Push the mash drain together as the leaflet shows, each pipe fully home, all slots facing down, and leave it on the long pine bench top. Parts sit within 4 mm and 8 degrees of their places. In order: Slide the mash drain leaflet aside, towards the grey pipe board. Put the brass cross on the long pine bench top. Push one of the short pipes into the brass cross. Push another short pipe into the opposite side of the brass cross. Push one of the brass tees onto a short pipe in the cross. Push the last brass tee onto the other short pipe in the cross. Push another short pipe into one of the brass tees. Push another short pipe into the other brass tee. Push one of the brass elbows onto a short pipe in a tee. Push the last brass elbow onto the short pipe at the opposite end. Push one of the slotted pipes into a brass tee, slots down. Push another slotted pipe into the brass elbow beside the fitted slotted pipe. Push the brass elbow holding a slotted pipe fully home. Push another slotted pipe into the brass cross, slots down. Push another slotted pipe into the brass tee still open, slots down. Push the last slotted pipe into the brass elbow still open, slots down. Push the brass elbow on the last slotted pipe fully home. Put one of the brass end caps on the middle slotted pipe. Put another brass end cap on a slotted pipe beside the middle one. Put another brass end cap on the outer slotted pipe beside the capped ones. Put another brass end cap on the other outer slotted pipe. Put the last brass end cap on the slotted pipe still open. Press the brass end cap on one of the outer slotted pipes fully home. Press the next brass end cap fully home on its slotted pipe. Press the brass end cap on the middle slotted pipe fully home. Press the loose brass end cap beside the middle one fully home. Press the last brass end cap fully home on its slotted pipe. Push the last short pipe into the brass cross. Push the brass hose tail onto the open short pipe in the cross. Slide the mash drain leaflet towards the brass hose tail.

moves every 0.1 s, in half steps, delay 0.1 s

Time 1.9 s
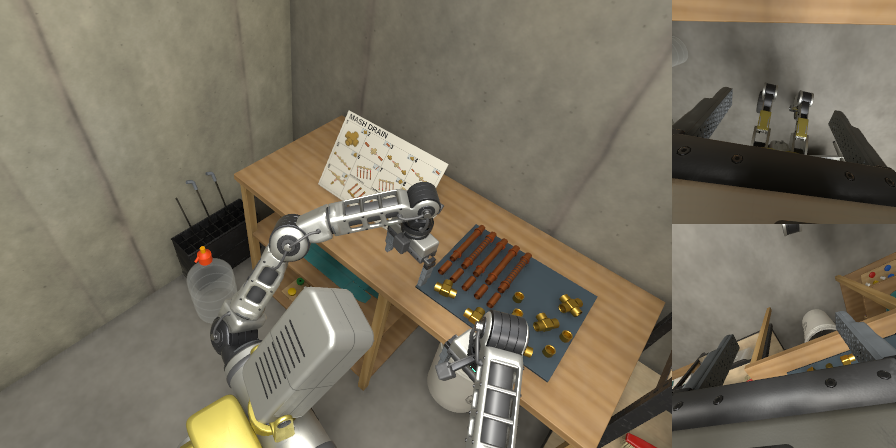C547 R572704327500600500443500583110e552678264 L552707402500600500557500418110e485678396

hold
R500494500 L500494500
R500482500e500482500 L500482500e500482500
R500466500e500464500 L500466500e500464500
R500452500e500454502 L500452500e502456500
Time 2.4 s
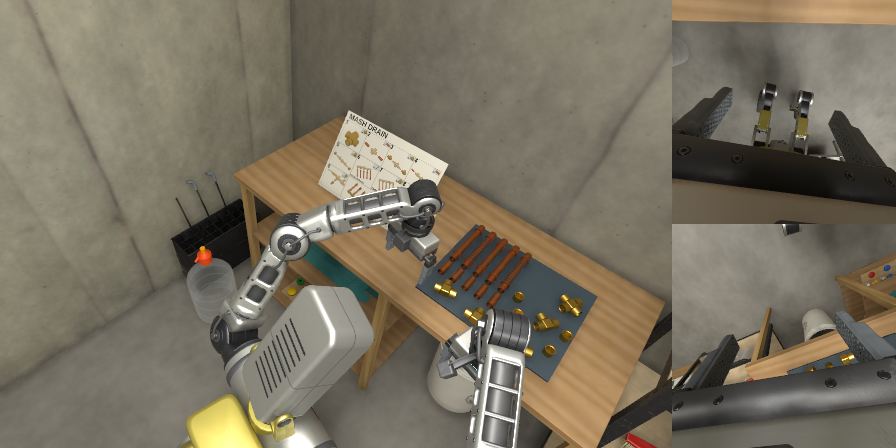C547 R572701327500600500443500582110e552677264 L552704402500600500557500418110e485677396

R500448500e500456504 L500448500e504458498
R500452500e500456502 L500452500e504458498
R500458500e500458500 L500458500e500458500
R500464500e500458498 L500464500e498458502
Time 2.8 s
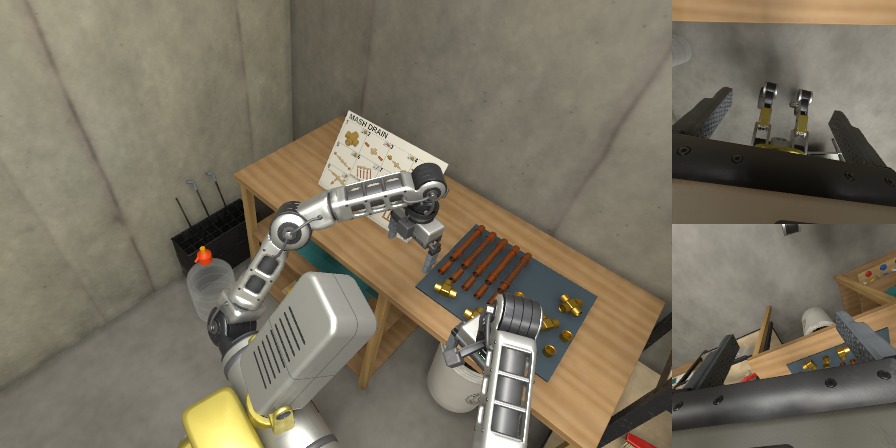C547 R572691327500600500444500583110e552667264 L552693402500600500557500418110e485668396

R500476500e502466494 L500476500e494460504
R500492500
L500500500
hold
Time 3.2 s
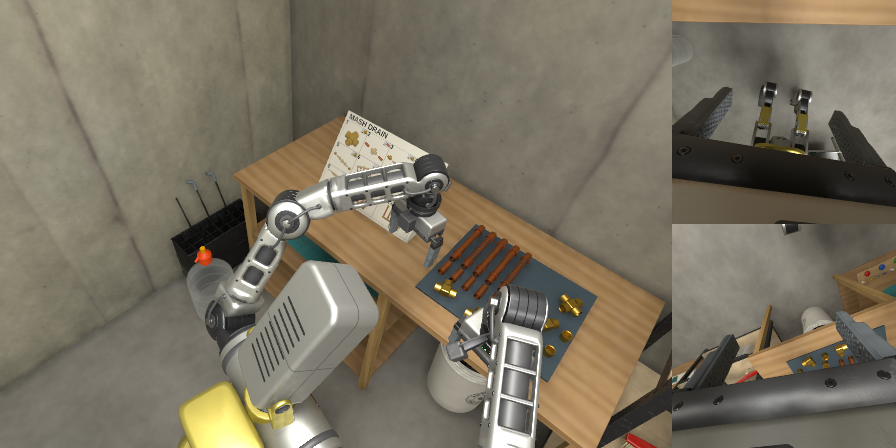C547 R572687327500600500443500582110e552660264 L552690402500600500557500418110e484660396

hold
hold
B503500503
B511500512
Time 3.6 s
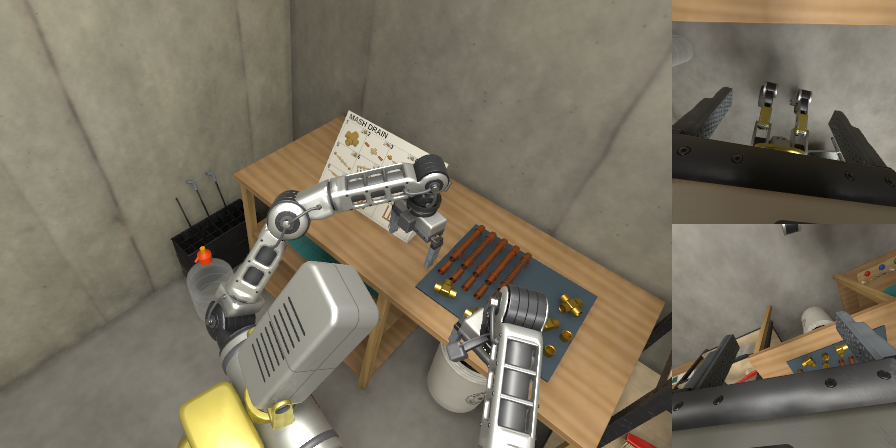C547 R572687327500600500443500582110e552660264 L552689402500600500557500418110e485660396

B524501527
L502502504 B538501542
R502502506 B549502554
L500502504 B557503562
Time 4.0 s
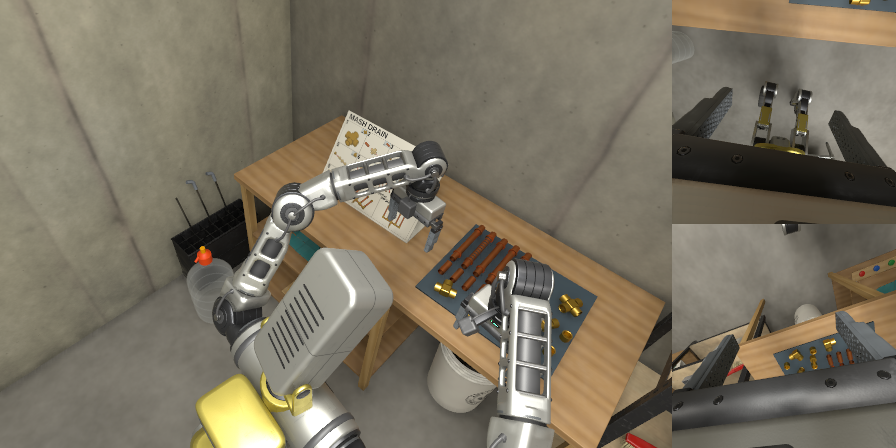C547 R580687343500600500436500577110e563660275 L553689416500600500564500423110e486660402

R500500504 B561504568
L498500504 B563504571
B562504569
B557504563
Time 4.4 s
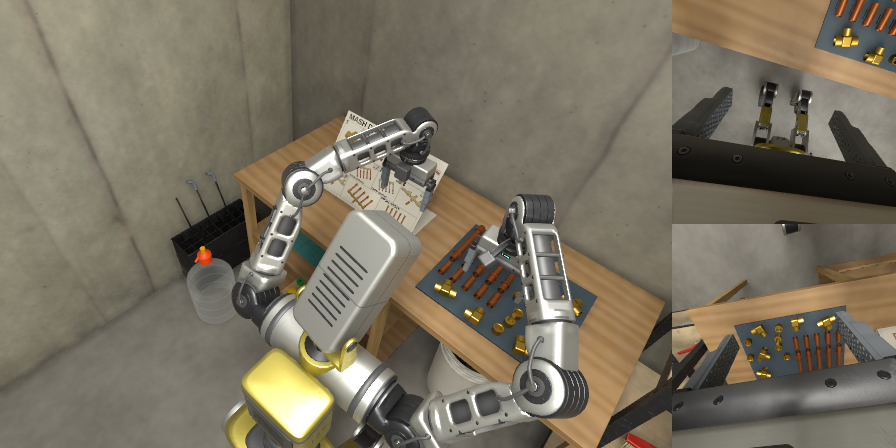C547 R593687382500600500422500562110e590660311 L552690448500600500578500438110e489660420

B549503555
B538502544
L500498496 B526501530
R500498494 B513500514
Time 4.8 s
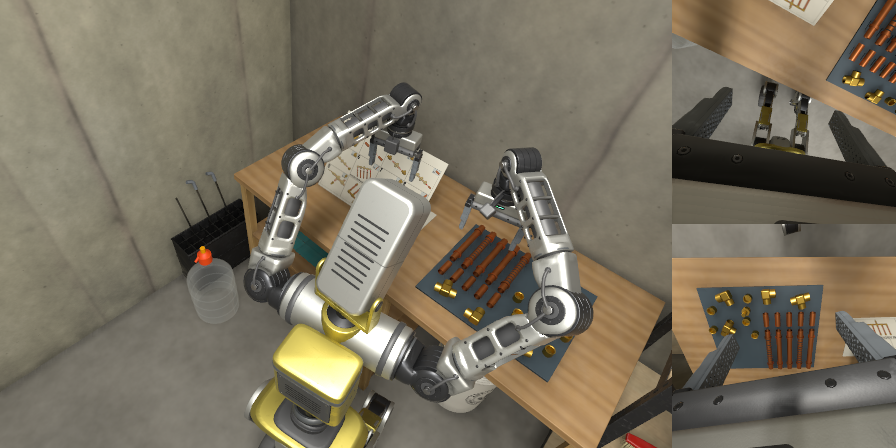C547 R597687413500600500413500550110e606660344 L546690471500600500587500450110e488660435

L502498496
hold
hold
hold
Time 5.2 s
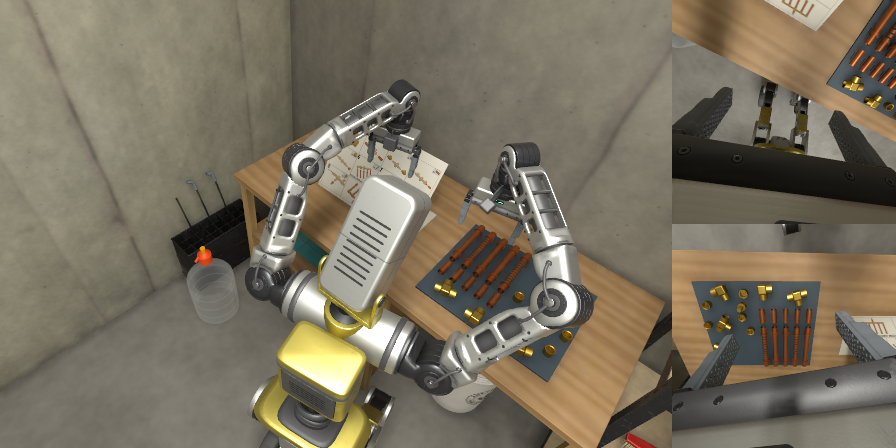C547 R598687414500600500413500549110e608660349 L546689472500600500587500451110e488661437

L500500500
hold
hold
hold
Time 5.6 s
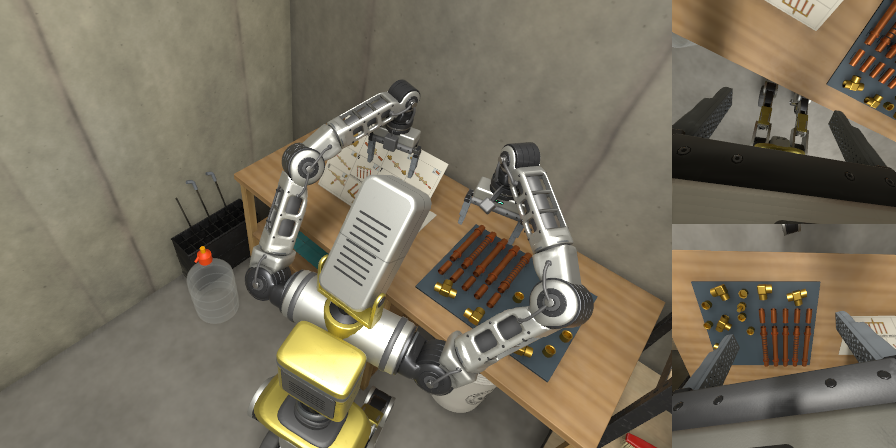C547 R598687414500600500413500549110e608660349 L546689472500600500587500451110e488660437

R500508504500500500460
R500520510500500500460e514512507
R499544522498500500460e525520519
R500566536496504500470e523518527
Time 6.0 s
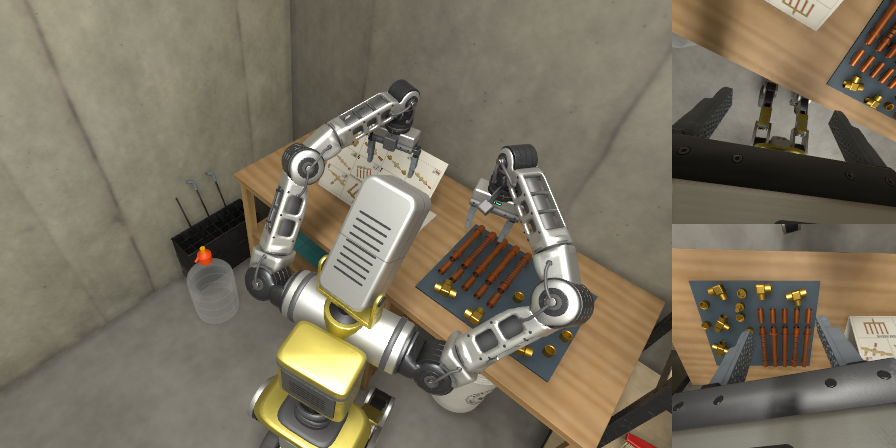C547 R598690416500600500413500549057e609661350 L546689472500600500587500452110e488661437

R498582546488514503500e510512546
R496588550478526507500e499512566
R496590550469538513500e496520584
R494588550463548518500e496530596
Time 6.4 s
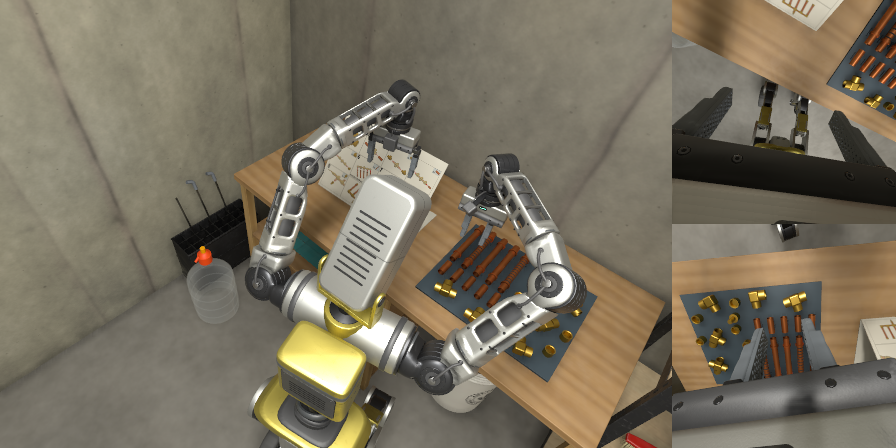C547 R597707426496599488420504560040e612664360 L546689472500600500587500452110e488660437

R490588548461554522500e498544598
R488586551461556526500e510566594
R488586553465556530500e524584583
R488584557469558533500e529596571
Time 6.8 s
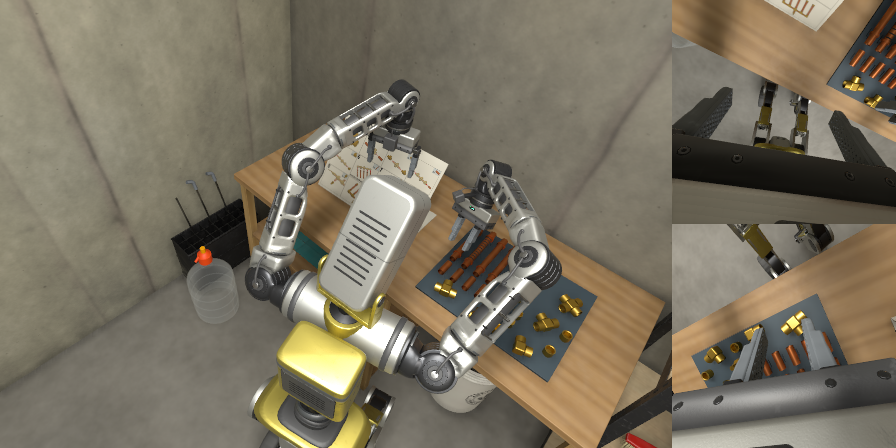C547 R595726437470589467448514584040e612674380 L546689472500600500587500452110e488661437

R487574559472560535500e527598557
R487562561474560537500
R487542563480560541500
R489522567484562543500
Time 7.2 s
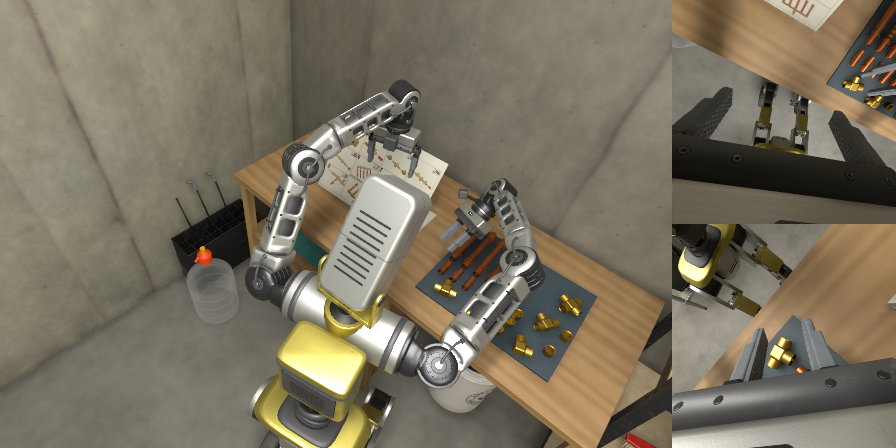C547 R592741449434569471483524596040e617695394 L546689472500600500587500451110e488660437

R491510568488564543500
R491506570490566542500
R495504572494566544500e533536473
R497504574500568544500
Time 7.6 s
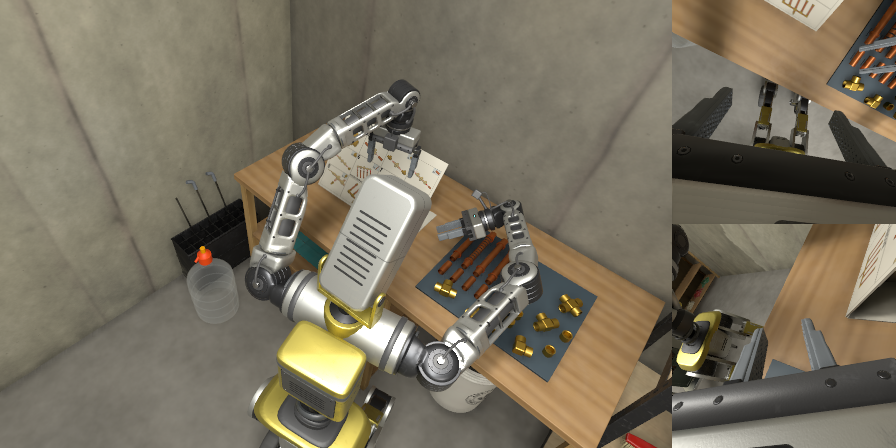C547 R590743464409542503519534592040e622708394 L546689472500600500587500451110e488660437

R501506576504570544500
R503504574506568542500
R505506572510562538500
R505506568511554530500
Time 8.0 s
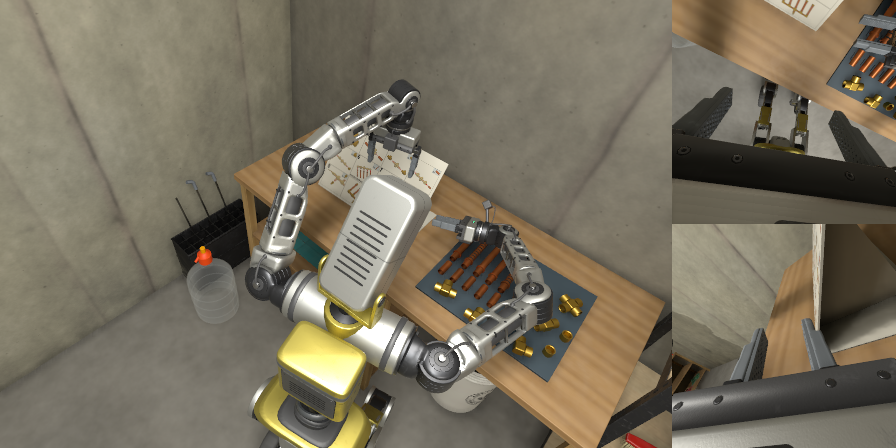C547 R590744480414512549549544576040e629716385 L546689472500600500587500451110e488661437

R504508556507536518500
R500508544504516508500e487518521
R497504528
R499502514
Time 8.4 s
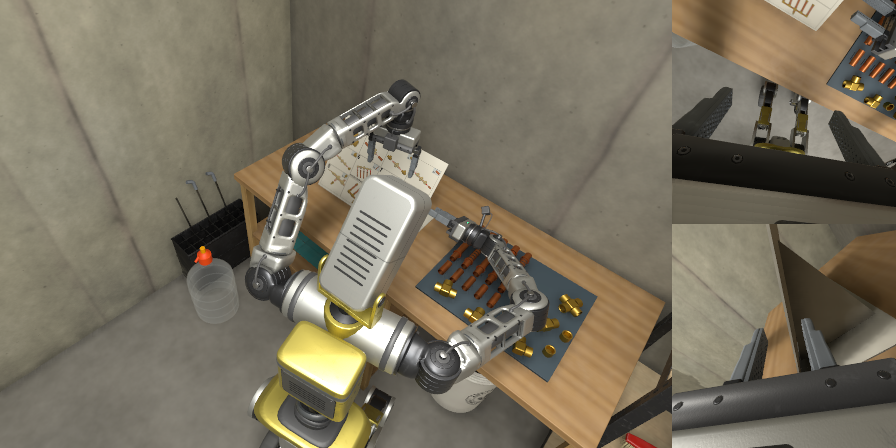C547 R591746491425500567559547566040e630724385 L546689472500600500587500451110e488661437

R500500504
hold
hold
hold
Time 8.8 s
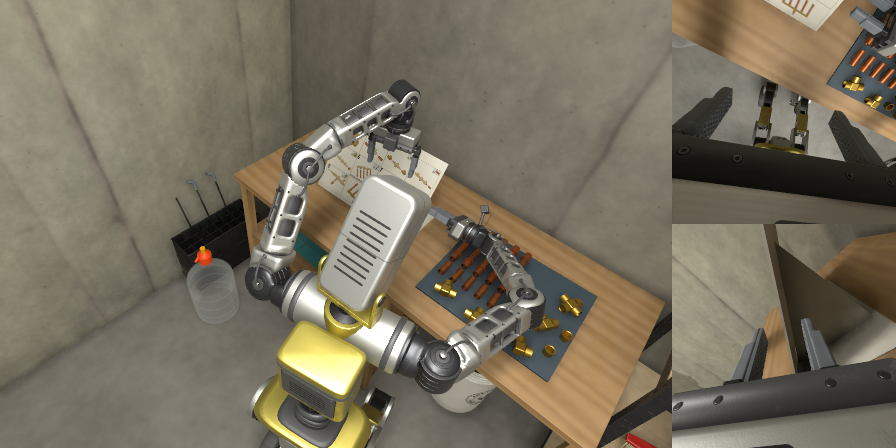C547 R591747492425500567559547566040e628724387 L546689472500600500587500451110e488660437

R500500500500502500500
R500500498
hold
R500500500
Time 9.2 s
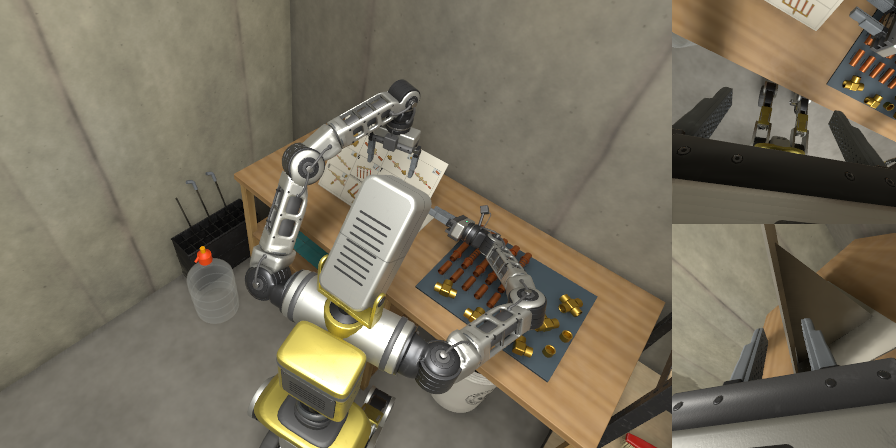C547 R591747492426500567559547565040e629724387 L546689472500600500587500451110e488661437

hold
hold
R494500504
R486500511
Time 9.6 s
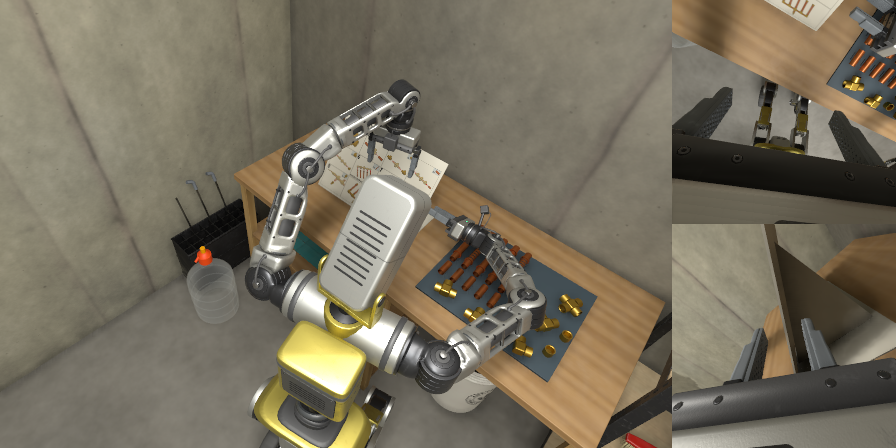C547 R591747492426500567559547565040e629724387 L546689472500600500587500451110e488661437

R475500521
R467500529
R465500534
R469500529
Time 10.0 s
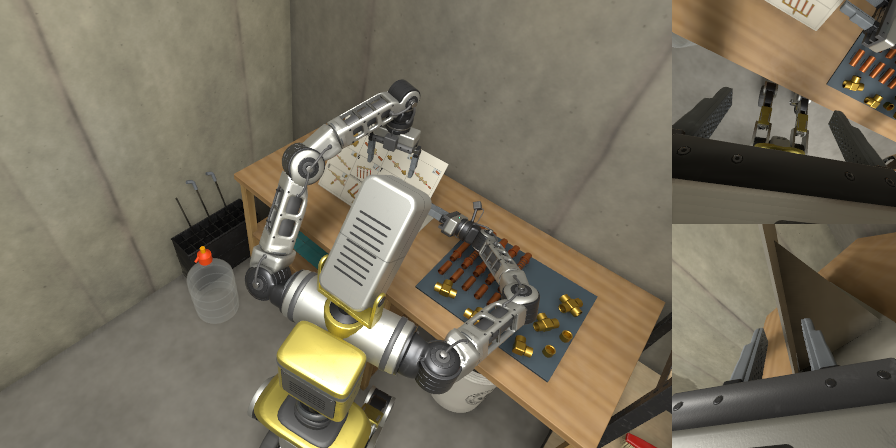C547 R585746497426500567559547566040e626725390 L546689472500600500587500451110e488661437

R479500519
hold
R500500502
R500500500500500500460
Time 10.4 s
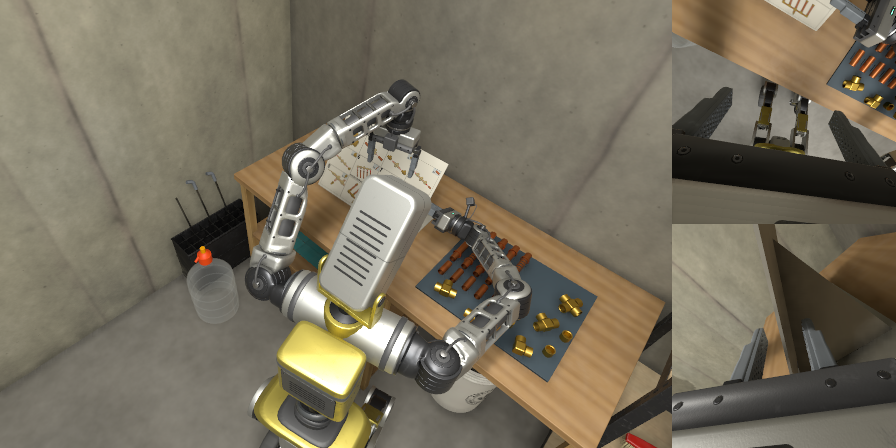C547 R581746500426500567559547565040e623726394 L546689472500600500587500451110e488660437

hold
hold
hold
hold
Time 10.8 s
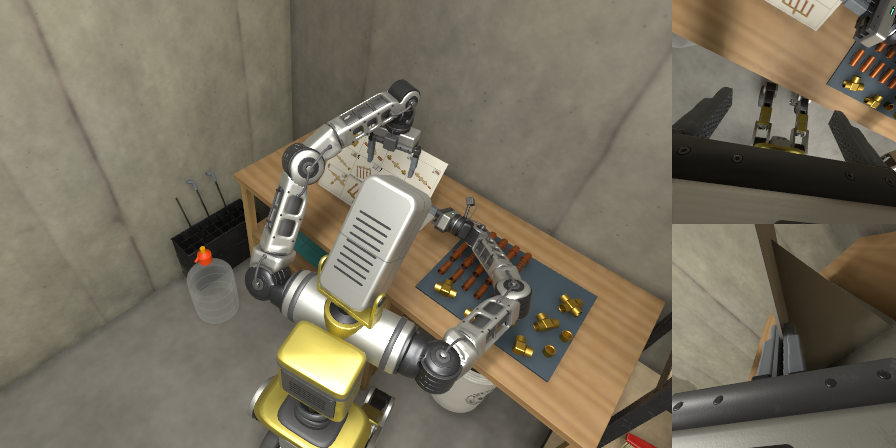C547 R581746500426500567559548565003e623726394 L546689472500600500587500451110e488660437

hold
R504502502
R510502502502502498500
R524502501502506498500
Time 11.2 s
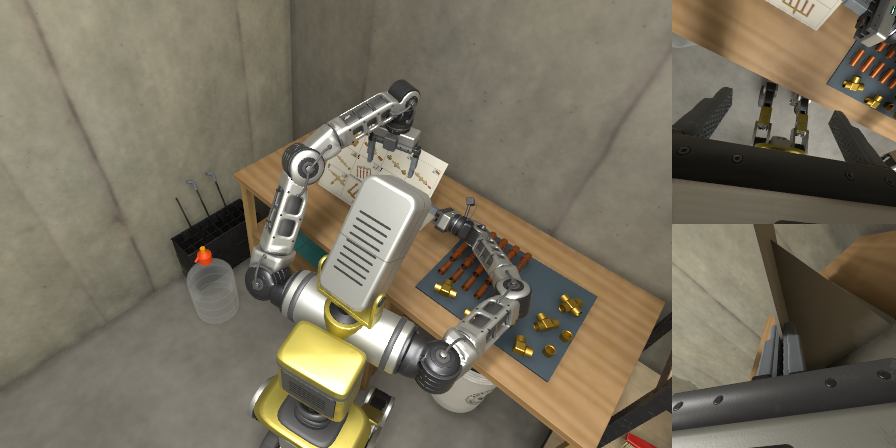C547 R582746501426500567558548565003e623726395 L546689472500600500587500451110e488660437

R538500500504508496500
R552500502504510496500
R562500501504514498500
R566502501502514498500e511500483
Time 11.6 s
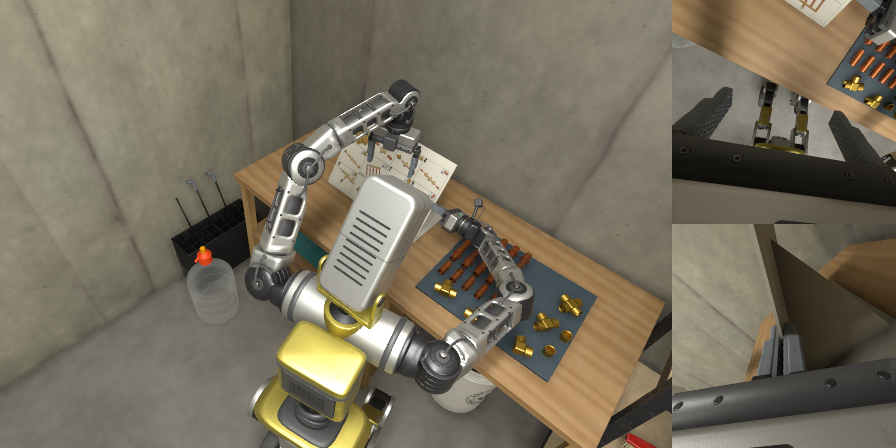C547 R590746501430500571562548562003e624726393 L546689472500600500587500451110e488660437

R568500501504514496500e510498490
R566500503504514496500e506498492
R564500501504514498500
R552500500504510498500
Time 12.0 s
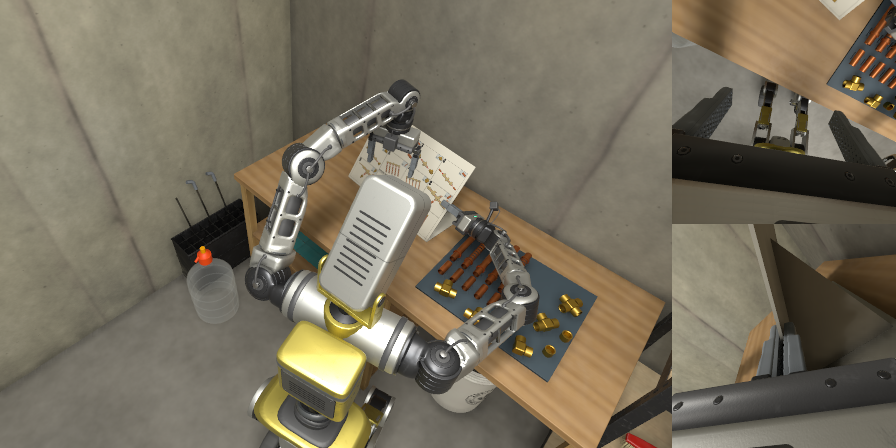C547 R603746501437501578568548555003e626726390 L546689472500600500587500451110e488661437

R538500500504508498500
R520500501
R508500502
hold
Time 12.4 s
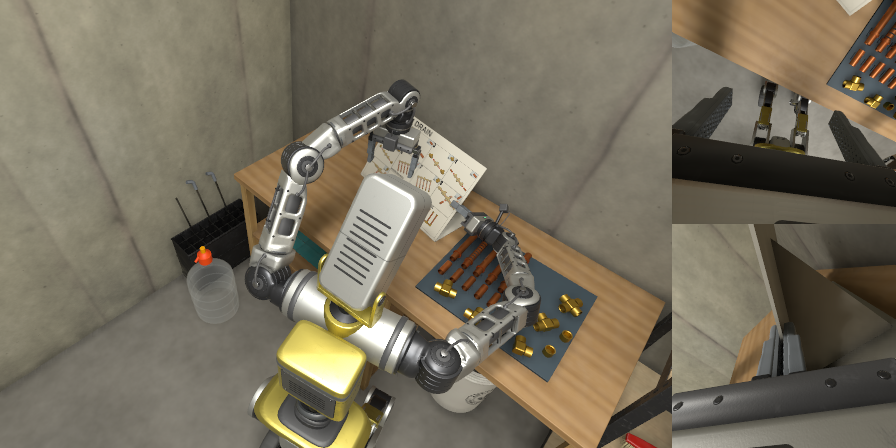C547 R610746501441501581571548551003e627726389 L546689472500600500587500451110e488660437

R502500500504500498537
R500500500
hold
hold
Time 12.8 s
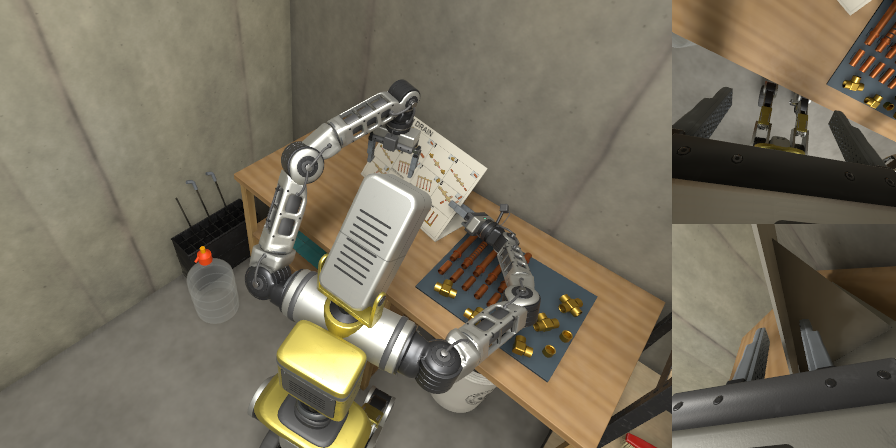C547 R611747501441500581571547552040e627726389 L546689472500600500587500451110e488660437

hold
hold
R507500488
R519500473
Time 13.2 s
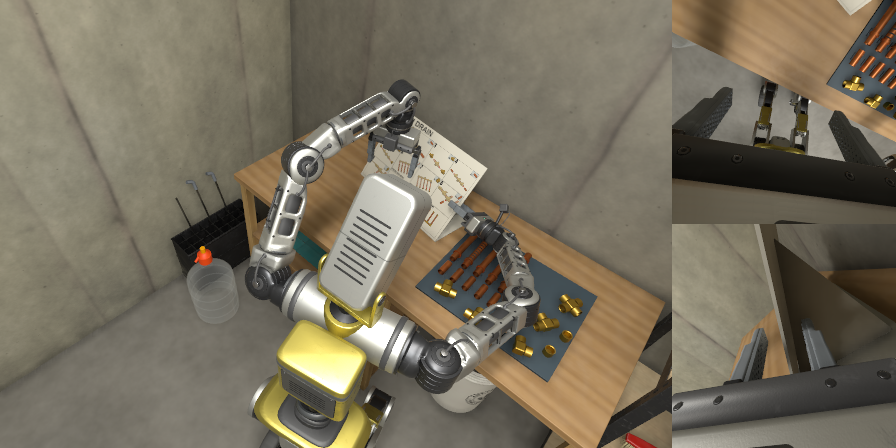C547 R610746501441500581571547552040e627727389 L546689472500600500587500451110e488660437

R532500457
R536500450
R526500463
R511498483
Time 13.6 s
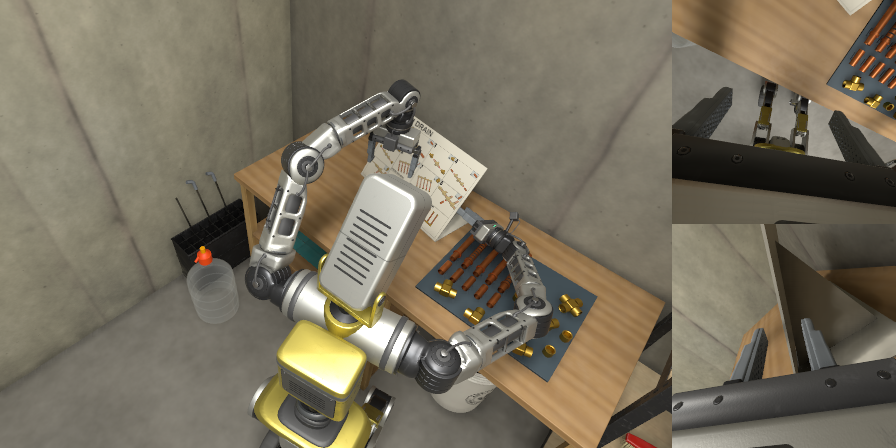C547 R617747492441500581572547552040e631726382 L546689472500600500587500451110e488660437

hold
hold
hold
R504502496496498494500
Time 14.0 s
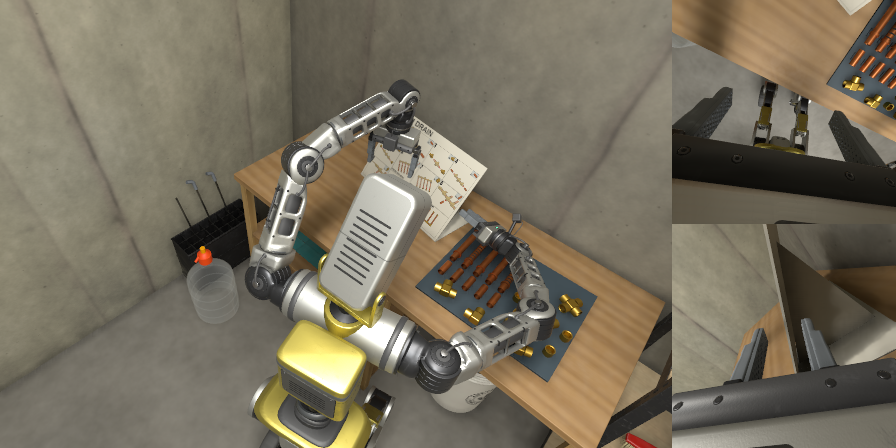C547 R618746491441500581571547552040e632726380 L546689472500600500587500451110e488660437

R508506490491494486500
R519510475485486471500
R530512459476478457504e494438508
R544510446470478447500e494430500
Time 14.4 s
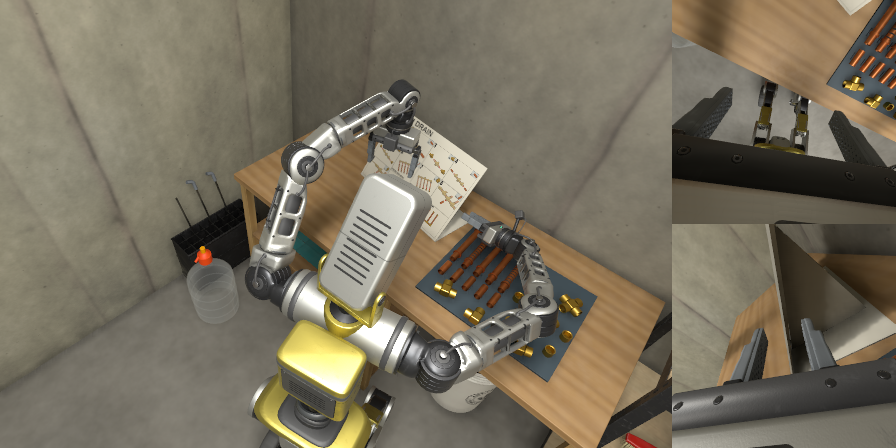C547 R620748488437516576574540554040e632722380 L546689472500600500587500452110e488660437

R553506438465480441500e498442492
R559506433463482440500e497450488
R561502433461484440500e496456492
R563502433461490440500e498458490
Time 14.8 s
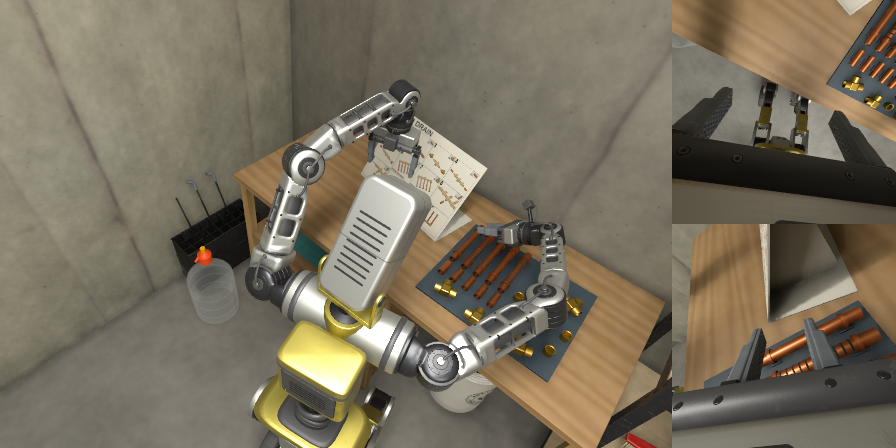C547 R632749474443559557579521557044e632709379 L546689472500600500587500451110e488660437

R567502433463496442500e497456482
R567504433466514453500e504464466
R565506437472532465500e512476451
R565508439483552479500e519488435
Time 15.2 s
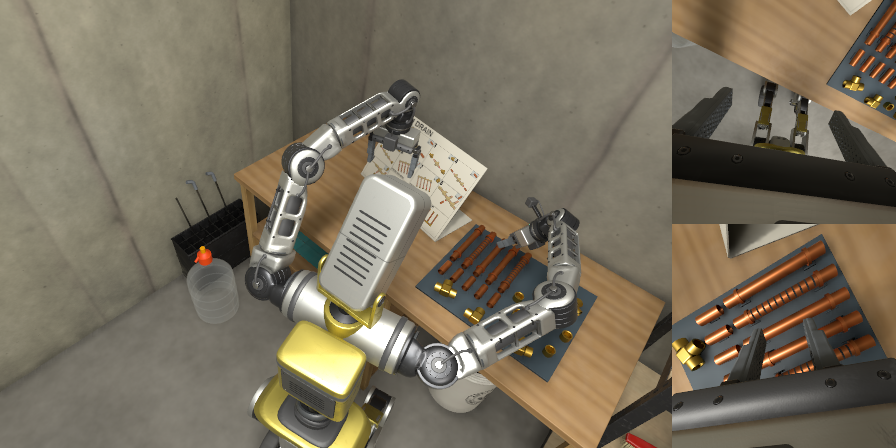C547 R646750460473588539586504550044e632700374 L546689472500600500587500452110e488660437

R564508443492566492500e519496427
R562512443498572498500e519506429
R561514441500574500500e517514433
R561518441500574500500e513518441
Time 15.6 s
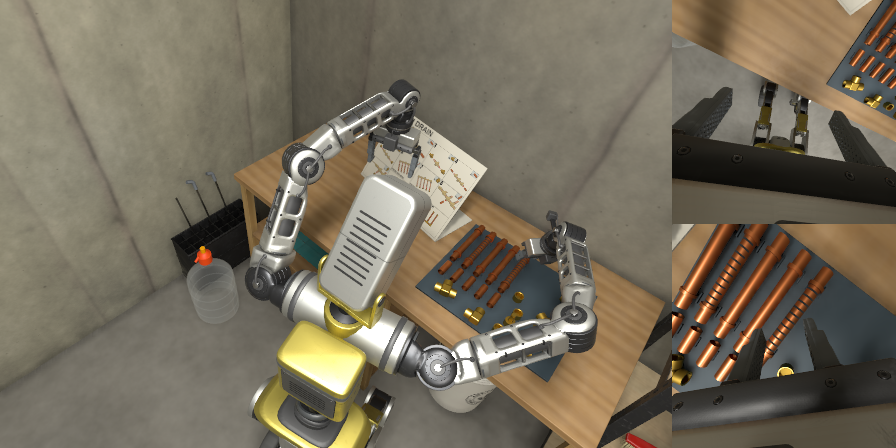C547 R660752448498591541600500505044e636699360 L546689472500600500587500451110e488660437

R563522439500574500500e512524449
R563526439500574500500e508522458
R561528437500574500500e506522466
R561526437500574500500
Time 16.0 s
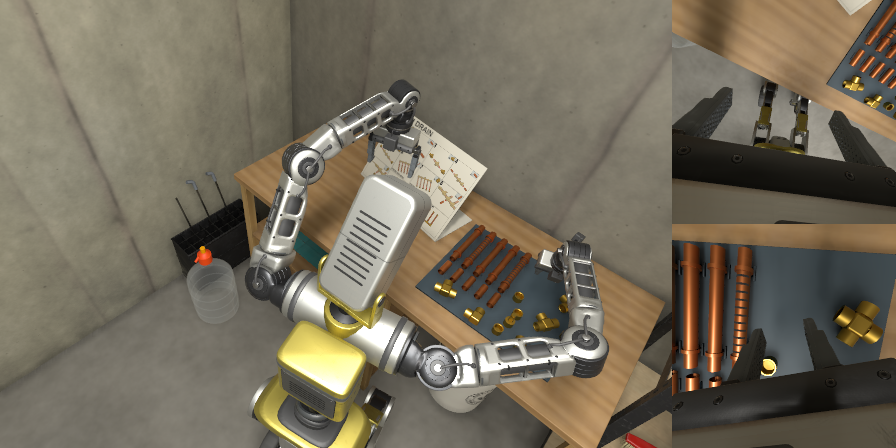C547 R673757435520591536588500453044e638704348 L546689472500600500587500452110e488660437

R559524437500574500500
R552520444500570500500e504514492
R542516452500562500500e504514500
R527512469498544500500
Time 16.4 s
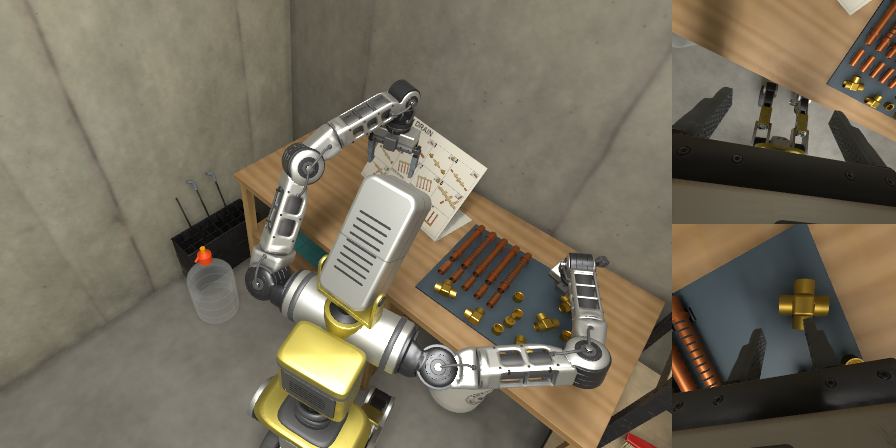C547 R685761423535591522553500415044e639707344 L546689472500600500587500451110e488660437

R513506483500524500500
R504502496500510500500
hold
hold
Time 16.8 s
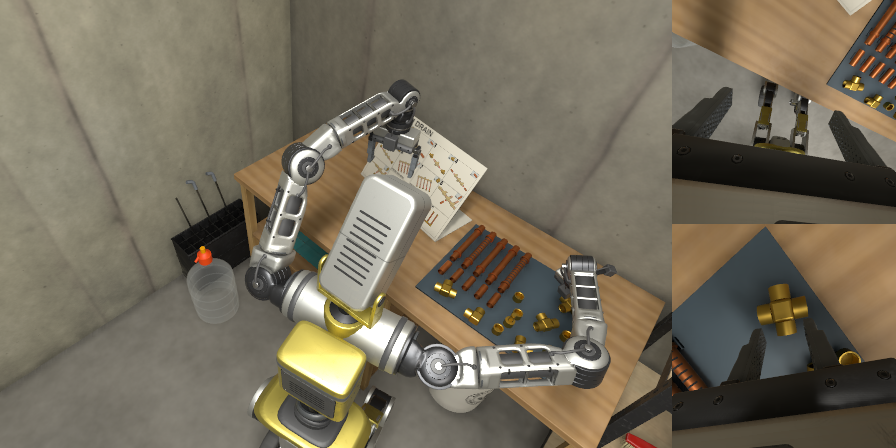C547 R688763419538591515538500407044e639708344 L546689472500600500587500451110e488660437

hold
R498506500500500500500
R496516500500502500500
R496536500
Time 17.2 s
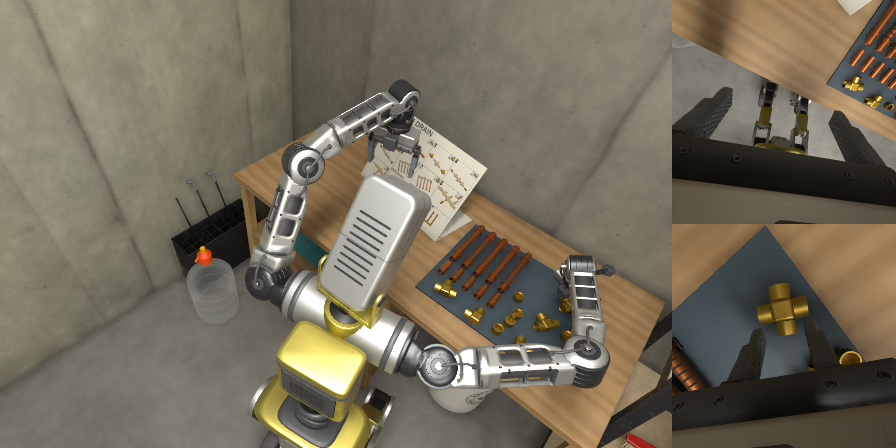C547 R688763419538591515538500407044e639708344 L546689472500600500587500451110e488660437

R498550500500502500500
R500552498
R500542500
R500524500
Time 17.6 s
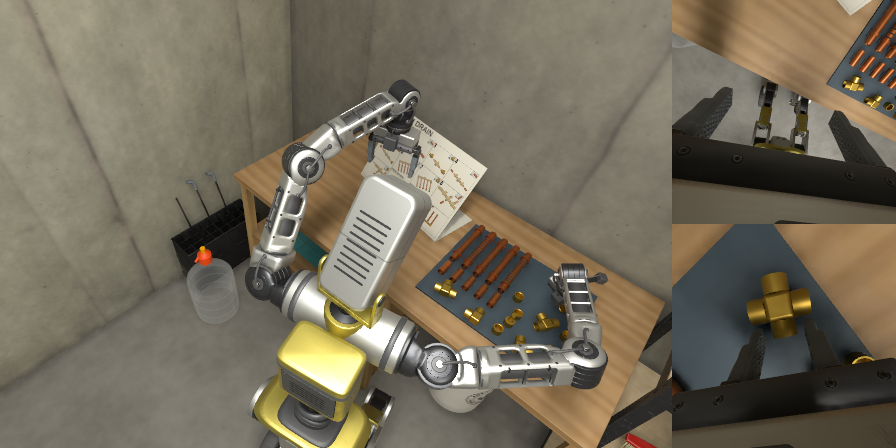C547 R687773419538591515536500407044e640710345 L546689472500600500587500451110e488660437

R500510500
hold
hold
R500500500500500500460
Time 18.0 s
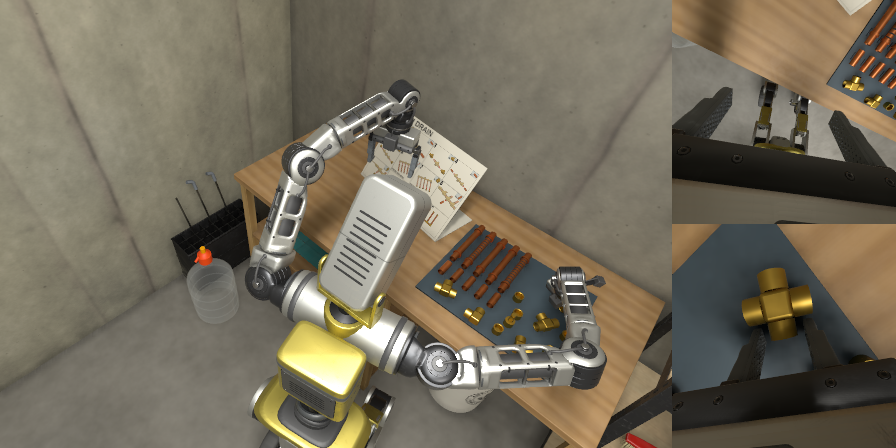C547 R687775419538591515536500407044e640711345 L546689472500600500587500451110e488660437

R500500500500500500460
R500500500500500500465
hold
hold
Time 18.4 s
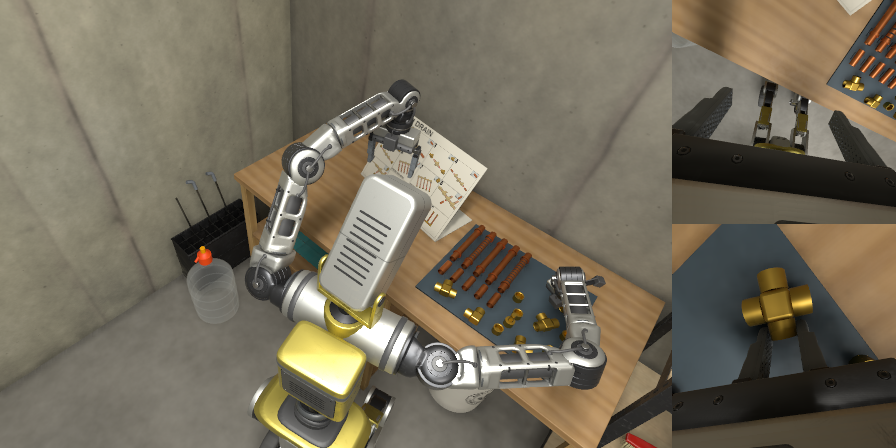C547 R687775419538591515536500407028e640711345 L546689472500600500587500451110e488660437

hold
hold
hold
R500480500
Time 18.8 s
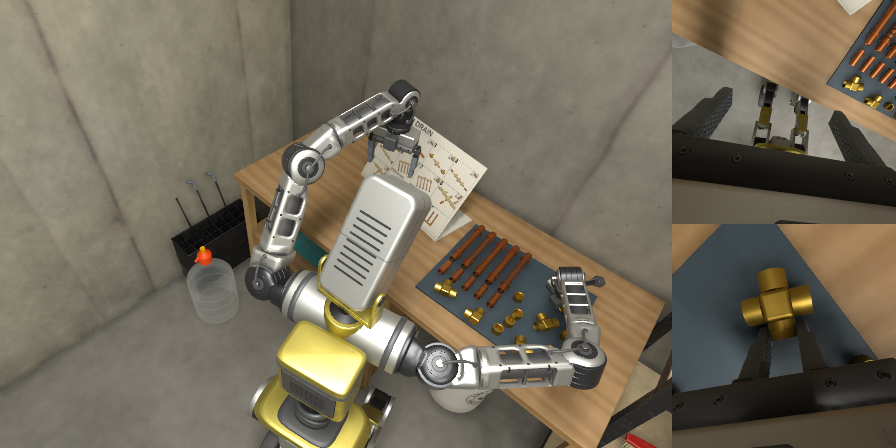C547 R687775419538591515536500407028e640711345 L546689472500600500587500451110e488660437

R498458500
R494444494
R483444481
R458462456
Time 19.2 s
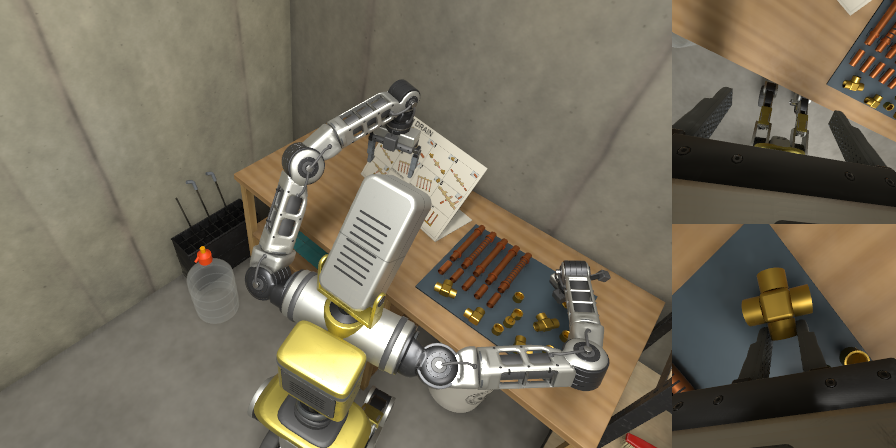C547 R686767418538591515536500407028e640710344 L546689473500600500587500451110e488660437

R435482433
R418492416
R412492410500500502500
R422494421
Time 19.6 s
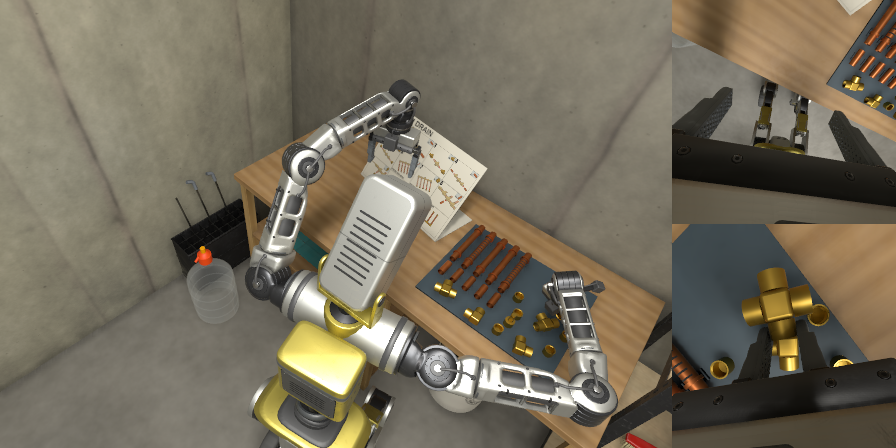C547 R672763403538591515537500407028e638713327 L546689472500600500587500451110e488660437

R441496439
R466498465
R485500485
hold
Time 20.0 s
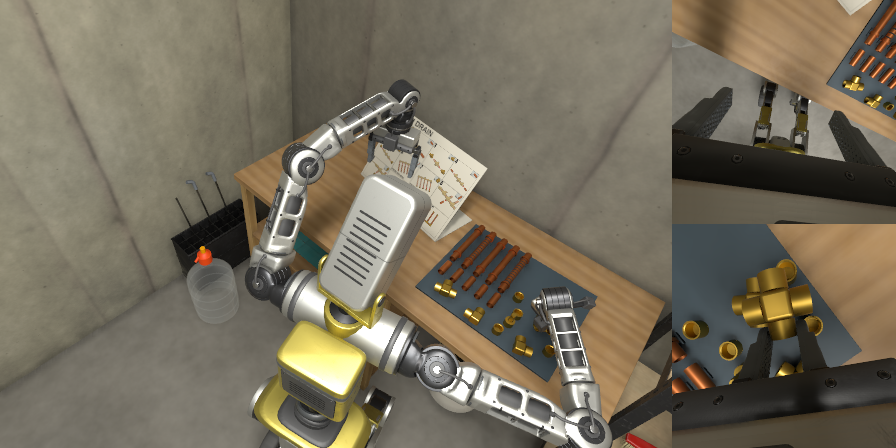C547 R662762392538591515536500407028e633722313 L546689472500600500587500451110e488660437

hold
hold
hold
hold
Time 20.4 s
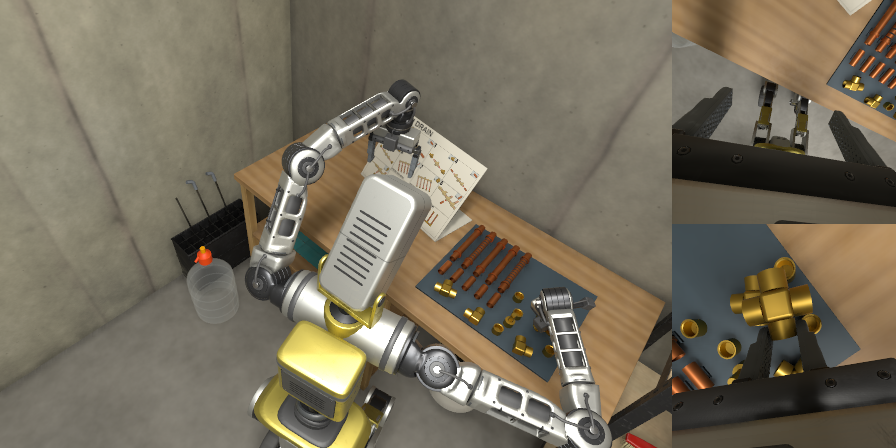C547 R661762392537592515536500407028e633722313 L546689472500600500587500451110e488660437

B499500506
B497500516
B495500528
R498498502 L498500500 B493500539
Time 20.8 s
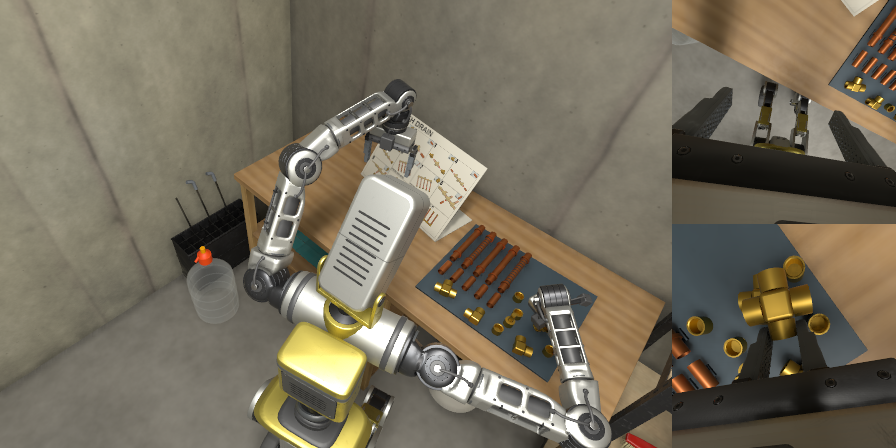C547 R660762396537592516539500408028e634722315 L542689473500600500589500454110e487660436

L498500500 B491500549
B489499557
B488499565
R500500502 L498500500 B487499571
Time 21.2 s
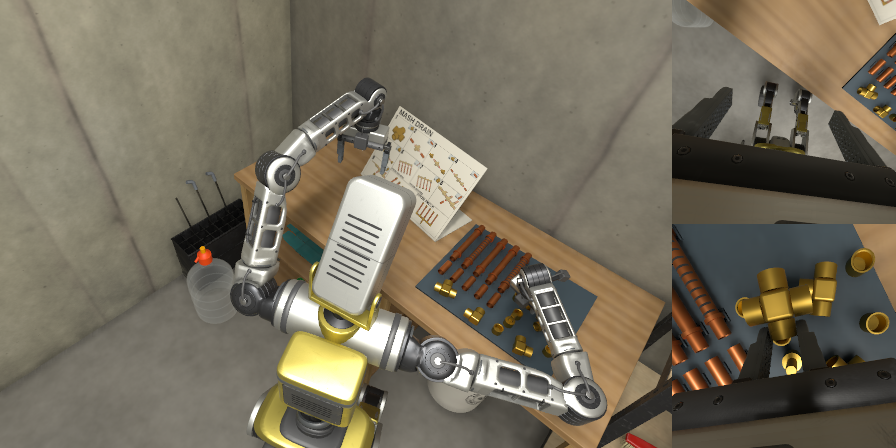C547 R651762415534592521553500415028e638722329 L523689472500600500595500468110e475660429

B486499576
B486499579
B486499580
B486499579
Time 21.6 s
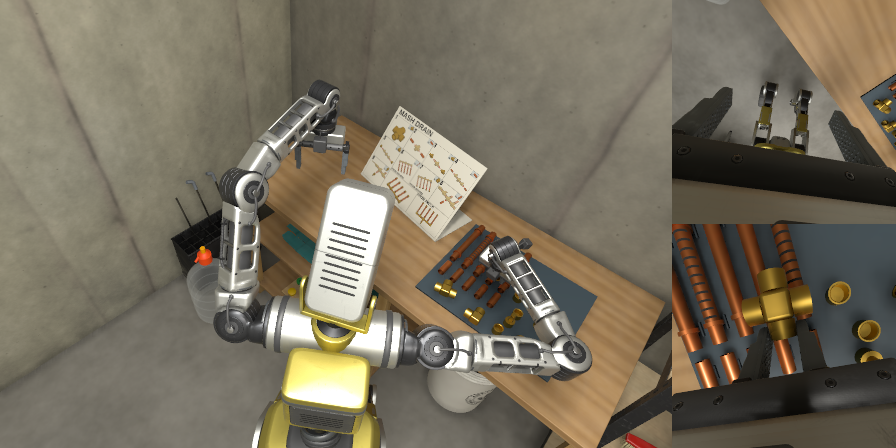C547 R633762440528592528571500429028e640721353 L495689467500600500600500491110e458660414

B486499576
B487499572
B488499566
B489500558
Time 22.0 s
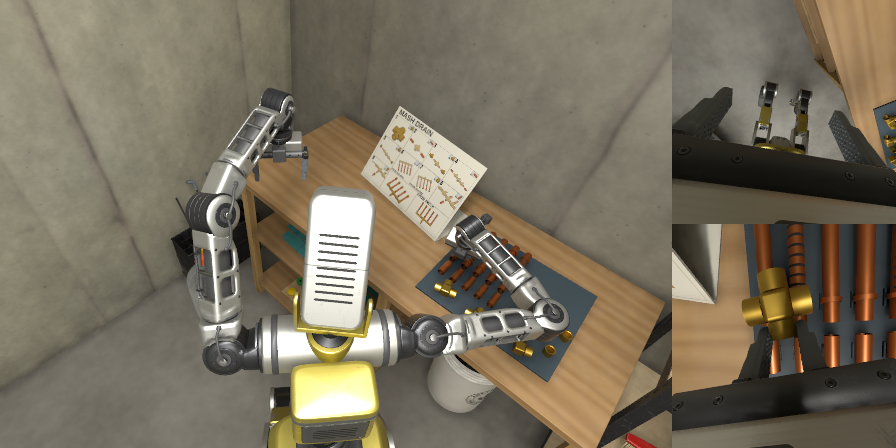C547 R611762460521592534585500447028e636721377 L470689455500600500599500513110e446660395

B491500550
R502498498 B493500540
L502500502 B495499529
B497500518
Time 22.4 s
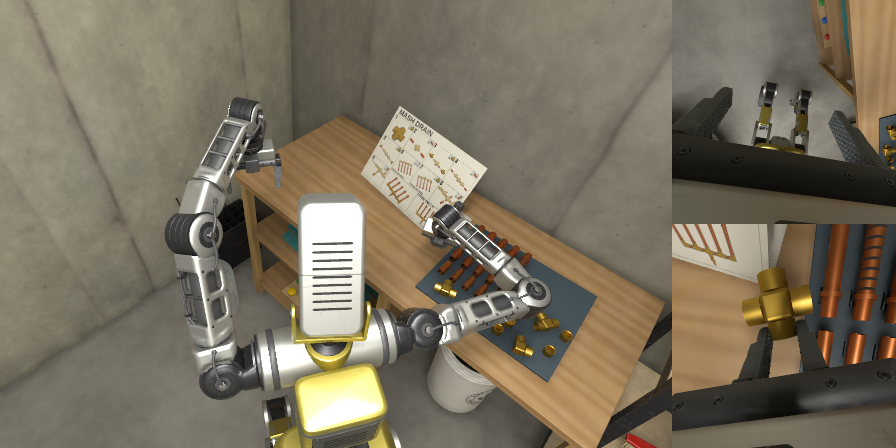C547 R595762469517592537591500459028e631722392 L456689445500600500596500527110e440660381

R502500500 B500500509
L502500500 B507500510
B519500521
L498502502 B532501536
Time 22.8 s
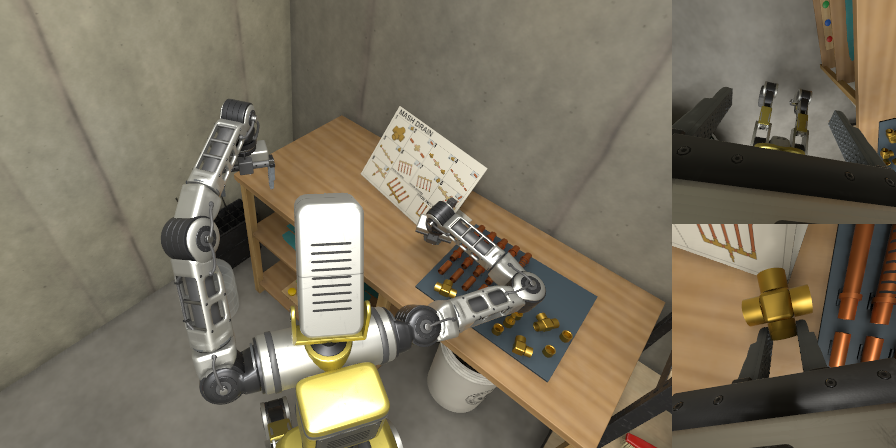C547 R590762473515591538593501463028e629722397 L452689444500600500595500530110e438660378

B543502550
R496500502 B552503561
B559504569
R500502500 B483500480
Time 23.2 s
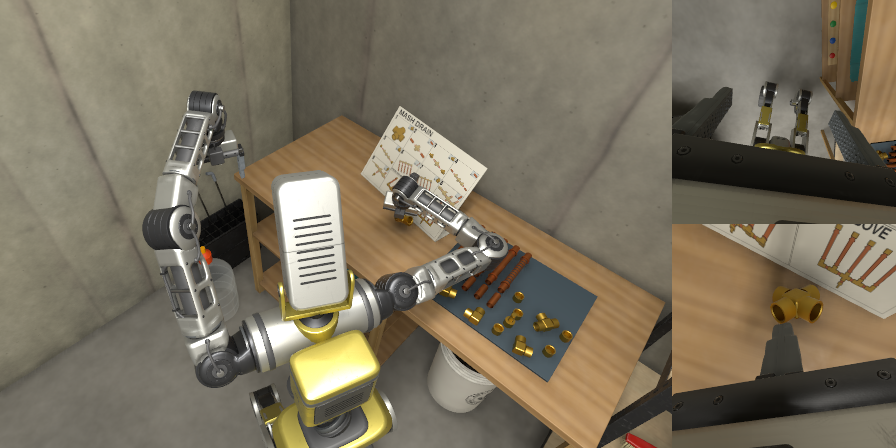C547 R561761502509591540597500477000e614722429 L430689452500600500589500545110e428660384

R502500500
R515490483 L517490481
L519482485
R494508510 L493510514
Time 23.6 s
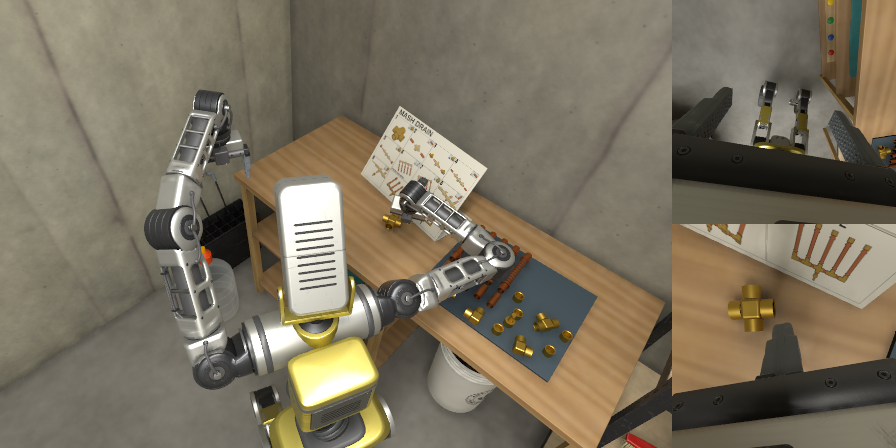C547 R574761490511591539596501471000e616722422 L440687449499600502592500538110e428660385

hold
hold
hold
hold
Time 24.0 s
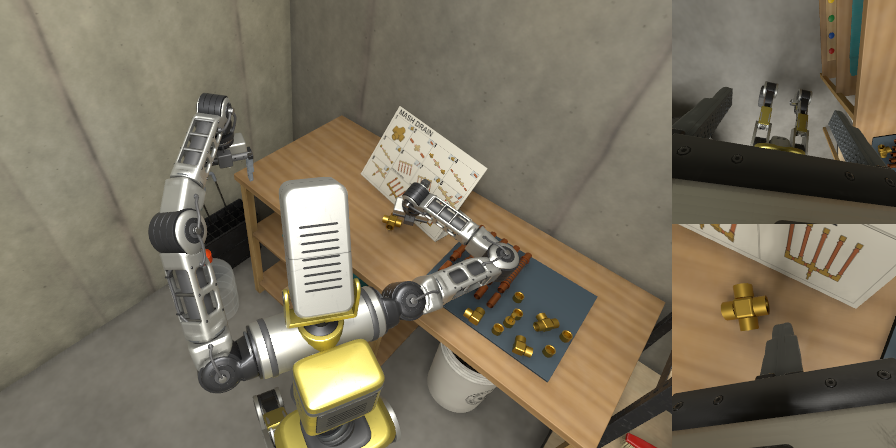C547 R574762491511591539596500471000e619722420 L440689449500600500592500539110e431660382

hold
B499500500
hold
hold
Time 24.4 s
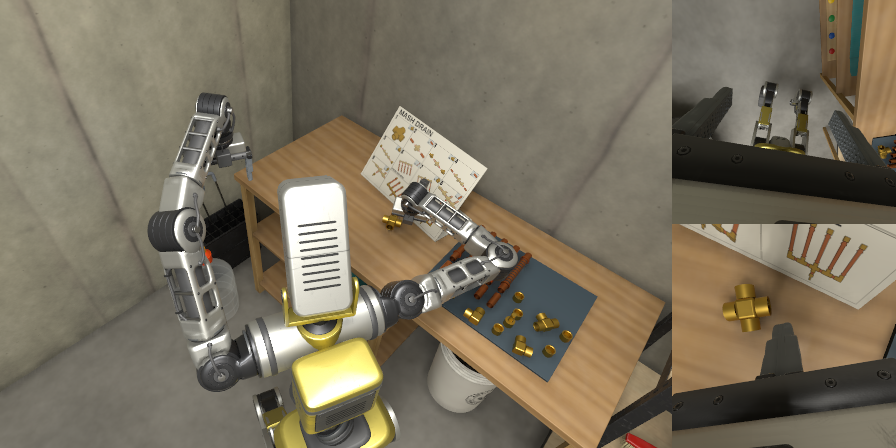C547 R574762491511592539596500472000e618722420 L439690449500600500592500539110e431660382

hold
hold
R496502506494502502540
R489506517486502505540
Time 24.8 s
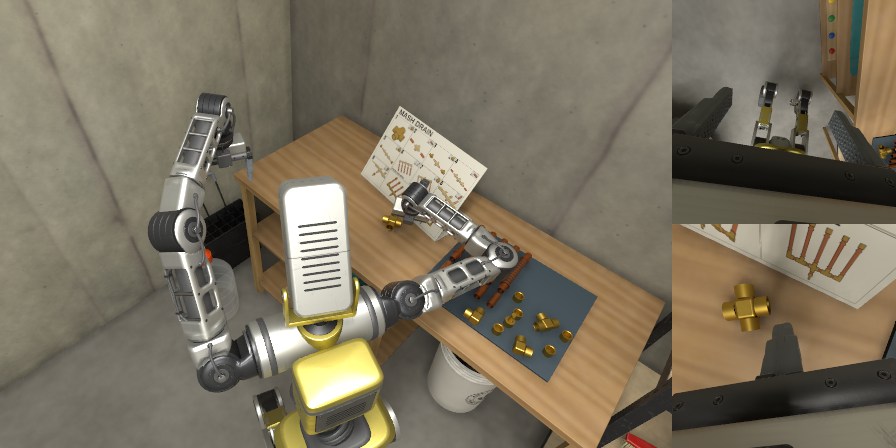C547 R574762491511592538596500471000e619722420 L439689449500600500592500539110e431660382

R472514539468506509540
R460518556455508514540
R456516556455508516533
R464512546465508514500
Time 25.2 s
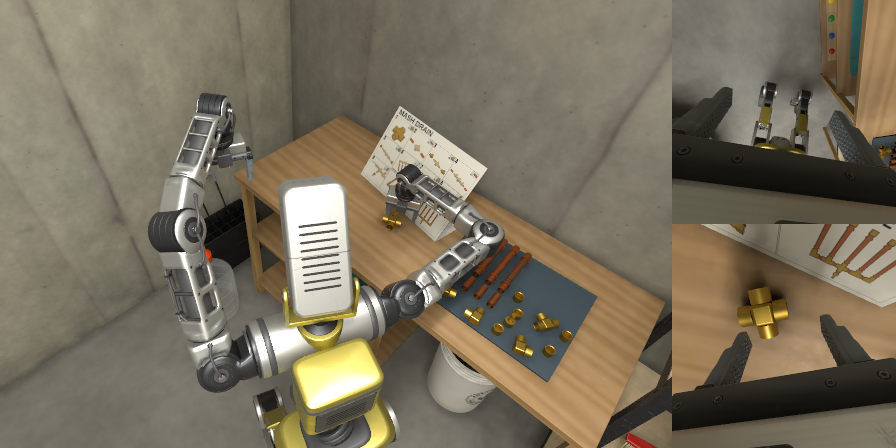C547 R567765500505599513594500467083e610714433 L439690449500600500592500539110e431660382

R479506527480506509500
R492502510492502504500
hold
hold
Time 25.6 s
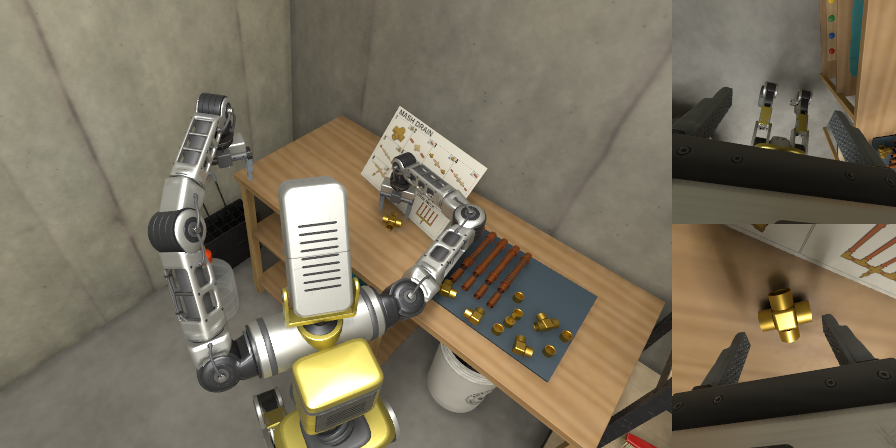C547 R563766505500600500593500464083e600710443 L439689449500600500592500539110e431660382

L500500500
hold
hold
hold
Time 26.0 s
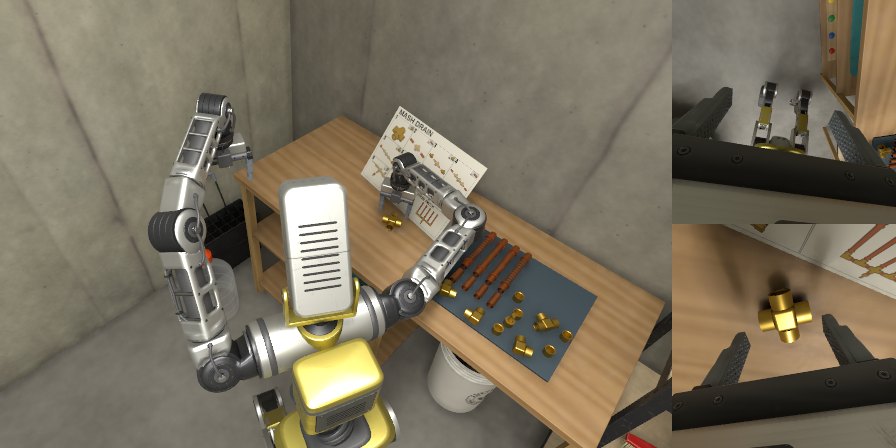C547 R563766505500600500593500464083e600710443 L439689449500600500592500539110e431660382

R502500502
hold
hold
hold
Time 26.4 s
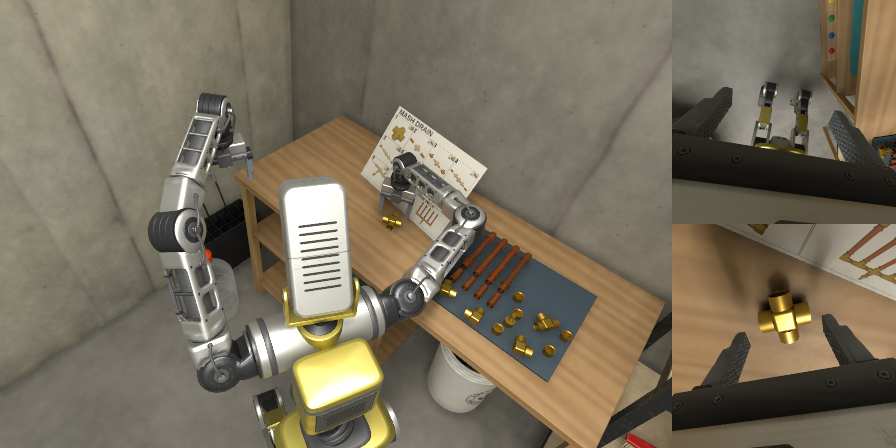C547 R563766505500600500593500464083e600710443 L439689449500600500592500539110e431660382

R500508500
R500518498
R500534498
R500548498
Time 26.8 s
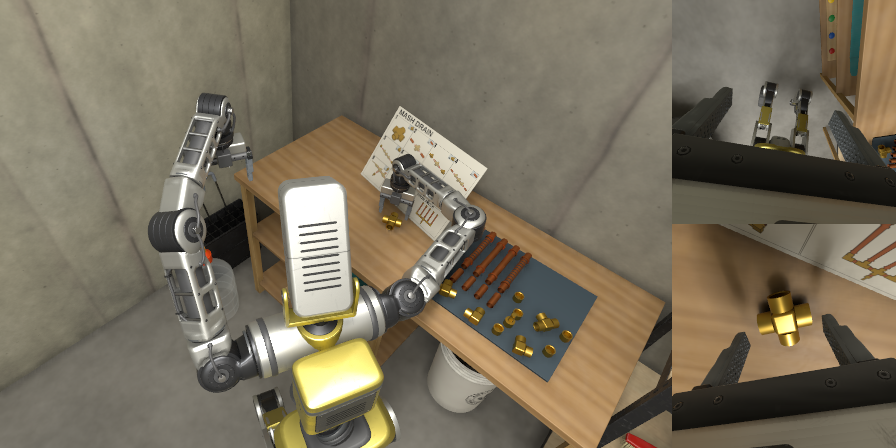C547 R563769505500600500593500464083e600710443 L439689449500600500592500539110e431660382

R500552500
R500544500
R500526500
R500510500
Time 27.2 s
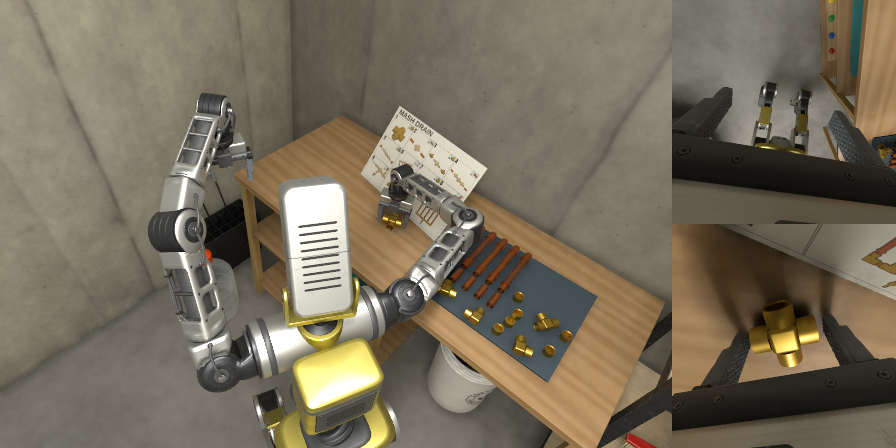C547 R563778505500600500593500464083e600713443 L439689449500600500592500539110e431660382

hold
hold
R500500500500500500460
R500500500500500500460
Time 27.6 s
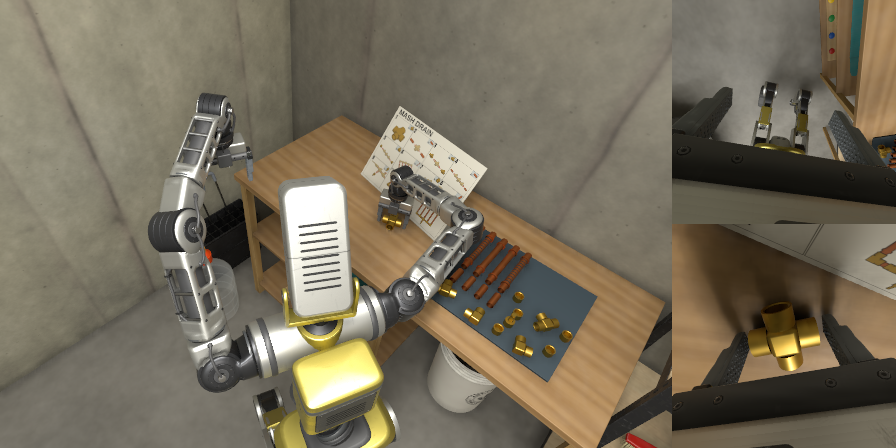C547 R563779505500600500593500464083e600714443 L439689449500600500592500539110e431660382

R500500500500500500460
R500500500500500500490
R500500500500500500490
R500500500500500500490
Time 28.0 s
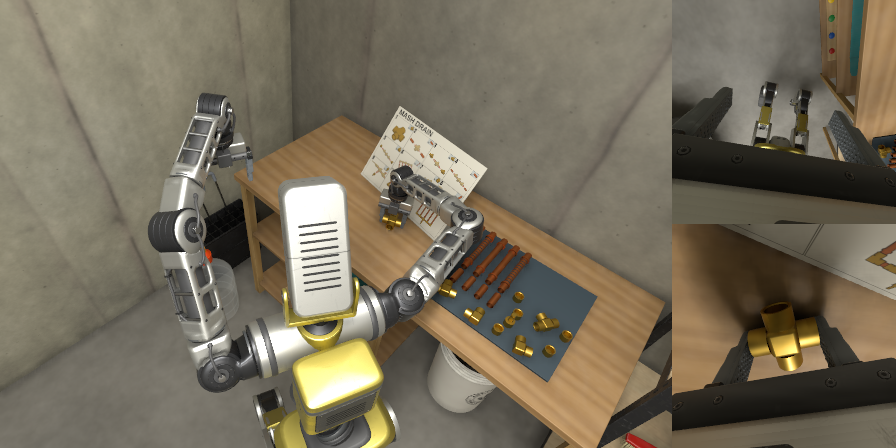C547 R563779505500600500593500464066e600714443 L439689449500600500592500539110e431660382

hold
hold
hold
hold
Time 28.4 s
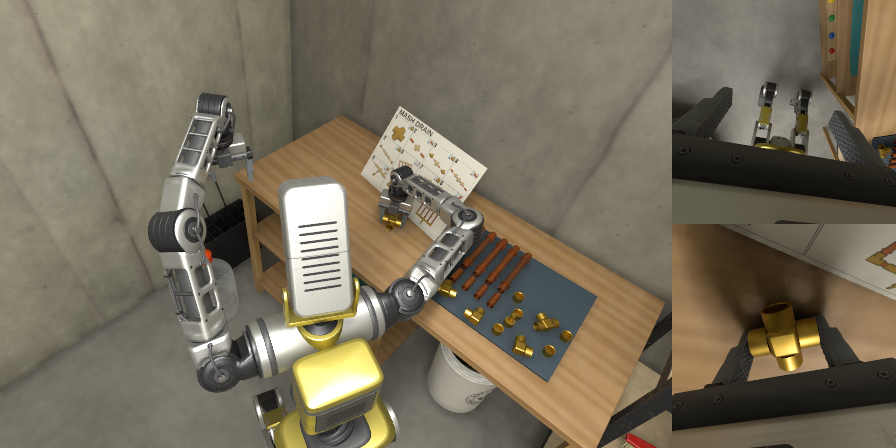C547 R563779505500600500593500464066e600714443 L439689449500600500592500539110e431660382

R500480500
R500458500e500484498
R498432500e498474498
R498420500
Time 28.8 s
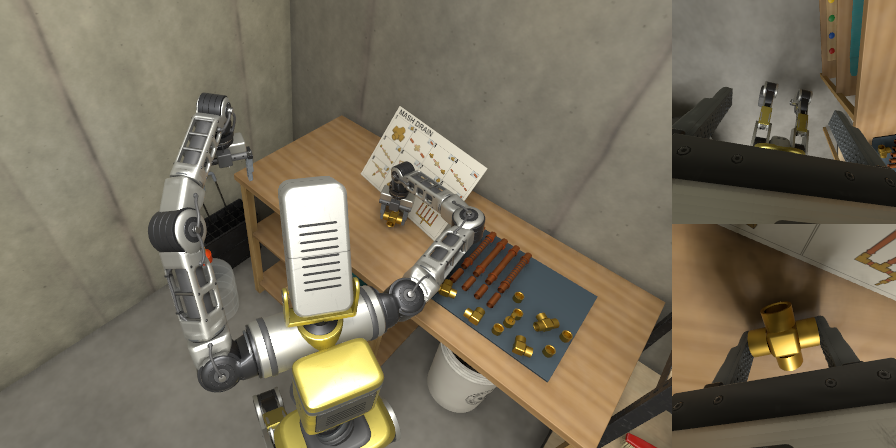C547 R564773505500600500593500464066e600712443 L439689449500600500592500539110e431660382

R500442500
R500476500
hold
R500498500
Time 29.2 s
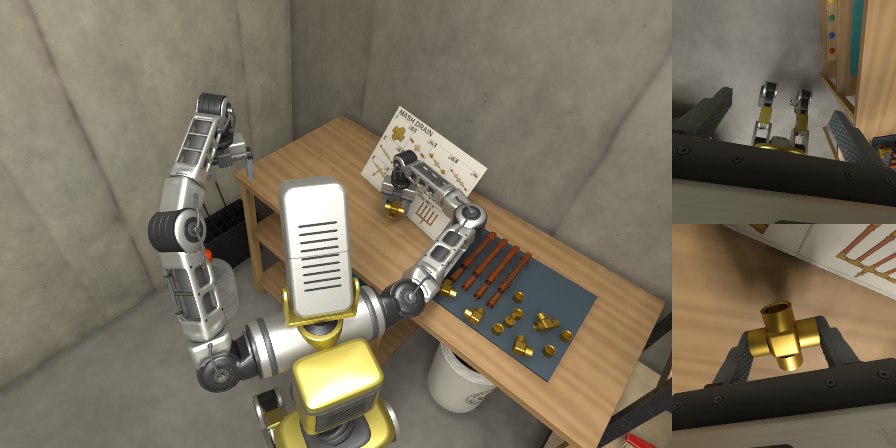C547 R563764505500600500593500464066e600709443 L439689449500600500592500539110e431660382

hold
hold
B501500501
B508500509
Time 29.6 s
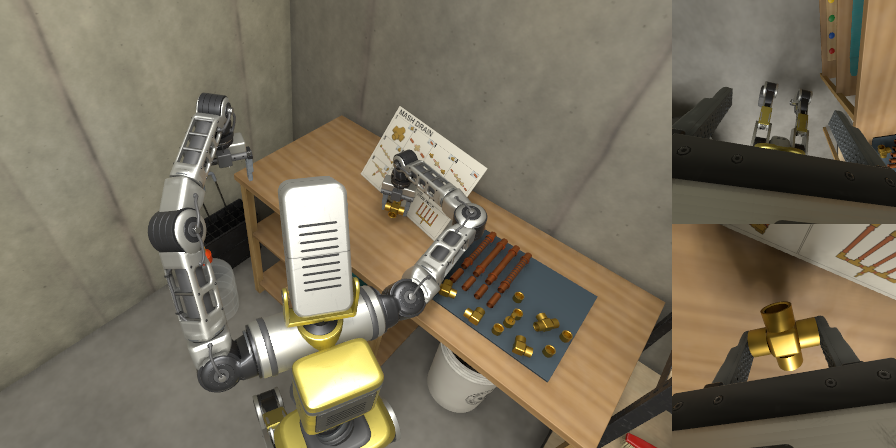C547 R563763505500600500593500464066e600709443 L439689449500600500592500539110e431660382

B520500523
R496502504 B534501540
R494502504 B546502554
L494502500 B555503564
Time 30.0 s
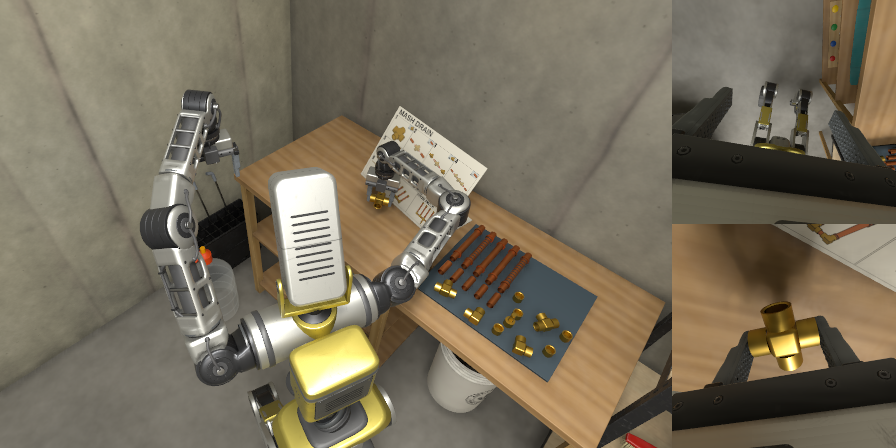C547 R546764518500600500596500472066e591709455 L427689452500600500588500547110e427660384

B559504569
R498500500 B560504570
R498498500 B556503566
R500498500502500500500 B549503558
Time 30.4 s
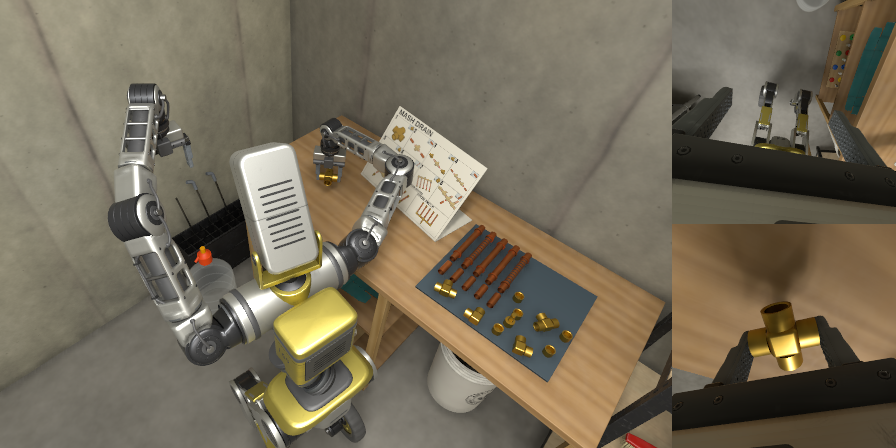C547 R500764545500600500600500492066e557709492 L396690456500600500577500564110e410660389

B539502546
B527501532
R504498500 L504498500 B512500515
R508498500 L506498502
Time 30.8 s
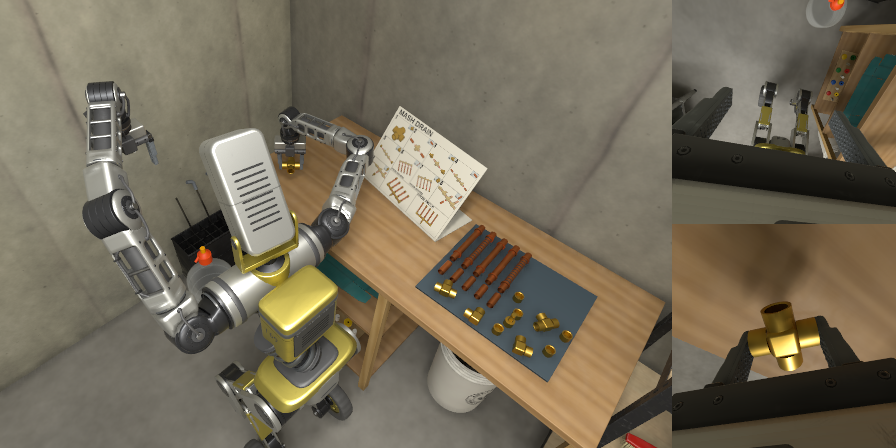C547 R469764557500600500600500505066e529709514 L377690456500600500569500573110e398660391

hold
hold
hold
hold
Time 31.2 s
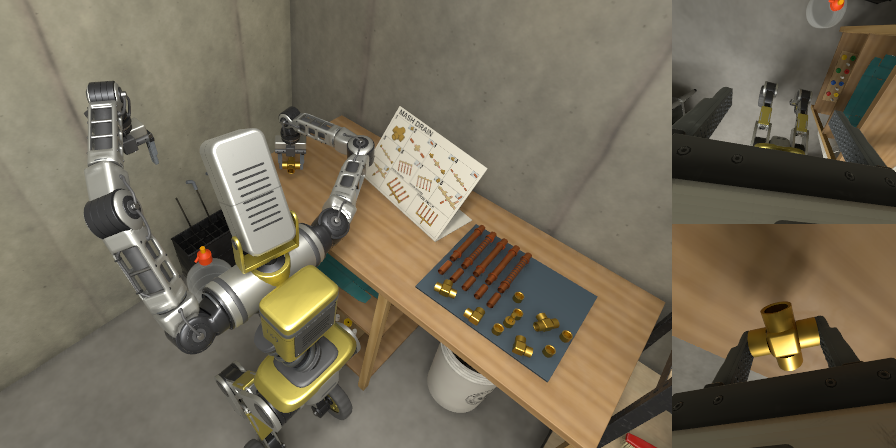C547 R470764557500600501600500505066e529709514 L378689456500600500569500573110e398660391

hold
hold
R506500500500506500500
R516500499500514500500
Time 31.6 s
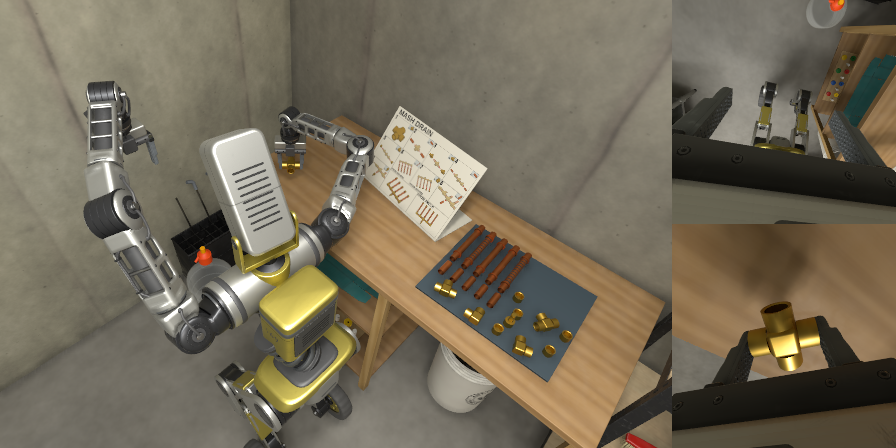C547 R470764557500600501600500504066e529709514 L378689456500600500569500573110e398660391

R536502498500534500500
R556504498500552500500
R572506497500566500500
R578508497498570500500
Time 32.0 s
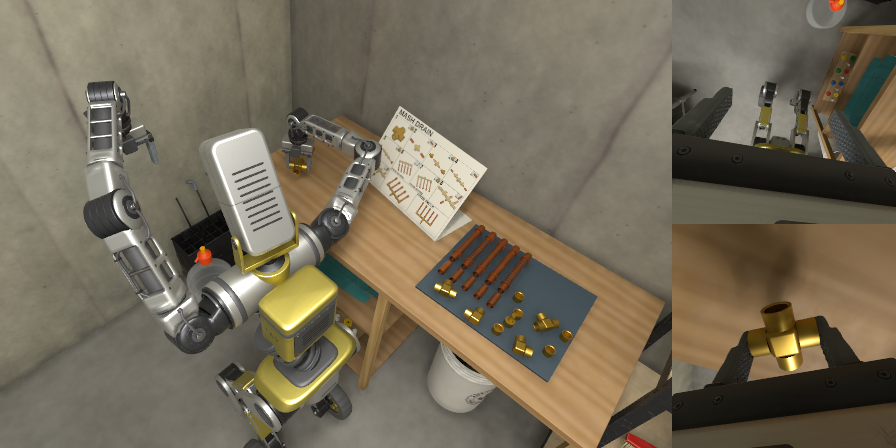C547 R479764556500600501597500475066e535711512 L378689456500600500569500573110e398660391

R572512497498566500500
R562522497500558500500
R540544496500538498500
R520564497500518498500
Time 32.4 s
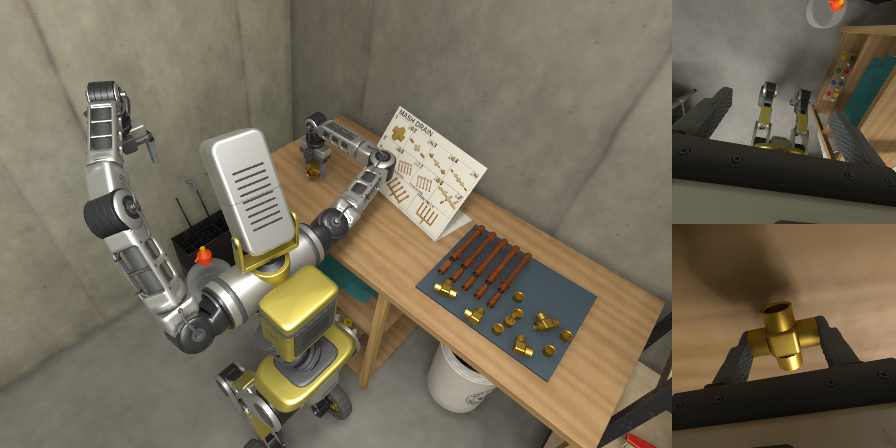C547 R494768556500600500576501435066e546716507 L378689456500600500569500573110e398660391

R506554500500506500500
R502530500
R500510500
R500502500500500500500
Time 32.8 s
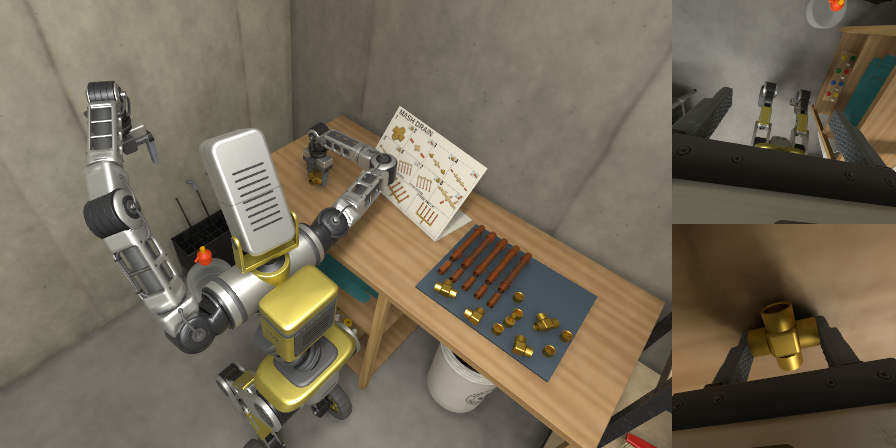C547 R495778556500600500573500431066e548719506 L378689456500600500569500573110e398660391

hold
hold
hold
hold
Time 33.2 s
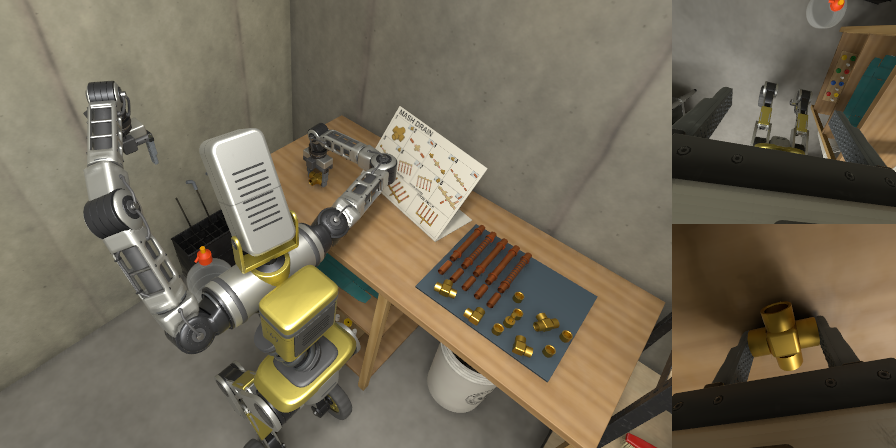C547 R495778556500600500573500431066e548719506 L378689456500600500569500573110e398660391

hold
hold
R500502498
R500504498
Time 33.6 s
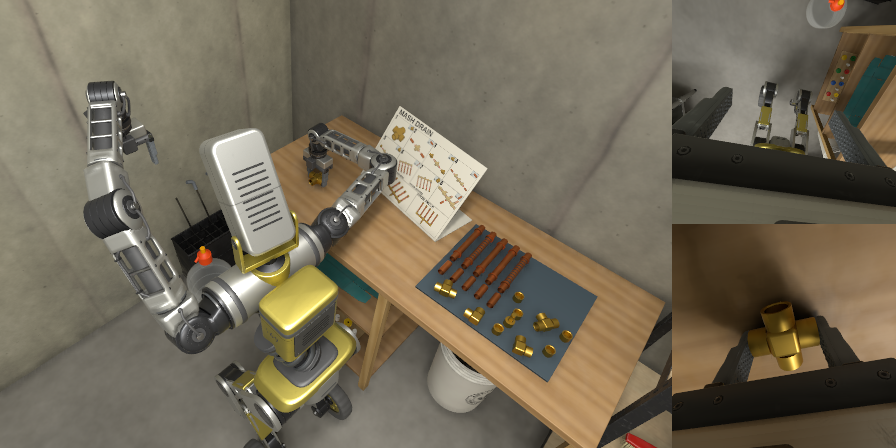C547 R495778556500600500573500431066e548719506 L378689456500600500569500573110e398660391

R500506500
R500506500500500500512
R500504500
hold
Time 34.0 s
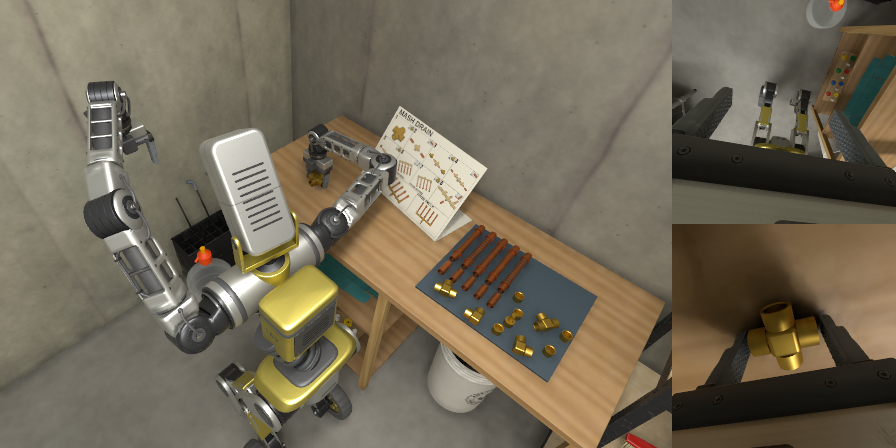C547 R495779556500600500573500431078e548719506 L378689456500600500569500573110e398660391

hold
hold
hold
R500480500
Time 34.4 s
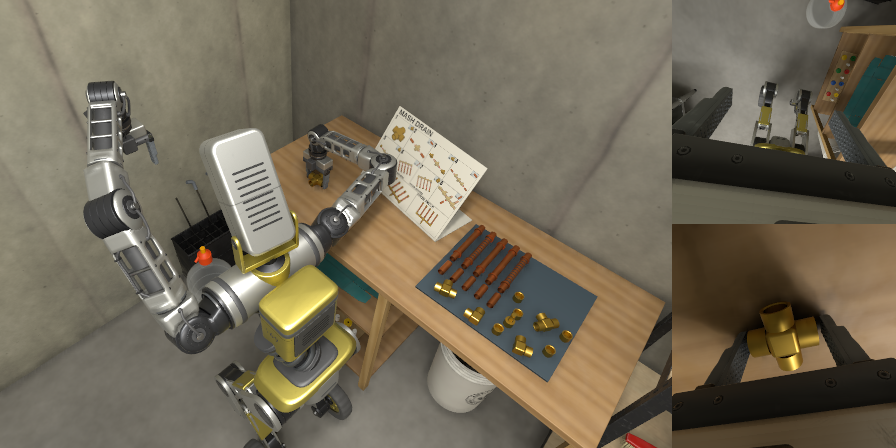C547 R495779556500600500573500431078e548719506 L378689456500600500569500573110e398660391

R502458498
R508440492
R517434483
R542452460
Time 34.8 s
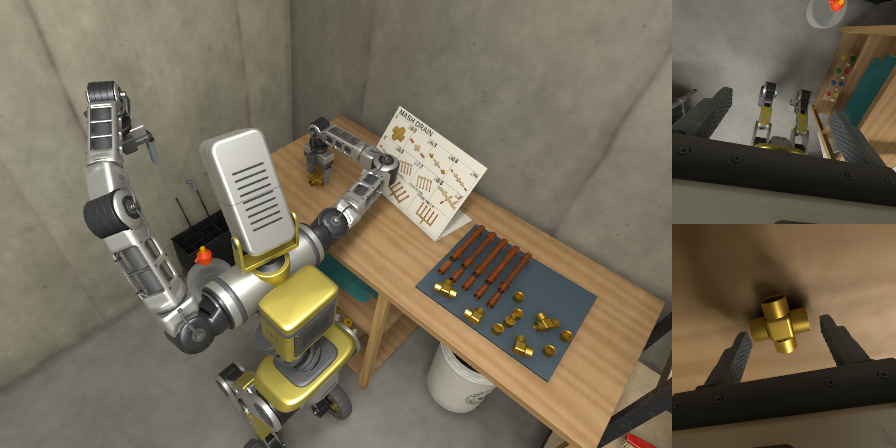C547 R496770554500600500573500431078e549719506 L378689456500600500569500573110e398660391

R565476437
R573490431e561554439
R563494437e546558446
R540498460e526538465
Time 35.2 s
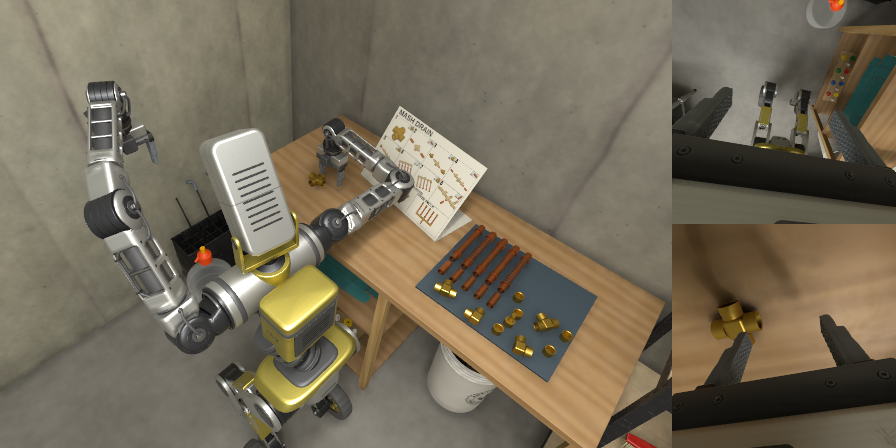C547 R509764542500600501573501431078e560726496 L378689456500600500569500573110e398660391

R519500481
hold
hold
hold
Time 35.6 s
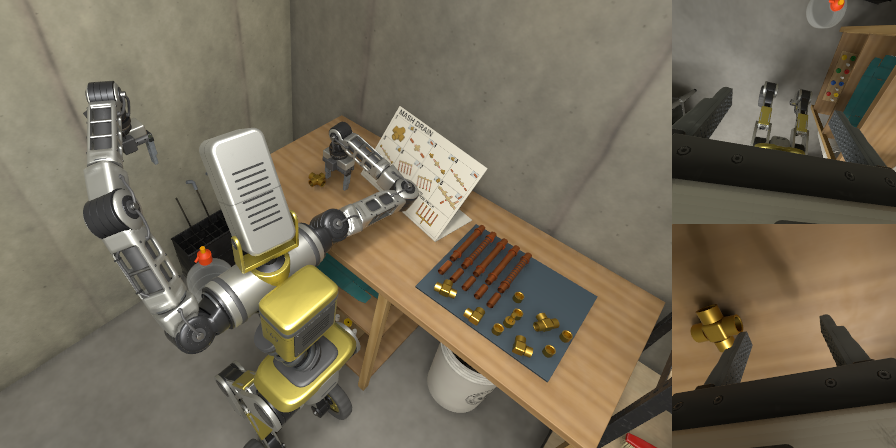C547 R513764538500600500573500431078e563731491 L378689456500600500569500573110e398660391

B503500499
B512500497
B526500494
B540500492
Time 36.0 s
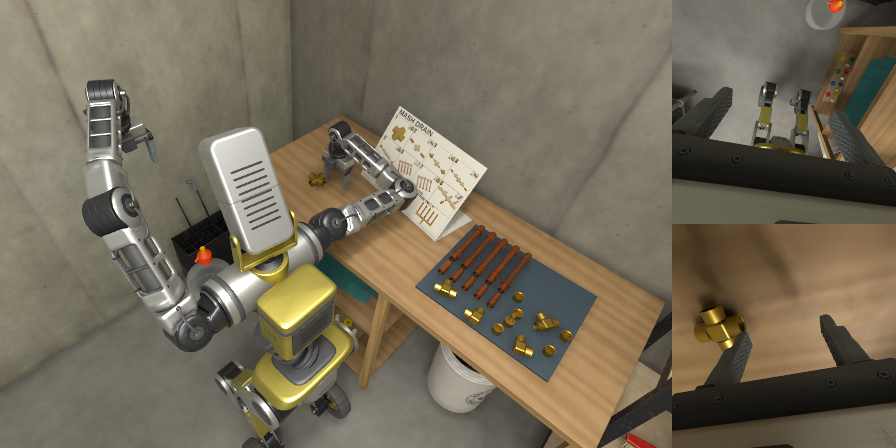C547 R512764540500600500572500431078e562731492 L377689458500600500569500572110e397660393

B551500489
B558499488
B562499487
B562499487
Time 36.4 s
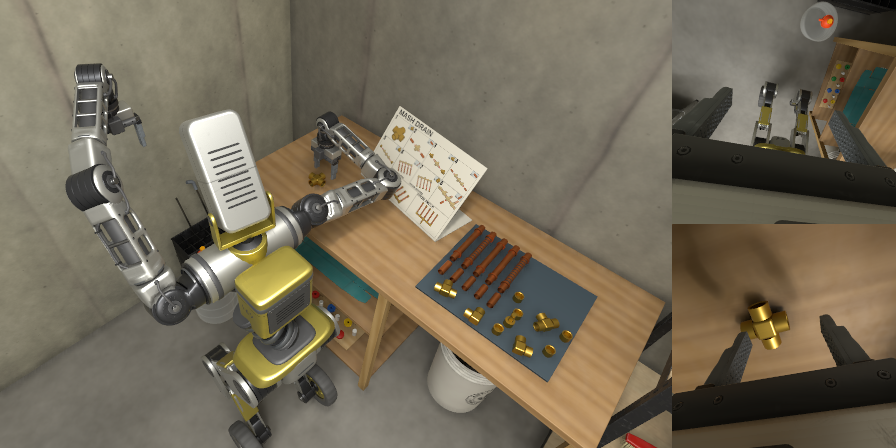C547 R501764555500600500570500429078e551731504 L363689477500600500571500570110e382660409

B559499487
B553499488
B544500490
B532500493
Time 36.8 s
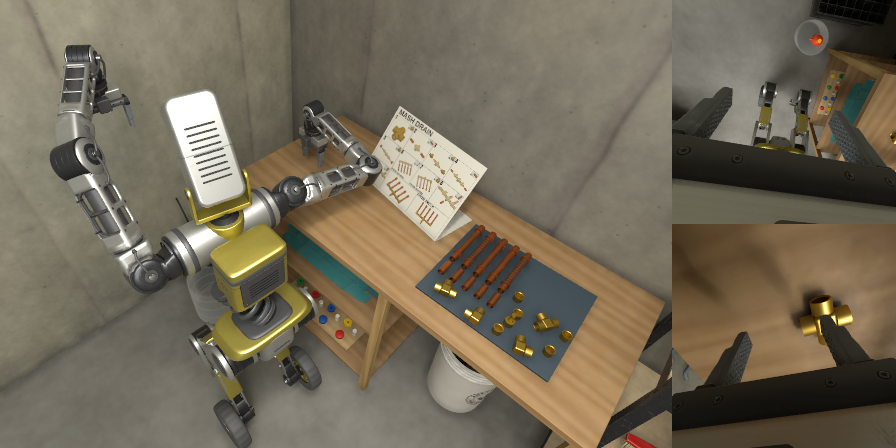C547 R489764571500600500567500426078e537731519 L348690499500600500574500567110e365660431

B519500496
B506500497
B499500493
B498500485
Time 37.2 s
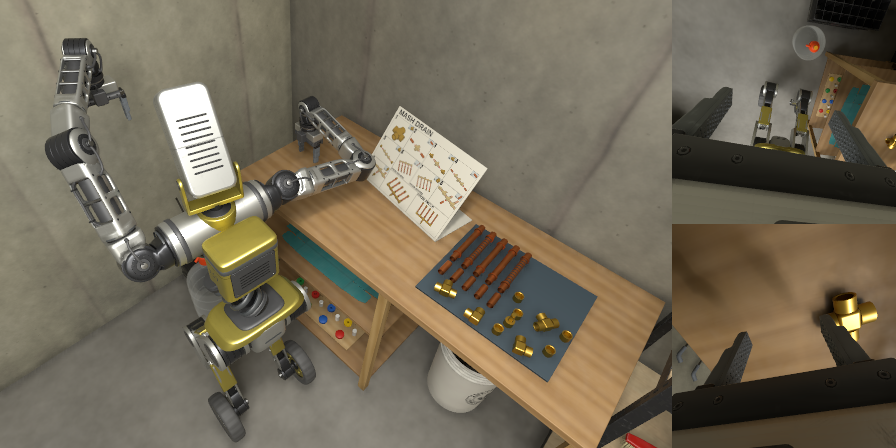C547 R486764576500600500566500425078e532731524 L344690505500600500575500566110e358660439

B499500475
R502500500 B499500466
L502500502 B499500457
B499500449
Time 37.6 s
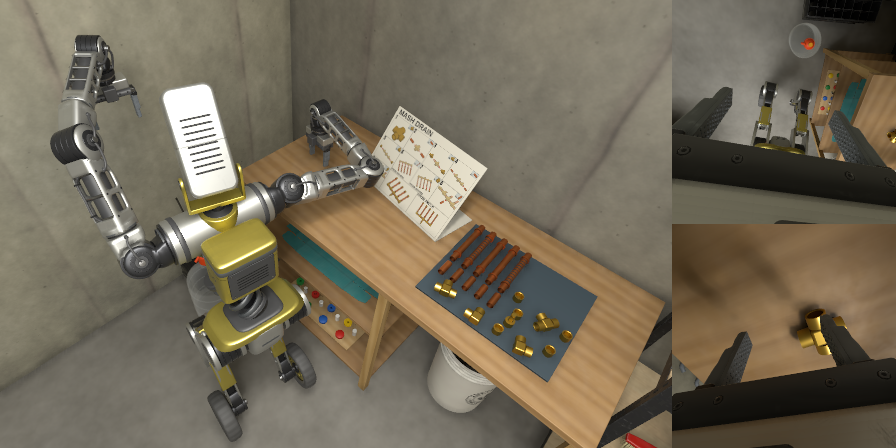C547 R498764570500600500560500420078e538731517 L351689512500600500580500560110e359660444

B499500442
B499500436
B498500430
R502500500 B498500425
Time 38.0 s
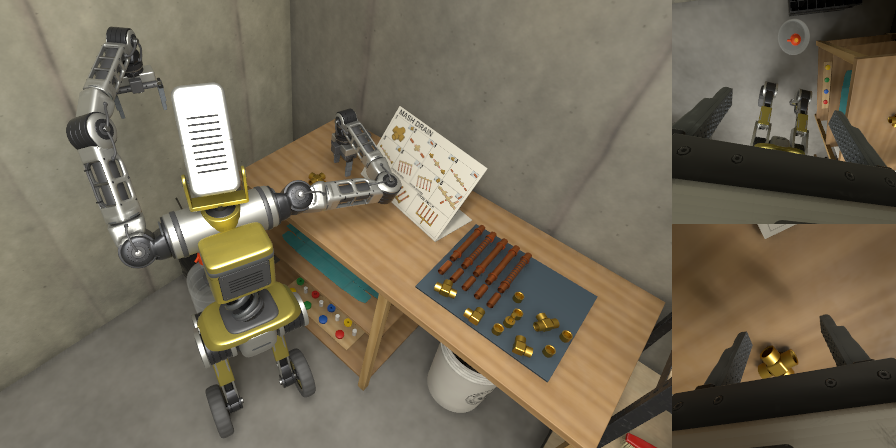C547 R522764557500600500545500411078e551731498 L367689526500600500589500545110e362660457

B498500422
B498501419
B497501417
R500500498 B497500417
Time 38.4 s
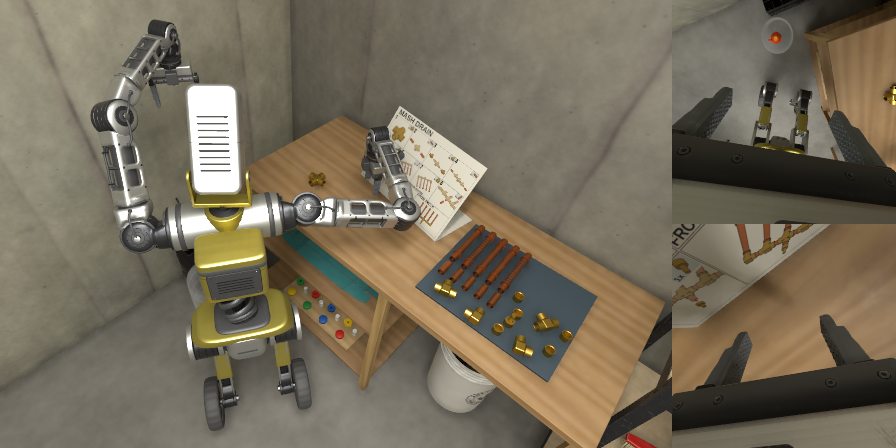C547 R548764533500600500522500403078e562731470 L390690539500600500597500523110e369660473

L502500500 B498500418
B498500419
B498500422
B498500426
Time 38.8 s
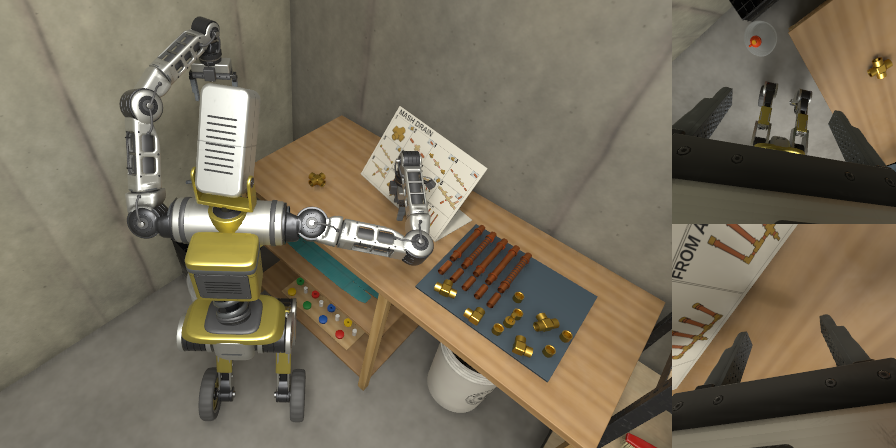C547 R569764502500600500498500400078e567731437 L417690547500600500600500498110e381660488

B498500431
R498500502 L498500500 B498500436
B498500442
B499500450
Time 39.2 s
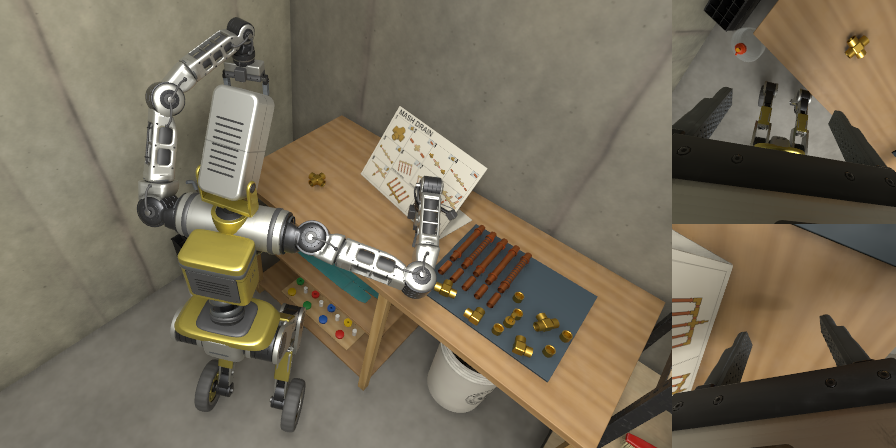C547 R580764474500600500478500402078e565731410 L441690548500600500598500478110e394660498

B499500458
R500500502 L498500502 B499500467
B499500475
L498500500 B499500485
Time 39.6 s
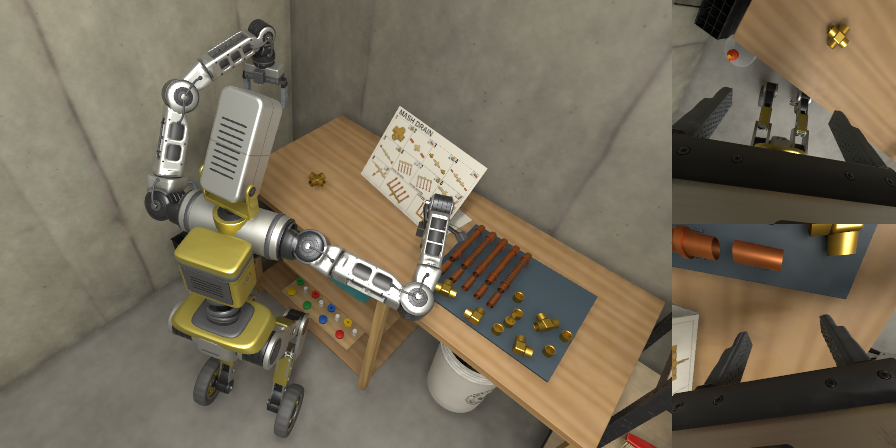C547 R584764457500600500467500406078e561731393 L454689547500600500594500467110e402660502

R500500502 L498500500 B500500494
hold
hold
hold
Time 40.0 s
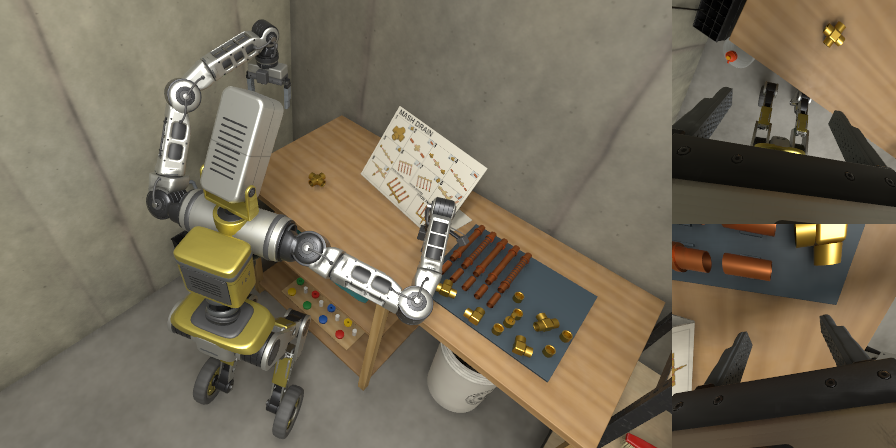C547 R584764454500600500465500406078e560731390 L456689546500600500594500465110e404660503

hold
R504500498500494500460
R510500496500486500460
R524498491500466500464
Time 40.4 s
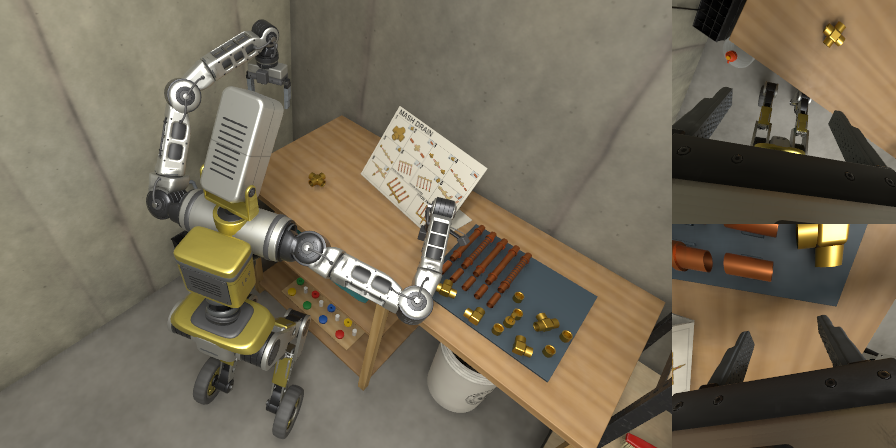C547 R585764454500600500468500405057e560731390 L456689546500600500594500465110e404660503

R537498486500448500500
R547498482500434500500
R553498480500428500500
R555498478500424500500e504498508
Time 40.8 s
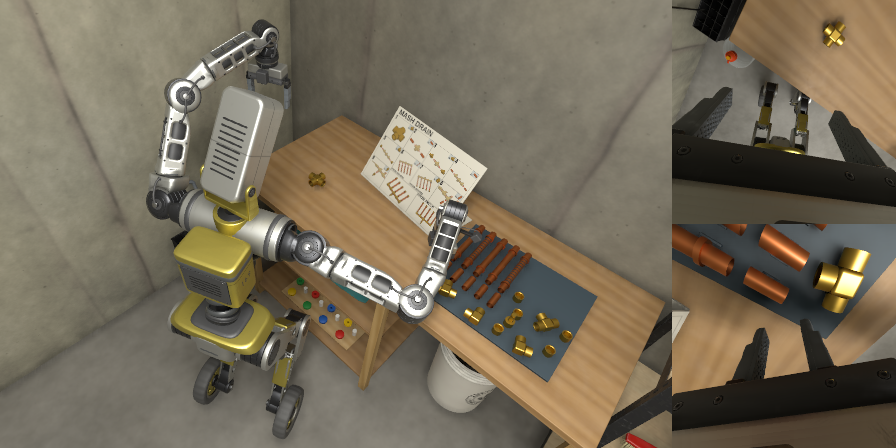C547 R593764451500600500507500400037e561730390 L456689546500600500594500465110e404660503

R553498478500424500500
R551498480500426498500
R547498482500432498500
R535498486500448500500
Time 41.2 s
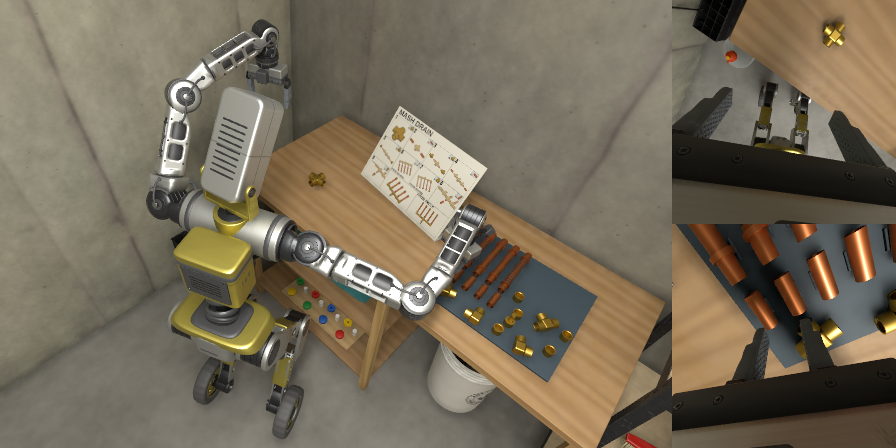C547 R604763446500600500558500418037e562729392 L456689546500600500594500465110e404660503

R524500491500466500500
R512500495500484498500
hold
R500500500500500500500
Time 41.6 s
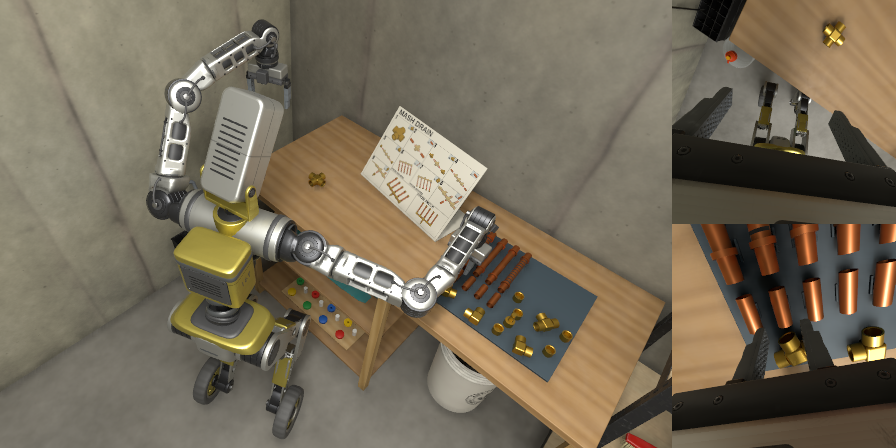C547 R609763445500600500574500432037e562727393 L456689546500600500594500465110e404660503

hold
hold
R498506500
R496516500
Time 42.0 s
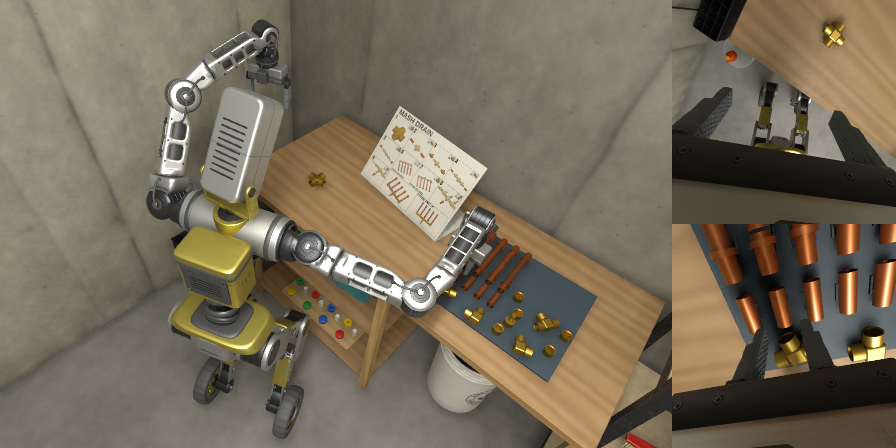C547 R609763445500600500574500432037e562727393 L456689546500600500594500465110e404660503

R496536498
R498550500
R500552500e494514492
R500544500
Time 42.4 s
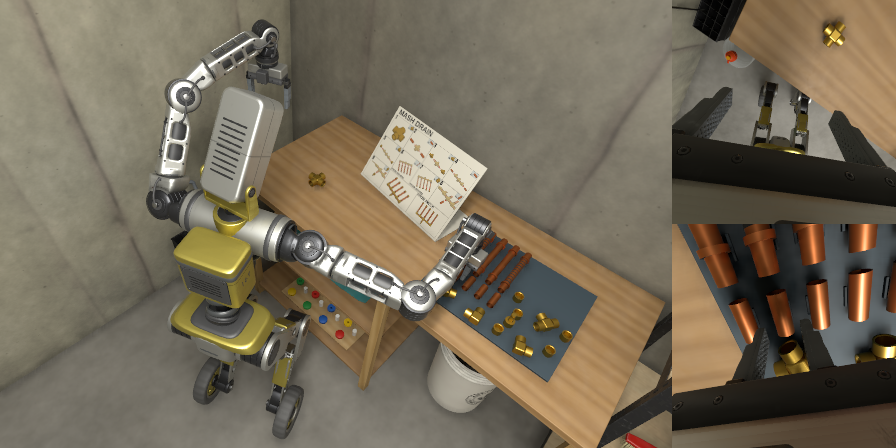C547 R608771445500600500574500432037e562728391 L456689546500600500594500465110e404660503

R500526500
R500512500
hold
hold
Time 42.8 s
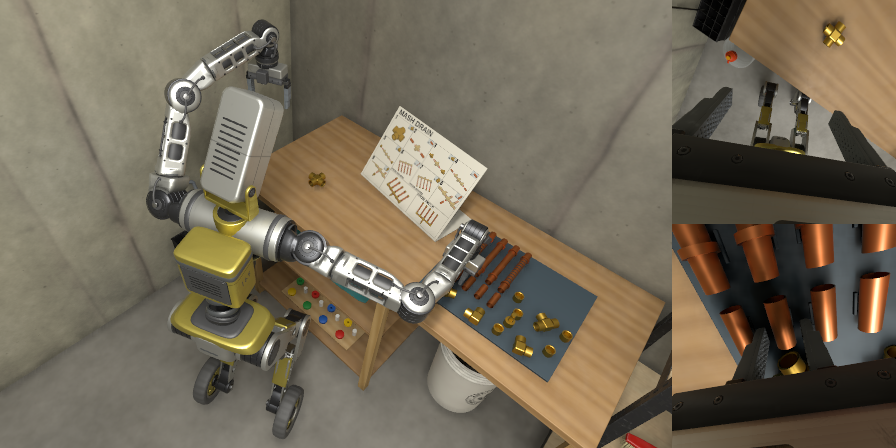C547 R608776445500600500574500432037e561730391 L456689546500600500594500465110e404660503

R500498500500500500463
hold
R500500500
hold
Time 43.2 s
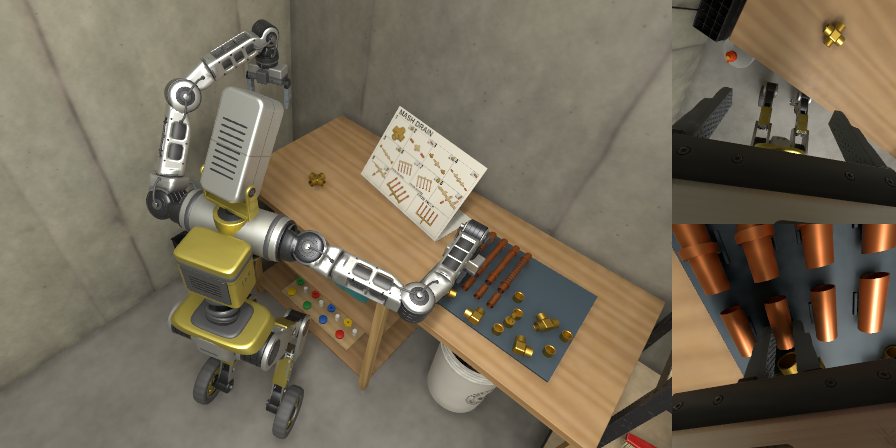C547 R608776445500600500574500432021e561730391 L456689546500600500594500465110e404660503

hold
hold
R500480500
R498460500
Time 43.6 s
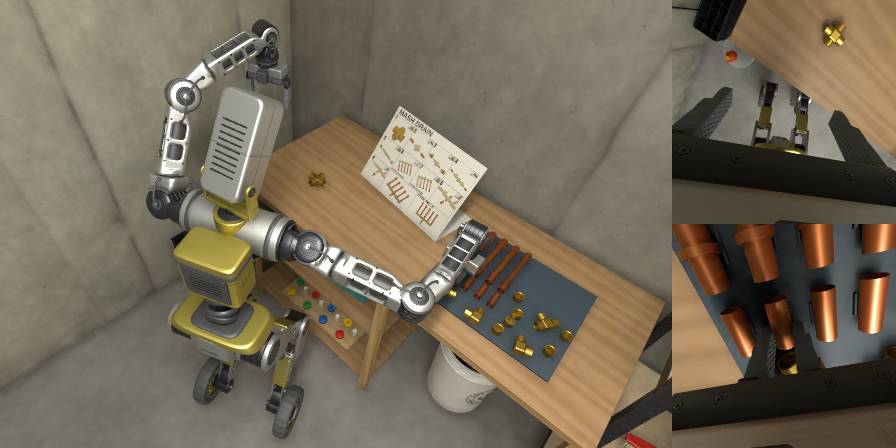C547 R608776445500600500574500432021e561730391 L456689546500600500594500465110e404660503

R492446506
R481446517
R454466538
R425488559
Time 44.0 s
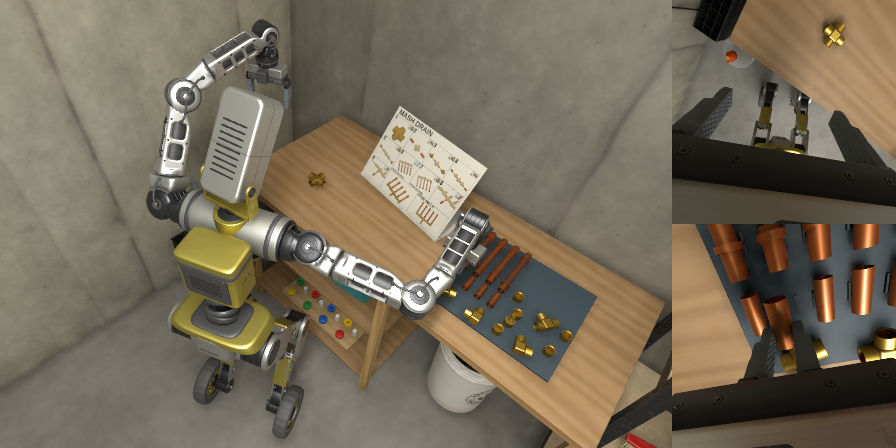C547 R605765447500600500574500432021e562728392 L456689546500600500594500465110e404660503

R405500574
R397500581
R394500583
R392500585
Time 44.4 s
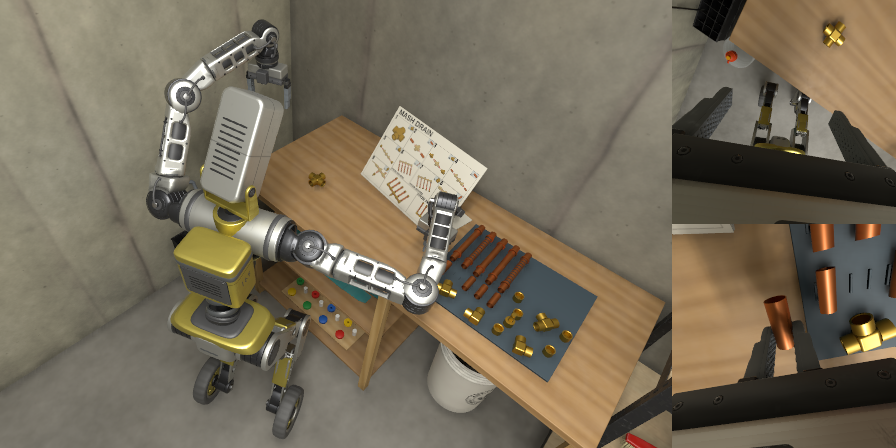C547 R585765463501600499574499432021e563726395 L456689546500600500594500465110e404660503

R392502585
R392502585
R394500585e516450579
R394500587e510442596
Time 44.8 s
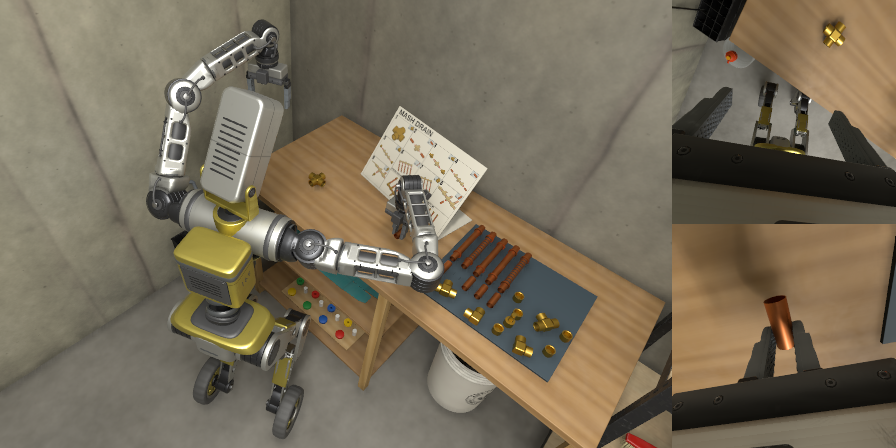C547 R562765480500600499574499432021e567719407 L456689546500600500594500465110e404660503

R394498587502502500500e503444604
R392500585e493450612
R392500585e483456617
R392500587e471460621
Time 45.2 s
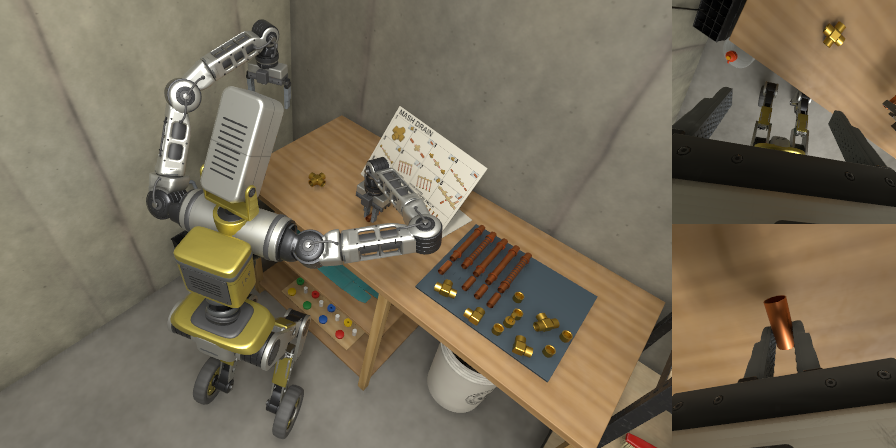C547 R539765498501600500573499432021e568707429 L456689546500600500594500465110e404660503

R394500587e459466622
R394500587e447474620
R392500587e439484615
R392500587e427488611
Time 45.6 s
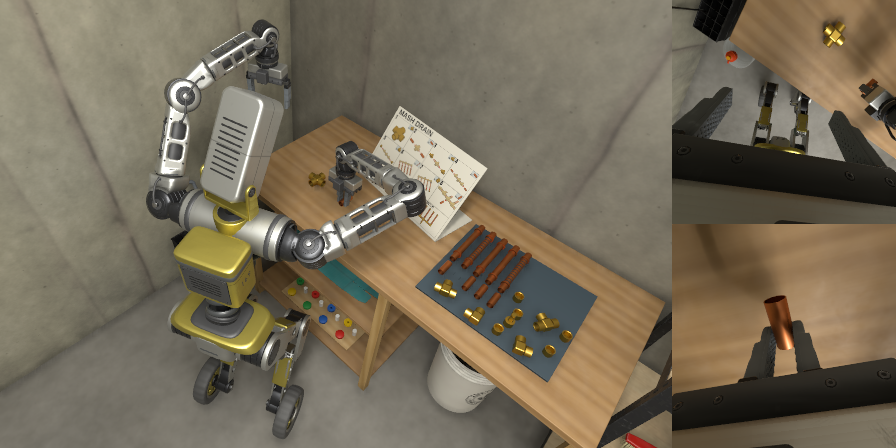C547 R516765516501600499573499432021e559700455 L456689546500600500594500465110e404660503

R392500587e418492604
R394500587
R401504580502502502500
R413512570
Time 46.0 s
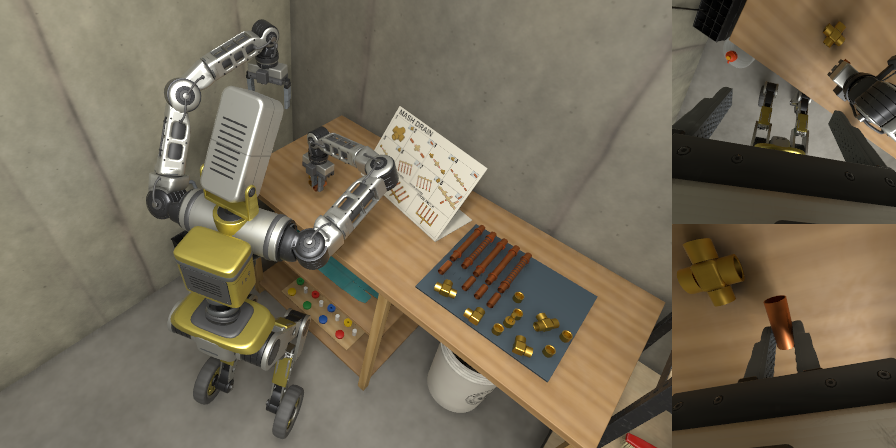C547 R493765533500600499573499432021e542698477 L456689546500600500594500465110e404660503

R442538549
R469558529502500500500
R491554514
R498534504
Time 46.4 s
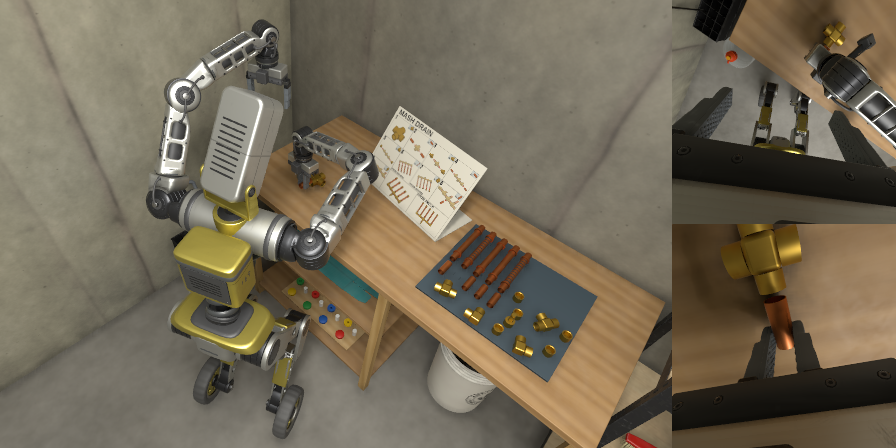C547 R482774542500600500573500431021e529704488 L456689546500600500594500465110e404660503

R500514500
R500504500
hold
hold
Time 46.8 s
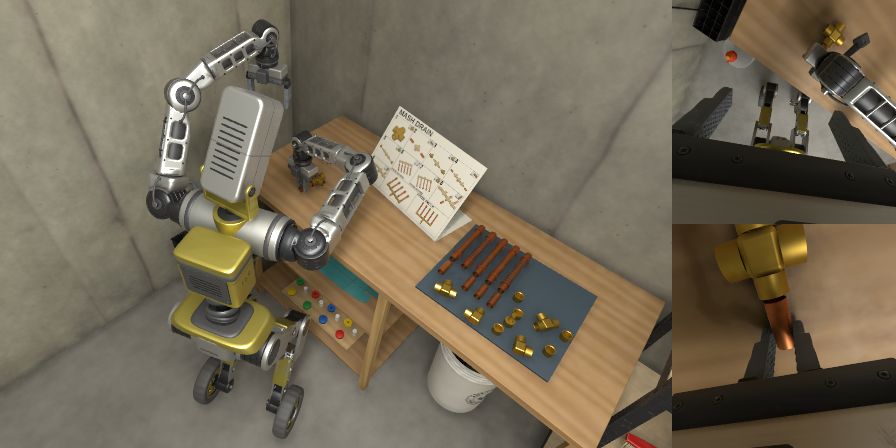C547 R482777542500600500573500431021e528706489 L456689546500600500594500465110e404660503

hold
hold
hold
R502502500
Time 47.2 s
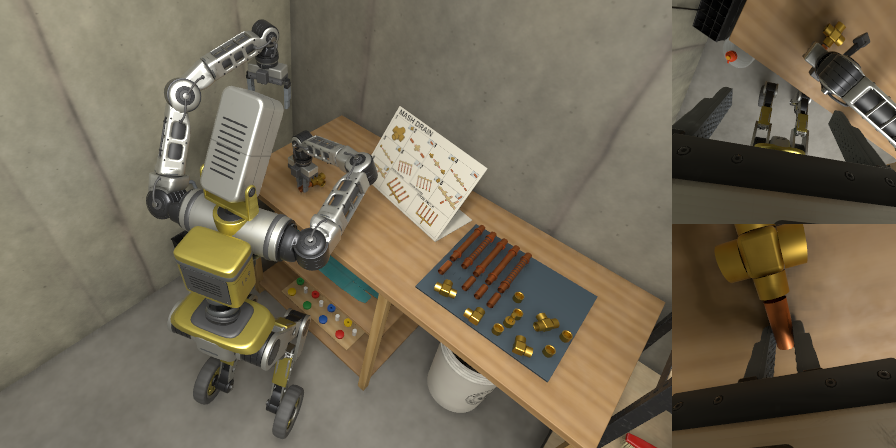C547 R482777542500600500573500431021e528706489 L456689546500600500594500465110e404660503

R502502502
R504502504
R508500508
R511500512
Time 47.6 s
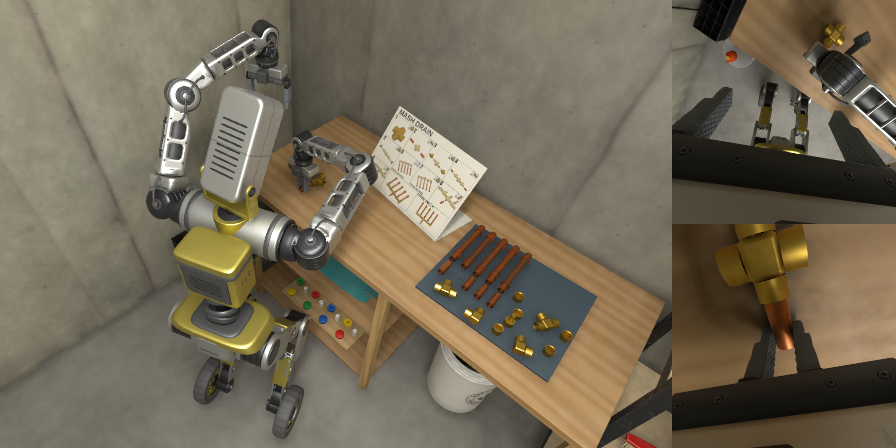C547 R483777543500600500573500431021e529706489 L456689546500600500594500465110e404660503

R513500513
R513500513
R511500512
R508500510
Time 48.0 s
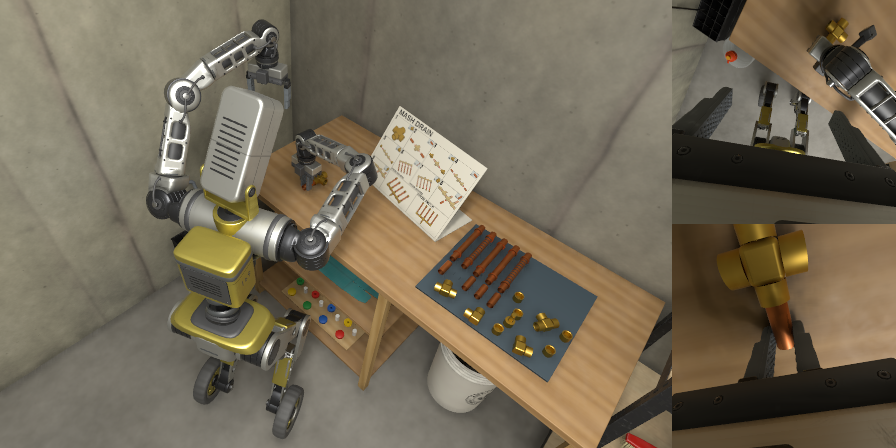C547 R485777545500600500573500431021e528707489 L456689546500600500594500465110e404660503

hold
R502500502500500500513
R500500500
hold
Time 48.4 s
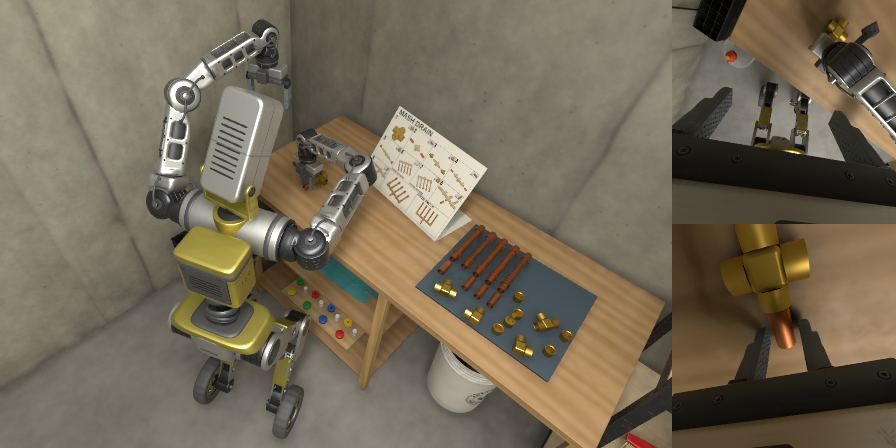C547 R486777546500600500573500431034e528708489 L456689546500600500594500465110e404660503

hold
hold
hold
R500500500500500500467
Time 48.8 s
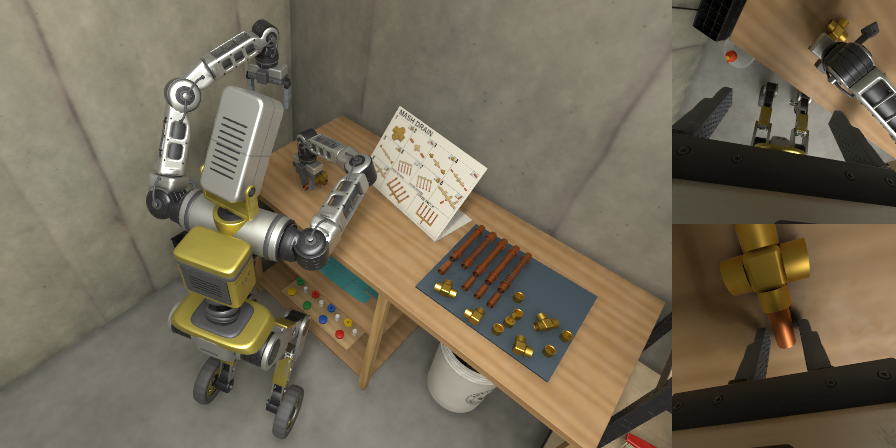C547 R486777546500600500573500431034e528708489 L456689546500600500594500465110e404660503

hold
hold
hold
hold
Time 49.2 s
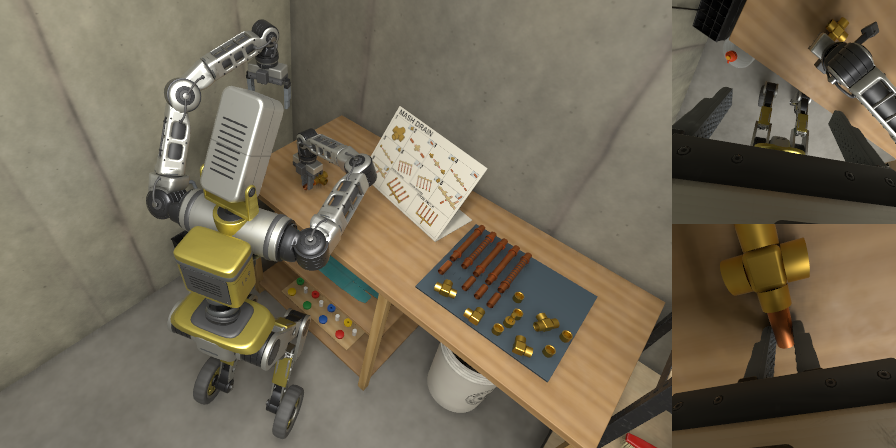C547 R486777546500600500573500431020e528708489 L456689546500600500594500465110e404660503

hold
R500498500498500502500
R500498498496500504500
R500500498494500504500
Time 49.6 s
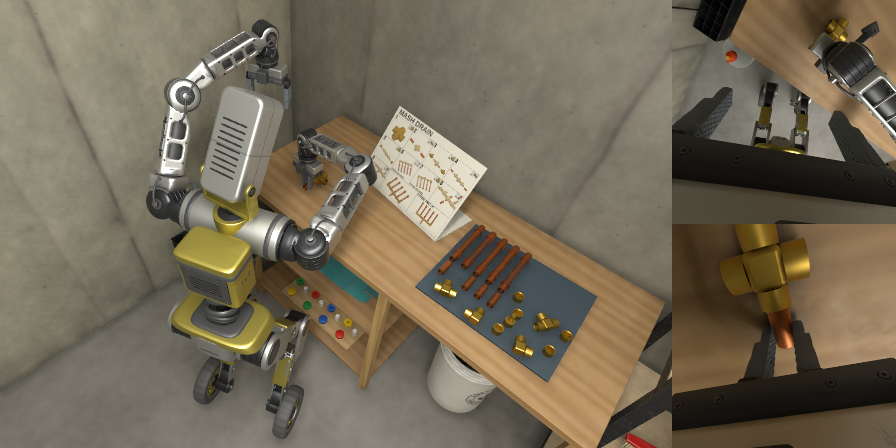C547 R486777546499600499573500431020e528708489 L456689546500600500594500465110e404660503

R500500500496500504500
R502500504496500504500
R506500506
R508500508
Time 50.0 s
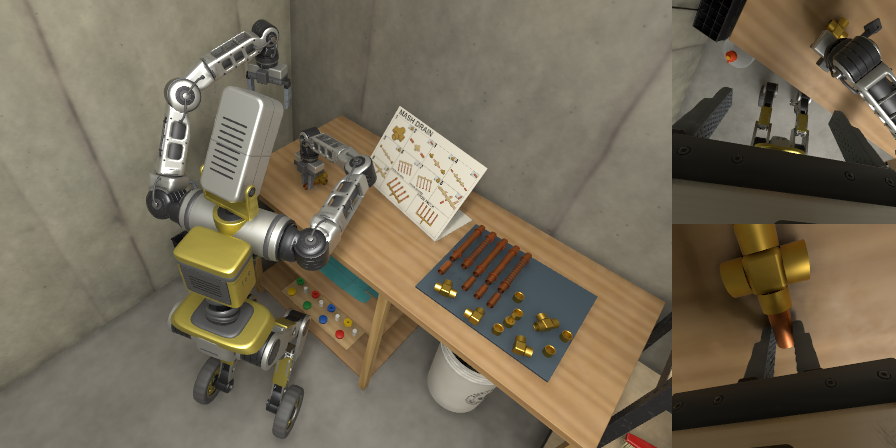C547 R486777547496600496573500431020e528709490 L456689546500600500594500465110e404660503

R508502508
R506502506
R504502504
R504502504
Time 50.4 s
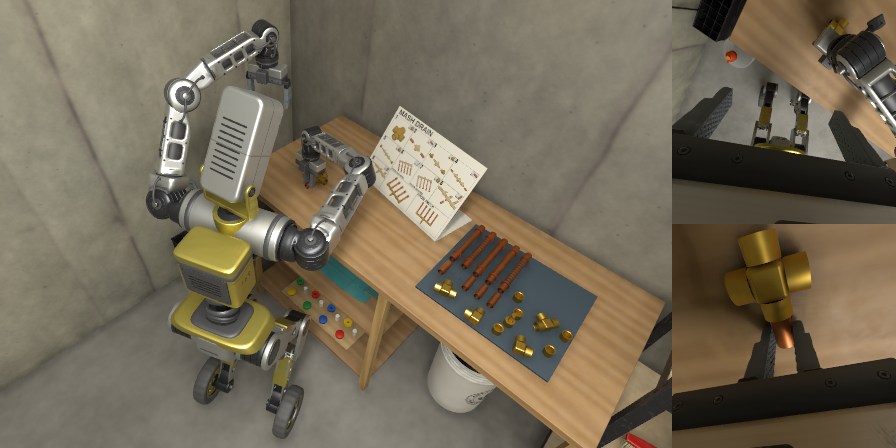C547 R488777548496600496573500431020e528709490 L456689546500600500594500465110e404660503

R502502502500500500513
hold
hold
hold
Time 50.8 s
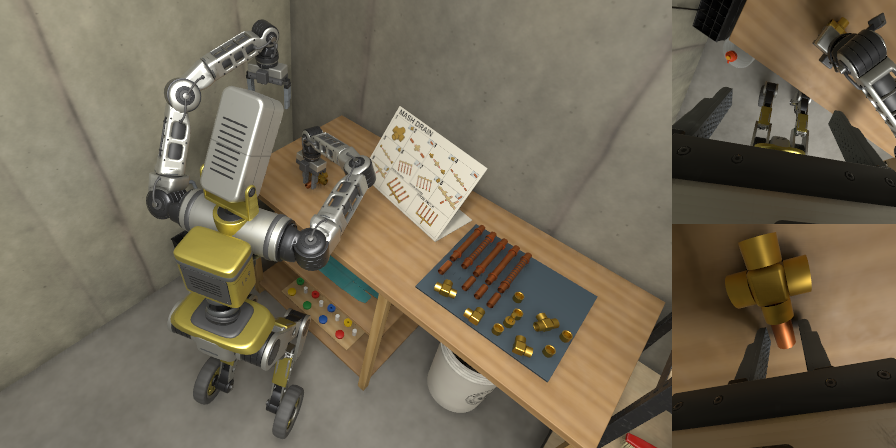C547 R488777548496600496573500431033e528710490 L456689546500600500594500465110e404660503

hold
hold
R500478500
R502458498
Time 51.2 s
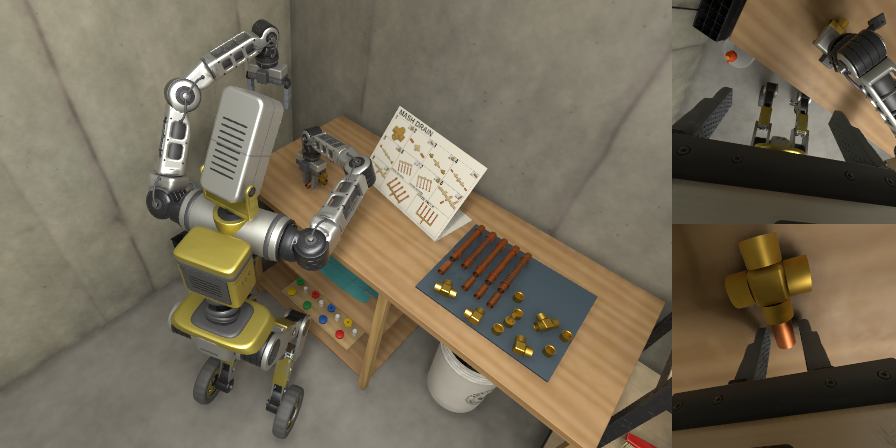C547 R488777548496600496573500431033e528710490 L456689546500600500594500465110e404660503

R506448494500494500500
R517452485500486500504
R543468466500466500500
R566486445498448502500
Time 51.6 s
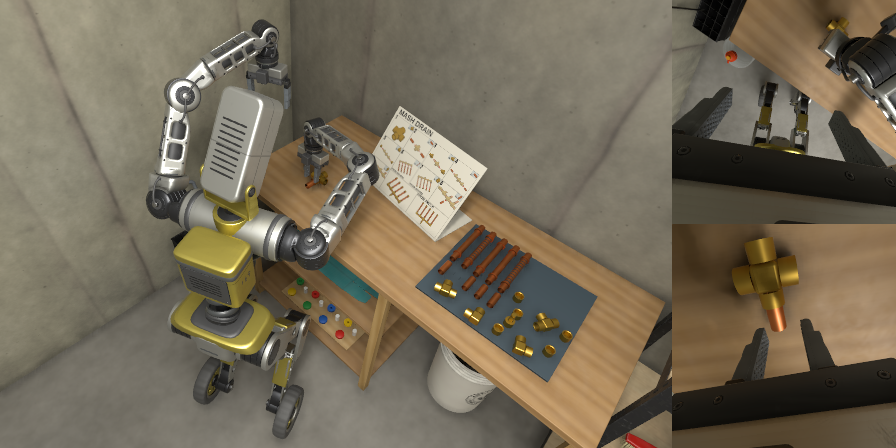C547 R491766546496600496578501437037e530705488 L456689546500600500594500465110e404660503

R585496430496434502500
R593498424496428500500e577496431
R595498422496424500500e571498427
R595498420494424500500e567502421
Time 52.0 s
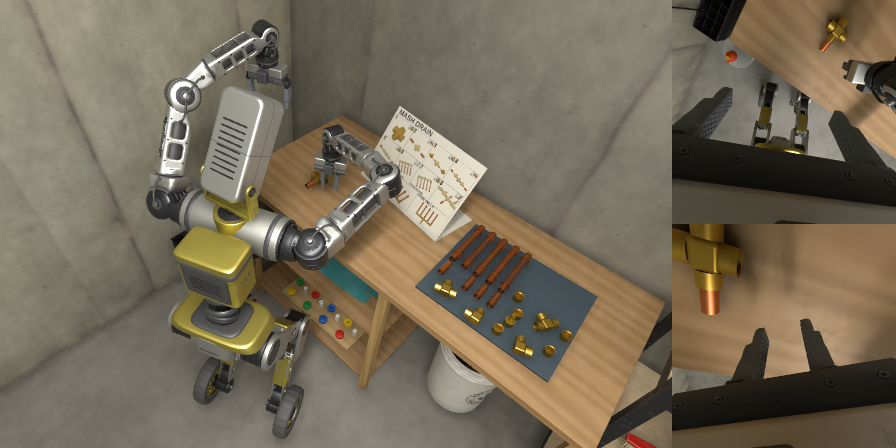C547 R509765531498600493598500481037e546704476 L456689546500600500594500465110e404660503

R597498420494424500500
R597496422496424498500
R597496424496424498500
R597498424496424498500
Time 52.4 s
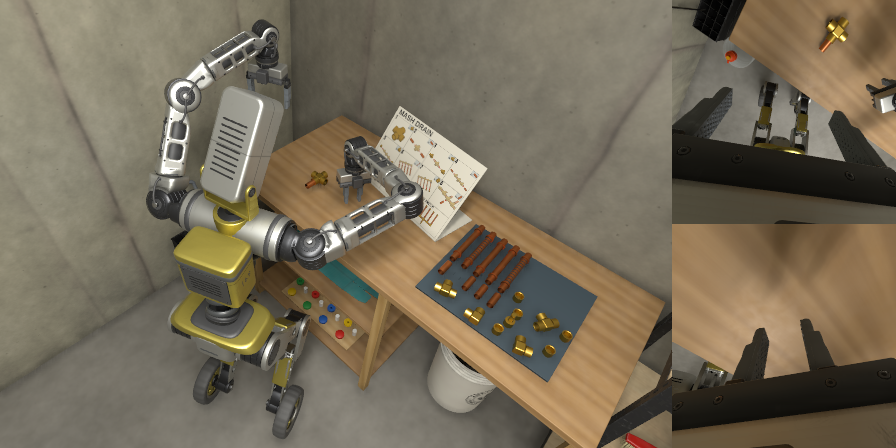C547 R530765514504599491593500537037e559705458 L456689546500600500594500465110e404660503

R597498424496424498500
R597496424496424496500
R595496424496424496500
R595498424496424496500
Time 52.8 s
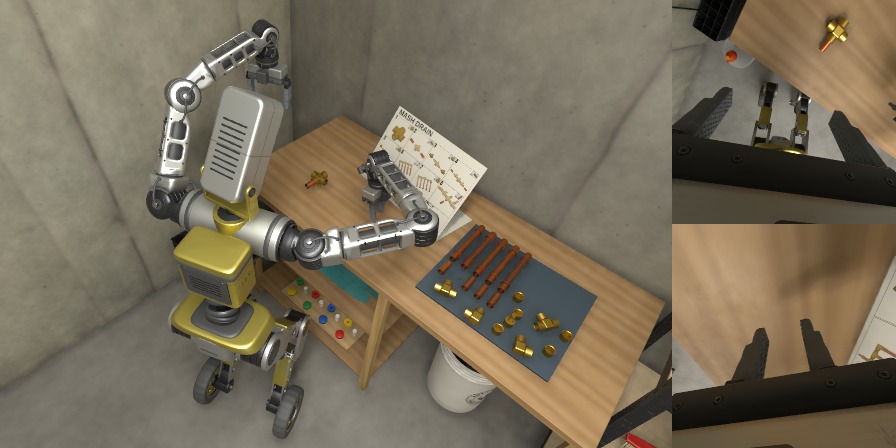C547 R551764498511599492560500580037e567709437 L456689546500600500594500465110e404660503

R597498426498424496500
R597496426498424496500
R595496426500424496500
R595498426500422496500
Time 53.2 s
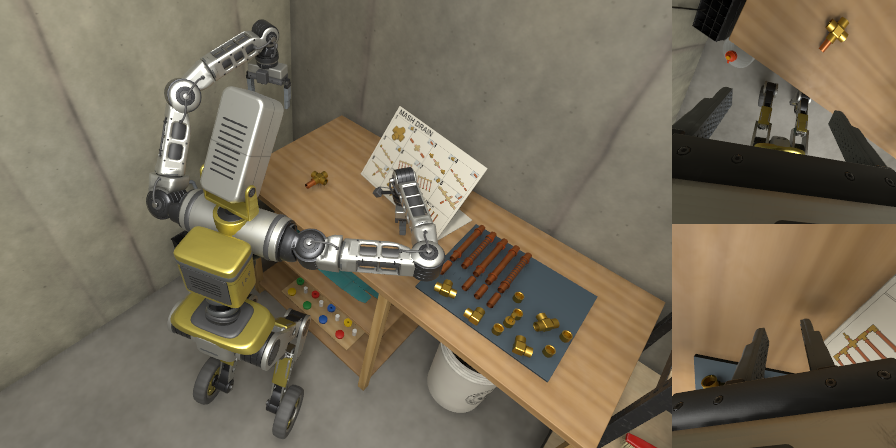C547 R572763482516599499508500600037e569716414 L456689546500600500594500465110e404660503

R595498426500422496500
R593498428500424496500e473534431
R591496428500426496500e473536443
R585498432502430496500
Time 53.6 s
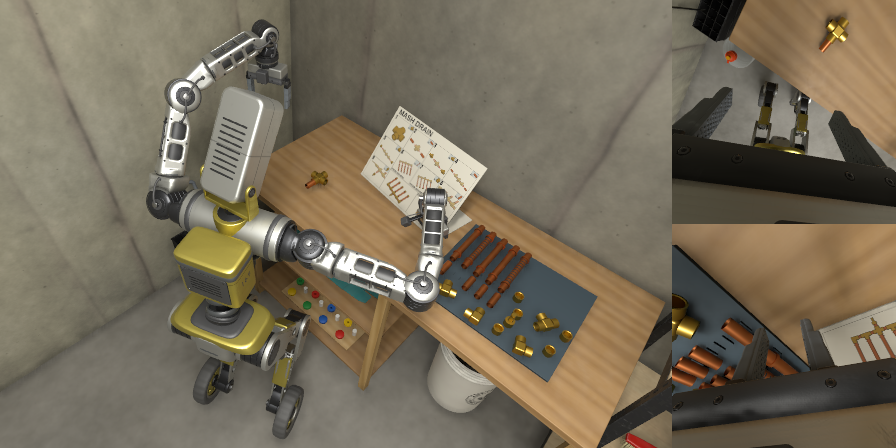C547 R592763467516598509454499589037e564724396 L456689546500600500594500465110e404660503

R566498449502444496500
R543500466500462496500
R519498485498480498500
R506500496
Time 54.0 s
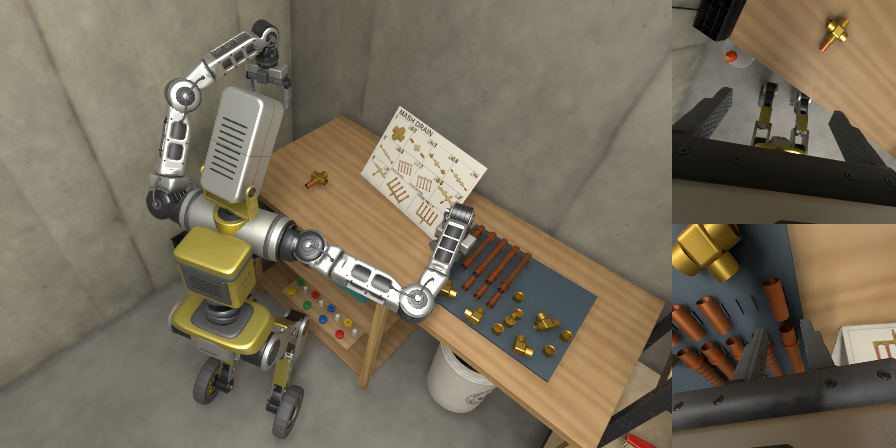C547 R604763457514598515426500567037e560728389 L456689546500600500594500465110e404660503

hold
R500500500
hold
hold
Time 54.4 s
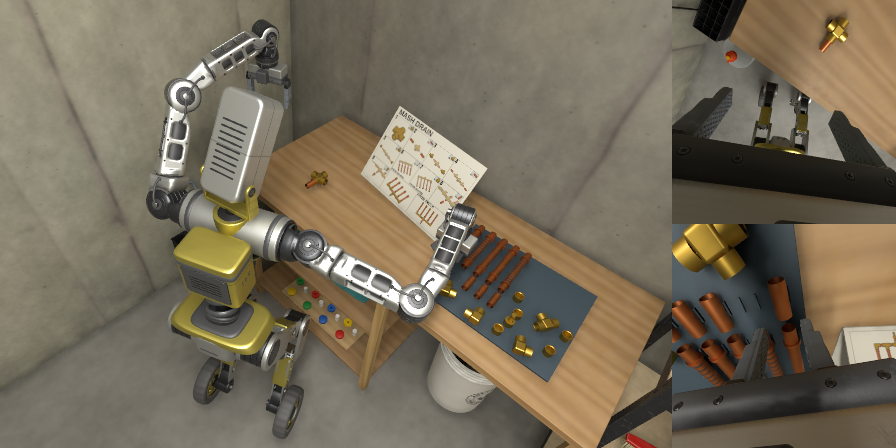C547 R605763457513598515425500567037e560728389 L456689546500600500594500465110e404660503

R500506502
R500516502
R500536502
R500550500
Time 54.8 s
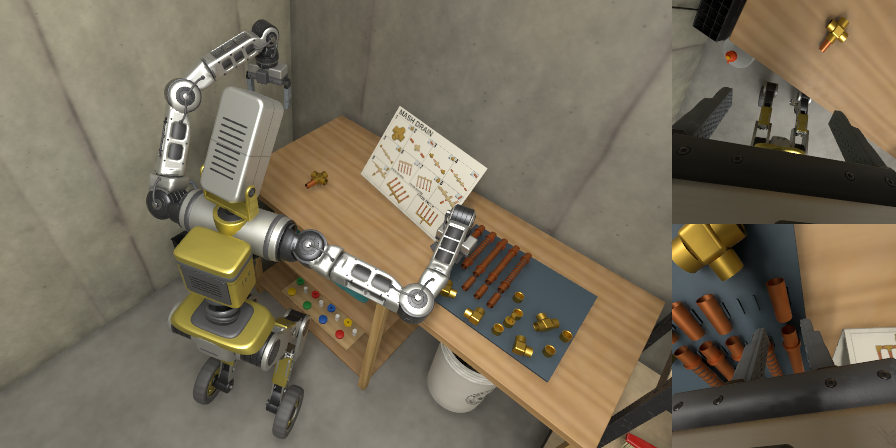C547 R605765457514598515425500567037e560728389 L456689546500600500594500465110e404660503

R500552500
R500544500e494512492
R500526500e496508494
R500510500
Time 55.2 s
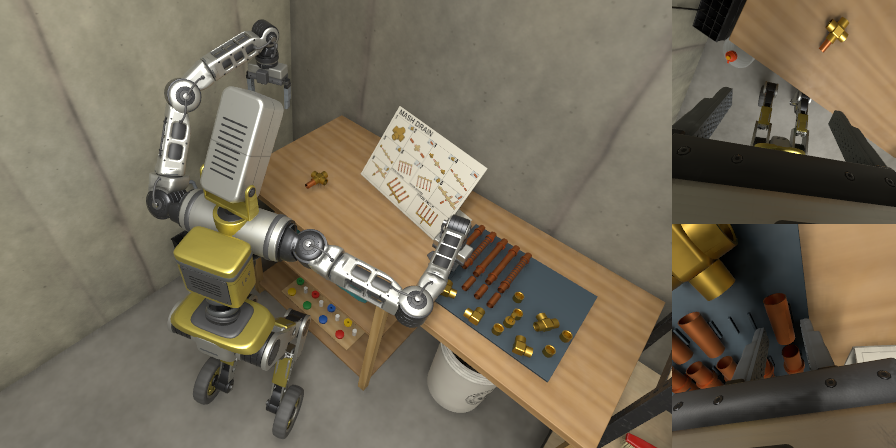C547 R605775457514598515425500567037e559729388 L456689546500600500594500465110e404660503

hold
hold
R500500500502500500463
hold
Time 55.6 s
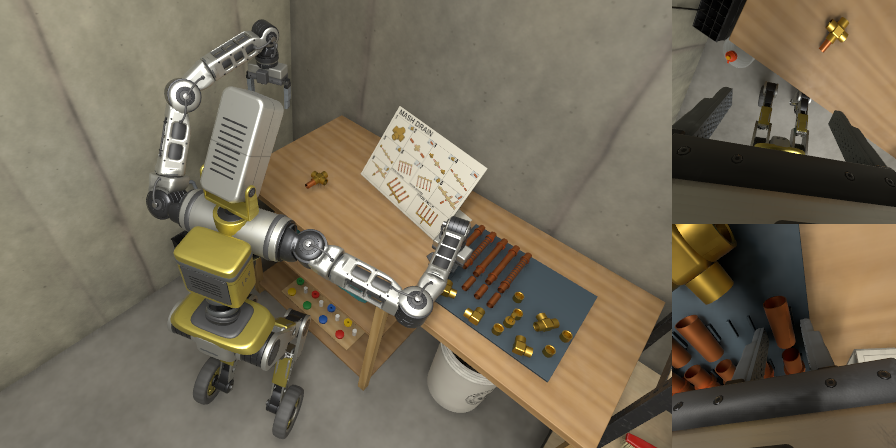C547 R604776457514598515425500567037e559729388 L456689546500600500594500465110e404660503

hold
hold
hold
hold
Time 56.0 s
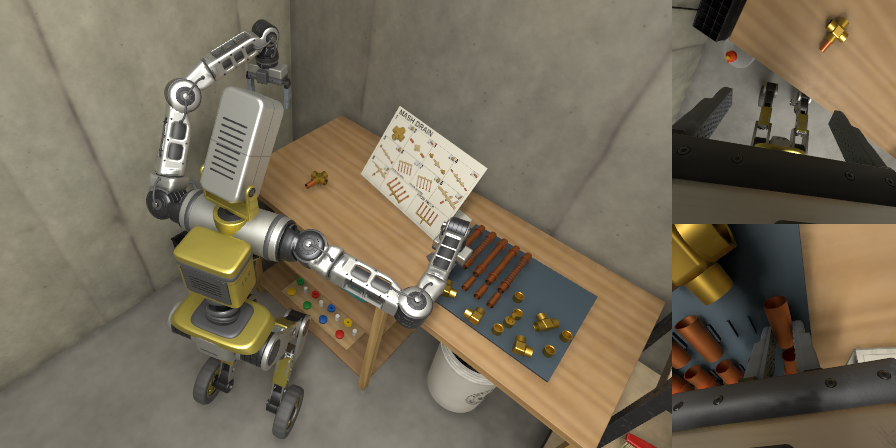C547 R604776457514598516425500567021e559730387 L456689546500600500594500465110e404660503

R500478500
R500458502
R494446508
R485450521
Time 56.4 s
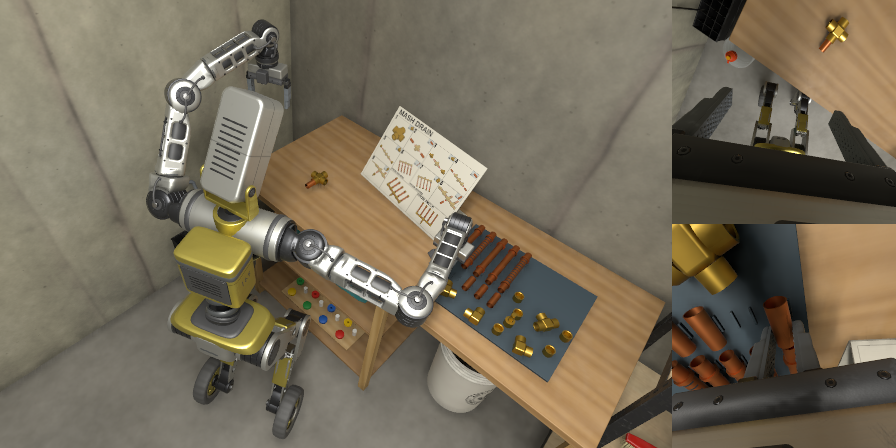C547 R604770457514598516425499567021e559729388 L456689546500600500594500465110e404660503

R462468548
R439488575
R424498593498502500500
R418500602
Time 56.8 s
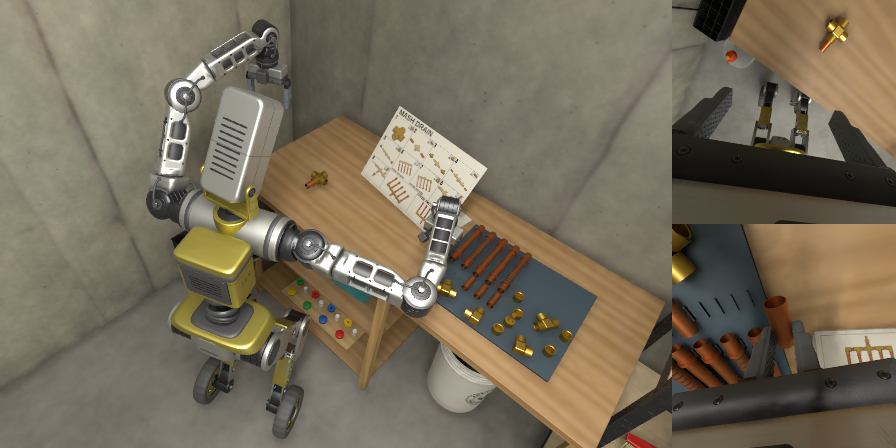C547 R595764469514598515426500567021e562726393 L456689546500600500594500465110e404660503

R415500606
R414502604
R414500604502500500500e516458591
R417500606e510456600
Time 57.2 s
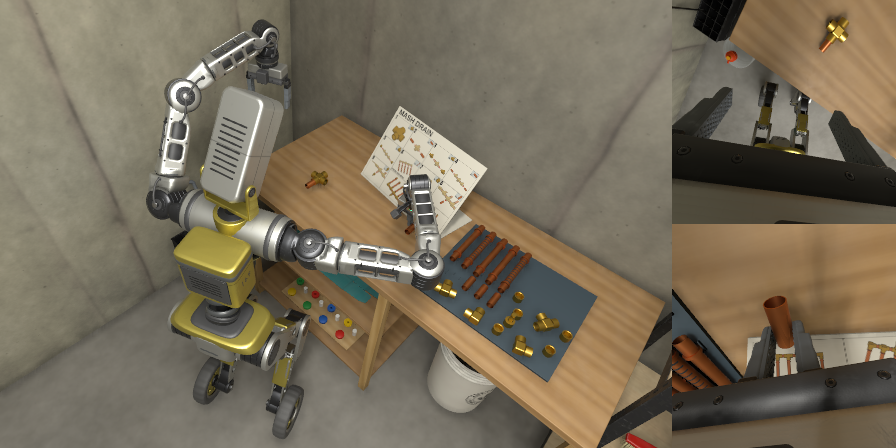C547 R576765491514598515426500567021e568719409 L456689546500600500594500465110e404660503

R417498606e501456610
R415500606
R417498606502502500500
R415500606
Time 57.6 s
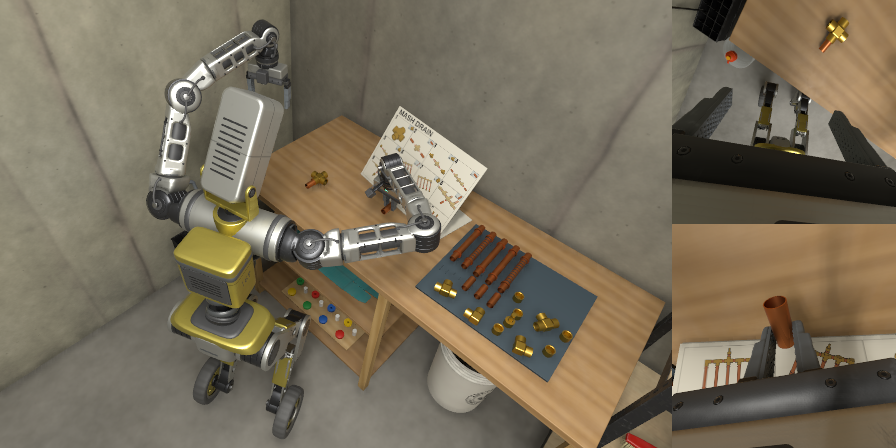C547 R558764514514598515426500568021e568710432 L456689546500600500594500465110e404660503

R415500606
R415498606
R414500604e439488613
R415500606500500500500e427494609
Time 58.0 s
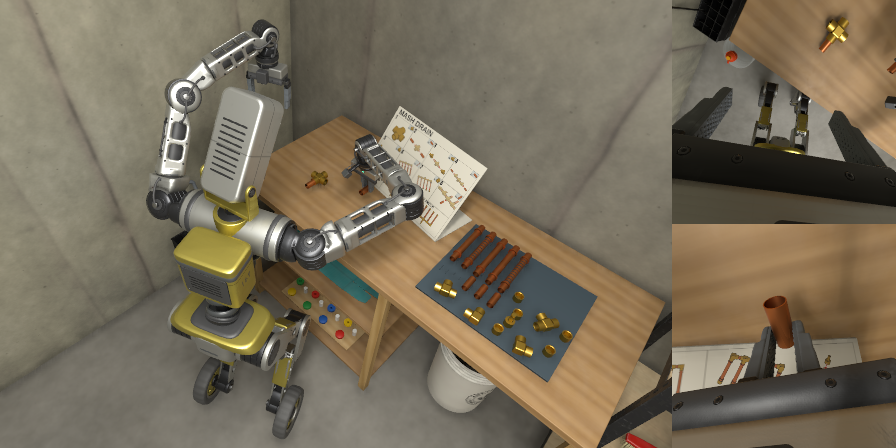C547 R540764536514598515427500568021e560706458 L456689546500600500594500465110e404660503

R417500606e415500606
R416500604
R418498602502500500500
R424504595
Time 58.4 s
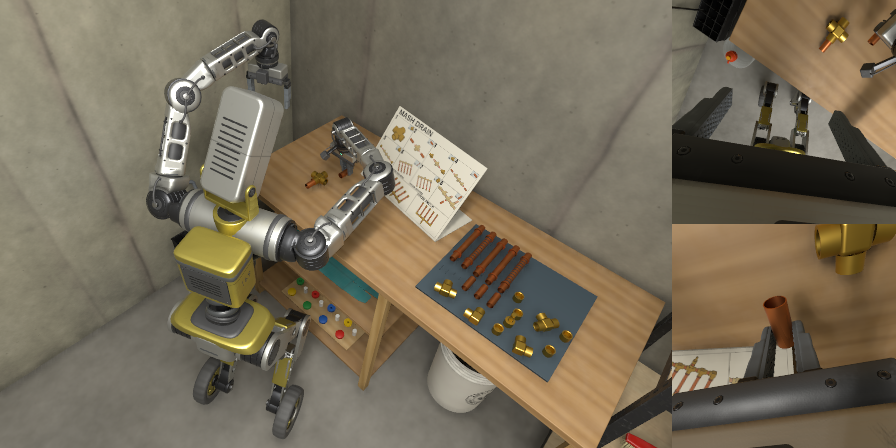C547 R521765558514598514427501569021e541706480 L456689546500600500594500465110e404660503

R443526573502500500500
R466548546
R489554523
R498546508
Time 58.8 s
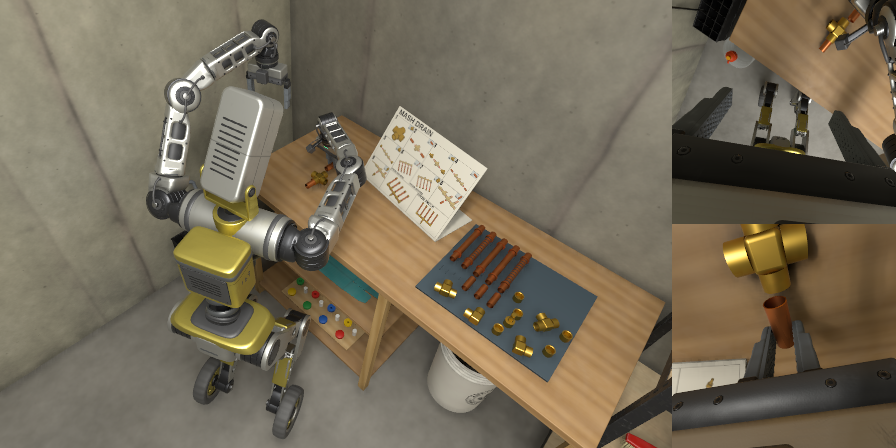C547 R510771571514598515427500569021e522712493 L456689546500600500594500465110e404660503

R502528502
hold
hold
hold
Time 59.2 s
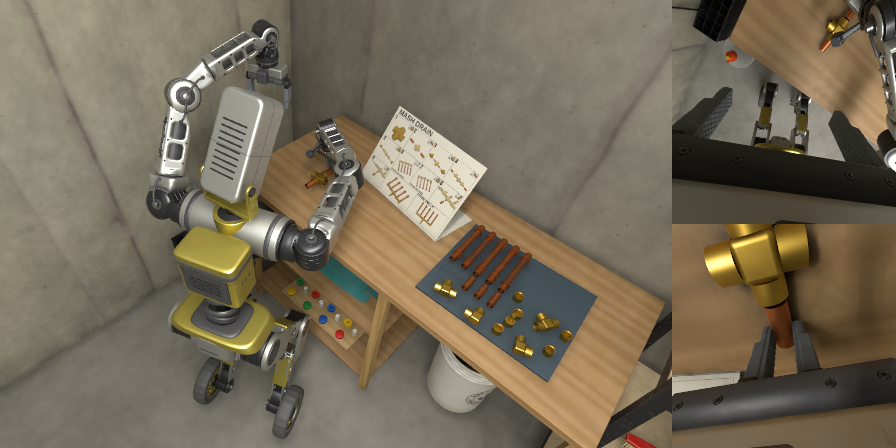C547 R510776572514598515427500569021e520716494 L456689546500600500594500465110e404660503

R500500500
hold
R498502498
R496502494
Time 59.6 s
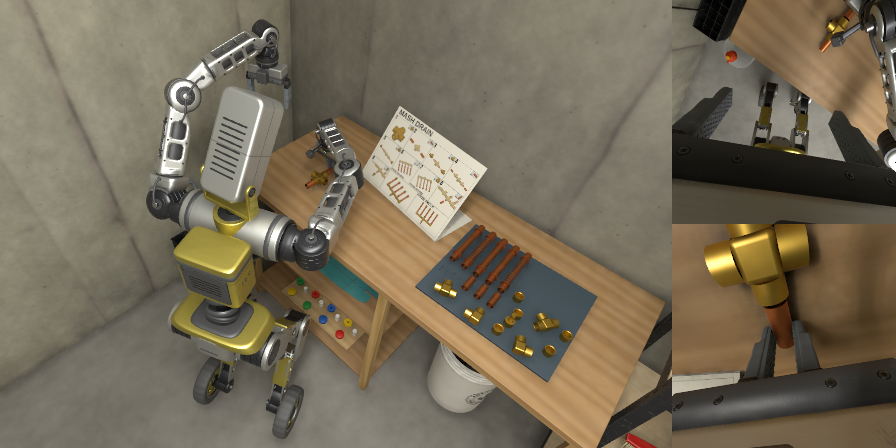C547 R510776572514598515427500569021e520716494 L456689546500600500594500465110e404660503

R494502490
R489500488
R487500487
R487498487
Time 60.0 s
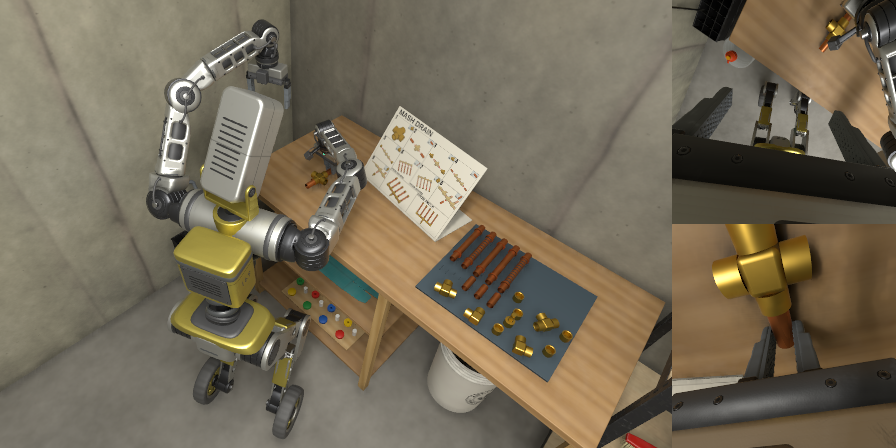C547 R508777570514598515427500569021e522715493 L456689546500600500594500465110e404660503

R489498488
R492500490
hold
R500500498500500500513
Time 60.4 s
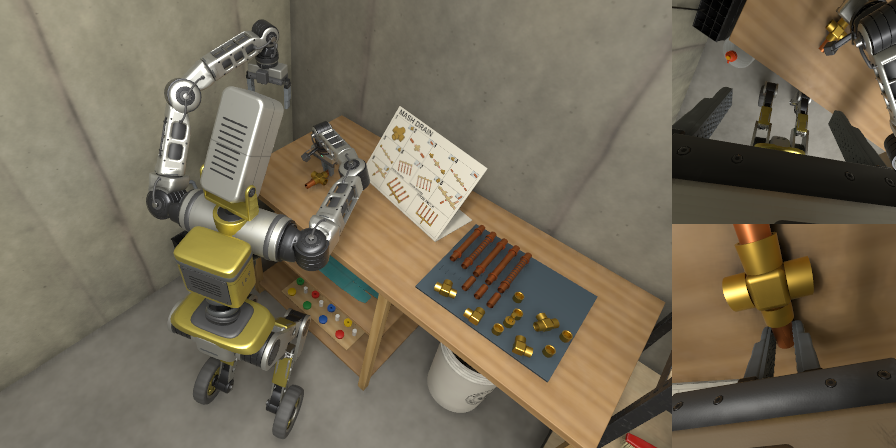C547 R506777568514598515427500569021e524714492 L456689546500600500594500465110e404660503

hold
hold
hold
hold
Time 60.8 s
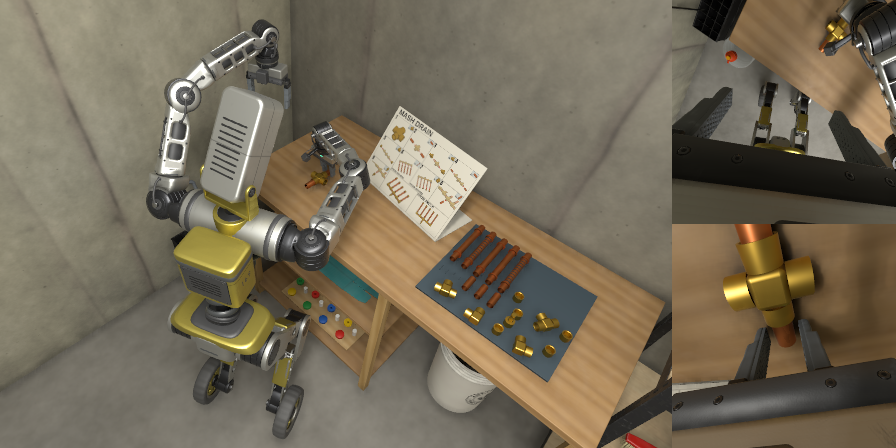C547 R506777567514598515427500569034e524714492 L456689546500600500594500465110e404660503

hold
R500480500
R500460500500502500500
R506446494500506502500
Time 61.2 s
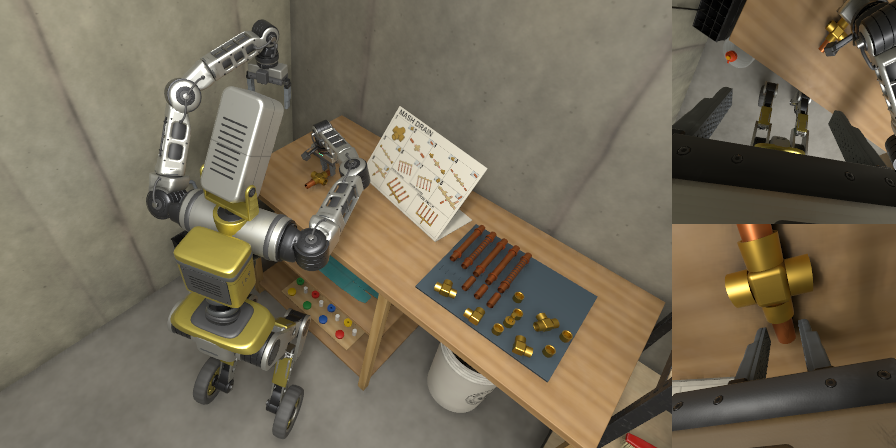C547 R506774568514598515427500569034e524714492 L456689546500600500594500465110e404660503

R517450479498512502511
R542468452494528504500
R563488427492546508500
R580500408493558512500
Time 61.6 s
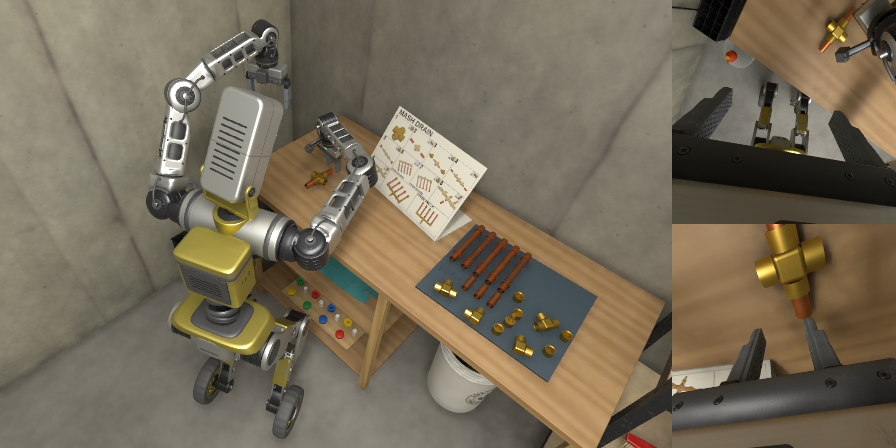C547 R512766560514598511439500579045e529708489 L456689546500600500594500465110e404660503

R588500400495562512500e593486422
R590500398495564514500e588490412
R588498398495566514500e580494404
R588500398497566514500
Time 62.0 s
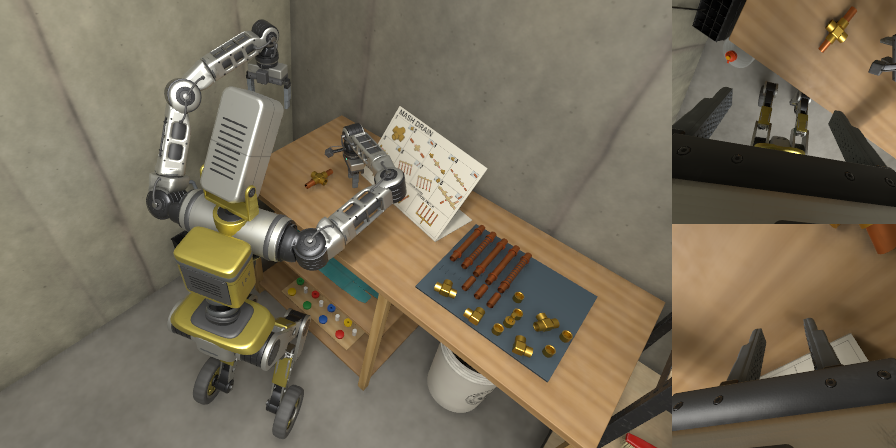C547 R531765540507600502480499598045e549706473 L456689546500600500594500465110e404660503

R588500398499564514500
R588498400501564516500
R588498402503566514500
R588498402505566514500
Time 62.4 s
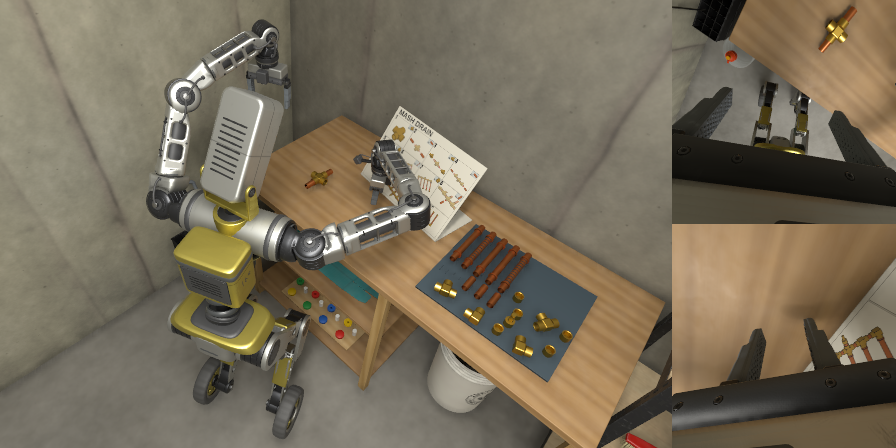C547 R550765518496600502528499596045e563707450 L456689546500600500594500465110e404660503

R590498402507564514500
R590498404507564512500
R590498404508564510500
R590498406510564510500
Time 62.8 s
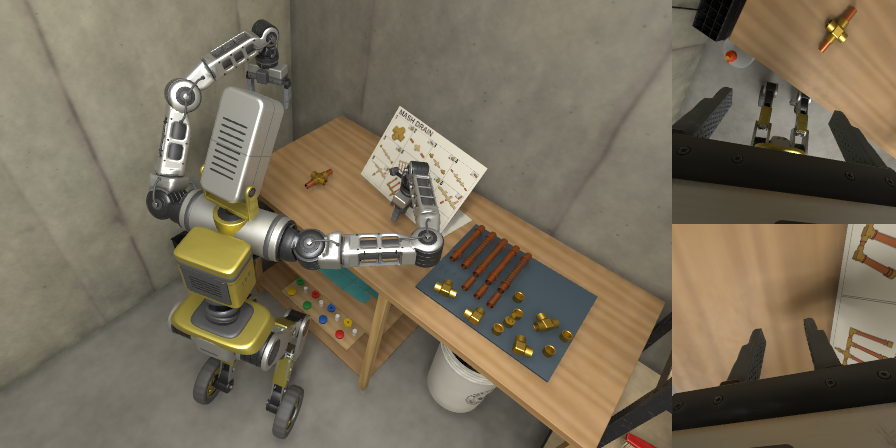C547 R569765498490599510570500572045e569714423 L456689546500600500594500465110e404660503

R592498406510564508500
R594498406512564505500
R594498404512564505500
R596498404514564503500e469538431
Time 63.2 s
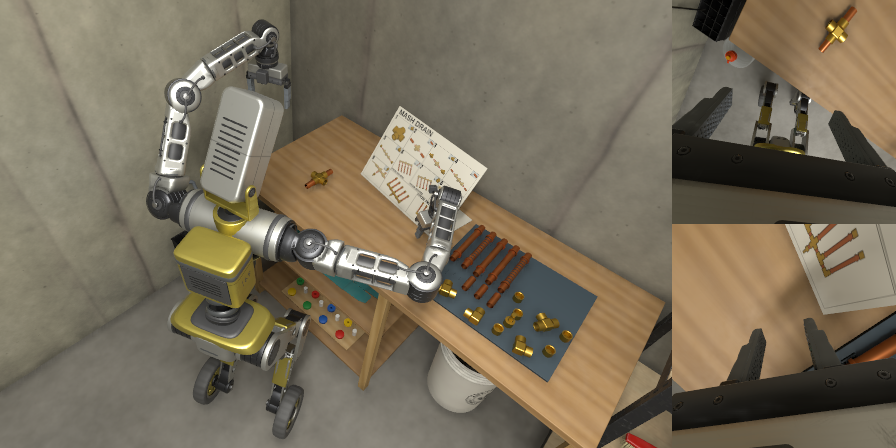C547 R589764478492597524595500531045e566722401 L456689546500600500594500465110e404660503

R596498406514564501500e471538443
R596498406514564499500e472532451
R598498404512566497500e474526461
R598498402512566495500e477520467
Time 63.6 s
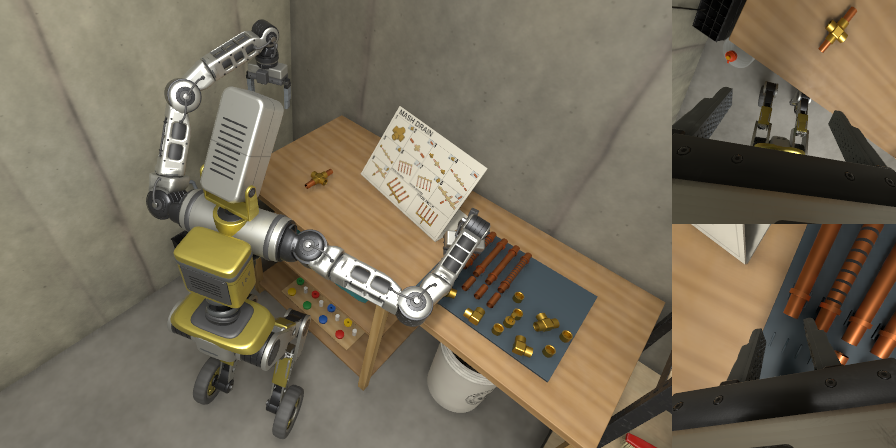C547 R610764457505593535599500484045e560729388 L456689546500600500594500465110e404660503

R598496402514564493500e481516475
R600496400512564491500e487514485
R600496402512564489500
R600496400510564490500
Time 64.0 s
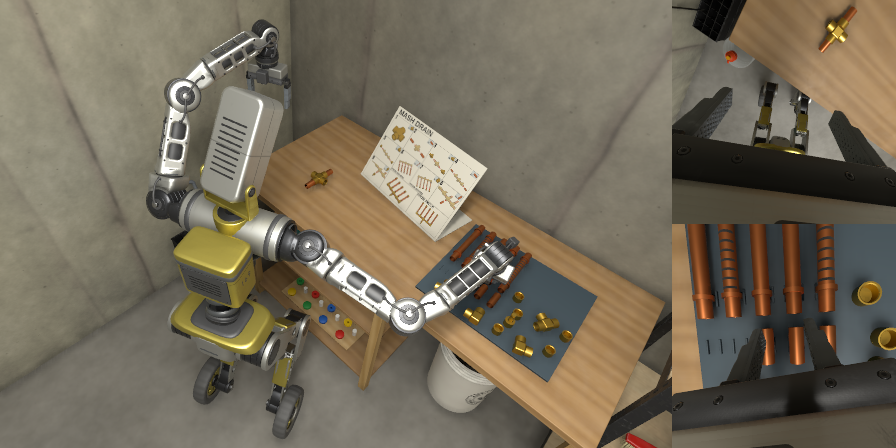C547 R631763436527589536580501440045e556733382 L456689546500600500594500465110e404660503

R600496398507566488500
R600496398505564486500e513492515
R596494402505562486500e519488525
R579494420503550488500e517484527
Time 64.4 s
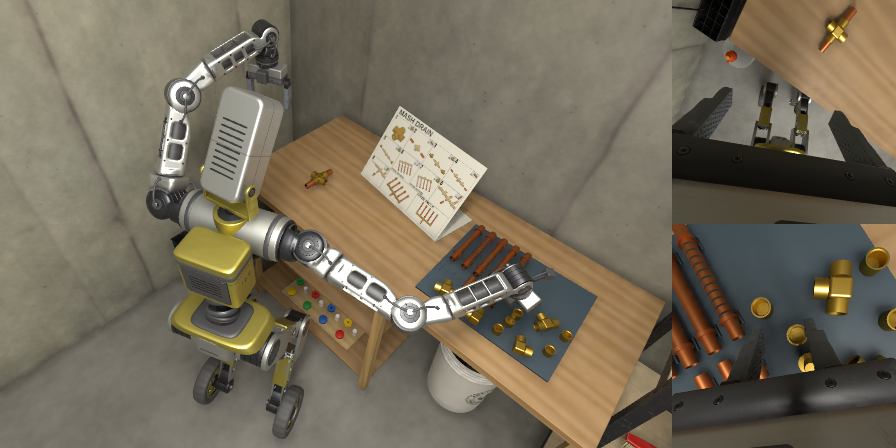C547 R652762414548584524543500410045e556732383 L456689546500600500594500465110e404660503

R557494441502538490500e517482525
R533496469500522494500e511490518
R514498491
hold
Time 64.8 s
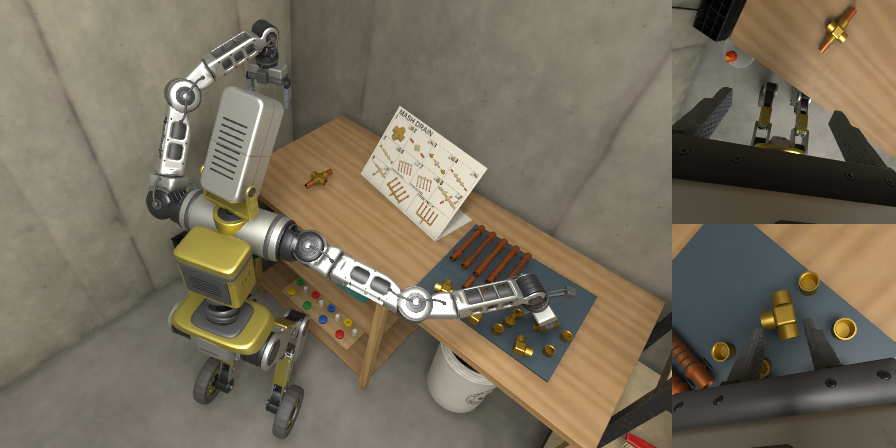C547 R662762403557581513521501402045e560729388 L456689546500600500594500465110e404660503

R502498502
hold
hold
hold
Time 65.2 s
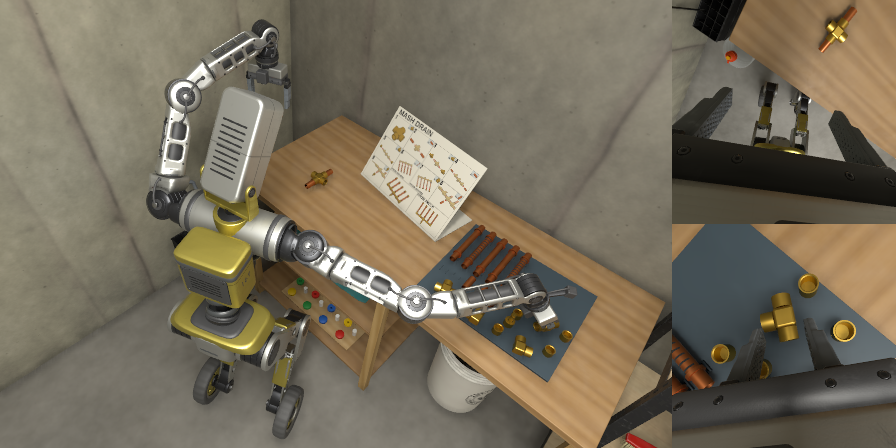C547 R663762403557581512521500402045e560729389 L456689546500600500594500465110e404660503

hold
hold
R500500502
hold
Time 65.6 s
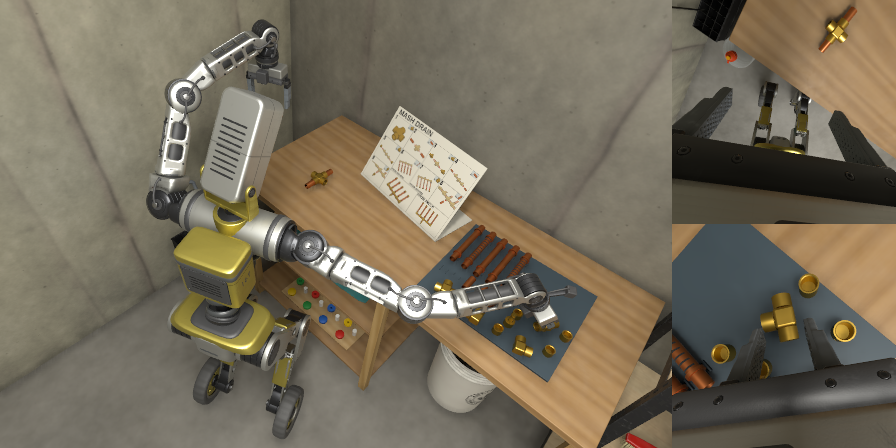C547 R663762403557581512521500402045e560729389 L456689546500600500594500465110e404660503

hold
hold
R498508500
R496518498500498500500
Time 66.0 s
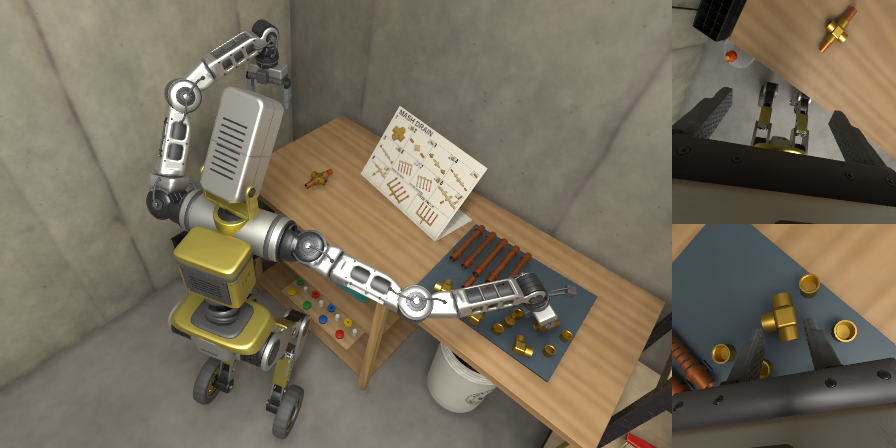C547 R663762403557581512521500402045e560729389 L456689546500600500594500465110e404660503

R498536498
R500548500500498498500
R500552500
R498544498
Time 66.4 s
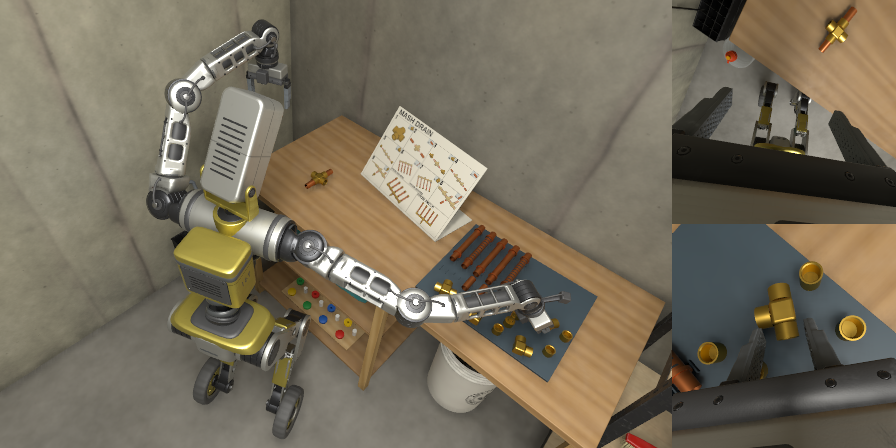C547 R662770403558581513522499403045e559730387 L456689546500600500594500465110e404660503

R500526498
R500510500
hold
hold
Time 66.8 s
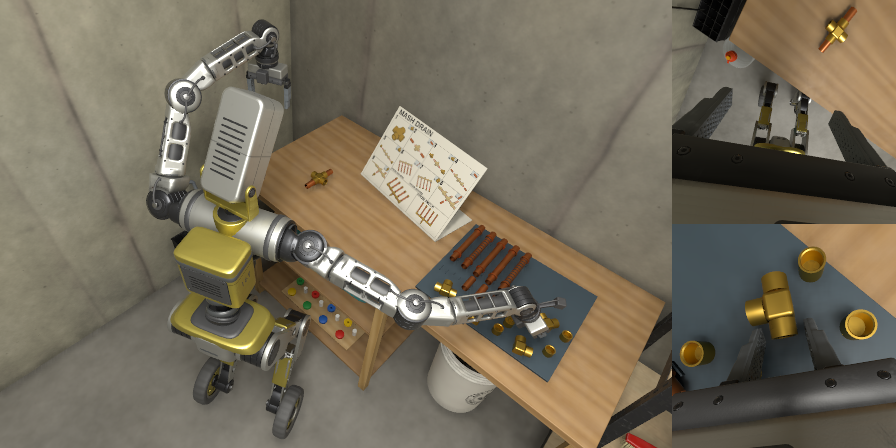C547 R662775403558581513522500403045e559731387 L456689546500600500594500465110e404660503

R500500500500500502460
R500500500500500502460
R500500500500500500460
R500500500500500500490
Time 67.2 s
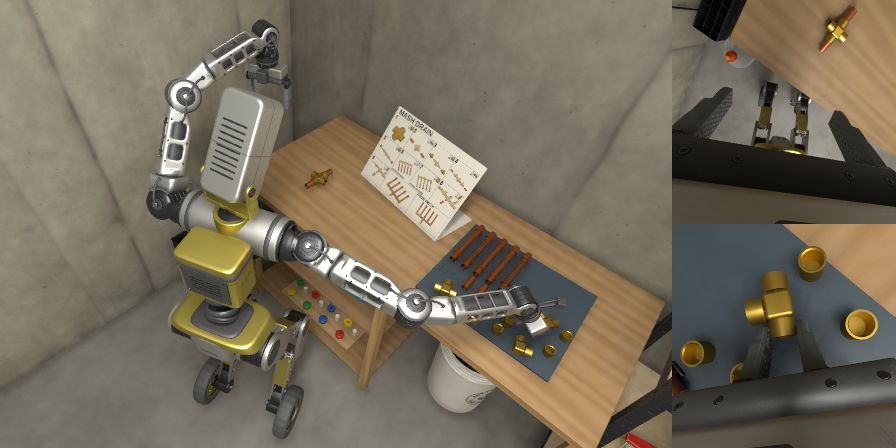C547 R662775403557581513522500403028e559731387 L456689546500600500594500465110e404660503

R500500500500500500490
R500500500500500500490
hold
hold
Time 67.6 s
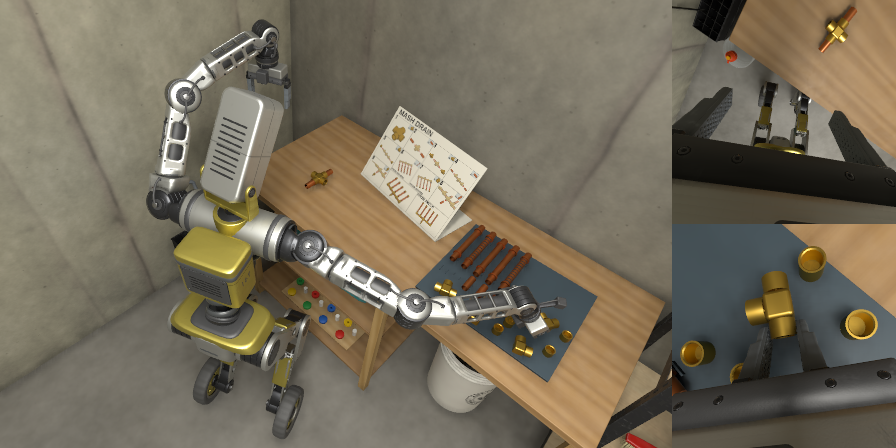C547 R662775403557581513522500403028e559731387 L456689546500600500594500465110e404660503

hold
hold
R500488500
R500470500
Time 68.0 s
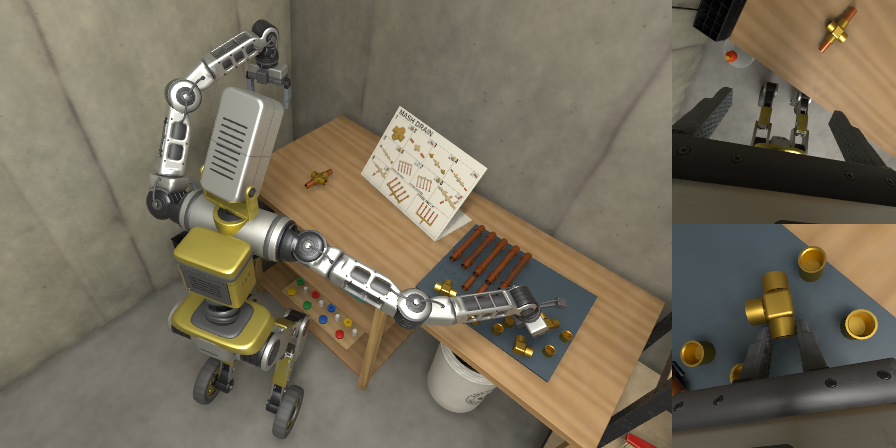C547 R662775403557581513522500403028e559731387 L456689546500600500594500465110e404660503

R498440504
R492420508500498500500e498494500
R477428529500496500500
R458452550500496498500
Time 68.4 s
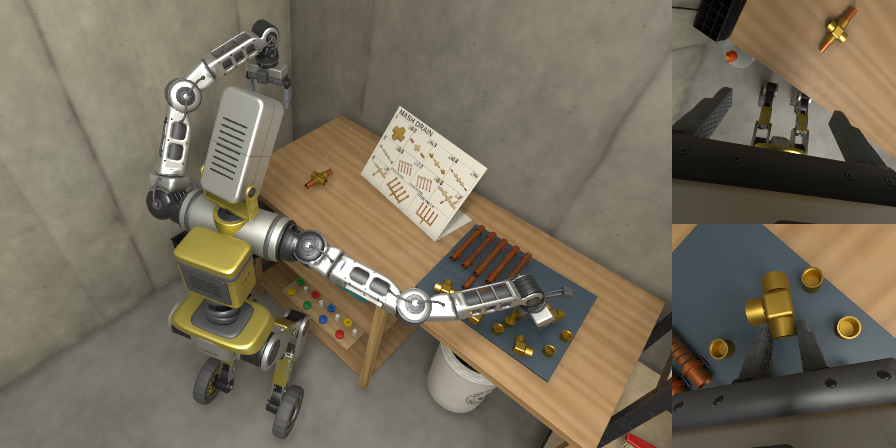C547 R661762404557581514523500403028e559729387 L456689546500600500594500465110e404660503

R437478571500494498500
R422492586502492500500e472522465
R416500596500490502500e477520475
R416502598500490502500e483514483
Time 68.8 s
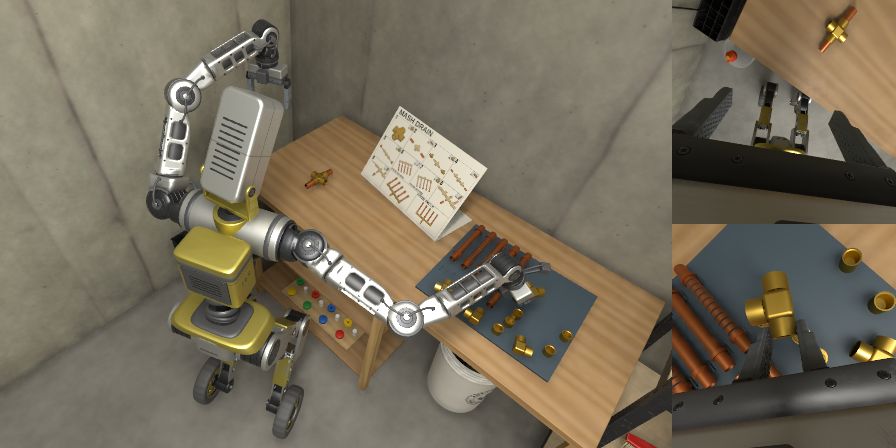C547 R647757420557580516528500404028e554733380 L456689546500600500594500465110e404660503

R414504598500490502500e492504490
R414504598502488502500e496504496
R414502598502488502500e502498502
R414502598500490502500e511494512
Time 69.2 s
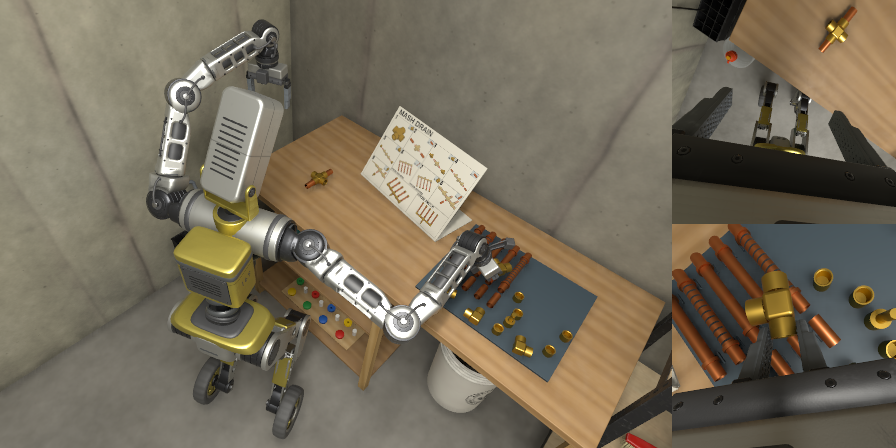C547 R629757440556581520535500406028e552734378 L456689546500600500594500465110e404660503

R414502598500490502500e517490519
R416500598502490500500e521484523
R416502598500490500500e527480533
R414502598500490500500e532476543
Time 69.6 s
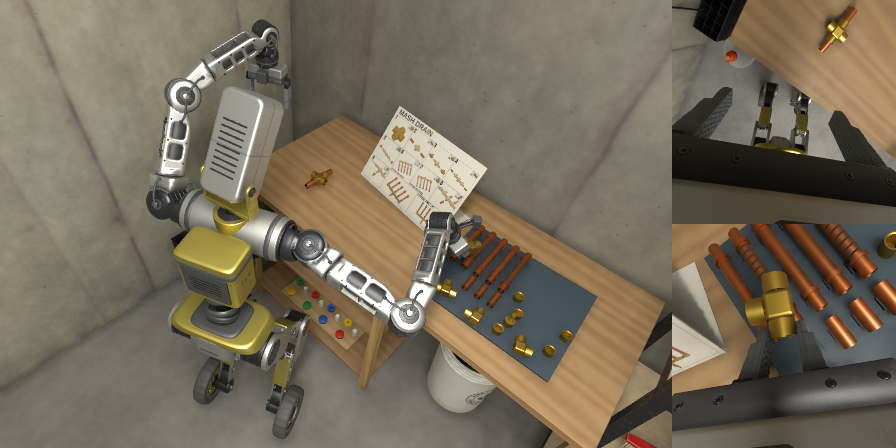C547 R610757461554580524541500409028e555732381 L456689546500600500594500465110e404660503

R414498596500490500500e534472551
R416500596500490502500
R416500596500490502500
R416500596500490500500
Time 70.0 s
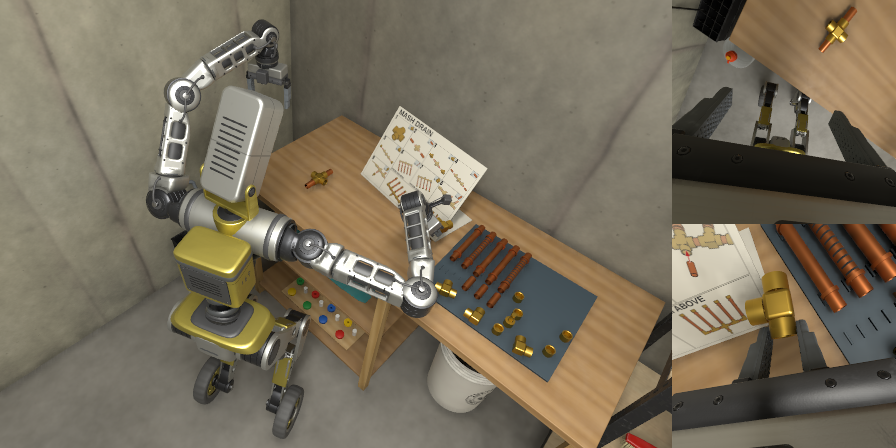C547 R592757481552581528548500412028e562726393 L456689546500600500594500465110e404660503

R416498596502490500500
R416500596502490500500
R414500594500490500500
R414498594500490500500
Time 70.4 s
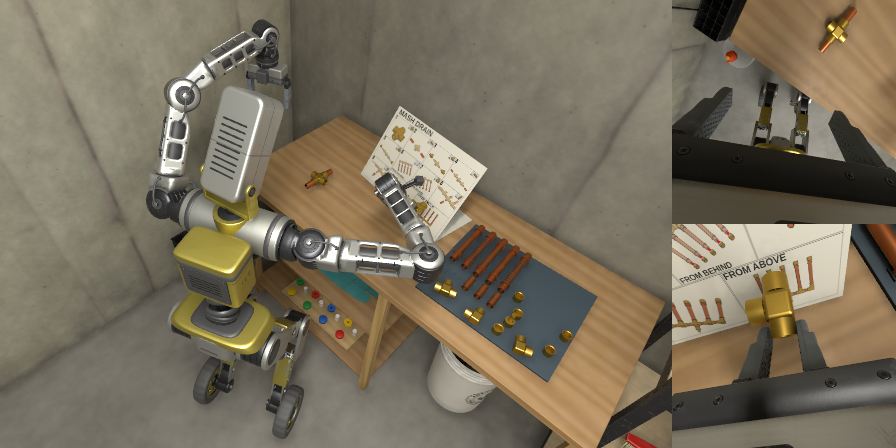C547 R574758501550581532554500416028e568717413 L456689546500600500594500465110e404660503

R416498596500490500500e493466618
R416500596500490502500e483464615
R416498596502490500500
R416498596502490500500
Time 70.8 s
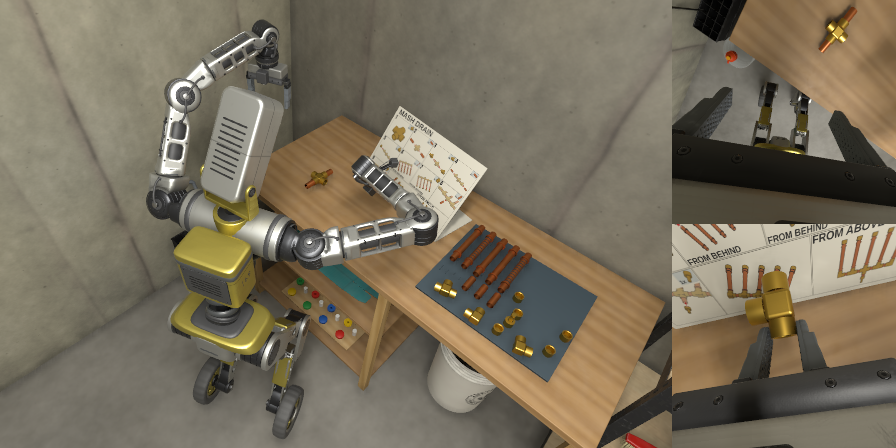C547 R555758522547581535559500420028e567709438 L456689546500600500594500465110e404660503

R414500596500490500500
R414500596500490500500
R414498594502490500500e440492597
R416498594502490500500e432492591
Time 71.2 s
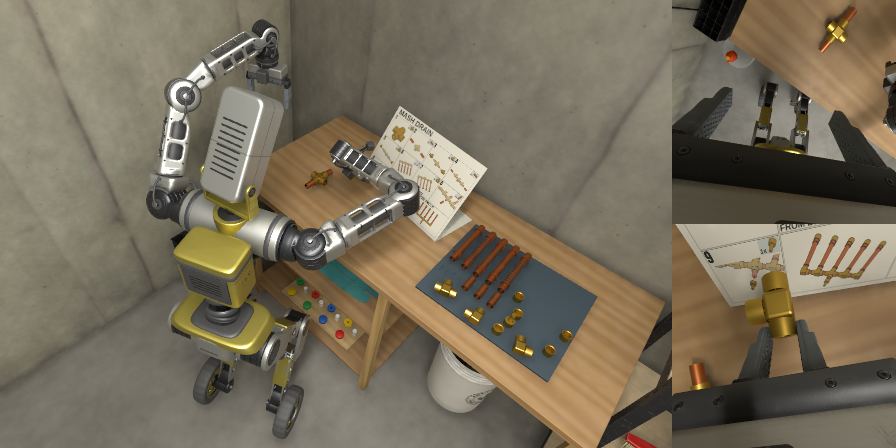C547 R537758542545581538565499424028e557706462 L456689546500600500594500465110e404660503

R416500596502490500500e426498585
R416506594502490500500e421510580
R422530588500490500500e419520572
R431556577500490500500
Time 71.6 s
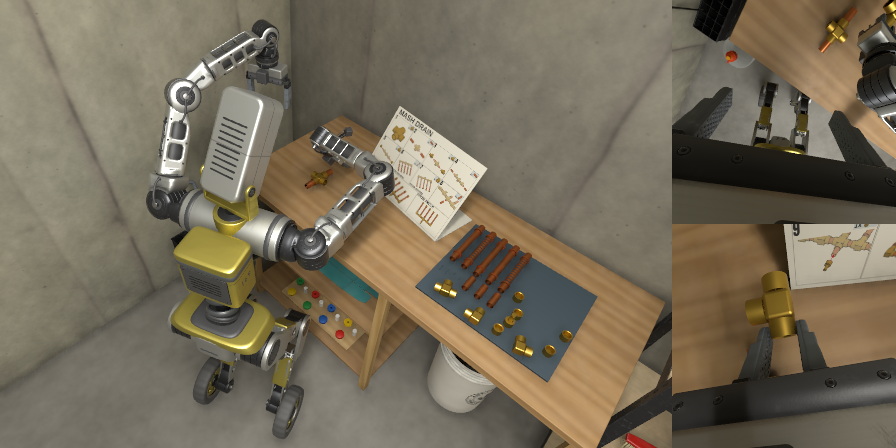C547 R519759562542581541570500428028e541706480 L456689546500600500594500465110e404660503

R454578554
R477580529502496500500
R494558510
R500530502
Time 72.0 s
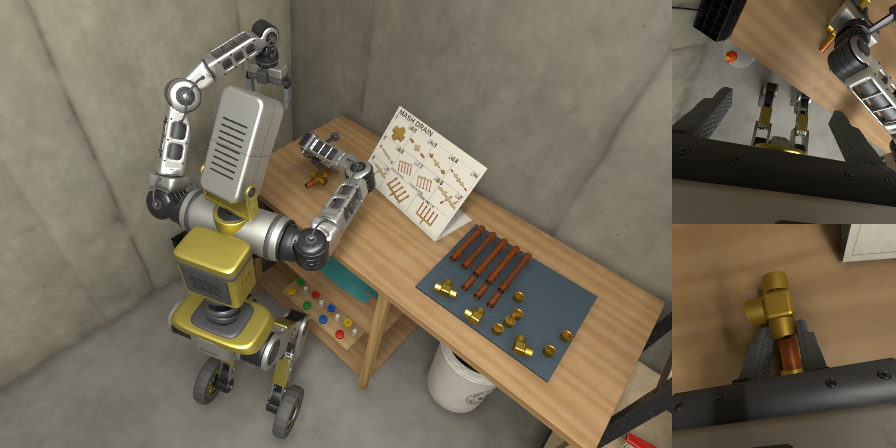C547 R510774572540581542573500431028e529715490 L456689546500600500594500465110e404660503

hold
hold
hold
hold
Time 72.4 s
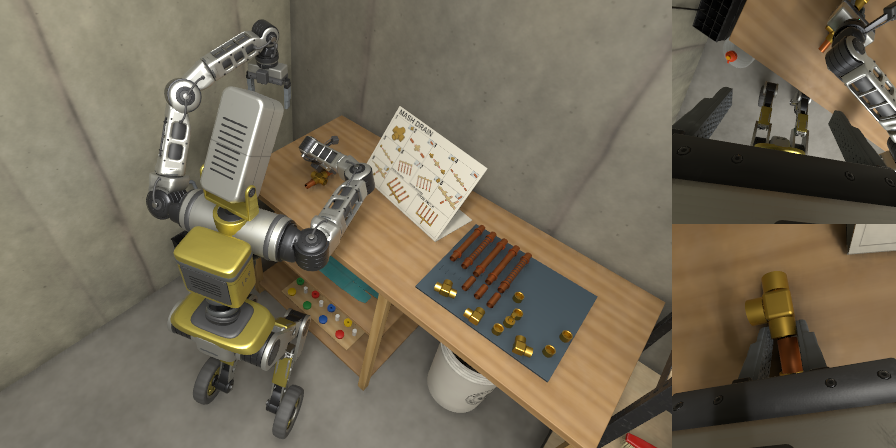C547 R510776572540581543573500431028e528717491 L456689546500600500594500465110e404660503

hold
hold
R502498498
hold
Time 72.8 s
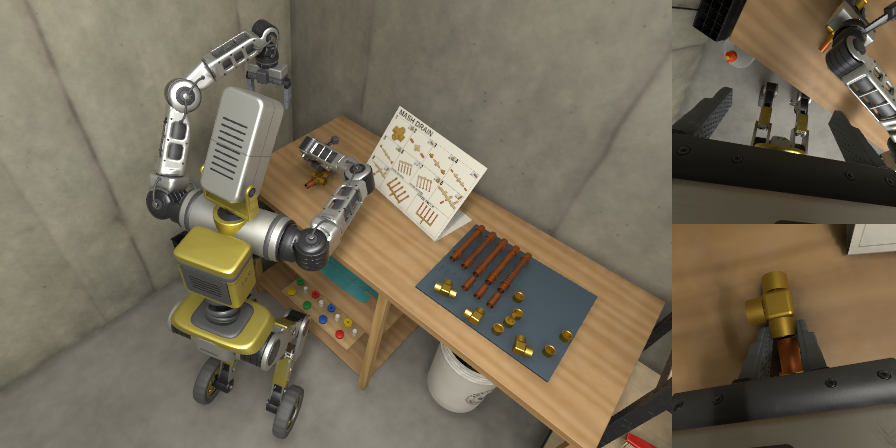C547 R510776572540581543573500431028e528717491 L456689546500600500594500465110e404660503

hold
hold
R500502500
R498504500
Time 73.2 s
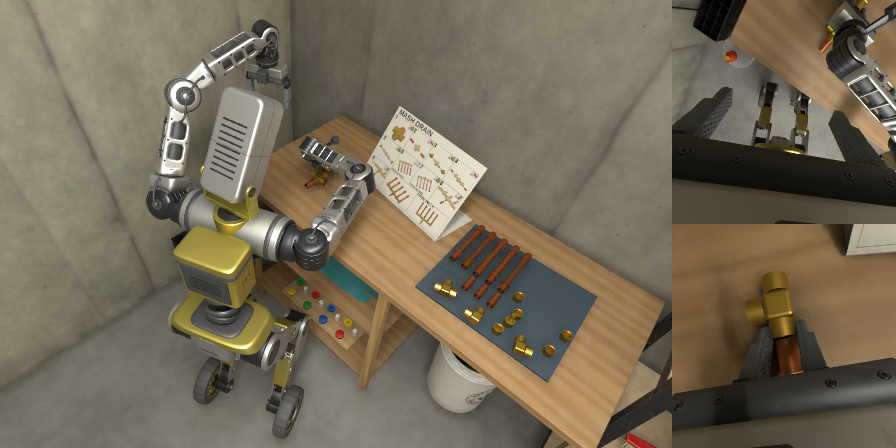C547 R510776572540581543573500431028e529717490 L456689546500600500594500465110e404660503

R498504498
R496502496
R494502492
R489502488
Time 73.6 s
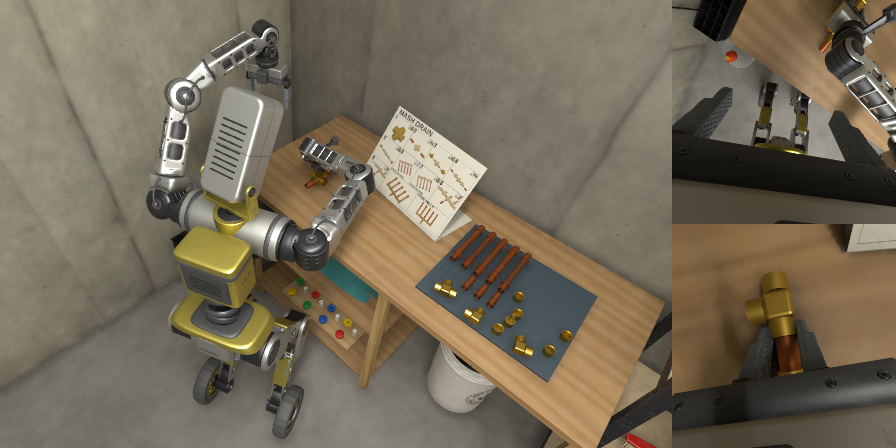C547 R510777571540581543573500431028e529717490 L456689546500600500594500465110e404660503

R487502487
R485500487500500500500
R487500489
R492500492
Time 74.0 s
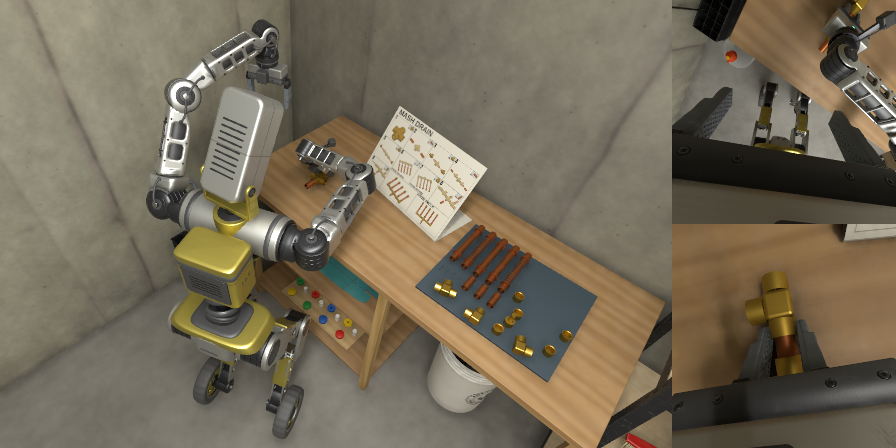C547 R507777568540581543573500431028e529717490 L456689546500600500594500465110e404660503

hold
R500500498500500500512
hold
R500500500
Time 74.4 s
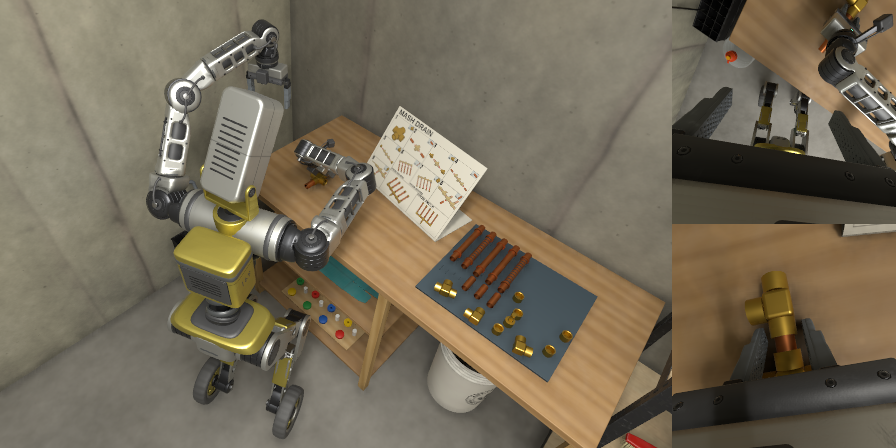C547 R506777567540581543573500431040e529716490 L456689546500600500594500465110e404660503

hold
hold
hold
hold
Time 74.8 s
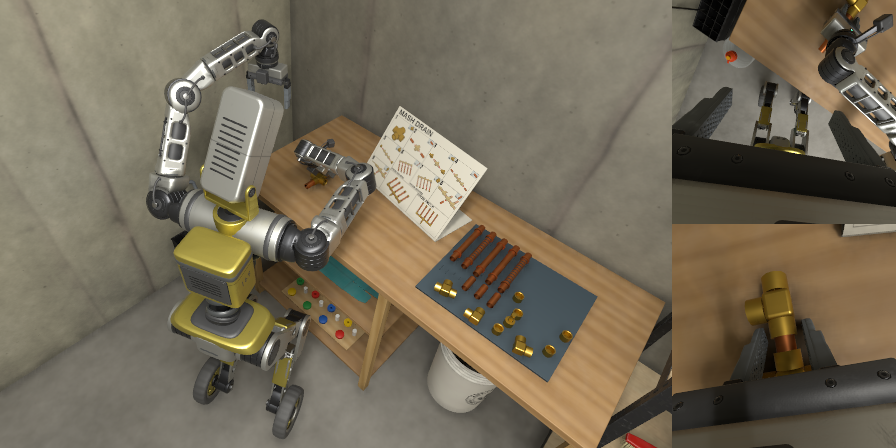C547 R506777567541581543573500431040e529716490 L456689546500600500594500465110e404660503

hold
R498502500
hold
hold
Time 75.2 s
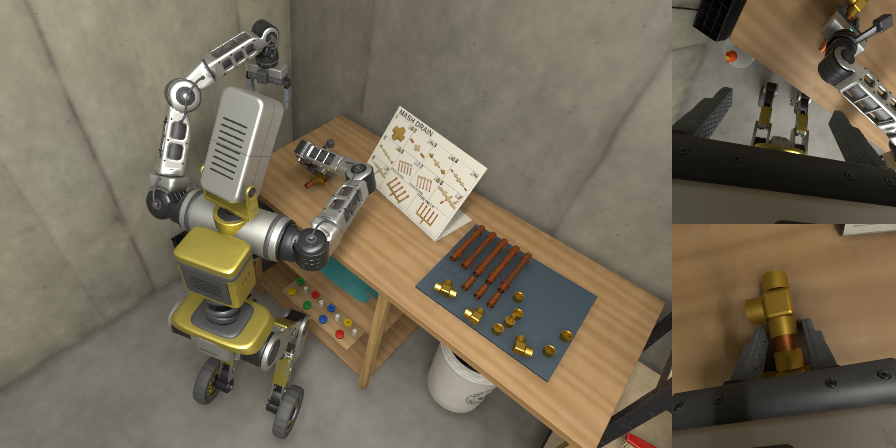C547 R506777567540581543573500431040e529717490 L456689546500600500594500465110e404660503

hold
R500480500
R502458500
R506442492500502500500
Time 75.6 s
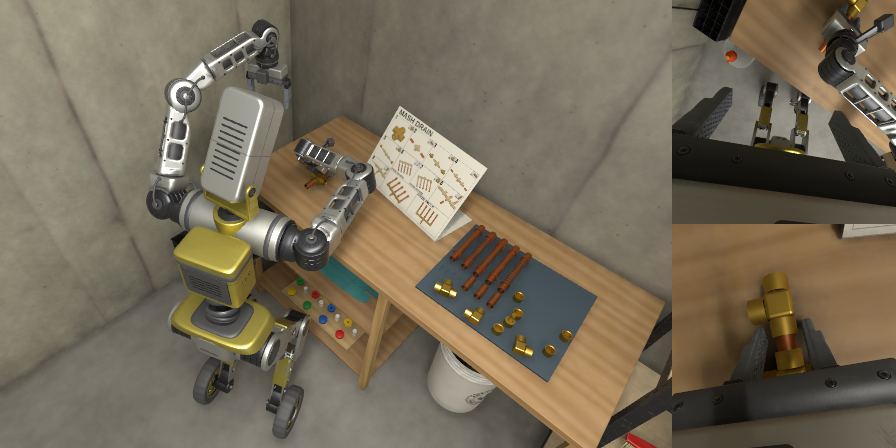C547 R506774568541581543573500431040e529716490 L456689546500600500594500465110e404660503

R515442477498506502523
R536462448494514506500
R557486419492522508500
R572500399490528510500
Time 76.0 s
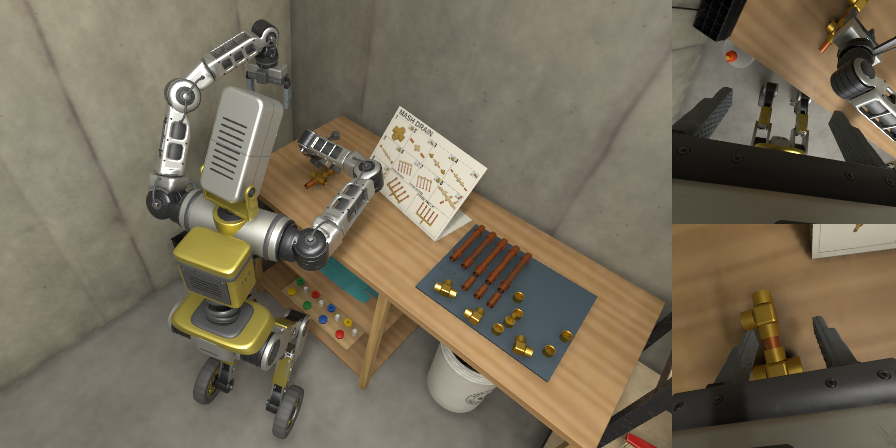C547 R511765560541583538568500426063e534710486 L456689546500600500594500465110e404660503

R577502388490530510500e577488429
R579502384491532512500
R581500384491532512500
R581502384493532514500
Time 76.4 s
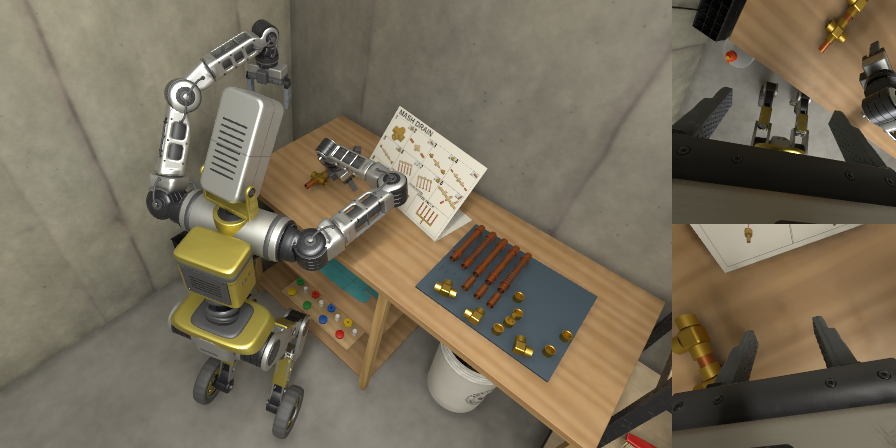C547 R528765537541588524550500413063e551708472 L456689546500600500594500465110e404660503

R579502384493532514500
R577500384493532514500
R577500384495532514500
R577500384495532514500
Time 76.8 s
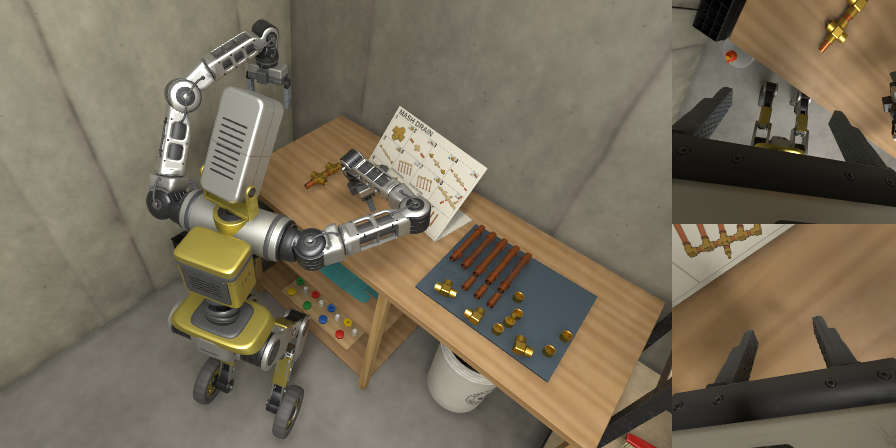C547 R545765512535593511529501404063e564711449 L456689546500600500594500465110e404660503

R579500384495532514500
R577500386497530516500
R577500386499532516500
R575500389499532514500
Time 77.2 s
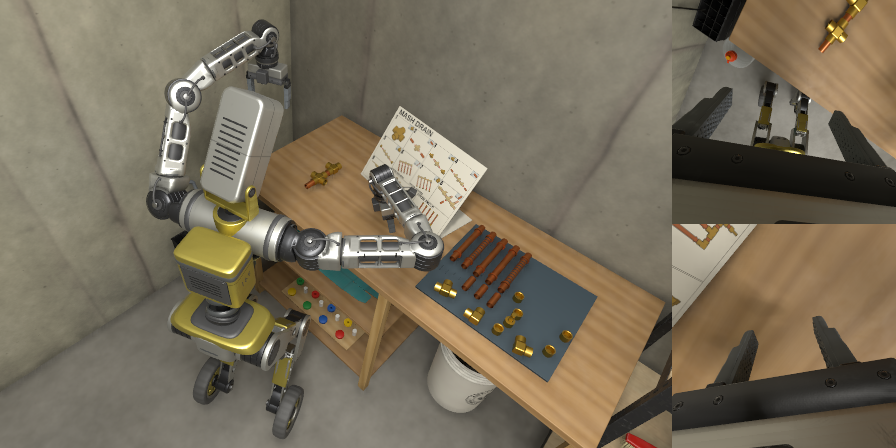C547 R561765488525597502507501400063e569716422 L456689546500600500594500465110e404660503

R575500389499530514500
R575500389501530514500
R575498389503532514500e462532412
R575498391503532514500e463534428
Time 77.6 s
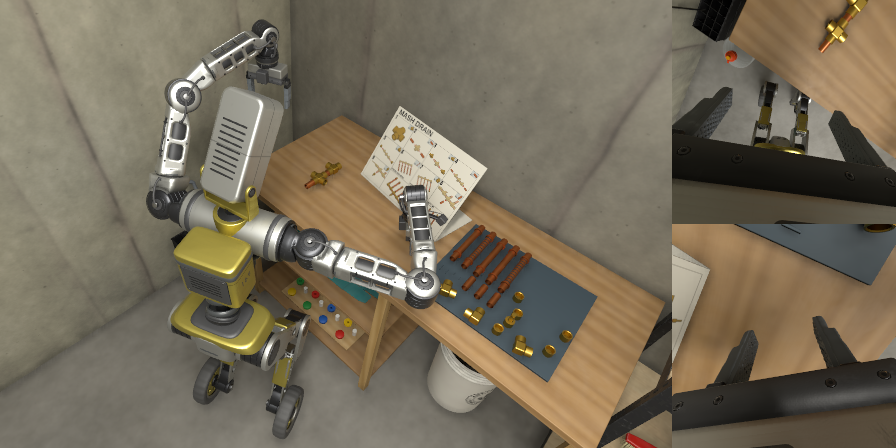C547 R578765464515599498484501401063e564723397 L456689546500600500594500465110e404660503

R575500393503530514500e465530441
R574500397503528514500e470518453
R566500405503526512500e474498461
R549498430502520508500e483482473
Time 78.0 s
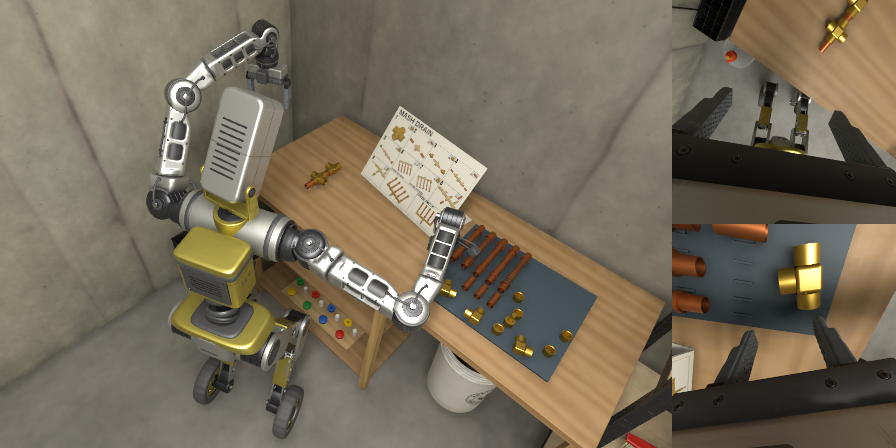C547 R593764442503600499462500407063e557729383 L456689546500600500594500465110e404660503

R530498457502514504500e491486486
R515498483
R506500496
hold
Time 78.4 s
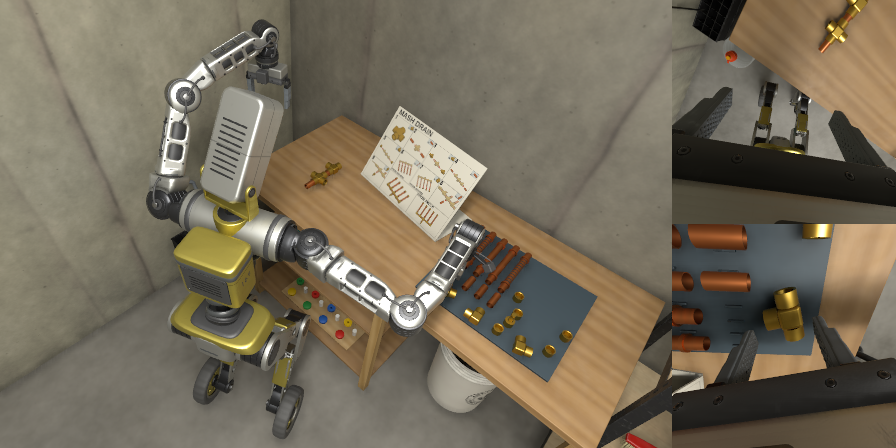C547 R599764434500600500455500411063e554727380 L456689546500600500594500465110e404660503

hold
R500508500
R500518500
R500534500
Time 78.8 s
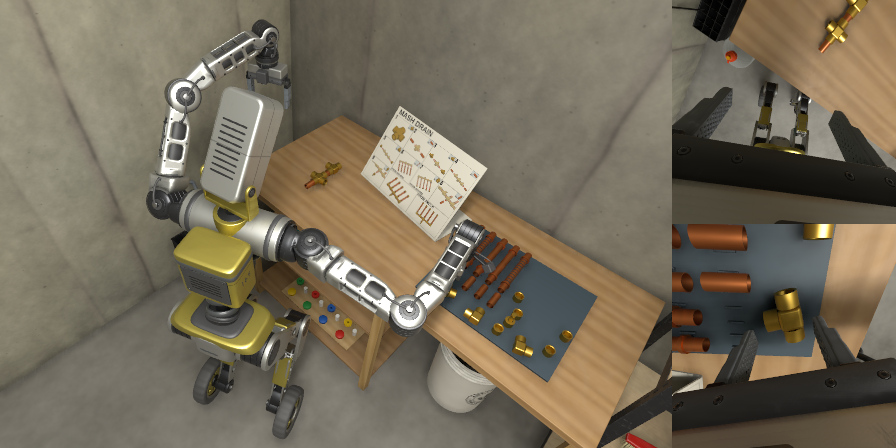C547 R599765434500600500455500411063e554727379 L456689546500600500594500465110e404660503

R500548500
R500550500
R500542500
R500526500
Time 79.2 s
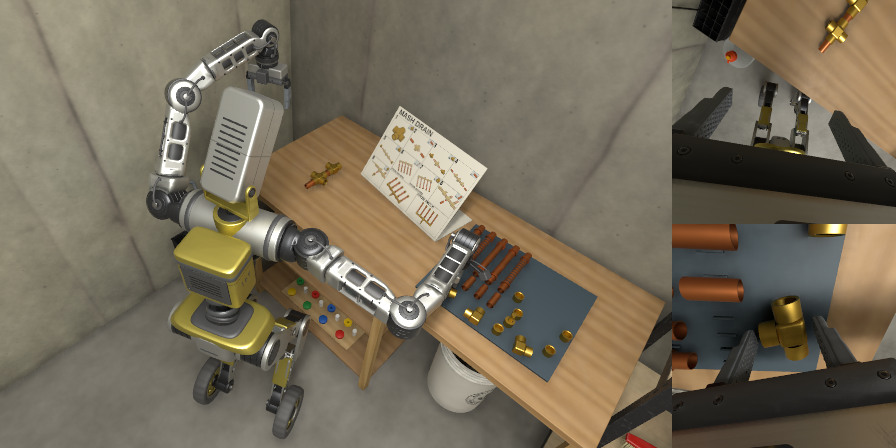C547 R599775434500600500455500411063e553726378 L456689546500600500594500465110e404660503

R500510502
R500502502
hold
R500500500500500500460
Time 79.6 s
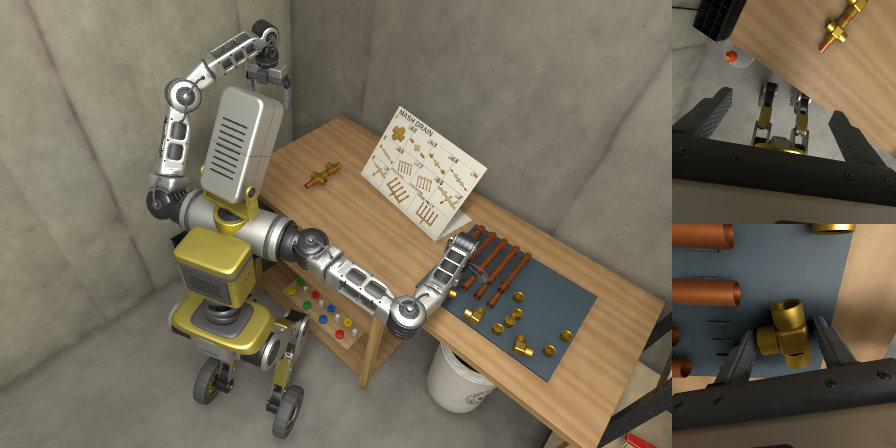C547 R599777434500600500455500411063e553726378 L456689546500600500594500465110e404660503

R500500500500500500460
R500500500500500500460
R500500500500500500490
R500500500500500500490
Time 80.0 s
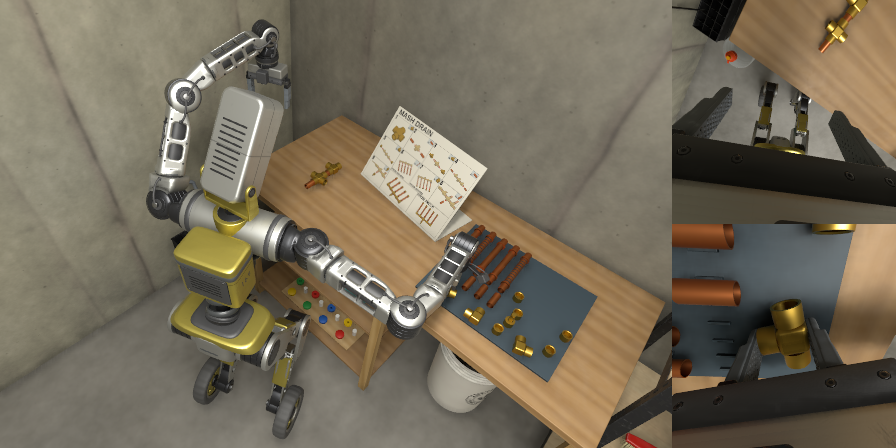C547 R599777434500600500455500411048e553726378 L456689546500600500594500465110e404660503

R500500500500500500490
hold
hold
hold
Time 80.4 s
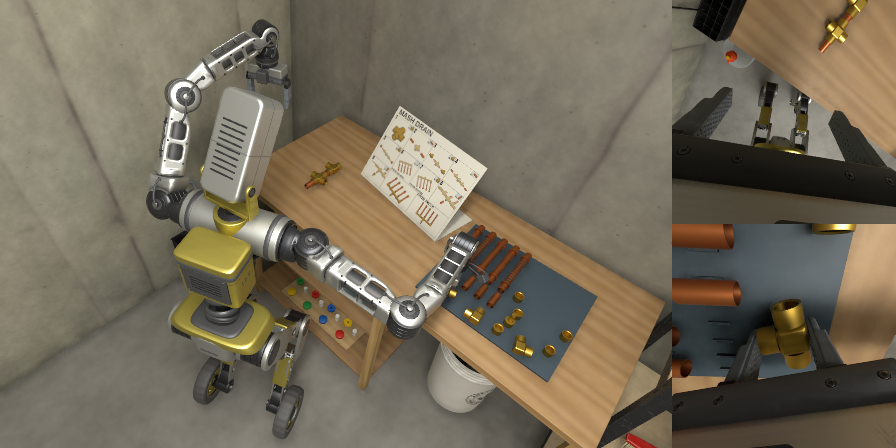C547 R599777434500600500455500411048e553726378 L456689546500600500594500465110e404660503

hold
R500480498e502508504
R498460500
R492448506500498500500
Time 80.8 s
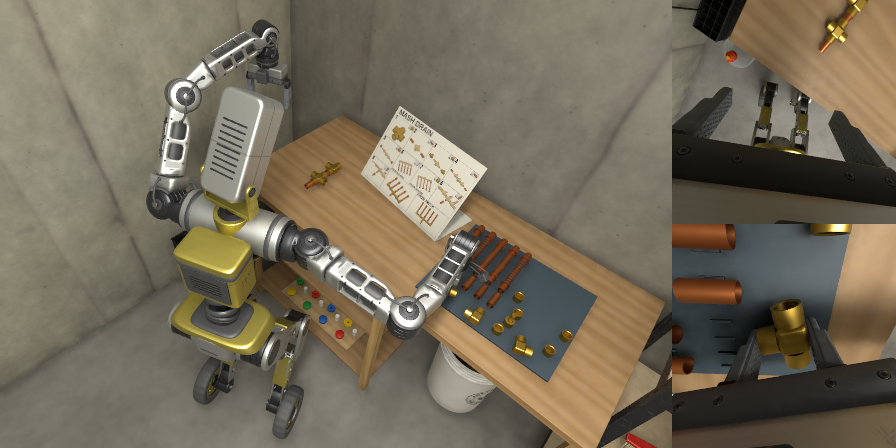C547 R599774434500600500455500411048e553727378 L456689546500600500594500465110e404660503

R481448517498494500500
R454466542498486500500
R429488563500478500500
R411500578500472500500e515498521
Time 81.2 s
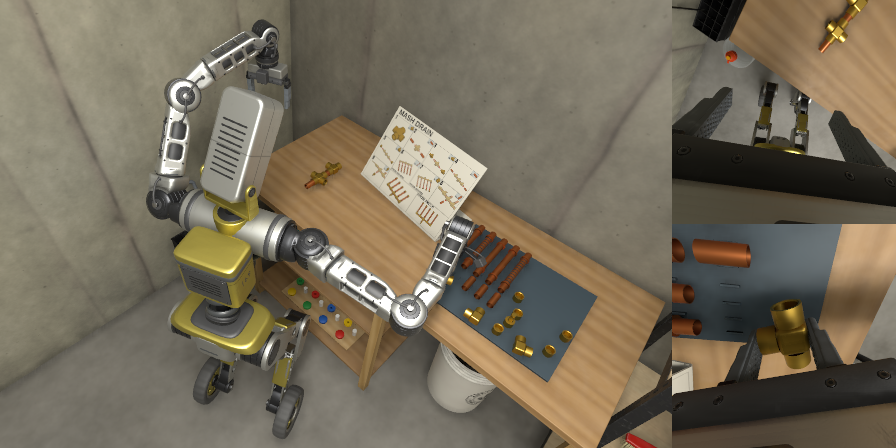C547 R592766440501600499461500408048e555726380 L456689546500600500594500465110e404660503

R402500588500470502500e523500533
R400500590500470502500
R398500591500470502500
R398500591500470502500
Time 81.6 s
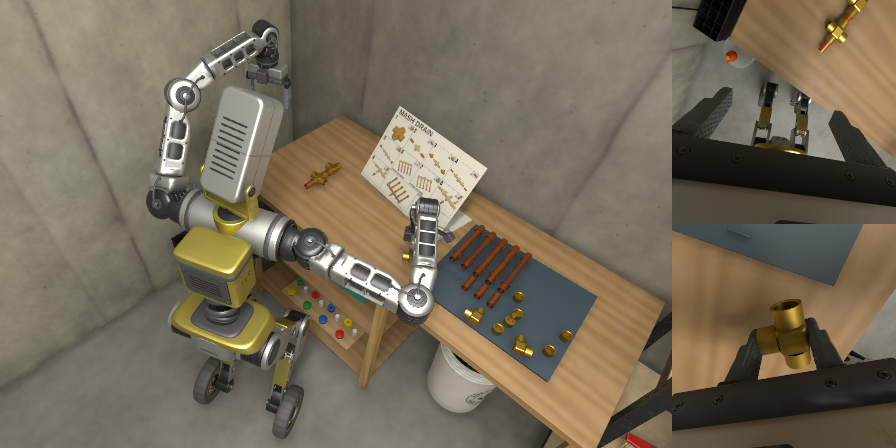C547 R572766458501600499482499402048e559725387 L456689546500600500594500465110e404660503

R398500591502468502500
R398500593502468500500
R398498593500470500500
R398498593500470502500
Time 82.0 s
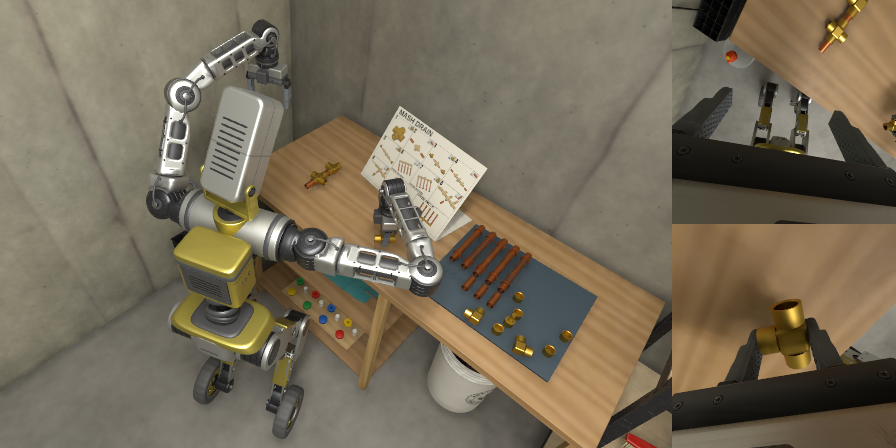C547 R550766477501600500506499400048e567720405 L456689546500600500594500465110e404660503

R398500591500470502500e508472630
R398500591502470502500e494474634
R400498590502470500500e480480637
R398500591502468500500e468484634
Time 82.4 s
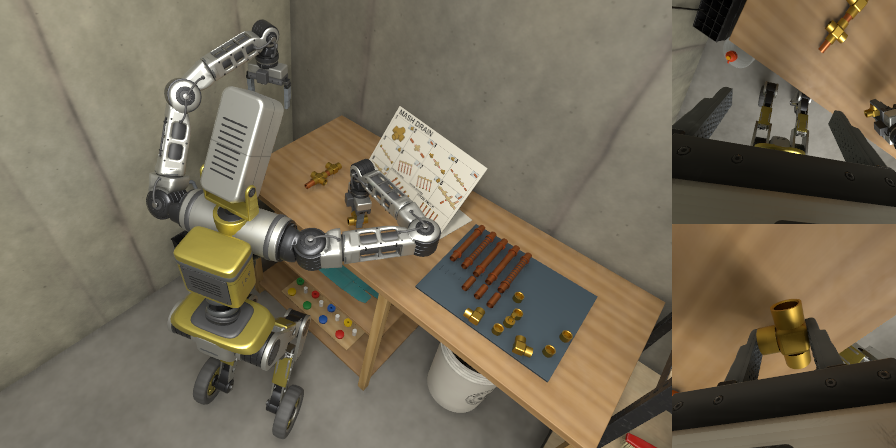C547 R528766496501600499527499404048e569715433 L456689546500600500594500465110e404660503

R398500593502468500500e454484630
R400498592500470502500
R400498592500470502500
R400500592502470500500
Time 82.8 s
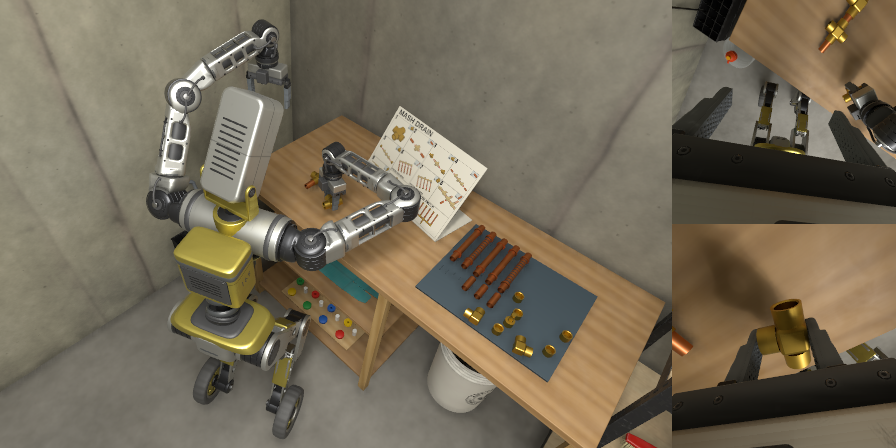C547 R506766515500600499549499413048e559712461 L456689546500600500594500465110e404660503

R400500592502470500500
R404502588502470502500
R412506582502472502500
R437528561502480500500
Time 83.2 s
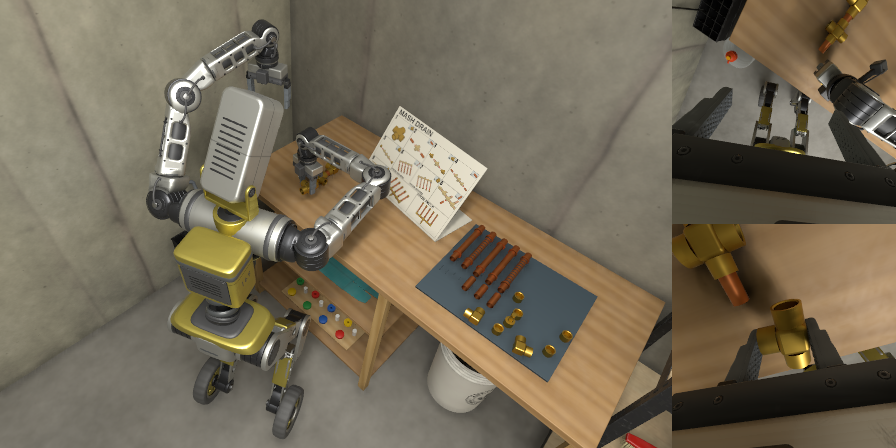C547 R484766533500600499567499426048e540712483 L456689546500600500594500465110e404660503

R462552540502488500500
R485560519
R498548508
R502526502
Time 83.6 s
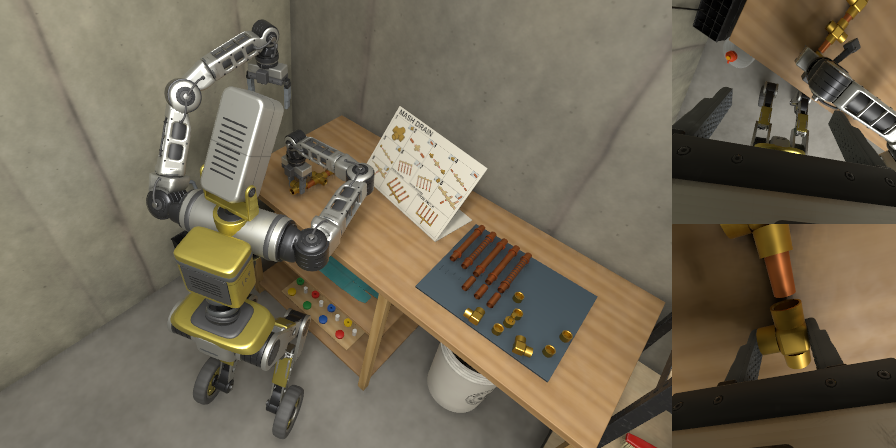C547 R477776540500600500572500431048e529717490 L456689546500600500594500465110e404660503

R502508500
R502500500
hold
hold
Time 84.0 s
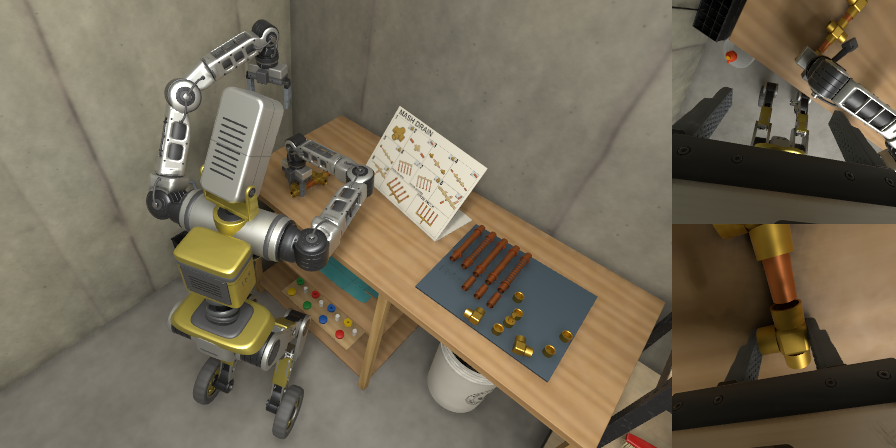C547 R477779540500600500572500431048e529719490 L456689546500600500594500465110e404660503

hold
R500500500
R500502500
R502504502
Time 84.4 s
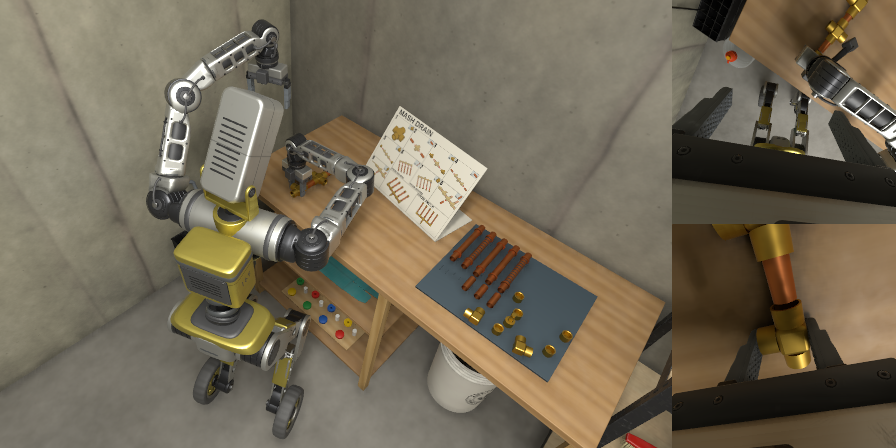C547 R477779540500600500572500431048e529719490 L456689546500600500594500465110e404660503

R504504504
R508502508
R513502511
R513502513
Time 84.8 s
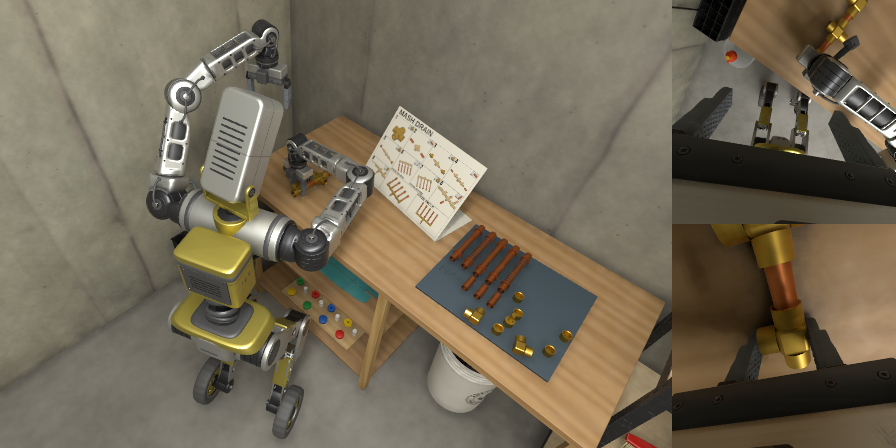C547 R478779542500600500572500431048e529719490 L456689546500600500594500465110e404660503

R513502513
R513502511
R510502508
hold
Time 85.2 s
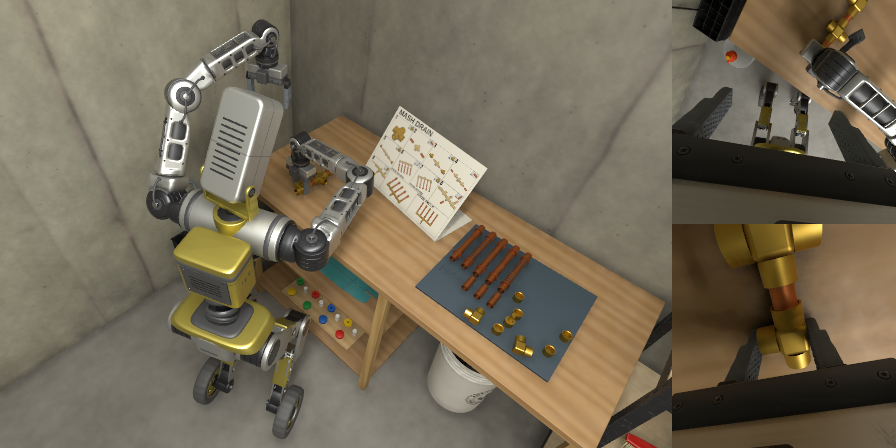C547 R481779544500600500572500431048e529719491 L456689546500600500594500465110e404660503

R502502502500500500511
hold
hold
hold
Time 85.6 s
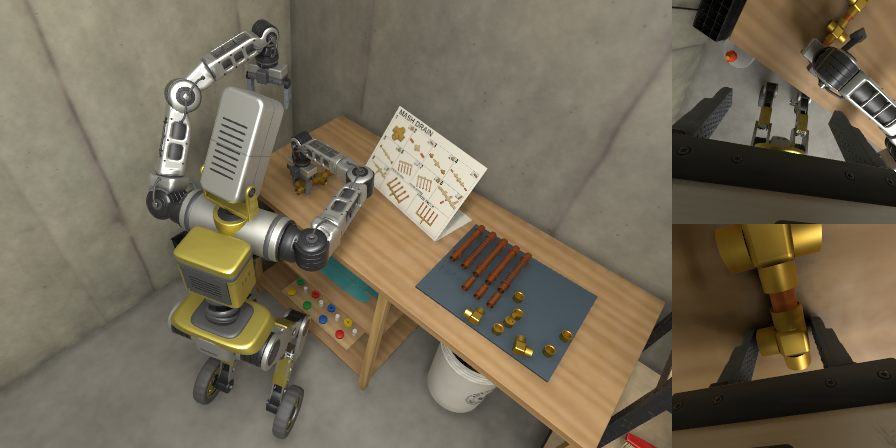C547 R481779545500600500572500431059e529719490 L456689546500600500594500465110e404660503

hold
hold
R500480500
R502458498
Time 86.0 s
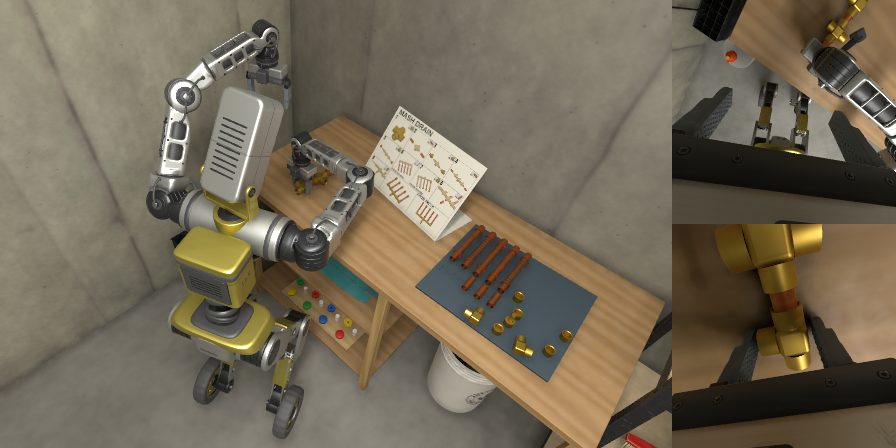C547 R481779544500600500572500431059e529720490 L456689546500600500594500465110e404660503

R508440494
R519436483500500500478
R546456462
R573482441
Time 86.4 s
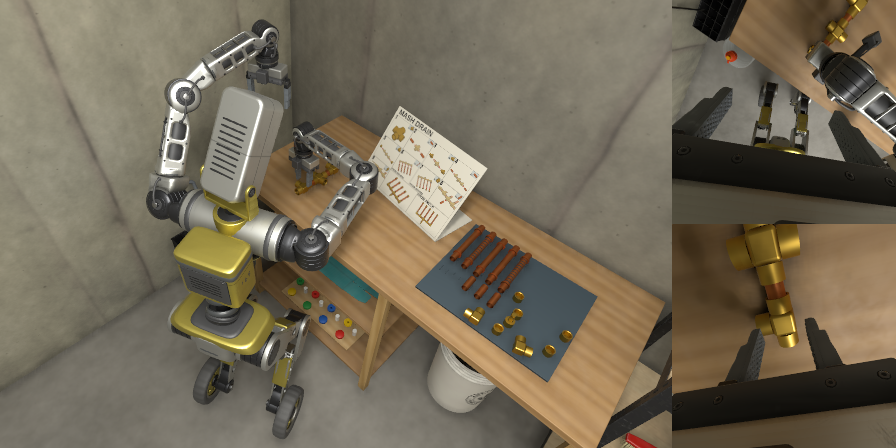C547 R484767542500600501573500431037e531714489 L456689546500600500594500465110e404660503

R595498426
R603498419e592496412
R606498415498498500500e586494400
R606498413
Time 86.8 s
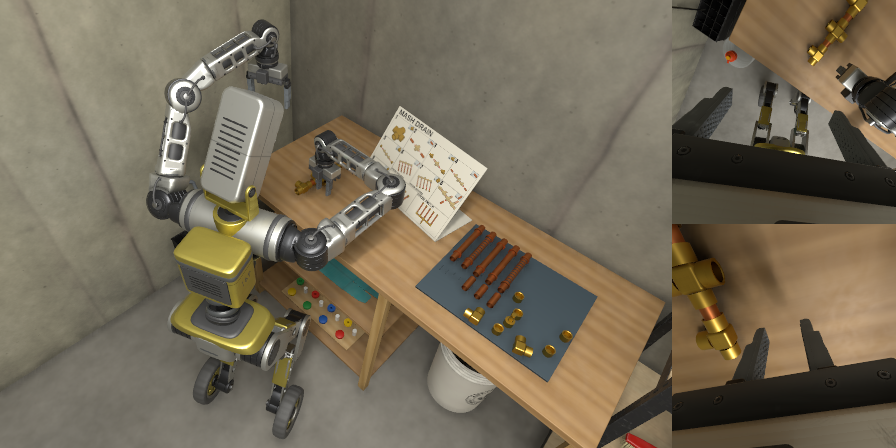C547 R504766526500600501573501431037e549713474 L456689546500600500594500465110e404660503

R606498413
R606498413
R606498415
R606498415
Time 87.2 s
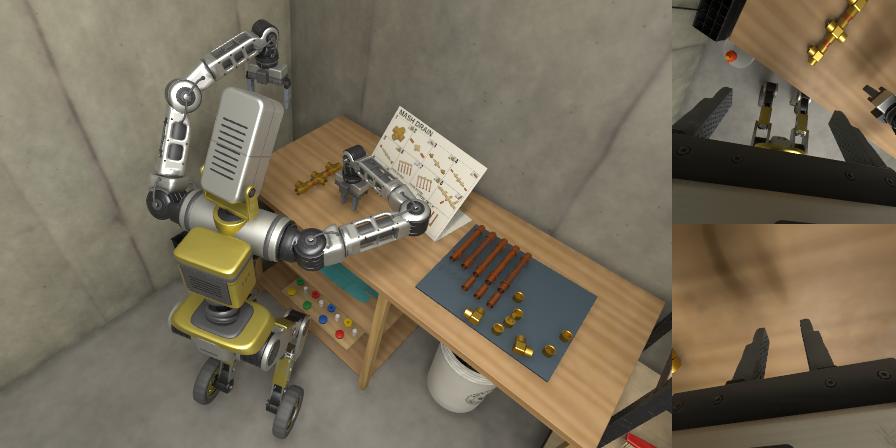C547 R527765508500600500573500432037e564714450 L456689546500600500594500465110e404661503

R606498415
R604498415
R604498415
R606498415
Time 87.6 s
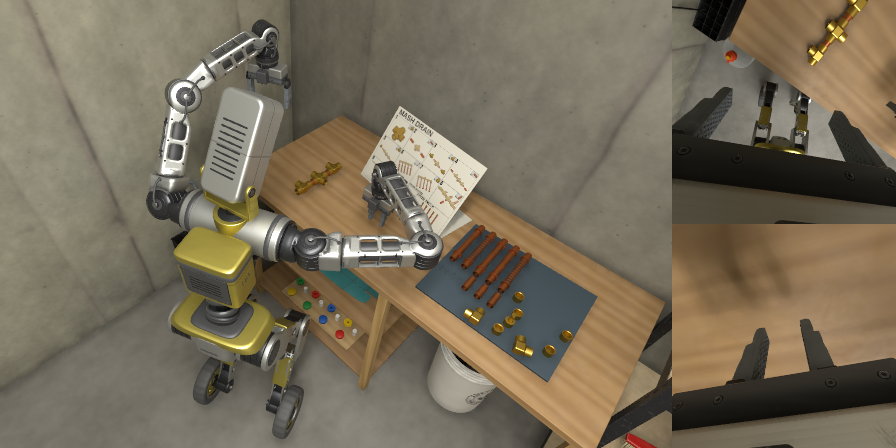C547 R550765490500600500573500432037e569718424 L456689546500600500594500465110e404661503

R606498415500498498500
R604498415
R604498415
R604498415
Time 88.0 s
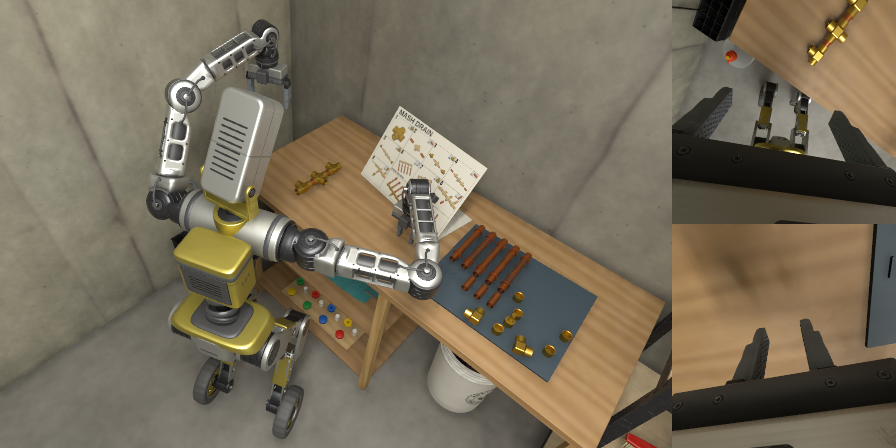C547 R573764472500600501574500432037e566721403 L456689546500600500594500465110e404661503

R606498415
R606496415
R604498415e489510478 Le500498500
R604498417
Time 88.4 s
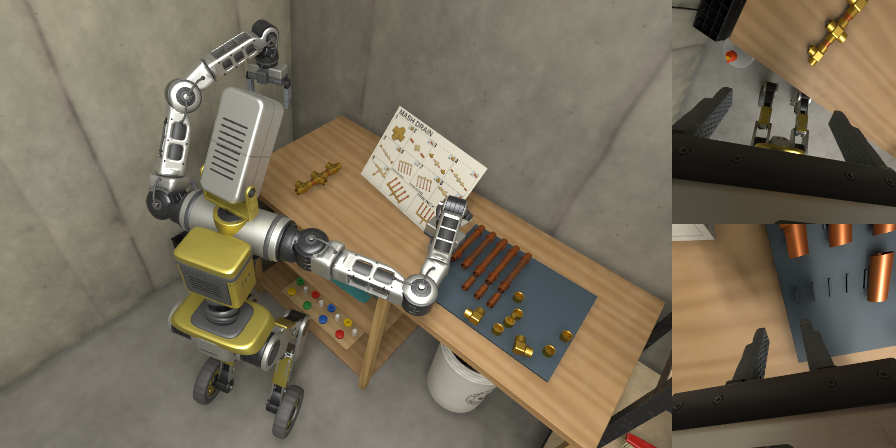C547 R595764454500600500574500432037e562722392 L456689546500600500594500465110e404661503

R597498426500498500500
R581498434
R554498460
R527498481
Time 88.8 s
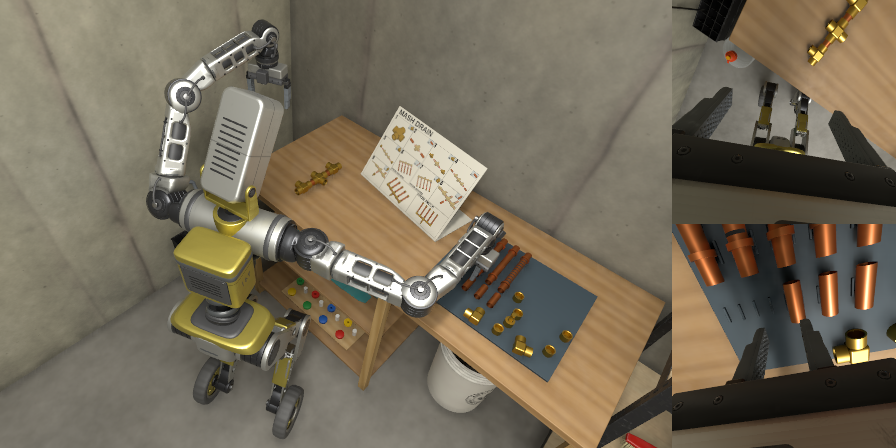C547 R614763438499600501574501433037e562723391 L456689546500600500594500465110e404660503

R510498496
hold
hold
hold
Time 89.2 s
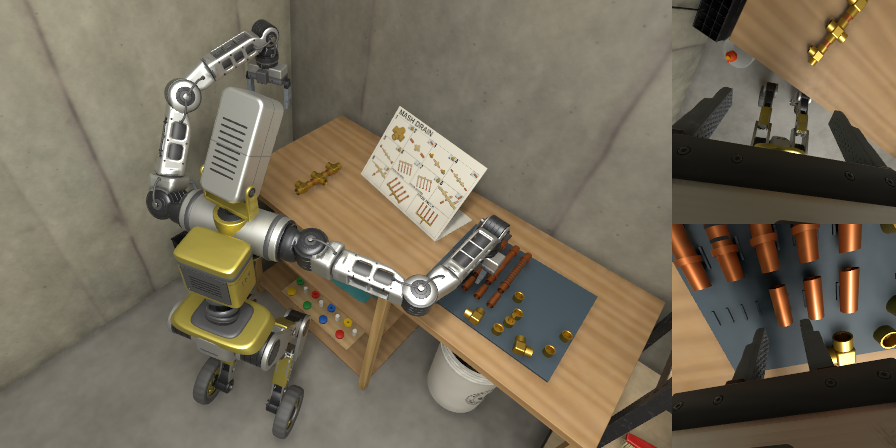C547 R616763437500600500574500433037e562723392 L456689546500600500594500465110e404660503

hold
R500500502
hold
R500500502
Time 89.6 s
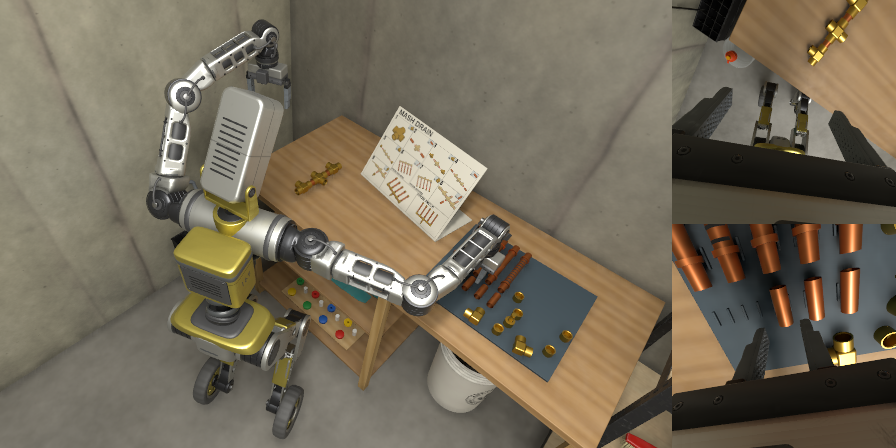C547 R616763437500600500574500433037e562723392 L456689546500600500594500465110e404660503

hold
hold
hold
R502508500
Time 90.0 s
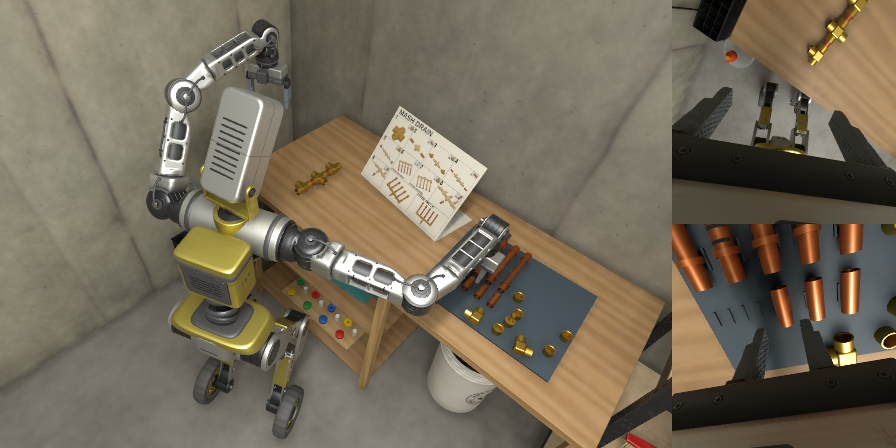C547 R616763438500600500574500433037e562723392 L456689546500600500594500465110e404660503

R502518500
R500534500
R500548498
R500552498
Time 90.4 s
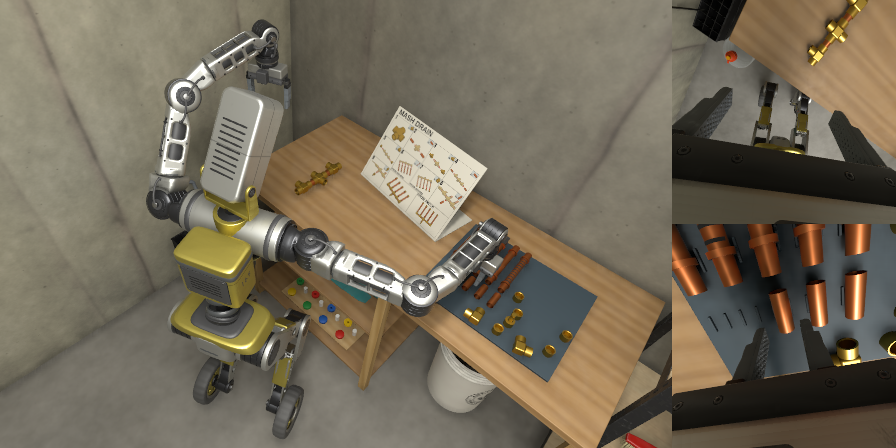C547 R617768438500600500574500433037e562723392 L456689546500600500594500465110e404660503

R500544500
R500526500
R500510500
hold
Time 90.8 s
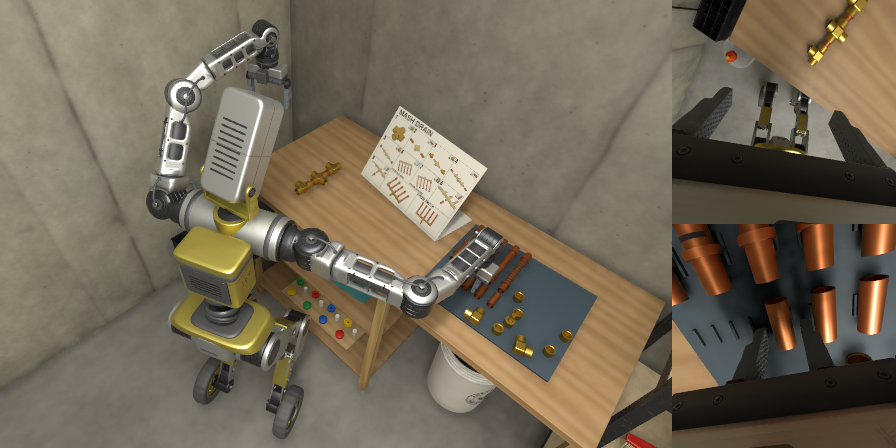C547 R617776438500600500574500433037e562723391 L456689546500600500594500465110e404660503

hold
R500500500500500500463
hold
hold
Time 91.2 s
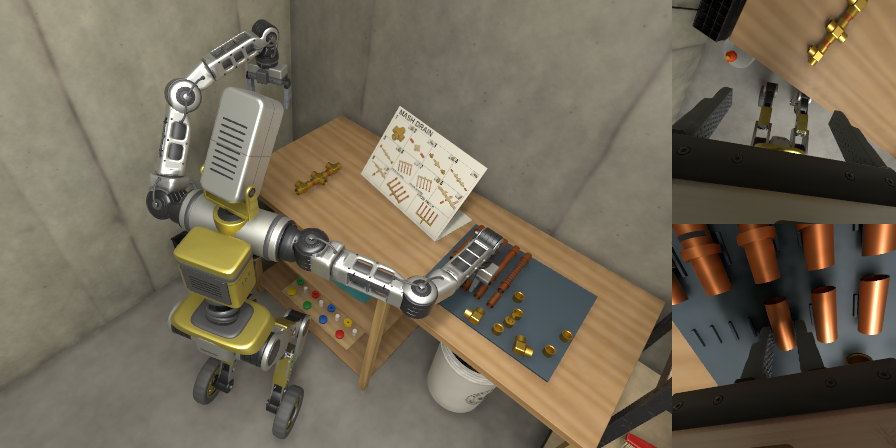C547 R617776438500600500574500433021e561723391 L456689546500600500594500465110e404660503

hold
hold
hold
hold
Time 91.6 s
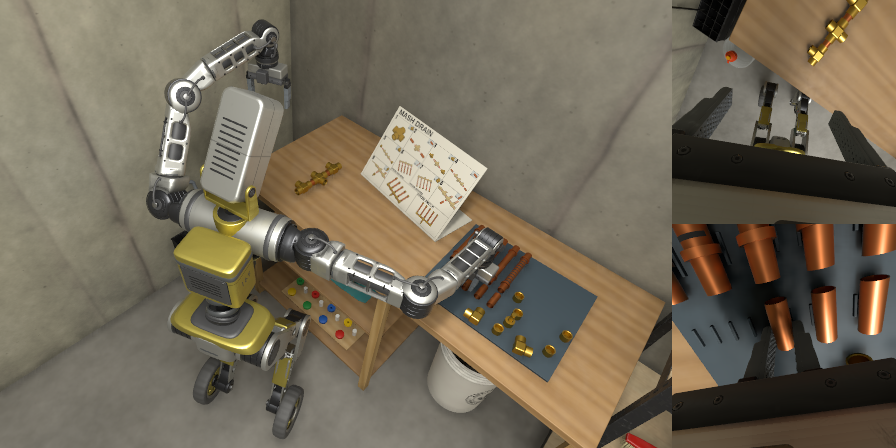C547 R617776438500600500574500433021e561723391 L456689546500600500594500465110e404660503

hold
R500500498
hold
hold
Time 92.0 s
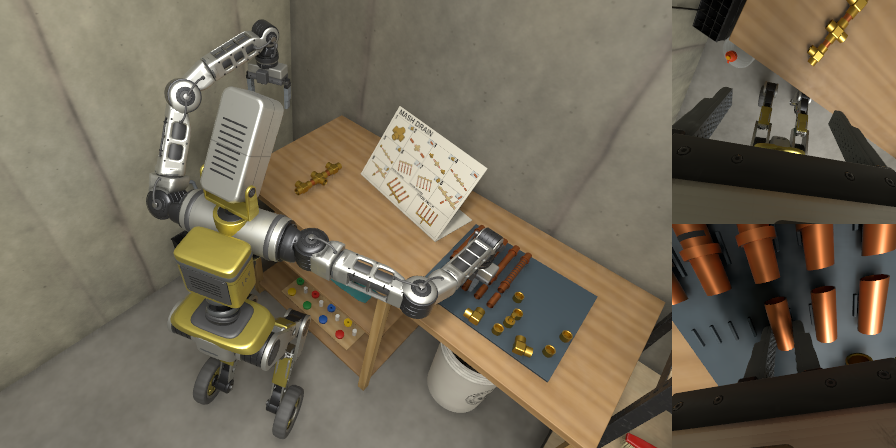C547 R617776437500600500574500433021e561723391 L456689546500600500594500465110e404660503

hold
R500480500
R498458500
R492446506
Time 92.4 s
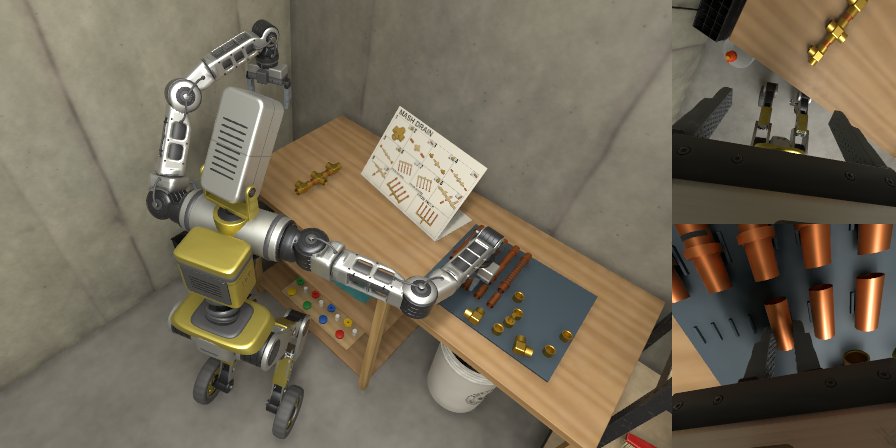C547 R617773437500600500574500433021e561723391 L456689546500600500594500465110e404660503

R479448515e500504502
R449468534e496510496
R420488552
R401498564
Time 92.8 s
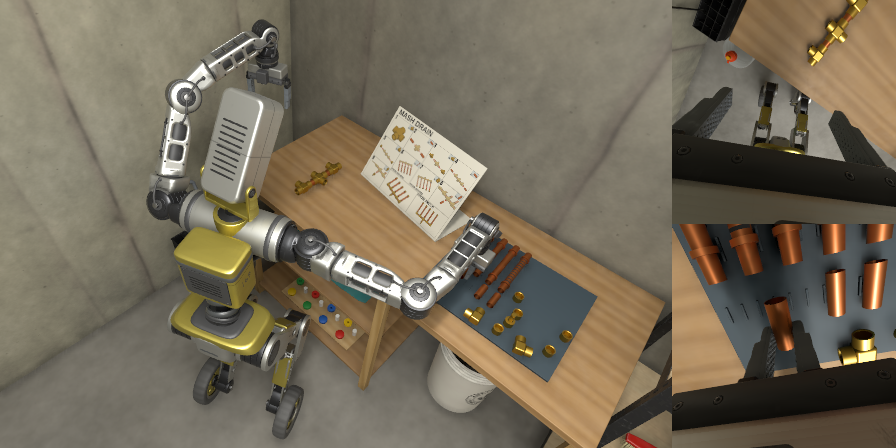C547 R609765442501600500574500433021e561724390 L456689546500600500594500465110e404661503

R389500571
R385502573500502502500
R385502573
R383502575
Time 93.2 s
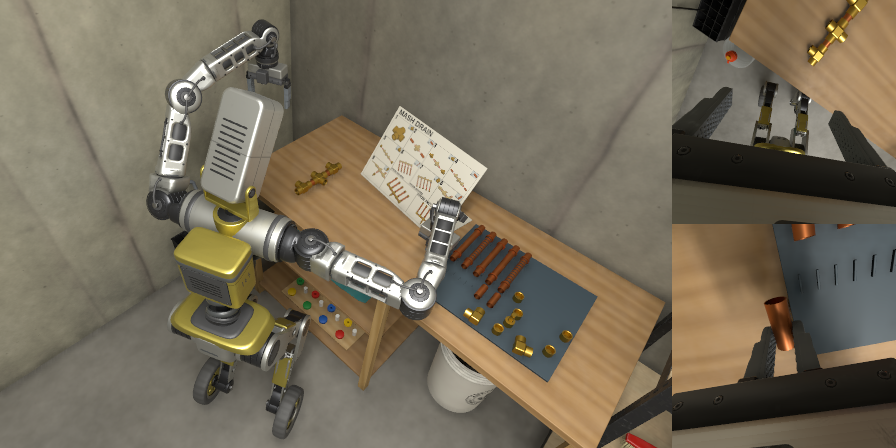C547 R586765457501600500574499432021e561723390 L456689546500600500594500465110e404661503

R383500575
R383500575
R385500575
R385502575e524480589 Le500498500
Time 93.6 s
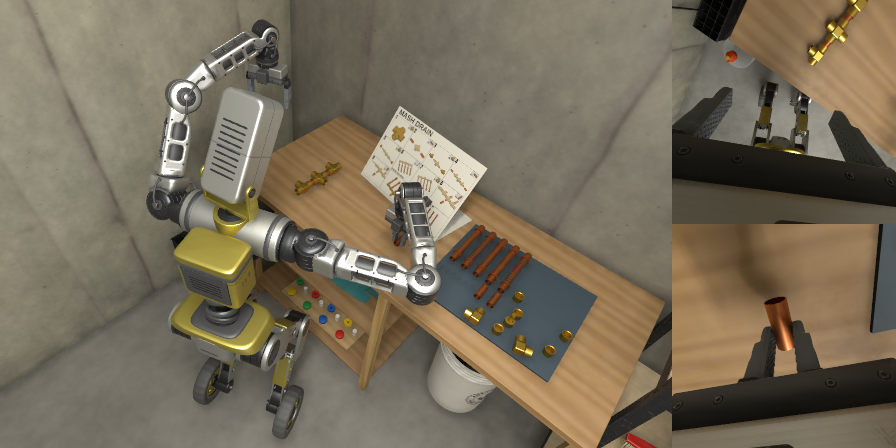C547 R561765472501600500574500432021e565722399 L456689546500600500594500465110e404661503

R383502573
R385498573
R385502573
R385500575
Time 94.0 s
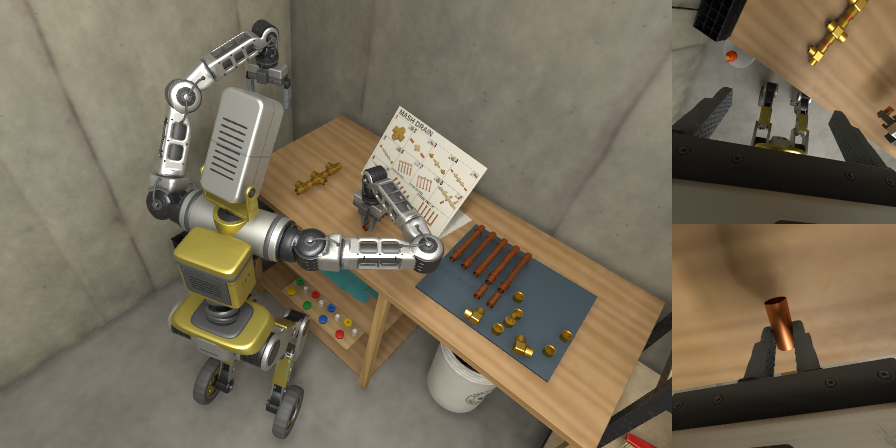C547 R536765488501600500574500432021e569717421 L456689546500600500594500465110e404661503

R385500575500502500500
R385500573
R387500573
R387500573e439484621
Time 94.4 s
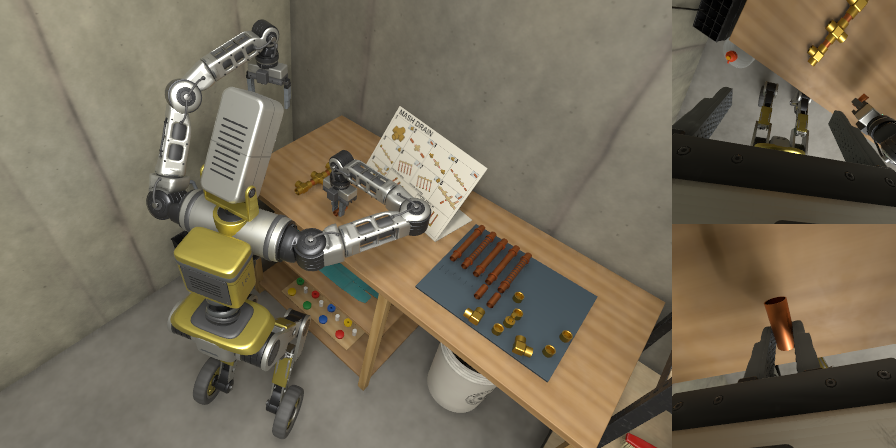C547 R512765503501600499573499432021e564713450 L456689546500600500594500465110e404661503

R385500575e425482615
R385500575
R387500573
R397504567
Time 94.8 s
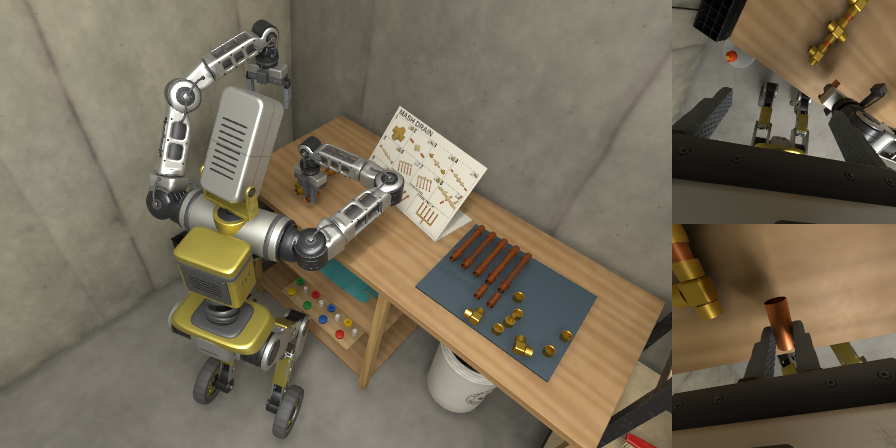C547 R487765519501600499573499432021e548710475 L456689546500600500594500465110e404660503

R410514558502502502500
R442540541
R471560523
R492552510
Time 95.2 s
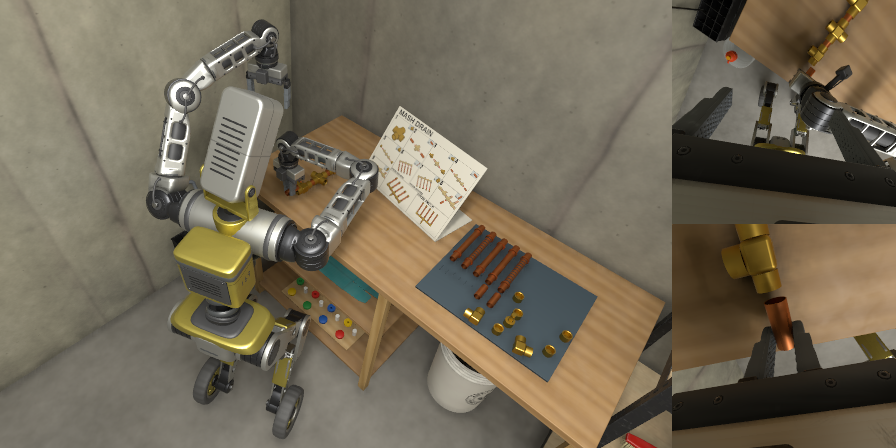C547 R470771529500600500572500431021e531712489 L456689546500600500594500465110e404660503

R500532502
R502514500
hold
hold
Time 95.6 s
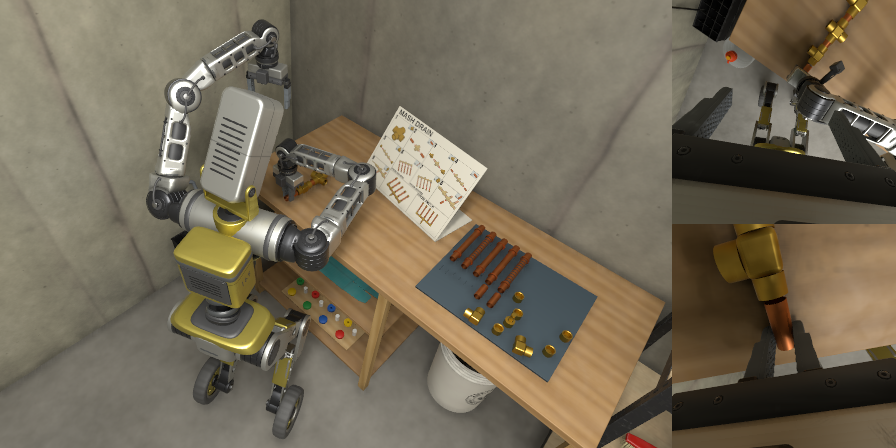C547 R470777529500600500572500431021e530716490 L456689546500600500594500465110e404660503

hold
hold
R500500502
R502502502
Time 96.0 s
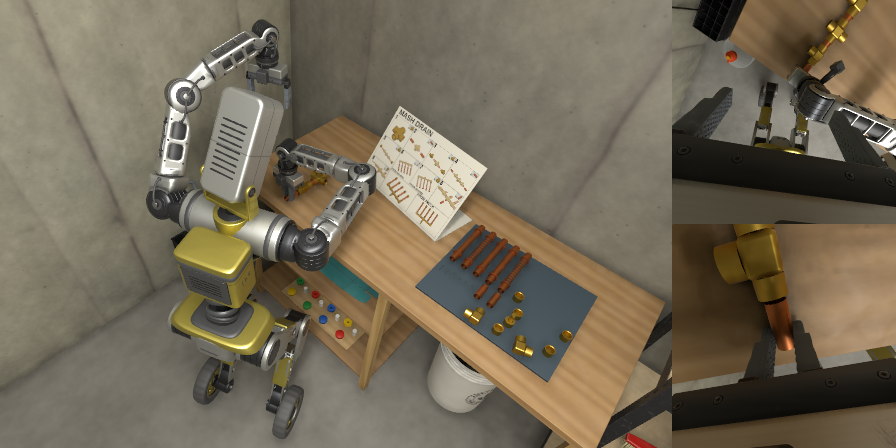C547 R470777529500600500572500431021e530716490 L456689546500600500594500465110e404660503

R502502504
R508502508
R511500512
R515500513
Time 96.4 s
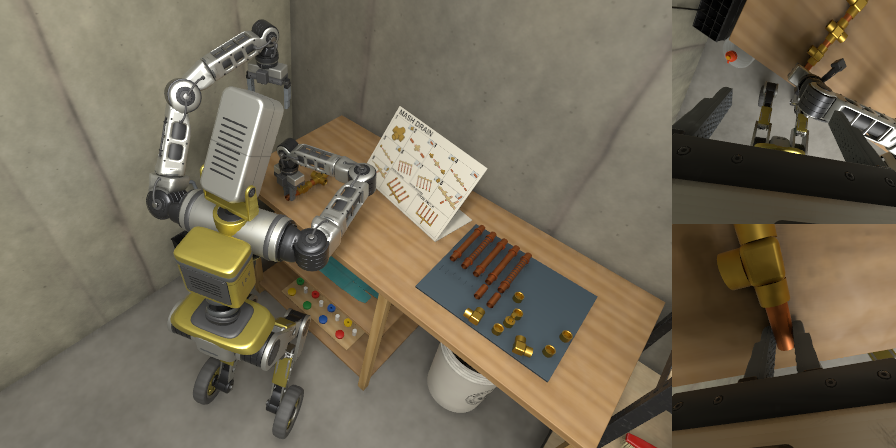C547 R471777531500600500572500431021e530716490 L456689546500600500594500465110e404660503

R513500513
R513500511
R508500508
hold
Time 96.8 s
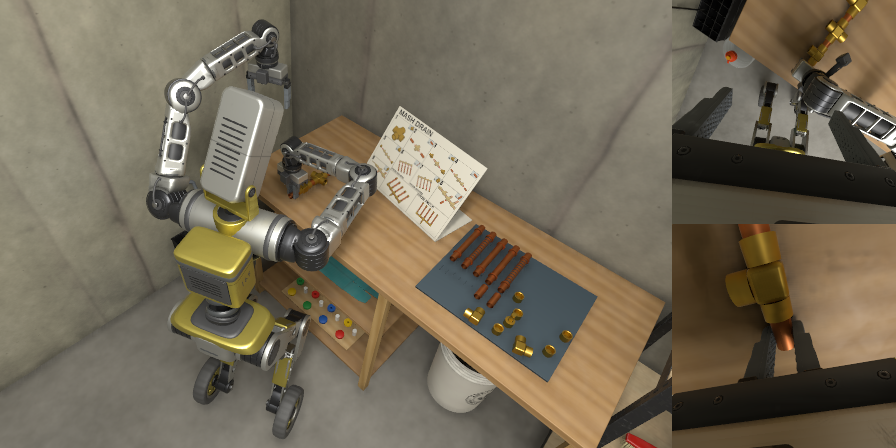C547 R474777533500600500572500431021e531717489 L456689546500600500594500465110e404660503

R502500500500500500513
hold
R500500500
hold
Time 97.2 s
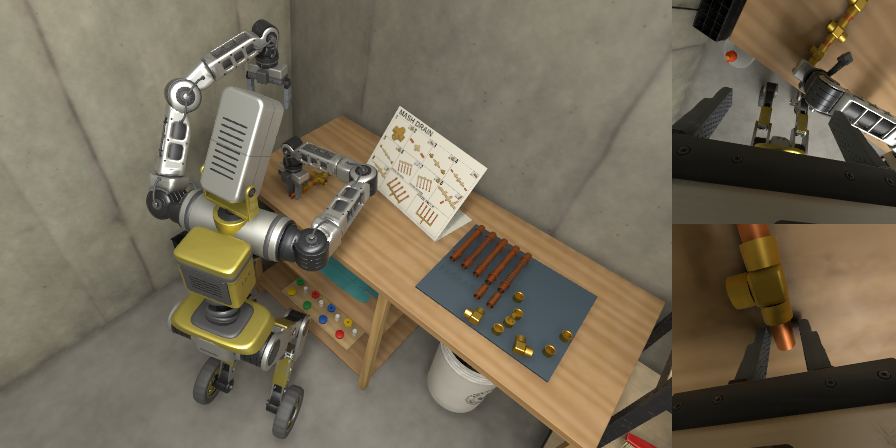C547 R474777533500600500572500431034e531717489 L456689546500600500594500465110e404660503

hold
hold
R500480500
R502460500
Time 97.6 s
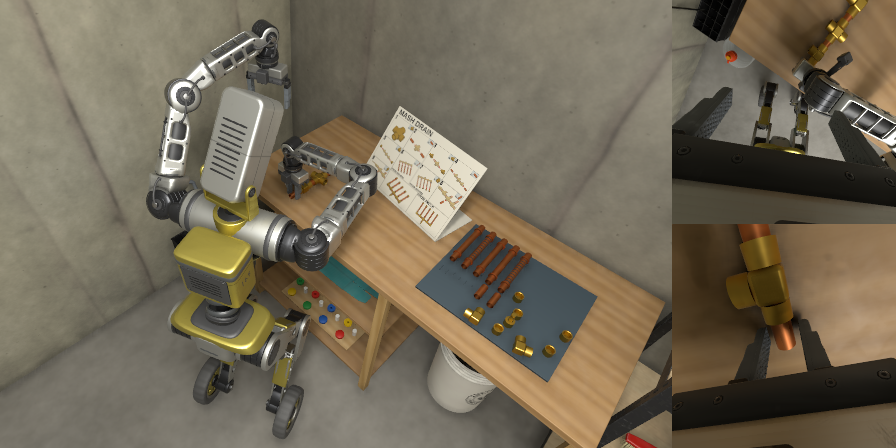C547 R474777533500600500572500431034e531717489 L456689546500600500594500465110e404660503

R508448496500504500500
R521450485500512500504
R551466466500530500500
R580486448500546500500
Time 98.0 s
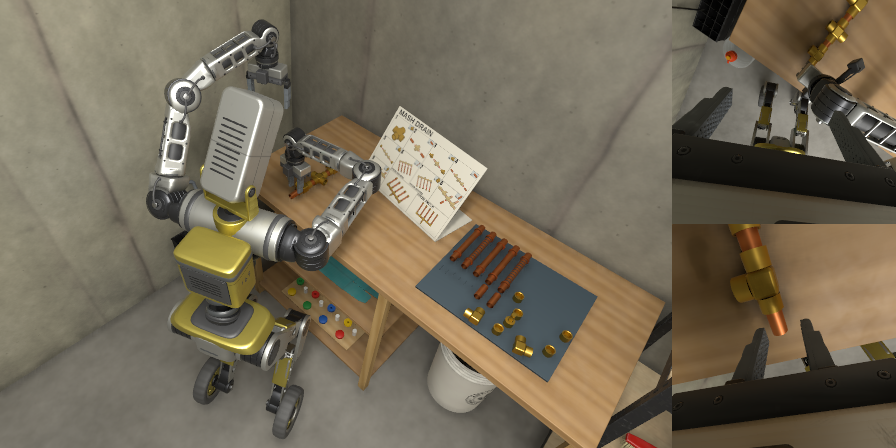C547 R477767531500600500568500427038e533712487 L456689546500600500594500465110e404660503

R601498435500558500500
R609500429498564500500e590494408
R613498425498566500500e584494396
R615498425498566498500
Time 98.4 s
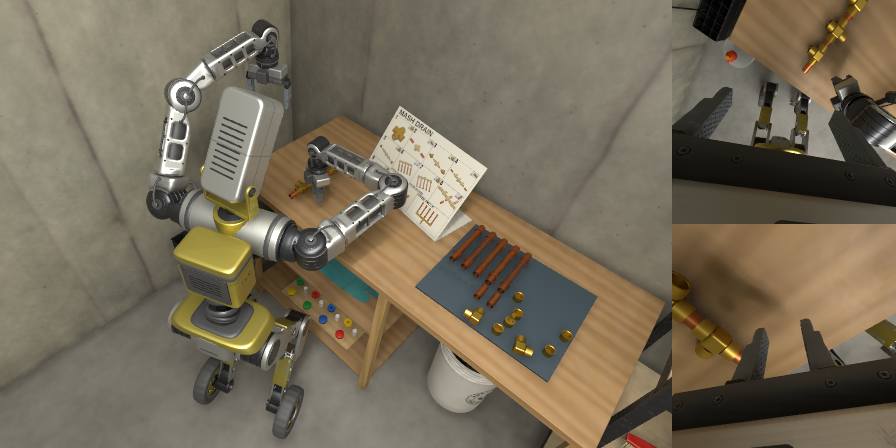C547 R499766518500600500531501405038e551710472 L456689546500600500594500465110e404660503

R615498425498566498500
R615498425500568500500
R615498425500568500500
R613500425498566500500
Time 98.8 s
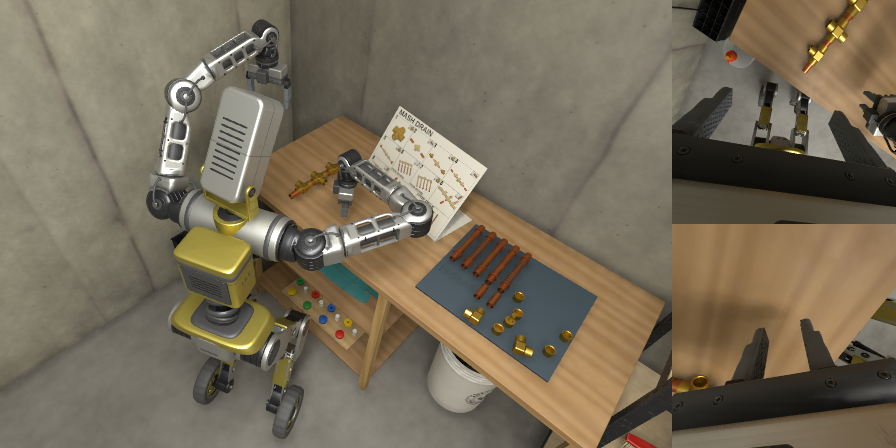C547 R524765502500600501482501402038e565712447 L456689546500600500594500465110e404660503

R613498425498566500500
R615498425498566498500
R615498427498566498500
R613498427498566500500
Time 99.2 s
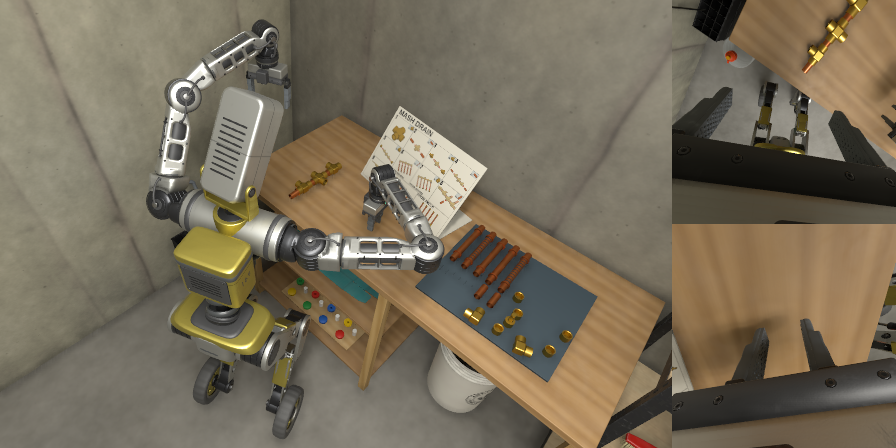C547 R548765486500600500437500422038e569717420 L456689546500600500594500465110e404660503

R613498427500566500500
R615498425500566498500
R615498425498566498500
R613498427498566500500
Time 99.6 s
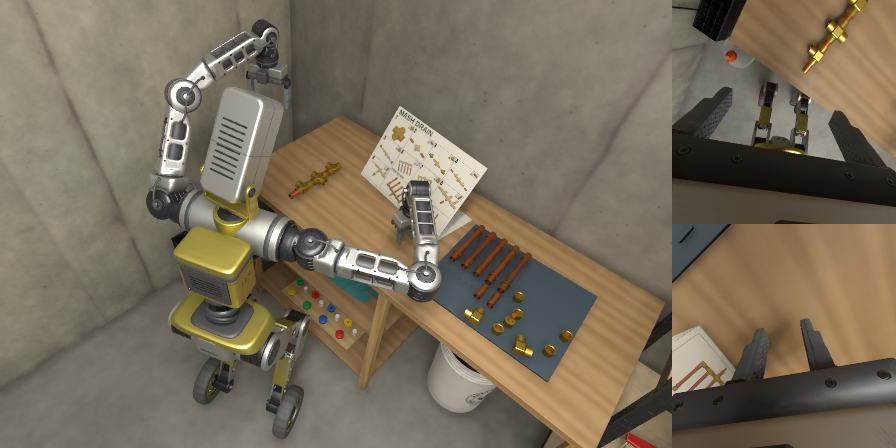C547 R572764470500600500408500461038e566721401 L456689546500600500594500465110e404660503

R613498427500564500500
R613496427500564498500e491512478 Le498500500
R613498427498566498500e496510492
R613498429500566498500
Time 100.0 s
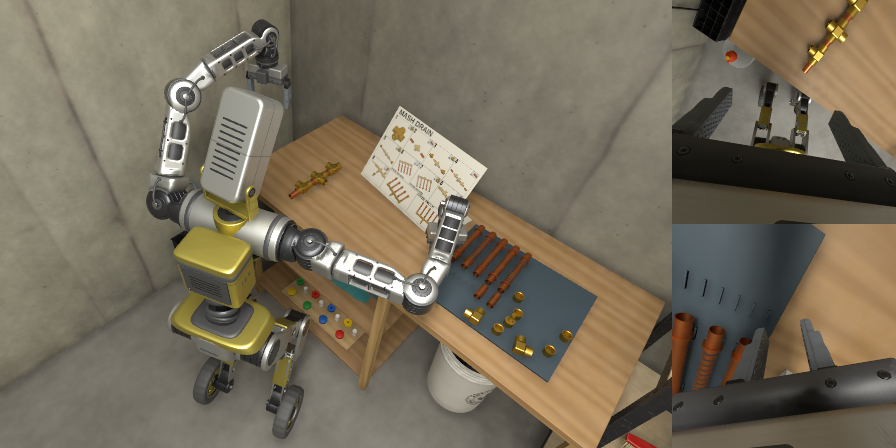C547 R597764455499600500400499509038e563723393 L456689546500600500594500465110e404660503

R615498429500566498500
R611498431498564498500
R595498440498554498500
R576498455500542498500
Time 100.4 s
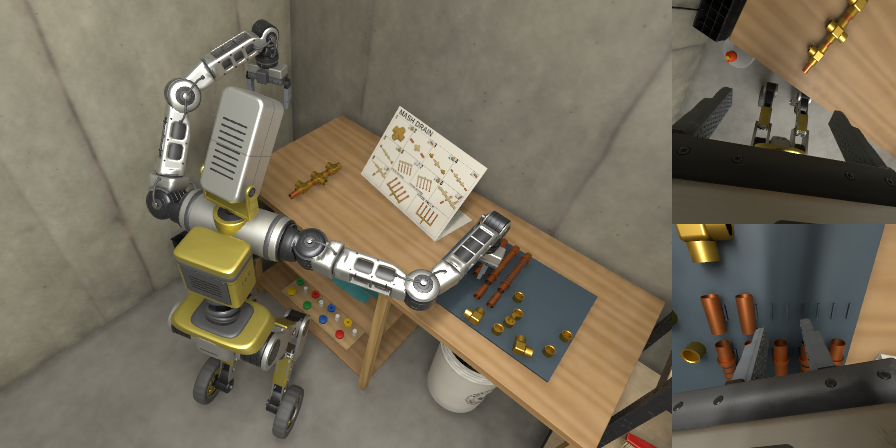C547 R620763439499600500416499554038e564723396 L456689546500600500594500465110e404660503

R547496474500526498500
R522498493
R508498502498502498500
hold
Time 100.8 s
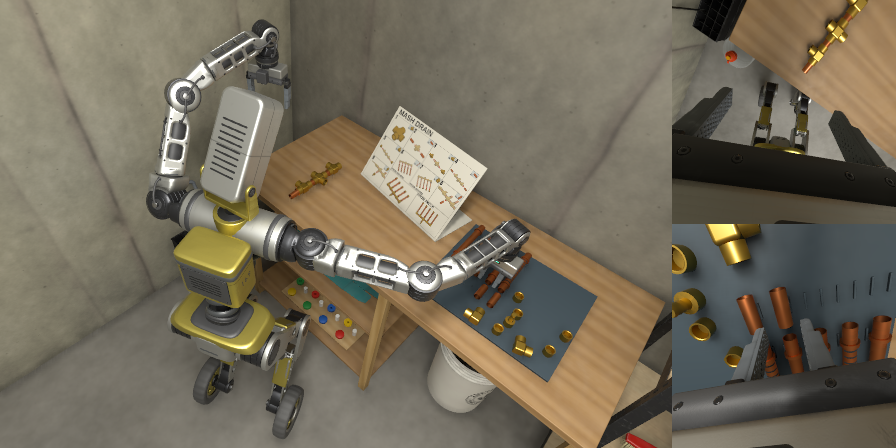C547 R629763434499600500426499567038e566721401 L456689546500600500594500465110e404660503

hold
hold
R500508502
R500518502
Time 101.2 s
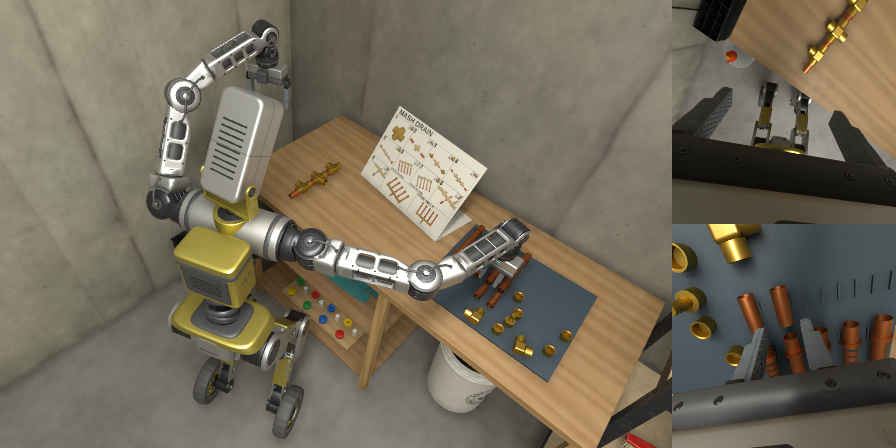C547 R629763434500600500426500567038e566721402 L456689546500600500594500465110e404660503

R500536500
R500548500502500500500
R500550500
R500544500
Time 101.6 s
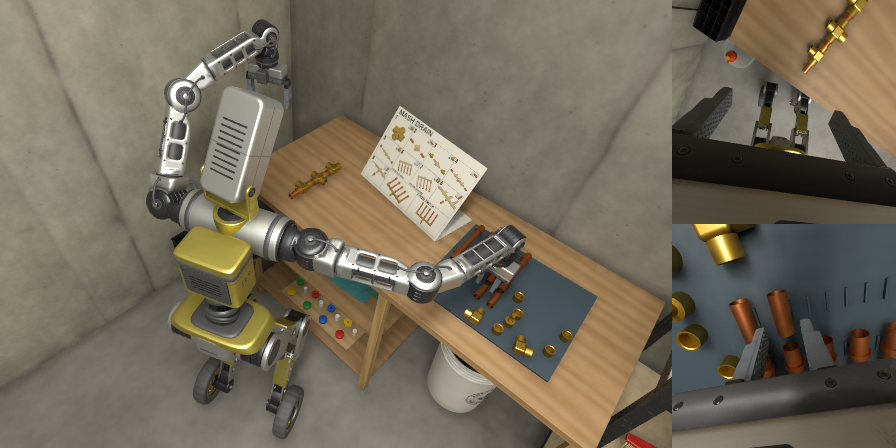C547 R629771434500600500426500567038e566721401 L456689546500600500594500465110e404660503

R500526500
R500510500
hold
hold
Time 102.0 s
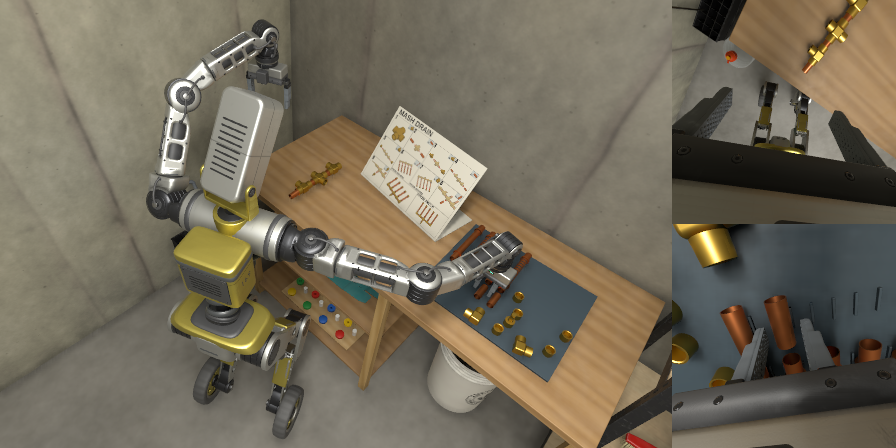C547 R629776434500600500426500567038e565722400 L456689546500600500594500465110e404660503

R500500500500500500463
hold
hold
hold
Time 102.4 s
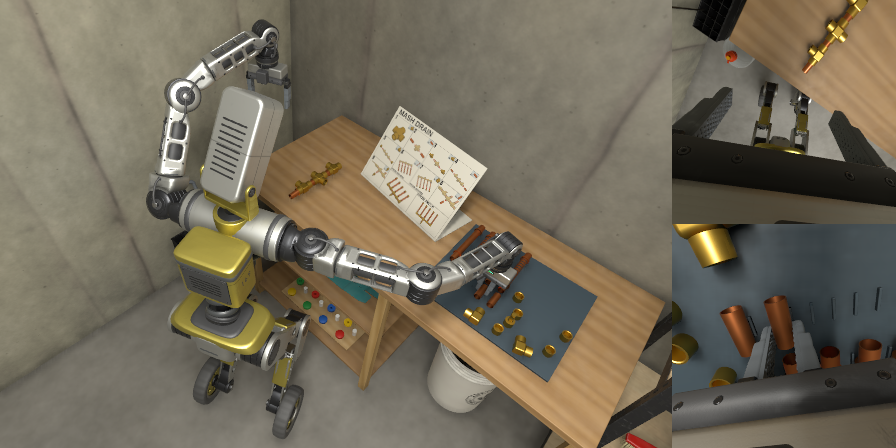C547 R629776434500600500426500567021e565722400 L456689546500600500594500465110e404660503

hold
hold
R500480500
R498458500
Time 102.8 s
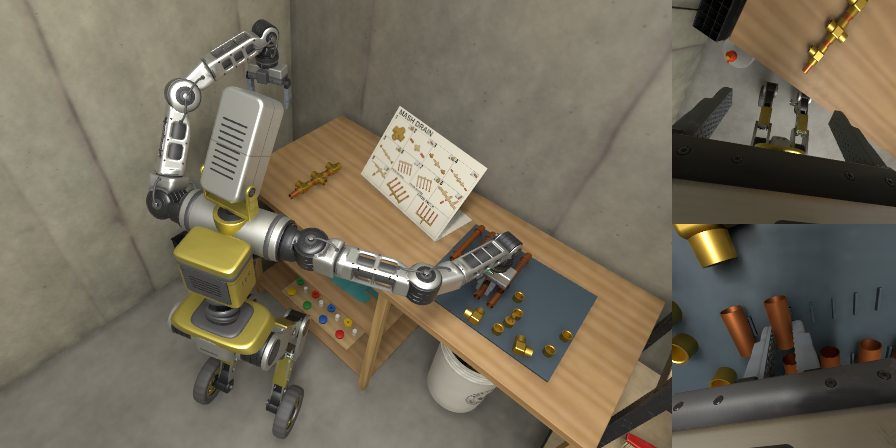C547 R629776434500600500426500567021e565722400 L456689546500600500594500465110e404660503

R494440496
R485434485
R468430465
R452434448e476520449
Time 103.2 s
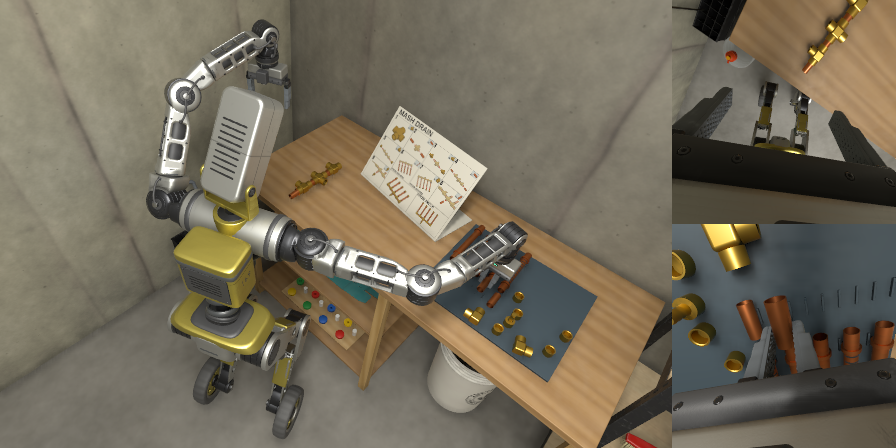C547 R627763432500600500426500567021e565721399 L456689546500600500594500465110e404660503

R450444448e478522455
R458456458
R464462466e483498467
R464464464e478478459
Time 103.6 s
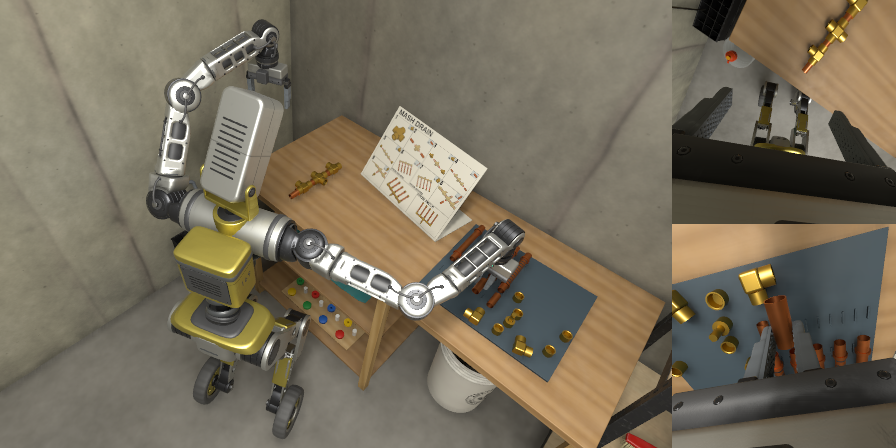C547 R617751422500600501426500567021e560725389 L456689546500600500594500465110e404660503

R458456458e468460449 Le498496500
R450444448e457446444
R450440448e452446446
R460452460500500500500e464458464
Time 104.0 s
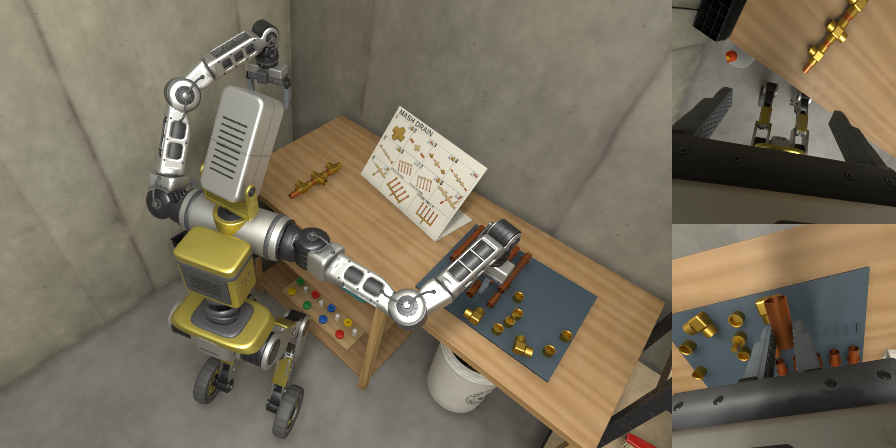C547 R608741412500600500426500567021e554718378 L456689546500600500594500465110e403660503

R475470475e477472479
R487488489e485480489
R496498496e492486494
hold
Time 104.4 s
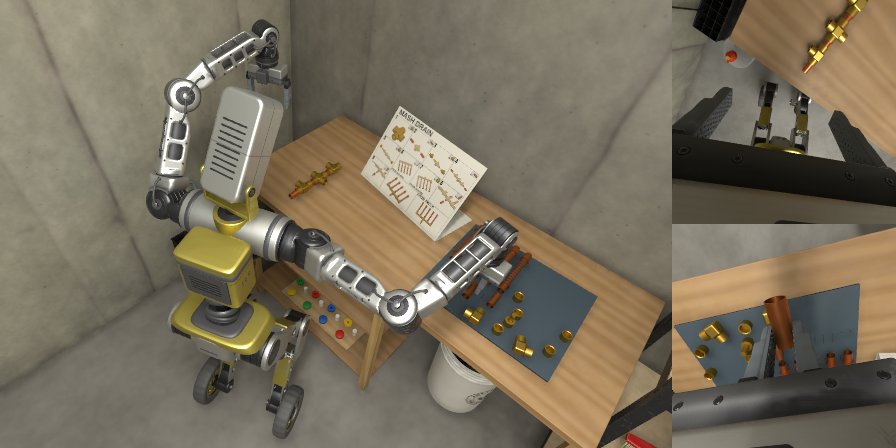C547 R603736407500600500426500567021e548711372 L456689546500600500594500465110e404660503

hold
hold
hold
B500500502
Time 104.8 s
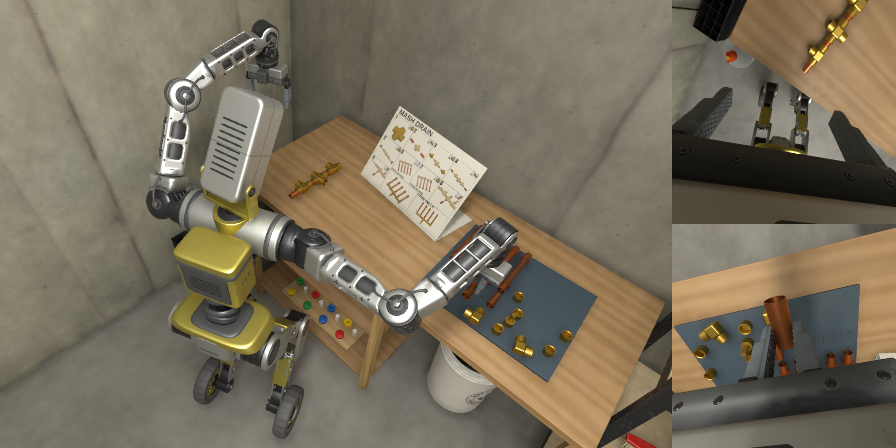C547 R603736407500600500426500567021e547710372 L456689546500600500594500465110e404660503

B500500510
B500500522
R500500502 B500500535
L498500500 B500500547
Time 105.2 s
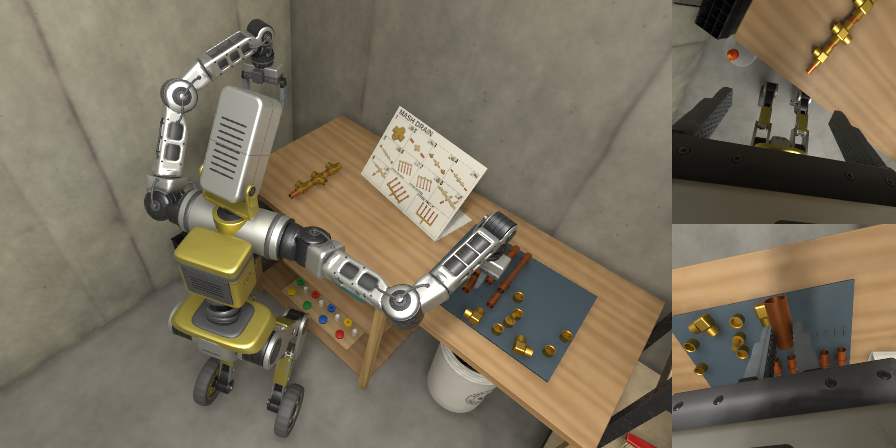C547 R604736414500600500423500564021e549710376 L451689547500600500595500469110e401660502

R500500502 L498500500 B500500557
R500498502 B500500566
R500498502 L498500500 B500500572
R500500502 B500500576
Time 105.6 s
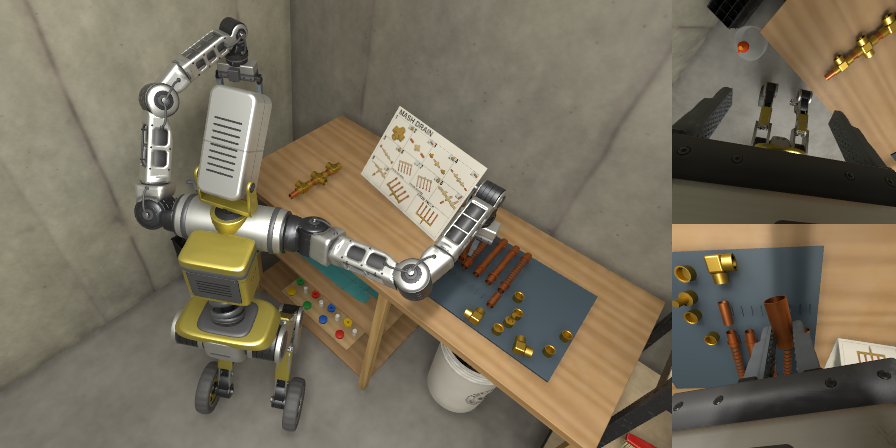C547 R604736444500600500413500549021e557710394 L430689547500600500599500486110e390660495

L498500500 B500500577
B500500576
B500500573
B500500568
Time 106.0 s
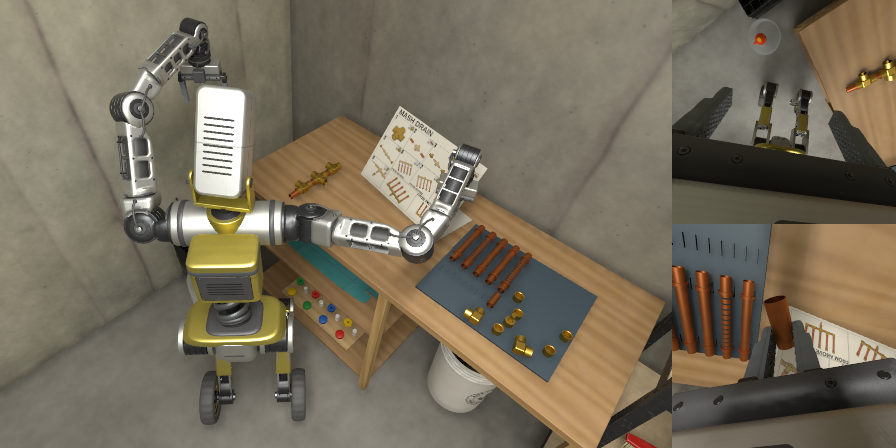C547 R597736482500600500404500528021e562710422 L404689542500600500600500509110e377660482

B500500560
B500500550
R500500498 L502500500 B500500539
B500500527
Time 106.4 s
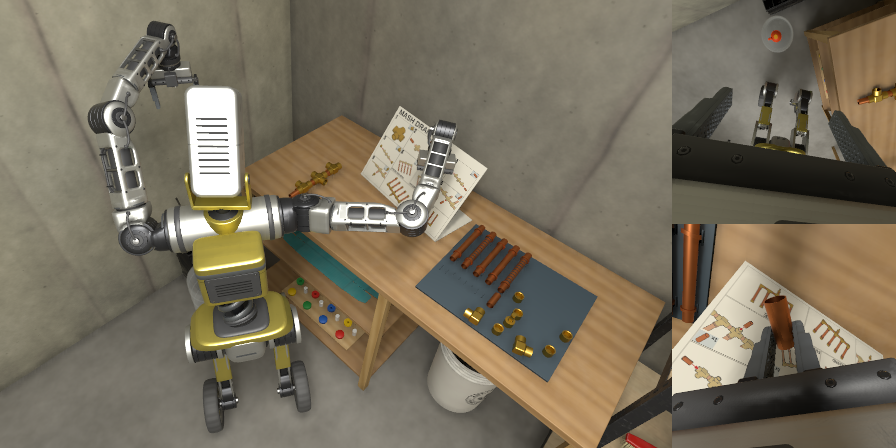C547 R586736508500600500401500512021e562710445 L386689535500600500597500526110e369660470

R502500498 B500500514
R504500496 L502500502
hold
R500500500
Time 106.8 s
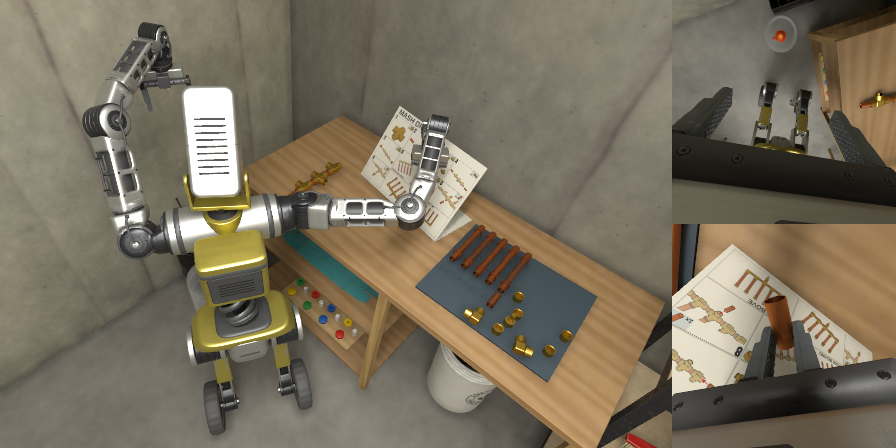C547 R584736513500600500400500508021e561710451 L382689533500600500596500530110e367660467

L500500500
hold
hold
R498500502500494500500
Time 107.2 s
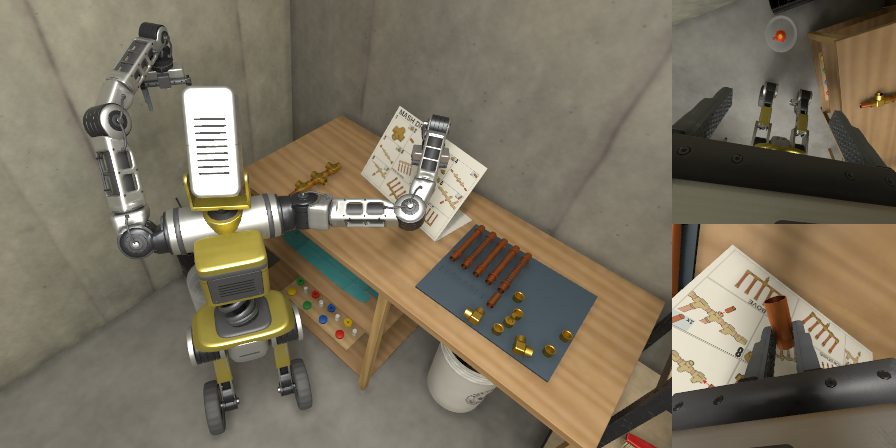C547 R584736513500600500400500508021e561710451 L382689533500600500596500529110e367660467

R494502506500486500500e498488498
R487504517500466500500e494472496
R481506523500448500500e492460502
R475510529500434500500e490458504
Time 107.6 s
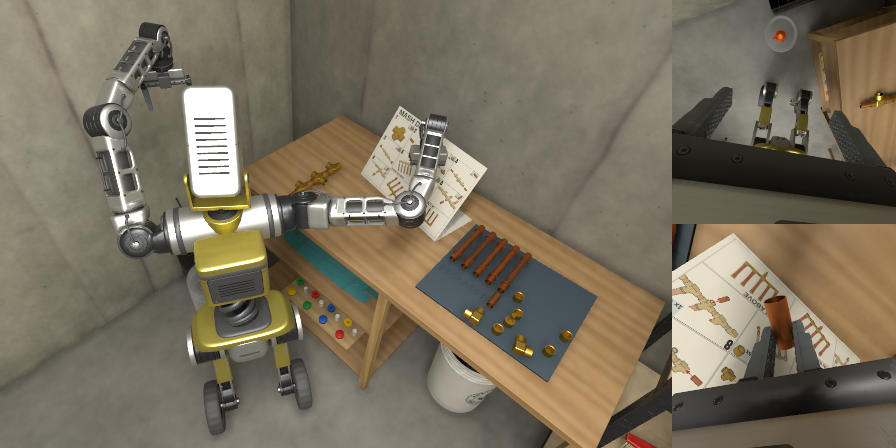C547 R582736515500600500400500490021e561707451 L382689533500600500596500530110e367660467

R473510533500428500500e491458512
R474510535500426500500e491460516
R474510535500424500500e493472520
R472510535502424500500e501496522
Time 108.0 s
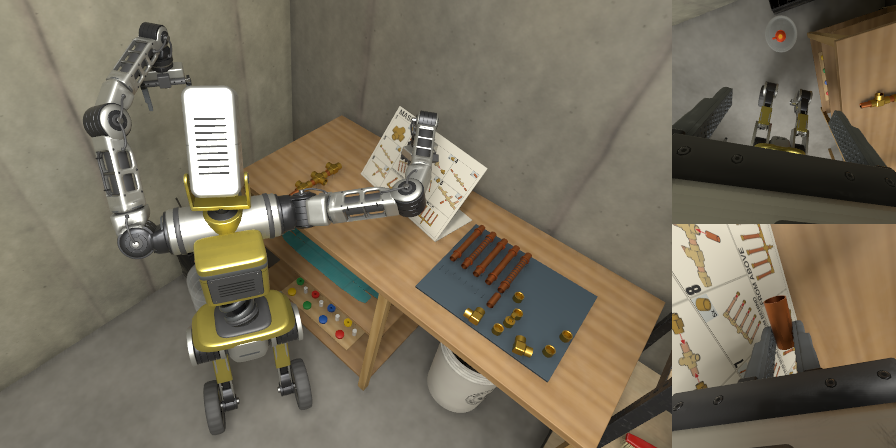C547 R576738522500600500419500441021e559698453 L382689533500600500596500529110e367660467

R472512535502424502500e507516526
R474512535500424502500
R473510533500426500500
R471510533500426500500
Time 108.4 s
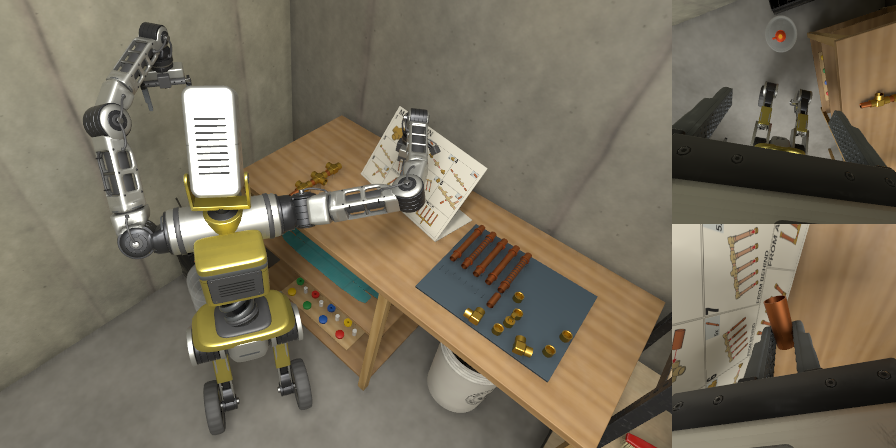C547 R570741530500600500463500407021e559700459 L382689533500600500596500529110e367660467

R471510533500424500500
R474512535500424500500
R474510535502424500500
R474510535502426500500e504530536
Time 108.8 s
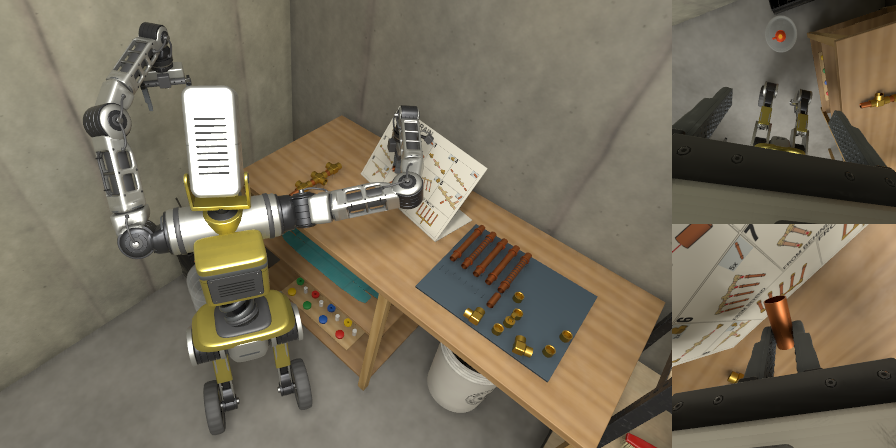C547 R564743537500600500518500402021e560703466 L382689533500600500596500530110e367660467

R472510535500426500500
R472512535500424500500
R473512533500424500500
R473510533500424500500
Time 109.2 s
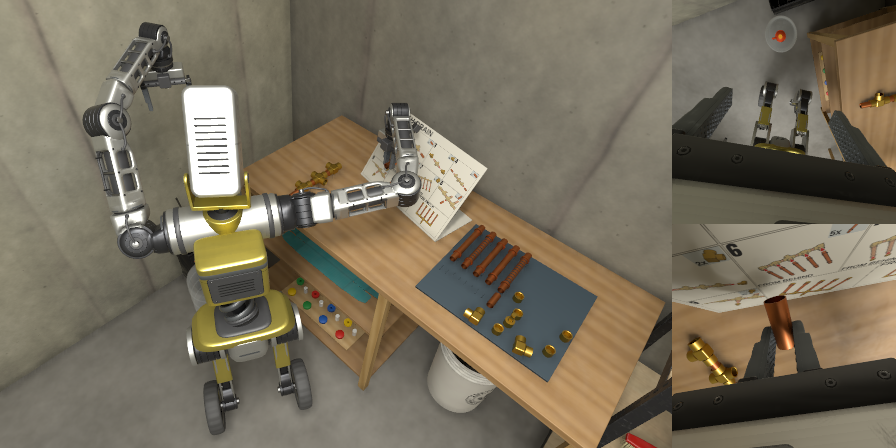C547 R558746544500600500567500426021e560709474 L382689533500600500596500529110e367660467

R474510535500424500500
R472510535502424500500
R472512535502426500500
R473510533500426500500
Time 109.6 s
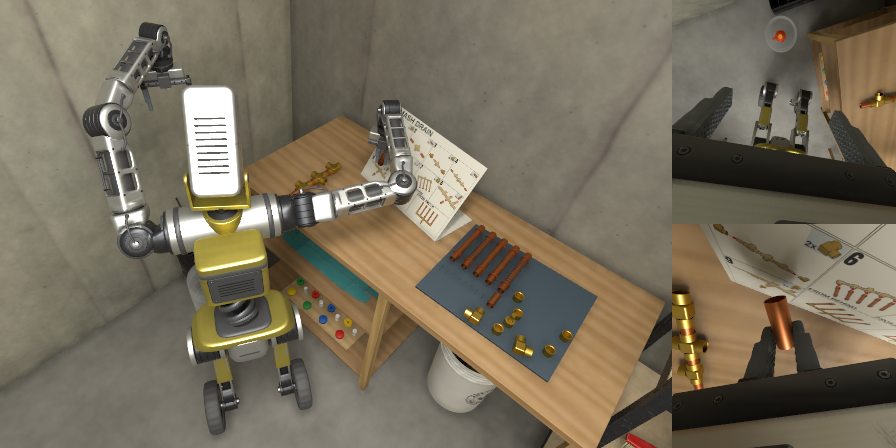C547 R552748552500600500596500473021e559716483 L382689533500600500596500530110e367660467

R474510535500424500500
R472510535500424500500
R472510535500424500500e482522541
R474510535500424500500e482510535
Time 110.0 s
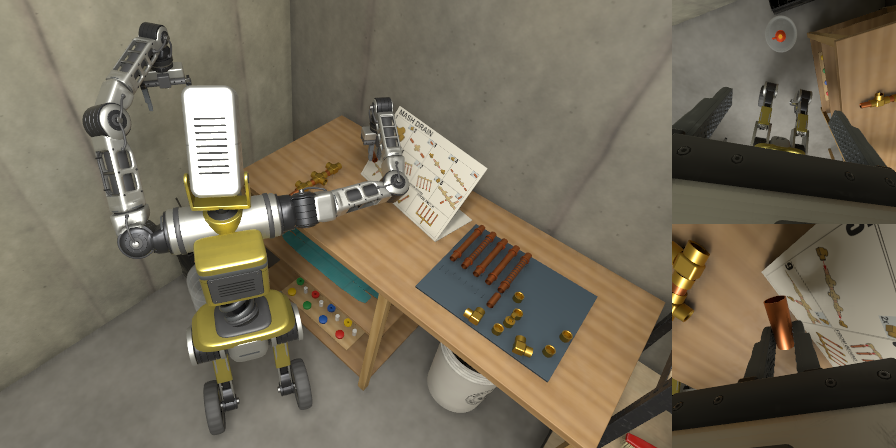C547 R546750559500600500596500528021e555724493 L382689533500600500596500530110e367660467

R474510535502424500500
R471512533502424500500
R473512533500424500500
R473510533500424500500e479500533
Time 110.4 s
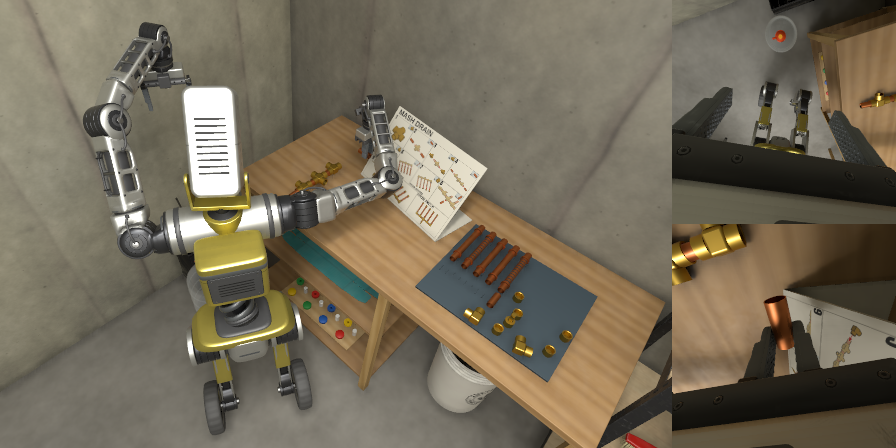C547 R540752566500600500566500575021e551727500 L382689533500600500596500529110e367660467

R472510535500426500500e479496529
R472510535500426500500e477498529
R472512535500424500500e477492531
R474512535502424500500
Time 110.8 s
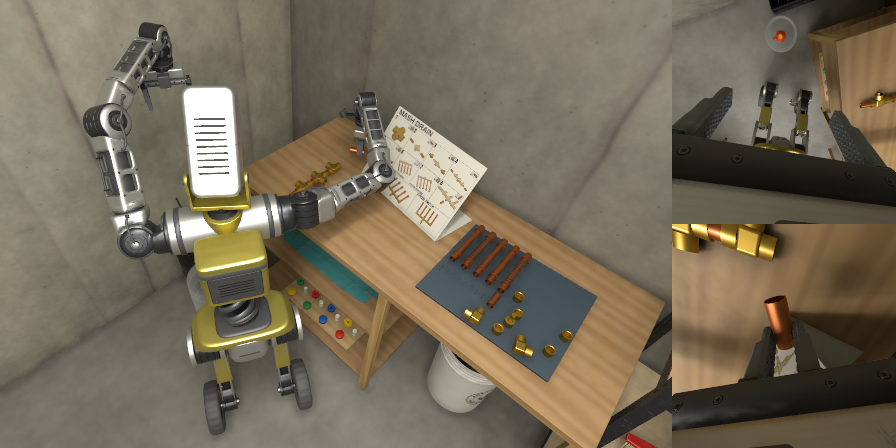C547 R534755574500600500517500599021e546727507 L382689533500600500596500529110e367660467

R473510533502424500500
R473510533500424500500
R474510535500424500500
R473512533500430500500
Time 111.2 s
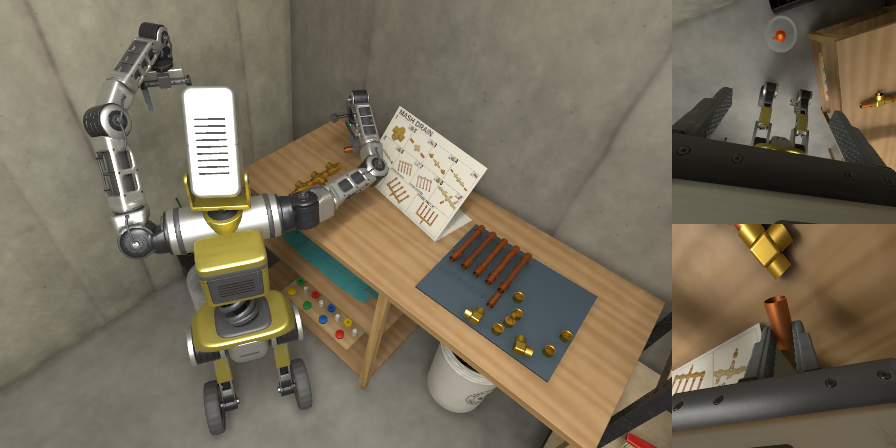C547 R529757581500600500462500592021e540726513 L382689533500600500596500529110e367660467

R477520529500438500500
R485544519500456500500
R492570510500476500500
R496580504502490500500
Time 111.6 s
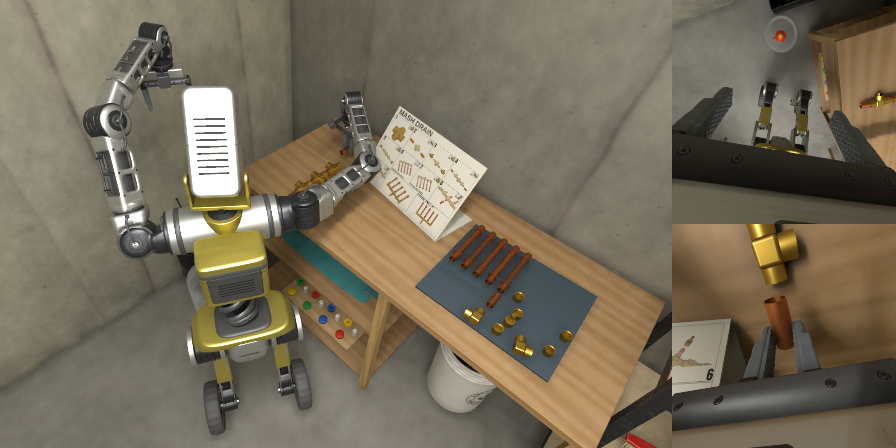C547 R524764586500600500429500571021e535727518 L382689533500600500596500529110e367660467

R498572500
R500544498
R502518500
hold
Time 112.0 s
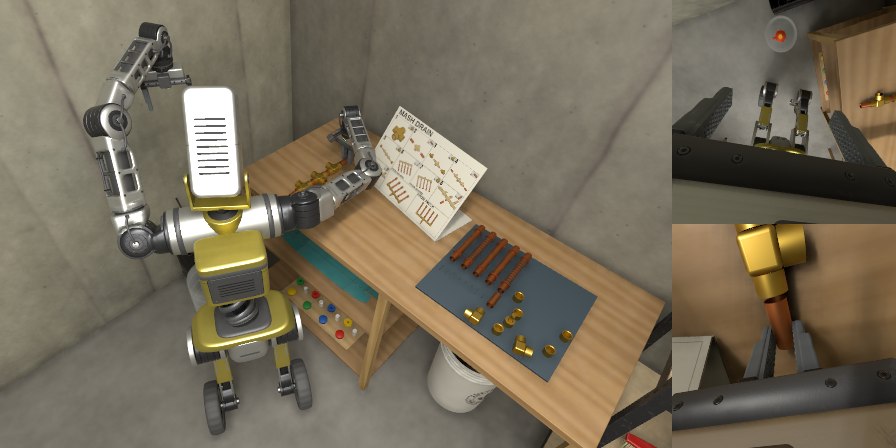C547 R524777586500600500428500569021e536732516 L382689533500600500596500529110e367660467

hold
hold
R500500500498500500500
R498502500
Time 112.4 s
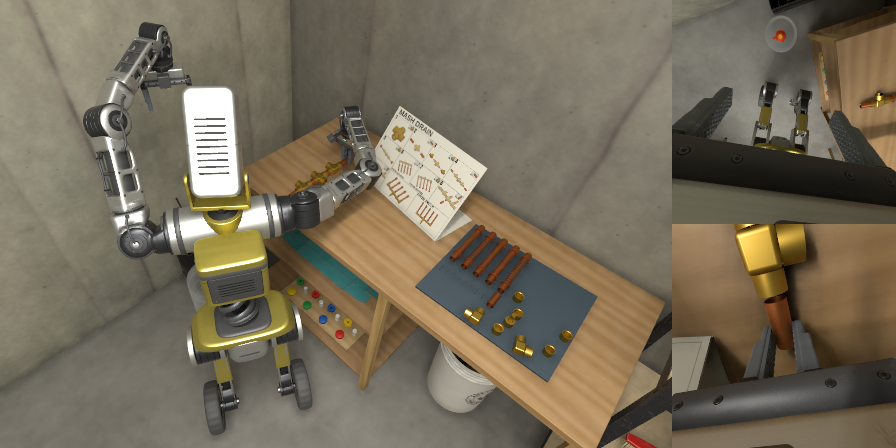C547 R524777586500600500428500569021e536732516 L382689533500600500596500529110e367660467

R498502498
R496502494
R492500490
R487500487
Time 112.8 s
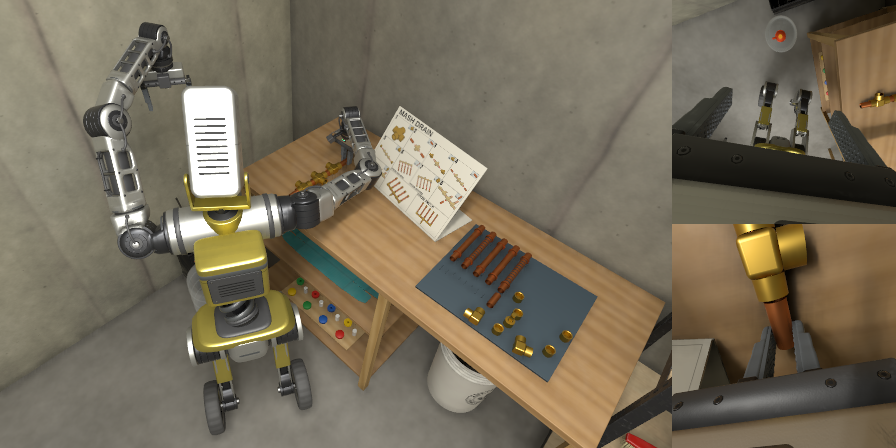C547 R523777586500600500428500569021e536733516 L382689533500600500596500529110e367660467

R487500485
R487500487
R489500488
R492500490
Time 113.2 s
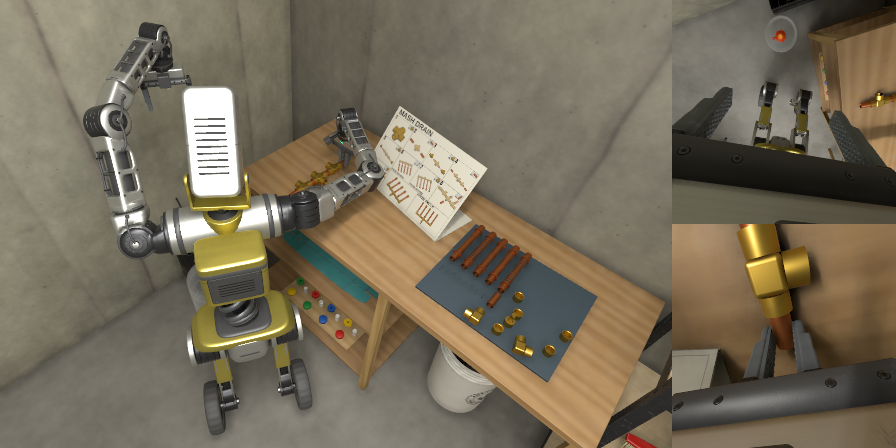C547 R521777583500600500428500569021e538733514 L382689533500600500596500530110e367660467

hold
R498500500500500502513
hold
hold
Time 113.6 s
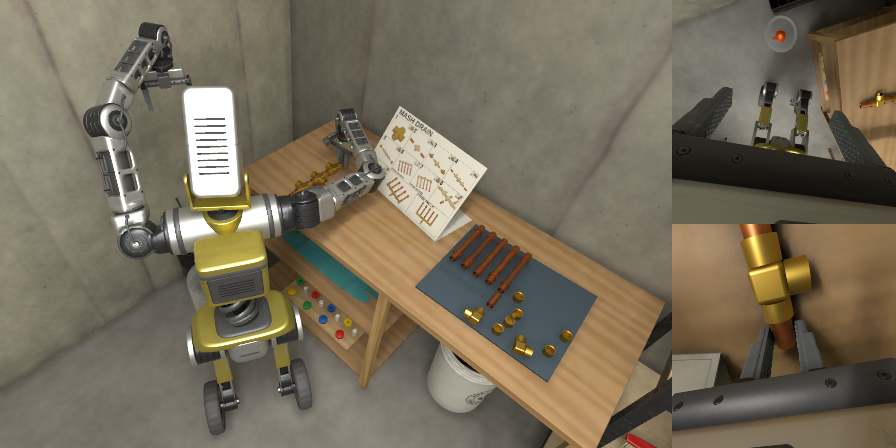C547 R520777582499600500428500569034e539733513 L382689533500600500596500529110e367660467

hold
hold
hold
R500480500
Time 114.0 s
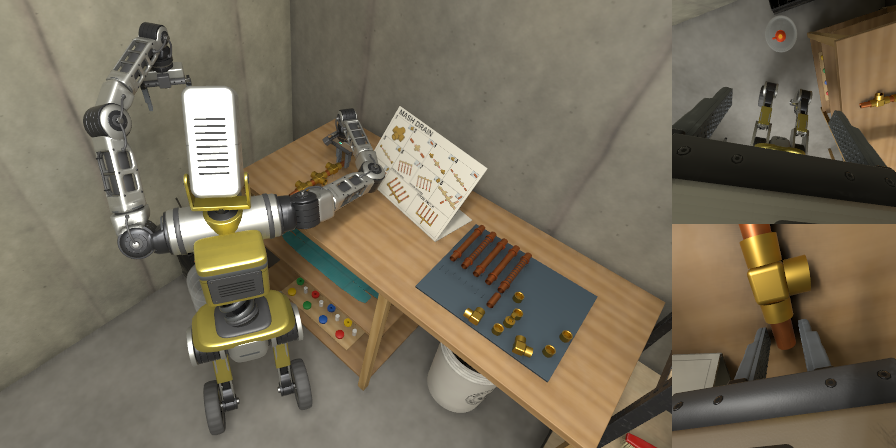C547 R520777582499600500428500569034e539733513 L382689533500600500596500529110e367660467

R500458498
R504446490
R509448476
R522464443
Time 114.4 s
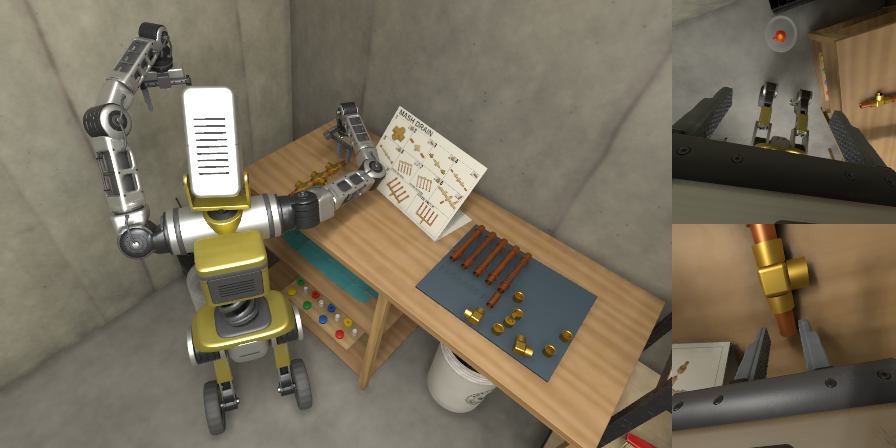C547 R520769581499600500428499569034e539731513 L382689533500600500596500530110e367660467

R532482412
R538492398
R534492402
R523496431498500500500
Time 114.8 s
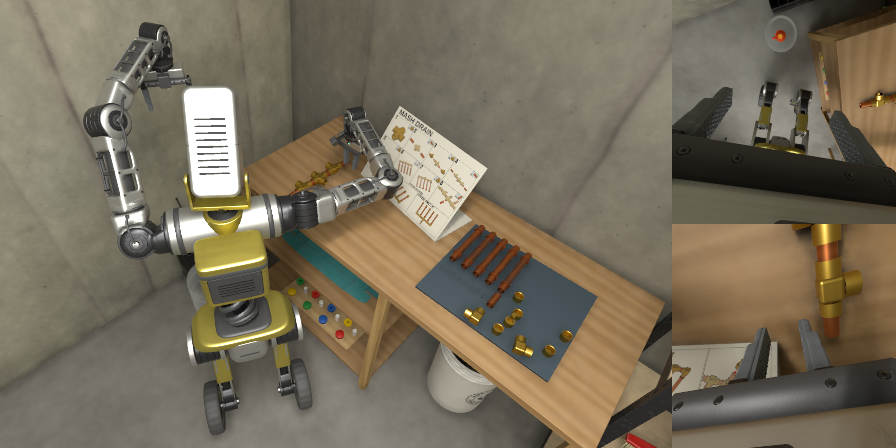C547 R527765563500600500428500569034e551727500 L382689533500600500596500529110e367660467

R510498464
R503500488
hold
hold
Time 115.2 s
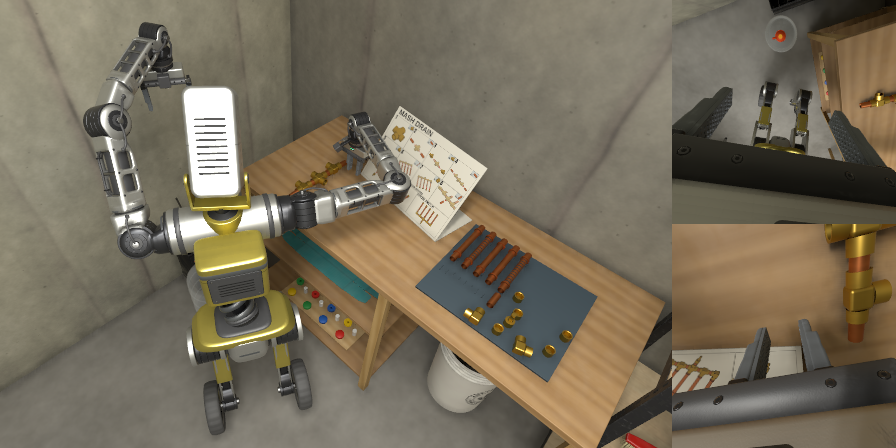C547 R529764556500600500428500569034e556723490 L382689533500600500596500530110e367660467

hold
B500500499
B500500493
B500500482
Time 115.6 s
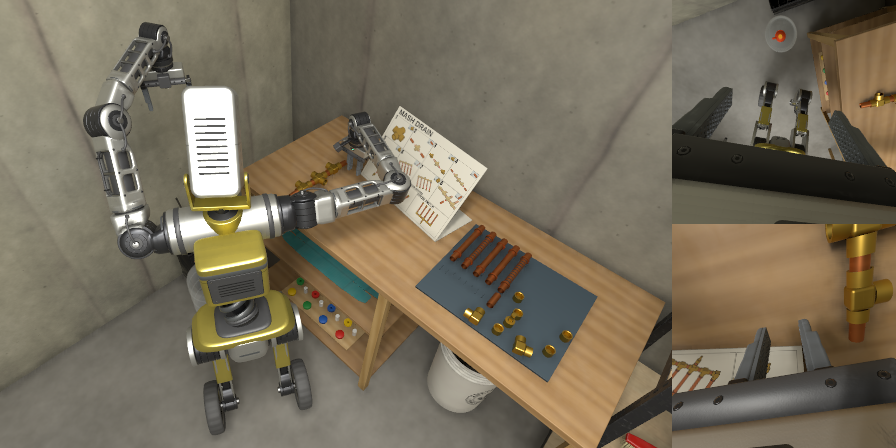C547 R530764555500600500428500569034e556723490 L383689533500600500596500529110e367660467

B500500468
R502502498 L502500500 B500500456
B500500445
R502500498 L502500500 B500500436
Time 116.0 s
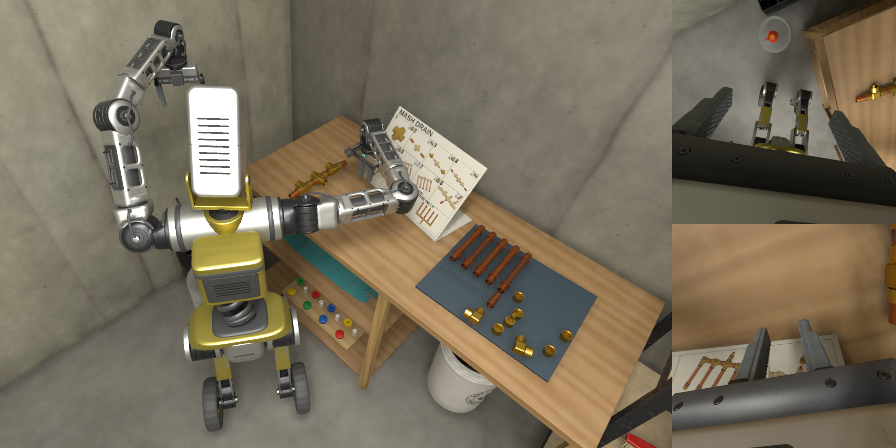C547 R542764545500600500435500576034e561722480 L393689538500600500598500519110e371660473

L502500502 B500500429
R502500498 B500500425
L502500500 B500500424
B500500425
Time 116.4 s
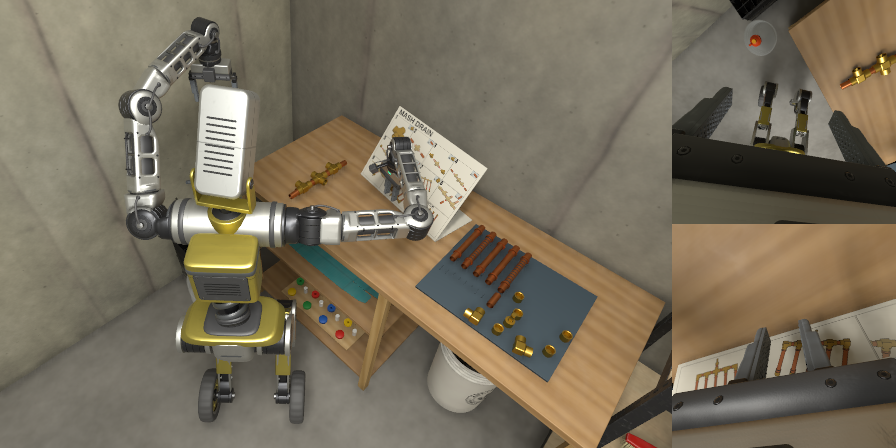C547 R564764520499600500453500588034e568722453 L417689546500600500600500498110e381660486

B500500428
B500500433
L498500500 B500500441
B500500451
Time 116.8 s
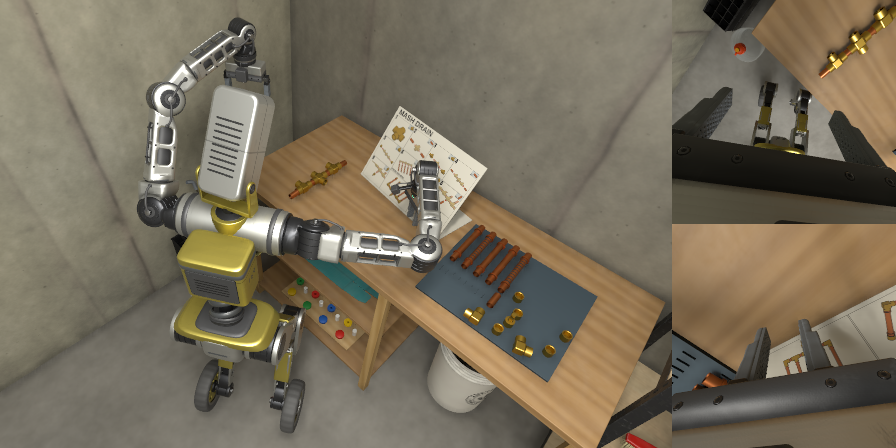C547 R580764492499600500472500596034e570722425 L442689547500600500597500477110e394660497

R500500502 B500500462
B500500475
L498500500 B500500488
R498498504 L496500500
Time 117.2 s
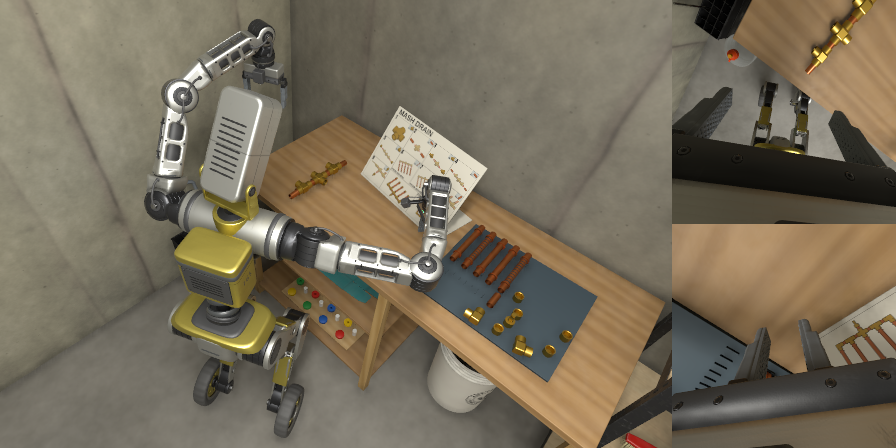C547 R585764478499600500482500598034e568722410 L453689547500600500595500467110e402660502

hold
hold
hold
R504500490500504498511
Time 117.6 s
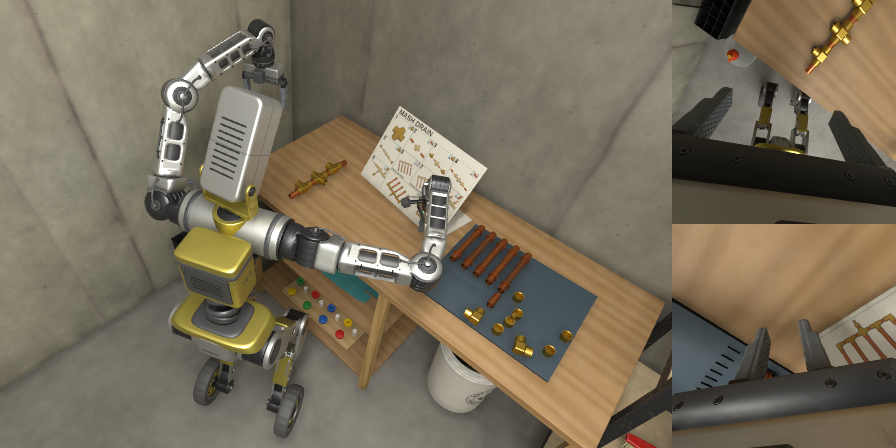C547 R585764478499600500482500598034e568723409 L453689547500600500595500467110e402660502

R511500475502510494500
R526500443501522484500
R538498410501532474500
R547496384499540468500
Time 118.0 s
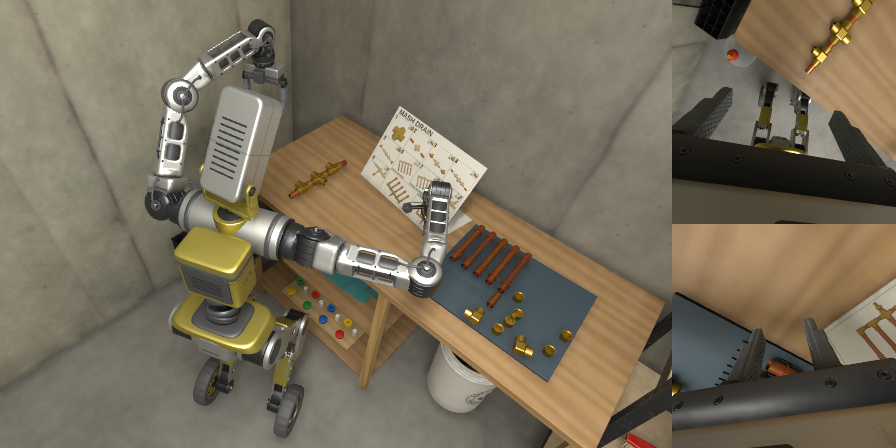C547 R589764470508600500494500600045e566719403 L453689547500600500595500467110e402660502

R550496374496546464500
R552496370494548464500e440448421
R552494366490548464500e443458436
R552494366489548466500e450464452
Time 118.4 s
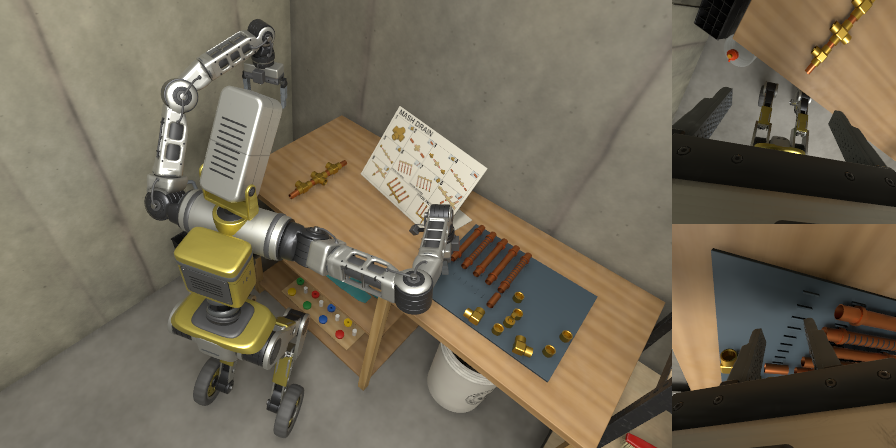C547 R600763443532594491527500596045e555706384 L453689547500600500595500467110e402660502

R548494370485546469500e458466466
R541494386485540473500e471476479
R530496409485532479500e481484487
R518498445491518488500
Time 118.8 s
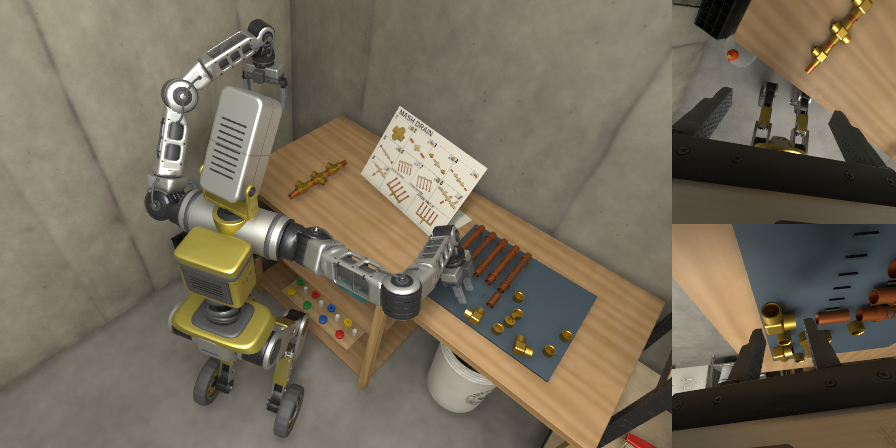C547 R610762417545584469556500583045e546700376 L453689547500600500595500467110e402660502

R509498478496508494500
R504498494
R500500500
hold
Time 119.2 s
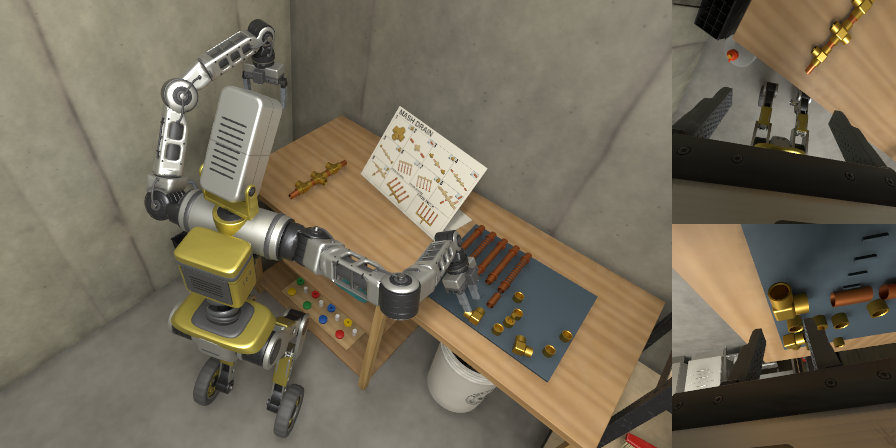C547 R612762412547581464561500579045e545698375 L453689547500600500595500467110e402660502

hold
R500508502500502502500
R502518504500504502500
R502536504500504500500
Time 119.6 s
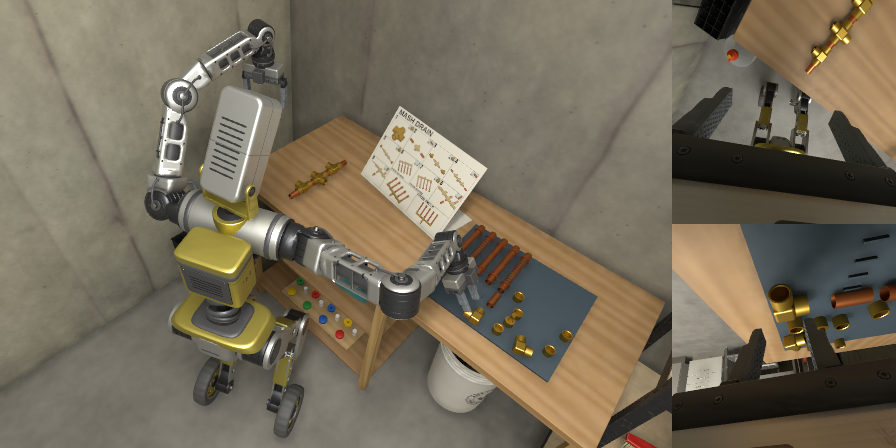C547 R611763412546581464562500579045e545699375 L453689547500600500595500467110e402660502

R500550504500502500500
R500552502
R500544500
R500526500
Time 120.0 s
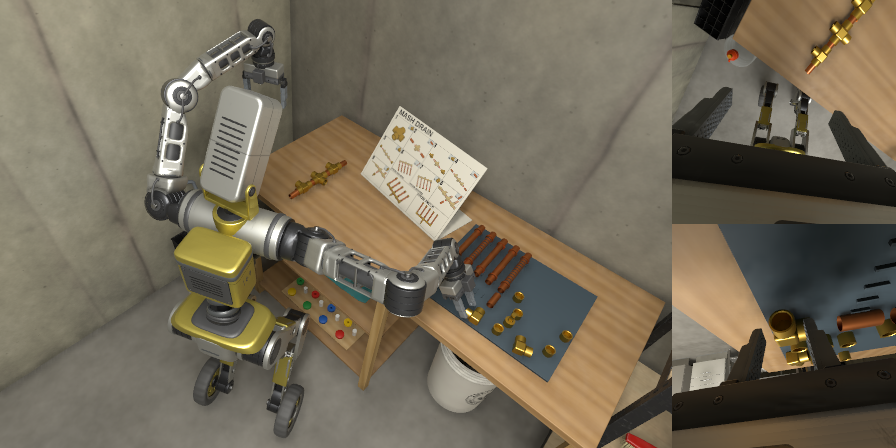C547 R612773412545581463563500578045e548700378 L453689547500600500595500467110e402660502

R500510500
hold
hold
R500500500500500500460
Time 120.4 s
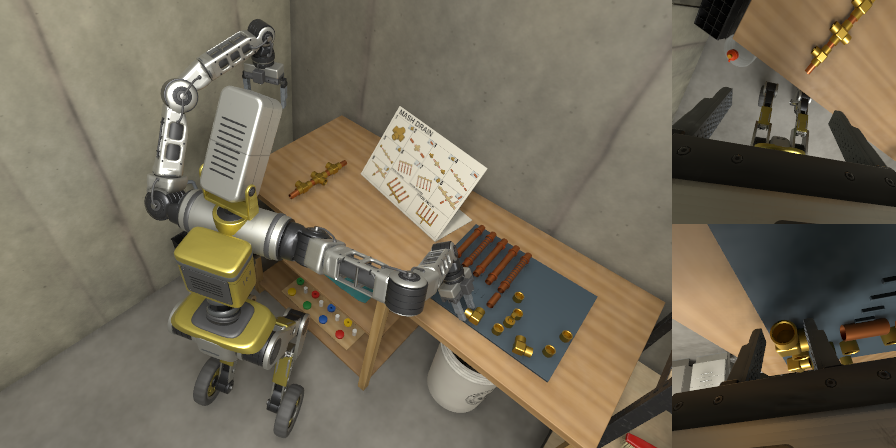C547 R612775412545581463563500578045e549701379 L453689547500600500595500467110e402660502

R500500500500502500460
R500500500500502500470
R500500500500500500500
hold
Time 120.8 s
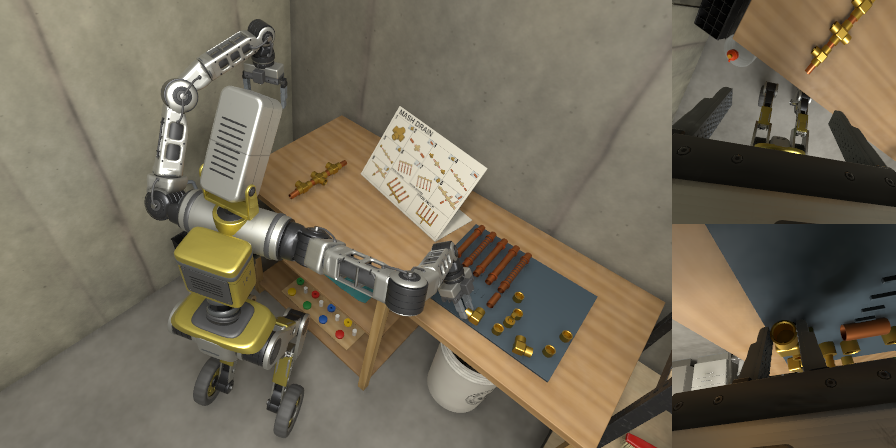C547 R612775412545581463564500577028e549701379 L453689547500600500595500467110e402660502

hold
hold
hold
hold
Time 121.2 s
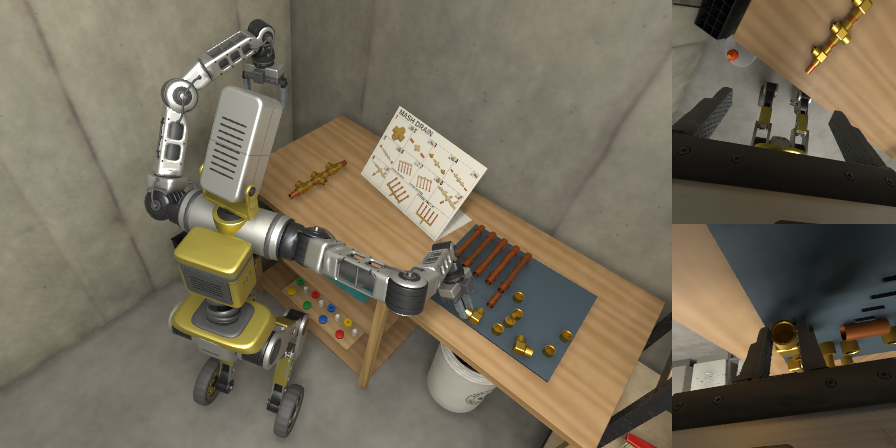C547 R612775412545581463563500577028e549701379 L453689547500600500595500467110e402660502

R500480500
R498458502e489498488
R496428504e483494485
R495412512500496500500e483488489
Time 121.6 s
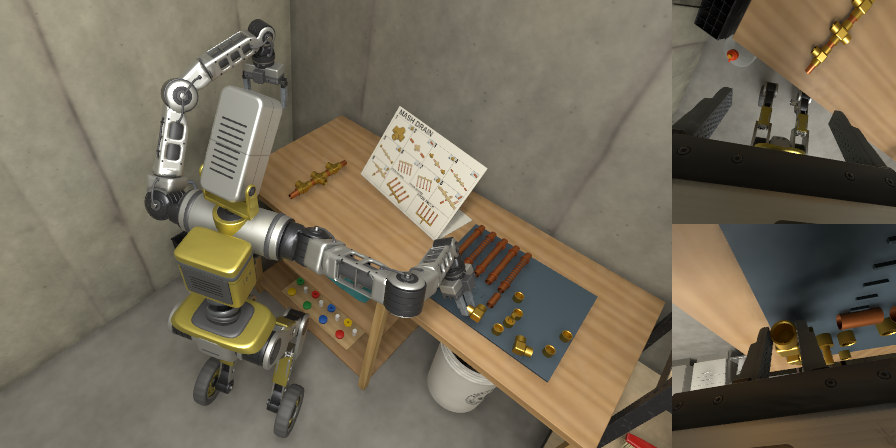C547 R611769413545581463563500577028e548700378 L453689547500600500595500467110e402660502

R482434541500490500500e496492500
R467468572500482500500e513504511
R454492600498476500500e531516527
R445500617498472500500e542522536
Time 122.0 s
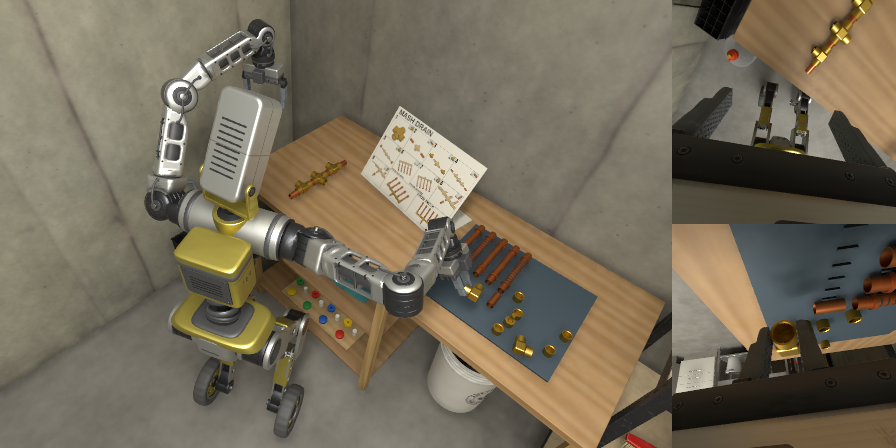C547 R606757423548581468556500583028e547699377 L453689547500600500595500467110e402660502

R441502625500470500500e550534550
R442502627502468500500
R441500625500468500500
R441500625500470500500
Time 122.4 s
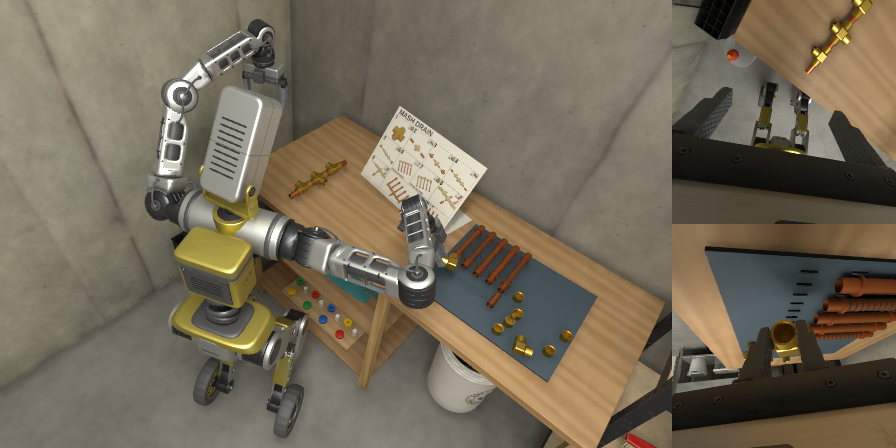C547 R594757450555581479535500594028e557706387 L453689547500600500595500467110e402660502

R441502625500470500500
R441502621500470500500
R452500600500476500500e524562599
R463500578502480500500e511522576
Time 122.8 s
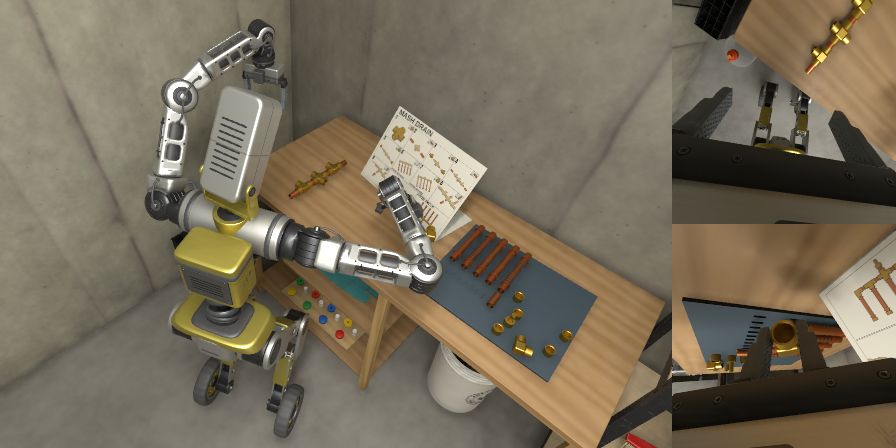C547 R581758475558581491514501599028e568723409 L453689547500600500595500467110e402660502

R469498565502484500500e507504560
R467500566500484500500e505502562
R458502588500478500500e500502584
R447500612500472500500e495496602
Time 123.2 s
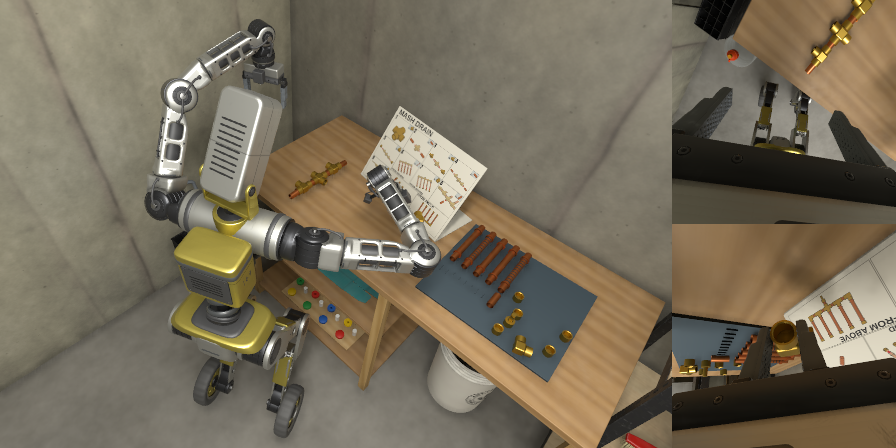C547 R574757490558581498502501600028e569727424 L453689547500600500595500467110e402660502

R437500625500468500500e487486609
R438500627502468500500e481470603
R437500625502468500500e472472599
R437500625500468500500
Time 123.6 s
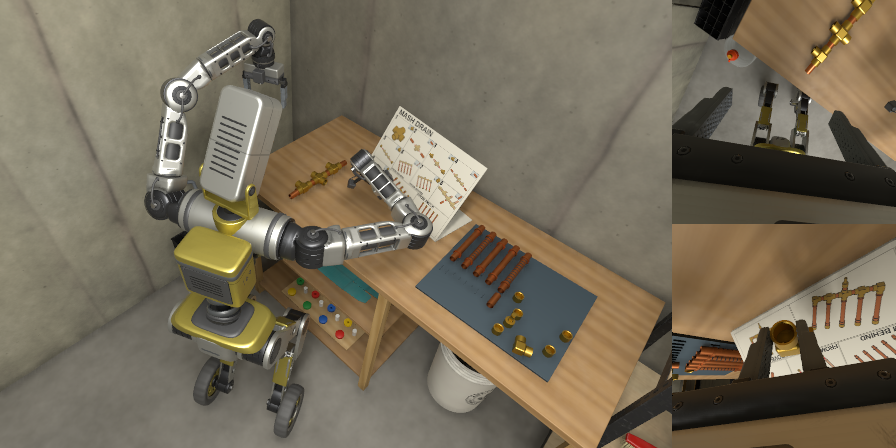C547 R561757517558581512479501598028e567724446 L453689547500600500595500467110e402660502

R437500625500468502500
R437502625502468502500
R435500625502468500500
R436500627502470500500
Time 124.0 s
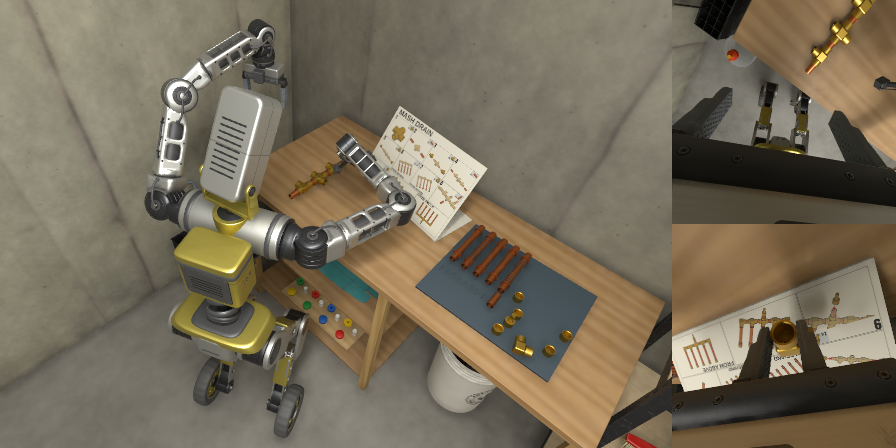C547 R547757543553581524457501591028e557721467 L453689547500600500595500467110e402660502

R436502627502470502500
R437502625502468502500
R437502621502468500500
R441506613502470500500
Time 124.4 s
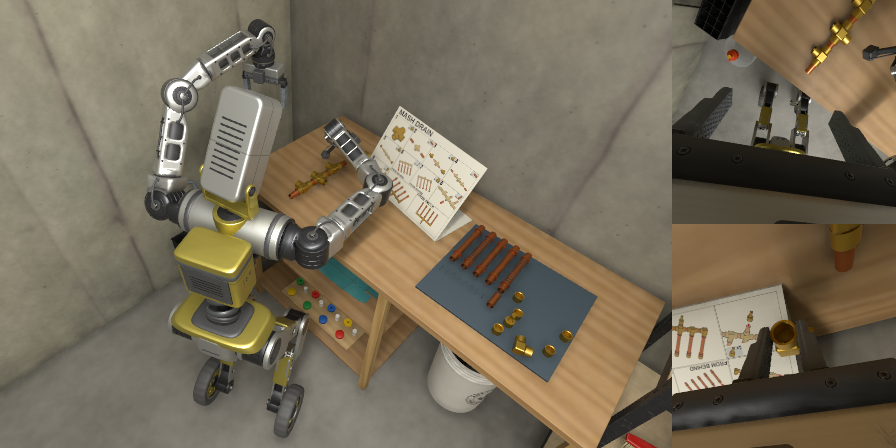C547 R533757570546581535438501579028e541720484 L453689547500600500595500467110e402660502

R456528588500478500500
R472552557500486502500
R487578529502492502500
R496588508
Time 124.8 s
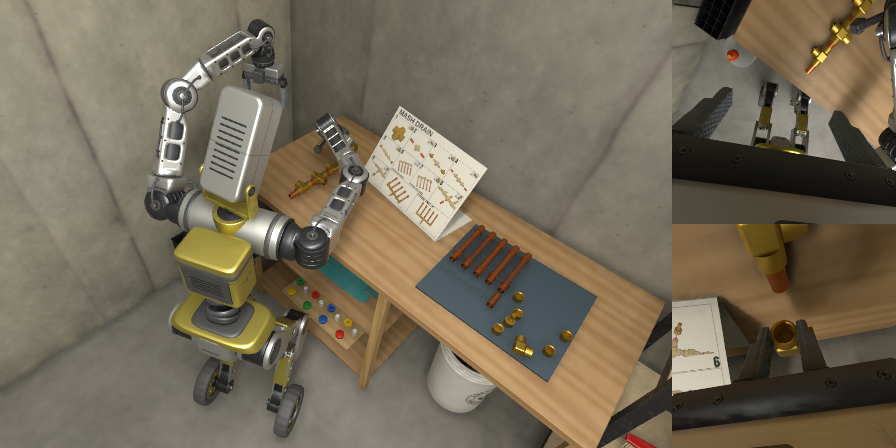C547 R524764586541581542428501569028e524722494 L453689547500600500595500467110e402660502

R500568500
R502538500
R500514500
R500506498
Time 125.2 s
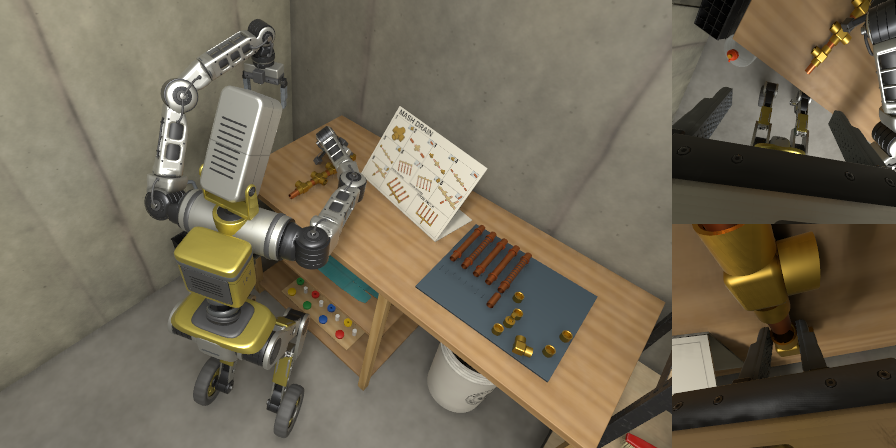C547 R524776587540581543427500569028e523728494 L453689547500600500595500467110e402660502

hold
hold
R500502500
hold
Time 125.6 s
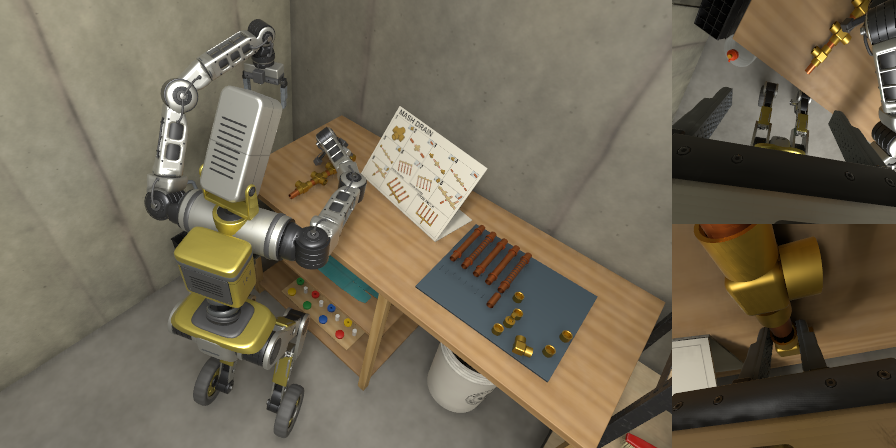C547 R524776586540581543427500569028e523729494 L453689547500600500595500467110e402660502

R498502498
R496502496
R494502490
R489502486
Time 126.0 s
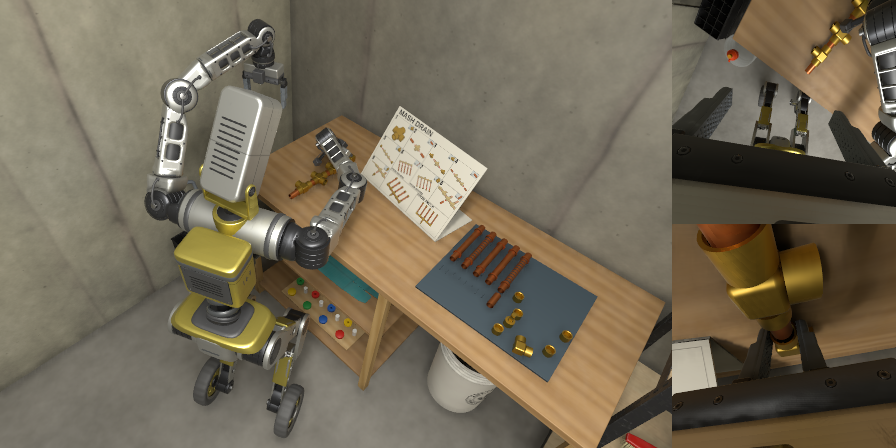C547 R524777586540581543427500569028e524729494 L453689547500600500595500467110e402660502

R487502485
R485502485
R487502489
R492502492
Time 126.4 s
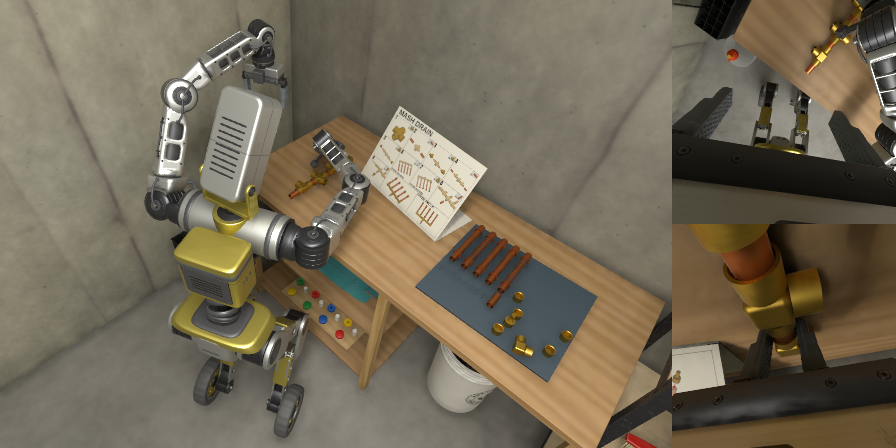C547 R521777583540581543427500569028e526729493 L453689547500600500595500467110e402660502

hold
R498502498498500500512
hold
hold
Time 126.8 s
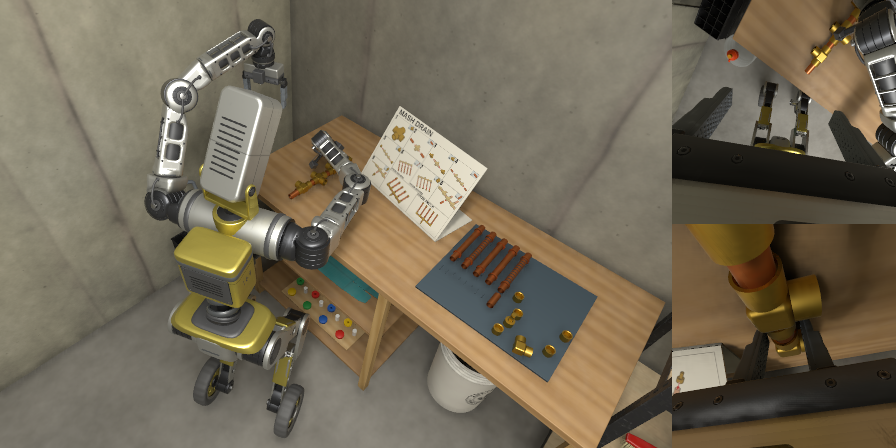C547 R520777582540581542427500569040e527729493 L453689547500600500595500467110e402660502

hold
hold
hold
R500478500
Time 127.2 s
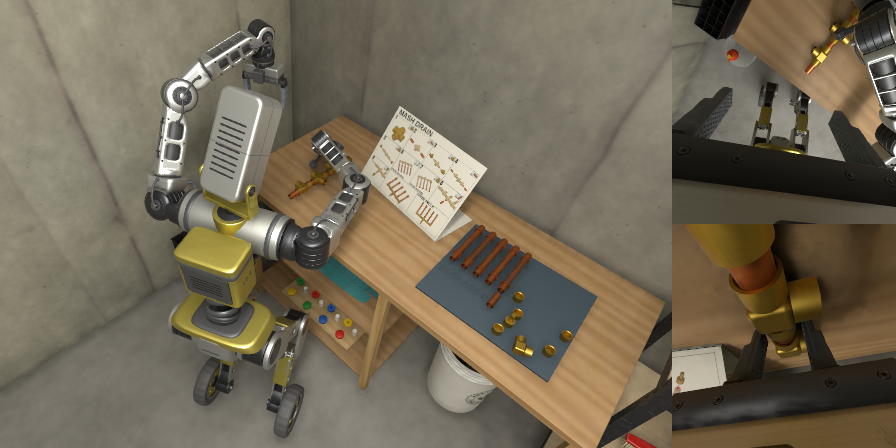C547 R520777582540581542427500569040e526729493 L453689547500600500595500467110e402660502

R502458498
R506442492
R515442479
R532460451e561490465
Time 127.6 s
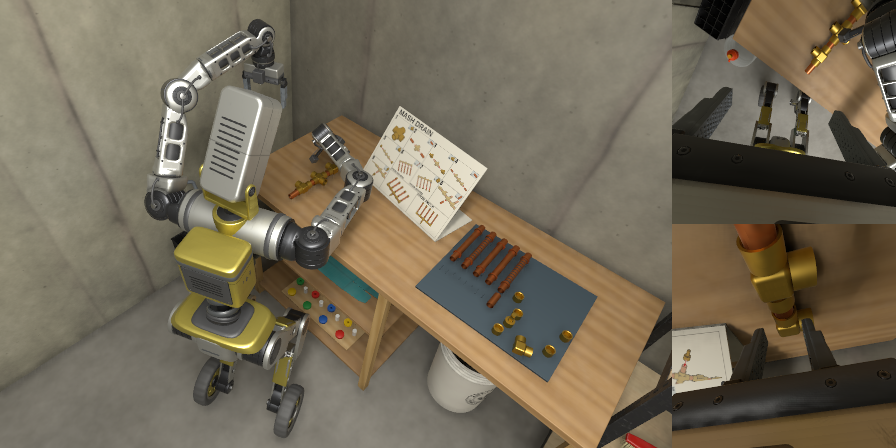C547 R521768581540581542427500569040e528725492 L453689547500600500595500467110e402660502

R551482420
R566496399
R571496389500500500500
R571496385
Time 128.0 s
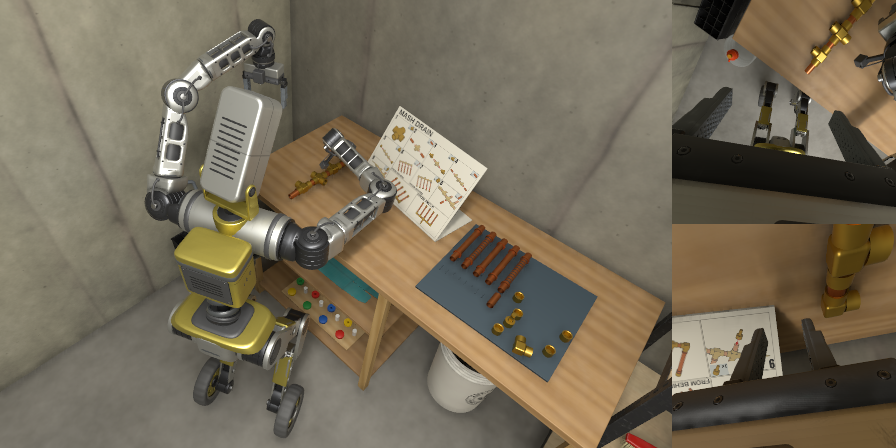C547 R532764563540581543427500569040e545724481 L453689547500600500595500467110e402660502

R569496389
R558498405
R543498428
R524500461
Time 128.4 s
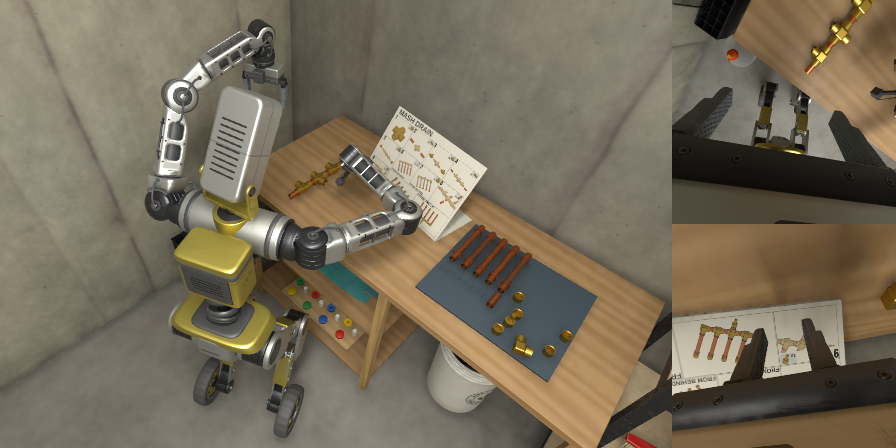C547 R546763542540581543427500569040e561724460 L453689546500600500595500467110e402660502

R511502485
hold
hold
hold
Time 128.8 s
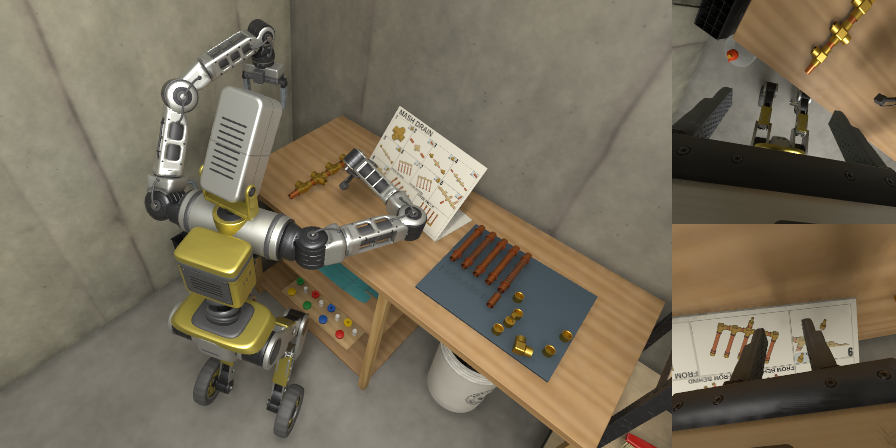C547 R548763539540581543427500569040e564724454 L453689547500600500595500467110e402660502

R500500500 B500500502
B500500508
B500500517
B500500526
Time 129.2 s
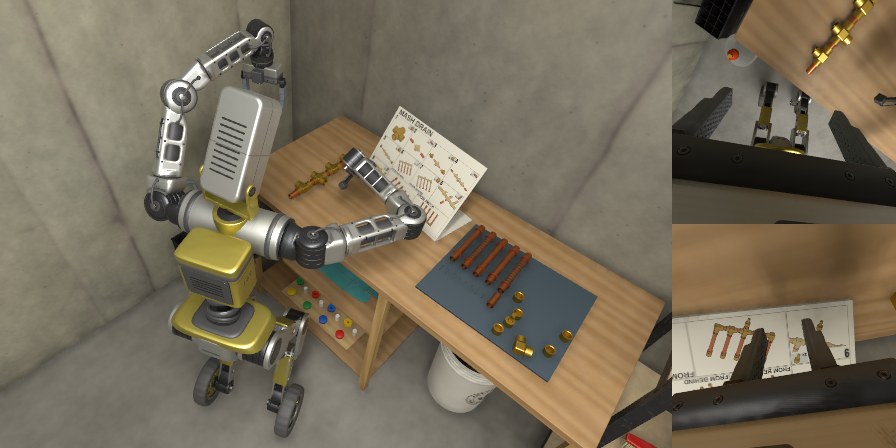C547 R546763540540581543426500568040e564724455 L451689547500600500595500469110e401660502

R498500500 L498500500 B500500535
B500500543
R498500502 L498500500 B500500550
B500500557
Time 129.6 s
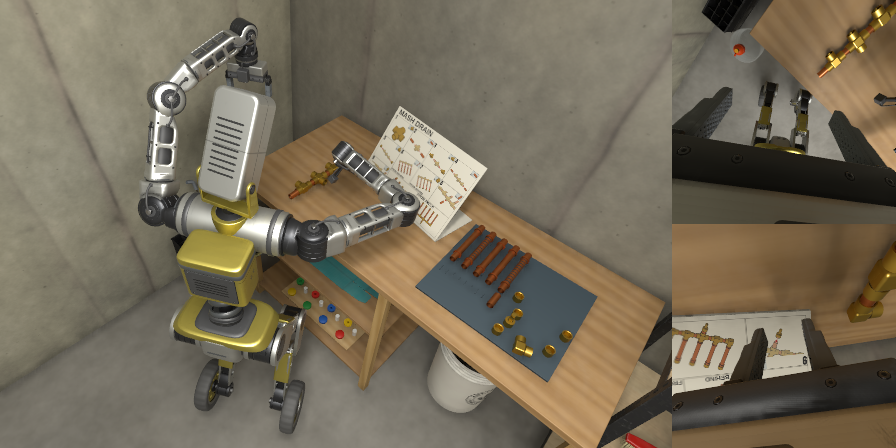C547 R533763552535581547419500559040e561724468 L438689547500600500598500480110e394660498

L498500500 B500500564
R498500500 B500500570
B500500574
B500500577
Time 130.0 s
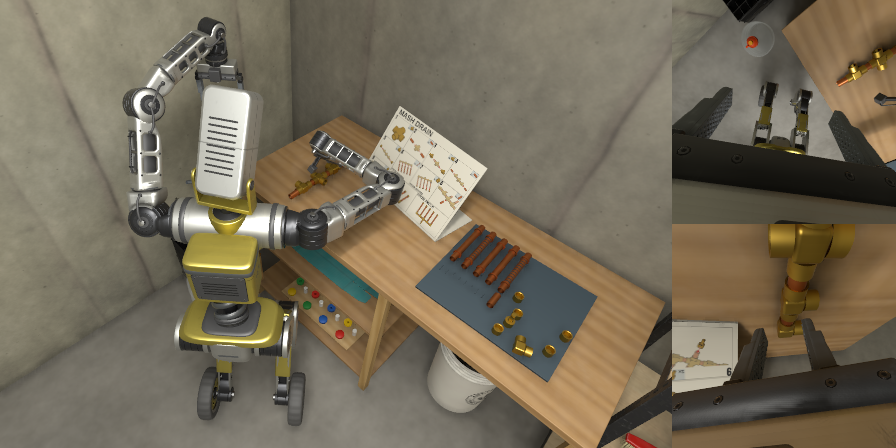C547 R508763568525581553409500542040e552724490 L415689545500600500600500499110e383660489

B500500580
B500500583
B500500584
B500500583
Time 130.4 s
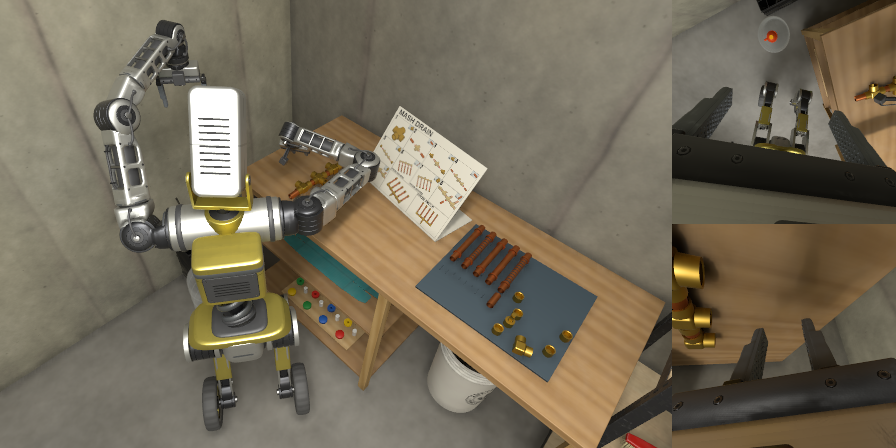C547 R473763581512581557402500519040e535724515 L389689536500600500597500523110e371660474

B500500582
B500500580
B500500577
B500500573
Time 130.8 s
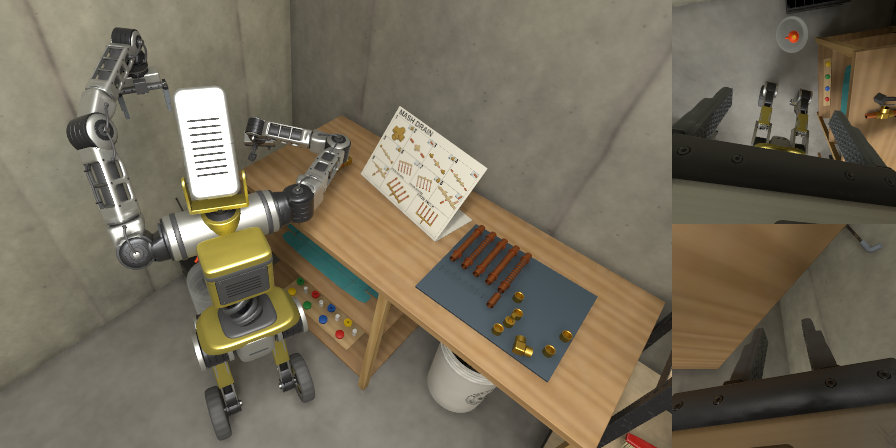C547 R436763585497581558400500495040e511724536 L365689521500600500589500546110e363660456

L500500500 B500500569
B500500563
B500500556
B500500549
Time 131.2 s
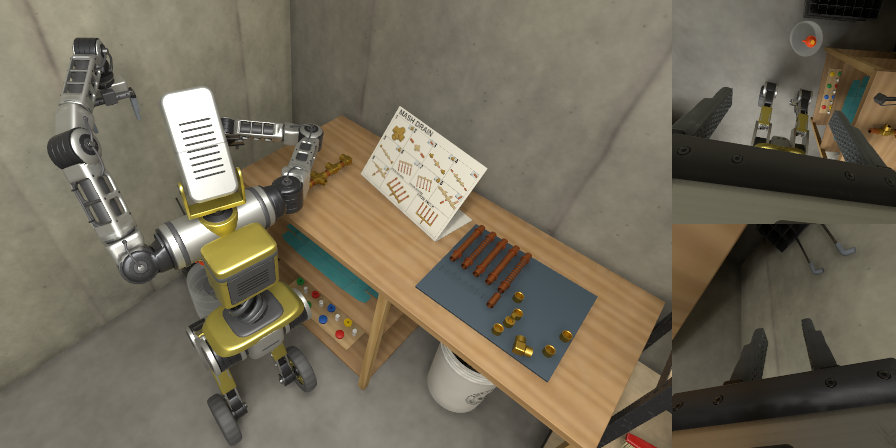C547 R406763581486581557403500475040e488724549 L349689505500600500578500563110e359660440

R502500500 B500500541
B500500533
L502500502 B500500525
R502500502 B500500516
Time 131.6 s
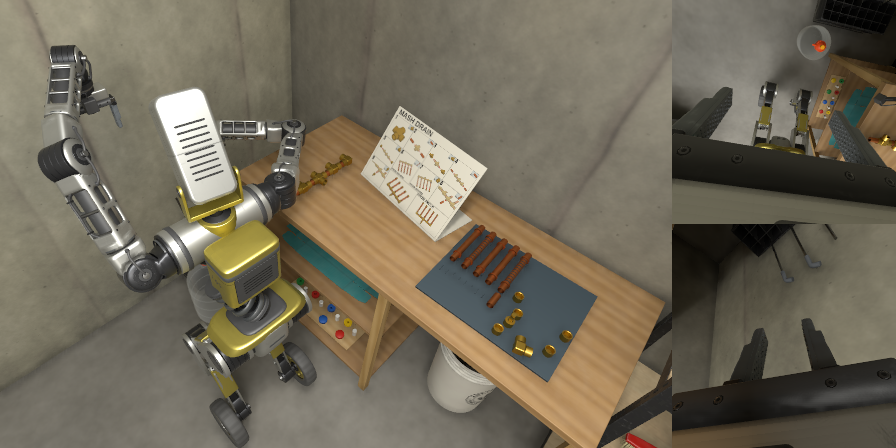C547 R389763576479581555407500464040e473724554 L341689494500600500570500571110e359660430

R504500502 L502500502
B491500501
R500500500 B478500500
B466500500
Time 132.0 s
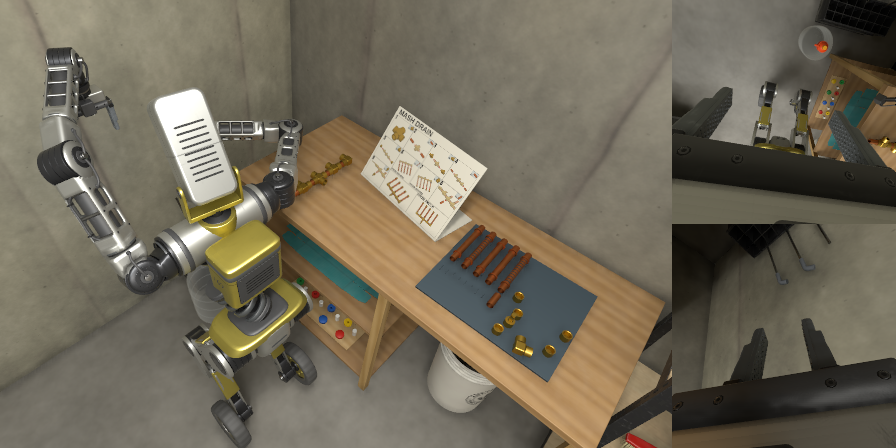C547 R388763575478581554407500462040e471724555 L341690492500600500569500573110e360660427

B466500500
B477500501
B492500499
B501500492
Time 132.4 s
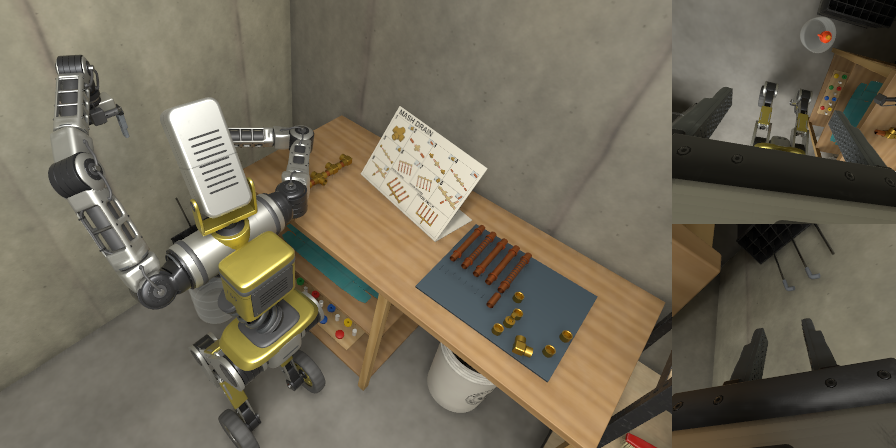C547 R397762566478581554407500462040e480724546 L351689482500600500569500573110e369660418

B503500483
B501500474
R502500500 L502498502 B500500466
R502500500 B500500458
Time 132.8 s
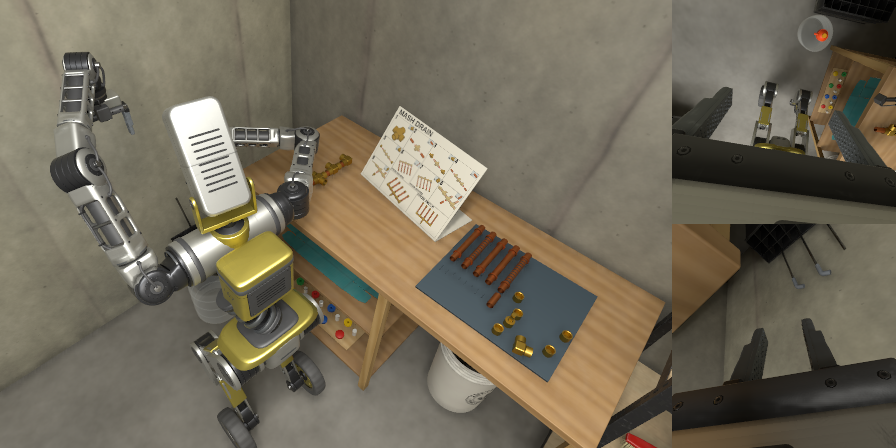C547 R405763569481581555405500468040e485724544 L353689489500600500573500569110e369660422

B500500451
R502500500 B500500444
L502500500 B499500437
R502500500 B499500431
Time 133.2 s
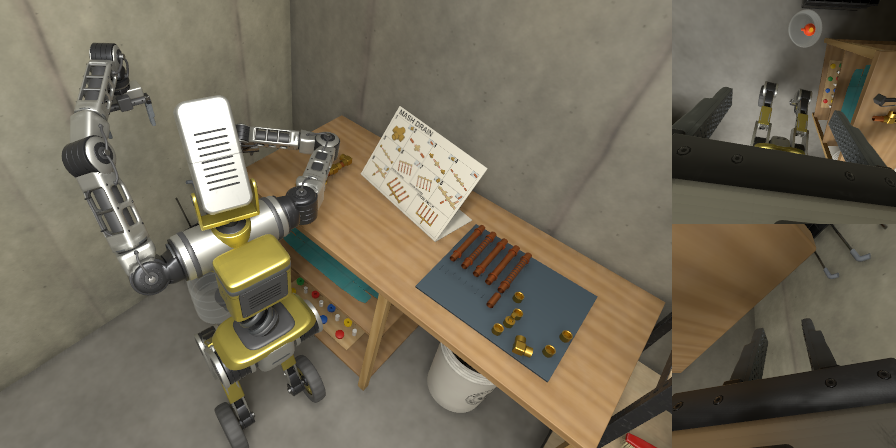C547 R428763574490581558402500482040e502724538 L365689503500600500582500557110e370660434

B500500427
B500500423
R500500502 B500500420
B500500418
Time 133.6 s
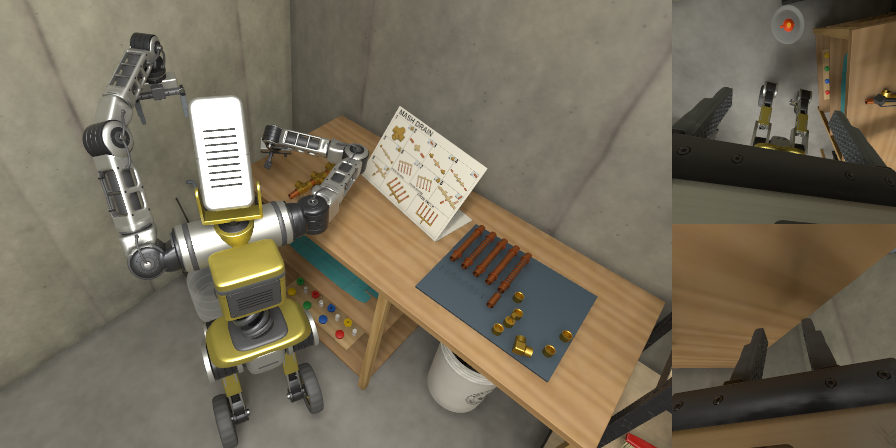C547 R462763575503581558400500505040e526724523 L385689519500600500593500537110e374660450

B500500417
R500500500 B500500416
B500500417
B500500419
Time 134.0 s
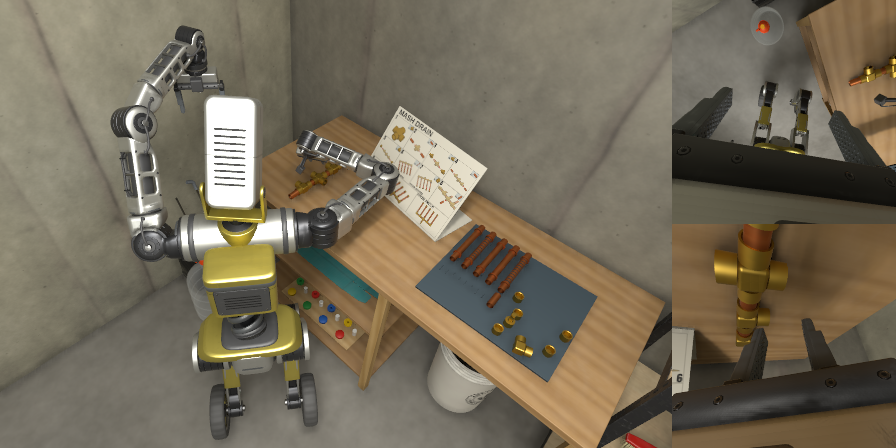C547 R499763567517581556404500529040e549724501 L411689532500600500599500513110e383660468

L500500500 B500500422
B500500425
B500500430
B500500435
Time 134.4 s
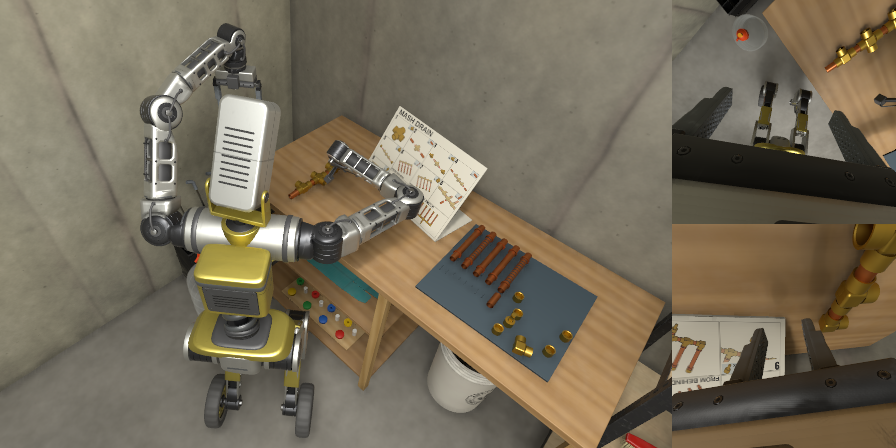C547 R531763551530581551414500550040e564724475 L437689537500600500599500490110e395660482

R498500500 B500500441
B500500448
L498500500 B500500456
B500500464
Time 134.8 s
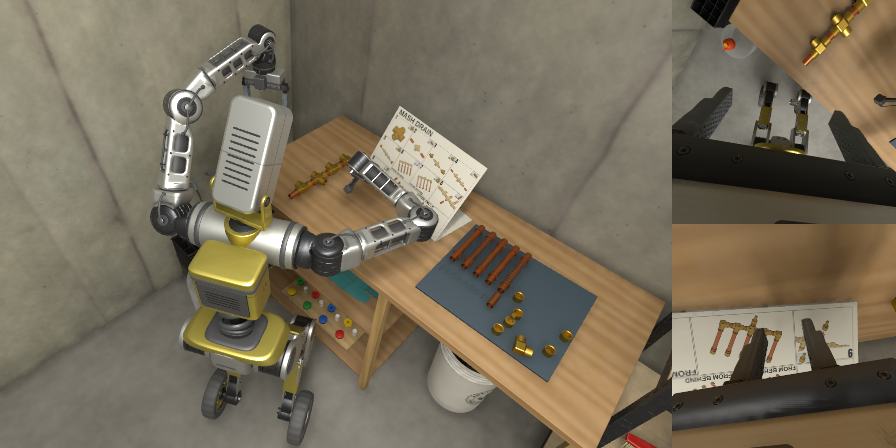C547 R551763535538581545423500564040e572724454 L456689538500600500596500473110e407660490

B500500472
R498500502 B500500480
B500500489
R498500502 L498500500
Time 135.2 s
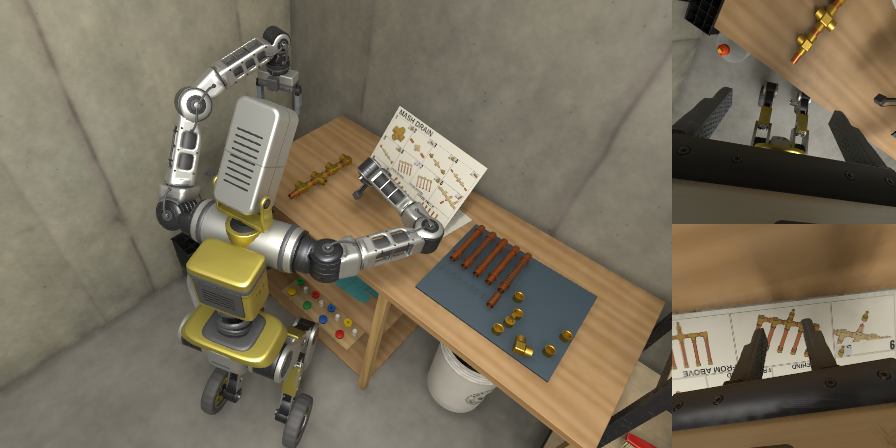C547 R560763527541581542428500570040e574724443 L465689537500600500594500466110e413660493

hold
hold
hold
R500484500
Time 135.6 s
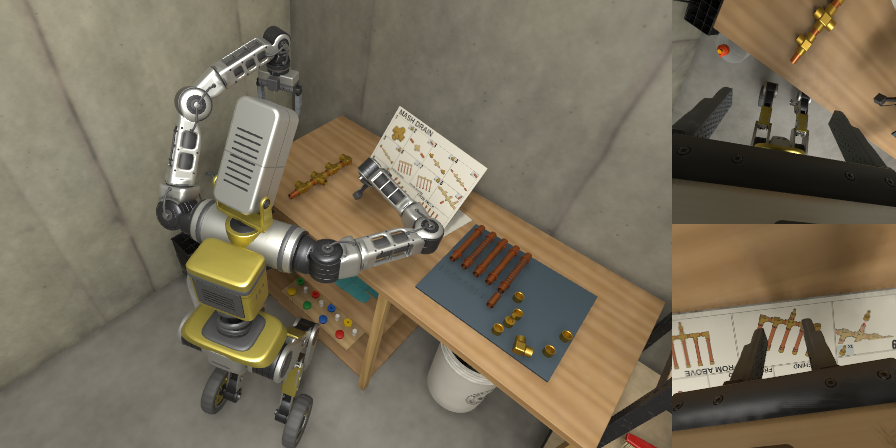C547 R560763527541581542429500570040e574724443 L465689537500600500594500466110e413660494

R500472498500500500504
R506476492500502500500
R515490477498506502500
R534498446496514504500
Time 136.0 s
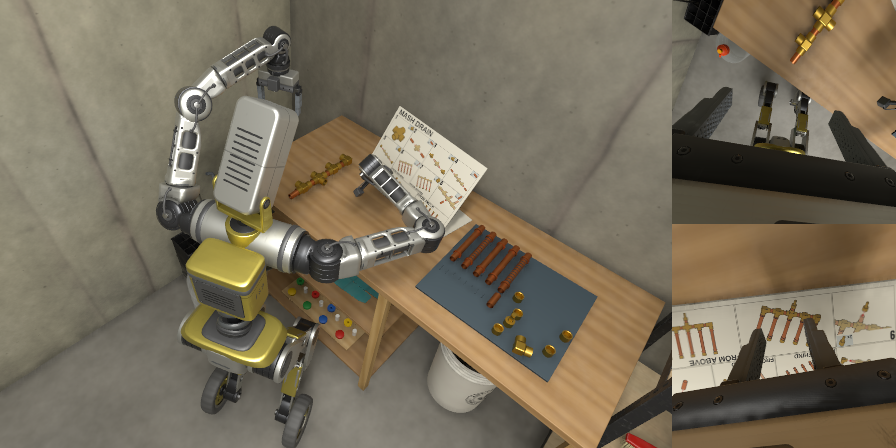C547 R560759526541581541429500571044e574722442 L465689537500600500594500466110e413660494

R552500418496520504500
R565502395496526506500
R571504385494528508500
R573502381494530508500
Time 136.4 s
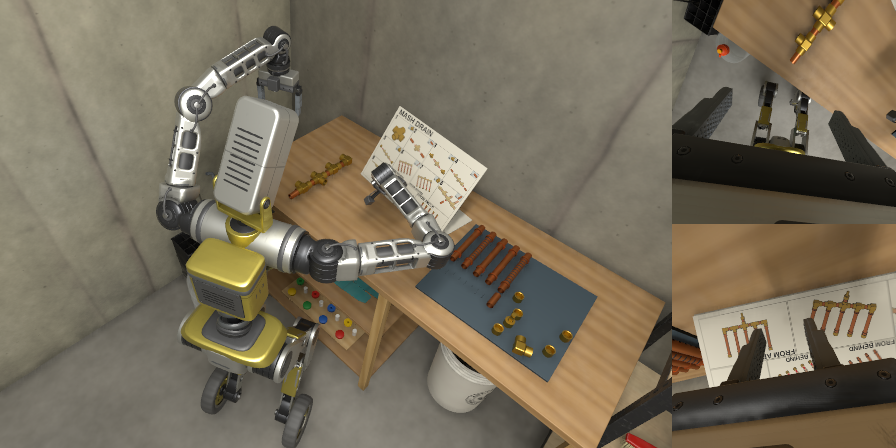C547 R572759508544584532441500581044e578722428 L465689537500600500594500466110e413660494

R573500381494530508500
R573500383494530508500
R573502383494530508500
R571502383496530508500
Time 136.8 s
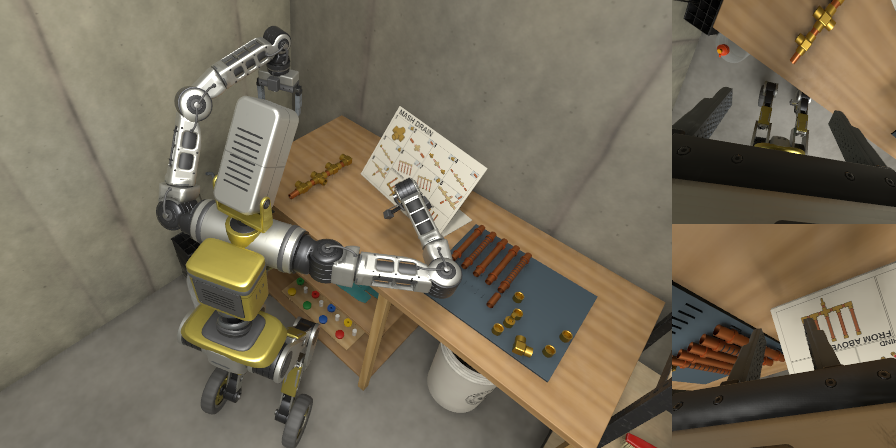C547 R588759482544588519461500592044e579721405 L465689537500600500594500466110e413660494

R571502381496530510500
R571500383496530510500
R571500383496530508500e467500425
R571500383498530508500e465504435
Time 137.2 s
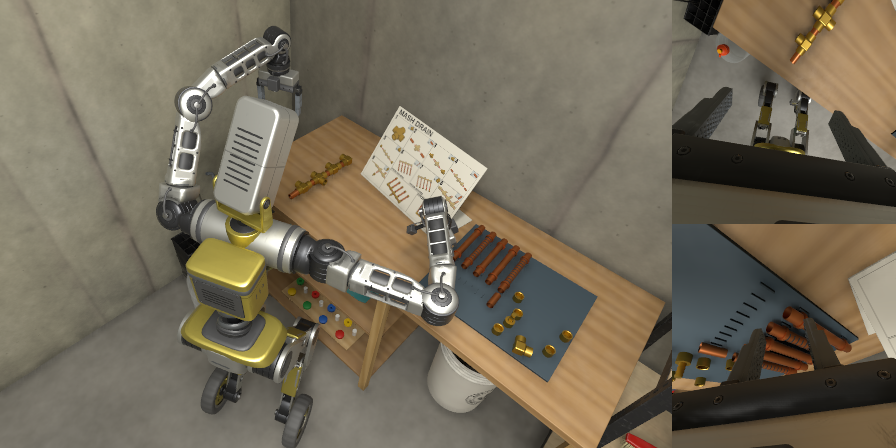C547 R603759457541591508482500598044e573720384 L465689537500600500594500466110e413660494

R571500383498530510500e468504445
R571502385498530510500e470500455
R571502385500530508500e474500465
R569500383500530508500e481500475
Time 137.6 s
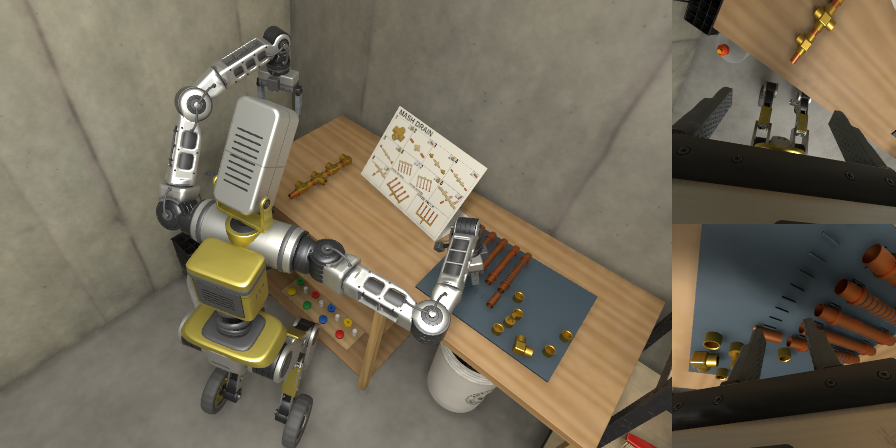C547 R619759432535594499504500600044e566721372 L465689537500600500594500466110e413660494

R569498383500530508500e487500485
R569500385500530508500e496500494
R571500385502530508500
R571500387502528508500
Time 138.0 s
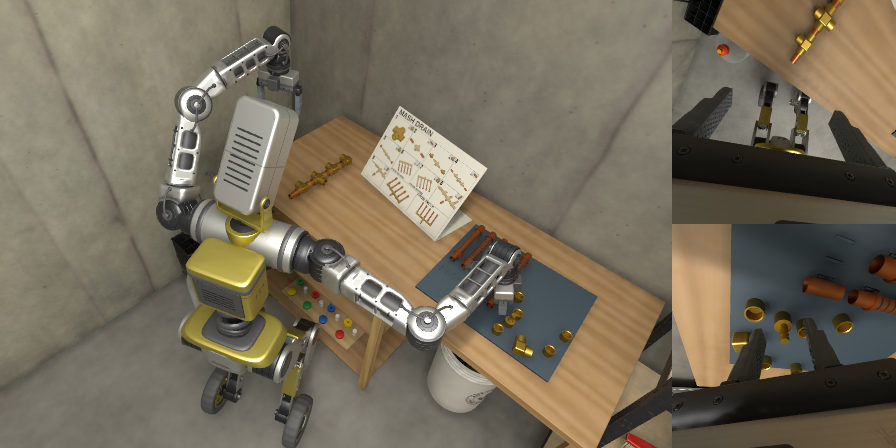C547 R634759407527596493526500597044e563721368 L465689537500600500594500466110e413660494

R569502391502528508500
R560512407502524506500
R547520426502520504500
R528516457500512502500
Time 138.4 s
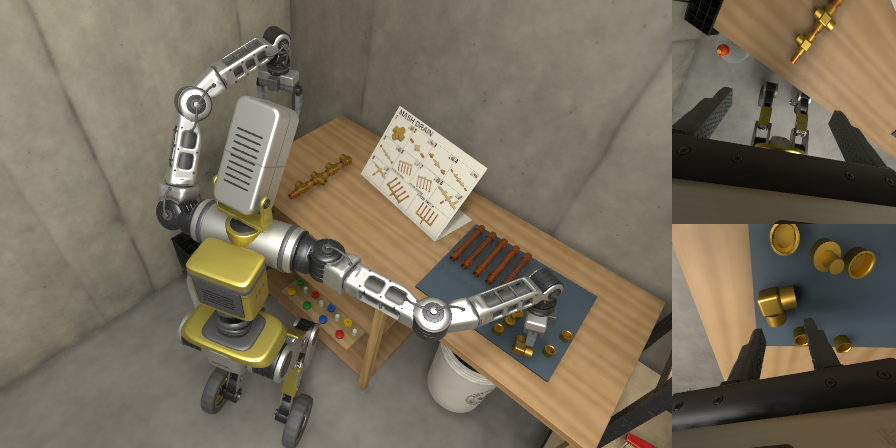C547 R647761385519598491544499590044e567719373 L465689537500600500594500466110e413660494

R513508483
R506502498498502500500
hold
hold
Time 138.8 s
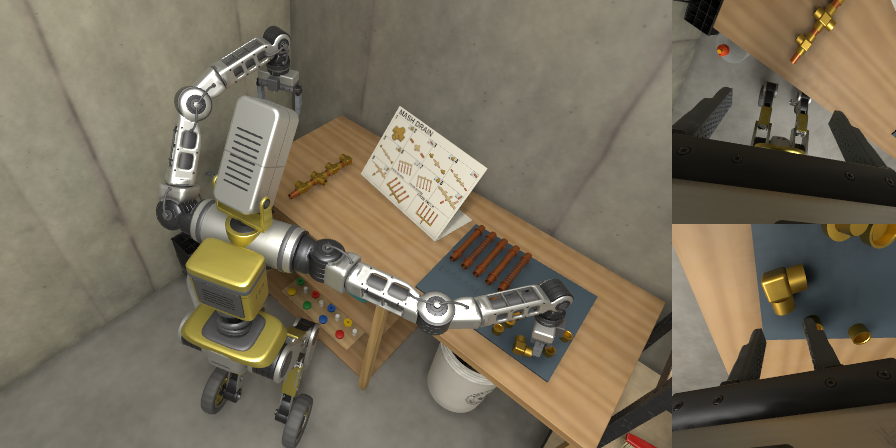C547 R650763381518598490548500588044e569719378 L465689537500600500594500466110e413660494

hold
R500506502500494500500
R498516506500488500500
R498534506500490500500
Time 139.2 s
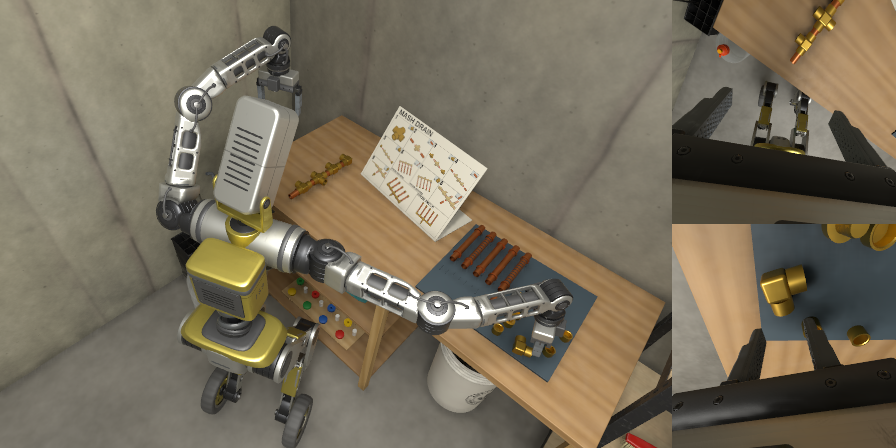C547 R650764381518598490545500589044e569719378 L465689537500600500594500466110e413660494

R498550502500494500500e496512490
R500552500e498514492
R500542500
R500524500
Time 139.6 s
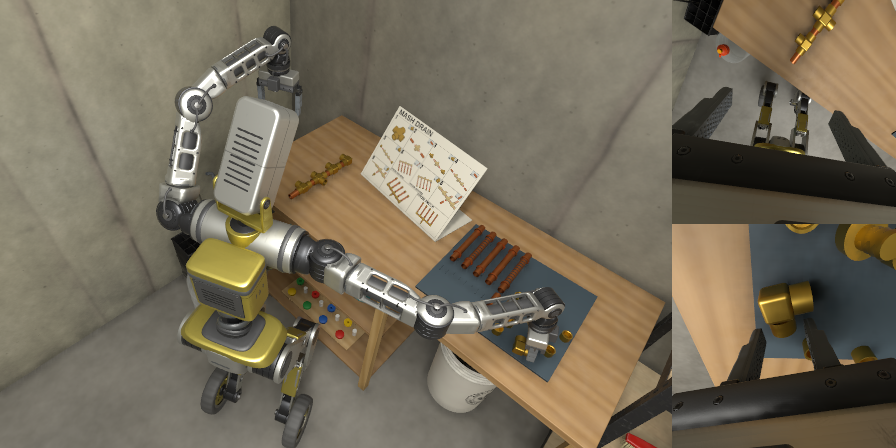C547 R650773382519598491542500591044e568721376 L465689537500600500594500466110e413660494

R500510500
hold
hold
R500500500500500500460
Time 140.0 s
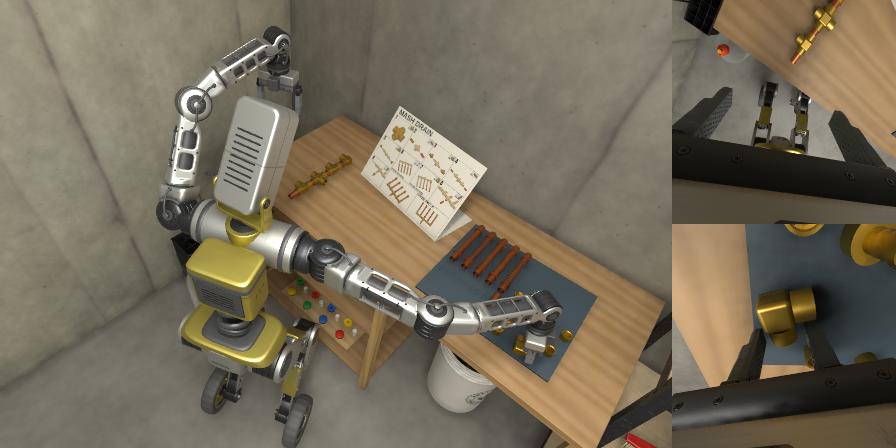C547 R650776382519598491542500591044e568722376 L465689537500600500594500466110e413660494

R500500500500500500460
R500500500500500500460
R500500500500500500490
R500500500500500500490
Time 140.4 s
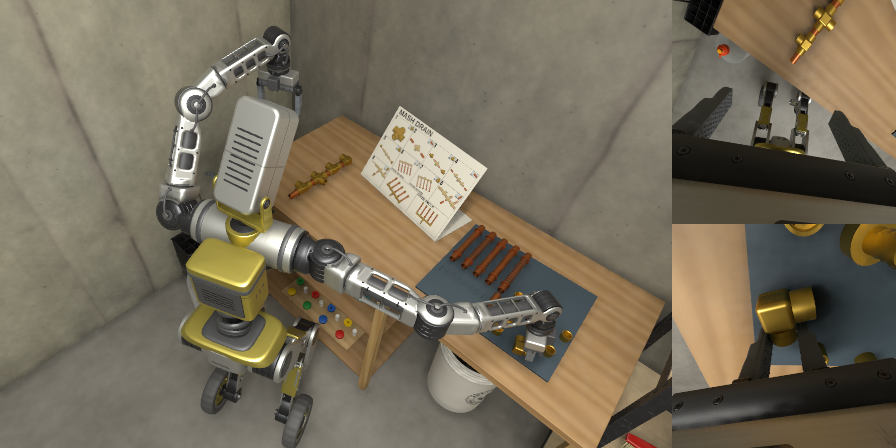C547 R650776382519598491542500591028e568722376 L465689537500600500594500466110e413660494

R500500500500500500490
hold
hold
hold
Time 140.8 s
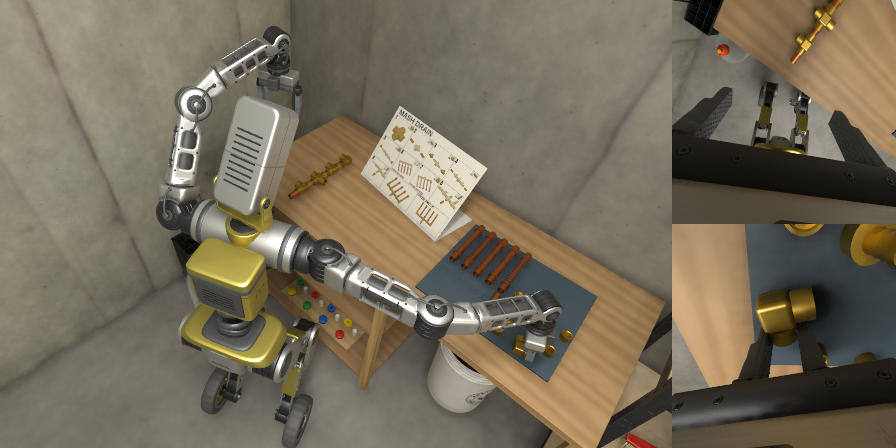C547 R650776382519598491542500591028e568722376 L465689537500600500594500466110e413660494

hold
R500480500
R498460500
R492446506
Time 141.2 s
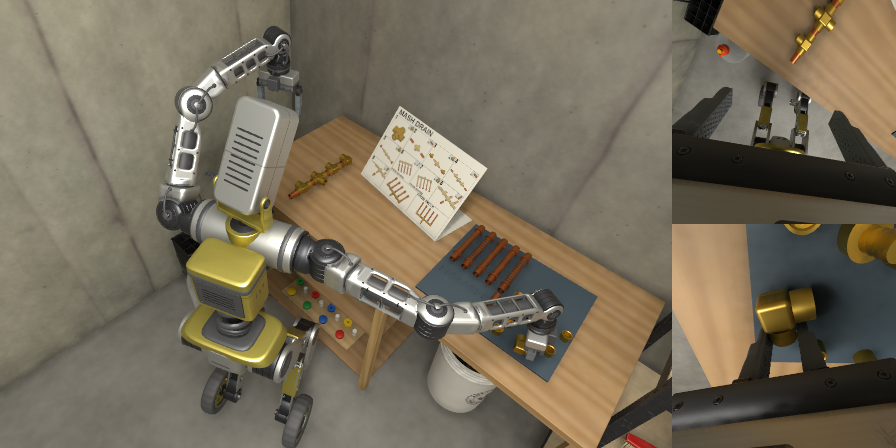C547 R650773382519598491542500591028e568721376 L465689537500600500594500466110e413660494

R481446517500496500500
R456466540500490500500
R429488561500486500500e460506446
R407500578500482500500e458512446
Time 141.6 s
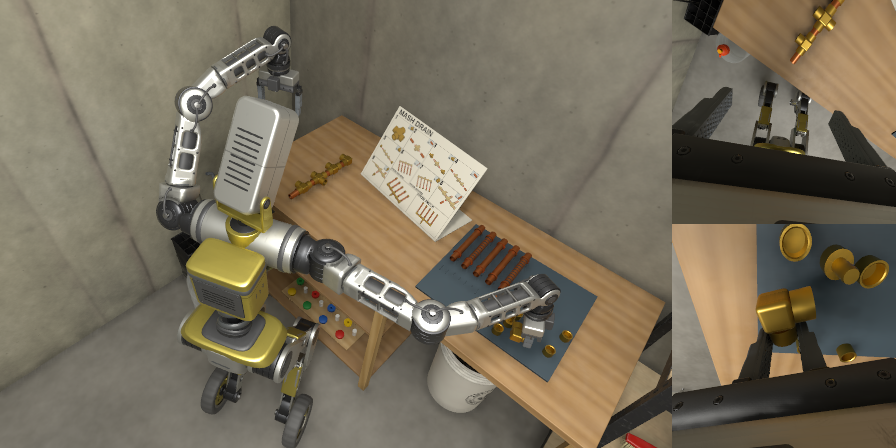C547 R643764388520598492537500593028e565720372 L465689537500600500594500466110e413660494

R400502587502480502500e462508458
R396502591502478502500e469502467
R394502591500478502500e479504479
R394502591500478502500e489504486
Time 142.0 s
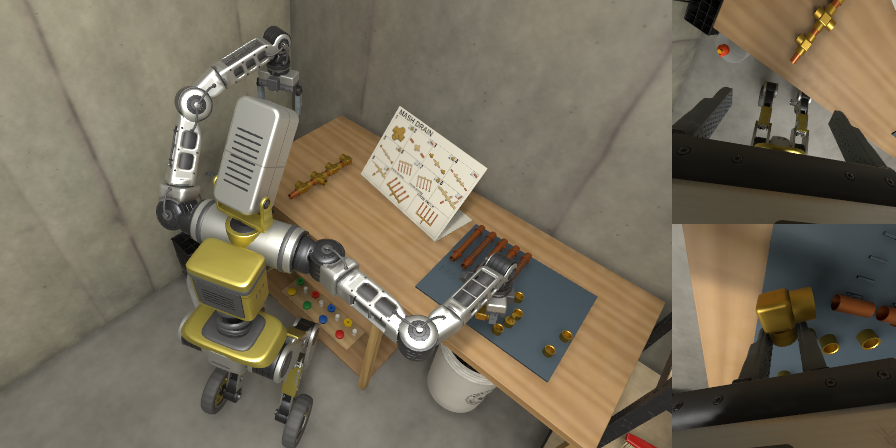C547 R622764406521598495523500597028e557721362 L465689537500600500594500466110e413660494

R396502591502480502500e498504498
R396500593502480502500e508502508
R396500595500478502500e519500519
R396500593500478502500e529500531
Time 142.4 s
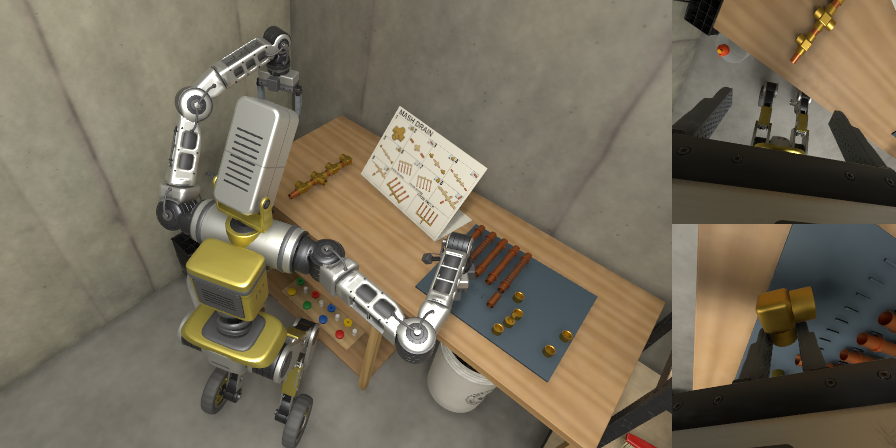C547 R600764425522598498508500600028e556722361 L465689537500600500594500466110e413660494

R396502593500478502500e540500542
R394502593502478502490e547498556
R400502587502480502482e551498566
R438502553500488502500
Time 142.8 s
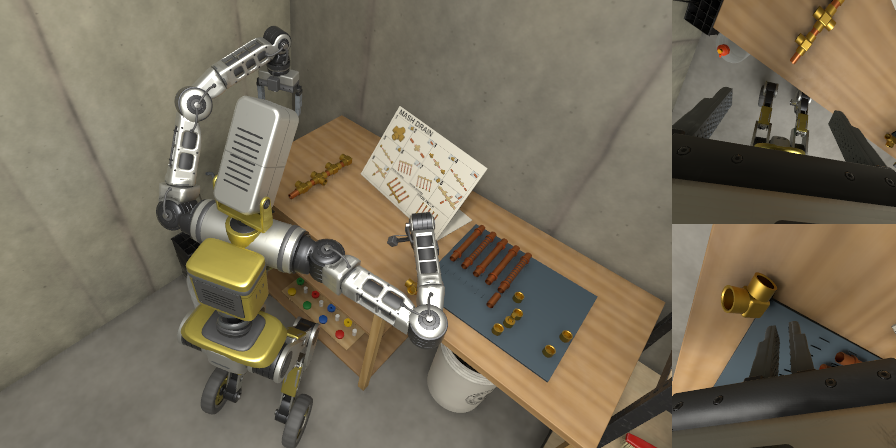C547 R577764444522598501492500600000e564721370 L465689537500600500594500466110e413660494

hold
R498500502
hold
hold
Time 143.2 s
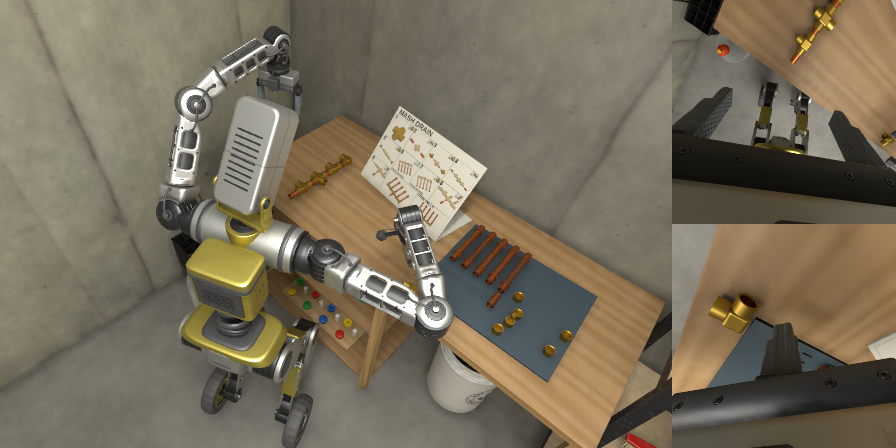C547 R572764448521598502489500599000e568721376 L465689537500600500594500466110e413660494

R500500498500506502540
R498500492500514504540
R495502484500532508540
R493502476501550512510
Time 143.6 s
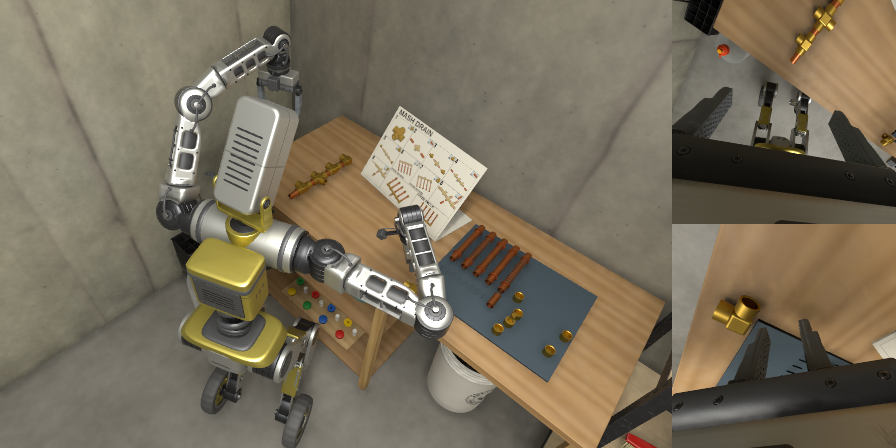C547 R572764447519598501496500600043e568721376 L465689537500600500594500466110e413660494

R491502472503564514500
R489502470505570516500
R487504471507572516500e481504471
R489504472507566514500e477508469
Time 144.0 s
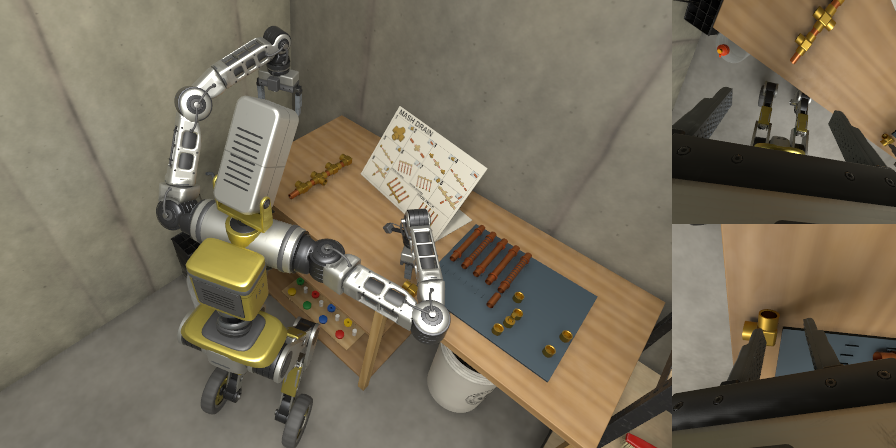C547 R570765441507600497542500591044e566721372 L465689537500600500594500466110e413660494

R493502480506550510500e479508473
R495500488506534506500
R498500494502516504500
R500500498500504502500
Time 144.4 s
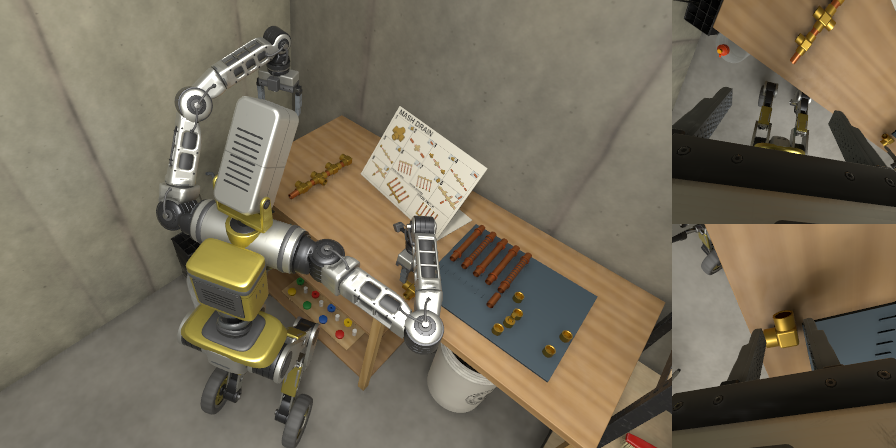C547 R568765437500600500570500571044e561722367 L465689537500600500594500466110e413660494

R500500500500500500500
hold
hold
hold
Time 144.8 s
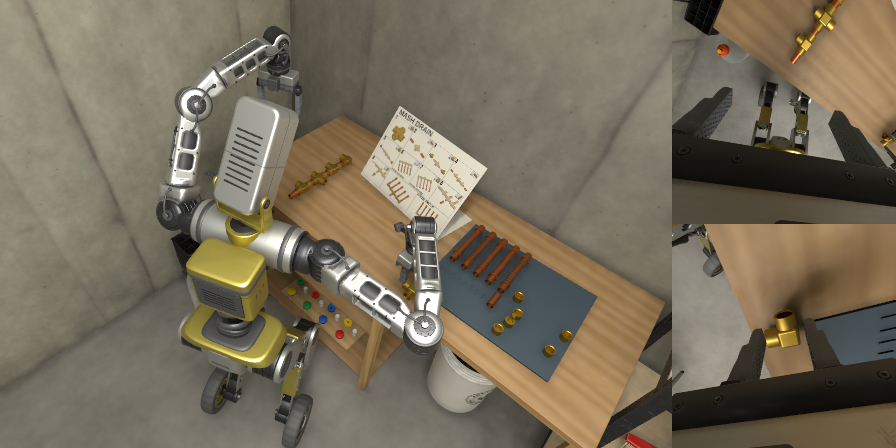C547 R568765437500600500570500571044e561722366 L465689537500600500594500466110e413660494

R502508500
R502518500
R500534500
R500548500500498500500
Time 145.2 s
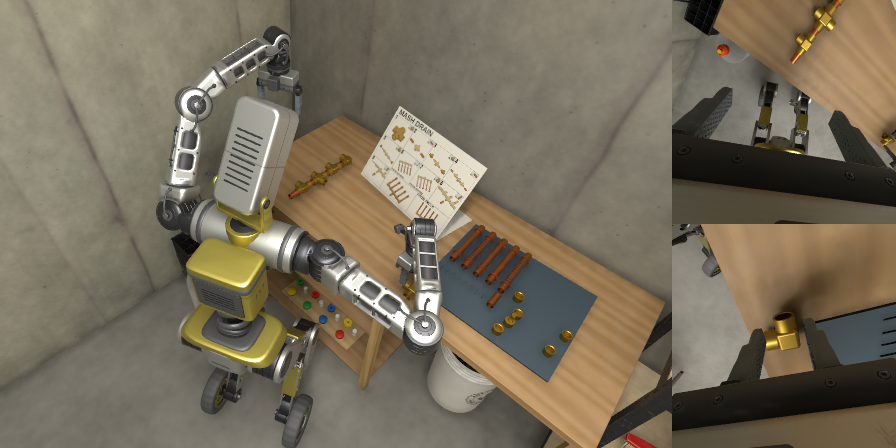C547 R569768437500600500570500571044e561722366 L465689537500600500594500466110e413660494

R500552500
R500544500
R500526500
R500510500
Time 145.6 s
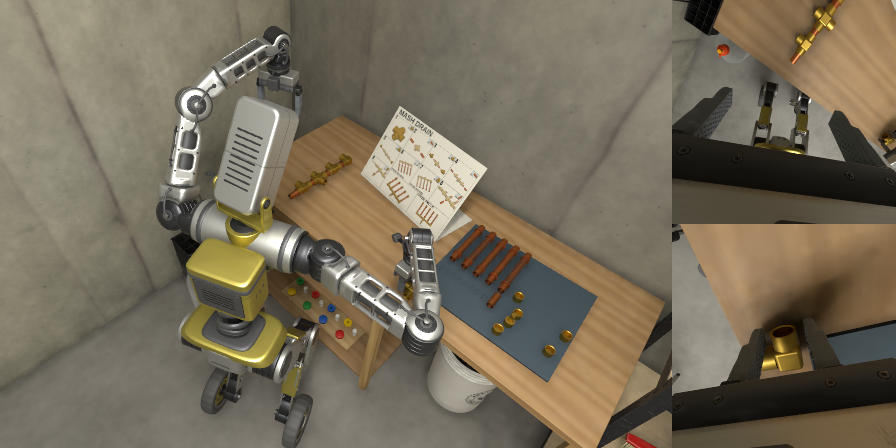C547 R569778437500600500570500572044e560721365 L465689537500600500594500466110e413660494

R500502500
hold
R500500500500500500460
R500500500500500500460
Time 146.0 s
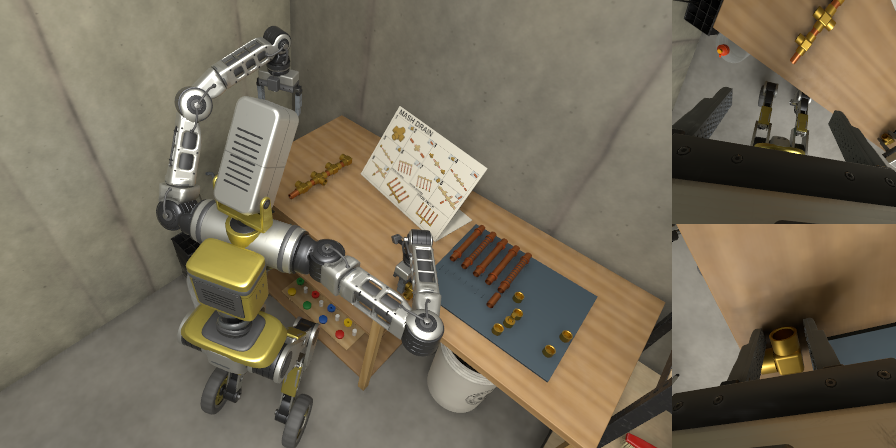C547 R569778437500600500570500572041e560721365 L465689537500600500594500466110e413660494

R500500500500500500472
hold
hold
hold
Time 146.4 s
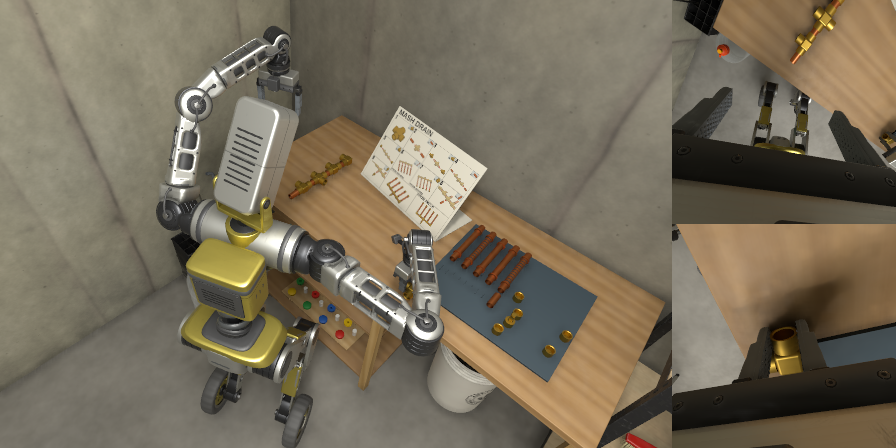C547 R569778437500600500570500572028e560721365 L465689537500600500594500466110e413660494

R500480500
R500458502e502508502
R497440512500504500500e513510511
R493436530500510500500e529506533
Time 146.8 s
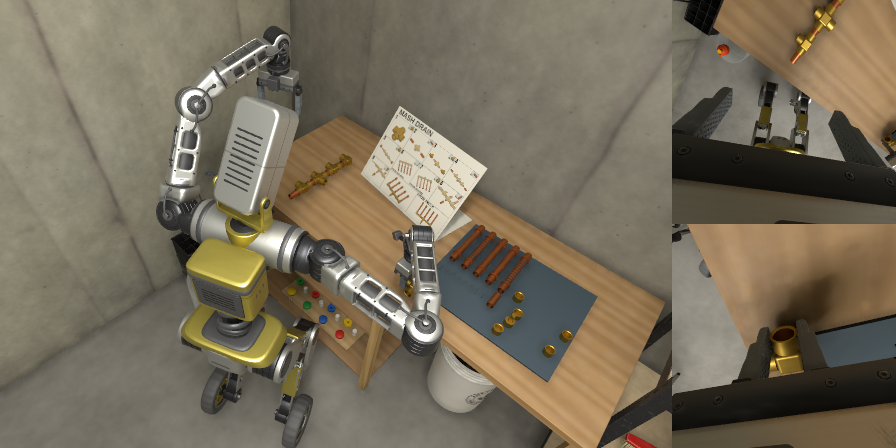C547 R568772437500600500570500571029e560721365 L465689537500600500594500466110e413660494

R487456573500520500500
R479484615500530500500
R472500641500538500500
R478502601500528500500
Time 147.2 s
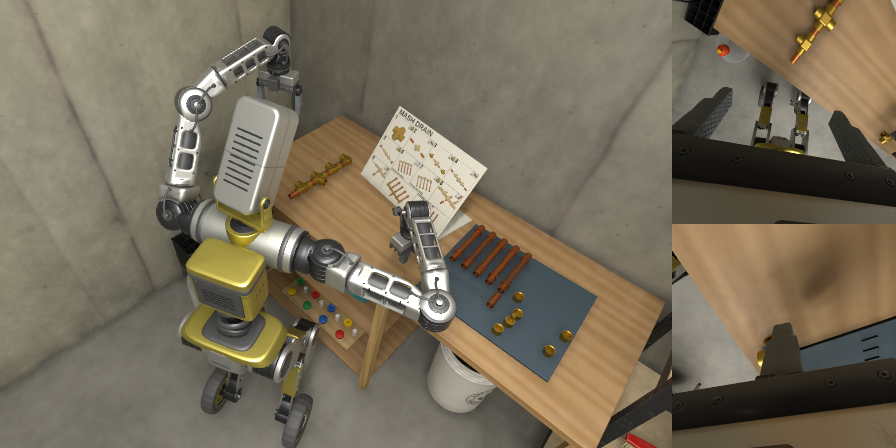C547 R565765455500600500581500559000e571721381 L465689537500600500594500466110e413660494

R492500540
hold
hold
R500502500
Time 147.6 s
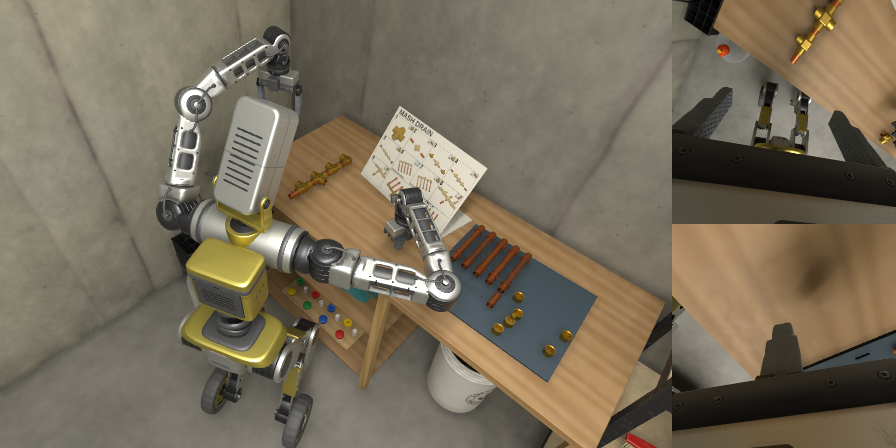C547 R563765464500600500586500551000e576721395 L465689537500600500594500466110e413660494

R500500500500498500540
R500496498500494500540
R498492498500484500540
R494484496502466502540
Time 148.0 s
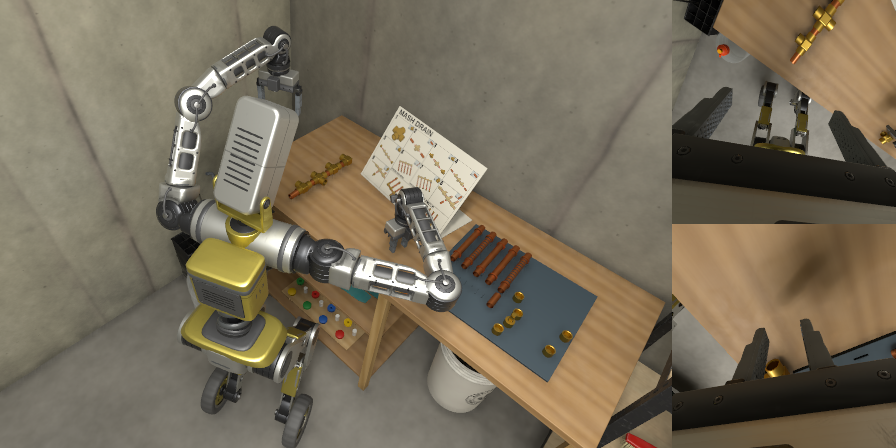C547 R563764464500600500584500554047e576721394 L465689537500600500594500466110e413660494

R492476492502446504540
R492470490504434504534
R490466490504428504500
R489466488502424504500
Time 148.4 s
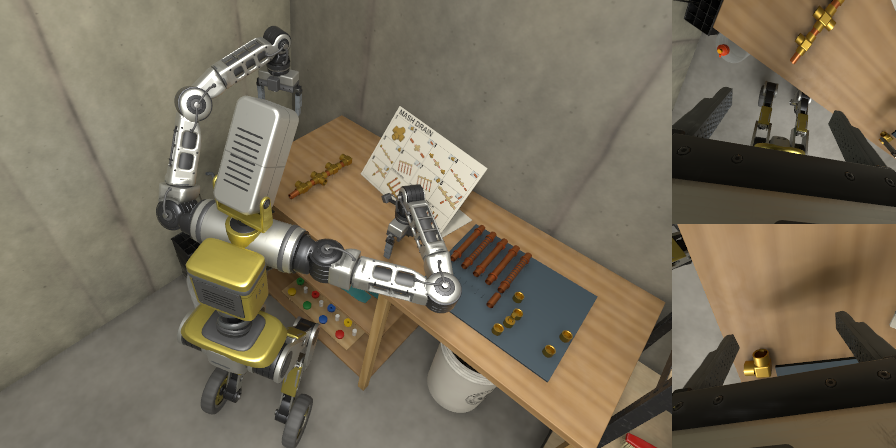C547 R561759463497600502556500583110e576720393 L465689537500600500594500466110e413660494

R489466488500424504500
R489466488500426504500
R489466488500424506500
R489466486500424506500
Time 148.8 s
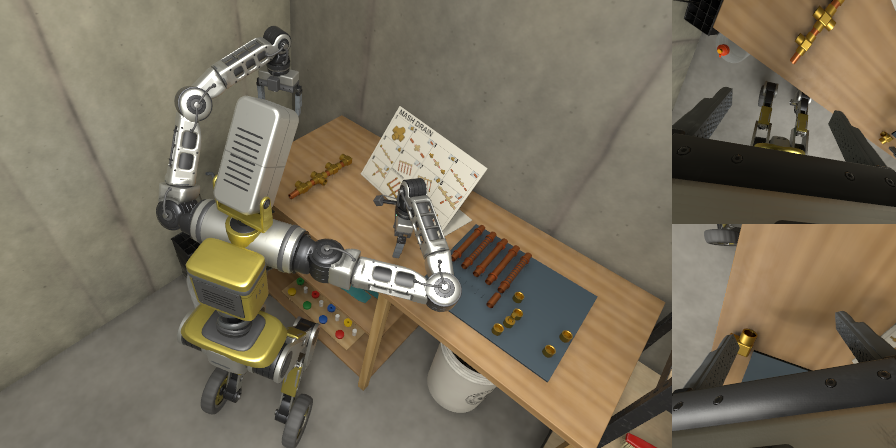C547 R559752460494600500504500600110e576720393 L465689537500600500594500466110e413660494

R489466486498426506500
R489468488498430504500
R492474490498436504500
R494482492498456502500
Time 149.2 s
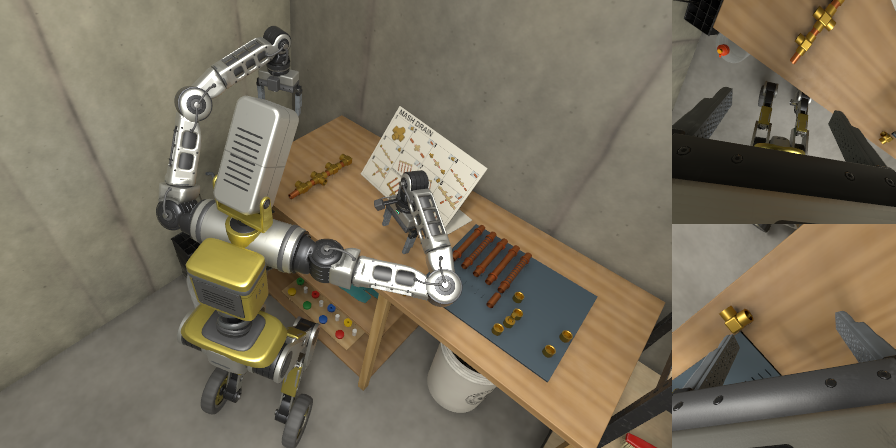C547 R557745458491600495452500588110e577719396 L465689537500600500594500466110e413660494

R498490496498476502500e500494504
R500496498500488500500e498494500
R500498498
hold
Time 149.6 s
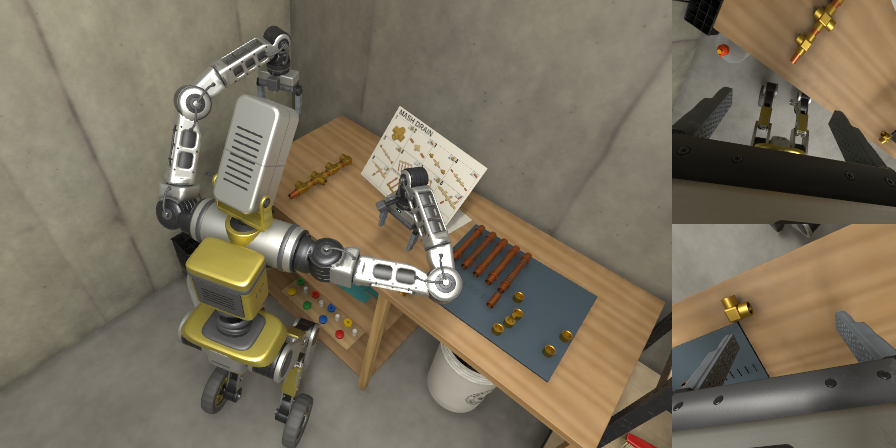C547 R556743457492599493437500578110e577718397 L465689537500600500594500466110e413659494

hold
hold
R502502498500506500460
R504508494500514500460
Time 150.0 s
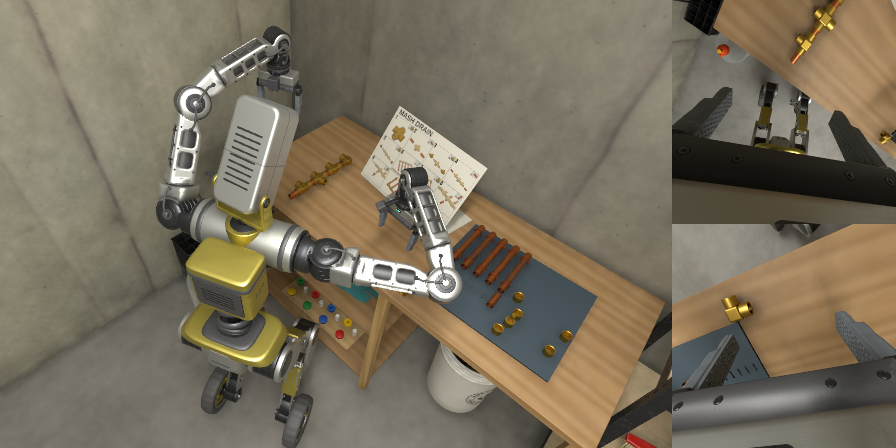C547 R556743456492599493438500578110e577718397 L465689537500600500594500466110e413659494

R507518486498534502460
R511528479498552502474
R513534475498566504500
R515536473498572504500
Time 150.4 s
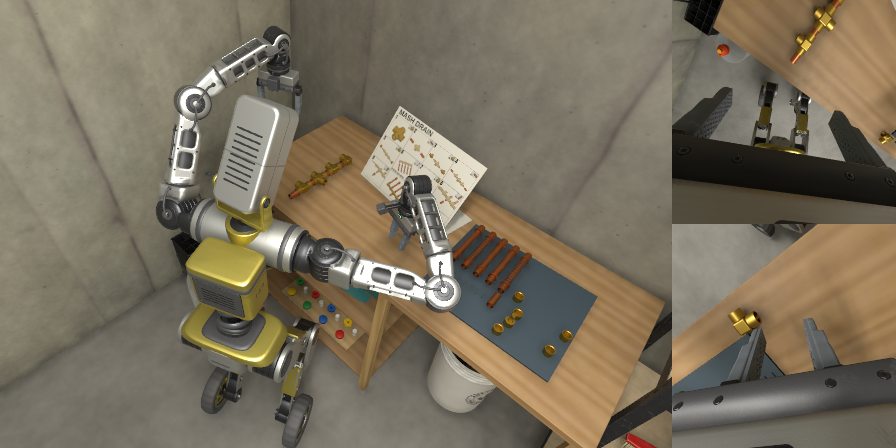C547 R558747453489599495463500593044e575719391 L465689537500600500594500466110e413659494

R517538473500576504500e473506439
R517538473500576504500e469508437
R517538473502576506500e465506439
R517538473502574506500e461504442
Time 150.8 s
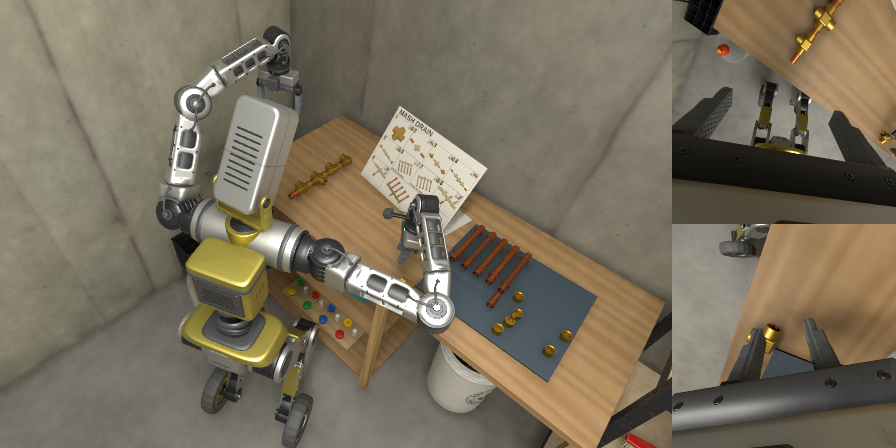C547 R562755447484599503518500598044e570720378 L465689537500600500594500466110e413660494

R517538473502572504500e459500444
R517536475502568504500e462500452
R513528481502554502500e468502463
R509518488502536502500
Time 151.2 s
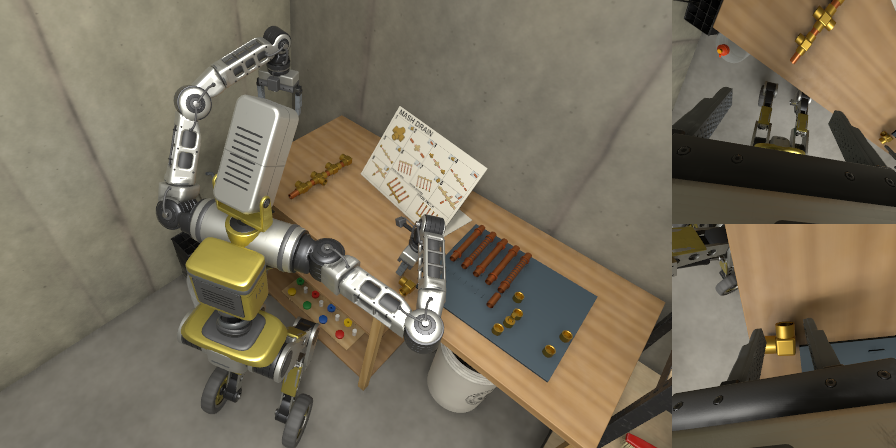C547 R565763442485598513564500577044e561721366 L465689537500600500594500466110e413659494

R506508494500518500500
R502502498500506500500
hold
hold
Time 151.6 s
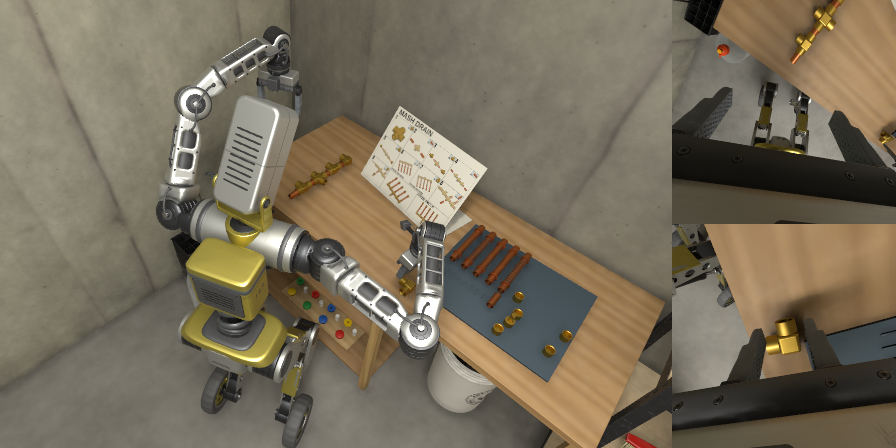C547 R566765441486598515573500568044e558721363 L465689537500600500594500466110e413660494

R500508500
R500518500
R500534500500498500500
R500548500
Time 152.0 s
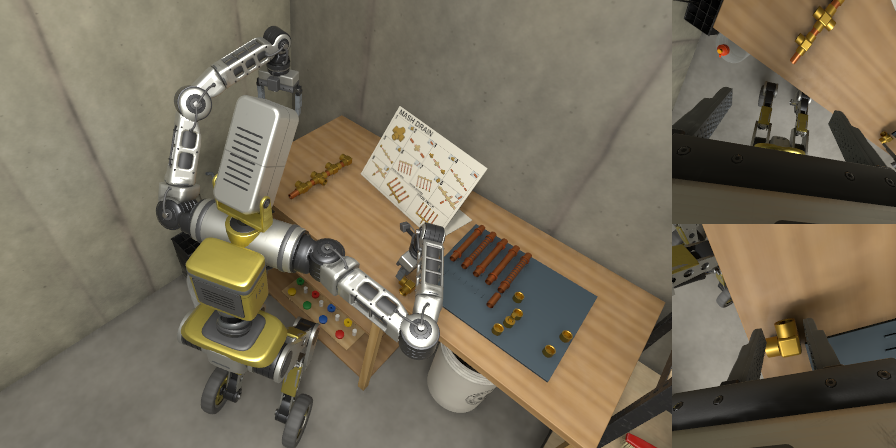C547 R566767441486598515573500568044e558721363 L465689537500600500594500466110e413660494

R500550500
R500544500
R500526500
R500510500
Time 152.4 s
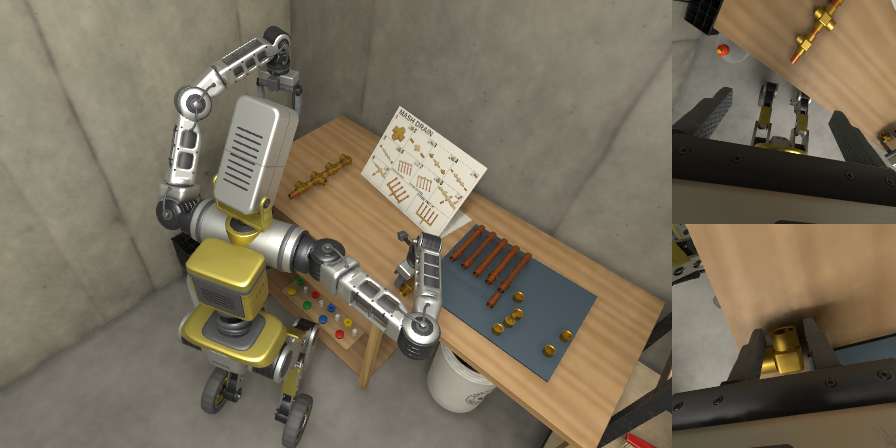C547 R566777441486598515572500569044e558720363 L465689537500600500594500466110e413660494

hold
hold
R500500500500500500460
R500500500500500500460
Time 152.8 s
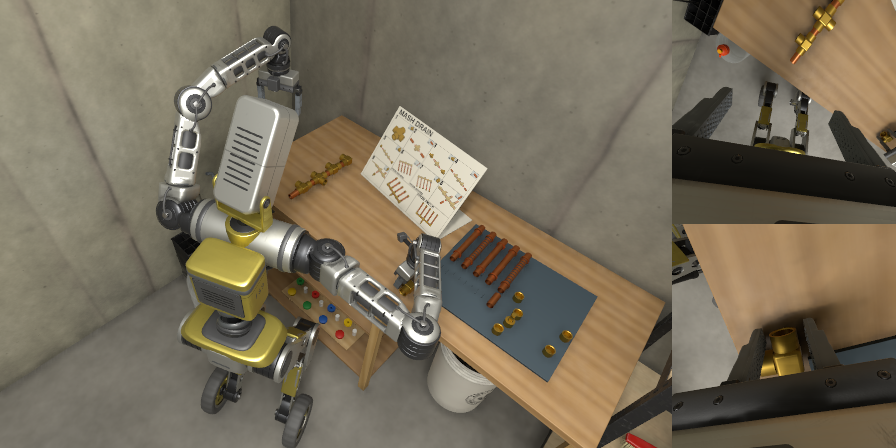C547 R566778441486598515572500569039e558720363 L465689537500600500594500466110e413660494

R500500500500500500472
hold
hold
hold
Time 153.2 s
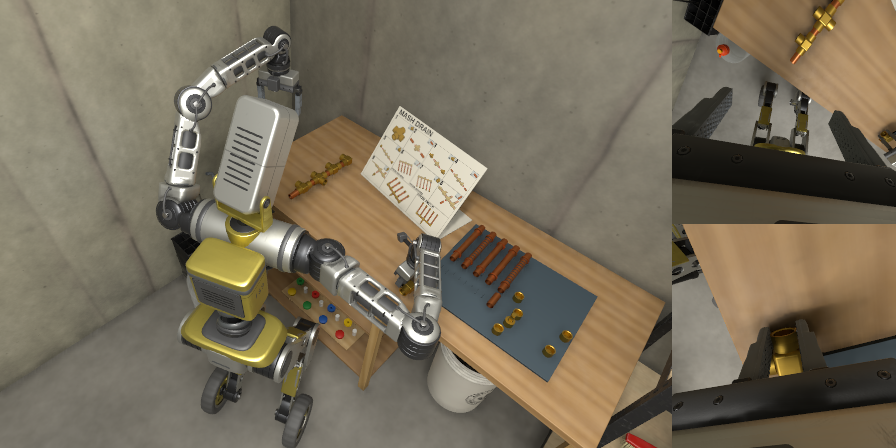C547 R566778441486598515572500569028e558720363 L465689537500600500594500466110e413660494

hold
hold
R500480500
R500458502e502508502
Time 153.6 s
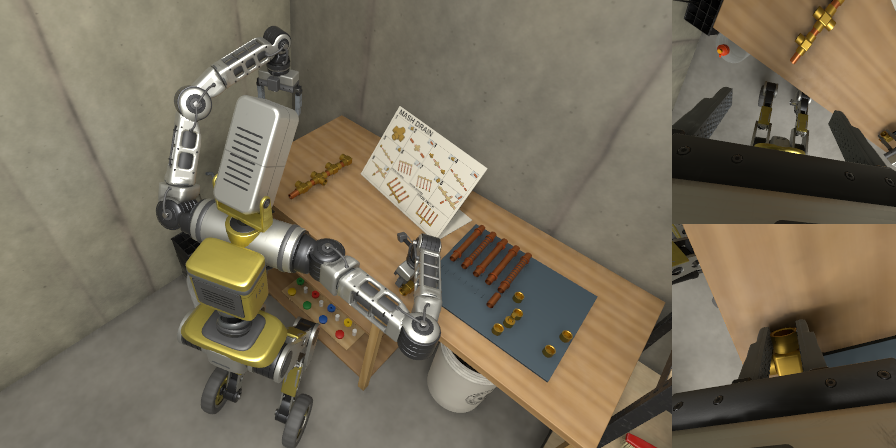C547 R566777441486598515572500569028e558720363 L465689537500600500594500466110e413660494

R499440512500504500500e512512509
R495434532500508500500
R487456573500520500500
R481484615500532500500
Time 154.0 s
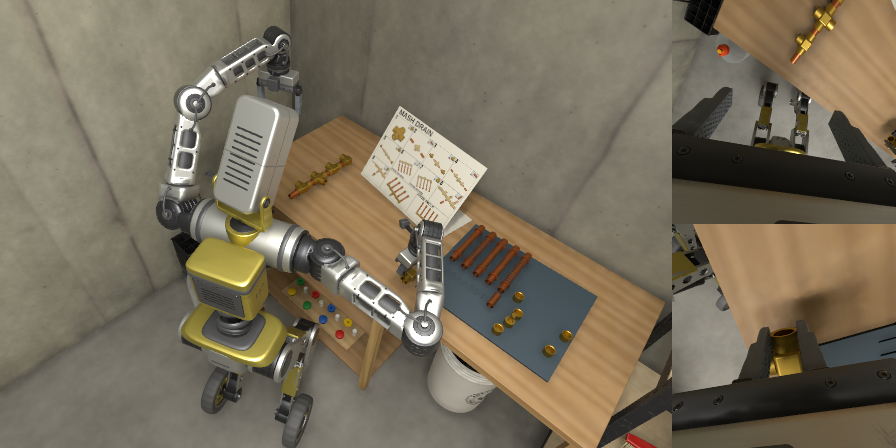C547 R565765446487598516575500566028e560721365 L465689537500600500594500466110e413659494

R474498645500540500500
R467500656500544500500
R452500648502546500500
R440500633502546500500
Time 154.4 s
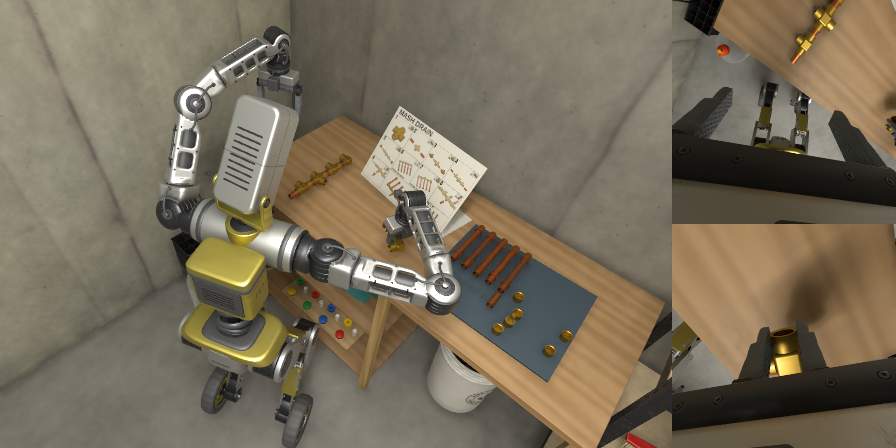C547 R559764476491598518591501541028e576720392 L465689537500600500594500466110e413659494

R423500614502546500500e514500644
R410500600502546500500e498494640
R404500594502546498500e484492641 Le500502500
R404500592500546500500e470494639
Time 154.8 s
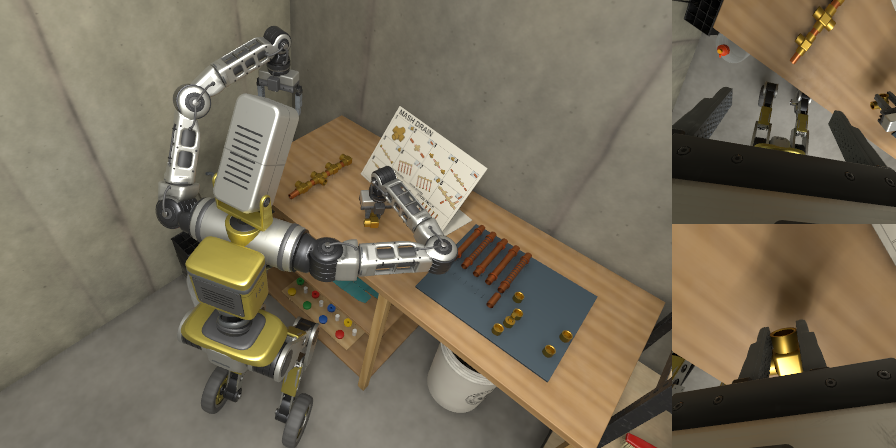C547 R541764500498598520600500509028e579720423 L465689537500600500594500466110e412659494

R404500592500544500500e454494638
R400498589502544500500e438494635
R389500579502546500500e424492627
R379500565502546500500e413490616
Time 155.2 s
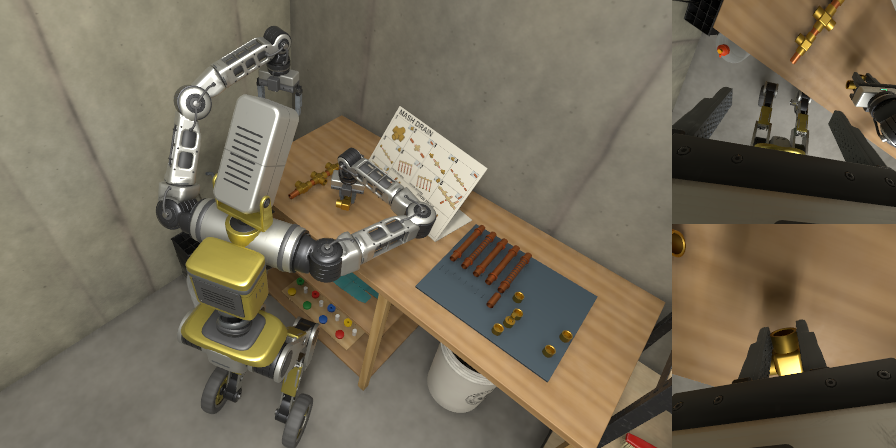C547 R520764519505598520597500476028e569719453 L465689537500600500594500466110e413659494

R360500548500546500500e395490611
R347500533500544500500
R345502521500542500500
R359508516502538500500
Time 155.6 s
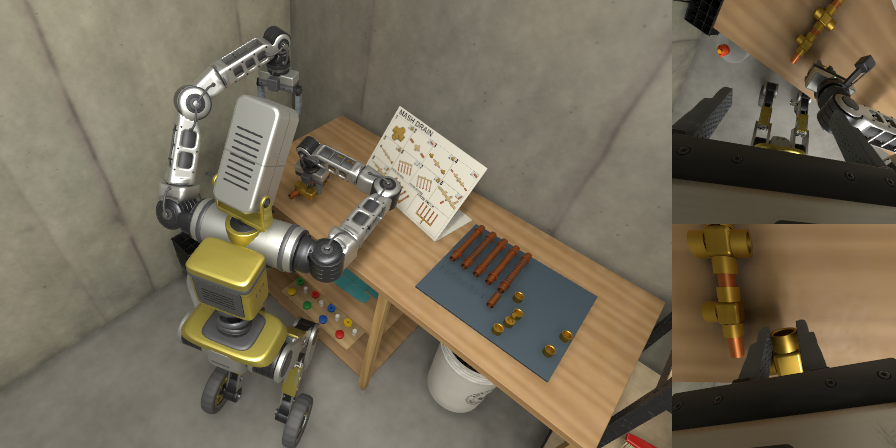C547 R490765528512598517584499445028e547717477 L465689537500600500594500466110e413659494

R396532511502528502500
R440556505500516502500
R476560501
R492546500
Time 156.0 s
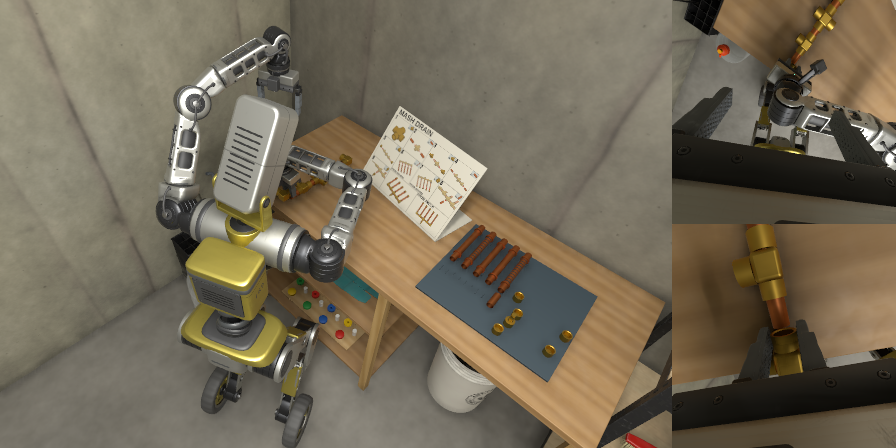C547 R471773530514598515573500431028e527720486 L465689537500600500594500466110e413659494

R498524500
hold
R500500498500500500500
hold
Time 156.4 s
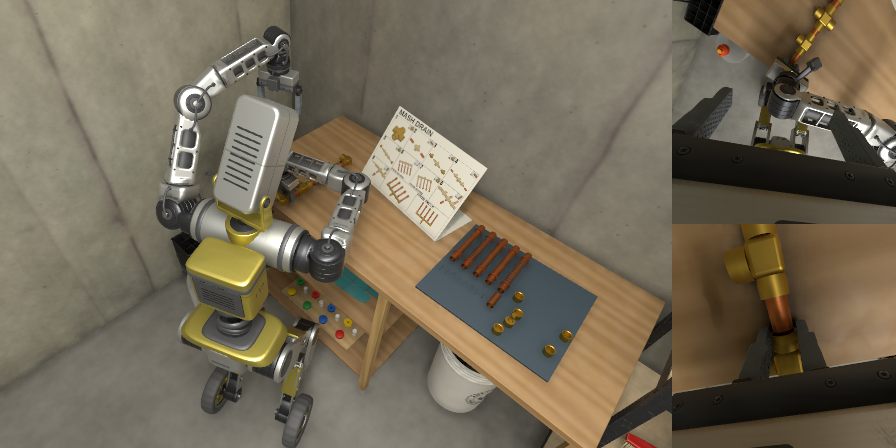C547 R470777530514598515573500431028e526723487 L465689537500600500594500466110e413659494

hold
R502502500
hold
R502504502
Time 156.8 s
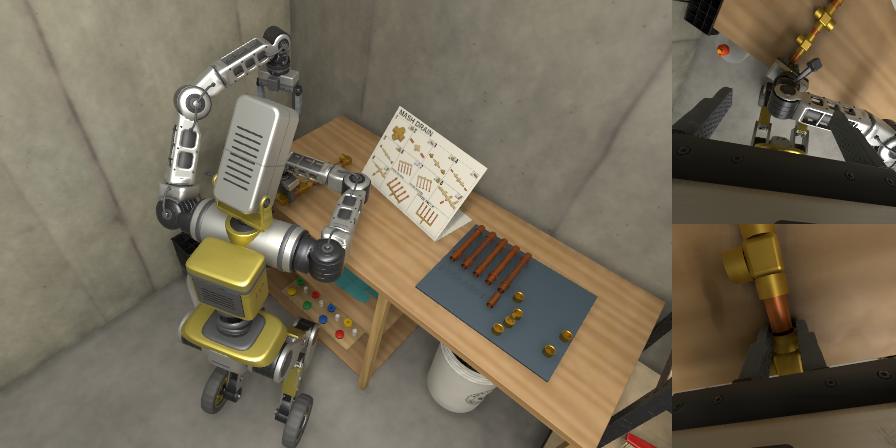C547 R471777530514598515573500431028e526723487 L465689537500600500594500466110e413659494

R502504506
R506502510
R511502512
R515502513
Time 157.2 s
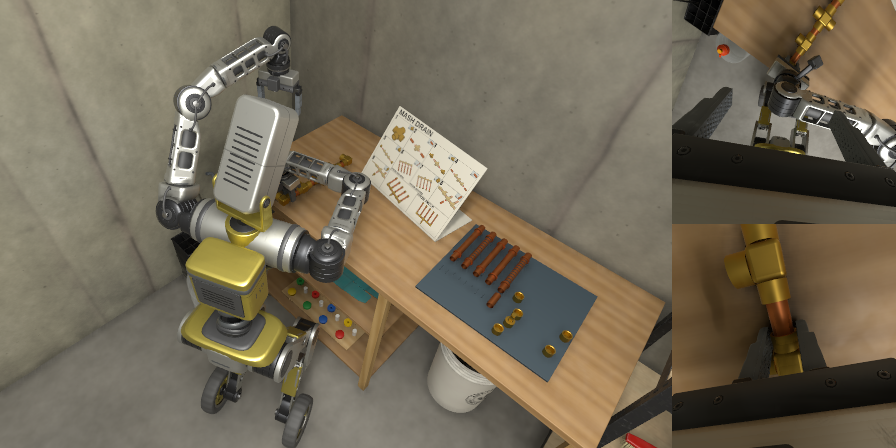C547 R471778531514598515573500431028e526723487 L465689537500600500594500466110e413659494

R515502513
R513500511
R510500508
R506500506
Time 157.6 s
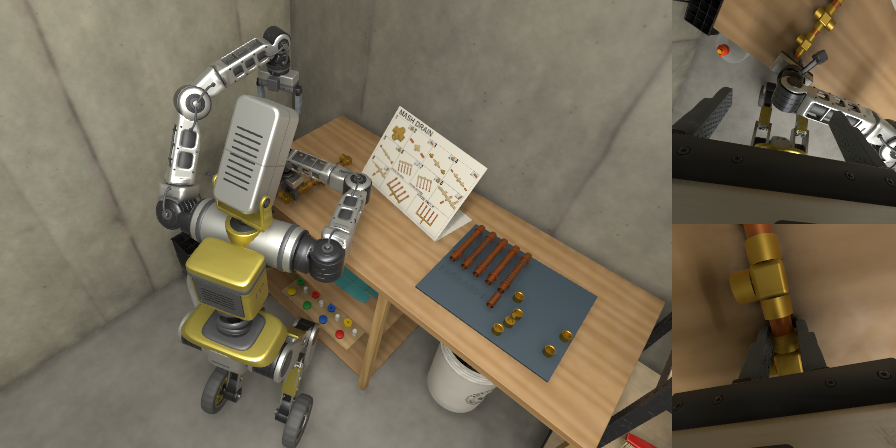C547 R474778533514598515573500431028e527723486 L465689537500600500594500466110e413659494

R502500502502500500512
hold
hold
hold
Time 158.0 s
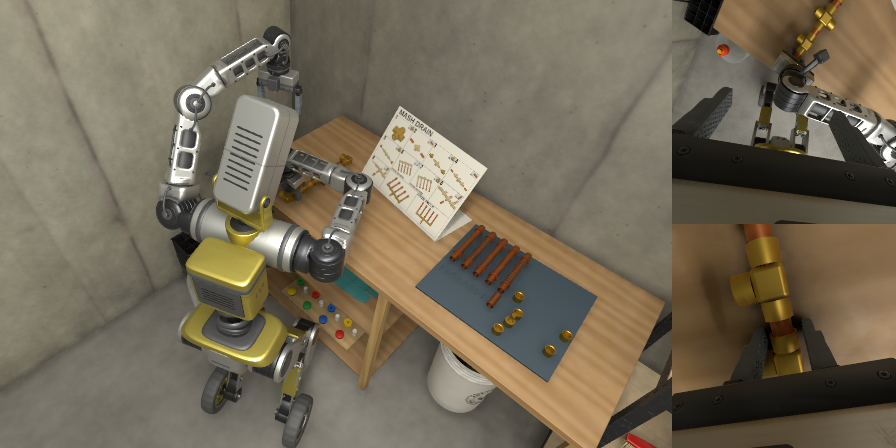C547 R475778534514598516573500431040e527723486 L465689537500600500594500466110e413659494

R500480500
R500460500
R508444496498496500500
R522442491498486500497
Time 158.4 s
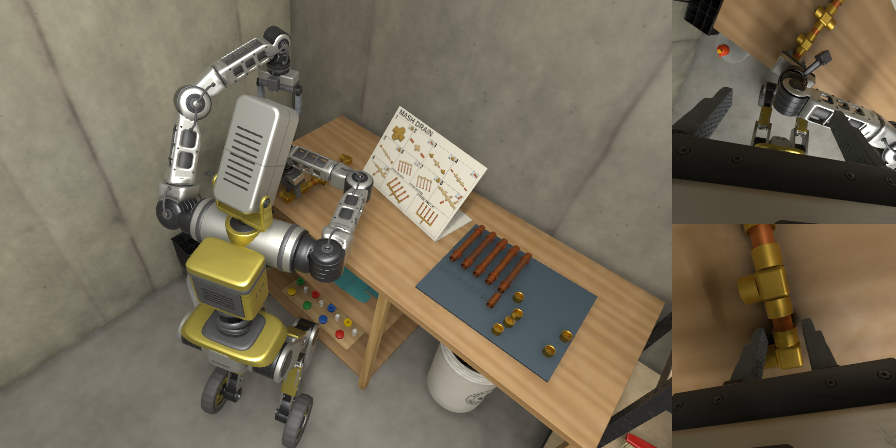C547 R475772534514598516573500432040e527721486 L465689537500600500594500466110e413659494

R551462478496466502500
R581484464494448504500
R600496454490436504500
R610498449490428504500
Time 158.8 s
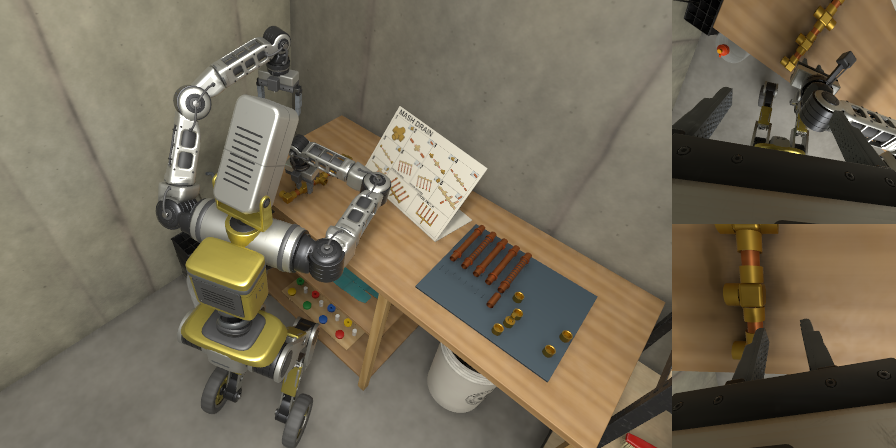C547 R488765528508598516589500455037e540717481 L465689537500600500594500466110e412659494

R614500447490426502500
R616498447490424500500
R614496447490424498500
R616498447488424497500
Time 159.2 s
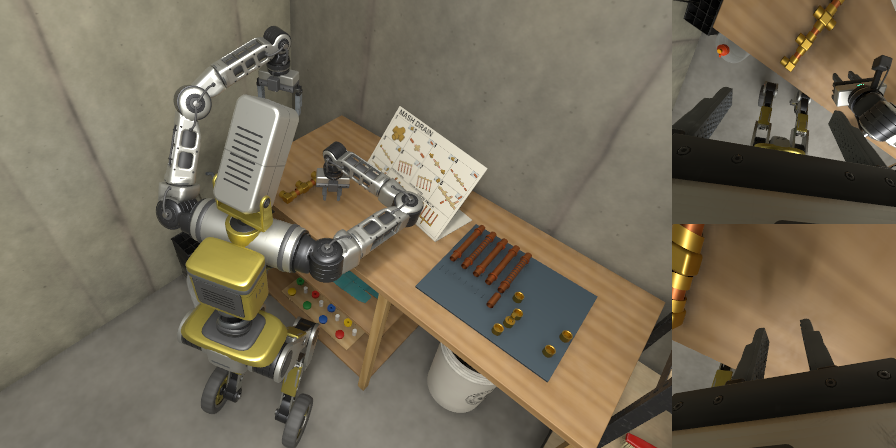C547 R512765517499599511600500508037e561719463 L465689537500600500594500466110e413659494

R618498445488424497500
R618498445490424496500
R618498447492424494500
R618498449494424492500
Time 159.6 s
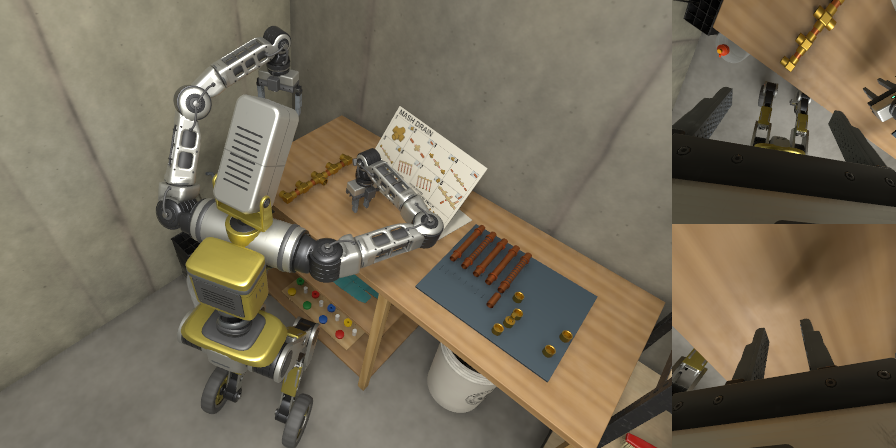C547 R537764506498600502580500559037e573720445 L465689537500600500594500466110e413659494

R620496449494424490500
R620496447494424490500
R620496449496424490500
R620498451496424490500
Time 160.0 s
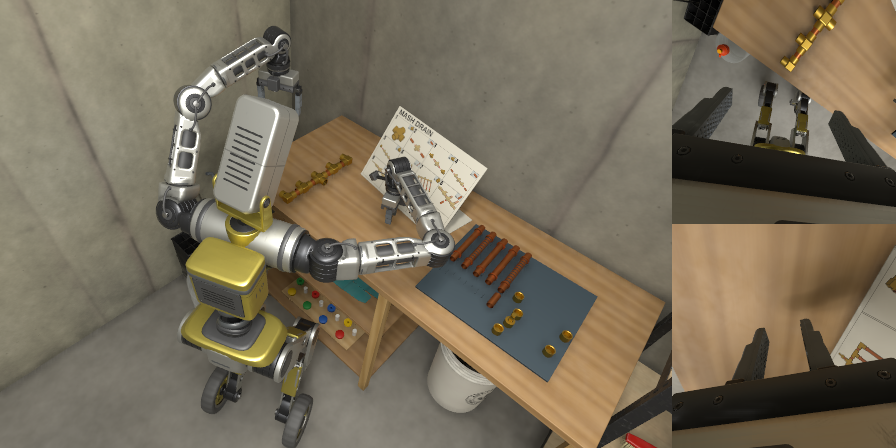C547 R563764495504600499537500593037e578720428 L465689537500600500594500466110e413659494

R620498451498424490500
R620496451500424490500
R620496451501424488500
R618496453503424488500
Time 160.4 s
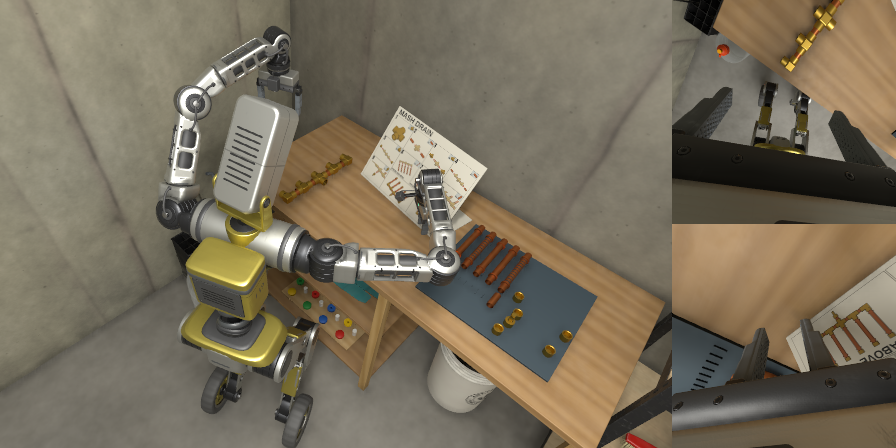C547 R589763484511599502483499599037e579721414 L465689537500600500594500466110e413659494

R616496455504424490500
R608496457504428492500
R587498466504444494500
R559498475504460494500
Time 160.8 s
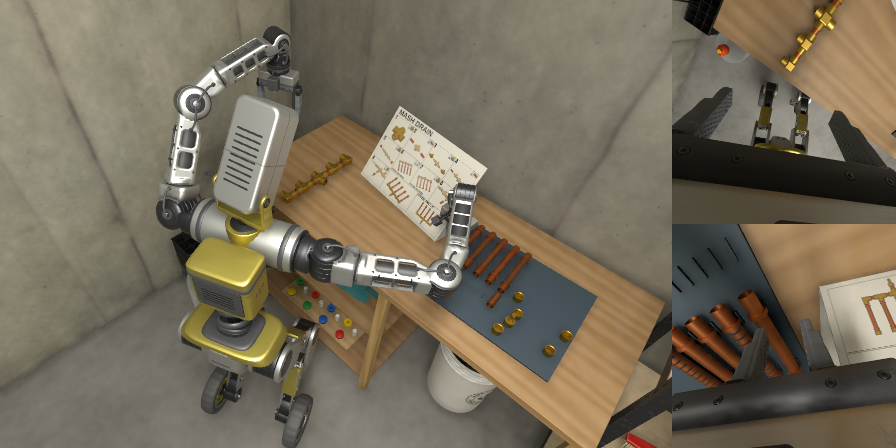C547 R613762475514598512436499577037e578721403 L465689537500600500594500466110e413659494

R530500489502478496500
R510500498
hold
hold
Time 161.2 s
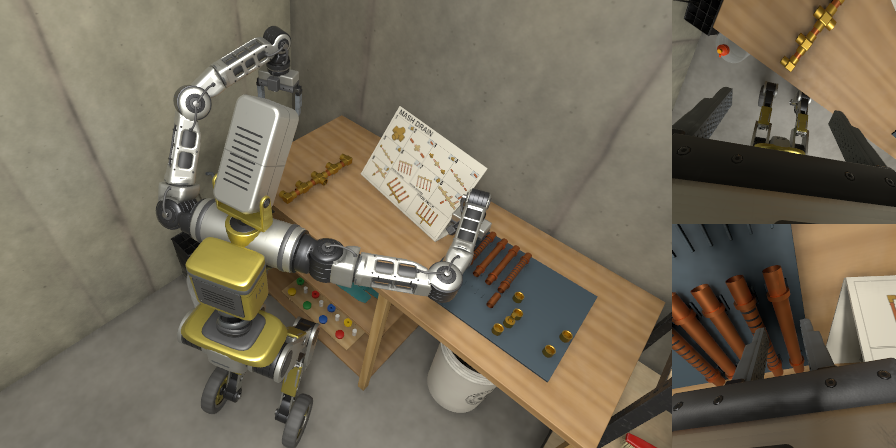C547 R618762472514598515426500567037e578720401 L465689537500600500594500466110e413659494

hold
R498508500
R498518500
R500536498
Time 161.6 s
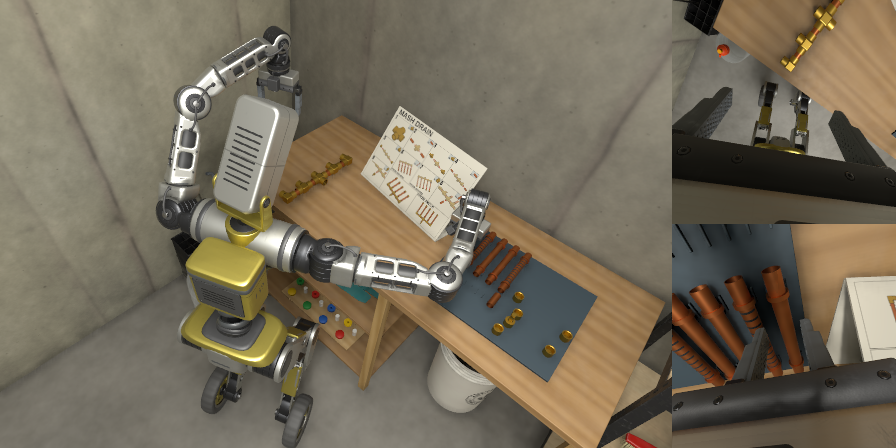C547 R618763473514598515426500567037e578721401 L465689537500600500594500466110e413659494

R500548500
R500550500
R500544500
R500526498
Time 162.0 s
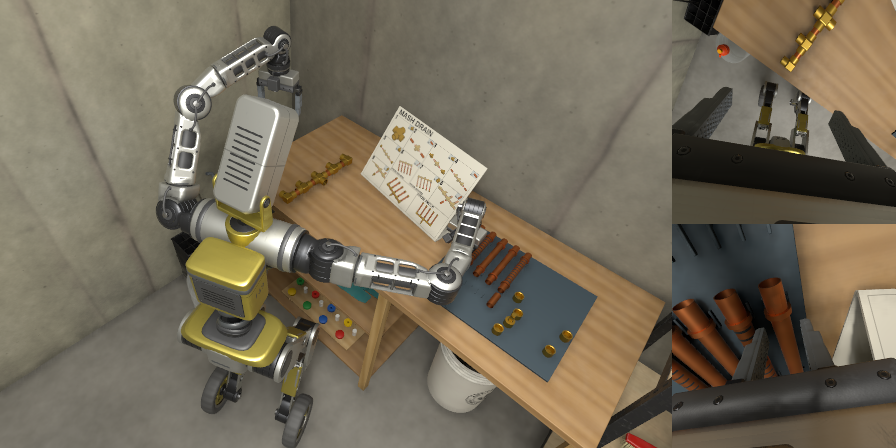C547 R618773473514598515426500568037e578722400 L465689537500600500594500466110e413659494

R500510498
R500502500
hold
R500500500500500500463
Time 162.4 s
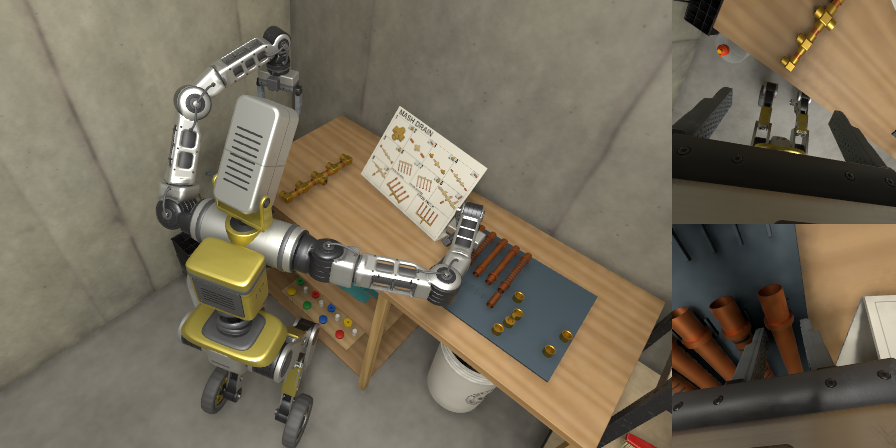C547 R618775472514598515426500568037e578722400 L465689537500600500594500466110e413659494

hold
hold
hold
hold
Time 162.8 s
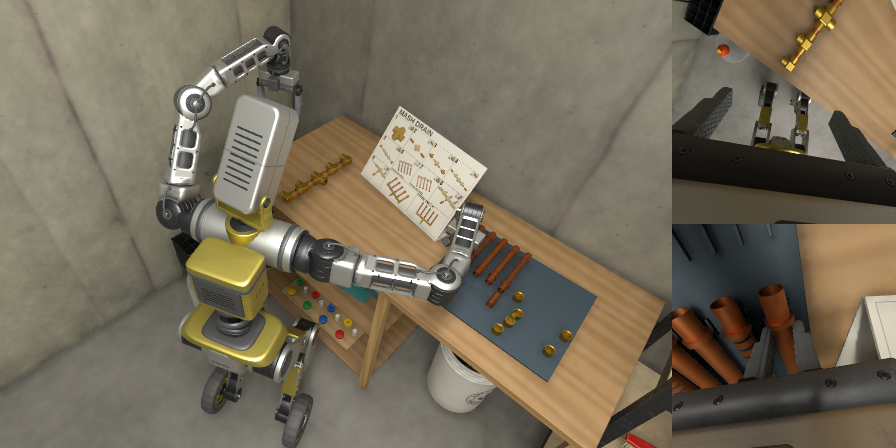C547 R618775472514598515426500568021e578722400 L465689537500600500594500466110e413659494

hold
R500488500 L492506500
R500472500 L480516499e466500505
R498436502 L452538496e423504517
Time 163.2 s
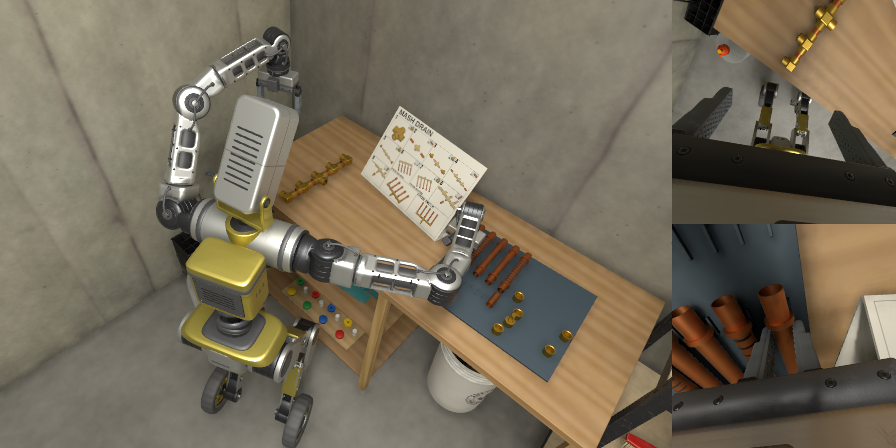C547 R618774472514598515426500568021e578722400 L464690537500600500594500466110e412659494

R494404504500506500500 L426560495e387514527
R477388515500522500500 L406574492e369530530
R457394524500538500500e505480532 L398582493e369544526
R439422535500556498500e506478538 L396586493e377554517
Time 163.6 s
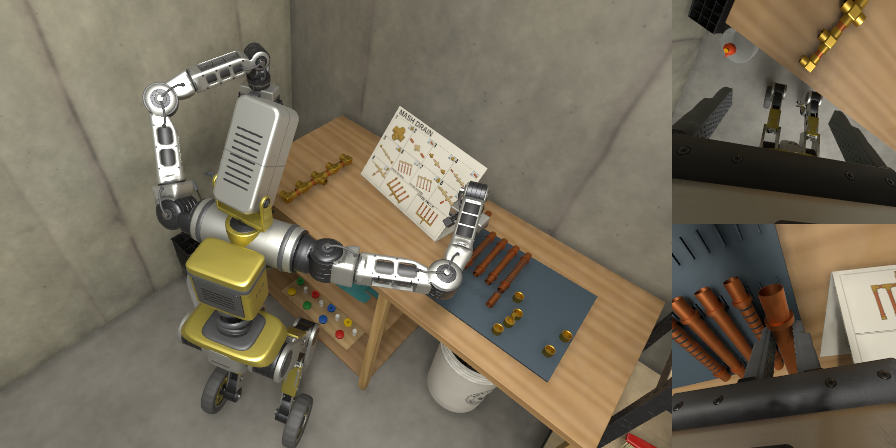C547 R615754474515598514434500575021e578720402 L448704535500600501594500466110e390662498

R428452541500568500500 L396586493e382564511
R422480545500574500500 L395586491
R420494546502576500500 L398586493e396582497
R418500546502576500500 L396586493e401590488
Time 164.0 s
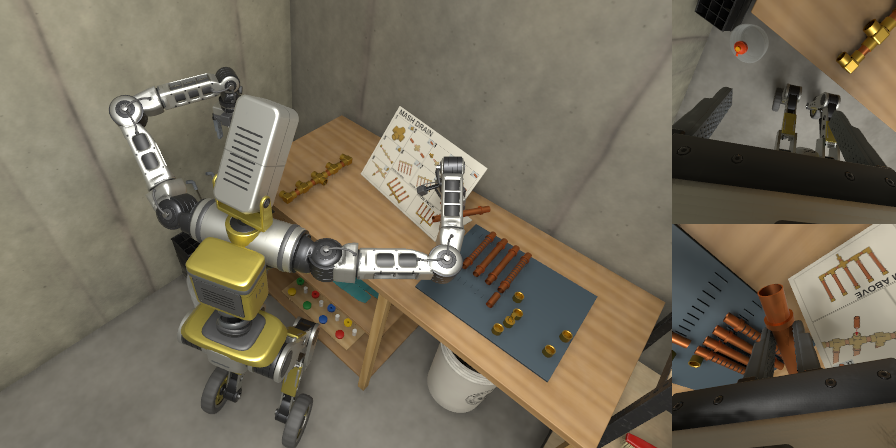C547 R599745483520598505478500598021e579716412 L425722534500600501594500466110e365675500

R418500546502576500500 L396586493e407594478
R416500546502576500500e493480566 L395584491e415604470
R418502544502576500500e487464567 L400582492
R418500544502576500500e483456561 L418568494
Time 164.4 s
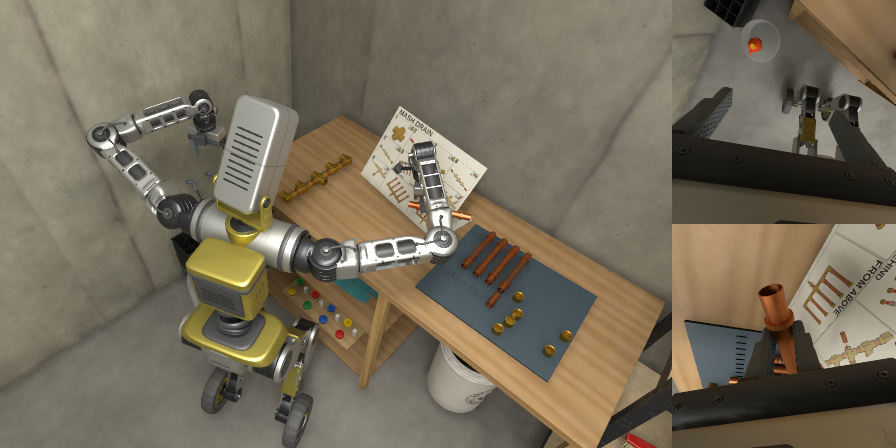C547 R582745492520598494533499594021e578714426 L403740532500600500594500466110e344696496

R418498546502576500500e477452563 L442548495
R416500546502576500500e471450563 L468526497
R416500546500576500500e465448562 L488510501
R416498546500576500500e459448560 L498500500
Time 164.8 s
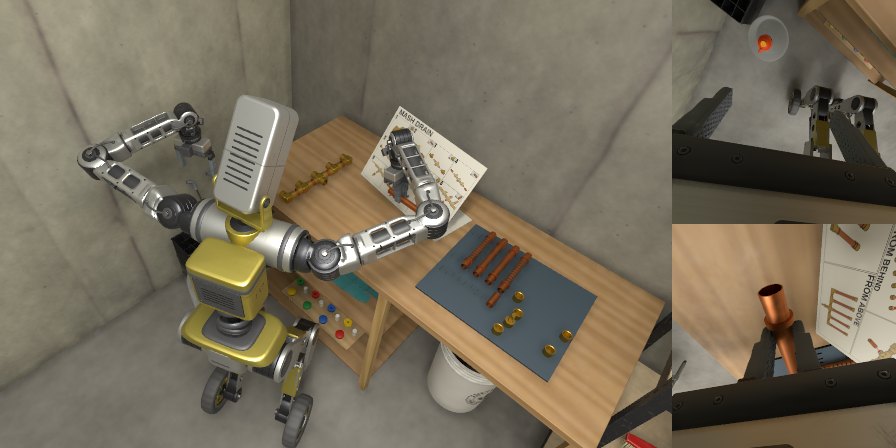C547 R563745502514598485578498563021e573704439 L392749531500600500594500466110e336710489

R416498546502576498500e459462560
R416498546502576498500e461480560
R416500548500576500500e461490558
R414500548500576500500
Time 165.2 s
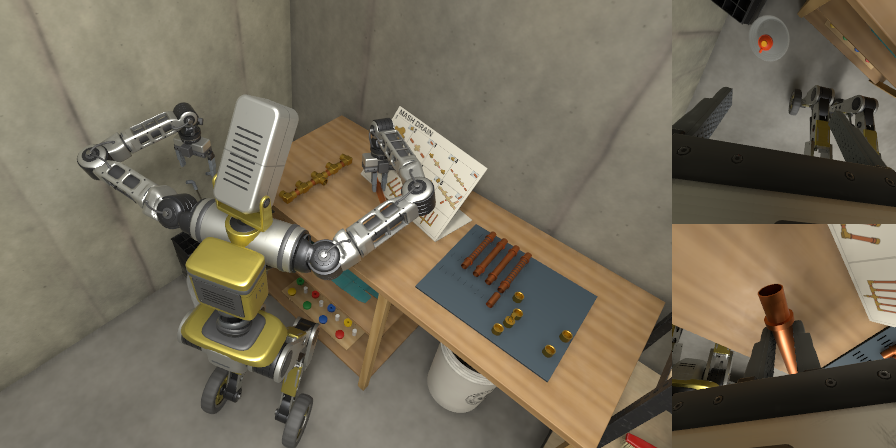C547 R545745512505598480599498511021e564696452 L392749531500600500594500466110e336710489

R414500548500576498500
R414500548500576498500
R416500550500576500500
R416500550500576500500
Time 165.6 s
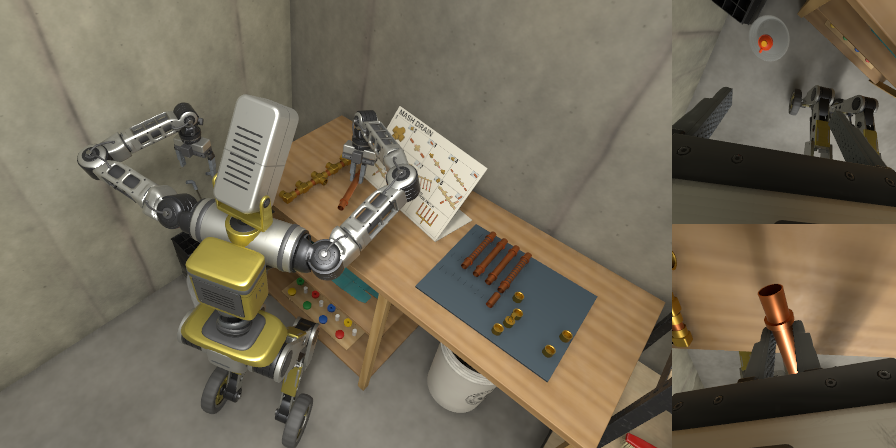C547 R527745522494598480590497457021e555695463 L392749531500600500594500466110e336710489

R416500550500576500500
R416500550500576500500
R416500550500576500500
R416498552500576500500
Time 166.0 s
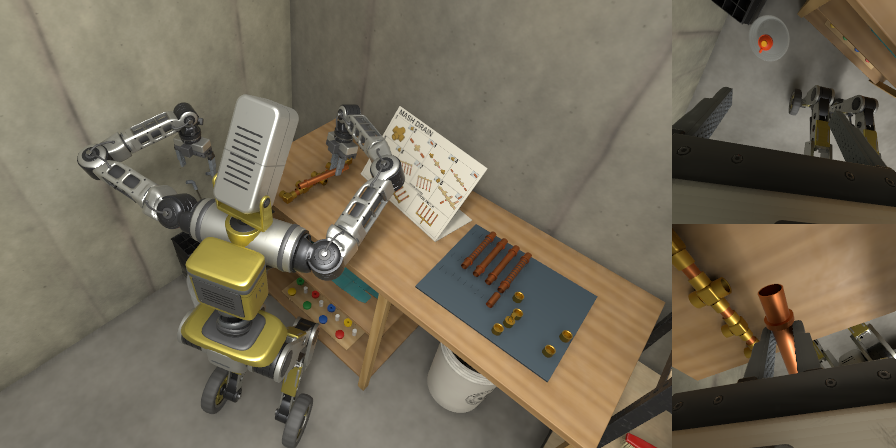C547 R509745532484598486553497415021e545694472 L392749531500600500594500466110e336710489

R416498552498574500500
R418500552498574500500
R418506552500576500500
R418526552500576500500
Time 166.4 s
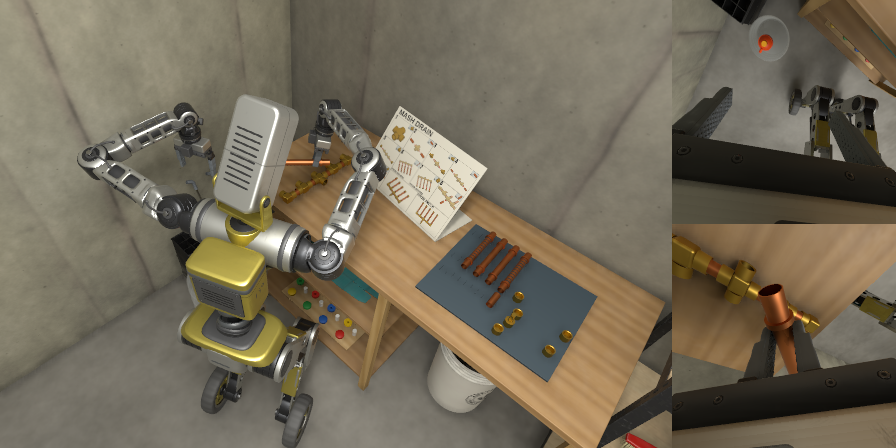C547 R491745543480598496500496400021e532694479 L392749531500600500594500466110e336710489

R418550552500576500500
R422578549500574500500
R430594545500568500500
R447600534500550502500
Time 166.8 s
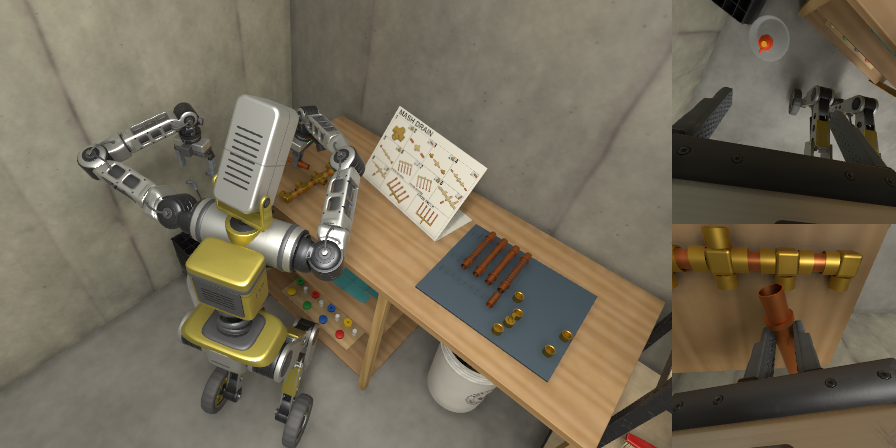C547 R474758554481598507448496415021e518698485 L392749531500600500594500466110e336710489

R465596524502532502500
R485572513502516500500
R496542502
R502518500
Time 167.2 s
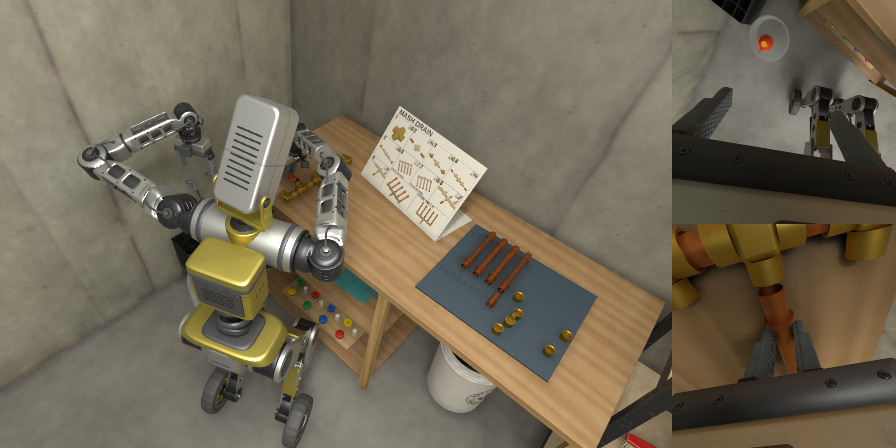C547 R467775558482598511431496427021e509709489 L392749531500600500594500466110e336710489

hold
hold
hold
hold
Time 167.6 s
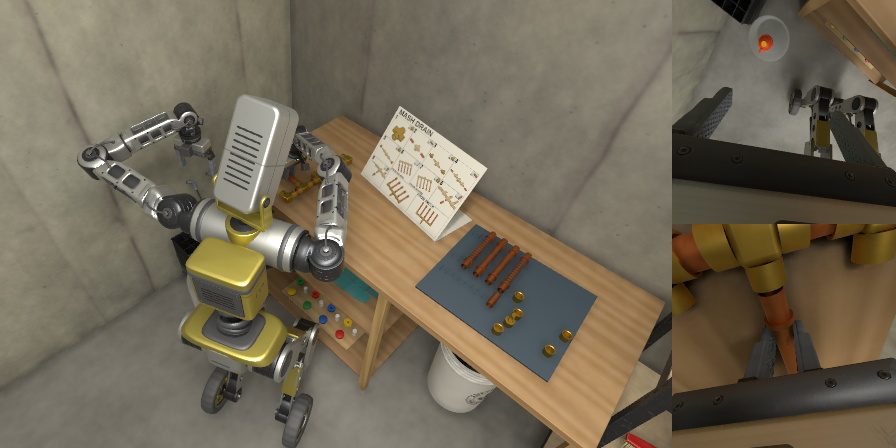C547 R467777558482598511432496427021e509710489 L392749531500600500594500466110e336710489

R500500500
R502502498
R504504496
R510502492
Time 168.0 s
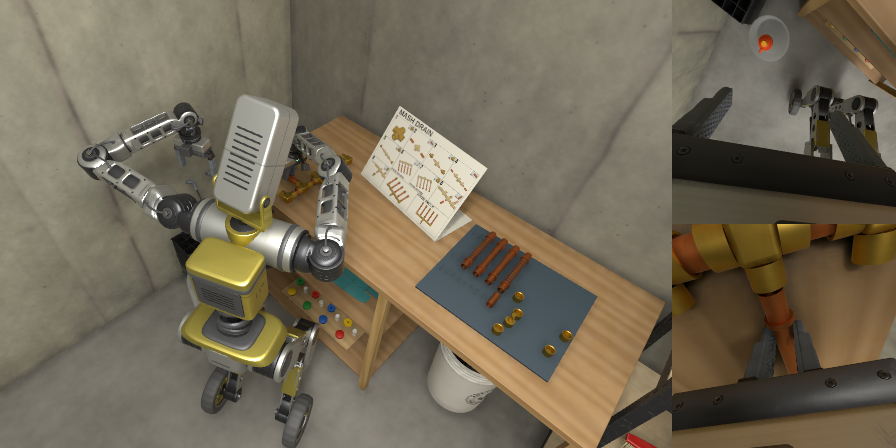C547 R467777558482598512432496427021e509710489 L392749531500600500594500466110e336710489

R511502487498500500500
R513500485
R513500487
R512500489
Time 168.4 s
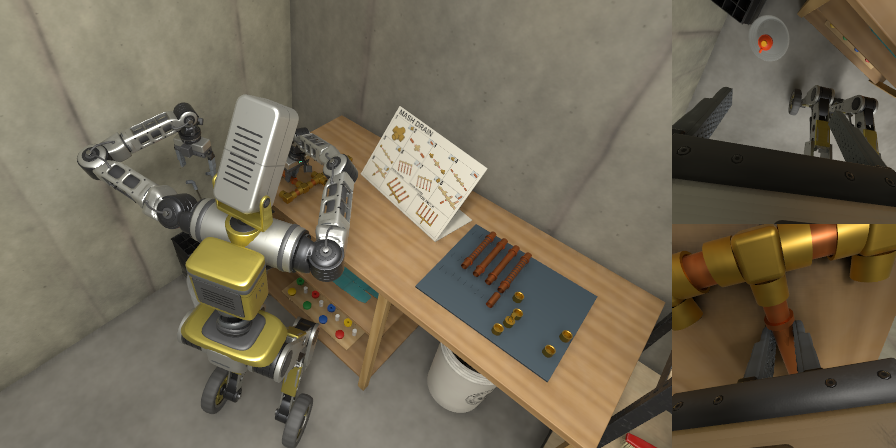C547 R470777556482598511432495427021e513708488 L392749531500600500594500466110e336710489

R508500492
hold
R502500498500500500512
hold
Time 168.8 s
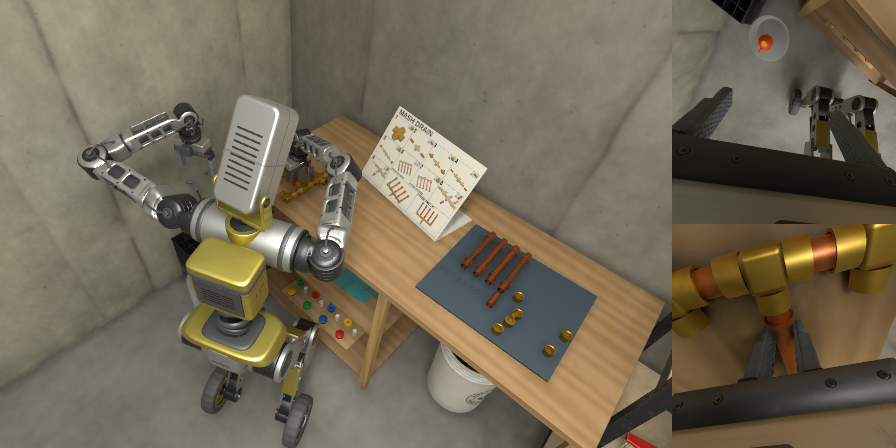C547 R471777554482598511432495427024e516707487 L392749531500600500594500466110e336710489

hold
hold
hold
hold
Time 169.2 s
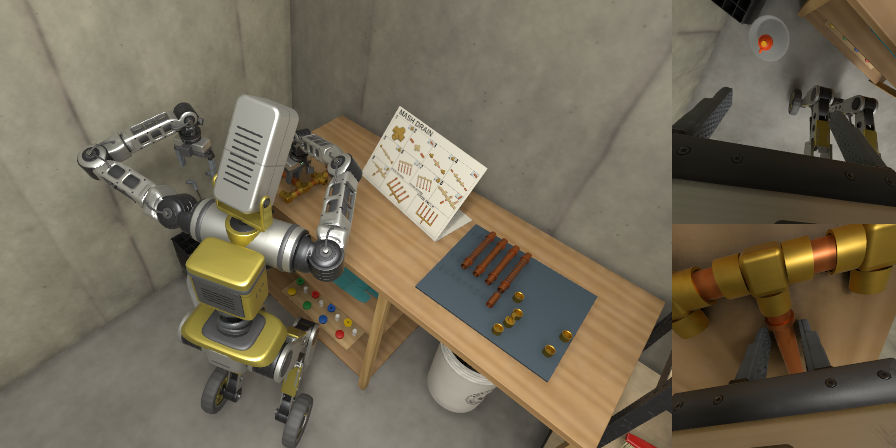C547 R471777554482598511432495427033e516706487 L392749531500600500594500466110e336710489

R500482500
R500458500
R504426500
R512412493500498498500
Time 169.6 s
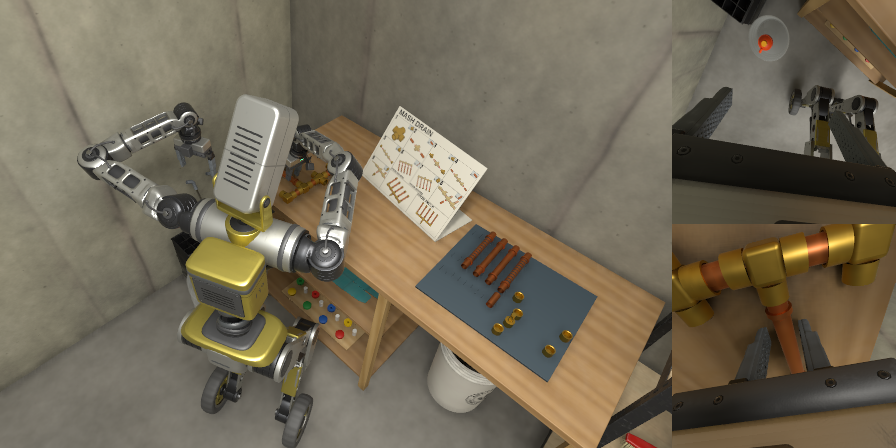C547 R471771554482598511432495427033e516704487 L392749531500600500594500466110e336710489

R535432478498490498500
R564468459498480498504
R594492446498472498500
R609498435498468496500
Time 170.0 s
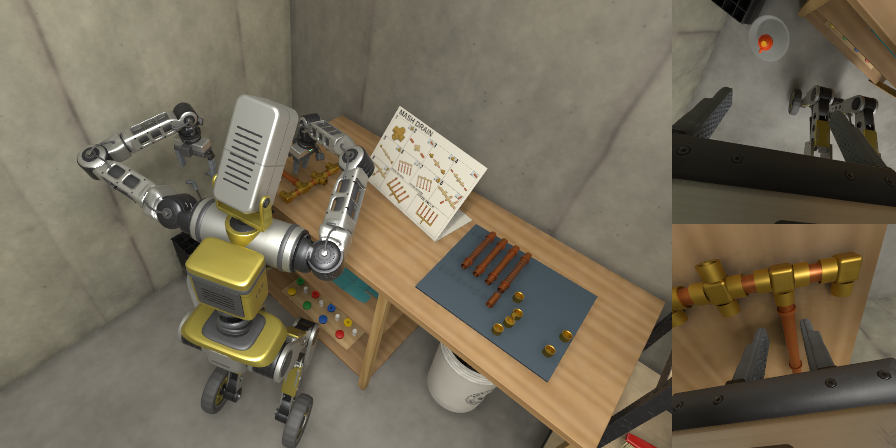C547 R481759549482598509439496421037e524696483 L392749531500600500594500466110e336710489

R615500429498466494500 L500500500
R617500429498464494500
R619502429498464496500
R619502429498464496500e577498429
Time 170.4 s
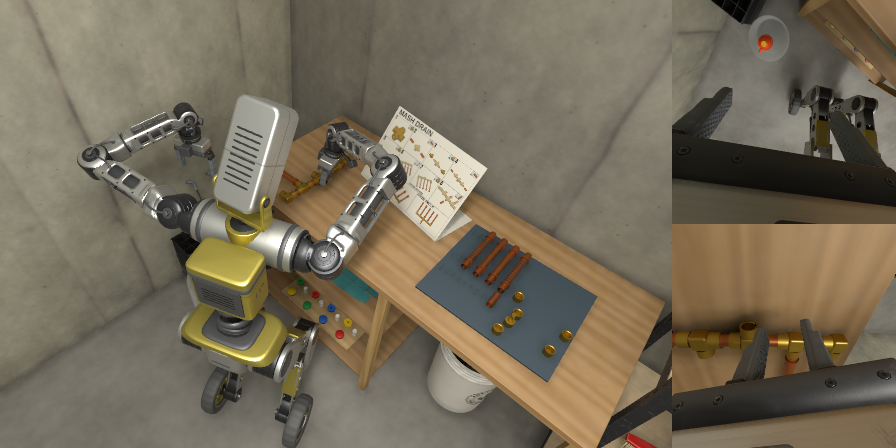C547 R506759534484599504461497408037e545693471 L392749531500600500594500466110e336710489

R619502429498464494500
R619500431498466494500
R619502431500466494500
R619502431500464494500
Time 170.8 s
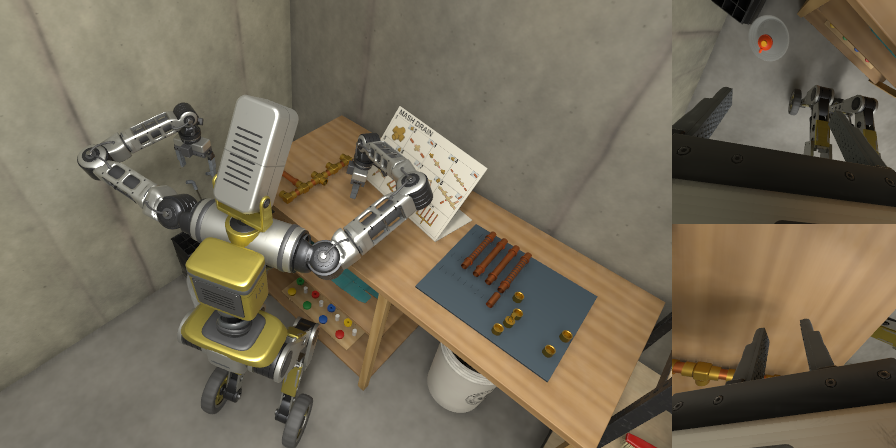C547 R531759519487599499486497401037e562693455 L392749531500600500594500466110e336711489

R617500431500464494500
R617500431500466494500
R619500431500466496500e531518423
R619502433500464496500
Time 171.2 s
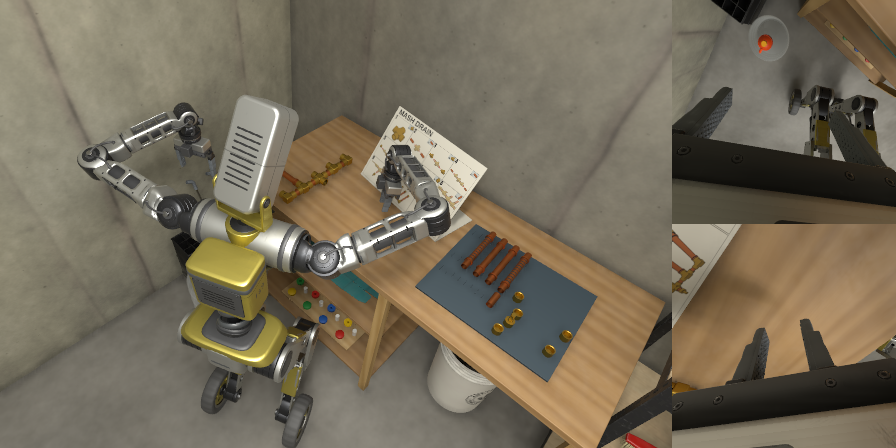C547 R557760504491600497511498401037e572698437 L392749531500600500594500466110e336710489

R617500433502464494500
R617502431502464494500
R619500433502464496500
R619500433502464496500
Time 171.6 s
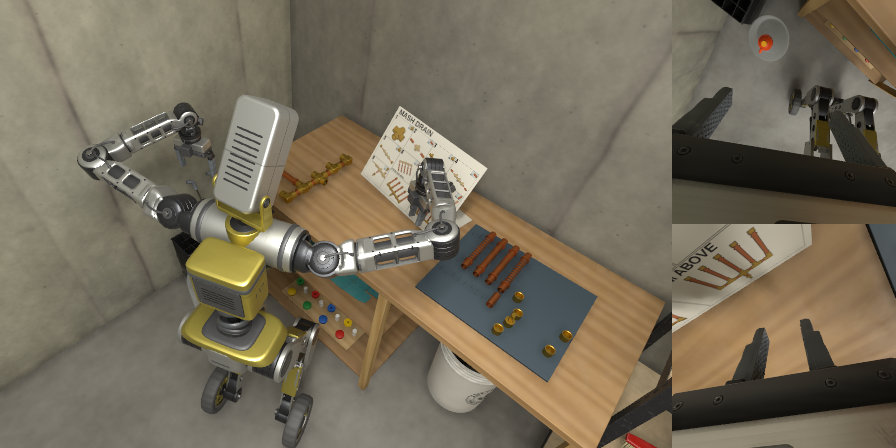C547 R582760490495600496537499407037e577704421 L392749531500600500594500466110e336710489

R617500433504466496500e504518456
R617500433504466496500e502518466
R617500435504464494500e503520478
R613504437502466496500
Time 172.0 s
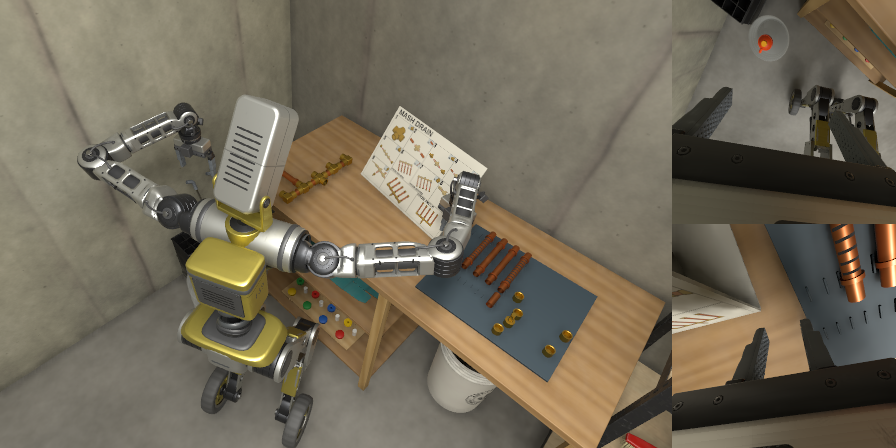C547 R607760475498600498559500419037e578708412 L392749531500600500594500466110e336710489

R594510448502472496500
R568516461502478496500
R539512480502488498500
R516504495
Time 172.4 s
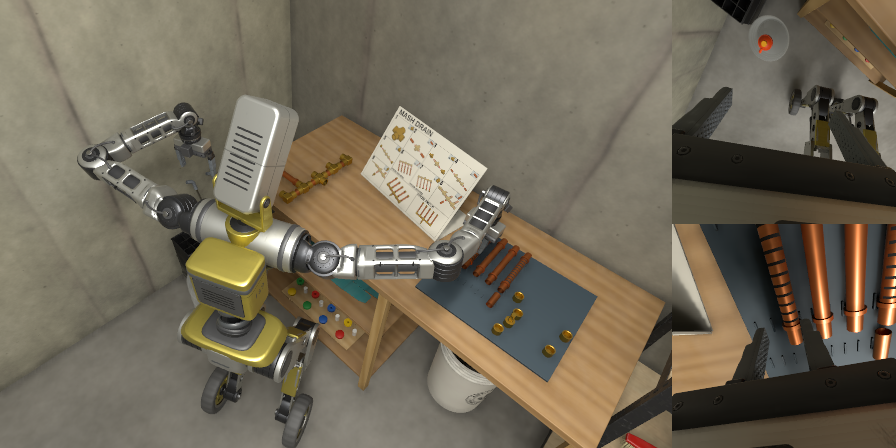C547 R625762465500600500573500432037e579711410 L392749531500600500594500466110e336710489

R504500502500498498500
hold
hold
R498508500
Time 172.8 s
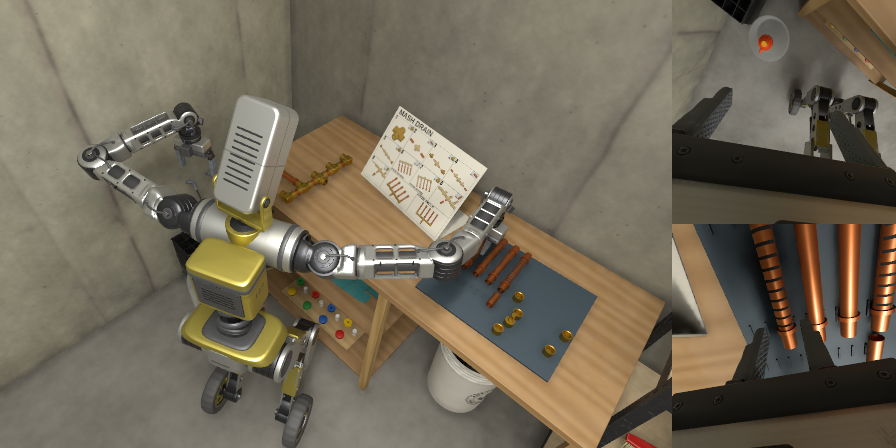C547 R626762465500600500574500433037e579711411 L392749531500600500594500466110e336710489

R498518500
R500536500
R500548500
R500552500
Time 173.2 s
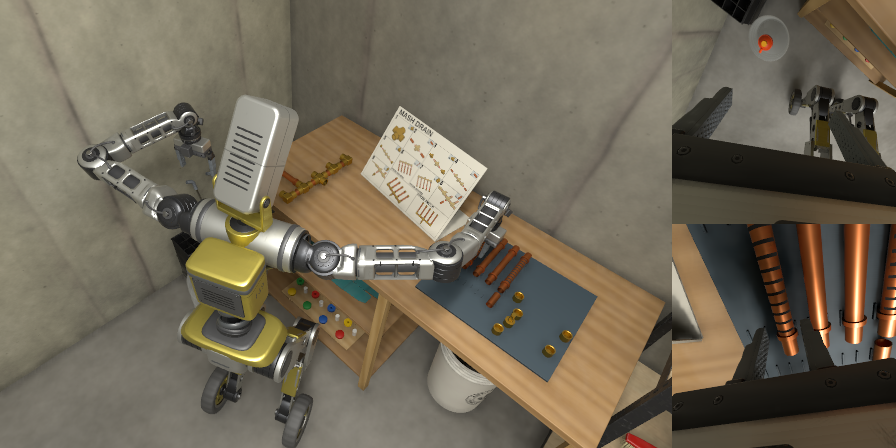C547 R626768465500600500574499433037e579712411 L392749531500600500594500466110e336710489

R500544500
R500526500
R500510500
hold
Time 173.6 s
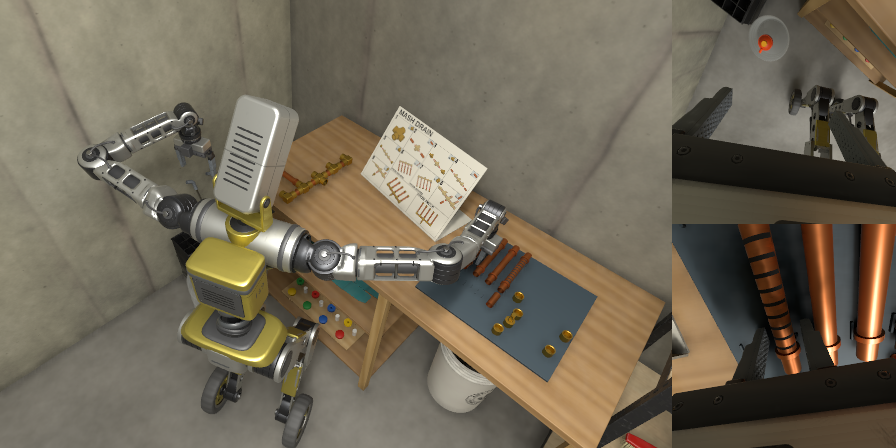C547 R626776465500600500574499433037e579715411 L392749531500600500594500466110e336710489

hold
R500500500500500500463
hold
hold
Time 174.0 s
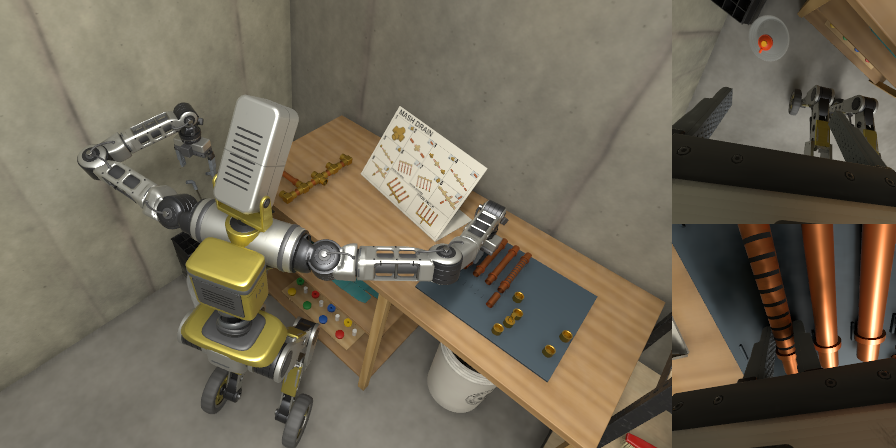C547 R626776465500600500574499433021e579715411 L392749531500600500594500466110e336710489

hold
hold
hold
R500488500
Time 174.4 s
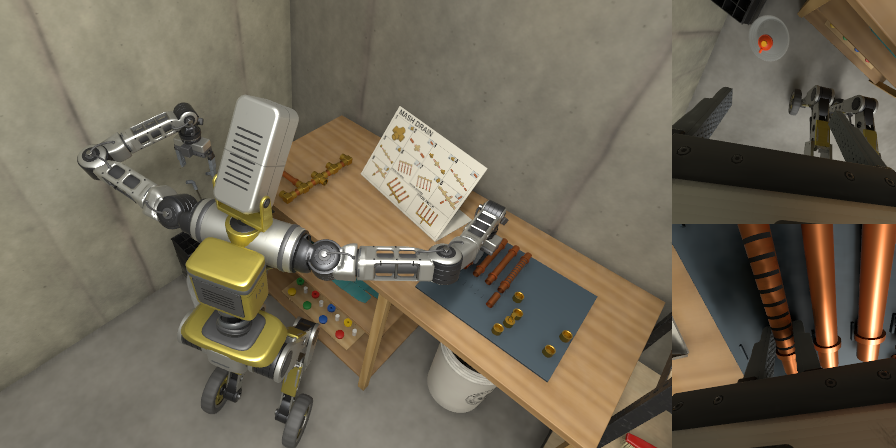C547 R626776465500600500574499433021e579715411 L392749531500600500594500466110e336710489

R500470500
R500436500502500500500
R500406500
R500386500
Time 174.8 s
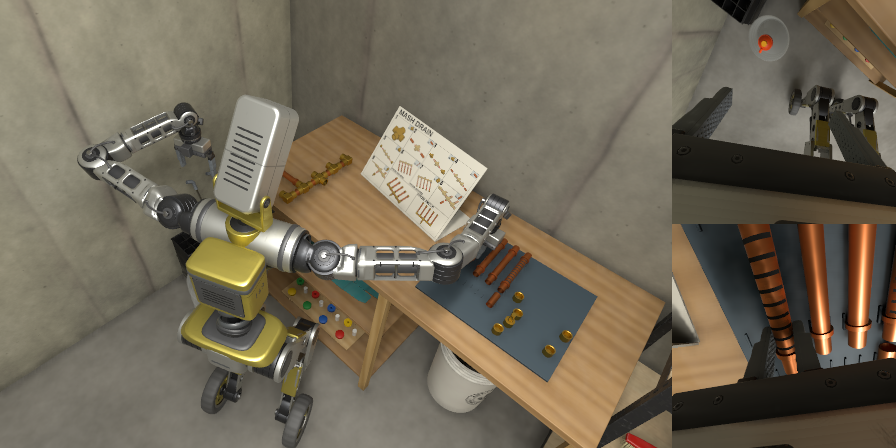C547 R626766465500600500574500433021e579713410 L392749531500600500594500466110e336710489

R496380502500498500500e493456514
R478382501504492496500
R456392500510484492500 L500500500500500500460
R434426499516474489500 L504498498498498500460
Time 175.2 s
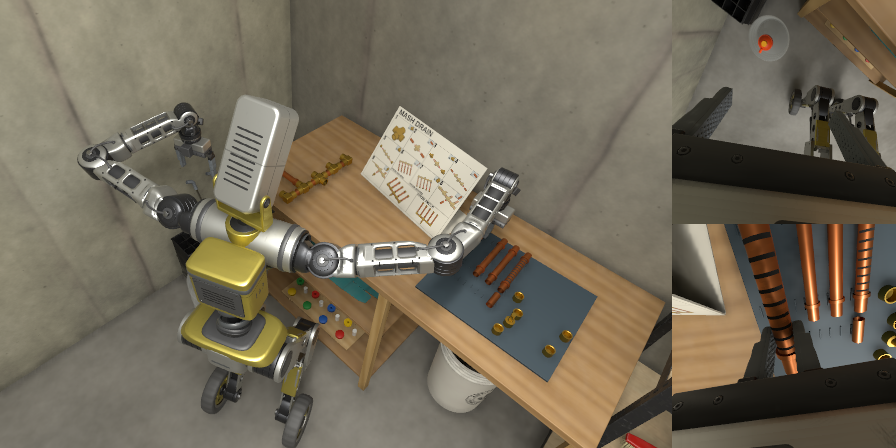C547 R623741465502600503577500436021e578706411 L392749531500600500594500466110e336710489

R416460498519468487500 L508498498496496502460
R406480498521466487500 L512498497496496502473
R390486497527462487500 L532494493486488505500
R368490498534454489500 L558488489472476507500
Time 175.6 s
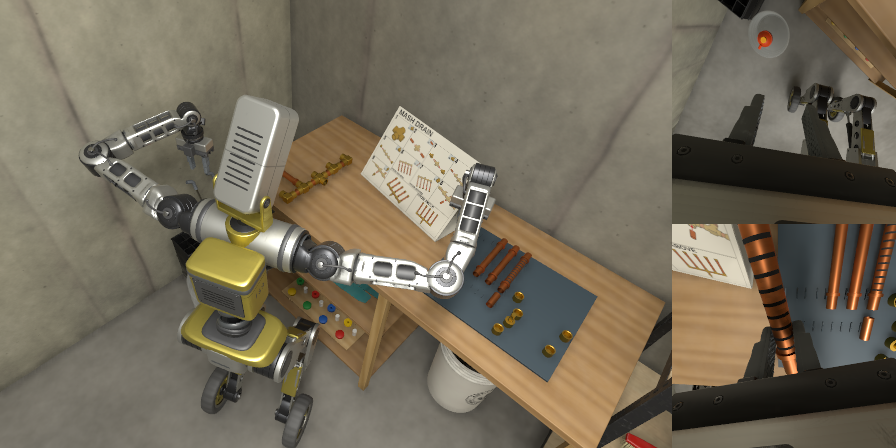C547 R605732464510598519589500455021e577713398 L395749530499600497595500468044e337708490

R354494496538448490500 L581480484462466508500
R340494499542444492500 L601476480452458506500
R336492509546442496500 L617472477446452504500e601444566
R347490525548440502500 L627470476444450498500e597464558
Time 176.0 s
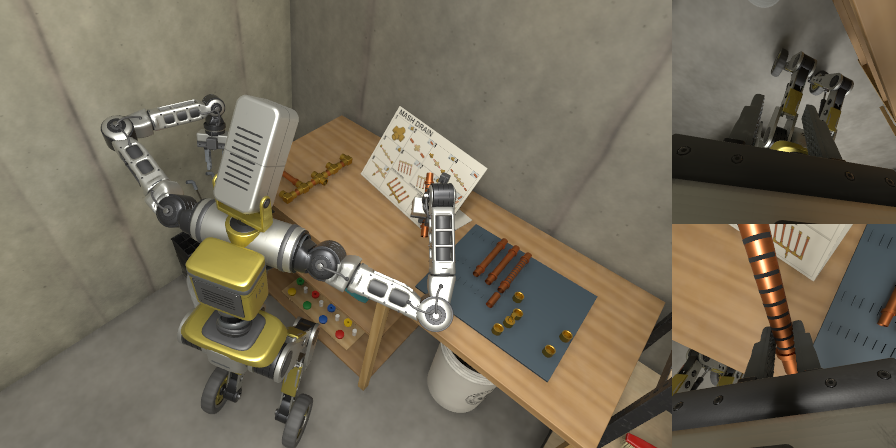C547 R574730464505587549600499491021e572730385 L413744527499594466600500495044e351695503

R364488540546438508500e477542477 L629466478444450494500e584488548
R374488552547438512500e483528485 L629466480443450488500e568508541
R387486565545438518500e494514498 L631464482445450482500e552518534
R401484580545438522500e509492514 L631464484447450476500e537526528
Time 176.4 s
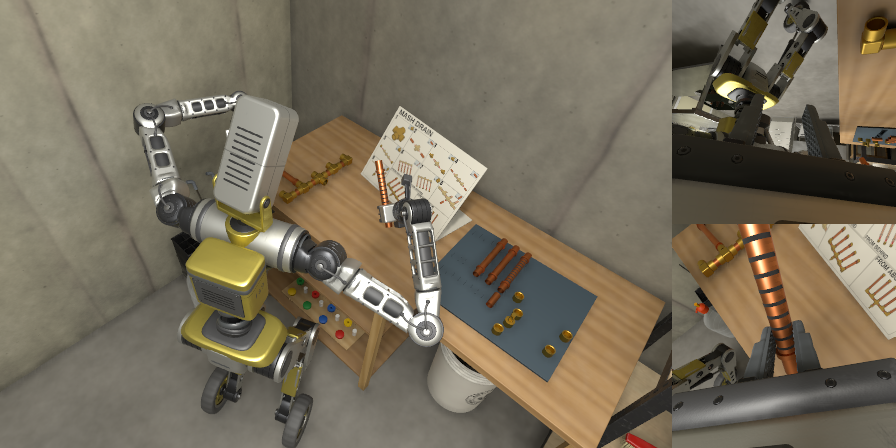C547 R545728472474566571594499535021e568740380 L441737522521572434595501531044e370690514

R422484590541442526500e523456523 L628464488453452474500e525528523
R442486591533448529500 L616466493459456474500e513534517
R458486590529454529500 L604466495463458472500e507532514
R468490588525458527500 L596470496467460471500e503532512
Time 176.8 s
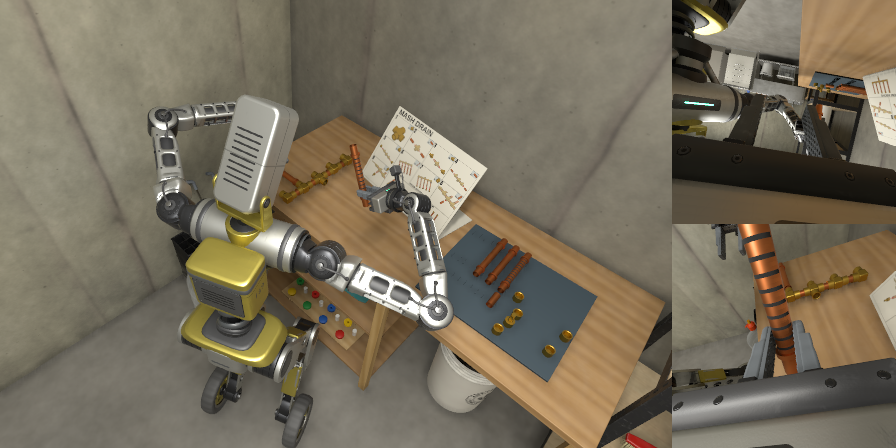C547 R529725490435539565571501570021e572732386 L467730520555542428580500561044e377696520

R474494583521462527500e526396601 L592472498471462469500e503534512
R476498583519464527500e518418625 L590470500475464467500
R468524584517460531500e511458650 L602466500474458463500
R465550580515460531500e499494658 L614464501472454457500
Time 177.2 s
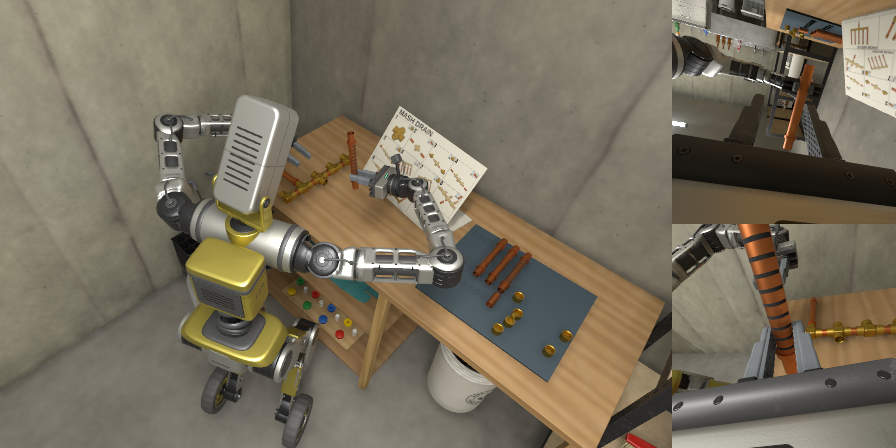C547 R523724507413515546547500588021e578711406 L488724520579512440561500580044e379703523

R476568553511472524500e491522622 L600468504478458459500
R489572527507488512500e493530566 L576474505485466467500
R496550506502498504500e497522526 L542482502493478478500
R498522500 L516492499498488490500
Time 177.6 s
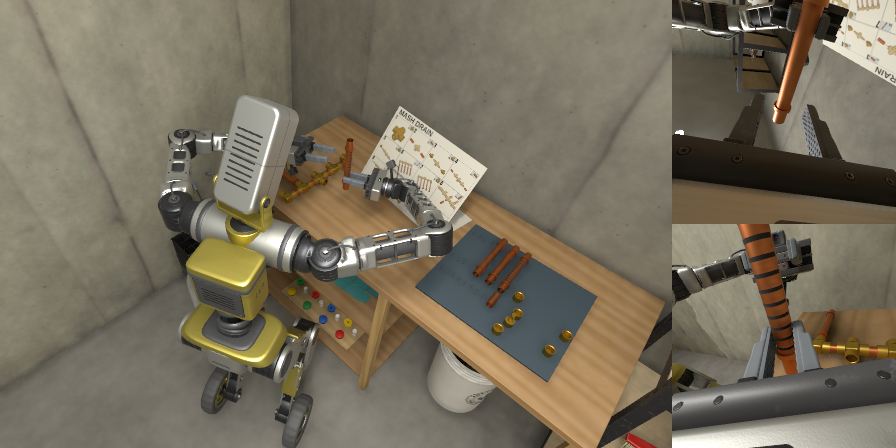C547 R518738517405500531531500595021e577713432 L508718520591482463537501593044e386719527

L502498500
hold
R502500500 L500500502502500500500
hold
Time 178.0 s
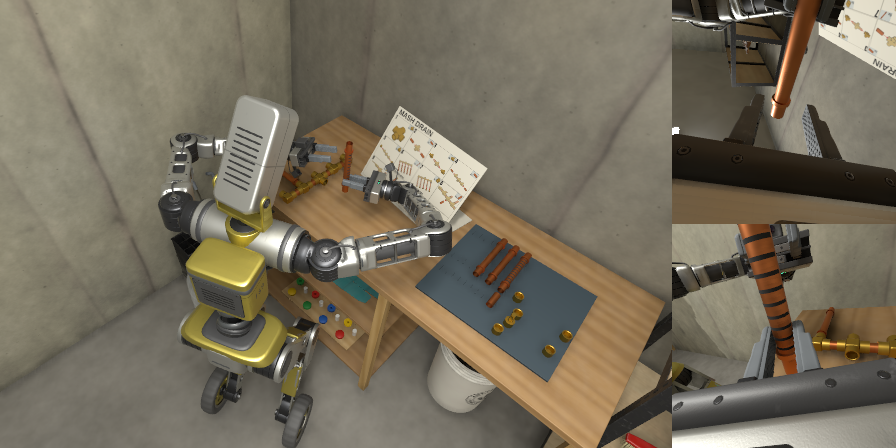C547 R518740517405500531531500595021e577714432 L508717520592479466534501594044e387723527

hold
L506500496
L514498493
L532496489
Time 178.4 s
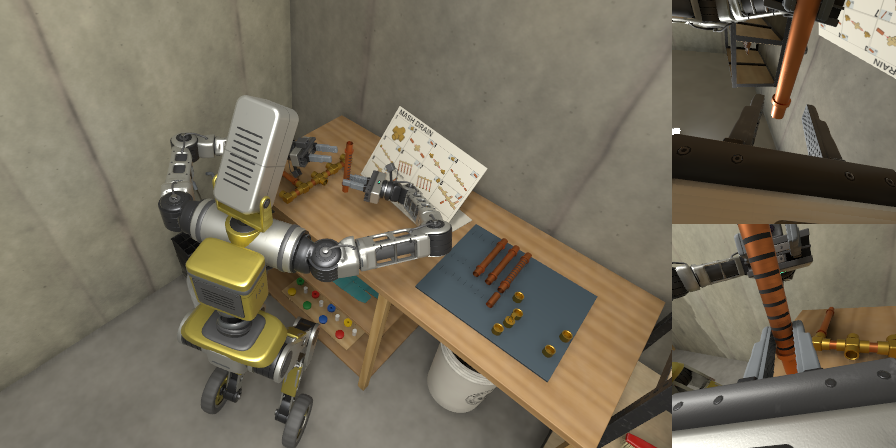C547 R518740517405500531531500595021e577714432 L509717520592479466535500594044e387723527

L545492484500500498500
L549488482
L543490484500500500500
L528492489
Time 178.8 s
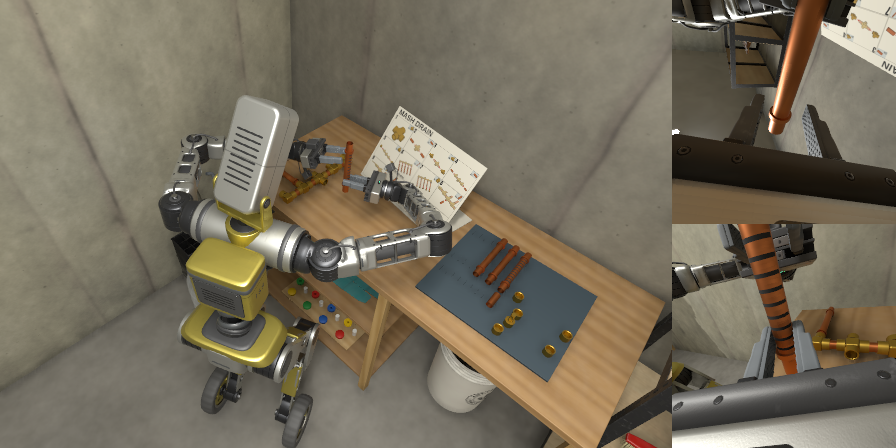C547 R518740517405500531531500595021e577714432 L518715517592479466535500594044e395724528

L512496495
hold
hold
L500500500500500500460
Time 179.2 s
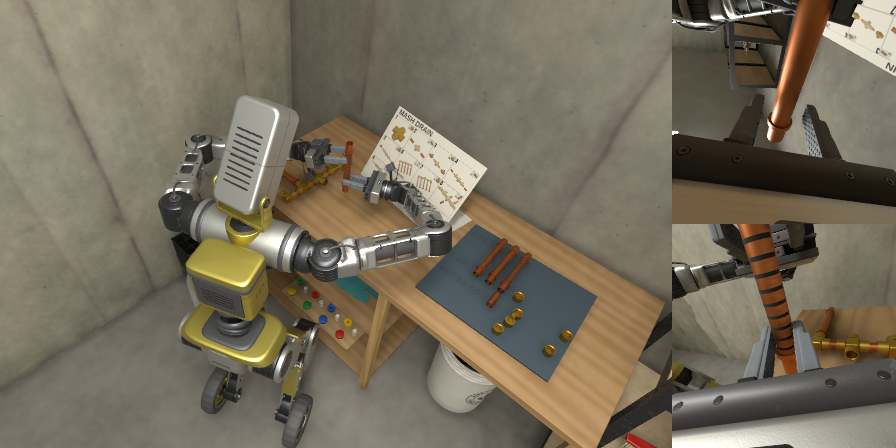C547 R518740517405500531531500595021e577714432 L521715516592479466535500594044e399724528

L500500500500500500460
L500500500500500500468
hold
hold
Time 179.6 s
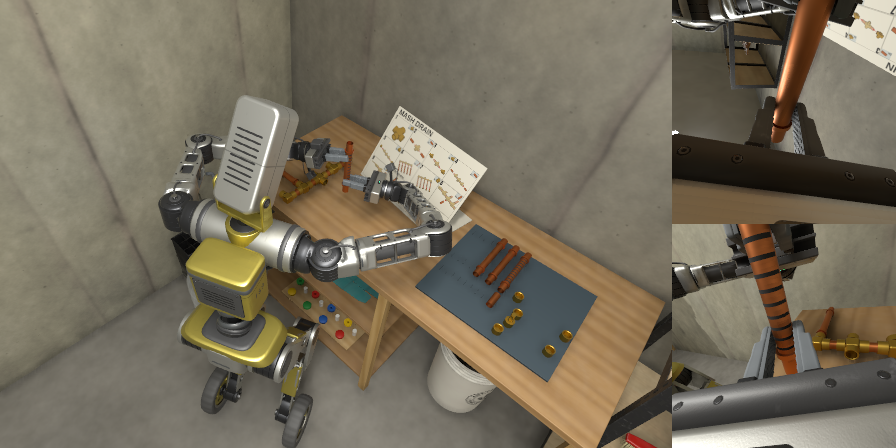C547 R518740517405500531531500595021e577714432 L521715516592479466535500594021e399724528

hold
R500500500500498500521
hold
R500500500500500500500
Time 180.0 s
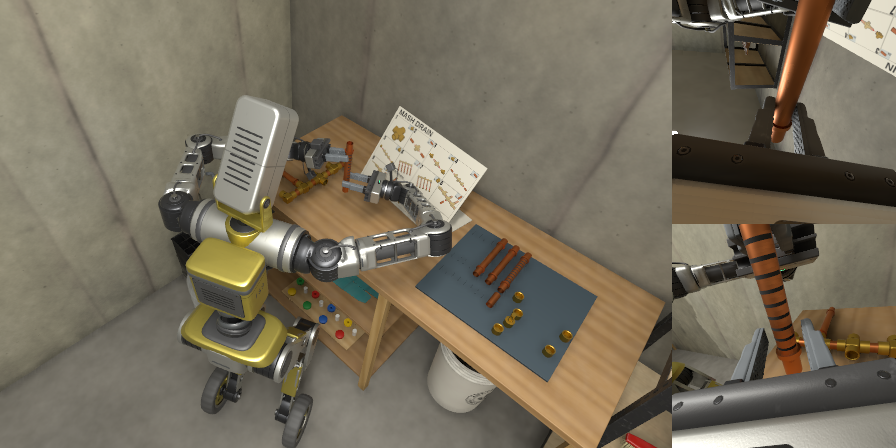C547 R518739517405500530530500595042e577714433 L521715516592479466535500594021e399724528

hold
hold
R504500498
R522500493
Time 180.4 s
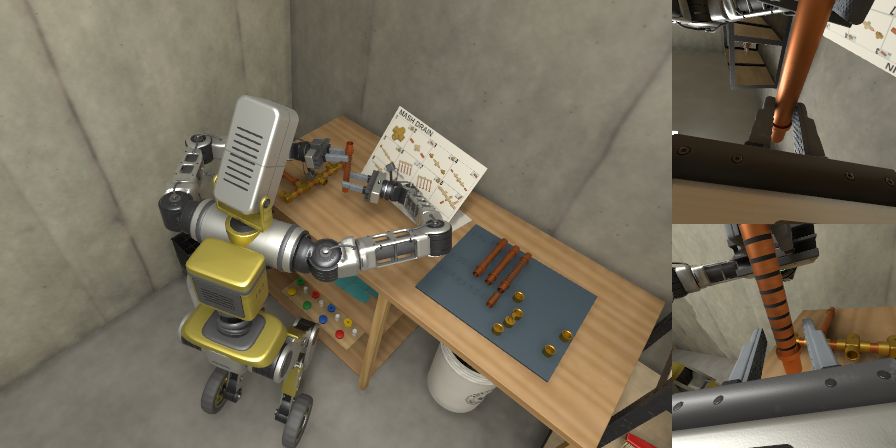C547 R518739517405500530530500595042e577714433 L521715516592479466535500594021e399724528

R553500482
R571502475500504498495 L494506500502502504500
R567504473498510496500 L482516505505504512500
R563508469495520488500 L461532514511508528500
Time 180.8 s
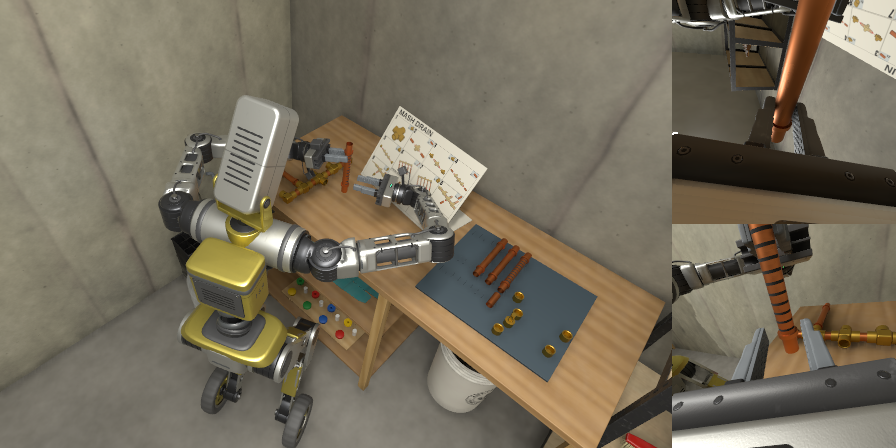C547 R530740513405501533533500595037e578715428 L520716516592481465536500593021e398723528

R570514459489538480500 L433556525520514545500e455386486
R582518444485552475500 L411572532527516557500e463372476
R587522436481558471500 L400580538531518563500e475382467
R593524436477560473500 L394582541535518565500
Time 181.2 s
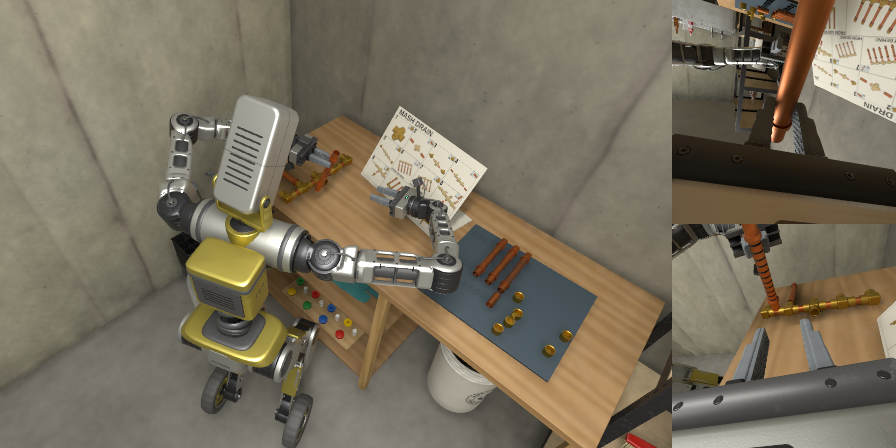C547 R546743503421518558559501581037e579717406 L505728521588518456545500590021e391704525

R599522438473562475500 L392582545539518564500e493434472
R607522439471562479500 L390582545541518564500e491464482
R618524445467562483500 L388582547541520564500e490486490
R626524452465562486500 L386580549543520562500e490496496
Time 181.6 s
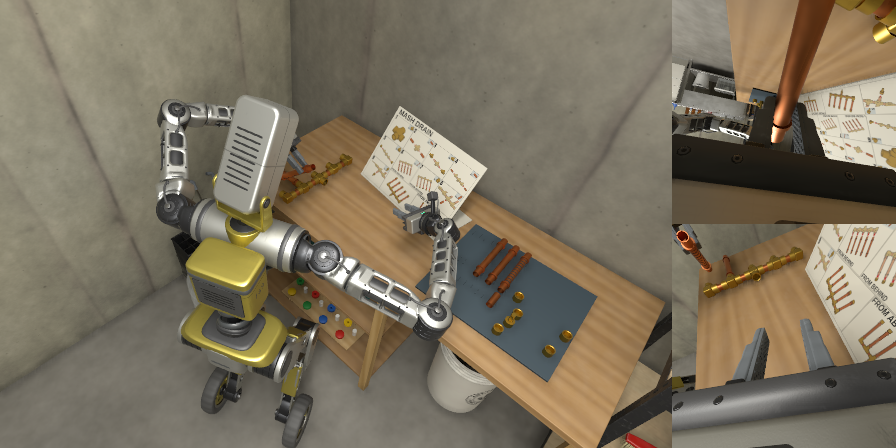C547 R567747490458542580589500546037e570729379 L481745530562566458556500583021e387689519

R632524458464562490500 L388578551547518558500e486504499
R641524464464562494500 L398576547544518552500e484514503
R649524469462562498500 L418578540536514542500e486530511
R655524477462562504500 L445578528525510529500e493536514
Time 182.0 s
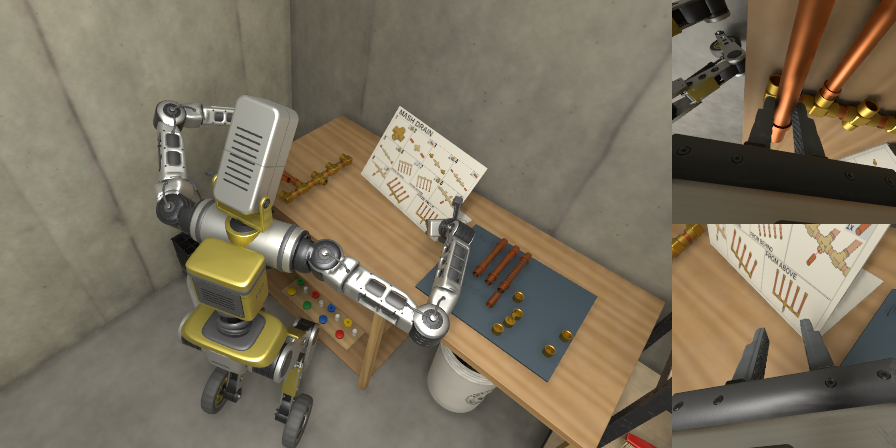C547 R596752482498565576600500502037e567728374 L459761540525594478566500575021e384690519

R659524485462564508500 L473578513513506513500
R654522487464560510500 L492562504
R636518490470552511500 L500534500
R620516491474548511500 L500512500502500502500
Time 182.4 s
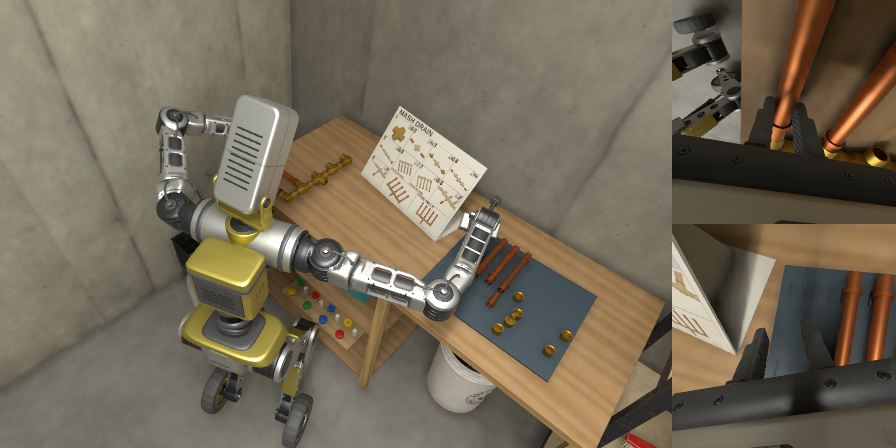C547 R629756478523582553591501459037e574722388 L453776543515598485569500573021e383697522

R604516491476542511500
R588514494481536513500
R558516495488524509500
R526520499494512502500
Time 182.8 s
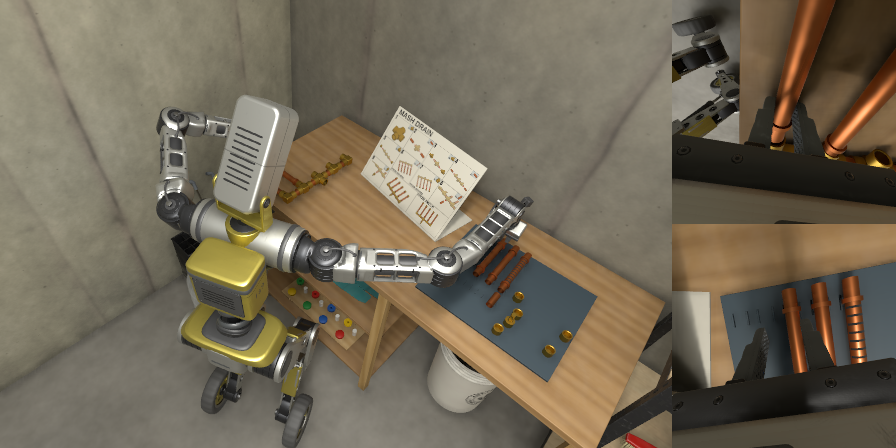C547 R650759476527590533576501435037e579717410 L453777543515598486569500573021e384697522

R506518500
R500510504498500500500
hold
hold
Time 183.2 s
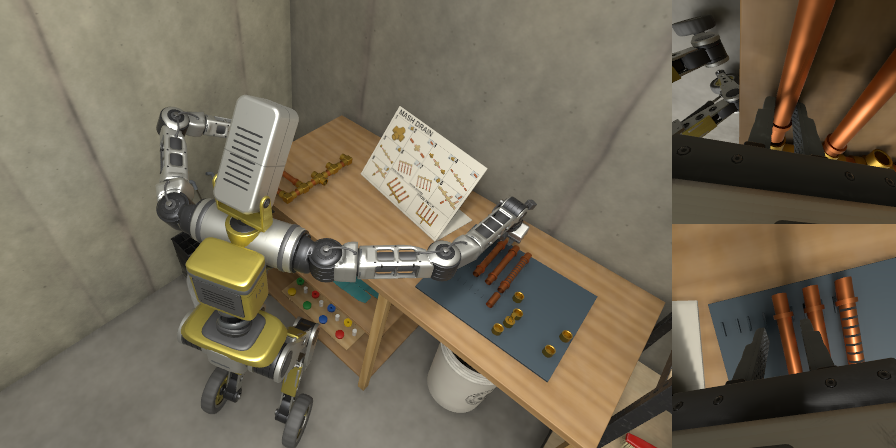C547 R652762476528591530574500432037e579718416 L453777543515598486569500573021e384697522

L500500500
hold
hold
hold
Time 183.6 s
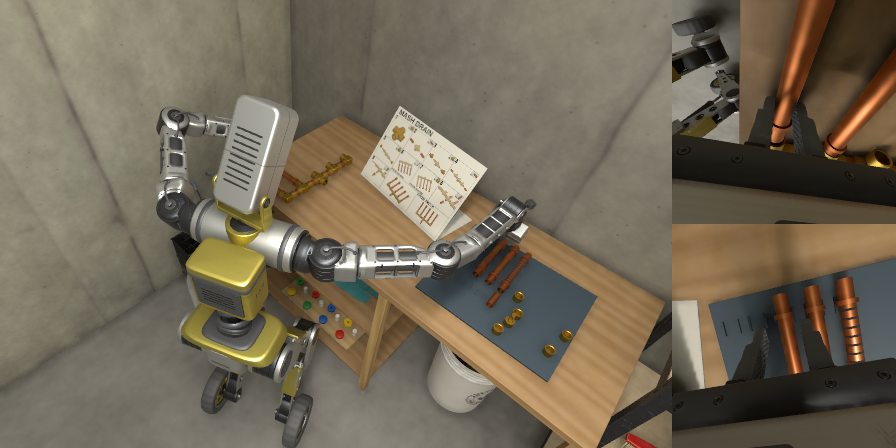C547 R652762476528591530574500432037e579718416 L453777543515598486569500573021e384697522

L500502500
L502504500
L504504498
L508506494500500500500
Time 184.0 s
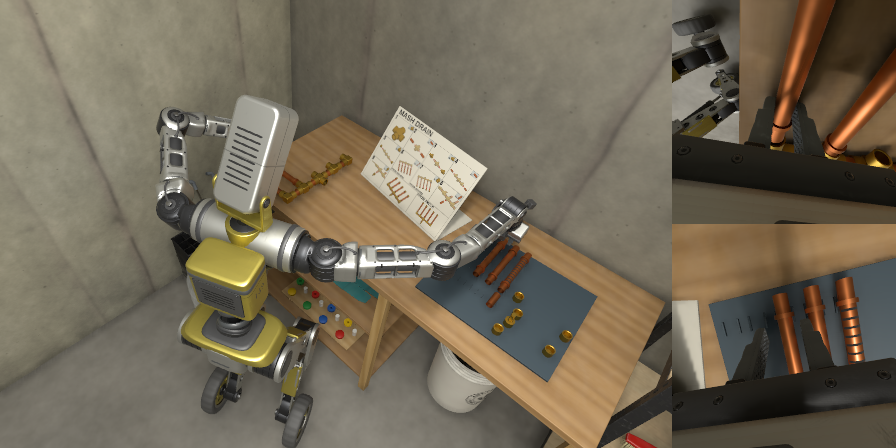C547 R652762476528591530574500432037e579717416 L454777543515598486569500573021e384698522

L512506489
L513506485
L513504485
L511504487
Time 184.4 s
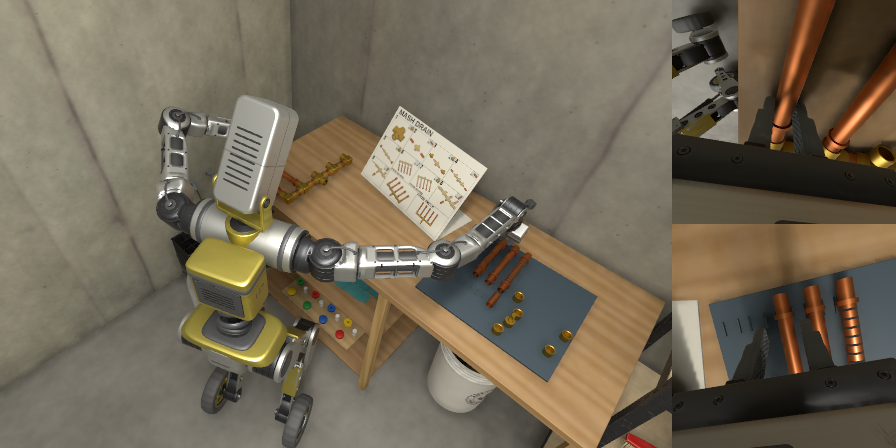C547 R652762476528591530574500432037e579717416 L456777541515598486569500573021e385697522

L510504490500500500500
hold
L504504496500500500512
hold
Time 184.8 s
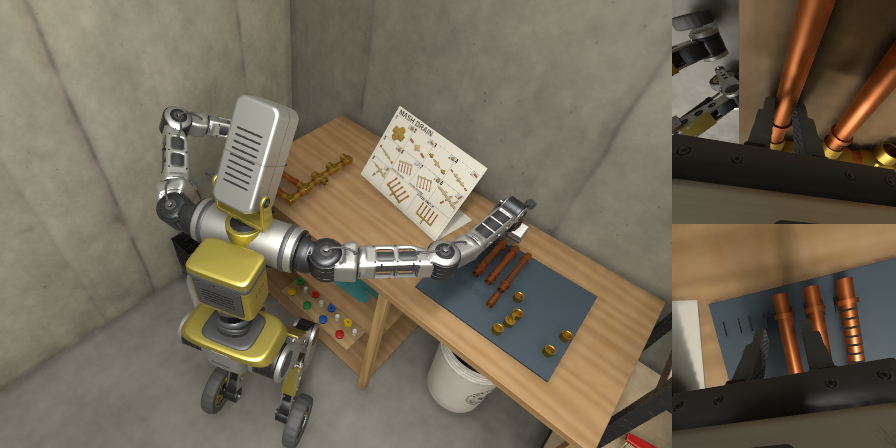C547 R652762476528591530574500432037e579718416 L457777539515598486569500572021e386697523

hold
hold
hold
hold
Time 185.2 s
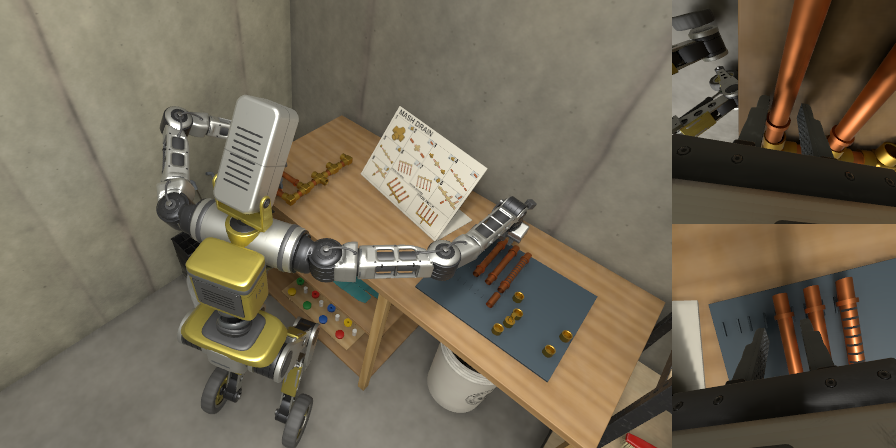C547 R652762476528591530574500432037e579718416 L458777539515598486569500573033e387697523

L500480500
L500460500
L502446500500494500500
L506448498500486502508e499466486
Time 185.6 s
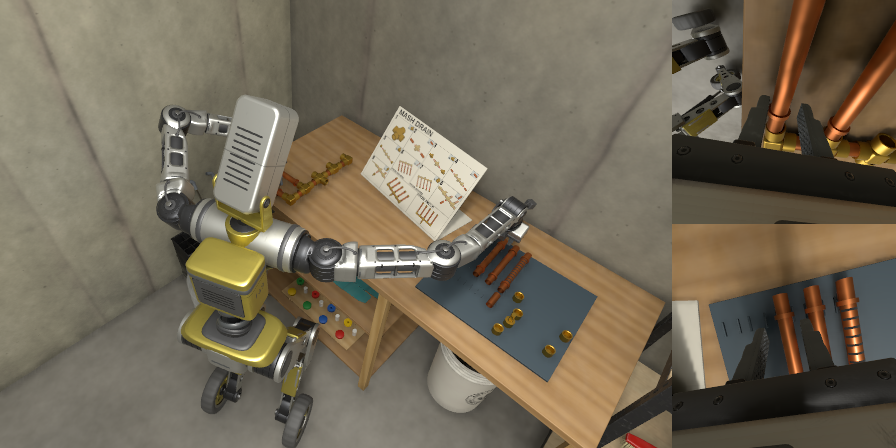C547 R652762476528591530574500432037e579717416 L458772539515598486569500573033e386696522

L514466495502468504500
L524488493504448506500
L528502491504434508500e526484497
L530504491502428510500e532484497
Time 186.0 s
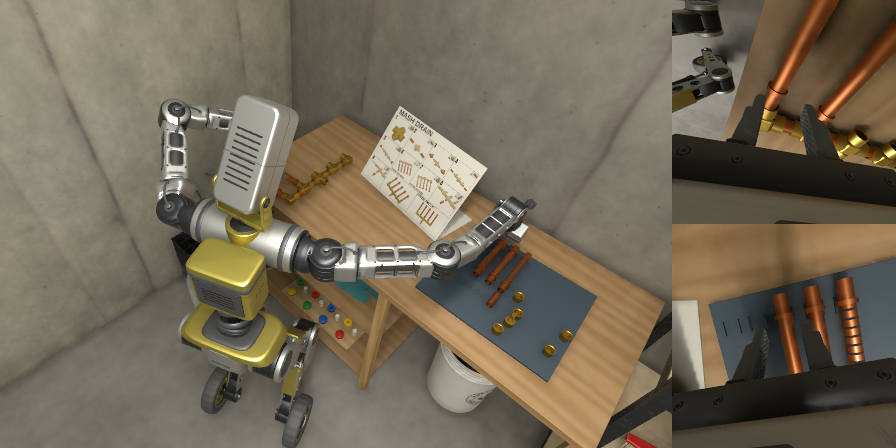C547 R652762476528591530574500432037e579717416 L461766538515599492545500589041e388689519

L532502489502426510500e542478494
L532500489502424510500e544484496
L529502487500424508500
L530502489498424508500
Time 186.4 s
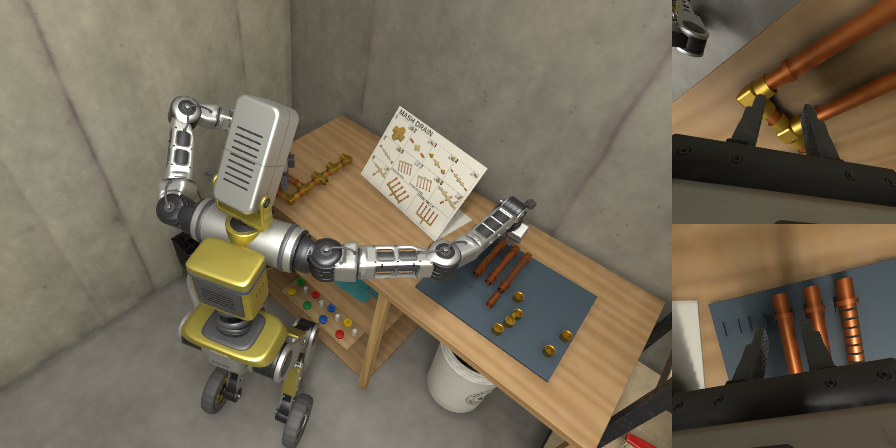C547 R652762476528591530574500432037e579717416 L468766536510600501492500600041e396685519

L529502487496424508500
L529502485496426508500e548496494
L525502487494432508500e540504498
L522502489494442506500
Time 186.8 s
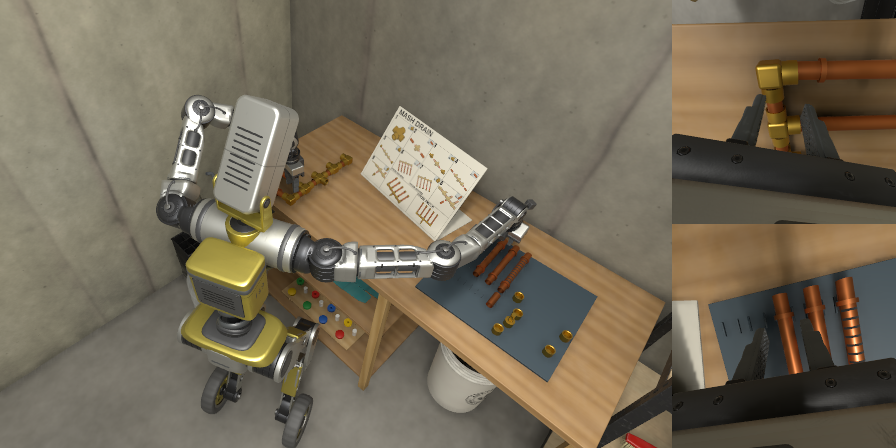C547 R652762476528591530574500432037e579717416 L474767533503600502441500581041e407683517

L516500491496460504500
L508500496498480502500
L502500500500492500500
hold
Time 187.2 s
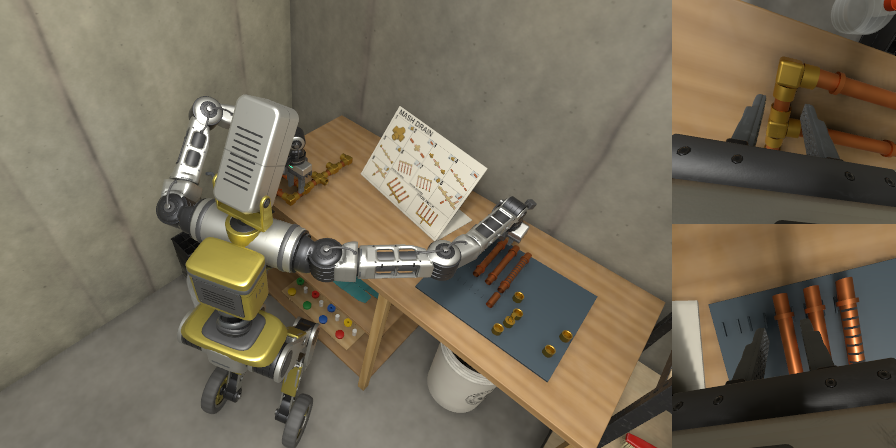C547 R652762476528591530574500432037e579717416 L477767531500600500423500564041e412683516

hold
L500508500500502500500
L500518500
L500534500
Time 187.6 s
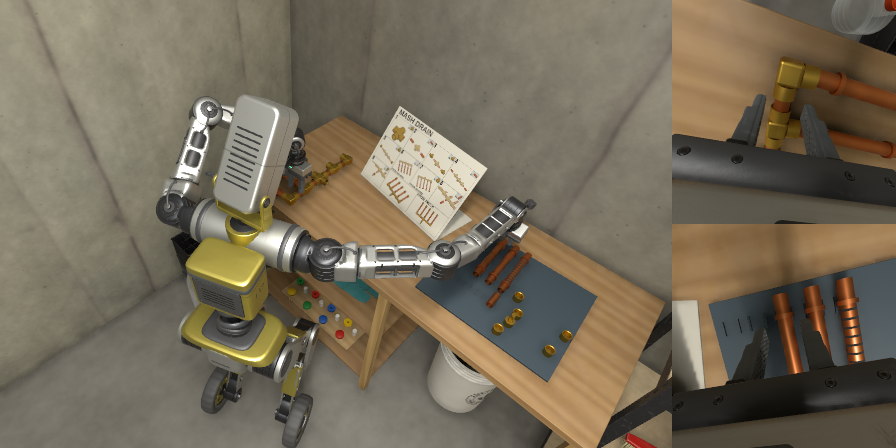C547 R652762476528591530574500432037e579717416 L477768532500600500423500564041e412683516

L500548500e507528514
L500546500e503532516
L500534500e499528514
L500516500
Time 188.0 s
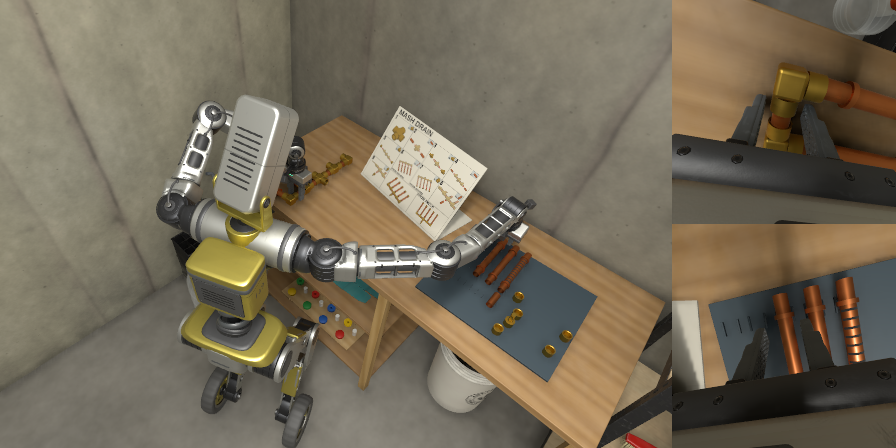C547 R652762476528591530574500432037e579717416 L477777532500600500423500564041e414688519

hold
hold
L500500500500500500460
hold
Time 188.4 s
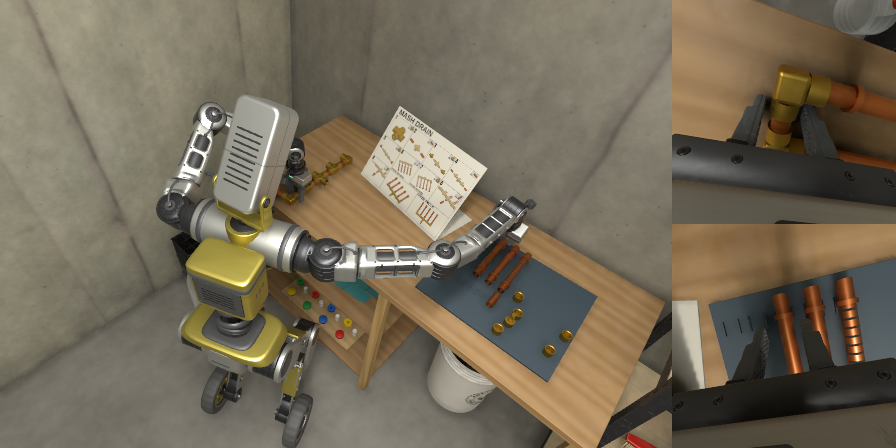C547 R652762476528591530574500432037e579717416 L477778532500600500423500564041e414690520

hold
hold
hold
hold
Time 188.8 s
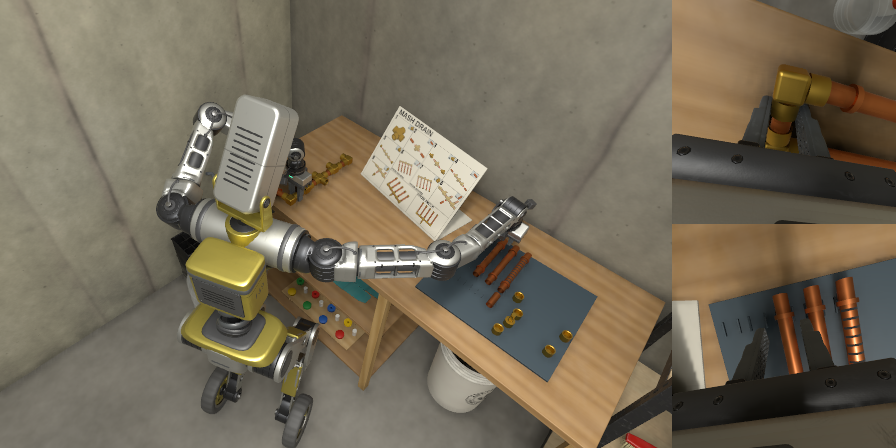C547 R652762476528591530574500432037e579717416 L477778532500600500423500564028e414690520

L500500500500504500500
L500500498500506500500
L498500498500506500500
L496500498500506500500
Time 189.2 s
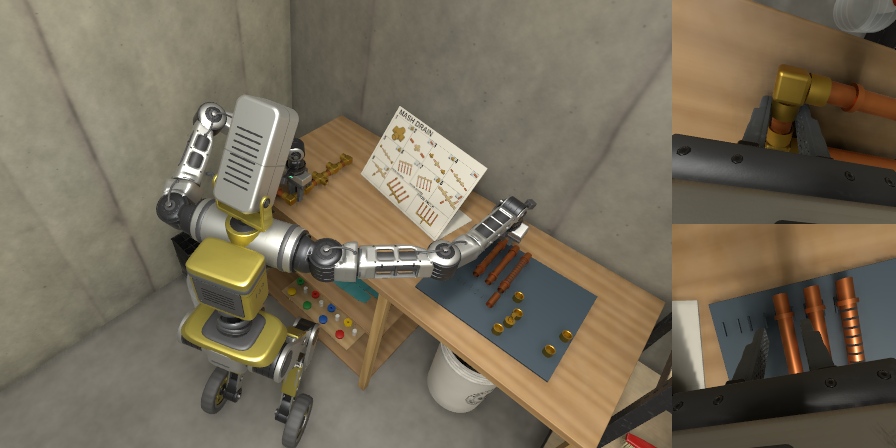C547 R652762476528591530574500432037e579717416 L477778531500600500425500566028e414690520

L496500500
L496500502500502500500
L494500506500502500500
L492500506
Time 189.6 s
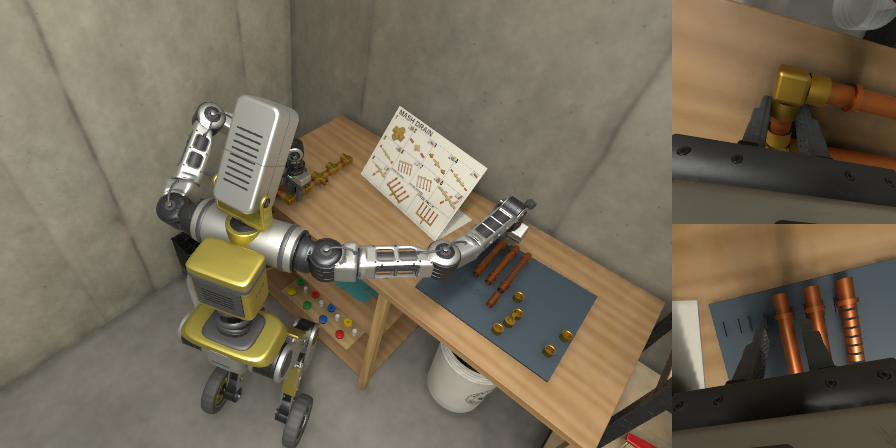C547 R652762476528591530574500432037e579717416 L476778532500600500427500568028e413690520

L492500506
L494502506500502500500
L494500506
hold
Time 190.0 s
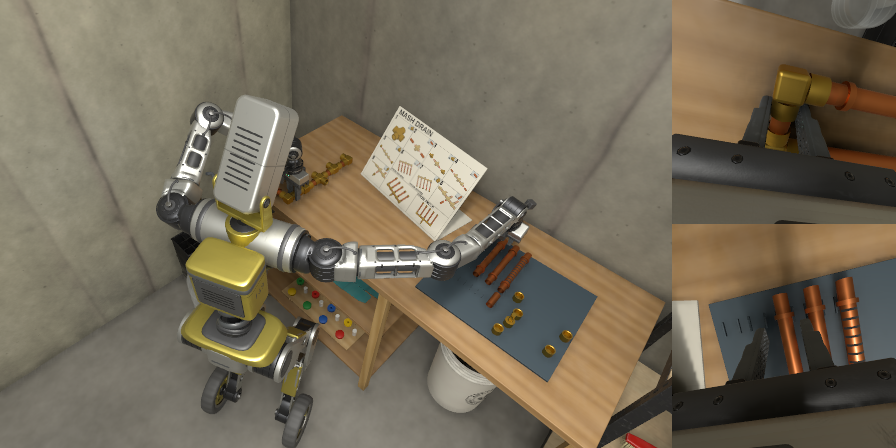C547 R652762476528591530574500432037e579717416 L475778533500600500428500569028e411690520

L496500502
L498500502
hold
hold
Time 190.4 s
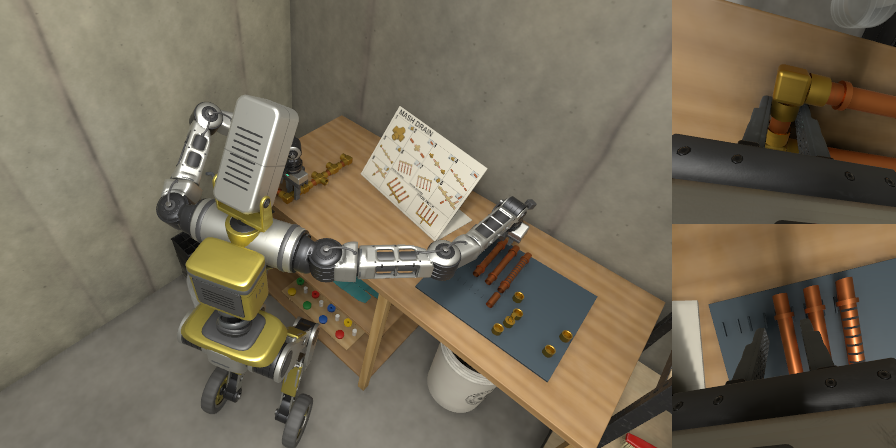C547 R652762476528591530574500432037e579717416 L474778533500600500428500569028e411690521

hold
L500502502
L498502502
hold
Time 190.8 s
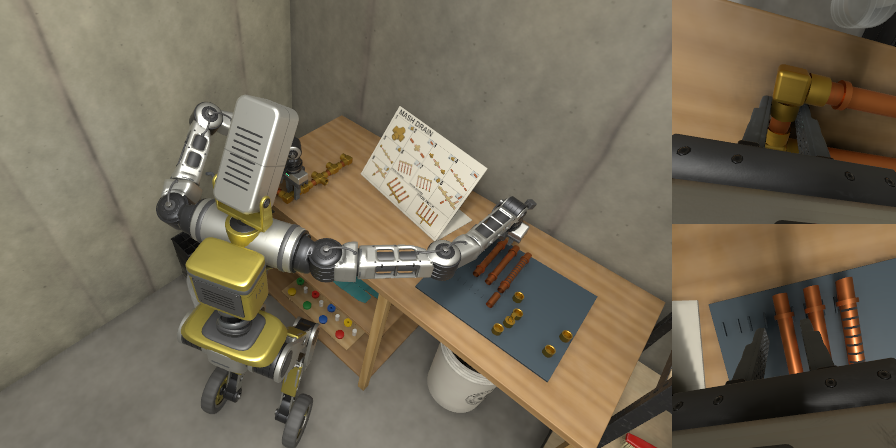C547 R652762476528591530574500432037e579717416 L474778533500600500428500569028e411690521

L500502502
hold
L502502500502500502512
hold
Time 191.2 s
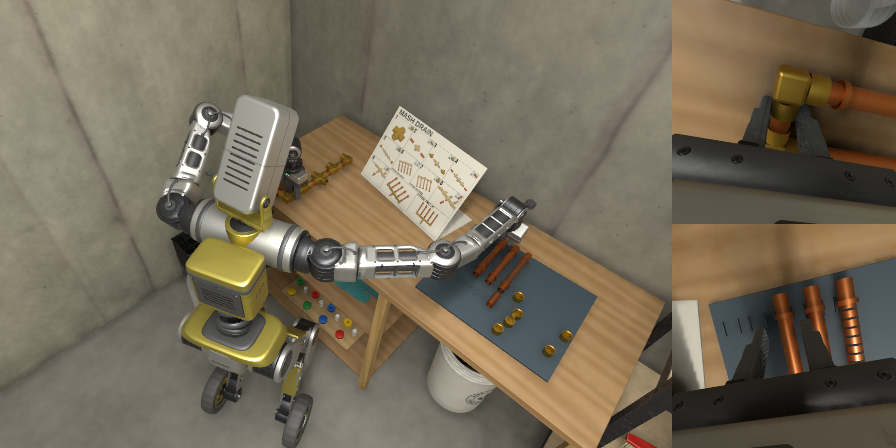C547 R652762476528591530574500432037e579717416 L474778534500600500428500569031e411691521

L502500500500500500500
hold
hold
hold
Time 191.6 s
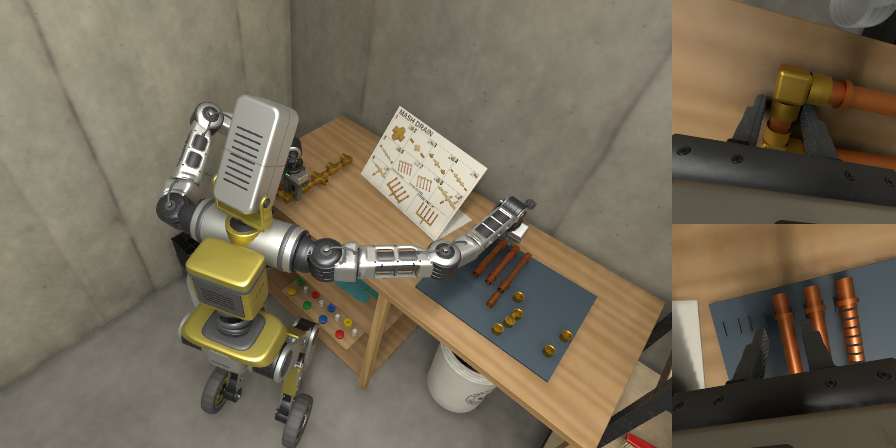C547 R652762476528591530574500432037e579717416 L474778534500600500427500569040e411691521

R500500490500500502500 L500480500
R499500472496500504500 L498458500
R497500436492500508500 L490442500
R498502404486500511500 L476438501
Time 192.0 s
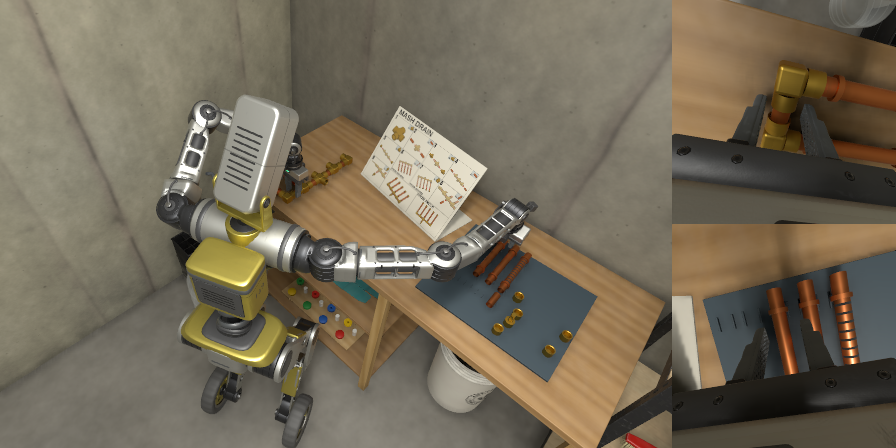C547 R651762472526592528574500433037e579717415 L474773534500600500427500569040e410689520

R497502380485500515500 L444448502
R495502380485500515500 L410462506
R496502408487500513500 L384468509e381494487
R497502442490500508500 L372468510e367506480
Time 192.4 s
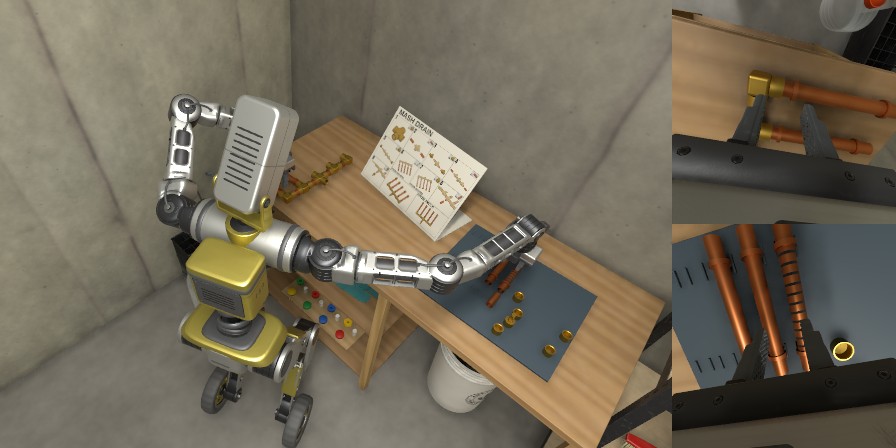C547 R651762448517597518574500432037e579718405 L459762534500600501428500569040e397683517

R499500474 L368468510e363526474
L368466510e368536466
L370466510e376550459
L374468510e390552453
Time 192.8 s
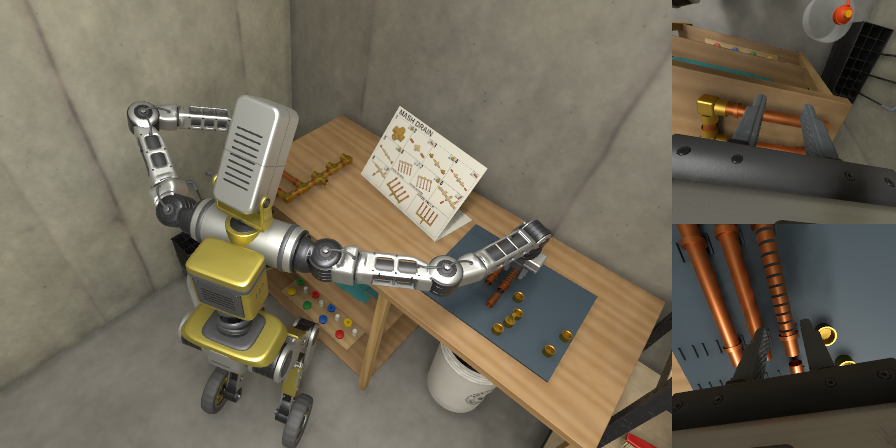C547 R651762443514598516574500432037e578718404 L432755536501600500427500569040e368687512

L394474509
L422480505
L456488504
L482494503
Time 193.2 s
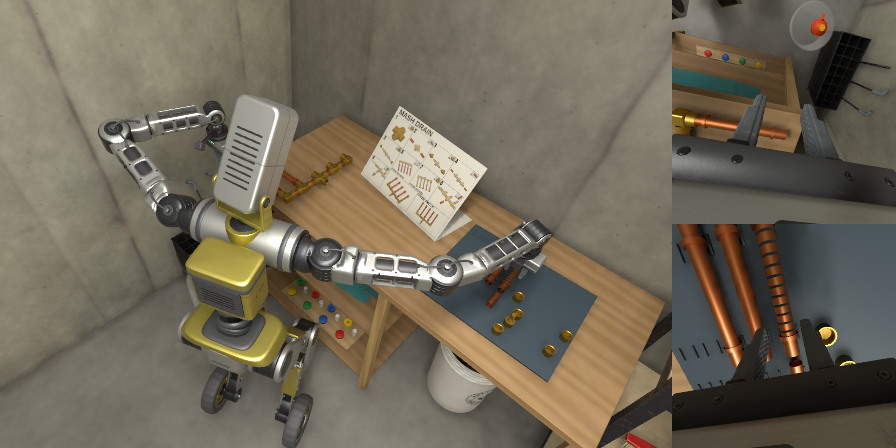C547 R651762443514598516574500432037e578718404 L412750537501600500428500569040e349697502

hold
hold
hold
R500508500
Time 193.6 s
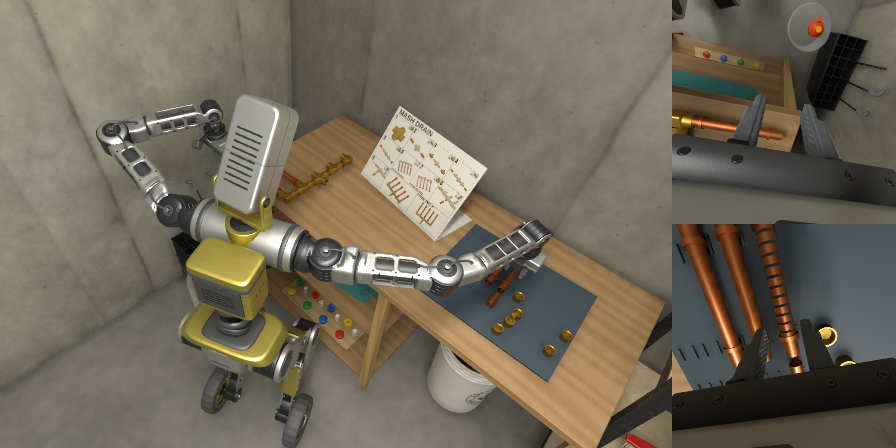C547 R651762443514598516574500432037e578718404 L411749537500600500428500569040e348698501

R498518498
R498536498
R500548498
R500552500
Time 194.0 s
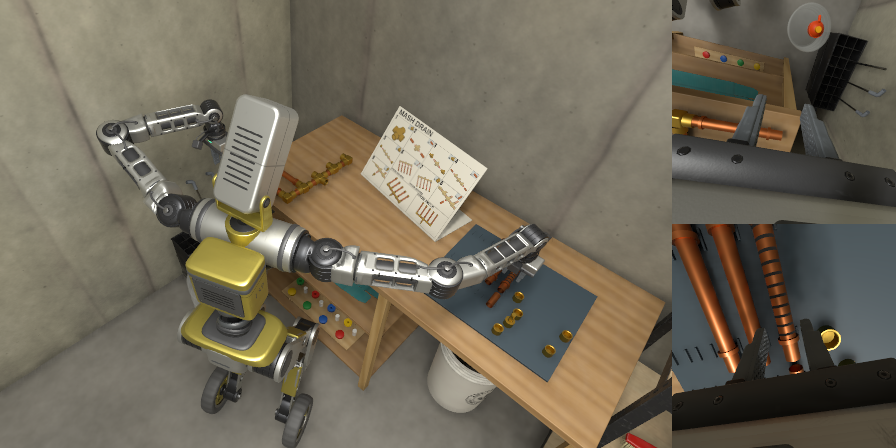C547 R651768443514598515574500432037e578719403 L411750537500600500428500569040e348697501

R500544500
R500526500
R500510500
hold
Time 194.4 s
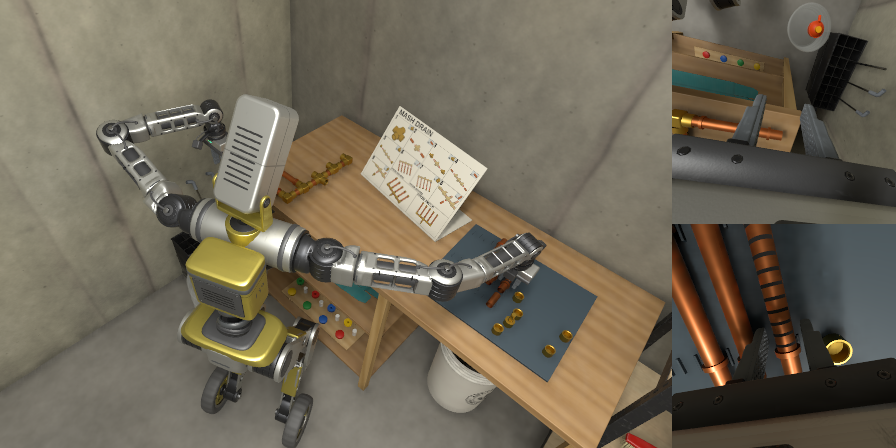C547 R651775443514598515574500432037e578720402 L411750537500600500428500569040e348697501

R500500500
R500500500500500500463
hold
hold
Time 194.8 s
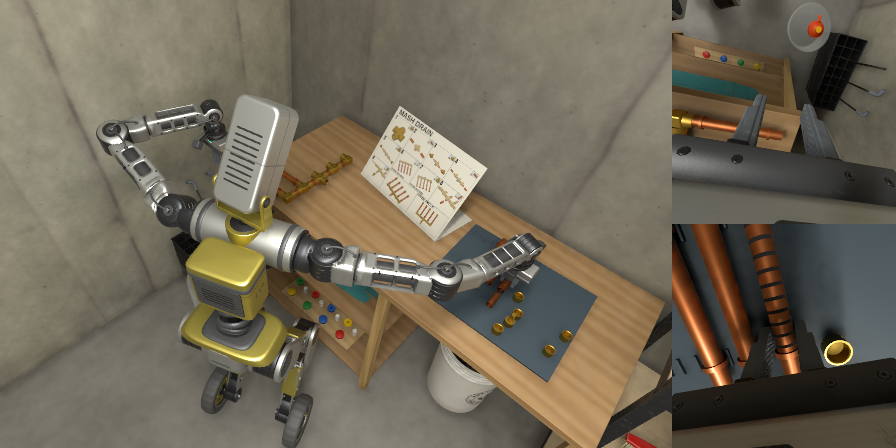C547 R651775443514598516574500432021e578721402 L411750537500600500428500569040e348697501

hold
hold
hold
R500488500
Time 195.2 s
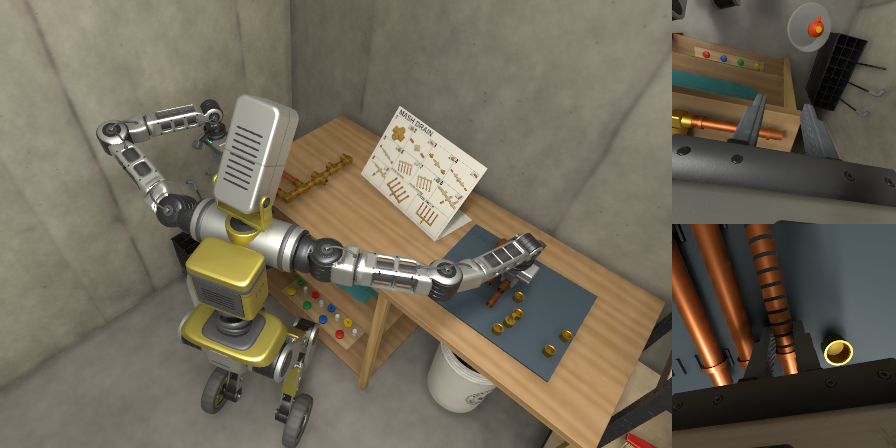C547 R651775443514598516574500432021e578721402 L411750537500600500428500569040e348697501

R500470500
R498440502502498498500
R490418504502496498500
R469424513508486494500
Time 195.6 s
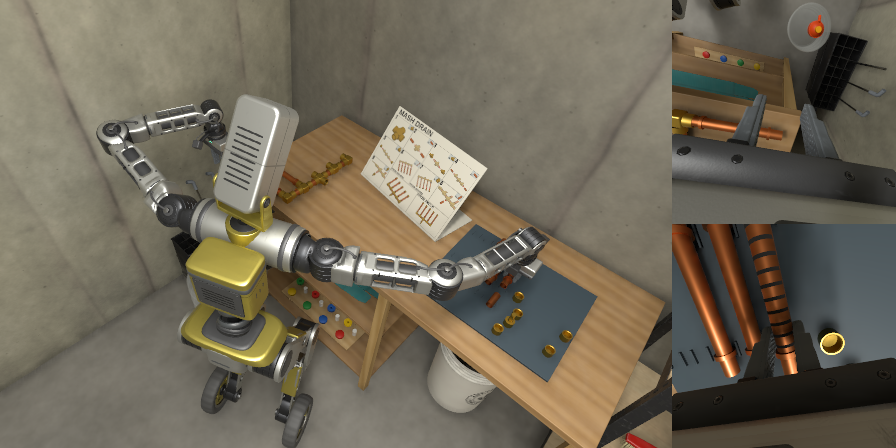C547 R650767443514598516574500433021e578719402 L411750538500600500428500569040e348697501

R443446525514476489500
R419468530521468485500e468526405
R400480536527462485500e460536404 Le498506500
R382486539531458487500e454542410
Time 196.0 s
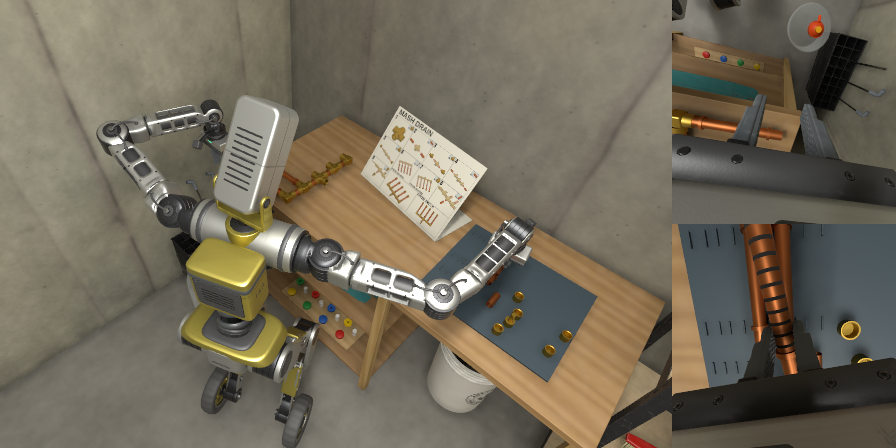C547 R637756448519594530585499448021e574721389 L411750537500600500428500569040e348698501

R368486546536452488500
R358486546538450488500
R354482546540448492500e447544440
R356480548540448496500e456548460 L502498500502502500504
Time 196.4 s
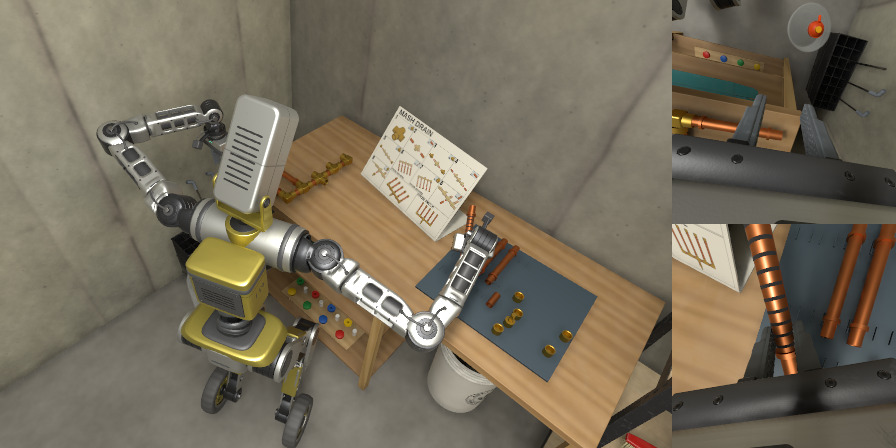C547 R609753457513581558598499480021e564730371 L411750537500600500427500569040e348698501

R360480554540448500500e467542475 L512496499504504498500
R367480560542448504500e477538489 L536488496510512490500e504488500
R373480566542448508500e492534504 L572478493519524477500e508484500
R377478569540448510500e507528516 L604466489525534467500
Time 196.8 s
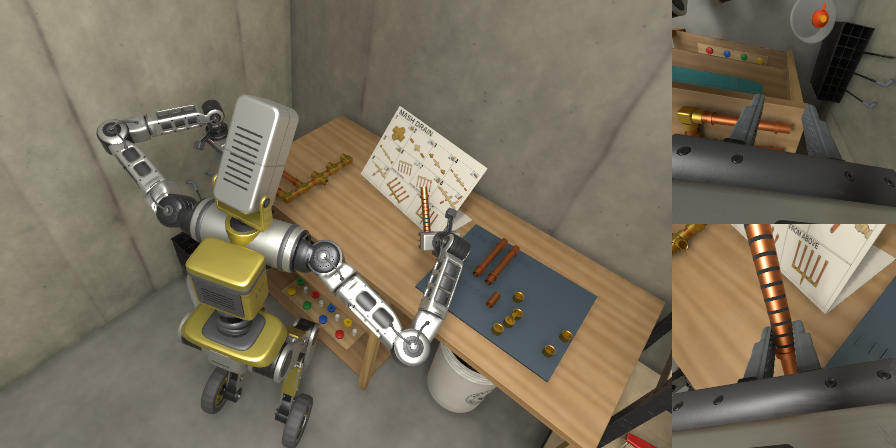C547 R580749468486560579599500517021e557739364 L416748537505600505432500573044e349697501

R381478571539448514500e521518529 L626458486528542461500
R387478575537448518500e536508544 L637452484528546455500
R395476581537448520500e553486562 L641450480524546449500
R407478578533452523500e563454571 L631452478518544451500
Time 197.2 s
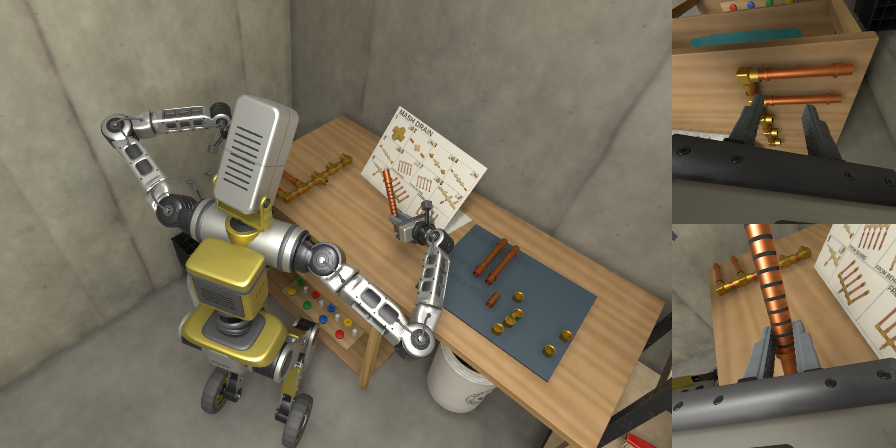C547 R555744483450535580585500553021e561743371 L443739534538591518458499591044e352694503

R429482567525462521500e561430575 L609458481512538457500
R443486559519470519500 L591464484508530462500
R448488554517470519500 L585466484506528464500
R452488554515470519500 L585466482504530464500
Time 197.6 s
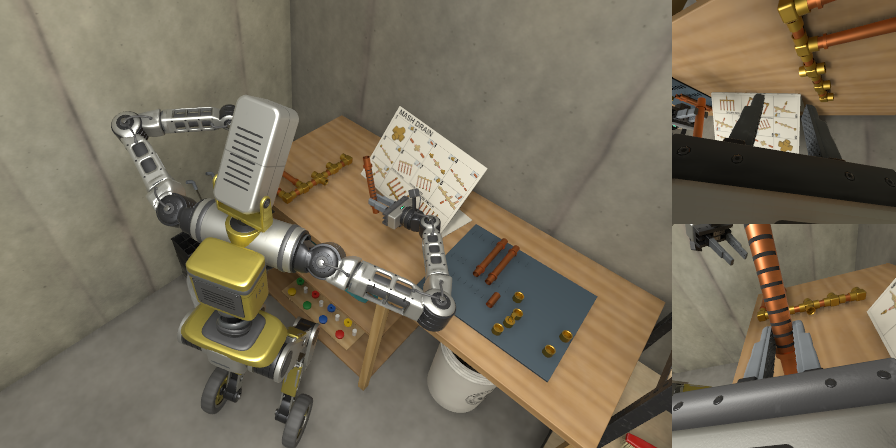C547 R540740497426512566566500575021e573730386 L465730530566574512482500598044e358694508

R452488556515472519500e526412627 L587466482502530464500
R445486559515470521500e512450636 L589462480500530462500
R435482561515464525500e502492640 L605456475496536456500
R433482561513462527500e492522634 L619450471494542450500
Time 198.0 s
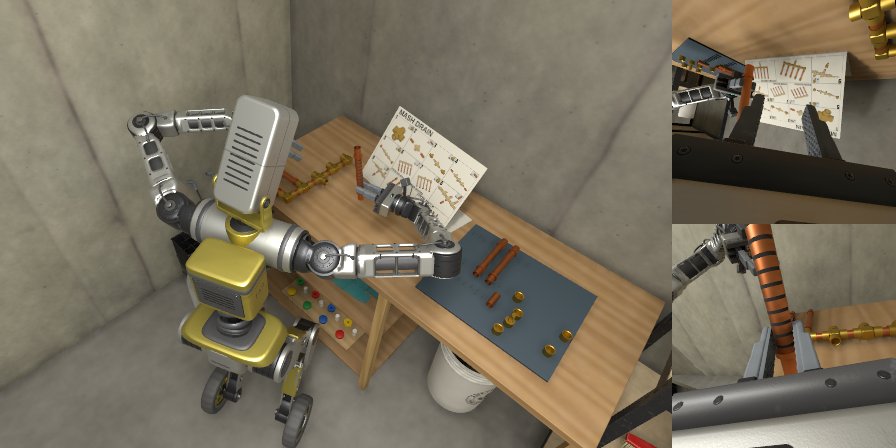C547 R528737508412494547547500588021e579712413 L485722526585553496505500600044e366698515

R450496544509472524500e488536599 L613452473492540452500
R471510523505486514500e490534556 L591458476490534460500
R488516507 L557470483493522474500
R498518500500498500500 L526486491495510488500
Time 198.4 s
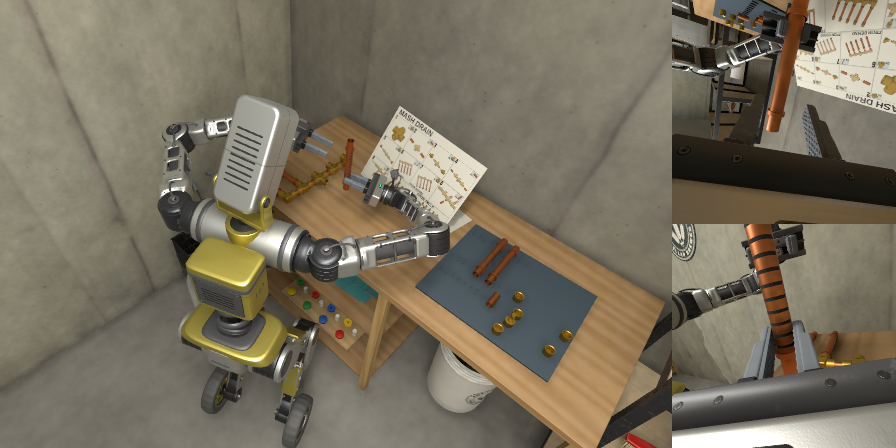C547 R519737517407479530530500595021e577718435 L507713521592524469532500595044e384714526

R500512498 L508496498
R500504500500500500500 L502500500500500498500
hold
R500500500
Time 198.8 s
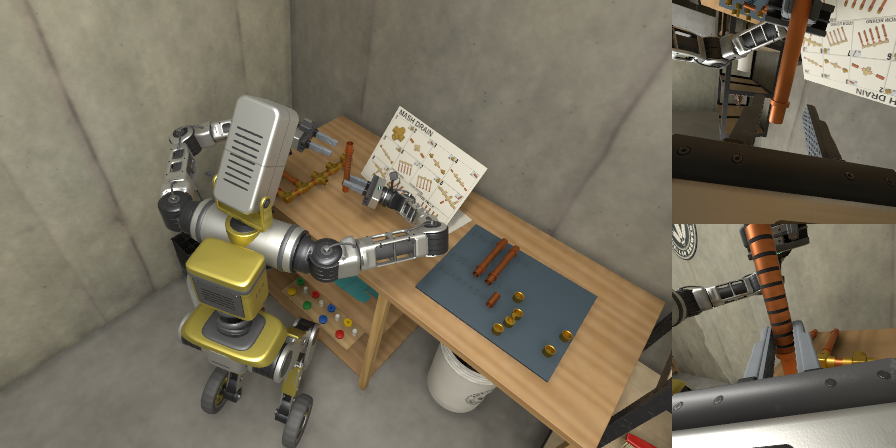C547 R519739517407479529530500595021e576719436 L509712520592521466534500594044e389717527

hold
L506502498
L516504493
L531508487
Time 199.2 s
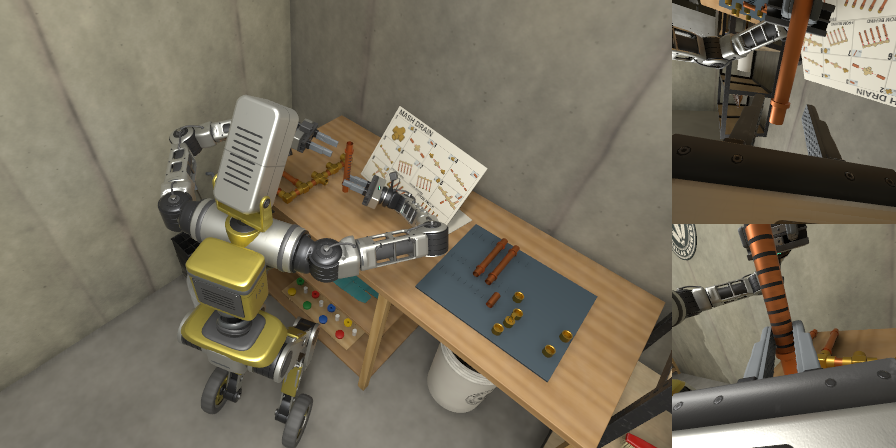C547 R519739517407479530530500595021e576719436 L509712520592521467534500594044e389717527

L545510482
L549510482
L543510484
L526506491
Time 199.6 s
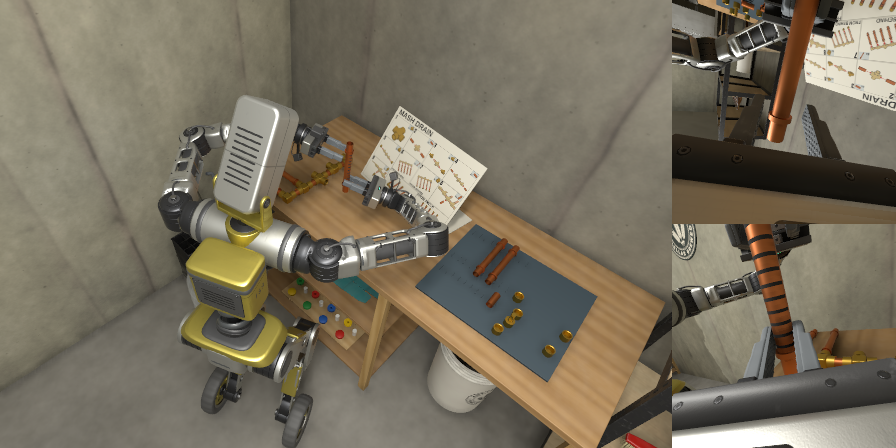C547 R519739516407479530530500595021e576719436 L519714517592521466534500594044e396717528

L510502498
L502500500
hold
L500500500500500500460
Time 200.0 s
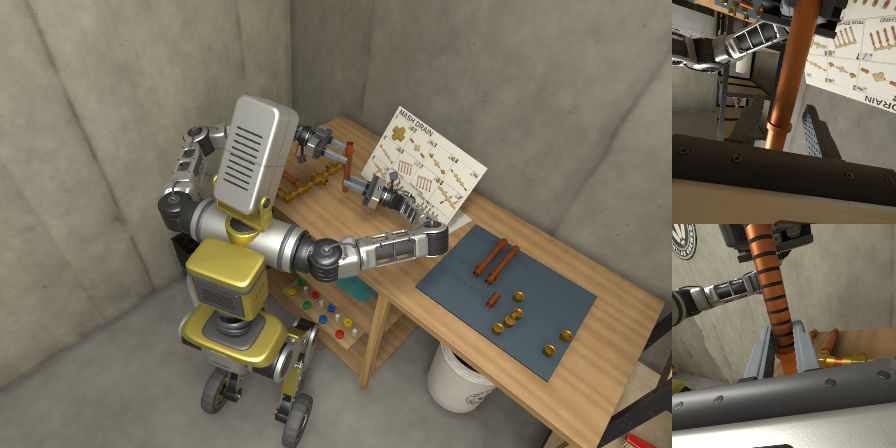C547 R519739517407479530530500595021e576719436 L521715516592521467534500594044e400717528

L500500500500500500460
L500500500500500500460
L500500500500500500490
L500500500500500500490
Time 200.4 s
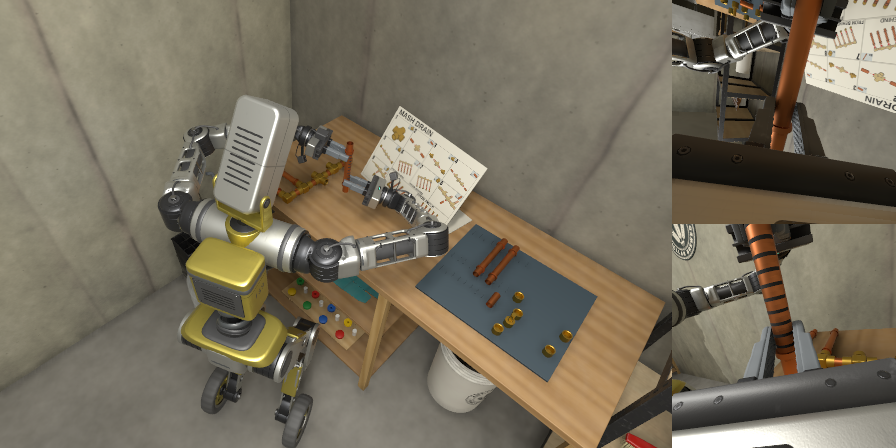C547 R519739517407479530530500595021e576719436 L521715516592521467534500594021e400717528

L500500500500500500490
hold
hold
hold
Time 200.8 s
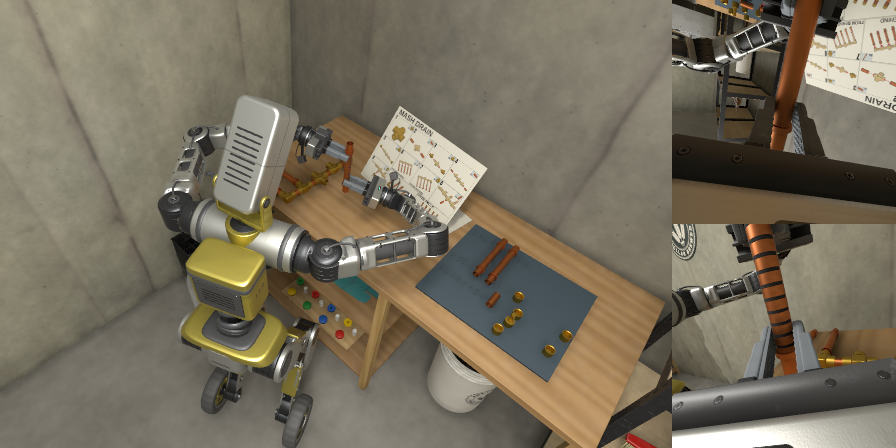C547 R519739517407479530530500595021e576719436 L521715516592521467534500594021e400717528

hold
R500500500500500500521
hold
hold
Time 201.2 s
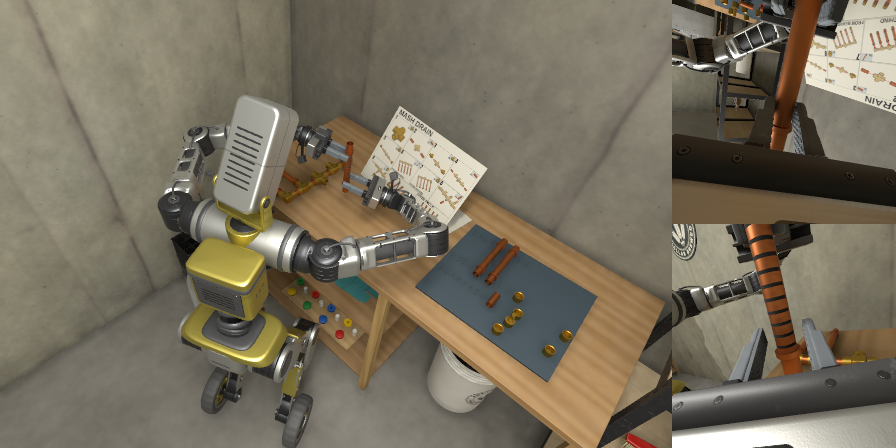C547 R519739517407479530530500595042e576719436 L521715516592521467534500594021e400717528

hold
R502500498
R504500498
R524506493
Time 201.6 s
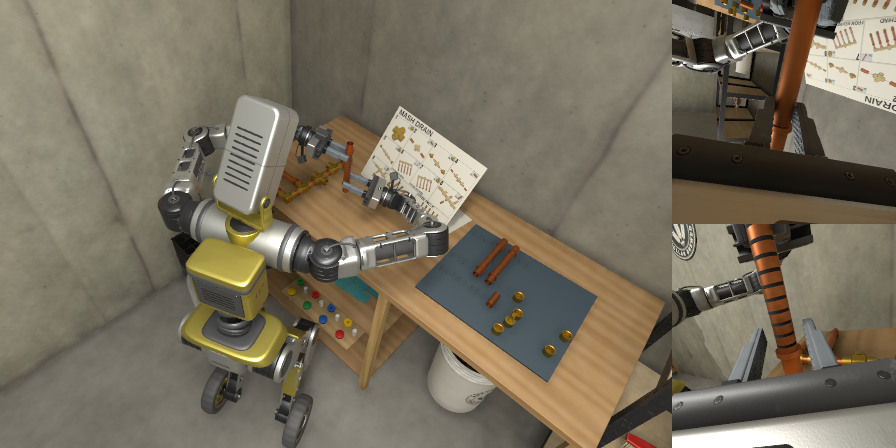C547 R519739516407479530530500595042e576719436 L521715516592521467534500594021e400717528

R555512484
R565506479 L496506506502500504500
R549484482 L489518517507504514500
R528470489500500500495 L474538537511508530500
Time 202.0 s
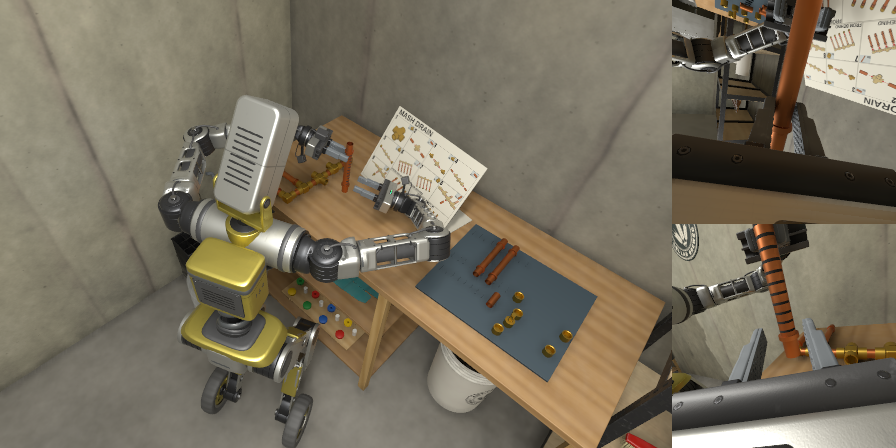C547 R530740513407479530530500595042e577720433 L521716516591523466535500594021e400716528

R516470493500504498500e503482480 L461560558520512547500
R521486487496514492500e506484456 L449576576527516557500
R543504472491528482500e510500407 L442582585531518563500
R566518457487544473500e502508364 L436586587535518565500
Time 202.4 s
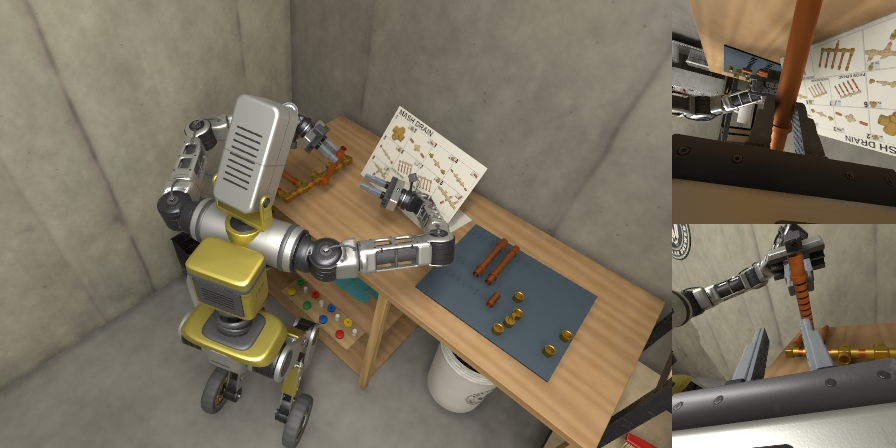C547 R535736510408484537537501593037e578717426 L511730530573558464544499590021e402710527

R584524444481554467500 L436580589539520564500
R589528436475558467500 L434582591539520564500
R595530436471560469500 L434580595541518562500
R601528437469562473500 L434576595545518560500
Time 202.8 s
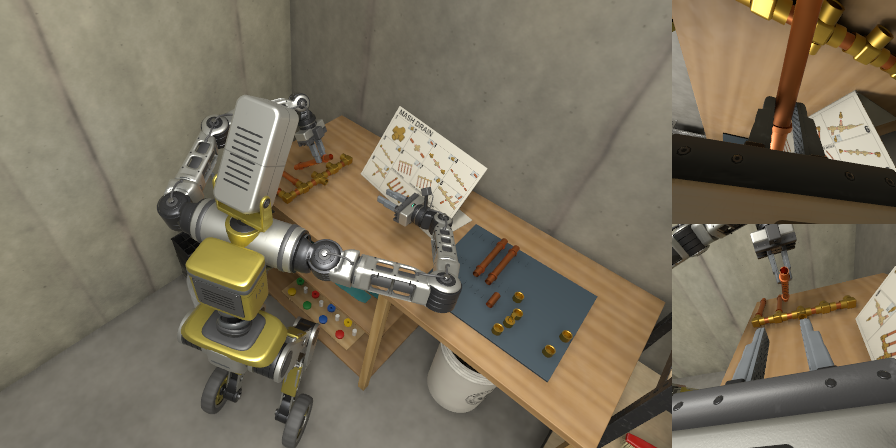C547 R552741499429511570570501571037e576722395 L497747549533592477557500582021e416704524

R610528441465564476500 L434572597547518558500
R620530449461562480500 L442572587544518550500
R628530454459562486500 L455574572536514540500
R636528460458562492500 L472578549525510527500
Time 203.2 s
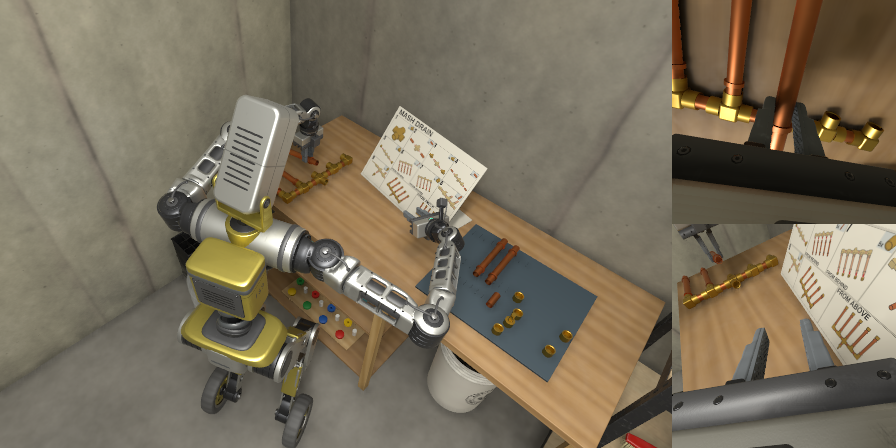C547 R576747487471541586595500532037e566727373 L484762568494600506567500575021e430706520

R645528466456562496500e509474512 L489578523
R649528473456562500500 L496562506506502504500
R657528479456562504500 L500534502
R655528483458560510500 L500512500
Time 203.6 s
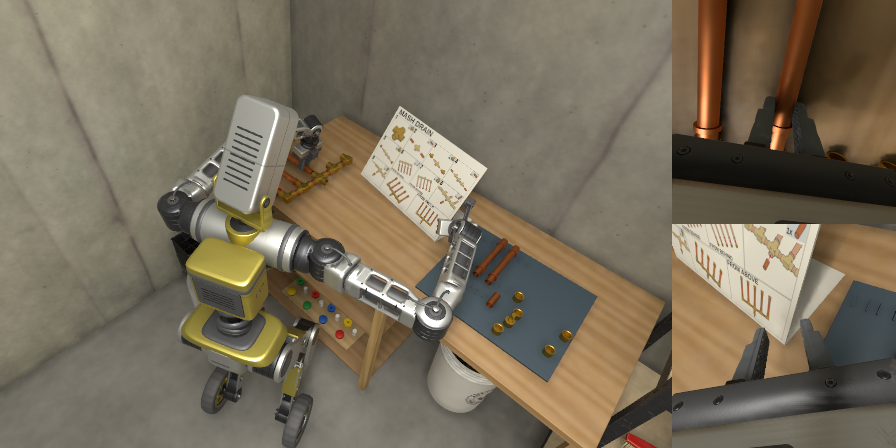C547 R607752480510567574599501487037e567721375 L481776572485598515569500573021e433713520

R648526487463558514500
R636522488467554513500
R612520489471546513500
R592518492477538513500
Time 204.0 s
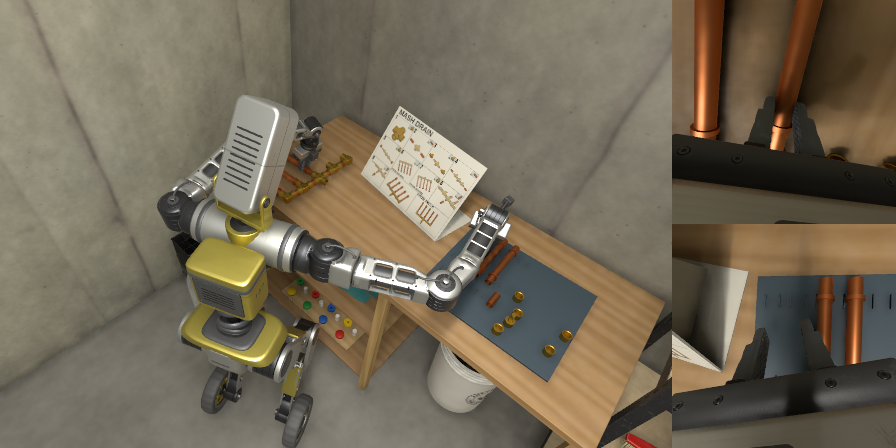C547 R638757477527584546586501448037e576720394 L481776572485598515569499573021e433714520

R570514495483530513500
R544514496488520509500
R522514499492510504500
R508516500
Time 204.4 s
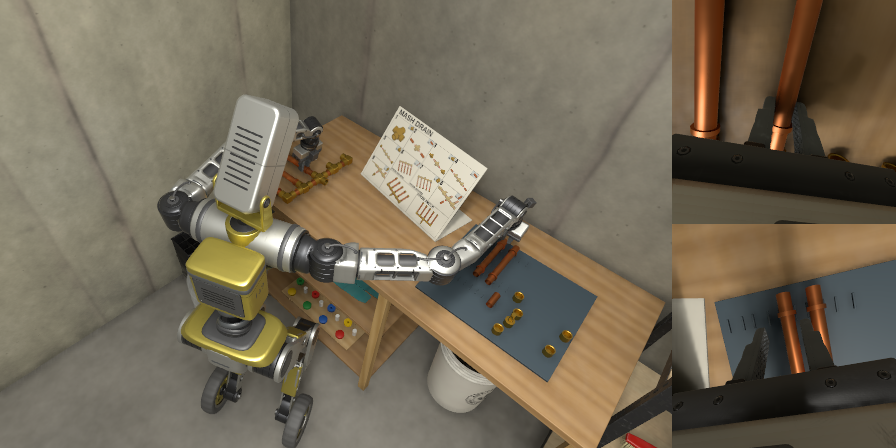C547 R651760476528591531574501433037e579720414 L481776572485598515569500573021e433714520

R500514502
hold
hold
hold
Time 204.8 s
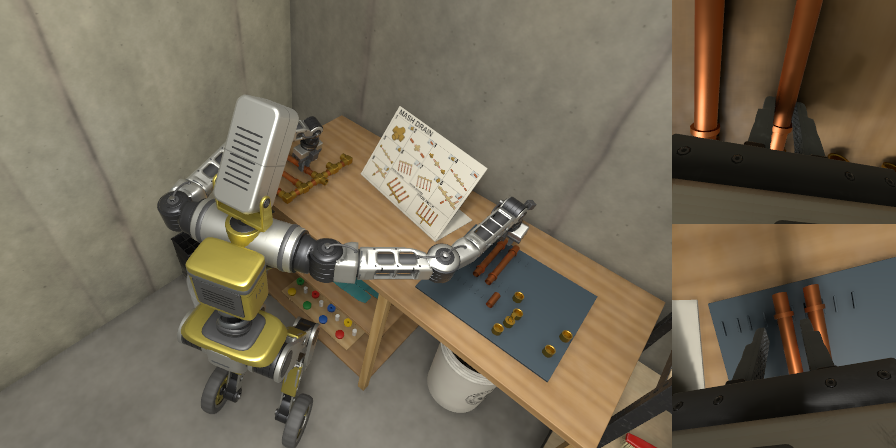C547 R651762476528591530574500432037e579721416 L481776572485598515569500573021e433714520

L500504502
L502504502
L504506500
L506508498
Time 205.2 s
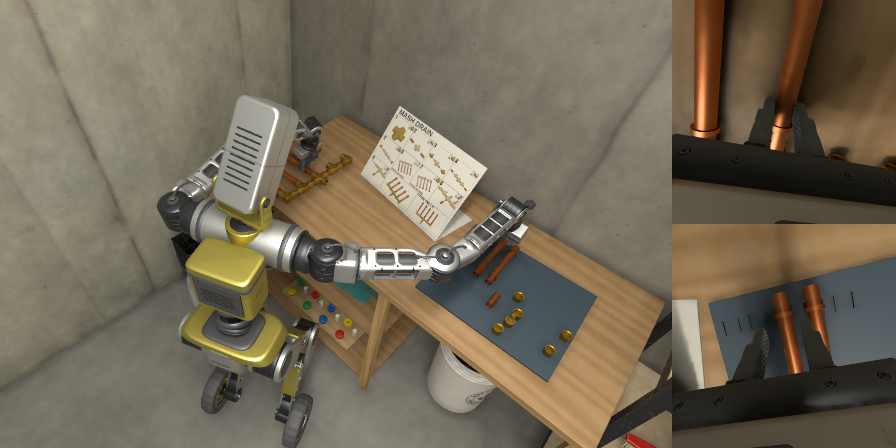C547 R651762476528591530574500432037e579721416 L481776572485598514569500573021e433714520

L510508494
L514508489
L515508485
L515508485
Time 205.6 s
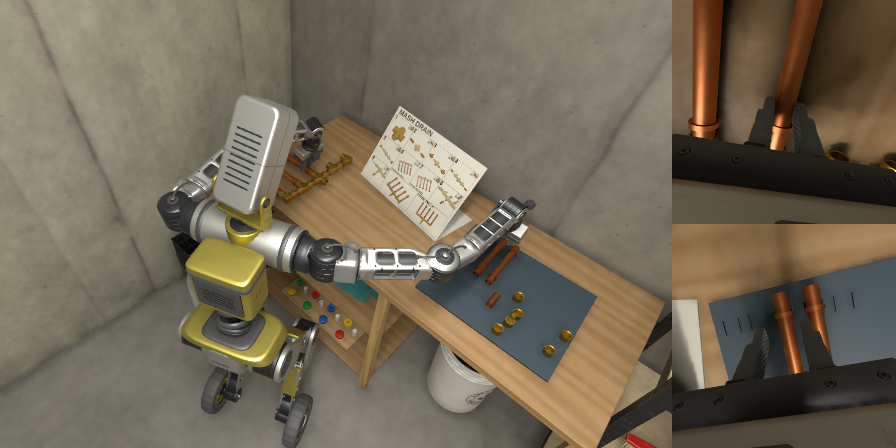C547 R651762476528591530574500432037e579721416 L483776571485598515569499573021e434714519

L513508487
L512506491
hold
L504506496498502500512
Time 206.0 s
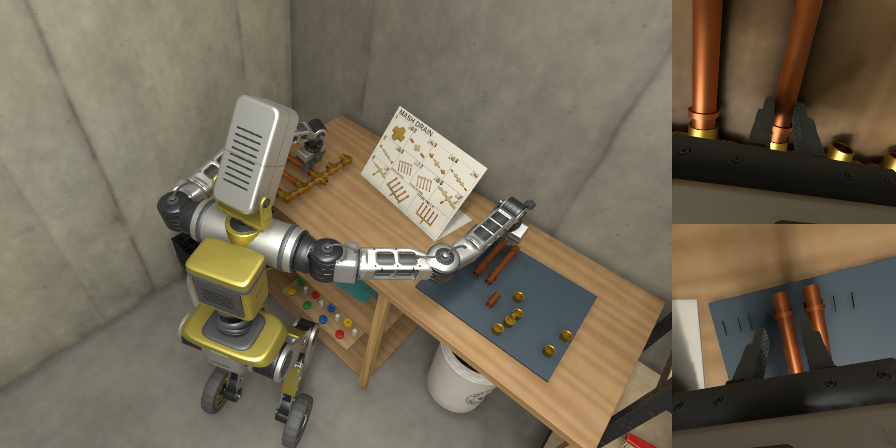C547 R651762476528591530574500432037e579721416 L485776569485598515569499573021e436714519

hold
L502506498
hold
hold
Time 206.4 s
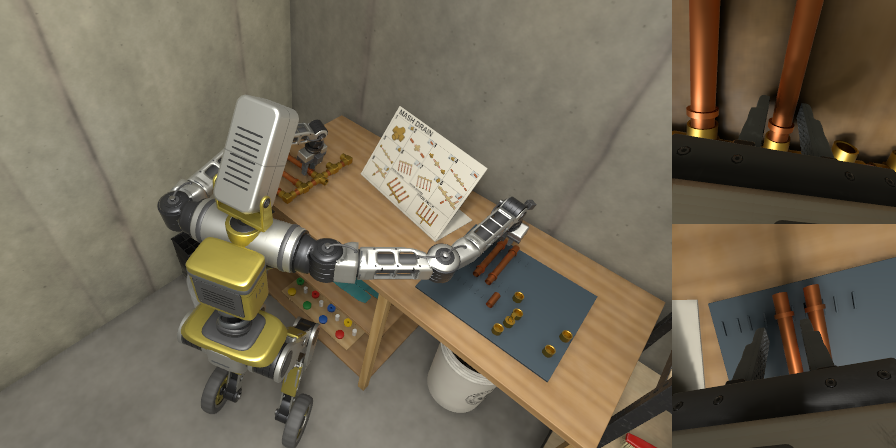C547 R651762476528591530574500432037e579721416 L486777569485598514569500572033e436715519

hold
R500508500 L500480500
R500518500 L498458500
R500534500 L490442496
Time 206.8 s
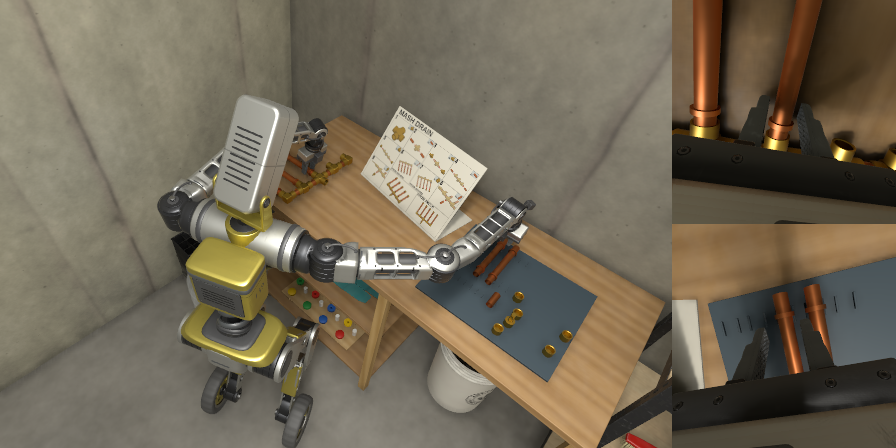C547 R651763476528591530574500433037e579721416 L486775569485598514569500572033e436714519

R500548500 L478442491
R500548500 L453456482498498498500e429444519
R500540500 L429474473496498496500
R500526500 L406480462494500494500
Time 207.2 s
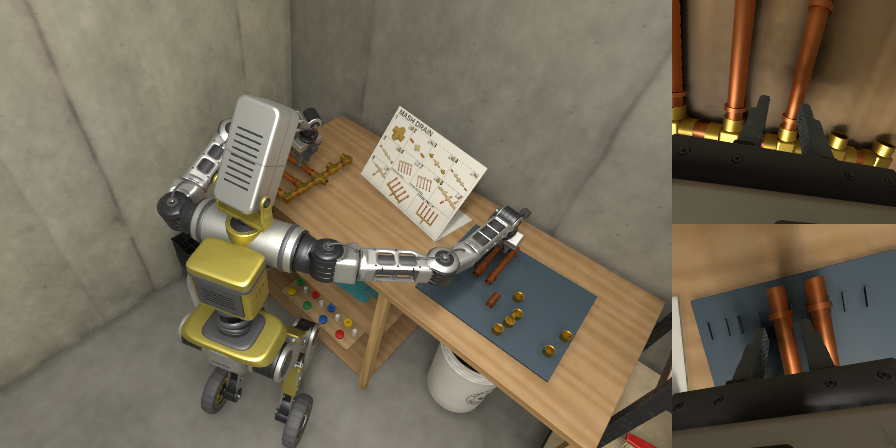C547 R652772476527591530574500432037e579723415 L478764566486598514569500572033e427704521

R500514500500500500463 L390476455492500492500
Re500494498 L380474449492500492500
R498500500 L378474449492500492500
L378474449492500494500
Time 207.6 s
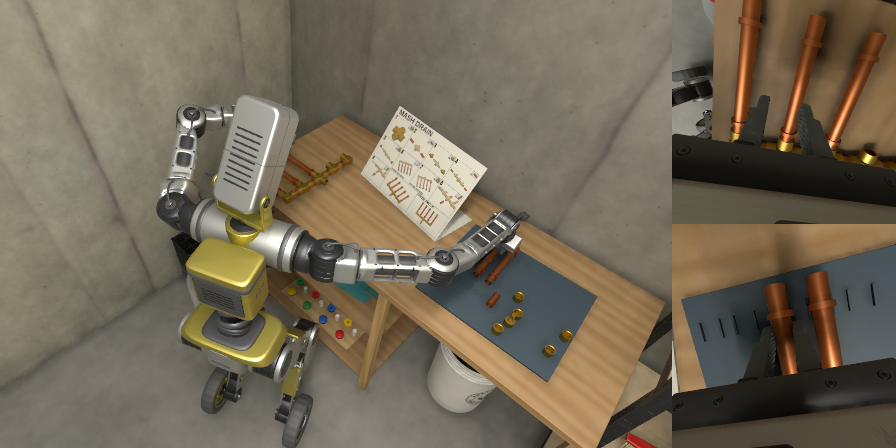C547 R651775476527591530574500432021e579724415 L455759556492599509569499572033e398695523

L376474449492500494500e366490460
L376474449492500494500
L376474449492500494500
L386478455492500494500
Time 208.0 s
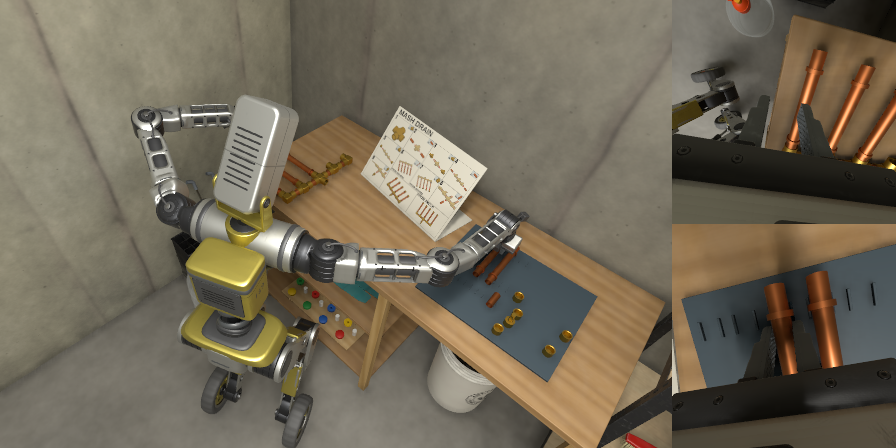C547 R651775476527591530574500433021e579724415 L429753545497600504569499572033e369693515

L402480460494500496500
L433486473494500498500
L465494488
L486498497
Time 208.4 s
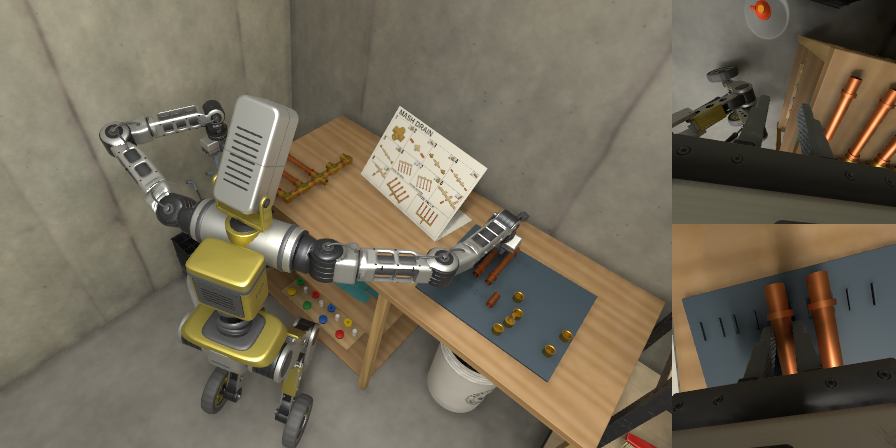C547 R651775476527591530574500433021e579724415 L412750538500600501569499572033e349700503

hold
hold
hold
R500480500
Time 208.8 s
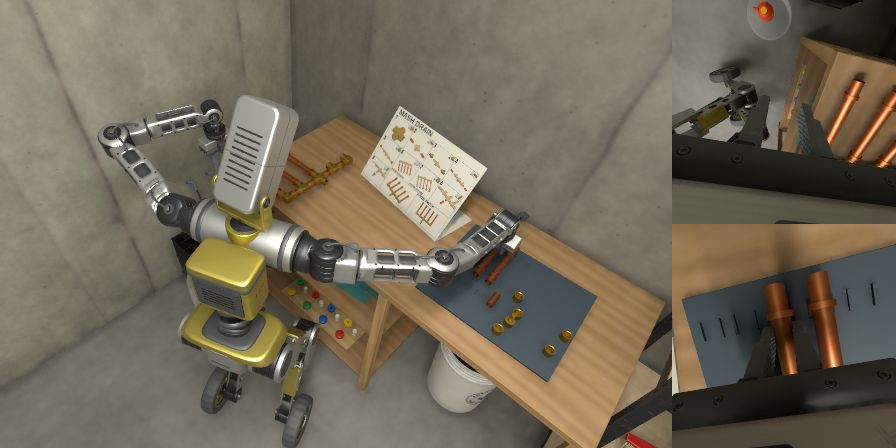C547 R651775476527591530574500433021e579724415 L411750537500600500569500572033e348701502

R498458500
R490446498
R476446499
R446464500
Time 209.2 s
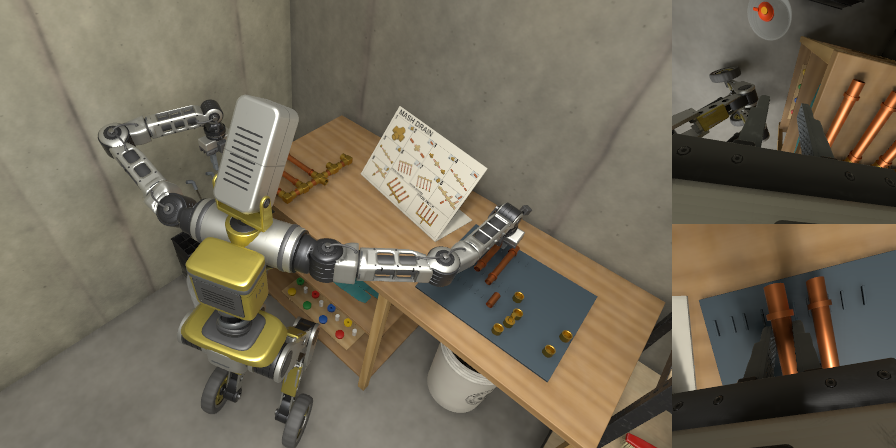C547 R650766476528591530574500432021e579722414 L411750537500600500569500572033e348701502

R414484498
R388496497
R372498498
R364498498
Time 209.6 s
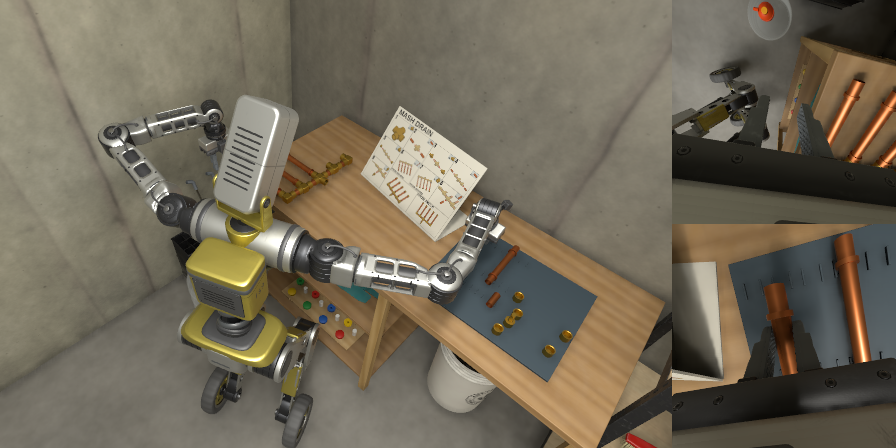C547 R631763476528591530574500432021e578721400 L411750537500600500569500572033e348701502

R362498496
R362496496
R364496498
R374498498
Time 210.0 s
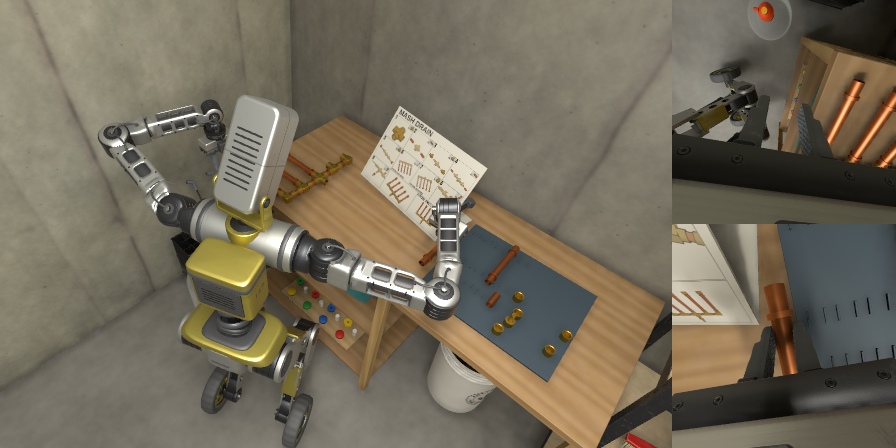C547 R602762475528591530574500432021e574720388 L411750537500600500569500572033e348701502

R390500499
R424500499
R458500500
R484500499
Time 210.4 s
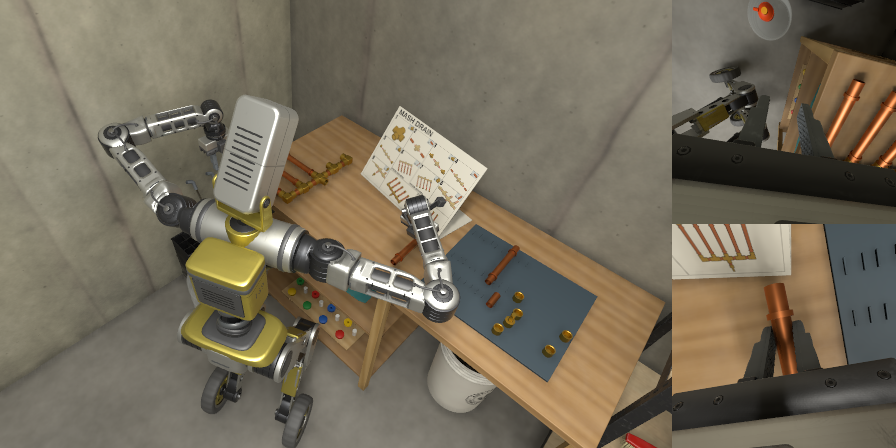C547 R582761474528591530574500432021e573719386 L411750537500600500569500572033e348701502

hold
hold
hold
B500500504
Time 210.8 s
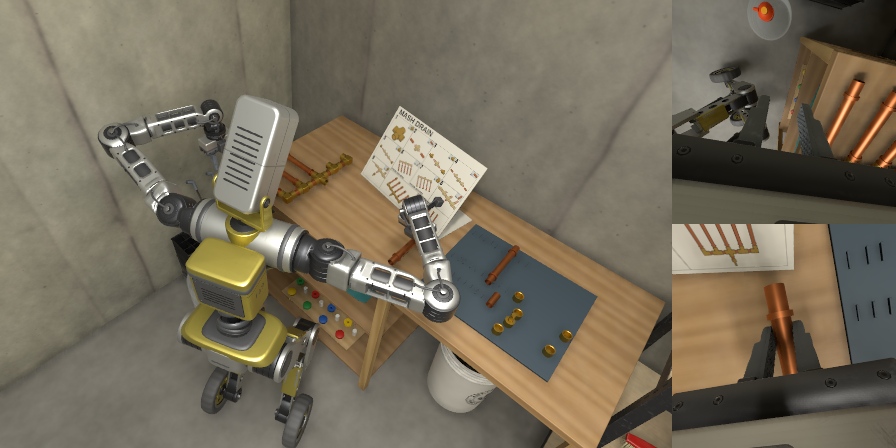C547 R581761474527591530574500432021e574719386 L411750537500600500569500572033e348701502

B500500512
B500500523
R498500502 B500500534
L498500500 B500500543
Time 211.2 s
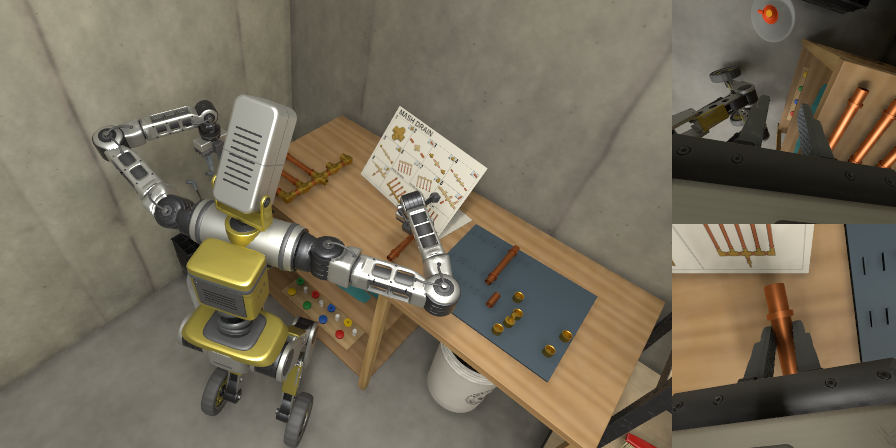C547 R578761480526591532577500436021e575719390 L405750536500600500566500575033e345701499

B500500552
B500500560
R498498502 B500500567
L498500498 B500500572
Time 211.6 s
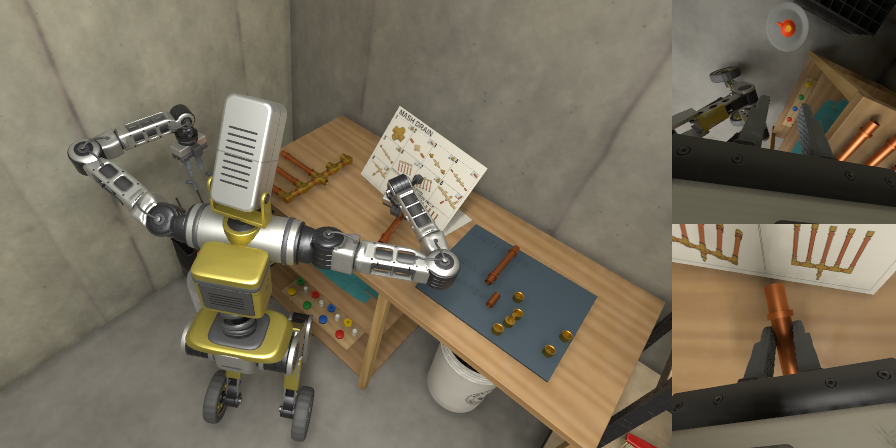C547 R567761501521591535586500449021e578719410 L387750527500600500553500585033e335701482

L498500498500498500500 B500500576
B500500579
B500500581
B500500582
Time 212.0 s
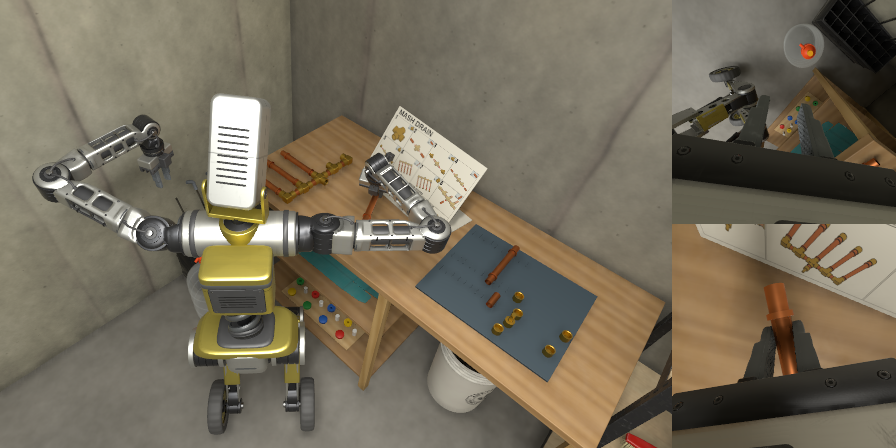C547 R546761526512591539595500470021e578719440 L365750510500600500531500595033e324701455

B500500580
R500500500 B500500577
B500500573
B500500568
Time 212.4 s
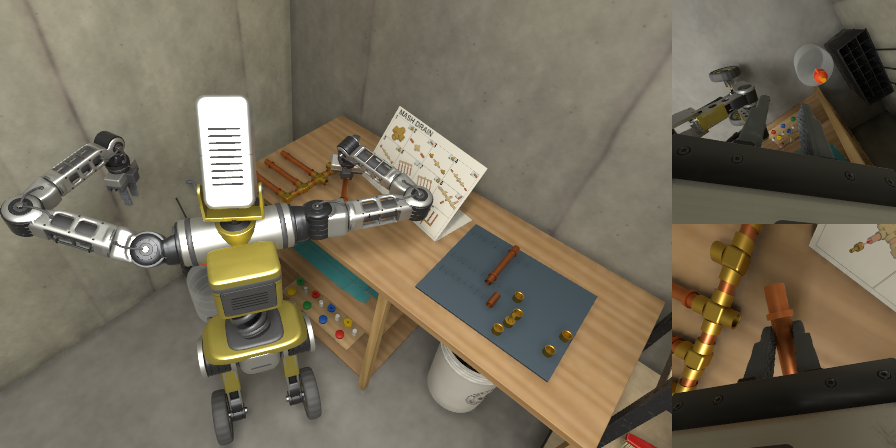C547 R519761546503591541600500493021e570719470 L347750488500600500508500600033e320701425

B500500562
B500500554
L502500502 B500500545
R502500498 B500500535
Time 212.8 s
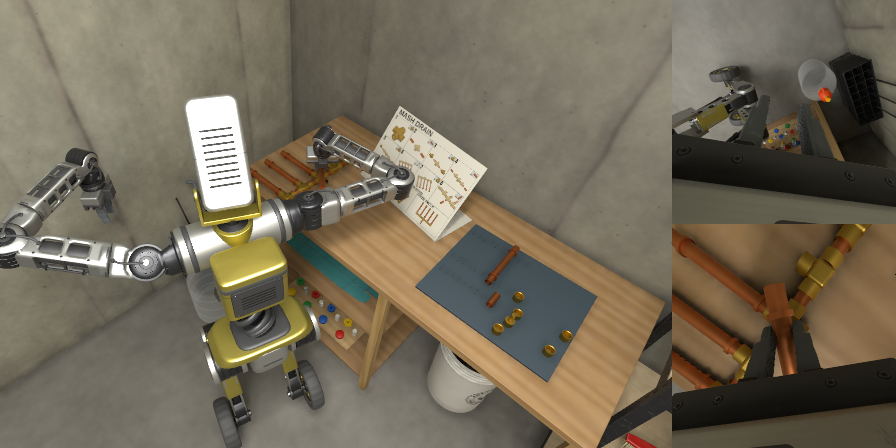C547 R496761557495591541599500511021e559719492 L337750469500600500490500600033e322701401

B500500526
B500500516
R502498500 L500500502500502500500
hold
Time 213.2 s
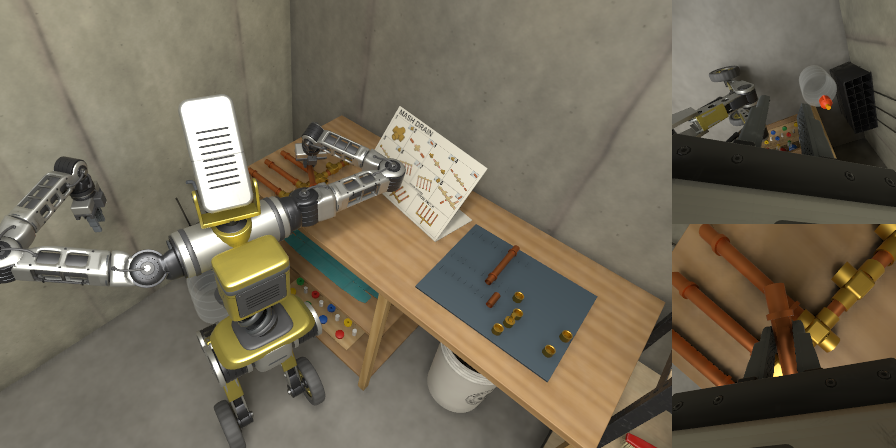C547 R487761559493591540598500518021e553719501 L334750462500600500484500599033e324701391

hold
hold
R500500502500506500500
R502500506500514500500
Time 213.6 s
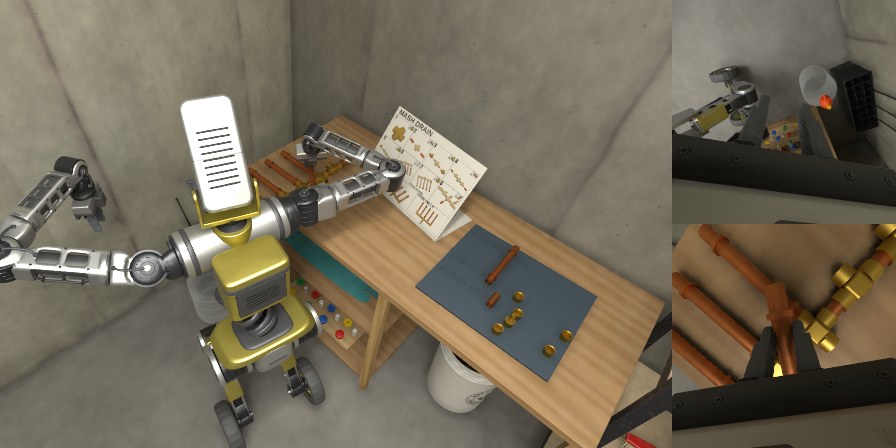C547 R487761559493591540598500517021e553719500 L334750462500600500484500599033e324701391

R507500516500532500500
R509500524500552500500
R511502530500566500500
R513502531500572500500
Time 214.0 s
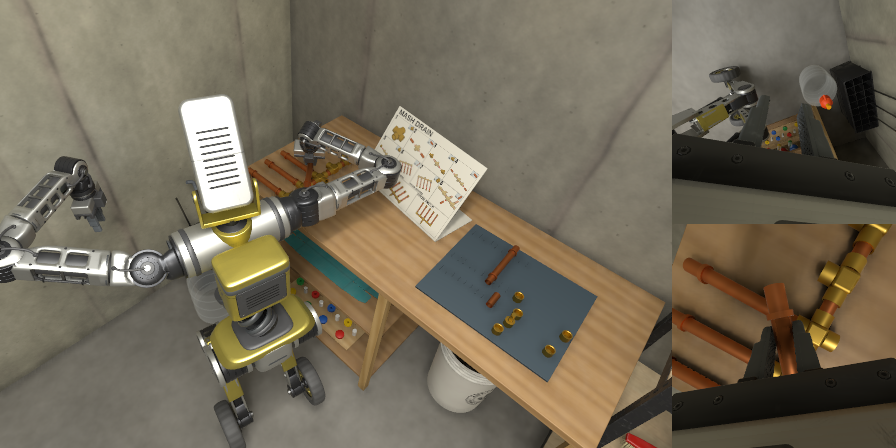C547 R489761563504591541599501489021e550720505 L334750462500600500484500599033e324701391

R515502533500576502500
R513502531500576502500
R511502530500576500500
R511500530502576500500
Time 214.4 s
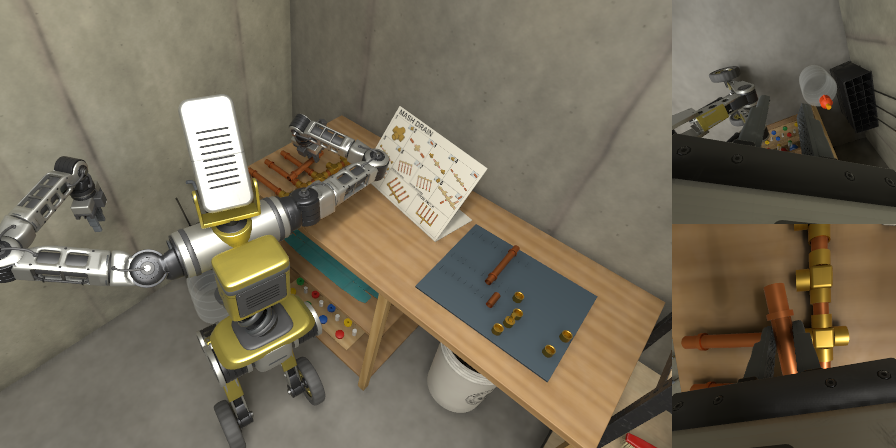C547 R492762570524591532578501438021e542722515 L334750462500600500484500599033e324701391

R511500530502576500500
R511502528502574500500e457500534
R509502526502574500500
R507500528502574500500
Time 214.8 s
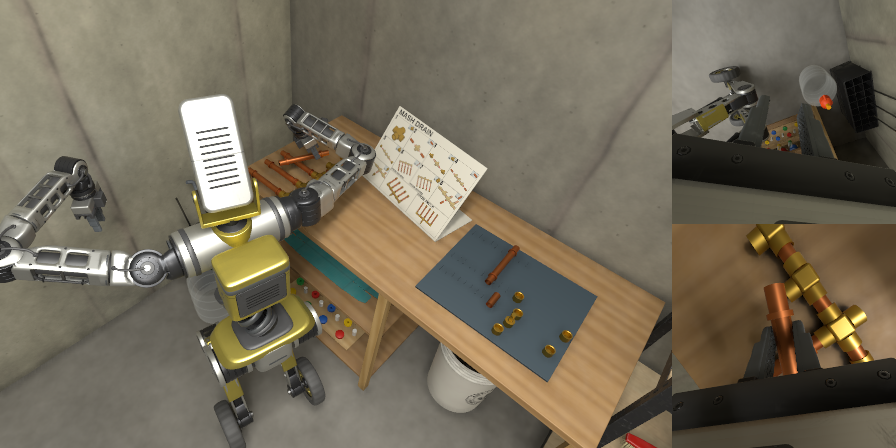C547 R494763576538591515533502406021e531723524 L334750462500600500484500599033e324701391

R507502528502574502500e453490530
R507502528502576500500e455480526
R505500526502576500500e451476524 Le500500498
R503502526502574500500e447482522
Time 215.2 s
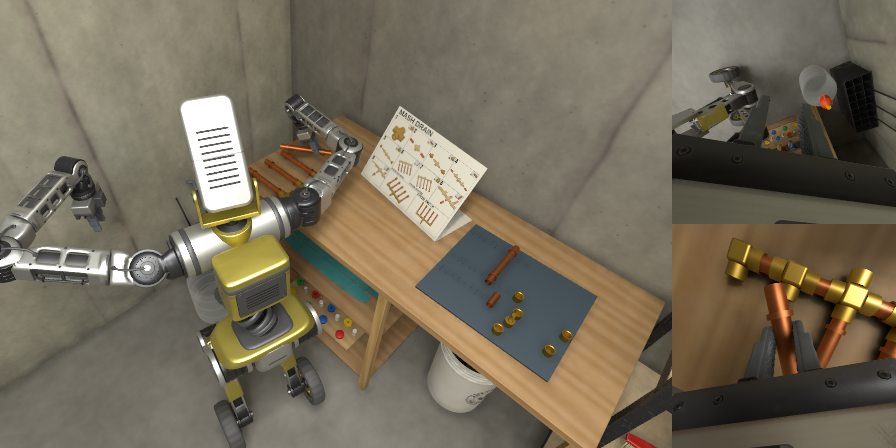C547 R495763582541591493478503403021e521721530 L334750462500600500484500599033e324701391

R503506526504568500500e449490520
R503514524502560500500e449500516
R503540516502540500500e464510512
R500562508502520500500e482524505
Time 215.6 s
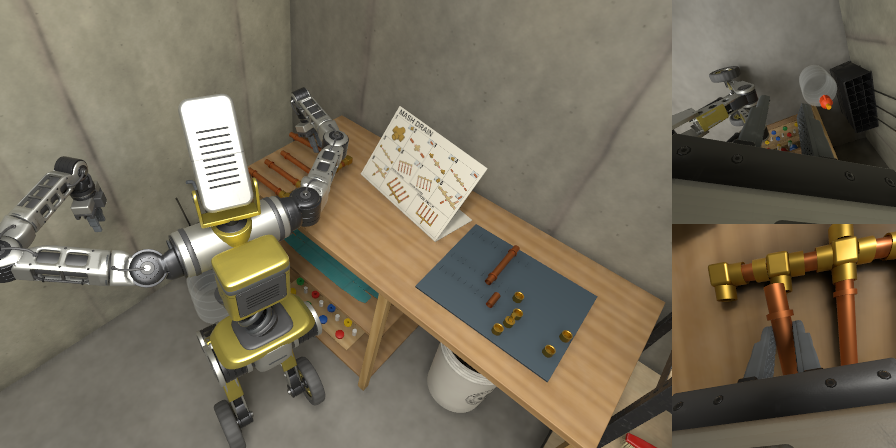C547 R496766587533591476435504424021e509719535 L334750462500600500484500599033e324701391

R500556502500508500500
R502538500500502500500
R500516500
hold
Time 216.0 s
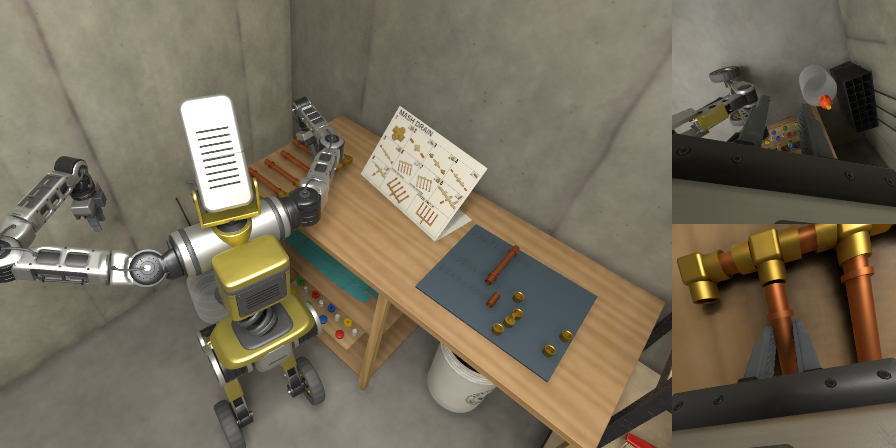C547 R496776588532591474431504428021e507723535 L334750462500600500484500599033e324701391

hold
R500500500
R500502500
R500504498
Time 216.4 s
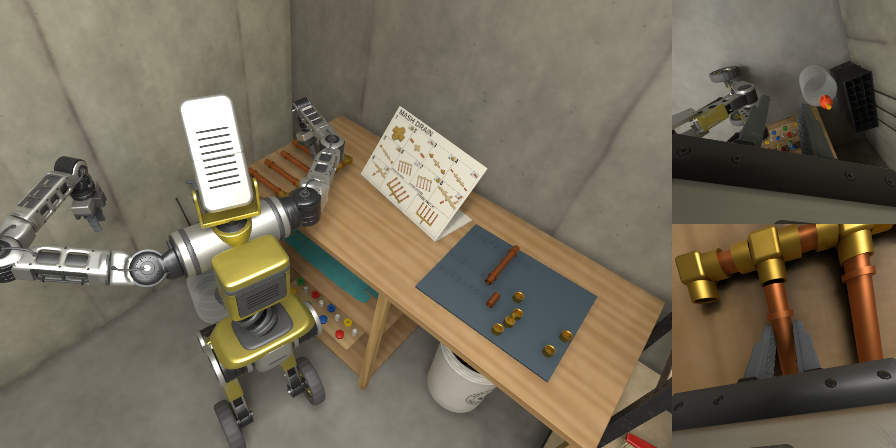C547 R496776588532591475431504427021e507724535 L334750462500600500484500599033e324701391

R502504496
R508500494
R512498489
R513500487
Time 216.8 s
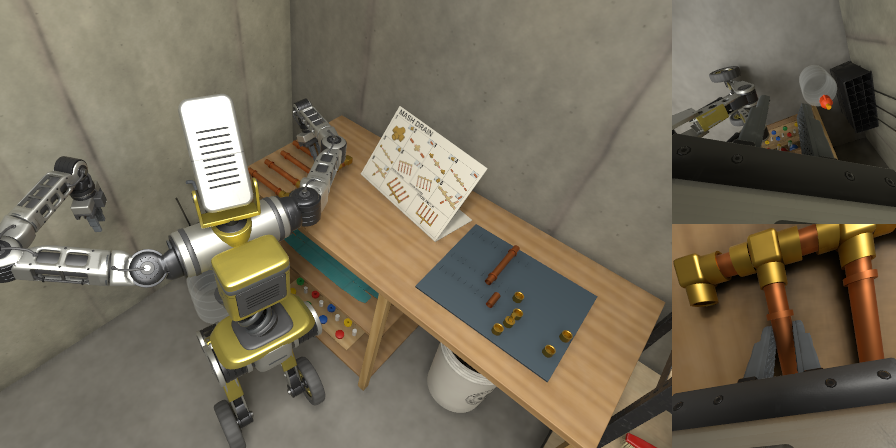C547 R497777587532591475431504427021e508724535 L334750462500600500484500599033e324701391

R513500487
R512498489
R508498492
hold
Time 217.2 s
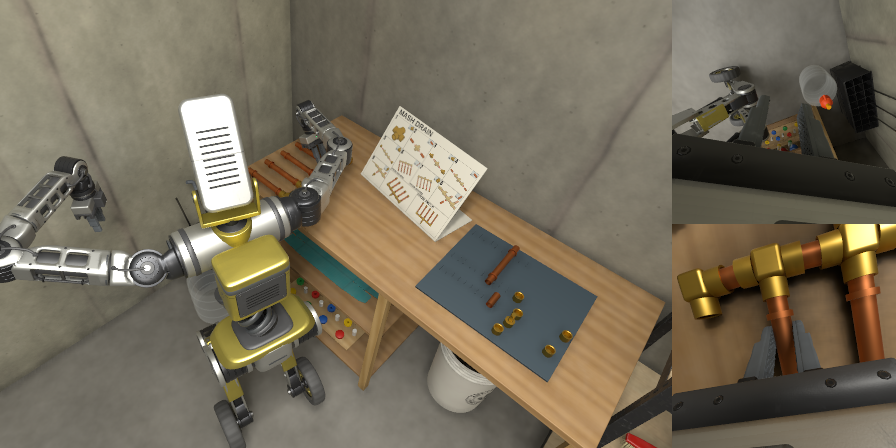C547 R500777584532591475431504428021e513724533 L334750462500600500484500599033e324701391

R500500500500500500512
hold
R500500500
hold
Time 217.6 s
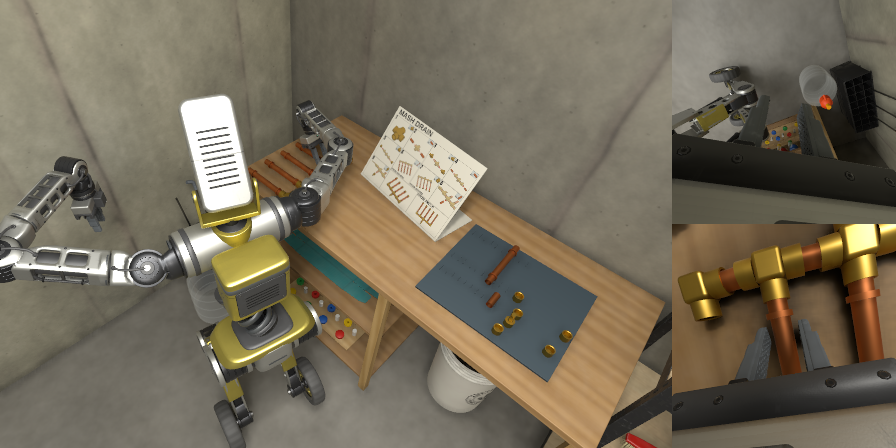C547 R500777584532591475431504427033e514724533 L334750462500600500484500599033e324701391

hold
hold
R500480500
R502458498
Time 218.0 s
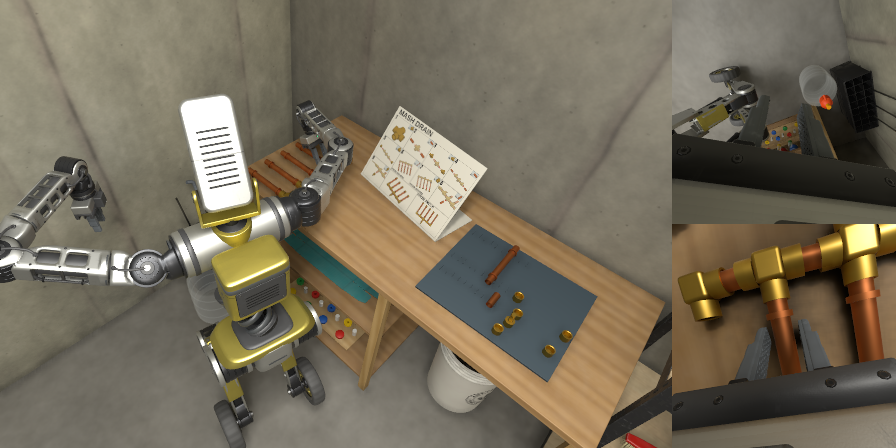C547 R500777584532591475431504427033e514724533 L334750462500600500484500599033e324701391

R508442492
R519442483e529468487 Le500502500
R544458460e563470469
R565478437e588478452
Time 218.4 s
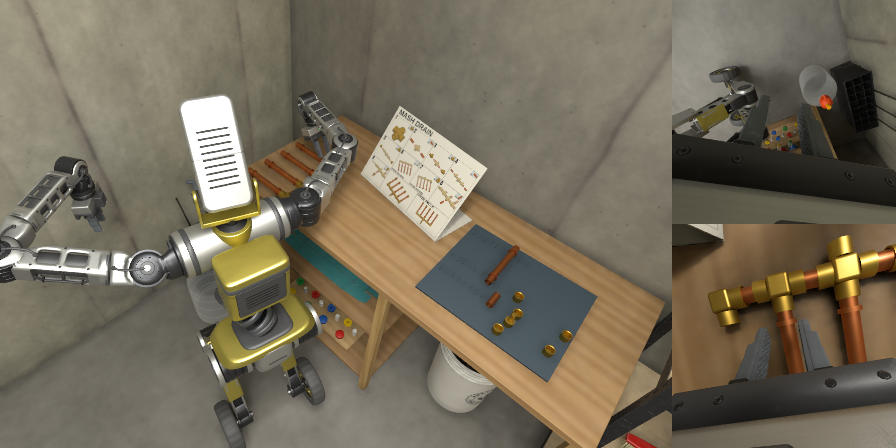C547 R503765581532591475431505427033e517719532 L334750462500600500484500599033e324701391

R573492431e590486444
R563494437e576490443
R540496460e546496462
R517498481e519502483
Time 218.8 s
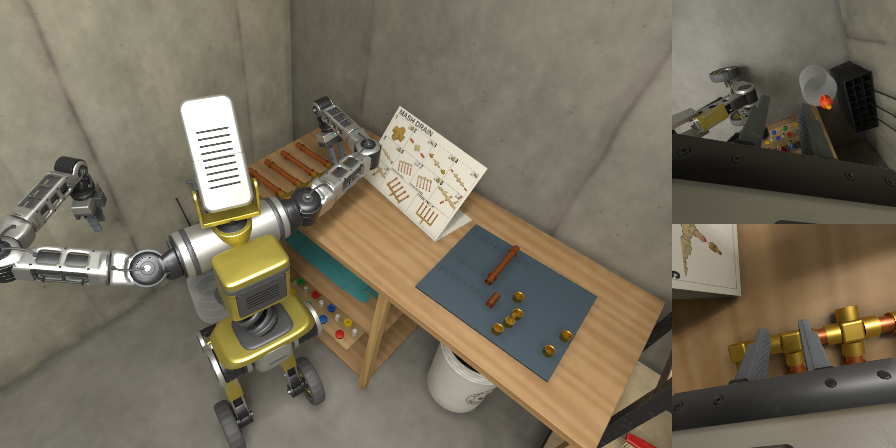C547 R517763568532591475431505427033e535716521 L334750462500600500484500599033e324701391

Re504500496
hold
R500500500
hold
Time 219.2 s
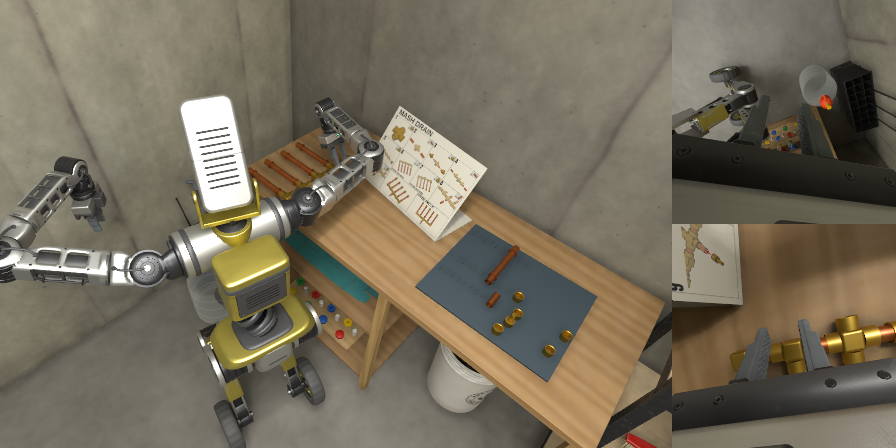C547 R518763567532591475431504427033e538716519 L334750462500600500484500599033e324701391

B499500501
B492500507
B480500518
B465499532
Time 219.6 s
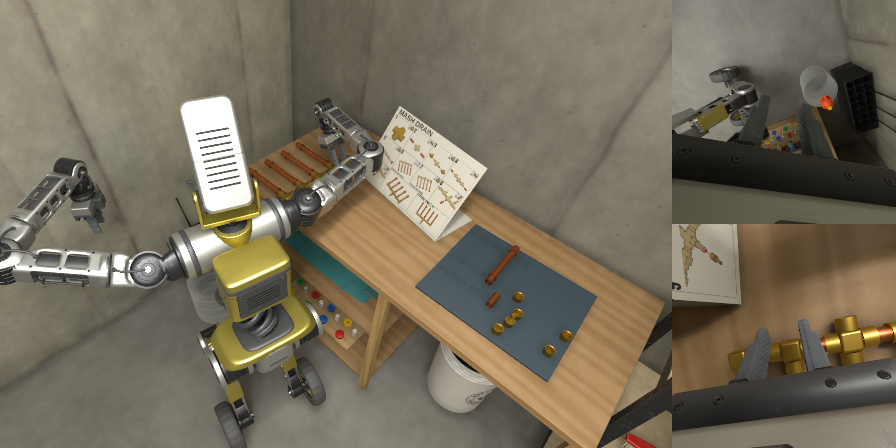C547 R517763566533591475432504427033e538716518 L334750459500600500483500599033e325701389

R500498498 B452498544
R498498500 L500498496 B444497552
B440497555
B439497556
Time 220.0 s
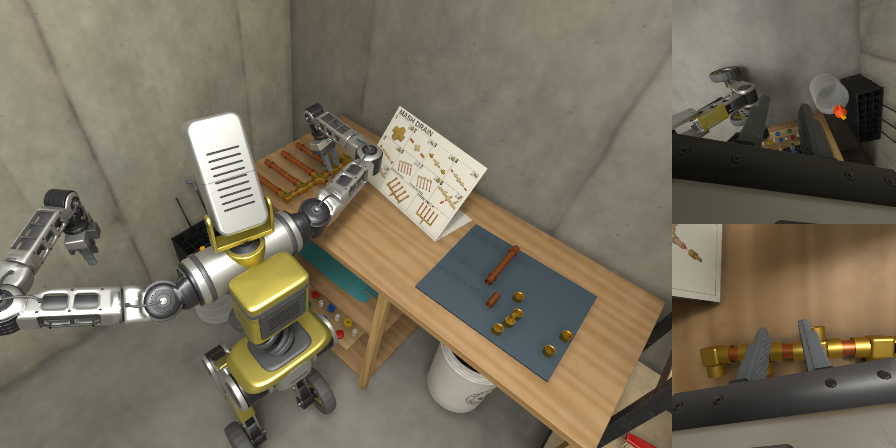C547 R509763557536591480443504418033e536716514 L343750426500600500470500595033e341701360

L502500500 B442497553
B450498547
B461499536
B475499524
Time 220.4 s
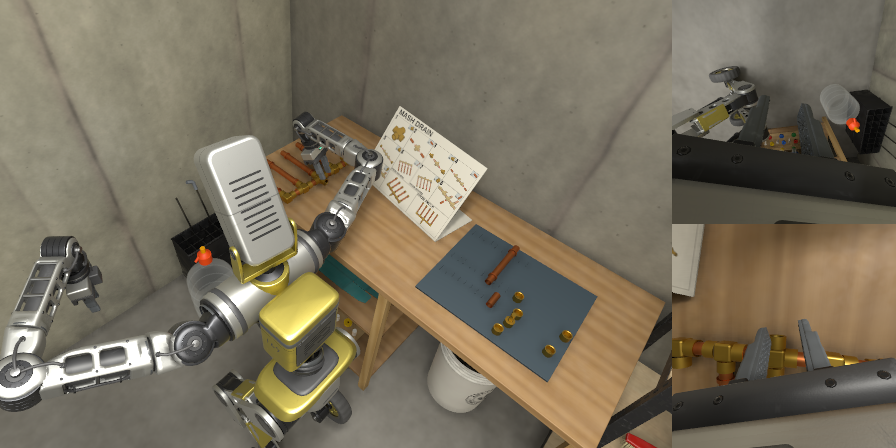C547 R503763546538591486456504411033e535716507 L358749391500600500456500590033e367701323

R500502502 L498502504 B489499511
R502502502 B494500502
B488500497
B476500496
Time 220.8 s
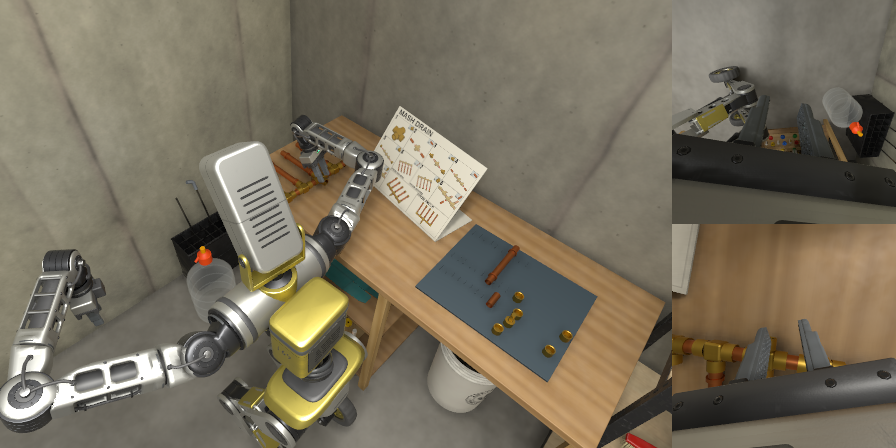C547 R502763543539591486458504409033e536716504 L362750385500600500454500589033e375701314

B465500495
L502498500 B456501494
R500500500 B448501494
B441500493
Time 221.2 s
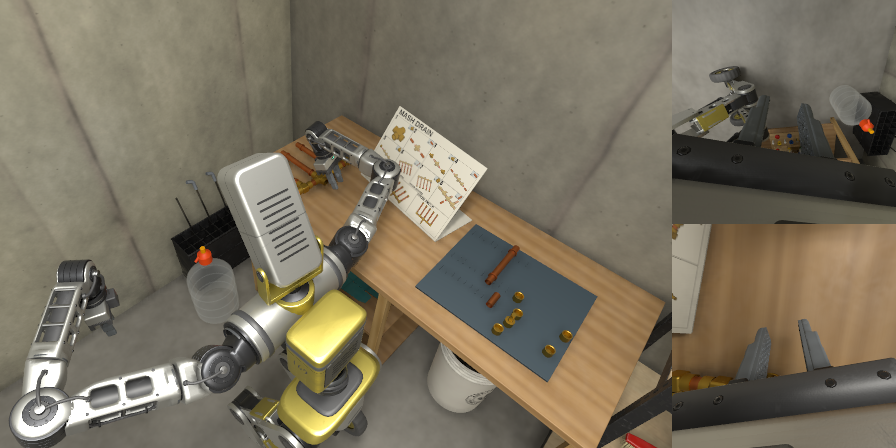C547 R517763533539591486457504410033e548716495 L374750377500600500455500589033e385701308

B436500492
B433500491
B432501491
B432501491
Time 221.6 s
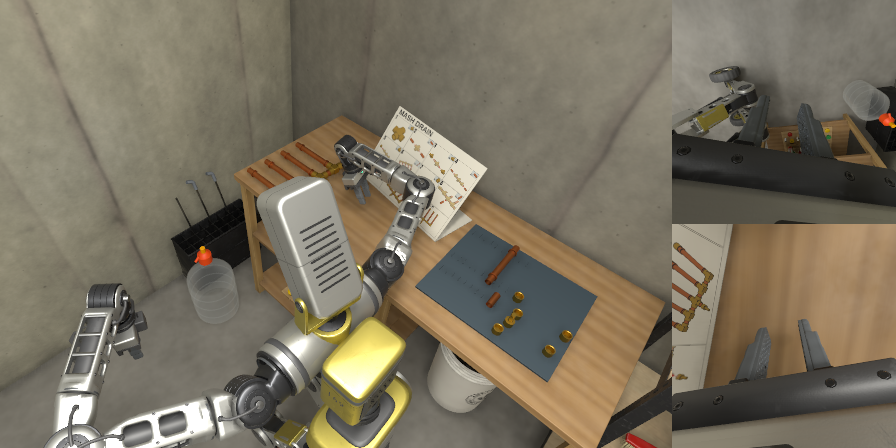C547 R542763514538591485455504411033e571716477 L396750362500600500457500590033e403701293

B433501492
B436500492
B441500492
B448500493
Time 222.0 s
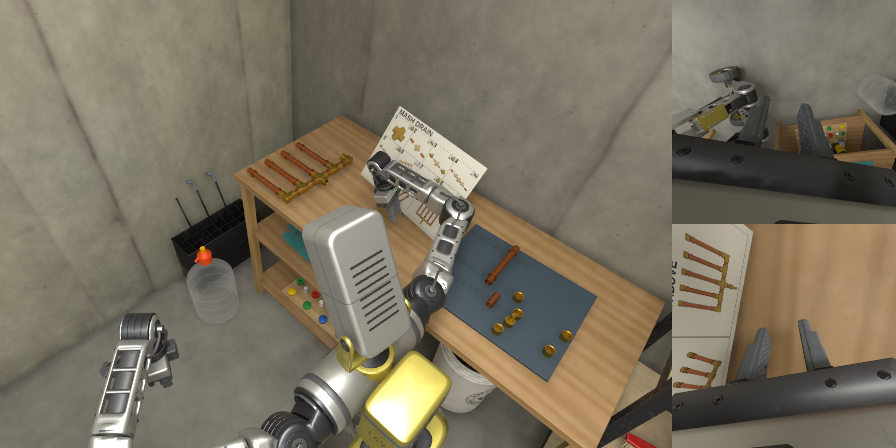C547 R567763495538591484452504412033e596716456 L417750346500600500459500591033e423701277

B456500494
B464500495
B473500497
B484500498
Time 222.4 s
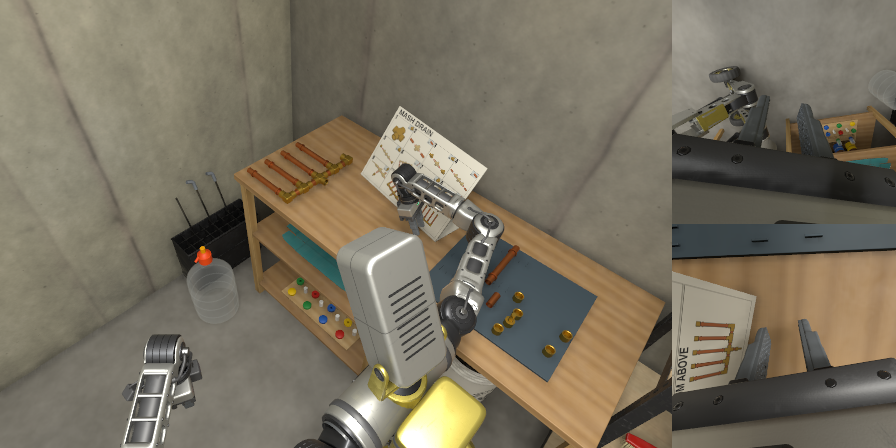C547 R584763482537591484451504413033e613716441 L431750336500600500461500592033e437701265

hold
hold
hold
hold
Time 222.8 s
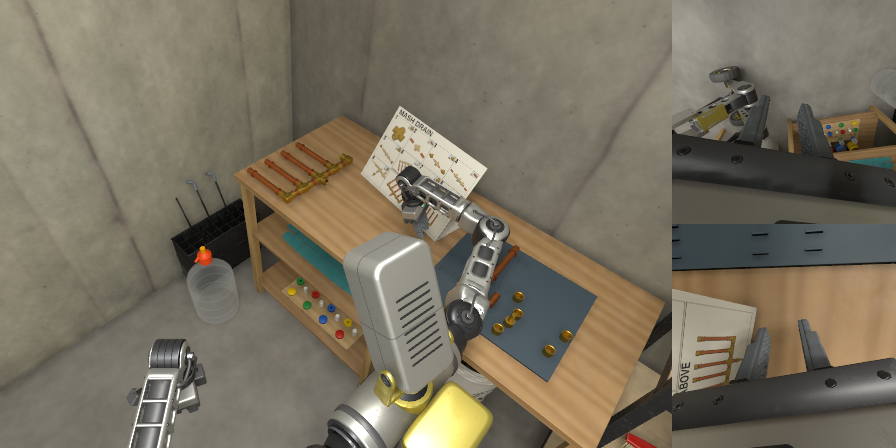C547 R585763480537591483451504413033e616716438 L432750335500600500461500592033e440701263

hold
hold
R510500500500494502504
R526500497502486506500
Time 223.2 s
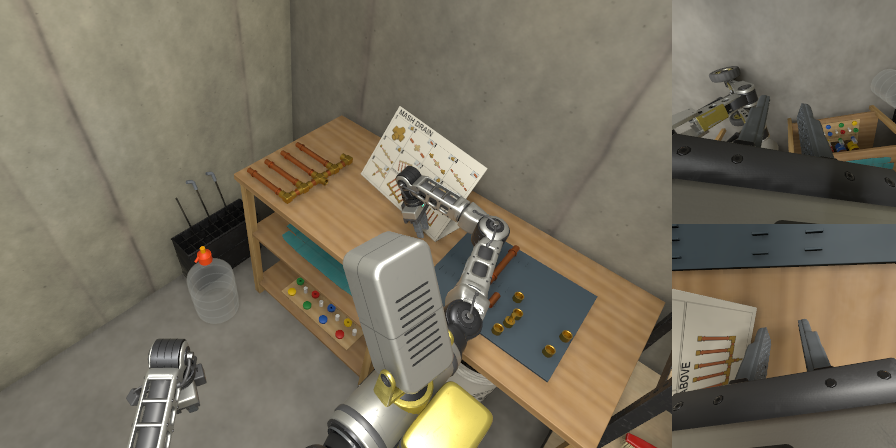C547 R586763480537591483451504413033e616716439 L432750335500600500461500592033e439701263

R558500493505470514500
R590500490507454522500
R614500487505442528500
R621502483503434530500
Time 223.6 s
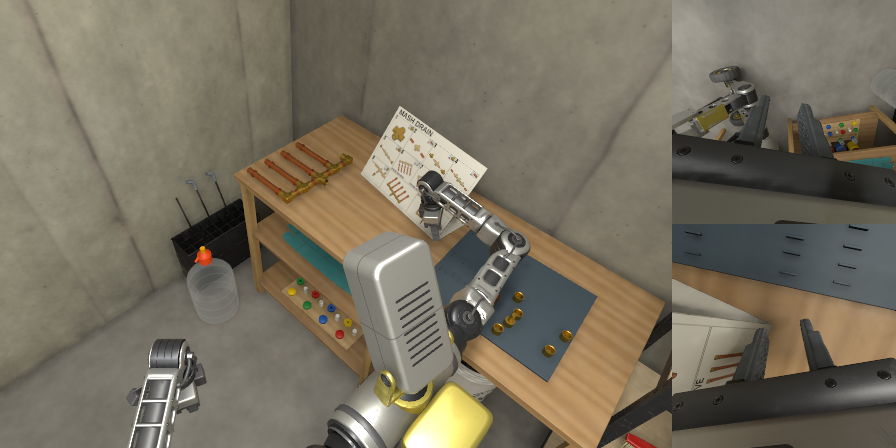C547 R600763479529596496475503403037e629720430 L432750335500600500461500592033e439701263

R623502481499432530500e578540398
R625500478495432530500e560508409
R627500476491432530500e545480426
R625498474489430529500e532460445
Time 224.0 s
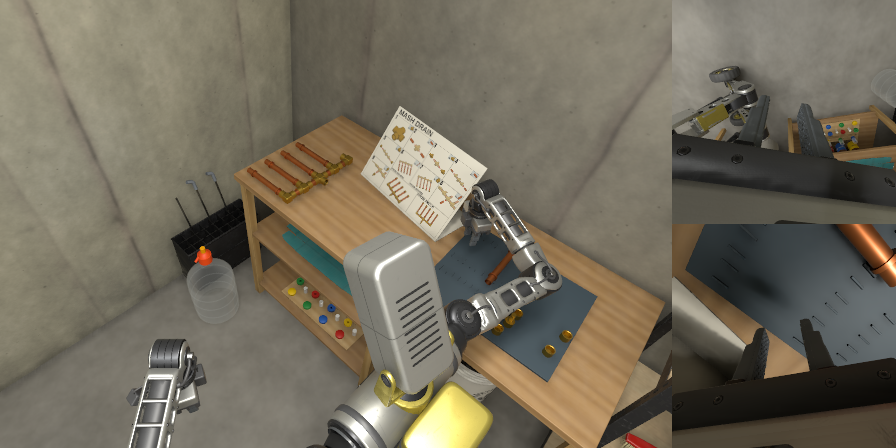C547 R627763475506600503523501403037e646727410 L432750335500600500461500592033e440701263

R623496475485432527500e513450473 Le500502498
R617496475485436523500e498446504
R595498480487448519500e489456521
R567498485488462511500e483468527
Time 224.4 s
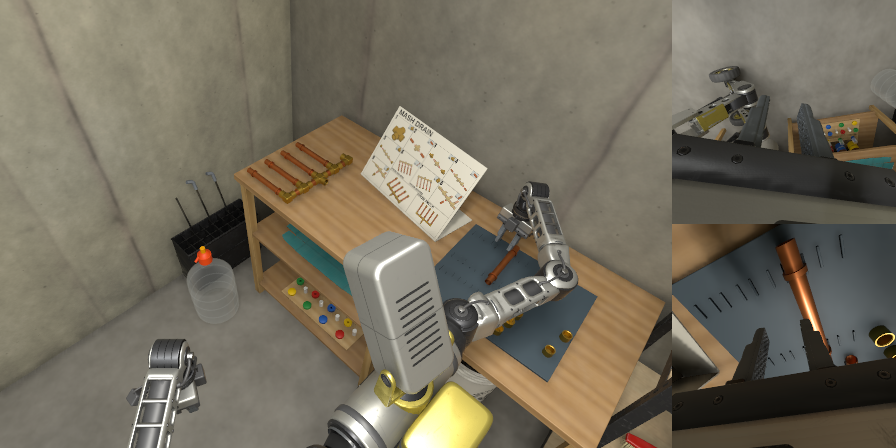C547 R653762470488599490565501424037e650718403 L432750335500600500461500592033e439701263

R534500493494478504500e489482523
hold
R500500500
R500502500
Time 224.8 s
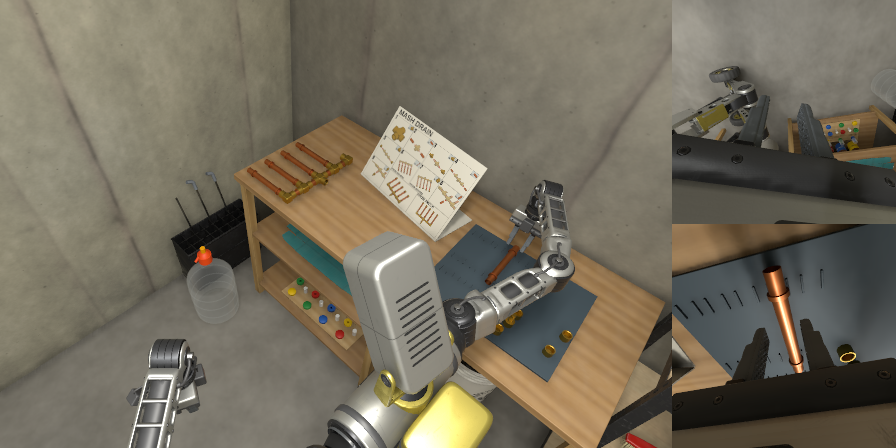C547 R659762468486598485574501433037e647713407 L432750335500600500461500592033e439701263

hold
R500500500498500500500
hold
hold
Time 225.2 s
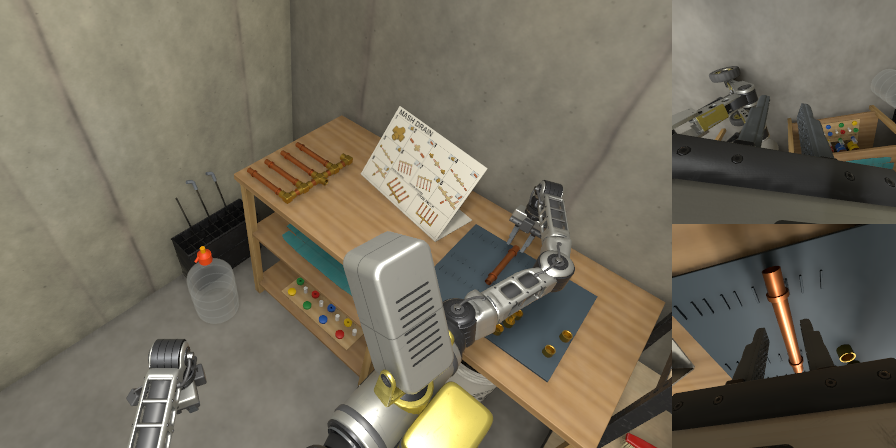C547 R659762468486598484574500433037e647713407 L432750335500600500461500592033e439701263

R500508500
R498518500
R498536500
R500548500502500500500
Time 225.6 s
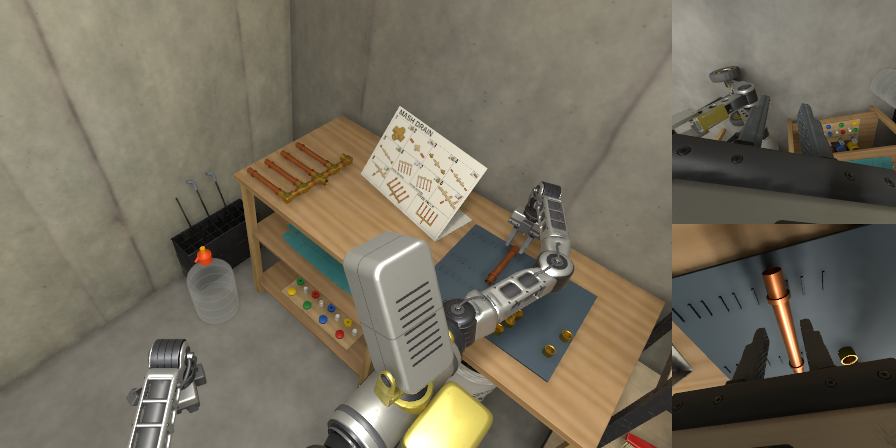C547 R659765468486598484574500433037e647714407 L432750335500600500461500592033e439701263

R500550500
R500544500
R500528500
hold
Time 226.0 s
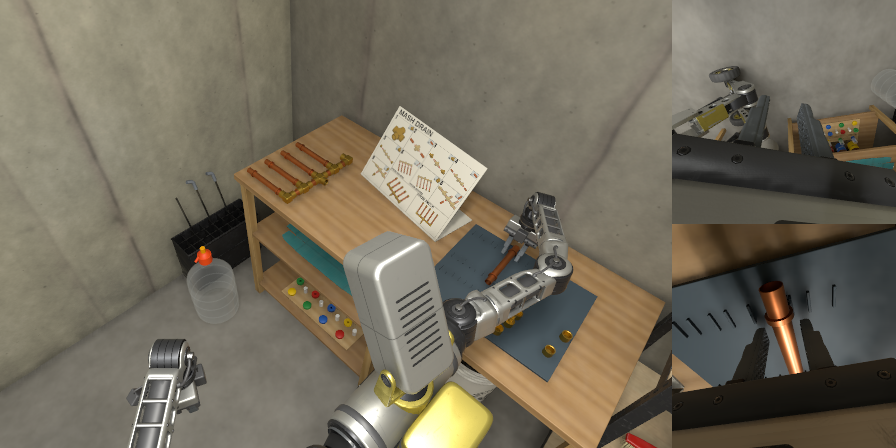C547 R659775468486598485574500433037e648716407 L432750335500600500461500592033e439701263

R500502500
R500500500500500500463
hold
hold
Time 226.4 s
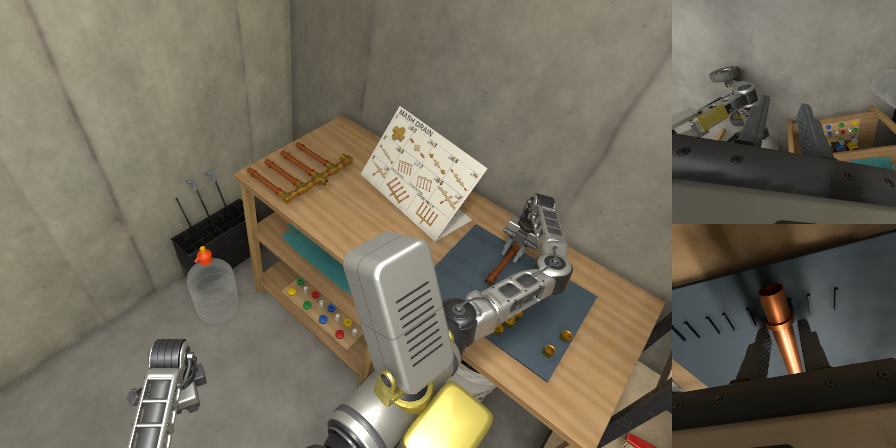C547 R659775468486598485574500433021e648716407 L432750335500600500461500592033e439701263

hold
hold
hold
R500480500
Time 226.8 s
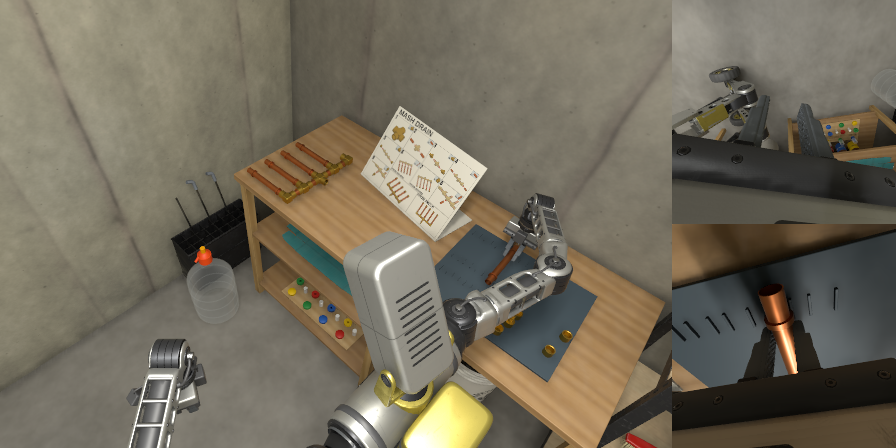C547 R659775468486598485574500433021e648716407 L432750335500600500461500592033e439701263

R498458500
R490446498
R474448499
R440466499e506496490
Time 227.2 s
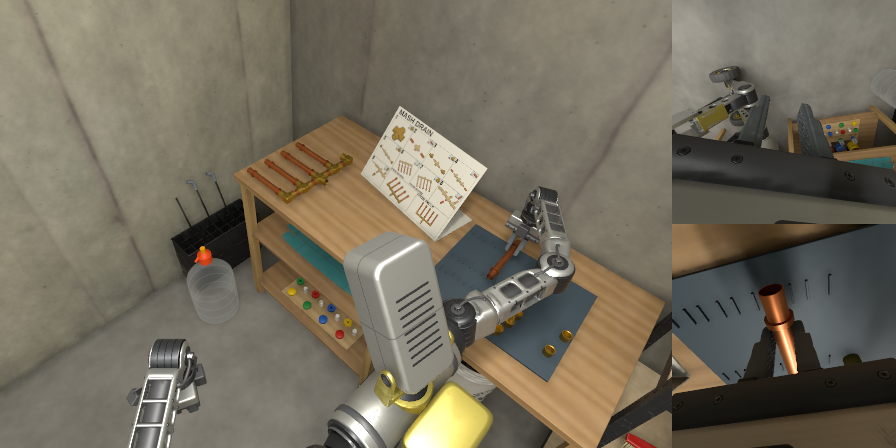C547 R657767468486598485574500433021e648714406 L432750335500600500461500592033e439701263

R406484498e507504486
R382494497
R370496498
R364496498
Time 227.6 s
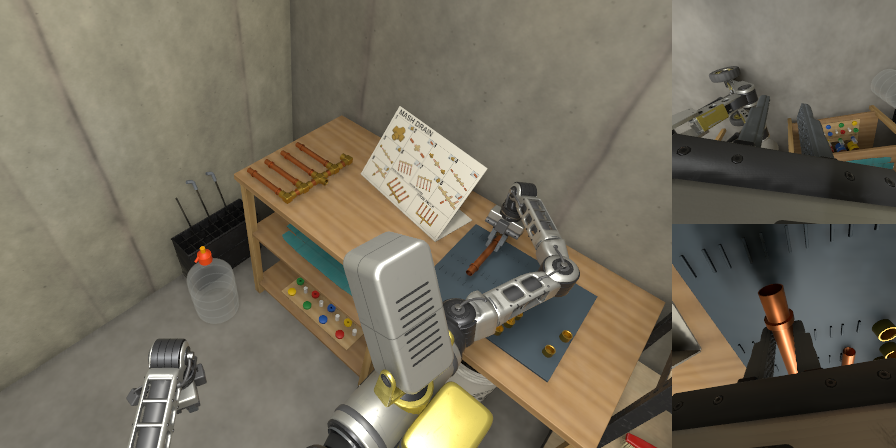C547 R637763468487598485574500433021e649713404 L432750335500600500461500592033e439701263

R362496498
R362496498e482514539
R366496498
R378496497
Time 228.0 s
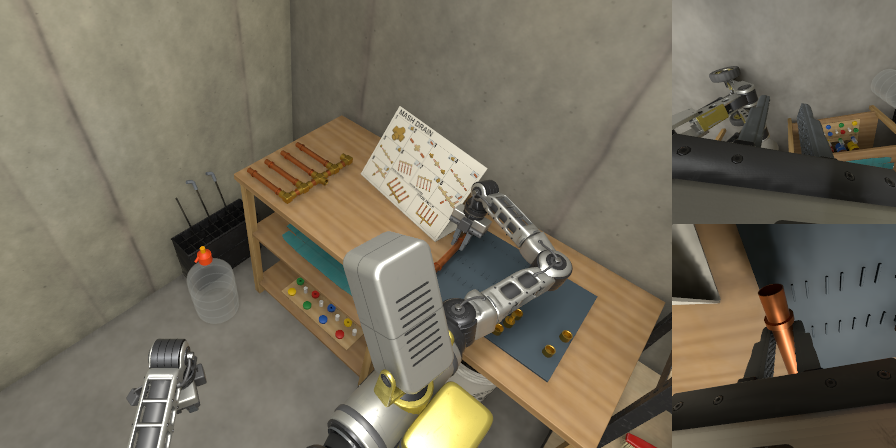C547 R608762467486598485574500433021e647714409 L432750335500600500461500592033e439701263

R396496497
R432496499
R466498501
R490500500
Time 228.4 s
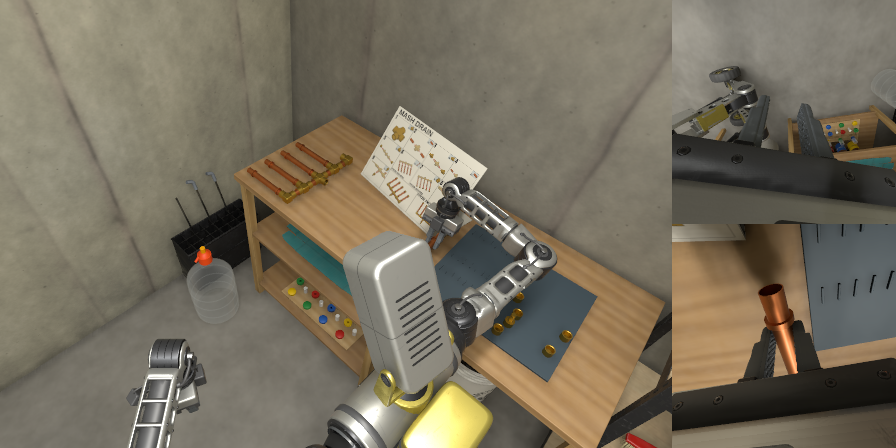C547 R589762466486598485574500433021e641716418 L432750335500600500461500592033e439701263

hold
hold
B502500500
B507500500
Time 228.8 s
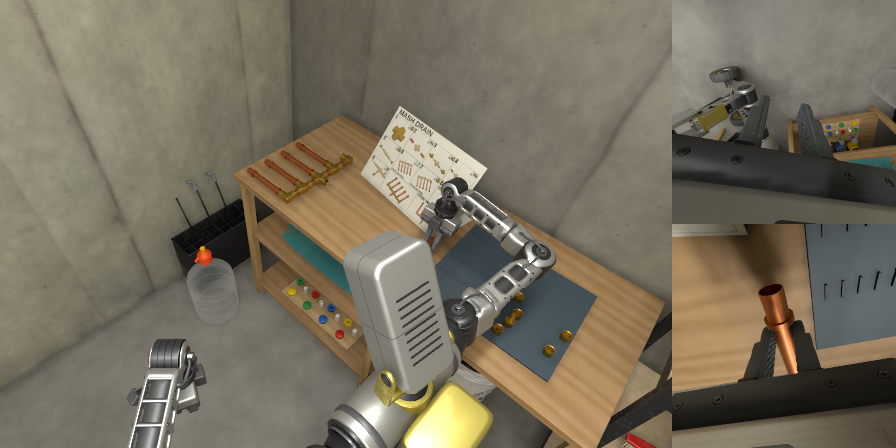C547 R588762466486598485574501433021e640716418 L432750335500600500461500592033e439701263

B515500500
R498500500 B523500500
B530500500
B537500500
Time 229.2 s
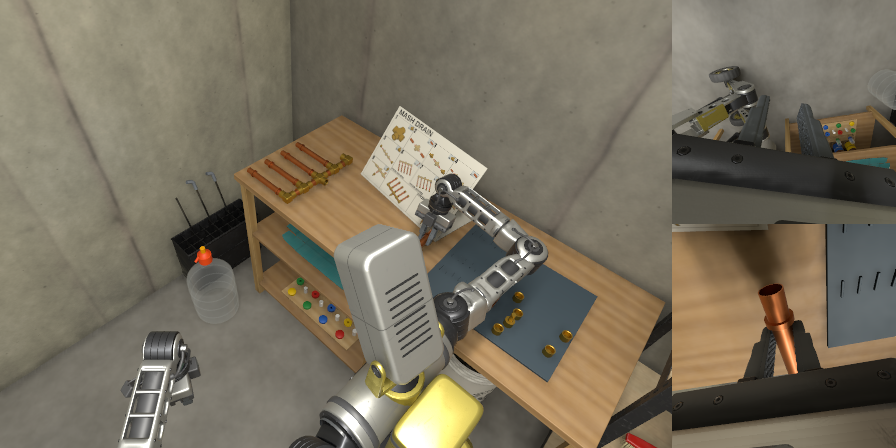C547 R583762471486598485574501433021e636716422 L427750340500600500461500592033e435701267

B544500500
B550500500
B555500501
B560500501
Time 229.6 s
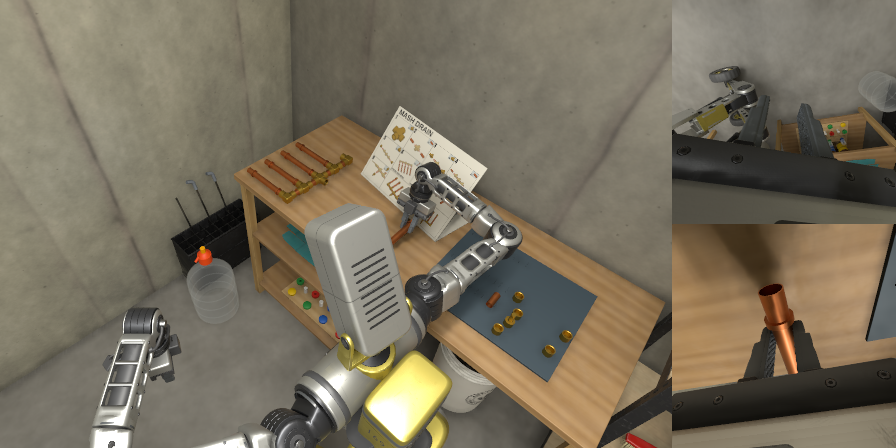C547 R569762485486598485574501433021e623716435 L413750353500600500461500592033e422701279

B564500500
B567500500
B570500500
B572500500
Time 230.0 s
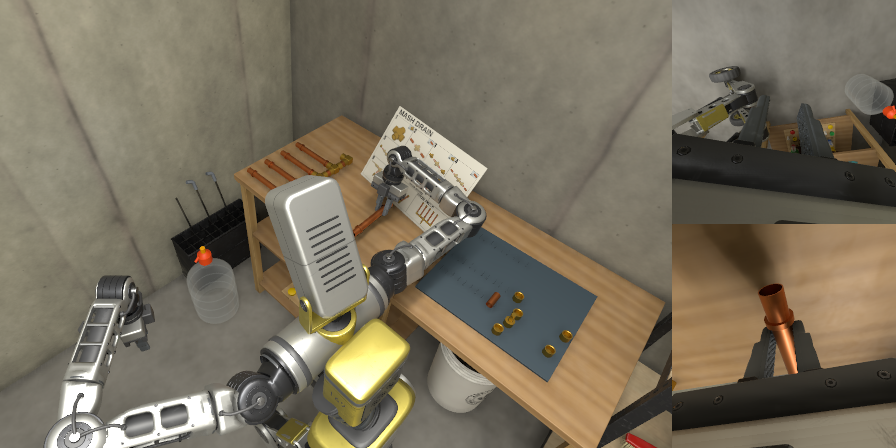C547 R549762504486598485574501433021e604716453 L393750372500600500461500592033e403701298

B573500500
B573500501
B572500501
B570500500
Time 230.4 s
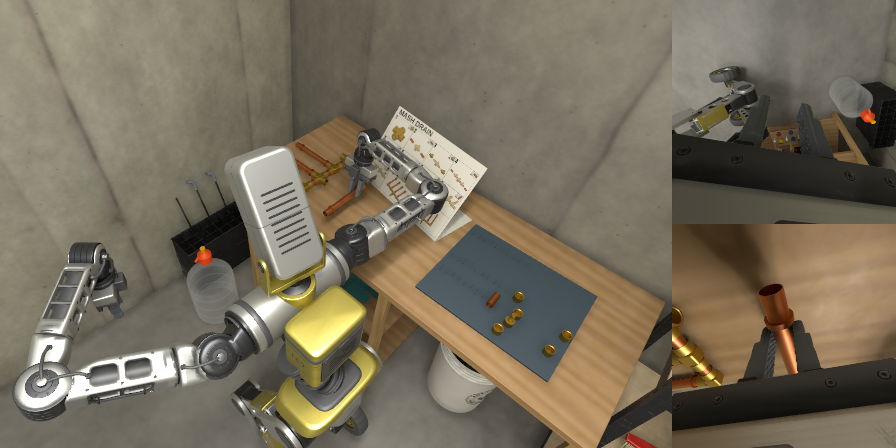C547 R526762525486598485574500433021e581716475 L370750393500600500461500592033e380701319

B568500500
B565500500
B561500500
B556500500
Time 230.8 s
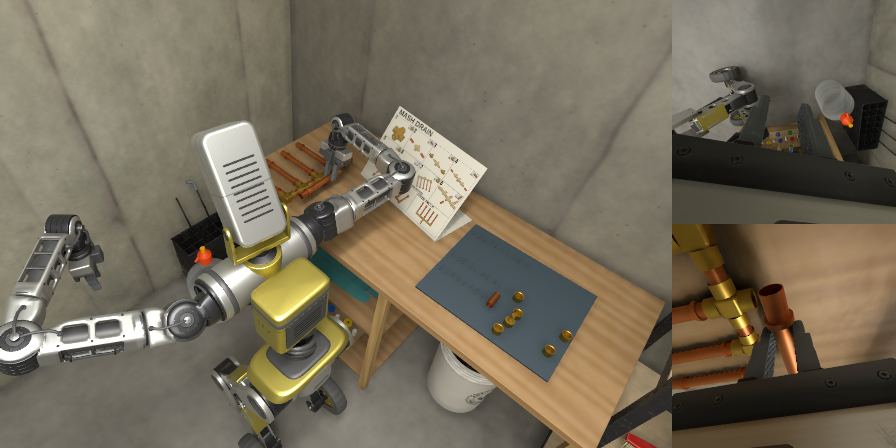C547 R504762545486598485574500433021e559716495 L349750413500600500461500592033e359701339

B550500501
B545500501
B538500500
B531500500
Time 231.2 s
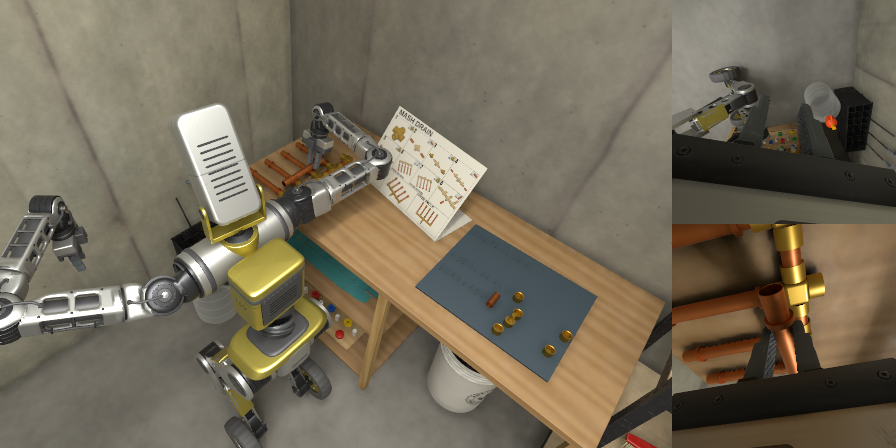C547 R489762560486598485574500433021e543716510 L334750427500600500461500592033e343701354

B524500500
B517500500
B509500500
hold
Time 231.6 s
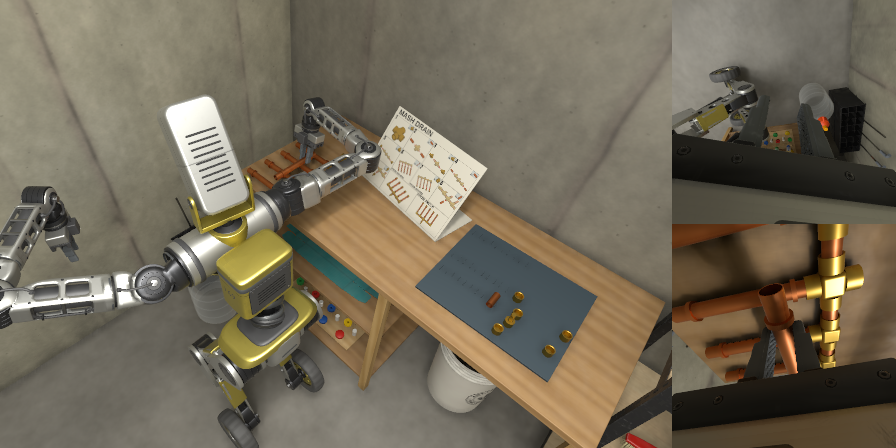C547 R482762566486598485574500433021e535716518 L327750434500600500461500592033e335701362

hold
hold
hold
hold
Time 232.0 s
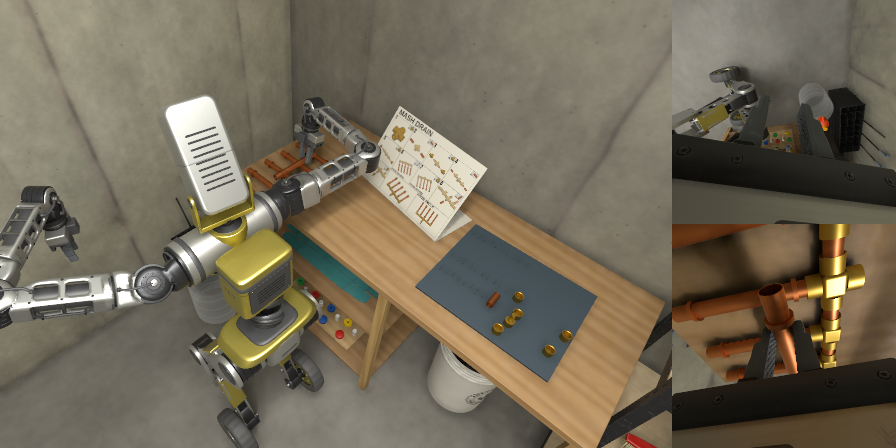C547 R482762566486598485574501433021e535716518 L327750434500600500461500592033e334701362

R504500504500506500500
R509500512500514500500
R519500527500534502500
R528502541500552502500
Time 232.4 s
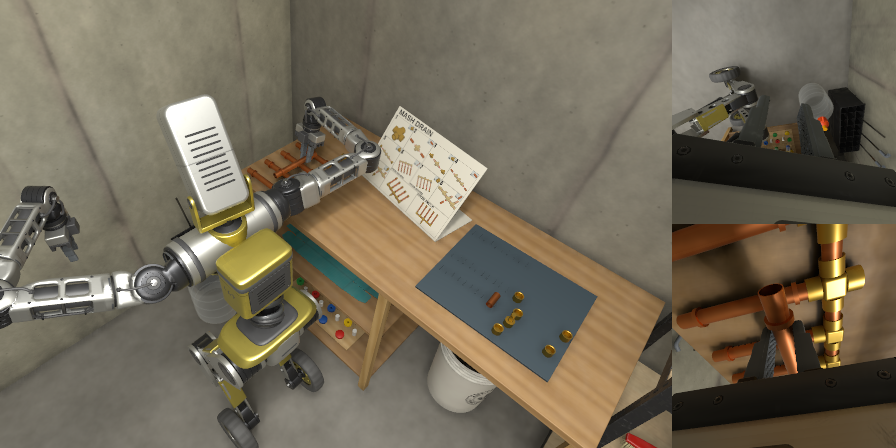C547 R483762568485598486569501428021e535716518 L327750434500600500461500592033e334701362

R536502552502566500500
R541502558502572500500
R545502560502574500500
R545502560502574500500
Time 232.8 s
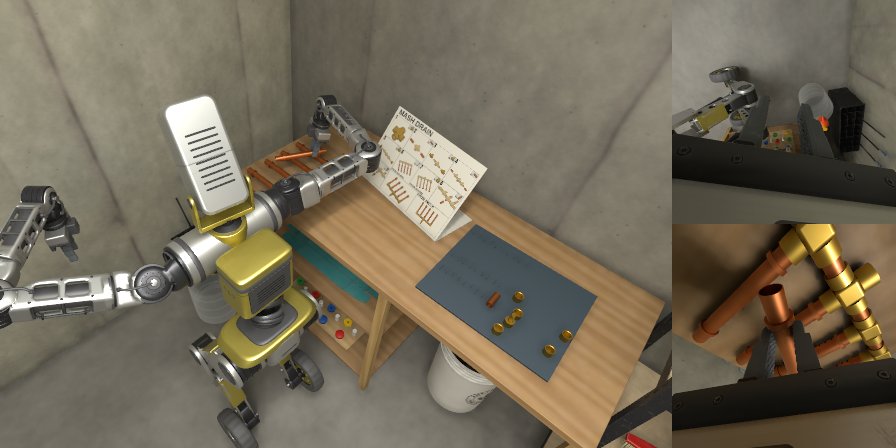C547 R491763579480598496526502404021e535716518 L327750434500600500461500592033e334701362

R545502558502576500500
R545502558502576500500
R545504558502574500500e491510514
R545506558504572500500
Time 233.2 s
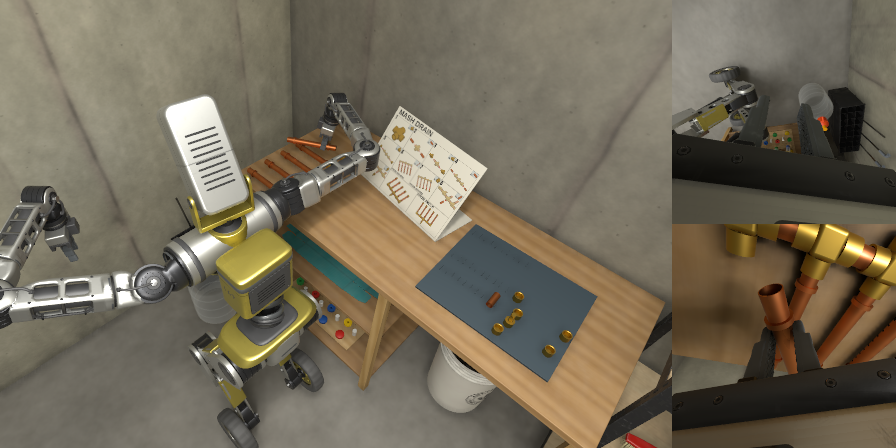C547 R501763592481598508471503404021e534715519 L327750434500600500461500592033e334701362

R540514550502564498500
R532526541502552498500
R519548525502532500500
R508562510502514500500
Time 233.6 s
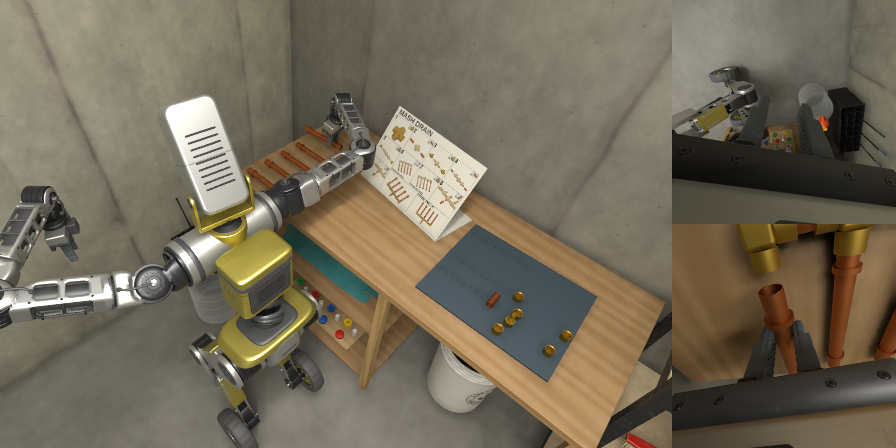C547 R508768602487598517433504426021e531717522 L327750434500600500461500592033e334701362

R502550502
R500524500
R500506500
hold
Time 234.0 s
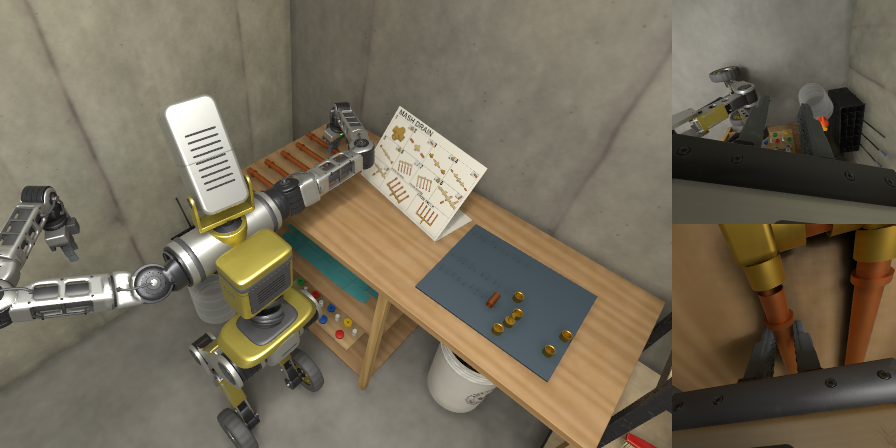C547 R509777603488598518431505428021e531717523 L327750434500600500461500592033e334701362

R500500498
hold
hold
R500500500
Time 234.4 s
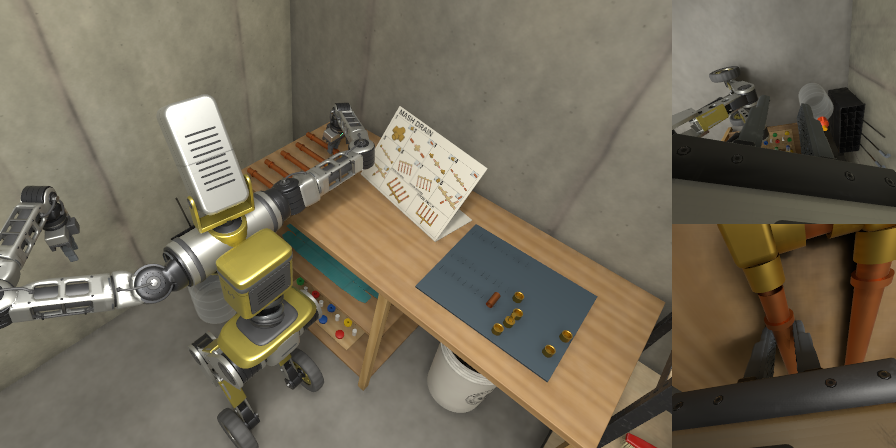C547 R509777603488598518431505428021e531717523 L327750434500600500461500592033e334701362

R500502500
R500504498
R502504496
R508502492
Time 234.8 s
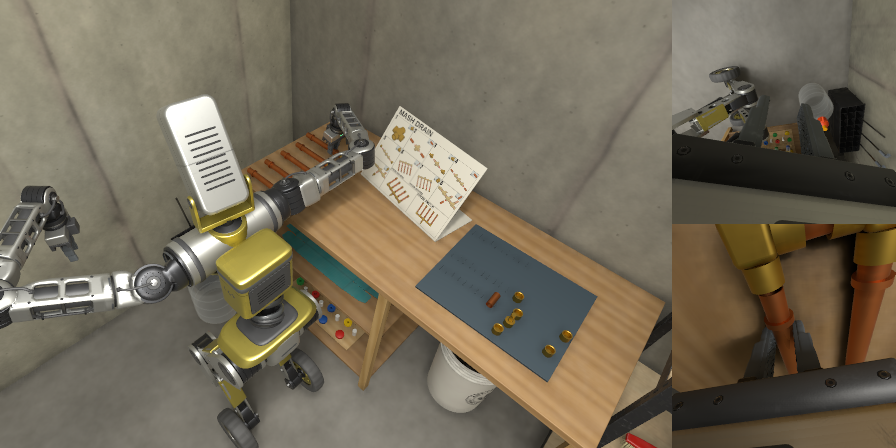C547 R509777603488598518431505428021e531717523 L327750434500600500461500592033e334701362

R512502489
R515502487
R515500487
R512500489
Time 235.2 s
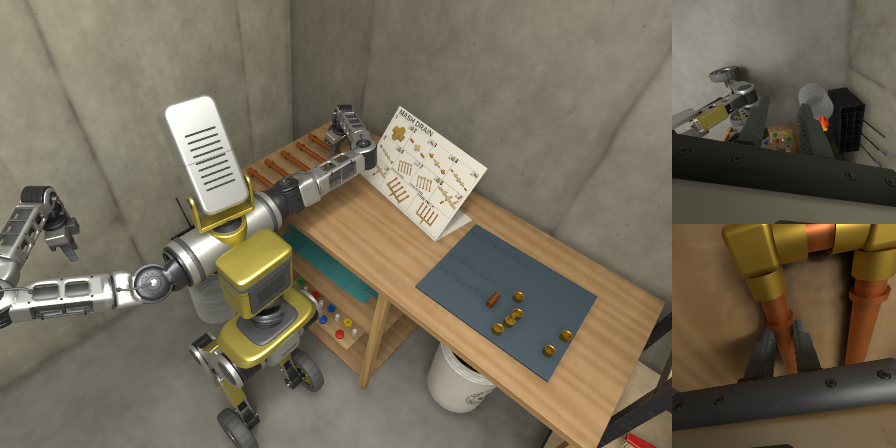C547 R512777600488598518431505428021e533716521 L327750434500600500461500592033e334701362

R508500492
hold
R502500498500500500512
hold
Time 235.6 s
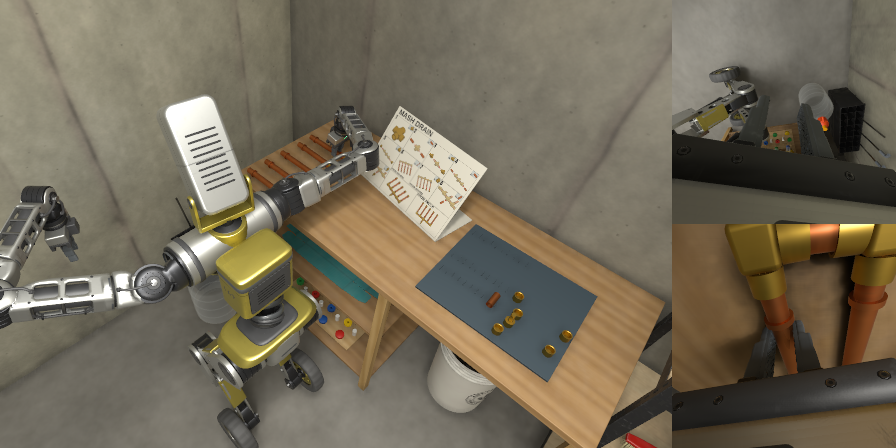C547 R513777599488598518431505428022e534715519 L327750434500600500461500592033e334701362

hold
hold
hold
hold
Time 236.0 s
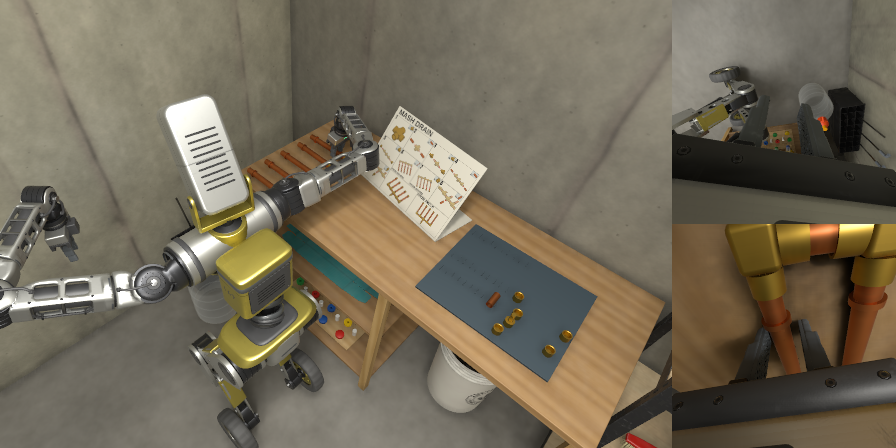C547 R513777599488598518431505428033e534715519 L327750434500600500461500592033e334701362

hold
hold
hold
R500480500
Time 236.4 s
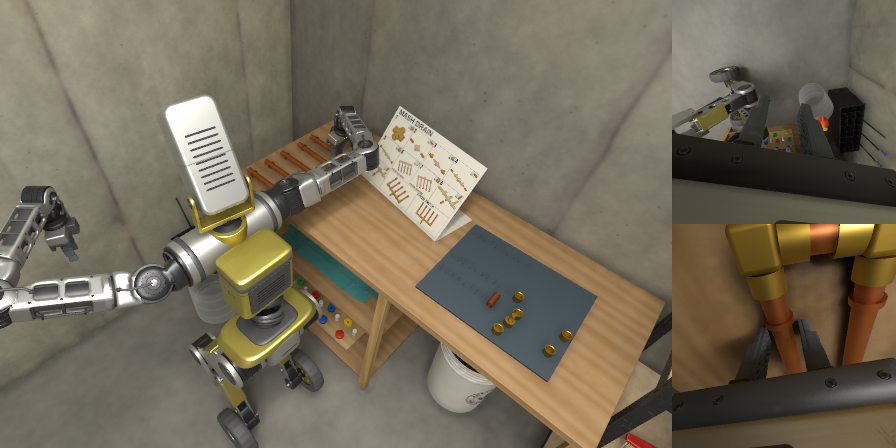C547 R513777599488598518431505428033e534715519 L327750434500600500461500592033e334701362

R502460500498500500500
R510446490494500496500
R521448477488500493508
R538476460479500487500
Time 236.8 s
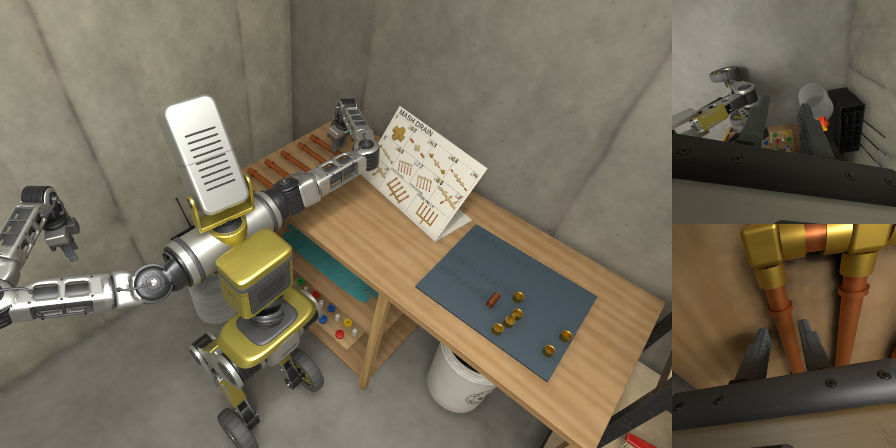C547 R515769597490598515431504427036e534715519 L327750434500600500461500592033e334701362

R548506452475500483500e502502500
R536512464481500487500
R517504483490500492500
hold
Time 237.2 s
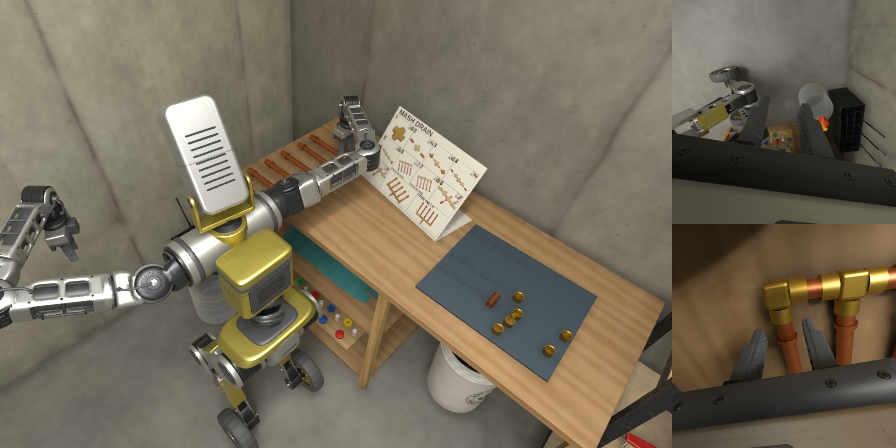C547 R523768590499600501431500427041e535715518 L327750434500600500461500592033e334701362

R500502500
hold
hold
R500506502500506500500
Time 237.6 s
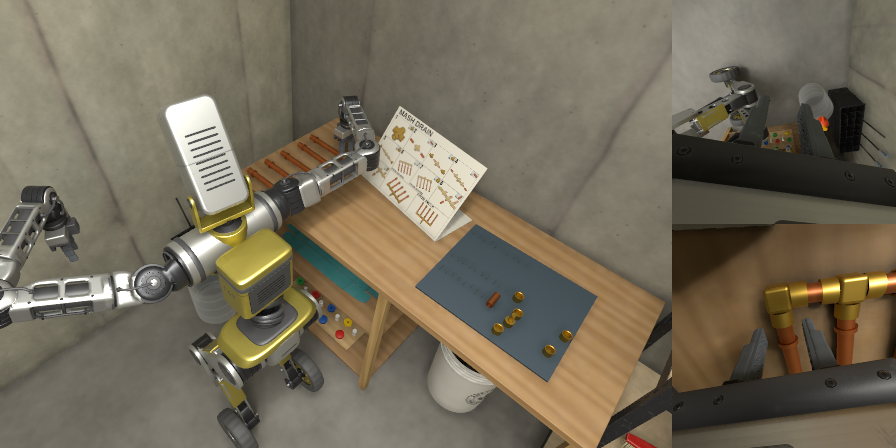C547 R523768589500600500432500427041e535715518 L327750434500600500461500592033e334701362

R502516502500510500500
R502534502500508502500
R500546500502504502500
R500540500
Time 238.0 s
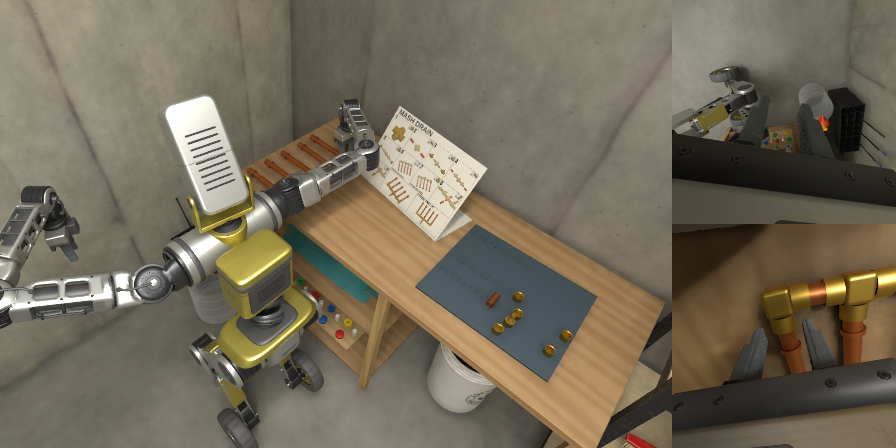C547 R523773590499600500428499431041e534715519 L327750434500600500461500592033e334701362

R500526500
R500512500
hold
hold
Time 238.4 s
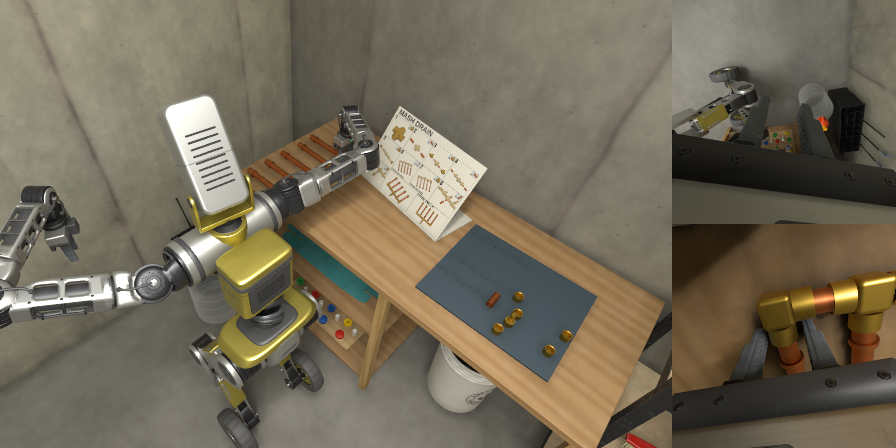C547 R523778590499600500428500431041e534715519 L327750434500600500461500592033e334701362

R500500500500500500460
hold
hold
hold
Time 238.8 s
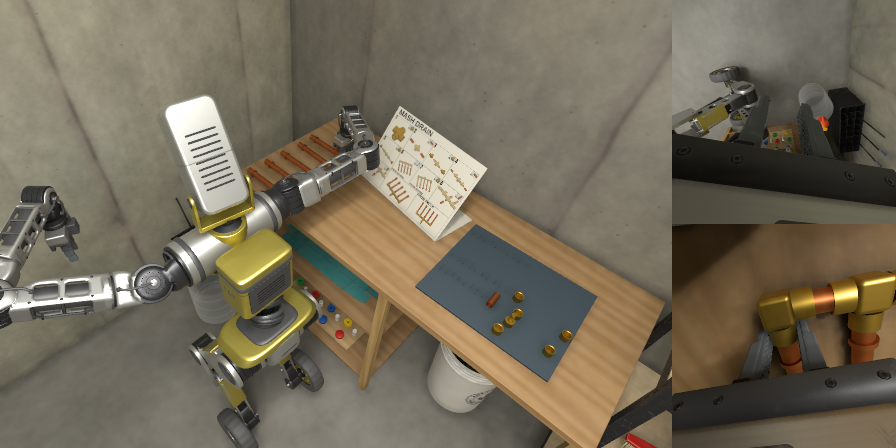C547 R523778590499600501428500431028e534715519 L327750434500600500461500592033e334701362

hold
hold
hold
R498500502
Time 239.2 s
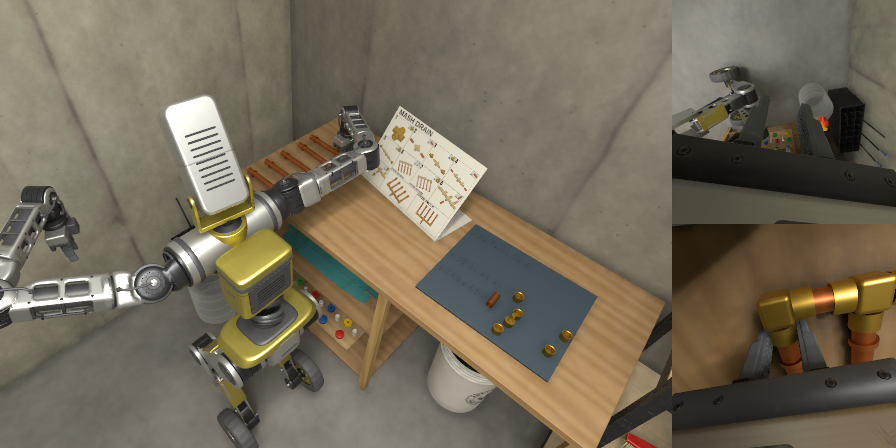C547 R523778590499600501428500431028e534715519 L327750434500600500461500592033e334701362

R494500506498498500500
R492500508500496500500
R490500508500496500500
R490500508500496500500
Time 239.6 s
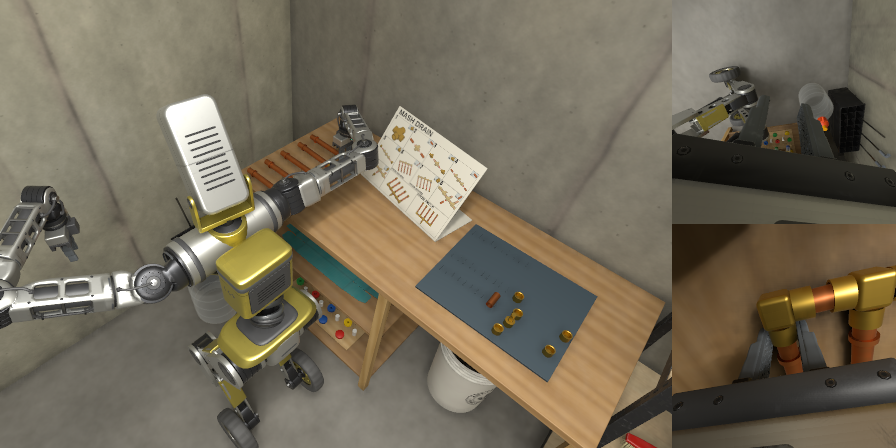C547 R522778591499600500429500430028e533715520 L327750434500600500461500592033e334701362

R490500508500496500500
R492500508
R494500506500498500500
R496500504
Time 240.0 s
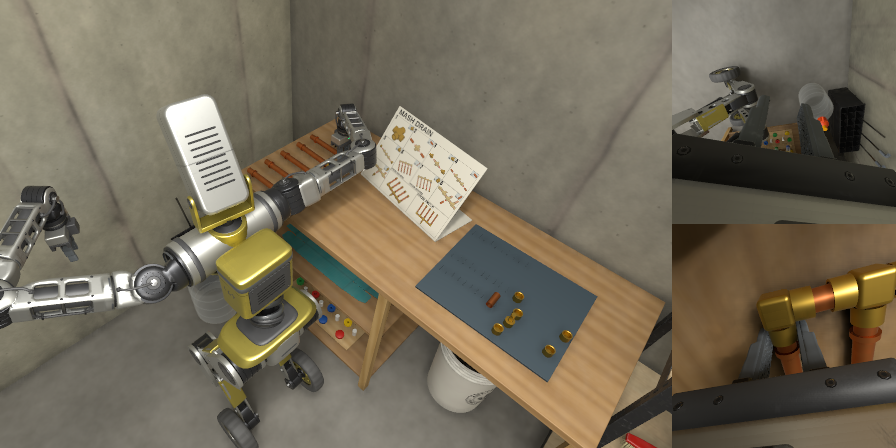C547 R520778593499600500431500428028e532716521 L327750434500600500461500592033e334701362

hold
R498500500
hold
hold
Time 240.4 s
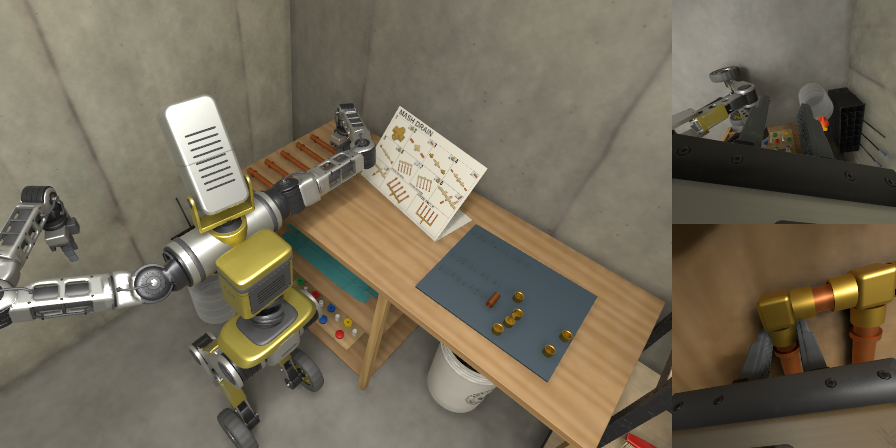C547 R520778593500600500431500428028e532717522 L327750434500600500461500592033e334701362

R500500500500500500512
hold
hold
hold
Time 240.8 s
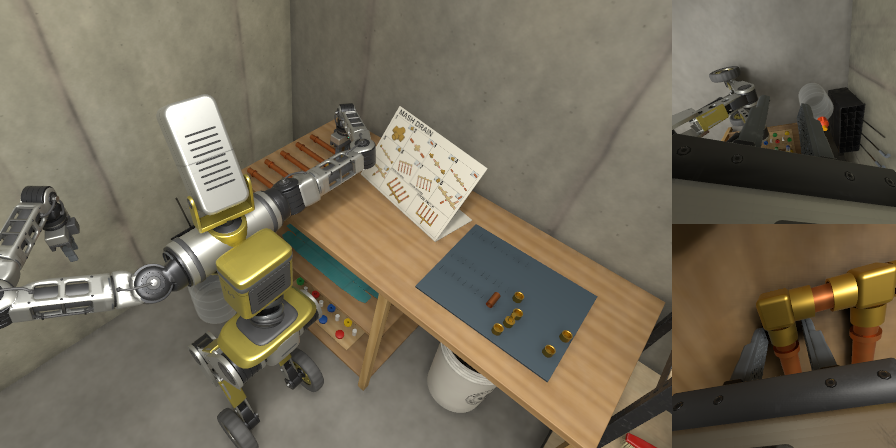C547 R520778593499600500431500428040e532716522 L327750434500600500461500592033e334701362

hold
hold
hold
R500480500
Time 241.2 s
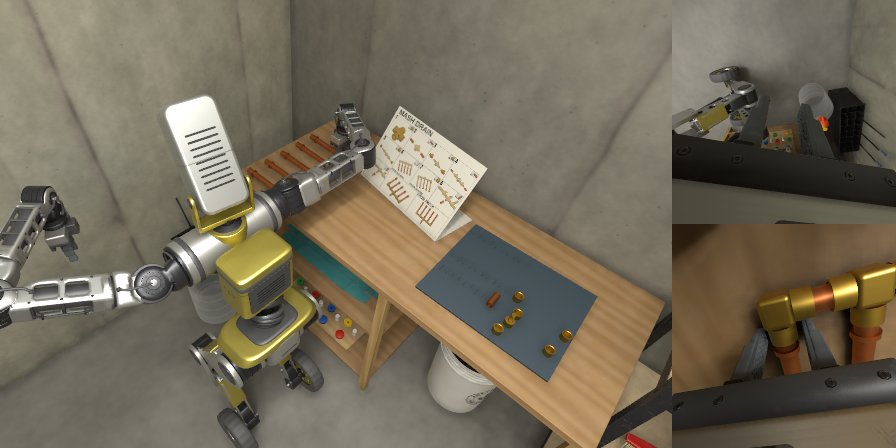C547 R520778593500600500431500428040e532716522 L327750434500600500461500592033e334701362

R498460498
R494444492
R483444483502500502500
R460462458506500506500e530486459
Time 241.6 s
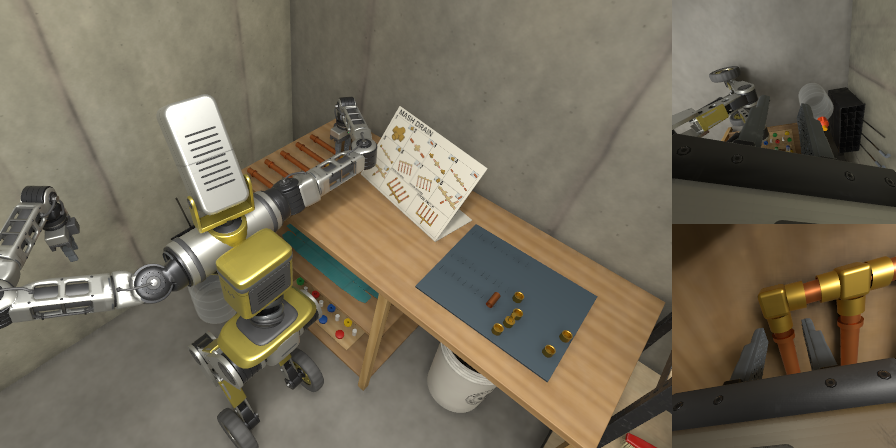C547 R519769592499600501431500428040e532716521 L327750434500600500461500592033e334701362

R435484431510500510500e543482436
R418498412511500514500e545482426
R414500408511500514500e539488428
R435504431509500512500
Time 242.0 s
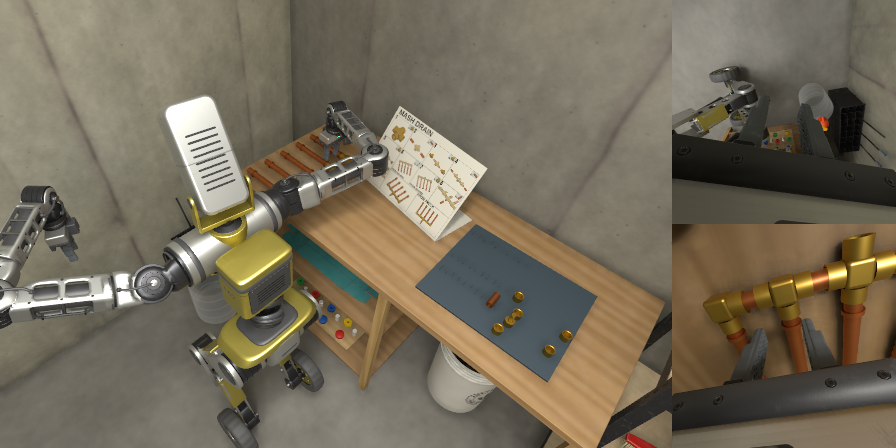C547 R505766577492599508431501428040e540712509 L327750434500600500461500592033e334701362

R460506458504498508500
R475508473502500506500
R477506477502500504500e503476484
R479504475502500504500e495438482
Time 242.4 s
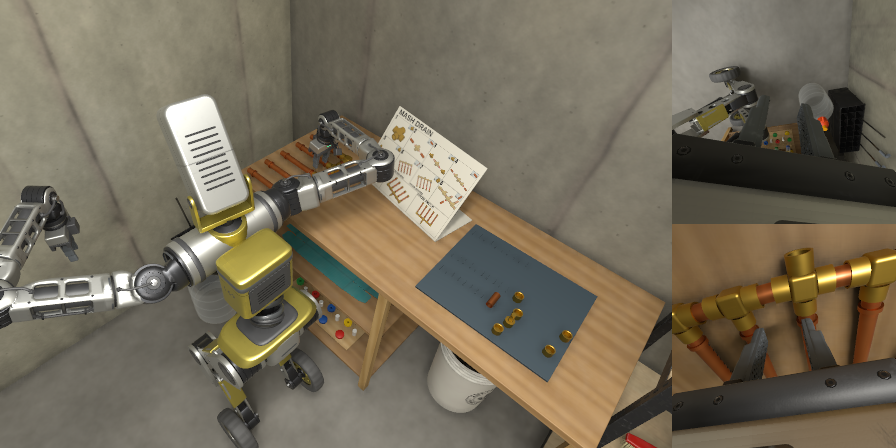C547 R496767567487598512431500428040e544711502 L327750434500600500461500592033e334701362

R479504477502500504500e483410485
R483504483502500504500e481424489
R487502489e486456495
R494500494e494482498
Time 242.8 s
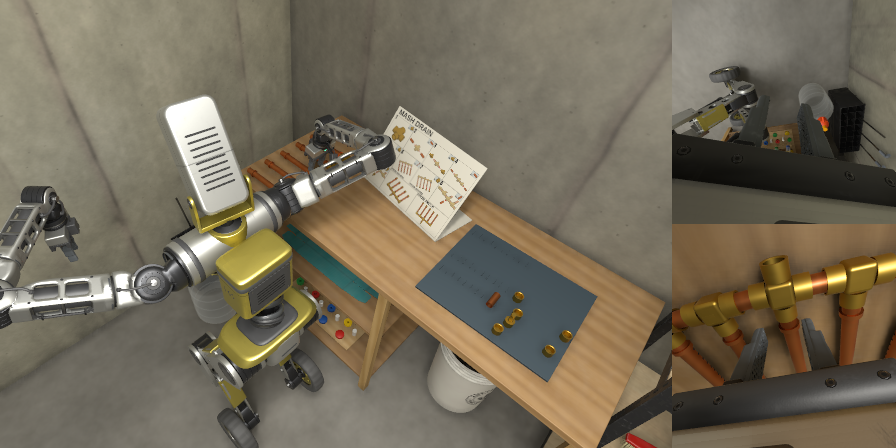C547 R492768563485598514431500428040e541696499 L327750434500600500461500592033e334701362

hold
hold
hold
hold
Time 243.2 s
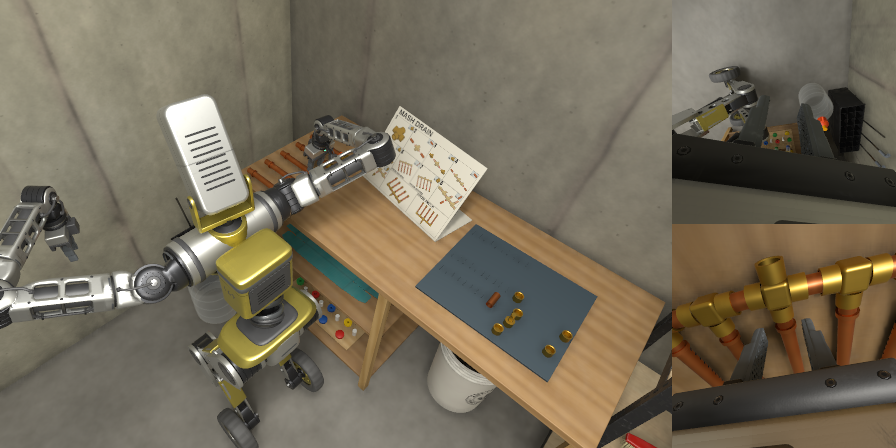C547 R492768563485598514431500428040e541694498 L327750434500600500461500592033e334701362

hold
hold
R502500498
hold
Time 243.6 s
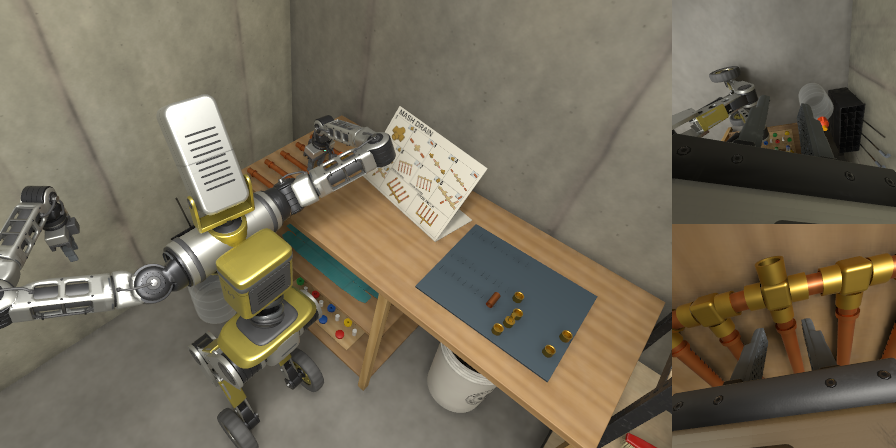C547 R492768563485598514431500428040e541694498 L327750434500600500461500592033e334701362

hold
hold
R498508502502502500500e494488502
R498518502e484472507
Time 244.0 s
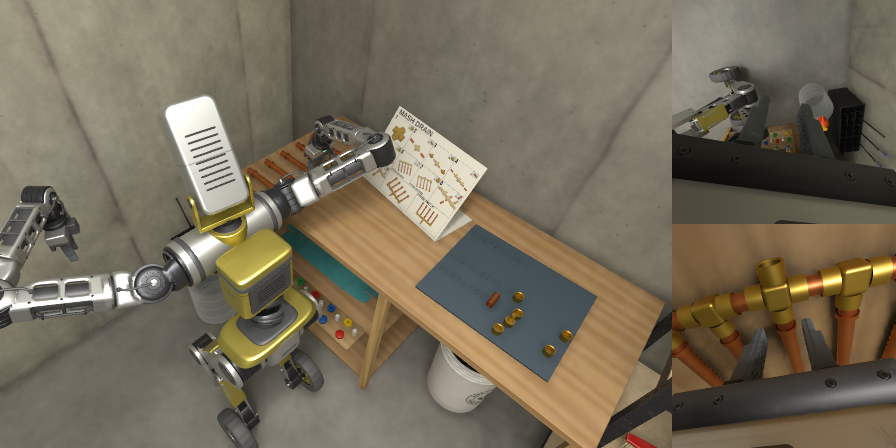C547 R492768562485598514431500428040e541694498 L327750434500600500461500592033e334701362

R500534500500502500500e481472515
R500546500500502500500e479478523
R500540500e483486521
R500526500e491492512
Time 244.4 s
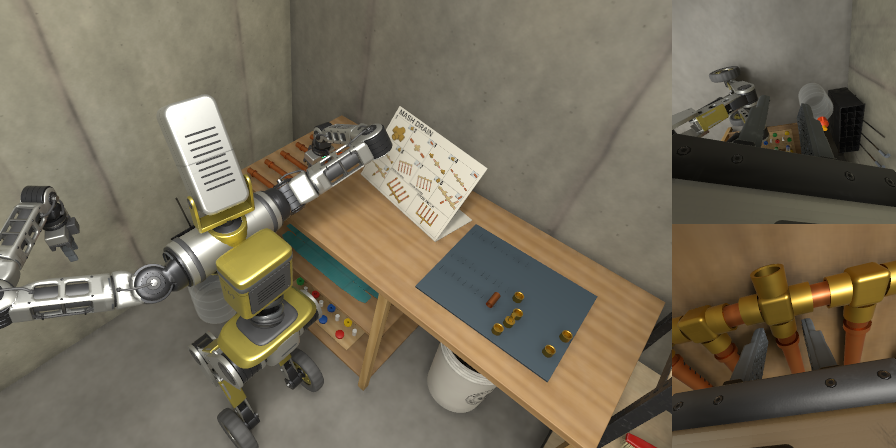C547 R492776562485598515430500429040e537689501 L327750434500600500461500592033e334701362

R500510500
R500504500
hold
R500500500500500500460
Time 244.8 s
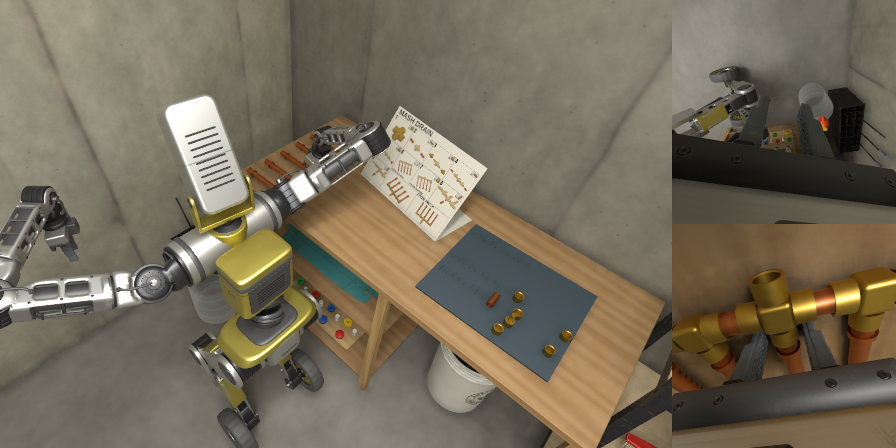C547 R492778563485598515430500429040e536688503 L327750434500600500461500592033e334701362

hold
hold
hold
hold
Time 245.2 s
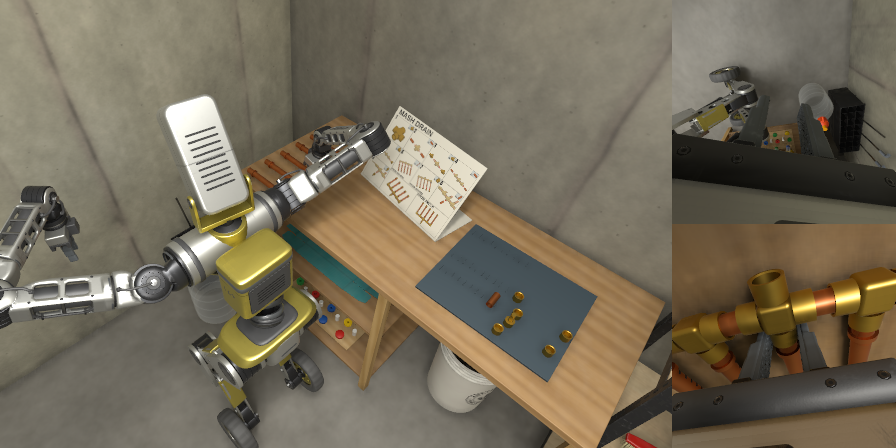C547 R492778562485598515430500429028e536688503 L327750434500600500461500592033e334701362

hold
hold
R498500502500498500500
R496500502500496500500
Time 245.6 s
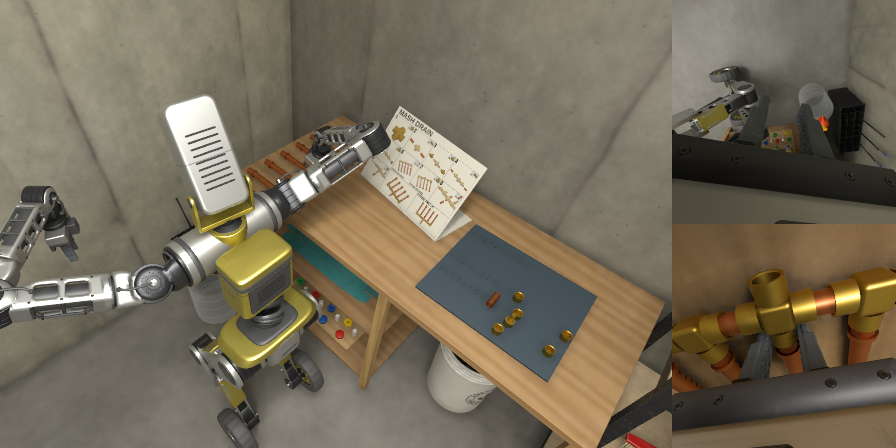C547 R492778563485598515430500429028e536688503 L327750434500600500461500592033e334701362

R496500502
R498500502500498500500
hold
hold
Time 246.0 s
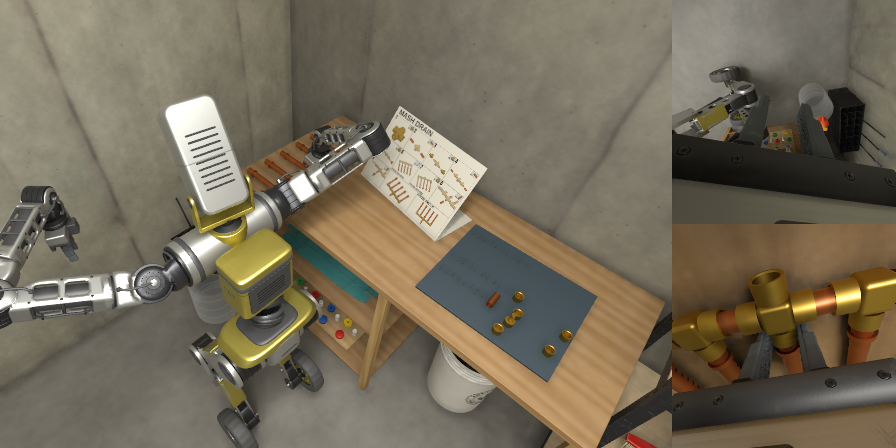C547 R491778563485598514431500427028e536688503 L327750434500600500461500592033e334701362

R498500500500500500513
hold
hold
hold
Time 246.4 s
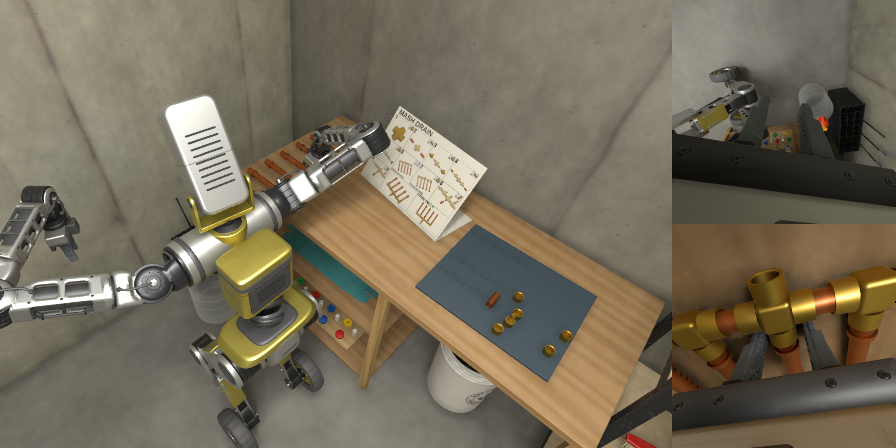C547 R491778563485598514431500427041e536689504 L327750434500600500461500592033e334701362

hold
hold
R502480500
R502458500
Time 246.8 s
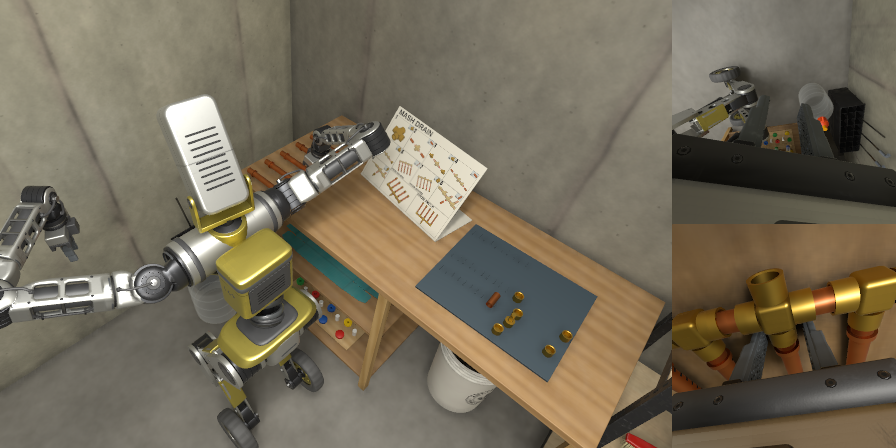C547 R491778563485598514431500427041e536689504 L327750434500600500461500592033e334701362

R500436500
R498430500
R500452500
R500480500
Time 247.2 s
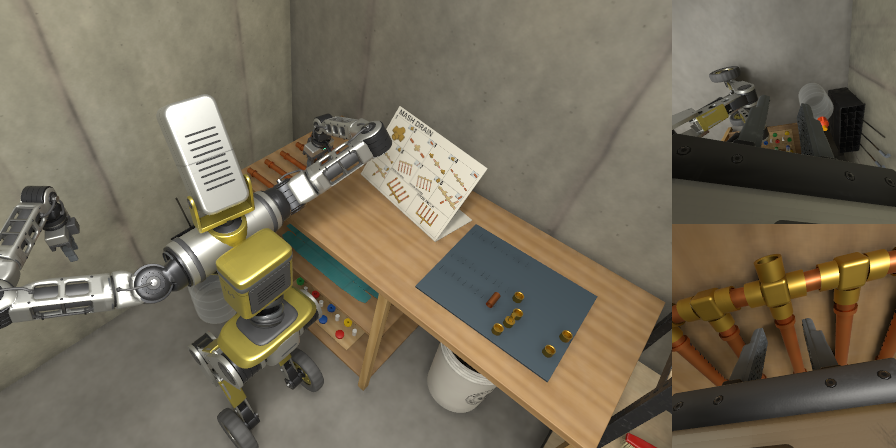C547 R491764563485598515431500427041e536685499 L327750434500600500461500592033e334701362

hold
hold
hold
B496500495
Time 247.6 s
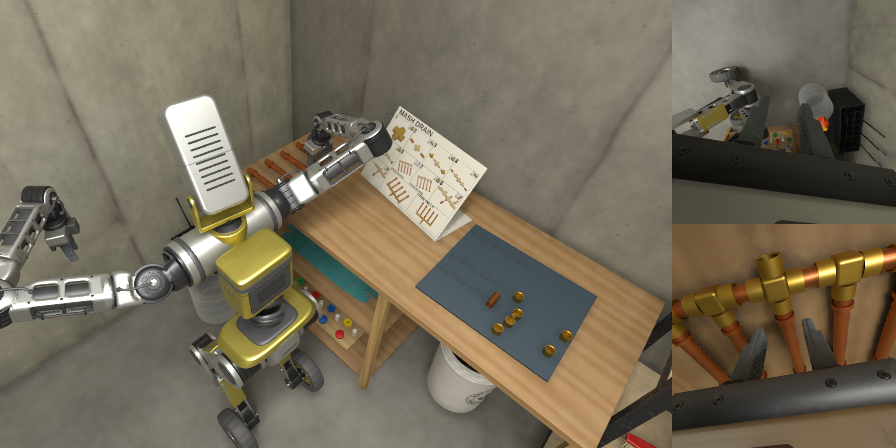C547 R491763563485598514431500427041e536685498 L327750434500600500461500592033e334701362

B485500481
R504500498 B472501463
L504498500 B463502450
B462502448
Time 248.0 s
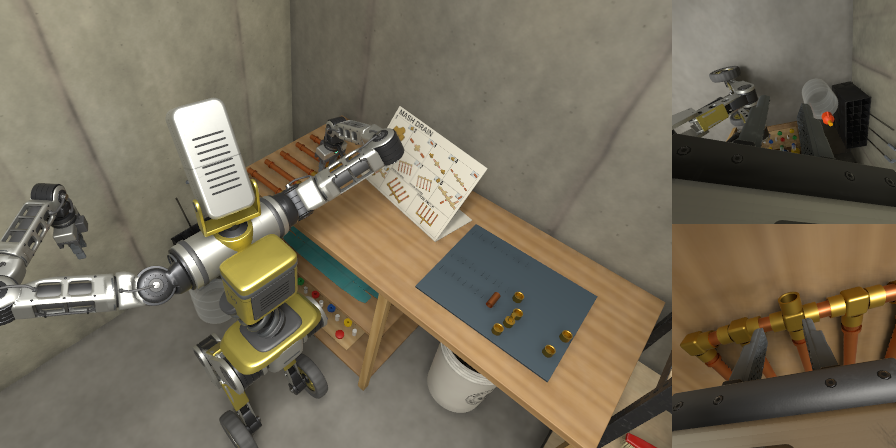C547 R507764554486598515426500433041e544685489 L333750437500600500468500595033e335701365

R500500500 B468501457
B481500475
R498500502 B494500489
R494502504 L496502500 B502500488
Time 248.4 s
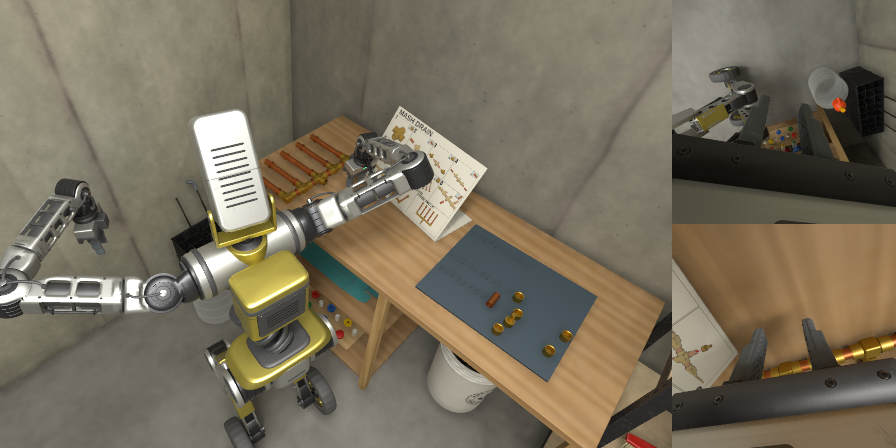C547 R529763538487598517419500441041e561685466 L344749441500600500478500598033e338701369

R496502502 B504500475
R502500500 L502498500 B503500459
R504500498 L502498502 B503500446
B503500437
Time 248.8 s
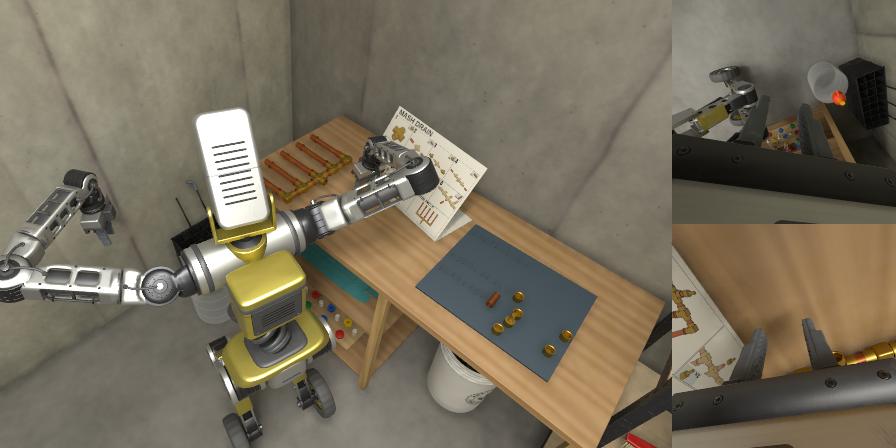C547 R539764533489598518415500448041e564685460 L346750452500600500487500599033e335701379

L500500502 B503500430
B504500426
R502500498 B504500425
B504499427
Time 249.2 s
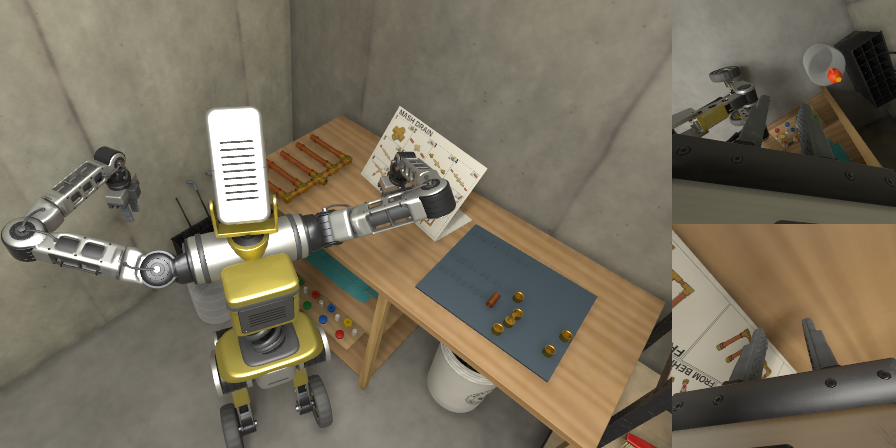C547 R563764514493598520406500467041e571685439 L357749477500600500508500600033e331701406

B503499432
R500500500 B503500439
B503500449
R498498502 B502500462
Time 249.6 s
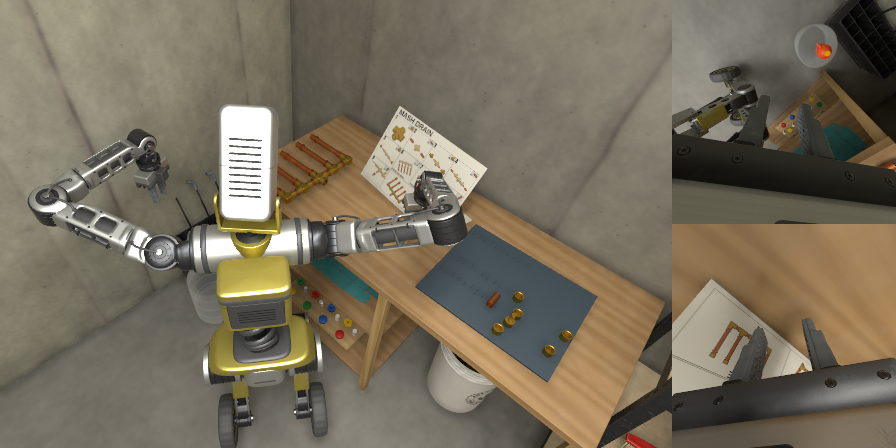C547 R580764493497598521401500486041e574684417 L371749497500600500527500596033e332701434

B501500476
L498500498
R498500502
hold
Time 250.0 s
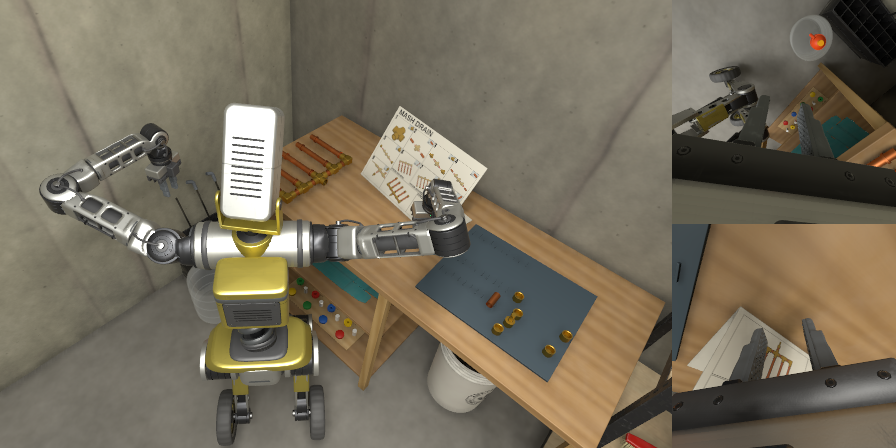C547 R585764486498598521400500492041e574684408 L376750502500600500533500595033e334701444

hold
hold
R504500498500494500503
R508500494502486500500
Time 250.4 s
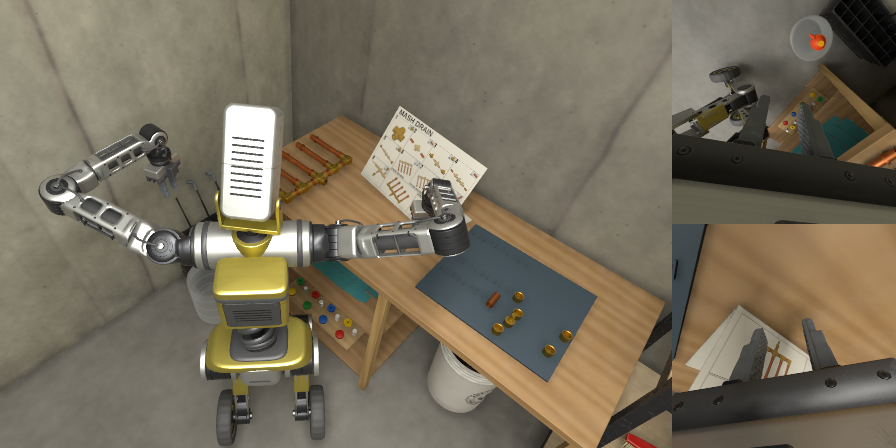C547 R585764487498598521400500492043e574684409 L376750502500600500533500595033e334701444

R519500483504466502500
R531500473506448502500
R538500464506434502500
R542500462506428504500
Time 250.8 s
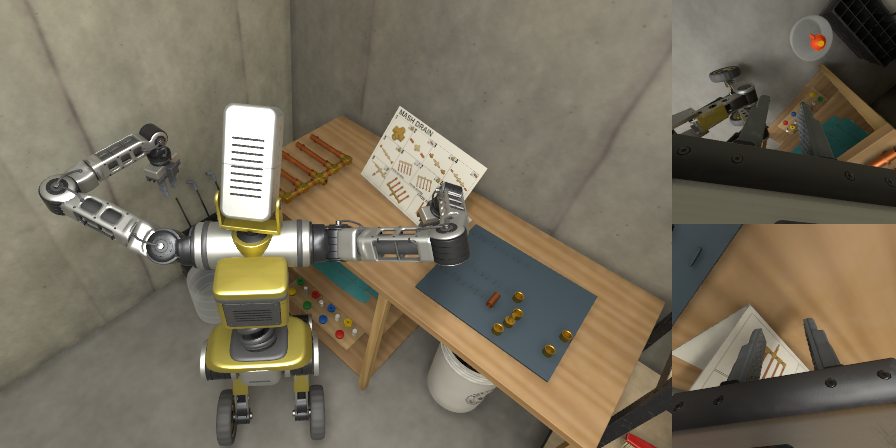C547 R590764483491597523407500464044e575688405 L376750502500600500533500595033e334701444

R542500460506424506500e513546485
R542500458506424506500e516544495
R542500458506424506500e516536507
R544500458504424506500e517530517
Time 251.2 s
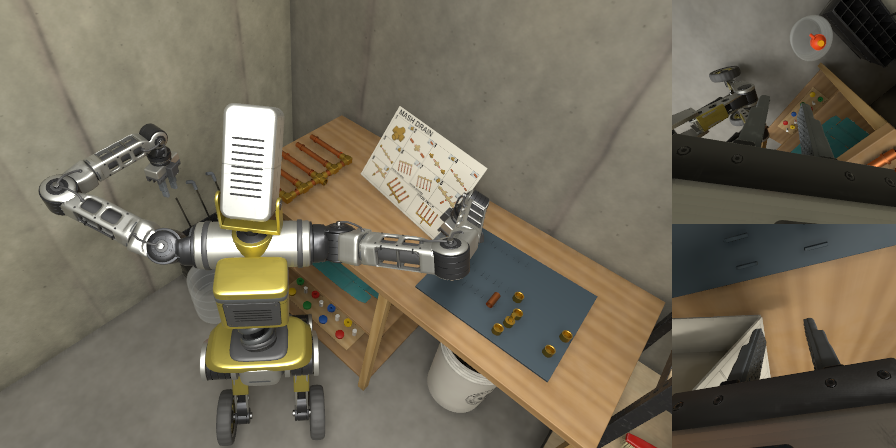C547 R599763474475595518440500420044e577697402 L376749502500600500533500595033e334701444

R544500456502424506500e519528527
R544500456502424506500
R544500454502424508500
R546500454500424508500
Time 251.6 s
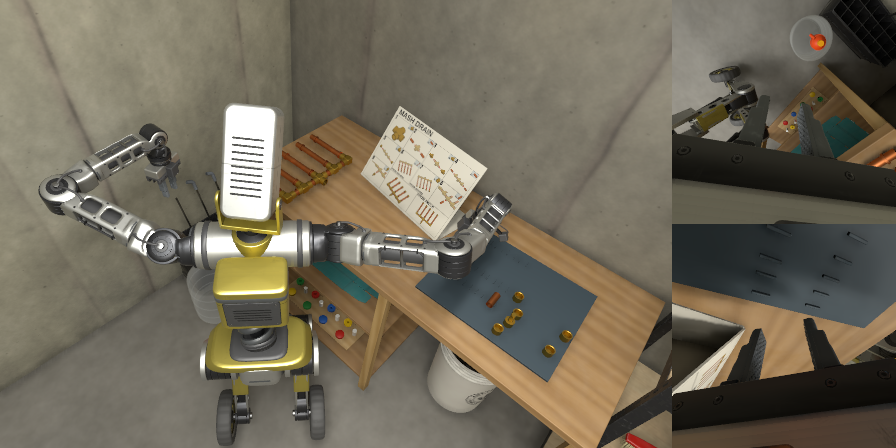C547 R608763465464593503491500400044e581703407 L376750502500600500533500595033e334701444

R548500454498424506500
R548500454498424506500
R548500454496424508500e508494552
R550500454496424506500e504482548
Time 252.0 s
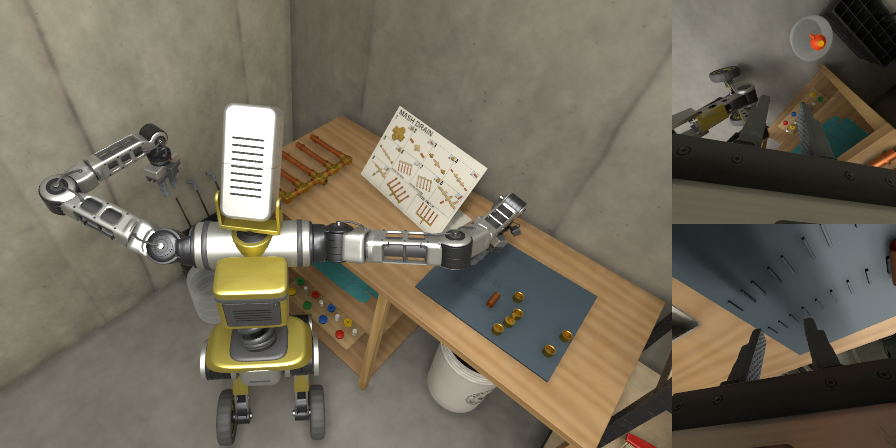C547 R619763455463591482545500411044e585706416 L376750502500600500533500595033e334701444

R552500454494424504500e504488540
R554498454494424504500
R556500455494424504500
R556500455494424504500
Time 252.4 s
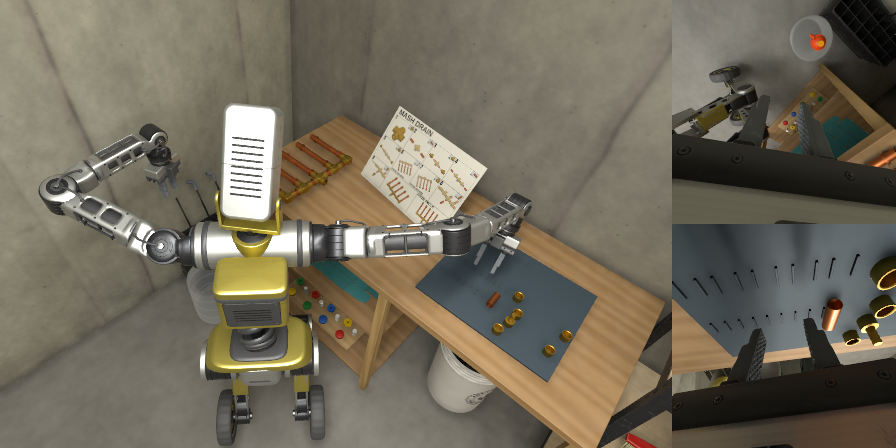C547 R630763445476588460585500448044e585704425 L376750502500600500533500595033e334701444

R556500455492424502500
R558498457492424500500
R558498459492424500500
R558498459492424500500
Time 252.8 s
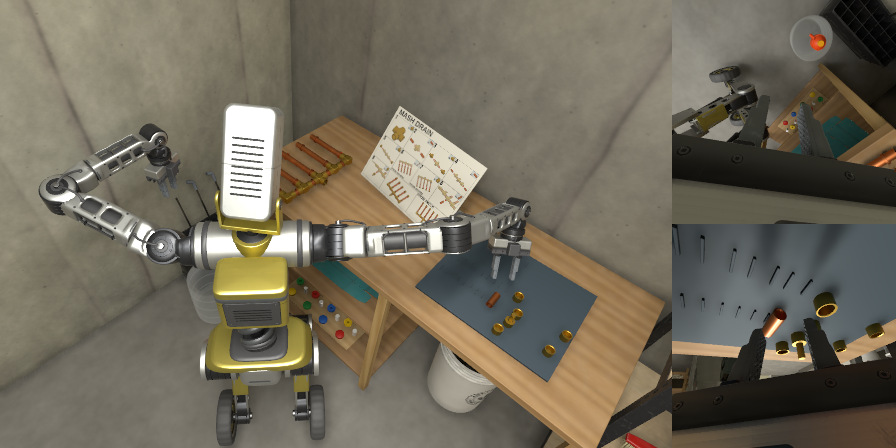C547 R642763436501586448600500501044e585702424 L376750502500600500533500595033e334701444

R554498464492428498500
R551498468494436496500
R537500478496452498500e491488468
R521500487498470498500
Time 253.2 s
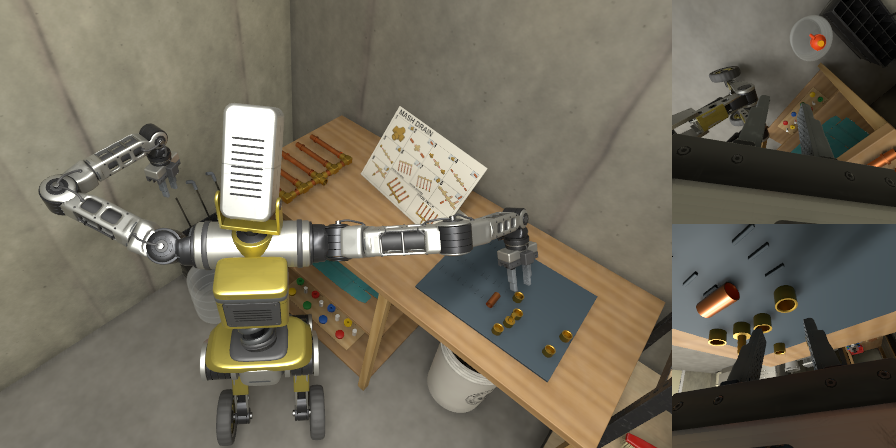C547 R654763428528582451587500549044e582696417 L376750502500600500533500595033e334701444

R510500496
hold
R500500500500500500500
hold
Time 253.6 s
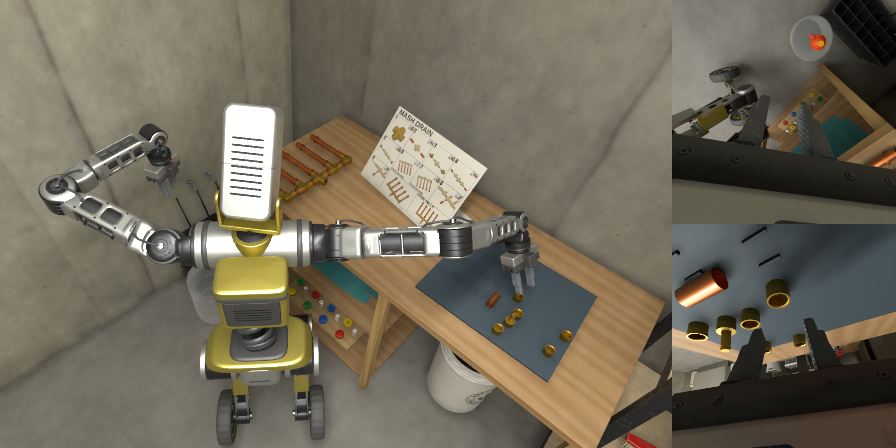C547 R656763427532582453583500556044e581695414 L376750502500600500533500595033e334701444

R500500500
hold
hold
hold
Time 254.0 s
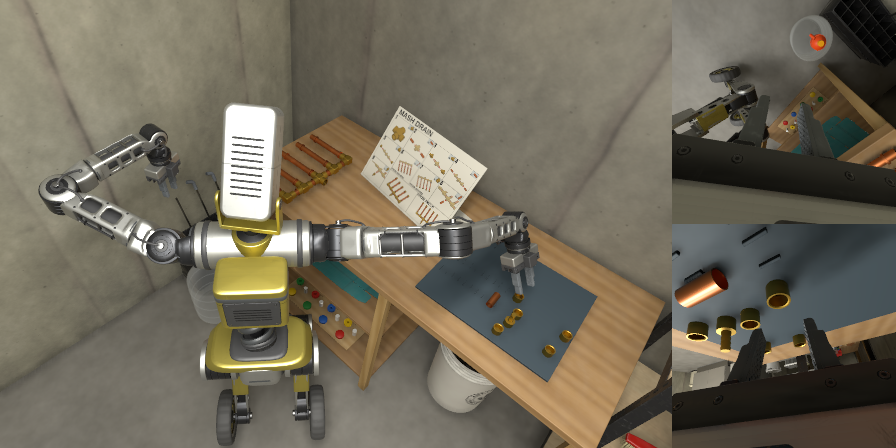C547 R656763427533582453582500557044e581695414 L376750502500600500533500595033e334701444

hold
R500500502
hold
hold
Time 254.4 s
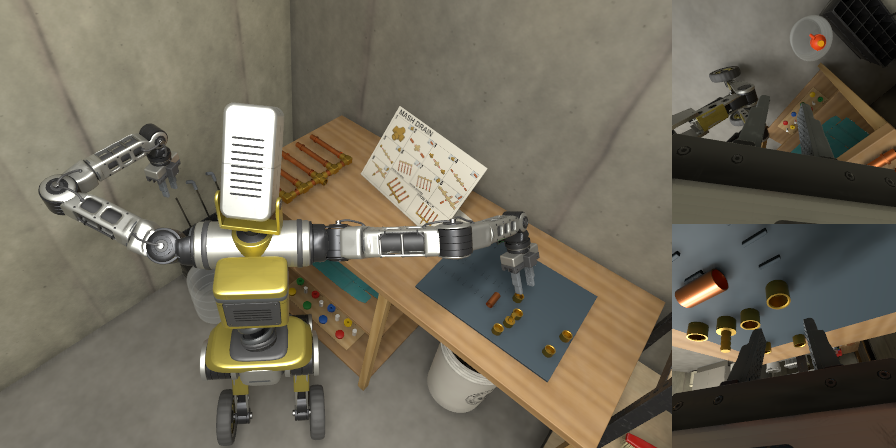C547 R656763428533582453582500557044e581695414 L376750502500600500533500595033e334701444

hold
R500506500e500510500 Le502508500
R498518500
R498534500
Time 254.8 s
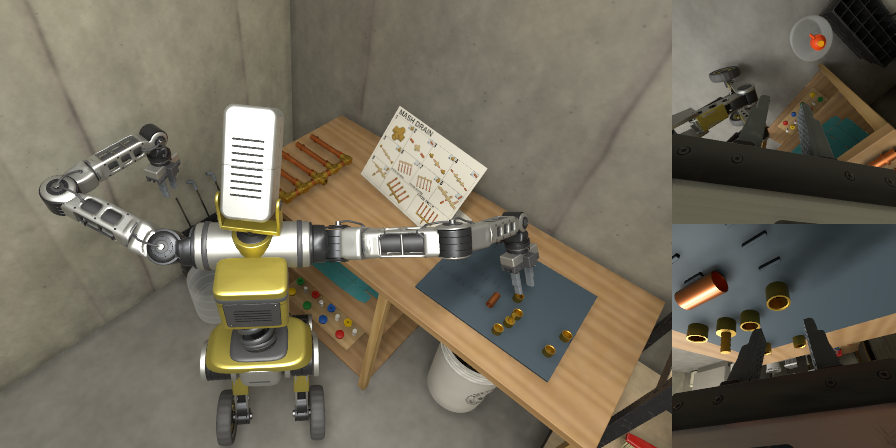C547 R655764428532582453582500557044e581696415 L376750502500600500533500595033e334701444

R500548498
R500552500
R500544500
R500526500
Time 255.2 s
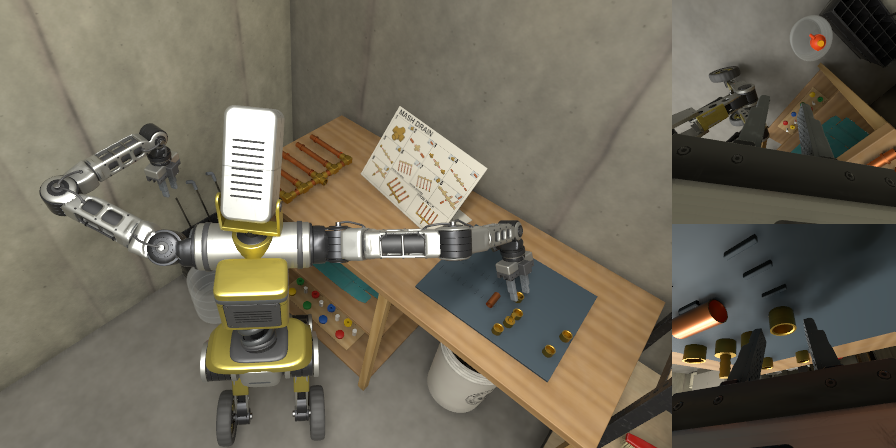C547 R655773428532582453582500557044e582700416 L376749502500600500533500595033e334702444

R500512502
hold
hold
R500500498498500500460
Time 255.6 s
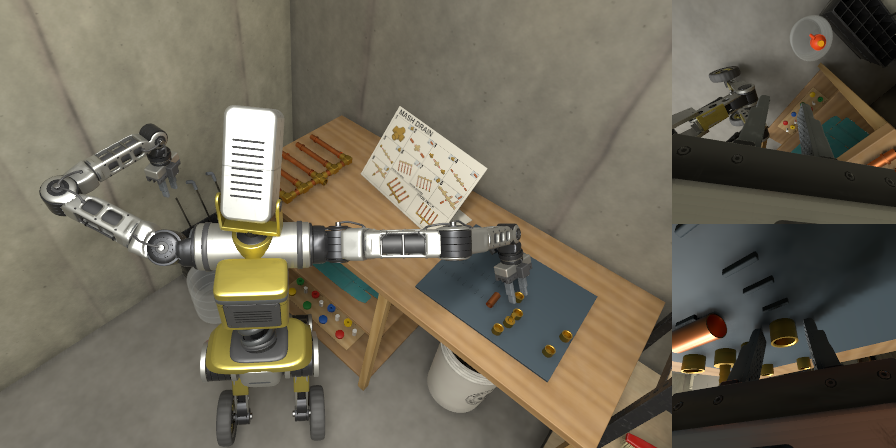C547 R655776428533582453583500557044e583701417 L376750502500600500533500595033e334702444

R500500498498500500460
R500500500500500500468
hold
hold
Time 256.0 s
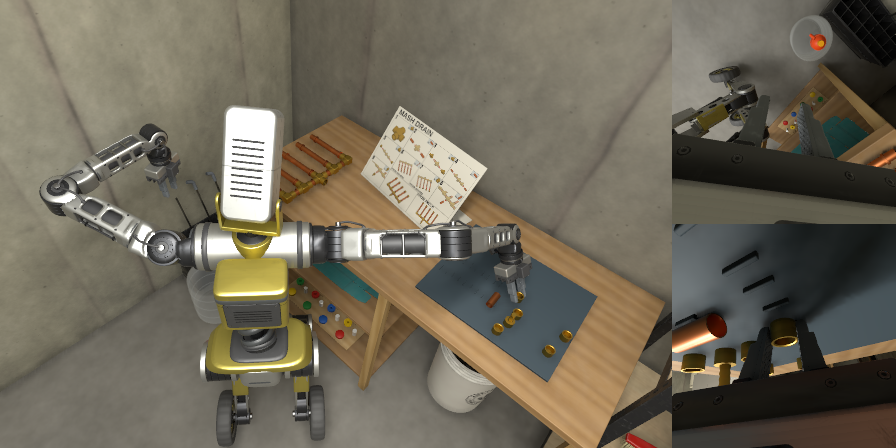C547 R655776428533582453583500557028e583701417 L376750502500600500533500595033e334702444

hold
R500480500
R498458502
R492446506502500502500
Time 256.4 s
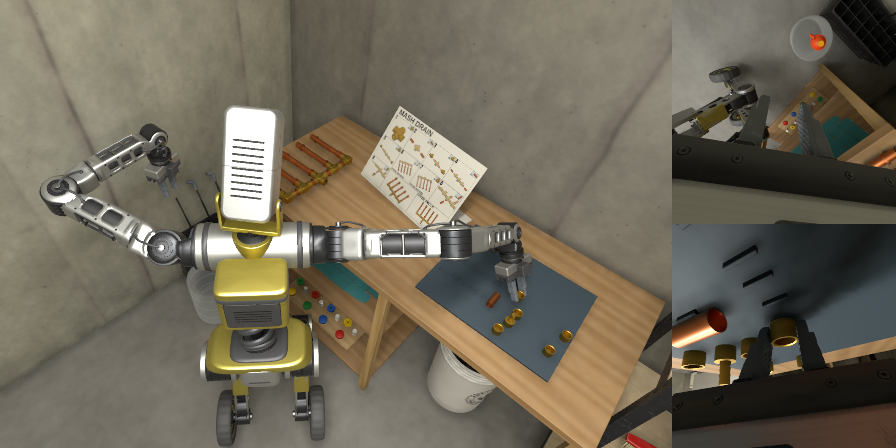C547 R655773428533582453583500557028e583700417 L376750502500600500533500595033e334702444

R481450517504500504500
R454470540508498506500e487480479
R427490565512498509500
R408502582517498513500
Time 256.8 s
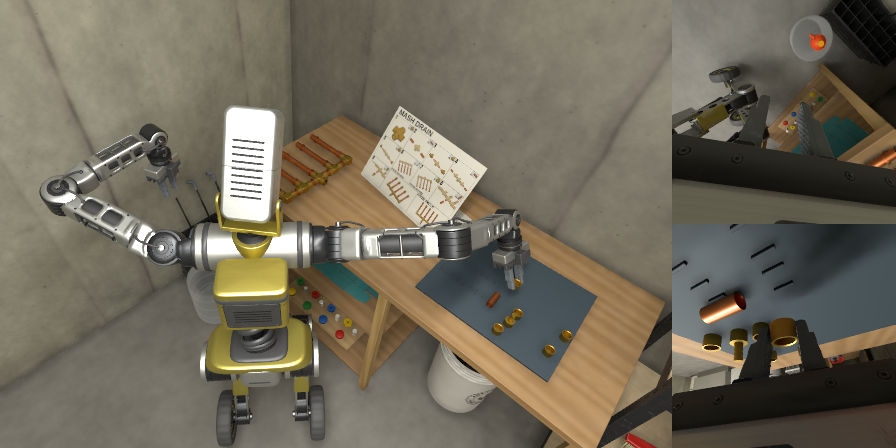C547 R648765434530585457582500557028e580695413 L376750502500600500533500595033e334702444

R398504591521498515500
R392504593521498515500
R392504593521496515500
R392506593521496515500e506512500
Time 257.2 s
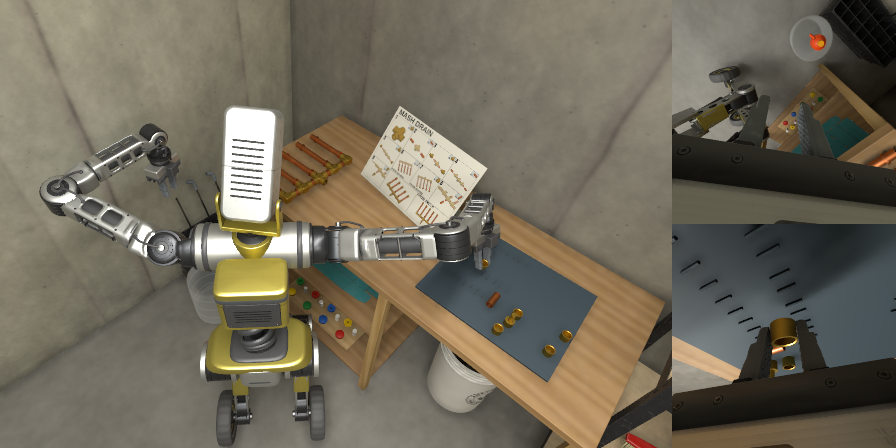C547 R626765452522593469581500559028e578693411 L376750502500600500533500595033e334702444

R392504595521498515500e510520506
R392504595521498515500
R392504595519498515500
R392504595519496517500
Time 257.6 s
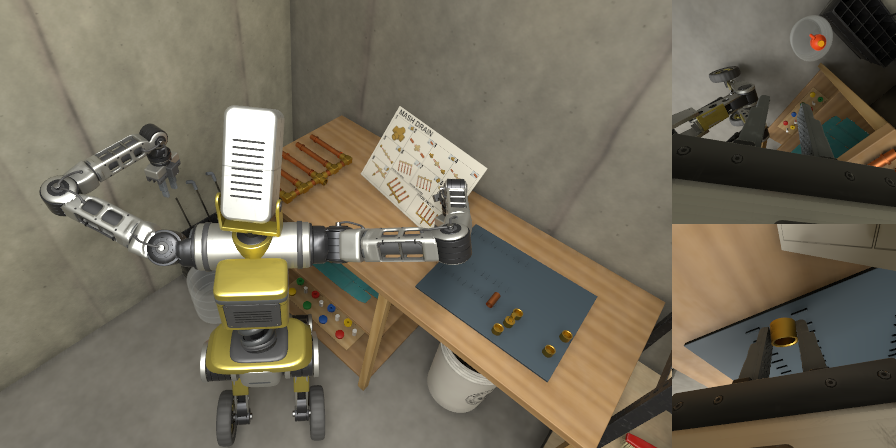C547 R603766472513598484579500561028e580695412 L376750502500600500533500595033e334702444

R392502595521496517500
R392502593521498515500
R392502593519498515500
R394502593519496517500
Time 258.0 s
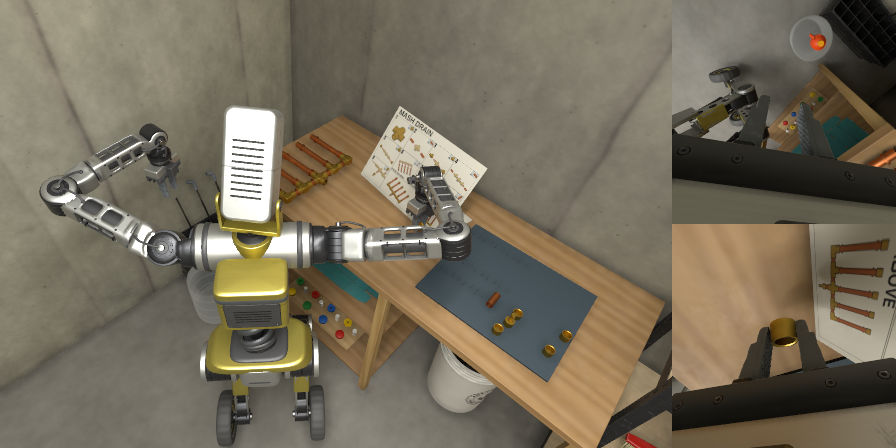C547 R580766492502600498578500563028e584702420 L376750502500600500533500595033e334702444

R394500593521496517500
R394500593521496515500
R392500593519496515500
R392500595519498517500
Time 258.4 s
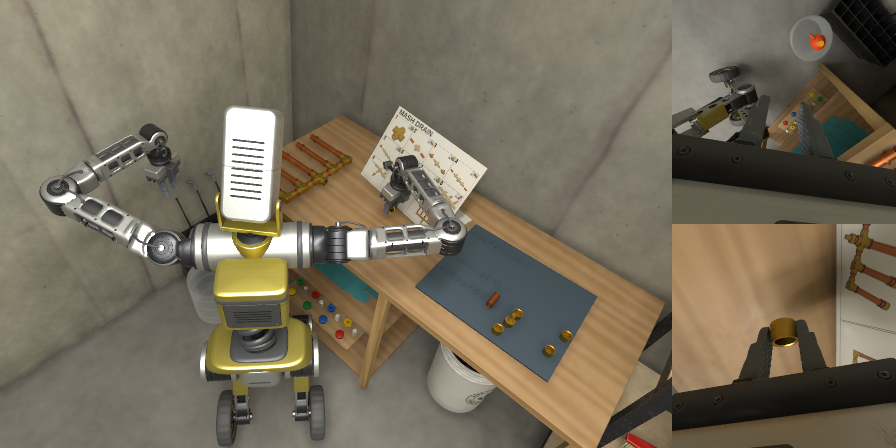C547 R557766511490599512576500565028e587715435 L376750502500600500533500595033e334702444

R394498593519498517500e478576593
R394498593519496515500
R392498593521496515500
R392500591521498517500
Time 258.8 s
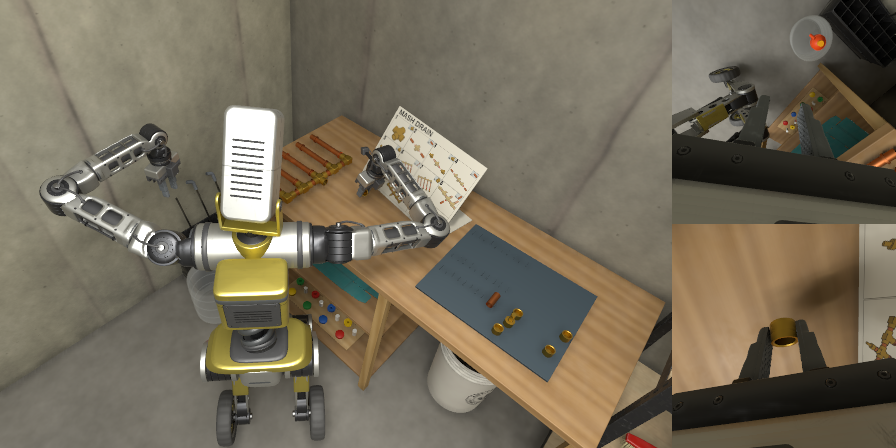C547 R534766531478595524574500567028e582732455 L376750502500600500533500595033e334702444

R394500591519498517500
R394498593519496515500
R392498593519496517500
R394498591519496517500
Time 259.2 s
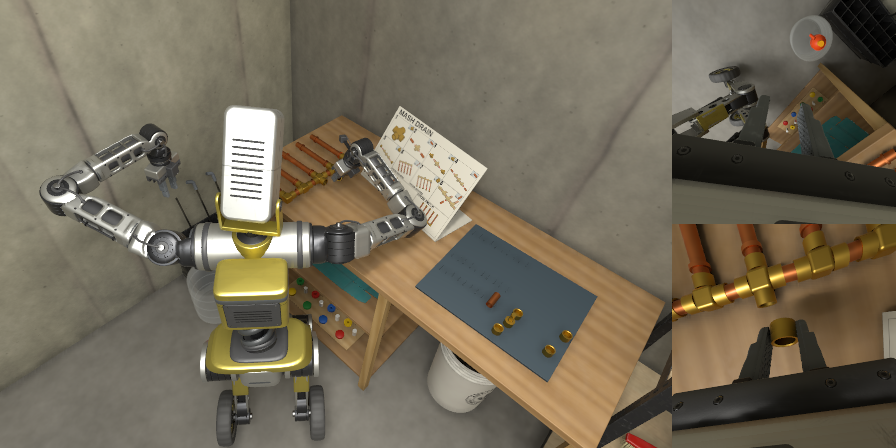C547 R511765551466587535573500569028e570743474 L376750502500600500533500595033e334702444

R396498591519498517500
R394498593519498517500
R394498593519498517500
R396498591521496517500
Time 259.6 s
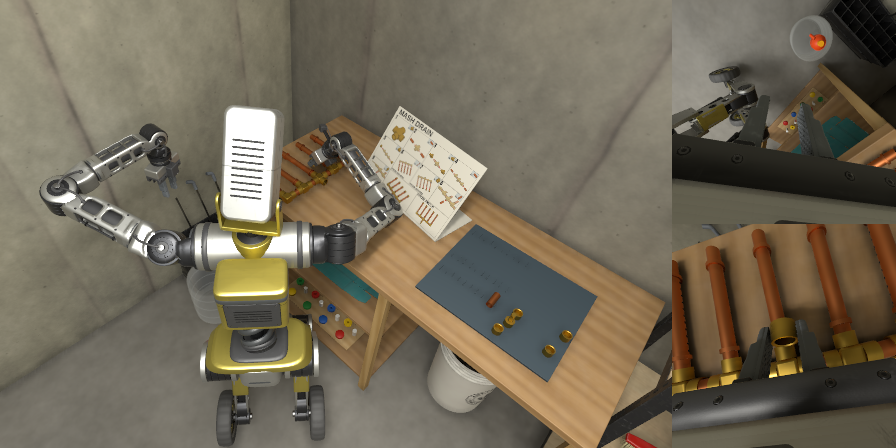C547 R487765570454577545571501570028e553747488 L376750502500600500533500595033e334702444

R396498591521496517500
R398500591519498517500
R402502586517498515500
R423520569515500511500
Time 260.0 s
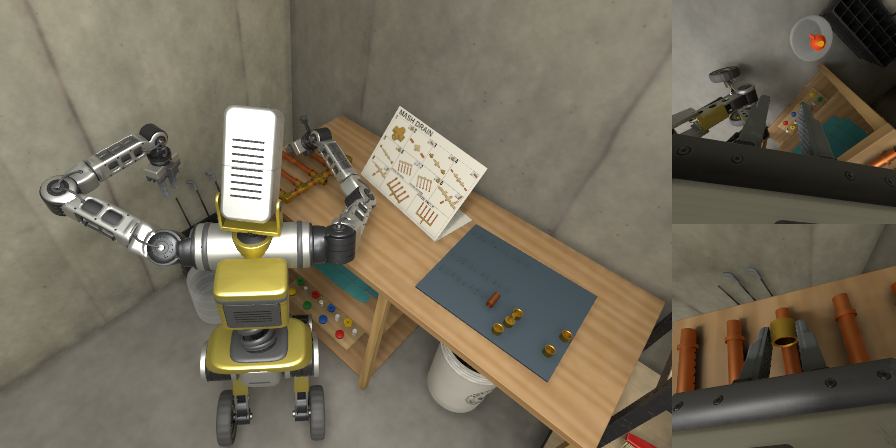C547 R465764589444564553569501572028e532747498 L376750502500600500533500595033e334702444

R446538550510500510500
R475556529506500506500
R495560512
R506544504
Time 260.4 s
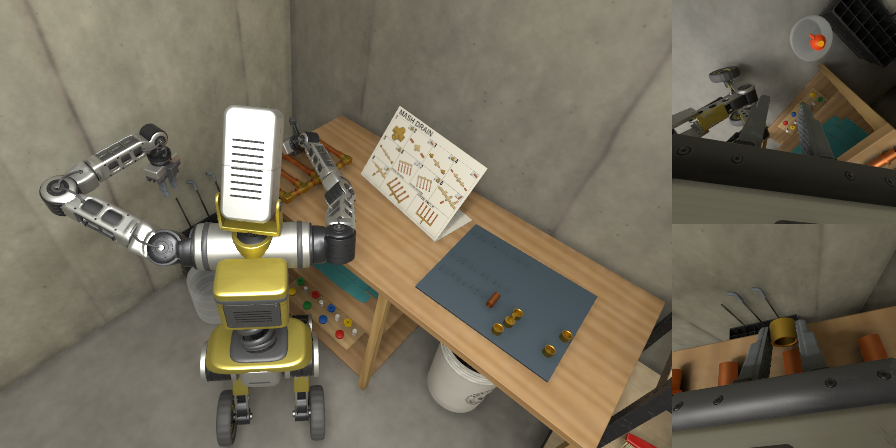C547 R454772597440558556568500573028e515746501 L376750502500600500533500595033e334702444

R504518500
R502504500
hold
hold
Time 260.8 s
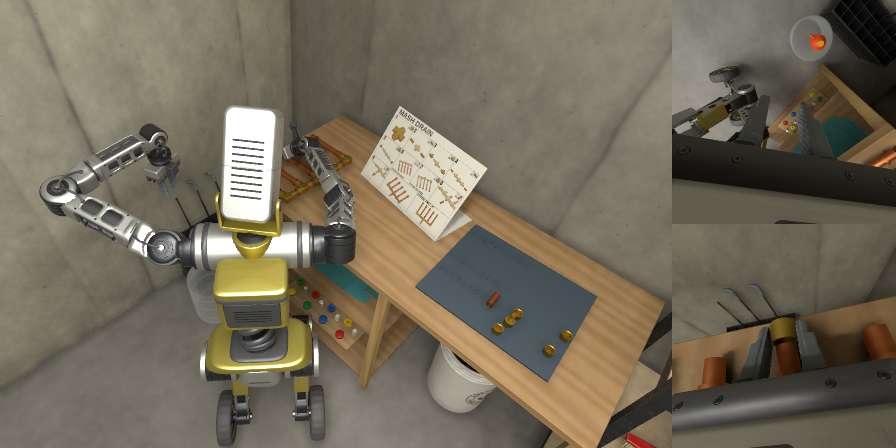C547 R454776597441558556569500573028e515748500 L376750502500600500533500595033e334702444

hold
R500502500
hold
R500504500
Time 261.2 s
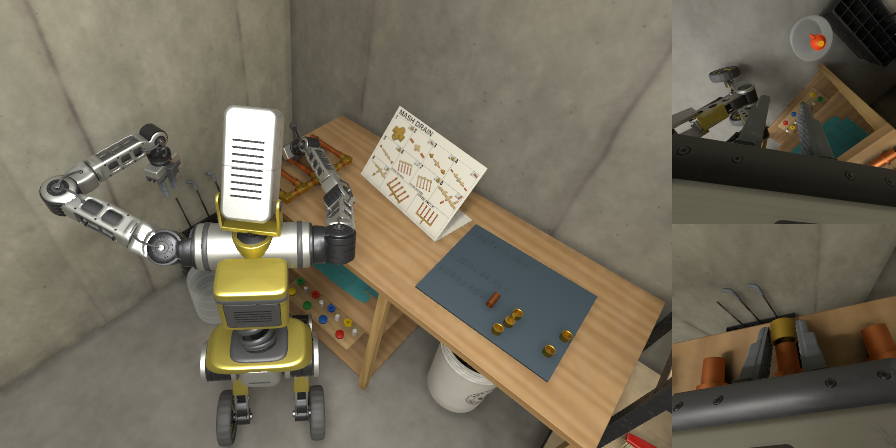C547 R454776598441558556569500573028e515748500 L376750502500600500533500595033e334702444

R502502498502500500500
R504502496
R506502494
R506502494
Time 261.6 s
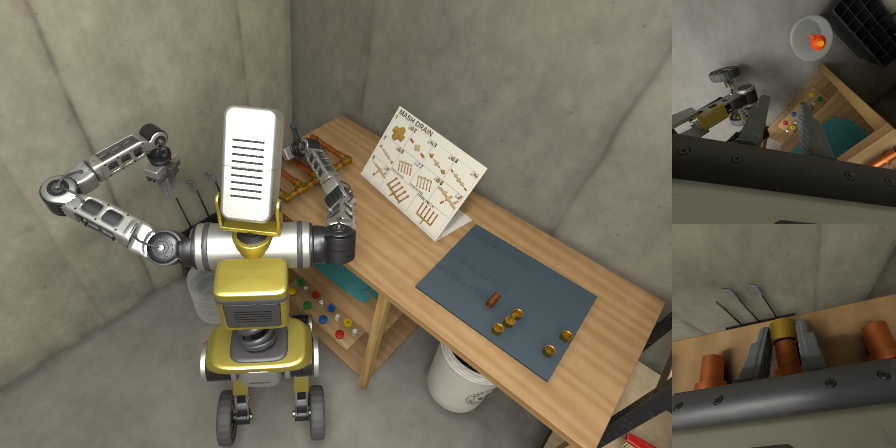C547 R455777597440557557569500573028e516749500 L376750502500600500533500595033e334702444

R508502496498500500512
hold
hold
hold
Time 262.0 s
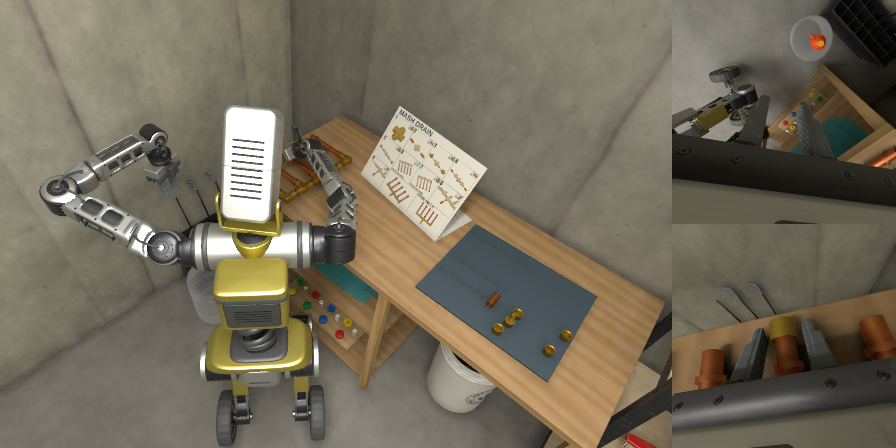C547 R456777596440557556569500573040e517750499 L376750502500600500533500595033e334702444

hold
hold
R500480500
R500458498
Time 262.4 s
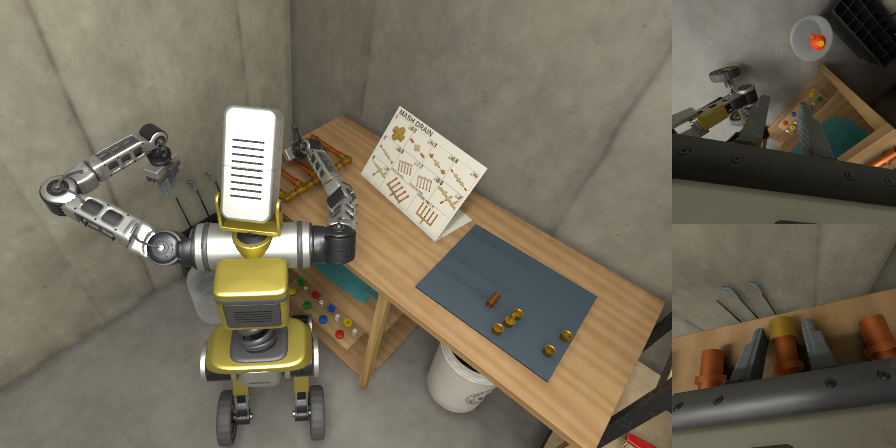C547 R456777596441558556569500573040e517750499 L376750502500600500533500595033e334702444

R508440494
R519440483498500498504
R546462458494500492500
R571488435489500488500
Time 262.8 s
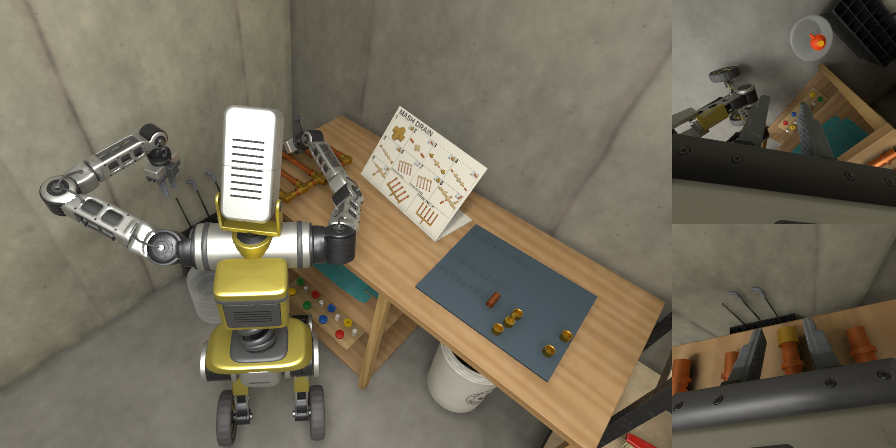C547 R459765594441559556569500573044e522747500 L376750502500600500533500595033e334702444

R592504418485500487500
R600506410483498485500
R604504405483498485500e596506450
R604504405483498485500
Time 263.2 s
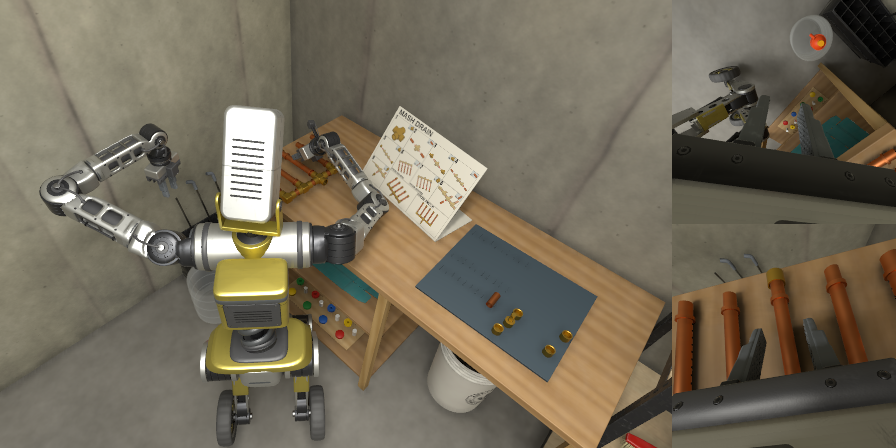C547 R479765576448570550569500573044e542749493 L376750502500600500533500595033e334702444

R604504403483498483500
R604504403483498483500
R604504405483498485500
R606504405483498485500
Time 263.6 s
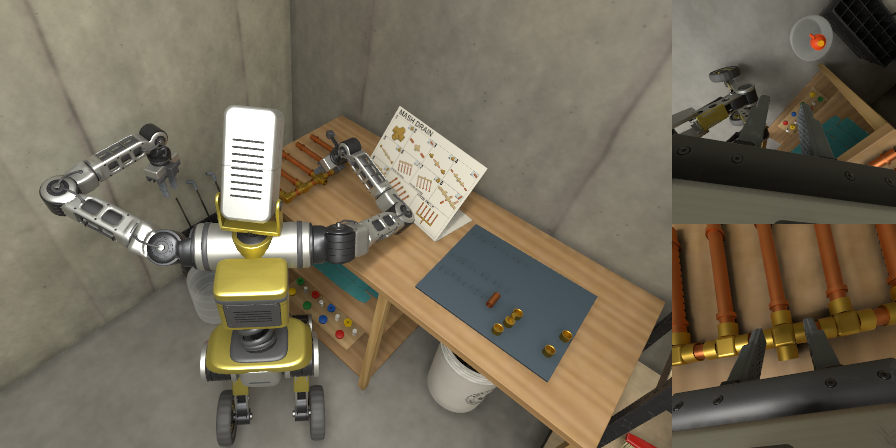C547 R501765556457580541568499573044e562747480 L376750502500600500533500595033e334702444

R606502405483498483500
R604502403483498483500
R604502403483498485500
R606500405483500485500
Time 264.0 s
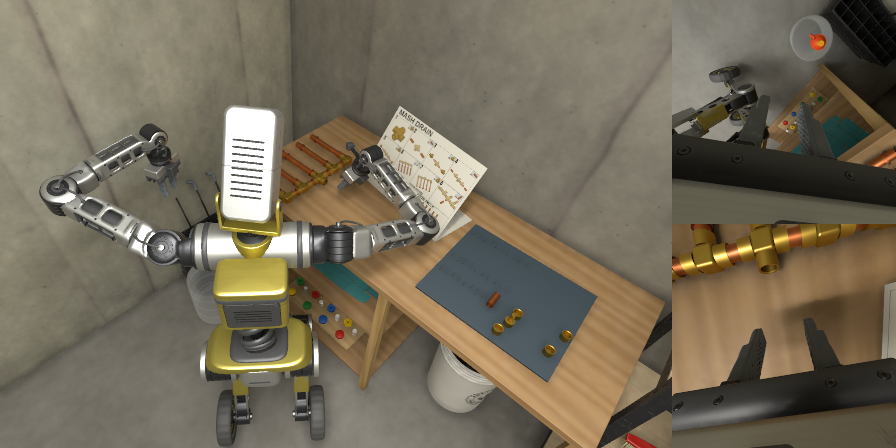C547 R523766536467589531568499574044e577739463 L376750502500600500533500595033e334702444

R606500405483500483500
R606500403483498483500
R606500403483498485500
R606500405483498485500
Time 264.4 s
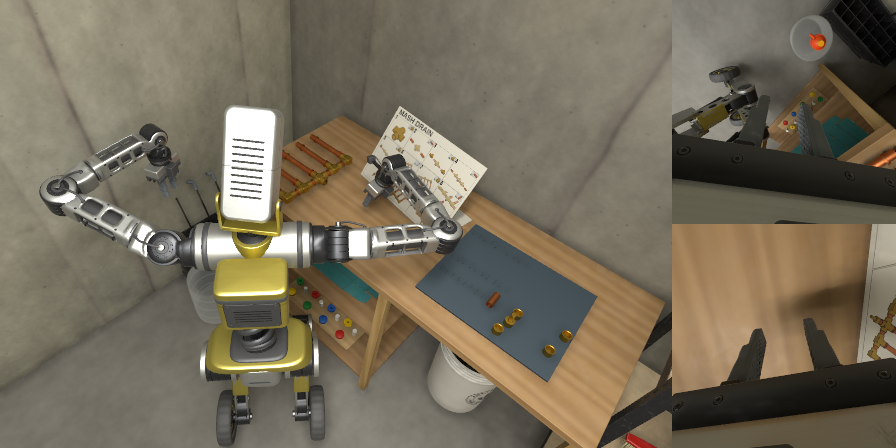C547 R546766516479595521567499574044e586722441 L376750502500600500533500595033e334702444

R606500405483500485500e486416411
R604500405483500483500e478430421
R604498405483498483500e475440429
R606498405483498483500e471448437
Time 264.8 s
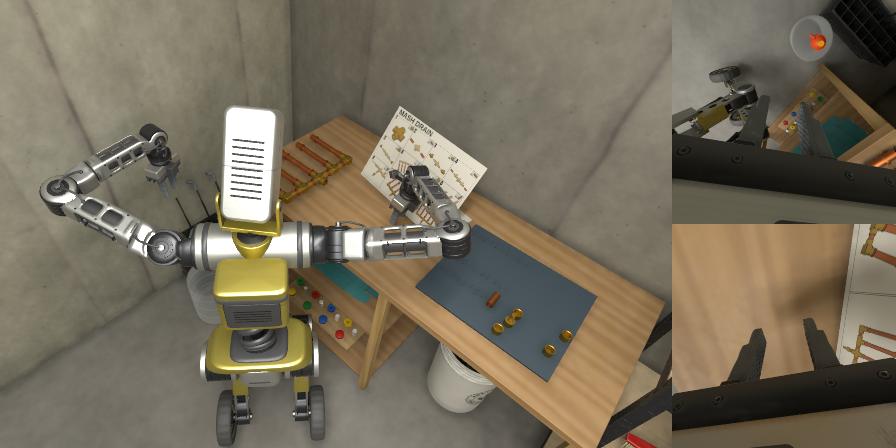C547 R568766496490599509567500574044e584702422 L376750502500600500533500595033e334702444

R606498405485500483500e471460443
R604500405485500483500
R604498405483500483500
R606498407483500483500
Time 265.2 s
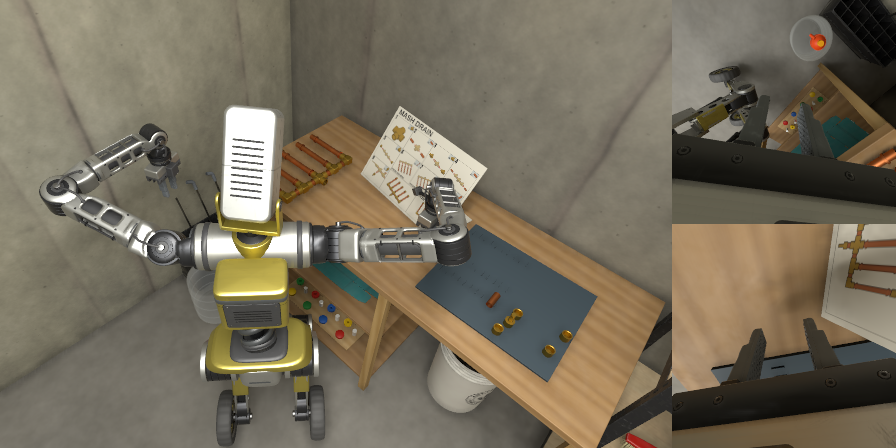C547 R591766475502600498567500575044e578693409 L376749502500600500533500595033e334701444

R606498407485500483500
R606498405485498483500
R604496405485498483500
R604496405483500483500
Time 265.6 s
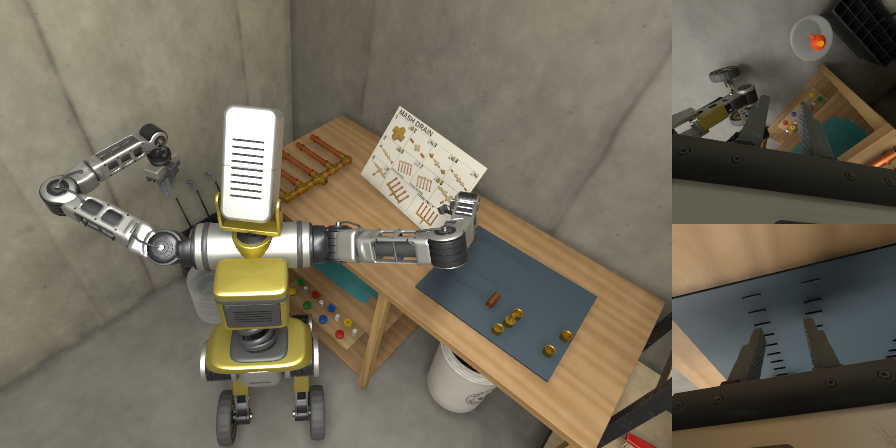C547 R614765455514598488566500575044e573689403 L376750502500600500533500595033e334701444

R604496407483500483500
R604498407485500483500e502510496
R606498407485500483500e506516498
R606496407485498483500e512518503
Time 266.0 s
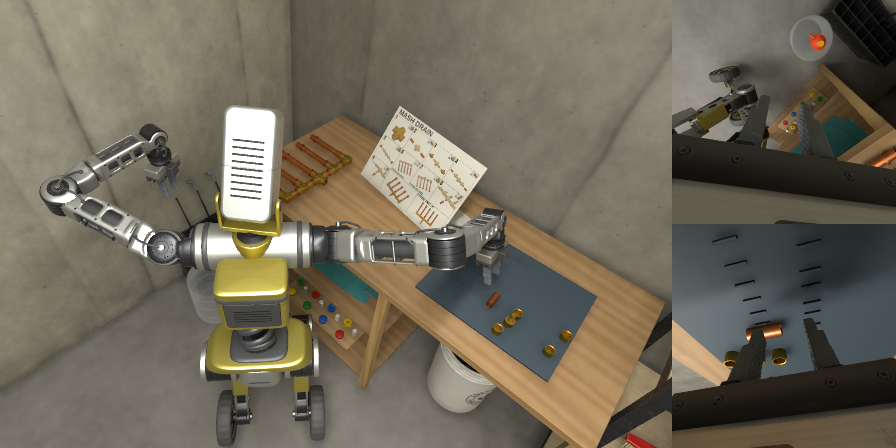C547 R636765435526594477566500575044e573689401 L376750502500600500533500595033e334702444

R604496407485498483500e516520509
R604496407485500483500e519528513
R606498409485500481500e525538519
R604498411485498481500e529546523
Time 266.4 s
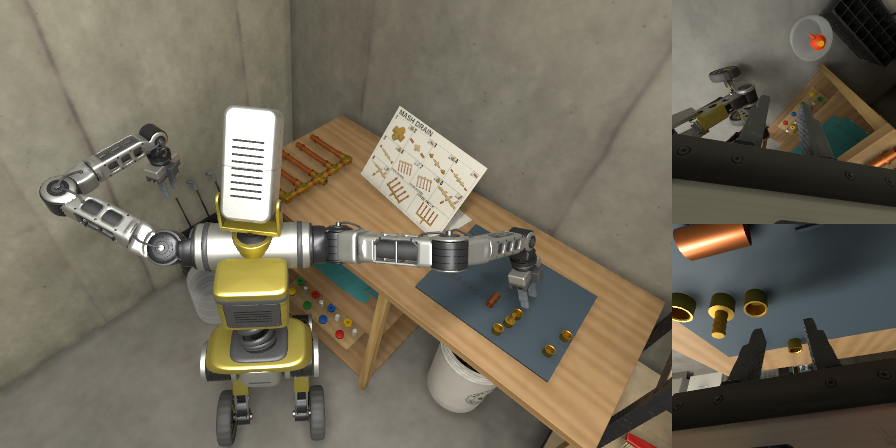C547 R659764415537587467566500575044e576693402 L376750502500600500533500595033e334702444

R598496416485498483500
R589496426487498485500
R564498449491500488500
R537498474496500492500
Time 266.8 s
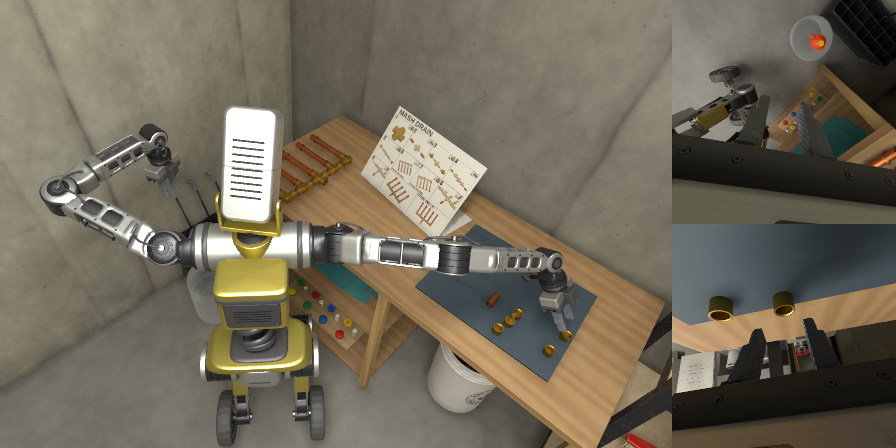C547 R678763397547578459565500576044e582705408 L376750502500600500533500595033e334702444

R516500493
R506500500
hold
hold
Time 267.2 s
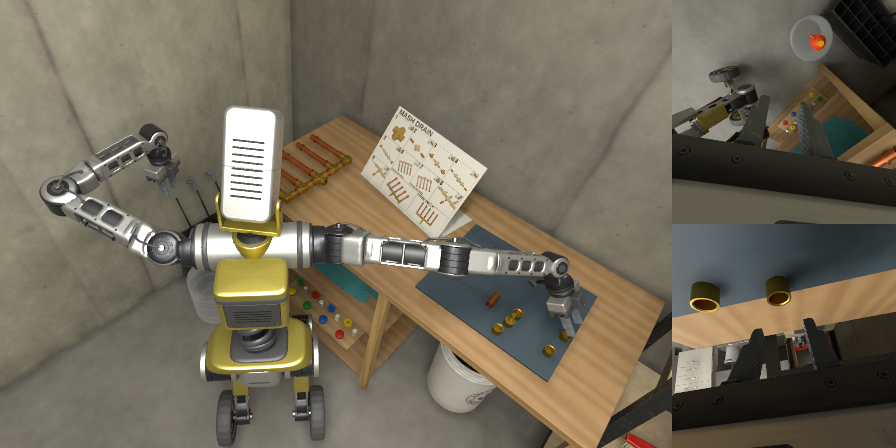C547 R681762395549577458565500576044e584709411 L376750502500600500533500595033e334702444

hold
hold
R500502502
hold
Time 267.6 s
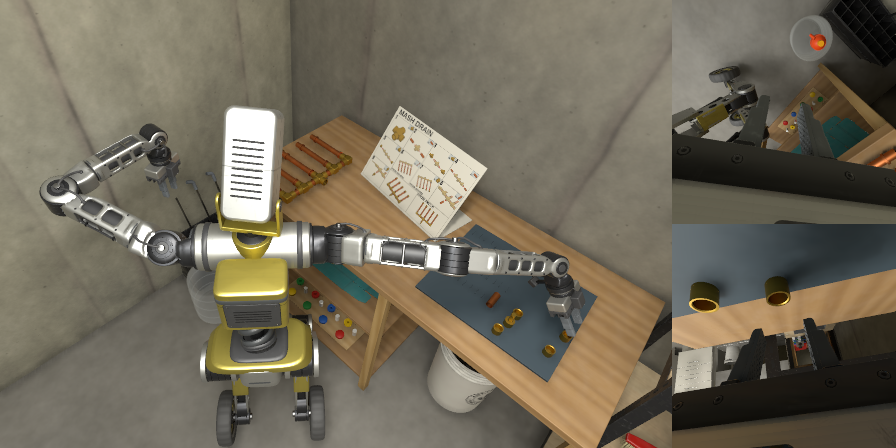C547 R681763395549577459565500576044e584709411 L376750502500600500533500595033e334702444

hold
hold
R500508500
R500518500
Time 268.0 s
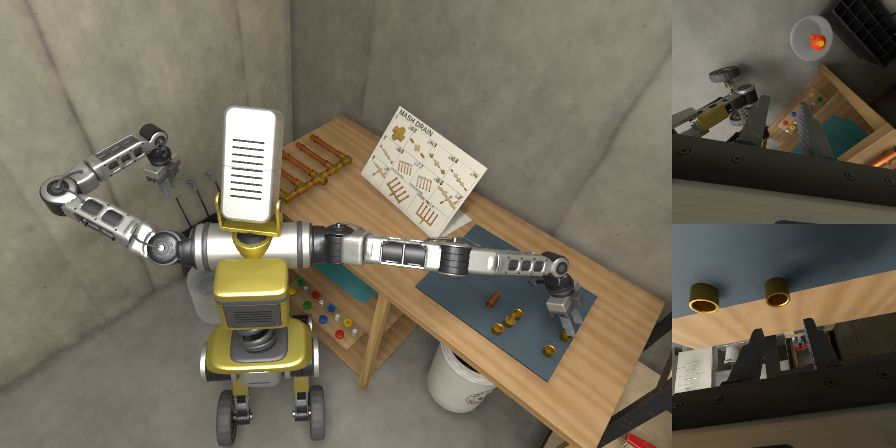C547 R681763395549577459565500576044e584710412 L376750502500600500533500595033e334702444

R500536500
R500548500
R500550502
R500542500
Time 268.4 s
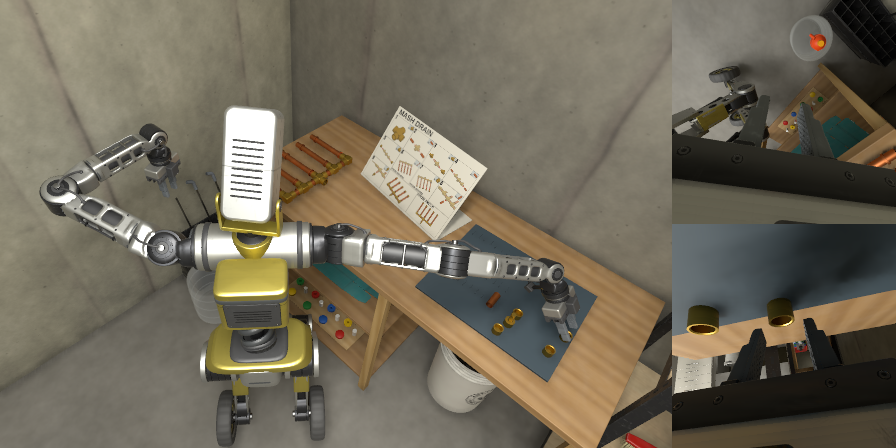C547 R681771395549577459565500576044e584713412 L376750502500600500533500595033e334702444

R498526500
R498510500
R500502500
hold
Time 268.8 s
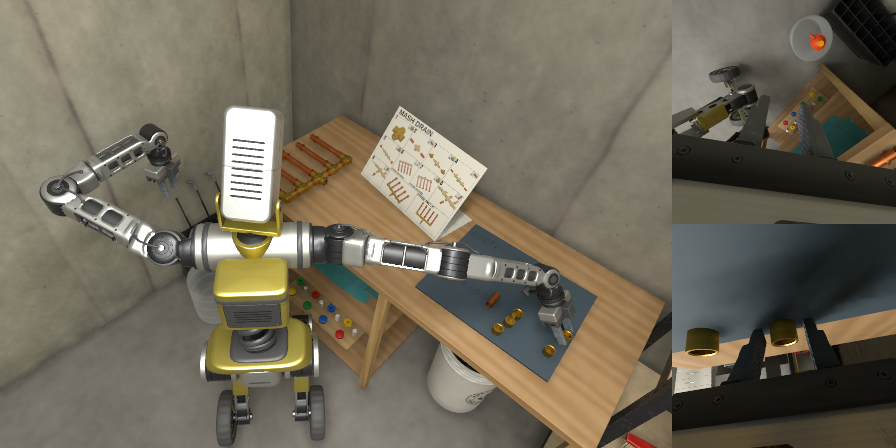C547 R681776396549577459565500576044e585716413 L376750502500600500533500595033e334702444

hold
R500500500498500500460
R500500500498500500460
R500500500500500500468
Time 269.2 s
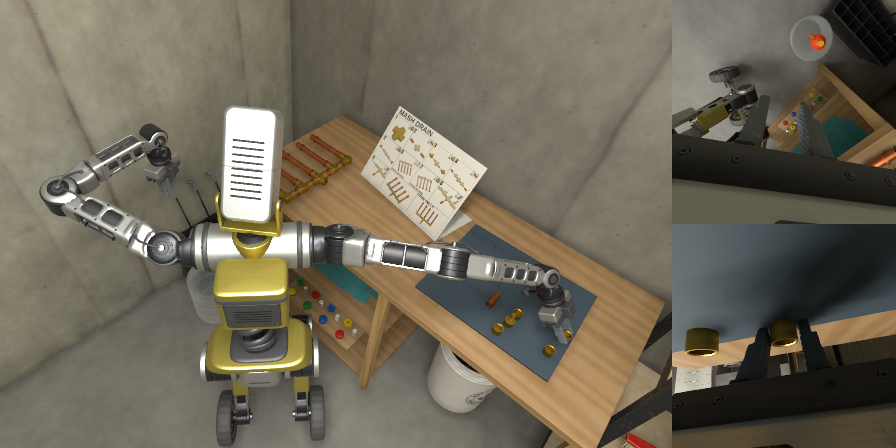C547 R681776396549577458565500576028e585716413 L376750502500600500533500595033e334702444

hold
hold
hold
hold
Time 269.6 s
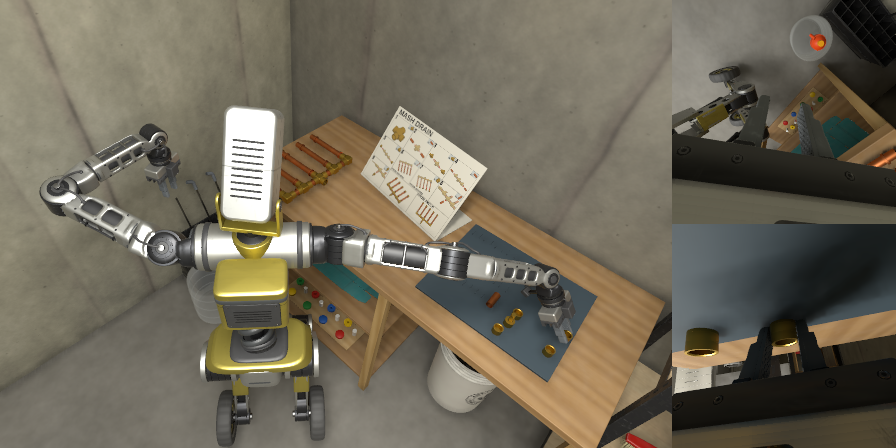C547 R681776396549577458565500576028e585716413 L376750502500600500533500595033e334702444

hold
R500498498
hold
hold
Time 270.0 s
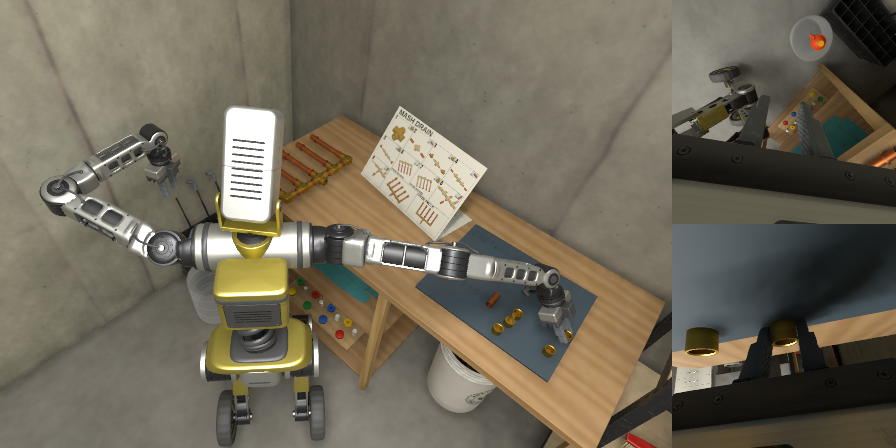C547 R681776395549577458565500576028e585716413 L376750502500600500533500595033e334702444

hold
Re498506492
Re497514486
Re497520484
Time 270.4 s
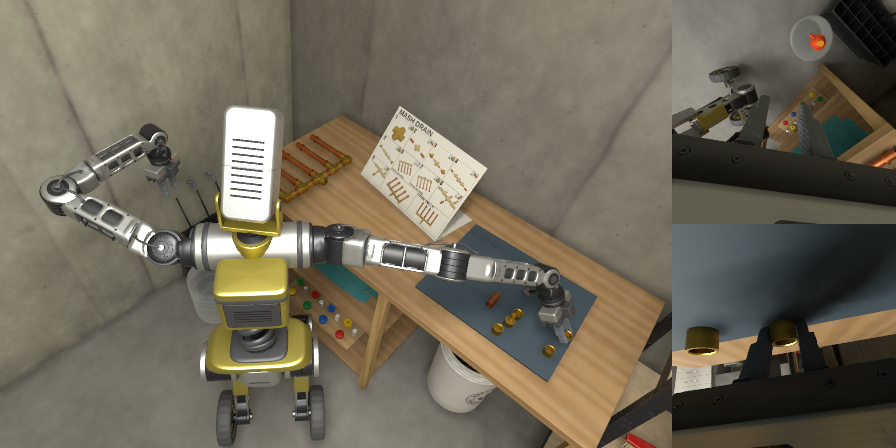C547 R681776395549577458565500576028e585716412 L376749502500600500533500595033e334702444

Re495522484
Re497524486
Re495526486
Re498528490 Le500498500
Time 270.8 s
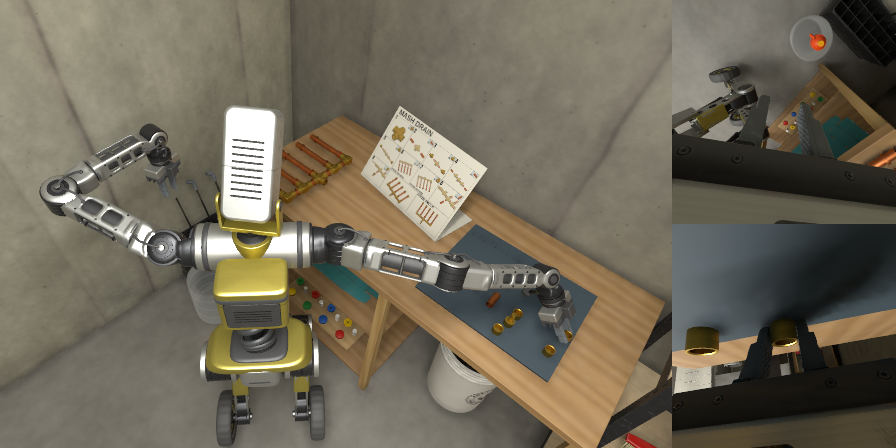C547 R681776395549577458565500576028e584721409 L376750502500600500533500595033e334702444

Re496534492
Re500532498
Re498528500
Re500524502
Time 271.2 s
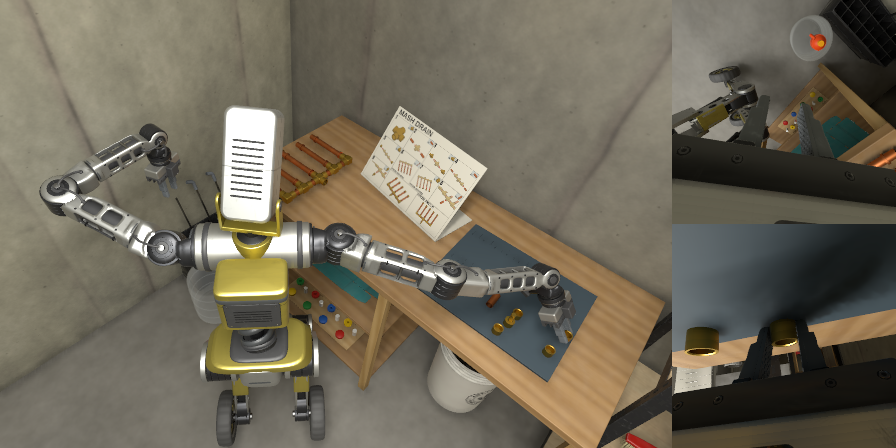C547 R681776395548577458565500576028e584727408 L376750502500600500533500595033e334702444

hold
hold
hold
R500480502
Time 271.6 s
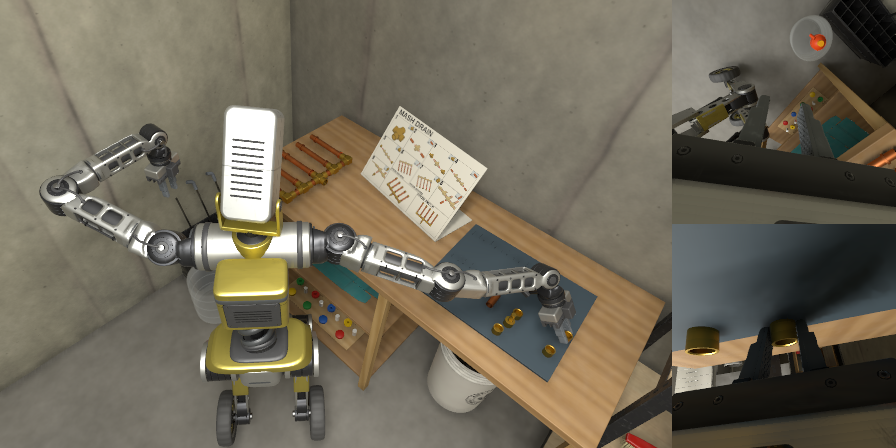C547 R681776395548577458565500576028e583730408 L376750502500600500533500595033e334702444

R498460502
R490448506500500502500
R481448517502500504500e491486476
R454468538506500506500e482498455 Le500502500
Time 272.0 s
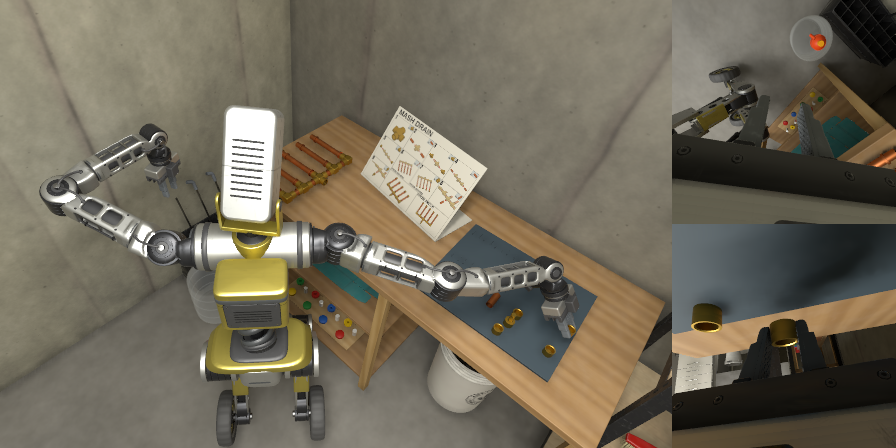C547 R680767396548577459565500576028e583727406 L376750502500600500533500595033e334701444

R423490559510500510500e473506439
R403502576513500513500e472510445
R392508583513502517500e478516461
R388506587515502517500e483520473
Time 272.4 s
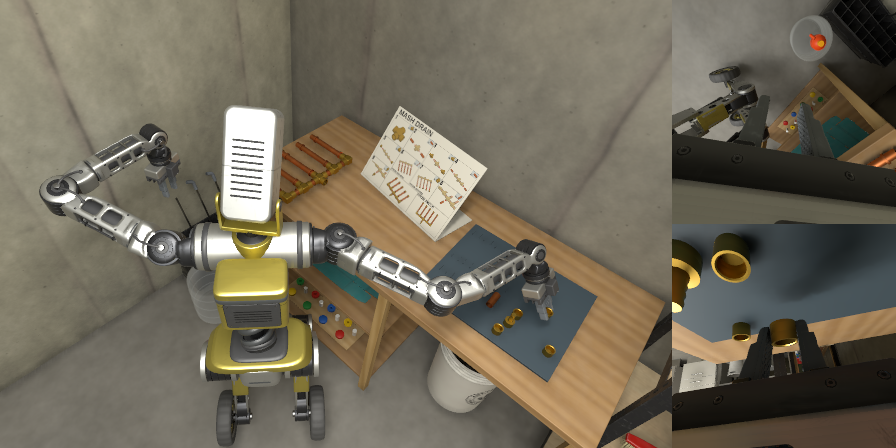C547 R663765409542583464565499576028e578727395 L376750502500600500533500595033e334701444

R388504589515502517500
R390504589515500517500e491488484
R390506589515500519500e493458484
R388504589515502519500e500442492
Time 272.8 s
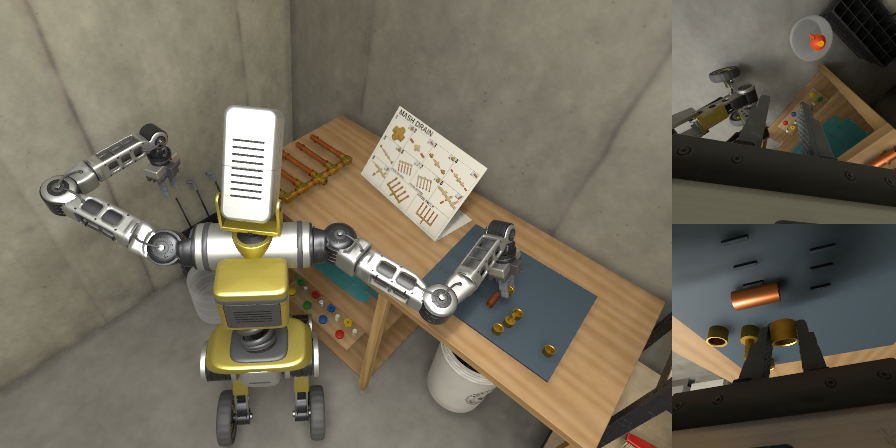C547 R640765428532591473565499576028e575729390 L376750502500600500533500595033e334702444

R386504589515502519500e500442502
R386506589515502517500e504460508
R388506591515502517500e509470516
R388504591515500517500e515490525
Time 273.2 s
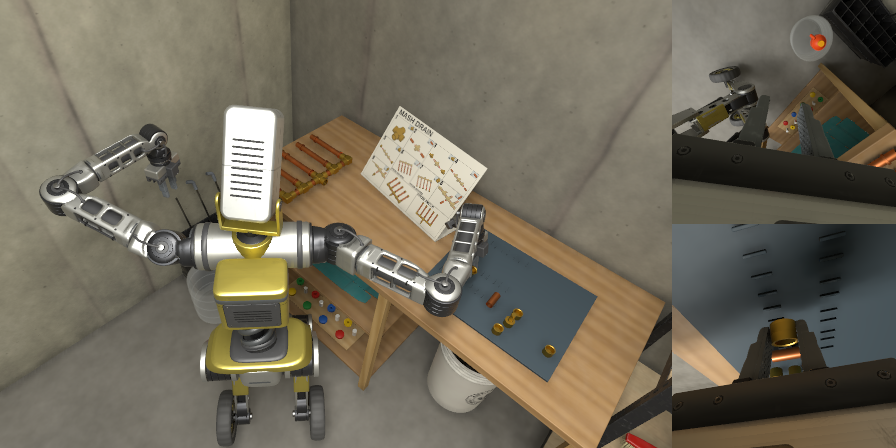C547 R616766446521596482566500575028e575718390 L376750502500600500533500595033e334702444

R388504591515500519500
R388502591517502517500
R388502591517502517500
R386502591515500517500e529518557
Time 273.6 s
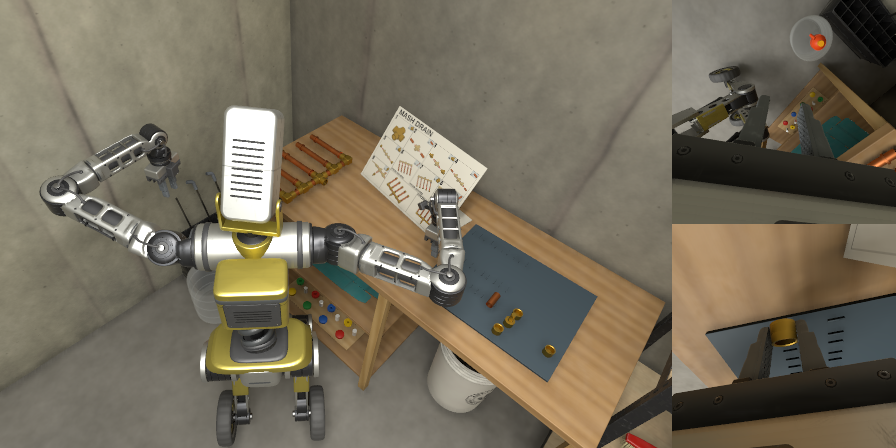C547 R592766465509599492567500575028e579717396 L376750502500600500533500595033e334702444

R388502591515500517500e527516567
R388500591515502517500e525508575
R388500589515502517500e524512579
R388498591517500517500
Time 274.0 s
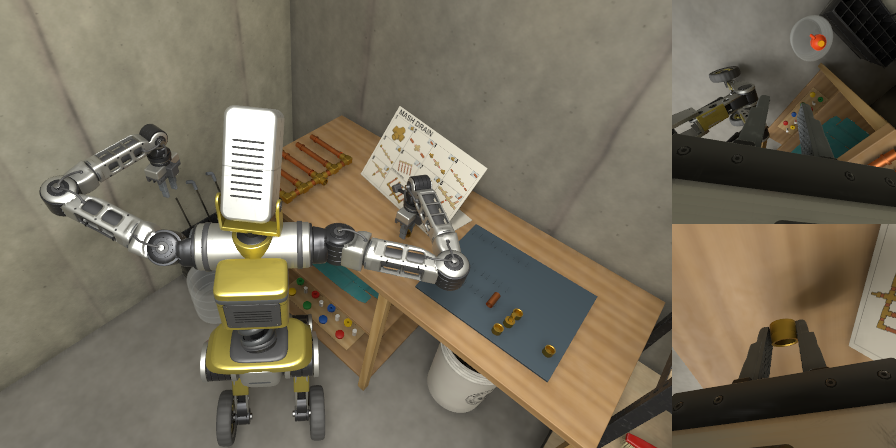C547 R568766483497600502567500574028e584720410 L376750502500600500533500595033e334702444

R388500589515500517500
R388500589515500517500
R390500589515502515500
R390500589517502515500
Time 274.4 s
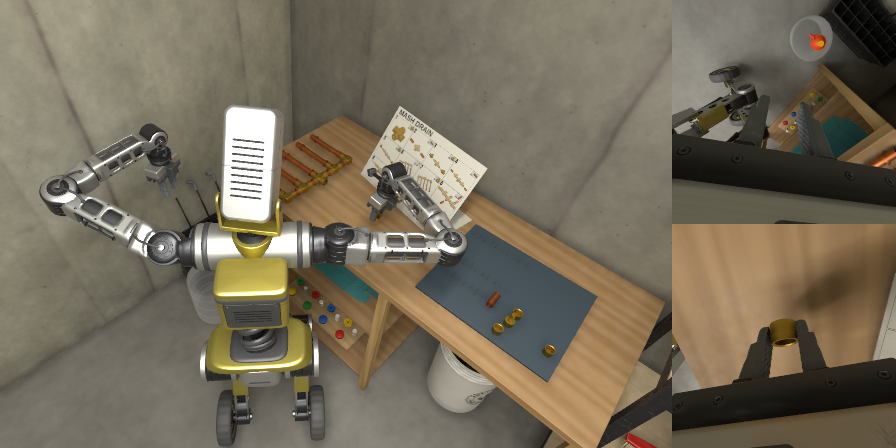C547 R544766502486598512567500574028e587721430 L376750502500600500533500595033e334702444

R390500591517502517500
R390498591515500517500
R390498591515500515500
R388498591517502515500
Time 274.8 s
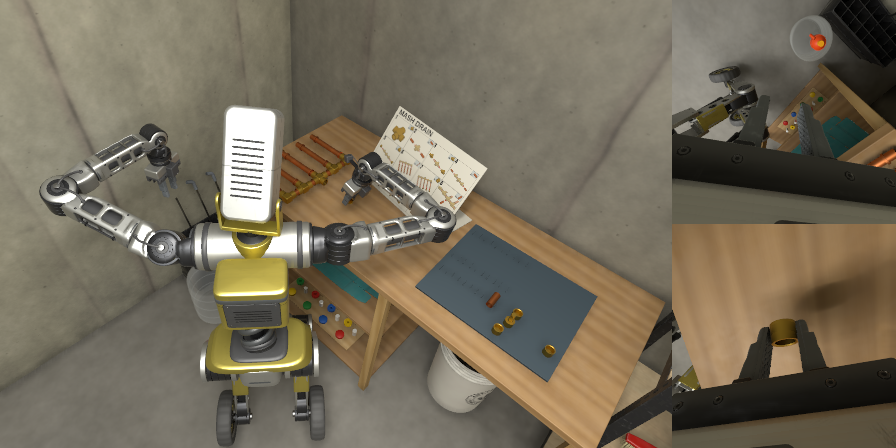C547 R521766520475594522567501574028e584722452 L376750502500600500533500595033e334702444

R390498591517502517500e454504594
R390498591517500517500
R390496591517500515500
R390498591517502515500
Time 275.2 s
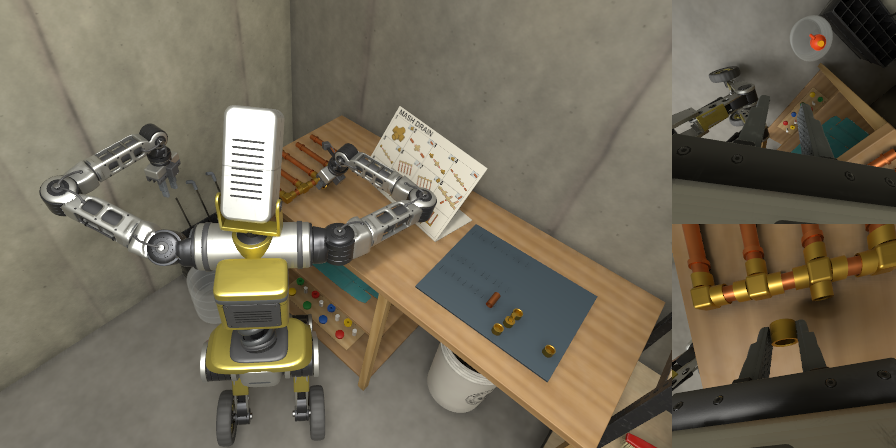C547 R497765538464588532567501574028e574724473 L376750502500600500533500595033e334702444

R392498591517502515500
R392498591517502515500
R392498591517502515500
R390496591517502515500
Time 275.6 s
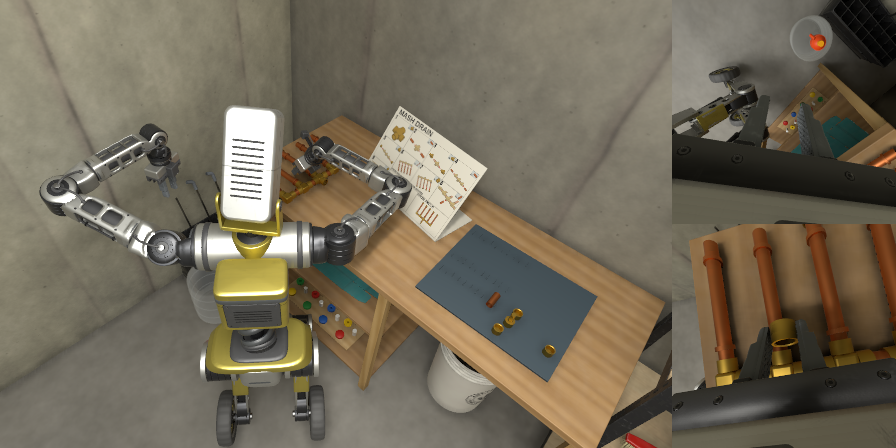C547 R473765557455579541568500573028e557727489 L376750502500600500533500595033e334702444

R392496591517500515500
R396498589517500515500e400508542
R404502582515502515500e397510535
R427522563513502511500
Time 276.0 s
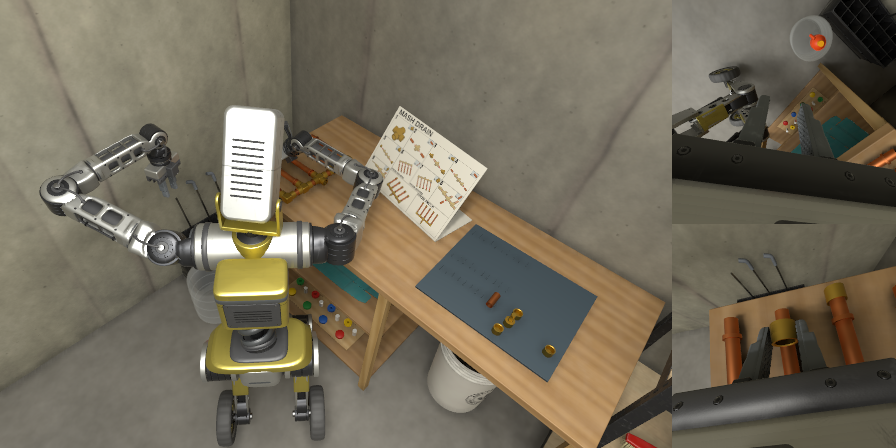C547 R450764575447569549568501573028e537730500 L376750502500600500533500595033e334702444

R452548542508502506500
R479558525506502504500
R494554510
R504534502502500500500
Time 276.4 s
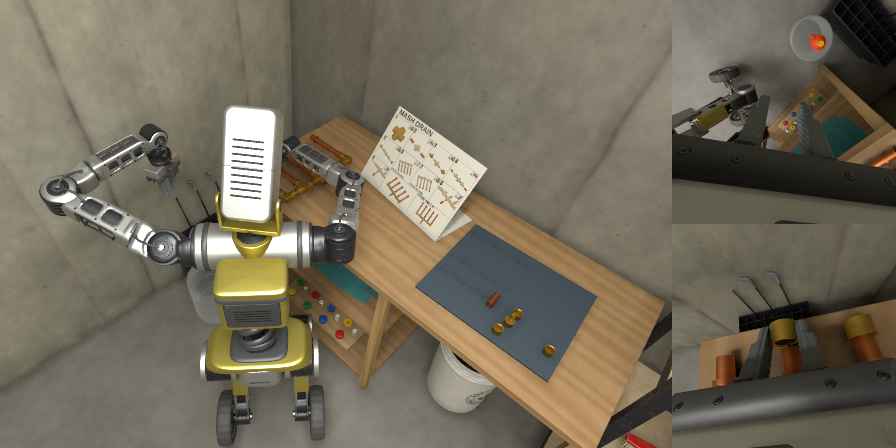C547 R440773582444564553569501572028e523735503 L376750502500600500533500595033e334701444

R502512500
hold
hold
hold
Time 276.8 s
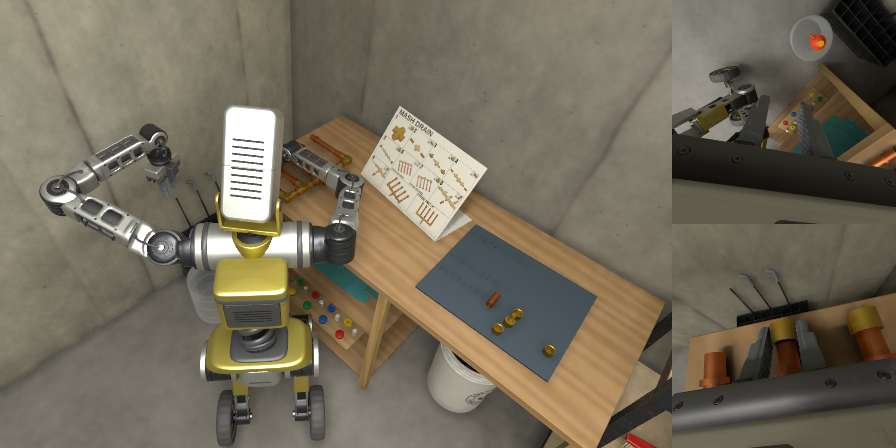C547 R441776582444564553569500573028e522737502 L376750502500600500533500595033e334701444

hold
hold
R500502502
hold
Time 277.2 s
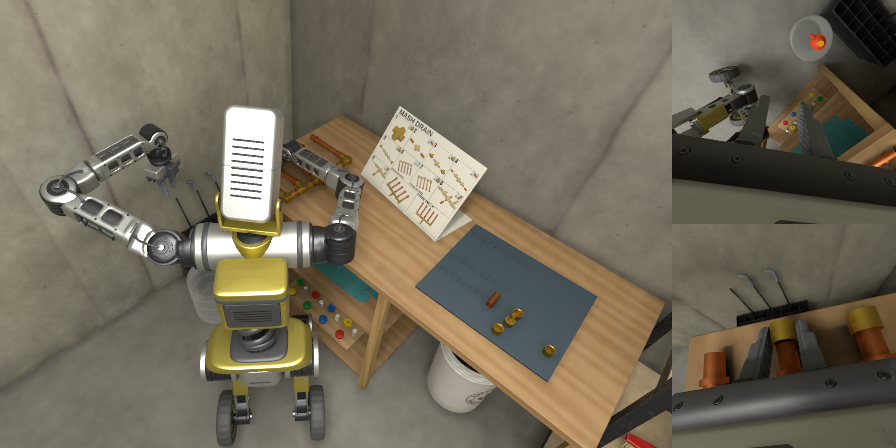C547 R441776582444564553569500573028e522737502 L376750502500600500533500595033e334702444

R500504500
hold
R504502498
R506500496
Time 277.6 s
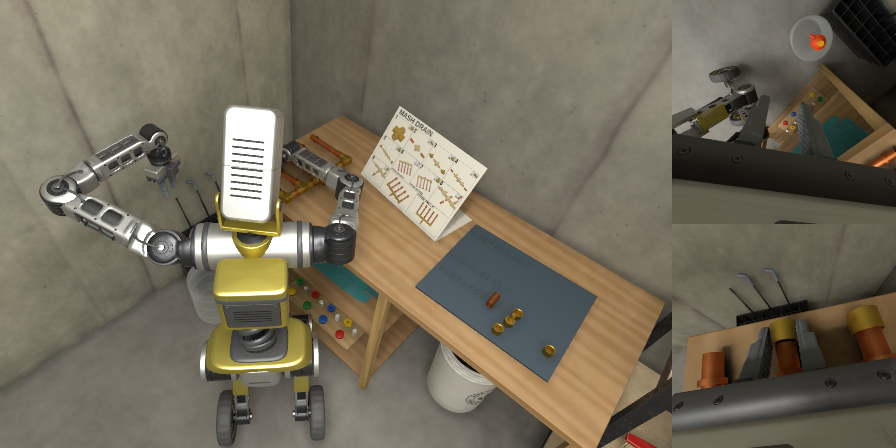C547 R441777582444564553569500573028e522738502 L376750502500600500533500595033e334702444

R506500496
R504500496500500500512
hold
hold
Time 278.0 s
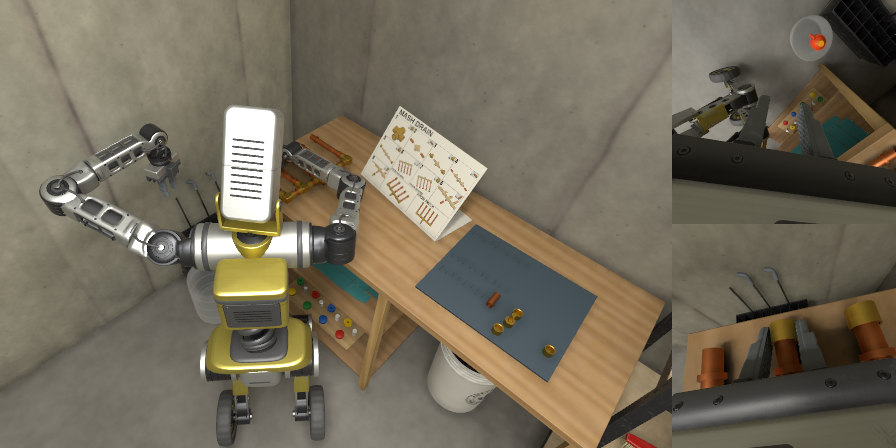C547 R442777582444564553569500573028e524738502 L376750502500600500533500595033e334702444

hold
hold
hold
hold
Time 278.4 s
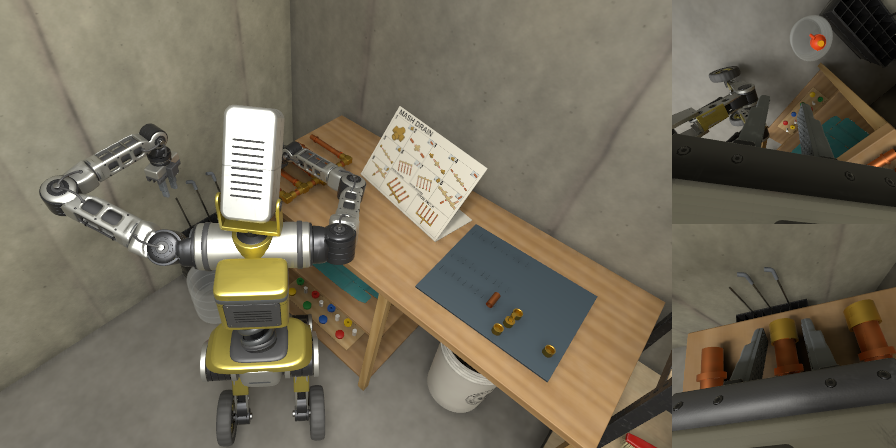C547 R442777582444564553569500573040e524738502 L376750502500600500533500595033e334702444

hold
R500480500
R500458498
R508442494498500498500
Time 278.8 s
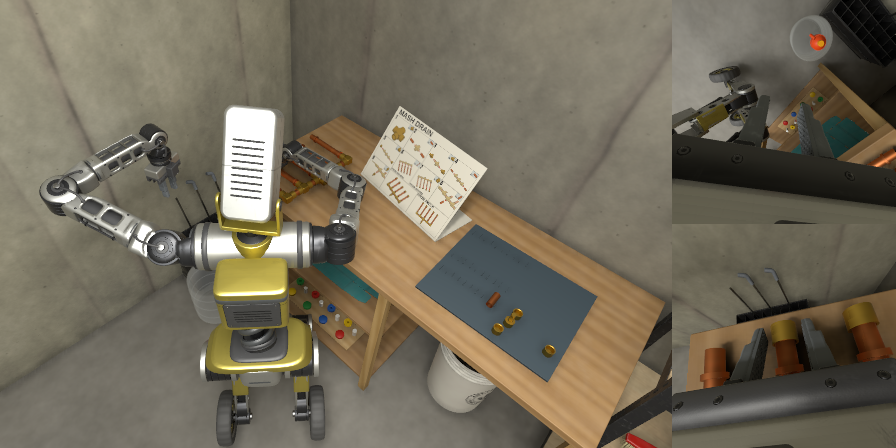C547 R442774582444564553569500572040e524737502 L376750502500600500533500595033e334702444

R519444481496500496504
R546462460494502494500
R573486437490504490500
R593502420485506487500
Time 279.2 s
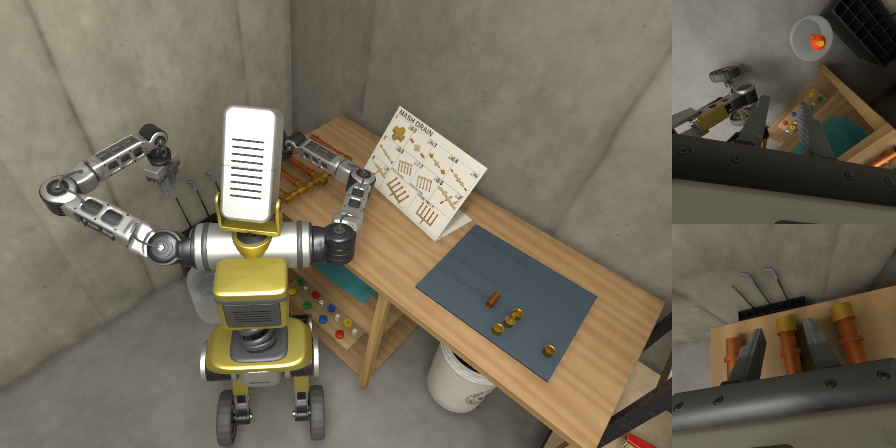C547 R449764575447568551570500572044e531731502 L376750502500600500533500595033e334701444

R600504410485506485500
R604504405483506485500
R606504405483506485500
R606504407483506485500e583480438
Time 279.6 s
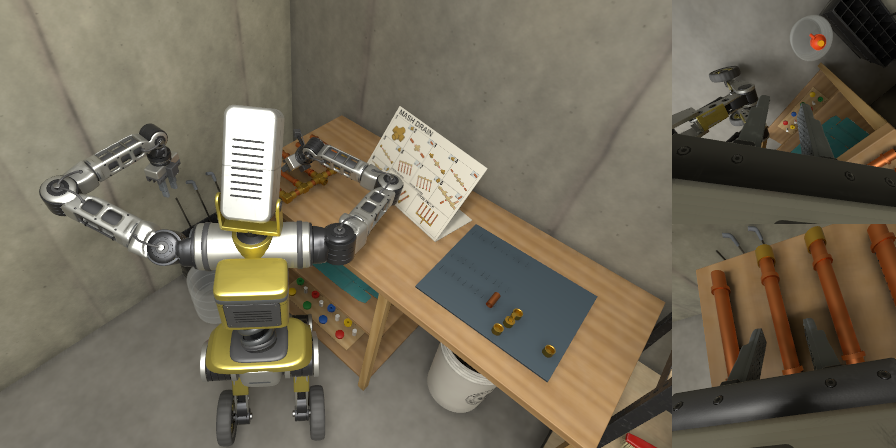C547 R470765557457578546573500568044e552728493 L376750502500600500533500595033e334702444

R606504407481506485500e579476432
R606504405481506485500
R606504405481506487500
R606502405481506487500
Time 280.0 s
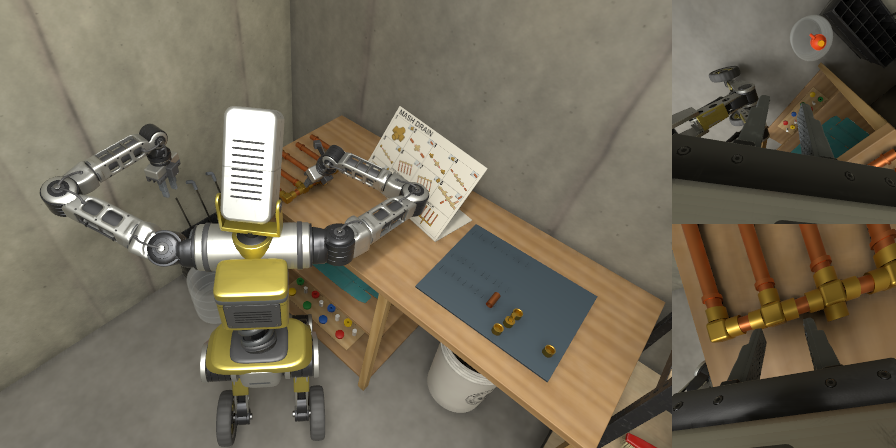C547 R493765537468587538576500565044e569724479 L376750502500600500533500595033e334702444

R606502405481506485500
R606502405481506485500
R606502405481506487500
R606502403481506487500
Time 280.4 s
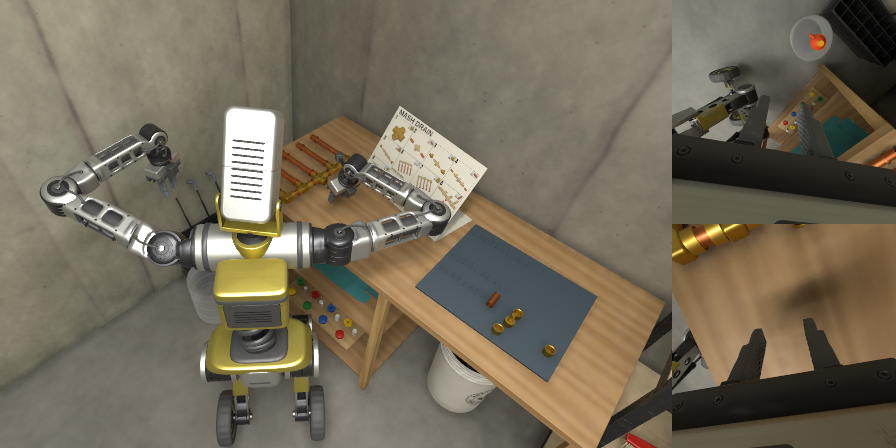C547 R516765517479593528579499561044e581722459 L376750502500600500533500595033e334702444

R606502403481506487500
R606500405481506487500
R606500405479506489500
R606500403479506489500
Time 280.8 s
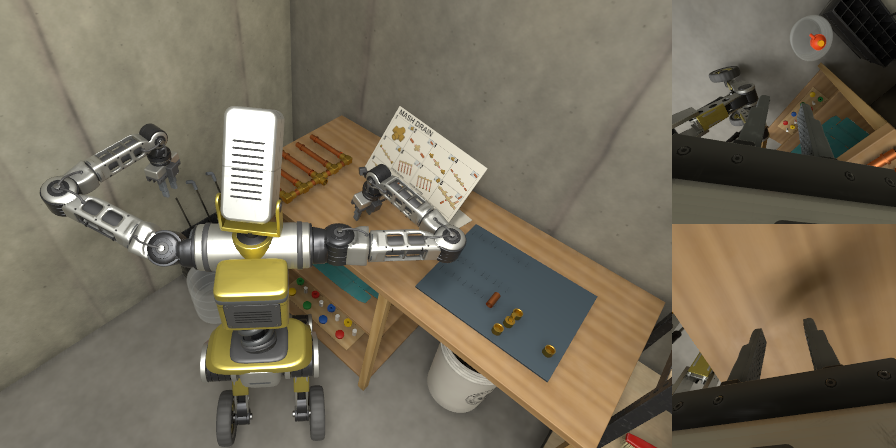C547 R538765497489598517582499557044e587721434 L376750502500600500533500595033e334702444

R606502403479506487500e485500391
R606500403481506487500e477504395
R606500405481506489500
R606500405479506489500
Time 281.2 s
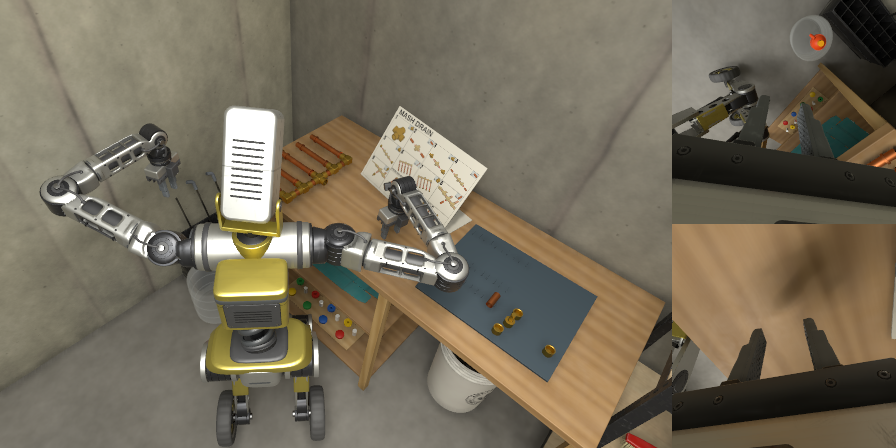C547 R561765477498600505585500553044e584721409 L376749502500600500533500595033e334702444

R606500403479506489500e463474426
R606498403479506489500e461464430
R606496403479506489500e463464444
R606498405479506489500e466454457
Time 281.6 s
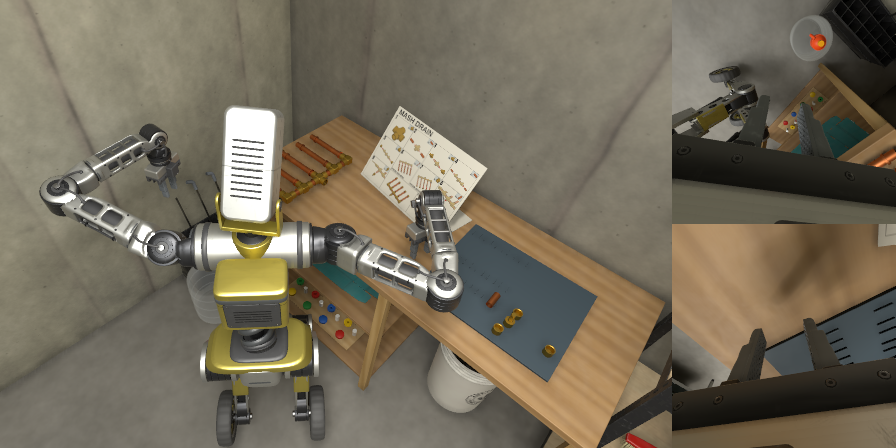C547 R583765457505599490587500549044e577717392 L376750502500600500533500595033e334702444

R606498405481506489500
R606496403481506489500
R606496403479506489500
R606498405479506489500
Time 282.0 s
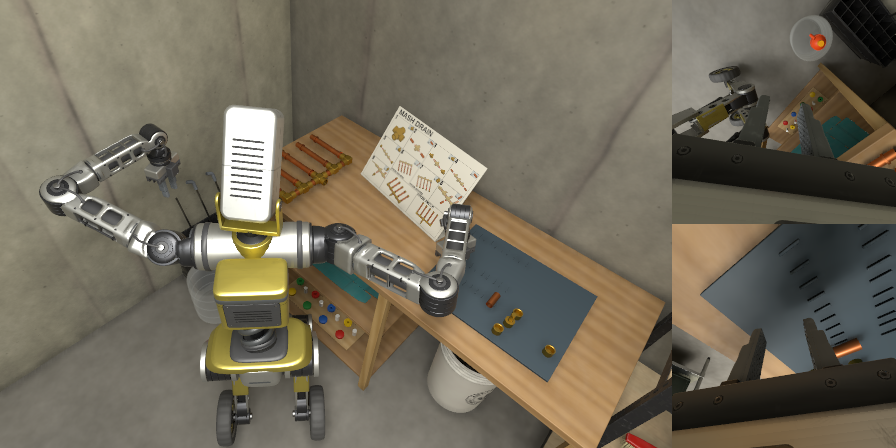C547 R605764437512596476589500545044e570709384 L376750502500600500533500595033e334702444

R604498405480506491500e498492500
R604496405480506491500
R606496405480506491500
R606496405479506489500
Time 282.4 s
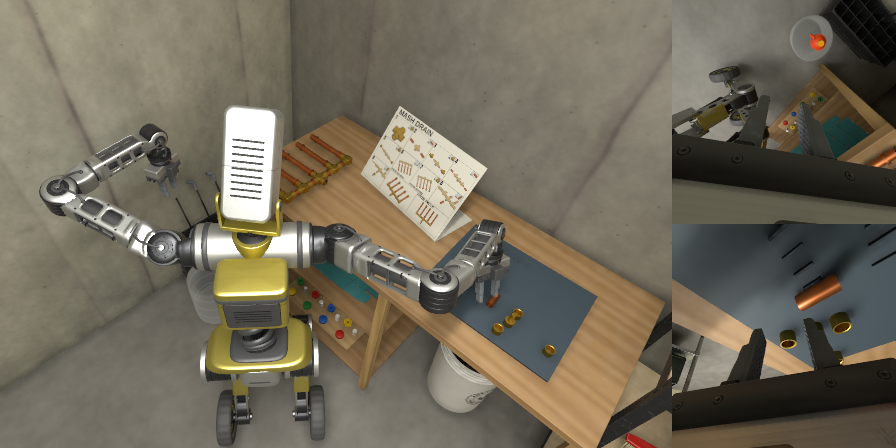C547 R627764417516591462591501540044e570706384 L376750502500600500533500595033e334702444

R604498405479506489500e523502531
R604498407480504491500e530514539
R604496407480504491500e536520548
R594496416482504491500e539522556
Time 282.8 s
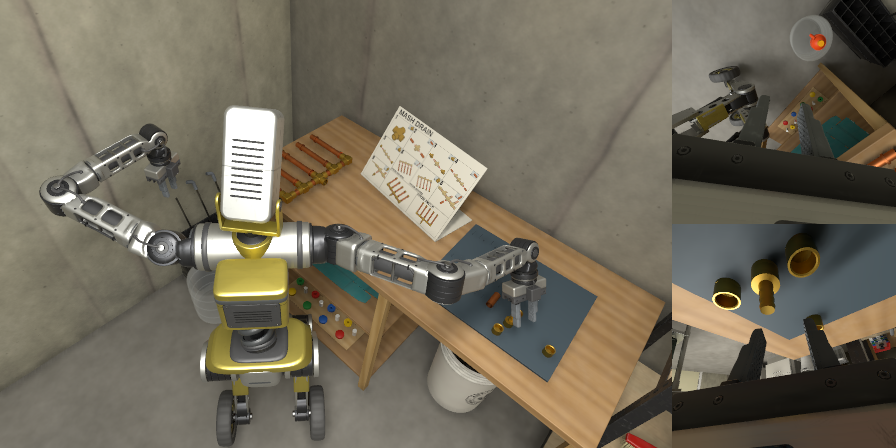C547 R649763396519583448593501536044e574707391 L376750502500600500533500595033e334702444

R579496430484504493500e537530560
R552498456490502494500
R527498481494500496500
R512498493
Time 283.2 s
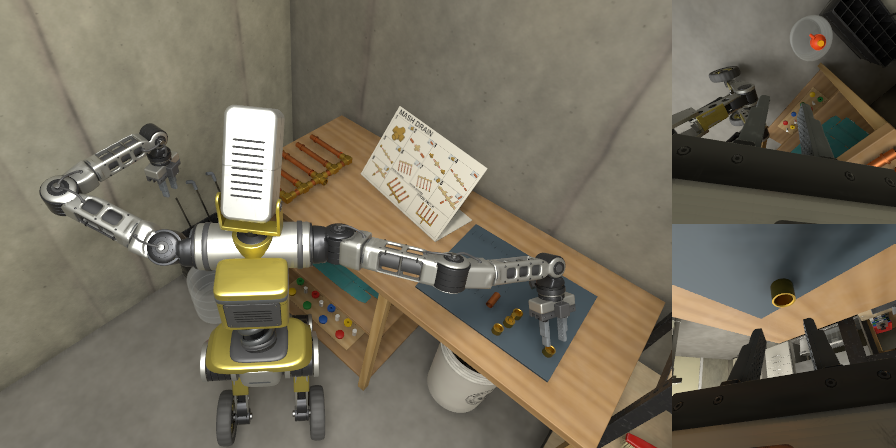C547 R663762383521577440594501533044e581712402 L376750502500600500533500595033e334702444

hold
R502502502
hold
hold
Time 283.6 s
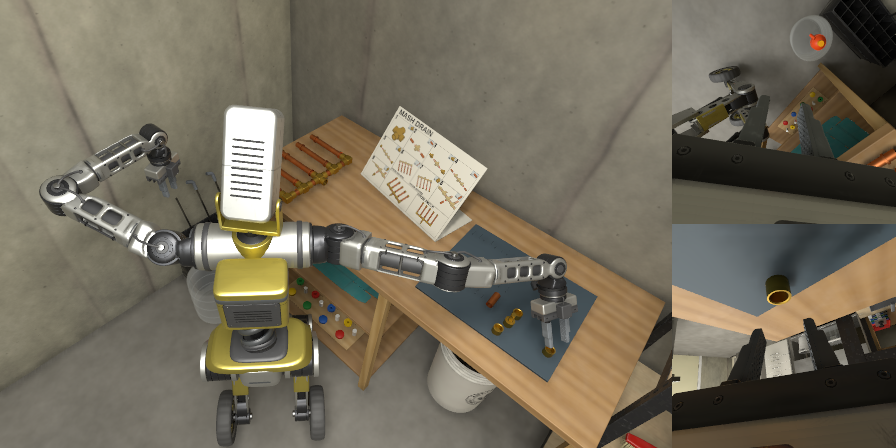C547 R664762383521577439594500533044e582713404 L376750502500600500533500595033e334702444

hold
R500508502
R502518502502500500500
R502536502
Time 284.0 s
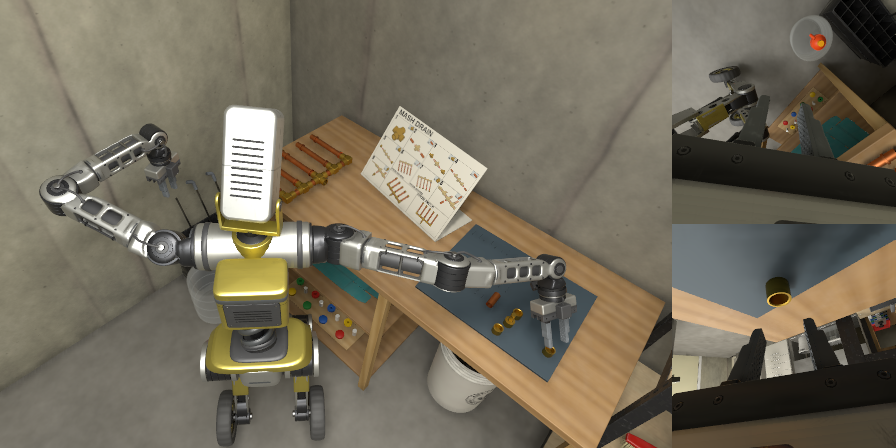C547 R664763383521577439594500534044e582713404 L376750502500600500533500595033e334701444

R500548500
R500552500
R500546500
R500528500
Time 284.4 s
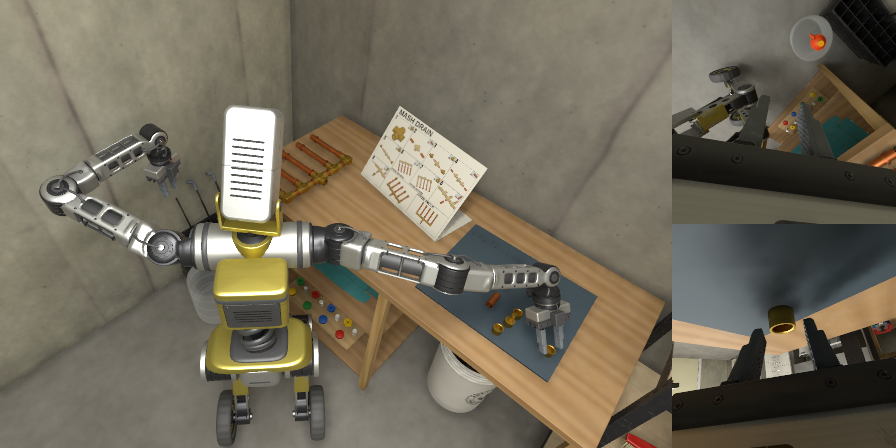C547 R664773383521577440594500534044e582717405 L376750502500600500533500595033e334702444

R500510500
R500502500
hold
R500500500500500500460
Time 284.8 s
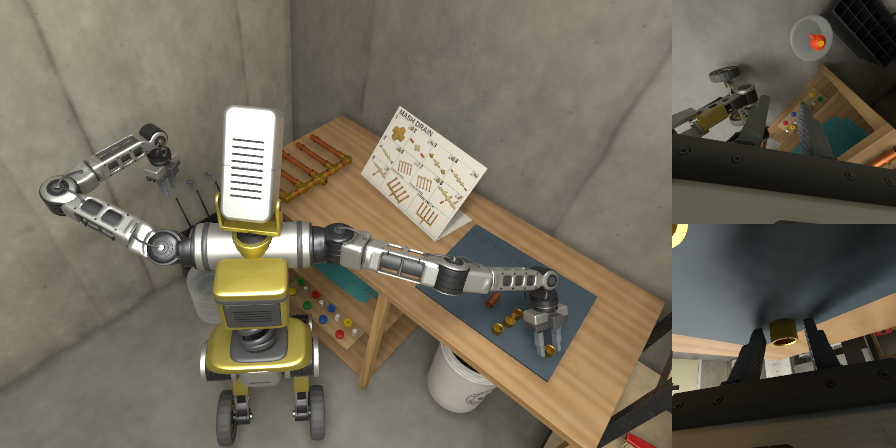C547 R664776383521577440594500534044e583719405 L376750502500600500533500595033e334701444

R500500500500500500460
R500500500500500500460
R500500500500500500490
R500500500500500500490
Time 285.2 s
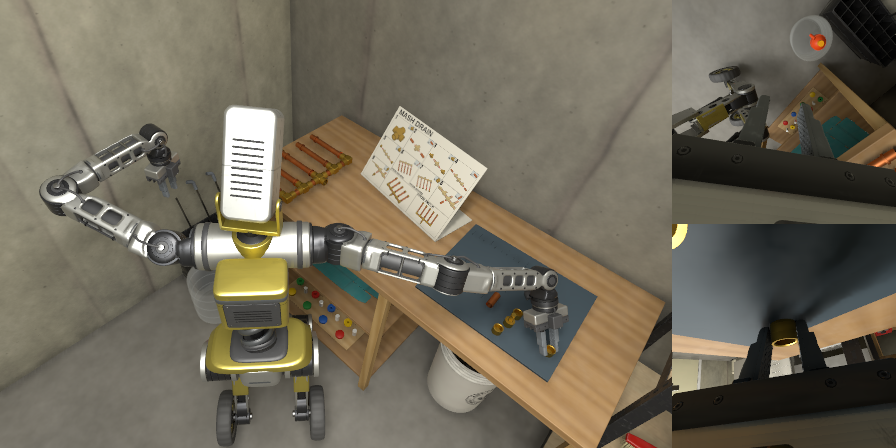C547 R664776383521577440594500534028e583719405 L376750502500600500533500595033e334701444

R500500500500500500490
hold
hold
hold
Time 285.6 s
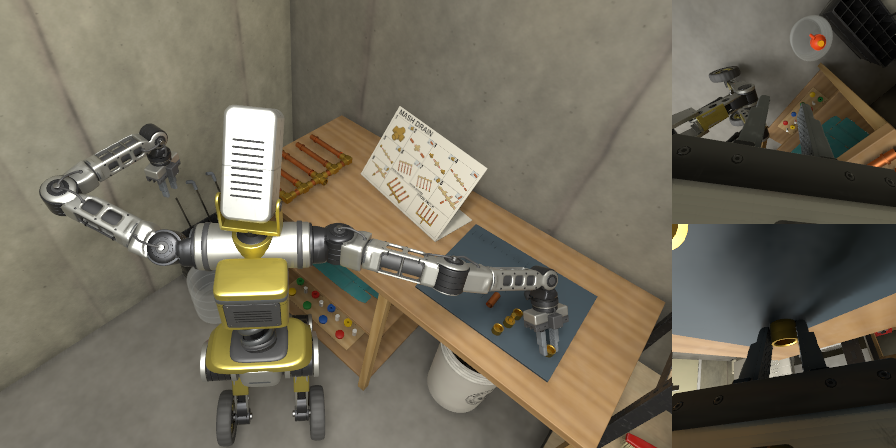C547 R664776384521577440594500534028e583719405 L376750502500600500533500595033e334701444

hold
R500480500
R498456500
R496428502
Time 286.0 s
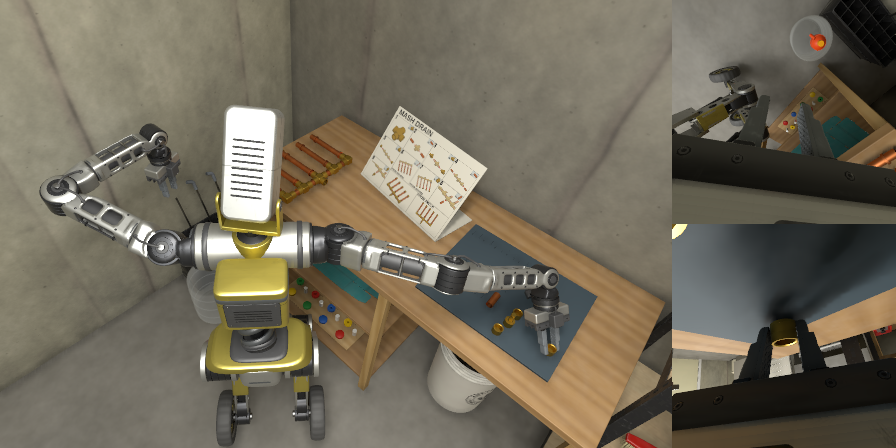C547 R664773384521577440594500534028e583718405 L376750502500600500533500595033e334702444

R488414509502500500500
R467438531506498504500e478462465
R442472555512496505500
R421496576516496505500
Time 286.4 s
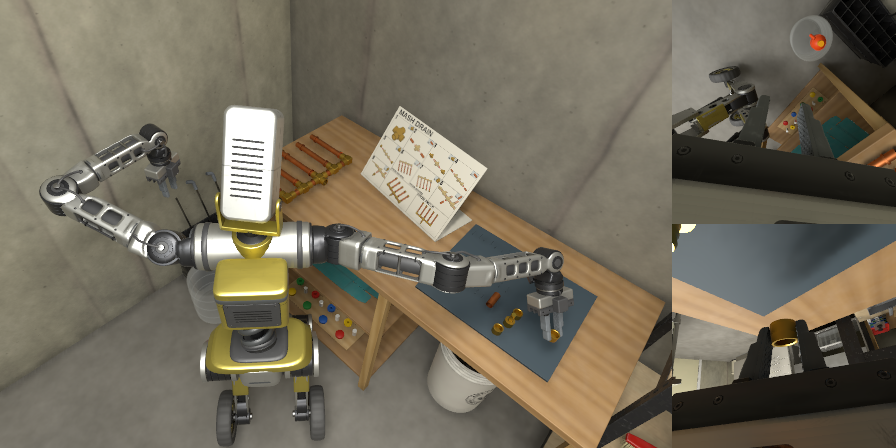C547 R659759388521579443594500535028e580709400 L376750502500600500533500595033e334702444

R406502590518496507500
R402504600520494509500
R405506604520494509500e481500471
R405506604520496509500e489508480
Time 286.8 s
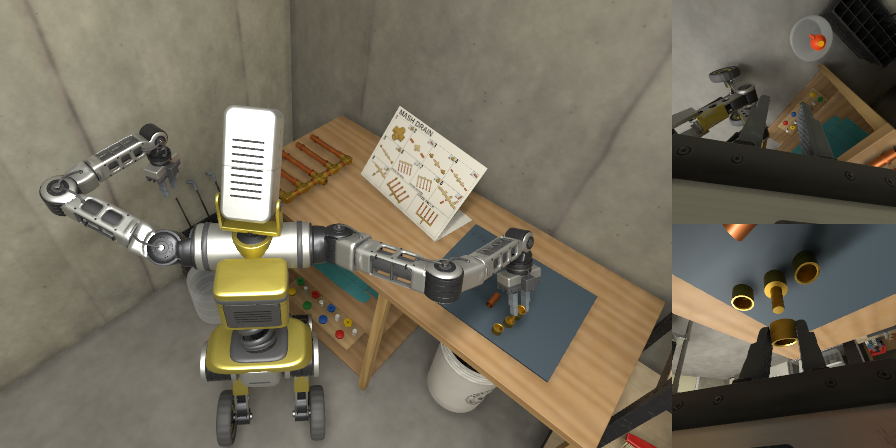C547 R640759407520587455592499539028e573704390 L376750502500600500533500595033e334702444

R405506606521496511500e496510490
R405506606521494511500e502512498
R405506606521494511500e508516506
R403504606521494511500e513518511
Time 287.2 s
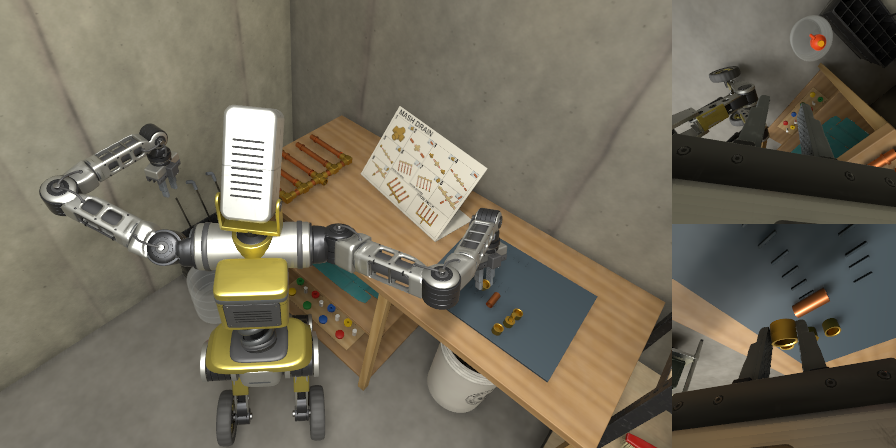C547 R620759429516593468590499543028e571705387 L376750502500600500533500595033e334702444

R401504604521494511500e517520517
R398504601521494511500e517510521
R396504599521494511500e517494529
R392504597519494511500
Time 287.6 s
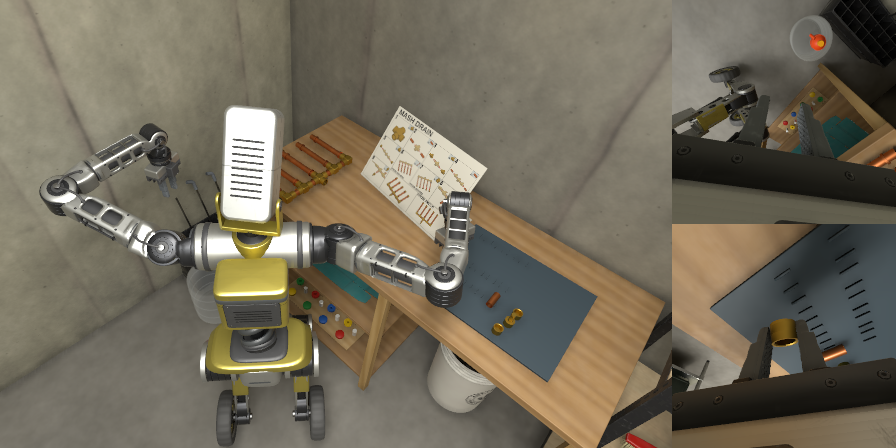C547 R599760450510598482588499547028e574708390 L376749502500600500533500595033e334702444

R390504593519494513500
R388502591521494513500
R386502591521494513500
R386502593521494513500
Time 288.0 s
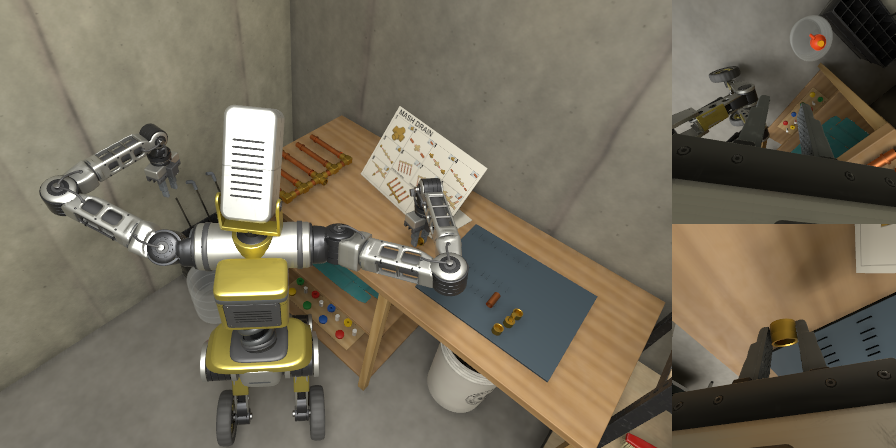C547 R576760469503600495586500551028e579709398 L376750502500600500533500595033e334702444

R388500591519494513500
R388500591519494513500e530532595
R386500591519494513500
R386500589519494513500
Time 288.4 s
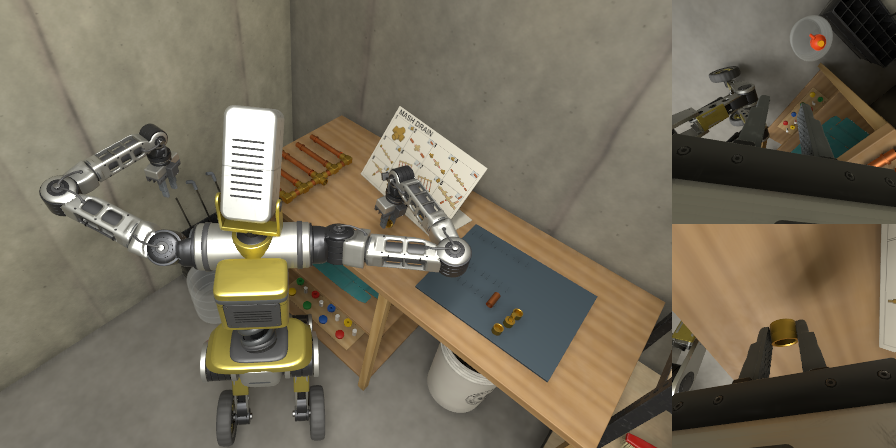C547 R552760488494599508584500555028e585713416 L376750502500600500533500595033e334702444

R388498587519494513500
R390498587519494513500
R390498589519494513500
R388500587519494513500
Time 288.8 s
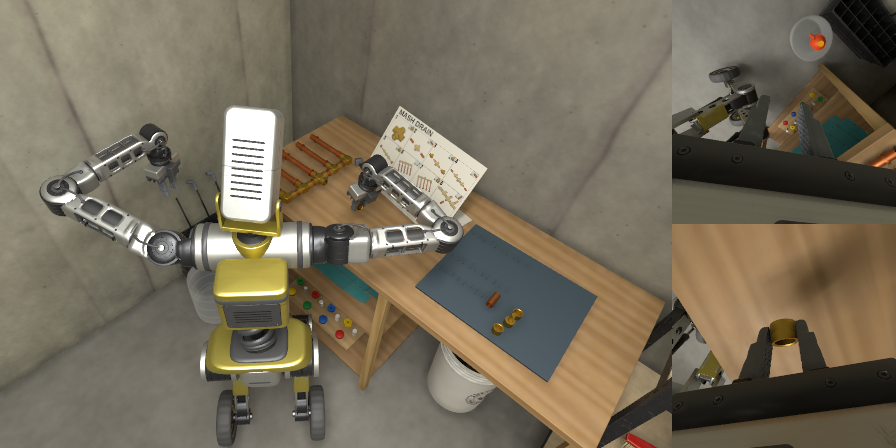C547 R528760506485597520581501559028e586721441 L376750502500600500533500595033e334702444

R386498585519494513500e457530616
R383498581519494513500e449524608
R381498579519494513500
R379498577519494513500
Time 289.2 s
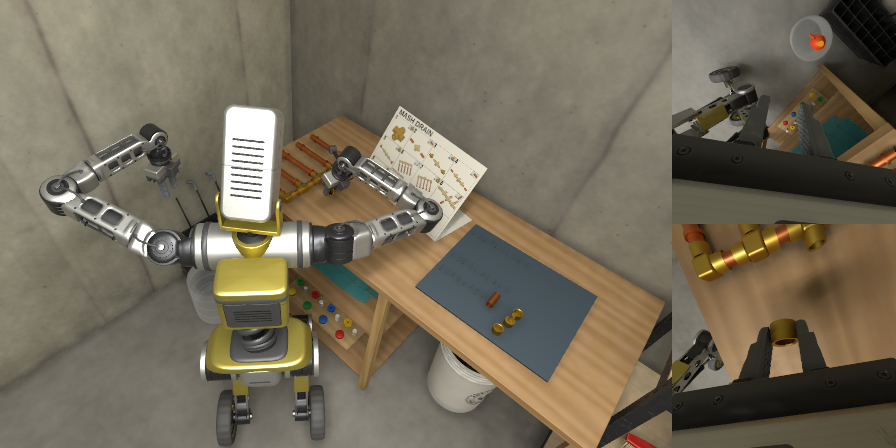C547 R503760524474591531578500562028e578728466 L376750502500600500533500595033e334701444

R377496575517494513500
R375496572517494513500
R375496572519494513500
R375498572519494515500
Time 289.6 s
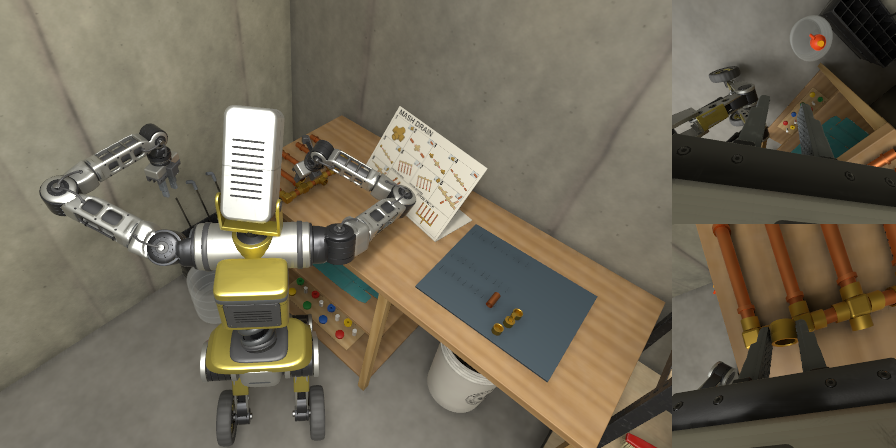C547 R476759539464584540575501566028e561733486 L376750502500600500533500595033e334702444

R375496572517494515500
R375498572517494513500
R377496573519494513500e402502540
R381496573517494515500
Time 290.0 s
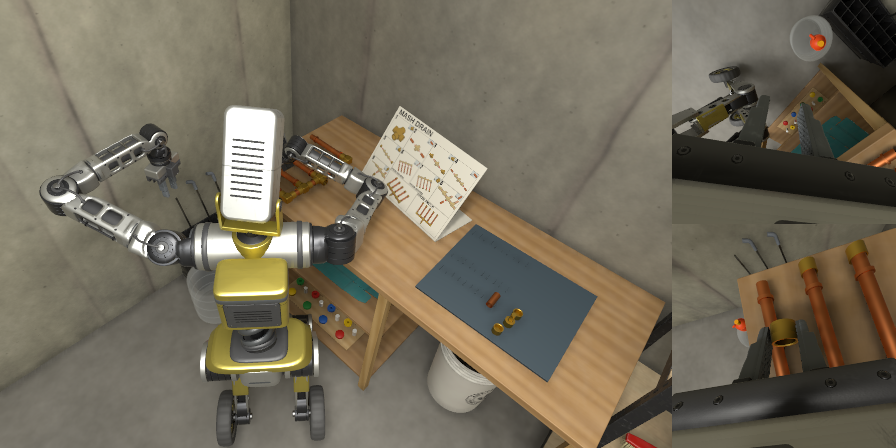C547 R449758554454575547572501569028e540737498 L376750502500600500533500595033e334702444

R391500573517494513500
R417520560515494511500
R444542543510496508500
R473568525
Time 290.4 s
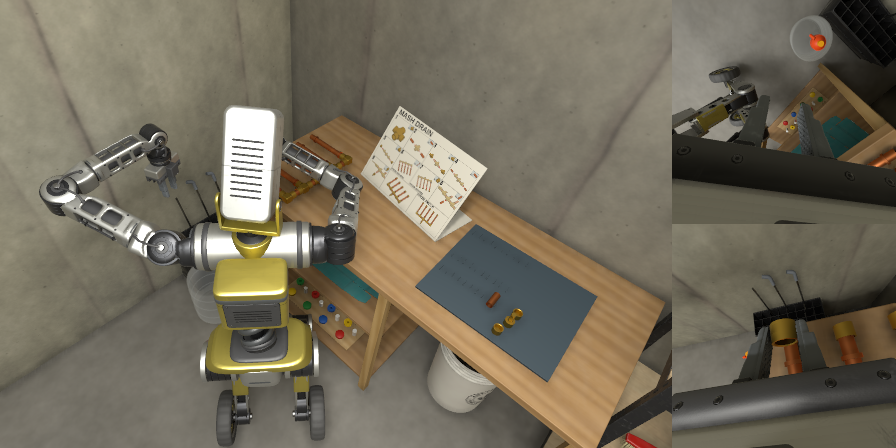C547 R428760566445565552569501572028e521738502 L376750502500600500533500595033e334702444

R492582510
R504560504
R504522502
hold
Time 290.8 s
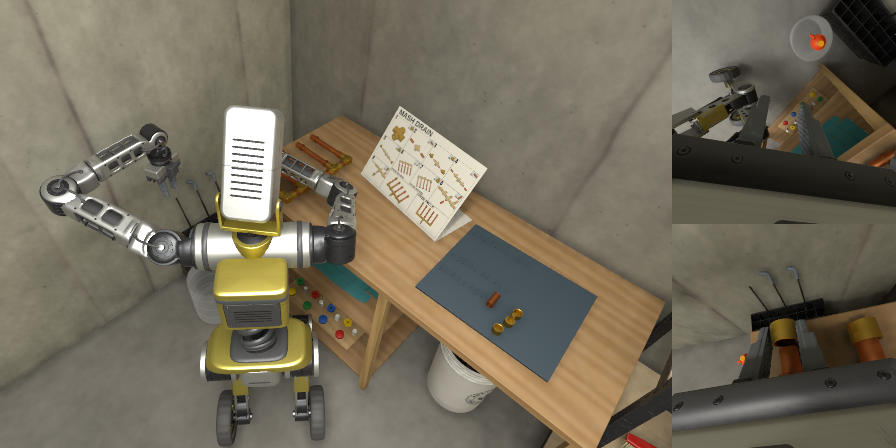C547 R426773569444564553569500573028e517745501 L376750502500600500533500595033e334702444

hold
R500512500
R500520500
R500516500
R502506500
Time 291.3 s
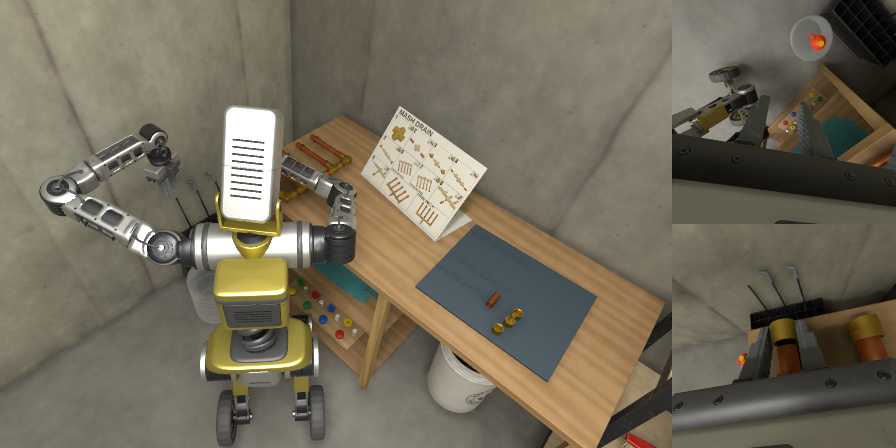C547 R426775569444564553569500573028e517746501 L376750502500600500533500595033e334702444

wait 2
R500500500
hold
R500502500
hold
R502502496
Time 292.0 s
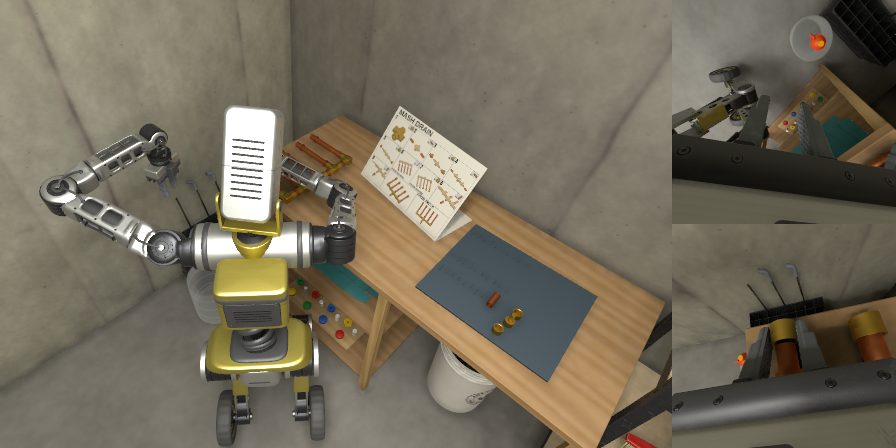C547 R426776569444564553569500573028e517746500 L376750502500600500533500595033e334702444

R506502494
R508502494
R508502494500500500512
hold
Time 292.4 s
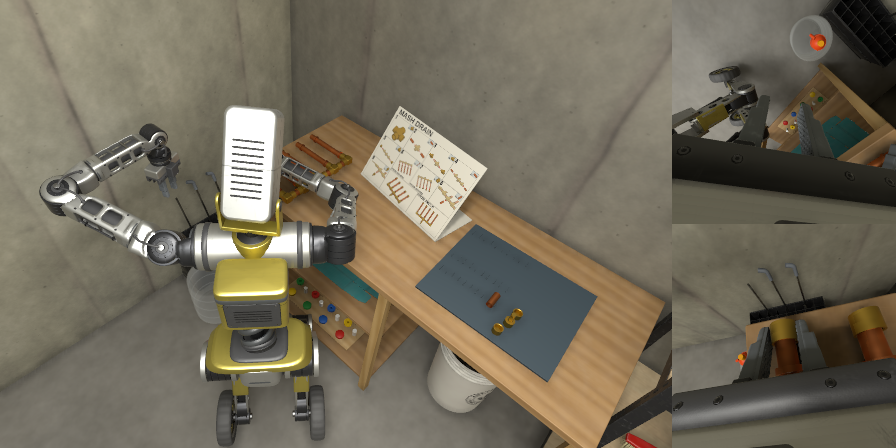C547 R427776568444564553569500573028e518747500 L376750502500600500533500595033e334702444

hold
hold
R500480500
R502458500
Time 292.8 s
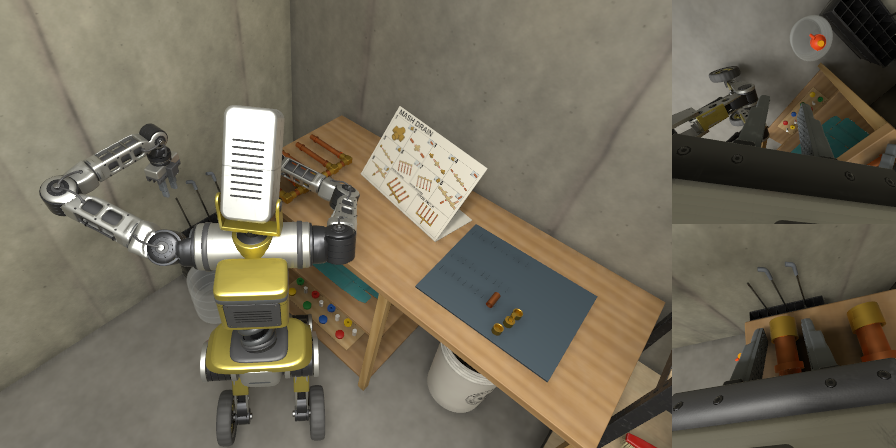C547 R427777567444564553569500573040e519747500 L376750502500600500533500595033e334702444

R510442496500502500500
R521442485498504498504
R551462466494506494500
R582488446487510489500
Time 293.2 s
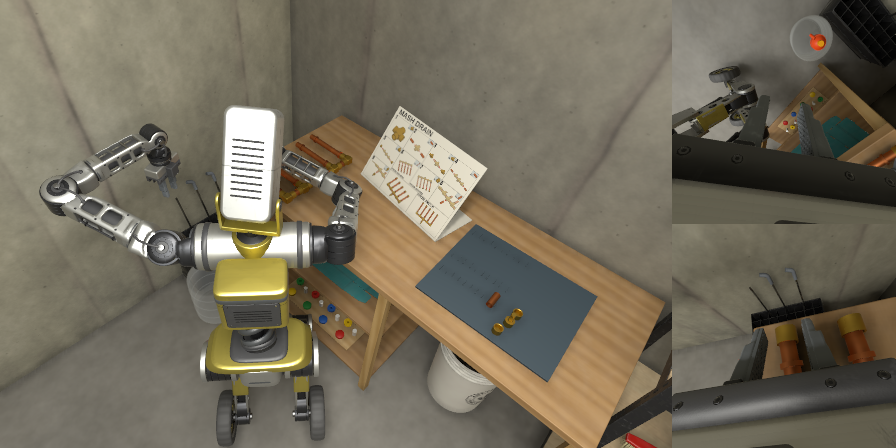C547 R429766566445565553570500572044e521743501 L376750502500600500533500595033e334702444

R605502433485514487500
R613504425483514487500
R617504421481514485500
R617504421481514485500
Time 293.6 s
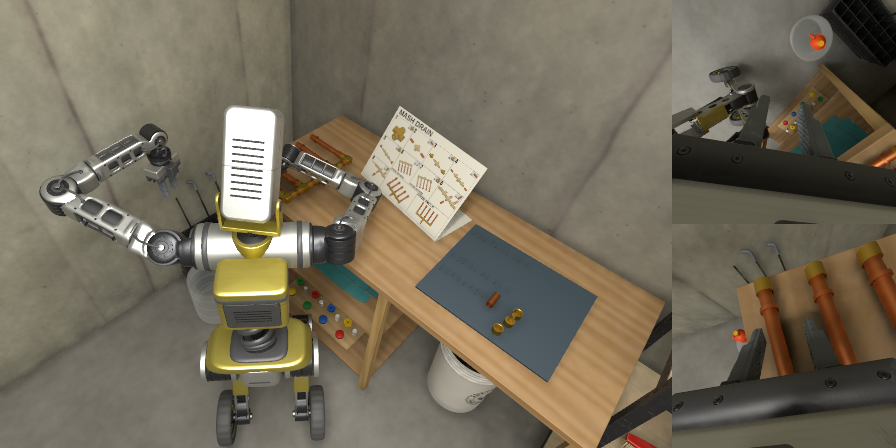C547 R450765553456574551576500565044e539741497 L376750502500600500533500595033e334702444

R617504421481514487500e586478454
R619504421479516487500e588474446
R619504421479516487500
R617504419479514487500
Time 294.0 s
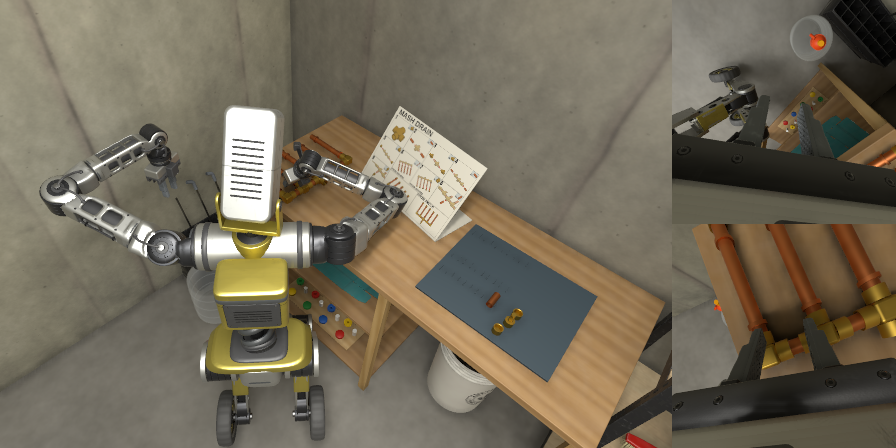C547 R475765536469584545582500557044e558737488 L376750502500600500533500595033e334702444

R617504419479514487500
R617502419479514489500
R617502419479516489500
R616502417477516489500
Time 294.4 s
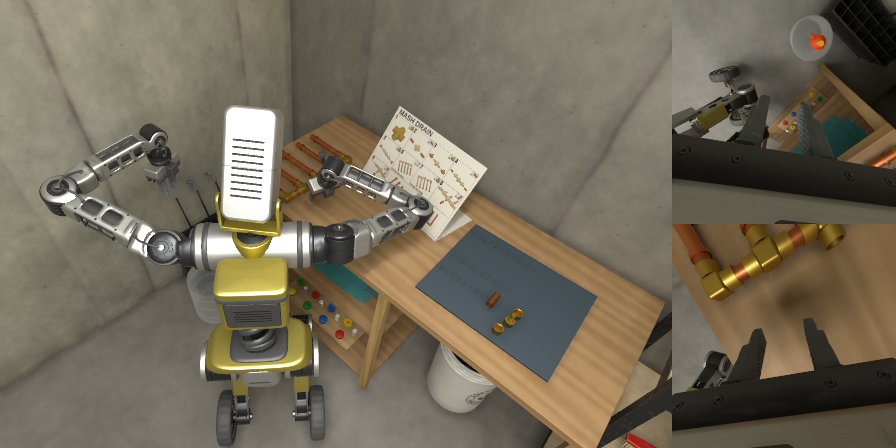C547 R500765519481591536588500547044e574732471 L376750502500600500533500595033e334702444

R616502417478514491500
R617500419478514491500
R617500419478514491500
R616500417478514493500
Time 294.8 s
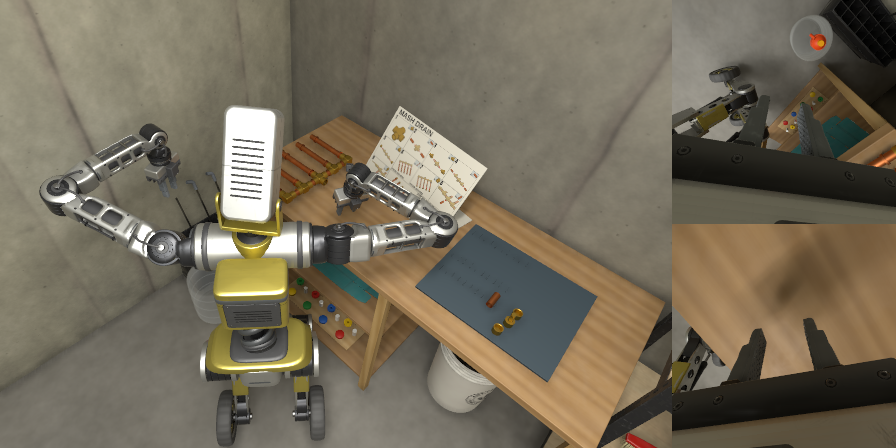C547 R524765502491597523593500537044e586723445 L376750502500600500533500595033e334702444

R616500417478516493500e496454366
R615498419478516493500e485468383
R613500419478514495500
R613500419478514495500
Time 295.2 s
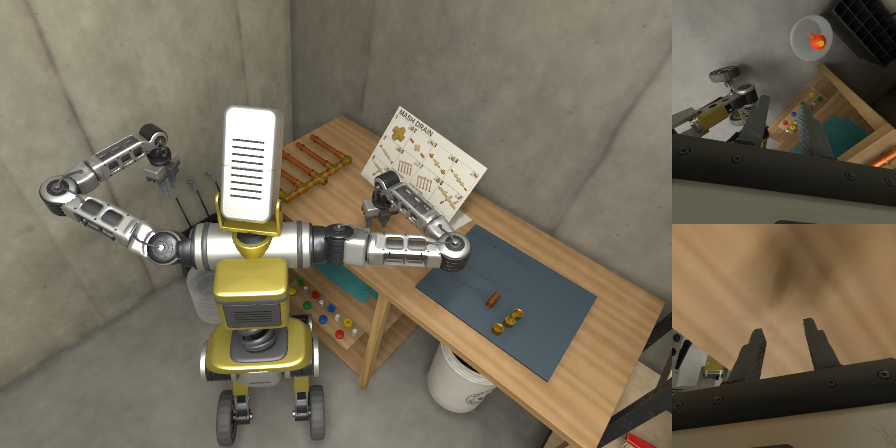C547 R549765485498600508596500527044e585713417 L376750502500600500533500595033e334702444

R615498419478516495500
R614498417478516495500
R612498417478514495500e474480455
R613498419478514495500e481486469
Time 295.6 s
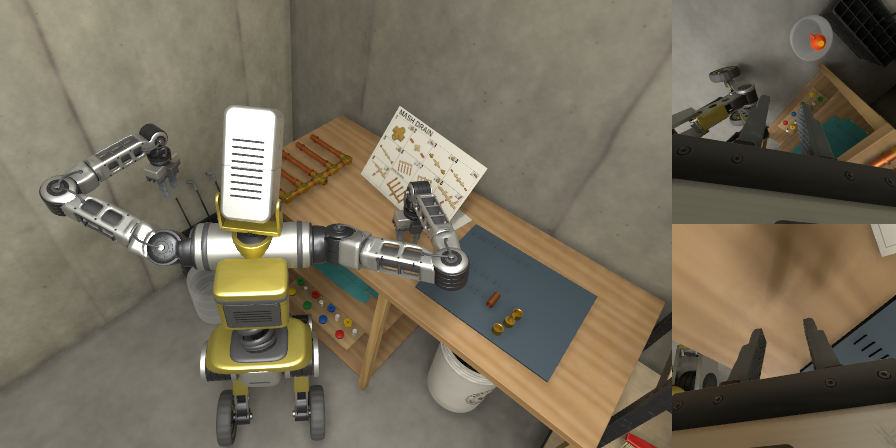C547 R574765467500600493599501516044e579706400 L376750502500600500533500595033e334702444

R613498419476514497500e487486485
R613496419476514497500e492484494
R613496419478514497500e498486504
R613498419478514497500e505490514
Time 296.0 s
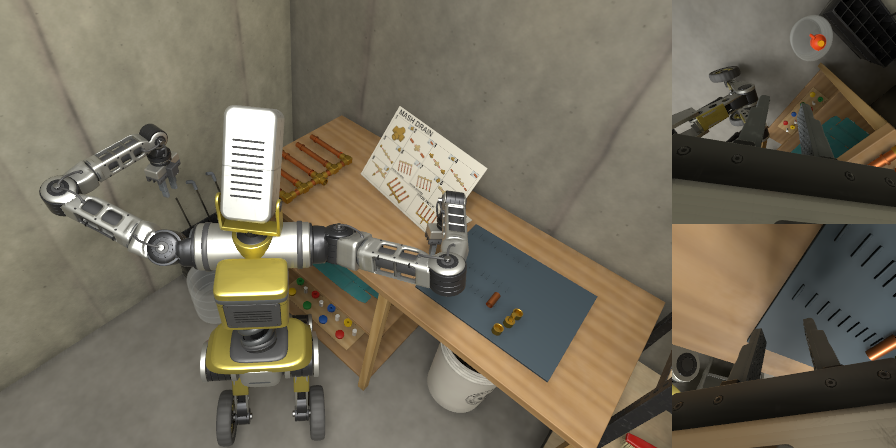C547 R597764450500597476600501505044e576703395 L376750502500600500533500595033e334702444

R613498419476514499500e511494526
R613498421476514499500e518498537
R611496421478514499500e524506545
R609496423478514499500e529514557
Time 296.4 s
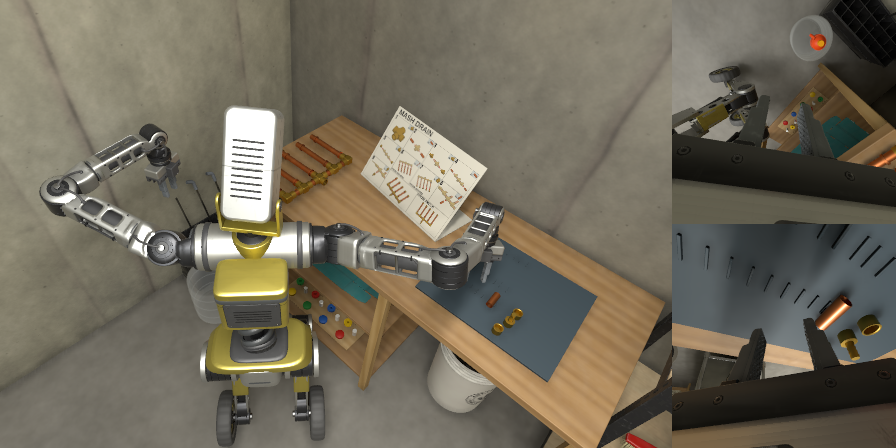C547 R621764432497592461600501494044e577702399 L376750502500600500533500595033e334702444

R597498432480512501500e531522567
R584500444482510501500e529532571
R570500455484508501500
R553500468488506499500
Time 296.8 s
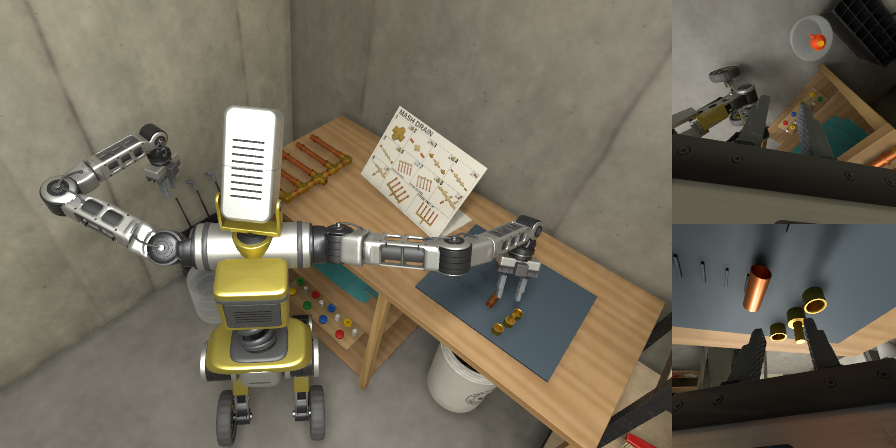C547 R642763417491586449599501484044e583706412 L376750502500600500533500595033e334702444

R533500481492502498500
R516500491
hold
hold
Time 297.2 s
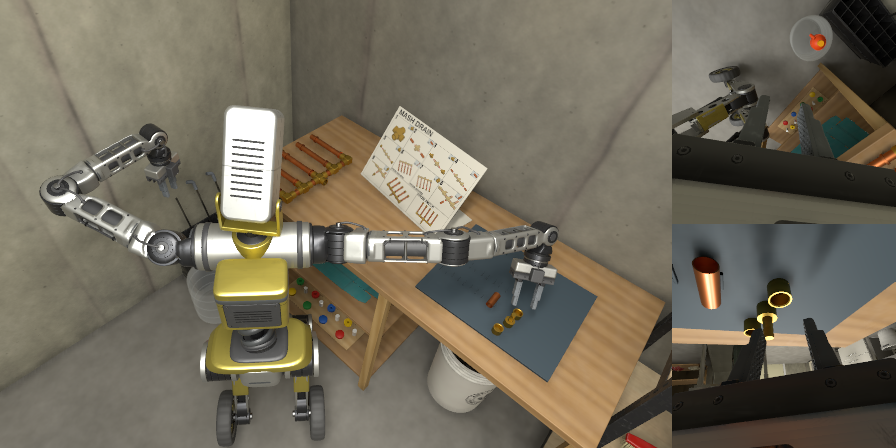C547 R649762412489582444598500481044e586712422 L376750502500600500533500595033e334702444

hold
hold
R500508502
R502518502
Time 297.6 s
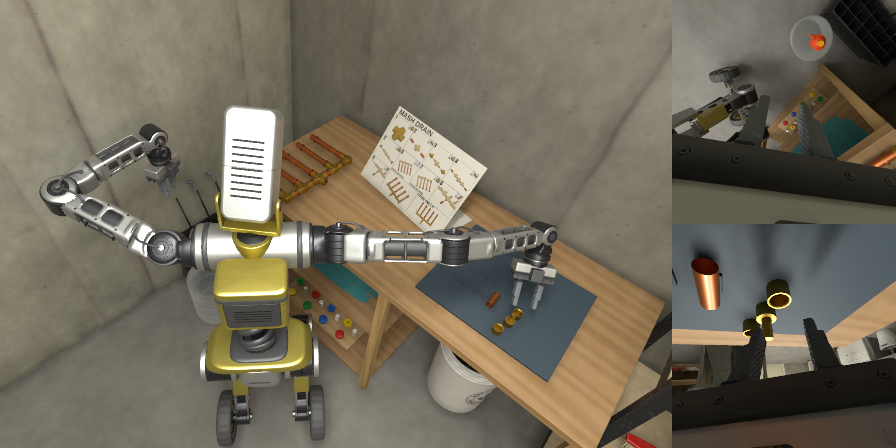C547 R649763412490582444598500482044e586712422 L376750502500600500533500595033e334702444

R502536502500500502500
R500550500
R500552502500500500500
R500544502
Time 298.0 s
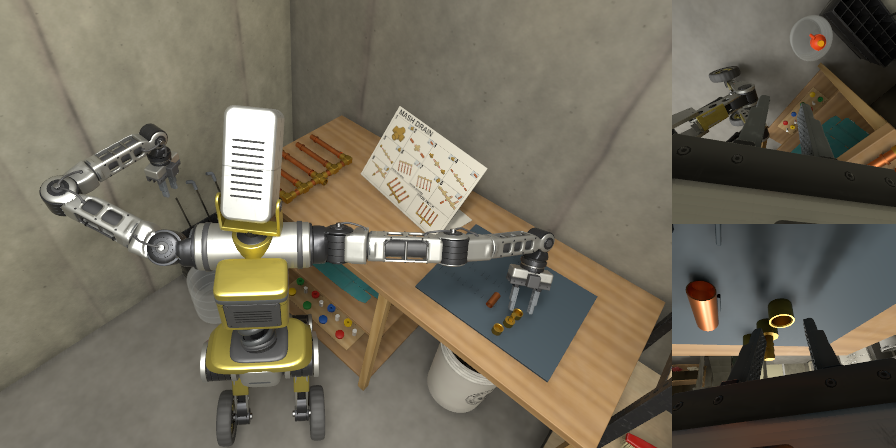C547 R650771412489582444598501482044e587715424 L376750502500600500533500595033e334702444

R500528502
R500512500
hold
hold
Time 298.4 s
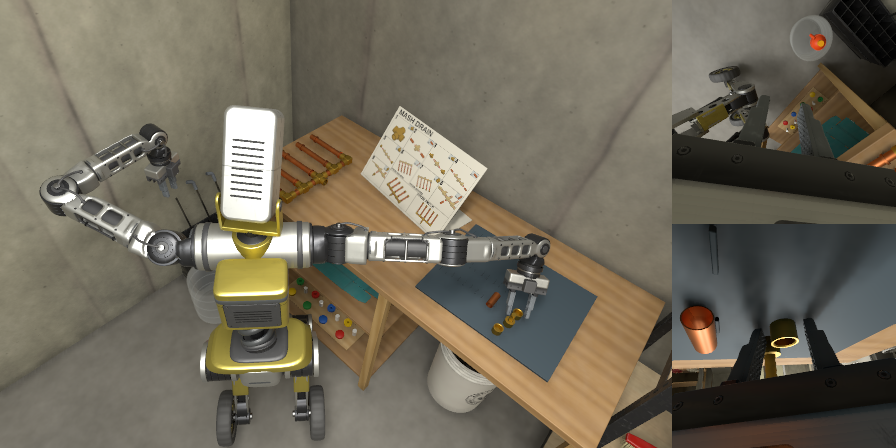C547 R650776412489582444598500482044e587717425 L376750502500600500533500595033e334702444

R500500500500500500460
R500500500500500500460
R500500500500500500465
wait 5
R500480500
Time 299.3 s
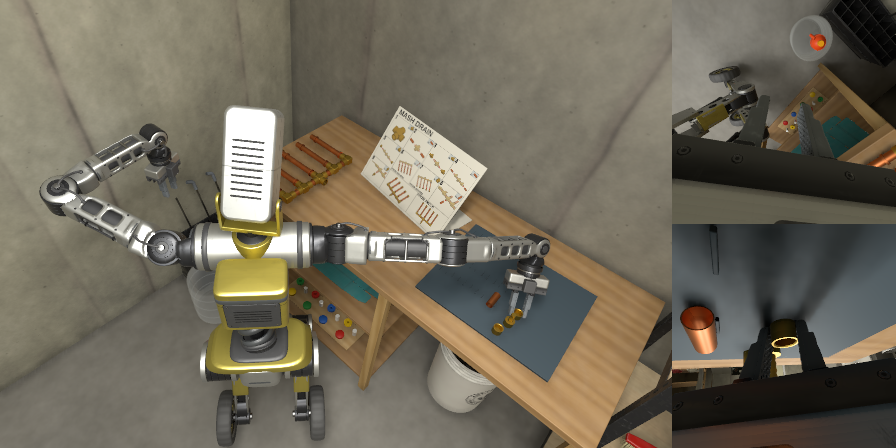C547 R650776412489582444598500482027e587717425 L376750502500600500533500595033e334702444

R498458500
R492442502
R482438511
R459440524
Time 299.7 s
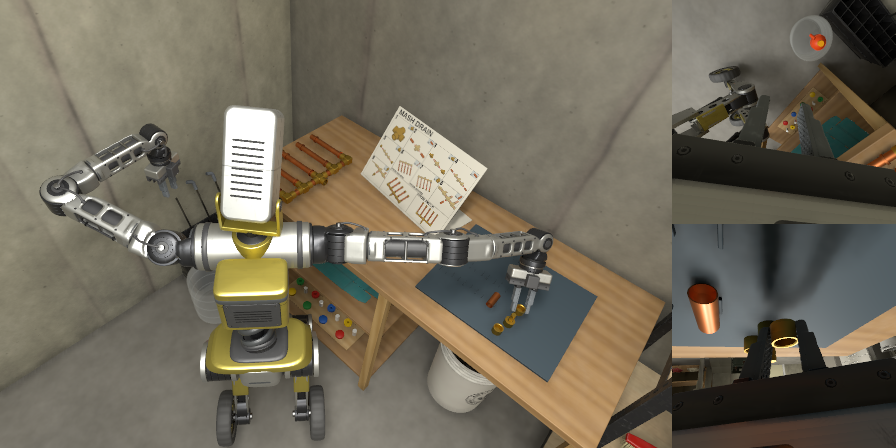C547 R649769413490582444598500482027e586713423 L376750502500600500533500595033e334702444

R436446537
R416444546e470424455
R402438554e463404478
R396434559e454392498
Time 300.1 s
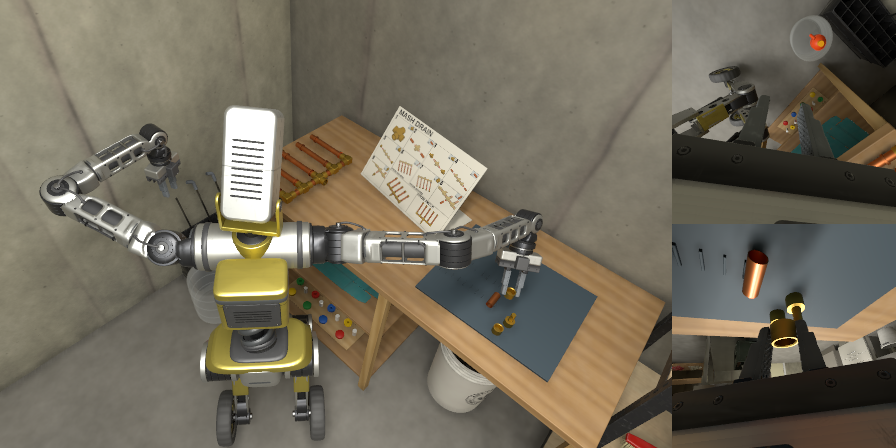C547 R637756420490582444598499482027e582700413 L376750502500600500533500595033e334702444

R394434559e447394514
R398438559e451416514
R406444554e460444506
R432458539
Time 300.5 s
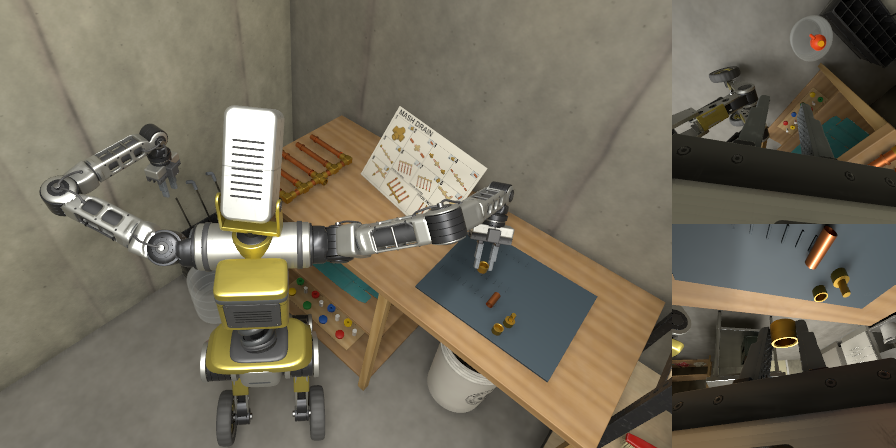C547 R615742432491582444598499482027e571679413 L376750502500600500533500595033e334702444

R459476522
R482490511
hold
hold
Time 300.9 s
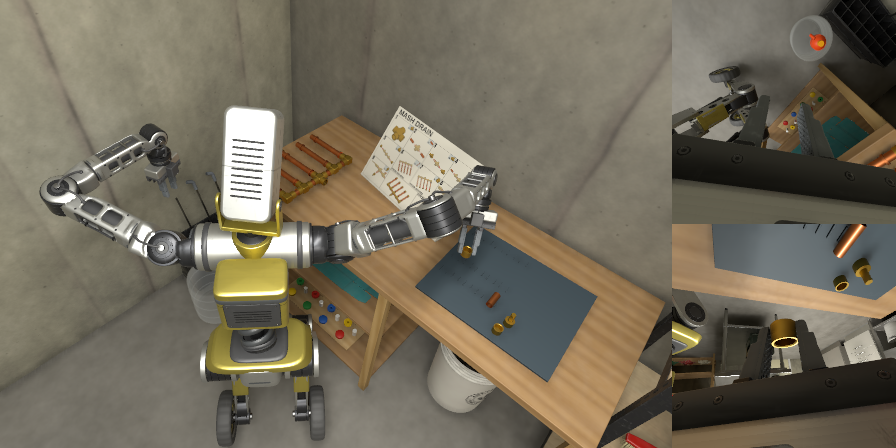C547 R605736438490582444598500482027e567674413 L376750502500600500533500595033e334702444

hold
B500500502
B500500511
B499500524
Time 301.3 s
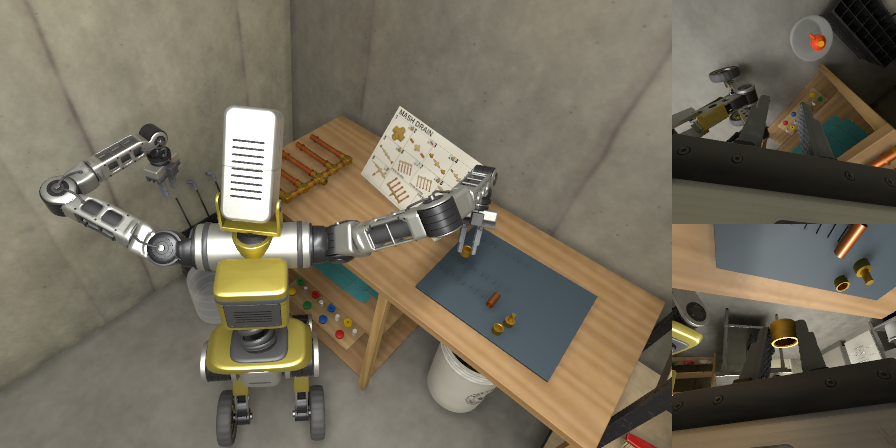C547 R605736438490582444598500482027e567674413 L376750502500600500532500595033e334702444

R498500502 B498500539
L498500498 B497500551
R498500502 B497500561
B497500568
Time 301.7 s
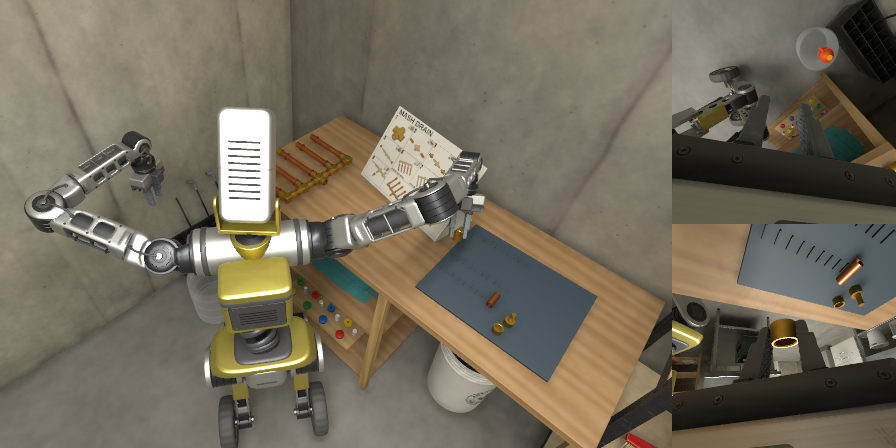C547 R600736456497582443600500494027e567674424 L365750490500600500520500598033e331702430

B497500573
R500500502 L500500498 B497500575
B497499573
B497499568
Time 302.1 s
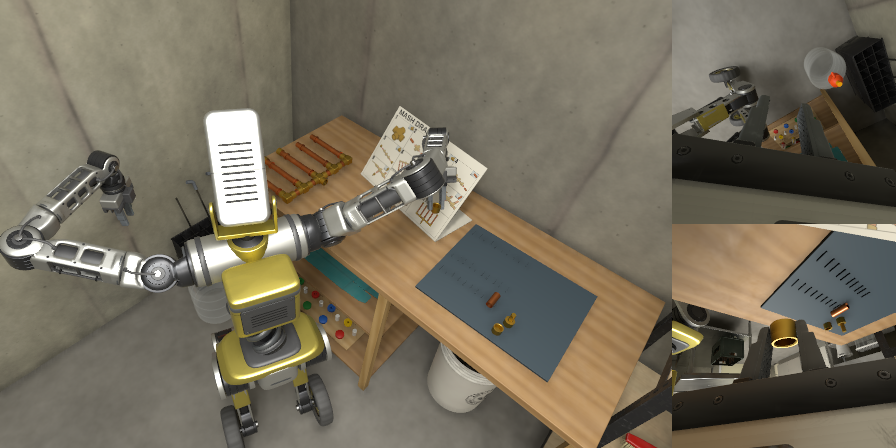C547 R588736485509582444599500516027e562674446 L351750466500600500498500600033e331702401

B497500561
R500500498 L500500502 B498500552
B499500539
R502500498 B499500525
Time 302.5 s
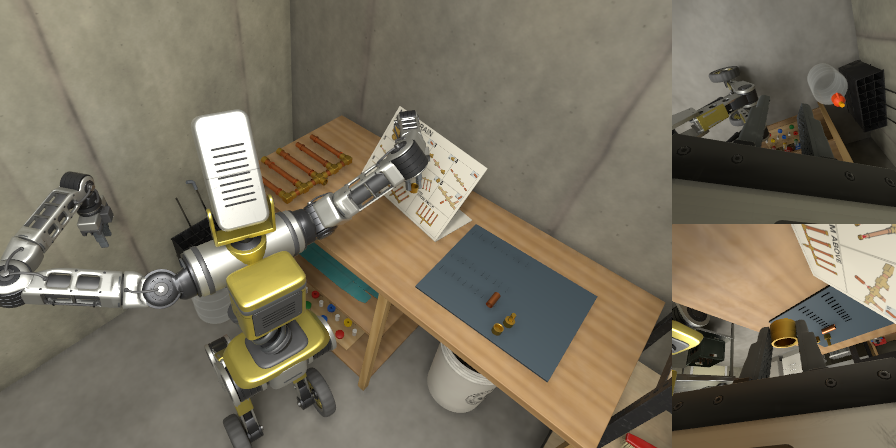C547 R574736505519582446594500533027e555674463 L344750446500600500481500598033e336702376

B500500512
R502500498 L500500502 B506500512
R502500500 B518500526
R498500504 L498502502 B530501543
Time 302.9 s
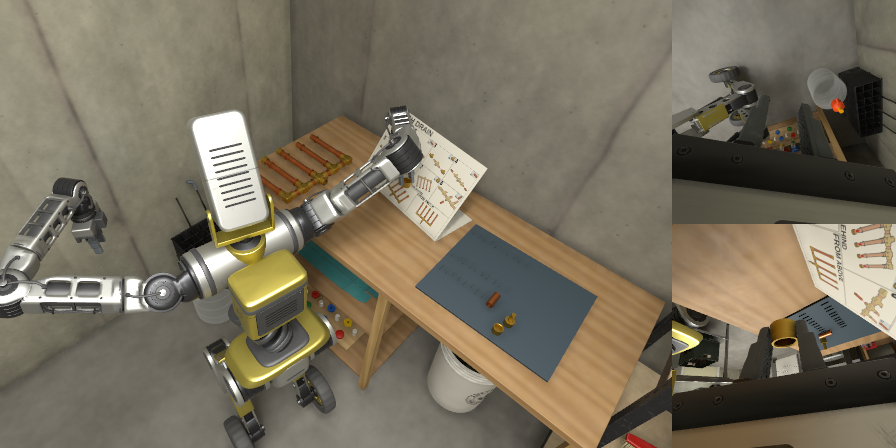C547 R569736511521582447593500537027e551674469 L342749441500600500476500597033e337702370

B535502552
L498502498 B533502549
B524501536
B511500516
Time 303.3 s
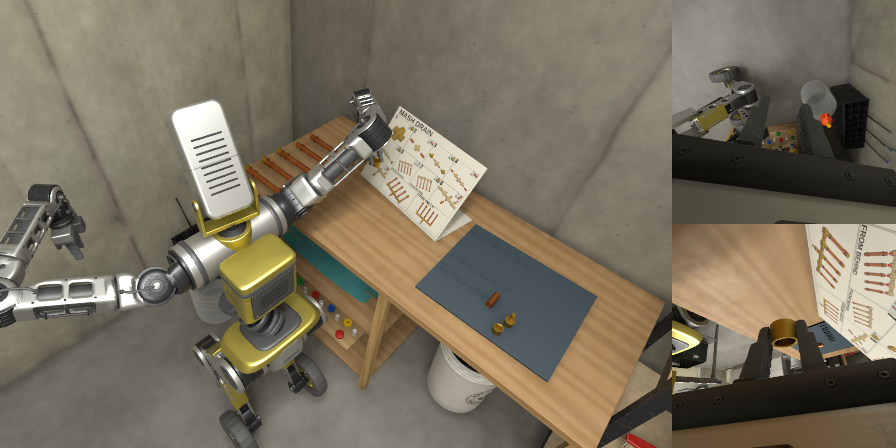C547 R544736536529582451586500550027e534674491 L329750435500600500463500593033e335702364

R504500496 L504498502
hold
hold
hold
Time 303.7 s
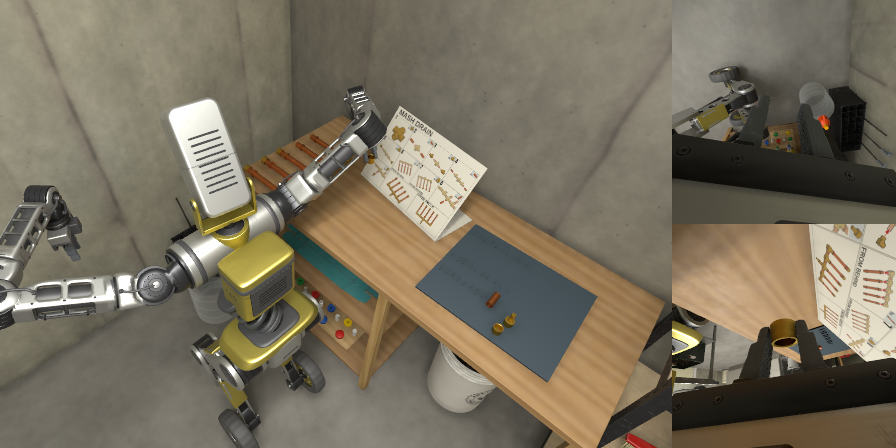C547 R542736538529582451586500551027e530674495 L328750434500600500462500592033e335702363

hold
hold
R494504510504500502500
R485510525510498506500
R466520554523494515500
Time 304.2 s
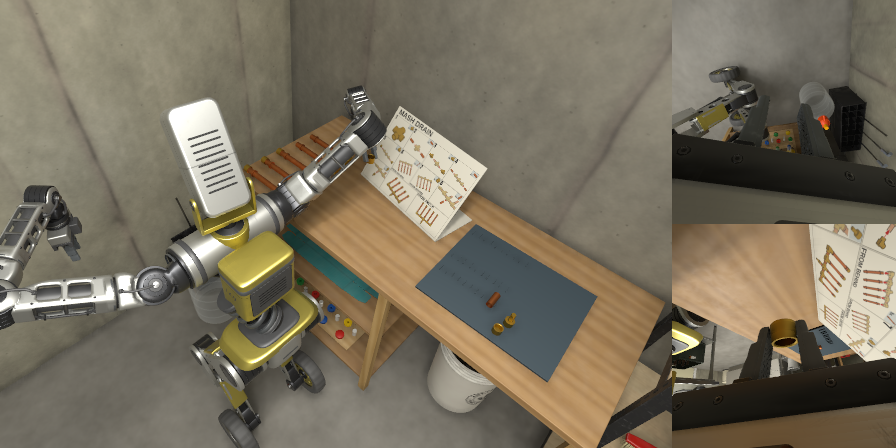C547 R541736539529583452586500551027e530674495 L328750434500600500462500592033e335702363

R448532584535492522500
R435540609545492528500
R427544621549490532500
R423544623552490536500
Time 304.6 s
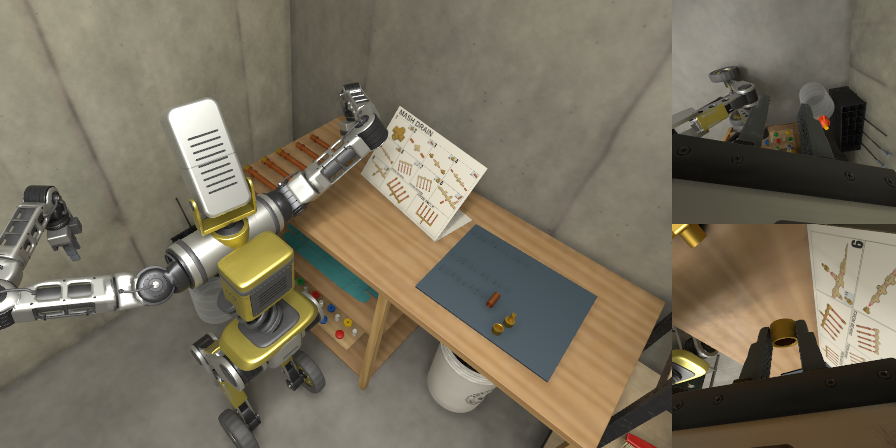C547 R531742555517595474583500556027e532680499 L328750434500600500462500592033e335702363

R423542623550490536500
R421538626550490536500
R421536626550490538500
R421536624550490540500
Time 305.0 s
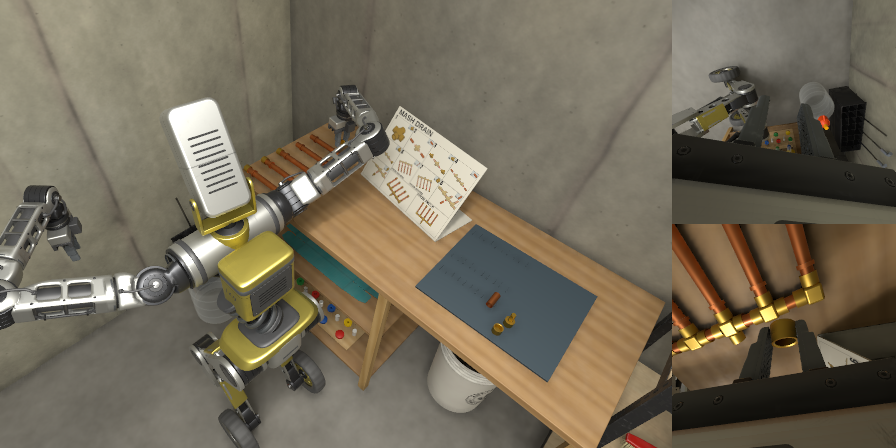C547 R514751581492599509579501562027e536691506 L328750434500600500462500592033e335702363

R421534622548490540500
R421532622548490540500
R423532620548490540500
R427532611544490538500
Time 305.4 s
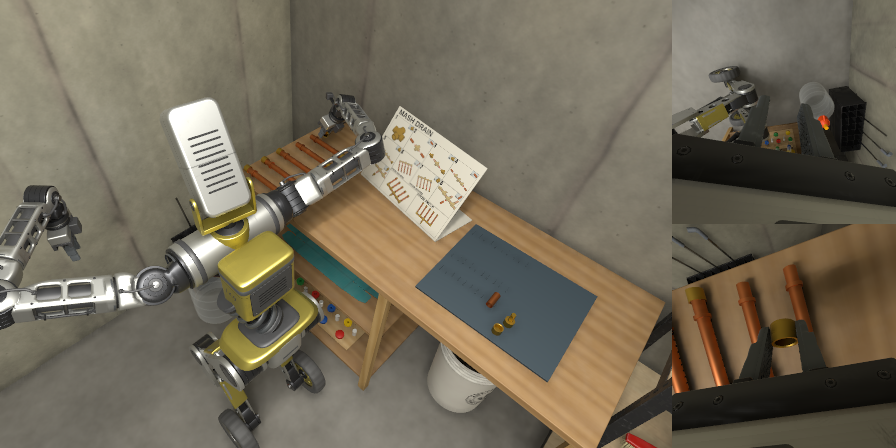C547 R497758607463584539573501568027e536706516 L328750434500600500462500592033e335702363

R436536597538492534500
R457554568525496523500
R480570537515498513500
R493560514
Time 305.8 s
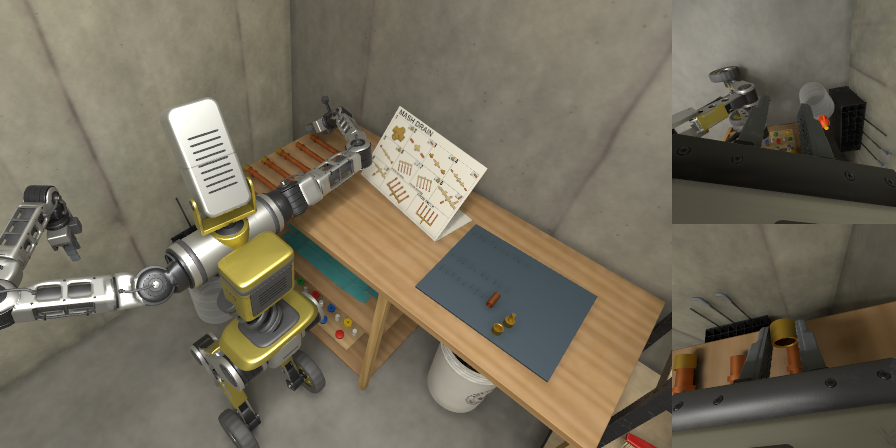C547 R484767626442560555569501572027e528721526 L328750435500600500462500592033e335702363

R498540504
R500518500
hold
hold
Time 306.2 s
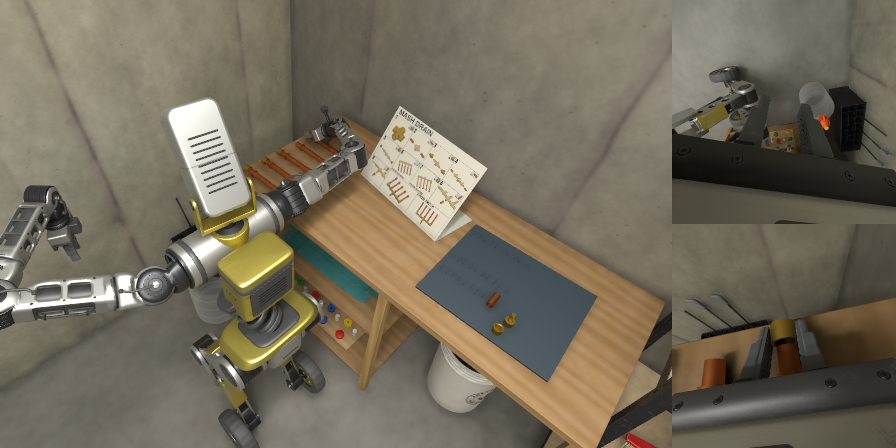C547 R483776628441557556569500572027e525724529 L328750434500600500462500592033e335702363

hold
R500500500
hold
R500502500
R500504500502500500500
hold
R502502500
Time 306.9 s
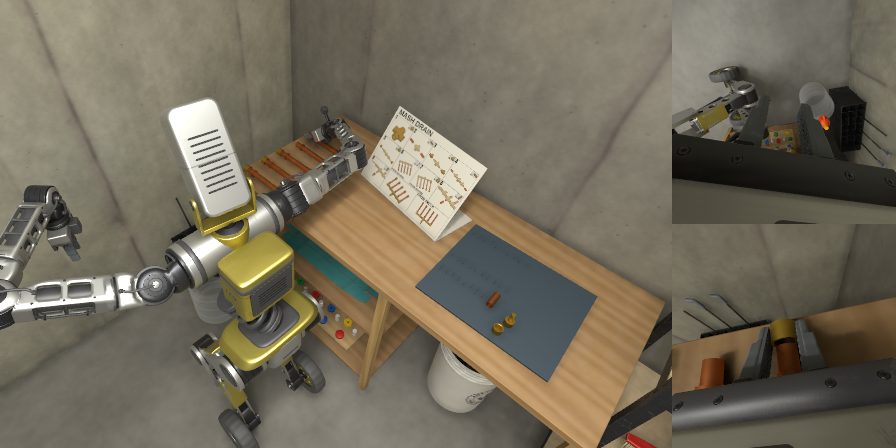C547 R483776628441557557569500573027e525724529 L328750434500600500462500592033e335702363

R506502498
R508502494
R508502494
R504502494500500500513
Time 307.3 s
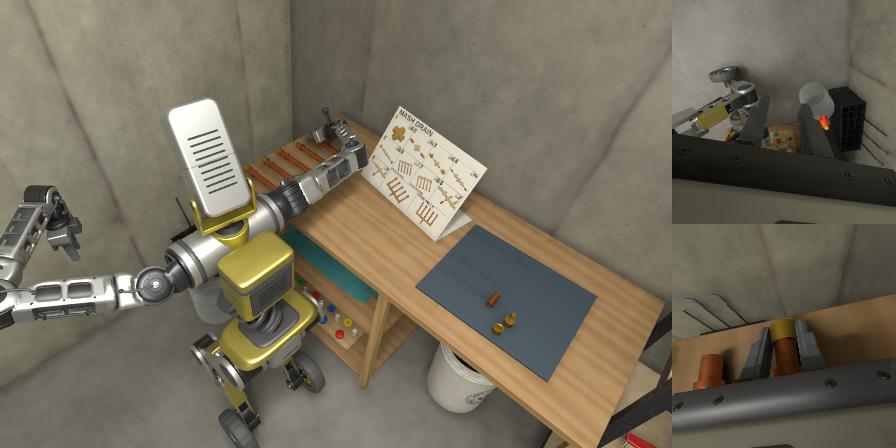C547 R484776628441557557569500572027e526724528 L328750434500600500462500592033e335702363

hold
hold
R502500500
hold
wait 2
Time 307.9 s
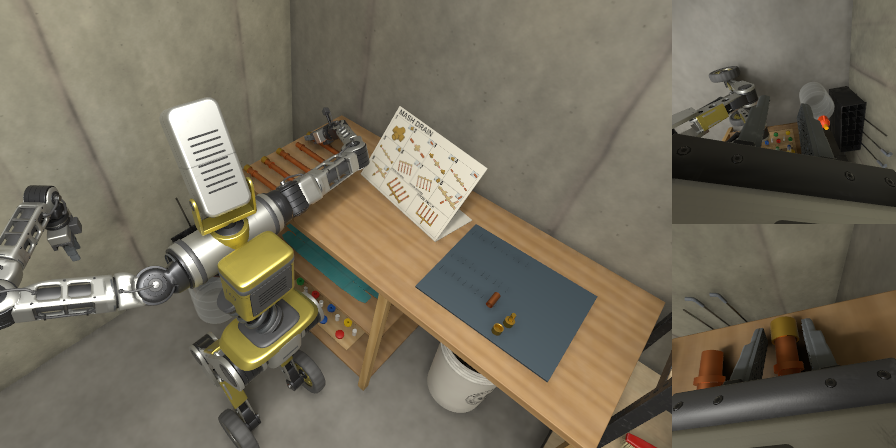C547 R485777627441557557569500572040e527723528 L328750434500600500462500592033e335702363

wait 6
R500480500
R498458500
R494440494
R481436481
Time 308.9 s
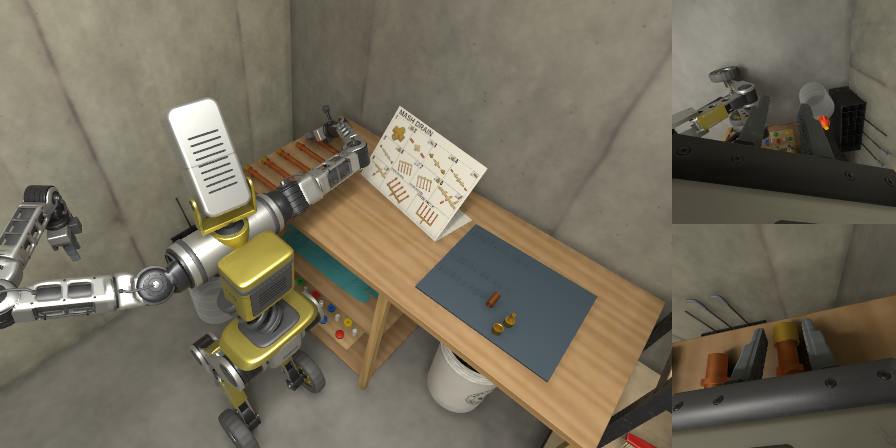C547 R485772627441557557569499572040e527722527 L328750434500600500462500592033e335702363

R460446458
R437464435
R418474416
R412472410e515440467
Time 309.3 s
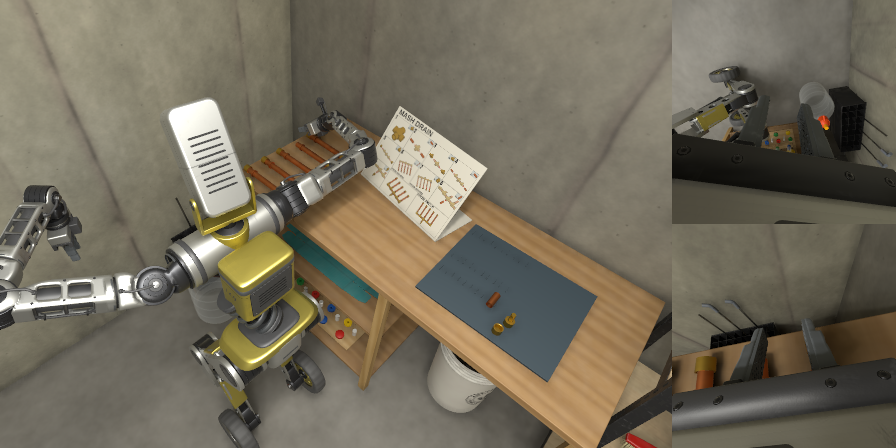C547 R477761619441557557569499572040e533714521 L328750434500600500462500592033e335702363

R416472412e501434476
R422474419e485424485
R429476425e464402490
R431478431
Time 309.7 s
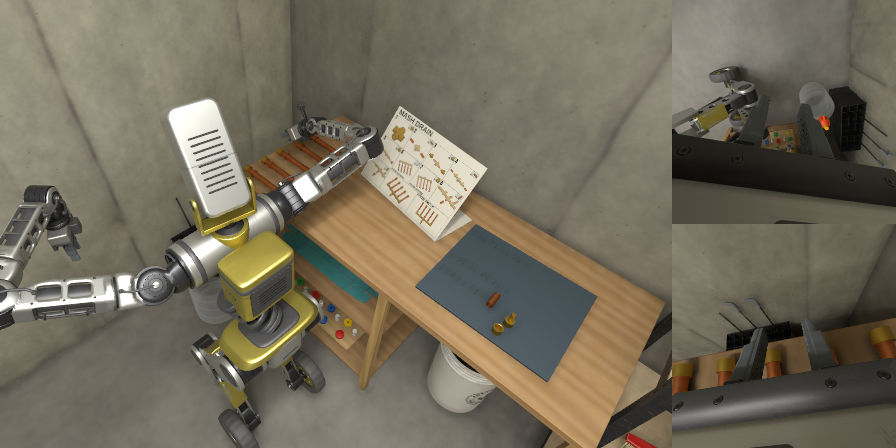C547 R460755600441557557569499572040e533699515 L328750434500600500462500592033e335702363

R433480433
R439486439
R452488450
R471492469
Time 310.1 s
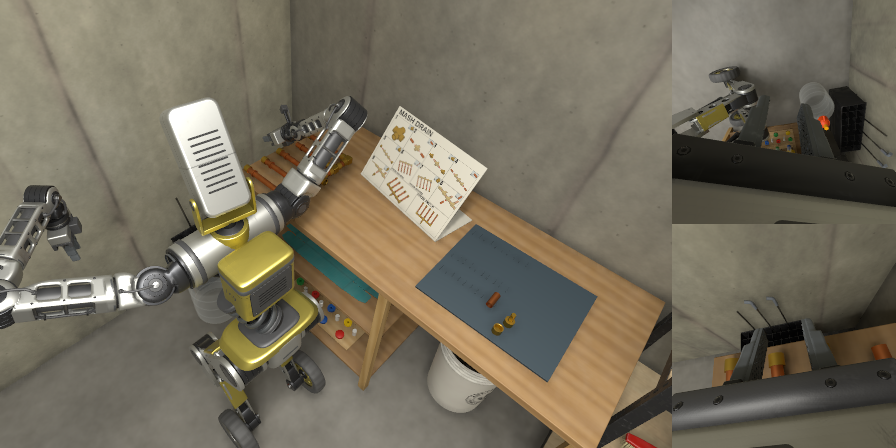C547 R446751586441557557569499572040e515673513 L328750434500600500462500592033e335702363

R487496487
hold
hold
hold
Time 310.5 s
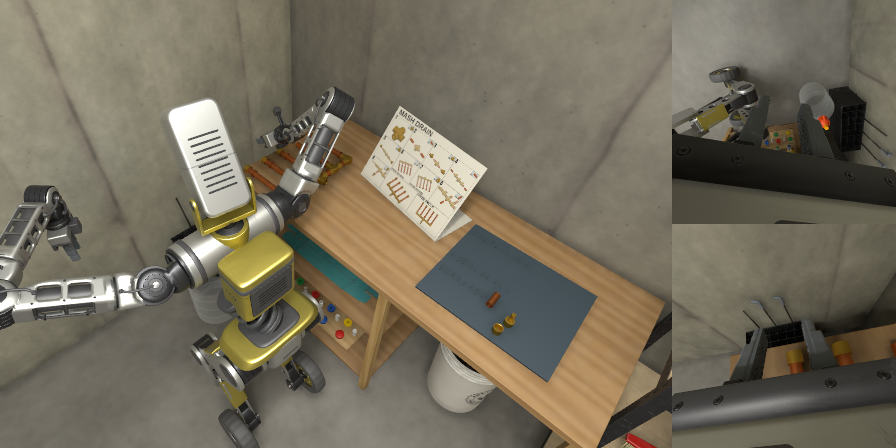C547 R442750582441557557569500572040e508668512 L328750434500600500462500592033e335702363

hold
hold
R502500500
hold
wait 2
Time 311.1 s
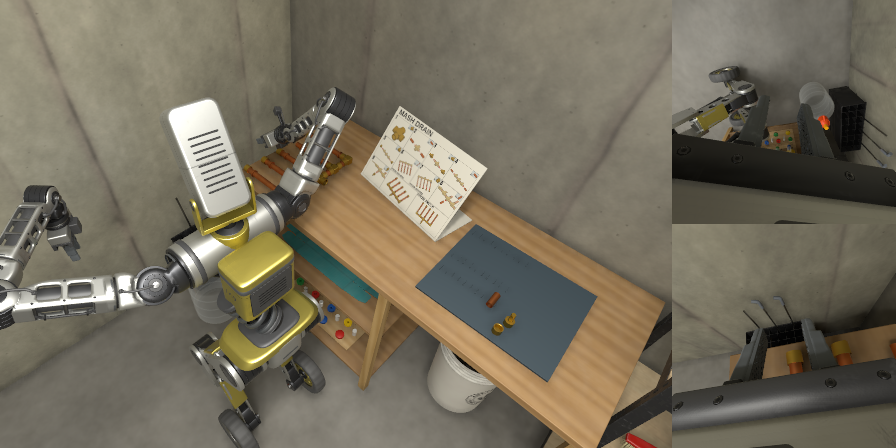C547 R442750582440557557569500573040e509668512 L328750434500600500462500592033e335702363

B500500497
B500500490
B500500482
B500500473
R502500502 L500500502 B500500464
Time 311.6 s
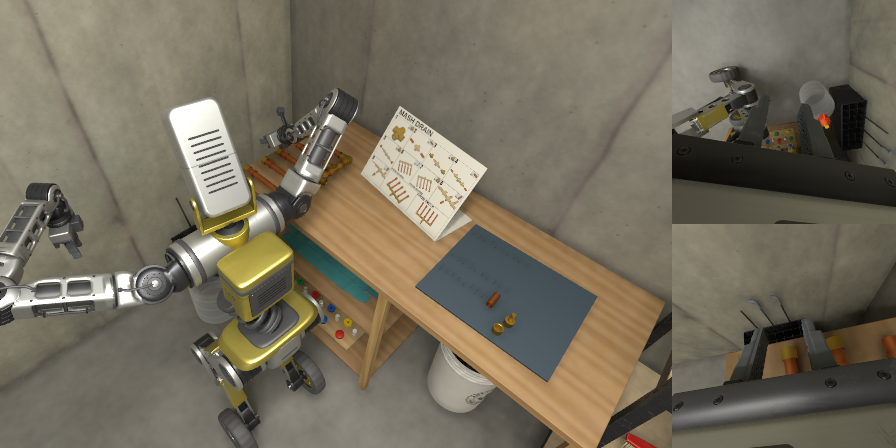C547 R446750582442557558571500571040e511668510 L328750438500600500464500593033e333702366

B500500456
R502500500 B500500449
R502500500 B500500442
B500500435
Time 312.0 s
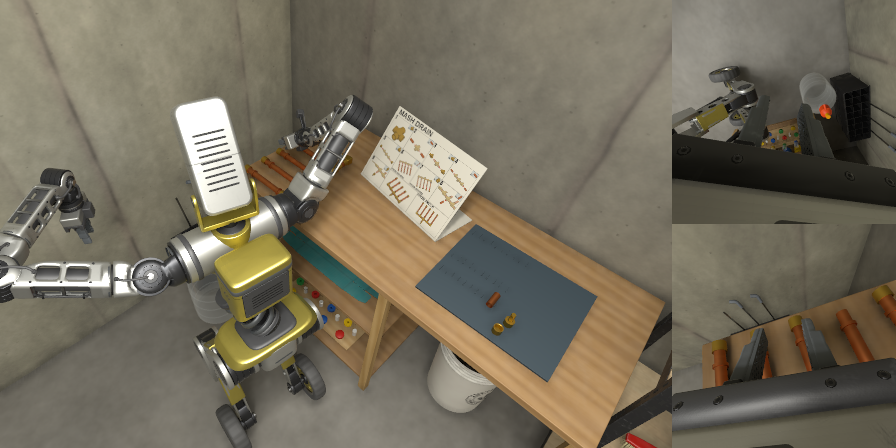C547 R466750581450557565579500561040e522668502 L331750453500600500476500597033e327702381

R502500500 L502500502 B500500430
B500500426
B500500422
B500500419
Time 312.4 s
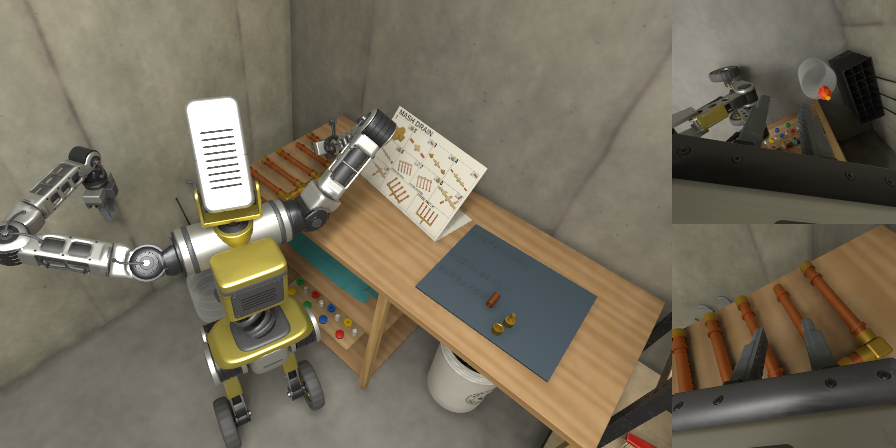C547 R499750574464557574590500544040e537668485 L340750476500600500496500600033e321702407

B500500417
B500500417
B500500417
B500500418
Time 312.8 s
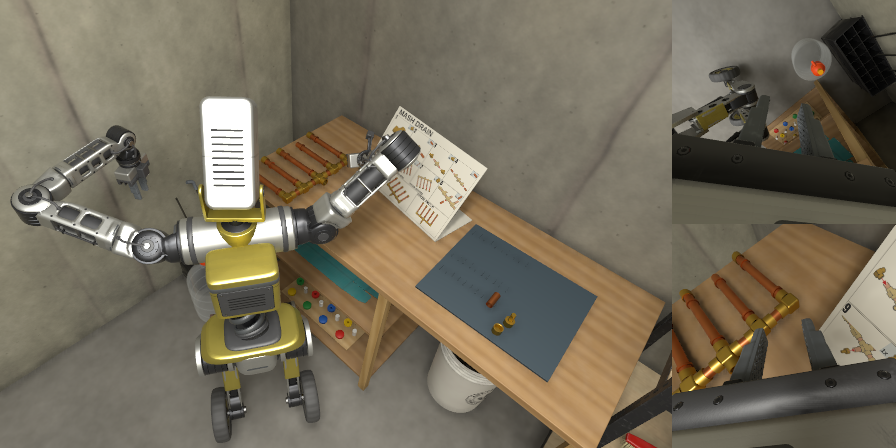C547 R534750557483557581598500521040e550669461 L356750501500600500521500598033e321702439

B500500419
B500500422
B500500426
B500500432
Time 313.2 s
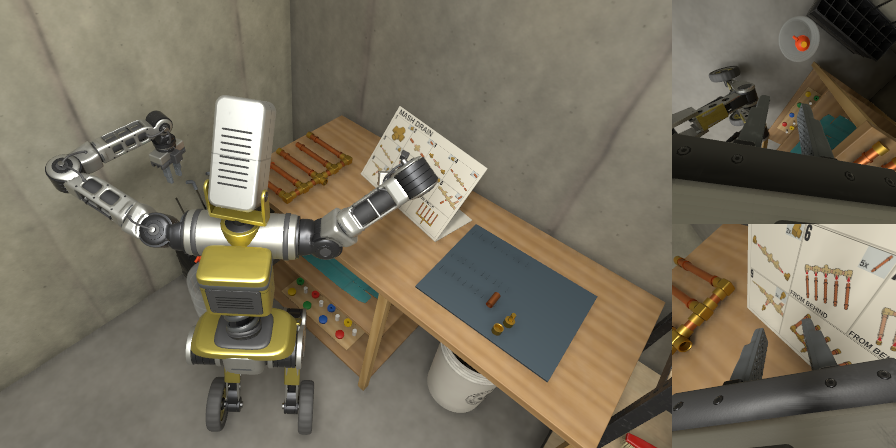C547 R564750533503557582600500497040e556669436 L378750521500600500544500590033e329702469

B500500437
B500500443
L498500500 B500500450
B500500458
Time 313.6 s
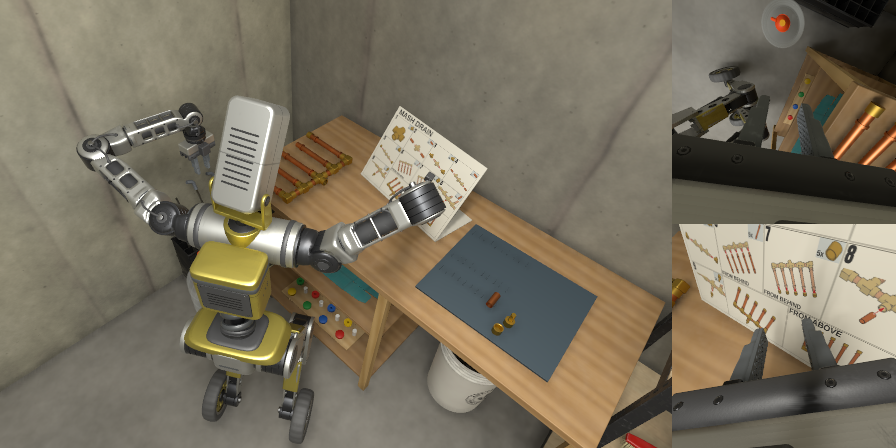C547 R582750508519557580597500478040e556669415 L398750532500600500560500580033e340702490

B500500466
R498500502 B500500474
B500500482
R498500502 L498500500 B500500491
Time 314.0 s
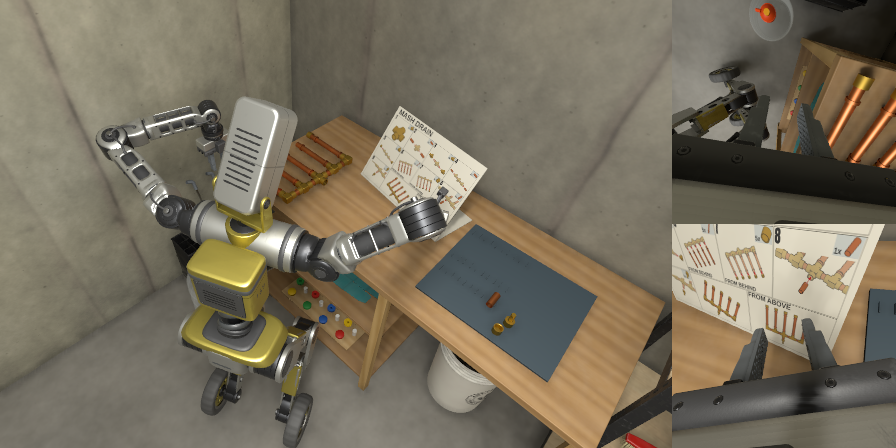C547 R591750494527557578594500467040e555668404 L410750537500600500568500573033e347702502

hold
hold
hold
hold
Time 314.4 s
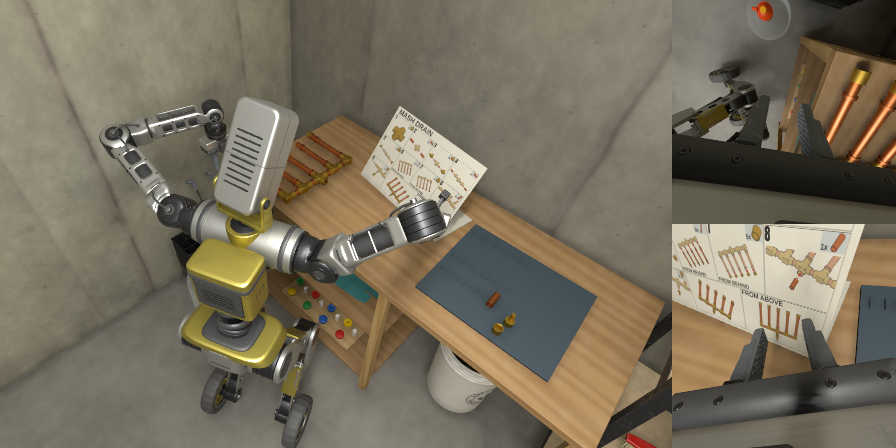C547 R592750492528557577594500466040e554668403 L411750538500600500569500572033e348702503

R502502492496496502504
R505504482492492502500
R513506467484488505500
R516508459478482505500e534598398
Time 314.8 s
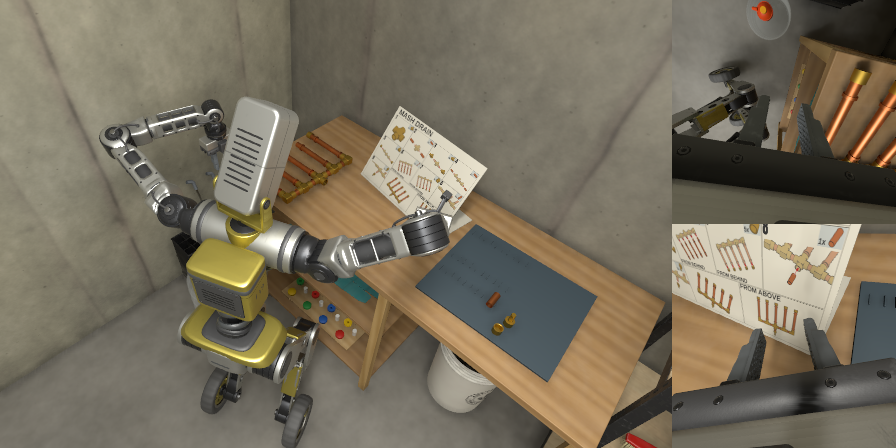C547 R592751489525560576595499469044e556672397 L411750538500600500569500572033e348702503

R514512455476478505500e525588425
R514514447472474507500e516566455
R523518423458464506500
R532520401448454504500
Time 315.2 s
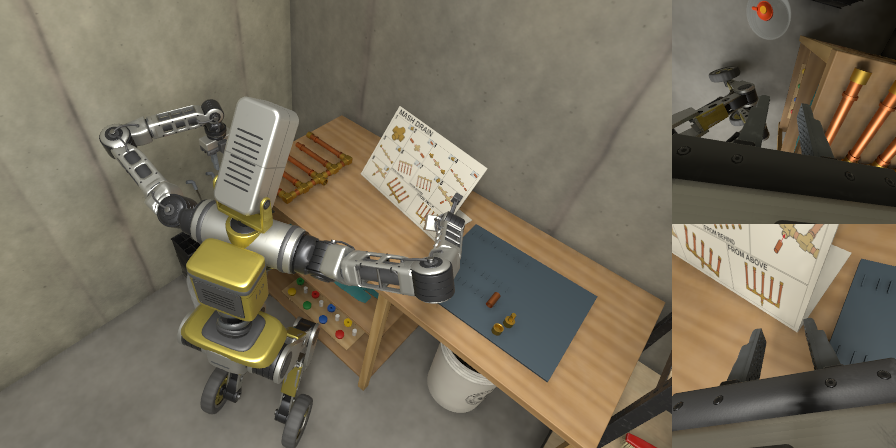C547 R596753478509575566599499487044e562690380 L411750538500600500569500572033e348702503

R535520388444450500500
R537518384442450495500
R541520382441452489500
R547518382443452482500
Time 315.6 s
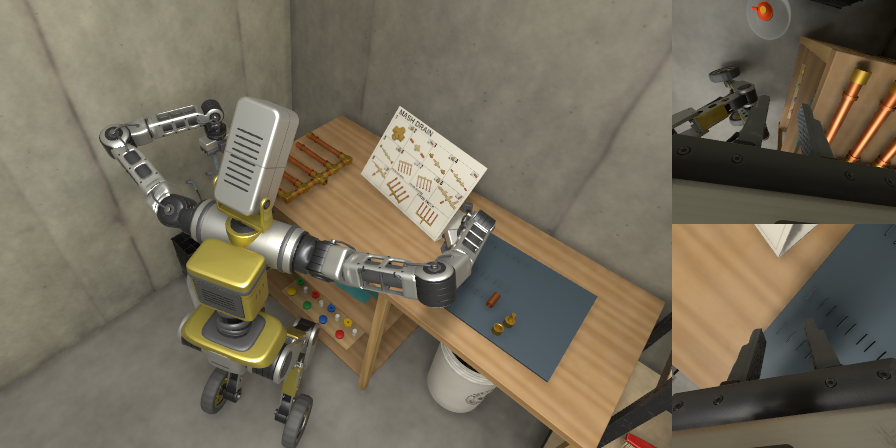C547 R604757455493595531597499523044e565694381 L411750538500600500569500572033e348702503

R549516384445450478500
R551512386447450474500
R555512385449450468500
R555510387452450464500
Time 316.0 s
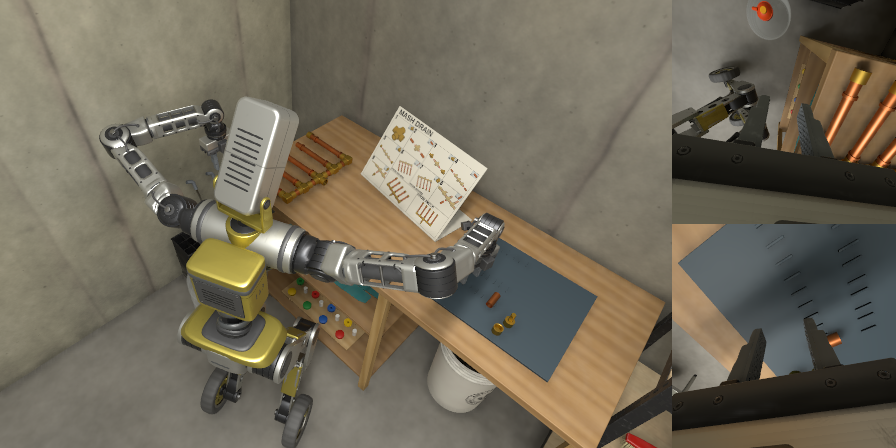C547 R615760431506600492582499557044e564690383 L411750538500600500569500572033e348702503

R557508391456450460500
R558506397462452458500
R552504408468456459500
R543502424476464465500
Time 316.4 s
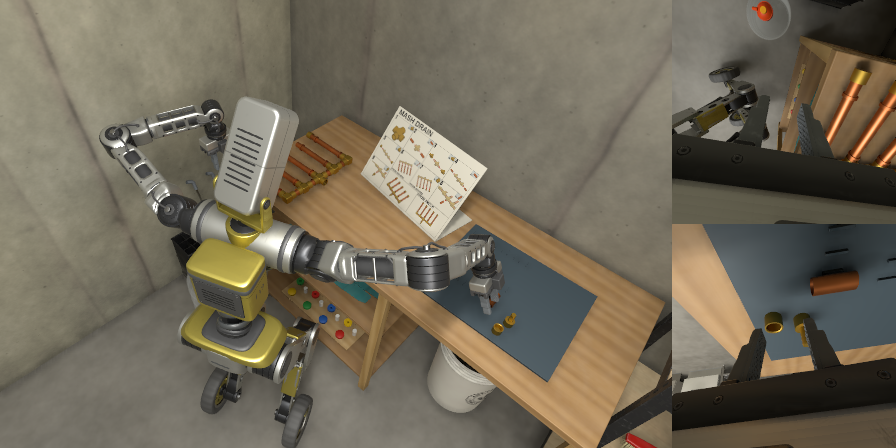C547 R627762408541587472557500582044e558682381 L411750538500600500569500572033e348702503

R526500453487476477500
R513500479493488486500
R506500494498496494500
hold
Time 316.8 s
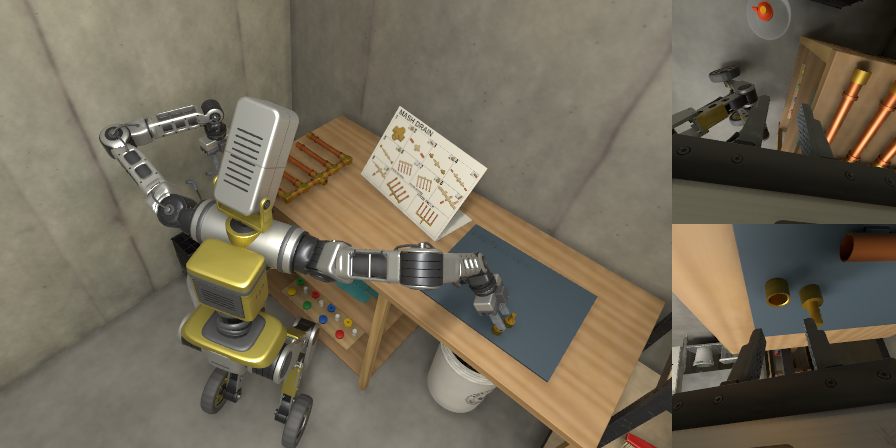C547 R632763400558577472543500590044e553679379 L411750538500600500569500572033e348702503

hold
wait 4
R498500502
hold
hold
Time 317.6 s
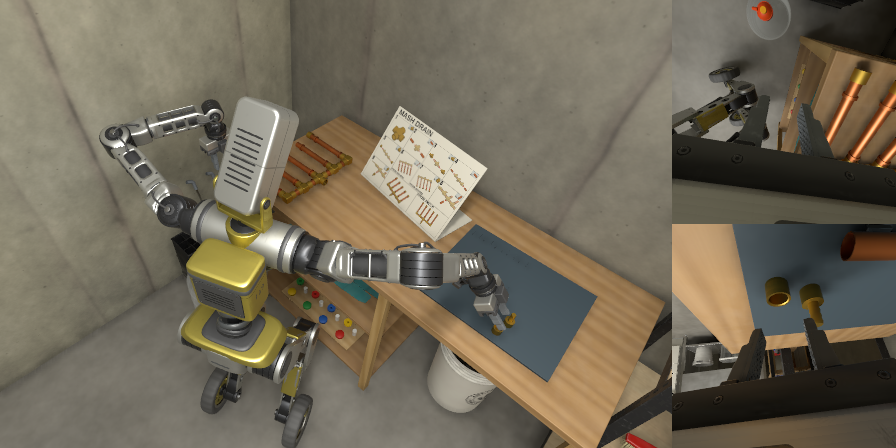C547 R632763400558577472543500590044e553679379 L411750538500600500569500572033e348702503

hold
R502508498
R502518498
R502536500
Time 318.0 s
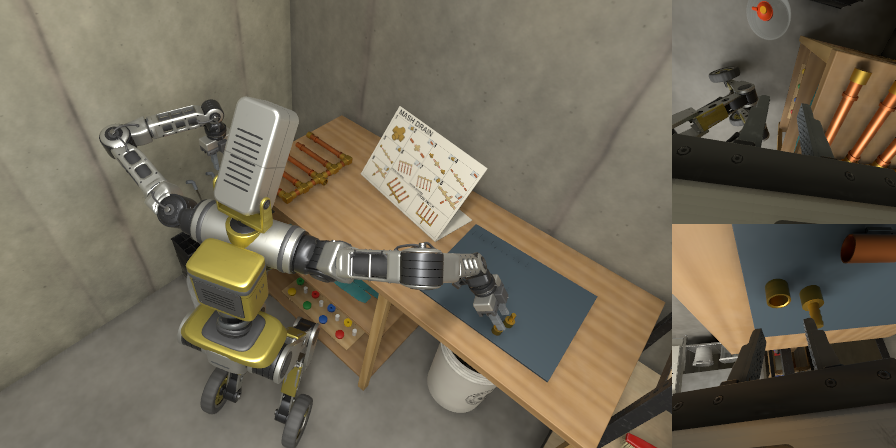C547 R632764400558576472543500590044e554679379 L411750538500600500569500572033e348702503

R500548500
R500552500
R500544500
R500526500
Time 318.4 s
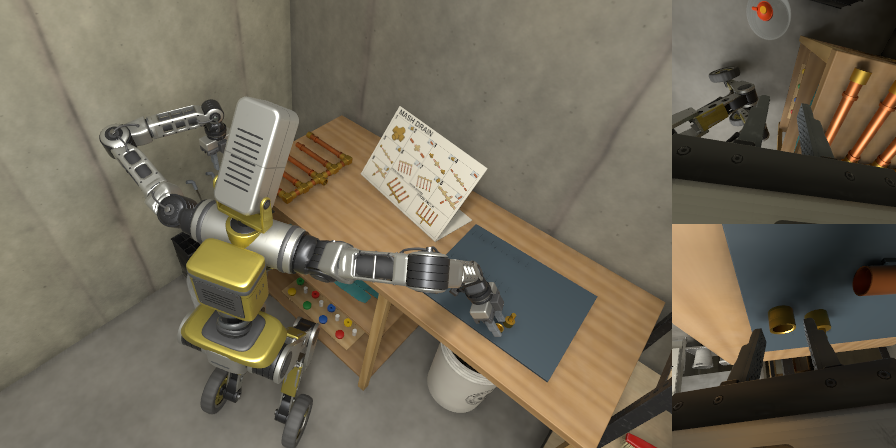C547 R632773400558577472543500590044e558683380 L411750538500600500569500572033e348702503

R500510500
R500502500
hold
R500500500500500500460
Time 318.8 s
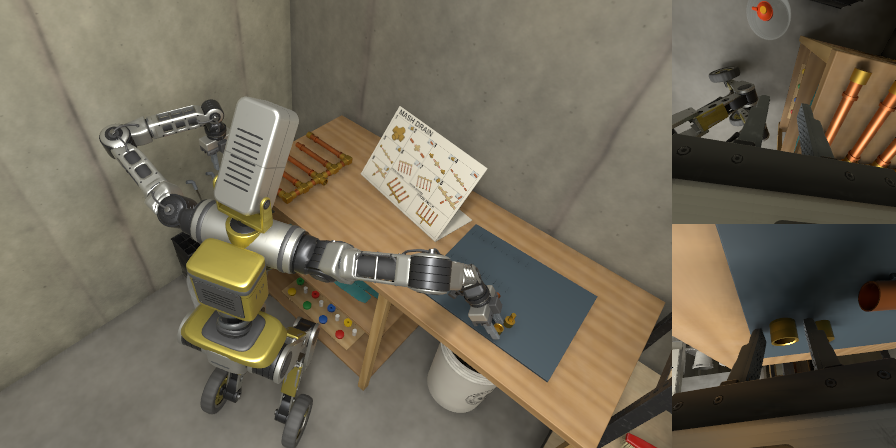C547 R632776399558577472543500590044e559685381 L411750538500600500569500572033e348702503

R500500500500500500460
R500500500500500500471
hold
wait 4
R500480500
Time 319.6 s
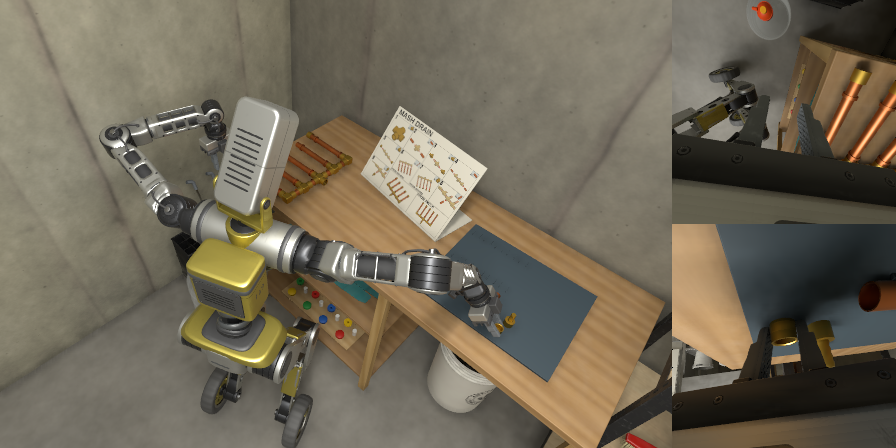C547 R632776399558577472543500590028e559685381 L411750538500600500569500572033e348702503

R498458502
R494442508
R487442521
R470452549
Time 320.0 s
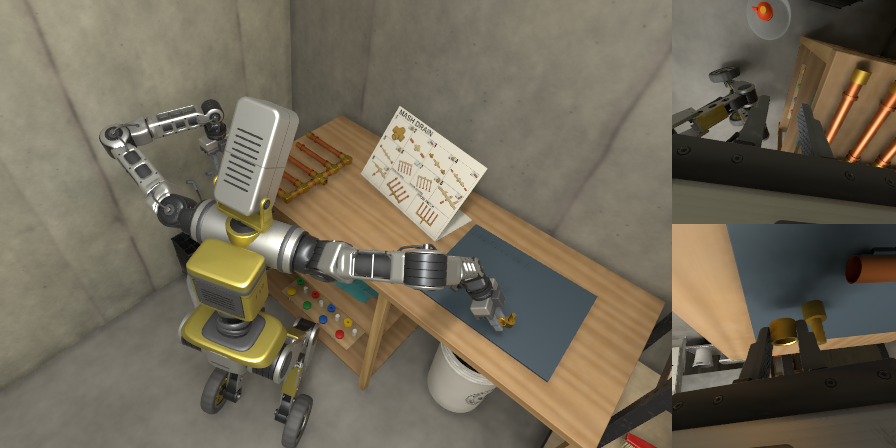C547 R631767401558576472543500590028e556681380 L411750538500600500569500572033e348702503

R451462576
R440466597
R435466607
R431466611
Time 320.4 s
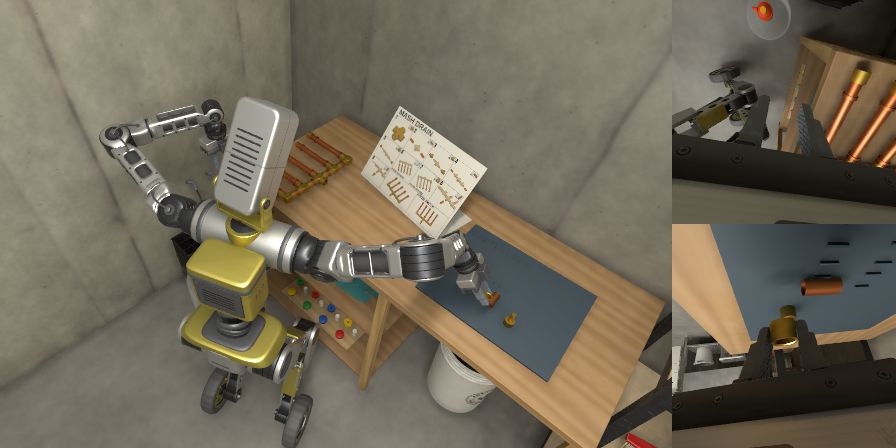C547 R621758418558576472543500590028e554676383 L411750538500600500569500572033e348702503

R433466607
R442472593
R455478574
R474488545
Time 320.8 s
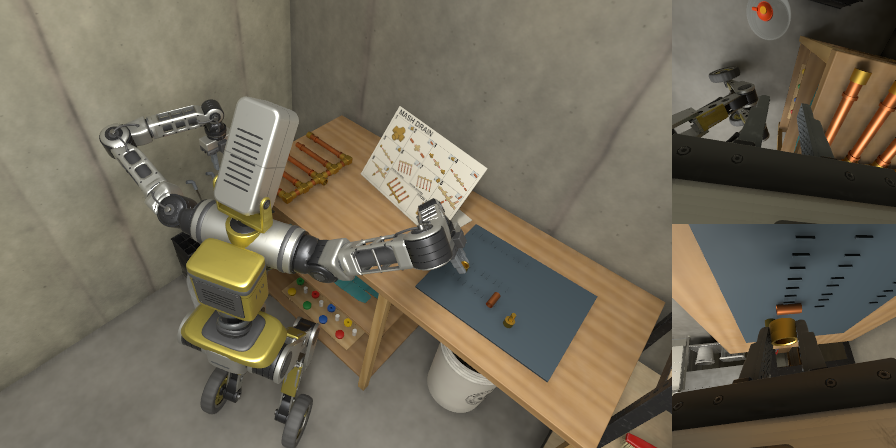C547 R607751439558576472543500590028e558676391 L411750538500600500569500572033e348702503

R489494521
hold
hold
hold
B500500502
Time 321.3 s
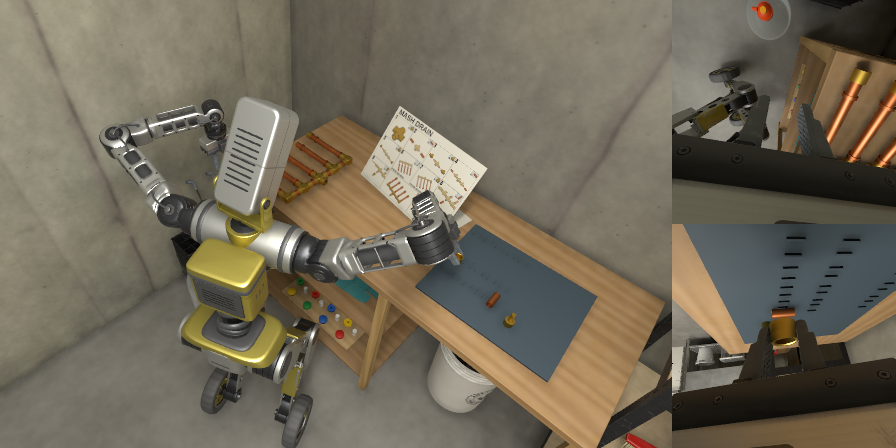C547 R604750443558577472543500590028e559676395 L411750538500600500569500572033e349702503

B500500509
B500500520
R500500502 L498500500 B500500531
B500500540
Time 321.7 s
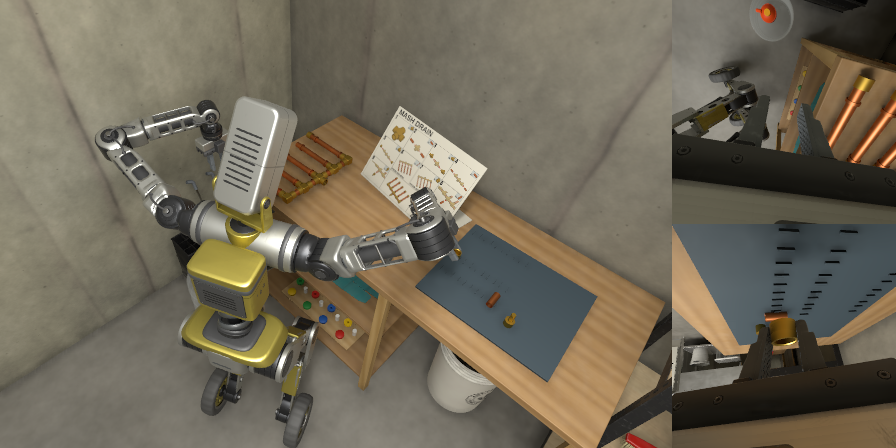C547 R604750449559577475540500592028e560676398 L407750536500600500566500575033e346702500

B500500549
B500500557
R498500502500498500500 B500500564
L498500498 B500500570
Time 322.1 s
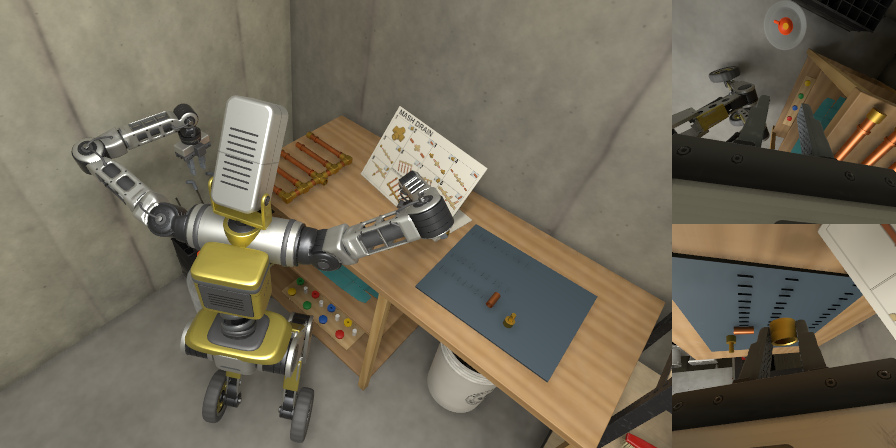C547 R598750473562577484525500597028e563676414 L390750529500600500554500584033e336702485

B500500575
B500500579
B500500581
B500500582
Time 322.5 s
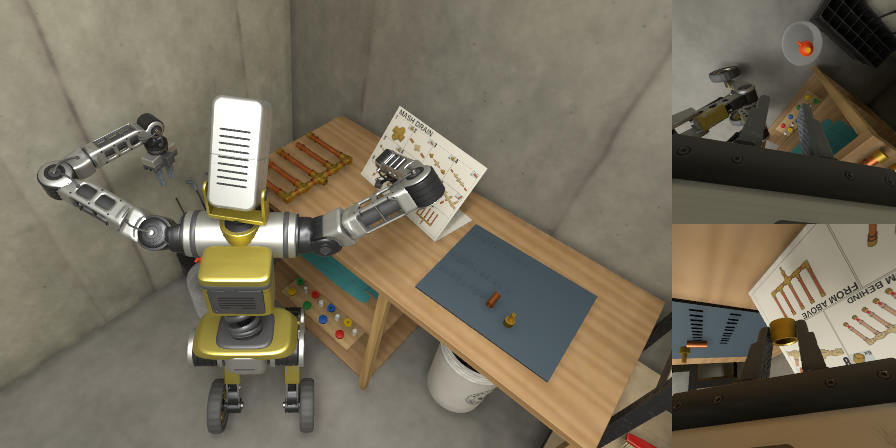C547 R582750505564577499502500600028e562676440 L367750512500600500534500594033e325702459

B500500581
B500500578
B500500574
B500500570
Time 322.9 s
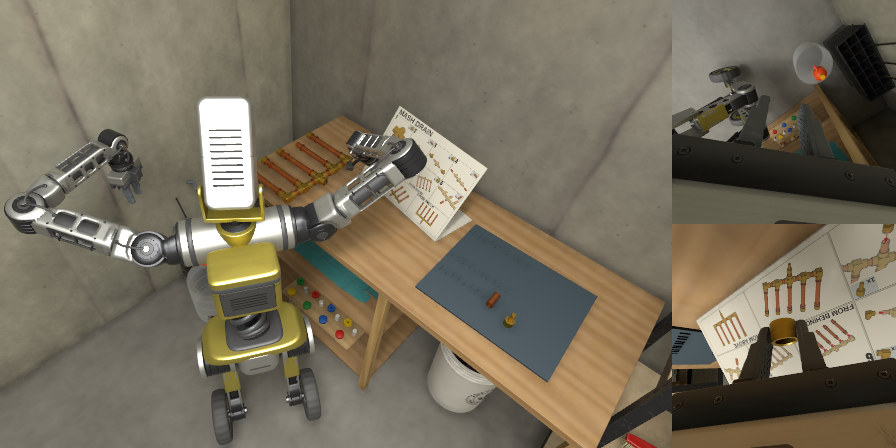C547 R559750535563577514478500598028e554676466 L348750491500600500511500599033e320702428

B500500564
B500500557
L500500502 B500500548
B500500539
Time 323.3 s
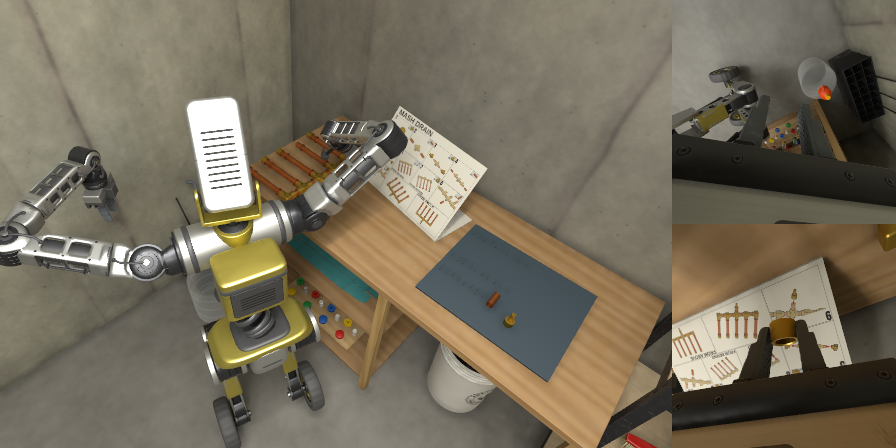C547 R537750553559576525461500592028e544676486 L337750471500600500492500600033e322702403

R502500500 B500500529
B500500520
hold
R502500498 L502500502
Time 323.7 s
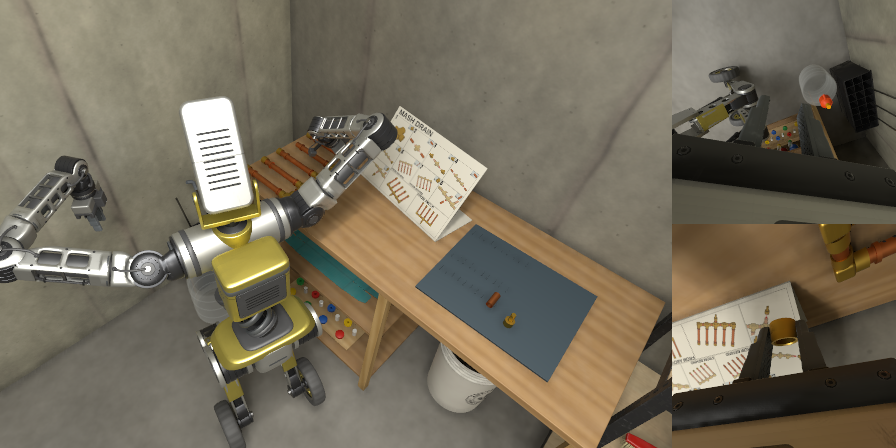C547 R526750560557577530454500589028e538676494 L334750462500600500484500599033e324702392

hold
hold
hold
R494502504498504504500
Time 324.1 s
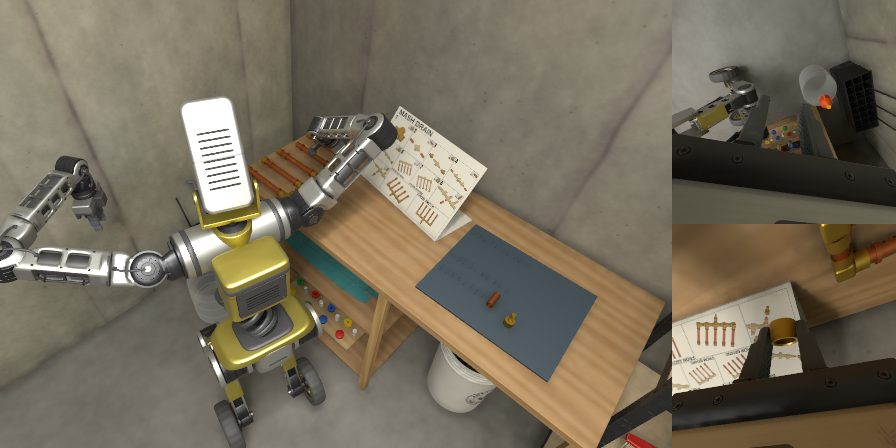C547 R527750559557577530454500589028e538676494 L334750463500600500485500599033e324702392

R486506511494508510500
R469514525489520525500
R450520540486532539500
R434524553486540549500
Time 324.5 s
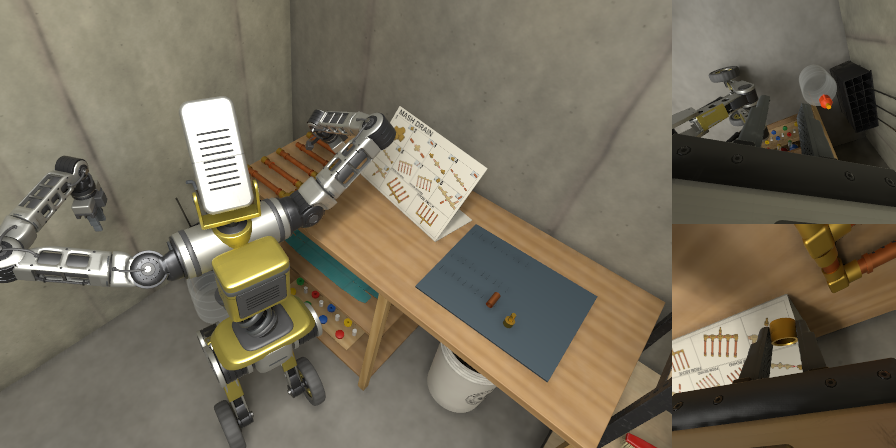C547 R522752563549585519464500593028e537678498 L334750463500600500485500599033e324702392

R427524559488544555500
R423522563493546558500
R421520568497546560500
R421520570503546562500
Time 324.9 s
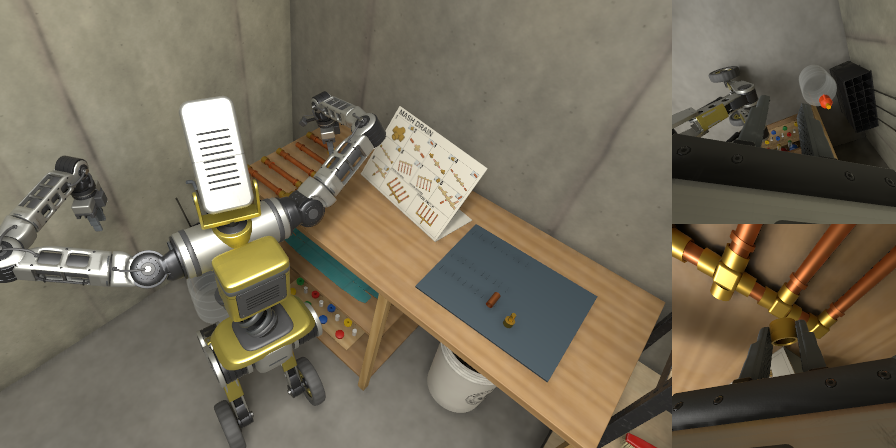C547 R506757575515599500496500600028e533688512 L334750463500600500485500599033e324702392

R421518574509546560500
R421516576515546559500
R421514578519548557500
R423512579522548555500
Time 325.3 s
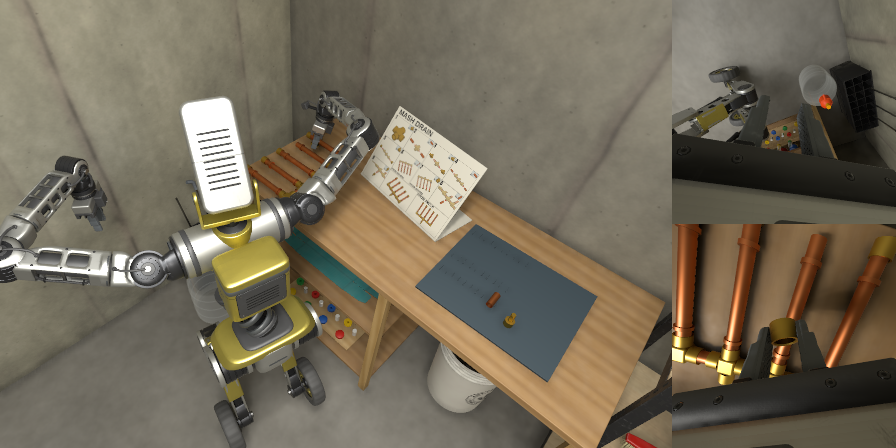C547 R489761591472596508530500596028e530696519 L334750463500600500485500599033e324702392

R428512581528546553500
R431512579532544551500
R439516571532540545500
R456534552525530531500
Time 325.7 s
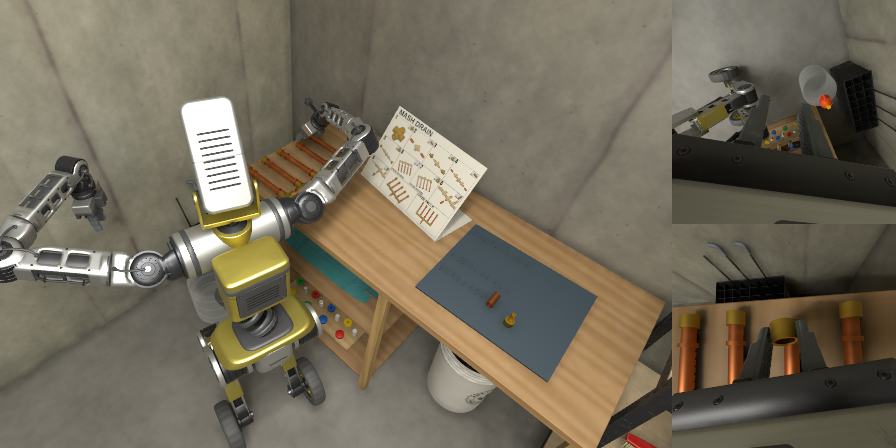C547 R474763607447575539559500580028e531703521 L334750463500600500485500599033e324702392

R473556531517518517500
R487558513508508508500
R494546502
R498524498
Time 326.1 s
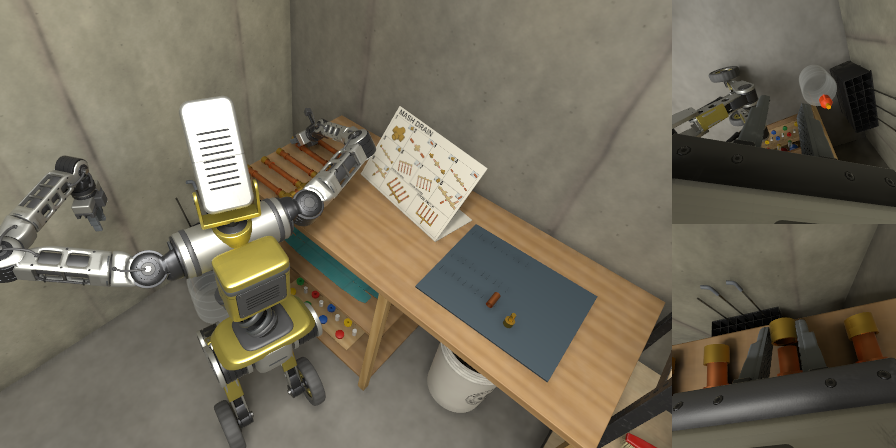C547 R469774613444564552569500573028e529710524 L334750463500600500485500599033e324702392

hold
hold
hold
R500502500e494492502
Re492488502
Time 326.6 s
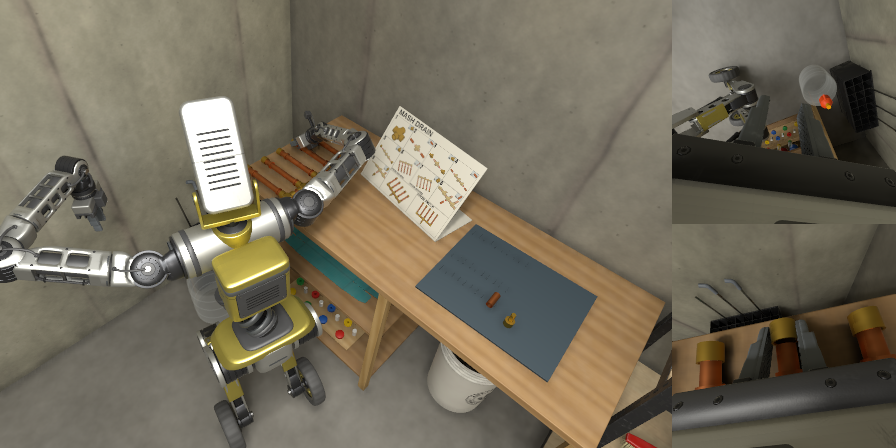C547 R469776613444564552568500573028e529712525 L334750463500600500485500599033e324702392

R498502500
R500504500500502500500
R502502498
R504500494
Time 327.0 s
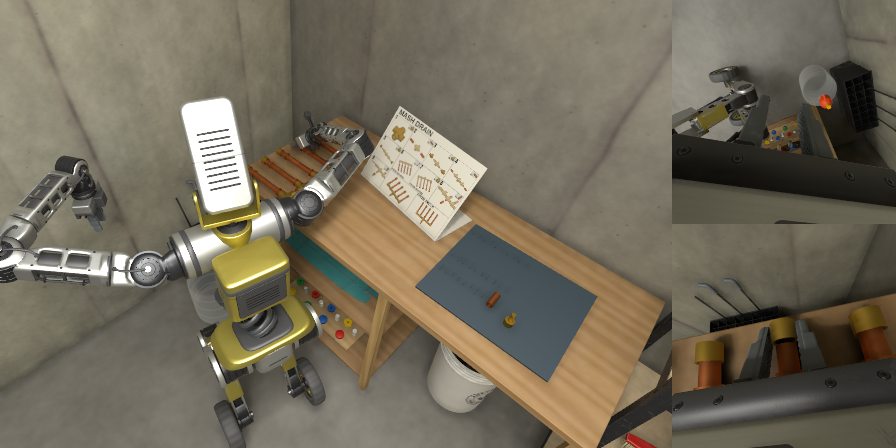C547 R469777613444564553569500573028e528710525 L334750463500600500485500599033e324702392

R506500494
R506500496500500500513
R504500498
hold
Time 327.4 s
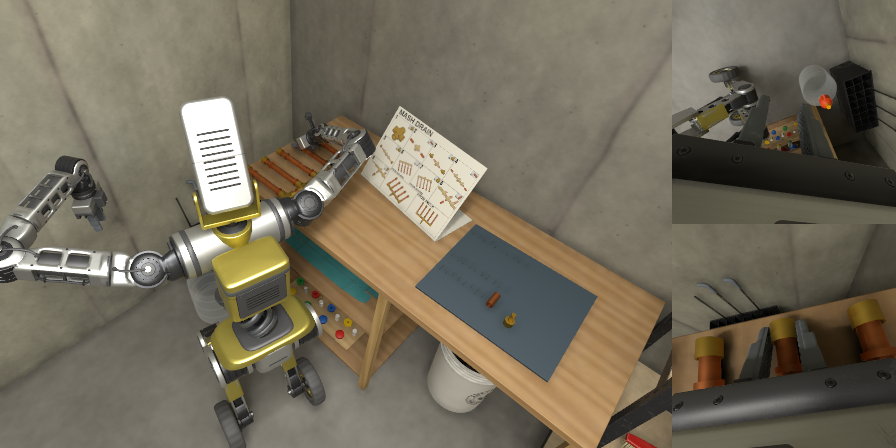C547 R470777612445564553569500572028e529710524 L334750463500600500485500599033e324702392

hold
hold
hold
hold
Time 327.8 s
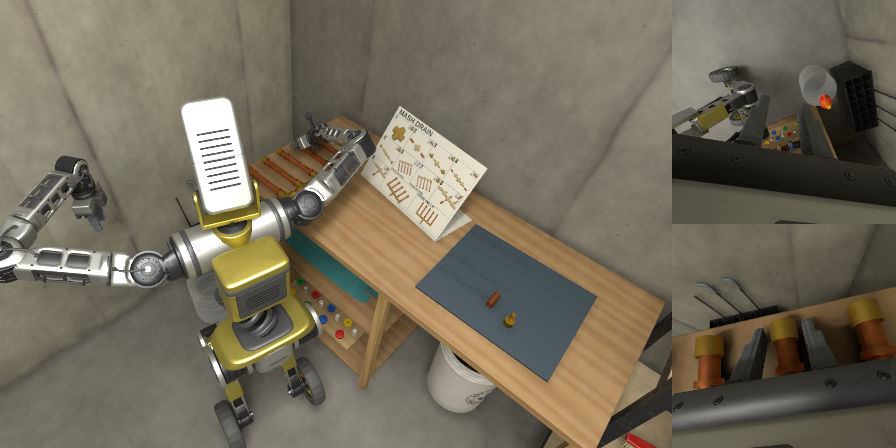C547 R471777612445564553569500572041e529710524 L334750463500600500485500599033e324702392

hold
R500480500
R502458498
R506442492
R517440483
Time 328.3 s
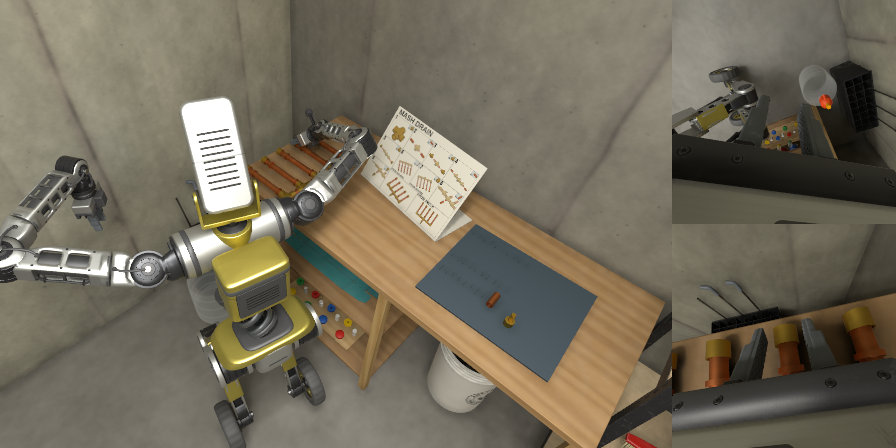C547 R471771612445564553569500572041e530708523 L334750463500600500485500599033e324702392

R533456471
R546480458
R550494452
R546494454
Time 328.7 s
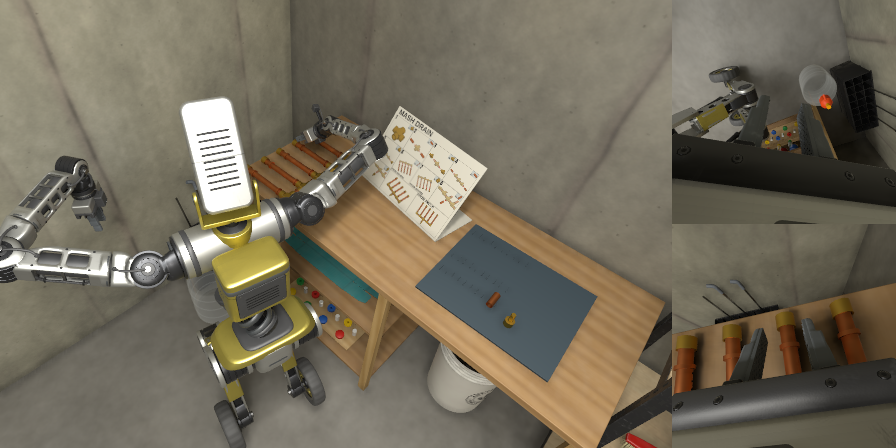C547 R479763605445564553569500572041e537703516 L334750463500600500485500599033e324702392

R542494456e536492454
R540496458e524476459
R529496473e515480471
R515498487e507492486
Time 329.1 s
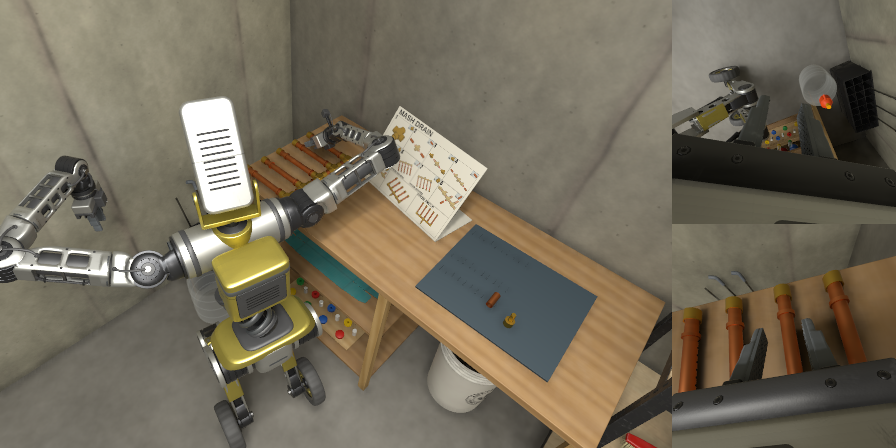C547 R487762596444564553569500572041e546702506 L334750463500600500485500599033e324702392

R506502496e502498496
Re500496498
hold
hold
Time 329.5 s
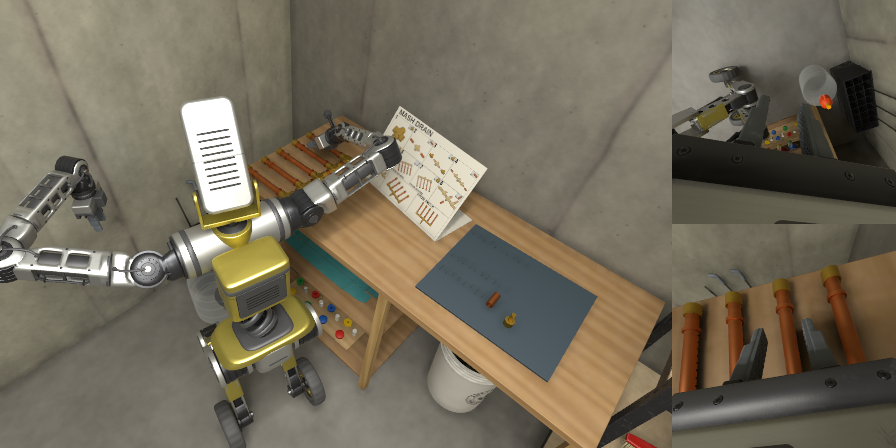C547 R489762595445564553569500572041e547701504 L334750463500600500485500599033e324702392

B500500502
B500500512
B500500529
R498498500 B500500546
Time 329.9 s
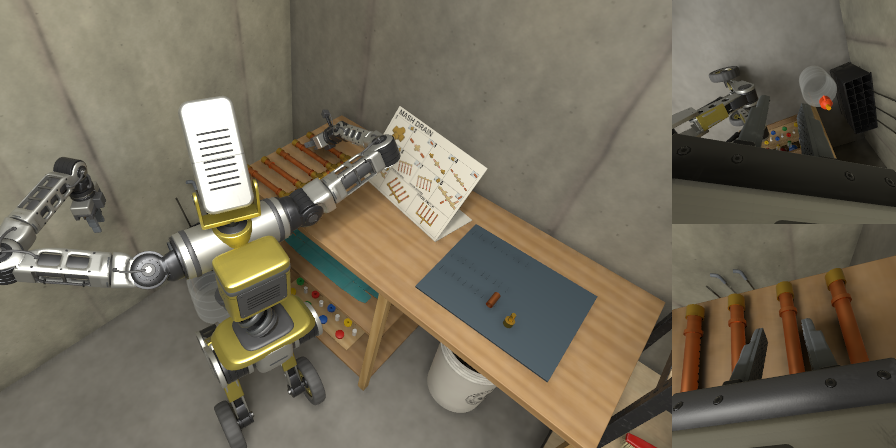C547 R485762596443564552567500574041e546701506 L333750460500600500482500598033e324702390

R496498500 L498500498 B500500557
R496500500500498500500 B500500560
L500500498 B500500555
B500500543
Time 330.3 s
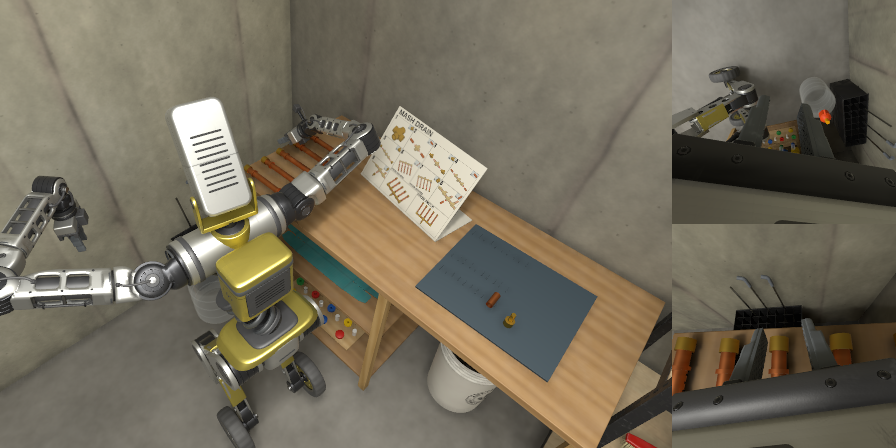C547 R455762599435564541554500584041e532701520 L329750440500600500466500594033e331702371

R502500500 B500500524
R504500500 L500500502
R506500502 L502500504
hold
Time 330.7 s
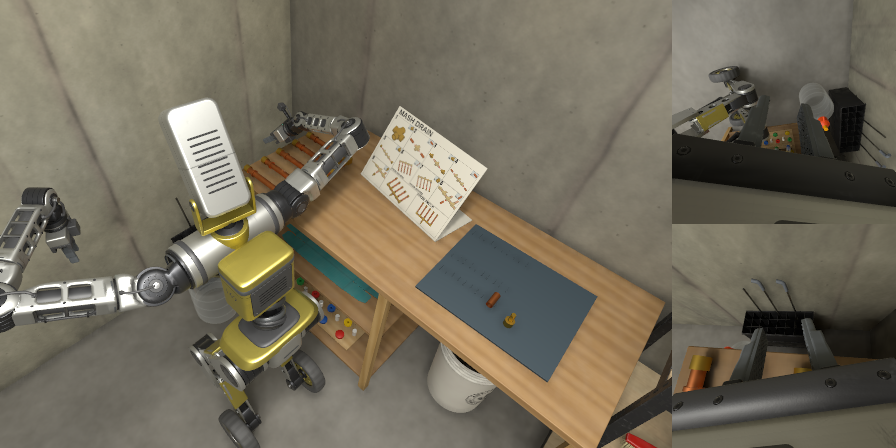C547 R445762599433564537548500588041e523701526 L328750433500600500461500592033e336702361

R500500500
R498500500500502500500
hold
R500500500
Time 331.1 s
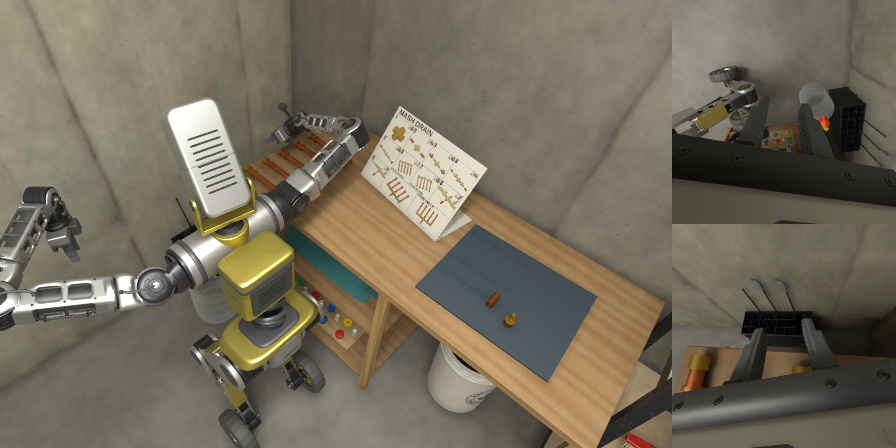C547 R445762600433564537549500587041e524701526 L328750433500600500461500592033e335702362

hold
hold
R500500498498504496520
R500502496496512492500
R497504488491526480500
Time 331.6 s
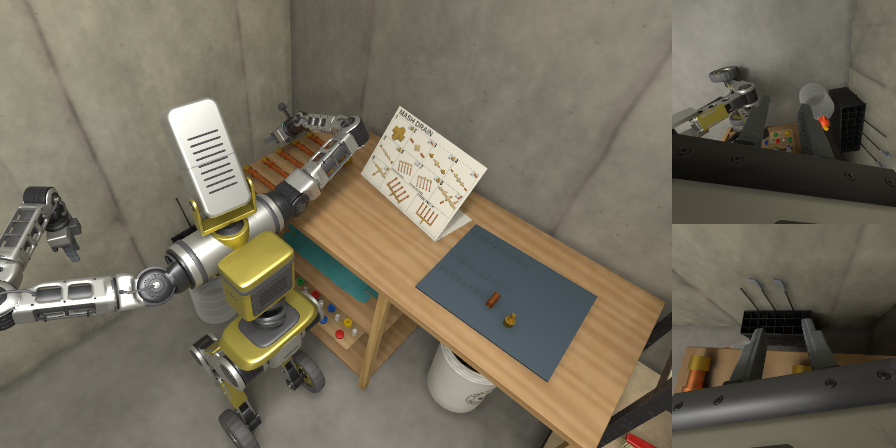C547 R445762599435566538551500586055e523699526 L328750433500600500461500592033e335702362

R495508480485540469500e382366497
R489508470476548463500e341368491
R491510466470554465500e329400484
R490510464469556467500e369446488
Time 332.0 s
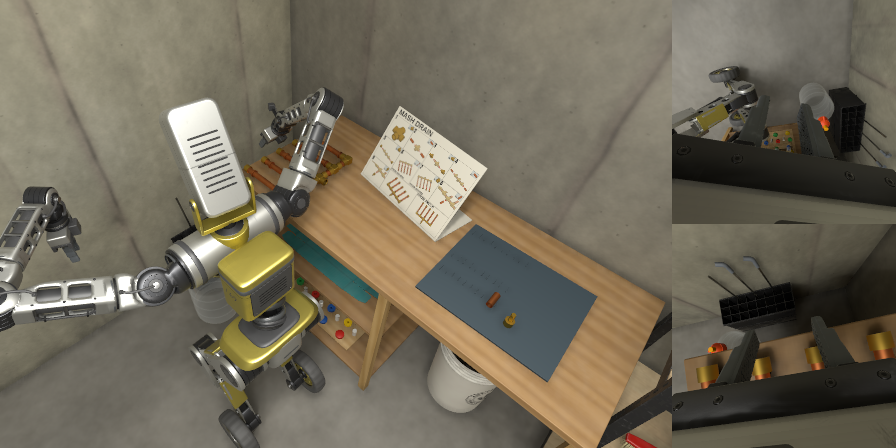C547 R444764594464583543573496568061e501676525 L328750433500600500461500592033e335702362

R490506464467554471500e426488503
R492504464465556474500e465514520
R490504460459560476500e477532533
R486504457455562480500e484548543
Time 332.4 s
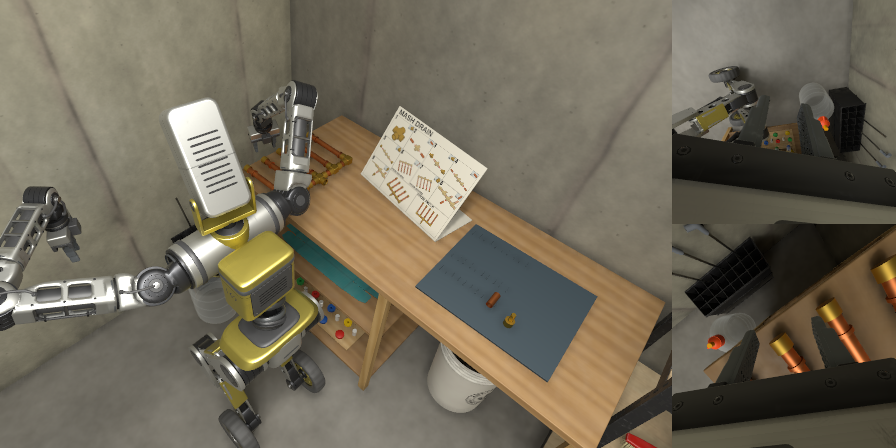C547 R442766586499596528593491535061e481671525 L328750433500600500461500592033e335702362

R484504453453564484500e490560546
R482504451452564490500e496568546
R480502449450564494500e502572544
R478500449450564500500e502564536
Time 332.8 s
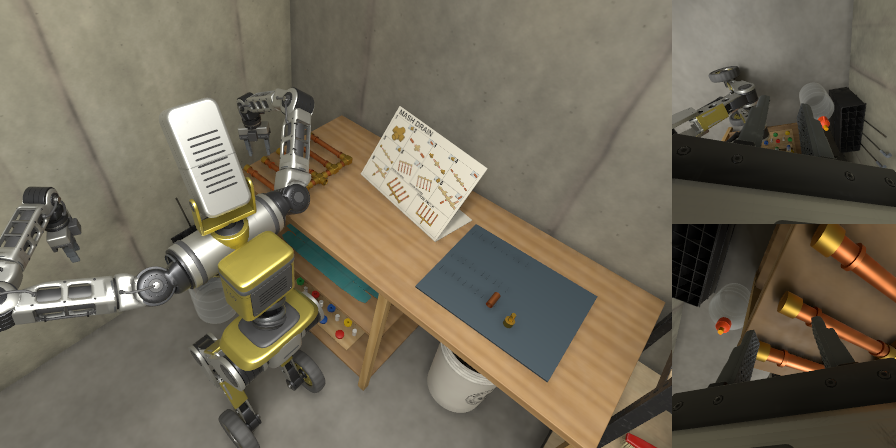C547 R438766577513599490599486492061e478682535 L328750433500600500461500592033e335702362

R474498451450564504500e501550524
R472498457454560508500
R472498463460556512500
R479498473472542511500
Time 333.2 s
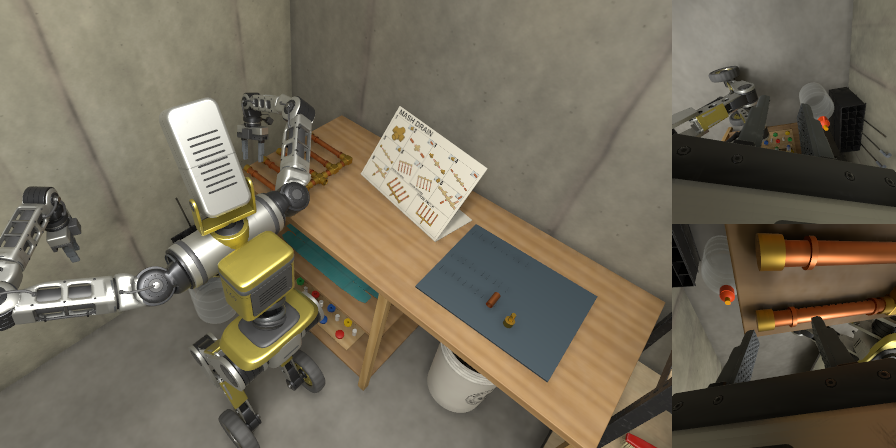C547 R432766567497589454587480455061e479694541 L328750433500600500461500592033e335702362

R487498485484522507500
R494498494494508502500
hold
R500500500500500500500
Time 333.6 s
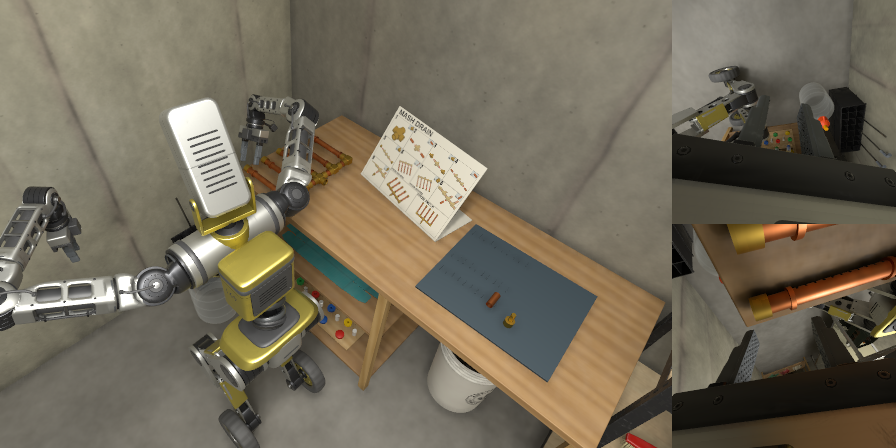C547 R430766564485583446580478444061e482696541 L328750433500600500461500592033e335702362

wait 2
R500504500506500496500
R500512500515500487500
R500524498519500481500
R500536498517500483500
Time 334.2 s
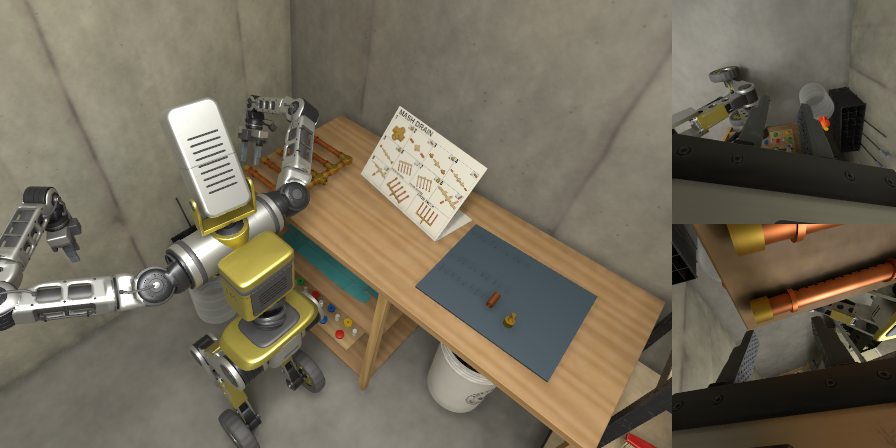C547 R430767564488586450579477443061e481695541 L328750433500600500461500592033e335702362

R500538500512500489500
R500532500506500496500
R500520500
R500508500500500500492
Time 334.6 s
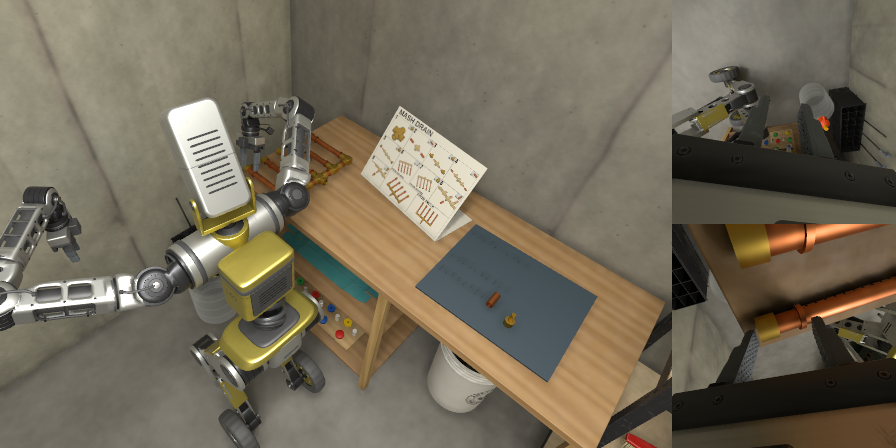C547 R430774564496591458577476441061e478694541 L328750433500600500461500592033e335702362

hold
R500502500498498496493
R500502500496498494500
R502504500494498494491
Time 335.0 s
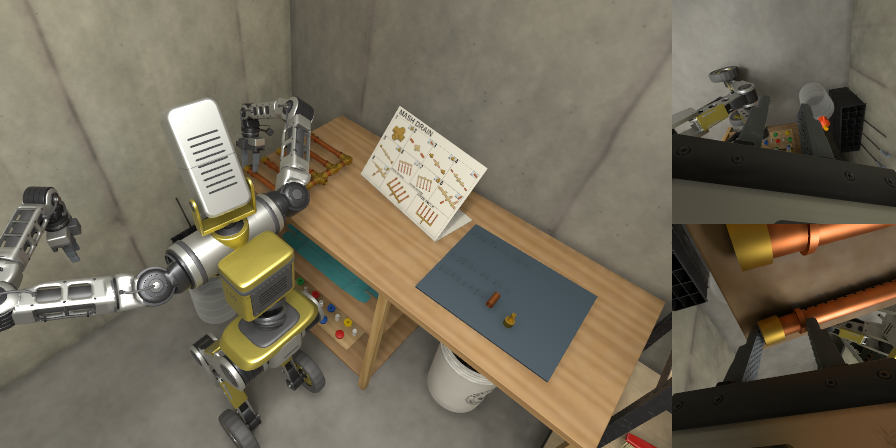C547 R430775564497591458577475441050e477694541 L328750433500600500461500592033e335702362

hold
R502504500498498498486
hold
hold
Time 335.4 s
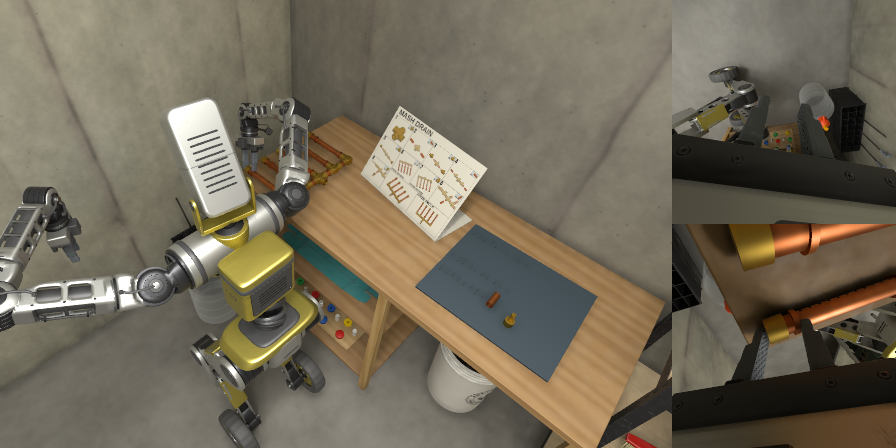C547 R430774564500590455577472443038e475695541 L328750433500600500461500592033e335702362

hold
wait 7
R502504498498500504500
R506504498494500506500
R512502493485502515500
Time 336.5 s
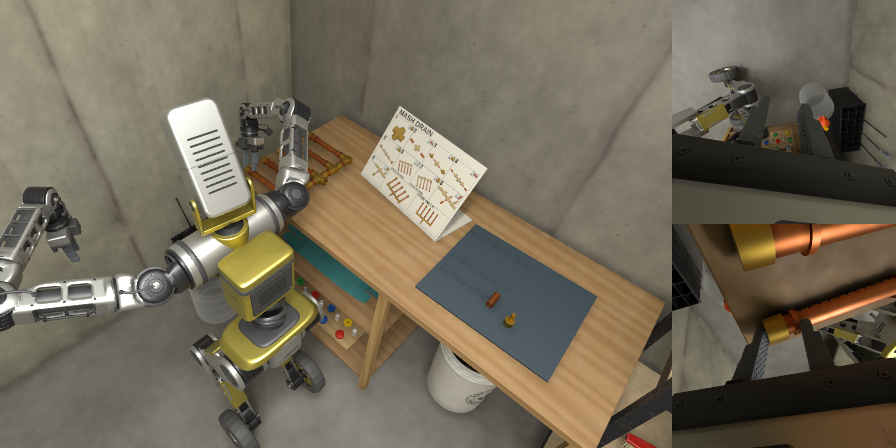C547 R430774564498589455578472443037e476695541 L328750433500600500461500592033e335702362

R516502491479502519500
R512500493481500517500
R508500494488500511500
R504500496494500504500
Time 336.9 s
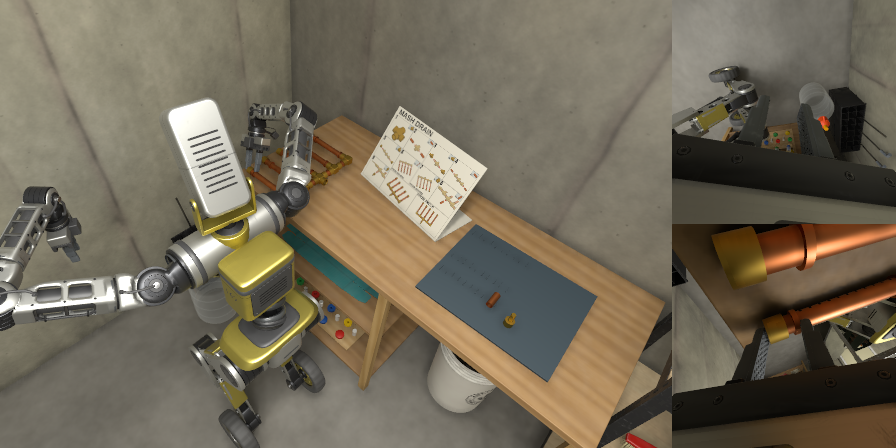C547 R432774563488582444580475446037e481699543 L328750433500600500461500592033e335702362

R502500498498500500514
hold
hold
hold
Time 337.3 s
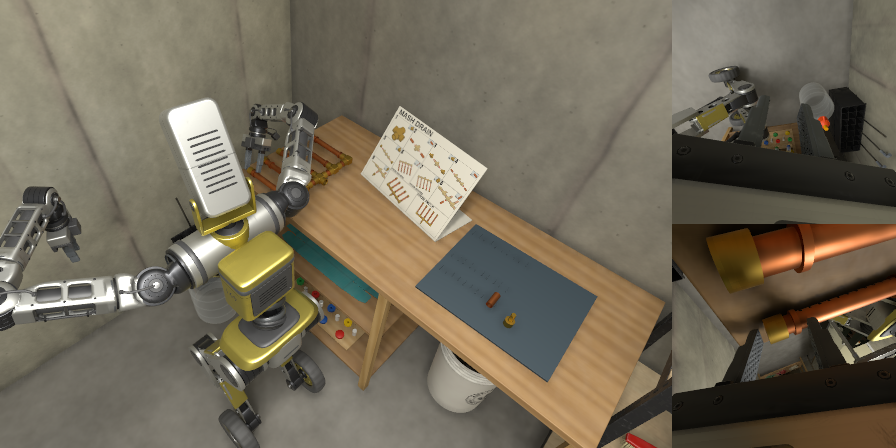C547 R432774562487581443580474446051e481700543 L328750433500600500461500592033e335702362

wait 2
R500482500
R502462502
R508458510502500500500
R517470521506500498509
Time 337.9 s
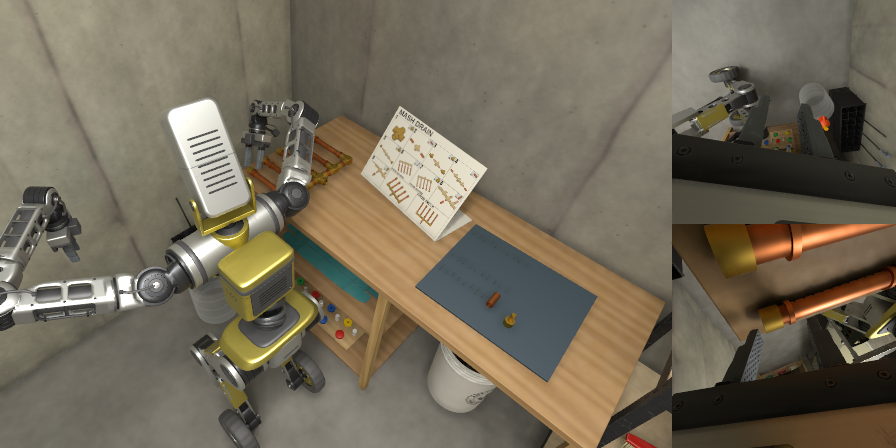C547 R433769562487581443580475446051e482698542 L328750433500600500461500592033e335702362

R536484546512500493500
R553492568518502489500
R553498564516502491500
R538500546512502493500
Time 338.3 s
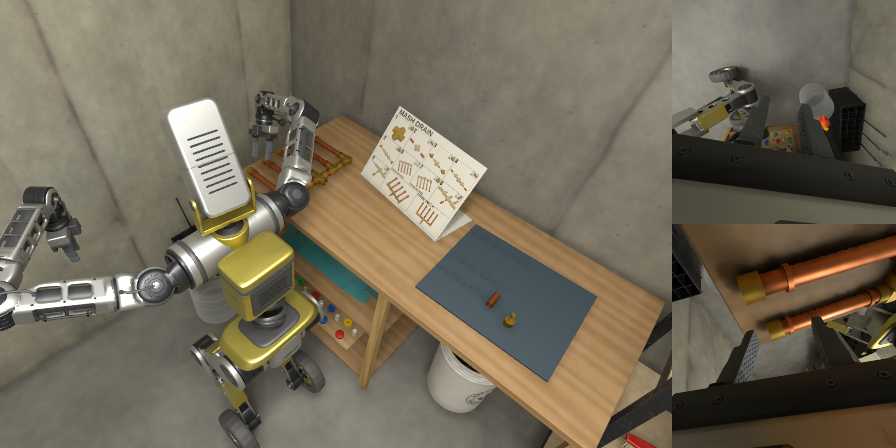C547 R441766573491587451578476443060e483697542 L328750433500600500461500592033e335702362

R521502525
hold
hold
hold
R498506500504500498500
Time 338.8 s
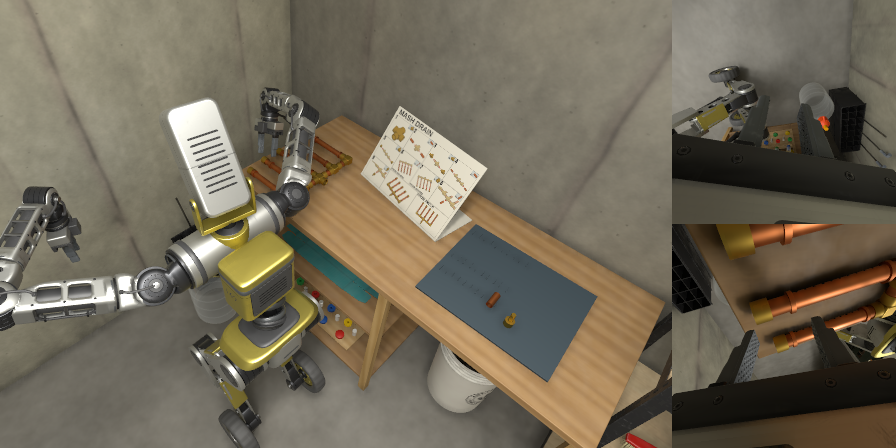C547 R445766578493589454577476441060e482698542 L328750433500600500461500592033e335702362

R498514500506498494500
R500528500506498494500
R500538500506500496500
R500536500
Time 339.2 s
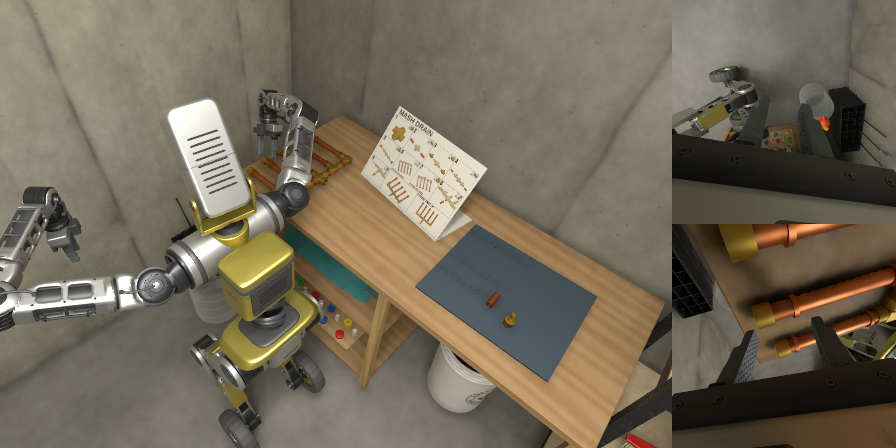C547 R445769578496590457577476441060e482697542 L328750433500600500461500592033e335702362

R500526500
R500514500
R500506500500500500492
R500500500498500498500
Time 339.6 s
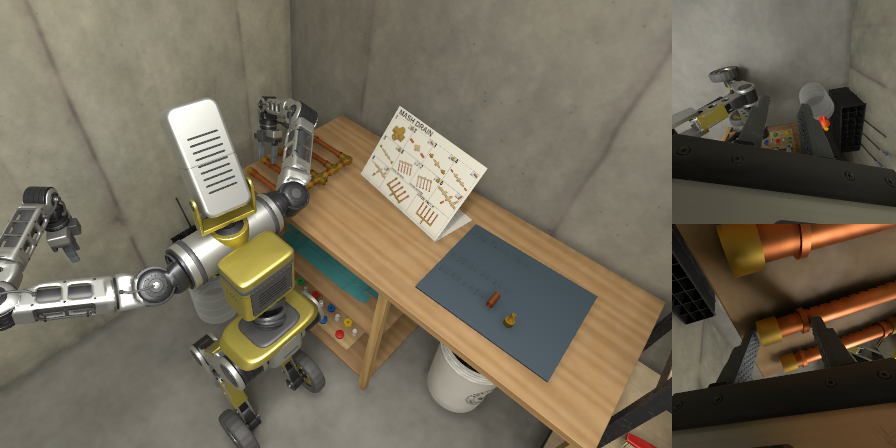C547 R445775578496591459577476441060e481699543 L328750433500600500461500592033e335702362

R498502500496498496491
R500502500496498496500
R500504500496498496491
hold
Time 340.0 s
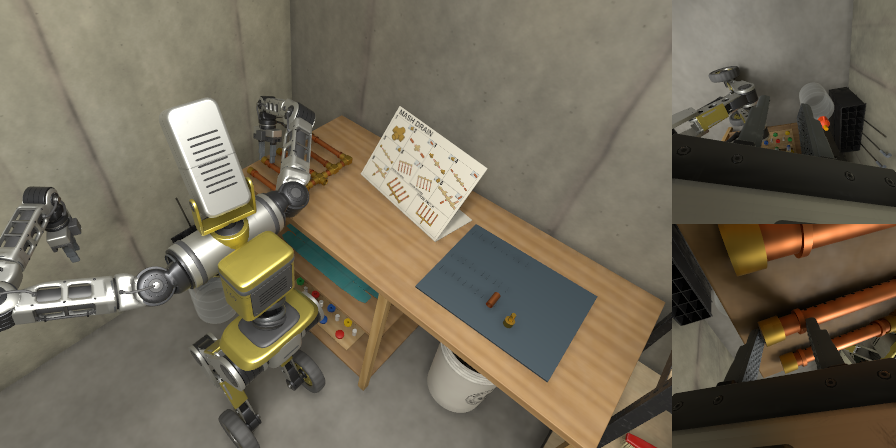C547 R445775578498590457577474442049e479700543 L328750433500600500461500592033e335702362

R502504498500498498486
R502504498
hold
hold
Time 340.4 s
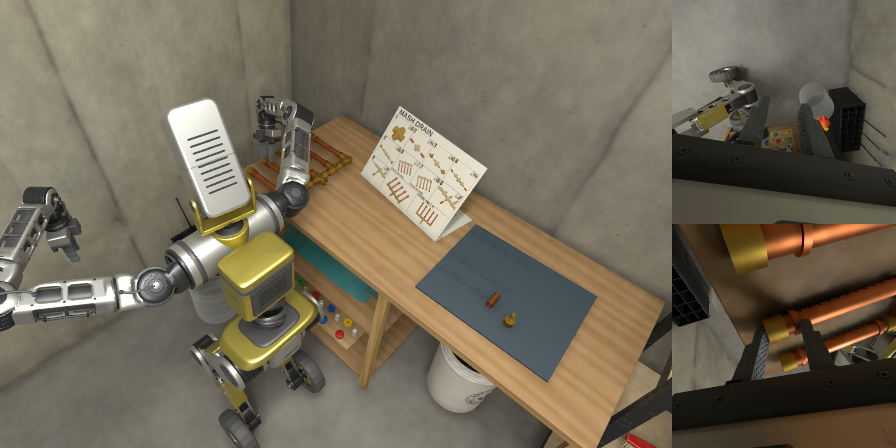C547 R445774578500590456577472443037e478700543 L328750433500600500461500592033e335702362

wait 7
R502504500496500502500
R504504498492500506500
R510502496487502515500
R514502493481502521500
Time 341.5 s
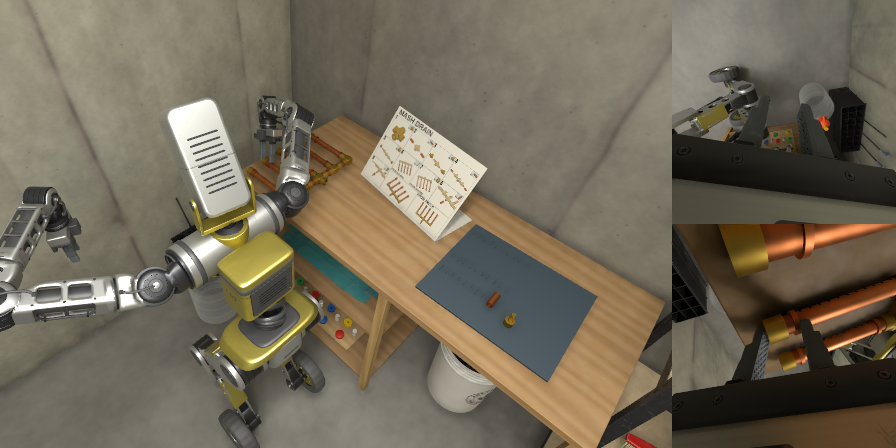C547 R445774578496588453578473444037e478702543 L328750433500600500461500592033e335702362

R512500495483500517500
R506500498488500511500
hold
R500500498498500500514
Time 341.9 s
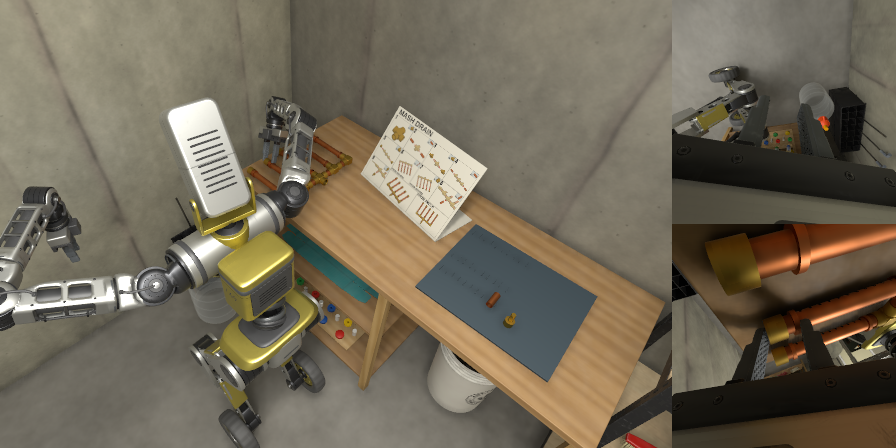C547 R447774577486582444580476445037e481707545 L328750433500600500461500592033e335702362

hold
hold
hold
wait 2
R502482500
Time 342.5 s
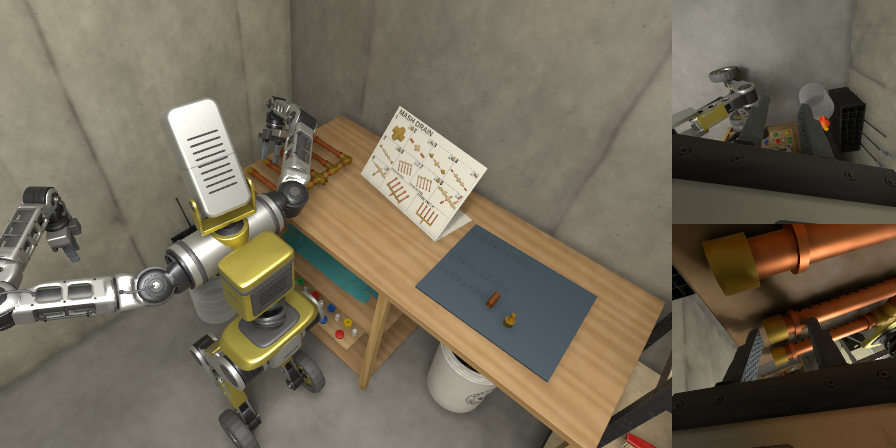C547 R447774577487581443580475446051e480707545 L328750433500600500461500592033e335702362

R502462500500498500500
R502460500500494502500
R502470502500486502510
R506484506502468506500
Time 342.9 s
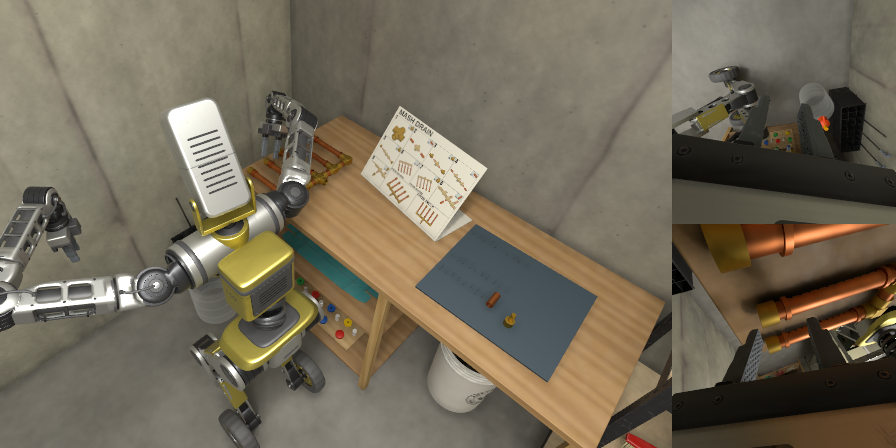C547 R447768577488581443582476448051e481704544 L328750433500600500461500592033e335702362

R510494508504448508500
R512500507504434510500e450502502
R514502509503428512500e438492495
R515500511501426512500e431488489
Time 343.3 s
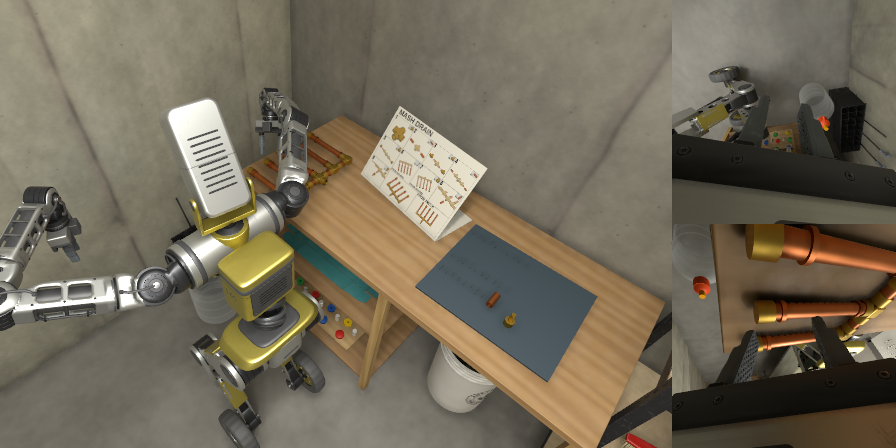C547 R449766578506583444597482484061e474704544 L328750433500600500461500592033e335702362

R515500513501426512500e443488488
R515500513499424512500e472492495
R515500513497424512500e500494500
R513500515495426512500
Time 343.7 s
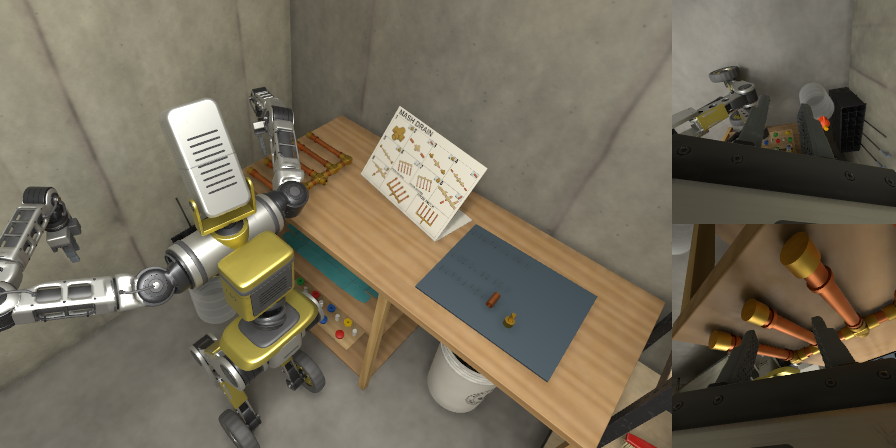C547 R452766581528584453592491538061e463702542 L328750433500600500461500592033e335702362

R513500515493426512500
R511498516492426510500
R511498516490426508500e514484497
R511500518490426506500
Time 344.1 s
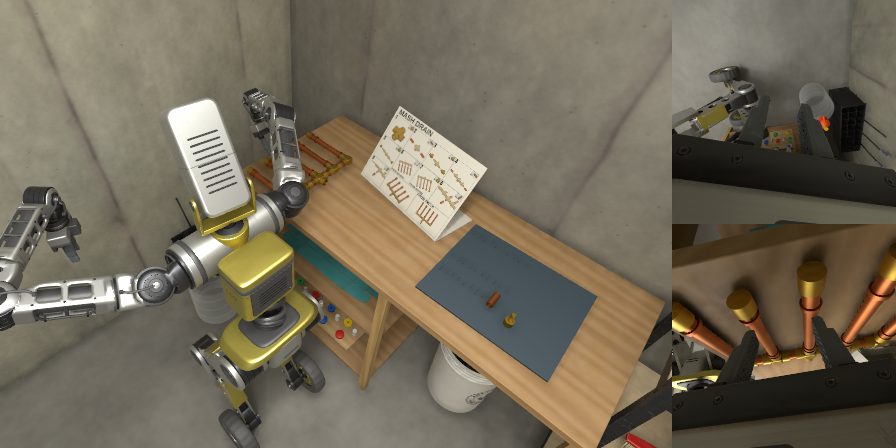C547 R455766584543584468559501581061e464699541 L328750433500600500461500592033e335702362

R511502518488426507500
R511500516488426505500e526482497
R511498518488426503500e532484499
R509498518488426501500e528480495
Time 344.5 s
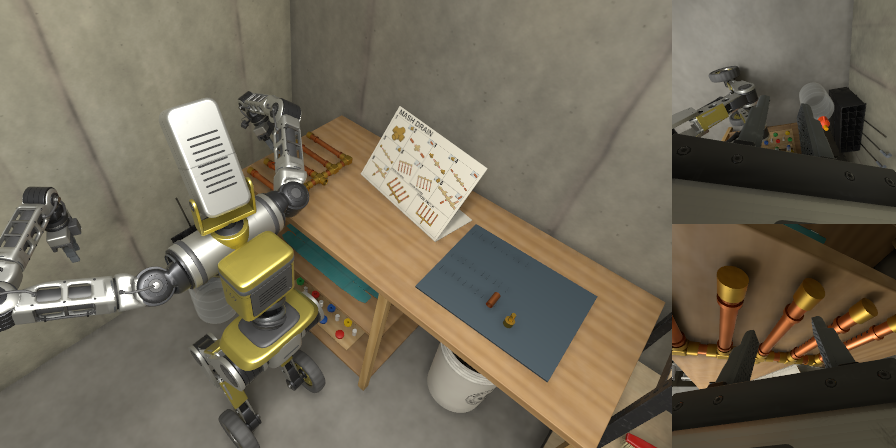C547 R457766588552584487508510599061e468696541 L328750433500600500461500592033e335702362

R507498518488426499500e526480493
R507500518488428497500
R507500516488434497500
R505500512492448496500
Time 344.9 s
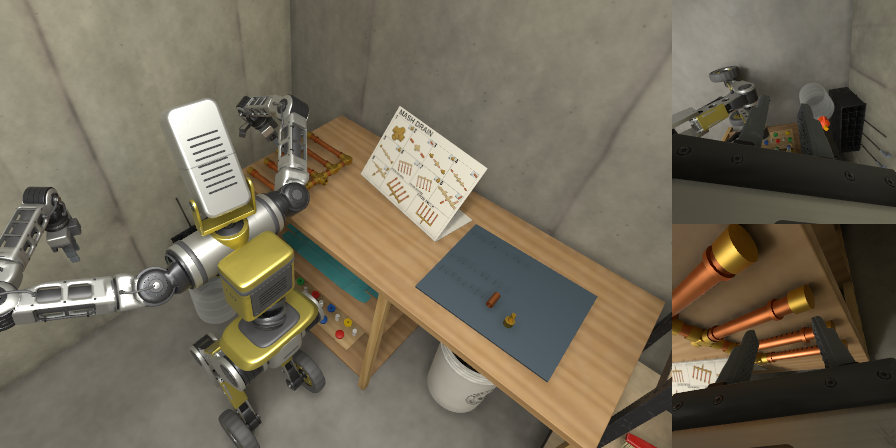C547 R459766592555583509456519588061e474692540 L328750433500600500461500592033e335702362

R502500508496466498500
R500500504498482498500
hold
R500500500
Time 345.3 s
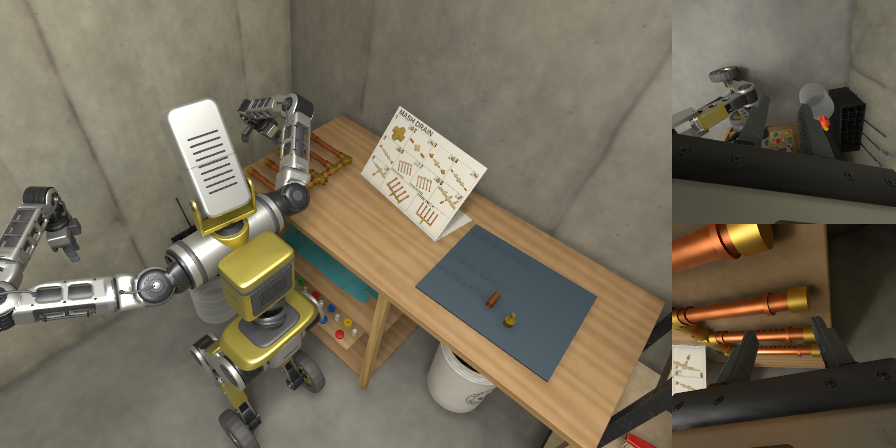C547 R459766593553583519438523575061e478689539 L328750433500600500461500592033e335702362

hold
hold
R500506500490500510500
R500516502481500519500
R502530502481500519500
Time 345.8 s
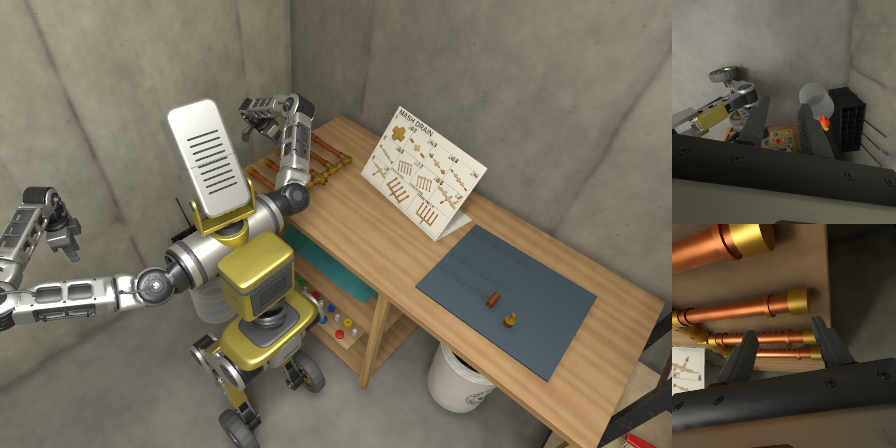C547 R459767593549586515437523574061e479690539 L328750433500600500461500592033e335702362

R502538500485500515500
R500536500490500508500
R500526500
R500514500
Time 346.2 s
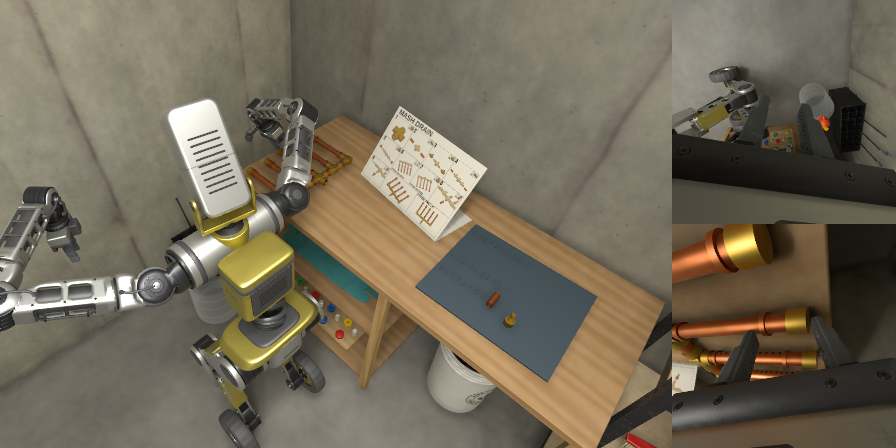C547 R459774594541591506435525572061e481695541 L328750433500600500461500592033e335702362

R500504500500500500491
R500500500500502498500
R498502500498502496493
R500502500496502496500
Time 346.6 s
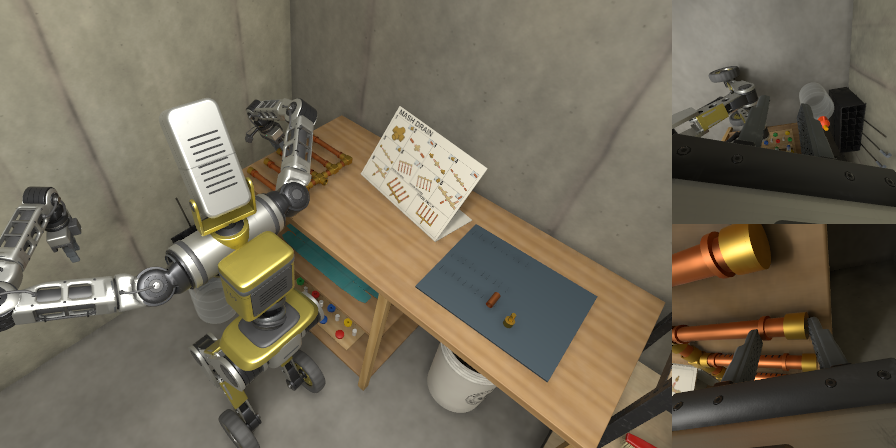C547 R459775594542591506436525572049e481696541 L328750433500600500461500592033e335702362

R500504500496502496492
hold
R502504498498500498487
R502504498
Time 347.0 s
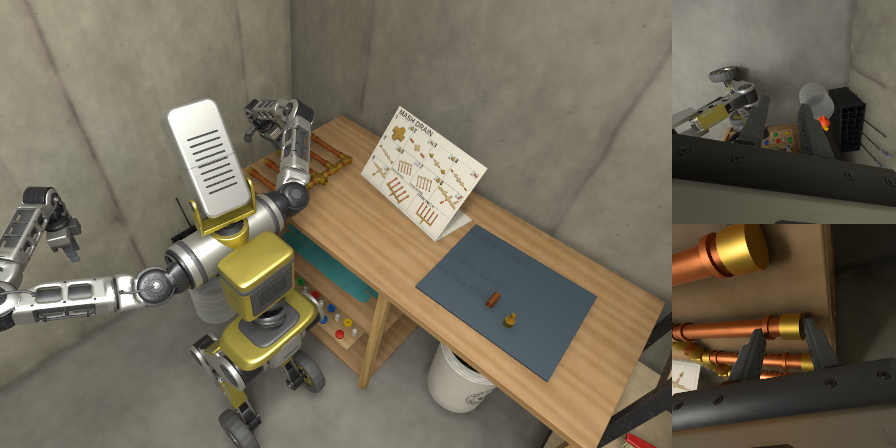C547 R459774594544590504437528572038e478697542 L328750433500600500461500592033e335702362

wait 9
R504502498496500504500
R506500498492500508500
R510500494485500515500
R512500493477500521500
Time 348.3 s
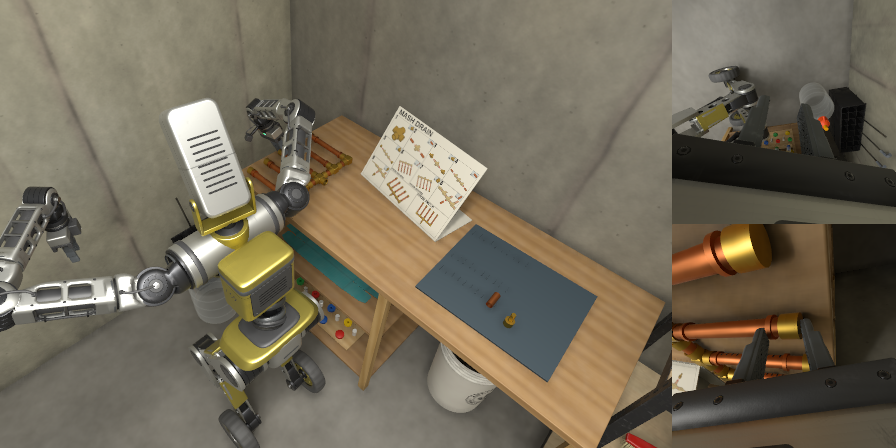C547 R460774593542591501436528571037e480697542 L328750433500600500461500592033e335702362

R510500494481500517500
R506500496488500511500
R502500498494500504500
R500500500498500502514
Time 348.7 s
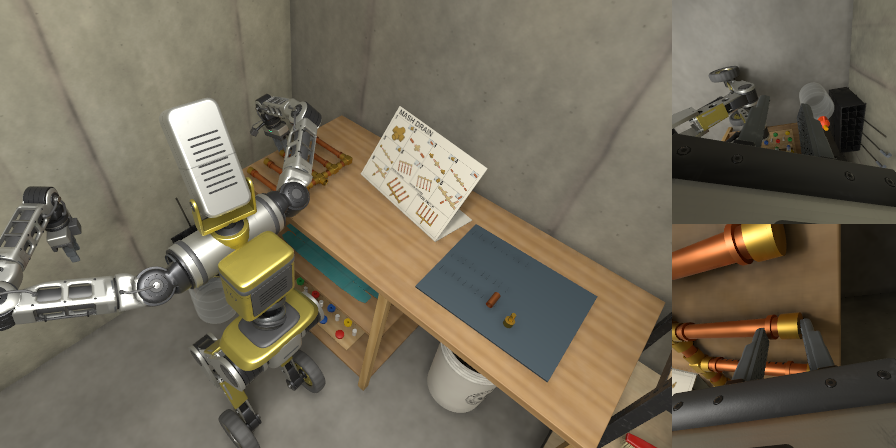C547 R461774592531595490432529568037e484699542 L328750433500600500461500592033e335702362

hold
R500500500
hold
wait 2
R500480500
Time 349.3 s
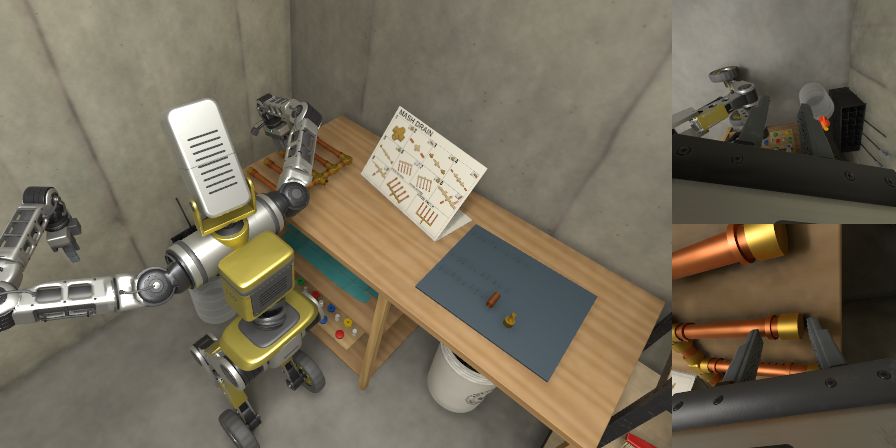C547 R461774592530595489432529567051e485699542 L328750433500600500461500592033e335702362

R500462502500500498500
R506462508504500496500
R515474519512502491509
R534484543523502481500
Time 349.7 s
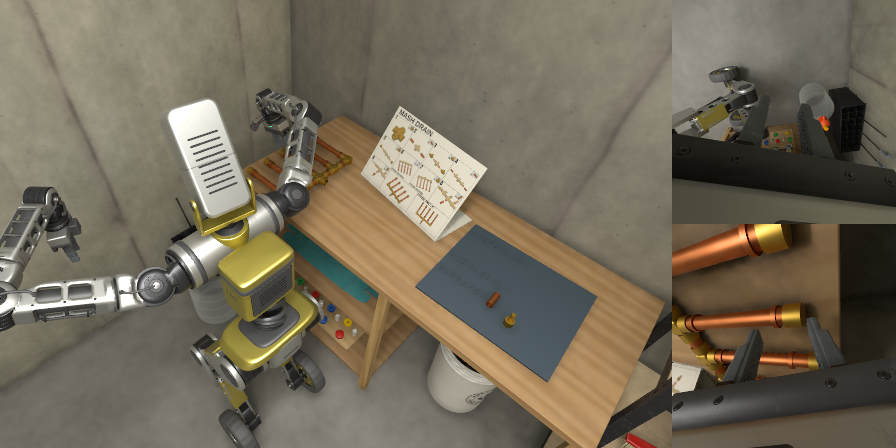C547 R462769593531595490433529568051e485697541 L328750433500600500461500592033e335702362

R549492566535500472500
R551496568537500470500
R545496558533502475500
R528496535521502483500
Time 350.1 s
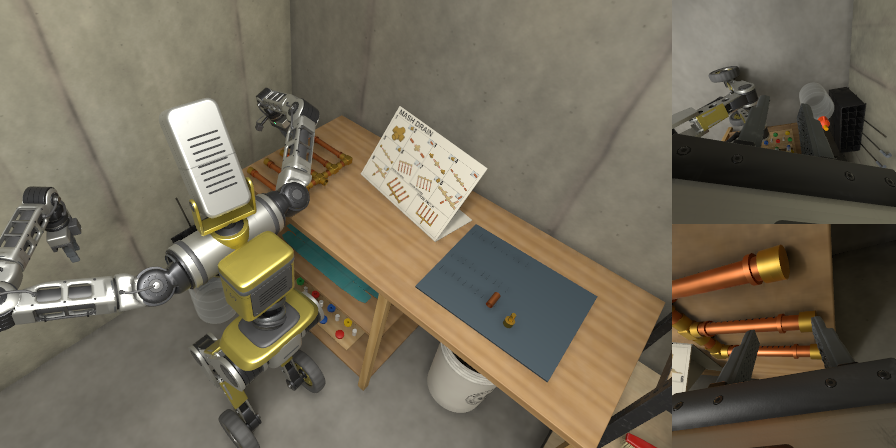C547 R471766604546588509438525574060e482696541 L328750433500600500461500592033e335702362

R513498513
R502500504
hold
hold
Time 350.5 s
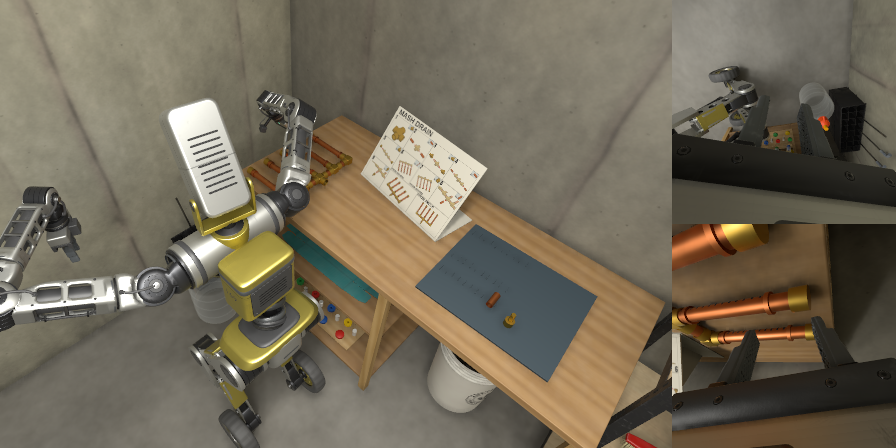C547 R474766609553583517440522577060e480696541 L328750433500600500461500592033e335702362

hold
R498506500490498508500
R498516500483498517500
R502530500481500519500
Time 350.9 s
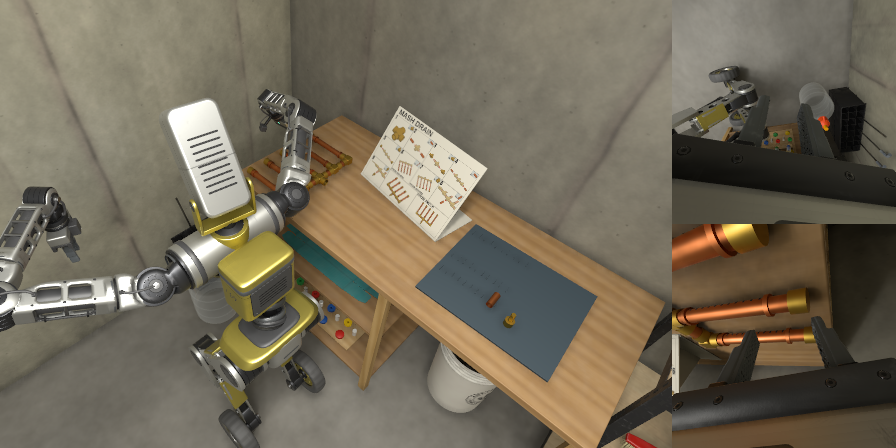C547 R474767609549586514439523576060e480697542 L328750433500600500461500592033e335702362

R502540500485500515500
R500536500492500508500
R500526500
R500514500
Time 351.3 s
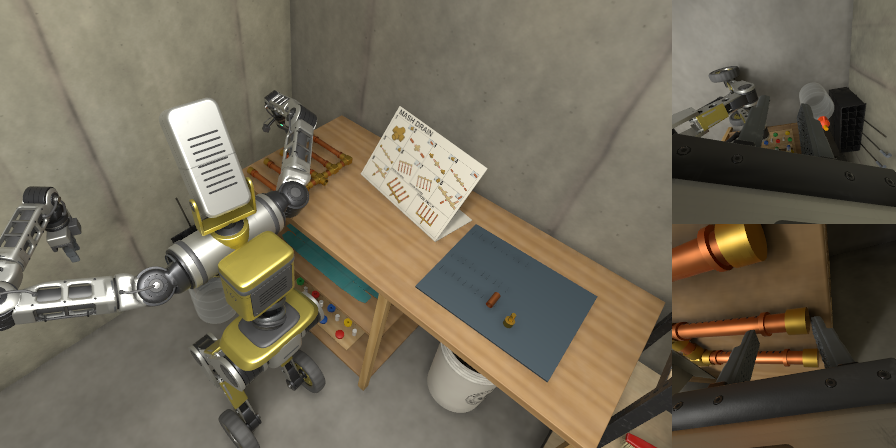C547 R474774609542591506437524574060e481703544 L328750433500600500461500592033e335702362

R500504500500500500492
R500500500498500498500
R498502500496502496494
R498502500496502496500
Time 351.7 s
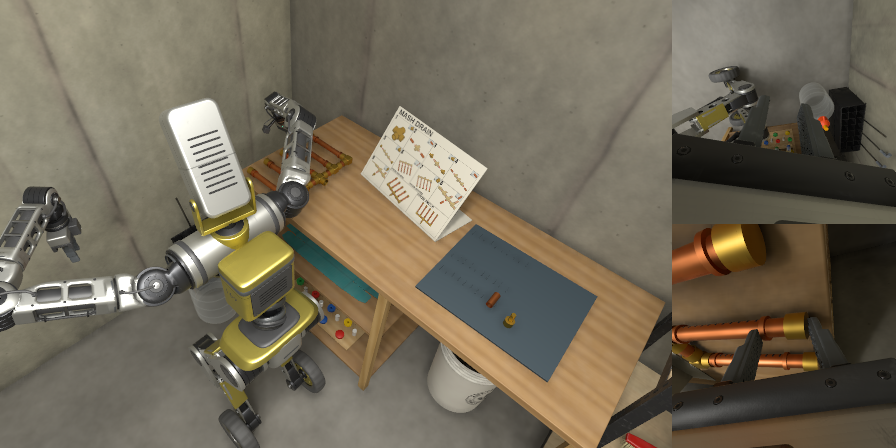C547 R474775609542590505437525573048e480703544 L328750433500600500461500592033e335702362

R500502500496502496493
R500502500
R502504500500500500488
R500504500500500500500
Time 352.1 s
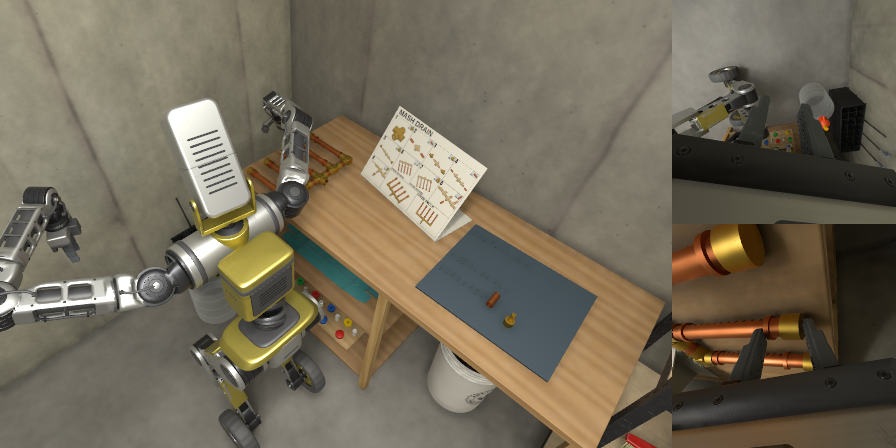C547 R474774609544590502439528574038e477705544 L328750433500600500461500592033e335702362

hold
hold
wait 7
R502504498502500498500
R502504496506498494500
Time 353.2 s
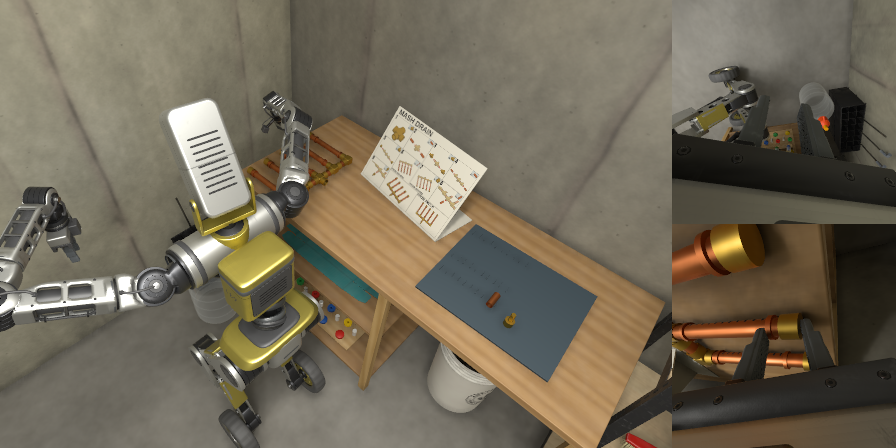C547 R474774609544590503439528574037e477705544 L328750433500600500461500592033e335702362

R504502490513498487500
R505502484519498481500
R505502486517498483500
R504500492510500490500
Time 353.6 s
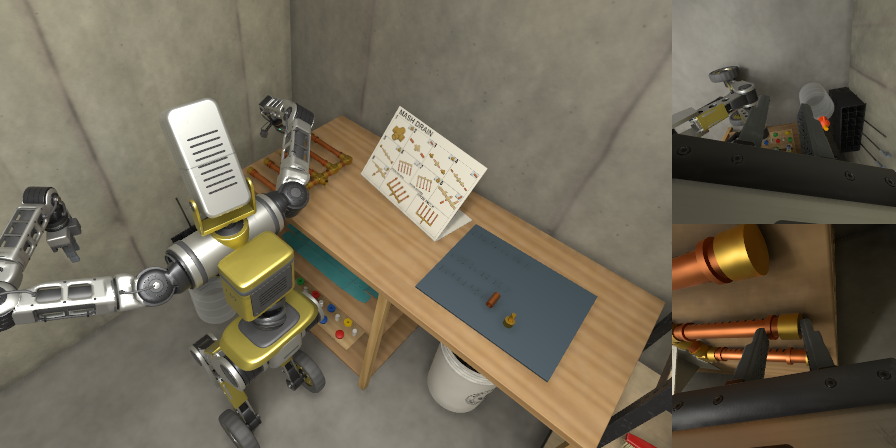C547 R474774608552585512440526575037e478700543 L328750433500600500461500592033e335702362

hold
R502500498500500498514
hold
hold
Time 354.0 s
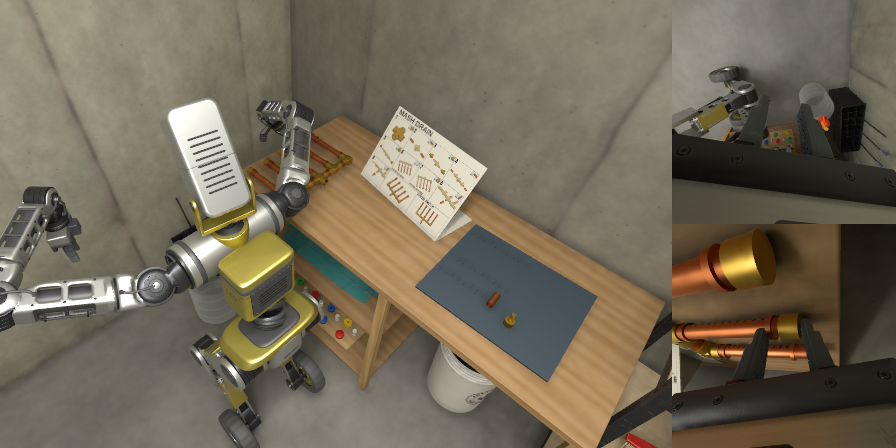C547 R475774606555582516440526576046e478698542 L328750433500600500461500592033e335702362

hold
hold
hold
R500480500
R500460498
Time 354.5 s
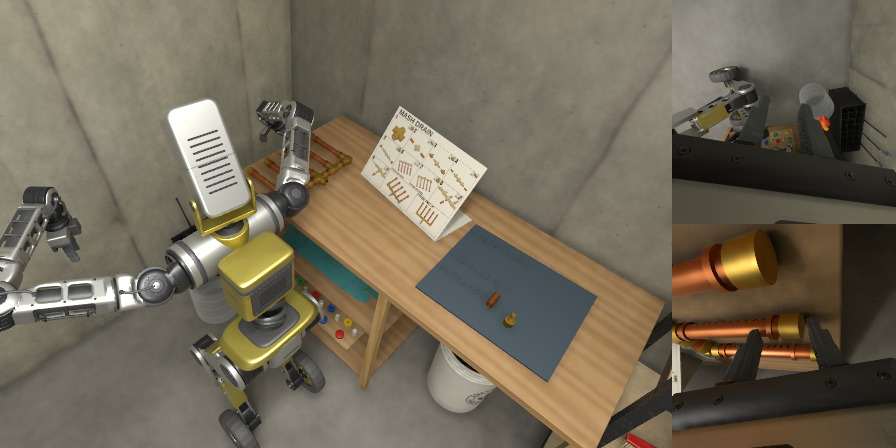C547 R475774606556581516441526576051e478698542 L328750433500600500461500592033e335702362

R504444490e524472489
R509444476
R522460445
R532480414500502500500
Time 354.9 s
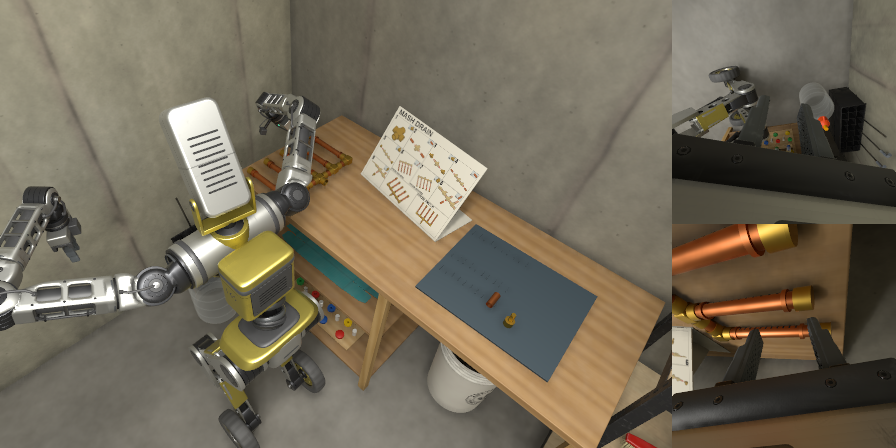C547 R476763603556582516440526576051e483693540 L328750433500600500461500592033e335702362

R536490398
R534494402
R523496433
R512498463
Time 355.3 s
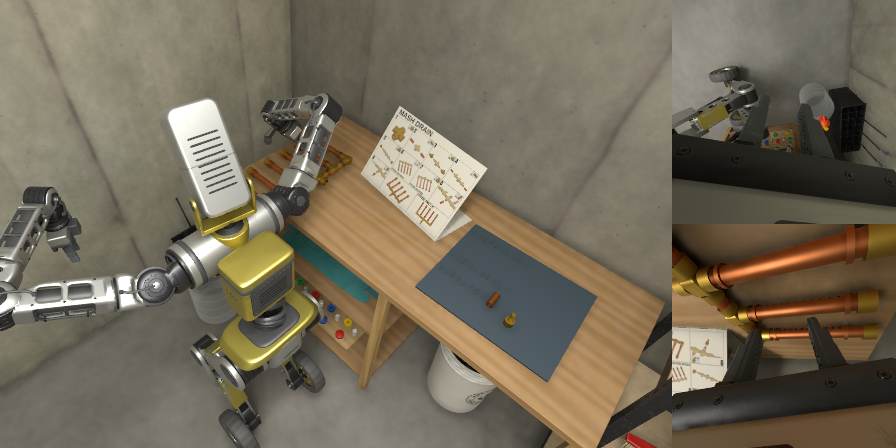C547 R483761583555582516441525576051e500685532 L328750433500600500461500592033e335702362

R505500486
hold
hold
hold
B504500500
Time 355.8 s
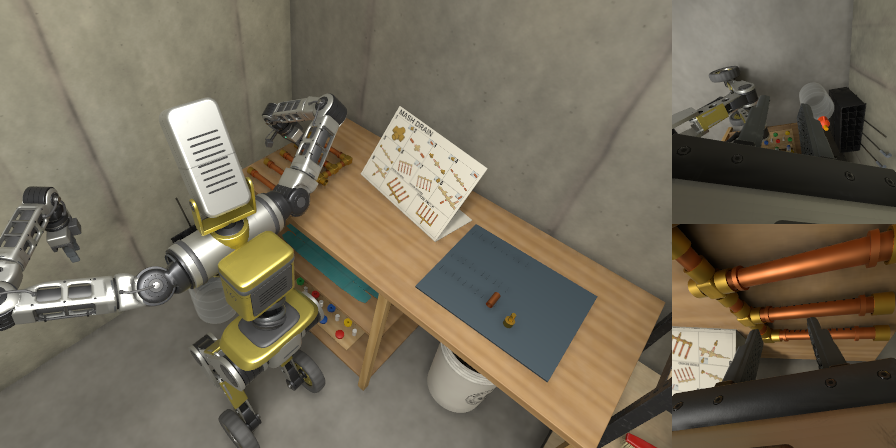C547 R484761580556582516441526577051e503684530 L328750433500600500461500592033e335702362

B516500500
B529500500
B534500500
B527500500
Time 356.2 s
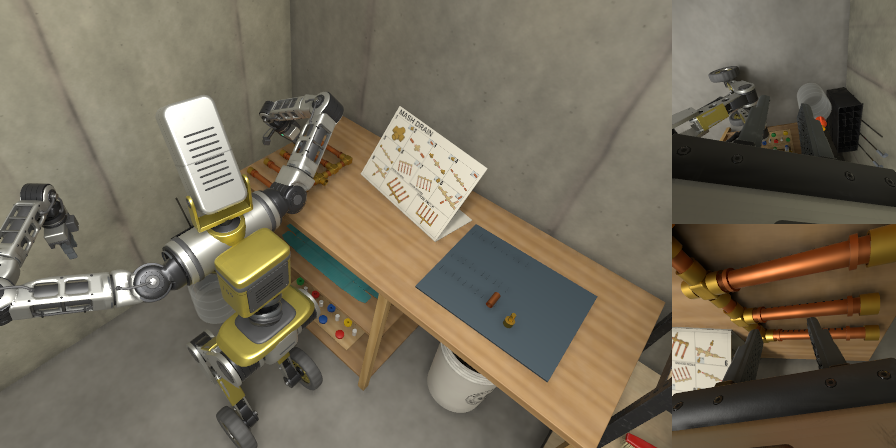C547 R480760584556582516441526577051e499684534 L324750437500600500461500592033e331702366

hold
hold
hold
hold
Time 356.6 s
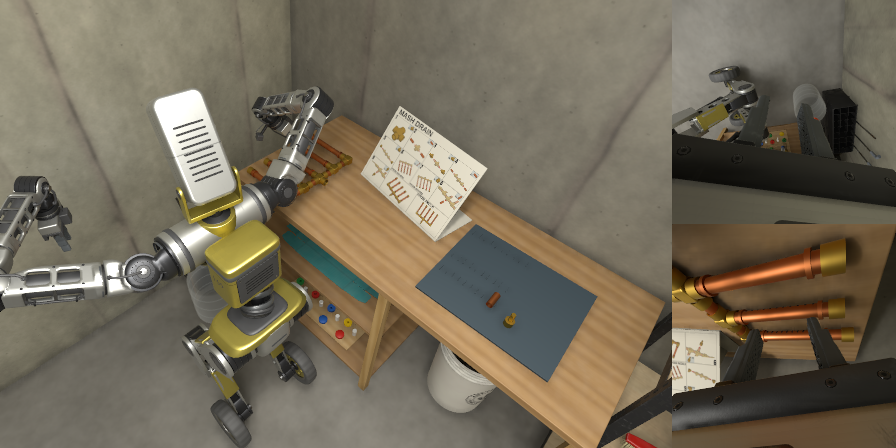C547 R475761589556582515441526577051e494684539 L318750442500600500461500592033e326702371

hold
hold
R504502510500500500509
R509504524
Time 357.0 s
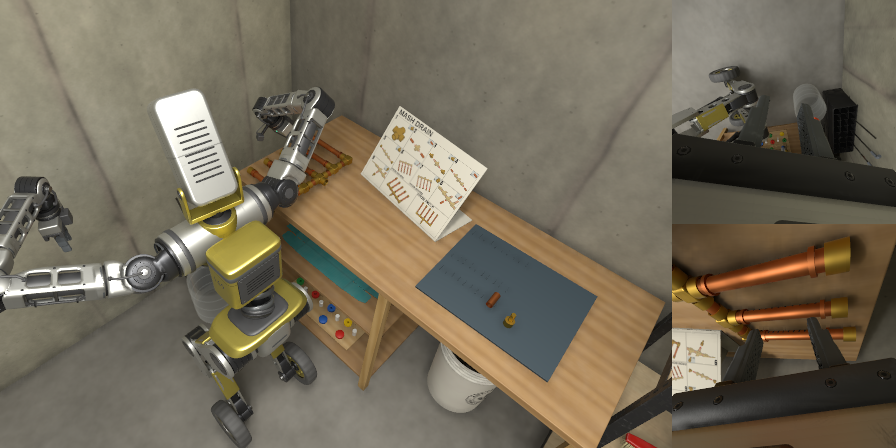C547 R475760589556582515441526577051e494684539 L319750442500600500461500592033e326702371

R521508557502500500500
R532512589504500500500
R543518610506498502500
R545518618506498502500
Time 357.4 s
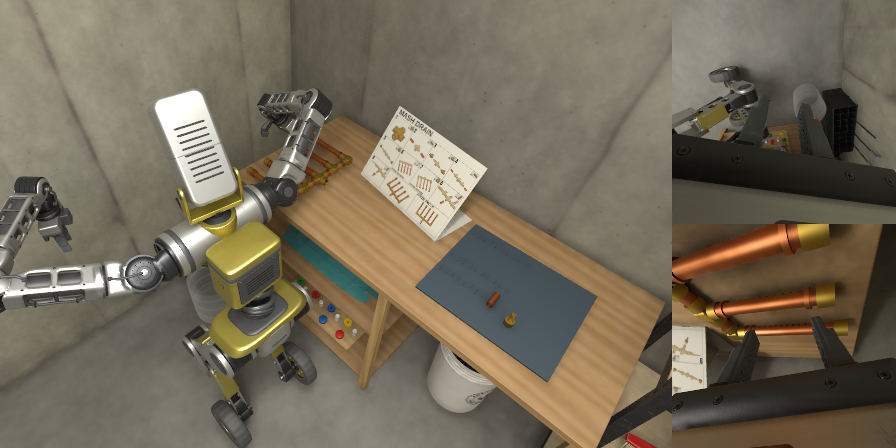C547 R479762600556581516441525577060e492687542 L319750442500600500461500592033e326702371

R541514604
R530510581504498500500
R516506547
R505502520
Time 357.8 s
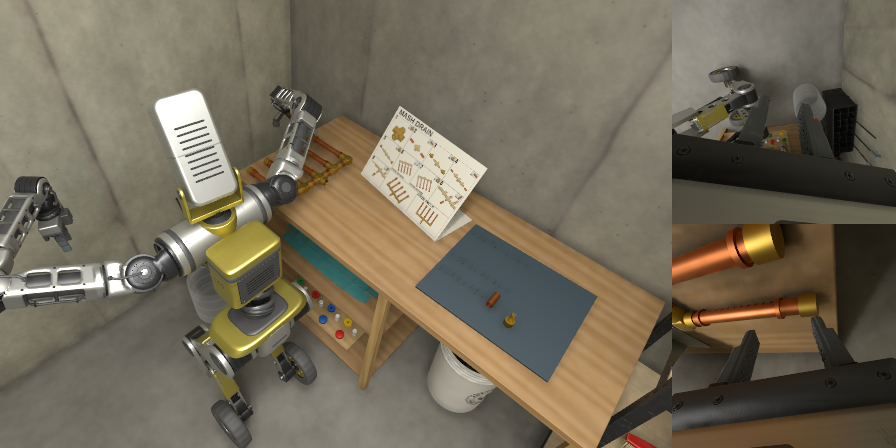C547 R487765621555581519441523577060e484697549 L319750442500600500461500592033e326702371

R500500506
hold
hold
hold
R500506500494500506500
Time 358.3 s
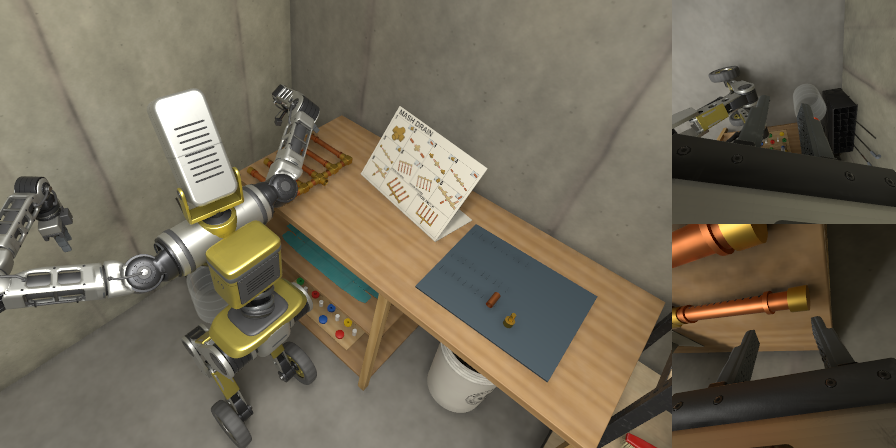C547 R488766624555581520440522577060e482698549 L319750442500600500461500592033e326702371

R500516500487500513500
R500530502487500515500
R500540502490500510500
R500536500494500506500
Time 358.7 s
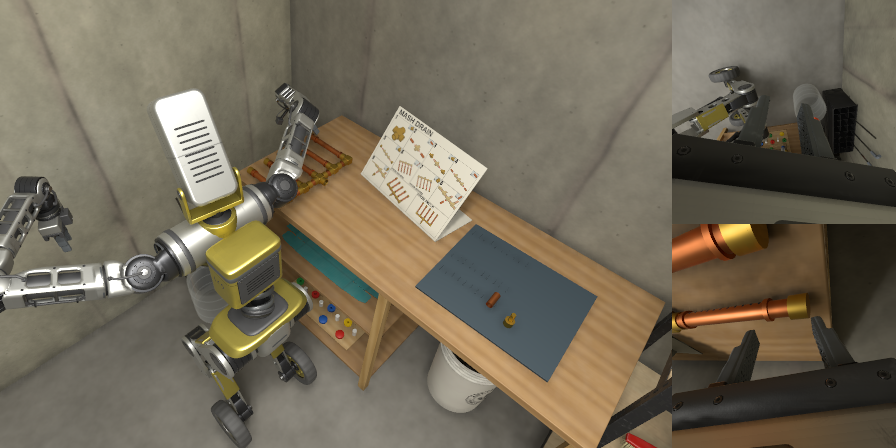C547 R488769624549586514439523576060e482701551 L319750442500600500461500592033e326702371

R500526498
R500514500
R500506500500500500492
R500500500498502498500
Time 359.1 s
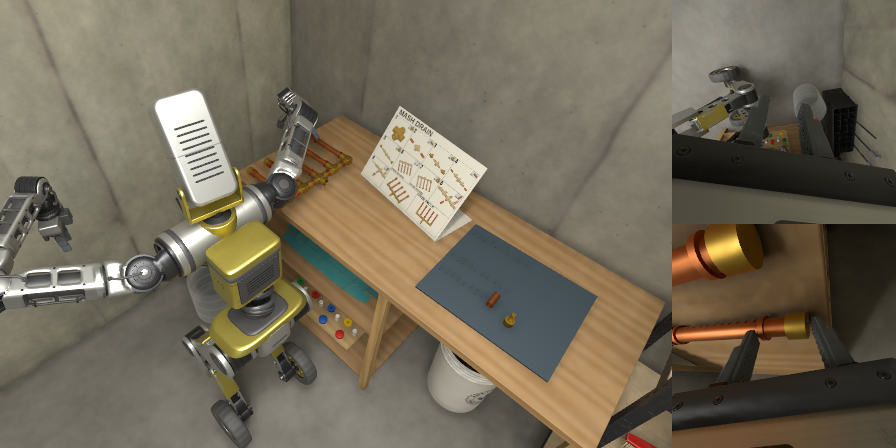C547 R488775624547588512438523575060e481705552 L319750442500600500461500592033e326702371

R498500500498502496491
R498502500496502496500
R500502500496502496492
hold
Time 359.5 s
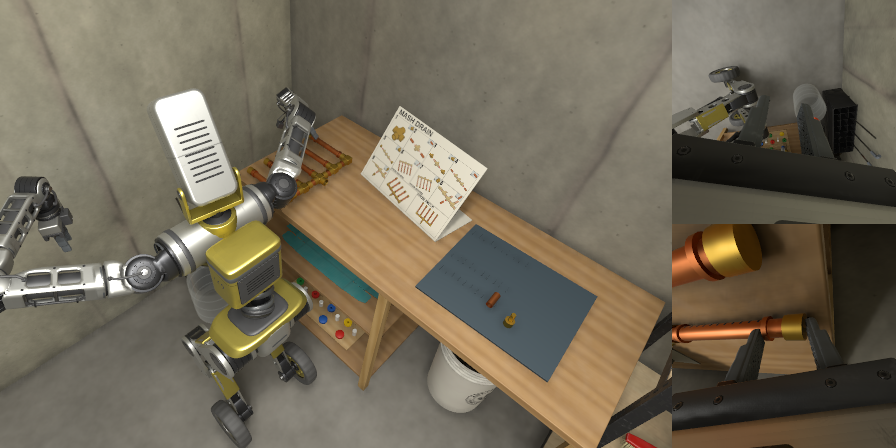C547 R488775624549587510439526575048e479706552 L319750442500600500461500592033e326702371

R502502500498502500487
hold
R500504500500500500500
hold
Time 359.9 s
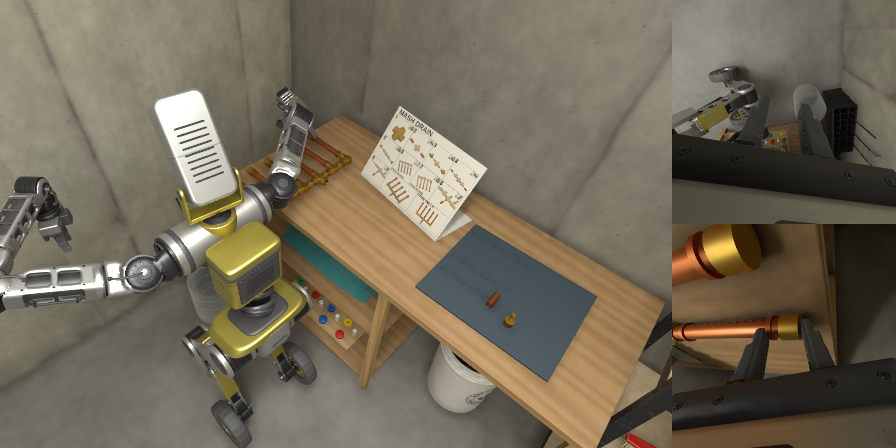C547 R488774624549587508441527576037e477707553 L319750442500600500461500592033e326702371

hold
hold
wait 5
R502504498502500498500
R502504496506498496500
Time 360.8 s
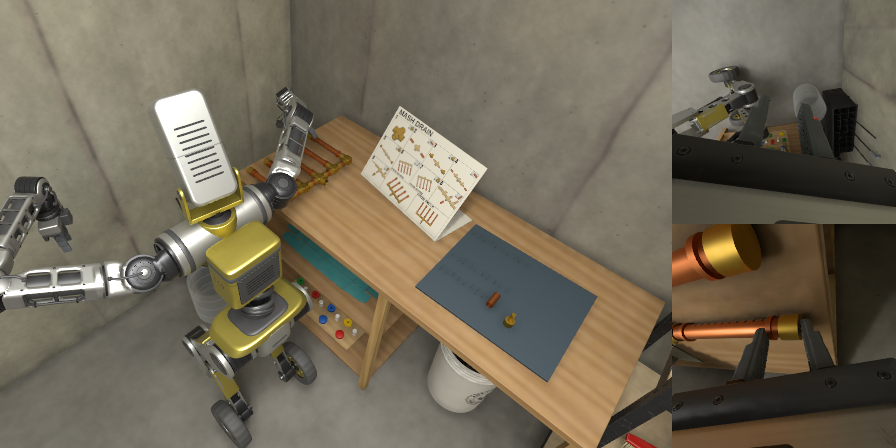C547 R488774624550586508441527576037e478707553 L319750442500600500461500592033e326702371

R504502490512498489500
R505502484515496483500
R503500486513496487500
R502500492508498492500
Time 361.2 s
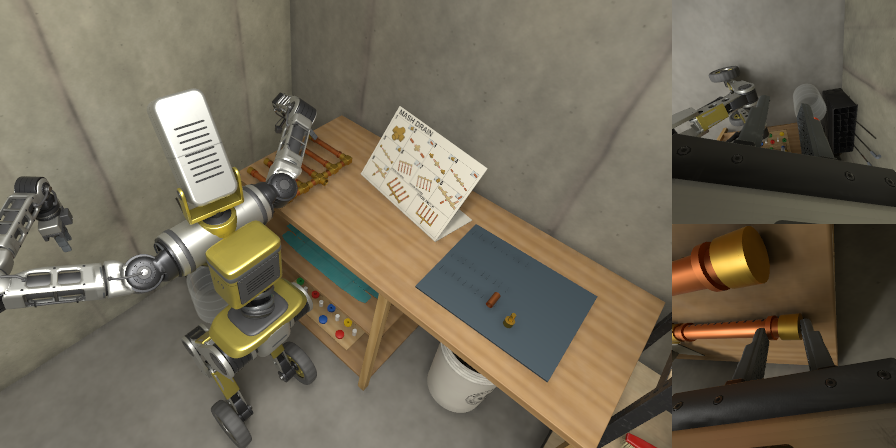C547 R488774622557580518441525577037e480702551 L319750442500600500461500592033e326702371

R502500496
R502500498500500498514
hold
hold
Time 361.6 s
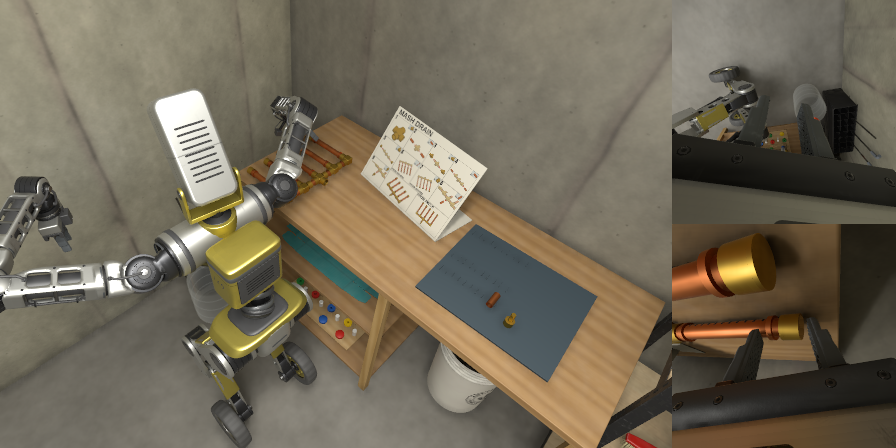C547 R489775621558579520441525577051e481700550 L319750442500600500461500592033e326702371

hold
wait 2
R500480500
R500460498
R502444490
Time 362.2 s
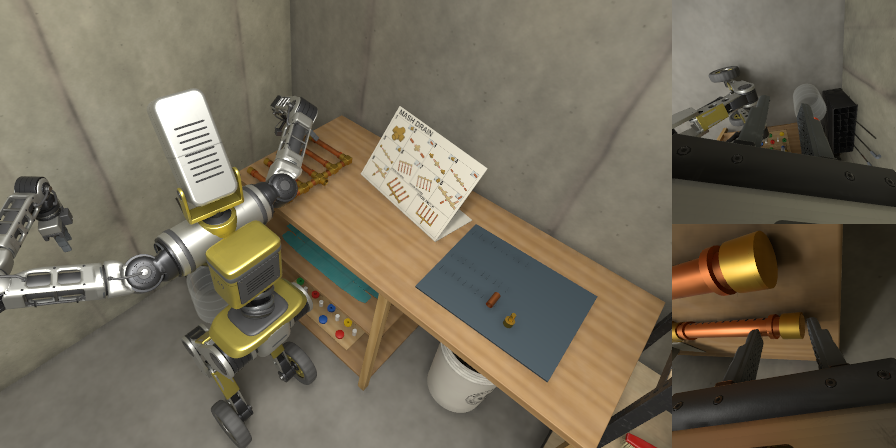C547 R489773621559579519441525577051e481699550 L319750442500600500461500592033e326702371

R509442476
R522460445500502500500e565464465
R532484412e586466452
R537496392500500500500e575450439
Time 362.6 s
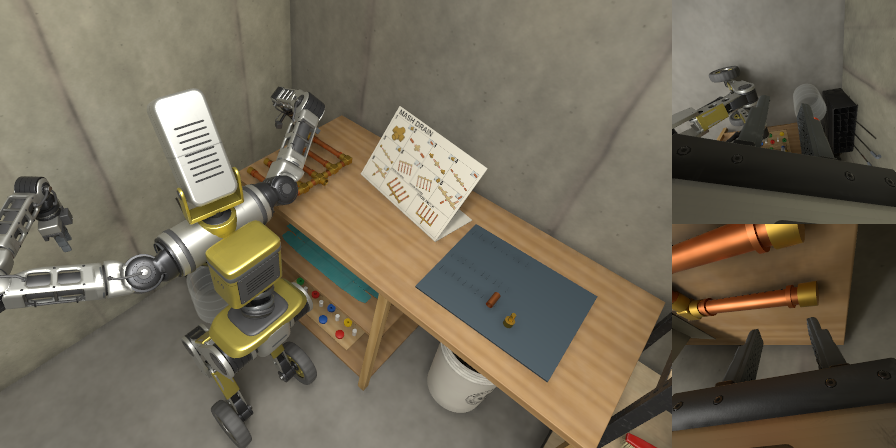C547 R491762615559579520441525577051e489692545 L319750442500600500461500592033e326702371

R541496380e563440429
R544494374e555440422
R546496372
R543496382e540456418
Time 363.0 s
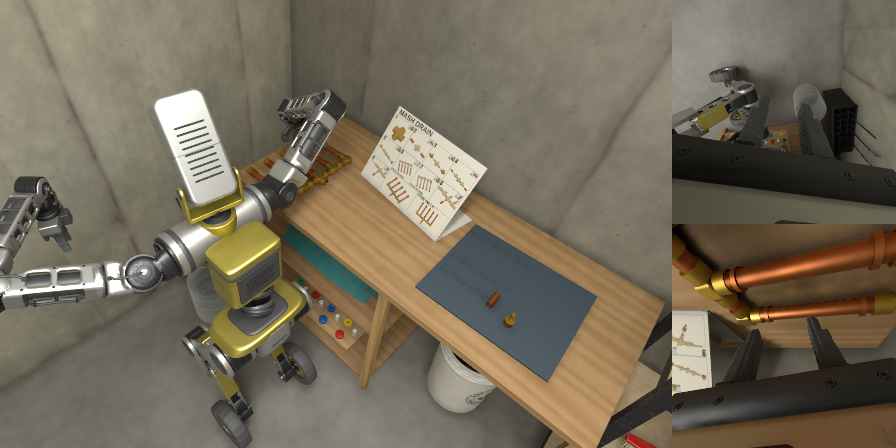C547 R499761591558579520441524577051e504681531 L319750442500600500461500592033e326702371

R538496398e531464427
R525498433e522480451
R512498465e515494475
R505498488e510502492
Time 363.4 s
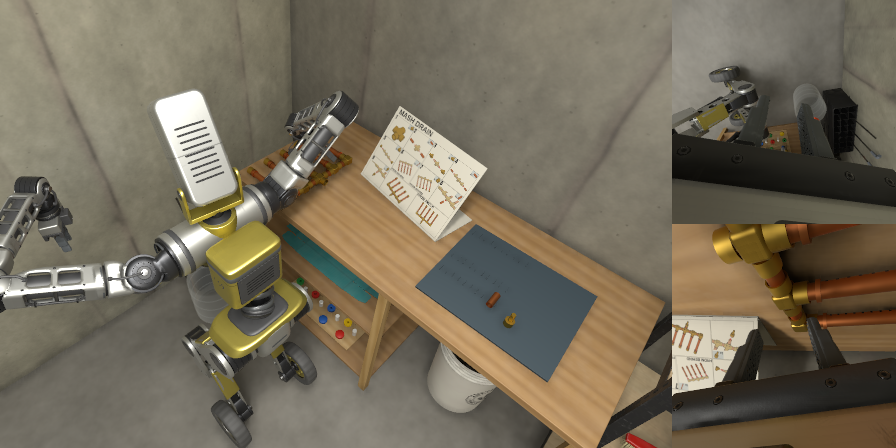C547 R507761570558579520441524577051e512673516 L319750442500600500461500592033e326702371

hold
hold
hold
B500500498
B500500492
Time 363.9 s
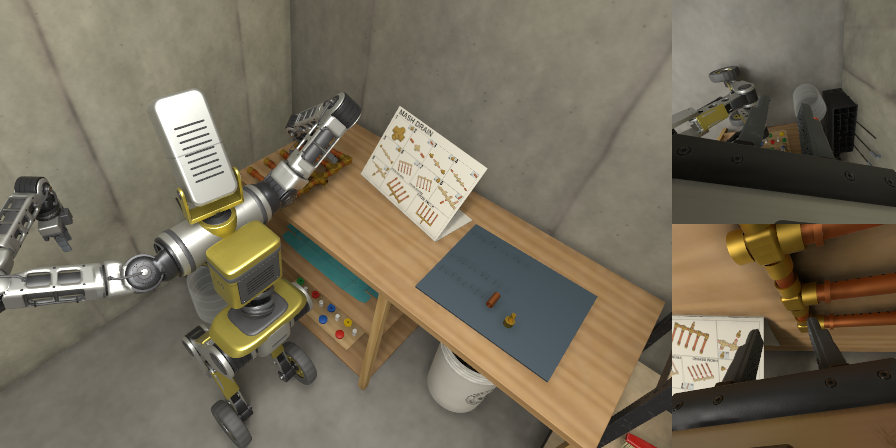C547 R508760569559579520441525577051e513673515 L319750442500600500461500592033e326702371

B500500482
B500500471
R502502500 L500500502 B500500461
B500500453
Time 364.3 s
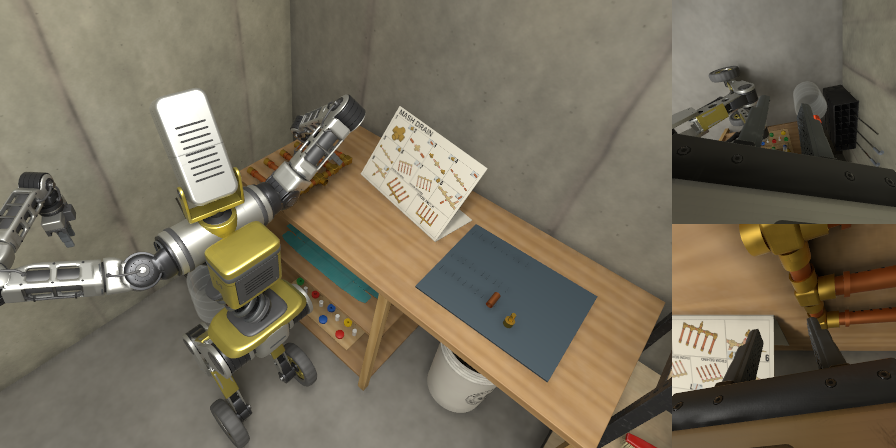C547 R514760565560579517445525580051e517673511 L319750448500600500465500594033e323702376

R502500500 B500500445
B500500437
R502500498 B500500431
L502500502 B500500426
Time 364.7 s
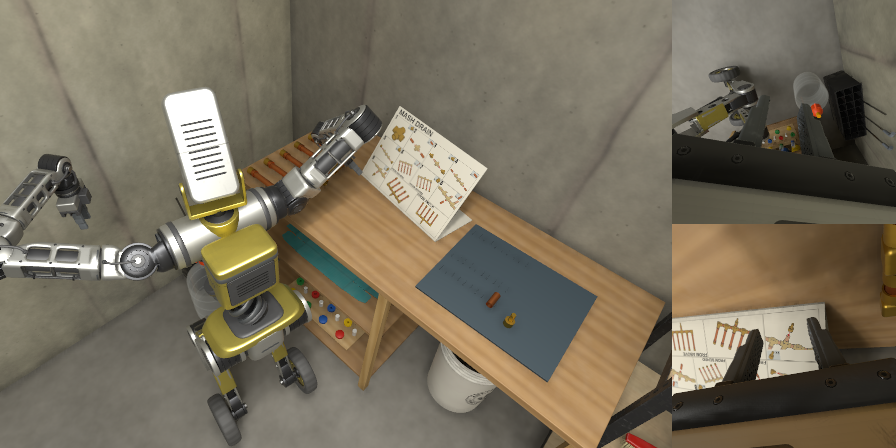C547 R535760551561579507459525588051e529673497 L323750467500600500481500598033e316702396

B500500422
B500500420
B500500419
R500500500500502500500 B500500419
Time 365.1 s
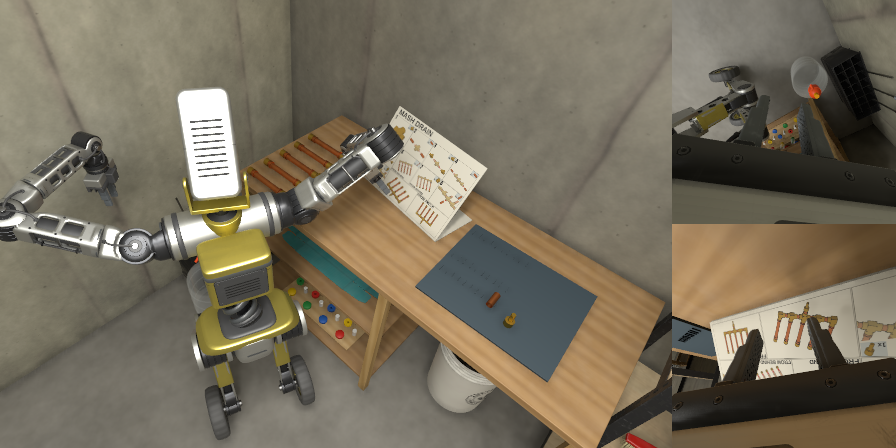C547 R560761526561579493479525595051e541673475 L335750493500600500503500600033e311702425

B500500420
B500500423
B500500427
B500500433
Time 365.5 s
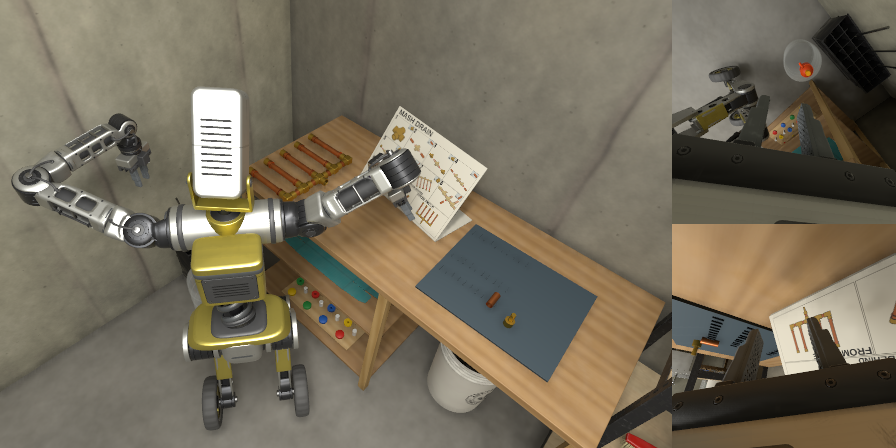C547 R579761495558579478503524597051e549673450 L352750516500600500527500596033e313702456

B500500439
B500500447
R500498502 L498500500 B500500455
B500500464
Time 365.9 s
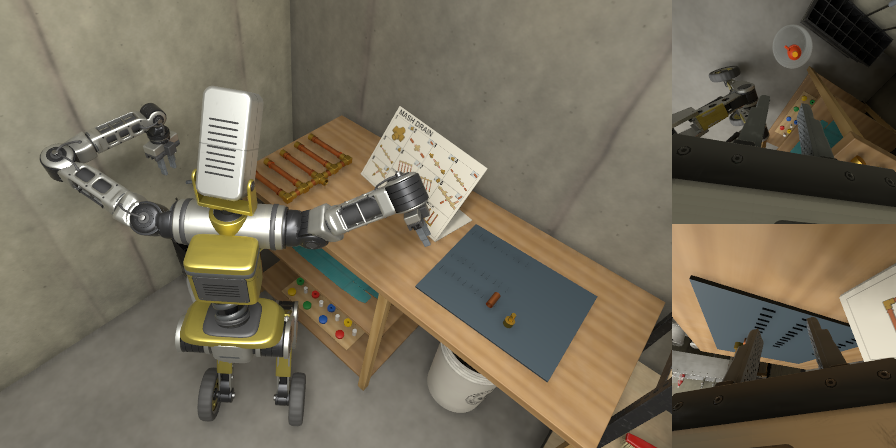C547 R588761468553579468521524595051e550673429 L369750530500600500544500590033e320702478

B500500474
R498500502 B500500484
R498500502500498500500 L498500498
hold
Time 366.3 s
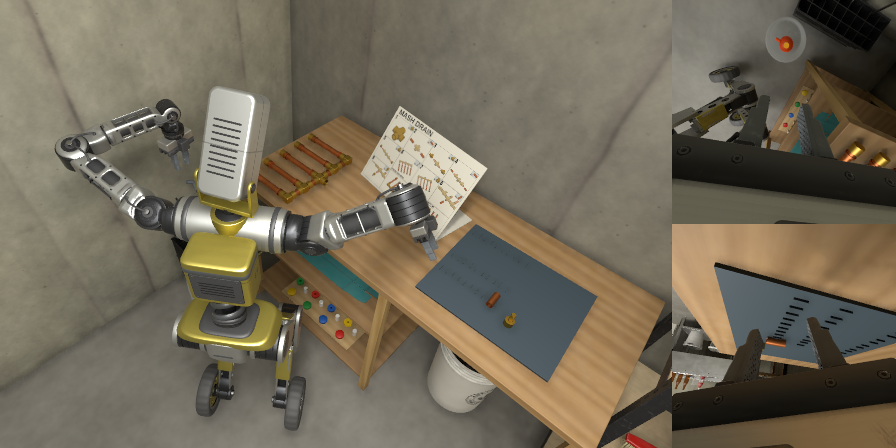C547 R591760456550579464529524593051e550673420 L378750536500600500552500586033e324702488

R500500500
hold
hold
hold
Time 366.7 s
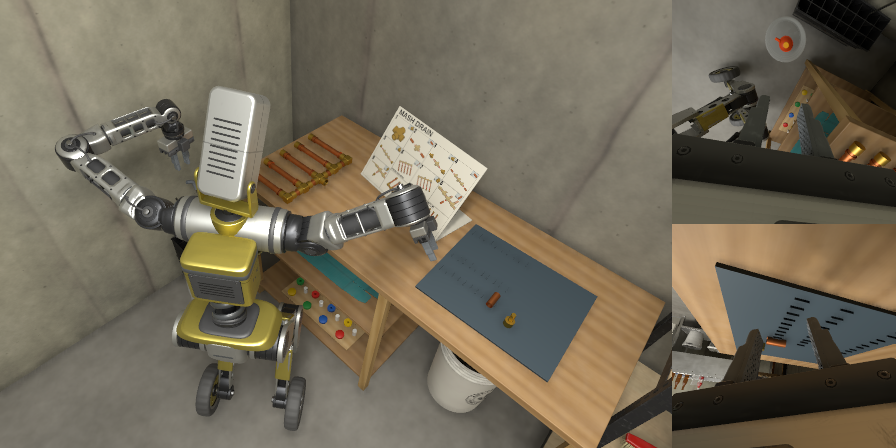C547 R591760456550579464528524593051e550673420 L378750535500600500552500586033e324702488

R504500496502506502486
R508502490504514504500
R517502479508534510500
R529504467513552515500
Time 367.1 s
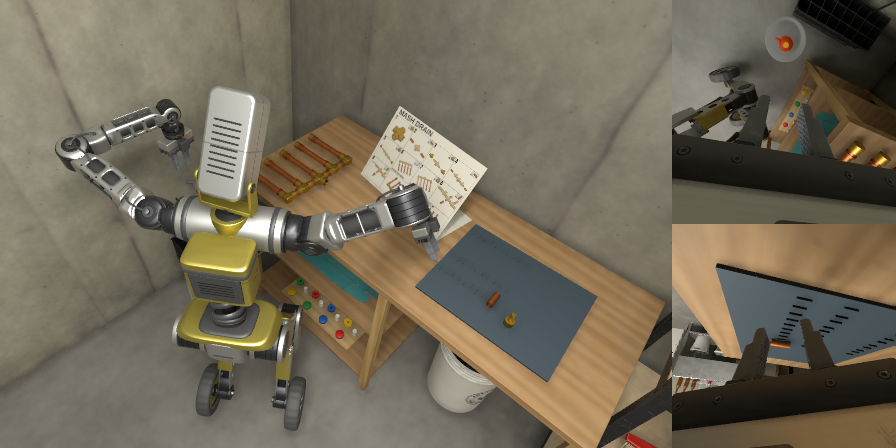C547 R592761454545581462535523591037e550674419 L378750535500600500552500586033e324702488

R536504458519566517500
R540506458523572517500
R542504460527574513500
R542504460529574511500
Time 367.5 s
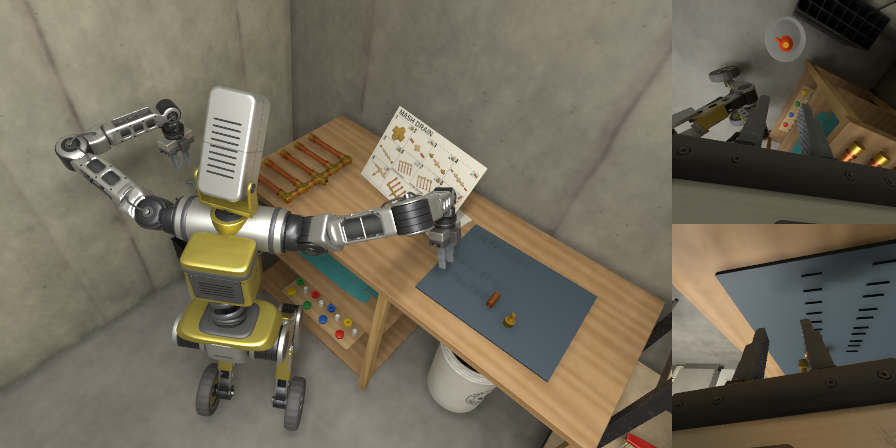C547 R600762446514590460572518567037e553678417 L378750535500600500552500586033e324702488

R544502460528572507500
R546502462528572503500
R548504464528572499500
R553502466528572495500
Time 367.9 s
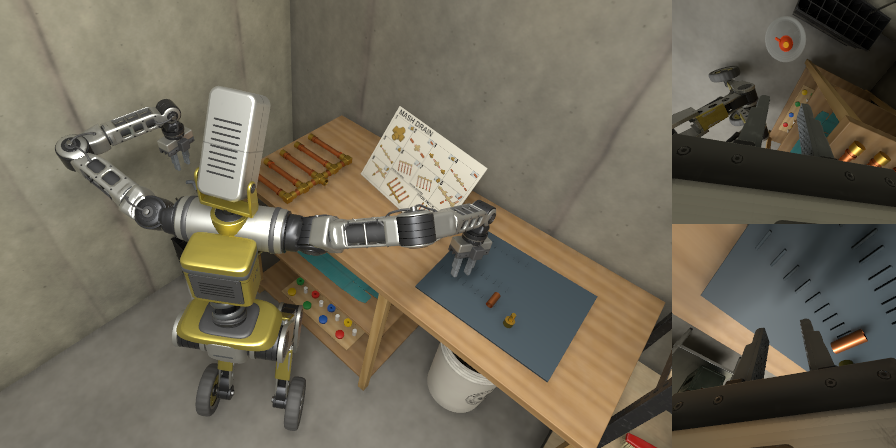C547 R609762438493597479597512523037e556685413 L378750535500600500552500586033e324702488

R555502466528572491500
R556502463527570487500
R556502463525570483500
R558500463523568481500
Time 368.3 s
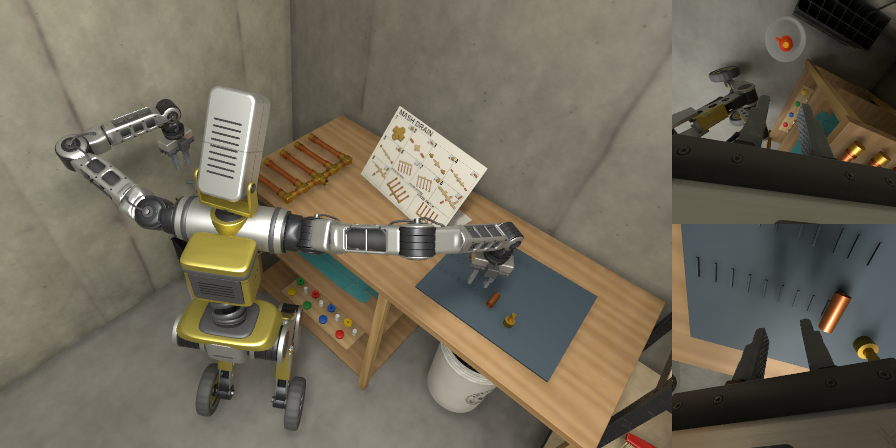C547 R621763430495600504596506472037e557690408 L378750535500600500552500586033e324702488

R554498464517562481500
R545498470513550483500
R529500481507532488500
R514500489504516494500
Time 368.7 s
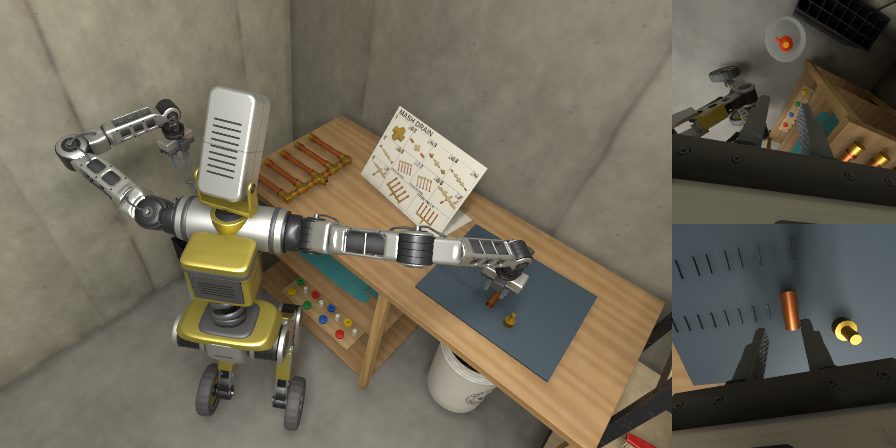C547 R632763424511598515577501436037e556693404 L378750535500600500552500586033e324702488

R504500496
R502500500500500498500
hold
hold
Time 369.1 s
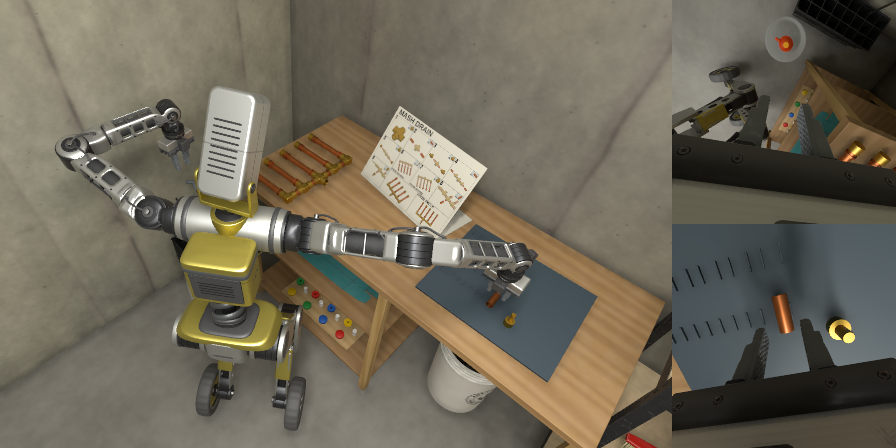C547 R633763423514598516574500433037e556693403 L378750535500600500552500586033e324702488

R498506500
R498516500
R498534500
R500550500
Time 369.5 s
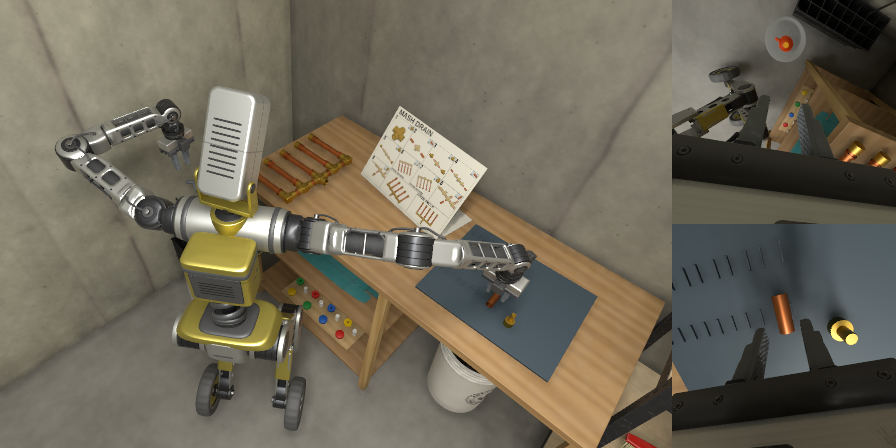C547 R633765423514598516574500433037e556693403 L378750535500600500552500586033e324702488

R500552500
R500544502
R500526500
R500512500
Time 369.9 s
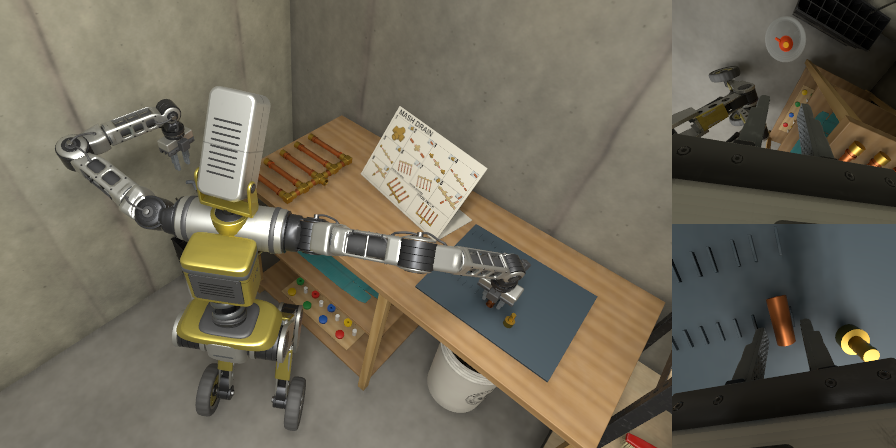C547 R633775423514598516574500433037e558697403 L378750535500600500552500586033e324702488

hold
hold
R500500500500500500463
hold
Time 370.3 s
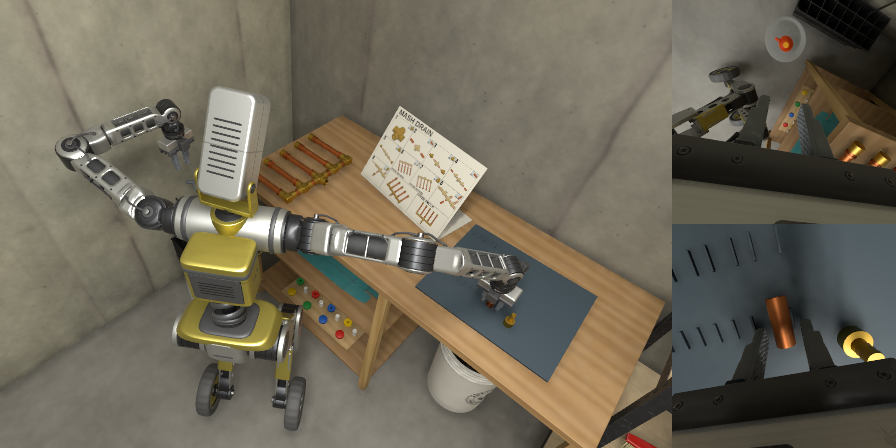C547 R633776423514598516574500433032e558698403 L378750535500600500552500586033e324702488

hold
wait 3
R500480500
R498458502
R492444506500498500500
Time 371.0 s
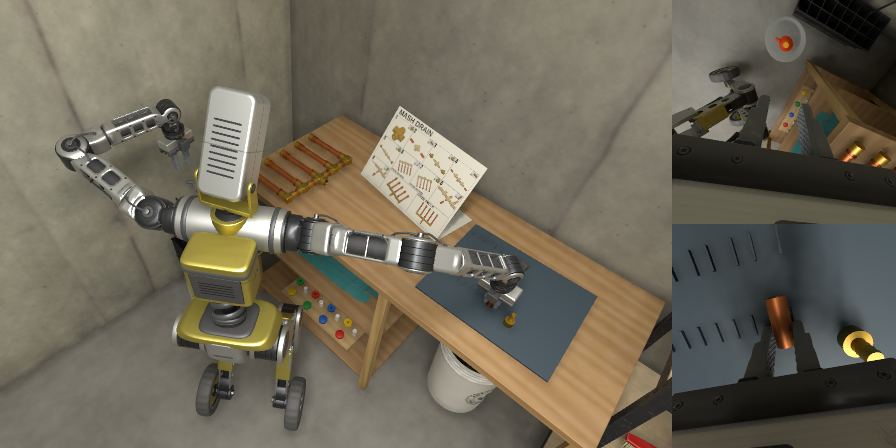C547 R633775423514598516574500433021e558697403 L378750535500600500552500586033e324702488

R481448519500494500500
R458468544500484500500
R435488569500474500500
R416498588500468502500
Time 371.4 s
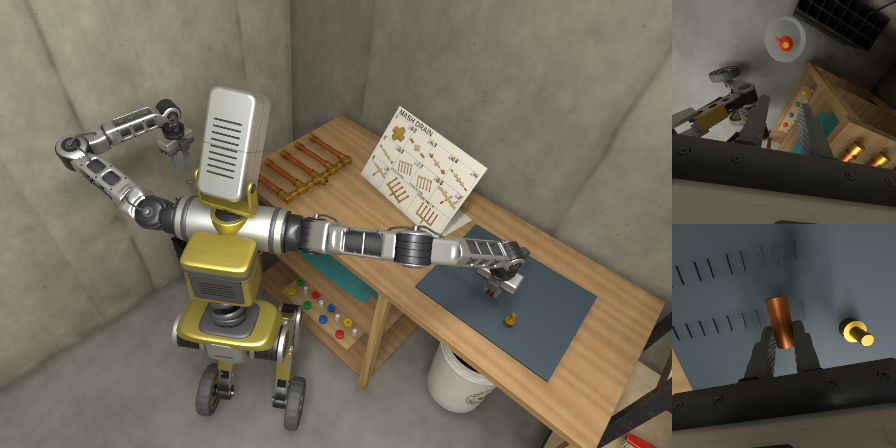C547 R628765427513598516578500437021e554690402 L378750535500600500552500586033e324702488

R408500594500466502500
R404500598500466502500e478472499
R404500598500464500500
R404500598502464500500
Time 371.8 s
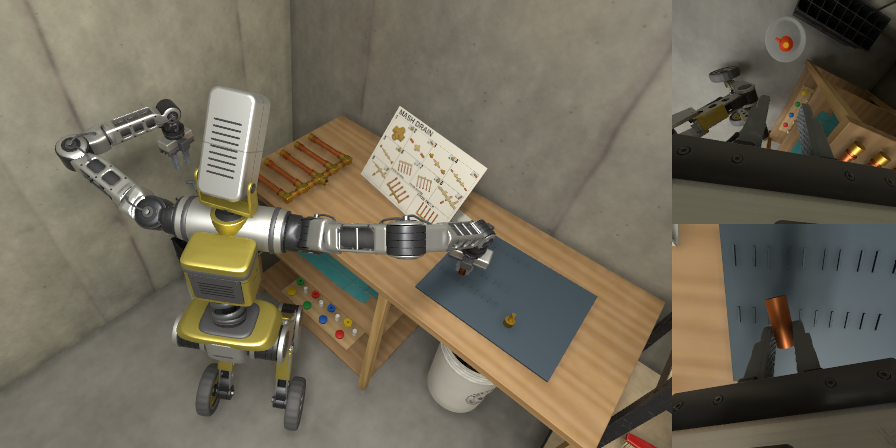C547 R609764447509598518591500458021e548682402 L378750535500600500552500586033e324702488

R402500598502464502500
R404500598500466502500
R404502598500466502500
R404502598500464502500
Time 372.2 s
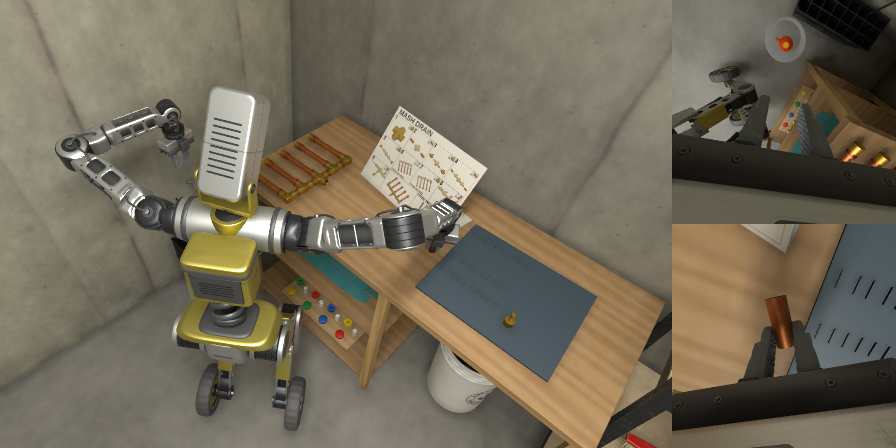C547 R588764468504598520599500483021e547678406 L378750535500600500552500586033e324702488

R404500598502464500500
R404500598502464500500
R404500596502466502500
R406500596500466502500
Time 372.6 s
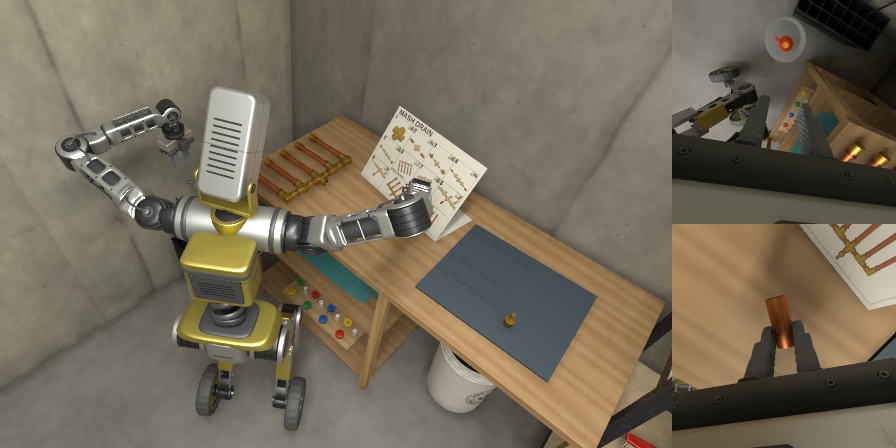C547 R567764489499598520600499510021e551677416 L378750535500600500552500586033e324702488

R406500598500464500500
R404500598502464500500e520512595
R406498598502466502500e507502606
R406498598502466502500e491496613
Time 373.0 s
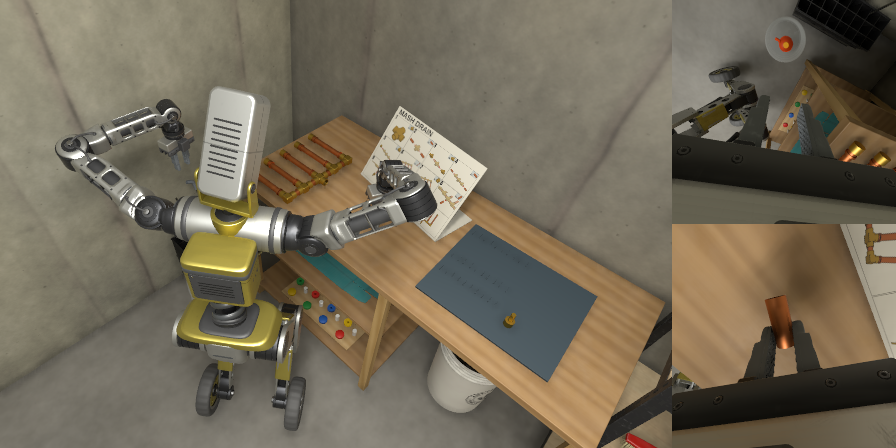C547 R547765509494598519594499535021e557680434 L378750535500600500552500586033e324702488

R406500598502464502500e475494617
R404500598502464502500e469502615
R406500598500466500500e477524609
R418508588500470500500e478536599
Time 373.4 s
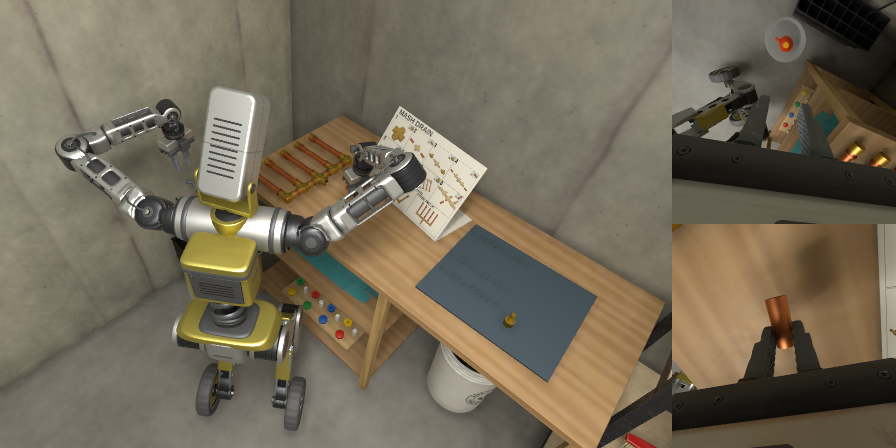C547 R526765529488598516581500558021e552679458 L378750535500600500552500586033e324702488

R431520573502474502500e478538583
R456542548502482502500e487540559
R481560523e496538540
R498550508
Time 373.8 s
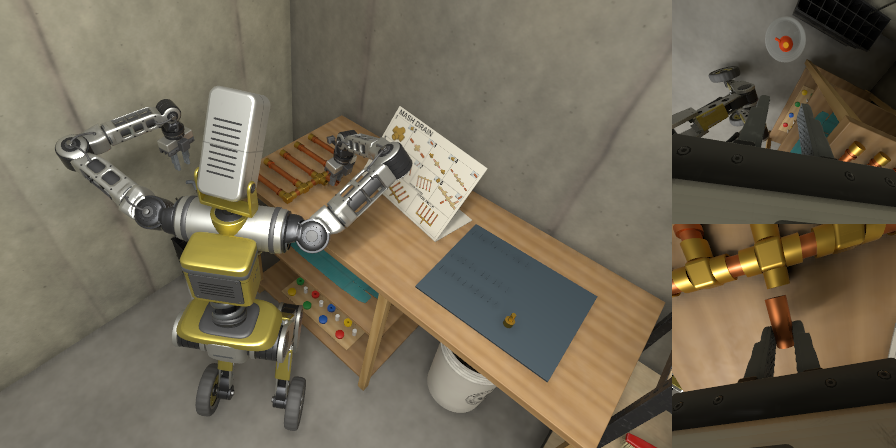C547 R511769544485598514569500572021e548687477 L378750535500600500552500586033e324702488

R502524504502500500500
R502508502
hold
hold
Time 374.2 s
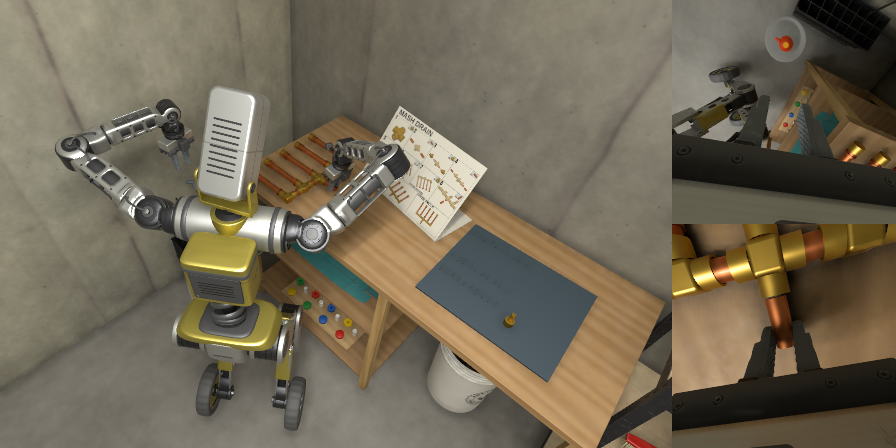C547 R510776545485598514568500573021e548690479 L378750535500600500552500586033e324702488

hold
R500500500
R500502500
hold
R500502502
R498502504
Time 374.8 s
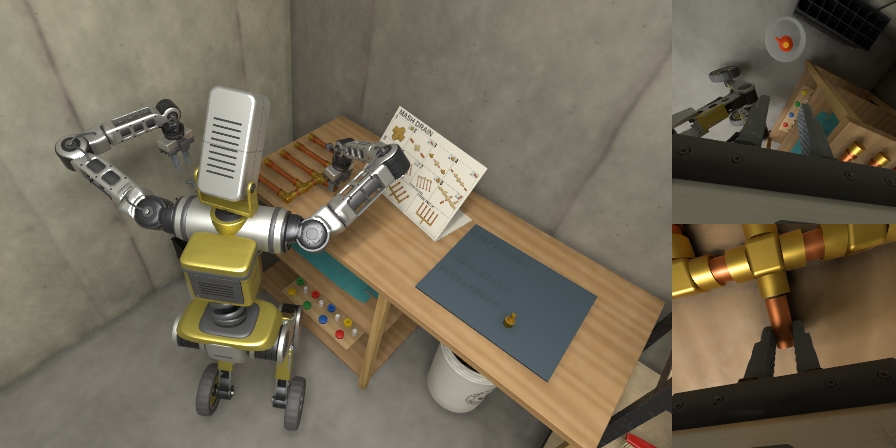C547 R511777545485598514569500573021e548690480 L378750535500600500552500586033e324702488

R494502506
hold
hold
hold
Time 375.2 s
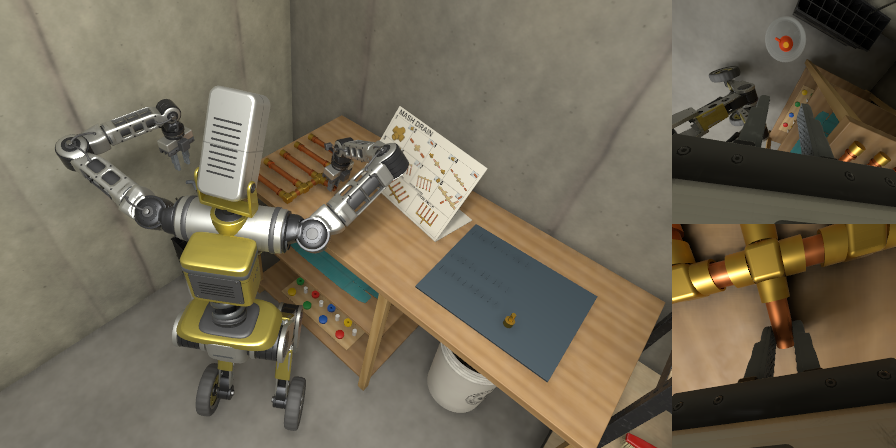C547 R510777546485598514569500573021e547690481 L378750535500600500552500586033e324702488

R498500500
R498498502
R496500502
R496500502
R498500502
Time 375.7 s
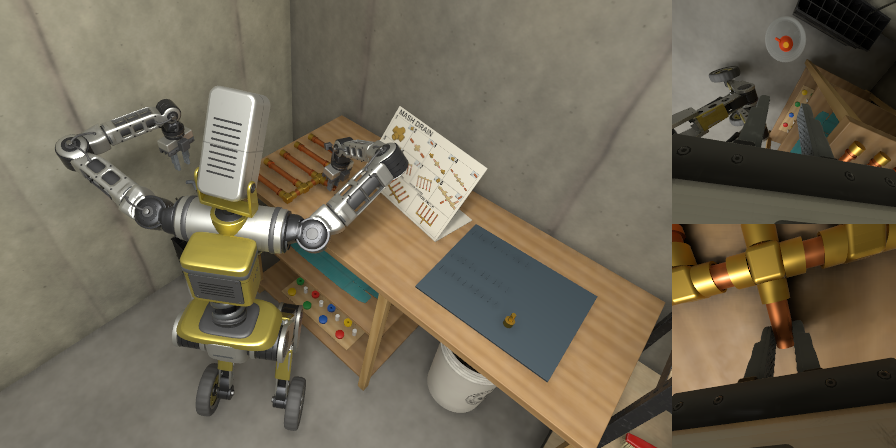C547 R509777546485598514569500573021e547690481 L378750535500600500552500586033e324702488

hold
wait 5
R498500502
R494500504
R492500506
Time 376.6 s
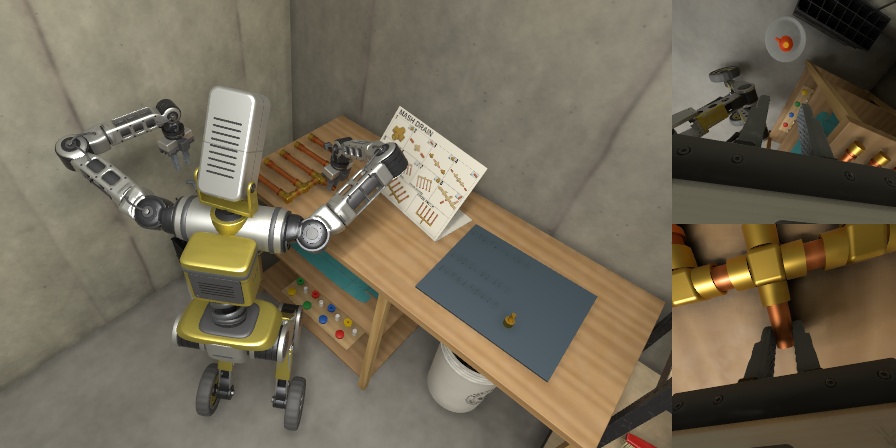C547 R509777547485598514569500573021e546690481 L378750535500600500552500586033e324702488

R492500508
R492500508
R494500506
R496500502
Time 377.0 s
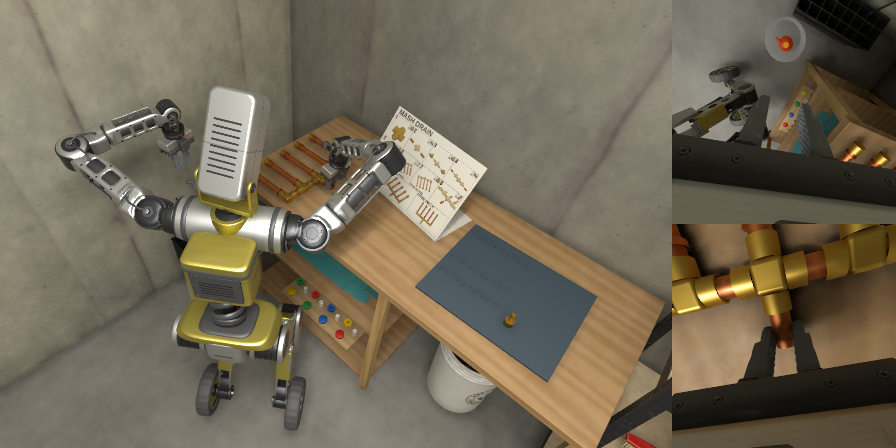C547 R507777548485598514569500573021e545690483 L378750535500600500552500586033e324702488

R498500502
R498500500500500500513
hold
hold
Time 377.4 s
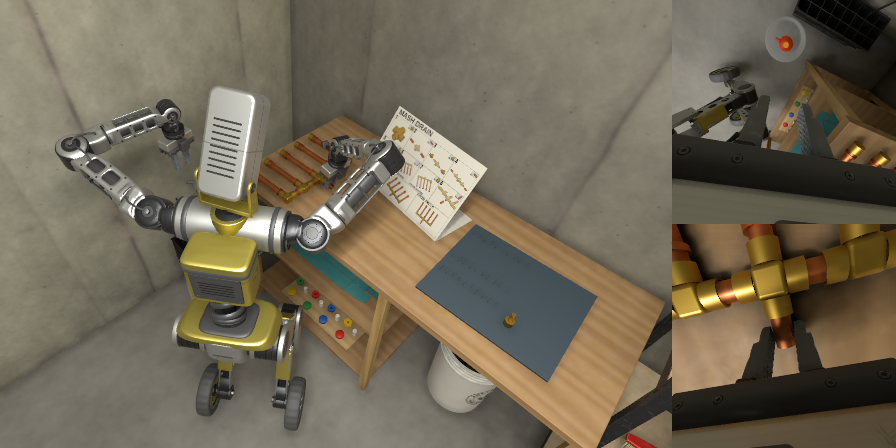C547 R507777549485598514569500573034e544690483 L378750535500600500552500586033e324702488

hold
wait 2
R500480500
R502458500
R508446494
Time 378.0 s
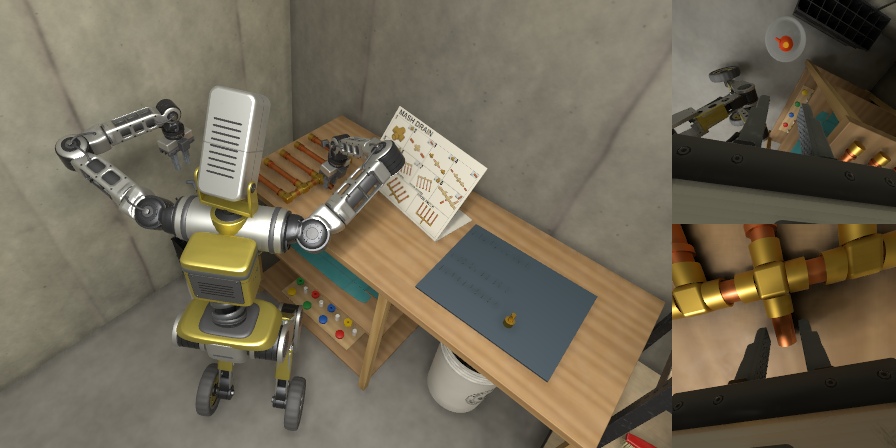C547 R507774549485598514569500573034e544690483 L378750536500600500552500586033e324702488

R517450481498500498511
R542468454494502494500
R567488429492502490500
R586500410487504489500
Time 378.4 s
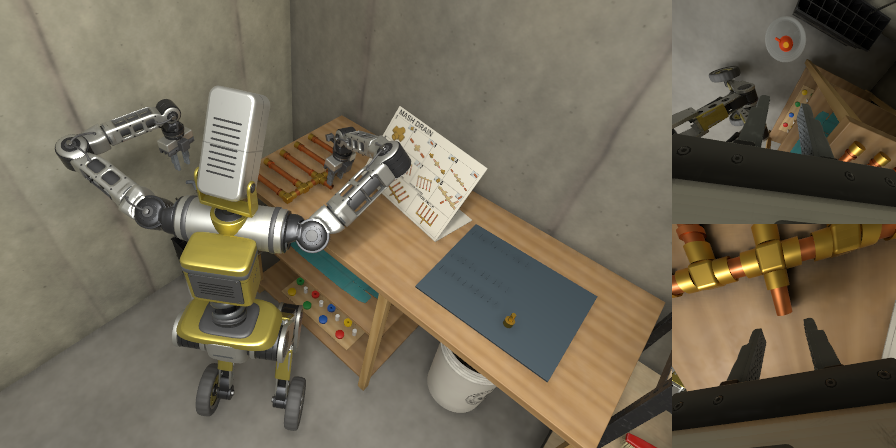C547 R513766542488599512569500572045e547685476 L378750535500600500552500586033e324702488

R594500400485504487500e550508414
R596500398485504487500
R598500398485504487500
R599500396485504487500
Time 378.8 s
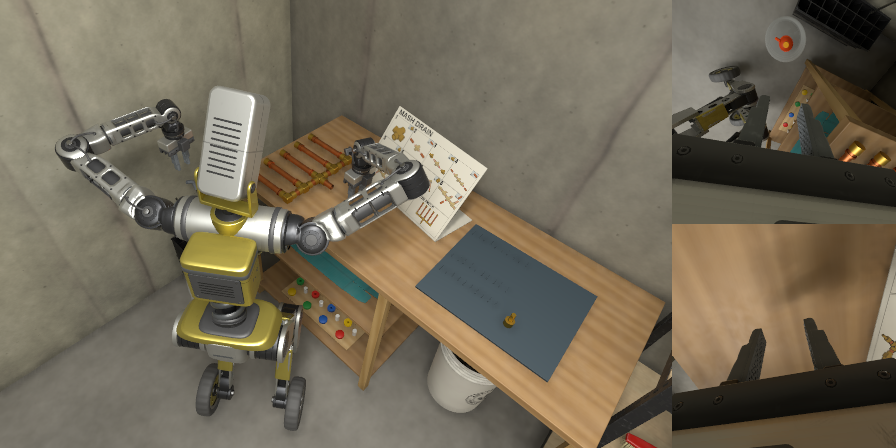C547 R533765521497600503571500570045e558687458 L378750535500600500552500586033e324702488

R596498398485504487500
R582500410487504489500e530562415
R569500427489504488500e521562431
R561500435490504490500e504522444
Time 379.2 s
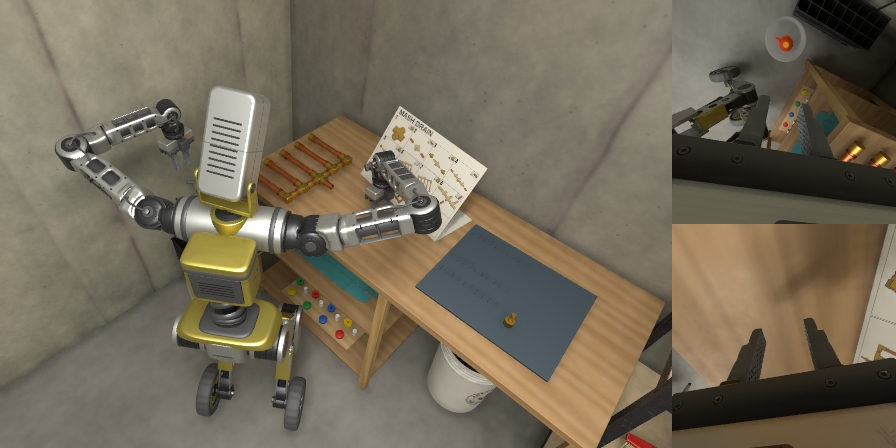C547 R552765501505600495573500568045e566697437 L378750535500600500552500586033e324702488

R567498429488502491500e484466449
R575496421487504489500e472440447
R582498412487504489500
R588498404485504489500
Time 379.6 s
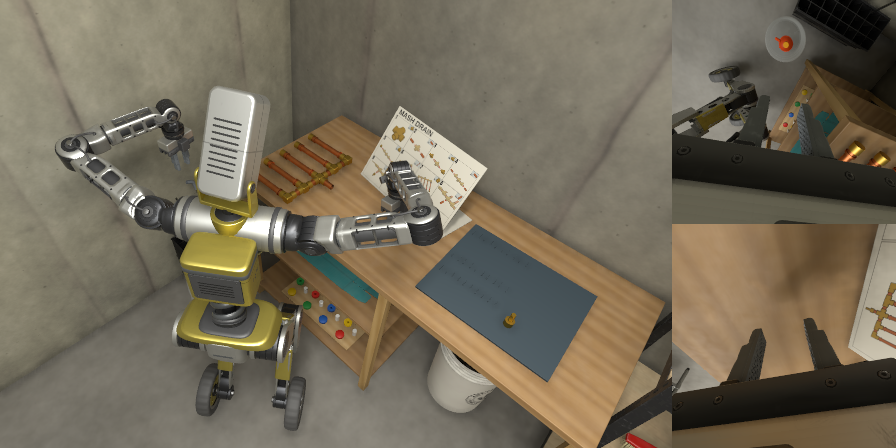C547 R566765486512598487575500566045e564695425 L378750535500600500552500586033e324702488

R594496398485506487500
R598496398485506487500
R598498398485504487500
R596498398483504487500
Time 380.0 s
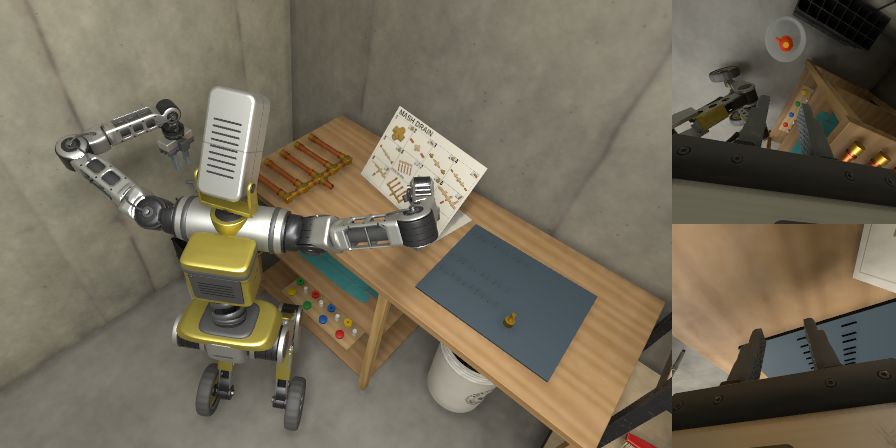C547 R587765465519595476577500564045e557686415 L378750535500600500552500586033e324702488

R595496396483504487500
R596494398483504487500
R596496398485504489500
R596496398485504489500
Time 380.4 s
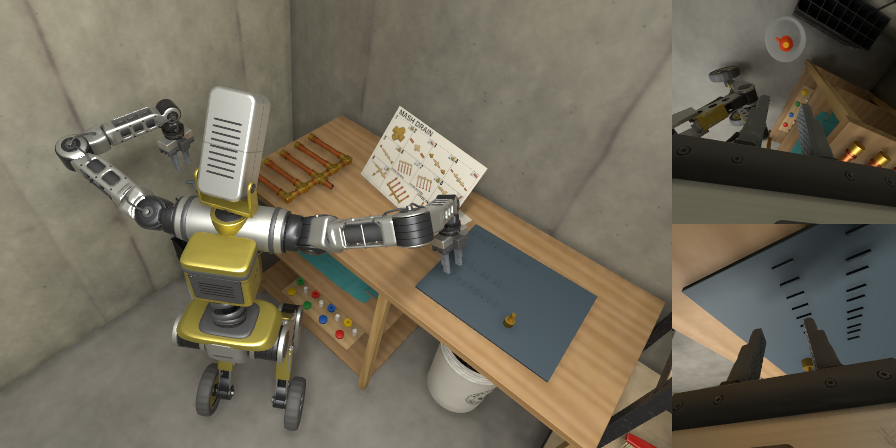C547 R607764443527590465579500561045e553682411 L378750535500600500552500586033e324702488

R596496398483504489500
R596496400483504489500
R594496402485504487500
R590498406485504489500
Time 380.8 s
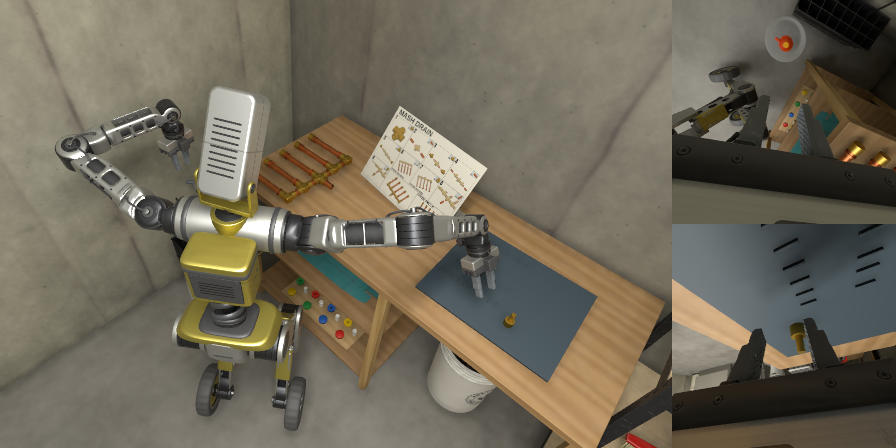C547 R627763421532583455581501559045e555685411 L378750535500600500552500586033e324702488

R577498421488504491500
R554498448490502492500
R529498473
R512500489
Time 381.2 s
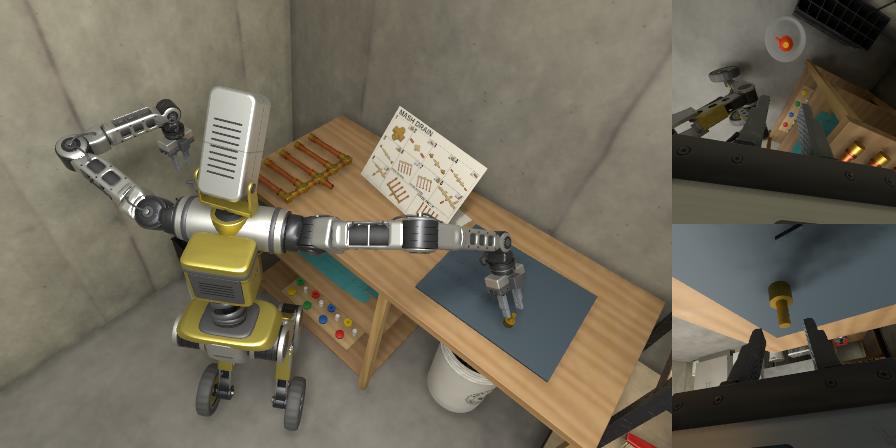C547 R641762406536577447582500557045e559691413 L378750535500600500552500586033e324702488

hold
hold
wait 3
R500502502
hold
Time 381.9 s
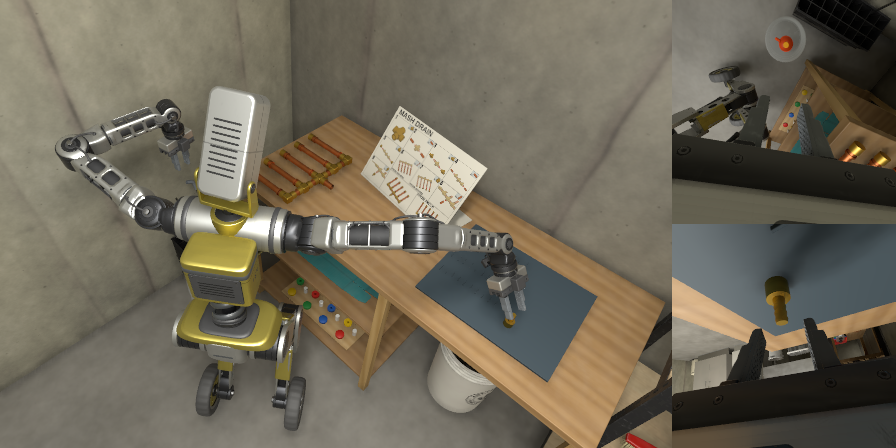C547 R642762405536577447582500557045e560691413 L378750535500600500552500586033e324702488

hold
hold
R500508500
R500518500
R500536500
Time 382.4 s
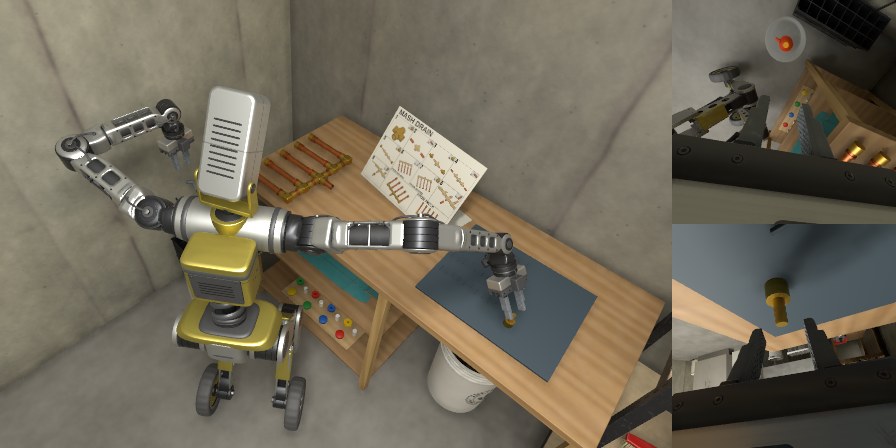C547 R642763406536577447582500557045e560692413 L378750535500600500552500586033e324702488

R500548500
R500550500
R500542500
R500526500
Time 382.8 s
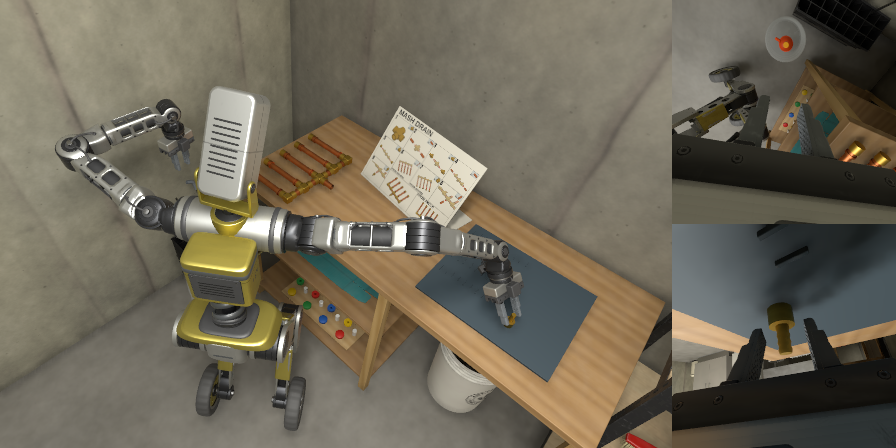C547 R642772406536577447582500557045e562696415 L378750535500600500552500586033e324702488

R500510500
hold
R500500500500500500460
R500500500500500500460
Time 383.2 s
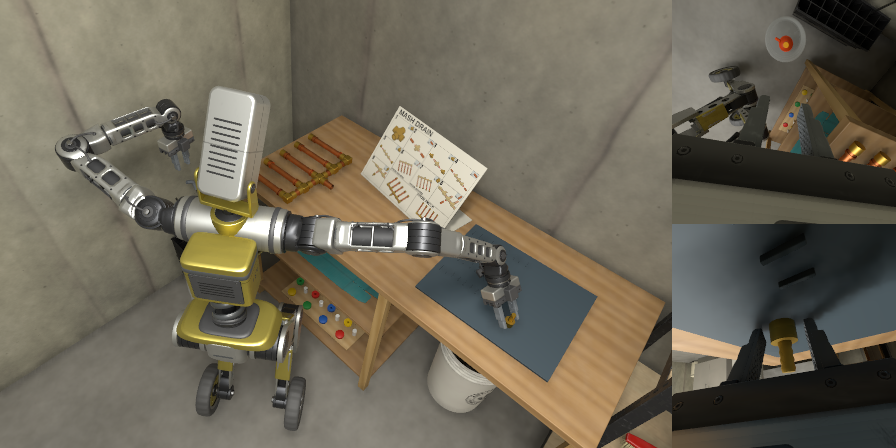C547 R642776406536577447582500557045e563697416 L378750535500600500552500586033e324702488

R500500500500500500460
R500500500500500500490
R500500500500500500490
R500500500500500500490
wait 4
R500480500e496494492
R498460500e489484486
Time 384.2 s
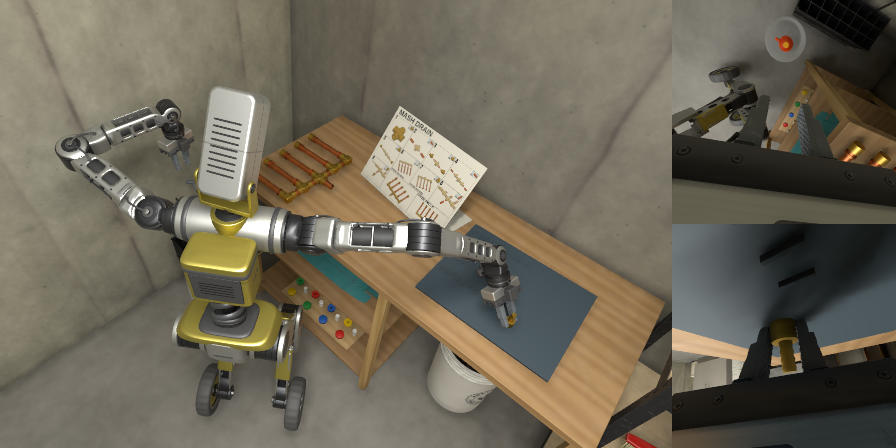C547 R642776406536577447582500557028e563697416 L378750535500600500552500586033e324702488

R492446506502500500500
R481448521506500504500
R458468548512498509500
R433492573519498513500
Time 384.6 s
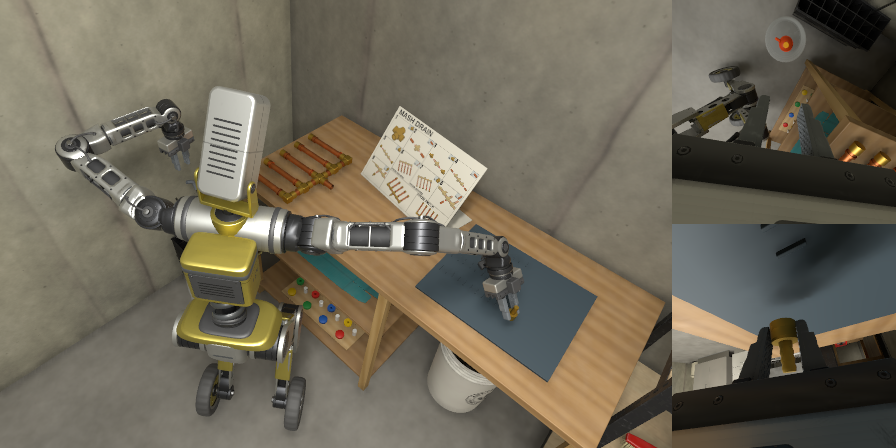C547 R640766408536578449582500557028e560692413 L378750535500600500552500586033e324702488

R416504592523496517500
R408506602527496519500
R403506606529496521500
R403504608529496523500e489498478
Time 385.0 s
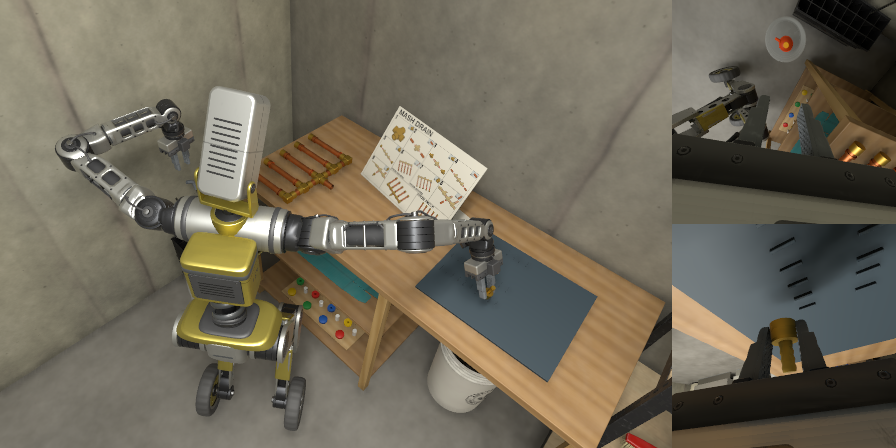C547 R624765426527589463581500559028e555686409 L378750535500600500552500586033e324702488

R403504608529496523500e495506482
R403504608527496523500e499508488
R401504606527496523500
R401504608529496523500
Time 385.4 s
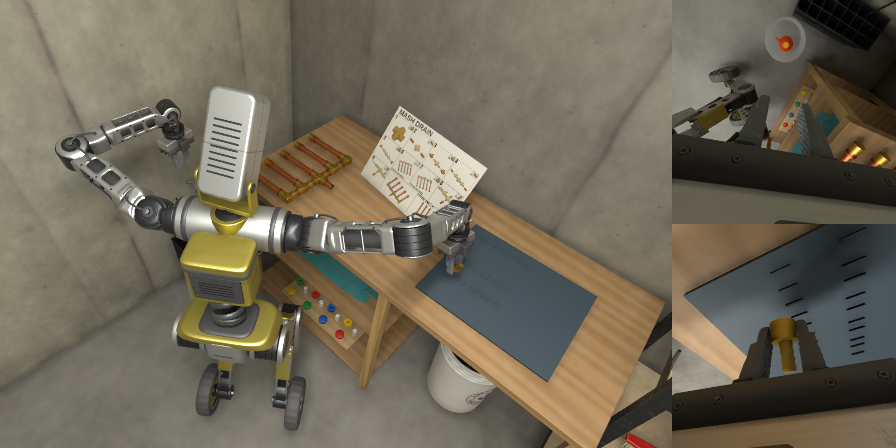C547 R603766448514598483578500562028e553686406 L378750535500600500552500586033e324702488

R401502608529496523500
R401502610527496523500
R401500608527496523500
R401500608527494523500
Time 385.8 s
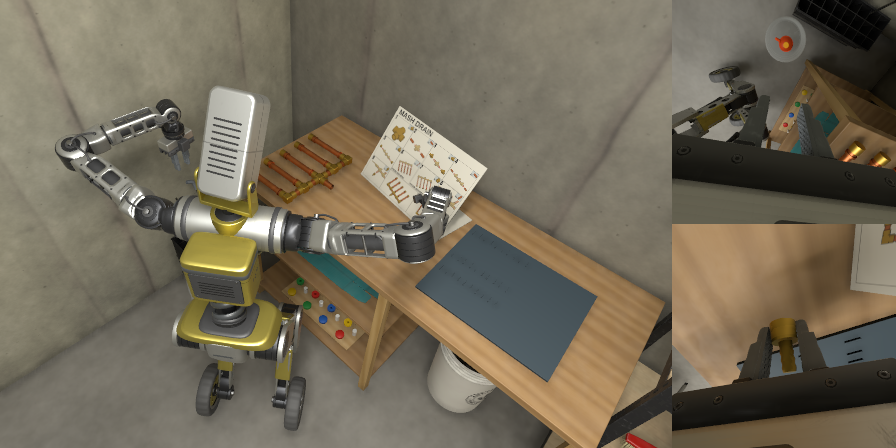C547 R582766471498600502576500564028e556689406 L378750535500600500552500586033e324702488

R403500608527496523500
R403500608527496523500
R401498606527496523500
R401496606527496525500
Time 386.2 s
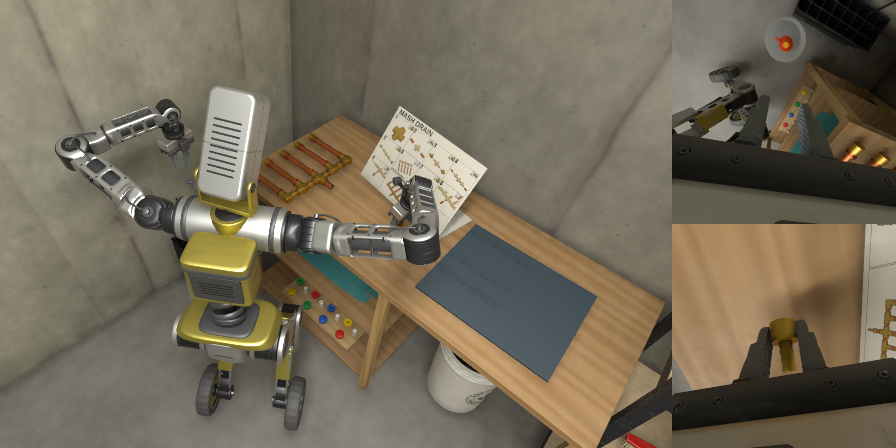C547 R561766493481596521574500567028e562697412 L378750535500600500552500586033e324702488

R403498606527496525500
R403498606525494525500
R401496606525494525500
R403494606525496523500
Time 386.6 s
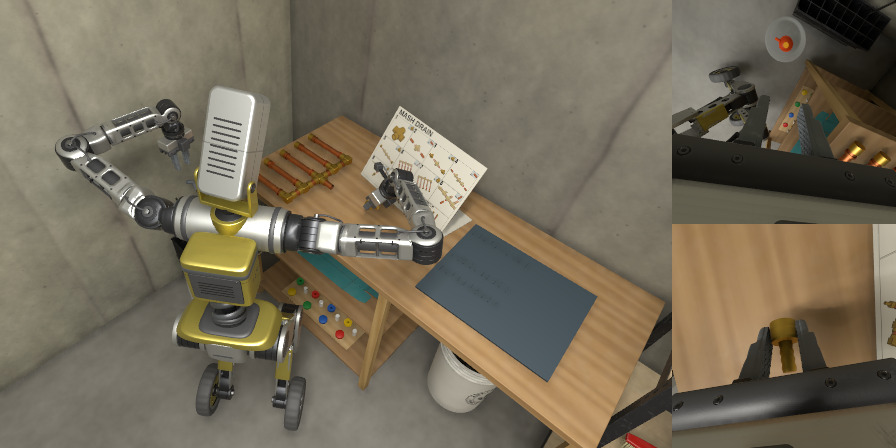C547 R539765516464586536571500570028e569712424 L378750535500600500552500586033e324702488

R404494602525498523500
R410498598525498523500
R427518579519498519500
R450540554513498513500
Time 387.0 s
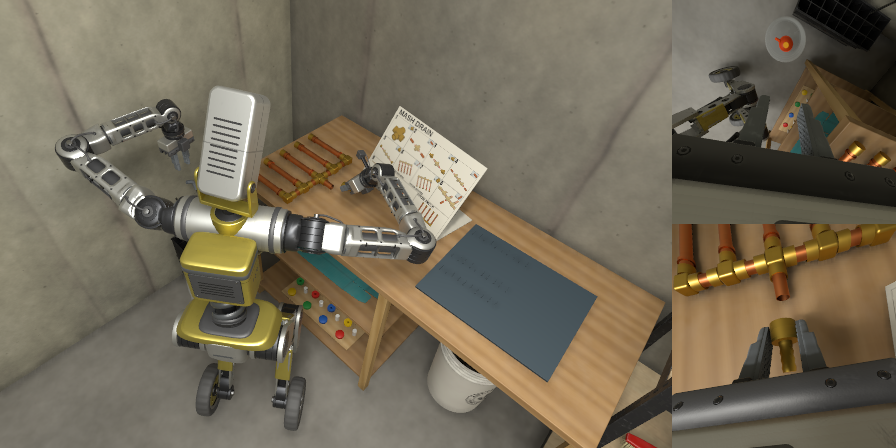C547 R519764537449571549569500572028e569734442 L378750535500600500552500586033e324702488

R475556527
R492558510504500502500
R500538502
R502516500
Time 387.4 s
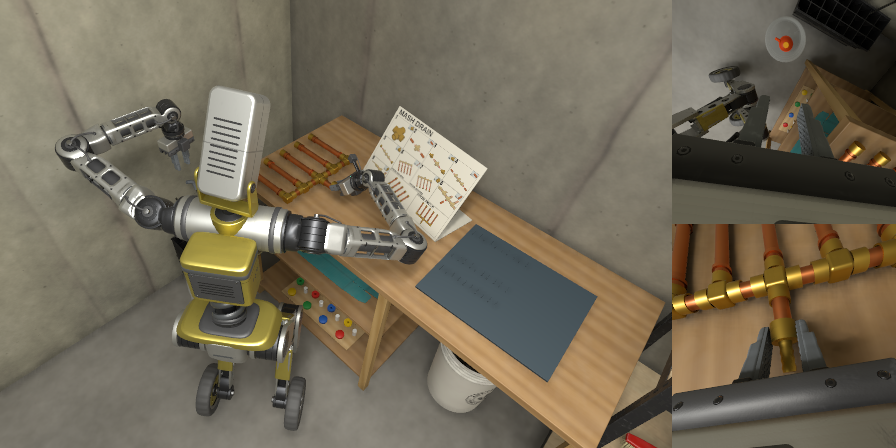C547 R512774544444564553568500573028e566743448 L378750535500600500552500586033e324702488

hold
hold
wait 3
R500498498
hold
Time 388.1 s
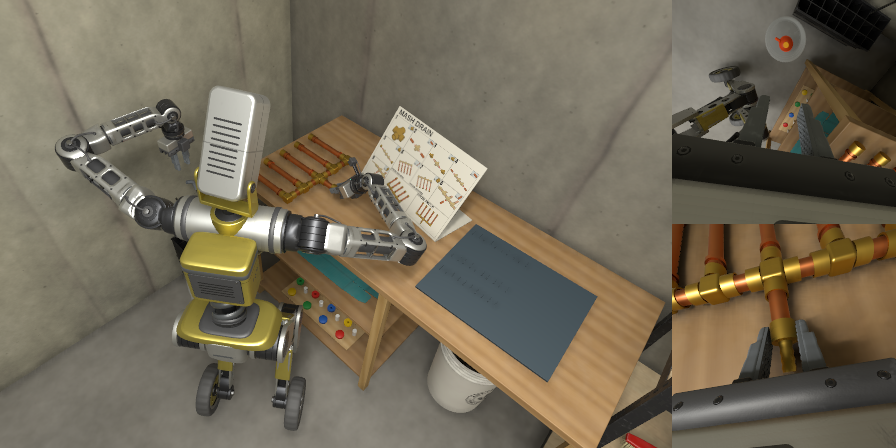C547 R512776544444564553569500573028e566744447 L378750535500600500552500586033e324702488

hold
hold
R500502500498500498500
R500504500
hold
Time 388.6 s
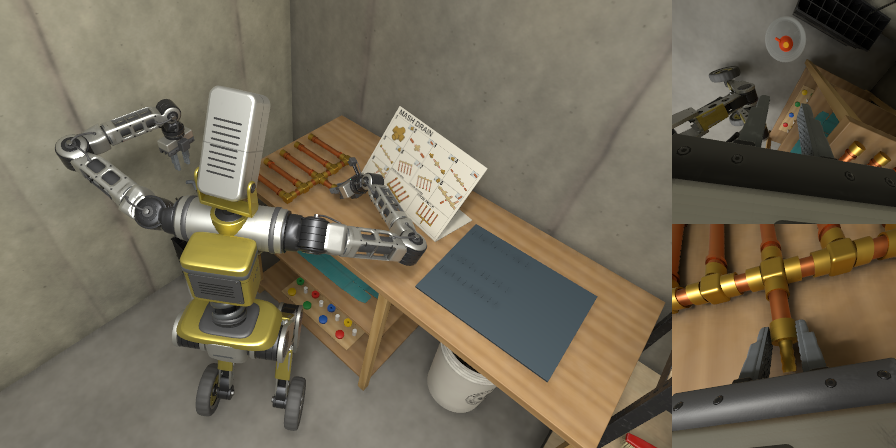C547 R512776544444565552569500573028e566744447 L378750535500600500552500586033e324702488

R498502500
R496502504
R492500506
R492500506498500498500
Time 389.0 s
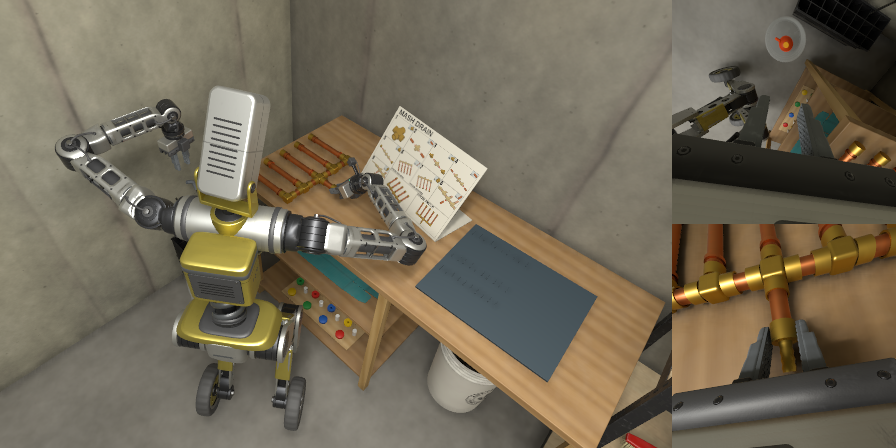C547 R511777545445565552569500573028e566744448 L378750535500600500552500586033e324702488

R494500504
hold
hold
R498502502502500502500
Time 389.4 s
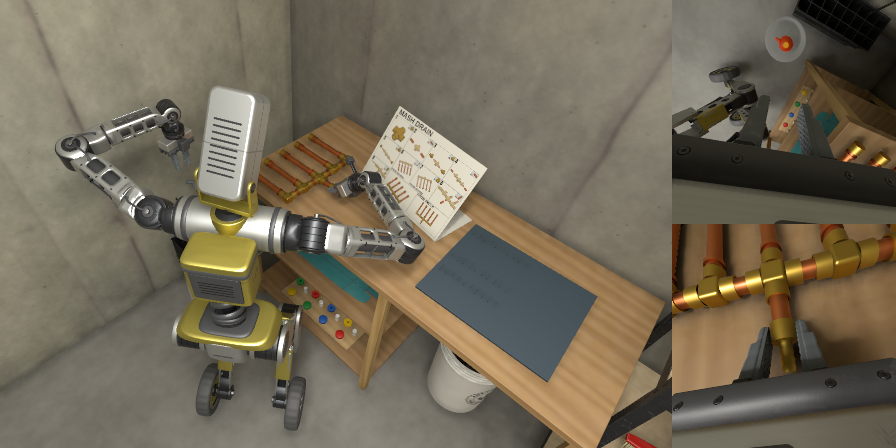C547 R510777545445566552569500573028e565745449 L378750535500600500552500586033e324702488

R496502504
R490500508e498500510
R486500511500500502500
R490500510
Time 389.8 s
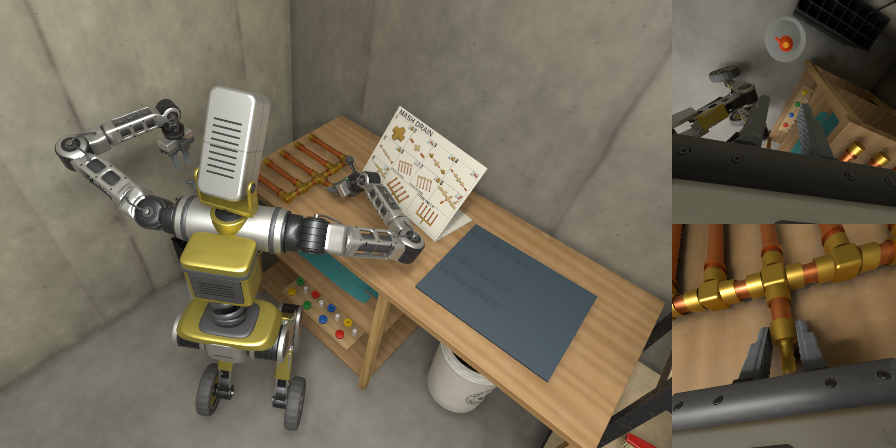C547 R509777547444565552568500573028e565745450 L378750535500600500552500586033e324702488

R494500506
hold
R500500502500500500512
hold
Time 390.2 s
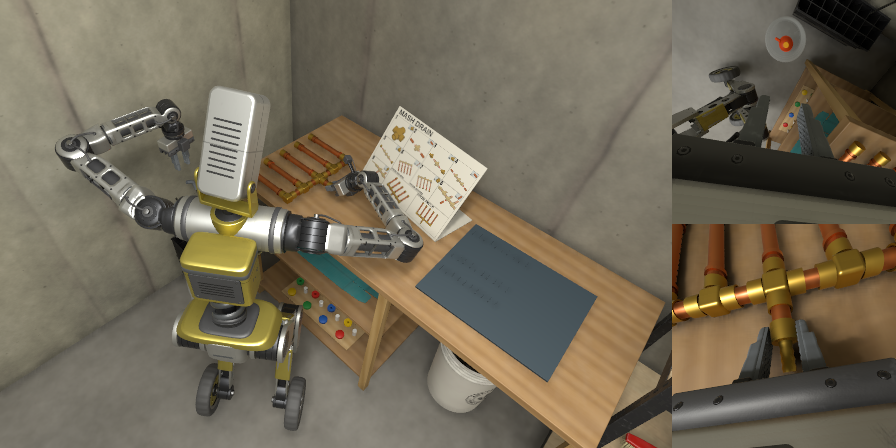C547 R508777548444564552568500573033e565746452 L378750535500600500552500586033e324702488

hold
hold
R500480500
R498458500
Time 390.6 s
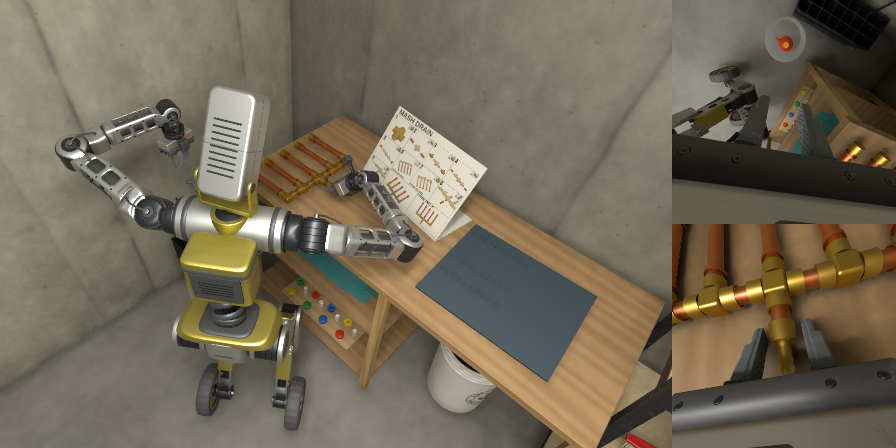C547 R508776548444564552568501573040e565746452 L378750535500600500552500586033e324702488

R496442502498496496500
R492444504494488492540
R485466513487474483540
R475494521481460473540
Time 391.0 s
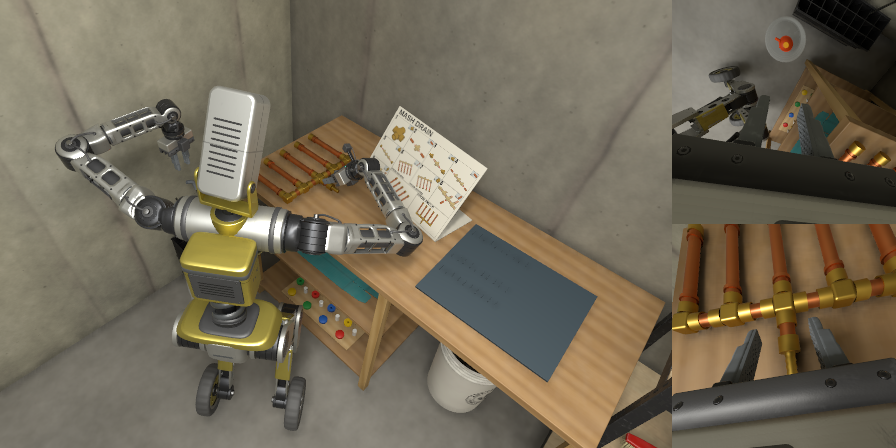C547 R507765549444568547564500577070e564744456 L378750535500600500552500586033e324702488

R467506527478450463530
R467506529478444457500
R469506531482444455500
R471506533488444452500
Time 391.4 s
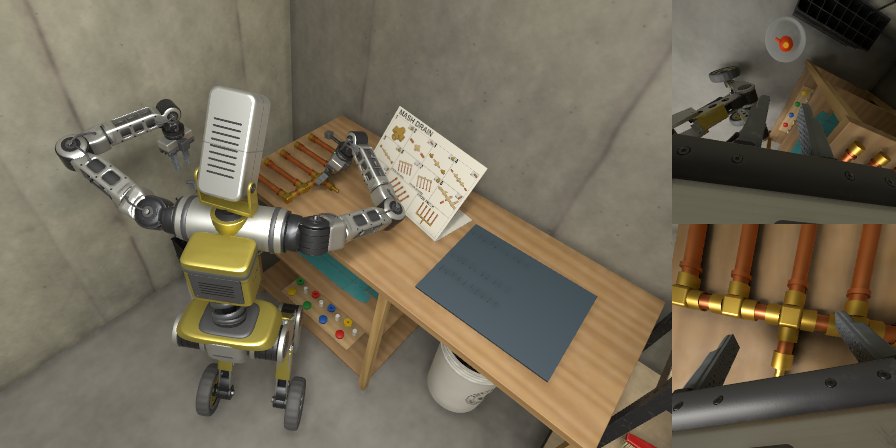C547 R500766555454587515531500595110e553742480 L378750535500600500552500586033e324702488

R473504533494444450500
R476500537498444450500
R476500541504444450500
R476500543510442452500
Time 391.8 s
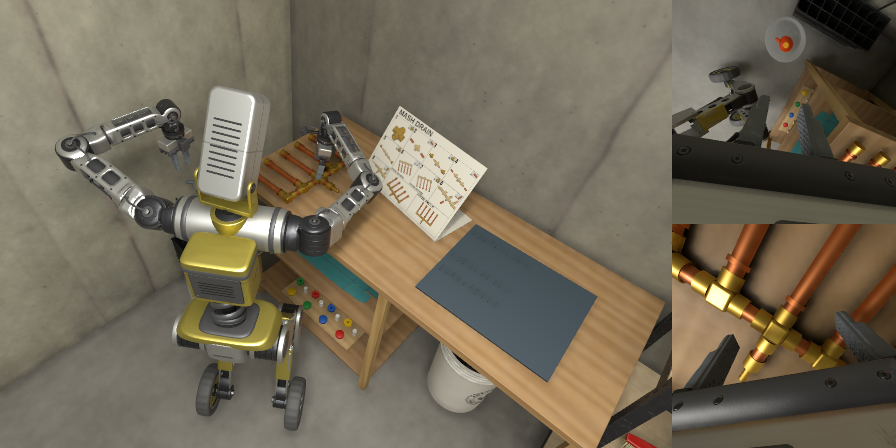C547 R494766562486599498489500599110e535732499 L378750535500600500552500586033e324702488

R474500545514442453500
R474500549518444455500
R472498551524444457500
R470496553528444461500
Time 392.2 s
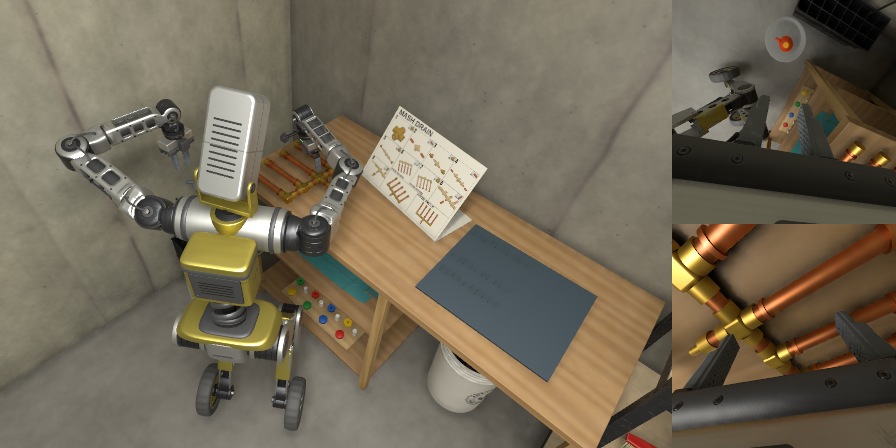C547 R489766572519598511449500586110e520725507 L378750535500600500552500586033e324702488

R468494551531446467500
R470496545529452471500
R479496531521466481500
R489498519514480491500
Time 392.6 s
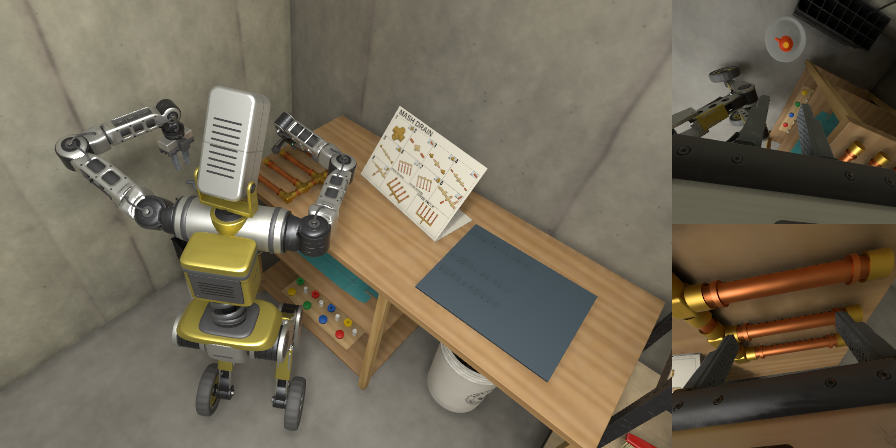C547 R482765582532586540421501561110e515723509 L378750535500600500552500586033e324702488

R496498508
hold
R500500500500500500500
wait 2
R500500500
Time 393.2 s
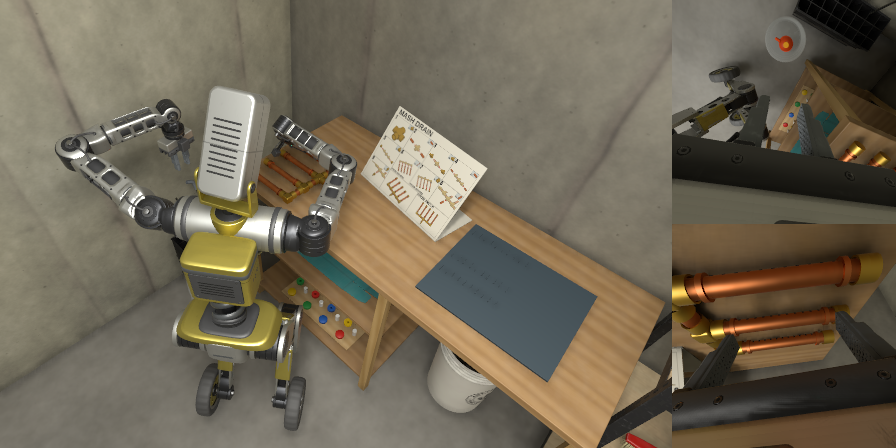C547 R481765584531583545417500556110e516723508 L378750535500600500552500586033e324702488

R496500496
R489500488
R471500469
R447500444
R424500421
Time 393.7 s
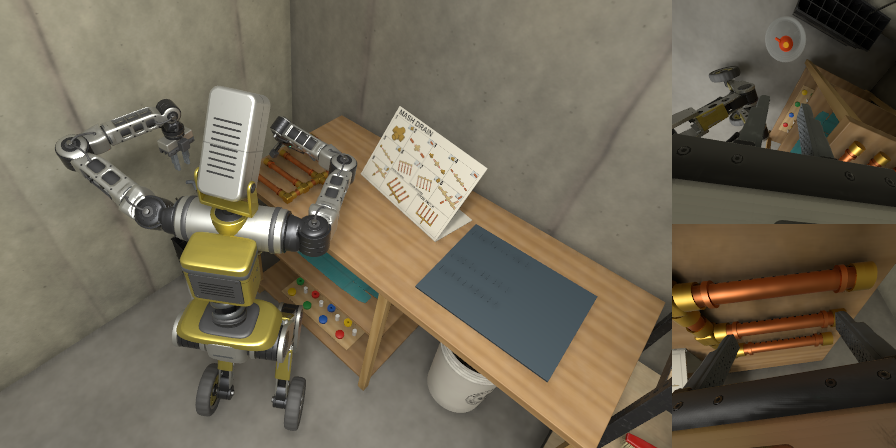C547 R479765581531584545418500557110e516723508 L378750535500600500552500586033e324702488

R412500408
R414502410
R422502419e458486508 Le500500500
R443502440e468472505
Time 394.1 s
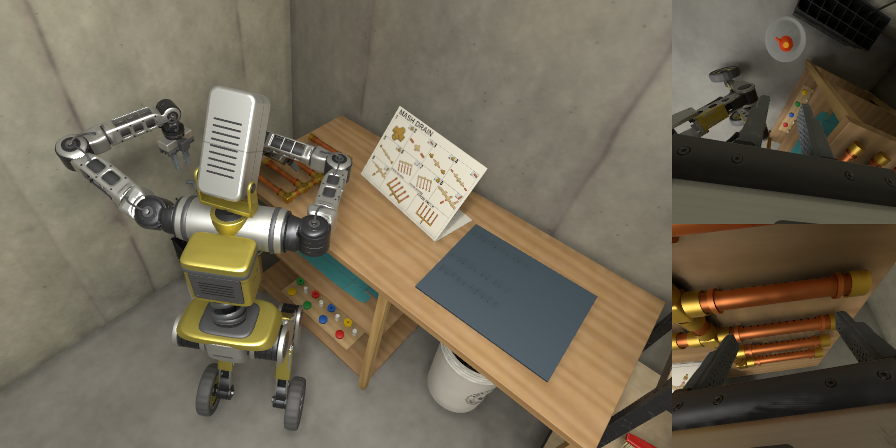C547 R462765563531583546417500556110e511723509 L378750535500600500552500586033e324702488

R469500467e478470503
R487500487
hold
hold
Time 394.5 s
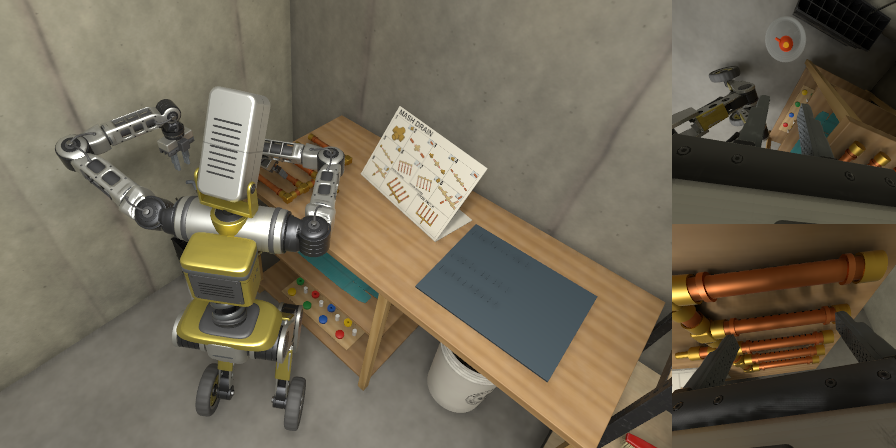C547 R454765554531583546418500557110e506718510 L378750535500600500552500586033e324702488

hold
B499500502
B497500507
B494500515
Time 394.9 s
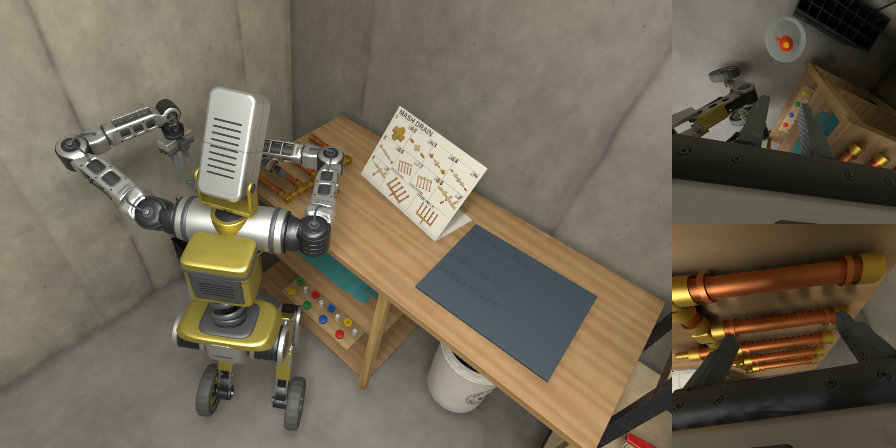C547 R453765554531584545417500556110e506718510 L377750535500600500551500586033e324702488

B491500524
R498500500 L498500498 B487500532
B484499539
B481499546
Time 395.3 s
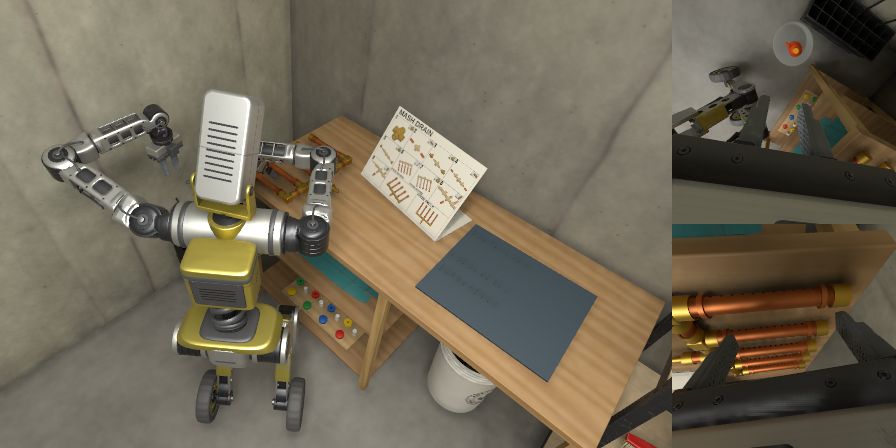C547 R443765550527584548413500550110e500718511 L369750525500600500545500589033e320702476

B478499552
B476499559
R498498498 B474498565
B472498570
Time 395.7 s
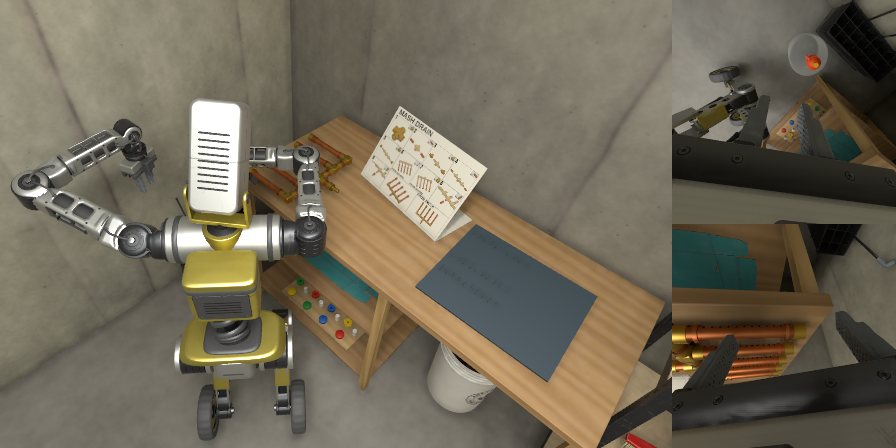C547 R423765540519584551406500535110e487718510 L354750503500600500530500596033e314702448

L500500498 B470498573
B468498577
B467498580
L500498500 B466498583
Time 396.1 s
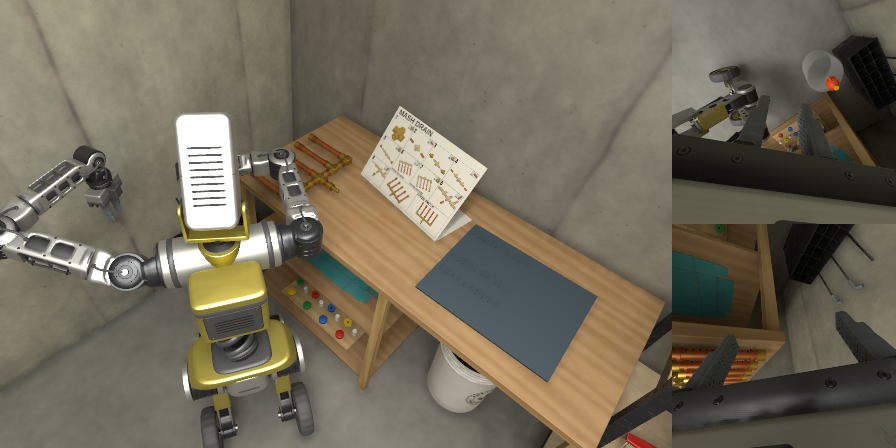C547 R399765520507584554401500513110e468718506 L340750469500600500508500600033e313702408

B466497584
B466497585
R500500500 B466497584
B466497583
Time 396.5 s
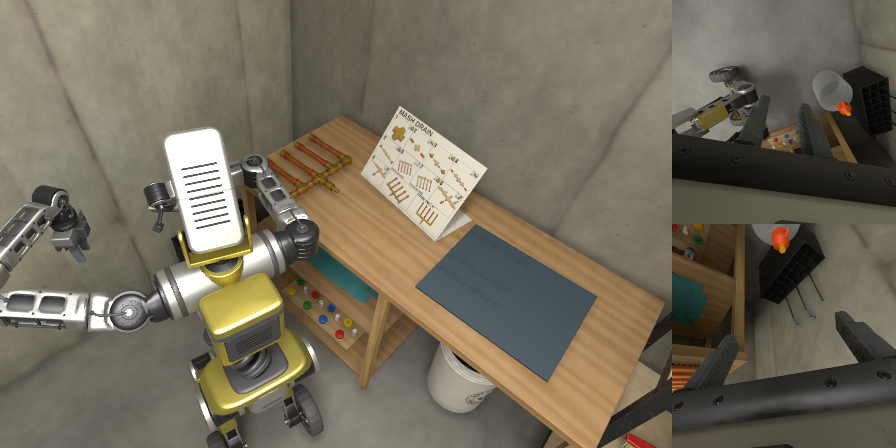C547 R378765493494584555401500488110e449718496 L333750429500600500483500598033e322702363

B467498581
B468498578
B469498575
B471498571
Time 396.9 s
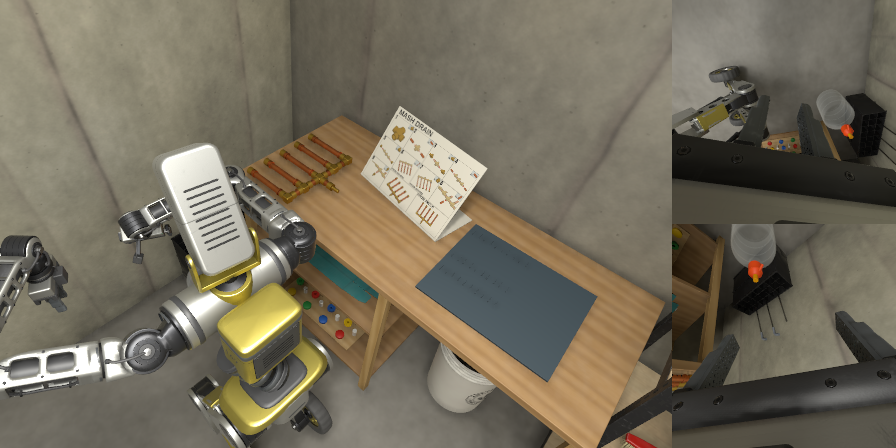C547 R365765462481584552406500465110e432718482 L337750389500600500460500592033e342702322

B473498566
B475498561
B478499555
B481499548
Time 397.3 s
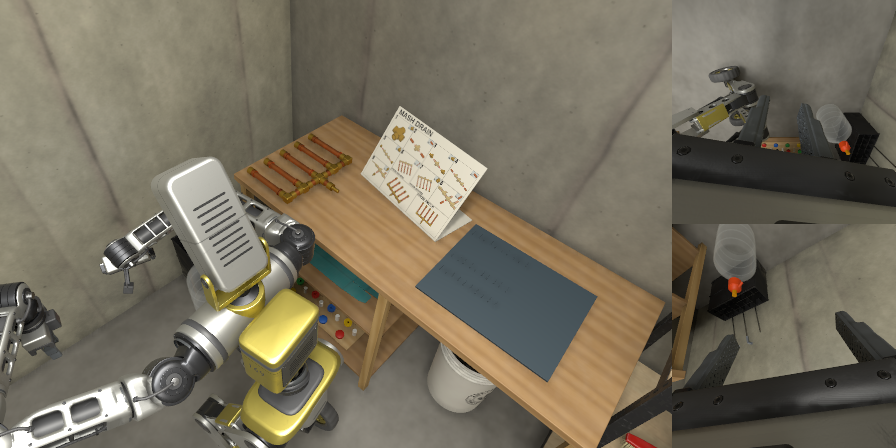C547 R360765436471584547415500448110e422718468 L347750359500600500443500582033e366702294

R500502502 B483500541
L500500502 B486500534
L500500502 B489500526
R500500502 B493500518
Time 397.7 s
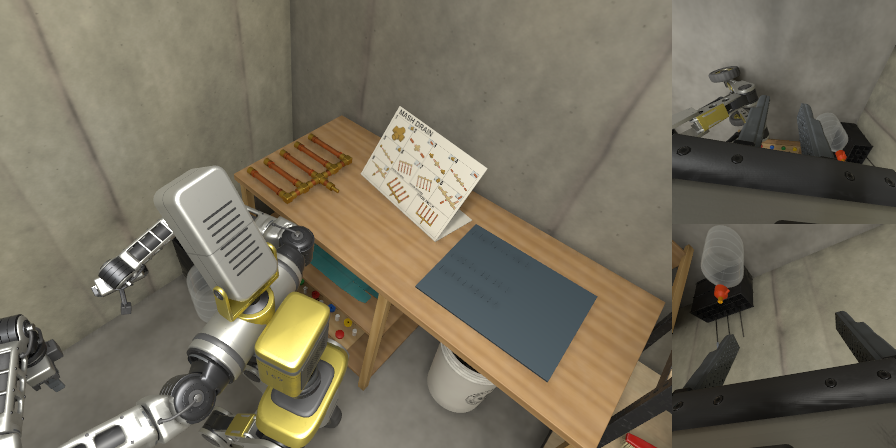C547 R360765420466583543422500438110e417718458 L355750342500600500434500575033e383702278

B496500510
R500500502 L498500502 B497500503
B493500497
B484500492
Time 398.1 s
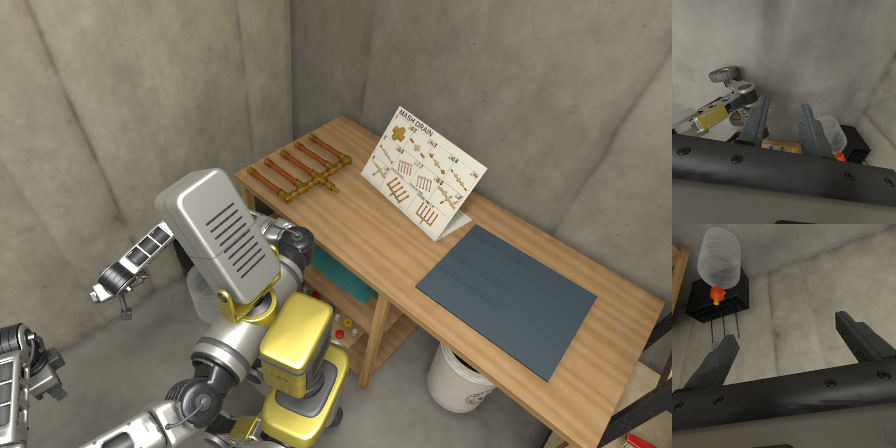C547 R360765417465584542423500436110e416718456 L357750339500600500432500573033e389702274

B474500489
B465500485
B458501482
B451501478
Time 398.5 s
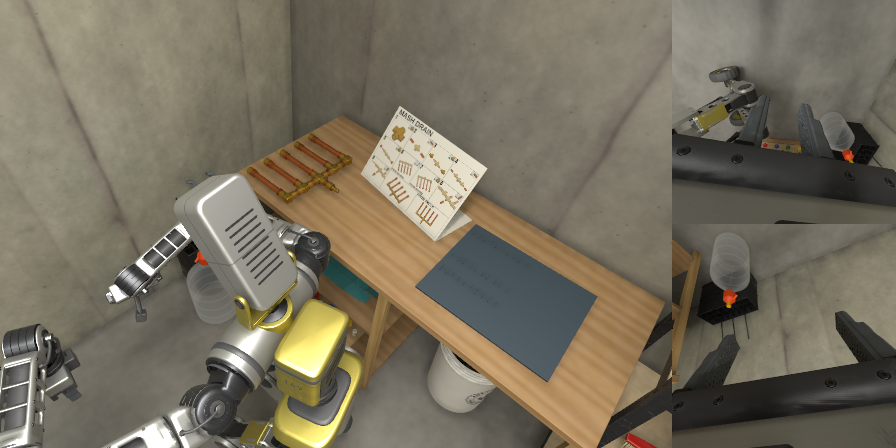C547 R373765417467584543421500439110e428718454 L367750339500600500435500576033e395702273

B444501476
L502500500 B439501473
R502498500 B435502471
L500500500 B432502470
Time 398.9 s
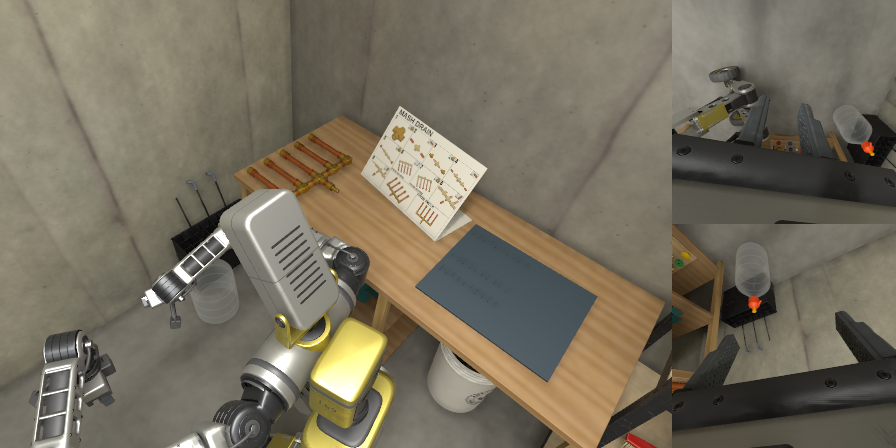C547 R399765414470584546416500445110e455718447 L387750336500600500440500580033e409702269

B430502469
B429502469
B429502469
B431502470
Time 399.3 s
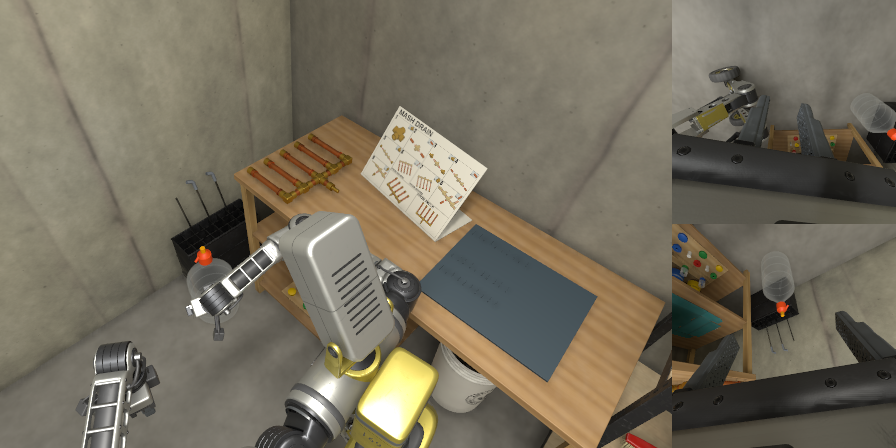C547 R430765407474584548412500453110e489718435 L412750331500600500448500585033e427702263

B434502471
B439502473
B444501475
B450501477
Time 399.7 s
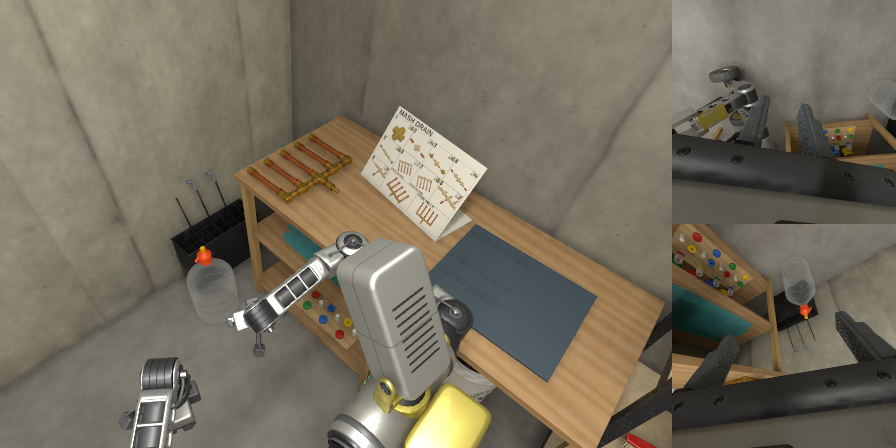C547 R459765398478583551408500461110e520718421 L434750324500600500455500590033e443702254

B456501480
B464501484
R498502500 B473500488
B482500492
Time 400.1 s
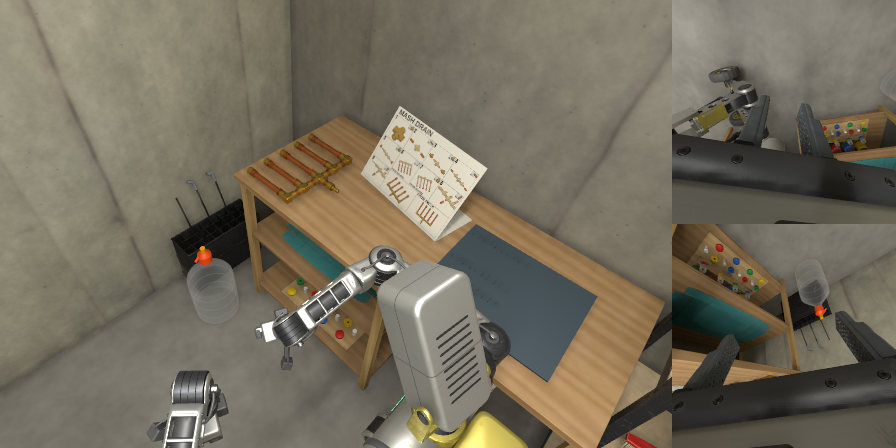C547 R476765392481583552406500466110e541718410 L447750319500600500461500592033e454702248

B491500496
hold
hold
hold
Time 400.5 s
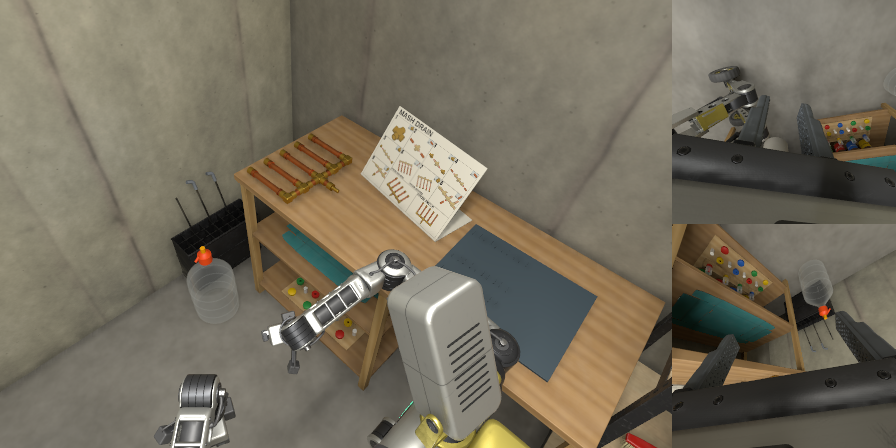C547 R480765390482584552406500467110e546718407 L450750318500600500462500592033e456702247

L500500498
hold
hold
R500500500500500500460
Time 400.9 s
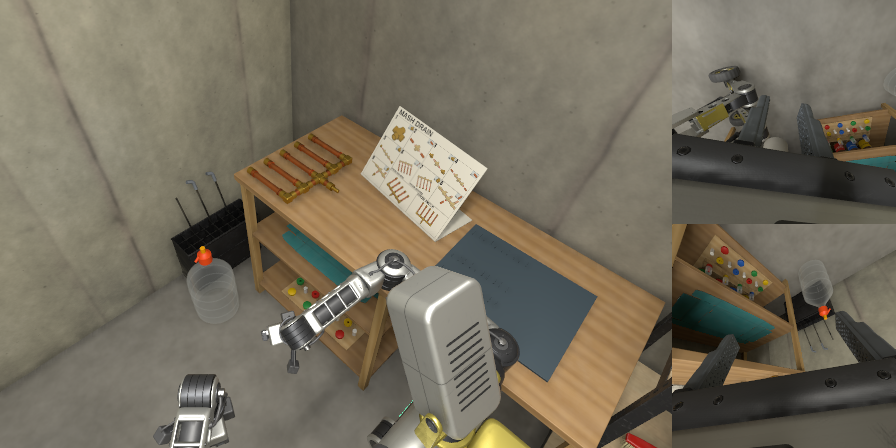C547 R479765390482584552406500467110e546718407 L450750318500600500462500592033e456702247

R506498504500500500460
R517496511500500500460e517480513
R539492528500500500470e537468530
R564488543
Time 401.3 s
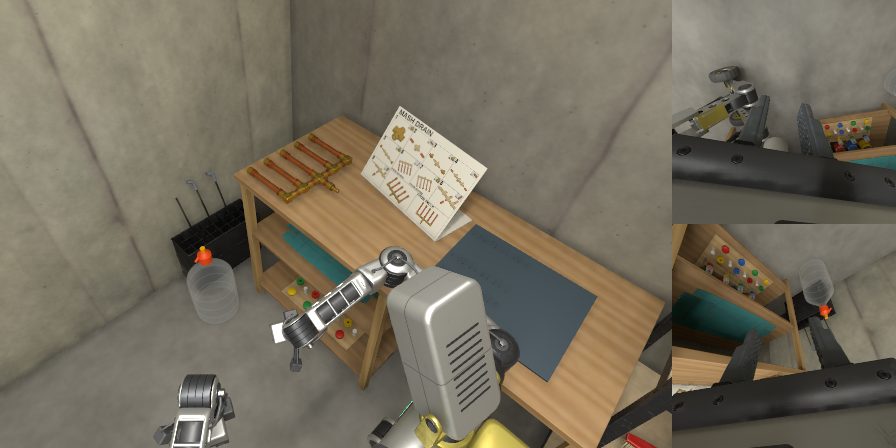C547 R482765392482583552406500467042e547717408 L450750318500600500462500592033e456702247

R585484558
R597484568
R601484570
R601482570
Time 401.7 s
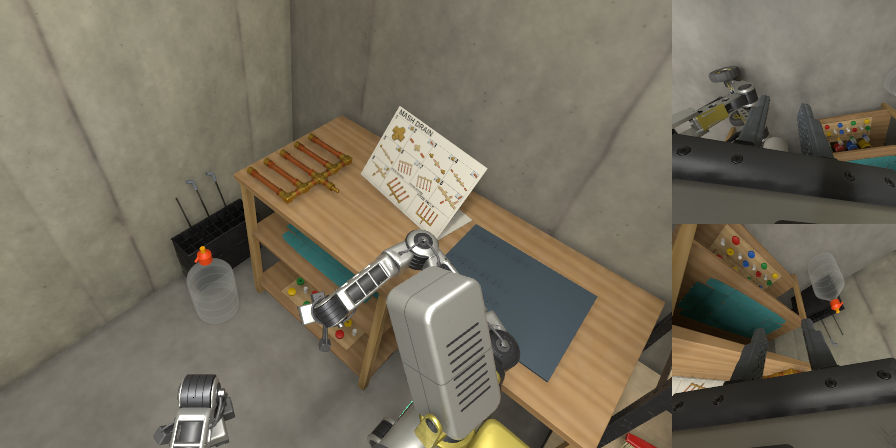C547 R500761405481583552406500467040e564713420 L450750318500600500462500592033e456702247

R601482572502500502500
R601482572506498506500
R599482574513498511500
R597480574517496515500
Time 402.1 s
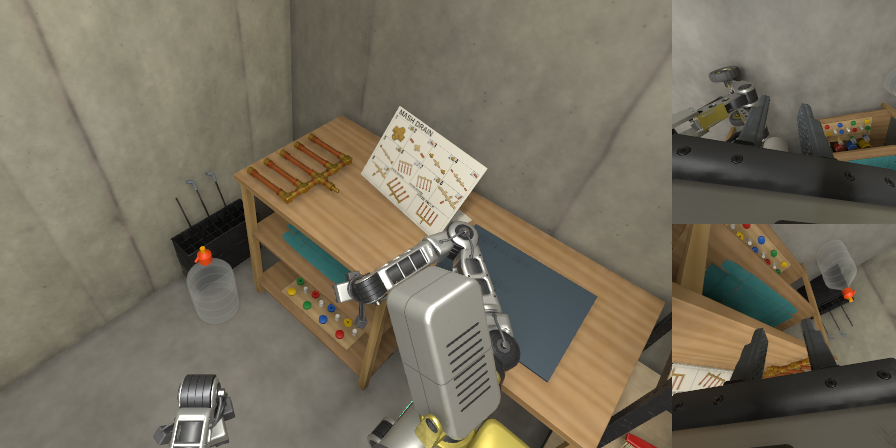C547 R522757420478581554406497465040e591712428 L450750318500600500462500592033e456702247

R597480574519494519500
R597480574521494521500
R597482574521496523500
R597484574519498523500
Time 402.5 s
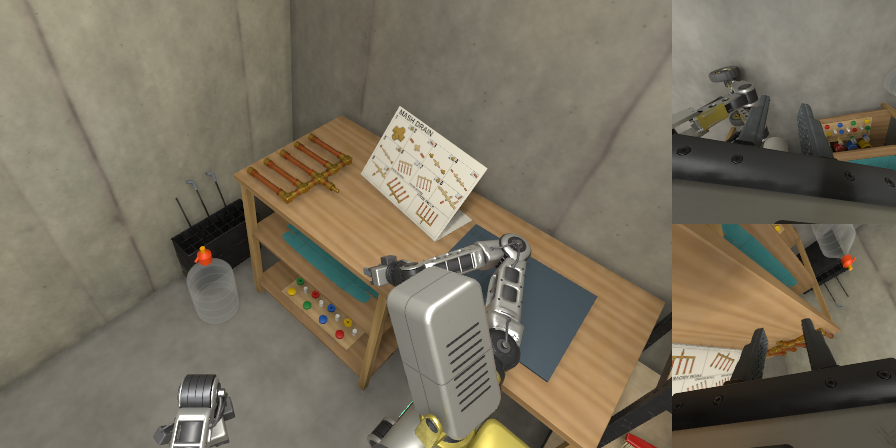C547 R542753436464568563409489460040e626717424 L450750318500600500462500592033e456702247

R599486574519498523500
R599490574521498523500
R599492574519498525500
R599492574517500525500e573522383
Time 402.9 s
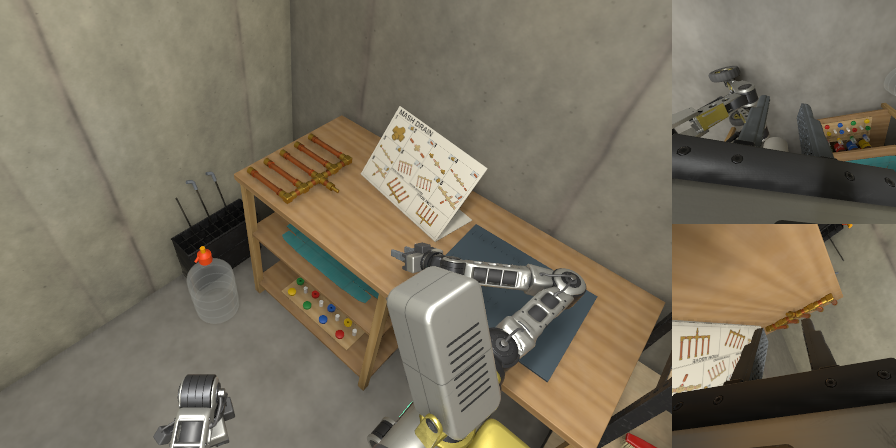C547 R563751452452551571413479456040e657724402 L450750318500600500462500592033e456702247

R599492572517500525500e550522400
R599492572517500525500e533514420
R599492572517500525500e521504441
R599492570517502527500e512492463
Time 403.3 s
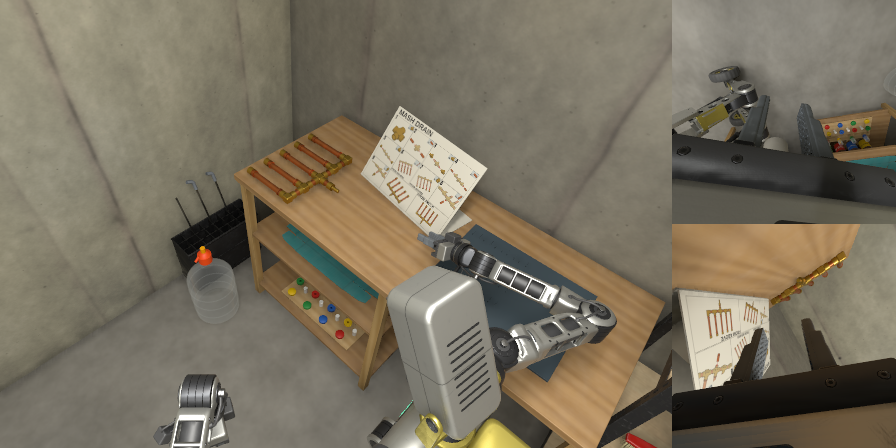C547 R584749468444533576418469453040e669728381 L450750318500600500462500592033e456702247

R599492570515502527500
R599492570515502525500
R595488568515502525500
R587490560513504523500e493502522
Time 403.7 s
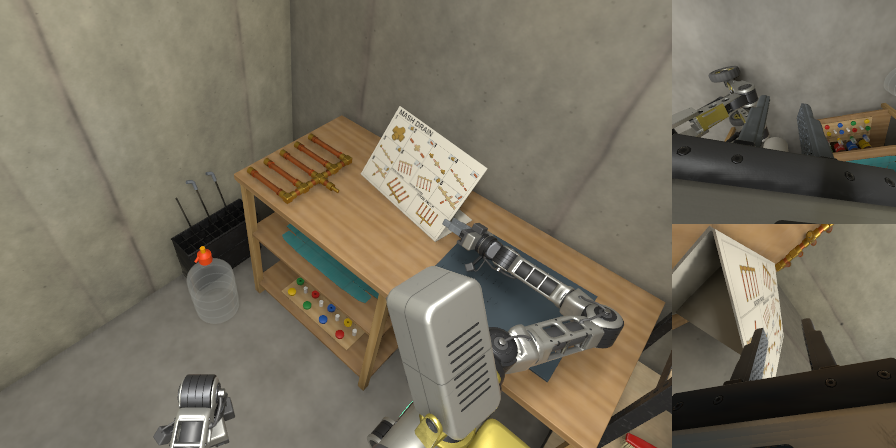C547 R605748483441513580424459450040e671725376 L450750318500600500462500592033e456702247

R564492545511504518500e493500522
R539496528507502512500e495506514
R519498515502502508500e496504510
Re498506504
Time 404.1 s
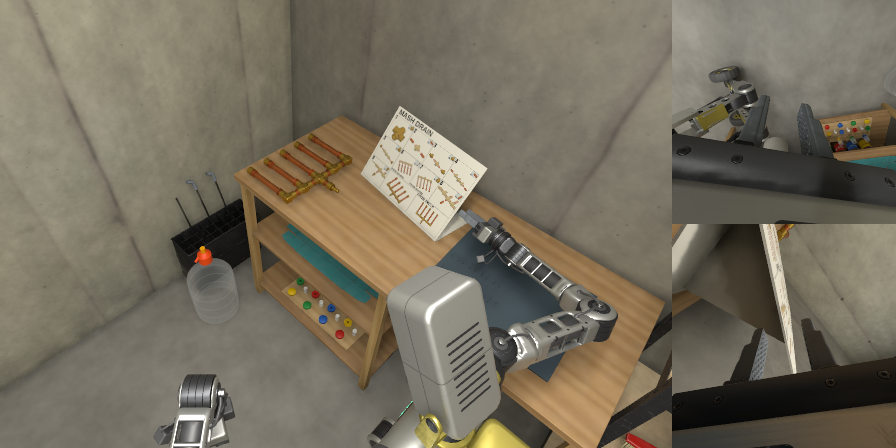C547 R618746491441501581428453448040e669725380 L450750318500600500462500592033e456702247

hold
hold
hold
R496500504
R493500512
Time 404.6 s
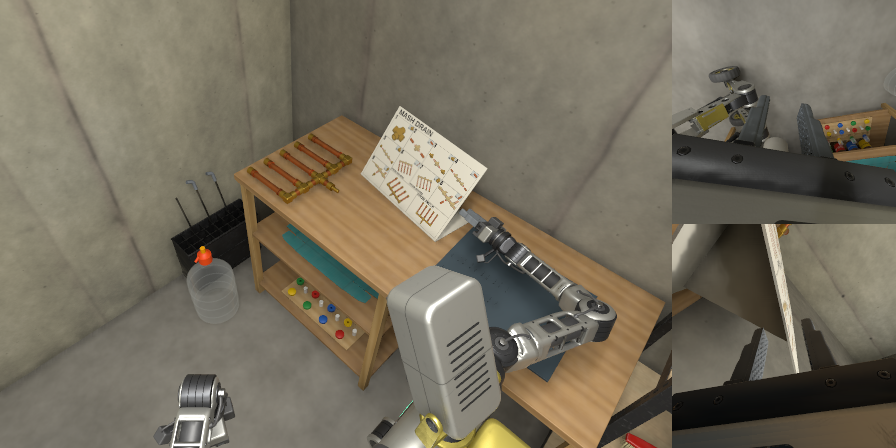C547 R618746492442500581428453449040e669726381 L450750318500600500462500592033e456702247

R481500527
R474500537
R472500539
R476500535
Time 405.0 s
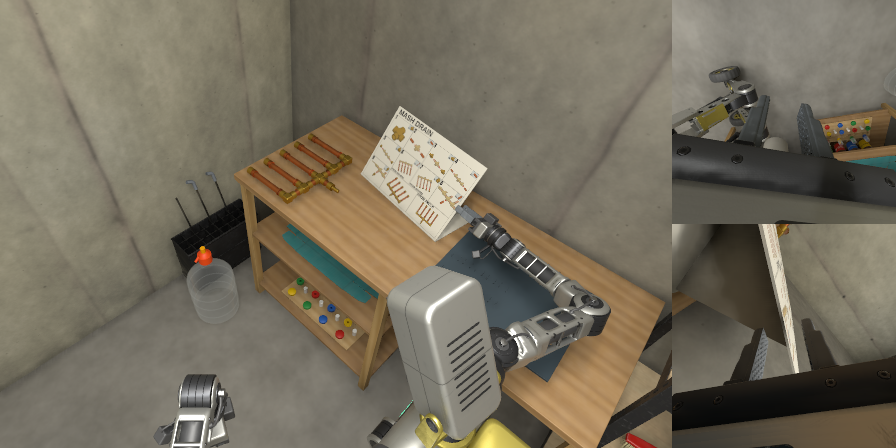C547 R614746497442500581428453449040e667727386 L450750318500600500462500592033e456702247

R485500523
R492500510
hold
hold
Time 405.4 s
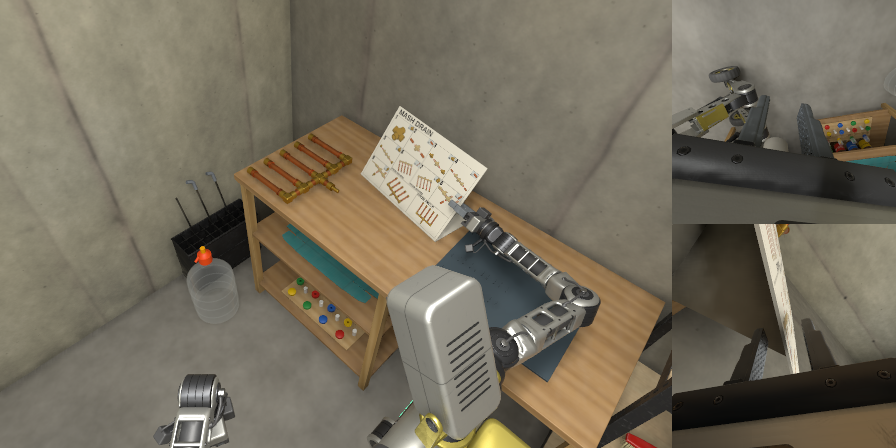C547 R611746502442500581428453449040e664727391 L450750318500600500462500592033e456702247

R502500500500500500460
hold
hold
hold
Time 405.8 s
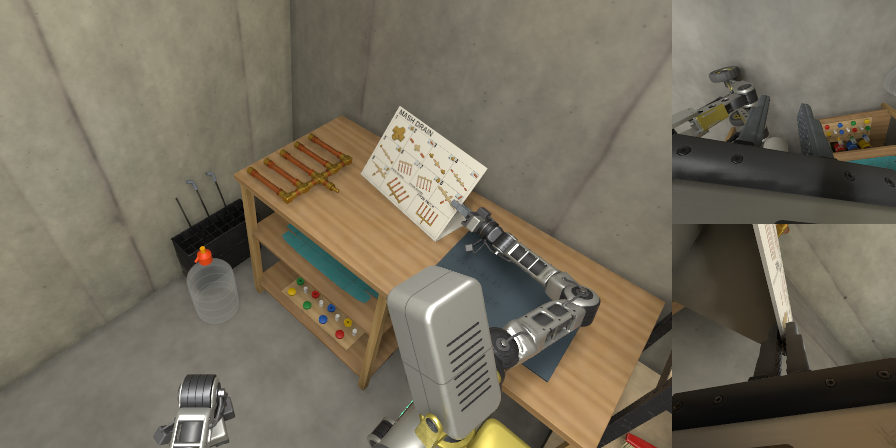C547 R610746502441500581429452448003e664727391 L450750318500600500462500592033e456702247

hold
hold
R498502498
R494502496502500496500
R482502493
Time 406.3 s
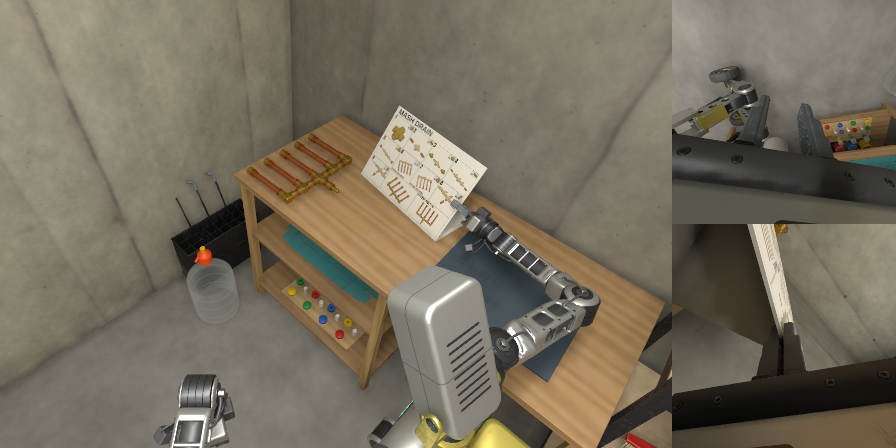C547 R610746502441500581429452449003e664727391 L450750318500600500462500592033e456702247

R468504489
R453504486500496498500
R445504484
R441504483
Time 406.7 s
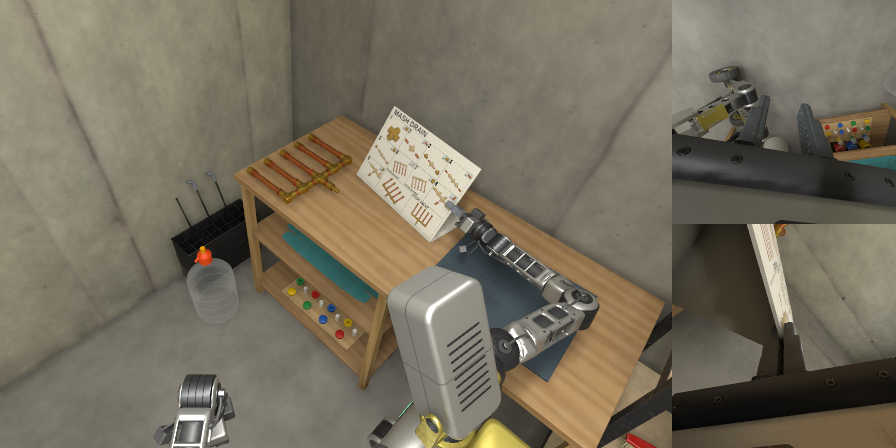C547 R604746500442500581429452448003e664730391 L450750318500600500462500592033e456702247

R441504481500496498500
R443504482500494498500
R447504482
R457504486
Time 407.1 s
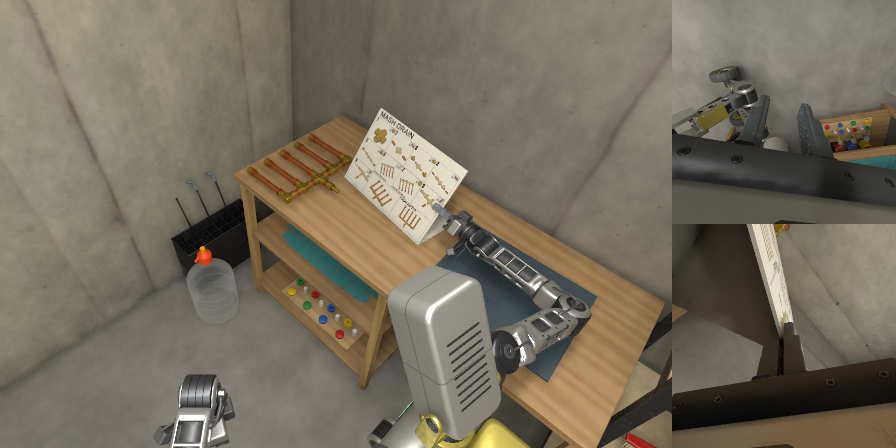C547 R593746496440500580430452447003e663738391 L450750318500600500462500592033e456702247

R470504491500496498500
R482504495
hold
hold
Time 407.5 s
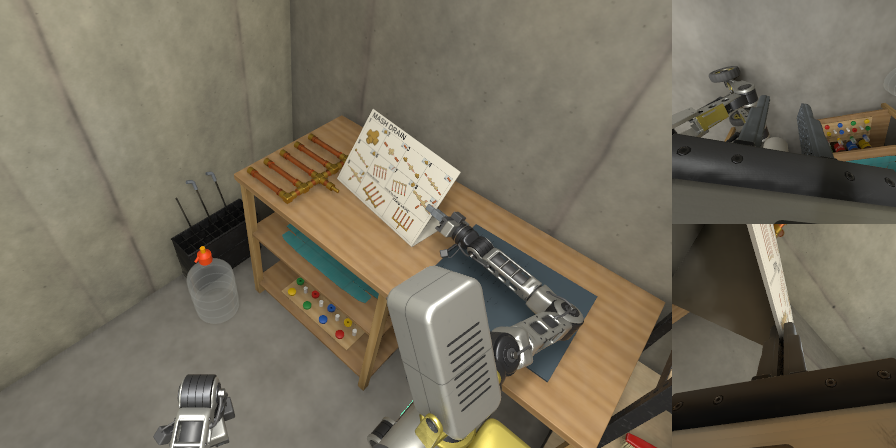C547 R588746495439500579430452447003e661744391 L450750318500600500462500592033e456702247

hold
R494504498
R490504496
R482506493
R476504491
R474504491
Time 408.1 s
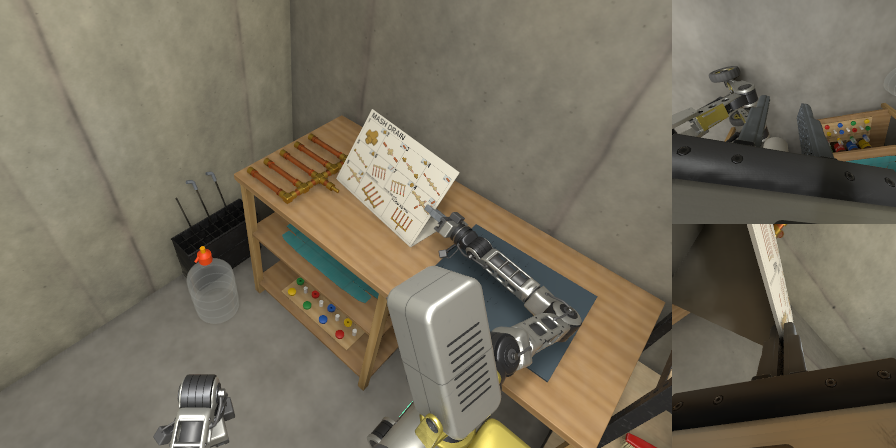C547 R586746494439500580430452447003e660747391 L450750318500600500462500592033e456702247

R478504493
hold
R494504498
R498504502
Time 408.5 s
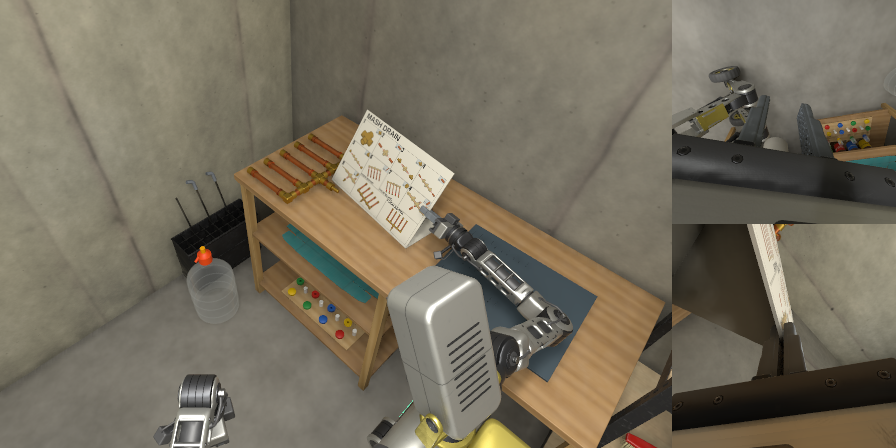C547 R583746493439500579430452447003e658752391 L450750318500600500462500592033e456702247

R500504502502500498537
R500504502
hold
R498498500500498500500
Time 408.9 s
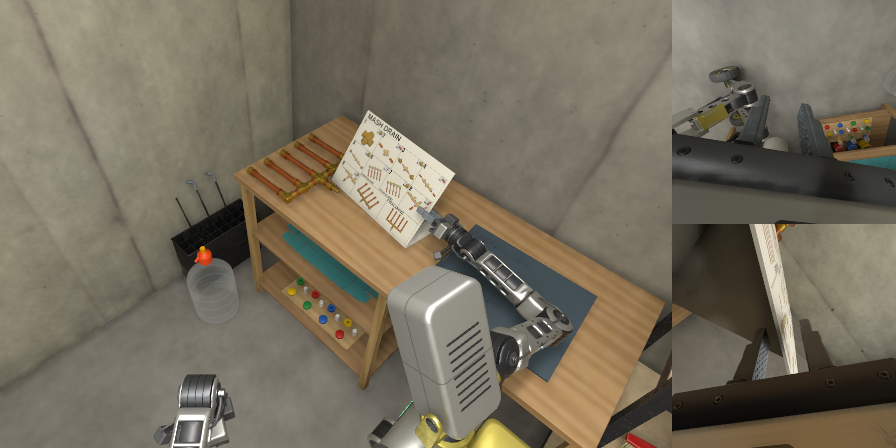C547 R583747493439500580430453447040e657752391 L450750318500600500462500592033e456702247

hold
hold
hold
R508500492 L500500500500500500540
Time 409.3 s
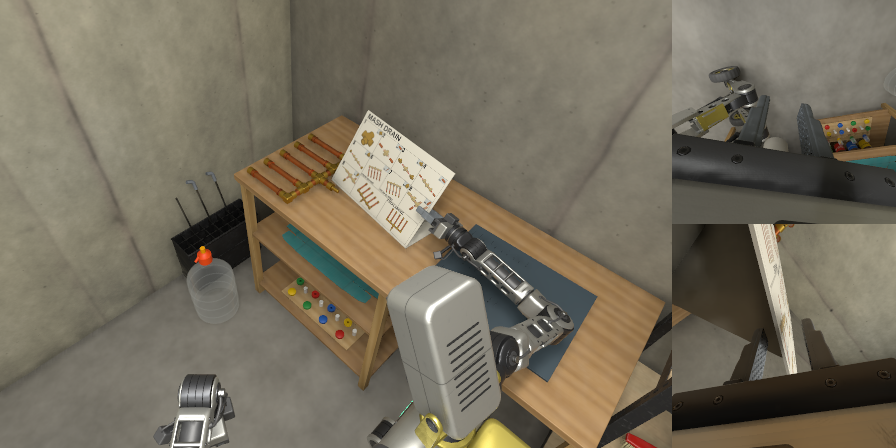C547 R582746493439500579430453446040e658751391 L450750318500600500462500592033e456702247

R515500481 L500500500500500500540
R530500463 L500500500500500500540
R542498446 L500500500500500500537
R547494436
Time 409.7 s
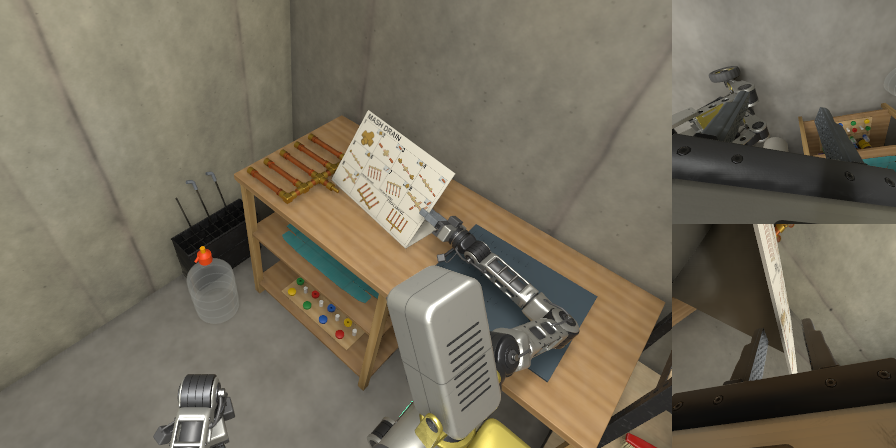C547 R586746489439500579430453446040e661750387 L450750318500600500462500592085e456702247

R545484438500500500540
R534458454500500500540
R521434473502500500540
R507422488502500500537
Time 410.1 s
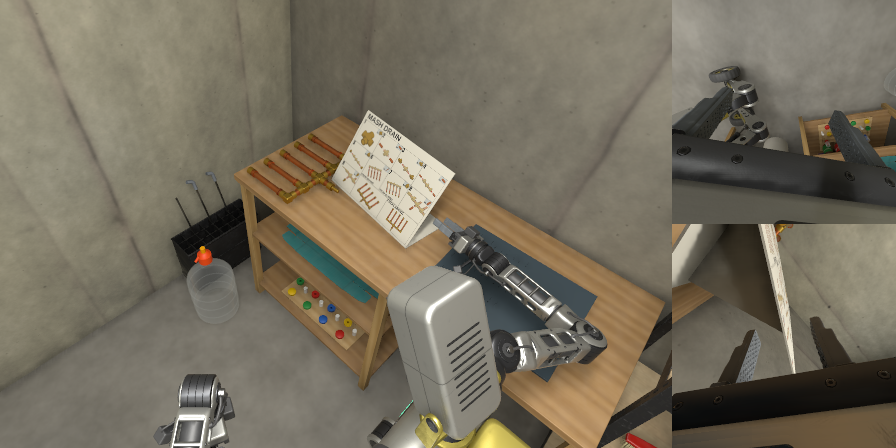C547 R595742477439501579430453446073e669741373 L450750318500600500462500592110e456702247

R502424498
R498446500
R498474500
R500490500500500502500
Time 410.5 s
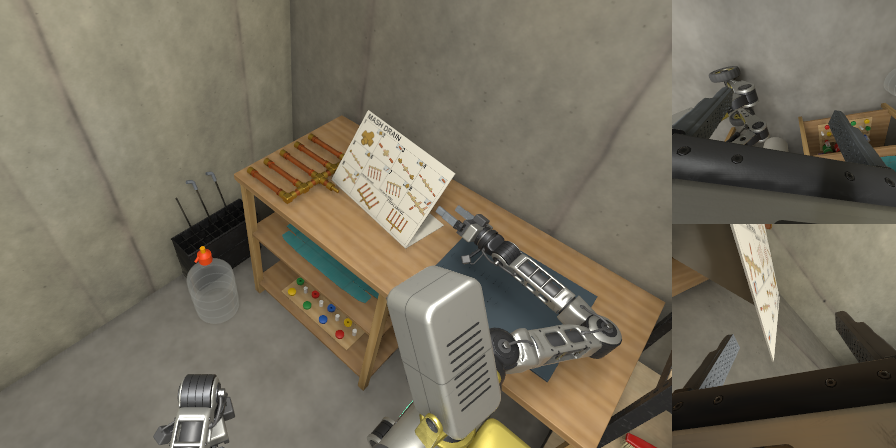C547 R596728475439500579430454446110e671732373 L450750318500600500462500592110e456702247

hold
hold
hold
hold
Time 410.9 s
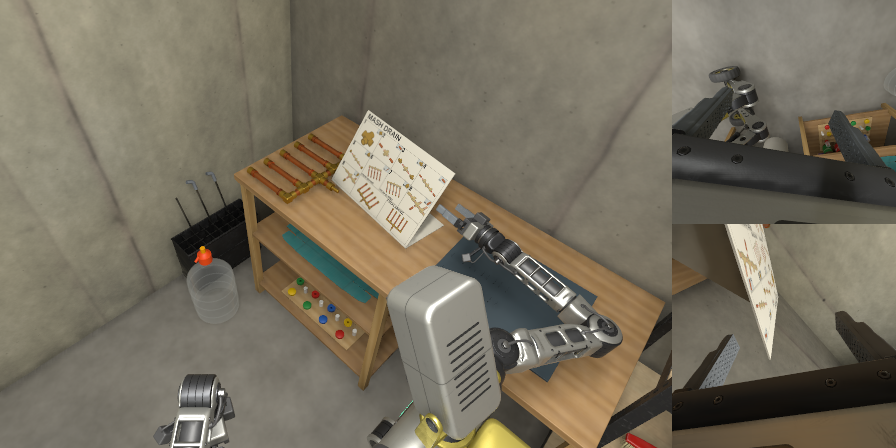C547 R596726475439500579430453446110e671731373 L450750318500600500462500592110e456702247

hold
hold
hold
hold
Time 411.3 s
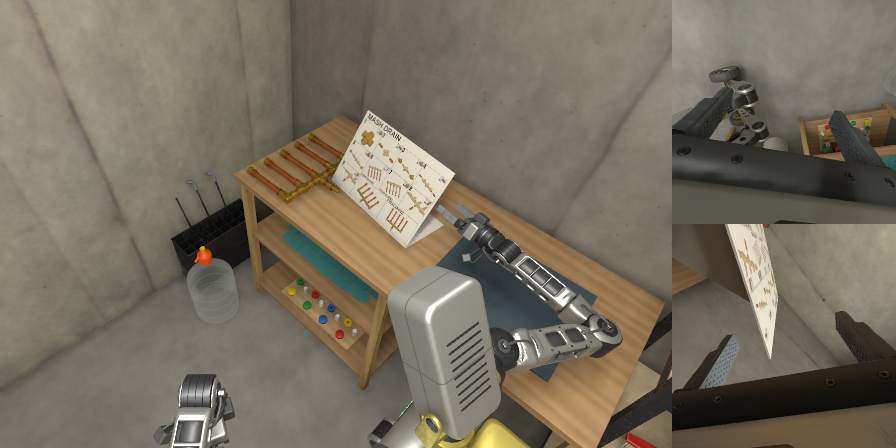C547 R596726475439500579430453446110e671731373 L450750318500600500462500592110e456702247

hold
hold
hold
hold
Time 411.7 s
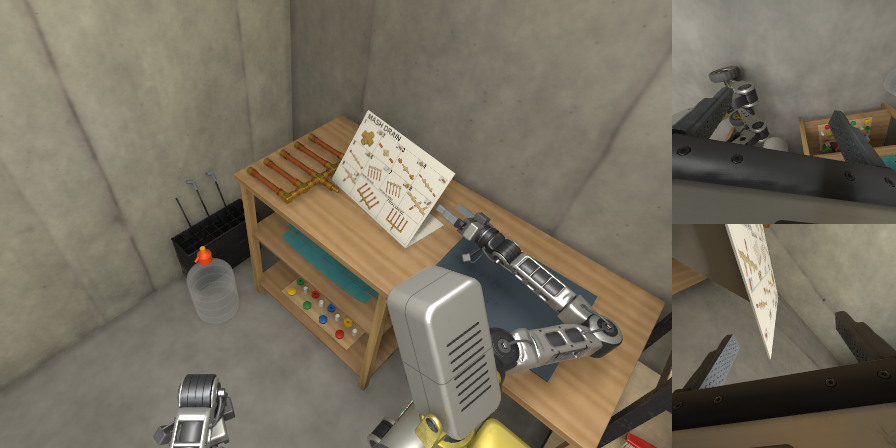C547 R596726475439500579430453446110e671731373 L450750318500600500462500592110e456702247

done
